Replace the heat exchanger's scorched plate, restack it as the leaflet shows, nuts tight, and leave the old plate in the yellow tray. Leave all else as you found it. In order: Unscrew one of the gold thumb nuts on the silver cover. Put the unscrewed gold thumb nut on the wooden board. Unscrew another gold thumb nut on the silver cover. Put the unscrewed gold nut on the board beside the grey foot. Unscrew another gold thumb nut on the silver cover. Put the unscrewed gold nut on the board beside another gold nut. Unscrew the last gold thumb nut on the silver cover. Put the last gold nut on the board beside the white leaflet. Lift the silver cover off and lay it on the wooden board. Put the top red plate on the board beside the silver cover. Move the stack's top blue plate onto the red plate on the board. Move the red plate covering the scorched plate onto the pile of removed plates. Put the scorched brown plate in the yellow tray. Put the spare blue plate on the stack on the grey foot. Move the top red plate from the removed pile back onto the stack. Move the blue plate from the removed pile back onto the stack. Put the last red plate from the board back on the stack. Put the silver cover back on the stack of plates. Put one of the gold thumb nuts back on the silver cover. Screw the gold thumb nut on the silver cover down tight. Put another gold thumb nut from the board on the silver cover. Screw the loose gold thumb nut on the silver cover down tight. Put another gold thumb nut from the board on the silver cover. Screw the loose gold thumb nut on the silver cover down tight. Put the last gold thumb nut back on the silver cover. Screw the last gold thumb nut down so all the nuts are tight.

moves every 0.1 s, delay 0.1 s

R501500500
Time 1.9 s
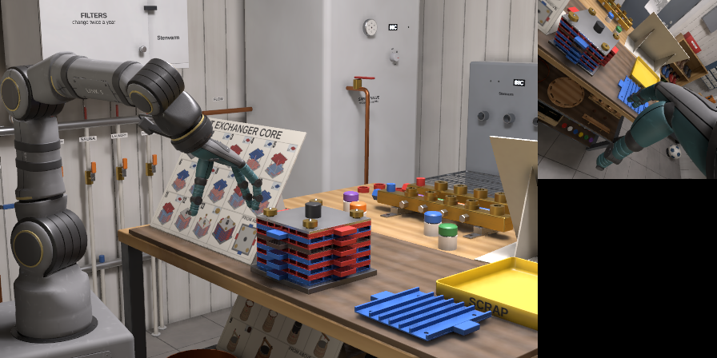C510 R484562537500600500588500547081t513490603i518589604m503590605e403521572

R501497500
R501491500e500491500
R501481500e500482500
R501472500e500474500
R501468500e500472500
R501468500e500472500
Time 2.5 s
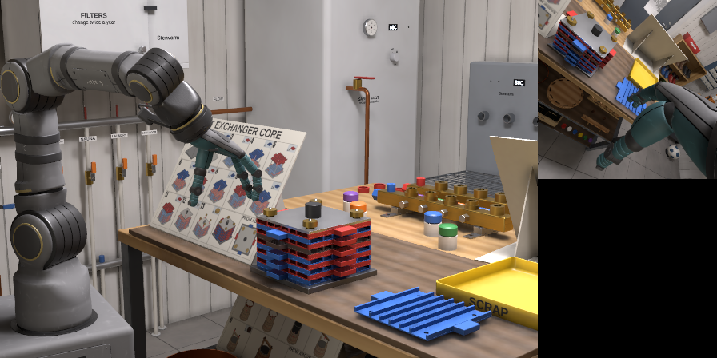C510 R484557537500600500588500547081t513490603i518589604m503590605e403516572

R501470501e500472500
R501474500e500472500
R501481500e499474501
R500489500
hold
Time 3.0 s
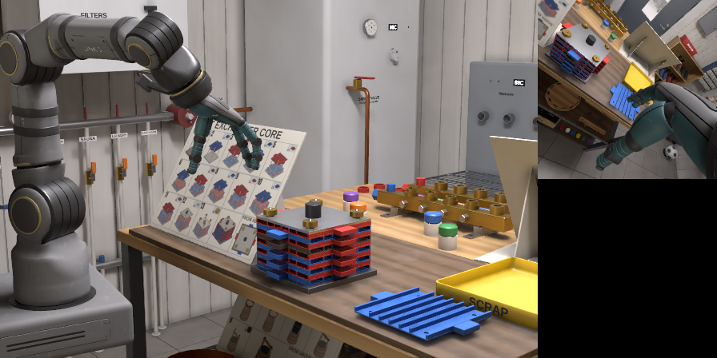C510 R484546537500600500588500547081t513490603i518589604m503590605e403505572

hold
hold
hold
B501498501
B503492503
R502500500 B508481507
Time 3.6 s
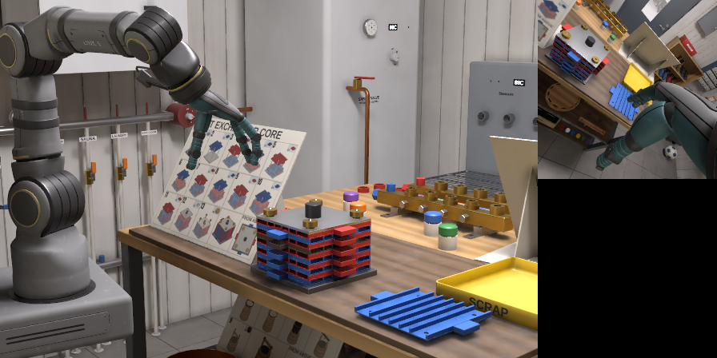C510 R484544537500600500588500547081t513490603i518589604m503590605e403503572

B513469512
B518459516
B521450520
B525443523
B527438525
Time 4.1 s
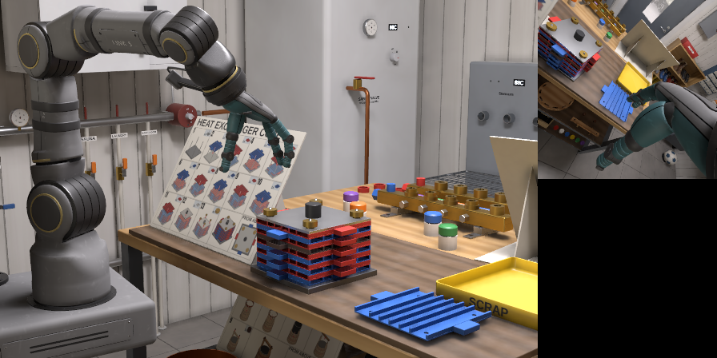C510 R501544529500600500586500552081t513490603i518589604m503590605e422503558

B529436526
B528435526
B528437525
B525441523
B523447521
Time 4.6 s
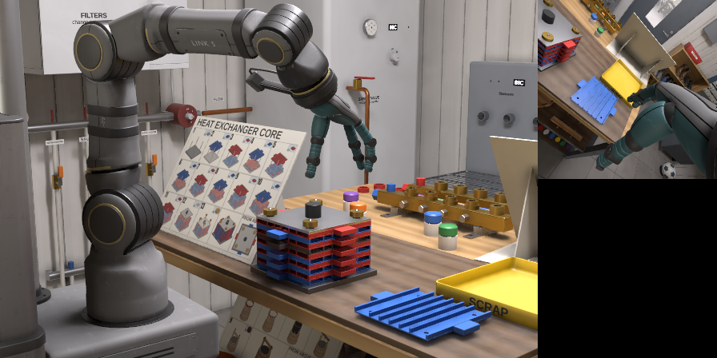C510 R529545519500600500581500559081t513490603i518589604m503590605e444503544

B519455518
B515465514
B510477509
B505489505
hold
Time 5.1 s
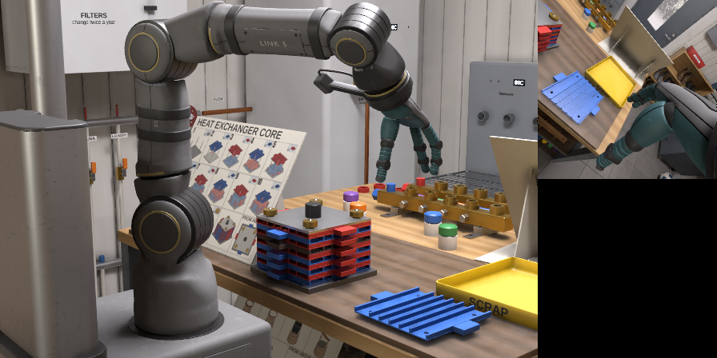C510 R550545513500600500578500563081t513490603i518589604m503590605e463503533

hold
hold
hold
hold
hold
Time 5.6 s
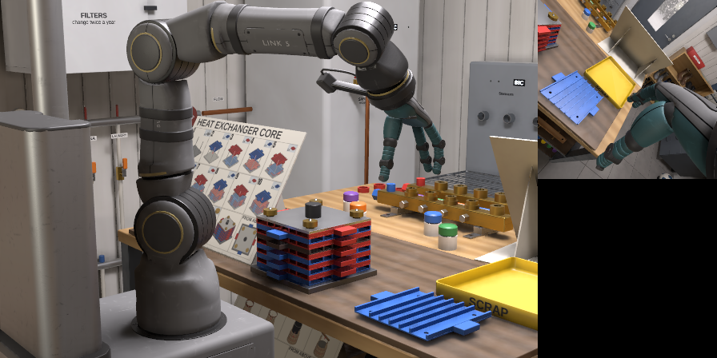C510 R550544513500600500577500563081t513490603i518589604m503590605e464503533

hold
Ri499500500m500489500
Ri497500500m500467492
Ri496500500m501452473
Ri496500500m502459461
Rm502478465
hold
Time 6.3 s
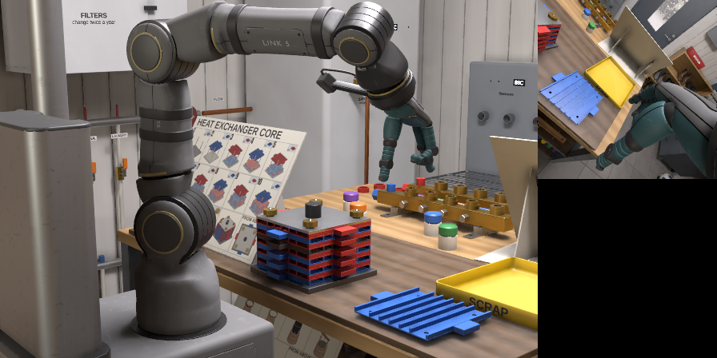C510 R550544513500600500577500563062t513490603i514589604m505539575e464503533

Rm500499493
Rm500500498
R500501505500499500500t500504501i500495501
R498503516500496500500t500510501i500490501
R495506531500493500500t500511501i500488501
R492510547500489500500t500513500i500491499
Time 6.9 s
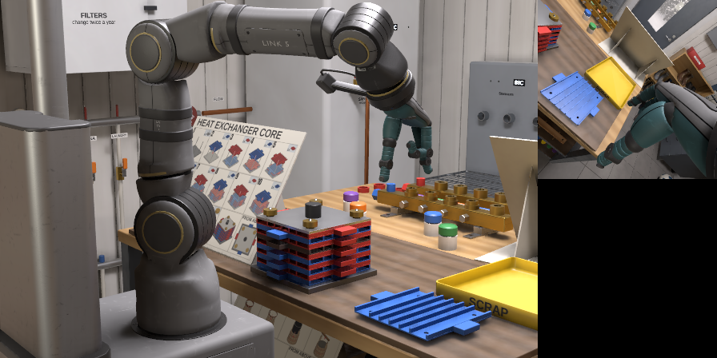C510 R550545515500600500577500564054t513493604i513582606m505537563e464503533

R490512557500487500500t500512500i500492499
R489513563500486500500t500512500i500491500
R488513564500486500500t500511500i500490500m500500499
R488513565500485500500t499500500i500499500m500500499
R488513565500485501500t500502500i500499500m499500500
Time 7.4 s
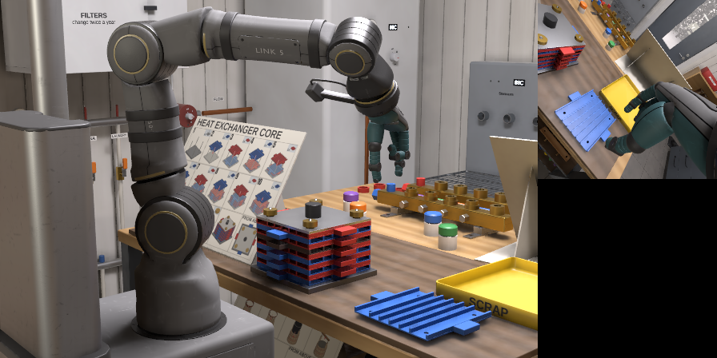C510 R546549536500600500565500576028t513511605i513567606m505537562e456504535

R488514565500485501500t501517497i502481496m500500499
R488514564501485500500t501500500i500499500m500500501
R488514564501485500500t500499500
R488513564501485500500m500500501
R489514564500485500500i499504500
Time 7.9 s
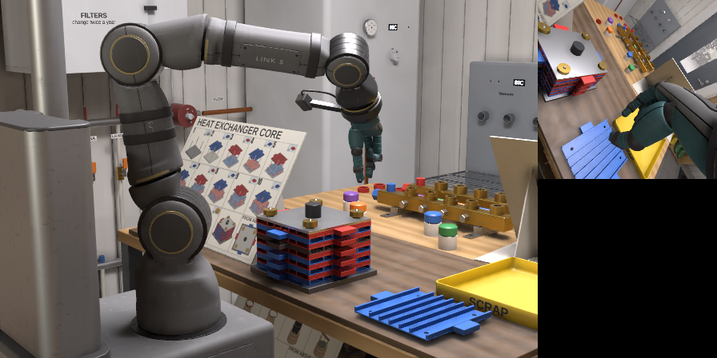C510 R540555563500600500547500588020t513516604i513561605m505537562e453504535

R489513565501485500500
R488514565501485500500t500499500
R489512561501486500500
R490511551500488500500
R493508538500492500500
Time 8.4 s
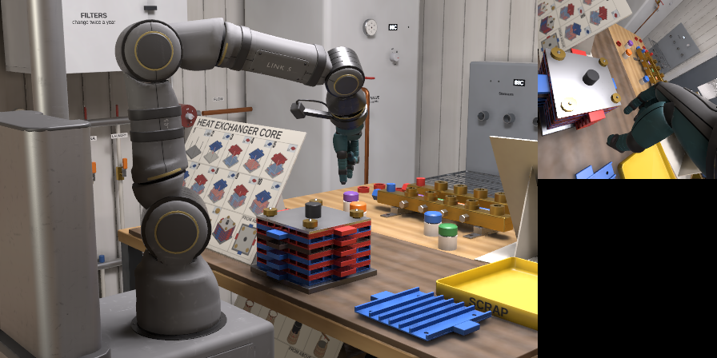C510 R535561589500600500528500596025t513513604i513565605m505537563e459503535

R497504522501495500500
R499502510501498500500
hold
hold
hold
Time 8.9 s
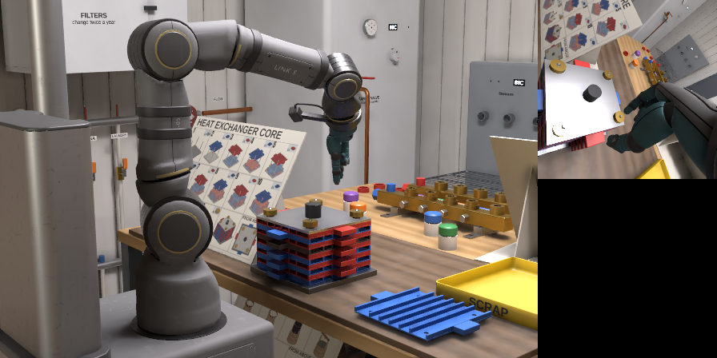C510 R533563599500600500520500598025t513513604i513565605m505537563e463503536

hold
hold
R502499499
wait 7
Re503500495
hold
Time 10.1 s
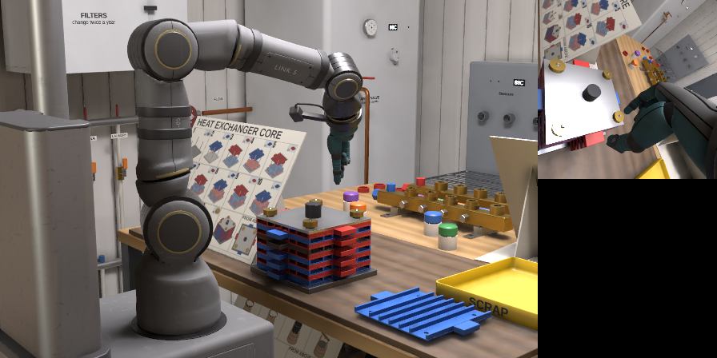C510 R533563598500600500520500598025t513513604i513565605m505537563e463503536

R501500500e506500491
R501496499
R501490500500501500500
R501485499500510500500
R499482500500525500500
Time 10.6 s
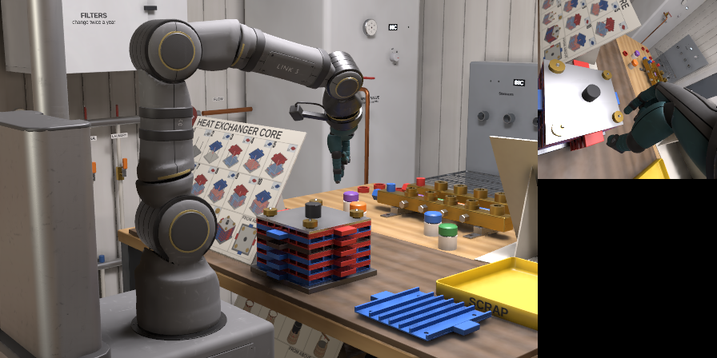C510 R534561598500600500521500598025t513513604i513565605m505537563e464503533

R497487499500538500500
R494495499500545500500
R491506498500547500500
R489516497500548500500
R487523497500548500500
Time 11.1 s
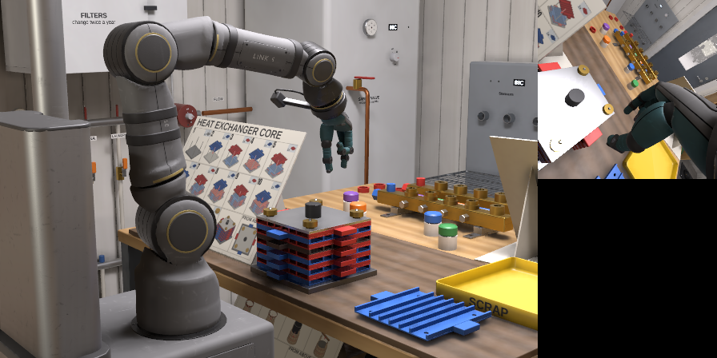C510 R531558598500600500568501574025t513513604i513565605m505537563e452505531

R487527496500548499500
R486528496500548499500e470510528
R486529496500548500500e476510532
R486529496500549500500e487508530
R486529496500548500500e499504527
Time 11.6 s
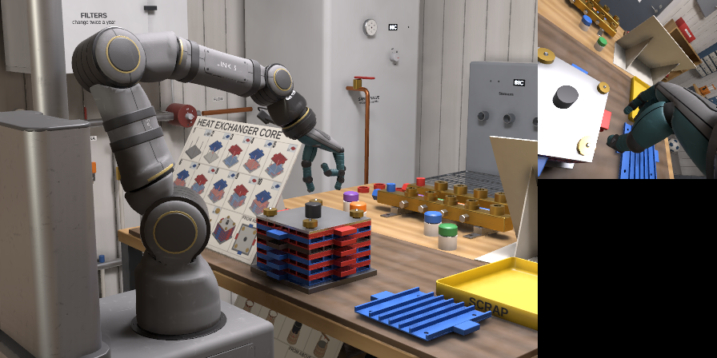C510 R525569596500600500599500515025t513513604i513565605m505537563e441508541

R488526497500544499500e504502524
R490521497501536499500
R493514498501525500500
hold
hold
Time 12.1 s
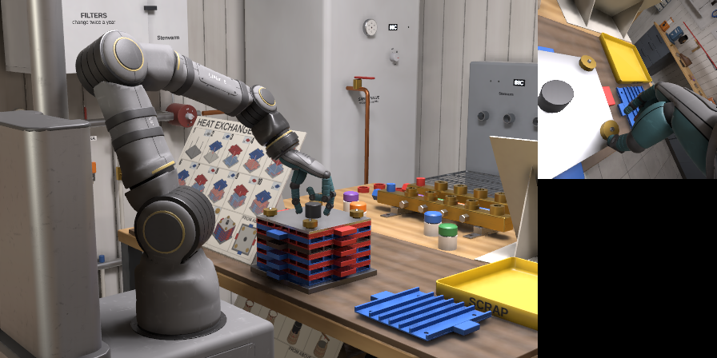C510 R521578595501600500594500465025t513513604i513565605m505537563e442509548

hold
hold
R501501500
R501503501500499500500
R500505501499497500500
R499506501
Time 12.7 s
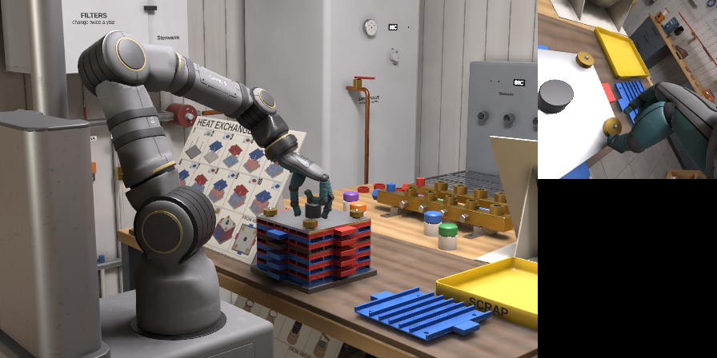C510 R520579595500600500592500461025t513513604i513565605m505537563e442509549

R499507501500497500500
R500507500
R501507500
R502507500
R502507500
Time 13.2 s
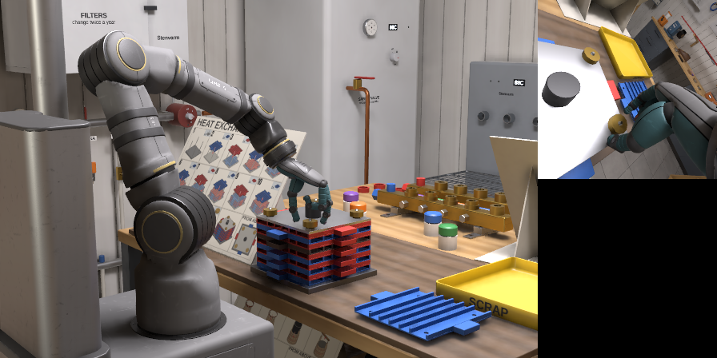C510 R520582595500600500593500464025t513513604i513565605m505537563e442509549

R501508500
R501508499
R501508500
R501500500
hold
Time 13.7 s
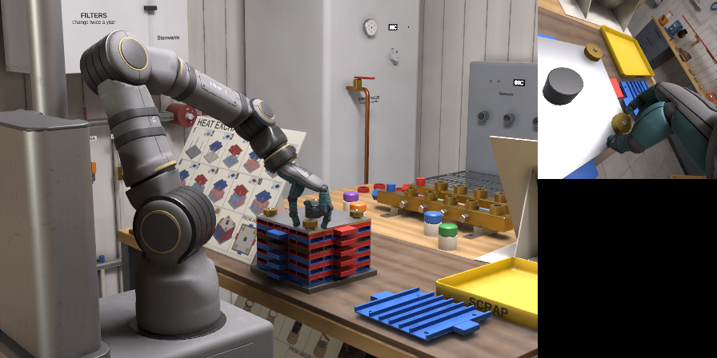C510 R520584595500600500593500464026t513513604i513565605m505537563e443509550

hold
hold
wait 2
R501499499t500502500i500498500
R500498499t501510499i501490499m500500499
Rt502525494i503476494m500500497
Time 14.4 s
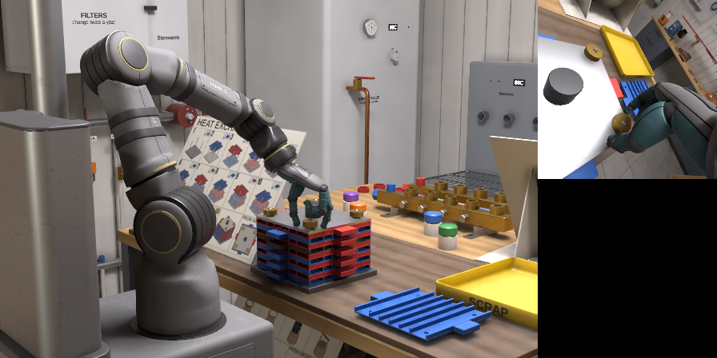C510 R520584595500600500593500464022t513515604i513563605m505537562e443509550

Rt504537486i505465486
Rt499494501i499507501m500500501
Rt499490501i499509501m500500502
Rt499489501i499510501
Ri499506501
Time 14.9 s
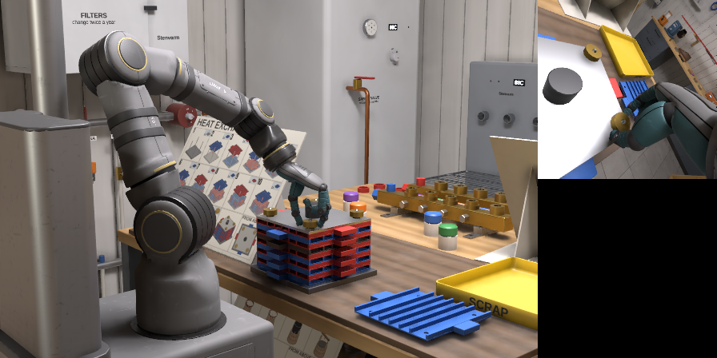C510 R520583595500600500593500464019t513518604i513562605m505536562e442509550

Rt500506500i500493500
Rt500512500i500488500
Rt500510500
Rt500510498i501491498m500500499
Rt502520493i504480492m500500497
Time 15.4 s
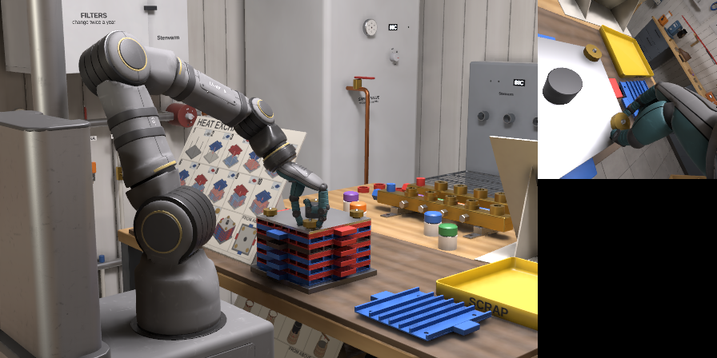C510 R520583595500600500593500464011t513523604i513556605m505537561e442509550

Rt504532485i506469484
R502499500t504534484i506467483m500500497
Rt503534484i505467483m500500497
R502499500
Rm500500497
R501499500500498500500
R501499500499494500500
R501499500499491500500m500500498
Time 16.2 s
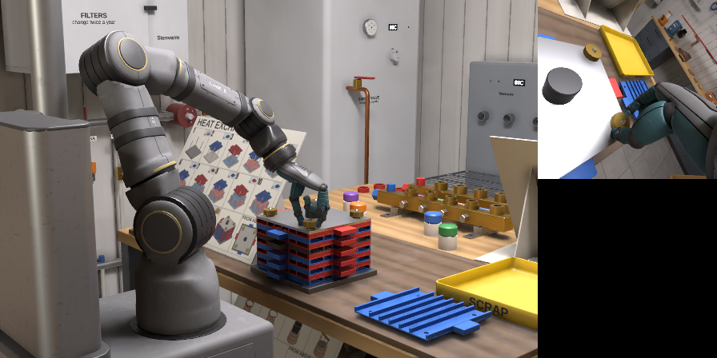C510 R520583595500600500593500464010t513523604i513555605m505537556e442509550

R501500500500488500500
R501500499500488500500
R502499500500487500500t502534483m500501498
R502499500500487500500
R502499500500487500500
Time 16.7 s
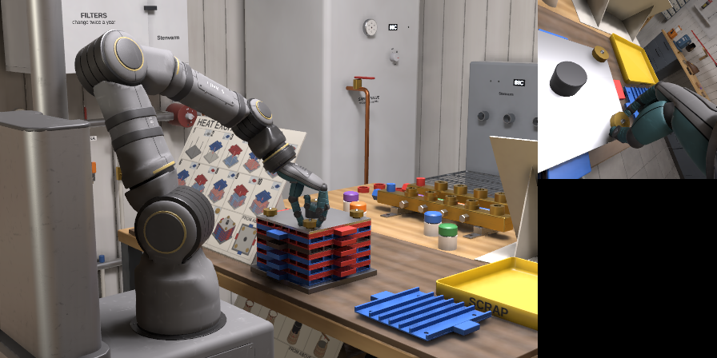C510 R520583595500600499598500478010t516524604i513555605m505537554e442509546

R502499500500487500500
R502499500500487500500t498533484
R502499501500487500500
R502499501500487500500t495533484
R502499501500487500500
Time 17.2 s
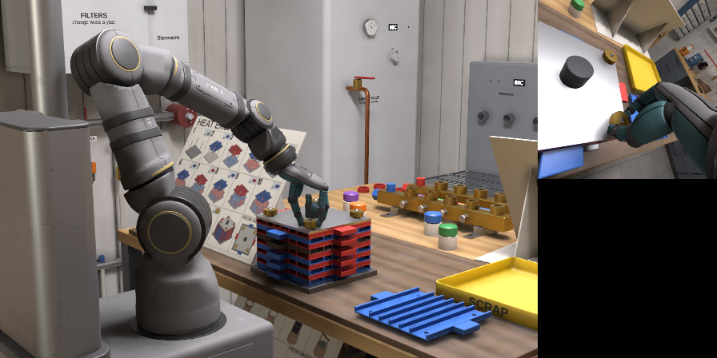C510 R520583594500600499600500497010t520524604i512555605m505538552e441508542

R502500501501487500500
R502500501501487500500
R502499501501487500500t491533483i506467482
R501499502500486500500
R501499502500486500500
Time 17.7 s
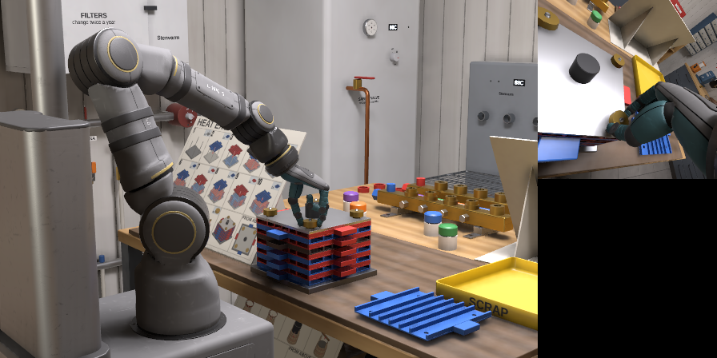C510 R520583594500600500599500512010t522524604i512555605m505538552e441508539

R502499502500486500500
R502499501500487500500t489533484i506466482
R502499501500489500500
R501500501500492500500
hold
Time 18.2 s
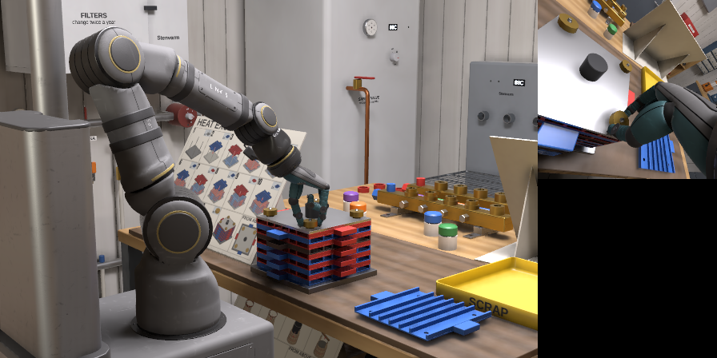C510 R520583595501600500595500530010t515524604i513556605m505538552e443507534

hold
R501500499500500500500
Rt507531486i503467482
R502499497t510531486
hold
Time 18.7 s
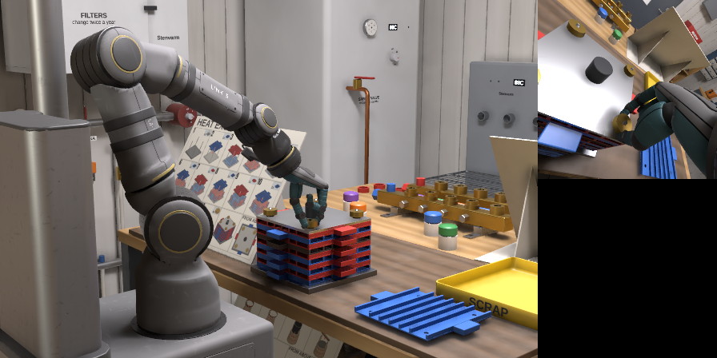C510 R520584596501600500594499533008t502526602i516554605m505538552e443507534

Rt513531486i503469483
hold
R501500499500500500500t514532485
hold
hold
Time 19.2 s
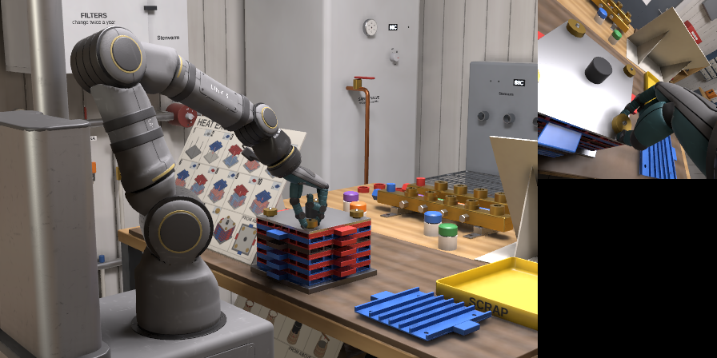C510 R520584596501600500594499533009t504525603i515554605m505538552e443507534

Rt514533484
R501500500500500500500
hold
Rt514534483
hold
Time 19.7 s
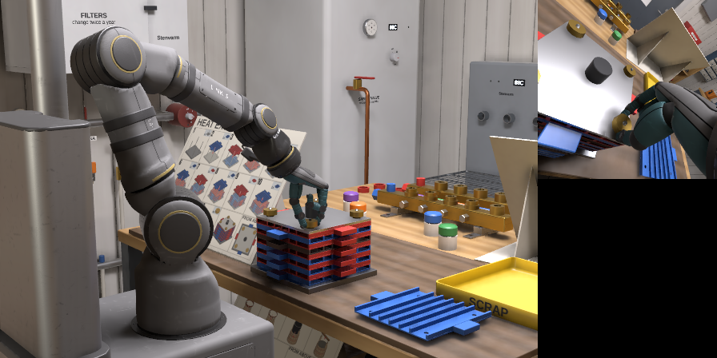C510 R520584596502600501594498533009t505524603i514554605m505538552e443507534

Rt515534483
R501500499t508519494i502483494
R501499498499501501500t499500500i500499500
R501499497t499499500i500501500
Rt499499500i499501500
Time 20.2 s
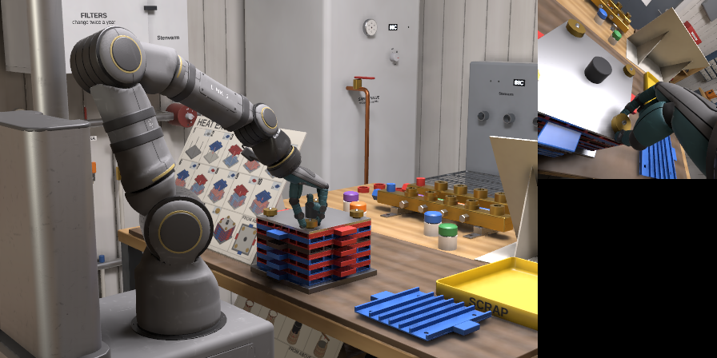C510 R520583596501600500594499533012t506523604i515556605m505538552e443507534

Rt500498500i500501500
Rt500498500i500501500
Rt502494500i499505500m500499504
Rt504496500i498506499m500500505
R501500500t505497501m500500505
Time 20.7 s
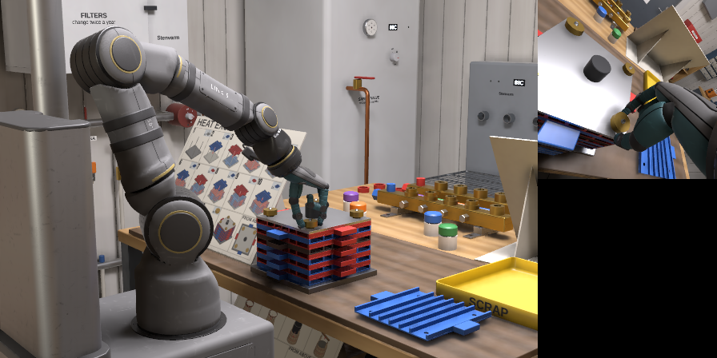C510 R520583595501600500595499532019t507518604i514562605m505537555e443507534

Rt505499501i499501500m500500505
Ri499498500m500500504
Rt502501500m500499504
Ri500498500
hold
hold
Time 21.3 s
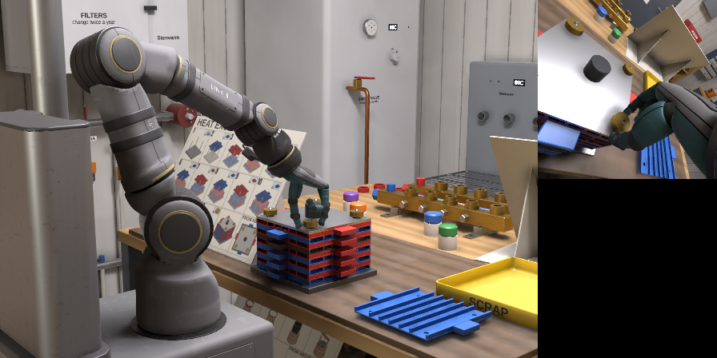C510 R520583595501600500595499532019t512518604i513561605m505536562e443507534

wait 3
R501500500500502501500
R501499500500505501500
R501499501500512501500
R501499501500520501500
R501499501500535501500
R501500501500550500500
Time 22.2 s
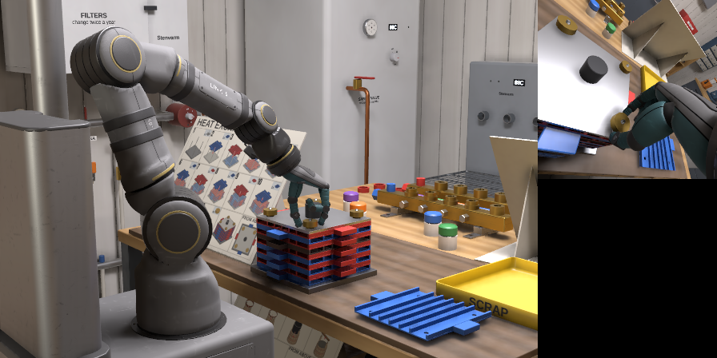C510 R520583595500600500598501518018t512518604i513561605m505536562e442507538

R501500500499561500500e509504546
R502500500499565499500
R502499500500566499500e513513558
R501500500500567499500
R500501500500567500500
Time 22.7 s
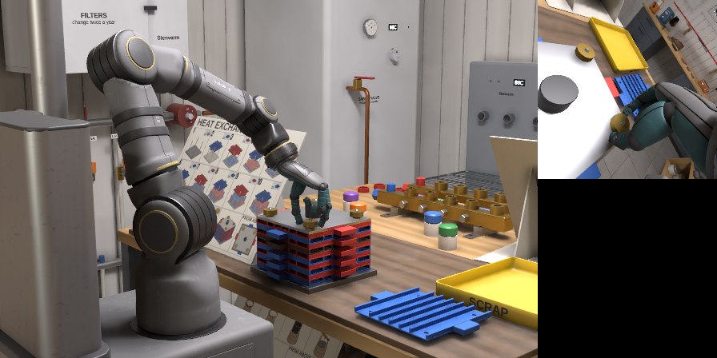C510 R520583595500600500579500438018t512518604i513561605m505536562e446511559

R500502500499563501500
R501502500499545501500
R501501499500525501500
R501500499
hold
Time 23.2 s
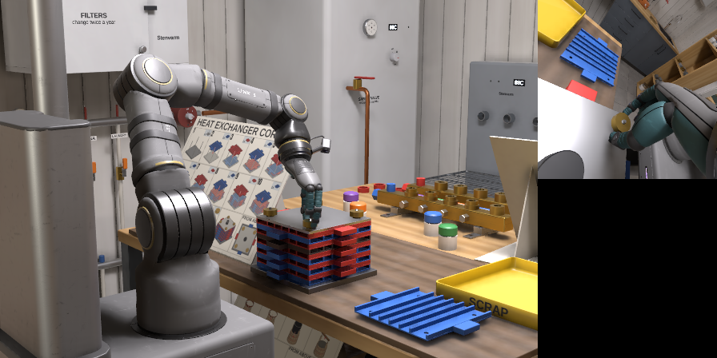C510 R520583596500600499523499403018t512518604i513561605m505536562e450519575

hold
hold
Rt500505500i500495500
R501500499500499500500i500491500
R501500499500497500500i500496500
R501500499500495500500t501500500i500499500
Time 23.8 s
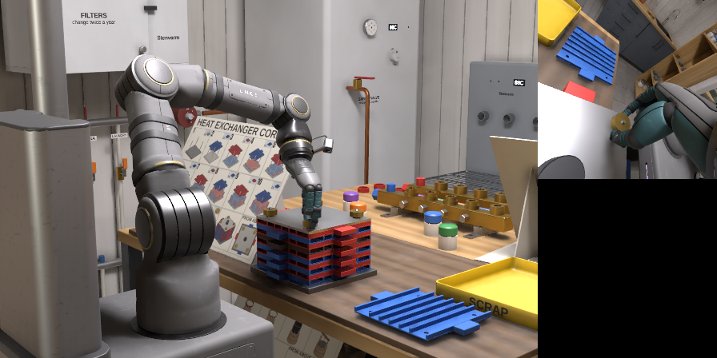C510 R520583595500600500522500402014t512521605i513558606m505536562e450519575

R501500499500487500500t501506499i501495499
R501500499500477500500t501511497i501490497m500500498e494487480
R501499499500459500500t501514496i502487496m500500497
R501498499500444500500
R501499499500432500500t500514497i502488497m500500497
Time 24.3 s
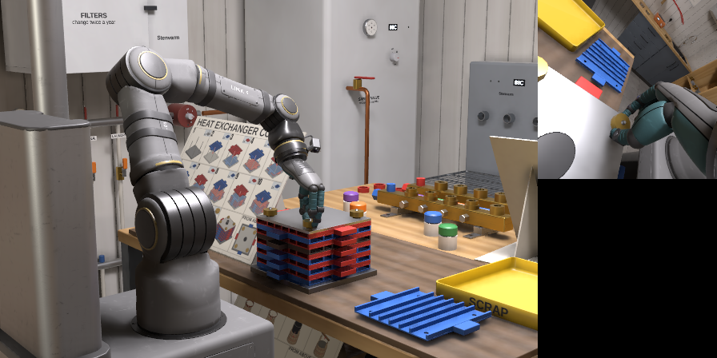C510 R520583595500600500550500414011t514522604i513556605m505536560e448516570

R501500499500428501500m500500497
R501501500500427501500t499514496
R501501500500427501500m500500497
R500500500500427500500
R500499499501429500500
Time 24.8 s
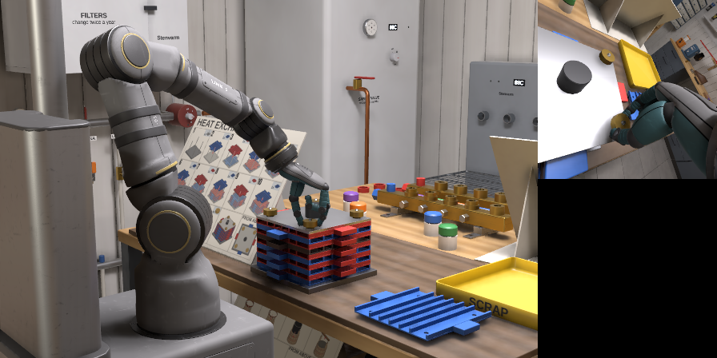C510 R520583595499600499600501497011t514523604i513556605m505536556e445507543

R501499499501432500500i502487496m500501498
R502500499501437500500
R502500499501439500500
R502500499501439500500
R502500500501437501500
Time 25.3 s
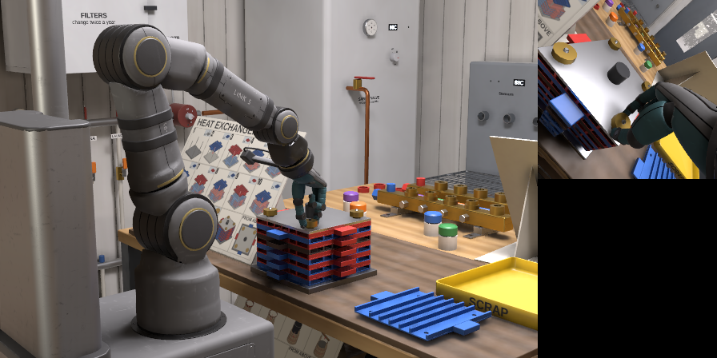C510 R520583595500600499555501583011t514523604i513557605m505537553e458505521

R501500500501433501500
R501500500501429501500t499511497m500501499
R502499500502427501500
R502499500502426501500
R502498501502426501500e518511596
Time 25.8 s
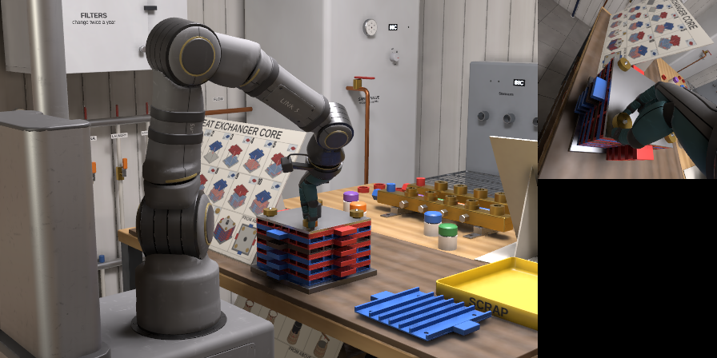C510 R520584595500600498472502596011t513524604i513557605m505538553e471503528

R501498501501425501500
R501499501501425502500
R501499501500431503500
R501499501500451503500
hold
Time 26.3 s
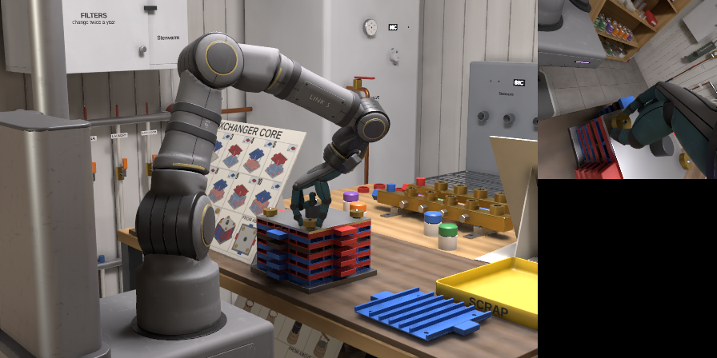C510 R520583595501600499404501526012t513524604i513557605m505538553e478509560

hold
hold
hold
R500499500501502500500t499508498i501490498
R500499500501505500500t500502500i500497500
R500499501501512501500t500499500i500501500
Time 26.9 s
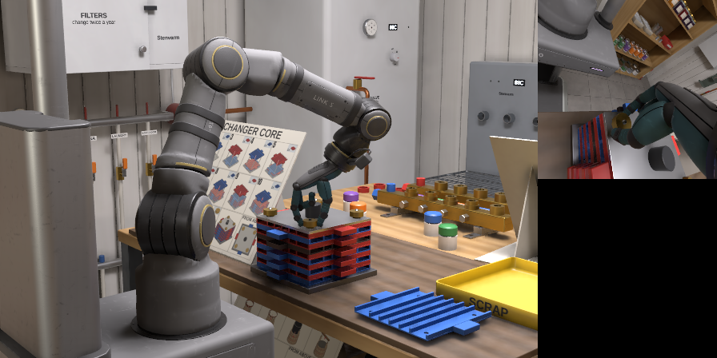C510 R520583595500600499401500512012t513523604i513557605m505538553e480511563

R501498501500521501500t500499500i500502500
R501498501500538501500t500499500i500502500e491489481
R501498501500555500500t500499500i500502500
R500498500500568499500t500498500
R500499499500573500500t501499500
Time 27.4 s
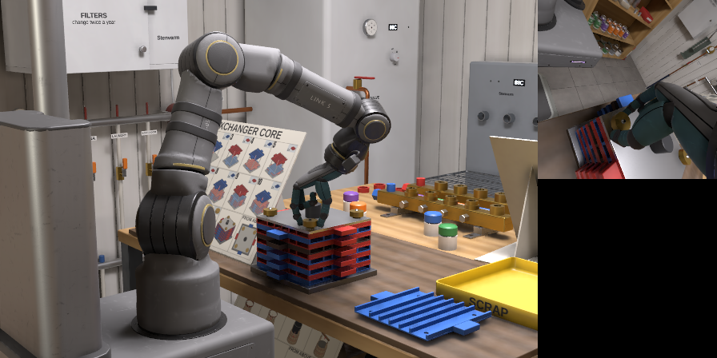C510 R520583596500600499416501555016t512520604i513560605m505538553e476506553

R500499499500574500500t501498500m500499501
R500500500501574500500t500498500m500499505
R501499501501573499500m500498506
R501497501501572498500m500499506
R502497501501568498500
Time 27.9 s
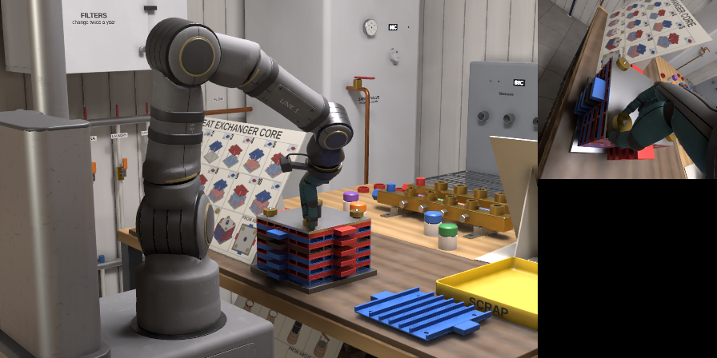C510 R520584595499600498494502600018t513518604i513560605m505537556e470504525

R502497502501564498500i500501500
R501499502501562499500
R501500502501561500500
R501501501501563500500m500500501
R501501501500566499500m500500502
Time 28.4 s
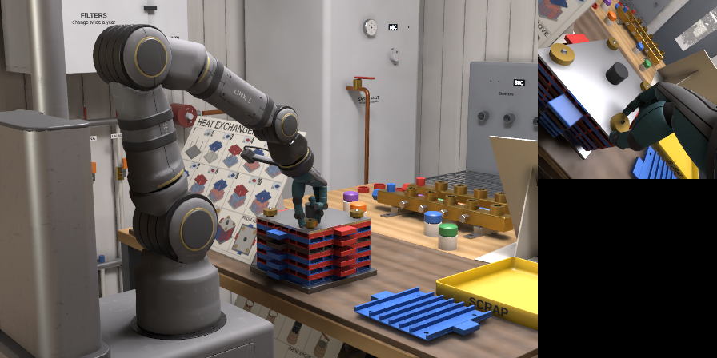C510 R520583595499600499576501565018t513518604i513561605m505536560e452505525

R501501500499570499500
R501501501499571499500e511500546
R501501501499570499500m500500501
R501500501500559499500e555493523
R501497501501545499500e542496518
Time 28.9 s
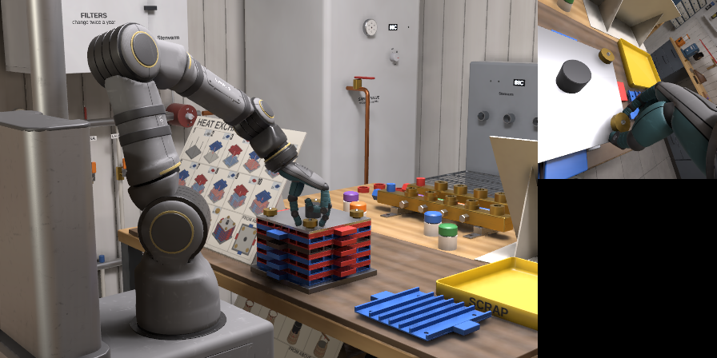C510 R520583595499600499597501476018t513518604i513561605m505536562e450505543

R501496500501534499500
R500498499501528499500
R499501500500526500500
R500501500500530500500
R501500500500544500500
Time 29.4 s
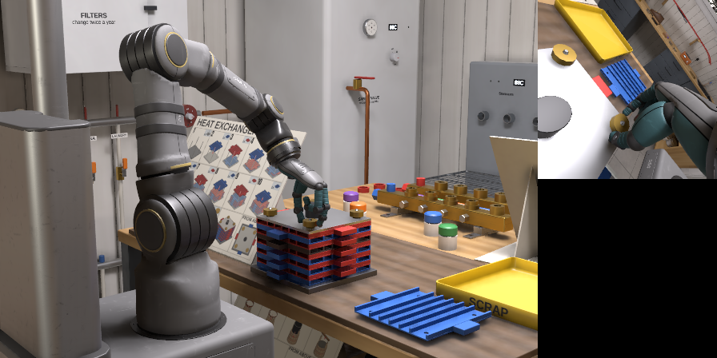C510 R520583595500600500571500430018t513518604i513561605m505536562e457506553

R501501500500552500500e498528555
R501502501500541501500
hold
R501500499500507501500
hold
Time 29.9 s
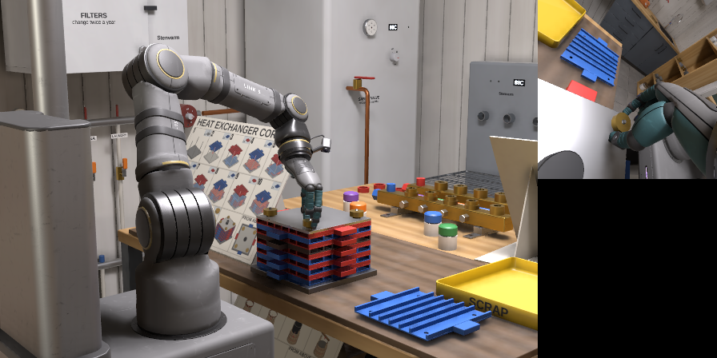C510 R520583596499600500523500403018t513518604i513561605m505536562e455515571

hold
Rt500501500
R501500499500499500500t500505500i500496500
R501500499500498500500
R501500499500495500500i500496500
R501499499500487500500t499500500i500499500
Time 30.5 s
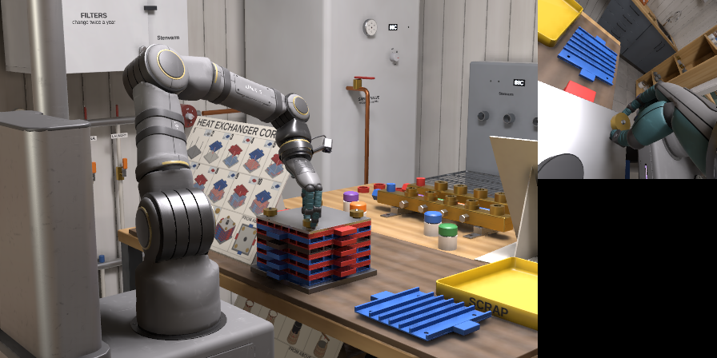C510 R520583595500600500524500403014t513521605i513559605m505536562e455515570

R501499499500477500500t500505499i500495499m500500499
R501499499500459500500t501511497i501490497m500500497e499478458
R501498499500446500500t501514496i502487496
R501499499500445500500m500500497
R501501499500453501500t499514496m500500497e515481445
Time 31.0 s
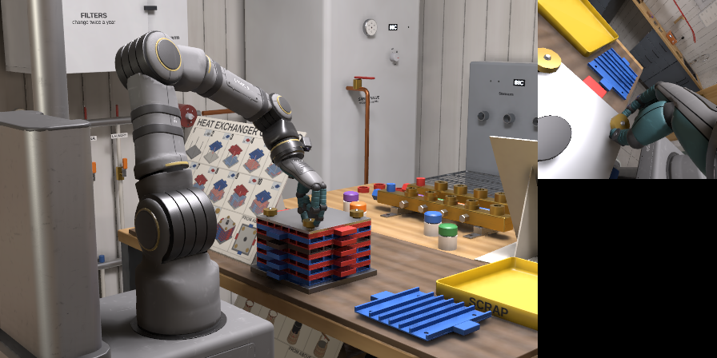C510 R520582595500600500565500424012t514522604i513556605m506536560e454509560

R501503500500462501500
R501502500500466501500m500500497
R501501499500460500500
R501500499500448500500
R501500499501437500500m500500498
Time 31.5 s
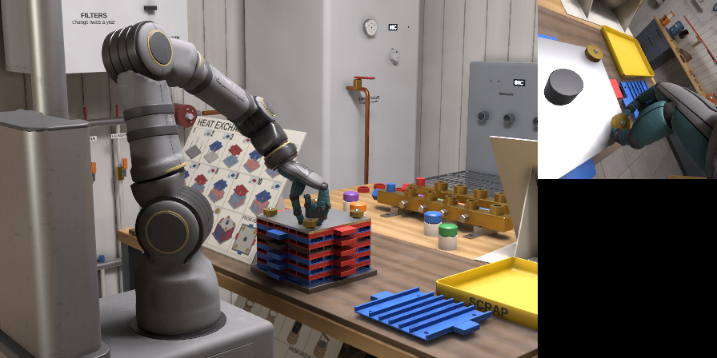C510 R520583595499600499596501472011t514523604i514556604m506536556e453505544

R501500499501431500500
R501500499502431500500
R502500499501435500500t499512497i501488497m500501499
R502500499501438500500
R502501499501439500500
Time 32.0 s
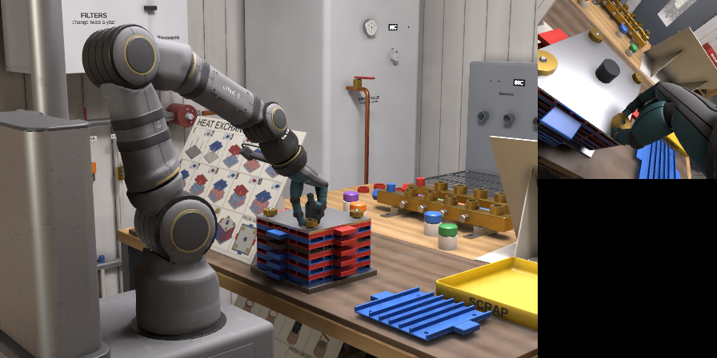C510 R520583595499600499575501567011t514524604i513557605m506537554e453505524

R502501499501438500500
R502501499501435501500
R502501500501431501500e542496521
R502501500501428501500
R502500500502427501500
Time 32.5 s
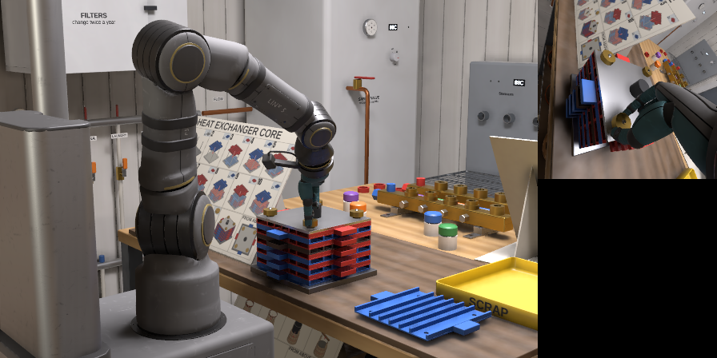C510 R520583595499600498503502600011t513524604i513557605m506537553e468505520

R502499501502426501500
R502499501502426501500
R502500501502426501500
R501500501502426502500
R501500501501440502500
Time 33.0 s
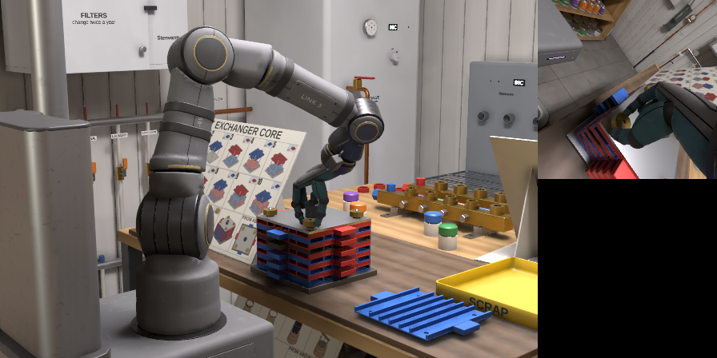C510 R520583595501600499415501553011t513524604i513557605m506537553e475507554

R501500501500463502500
hold
hold
hold
R501500500500500500500
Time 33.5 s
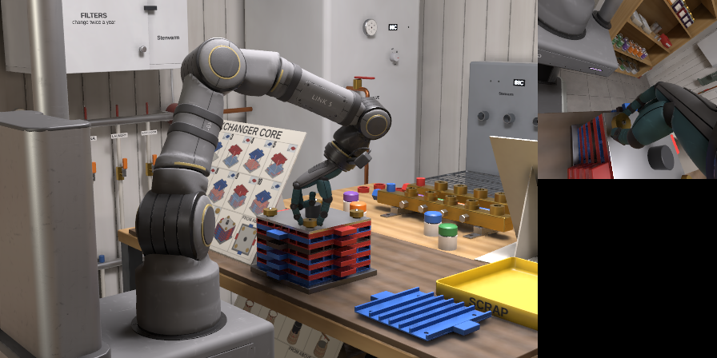C510 R520583595500600499401500513011t513524604i513557605m506537553e479512565

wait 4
R500500500501502501500t499506499i501493499
R500500501501505501500t500501500i500499500
R500500501501511501500t500499500i500501500
R500499501501520500500t500499500i500502500
R500499501501538500500t500499500i500502500
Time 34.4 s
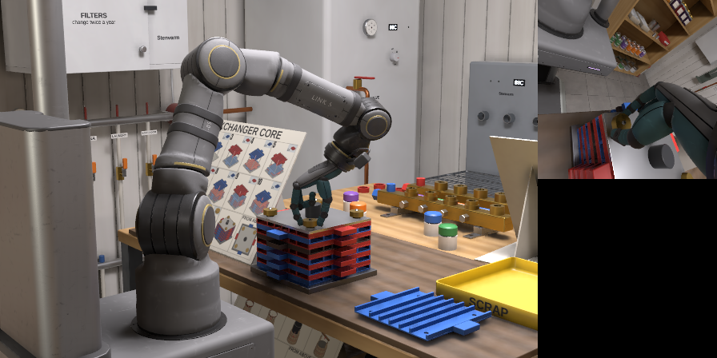C510 R520583595499600499402500520014t513522604i513558605m506537553e479511563

R501498500500555499500
R501499499500568500500
R501499499500573500500
R500500499500574500500t501498500i500499500m500500502
R500500500500574500500t500498500i500501500m500499505
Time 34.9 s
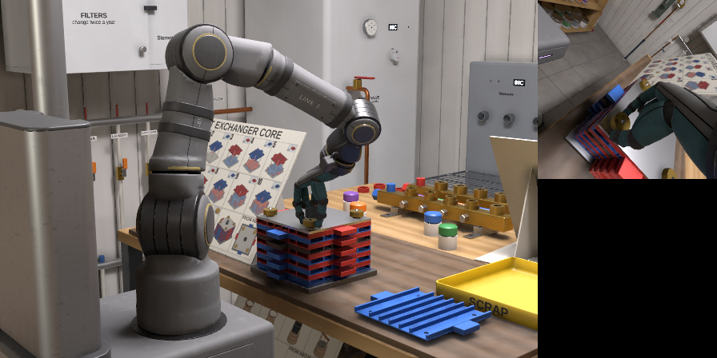C510 R520583595500600499438501579015t513521604i513560605m506537553e474505547

R500499501501573499500m500499506
R502497501501572498500
R502496501501569498500t500499500
R502497501501566498500m500500501
R501498502501563499500
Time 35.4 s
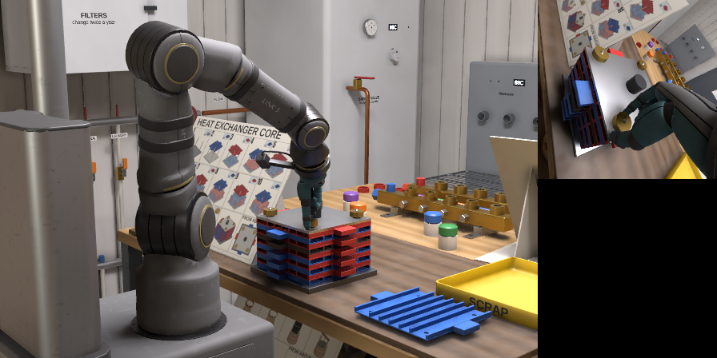C510 R520583595499600498535502594017t513519604i513561605m506536559e464505519

R501500501501562499500m500500501
R500501501500563499500m500500502
R501501501500567499500t500499500
R501501501500571499500
R501501501500572499500
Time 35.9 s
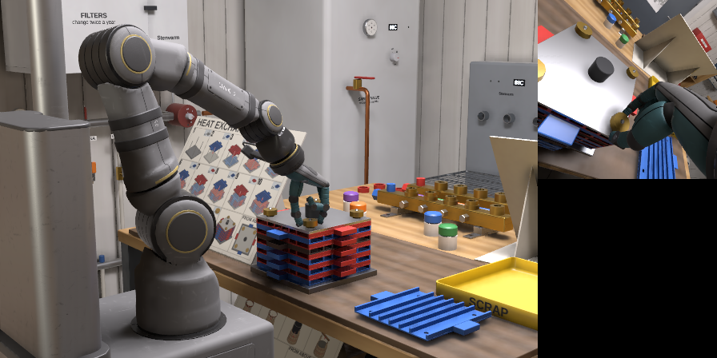C510 R520583595499600499595501532018t513518604i513561605m506536561e447506532

R501502501499570499500m500500501
R500500501500558499500
R501497501501545499500e598497495
R502496500502535499500
R502498500501530499500
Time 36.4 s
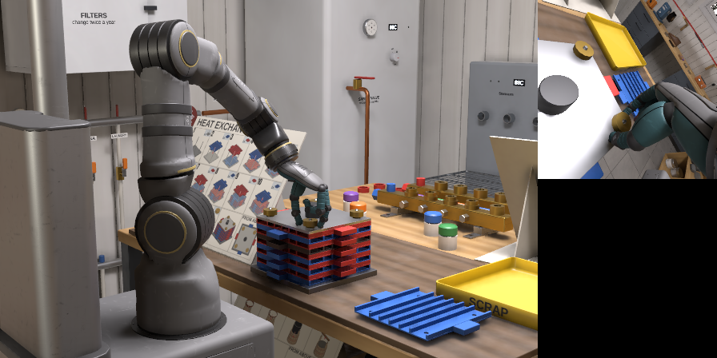C510 R520583595499600500581500442018t513518604i513561605m506536562e475504541

R501501500499530500500
R499502500499540500500
R500501500499552501500
R500501500499547500500
R501501500499530500500
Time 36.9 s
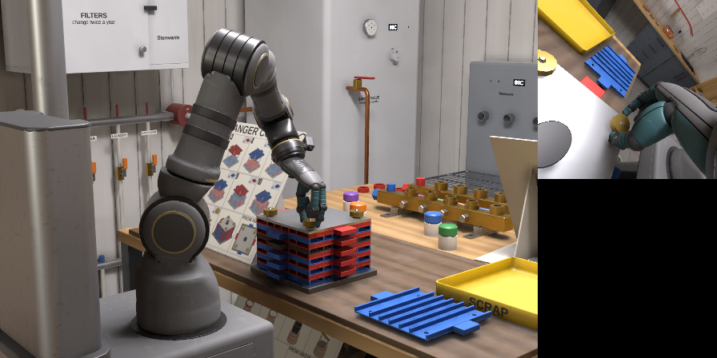C510 R520583595500600501546501411018t513518604i513561605m506536562e491509545

hold
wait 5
R500500500
hold
hold
R500500499t500504500i500497500e494498502
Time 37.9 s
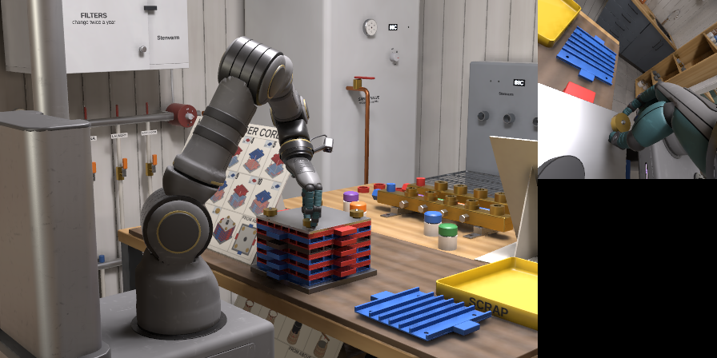C510 R520583596500600500522500402018t513518604i513561605m506536562e495512548

R500499499500499500500t500505500i500491500e492497502
R499499499500498500500i500496500e490496502
R500499500500495500500t500504500i500501500e491496501
R500500500500488500500t500504499i501496499
R500500500500477500500t500509498i501490498m500500498
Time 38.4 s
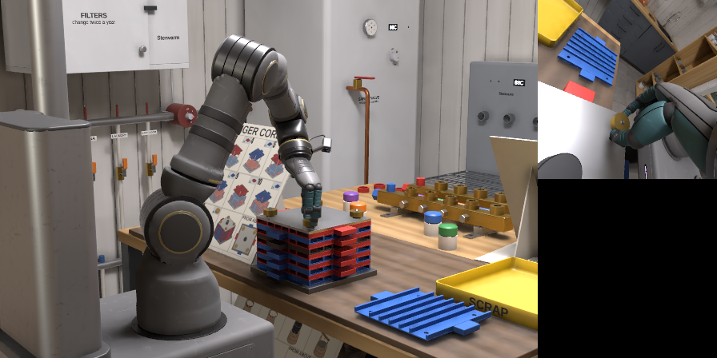C510 R520583595500600500525500403014t513521605i513559605m506536562e493510549

R500499499500459501500t500513496i502485496m500500497
R501499500501443501500
R500499500501432501500t500513497i502486496m500500497
R500500499500428500500m500500497
R500500499500426499500
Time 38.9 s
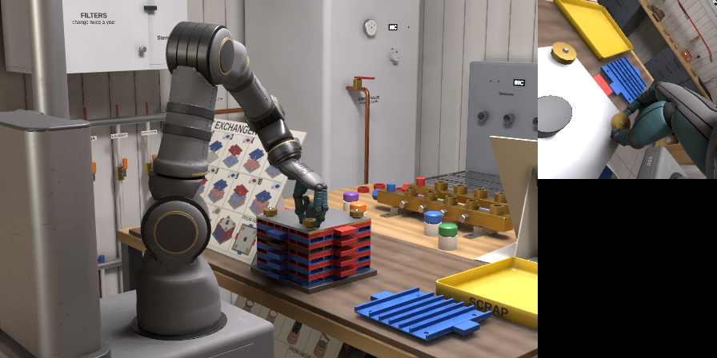C510 R520583595498600500585502447011t513523604i513557605m506536558e466503542

R500499500500426499500m500500497
R501499500501427500500
R501499500502429500500
R501499500502432500500t500511497m500500498
R501499500502435500500
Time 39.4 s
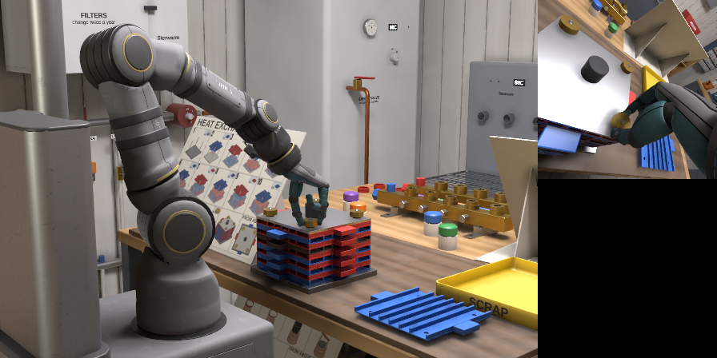C510 R520583595499600499593501536011t513523604i512558605m506536555e447506532

R501500500501437500500
R501500500500438500500m500501499
R500500500500437500500
R500500500500433500500
R500501500501431501500
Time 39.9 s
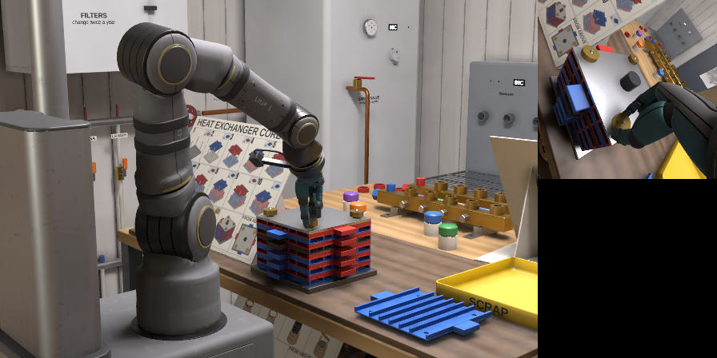C510 R520583595499600499532501595012t512523604i512558605m506537553e463505517

R500501500501433501500
R501500500501438500500
R501498500501440499500e497503605
R501498501501436499500
R500500500501431500500
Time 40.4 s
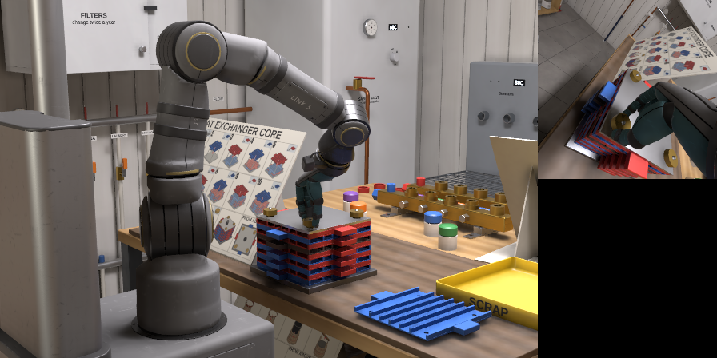C510 R520582595501600499438501578012t512522604i513557605m506537553e472505548

R500501500500427502500t502513496m500501499
R500501499500436502500
R500500500500458502500
R500500499
hold
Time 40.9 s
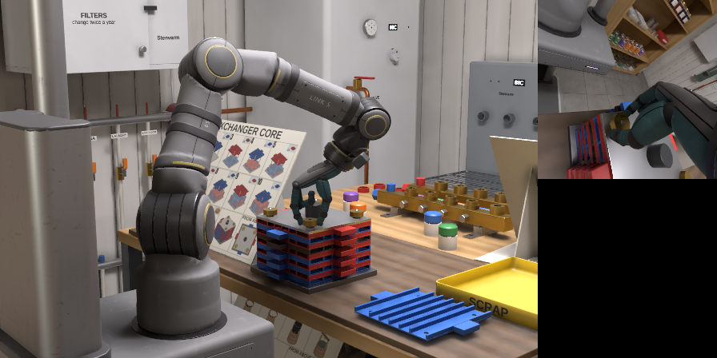C510 R520583596500600500401500515013t514522604i513556605m506538552e478512566

hold
hold
R500500499500502500500t500508498i501493498
R500500499500505500500t500501500i500499500
R500499500500511500500t500499500i500501500e496498498
R501499500500519500500t500499500i500502500
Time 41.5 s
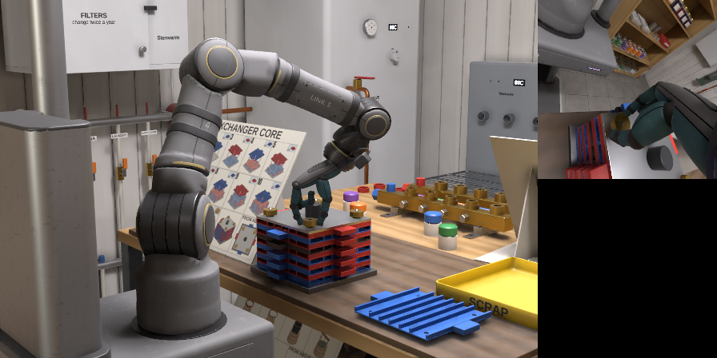C510 R520583595499600500401499515014t513521604i513557605m506538552e478512566

R501499500500535500500t501498500i500502500
R501499500500551500500i500503500
R500499499500562500500t501498500i500502500
R500499499500566500500t500499500m500499504
R500500499499564500500t499499500i500501500m500498506
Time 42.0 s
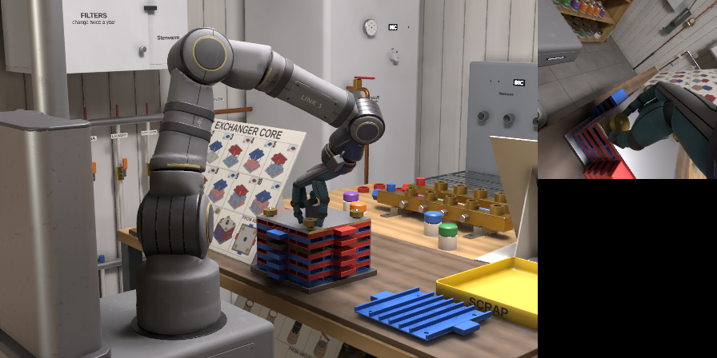C510 R520583596500600500427500568018t514518604i513560605m506538552e475507557

R500501499499562501500m500500506
R501500501500562500500m500500505
R502498502501564499500m500500504
R502496502501566498500
R502497501501566498500m500500502
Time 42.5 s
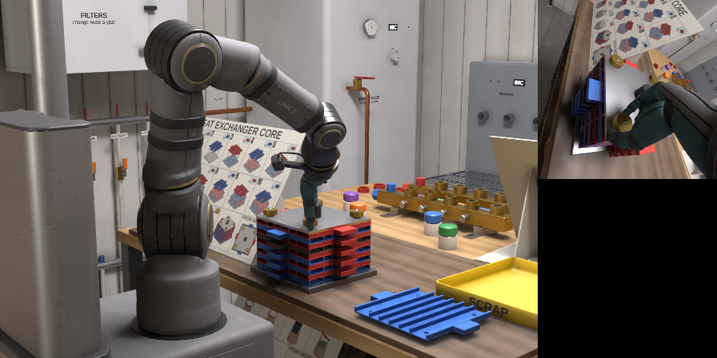C510 R519583595498600498507502600019t513518604i513561605m506537561e472505521

R501498501501565498500
R501500501500563499500
R500500501500563500500
R500501501500565500500
R501501501500567499500
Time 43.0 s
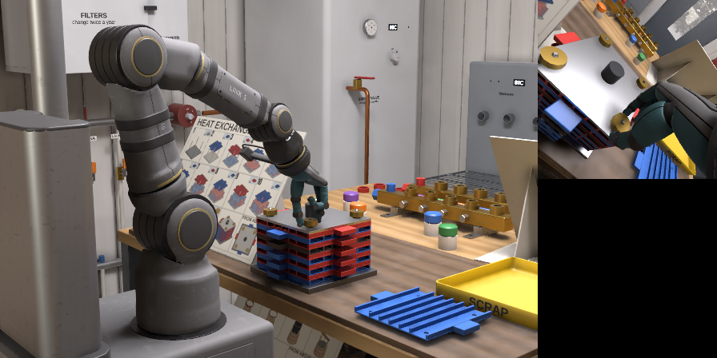C510 R520582595499600499587502549019t513518604i513561605m506537562e449505527

R501501501500568499500
R502501501500567499500
R501501501500565499500
R501500501500563499500
R501498501500562499500e606502510
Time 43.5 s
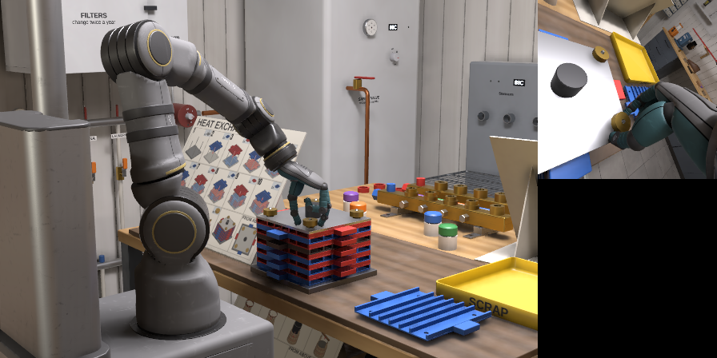C510 R520583595499600499595501467019t513518604i513561605m506537562e453504540

R502497500500562499500
R502499500500564499500
R501502499498562500500
R499502500498546500500
hold
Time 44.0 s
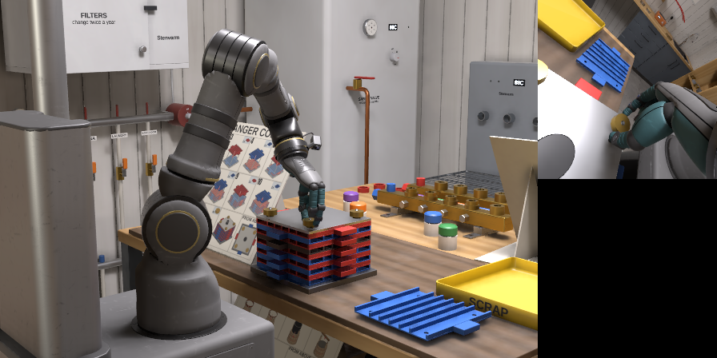C510 R520582596499600501535501406019t513518604i513561605m506537562e489508546

R499500500499509500500
hold
hold
hold
R501500499t500505500i500496500
R501500498500499500500
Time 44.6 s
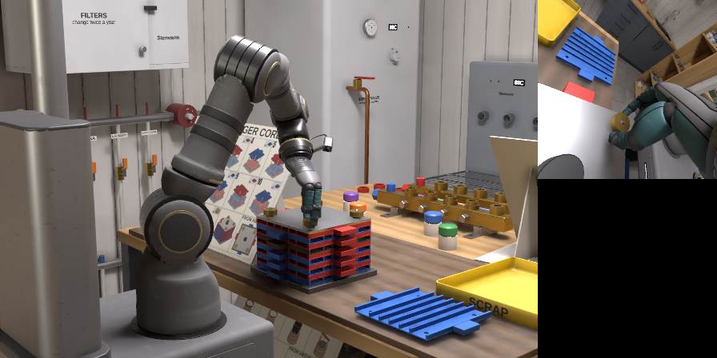C510 R520583596500600499522499402019t513518604i513561605m506537562e494511549

R501500498500498500500t500505500i500496500
R501500499500495500500t500505500i500501500
R501500500500487500500t500504499i500496499
R501500500500477500500t500509498i501491498m500500498
R500500499501459500500t501513496i502486497m500500497
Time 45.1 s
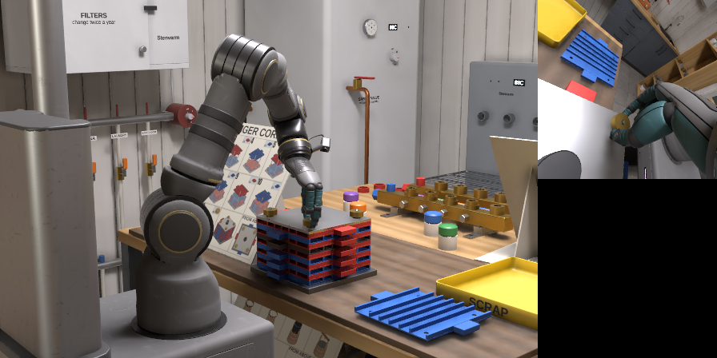C510 R520583595500600499530500404013t513522605i512558605m506537562e493510549

R500499499501444501500i502488497
R500500499500434501500t500514496i502487496m500500497
R500501499499432500500
R500500499500430500500m500500497
R501499499501429500500i502487497
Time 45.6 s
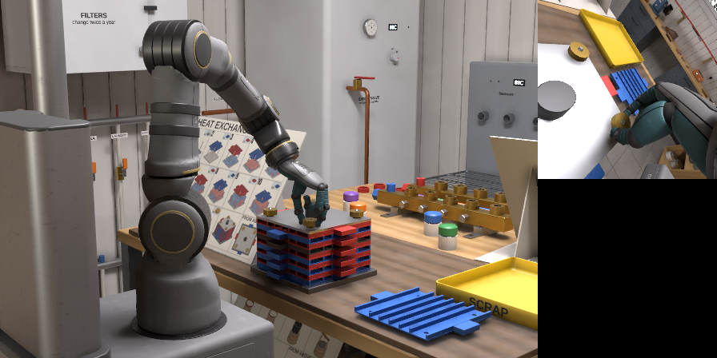C510 R520583595498600499589501454011t514523604i512556605m506537558e468503542

R501498500502428500500
R501499500502428500500t498512497m500500498
R501499500502431500500
R501499500502434500500
R501500500501437500500m500500498
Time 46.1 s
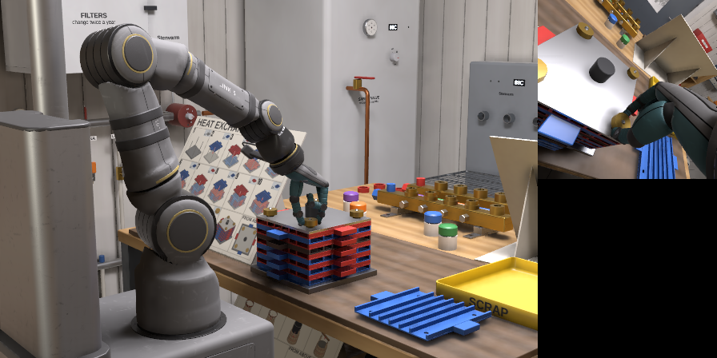C510 R520583595499600499587501550011t513524604i512557605m506537555e448505530

R502500500501437500500
R502501500500436500500
R501501500500432501500e553501496
R501501499501430501500
R501501499501435501500
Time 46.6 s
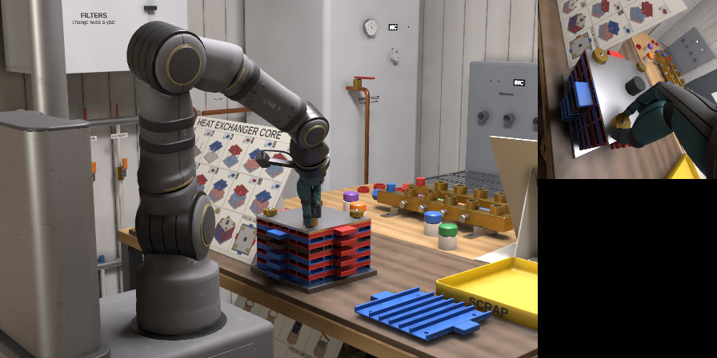C510 R520583595499600499515502599011t512523604i512557605m506537553e467505518

R501501499501442500500
R501499500501448499500e494499597
R501499501501444499500
R501500501501436500500
R501501501500430501500
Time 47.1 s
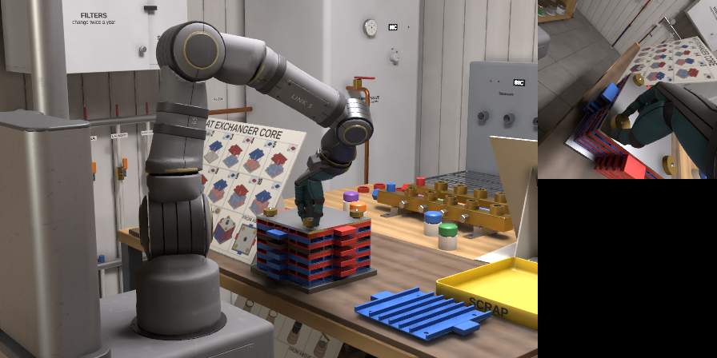C510 R520582595501600499437501578011t512523605i512556605m506537553e472504545

R501501500500429502500
R501501499500447502500
R500501499500469501500
hold
hold
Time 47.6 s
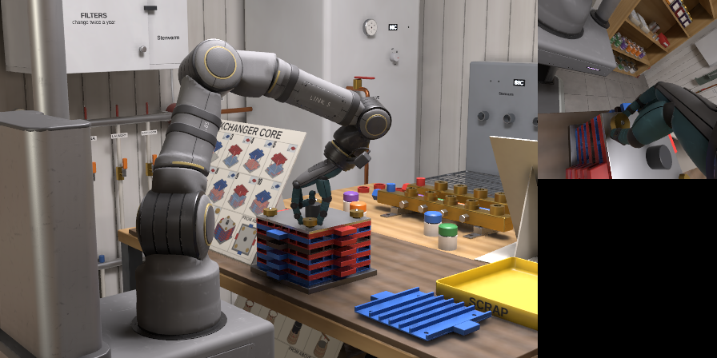C510 R520582595499600500401499513011t513523605i513556605m506537553e478513567

hold
R501500500499502500500t500511497i502490497m500501500
R501500500499505500500t500504499i501496499m500501500
R500500500500512500500t500499500i500501500m500499500
R500500500500520500500t500499500i500501500m500499500
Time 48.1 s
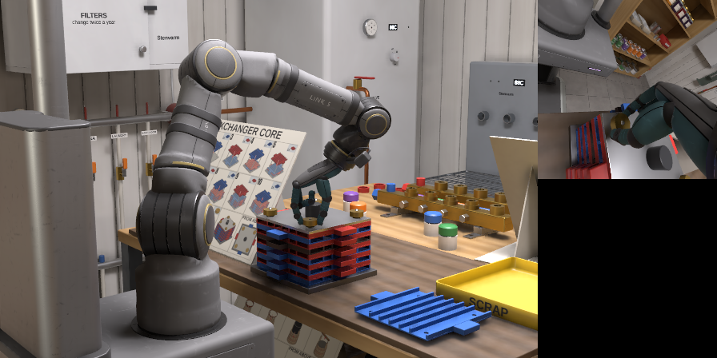C510 R520583595500600499401500515013t513522605i513556605m506538553e478513567

R500500500500536500500t500498500i500502500
R501499500500551500500t500498500i500502500
R501499499500562500500t501497500i500504500
R500499498500567500500t501497500
R500501498499567500500i500502500m500500501
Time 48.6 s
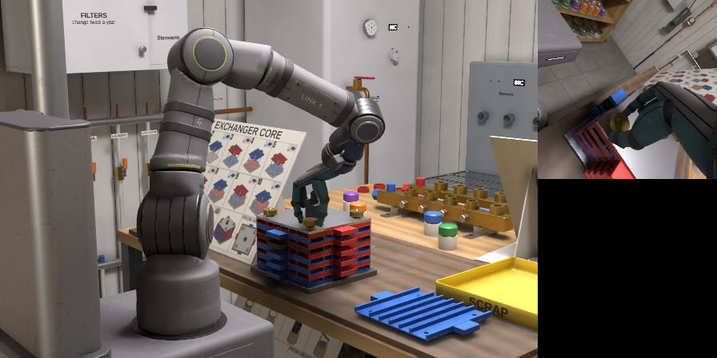C510 R520582595500600499434501575019t513518605i513561605m506537553e473505550

R500501499500566500500t500499500m500500505
R501500501501566500500m499500506
R502497502501567499500t499501500m499500506
R502496502501567498500m500500505
R501497501501565498500
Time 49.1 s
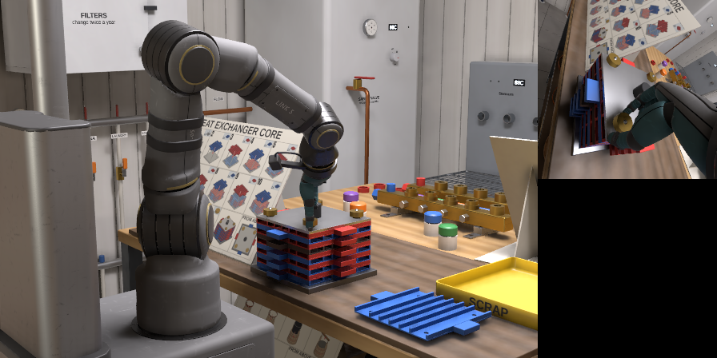C510 R520583595498600498512502599019t513517605i513561605m505537559e471505520

R501498501501563498500m500500502
R501499501500562499500
R501500502500563500500
R501502501500566500500
R501502501500568499500
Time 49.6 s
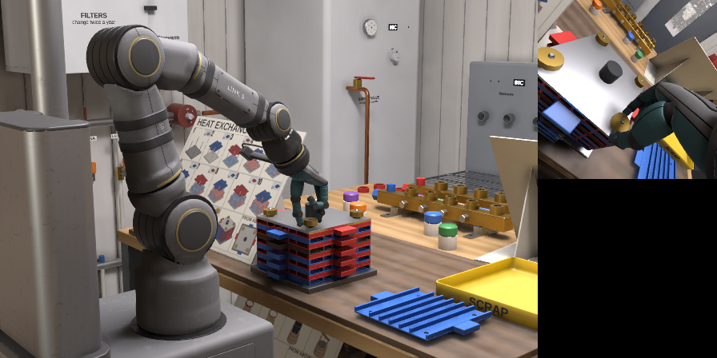C510 R520582595499600499584501554019t513518605i513561605m505536562e451505525

R501501501500569499500
R501500501500566499500
R501500501500562499500
R500499501500557499500
R501498501500556499500e602501506
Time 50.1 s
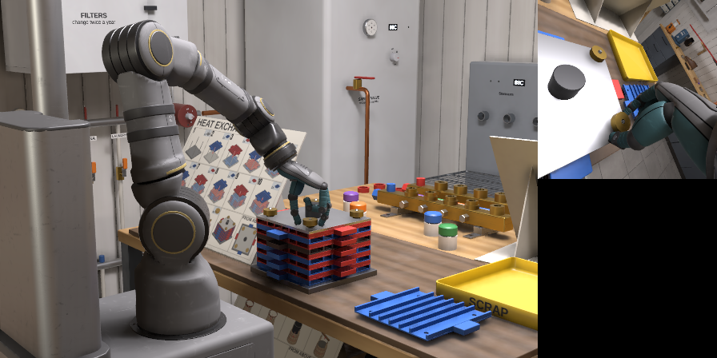C510 R520583595499600499591501458019t513518605i513561605m505536562e460504542

R501497501500557499500
R502499500500560499500
R501502499499564500500
R500503499498553500500
R500502499498534500500e518512515
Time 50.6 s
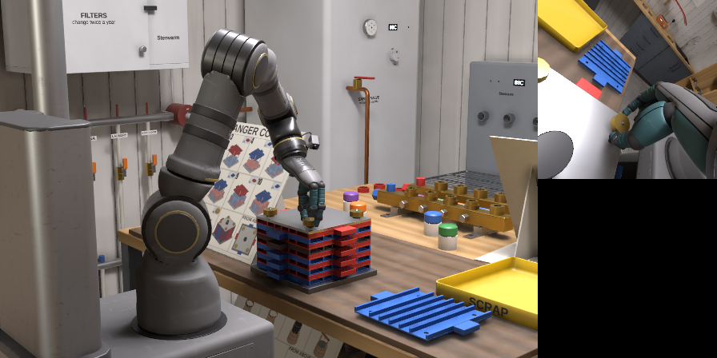C510 R520582596500600501537501407019t513518605i513561605m505536562e489508546

hold
hold
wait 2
R501500500500499500500t500504500i500496500
Rt500506500i500495500
R501499500500497500500t500506500i500495500e494497501
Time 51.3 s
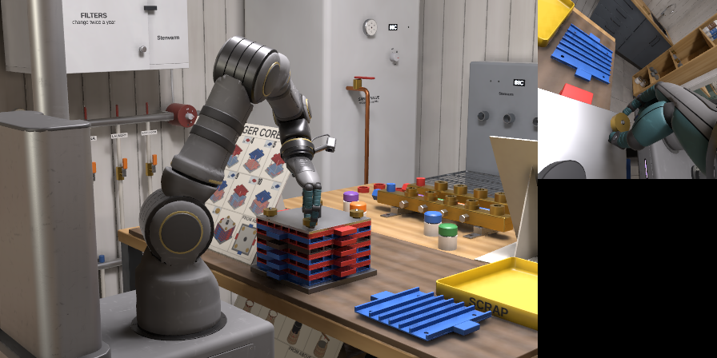C510 R520583595500600499517499401018t513518605i513561605m505536562e493511550

R500499500500495500500t500503500i500494500e491495501
R500499500500487500500t500505499i500495499e486493498
R500500500501477500500t501510497i501490497m500500498
R501500500501461501500t501515495i502486495m500500497
R501499500501447501500i502486496
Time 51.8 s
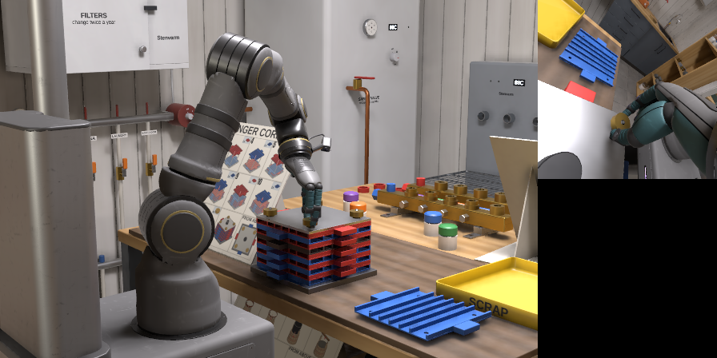C510 R520583595500600499529500404013t513522605i512558606m505536562e490509549

R501499499500437500500i502485496m500500497
R500499499500433500500m500500497
R500500499500432500500
R501499499500431500500
R501499500501431500500t500513497m500500497
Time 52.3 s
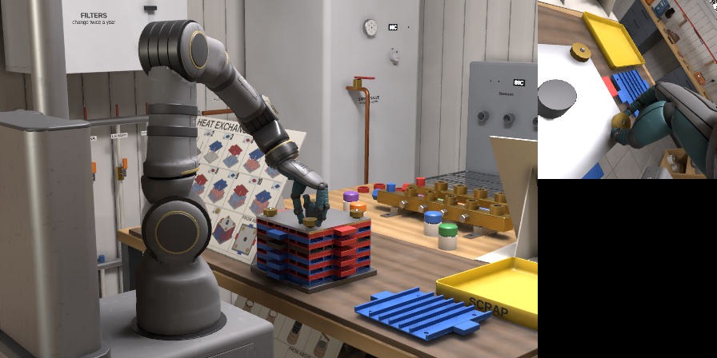C510 R520583595499600500590501457011t514523604i512557605m505537557e462503541

R501499500501431500500
R501499500501433500500
R501499500501435500500
R501499500502437500500t499513496i503485496m500501499
R501500500501438500500
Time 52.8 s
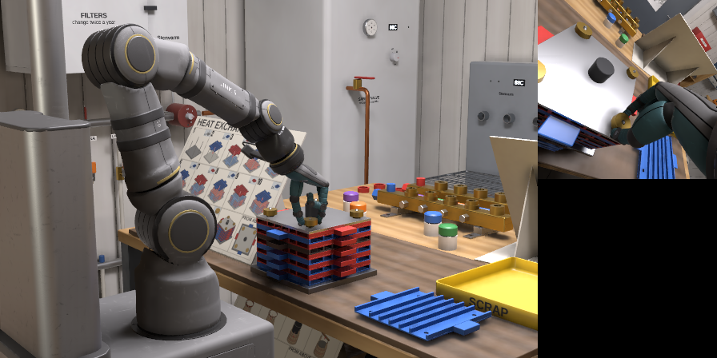C510 R520582595499600499587501548011t513523604i512557605m505537554e450505527

R501500500501437500500
R501500500500434500500
R501500500500432500500
R501501500501431501500
R501501499501436501500
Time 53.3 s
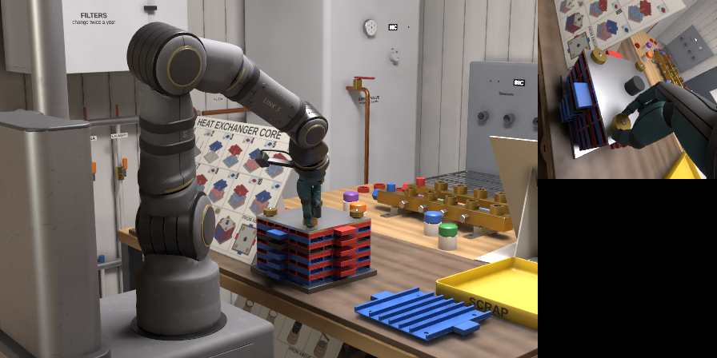C510 R520582595499600499517501599012t511523604i513557605m505538553e469505517

R501499499501444500500t503514497
R502498500501452499500e490502595
R501499501501453499500
R501500501501447500500
R501501500500439501500
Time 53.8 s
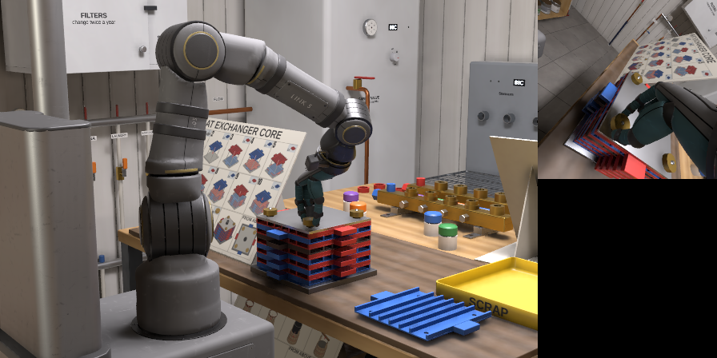C510 R520582595500600499442501581012t512522605i514556605m505538553e472505547

R500501500500434501500
R500501499500440501500
R500500499500459501500
hold
hold
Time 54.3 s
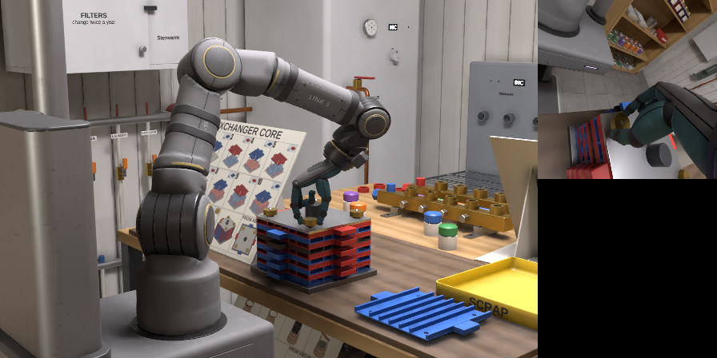C510 R520582595500600500401500514012t513522605i514556605m505538553e478512566

R501500500
hold
hold
R501500500500502500500t502513496i501489497
R501500500500505500500t500505499i500495499
R500500500500511500500t500499500i500501500
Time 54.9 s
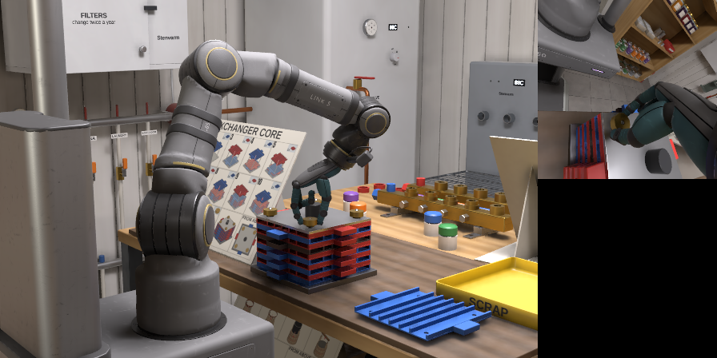C510 R520582595500600500400500508012t513522605i514556605m505538553e478513567

R500499500500520500500i500501500
R500499500500537500500t500498500i500502500
R501499499500553500500t500498500i500502500
R501499499500565500500t500496500i500504500
R500499499500570500500i500502500
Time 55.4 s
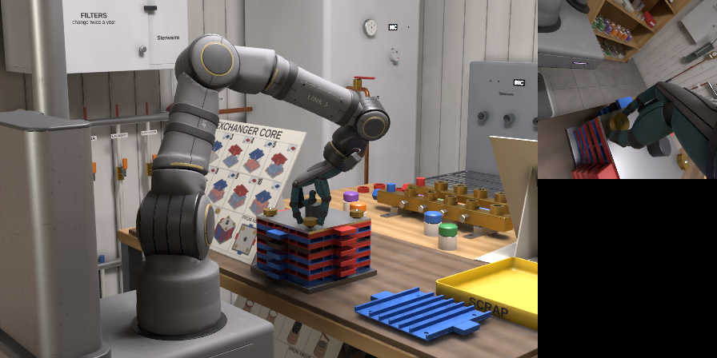C510 R520582596500600499409501542016t512520605i514559605m505538553e476510561

R500501499500571501500m500499503
R500501499500570501500m500499506
R501500500501570500500t501500500i499500500m500499506
R501497501501570498500m500500505
R501496502501569498500m500500504
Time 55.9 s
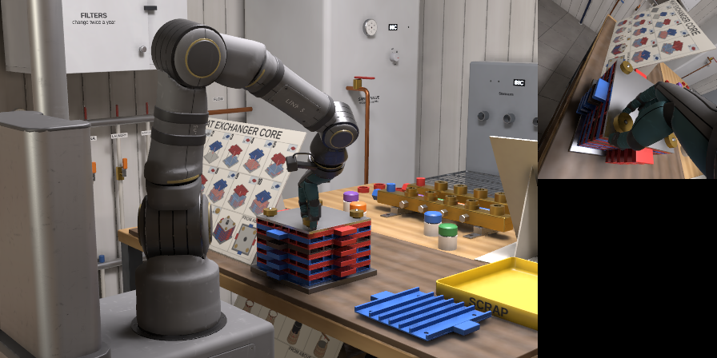C510 R520583595498600498485502599019t512517605i513561605m505536558e473504525

R501497501500567498500t500501500
R502499501500564499500
R502500501500563499500
R501500502500564499500
R500501501500567499500
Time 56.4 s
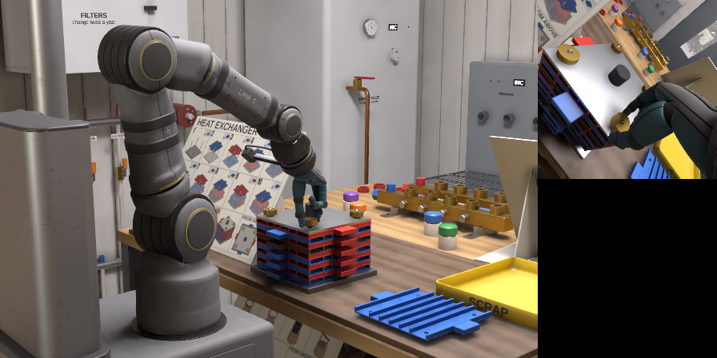C510 R520582595499600499571501571019t513517605i513561605m505536562e454505522

R501501501500570499500
R501501501500572499500
R501501501500570499500
R501500501500565499500
R501498501500559499500
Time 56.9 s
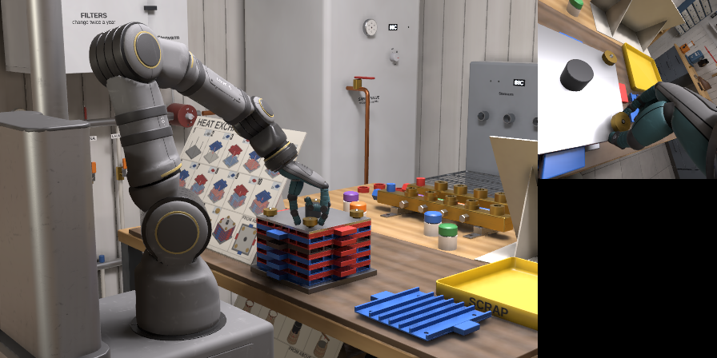C510 R520583595498600499598501482019t513517605i513561605m505536562e451505540

R501497501501559499500e604507508
R502498500500563499500
R501500499499568499500
R501503499498571500500e549523529
R500502499498558500500
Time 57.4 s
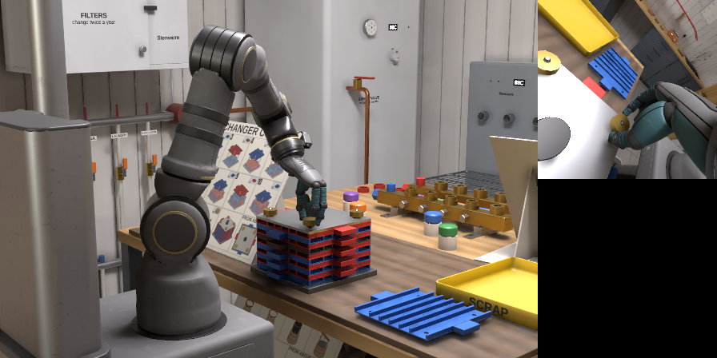C510 R520582596500600501540501408019t513517605i513561605m505536562e491509547

R500501500498536500500e509509516
hold
hold
hold
hold
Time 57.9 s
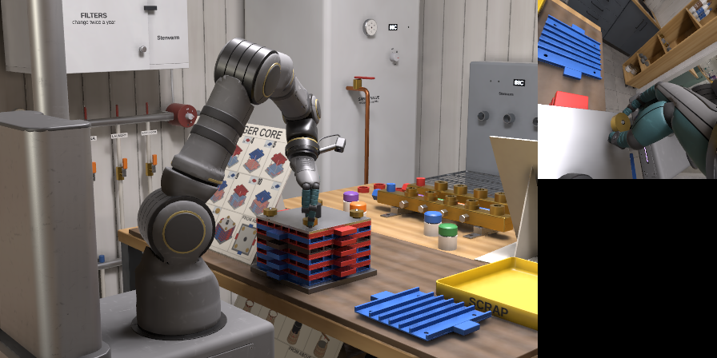C510 R520582595500600499499499400019t513517605i513561605m505536562e494512552

Rt500505500i500496500
R500500499500499500500t500507500i500494500
R500500499500498500500e494497501
R500500499500495500500t500502499i500498499e491496501
R500500500501487500500t500507498i501494498
R500500500501477500500t500512496i501489497m500500498
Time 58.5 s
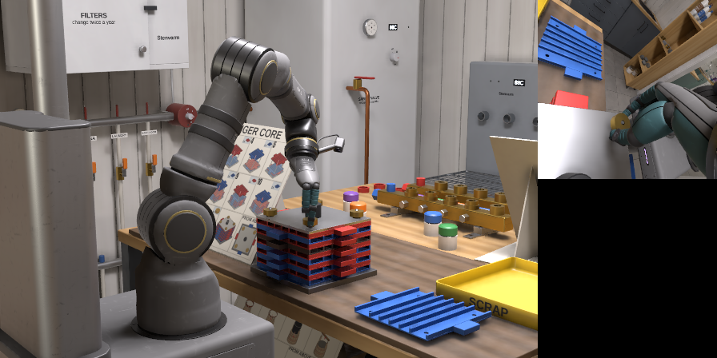C510 R520582595500600499505499400013t513521605i513558605m505536562e491511552

R500499500501462501500t500515496i502486496m500500497
R500499500500450500500
R500499500500441500500m500500497
R500499499500438500500i502486496m500500497
R500499499500437500500
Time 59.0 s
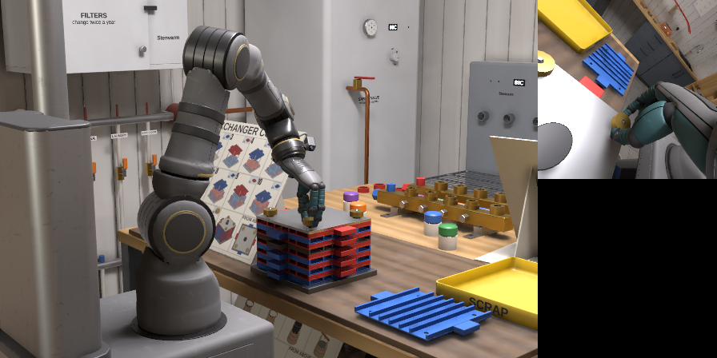C510 R520582595499600500565501424011t513523604i512557605m505536558e477505545

R500499499500437500500
R501499499500437500500m500500497
R501499500500436500500
R501499500501436500500
R501499500501436500500
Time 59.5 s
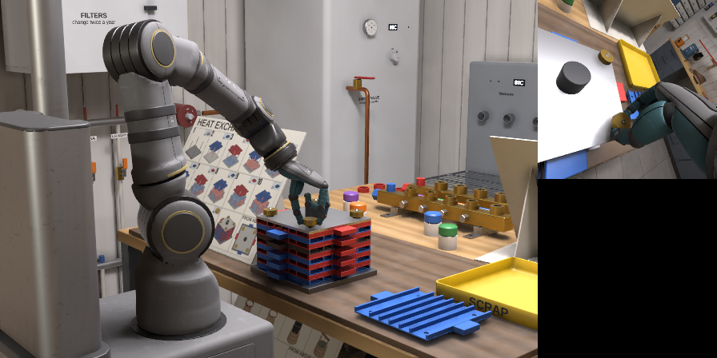C510 R520583595499600499600501495011t513523604i512557605m506536554e455504537

R501499500501437500500m500501499
R501499500501438500500
R501499500501445500500
R501500500501453500500
R501500500501459500500
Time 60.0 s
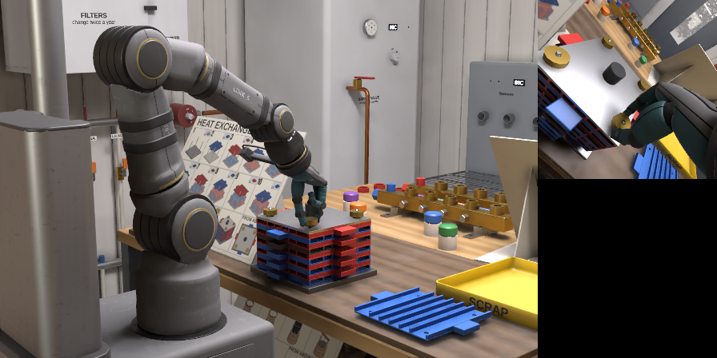C510 R520582595500600499570501572012t513523604i512557605m506537553e454505522

R501499500500462500500
R501499500500462501500
R501499500500463500500
R501499500500463500500
R501498500500463500500
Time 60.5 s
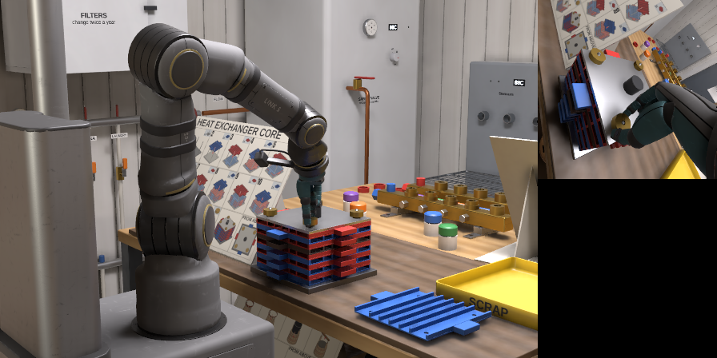C510 R520582595499600500523501597012t512523604i512557605m506537553e468506515

R501499500500462500500e528501509
R501499500500462500500
R501499500500463500500
R501499500500463500500e524500521
R501498500500463500500
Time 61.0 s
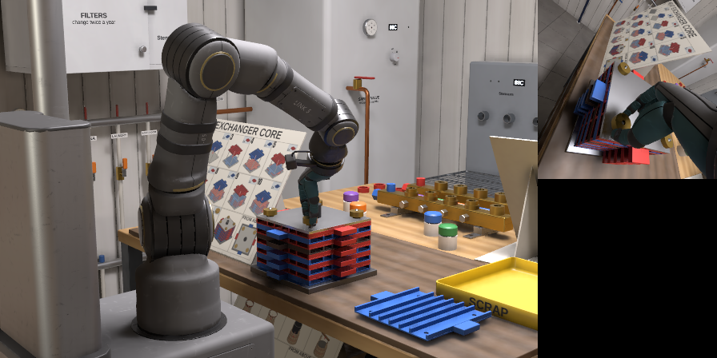C510 R520582595500600499471500596012t512523604i512557605m506537553e478506519

R501498500500463500500
R501498500500463501500
R500499500500465501500
R501500500500475501500
hold
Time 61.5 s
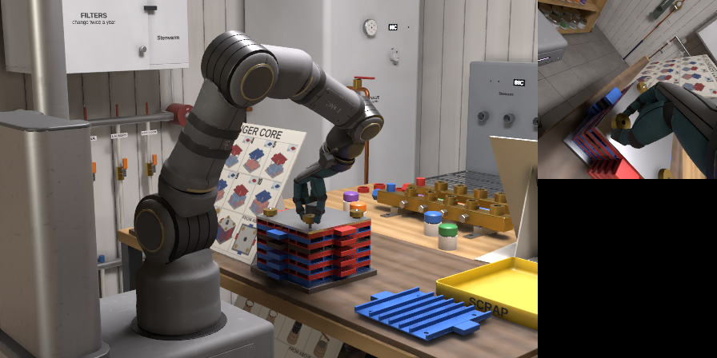C510 R520581595499600500427500569012t512523604i512557605m506537553e492509523

hold
R500499500
hold
R500499500500500500500
R500497500
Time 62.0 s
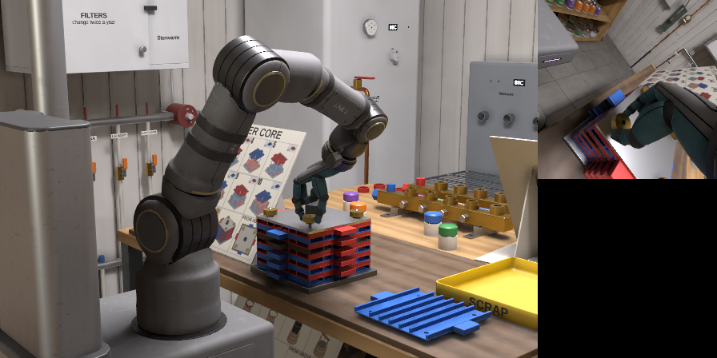C510 R520581595499600500423500564012t512523604i512557605m506537553e496511523

R500494500
R501485500500501500500
R502474498500503500500
R507470491500511500500e474489500
R515474479500524500500e461485498
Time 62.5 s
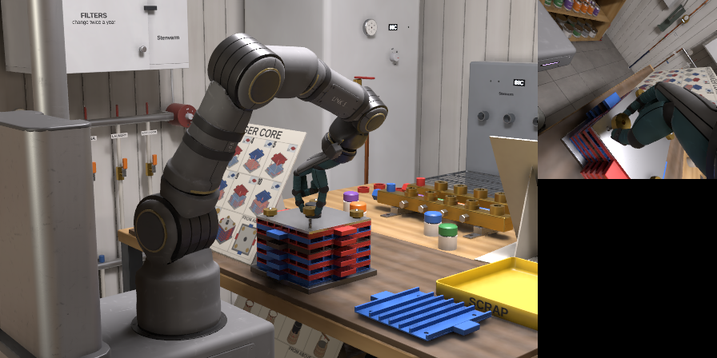C510 R520576595499600500424500565012t512523604i512557605m506537553e494510523

R522488468500536500500e455486494
R526502462499543500500e459491486
R527513459499546500500
R528518459499547500500
R528519459500547500500t503513496
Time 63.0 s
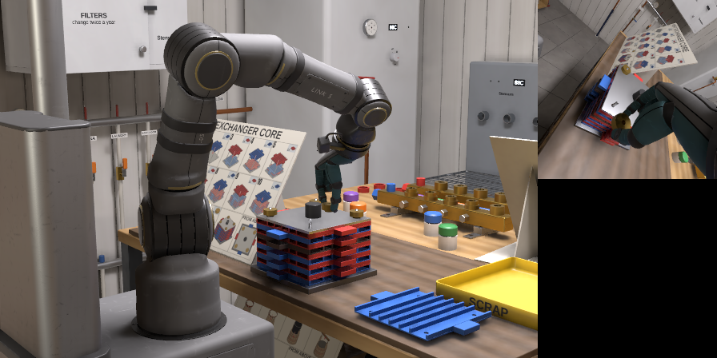C510 R529574582499600500466500594012t512523604i512557605m506537553e479506519

R529519459500547500500
R528518459500547500500
R528518459499547500500
R528518459499547499500
R528519460499547499500
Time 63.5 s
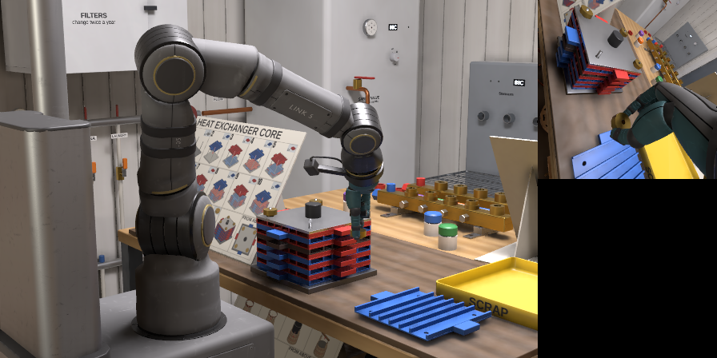C510 R541582564499600500538501593012t513523604i512557605m506537553e467507513

R528519460499547499500
R528519460499547500500
R529519459499547500500
R529519459499547499500
R529519459499547499500
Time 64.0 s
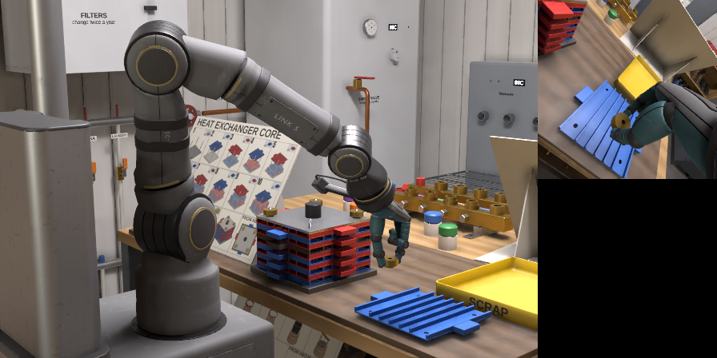C510 R551589549499600500583501555012t514523604i512557605m506537553e464505519

R528519460499547499500
R528519461499545499500
R526518464499542500500t500513496
R525519466500540500500
R526523466500540500500
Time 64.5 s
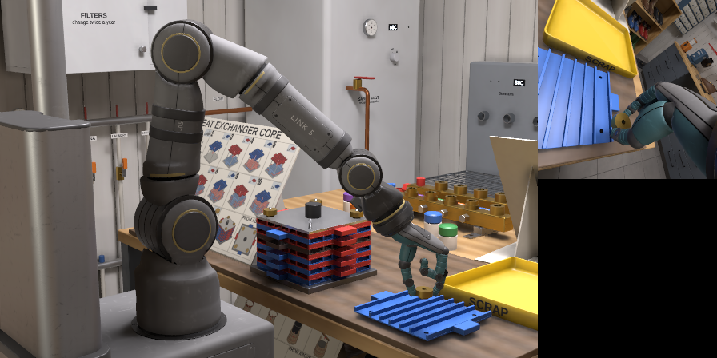C510 R562596533499600500600501495012t513523604i512557605m506537553e472503532

R526528465499540499500
R521533472498532499500
R514534482498520499500
R507527491498510499500
R503518496
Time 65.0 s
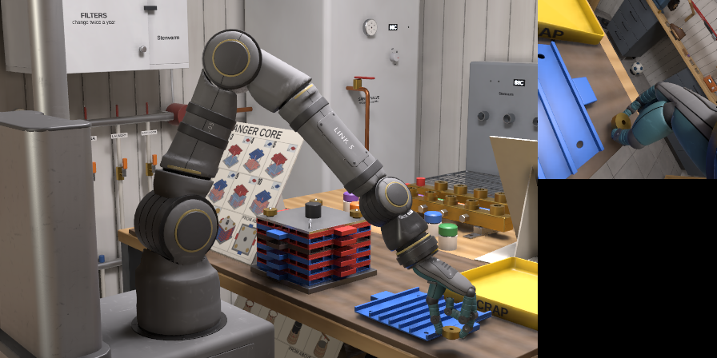C510 R570610522499600500587501451012t512523604i512557605m506537553e491509547

R501509499
R501504500
hold
hold
hold
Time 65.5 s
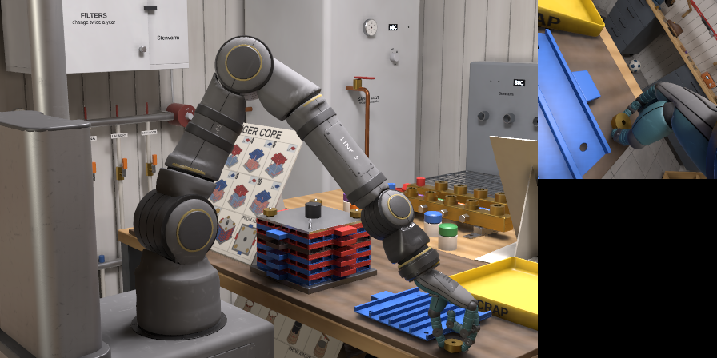C510 R570612522500600499587500450012t512523604i512557605m506537553e493511549

Rt502510498i502490498
Rt501503499i501497499
Rt500499500i500501500
Rt500499500
Rt500498500i500502500
Rt500498500i500502500
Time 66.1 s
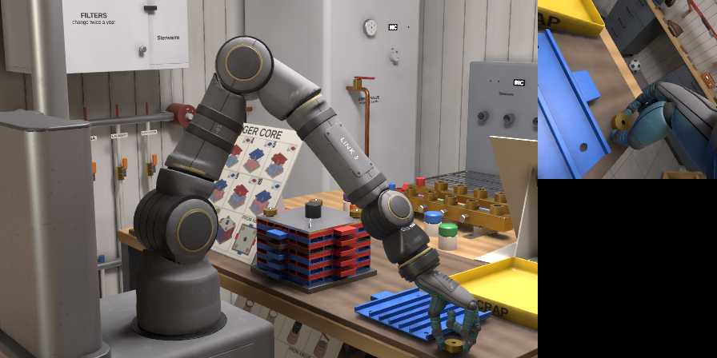C510 R570612522500600499587500450015t512521604i512559605m506537553e493511549

Rt500494500i500506500m500500501
Rt500491500i500508500m500499505
Rm500500505
Rm500500505
Rm500500505
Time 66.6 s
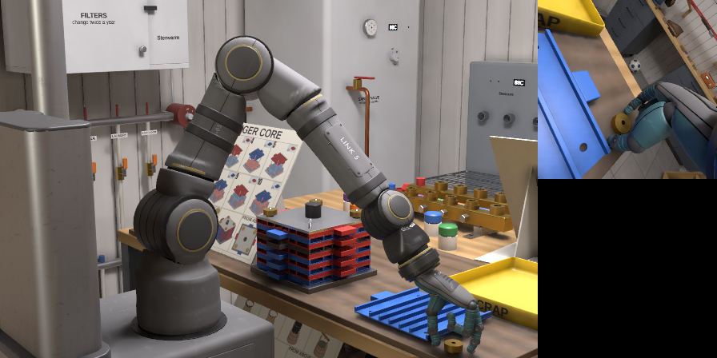C510 R570612522500600499587500450027t512513604i513567605m506537558e493511549

hold
hold
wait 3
R500499500
R500493500
R500484501
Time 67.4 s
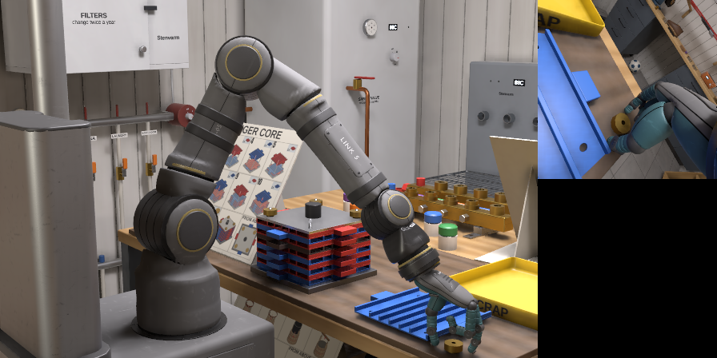C510 R570612522500600499587500450028t512511604i513567605m505537562e493511549

R499466504500499500500
R496451510500498500500
R488450525501497500500
R480460541
R474472553500497500500
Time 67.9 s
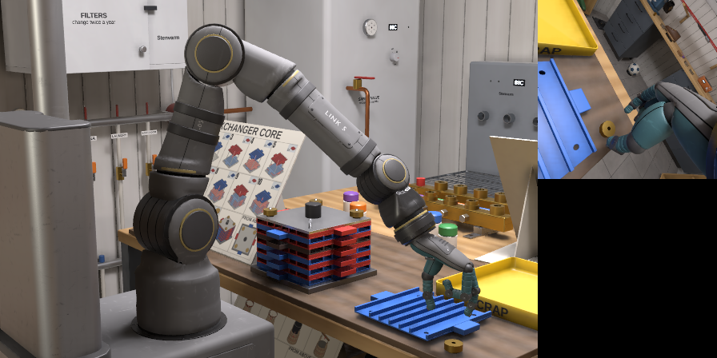C510 R568597526500600500588500452028t512511604i513567605m505537562e482505542

R471479560500497500500
R470481562500497500500
R469482563500497501500
R470482563500497501500
R469483563500497501500
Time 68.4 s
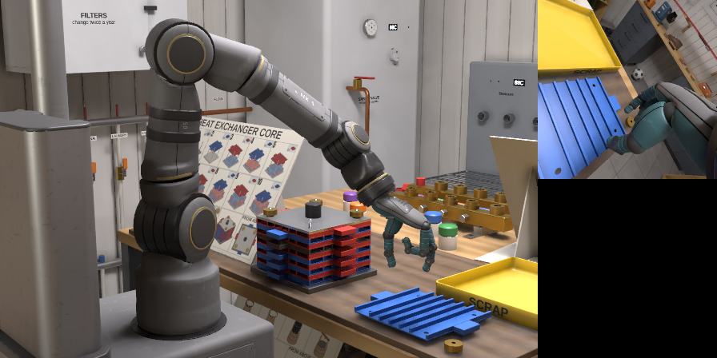C510 R555588552500600500590500456028t512511604i513567605m505537562e469503530

R469483563500497501500
R469483563500497501500
R470482563500496501500
R470483563
R470483563500497500500
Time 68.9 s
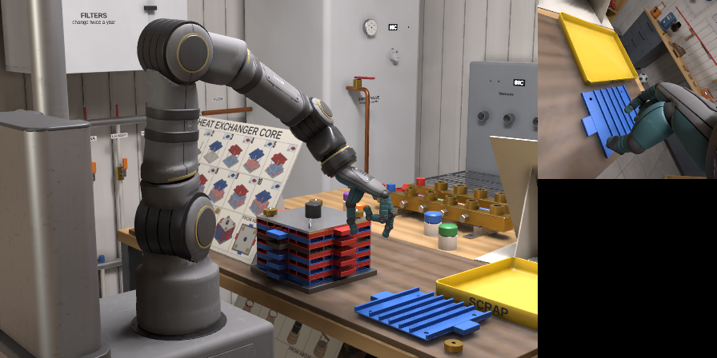C510 R543581575500600499592500460028t512511604i513567605m505537562e468503531

R469483563501497500500
R469483562501496500500
R470482562
R470483562500497501500
R471486560500497501500
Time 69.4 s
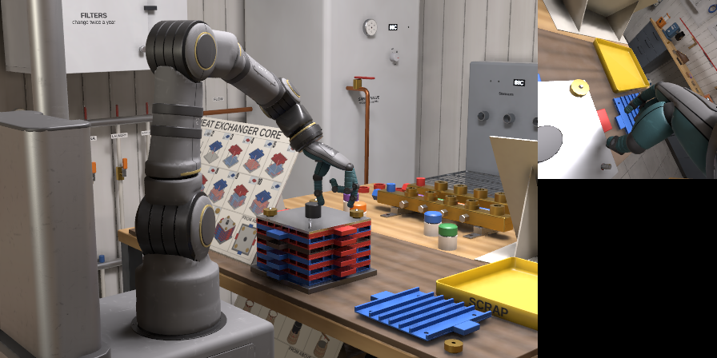C510 R529573603500600500593500464028t512511604i513567605m505537562e470504543

R476497548500497501500
R484509532
R492512516
R498508506501499500500
hold
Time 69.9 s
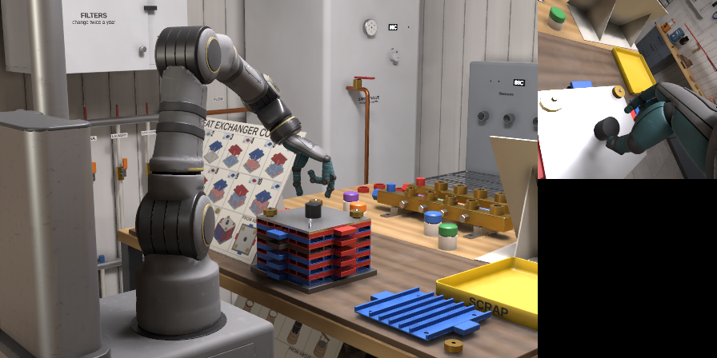C510 R523574616499600499594500466028t512511604i513567605m505537562e471506552

R501500500
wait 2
R501503499
R501506499
R501510499
R501513500
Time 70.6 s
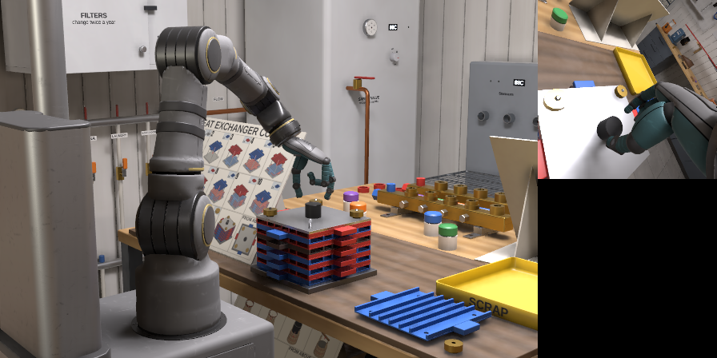C510 R523575617500600500594500467028t512511604i513567605m505537562e471506552

R500514500
R500515500
R500513500
R501510499e497501505
R501506499
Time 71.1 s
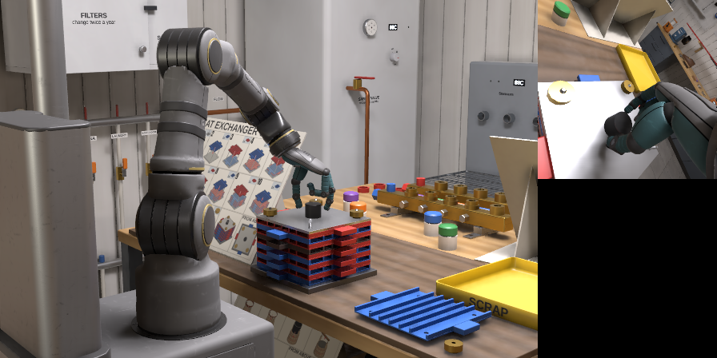C510 R522581617500600500594500467028t512511604i513567605m505537562e471506554

hold
hold
hold
hold
Rt500506500i500495500
Rt500512500i500489500
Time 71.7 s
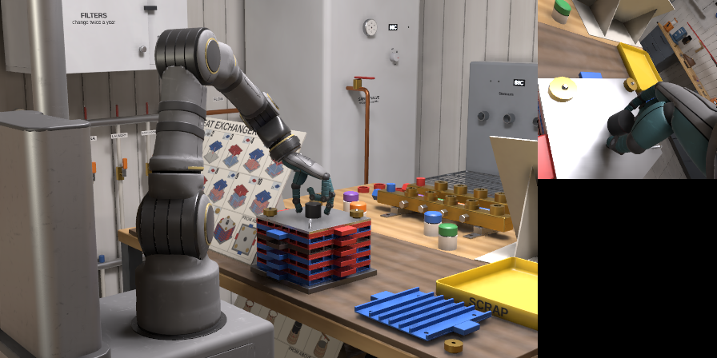C510 R522582617500600500594500467028t512511604i513567605m505537562e470506555

Rt500512500i500488500
Rt500511500i500488500
Rt501502499i501496499
Rt501513496i502486496m500500498
Rt503522492i504477491m500500497
Rt503525491i504475490
R501499500t503527491i504474490m500500497
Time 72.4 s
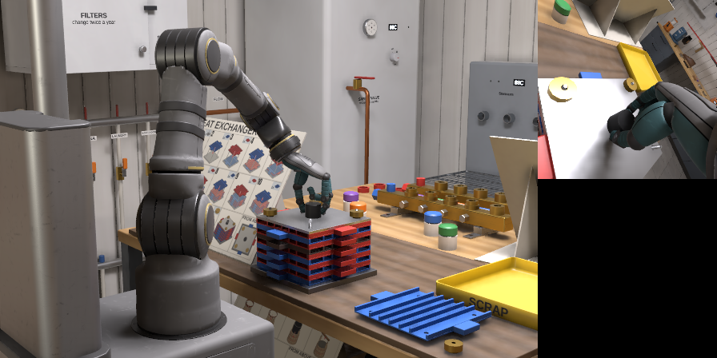C510 R522583617500600500594500467015t513520604i513558605m506537560e470506555

Rm500500497
hold
Rm500500497
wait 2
Rm500500498
hold
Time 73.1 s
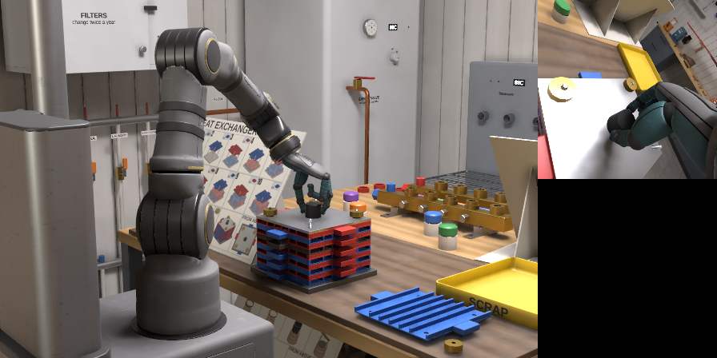C510 R522582616499600500594500467014t513520604i513558605m506537554e470506555

R502499499
R503499498
R505499496m500501499
R507499494
R510499492
R512499491
R512500490i503479492
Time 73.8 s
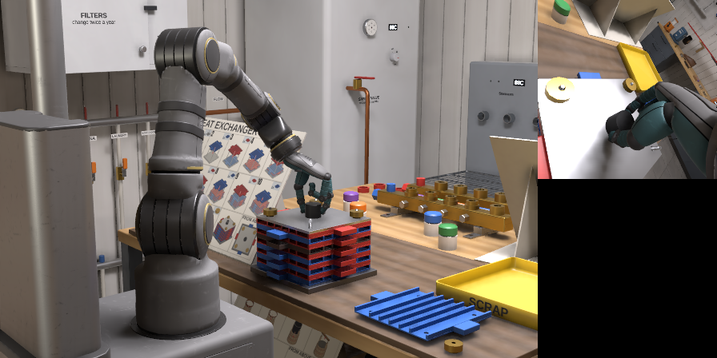C510 R523582616499600500594501467016t514518605i514555605m506538553e470506554

R511500490
R510500492
hold
hold
hold
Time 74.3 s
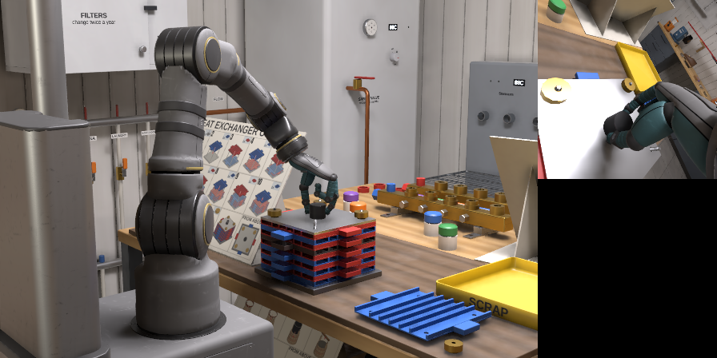C510 R526582614499600500594501467018t515515605i516553605m506538553e471506553

R501500499500500500500
hold
hold
R502500499
R501500500500500500500
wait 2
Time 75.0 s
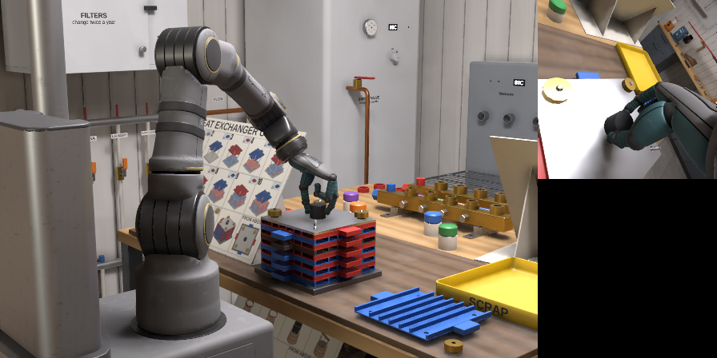C510 R525582614499600501594501467017t514517605i516555605m506538553e471506553

Rt502531489
hold
R501500500
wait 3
R503500498t501518495i500486495
R505500497t500503500i500497500
R507500495499500499500t500499500i500501500
Rt500499500i501502500
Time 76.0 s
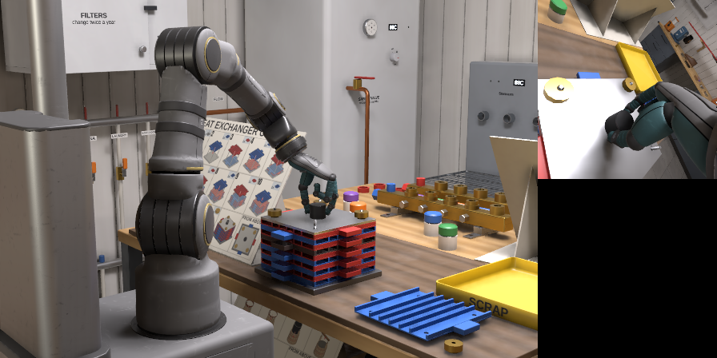C510 R525582614499600501594501467018t514516605i515556605m506538553e471506553

Rt500500499i501503500
Rt500501499i501504500
Rt499498499i500508500m500499503
R502500498t498498499i498508500m500500505
Rt497499499m500500506
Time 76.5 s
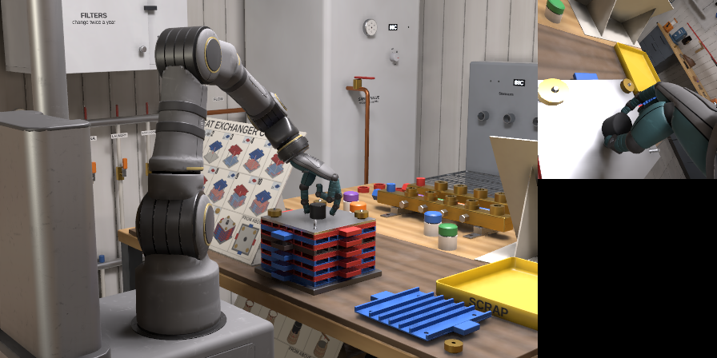C510 R526582613500600500594500467027t515510604i516562605m506537554e471506553

Ri498503500m500500505
Rt497502500i498502500m500500504
Rm500499504
Rt498503501
Rt500503501
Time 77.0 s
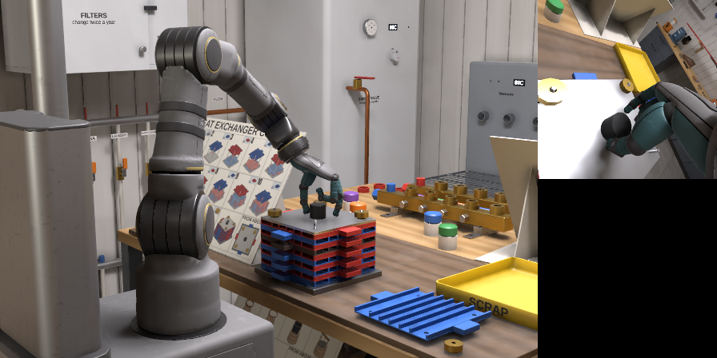C510 R526582613500600500594500467030t511509604i513567605m506537561e471506553

hold
Rt501503500
R501498500
R501496500t502503500
R501492500
R501489500
R502486499t502503500
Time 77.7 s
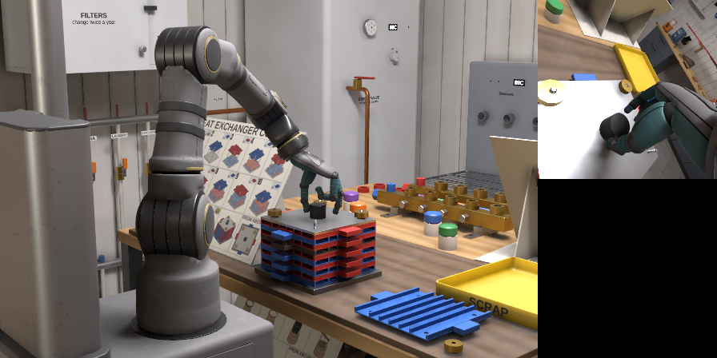C510 R526581613500600500594500467029t512510605i513568605m506536562e471506553

R502485499
R502485499
R501488500t501503499
R500491500t500500499
R500495500t499498500
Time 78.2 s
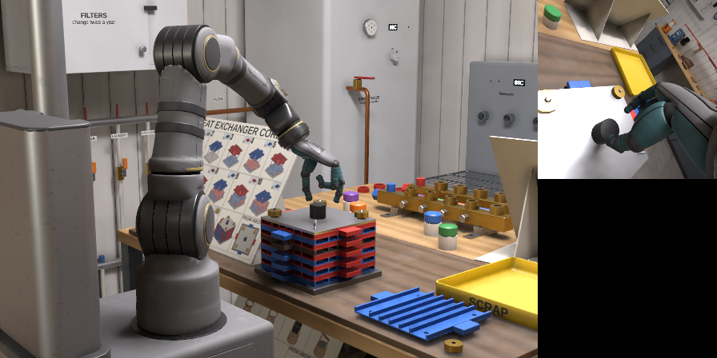C510 R527575613500600500594500467026t513513604i513568605m506536562e470505551

hold
hold
hold
R501493499t500502500i500499500
R501486501500496500500t501509499i501492499m500500499
R501480508500483500500t500502500i500498500m499500500
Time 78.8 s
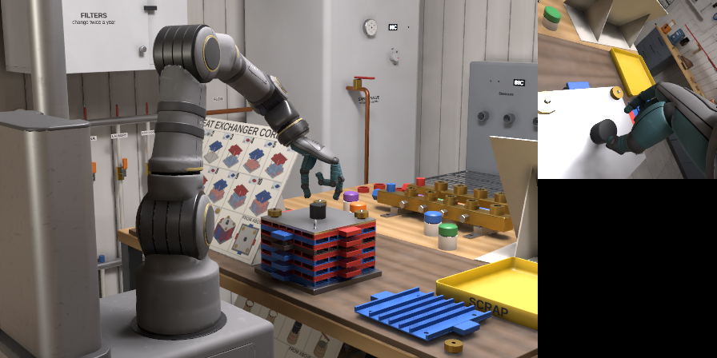C510 R526574613500600500594500467027t513512605i513567605m506536562e470505550

R502481517500469500500t501509499i501491499m500500499
R502493528500457500500t500497500i500503500m500500501
R502507537500452500500
R502519543500451500500
R502524544501452500500
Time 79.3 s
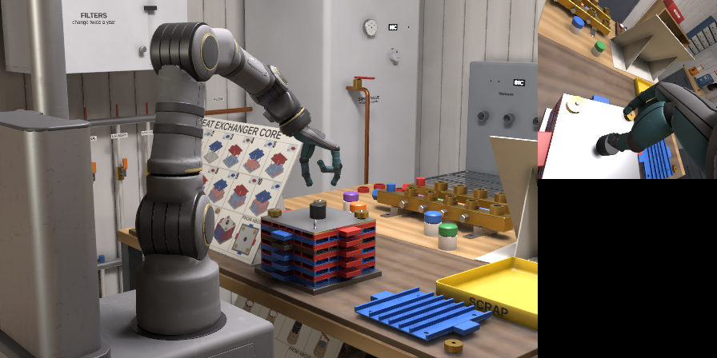C510 R527571624500600499598501521024t513514604i513565605m505536563e470504547

R502523538501458500500
R502518530501467500500
R502511518501479500500
hold
R501501503
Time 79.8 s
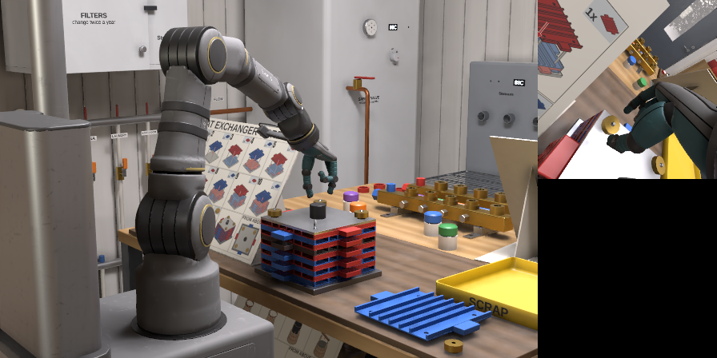C510 R527578636500600499581500559025t513513604i513566605m505536563e473506552

hold
hold
hold
R500505499500498500500
R500510499500497500500
R500515499
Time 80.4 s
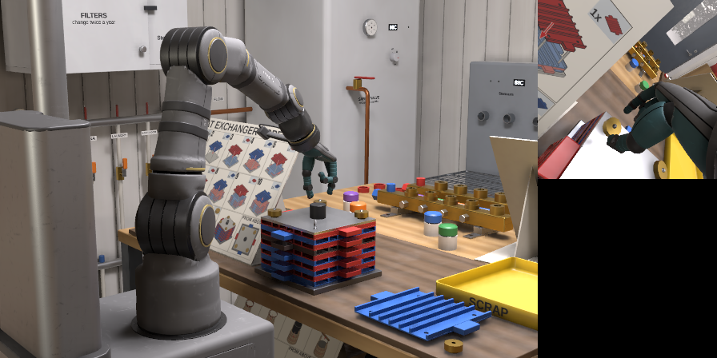C510 R527579636500600500579500561025t513513604i513566605m505536563e473506553

R501515499500498501500
R501511499
hold
hold
hold
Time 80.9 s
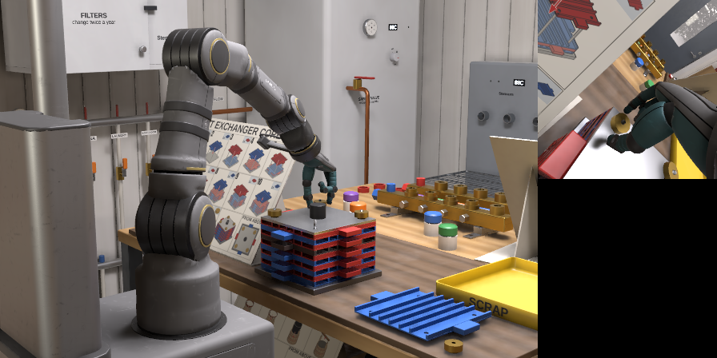C510 R527583636499600500577501563025t513513604i513566605m505536563e474506554

hold
Rt500506500i500495500
Rt500511500i500489500
Rt500512500i500489500
Rt500505500i500494500
Rt501508498i501492498m500500499
Rt502522492i503479492m500500497
Rt503533484i505468484
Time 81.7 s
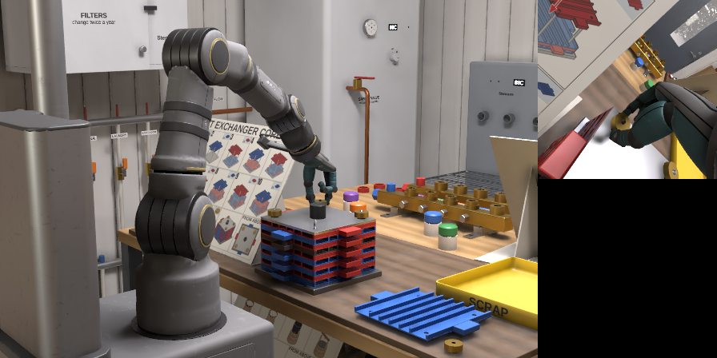C510 R527583636499600500577501563012t513522604i513557605m505536562e474506554

Rm500500497
R502500499t504534484i505467484m500500497
hold
R503499498500497500500t503532485m500500497
R503500498500494500500
R503500498500491500500
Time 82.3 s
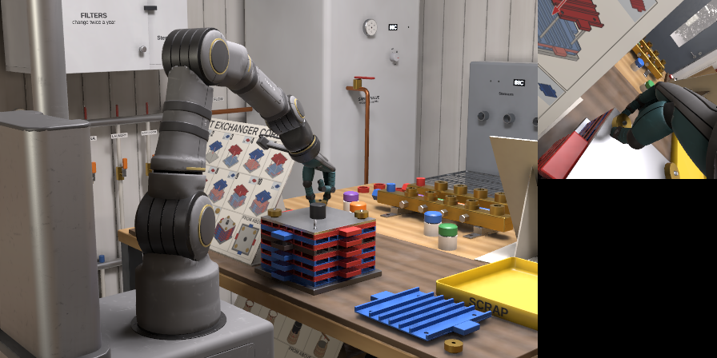C510 R527583636499600500577501564010t515524604i514555605m506536557e474506554

R502500498500489500500t502533484i505469484m500500497
R502500498500488500500
R502500497500488500500
R503500497500487500500
R503500497500487500500t499532484m500501499
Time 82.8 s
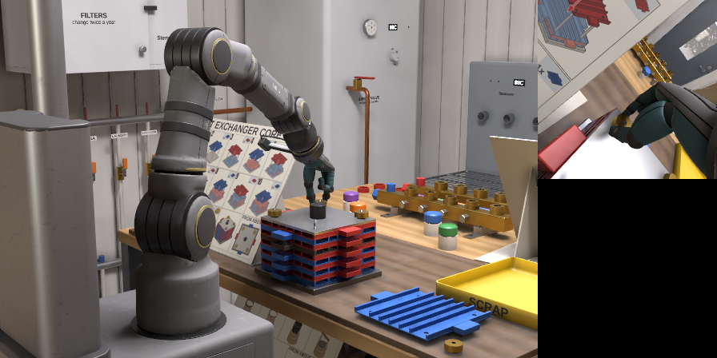C510 R527583636500600500567500574009t517524604i513555605m506536554e475506553

R503500498500487500500
R501499499500502500500
Rt495531485
hold
hold
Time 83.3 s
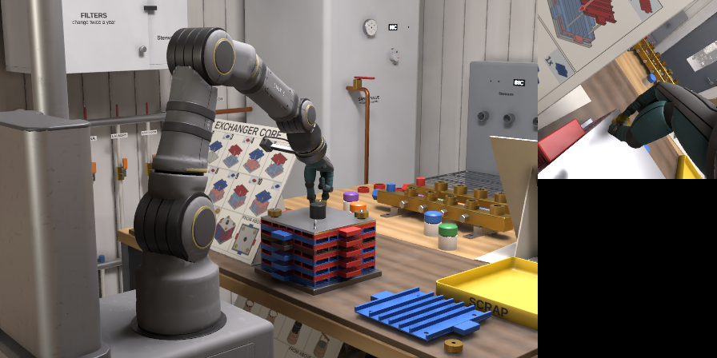C510 R527583636500600500561500579008t519525603i513555604m506537553e475506552

hold
hold
Rt496531485i506468483
R503500498500497500500
R503499498500494500500
R503499498500492500500t495531485
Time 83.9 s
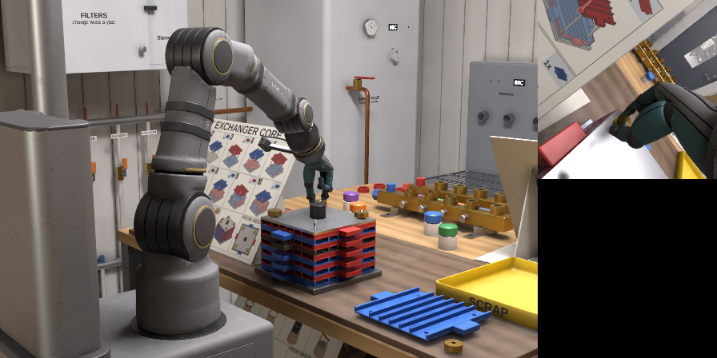C510 R526583636500600500561500579008t518525603i513555605m506537553e475506552

R503499498500491500500
R503499498500490500500
R503499498500490500500
R504499498500490500500t493530486
R504499498500490500500
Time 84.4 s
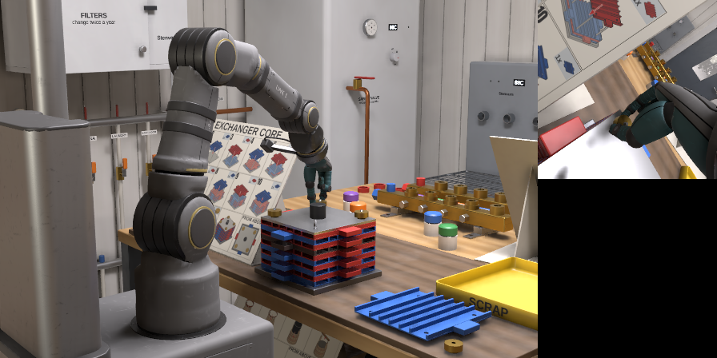C510 R526583636500600500552500586008t518526603i513555604m506537553e477506551

R504499497500490500500
R504500497500490500500
R504500497500490500500
R504500498500490500500t491529485i506468482
R504499498500490500500
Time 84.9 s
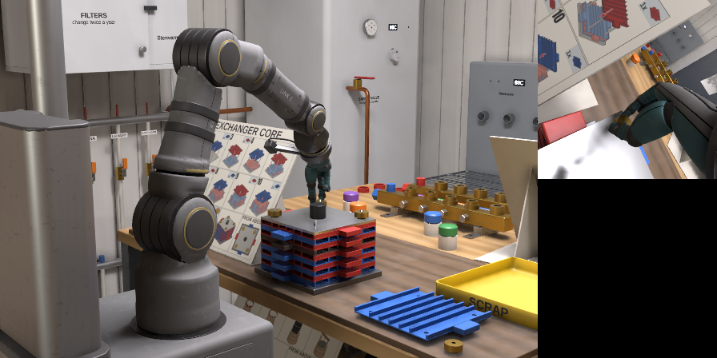C510 R526583636500600500540500592007t520527603i513555604m506537553e478506551

R504499498500490500500
R501499499500502500500t503523488i504480489
Rt508521489i503486492
Rt507514494i500496501
Rt507512494i501495499
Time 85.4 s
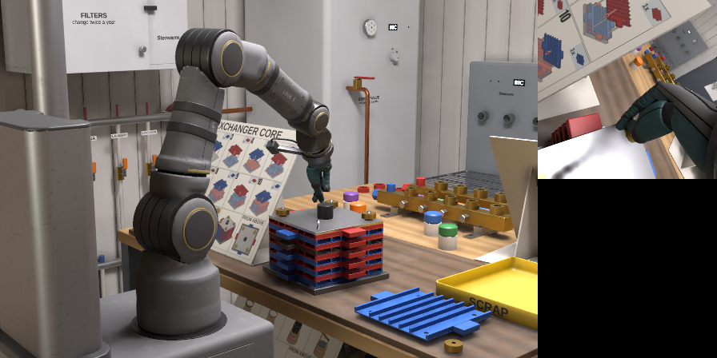C510 R526584636500600500537500593000t509546596i517529594m506537553e479506551

hold
Ri502493495
Rt501480508i496523510m500499506
Ri496523509
R501499500t501482507
R501496500i498516505m500500505
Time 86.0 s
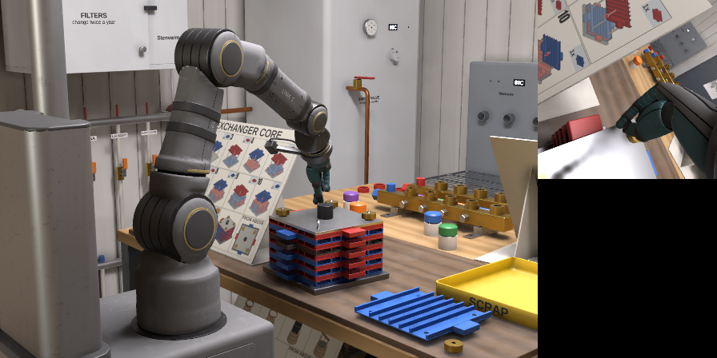C510 R526584636500600500538500593000t507541600i516536600m505537557e479506551

R501493500t504494502m500499503
R501491500m500500502
R501490500i499500501m500500501
R501490499
R501491499
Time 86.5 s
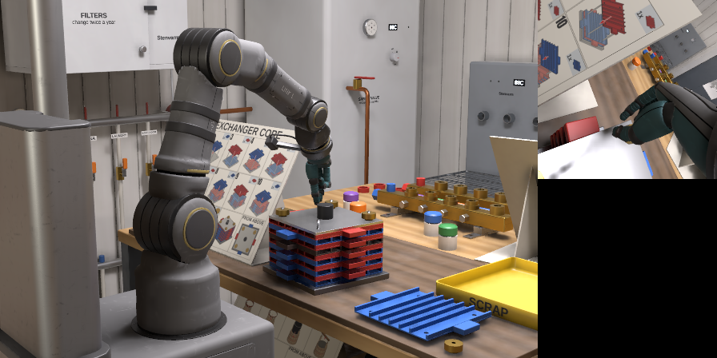C510 R526581636500600500538500593005t512527605i513552605m506536562e478506551

R500494499
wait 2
R501499500
hold
Rt501501500
Rt501496499i500505499
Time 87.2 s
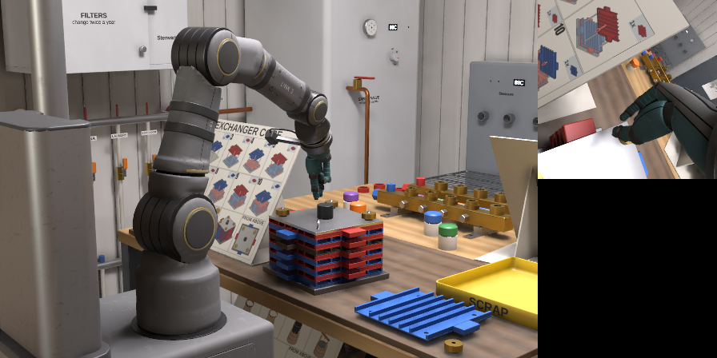C510 R526579636500600500538500593005t512527605i513551606m506536562e478506550

Rt501490499i500511499
Rt500487500i500513500
Ri500510500
hold
Rt500497500
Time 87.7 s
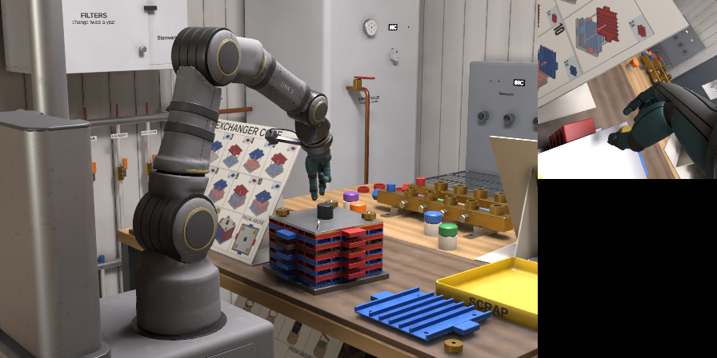C510 R526579636500600500538500593023t513515605i513564605m506536562e478506550

hold
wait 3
R500496500500511501500
R500491499500527501500
R500486500500542500500
R500483500500552499500
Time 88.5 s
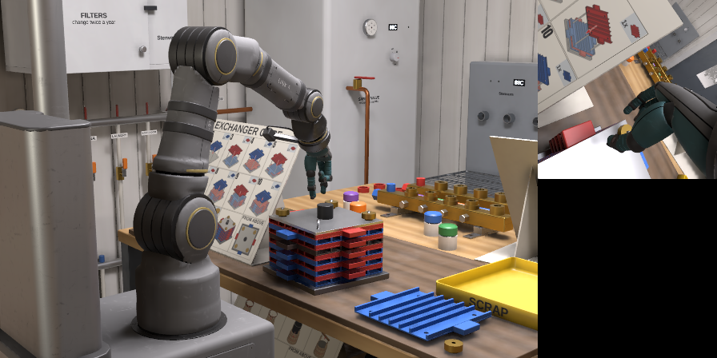C510 R526578636498600499552501586025t513513605i513565605m506536562e477506550

R502483501501551498500
R503487500501537498500
hold
R502497499500507499500
hold
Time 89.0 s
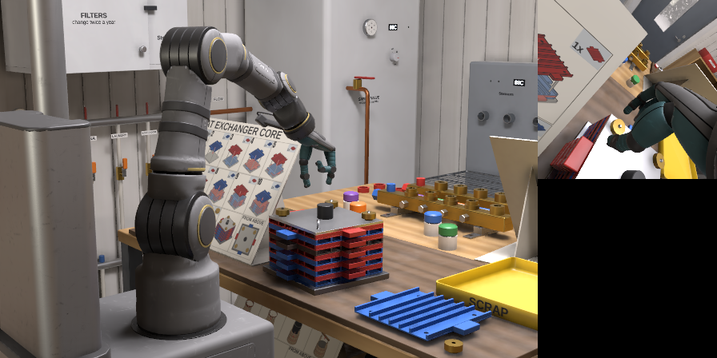C510 R526572636500600501588500547025t513513605i513565605m506536562e473506552

hold
R513511497
R524520494
R524521494
R515512496
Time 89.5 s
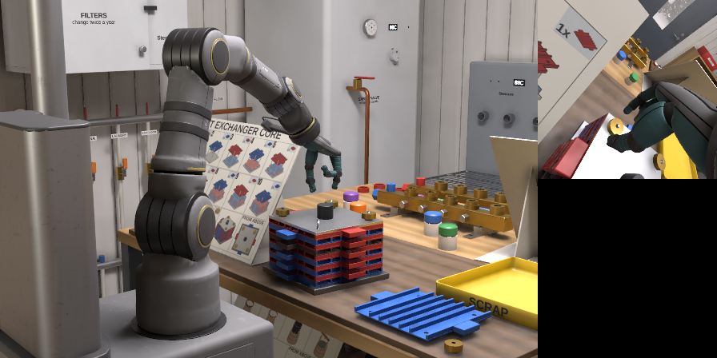C510 R530576635500600500588500547025t513513605i513565605m506536562e474506553

hold
hold
hold
R501505500500495500500
R501510500500491500500
R501514499500491500500
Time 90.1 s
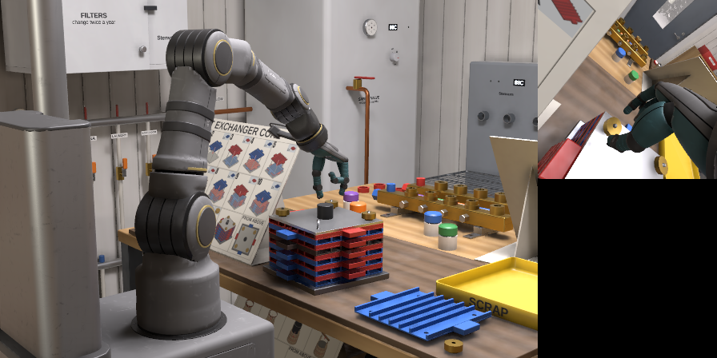C510 R533578635500600500588500548025t513513605i513565605m506536562e475507555

R501514499
R501510499
hold
hold
hold
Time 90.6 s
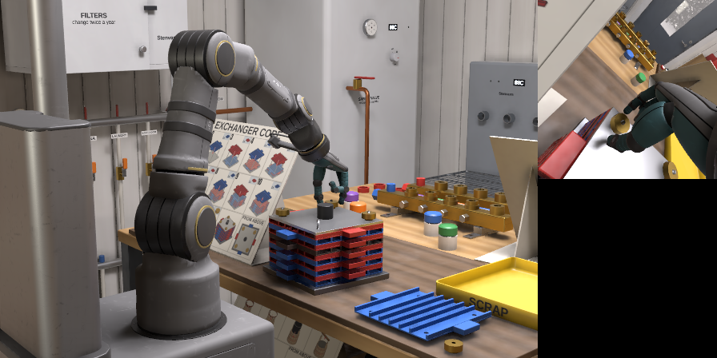C510 R533583635500600500584500555025t513513605i513565605m506536562e476507555

hold
Rt500507500i500495500
R501500500500499501500t500512500i500489500
Rt500513500i500489500
Rt500504499i500497499
Rt502515495i502487496m500500498
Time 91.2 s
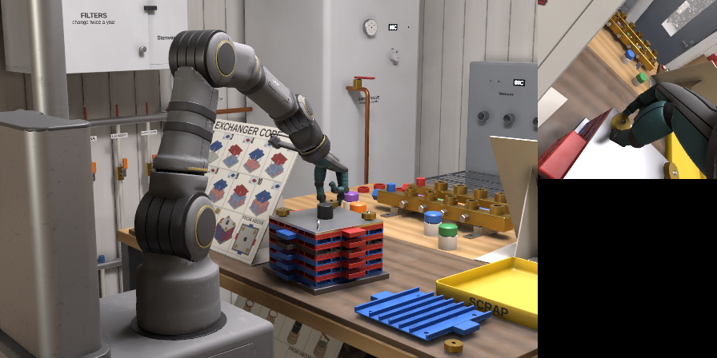C510 R533583635499600500583500555014t512521605i513558606m506536562e476507555

Rt503528488i504474489m500500497
Rt504535483i505468484
Rt504534484m500500497
Rt506534484i501469484m500500497
hold
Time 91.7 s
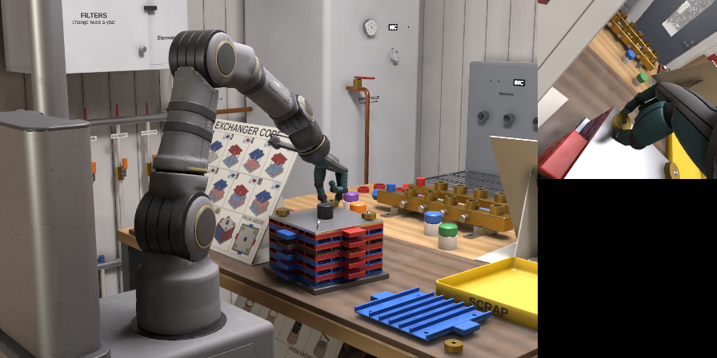C510 R532584635499600500583500555010t510523604i515555604m506536558e476507555

R502499499500498500500m500500497
R502499498500494500500
R502499498500491500500
R502499498500489500500t509534483i505470485m500500498
R502499498500488500500
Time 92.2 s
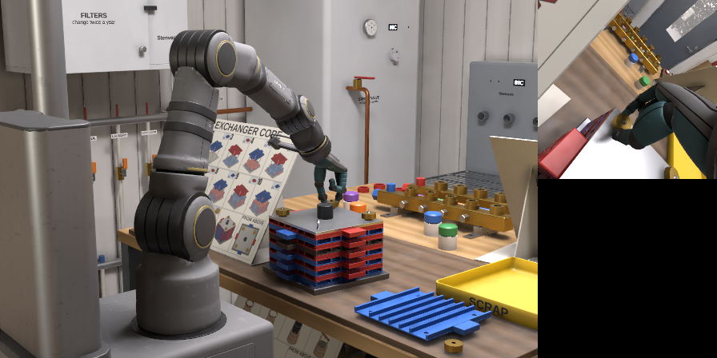C510 R532583635499600500579501561010t511523604i514555604m506537555e476507555

R502499498500488500500
R502499499500488500500m500501499
R502499499500488500500
R502499499500488500500
R502499499501488500500
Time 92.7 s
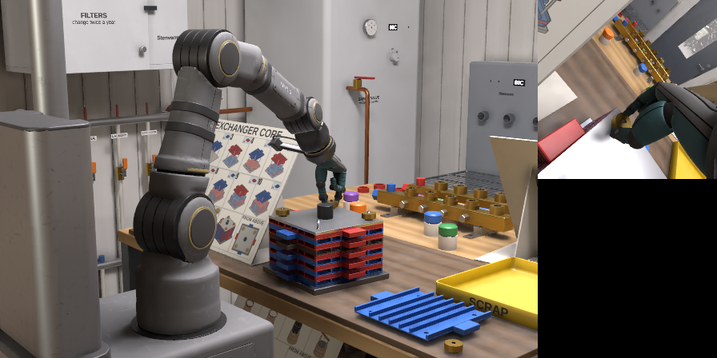C510 R533583635499600500568501574011t515524604i513556604m506537553e478507553

R502499499501488500500
R502499499500488500500
R502499500500488500500t501533484m500500499
R501499500500488500500
R501499500500488500500
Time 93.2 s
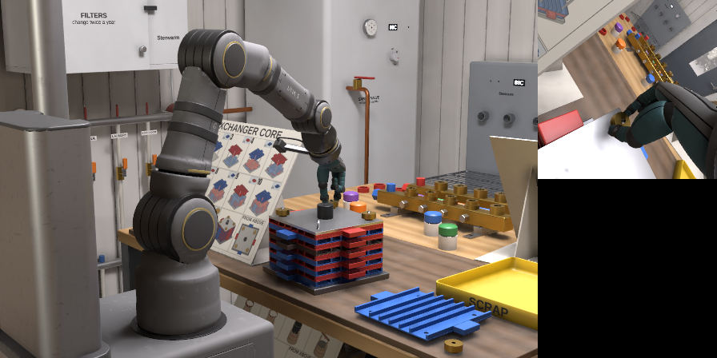C510 R533583635500600500554500584010t518524604i513555604m506538553e480507552

R501499500500488500500
R501499500500487500500t497532484i506469485
R501499500501487500500
R501499500501487500500
R501499500500487500500
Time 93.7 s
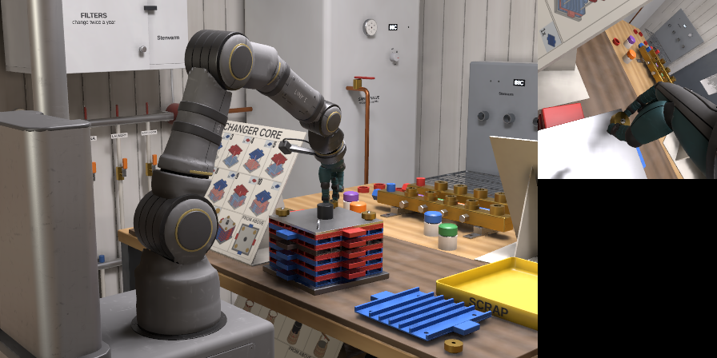C510 R533583635500600500539500592009t520525604i513555604m506537552e483507551

R501499500500490501500t494531485i506469484
R501499500500493501500
Rt492531485i506468484
hold
hold
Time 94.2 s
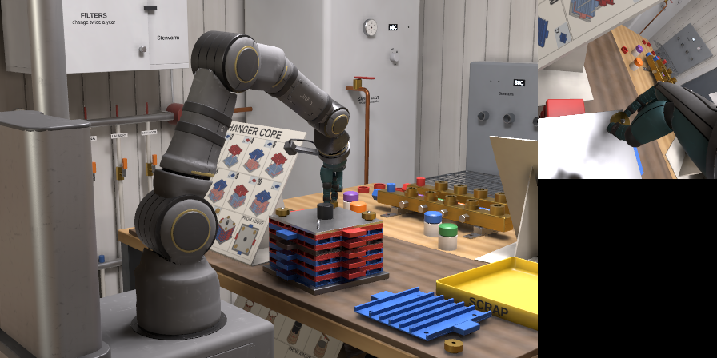C510 R533583635500600500529500596009t521525603i513555605m506537552e485508550

Rt491531485i506468483
hold
R501499500500497500500
R501499500500494500500t490531485
R501499500500491500500
R501499500500490500500t489531484
R501499500500490500500
R501499500500490500500t488531484i506467482
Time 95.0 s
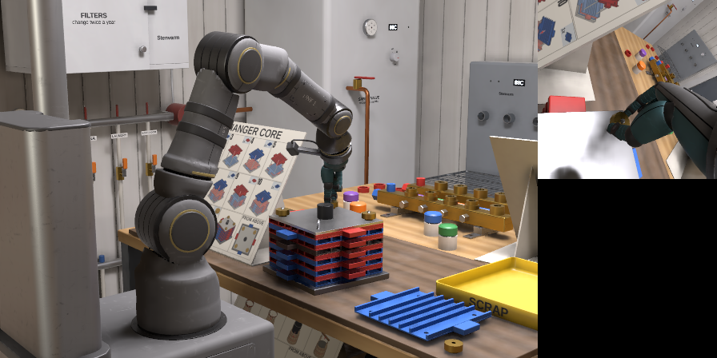C510 R533583635500600500521500598009t521525604i513555605m506537552e487508550

R501499500500490500500
R501499500500490500500
R501499499500492500500t488532484
hold
hold
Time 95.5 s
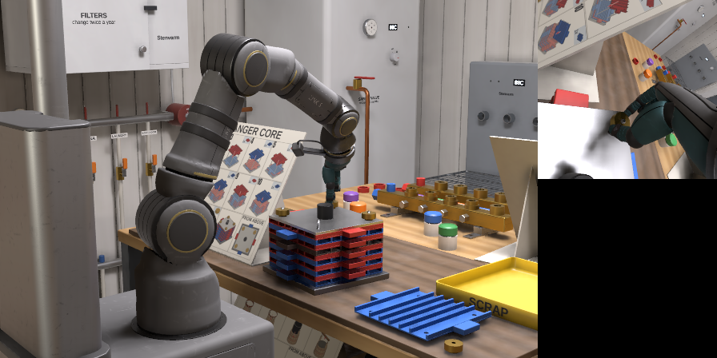C510 R533583635500600500509500600010t515524604i513556605m506537552e489509550

R502500500500500500500t496532485i504467482
Rt505530486i503469483
R502499499t514529488i502473485
Rt520528490i501477488
Rt522528490i501478488
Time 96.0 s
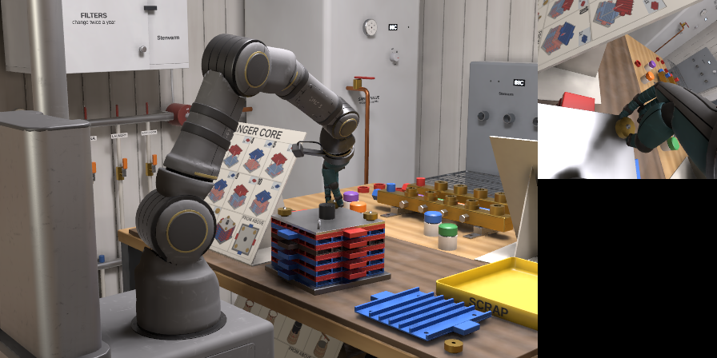C510 R532584635500600500508500600002t492528599i517548603m506537552e489509550

Rt523529489
R501500499500500500500t524529488
hold
Rt524530487i501476486
Rt525531486i502475486
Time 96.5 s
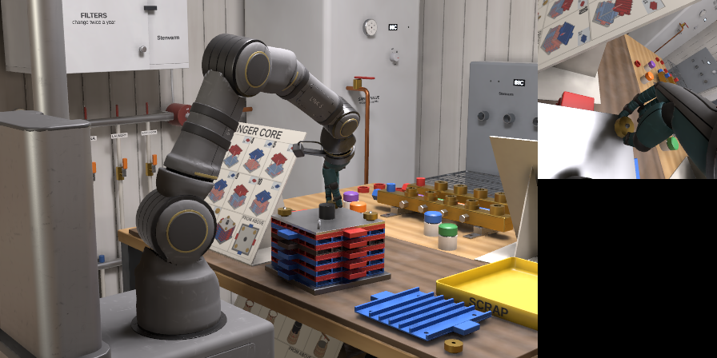C510 R533584635500600501508499600004t495527601i517550604m506537552e490509550

Rt524531487
R500500499t512516497i500487495
R501499499t497501499i501498500
R501499499500501500500t496501498i501499499
Rt497500498i501499499
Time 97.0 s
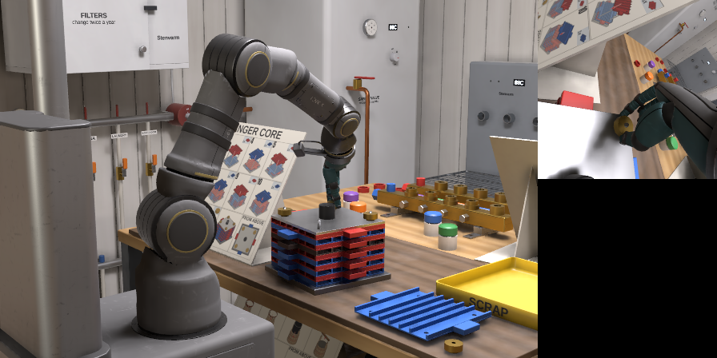C510 R533583635500600500508500600008t499524602i516553605m506537552e489509550

Rt499499499i501500499
Rt500497500i501501500
Rt507492502i499507501m500499504
Rt511494503i497510501m500498506
Rt513496503i496509501m500499507
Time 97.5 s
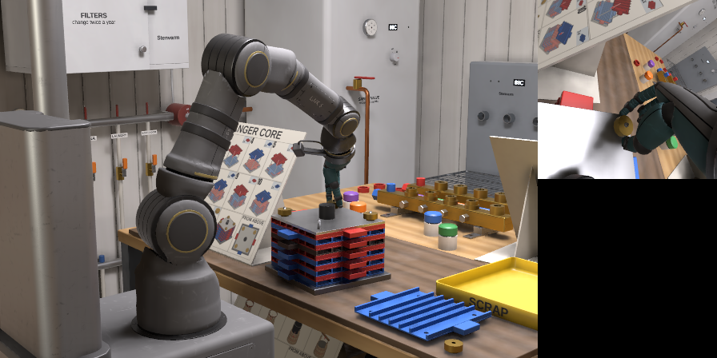C510 R533583635500600500509500600013t497521601i517556605m506537553e489509550

Rt510499502i497503500m500500505
Ri498498500m500501504
Rt504500501
Rm500500502
hold
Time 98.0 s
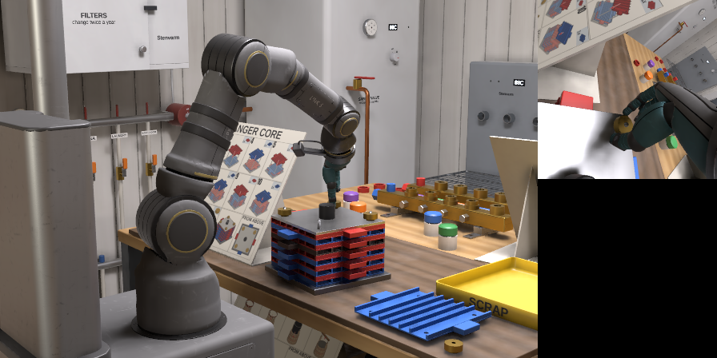C510 R533583635500600500509500600019t512517605i513561605m506537561e489509550

hold
R500499500499502500500
R500499500499505499500
R500499500500511499500
R500499500500519499500
R500500500500531500500
R500500500500541500500
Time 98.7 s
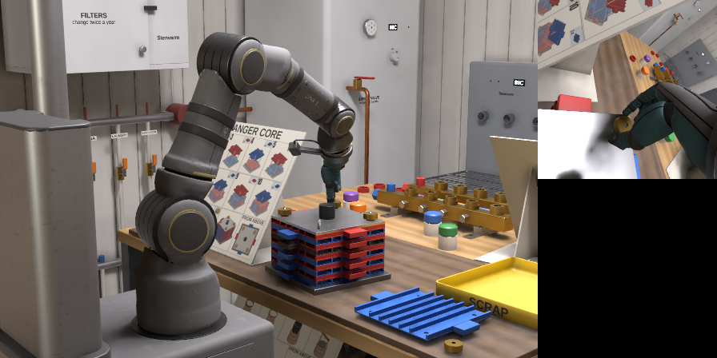C510 R533583635501600500519500598019t512517605i513561605m506536562e487508550

R499500500500547500500
R500499500501549500500
R500498500501551499500
R502498500500554499500
R502498500500547498500
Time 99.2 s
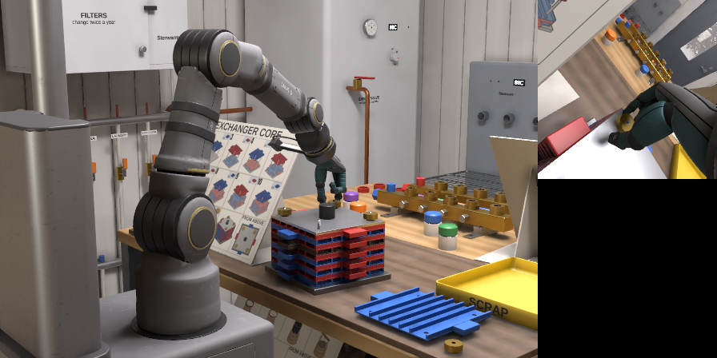C510 R532584635499600500577501564019t512517605i513562605m506536562e476507555

R503498499500531498500
R502498499501515498500
Ri499498500
Ri499497500
hold
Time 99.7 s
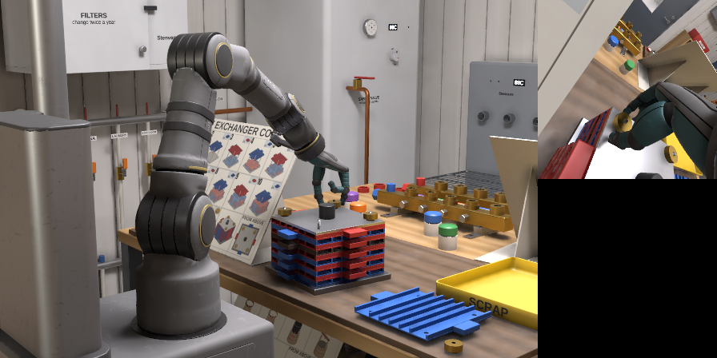C510 R533583635501600500594499533020t512517605i513562606m506536562e475508559

hold
R503500499
R505500498i501497499
R506500498
Ri501497499
Ri501500500
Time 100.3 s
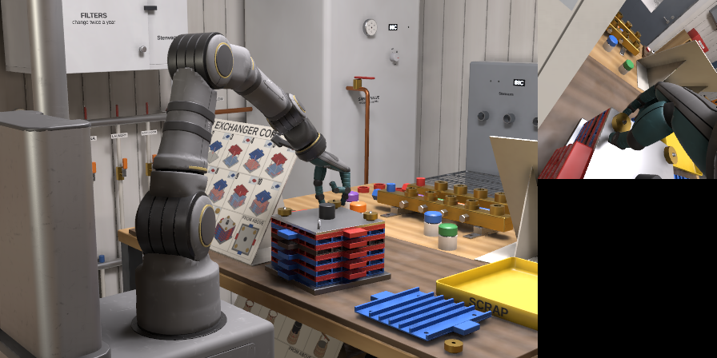C510 R534583635501600500594499533018t512517605i513560605m506536562e475508559

Ri500501501
hold
Ri499501500
Rt500507500i499495500
R500500500500499501500i500494500
R500500500500498501500t500507500
R501500500500497500500t500502499i500497499
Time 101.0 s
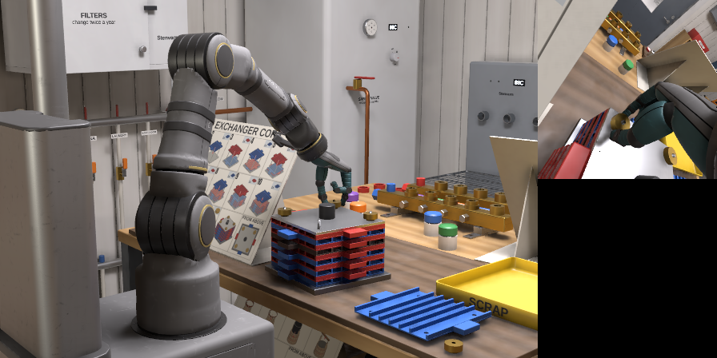C510 R534583635500600500594500534013t512521605i512558606m506536562e475508559

R501500500500492500500t501506498i501492498m500500499
R501500500500483500500t501512496i502488496m500500498
R500500499500472501500t501515496i502485496m500500497
R500500499499461501500
R500500499499454500500m500500497
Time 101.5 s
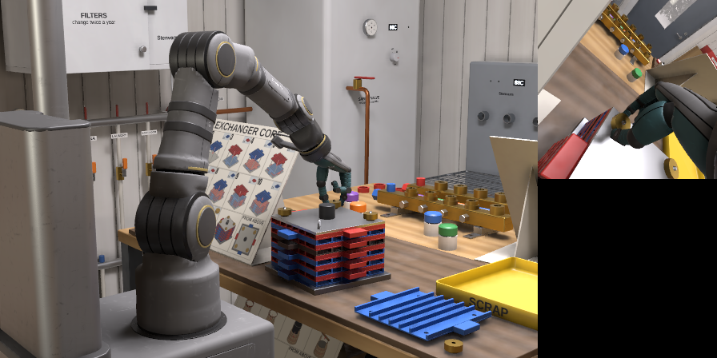C510 R534583635500600500585500553011t513523604i512556605m506536560e476507557

R501500499500450500500
R501499499500449500500m500500497
R501499500501448500500
R501499500501442500500
R501499500501436501500m500500497e550520497
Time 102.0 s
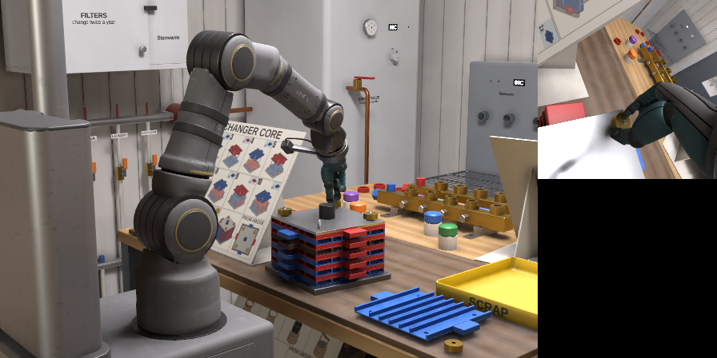C510 R534583635501600498532501595011t513523604i512557606m506536556e483507551

R501499500501430501500
R501499500501428502500
R500499500501427501500
R500500500500428501500m500501499
R500500499499431501500
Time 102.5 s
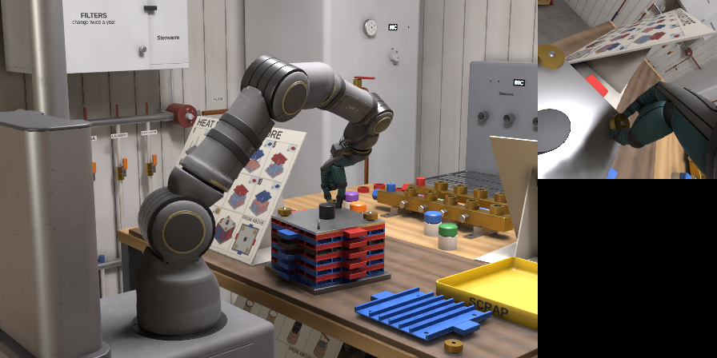C510 R534583635501600500440500580011t514522605i512555605m506536554e504519553

R501500499499435500500
R501500499499448500500
R500501499499467500500
Rt498514496
hold
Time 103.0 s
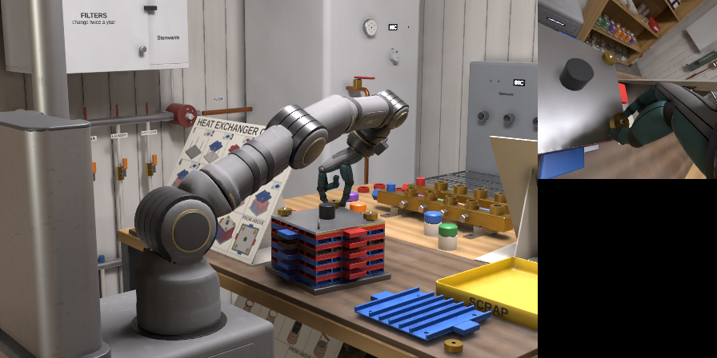C510 R534583635500600501402500518012t515522605i512556606m506537553e513541571

R500500499
hold
Rt498510497i502489497
R500500499499502500500t500504499i501496499
R500500499499505500500t501500500i500501500
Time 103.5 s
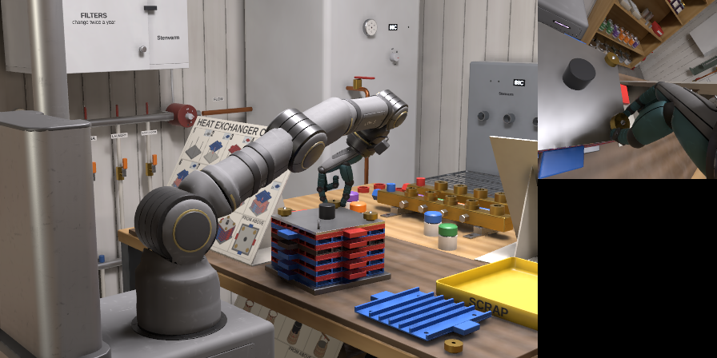C510 R534583635500600500401500516012t514522605i512556606m506537553e512542572

R501500499500511500500t501499500i500502500
R501499499500520500500t501498500i500502500
R501499499500537500500t500498500i500502500
R500498499500554500500t500496500i500504500m500500501
R500499499500566500500t499497500m500499505
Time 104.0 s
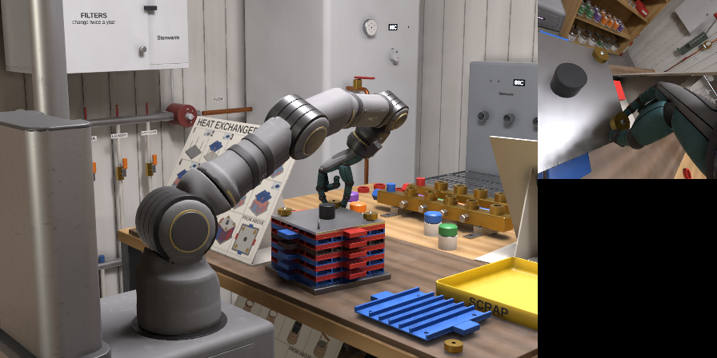C510 R534583635500600499409500542016t514520605i512559606m506537553e513536566

R500499499501571499500t499498500i500502500m500498506
R500500499501573499500m500499506
R501500498501573499500t499500500m499500505
R501500498501571500500
R501499498501568500500
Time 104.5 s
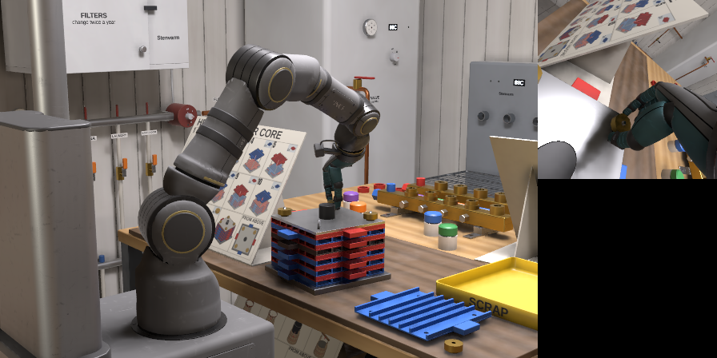C510 R534583635500600499485501599019t513517605i512562606m505536561e498514551

R501499499501562499500m500501501
R501498500501557499500i500499500
R500498501501554499500
R500498501501554499500
R501498501500556499500
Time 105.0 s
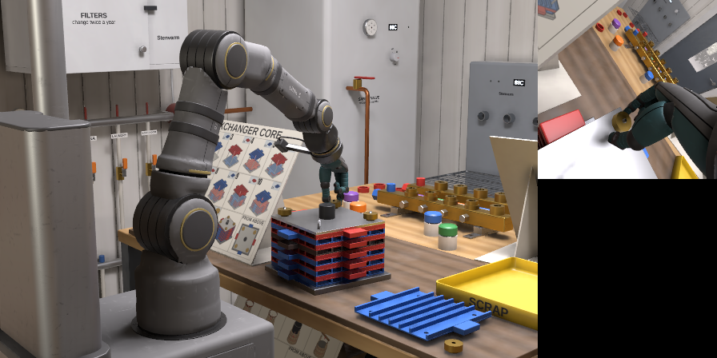C510 R534584634499600499564502577019t513517605i513561606m505537562e481507552

R502497501500550498500
R503497501500534497500i500499499
hold
hold
hold
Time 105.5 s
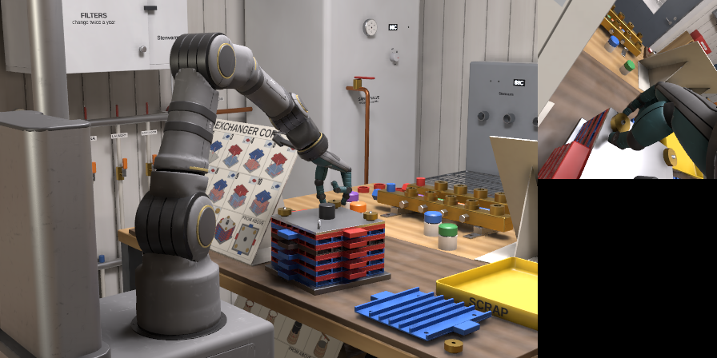C510 R534583635500600500594500535019t513517605i513560605m505537562e476508558

hold
Rt500503500
R501500500500499500500t500506500i500494501
R501500500500498500500i500491501
R501500500500495500500t500506500i500496500
R501500500500487500500t500502499i500498499
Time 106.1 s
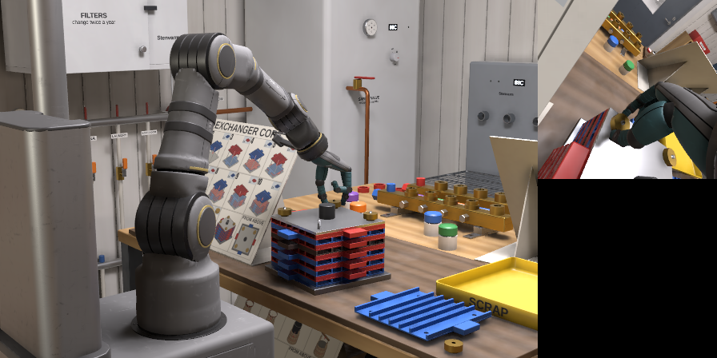C510 R534583635501600500593499536013t513521605i513557606m505537562e476508558

R500500499500478501500t501507498i501494498
R500500499500466501500t501512497i502488497m500500497
R500500499500458501500t500515496i502486496
R501500499500452500500t500513497i502485496
R501500499500449500500m500500497
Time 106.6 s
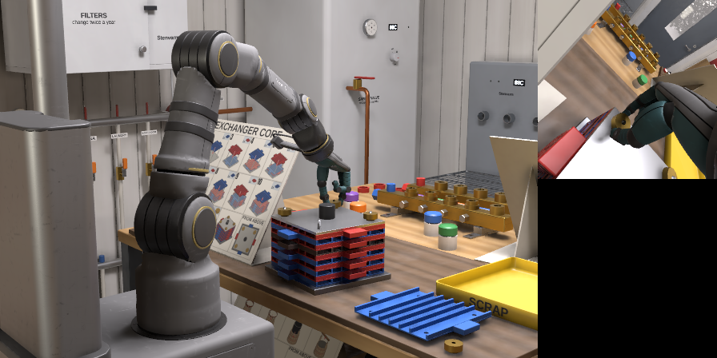C510 R534583635500600499573501569011t513523604i513557605m505537560e479507553

R502500499500448500500
R502500500501444501500m500500497
R501500500501438501500
R501499500501432501500t499512496m500500498
R501499500501429501500
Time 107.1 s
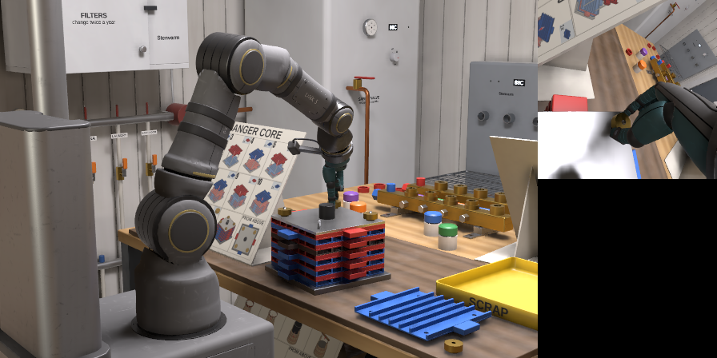C510 R534583635501600498514502599011t514523605i513556605m505537556e489509550

R501499500501428502500t499513496m500500498
R501500500500428502500
R501500499500430501500
R501500499499434500500i502488496m500501498
R501500499499442500500
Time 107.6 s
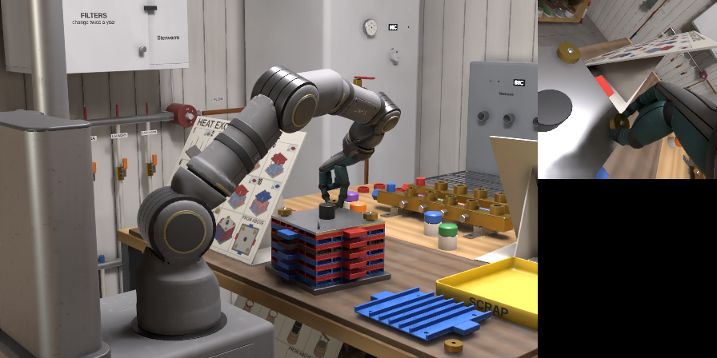C510 R534583635501600501418500558012t514522605i513555605m505537554e511530562

R501500499499460500500
hold
R500500499499492500500
hold
Rt497513497i502485496
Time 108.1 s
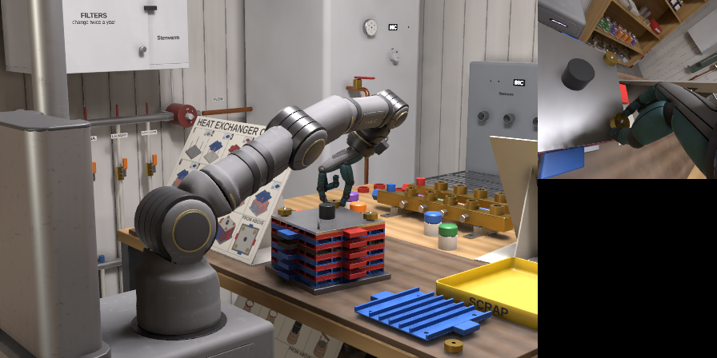C510 R534583635500600501401500517012t515523604i513556605m505538552e512542572

Rt497512497i502486496
R501500499499501500500t499506499i501493499
R501500500499503500500t501500500i500501500
R501500500499509500500t501499500i500501500
R500500500500516500500t501498500i500501500
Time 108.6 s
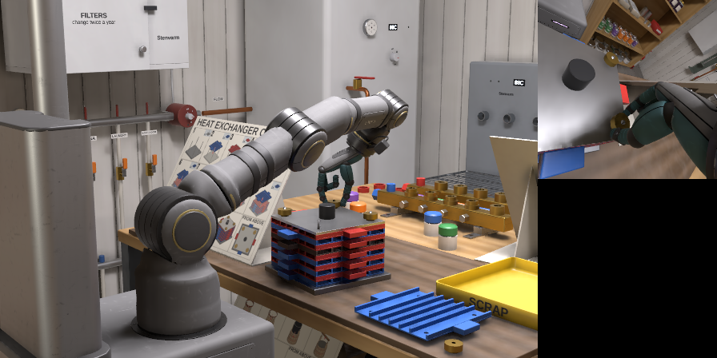C510 R534583635500600500402500518013t514522605i513557606m505538552e512542572

R500499499500530500500t500498500i500502500
R500499499500547500500t500497500i500503500
R500499499500561500500
R500499498500569500500
R500500498500572500500
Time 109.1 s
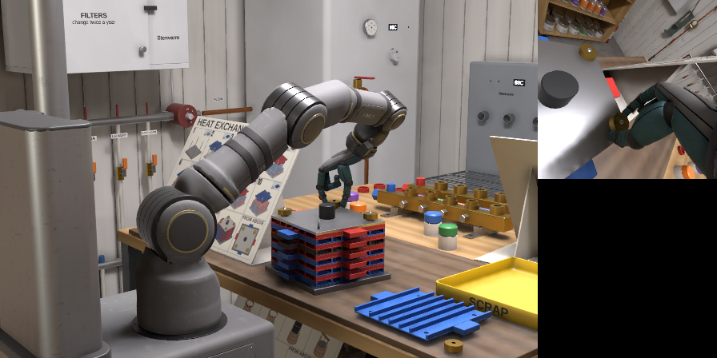C510 R534583635500600500419501559018t514518605i513560606m505538552e511528560

R501500498501573500500m500499502
R501500498501572499500t499500500m500499506
R501500498500570499500m500499506
R500499499500566499500m500499506
R500498500501560499500t499500500m500500504
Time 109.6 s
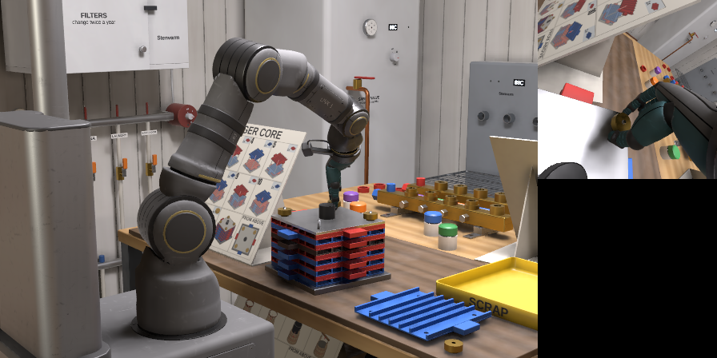C510 R534584634500600498516502599018t514518605i513561606m505537558e487509550

R500498501502555499500
R500498501501554499500
R501498501501555499500m500500501
R502497501500553498500
R503497501501538497500
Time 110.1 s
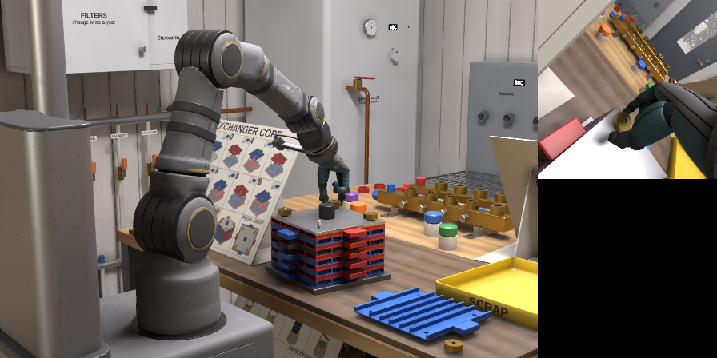C510 R534583634498600499577502564018t513518605i513561606m505537561e478507554

R502498501500521497500
R501499500500508498500m500500501
hold
hold
Rt500501500i500498500
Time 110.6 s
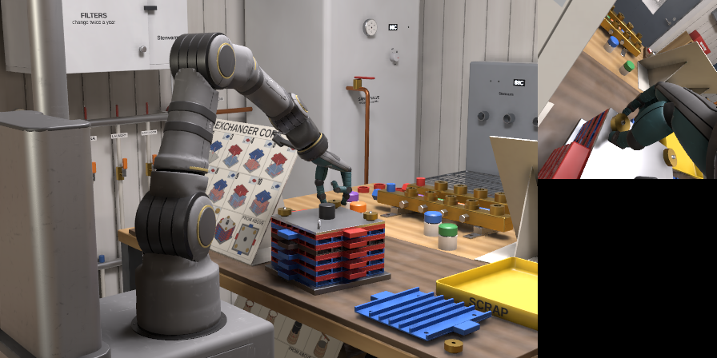C510 R534583635500600500594500535018t513518605i513561606m505536562e476508558

Rt500506500i500494500
R501499499500499500500
R501499499500497500500t500506500i500494500
R501500499500495500500t500503499i500496499
R501500499500487500500t500508497i501491497m500500498
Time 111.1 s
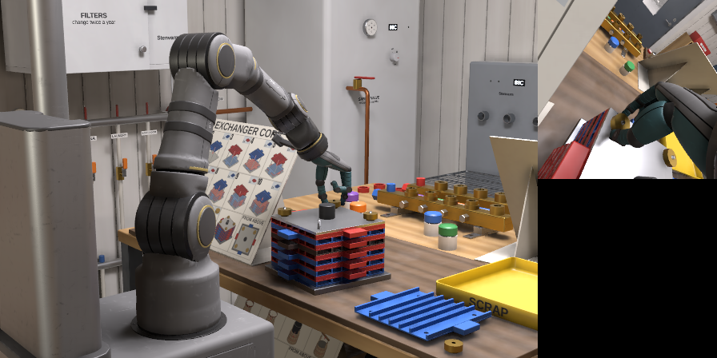C510 R534583635501600500593499536013t513521605i513557606m505536562e476508558

R501500499500478501500t501513496i502486495m500500497
R500500499499467501500t501514496i502486495
R500500499500458501500t500513497i502486496m500500497
R500500499500452500500m500500497
R501499499500449500500
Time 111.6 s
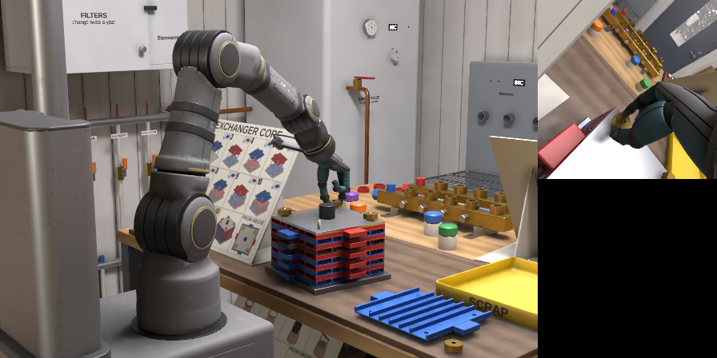C510 R534583635500600499573501569011t514523604i513557605m505536559e477507554

R501499500500448500500m500500497e532505487
R501499500501444501500
R501499500501438501500
R501499500501433502500t499512497m500500498
R500499500501429501500
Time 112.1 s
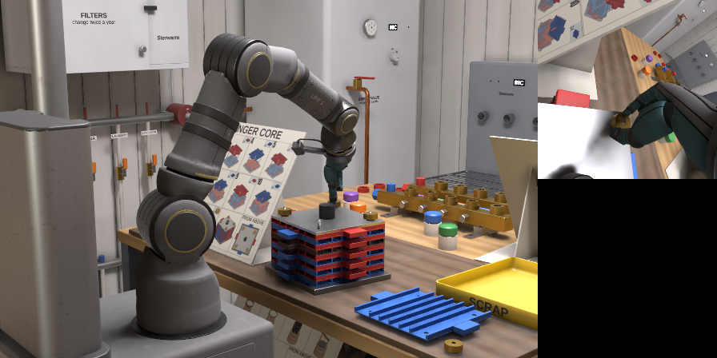C510 R534583635501600498504502600011t514523604i513557605m506537555e490509549

R500499500501428502500
R501499500501428501500t499513496m500501499
R501500500500430501500
R501500499500433501500
R501500499499442501500
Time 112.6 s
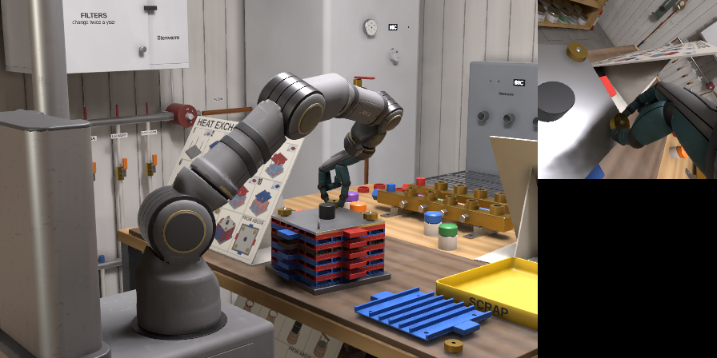C510 R534583635501600501418501557012t514522605i513556605m506537553e510526557

R500500499499461501500
R500500499
hold
hold
hold
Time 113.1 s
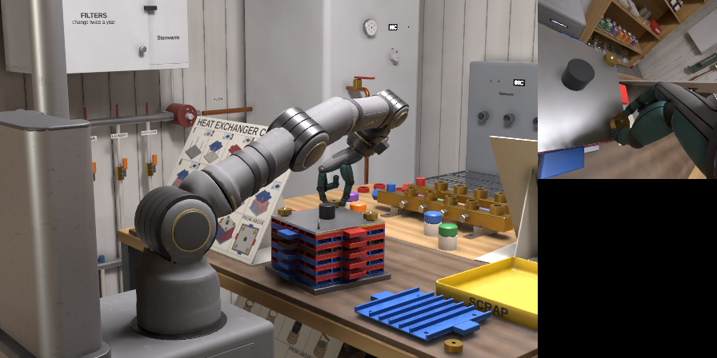C510 R534583635500600500402500518012t514523604i513556605m506537553e513542571

R500500499499502500500t499511497i501488496
R500500499499504500500t500505499i501494499
R500499499500511500500t501500500i500501500
R500499500500520500500t500499500
R500499500500537499500t500499500i500502500
R500499500500553500500t500498500i500502500
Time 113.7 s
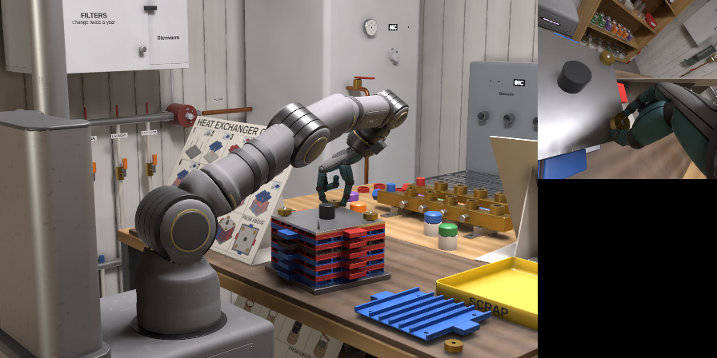C510 R534583635500600500404500527014t514521605i513558606m506537553e513538568

R500499499500565500500t501498500i500503500
R500499498501571500500t501498500
R500500498501573500500
R501500498501572499500m500499502
R501500498501571499500m500499503
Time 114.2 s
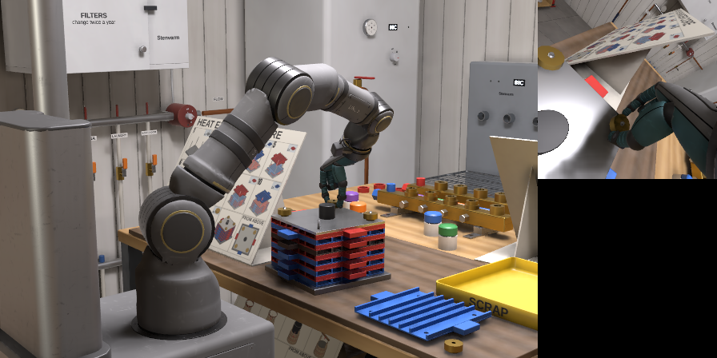C510 R534583635500600499457501590019t514518605i513561606m506537553e504518551

R501500499500568499500m500499504
R500499500501563499500t499500500m500500505
R500498500501558499500m500500505
R500497501502554499500
R500497501501554499500i499500500
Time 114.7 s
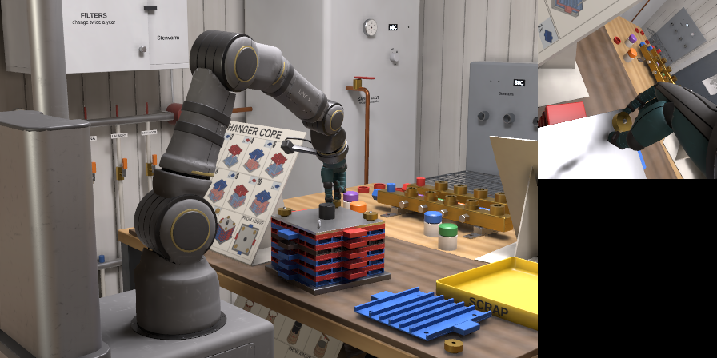C510 R534584634499600498553502585019t513517605i513561606m506536560e481507552

R501497501501555499500
R502497501501548498500m500500501
R503497501500532497500
hold
hold
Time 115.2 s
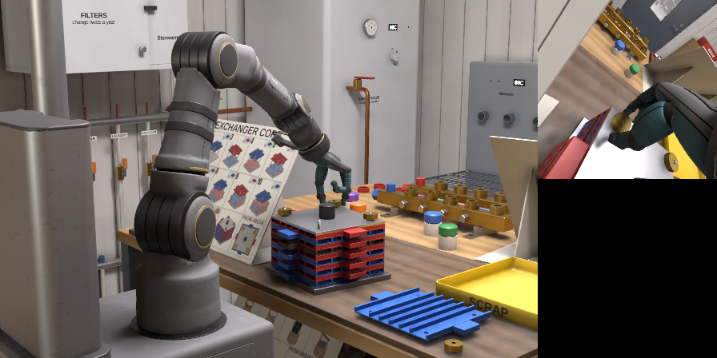C510 R534583635499600500592501539019t513517605i512561605m506536561e477508557

Rm500500501
hold
Rt500503500i500496500
R500500499500499500500t500506500i500494500
Ri500494500
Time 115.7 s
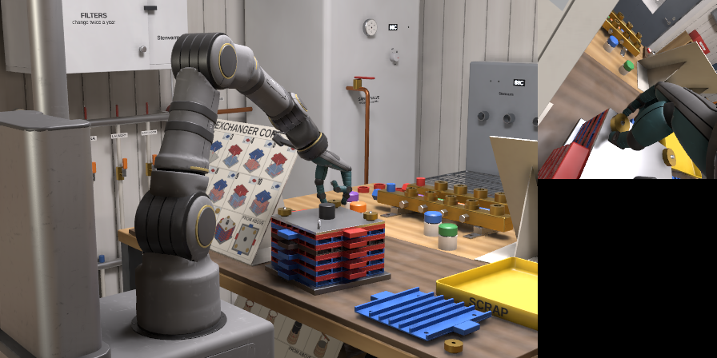C510 R534583635501600499594500535017t513519605i512559606m506536562e476508558

R500500499500497500500t500502500i500498500
R501500500500495500500t500504499i501493498
R501500500500487501500t500509498i502488497m500500498
R501500499500478501500t501513496i503485495m500500497
R500500499500467501500t501511497i502488497
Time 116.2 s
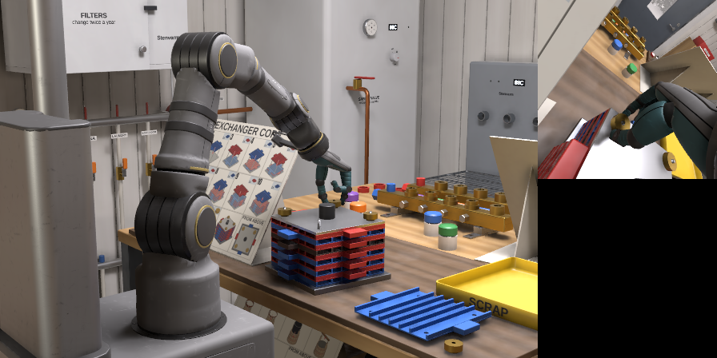C510 R534583635500600499590500543013t513521605i513557605m506536561e476508557

R500500499500458501500t500512497i501488497m500500497
R500500499500452500500i501487496m500500497
R501500499500449500500t500512497i502485496
R501500499501448500500m500500497
R501500500501444501500
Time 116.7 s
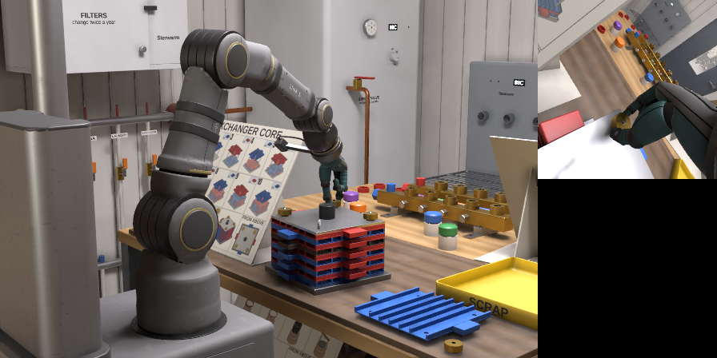C510 R534583635501600498544501590011t514523604i512557605m506536557e483507551

R501500500501438501500t499512497m500500497e549518493
R501499500501433501500
R501499500501430501500
R501499500501429501500
R501500500500428501500m500501499
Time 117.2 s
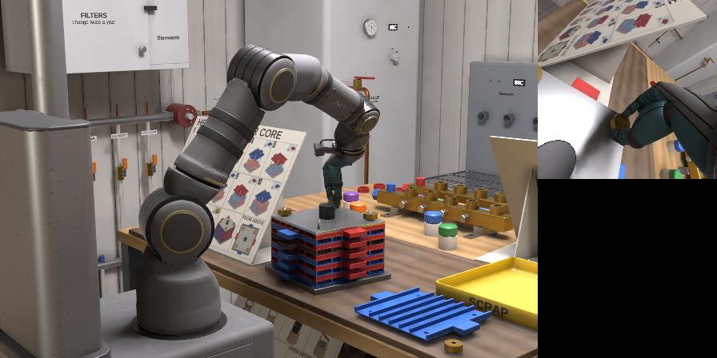C510 R534583635501600499465501594012t514522605i513555605m506536554e499514550

R501500499500430501500
R501500499499433501500
R501500499499442501500
R500501499498460500500
R500501498
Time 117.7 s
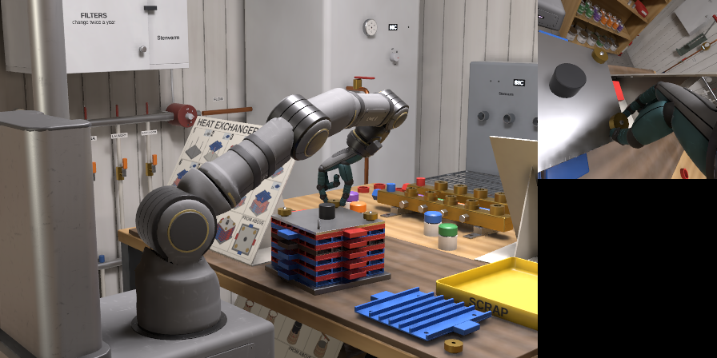C510 R534583635500600501404500528012t515522605i513556605m506537553e514536565

hold
hold
hold
hold
R500500499500502500500t499512497i502487496
R500500499500505500500t500505499i501494499
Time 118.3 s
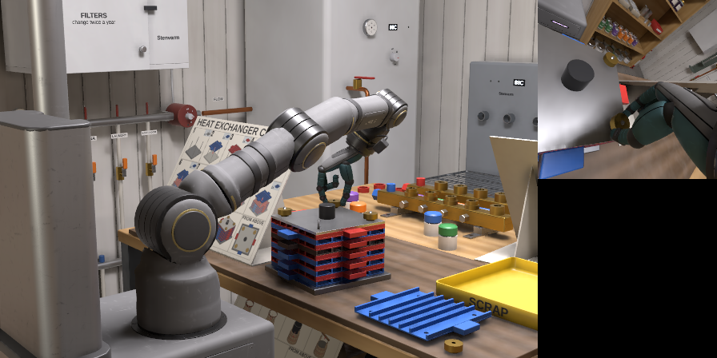C510 R534583635501600500402501517012t513522605i513556605m506537553e513542571

R501500499500511500500t500499500i500501500
R501500499500520500500
R501499500500537500500t500499500i500502500
R500499500501553500500t501498500i500502500
R500499499501565500500t501496500i500503500
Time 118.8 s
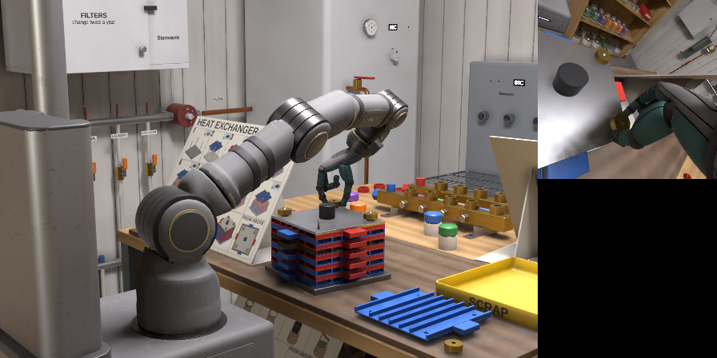C510 R534583635501600499407501537015t513520605i513558606m506537553e513536565

R500499498501571500500
R500499498501572500500m500500501
R501500499501573500500t499500500m500499505
R501500499501571500500m500499506
R501500499500568499500m500499506
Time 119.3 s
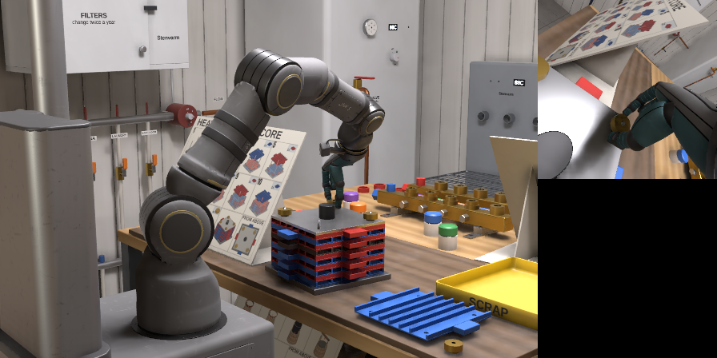C510 R534583635500600499476501597020t514517605i513561606m506537554e500514549

R501499499501563499500m500500505
R500497500501558499500
R500497501502554499500
R500497501501554499500
R501498501501555498500
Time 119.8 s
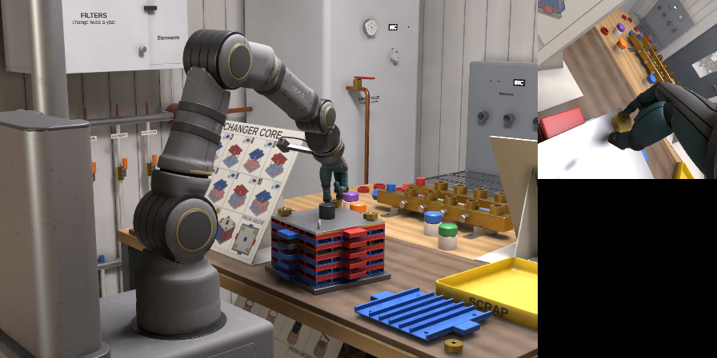C510 R534583634499600499559502580019t513517605i513561606m506536561e481507551

R502497501500548498500
R502497501500531497500
hold
hold
hold
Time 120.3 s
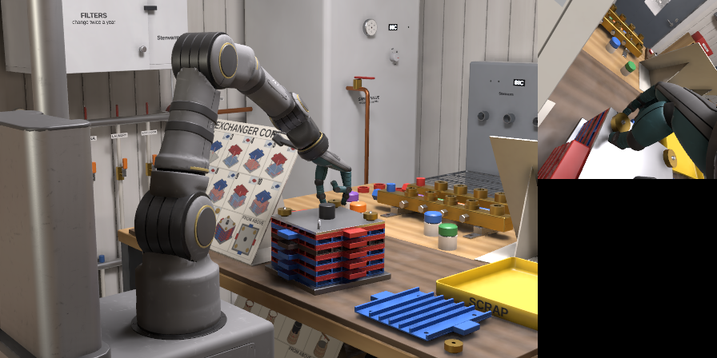C510 R534583635500600500593500536019t513517605i513561606m506536562e477508557

Rm499500501
R501500500500500500500t500503500i500496500
Rt500506500i500494500
R502500500500499500500i500493500
R502500500500498500500t500505500i500498500
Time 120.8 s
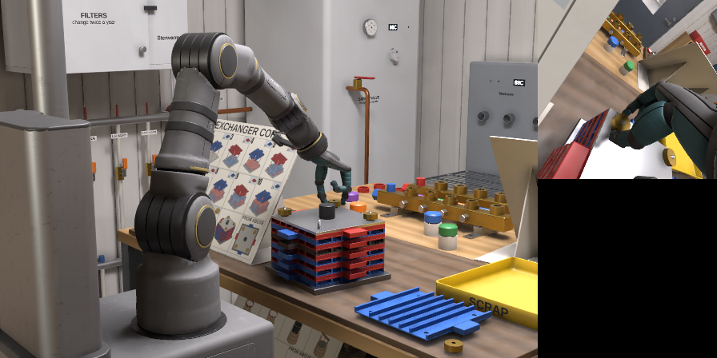C510 R534583635501600500594499535015t513520605i513558606m505536562e476508558

R501500499500495500500t500504499i500494499
R501500499500488500500t500510497i501490497m500500498
R501500499500478501500t501514496i502485496m501500497
R501500499500466501500t501514496i502485495
R500500499500456501500t501515496m500500497
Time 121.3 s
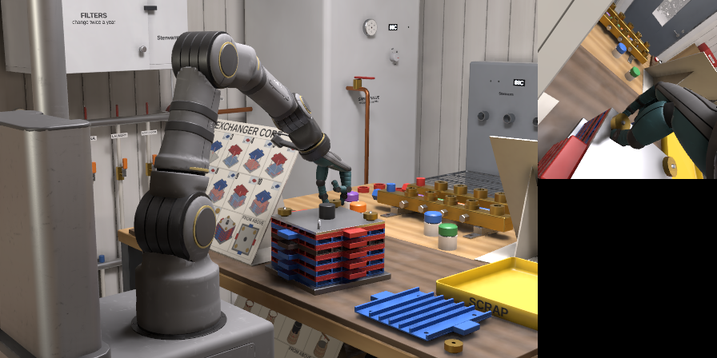C510 R534583635500600499584500554012t514522604i512556606m506536560e477507555

R501500499500451500500t500514496i503485495m500500497
R501499499500448500500
R501499500500448500500
R501499500501443501500m500500497e542512489
R501499500501438501500
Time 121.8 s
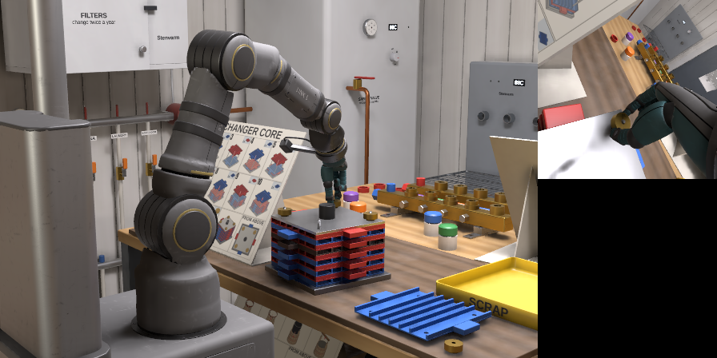C510 R534583634501600498536501593011t514523604i513557605m506536557e484507550

R501499500501432501500
R500499500501429501500
R500499500501428502500t499513497m500501498
R501499500500428502500
R501499500500431502500
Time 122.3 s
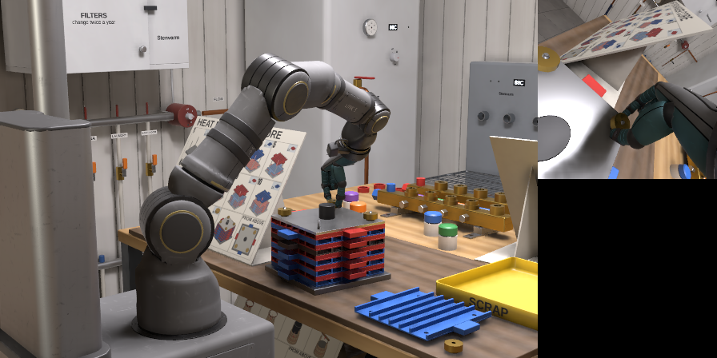C510 R534583635501600500445501584012t514522604i513556605m506537554e504518551

R501500499499435501500
R501500499499444500500
R500500498499462500500
R500500498
hold
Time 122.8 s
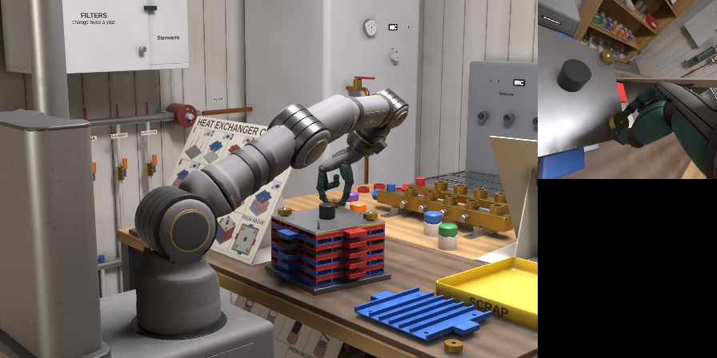C510 R534583635500600501402500520012t514523605i514556605m506537553e514540569

hold
hold
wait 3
R501499498
hold
hold
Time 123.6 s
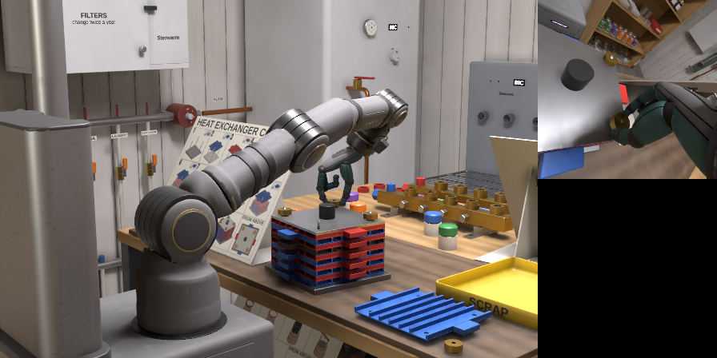C510 R534583635500600500402500518011t513523604i513556605m506537553e513542572

R501500498500502500500t500509498i501490498
R501500498500505500500t500502500i500498500
R500499498500511500500t500499500i500501500
R500499499500520500500t501498500
R500499499500537500500t501498500i501501500
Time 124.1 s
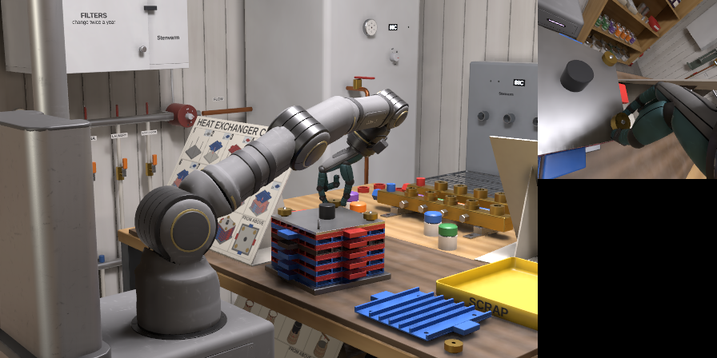C510 R534583635501600500403501524014t512522605i513558606m506537553e514539568

R500499500501553500500t501497500i500502500
R500499499501565500500t501497500i500502500
R500499499501571500500
R500500498501573500500m500499504
R500500499501573500500t500499500m500500505
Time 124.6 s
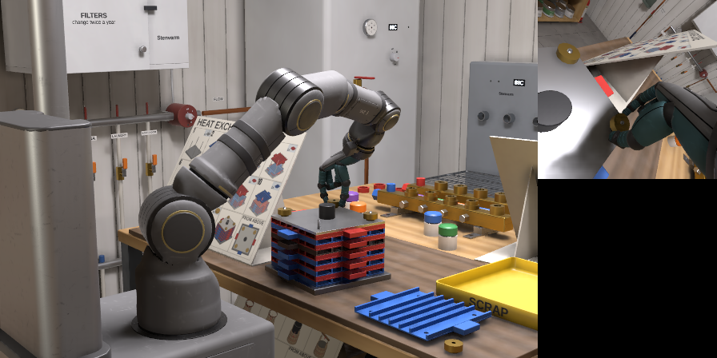C510 R534583635501600499448501585019t513518605i513561606m506537553e504518551

R501500498501571500500m500501506
R501500499500569500500i499500500m500500505
R501499499501563499500m500500505
R500498501501558499500
R499497501501554499500
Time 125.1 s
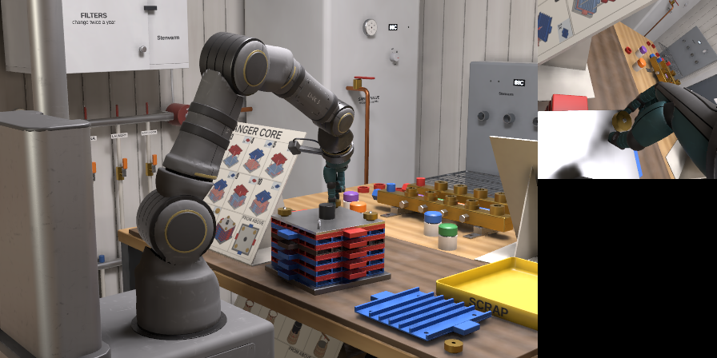C510 R534583634499600498540502591019t513517605i513561606m506537561e484507550

R499497501501555499500
R501497501501557498500
R502496501501548497500
R503497501501531497500
hold
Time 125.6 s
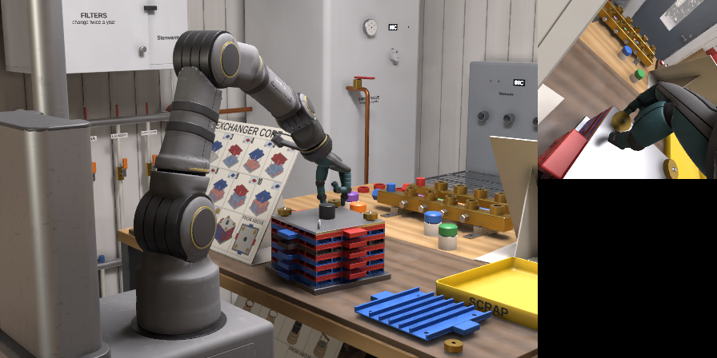C510 R534583634499600500591501541019t513517605i512561606m506537562e477508557

hold
hold
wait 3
R500500500
hold
hold
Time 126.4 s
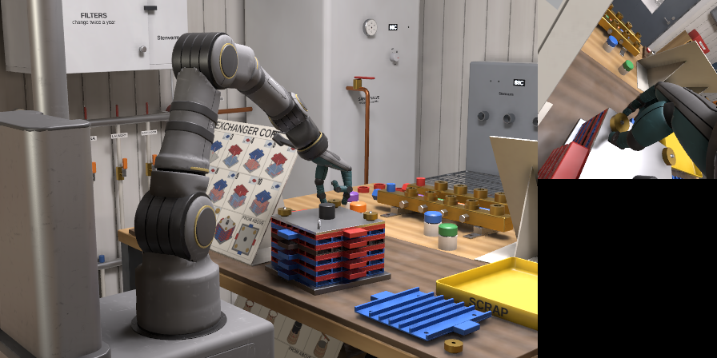C510 R534583634501600500594499534019t513517605i512561606m506537562e477508557

R501500500
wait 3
Rt499504500i500495500
R501500500500499500500t499506500i500493500
R501500500500498500500i501493500
R501500500500495500500t500501499i500497499
R500500499500488500500t501506498i501493498m500500499
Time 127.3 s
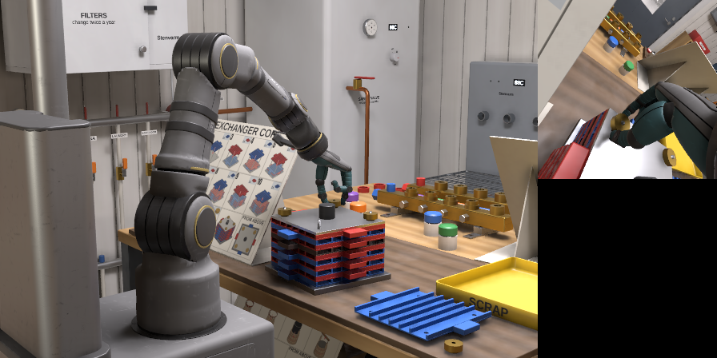C510 R534583635501600500594499535015t512520605i512558606m506537562e477508558

R500500499499478501500t501512497i501488496m500500497
R500500499499466501500t501515497i502485496
R500500499499457501500m500500497
R501499499500452500500t500512497m500500497
R501500499501449500500
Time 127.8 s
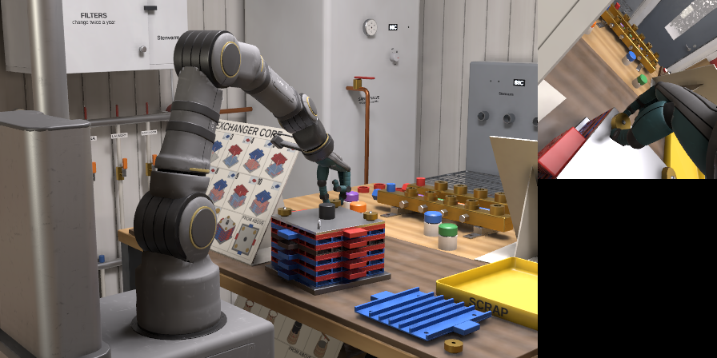C510 R534583635500600499577501563012t514522604i512557605m506537559e478507554

R501500500501448500500m500500497e533506485
R501499500501444501500t499511497
R501499500501438501500
R501499500501432501500m500500498
R501499500501429501500
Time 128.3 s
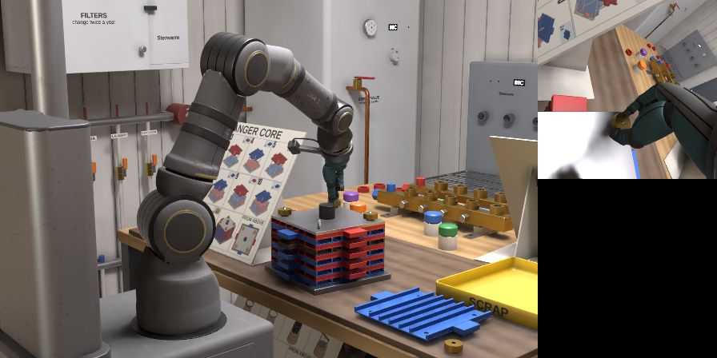C510 R534583635501600498504502600012t514522604i512557606m506537556e496512548

R501499500501428502500
R501499500500428502500m500501498
R501500499500429501500
R501500499499432500500
R501500499499441500500
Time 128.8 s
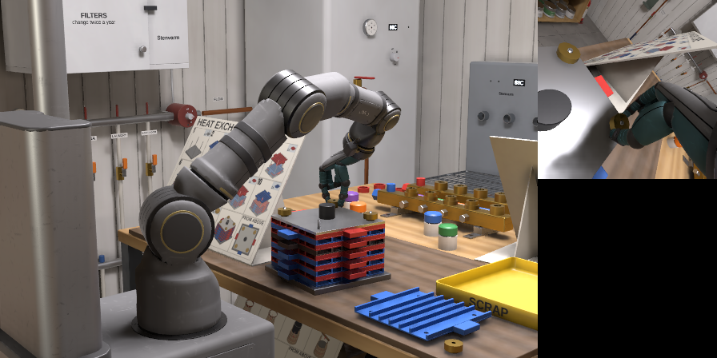C510 R534583635501600500424500565013t514522604i512556605m506538553e512527556

R500500498498460501500
hold
R500500498t497511496
hold
hold
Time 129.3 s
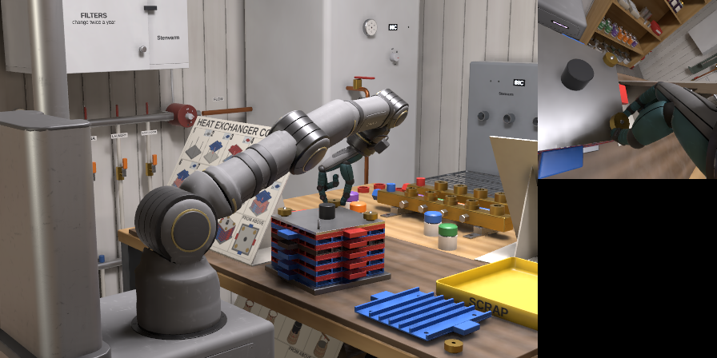C510 R534583635500600500401500517012t513522604i512556606m506538553e513543572

hold
R501500499500502500500t500510498
R501500499500505500500t500505499i501494498
R501499499500511499500t500499500i500501500
R500499499500520499500i500501500
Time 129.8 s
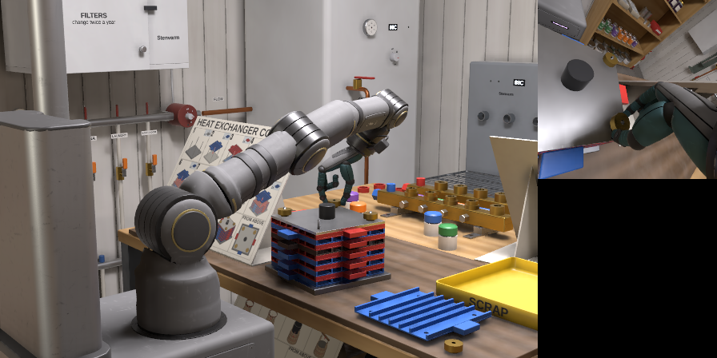C510 R534583635500600500402500518013t512522604i512556606m506538553e514543572

R500499499501537499500t500498500i500501500
R500499499501554500500t500498500i500501500
R500499499501566500500t500497500i500503500
R500499499501571501500t501497500
R500500499501573500500t501498500i500503500m500500501
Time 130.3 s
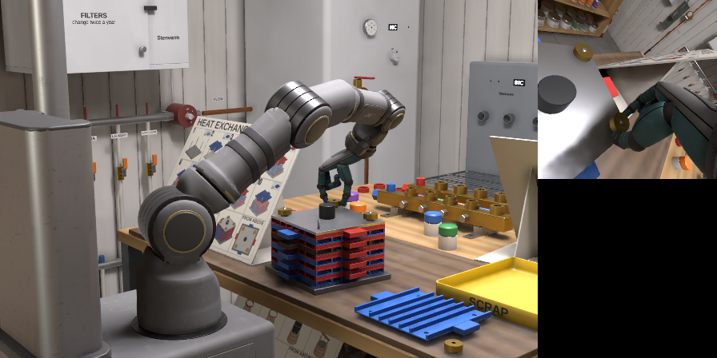C510 R534583635501600499424501565017t512519604i512559606m506538553e512527556

R501500498501573500500t501500501i500501500m500499505
R501500498500572500500
R501500498500570499500m500500505
R500499499501564499500m499500505
R500497500502559499500
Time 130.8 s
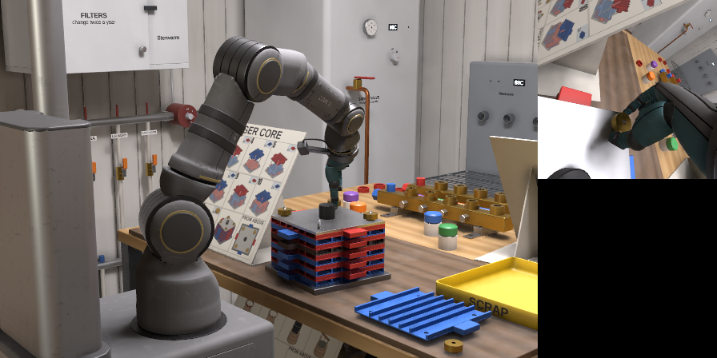C510 R534583634500600498515502599019t513518605i512562606m506537557e492510548

R500497501502555499500m500499503
R500497501501555499500t500499500
R501498502501558498500m500500501
R502497501501548497500m500500501
R502497501501531497500
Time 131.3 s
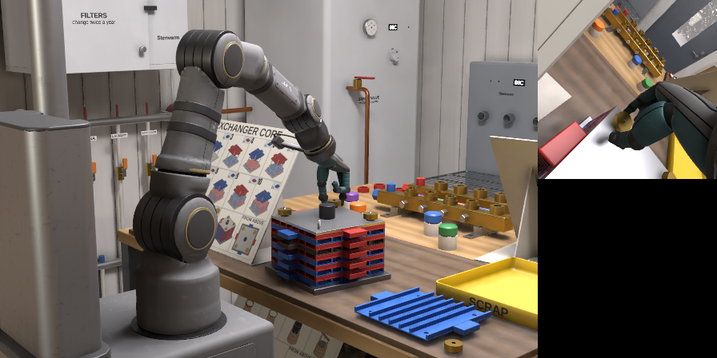C510 R534583634498600499581502558019t513518605i512562606m505536562e479507554

hold
hold
hold
hold
Rt500504500i500495500
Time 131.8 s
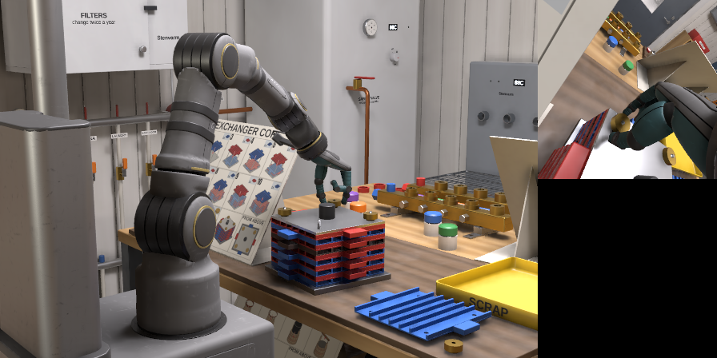C510 R534582635501600500594499534019t512517605i512562606m505536562e477508557

R502500499t500506500i500493500
R502500499500498500500i500493500
R502500499500495500500t500503500i500498500
R501500499500487500500t500506498i501493498
R501500500500478501500t501511497i502488497m500500498
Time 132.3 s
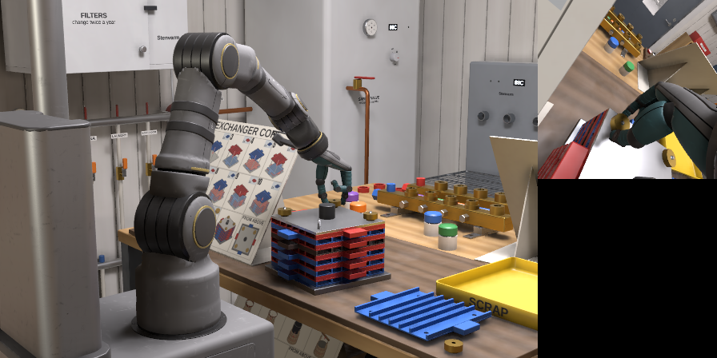C510 R534583635501600500593499537014t513520605i512558606m505536562e477508557

R500500500499466501500t501515496i503484495m500500497
R500500499499457501500
R501500499500452500500t500514496m500500497
R501500499500449500500m500500497
R501500500501448500500
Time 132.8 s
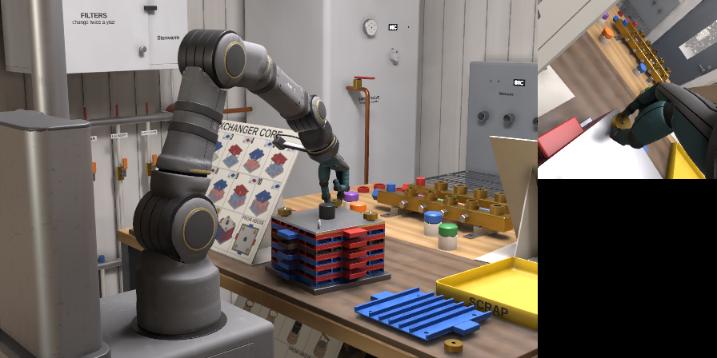C510 R534583635500600499563501578011t514523604i513556606m505536559e480507552

R501500500501443500500e543512487
R501499500501437501500m500500497
R501499500501432501500
R501499500501429502500
R501499500501428502500
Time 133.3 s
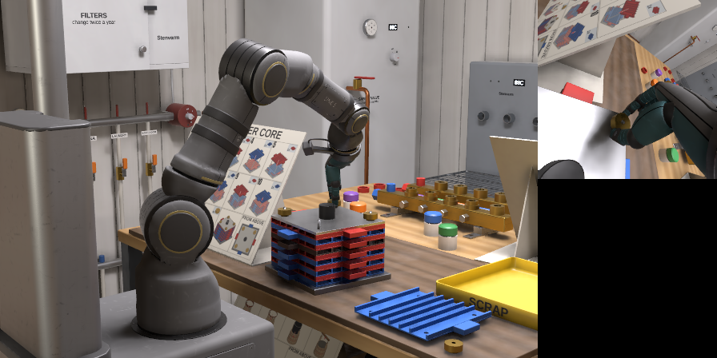C510 R534583635501600499484501599012t514522604i513556605m506537555e496512548

R501499500500427501500m500501498
R501500499500429501500
R501500499499433500500
R501500499499441500500
R500500498499460500500
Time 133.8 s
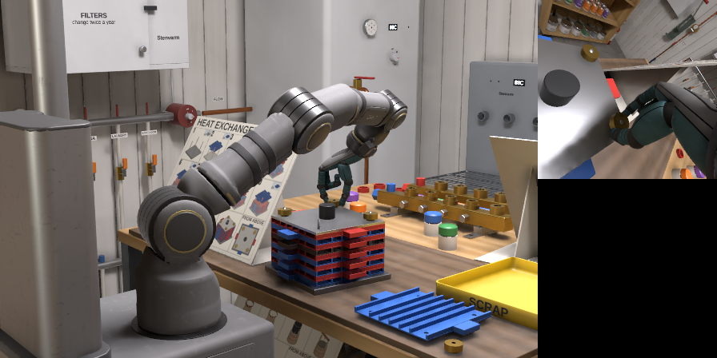C510 R534582635501600501406500534012t515523604i513556606m506537553e515537565

R500501498498479500500
Rt498512497
hold
R500500498499499500500
hold
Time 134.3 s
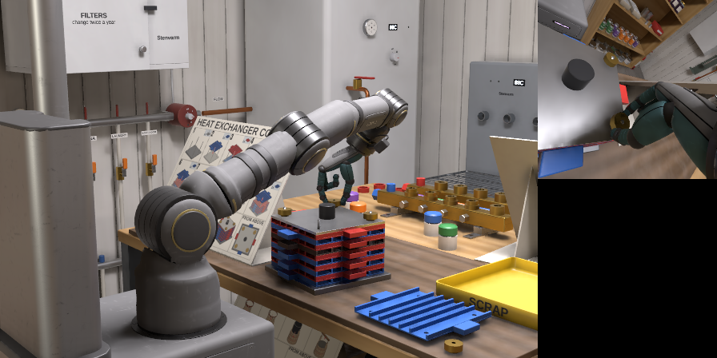C510 R534583635500600500401500516012t513523604i513556605m506537553e513543572

R501500499
R501500499500501500500t500506499i500493499
R501500499500503500500t501500500i500501500
R501500499500509500500t500499500
R500499500500515500500t501498500i501501500
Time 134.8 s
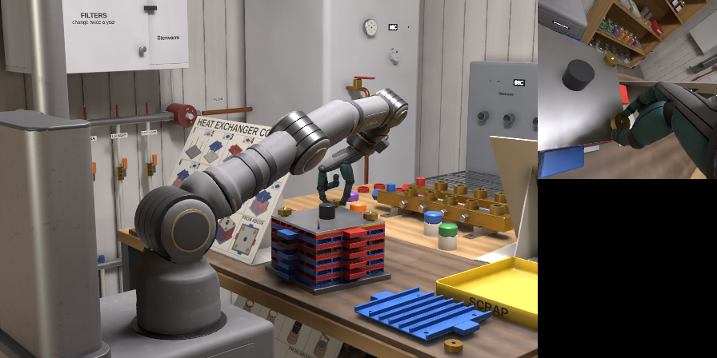C510 R534583635500600500402501519014t513522604i513559606m506537553e514543571

R500499500500530500500t500497500i500501500
R500499500501548500500t500497500i500502500
R500499499501563500500t500497500i500502500
R499499498501571500500
R499499498501574500500t500499500m500500502
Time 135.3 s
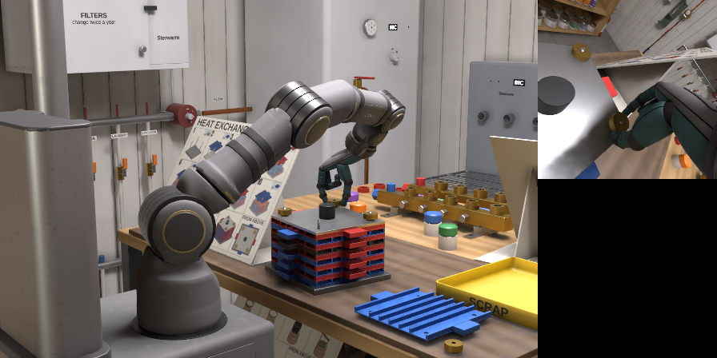C510 R534582635501600499433501574019t513518604i513561606m506537553e511525554

R500500498501575500500m500500505
R501500498501573500500m500498506
R502500498500570500500m500499506
R501499499501565499500m500500505
R500498500501560499500
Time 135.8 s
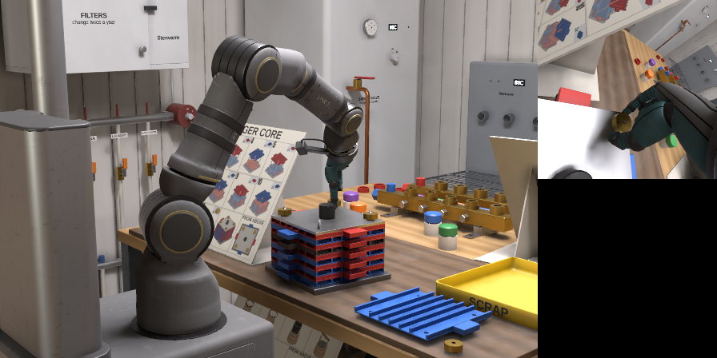C510 R534583634499600498526502596018t513518604i513561606m506536560e489509549

R500497501502556499500i499500499
R500497501501555499500
R501497501501557499500
R501497502501556498500m500500501
R502497501501541497500
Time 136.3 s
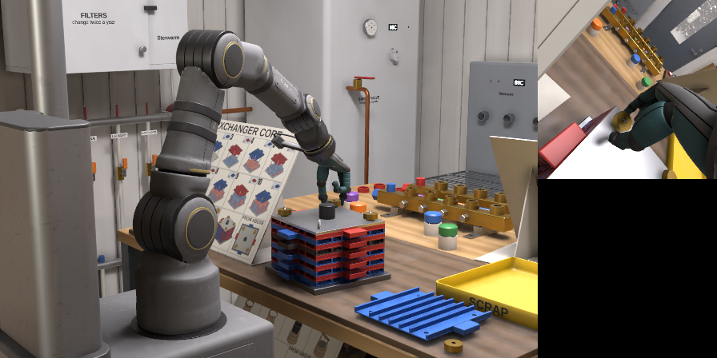C510 R534583634498600499583502556019t513518604i512561605m506537562e479507553

R502497501500523497500
hold
hold
hold
hold
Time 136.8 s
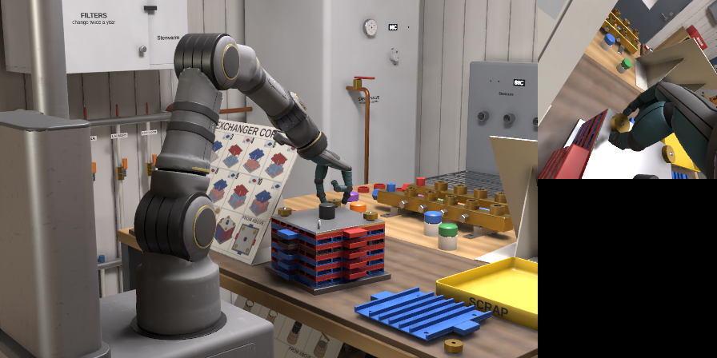C510 R534582635500600500595500531019t513518604i512561605m506537562e477508558

R500500500500499500500t500505500i500495500
Ri500491500
R500500500500498500500i500496500
R501500499500495500500t500499500i501500500
R500500499500487500500t500505499i501495499m500500499
R500500499500478501500t501510497i502490497m500500497
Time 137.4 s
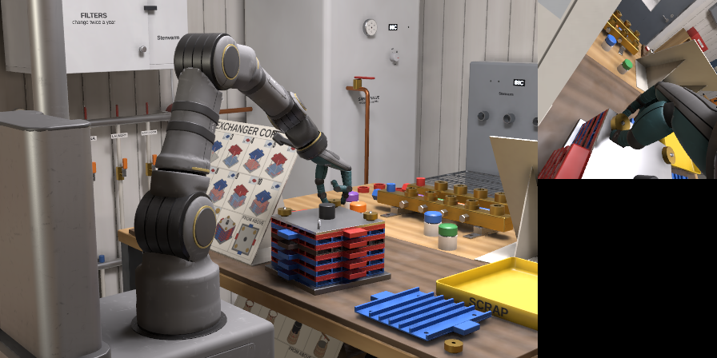C510 R534582635501600500594499534015t513520605i513558605m506537562e477508557

R500500500500466501500t501514496i502486496
R501500499500457501500t500510498i501489497m500500497
R501500499500451500500t500511498i502487497m500500497
R502500499500448500500
R502500499500448500500m500500497e532506485
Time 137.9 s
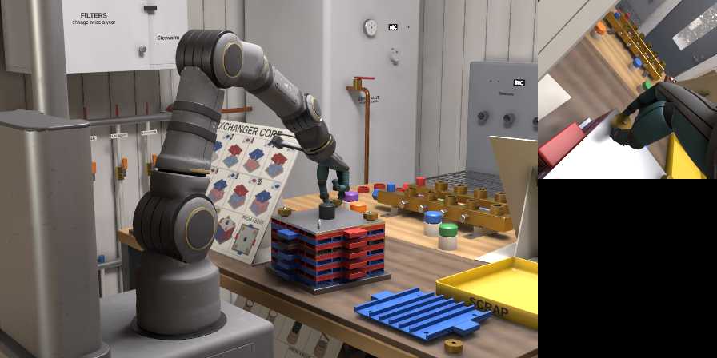C510 R534583635500600499570501572012t514523604i513557605m506537559e480507552

R502500500501444500500t499510497
R501500500501438501500
R501499500501431502500t499511497m500500498
R501499500501427502500
R502499500501426502500
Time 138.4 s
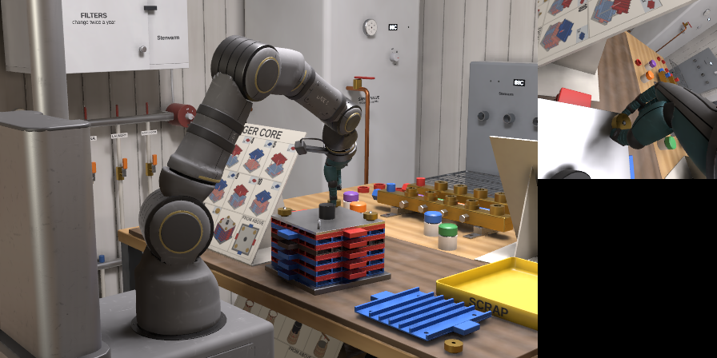C510 R534583635501600498486502599012t514522604i514556605m506537555e501515548

R502499500501426501500i501489497m500501498
R501500500500429501500
R501500500500434501500
R501500499499440501500t499515496i501487496
R500501499499456501500
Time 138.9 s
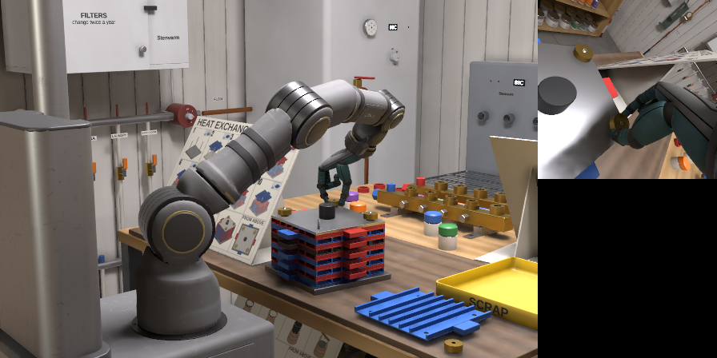C510 R534582635501600501413500550013t514522604i513556605m506538553e514532560

R500501498498474500500
hold
hold
R500500499
hold
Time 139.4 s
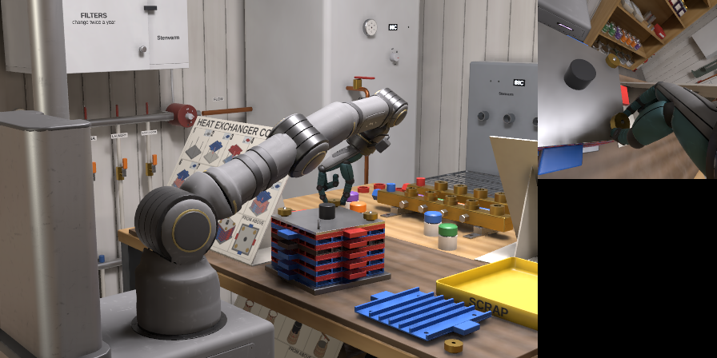C510 R534582635501600500401501513012t514523604i512556605m506538553e513545573

R500500500500501500500t500508498i502491498
R500500499500503500500t500501500i500499500
R500500499500507500500t500499500i500501500
R500500499500513500500t500499500i500502500
R500499500500523500500t500498500i500502500
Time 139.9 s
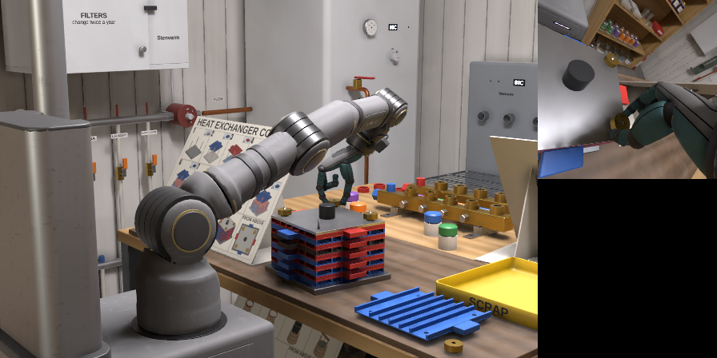C510 R534582635501600500401501517014t513521604i512558605m506538553e513544572

R500499500501538500500t500498500i500503500
R500499499501551500500
R500499498501559500500t501498500
R500499498501562500500
R501499499501563500500t500499500m500499502
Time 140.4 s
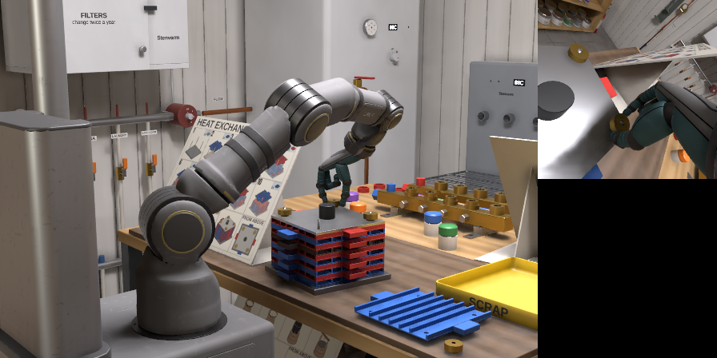C510 R534582635501600499428501569019t514518605i512561605m506538553e513529556

R501500499501563500500m500499505
R501500499501563500500t499500500
R501500499501562500500m500500505
R501499499500561500500m500500505
R501499499500559499500
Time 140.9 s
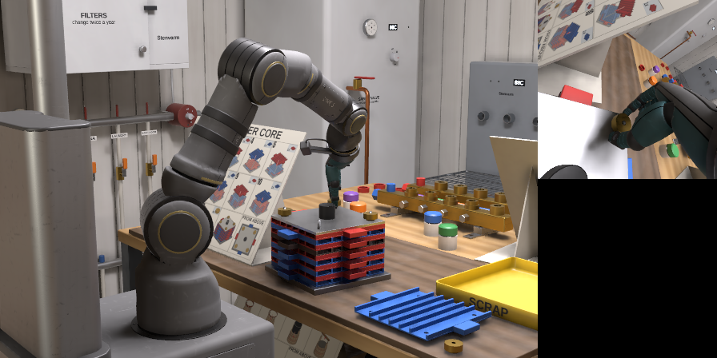C510 R534583635500600499508501600019t513518604i512561605m506537558e496512547

R500498500501557499500
R500497501501553499500
R500497501502540499500m499500501
R501497501501523498500
R502498500
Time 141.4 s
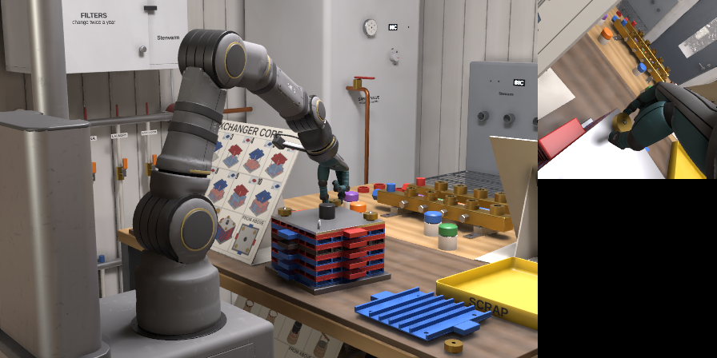C510 R534583635499600500572501570019t513518604i512561605m505537562e480507552

hold
hold
hold
Rt500505500i500495500
R501500500500499500500
R501500500500498500500t500505500i500495500
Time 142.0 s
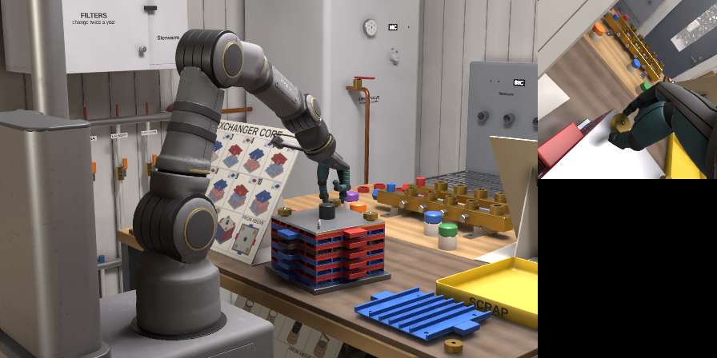C510 R534582635501600500575499567018t513518605i513561605m505537562e479507552

R501500500500495500500t499505500i500494500
R501500499500487501500t500503499i501496499
R501500499499478501500t500508498i501492498m500500499
R501501499499466501500t501513496i502487496m500500497
R501500500499457500500i502486496
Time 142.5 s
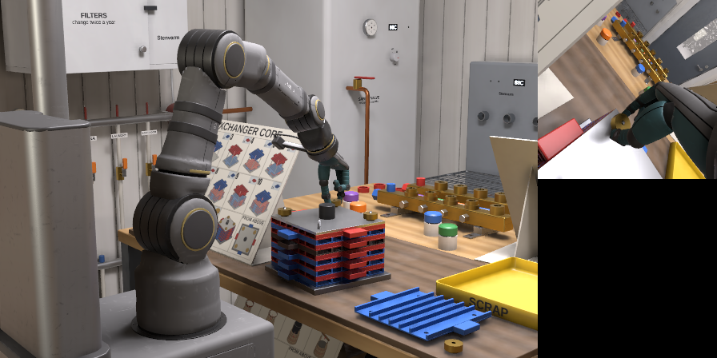C510 R534582635500600500566500575012t513522604i513557606m505537562e480507551

R501500500500448500500t500513497i502485496
R501500500501440501500m500500497
R501499500501432501500
R501499500501428501500t500513496
R501499500501426501500m500500497
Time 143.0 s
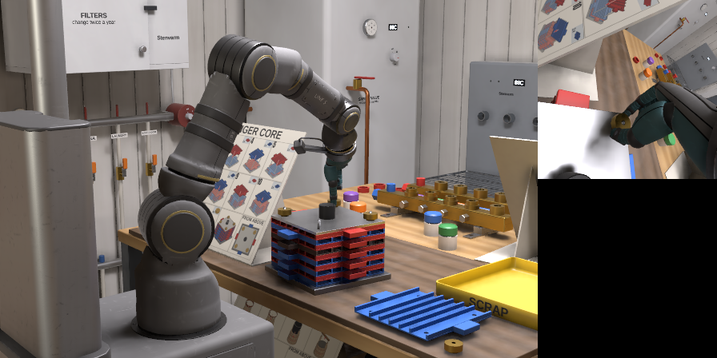C510 R534583635501600498501502600011t513523605i512556605m505537558e494511548

R501499500501425501500
R501500499500432502500
R501501498500453501500i502488496m500500498
hold
R501500499499492500500
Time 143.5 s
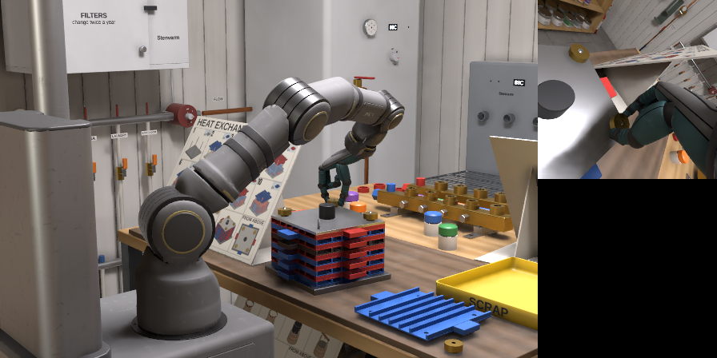C510 R534582635500600501418500557011t515522604i513555605m505537555e513530558

Rt498514496i502486496m500501499
hold
hold
R500500499500502500500t498512497i502487496
R500500500500505500500t499505499i501494499
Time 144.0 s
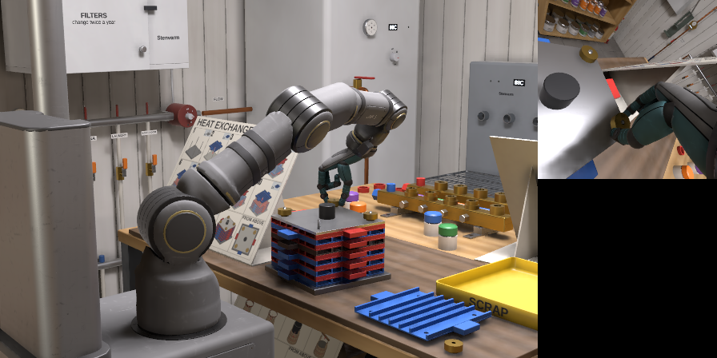C510 R534582635500600500414500551012t514523604i512556605m505538553e514532560

R500499500500511500500t501500500i500501500
R500499500500519500500t501499500
R500499500500533500500t501499500i500502500
R500499499500546500500t500498500i500502500
R500499499500555500500t500497500i500503500
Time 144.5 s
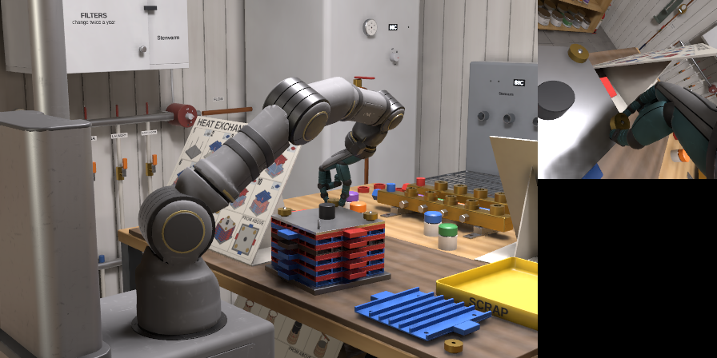C510 R534582635500600500425500567015t514521605i512558606m505538553e512527556

R500500499501559500500
R501500499501560499500t501498500
R501500499500560499500t500499500i500501500m500499504
R501500499500560499500t499500500m500499506
R500499499500559499500m500498506
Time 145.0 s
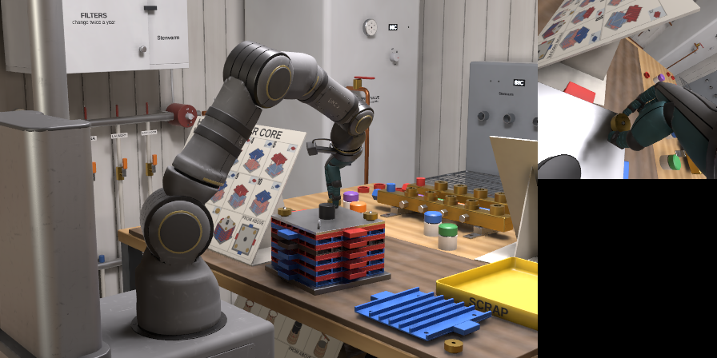C510 R534583635500600499505501600019t514517605i512561606m505537555e492510548

R500498500501556499500m500500505
R500497501501554499500m500500504
R501497501502542499500m500500502
R501498501501527499500m500500502
hold
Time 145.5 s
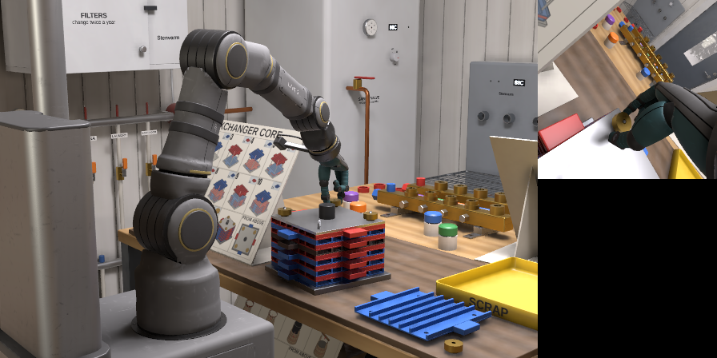C510 R534583635499600499567501574019t513518605i512561606m505536561e480507552

hold
hold
hold
R501500500500499499500t500504500i500496500
Rt500505500i500494500
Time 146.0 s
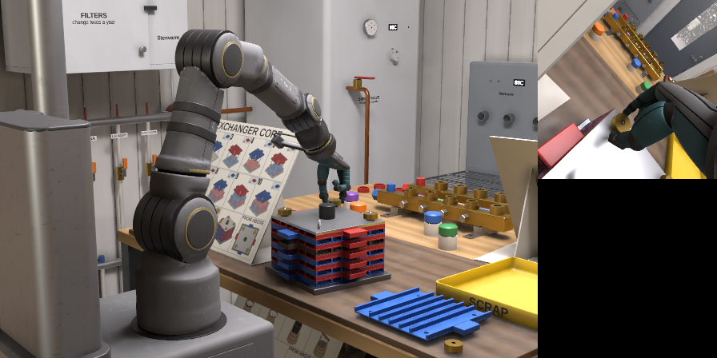C510 R534582635500600500575500566019t513518605i512561606m505536562e479507552

R501500500500497500500t500505500i500494500
R501499500500495500500t499502500i500493500
R501500499500487500500t500503499i501495499
R501500499500478500500t500509498i501491497m500501498
R501500499499466501500t501514496i502487495m500500497
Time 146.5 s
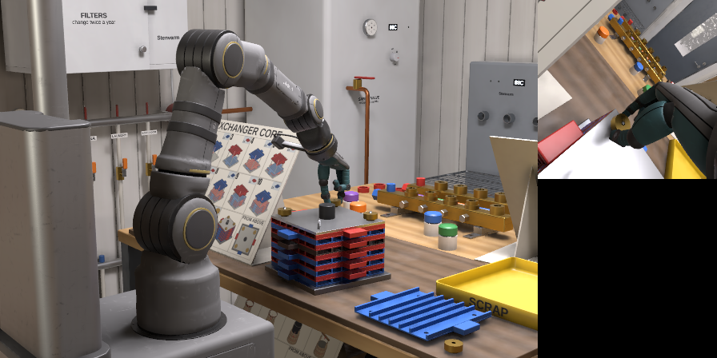C510 R534582635501600500569500572013t513521605i513556606m505536562e479507552

R501500499499457501500i502486495
R501500500500448501500t500513497i502485496m500500497
R501499500501440501500m500500497e548516489
R501499500501432501500
R501498500501428501500m500500497
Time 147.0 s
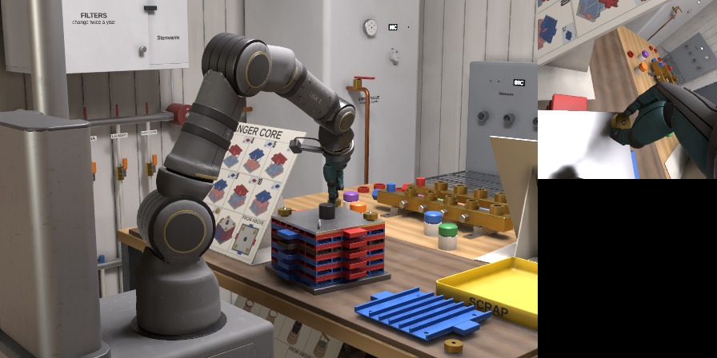C510 R534583635501600498510502599011t514523604i512556605m505537557e490509549

R501499500501425501500
R501499499501425501500
R501500499500432501500t499514496i502487496m500500498
R501500498500454501500
R501500499499476501500
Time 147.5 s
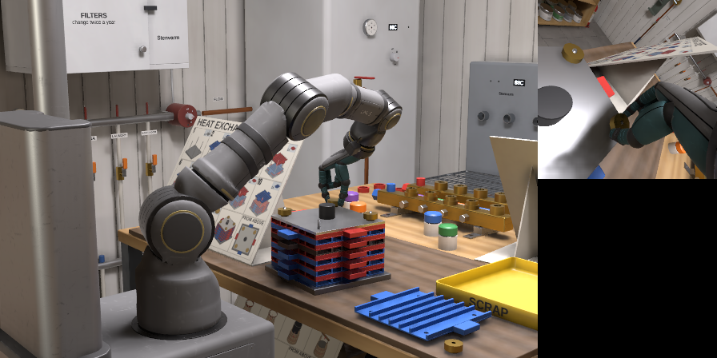C510 R534582635501600500421501562011t514522605i512555605m505537554e512526555

Rm500501499
R501500499
hold
R501500499500500500500t498512496i502487496
R501500499500501500500t499505499i501494499
R500499499500503500500t500499500i500499500
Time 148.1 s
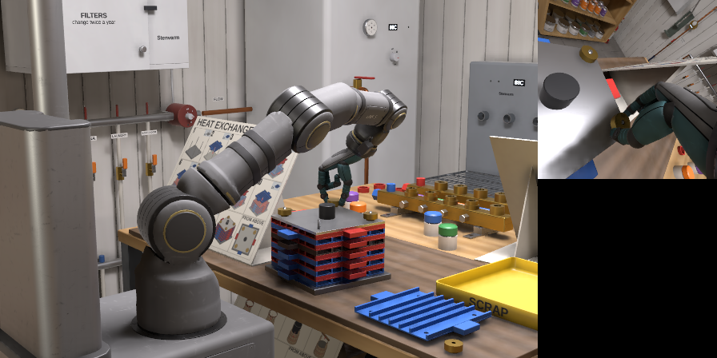C510 R534582635500600500414500551012t514523604i512556605m505538553e514532560

R500499500500509500500i500501500
R500499500500516500500t500498500i500501500
R500499500500530500500t500498500i500502500
R500499499500544500500t500496500i500504500
R500499499501555500500
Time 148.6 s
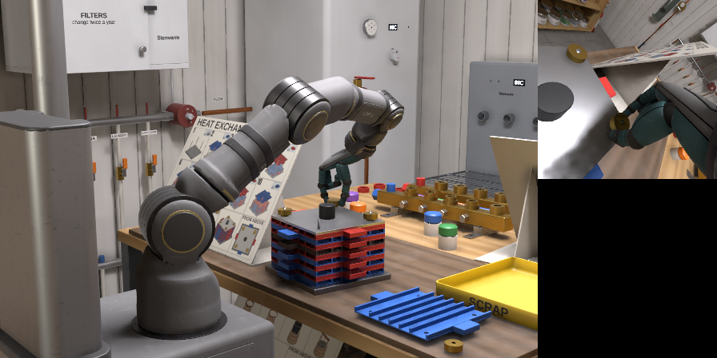C510 R534582635500600499427501569016t514519605i512559606m505538553e512528556

R500500499501561500500
R500500499501563499500t500499500m500499503
R501500499500563499500t499500500m500500505
R501499499500561499500i500499500m500500505
R500499499501558499500m500500505
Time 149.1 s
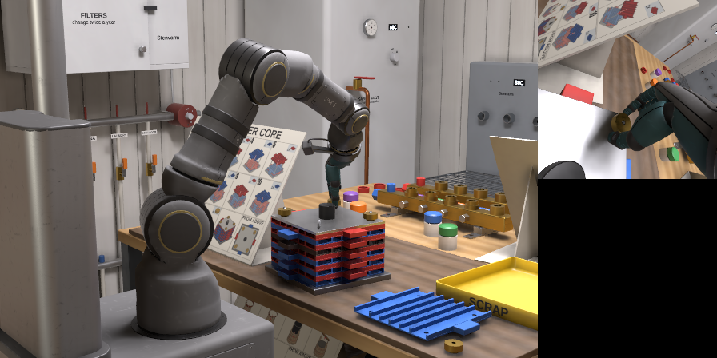C510 R534583635500600499513501599020t513517605i512562606m505537557e492510548

R500499500501556499500m500500502
R499498501501554499500m500500502
R500497502501550499500m500500502
R501497501501536499500
Rm500500502
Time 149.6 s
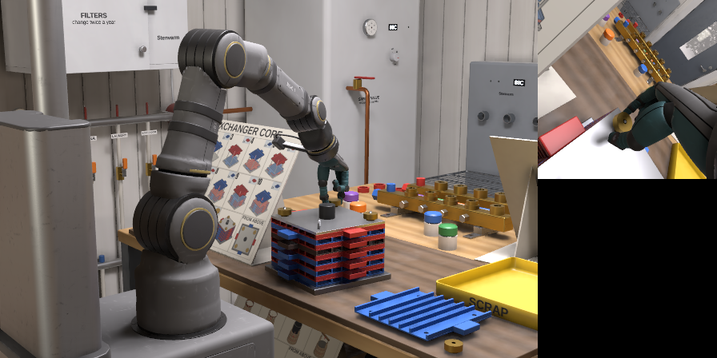C510 R534583634499600500572501569019t513517605i512561606m505537560e480507552

hold
hold
hold
hold
R501500500t500505500i501493500
R502500500
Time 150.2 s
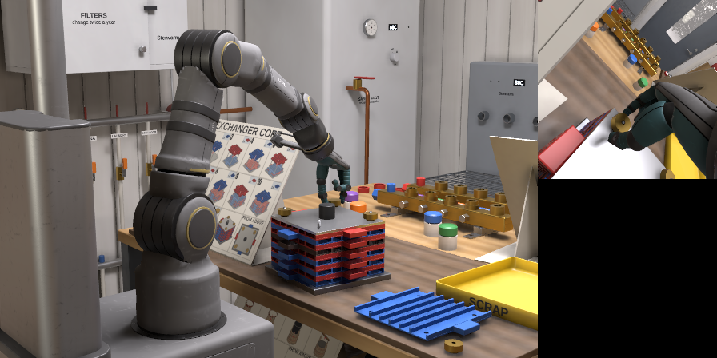C510 R534582635500600500579500561019t513517605i512561606m505537562e478507553

R502500500500498500500t500505500i501493500
R501500500500495500500t499500500i500496499
R500500500500487500500t500506499i501492498
R500500500500479500500t500511497i501487496m500500497
R501500499500473500500t501515496i502484495
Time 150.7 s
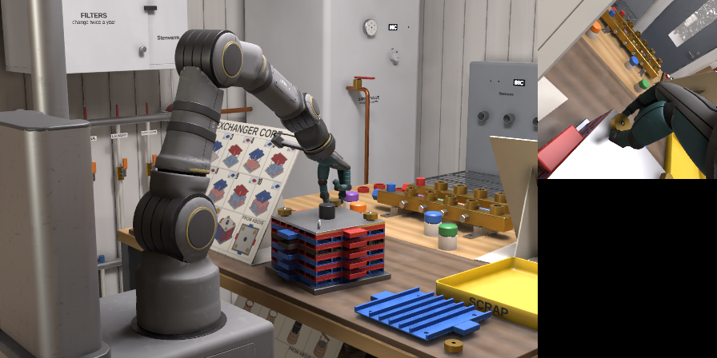C510 R534582635500600500576500565015t513520605i513557606m505537562e479507553

R501499499500470500500
R501499499500467500500m500500497
R501499499500465500500
R501499500500463500500t499513496m500500497
R501499500500463501500
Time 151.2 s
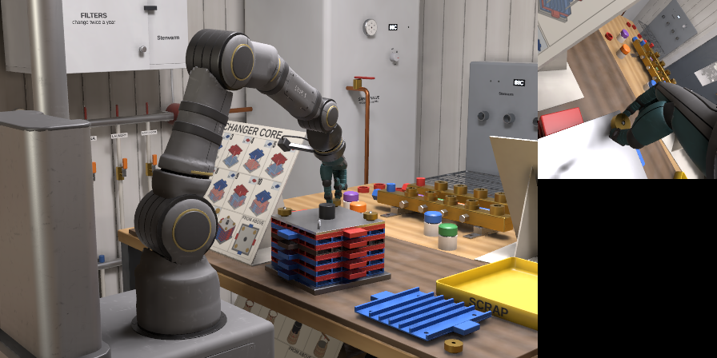C510 R534582635501600499543500590012t514522604i512556605m506537558e484507550

R501498500501463501500m500500498
R501498500501463501500
R501498499501462501500t498513497m500500498
R501498499500462500500
R501498499500462500500
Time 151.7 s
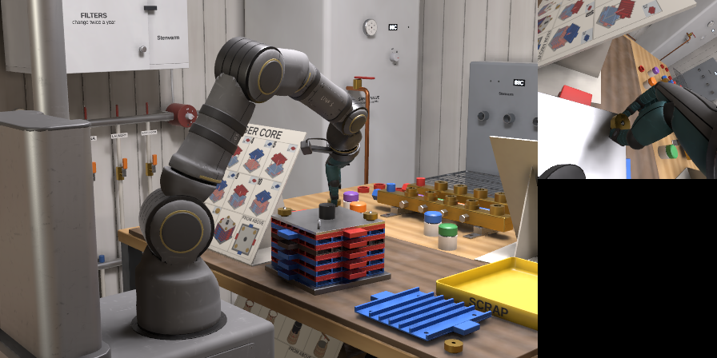C510 R534582635500600500487500599012t514521604i512555605m506537555e498513548

R501498499500463500500t498514496m500501498
R501498499500463501500
R501497500500463501500
R501497500500463500500
R501497500500463500500
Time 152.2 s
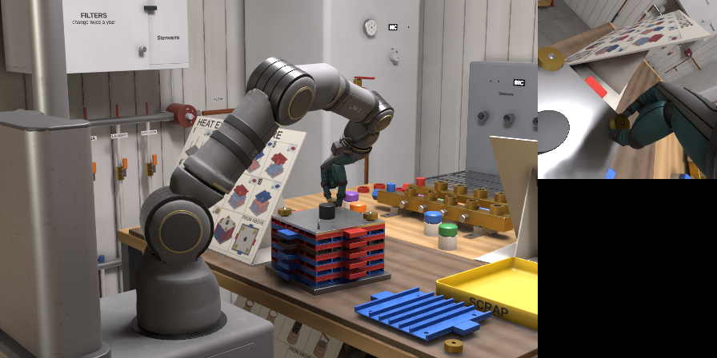C510 R534582635500600500443500582013t514522604i512555605m506538552e507521552

R501497499499463500500
R501496499499465500500
R500499499499474500500
hold
hold
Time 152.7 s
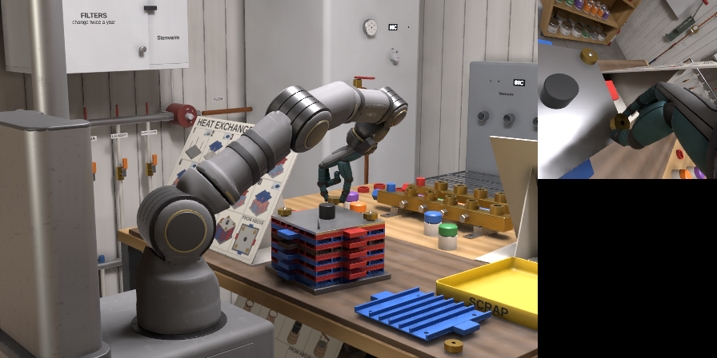C510 R534581635500600500411500546012t513522604i512556605m506538552e514533562

Rt499511497i502486496
Rt500507499i502491498
Rt500505499i502492498m500500501
R501498500
R501494500i501492498m500499502
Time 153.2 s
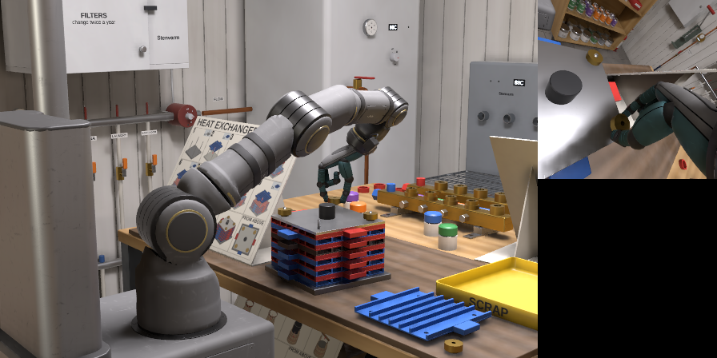C510 R534581635500600500409500542013t512521604i513556606m506538552e514534563

R502485499500501500500
R503474497500503500500
R510470489500511500500t501508498i501491498
R521473478500524500500t501507498i501493498
R531482467500535500500t501507499
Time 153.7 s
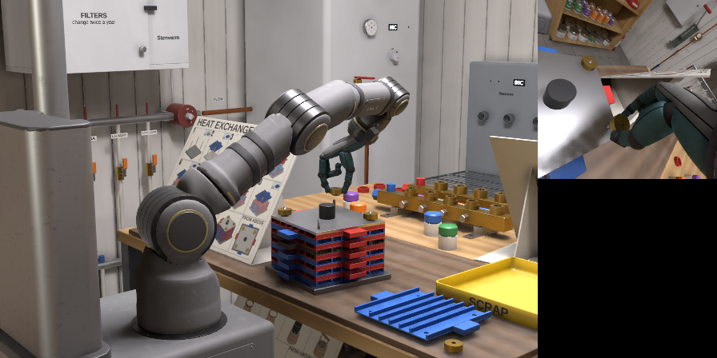C510 R536574633500600500412500547013t512521604i513556606m506537554e513531561

R537491461500542500500
R538497459500545500500i500492498
R539500459500545500500t501509498i501491498
R539502459500546500500t501511497i501490497m500501499
R540506459500545500500t501512497i502488497
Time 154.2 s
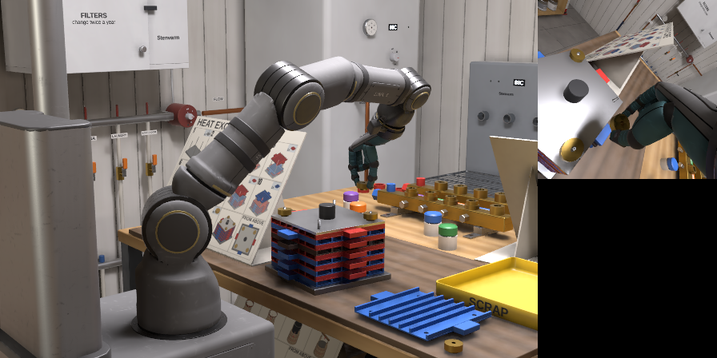C510 R549571620500600500448500585013t512521605i513555605m506537554e509520546

R536517463500541500500t501507498i501492498
R529534470500533499500t500506499i501493499
R520550479500523499500t500508498i501492498
R511560489t500510498i501490498e512508492
R505565495t501511498i501489497
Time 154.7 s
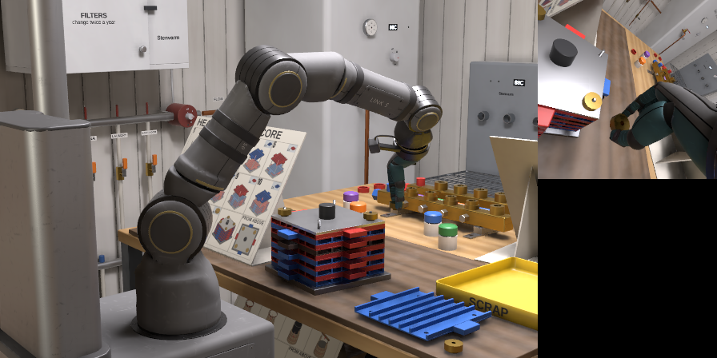C510 R562580606500600500499500600013t513521604i513556606m506538553e503514538

R501566499t501513497i501487496
R500562500t501514497i502486496
R499553500t501514496m500500499
R499540500
R500525500
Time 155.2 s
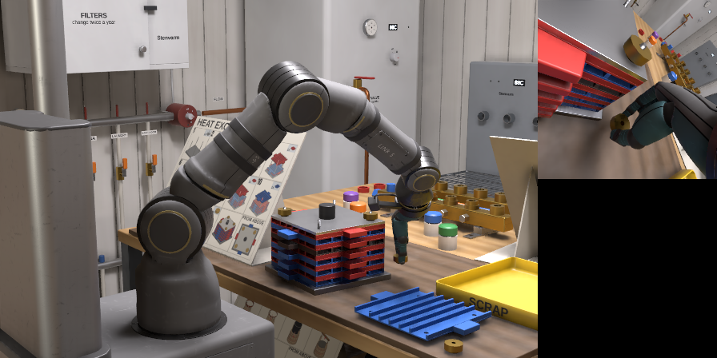C510 R564605605500600500503500600013t513521604i512555606m506538553e512521536

R500513500i502485495
Rt501509498i502489497
Rt500506499i501493498
Rm500500501
Rm500500502
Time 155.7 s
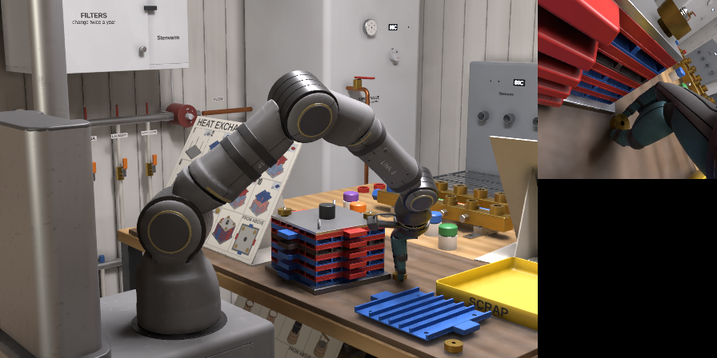C510 R564612605500600500503500600013t513521604i512555606m506538552e514524536

hold
R501500500t500505499i501495499
Rt500502500i500498500m500500499
Rt500499500i500501500
Rt500499500i500501500
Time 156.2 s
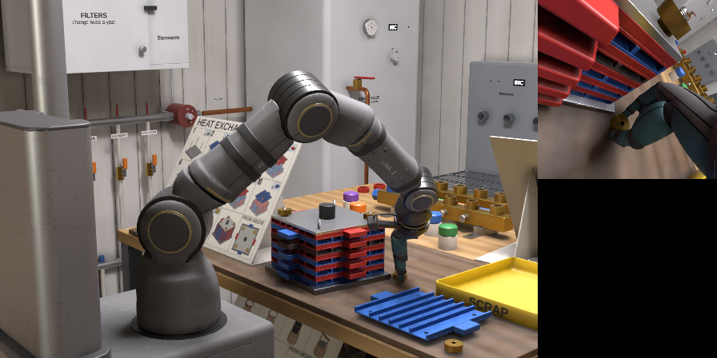C510 R564612605500600500503500600014t513520605i512556606m506538554e514524536

Rt500498500i500502500
Rt500497500i500502500
Rt500494500i500506500m500500501
Rt500494500i500508500m500499505
Rt500496500m500500505
Rm500500505
Ri500501500m500500505
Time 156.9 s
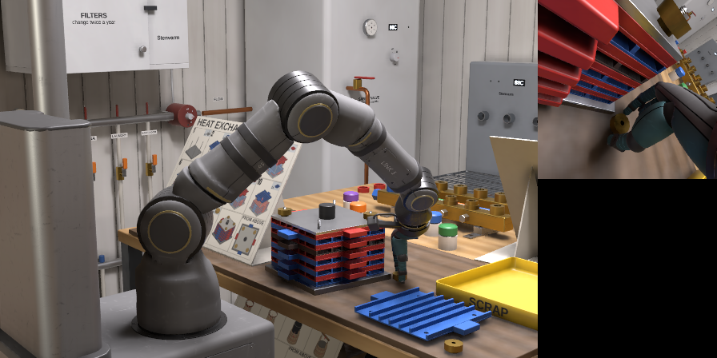C510 R564612605500600500503500600025t513514605i512565606m506537557e514524536

hold
hold
Rm499500502
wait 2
R500499500
R500493500500501500500
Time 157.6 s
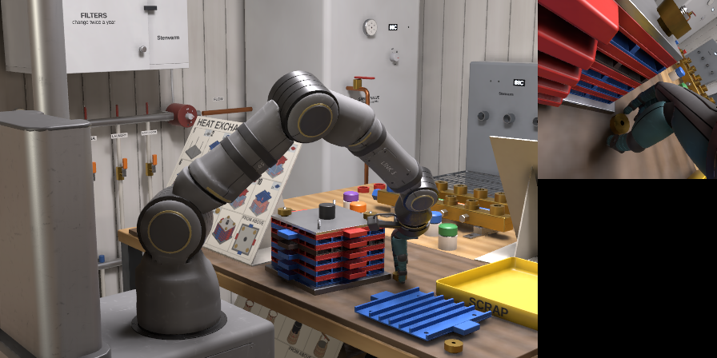C510 R564612605500600500503500600026t513513605i512566606m505537563e514524536

R500484500500504500500
R500466500500516500500
R500450500500530500500
R499437500500541500500
R499433500500546500500
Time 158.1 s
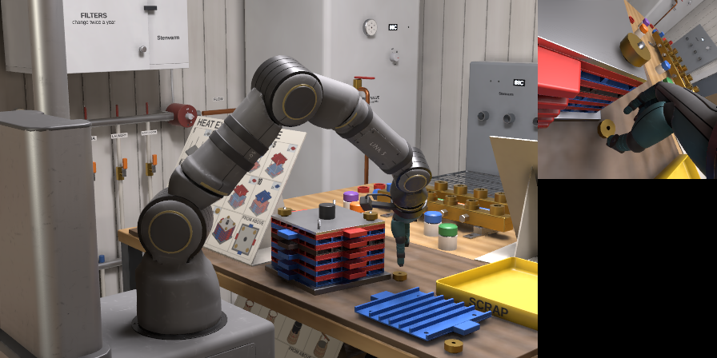C510 R564601605500600499523501597026t513513605i512566606m505537563e508518537

R498434500500548500500
R498439501501548500500
R494453502501548500500
R490469504501548500500
R487485505500549500500
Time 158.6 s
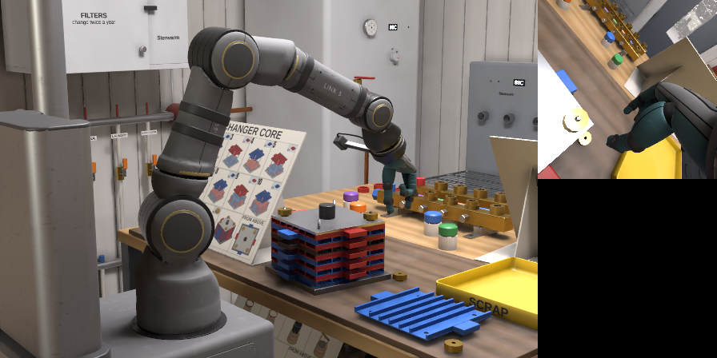C510 R562577605499600500578501563026t513513605i512566606m505537563e485506543

R485495506500549499500
R485501506499549499500
R484505506499549498500
R483507506499549499500
R483507506499547499500
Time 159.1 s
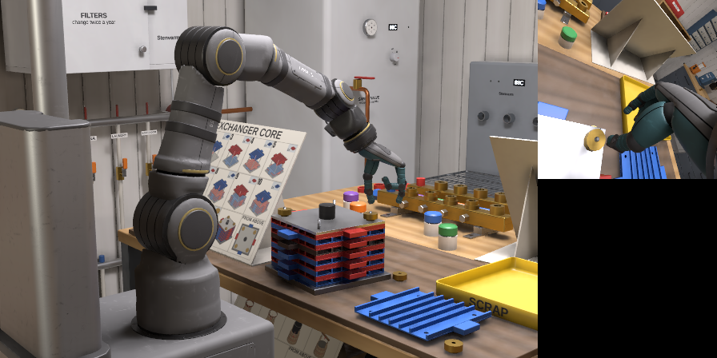C510 R556576607499600500600501500026t513513605i512566606m505537563e479506548

R485507505499541499500
R488505504499532499500
R493503502500520500500
R497502501500510500500
R499501500
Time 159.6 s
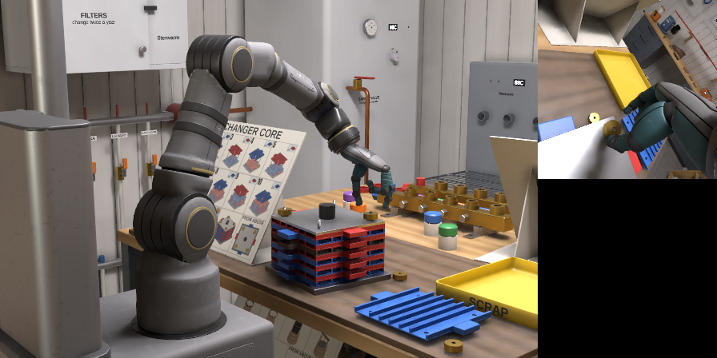C510 R550578609501600500588499453026t513513605i512566606m505537563e483509557

hold
hold
hold
R500505498
R498510498
R498514498
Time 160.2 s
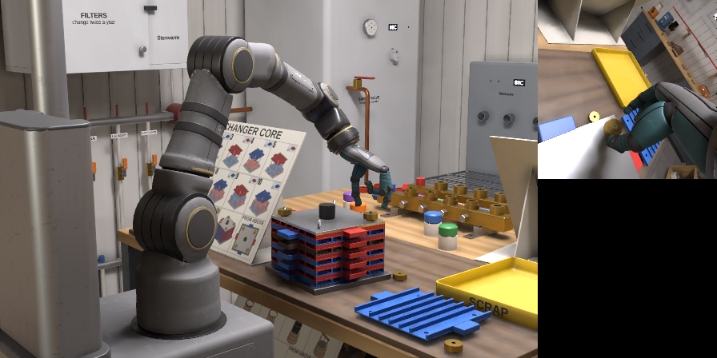C510 R550578609501600500588499452026t513513605i512566606m505537563e483509557

R499515499
R500511499500500501500
R501506499
hold
hold
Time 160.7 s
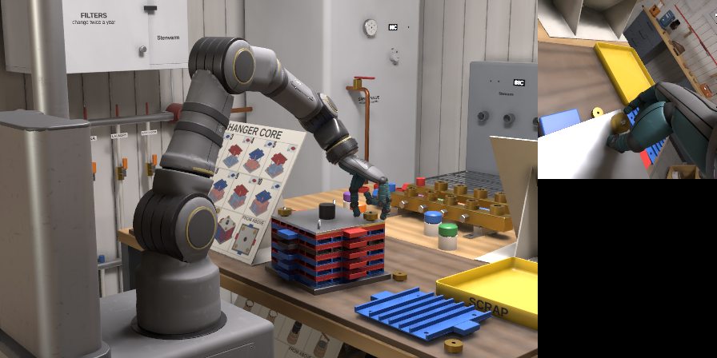C510 R549583609500600500588500452026t513513605i512566606m505537563e483510558

hold
Rt500503500i500496500
R501500500500499500500t500509500i500490500
R501500500500498500500t500512500i500487500
Rt500511500i500492500
Rt500505499i500496499
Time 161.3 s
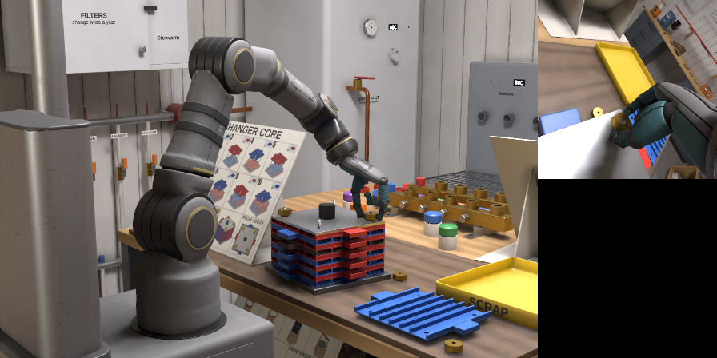C510 R550583609500600500588500453014t513521605i512557606m505537563e483510558

Rt501506498i502489497m500500499
R501500499t502520493i504475491m500500497
Rt504532486i507465483
Rt504535483i508464480m500500497
Rt504536482i508464480m500500497
R500499500500499500500
R500499500500496500500t503535483m500500497
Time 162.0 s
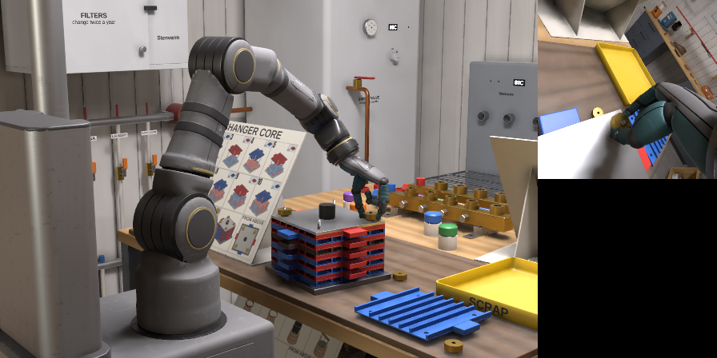C510 R550583609500600500588500453010t514523604i512555606m505537559e483510558

R500499500500492500500t502534484i507465481
R500499500500489500500t502532485i507466482m500500498
R500499500500488500500t501529487i506469485m500500498
R500500500500487500500t500527489i506471487m500500498
R500500500501487500500t499526489m500500498
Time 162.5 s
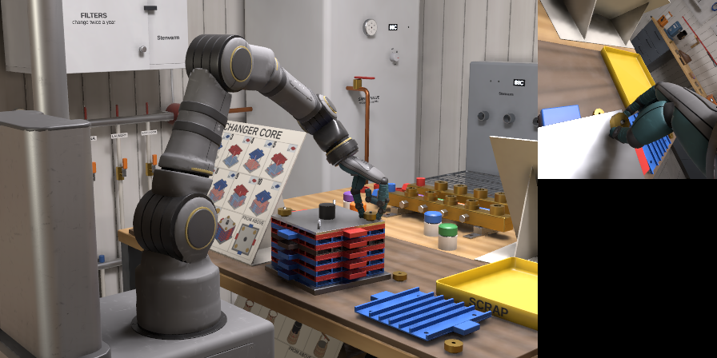C510 R550583609500600499593500462010t516523604i512555606m505537555e482509556

R501499500501487500500t498525490i505472488m500501498
R501499500500487500500
R501499500500487500500t496525491
R501500500500487500500t495525490
R501500501500487500500t494525490
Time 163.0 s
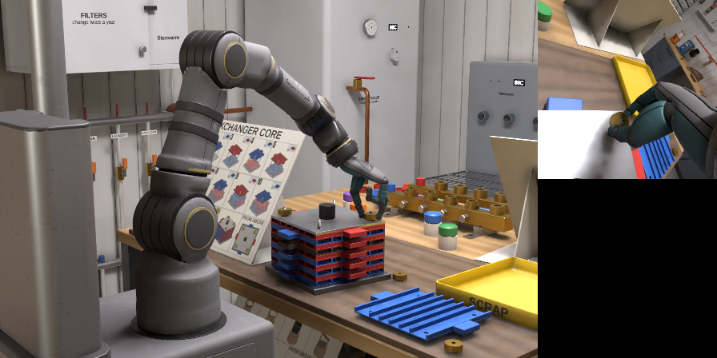C510 R549583608500600500598500479011t518523604i512555606m505538553e480507553

R501499501500487500500
R501499501500487500500t492528488i506469485
R501499501500487500500t492530487i507466483
R501500501500487500500t491531486i507466482
R501499501501486500500
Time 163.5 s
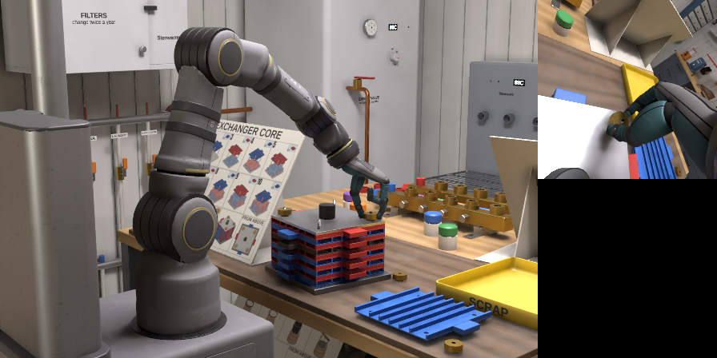C510 R550583608500600499600500495011t521523604i512555606m505538553e479506550

R501499501501486500500t489531486
R501499501501486500500t488531486
R500499501500486500500
R500499501500487500500t487530486i506466482
R500499501500490500500
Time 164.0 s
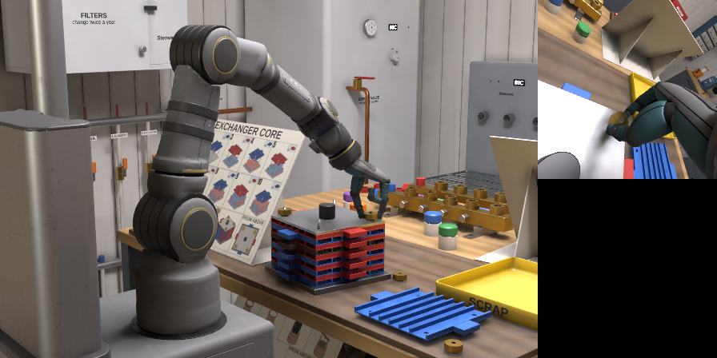C510 R550583608501600500599499514011t520523604i512555606m505538553e477505547

Rt488529487i506467483
hold
R501500498t495528488i505468484
Rt498527489
Rt500526490i504469485
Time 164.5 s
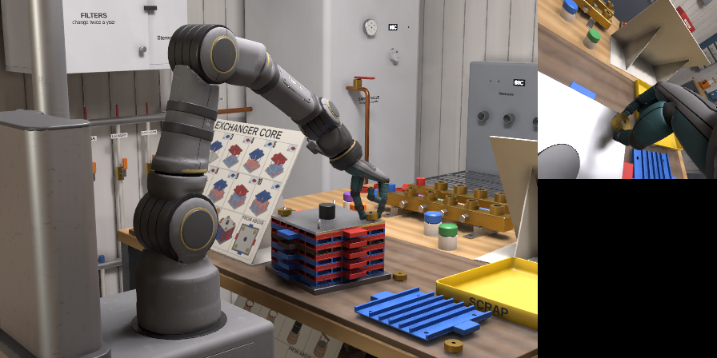C510 R550583609501600500598499521011t509523604i514555606m505538553e477505546

R501499497500499501500t500522492i504473488
R501499498500498501500t500520493i503476490
R501500498500496501500t500518494i503478491
R501500498499493500500t500516495i504479492
R500500498499487500500i503480493
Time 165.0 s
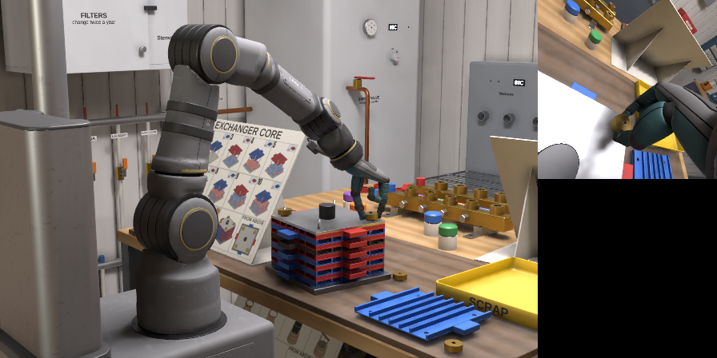C510 R550583609500600500597500523012t509522604i513555606m505538553e477505546

R500500499499479501500t499515496i500482494
R499500499500471501500t500515496i500483494
R500500499500465501500t500514496
R500500498500460500500i502482494
R500500499500457500500
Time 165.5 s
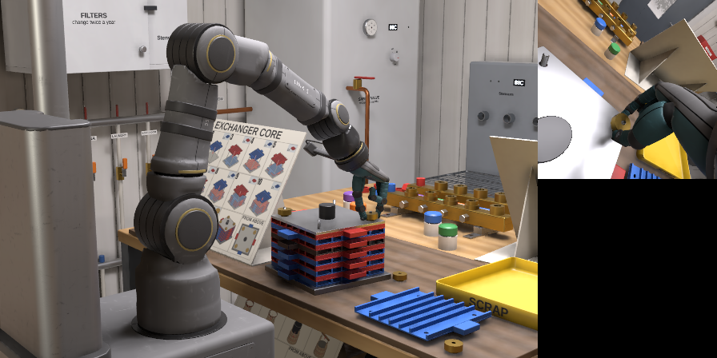C510 R550583609500600500587500550012t511522604i514556606m505538553e477504544

R500500499500455500500
R500500499501452501500
R500500499501445501500t498513496e534510495
R500500500501437501500
R501499499501432501500
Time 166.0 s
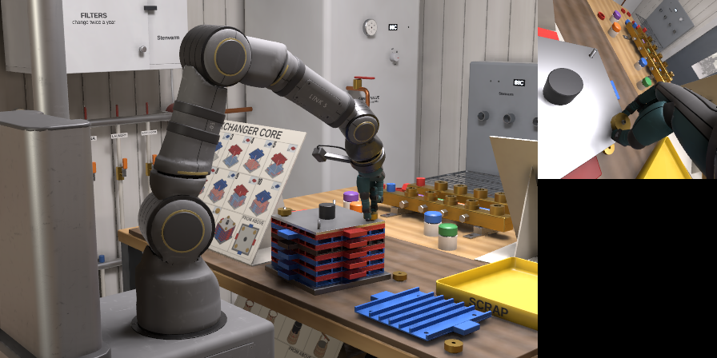C510 R550583609500600499540501591012t511522604i513556606m505538553e483506542

R501500499501429501500
R501500499501429501500
R501500499500429501500t500514497i502483495
R501500499500429501500
R501500499499429501500
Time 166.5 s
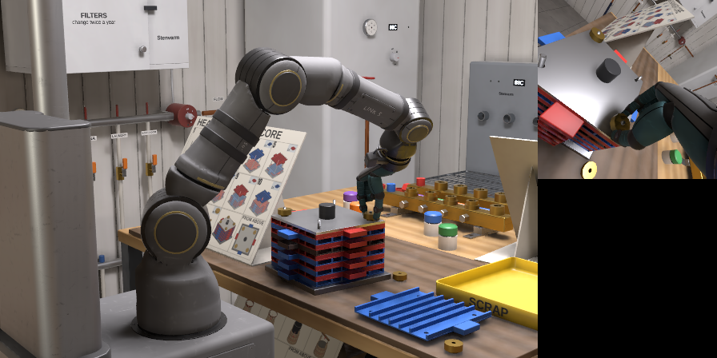C510 R550583609501600500448500585013t511521604i514555606m505538553e505517544

R501500498499429501500
R501501498499434501500
R501501498499454501500
R500501499499475500500
hold
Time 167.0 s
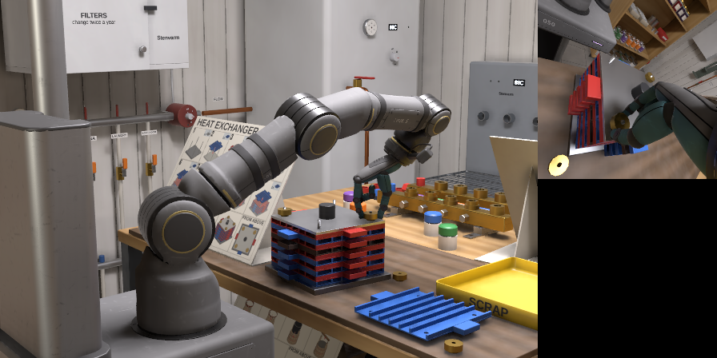C510 R550583609500600501400500509012t513522605i513556606m505538553e517536559

hold
R501500499
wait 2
Ri502483494
R501500499500502500500t500506499i501492498
R501500499500504500500t500499500i501500500
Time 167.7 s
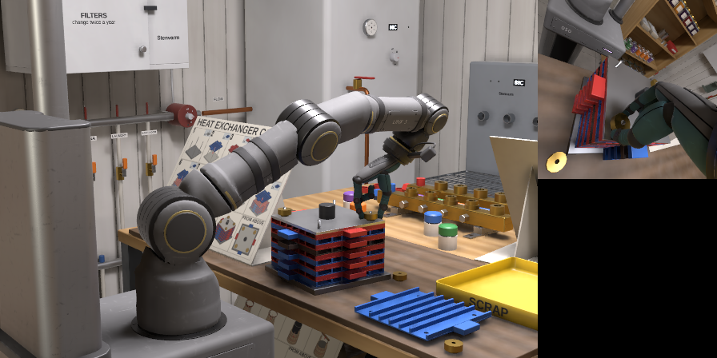C510 R550583609500600500400500502013t512522605i513556606m505538553e517537560

R501500499500511500500i500501500
R500500500500520500500t500498500i500501500
R500499500500537500500t500498500i500502500
R499499500501554500500t500496500i500503500
R500499499501567500500t500496500i500506499m500499504
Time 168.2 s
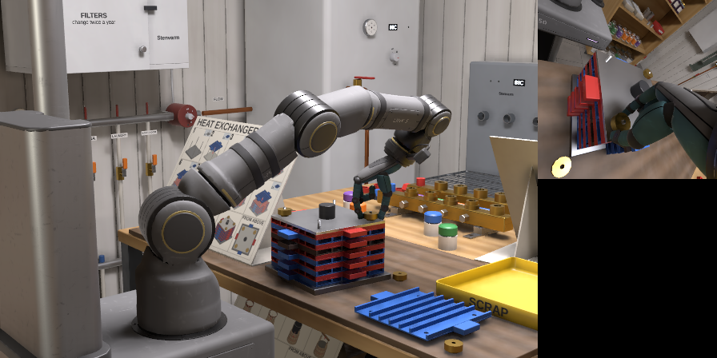C510 R550583609500600499404501528016t512520605i513558606m505538553e517533556

R500499499501573500500t501498500i500503499m500500505
R500499499500575500500m500500505
R500499499500575500500i499499500m500500505
R500499499501575500500m500499504
R500499499501574500500m500499504
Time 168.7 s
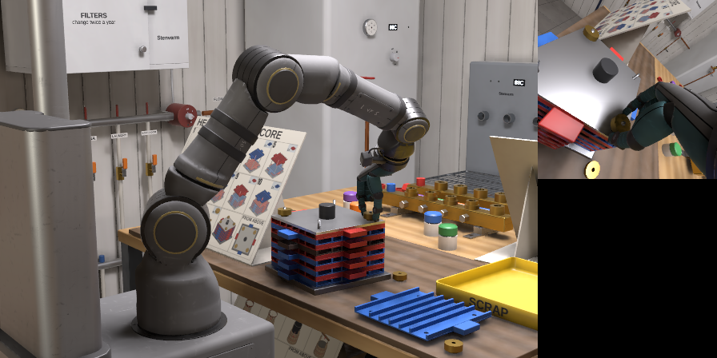C510 R549583609500600499473501596020t513517605i513562606m505537559e501514542

R501499499501569499500i500499500m500500502
R501500499500563499500
R501499499500556499500m500500501
R500499500500550499500
R500499501501546499500
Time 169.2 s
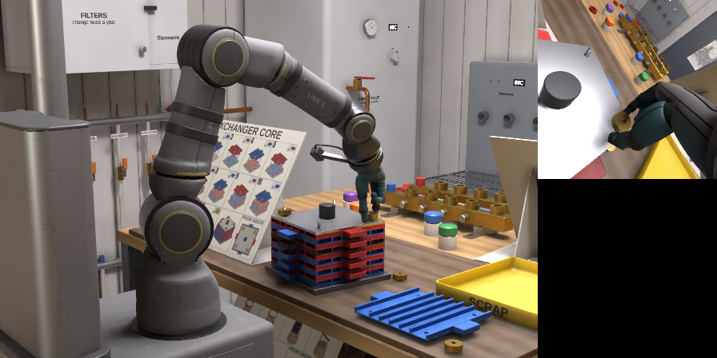C510 R549583608499600499560501580019t513517605i513561606m505537562e481505542

R500499502501543499500
R500499502500546499500
R501499501500551499500
R502498501500557499500e506505524
R503498500500564498500
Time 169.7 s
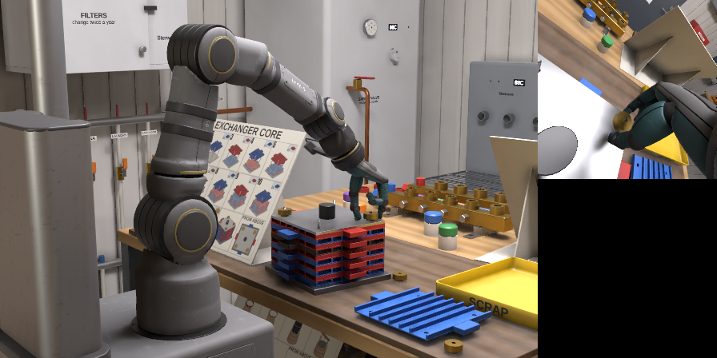C510 R549583609498600500596502527020t513517605i513562606m505536562e477505545

R502498500499570498500
R501499500499573499500
R501500500499575499500
R500500500499575500500
R499501500499575500500
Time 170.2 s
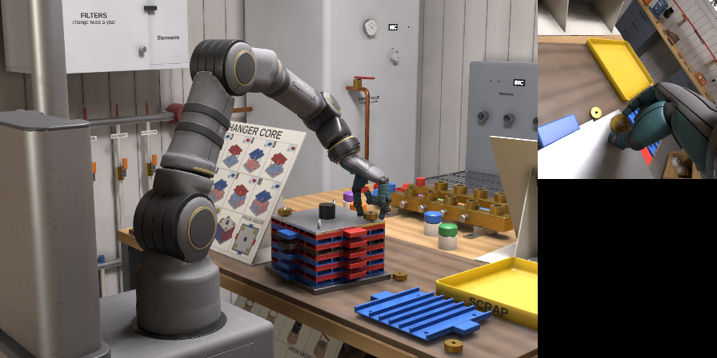C510 R550583609500600501576500435019t513517605i513561606m505536562e484511560

R499501500499574501500
R499501500499567501500
R499501500499546501500
R499501500500524501500
hold
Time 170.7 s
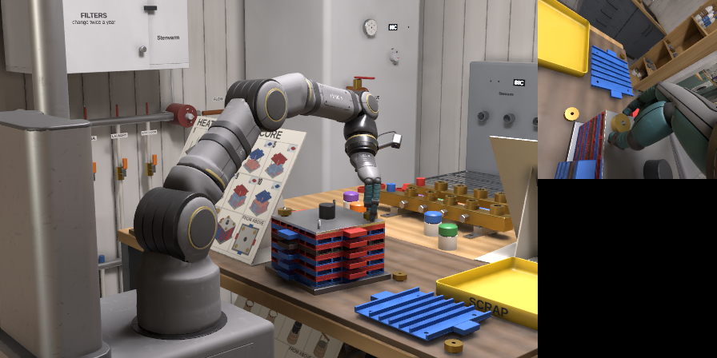C510 R550583609501600500494500400019t513517605i513561606m505536562e497529577

hold
hold
Rt500502500i500498500
R501499499500499500500t500506500i500494500
R501499499500498500500i500494500
R501499499500495500500t500506500i500494500
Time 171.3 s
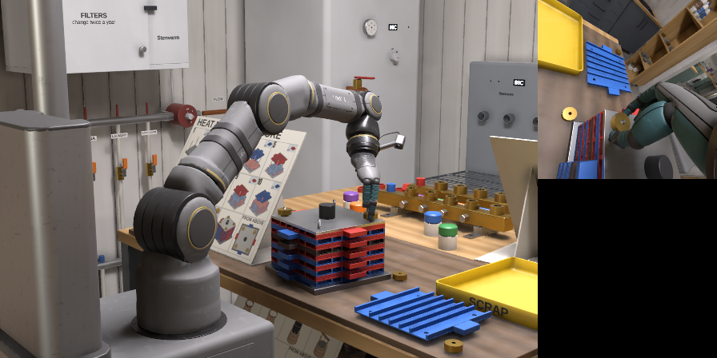C510 R550583609500600500493500400014t513521605i513558606m505536562e497529577

R500500499500488500500t500501499i500497499
R500500499500477500500t500506498i501493498m500500499
R500499499500460500500t500511497i502488497m500500497
R500499500500444500500t500515496i502485496
R501499500500433500500m500500497
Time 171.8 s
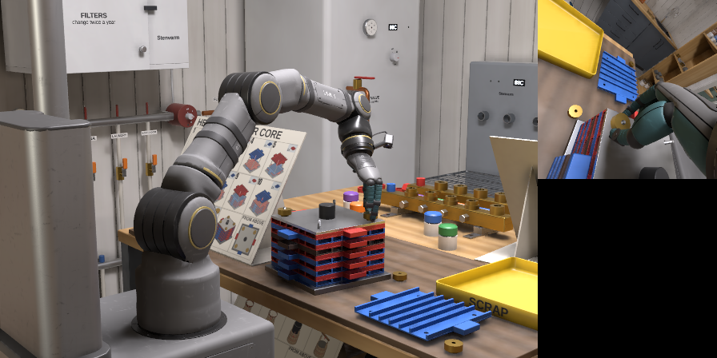C510 R550583609500600500531500405012t514522604i513556606m505537560e491521572

R501499500500428500500m500500497
R500499500500426500500
R500499499500426500500t499514496m500500497
R500499500500427500500
R500500500500429500500
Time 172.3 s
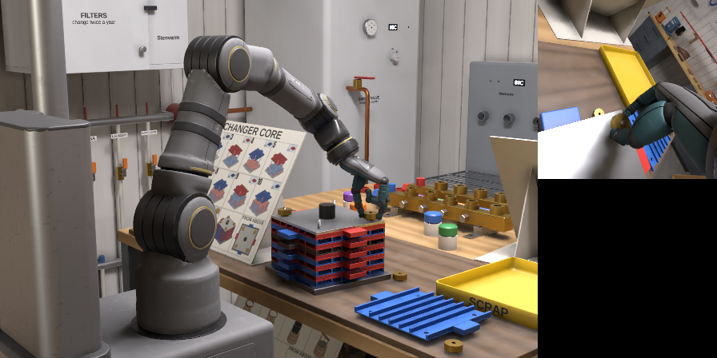C510 R550583609500600500594500467012t514522604i512556606m505537557e482509558

R499500500500436500500m500500498
R499500499501445500500
R500500499501452500500
R501500499501455500500t499511497i503484495m500501498
R501500499500457500500
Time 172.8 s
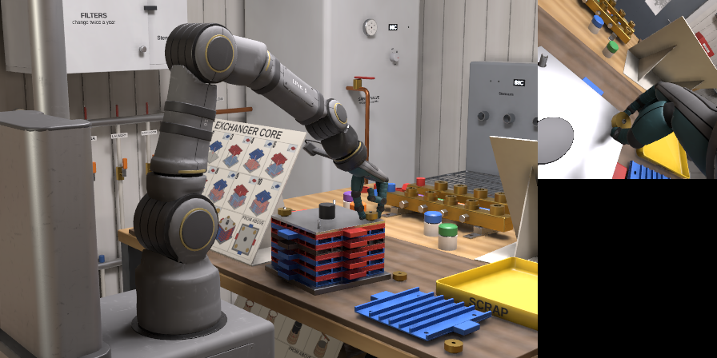C510 R549583609500600499587500548011t514524604i512557606m505537554e476504545

R501500499500457501500
R501500500500454501500e522504494
R501500500501445502500
R501499500502436502500
R501499501502429502500
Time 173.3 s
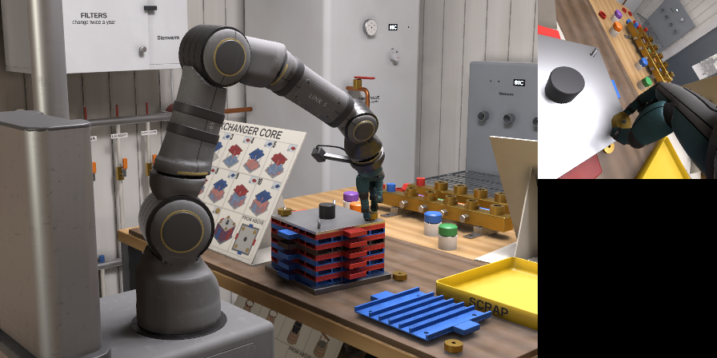C510 R549583609501600498539502592011t513524604i513558606m505538553e482505542

R501499500502427502500
R501499500501426502500
R501499499501427502500
R501500499500427501500
R501500499500427501500
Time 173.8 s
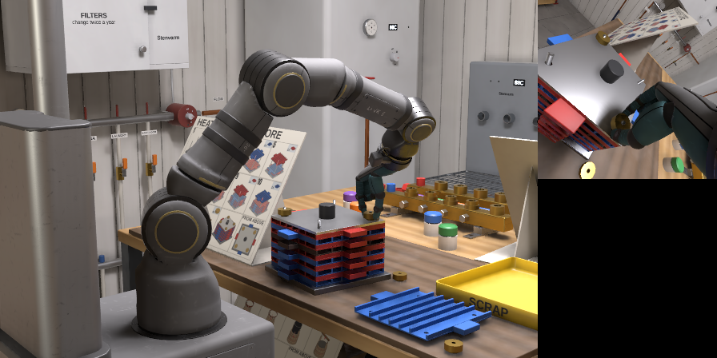C510 R550583609501600500441501581012t513522604i513556605m505538553e504516544

R501500499500427501500
R501500499500436501500
R500500499499457501500
hold
hold
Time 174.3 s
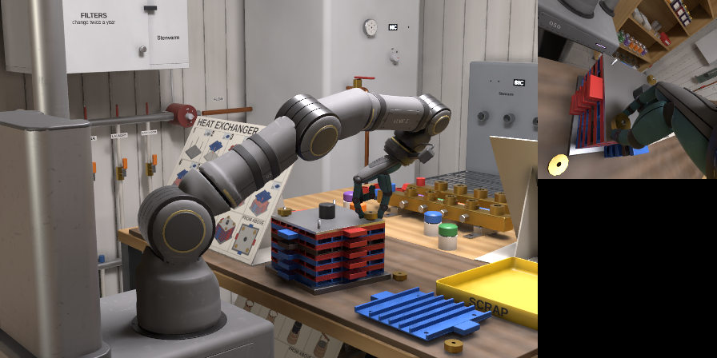C510 R550583609500600500400500507012t512522604i513556605m505538553e517535558

hold
hold
R500500500500502500500t501508498i501491498
R501500500500505500500t500501500i500499500
R500499500500511500500t500499500i500501500
R500499500500520500500t500499500i500502500
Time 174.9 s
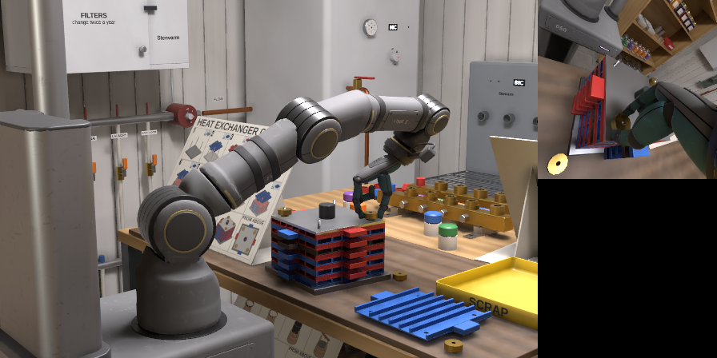C510 R550583609500600500400500506013t512522604i513556605m505538553e517536559

R500499500501537499500t500498500i500502500
R500499500501554499500t500497500i500502500
R500499499501567500500i500502500
R500499499500573500500i500502500m500500502
R500499499500575501500t501499500m500499503
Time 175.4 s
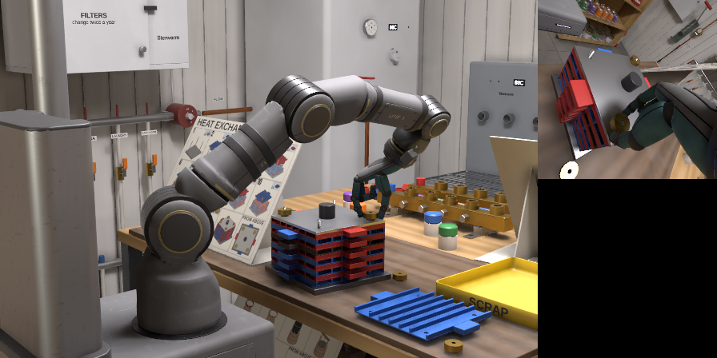C510 R549583609501600500417501556018t512518604i513559606m505538553e512525549

R500499499500575500500m500500505
R501499499501574500500m500499506
R501500499501573499500m500500505
R501500499501567499500m500500504
R500500499500561499500
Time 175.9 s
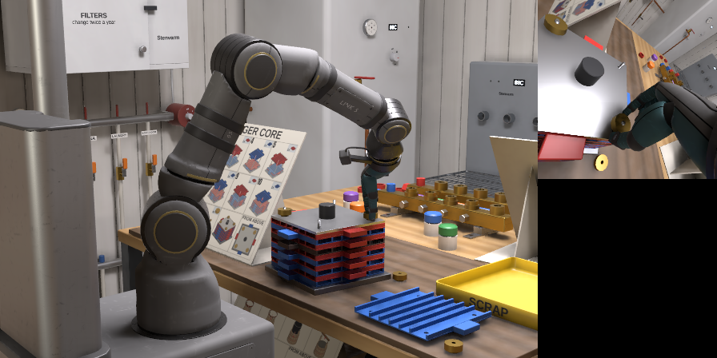C510 R550583609499600499507501600018t512518604i513561606m505537559e491508541

R500499499500555499500
R500499500500549499500m500500501
R500499501501545499500
R501499502501543499500
R501499502500546499500
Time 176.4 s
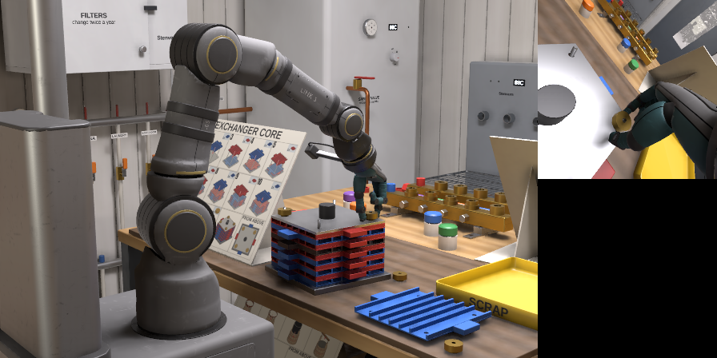C510 R549583608499600499575501566019t512518604i513561606m505537562e478504543

R502498501500552499500
R502498500500558499500e506506524
R503498500500565498500
R502499500499569498500
R501499500499573499500
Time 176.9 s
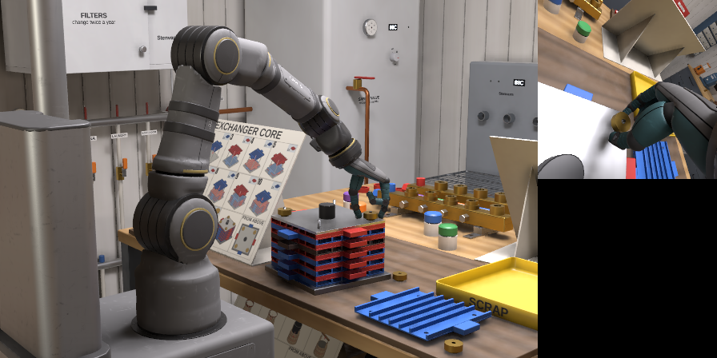C510 R549583609499600501600501500019t512518604i513561606m505537562e478506549

R500500500499574499500
R499500500499574500500
R499501500499574500500
R499501500499574501500
R499501500499567501500
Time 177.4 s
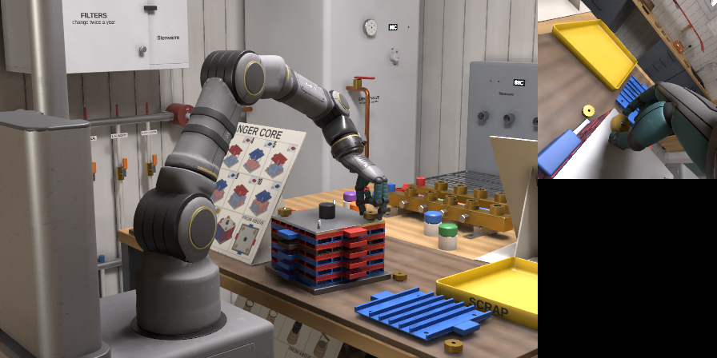C510 R550583609501600501552500414019t512518604i513561606m505537562e488517568

R499501500499546501500
R499500499500524501500
R499500499500508501500
hold
hold
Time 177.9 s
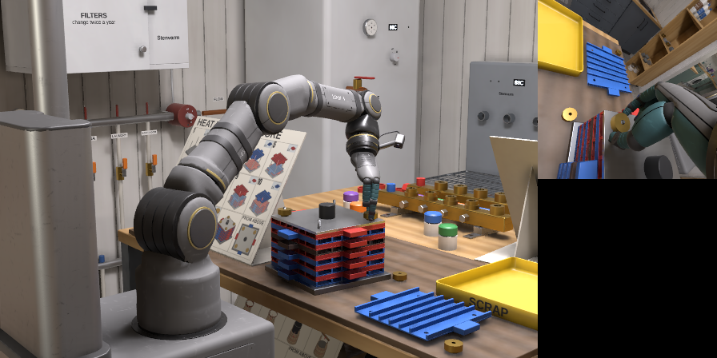C510 R549583609500600500493500400019t512518604i513561606m505537562e497529577

R501500500t500501500i500498500
R501500499500499500500t500505500i500494500
R501500499500497500500
R501499499500495500500i500494500
R501499500500487500500t500501500i500497499
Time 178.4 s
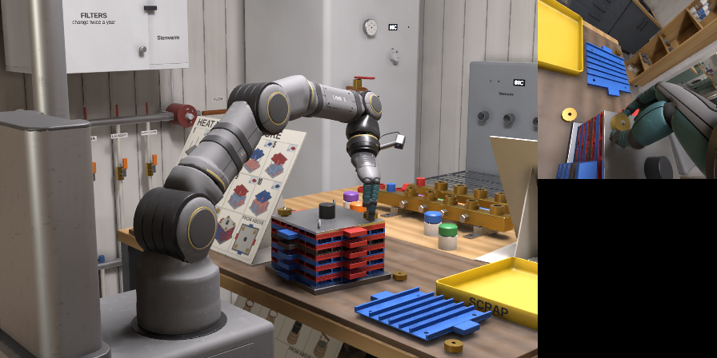C510 R550583609500600500494500400014t512521605i513557606m505537562e497529577

R501499500500477500500t501506499i501492498m500500499
R501499500501460500500t501512497i502488496m500500497
R500500500500444500500t501514496i502486496
R500499499500433500500t501514496i502485495m500500497
R500499499500428500500i502485496m500500497
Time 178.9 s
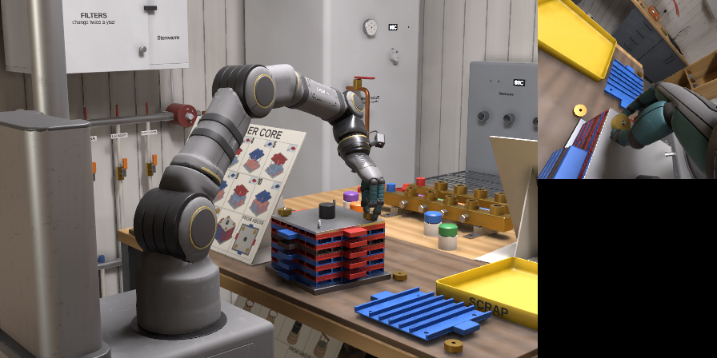C510 R550583609500600500540500408012t513522604i513556605m505537559e491521572

R500499499500427500500
R500499499500427500500i502486496m500500497
R500499500500427500500
R500500500500428500500
R499500499500436500500m500500498
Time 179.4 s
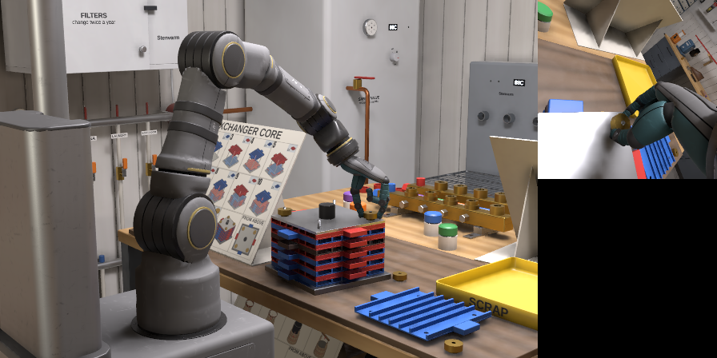C510 R550583609500600500599500487012t514522604i512555605m506537556e480507554

R500500499501445500500
R500500499501452500500t499512497m500500498
R501500499501456501500
R501499499500457500500
R501500499500458501500
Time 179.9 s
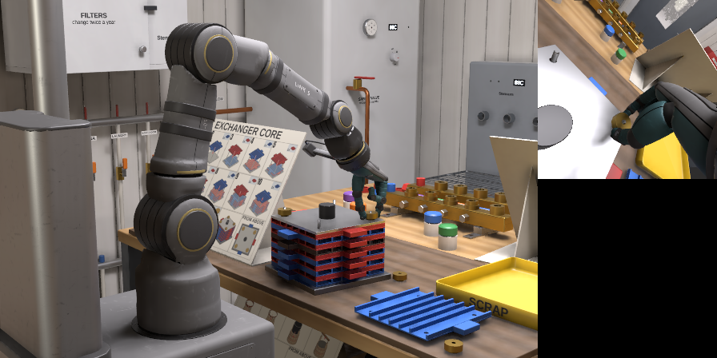C510 R549583609500600499581501559011t513524604i512557606m506537553e476504544

R501500499500454501500e522504493
R501500500501445501500
R502499500502436502500
R501499500502429502500
R501499500502427502500
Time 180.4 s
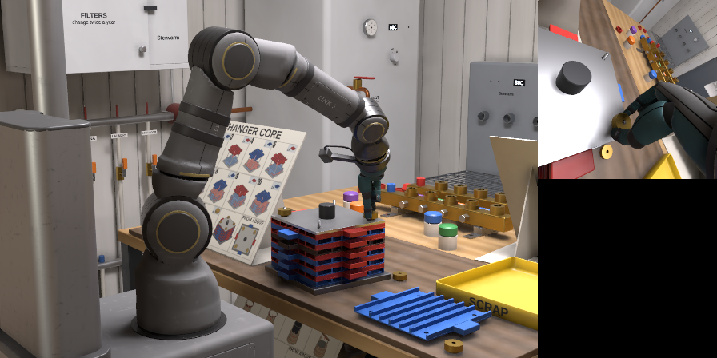C510 R549583609501600498520502598011t513523604i512557606m506537553e485506542

R501499500501426502500
R501500500501426502500
R501500499500427502500
R501500499500427502500
R502500499500427501500
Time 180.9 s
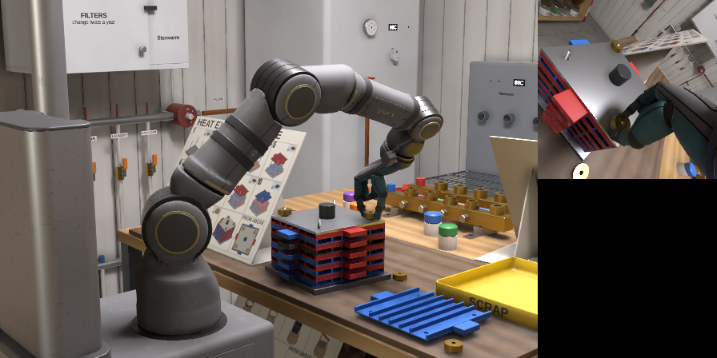C510 R549583609501600500426501567012t513522604i512556605m506537553e508520545

R501500499500436501500
R501500499499457501500
Rt499513496i503485495m500501499
hold
hold
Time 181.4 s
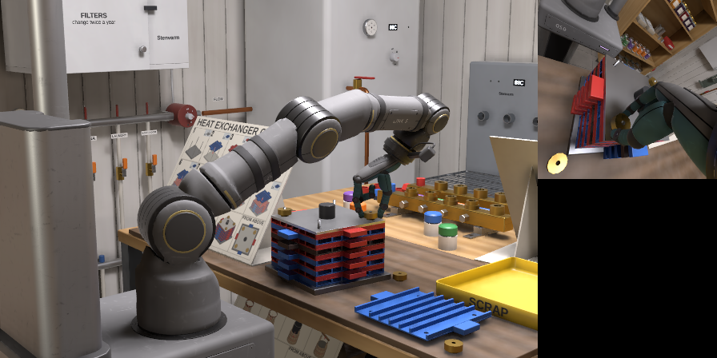C510 R550583609500600500400500505012t512522604i513556605m506538552e517536559

hold
R501500500500502500500t500511497i501487496
R501500500500505500500t500504499i500495499
R501499500500511500500t500499500i500501500
R500499500500520500500
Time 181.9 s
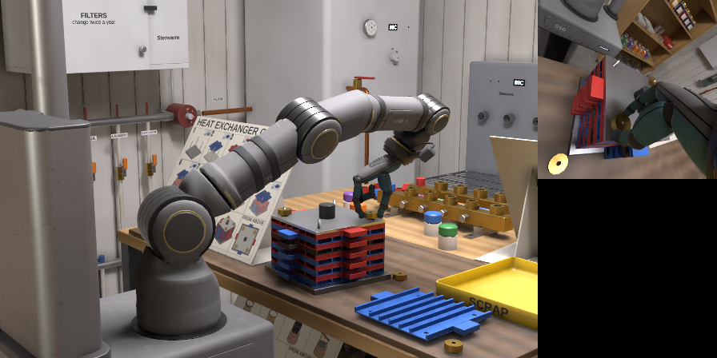C510 R550583609500600500400500508013t511522604i513556605m506538552e517536559

R500499500500538500500t501498500i501501500
R500499499501555500500t500498500i500502500
R500499499501567500500t501497500i500503500
R500499499501572500500
R500499499500574500500m500500501
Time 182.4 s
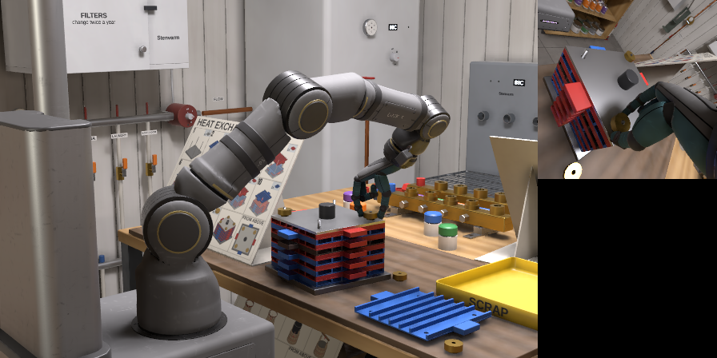C510 R550583609500600500431500572018t512518604i513560606m506538552e509521546

R500499499500575500500m500499504
R501500499500575500500m500499505
R501500498501574500500m500500505
R501500498501567499500m500500505
R500499499500559499500i499500500m500500505
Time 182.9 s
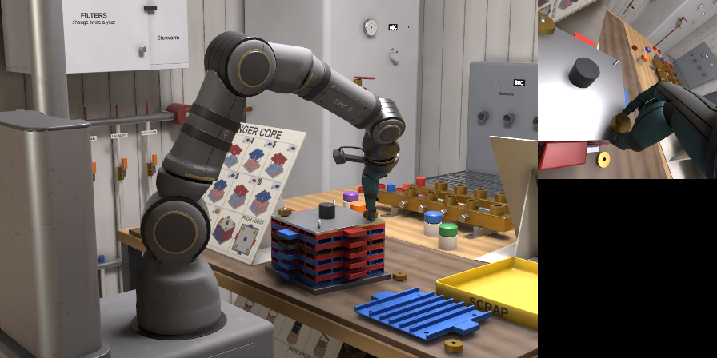C510 R550583609499600499526501596018t512518604i513561606m506537558e487507541

R500499500500553499500
R500499501500548499500
R500499501501546499500
R500499501501544499500
R501498501500547499500
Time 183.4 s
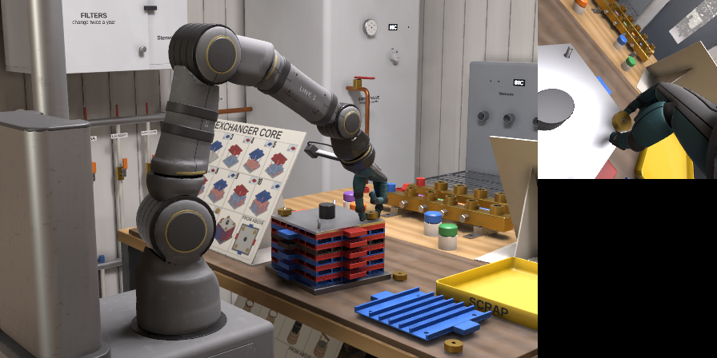C510 R549583609499600500582501557019t512518604i513561606m506537562e477504543

R502498501500553499500m500500501
R502498500499559499500
R503498500500566498500t501500500
R502499500499571498500
R502499500499574498500
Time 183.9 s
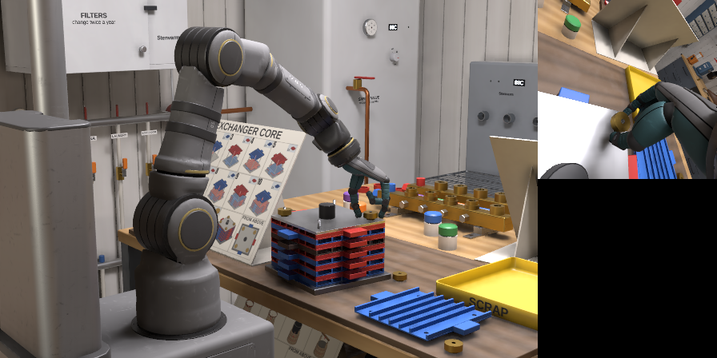C510 R549583609499600501599501489019t512518604i512561606m506537562e479506549

R500500500499575499500
R499500500499574500500
R499501500499574500500
R499501500499574501500
R499501500499567501500
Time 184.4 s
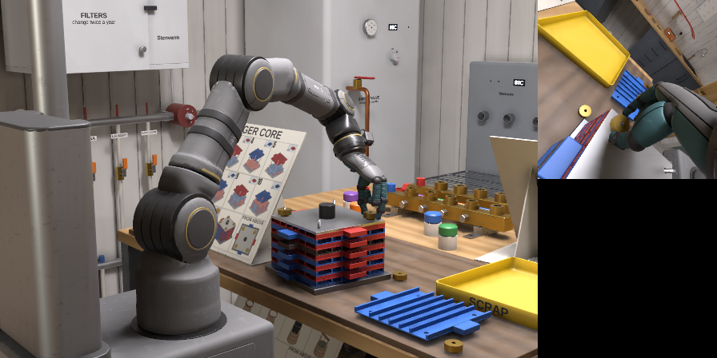C510 R550582609501600501541500409019t513518604i512561606m506537562e491517567

R499501500499546501500
R499501499500524501500
hold
R500500499
hold
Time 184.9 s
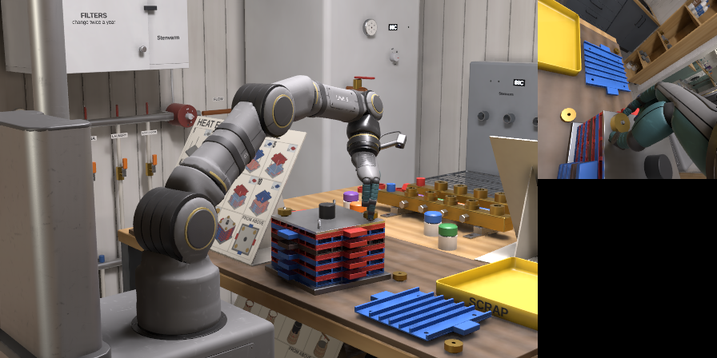C510 R549583609500600500490500400019t513518604i512561606m506537562e499529575

hold
Ri500498500
R501499500500499500500t500504501i500494500
R501499500500498500500i500494500
R501499500500495500500t500504500i500494500
R500500499500487500500t500506500i500499500
R500500499500477500500t500503499i501495499
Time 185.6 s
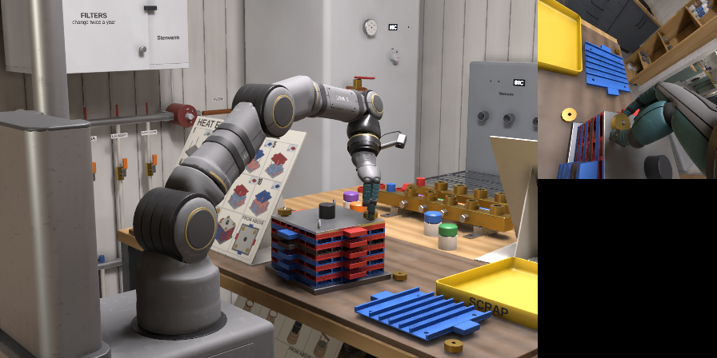C510 R550583609500600500492500400014t513521605i512557606m506537562e499530575

R500500500500459500500t500508498i501490497m500500499
R500500499500444500500t500512496i502485495m500500497
R500499500500432500500t500515496i502484495
R500499500500428500500m500500497
R500499500500426500500m500500497
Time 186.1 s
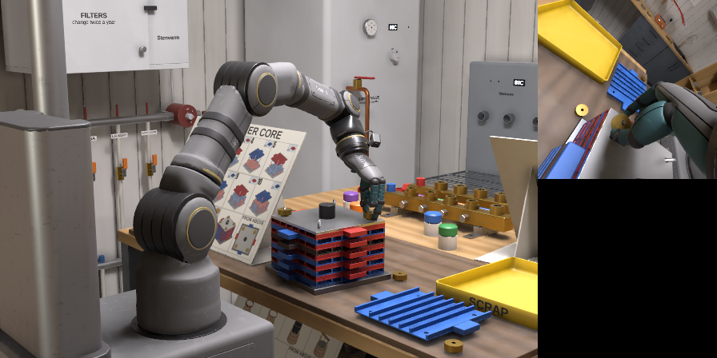C510 R550583609500600500547500412012t513522604i512555605m506537560e491518568

R500499500500426500500
R500499499500426500500m500500497
R500499499500428500500
R499499499500435500500
R500500499501444500500m500500498
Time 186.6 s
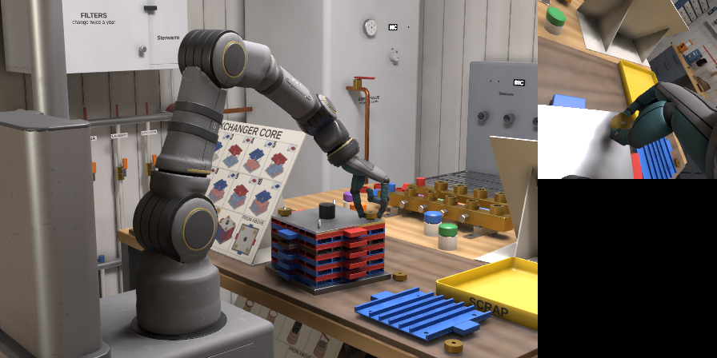C510 R550583609499600499600501496011t513522605i512556605m506537556e479506550

R500500499501451500500
R501500499501455500500
R501499499500457500500t500512496m500501498
R502500499500458500500
R501500499501454501500
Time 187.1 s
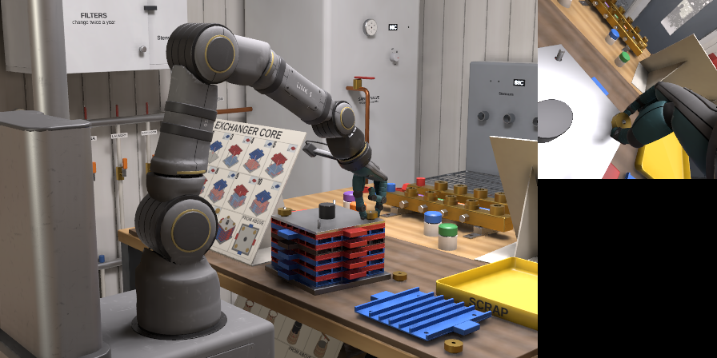C510 R549583609500600499577501564011t513524604i512557606m506537554e477504543

R501499500501446502500
R501499500502437502500
R501499501502430502500e553520499
R501499500502427502500
R501499500501426502500
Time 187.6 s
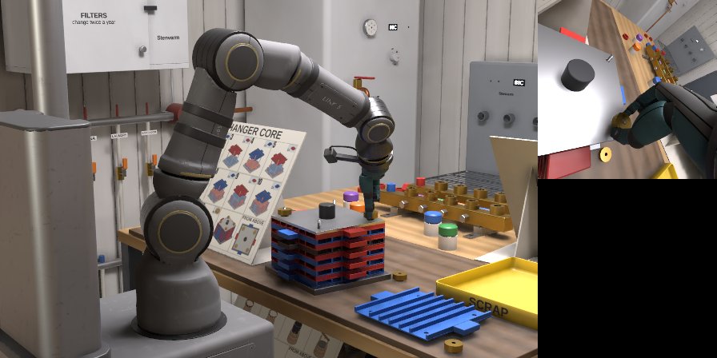C510 R549583609501600499501501600012t513523604i512556605m506538553e494510542

R501499500501426501500
R501499500501426501500
R501500499500426501500
R501500499499427501500
R501500499499434501500
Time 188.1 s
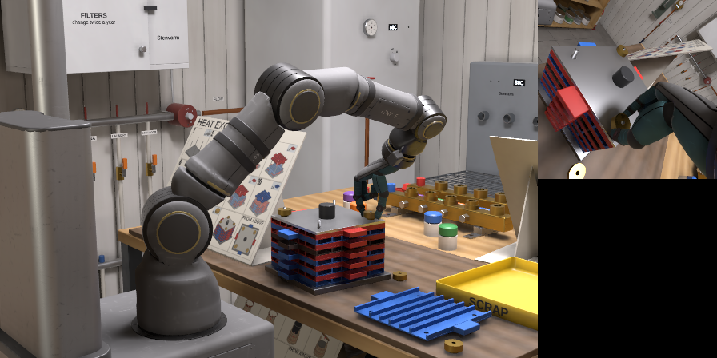C510 R550583609501600500419500559012t514522604i512555605m506538553e511524548

R501500499499455501500
R501500499499476501500
hold
hold
hold
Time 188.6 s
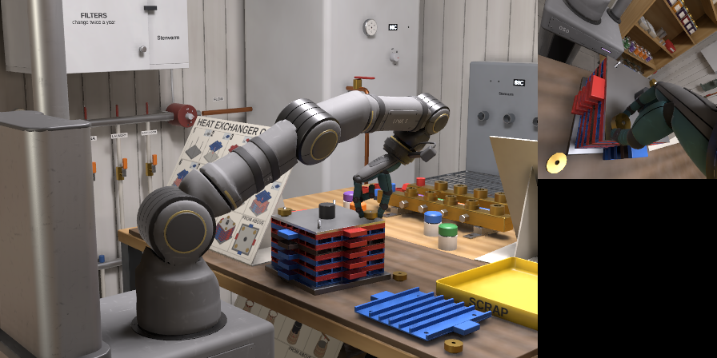C510 R550583609500600500400500502012t513522604i512556605m506538553e517537560

R501499500500502500500t499512497i502486496
R501499500500505500500t500505499i501494499
R500499500500512500500t500499500i500501500
R500499500500520499500
R500499500500538499500t500498500i500501500
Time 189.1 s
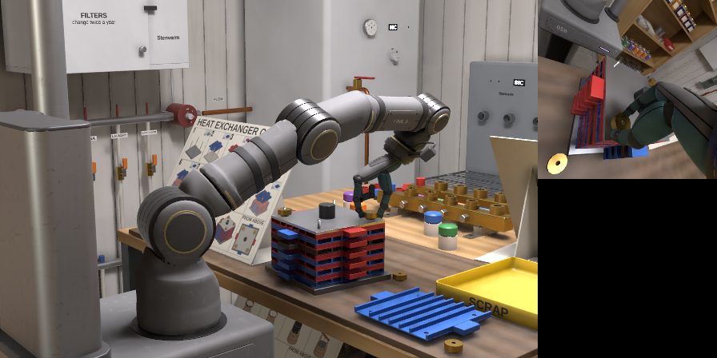C510 R550583609500600499400500507013t513522604i512557606m506538553e517537560

R500499500501554499500t500498500i500502500
R500499499501567500500t501496500i500503500
R500499499501572500500i500503500
R499499499501574501500
R500499499501575500500t499500500m500499504
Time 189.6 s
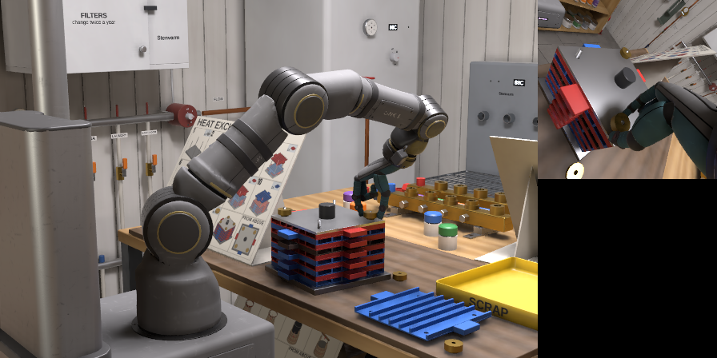C510 R550583609500600499429501570019t513518604i512560606m506538553e509521547

R500499499500575500500m500498506
R501499499500574500500m500499507
R500500499500568500500m499500505
R501500499501561499500m499500504
R500499499500555499500
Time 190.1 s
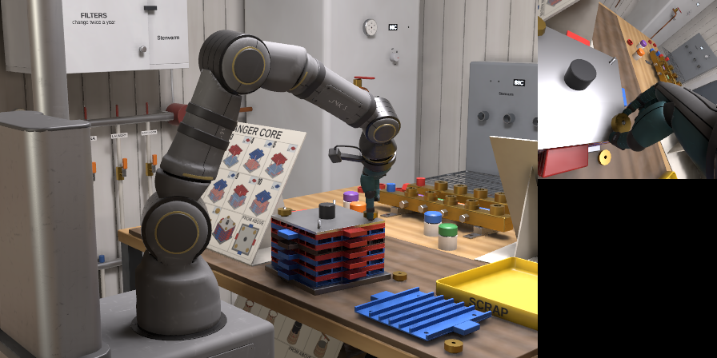C510 R549583609499600499524501597019t512518604i512561606m506536560e487507542

R500499500500550499500
R500498501500546499500
R500499502501544499500
R501498502500546499500
R501499501500551498500
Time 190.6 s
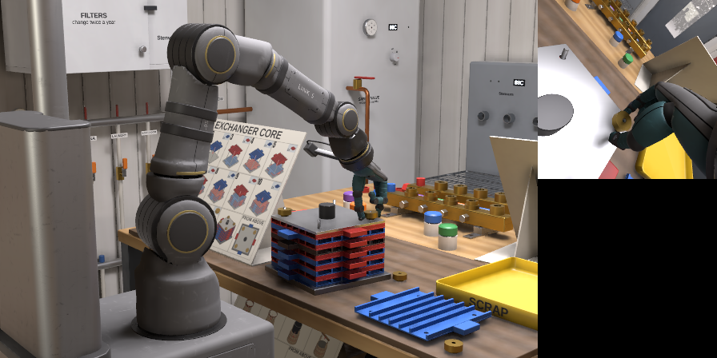C510 R549583609498600500585502553019t512518604i512562606m505536562e477505543

R502498501500557498500
R502498500500563498500
R503498500500569498500i500499499
R502499500499572499500e524521548
R501500501499574499500i500499500
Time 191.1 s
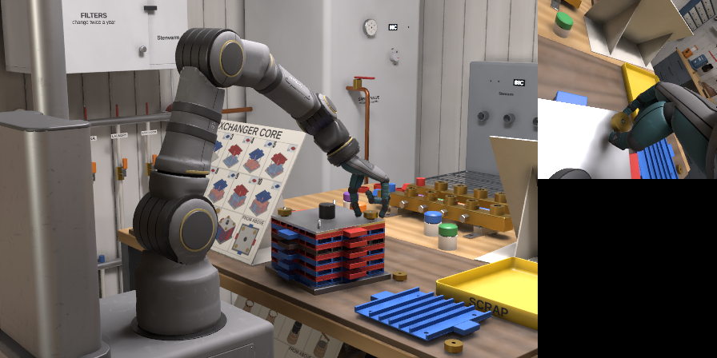C510 R549582609499600501598501482019t512518604i512562606m505536562e480507551

R499500501498574500500
R499501500499575500500
R499501500499574501500
R499501500499567501500
R499501500499546501500
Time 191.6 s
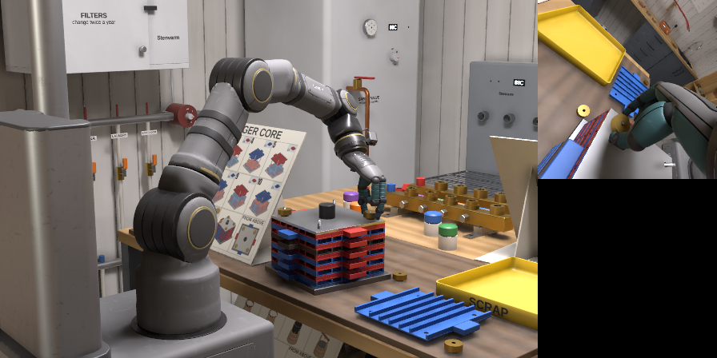C510 R550582609501600501534500406019t512518604i513561606m505536562e492520571

hold
R499500499
hold
hold
Ri500498500
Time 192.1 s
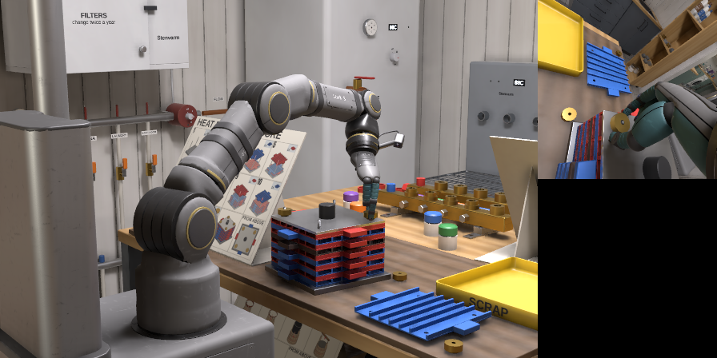C510 R549583609500600500494500400018t512518604i513561606m505536562e498529576

R501500499500499500500t500504500i500494500
R501500499500498500500i500493499
R501499499500495500500t500504500i500493499
R500499500500487500500t500504500i500498500
R500499500500477500500i501495499
R501499500500460500500t501509498i502490497m500500498
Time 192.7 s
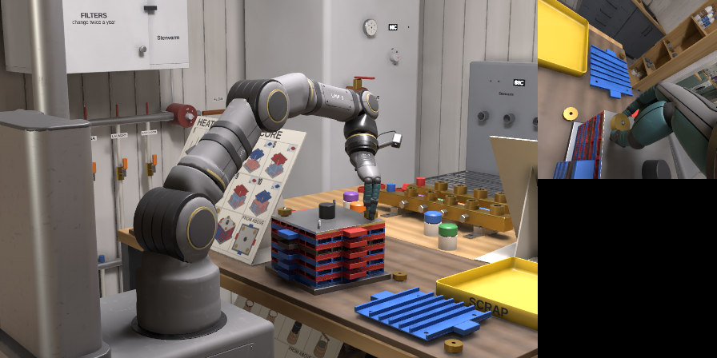C510 R550583609500600500502500400013t513521605i512557606m505536562e497528576

R501499499500444500500t501512496i503484495m500500497
R501499500500433500500i502485496
R500499500500429500500t501513497m500500497
R500499500500428500500t501513497
R500499500500428500500m500500497
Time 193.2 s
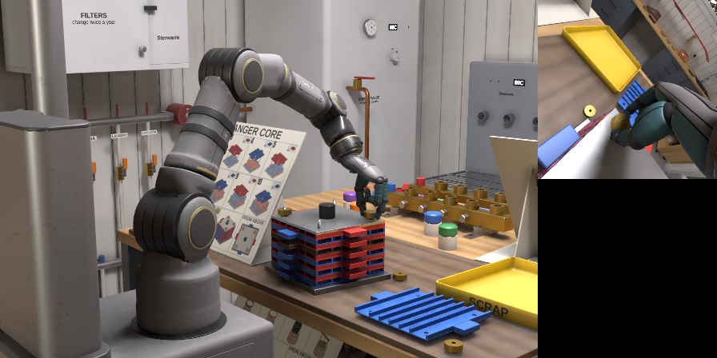C510 R550583609500600500580500441012t513522604i513555605m505536558e484511561

R500499500500427500500
R499500500500429501500
R499500500500436501500m500500497
R499500500501444501500
R500500500501451500500
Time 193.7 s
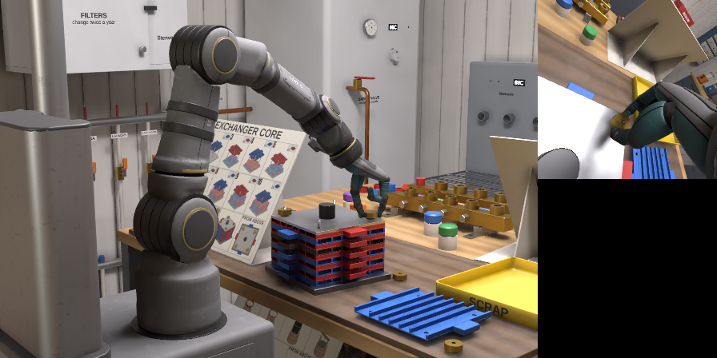C510 R549583609499600499595501531011t513523604i512557606m505536554e477505546

R500500499501455500500
R501500499501457500500t500510497m500501499
R501500499501458501500
R501500500501453501500e523505494
R501500500501444501500
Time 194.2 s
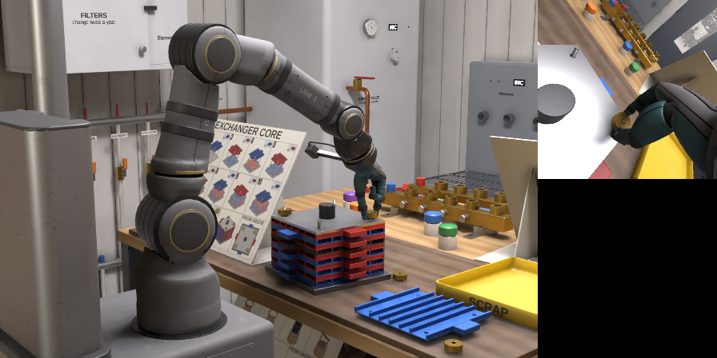C510 R550583609501600499564501577011t513524604i512557606m505537553e478504543

R501500500501435501500
R501499501502430502500
R500499500502427502500
R500499500501427502500i503484495m500501500
R500500499500427502500
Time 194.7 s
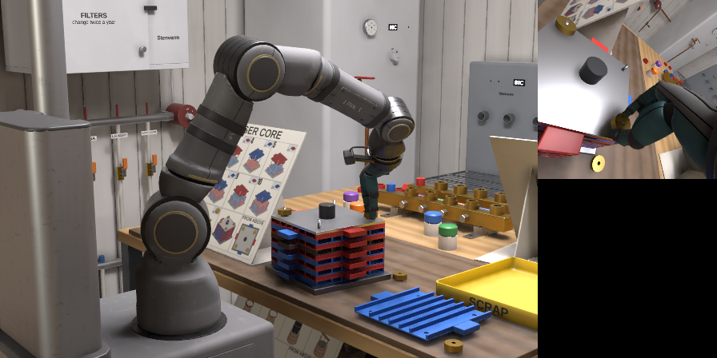C510 R549583609501600499478501597012t513522604i513556606m505537553e494510542

R501500499500428501500
R501500499500428501500
R501500499500428501500
R501500499499438501500
R501500499499460501500
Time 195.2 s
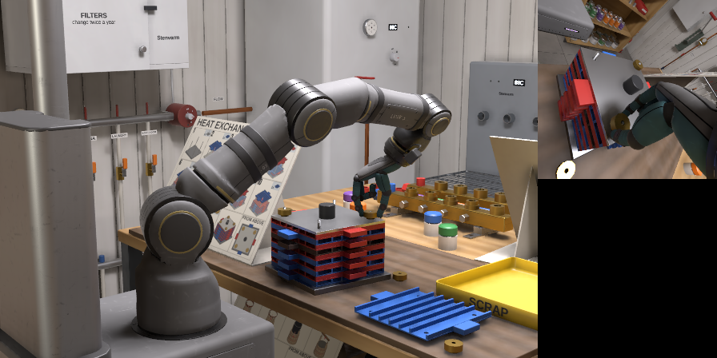C510 R549582609500600501405500531012t512522604i514555605m505538553e515528552

hold
hold
hold
hold
R501500499500502499500t501507499i501492498
R501500499500505499500t500501500i500499500
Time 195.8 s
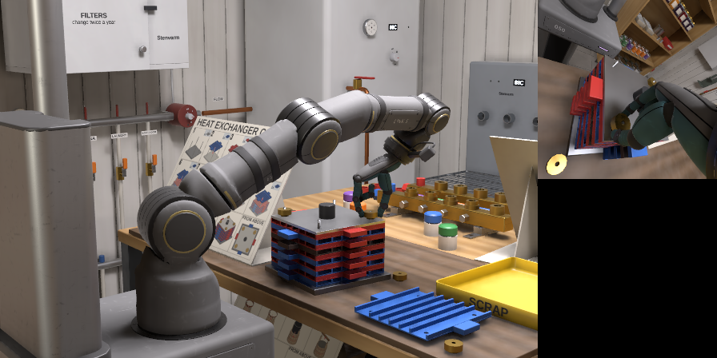C510 R549583609499600500400499506012t512522604i514555605m505538553e517536559

R501499499500512499500t500499500i500501500
R501499499500521500500t500498500i500501500
R500499500500538500500t500498500i500502500
R500499500500555500500t500497500i500502500
R500499500500567500500i500502500
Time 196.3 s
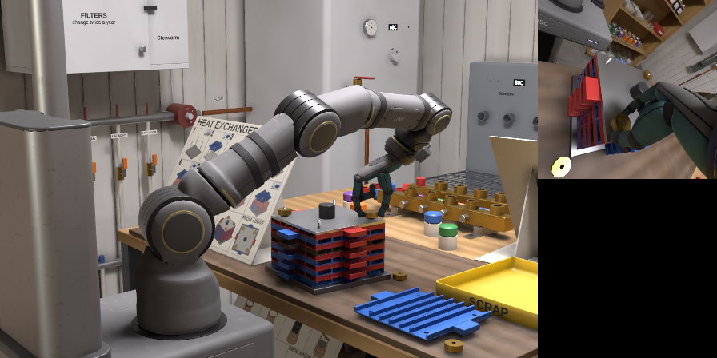C510 R550583609500600500403500526016t512520604i513558606m505538553e516532555

R500499499501573500500
R500499499501575500500i500501500m500500501
R500499499501576500500t501500500m500499504
R501499499500575500500t501500500m500498506
R501500499500574500500m500499506
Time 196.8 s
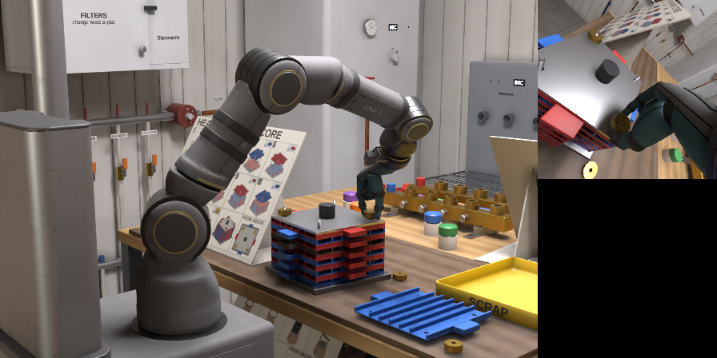C510 R549582609500600499467501595019t512518604i513560606m505538554e500513542

R501500499500567499500m500500505
R500499499501560499500i499501499m500500504
R500499499501553499500m500500502
R500498500501549499500m500500502
R500499501500546499500m500500501
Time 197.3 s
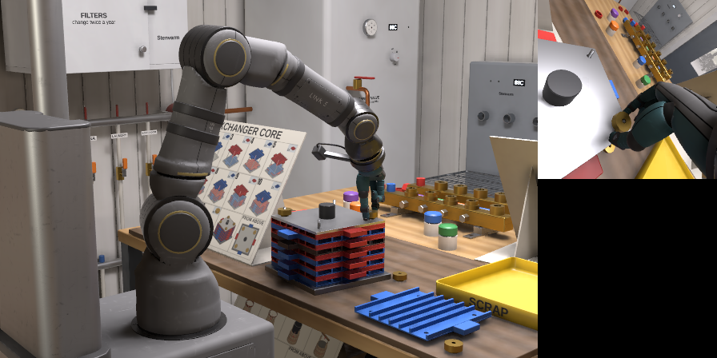C510 R549583608499600499562502579019t513518604i513561605m505536562e479505542

R500499502500544499500
R501499501500547499500
R502498500500553498500
R503498500500559498500
R503498500500566498500
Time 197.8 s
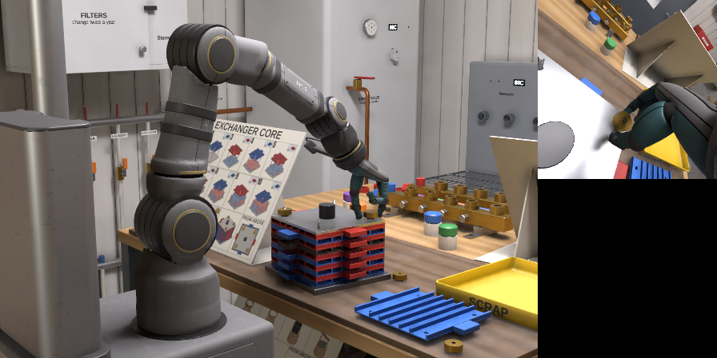C510 R549583609498600500595502532019t513518604i513562605m505536562e477505545

R502498500499570498500
R501499500499574499500
R500500500499574499500
R500501500499575500500
R499501500499574500500
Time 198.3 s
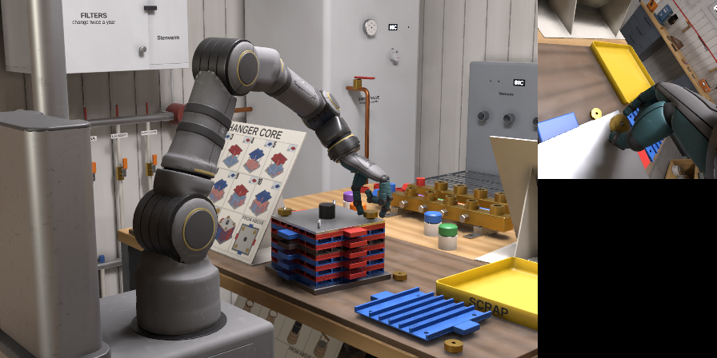C510 R550582609500600501573501432019t513518604i513562605m505536562e489514563

R499501500499574501500
R499500500499567501500
R499500500499546501500
hold
R499500499500508500500
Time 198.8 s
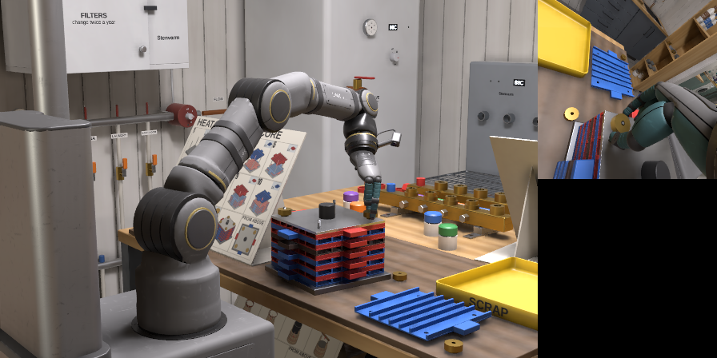C510 R550582609500600500496500400019t513518604i513562605m505536562e499529575

R500500499
hold
hold
Rt500504500i500495500
R501500500500499500500i500490500
R501500500500498500500t500504500
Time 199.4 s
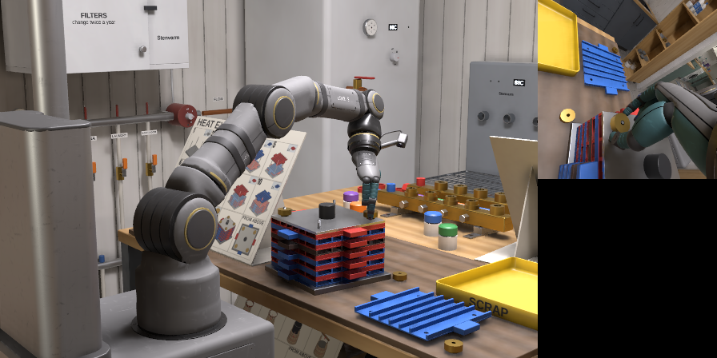C510 R550582609500600500488500401018t513518604i513561605m505536562e500530575

R501500500500496500500t500504500i500496500
R501500500500490501500t501502499
R501500500500481501500t501507499i502492498m500500498
R501500499500466500500t501511497i502487496m500500497
R501499499500450500500t500512497i502486496
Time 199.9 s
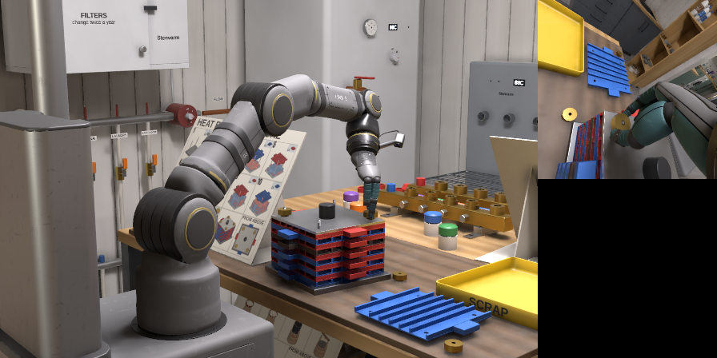C510 R550582609500600500498500400013t513522604i512557606m505536562e498529575

R500499500500438500500t500513497i502485496m500500497
R500499500500433500500t501513497m500500497
R500499500500431500500
R500500500500431500500m500500497
R500500499500431500500
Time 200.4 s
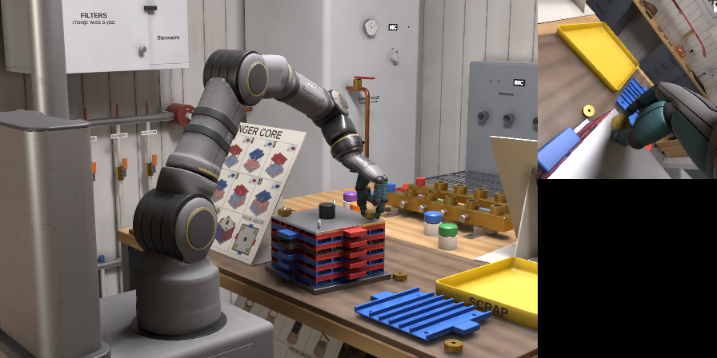C510 R550582609500600500571500429011t513522604i512555605m505537557e487514563

R500500500500431500500
R500500500500434500500i502487496m500500498
R499500500500438501500
R499500499501443501500
R500500499501449501500t499512497m500501498
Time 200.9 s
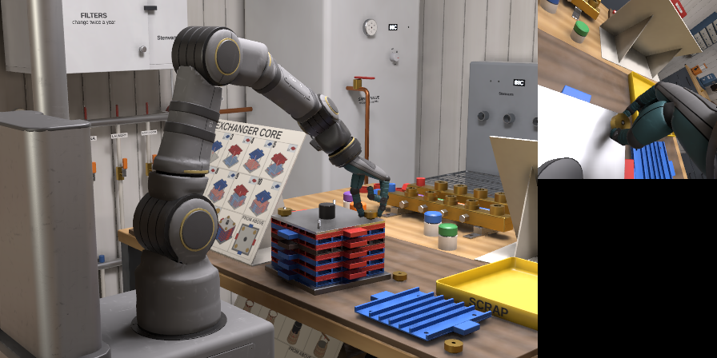C510 R549582609499600499597501525011t514523604i512556606m505537554e477505545

R501500499501454500500
R502500500501457500500
R502500500501459500500
R502500500501460501500
R501500500501462501500
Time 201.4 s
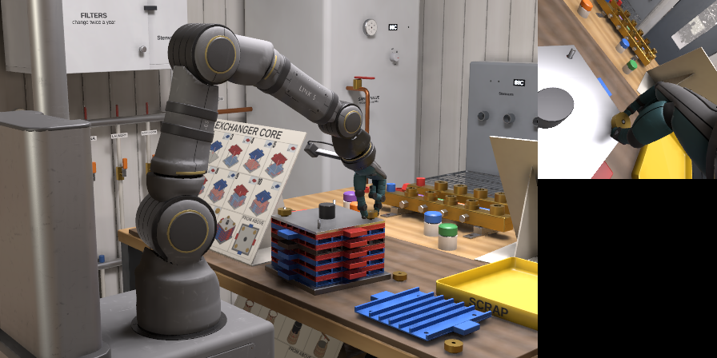C510 R549582609500600499567501574011t514524604i512557606m505538552e478505542

R501499500501462501500
R501499500501463501500
R501499501501462501500e530509497
R501499501501463502500
R501499500501463502500i503484495
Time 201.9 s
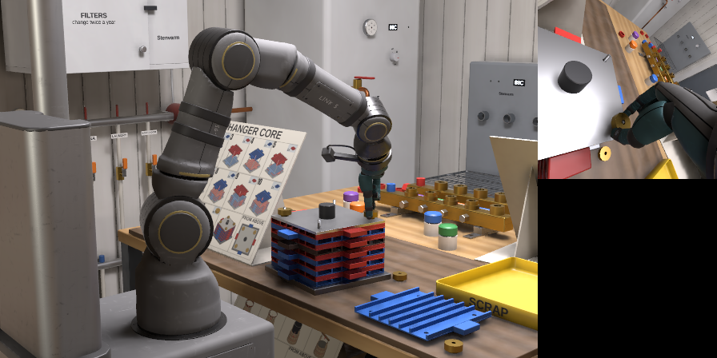C510 R549582609501600499520501598011t513523604i512557606m505538552e486507542

R501499500501463502500
R501499500501463501500
R501499500500463501500
R501498500500463500500
R501498499500463500500
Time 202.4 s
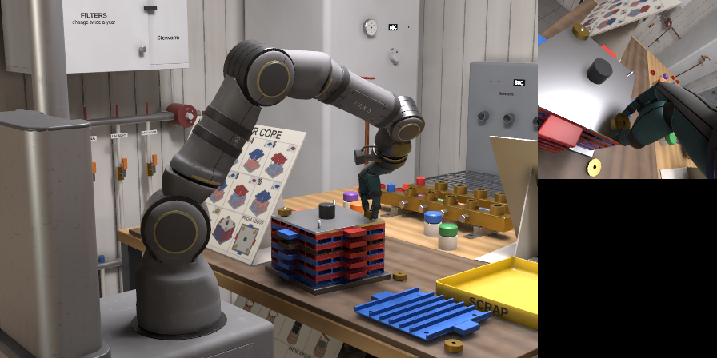C510 R550582609500600500468500595012t512523604i513556605m505538552e499513542

R501498499500463500500
R501498500500463501500
R501498500500466501500
R501499500500475501500
hold
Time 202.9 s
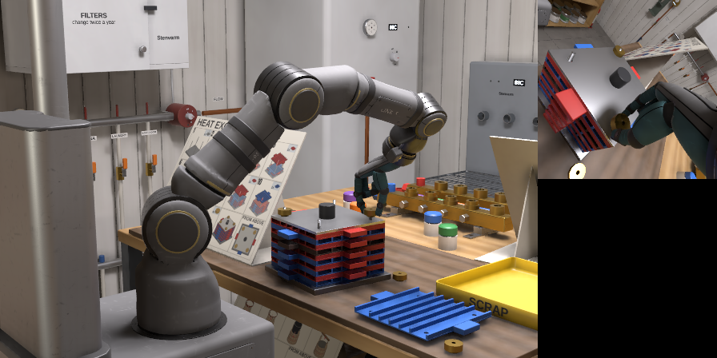C510 R550581609500600500425500566012t512523604i513556605m505538552e510522547

hold
hold
hold
R500496499t502513497i501486496
R500491499
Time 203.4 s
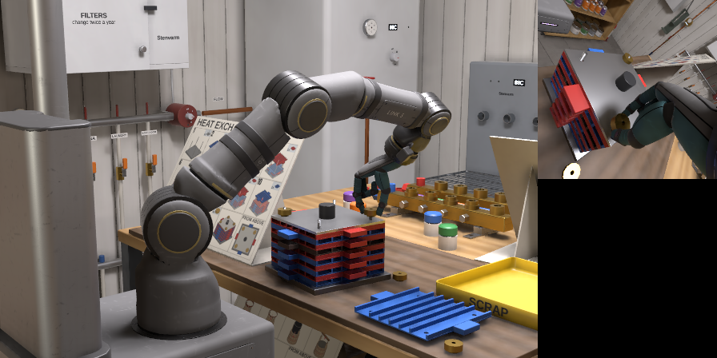C510 R550581609500600500417500556012t512522604i513556605m505538552e512525549

R501481498500503499500
R502475496500508500500
R506479491500520500500
R508490486500531500500
R511502481500540500500
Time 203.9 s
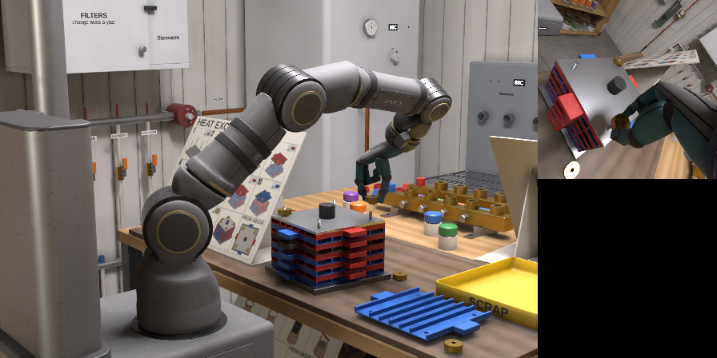C510 R551574607500600500425500566012t512522605i512556605m505538552e510522547

R512510479500543500500
R512514479500545500500
R512516479500545500500
R512516479500545500500
R512516479500544500500
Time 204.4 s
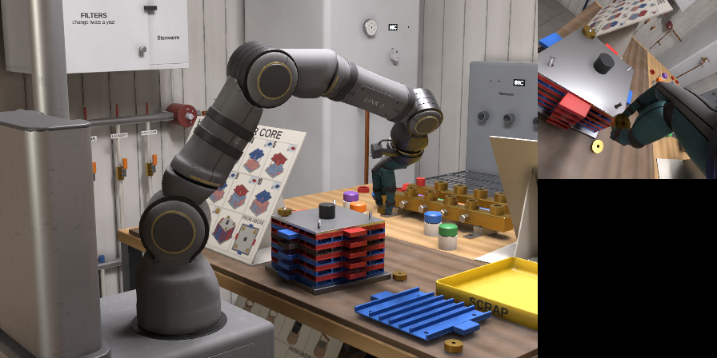C510 R555579599500600500477500597012t512522605i512555605m505538552e499512540

R513517479500544500500
R512520480500544500500
R511530481500541499500
R509541484500535499500
R507553489500523499500
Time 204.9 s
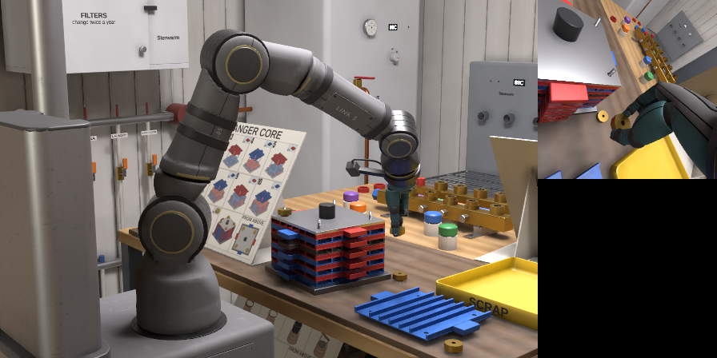C510 R560588591500600500537500593012t513522605i512555605m505538552e489507538

R504559495
R501555498
R500545500
R499531500
R500518500
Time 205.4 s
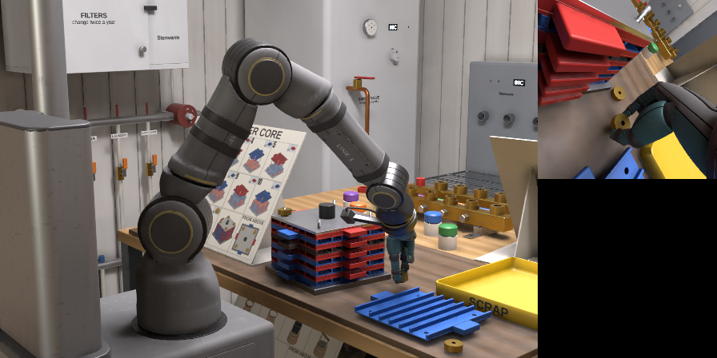C510 R561609589500600500550500586012t513522605i512555605m505538552e497511537

R500509501
hold
hold
hold
Rt501507498i501493498
Rt500501500i500500501
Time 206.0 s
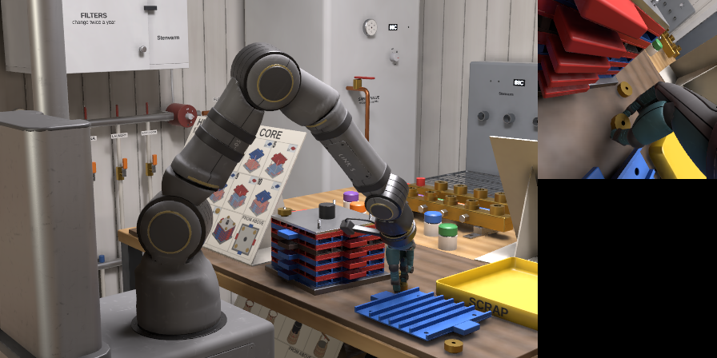C510 R561612589500600500550500586012t512522605i512555605m505538552e501513536

Rt500499500i500501500
Rt500498500i500502500
Rt500498500i500502499
Rt500497500i500503500
Rt500493500i500508500m500499504
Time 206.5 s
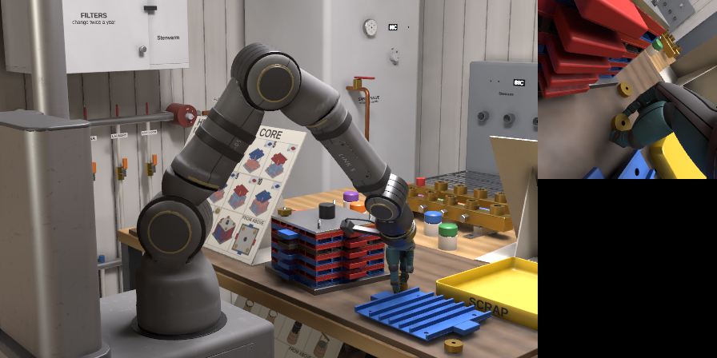C510 R561612589500600500550500587016t512519605i512558605m505538552e501513536

Rm500500505
Rm500500505
Rm500500505
Rm500500505
hold
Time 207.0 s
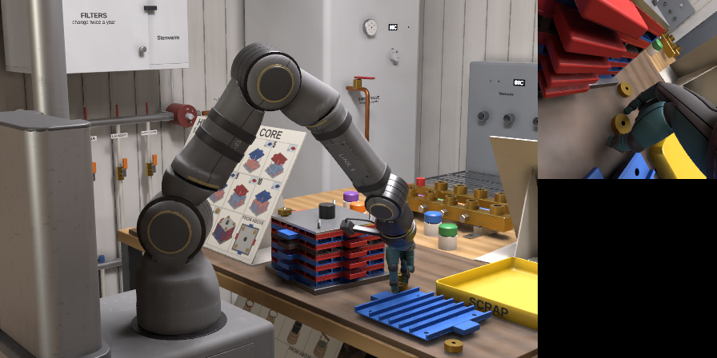C510 R561612589500600500550500587026t512513605i512566605m505537559e501513536

hold
Rm500500501
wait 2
R500496500
R500489500
R499475500500503500500
R498456501500508500500
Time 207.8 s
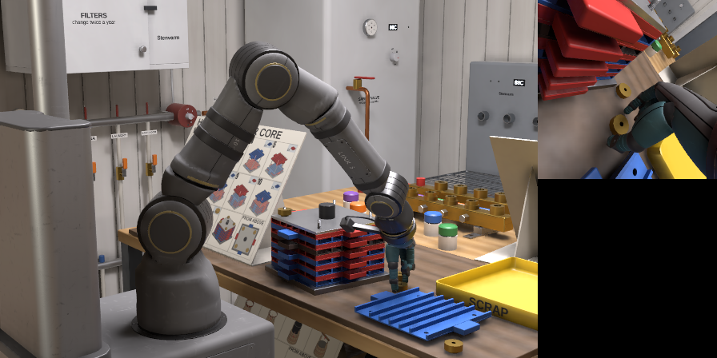C510 R561611589500600500550500587026t512513605i512566605m505537562e500512536

R493442504500513500500
R486434508500517500500
R477437513500521501500
R467442519500524501500
R458451524500526501500
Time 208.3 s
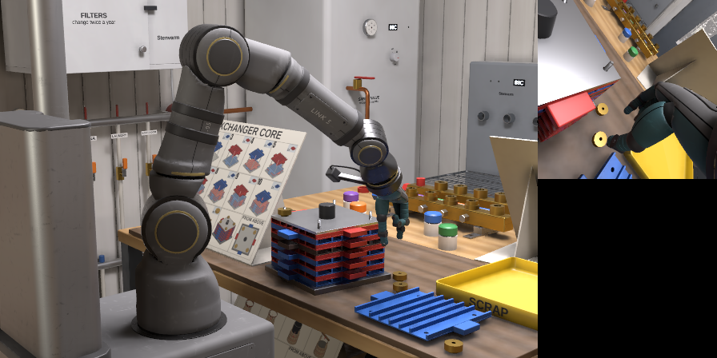C510 R555585593500600500569500572026t512513605i512566605m505537562e477504539

R451461529500528501500
R446471532500528500500
R443480534500529500500
R442486534500528499500
R441490534500528500500
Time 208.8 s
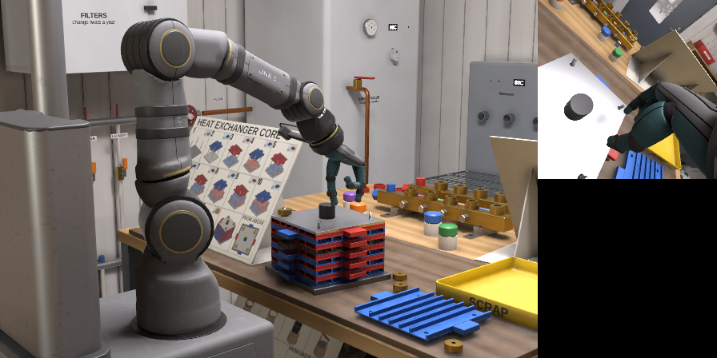C510 R535574604500600500589500545026t512513605i512566605m505537562e461503537

R441494535500528500500e492502510
R441500535500529501500e511500513
R450508529500526500500e532499514
R466518520501520500500
R482520511501513500500
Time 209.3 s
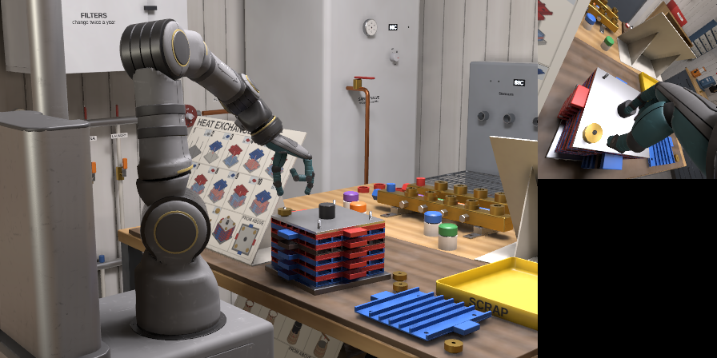C510 R510574618500600499600500505026t512513605i512566605m505537562e464503542

hold
hold
hold
hold
hold
R501505499500498500500
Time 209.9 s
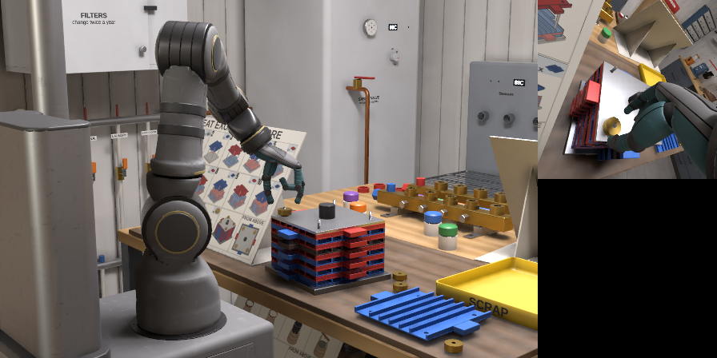C510 R508578619500600500600500499026t512513605i512566605m505537562e472504544

R501510499500497500500
R501515499500497500500
R501515500
R501511500
R501506500
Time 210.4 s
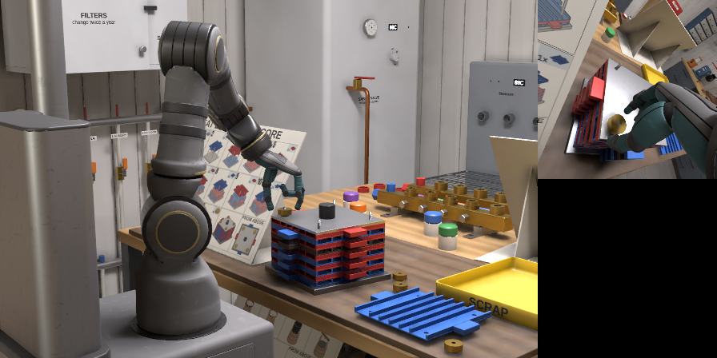C510 R508582619500600500600500502026t512513605i512566605m505537562e473504544

hold
hold
hold
Rt500504500i500497500
Rt500509500i500491500
R501499499500499500500t500513500i500487500
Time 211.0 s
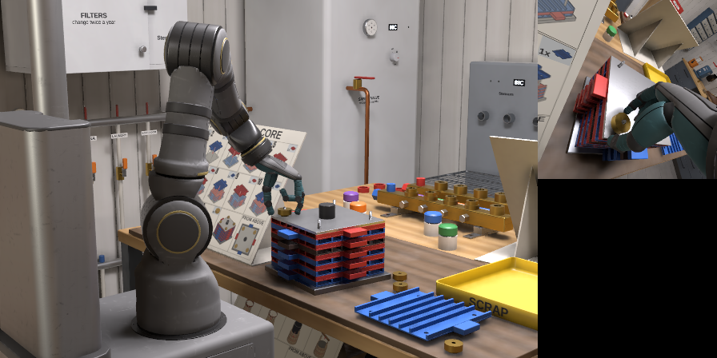C510 R508583619500600500600500502024t512514605i512565605m505537562e475504545

Rt500504500i500494500
Rt501511497i502489497m500500499
Rt503523491i504477491m500500497
Rt504534484i506467483
Rt504534484i506467483m500500497
Rt505534483i507466482m500500497
hold
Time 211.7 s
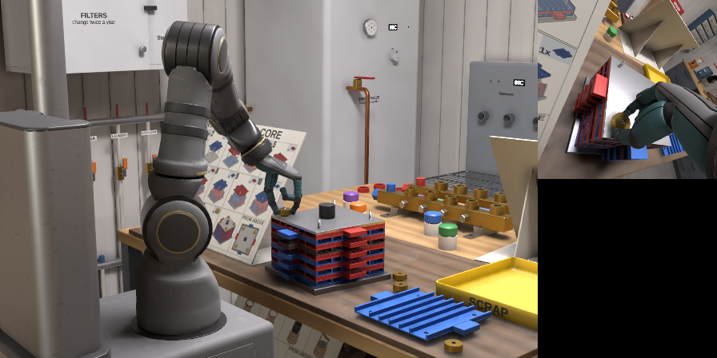C510 R508583619500600500600500503010t512524604i513556605m505537559e474504544

R501500500500499500500m500500497
R501499500500496500500
R501499499500493500500
R501499499500490501500m500500498
R501500499500489501500
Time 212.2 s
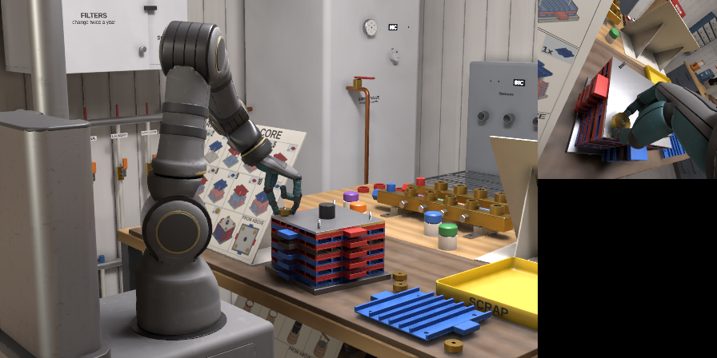C510 R508583619500600500600500507010t512524604i512556605m505537555e472504544

R501500499500488500500
R501500500500488500500m500501498
R501500500500487500500
R501500500500487500500
R501499500501487500500t501533484i507466482
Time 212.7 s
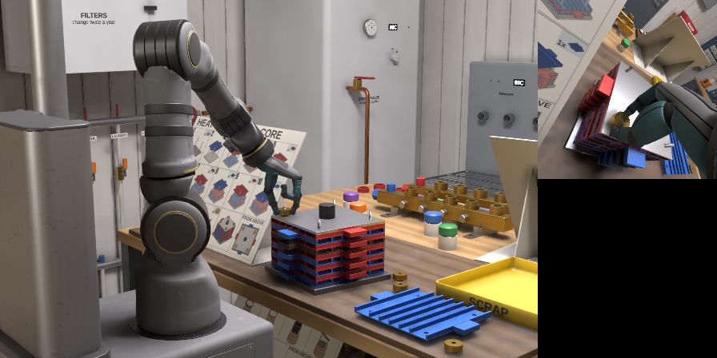C510 R508584619500600499597500523010t516524604i512556605m506538553e463503542

R501499500501488500500
R501499501500488500500
R501499501500488500500t497533484
R501500501500487500500
R501500501500487500500
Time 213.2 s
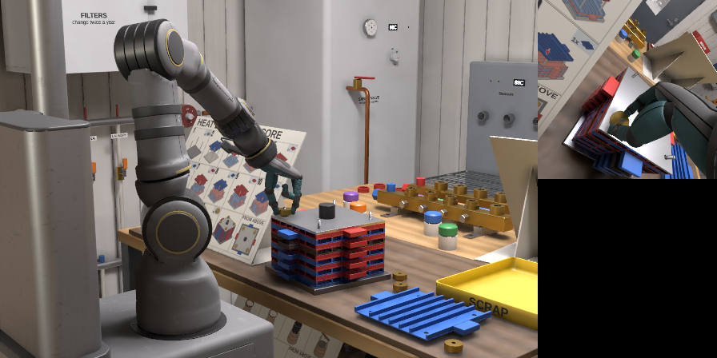C510 R509583618500600500592500539010t519525604i512556605m506538552e457504540

R501500501500487500500
R501500501500487500500t494533484
R501500501500487501500
R501500501500486501500
R501500501500486501500t492532484
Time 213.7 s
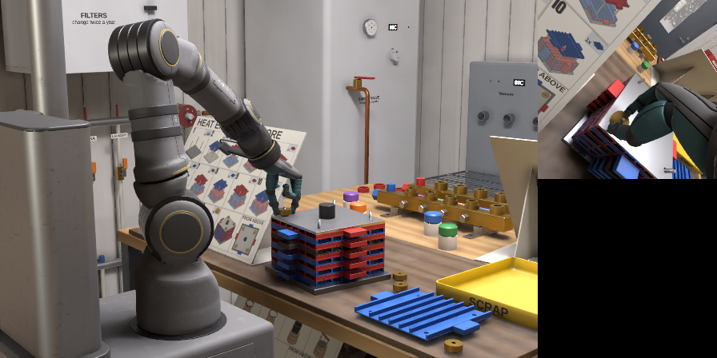C510 R509583618500600500583500556009t521525604i512556605m506538552e456504538

R501499501500487500500
R500500501500491500500t489532484
hold
R500500501t488532484i507465481
R500500501500498500500
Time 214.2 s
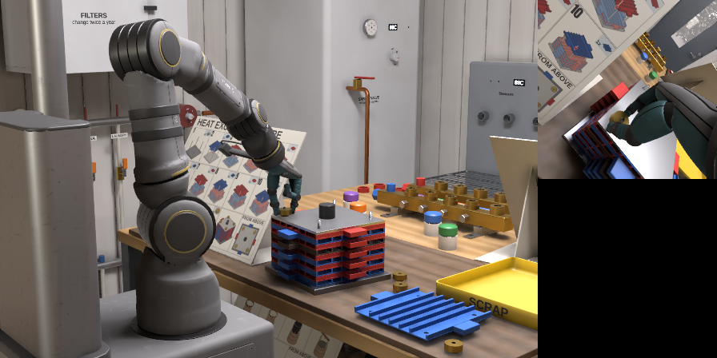C510 R509583618500600500576500565009t522525604i512556605m506538552e456504537

hold
Rt487532484i506465481
R500500501500497500500
R501500501500494500500t486532483i506465480
R501500500500492500500
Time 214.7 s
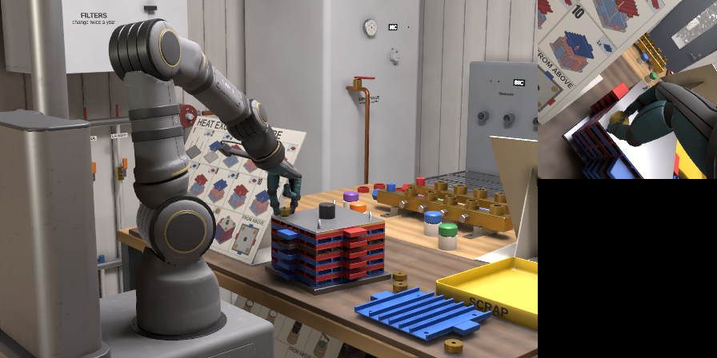C510 R509583618500600500575500566009t521525604i512556605m506538552e457504537

R501500500500490500500
R501500500500490501500
R502500499500489501500t489532483i506464480
R502500498500502500500t497532485i504465481
Rt505530487
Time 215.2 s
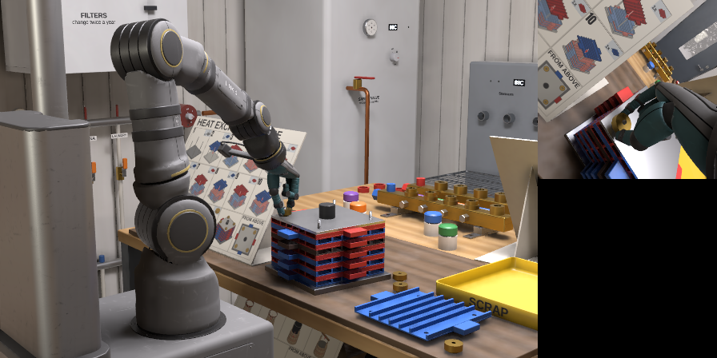C510 R508583619500600500567500574008t503526602i515555605m506538552e458503536

Rt512529488i502469483
Rt517530488i502473484
R502498498t519531488i502474485
Rt520531488
R501500499500500500500t521532487
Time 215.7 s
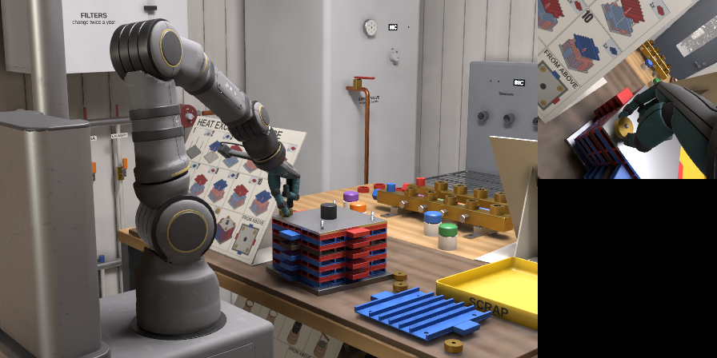C510 R508584619501600501570499571005t495526601i516549604m506538552e457503536

Rt522531487
Rt523532486
hold
Rt520527491i501478488
R501499499t508511499i500491497
Rt499500500i500501500
R501498499499500500500t500499500
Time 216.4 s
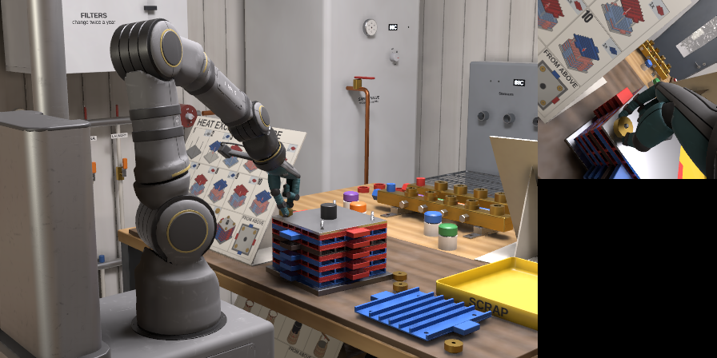C510 R508584619501600501570499571007t495525601i517551604m506538552e457503536

Rt500498500i500501500
Rt501498500i500501500
Rt503494500i500505500m500500501
Rt510493502i499509501m500499504
Rt512495503i498511501m500498506
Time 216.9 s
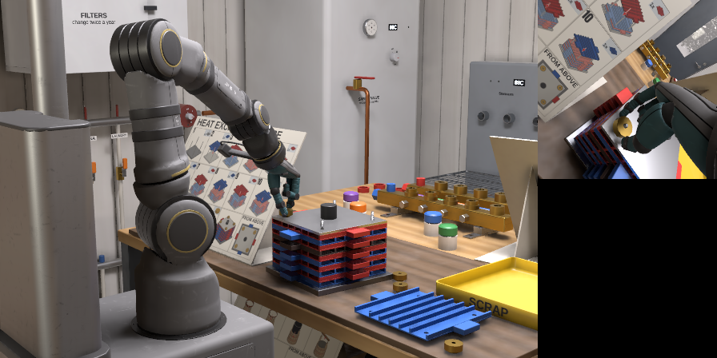C510 R508583619501600500570500571013t497521601i517555605m506538553e457503536

Rt512498502i496507500m500498506
R501500500t508500501i497501500m500500506
Rt505501501i498498500
Rt503501500
hold
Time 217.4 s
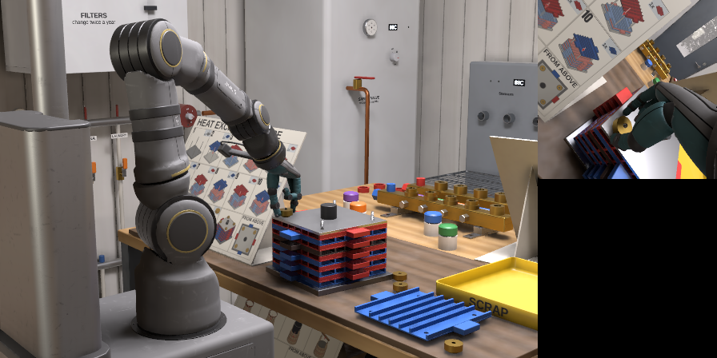C510 R509583619501600500570499571019t512518604i513561605m506537562e457503536

Rt502500500m500500501
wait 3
R501499500500502501500
R501499500500505501500
R501499501500511501500
R500500501499520501500
R500501501499535501500
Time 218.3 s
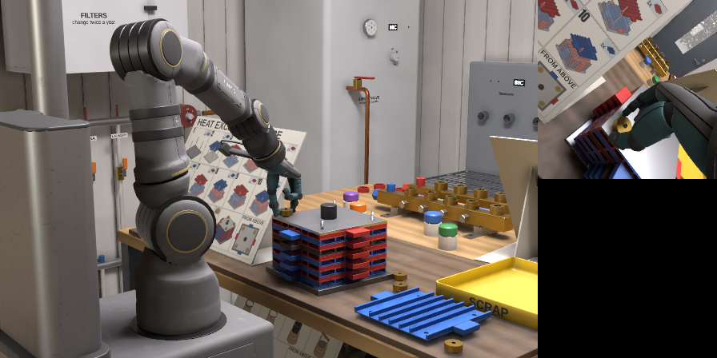C510 R508583619500600500573500568019t513517604i513561605m506537562e457503537

R500502500499550500500
R501499500500561499500
R503498500501566498500e588510529
R504498501501568498500
R504499500500565498500
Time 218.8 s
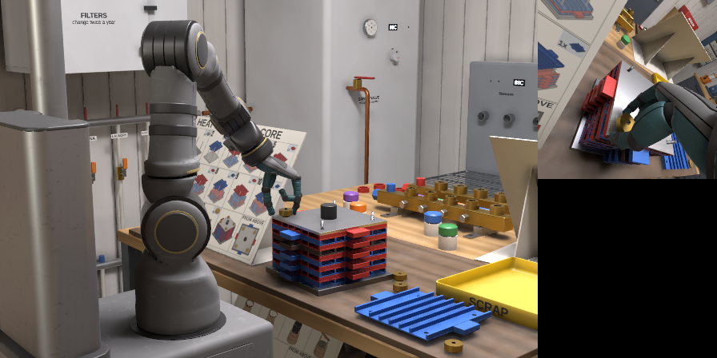C510 R508583619498600499600502509019t513517604i513561605m506537562e471504544

R501501499498547499500
R500502499498526499500
hold
hold
hold
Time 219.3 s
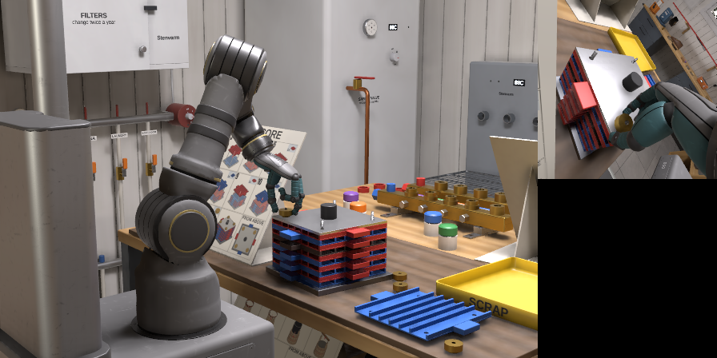C510 R509583619500600500587500451019t513517604i513561605m506537562e489511556

hold
R501500496
R502500494
R502500494
R502499496
hold
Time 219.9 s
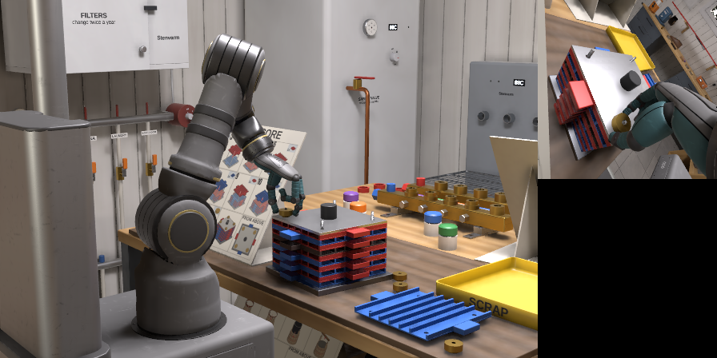C510 R509583618500600499587500451019t513517604i513561605m506537562e488510555

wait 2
Rt500502500i500497500
R501500500500499500500t500505500i500495500
R501500500500498500500i500495500
R501500500500495500500t500504500i500494500
R501500499500487500500t500502499i500496499
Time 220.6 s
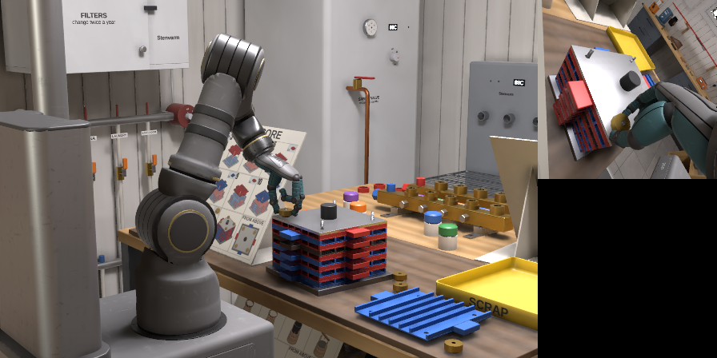C510 R509583618500600499588500452015t513520604i513558606m506537562e488510554

R501500499500477500500t500507499i501492498m500500498
R500499499500463501500t501512497i502487496m500500497e470484472
R500499499500452501500t500514497i502487496
R499501498500442502500t500514496i502486496m500500497e414485468
R500501499500436501500t499512497i502487497m500500497
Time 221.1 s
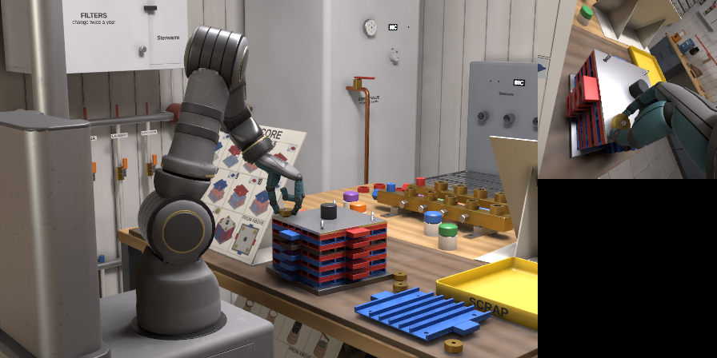C510 R509583618499600499600501493012t515522604i513556605m506537560e473504544

R501499500501436500500t497511497
R501498502503440499500i503485496m500500497
R502498501503445499500
R501499501502449500500t496510497m500500498
R501499501501451500500t497508498i502487497m500500498
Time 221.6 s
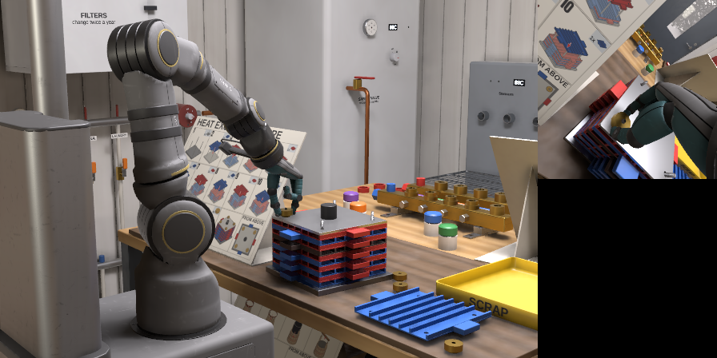C510 R509583617499600499571501570011t515524604i513557606m506537555e458503535

R501500500500451500500t497504499i501491498m500500498
R501500500500449500500t497503499i501492498m500501499
R501500500500445500500
R501500500501440501500t498505499
R500499500501435501500t498506498i502490497
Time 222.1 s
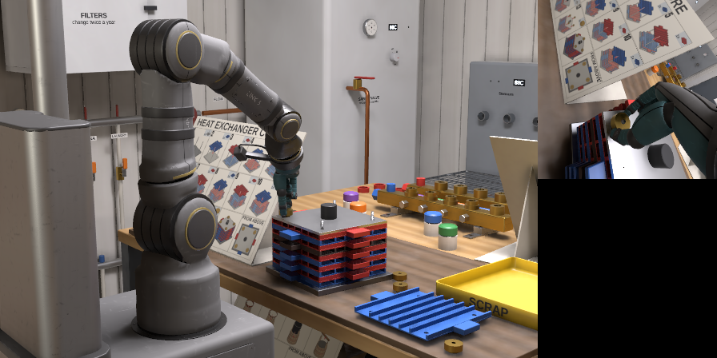C510 R509583617500600498517502599012t513522604i512557606m506538554e466503535

R501499500501431501500t498508498i502489497
R501499500501430501500t499510498i502488497m500500499
R501500500501429501500t499506499i501493499
R501500499500430501500
R501500499500430501500t499508498i501492498
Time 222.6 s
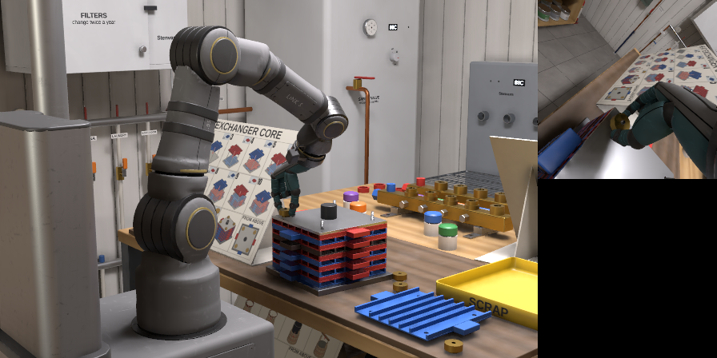C510 R509583618500600499430501572013t512522604i513556605m506538553e479506550

R501500499500430500500t499509498i502490497
R501500499500444501500t499510497i502488496
R501500499500465500500t499511497i502487496
Rt500513497i502486496
Rt500510498i502488497
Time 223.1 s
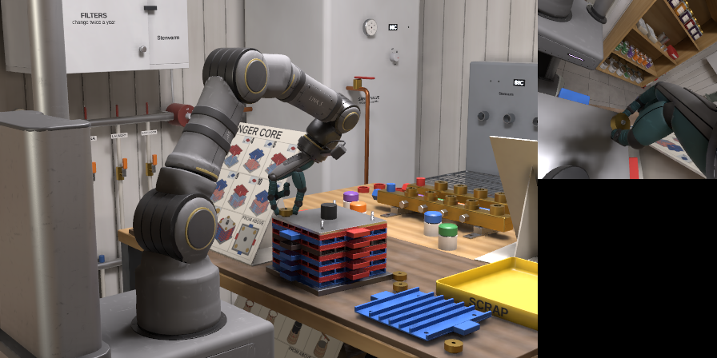C510 R509583618500600500400500491012t512522604i512556605m506538553e489515564

Rt500506499i502492498
Rt500504499i502493499m500500501
Rt500503499i501495499
R501500500500502500500t500501500i500498500m500500501
R501500500500505500500t500499500i499500500m500500499
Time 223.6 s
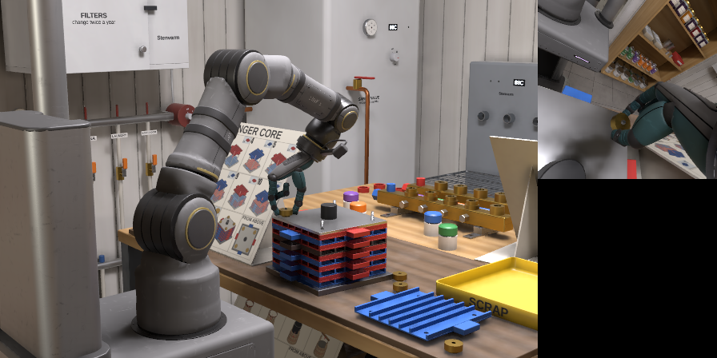C510 R509583618500600500401500490013t512522604i513556606m506538553e489515564

R501499499500512500500i500501500m500500499
R501499499500521500500t500498500i500502500
R501499500500538500500t500498500i500502500
R501499500500554500500t500497500i500503500
R501499500500565500500
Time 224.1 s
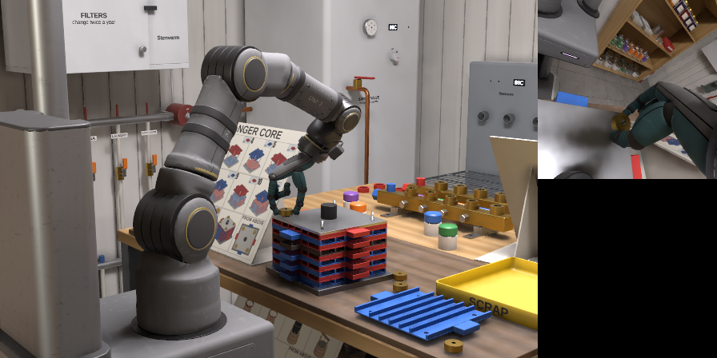C510 R509583618500600499401500511016t512520604i513559606m506538553e488513561

R501499499500569500500m500500501
R500499499501570500500m500499505
R500499499501570500500t501500500
R500499499500571500500m500500505
R501499499500569500500m499500505
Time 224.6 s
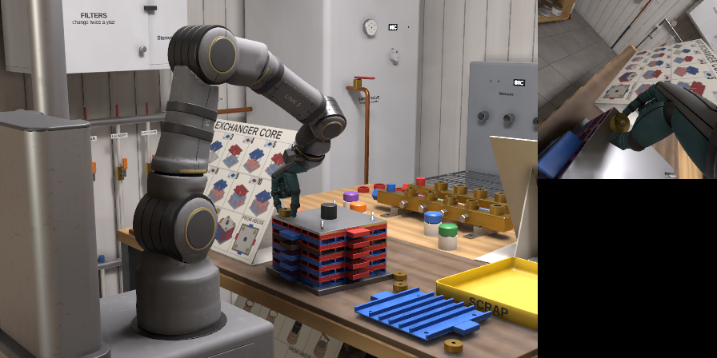C510 R509583618500600499451501587019t512518604i513561606m506537556e475505545

R501500499500562499500
R501499500501555499500m500500503
R501499501501549498500
R501498502501547499500m500500501
R501499502501547499500
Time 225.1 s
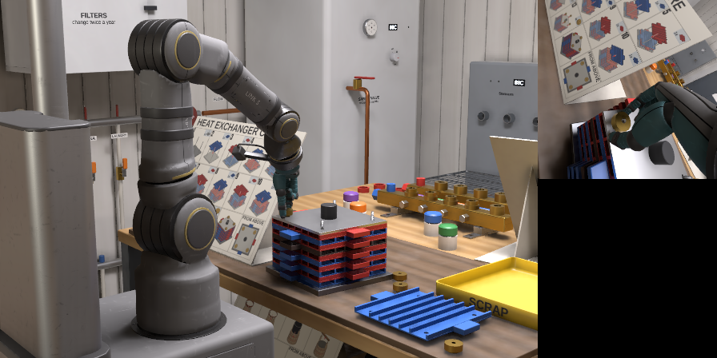C510 R509583617499600499534502594019t513518604i513561606m505537561e464503533

R500499501500549500500
R501500500500554500500
R501500500499559499500e505501523
R501500501500564499500
R502499501500568498500
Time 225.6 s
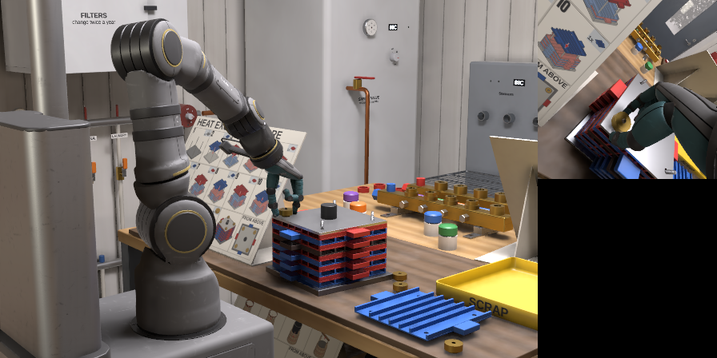C510 R509583617498600498587502549019t513518604i513561606m505537562e458504538

R503498501501571498500
R503498501501569498500i500500499
R502500500499552498500
hold
hold
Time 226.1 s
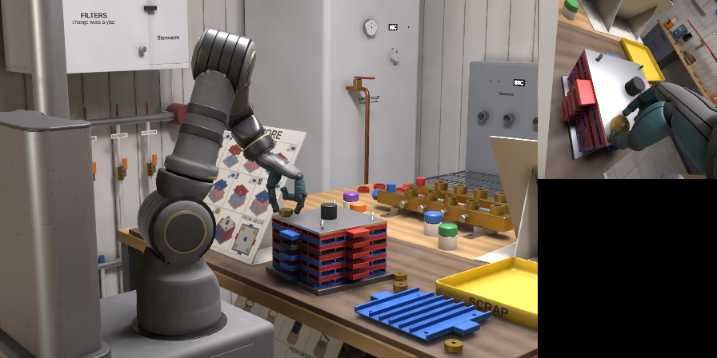C510 R509583618499600501592501460018t513518604i513561605m505537562e486509552

hold
hold
R500500500500500500500
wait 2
R501500499t500505500i500497500
R501500499500499500500i500491501
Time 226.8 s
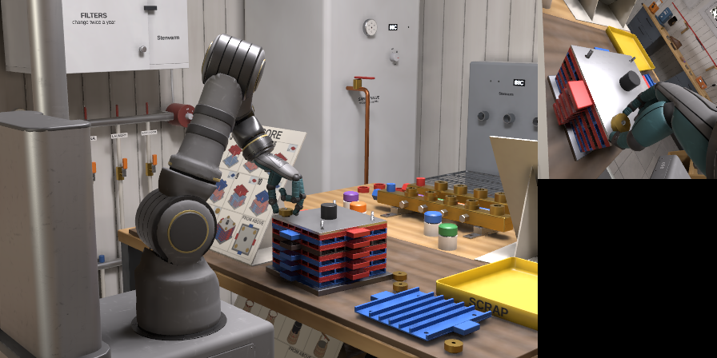C510 R509583618500600499587499451018t513518604i513561605m505537562e488510555

R501500499500498500500
R501499499500495500500t500499500i500496500
R500500499500487501500t500505499
R500500500500477501500t500511497i501493497m500500498
R500499500501463501500t501515496i502488496m500500497
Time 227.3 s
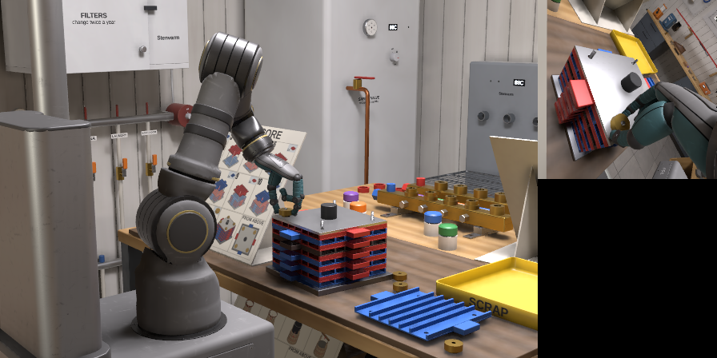C510 R509583618500600499591500458014t513521604i513557606m505537562e487509553

R500499499501450501500
R500501499500440501500i502486496m500500497
R500501499499434500500m500500497
R501499500500436499500t500512497
R501498500502440499500
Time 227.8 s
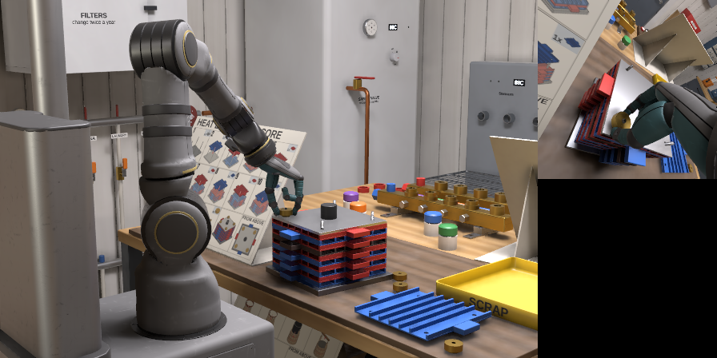C510 R509584617498600497595502531011t514524604i513558605m505537557e463503542

R502498500503445500500t499511497m500500498
R502499500502449500500
R502499500501452501500
R501500500500452501500m500500498
R501500500500449501500
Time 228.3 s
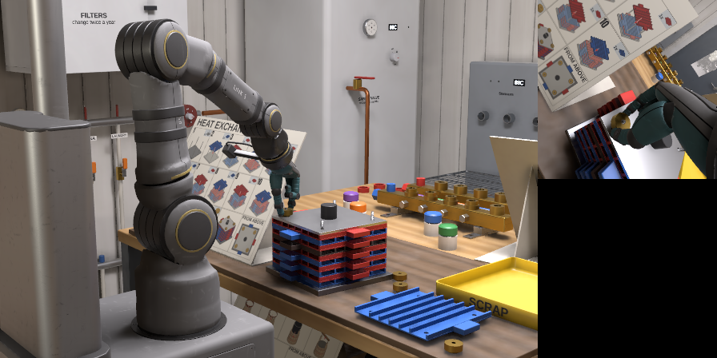C510 R509583617500600499549501587011t513523604i513557605m505537555e460503534

R501500500500445501500
R501499500501440501500m500501499
R501499500501435501500
R500499500501431501500
R501500500501429501500
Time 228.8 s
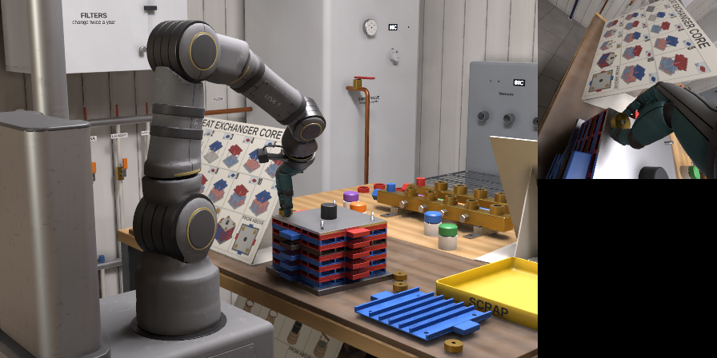C510 R509583617501600499471501596012t513523604i513557605m505538553e470503539

R500500500500429501500
R500500500500429502500
R500500500499429501500
R501500499499430502500
R501500499499445501500
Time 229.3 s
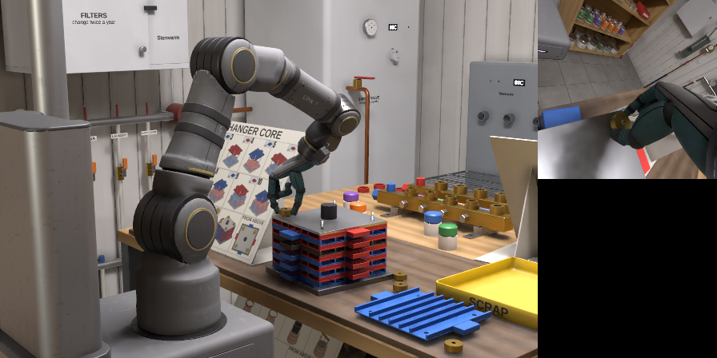C510 R509583618501600500404501529012t513523604i513557605m505538553e484510557

R501499499499466501500
hold
hold
hold
R500500499499502500500t499511497i502488496
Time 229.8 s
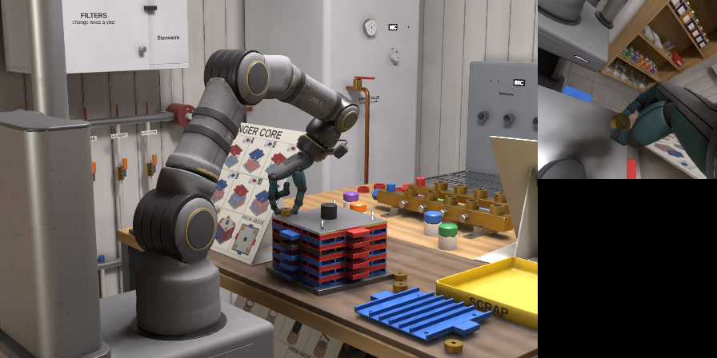C510 R509583618500600500401500490012t513523604i513557605m505538553e489515564

R500500499499505500500t500505499i501494499
R501499500500511500500t501500500i500501500
R501499500500520500500t501499500
R501499500500536500500t501498500i500502500
R500499499500552500500t500498500i500502500
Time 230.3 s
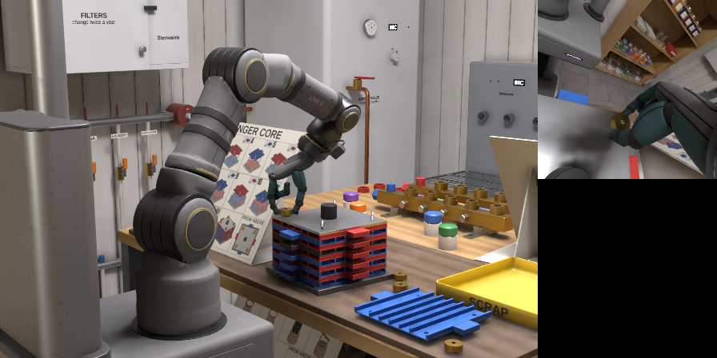C510 R509583618500600500400500504014t513521604i513558605m505538553e488514563

R500499499500564500500t500498500i500502500
R501499499500569500500
R501499499500571500500
R501499499500571500500t500499500
R500499499501571499500m500499504
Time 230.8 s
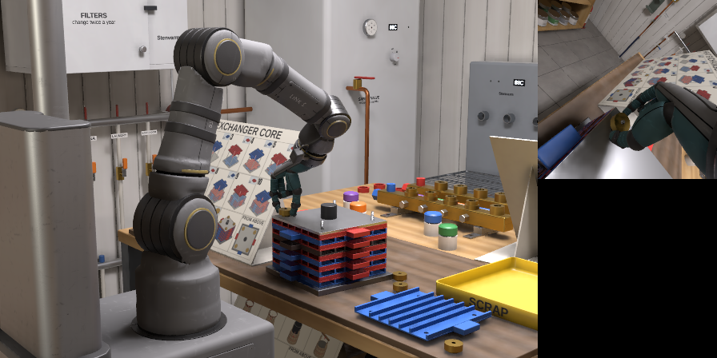C510 R509583618500600499441501581017t513519604i513560605m505538553e479506549

R500500499500569499500m500500505
R500500500500563499500t500499500m500500505
R501499500501556499500m500500505
R501498501501550499500m500499504
R501498501501547499500m500499503
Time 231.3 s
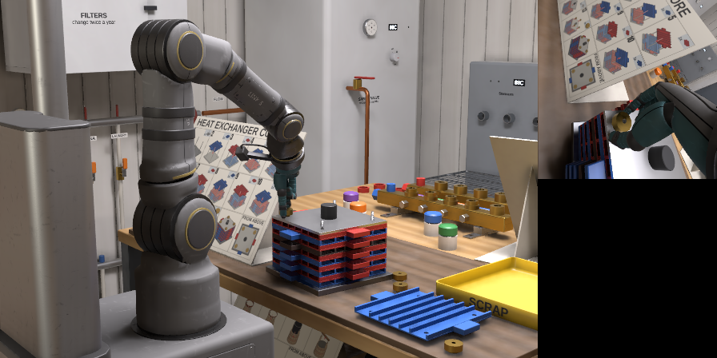C510 R509583617499600498533502594018t513518604i513561605m505537560e463503533

R501498501501547499500m500500502
R501499501501548499500
R501500500500554499500
R501501501500560499500
R501500501500566499500
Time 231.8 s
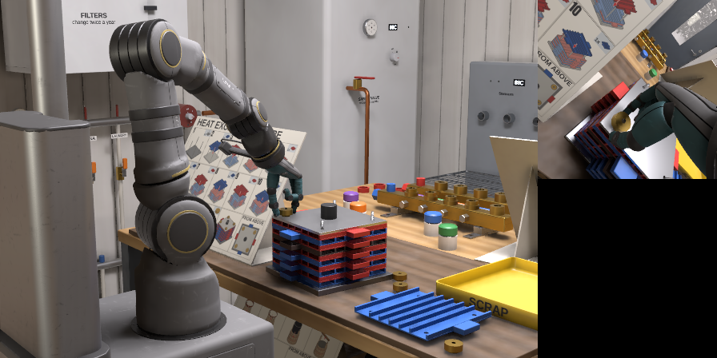C510 R509583617499600498587502550018t513518604i513561605m505537562e457504538

R502498502501570498500
R503497501501571498500
R503497501501569498500
R502499500499552498500
R500502499498530499500
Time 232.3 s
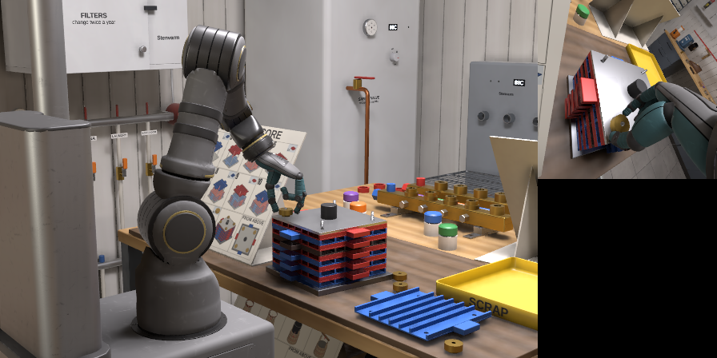C510 R509582618499600501594501466018t513518604i513561605m505537562e481506548

hold
hold
hold
hold
Rt500504500i500495500
R500500499500499500500
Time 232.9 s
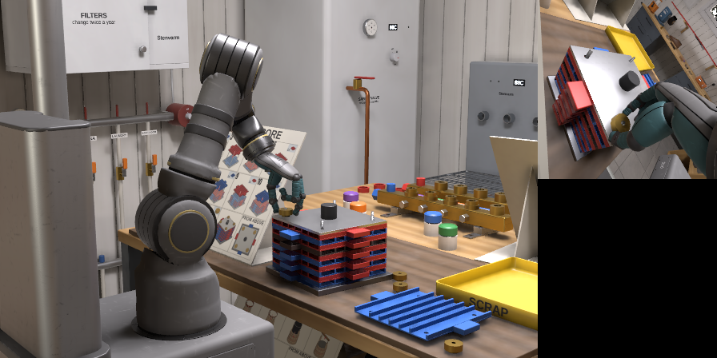C510 R509583618500600499587499451018t513518604i513561605m505537562e487510555

R500499499500498500500t500504500i500495500
R500499499500495500500t500501500i500498500
R500499499500487500500t500506499i501493498m500500499
R500500500500477501500t500511497i501488496m500500497e486490483
R500500499501461501500t500513497i501486496
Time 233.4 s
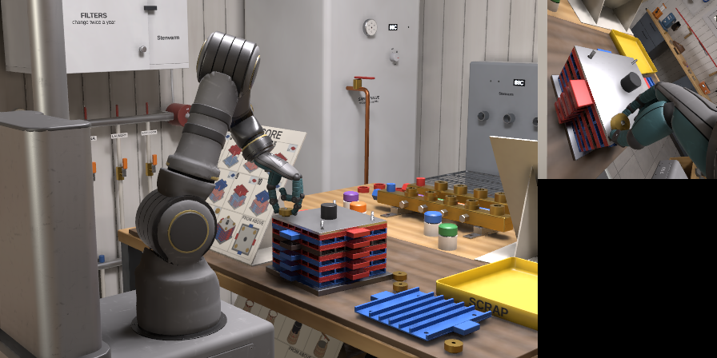C510 R509583618500600499592500461013t514521604i513557605m505537561e485508552

R500500499500448501500t500513497m500500497
R499501499500437501500m500500497
R500501499499433500500i502486496
R501499500501435500500t499510497m500500497
R501498501502440499500
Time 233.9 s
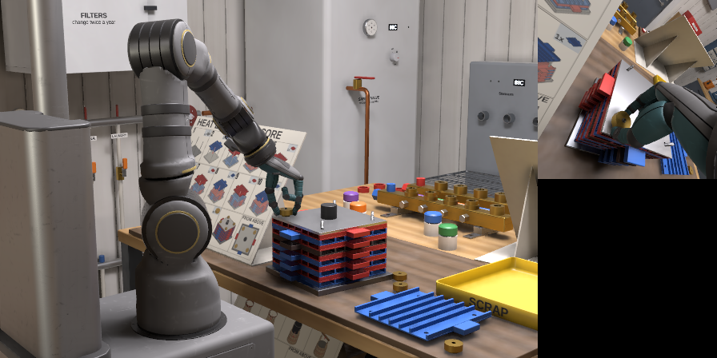C510 R509583617499600497595502533010t514524604i512558605m505537557e462503542

R502498501503445500500
R501498501502448500500t499509498m500500498
R501499500501451501500
R501499500500451500500t499506498i502489497m500500498
R501500500500449500500t499502499i501493498m500501499
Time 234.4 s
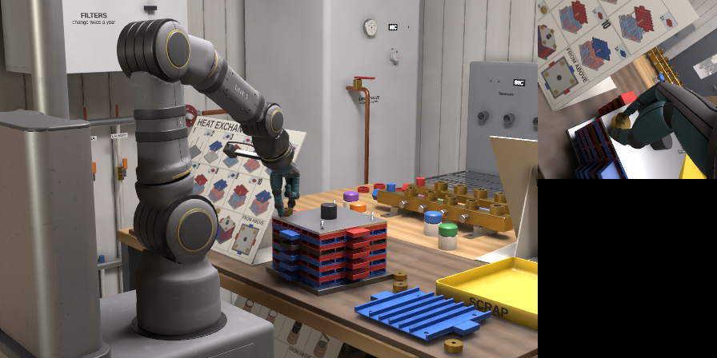C510 R509583617499600499546501589011t513523604i512557605m505537554e460503534

R501499500501446500500t499503499
R500499500501440501500t500505499i502491498
R500499500501435501500t500507499i502490498
R501499500501431501500t500508498i502489497
R501499499501430501500t500510497i502489497
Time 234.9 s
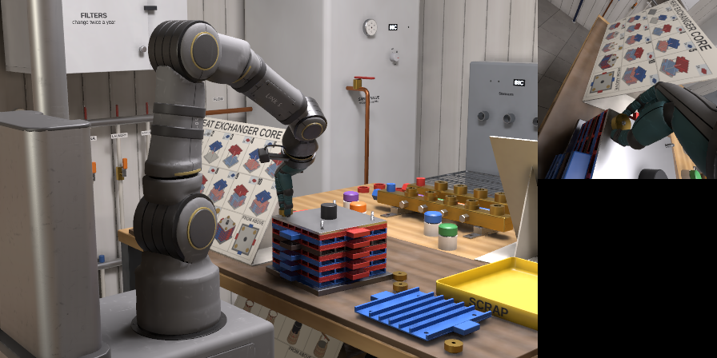C510 R509583618500600499468501595013t512522604i513556605m505538553e471503540

R501499499501430501500t501512497i502488497
R501500499500430501500m500500499
R501500499500430501500t500513497i501487497
R501500499500431501500
R501499500500447501500i502487496
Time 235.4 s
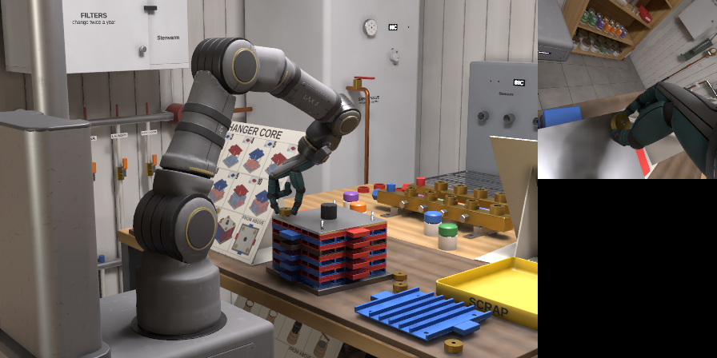C510 R509583617500600500401500516012t513522604i512556605m505538552e487512560

hold
R500500500500488500500
hold
Rt500508498i501491498
Rt499505499i500495499
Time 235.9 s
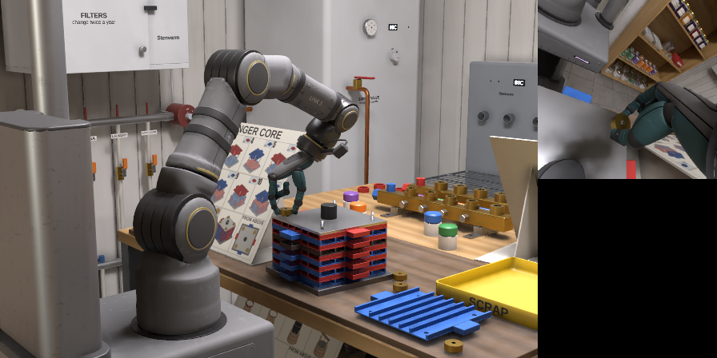C510 R509583618500600500401500489012t513522604i513556605m505538552e489515564

R501499499500501500500t500503499i500497499
R501500499500503500500t500501500i500499500
R501500500500507500500t500499500i501500500
R501499500500513500500i500501500
R501499500500524500500t500498500i500502500e491492491
R501499500500541500500t500498500i500502500
R501499500500556500500t500497500i500502500
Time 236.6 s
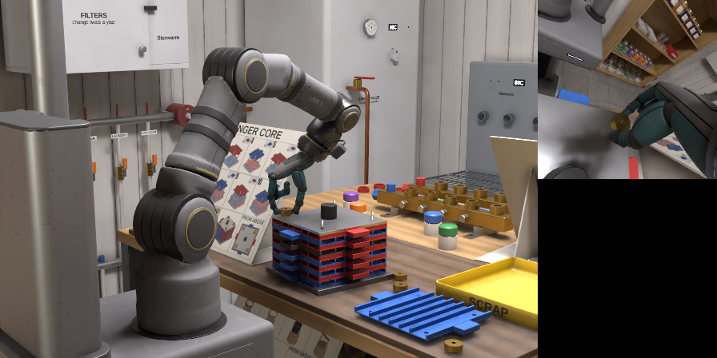C510 R509583618500600500400500502015t513520604i513558606m505538552e488514563

R501499499500566499500t500498500
R501499499500570500500m500500502
R500499499500570500500m500499505
R500499499500570500500m500500506
R501499499500570499500m500500505
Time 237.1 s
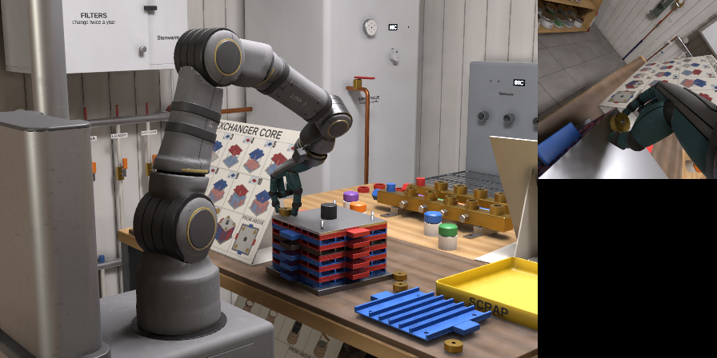C510 R509583618500600499437501578019t512518604i513560606m505537554e477506549

R501499499500568499500i499501500m500500505
R501499500501561499500m500499504
R501499500501554499500
R501499501501549499500
R501499501501547499500
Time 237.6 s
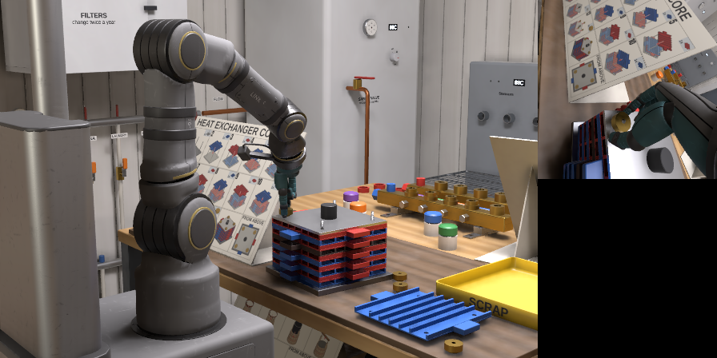C510 R509583617499600498523502597019t512518604i513561606m505536562e465503534

R500499502501547499500
R500499501500549499500
R501500501500553500500
R502500500500558499500
R502499501500563499500
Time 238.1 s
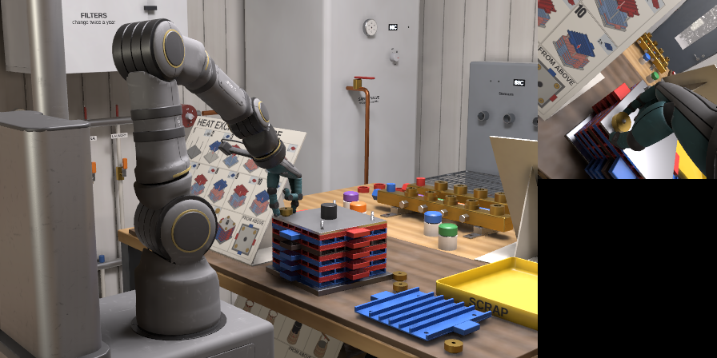C510 R509583617499600498583502555019t512518604i512561606m505536562e459503538

R502498501501567498500
R502497501501570498500e576513539
R502498501500568498500
R502499500499549498500
R501501499499528499500
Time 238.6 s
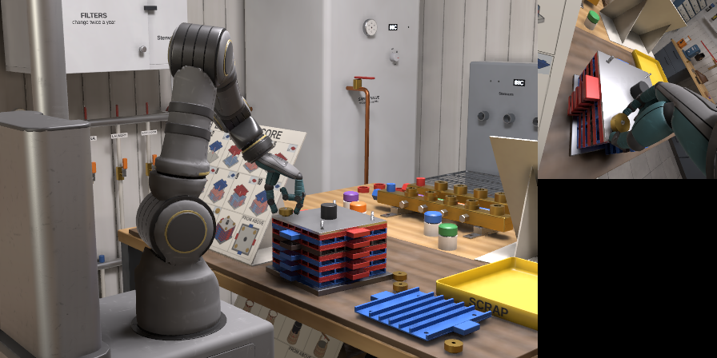C510 R509582618499600501594501466019t512518604i512561606m505536562e483508552

hold
hold
hold
hold
R500500500500499500500t500505500i500494500
hold
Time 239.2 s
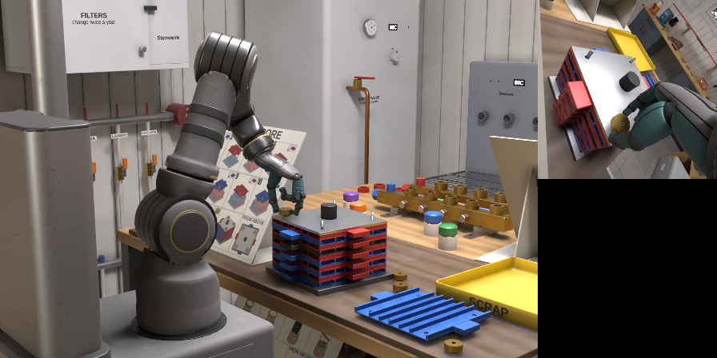C510 R509583618500600500588500452019t512518604i512561606m505536562e485509554

R500500500500497500500t500505500i500493500
R500499499500495500500t500502500i500498500
R501499499500487500500t500504499i501493498
R500500499500477501500t501509498i502488497m500500498
R500500500500461501500t501513496i503485495m500500497
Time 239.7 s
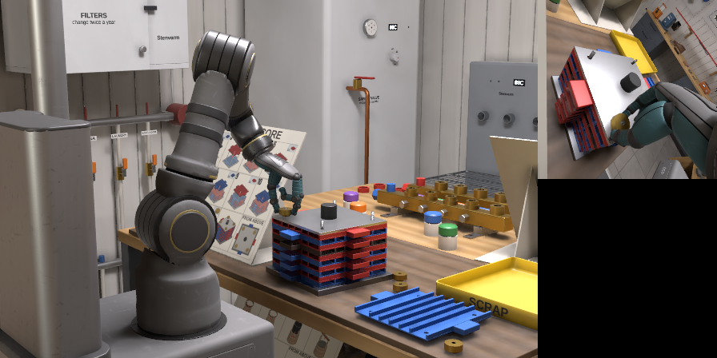C510 R509583618500600500590500457013t513521605i512557606m506536562e484508553

R500500500500446501500
R499500499500436501500t500513496i502485495m500500497
R500500499500433500500m500500497
R500499500501437500500
R501498500502442499500t500511498m500500497
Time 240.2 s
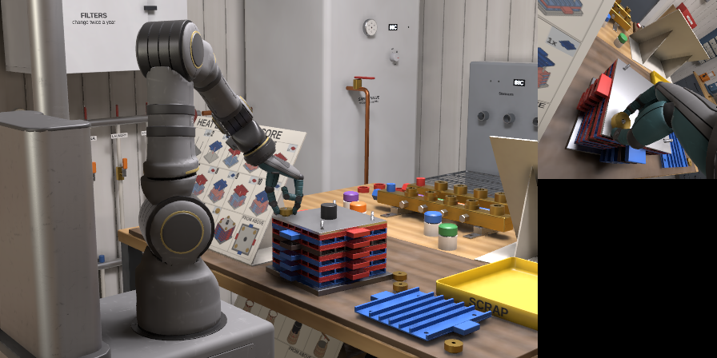C510 R509583617498600498596502526011t514524604i512557605m506536558e462503541

R501498500502446500500
R501499500501449500500
R501500500500451500500t500511497m500501498
R501500500500450500500
R501500500500447500500
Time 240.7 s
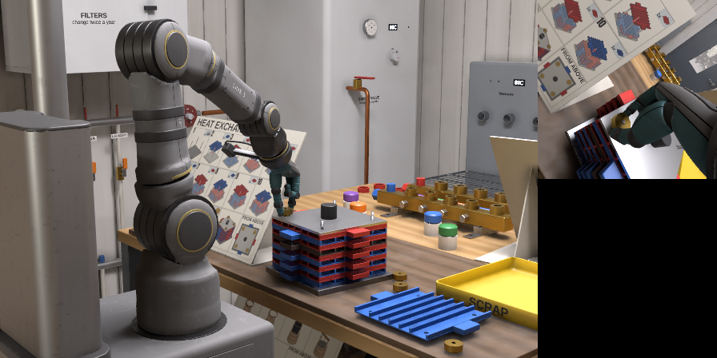C510 R509583617500600499545501589011t513523604i512557605m506537554e463503533

R501500500501443501500
R501500500501439501500
R501499500501434501500
R500499500501431501500
R500500500500430501500
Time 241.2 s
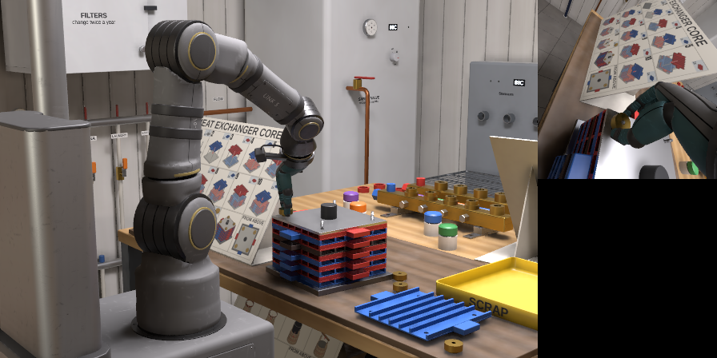C510 R509583618500600499475501597012t513523604i512556605m506537553e471503540

R501500500500430501500
R501500499500430501500
R501500499500430501500t500514496m500501499
R501500499500434501500
R501500499499452501500
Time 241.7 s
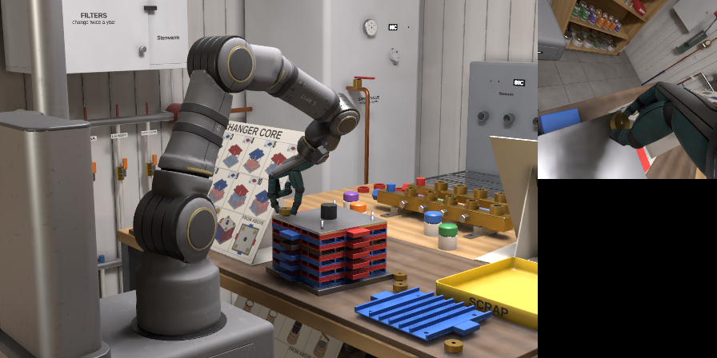C510 R509583618501600500406500533012t513522604i512556605m506538553e484510558

hold
hold
hold
hold
R501500500500502500500t500510497i502489497
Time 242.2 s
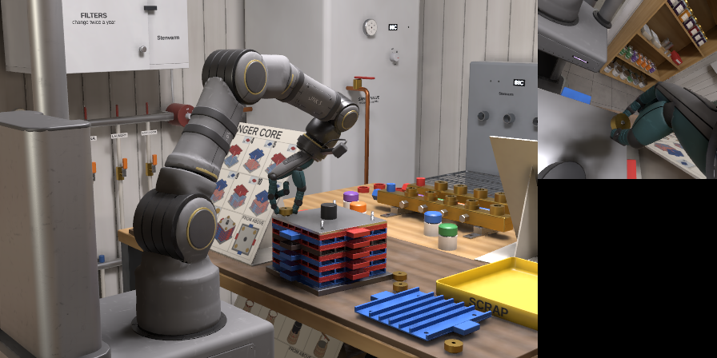C510 R509583618500600499400500491012t513522604i512556605m506538552e488515565

R501500500500504500500t500503499i501496499
R501499500500511500500t500499500i500501500
R501499499500520500500t500499500i500501500
R501499499500536500500t500498500i500502500
R501499499500552500500t500498500i500502500
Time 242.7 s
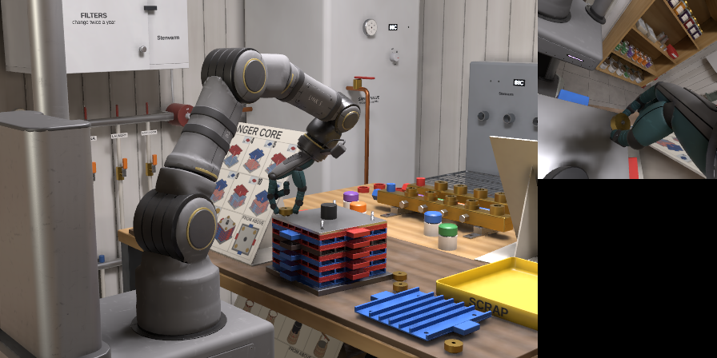C510 R509583618500600499400500501015t512521604i513558605m506538552e488514563

R501499499500564500500t501497500i500503500
R501499499500569499500
R501499499501570499500t500498500i500501500
R500499500501570499500m500499504
R500499499501570500500m500499505
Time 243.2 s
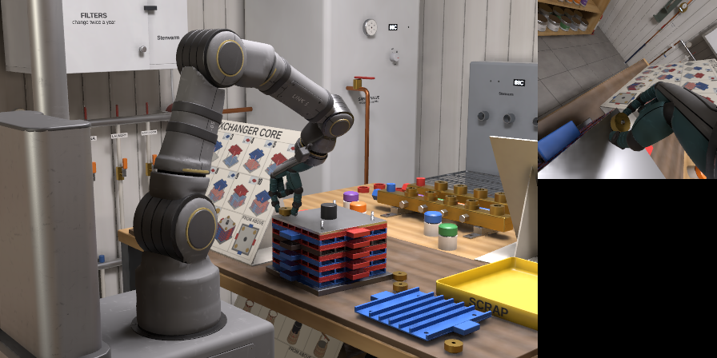C510 R509583618500600499434501575019t513518604i513561605m506538552e478506549

R500500499500568500500m500498507
R501499499500562500500m500499506
R501499500500555499500
R501498501501550499500m500500503
R501499502501547499500
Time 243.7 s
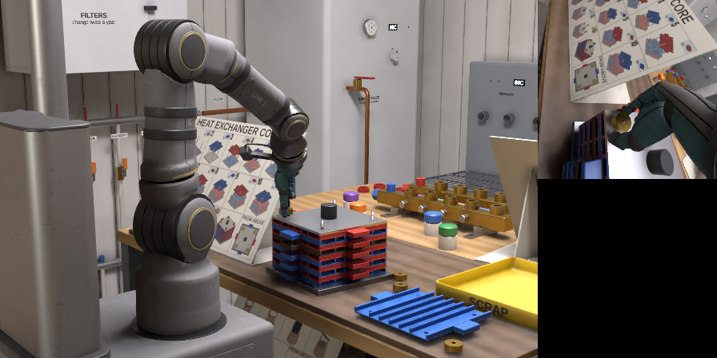C510 R509583617499600498520502598019t513517604i513561605m506536561e465503534

R500499501501547499500
R500499501500548499500
R501500500500553499500
R502500501500558499500
R502499501501564499500
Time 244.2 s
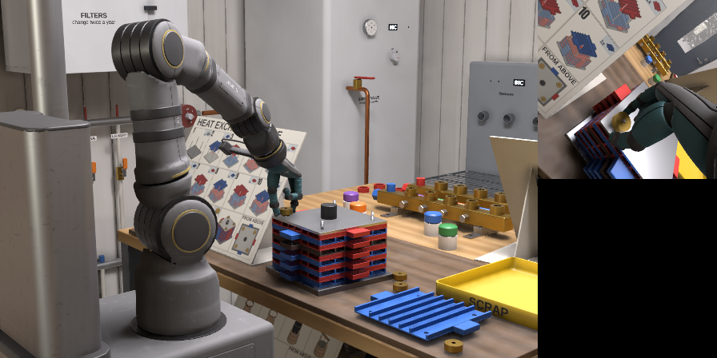C510 R509583617499600498576502564019t513517604i513561605m506536562e458503535

R502498501501567498500
R502497501501569498500
R502498501500569498500
R502499500500553498500
R501501499499532499500
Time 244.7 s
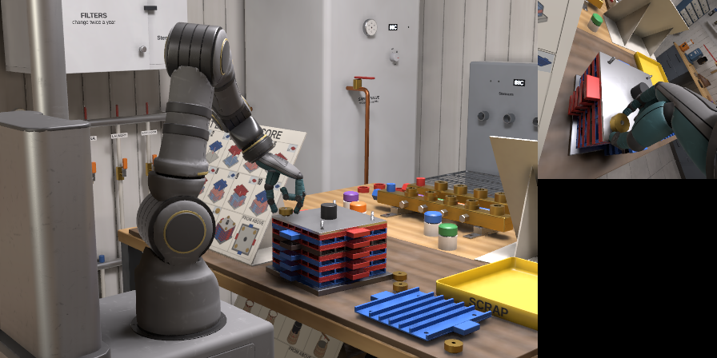C510 R509582618499600501598501478019t513517604i513561605m506536562e478506548

hold
hold
hold
R500500500
R500500500t500504500i500495500
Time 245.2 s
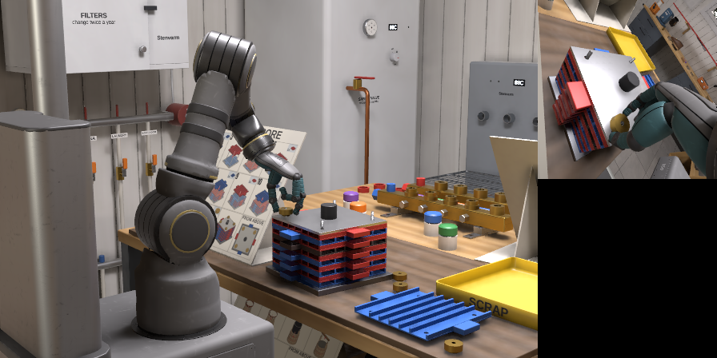C510 R509582617500600500588500452019t513517604i513561605m506536562e485509554

R500500500500499500500t500505500
R500500500500498500500i500495500
R500500500500497500500t500499500i500498500
R500500500500493500500t500504499i501494498
R500500500500485500500t501509498i502488497m500500498
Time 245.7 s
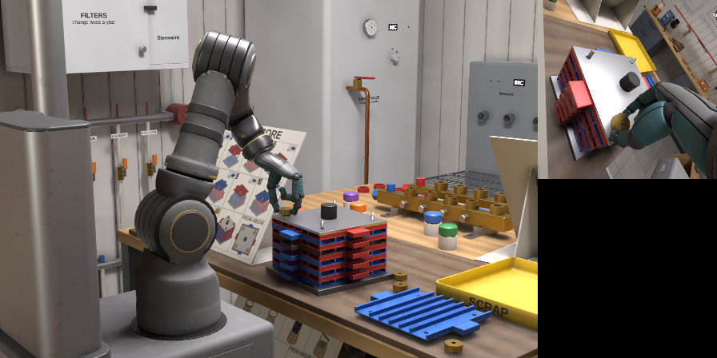C510 R509583618500600500589500455015t513520604i512558606m506536562e484509553

R500500500500472500500t501513497i502485496m500500497
R500499500500456501500
R500500499500443501500t500512497m500500497
R500500499499435501500t500510498i502487497m500500497
R500500499500433500500t499511497i502486496
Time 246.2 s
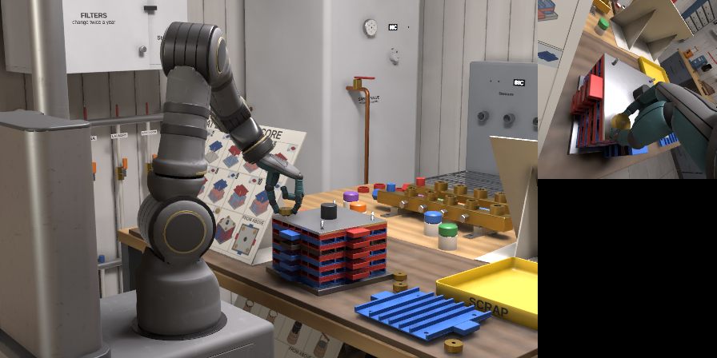C510 R509583618499600499600501503012t514522604i512557605m506536559e473504545

R500499500501438500500m500500497
R501498500502443500500
R501498500502448500500m500500497
R501499500502450500500
R501500500501451500500
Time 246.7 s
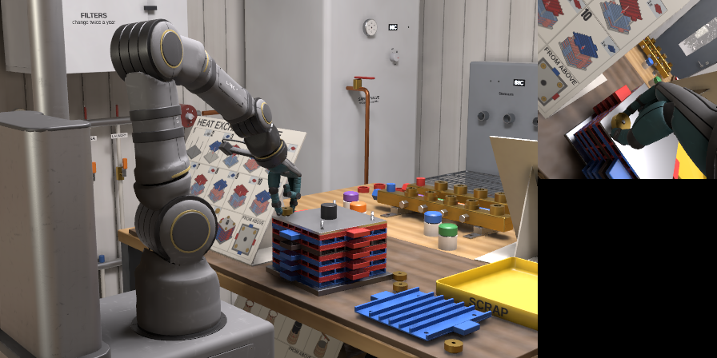C510 R509583617500600499564501576011t513523604i512557605m506536554e457504535

R501500500500450500500i503485496m500501499
R501500500500447500500
R501499500500444501500
R500499500501439501500
R500499501501434501500
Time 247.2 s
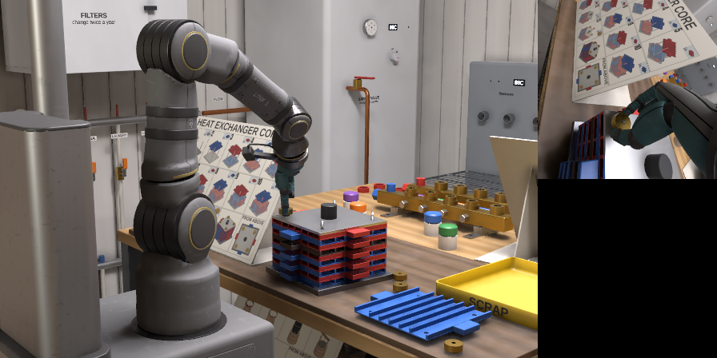C510 R509583617500600498498502600012t513523604i513557605m506537553e467503535

R500499500501431501500
R501499500501430501500
R501500500501430501500
R501500499500431501500t501512497
R501500499500431501500e525524543
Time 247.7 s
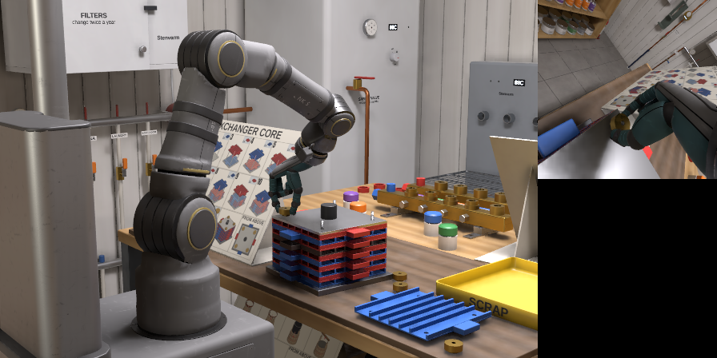C510 R509583618500600500412500547012t513521604i514555605m506537553e482509556

R501500499500437500500
R501500500500456500500
hold
hold
hold
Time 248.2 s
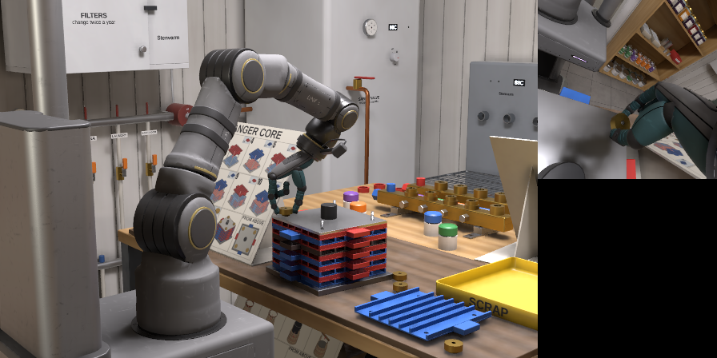C510 R509583618500600500400500491012t514522604i514555605m506537553e487515565

hold
R501499499500502500500t500508498i501492498
R501499499500505500500t500502500i500498500
R501499499500511500500t500499500i500501500
R501499500500520500500t500498500i500501500
R501499500500537500500t500498500i500501500
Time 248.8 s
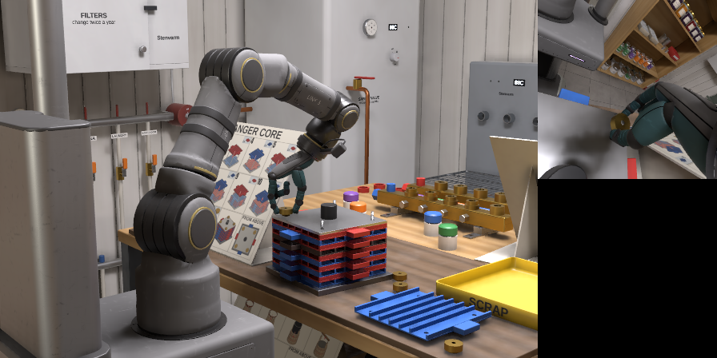C510 R509582618500600500400500501015t513520604i514558606m506537553e487514564

R501499500500553500500t500498500i500502500
R501499499500564500500t500498500
R501499499500569500500
R501499499500570500500i500502500m500499503
R500499499500570500500m500500505
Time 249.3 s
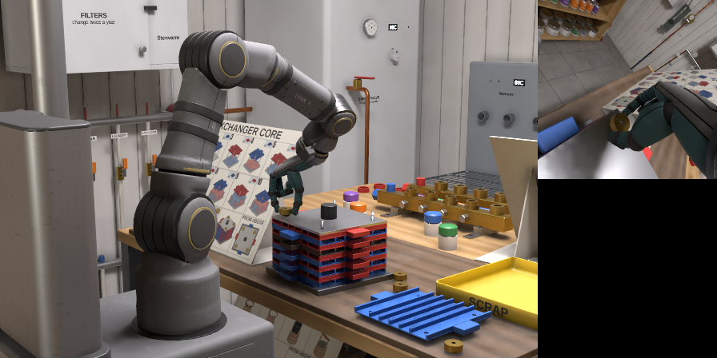C510 R509582618500600499434501575018t513518604i513560606m506537554e478506549

R501500499500570500500
R500500499500569499500i499500499m499500505
R501499499501563499500m499500505
R501498500501556499500t499500500
R501498501501550499500m500500502
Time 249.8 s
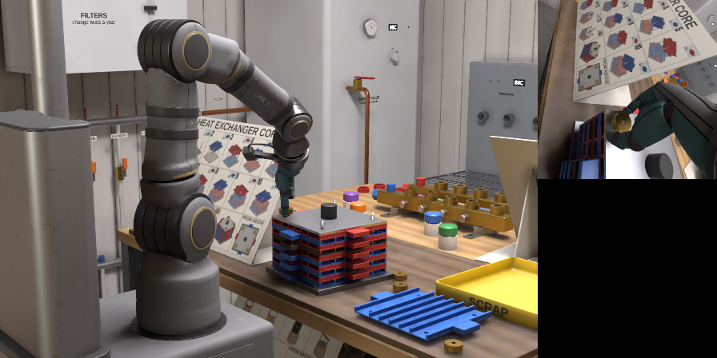C510 R509583617499600498514502599019t513518604i513561605m505537561e467503535

R501499502501547499500
R500499502501547499500
R501499501500548499500
R501500500500553499500
R502500500500559499500
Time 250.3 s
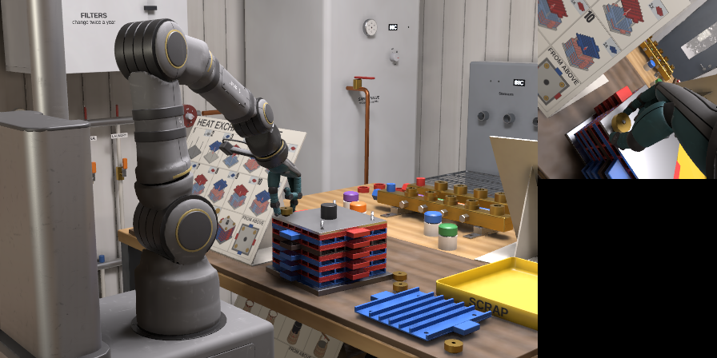C510 R509583617499600498572502569019t512518604i513561605m505537562e459503534

R502499501500564498500
R502498501501568498500
R502497501501570498500
R502498501501570498500
R501500500499553499500
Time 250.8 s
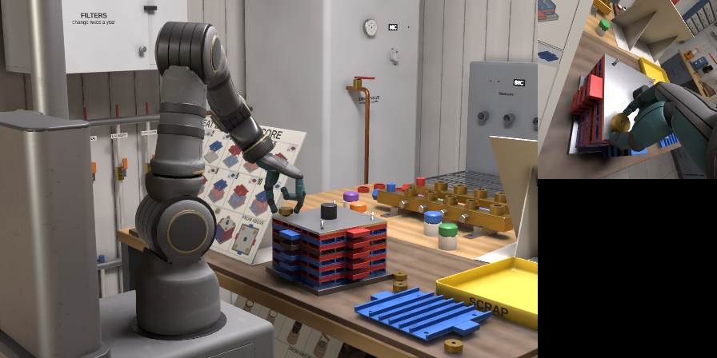C510 R509582618499600500599501485019t512518604i513561605m505537562e471504545

R501501499498532499500
hold
hold
hold
hold
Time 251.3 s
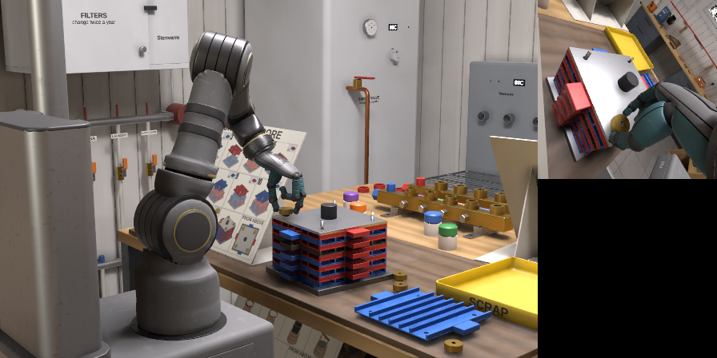C510 R509582618500600499587499450019t512518604i513561605m505537562e483509555

R500500499t500504500i500497500m500500501
R499500499501499501500i500491500
R499500499501497501500t500504500
R500500499500495500500t500504500i500496500
R500500500500487500500t501500500i500499500
R500500500500477500500t500505499i501494498m500500499
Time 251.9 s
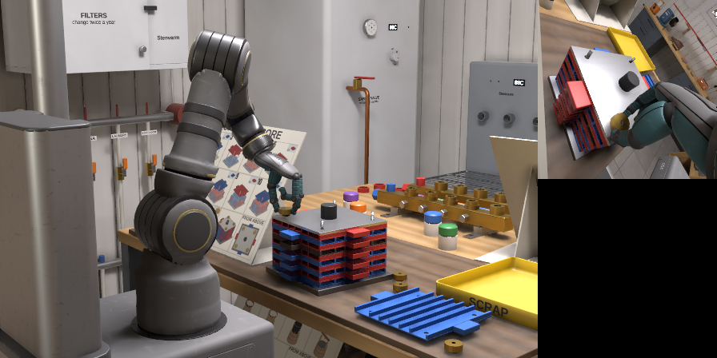C510 R509582617500600499588500453013t513521604i512557606m505536563e482508554

R500500500500460501500t500510498i502488497m500500497
R500500500500446501500t500512497i502485496
R500500499500435501500m500500497
R500500499500432501500t501512497i503485496m500500497
R500500499501435500500t500511497
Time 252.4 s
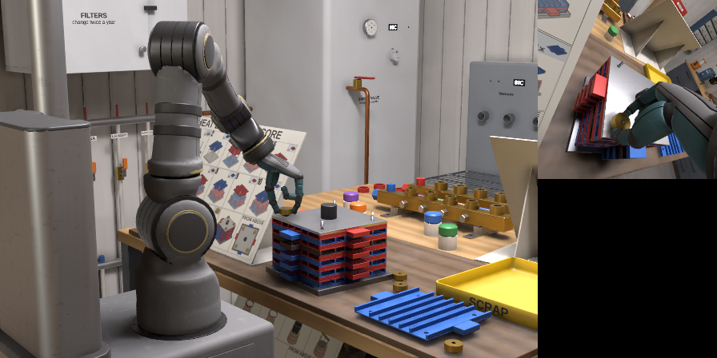C510 R509583617499600499599502515011t513523604i512557605m505537559e469504543

R500499500502440500500m500500497
R500499500502445500500
R501499500502449500500
R501500500501451500500m500500498
R501500500500451501500
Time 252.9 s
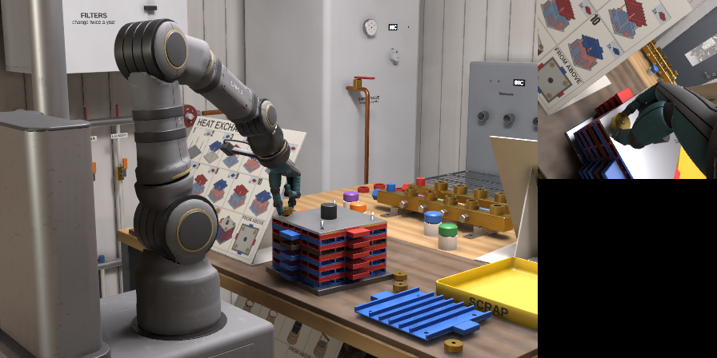C510 R509582617500600499551501586011t512524604i513557606m505537556e461503533

R500500500500449501500
R500500500500445500500t502510497m500501498
R500500500501439500500
R500500500501434501500
R500500500501431501500
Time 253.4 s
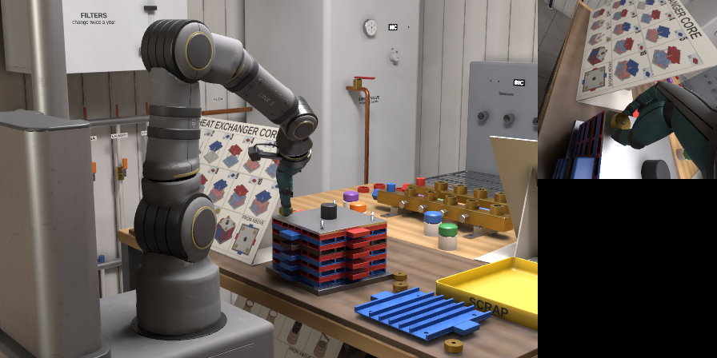C510 R509582617500600499485501599011t512523604i513557606m505538553e469503537

R500500500501430501500
R500500499500429501500
R500500499500429501500
R501500499500429501500t502513497i501487496
R501500499500432501500
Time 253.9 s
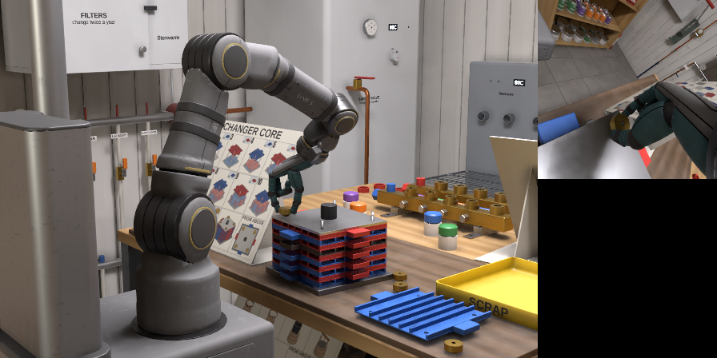C510 R509582618500600500409500542012t513522604i514555605m505538553e481508555

R501500499500450501500
R501500499499472500500
hold
hold
R501500499500500500500
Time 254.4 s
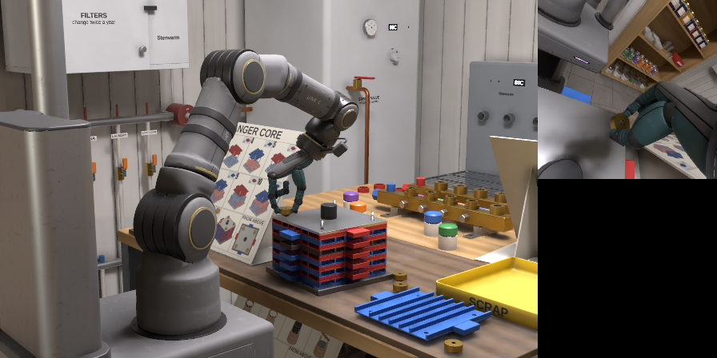C510 R509582618500600499401500489012t514522604i512555605m505538553e487515566

hold
Rt500507498i501492498
R501500499500503500500t500501500i500499500
R501500499500507500500t500499500i500501500
R501500499500514500500t500498500i500501500e494495496
R500500499500526500500t500498500i500502500
R500500500500542500500t500497500i500502500
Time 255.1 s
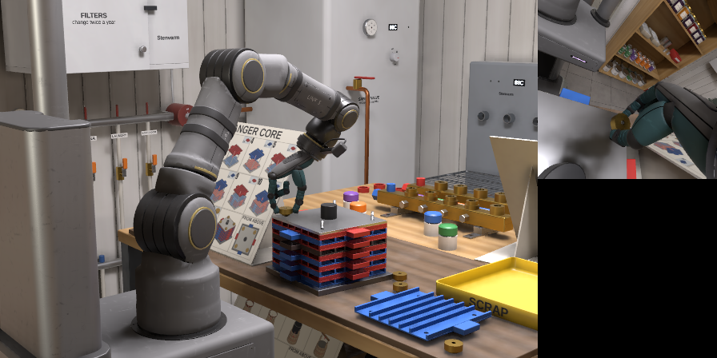C510 R509582618500600499400500495015t514520604i512557606m505538553e487514565

R500500500500556500500i500503500
R501499499500564500500i500503500m500500501
R501499499501568500500m500499505
R501499499501568499500m500500505
R500499499500568499500t499500500m500500505
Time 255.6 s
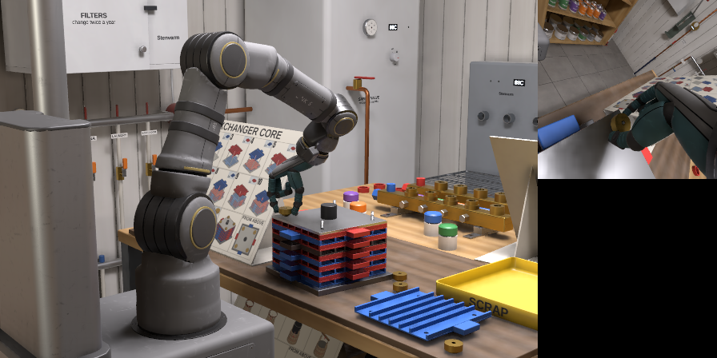C510 R509583618500600499423501564019t513518604i512561606m505537554e479507553

R500499499500568500500m500500505
R500499499500566500500m500499503
R501499500501560499500m500499503
R501499500501554499500m500500502
R501499501501549499500
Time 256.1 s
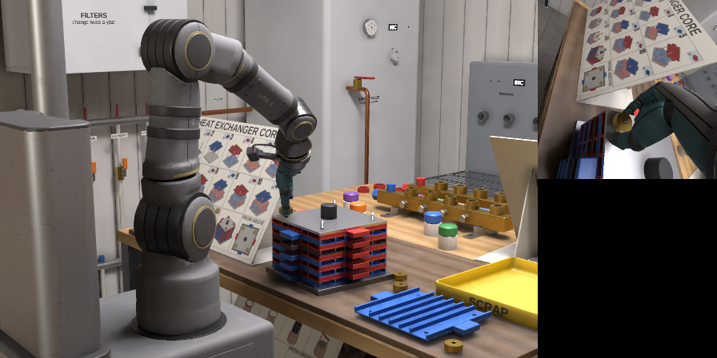C510 R509583617499600498506502600019t513518604i512562606m505536561e468503535

R501499502501547499500
R501499502501546499500
R501499501500549499500
R501500500500552500500
R501499500500557499500
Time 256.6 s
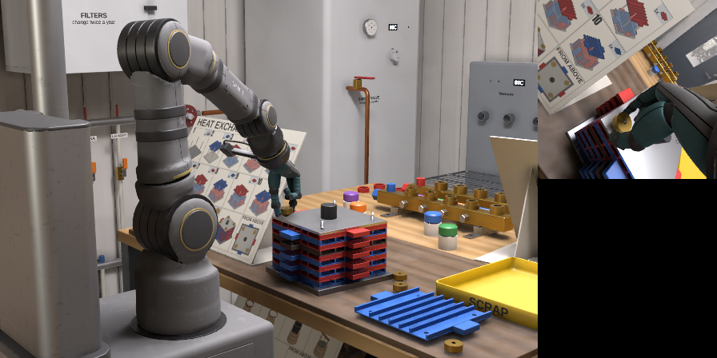C510 R508583617499600499567501575019t513518604i512562606m505537562e460503534

R502499501501561499500
R502498501501566498500
R502498501501568498500
R502498501500569498500
R502499500499569499500
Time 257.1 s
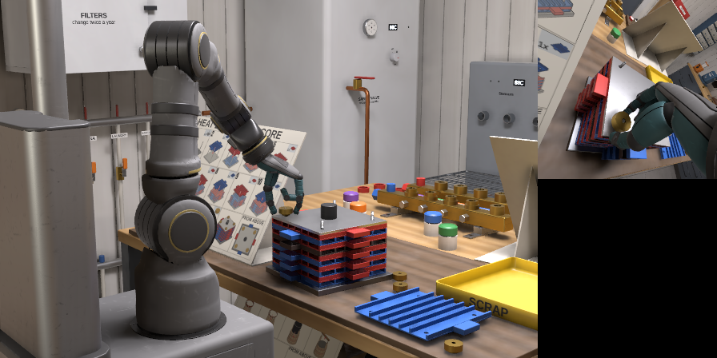C510 R509583617499600500600501499019t513518604i512562606m505537562e470504544

R501501499499563499500
R500502499499543500500
R499502499499522500500
R500500499499507500500
R500500499
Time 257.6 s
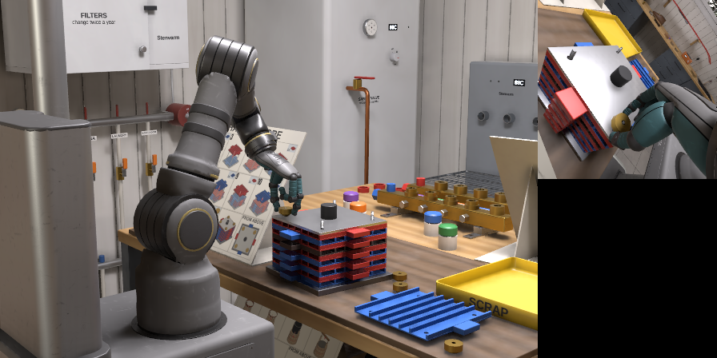C510 R509583618500600500572500431019t513518604i512562606m505537562e485511559

hold
Rt500501500i500497500
Rt500505500i500493500
hold
R501500500500498500500i500493499
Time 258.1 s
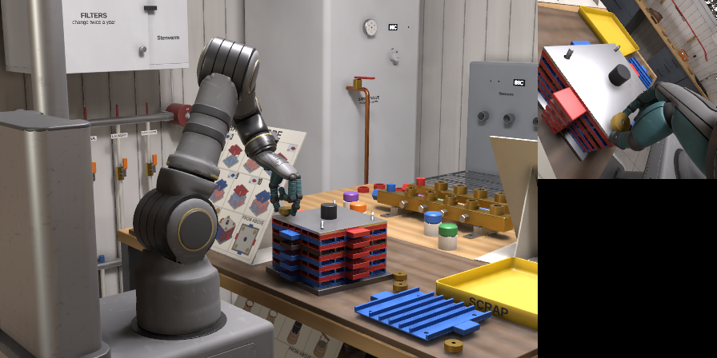C510 R509583618500600499571499430017t513519604i512559606m505537562e486511560

R501500500500496500500t500504500i500498499
R501500500500490500500t500503499i501493498
R501499500500481501500t501508498i502488497m500500498
R501499500501465501500t501513496i503483495m500500497e484486475
R501499500501449501500
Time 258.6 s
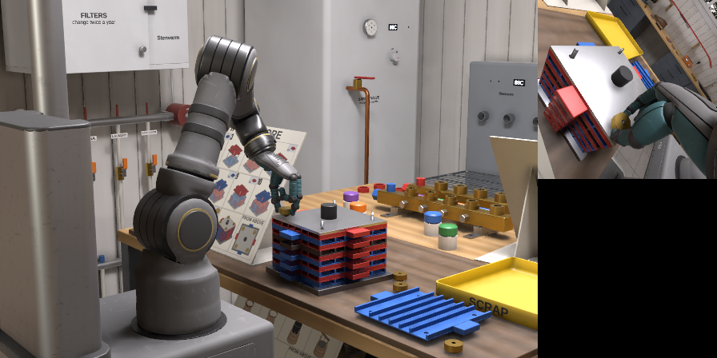C510 R509583618500600499580500440012t513522604i512556605m505537561e483509556

R500499500501436500500i502485496m500500497
R500499500500430500500m500500497
R499500500499429500500
R500500500500430500500m500500497
R500499500501435500500
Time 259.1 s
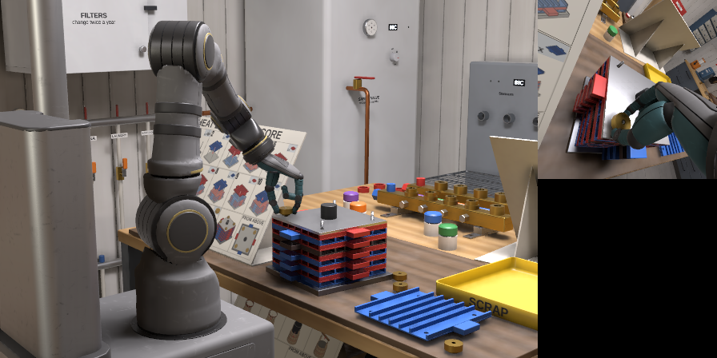C510 R509583617499600499599501515011t513523604i512556606m506537557e466503542

R500499500502441500500
R501499500502447500500t501510497i503484495m500500498
R501499500501453500500
R501500500500457501500
R500500500500461501500t500511497m500501498
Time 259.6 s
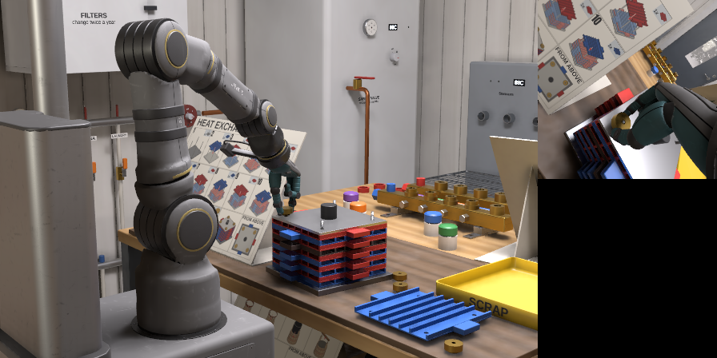C510 R509583617501600499551500586011t513523604i513556606m506537554e462503533

R500499500500462502500
R500499500500462502500
R500499500501462501500
R500498500501462501500
R500498500501462501500
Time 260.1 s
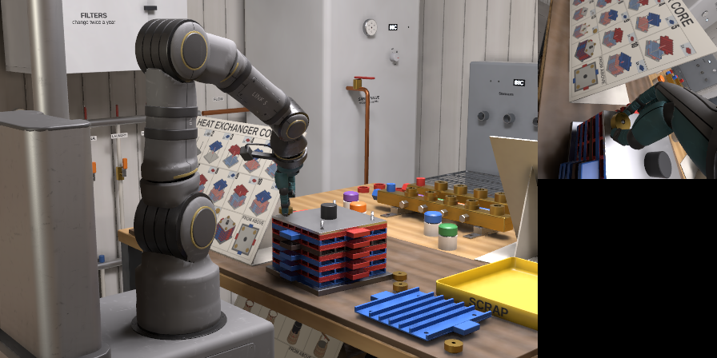C510 R509583618501600499500501600012t513523604i513556606m506538552e468503536

R500498500500462501500
R500498500500463501500
R500498500500463501500
R500499500499463501500
R501499500499463501500
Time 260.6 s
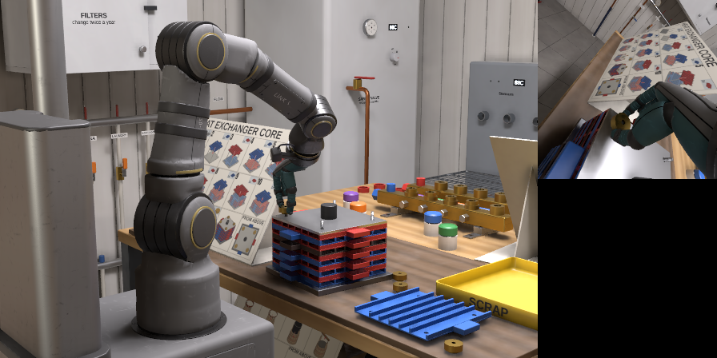C510 R509582618501600500454500589012t512522604i513555605m506538552e474504544

R501499499500463501500
R501498499500463501500
R500498499500463501500
R500498500500470500500
R501499500500482500500t503513497
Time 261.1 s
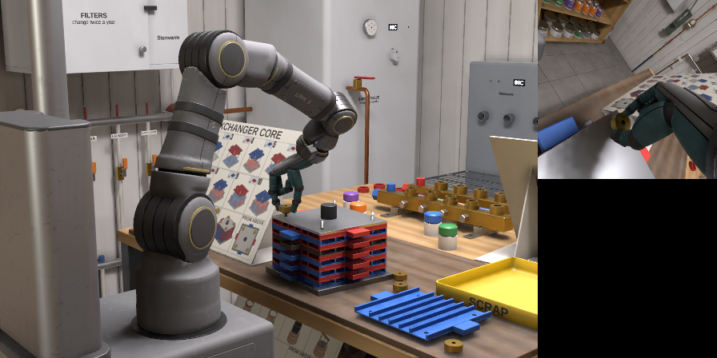C510 R509581618500600500416500554012t512522604i513555605m506538552e481508554

hold
hold
hold
R500496499
R500491499
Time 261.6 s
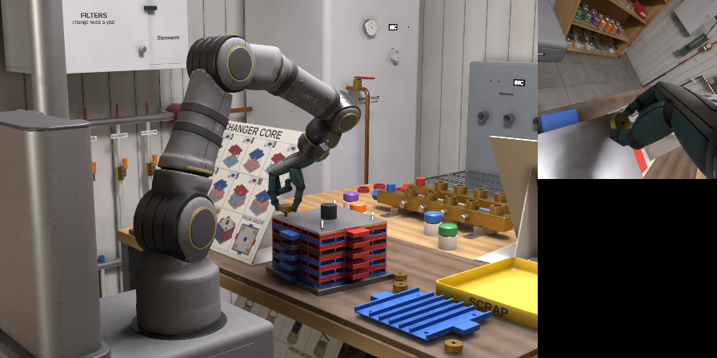C510 R509581618500600500408500540012t513522604i513555605m506538552e483509557

R500481500
R497475501500502500500
R486481508500507500500
R473495516500514500500
R463515522500518500500
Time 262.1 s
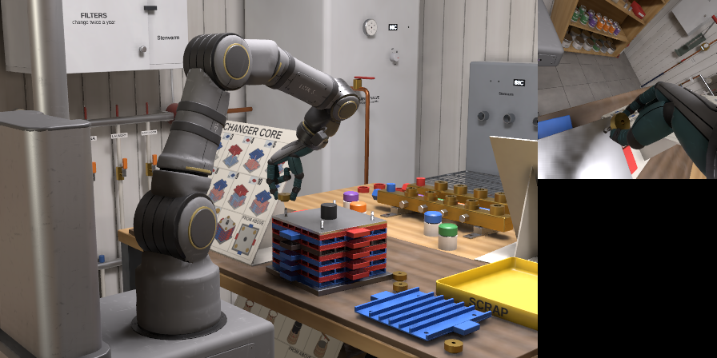C510 R508575618500600500409500542012t514522604i513555605m506538552e481508555

R459530525500520500500
R459539524500520500500
R459542524500521500500
R459543524500521500500
R460544523501521500500
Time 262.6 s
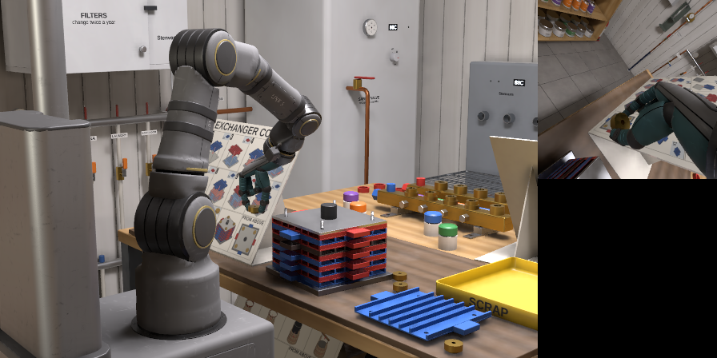C510 R490587629500600499425501567012t514522604i513555605m506538552e475506554

R463547522501519500500e493505516
R468549518501517500500
R478547512500511500500
R488541506
R496529502
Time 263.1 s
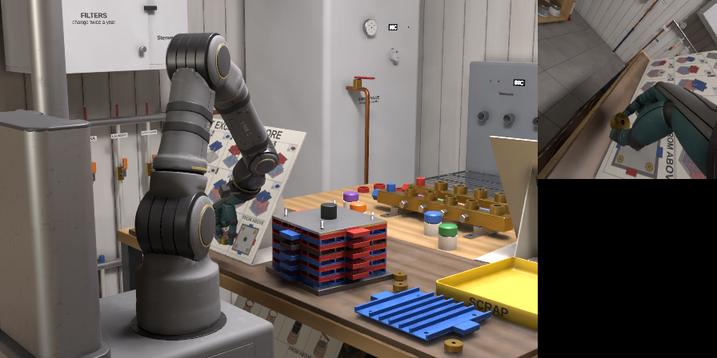C510 R477606637500600499443501582012t514522604i513555605m506538552e474509562

R500518500501501500500
hold
R501503499
hold
hold
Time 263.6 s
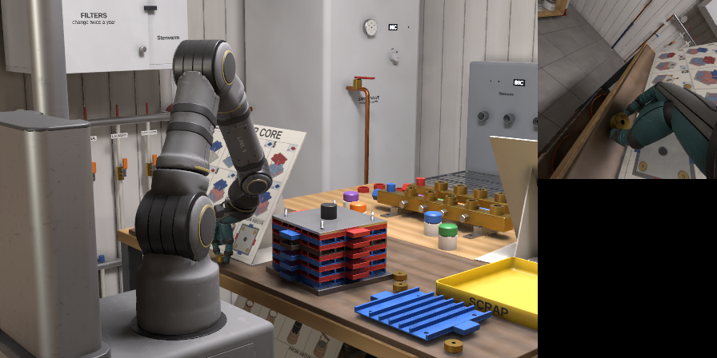C510 R476613637500600500444500583012t514522604i513555605m506538552e476511564

hold
Rt500507498i500493498
Rt500499500i500499500
Ri500501500
Rt500499500i501502500
Rt500498500i500502500
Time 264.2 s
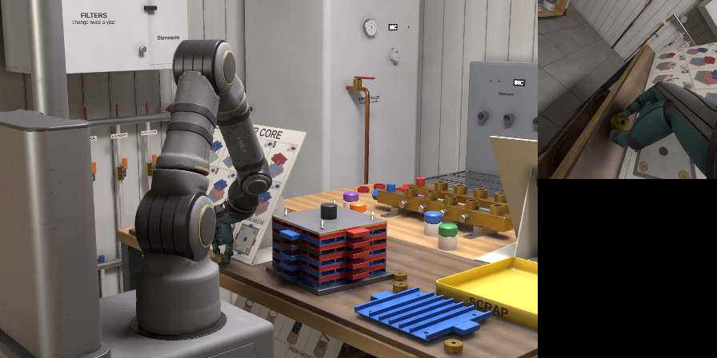C510 R476613637500600500444500583015t514520604i513557606m506538552e476511564

Rt500497500i500503500
Rt500492500i500508500m500499504
Rt500494500m500499505
hold
Rt499499500m500500505
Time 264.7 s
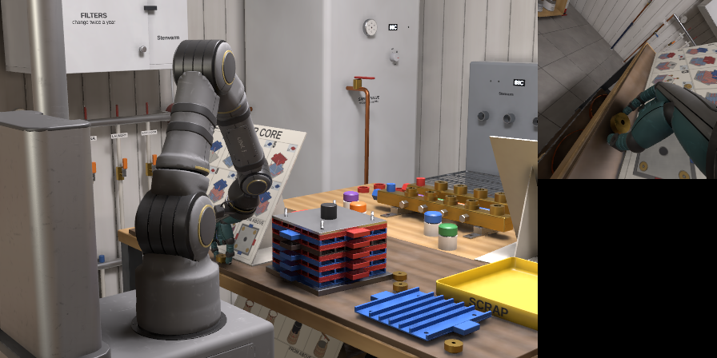C510 R476613637500600500444500583024t513514604i513564605m506537556e476511564

Rm500500505
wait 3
Rm500500501
hold
R501496500
R501490500
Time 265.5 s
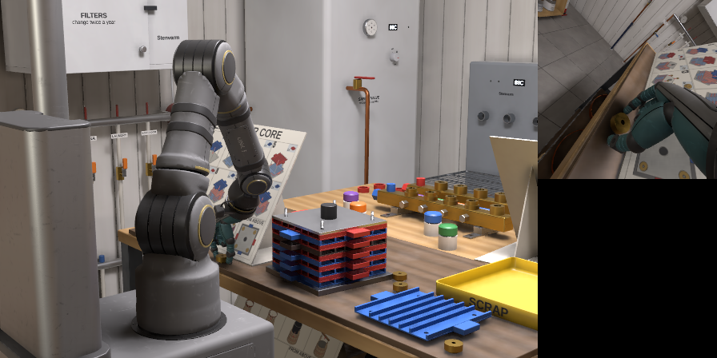C510 R476613637500600500444500583025t513513604i513565605m506537562e476511564

R502477499500505500500
R504459498500512500500
R510445495500521500500
R518439492500528500500
R528443487500533500500
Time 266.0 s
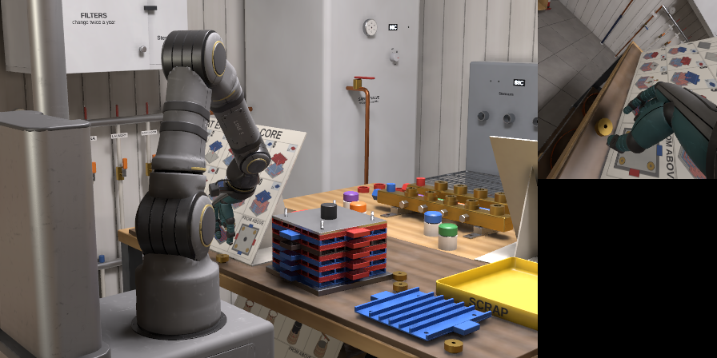C510 R478599636500600500456500590025t513513604i513565605m506537562e472507556

R538449483500537500500
R546457479500539500500
R553465477500541500500
R557472475499541500500
R559477474499541500500
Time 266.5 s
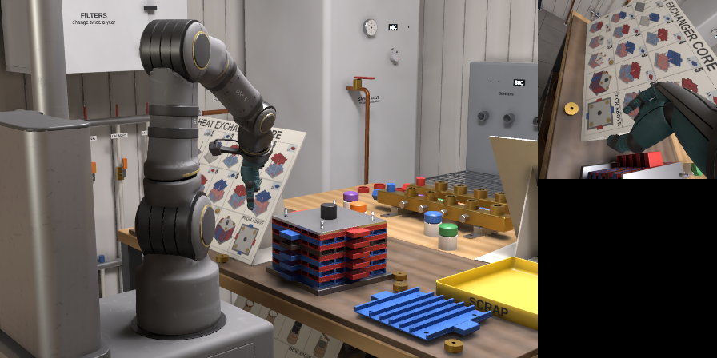C510 R496580628499600500513500599025t513513604i513565605m506537562e467503535

R560478474499541500500
R560479473500541499500
R560481473499541499500
R560484473499541499500
R551494477499538499500
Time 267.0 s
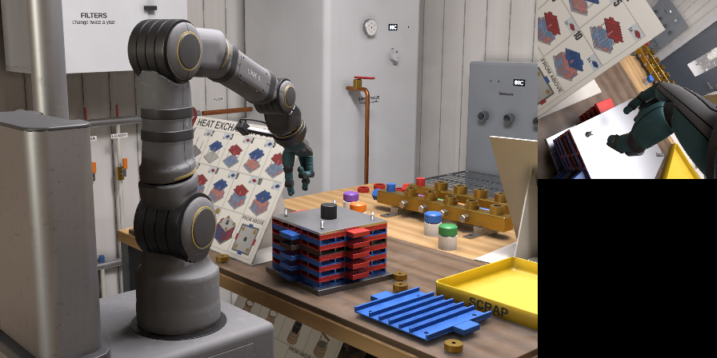C510 R518572618499600500560500580025t513513604i513565605m506537562e465503532

R537509484500531499500
R521516491500521499500
R509515497
R503507499
hold
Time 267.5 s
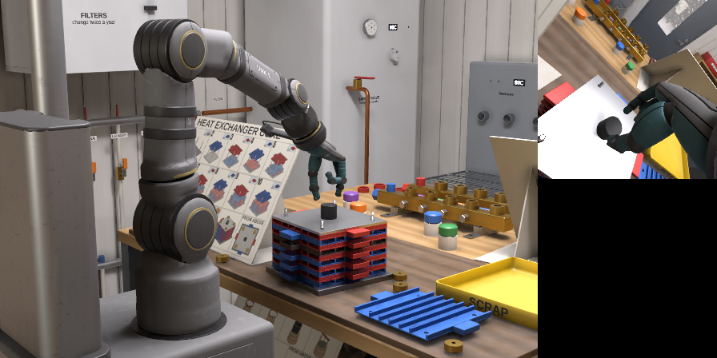C510 R529574613500600500584500555025t513513604i513565605m506537562e466503536

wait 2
Rt500499500i500501500
Rt500494501i500507501m499501510
R501500500t500486501i502516501m498510528
Rt500480500i504519500m498535540
Rt500482498i504516497m499546533
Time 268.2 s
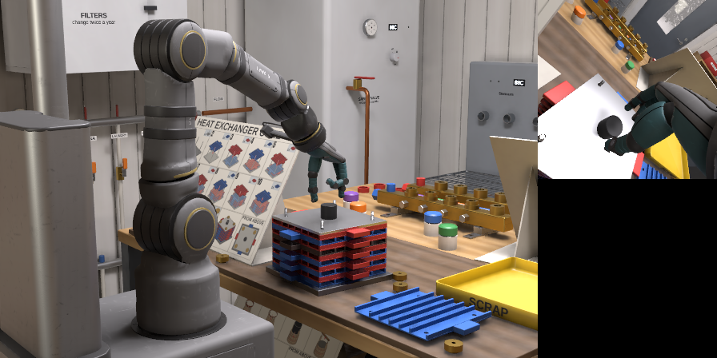C510 R529575613500600500584500555041t513504605i514577607m504539581e466503536

Rm500543516
Rm500525503
Rm500512499
Ri501504499
hold
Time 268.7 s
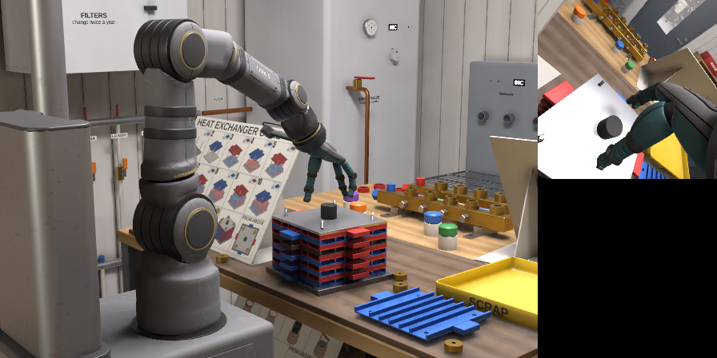C510 R529575613500600500584500555081t512490603i517585605m503588605e466503536

hold
hold
R501501500t500507501i500497501m500497500
Rt500513501i500491501m500491500
R501503500t500515501i500488501m500488500
R502503500t500513500i500489500m500488500
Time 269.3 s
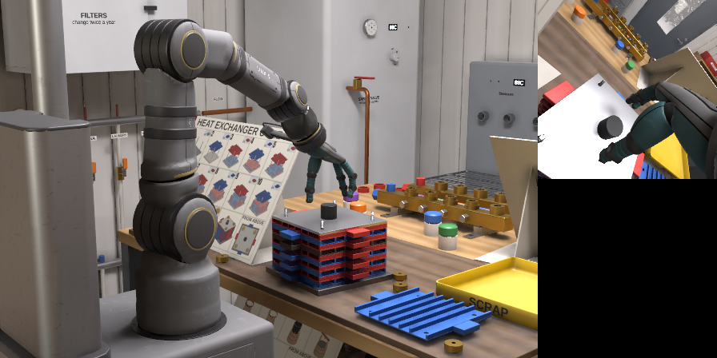C510 R529575613500600500584500555072t513498604i518582606m504584605e466503536

R502505499t500505500i500490499m500488500
R502506499500501501500t500504500i500496500m500495500
R501509499i500496500m500495500
R501510500t500506500i500499500m500501500
R500512500500500500500t500501500i500498500m500498500
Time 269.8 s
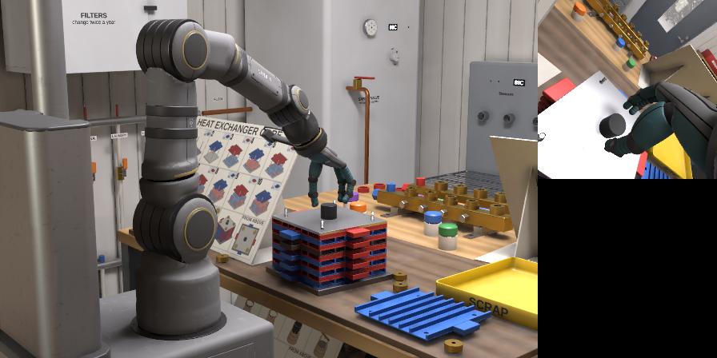C510 R530578613499600500584501554050t513508605i518571605m504572605e467503537

R500512500t500504500i500497500
R500511500t500498500i500499500
R501509500
Ri500501500
Rt500499500
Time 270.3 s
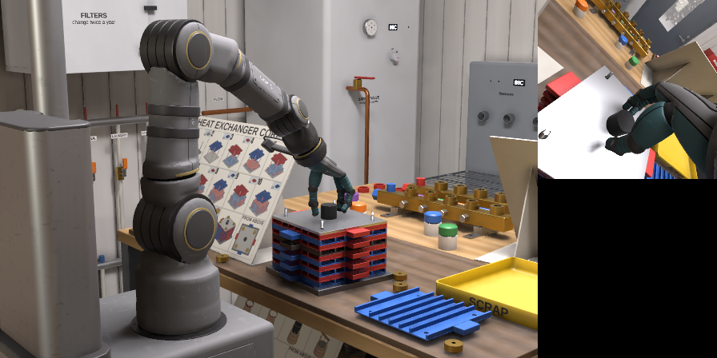C510 R530582613500600499584501554049t513509605i518570605m504571605e468503538

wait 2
Rt500505500i500495500m500495500
hold
Ri500495500m500495500
Rt500504500i500495500m500495500
Rt500504500i500495500m500495500
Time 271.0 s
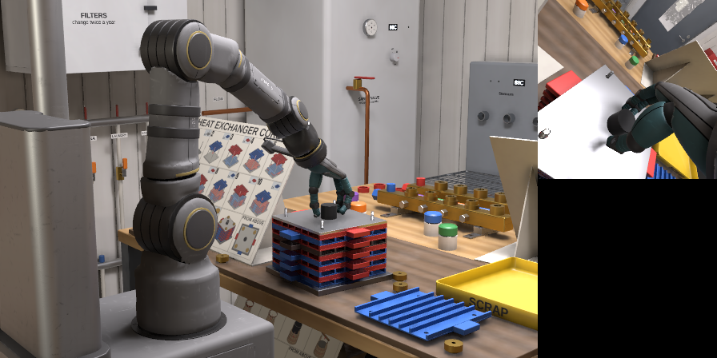C510 R530582613500600500584501554040t513513605i518565605m504566605e468503538

Rt500504500i500495500m500495500
Rt500504500i500495500m500495500
Rt500504500i500495500m500495500
Rt500504500i500499500m500495500
Rt500502500i500501500m500495500
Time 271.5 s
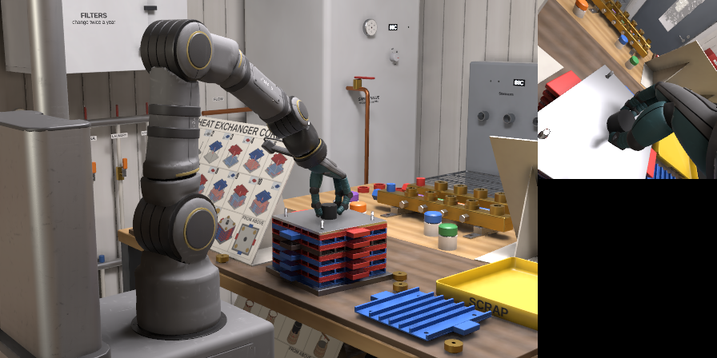C510 R530582613500600500584501554029t513518605i518560606m504559605e468503538

Rt500506499i500494499m500499499
Rt501513497i500489497m500497498
Rt501514497m500496498
Rt501514497i499490498m500495499
Ri499490498m500495499
hold
Rt501515496
Ri500489497
Rm500495498
Rt502516496
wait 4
R501497500
R500492500i499488497
R500485500t501517495
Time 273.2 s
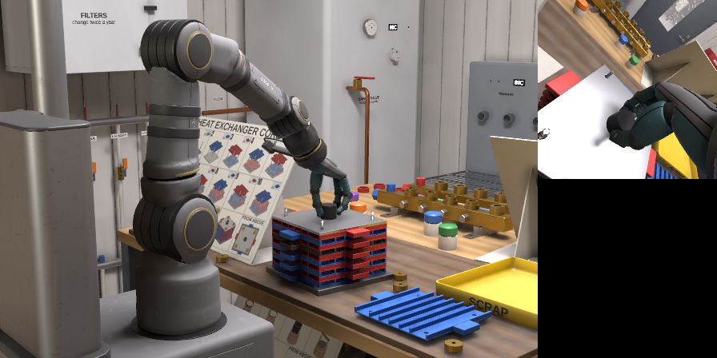C510 R530582613500600499584501554025t513520605i519558606m503557605e468503538

R501479500t501519494i499487496m501494498
R503469501i499486496
R507455502
R519453505500499500500t502519495
R537465509500498500500
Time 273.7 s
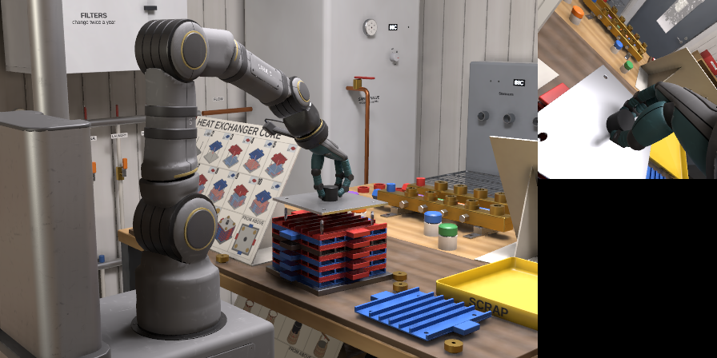C510 R531571614500600500584501554025t512520604i519558606m504557605e466503536

R554485512
R563502515500497500500
R566511515
R567516515501497499500
R566518515501497499500
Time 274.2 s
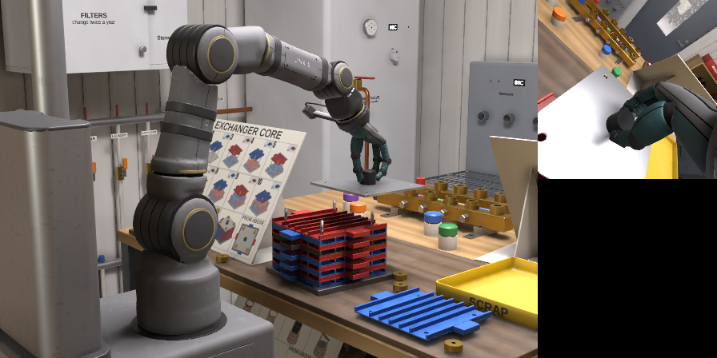C510 R552567619499600499582501557025t512520605i519558606m504557605e477505546

R565521515501497499500
R562526514500497499500
R559533513
R553541512501498500500
R546549510501498500500
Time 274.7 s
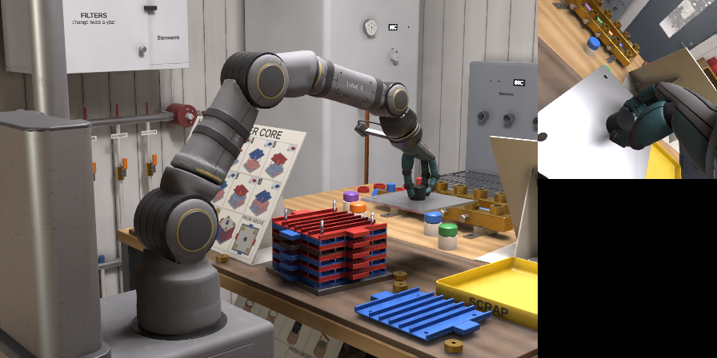C510 R577577625499600499580501560025t512520605i519558606m504557605e496516559

R536556508
R525562506
R516561503
R508554501
R504541500
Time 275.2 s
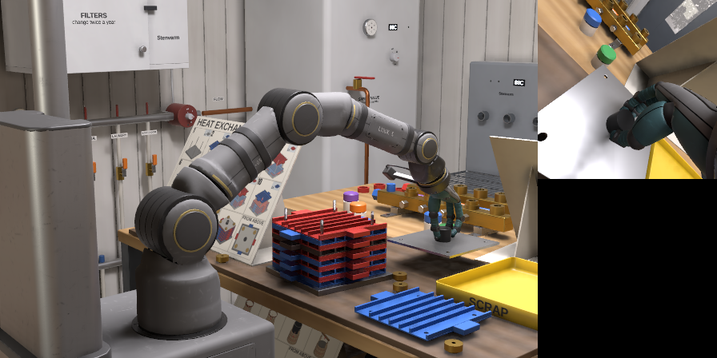C510 R590601628499600499579501562025t512520605i519558606m504557605e510531565

R501526500
R500514499
hold
Rt503519494
hold
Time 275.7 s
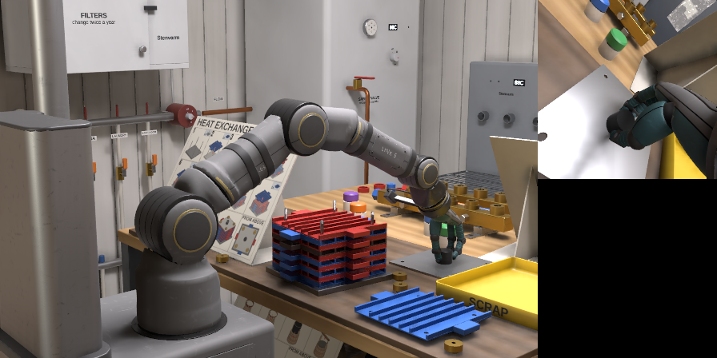C510 R591610628500600500579501561025t512520605i519558606m504557605e513536567

hold
R500500500t501510498i499493498m500497499
Rt499500500i500499500m500499500
Rt500499500i500501500m500501500
Rt500499500i500502500m500502500
Rt500499500i500502500m500503500
Rt500498500i500503500m500503500
Rt500492500i500508500m500508500
Rt500488500i499512500m500513500
hold
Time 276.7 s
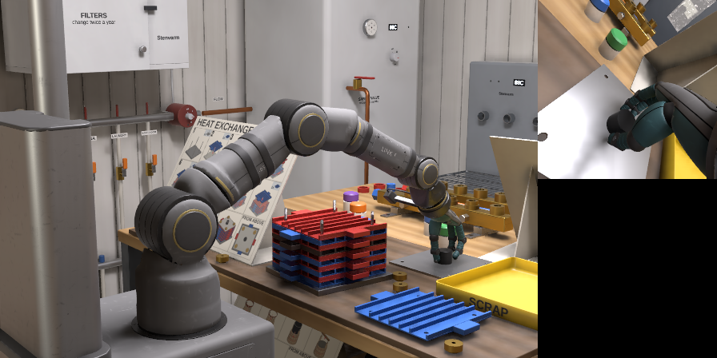C510 R590610628499600499579501561038t513514605i519565606m503563605e513536567

hold
Rm500503500
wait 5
R500496499
R500491499
R499477499500496500500
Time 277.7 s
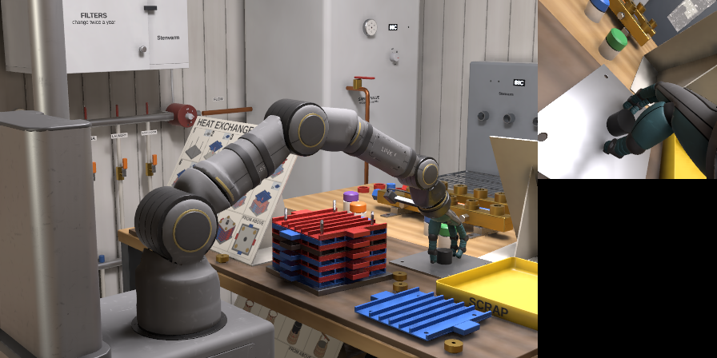C510 R590610628499600499579501561055t512505605i518573606m503573605e512535567

R498459499500489500500
R491447498500481500500
R478445494500473500500
R463453491500467500500
R450464487500464500500
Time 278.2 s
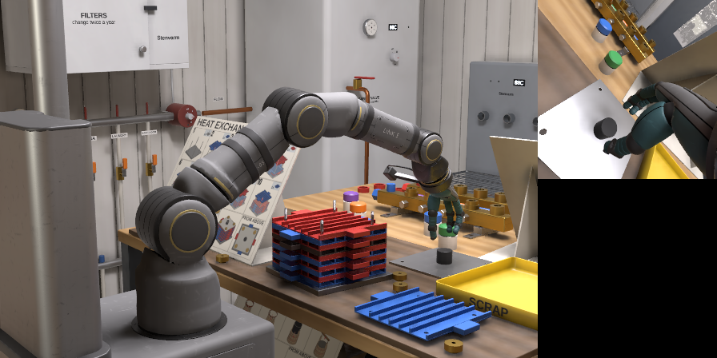C510 R588595628500600499568501574055t512505605i518573606m503573605e512530561

R442474486501463501500
R437480484500463501500
R436482484500462501500
R436482484500462501500
R436483484500462502500
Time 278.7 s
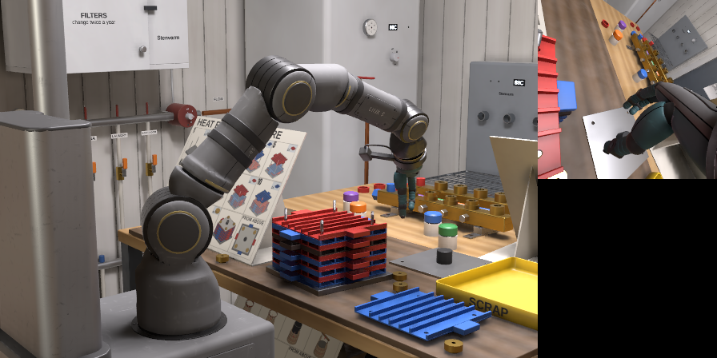C510 R566584622501600500523500597055t512505605i518573606m503573605e505517546

R436483484500463502500
R436485484500462502500
R436489485500461501500
R446498487499464501500
R462511491499471501500
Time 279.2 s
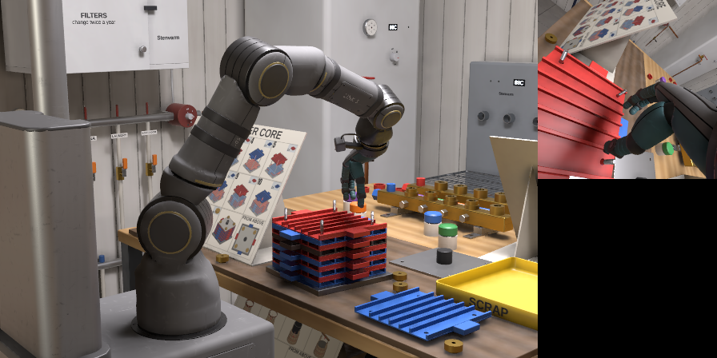C510 R540577616501600500471500596055t512505605i518573606m503573605e496511538

R479517494499481502500
R491515497500490502500
hold
hold
R500500500
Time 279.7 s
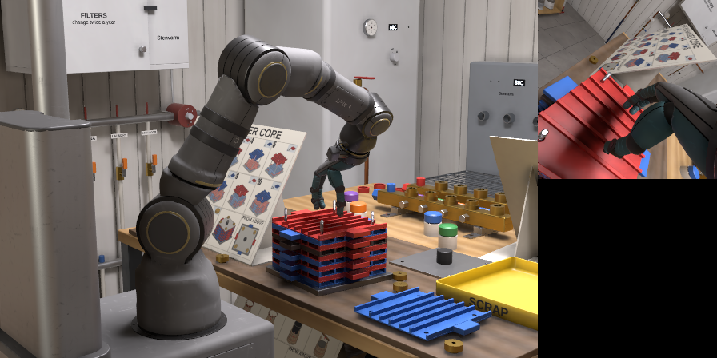C510 R530581613500600500446500584055t512505605i518573606m503573605e497511538

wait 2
R500504500
R500508500
R500512500
R501514500
R501513500
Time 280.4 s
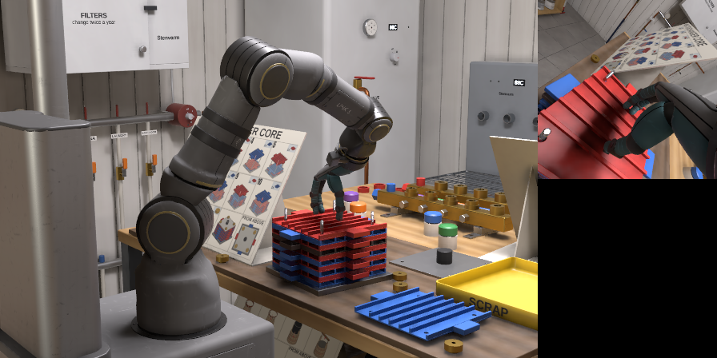C510 R530584613500600500446500584055t512505605i518573606m503573605e497511538

R501512500
hold
R500504500
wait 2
Rt500502500i500499500m500497501
Rt500505500i500497500m500495501
Rm500495500
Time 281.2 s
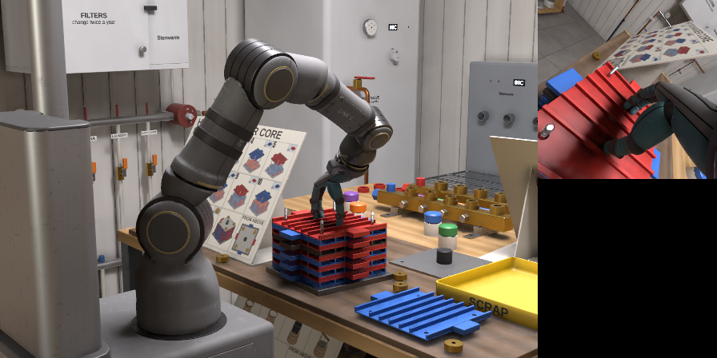C510 R530587613499600500446499584055t512505605i518572606m503572605e499512538

Ri500496500m500495500
Rt500505500i500496500m500495500
R501503499m500495500
Rm500495500
Rt501505500i500496500m500495500
Rt501500500i500496500m501500500
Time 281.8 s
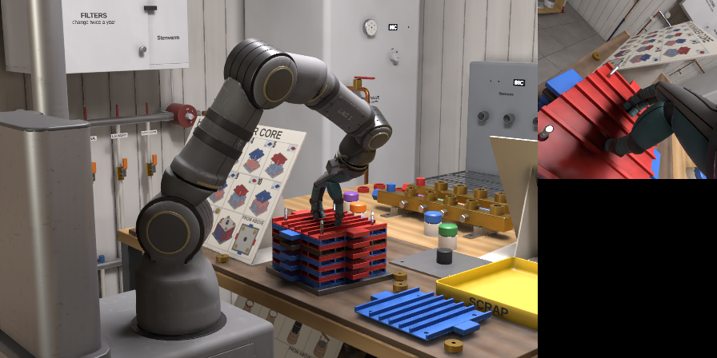C510 R529587613499600500446500584047t512508605i518570606m503567605e499512538

Ri500496500m500501500
Ri500496500
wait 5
Rt501505500i500498500m500499500
Rt501509500i500495500m500497500
Rt501514499i500492499m500496499
hold
Rt501513498i500492499m500494499
Rm500493499
hold
hold
hold
R501501500
R501498500
R501492500
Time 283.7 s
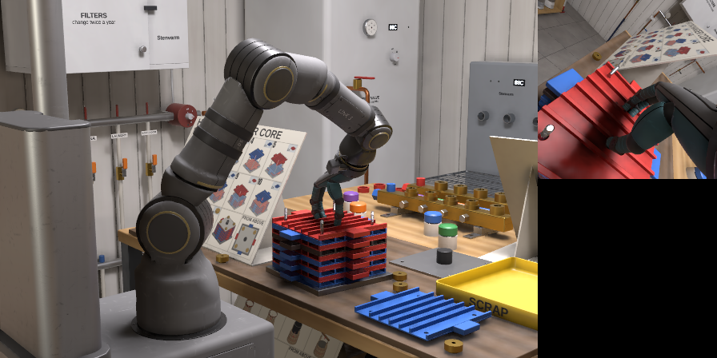C510 R530587613499600500446500584044t512511604i518567605m503567605e499512538

R501484500
R501471500
R501460500
R503447503500503500500
R506441509500508500500
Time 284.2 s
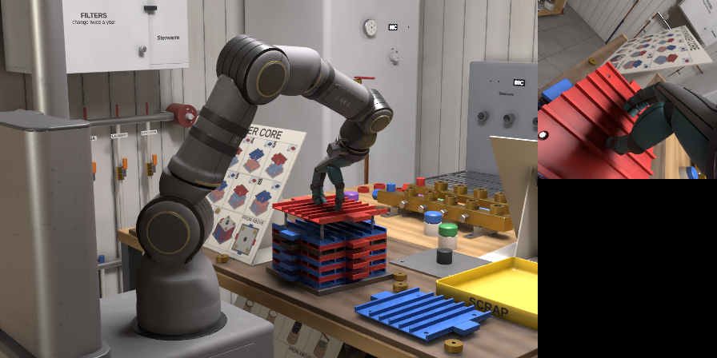C510 R530577613500600500446500584044t513511604i518567605m503567605e496510538

R515453523500521500500
R524473538500533500500
R531495550500543500500
R534509555500547500500
R535515557501549499500
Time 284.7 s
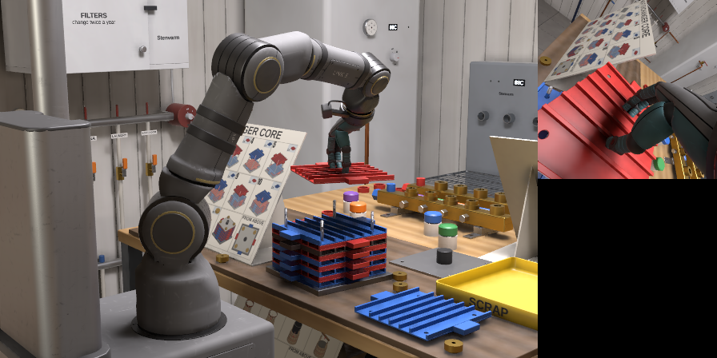C510 R537564626499600499480501598044t513511604i518567605m503567605e494510542

R536518557501550499500
R536519557501550499500
R535522557501549499500
R533529554501547498500
R530538550500543498500
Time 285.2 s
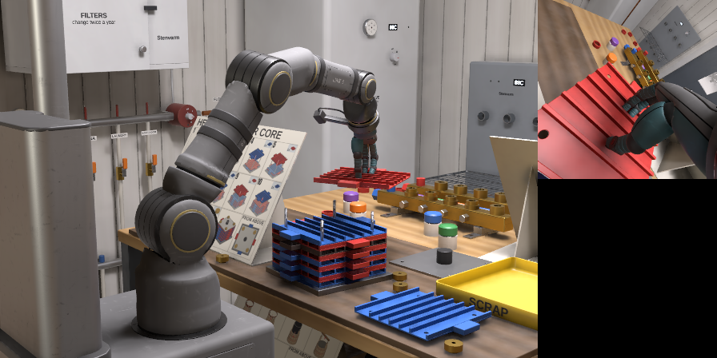C510 R552572648498600499547502588043t513511604i518567605m503567605e498516558

R524551540500534497500t499513499m501494499
R517561528500525498500
R510569515
R505570506501507498500
R502565501
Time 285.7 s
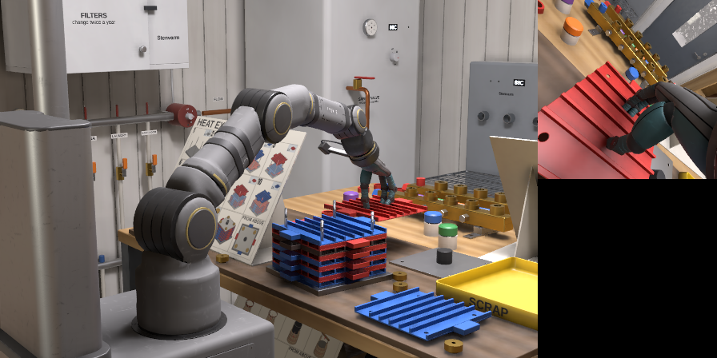C510 R559593662499600499578501563044t512511605i518566605m504567605e498532578

R500555499
R500538499500500500500
R500523499
R500511499t501513498
hold
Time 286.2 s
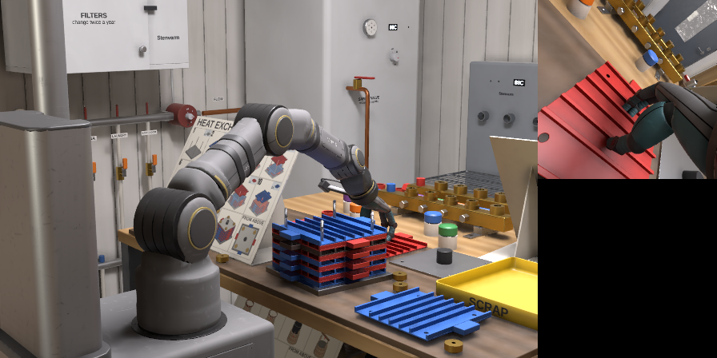C510 R560612662500600500579500562044t512511605i518566605m504567605e499539583

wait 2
Rt501507500i500497500m500497500
Rt500500501i499500500m500499500
Rt500499500i500501500m500501500
Rt500499500i500502500m500502500
Rt500498500i500502500m500503500
Rt500497500i500503500m500503500
Rt500496500i500506500m500506500
Ri500506500m500506500
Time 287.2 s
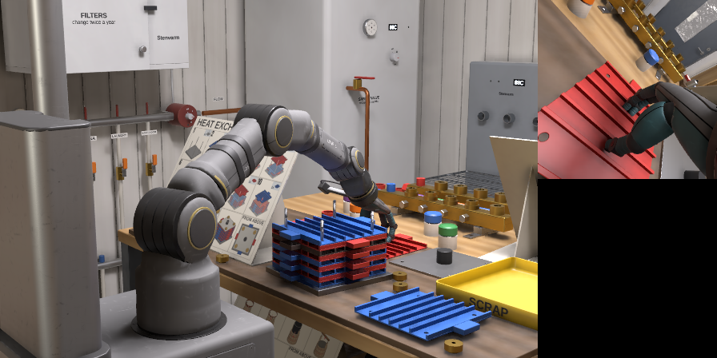C510 R560612662500600500579500562051t512507605i518570605m504570605e499539583

Rt501498500i500506500m500506500
Rt501500500
Rm499503501
Rt501503500i500497500m499500500
Rt501507500i500493500m500497500
Rt501512499i500490500m500495500
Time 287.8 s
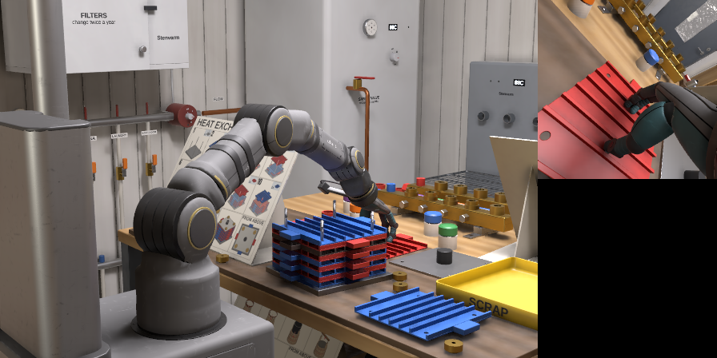C510 R560612662500600500579500562054t513507605i518573605m503574605e499539583

R501497499
R500492500t500507499i500494500m500495500
R501478500t500505500m500496500
R500458500t500503500i500496500
R501443494500501500500t500502500i500498500m500498500
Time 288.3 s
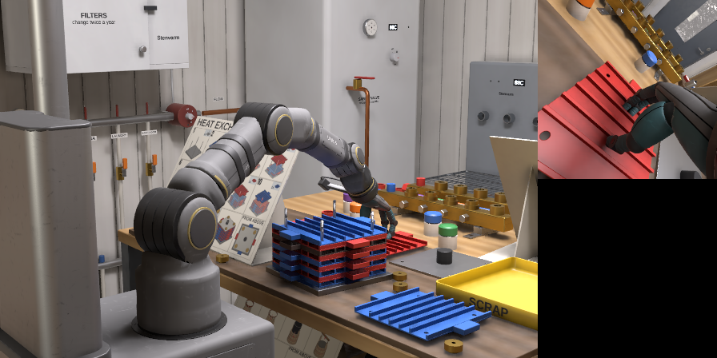C510 R560609662500600500579500562045t513511605i518568605m503569605e499538582

R501436486500502500500t500502500
R501442473t500501500m500499500
R500454458500502500500i500499500
R498469446500502500500
R496483437500503500500t500501500
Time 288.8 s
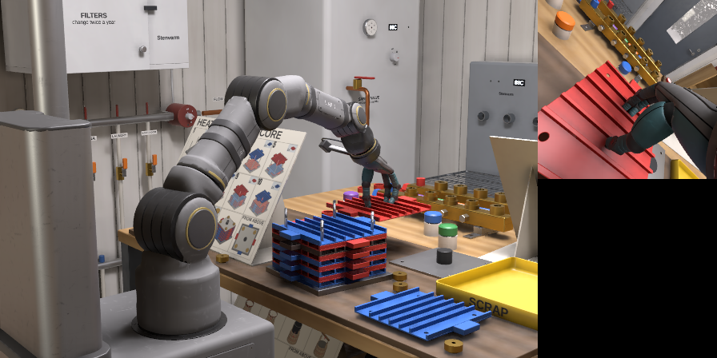C510 R560586651500600500580500560046t513510605i518568606m503569605e495523571

R490492435
R481497436499503501500t500497500i500504500m500504500
R470499442t499495500i500505500m500505500
R459500449499503501500i500505500
R450500456t500497500
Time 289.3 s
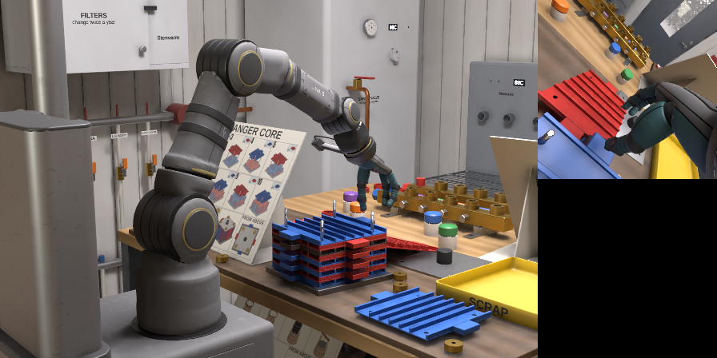C510 R553584629500600500582500557051t513508605i518571606m503572605e486511557

R444500462499503500500
R446500469
R454501476
R468501484500501501500
R483501491
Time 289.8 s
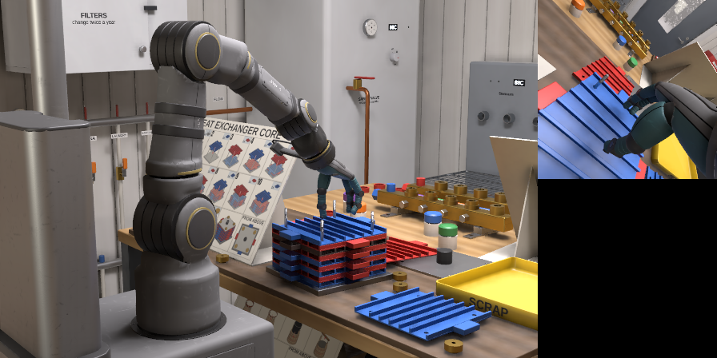C510 R533583615501600500584499555055t513506605i518573606m503573605e471504542

hold
hold
hold
hold
R500504500
R500509500
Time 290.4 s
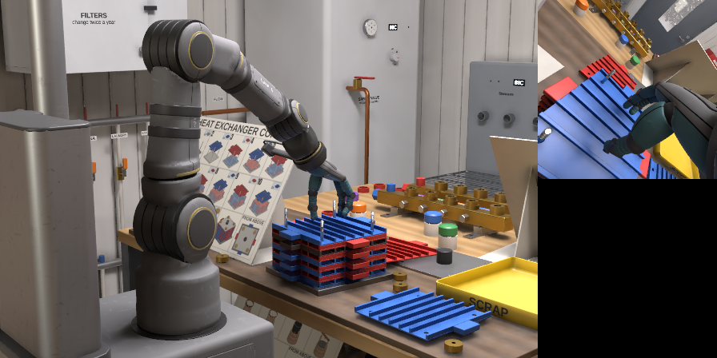C510 R530584613500600500584500554055t513506605i518573606m503573605e469503539

R500513499
R501515500
R501513500
R501512500
hold
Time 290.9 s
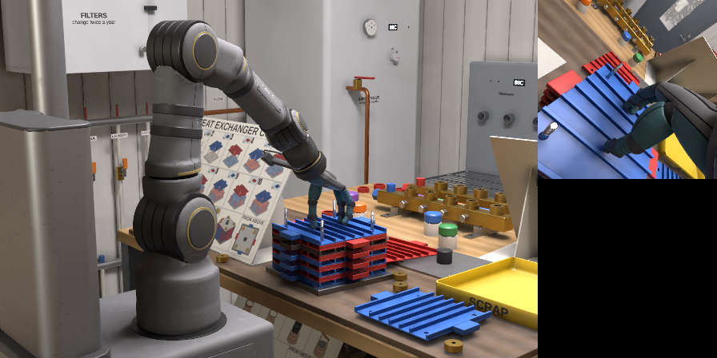C510 R530589613500600500584500554055t513506605i518573606m503573605e470503541

hold
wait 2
Rt500504500i500496500m500495500
hold
hold
Rt500504500i500496500m500495500
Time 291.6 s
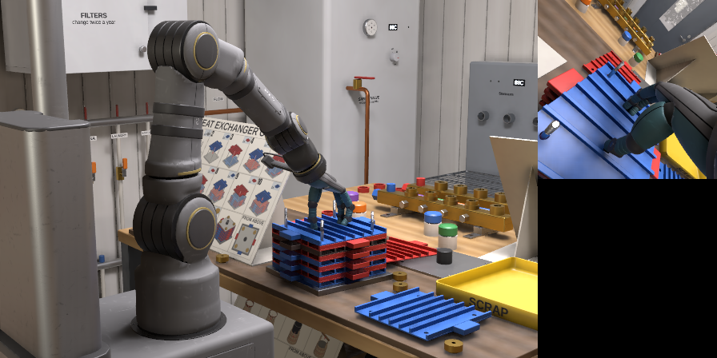C510 R530589613500600500584500554051t513507605i518571606m504569605e470503541

Rt500504500i500496500m500495500
Rt499500500i500495500m500500501
Rt500499500i500495500m500501500
Ri500495500
Ri500495500
Rt500504500i499497500m500498500
R500503499t500509499i499495499m500496499
Rt500514499i499492499m500495499
hold
Rt501512499i500490499m500494500
hold
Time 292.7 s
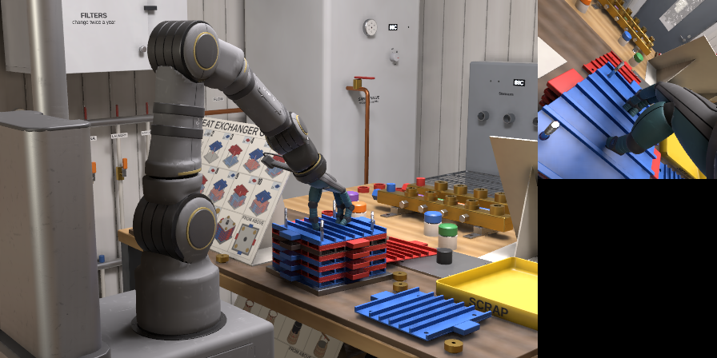C510 R530589613500600500584500554044t513511604i517567605m503568605e470503541

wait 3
R500502499
R500500499
R500496499
R501490499
R501480499
R501469500
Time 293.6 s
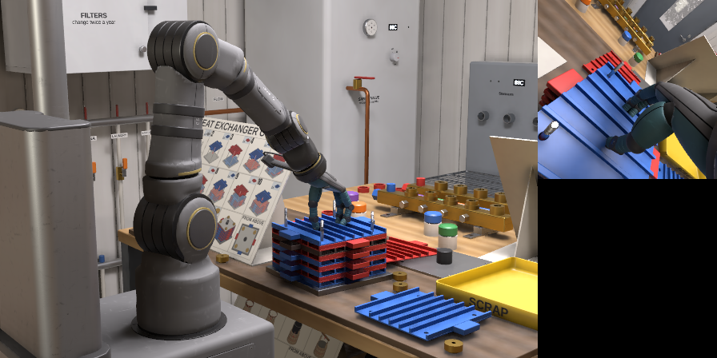C510 R530589613500600500584500554044t513510605i518566605m503567606e470503540

R501459501
R502450502
R507450510
R516456524499499500500
R525471539499498500500
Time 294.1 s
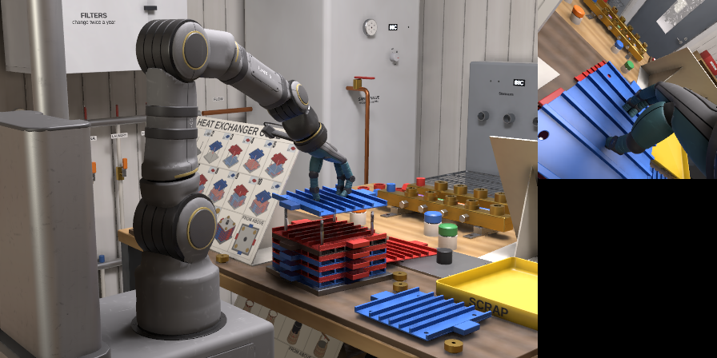C510 R530573614500600500584500554043t513510605i518566605m503566606e467503536

R531488550500497500500
R534501555500497500500
R536508556501497500500
R536510557501497500500
R536511557501496500500
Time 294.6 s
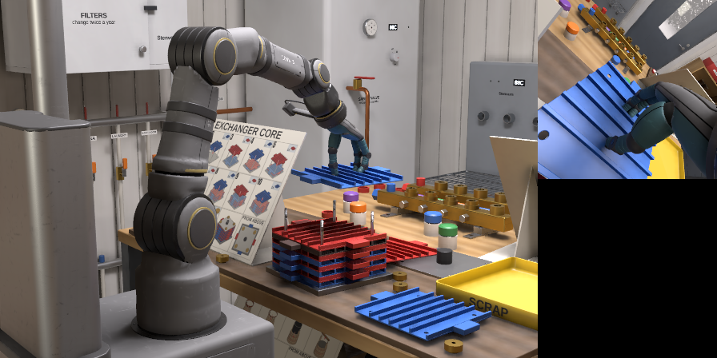C510 R541566633499600499582501557043t513510605i518566605m503566606e478507552

R536511557
R537511557501497499500
R533519550501497499500
R526532538
R516547524t500513498i500492499m500495498
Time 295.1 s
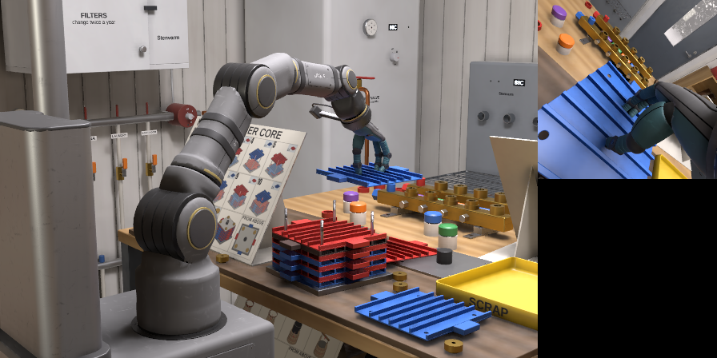C510 R556571656499600499580501561043t513510605i518566605m503566606e493523573

R509557512
R503564504
R501567500
R500562499
R500553499
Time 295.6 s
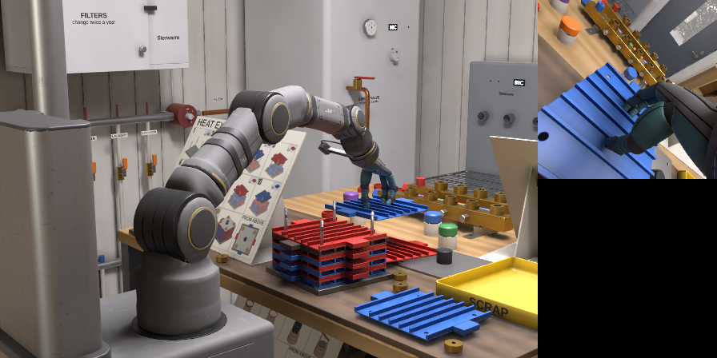C510 R560593662500600499579501561043t513510604i518566605m503566605e497533580

R500539499
R500525499
R500513499
hold
hold
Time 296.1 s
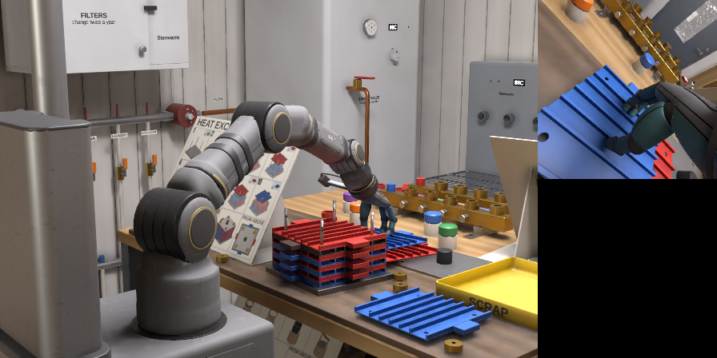C510 R560608662500600500579500562043t513510604i518566605m503566605e498538583

hold
R501500500
hold
hold
hold
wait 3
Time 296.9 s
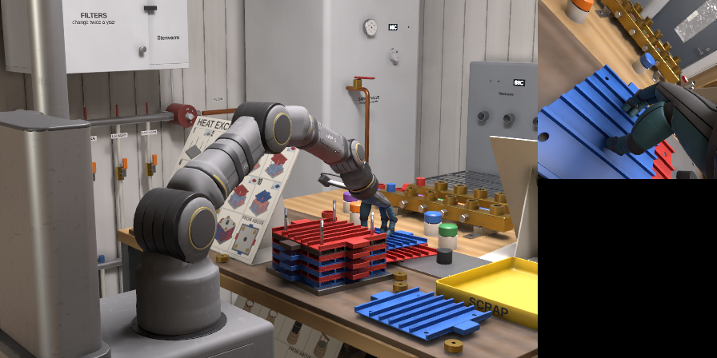C510 R560608662500600500579501561044t513510604i518566605m503566605e498538583

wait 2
R500501499t500506500i500496500m500497500
R500504499t500499500i500499500m500499500
R500506498i500501500m500501500
Rt500498500i500502500m500502500
Rt500498500i500502500m500503500
Rt500496500i500503500m500503500
Rt500493500i500505500m500504500
hold
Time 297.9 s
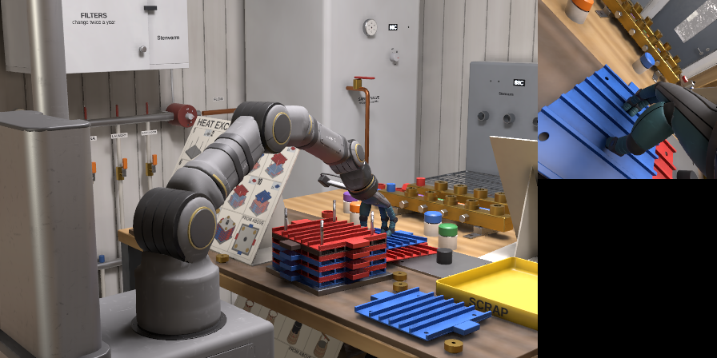C510 R560609662500600500579500561047t513510604i518569605m503570605e498538583

Rt500492501
Rt500492501
Rt499492501m500501500
Rt499491500
hold
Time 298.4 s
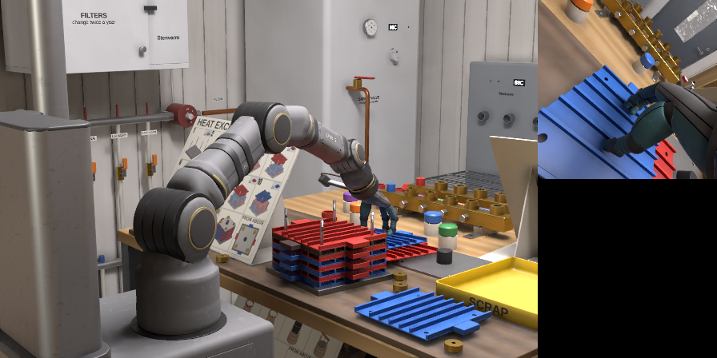C510 R560608662499600500579501561055t513506605i518573605m503573605e498538583

hold
Rt500498500i500499500
Rt501506500i499496500m500499500
R501503499t501511500i499493500m500497500
R501497499t501513500i500493500m500496500
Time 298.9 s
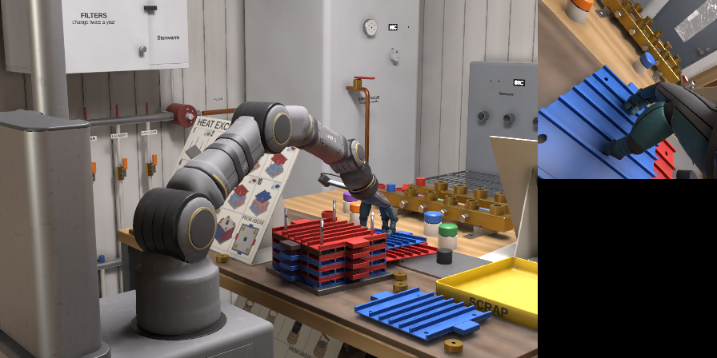C510 R559608662499600499579501561053t512505605i517570606m503571605e498538583

R500483498500495499500t500501500i500503500m500502500
R498464495501488499500i500506500
R492451485501479500500t500494499
R484451471501472500500t500497499
R476458459500467500500t500499500
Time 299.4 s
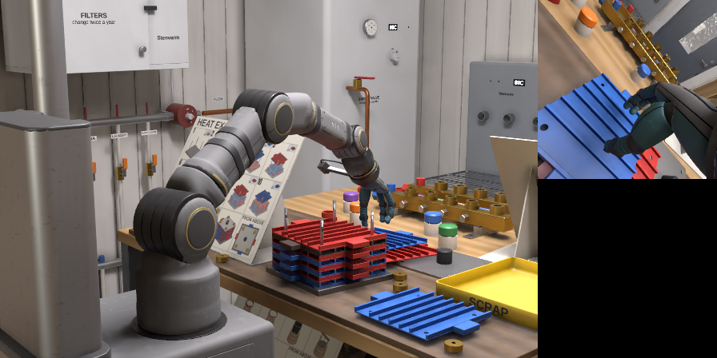C510 R558598660500600500570501572055t513506604i517573606m503573605e499532578

R470463452500465500500
R468466449500464500500
R468468448500464501500i500499500
R468469448500463501500
R468469449499463501500
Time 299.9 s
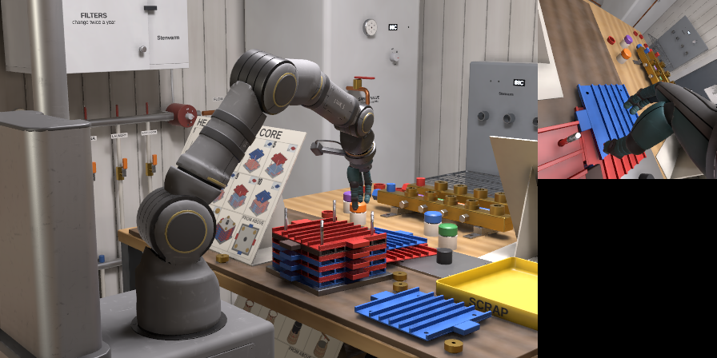C510 R547584640501600500528500596055t513505605i517573606m503573605e500516554

R468471448499462501500
R468475448499461501500
R470490450500459502500
R473511457500458502500
R480528468500463502500
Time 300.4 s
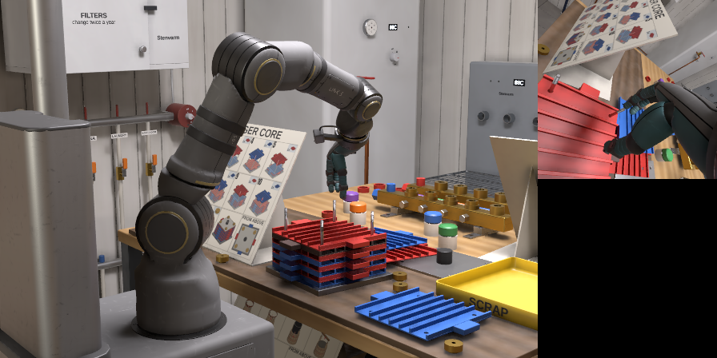C510 R534575620501600500475501597055t513505605i517573606m503573605e494510538

R488536481500472502500
R495530490500483501500
R498519496
R500508499499497500500
R500502499
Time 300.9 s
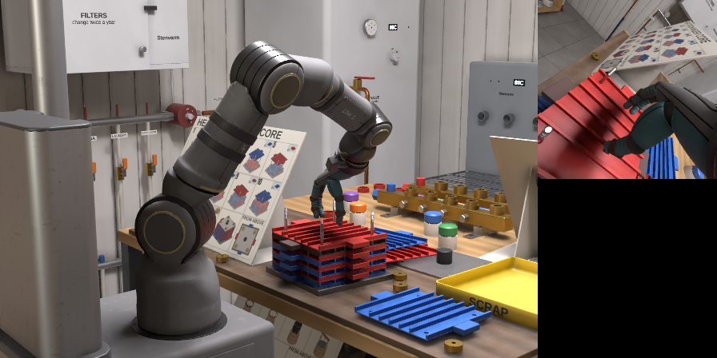C510 R530586613500600500446500584055t513505605i517573606m503573605e501513534

hold
hold
R500504500
R500508500
R500512500
R501514500
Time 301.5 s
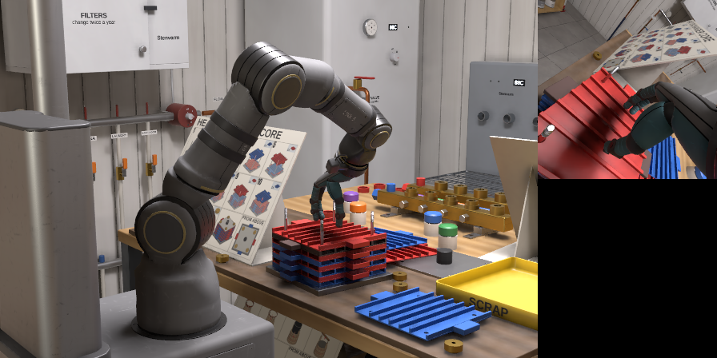C510 R530587613500600499446501584055t513505605i517573606m503573605e502514534

R501513500
R501512500
hold
R500504499
R500503499500500500500
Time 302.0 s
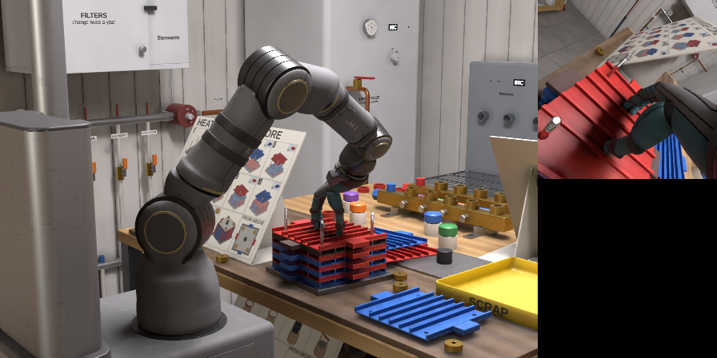C510 R530592613500600500446500584055t513505605i517573606m503573605e504515535

hold
Ri501500500
hold
Rt500504500i501496500m500495501
Ri500495500
hold
Rt500504500i500495500m500495500
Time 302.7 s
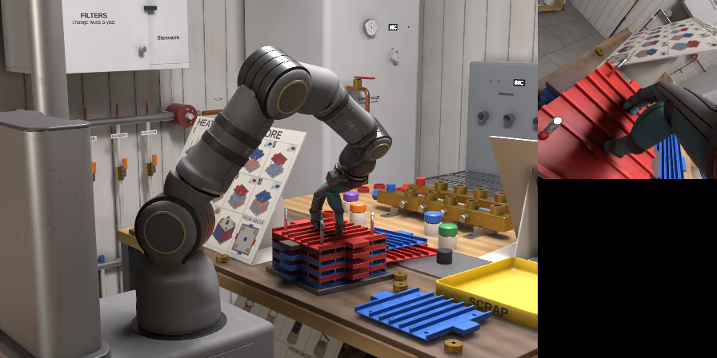C510 R529592613500600500446500584052t513507605i518571605m503572605e504515534

Rt500504500i500495500
Rt500504500i500495500m501495500
Rt500504500i500495500m500495500
Rt500499500i500500499m500495500
Rt500503500i500498500m500499500
Rt501508500i500495500m500499500
Rt501513499i500492500m500497500
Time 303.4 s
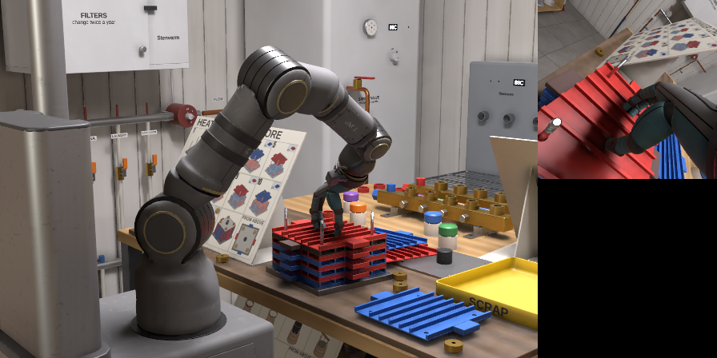C510 R529592613500600500446500584046t512509605i518567605m503567605e504515534

Ri500492499
Rt501513498i500491499m500495499
Rm500494499
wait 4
R501501499
R501500499
R501495499
R501490499
R501480500
R501470500
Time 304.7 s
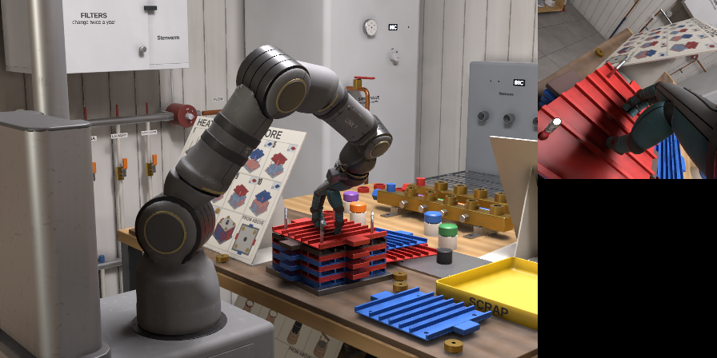C510 R530590613500600500446500584044t513511604i518567605m503567605e503515534

R500460500
R500453500
R502448502500502500500
R505443507500506501500
R512451518500515500500
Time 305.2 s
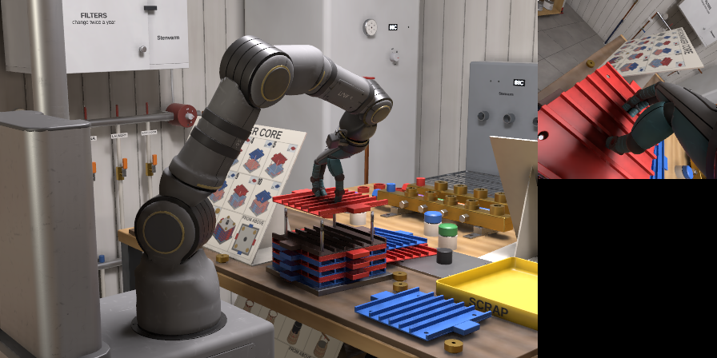C510 R530573613500600500447500585044t513511604i518566605m503567605e497511535

R520469532500527500500
R527490544500538500500
R531506550500544500500
R533514552501546500500
R533518553501546499500
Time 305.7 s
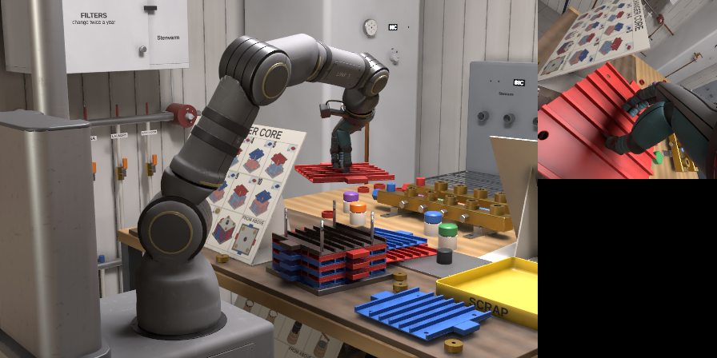C510 R539565628499600498487501599043t513511604i518566605m503567605e497511540

R533519553501546499500
R533519554501546499500
R532522553501545498500
R532528551501544498500
R528537545500540498500
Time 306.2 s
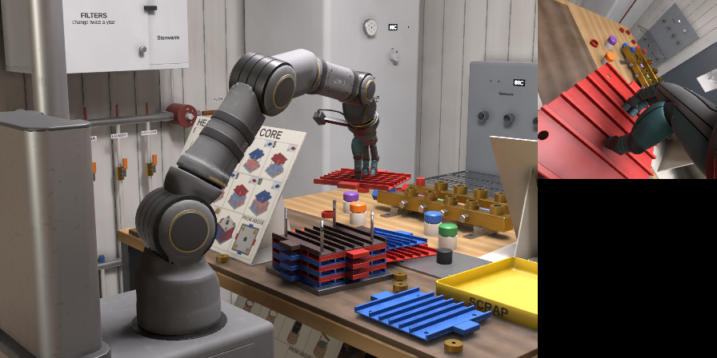C510 R553574651498600499554502584043t513511604i518566605m503567605e499520562

R523548537500533498500
R516557527500523498500
R510564516501514498500
R505562507
R502555501
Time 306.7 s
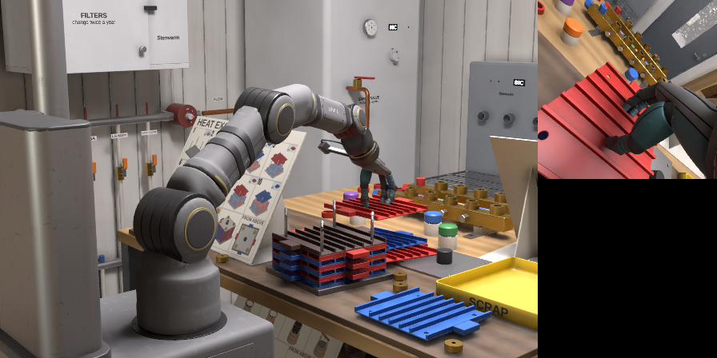C510 R559593662499600500578501563044t513511604i518566605m503567605e500532577

R501541499
R500527499
R500514499500500500500t499513499i499491499m501495499
hold
hold
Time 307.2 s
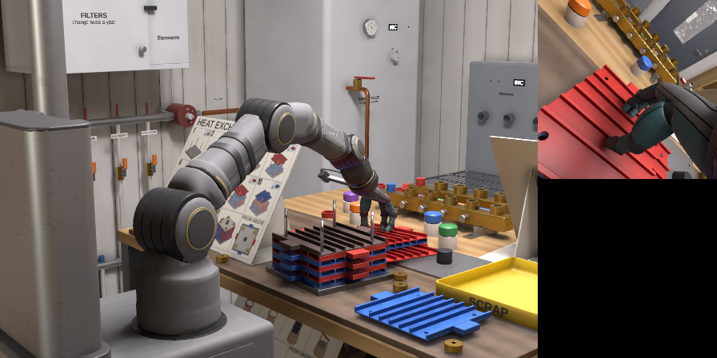C510 R560606662500600500579500562043t513511604i518566605m503567605e500537581

hold
R501500500500500500500
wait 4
R501499500
hold
hold
R500499499
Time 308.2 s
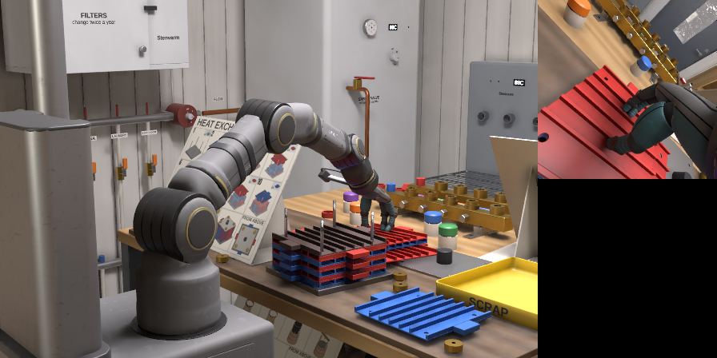C510 R560606663500600500579500562043t512511605i517566605m504566605e500537581

hold
Rt501510499i500495499m500496499
Ri500495500m500496500
Rt502510498i500494499
R500503499t501506500i500496500m500497500
R500506498t500501500i500499500m500499500
R500508497t500499501i500501500m500501500
Rt500498500i500502500m500502500
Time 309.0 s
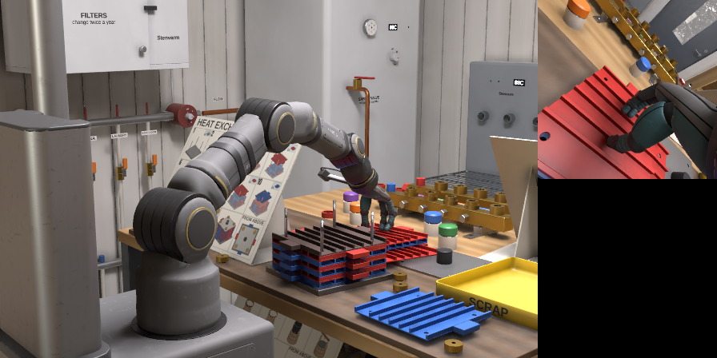C510 R560605663500600501579499562039t512512605i517563605m504566605e500537581

R501508498t500498500i500503500m500503500
Rt500497500i500504500m500503500
Rt500494500i500510500m500508501
Ri500512500m499509501
Ri500513500
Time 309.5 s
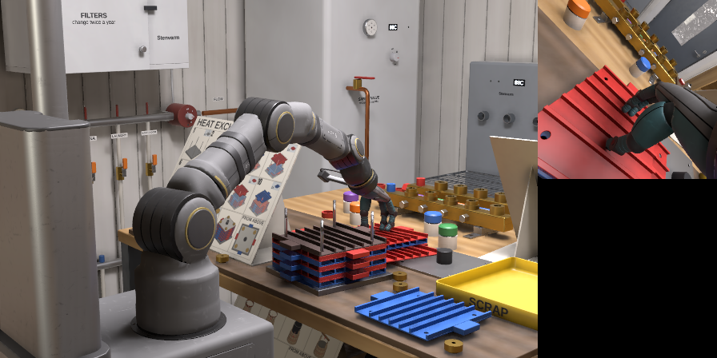C510 R560606663501600501579499562046t512509605i517564605m504570605e500536580

Rt501498500i500511500m499501500
Rt501498499i500501500m500498500
R500506498499500500500i500497500
hold
R500505499t500497500
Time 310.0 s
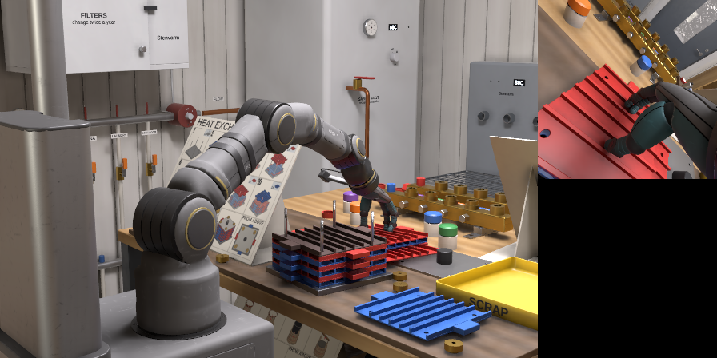C510 R560606662500600500579500562056t513507604i517576605m503574605e500537581

R500502499
R500497499
R500486499t499496500
R500466498
R501451491501501500500
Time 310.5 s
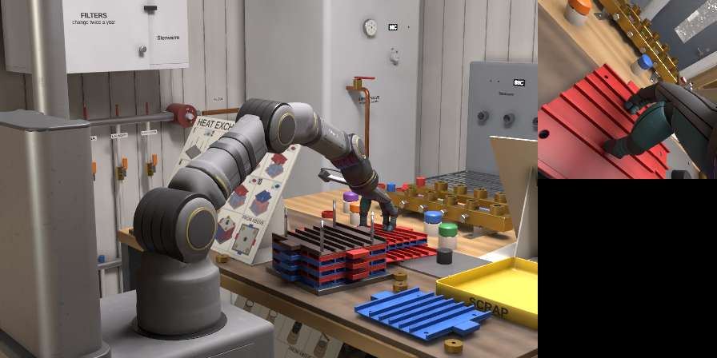C510 R560605662499600499579501562056t513505604i517574605m503574605e500537580

R501452474500502500500t500501500
R500463457500502500500
R499475443500502500500
R497483437500503500500
R491488435
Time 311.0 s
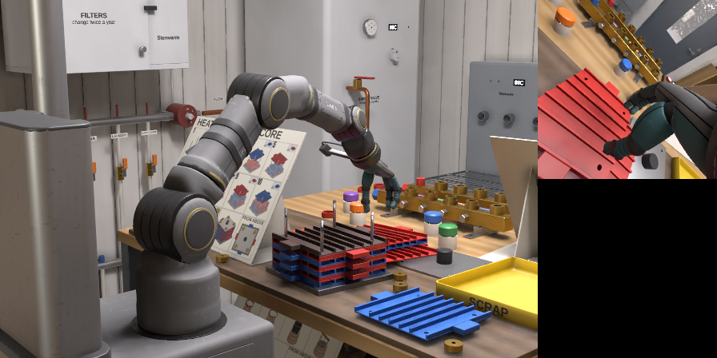C510 R560588649500600500580500560057t513505604i517574605m503573605e495520567

R483489437499503501500
R471490442499502501500
R461489449499503501500
R452490456
R447492463499503501500
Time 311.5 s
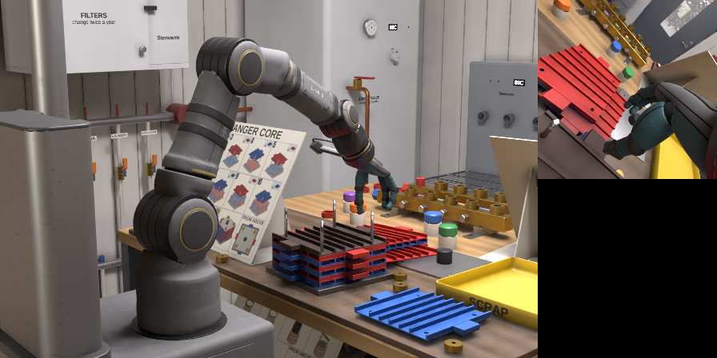C510 R552584627500600500582500557056t513505604i517574605m503573605e485509554

R444498467
R450506473499502501500
R465517482
R481521491
R492517497500501501500
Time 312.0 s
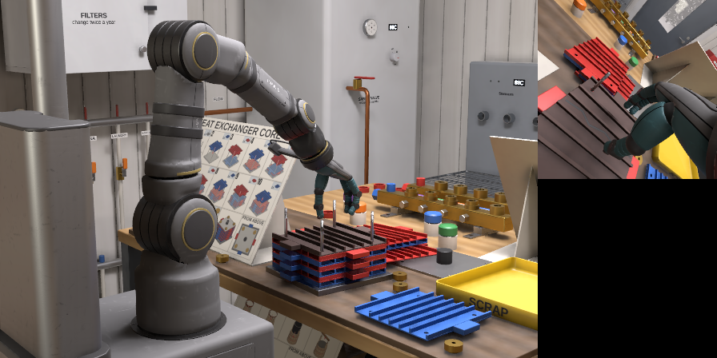C510 R532584614500600500584500555056t513505604i517574605m503573605e470503540

hold
hold
hold
hold
R501505500
R501510500
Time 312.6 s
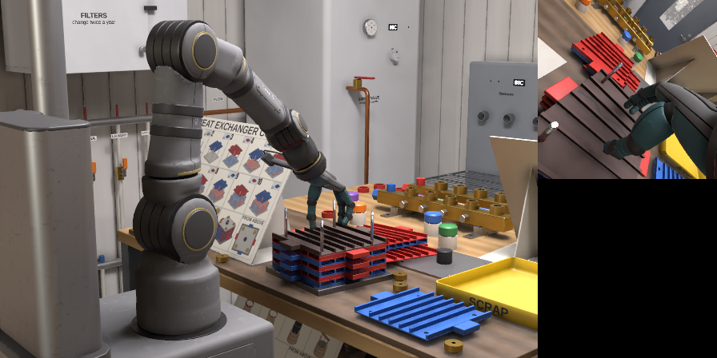C510 R529588613499600500584500554056t513505604i517574605m503573605e470503541

R501514500
R501515500
R501513500
R501512500
R501508500
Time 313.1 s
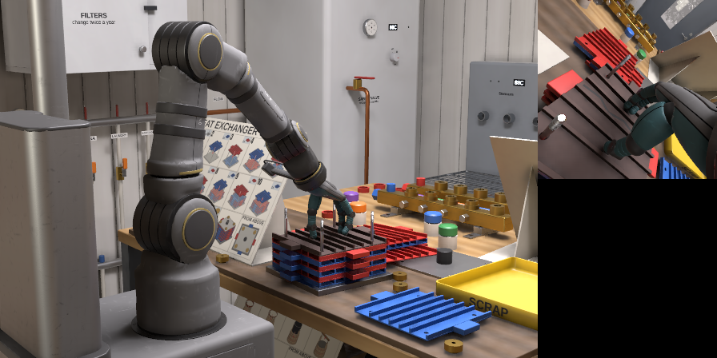C510 R530594613499600500584501554056t513505604i517574605m503573605e472504543

hold
R501503499499500500500
hold
hold
hold
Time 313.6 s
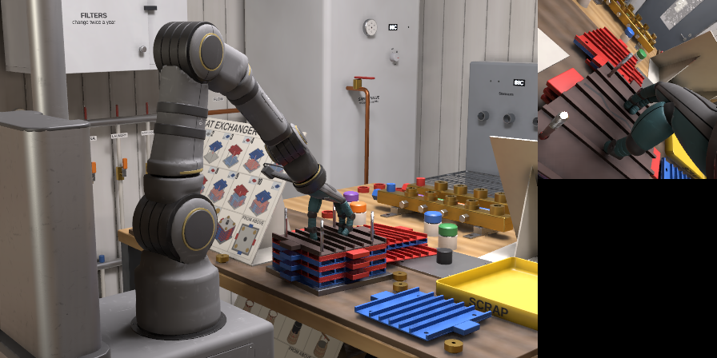C510 R530594613501600500584500554056t513505604i517574605m504573605e472504543

Rt500506500i500494500m500495500
hold
Rt500506500i500494500
Rt500506500i500495500m500495500
Ri500495500
Rt500505500i501500500m500495500
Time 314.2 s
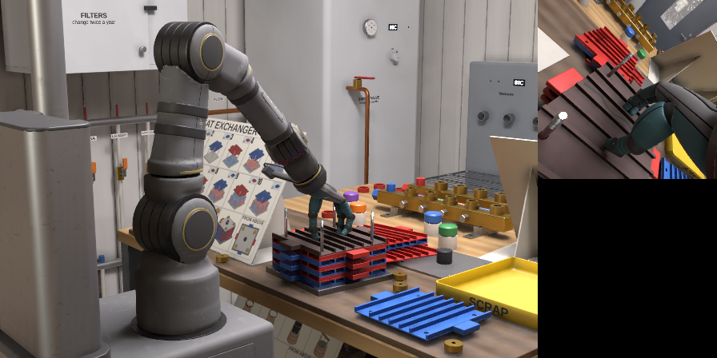C510 R530594613500600500584500554047t513509604i517568605m504569605e472504543

Rt500501500i500499500m500500501
Rt500506500i500496500m500499500
Rt500510500i500493500m500498500
Rt501513499i500491500m500497500
Ri500491499
Rt501513498i500490499m500495499
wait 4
R500502500
R500500500
R500496500
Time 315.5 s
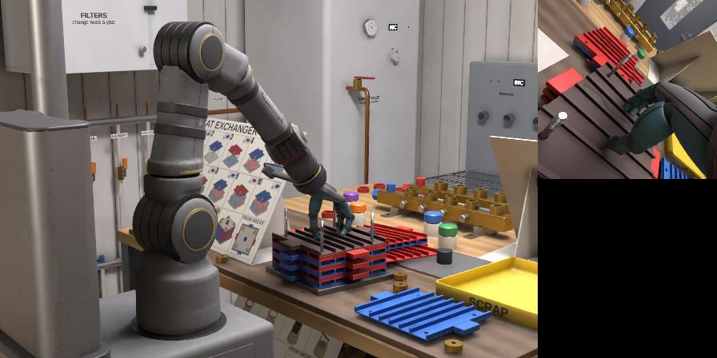C510 R530594613500600500584500554044t513511604i518567605m504567605e472504543

R500489500
R501479500
R501467499
R501459499
R500453500
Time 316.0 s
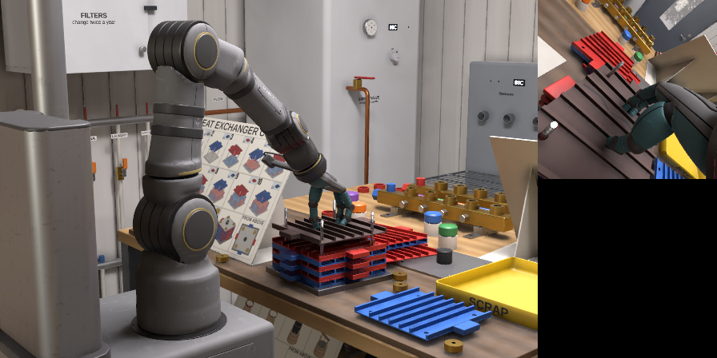C510 R530587613500600500584500554044t513511604i518567605m504567605e470503541

R502448500
R505441499
R517446493
R535462486500499500500
R552485479
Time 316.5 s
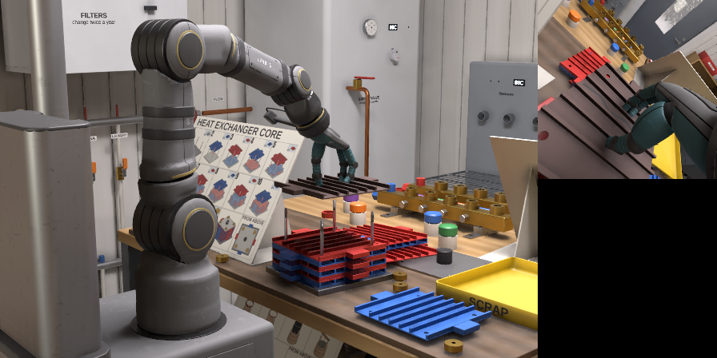C510 R532566612500600500584500554044t513511604i518566605m504567605e465503535

R562505476500498500500
R565516474
R565520474
R565521474500499499500
R565521474
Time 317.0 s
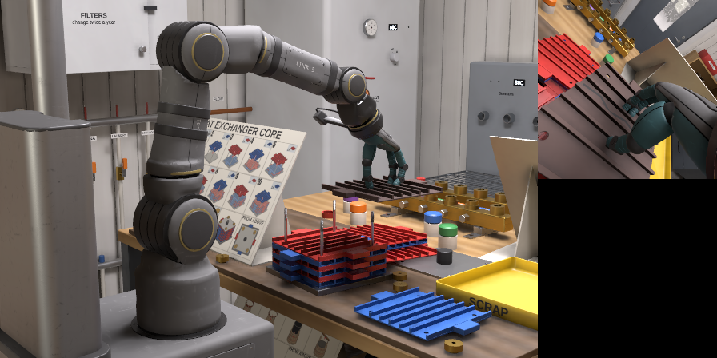C510 R557568603499600499583501556044t513511604i518566605m504567605e473504541

R565522474500499499500
R565522473500499500500
R565522474500498500500
R565522474
R564522474501498499500
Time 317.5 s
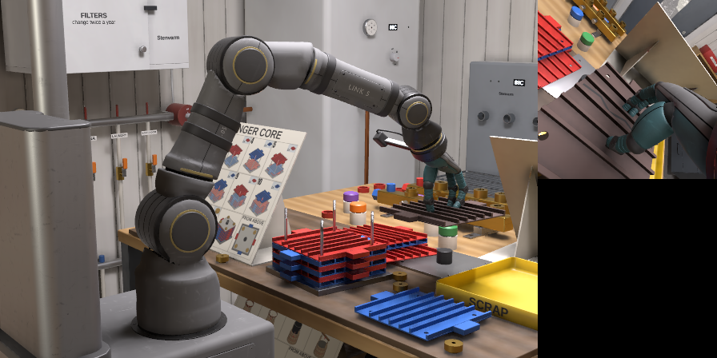C510 R583577593499600499582501557044t513511604i518566605m504567605e491509548

R564522474
R564522474
R564522475500499499500
R555524478
R539528485
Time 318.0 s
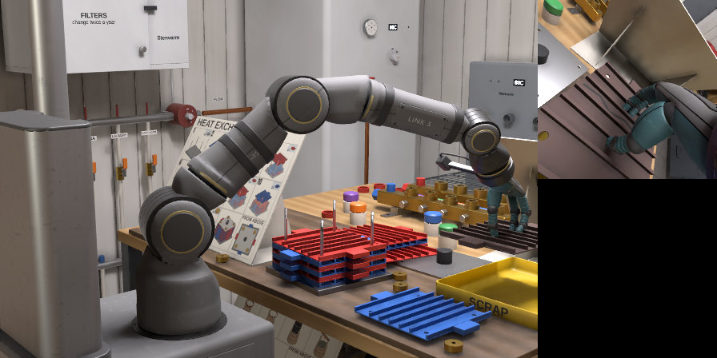C510 R609586582499600500581501559044t513511604i518566605m504567605e512524548

R522525491
hold
R503506499
hold
hold
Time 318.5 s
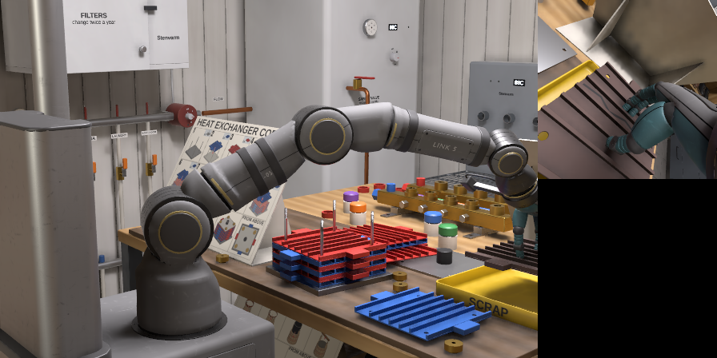C510 R617594579500600500581500559044t513511604i518566605m504567605e521536547

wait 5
R499499500
hold
hold
hold
R500505499500499500500
R501512497500498500500
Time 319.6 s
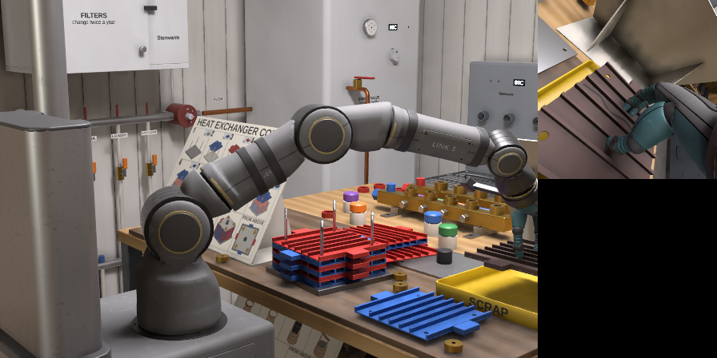C510 R617594579500600500581500559044t513511604i518566605m504567605e521536547

R501521495500497500500
R501527494501497501500
R500529495
R500529497
R499526498500499500500
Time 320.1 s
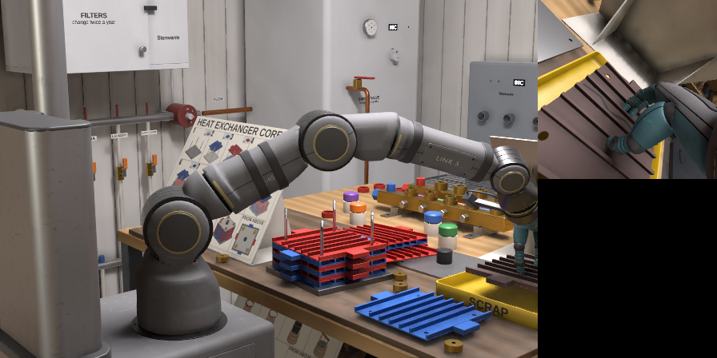C510 R617602577500600500579500562044t513511604i518566605m504567605e523539545

R499522500
R500516500
R500510500
hold
hold
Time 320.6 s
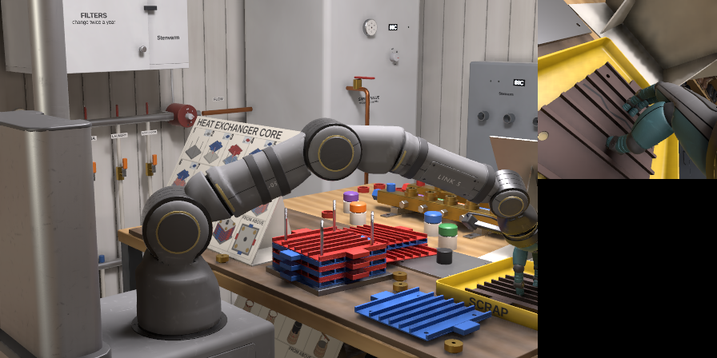C510 R617611577500600500578500562044t513511604i518566605m504567605e525542545

hold
hold
Rt501507500i499495500m500498500
Rt501500500i500499500m500499500
Rt500499500i500501500m500501500
Rt500499500i500502500m500502500
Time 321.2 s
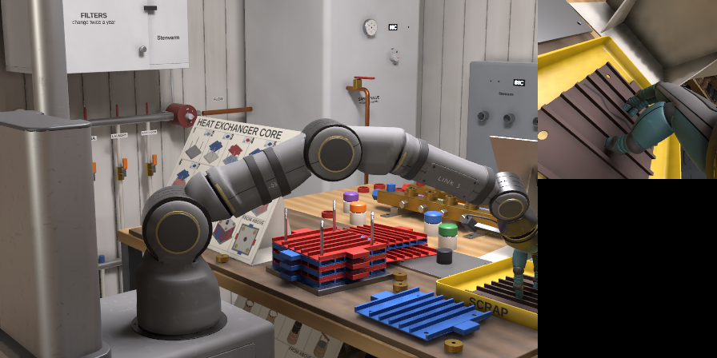C510 R617611577500600500578500562045t513509605i517567606m504567605e525542545

Rt499498500i500503500m500503500
Rt500498500i500503500m500503500
R500500500t500496500i500504500m500504500
Rt500497500
Rt500498500
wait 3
Rm500501500
hold
R500495500500501500500
R500487500500502500500m500501500
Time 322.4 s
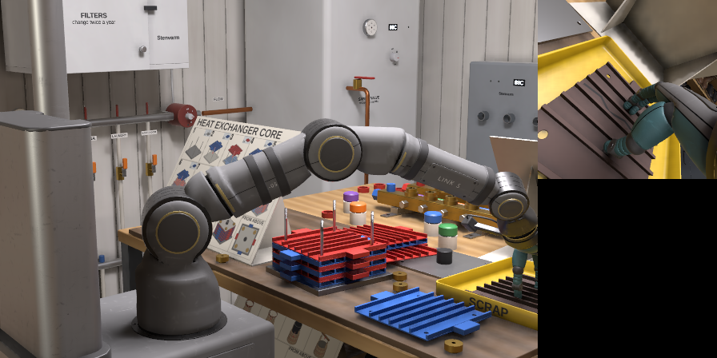C510 R617611577500600500578500562055t513505605i518573606m504573605e525542545

R494477498500509500500
R483470495500521500500
R469471490499532500500
R457480485499539500500
R449489481499542500500
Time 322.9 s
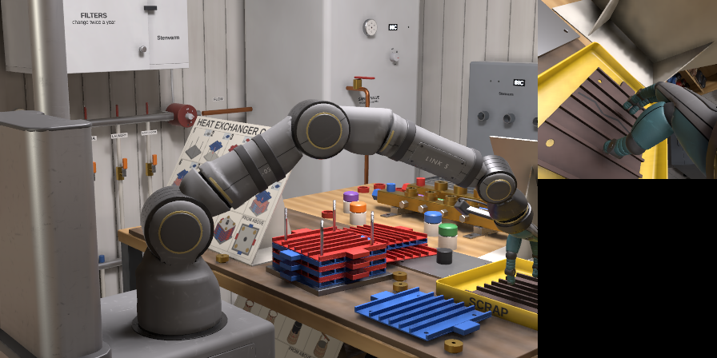C510 R613603576500600500588500547055t513505605i518573606m504573605e518531548

R446495479500543500500
R445497478500544500500
R445497478500544500500
R445497478499544500500
R445497479499543500500
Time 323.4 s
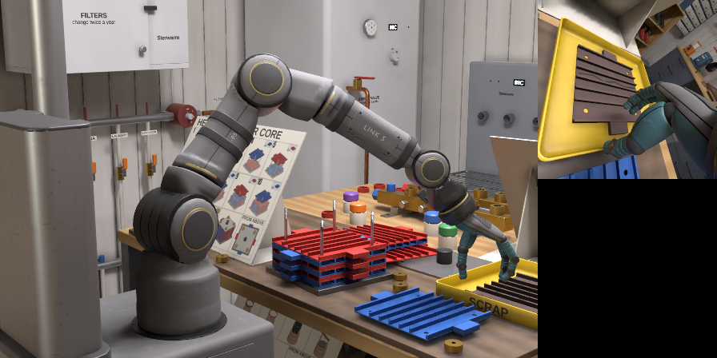C510 R592601568499600501599501489055t513505605i518573606m504573605e496518563

R445497479499543500500
R446498480499544500500
R454503482499540500500
R467511487498533500500e479524530
R481514492498522500500e492522523
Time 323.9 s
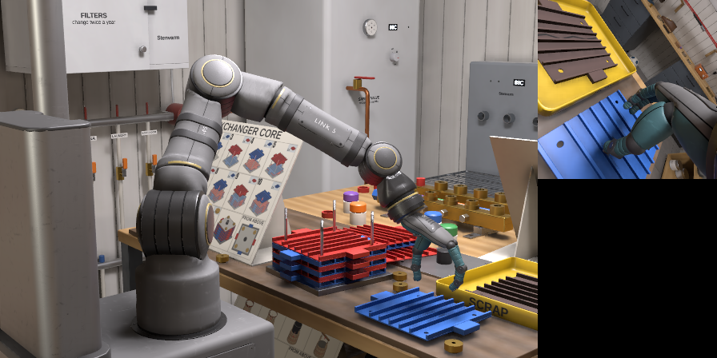C510 R570600559500600501576501435055t513505605i518573606m504573605e477521578

hold
R497505499499505501500
hold
hold
R501500500500500500500
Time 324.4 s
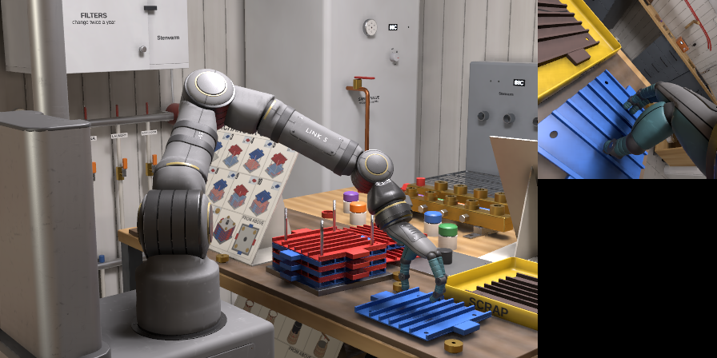C510 R565604558500600500562500421055t513505605i518573606m504573605e475526584

R501500499
R501502494
R501503489
R501506489
R501508493
R500511497
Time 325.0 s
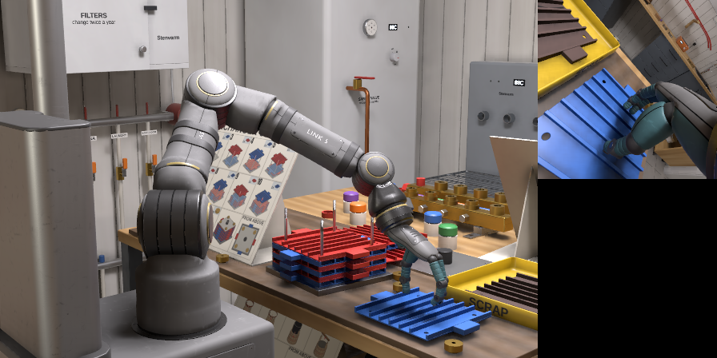C510 R565605555500600500562500421055t513505605i518573606m504573605e476526583

R500513499
R500513499
R501512500
R500508500
hold
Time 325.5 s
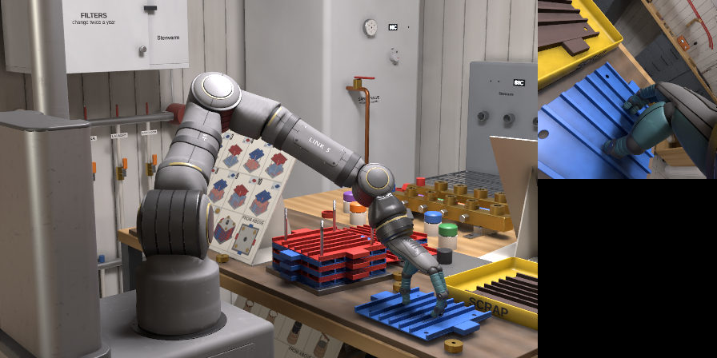C510 R565610554500600500562500421055t513505605i518573606m504573605e477528584

R500502500
hold
hold
Rt500505500i500496500m500495500
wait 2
Rt500505500i500496500m500495500
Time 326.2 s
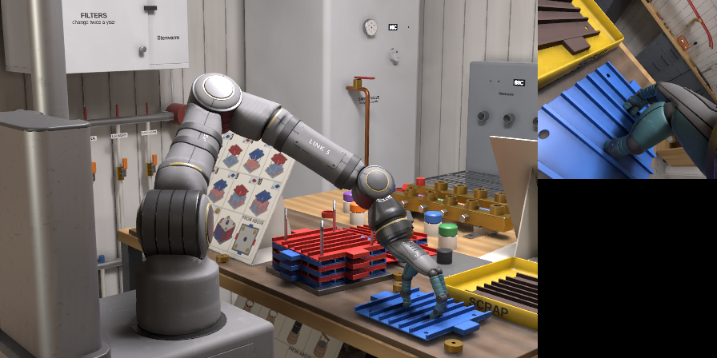C510 R565610554500600500562500421050t513507604i517571606m504569605e477528585

Rt500505500i500496500m500495500
Ri500495500m500500501
Rt500505500m500501500
Rt500501500i500495500
Rt500502500i500498500m500499500
Rt500507500i500496500m500496500
Rt500512499i500493499m500494499
Rt500513499i500492499
Ri500491499m500494499
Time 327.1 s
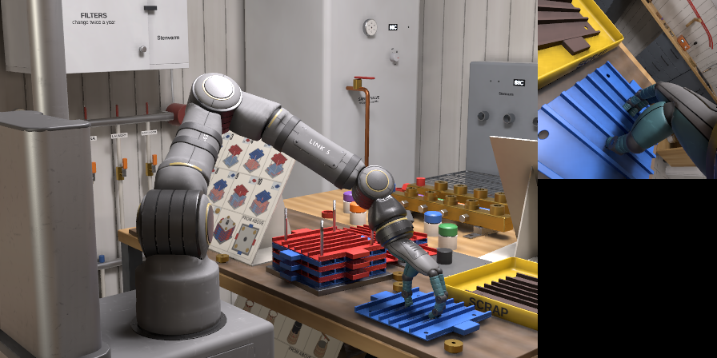C510 R565610554500600500562500421044t513511605i518567605m504568605e478528585

Rt501513498
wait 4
R500500500
R500499500
R500495500
R500490500
R500477501500499500500
R499459503500497500500
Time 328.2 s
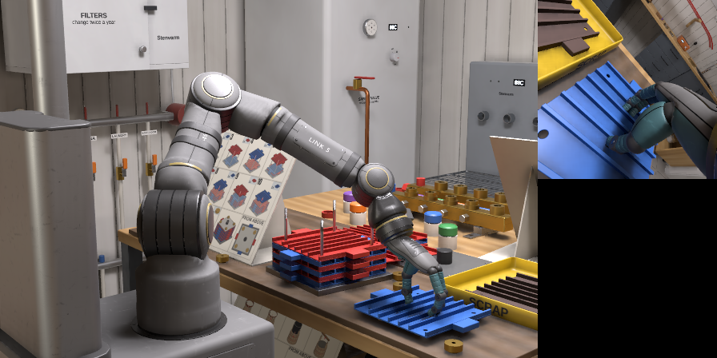C510 R565609554500600500562500421043t513511604i518567605m504567605e477527584

R496445508500493500500
R492438515500489500500
R486440523500483501500
R481446532500477501500
R476455540500471501500
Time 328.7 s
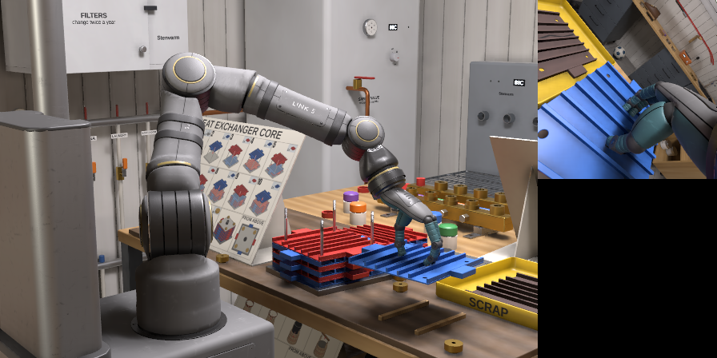C510 R562587560500600500572500431043t513511604i518567605m504567605e467519577

R472464547500466500500
R469473552500463500500
R468480555500460500500
R467485556500459501500
R467487557500458501500
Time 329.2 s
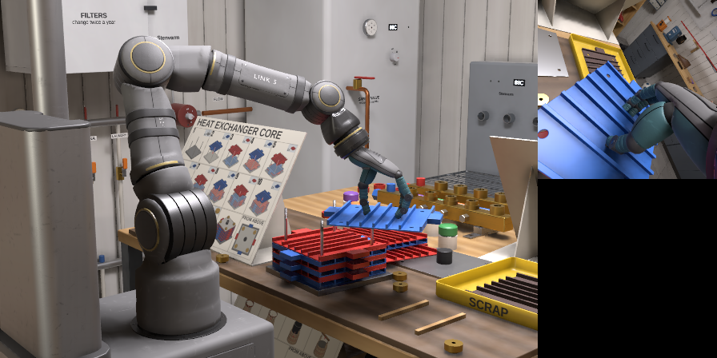C510 R550574580501600500596499473043t513511604i518567605m504567605e451511563

R467488557500458501500
R467488558500458501500
R467493557501459500500
R468501556501460500500
R474512546501467500500
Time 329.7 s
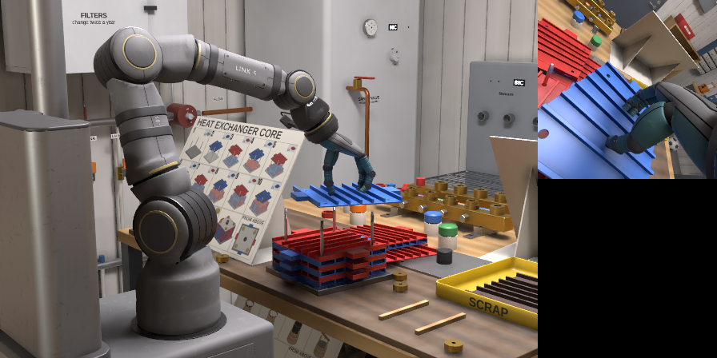C510 R536569603500600499595500531043t513511604i518567605m504567605e447507550

R483521531501478501500
R492522516501489501500
R497516506
hold
hold
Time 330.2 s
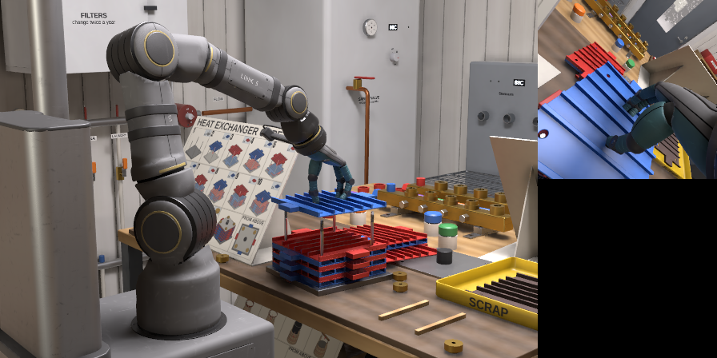C510 R529576613500600500584500554043t513511604i518567605m504567605e454505546

hold
hold
R501499500
hold
R503500500
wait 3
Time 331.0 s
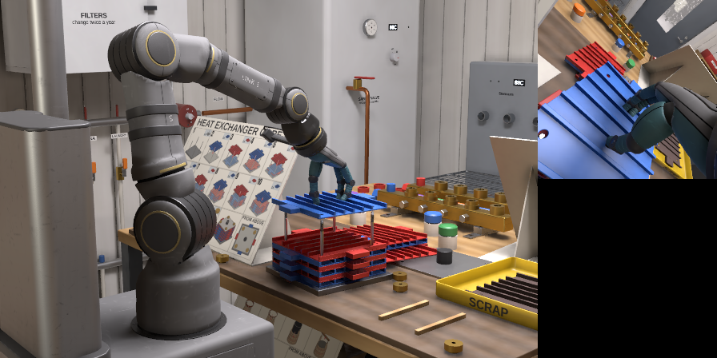C510 R530577613500600500584500554043t513511604i518567605m504567605e454505546

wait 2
R501500500500499500500
R501502500
R501504500
R501505499
R501505499
R501505499e504499499
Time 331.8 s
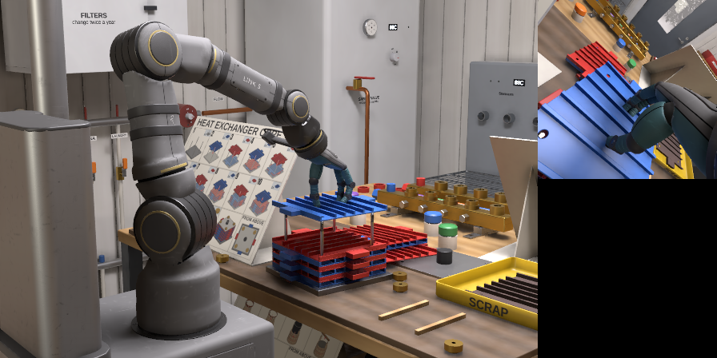C510 R530578613500600500584500555043t513511604i518567605m504567605e455505546

R501505500e504499499
R501506500t499512499e504499499
R501506500e503500500
R501505500e502500500
Re501500500
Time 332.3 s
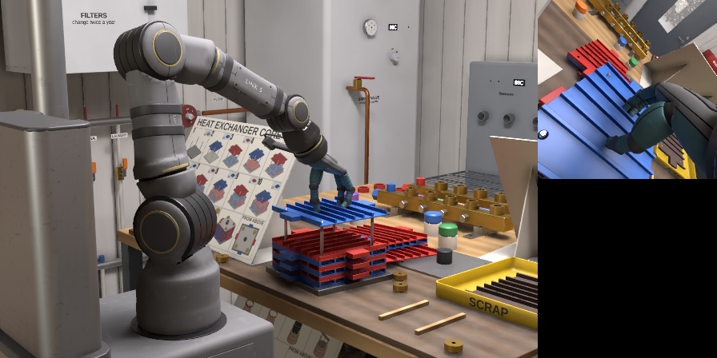C510 R530581613500600500584500555044t513511605i518567605m504567605e457505546

hold
hold
R501506499
R501513499
R501523499
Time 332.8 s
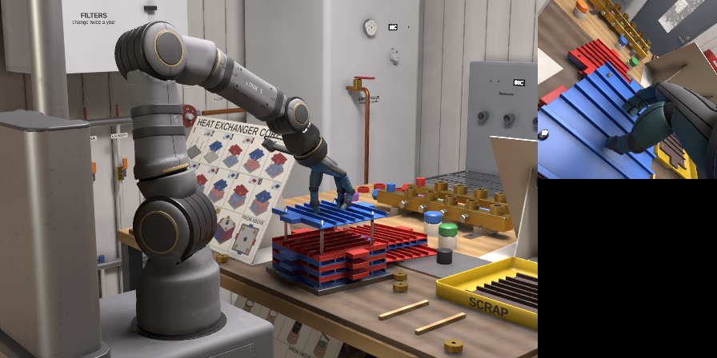C510 R530582613500600500584500555044t513511605i518567605m504567605e457505547

R501529500t501513498
R500529500
R501526500t501512498i500495499m500495500
R501518500t500508499i500495499m500495500
Rt499497502i500500501m500499501
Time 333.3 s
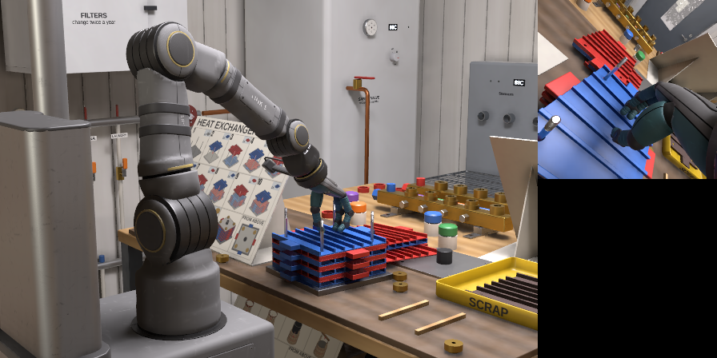C510 R530592613500600500584500555022t514524603i517558604m504561604e461505550

R501500500t499498502i500499501m500497501
Rt499499502i500500502m500498502
Rt500503500i500498501
Rt500505500i500497501m500497501
R500500499t500505500i500495500m500496500
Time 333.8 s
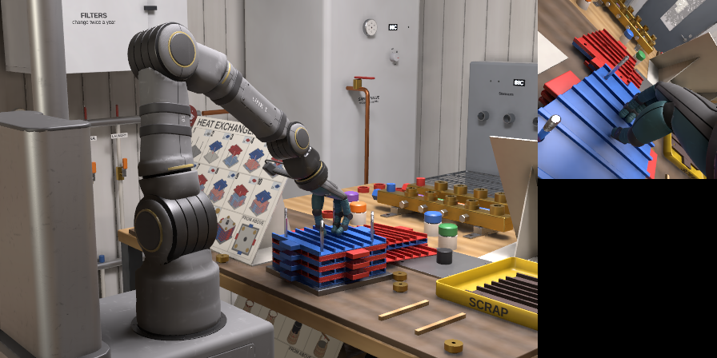C510 R530593613500600500584500555016t513526604i517553606m504555605e461505551

Rt500505500i500494500m500496500
Rt500505500i500494500m500495500
Rt500505500i500494500m500496500
Rt500505500i500494500m500495500
R501497500t500495500i500503500m500503500
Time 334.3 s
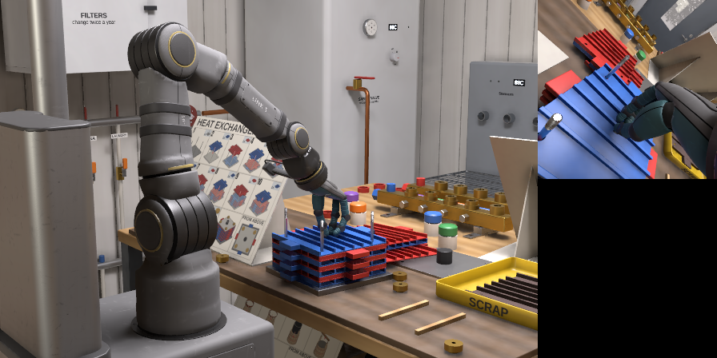C510 R530593613500600500584500555003t513532605i517546606m504549605e461505550

R501489500t500488500i500513499m500510500
R505481502t500481499i500520499m500516500
R517474508500499500500t500480500i500522499m500518500
R530475515500498500500t500482500i500519499m500517500e515502510
R540484519e517507527
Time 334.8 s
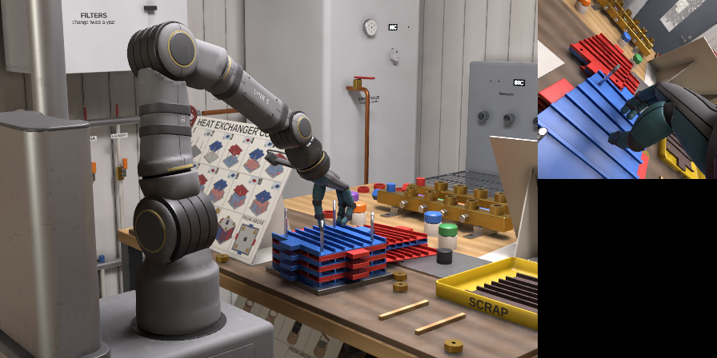C510 R532587614500600500583500555039t513514605i517565606m504565605e461505549

R542496521500498500500
R543506525500498500500
R546511531500498500500
R546513539500498500500
R540515548501498500500
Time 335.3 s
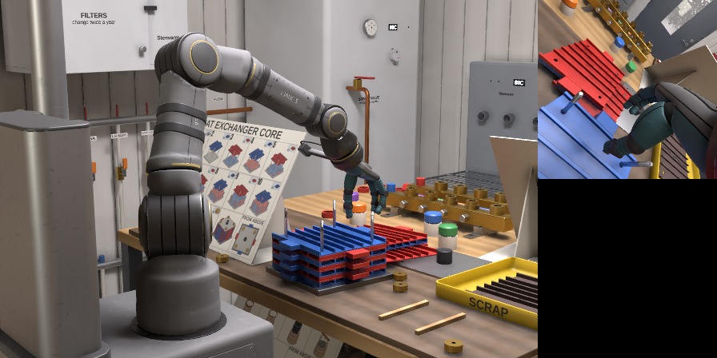C510 R549586625500600499582501557056t513505605i517573605m504573605e469509563

R530515555501497500500
R518515561
R510514564501497499500
R504515566
R501517558501498499500
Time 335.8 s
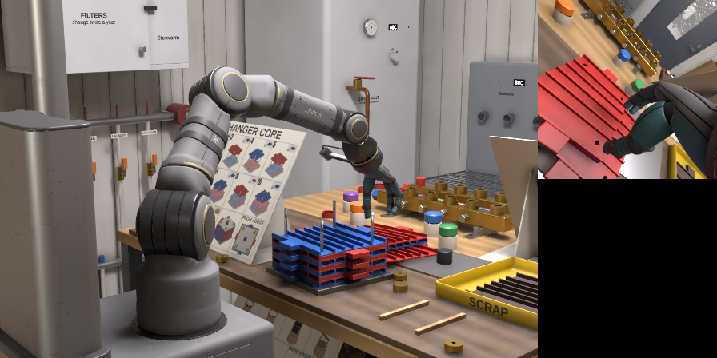C510 R559592648499600499580501560056t513505605i517573605m504573605e481524581

R499522542501498499500
R498522524
R499516510
hold
hold
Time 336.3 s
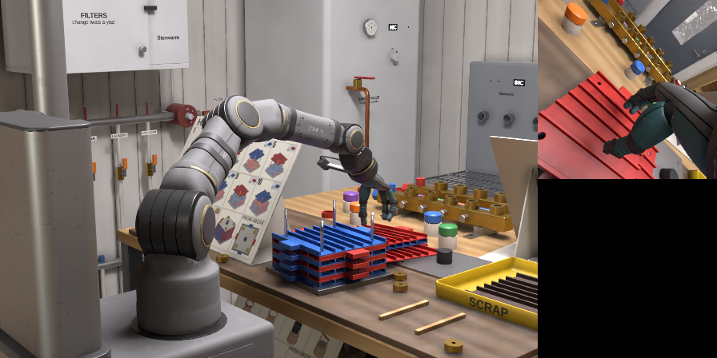C510 R559599662500600500579500562056t513505605i517573605m504573605e485538589

hold
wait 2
R501499500
R501500501498500501500
R503501503495500503500
R503505503493500504500
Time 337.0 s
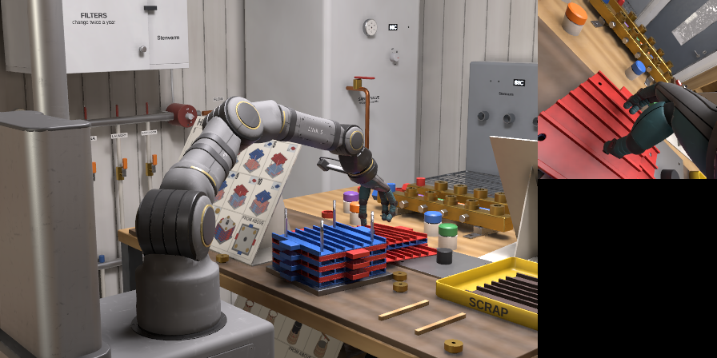C510 R559600662499600498579502562056t513505605i517573605m504573605e486540590

R503508502
R501511500
R500513499
R500513498
R500513498
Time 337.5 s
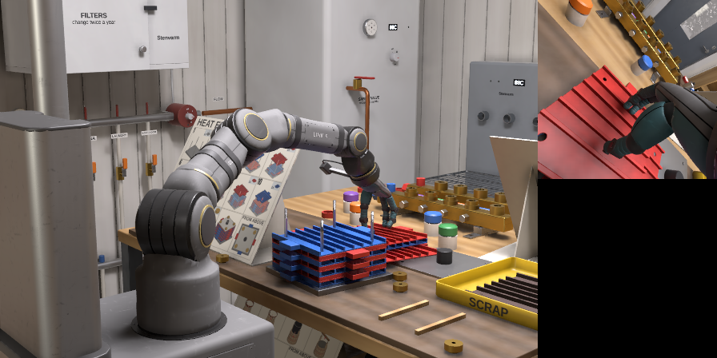C510 R560603663497600493578507562056t513505605i517573605m504573605e489544591

R500510499
hold
hold
hold
Rt500504500i500495500m500495501
hold
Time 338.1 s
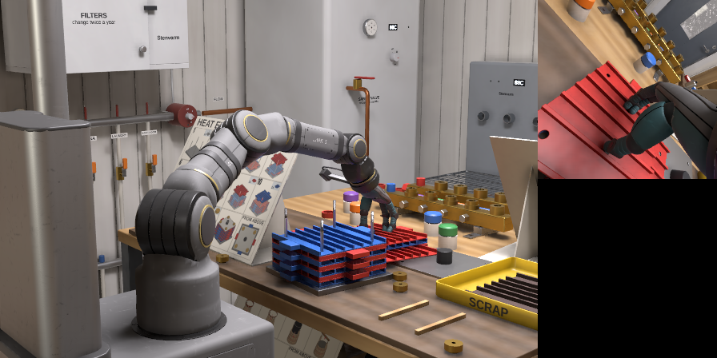C510 R560606662497600494579506562055t513505605i517573605m504573605e489545591

Ri500495500m500495500
Rt500504500i500495500m500495500
Rt500504500i500495500m500495500
Ri501500500m500495500
Rt500499500m500495500
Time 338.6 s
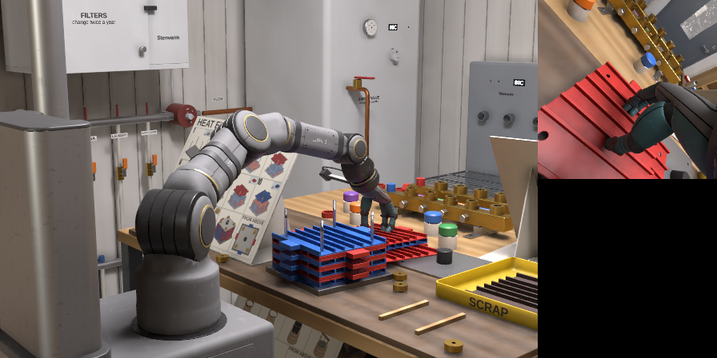C510 R560606663497600494578506562046t513509605i517567605m504568605e489545591

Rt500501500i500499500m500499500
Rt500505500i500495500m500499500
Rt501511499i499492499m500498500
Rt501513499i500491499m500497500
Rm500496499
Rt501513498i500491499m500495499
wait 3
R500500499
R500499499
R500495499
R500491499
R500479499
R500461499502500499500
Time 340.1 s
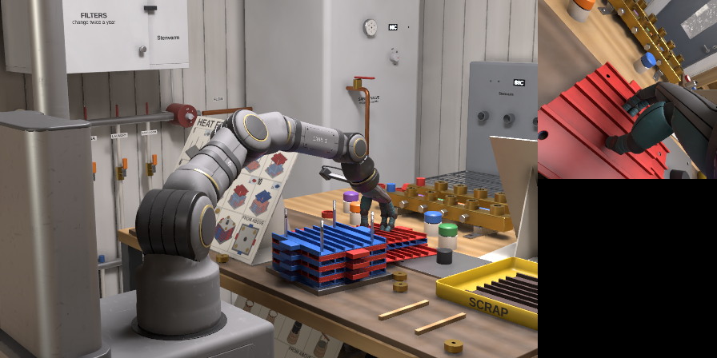C510 R559605662497600494578506562044t513511604i518566605m503567605e489544591

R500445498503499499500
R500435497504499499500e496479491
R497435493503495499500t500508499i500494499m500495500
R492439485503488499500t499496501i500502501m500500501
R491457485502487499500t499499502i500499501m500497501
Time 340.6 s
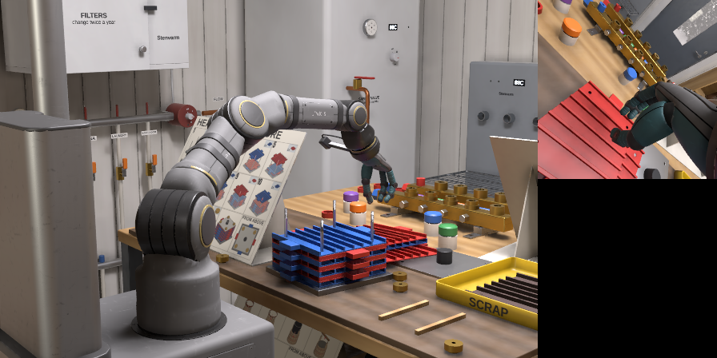C510 R559586662498600497578503563024t514523603i518557604m504562604e487537588

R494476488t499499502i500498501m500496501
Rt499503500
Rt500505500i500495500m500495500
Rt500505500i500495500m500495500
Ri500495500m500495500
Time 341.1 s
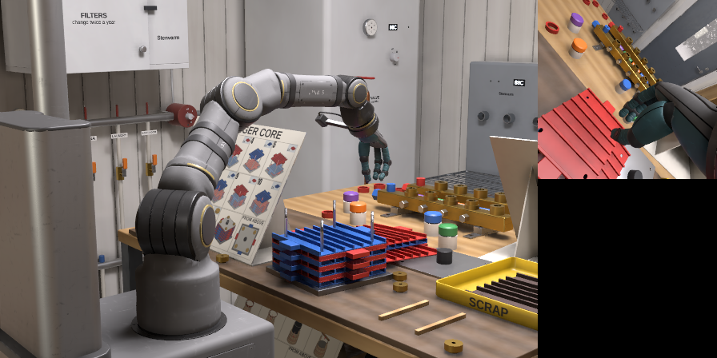C510 R557575658499600499570501572019t513524604i518554605m504557605e485529583

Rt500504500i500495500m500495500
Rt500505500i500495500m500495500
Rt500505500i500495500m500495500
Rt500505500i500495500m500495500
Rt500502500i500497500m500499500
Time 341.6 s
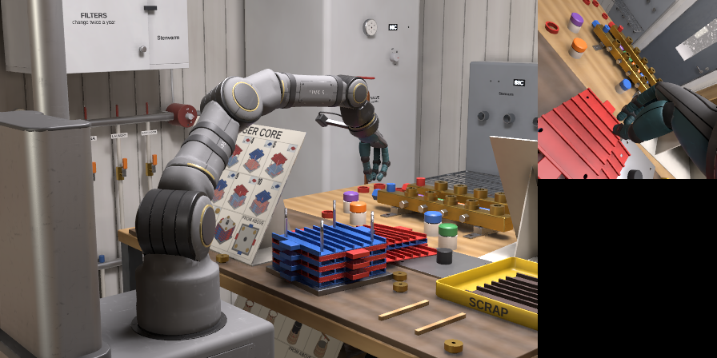C510 R557575658499600499570501571004t513531605i518546606m504549606e485529583

R501504500t500492500i500509500m500507500
R501512501500502500500t500486500i500516500m500513500
R502521502500503500500t500481500i500521500m500517500
R503529504501504500500t500480500i500520500m500518500
R503534504501505500500t500485500i500515500m500515500
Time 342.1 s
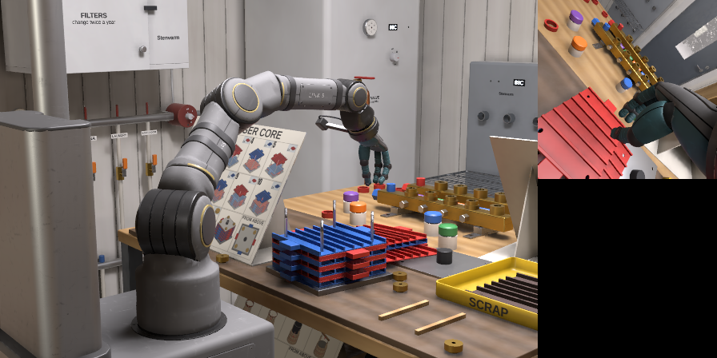C510 R557578659499600499571501570025t513521605i518558606m504558606e485530584

R503536505501505500500
R503537505501505499500
R503536505501505499500
R503533504501505499500
R503527503500504500500
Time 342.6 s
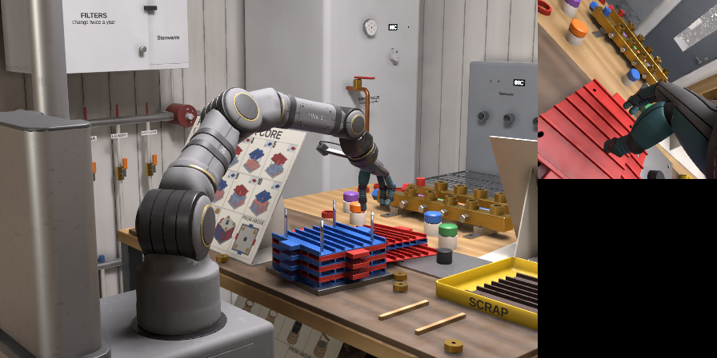C510 R558592661500600500576500565054t513506605i518573606m503573606e485535587

R502517502500503500500
hold
hold
hold
R501500499
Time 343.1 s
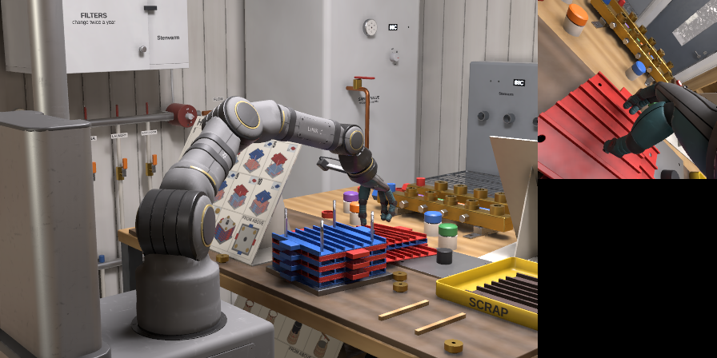C510 R559599662500600500578500562055t513506605i518573606m503573606e485538589

hold
R501500499499500501500
R502502501496500502500
R502504502494500503500
R502508502494500503500
R501511500
R500513498
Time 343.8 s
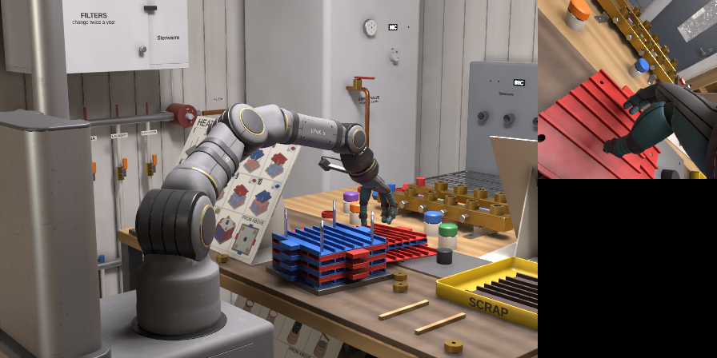C510 R559601662497600495578505562055t513506605i518573606m503573606e488542590

R500513498
R499513498
R500511499
hold
hold
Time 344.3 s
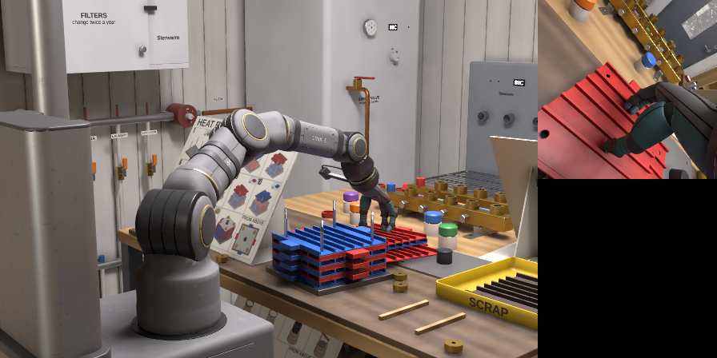C510 R559606662497600493578507562055t513506605i518573606m503573606e488544591

hold
Rt500502500i500498500m500496500
Rt500503500i500497500m500495500
Ri500497500
Rt500503499i500497499m500495500
Rt500503500i500496500m500495501
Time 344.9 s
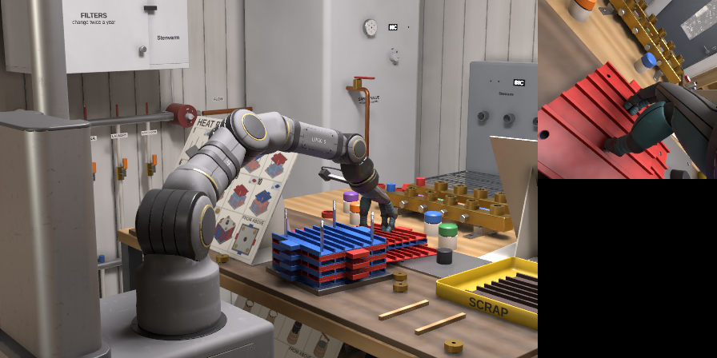C510 R559606662497600494578506562050t513508605i518572606m503570605e488544591

Rt500504500i500496500m500495500
Rt499500500i500495500
Ri500495500m500499500
Rt500503500i500498500
Rt501509499i500497500m500499500
Rt501514498i500494499m500497499
Ri500493499
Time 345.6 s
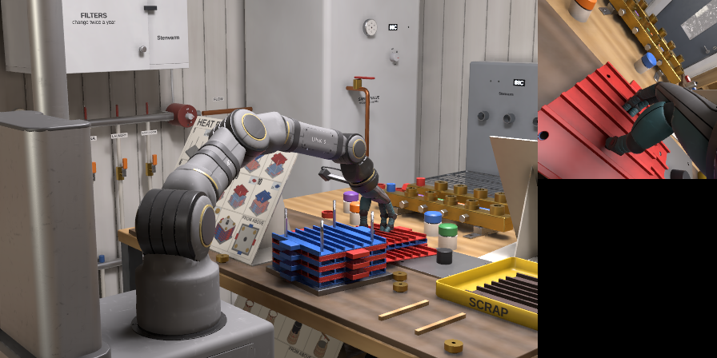C510 R559606662497600494578506562044t513511604i518567605m503568605e488544591

Rt501513498i500491499m500495499
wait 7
R501502499500500500500
R500502499501500499500
R500503498501500498500
R500503498502500498500
hold
hold
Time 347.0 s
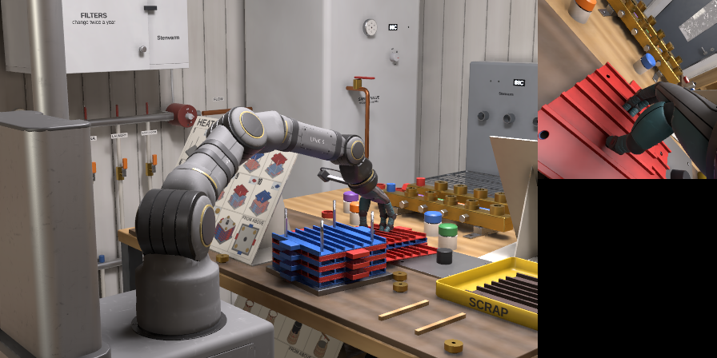C510 R559606662499600496578504562044t513511604i518567605m503567605e487543591

R501503499
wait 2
R501501499
R501500499
R501498499
R501495499
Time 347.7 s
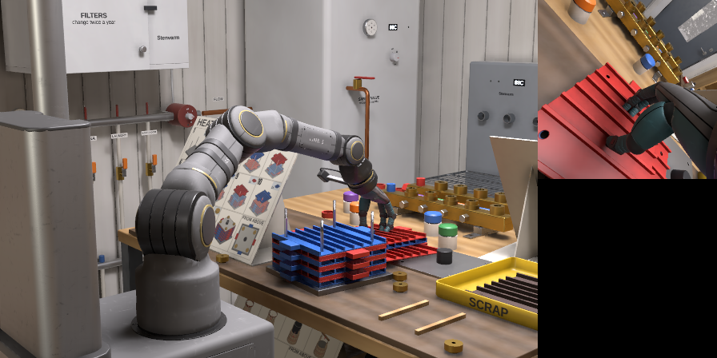C510 R559606662499600496578504562044t513511604i518567605m503568605e487542591

R501487499
R501476499
R501458499501500499500
R500443499502500499500
R499433498503499500500
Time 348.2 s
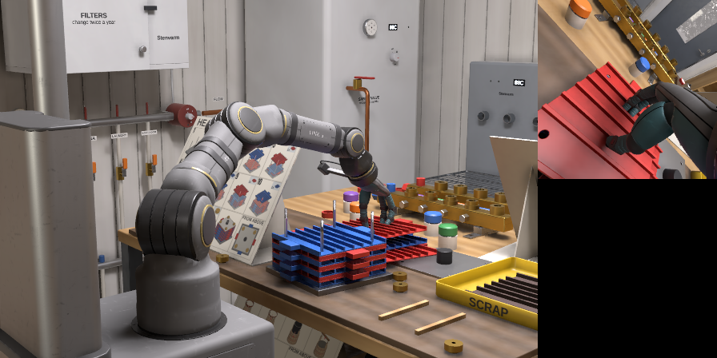C510 R559600662499600496578503562044t513511604i518567605m503568605e486540590

R497431493503495500500e497476486
R491441480502484500500
R482456466502472500500
R473476454501462501500
R469491447501456501500
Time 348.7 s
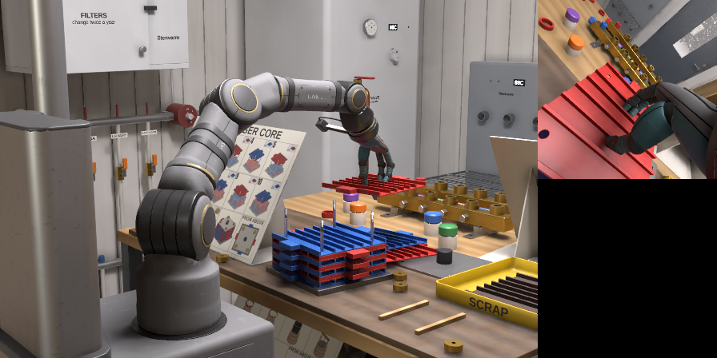C510 R557576657500600499569500572044t513511604i518567605m503568605e484528582

R467500445500453500500
R466503445500452500500
R466504446500452500500
R466504446500452501500
R467505445500452501500
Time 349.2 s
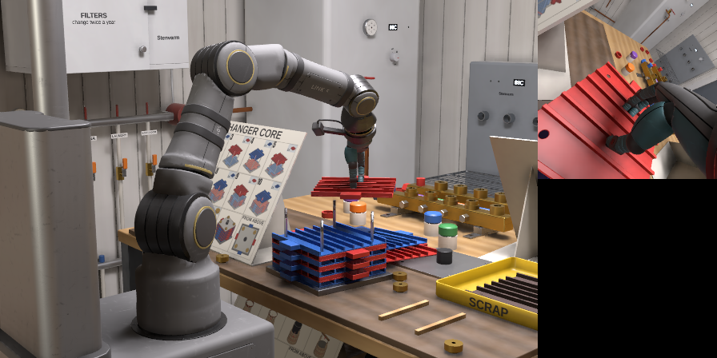C510 R544574636501600500513500599044t513511604i518567605m503568605e484511561

R468504446500453501500
R472504453499459501500
R478503463499468501500
R487502477499480501500
hold
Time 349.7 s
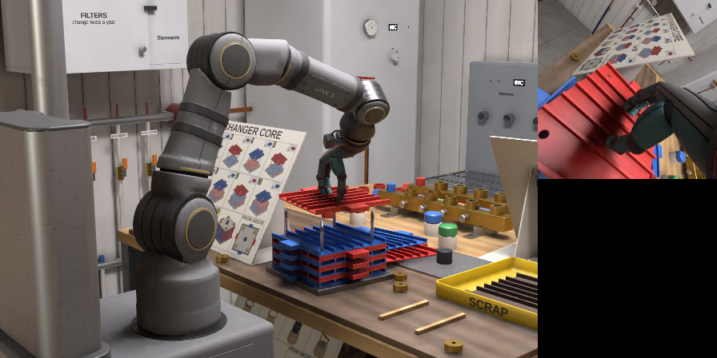C510 R531576616501600501454500589044t513511604i518567605m503568605e483508552

hold
hold
hold
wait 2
R500500499
hold
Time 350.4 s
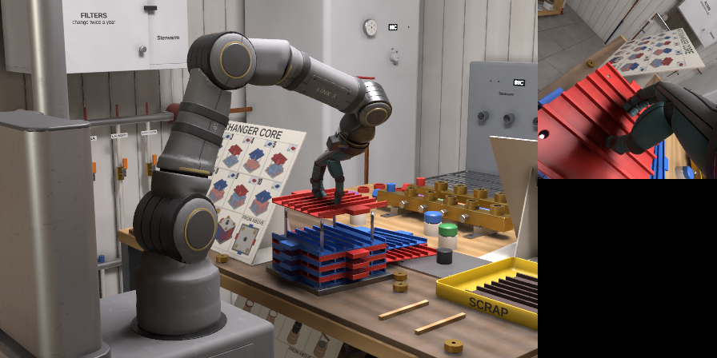C510 R530576613500600500446500584044t513511604i518567605m503568605e483508552

R500500499
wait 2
R500501500
R500503500500499501500
R500504501
R501505500
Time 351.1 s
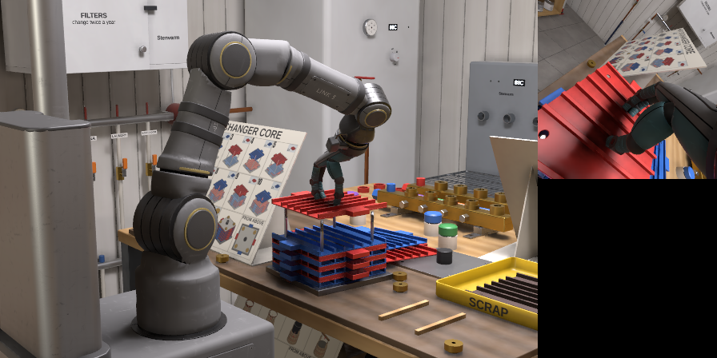C510 R529577613499600500446499584044t513511604i518567605m503568605e484508552

R501505500
R501505500
R500505500
R500505500
R500505500
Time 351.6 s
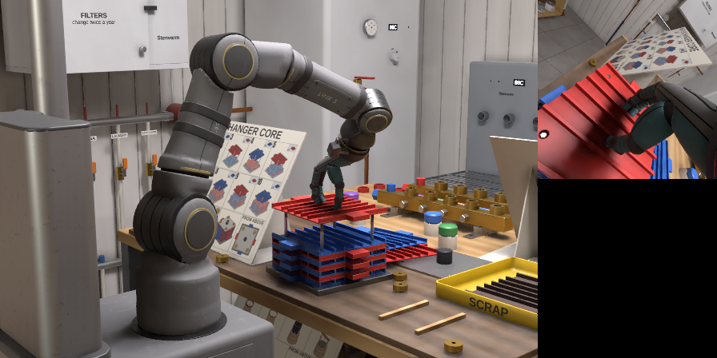C510 R530579613499600500445499584044t513511604i518567605m503568605e484508553

R501506499
R501505499
hold
hold
hold
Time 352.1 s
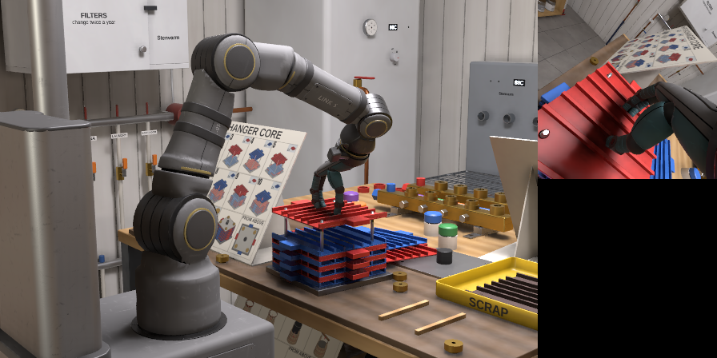C510 R530581613499600500445499584044t513511604i518567605m503568605e485509553

R500505500
R500511500
R500520500
R501524500e505505510
R501523500
R500519500
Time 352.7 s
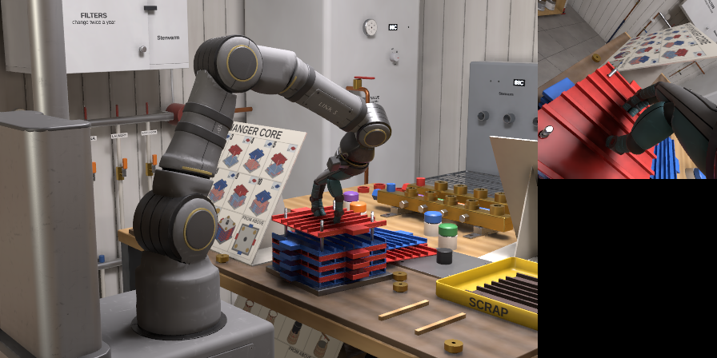C510 R530588613499600500445499584044t513511604i518567605m503568605e486510556

R500512499
R500507499t500512499i499492499
hold
hold
hold
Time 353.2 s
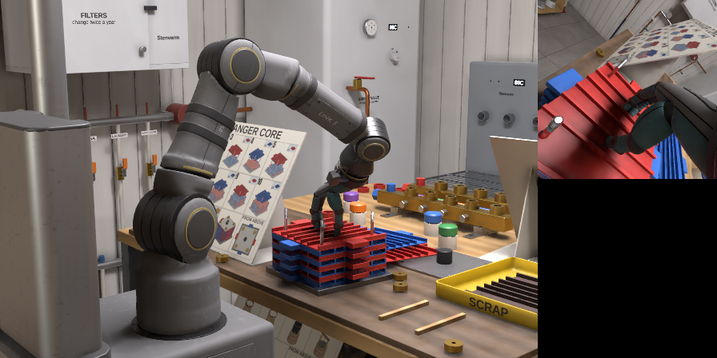C510 R529592613499600500445499584045t513510604i518568605m503568605e487511557

R501502500t500506500i500496500m500497500
Rt500500499i501500500m500499500
Rt500499500i500501500m500501500
Rt500498500i500502500m500502500
Rt500498500i500503500m500503500
Rt500497500i500503500m500504500
Rt500495500i500505500m500505500
Rt500495500i500505500m500505500
Rt500495500i499505500m500505500
Rt500496500
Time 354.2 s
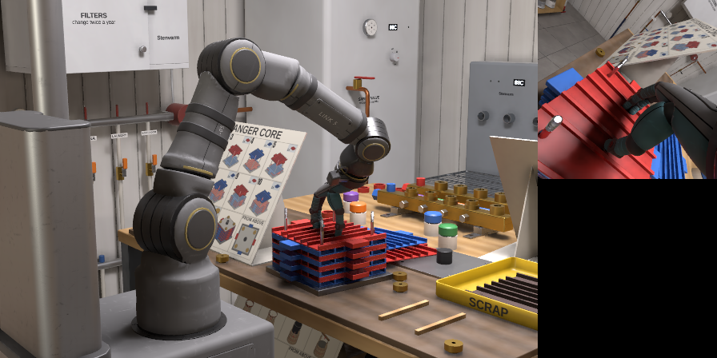C510 R530592613499600500445499584055t513506604i518574605m503573605e487511557

R500501500
R500501500i500501500
Ri500499500
Rm500503501
R500495500i500498500
R500485500500501501500
R502470503500508500500
R506453509500519500500t500501500i501499500m500499500
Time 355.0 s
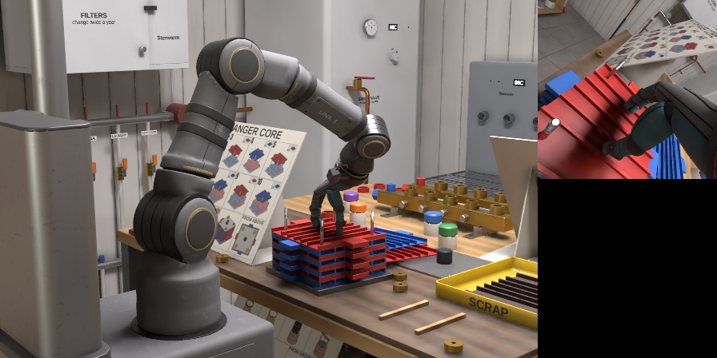C510 R530588613499600500447499585059t513503604i517573605m503576605e486510556

R513450520500531499500i501500500m500498500
R522461535500540499500
R529483547500544499500
R534504554500544500500m500499500
R536518557500543500500
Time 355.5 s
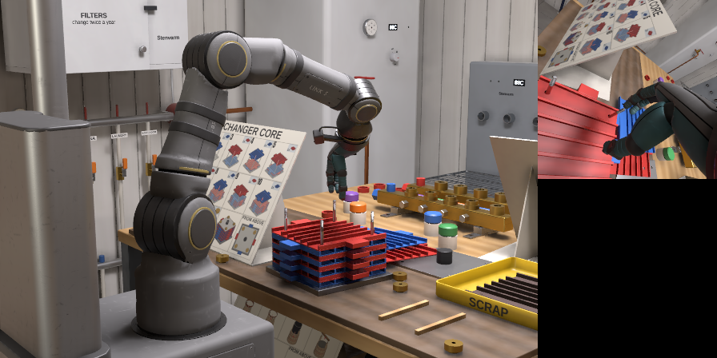C510 R536575625500600499489500599057t513505604i518573605m503574605e482508553

R536526558501541499500
R536529558501541499500
R536530558501540499500e502539557
R535533555501540499500
R532539552500539499500
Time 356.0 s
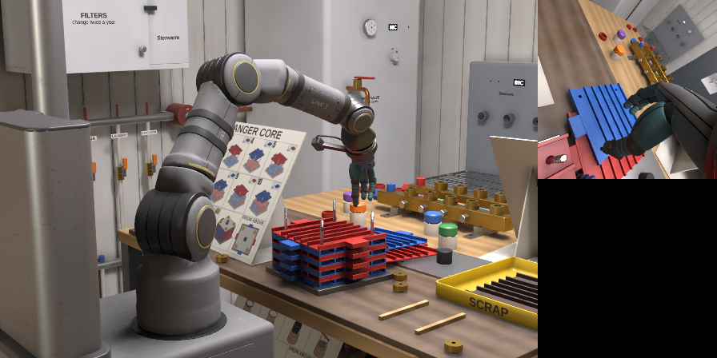C510 R551585648498600499546501589056t513505604i518573605m503573605e485517571

R525543542500535498500
R516543527500527498500
R508534514501517498500
R503520504
R501509501
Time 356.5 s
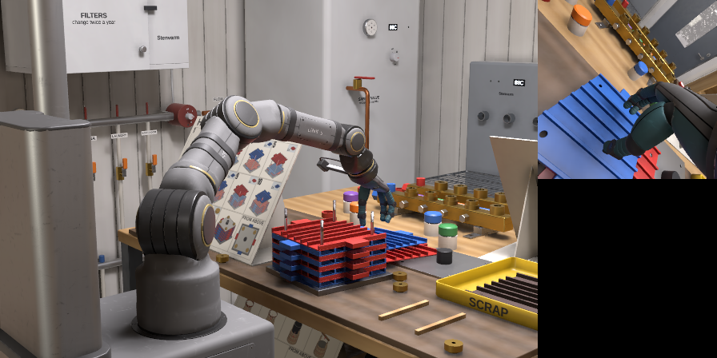C510 R559601662499600500578500563056t513505604i518573605m503573605e485539590

hold
hold
hold
R503503502495501502500
R505506504491502503500
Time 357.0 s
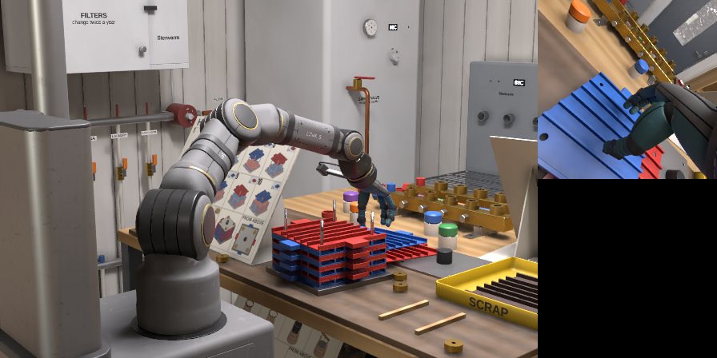C510 R559602662500600500578500563056t513505604i518573605m503573605e484539590

R505510503491502503500
R503512500494501502500
R500513498
R500514497
R500513498
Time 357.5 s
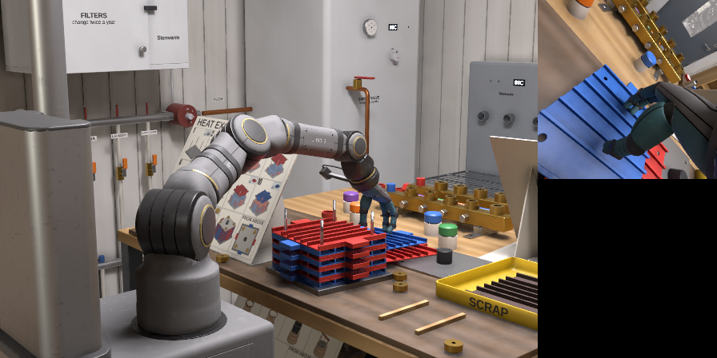C510 R560607662497600491579508561056t513505604i518573605m503573605e488547592

R500512498
hold
hold
hold
R500504498501500499500
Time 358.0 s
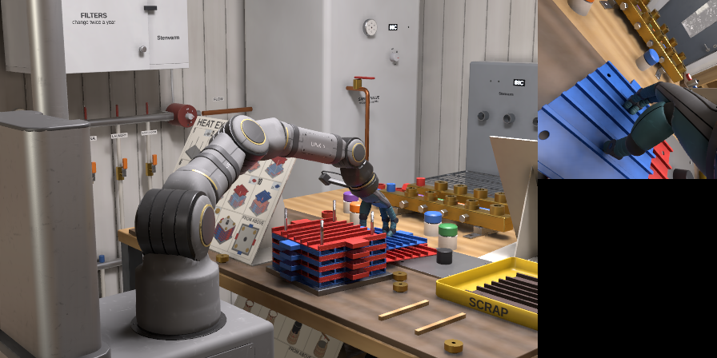C510 R560609662498600492579507561056t513505604i518573605m503573605e488547592

R500503498503500498500
hold
R500502498502500500500
Rt499501500
Rt499501501
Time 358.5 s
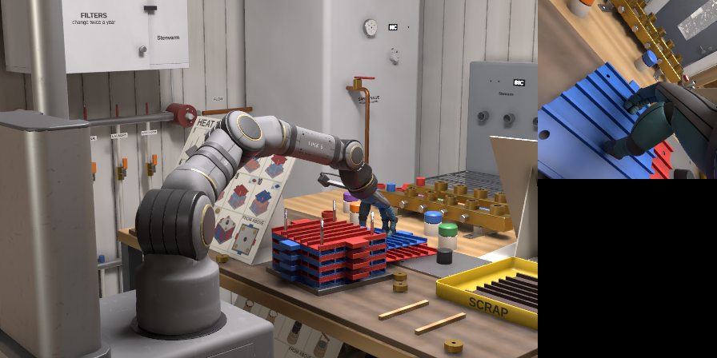C510 R559609662500600495579504561056t513505604i518573605m503573605e486545592

hold
hold
hold
Rt499504500i500495500m500495500
hold
Ri500495500m500495500
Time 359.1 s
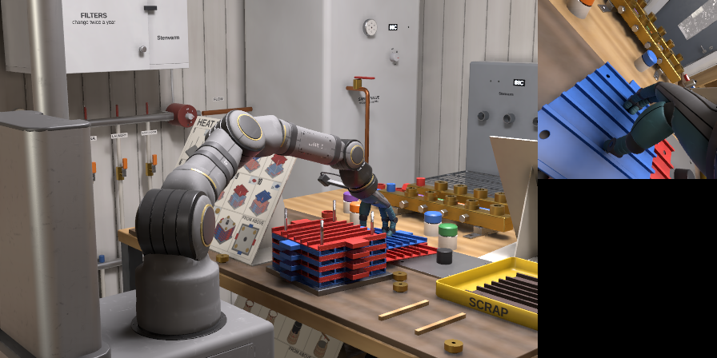C510 R559609662499600495579504561054t513506605i518573605m503573605e486545592

Ri500498500m500498500
Rt499504500i500499500m500500499
hold
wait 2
Rm500500501
Rt499502500i500498500
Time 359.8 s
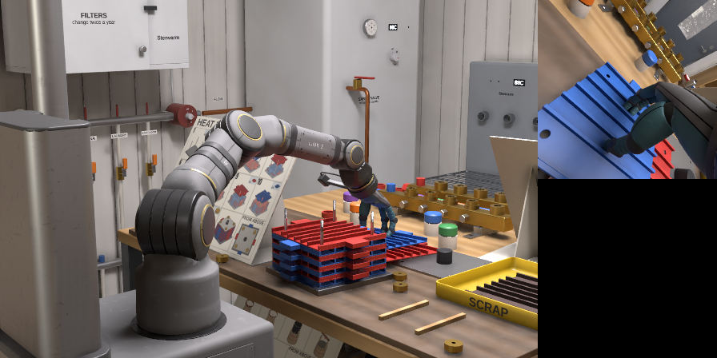C510 R559609662499600495579504561051t513506605i518570605m503570605e486545592

Rt500507500i500495500m500498500
Rt500512499i500492499m500496499
Rt500513499i500492499m500496499
Rt500513498i499491499m500495499
Rt500512499i499490500m500494500
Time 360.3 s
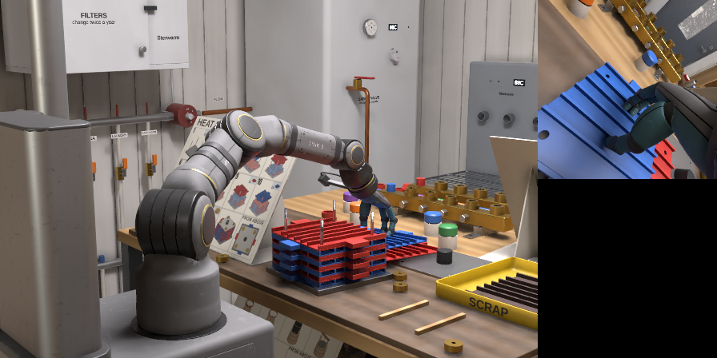C510 R559609662499600495579504561045t513511604i518568605m503569605e486545592

Ri499490499
Ri500490499
Rm500495499
R500502499
R500500499
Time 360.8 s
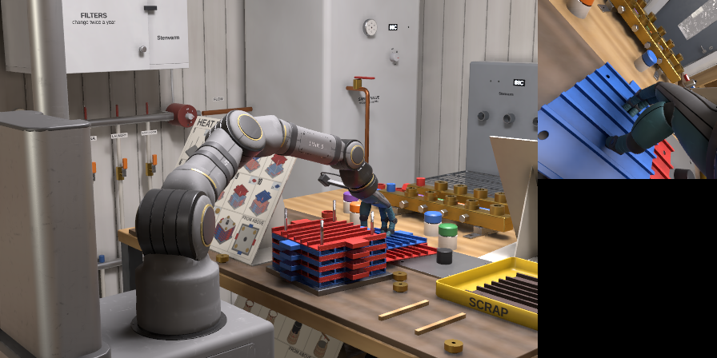C510 R559609662499600495579504561044t513511604i518567605m503567605e486545592

R500499499
R500497499
R500492500
R501483500501500499500
R501467500
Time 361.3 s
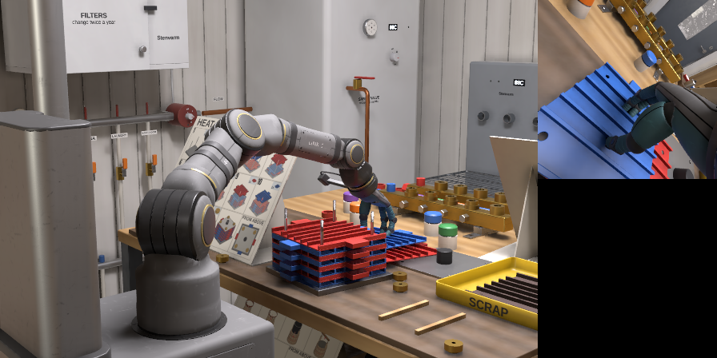C510 R559608662499600495579504561044t513511605i518566605m503567605e486544592

R501451499502500499500
R500437498502500500500
R500430497503500500500
R496431492
R491435483502501500500e486470485
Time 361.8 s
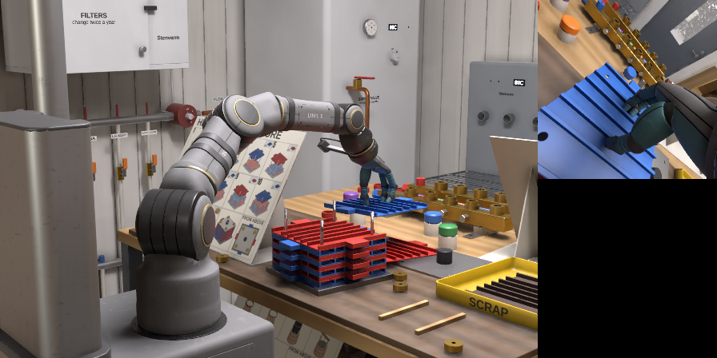C510 R559584662500600498579501561044t513510605i518566605m503567605e486536588

R483447470502501500500e471460480
R474465457502502500500e459453471
R468484447501503500500
R464499441500503500500
R463508439499503500500
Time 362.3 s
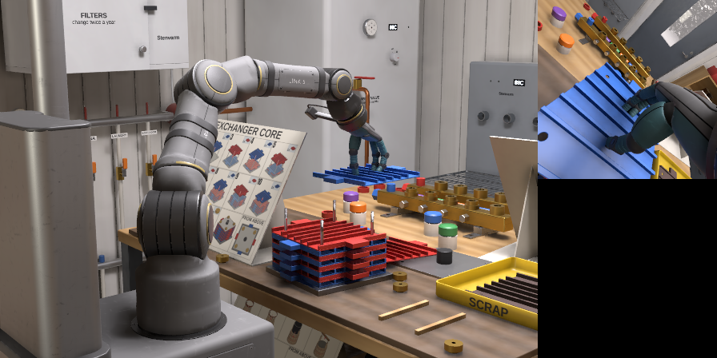C510 R549570645501600501581499559044t513510605i518566605m503567605e471518576

R463511439499503500500
R466512444499503501500
R471511452499503501500
R476510460
R479509465499502501500e490490464
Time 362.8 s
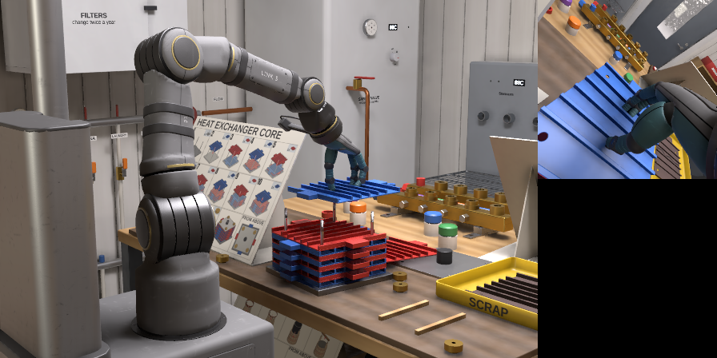C510 R536574624501600501583499555044t513510605i518566605m503567605e462506554

R480509467
R481507470499502501500
R487504478
hold
hold
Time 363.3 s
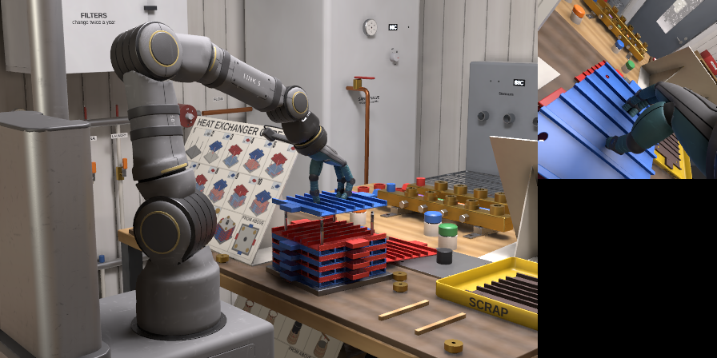C510 R530576614500600500584500554044t513510605i518566605m503567605e455505546

hold
R500499500
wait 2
R501500500
R502502500502500500500
R502504500t502513498
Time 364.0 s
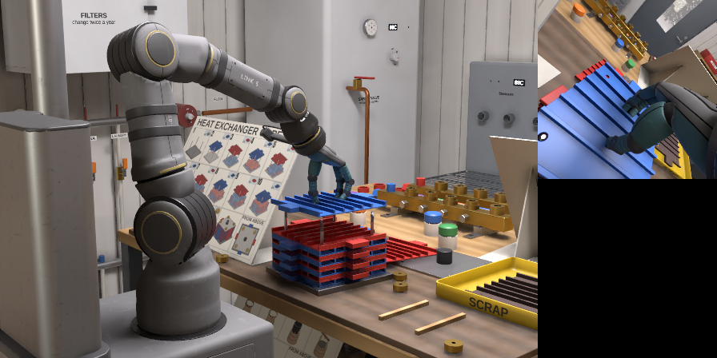C510 R529576613500600500584500554044t513510605i518566605m503567605e454505546

R502505500
R501505499501500500500
R501505499
R501506500
R501506500
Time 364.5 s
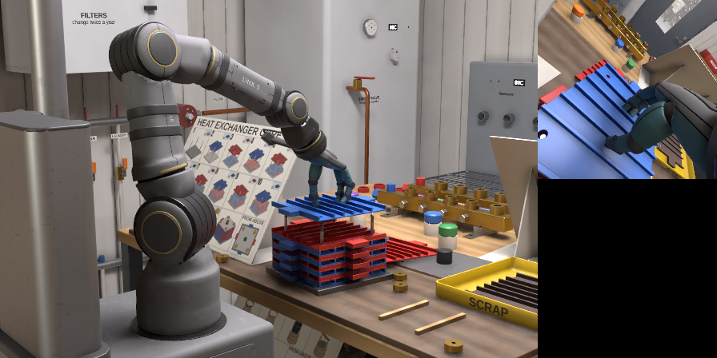C510 R530578613500600502584499554043t514511604i518566605m503567605e455505546

R501506500t500512499
R501505500
R501505500
hold
hold
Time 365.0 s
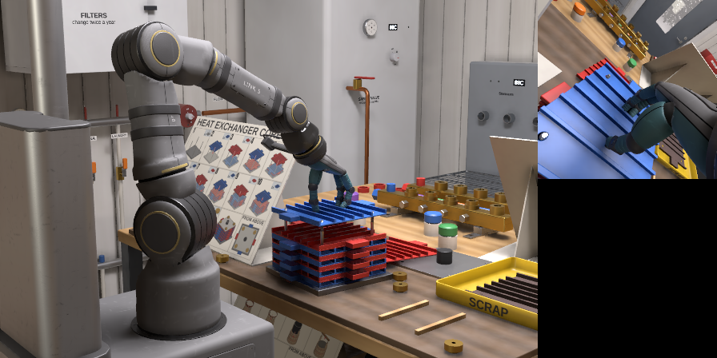C510 R530581613500600502584499554044t513510604i518566605m503567605e456505547

hold
hold
R501512500
R501523500
R501526499
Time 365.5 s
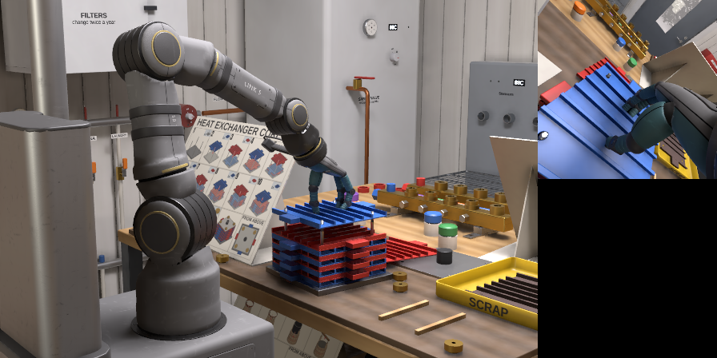C510 R530582613500600502584499554044t513510605i518566605m503567605e456505547

R501520500
R500511500
hold
hold
hold
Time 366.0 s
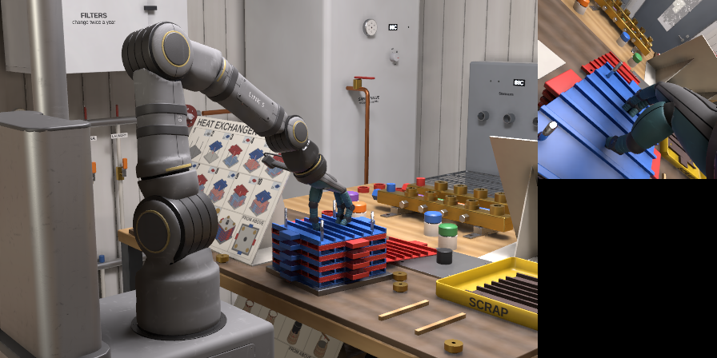C510 R530589613500600502584499554044t513510605i518566605m503567605e459505549

R501500500
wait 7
Ri500492499m500497499
Rt500506500i500496500m500498500
R501501500t500499500i500501500m500501500
hold
Rt500498500i500502500m500502500
Rt500498500i500502500m500502500
Rt500496500i500503500m500504500
Rt500495500i500505500m500504500
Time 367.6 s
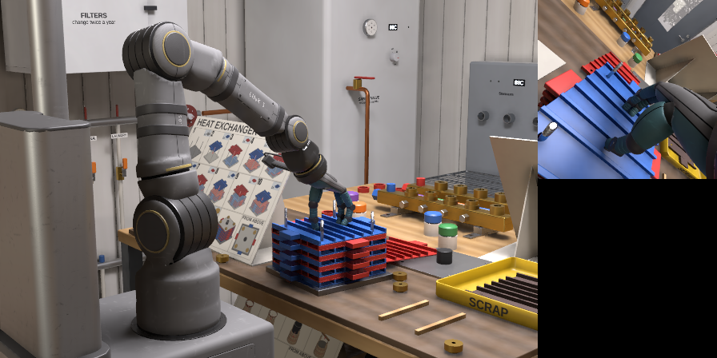C510 R530589613500600502584499554049t513508605i518569605m503570605e459505549

hold
Rt500496500m500502500
Rm500502500
hold
Rm501503500
Rt499499500
hold
R501494499t499500500
R501484499m500503501
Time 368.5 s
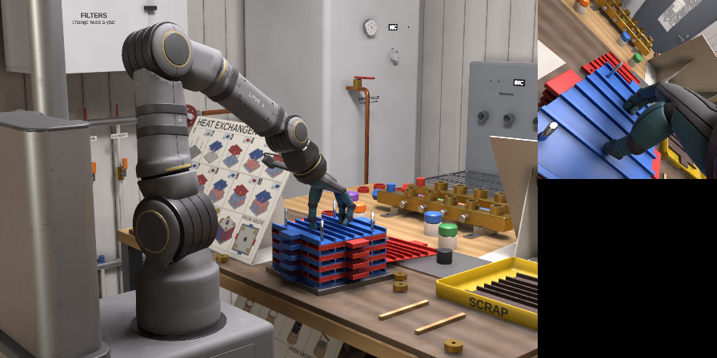C510 R530589613500600502584499554056t513504605i518573605m504572605e459505549

R507473506499500500500
R516466516498500500500t500502500i500499500m500499500
R524471524t501507500i500495500m500496499
R528484527t500502500i500499500m500499499
R528497526i500501500m499500500
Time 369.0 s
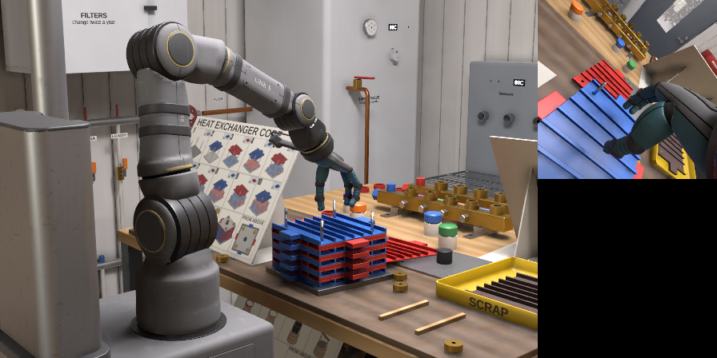C510 R535579618500600500584500554052t513507605i518571605m504573605e461505549

R527506526500500500500t500498500
R532510532
R540513539t500499500
R547518545
R549525547
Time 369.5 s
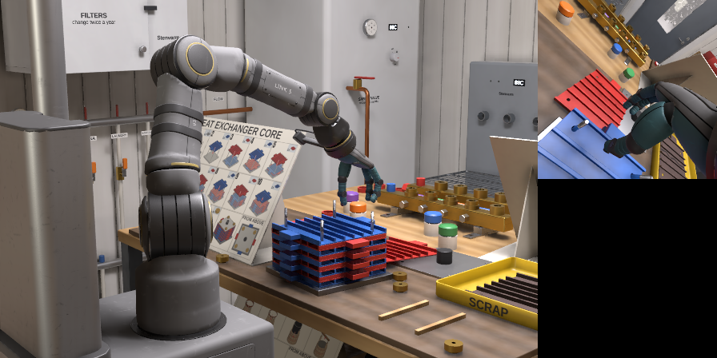C510 R547581631500600499584500553055t513506605i518573605m503574605e467511565

R544536542
R536548535
R524551523
R514547513
R507533505
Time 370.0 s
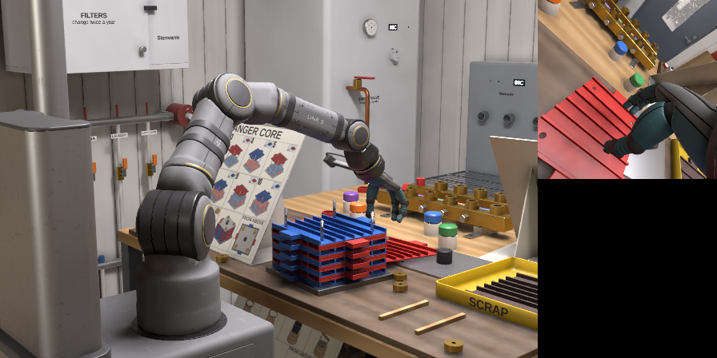C510 R562597647499600499584501553055t513506605i518573605m503574605e482527583

hold
hold
hold
hold
hold
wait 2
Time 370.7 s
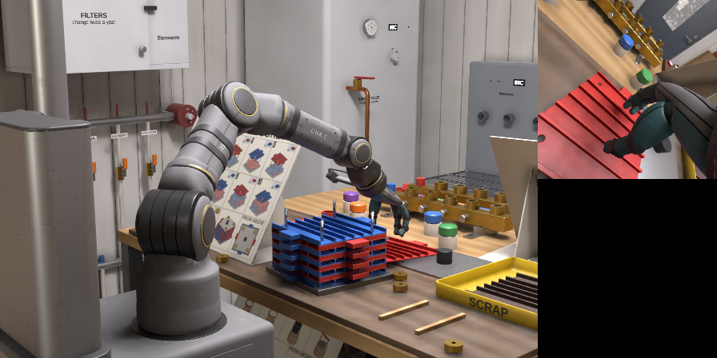C510 R563604647500600500584500554055t513506605i518573605m503574605e484531585

R500499500
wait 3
R501501500497500500500
R502503501495499501500
R502507501
R501510500
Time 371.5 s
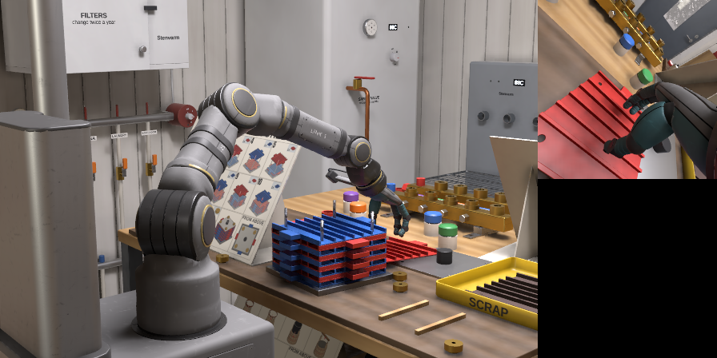C510 R563604648500600497584502554055t513506605i518573605m503574605e485533586

R500513499499500500500
R500514499
R500513499
R500511499
R500508499
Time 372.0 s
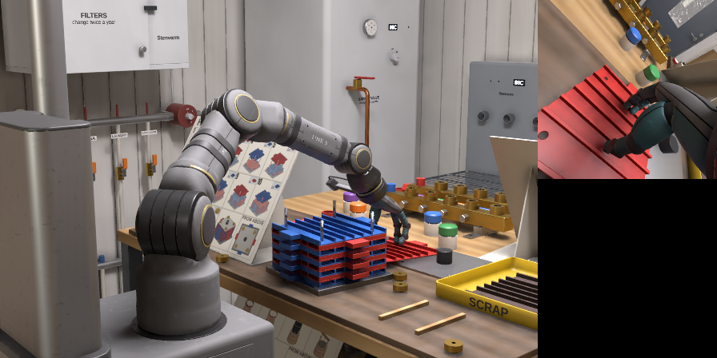C510 R563609648500600495584503554055t513506605i518573605m503574605e485535587

hold
hold
hold
Rt500505500i500495500m500495500
hold
Ri500495500m500495500
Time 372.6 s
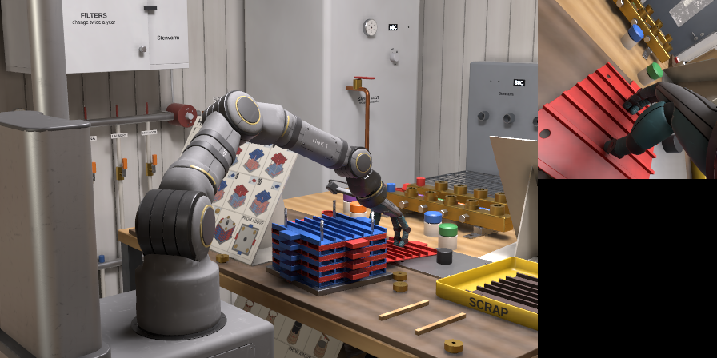C510 R563610648499600495584503554054t512506605i518572605m503573605e485536588

R501502499i499500500m500495500
Rm501500500
Rt500505500
hold
Rt500505500i501500500
Rt500505500
Rt500505500
Rt500505500
Rt500505500
Rt500505500
Rt500502500i500499500
Rt500507500i499496500m500498500
Rt501511499i499493499m500496499
Rt501513499i499492499m500495499
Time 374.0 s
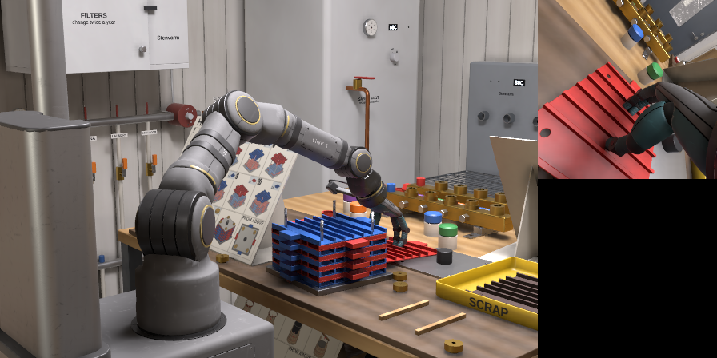C510 R563610647499600495584503554048t512509604i518570605m504570605e485535588

Rt501513498i500491499m500495499
Rm500494499
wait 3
R500500499
R500499499
R501496500
R501493501
R503488503
R504486506
R506483507
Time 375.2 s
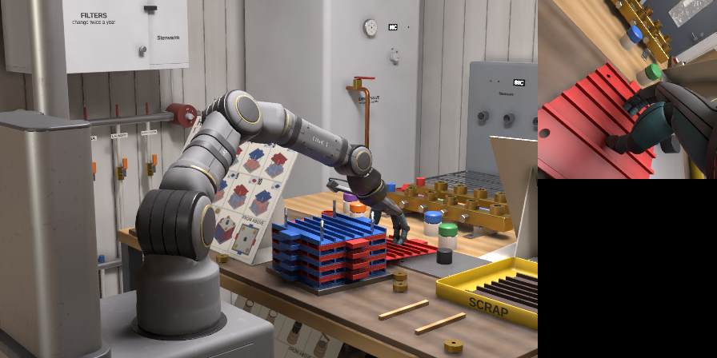C510 R564608648500600495584503554044t513512604i518568605m504568605e485535587

R506480508
R505477507
R503474504
R502465501501500500500e498493497
R501451499502500500500
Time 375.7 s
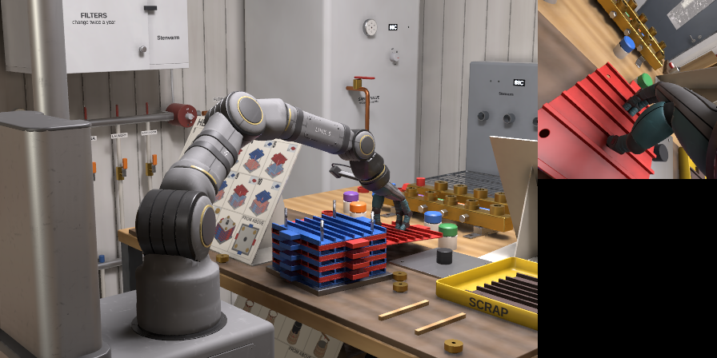C510 R565601651500600495584503554044t513512604i518568605m504568605e487536587

R497440496503496500500
R492435490503489500500
R484443481503479500500
R475457471502468501500
R469474464502460501500
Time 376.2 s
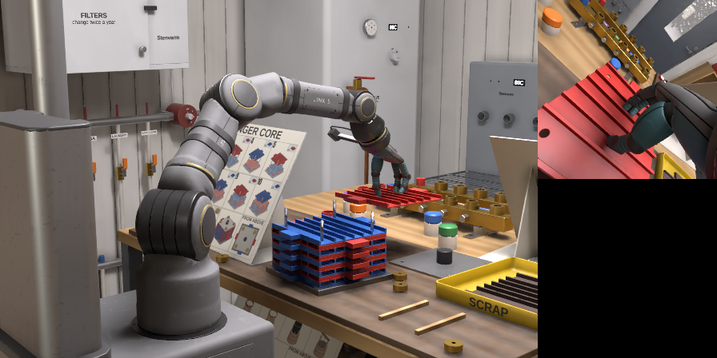C510 R563579649500600498579501562044t513512604i518568605m504568605e485526581

R464487462501455500500
R463496461501453500500
R462502461500453500500
R462504461500453501500
R463505461500453501500
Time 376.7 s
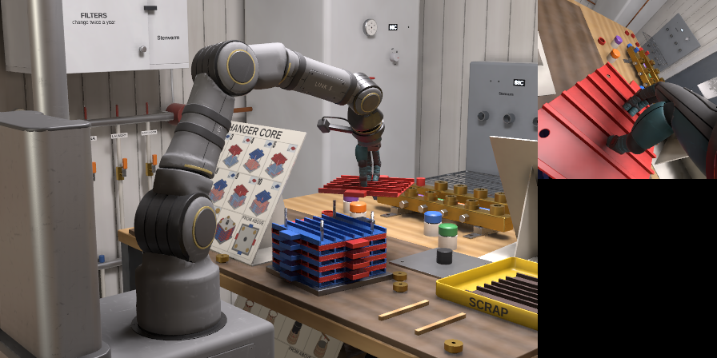C510 R550573634501600500530500595044t513512604i518568605m504568605e484511560

R463505461500453501500
R463506461500453501500
R466505464500457501500
R472504470500464501500
R481503479499474501500
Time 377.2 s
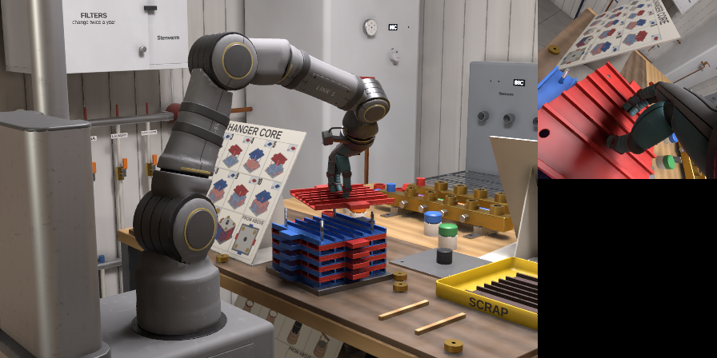C510 R535575618501600501467500594044t513512604i518568605m504568605e484508552

R489502488
hold
hold
hold
R501500500
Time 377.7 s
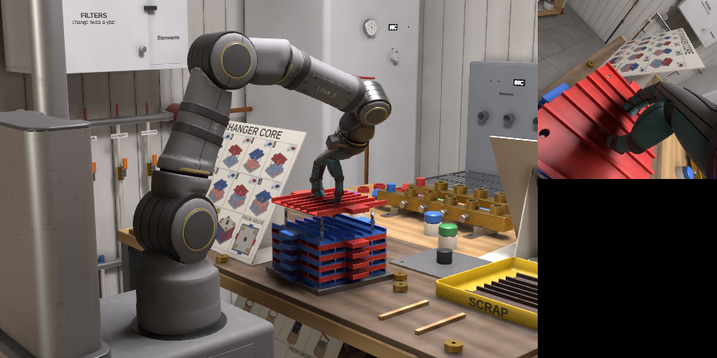C510 R530576613500600500446500584044t513512604i518568605m504568605e484508551

hold
hold
R501500500
R501501500
hold
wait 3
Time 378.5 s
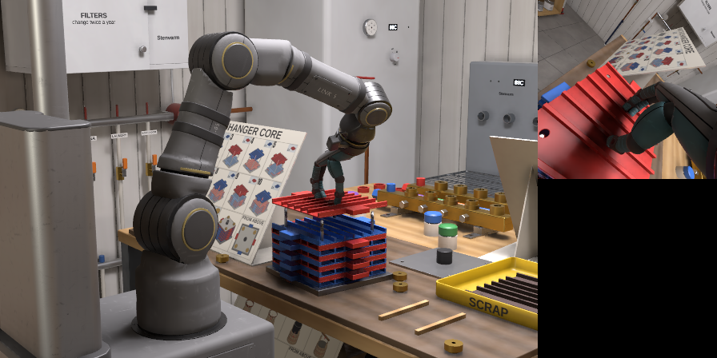C510 R530576613500600500446500584044t513512604i518568605m504568605e484508551

R500500500501499500500
R501502499501499501500t500512499
R501503499501498502500
R501505499501499502500
R501505500
R500505500e499501504
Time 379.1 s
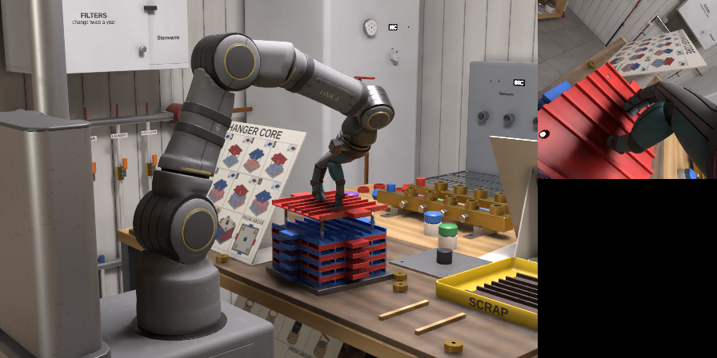C510 R530578613498600501445498583044t512512604i518568605m504568605e485508552

R500505500
R500505500
R500505500
R501505499
R501505499
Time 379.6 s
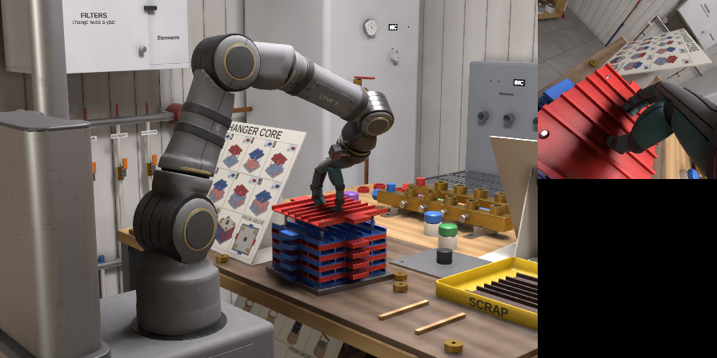C510 R530580613498600501445498583044t512512604i518568605m504568605e485509553

hold
hold
hold
hold
R500499500
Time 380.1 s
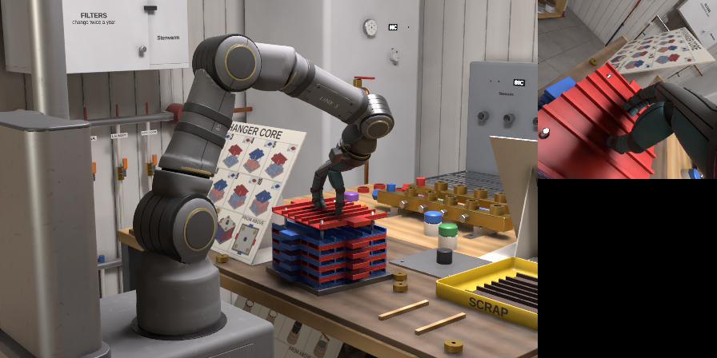C510 R530581613498600501445498583044t512512604i518568605m504568605e485509553

hold
hold
R500498500
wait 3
R500509499
R500516499
R500519499
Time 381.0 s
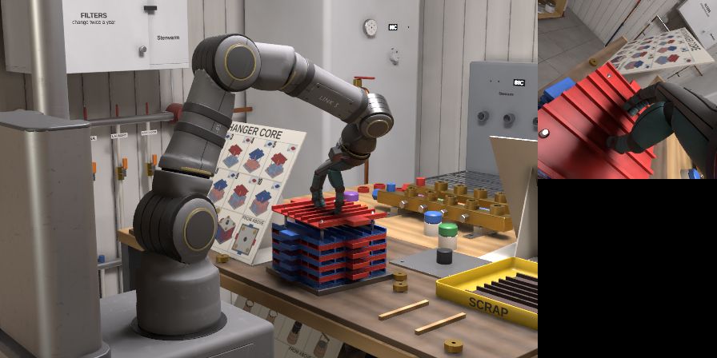C510 R530582613498600501445498583044t512512604i518568605m504568605e486509554

R501513500
R500507500
hold
hold
hold
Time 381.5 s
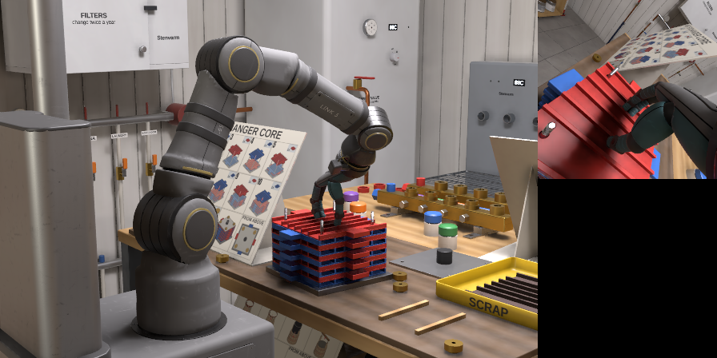C510 R530587613498600501445498583044t512512604i518568605m504568605e486510555

Rt500509499i500494500m500497500
Rt500503500i500498500m500499500
Rt500499500i500501500m500501500
Rt500499500i500501500m500501500
Rt500498500i500502500m500502500
Ri500502500m500502500
hold
Rm500500499
Rm500499500
Rt500499500
R501499500
R501494500
R502486500500501500500
R506469501500509499500
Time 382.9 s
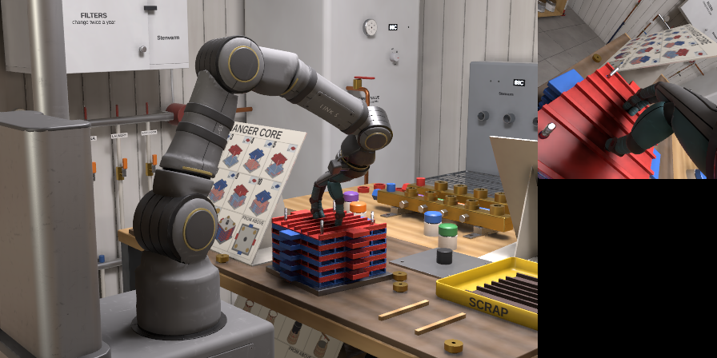C510 R530586613498600501445498583049t512508605i518571605m504570605e486509554

R513456503499518499500i500499500
R529458507499529499500
R545472510499536499500
R558493514499539499500m500501500
R564508516500539499500
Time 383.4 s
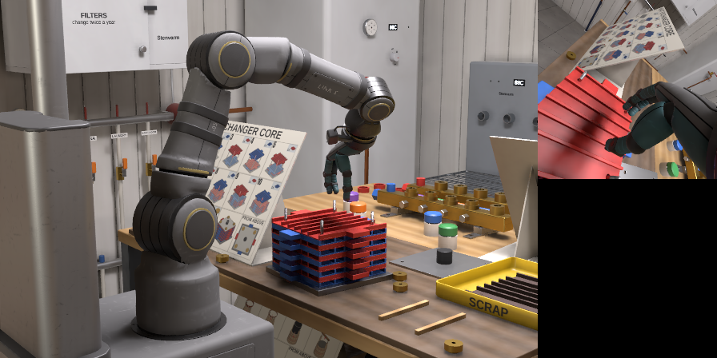C510 R537573615499600500469500595049t512508605i518570605m504570605e484508551

R565518516500538500500
R565521516501538499500
R566522515500537499500
R566522516500537499500
R565524516500537499500e524534533
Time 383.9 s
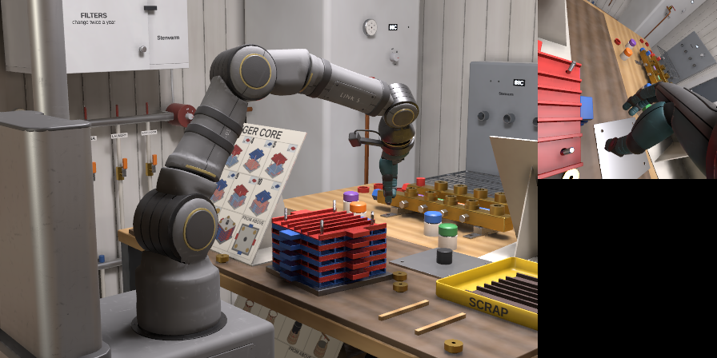C510 R563578621499600500522501598050t512508605i518570605m504571605e492514560

R562528515501537499500e522539534
R554538513501536498500
R544546511500534498500
R529548508500527499500
R516541504500519499500
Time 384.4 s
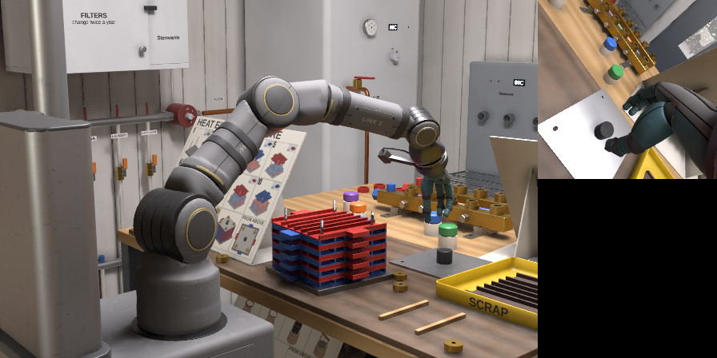C510 R586590627499600500567501575050t512508605i518570605m504571605e501530573

R507528501
R502514500500505499500
hold
hold
hold
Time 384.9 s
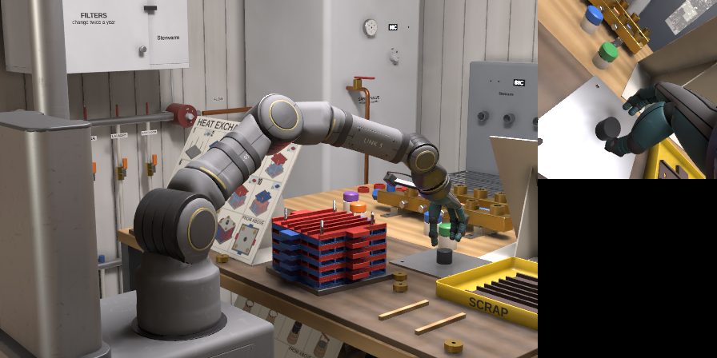C510 R590602629500600500578500562050t512508605i518570605m504571605e503536578

R501503499
R501506499500499500500
R501511499
R500513500
R500515499500499500500
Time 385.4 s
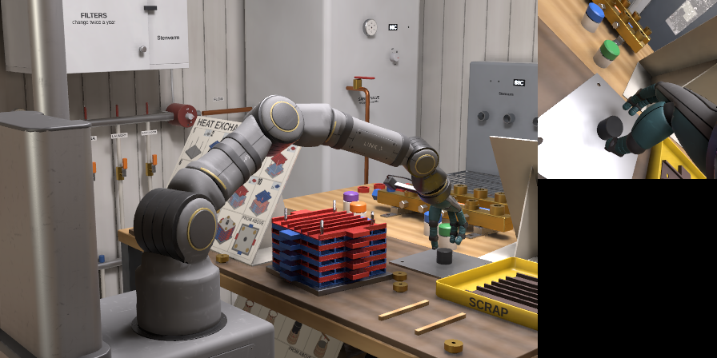C510 R590604629500600500578500562050t512508605i518570605m504571605e503537578

R500515500
R500513499
R500510500
R500506499
hold
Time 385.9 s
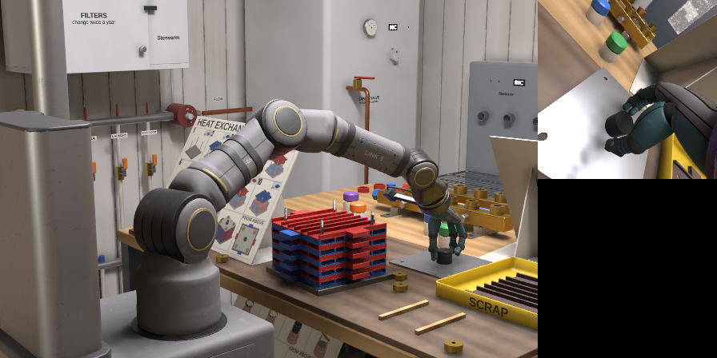C510 R590609629500600500578500563050t512508605i518570605m504571605e504539578

hold
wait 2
Rt500505500i500495500m500495500
hold
Ri500495500m500495500
Rt500504500i500495500m500495500
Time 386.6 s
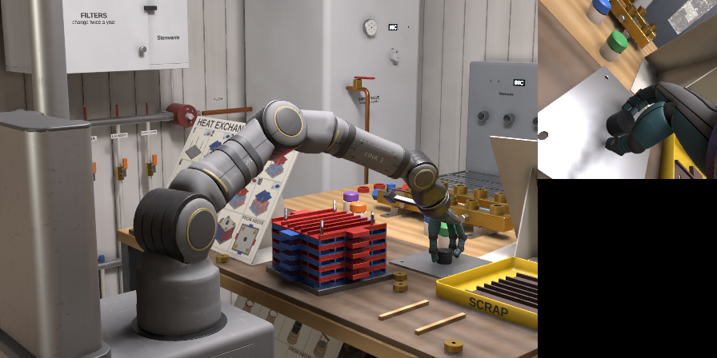C510 R590610629500600500578500563043t512511605i518567605m504567605e504539578

Rt500504500i500495500m500495500
Rt500504500i500495500m500495500
Rt500504500i500495500m500495500
Rt500504500i500495500m500495500
Rt500505500i500499500m500495500
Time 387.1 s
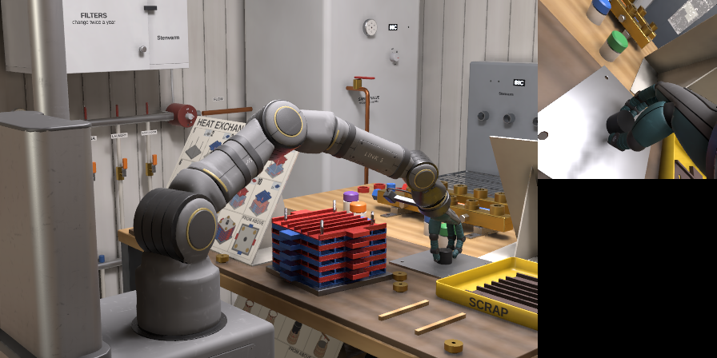C510 R590610629500600500578500563031t512516605i518560605m504560605e504539578

Rt500505500i500501500m499500500
Rt501506499i500495499m500498499
Rt501513497i500489497m500496498
hold
Rt501514496i499488497m500494498
hold
R500499500
Rt501515496
hold
Rt501516496i500488497
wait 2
Rt501517496m501494499
Ri499487497
Rt501518495
R500495500
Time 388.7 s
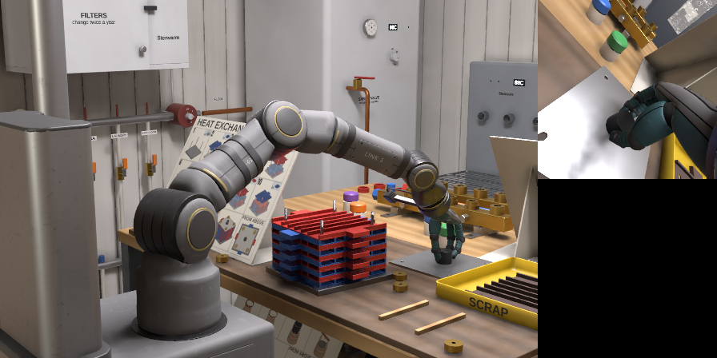C510 R590610629500600500578500563025t513519604i518558606m504557605e504539578

R500487500i499487496m500494498
R499472499t501519495
R497452498i499486496
R491436496
R482430495500501500500
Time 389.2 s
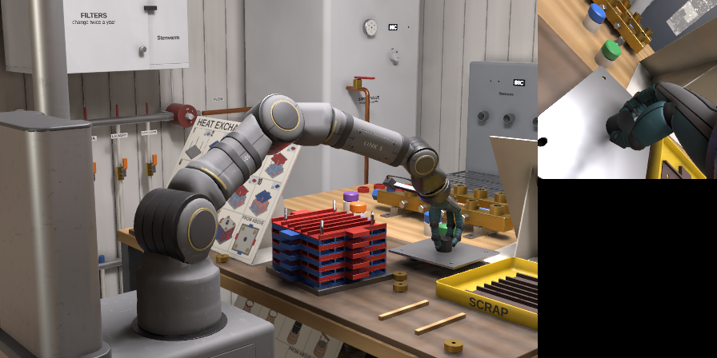C510 R590601629500600500578500563025t512519604i518557606m503557606e503536578

R472433492500502500500
R461441490500503500500t503520495i499487496e458460489
R451450487500503500500e451459484
R442460485500503500500
R436471483500503501500
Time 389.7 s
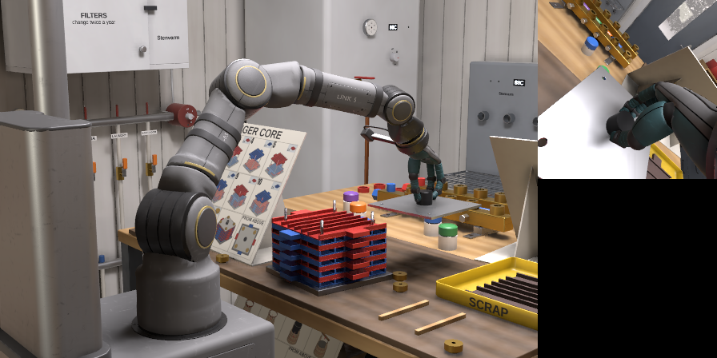C510 R576576625501600500579499561025t512519605i518557606m503557606e489521573

R432479482500503501500
R434486482499503501500
R439490483499503501500
R444493484499503501500
R448498486499503502500e511486427
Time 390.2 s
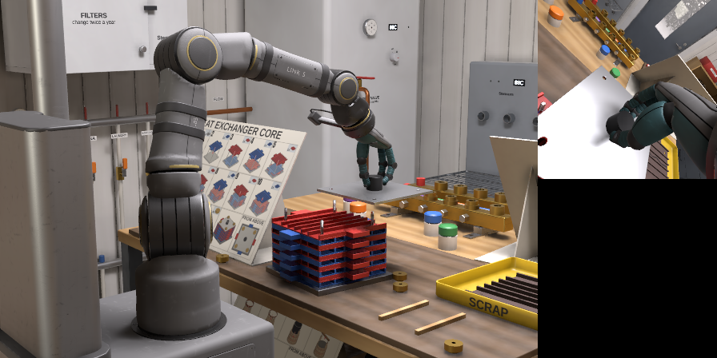C510 R550569618501600500582499557025t512519605i518557606m503557606e470507556

R451502488e526494427
R455504489500502501500e528500437
R465508491500502499500e516503459
R475515493
R487517496
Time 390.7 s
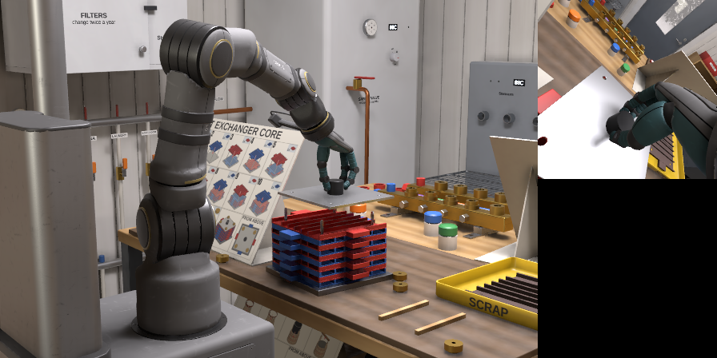C510 R532570613500600500584500554025t512519605i518557606m503557606e476504530

R494512499
hold
hold
hold
hold
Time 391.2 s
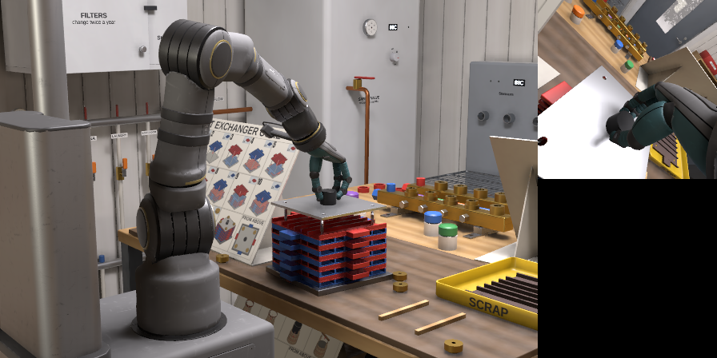C510 R529574613500600500584500554025t512519605i518557606m503557606e476504529

R501499500500502500500
R502499501500504500500
R502500501500504500500
R501502501
R501504500
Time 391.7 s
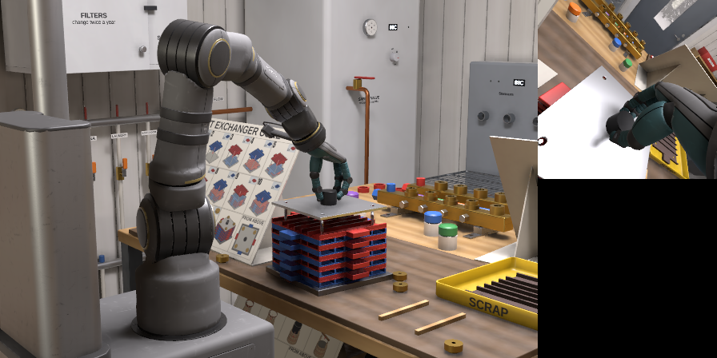C510 R530575613500600500586500551025t512519605i518557606m503557606e475504530

R500505500
R501506500
R500507500
R501507499
R501506499
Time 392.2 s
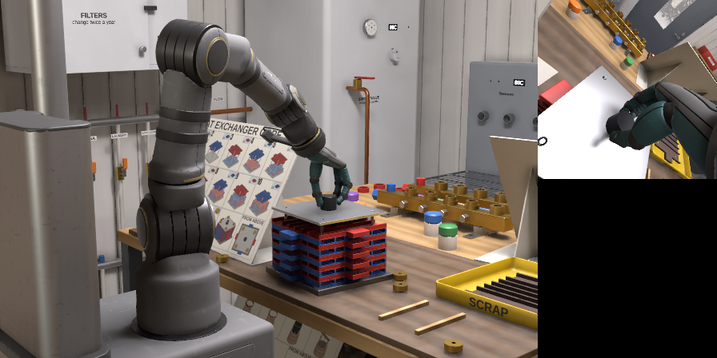C510 R530578613500600500586500551025t512519605i518557606m503557606e474504532

R501506499
R501506500
R500507500
R500507500t504520494
hold
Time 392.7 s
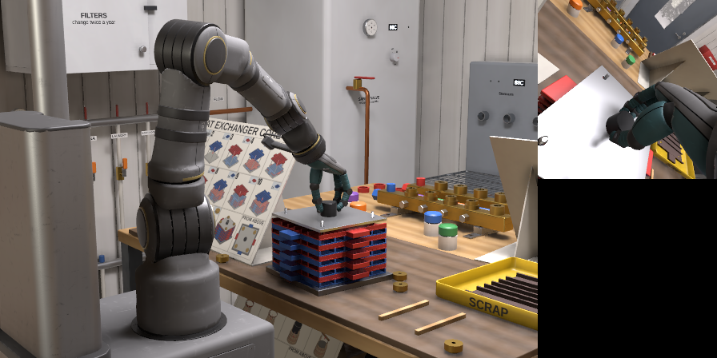C510 R530581613500600500586500551025t512519605i518557606m503557606e474504534

hold
hold
R501500502500496500500
R502501503500495500500
R501501500500501500500
R500501496501509500500
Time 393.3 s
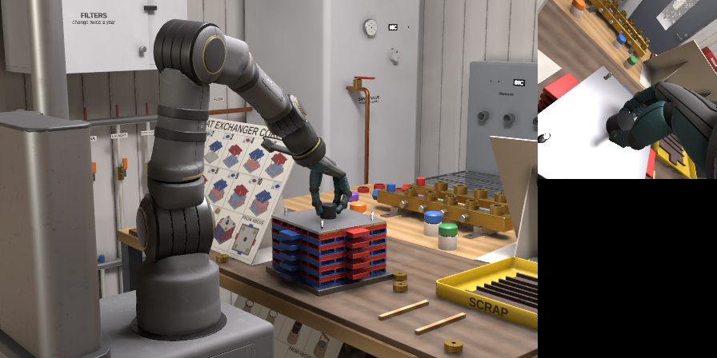C510 R530582613500600500585500553025t513519605i518557606m503557605e473504535

R502500496501504500500
R503500498500496500500
R501500501500497500500
R497500502500506500500
R498500503500506501500t501519494
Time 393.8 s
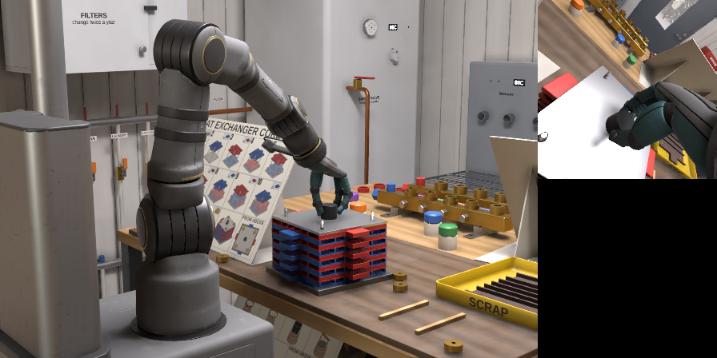C510 R530582613500600500585500552025t514520605i518558606m503557605e473504534

R501500504500501500500
R504500501500496500500
R504500499
R502500497
R500500496
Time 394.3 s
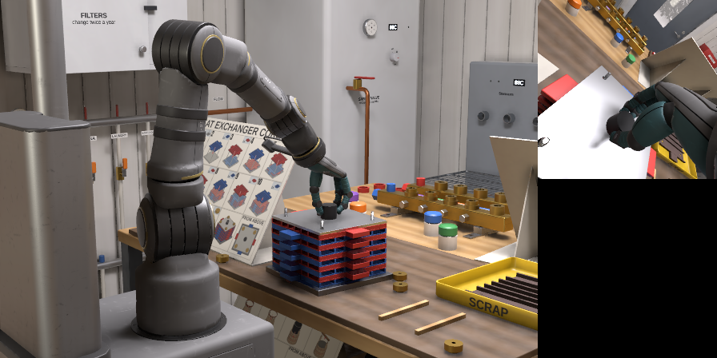C510 R530582614500600500586500550025t512519604i518557605m503556605e473504536

R499500498
R499500500
hold
hold
R501500501
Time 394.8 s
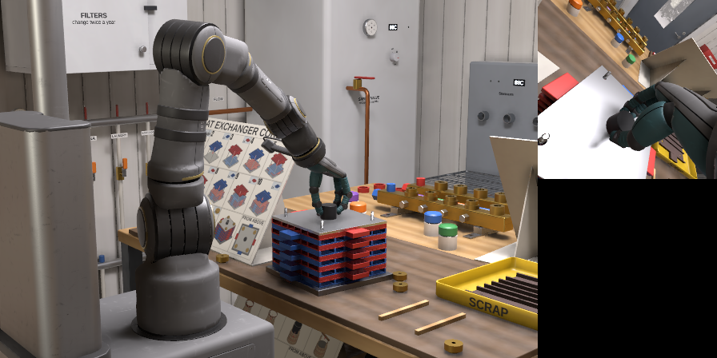C510 R530582613500600500586500551025t512519604i518557605m503556605e473504535

hold
hold
hold
R501499500
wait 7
R501500500t502514497i499491497m501496498
Rt500504499i500497499m500499499
R500501500t500499500i500501500m500501500
Rt500499500i500501500m500501500
Rt500498500i500502500m500502500
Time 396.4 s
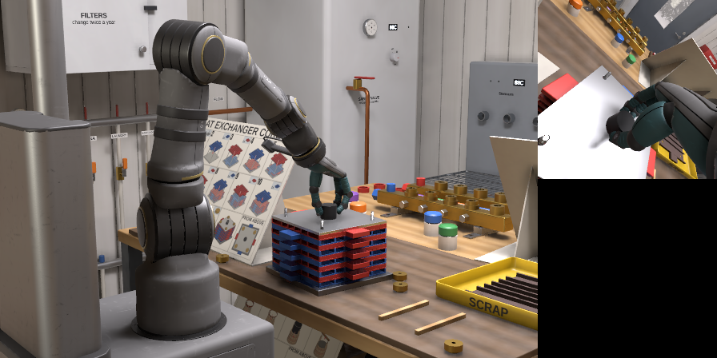C510 R530582613500600500586500551028t512518604i518558605m503558605e473504535

Rt500498500i500502500m500503500
Rt500494500i500507500m500507500
R501500500t500490500i500511500m500512500
Rt501493500m500510500
Ri500505500m500506500
hold
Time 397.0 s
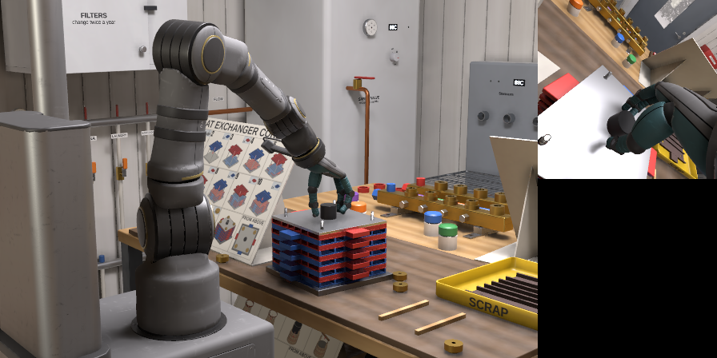C510 R530582613500600500586500551047t512509604i518569606m503569605e473504535

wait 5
R501498500
R501493500
R501487500
R501482499
R500481499
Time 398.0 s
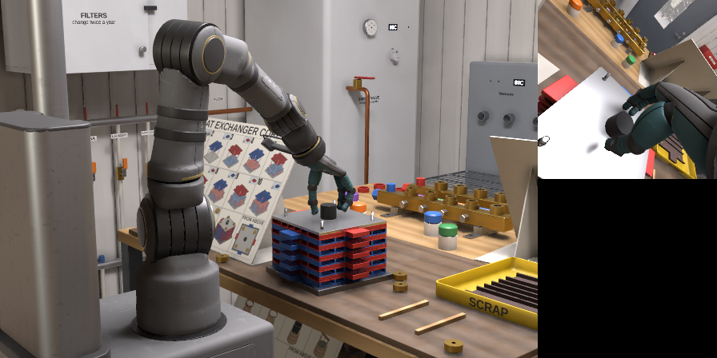C510 R530580613500600500586500551049t513509604i518570606m503570605e473504534

R500487499
R501493500
hold
hold
hold
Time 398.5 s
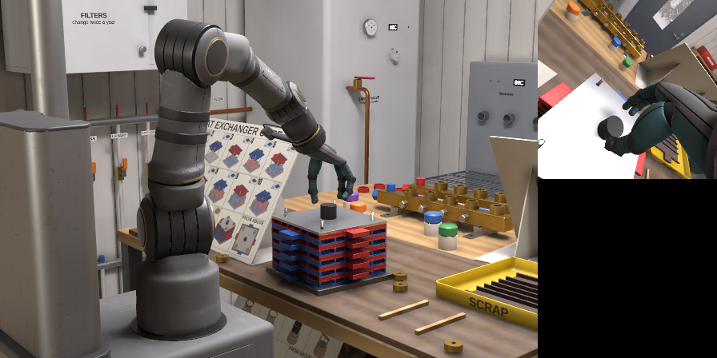C510 R530576613500600501586500551049t513509604i518570606m503570605e474504531

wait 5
Rt500497500i499503500m500495498
Rt500491501i498510501m500481490
Rt500485500i496516499m501471475
Rt500484499i496515498m502473464
Rt500489498m502484471
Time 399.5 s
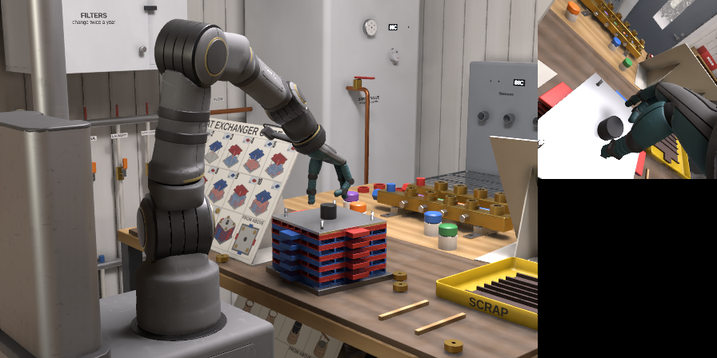C510 R530576613500600500586500551056t513495605i515585605m504542582e474504532

hold
Rm500498494
Rm500499495
R501499500t500503501i499497501m500500496
R501494500t500508501i499492501
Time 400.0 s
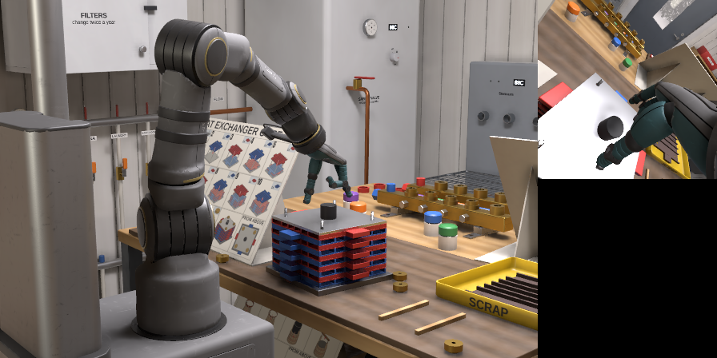C510 R530576613500600500586500551060t513490603i513589604m505536564e474504532

R504487499500497500500t500511501i500488501
R515482496500487500500t500512500i500488500
R529483492500475500500t500511500i500488500e519505484
R544496488500467500500t500511500i500489500e535509483
R554513486500464500500t500507500i500494500e557519478
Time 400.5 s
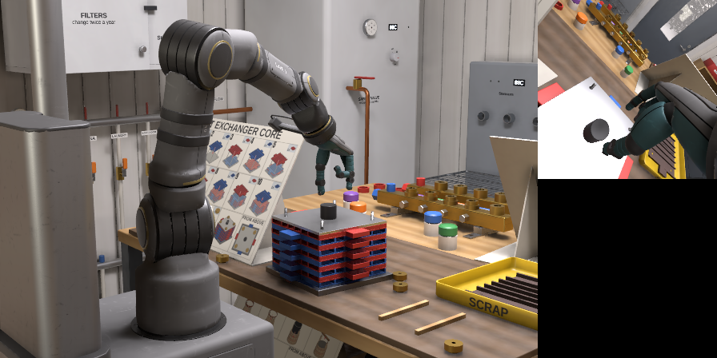C510 R535570612500600500577500564037t513505605i513572605m505537562e476504529

R558528485500463500500t500505500i500495500e575533473
R557539485500463500500t500503500
R551549486499464500500t500503500
R543555488500466499500t500504500i500495500
R532561491500469499500t500501500i499500500
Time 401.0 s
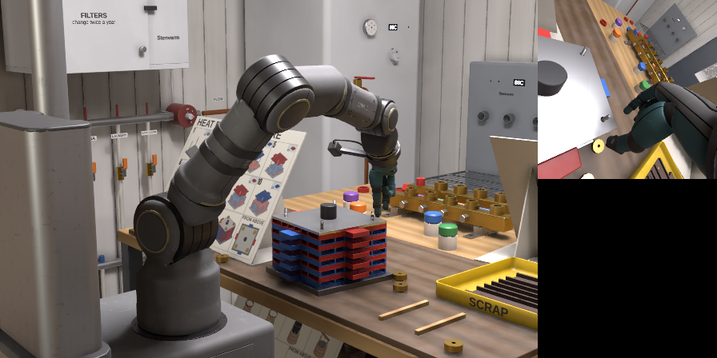C510 R558585606499600500531500595025t513513605i513565605m505537562e510523517

R521563494500473499500i500501500
R511556497500480500500
R504543499500486500500
R501525500
R500512500
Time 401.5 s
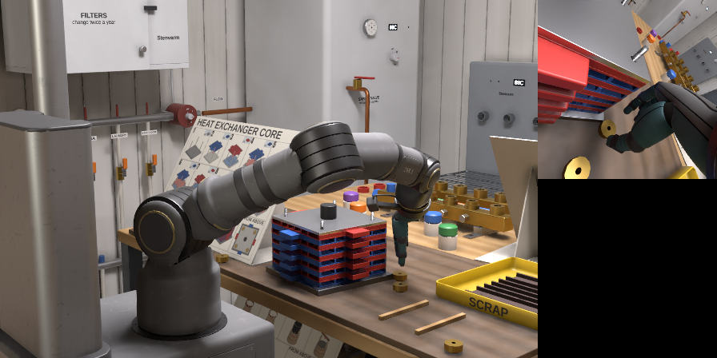C510 R564605605499600500504500600026t513513605i513565605m505537562e522540516

hold
hold
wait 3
R500499500
R500498500
hold
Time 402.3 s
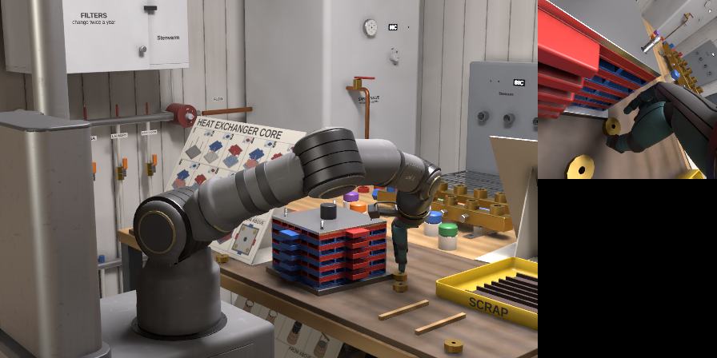C510 R564606605500600500503500600026t513513605i513565605m505537562e523542516

hold
hold
R500501500
R500504500
R500508500
R501510500
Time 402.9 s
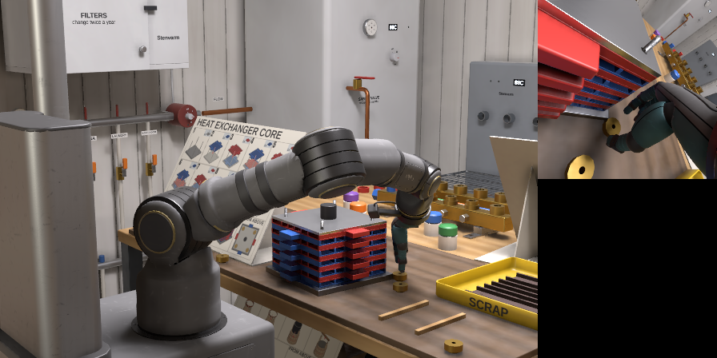C510 R564607605500600500503500600026t513513605i513565605m505537562e523542516

R501512500
R501512500
R500512500
R500508501
hold
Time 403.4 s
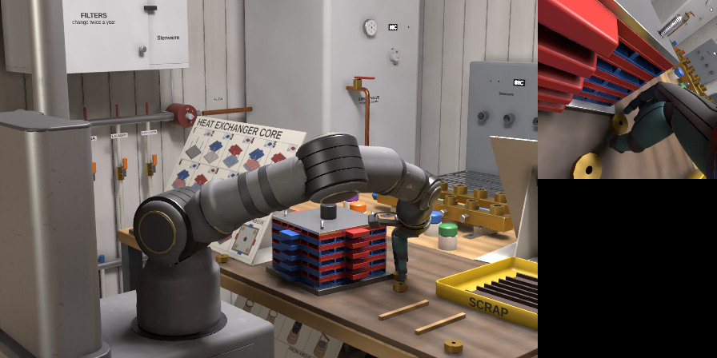C510 R564612605500600500503500600026t513513605i513565605m505537562e524544516

R500501500
hold
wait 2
Rt500506500i500494500
Rt500511500i500489500
Rt500512500i500488500
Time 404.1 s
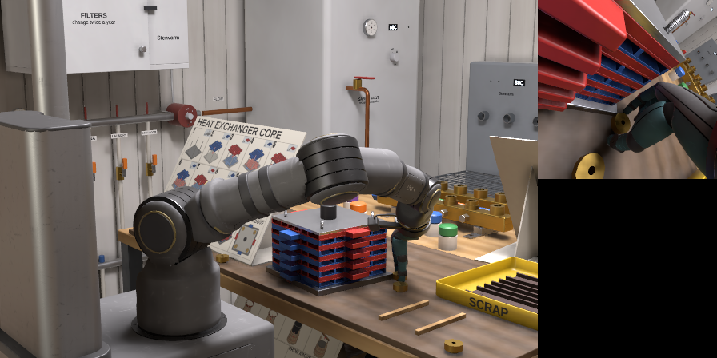C510 R564612605500600500503500600019t513517605i513561605m505537562e524544516

Rt500502500i500498500
Rt500505499i501495499m500500499
Rt501510497i502490497m500500497
Rt501513496i502487496
Rm500500497
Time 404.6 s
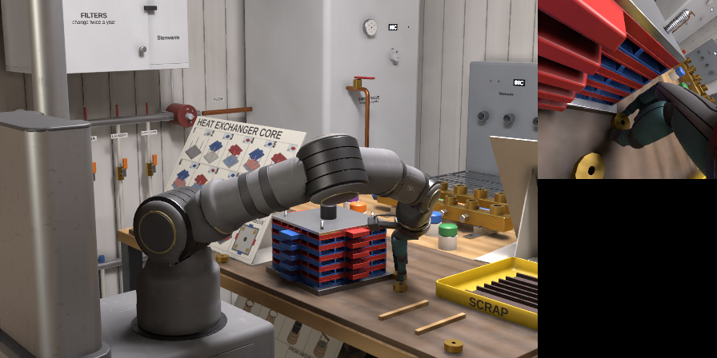C510 R564612605500600500503500600012t513522604i513556605m505537561e524544516

Rt501513497i501486496m500500497
hold
Rm500500497
hold
hold
Ri502487496m500500498
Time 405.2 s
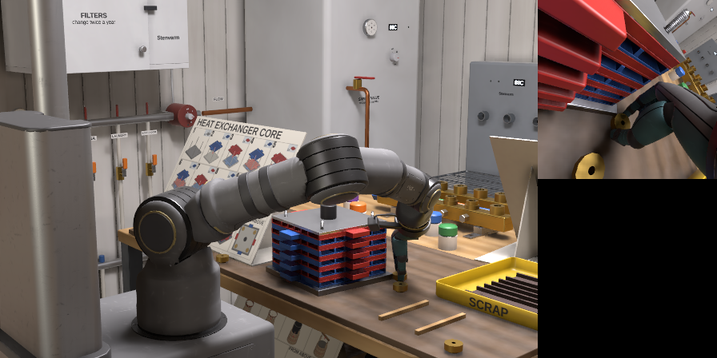C510 R564612605500600500503500600012t513522604i512555605m505537556e524544516

R500495500
R500488500
R500473500m500501498
R500455500
R500440500
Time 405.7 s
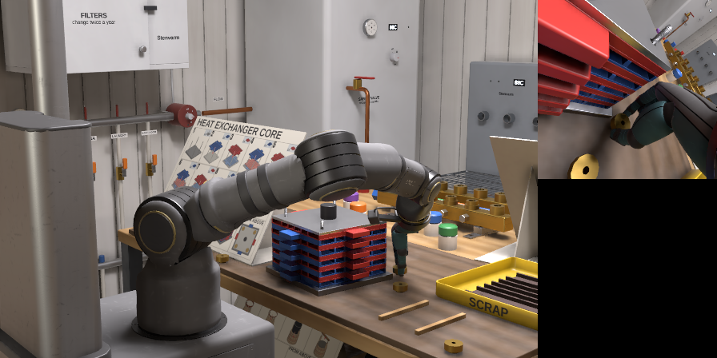C510 R564608605500600500503500600012t513522604i512555605m506537554e523543516

R500432500
R498430503500496500500
R494432507500491500500
R485442515500481500500
R476459524500469500500
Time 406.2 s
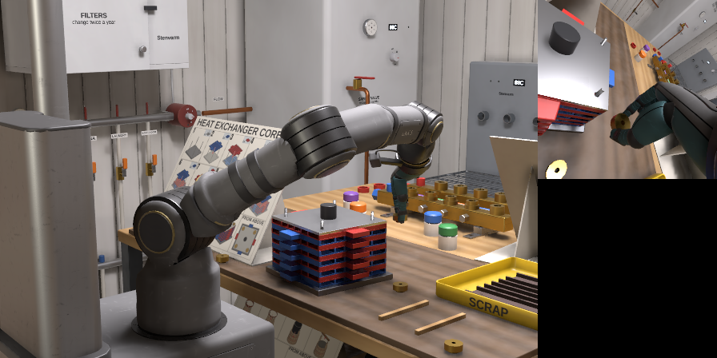C510 R563581606500600500498500600012t513522604i512555605m506538553e519535517

R469477532500460500500
R465491536500454500500
R463498537500453500500
R463501537500453500500
R463502537500453500500
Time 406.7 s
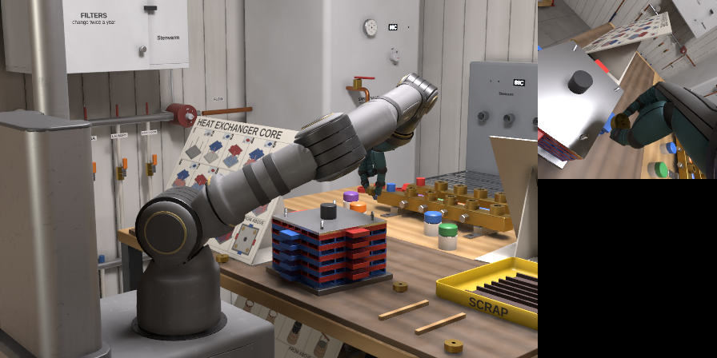C510 R548573620500600500438500579012t513522604i512555605m506538553e525541537

R463502537499453500500
R466502533499457500500
R471501528499464500500
R480501519500475500500
R489500510500486500500
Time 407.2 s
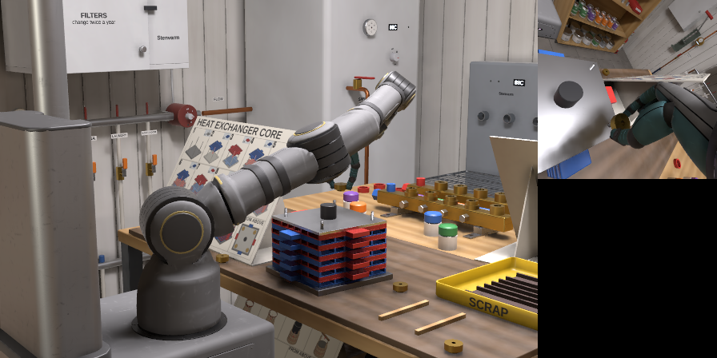C510 R536573632500600500407500536012t513522604i512555605m506538553e522546560

hold
hold
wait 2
R500500499
R500502499
R499504499t500514496
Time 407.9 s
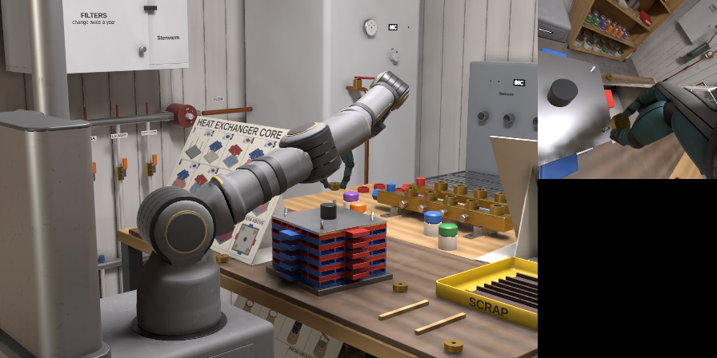C510 R534574634500600500404500528012t513522604i512555605m506538553e519547566

R500505499
R500506500
R500506499
R500506499
R500506499
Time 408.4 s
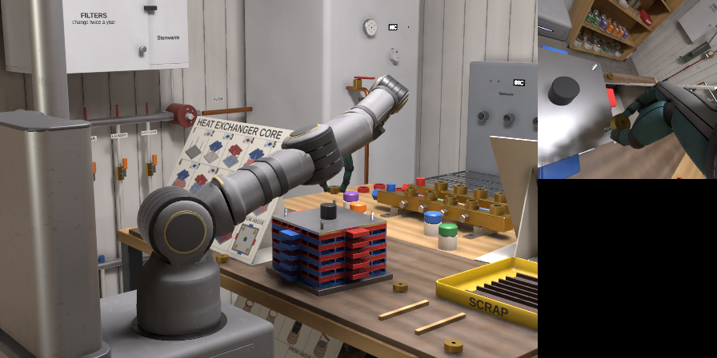C510 R534576634500600500404500528012t512522604i512556605m506538553e520547565

R500506500
R500507500
R501507500
R501506499
R501506499
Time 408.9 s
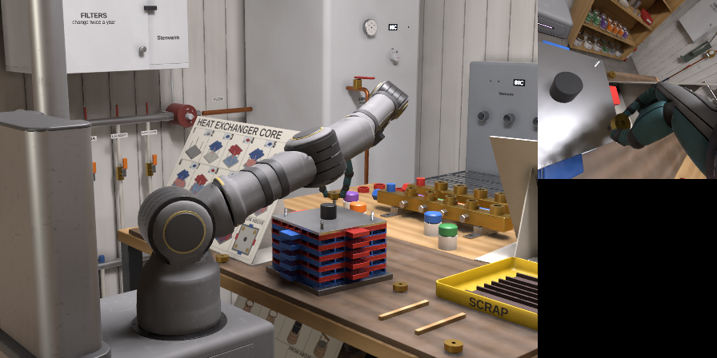C510 R534579634500600500404500528012t512522604i512556605m506538553e521548564

R500506499
R500507499e502500498
R500507500e500499498
R500505500
hold
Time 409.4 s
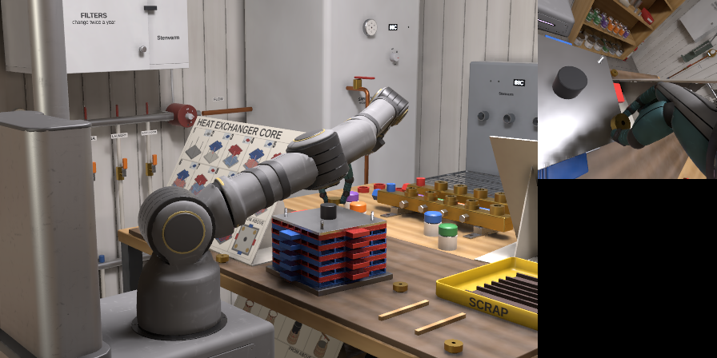C510 R534582634500600500404500529012t512522604i512556605m506538553e521549563

hold
hold
R500500499500505500500
R500500499500510500500
R500500499500518500500
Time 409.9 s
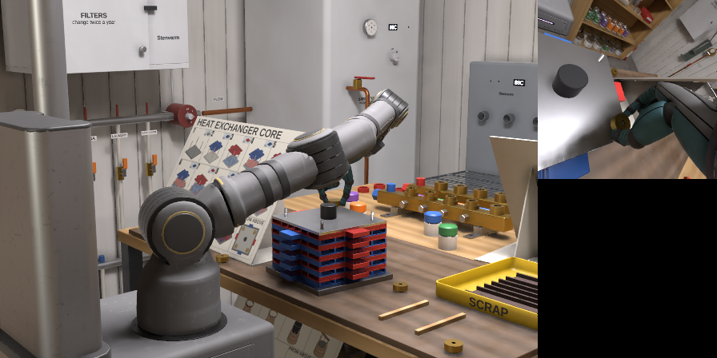C510 R534582634500600500405500531012t512522604i512555605m506538553e522549562

R500500500500525500500
R500499500500531500500
R500499500501534500500
R500500499501536501500
R500500499501538501500
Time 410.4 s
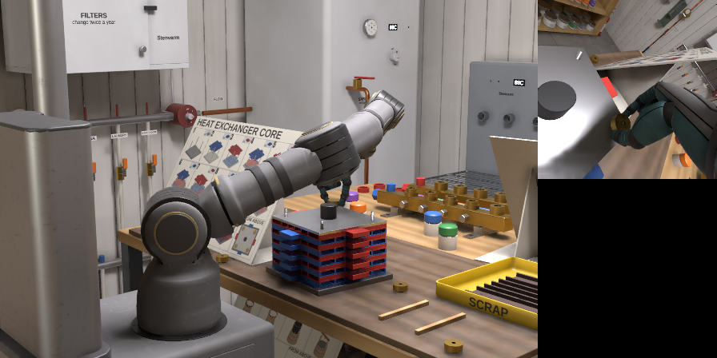C510 R534582634501600500423501564012t512522604i512555605m506538553e525544550

R500499500500546500500
R500499500500554500500
R500499500500561500500
R500500499501564500500t503514496
R500500499501565500500
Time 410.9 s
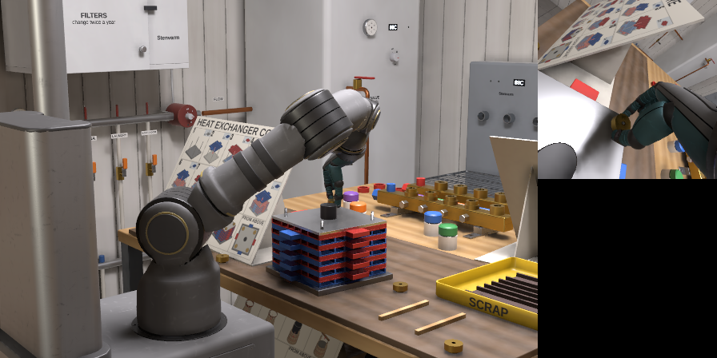C510 R534582634500600499483501598012t511522604i512555605m506538553e519531535

R500501499500564500500
R500500499500564500500
R500499499500563500500e441472535
R500498499501563499500e467489529
R501498500501562498500t503511497e496503524
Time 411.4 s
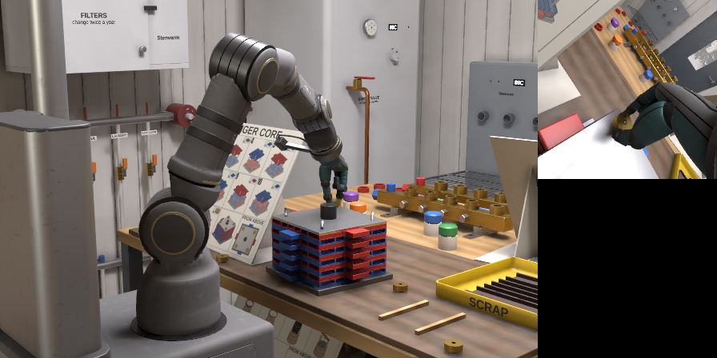C510 R534583634498600499566502575011t511524604i512557605m506538553e493510543

R501498500501547498500
R501498500500528498500
hold
hold
hold
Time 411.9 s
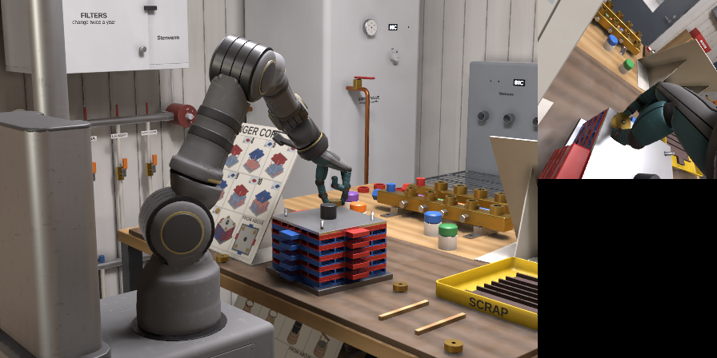C510 R534583634500600500594500534011t513523604i512557605m506538553e492511550

hold
R500499500500498500500t501506498i501492498e504501497
R500499500500495500500t500501500i500499500e506501495
R500499499500489500500t500499500i500501500e508501489
R500500499500480500500t500499500i500502500e511502483
R501501499500463500500t500498500i500502500e520506472
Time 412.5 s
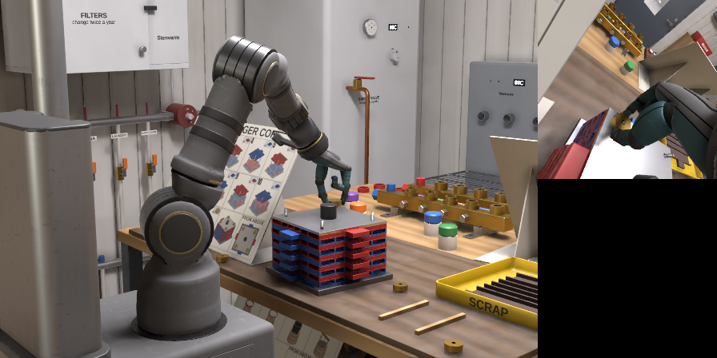C510 R534582634500600500592500538013t513522604i512558605m506538553e493511549

R501501500500447501500t500498500i500502500
R501500500500436501500t500498500
R501498500501431500500
R502497500502429500500
R503497499502428500500t500498500m500499504
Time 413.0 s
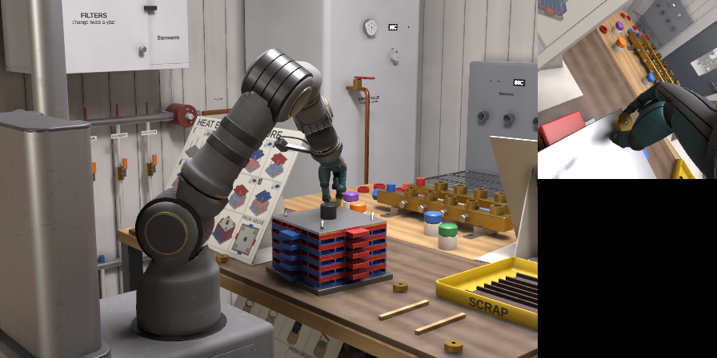C510 R533583634500600498547502588017t513520604i512561605m506538553e508519535

R503499499501428501500m500500505
R501501500500428501500i501500500m500500505e533561531
R500502500500428501500m500500505e516541549
R499502500500428501500m500500504e502524564
R499502500499428501500m500499504e489515577
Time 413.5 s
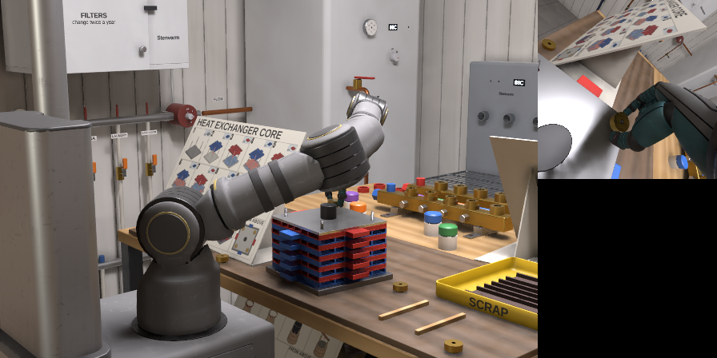C510 R535582634501600500451501587018t513518604i513561605m506537558e527545538

R498501500499432501500
R498499500499450501500e476507566
R497499500
hold
hold
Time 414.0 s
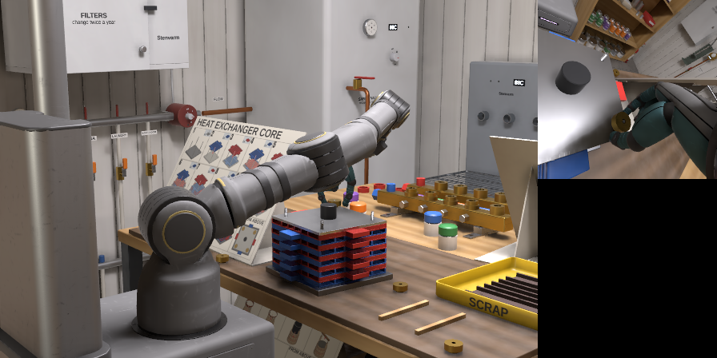C510 R534583634500600501403500524018t513518604i513561605m506536562e521550565

hold
hold
Rt500504501i500495500
R500500500500501500500
R500500500500502500500i500495500
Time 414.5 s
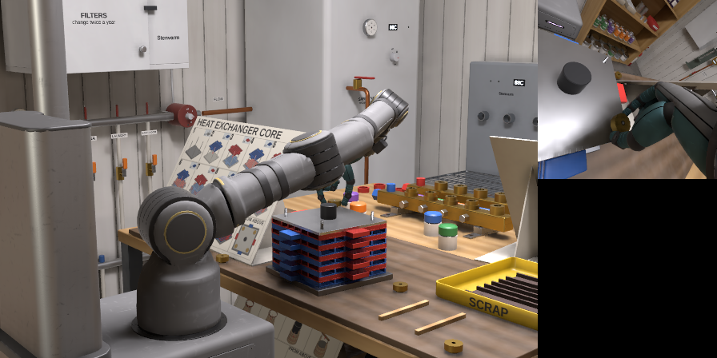C510 R534582634500600500402500522015t513520605i513558605m506536562e520550566

R500500500500505500500t500500499i500495500
R500499499500512500500t500502499i500498499
R500499499500523500500t500508498i500494498m500500499
R501499499500539500500t501514497i501490497m500500497
R501499499501553500500t502516496i502487496
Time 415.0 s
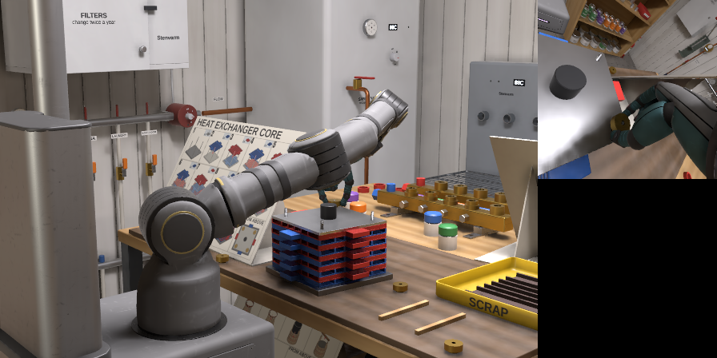C510 R534583634500600499407501537012t512521604i513556605m506536562e522549561

R500499499501562500500m500500497
R500499499501566500500m500500497
R499499499501568501500e473446453
R499499499501568501500m500500497
R499499500501568500500
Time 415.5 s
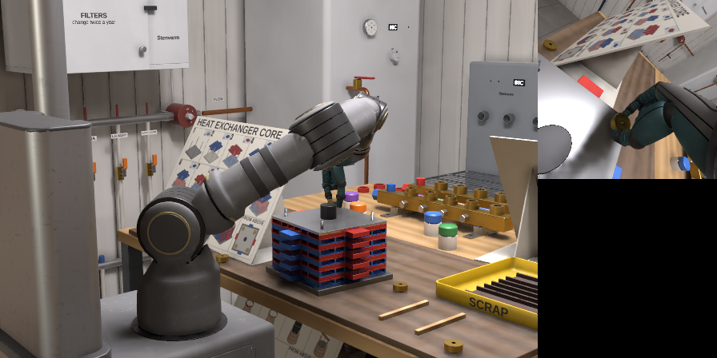C510 R534583634500600499468501595011t511522604i513556605m506536557e522536538

R499500500501568500500
R499501500500568500500t504513497m500500498
R500500499501568500500
R500498499501567499500e447477535
R500497499501564498500t506513497m500501498e477494527
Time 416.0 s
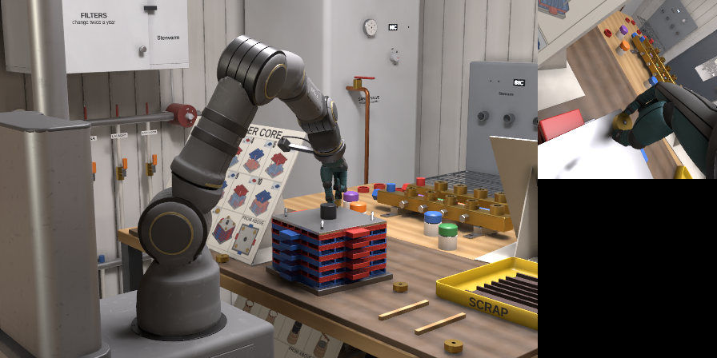C510 R534583634498600498558502581011t510523604i513556605m506536554e496511542

R501497500501548498500
R501498500501528498500
hold
hold
R500498501500501499500
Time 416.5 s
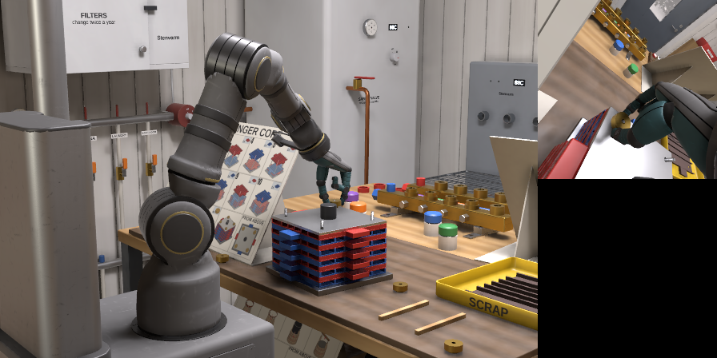C510 R534583634499600500591500542011t513524604i513557605m506537553e490510549

hold
hold
hold
R500499500500498500500t502507498i501492498
R500499500500495500500t500501500i500499500e505501495
R500499500500488500500t500499500i500501500e508501491
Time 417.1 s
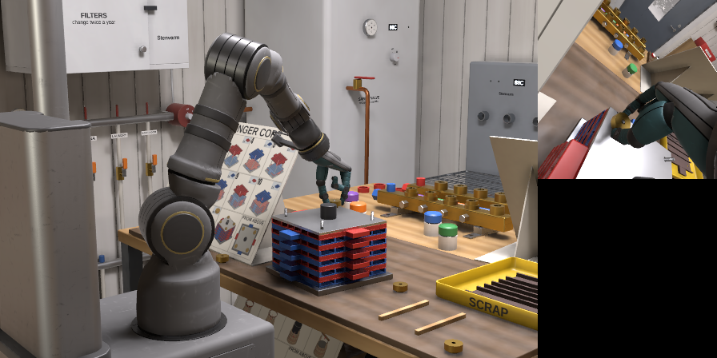C510 R534583634500600500591500542011t513523604i513557605m506537553e490510549

R500500500500480500500t500498500i500501500e513502484
R500500500500464501500t500498500i500502500
R500501500499449501500t500498500i500502500e539517465
R501500500500438501500t500498500
R502498500501433500500
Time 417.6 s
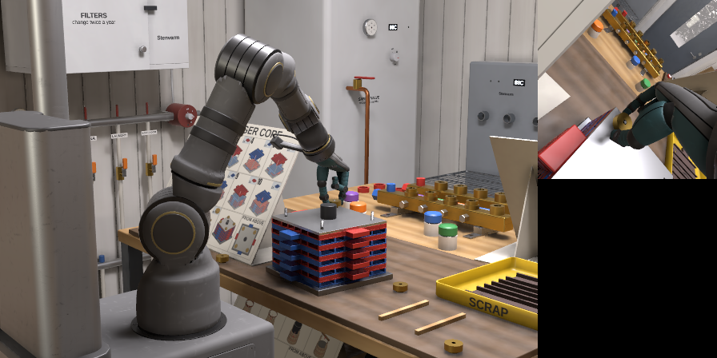C510 R534583634500600499571501570016t513521605i513560605m506537553e496511542

R503497499502432500500t500498500m500499503
R503497499502431500500t500498500m500500505
R502499499501431501500m500500505
R501501500500431501500m500500505
R500502500500431501500m500500505e517543549
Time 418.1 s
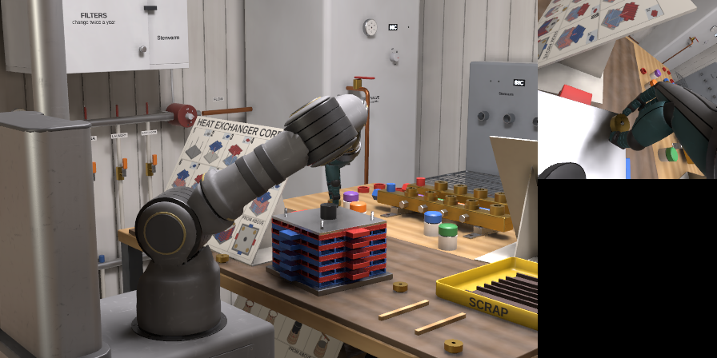C510 R534582634501600500485500599018t512518604i513561605m506537557e523536532

R499502500500431501500
R499502500499430501500e488516575
R498501500499434501500
R498500500499452500500
R497499500499473500500m500500501
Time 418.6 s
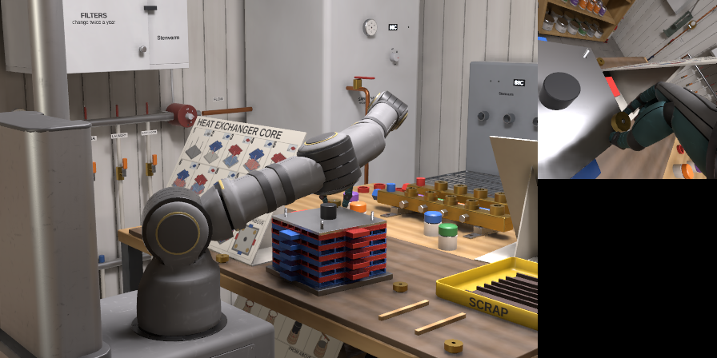C510 R535583634500600501407500536018t512518604i513561605m506537562e522550562

hold
hold
hold
R500499499500500500500
hold
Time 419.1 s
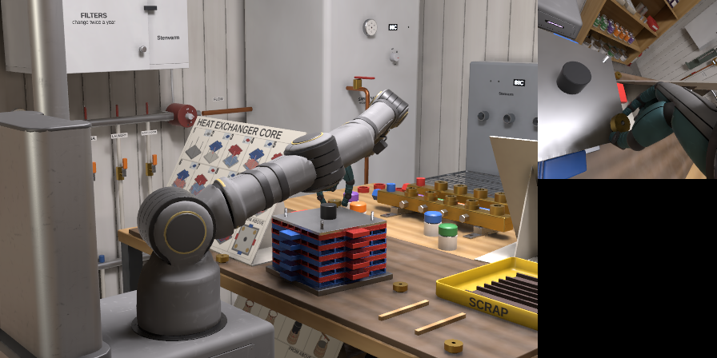C510 R534583634500600500402500522018t512518604i513561605m506537562e520551566

hold
hold
R501500500t501505500i500495500
R501500500500501500500
R501500500500502500500t500505500i500495500
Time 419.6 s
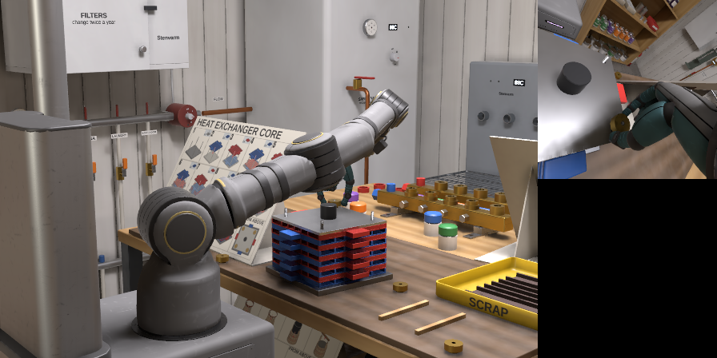C510 R534583634500600500402500522016t513520605i513559605m506537562e520551566

R501500499500505500500t500499500i500495500
R500499499500513500500t500504499i500495499
R501499499500523500500t501510497i501491497m500500497e511489467
R501499499500539500500t501515496i502487496
R501499499500553500500
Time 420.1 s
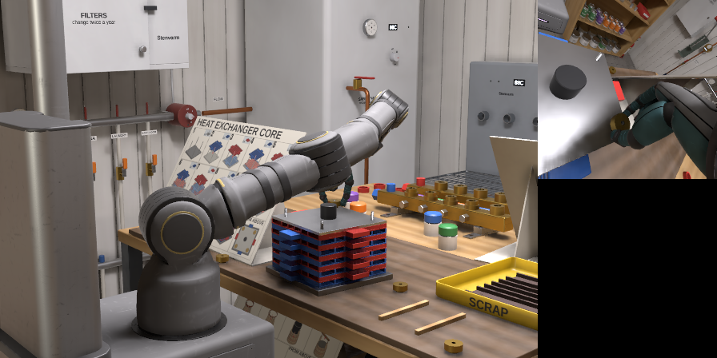C510 R534583634500600500407500537012t512522604i513556605m506537561e523550561

R500499499501563500500i502487496m500500497
R500499499501567500500t502513497
R500499499501567500500m500500497
R500499499501567500500m500500497
R500499499501568500500
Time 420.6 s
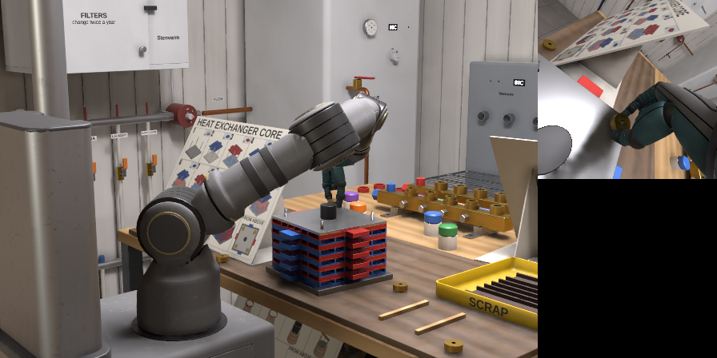C510 R534583634501600499468501595012t512522604i514556605m506537557e522536537

R499501499501568500500
R500501499501568500500m500500498
R500500499501568500500
R500498499501567499500e446476536
R500497499501564499500t505512497m500501498e476494528
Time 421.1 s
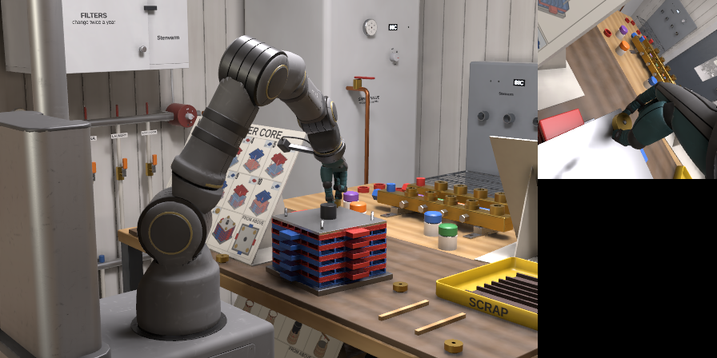C510 R534583634499600498558502581011t511523604i513556605m506537554e496511541

R501497500501547498500
R501498500501528498500
hold
hold
hold
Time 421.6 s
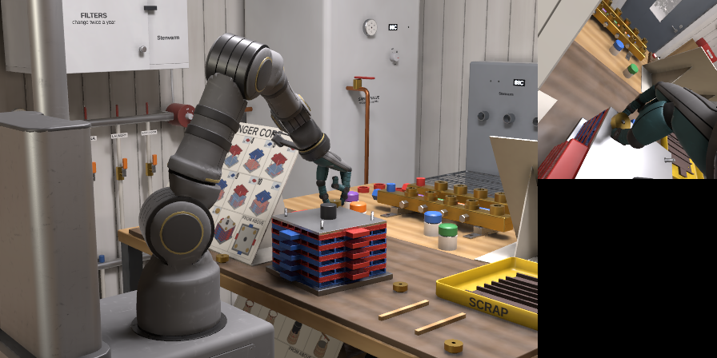C510 R534583634500600500591500542012t513523604i513556605m506538552e490510549

hold
R501499500500498500500t502507498i501492498
R501499500500495500500t500501500i500499500e505501495
R500499500500489500500t500499500i500501500e508501490
R500500500500480500500t500499500i500502500e514502484
R500501500500464500500t500498500i500502500e523507474
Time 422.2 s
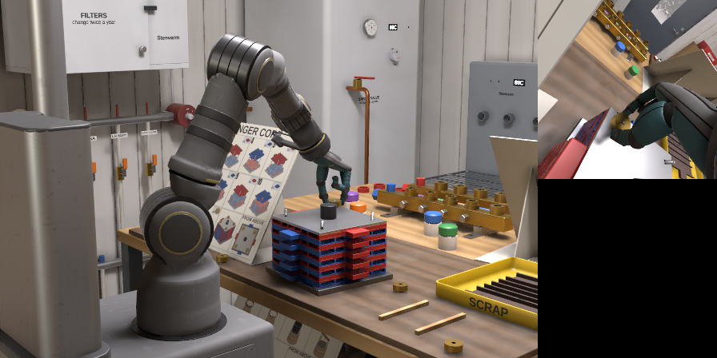C510 R534583634500600500589500546014t513522604i513558605m506538552e491510548

R500501499500449501500t500498500i500502500
R501500499500438501500t500498500i500502500
R501498499501433500500
R502497500502432500500t500498500m500499502
R502498500502431500500m500499506
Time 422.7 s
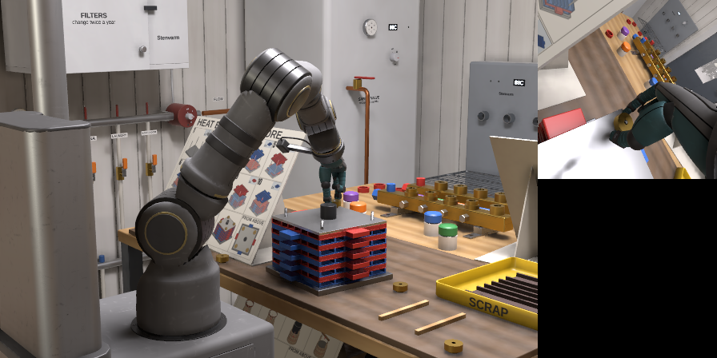C510 R534583634500600499532501595018t512519604i513561605m506538552e514524532

R502499500501431501500m500498506
R501501500500431501500m500499506
R500502500499431501500m499500505e516542550
R499502500499431501500i499500500
R499502500499430501500e488515576
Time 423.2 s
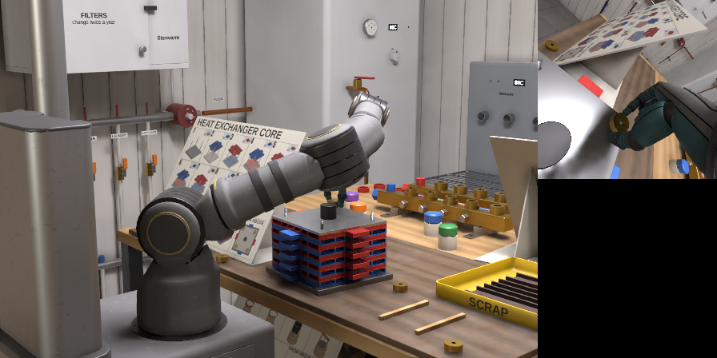C510 R535582634501600500449500586018t512518604i513561605m506536560e527545539

R498501500500434501500m500500501
R498499500500452501500
hold
R498499499499490499500
hold
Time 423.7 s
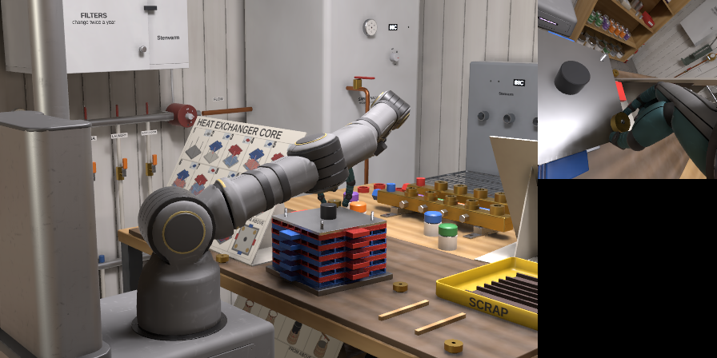C510 R534583634499600501403499524018t512518604i512561605m505536562e521551565

hold
hold
R501499500500501500500t500505500i500494500
hold
R501499500500503500500i500494500
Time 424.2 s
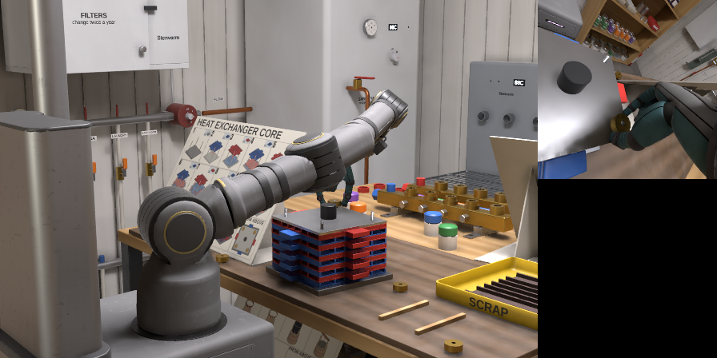C510 R534583634500600500402500522016t512520604i512559606m505536562e521551565

R501499499500505500500t500499500i500494500
R500499499500513500500t501505499i501494499
R500499499500522500500t501510498i502490497m500500498
R501500499500539500500t501515496i502487495m500500497e513482449
R501499499500553500500
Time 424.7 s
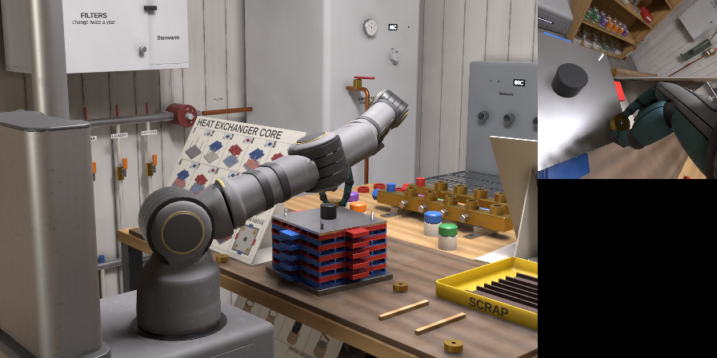C510 R534583634500600500406500533012t512521604i513555606m505536562e523550561

R501499499500563500500t502515496i501486496m500500497
R500499499501566501500i502486496m500500497
R500499499501567501500
R500499499502568500500m500500497
R500499499501568500500
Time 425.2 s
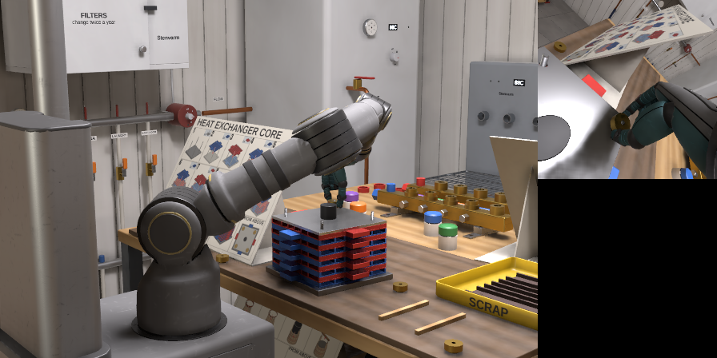C510 R534583634500600499459501591011t512522604i513555605m505536557e522536538

R499500499501568500500
R499501499500568500500t503514496m500500498
R500500499501568500500
R500498499501567499500e447476535
R500497499501564498500t505513497m500501499e477494527
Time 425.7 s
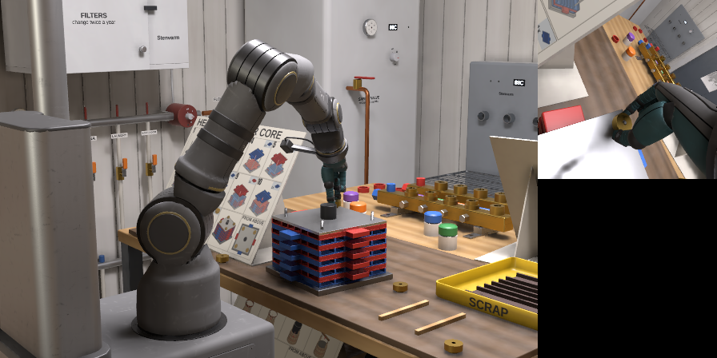C510 R534583634499600498550502586011t510523604i513556605m505536554e496511541

R501498500501548498500
R501498500
hold
hold
hold
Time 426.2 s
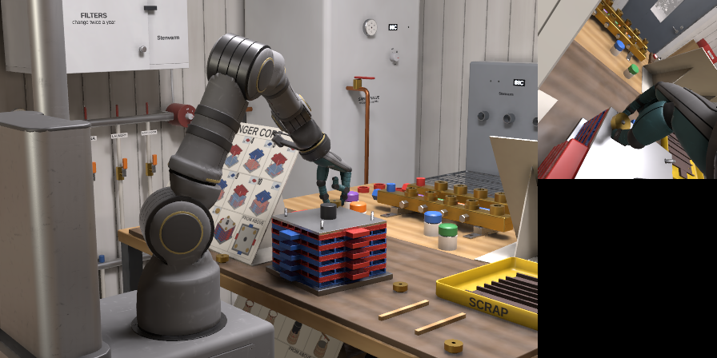C510 R534583634500600500590500543011t512523604i513556605m505537553e491510549

hold
R500499500500498500500t502507498i501492498
R500499500500496500500t500501500i500499500e504501495
R500499500500489500500t500499500i500501500e508501490
R500500500500481500500t500498500i500501500e514503484
R500501500500464501500t500498500i500502500e524507473
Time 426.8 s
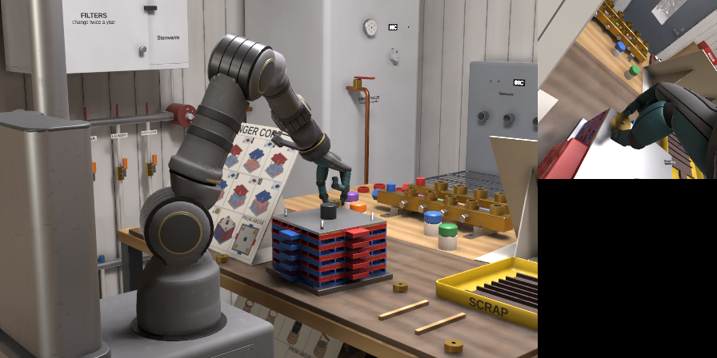C510 R534583634500600500589500546013t512522604i513557606m505537553e492510548

R500501499500449501500t500497500i500502500
R501500499500438501500i500503500
R501498499501433500500
R502497500502432500500
R502498500502431500500t501499500m500499503
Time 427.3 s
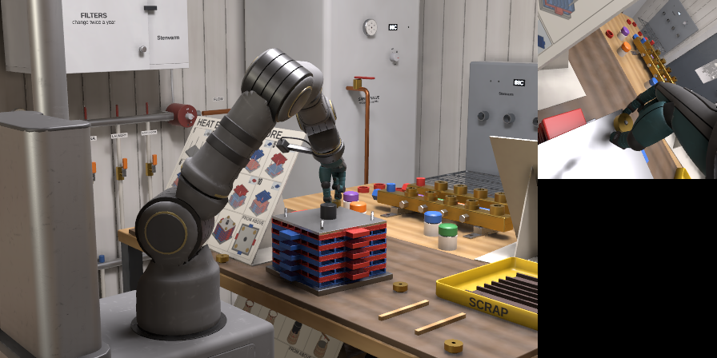C510 R533583634500600498541502591018t511518604i513561606m505537553e508519535

R502499499501431501500m500500505
R501501499500431501500i500499500m500500505
R500502500500431501500m500500505e516543549
R499502500500431501500m500500505e502526562
R499502500499431501500e488514575
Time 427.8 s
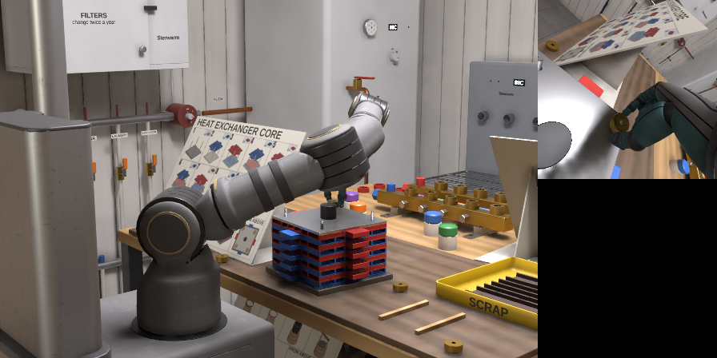C510 R535583634501600500441500580019t512518604i513561606m505537559e527547544

R498500500499434500500
R498499500500452500500m500500501
R497499500500473500500
hold
hold
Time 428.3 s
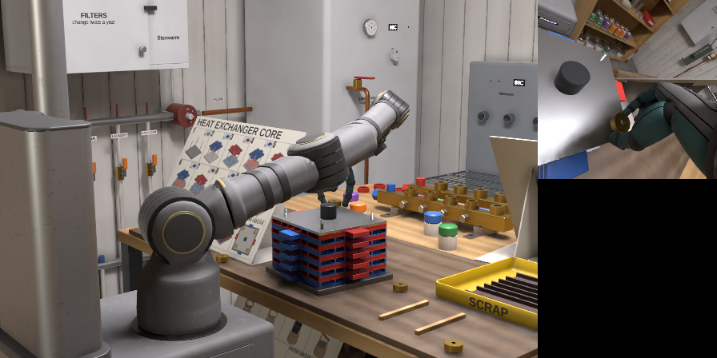C510 R534583634499600501403499524019t512518604i513561606m505537562e521551564

hold
hold
R501499500t500505500i500493500
R501499500499501500500
R501499500500502500500i500493499e499495499
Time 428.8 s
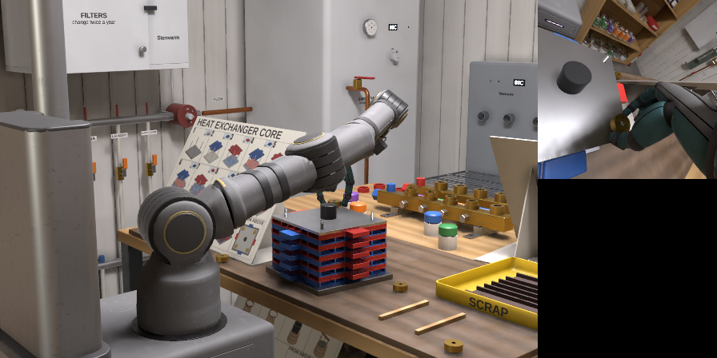C510 R534583634500600500402500522016t512519604i513558606m505537562e521551565

R501500500500505500500t500502500e501492494
R501500499500513500500t501507498i501492497m500500499
R501500499500523500500t501512497i502487496m500500497
R501499499500539500500t501514496i502486496
R501499499500553500500m500500497
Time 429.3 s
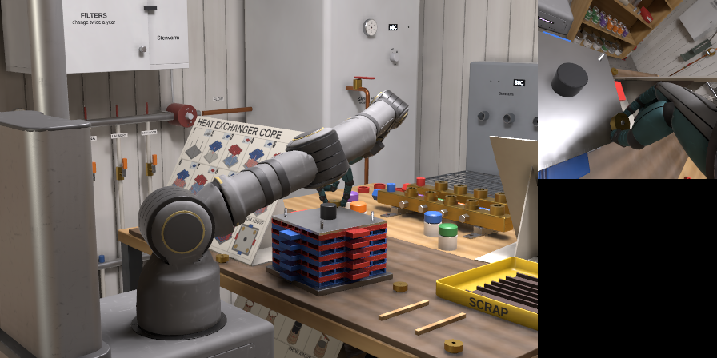C510 R534583634500600500406500533012t512521604i513555605m505537561e522548561

R501499499500563500500m500500497
R500499499501566500500
R500499499501567500500m500500497
R500499499502568500500
R500499499501568500500
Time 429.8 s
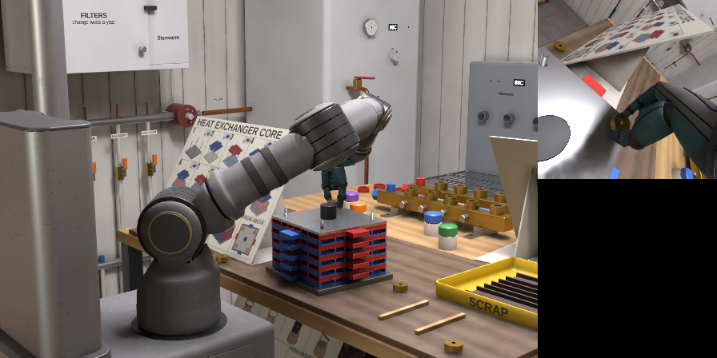C510 R534583634501600499459501591012t512522604i513555605m505537557e521534538

R499500499501568500500t503513497m500500498
R499501499500567500500
R500500499501567500500
R500498499501567499500t504512497m500501498e449480533
R500497499501564499500e478496526
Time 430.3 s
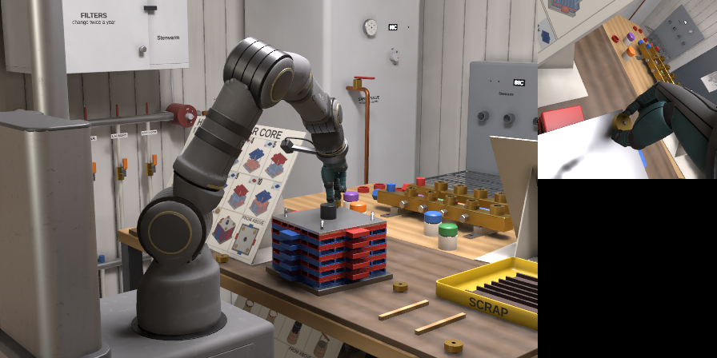C510 R534583634499600498550502587011t511522604i513555605m506537554e495510542

R500498500501548498500
R501498500501528498500
hold
hold
hold
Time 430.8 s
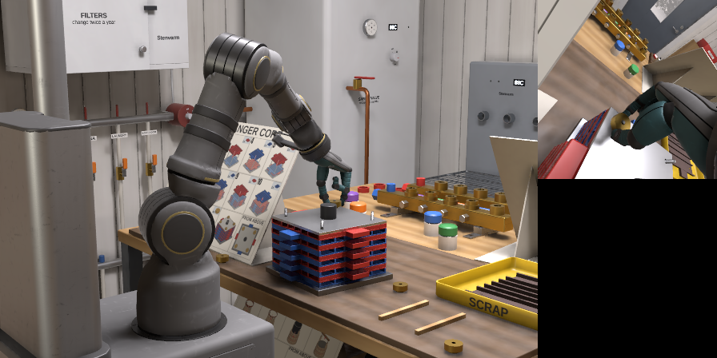C510 R534583634500600500591500542012t512522604i513556605m506538553e490510549

hold
R500499500500498500500t501507499i501492498e503500498
R500499500500495500500t500501500i500499500e505501495
R499499500500489500500t500499500i500501500e507501490
R499500500500480500500t500499500i500502500e511502485
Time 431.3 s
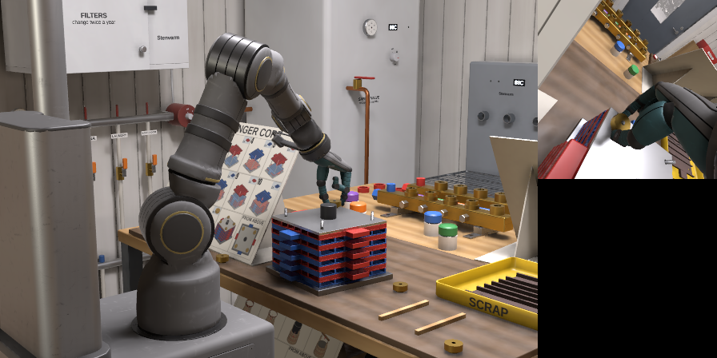C510 R534583634500600500589500545014t512521604i512556606m506538553e490510549

R499501500500464500500t500498500i500502500e522506475
R500501499500449501500t500497500i500502500
R501500499500438501500i500502500
R502498499501433500500
R502498500501432500500
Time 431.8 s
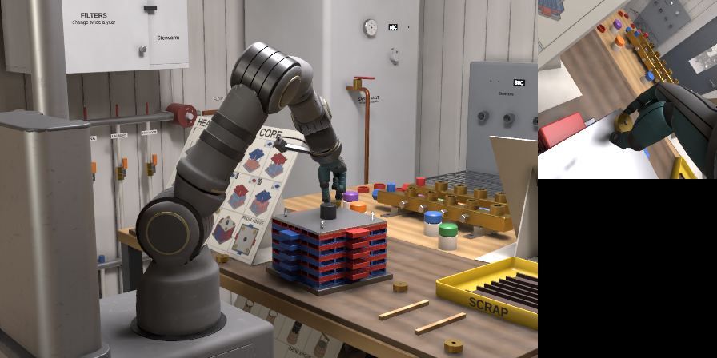C510 R533583634500600498549502587018t512518604i512560606m506538553e501514539

R502498500502432500500i501502500m500500502
R502499499501431501500t501500500i501501500m500499505
R501501499500431501500
R500502499500431501500m500500505e518543549
R499502500500431501500m500500505
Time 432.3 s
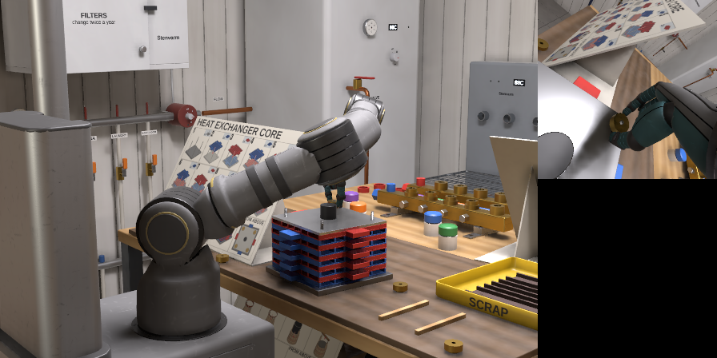C510 R534582634501600500457500590019t512518604i513562606m506537557e525541535

R499502500499431501500e490518575
R498501500499434501500m500499503
R498500500499452500500m500500502e477505563
R497499500500473500500
hold
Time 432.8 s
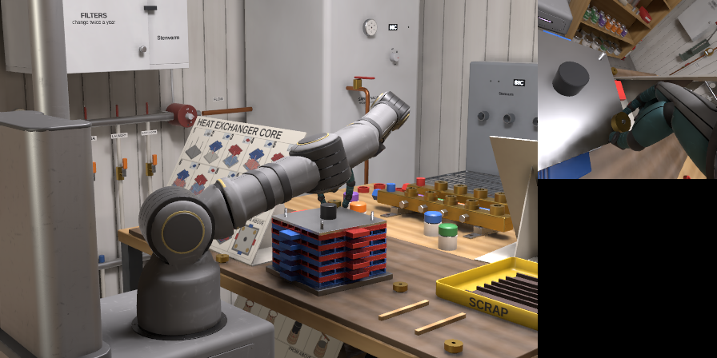C510 R534583634499600501404499526019t513518604i513562606m506537562e523550562

hold
hold
hold
R501499500t500505500i499494499
R501499500499501500500
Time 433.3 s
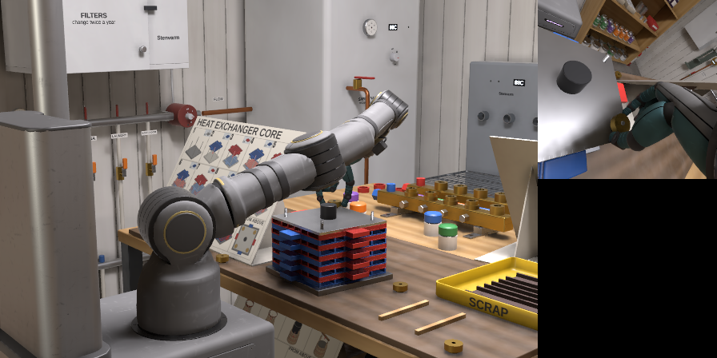C510 R534583634500600501402500522019t513518604i513562606m506537562e521550565

R501499500500502500500i500494500
R501500499500505500500t500499500i500495500
R500500499500513500500t500503499i500498499
R500500499500523500500t501508498i501493498m500500498
R501499499500539500500t501514497i502489497m500500497
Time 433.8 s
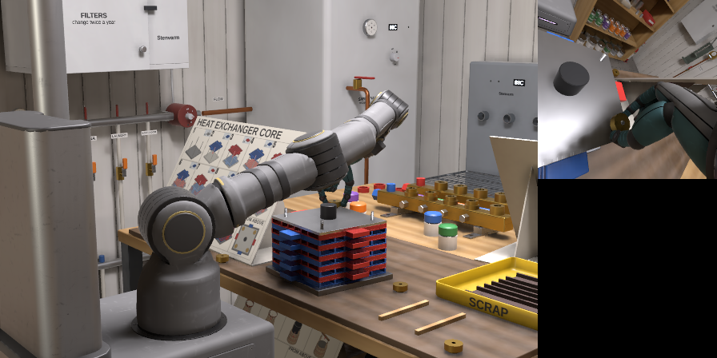C510 R534583634500600500405500530014t512520604i512556605m506537562e521549563

R501499499500552500500t502514497i502488497
R500499499500562500500m500500497
R500499499501566500500i501487496m500500497
R500499499501568500500
R500499499501568500500t502513496m500500497
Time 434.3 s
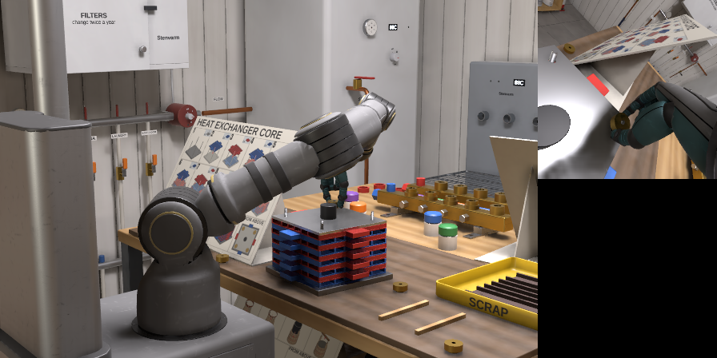C510 R534583634501600499451501587012t512522604i513555605m506537558e524540541

R500499499501568500500e441430492
R499501500501568500500
R499501499501568500500m500500498
R500500499501568500500
R500498499501567499500e447478534
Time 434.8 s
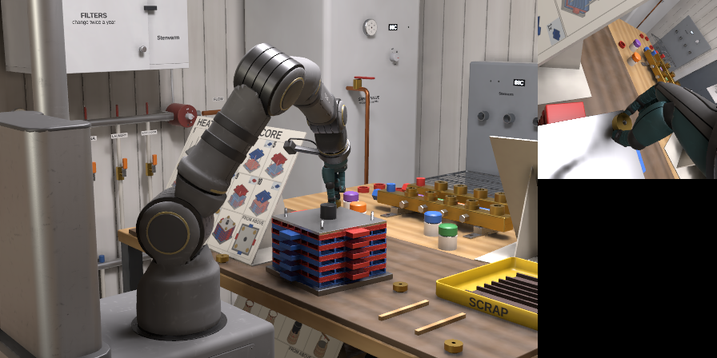C510 R534584634499600498551502586011t510523604i512556605m506537554e496511542

R500497499501564499500t505512497m500501498e477495527
R501497500501547498500
R501497500501528498500
hold
hold
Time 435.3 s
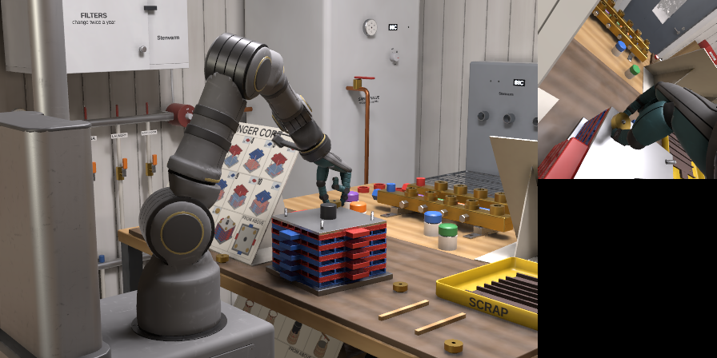C510 R534583634499600500591501542012t513523604i512556605m506538553e490510549

hold
hold
R500499500500498500500t501507498i501493498e503500498
R500499500500495500500t500501500i500499500e505501495
R500499500500488500500t500499500i500501500e508501490
R500499500500480500500t500498500i500501500e512502484
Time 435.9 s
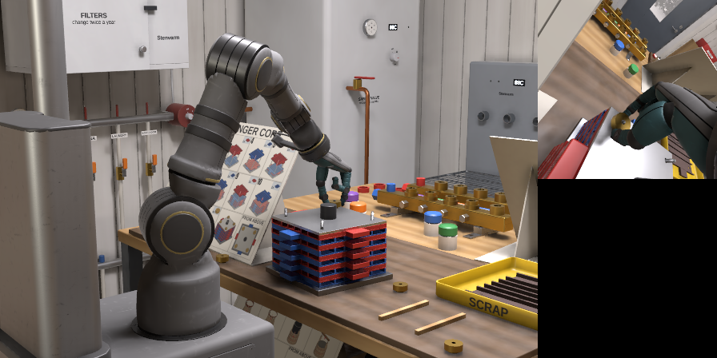C510 R534583634500600500590500543013t512522604i512557605m506538553e491510549

R500501500500464500500t500498500i500502500
R500502499500449501500t500498500i500502500e539517464
R500500499500438500500
R501498499501434500500
R502497500501432500500
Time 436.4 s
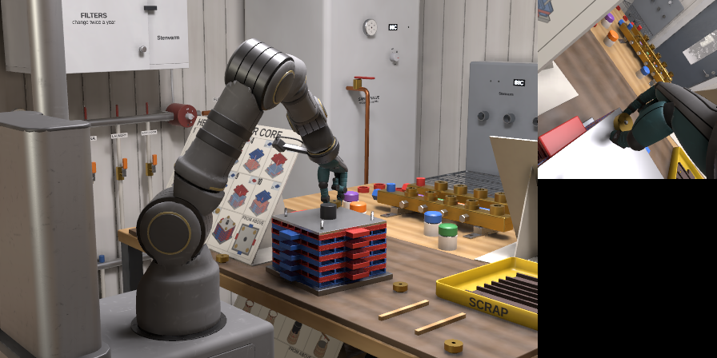C510 R533584634500600499557501582017t512520604i512560605m506538553e501514539

R503498500501432501500m500499502
R502500499501431501500t500499500m500499505
R501502499500431501500m500498506
R500502500500431501500t500499500m500500505e518544548
R499502500499431501500m500500504
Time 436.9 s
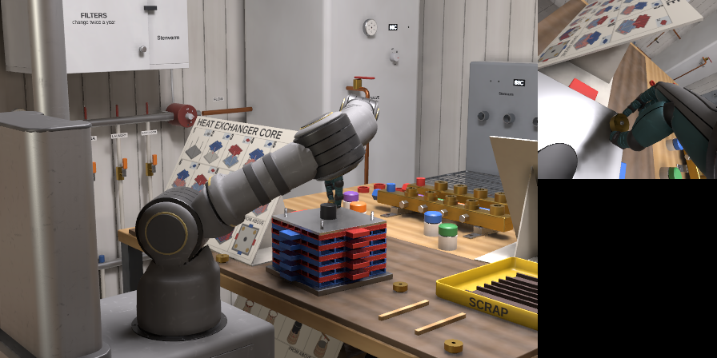C510 R534582634501600500466500594017t512519604i512560605m506537557e525541535

R499502500499431501500m500500502e490516575
R498502500499434501500m499500502
R498500500499452501500m499500502
hold
R498499499499490500500
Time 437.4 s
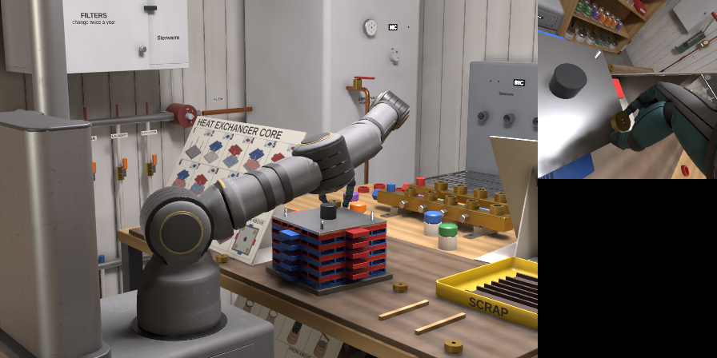C510 R535583634500600501405500531018t512518604i512561605m505536561e523550562

Rm500500501
hold
hold
Rt500504500i500495500
R500499500500501500500
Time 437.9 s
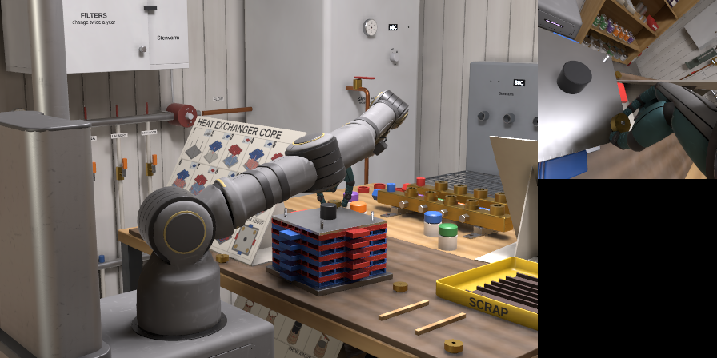C510 R534583634500600500402500522018t512518604i512561605m505536562e521551565

R500499500500503500500i500494500
R500499500500505500500t500499500i500494500
R500500499500513500500t501503499i501496499e507492481
R500500499500522500500t501509498i502492497m500500498
R501500499500539500500t501515497i502489496m500500497
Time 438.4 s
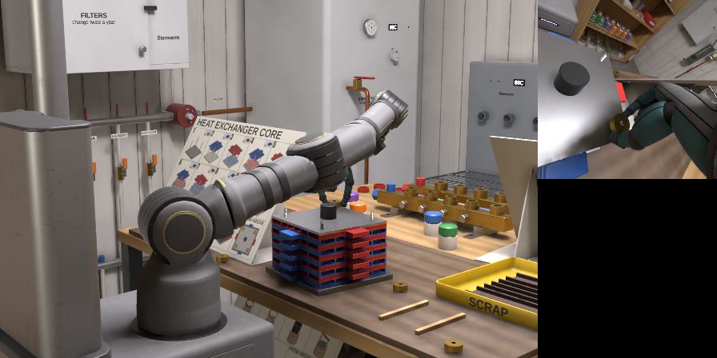C510 R534583634500600500405500530014t513519604i513555606m505536562e523549561

R501499499500552500500i501488496
R501499499501562500500t502513497m500500497
R500499499501566500500m500500497
R500499499501568500500i502488497
R500499499501568501500m500500497
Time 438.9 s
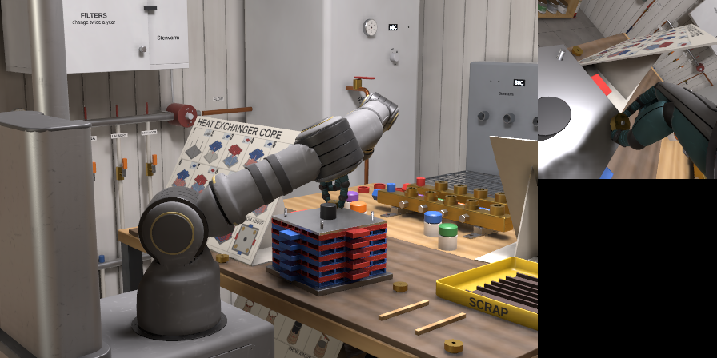C510 R534583634501600499451501587012t512521604i513555605m505536558e522536538

R499499499501568500500
R499501499501567500500
R499501499501567500500t504512497m500500498
R499500499501567500500
R500498499501567499500e446476535
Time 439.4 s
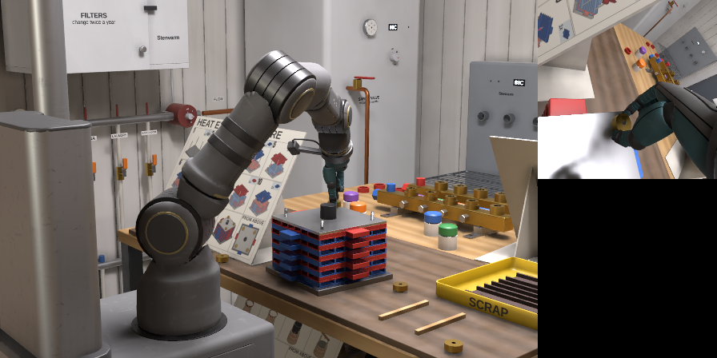C510 R534583634500600499533501594011t510522604i513555605m505536555e503515538

R500498499501564499500t505511497m500501499e476494528
R501498500501547498500
R500498500501528498500
hold
hold
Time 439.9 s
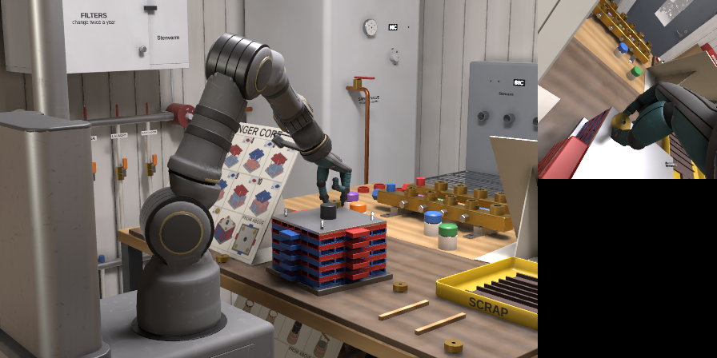C510 R534583634499600500589501545012t513523604i513556605m505537553e490510549

hold
hold
R500499500500497500500t502506499i501492498
R499499500500495500500t500501500i500499500e505501495
R499499500500488500500t500499500i500501500e508501490
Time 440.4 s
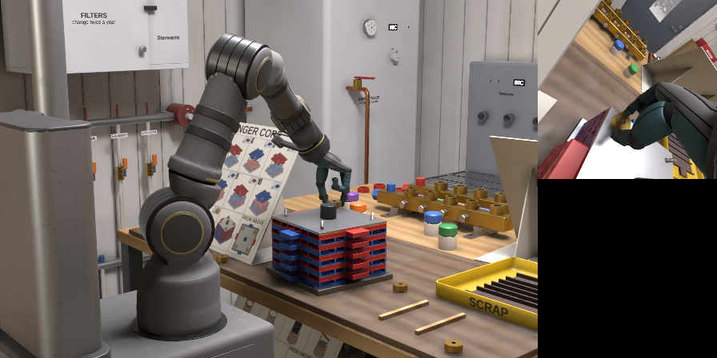C510 R534583634500600500590500543012t513522604i513556605m505537553e490510549

R499499500500480500500t500499500i500502500e514503484
R500501500499464500500t500498500i500501500
R500501500499449501500t500497500i500502500e541518464
R501500500500438501500t500498500
R501498500501434501500i501500499
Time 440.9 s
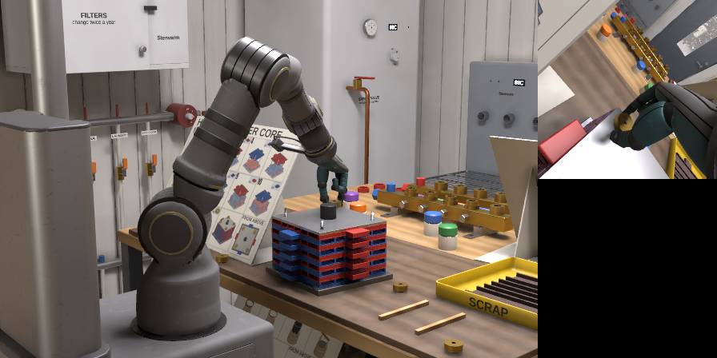C510 R533584634500600498564502577017t512520604i512561606m505537553e497512542

R502497499502433500500
R501498499502432500500
R502499499501431501500t500499500m500499503
R501501500500431501500m500500505
R500502500500431501500m500500505e516541549
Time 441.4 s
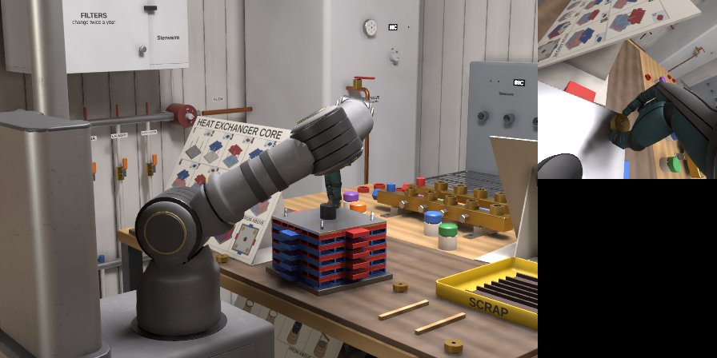C510 R534582634501600500466500594017t512519604i513561605m505537556e526542535

R499502500500431501500t500499500m500500505
R499502500499431501500m500500504e489516575
R499501500499435500500m500500503
R498500500499453500500m500500502
R497498500500473500500
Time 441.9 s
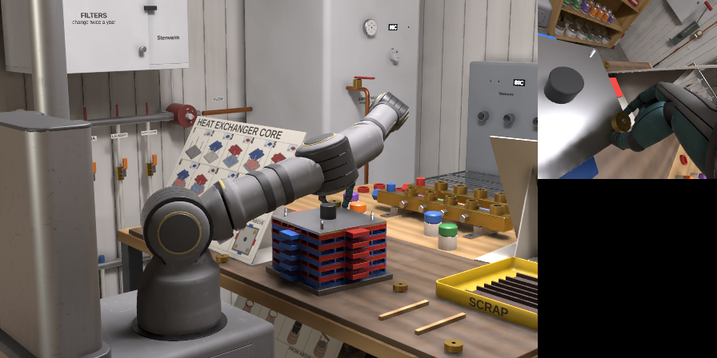C510 R534583634500600501405499531018t512518604i513561605m505537561e523551561

R498499499m500500501
hold
hold
hold
R501499500t500504500i499496500
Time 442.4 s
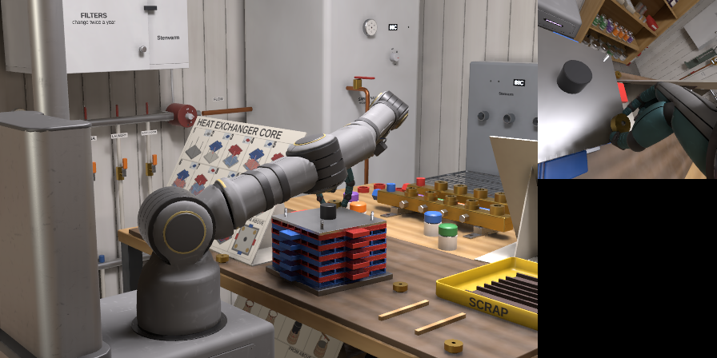C510 R534583634500600501403499522018t512518604i513561605m505537562e521551565

R501499500499501500500i500491500
R501499500500503500500i500496500
R500499500500505500500t500498500i500496500
R500499499500513500500t500504499e507492481
R501500499500523500500t501509498i501492498m500500498
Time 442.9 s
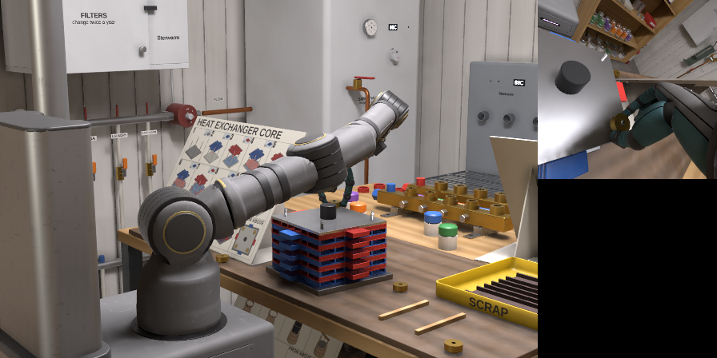C510 R534583634500600500403500526015t512519604i513556605m505537562e521551564

R501500499500539500500t502515497i502488496m500500497
R501499499500552500500t502513497
R500499499500562500500t502513497i501488496m500500497
R500499499501566500500
R500499499501567500500m500500497
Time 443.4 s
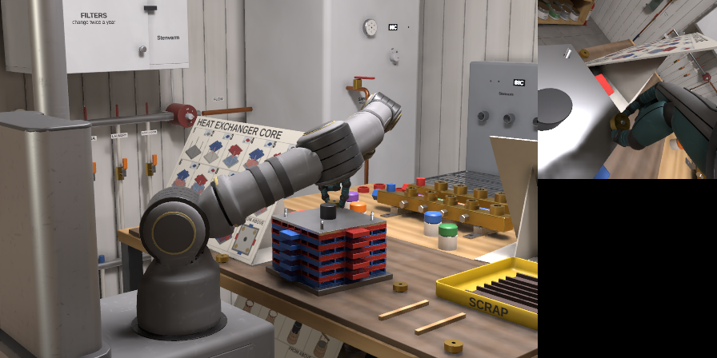C510 R534583634501600499436501577012t512522604i513555605m505537559e525544546

R500499499501567500500i502488497
R499499499501567500500
R499500499501567500500m500500498
R499501499501566500500
R500500499501566500500
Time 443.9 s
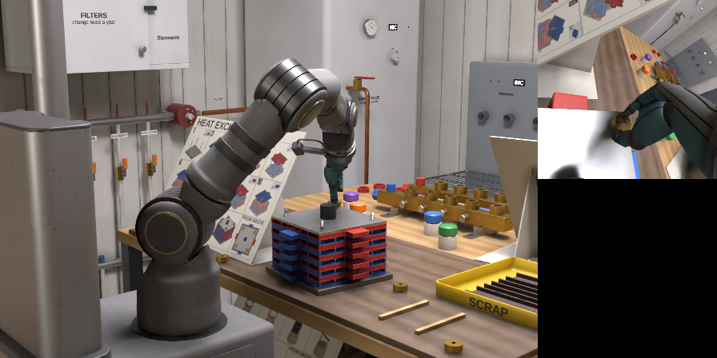C510 R534584634500600498533502594011t510522604i513556605m505537555e503515538

R500499499501566499500t505512497m500500498e447476535
R500498499501564499500e477494528
R501498500501549498500
hold
hold
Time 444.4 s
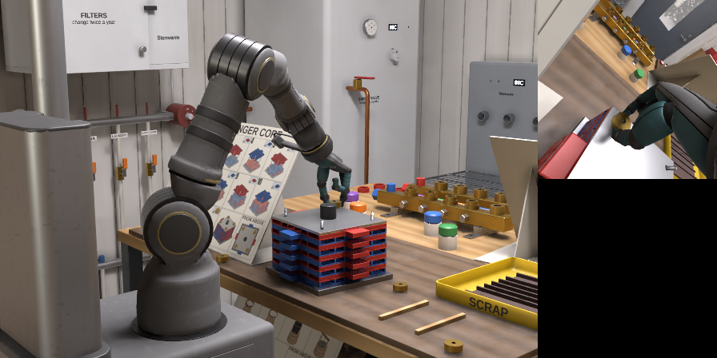C510 R534583634499600500588501547011t512523604i513556605m505537553e491510547

R500499501500503499500
hold
hold
hold
R500499500500498500500t502506499i501492498m500501500e503500497
R500499500500495500500t500501500i500499500m500501500e505501495
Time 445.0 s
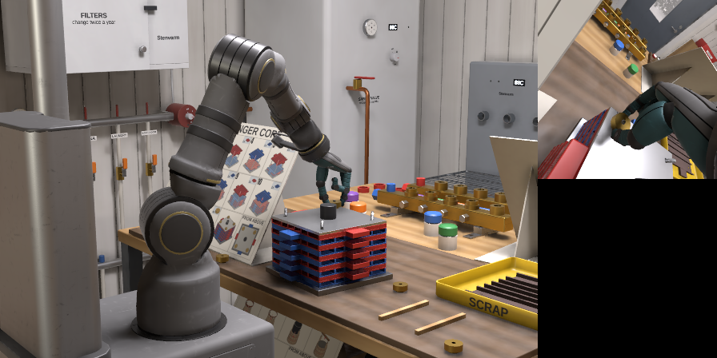C510 R534583634500600500590500543011t512523604i513556605m505537553e491510549

R500499500500489500500t500499500i500501500m500499500e508501490
R499500500500480500500t500499500i500502500m500499500
R499501500500464501500t500498500i500502500
R499501500500449501500t500497500i500502500
R501500499500439501500t500498500
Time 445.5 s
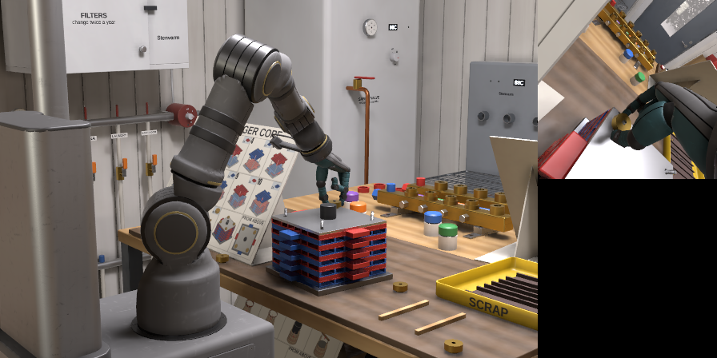C510 R534583634500600499580500560015t512521604i513559606m505536553e494511545

R502498499501434500500i501500500
R502497499501432500500
R501498500502432500500
R501499499501432500500i501498499m500500502
R501501500500432501500t501499500m500500505
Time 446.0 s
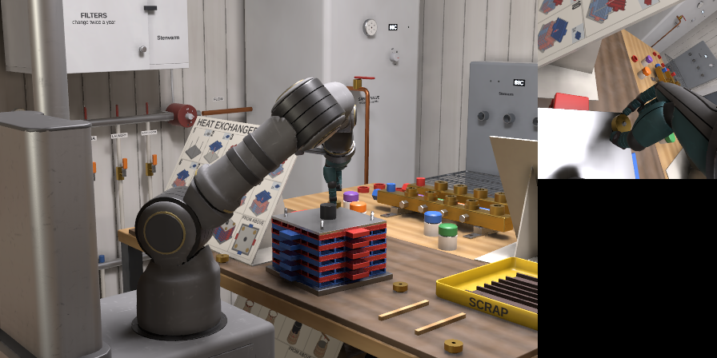C510 R534583634501600499504501600017t512519604i513561606m505536553e518530532

R501502500500431501500e518545549
R500502500499431501500i499500500m500500505e503528563
R500502500500431500500m500500504
R499500500500435500500m500500504e480511580
R498500500500452500500
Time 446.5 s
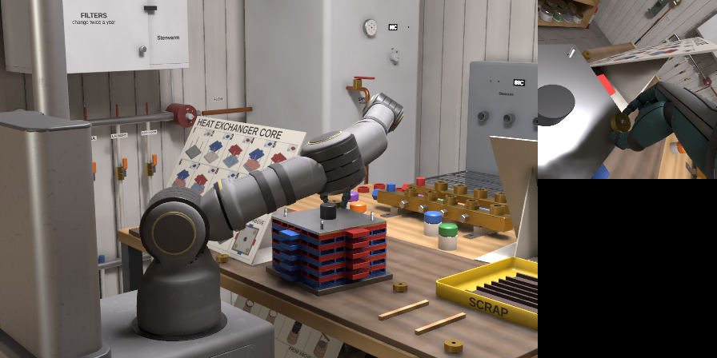C510 R534583634500600500420500561018t513518604i513561605m505536559e526548549

R497499499499473500500
R498498499
hold
hold
hold
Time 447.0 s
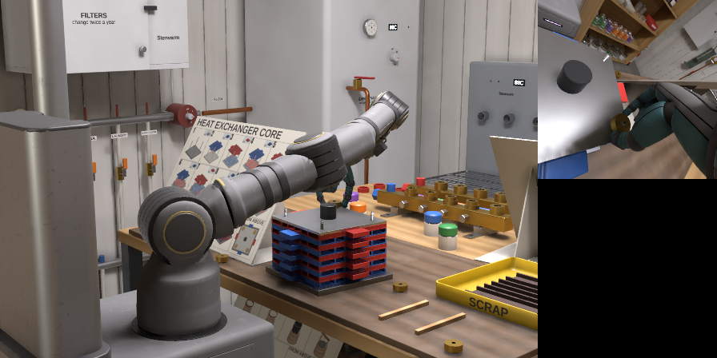C510 R534583634499600501403499523018t513518604i513561605m505536562e521550565

Rt500504500i500496500
R501499500500501500500
R501500500500503500500i500496500
R501500500500505500500t500499500i500495500
R500500499500513500500t500498500
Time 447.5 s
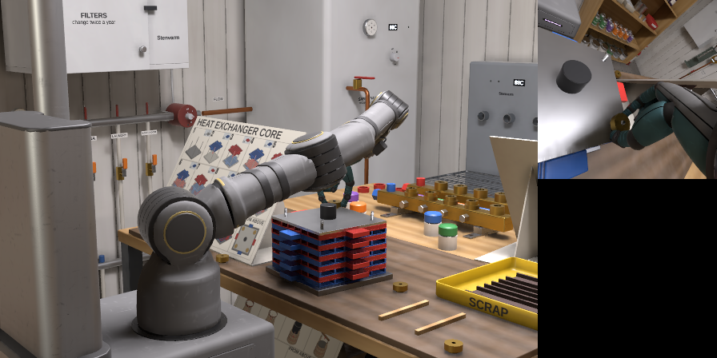C510 R534583634500600500403500524014t513520604i513558605m505536562e521550565

R501499499500523500500t500502500i500499500
R501499499500539500500t500508499i501494498m500500499
R501499499500552500500t501513497i502489496m500500497
R500499499501562500500t501513497i502487496
R500499499501566500500t502513496i502487496m500500497
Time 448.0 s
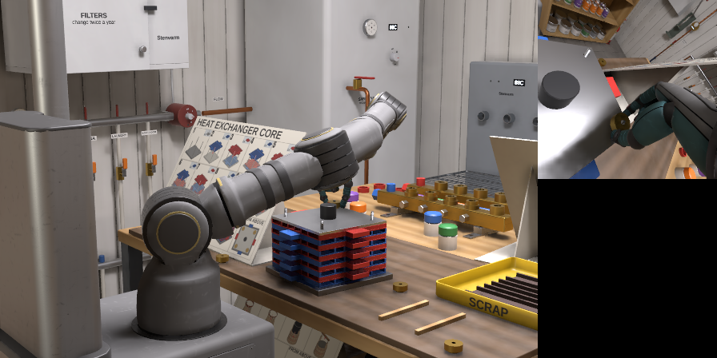C510 R534583634501600499418501557012t512522604i513556605m505536561e525546551

R500499499501567500500t502513497m500500497e474446454
R500499499501567501500
R499499499501567500500m500500497
R499500499501567500500
R499501499501566500500
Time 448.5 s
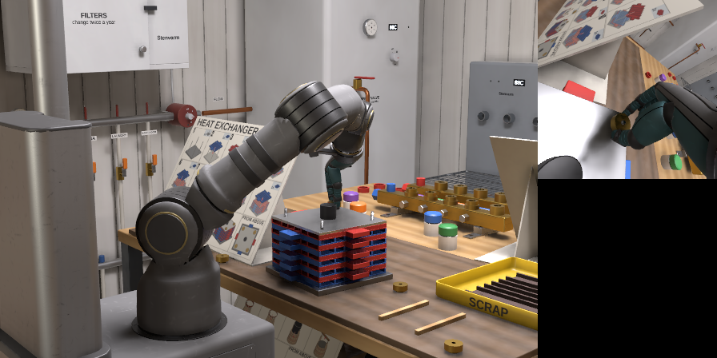C510 R534583634500600499496501600011t511522604i514555605m505536557e515525534

R500500499501565500500t504513497m500500498
R500498499501565499500e448477534
R500498499501564499500e477494527
R501498500501549498500t506511497i501487497m500501499
R501498500501529498500
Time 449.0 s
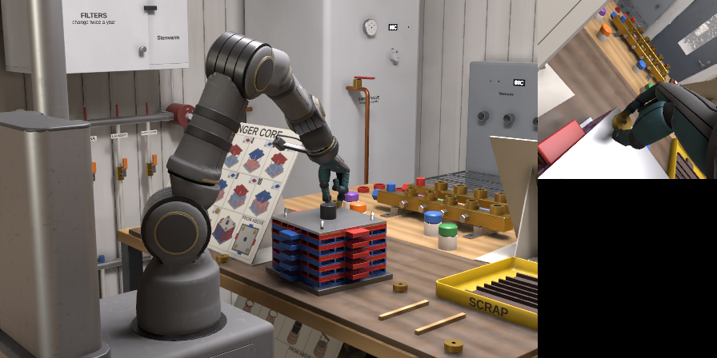C510 R534584634498600499582502558011t511524604i513557605m506536554e491510547

R501498501501512498500i501486496m500501499
hold
hold
hold
R500499500500498500500t501508498i501492498
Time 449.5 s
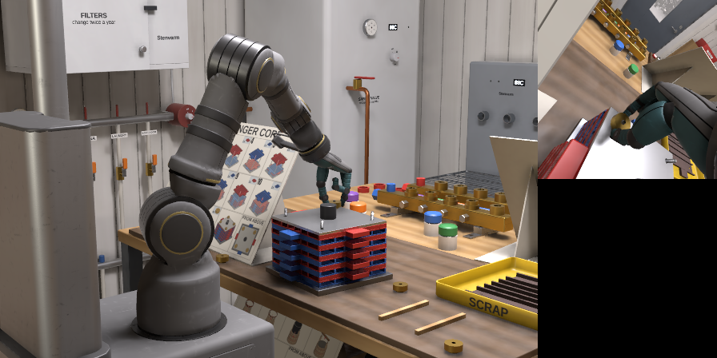C510 R534583634500600500590500543012t513522604i512556605m506538553e491510549

R499499500500495500500t500501500i500499500e505501495
R499499500500489500500t500499500i500501500e509501490
R500500500500480500500t500498500i500501500e515503484
R500501500499464501500t500498500i500501500e525508474
R500501500499449501500t500497500i500502500
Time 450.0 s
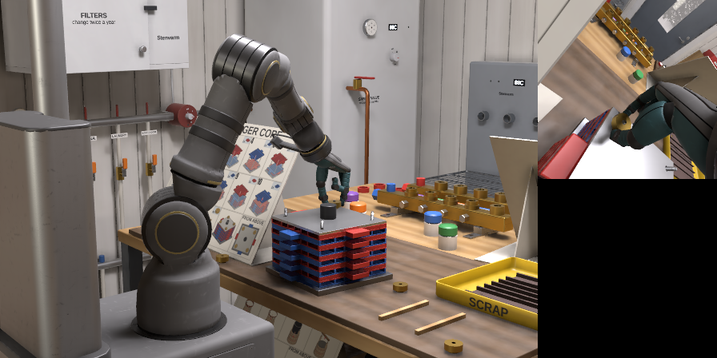C510 R534583634500600500583500555015t513521604i512558605m506538553e493510546

R501499499500438500500
R501498499501434500500t500497500i500501499
R502498499502432500500i501499499
R501498500501432501500
R502500499501432501500m500499504
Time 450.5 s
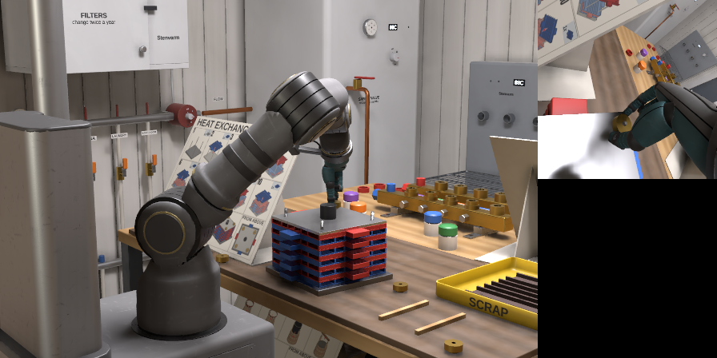C510 R534583634501600499513501599019t513518604i512561605m506538553e514525532

R501501500500432501500m500499506e530558532
R500502500500431501500i500500501m500499507e515541548
R500501500500431501500m500500505
R499501500500431501500m500500504e490516573
R499501500500435500500m500500502
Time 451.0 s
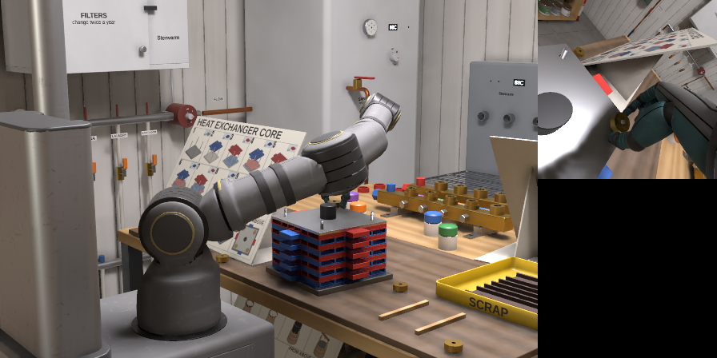C510 R534583634500600500426500568019t513517604i513561605m506536560e527547544

R498500500500453500500m500500502
R498499500499473500500
hold
R499499499
hold
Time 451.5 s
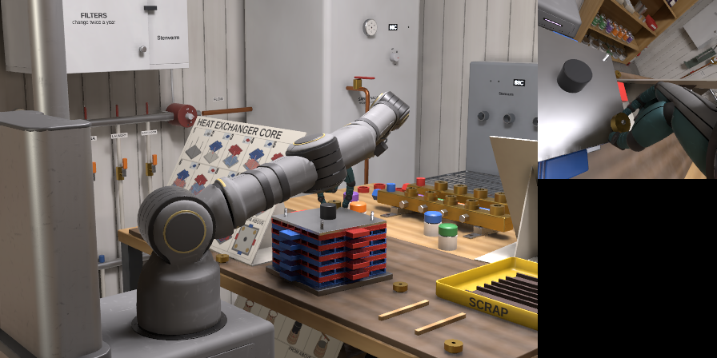C510 R534583634499600500403499522019t513517604i513561606m506536562e521551565

hold
R500499499500501499500t500505500i500494500
hold
R501499500500503500500i500494500
R500499500500505500500t500499500i500498499
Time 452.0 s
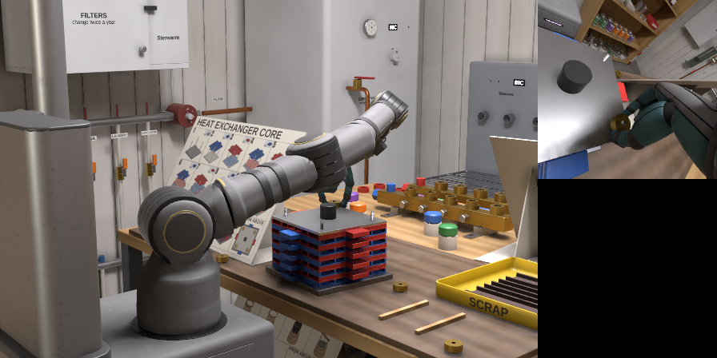C510 R534583634500600500403500523014t513520604i513557606m506536562e521551565

R501499500500513500500t500507498i501491497m500500499e505492482
R500499499500520500500t501516496i503483495m500500497
R501500499500525500500t502522493i504479492
R501500499501526500500m500500497
R501499499501526500500t504521493i502479492m500500497
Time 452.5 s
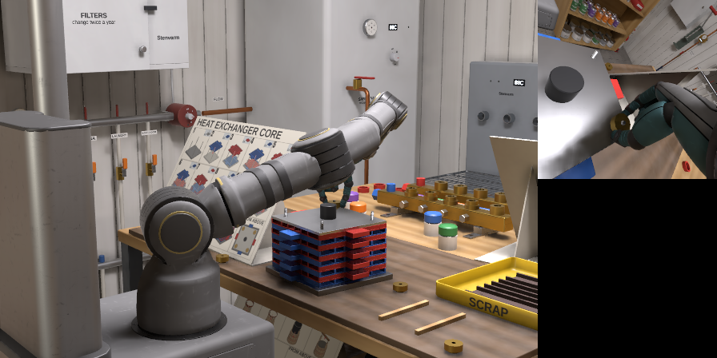C510 R534583634500600499410500544011t511522604i515554605m506536560e523548558

R500499499501525500500
R500499499500525500500m500500497
R501499499500527500500t505521493
R501499499500539500500
R501499499501554500500m500500498
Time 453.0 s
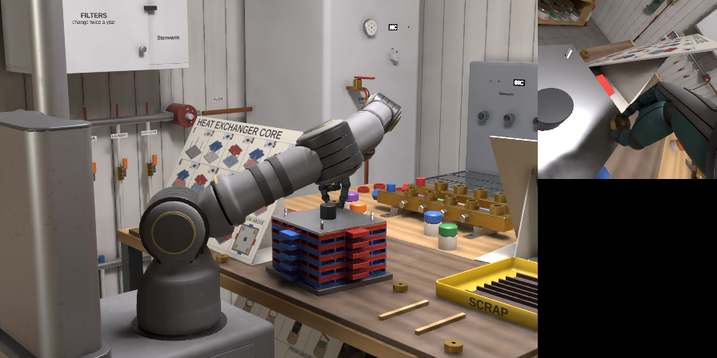C510 R534583634500600500432501573011t512522604i513554605m506536556e525543546

R500499499501566500500
R500499499501571500500
R499501499500573500500m500501498
R499501499500573500500
R499501499501572500500
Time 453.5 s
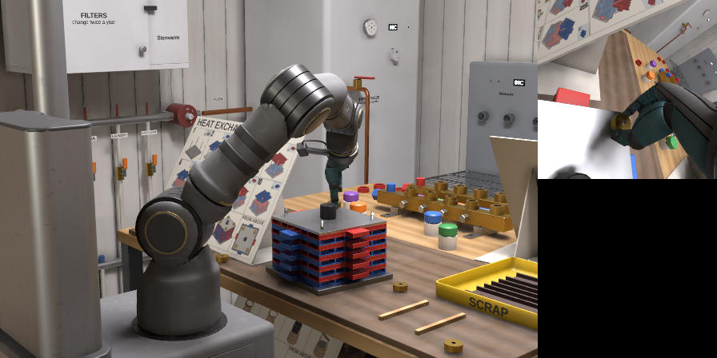C510 R534584634500600498516502599011t512522604i513555605m506537554e512522535

R500499499501569500500
R501498498502559499500e460487529
R501498499501545498500t507520494
R500498499501528498500
hold
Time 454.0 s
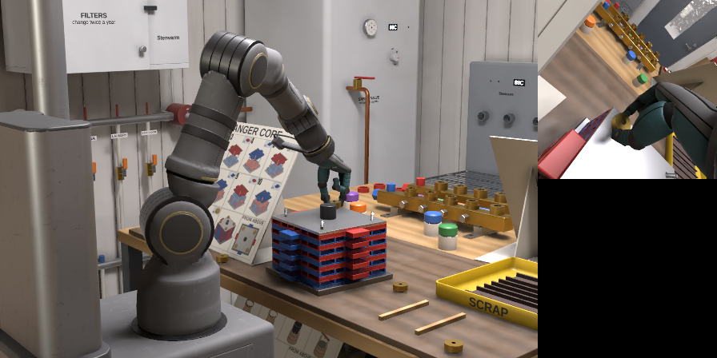C510 R534583634500600500586500552011t513523604i513555605m506537553e488509548

hold
Re504501500
hold
hold
hold
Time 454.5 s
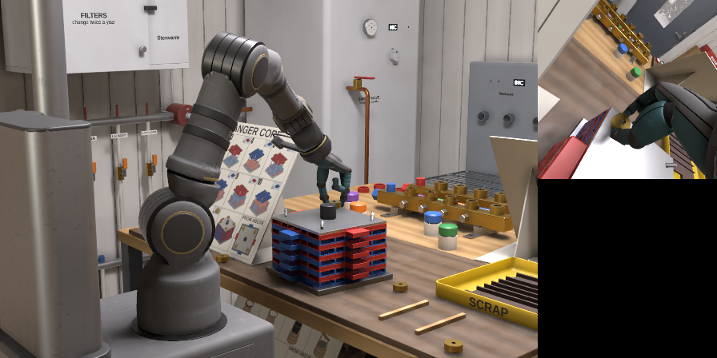C510 R534583634500600500588500548011t514523604i513555605m506537553e489509549

hold
Rt502511497i502487496
Rt500501500i500499500
Rt500499500i500501500
Rt500498500i500501500
Ri500501500
Rt500497500i500502500
Rt501496500i501503500
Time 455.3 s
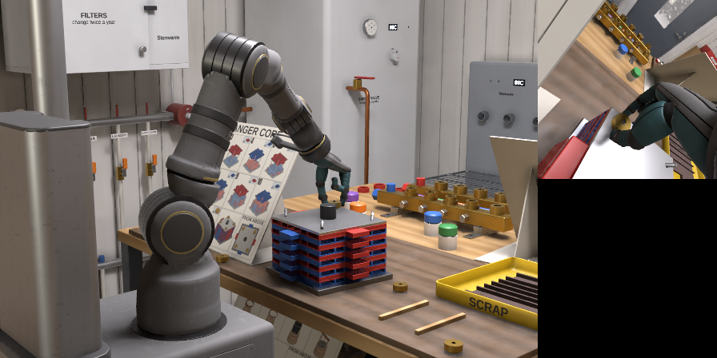C510 R534583634500600500588500548015t513521604i512558606m506537553e489509549

Rt501497500
Rt500498500m500499503
Rm500500505
Rt499500500m500500506
Rm500500505e505502498
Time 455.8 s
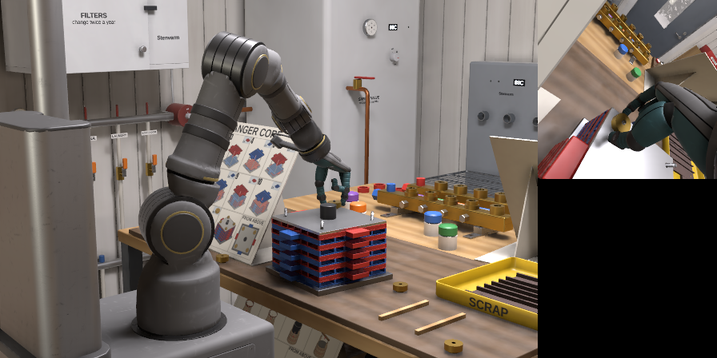C510 R534583634500600500588500548019t513517604i513561606m506537556e489509549

R501500500500499500500m499500505
R501500499500498500500
R501500499500493500500e507501494
R500500499500486500500m500500501
R500500500499474500500e518505481
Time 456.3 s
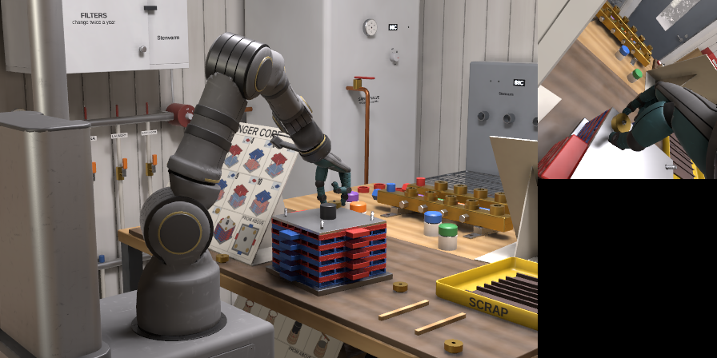C510 R534583634500600500585500553019t513517604i513561606m505537562e491510547

R500501500499458501500
R501501500499445501500
R502499499501436501500
R502498499502433500500
R502497500502432501500i500497499
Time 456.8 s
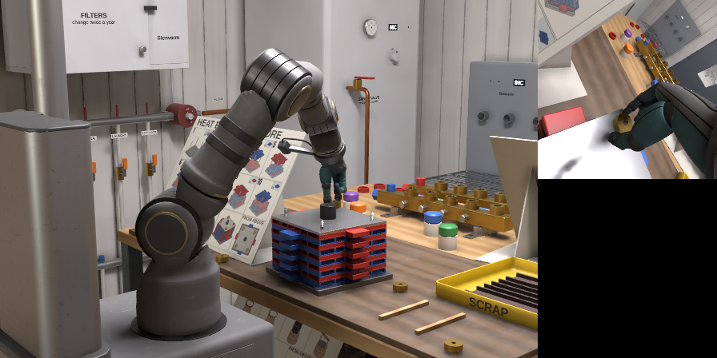C510 R534584634500600498528501596021t513518604i512565606m505537562e511521534

R500498500501432501500
R501500500501432501500
R501502500500432501500
R500502500500432501500e509536556
R500502500500431500500e495521569
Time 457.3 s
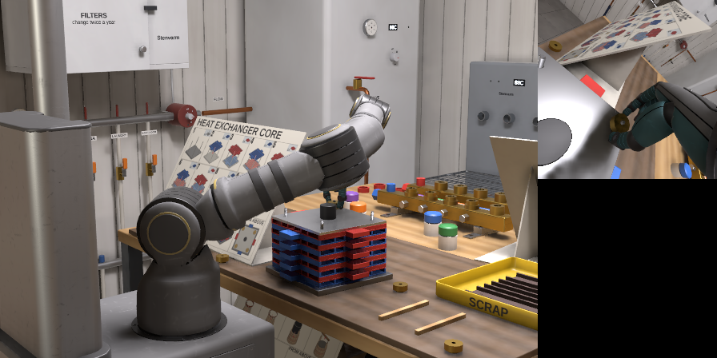C510 R534583634500600500446500584019t513518604i513561605m505537562e526544537

R499501500500431500500
R499499500500441500500
R498498500499462500500
hold
R499499499499494499500
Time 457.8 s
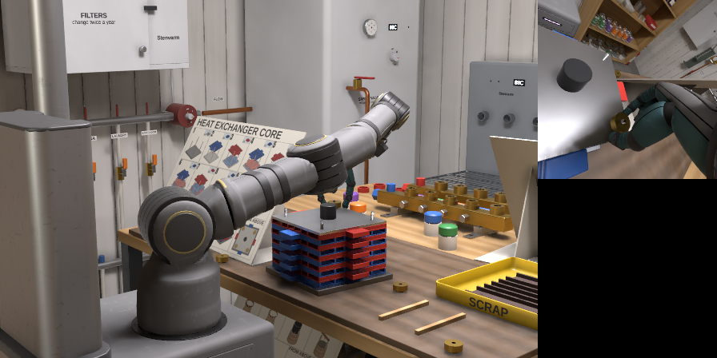C510 R534584634499600501402499521019t513518604i513561605m505537562e521551565

hold
hold
hold
Rt500502500i500499500
R501499499500501500500t500504500i500496500
R501499499500503500500t500504500
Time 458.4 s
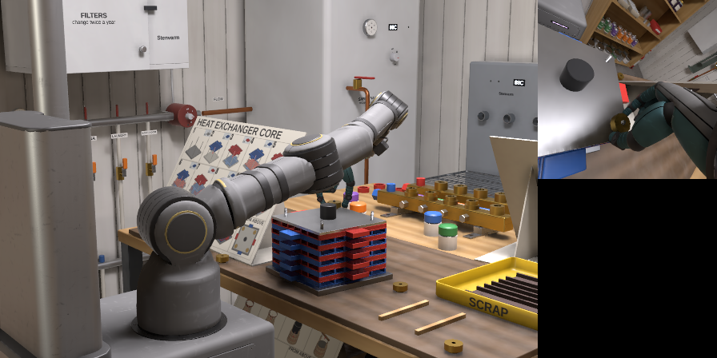C510 R534583634500600500402500518018t513518604i513561605m505537562e520552567

R501499499500505500500t500504500i500496500e502494492
R500499500500513500500t500504500i500496500e507491481
R500499500500521500500t500502500i500498500
R500499499500526500500t501511497i501490497m500500498
R500500499500528500500t502518494i502483494m500500497
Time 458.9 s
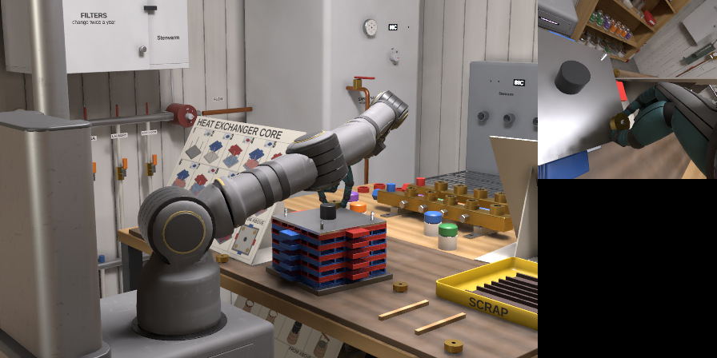C510 R534583634500600500404500529013t512521605i513557605m505537562e522549562

R500500499500528500500t503521493i503481493
R500499499501528500500t504522493i503480493m500500497
R500499499501528500500
R500499499501528500500t505521493m500500497
R500499499500528501500t506521493
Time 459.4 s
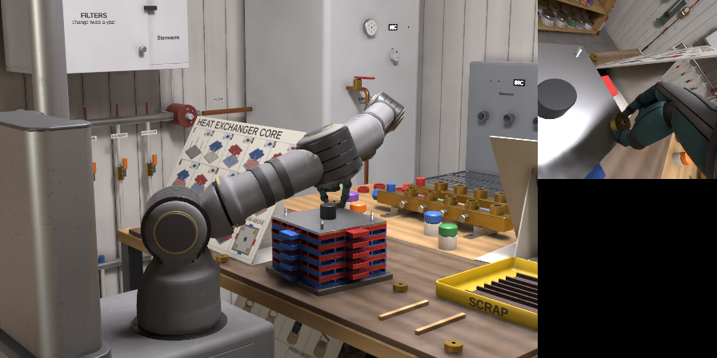C510 R534583634501600500423501564011t510523604i513555605m505537558e525545548

R500499500500528501500
R500499500500528500500m500500498
R500499499501528500500
R500499499501527500500
R500499499501527500500i503481493m500500498
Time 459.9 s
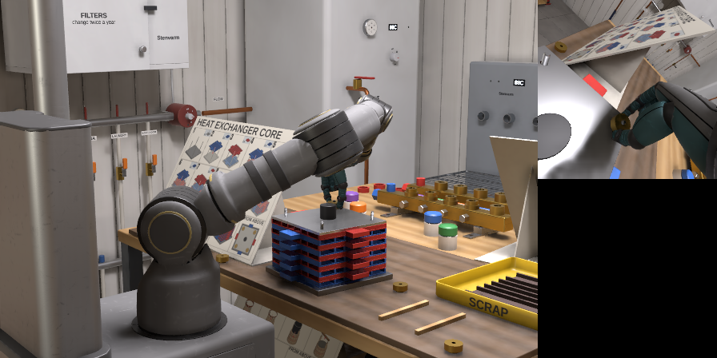C510 R534583634500600500454500589011t511523604i513555605m505537555e523538538

R500499500500528500500
R500499500500528500500
R500499499500528500500t507521493m500501499
R500499499500528500500
R500499499500528500500
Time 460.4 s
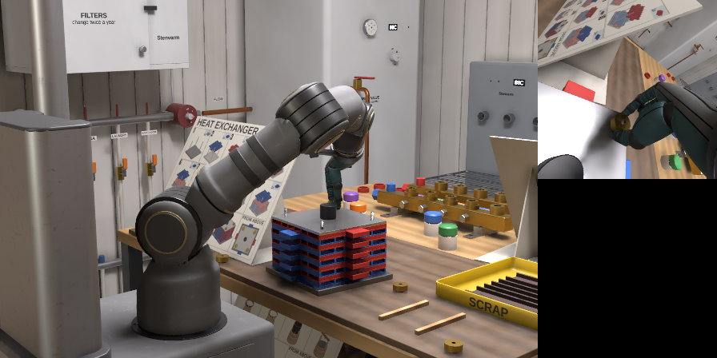C510 R534583634500600500491500600011t510523604i514555605m505537553e517527534

R500499500500528500500
R499499500500528500500
R499499500500528500500t508521493
R499499500500528500500
R499499500500527500500
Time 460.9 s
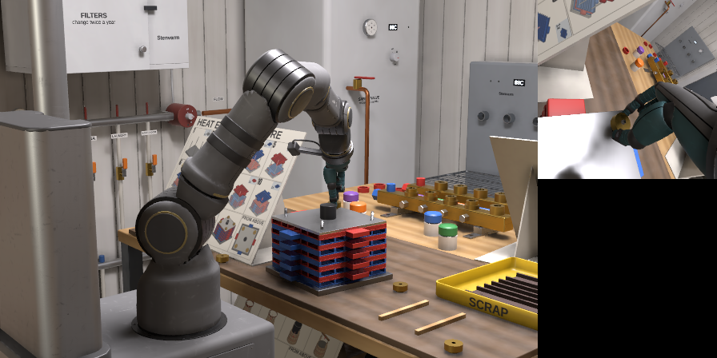C510 R534583634500600500530500595011t511523604i514555605m505538553e504515537

R499499500500528499500
R499499500499528499500e474490516
R499498500500528499500e483494513
R499499500500528500500
R499499500500528500500e498501510
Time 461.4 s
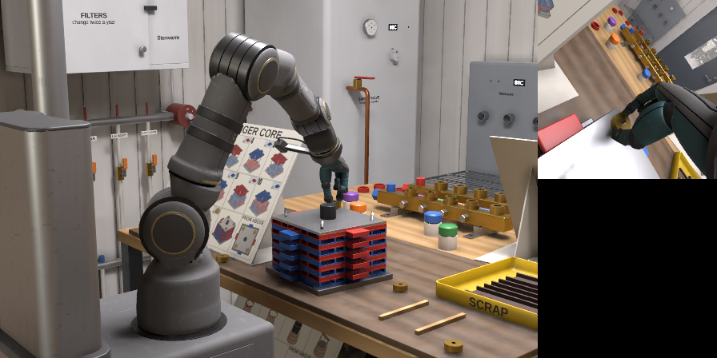C510 R534584634500600500564500577011t511523604i514556605m505538553e492509543

R499499501500527500500t509521493e503503509
R499499501499522499500
R499498501500517499500e506504506
R499499501500512499500
R499499501500510500500
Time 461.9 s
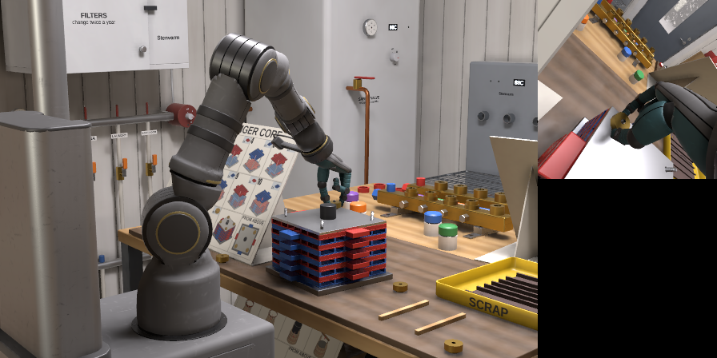C510 R534583633500600500586500551011t513523604i514556605m505538553e492510547

R499499501499509500500e507504504
R499499501499509500500
hold
R499498501500504500500
hold
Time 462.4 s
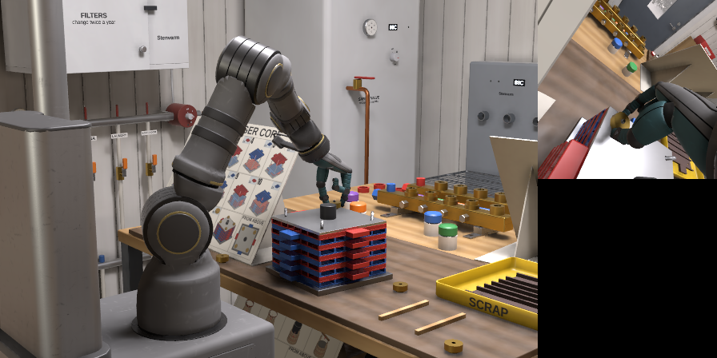C510 R534584633500600500592500539011t514523604i514556605m505538553e494511548

hold
hold
R499499502500498500500t503511497i500490497e504502498
R499499502500495500500t499500500i500499500e507503496
R499499502500488500500t500499500i500501500e510503490
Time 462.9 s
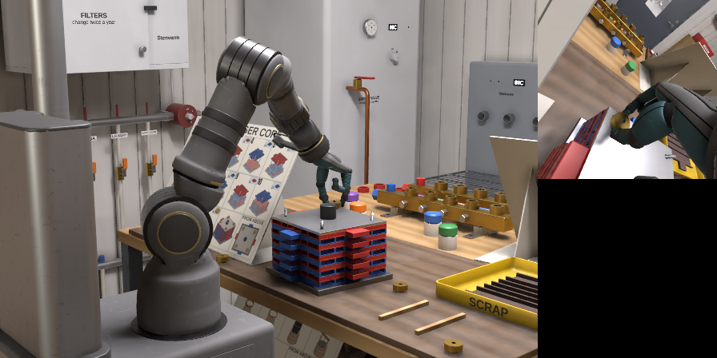C510 R534583634500600500592500540012t513523604i513557605m505538553e495512548

R500499501500480500500t501498500i501501500
R500500500499465500500t502498500i501501500
R500500500499450500500t501497500i501502500
R501500499500440500500i500502500
R501499499501436500500
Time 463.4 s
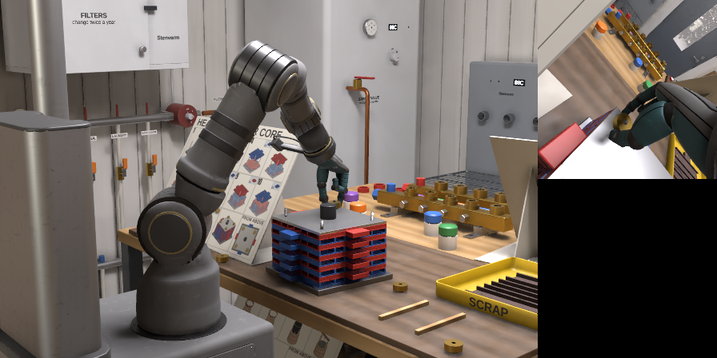C510 R533584634500600498561501579017t514519604i514560605m505538553e504515538

R502498499501435500500i500501500
R502498500501434501500
R502499500501434501500t499499500i499500500m500499504
R501501500500433501500m500498506e533561524
R501502499500433501500m500499507e517541540
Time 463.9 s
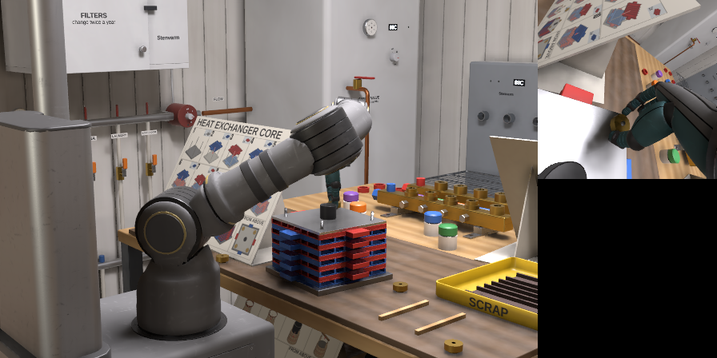C510 R534583634501600500475500597018t513518604i514561605m505537556e525542533

R500502500500433501500i499500500m500500505e504523554
R499500500500434501500m500501504
R499500500500437500500e486510570
R499499500500454500500
Rm500500501
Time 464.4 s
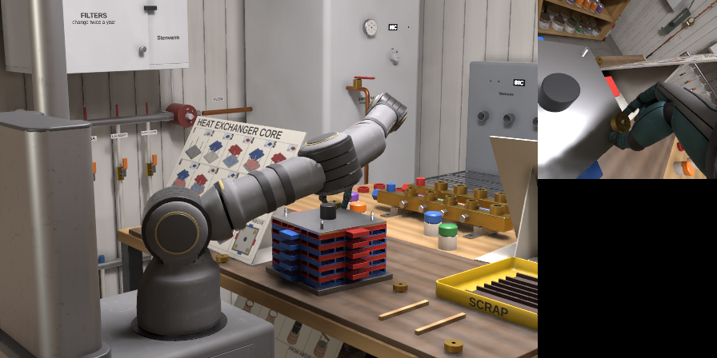C510 R534584634500600501409500542019t513518604i513561605m505537562e524549557

hold
hold
hold
Rt500503500i500497500
R500499500500501500500t500505500i500495500
R500499500500502500500i500495500
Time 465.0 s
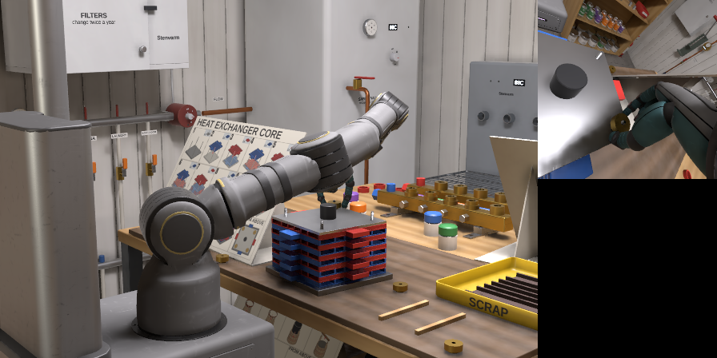C510 R534583634500600500406500534018t513518604i513560605m505537562e523549560

R500500500500505500500t500504500i500495500
R500500500500512500500t500501500i500499500
R500500499500521500500t500509498i501491498m500500499
R500499499500526500500t501517495i502484495m500500497
R500499499500528500500t503523492i503479492
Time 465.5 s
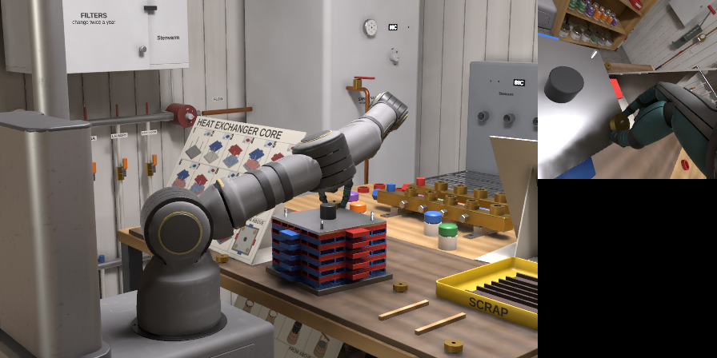C510 R534583634500600500410500544013t512521605i513556606m505537562e524548556

R500499500500528500500m500500497
R501499500501528500500t506522493i503479492m500500497
R501499500501528500500
R501499499501528500500m500500497
R501499499500528500500
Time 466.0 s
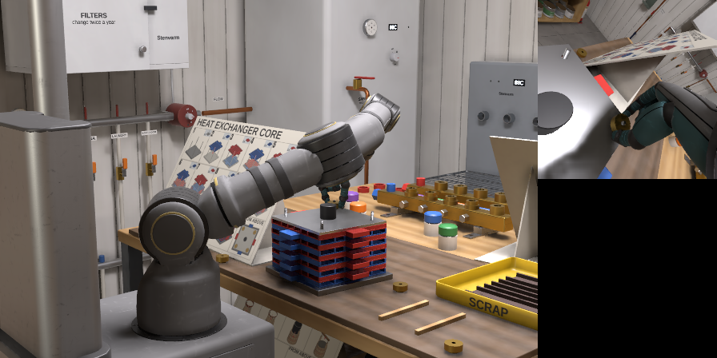C510 R534583634500600500434500575012t511522604i512555605m505537558e525543543

R501499499500528500500e489476480
R501499499500528500500m500500498
R500499499500528500500
R500499499501528500500
R500499499501528500500t507523492m500501498
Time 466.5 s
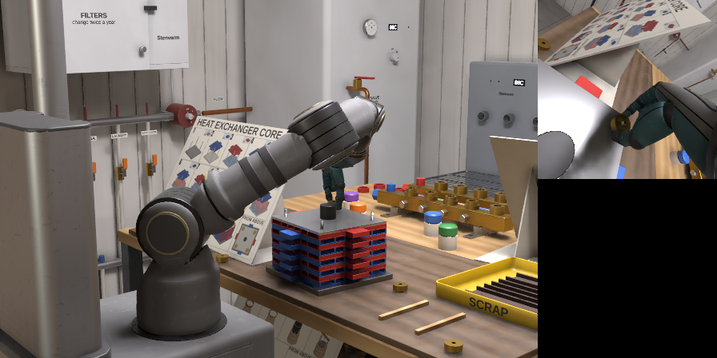C510 R534583634500600500468500595012t510522604i512555605m506537555e521534536

R501499499500528500500
R501499499500527500500
R501499499500522500500
R500499499500517500500
R500499499500512500500
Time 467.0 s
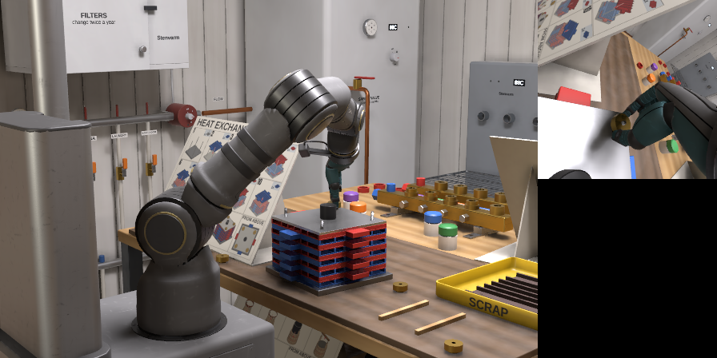C510 R534583634500600500506500600012t511522604i512555605m506538553e513523534

R500499500500510500500
R500499500500509500500
R500499499500510500500
R500499499500515500500t508522493
R500499499500520500500
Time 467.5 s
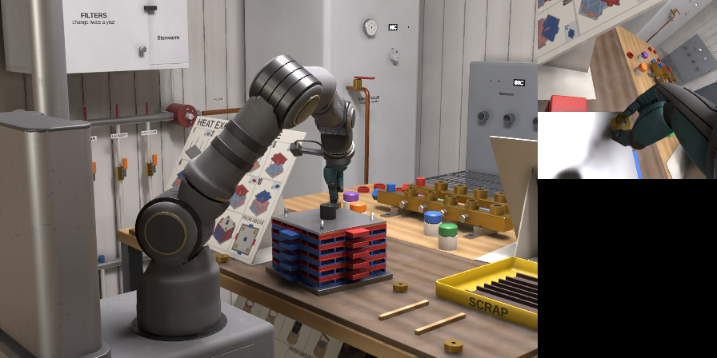C510 R534584634500600500521500598012t511522604i512555605m506538553e507518535

R500499499500520500500
R500499499500517500500
R499499500500497500500
hold
hold
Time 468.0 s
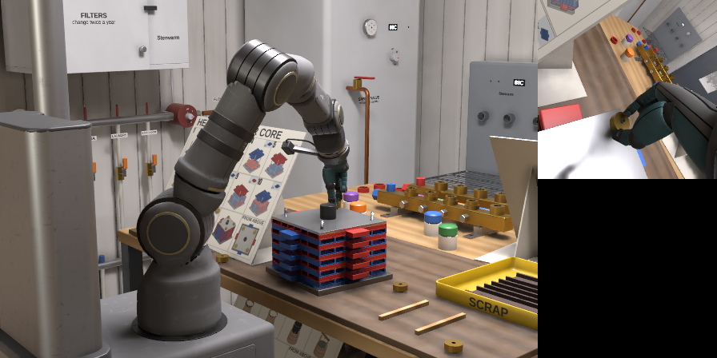C510 R535583634500600500541500591011t510523604i512556605m506538553e499513539

hold
hold
R499499500500500500500
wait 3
R498500501500497500500t506517495i503483495
R497500502500494500500t502507499i501493499
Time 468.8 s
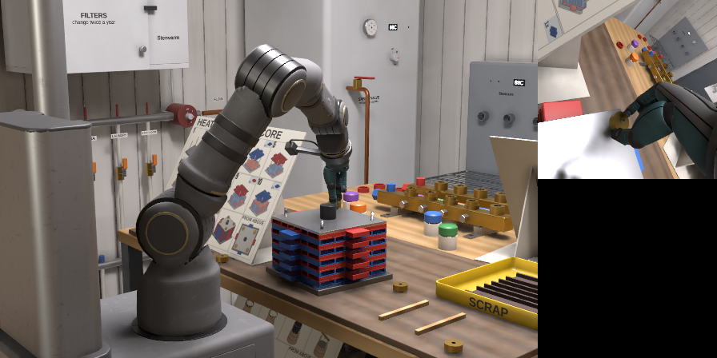C510 R535583633500600500534500594011t512523604i512556605m506538553e502515537

R495500502500488500500t500499500i500501500
R495499502500480500500t500499500i500501500
R495499502500467500500t501499500i500501500
R498499501500456500500t501499500i500501500
R501499500500449500500t501497500i500503500
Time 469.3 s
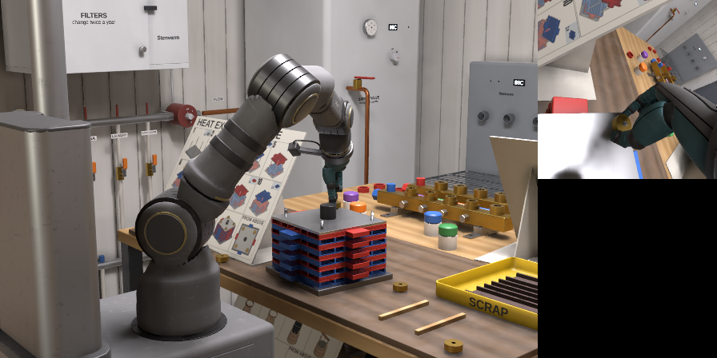C510 R533583634500600500515500599015t511520605i512558606m506538553e509520535

R501500500500449501500t501498499
R501501500500462501500t501498499
R500501500500478501500
hold
Rt499501500
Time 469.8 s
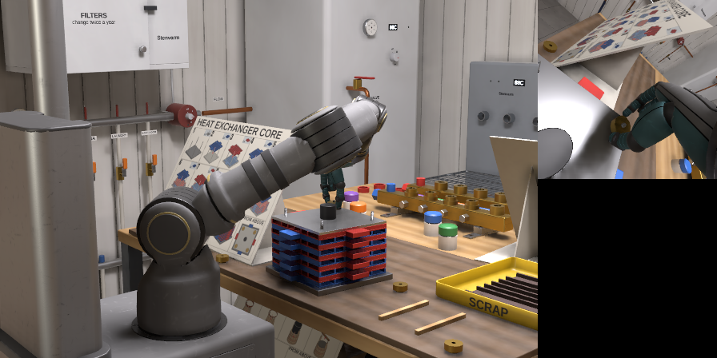C510 R533583634500600500457500590020t513517604i512561606m506538553e523538537

hold
hold
R503500499
R504500498
R505500498
Rm500500501
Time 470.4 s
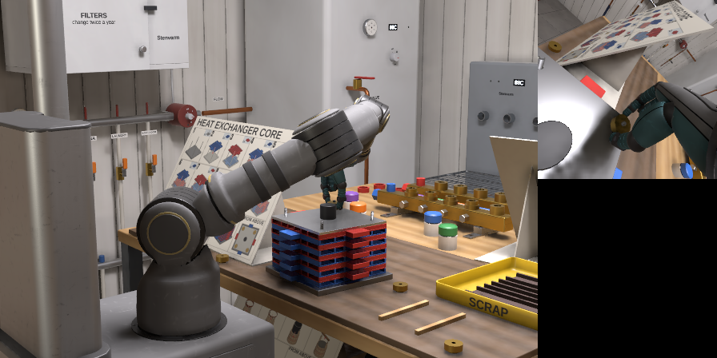C510 R534583634500600500455500589019t512517604i512561606m506538553e524538538

Rt500500501m500499504
Rt501500501m500500505
Rm500500505
Rt501500500m500500505
Rt500506500i500493500m500499505
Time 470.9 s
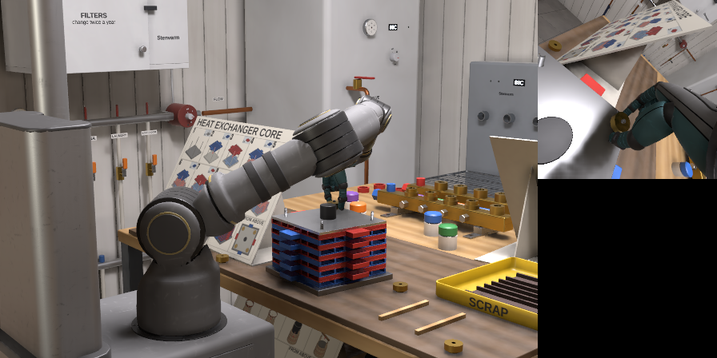C510 R534583634500600500455500589019t512517605i512561606m506537558e524538538

hold
Rt500506500
Rt501502499i501496499
Rt502515496i503483495m500500499
Rt503528489i505471487m500500497
Rt504536482i507463480
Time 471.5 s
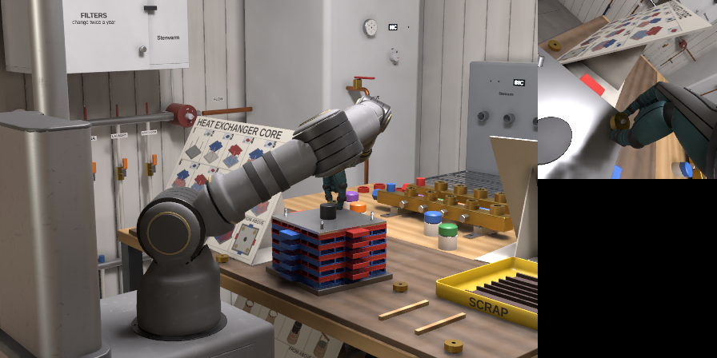C510 R535583634500600500455500589012t513522605i513557606m506536562e524538538

R499499499t505535483m500500497
R498499498500500500500m500500497
hold
Rm500500497
R500499499
hold
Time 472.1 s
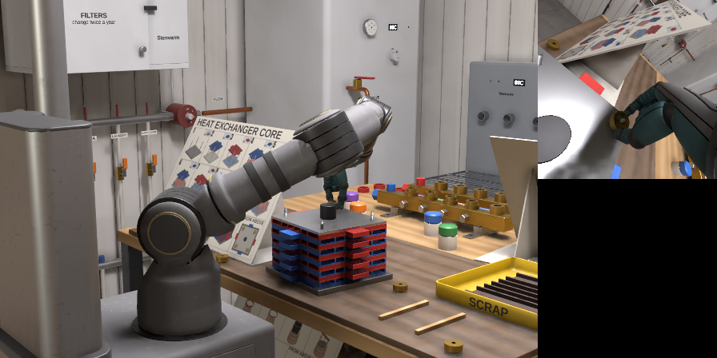C510 R535584634500600500456500590009t510525604i513555605m506536557e524538538

Rt508532484m500500498
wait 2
R498499499i507465481m500501499
Rt504519493i503479492
R497499498t500502500i500498500m500500501
R496499498500499500500t500499500i501501500m500499501
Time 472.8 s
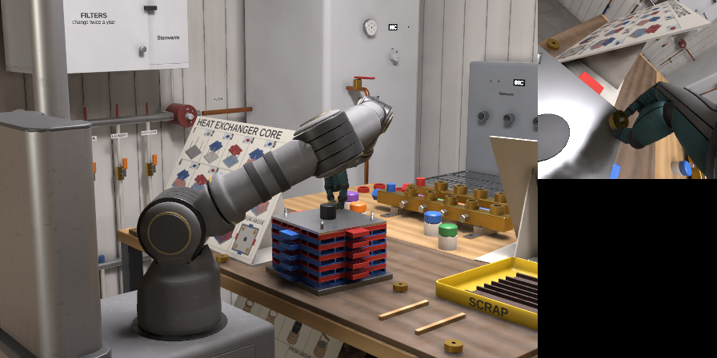C510 R535584634500600500455500590009t511525604i512555605m506537553e524539538

R496499498t500499500i500501500
R496499498500498500500t501499500i501501500
Rt501498500i500501500
Rt503495500i501504500m500500503
Rt503495500i500504499m500500505
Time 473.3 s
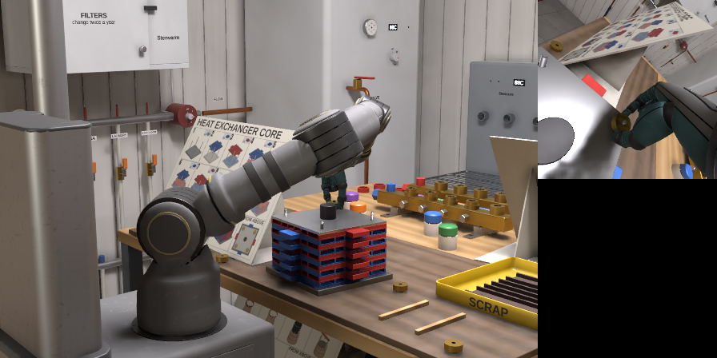C510 R534583634500600500454500589015t510521604i513559606m506536554e524538537

Rt503496500m500500505
R500499500t501499500i500500499m500500505
Ri500499500
hold
hold
R500500500500498500500
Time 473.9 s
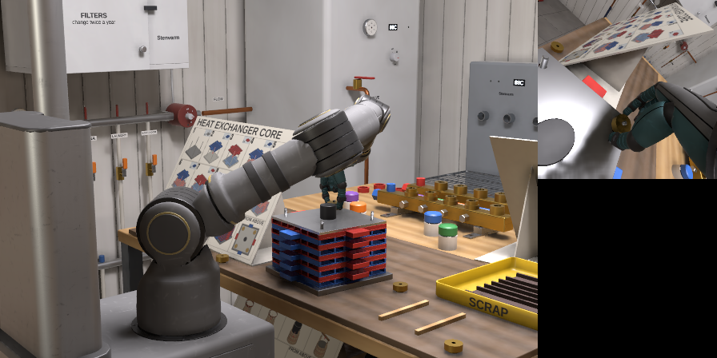C510 R534583634500600500454500589019t513517604i513562605m506536562e524538537

R500500500500496500500
R501500500500490500500
R501500501500482500500
R502499501500468500500
R501500501500456500500
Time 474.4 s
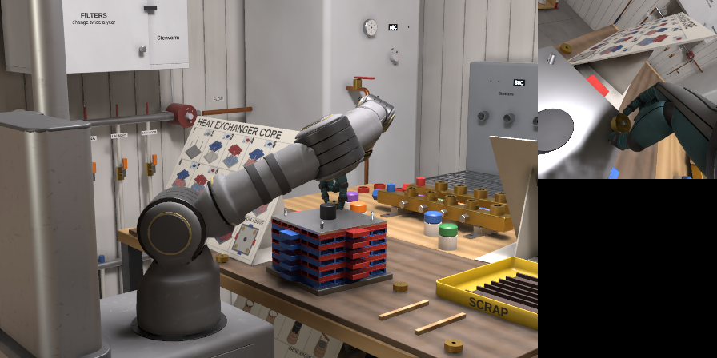C510 R534583634500600500443500582019t513517604i513561605m506536562e525540539

R500500500500462500500
R499501500500476500500
hold
Rm499500501
hold
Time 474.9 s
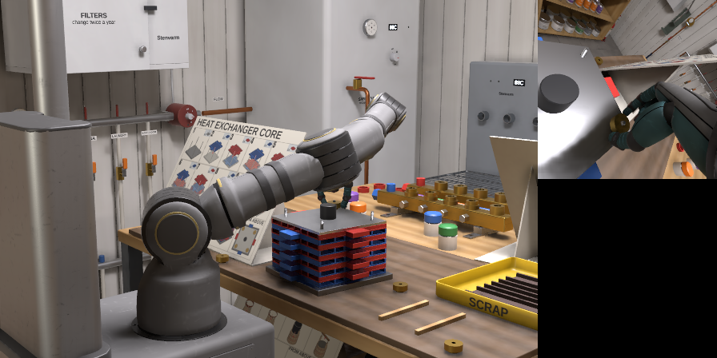C510 R534583634500600501416500554019t513517604i513561605m505536562e525547552

hold
Rt500504500i500496500
R501499500t500510500i500490500
Rt500507499i500493499m500501499
Rt501518495i502483495m500500498
R501500500t503530487i505473487m500500497
Rt504533484i506469484
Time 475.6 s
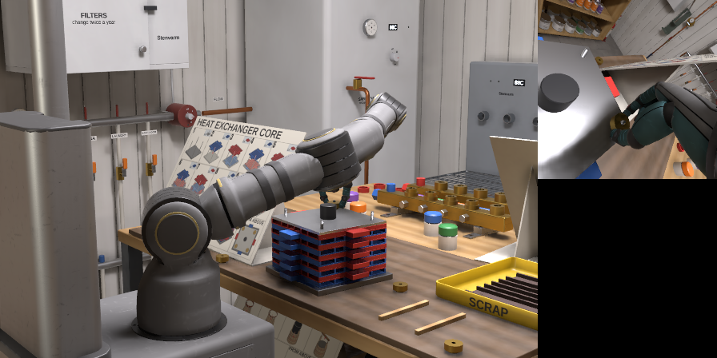C510 R534583634500600500416500554011t513522604i513556605m505536561e525547552

Rt503534484i506468483m500500497
hold
Rm500500497
hold
R500499499500502500500
R500499499500505500500m500500497
R500499499500509500500
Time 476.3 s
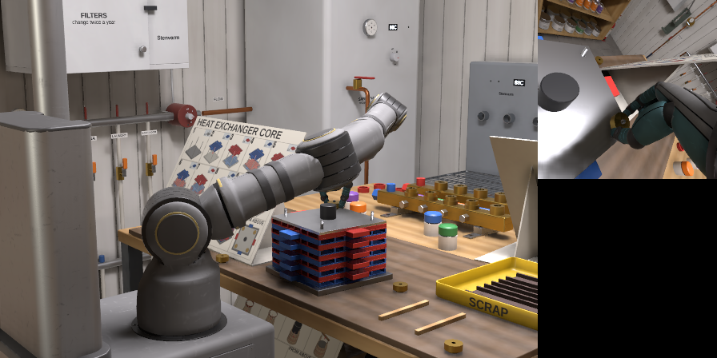C510 R534583634500600500416500554010t514523604i513555605m505536556e525547552

R500499499500511500500
R500499499500512500500
R500499500500512500500m500501499
R500499500500512500500
R500499500500513500500
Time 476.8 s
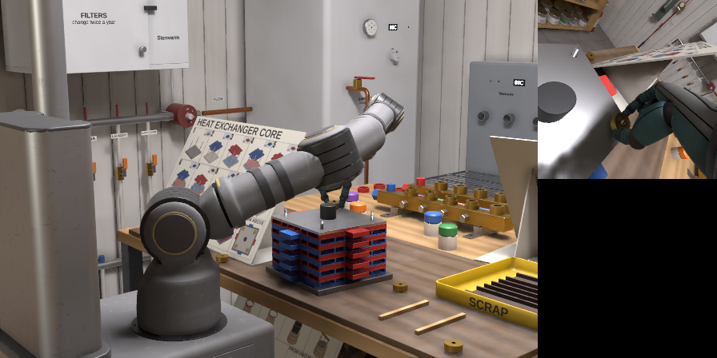C510 R534583634500600500425500566010t511524604i514555605m505537554e526545547

R500499500500513500500
R500499500500513500500t508534484
R500499500500512500500
R501499500500512500500
R501499500500512500500
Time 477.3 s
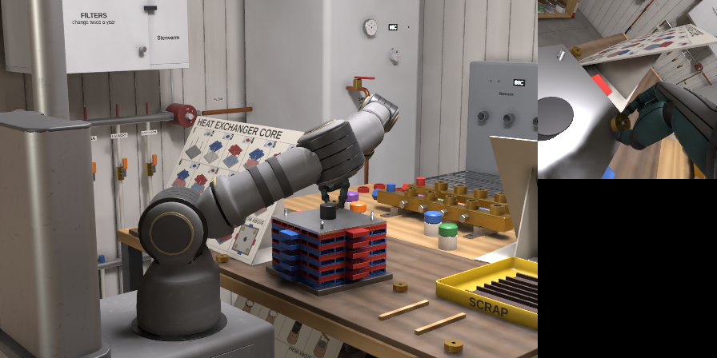C510 R534583634500600500438500578010t508524604i514555605m505537553e525543542

R501499500500513500500t511534484
R501499500501513500500
R501499500501513500500t513534484i504469484
R501499500500511500500
R501499500500509500500t515534483
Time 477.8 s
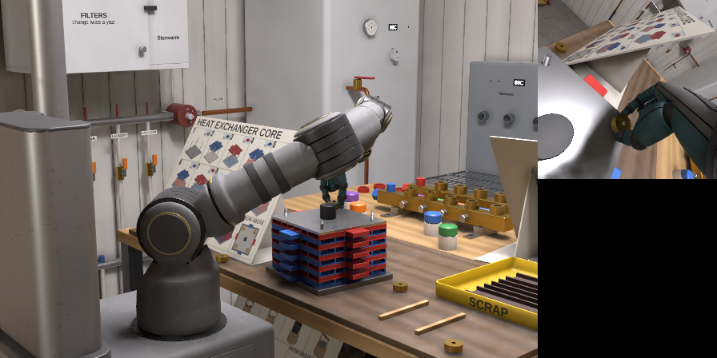C510 R534583634500600500452500588009t506524603i515554605m505537553e524539538

R501499500500507500500
R501499500500506500500t517534483
R502499500500505500500
R502499500500505500500t518535482
R500500500500499500500
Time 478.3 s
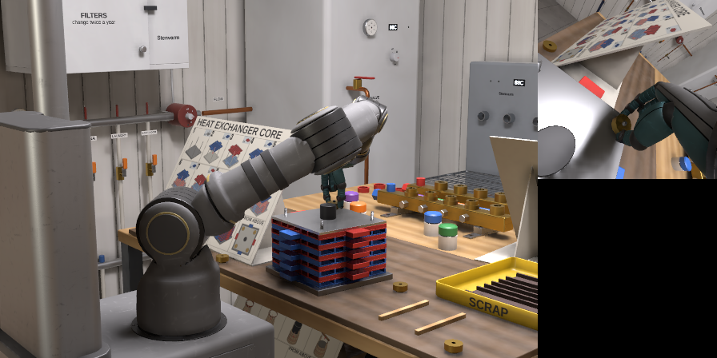C510 R534583634500600500460500592009t505524603i515554605m505537553e523537536

Rt519535482
R500500500500498500500
Rt520535481
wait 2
R500500500500504500500t521536481
R500500500500507500500
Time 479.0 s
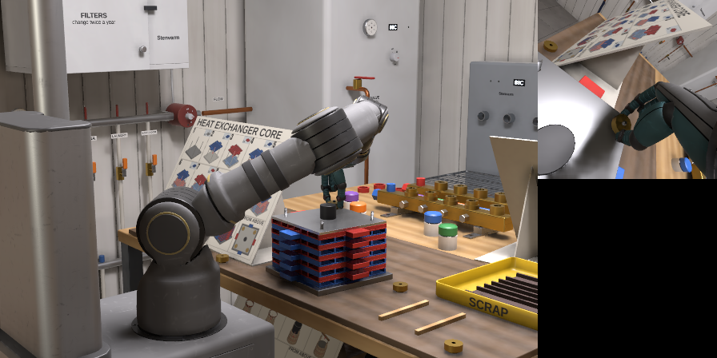C510 R534583634499600500459500591009t506524603i515554605m505537553e523537537

R500500499500507500500
R500500499500506500500
R500500500500498500500
hold
hold
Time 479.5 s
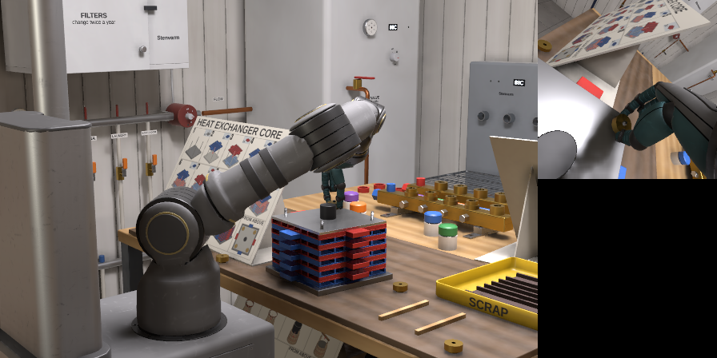C510 R534583634499600500464500593009t506524603i515554605m505537553e523536536

hold
hold
R500499500500493500500t513522493i501482493
R501499500500484500500t501502500i500498500
R501499500500478500500t500499500i500501500
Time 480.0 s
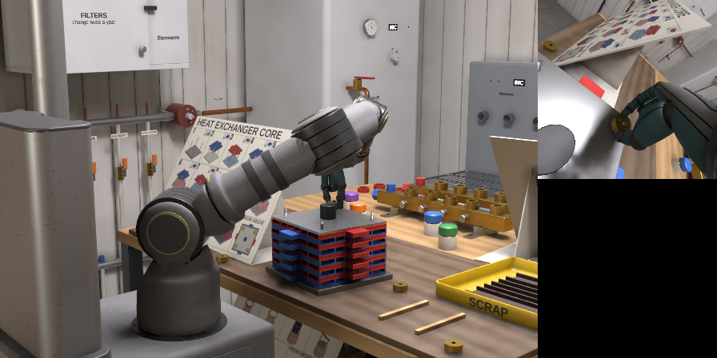C510 R534583634500600500457500590010t507523604i515554605m505537553e523537537

R502500500500477500500t500499500i500502500
R502500500500481500500t500499500i500502500
R501500500500485500500t500498500i500502500
R501499500t502494500i499505500m500499503
Rt504495500i498506500m500500505
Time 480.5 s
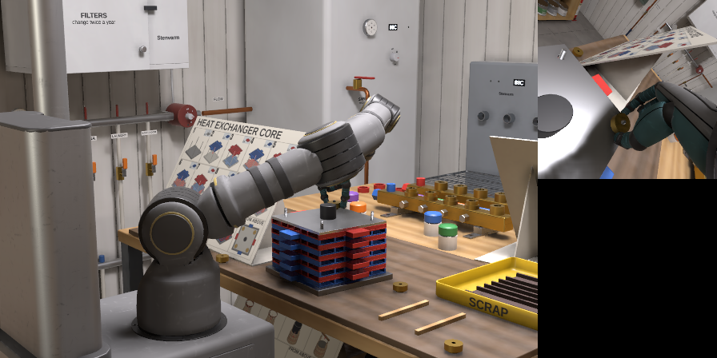C510 R534583634500600500433500574016t507519604i515559605m505537554e526544544

Rt505497500i498504500m500500505
Rt504500500i499500500m500500505
Ri499498500m500500505
hold
R500496500t501496500i500504500
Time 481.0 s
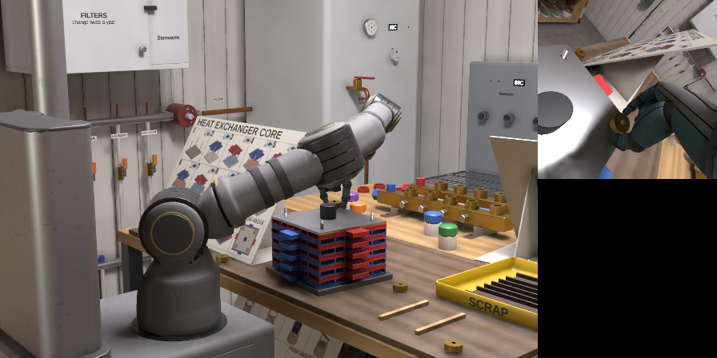C510 R534583634500600500432500574020t512517604i513561605m505537561e526544544

R500490500i500504500
R501475498500506500500
R502457494500517500500
R506453482500529500500
R510465466500539499500
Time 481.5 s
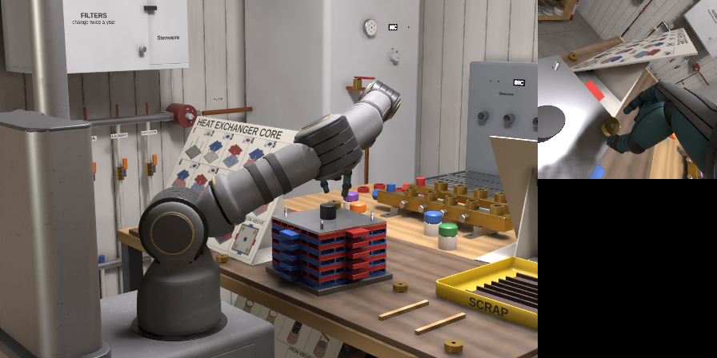C510 R535575633500600500440500580025t513513604i513565605m505537562e524541543

R515487451500543500500
R518507441500545500500
R519518436500544501500
R519524435500544501500
R520525434500544501500
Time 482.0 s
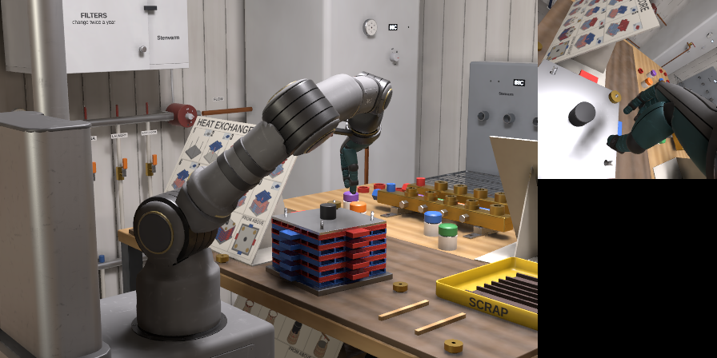C510 R541572613500600500496500600026t513513604i513565605m505537562e513526518

R520525434499544500500
R520525434499544500500
R520525434499544500500
R521525435500544500500
R521524435500544500500
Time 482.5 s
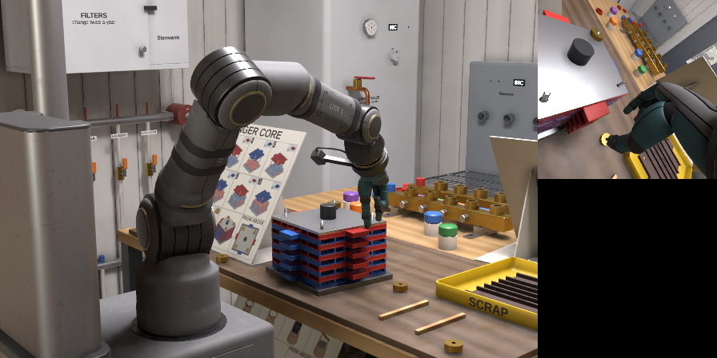C510 R549582586500600500555500583026t513513604i513565605m505537562e489515506

R521524435499544500500e461479527
R520524434499544501500e469481536
R520525435499544500500
R521524435499544500500
R520524437499542500500
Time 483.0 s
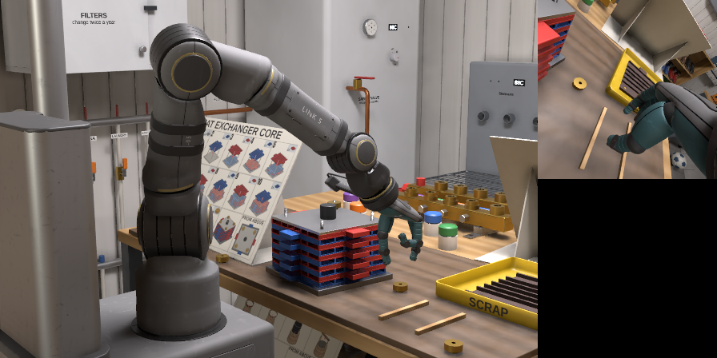C510 R557592559500600501593500535026t513513604i513565605m505537562e473506516

R520522440499540500500
R520520442499539500500
R521520441499540499500
R521522440499540500500e537516559
R519521447499535500500e538518547
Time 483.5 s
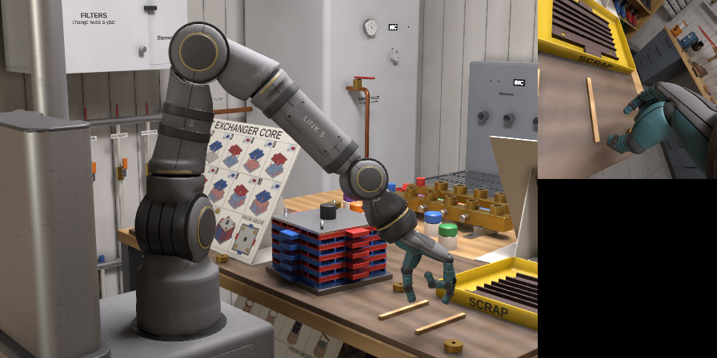C510 R565601535500600501598500479026t513513604i513565605m505537562e476504541

R515517459499528500500
R509510476
R505504489499508499500
hold
hold
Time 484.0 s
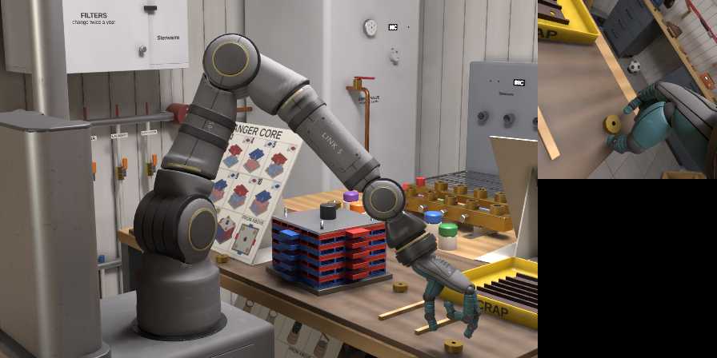C510 R569606521500600500587500450026t513513604i513565605m505537562e488510553

R501499500500500500500
hold
R500500500
hold
R500502500500498500500
R501503500500494500500
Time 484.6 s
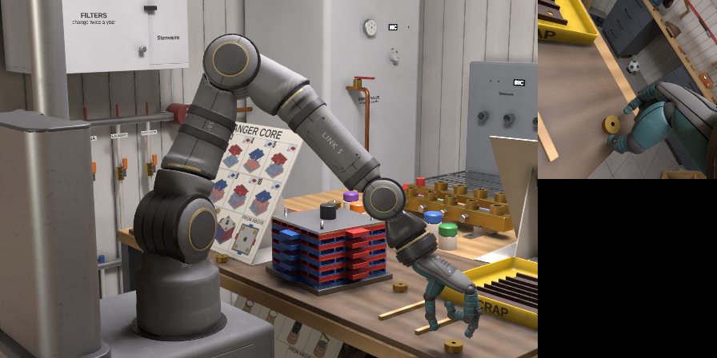C510 R569606521500600500587500450026t513513604i513565605m505537562e488510554

R501505499500489500500
R501507499500486500500
R501509499500487500500
R501511499500491500500
R500511500
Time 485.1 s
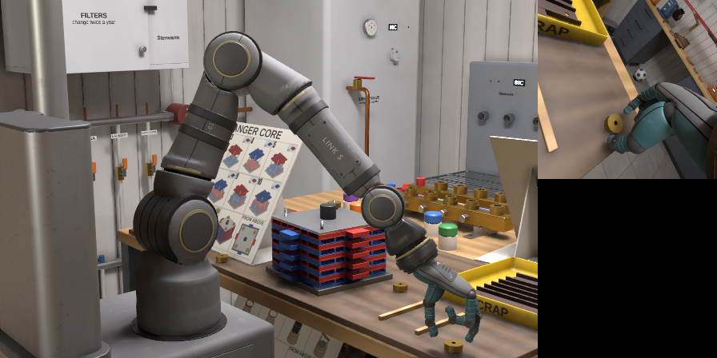C510 R570609521500600500592500462026t513513604i513565605m505537562e489509546

R500510500
R500507501
hold
hold
hold
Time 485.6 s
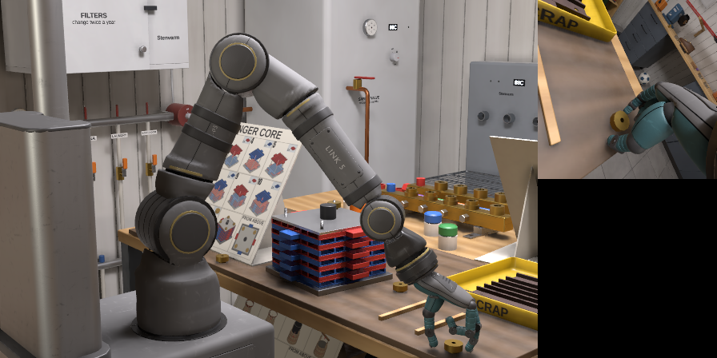C510 R570612521500600500594500466026t513513604i513565605m505537562e492509544

Rt500501500
R502500501t500506500i500494500
R504500501t500512500i500489500
Ri500489500
Rt500501500i500498500
Rt501503499i501496499m500500499
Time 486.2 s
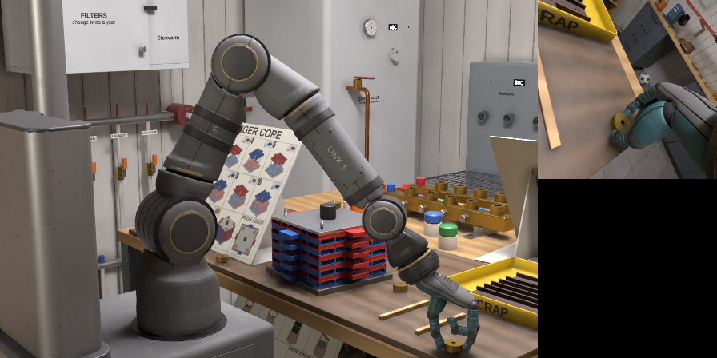C510 R570612521500600500594500466014t512521604i513558606m505537562e492510544

Rt501509497i501491497m500500497
Rt501513497i501488497
R500498500m500500497
R499492500t501512498i501488497m500500497
R496483501500498500500t501512497
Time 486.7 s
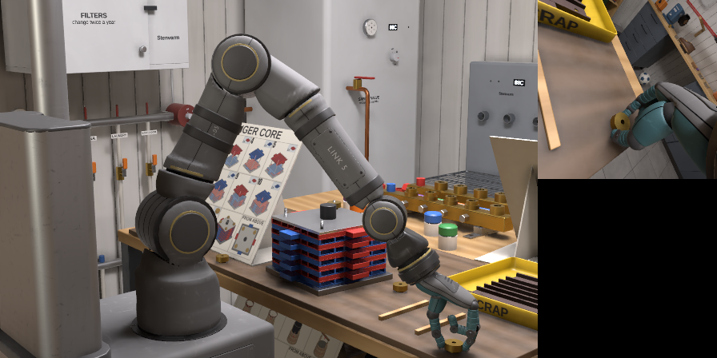C510 R570612521500600500594500466013t513522604i513557605m505537559e492510544

R492472508501488500500m500500497
R488465516501477500500
R486468521500468500500
R486475523499466500500m500500498
R486482525499464500500
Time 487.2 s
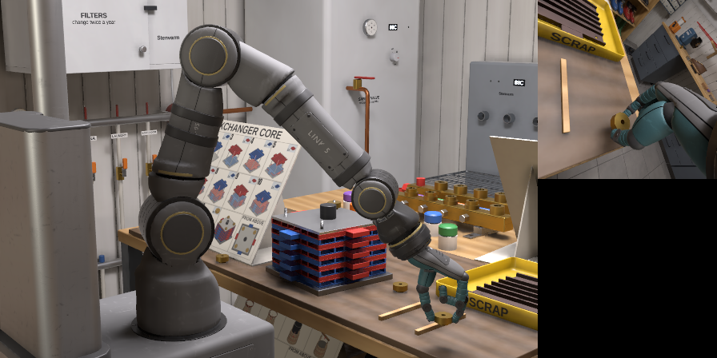C510 R566602526500600500599500489013t513522604i512557605m505537556e482505536

R485485529500460500500
R483485532501456500500m500501498
R482486534501454500500
R481486534501453500500
R481486534501453500500
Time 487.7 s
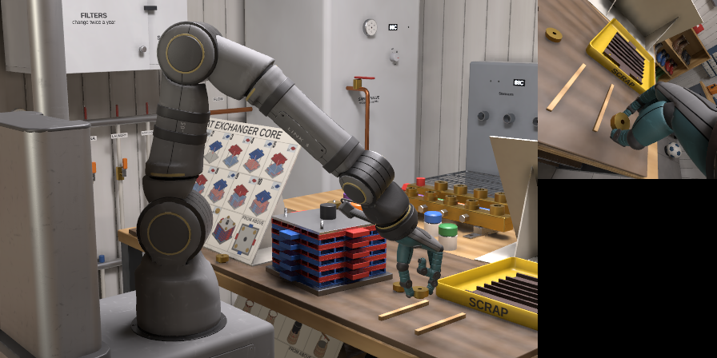C510 R559596538500600499590501545013t513522604i512557605m505538553e474504533

R481486534501452500500
R481486534501452500500
R480487534501452501500
R480487533501453501500
R480487533500453501500
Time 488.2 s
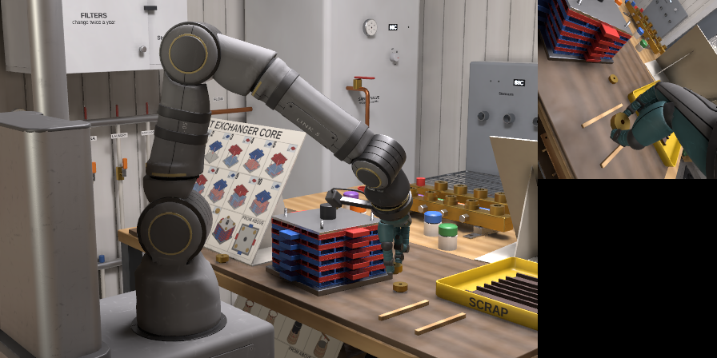C510 R551590551501600500543500590013t513522604i512557605m505538553e475504533

R481487533500453501500
R481487534500453501500
R480487534500453501500
R480487534501453501500
R480486533501453501500
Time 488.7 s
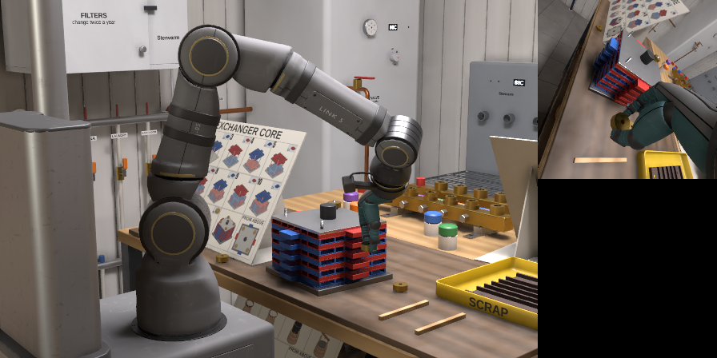C510 R543585565500600499478501598013t513522604i512557605m505538553e480505535

R481487533500453501500
R481486533500453500500
R481487533500454500500
R481486533500454500500
R480487533500454501500
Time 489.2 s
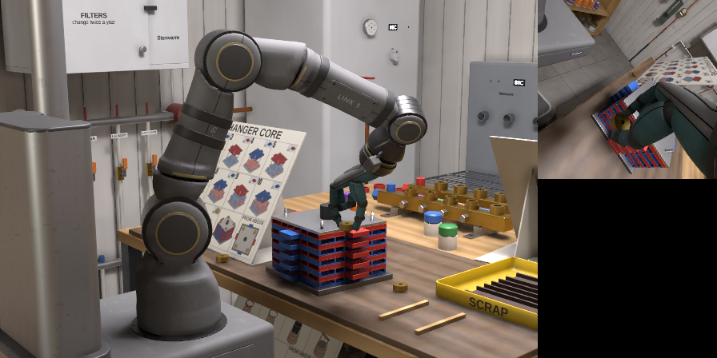C510 R534579579500600500419500558013t513522604i512557605m505538553e488507540

R480486533500454501500t500512497
R481488532500456501500
R484489527500462500500
R489492520500472500500
R494495511500483500500
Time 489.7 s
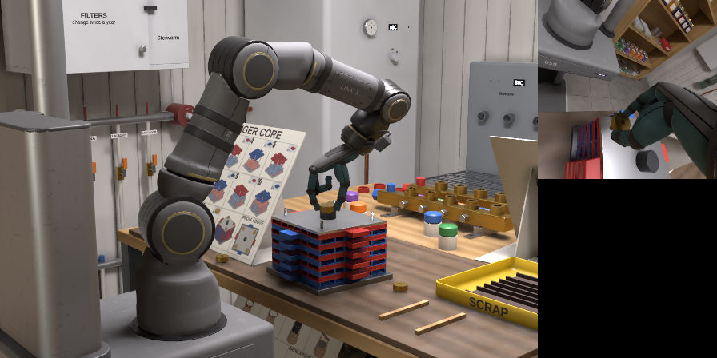C510 R527574591500600500400500507013t512522604i512557605m505538553e492510546

hold
R499499501
hold
hold
hold
R500501499
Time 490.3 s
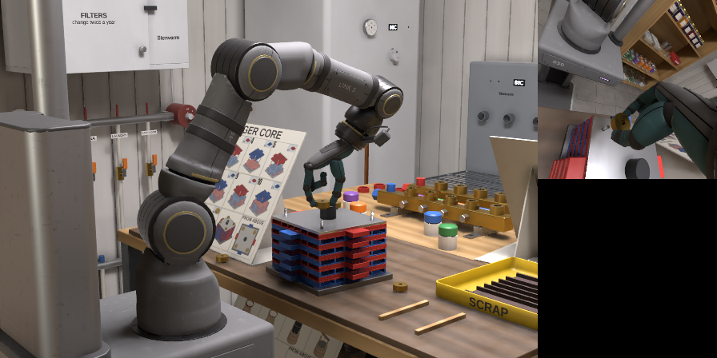C510 R526573593500600500400500496013t512522604i512557605m505538553e493511548

R500503499
R500504499
R500506499
R500506499
R501507499
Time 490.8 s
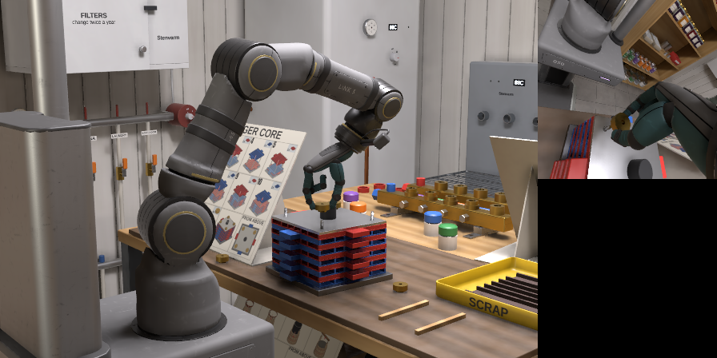C510 R525575592500600500400500497013t512522604i512557605m505538553e493511548

R501506500
R501507500
R500507500
R500507500
R500506499
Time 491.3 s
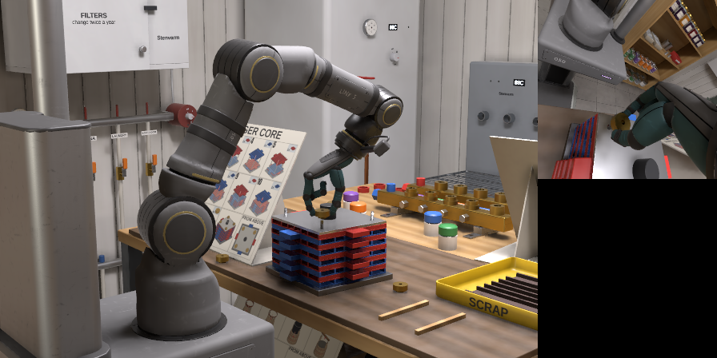C510 R525578593500600500400500497013t512522604i512557605m505538553e494511548

R501506499
R501506499
R501506500
R500507500
R500507500
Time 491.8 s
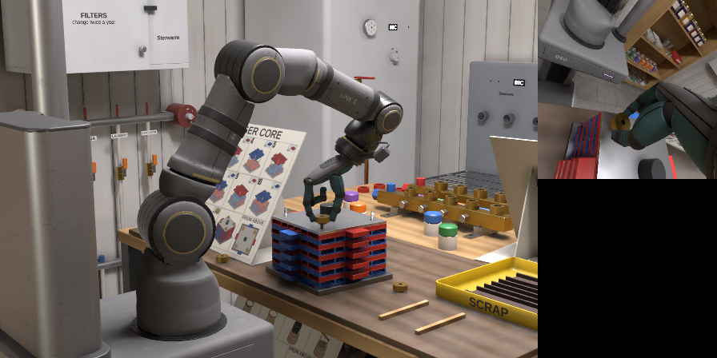C510 R525581592500600500400500497013t512522604i512557605m505538553e494512548

hold
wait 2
R501500500
hold
Re496500506
Re492499511
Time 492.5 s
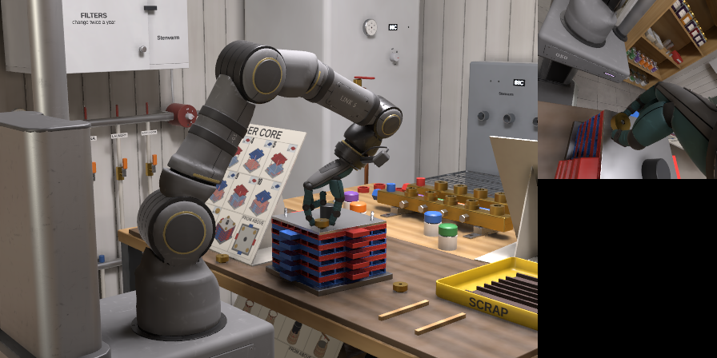C510 R525582592500600500400500497013t511522604i512557605m505538553e495512549

Re489499514
Re489499515
Re489500515
Re489500515
Re490501515
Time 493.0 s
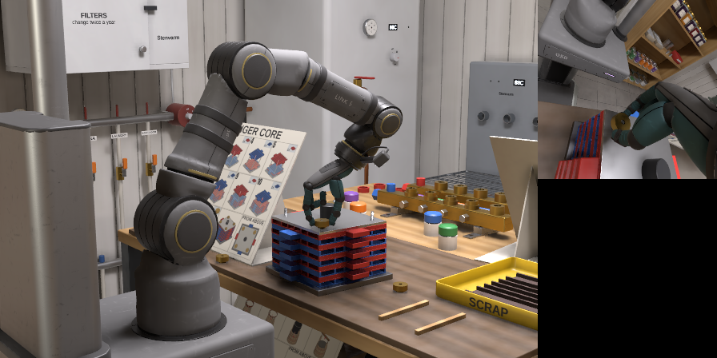C510 R525582592500600500400500497013t511522604i512557605m505538553e491512554

R501500500500504500500
R501500500500510500500
R501500500500518500500
R501500500500525500500
R501500500500530500500t503511497
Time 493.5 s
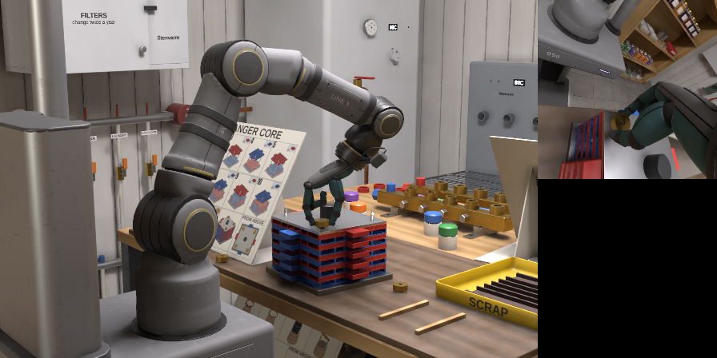C510 R525582592500600500400500509013t511522604i512557605m505538553e488511556

R501500500500534500500
R501499500500536500500
R501499500500538500500
R500500500500547500500
R500500500500558500500
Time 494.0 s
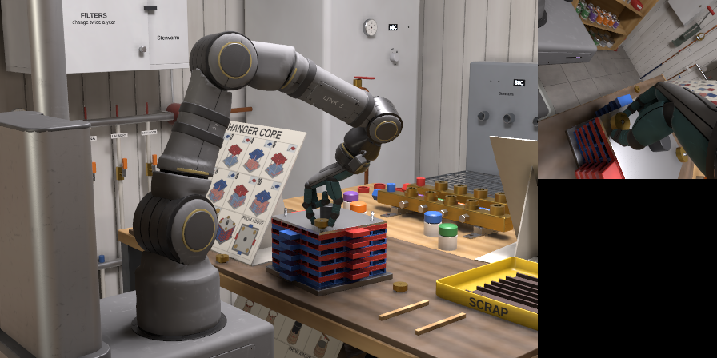C510 R525582592500600499416500555013t512522604i512557605m505538553e484508550

R500500499501567500500
R500499499501572500500
R500499499500573500500
R500500500500573500500
R501500500500570500500
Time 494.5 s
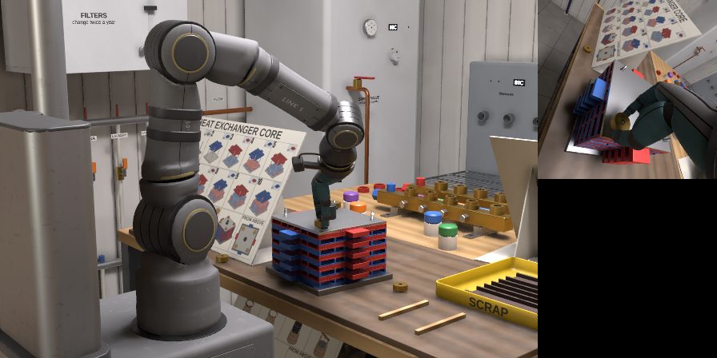C510 R525582592500600499496501600013t512522604i512556605m505538553e469503534

R501499500501566499500
R501499500501563499500
R500498501500561499500
R500499501500561499500
R501499501499563499500
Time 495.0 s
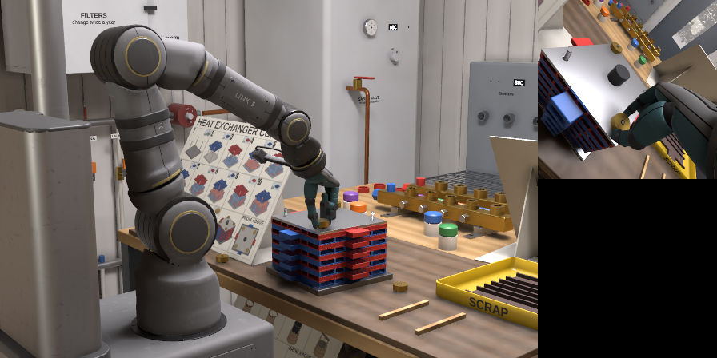C510 R525582592499600501582500557012t512522604i512556605m505538553e448506531

R501501500499567500500e473512552
R501500500499570500500e489510552
R502499500499573500500
R502499500499574499500
R501499501499574499500e515519565
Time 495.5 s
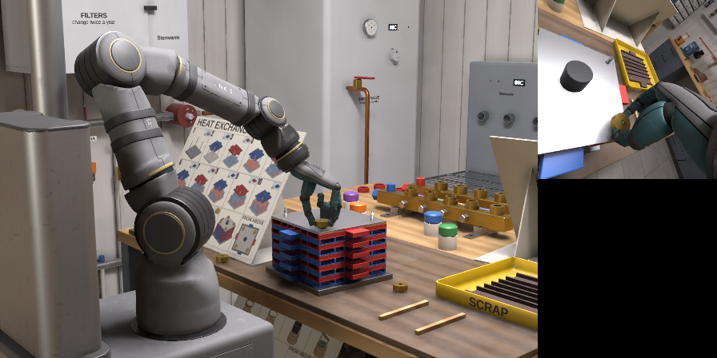C510 R525582592499600501597501474012t512522604i512556605m505538553e441509547

R501499500499574500500
R501499500499573501500
R501500500500573501500
R501500501500569501500
R501500501500550501500
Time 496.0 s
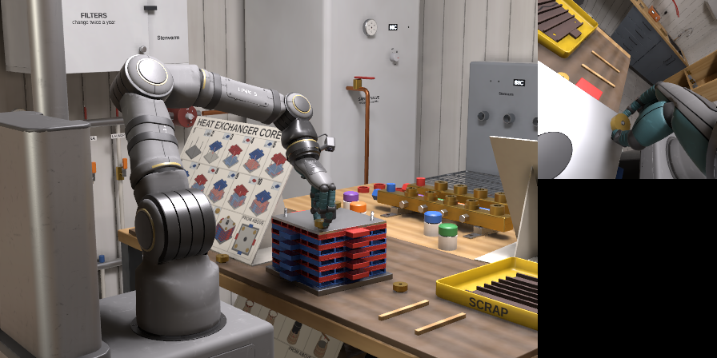C510 R525583592501600500518500402012t511522604i512556605m505538552e451522578

R501499501500528502500
hold
hold
Rt504512498
R501499500500500500500
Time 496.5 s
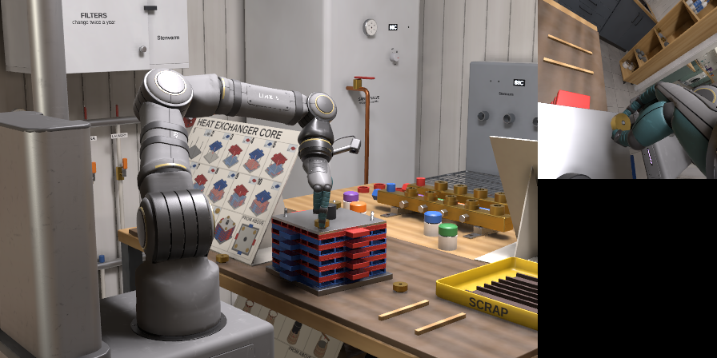C510 R525583592500600500493500400012t511522604i512556605m505538552e456525583

hold
R501499500500499500500t502506499i501494499
R501500500500497500500t500500499i500499500
R501500500500492500500t500499500i500501500
R501500500500486500500t500498500i500501500
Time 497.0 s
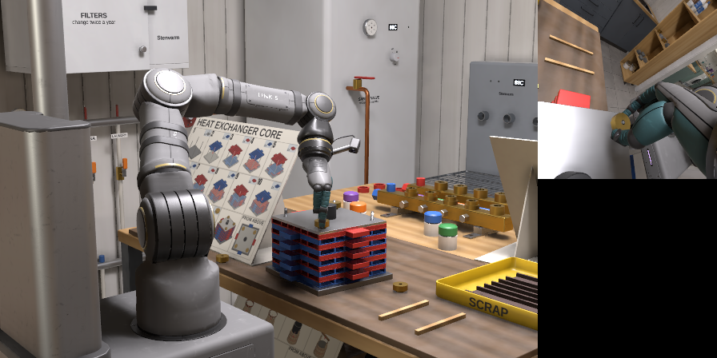C510 R525582592500600500495500400014t512522604i512558605m505538552e456525583

R501500500500473500500t500498500i500501500e485486483
R501500500500456500500t500498500i500501500
R501500499500442500500
R500499499500434500500
R500500499500432500500t500499500m500499502
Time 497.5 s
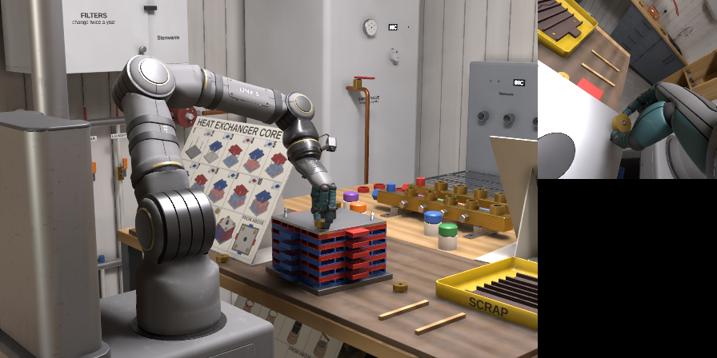C510 R525582593500600500544500410017t512520604i512560605m505538552e449519574

R500500500500431500500i501501500m500499505
R501501500499432500500t501499500m500498506
R501501500499432500500t501499500m500499506
R500502500500432500500m500500504
R500501500500431500500m500501503
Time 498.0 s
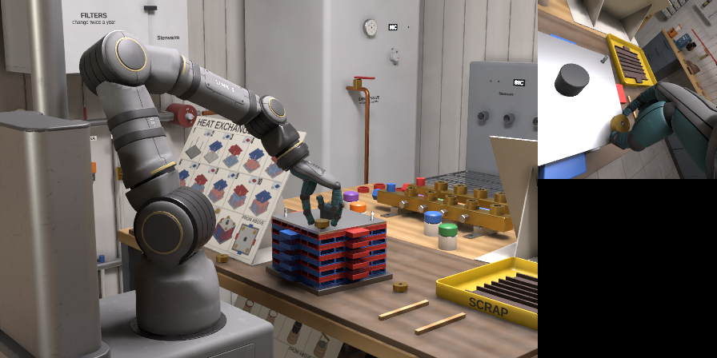C510 R525582592499600500599500486017t512518604i513561606m505536559e443509549

R500500500501433500500m500501502
R502500500501436499500m500500502
R502500500501438499500
R502501499500439499500
R502501499500438500500
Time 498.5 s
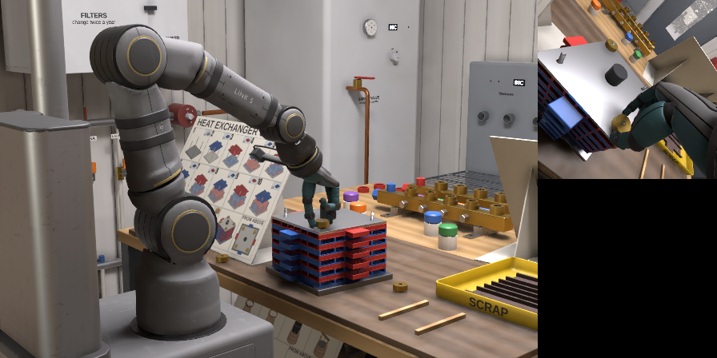C510 R525582593499600500571500570018t512518604i513561606m505536562e452505527

R502501499500436500500
R502500500501433500500
R503499500501432499500
R503499500501431499500
R502499500501431500500
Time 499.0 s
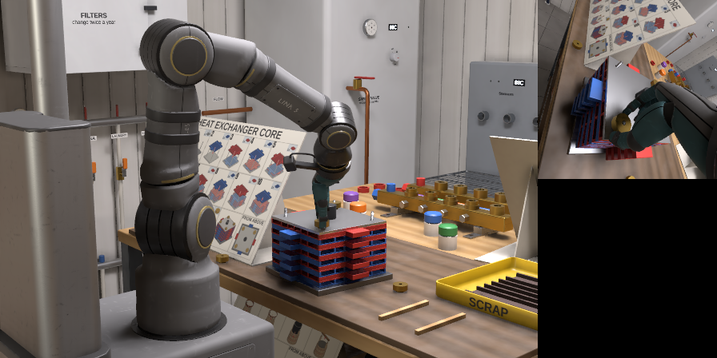C510 R525583592500600499488501599018t512518604i513561606m505536562e469503528

R501499500501431500500
R501500500500431501500
R501501500500431501500
R501501500499431501500
R500501500500435501500
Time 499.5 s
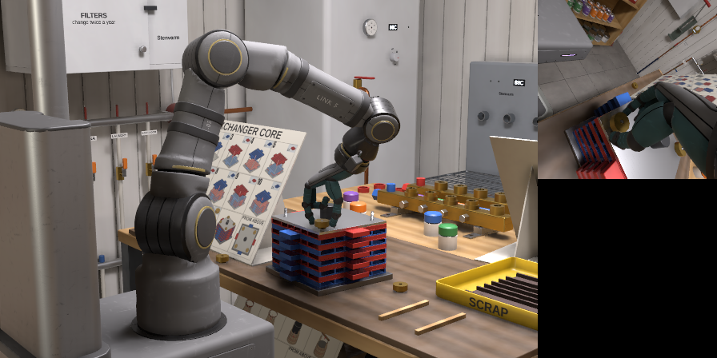C510 R525582593501600500411501546018t512518604i513561606m505536562e481508554

R500500499500453501500
hold
hold
hold
hold
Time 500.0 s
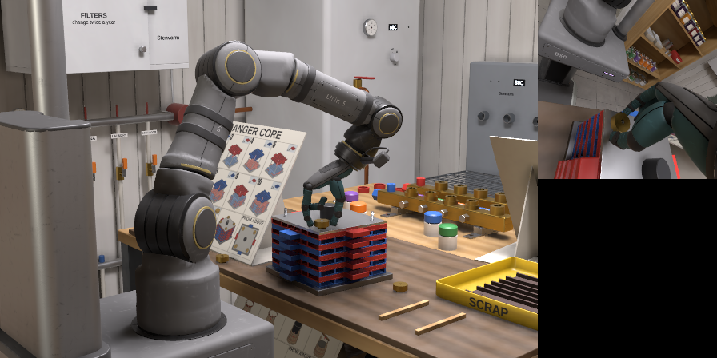C510 R525583593500600500400500497018t512518604i513561606m505536562e485513562

Rt500502501i499497500
R501500499500501500500t500504501i499495500
R501500499500502500500t500504500i500494500
R501500499500505500500t500506500i500494500
R501499500500513500500t500502499i500497499
R501500500500523500500t501506499i501492498m500500499
R500500500500541500500t501511497i502487496m500500497
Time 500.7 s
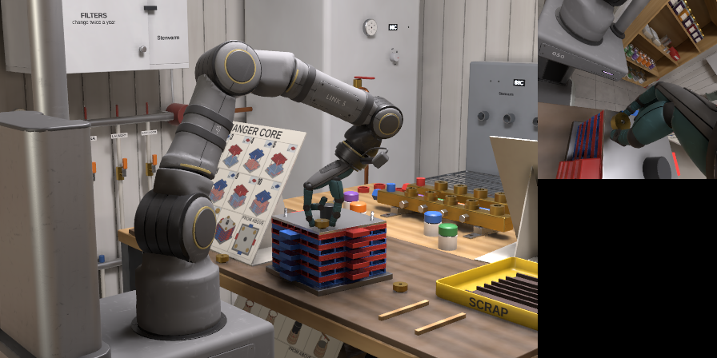C510 R525583592500600500400500502013t512522605i512558606m505536562e485512562

R500500499500556500500t502514496i503485495
R501499499500568500500m500500497
R501499499500573500500t502514496i502486496m500500497
R501499499500574500500
R500499499501574500500m500500497
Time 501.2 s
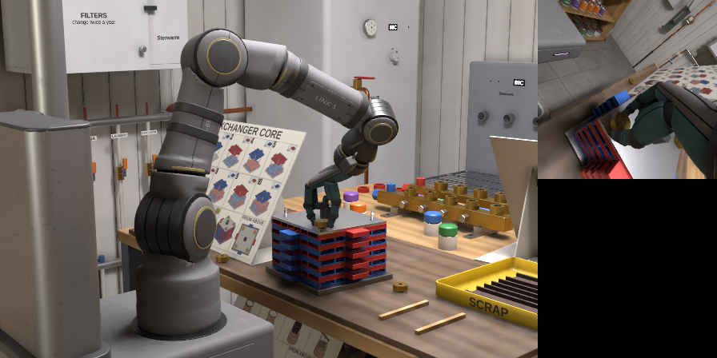C510 R525583592500600499428501570011t512523604i514556605m505536558e479506550

R500499500501574500500t503513496
R500499500501574500500
R500499500501571500500m500500498
R500499500501567499500
R501498501500563499500
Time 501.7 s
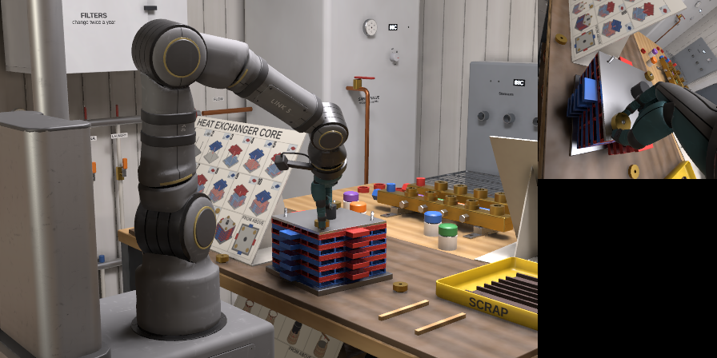C510 R525583592499600499524501597011t511523604i513556605m505537555e465504524

R501498501500560499500t504513497m500501498
R501499501500560499500
R501499501500563499500
R501499501499567499500
R501499501499571499500e487508553
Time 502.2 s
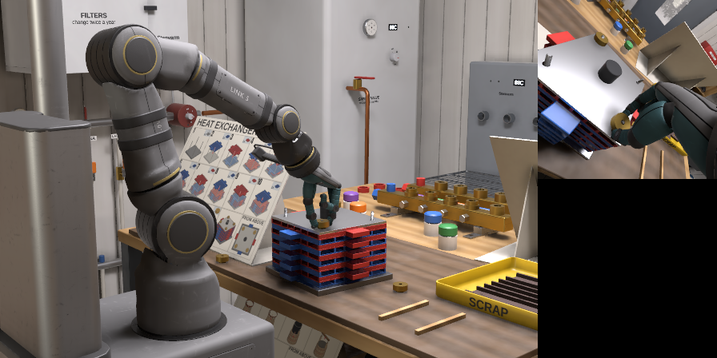C510 R525583592499600501590501544011t512523604i513556605m505538553e448506531

R501499501498573499500
R501499501499572499500e519505551
R501498501499570499500e522508554
R501498500500570499500
R501499501499572500500t505515496i501487496
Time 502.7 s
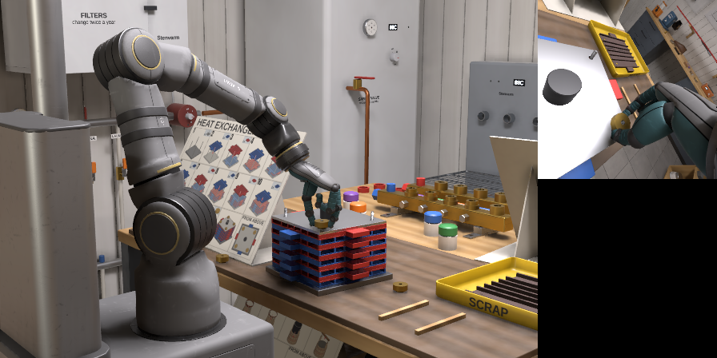C510 R525583592500600501586500449012t512522605i513555605m505538553e449508552

R501499501500573501500
R501500501500573502500e528535561
R501499501500555502500
R501499501500533502500
hold
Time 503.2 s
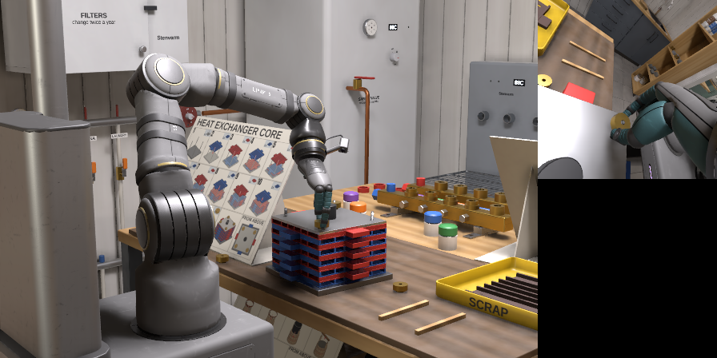C510 R525583592501600500505500400012t513523605i512556605m505538553e456520577

hold
hold
R502499500500498500500t503511497i502488497
R502499500500495500500t501505499i501495499
R502499500500488500500t500499500i500501500
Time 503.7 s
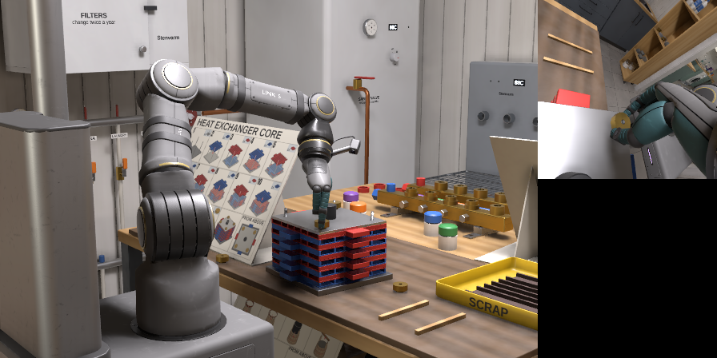C510 R525583592500600500493500400011t513523605i512556605m505538553e458521579

R502499500500479501500i500501500
R501499500500463501500t500498500i500501500e484482475
R501499500500448500500t500498500i500501500
R500498500500438500500t500496500i500503500e483467443
R500499500500433500500
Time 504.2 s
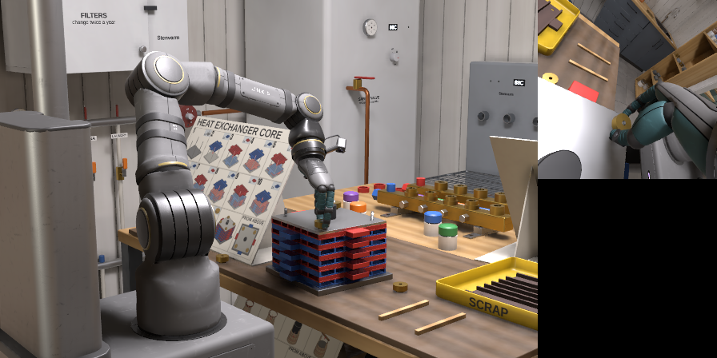C510 R526583593500600500528500404016t513520605i512559606m505538553e454517573

R500501500499432500500t500497500i500502500m500500501e488475435
R501503500499433500500t500499500m500499505e482486443
R500502500499433500500m500498506
R500500501500433500500m500499506
R500499500501432500500m500500505
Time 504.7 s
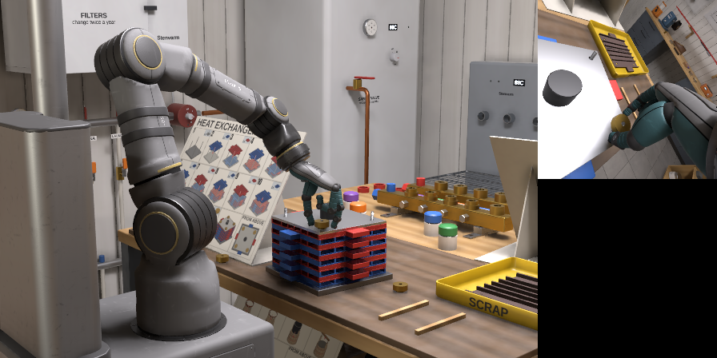C510 R525583592500600500594500466019t513517605i512562606m505536556e447508548

R501499500501432500500i501499500m500501504
R501499500501434499500m500500502
R502500500500437499500m500500502
R502501499500439499500m500500501
R503501499500439500500
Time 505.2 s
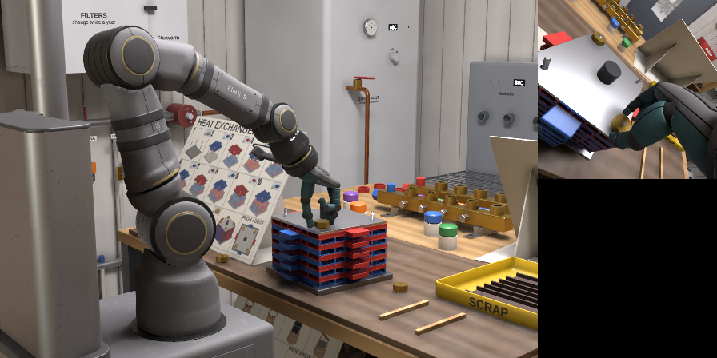C510 R525582593499600500583500556019t513517605i513561606m505536562e451505528

R502501499500437500500
R502500500500434500500
R502500500501432500500
R502499500501431500500
R502499500502431500500
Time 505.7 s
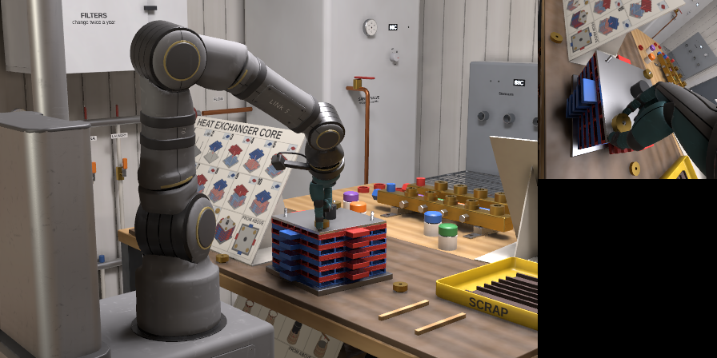C510 R525583592499600499509501600019t513517605i513561606m505536562e468504525

R502498500501431500500
R501499500501431500500
R501500500500431500500
R500501499500431501500
R501501499500431501500
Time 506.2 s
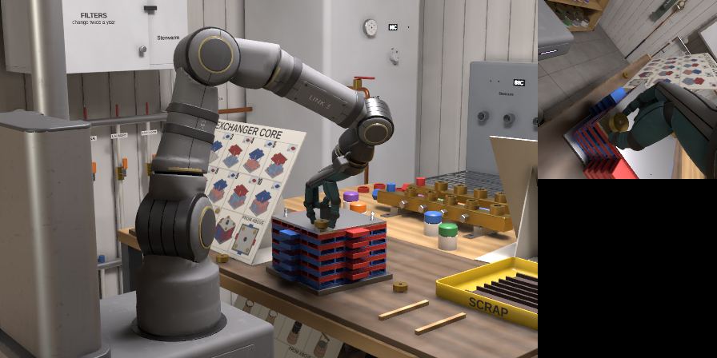C510 R525582593501600500417501556019t513517605i513561606m505536562e481509557

R501501500500441501500
R501500500500462501500
hold
hold
R500500499499499500500
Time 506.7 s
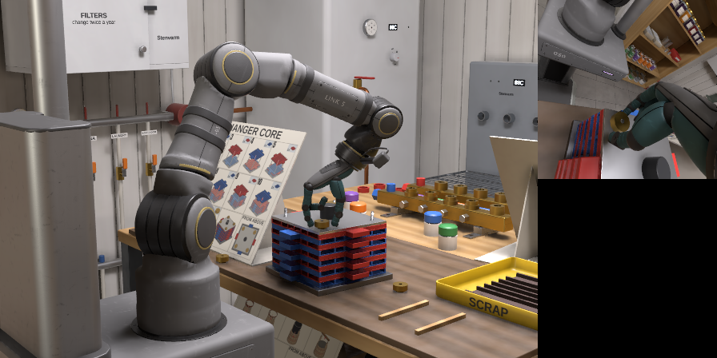C510 R525583593500600501400500497019t513517605i513561606m505536562e484513564

hold
hold
R500500500500501500500t500503500i500497500
Rt500506500i500494500
R500500499500503500500
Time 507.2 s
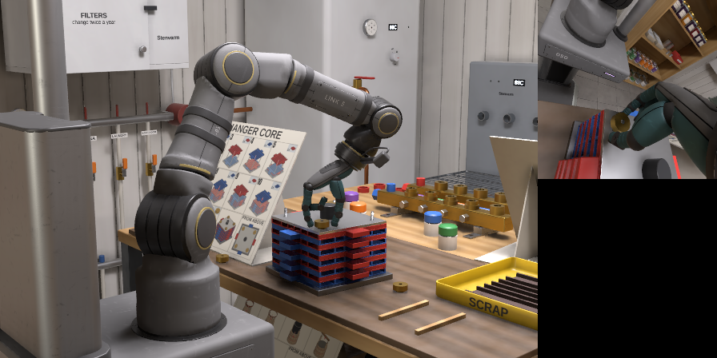C510 R525583593500600500400500496018t513518605i513560606m505536562e485514564

R500500499500505500500t500505500i500494500
R500500499500513500500t500502499i500496499
R500500500500523500500t501508498i501491498m500500498
R501500500500541500500t501513496i501487496m500500497
R501499500500556500500t502514496i502486495
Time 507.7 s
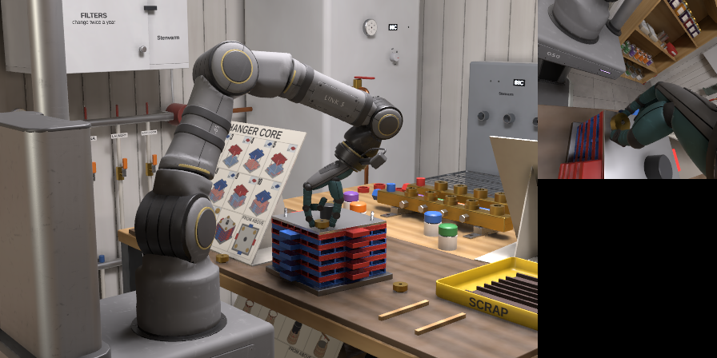C510 R525583592500600500400500509013t512521605i513556606m505536562e484513562

R501499499501568500500t502515496i502486495m500500497
R501499499501573500500i502486496m500500497
R501499499501574500500
R500499499500574500500m500500497
R500499499500574500500
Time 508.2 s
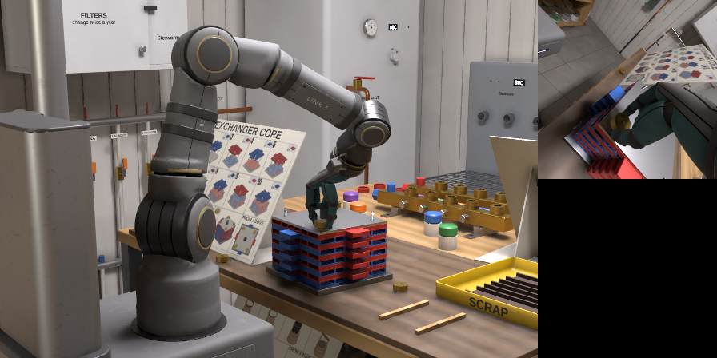C510 R525583592500600500444500583011t512522604i513555605m506536557e476505545

R500499500500574500500
R500499500501570500500m500500498
R501498500501566499500
R501498500501563498500
R501499501500561498500t504513497m500501499
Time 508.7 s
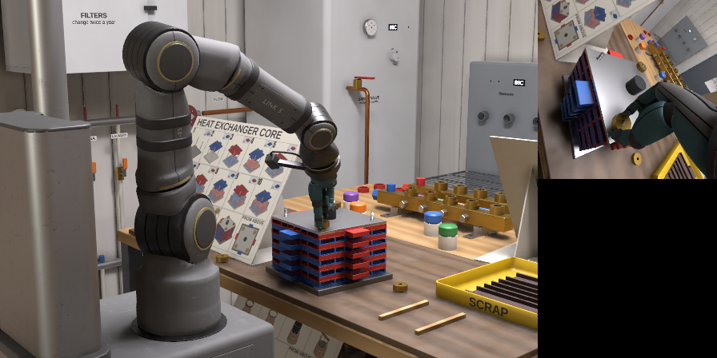C510 R525583592499600500541501591011t511523604i512556606m506536554e463505521

R500499501500561499500
R500499501499563500500
R501499500499567500500
R501500500499571499500
R501500500499572499500
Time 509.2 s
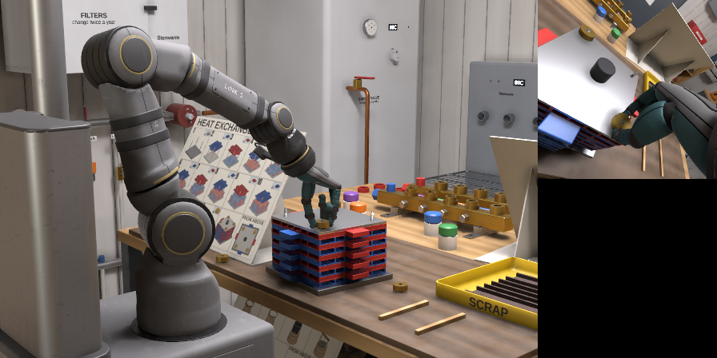C510 R525583592498600501596501527011t512523604i512556606m506537553e447506534

R501500500499564499500
R501498501499553499500e543494523
R501497501499545499500e528500527
R501496500500545500500e506511543
R501498500500555500500e494524563
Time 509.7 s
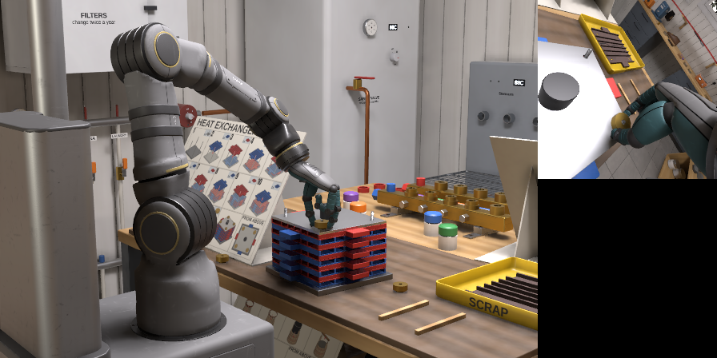C510 R525583592500600500583500445011t513523605i512556606m506537553e456505548

R501499501500564501500
R501500501500571501500
R501500501500564502500e522533555
R501499501500544502500
hold
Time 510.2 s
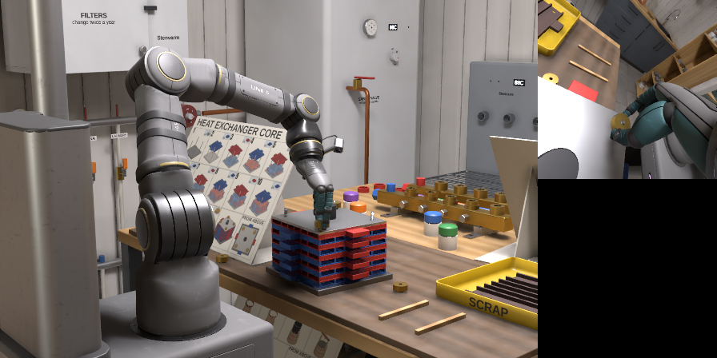C510 R525583592501600500512500401012t512522605i512556606m506537553e457517574

hold
hold
hold
R501499500500498500500t502509498i501491498
R501499500500495500500t500501500i500498500
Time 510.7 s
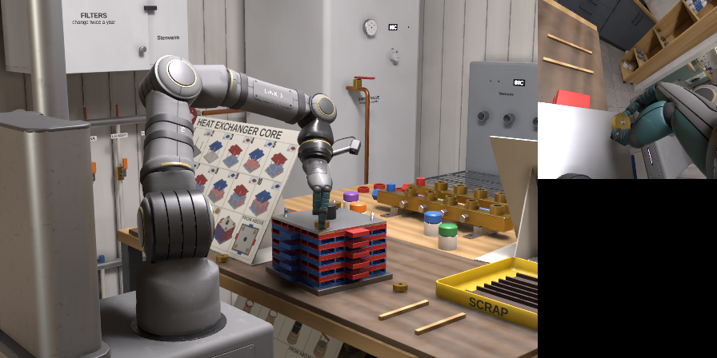C510 R525583592500600500493500400012t512522605i512556606m506537553e460520578

R501499501500488500500t500499500i500501500
R501499501500480501500t500498500i500501500
R501499500500464501500t500498500i500501500e487482474
R501499500500449500500t500497500i500502500
R501499500500440500500t501496500i501504499m500499503
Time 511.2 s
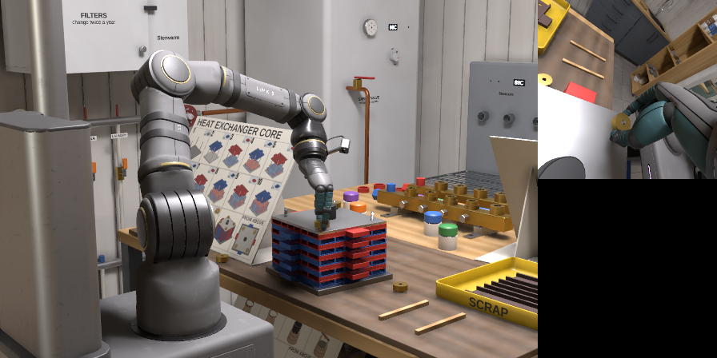C510 R525583593500600500519500402016t512520605i512559606m506537553e457518574

R501499500500438500500t501497500i501503499m500500505e499468433
R500501500500441500500t500499500i500501500m500499506e501475436
R500503500500445501500m500500505e488486451
R500503500499447500500i500499500m500500504
R500501501500443500500
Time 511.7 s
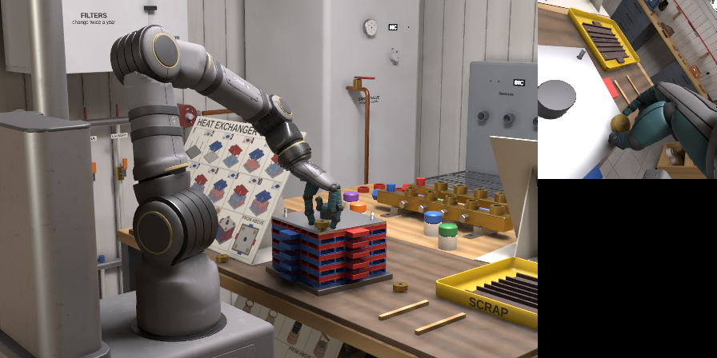C510 R525583592499600500586501448019t512517605i512562606m506536560e454506551

R500499500501438500500
R501498500501434500500m500500501
R501498500501433499500
R502498500501435499500
R502500499500437499500
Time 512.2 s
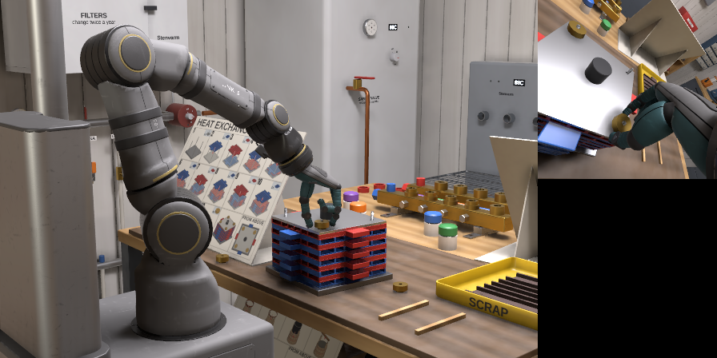C510 R525583593499600500594501533019t512518605i513561605m506536562e447506535

R502501499500439500500
R502501499500438500500
R502501499500437500500
R502501500501434500500
R502500500501432500500
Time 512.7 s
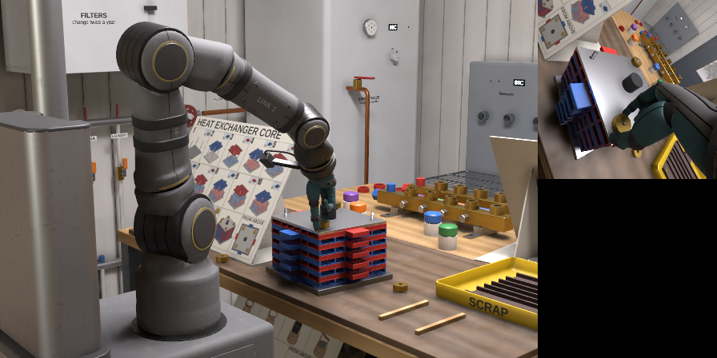C510 R525583592499600499535501594019t512518605i513561605m506536562e462505521

R502499500501431499500
R502498500502431499500
R502499500501431500500
R502500501501431500500
R501501500500431501500
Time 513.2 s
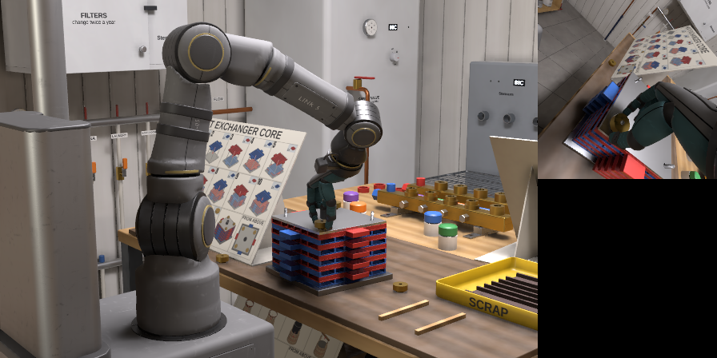C510 R525583593501600500435501576019t512518605i513561605m506536562e477506550

R501501499500431501500
R500501499499431501500
R501500499499443501500
R500500500499464501500
R501500499500484501500
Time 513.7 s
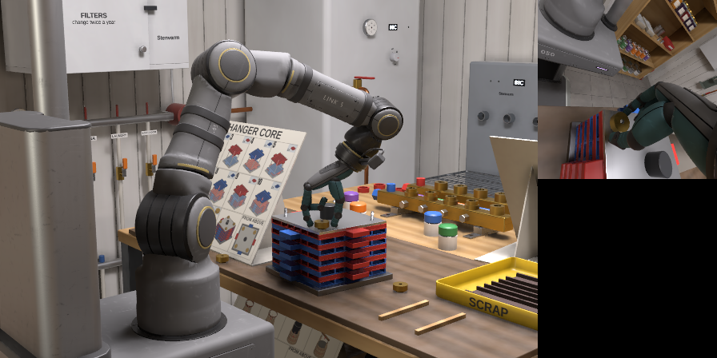C510 R525583593500600500400500500019t512518605i513561605m506536562e484513564

hold
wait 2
Rt500504500i500497500
R500500499500501500500t500506500i500495500
R500500499500502500500t500506500i500495500
R500500499500505500500t500506500i500495500
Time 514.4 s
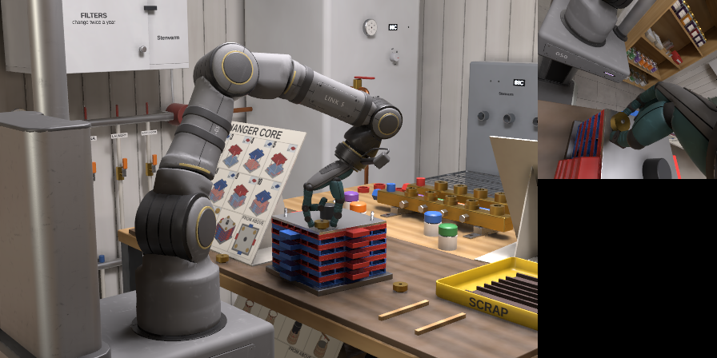C510 R525583593500600500400500497014t512521605i513558605m506536562e484514565

R500499500500513500500t501504499
R500499500500523500500t501509498i501492498m500500498
R500500500500541500500t502514496i502487496m500500497
R501500499500557500500t502514496
R501499499500568500500t503516495i502486496m500500497
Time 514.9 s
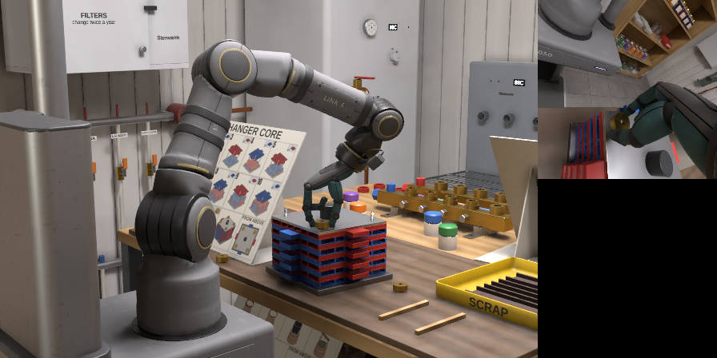C510 R525583593500600500402500519012t512522605i513556605m506537561e483512562

R500499499500573500500m500500497
R500499499500574500500
R500499499500575500500t503515496m500500497
R500500499501574500500
R500499500501574500500
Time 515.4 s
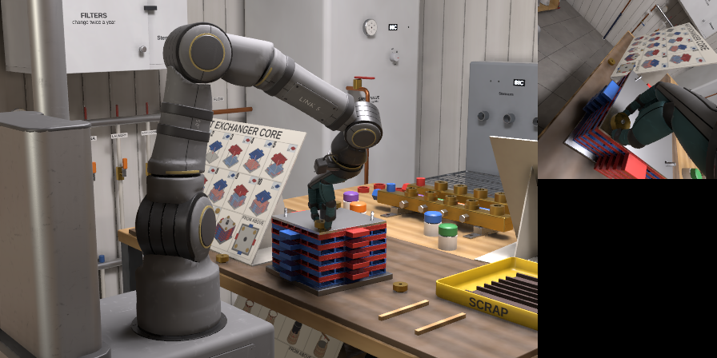C510 R525583592500600499463501593011t511523604i513556605m506537556e474504539

R500499500501570499500m500500498
R500498501501567499500
R500498501501563498500
R500499501500561498500t505515496m500501499
R500499501500560499500
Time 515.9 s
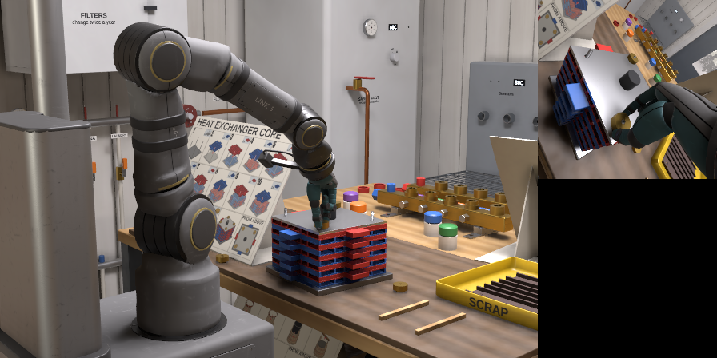C510 R525583592499600500563501577011t511523604i513556605m506537554e456505524

R501499501499563499500
R501499501499567500500
R501499501499571499500
R501500501499571499500
R501499501499560498500
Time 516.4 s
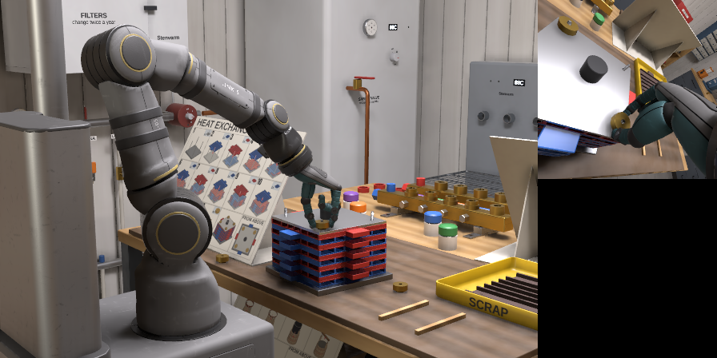C510 R525583592498600500600502507011t512524605i513557606m506538553e447506538

R501499501499545499500
R502499501500534499500e541496508
R502498501500529500500e528499512
R502497501500527500500
R502497500500535500500
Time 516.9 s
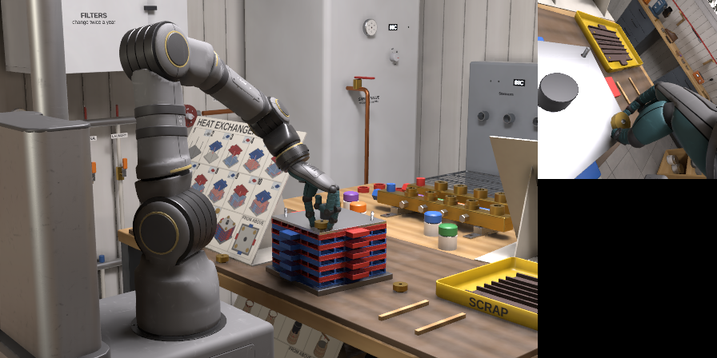C510 R525583592500600500582500443011t512523605i513556606m506538553e460505547

R502498500500549500500
R502499501500563500500e494533572
R502500501500570501500
R502500501500560501500
R502499501500539502500
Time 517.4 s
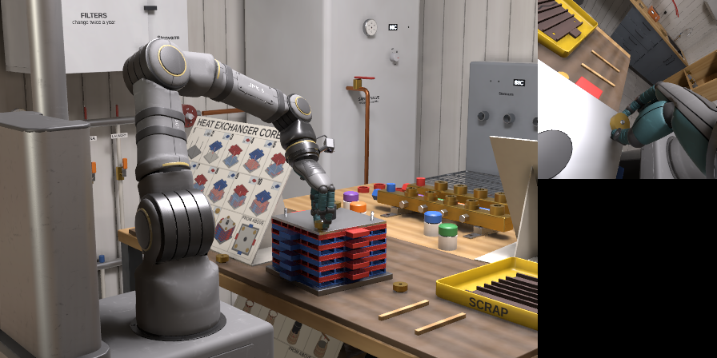C510 R525583592501600500527500404012t512523605i513556605m506538553e457514569

hold
hold
hold
hold
R501499500500498500500t503508498i501493498
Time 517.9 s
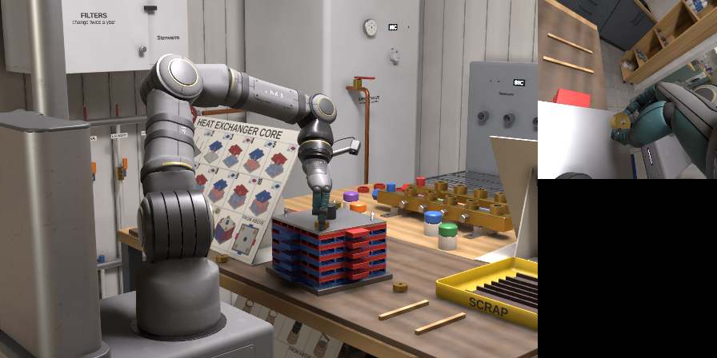C510 R525583592500600500493500400011t512523605i513556606m506538553e460519577

R501499500500495500500t500499500i500499500
R502499500500488500500i500501500e497493491
R502499500500480500500t500498500i500501500
R502499500500464500500t500498500i500502500
R501499500500449500500t500497500i500502500e487474457
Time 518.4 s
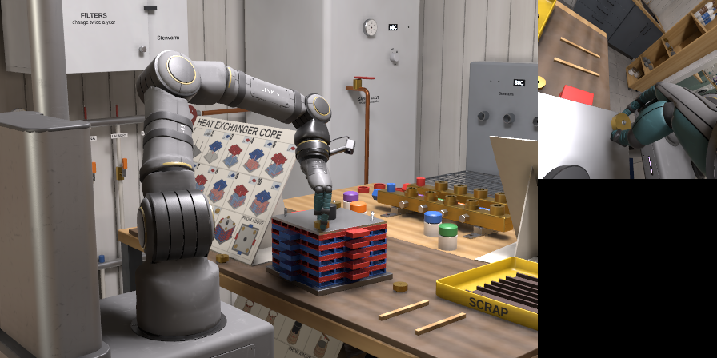C510 R525583593500600500507500400015t511521605i513559606m506538553e460518575

R501499500500440500500t500496500i500504500m500499503
R500499499500438500500t501497500m500499506
R500500500500445500500i500501500m500498506
R500503500500454501500t501500500m499500505e507484449
R500504501499462501500m499500504
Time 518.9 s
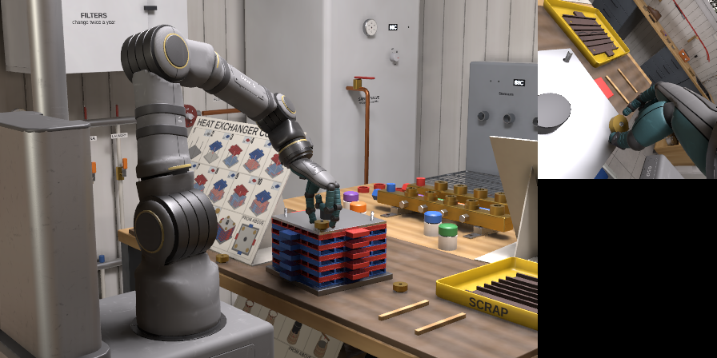C510 R525582592500600501579500439019t512517605i513562606m506536559e460505548

R500503501499466500500
R500499501500461499500
R501499500501451500500
R501499500501441500500
R501498500501435500500i500498500
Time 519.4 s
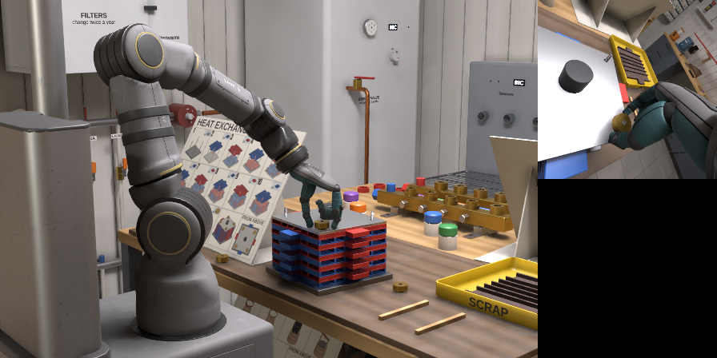C510 R525583593499600500599501487019t512518605i513562606m505536562e450506543

R501498500501434500500i500498499
R502499499501436499500
R503500499500438499500i500500499
R503501499500439499500i500501500
R502501499500439500500
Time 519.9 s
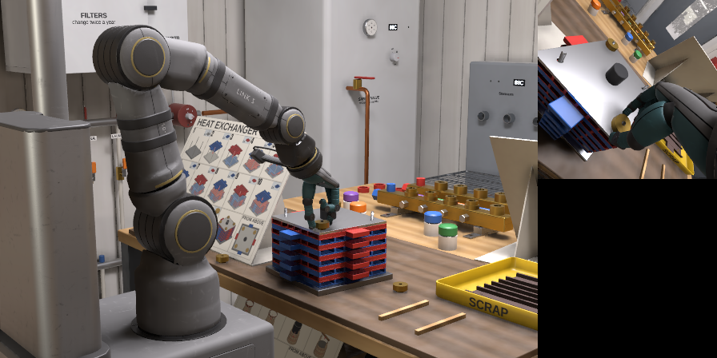C510 R525583593500600500565500576018t512518605i513561605m505536562e457505523

R502501499500437500500
R502500500501435500500e537496524
R502500500501432500500
R502499501501431500500
R502499501501431499500
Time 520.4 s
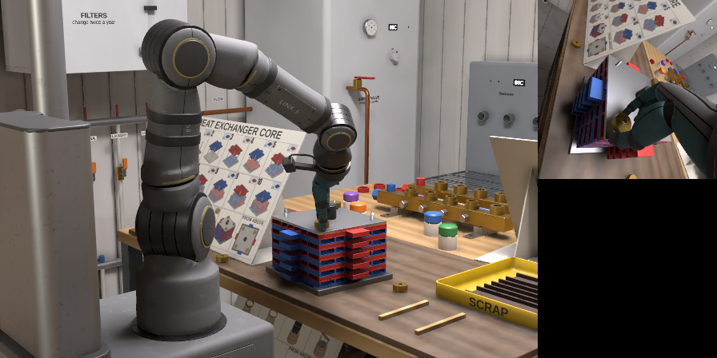C510 R525583592499600499490501599019t512518605i513561605m505536562e470504527

R502499501501431500500
R501500500501431500500
R500501499500431501500
R500501499500431501500
R500501499499434501500
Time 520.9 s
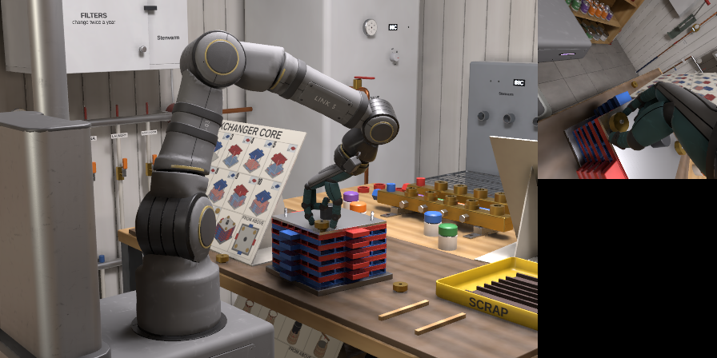C510 R525583593501600500412501548019t512518605i513561605m505536562e480508556

R501500499499451501500
R501500499499472501500
hold
hold
hold
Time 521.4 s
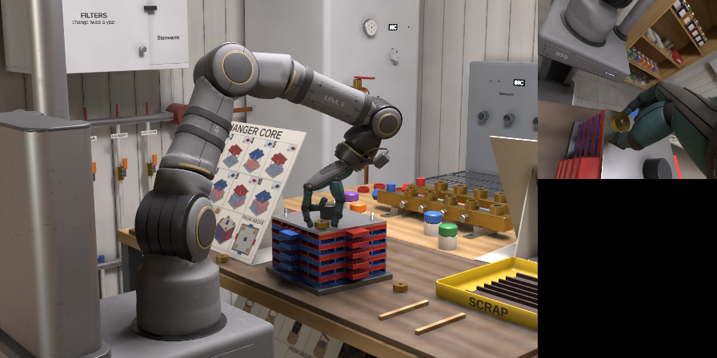C510 R525583593500600500400500496019t512518605i513561605m505536562e484514565

Rt500503500i499499500
R500500500500501500500t501506500i500493500
R500500500500503500500t500506500i500491500
R500500499500505500500t500506500i500495500
R500500499500513500500t500502499i500499499
R501500499500523500500t501508498i501494498m500500499
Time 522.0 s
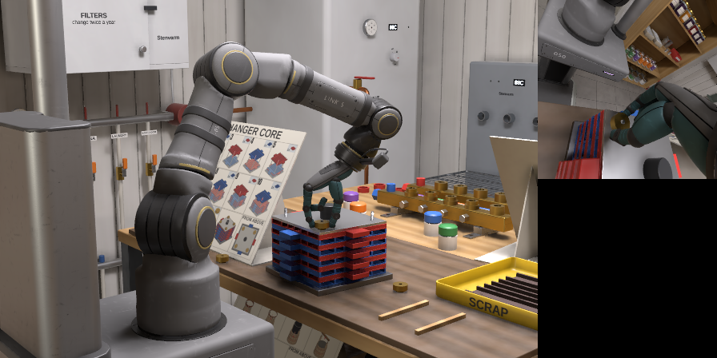C510 R525583592500600500400500500013t513522605i513557606m505536562e484513564

R500500500500541500500t502513496i502489497m501500497e491490484
R500499500500557500500t502514496i502487497
R500499499500568500500m500500497
R500499499501573500500m500500497
R500499499501574500500
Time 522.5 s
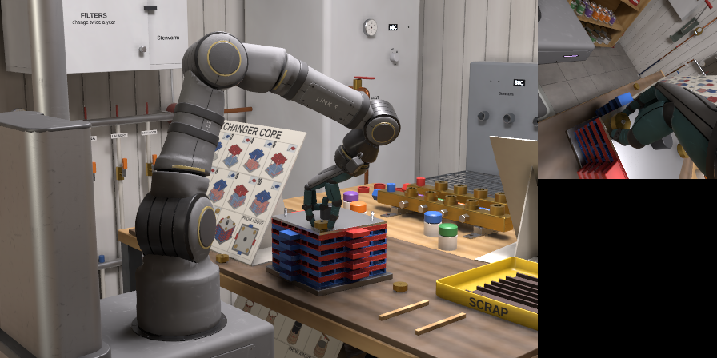C510 R525583592500600499421501562011t512523604i514556605m505536558e480509557

R500499500501574500500m500500497
R500500500500574500500
R500499500500573500500
R500499500501570499500t505513496m500500498
R501498500501566498500
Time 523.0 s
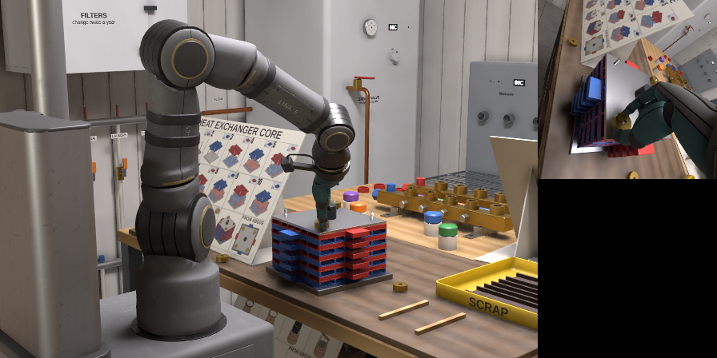C510 R525583592499600499514502599010t511523604i514556605m505536555e469504526

R501498501501563498500
R501498501500561499500
R500499501500561499500i501487496m500501499
R501499501499563499500
R501499501499567499500
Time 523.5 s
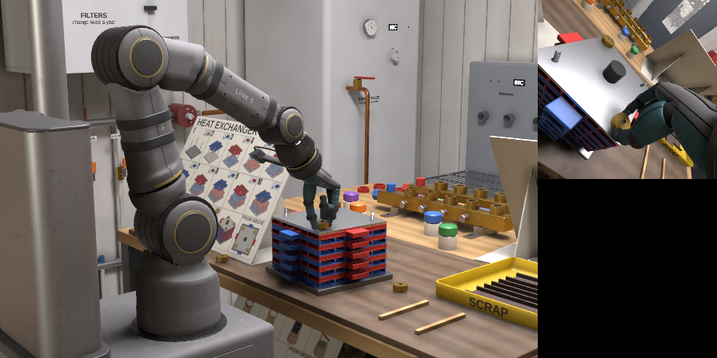C510 R525583592499600501590501544011t512524604i513557605m505537553e449506530

R501499501499571499500
R501500501499571499500
R501499501499558499500
R501499501499541499500e536495516
R501499500499528499500
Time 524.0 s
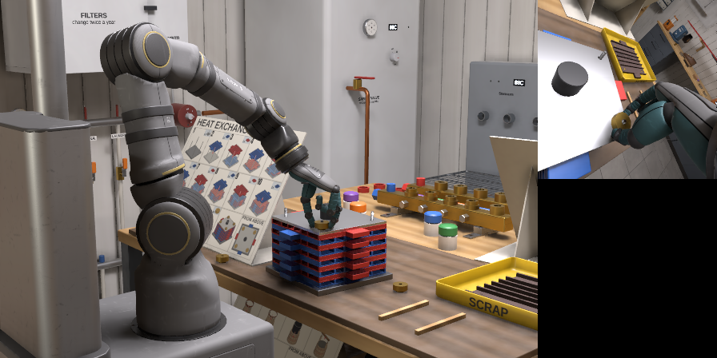C510 R525583592499600500591501460011t512523604i513556605m505537553e455505544

R500500500499522500500e552496494
R501498500500521500500e574499481
R502498501500521500500
R502497501501522500500
R502498501500534500500
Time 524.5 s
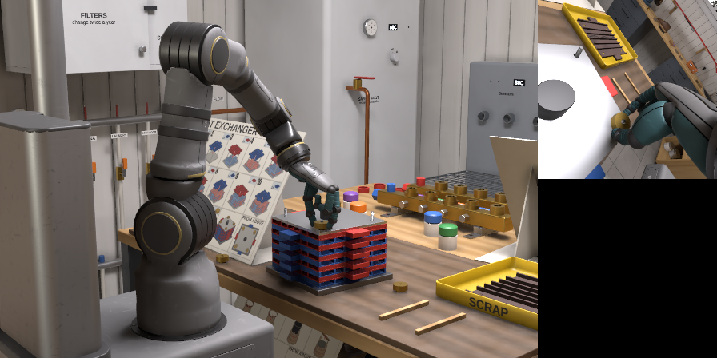C510 R525583592500600500575500434011t512523604i513557605m505537553e479505540

R501499500500550500500
R501500500499565500500t505513497m500501500e549523526
R501500500498571500500e531519531
R501499500498556500500
R501499500499533500500
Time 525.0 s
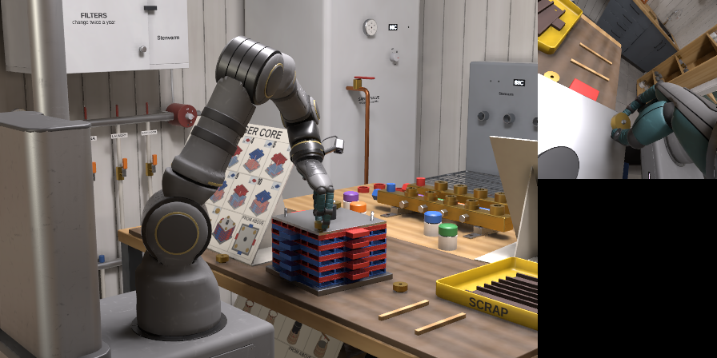C510 R525583592500600500512500401012t512523604i513556605m505538553e495511546

hold
hold
hold
R501499500500498501500t505511497i501489497e495498502
R501499500500495500500t502505499i500495499e492497502
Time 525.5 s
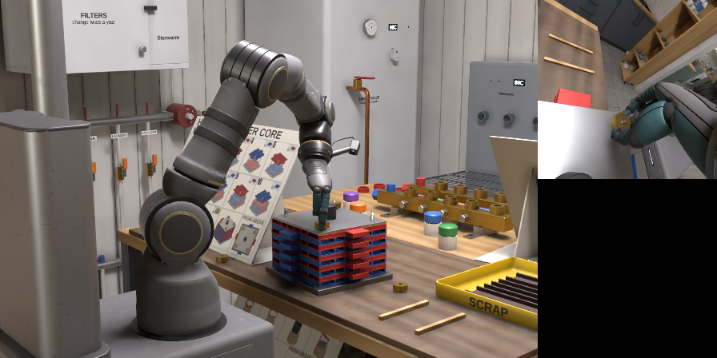C510 R525583592500600500493500400012t512523604i513557605m505538553e496513550

R501499500500489500500t500499500i500501500e488495502
R502499500500481500500i500501500
R502500500500465500500t500498500i500501500
R501499500500449500500t500498500i500502500
R500499500500437500500t500497500
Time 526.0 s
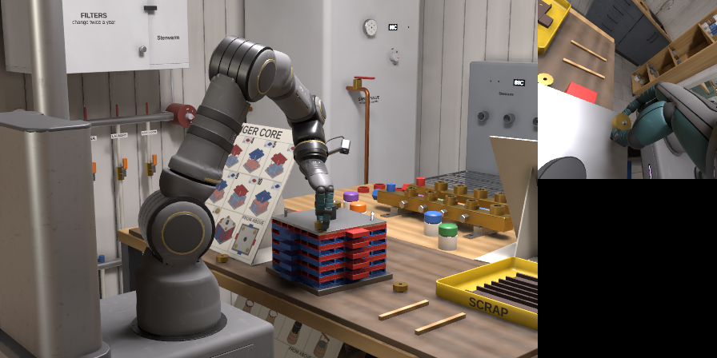C510 R526583593500600500520500402015t512521604i513559605m505538553e492511550

R500499500500433500500i501502500
R500500499500432500500i500501500
R500500499500431500500t500498500m500499504
R500500499500431500500m500498506
R501499499500431500500t501499500m500498506
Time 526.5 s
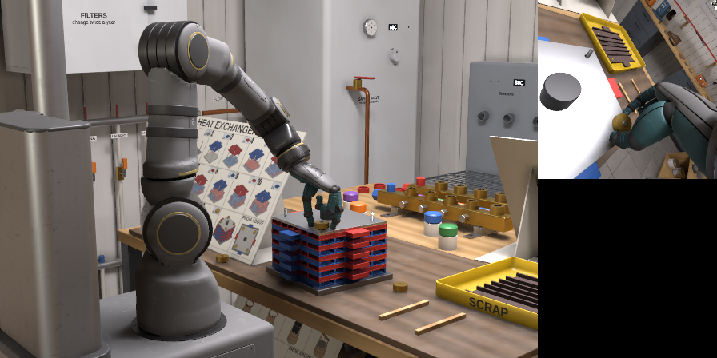C510 R525584593499600500591501458018t512518604i513561605m505537555e467504541

R501498500501432500500m500500505
R502498500501432499500
R502498501502434499500
R502499500501437499500m500500502
R502500500501439499500
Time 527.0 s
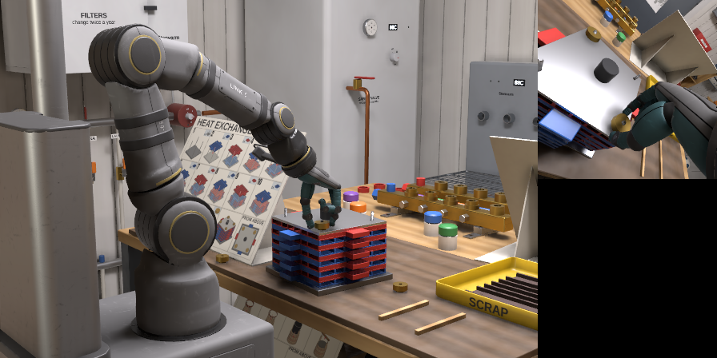C510 R525583593499600500587501550019t513518604i513561605m505537561e451505529

R502501499500440500500
R502501499500439500500
R502501499500436500500
R502501500501436500500
R502501500501441500500
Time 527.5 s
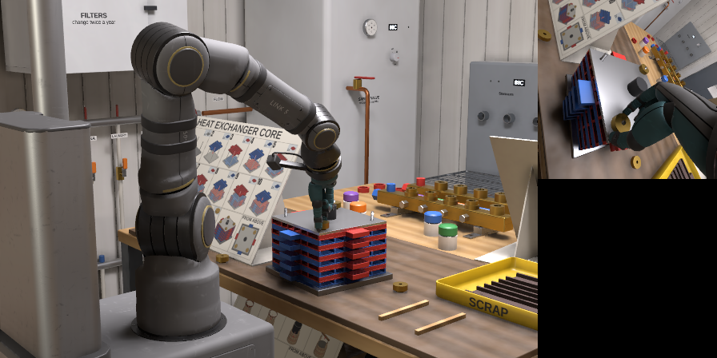C510 R525583592499600499519501598018t513518604i513561605m505537562e468505518

R502499500501447500500
R502497500501449499500e499502598
R502497501501444498500
R501500501501438499500
R501504500500433501500
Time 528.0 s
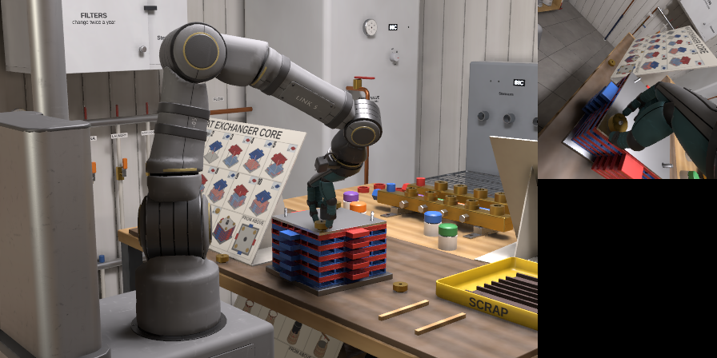C510 R525582593502600500444501583019t513518604i513561605m505537562e473505547

R501504499499432502500
R500502499499431502500e525520528
R500501499499441502500e521512512
R501500499500462501500
R501499499500482500500
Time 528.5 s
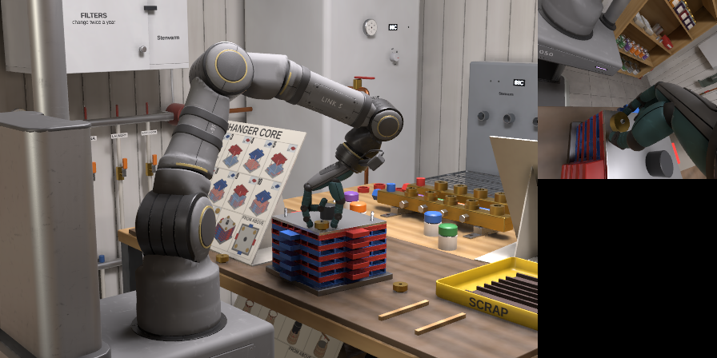C510 R525583593500600500400500505019t513518604i513561605m505537562e482514566

hold
hold
hold
R500500499500501500500t500502500i500498500
Rt500505500i500495500
R500500499500503500500e502498494
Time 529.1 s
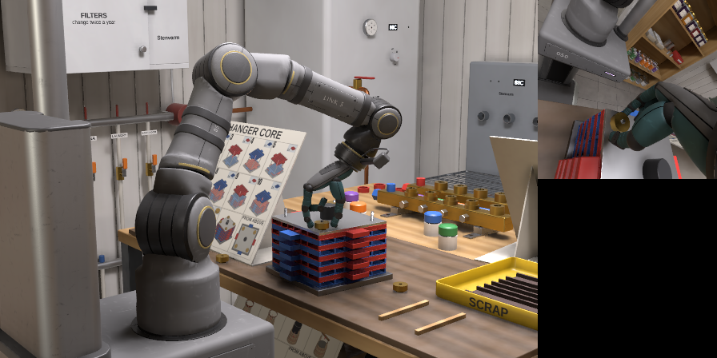C510 R525583593500600500400500496017t513519604i513560605m505537562e484514566

R500500500500505500500t500504500i500495500e503497492
R501500499500513500500t500499500i500499500
R500500500500523500500t501507498i501492498m500500499
R500500499500539500500t501516496i502484495m500500497
R501499500500553500500t502521493i503479492
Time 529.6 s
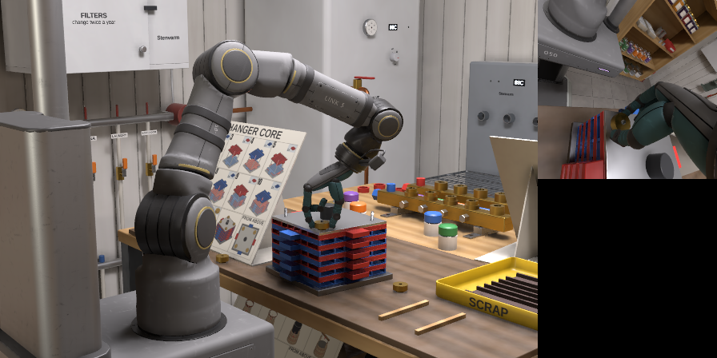C510 R525583592500600500402500519012t512522604i513556605m505537561e484512561

R501499500501563500500t503521493m500500497
R501499500501565500500t505521493i503479493m500500497
R501499500501556500500i502480493
R501499500500544501500m500500497
R501499500500534501500
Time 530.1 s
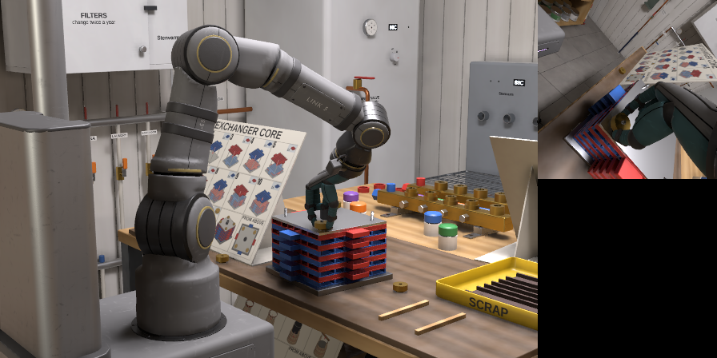C510 R525583592500600500446500584011t511523604i513555605m505537557e476505545

R501499500500529500500
R501499500500528500500t506521493m500500498
R501499500500526500500
R501499500501522500500
R501499500501516500500m500501498
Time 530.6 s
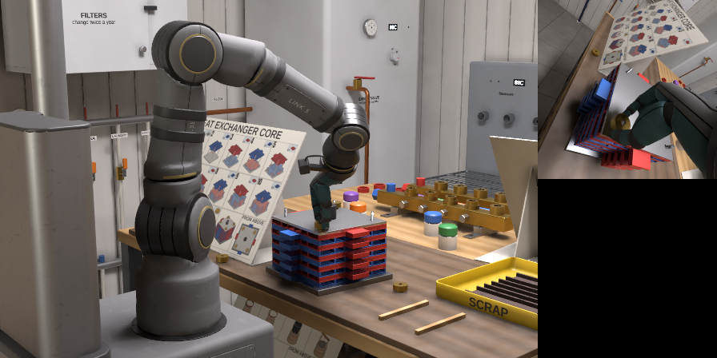C510 R525583592500600500479500598011t511522604i512555605m506537554e472504535

R501499500500512500500
R501499500500510500500
R501499500500509500500
R501499500500509500500
R501499500500510500500
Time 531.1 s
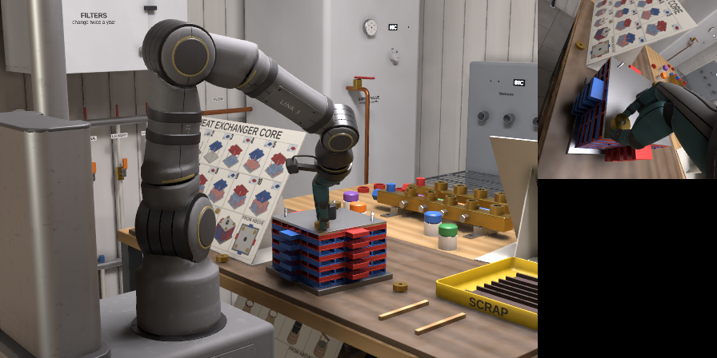C510 R525583592500600500496500600012t512522604i512555605m506538552e470504529

R501499500500510500500
R501499500500510500500e497501488
R501499500500509500500
R501499500500509500500
R501499500500509500500
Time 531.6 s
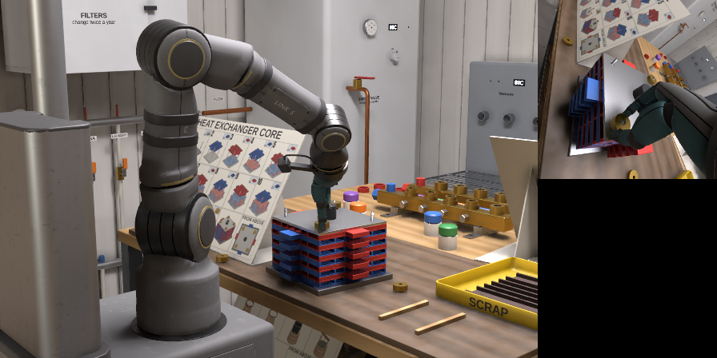C510 R525583592500600500509500600012t512522604i512555605m506538552e468504525

R501499500500510500500
R501499500500510500500
R501499500500510500500
R501499500500510500500
R501499500500509500500
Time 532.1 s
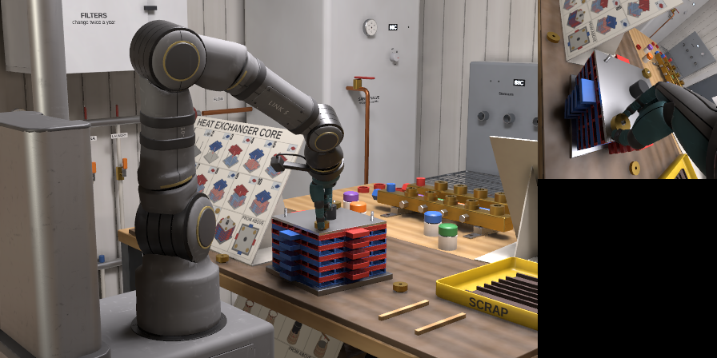C510 R525583592500600500522500598012t512522604i512555605m506538552e467504523

R501499500500509500500
R501499500500509500500
R501499500500510500500t506522492
R501499500500510500500
R501499500500510500500
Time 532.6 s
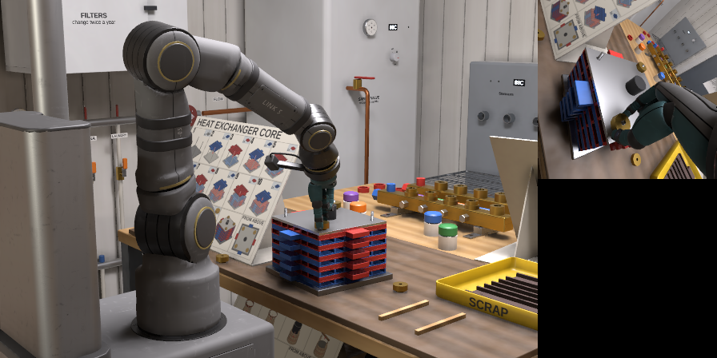C510 R525583592500600500535500594012t512523604i512556605m506538552e464505521

R501499500500510500500
R501499500500510500500
R501499500500509500500
R501499500500509500500
R501499500500509500500
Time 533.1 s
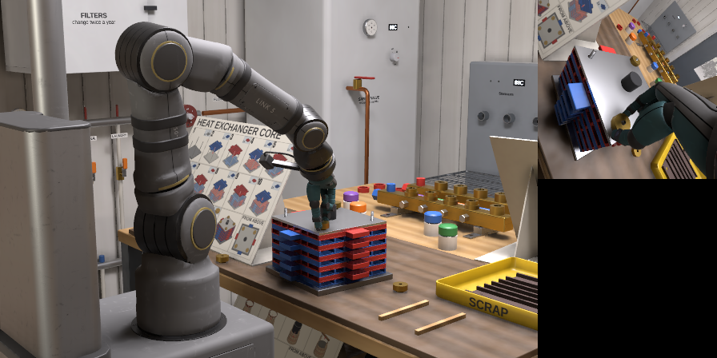C510 R525583592500600500547500588012t512523604i512556605m506538552e462505521

R501499500500510500500
R501499500500510500500
R501499500500511500500
R501499500500515500500
R501499500500520500500
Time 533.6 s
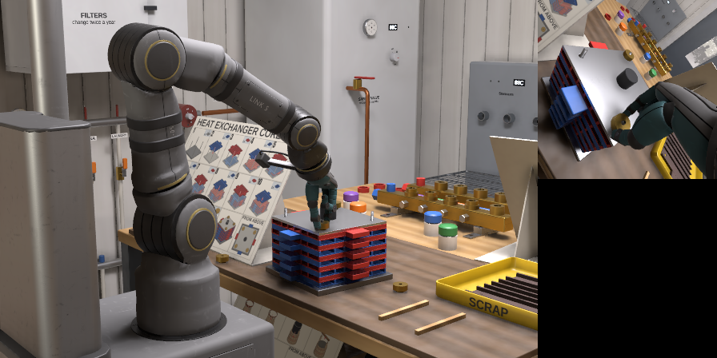C510 R525583592500600500560500580012t512523604i512556605m506538552e458505522

R501499500500520500500
R501499500500516499500t507521493
R501499500500512500500
R501499500500510500500
R501499500500510500500
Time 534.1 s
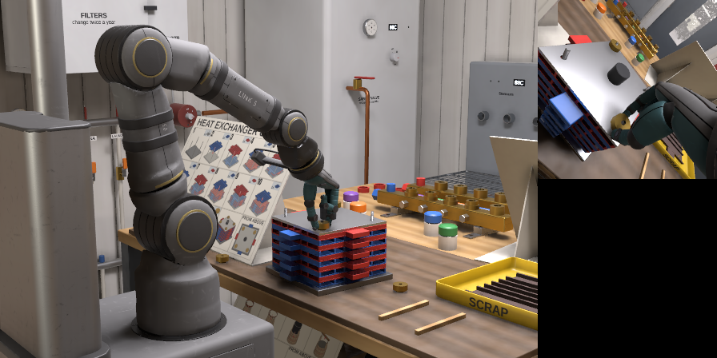C510 R525583592500600500575500567012t512522604i512555605m506538552e454505525

R501499500500510500500
R501500500500497500500
hold
hold
hold
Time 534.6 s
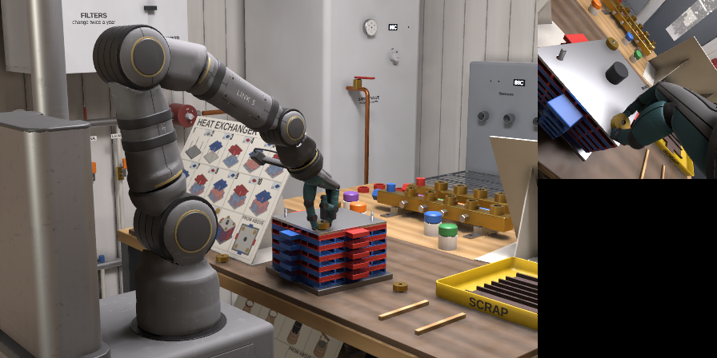C510 R525583592500600500576500565012t513522604i512555605m506538552e453505526

hold
R500500500500499500500t503513497i502489497
R500500500500496500500t500501500i500499500
R500500501500489500500t500499500i500501500
R500500501500483500500t500498500i500501500
R501500500500481500500t500498500i500501500
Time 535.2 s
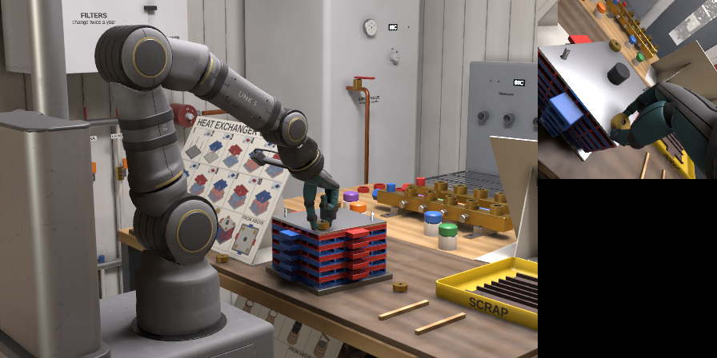C510 R525583592500600500573500569014t513521605i512557605m506538552e454505525

R501500500500484500500t500497500i500502500
R501500500500489500500t500497500i500504500
Ri500503500
Rm500499504
Rm500498506
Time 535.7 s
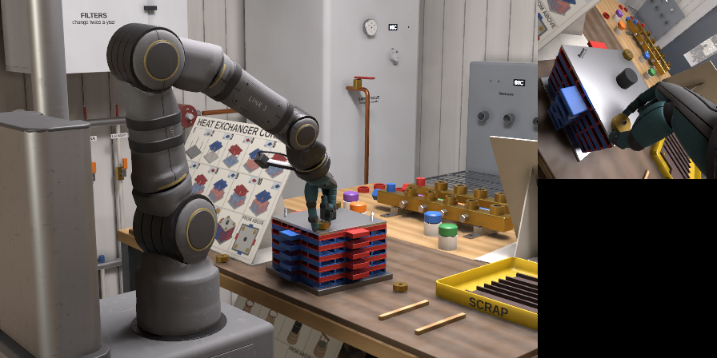C510 R525583593500600500557500582019t513518604i512561605m506538552e459505522

Rm500498506
Rm500500505
Rt500505500i501494500m500501505
R501499499
Ri500494500
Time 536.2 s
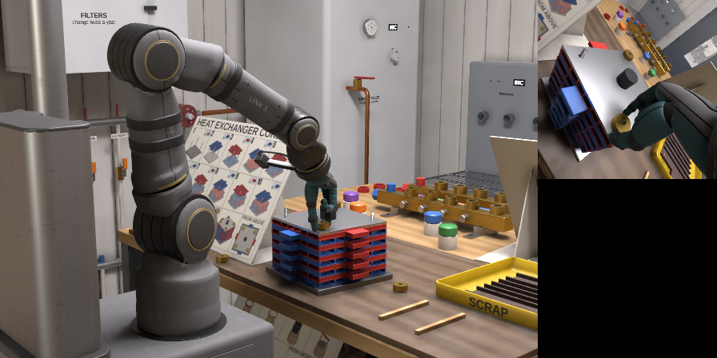C510 R525583593500600500557500582018t513518604i512560605m506536560e459505522

Rt500504500i500499500
Rt501512497i502486496m500500499
Rt502525491i504473489m500500497
R502500500t503534484i506464481
R501500500m500500497
Rt503534483m500500497
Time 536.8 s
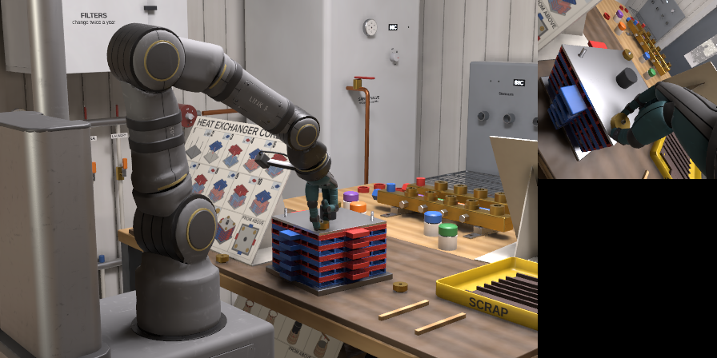C510 R525583592500600500557500582010t514523604i515555606m506537560e459505522

Ri505465481
R501500500500503500500i506465481m500500497
R501500500500506500500
R501500500500509500500
R501500500500511500500m500500498
R502500500500512500500
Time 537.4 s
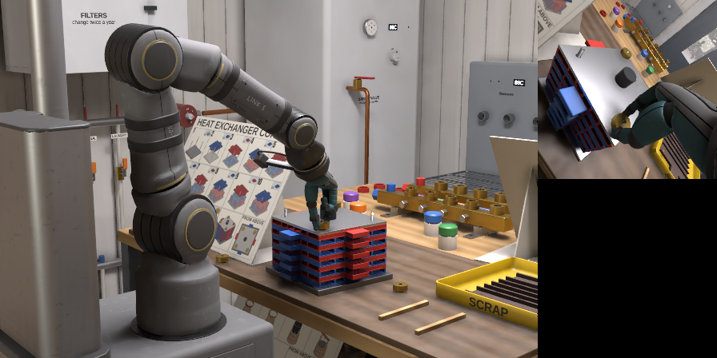C510 R525583592500600500561500579010t513524604i513555605m506537556e458505522

R502500500500513500500
R502500500500513501500m500501498
R502500499500513501500
R502500499500513500500
R502500499500513500500t509535483
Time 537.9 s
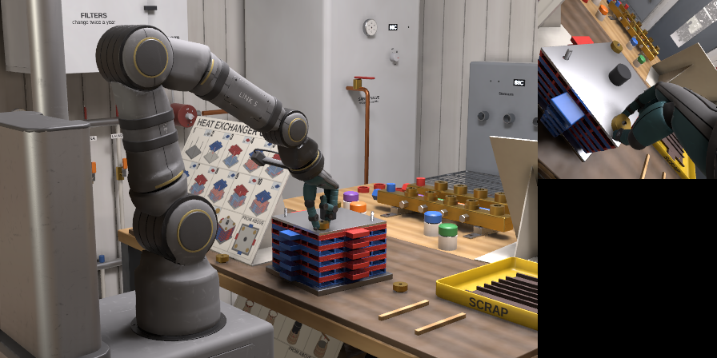C510 R525583593500600500574500568010t510523604i514554605m506538553e454505525

R502500499499513500500
R502500499499512500500
R501500499500512500500t511534483i506467482
R501500499500513500500
R501500499500512500500t511534484i506468483
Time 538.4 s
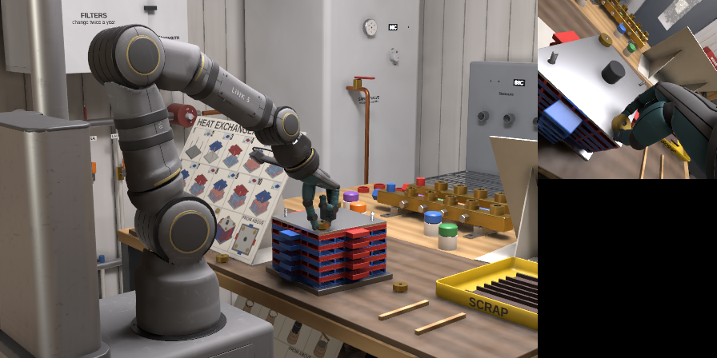C510 R525583593500600500585500553010t509523604i514554605m506538553e450505529

R501500499500509500500
R501500499500506500500
R501500499500505501500
R501500499500505501500t510533484i506469484
R501500499500505500500
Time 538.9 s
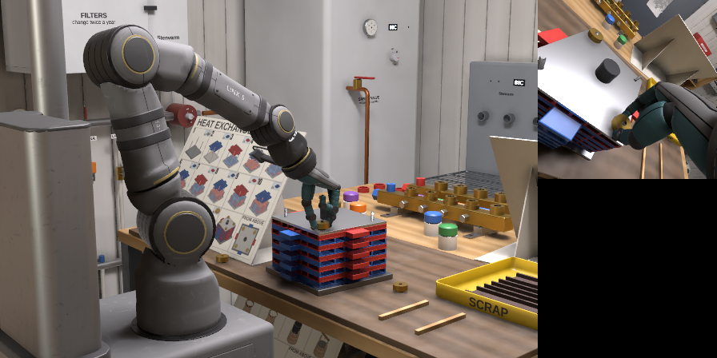C510 R525583593500600500590500544011t511523604i513554605m506538553e449506531

R501499499500506500500
R501499499500508500500
R501500500500511500500t510534484i506468483
R501500500500512500500
R501500500500513500500
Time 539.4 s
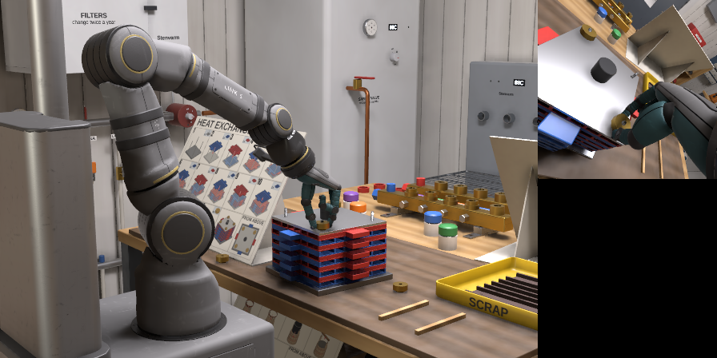C510 R525583593500600500594500533011t511523604i513554605m506538553e447506534

R501499500500513500500
R501499500500513500500
R501499500500513500500
R501500500500510500500
hold
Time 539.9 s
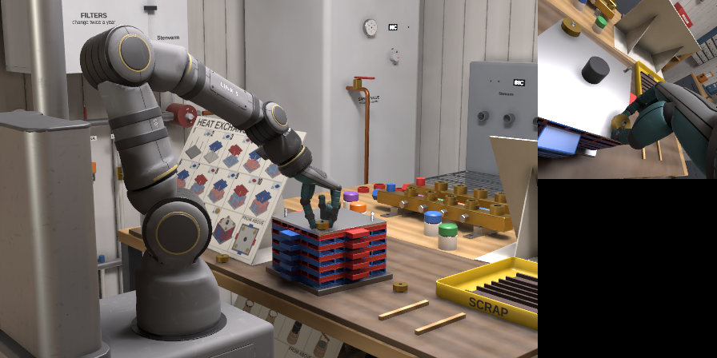C510 R525583593500600500599500516011t512523604i513554605m506538553e446506537

R501500500500503500500t509534484i506469484
hold
hold
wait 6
R501500500500503501500
R501500500500508501500
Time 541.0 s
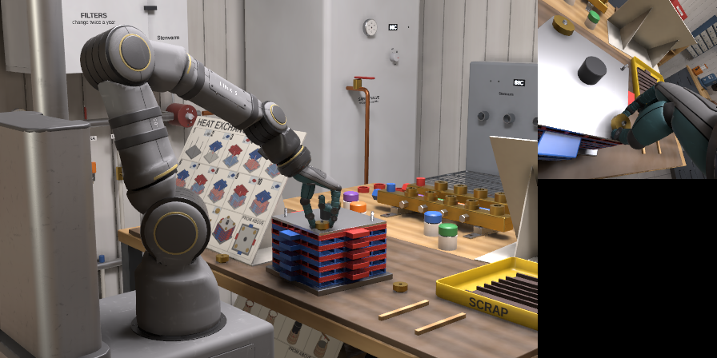C510 R525583593500600500599500513011t512523604i513554605m506538553e446506538

R501500500500512500500
R501500500500515500500
R501500500499516500500
R501500500500516500500t510534483
R501500500500516500500
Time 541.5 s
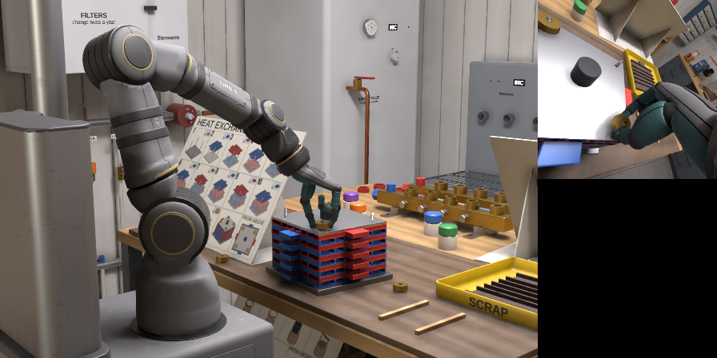C510 R525583593500600500600500498011t512523604i513554605m506538553e447506540

R501500500500516500500
R501500500500516500500t512535483i506468483
R501500500500516500500
R501500500500514500500
R501500499500511500500
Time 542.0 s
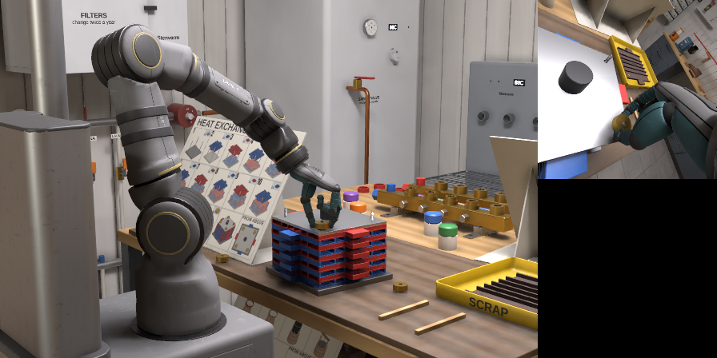C510 R525583593500600500597500475010t508523604i514554605m506538553e450506544

R501500500500498500500t517534483i506469484
hold
hold
hold
hold
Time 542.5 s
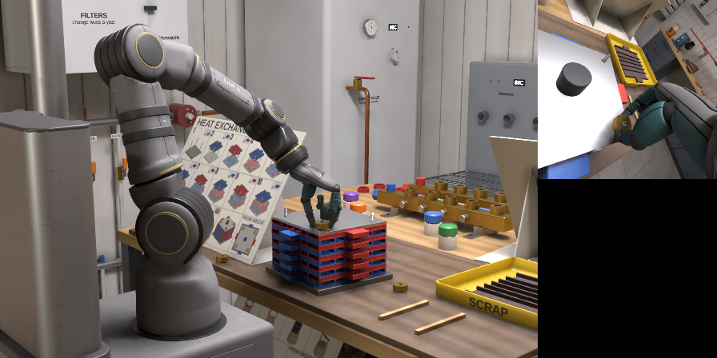C510 R525583593500600500597500476011t508523604i513554605m506538553e450506544

Rt518534483i506470485
R501500499500504500500
R501500499500507500500i506471486
R501500500500510500500
R501499500500510500500
hold
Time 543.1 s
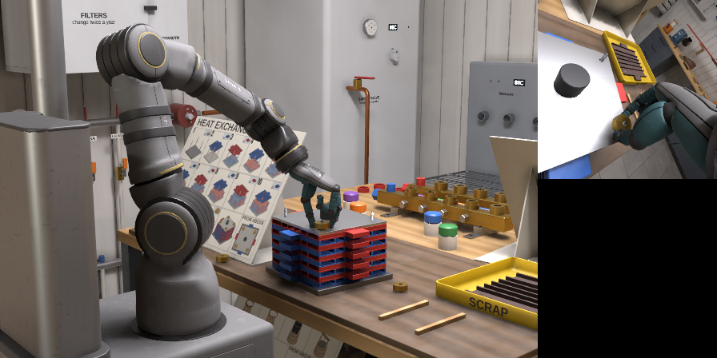C510 R525583593501600500595500469011t509522604i513554605m506538553e451506545

Rt518535482i506470485
R501500500500500500500
Rt495524488i507469483
R498499500500498500500t491504500i503485491
Rt491499504i503488493
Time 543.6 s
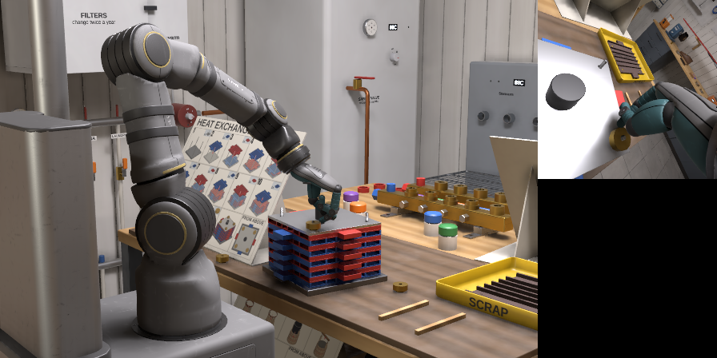C510 R526584593501600500594499467000t525554590i516535598m506538553e452506545

Rt492499503i503487492
Rt489473513i497517507m499499510
Rt489474512
Rt490475512i497517505
R501497500t492483506m500500502
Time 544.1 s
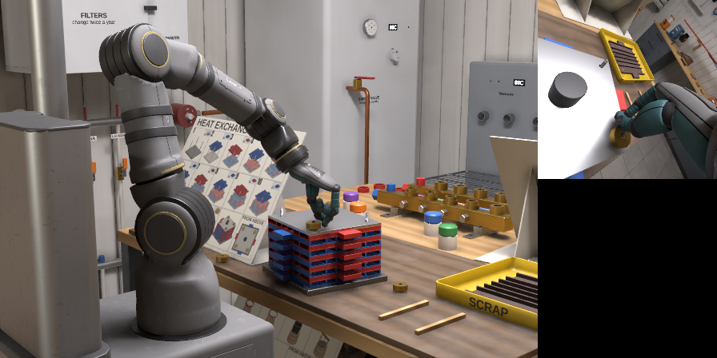C510 R526583593501600500595499468000t520538601i513549605m505537562e451506545

R500495499t493486504m500500501
R499493499t492486503
R498491499t491486502
R498490499t489486502i499500500
R498490498t488486501
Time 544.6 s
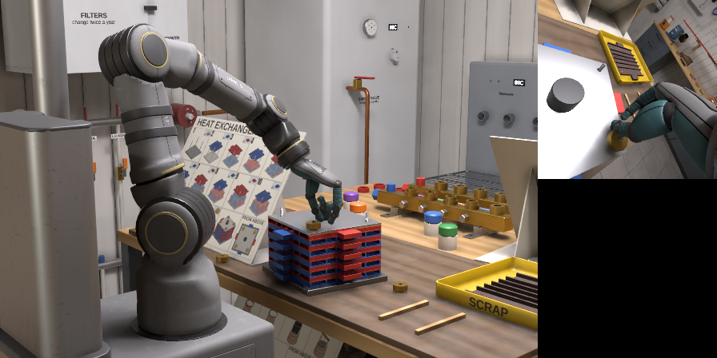C510 R526581593501600500594500467002t519531604i513553605m505537563e451506545

R499493498t489489501
Rt499501500
Rt504506500
hold
Rt503504500
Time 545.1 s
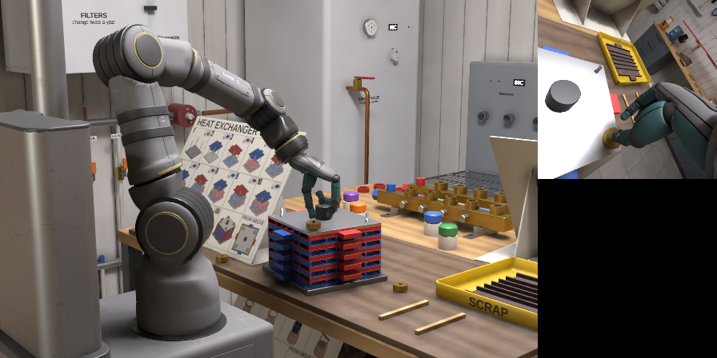C510 R525579593501600500595500468009t511523605i513553605m505537563e449506544

hold
Rt501495500i499507500
Rt500489500i499512500
Rt500488500i499513500
hold
hold
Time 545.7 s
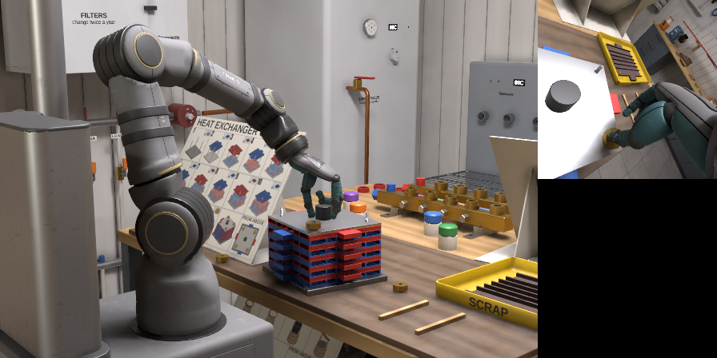C510 R525579593501600500595500468022t512516605i512564605m505537563e449506544

hold
hold
hold
R501497500500494500500i501499500
R501492500500482500500
R501486500500469501500
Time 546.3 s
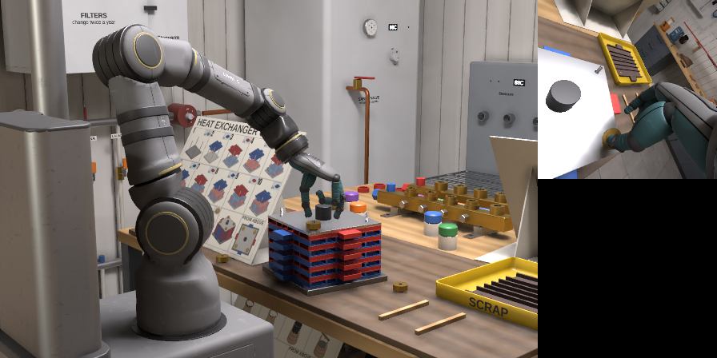C510 R525578593500600500596500473026t512513605i513566605m505537563e448506543

R501482500500460501500
R501483499500463500500
R502489499500475500500
hold
hold
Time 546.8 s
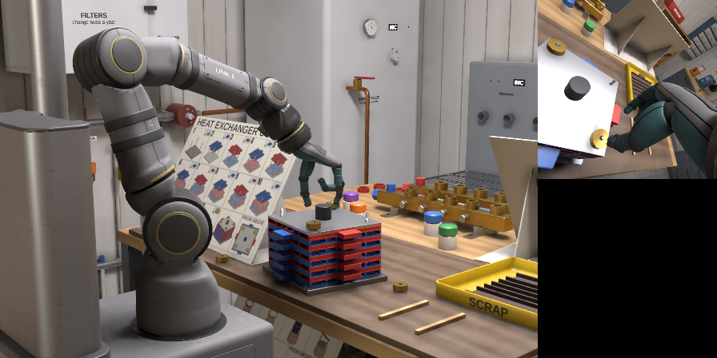C510 R525573593500600500599500515025t512513605i513566605m505537563e444507535

R501500500
hold
R500501500
R493509499
R485518499
R484519498
hold
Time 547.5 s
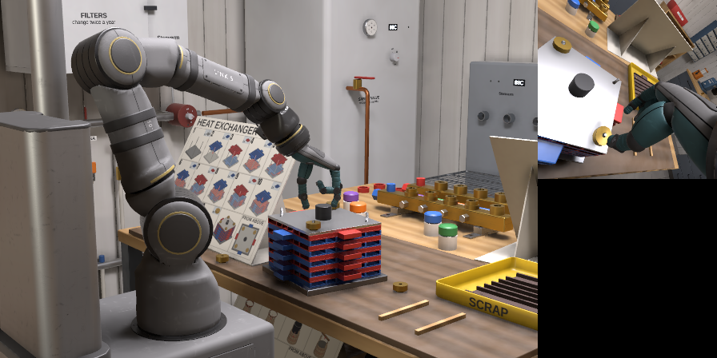C510 R523576593500600500599500516025t512513605i513566605m505537563e442508534

hold
R500501500
hold
hold
R501505500500502500500
R501510500500504500500
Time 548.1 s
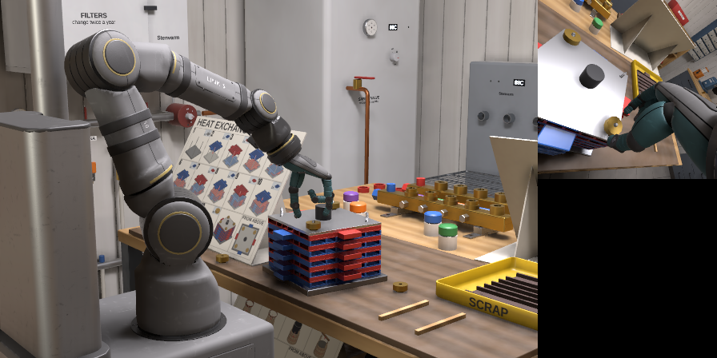C510 R521578592500600500599500516025t512513605i513566605m505537563e441508534

R501515500500505500500
R501515500
R501511500
hold
hold
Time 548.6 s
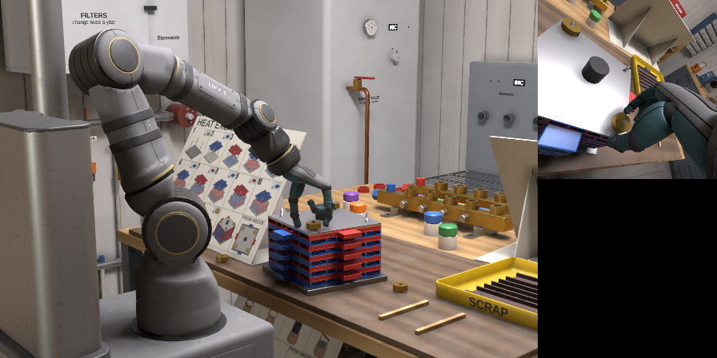C510 R521583592500600500599500511025t512513605i513566605m505537563e442508536

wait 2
R502500499
R503500499500499500500
hold
R503500499
hold
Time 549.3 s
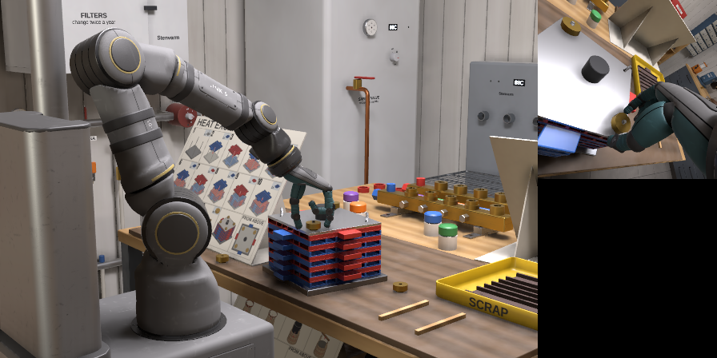C510 R521583592500600500599500512025t512513605i513566605m505537563e442508536

hold
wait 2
Rt500506499i500495500
Rt500512499i500489500
Rt500512500i500489500
Rt500503500i500496500
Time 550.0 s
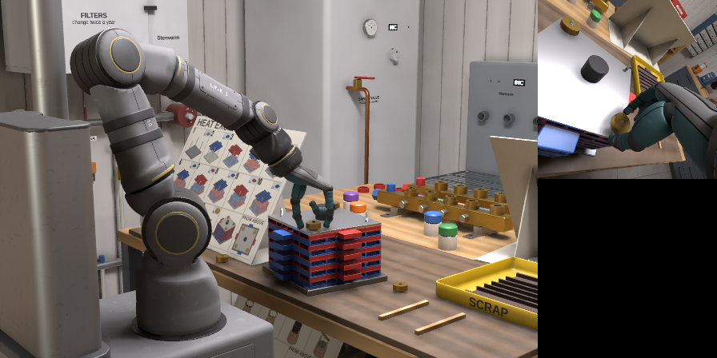C510 R521583592500600500599500512019t512518604i513562605m505537563e443507536

Rt501508498i501493498m500500498
R501500500t502521493i503481493m500500497
Rt504533485i505470485
Rt504533485i505470485m500500497
Rt504534484i505468484m500500497
hold
Rm500500497
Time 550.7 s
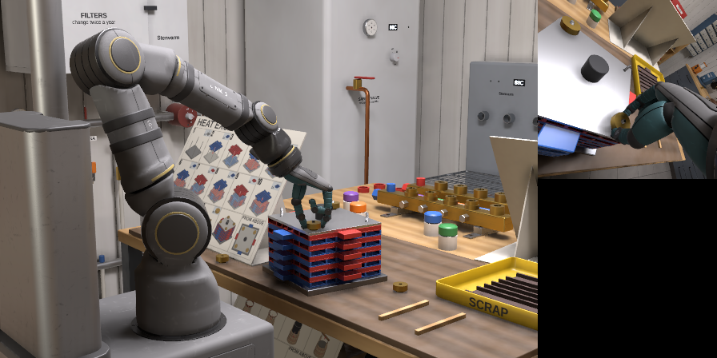C510 R521583592500600500599500512010t513524604i513556604m505537558e442508536

Ri505468484
hold
Rm500500498
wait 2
R501500500500502500500m500501498
R501500500500506500500
R501500501500509500500
R501499501500512500500
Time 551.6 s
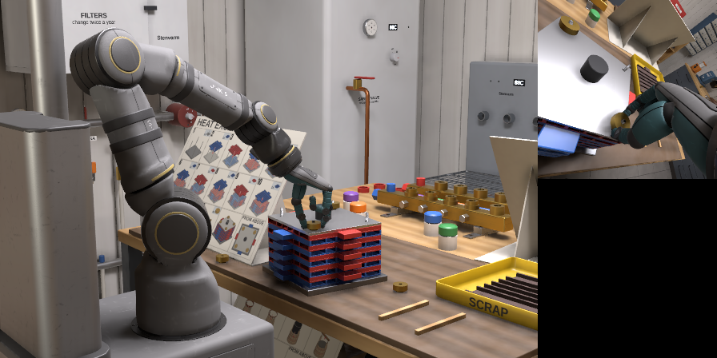C510 R521583592500600500600500510010t513524604i513555605m505538553e442508537

R501499501500512500500
R501500500500512500500
R501500500500512500500
R501499500500512500500
R501499500500513500500
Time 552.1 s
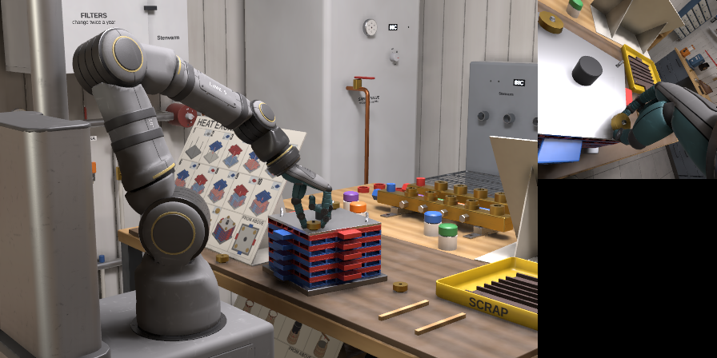C510 R521583592500600500600500493010t510524604i514555605m505538553e443508540

R501499500500513500500t509534484
R501499499500513500500
R501499499500512500500
R501499499500512500500t512533483
R501499499500512501500
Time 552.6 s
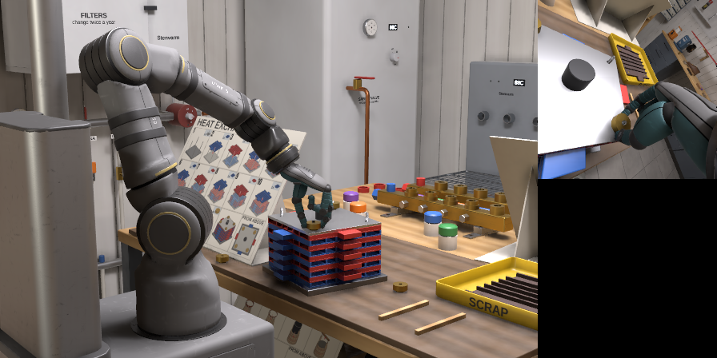C510 R521583593500600500597500476010t507524604i515555605m505538553e444508544

R501499499500513501500
R501499499500513501500
R501499499500512500500t515534483
R501499499500509500500
R501499499500507500500
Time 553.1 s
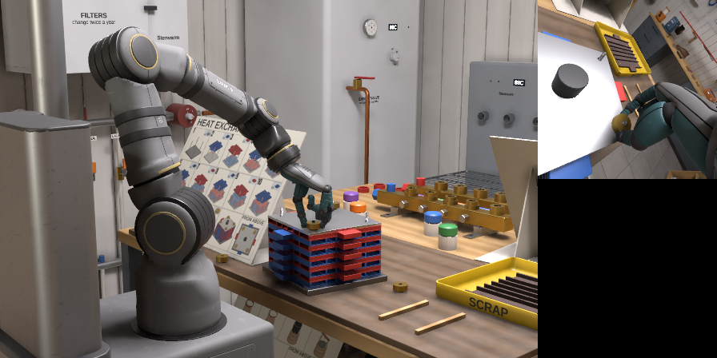C510 R521583593500600500592500460009t505525603i515554605m505538553e447507547

R501499499500505500500t518534483
R501499499500505500500
R500499499500505500500
R500499499500505501500t519535482
R500499499500505501500
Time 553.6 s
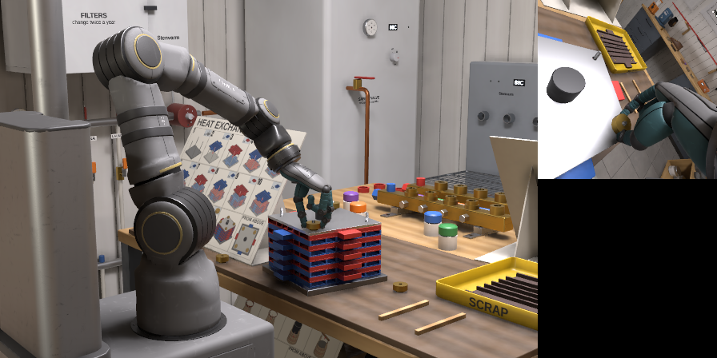C510 R522583593501600500589499454009t505525603i516554605m505538553e448507548

R501499499500505501500t520535481
R501499499500505500500
R500500500500499500500t521535481i503470484
R500500500500498500500
hold
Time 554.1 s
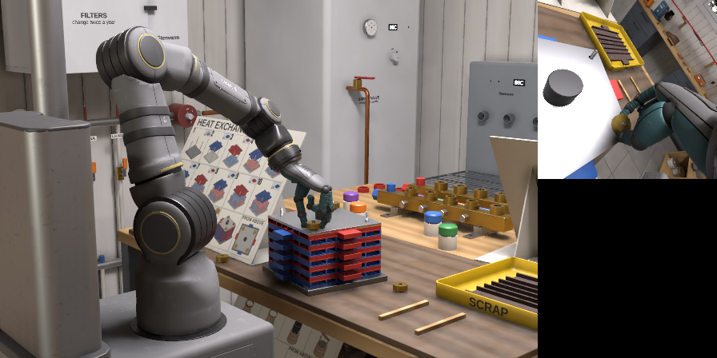C510 R522584593500600500587500451009t505525603i516554605m505538553e449507549

hold
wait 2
R501499499500504500500
R501499500500507500500
R501499500500510500500
R500500500500510501500
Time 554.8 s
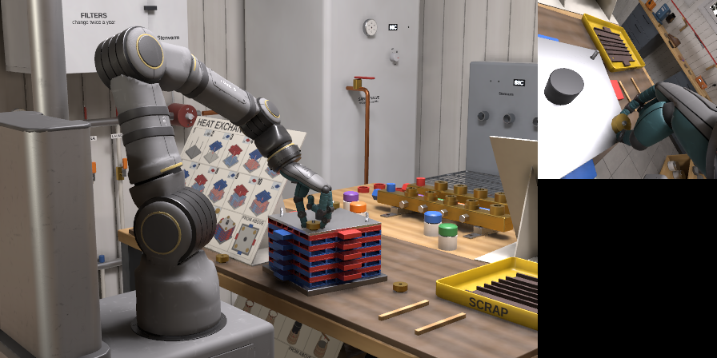C510 R522583592501600500587500450009t505525603i516554605m505538553e449507549

R500500499500511501500
R501500500500499500500
hold
hold
hold
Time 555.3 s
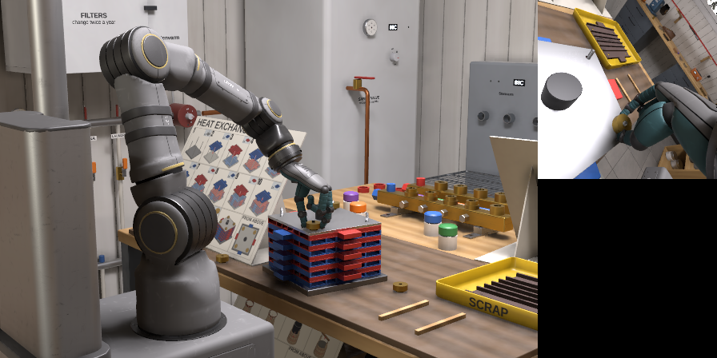C510 R522584593501600500584499446009t504525603i516554605m505538553e450507550

hold
hold
R501500499500504500500
R501500499500507500500
R501500500500509500500
R501500500500510501500
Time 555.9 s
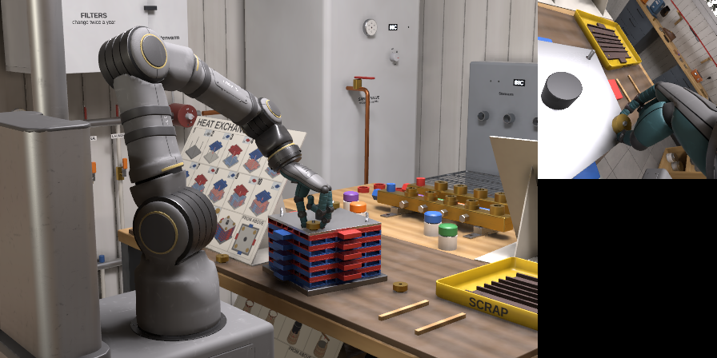C510 R522584593501600500583499444009t504525603i516554605m505538553e450507551

R501500500500511501500
R500500499500511501500
R501500500500498500500
hold
hold
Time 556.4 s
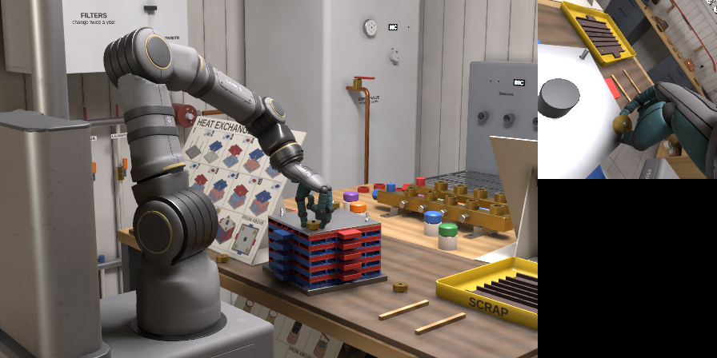C510 R522584593501600500579499439008t502525603i516554604m505538553e451507553

R501500500500499500500
hold
R501500499500502500500
R501500499500505500500
R501500500500508500500
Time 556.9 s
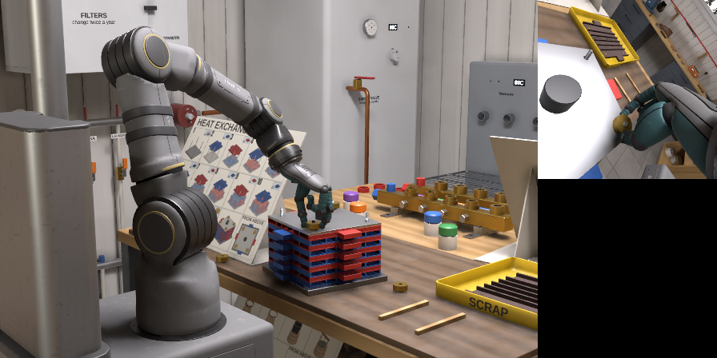C510 R522584593501600500581499442008t503525603i516554604m505538553e451507551

R501500500500510501500
R501500500500510501500
R501500499500511501500
R501500500500499500500
R501500500500497500500
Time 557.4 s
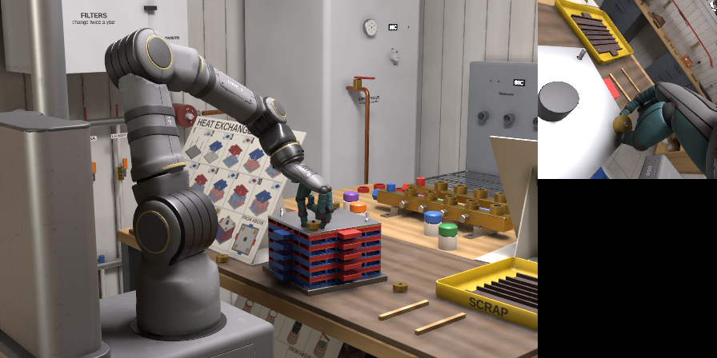C510 R522584593501600500574499433008t501525602i516553604m505538553e451508554

hold
hold
hold
hold
R501500500500504500500
R501500500500506500500
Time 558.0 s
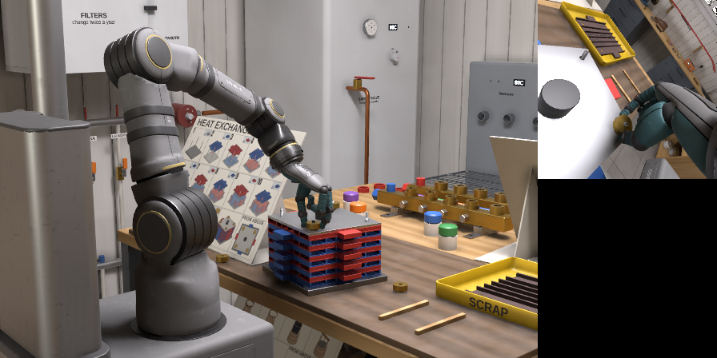C510 R522584593501600500578499437008t501525602i516553604m505538553e451508553

R501500500500509500500
R501500500500510501500
R500500500500509501500
R501500500500500500500
hold
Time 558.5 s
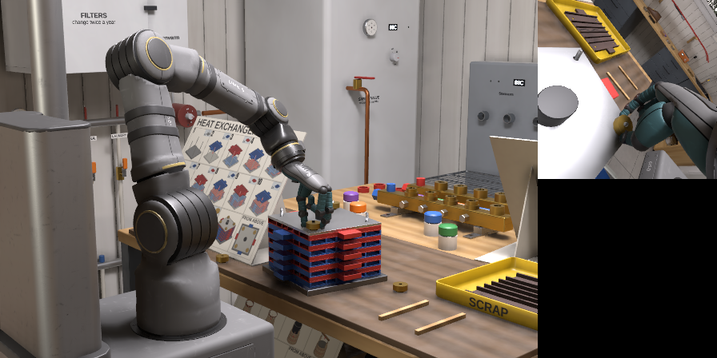C510 R522584593501600500571499430007t500526602i516553604m505538553e451508556

hold
hold
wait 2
R501500500500503500500
R501500500500506501500
R501500500500509501500
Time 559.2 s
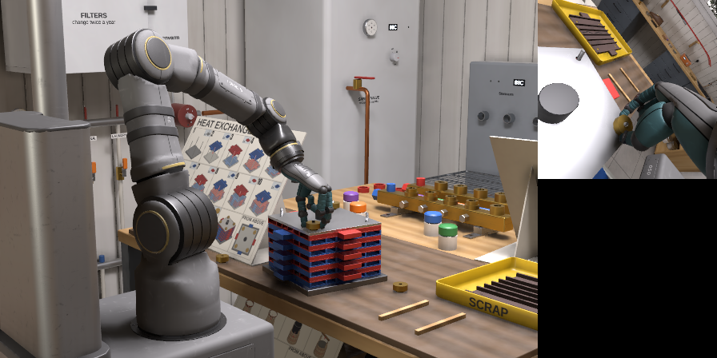C510 R522584593502600500574499433007t500526602i516553604m505538553e451508555

R501500500500510501500
R501500500500511500500
R501500500500499500500
hold
hold
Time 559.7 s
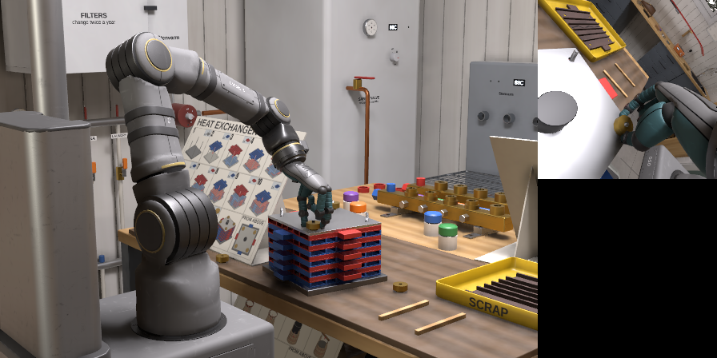C510 R522584593502600500569499427007t499526602i516552604m505538553e451509557

hold
hold
hold
R501500500500504501500
R501500500500507501500
R501500500500509500500
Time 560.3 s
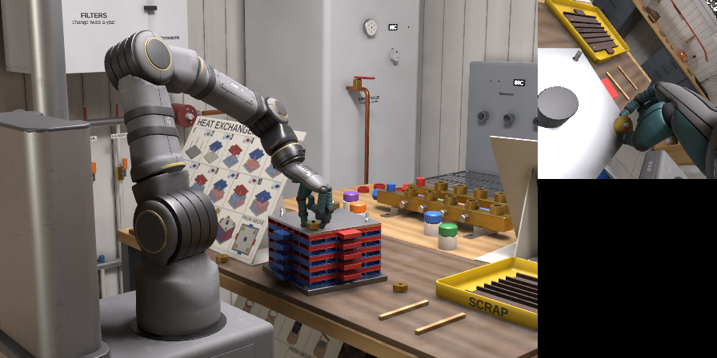C510 R522584593501600500571499429007t499526602i516552604m505538553e451509557

R500500500500510500500
R500500500500511500500
R501500500500498500500
hold
hold
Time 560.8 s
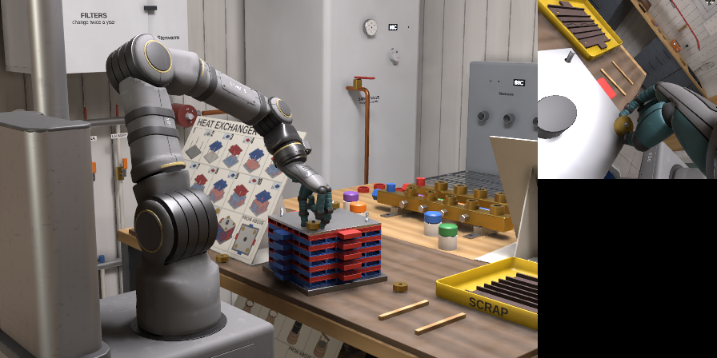C510 R522584593502600499564498423006t498526601i516552604m505538553e450510560

hold
hold
R501500500500503501500
R501500500500505501500
R501500500500508501500
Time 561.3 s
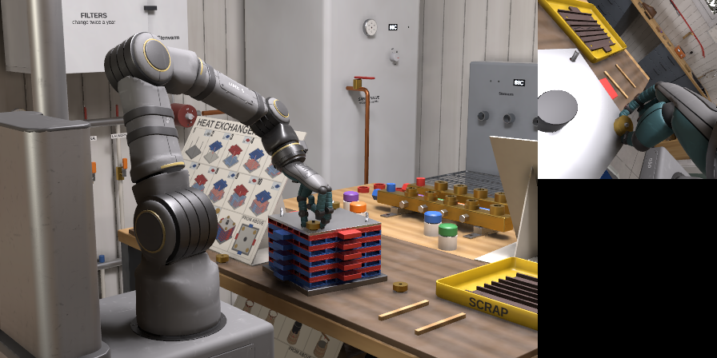C510 R522584593502600500567499426006t498526602i516552604m505538553e450510558

R501500500500510500500
R501500500500511500500
R500500500500511500500
R501500500500499500500
hold
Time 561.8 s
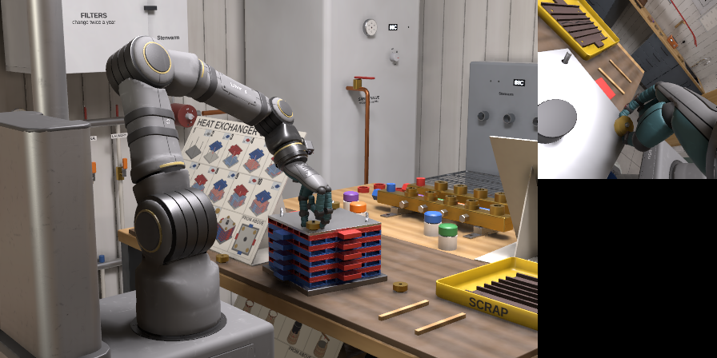C510 R522584593502600499559498419006t497527601i516552604m505538553e450511562

hold
hold
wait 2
R501500500500504501500
R501500500500507501500
R501500500500509501500
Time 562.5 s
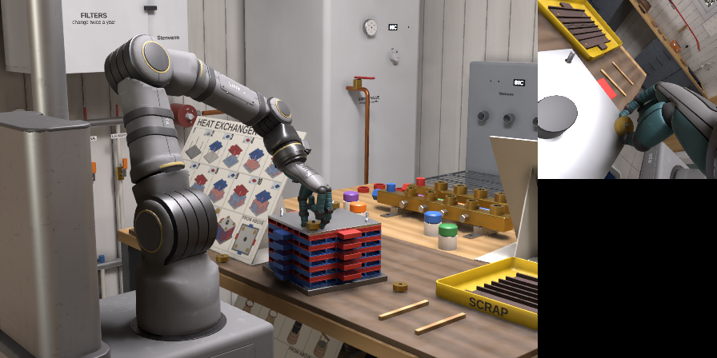C510 R522584593502600500563498423006t497526601i516551604m505538553e450511560

R501500500500510500500
R501500500500500500500
hold
hold
hold
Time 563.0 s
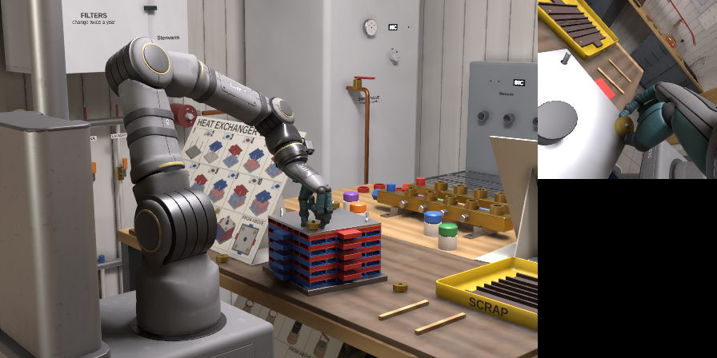C510 R523584593503600499560498420005t497527601i516551604m505538553e450511562

hold
R501500500500500501500t527533483
R500500499500493501500t516516496i500485494
R499499498500486501500t500499500i500500501
R499499497500480500500i500501500
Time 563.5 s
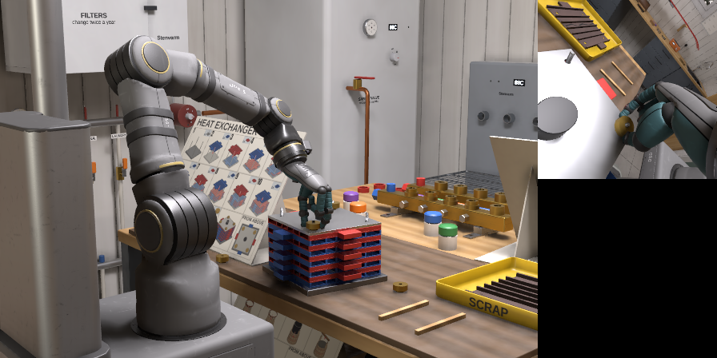C510 R523584593502600500564498423006t497526601i516552604m505538553e450511561

R498499496500479500500t500499500i500501500
R498499496500482500500t500499500i500502500
R498499497500486501500t500498500i500503500
Rt507492501i499507500m500499504
R500500499t511493502i497509500m500499506
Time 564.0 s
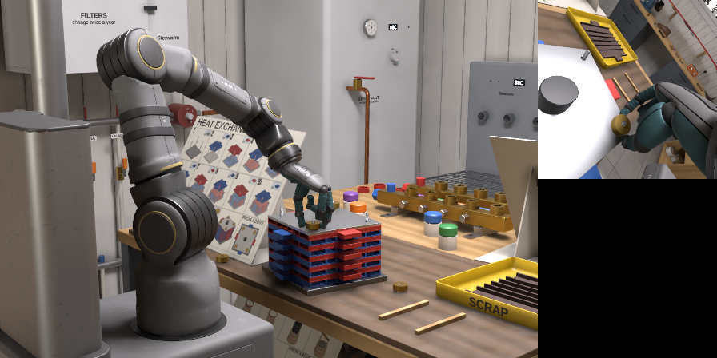C510 R522583592502600500581499442012t497523601i517557605m505538553e449508552

Rt512495502i497509500m500498506
Rt509499502i497503500m500500505
Rt506500501i499498500m500500504
Rt504501501
R501500500500499501500
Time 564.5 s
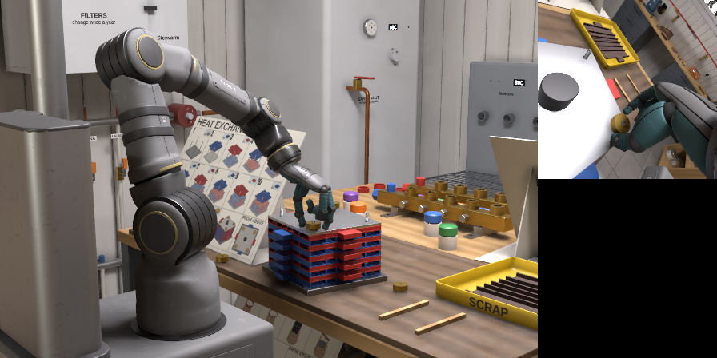C510 R521583592502600500582499443020t511517604i513563605m505536561e449508551

R501500500500497502500
R501500500500492502500
R501499500500485502500
R500499500500472501500
R500500500500456501500
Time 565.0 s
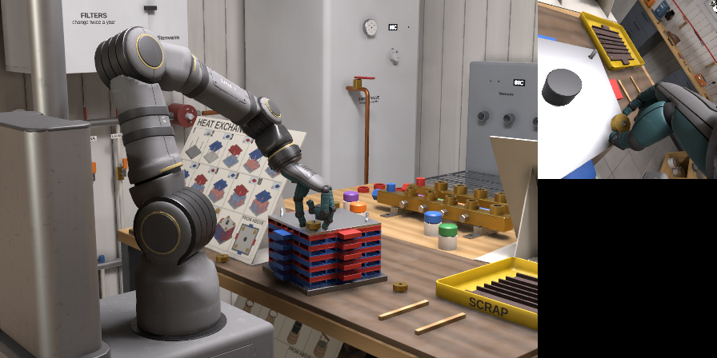C510 R521583592500600500588500452019t512518604i513562605m505536562e449507549

R500500500500442500500
R500500500500434500500
R501499499501433500500
R501499499501435500500
R502500499501438500500
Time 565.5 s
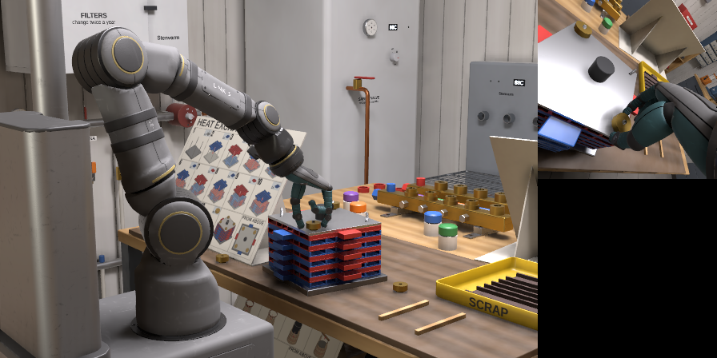C510 R521583592499600500595501531019t512518604i513562605m505536562e444507534

R502501499501440499500
R502501499500440499500
R502501499500437500500
R502501499500434500500
R502501500501431500500
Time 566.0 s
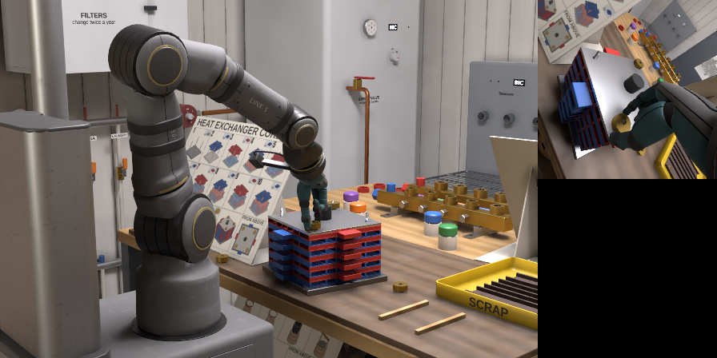C510 R521583592499600499538501593019t512518604i513562605m505536562e460506517

R502501500501431500500
R502499500501431500500
R502498500502432499500e508502607
R502498501502432499500i499499501
R501500501502433500500
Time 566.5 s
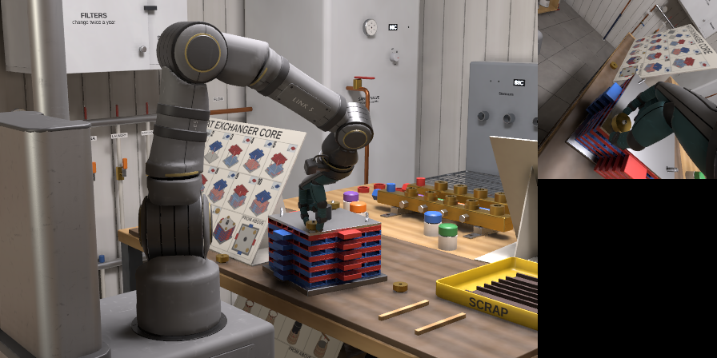C510 R521583592500600499446501584019t512518604i513562605m505536562e473504538

R501502500500449502500
R501502499500470502500
hold
hold
hold
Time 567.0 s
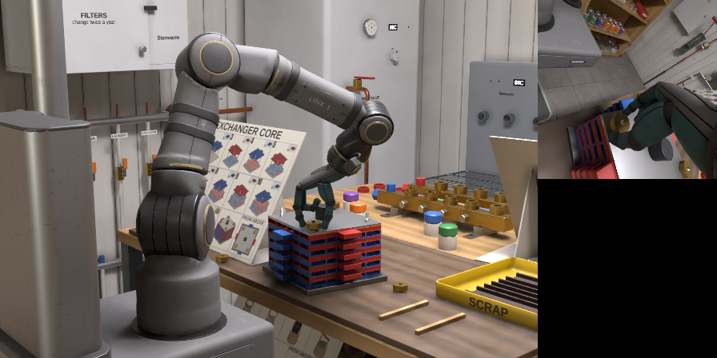C510 R521583592499600500410499543019t512518604i512561606m505536562e477510561

hold
Rt500504500i500493499
Rt500505500
Ri500493500
Ri501496499
Rt502517495i503482494m500500499
R501500500t503530488i505470486m500500497
Rt505535483i507465482
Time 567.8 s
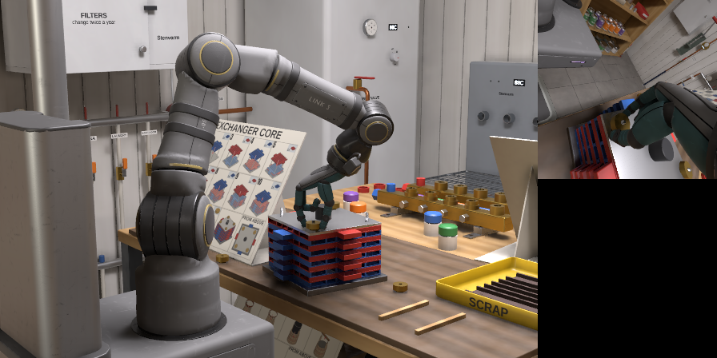C510 R521583593500600500410499543012t513522604i513556605m505536561e477510561

Rt504534484m500500497
Ri506466482m500500497
Rt506533484
Rm500500497
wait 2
Rm500500498
R500499498499501500500
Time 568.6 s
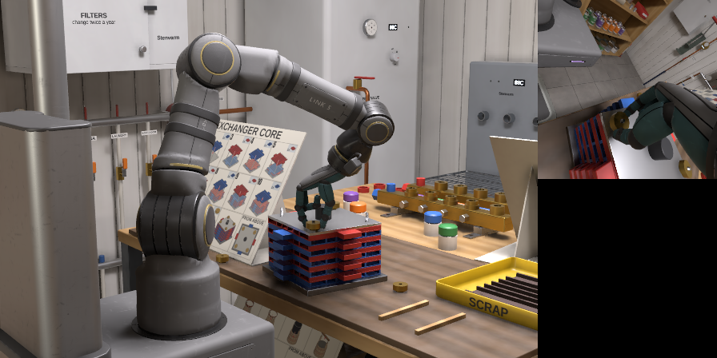C510 R522583593500600500410499543009t510524604i513555605m505536555e477510561

R500499498499505500500
R500499498500508500500t508532484m500501499
R499499498500511500500
R499499497500512500500
R500499499500500500500
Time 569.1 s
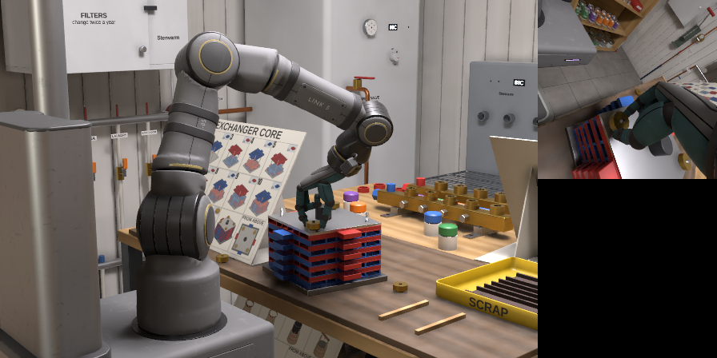C510 R522583593500600500415500552009t509524604i513555605m505537553e477509559

hold
hold
Rt510533484
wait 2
Rt508531485i506469484
R499499497500499500500t504516495i503484495
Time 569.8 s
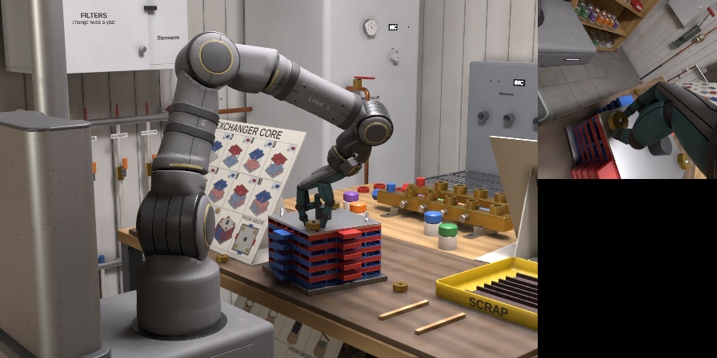C510 R522583593500600500413500549009t511524604i513554605m505537553e477509560

R499499496500497500500t499500500i500500501
R498499496500496500500t500499500i500501500
R499499496500496500500t501499500i500501500
R499500497500497500500t501499500i500501499
Rt501498499i500502499
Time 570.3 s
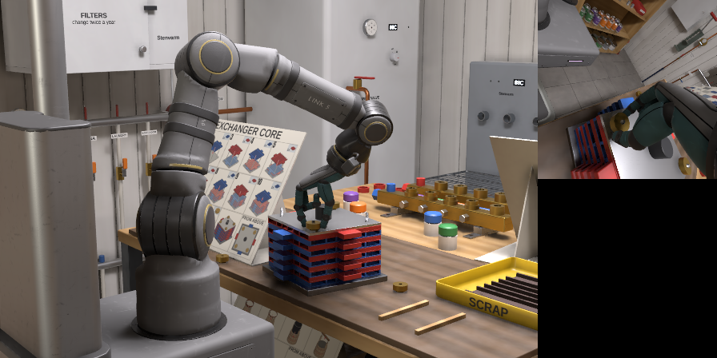C510 R521583592500600500411500546014t509521604i512558606m505537553e477509559

R499500498t502495500i500504499m500499504
R500500499500499500500t503495500i500504500m500499506
Rt503497501m500499506
Rt502500501i500500501m500500505
Rm500500504
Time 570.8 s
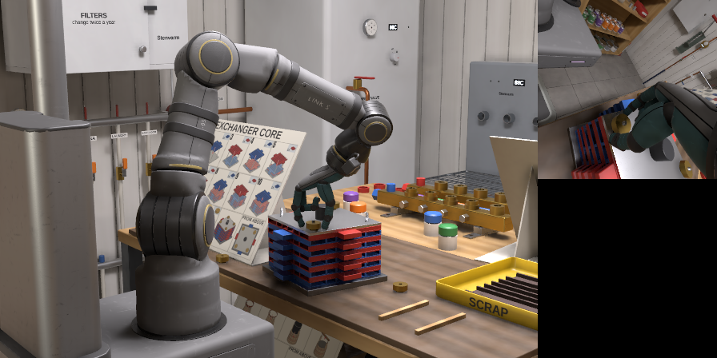C510 R521583592500600500410500544021t512516604i512562605m505536559e477509559

hold
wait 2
R501499500499499500500
R501499501499498500500
hold
R501500501500498500500
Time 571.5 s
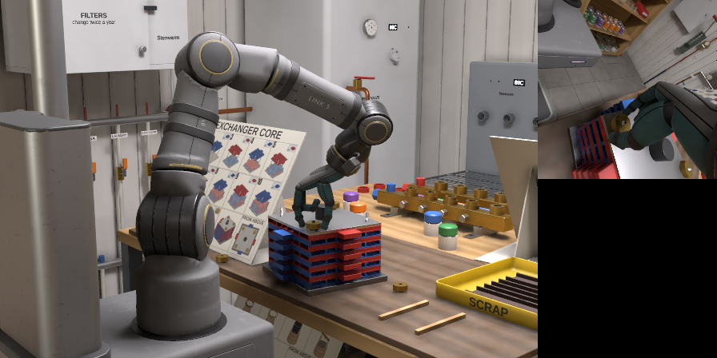C510 R521583592500600500410500544019t513517605i512562606m505536562e477509560

hold
hold
hold
Rt500506500i500493500
hold
Rt500506500i500493500
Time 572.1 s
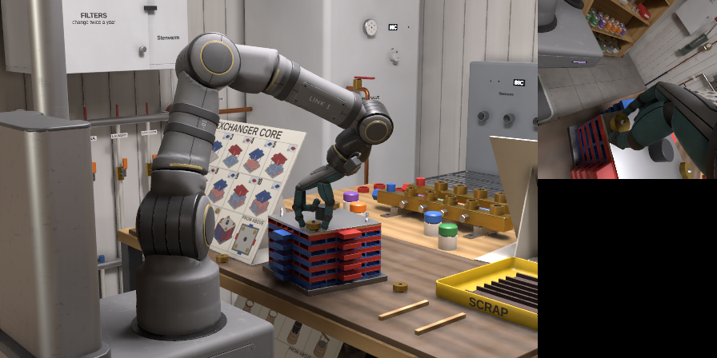C510 R521583592500600500409500542015t513520605i512559606m505536562e477510560

Rt500507498i501492498
Rt502521493i504478492m500500498
Rt503533486i506467484m500500497
Rt504536483i507465481
Rt504536483i506465481m500500497
Rt506535483m500500497
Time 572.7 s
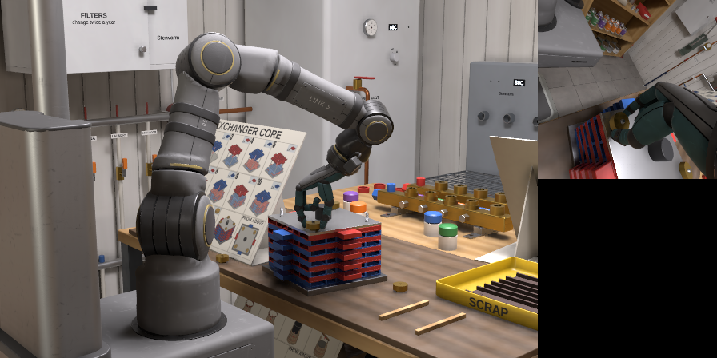C510 R521583593500600500409500542010t511523604i513555605m505536560e477510560

Rt507535483
Rm500500497
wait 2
Rt508534483m500500498
R500499498500503500500
R500499497500506500500
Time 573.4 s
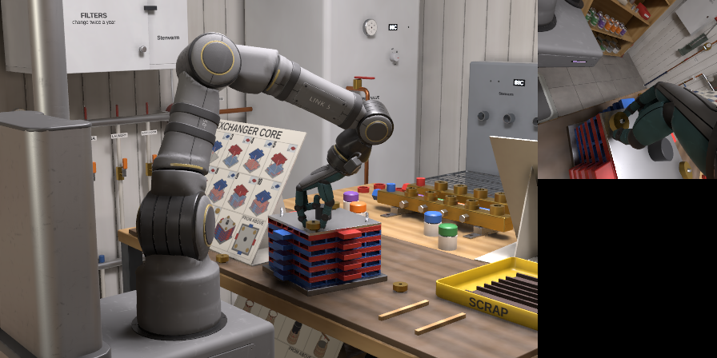C510 R521583593500600500409500542009t510524604i513555605m506536555e477510560

R500499499500500500500
Rm500501499
R500499499500496500500
hold
hold
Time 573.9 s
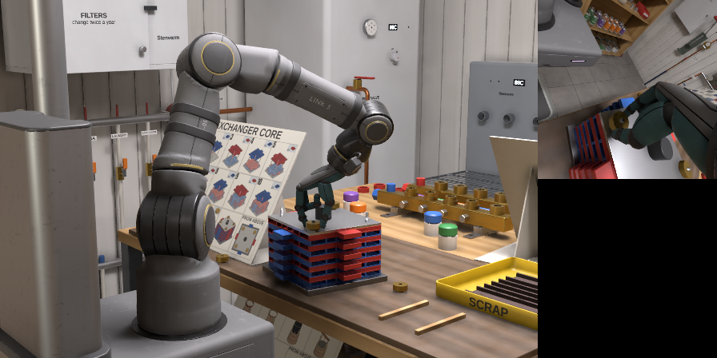C510 R522583593500600500410500543009t511524604i513555605m506537553e477510560

hold
R499499497t504519494i503481493
R499499497500499500500t500499500i500499500
R499499496i500501500
R499499496500498500500t500499500i500501500
Rt501499500i501501500
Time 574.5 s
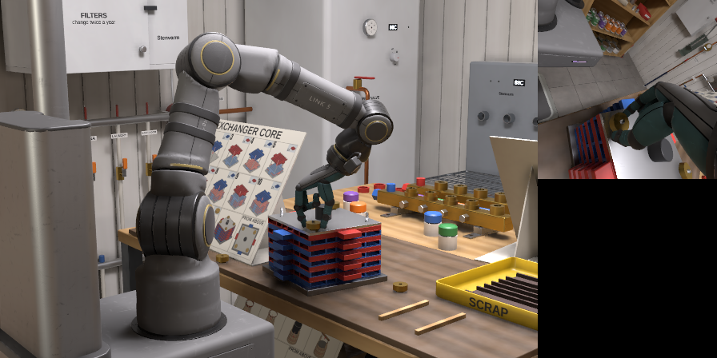C510 R521583593500600500409500541014t510521604i512557606m506537553e477509560

Rt501499500i500502500
Rt502495500i500504500m500499504
Rt503496500i500505500m500500505
Ri500502500m500500505
Rt501500500m500500505
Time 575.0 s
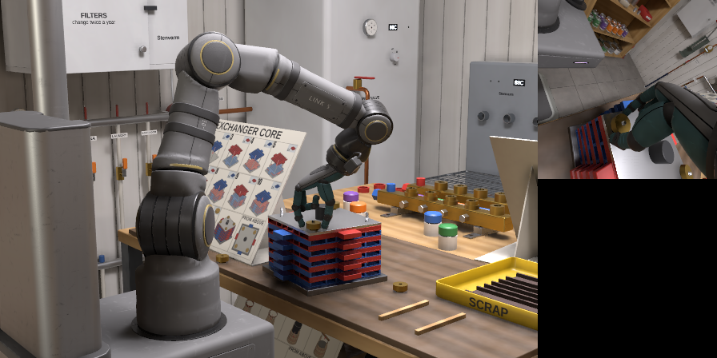C510 R521583592500600500409500540020t512517604i513562606m506537557e477509560

Rm500500505
Ri500499500
hold
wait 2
R501500500500501501500
hold
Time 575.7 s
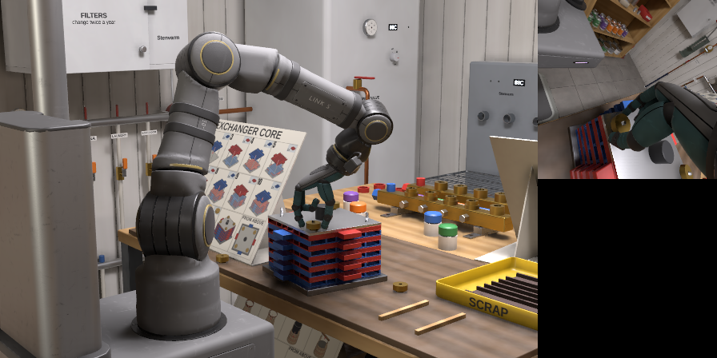C510 R521583592500600500409500540019t513517604i513561606m506537562e477509560

hold
R501500500500501500500
hold
R500500500
hold
Rt500503500i500496500
R501500500t500505500i500494500
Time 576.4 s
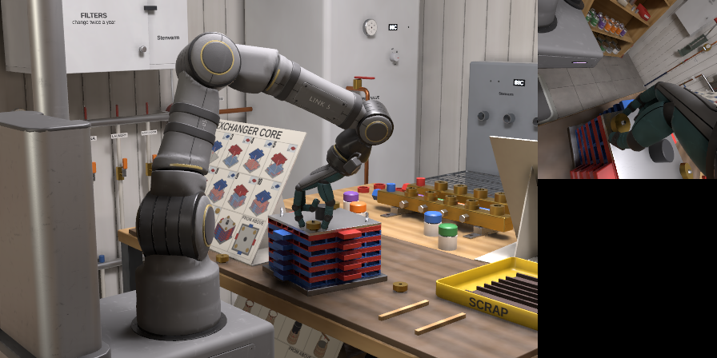C510 R521583592500600500409500542019t513517604i513561606m506537562e477509560

Ri500493500
Rt500499500i500493500
Rt501513497i502486496m500500499
Rt502526491i504474489m500500497
R501500500t504536484i507466481
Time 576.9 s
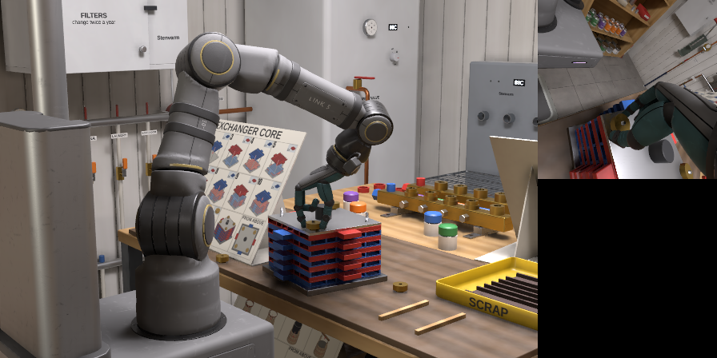C510 R521583592500600500409500542014t513520604i513556606m506537562e477509560

Rm500500497
Rt503535483i502467481m500500497
R501500501
Rt503534484m500500497
Ri505467482
hold
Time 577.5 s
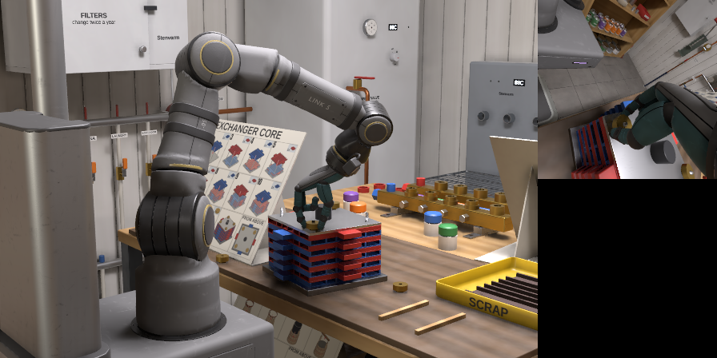C510 R521584592500600500409500542010t514523604i514554605m506537556e477509560

Rm500500498
hold
Rt502527489i503474488
R502500502t501509497i501491497m500500501
R503499503500499500500t500499500i500501500
R503499503t499499500i499501500
R503499503500498500500t499498500i499501500
Rt499498500i500501500
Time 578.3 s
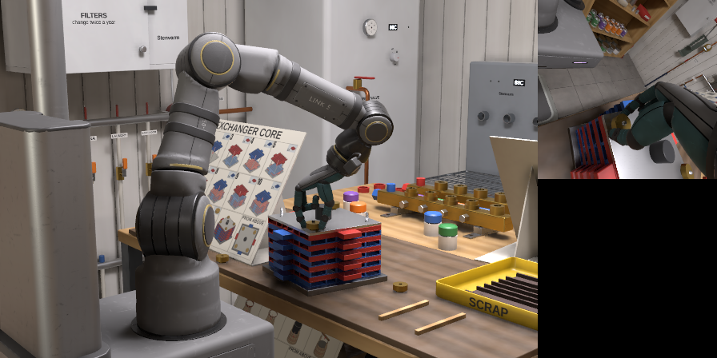C510 R521583592500600500409500541013t515521604i514556606m506537555e478510560

R502500502t499495500i500503500m500500501
Rt498496500i499504499m500500504
Rt499498500m500500505
Rt499500500i499502500m500500505
Ri499500500
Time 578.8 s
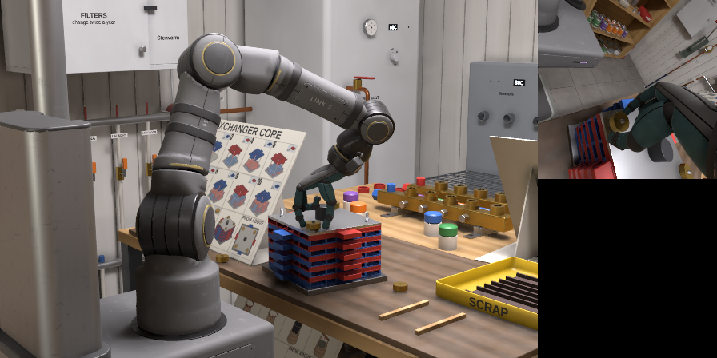C510 R522583593500600500408500540020t513516604i513561605m506537559e478510561

Rm500500502
Rt500501500
hold
hold
R500499499500501500500
R499499498500502500500
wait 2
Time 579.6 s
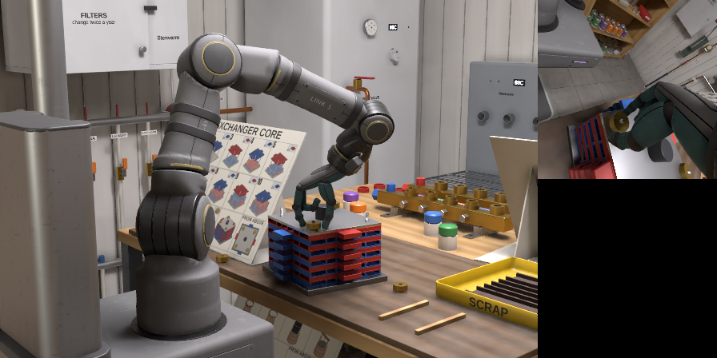C510 R521583593500600500409500541019t513517604i513561605m506537562e478510561

hold
hold
Rt499505500i500495500
Rt499507500i500492500
Rt500509499i501492499
Rt502520494i503481494m500500498
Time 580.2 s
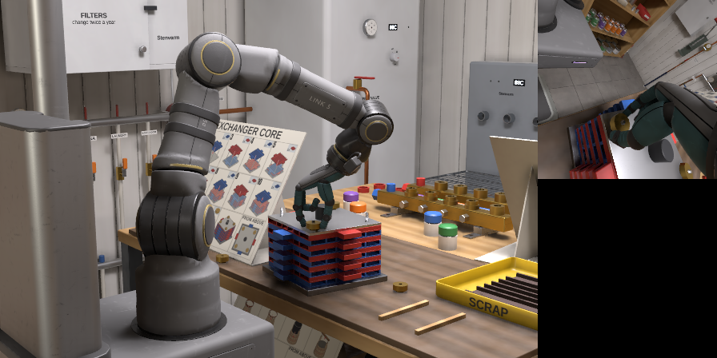C510 R521583592500600500409500542014t513521605i513557605m506537562e478509560

Rt504532486i506471486m500500497
Rt504534484i506469484
Rt504535483i506467483m500500497
Rt505534484
R500499498500501500500i506468484m500500497
Rt507533484
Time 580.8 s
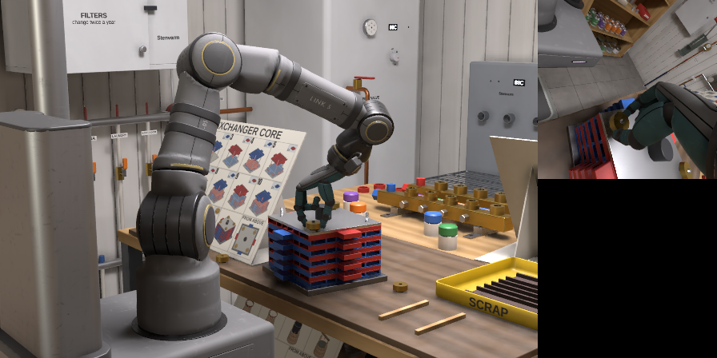C510 R521583593500600500409500542010t510524604i513555605m506537558e478510560

R500499499500500500500
Rt508533484m500500498
hold
hold
Rm500501498
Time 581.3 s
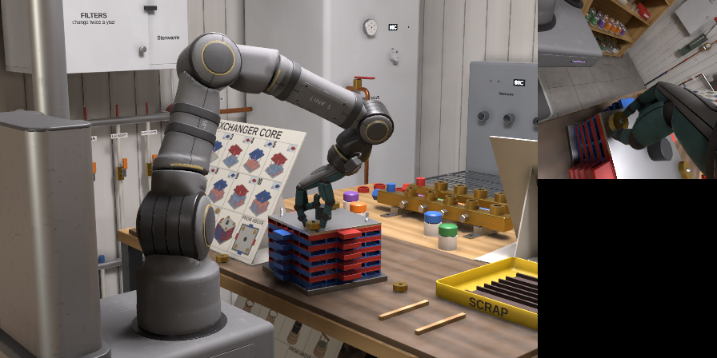C510 R522583593500600500409500542010t511524604i513555605m506537554e478510560

hold
R500500498500501500500
R500500498500506500500
R500499498500510500500
R500499498500514500500
R499499498500515500500
R499500498500516500500t509533484
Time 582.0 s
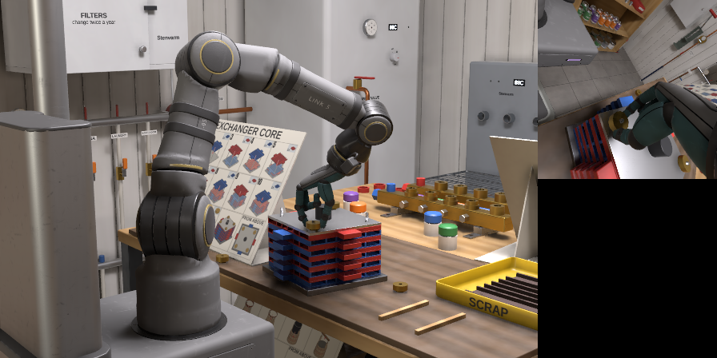C510 R522583593500600500414500551009t510524604i513555605m506538553e477508558

R499499498500516500500
R500499498500516500500
R500499498500516501500t512533483
R500499498500516500500
R500499498500516500500
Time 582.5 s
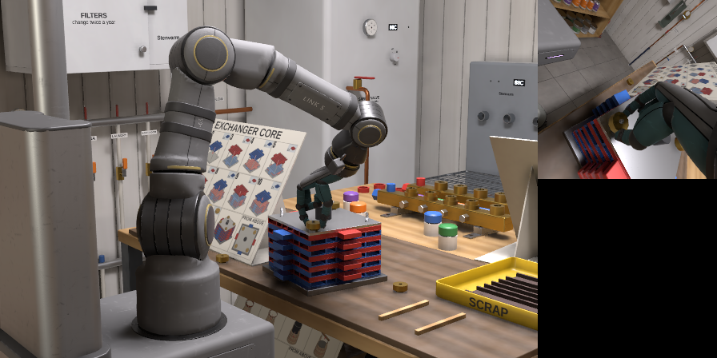C510 R522583593500600500426500567009t507525603i514554604m506538553e475507553

R499499498500516500500t515533483i505470484
R499499498500516500500
R499499498500516500500
R499499498500515500500
R499499498500512500500t518532484
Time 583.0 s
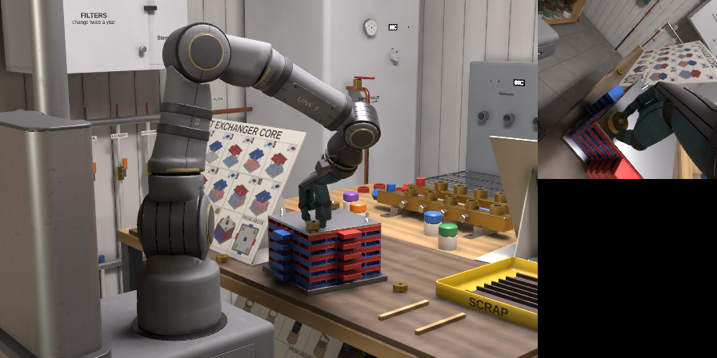C510 R522583593500600500442500581008t506526603i514554604m506538553e474505545

R499499498500509500500
R500499499500500500500
R499499499t503521488i504479488
hold
hold
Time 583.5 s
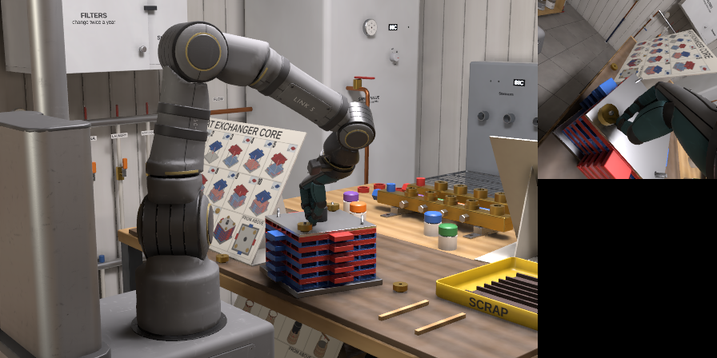C510 R522583593500600500449500586000t517537600i515543601m506538553e474504542

Rt503522488i505477486
Ri505476485
Rt502488505i498509503m500499504
Rt503486505i498511504m499499510
hold
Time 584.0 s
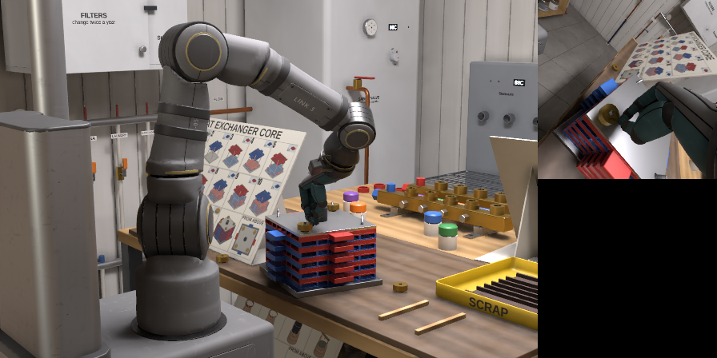C510 R522583593500600500448500585000t508539600i515541602m506538553e474504542

R501497500
R501493500m500500502
R501489500
R500487500
R500489500
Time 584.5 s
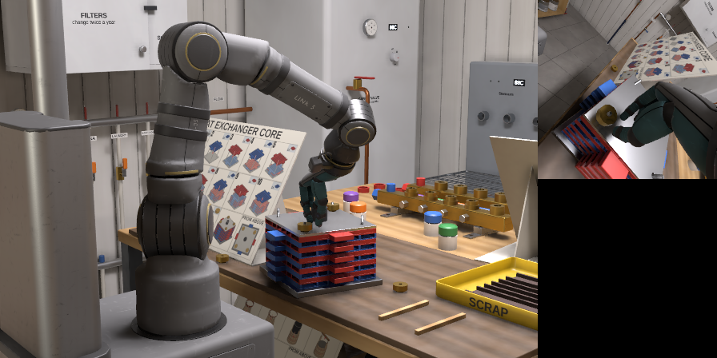C510 R522582593500600500448500586006t512526604i513553606m505537563e473504541

hold
hold
R501499500
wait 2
Rt500496500i499505500
Rt500490500i499510500
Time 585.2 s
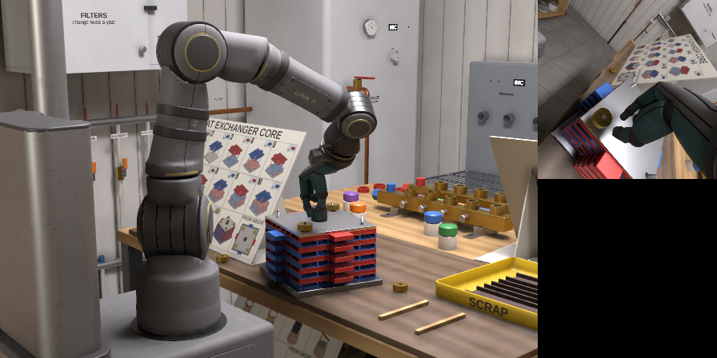C510 R522579593500600500448500585006t512526604i513553606m505536563e473504539

Rt501487500i500513500
Ri500510500
hold
Rt500498500
hold
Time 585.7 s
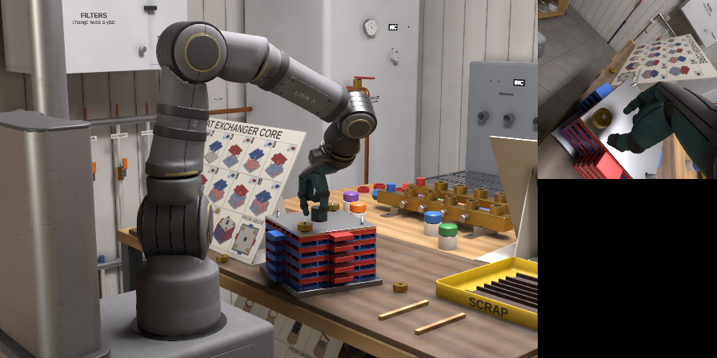C510 R522579593500600500448500585025t513514604i513566606m505536563e473504539

Ri500499499
R501499500500503500500
R501498500500513500500
R500496500500527500500
R500495499500544500500
R500493499500556500500
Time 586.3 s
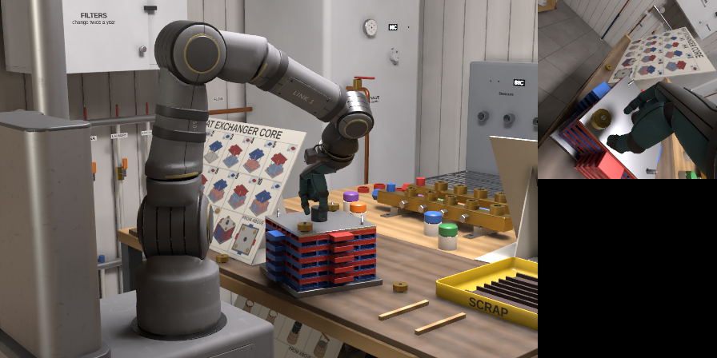C510 R522579593500600500458500591025t513513604i513565605m505536563e473504533

R501491500500564500500
R501490501501567500500
R501490501501568499500
R501491501501568499500
R500492501501568500500
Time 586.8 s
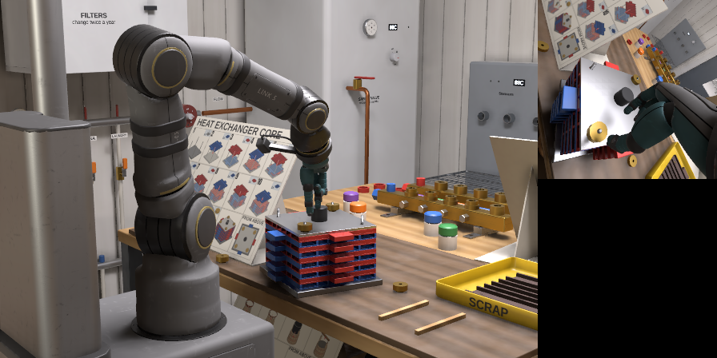C510 R522575593500600499550501587025t513513604i513565605m505536563e455506517

R501494502501565500500
R501495501501555500500
R501496501500542499500
R501497501500525500500
R501499501500512500500
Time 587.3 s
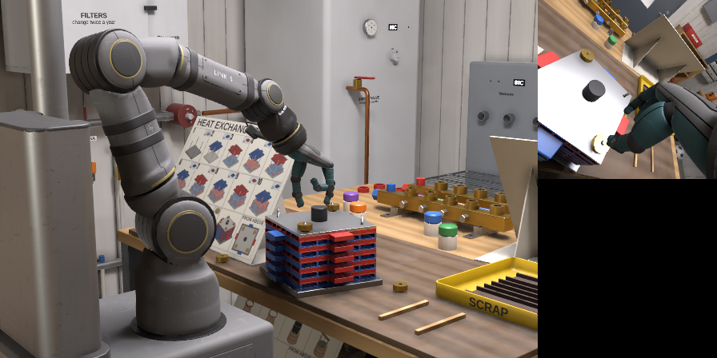C510 R522573593500600500595500530025t513513604i513565605m505536563e444507528

hold
hold
hold
R492511493
R485520488
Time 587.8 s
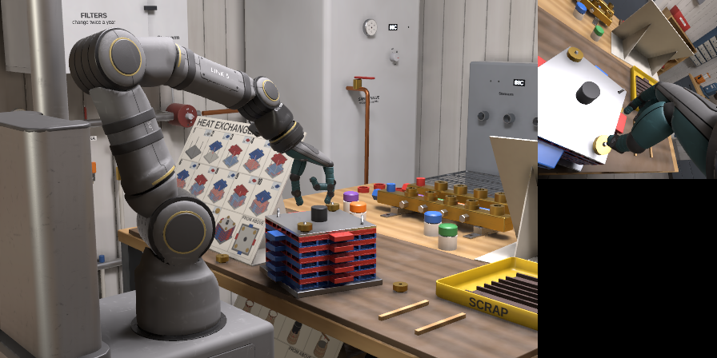C510 R522573593500600500598500520025t513513604i513565605m505536563e444507530

R485520488
R491512493
hold
hold
hold
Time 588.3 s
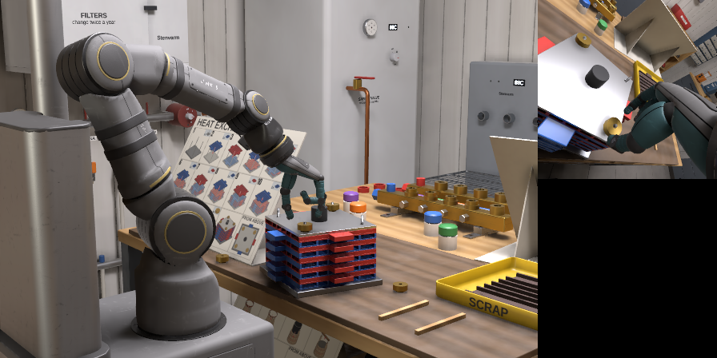C510 R517578590500600500598500520025t513513604i513565605m505536563e440509528

R501503499500508500500
R501507499500515500500
R501513499500516500500
R501515500500511500500
R501512500
R501507500
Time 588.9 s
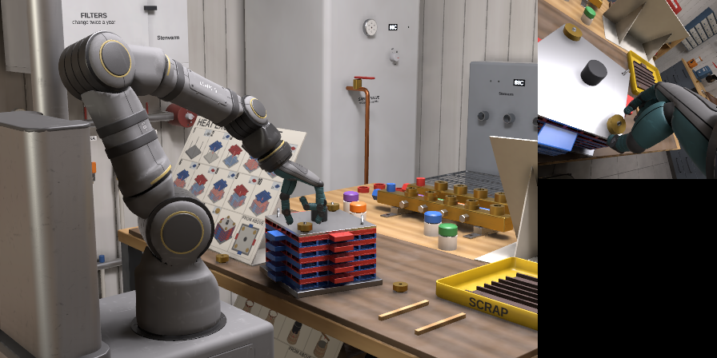C510 R517582590500600500600500505025t513513604i513565605m505536563e440508532

hold
hold
hold
Rt500503500i500498500
Rt500508500i500492500
R502500500t500512500i500489500
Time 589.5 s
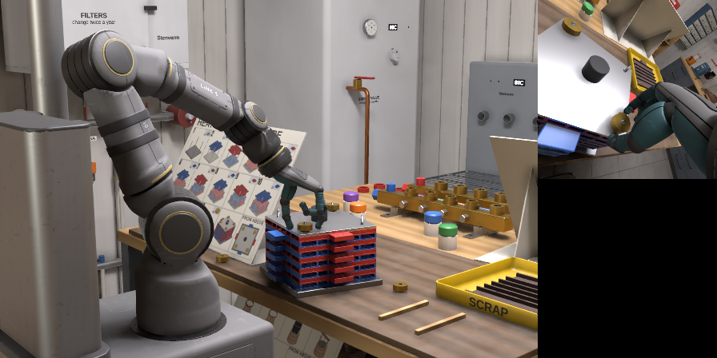C510 R517583590500600500600500504024t513514604i513564605m505536563e440508533

Rt500511500i500489500
Rt500503500i501497500
Rt501513496i502487496m500500498
R501500500500501500500t503526489i505475489m500500497
Rt504533484i506469484
Rt503532485i506470485m500500497
Rt504534484i507468483m500500497
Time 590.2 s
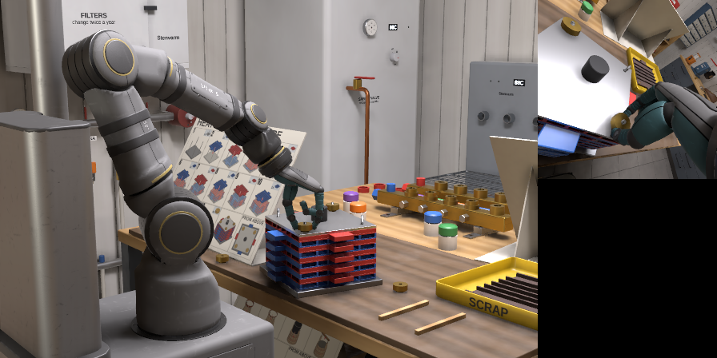C510 R517583590500600500600500503010t513523604i512556605m505536560e440508533

Rt503533484
R501499500500503501500m500500497
R501499500500507500500
R501499500500511500500
R501499500500512500500m500500498
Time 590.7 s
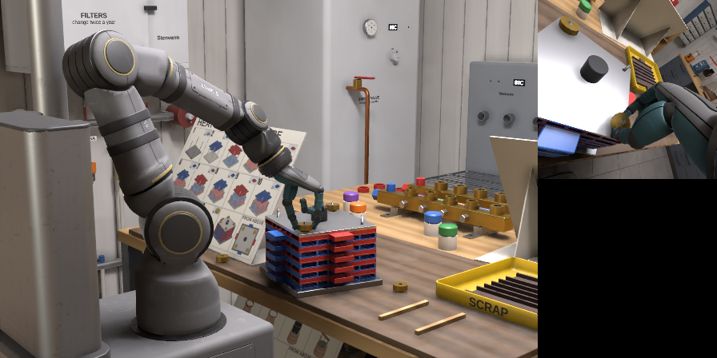C510 R517583590500600500600500501010t513524604i513555605m505537556e441508534

R501500500500512500500
R501500500500512500500
R501499500500513500500t506533484m500501498
R501499500500513500500
R501499499500513501500
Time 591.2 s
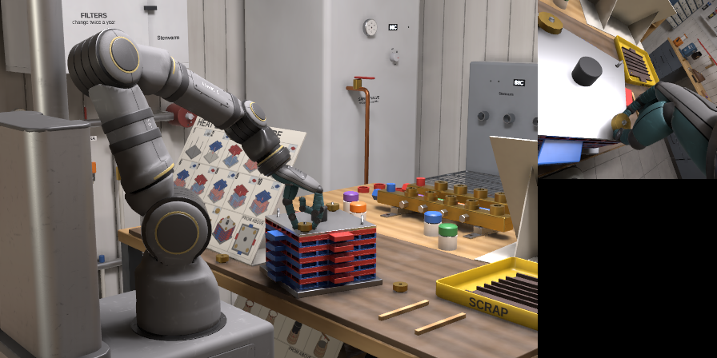C510 R517583590500600500599500484010t510524604i513555605m505537554e442508537

R501499499500512500500
R501499499500512500500t510533484i506468484
R501499499500512500500
R501499499500510500500
R501499499500508500500t512534484
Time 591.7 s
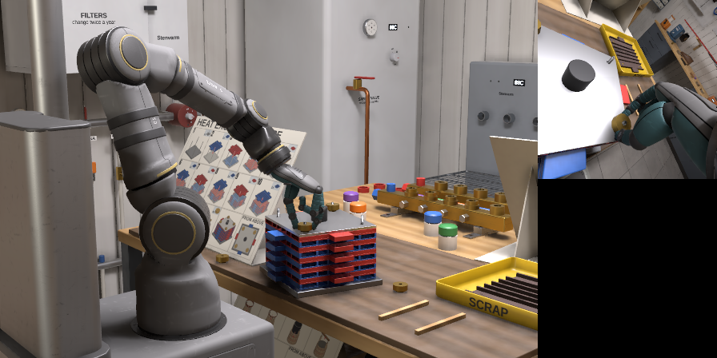C510 R517583590500600500594500467010t507524603i514555605m505538553e444507541

R501499499500506500500
R500499499500505501500t514534483
R500499499500505501500
R500499499500504501500
R500499499500505500500t516534483
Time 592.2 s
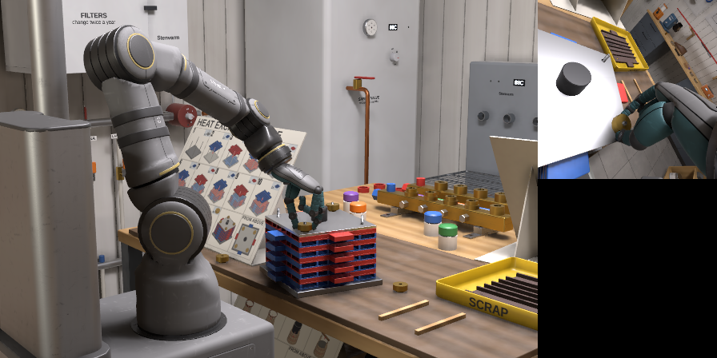C510 R517583590500600500591500459009t506524603i514555605m505538553e446507542

R500499499500505500500
R500499499500505500500
R501500499500500500500
Rt518535482i505469484
hold
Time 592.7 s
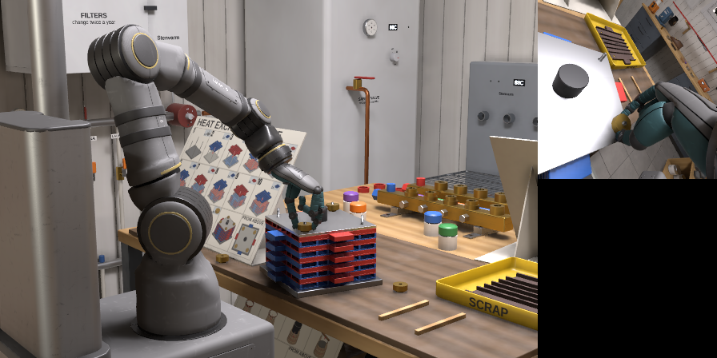C510 R517583590500600500589500455009t506524603i514554605m505538553e447506543

hold
hold
R500499500
R500499500500503500500t518535481i505470485
R500499500500506500500
R501499500500509500500t519535481
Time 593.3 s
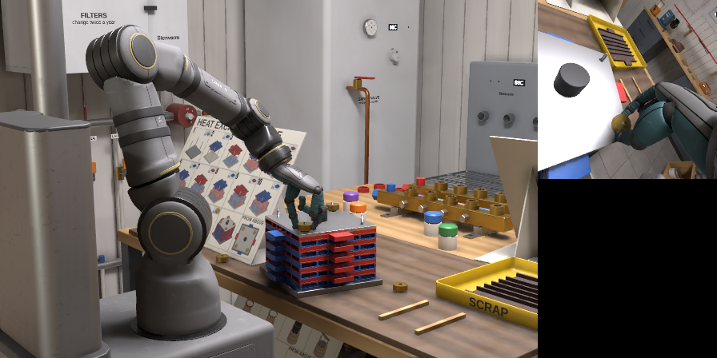C510 R517583590500600500590500456010t507524604i514555605m505538553e447506543

R501499500500510500500
R501499499500510500500
R500499499500510500500
R501500499500508501500
R501500500500499500500
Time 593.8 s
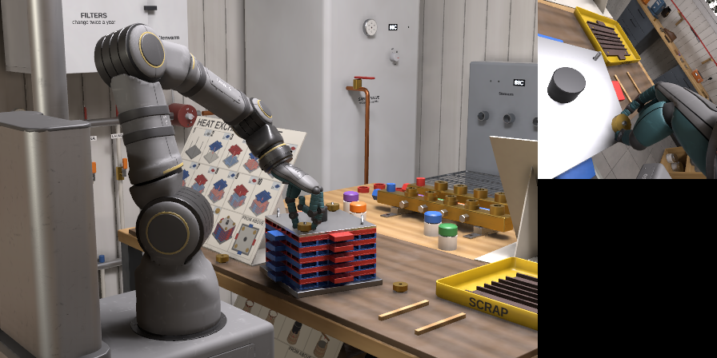C510 R517583590501600500584499446010t507524603i514555605m505538553e450506544

hold
hold
hold
hold
R501500500500502500500
R501500500500504500500
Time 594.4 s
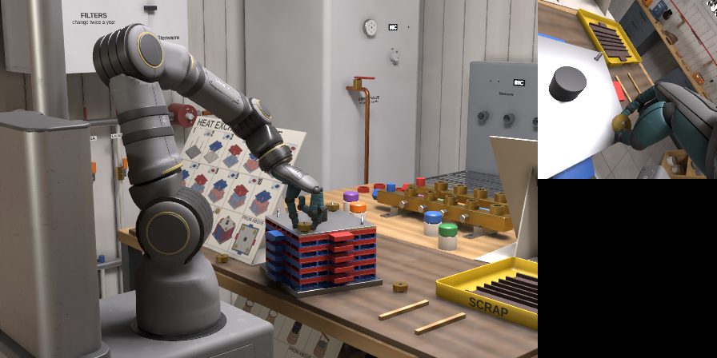C510 R517583590501600500586499449010t507524604i514555605m505538553e449506544

R501499500500507500500
R501499500500509500500
R501499500500510500500
R501499500500508500500
R501500500500498500500
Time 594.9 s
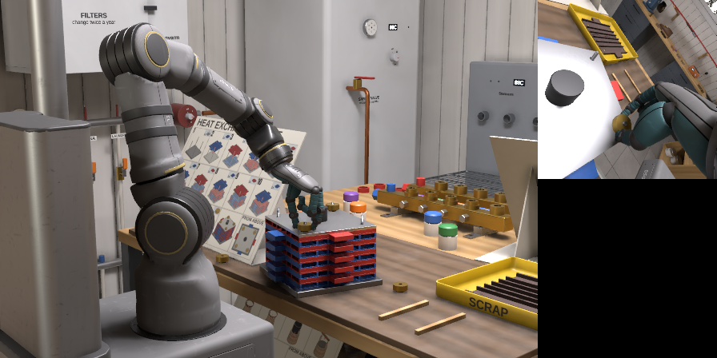C510 R518583590501600500581499441010t506524603i514555605m505538553e452505545

hold
hold
hold
hold
R501500499500503500500
R501500500500505500500
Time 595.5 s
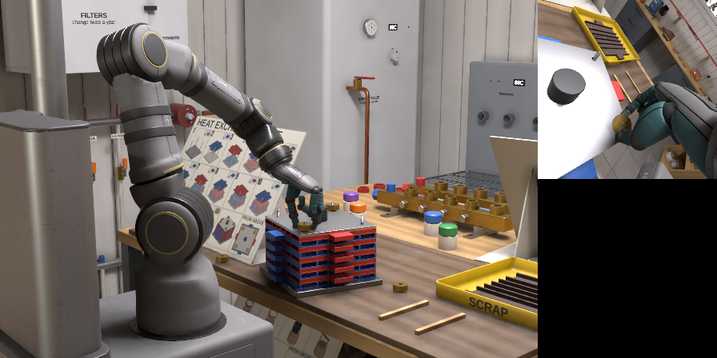C510 R517583590501600500584499445010t507524603i514555605m505538553e451506544

R501499500500508500500
R501499500500510501500
R501499499500510500500
R501500500500499500500
hold
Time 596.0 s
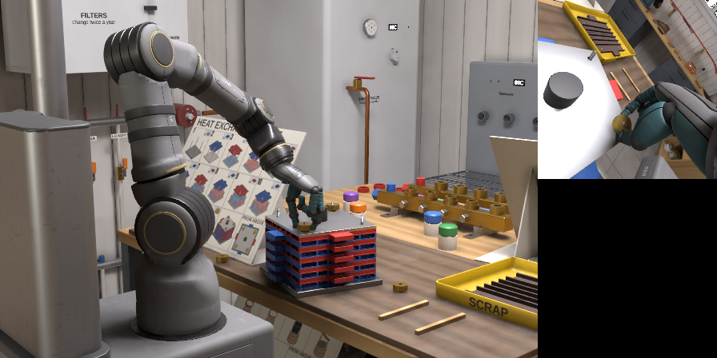C510 R518583590501600500579499439010t505524603i515555605m505538553e453505545

hold
hold
hold
R501500499500493500500t516528488i503474489
R501500499500484500500t507510498i500491498
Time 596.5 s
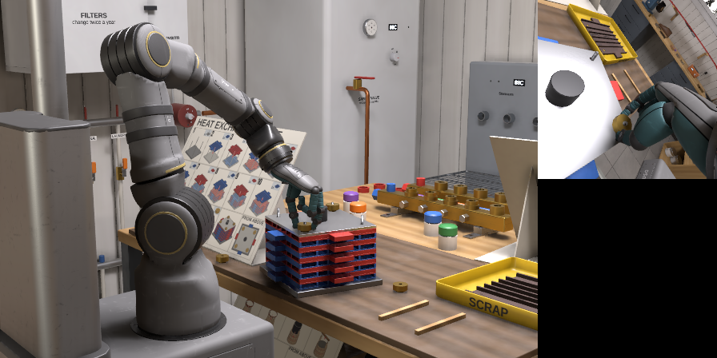C510 R518583590502600500582499443010t506524603i514555605m505538553e452505545

R500499498500477500500t500499500i500501500
R500499498500476500500t500499500i500501500
R500500498500481500500t499499500i500502500
R501500498500486500500t499498500i500502500
R501500499500492500500t501495500i500504500m500500502
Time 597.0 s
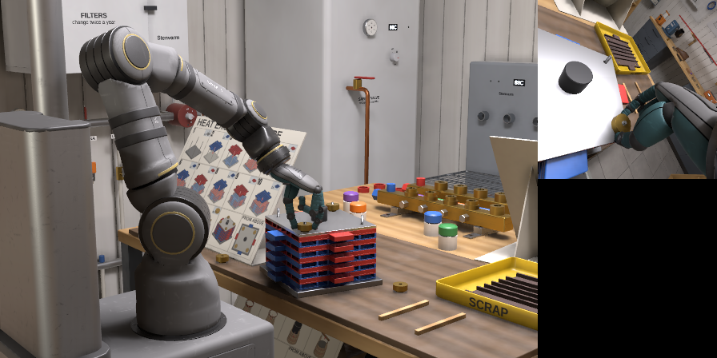C510 R517583590502600501595499468014t506521604i514558605m505538553e443507540

Rt504495500i500505500m500499505
Rt505497501i499503500m500498506
Rt505499501i499500500m500499506
Ri499499500m500500505
Ri499499500
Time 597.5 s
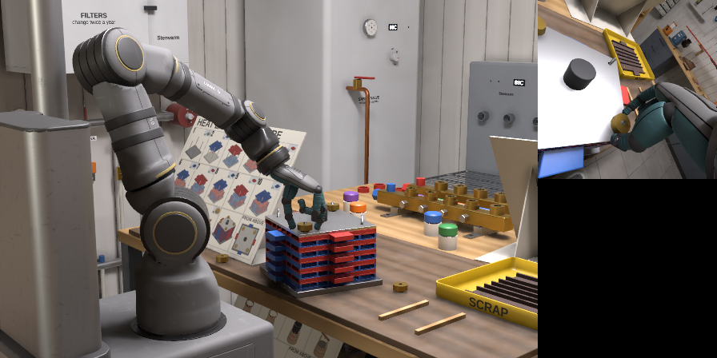C510 R517583590502600501596498473019t511517604i513562605m505536559e443507539

R501496499t501496500i499504500
R501490499t501496500m500500501
R503476500500495501500
R506458500499486501500
R518456499499475502500
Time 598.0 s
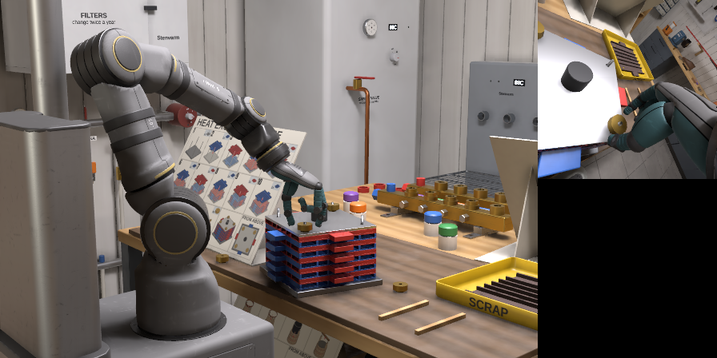C510 R517581590502600501596499474024t512514605i512565605m505536562e442508538

R536471499499466501500
R552495498500461501500
R561515499500459500500
R563527499500459500500
R562533498500460500500
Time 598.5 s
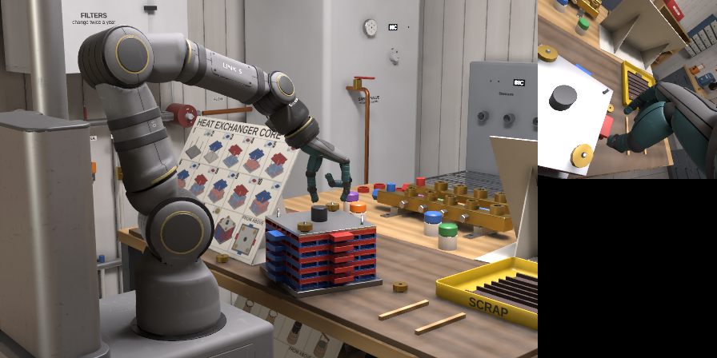C510 R533572590499600500597501523025t513513605i512565605m505536562e453504533

R559536498500463499500
R553539497501466499500
R546543497501468498500
R538551498501469498500
R530557499501470498500
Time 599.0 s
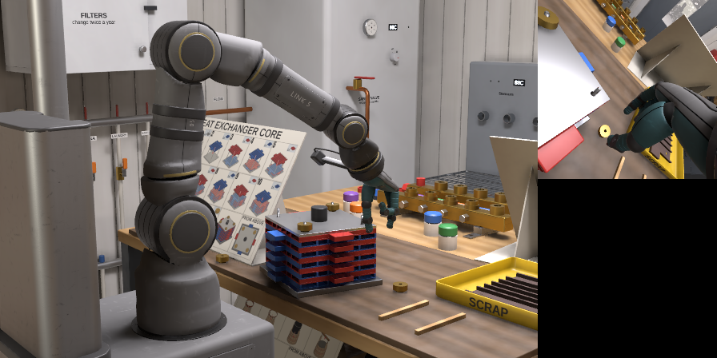C510 R555588589498600499574502568025t513513605i512565605m505536562e478505541

R520554500501476499500
R511545500501482499500
R504528500
R501514500
hold
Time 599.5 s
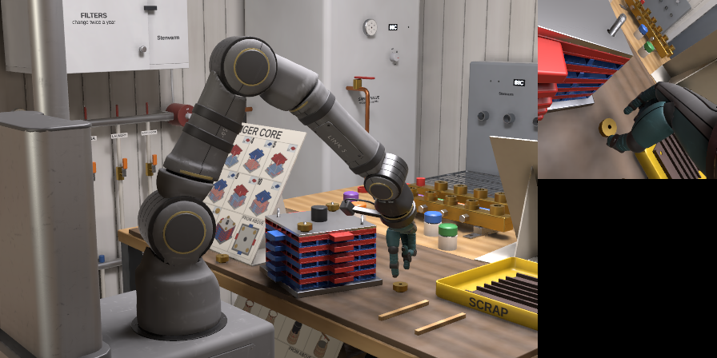C510 R561605589500600500552500585025t513513605i512565605m505536562e493510544

hold
hold
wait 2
R500504500
R500508500
R500511500
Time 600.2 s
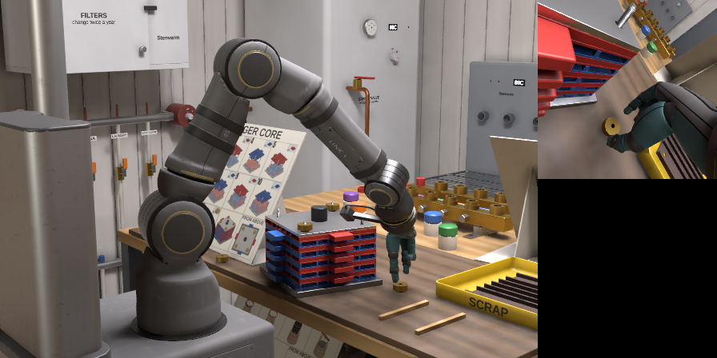C510 R561607589500600500551500586025t513513605i512565605m505536562e494510544

R501512500
R501512499
R500512500
R500508500
hold
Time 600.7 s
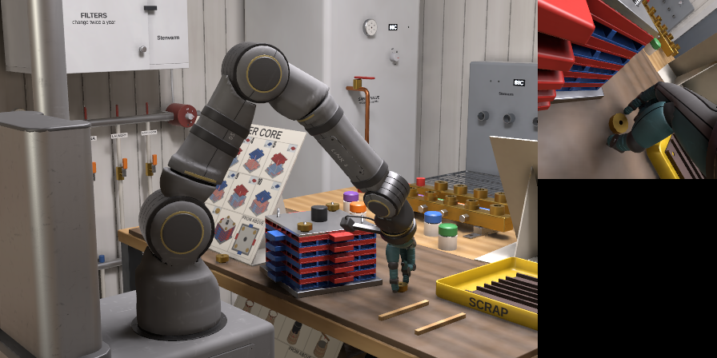C510 R561612589500600500551500586025t513513605i512565605m505536562e497512544

hold
hold
Rt500504500i500497500
Rt500510500i500492500
Rt500513500i500488500
Rt500503500i500498500
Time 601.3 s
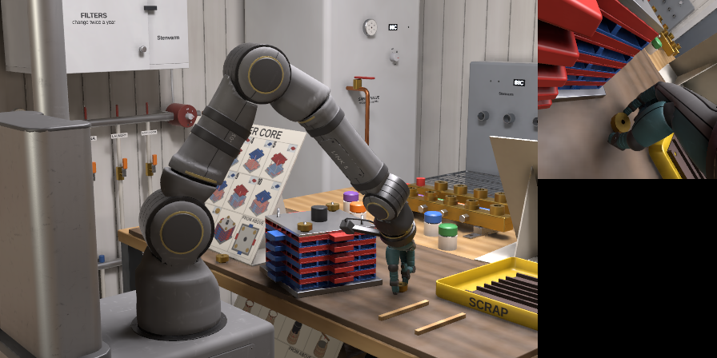C510 R561612589500600500551500586014t513521605i512559605m505536562e497512544

Rt501507499i501493499m500500499
Rt501511497i502489497m500500497
Rt501514496i502486496
Rm500500497
Rt501513496i502486496m500500497
hold
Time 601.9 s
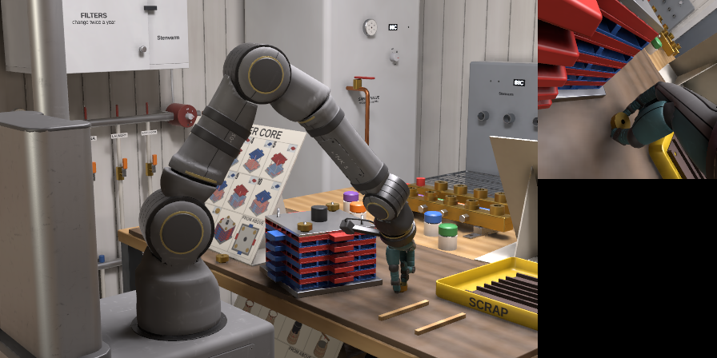C510 R561612589500600500551500586011t513523604i513556605m505536558e497512544

Rm500500497
hold
R500498500
R500492500m500500498
R500483500
R501465500
R501448500500499501500
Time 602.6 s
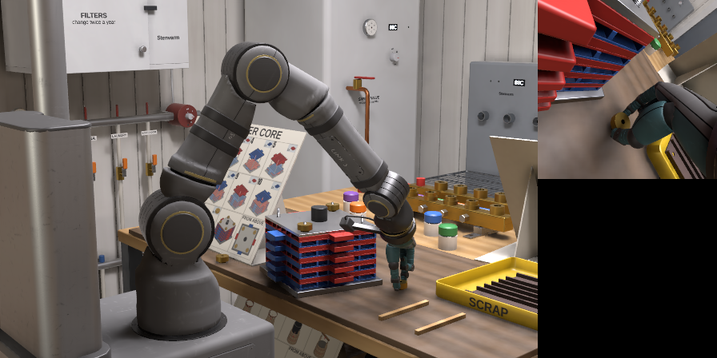C510 R561611589500600500551500586011t513523604i513556605m506536554e496511544

R500436501500496501500m500501499
R498434501500491501500
R494444504500480500500
R491457506500468500500
R489471509500459500500
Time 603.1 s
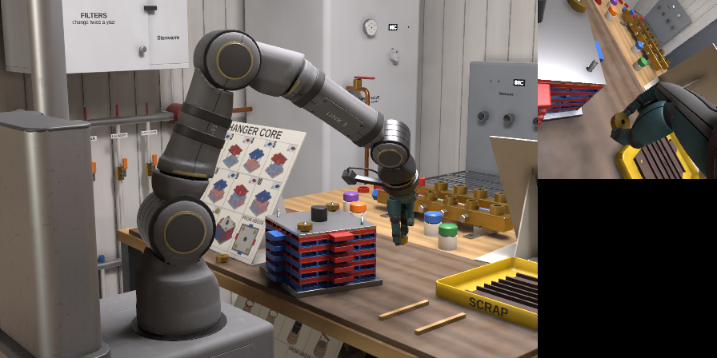C510 R561588589500600500544500590011t513523604i513556605m505537553e485507542

R488479510500454501500
R488486511500453501500
R488489510500453501500
R488492510501453500500
R487494510501454500500
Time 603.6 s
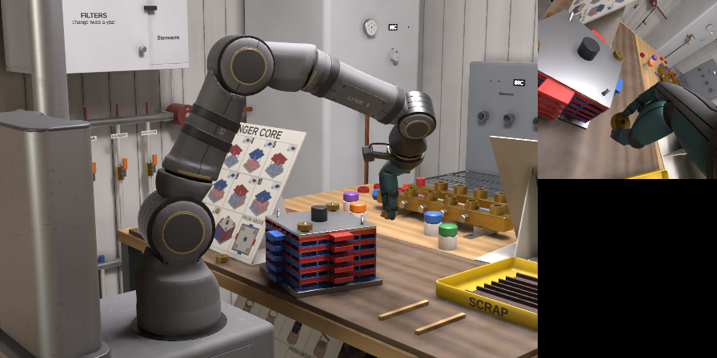C510 R555578594500600499478501598011t513523604i513556605m505537553e494511544

R487495510501454501500
R487495510500454501500
R488494510500454501500
R488494510500454500500
R488494510500454500500
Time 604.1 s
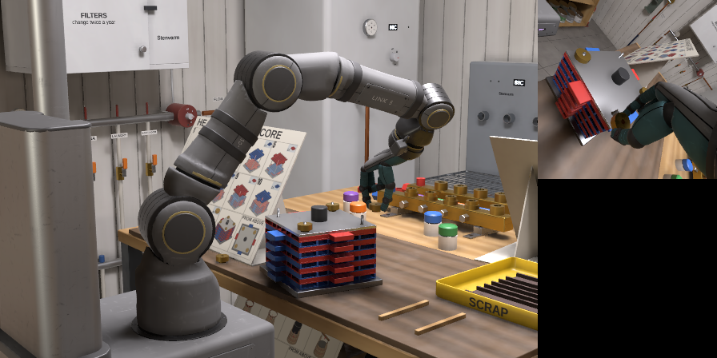C510 R550576598500600500423500564011t513523604i513556605m505537553e504518550

R487495510500455500500
R489495509500462500500
R491496507500470500500
R495497504500482500500
hold
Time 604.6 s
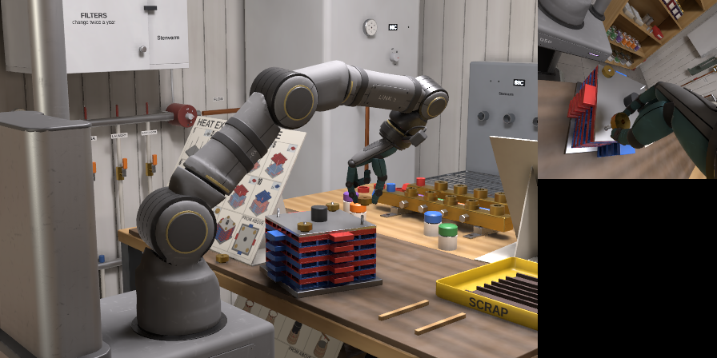C510 R546574601500600500401500517011t513523604i513556605m505537553e508523556

hold
Rt502513496
hold
hold
hold
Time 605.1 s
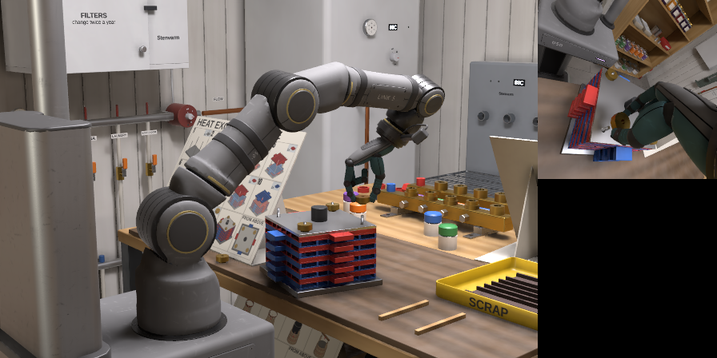C510 R545573602500600500400500509011t513523604i513556605m505537553e508524557

hold
R500500499
hold
hold
R500499499
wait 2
R500500500
R500502500
R501504501
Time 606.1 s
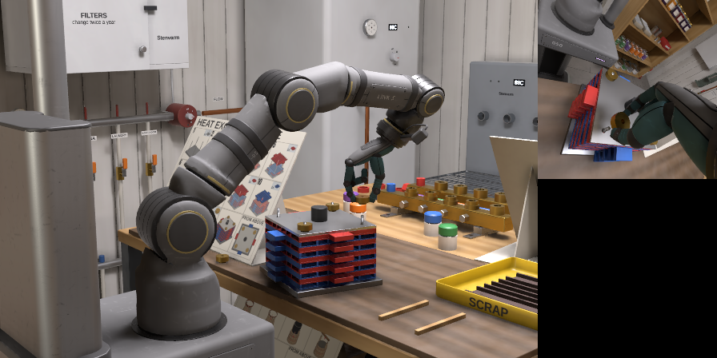C510 R545573601500600500400500509011t513523604i513556605m505537553e508524557

R501506500
R501506500500499500500
R500507500
R500506500
R500507500
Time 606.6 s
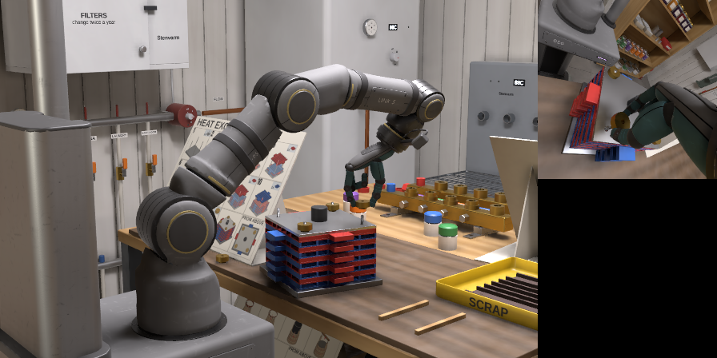C510 R545576602500600500400500508011t513523604i513556605m505537553e508524557

R500506499
R500507499
R500506499
R501506500
R501506500
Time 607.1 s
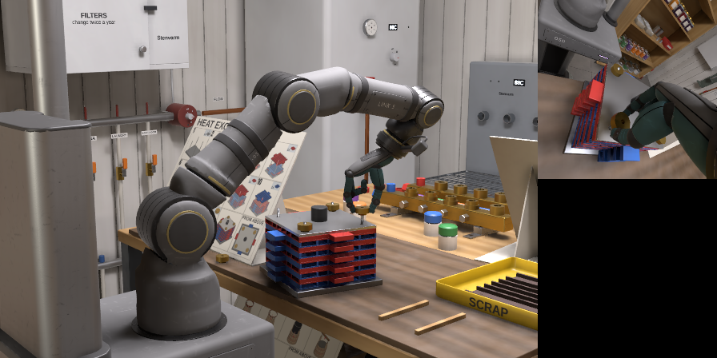C510 R545579602500600500400500508011t513523604i513556605m505537553e508524557

R501507500
R500507500
R500507499
R500505499
R500503499
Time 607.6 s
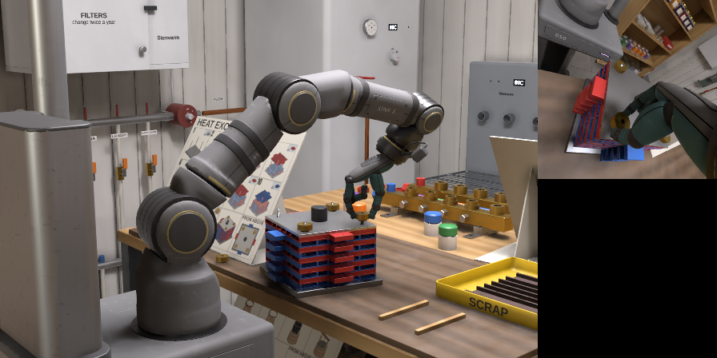C510 R545582602500600500400500508011t513523604i513556605m505537553e509525557

hold
hold
hold
R500499499500505500500
R500499499500511500500
R501499499500519500500e493491495
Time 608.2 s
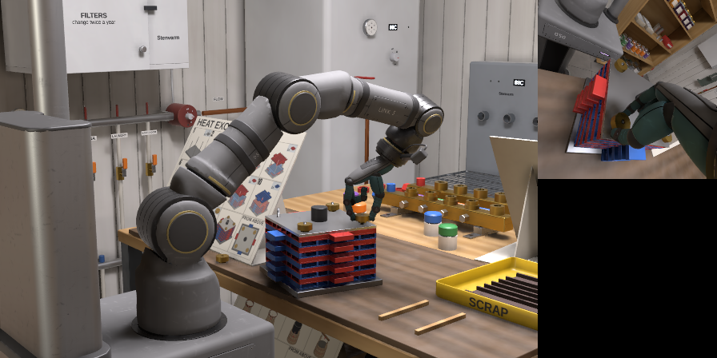C510 R545582602500600500401500510011t513523604i513556605m505537553e509525557

R501499499500525500500
R501499500500531500500
R500499499500534500500
R500500499500536500500
R500499499500539500500
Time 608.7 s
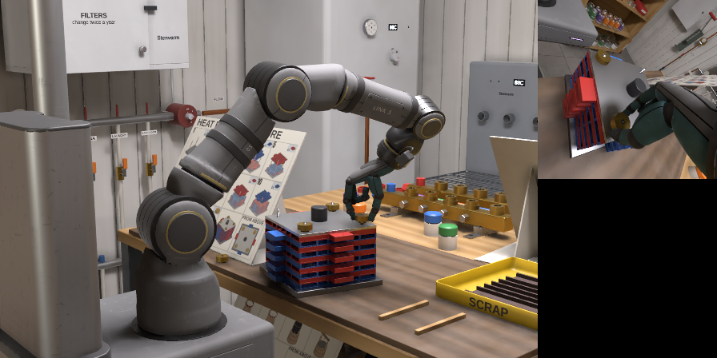C510 R545582602500600500412500547011t513523604i513556605m505537553e505520554

R500499500500548500500
R500499500500559500500
R500499500500567500500
R500499499500571500500
R500499499500572500500
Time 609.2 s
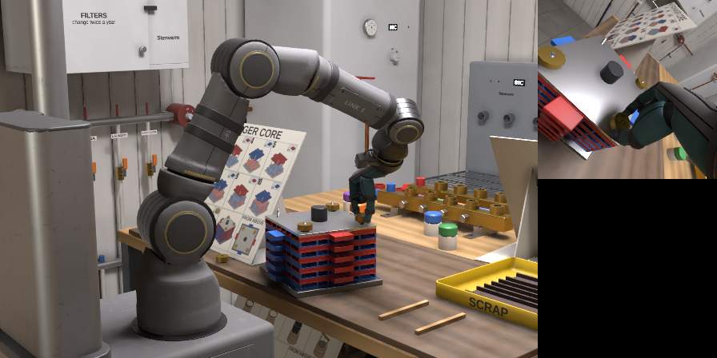C510 R545582602500600499468500595011t513523604i513556605m505537553e493510546

R500499499500571499500
R500500499500563499500
R500500500500555499500
R500500500500547499500t503513497i501487496
R500499500500544500500
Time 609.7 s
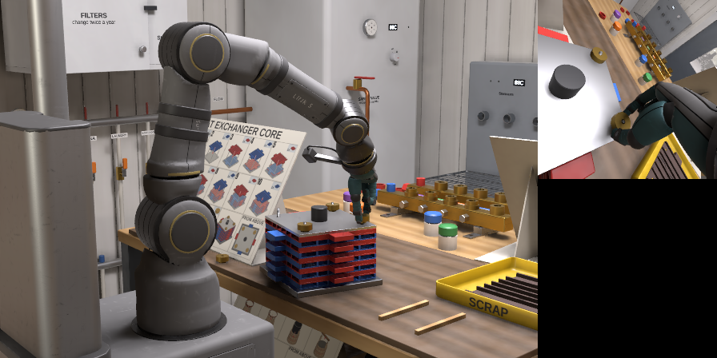C510 R545583601499600499556501583011t513523604i513556605m505537553e474504540

R500499501500542499500
R500499501500541500500
R501499501499543499500
R501499501499549499500
R502499501499556499500
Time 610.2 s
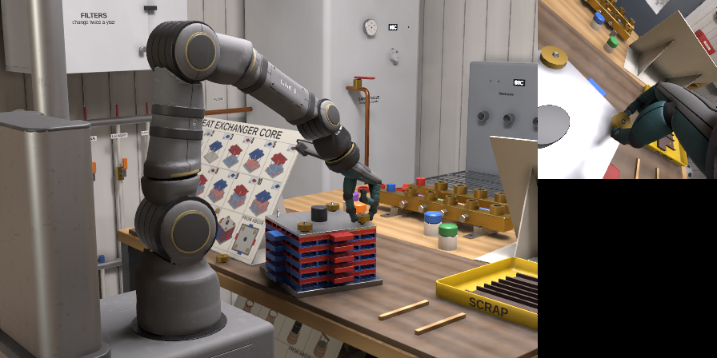C510 R545583601498600500593502537011t513524604i512557605m505537553e470503539

R502499501499564498500
R502499501499569498500
R502499500498572499500
R502499500498572499500
R502499500498573500500
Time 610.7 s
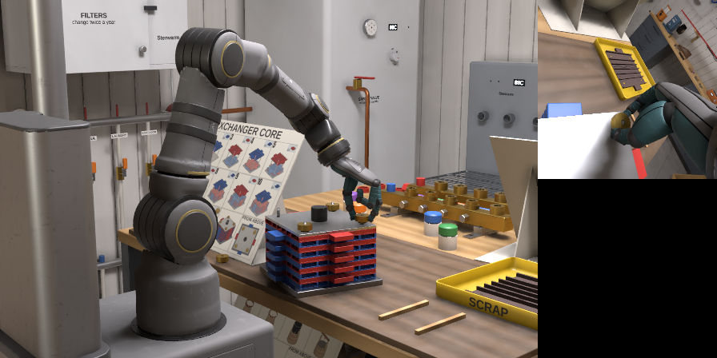C510 R545583602499600501586502450011t513523604i512556605m505537553e480506549

R501499500498573500500
R501499500498573500500
R501499500498570500500
R501499500498552501500
hold
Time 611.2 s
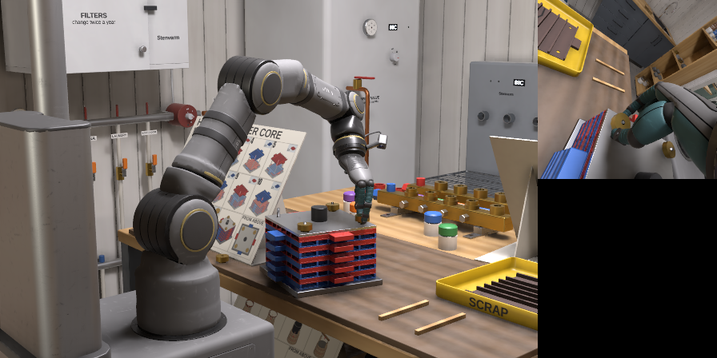C510 R545583602500600501503501400011t513523604i512556605m505537553e494518565

R501499499499511501500
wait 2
R501499500500500500500
hold
R501499500500499500500t502508498i501493498
R501499499500497500500t500501500i500499500
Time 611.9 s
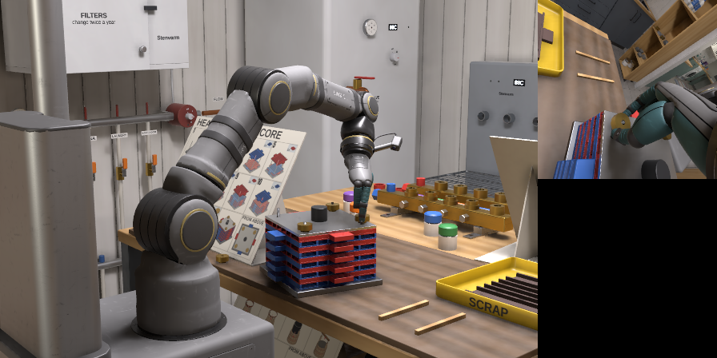C510 R545583602500600500487500401011t513523604i512556605m505537553e498522568

R501499499500493500500t500499500i500501500
R500500499500486500500t500498500i500501500
R500500499500474500500t500498500i500502500
R499500499500458500500t500498500i500502500
R500499499500444500500t500497500i500502500
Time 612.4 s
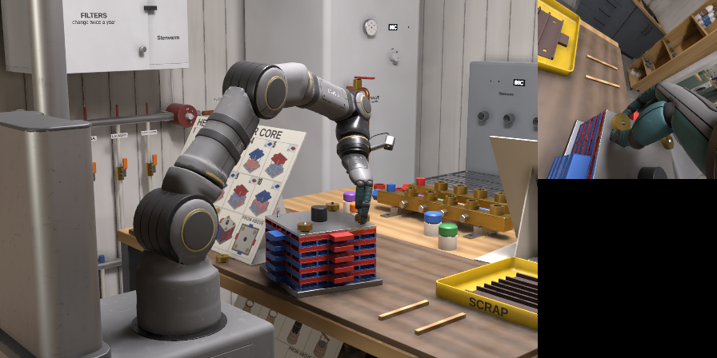C510 R545583602500600500505500400015t512520605i512559605m505537553e496520567

R500499499500435500500t500498500i500501500
R500499499500432500500
R500499499500432500500t500499500m500499504
R500499499500432500500m500499506
R500500500500432500500m500499507
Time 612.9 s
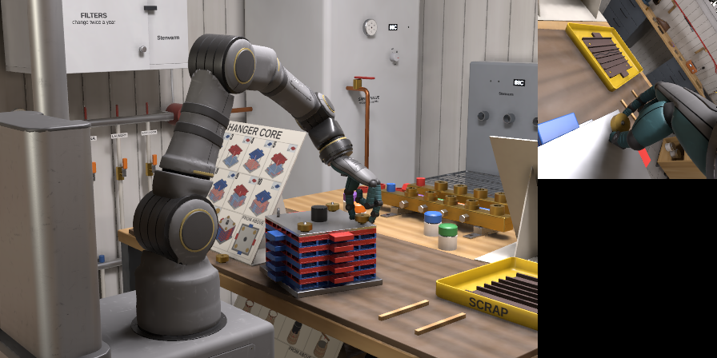C510 R545583601500600500582500442018t512518605i512560605m506537555e484509554

R500500500501433500500m500500505
R499500500501437500500i501501500m500500504
R500499499501442501500m500500502
R501499499501448500500
R502498500501454500500i500499500m500501501
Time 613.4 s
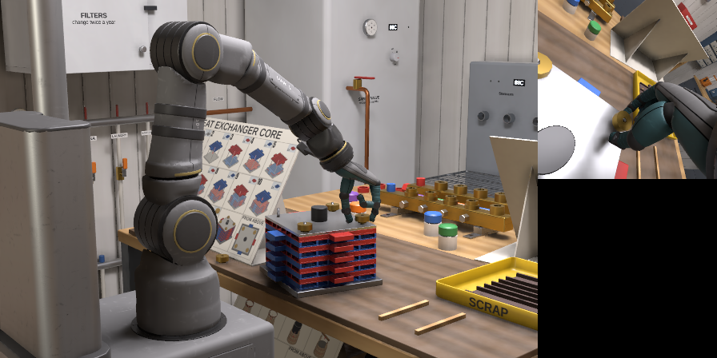C510 R544583601499600499596502528019t512518605i513562605m506536562e471504541

R502499500501458499500
R502499500501459500500
R502500500501457500500
R502499500501455500500
R502498501501450499500
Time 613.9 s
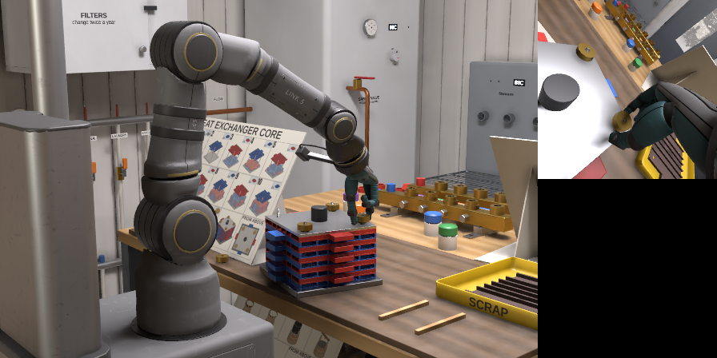C510 R544583601499600499563502578019t512518605i513561605m506537563e471504539

R501498501501442500500
R501499501501436500500
R501500501501432500500
R501500500501431500500
R500500500501431501500
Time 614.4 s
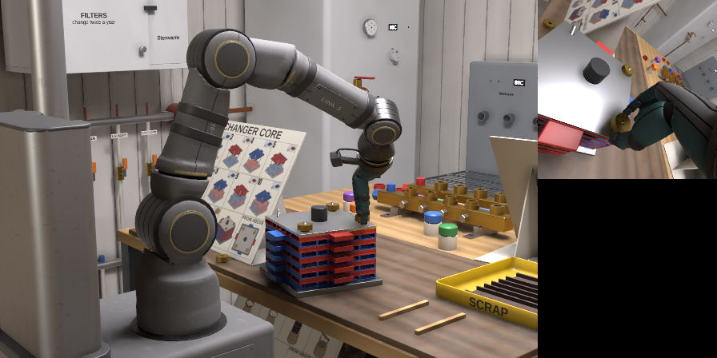C510 R545582601500600499485501599019t512518605i513561605m506537563e484506544

R501500499500431501500
R501501499500431501500
R501501500500431501500
R500501500500432501500
R500500500500444501500
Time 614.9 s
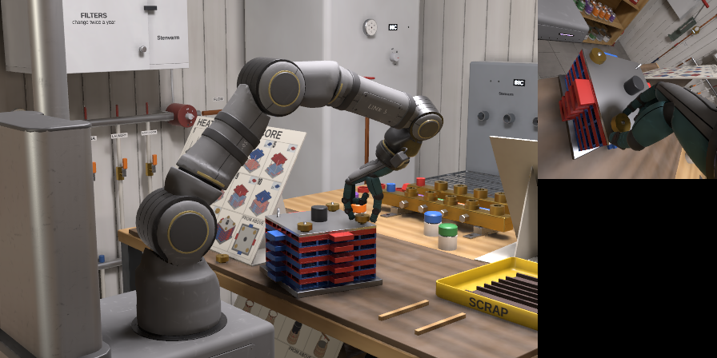C510 R545582601500600500410500543019t512518605i513561605m506537563e502518554

R500500499500464500500
hold
hold
hold
hold
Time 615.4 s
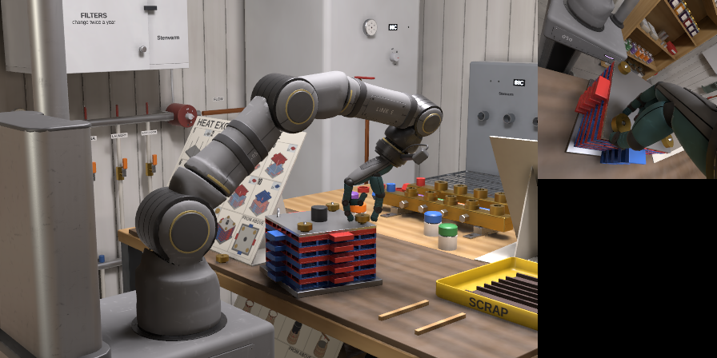C510 R545583601500600500400500503019t512518605i513561605m506537563e508525559

R500499501t501506500i500495500
R500499501500501500500
R500499501500502500500i500495500
R500500500500505500500t500500499i500495500
R500500500500513500500t500504499i500496499
R500500500500523500500t500510498i501492498m500500498
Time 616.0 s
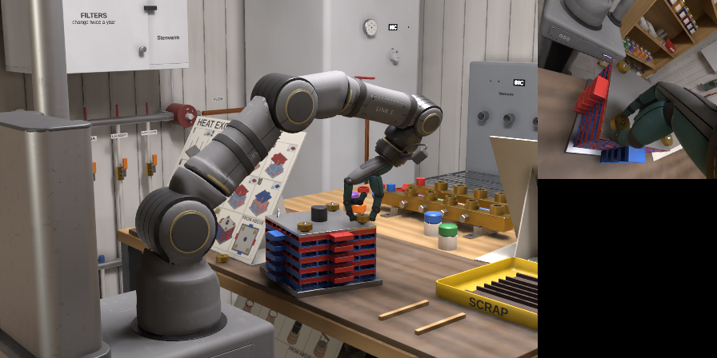C510 R545583602500600500400500508014t513520605i513556606m506537563e507524559

R501500500500541500500t501516496i502488496m500500497
R501499499500557500500
R500499499500568500500t502515496i501487496m500500497
R500499499500573500500i501487496m500500497
R500499500500574500500t503515496
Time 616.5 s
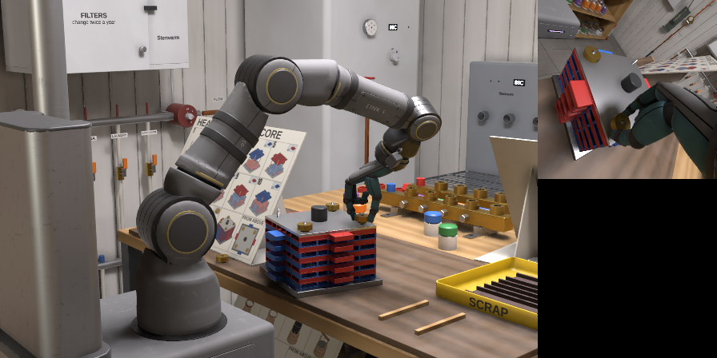C510 R545583602500600499425501566011t512522604i513555605m506537559e502517552

R500499500500575500500
R500499500500574500500m500500497
R500499499501573500500
R500499499500565499500
R500499499500557499500m500500498
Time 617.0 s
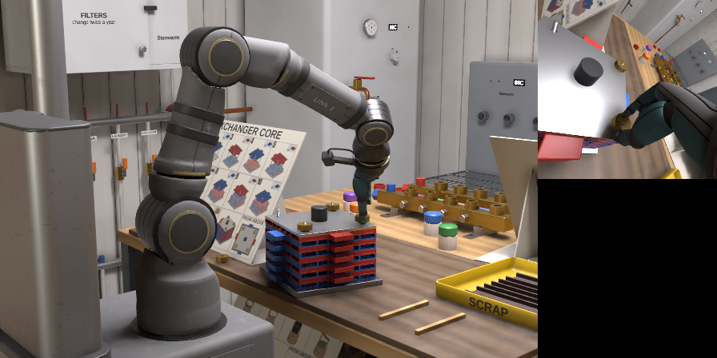C510 R545583602499600499520501598011t512522604i512556605m506537555e481506543

R500499499500550499500
R500499500500545499500
R500499501500543499500
R500499501500541499500t502512497m500501499
R500499501500542499500
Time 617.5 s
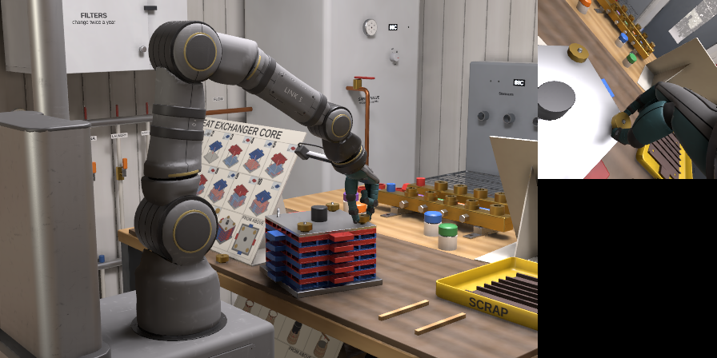C510 R545583601499600500578501562011t512524604i512557605m506537554e471504538

R500499501499547499500
R501499500499552499500
R501499500499559499500
R501499500499566498500
R501499500498571499500
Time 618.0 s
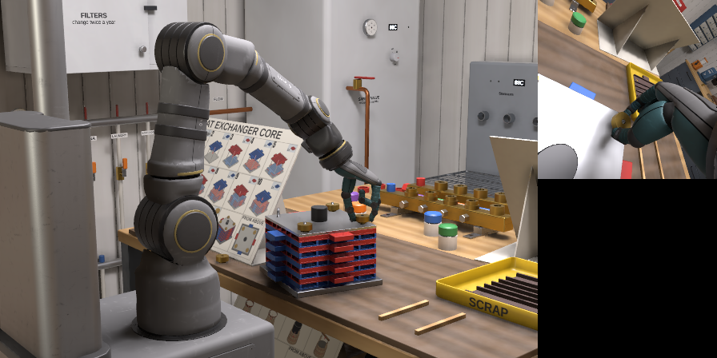C510 R544583602498600501600502497011t513524604i512557605m506538553e473504542

R501499500498574499500
R501499500498574500500
R501499500498575500500
R500499500498575500500
R500499500498574500500
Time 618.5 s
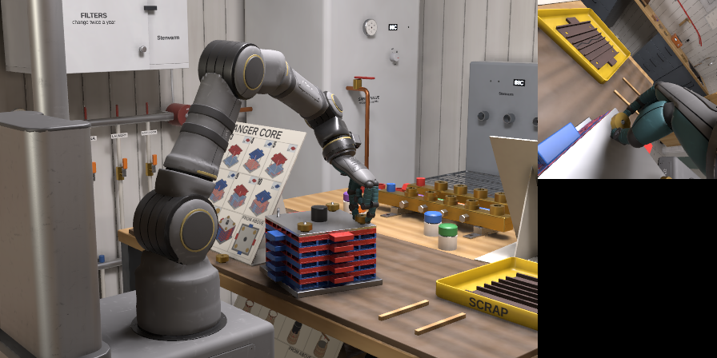C510 R545583602499600501548501413012t513523605i512556605m506538553e487511558

R500499500498559500500
R500499500499537500500
hold
hold
hold
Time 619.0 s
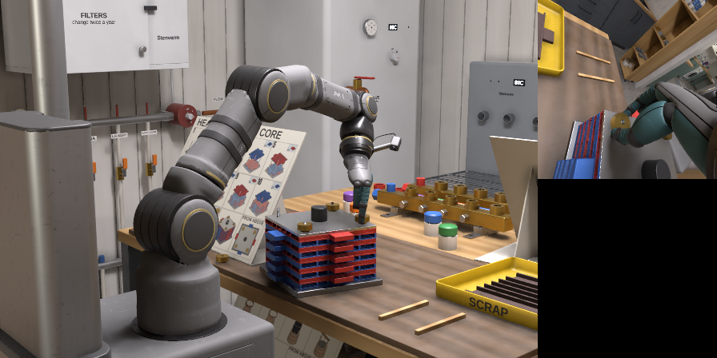C510 R545583602500600500487500401012t513523605i512556605m506538553e497522568

hold
R500499499500498500500t500506499i501493499
R500499499500495500500t500499500i500501500
R500499499500488500500
R500500499500480500500t500499500i500502500
R500500499500464500500t500498500i500502500e486482485
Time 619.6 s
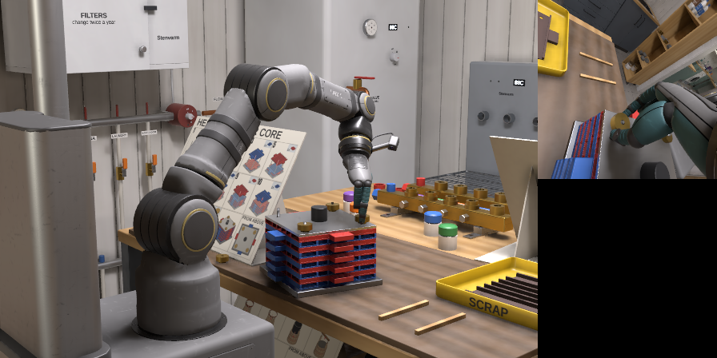C510 R545583602500600500494500400014t513521605i512558605m506538553e496521568

R500500499500449500500t500497500i500503500
R501499499500438500500t500497500i500503500
R500499499500433500500i500501500
R500499500500432500500t500498500m500499503
R500499500500431500500m500498506
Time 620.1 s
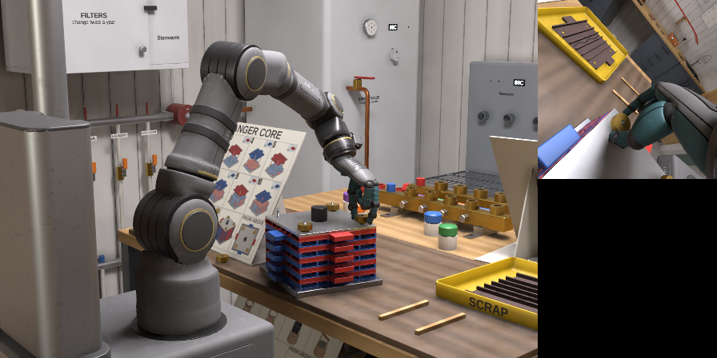C510 R545583602500600500563500423019t513518605i512561605m506538553e488512559

R500499499500431500500m500498506
R500499499500432500500t500500499m500499506
R500500499500435500500m499500504
R500500500501439501500
R501499500501445500500
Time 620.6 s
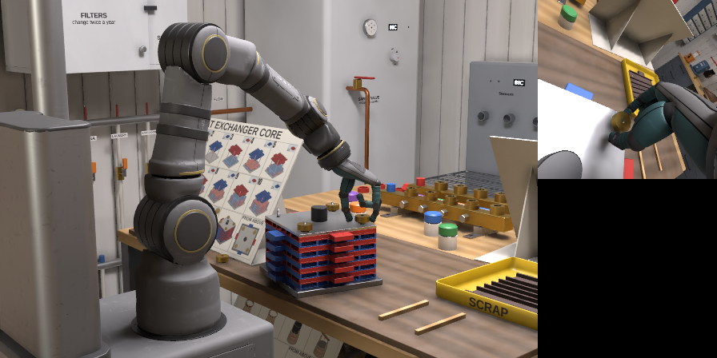C510 R544583601499600499600501507018t513517604i512561605m505536561e474504543

R502499500502451500500m500501501
R502498500501456499500i501499500
R502499499501459500500
R502499500500458500500
R502499500501456500500
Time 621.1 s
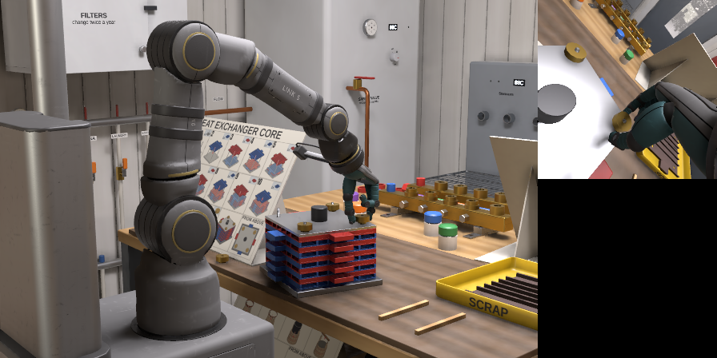C510 R544583601499600499574501567019t513517604i513562606m505537562e470503538

R502499501501452500500
R501499501502445500500
R501499501502438500500
R501499501502433500500
R501499501501431500500
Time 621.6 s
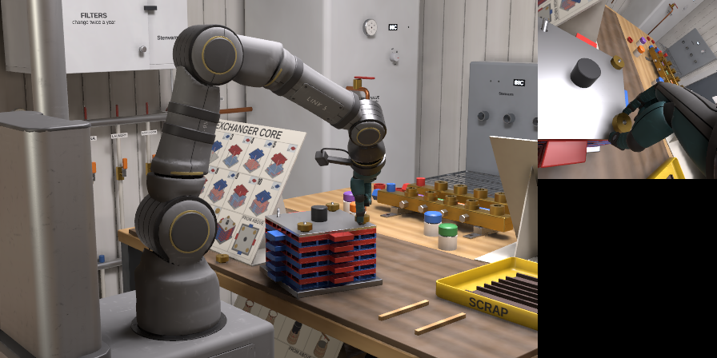C510 R544583601500600499510501599019t513517604i513561606m505537562e479505542

R501500500501431500500
R501500499500431500500
R501501499500431501500
R501501499500431501500
R500501499500431501500
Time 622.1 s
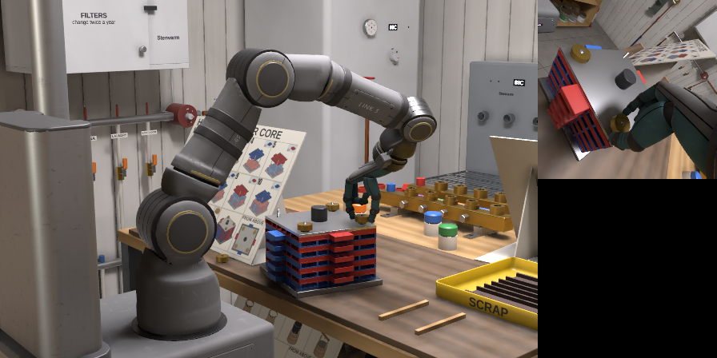C510 R545583602500600500417500556019t513517604i513561606m505537562e502517552

R500500500500438501500
R500500500500458500500
R500500500499478500500
hold
hold
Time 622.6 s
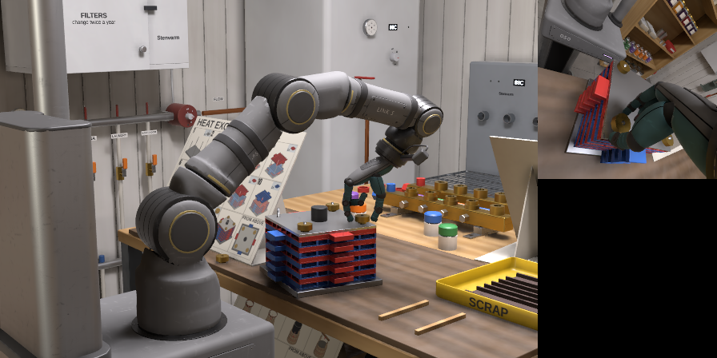C510 R545583601500600500400500503019t513517604i513561606m505537562e508525559

hold
R500499500500501500500i500498500
R500499500500502500500t500505501i500494500
R501499500500503500500t500509501
R501500500500505500500t500504501i500494500
R501500500500512500500t500501499i500498499
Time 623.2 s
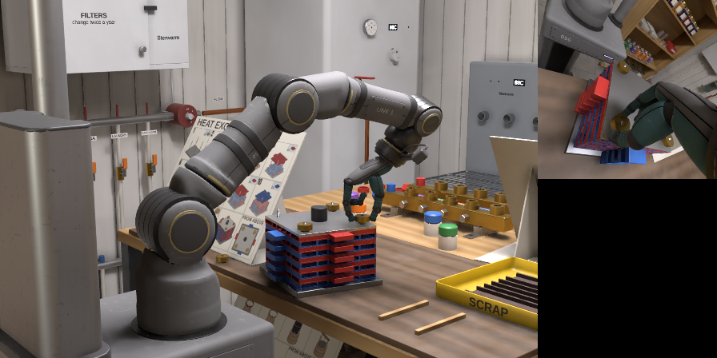C510 R545583602500600500400500504014t513520605i513557606m505537562e508525559

R500500500500523500500t500505498i500492498m500500499
R500500500500541500500t501511497i501488497m500500497
R500499500500557500500t501513497i501486496
R500499499500568500500i502487496m500500497
R500499499500573500500t502514496i502486496m500500497
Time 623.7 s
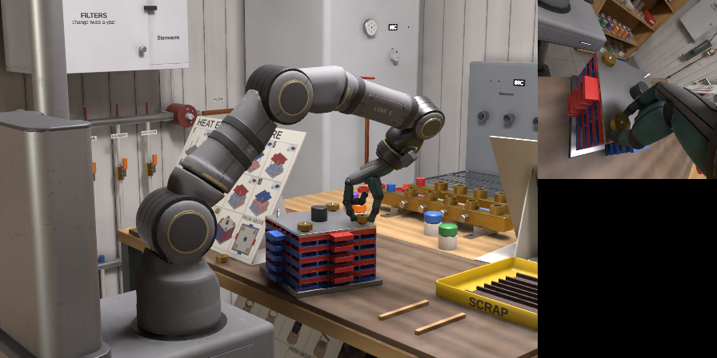C510 R545583602500600499409500541012t512522604i513555605m505537560e505520554

R501499499501574500500i502487496
R501499499500575500500t503515496m500500497
R500499499500575499500
R500499499500573499500
R500499499500565499500m500500498
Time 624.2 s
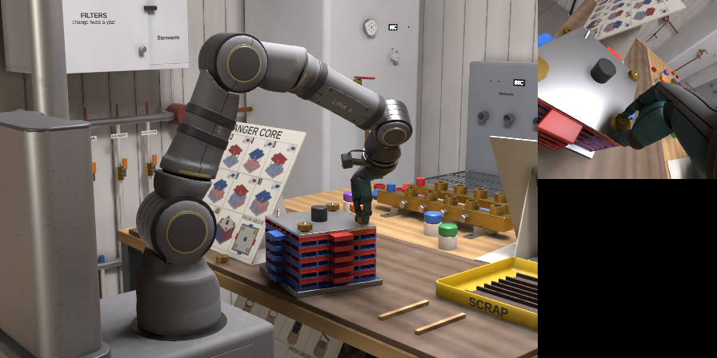C510 R545583602499600499489501599012t512522604i513555605m505537556e486507544

R500499499500557499500
R500499499500550500500
R500499499500545499500t502512497m500501498
R500499500500542499500
R500499500500540499500
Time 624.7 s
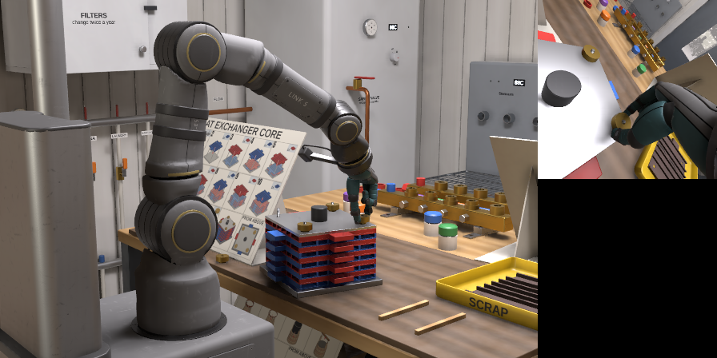C510 R545583601499600499566501575011t513523604i512557605m505537554e472504539

R500499501500541499500
R500499500499546500500
R500499500499551499500
R501499500499558499500
R501499500499565498500
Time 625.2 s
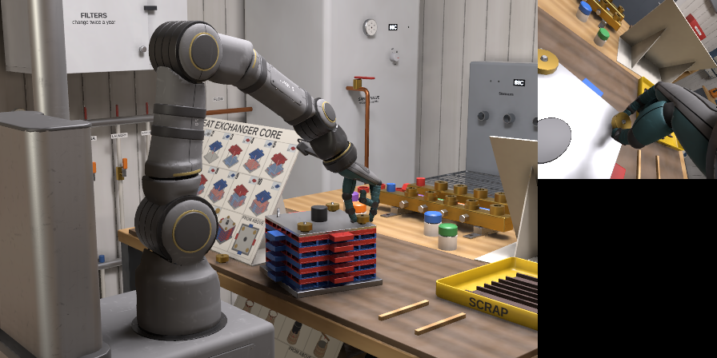C510 R544583602498600500599502516011t512524604i512557606m505538552e473504542

R501499500498571498500
R501498500498574499500
R500499500498575499500i503484495
R500499500499574500500
R500499500498574500500
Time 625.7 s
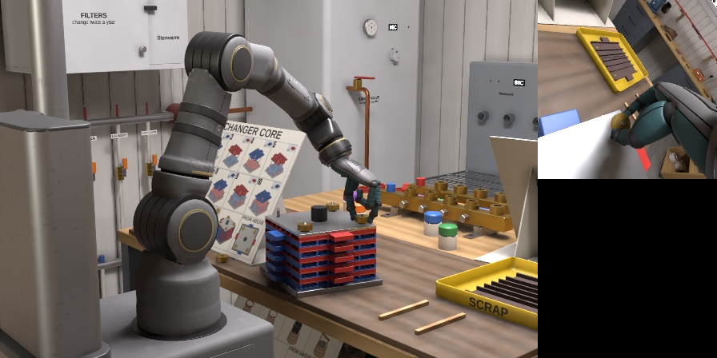C510 R545583602499600501575501433012t512523604i513556605m505538552e484509554

R500499500499574501500
R500499500498562501500
R500499500499540500500
hold
hold
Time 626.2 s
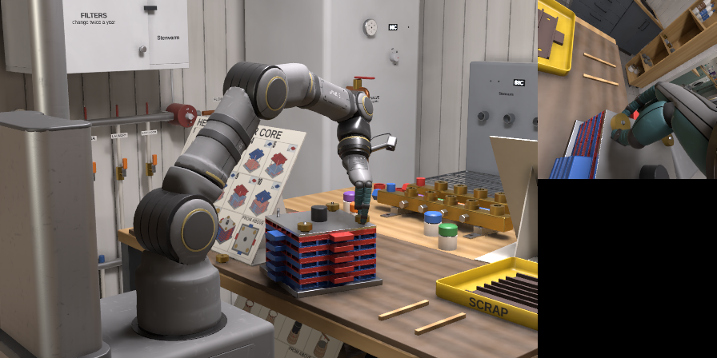C510 R545583602500600500491500400012t512522604i514555605m505538552e497521567

hold
Rt503513497i501486496
Rt503510498i501489497
R500499500500498501500t501503499i500496499
R500499500500495501500t499499500i501500500
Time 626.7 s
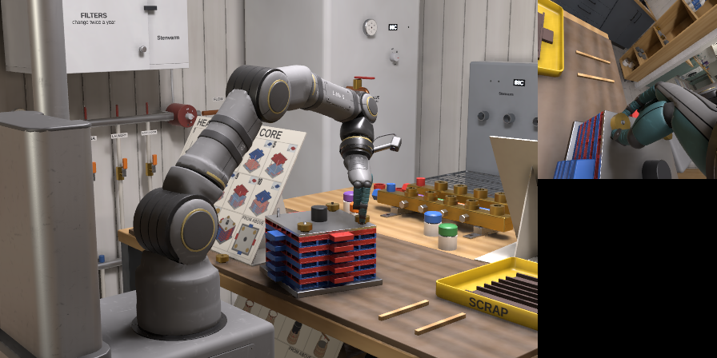C510 R545583602500600500487500401012t512522604i513556605m505538552e497522568

R500499500500489500500t499499500i500501500
R500500500500480500500t499498500i500502500
R500500499500464500500t500498500i500502500
R500500499500449500500t500497500i501503500
R500499499500438500500
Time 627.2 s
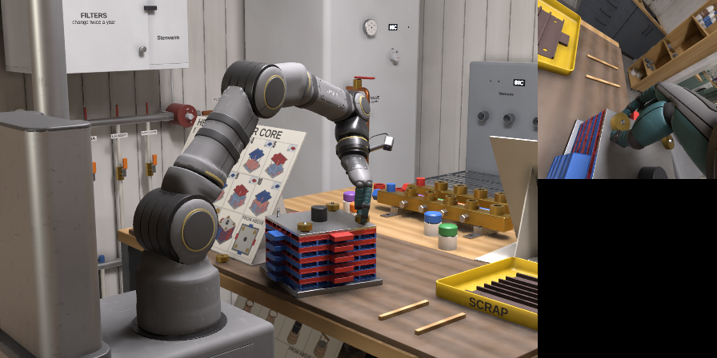C510 R545583602500600500506500400016t512520605i513559606m505538552e495519566

R500499500500433500500i500501500
R500499500500432500500m500499504
R500499500500431500500i499500500m500498506
R500499499500432500500m500499506
R500499499501432500500t501500500i499500500m500500505
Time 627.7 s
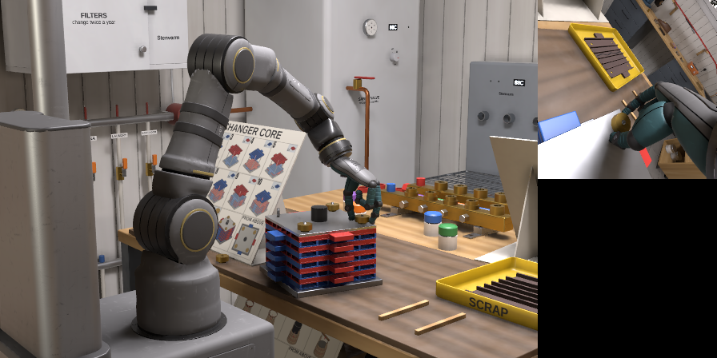C510 R545583602499600500583500444018t512518605i514561606m505537556e482508553

R500500499501435500500m500500504
R500500499501439501500m500500503
R501499500501445500500
R502499500501452500500
R502498500501456499500
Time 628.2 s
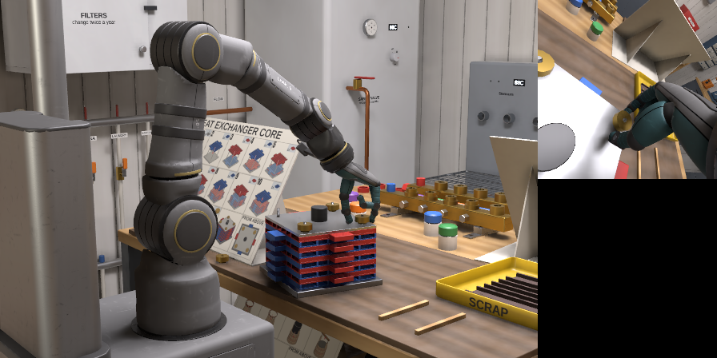C510 R544583601498600499595502530019t513518605i513562606m505536561e471504540

R502499499501458499500m500500501
R502499500501457499500
R502499500501456500500
R502499501501452500500
R501499502501445500500
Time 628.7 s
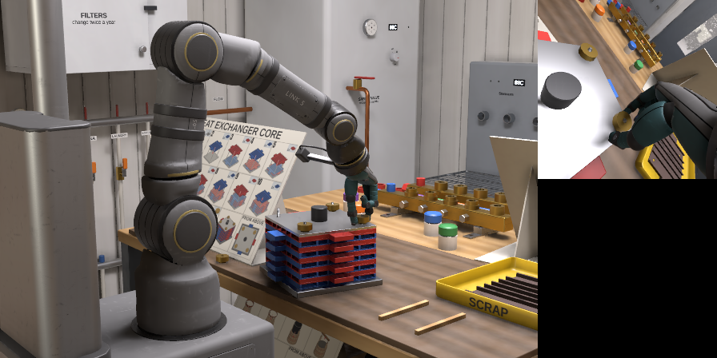C510 R544583601499600499556501583018t513518605i513561606m505536562e474504540

R501499502501438500500i500499499
R501499501501433500500
R501499500501432500500
R501500500501431501500
R501500499501431501500
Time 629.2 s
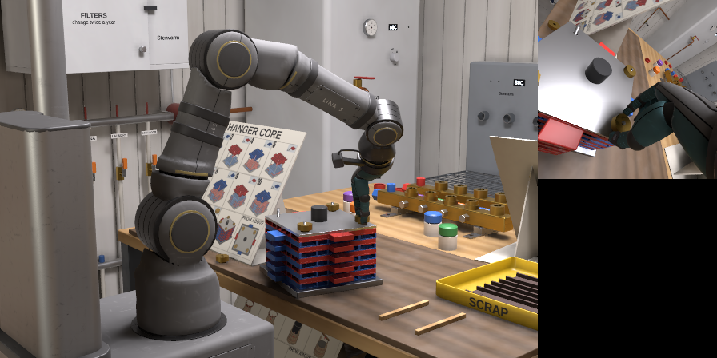C510 R544583602500600499472501596018t513518605i513560605m505536562e490509547

R501501499500431501500
R501501499500432501500
R500500499500432501500
R500500500500438501500
R500500500500458500500
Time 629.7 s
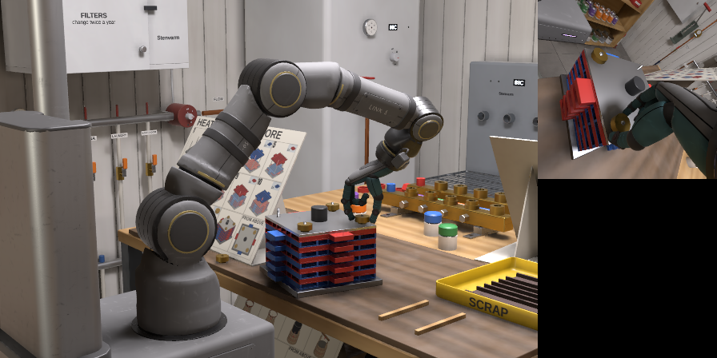C510 R545583602500600500405500531018t513518605i513561605m505536562e506522557

R500500500500478500500
hold
hold
hold
R500500500499501500500t500501500
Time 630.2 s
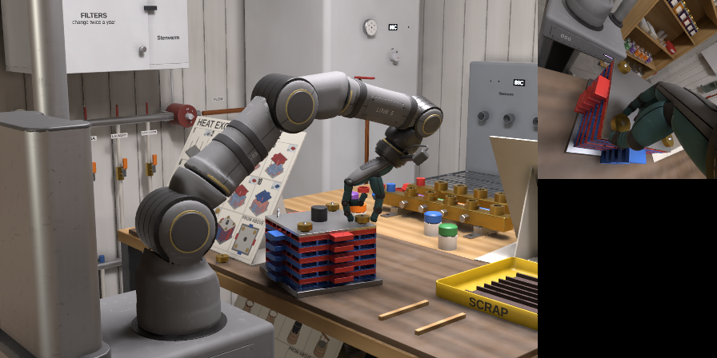C510 R545583602500600500400500504018t513518605i513561605m505536562e508525559

Rt500505500i500495501
R500500500500502500500i500491501
R500499500500505500500t500505500i500496500
R500499500500513500500t500501500i500496500
R501500500500523500500t500506498i501494498m500500499
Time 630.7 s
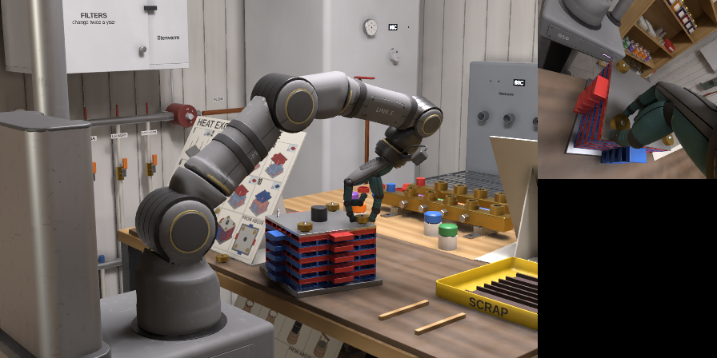C510 R545583602500600500400500507013t513521605i513556606m505536562e508525559

R500500500500541500500t501512497i502489497m500500497
R501499499500557500500t502515496i502486496
R500499499500568500500m500500497
R500499499500573500500t502515496m500500497
R500499499500574500500t503515496
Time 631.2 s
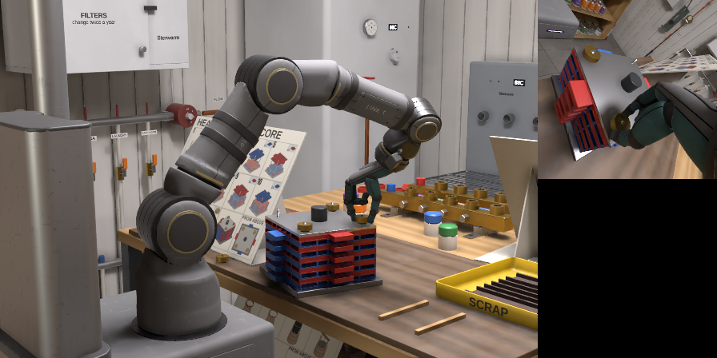C510 R545583602500600499426500567012t512522604i513555606m505536559e502517553

R500499499500574500500m500500497
R500499499500574499500
R500499499500573499500
R500499499500566499500i502486495m500500498
R500499499500557499500
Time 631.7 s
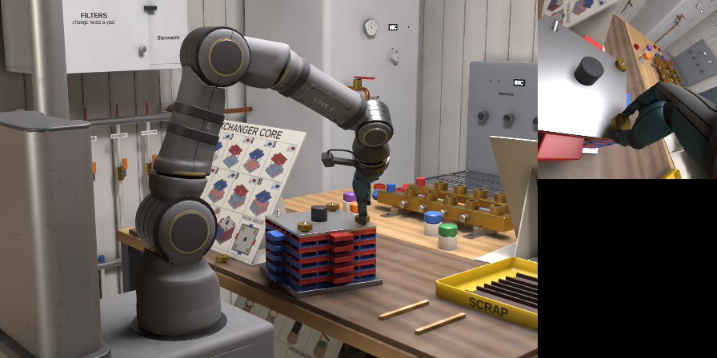C510 R545583602499600499529501596011t512523604i513556606m506536556e478505541

R500499499500550499500
R499499499500545499500t504513497m500501498
R499499500501542499500
R499499501501541499500
R499499501500541500500
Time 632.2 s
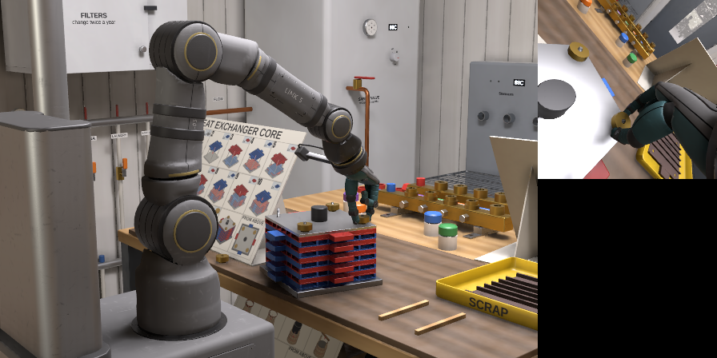C510 R545583601499600500578501563011t513524604i513557606m506537553e471503539

R500499501499546500500
R500499501499551499500t502511497
R501499501499558498500
R501498501499565498500
R501498501499570498500
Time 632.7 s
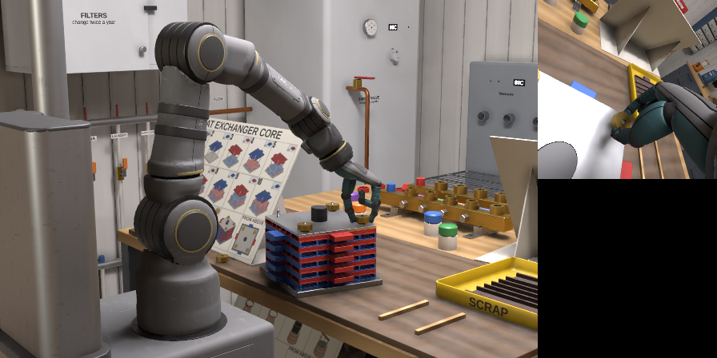C510 R545583601498600501599502490011t513524604i513557605m506537553e475504544

R501498501499573499500
R500499500499574499500
R500499500499575500500
R500499500498575500500
R500499500498575500500
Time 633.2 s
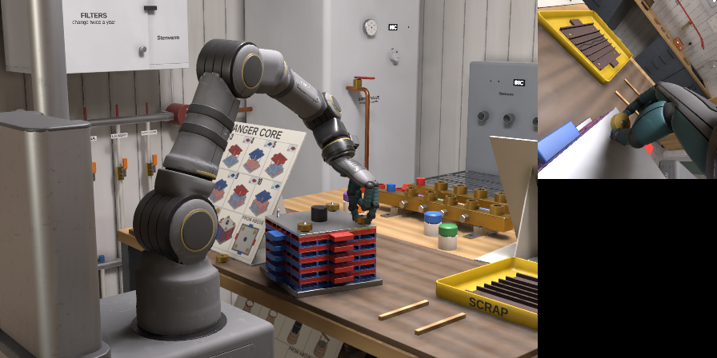C510 R545583602500600501542501409012t513523605i513556605m506537553e489514561

R500499500498562500500
R500499500499539500500
hold
hold
hold
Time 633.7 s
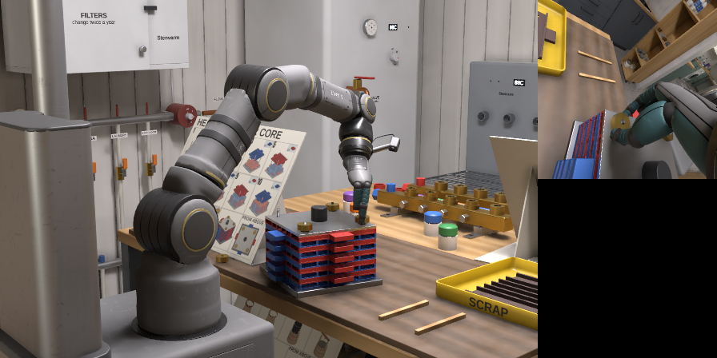C510 R545583602500600500488500401012t513522605i513556605m506537553e497521568

hold
R501498500500498501500t501507498i501493498
R501499500500495501500t500499500i500499500
R501499500500489500500i500501500
R500499499500480500500t500498500i500501500
R500499499500465500500t500498500i500502500
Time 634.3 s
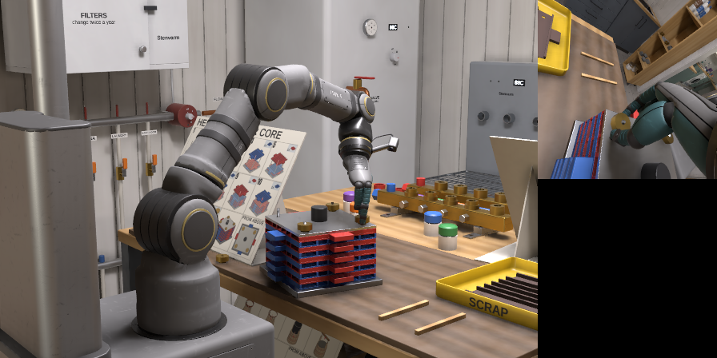C510 R545583602500600500495500400014t513521605i513558606m506537553e496521568

R500500499500449500500t500497500i500502500
R500500499500438500500t500497500i500503500
R500499499500433500500
R500499499500432500500i500501500m500499503
R500499499500432500500m500499506
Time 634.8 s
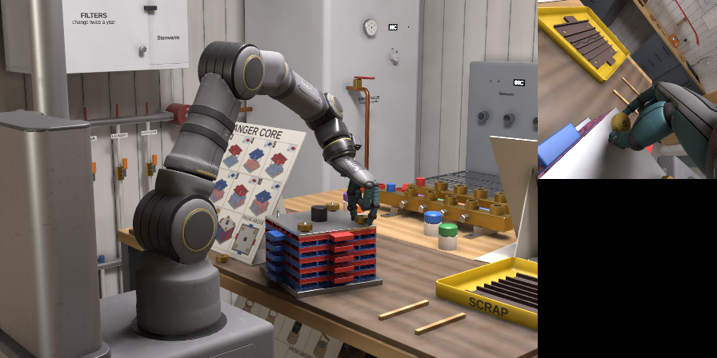C510 R545583601499600500564500423019t513518605i513561606m506537553e487512559

R500499500500432500500m500499506
R500499500501432500500m500500505
R500499500501436500500m500500504
R500500500501440500500
R501499499501446500500
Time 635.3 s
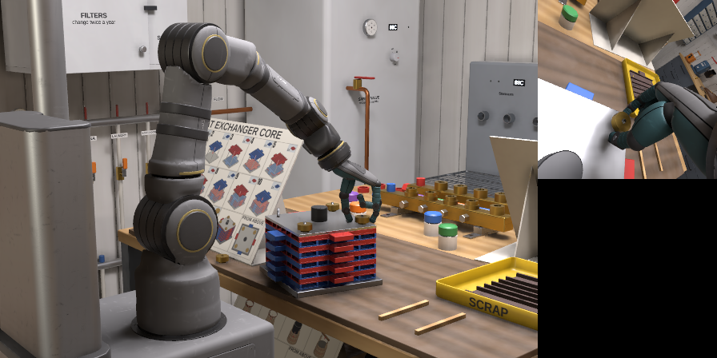C510 R544583601499600499599501515019t513517605i513561606m506536561e472504541

R502499500501452500500
R502499500501457500500
R502499499501459499500
R502499499501458499500
R502499500501456500500m500500501
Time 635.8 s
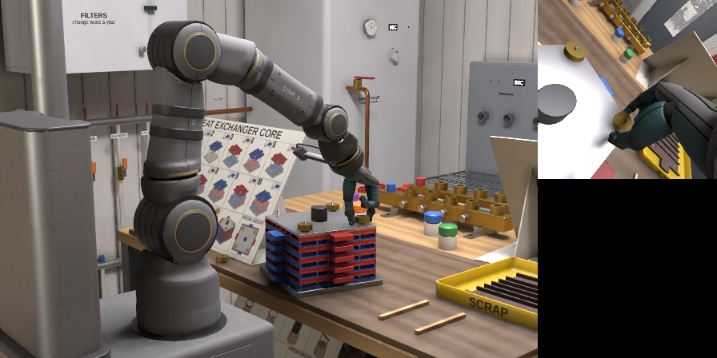C510 R544583601499600499575501566019t513517605i513561606m506536562e471503538

R502499501501453500500
R502499502501446500500
R501499501501439500500
R501499501501433500500
R501499501501431500500
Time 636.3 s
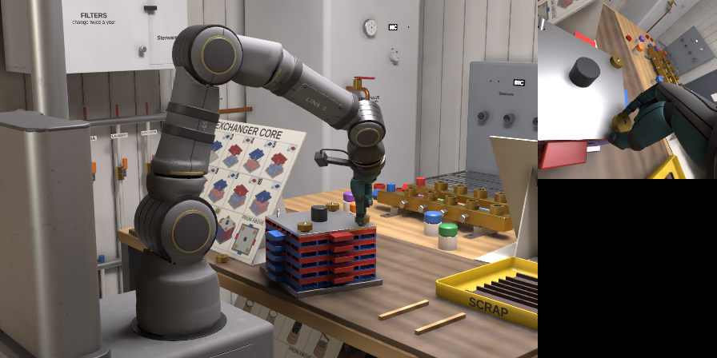C510 R544583601500600499512501599019t513517605i513561606m506536562e479505542

R501500500501431501500e551524519
R500500500501431501500
R501501499500431501500
R501500499500431501500
R500500499500432500500
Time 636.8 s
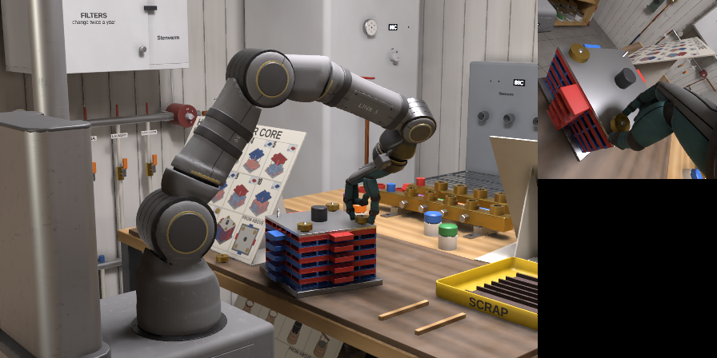C510 R545583602500600500425500566019t513517605i513561606m506536562e498514550

R500500499500437501500
R500500500500456501500
R500500500
hold
hold
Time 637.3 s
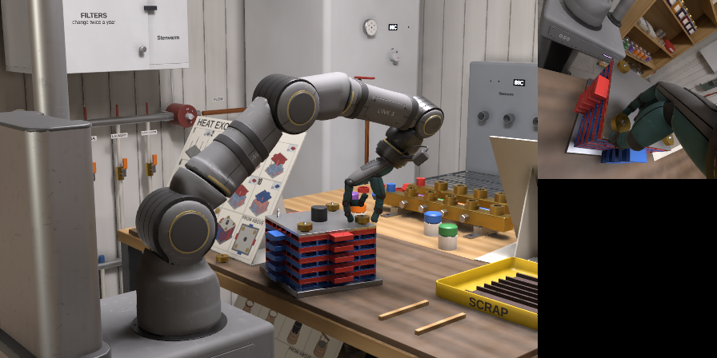C510 R545583601499600500400499504019t513517605i513561606m506536562e508525559

hold
Rt500501500i500498500
Rt500505500i500494500
hold
R500500500500502500500t500505500i500494500
R500500500500505500500t500501500i500498500
R500500500500513500500t500506499i501493498m500500499
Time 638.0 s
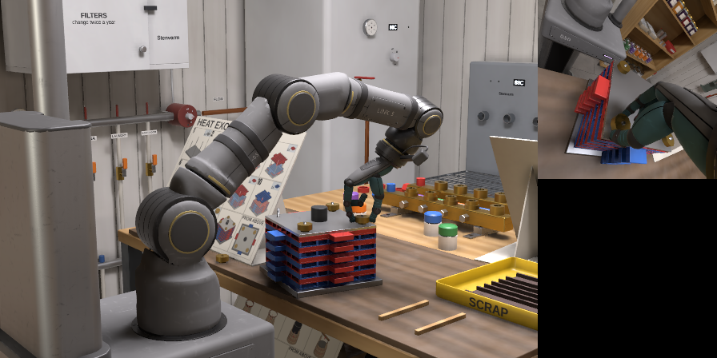C510 R545583602499600500400499505013t513521605i513556606m506536562e508525559

R501500500500523499500t501511497i502488496m500500497
R501500500500540499500t501514496i502486495
R501499500500556499500m500500497
R501499499500568500500t501514496i501486496m500500497
R501499499500573500500t502514496
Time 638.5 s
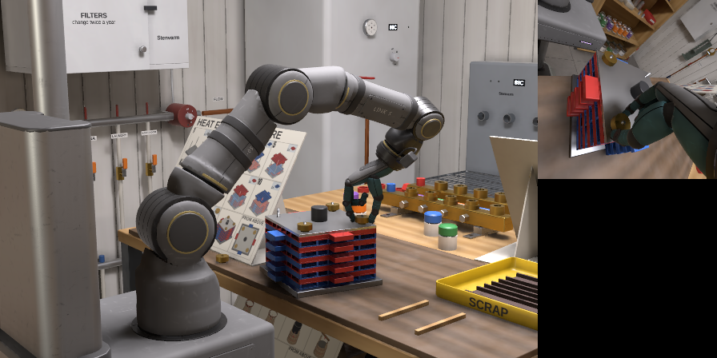C510 R545583602500600500409500541011t512522604i513555605m506536560e505520554

R501499499500575500500m500500497
R501499500500575500500
R500499499501574500500
R500499499501572500500m500500497
R500499499500565499500
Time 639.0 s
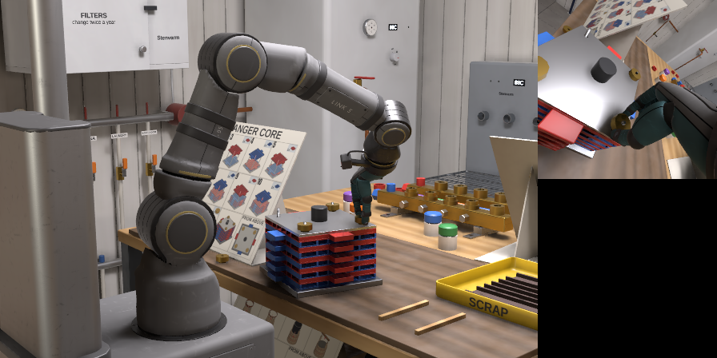C510 R545583602500600499490501599011t513522604i512555605m506536556e486507544

R500499499500557499500
R500499499500550499500
R500499499500545499500t502512497m500501499
R500499500500542500500
R500499500500540500500
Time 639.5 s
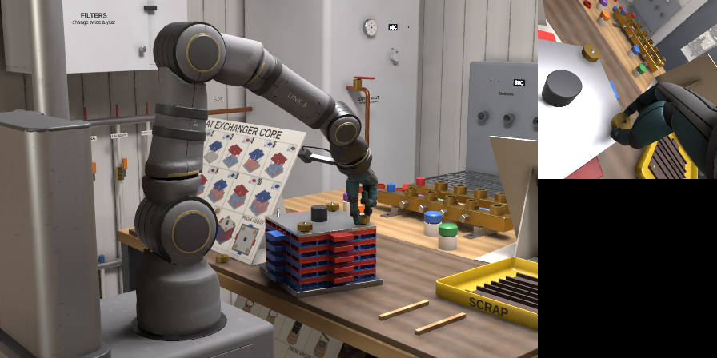C510 R545583601499600500570501571011t513524604i512557606m506537553e471504539

R500499500499541500500
R500499500499546499500
R501499500499551499500
R501499500499558498500
R501499500498565499500
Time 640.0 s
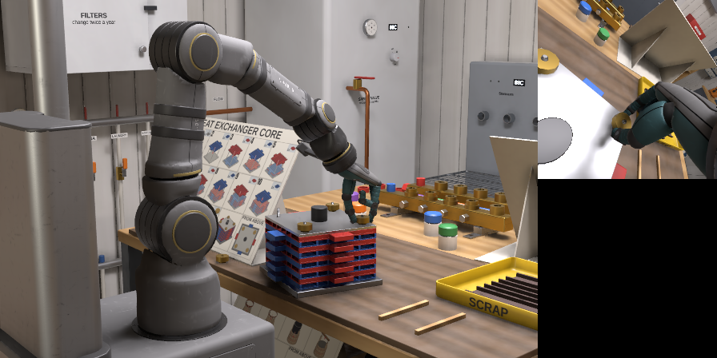C510 R544583602498600501597502524011t513524604i512557606m506537553e471504540

R501499500498571499500
R501499500498573499500
R501499500498574499500
R500499500498574500500
R500499500498575500500
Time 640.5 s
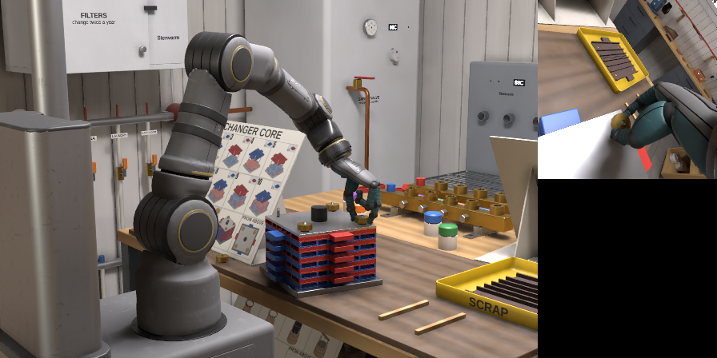C510 R545583602500600501575501434011t513523604i512556606m506537553e484509554

R500499500499575500500
R500499500499562500500
R500499500499539501500
hold
hold
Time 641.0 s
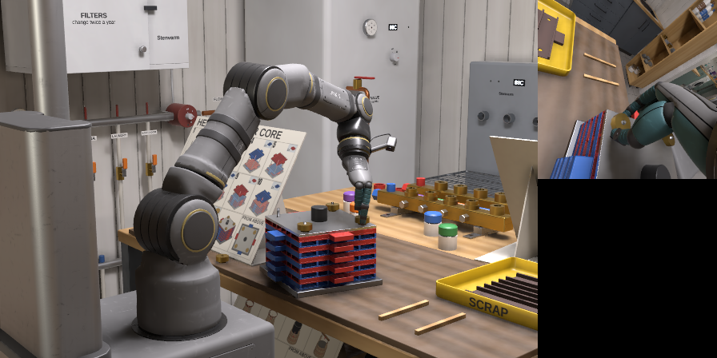C510 R545583602500600500491500400011t513523604i512556606m506537553e497521567

R500499500500501500500
hold
hold
R500499500500498500500t500509498i502488497
R500499500500495500500t500503499i501496499
R500499499500488500500t500499500i500501500
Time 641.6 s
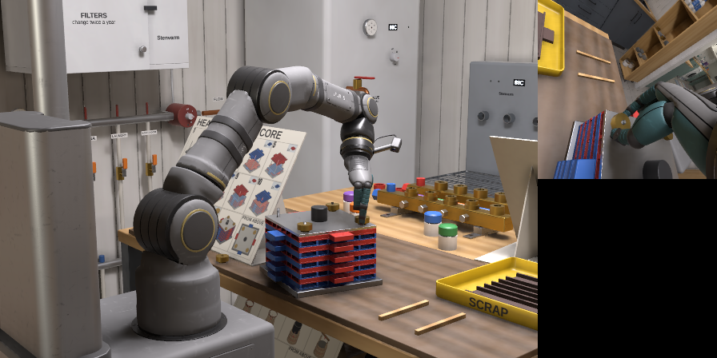C510 R545583602500600500487500401012t513523604i512556606m506537553e498522568

R500499499500480500500t500499500i500501500
R500499499500464500500t500498500i500502500
R500500499501449500500t500498500i500502500
R500499499501438500500t500496500i500504500
R500499499500433500500t500496500
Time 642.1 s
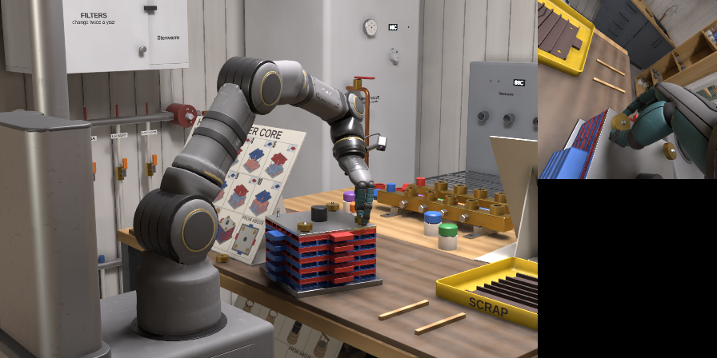C510 R545583602500600500522500402016t513520604i512559606m506537553e493517564

R500499500500432500500
R500499500500432500500t499500500m500499505
R500500500500432500500m500500506
R500500499500433500500i500499499m500501506
R500500499500436500500m499500505
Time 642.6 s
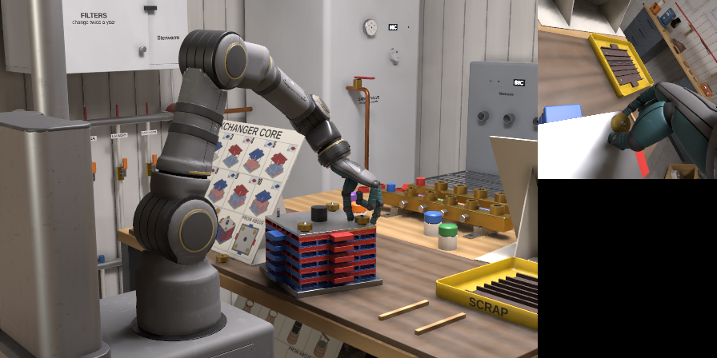C510 R545583602499600500592501461020t513517604i512562606m506536556e479506549

R499499499501439500500m499500504
R500499500501445500500m500500502
R501498500502451500500m500500502
R503499500501457500500
R503499499501459500500
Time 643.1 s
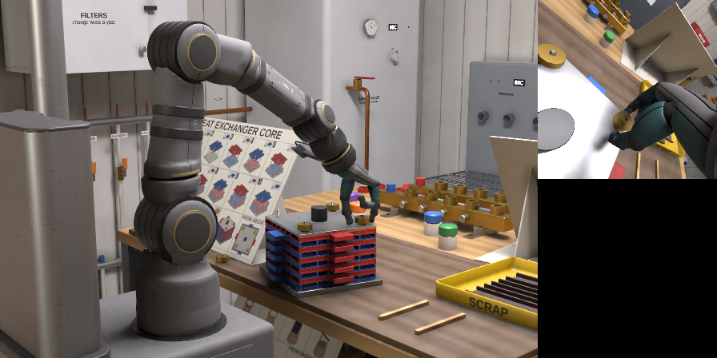C510 R544584601499600499590502543020t512517604i512562605m505537561e470504539

R503499499501458499500
R502499500501457499500
R501499501501454499500
R501499502501447500500
R501499502501439500500
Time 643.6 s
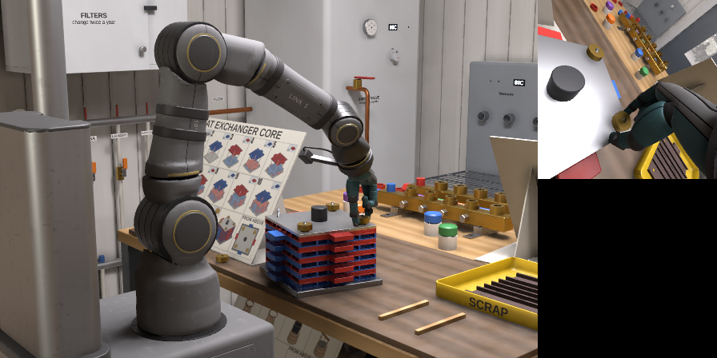C510 R544583601500600499552501586019t512517604i512562605m505537562e474504539

R501499501501434500500
R501499500501432500500
R501500500501431501500
R501500499500431501500
R501501500500431501500
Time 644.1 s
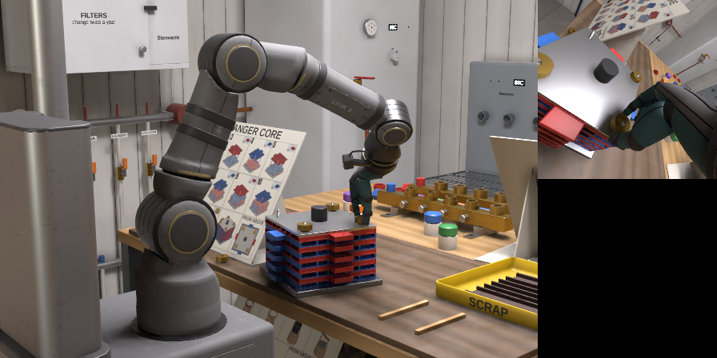C510 R544583602500600500456500590019t512517604i512561605m505537562e494511549

R501501499500432501500
R500500499500432501500
R500500499500437501500
R500500500500456501500
R500500500
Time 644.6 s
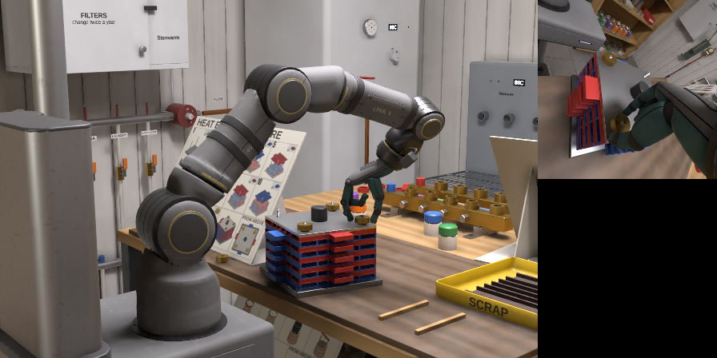C510 R545583601500600500403500525019t512517604i512561605m505537562e506522557

hold
hold
hold
Rt500503500i500498500
R501500500500501499500t500505500i500492500
R501500500500502499500i500491500
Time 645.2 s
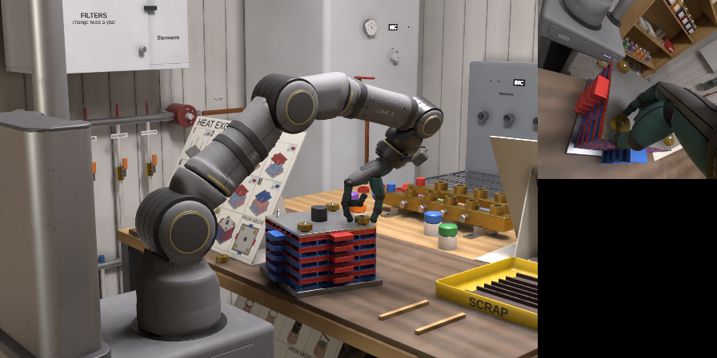C510 R545583602499600500400499506016t513520604i512560605m505537562e508525559

R500500500500505500500t500505500i500496500
R500499500500512500500t500503499i501497499
R500499500500521500500t501512497i502490497m500500498
R500499500500531500500t502519494i503482494m500500497
R500499499500538500500t503521493i503480493
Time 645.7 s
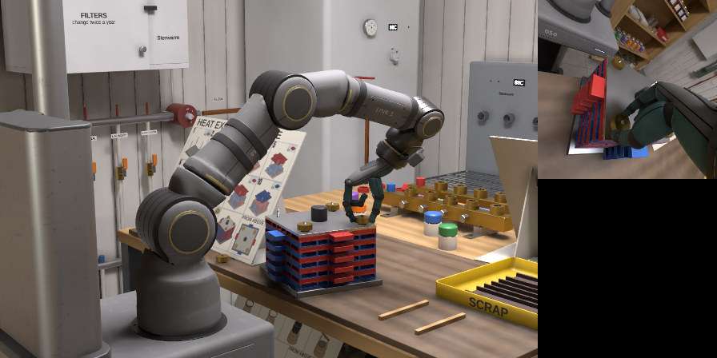C510 R545583602500600500402500521012t512522604i513556605m505537561e507524558

R500499499500542500500t503521493m500500497
R500499499500542500500t503521493m500500497
R500499499500538500500t504521493
R500499500500534500500m500500497
R501499500500530500500
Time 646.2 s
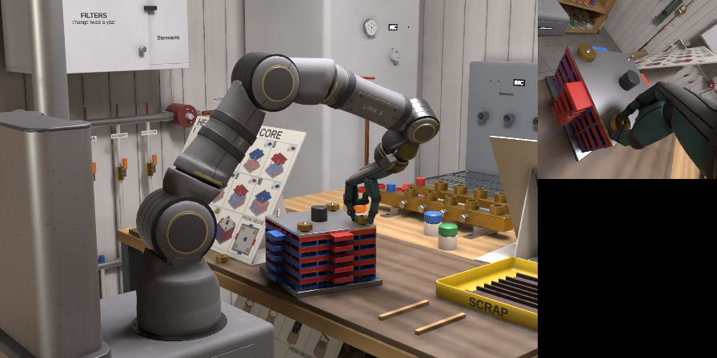C510 R545583602500600500431500572011t511523604i514555605m505537557e499514550

R500499500500528500500
R500499499500528500500t505521493m500500498
R500499499500527500500
R500499499500528500500
R500499499500527500500m500501498
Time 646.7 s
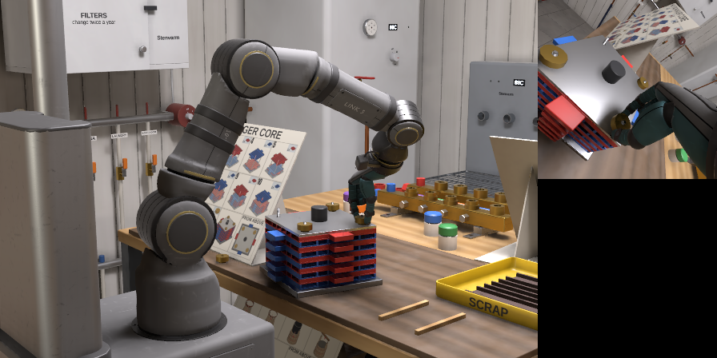C510 R545583602499600500461500592011t512523604i514555605m505537554e493510547

R500499499500528499500
R500499499500527499500
R500499499500528500500
R500499500500527500500
R500499500500528500500
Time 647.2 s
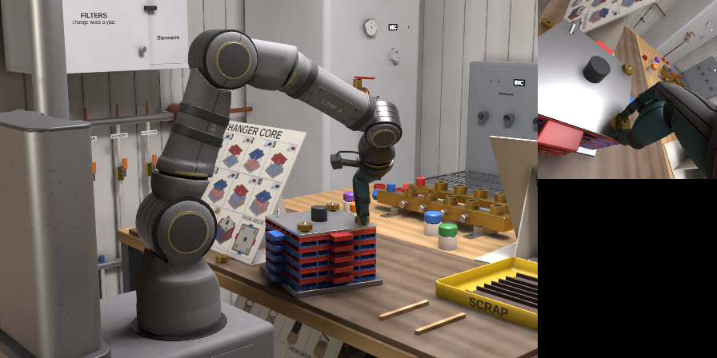C510 R545583602500600500499500600011t512523604i514555605m505538552e484507544

R500499500500527500500
R500499500500528500500
R500499500500527500500
R500499500500527499500
R500499500500527499500t505521493
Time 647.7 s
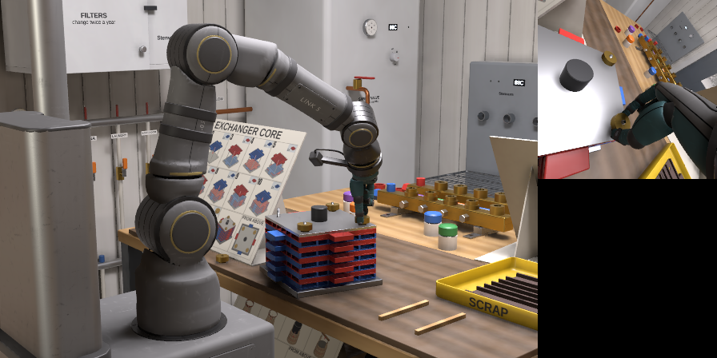C510 R545583602499600500537500593011t512523604i514555605m505538552e477505541

R500499500500528500500
R499499500499528500500
R499499500499528500500
R499499500499527500500
R499499500500527500500
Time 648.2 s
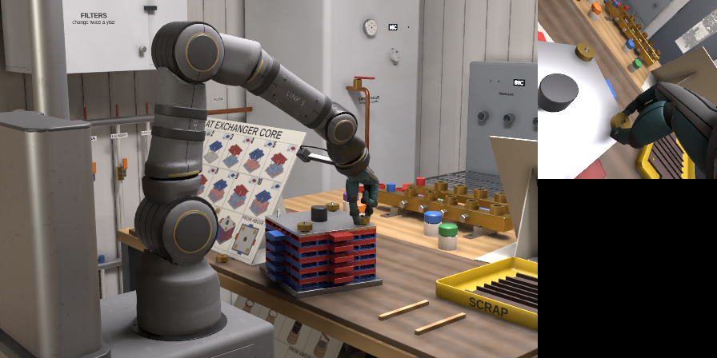C510 R545583601499600500570501571011t514523604i514556605m505538552e472504539

R500499500500527500500
R500499500500528500500
R500499500499528499500
R500499500499528499500
R500499501499528499500
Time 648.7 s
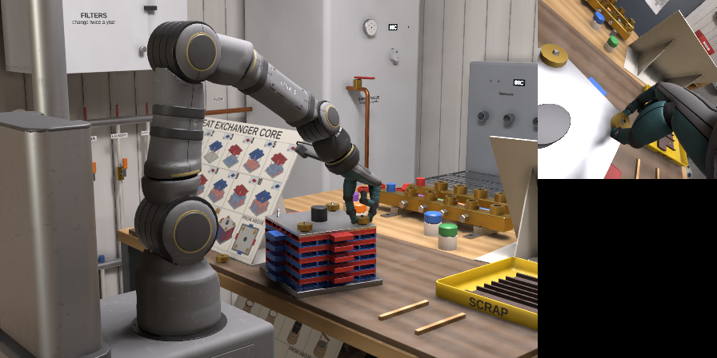C510 R545583601499600500592501540011t514524604i513556605m505538552e470504539

R500499501500528499500
R500499501500528500500
R500499501500528500500
R501499500499528500500
R500499500499528500500
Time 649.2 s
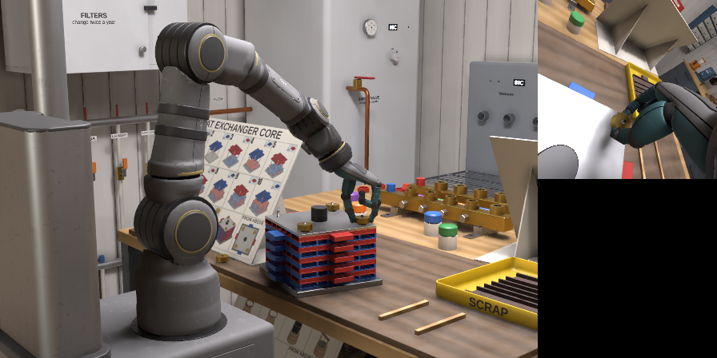C510 R545583601499600501600501501011t514524604i513556605m505538552e473504542

R500499501499528500500
R500499501499528500500
R501499501499528500500
R501499500499528500500
R501499500500528500500
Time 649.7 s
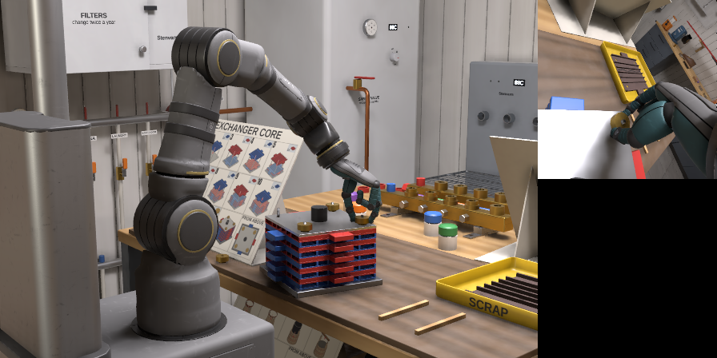C510 R545583601500600500593500463011t514524604i514556605m505538552e478506548

R501499500500528500500
R501499500500528500500
R501499500499528500500
R501499500499528500500
R501499500499528500500
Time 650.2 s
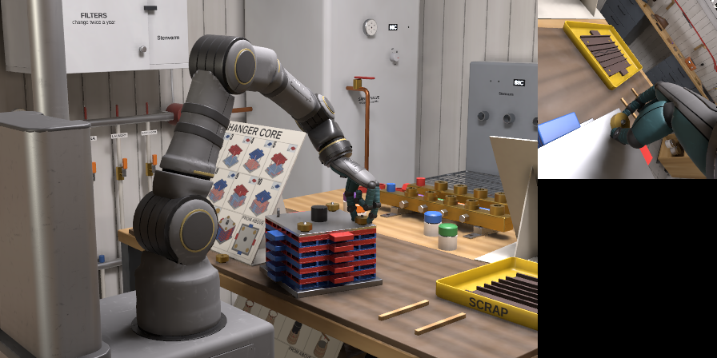C510 R545583602500600500571500430011t513523604i514556605m505538552e484509555

R501499500500528500500
R501499500500528500500
R501499500500528500500
R501499499500528500500
R501499499500527500500
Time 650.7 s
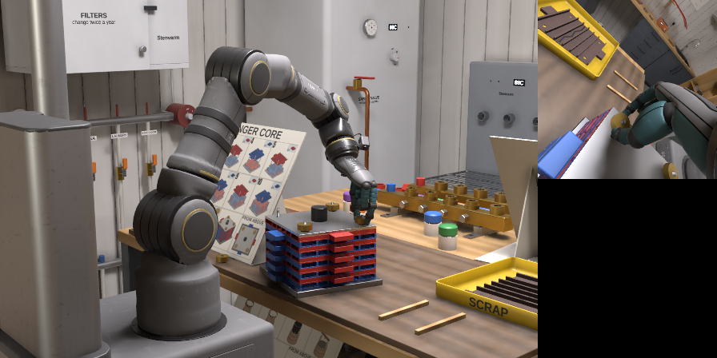C510 R545583602500600500535500406011t513524604i514556605m505538552e490515563

R500499499500528500500
R500499499500526500500
R501499499500519500500
hold
R501499499500504501500
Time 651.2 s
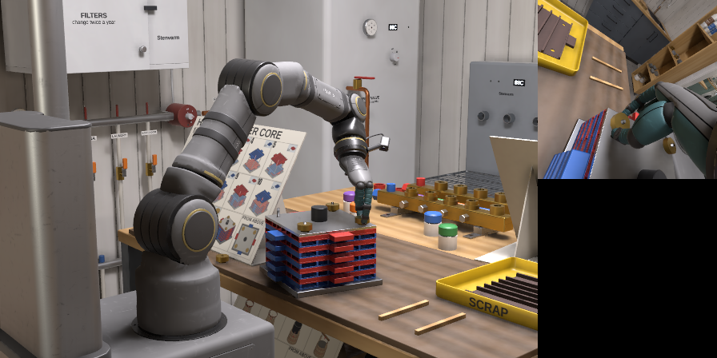C510 R545583602500600500505500400011t512523604i514556605m505538552e494519567

Rt506520493i502479492
hold
hold
R500499500500498500500t503511497i502489497
R500499500500495500500t499500500i501500500
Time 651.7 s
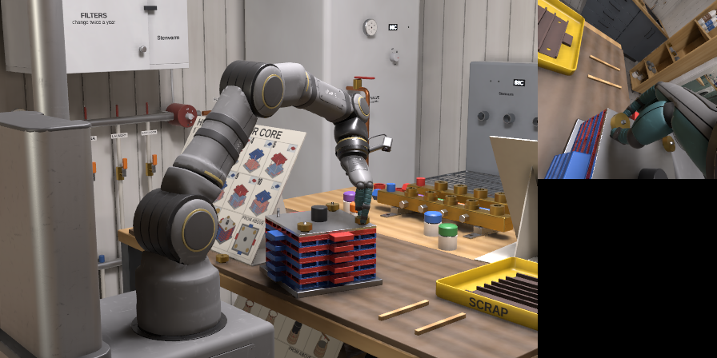C510 R545583602499600500504500400011t514523604i512556605m505538552e495520567

R500499499500489500500t499499500i501501500
R500499499500481500500t499499500i501502500
R500500499500465500500t499498500i500502500
R500499499501451500500t499498500i500502500
R500499499501440500500t500497500i500502500
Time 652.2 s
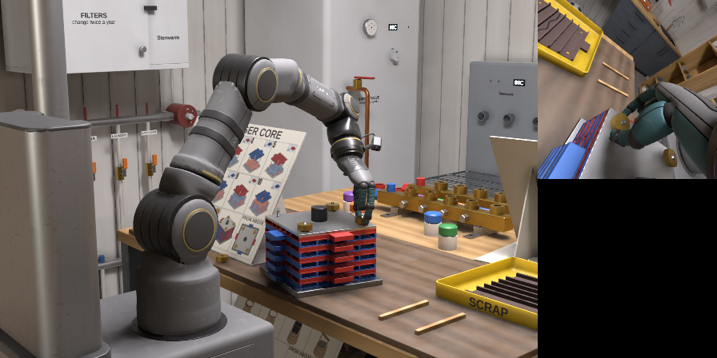C510 R545583602499600500537500407016t513520605i513559605m505538552e490515563

R500499499500435500500t500498499
R500499499500434500500t500498500m500499502
R500500500500434500500m500499505
R500500500501434500500m500498506
R500500500501435500500i499500500m500499506
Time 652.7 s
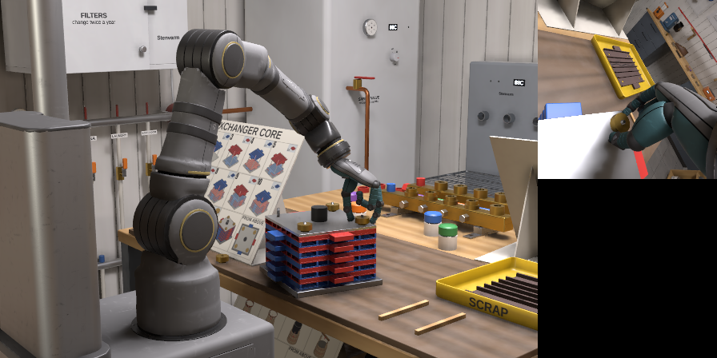C510 R545583601499600500596501473019t513517604i513560605m505536557e477506547

R500499500501440500500m500500505
R500499499501446500500m500501504
R501499499501451500500m500500502
R502499499501455500500m500500501
R502499500501458499500
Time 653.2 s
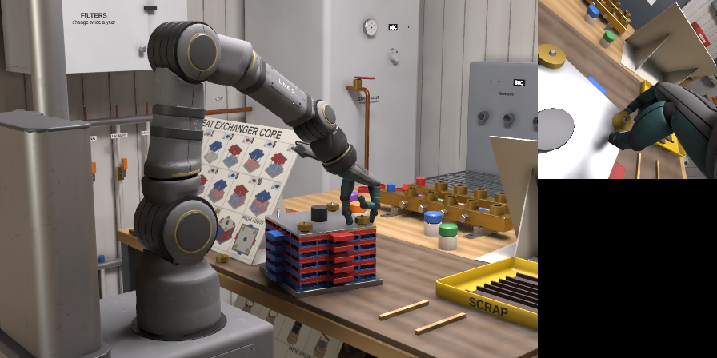C510 R544584601498600499590502543019t513517605i512562605m505536562e471504539

R502499500501459499500i501499500
R502499500500456499500
R502499501501452500500
R501499501501446500500
R501499502502441500500
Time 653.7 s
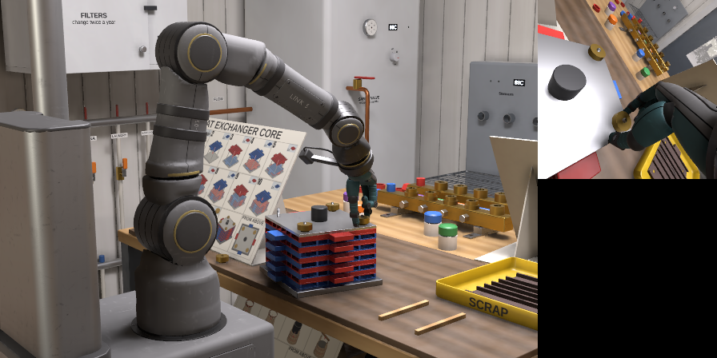C510 R544584601499600499543502590019t513517605i513561605m505536562e475504540

R501499501502436500500
R501499501501434500500
R501499500501443500500
R500500499500462500500
R500500499500482501500
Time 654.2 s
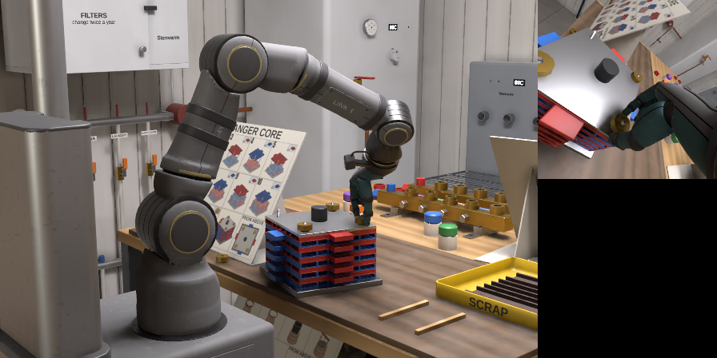C510 R545583602500600500467500595019t513517605i513561605m505536562e488508546

hold
hold
hold
R501500501t500503500i499498500
R501500501500501500500t500505500i499495500
R501500501500503500500t500505500
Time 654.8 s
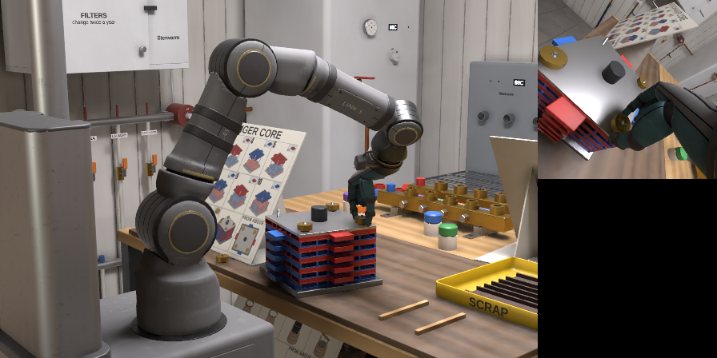C510 R545583602500600500459500591016t513519605i513560605m505536562e492510548

R501500500500505500500t500505500i500494500
R501500500500513500500t500504499i501496499
R501500500500521500500t501512497i502488497m500500499
R500500500500526500500t502520493i503481493m500500497
R500499500500528500500t502522493i503479493
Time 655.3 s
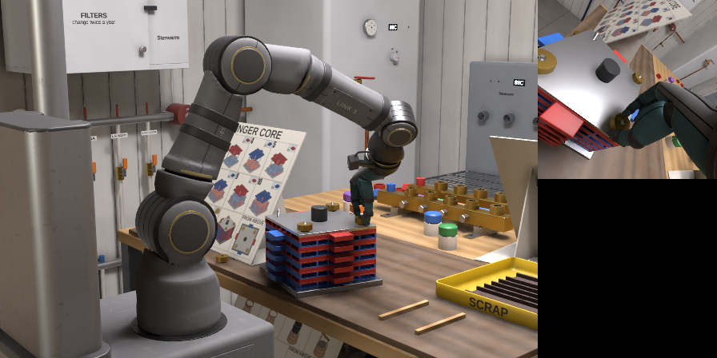C510 R545583602499600500474500596012t512522604i513556605m505536561e490509547

R500499500500528500500t503522493i503479493m500500497
R501499500500528500500m500500497
R501499500500528499500t506522493
R501499499500528499500m500500497
R501499499500528499500
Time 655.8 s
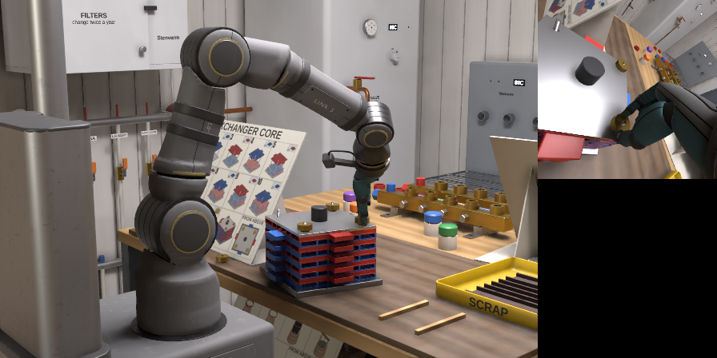C510 R545583602499600500513500599011t509522604i514555605m505536557e482506543

R501499499500528500500
R501499500500528500500t508522493m500500498
R501499500500528500500
R501499500500528500500
R500499500500528500500
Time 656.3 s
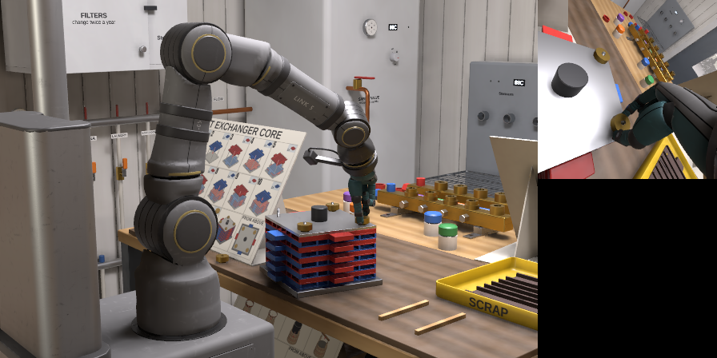C510 R545583602500600500550501587011t510523604i514555605m505536554e475504540

R500500500500528500500t508522492m500501499
R500500499500528500500
R500500500500528500500
R500499500500528500500t509521493
R500499500500528500500
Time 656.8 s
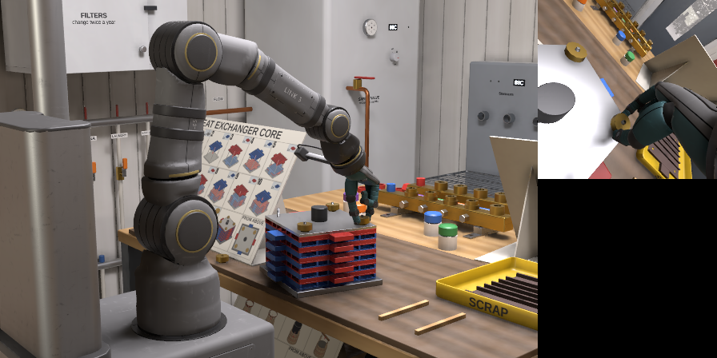C510 R545583602499600500579501562011t510523604i513555605m505537553e471504539

R501499500500527500500
R501499500500523500500
R501499500500518500500
R501499500500513500500t509522492i502481492m500501500
R501499500500511499500
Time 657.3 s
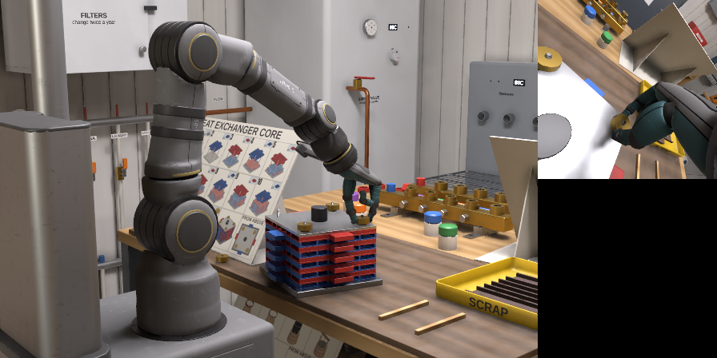C510 R545583602499600500594500534011t511523604i513555605m505537553e471504540

R501499500500510500500
R501499500500510500500
R501499500500510500500
R501499499500510500500
R500499500500509500500
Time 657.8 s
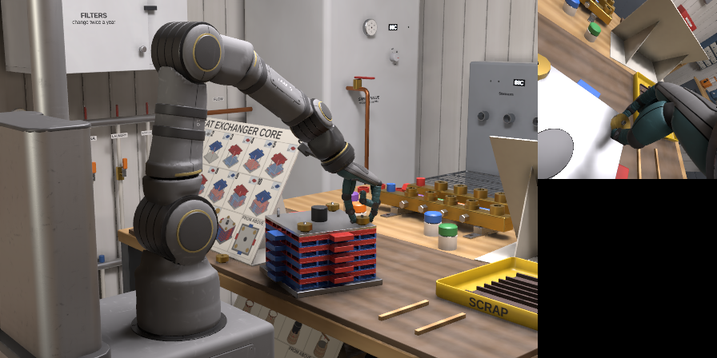C510 R545583602500600500598500521011t513523604i513555605m505538553e472504541

R500499500500509500500
R500499500500509500500
R501499500500511500500
R501499500500516500500
R501499500500520500500
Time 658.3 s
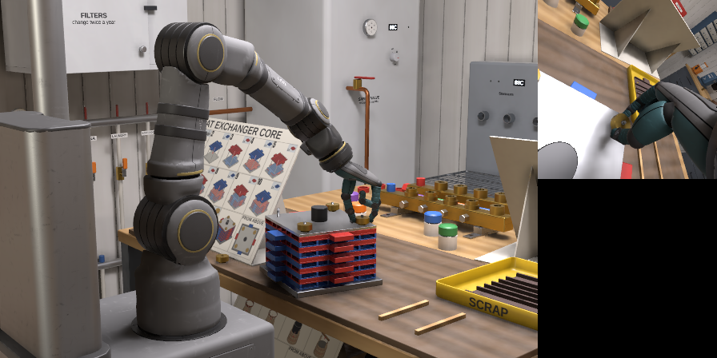C510 R545583602500600500600500507011t513523604i512555605m505538553e473504542

R500499500500520500500
R500499500500516500500
R500499500500512500500
R501499500500510500500
R501499500500510500500
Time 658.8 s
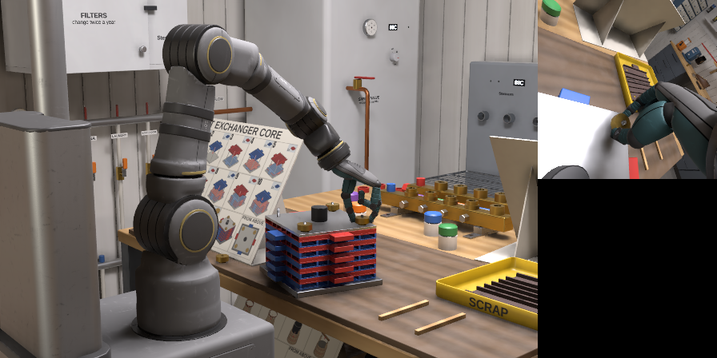C510 R545583602500600500599500485011t513523604i512556605m505538553e475505545

R501499500499510500500
R500500500500498500500
hold
hold
hold
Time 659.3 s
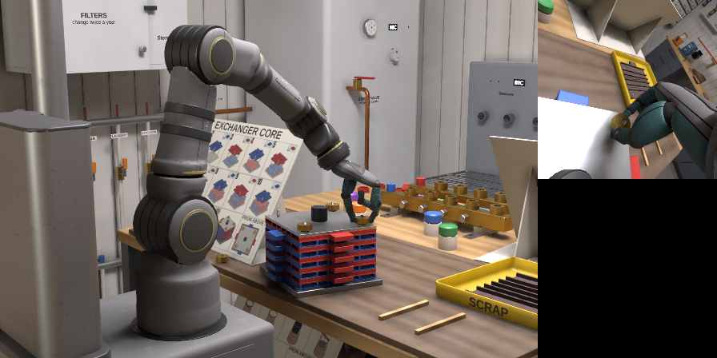C510 R545583602500600500598500482011t514523604i512556605m505538553e476505546

Rt505520493i503480494
R501499500500499500500t503513497i502488497
R501499500500498500500t500502500i500498500
R501500500500494500500t500499500i500501500
R501500500500487500500t501499500
R500500499500480500500t501498499i500502499
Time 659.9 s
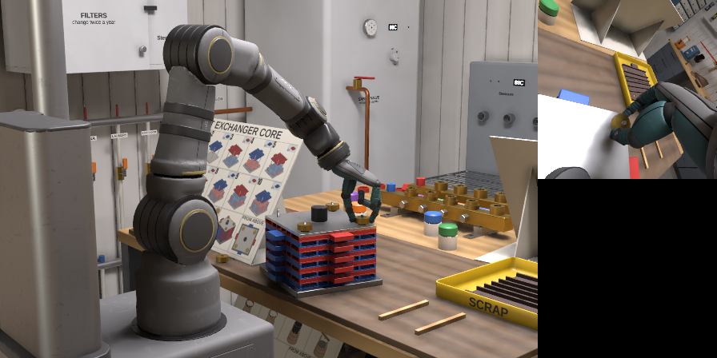C510 R545583602500600500599500485013t513522605i512557605m505538553e475505545

R500499499500472500500t501498500i500502500
R500499499500467500500t500497500i500503500
R501499500500463500500t500498500i500502500
R501500500500467500500
R502500500500478500500t500498500m500499502
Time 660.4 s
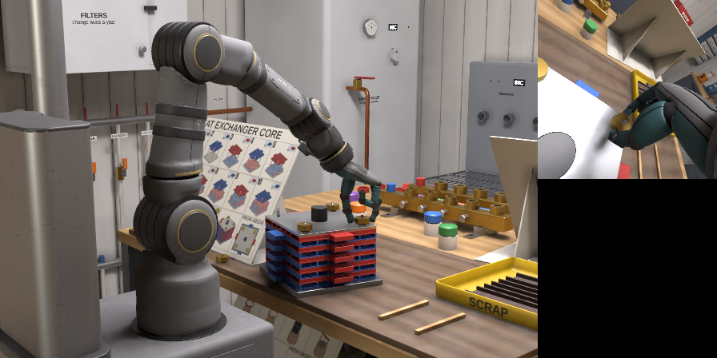C510 R544583602499600500596501528018t514519604i512561605m505538553e471504540

Rt499499500i500499500m500499505
R501500500500496500500i501500500m500498506
Rm500499506
Rm500500505
hold
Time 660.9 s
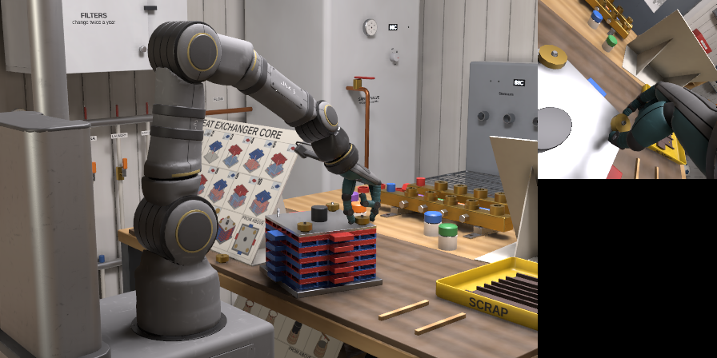C510 R545583602500600500591500542018t513518604i513561605m505536559e471504539

Rt500501500
Rt500504500i500494500
R501500499i500491500
Rt499504500i499496500
Rt500499500i499500500
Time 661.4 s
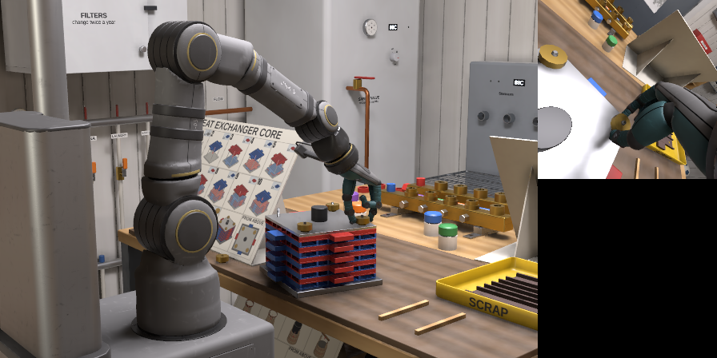C510 R545583602500600500591500542014t513520604i513557605m505537562e471504539

Rt500511498i501490497
Rt502524492i504476491m500500497
Rt504535484i507466483
R500499499500501500500
Rt505534483i507466482m500500497
hold
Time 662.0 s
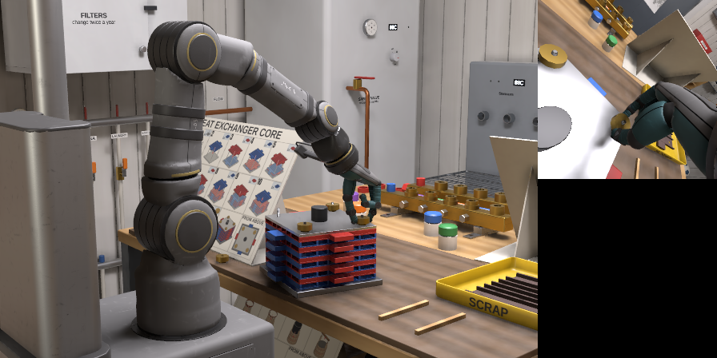C510 R545583602500600500591500541010t513523604i513555605m506537559e471504539

R501499499500503500500t505534484m500500497
R501499499500507500500
R501500500500510500500m500500497
R501500499500512500500
R500499499500512500500
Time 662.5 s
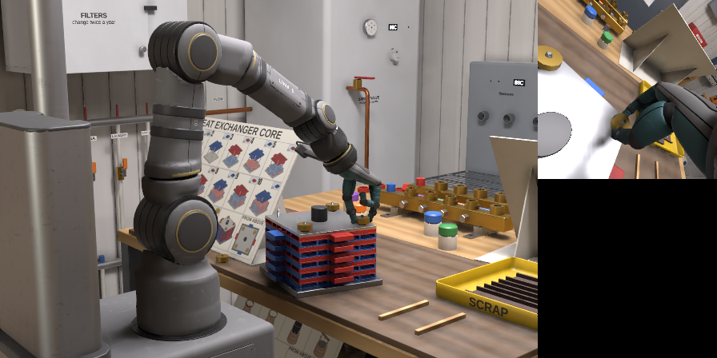C510 R545583602500600500594500534010t512523604i513555605m506537555e471504540

R501499499500513500500m500501498
R501499499500513500500
R501499499500513500500
R501499499500513500500
R501499499500513500500t510534483i506467482
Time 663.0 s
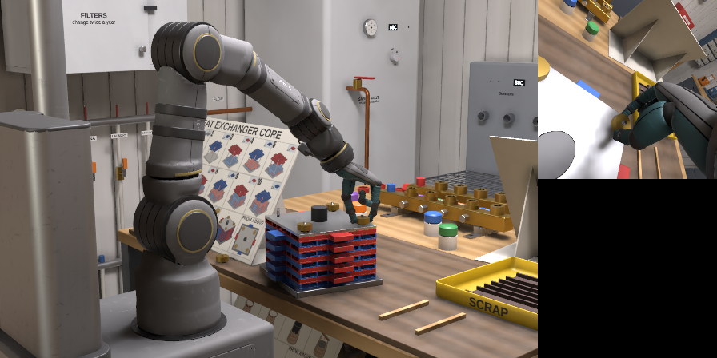C510 R545583602500600500598500518011t509523604i514555605m506538553e472504541

R501499499500511500500
R501499499500508500500
R501499499500506500500
R501499499500505500500
R501499499500505500500t511534483
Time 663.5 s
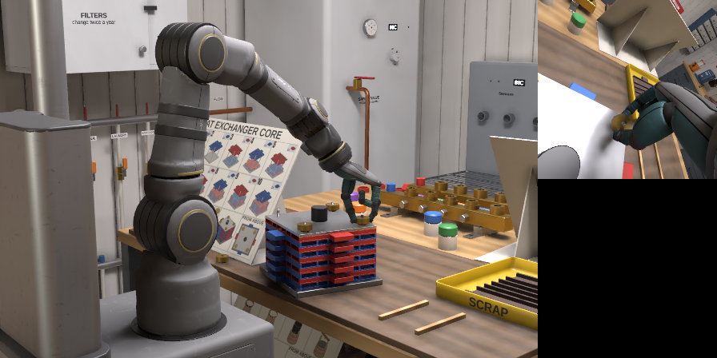C510 R545583602500600500600500505011t509523604i513555605m506538553e473504543

R501499499500505500500
R501499499500507500500
R500499499500509500500
R500499499500511500500
R500499499500512500500
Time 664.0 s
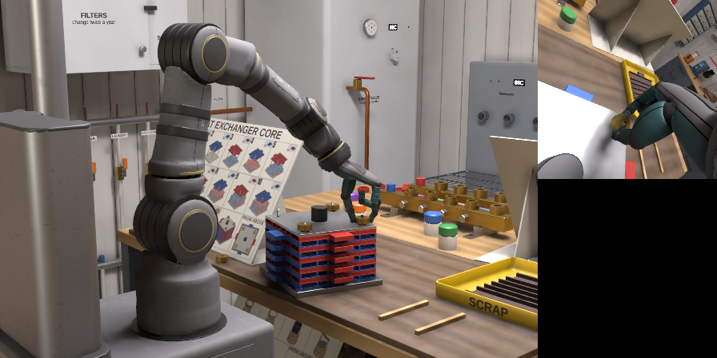C510 R545583602500600500600500497011t511523604i513555605m506538553e474504543

R501499500500513500500
R501499500500513500500
R501499500500513500500
R501499500500513500500t510535483i507467483
R501499500500513500500
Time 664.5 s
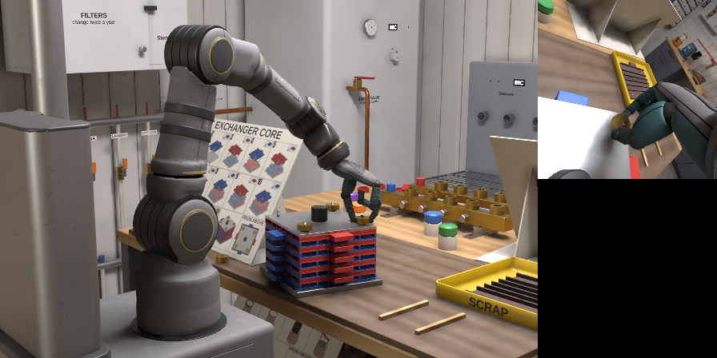C510 R545583602500600500598500478011t512523604i513555605m506538553e476505547

R501499500500512500500
R501499500500510500500
R500500500500508500500
R501499500500506500500
R501499500500505500500
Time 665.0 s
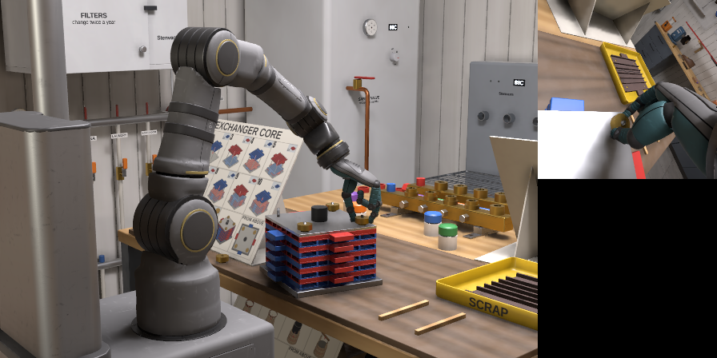C510 R545583602500600500594500466011t513523604i513555605m506538553e478506548

R501499500500505500500
R501499500500505500500
hold
hold
hold
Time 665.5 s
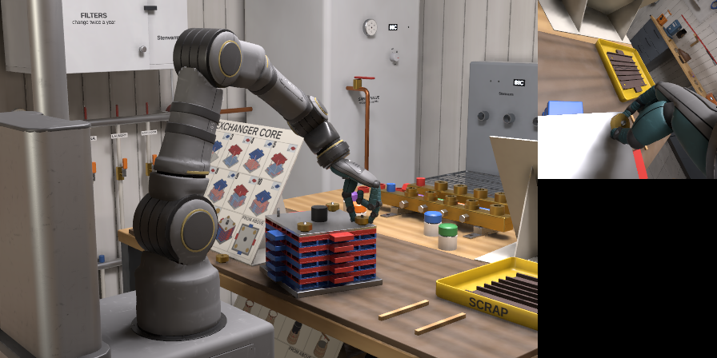C510 R545583602500600500592500461011t513523604i513555605m506538553e479506550

R501499500500503500500
R501499500500507500500
R501499500500512500500
R501499500500514500500
R501499500500516500500
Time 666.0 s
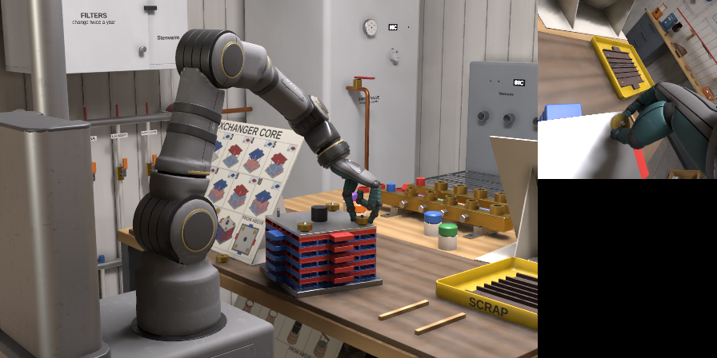C510 R545583602500600500589500454011t513523604i513555605m506538553e479507551

R501499500500516500500
R501499500500516500500
R501499500500516500500
R501499500500516500500
R501499500500516500500
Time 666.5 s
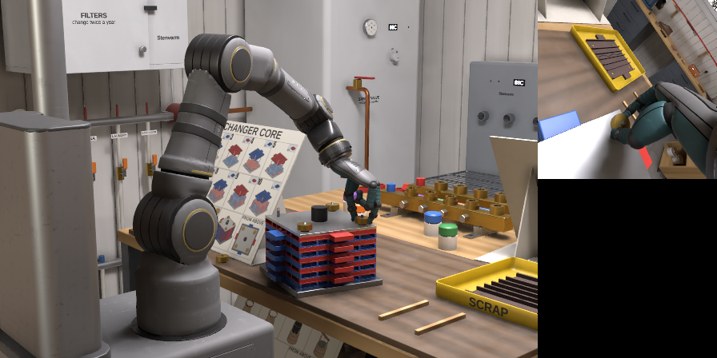C510 R545583602500600500577500436011t513523604i513555605m506538553e482509554

R501499500500516500500
R500499500500516500500
R500500500500515500500
R500499500500513500500
R500499499500510500500t514535482i507467483
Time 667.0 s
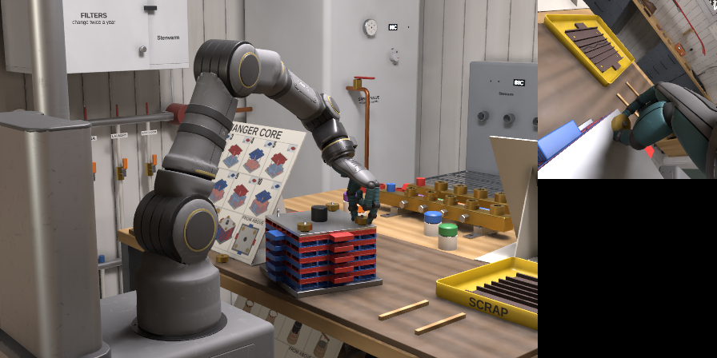C510 R545583602500600500562500422011t508523604i513555605m506538553e485511558

R500499499500498500500
hold
hold
Rt516535482
hold
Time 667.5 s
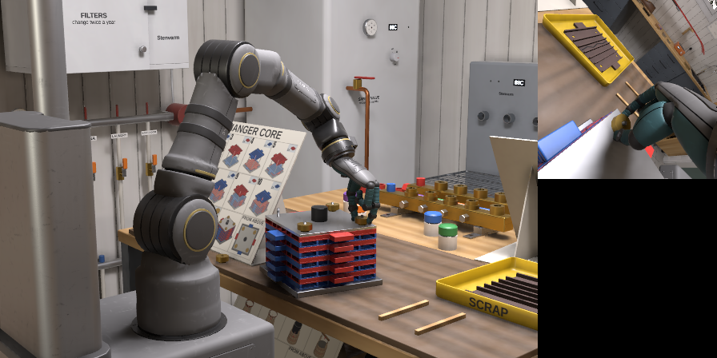C510 R545583602501600500563500422011t509523604i513555605m506538553e485511559

hold
R500500500500504500500
R500500500500507500500
R500500500500510500500t516536481i506468484
R500499500500510500500
R500500500500499500500
hold
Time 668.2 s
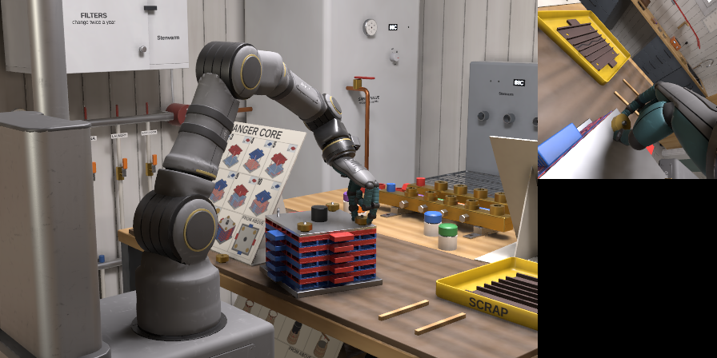C510 R545583602501600500557500418011t509523604i514555605m506538553e486512560

Rt497529485i506467482
R497498502t493506499i505478487
Rt492501503i503486492
Rt491473514i497516507m500499510
hold
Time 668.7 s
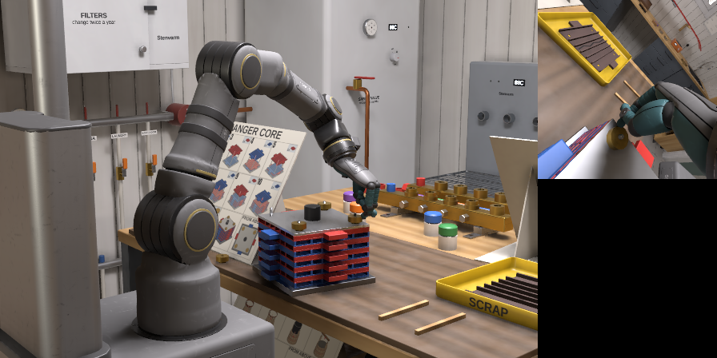C510 R546583602501600500560499420000t524552593i516535599m506538553e486512559

Rt491475511i496518505
R500497500t493484506i498511502m499500502
R498495501t494486504i499504500m499500501
R497492501t492485503
R498490501t490484503i499500500
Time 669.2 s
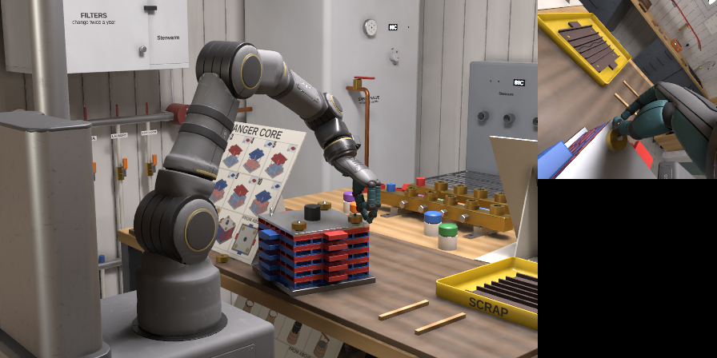C510 R546583601501600500560499420000t520536602i513553605m505537562e486511559

R498488501t488482503
R498490501t489483502
R499494500t494491501
Rt498496501
R500498500t503505500
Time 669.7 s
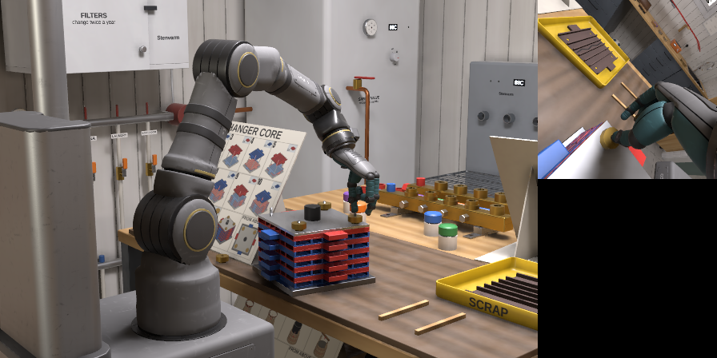C510 R545579602501600500560500420013t508520605i513553605m505537563e485511558

Rt505507499
Rt504506499
hold
Rt501494500i499507500
Rt500488500i499513500
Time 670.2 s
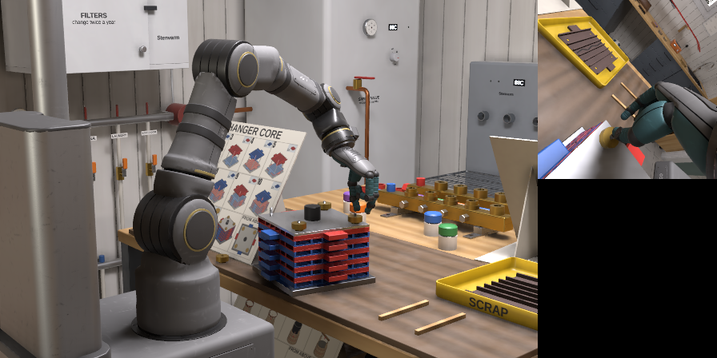C510 R545579602501600500560500420007t512525604i513553605m505537563e485511558

Rt500488500
hold
hold
hold
R501499499500496500500
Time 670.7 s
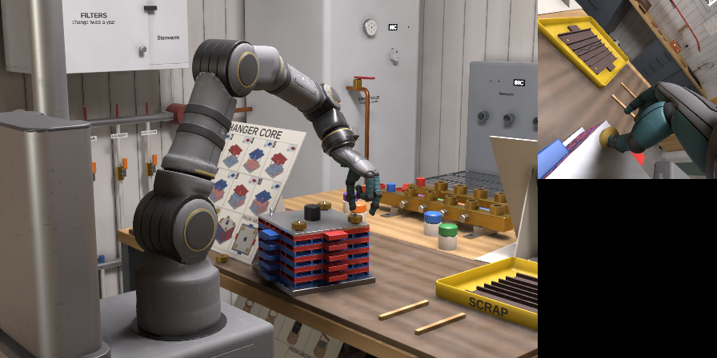C510 R545579602501600500560500420026t512513604i512566605m505537563e485511558

R501496499500487500500
R501493499500473500500i501499501
R500490499500459501500
R500488500500448501500
R500488500500443501500
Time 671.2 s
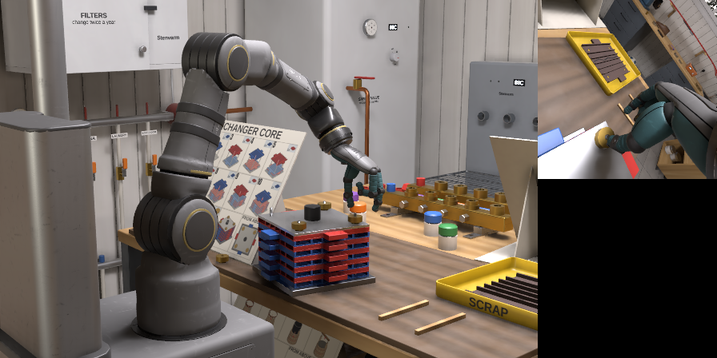C510 R545576602500600500586500449026t512513604i513566606m505537563e479507551

R500488500500445500500
R501490499500454500500
R501492499500467499500
R501495500500481500500
R501498500
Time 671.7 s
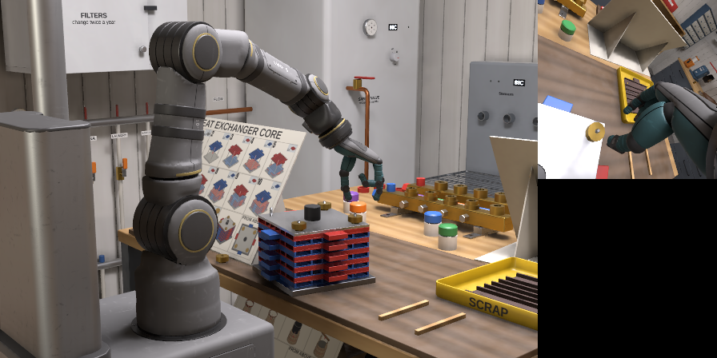C510 R545572602500600500600500507026t512513604i513565606m505537563e470504540

hold
hold
hold
R494511505
R489520510
R488521510
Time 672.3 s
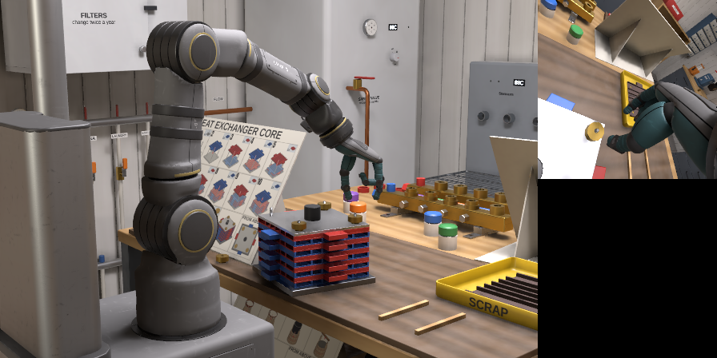C510 R545573602500600500600500509026t512513604i513565606m505537563e470504540

hold
hold
hold
hold
R501505500501506500500
R500509500501512500500
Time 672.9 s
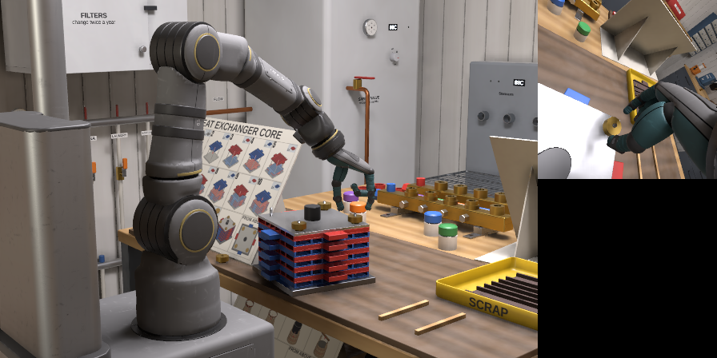C510 R541578605500600500600500509026t512513604i513565606m505537563e471504541

R500514500500512500500
R500515500500508500500
R501512500
hold
hold
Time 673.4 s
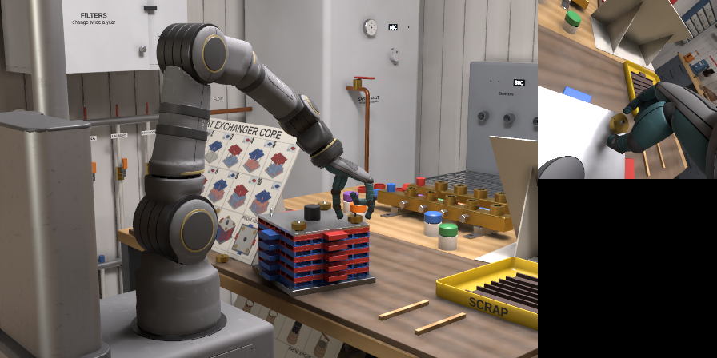C510 R541583605500600500600500497026t512513604i513565606m505537563e473504544

R500500499
hold
hold
Rt501506500i500494500
R502500499t501511500i500488500
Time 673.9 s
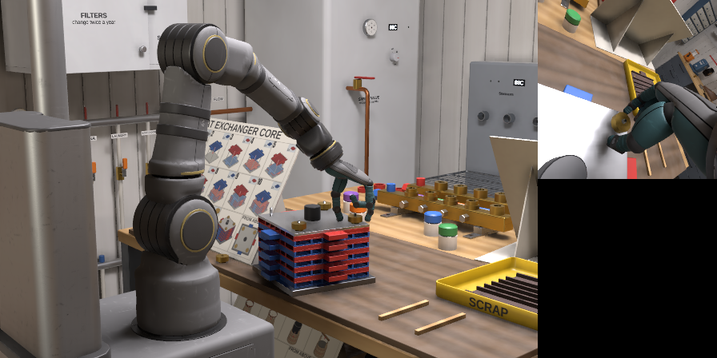C510 R541583605500600500600500497026t512513604i513565606m505537563e473504544

Rt500512500i500487500
Rt500510500i500496499
Rt500506498i501490496m500500499
R501500500500501500500t502519493i504477491m501500497
Rt504531485i506466483
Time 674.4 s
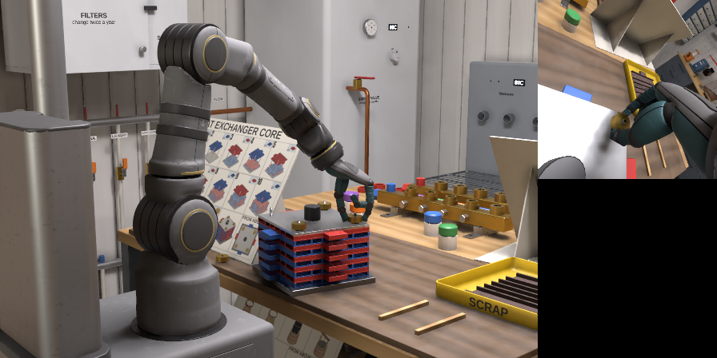C510 R542583604500600500600500497013t513522605i513558605m505537562e473504544

Rt503525490i504472488m500500497
Ri503473489m500500497
Rt506528489i504470487
R500499499500502500500t507532486i506468484m500500497
R500499499500506500500t507533485i507466483
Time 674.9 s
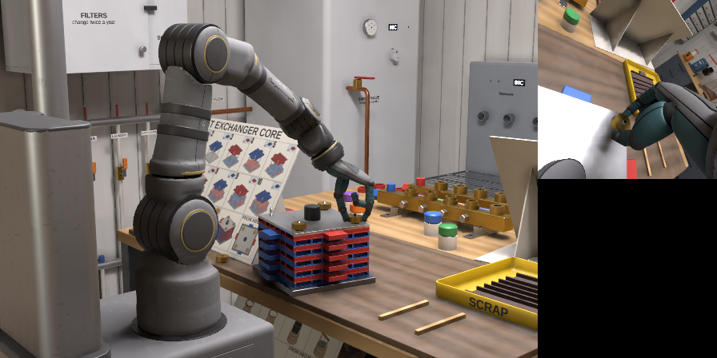C510 R542584604500600500600500496011t512522604i512556605m505537558e474504544

R500499501500509500500i507467483m500500497
R500499501500511500500t505533484
R500499502500512500500
R500499502500512500500m500501498
R500499503500512500500
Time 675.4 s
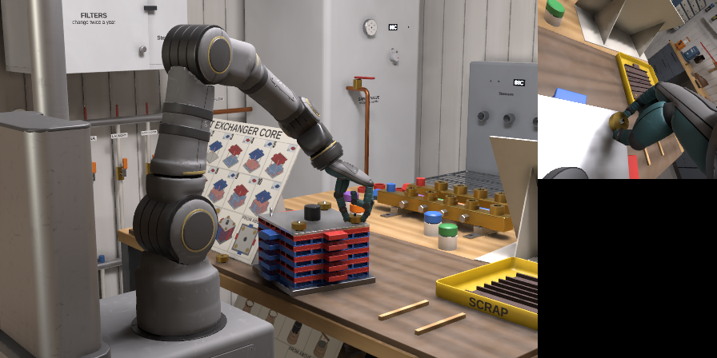C510 R542583604500600500598500481009t509524603i513554605m505537554e475505546

R501499502500512500500
R500499502500512500500t510531485
R500499502500513500500
R500499502501513500500
R501499503501513500500t512531485
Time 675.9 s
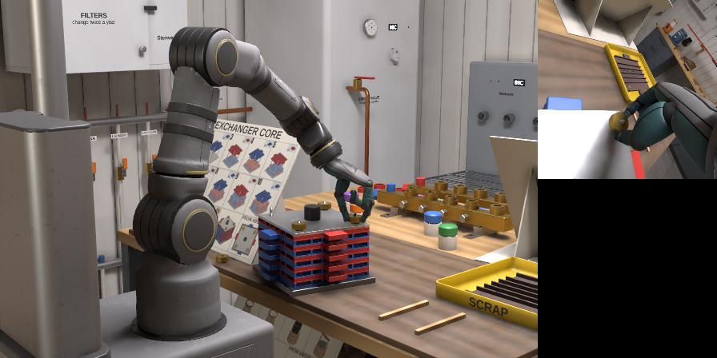C510 R542584604500600500594500466009t507524603i513554605m505538553e477506549

R501499503501512500500
R500499503500512501500
R501500500500498500500t514532485i506470484
hold
Rt516532484
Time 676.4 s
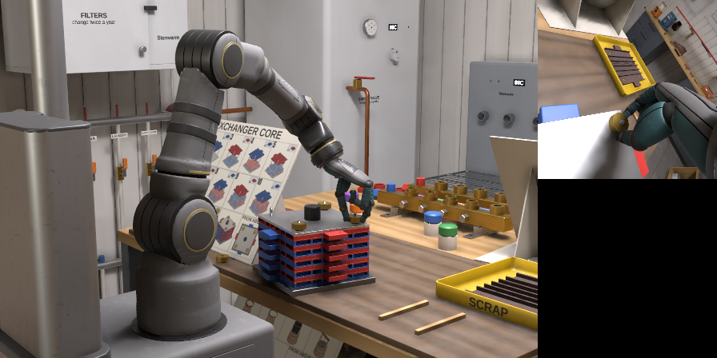C510 R542584604500600500590500457008t506525603i513553605m505538553e479507552

hold
hold
hold
R501500503500501500500
R501500503500506500500t515532484i506471485
R501500503500510500500
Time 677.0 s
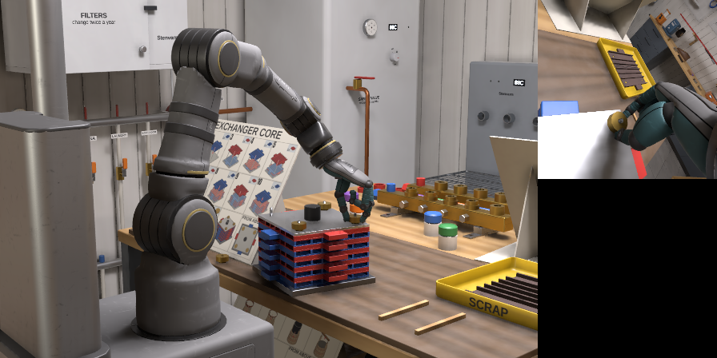C510 R542584603501600500592499460008t508525603i513553605m505538553e478506550

R501500502500514500500
R501500503500515500500
R501500503501516500500
R502500501500497500500t504524487i505476486
Rt499521489i504480488
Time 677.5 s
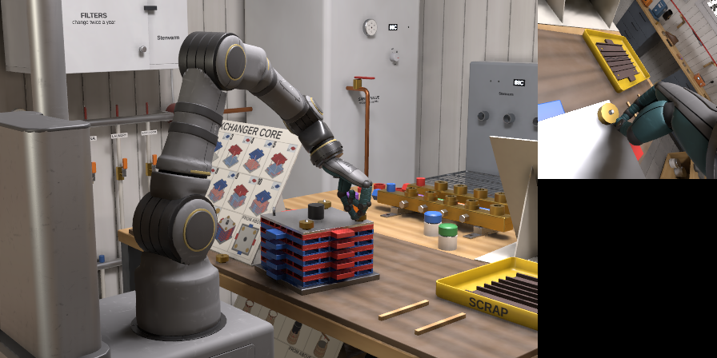C510 R541584604501600500583500444000t517536600i515542601m505538553e480508553

hold
Rt502522489i505479487
hold
Rt504522488
Rt500490504i498510504m500499507
Rt500489503i499511503
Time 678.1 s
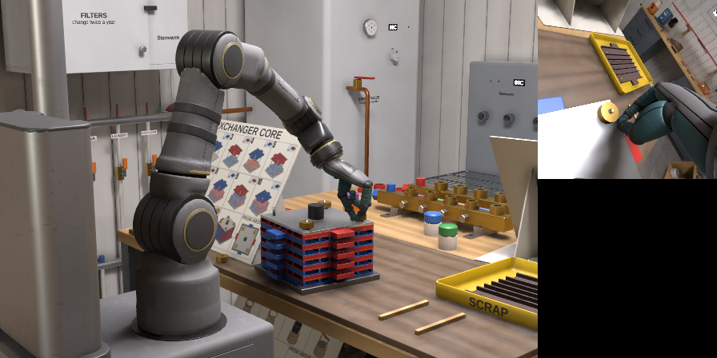C510 R542584603501600500587499451000t512537601i514542602m505538553e479507552

R501499500t500489503i499510503
R501496500t500494501
R500493500i499502501m500500502
R500491499
R500490499m500500502
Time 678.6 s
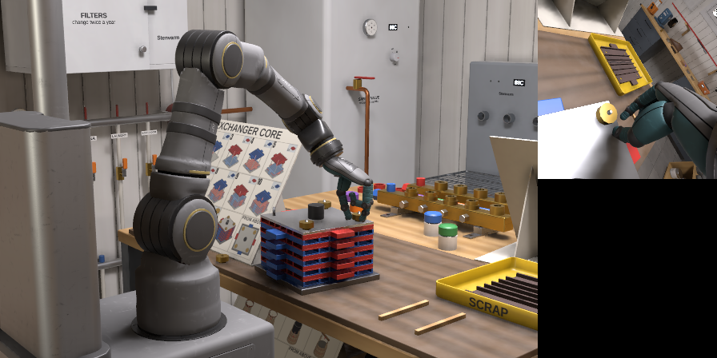C510 R542582603501600499587499451006t513526604i513553606m506537560e479507552

R501490500
R501491500
R501493500
Rt500501501
hold
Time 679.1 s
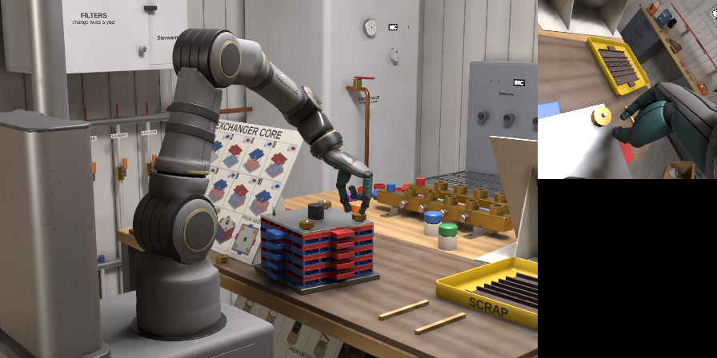C510 R542579603501600500587499451007t513526604i513553606m506537562e478506551

hold
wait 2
Rt500495500i500505500
Rt500489500i500511500
Rt500487500i500513500
hold
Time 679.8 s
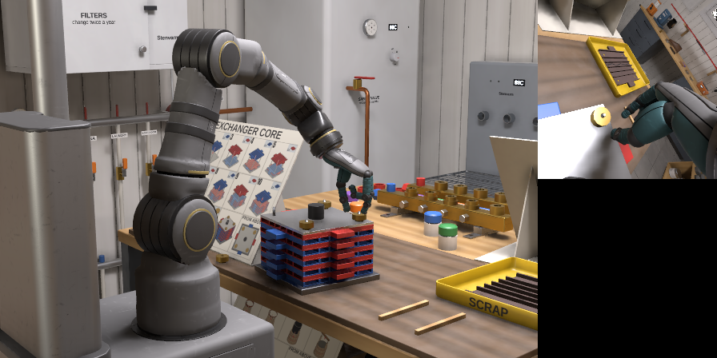C510 R542579603501600500587499451019t513518605i513562606m506537562e478506551

Ri500505499
Ri500501499
hold
hold
R501496500500488500500
R501490500500472501500i500499500
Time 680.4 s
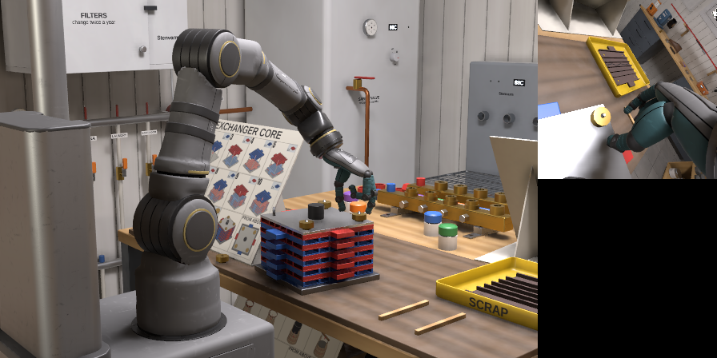C510 R542579603501600500587499451026t513513605i513566605m506537562e478506551

R501484499500456501500
R500481499500447501500
R501484499500456500500
R501490499501473500500
R501496500
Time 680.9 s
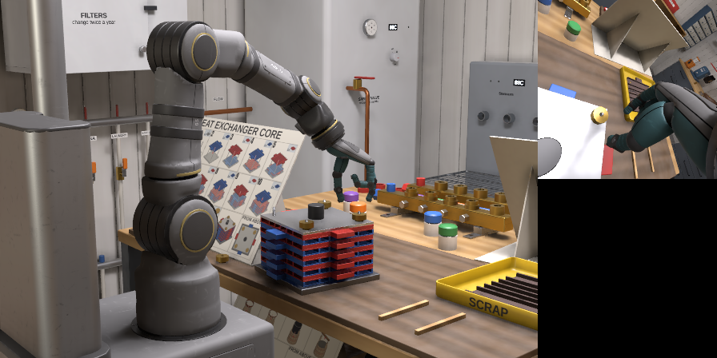C510 R542573603500600499600500507025t513513605i513565605m506537562e470504540

R501499500500497500500
hold
hold
R505511511
R509520520
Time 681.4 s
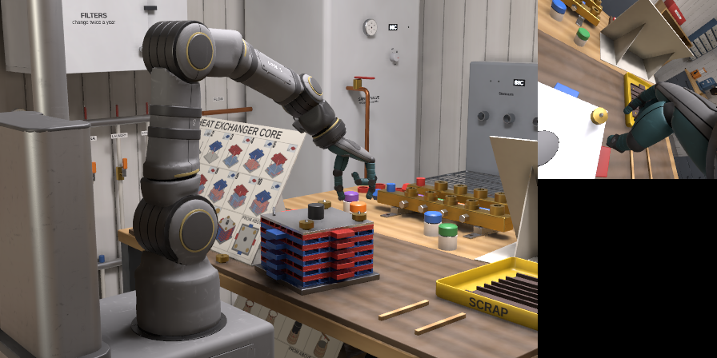C510 R542573603500600500599500512025t513513605i513565605m506537562e469503539

R509521520
hold
R502504504
hold
hold
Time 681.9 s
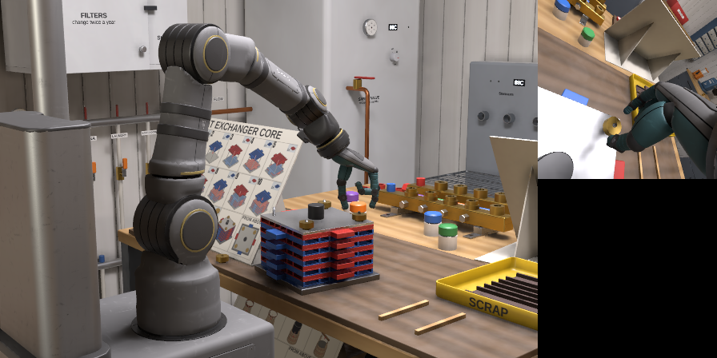C510 R544578609500600499599500512025t513513605i513565605m506537562e474504544

hold
R501505500500504500500
R501509500501507500500
R500514500
R500515500500504500500
R500511499
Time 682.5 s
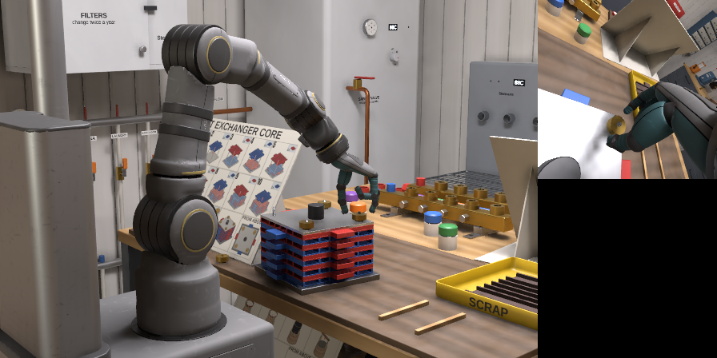C510 R544581609500600500600500506025t513513605i513565605m506537562e475505545

hold
hold
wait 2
Rt500506500i500494500
R502500499t500512500i500489500
Rt500513500i500488500
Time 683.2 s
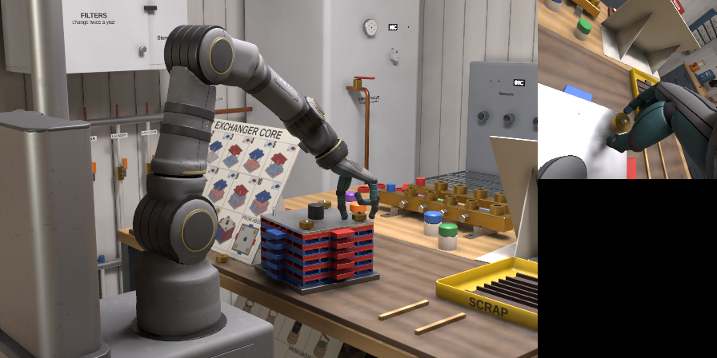C510 R544583609500600500600500505022t513515605i513563605m506537562e476505546

Rt501506499i501495499
Rt501515495i502485495m500500498
Rt503528488i505473488m500500497
Rt504534484i506467484
Rt504530486i506471486m500500497
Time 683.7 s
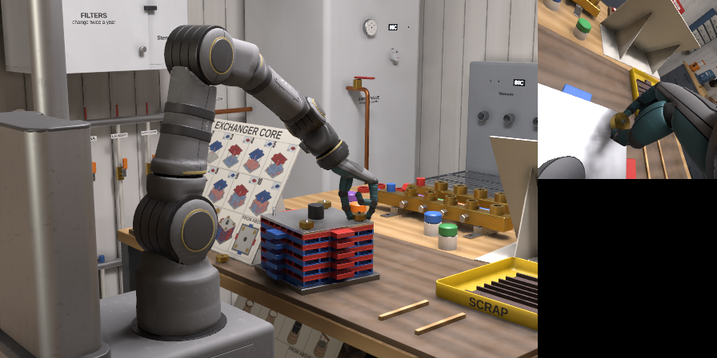C510 R544584608500600500600500505011t512523604i512556605m506537560e476505546

Rt504532485i506468485m500500497
Rt505533484i507467483
R501499502501502500500m500500497
R501499502501506500500
R501499502500509500500
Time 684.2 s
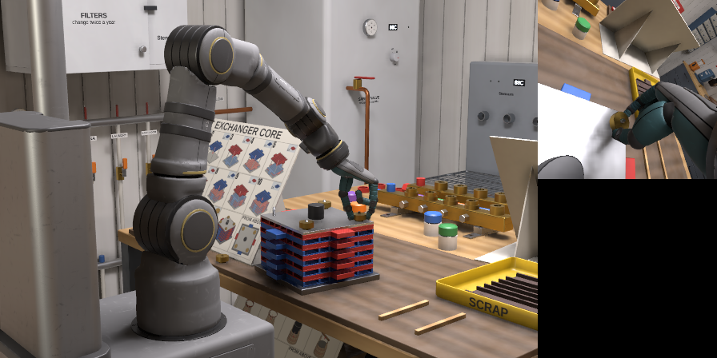C510 R544584608500600500600500503010t511524604i513555605m506537555e476505546

R501499502500511500500i506468484m500500498
R501499502500512500500
R500499502500512500500t508534484m500501498
R500499502500512500500
R500499502500512500500
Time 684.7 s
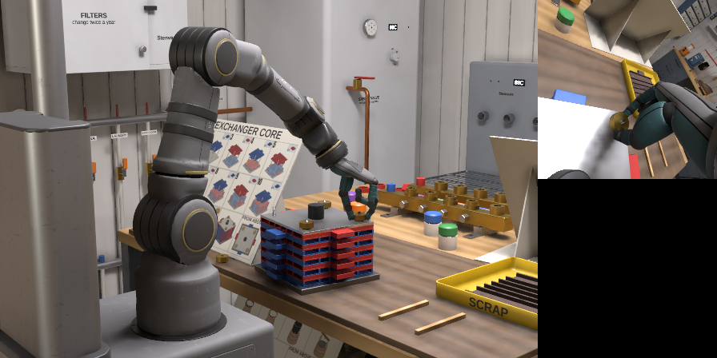C510 R544584608500600500599500489009t508524604i514555605m506537553e477506549

R500499503501512500500
R501499503501513500500t511533484
R501499503500513500500
R501500500500499500500t513533484i505469484
hold
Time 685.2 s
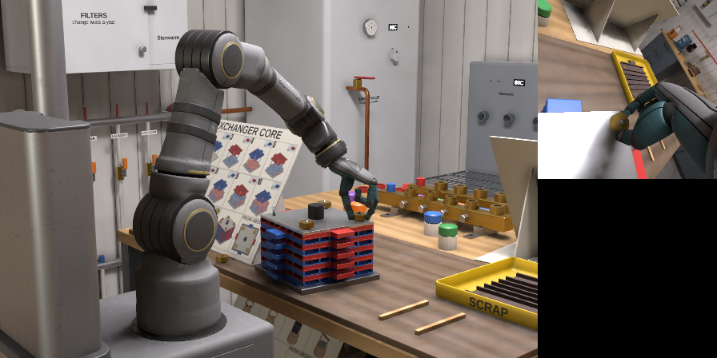C510 R544584608500600500596500472009t506525603i514554605m506538553e479507552

Rt515533483
hold
hold
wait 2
R501500503500504500500t514533483i506470485
R501500503500509500500
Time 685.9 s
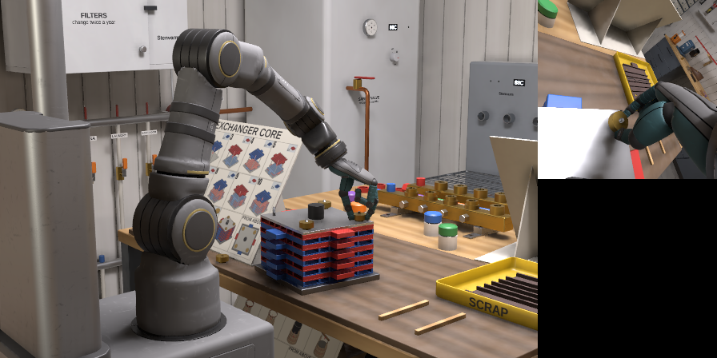C510 R544584607500600500598500478008t508525603i513554604m506538553e478507551

R501500503500513500500
R501500503501515500500
R501500503501516500500
R501500503501516500500
R501500503500516500500t516533482i506471485
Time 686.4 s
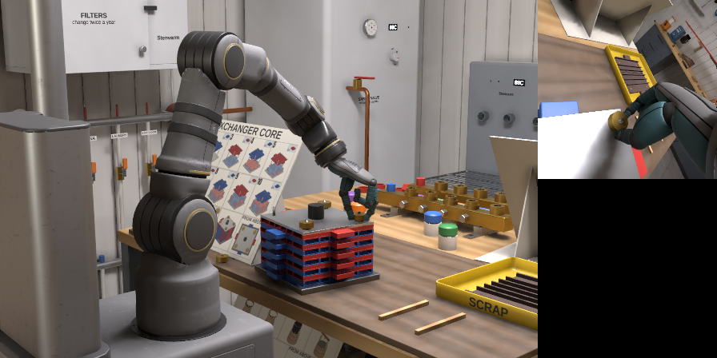C510 R544584607500600500593500463008t508525603i513554604m506538553e480508553

R501499503500516500500
R501500501500498500500t505525487i505476486
R501501498t499520490i504480489
hold
R501500499t502520489i505478487
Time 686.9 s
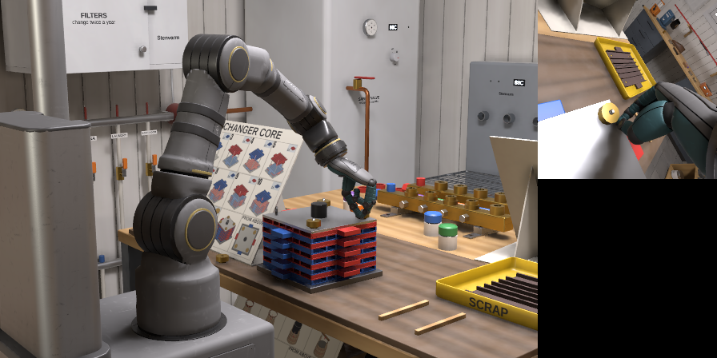C510 R544584608500600500589500454000t515538600i514544602m506538553e481508555

Ri505477486
Rt504520489
Rt500489505i499508503m499499510
Rt500488504i499509503
Rt500489503
R500498500i499505501m500500502
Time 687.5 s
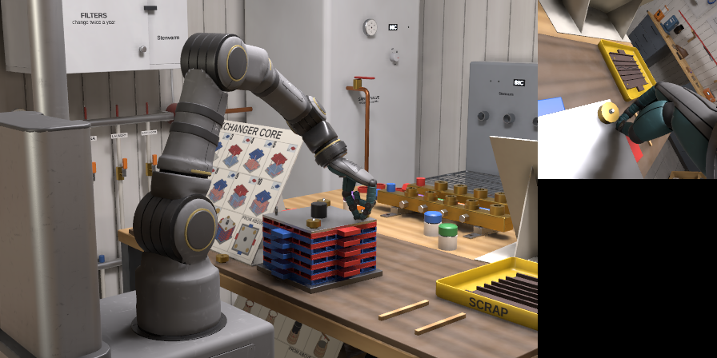C510 R544584607500600500590500457000t513530604i514550605m505536561e481508554

R500495500m500500501
R501492500
R501491499
R501490499
R501490499
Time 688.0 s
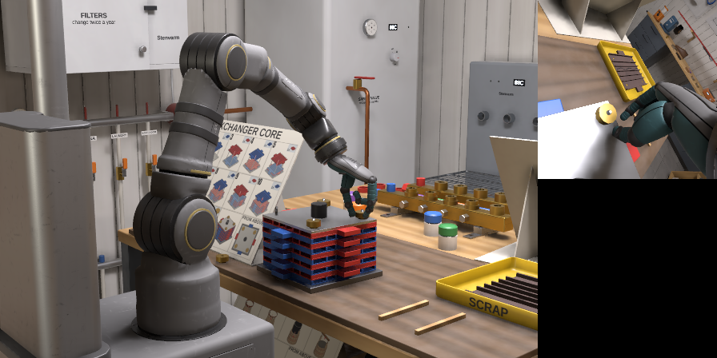C510 R544582607500600500590500457006t512526604i513552605m505536563e480508554

R501491500
R501493500
hold
Rt500501500
hold
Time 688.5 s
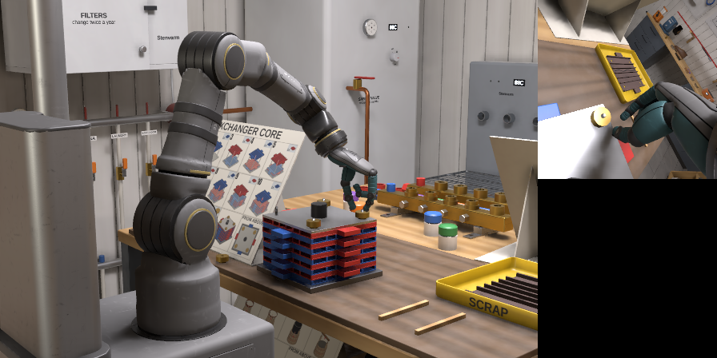C510 R544579607500600500590500457006t513526604i513552605m505536563e480508553

hold
Rt500496500i499505500
Rt500490500i499510500
Rt500487500i500513500
hold
hold
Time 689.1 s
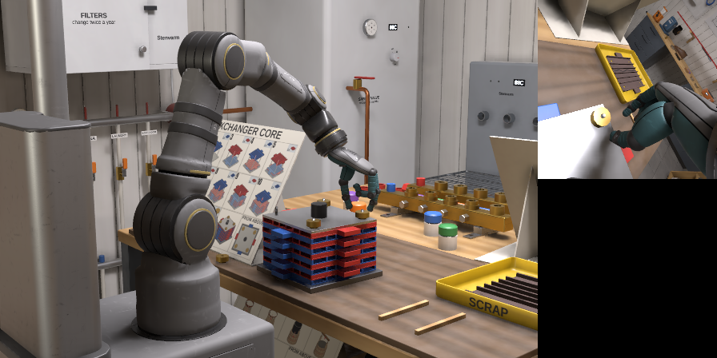C510 R544579607500600500590500457020t512517604i513563605m505537563e480508553

hold
hold
hold
R500498500500496500500i500499500
R500493500500483500500
R501487499500467500500
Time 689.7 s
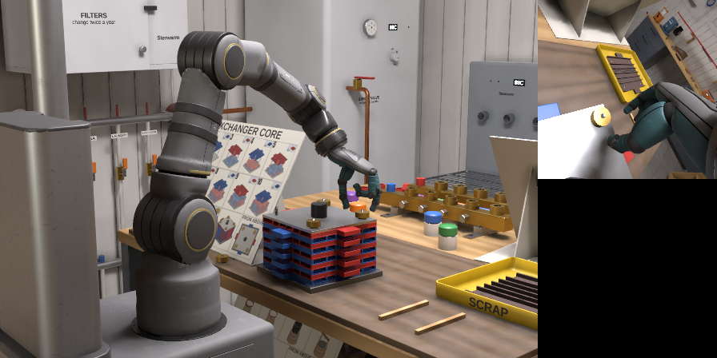C510 R544579608500600500591500458025t512514604i513566605m505537563e480507553

R501482499500455501500
R501482499500453500500
R501487499501465500500
hold
R501497500
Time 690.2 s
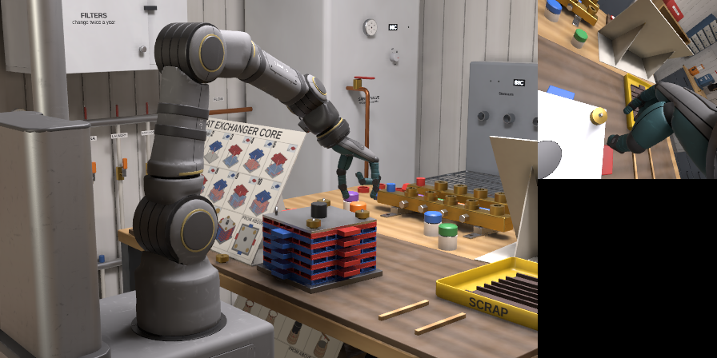C510 R544573607500600500599500511025t512513604i513565605m505537563e472504543

R501499500500499500500
hold
hold
R501502502
R504511511
R507520520
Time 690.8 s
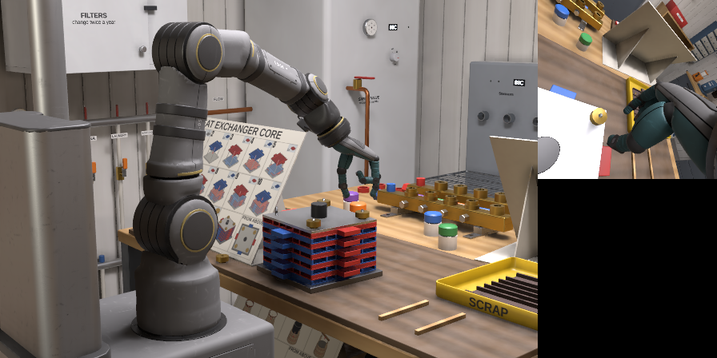C510 R544573608500600500599500514025t512513604i513565605m505537563e472504542

R507520520
hold
hold
hold
hold
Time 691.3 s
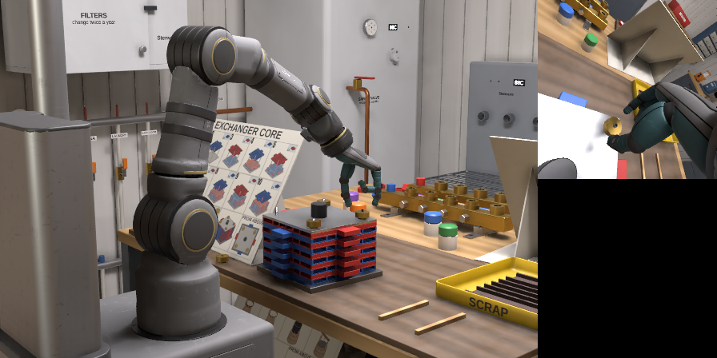C510 R546578613500600500599500514025t512513604i513565605m505537563e476505547

R501505499
R501510499
R501514499
R501514500
R501510500
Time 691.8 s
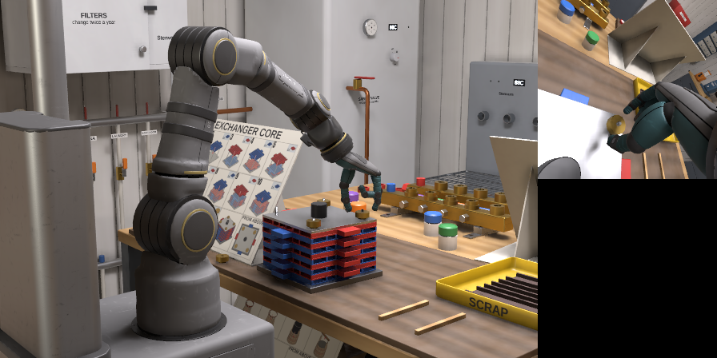C510 R546581613500600500599500514025t512513604i513565605m505537563e477506548

R500506500
hold
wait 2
Rt500502500i500497500
R502500499t500508500i500491500
Rt500511500i500488500
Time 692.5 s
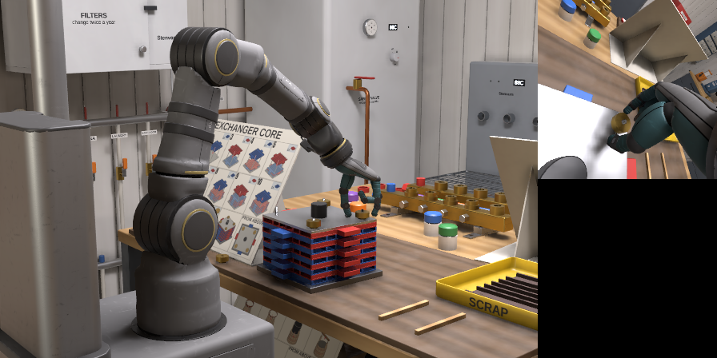C510 R546583613500600500599500514025t512514604i513565605m505537563e477506548

Rt500511500i500489500
Rt500501500i500498499
Rt501511497i502486495m500500498
Rt503524491i504474488m500500497
Rt504533485i506466483
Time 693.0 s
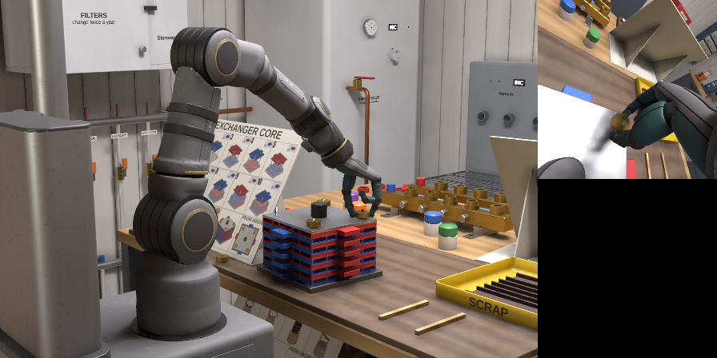C510 R546583613500600500599500514013t512521604i513557605m505537562e478506548

Rm500500497
Rt505532485
R501499499500501500500t507532485i504467483m500500497
R501499499500504500500
R501499499500508500500t508532485m500500497
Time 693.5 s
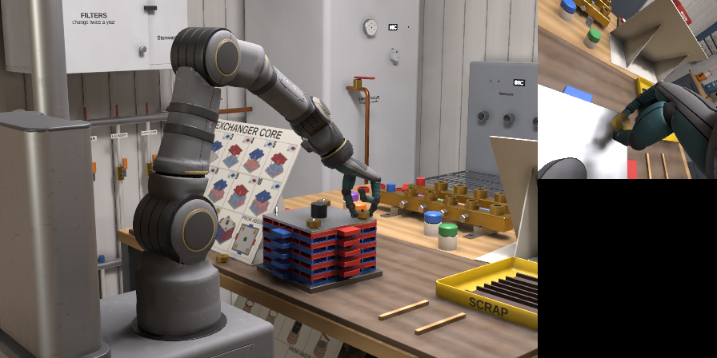C510 R546584613500600500599500513010t510523604i514555605m505537557e478506549

R501499499500511500500
R501499499500512500500
R501499498500513500500t510533484m500500498
R501499498500513500500
R500499498500513500500
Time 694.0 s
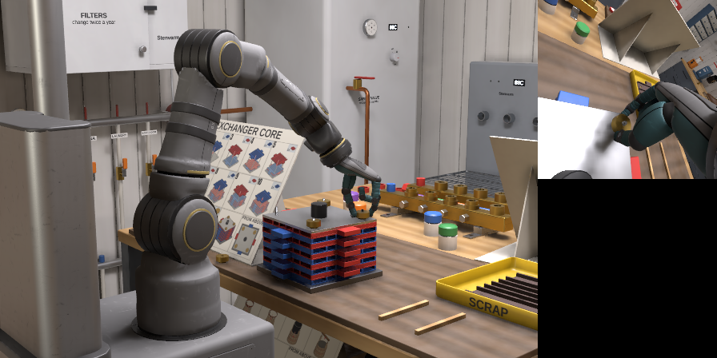C510 R546584613500600500600500499011t508523604i514555605m505537555e479507551

R500499498500513500500t513533484i505468483m500501499
R500499498500511500500
R500499499500500500500
Rt507531485i505471485
R499500498t498520489i505474485
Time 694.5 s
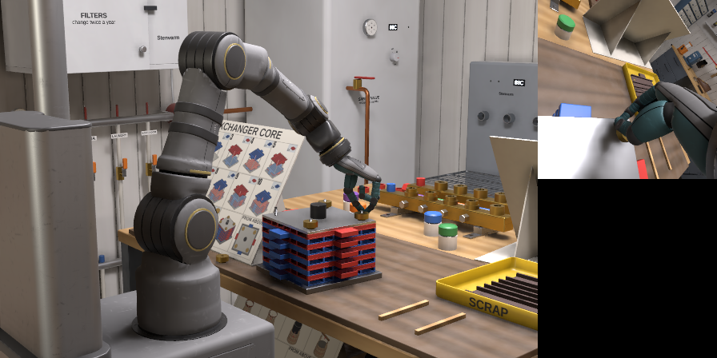C510 R547584614500600500599500488000t521540598i515542601m505538553e480507553

Rt495515493i504479488
Rt495514493
Rt495516492i504481488
Rt492485506i498513504m500500502
Rm500499507
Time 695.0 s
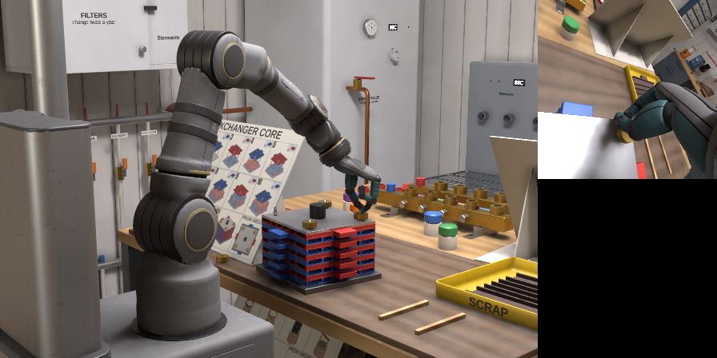C510 R546583613500600500600500491000t522541599i515539601m505538553e479507552

Ri497513504m500499506
R501498499t494492502
R501495500i499503501m500500502
R501492500t496499500i500500501m500500502
R500491500i500499500
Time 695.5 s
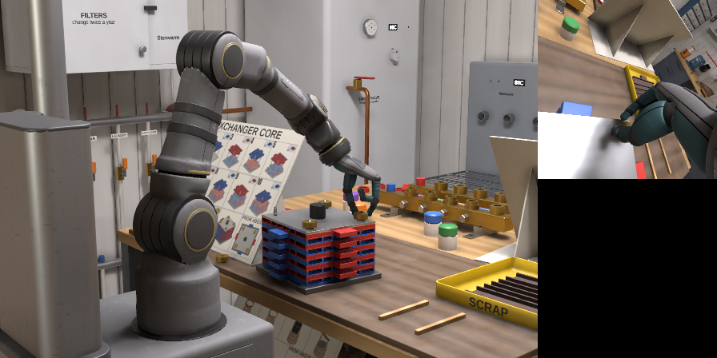C510 R546582613500600500600500491006t513526604i513553606m505536560e479507552

R500490499m500500502
R500491499
R501492499t501501500
hold
hold
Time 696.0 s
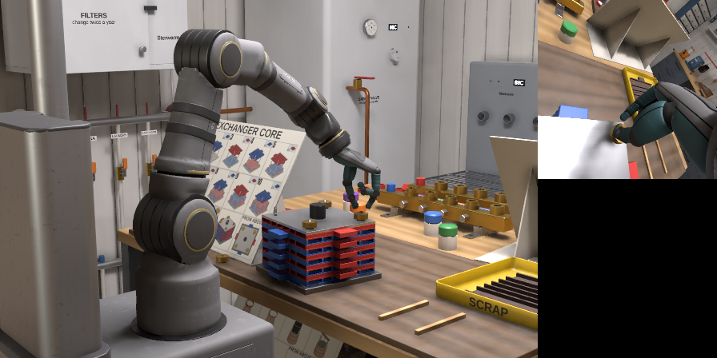C510 R546579613500600500600500491005t511526604i513552605m505536562e478507551

hold
Rt501499500i500501500
Rt501494500i500506500
Rt501488500i500512500
Rt500488500i500513500
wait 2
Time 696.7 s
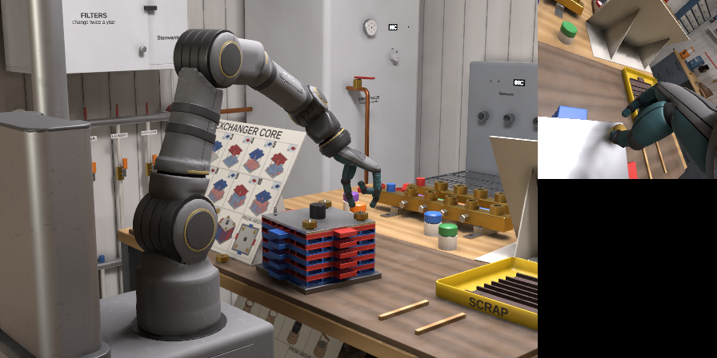C510 R546579613500600500600500491019t513518604i513561606m505537562e478507551

Rt500498500
hold
hold
R500492500500491500500
R501481500500478500500
R501477500500474500500
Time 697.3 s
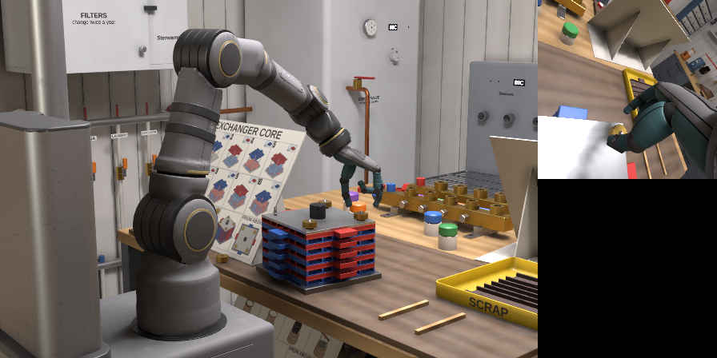C510 R546578614500600500600500495025t513513604i513566605m505537562e478507551

R501482499500481500500
R501491499500491500500
hold
R501500500
hold
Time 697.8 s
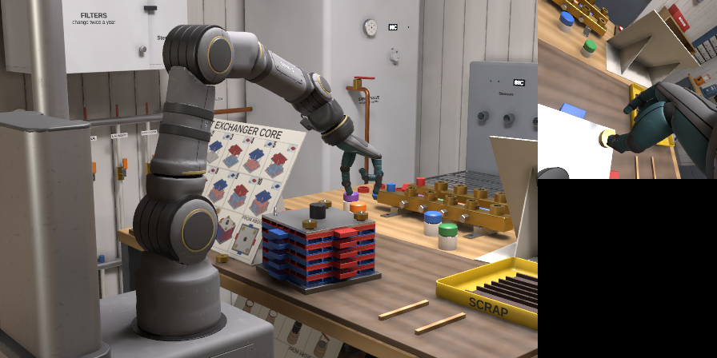C510 R546572613500600500599500516025t513513604i513566605m505537562e475505546

hold
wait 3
R498511494
R496520488
R495520488
R497512492
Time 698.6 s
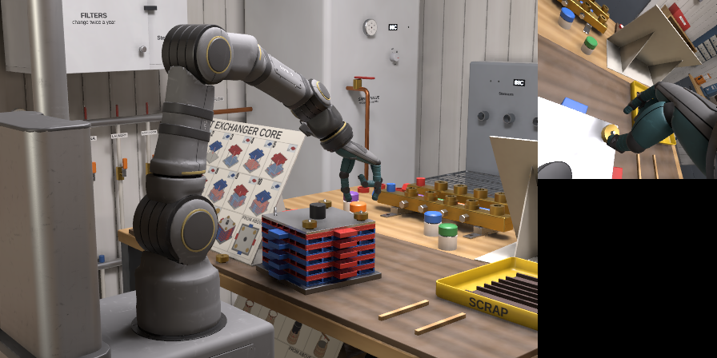C510 R545576611500600500599500516025t513513604i513566605m505537562e475505545

hold
hold
hold
R501505499500505501500
R501510499500509501500
R501514499
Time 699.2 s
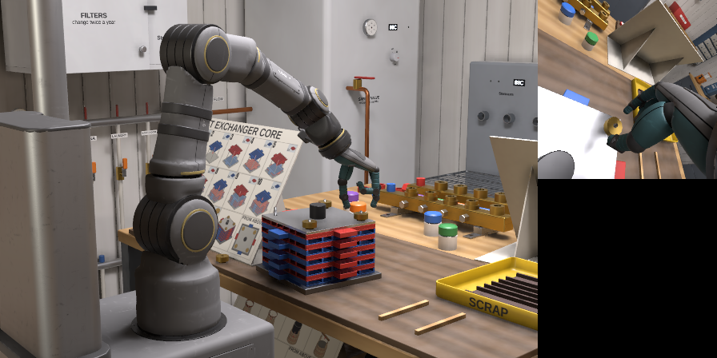C510 R545579610500600500599500515025t513513604i513566605m505537562e474505545

R500514500500505500500
R500510499
hold
R501502500
hold
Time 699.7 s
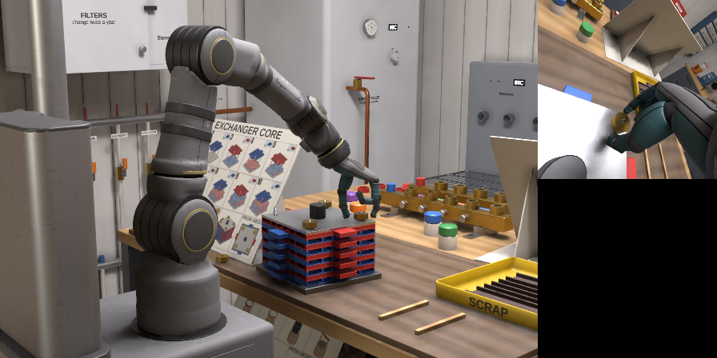C510 R545583610500600500600500508025t513513604i513566605m505537562e476505547

R501500500
hold
hold
hold
R501499499
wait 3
R501500500t500503500i500497500
R502500500500501500500t500509500i500492500
R502500500500502500500t500512500i500488500
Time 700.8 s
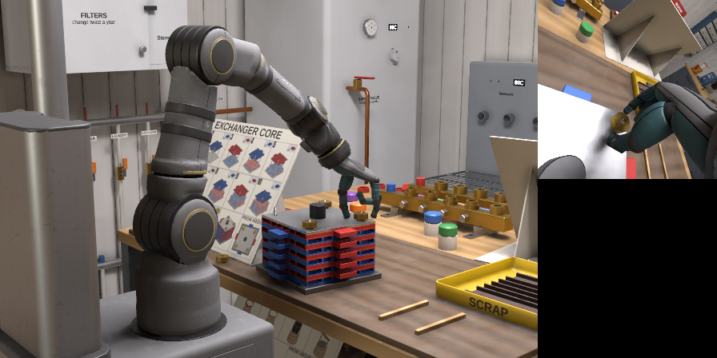C510 R545583610500600500600500508025t513514604i513565605m505537562e476505547

R502500500t500506500i500493500
Rt501507498i501492498m500500499
Rt501517495i502484495m500500498
Rt503527490i504475490m500500497
R501500500t503527490i504475490
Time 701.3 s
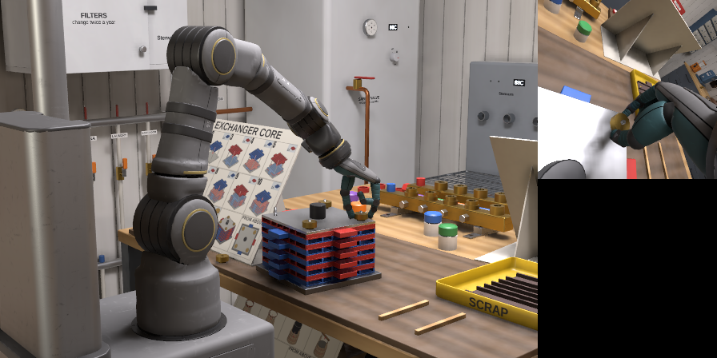C510 R545583610500600500600500506013t512521604i513557605m505537561e476505547

Rt503528490i502474489m500500497
Rt505527489
R501500498500501500500m500500497
R501500499500504500500
R501500500500508500500
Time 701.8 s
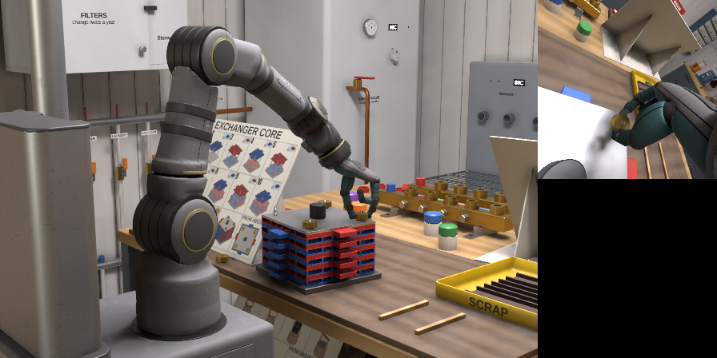C510 R545583610500600500600500506011t511523604i517555605m505537557e476505547

R501500500500511500500t506527489m500500498
R501500500500512500500
R501500500500512500500t509527489m500500498
R502500500500512500500
R502500499500512501500
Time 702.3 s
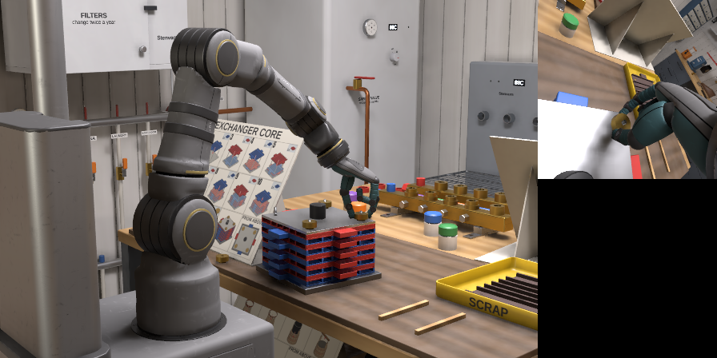C510 R545584610500600500599500489010t514524604i517555605m505537554e478506550

R501499498500513501500i500476489m500501499
R501499498500513500500
R501500499500500500500
Ri503478491
hold
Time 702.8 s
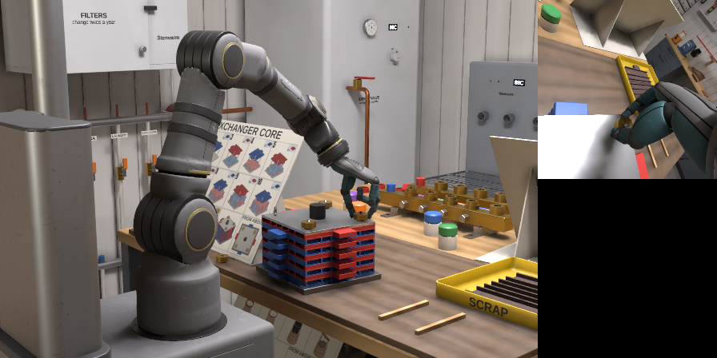C510 R545584611500600501598500479009t514524604i513554604m505538553e479507552

hold
Ri498479490
hold
Rt504523491
Rt503511497i501491497
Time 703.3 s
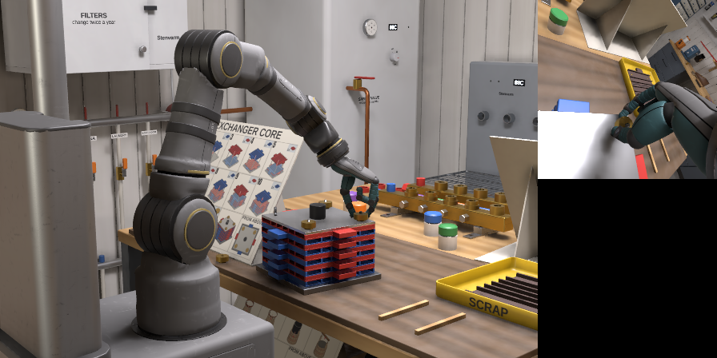C510 R545584611500600501599500483002t517529603i515550604m505538553e479507551

R500499496500499500500t496489503i503505502
Rt495481504i501515503m500499504
R501500498500498500500t494483504i499514503m500500505
R501499498m500500505
Ri498504501m500500504
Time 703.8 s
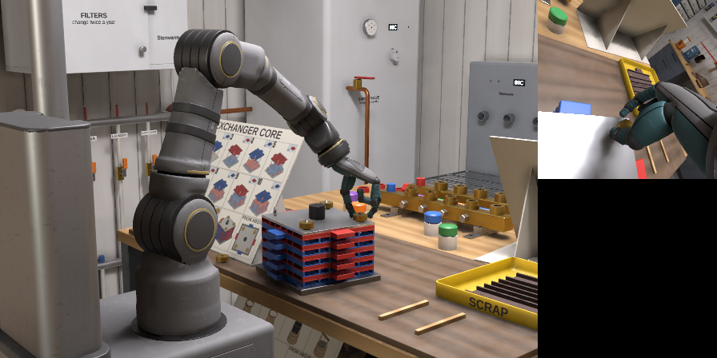C510 R546584610500600501599500484016t514519604i516558605m505537557e478507551

Ri498502500m500499504
Ri498502500
Ri498502500m500500502
hold
Rm500500501
Rm500500501
R500500499500499500500
R498501495500496500500
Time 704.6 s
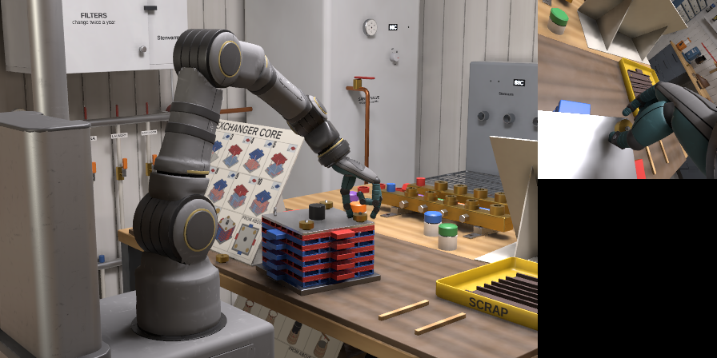C510 R545583610500600501599500484018t513518605i513561605m505536562e478507551

R496501491499493500500
hold
hold
hold
hold
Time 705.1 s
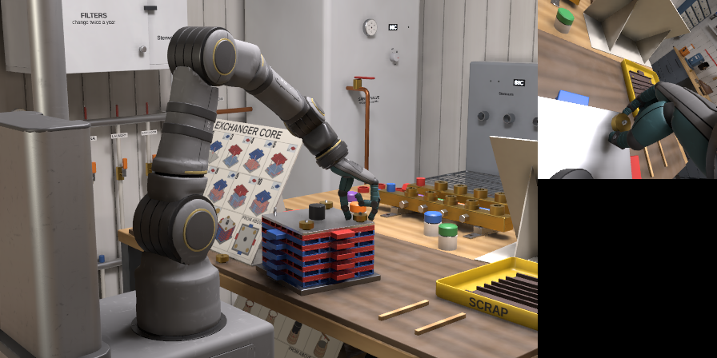C510 R544584608500600500600500490018t513518605i513561605m505536562e477506548

Rt500505500i500496500
R501500499t500506500i500495500
Ri500495500
Rt500501500i500498500
R501500499t500513496i501487496m500500499
Rt502524491i503476491m500500497
Rt503530487i505471487
Rm500500497
Rt502529487i506471487m500500497
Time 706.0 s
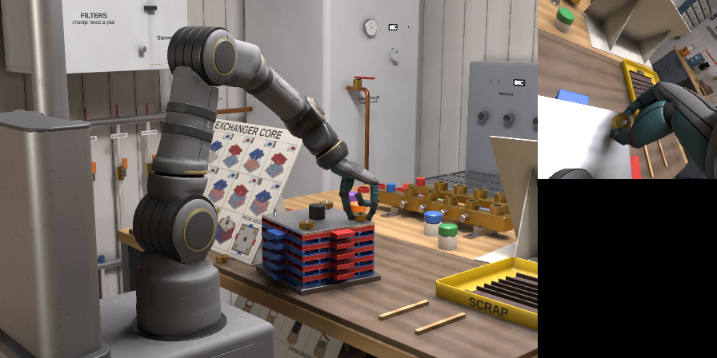C510 R544584607500600500600500490010t514524604i512556605m505536560e477506548

hold
R502499500500502500500m500500497
R502499500500505500500
R501499500500508500500
R501499499500511500500t501529487i505472487m500500498
R501499500500512500500
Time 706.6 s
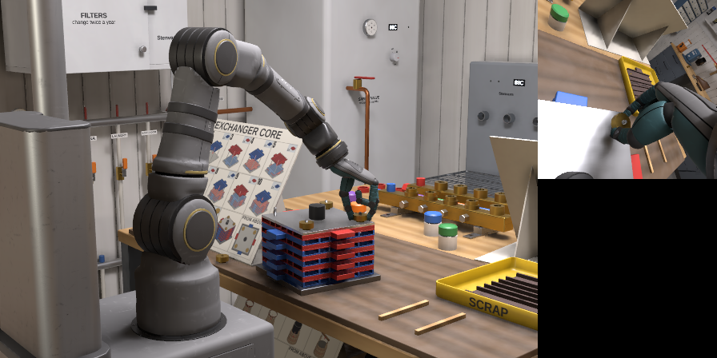C510 R544584607500600500599500485010t514523604i512556605m505536556e477506549

R501500499500512500500
R501500500500512500500m500501498
R501499499500512500500
R501499499500512500500
R501499499500512500500
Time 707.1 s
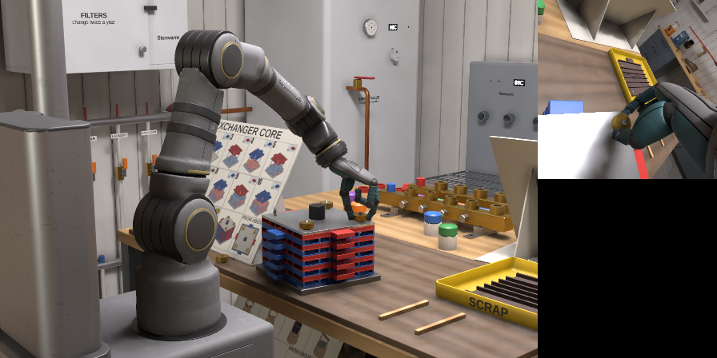C510 R544584608500600500594500466011t510524604i515556605m505537553e479507553

R501499499500512500500t506529487
R501499499500513500500
R501499499500513500500
R501499499500513500500t509529488
R501499499500512500500
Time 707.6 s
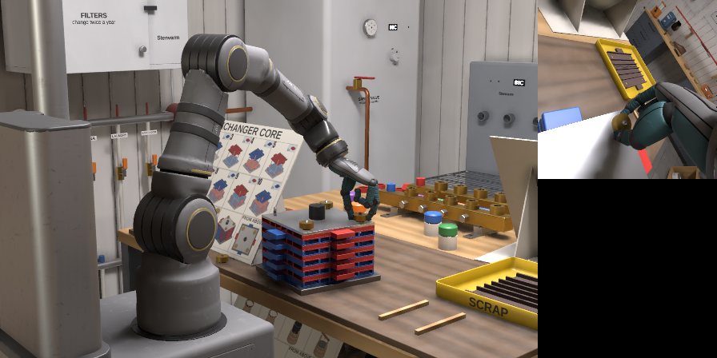C510 R545584608500600500588500452010t508524604i515555605m505538553e481509555

R501499499500512500500
R501499499500512500500t511530487i502474488
R501499499500513500500
R501499499500513500500t513530487
R501499499500513500500
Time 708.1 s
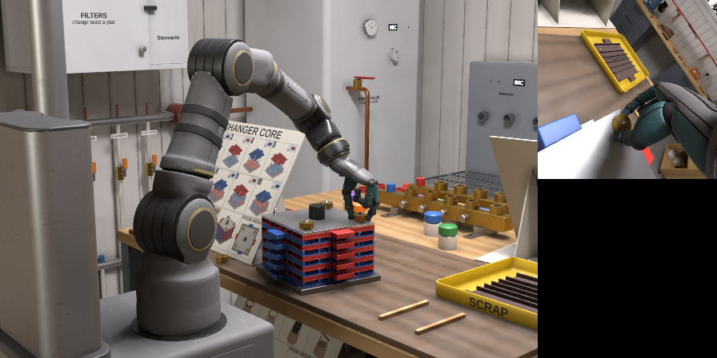C510 R545584608500600500578500438010t506524603i515555605m505538553e483510559

R501499499500512501500t515530487
R501499499501510501500
R501499499501507500500
R500500499500505500500t517530487
R500500500500505500500
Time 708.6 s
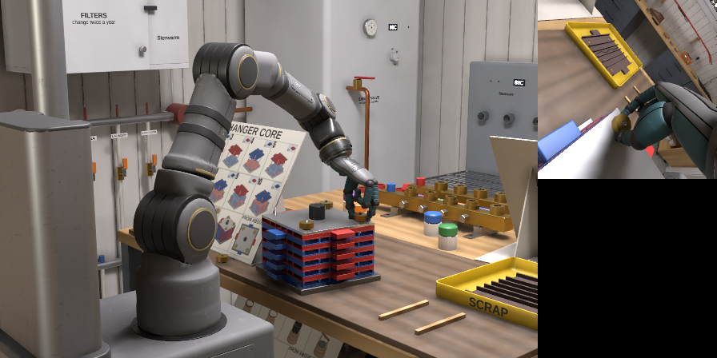C510 R545584608500600500569500428010t506524603i515554605m505538553e484512561

R501500499500499500500
Rt518531486
hold
hold
Rt519531486i503474489
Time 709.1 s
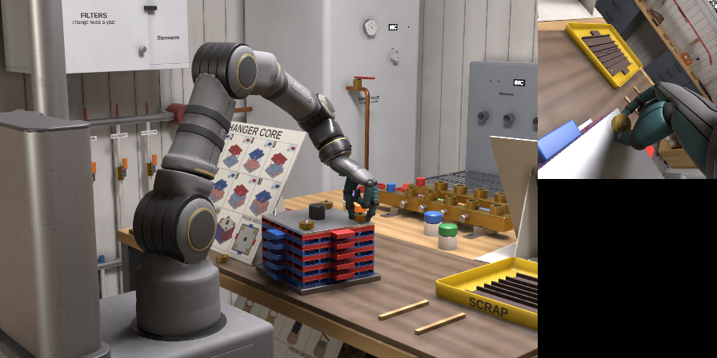C510 R545584607500600500570500429010t507524604i515555605m505538553e484512561

R501499500500499500500t513521493i501482493
R501499500500493500500t503505499i500496499
R500499499500487500500t499500500i501500500
R500499499500482500500t500499500i501501500
R500499499500482501500t501499500i501502500
R500499499500485501500t501498500i501502500
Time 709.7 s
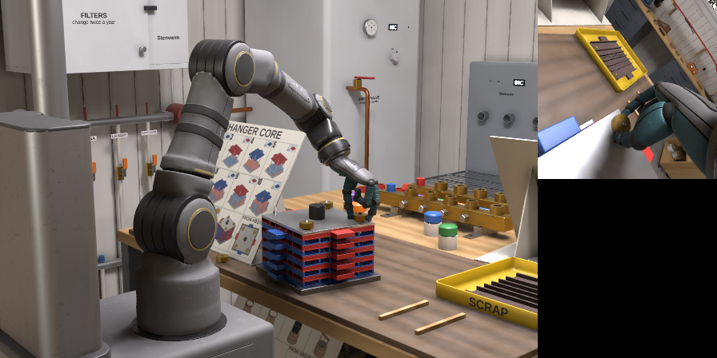C510 R545584607500600500578500438013t506521604i515556605m505538553e483510559

R500499499500490500500t500497499i500503500
R500500500500494500500t500497499
R500500500t500497500i499501500m500500501
Rt503498501i499500500m500499505
Rt504499501i498500500m500500505
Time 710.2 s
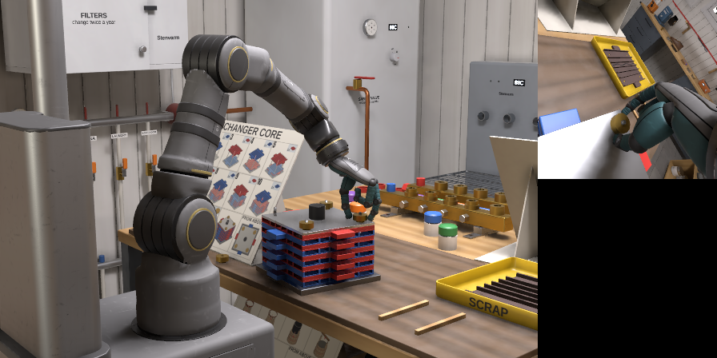C510 R544584607500600500587500450019t507518603i515560605m505537553e481509556

Rt504500501i498501500m500500505
Rt503499500i499503500m500500505
R501495500t502496500i499505500
R501488500i500505500m500500503
R499472501500492500500m500500502
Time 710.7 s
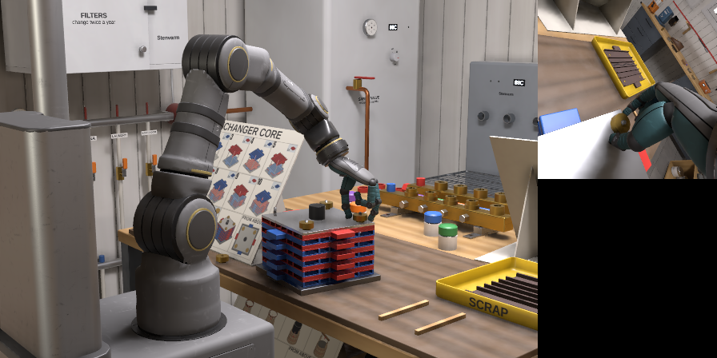C510 R544583607500600500587500450021t512516604i513562605m505537561e481509556

R495457502500481500500
R484457507500468500500
R470470513500459500500
R458488518500455500500
R451499522500453500500
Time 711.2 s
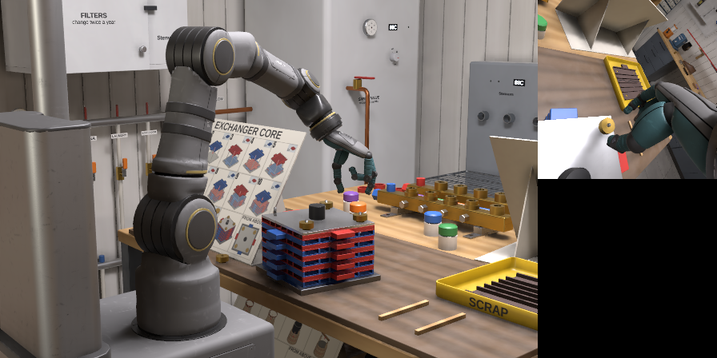C510 R540570609500600500597500476025t512513604i513565605m505537562e475505547

R449505523500453501500
R448507524500452501500
R448507524500453501500
R448507524501453501500
R448507524501453501500
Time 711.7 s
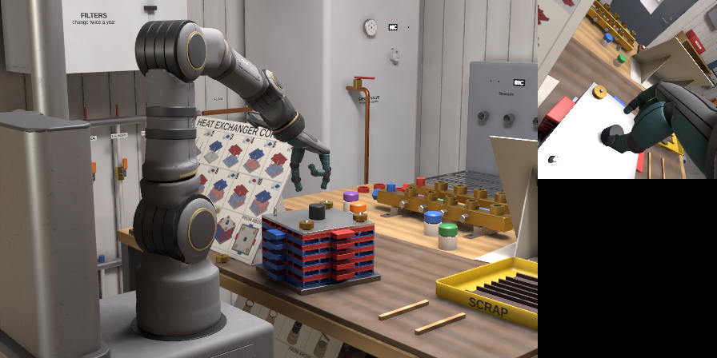C510 R519571619500600499591500542026t512513604i513565605m505537562e465503537

R448507524501452501500
R449509524501452500500
R450511524501452501500
R452517522501453501500
R455522521500453501500
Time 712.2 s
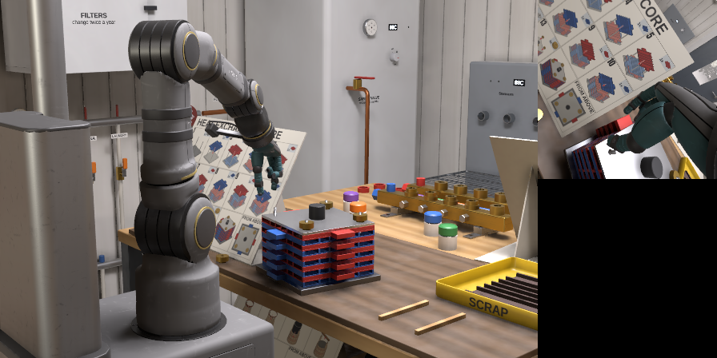C510 R498575628500600500545500589026t512513604i513565605m505537562e464503533

R459531520500453501500
R463539518500452501500
R469550515501453501500
R476558512501456501500
R484557508501464501500
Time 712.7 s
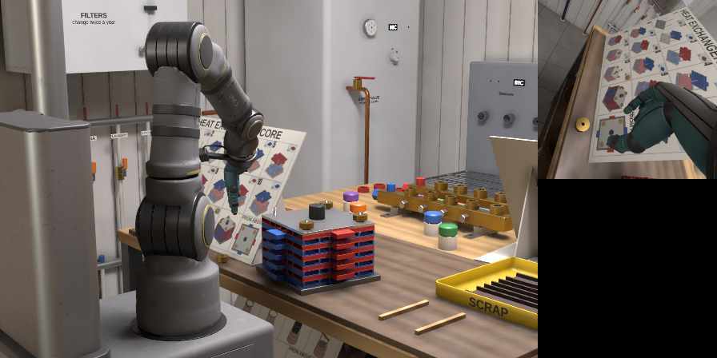C510 R481587636501600499480501598026t512513604i513565605m505537562e469504545

R492549505501473501500
R497533502501483501500
R500518500
hold
hold
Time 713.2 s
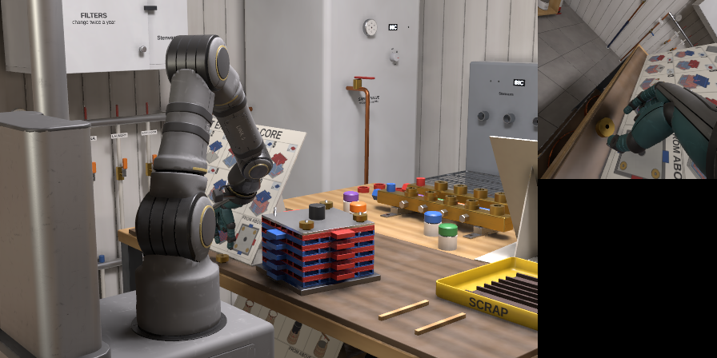C510 R477606638500600500446500584026t512513604i513565605m505537562e474509560

hold
R500503498
R499507497
R499511497
R499512497
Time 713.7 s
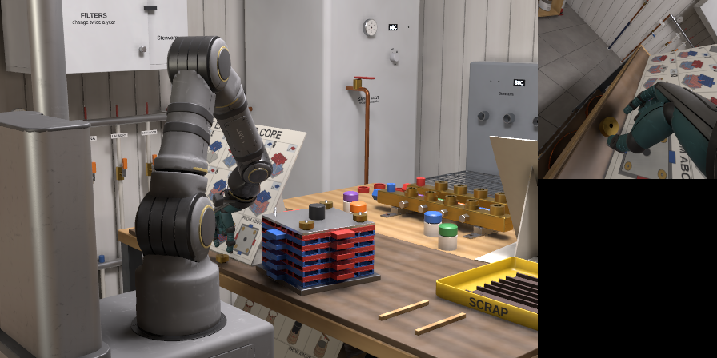C510 R476607637500600500445500584026t512513604i513565605m505537562e474509561

R500512498
R500511499
R501508499
hold
R501501500
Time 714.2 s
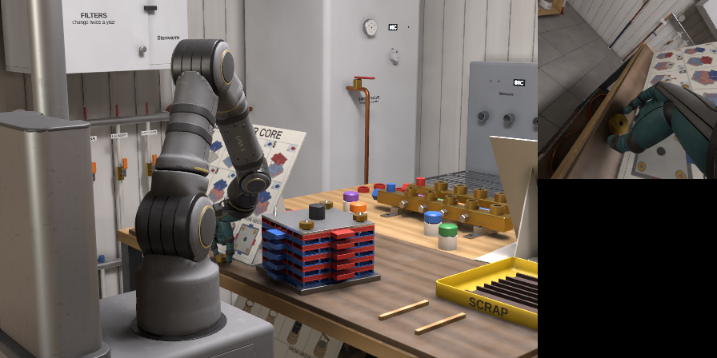C510 R476612637500600500445500584026t512513604i513565605m505537562e475511563

hold
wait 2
R500500499t501506500i500495500
R500500498t501512500i500489500
Rt500512500i500489500
Rt500501500i500498500
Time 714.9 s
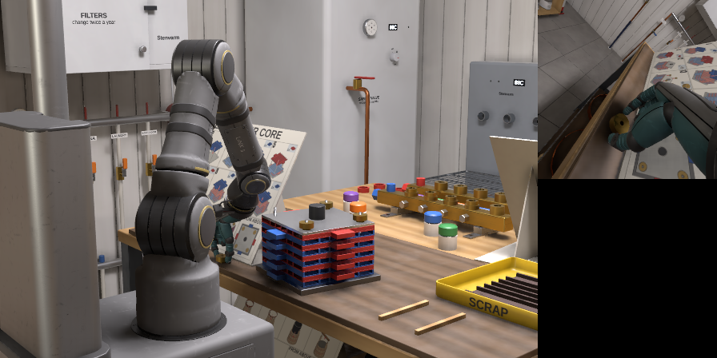C510 R476612637500600500445500584019t513517604i513561605m505537562e475511563

Rt500504499i500496499m500500499
Rt501509497i502490497m500500497
Rt501513497i502488497
R501498499m500500497
R501492500t501512497i501488497m500500497
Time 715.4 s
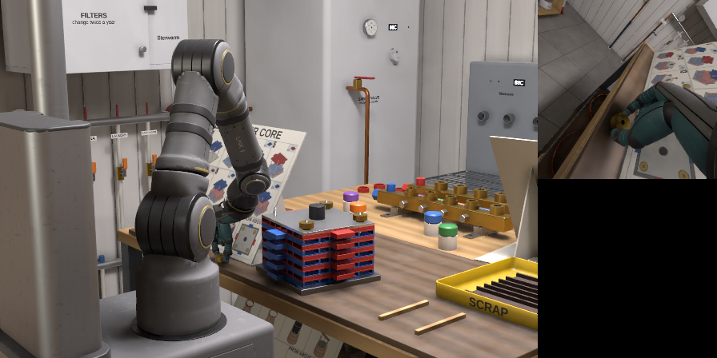C510 R476612637500600500445500584012t513523604i514557605m505537560e475511563

R502483500500499500500
R504466499500495500500m500500497
R508452496500490500500
R515443492500480500500
R522444487500470500500m500500498
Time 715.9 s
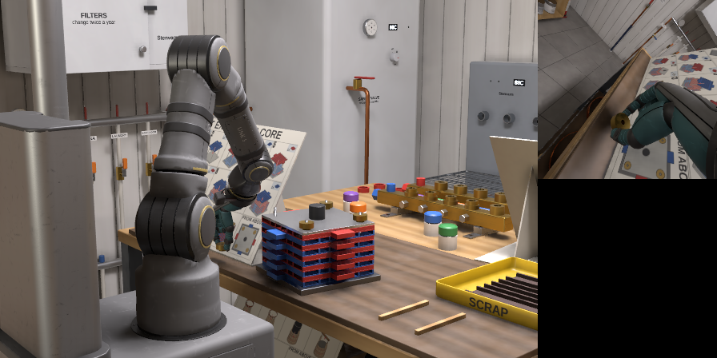C510 R477604637500600500442500581011t513523604i513556605m506537556e474508559

R528451483499462500500
R531459480499458500500
R532466479499456500500m500501498
R533470479500455501500
R532471480500455501500
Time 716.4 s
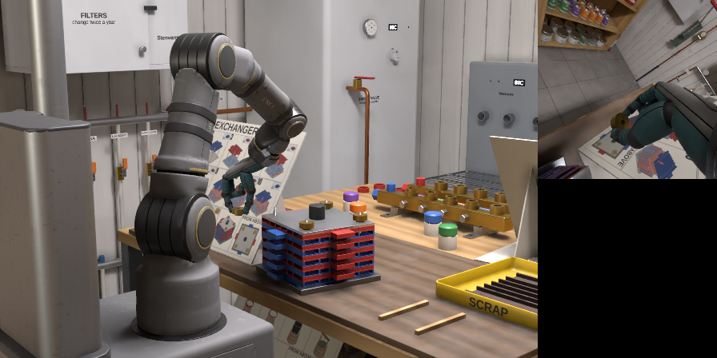C510 R487584630500600500410500544011t513523604i513556605m506537554e477508557

R532472480499455501500e515514522
R532473480499455500500
R530477481499456500500
R525489484500464500500
R518501489500474501500
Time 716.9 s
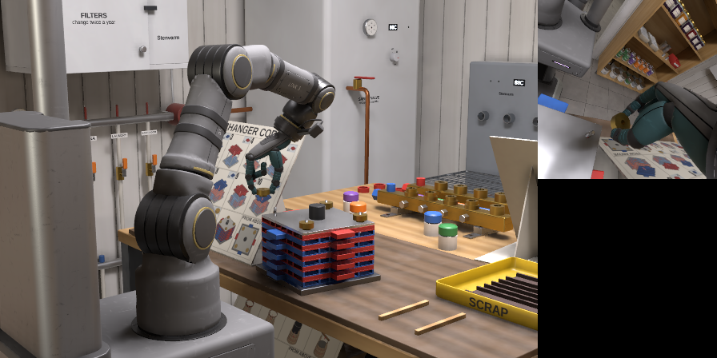C510 R499573622500600500401500483012t513523604i513556605m506538553e483513565

R510507493500485501500
R505505497
hold
hold
hold
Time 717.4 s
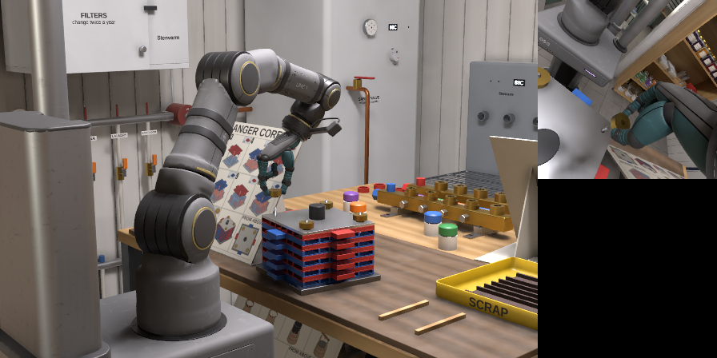C510 R504574619499600500408499460012t513523604i513556605m506538553e485516568

R501501499
R501502499
R501504499
R501505499
R501506499
R501506499
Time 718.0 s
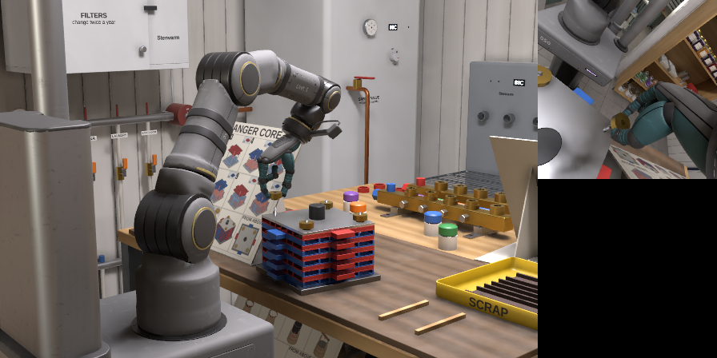C510 R504575619499600500408499460012t513523604i513556605m506538553e485516568

R500506500
R500507500
R500507500
R501507499
R501506499
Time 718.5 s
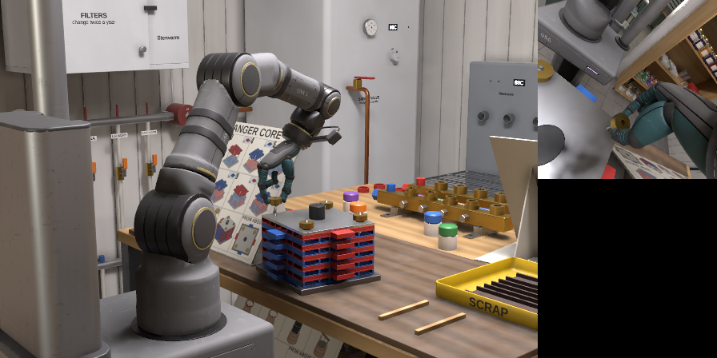C510 R504578619499600500408499460012t513523604i513556605m506538553e485516568

R501506499
R501506500
R501507500
R500507499
R500507499
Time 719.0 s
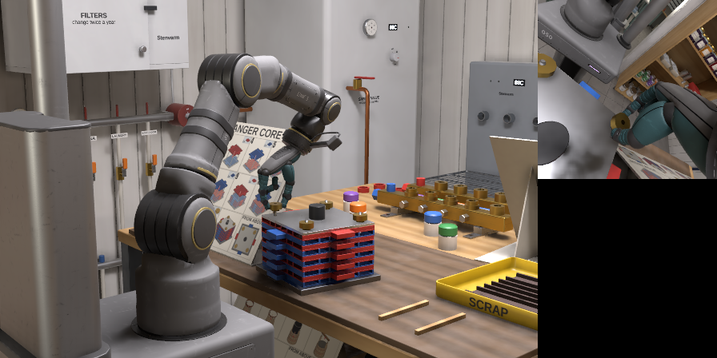C510 R504581619499600500408499460012t513523604i513556605m506538553e486517569

R500505499
hold
hold
hold
R501500500500505500500
R501500499500511500500
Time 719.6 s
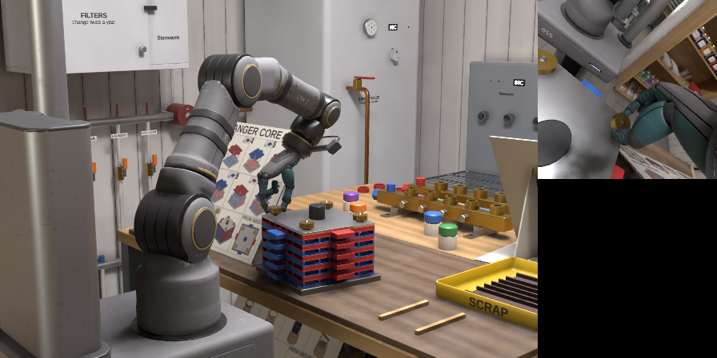C510 R504582619499600500408499460012t513523604i513556605m506538553e486517569

R501500499500519500500
R501500499500525500500
R501500500500530500500
R501500500500534500500
R501500500500536500500
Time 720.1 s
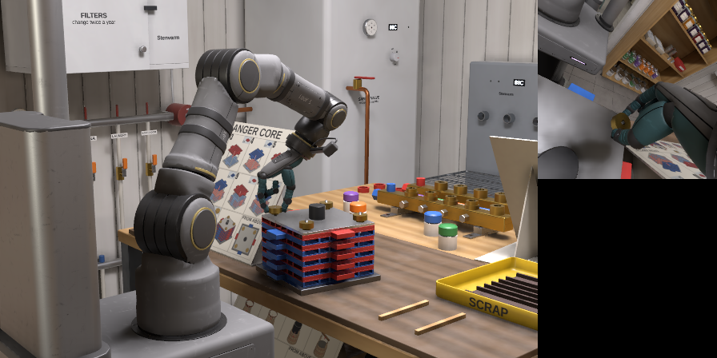C510 R504582619500600500400500494012t512523604i513556605m506538553e485514564

R501500499500539500500
R501500500500549500500
R501500500500560500500
R501500500500569500500
R501500499500573500500
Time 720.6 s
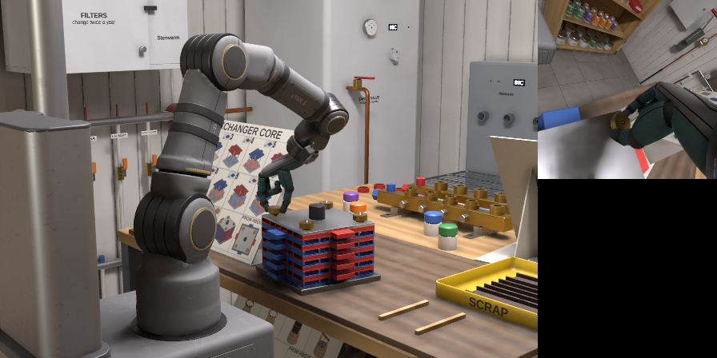C510 R504582619500600500421500561012t513523604i513556605m506538553e478507552

R501500499500574500500
R500500499500573500500
R501500499500568500500
R501500500501562499500
R501500500501557499500e469501486
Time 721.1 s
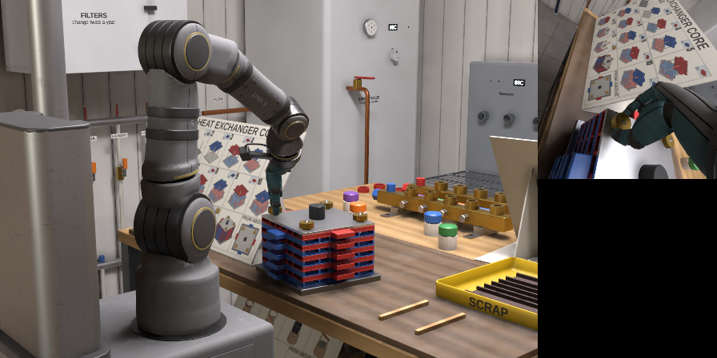C510 R504583619499600499500501600011t512524604i513557605m506538553e468503536

R501500501501553499500
R501500501501551499500t503511497i501487496
R501500501500552499500
R501500500500557499500e465507526
R501500500500563499500
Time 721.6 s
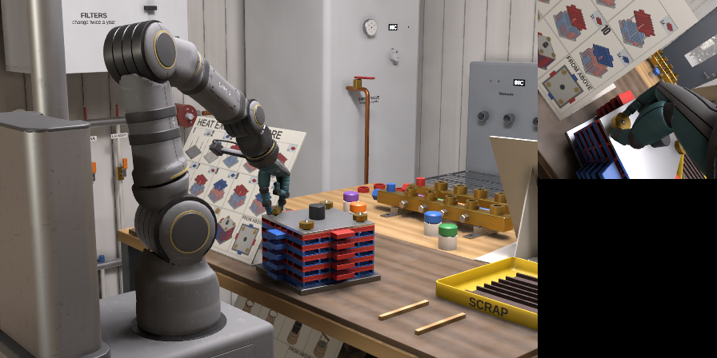C510 R504583619500600500568500573011t513523604i512556605m506538553e455504534

R502499500500569499500e473512545
R502498500500572499500
R502499500500574500500
R501500500500575500500
R501501500500575500500
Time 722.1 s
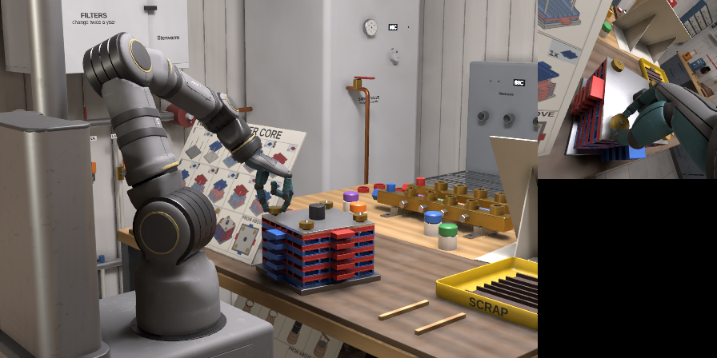C510 R504582619501600500597499475012t514522604i513555605m506538553e441512558

R500501500500569501500
R500501501500548501500
R500500501500526501500t502514496i502490497
hold
hold
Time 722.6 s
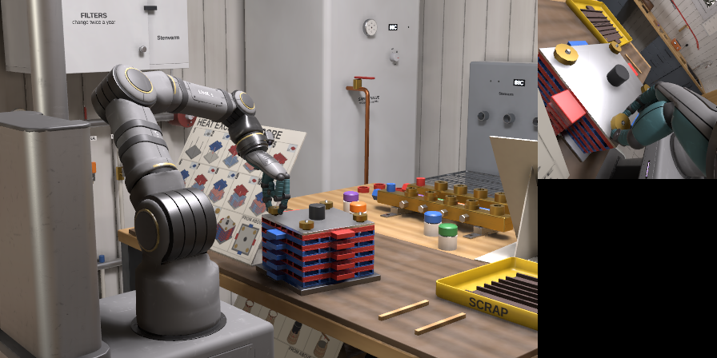C510 R504583619500600499562499422012t513522604i513555605m506538553e441524575

hold
R501500500500500500500
hold
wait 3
R501499500501497501500t501507499i500494499
R501499500502494501500t500501500i500499500
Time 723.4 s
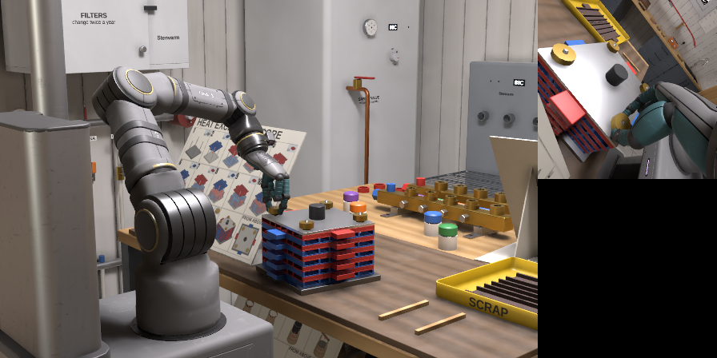C510 R504583619501600498561498421012t513522604i513555605m506538553e441524576

R501499500502487501500t500499500i500501500
R500500500501479501500t500499500i500502500
R500499500501463500500t500498500i500502500
R500499500500449500500e500469452
R501498499500438500500
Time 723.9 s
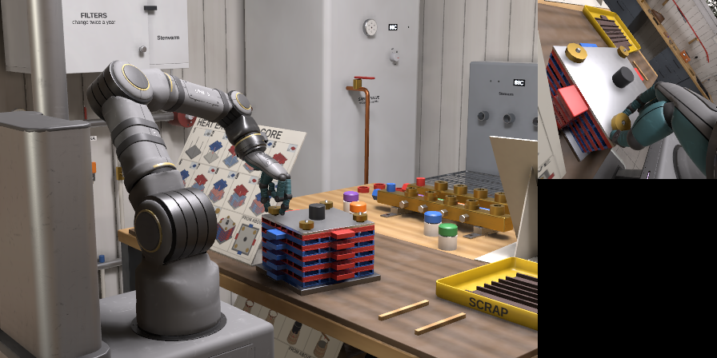C510 R504583619500600500576500435016t513520604i513558605m506538553e439521570

R501499499500433500500i501500500
R500500500500432500500
R499502500500432501500t500499500i500501500m500499504e529477442
R499503500500433501500m500500505
R500503500500435500500i499502500m500500505
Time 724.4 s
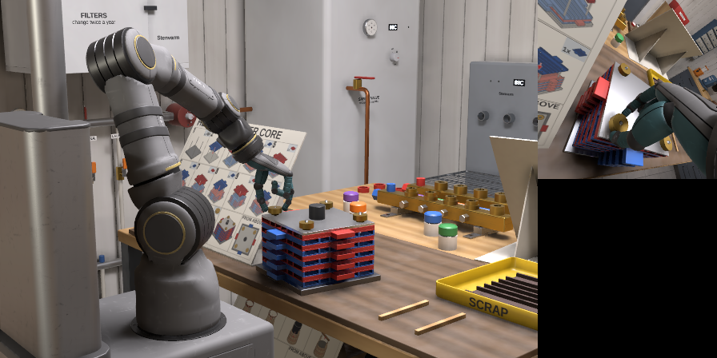C510 R504582619500600500598500521017t513519604i514559605m506538553e447507545

R501501500501439500500m500500504
R502500500501444499500
R503499500501447500500
R503500500500447499500
R502500500500446500500
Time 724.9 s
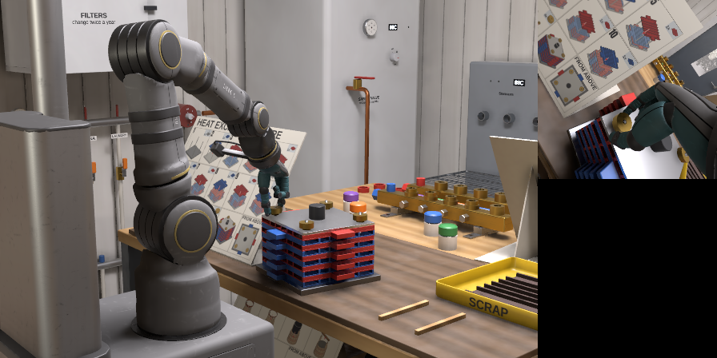C510 R503583619499600500549501587019t513518604i513561605m506537559e459504533

R502500500500442500500m500500501
R502499501501438500500m500500502
R502498501502434500500
R502498501502432501500m500500502
R501499500501431501500
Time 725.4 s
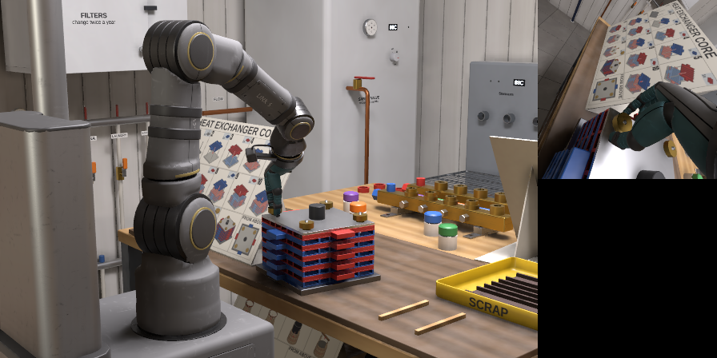C510 R504583619500600499470501595019t513518604i513561605m506537561e470503540

R501500499500431501500
R501500499500431500500
R501500499500432500500
R502500499500432501500
R501500499499433501500
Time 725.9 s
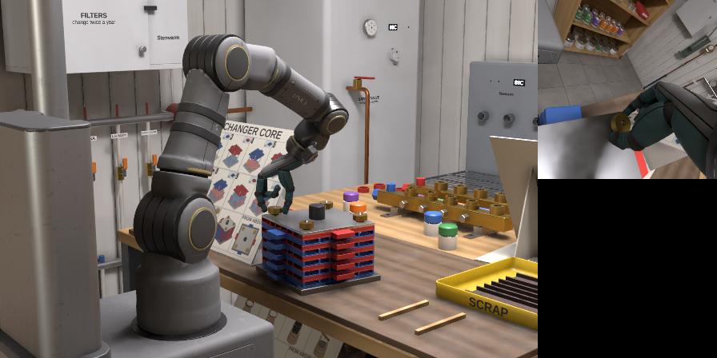C510 R504583619501600500404501529019t513518604i513561605m506537562e482510558

R501500500499448501500
R501500500500469500500
hold
hold
hold
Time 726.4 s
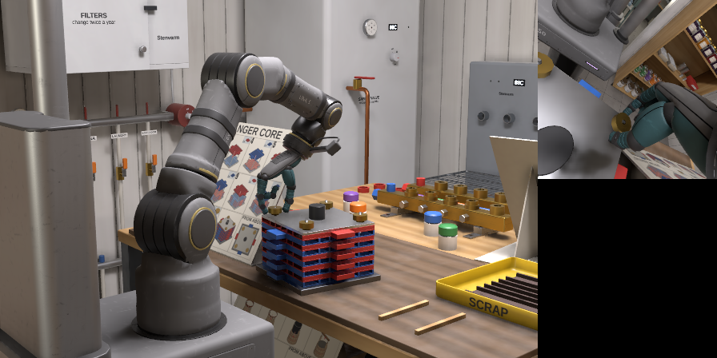C510 R504583619500600500406500465019t513518604i513561605m506537562e487516567

R500500500t500501500
R499499500500501500500t500505500i500496500
R499499500500502500500
R500499500500505500500i500496500
R500500500500513500500t500499500i500496500
R501500499500523500500t500505499
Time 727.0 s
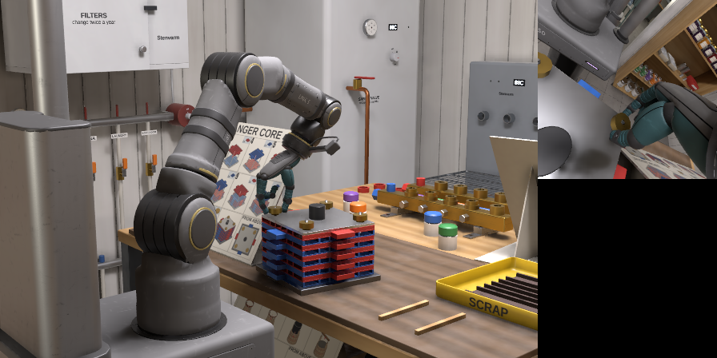C510 R504583619500600500406500467015t513520605i513558605m506537562e487516567

R501500499500540500500t501510498i501492498m500500498
R501500499500556500500t502516496i502488496m500500497
R501499499500568500500
R500499499500573500500t503515496i502488497m500500497
R500499499500574501500i501489497m500500497
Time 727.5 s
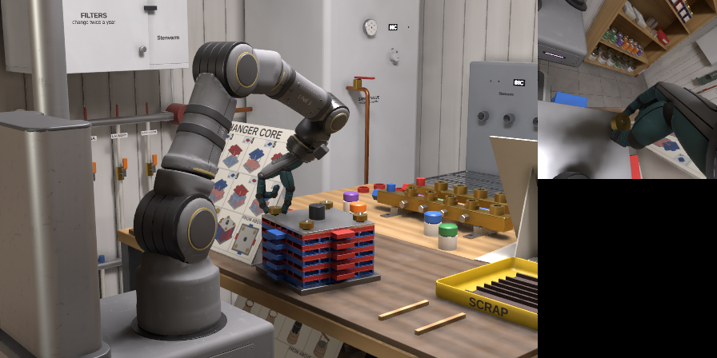C510 R504583619501600500405501532012t512522604i513556605m506537559e482509555

R500499499501574501500
R500499499501574500500m500500497
R500499499500573500500
R500499499500568500500
R500499499500563500500m500500498
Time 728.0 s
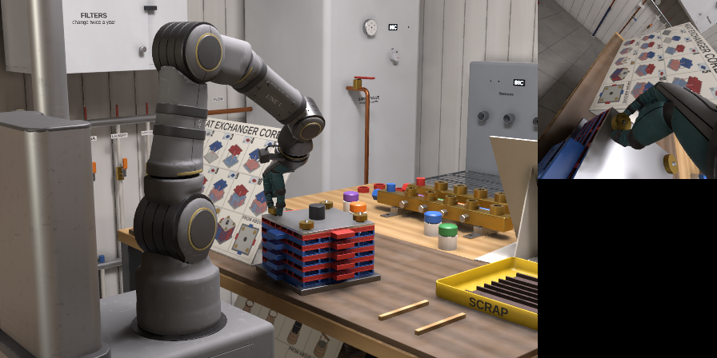C510 R504583619500600499470501595012t511522604i513556605m506537556e470504540

R500498500501558499500e467501484
R500498500501554499500t504512497m500501498
R500498501501552498500e459505508
R500498501500554499500
R500498501500560499500
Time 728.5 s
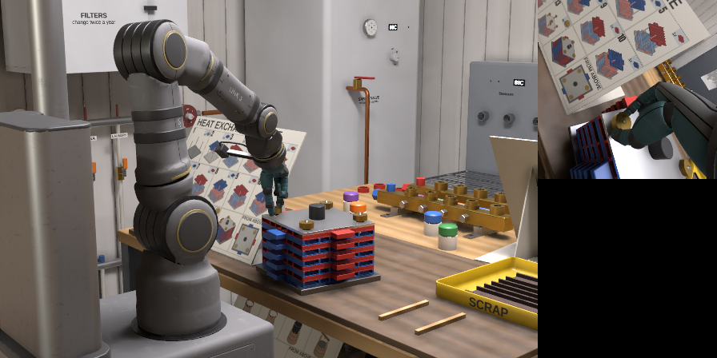C510 R504583619499600500550501587012t512523604i512557605m506538553e458504533

R501498501500566499500e454516541
R501499500499571498500e461519550
R501499500499573498500
R501499500499574499500
R501499500500574499500
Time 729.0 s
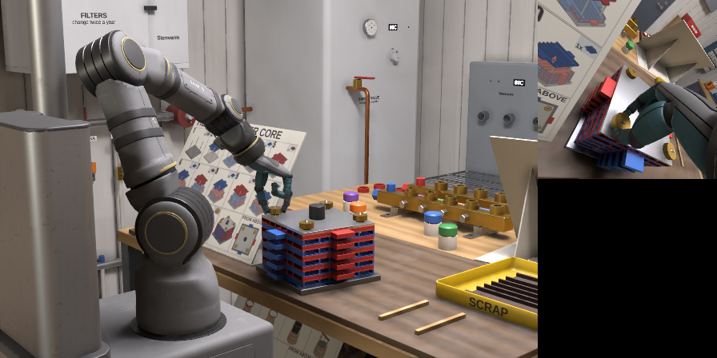C510 R504583619499600500599501514012t513523604i512557605m506538553e441510549

R501500500500574500500
R500500500499563500500
R500500500499541501500
R500499500499520501500
hold
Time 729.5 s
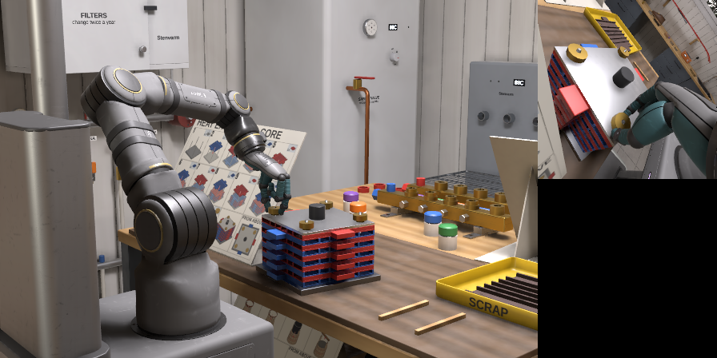C510 R504583619501600500570500428012t513523604i512557605m506538553e437524573

Rt502508498i501491498
Rt502505499i501495499
Rt501504499i501496499
R501499499500498500500t500502500i500498500
R501499499500495500500t499500500i500499500e501495495
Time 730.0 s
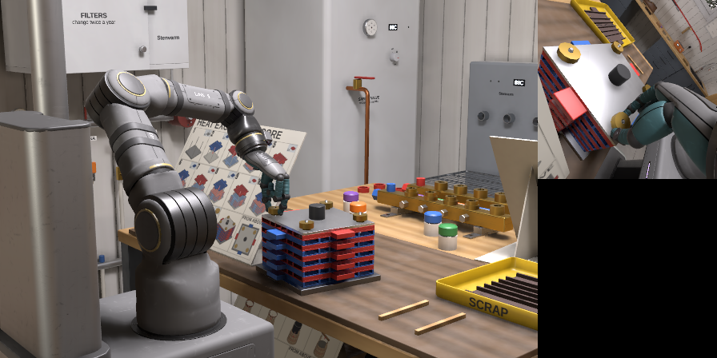C510 R503583619500600500566500425012t513523604i513558605m506538553e438525575

R502500499500489500500t500499500i500500499
R502500499500481500500t500498500i500501500
R502500499500465500500t500498500i500502500
R501499499500447500500t500498500i500502500
R501499499500434500500t500498500e508461436
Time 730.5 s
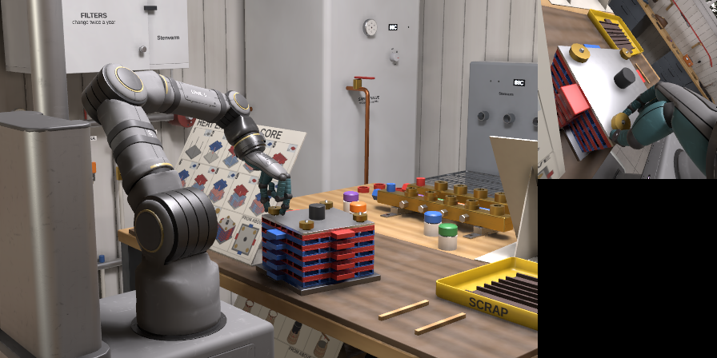C510 R504583619500600500579500439016t513520605i512559605m506538553e437522570

R501499499500428500500
R500501500500426500500t500498500m500499503
R500503500500427500500m500500505
R499504500500431500500m500500505
R500503500500438500500m500500505
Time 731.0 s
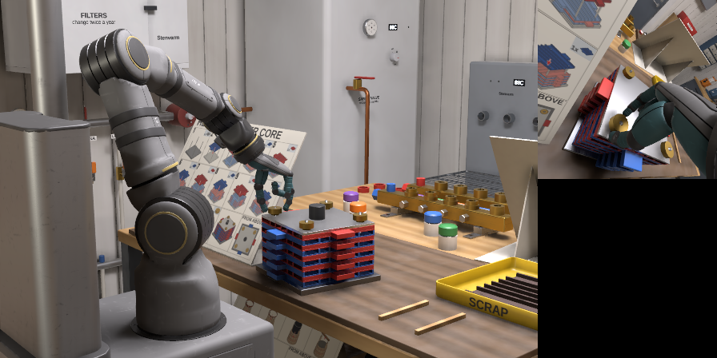C510 R504582619500600500595500531019t513518605i512561605m506537555e445507544

R501501500500443500500m500499504
R502500500500447500500m499499504
R503500499500449500500
R503500499500448500500
R502500500501443500500
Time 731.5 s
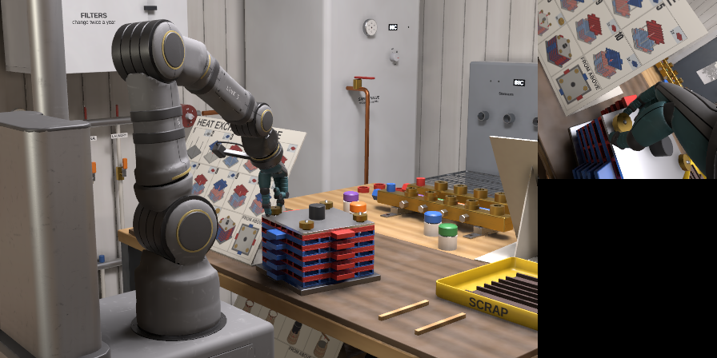C510 R503583619499600499542501591019t513517605i512561605m505536562e460503533

R502499501501437500500
R502498502502432500500
R502498501501428500500
R501499500501426501500
R501500499500426501500
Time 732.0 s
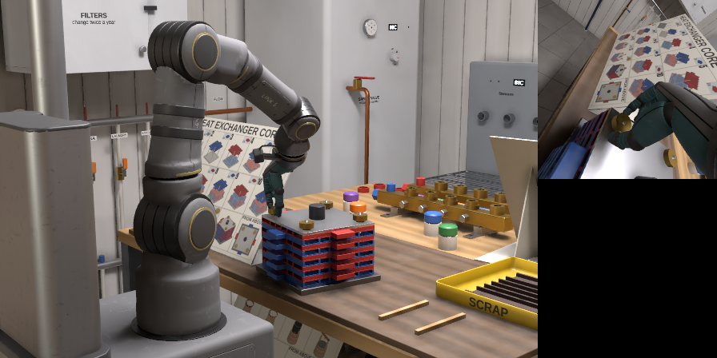C510 R504583619501600499458501591019t513517605i513561605m505536562e472504542

R501500499500426501500
R502500499500426501500
R502500499500426501500
R502500500499430501500
R501499500499449500500
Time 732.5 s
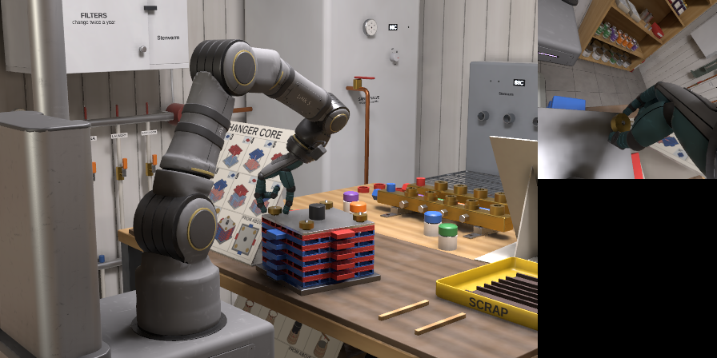C510 R504583619500600500400500499019t513517605i513561605m505536562e486514564

hold
R500499499500490500500
hold
hold
hold
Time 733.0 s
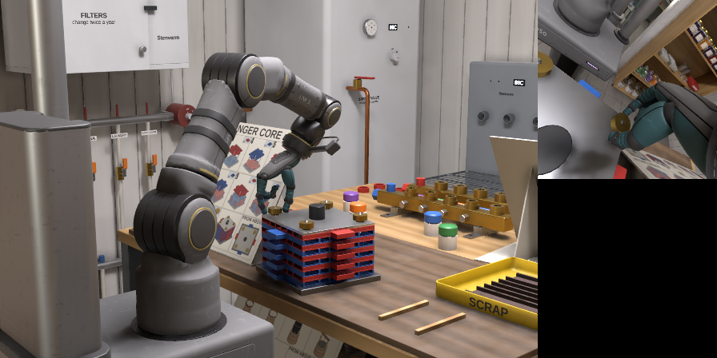C510 R504583619500600500406500465019t513517605i513561605m505536562e487516567

Rt499505500i500496500
R501500500500501500500
R501500500500502500500t500505500i500496500
R501500499500505500500t500501500i500496500
R500500499500513500500t500502500i500498500
R500499499500523500500t501508498i501493498m500500499
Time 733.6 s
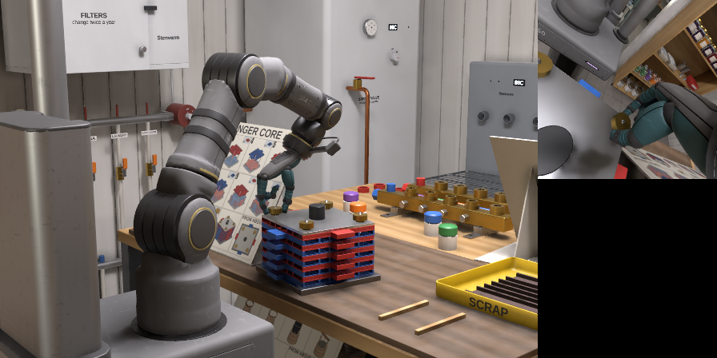C510 R504583619500600500406500467014t512521605i513558605m505536562e488516567

R501499500500541500500t502513497i502489497m500500497
R501499499500556500500t502515496i502488497
R501499499500567500500i501488497m500500497
R501499499500572500500m501500497
R500499499501573500500
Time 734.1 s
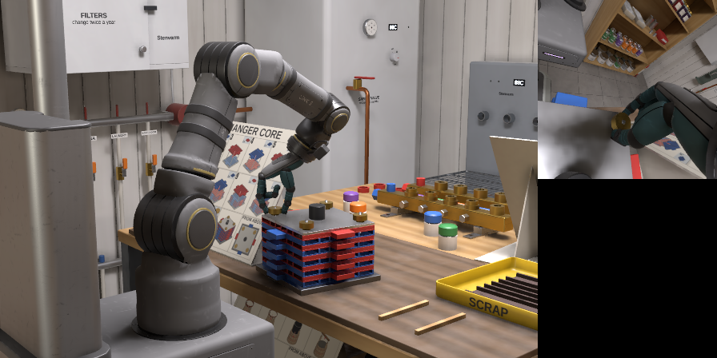C510 R504583619500600499403500523012t512522604i514557605m505536559e484511559

R500499499501574500500t503514496m500500497
R500499499501574500500
R501499499500573500500
R500499499500569500500m500500498
R500499500500564500500
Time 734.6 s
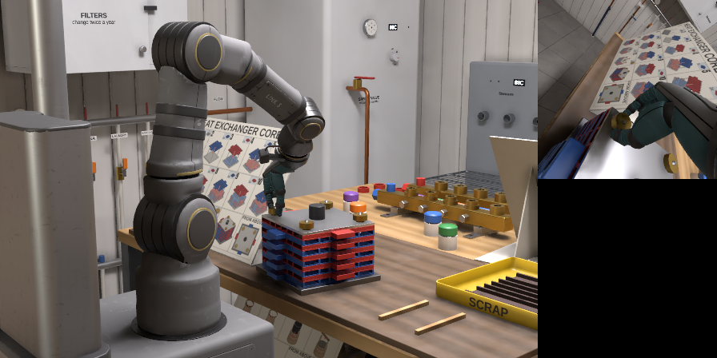C510 R504583619500600499471501596011t512523604i513557605m505537555e470504540

R500498500501559499500e465501486
R500498501501555499500t502512497m500501499
R500498501501553499500i502486496m500501499e456506511
R500498501500556499500
R501499501499562499500
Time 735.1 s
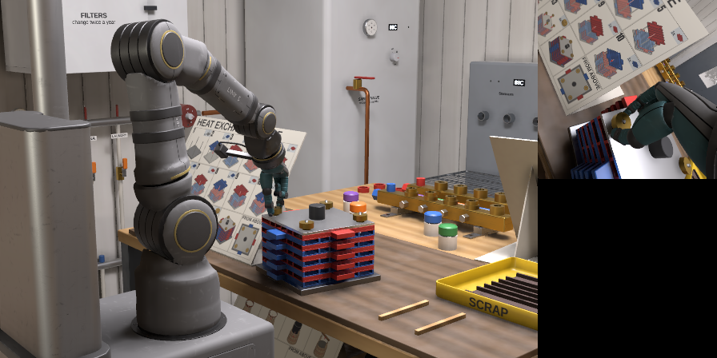C510 R504583619499600500558500581012t513523604i512558605m505537553e452505535

R501499501499567499500e457517543
R501499500499571499500e469519550
R502498500499573499500
R501498500499574499500
R501499500499574499500
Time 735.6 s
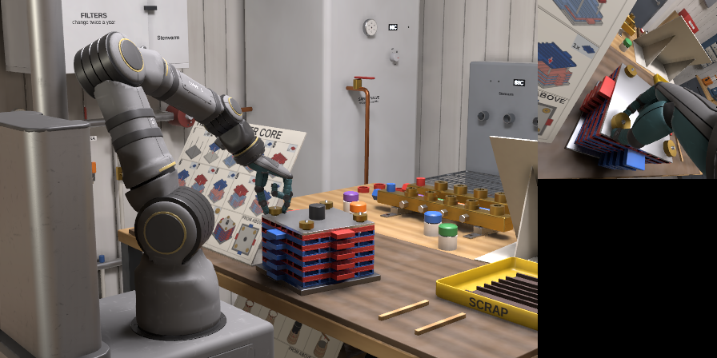C510 R504583619499600501599501510012t513523604i512557605m505538553e440510550

R500500500499573500500e499540568
R500500500499559500500
R501499500499537501500
hold
hold
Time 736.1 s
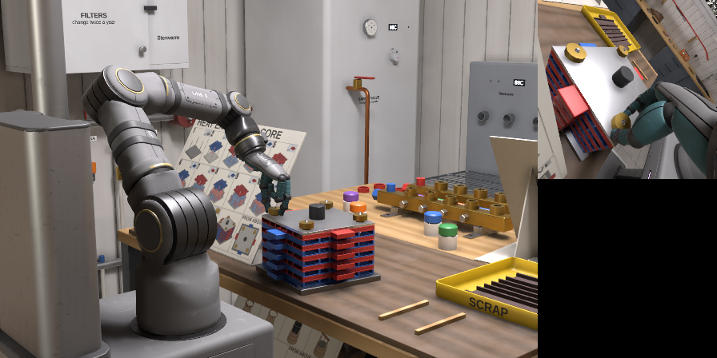C510 R504583619500600500567500426012t513522605i512556605m505538553e438525575

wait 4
Rt501514496i502488497
R501498500
hold
hold
R501498499500498500500t500509498i501491498
R501498499500495500500t500503499i500497499
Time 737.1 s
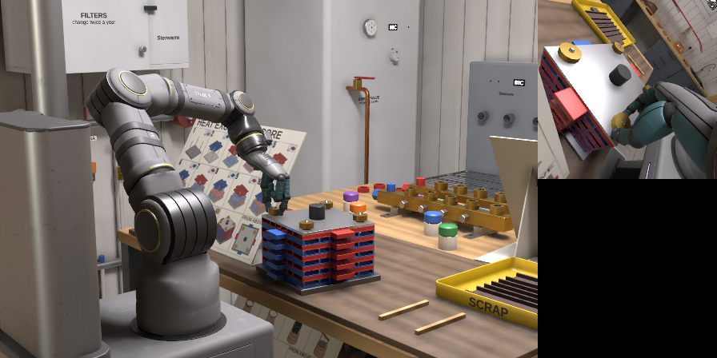C510 R504583619500600500566500425012t512523604i513557605m505538553e438525575

R501499499500489500500t500499500i500501500
R501499499500480500500t500499500i500501500
R501499499501463500500t500498500i500502500
R501499499501445500500t500498500i500503500e499467448
R501499499500433500500t500497500
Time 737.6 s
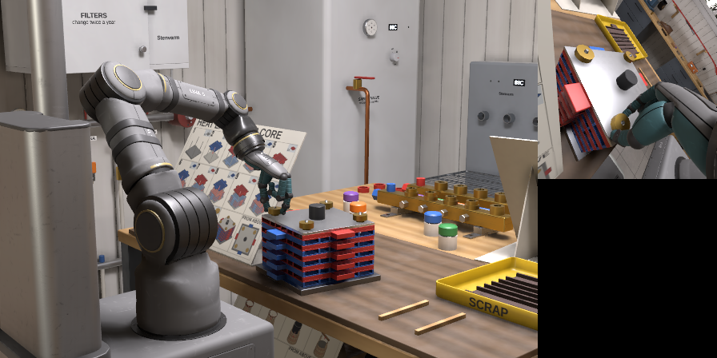C510 R504582619500600500588500453016t512520605i512560605m505538553e436519565

R501500499500427500500t500498500i500501500
R500501500500426500500
R500503500500427500500t500499500m500500502
R499504500500432500500m500500505
R500503500500438500500m500499506
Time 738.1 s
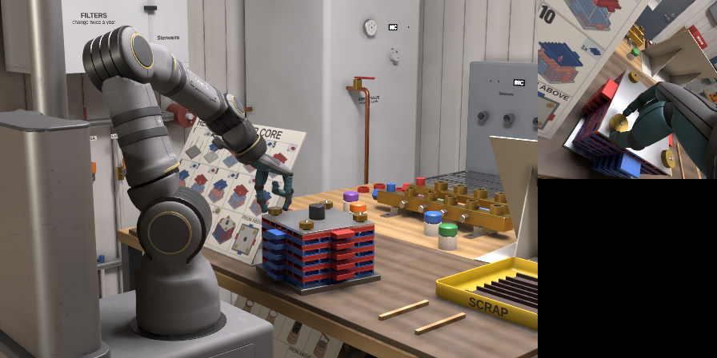C510 R504582619499600500591500543019t512518605i512561605m505537554e445507543

R501501500500444500500m500499506
R502500500500447500500m500500502
R503500499500449500500m500500502
R502500499500448500500m500500502
R502500500501443500500m500500502
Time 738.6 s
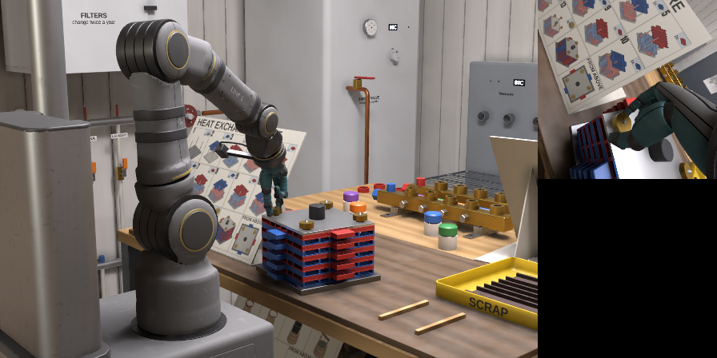C510 R503583619499600498527502596019t512518605i512561605m505536560e462503533

R502499501501437500500m500500502
R502499501502431500500
R502498501502428500500
R502499500501426501500
R502499500501426501500
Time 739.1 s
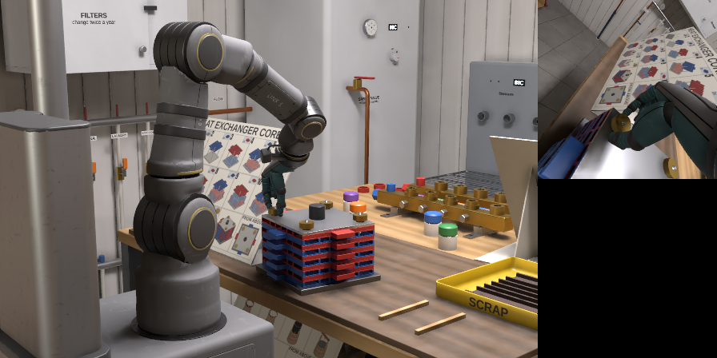C510 R503583619501600499447501585019t512518605i512561605m505536562e472504542

R502500499500426501500
R501500499500426501500
R501500499499426500500
R501500499499431500500
R501500500499451500500
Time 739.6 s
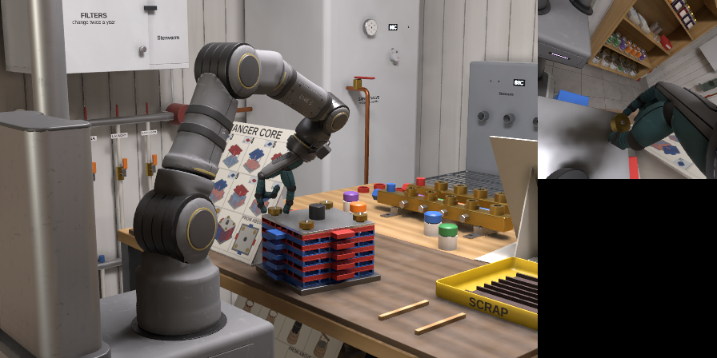C510 R504583619500600500400500497019t512518605i512561605m505536562e485512561

hold
hold
hold
hold
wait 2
R500500499
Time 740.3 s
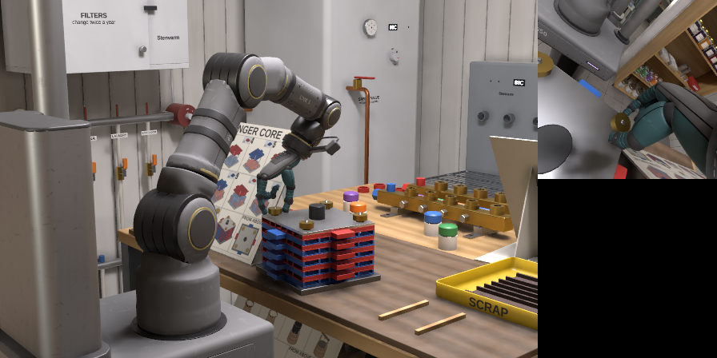C510 R504583619500600499406500465019t512518605i512561605m505536562e488516567

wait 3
Rt500504500i500496500
R501500499500501501500t500506500i500495500
R501500499500502501500i500495500
R501500499500505500500t500500499i500495500
R500500499500512500500t501502499i501497499
R500500500500523500500t501508498i501493498m500500499
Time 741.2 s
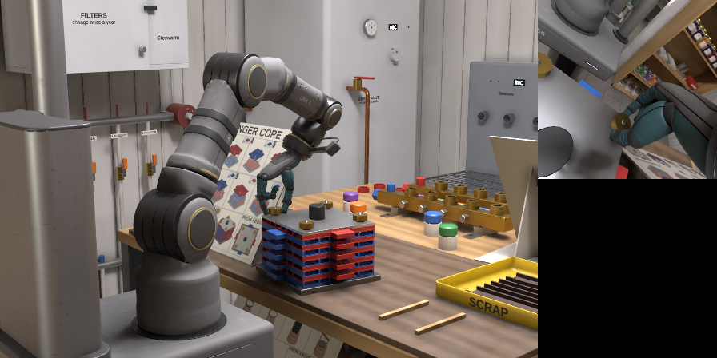C510 R504583619500600499406500467014t512521605i512557606m505536562e488516567

R501500500501541500500t502514497i502489497m500500497
R501499500501556500500t502515497i502488497
R501499499501567500500m500500497
R501499499500572500500m500500497
R501499499500574500500
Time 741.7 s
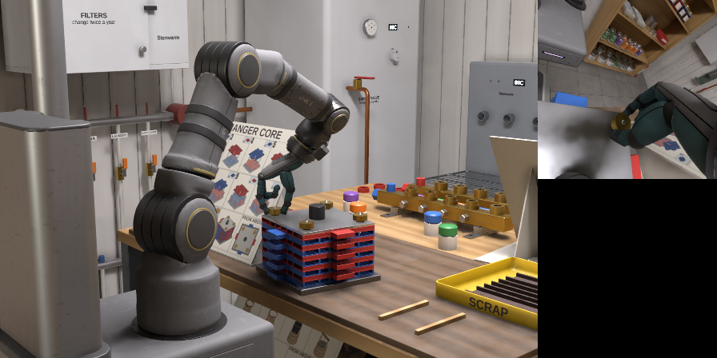C510 R504583619500600500405500533011t512522604i514555605m505536559e482509555

R500499499500574500500i501488496m500500497
R500499499500574500500
R500499499500572500500
R500499499500569500500m500500498
R500499499501564499500
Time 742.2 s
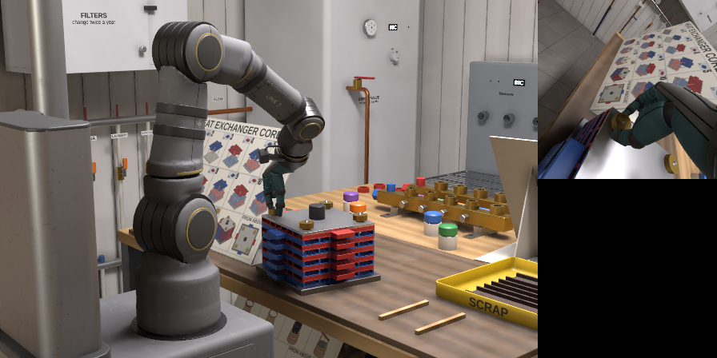C510 R504583619500600499470501595011t511523604i513556605m505536556e470503540

R500499500501559499500e465502485
R500499500502555499500t504511497m500501499
R500499500501554499500
R500498501500556499500e452509522
R500498501499562499500
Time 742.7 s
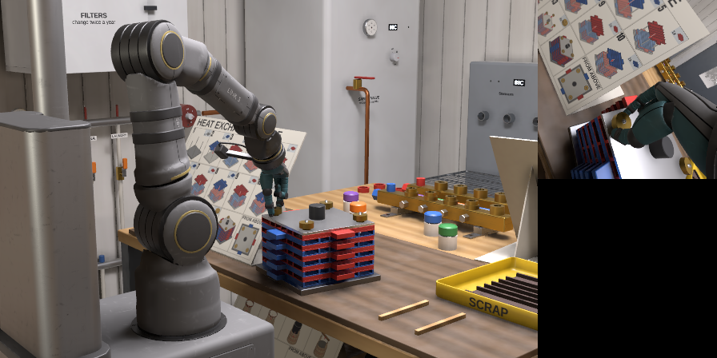C510 R504583619499600500558501581011t512524604i513557605m505537553e453505535

R501499501499567499500e455517543
R501500500499571499500e470518549
R501499500499573498500
R501498500499574498500
R501499500499574499500
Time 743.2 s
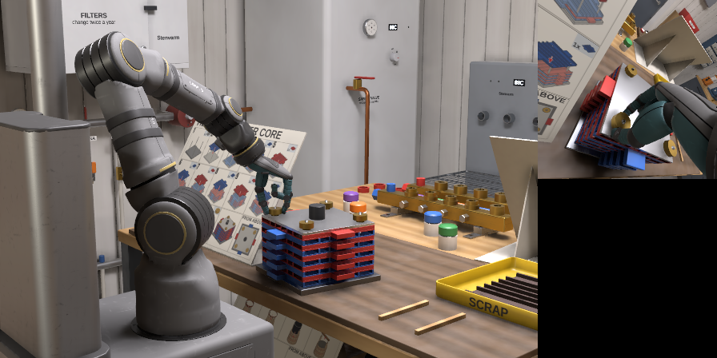C510 R504583619499600500600501500011t513523604i513556605m505537553e438513555

R500500500500573500500
R500500500500559501500
R500500500499537501500
hold
hold
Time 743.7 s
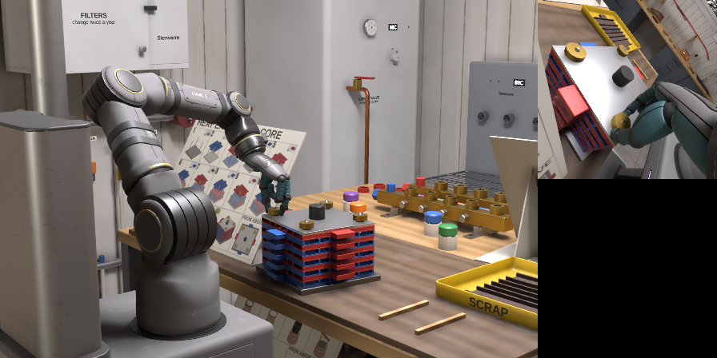C510 R504583619500600500569500428012t513523604i513556605m505537553e437524574

hold
hold
R501499500500498500500t501509498i501491498
R501499500500495500500t500503500i500497500
R501499500500488500500t500499500i500501500
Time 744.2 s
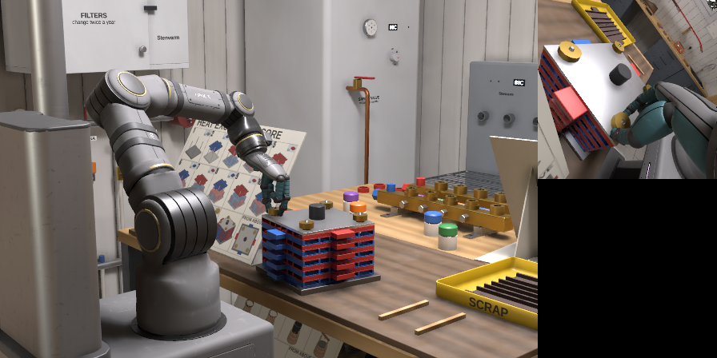C510 R504583619500600500567500426012t513523605i513557605m505537553e438525575

R501500499500480500500t500498500i500501500
R501500499501462500500t500498500i500501500e495477465
R501499499501446500500t500497500i500502500
R501498499501433500500e515457433
R501499499500428500500
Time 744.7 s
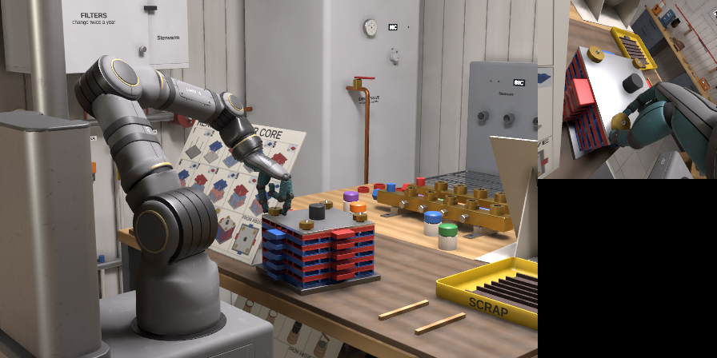C510 R504583619500600500596500471017t514519605i513560605m505537553e437516560

R500501500500426500500t500498500m500499503
R500504500499427500500m500500505
R499504500500432500500t499499500m500500505
R500503500500439500500m500500505
R501501500501445500500i500501500m500500504
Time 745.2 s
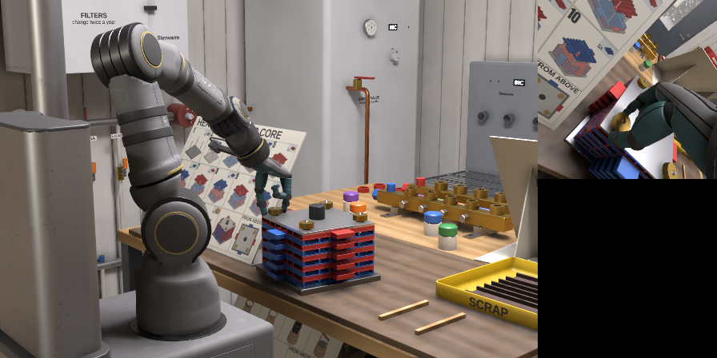C510 R503583619499600499581501558019t513518605i513560605m505537558e449505540

R502500500501448500500m500500502
R502500499500450500500m500500502
R503500499500448499500
R502499500500443500500
R502499501501437500500
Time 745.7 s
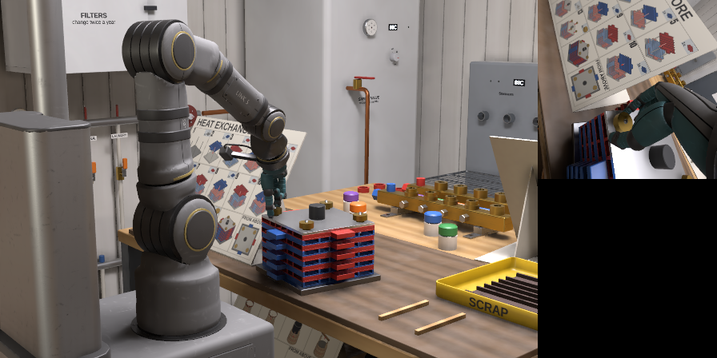C510 R503584619500600499522501598019t513517605i513561605m506537562e462503533

R502499501501432500500
R502499501502428501500
R502499500501426501500
R501499500501425501500
R501500499500426501500
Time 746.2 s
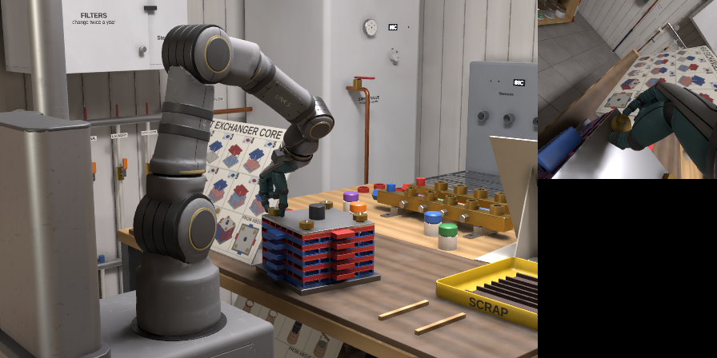C510 R503583619501600500432501573019t513517605i513561605m506537562e475505546

R501500499500426501500
R502500499500426501500
R502500500500430501500
R501500500500449500500
R501500500499472500500
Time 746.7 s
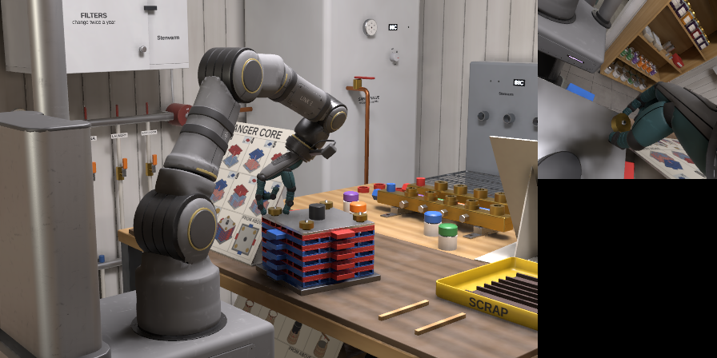C510 R504583619500600500404500473019t513517605i513561605m506537562e487516566

R500499499
hold
hold
hold
Rt500506500i500495500
R501500500500501500500
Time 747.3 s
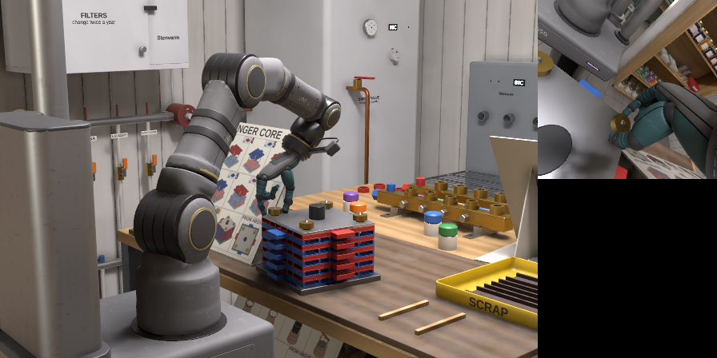C510 R503583619500600499407500464018t513518605i513561605m506537562e487516568

R501500500500502500500i500495500
R501500499500505500500t500500499i500494500
R501500499500513500500t500505499i500495499
R501500499501523500500t501510497i501491497m500500498
R501500500501541500500t502516496i502487496m500500497
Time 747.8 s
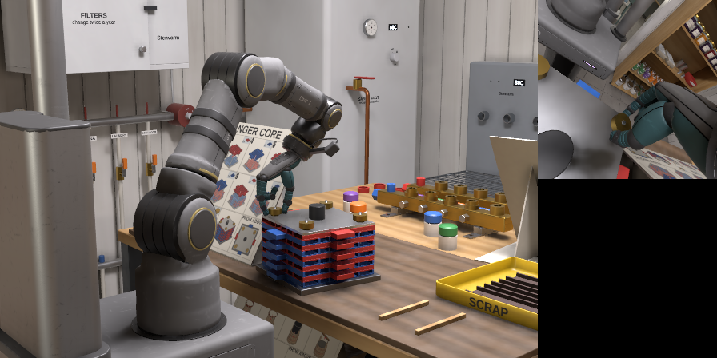C510 R503583619500600499404500472014t512520605i512557606m506537562e487516567

R501499500500556500500
R501499499500568500500i502487496m500500497
R501499499500572500500m500500497
R501499499500574500500
R501499499500574500500
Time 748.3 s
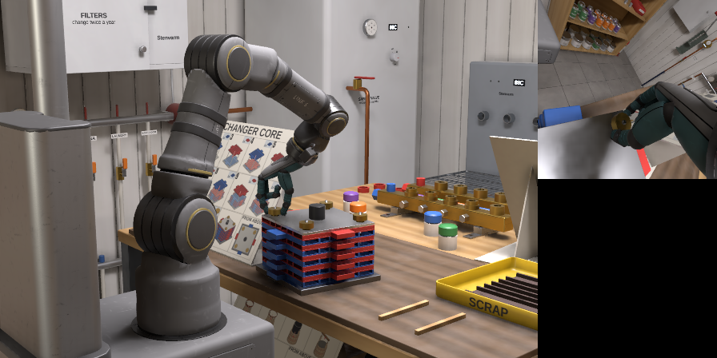C510 R504584619500600499414501551012t512522604i513556605m506537557e482509555

R501499499501574500500m500500497
R500499499501573500500
R500499499501569500500
R500499499500564500500
R500498500501559499500m500501498e465501486
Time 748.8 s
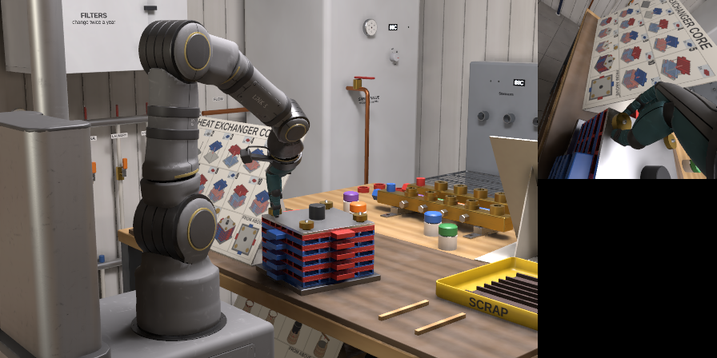C510 R504584619499600499499501600012t512523604i513557605m506537554e468503537

R500498500501556499500
R500498500501554499500e455506512
R500498501500556499500
R501498501499560499500
R501499501499565499500
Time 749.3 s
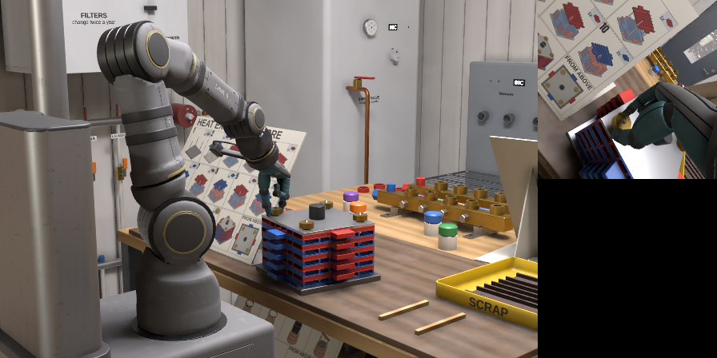C510 R504583619499600500577501564012t512523604i513558605m506538552e448506538

R501499500499569499500e468519548
R501498500499572499500
R501498500499574499500
R501499500499574499500
R500499499500500500500
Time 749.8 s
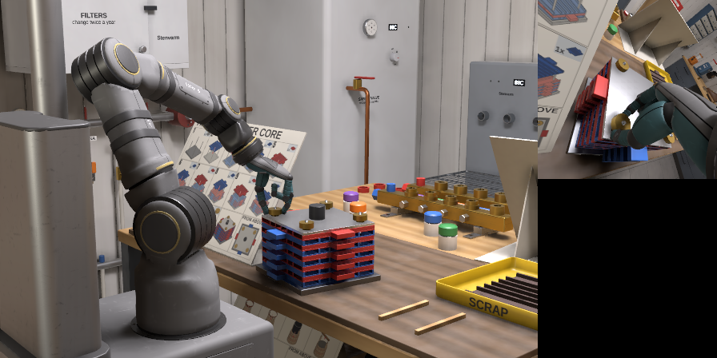C510 R504583619499600500600501501013t512522604i513556605m506538552e439512553

hold
hold
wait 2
R501499500500498500500t501511498i501491498
R501500499500500500500t500504499i500497499
Rt500499500i500501500
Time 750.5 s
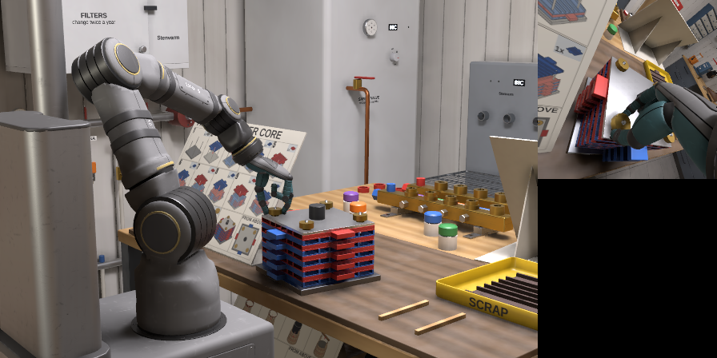C510 R504583619499600501600501501013t513521604i513556605m506538552e439512553

Rt500499500i500501500
Rt500498500i500502500
Rt500498500i500502500
Rt500498500
Rt500498500e508496497
Ri500501500m500499504e520489493
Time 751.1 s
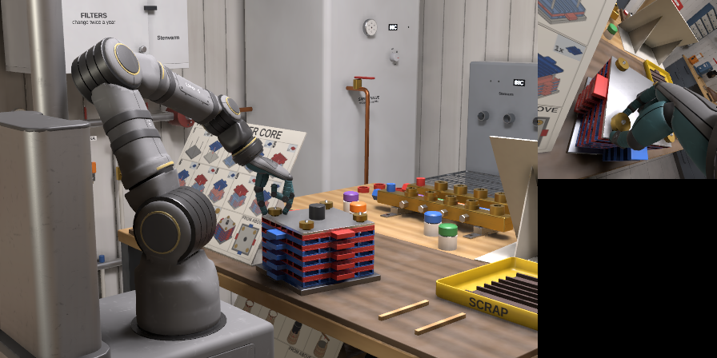C510 R504583619499600501600501500018t513518605i513559605m506538552e439512553

Rm500498506e533484488
Rm500499506e541483487
Ri500501500m500500505e544485487
Rm500501504e544488489
Rm500500503e539492491
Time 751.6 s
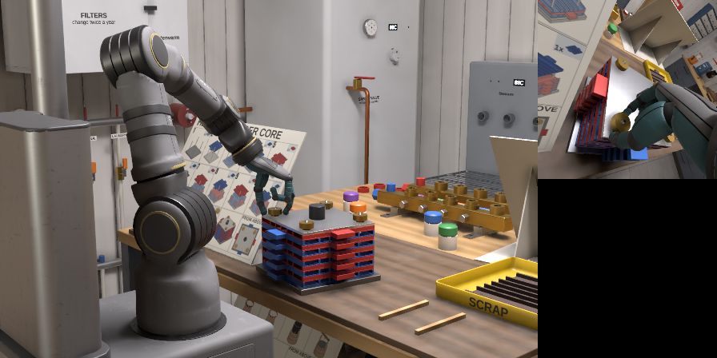C510 R504584619499600500600501500018t513517605i513561605m506536559e450507549

Re530495493
R501499500
Rm500500501
hold
hold
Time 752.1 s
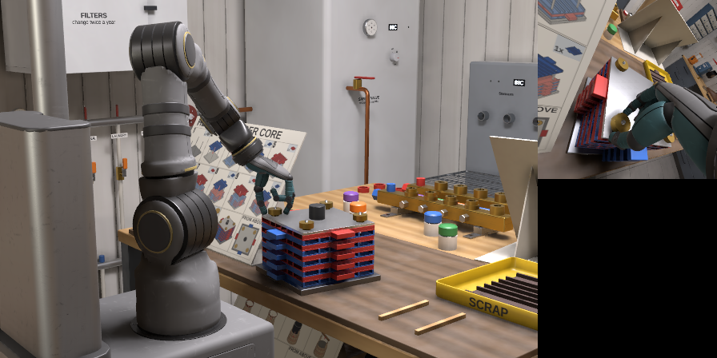C510 R504583619499600501600501500019t513517605i513561605m506536562e461504546

hold
R501500500500498500500
R501500500499495499500
R501499500499489499500
R501499500499480499500e538498478
R501499500500463500500e566502460
R501500500500445501500
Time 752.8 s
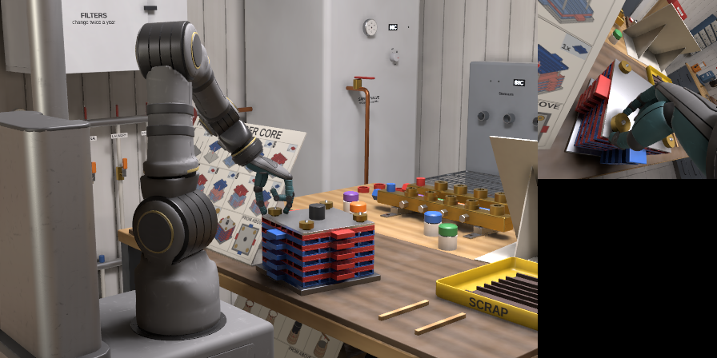C510 R504583619500600499599500511019t513517605i513561605m506536562e466504543

R501499500501433501500e584524438
R501499500501427501500e575535440
R501498500501427500500
R501498500501426500500
R501499500501426500500
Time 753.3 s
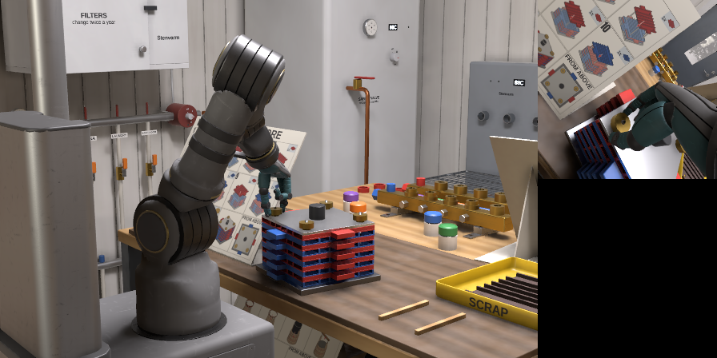C510 R504583619500600499547501588019t513517605i513561605m506536562e504518518

R501501500501426500500
R501502500500426500500
R500502500500425500500e547577534
R500501500500425501500
R500501500500425501500
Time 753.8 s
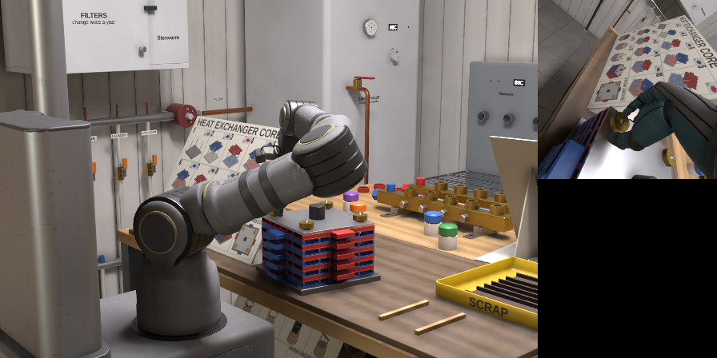C510 R504583619501600500457501590019t513517605i513561605m506536562e525545519

R500501500500425500500e510529567
R500500500500425500500
R500500500499425500500
R500499500499429500500e485485562
R500498500499449500500
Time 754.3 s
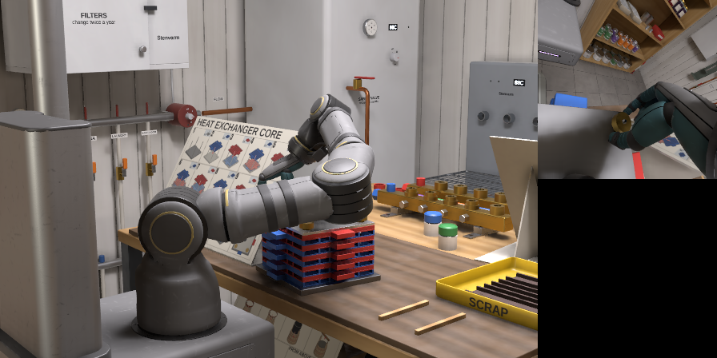C510 R504584619500600501400500507019t513517605i513561605m506536562e530558545

R500498500500472499500
R501498500500490499500
hold
hold
hold
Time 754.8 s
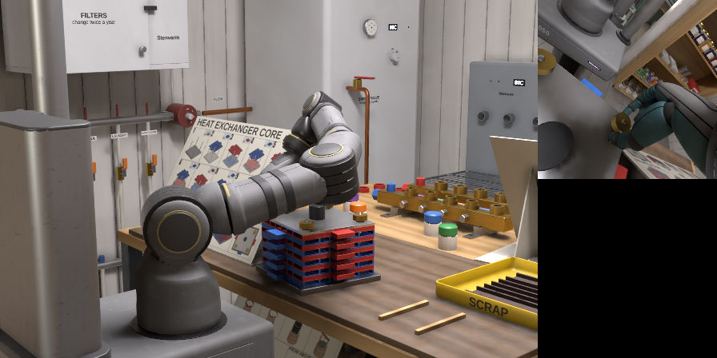C510 R504583619500600500407500463019t513517605i513561605m506536562e526554556

Rt500505500i500495500e498492498
R500499499500501500500i500491500
R500499499500503500500t500505500i500496500e498488495
R500499499500505500500t500505500i500501500e499490494
R500499500500513500500t500504499i501495499e501491488
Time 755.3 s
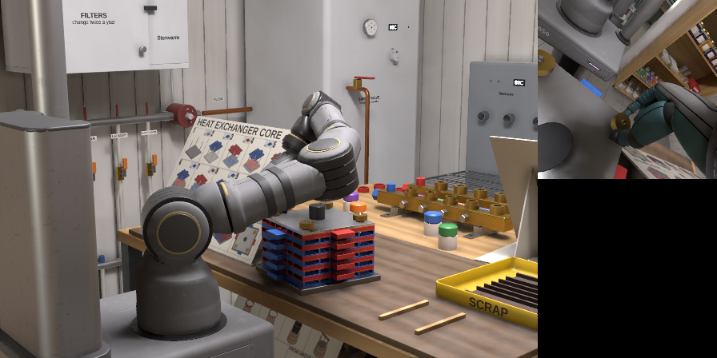C510 R504583619500600500407500464013t513521605i512557606m506536562e526552555

R500500500500523500500t501512497i502487497m500500498
R500500499500539500500t502519494i503479493m500500497
R501500499500552500500t502521492i503479492e506490450
R501499499501562500500t503522492i503479492m500500497
R501499500501564500500m500500497
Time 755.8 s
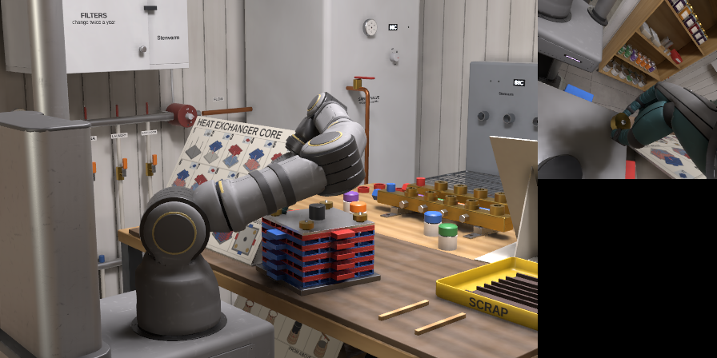C510 R504583619500600499400500500011t512523604i513555605m506536560e527548545

R501499500501553500500
R501499500501540501500t503521493m500500497
R501499500501529501500e491487475
R500499500500524501500
R500499499500522500500m500500498
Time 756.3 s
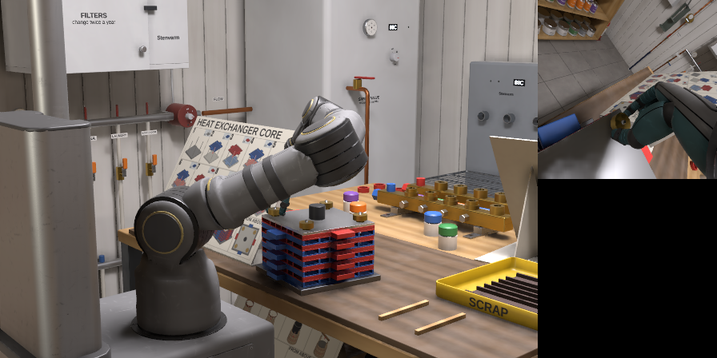C510 R504583619500600500424500565011t512523604i512555605m506536556e524540527

R500499499500524500500
R501499500500536500500
R501498500500550500500t504521493m500501499
R501498500500561500500
R500498499501566499500
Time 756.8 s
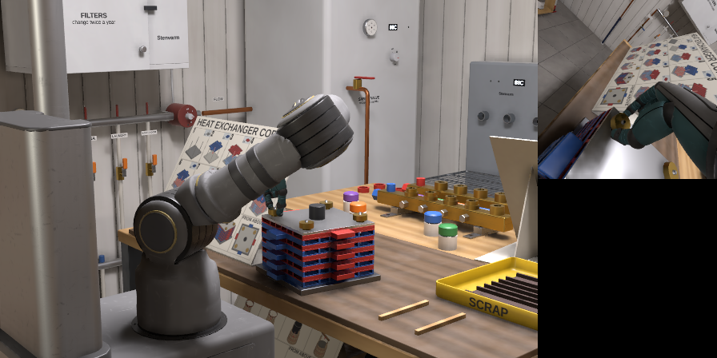C510 R504583619500600499458501591011t513523604i512555605m506537554e516529519

R500498499501567499500e401437515
R500499499501565500500
R500501500500554501500e436474526
R500501500500541500500
R500500500500525500500e486495512
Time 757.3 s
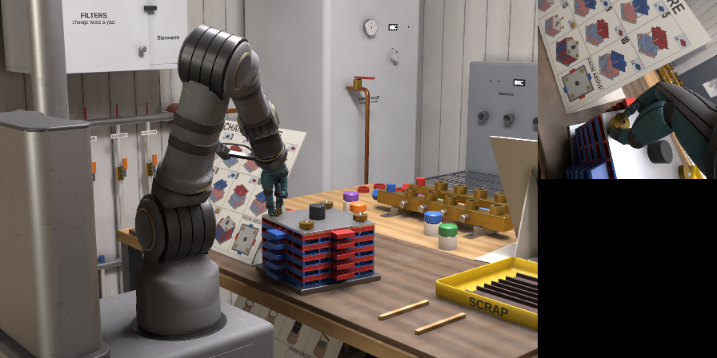C510 R504583619500600500545500589011t513523604i512556605m506537553e481506523

hold
hold
R501499500
hold
hold
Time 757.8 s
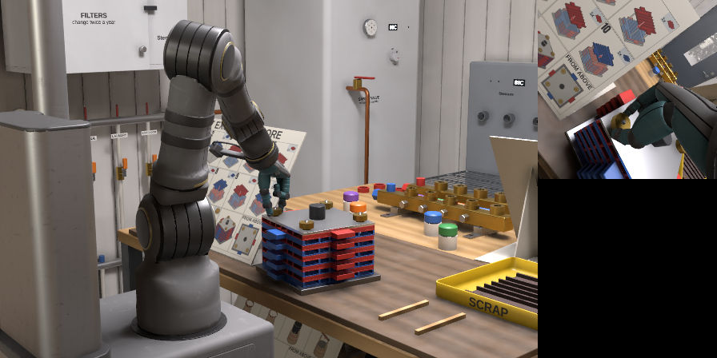C510 R504583619500600500563500577011t512523604i512556605m506537553e477505526

R501499500500498500500t502511497i502489497
R501499500500495500500t500501500i500500501
R501499500500489500500t500499500i500501500e514504492
R501499500500480500500t500499500i500502500
R501499500500463500500t500498499i500502499
R501499500500447500500t500498500i500502500
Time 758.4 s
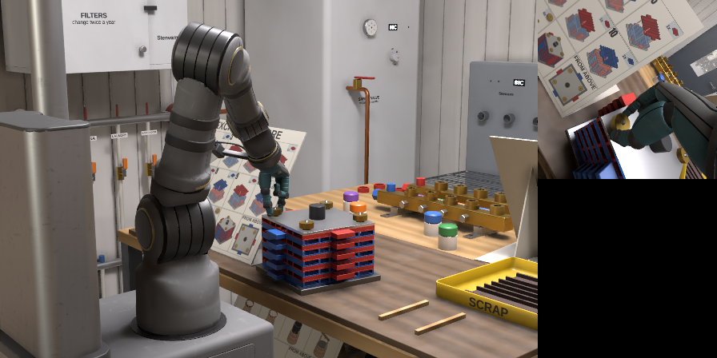C510 R504583619500600500547500588015t512520604i512558605m506537553e484507523

R502499500500435500500t500497500i500503500
R502502500500429501500t500497500i500502500
R501504500499427501500i500501500m500500502
R500504500499427501500t500499500m500500505
R500503500500427500500
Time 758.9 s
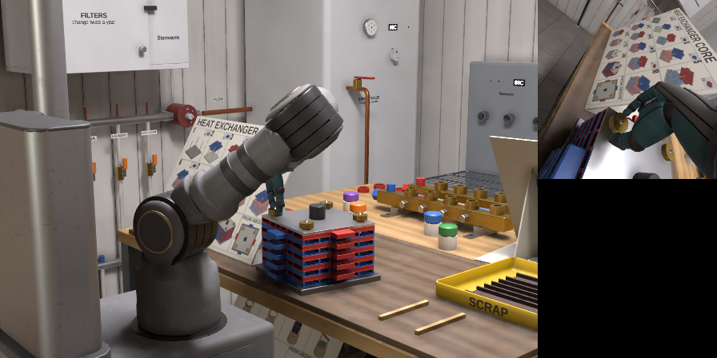C510 R504583619500600500464501593020t512517604i512561605m506537554e514528517

R500501500500427500500m499500505
R500500500500427500500t501501500m499500504
R500499500500427500500m500499504e509528568
R500499500500427500500m500500502
R501499500500431500500e490505564
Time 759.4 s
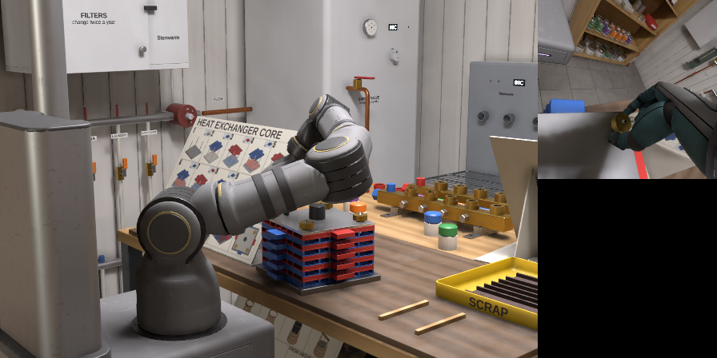C510 R504584619500600500402500518019t513518604i512561605m505537561e528549538

R501498500500450500500m500500501
hold
Rt499499500
hold
hold
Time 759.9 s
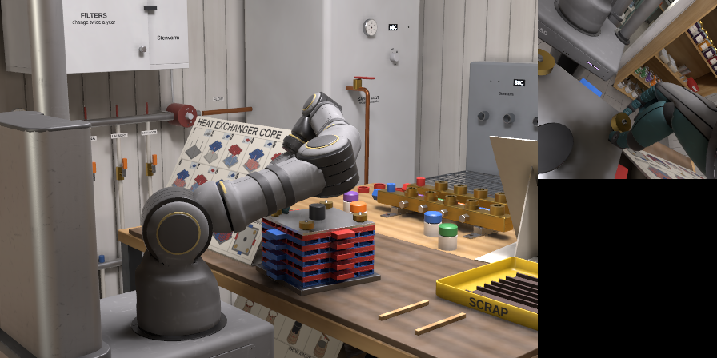C510 R504584619499600500407500464018t513518604i512561605m505536562e525550555

hold
hold
Rt500502500i500497500e499494499
R500499500500501500500t500505500i500495500
R500499500500502500500i500495500e498491497
R500500499500505500500t500504500i500495500e498490495
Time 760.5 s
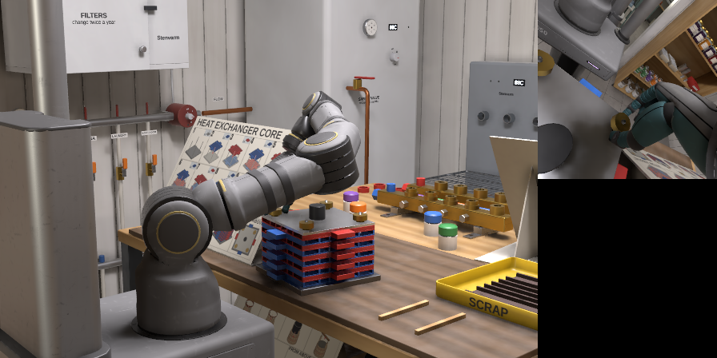C510 R504583619500600500406500465015t513520604i512558605m505536562e525549555

R500500499500512500500t500499500i501498500
R500500499500521500500t500507498i501491497m500500499
R501500500500526500500t501516496i502484495m500500497
R501499500500528500500t502522493i503479492
R501499500500528500500m500500497
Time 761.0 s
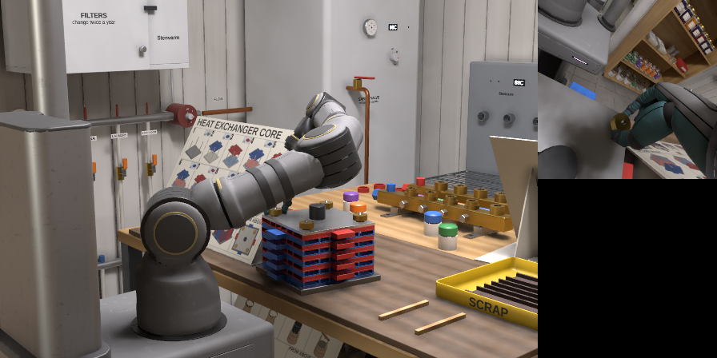C510 R504583619500600500401500487011t512522604i513555605m506536561e525545549

R501499500500528500500m500500497
R501499500501528500500t505520494
R501499500501528500500m500500497e499492472
R501499500501528500500t505520493
R501499500500528500500
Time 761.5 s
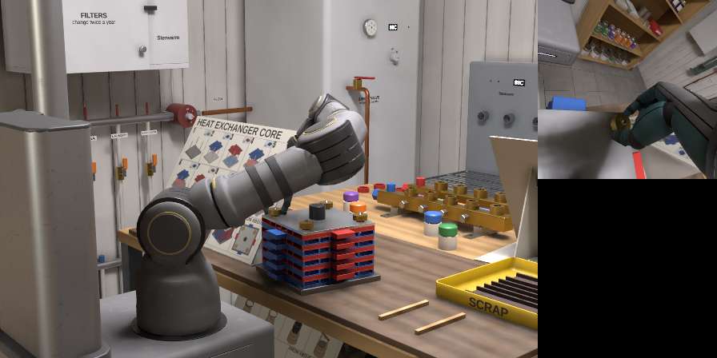C510 R504583619501600500403501526011t511523604i513555605m506537556e525542539

R501499500500528501500m500500498
R501499500500528500500
R501499500501528500500
R500499500501528500500m500501498
R501499500501528500500
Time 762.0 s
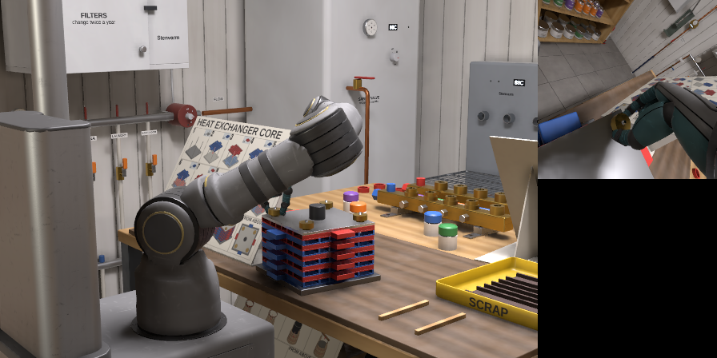C510 R504583619500600500421501561011t511523604i513555605m506537554e523537529

R501499500500528500500t506520493
R501499500500528500500
R501499500500527500500
R501499500500522500500e483483489
R501499500500516500500
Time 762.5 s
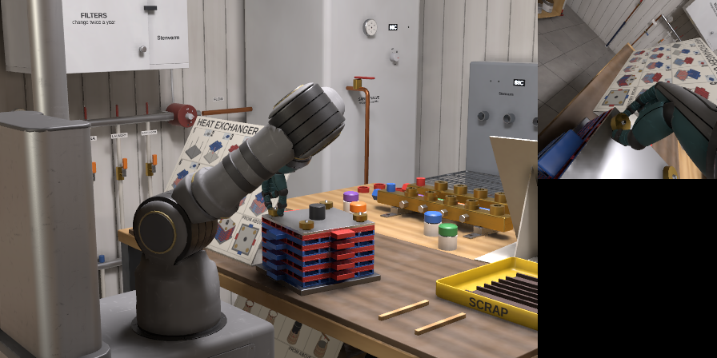C510 R504583619500600500450500586011t511523604i513555605m506538553e515528521

R501499500500512500500
R501499500500510500500t507521493
R500499499500510500500
R501499500500510500500
R500499499500510500500
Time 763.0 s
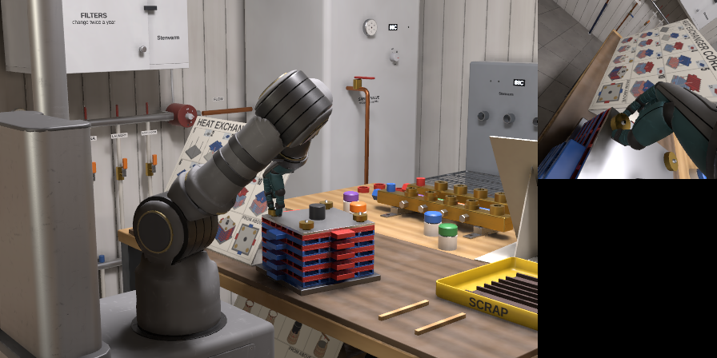C510 R504583619500600500465500594011t511523604i513555605m506538553e511523519

R501499500500509500500
R501499499500509500500
R500499500500509500500
R500499500500510500500
R500499500500510500500
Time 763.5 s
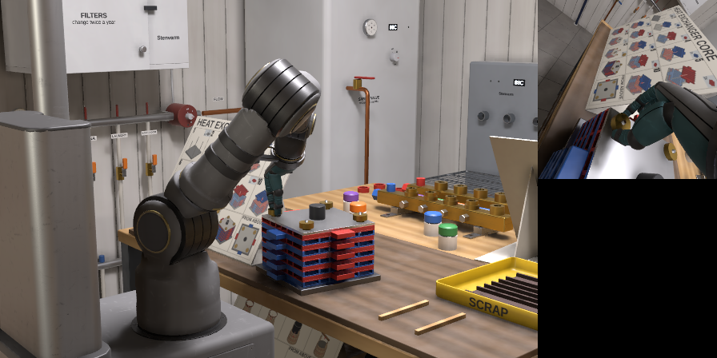C510 R504583619500600500478500598011t511523604i513555605m506538553e505519519

R501499499500510500500
R501499499500510500500t508521493i503481493
R501499500500509500500
R501499500500509500500
R500499500500509500500
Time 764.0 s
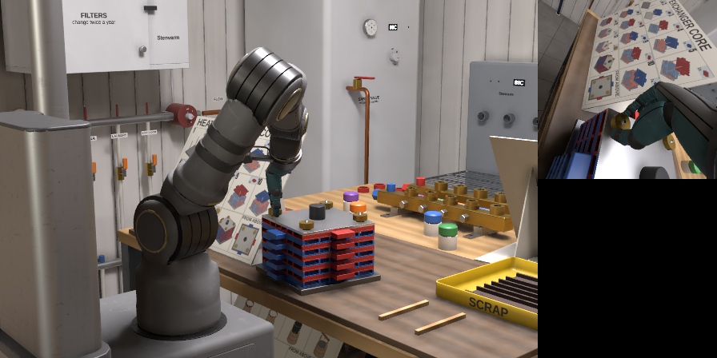C510 R504583619500600500490501600011t512523604i513555605m506538553e500515519

R500499499501511500500
R500499499500516500500
R500498500500521500500
R500499500500526500500
R500499500500527500500
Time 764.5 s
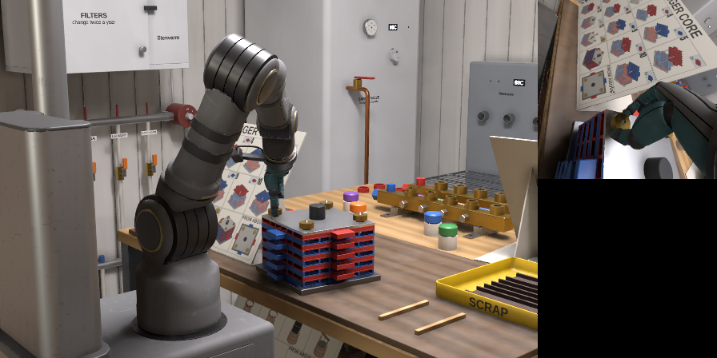C510 R504583619500600500510500599011t512523604i513555605m506538553e492510520

R500499500500522500500
R500499500500517500500
R500499500500512500500
R501499500500510500500
R501499500500510500500
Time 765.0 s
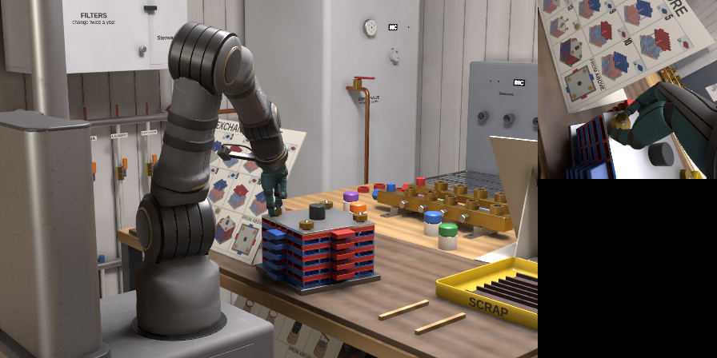C510 R504583619500600500537500593011t512523604i513555605m506538553e479505524

R501499500500510500500e494498502
R500499499500515500500
R500499500500520500500e494498505
R500499500500520500500
R501499500500517499500
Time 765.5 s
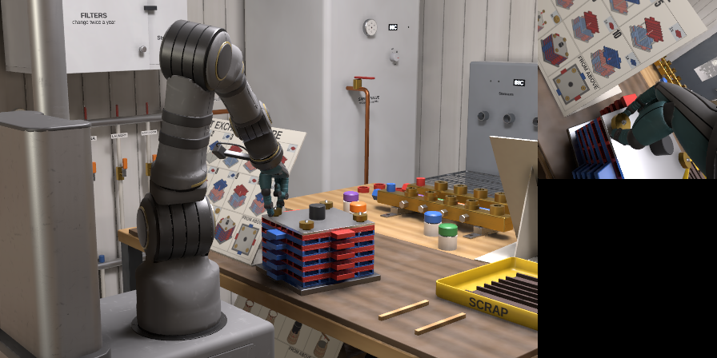C510 R504583619500600500554500584011t512523604i513556605m506538553e476504526

R501499500500512500500e499500503
R501499500500511500500
R500499500500510500500
R500499500500509500500t509521493i503481494
R500499500500507500500
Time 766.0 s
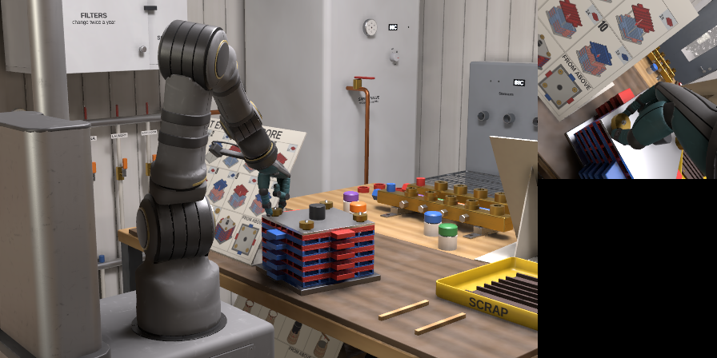C510 R504583619500600500568500573011t512523604i513555605m506538553e475504528

R501500500500499500500
R501500500
hold
hold
hold
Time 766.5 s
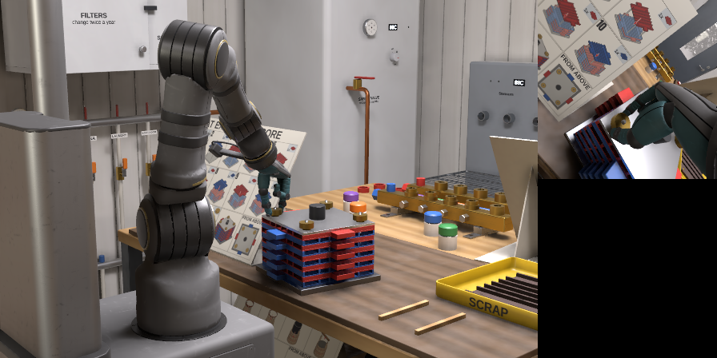C510 R504583619500600500567500574012t513522604i513556605m506538553e475504528

Rt505515496i501486496
Rt501504499i500496499
Rt500499500i500501500
Rt501499500i501501500
Rt501498500i501502500
Rt501498500i500502500
Rt501497500i500503500
hold
Rt500498500m500499504
Rt499499500m500498506
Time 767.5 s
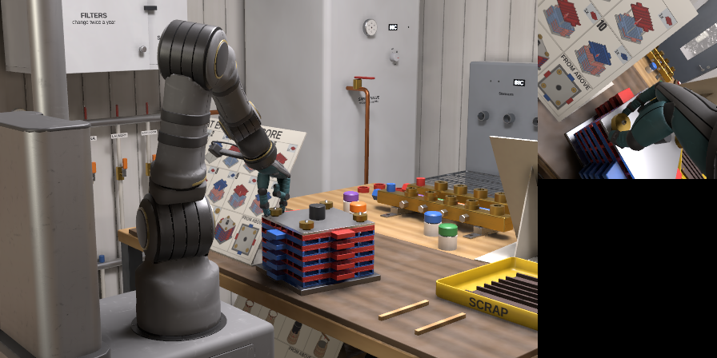C510 R504583619500600500568500574018t514518604i513561606m506537553e475504528

Rm500498506
Rm500500505
R501499500500499500500t499500500i499500500m500501504e506501498
R501499500500498500500e508502496
R501499500500495500500e511503494
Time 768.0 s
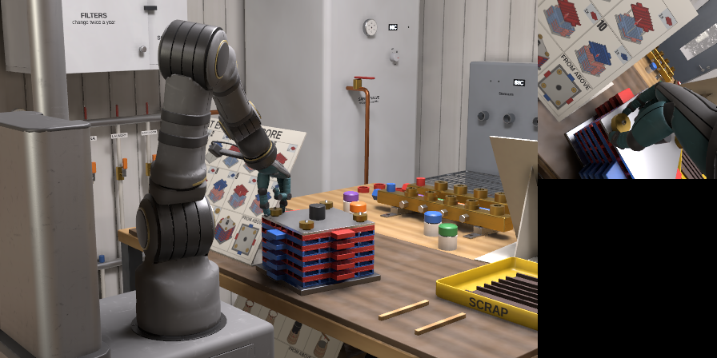C510 R504583619500600500567500574018t513518604i513561606m506536561e475504528

R501500500500488500500e515504491
R501500500500479500500
R501499500500465501500
R501499500500453501500
R501499500501444501500
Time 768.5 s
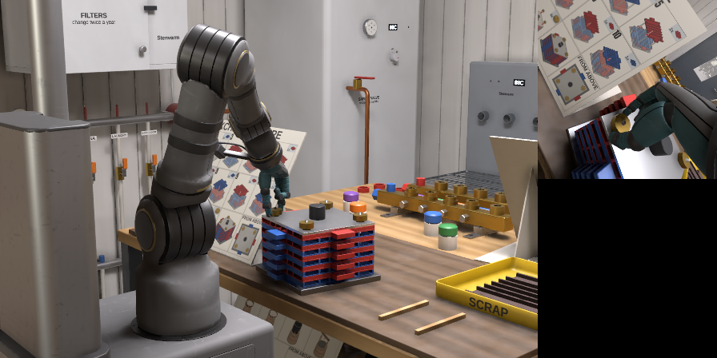C510 R504583619500600499545500589019t513518604i512561606m506537562e482506524

R501501500500441500500
R501502500500439500500
R501503500500439500500
R500502500500439500500
R501502500500443501500
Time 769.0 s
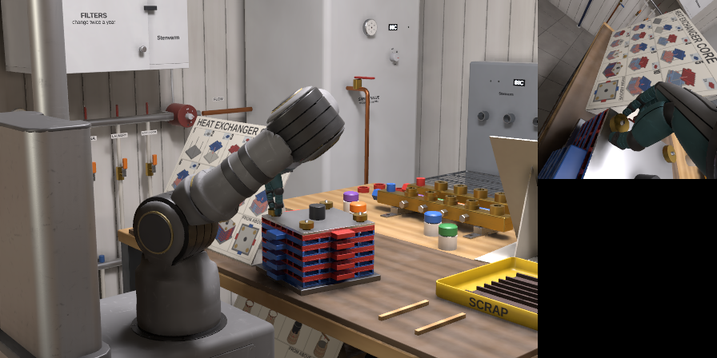C510 R504583619500600500457500590019t513518604i512561606m506537562e519534519

R500501500500460501500
R500500500500478500500
hold
hold
R501499500500500500500
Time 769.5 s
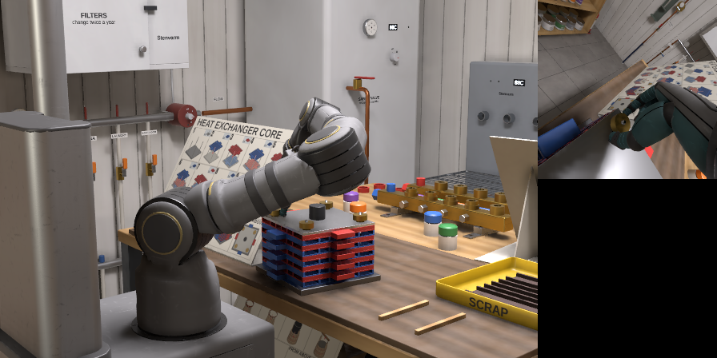C510 R504583619500600500428500570019t513518604i512561606m506537562e525543525

R501500500
hold
Re494488499
Re485471499
R500499500e475456500
R500499500e469451503
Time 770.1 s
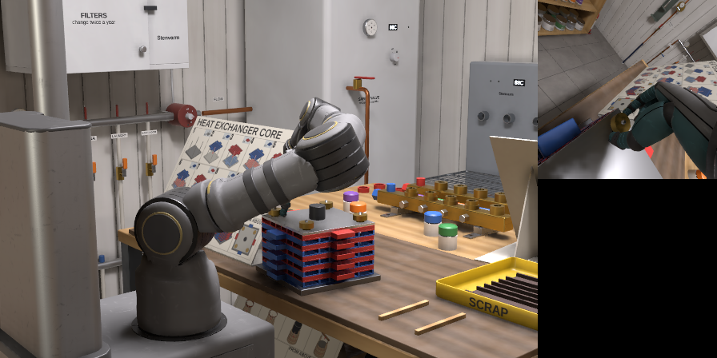C510 R504584619500600500428500570019t513518604i512561606m506537562e524540525

Re465452507
Re463455511
Re461459514
Re460464517
Re460468520
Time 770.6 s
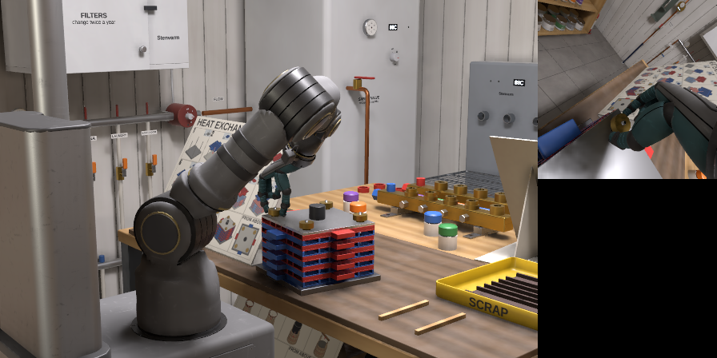C510 R504583619500600500428500570019t513518604i512561606m506537562e510521528

Re460472522
Re461476523
Re463481524
Re466486523
Re471490520
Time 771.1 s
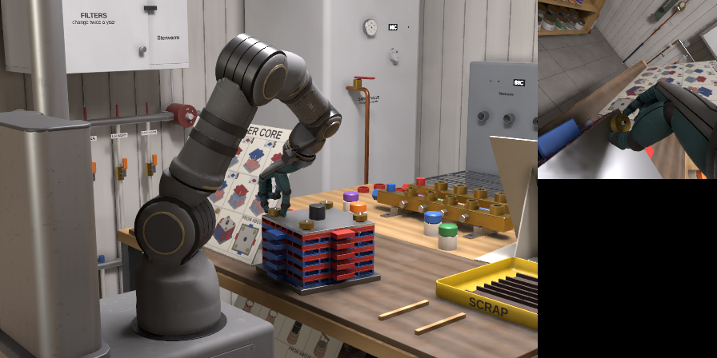C510 R504584619500600500428500570019t513518604i512561606m506537562e494510537

hold
hold
hold
hold
hold
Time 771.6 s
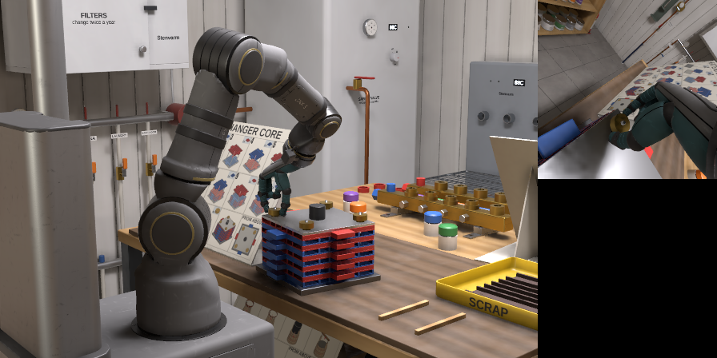C510 R504583619500600500428500570019t513518604i512561606m506537562e487507542

R501500499500495500500
R501500499500491500500
R501500499500491500500
hold
R501499500
hold
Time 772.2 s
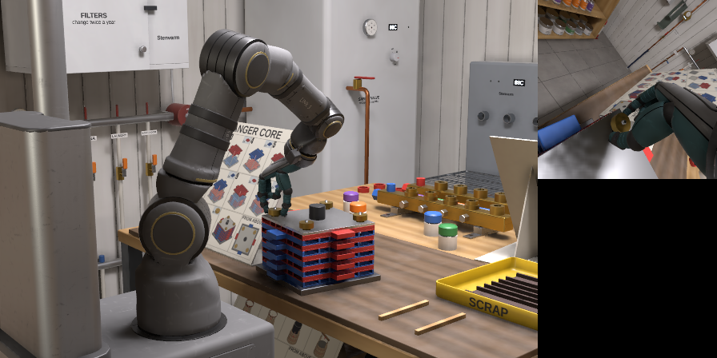C510 R504583619500600500423500563019t513518604i512561606m506537562e489508542

hold
hold
Re496499503
Re493498506
Re490497508
Re489497508
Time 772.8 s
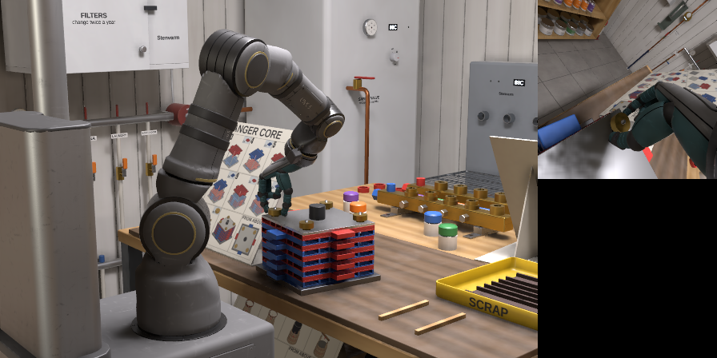C510 R504583619500600500423500563019t513518604i512561606m506537562e489508543

Rt500504500i500495500
Rt500505500i500494500
Ri500494500
Rt500504500i501494500
Rt501508498i502489497
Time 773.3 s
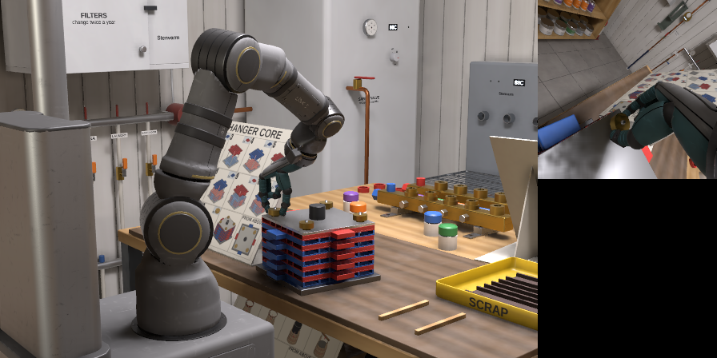C510 R504583619500600500423500563013t513521605i513556606m506537562e486507545

Rt502521493i504478491m500500498
Rt504531487i506468484m500500497
Rt503531486
Rt503531486i505469484m500500497
Rm500500497
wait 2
Rm500500497
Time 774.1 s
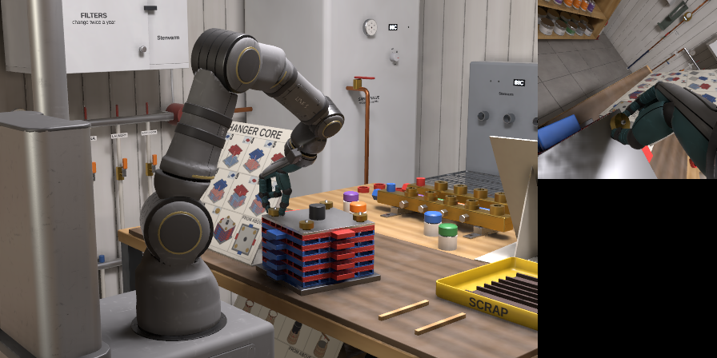C510 R504583619500600500423500563010t513523604i513555605m506537556e486507545

hold
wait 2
R501500499500502500500t504531486m500501499
R501500499500505500500
R501500499500508500500
R501500499500511500500
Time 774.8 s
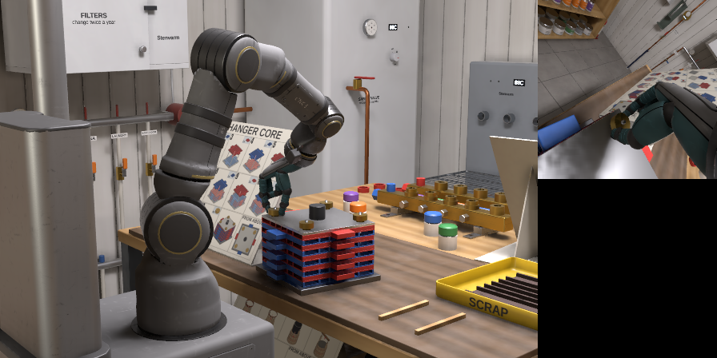C510 R504583619500600500424500565011t513523604i513555605m506537553e485507545

R501499499500512500500
R501499499500513500500
R501499500500512500500
R501500500500513500500
R501500500500512500500
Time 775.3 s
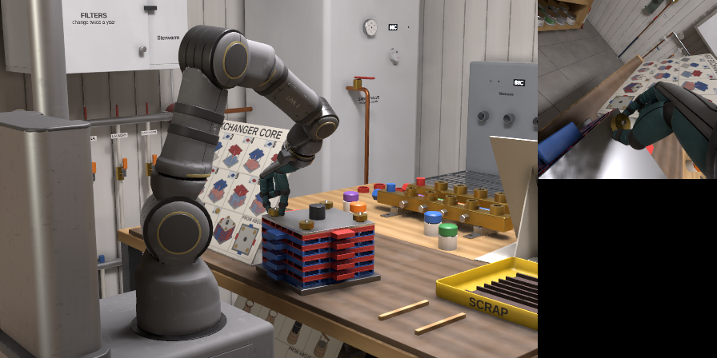C510 R504583619500600500435500576010t510523604i513555605m506538553e481506543

R501500500500513500500t509531486
R501499500500512500500
R501499500500513500500
R501499500500512500500
R501500500500510500500t512531486
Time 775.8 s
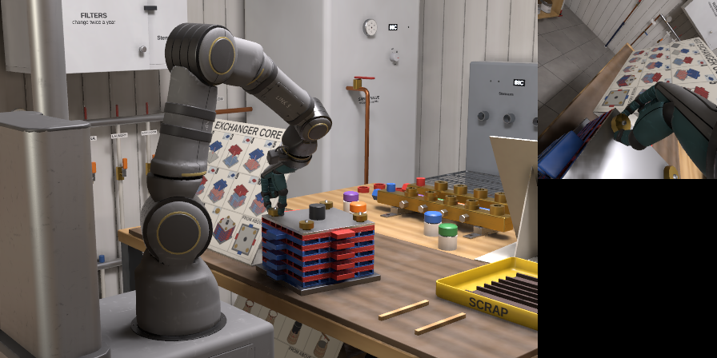C510 R503583619500600500449500586010t508523604i514555605m506538553e476504542

R501500500500507500500
R501500500500505500500
R501499499500504500500
R501499499500504500500
R501499499500505500500
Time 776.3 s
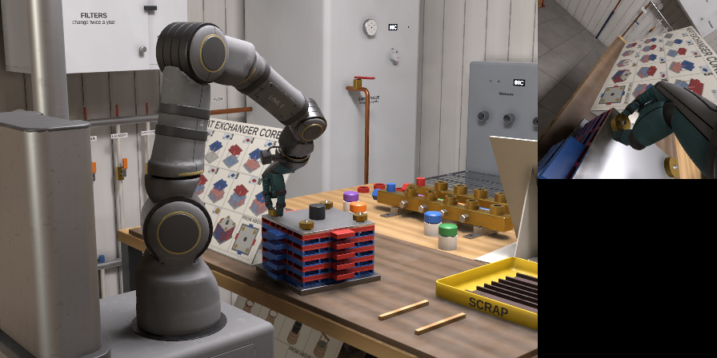C510 R504583619500600500458500591010t509523604i514555605m506538553e473504541

R501500499500505500500t512531486i505469485
R501500499500505500500
R501500499500504500500
R501499499500504500500
R501499499500505500500
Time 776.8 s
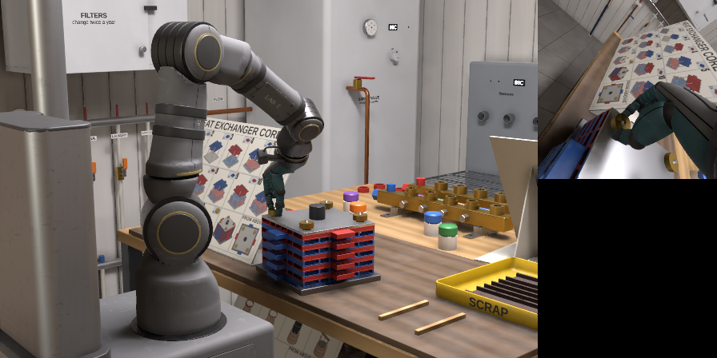C510 R504583619500600500463500593011t511523604i513555605m506538553e471504541

R500500499500506500500
R500500499500508500500
R500500499500509500500
R500499499500508500500
R500499499500507500500
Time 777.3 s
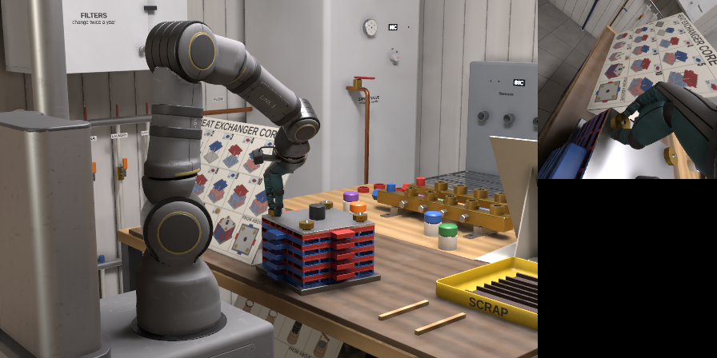C510 R504583619500600500471500596011t512523604i513555605m506538553e469504541

R500500499500506500500
R500500499500505500500
R500500499500505500500t510532485i506470485
R500499499500505500500
R500499499500508500500
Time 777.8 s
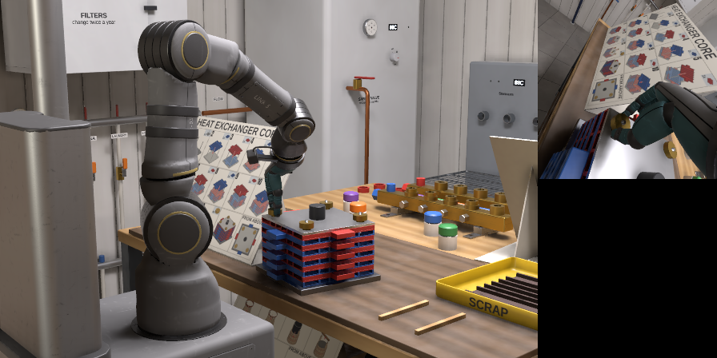C510 R504583619500600500479500598011t512523604i513555605m506538553e466503540

R500500499500510500500
R499500500500512500500
R499499500500513500500
R499499500500513501500
R499499500500512500500
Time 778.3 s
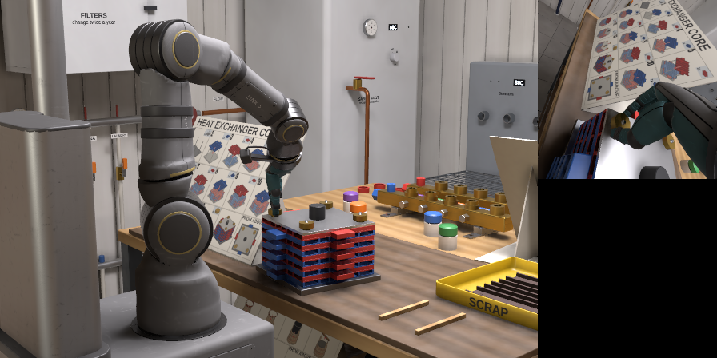C510 R504583619500600500492500600011t513523604i513555605m506538553e463503539

R499500500500509500500
R499500500500507500500
R499499500500505500500
R499499500500505500500
R499499500500505500500
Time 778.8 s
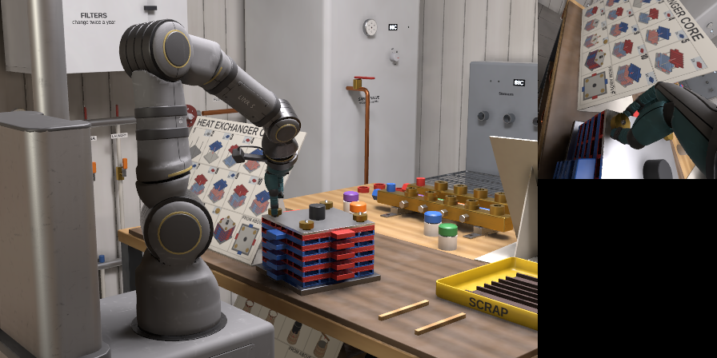C510 R504583619500600500504500600011t513523604i513555605m506538553e460504539

R499500500500506501500
R499500500500508500500
R499499500500509500500
R499499500500508500500
R500500500500499500500
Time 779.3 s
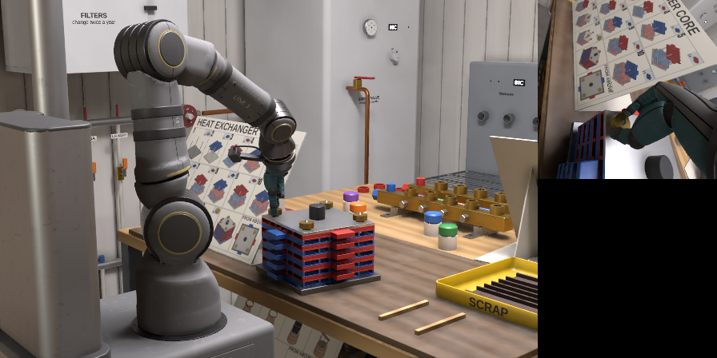C510 R504583619500600500513500599011t513523604i513555605m506538553e458504538

hold
hold
hold
hold
hold
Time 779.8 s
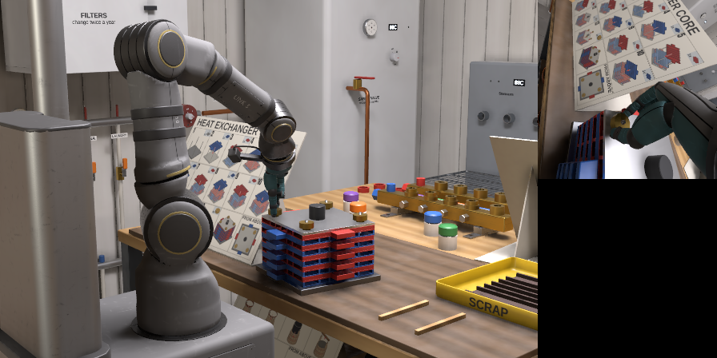C510 R504583619500600500511500599011t514523604i513555605m506538553e458504538

R500500500500497500500t507528489i505474489
R500500500500493500500t503512497i502488497
R500500500500491500500t500499500i500501500
R500500499500490500500t500499500i500501500
R500500499500492500500t500498500i500502500
R500500499500494501500t500498500i500501500
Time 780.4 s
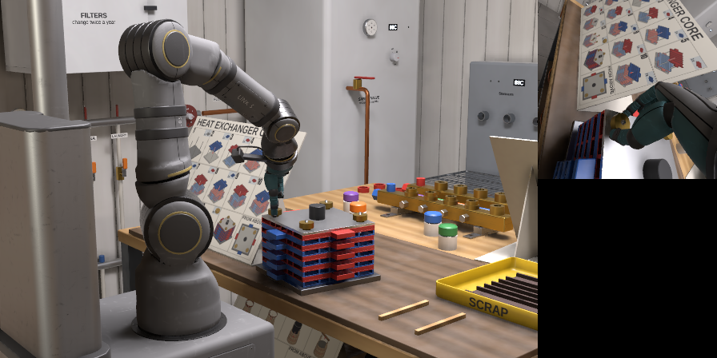C510 R504583619501600500503500600014t514521604i512557606m506538553e460504539

Rt500495500i500503500
R500499500500498500500i500504500m500499504
R501499500500499500500t499498500m500500505
Ri500501500
R501500500m499500505
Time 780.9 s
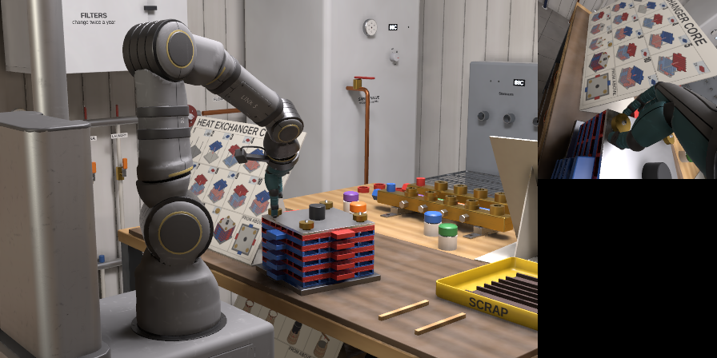C510 R503583619500600500497500600020t514517604i512561606m506537556e461503539

Rm499499504
R501500500500495500500m500500502
R501500500500486500500m500500502
R501500500500473500500
R502500500500462500500
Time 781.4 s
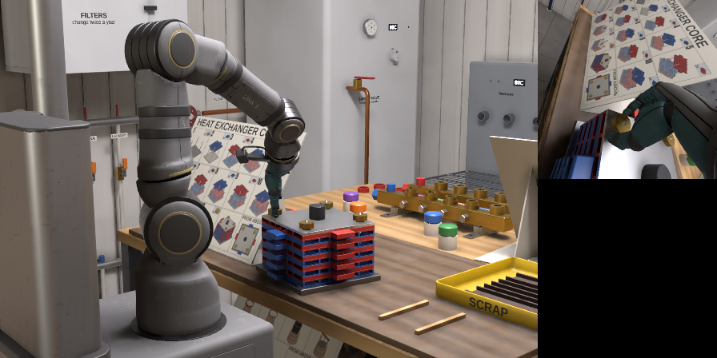C510 R503583619500600500492500600020t513517604i512561606m505537561e463503539

R501500500500454500500m500500501
R502500500500451501500
R502500499500450501500
R502500499500449501500
R501500500500449500500
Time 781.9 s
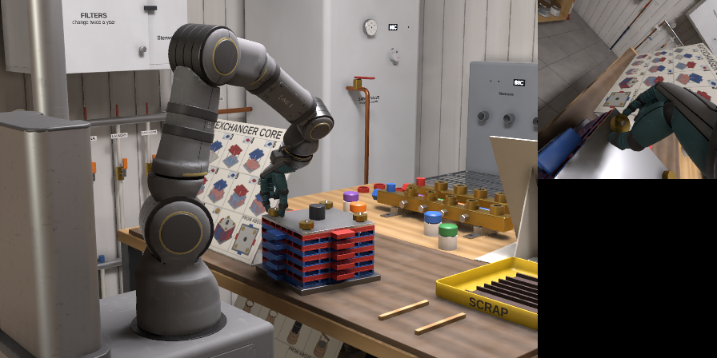C510 R504583619500600500437500577019t513517604i512561606m505537562e480505544

R501500500500449500500
R501500500500454500500
R501500500500462500500
R501500500500473500500
hold
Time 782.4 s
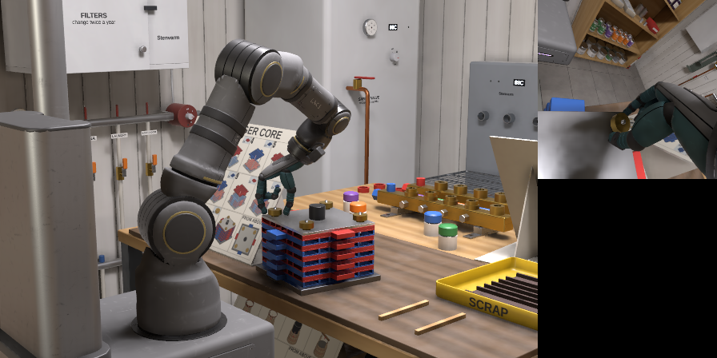C510 R504583619500600501402500520019t513517604i512561606m505537562e495513551

hold
hold
hold
Rt500505500i501493500
hold
Rt500505500i500493500
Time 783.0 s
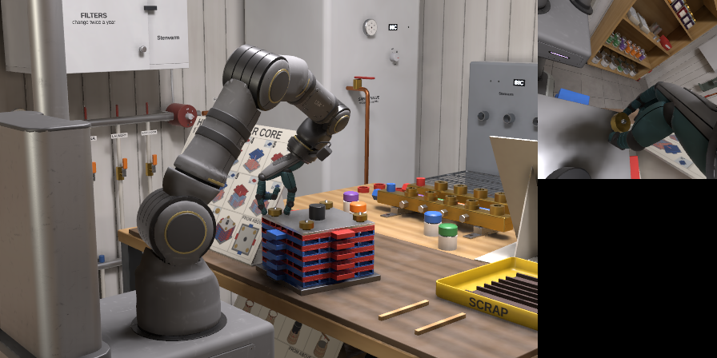C510 R504584619500600500400500507018t513518604i512560606m505537562e497514554

Rt500504500i500498499
Rt500505499i501492498
Rt501517495i503480493m500500498
Rt503528488i505469486m500500497
Rt503531486i506467483
Ri506467483m500500497
Rm500500497
hold
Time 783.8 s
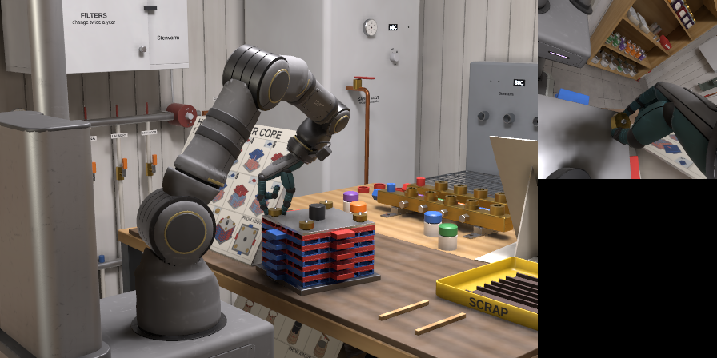C510 R504584619500600500400500508010t513524604i513555605m505537558e497514554

Rm500500497
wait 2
Rm500500498
hold
R501499499500502500500
R501499499500506500500m500501498
R501499499500509500500
R501499499500511500500
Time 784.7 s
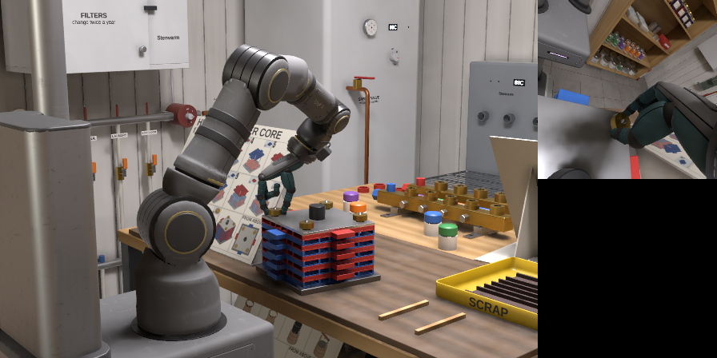C510 R504584619500600500400500510010t513524604i513555605m506537554e497514553

R501499500500512500500
R501499500500512500500
R501499500500512500500
R501499500500513500500t507530486
R501499500500513500500
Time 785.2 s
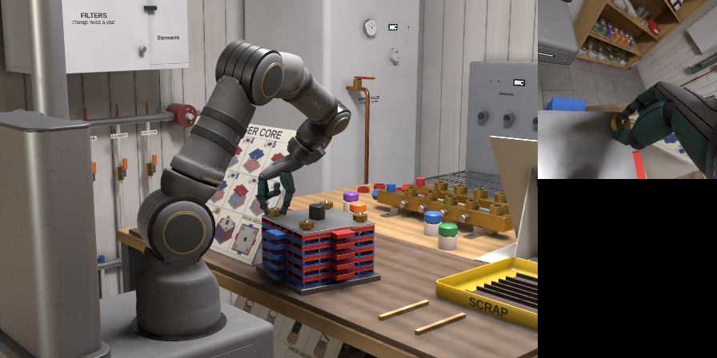C510 R504584619500600500403500525010t510524604i514555605m505538552e494512551

R502499500500513500500
R502499500500513500500
R502499500500513500500t510531486i505468484
R502499501500511500500
R502499501500509500500
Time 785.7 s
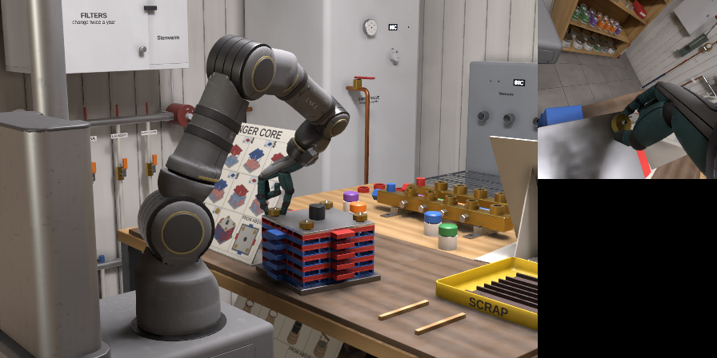C510 R504584619499600500410500543010t507524604i514555605m505538552e490510548

R502499501500507500500t513531486
R502499501500506500500
R502499500500505499500
R502499500500504499500
R502499500500504500500
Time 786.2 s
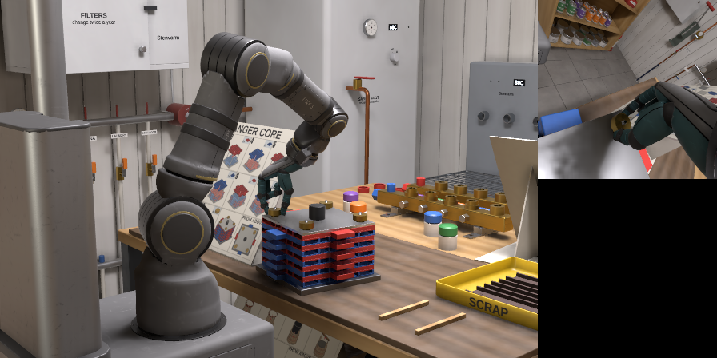C510 R504584619499600500414500550011t509523604i514555605m505538552e489509547

R502499500500505500500
R502499500500505500500
R502499500500505500500t512532485
R502499500500505500500
R502499500500505500500
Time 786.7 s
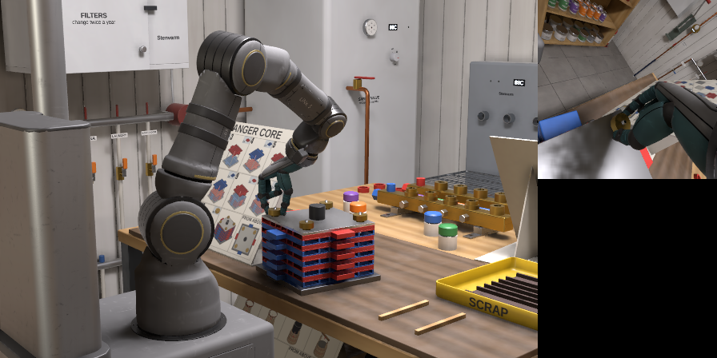C510 R504584619500600500417500555011t510523604i514555605m505538552e488508547

R501499500500506500500
R502499500501508500500
R502499499501509500500t513532485i505469485
R502499499500509500500
R502499500500507499500
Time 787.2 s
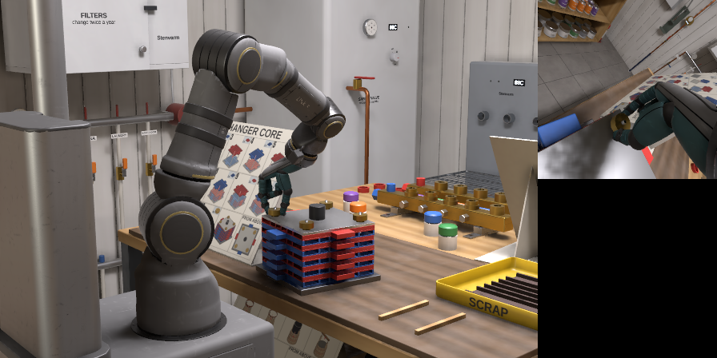C510 R504584619499600500422499563011t509523604i514555605m505538552e485507546

R501500500500498500500
hold
Rt515532485
hold
hold
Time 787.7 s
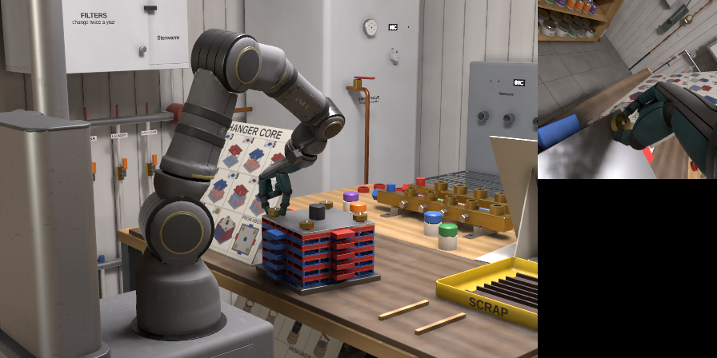C510 R504584619499600500421499561011t509523604i514555605m505538552e486507546

R502499500500492500500t510519494i502482494
R502499500500484500500t501502500i500498500
R502499500500477500500t500499500i500501500
R502499500500477500500t499498500i500501500
R502499499500480500500t499498499i500501499
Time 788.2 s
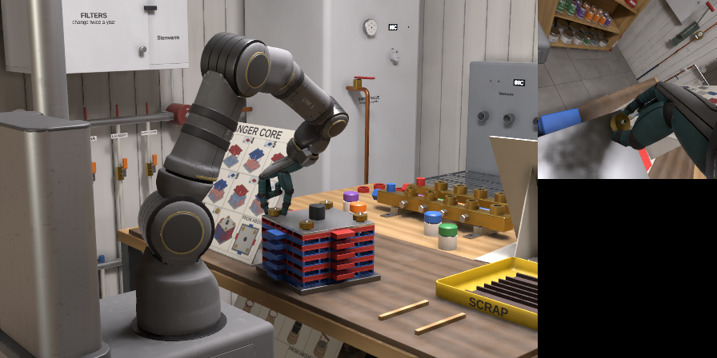C510 R504583619499600500410499544014t510521604i514558606m505538552e491510548

R502500499500486500500t499497500i500501500
R501500499500491500500t501495500i500504499m500499503
Rt502497500i499504499m500499505
Rt503498500m500500506
Ri499500500m500500505
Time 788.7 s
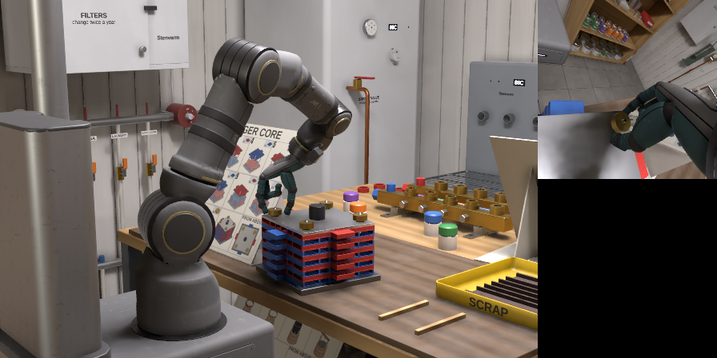C510 R504583619499600500405499531020t510517604i513562605m505537556e493511550

Rm500500505
hold
R501496500t501496500i500504500m500500503
R501489500500501500500i500504500
R503474501500504500500
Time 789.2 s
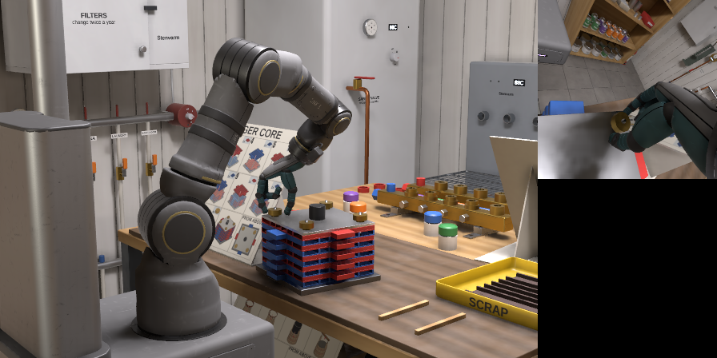C510 R504583619499600500405500531022t512516604i513563605m506537562e493511550

R506456503500509500500
R518455509500515500500
R534473518500521500500
R549497526500524500500
R557517530500525500500
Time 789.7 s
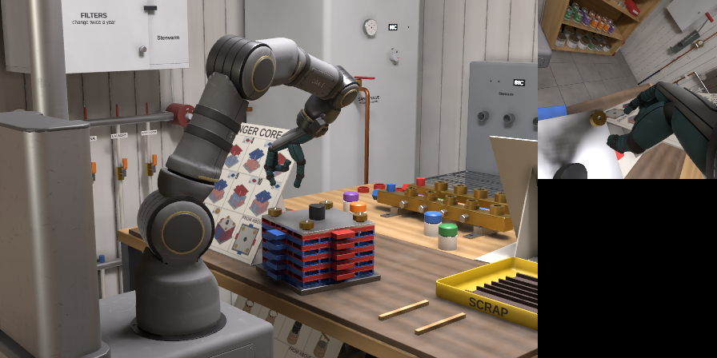C510 R511570623500600500412500547025t513513604i513565605m505537562e491510549

R555524528500522500500
R546523523500518500500
R532517516500513499500
R518510509
hold
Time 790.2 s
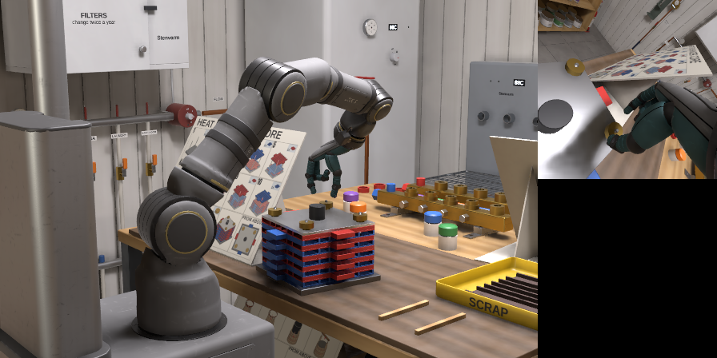C510 R529577633499600499427500569025t513513604i513565605m505537562e503519556

hold
hold
hold
R500504500501498500500t500501500i500499500
R500509501501496500500t501509499i501491499m500500499
R500514501t500502500i500498500m499500500
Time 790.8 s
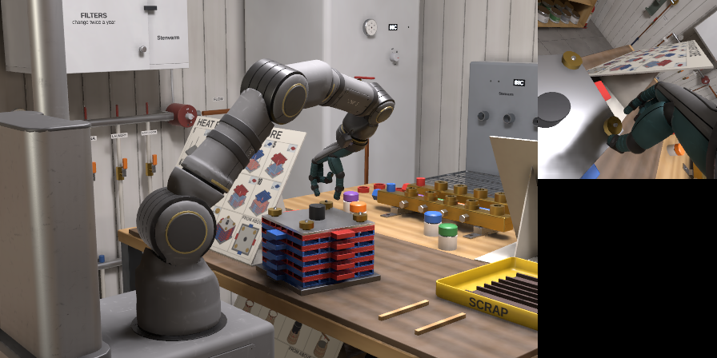C510 R530579633500600500428500569025t513514604i513565605m505537562e504520556

R500515500t500508499i501492499m500500499
Rt499498501i499502501m500500501
R500506499
hold
Ri500501500
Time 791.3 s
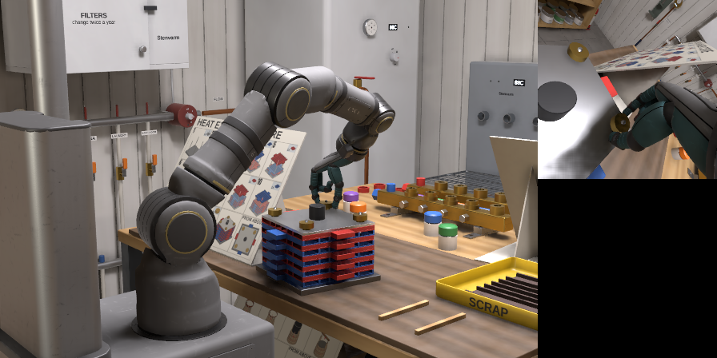C510 R530583634500600500426500568020t513517604i512562606m505537563e505521557

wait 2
Rt500506500i500494500
R500499500
Ri500494500
Rt500505500i500494500
Rt501506498i501493498m500500499
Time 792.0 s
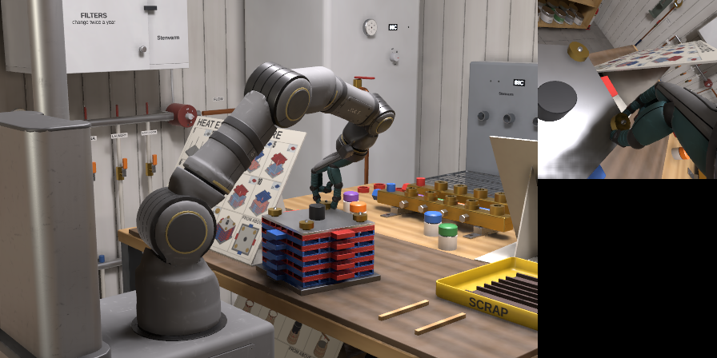C510 R530583634500600500426500568013t513521605i513557606m505537563e505522557

Rt502518494i503481493m500500497
Rt503529488i505471487
R501499499500501500500t504532486i506469485m500500497
Rm500500497
hold
R500499500500502500500i506469485m500500497
R500499500500505500500
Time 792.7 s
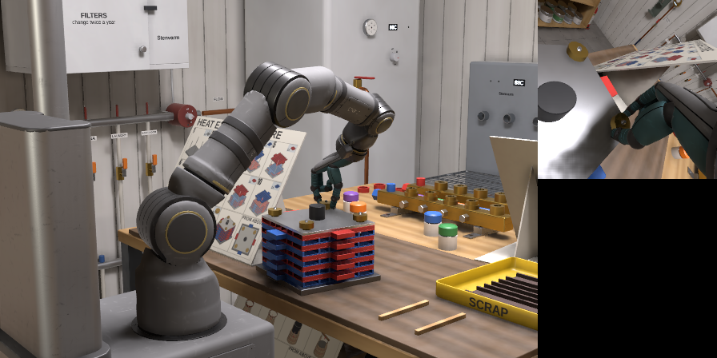C510 R530583634500600500427500568010t513523604i513555605m505537558e505521557

R500499499500509500500
R500499499500511500500m500500498
R500499499500512500500
R500499499500513500500
R501499499500513500500m500500498
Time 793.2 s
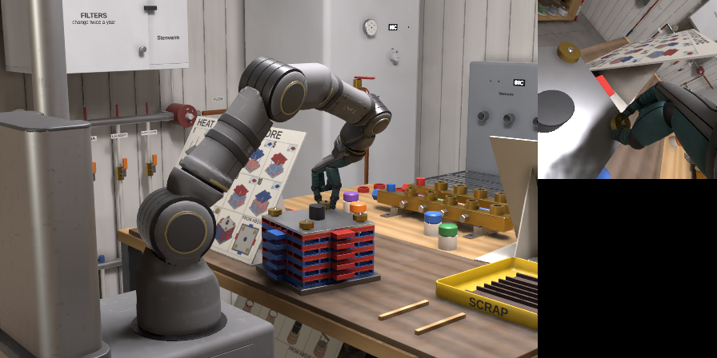C510 R530583634500600500436500577010t511523604i513555605m506537555e503519555

R501499500500513500500
R501499500500512500500
R501499500500512500500
R501499500500512500500
R501499500500513500500t510532486m500501499
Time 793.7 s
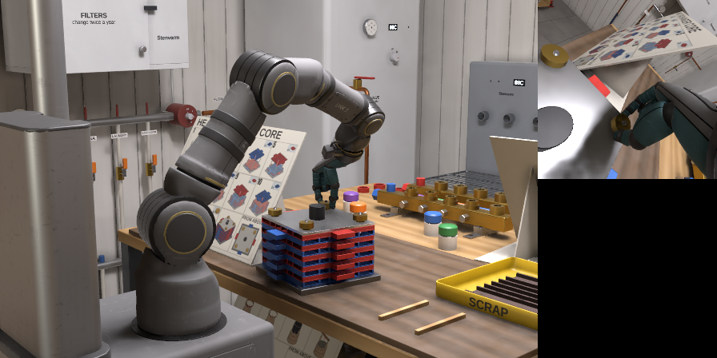C510 R530583634500600500450500587010t508523604i514554605m506537553e500516553

R501499500500513500500
R501499499500513500500
R501499499500513500500
R502499499500513500500t513532486i504470485
R502499500500512500500t515532486
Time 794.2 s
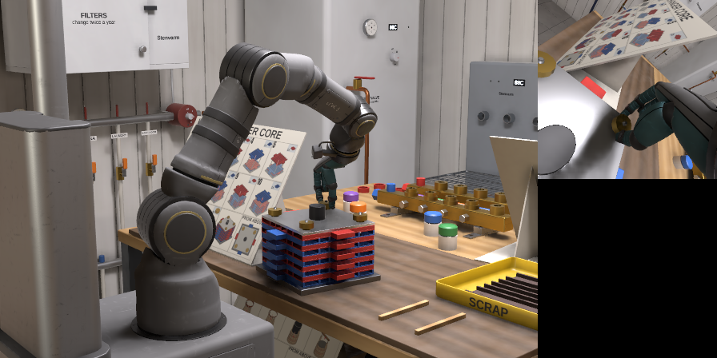C510 R530584634500600500466500594010t505524603i515554605m506538552e496513551

R502499500500509500500
R502499500500507499500t517532486
R502499499500505499500
R502499499500505499500t519532485
R501500500500499501500
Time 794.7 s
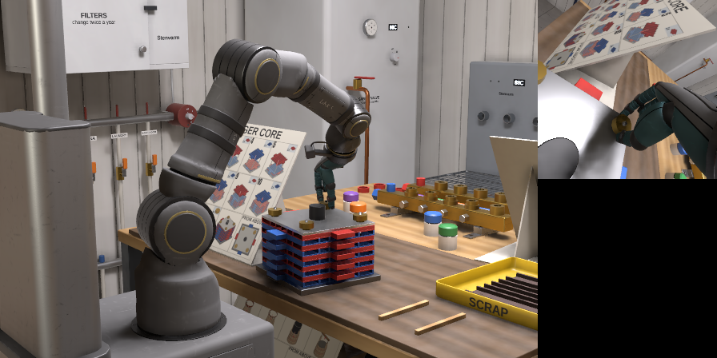C510 R529584634500600500476500597010t504524603i515554605m506538552e494512551

hold
Rt520533484
hold
hold
R501500499500493499500t513519494i501482493
R502499499500486499500t501502500i500498500
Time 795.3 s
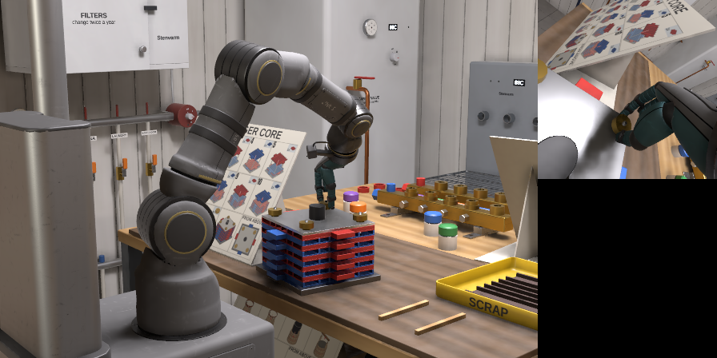C510 R530584634499600500473500596010t505523603i515554605m506538552e495512551

R502499500500480500500t500499500i500501500
R502499500500479500500t500498500i500501500
R502500500500483500500i500502500
R502500499500487500500t500498500i500502500
R501500499t502494500i499506500m500499503
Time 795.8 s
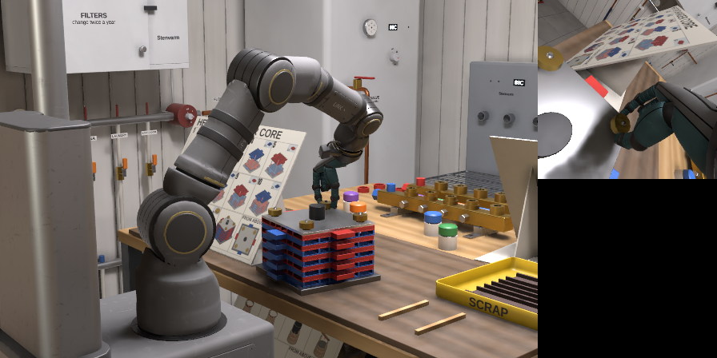C510 R530583634500600500452500588014t505521604i516557606m506538552e499516553

Rt505496500i499506499m500500505
Rt506498501i498504500m500500505
Ri498500500m500500505
Rt503501501m500500504
Rm500499504
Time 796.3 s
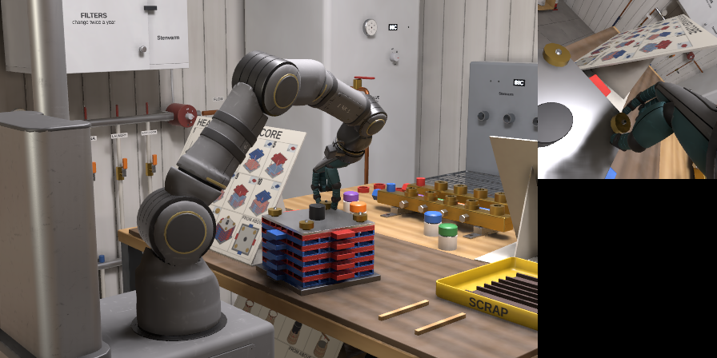C510 R530583634500600500446500584020t511517604i514562606m506537559e501517553

R500497500t501496500i499504500
R500492500m500499502
R500480500
R501465499500501500500
R505459491500503499500
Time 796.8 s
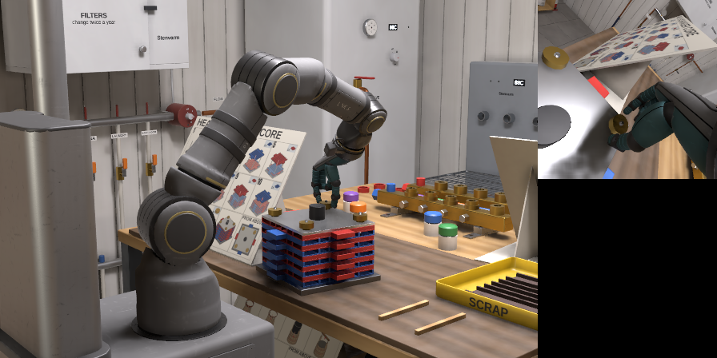C510 R530581634500600500446500584024t512514605i513565606m506536562e500516553

R511463479500506499500
R518478466500507499500
R522497457500507500500
R525513453500507500500
R525521452500507500500
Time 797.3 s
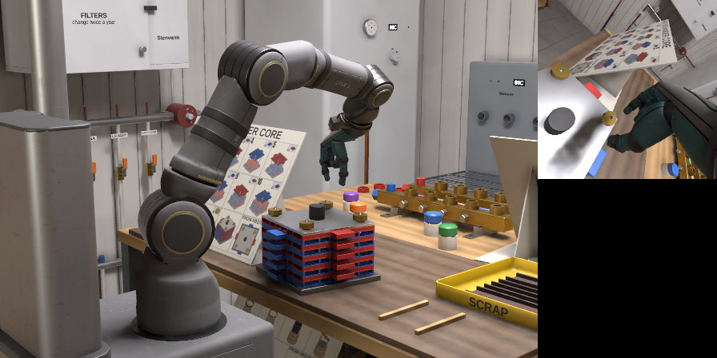C510 R536570623501600500453500588025t512513605i512565606m506536562e495511547

R524522456500506500500
R519518463499505500500
R514513474
R507507486
hold
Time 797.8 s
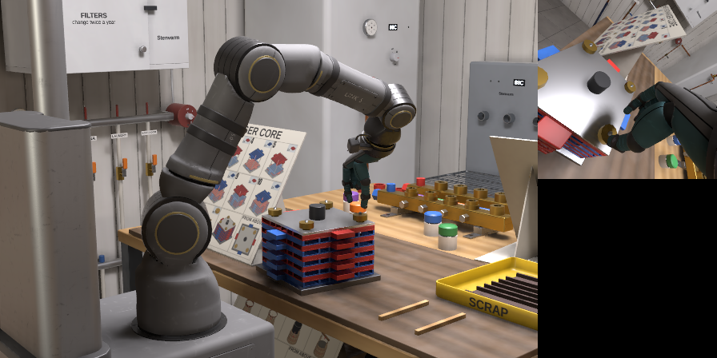C510 R543577609501600500460500591025t512513605i512565606m506536562e494510542

hold
R501500500
hold
R501501500t500503500i500497500
R501505500t501510499i501491499m500500499
R501510500501499501500t500503500i500497500m499500500
R501514500
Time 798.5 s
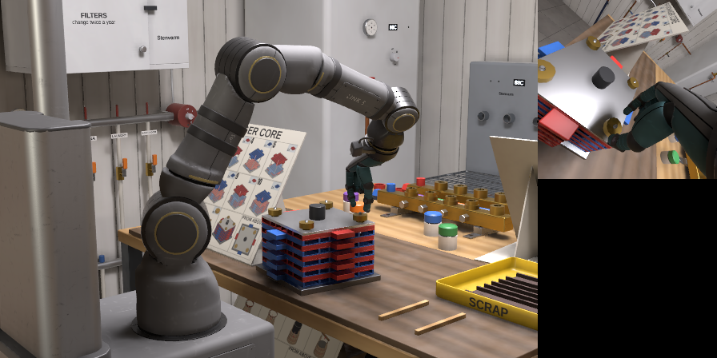C510 R544578607501600500460501592021t512516605i513563606m506536562e495511542

R501515500t500497500m500500501
R501511500
hold
hold
hold
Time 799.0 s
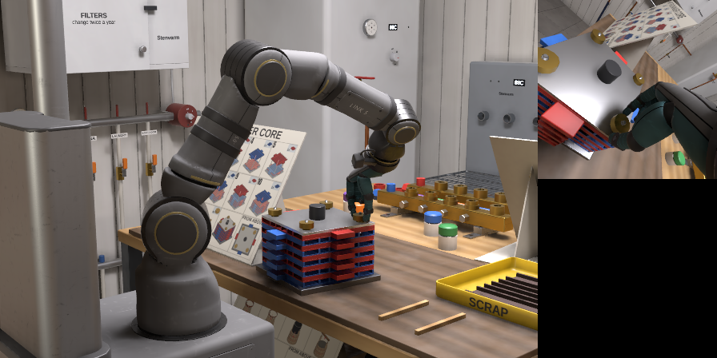C510 R544583607500600500459500591020t512516604i513562606m505536563e497512542

hold
Rt500506500i500494500
R501500500t500510500
R501500500500501500500t500505500i500493499
Rt500504500i500494499
Rt501511497i502486496m500500499
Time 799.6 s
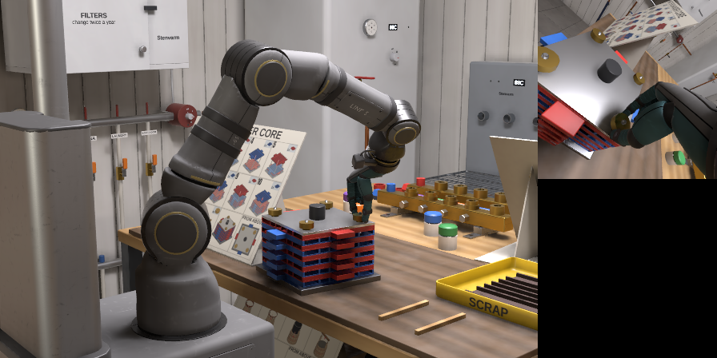C510 R544583607500600500459500591013t513521605i513557606m505536563e497512542

Rt502524491i504475490m500500497
Rt504534484i506467483
Rm500500497
Ri501467483m500500497
Ri504467483
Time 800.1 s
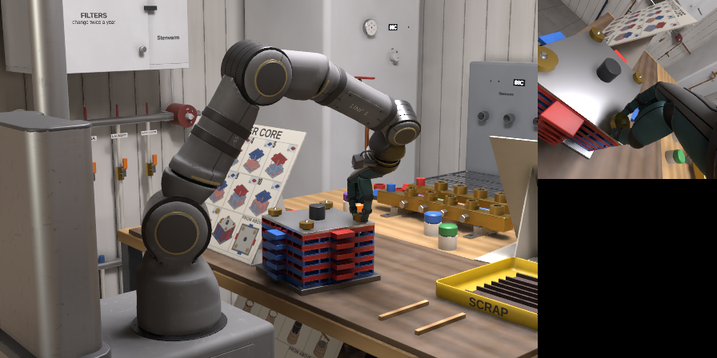C510 R545584607500600500460500592010t513524604i514555605m505536559e497512542

R500500500500502500500m500500497
R500500500500506500500
R501499500500509500500
R501499500500511500500m500500498
R501499500500512500500
R501500500500513500500
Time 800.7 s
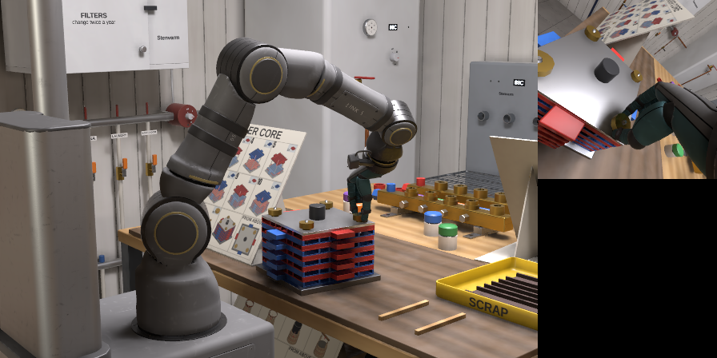C510 R544584607500600500467500594010t511524604i513555605m506536556e495511542

R501499500500513500500t508533484m500501498
R501500500500513500500
R501499500500512500500
R501499500500512500500
R501499500500511500500
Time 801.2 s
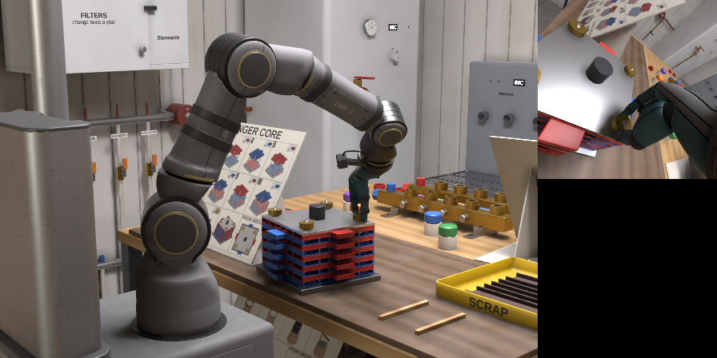C510 R544584607500600500484500599010t508524604i514555605m506537553e491509541

R502499500500509500500t512533484
R502499500500507500500
R502499500500506500500
R502499500500505499500
R502499500500505499500t515533484i505469484
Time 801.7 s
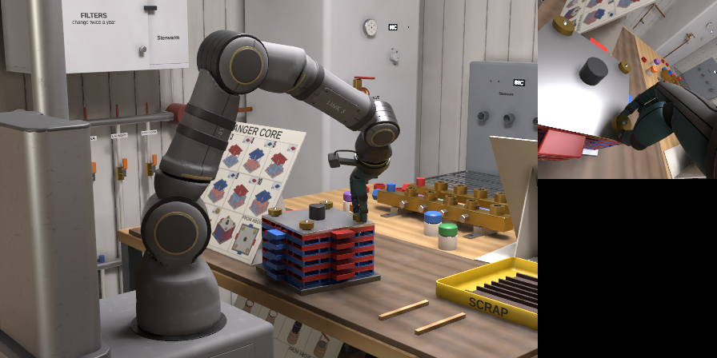C510 R544584607500600500496500600010t507524604i515554605m506537553e488507541

R502499500500505500500
R502499500500505500500
R502499500500505500500
R501500500500500500500t516534483
hold
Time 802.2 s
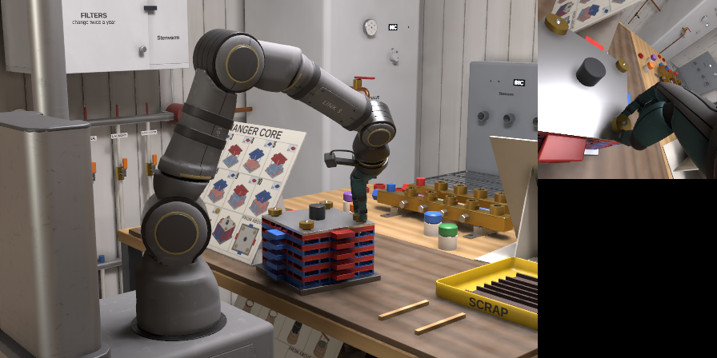C510 R544584608500600500501500600010t506523604i514554605m506537553e487507541

hold
Rt518534483
hold
R501500500500500500500t516530487i504473488
R501500500500494500500t507513497i501488497
R502500500500486500500t499500500i500501500
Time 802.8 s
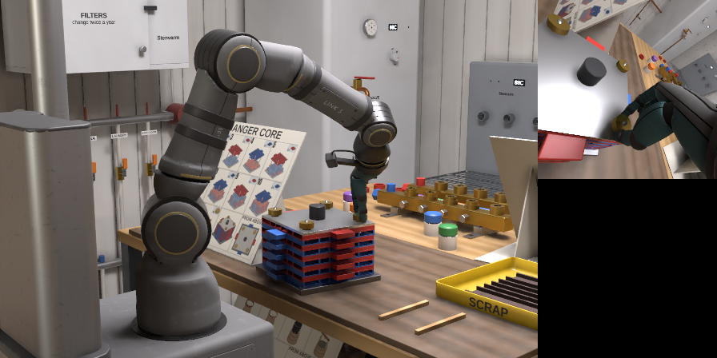C510 R544584608500600501499499600010t507523604i514554605m506537553e487507541

R502500500500480500500t500499500
R503500499500478500500t500499500i500502500
R503500499500481500500t500498500i500502500
R502500500500485500500t500496500i500504500
R501500500500491500500t502495500i499505500m500499504
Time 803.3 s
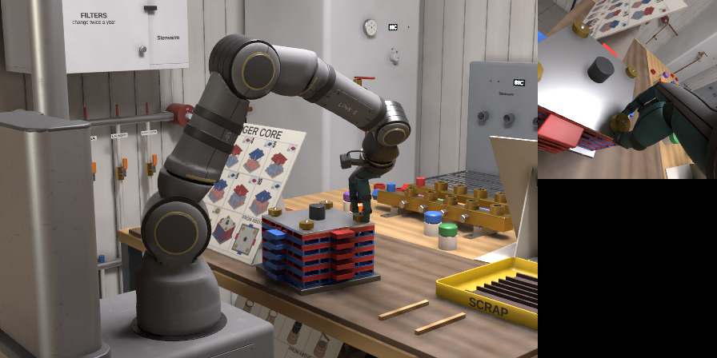C510 R545584607500600500475499597014t507521604i514558606m506537553e493510542

Rt504497500i499505500m500499506
Rt505499500i499501500m500499507
Rm500500505
Rm500500504
hold
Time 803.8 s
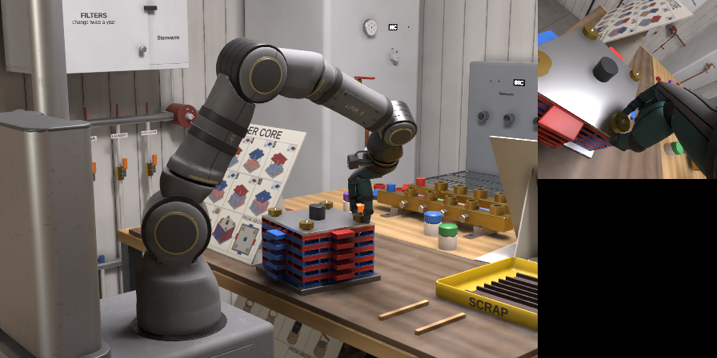C510 R545584607500600500467500595019t512517604i513562605m506536560e495511542

R500497500t501495501i500504500
R500493500t501490501i500510500
R500483499500501500500t501489500i500511500
R498469498500505500500
R493458494500511500500
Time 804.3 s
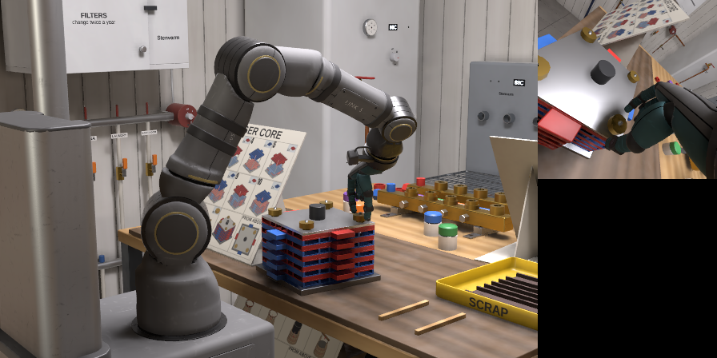C510 R545579607500600500469500595034t513507605i513572606m506536562e493510542

R483455487500517500500
R475460481499519500500
R473469480500518500500
R478479484500514501500
R488489490
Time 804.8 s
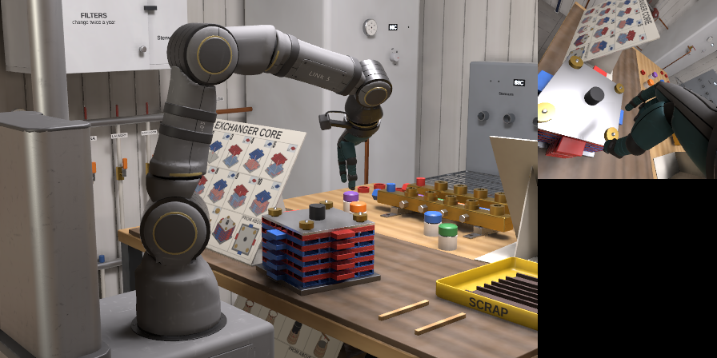C510 R537565602501600500490500599036t513506604i513573605m506536562e477504539

hold
hold
hold
hold
hold
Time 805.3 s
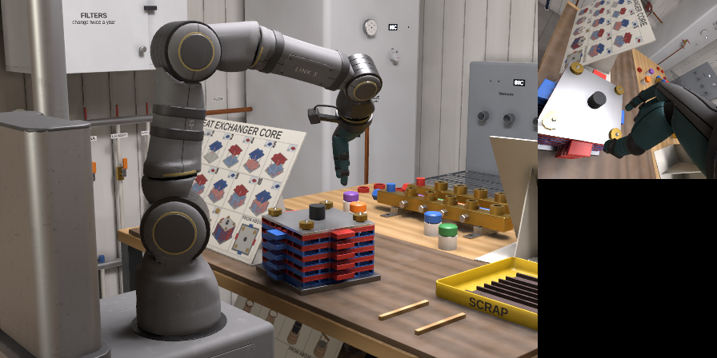C510 R535563600500600500495500600036t513506604i513573605m506536562e471504538

hold
hold
hold
hold
hold
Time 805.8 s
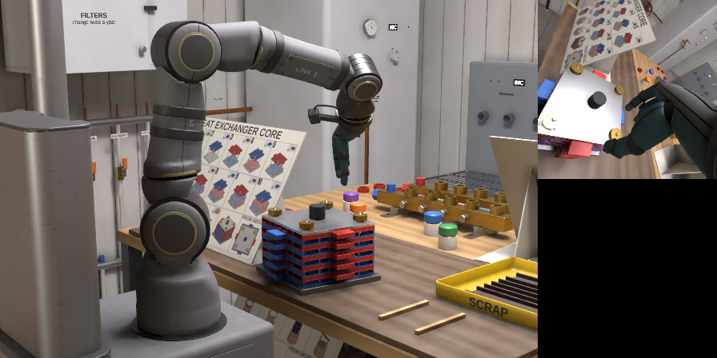C510 R535563600500600500495500600036t513506604i513573605m506536562e471504538

done
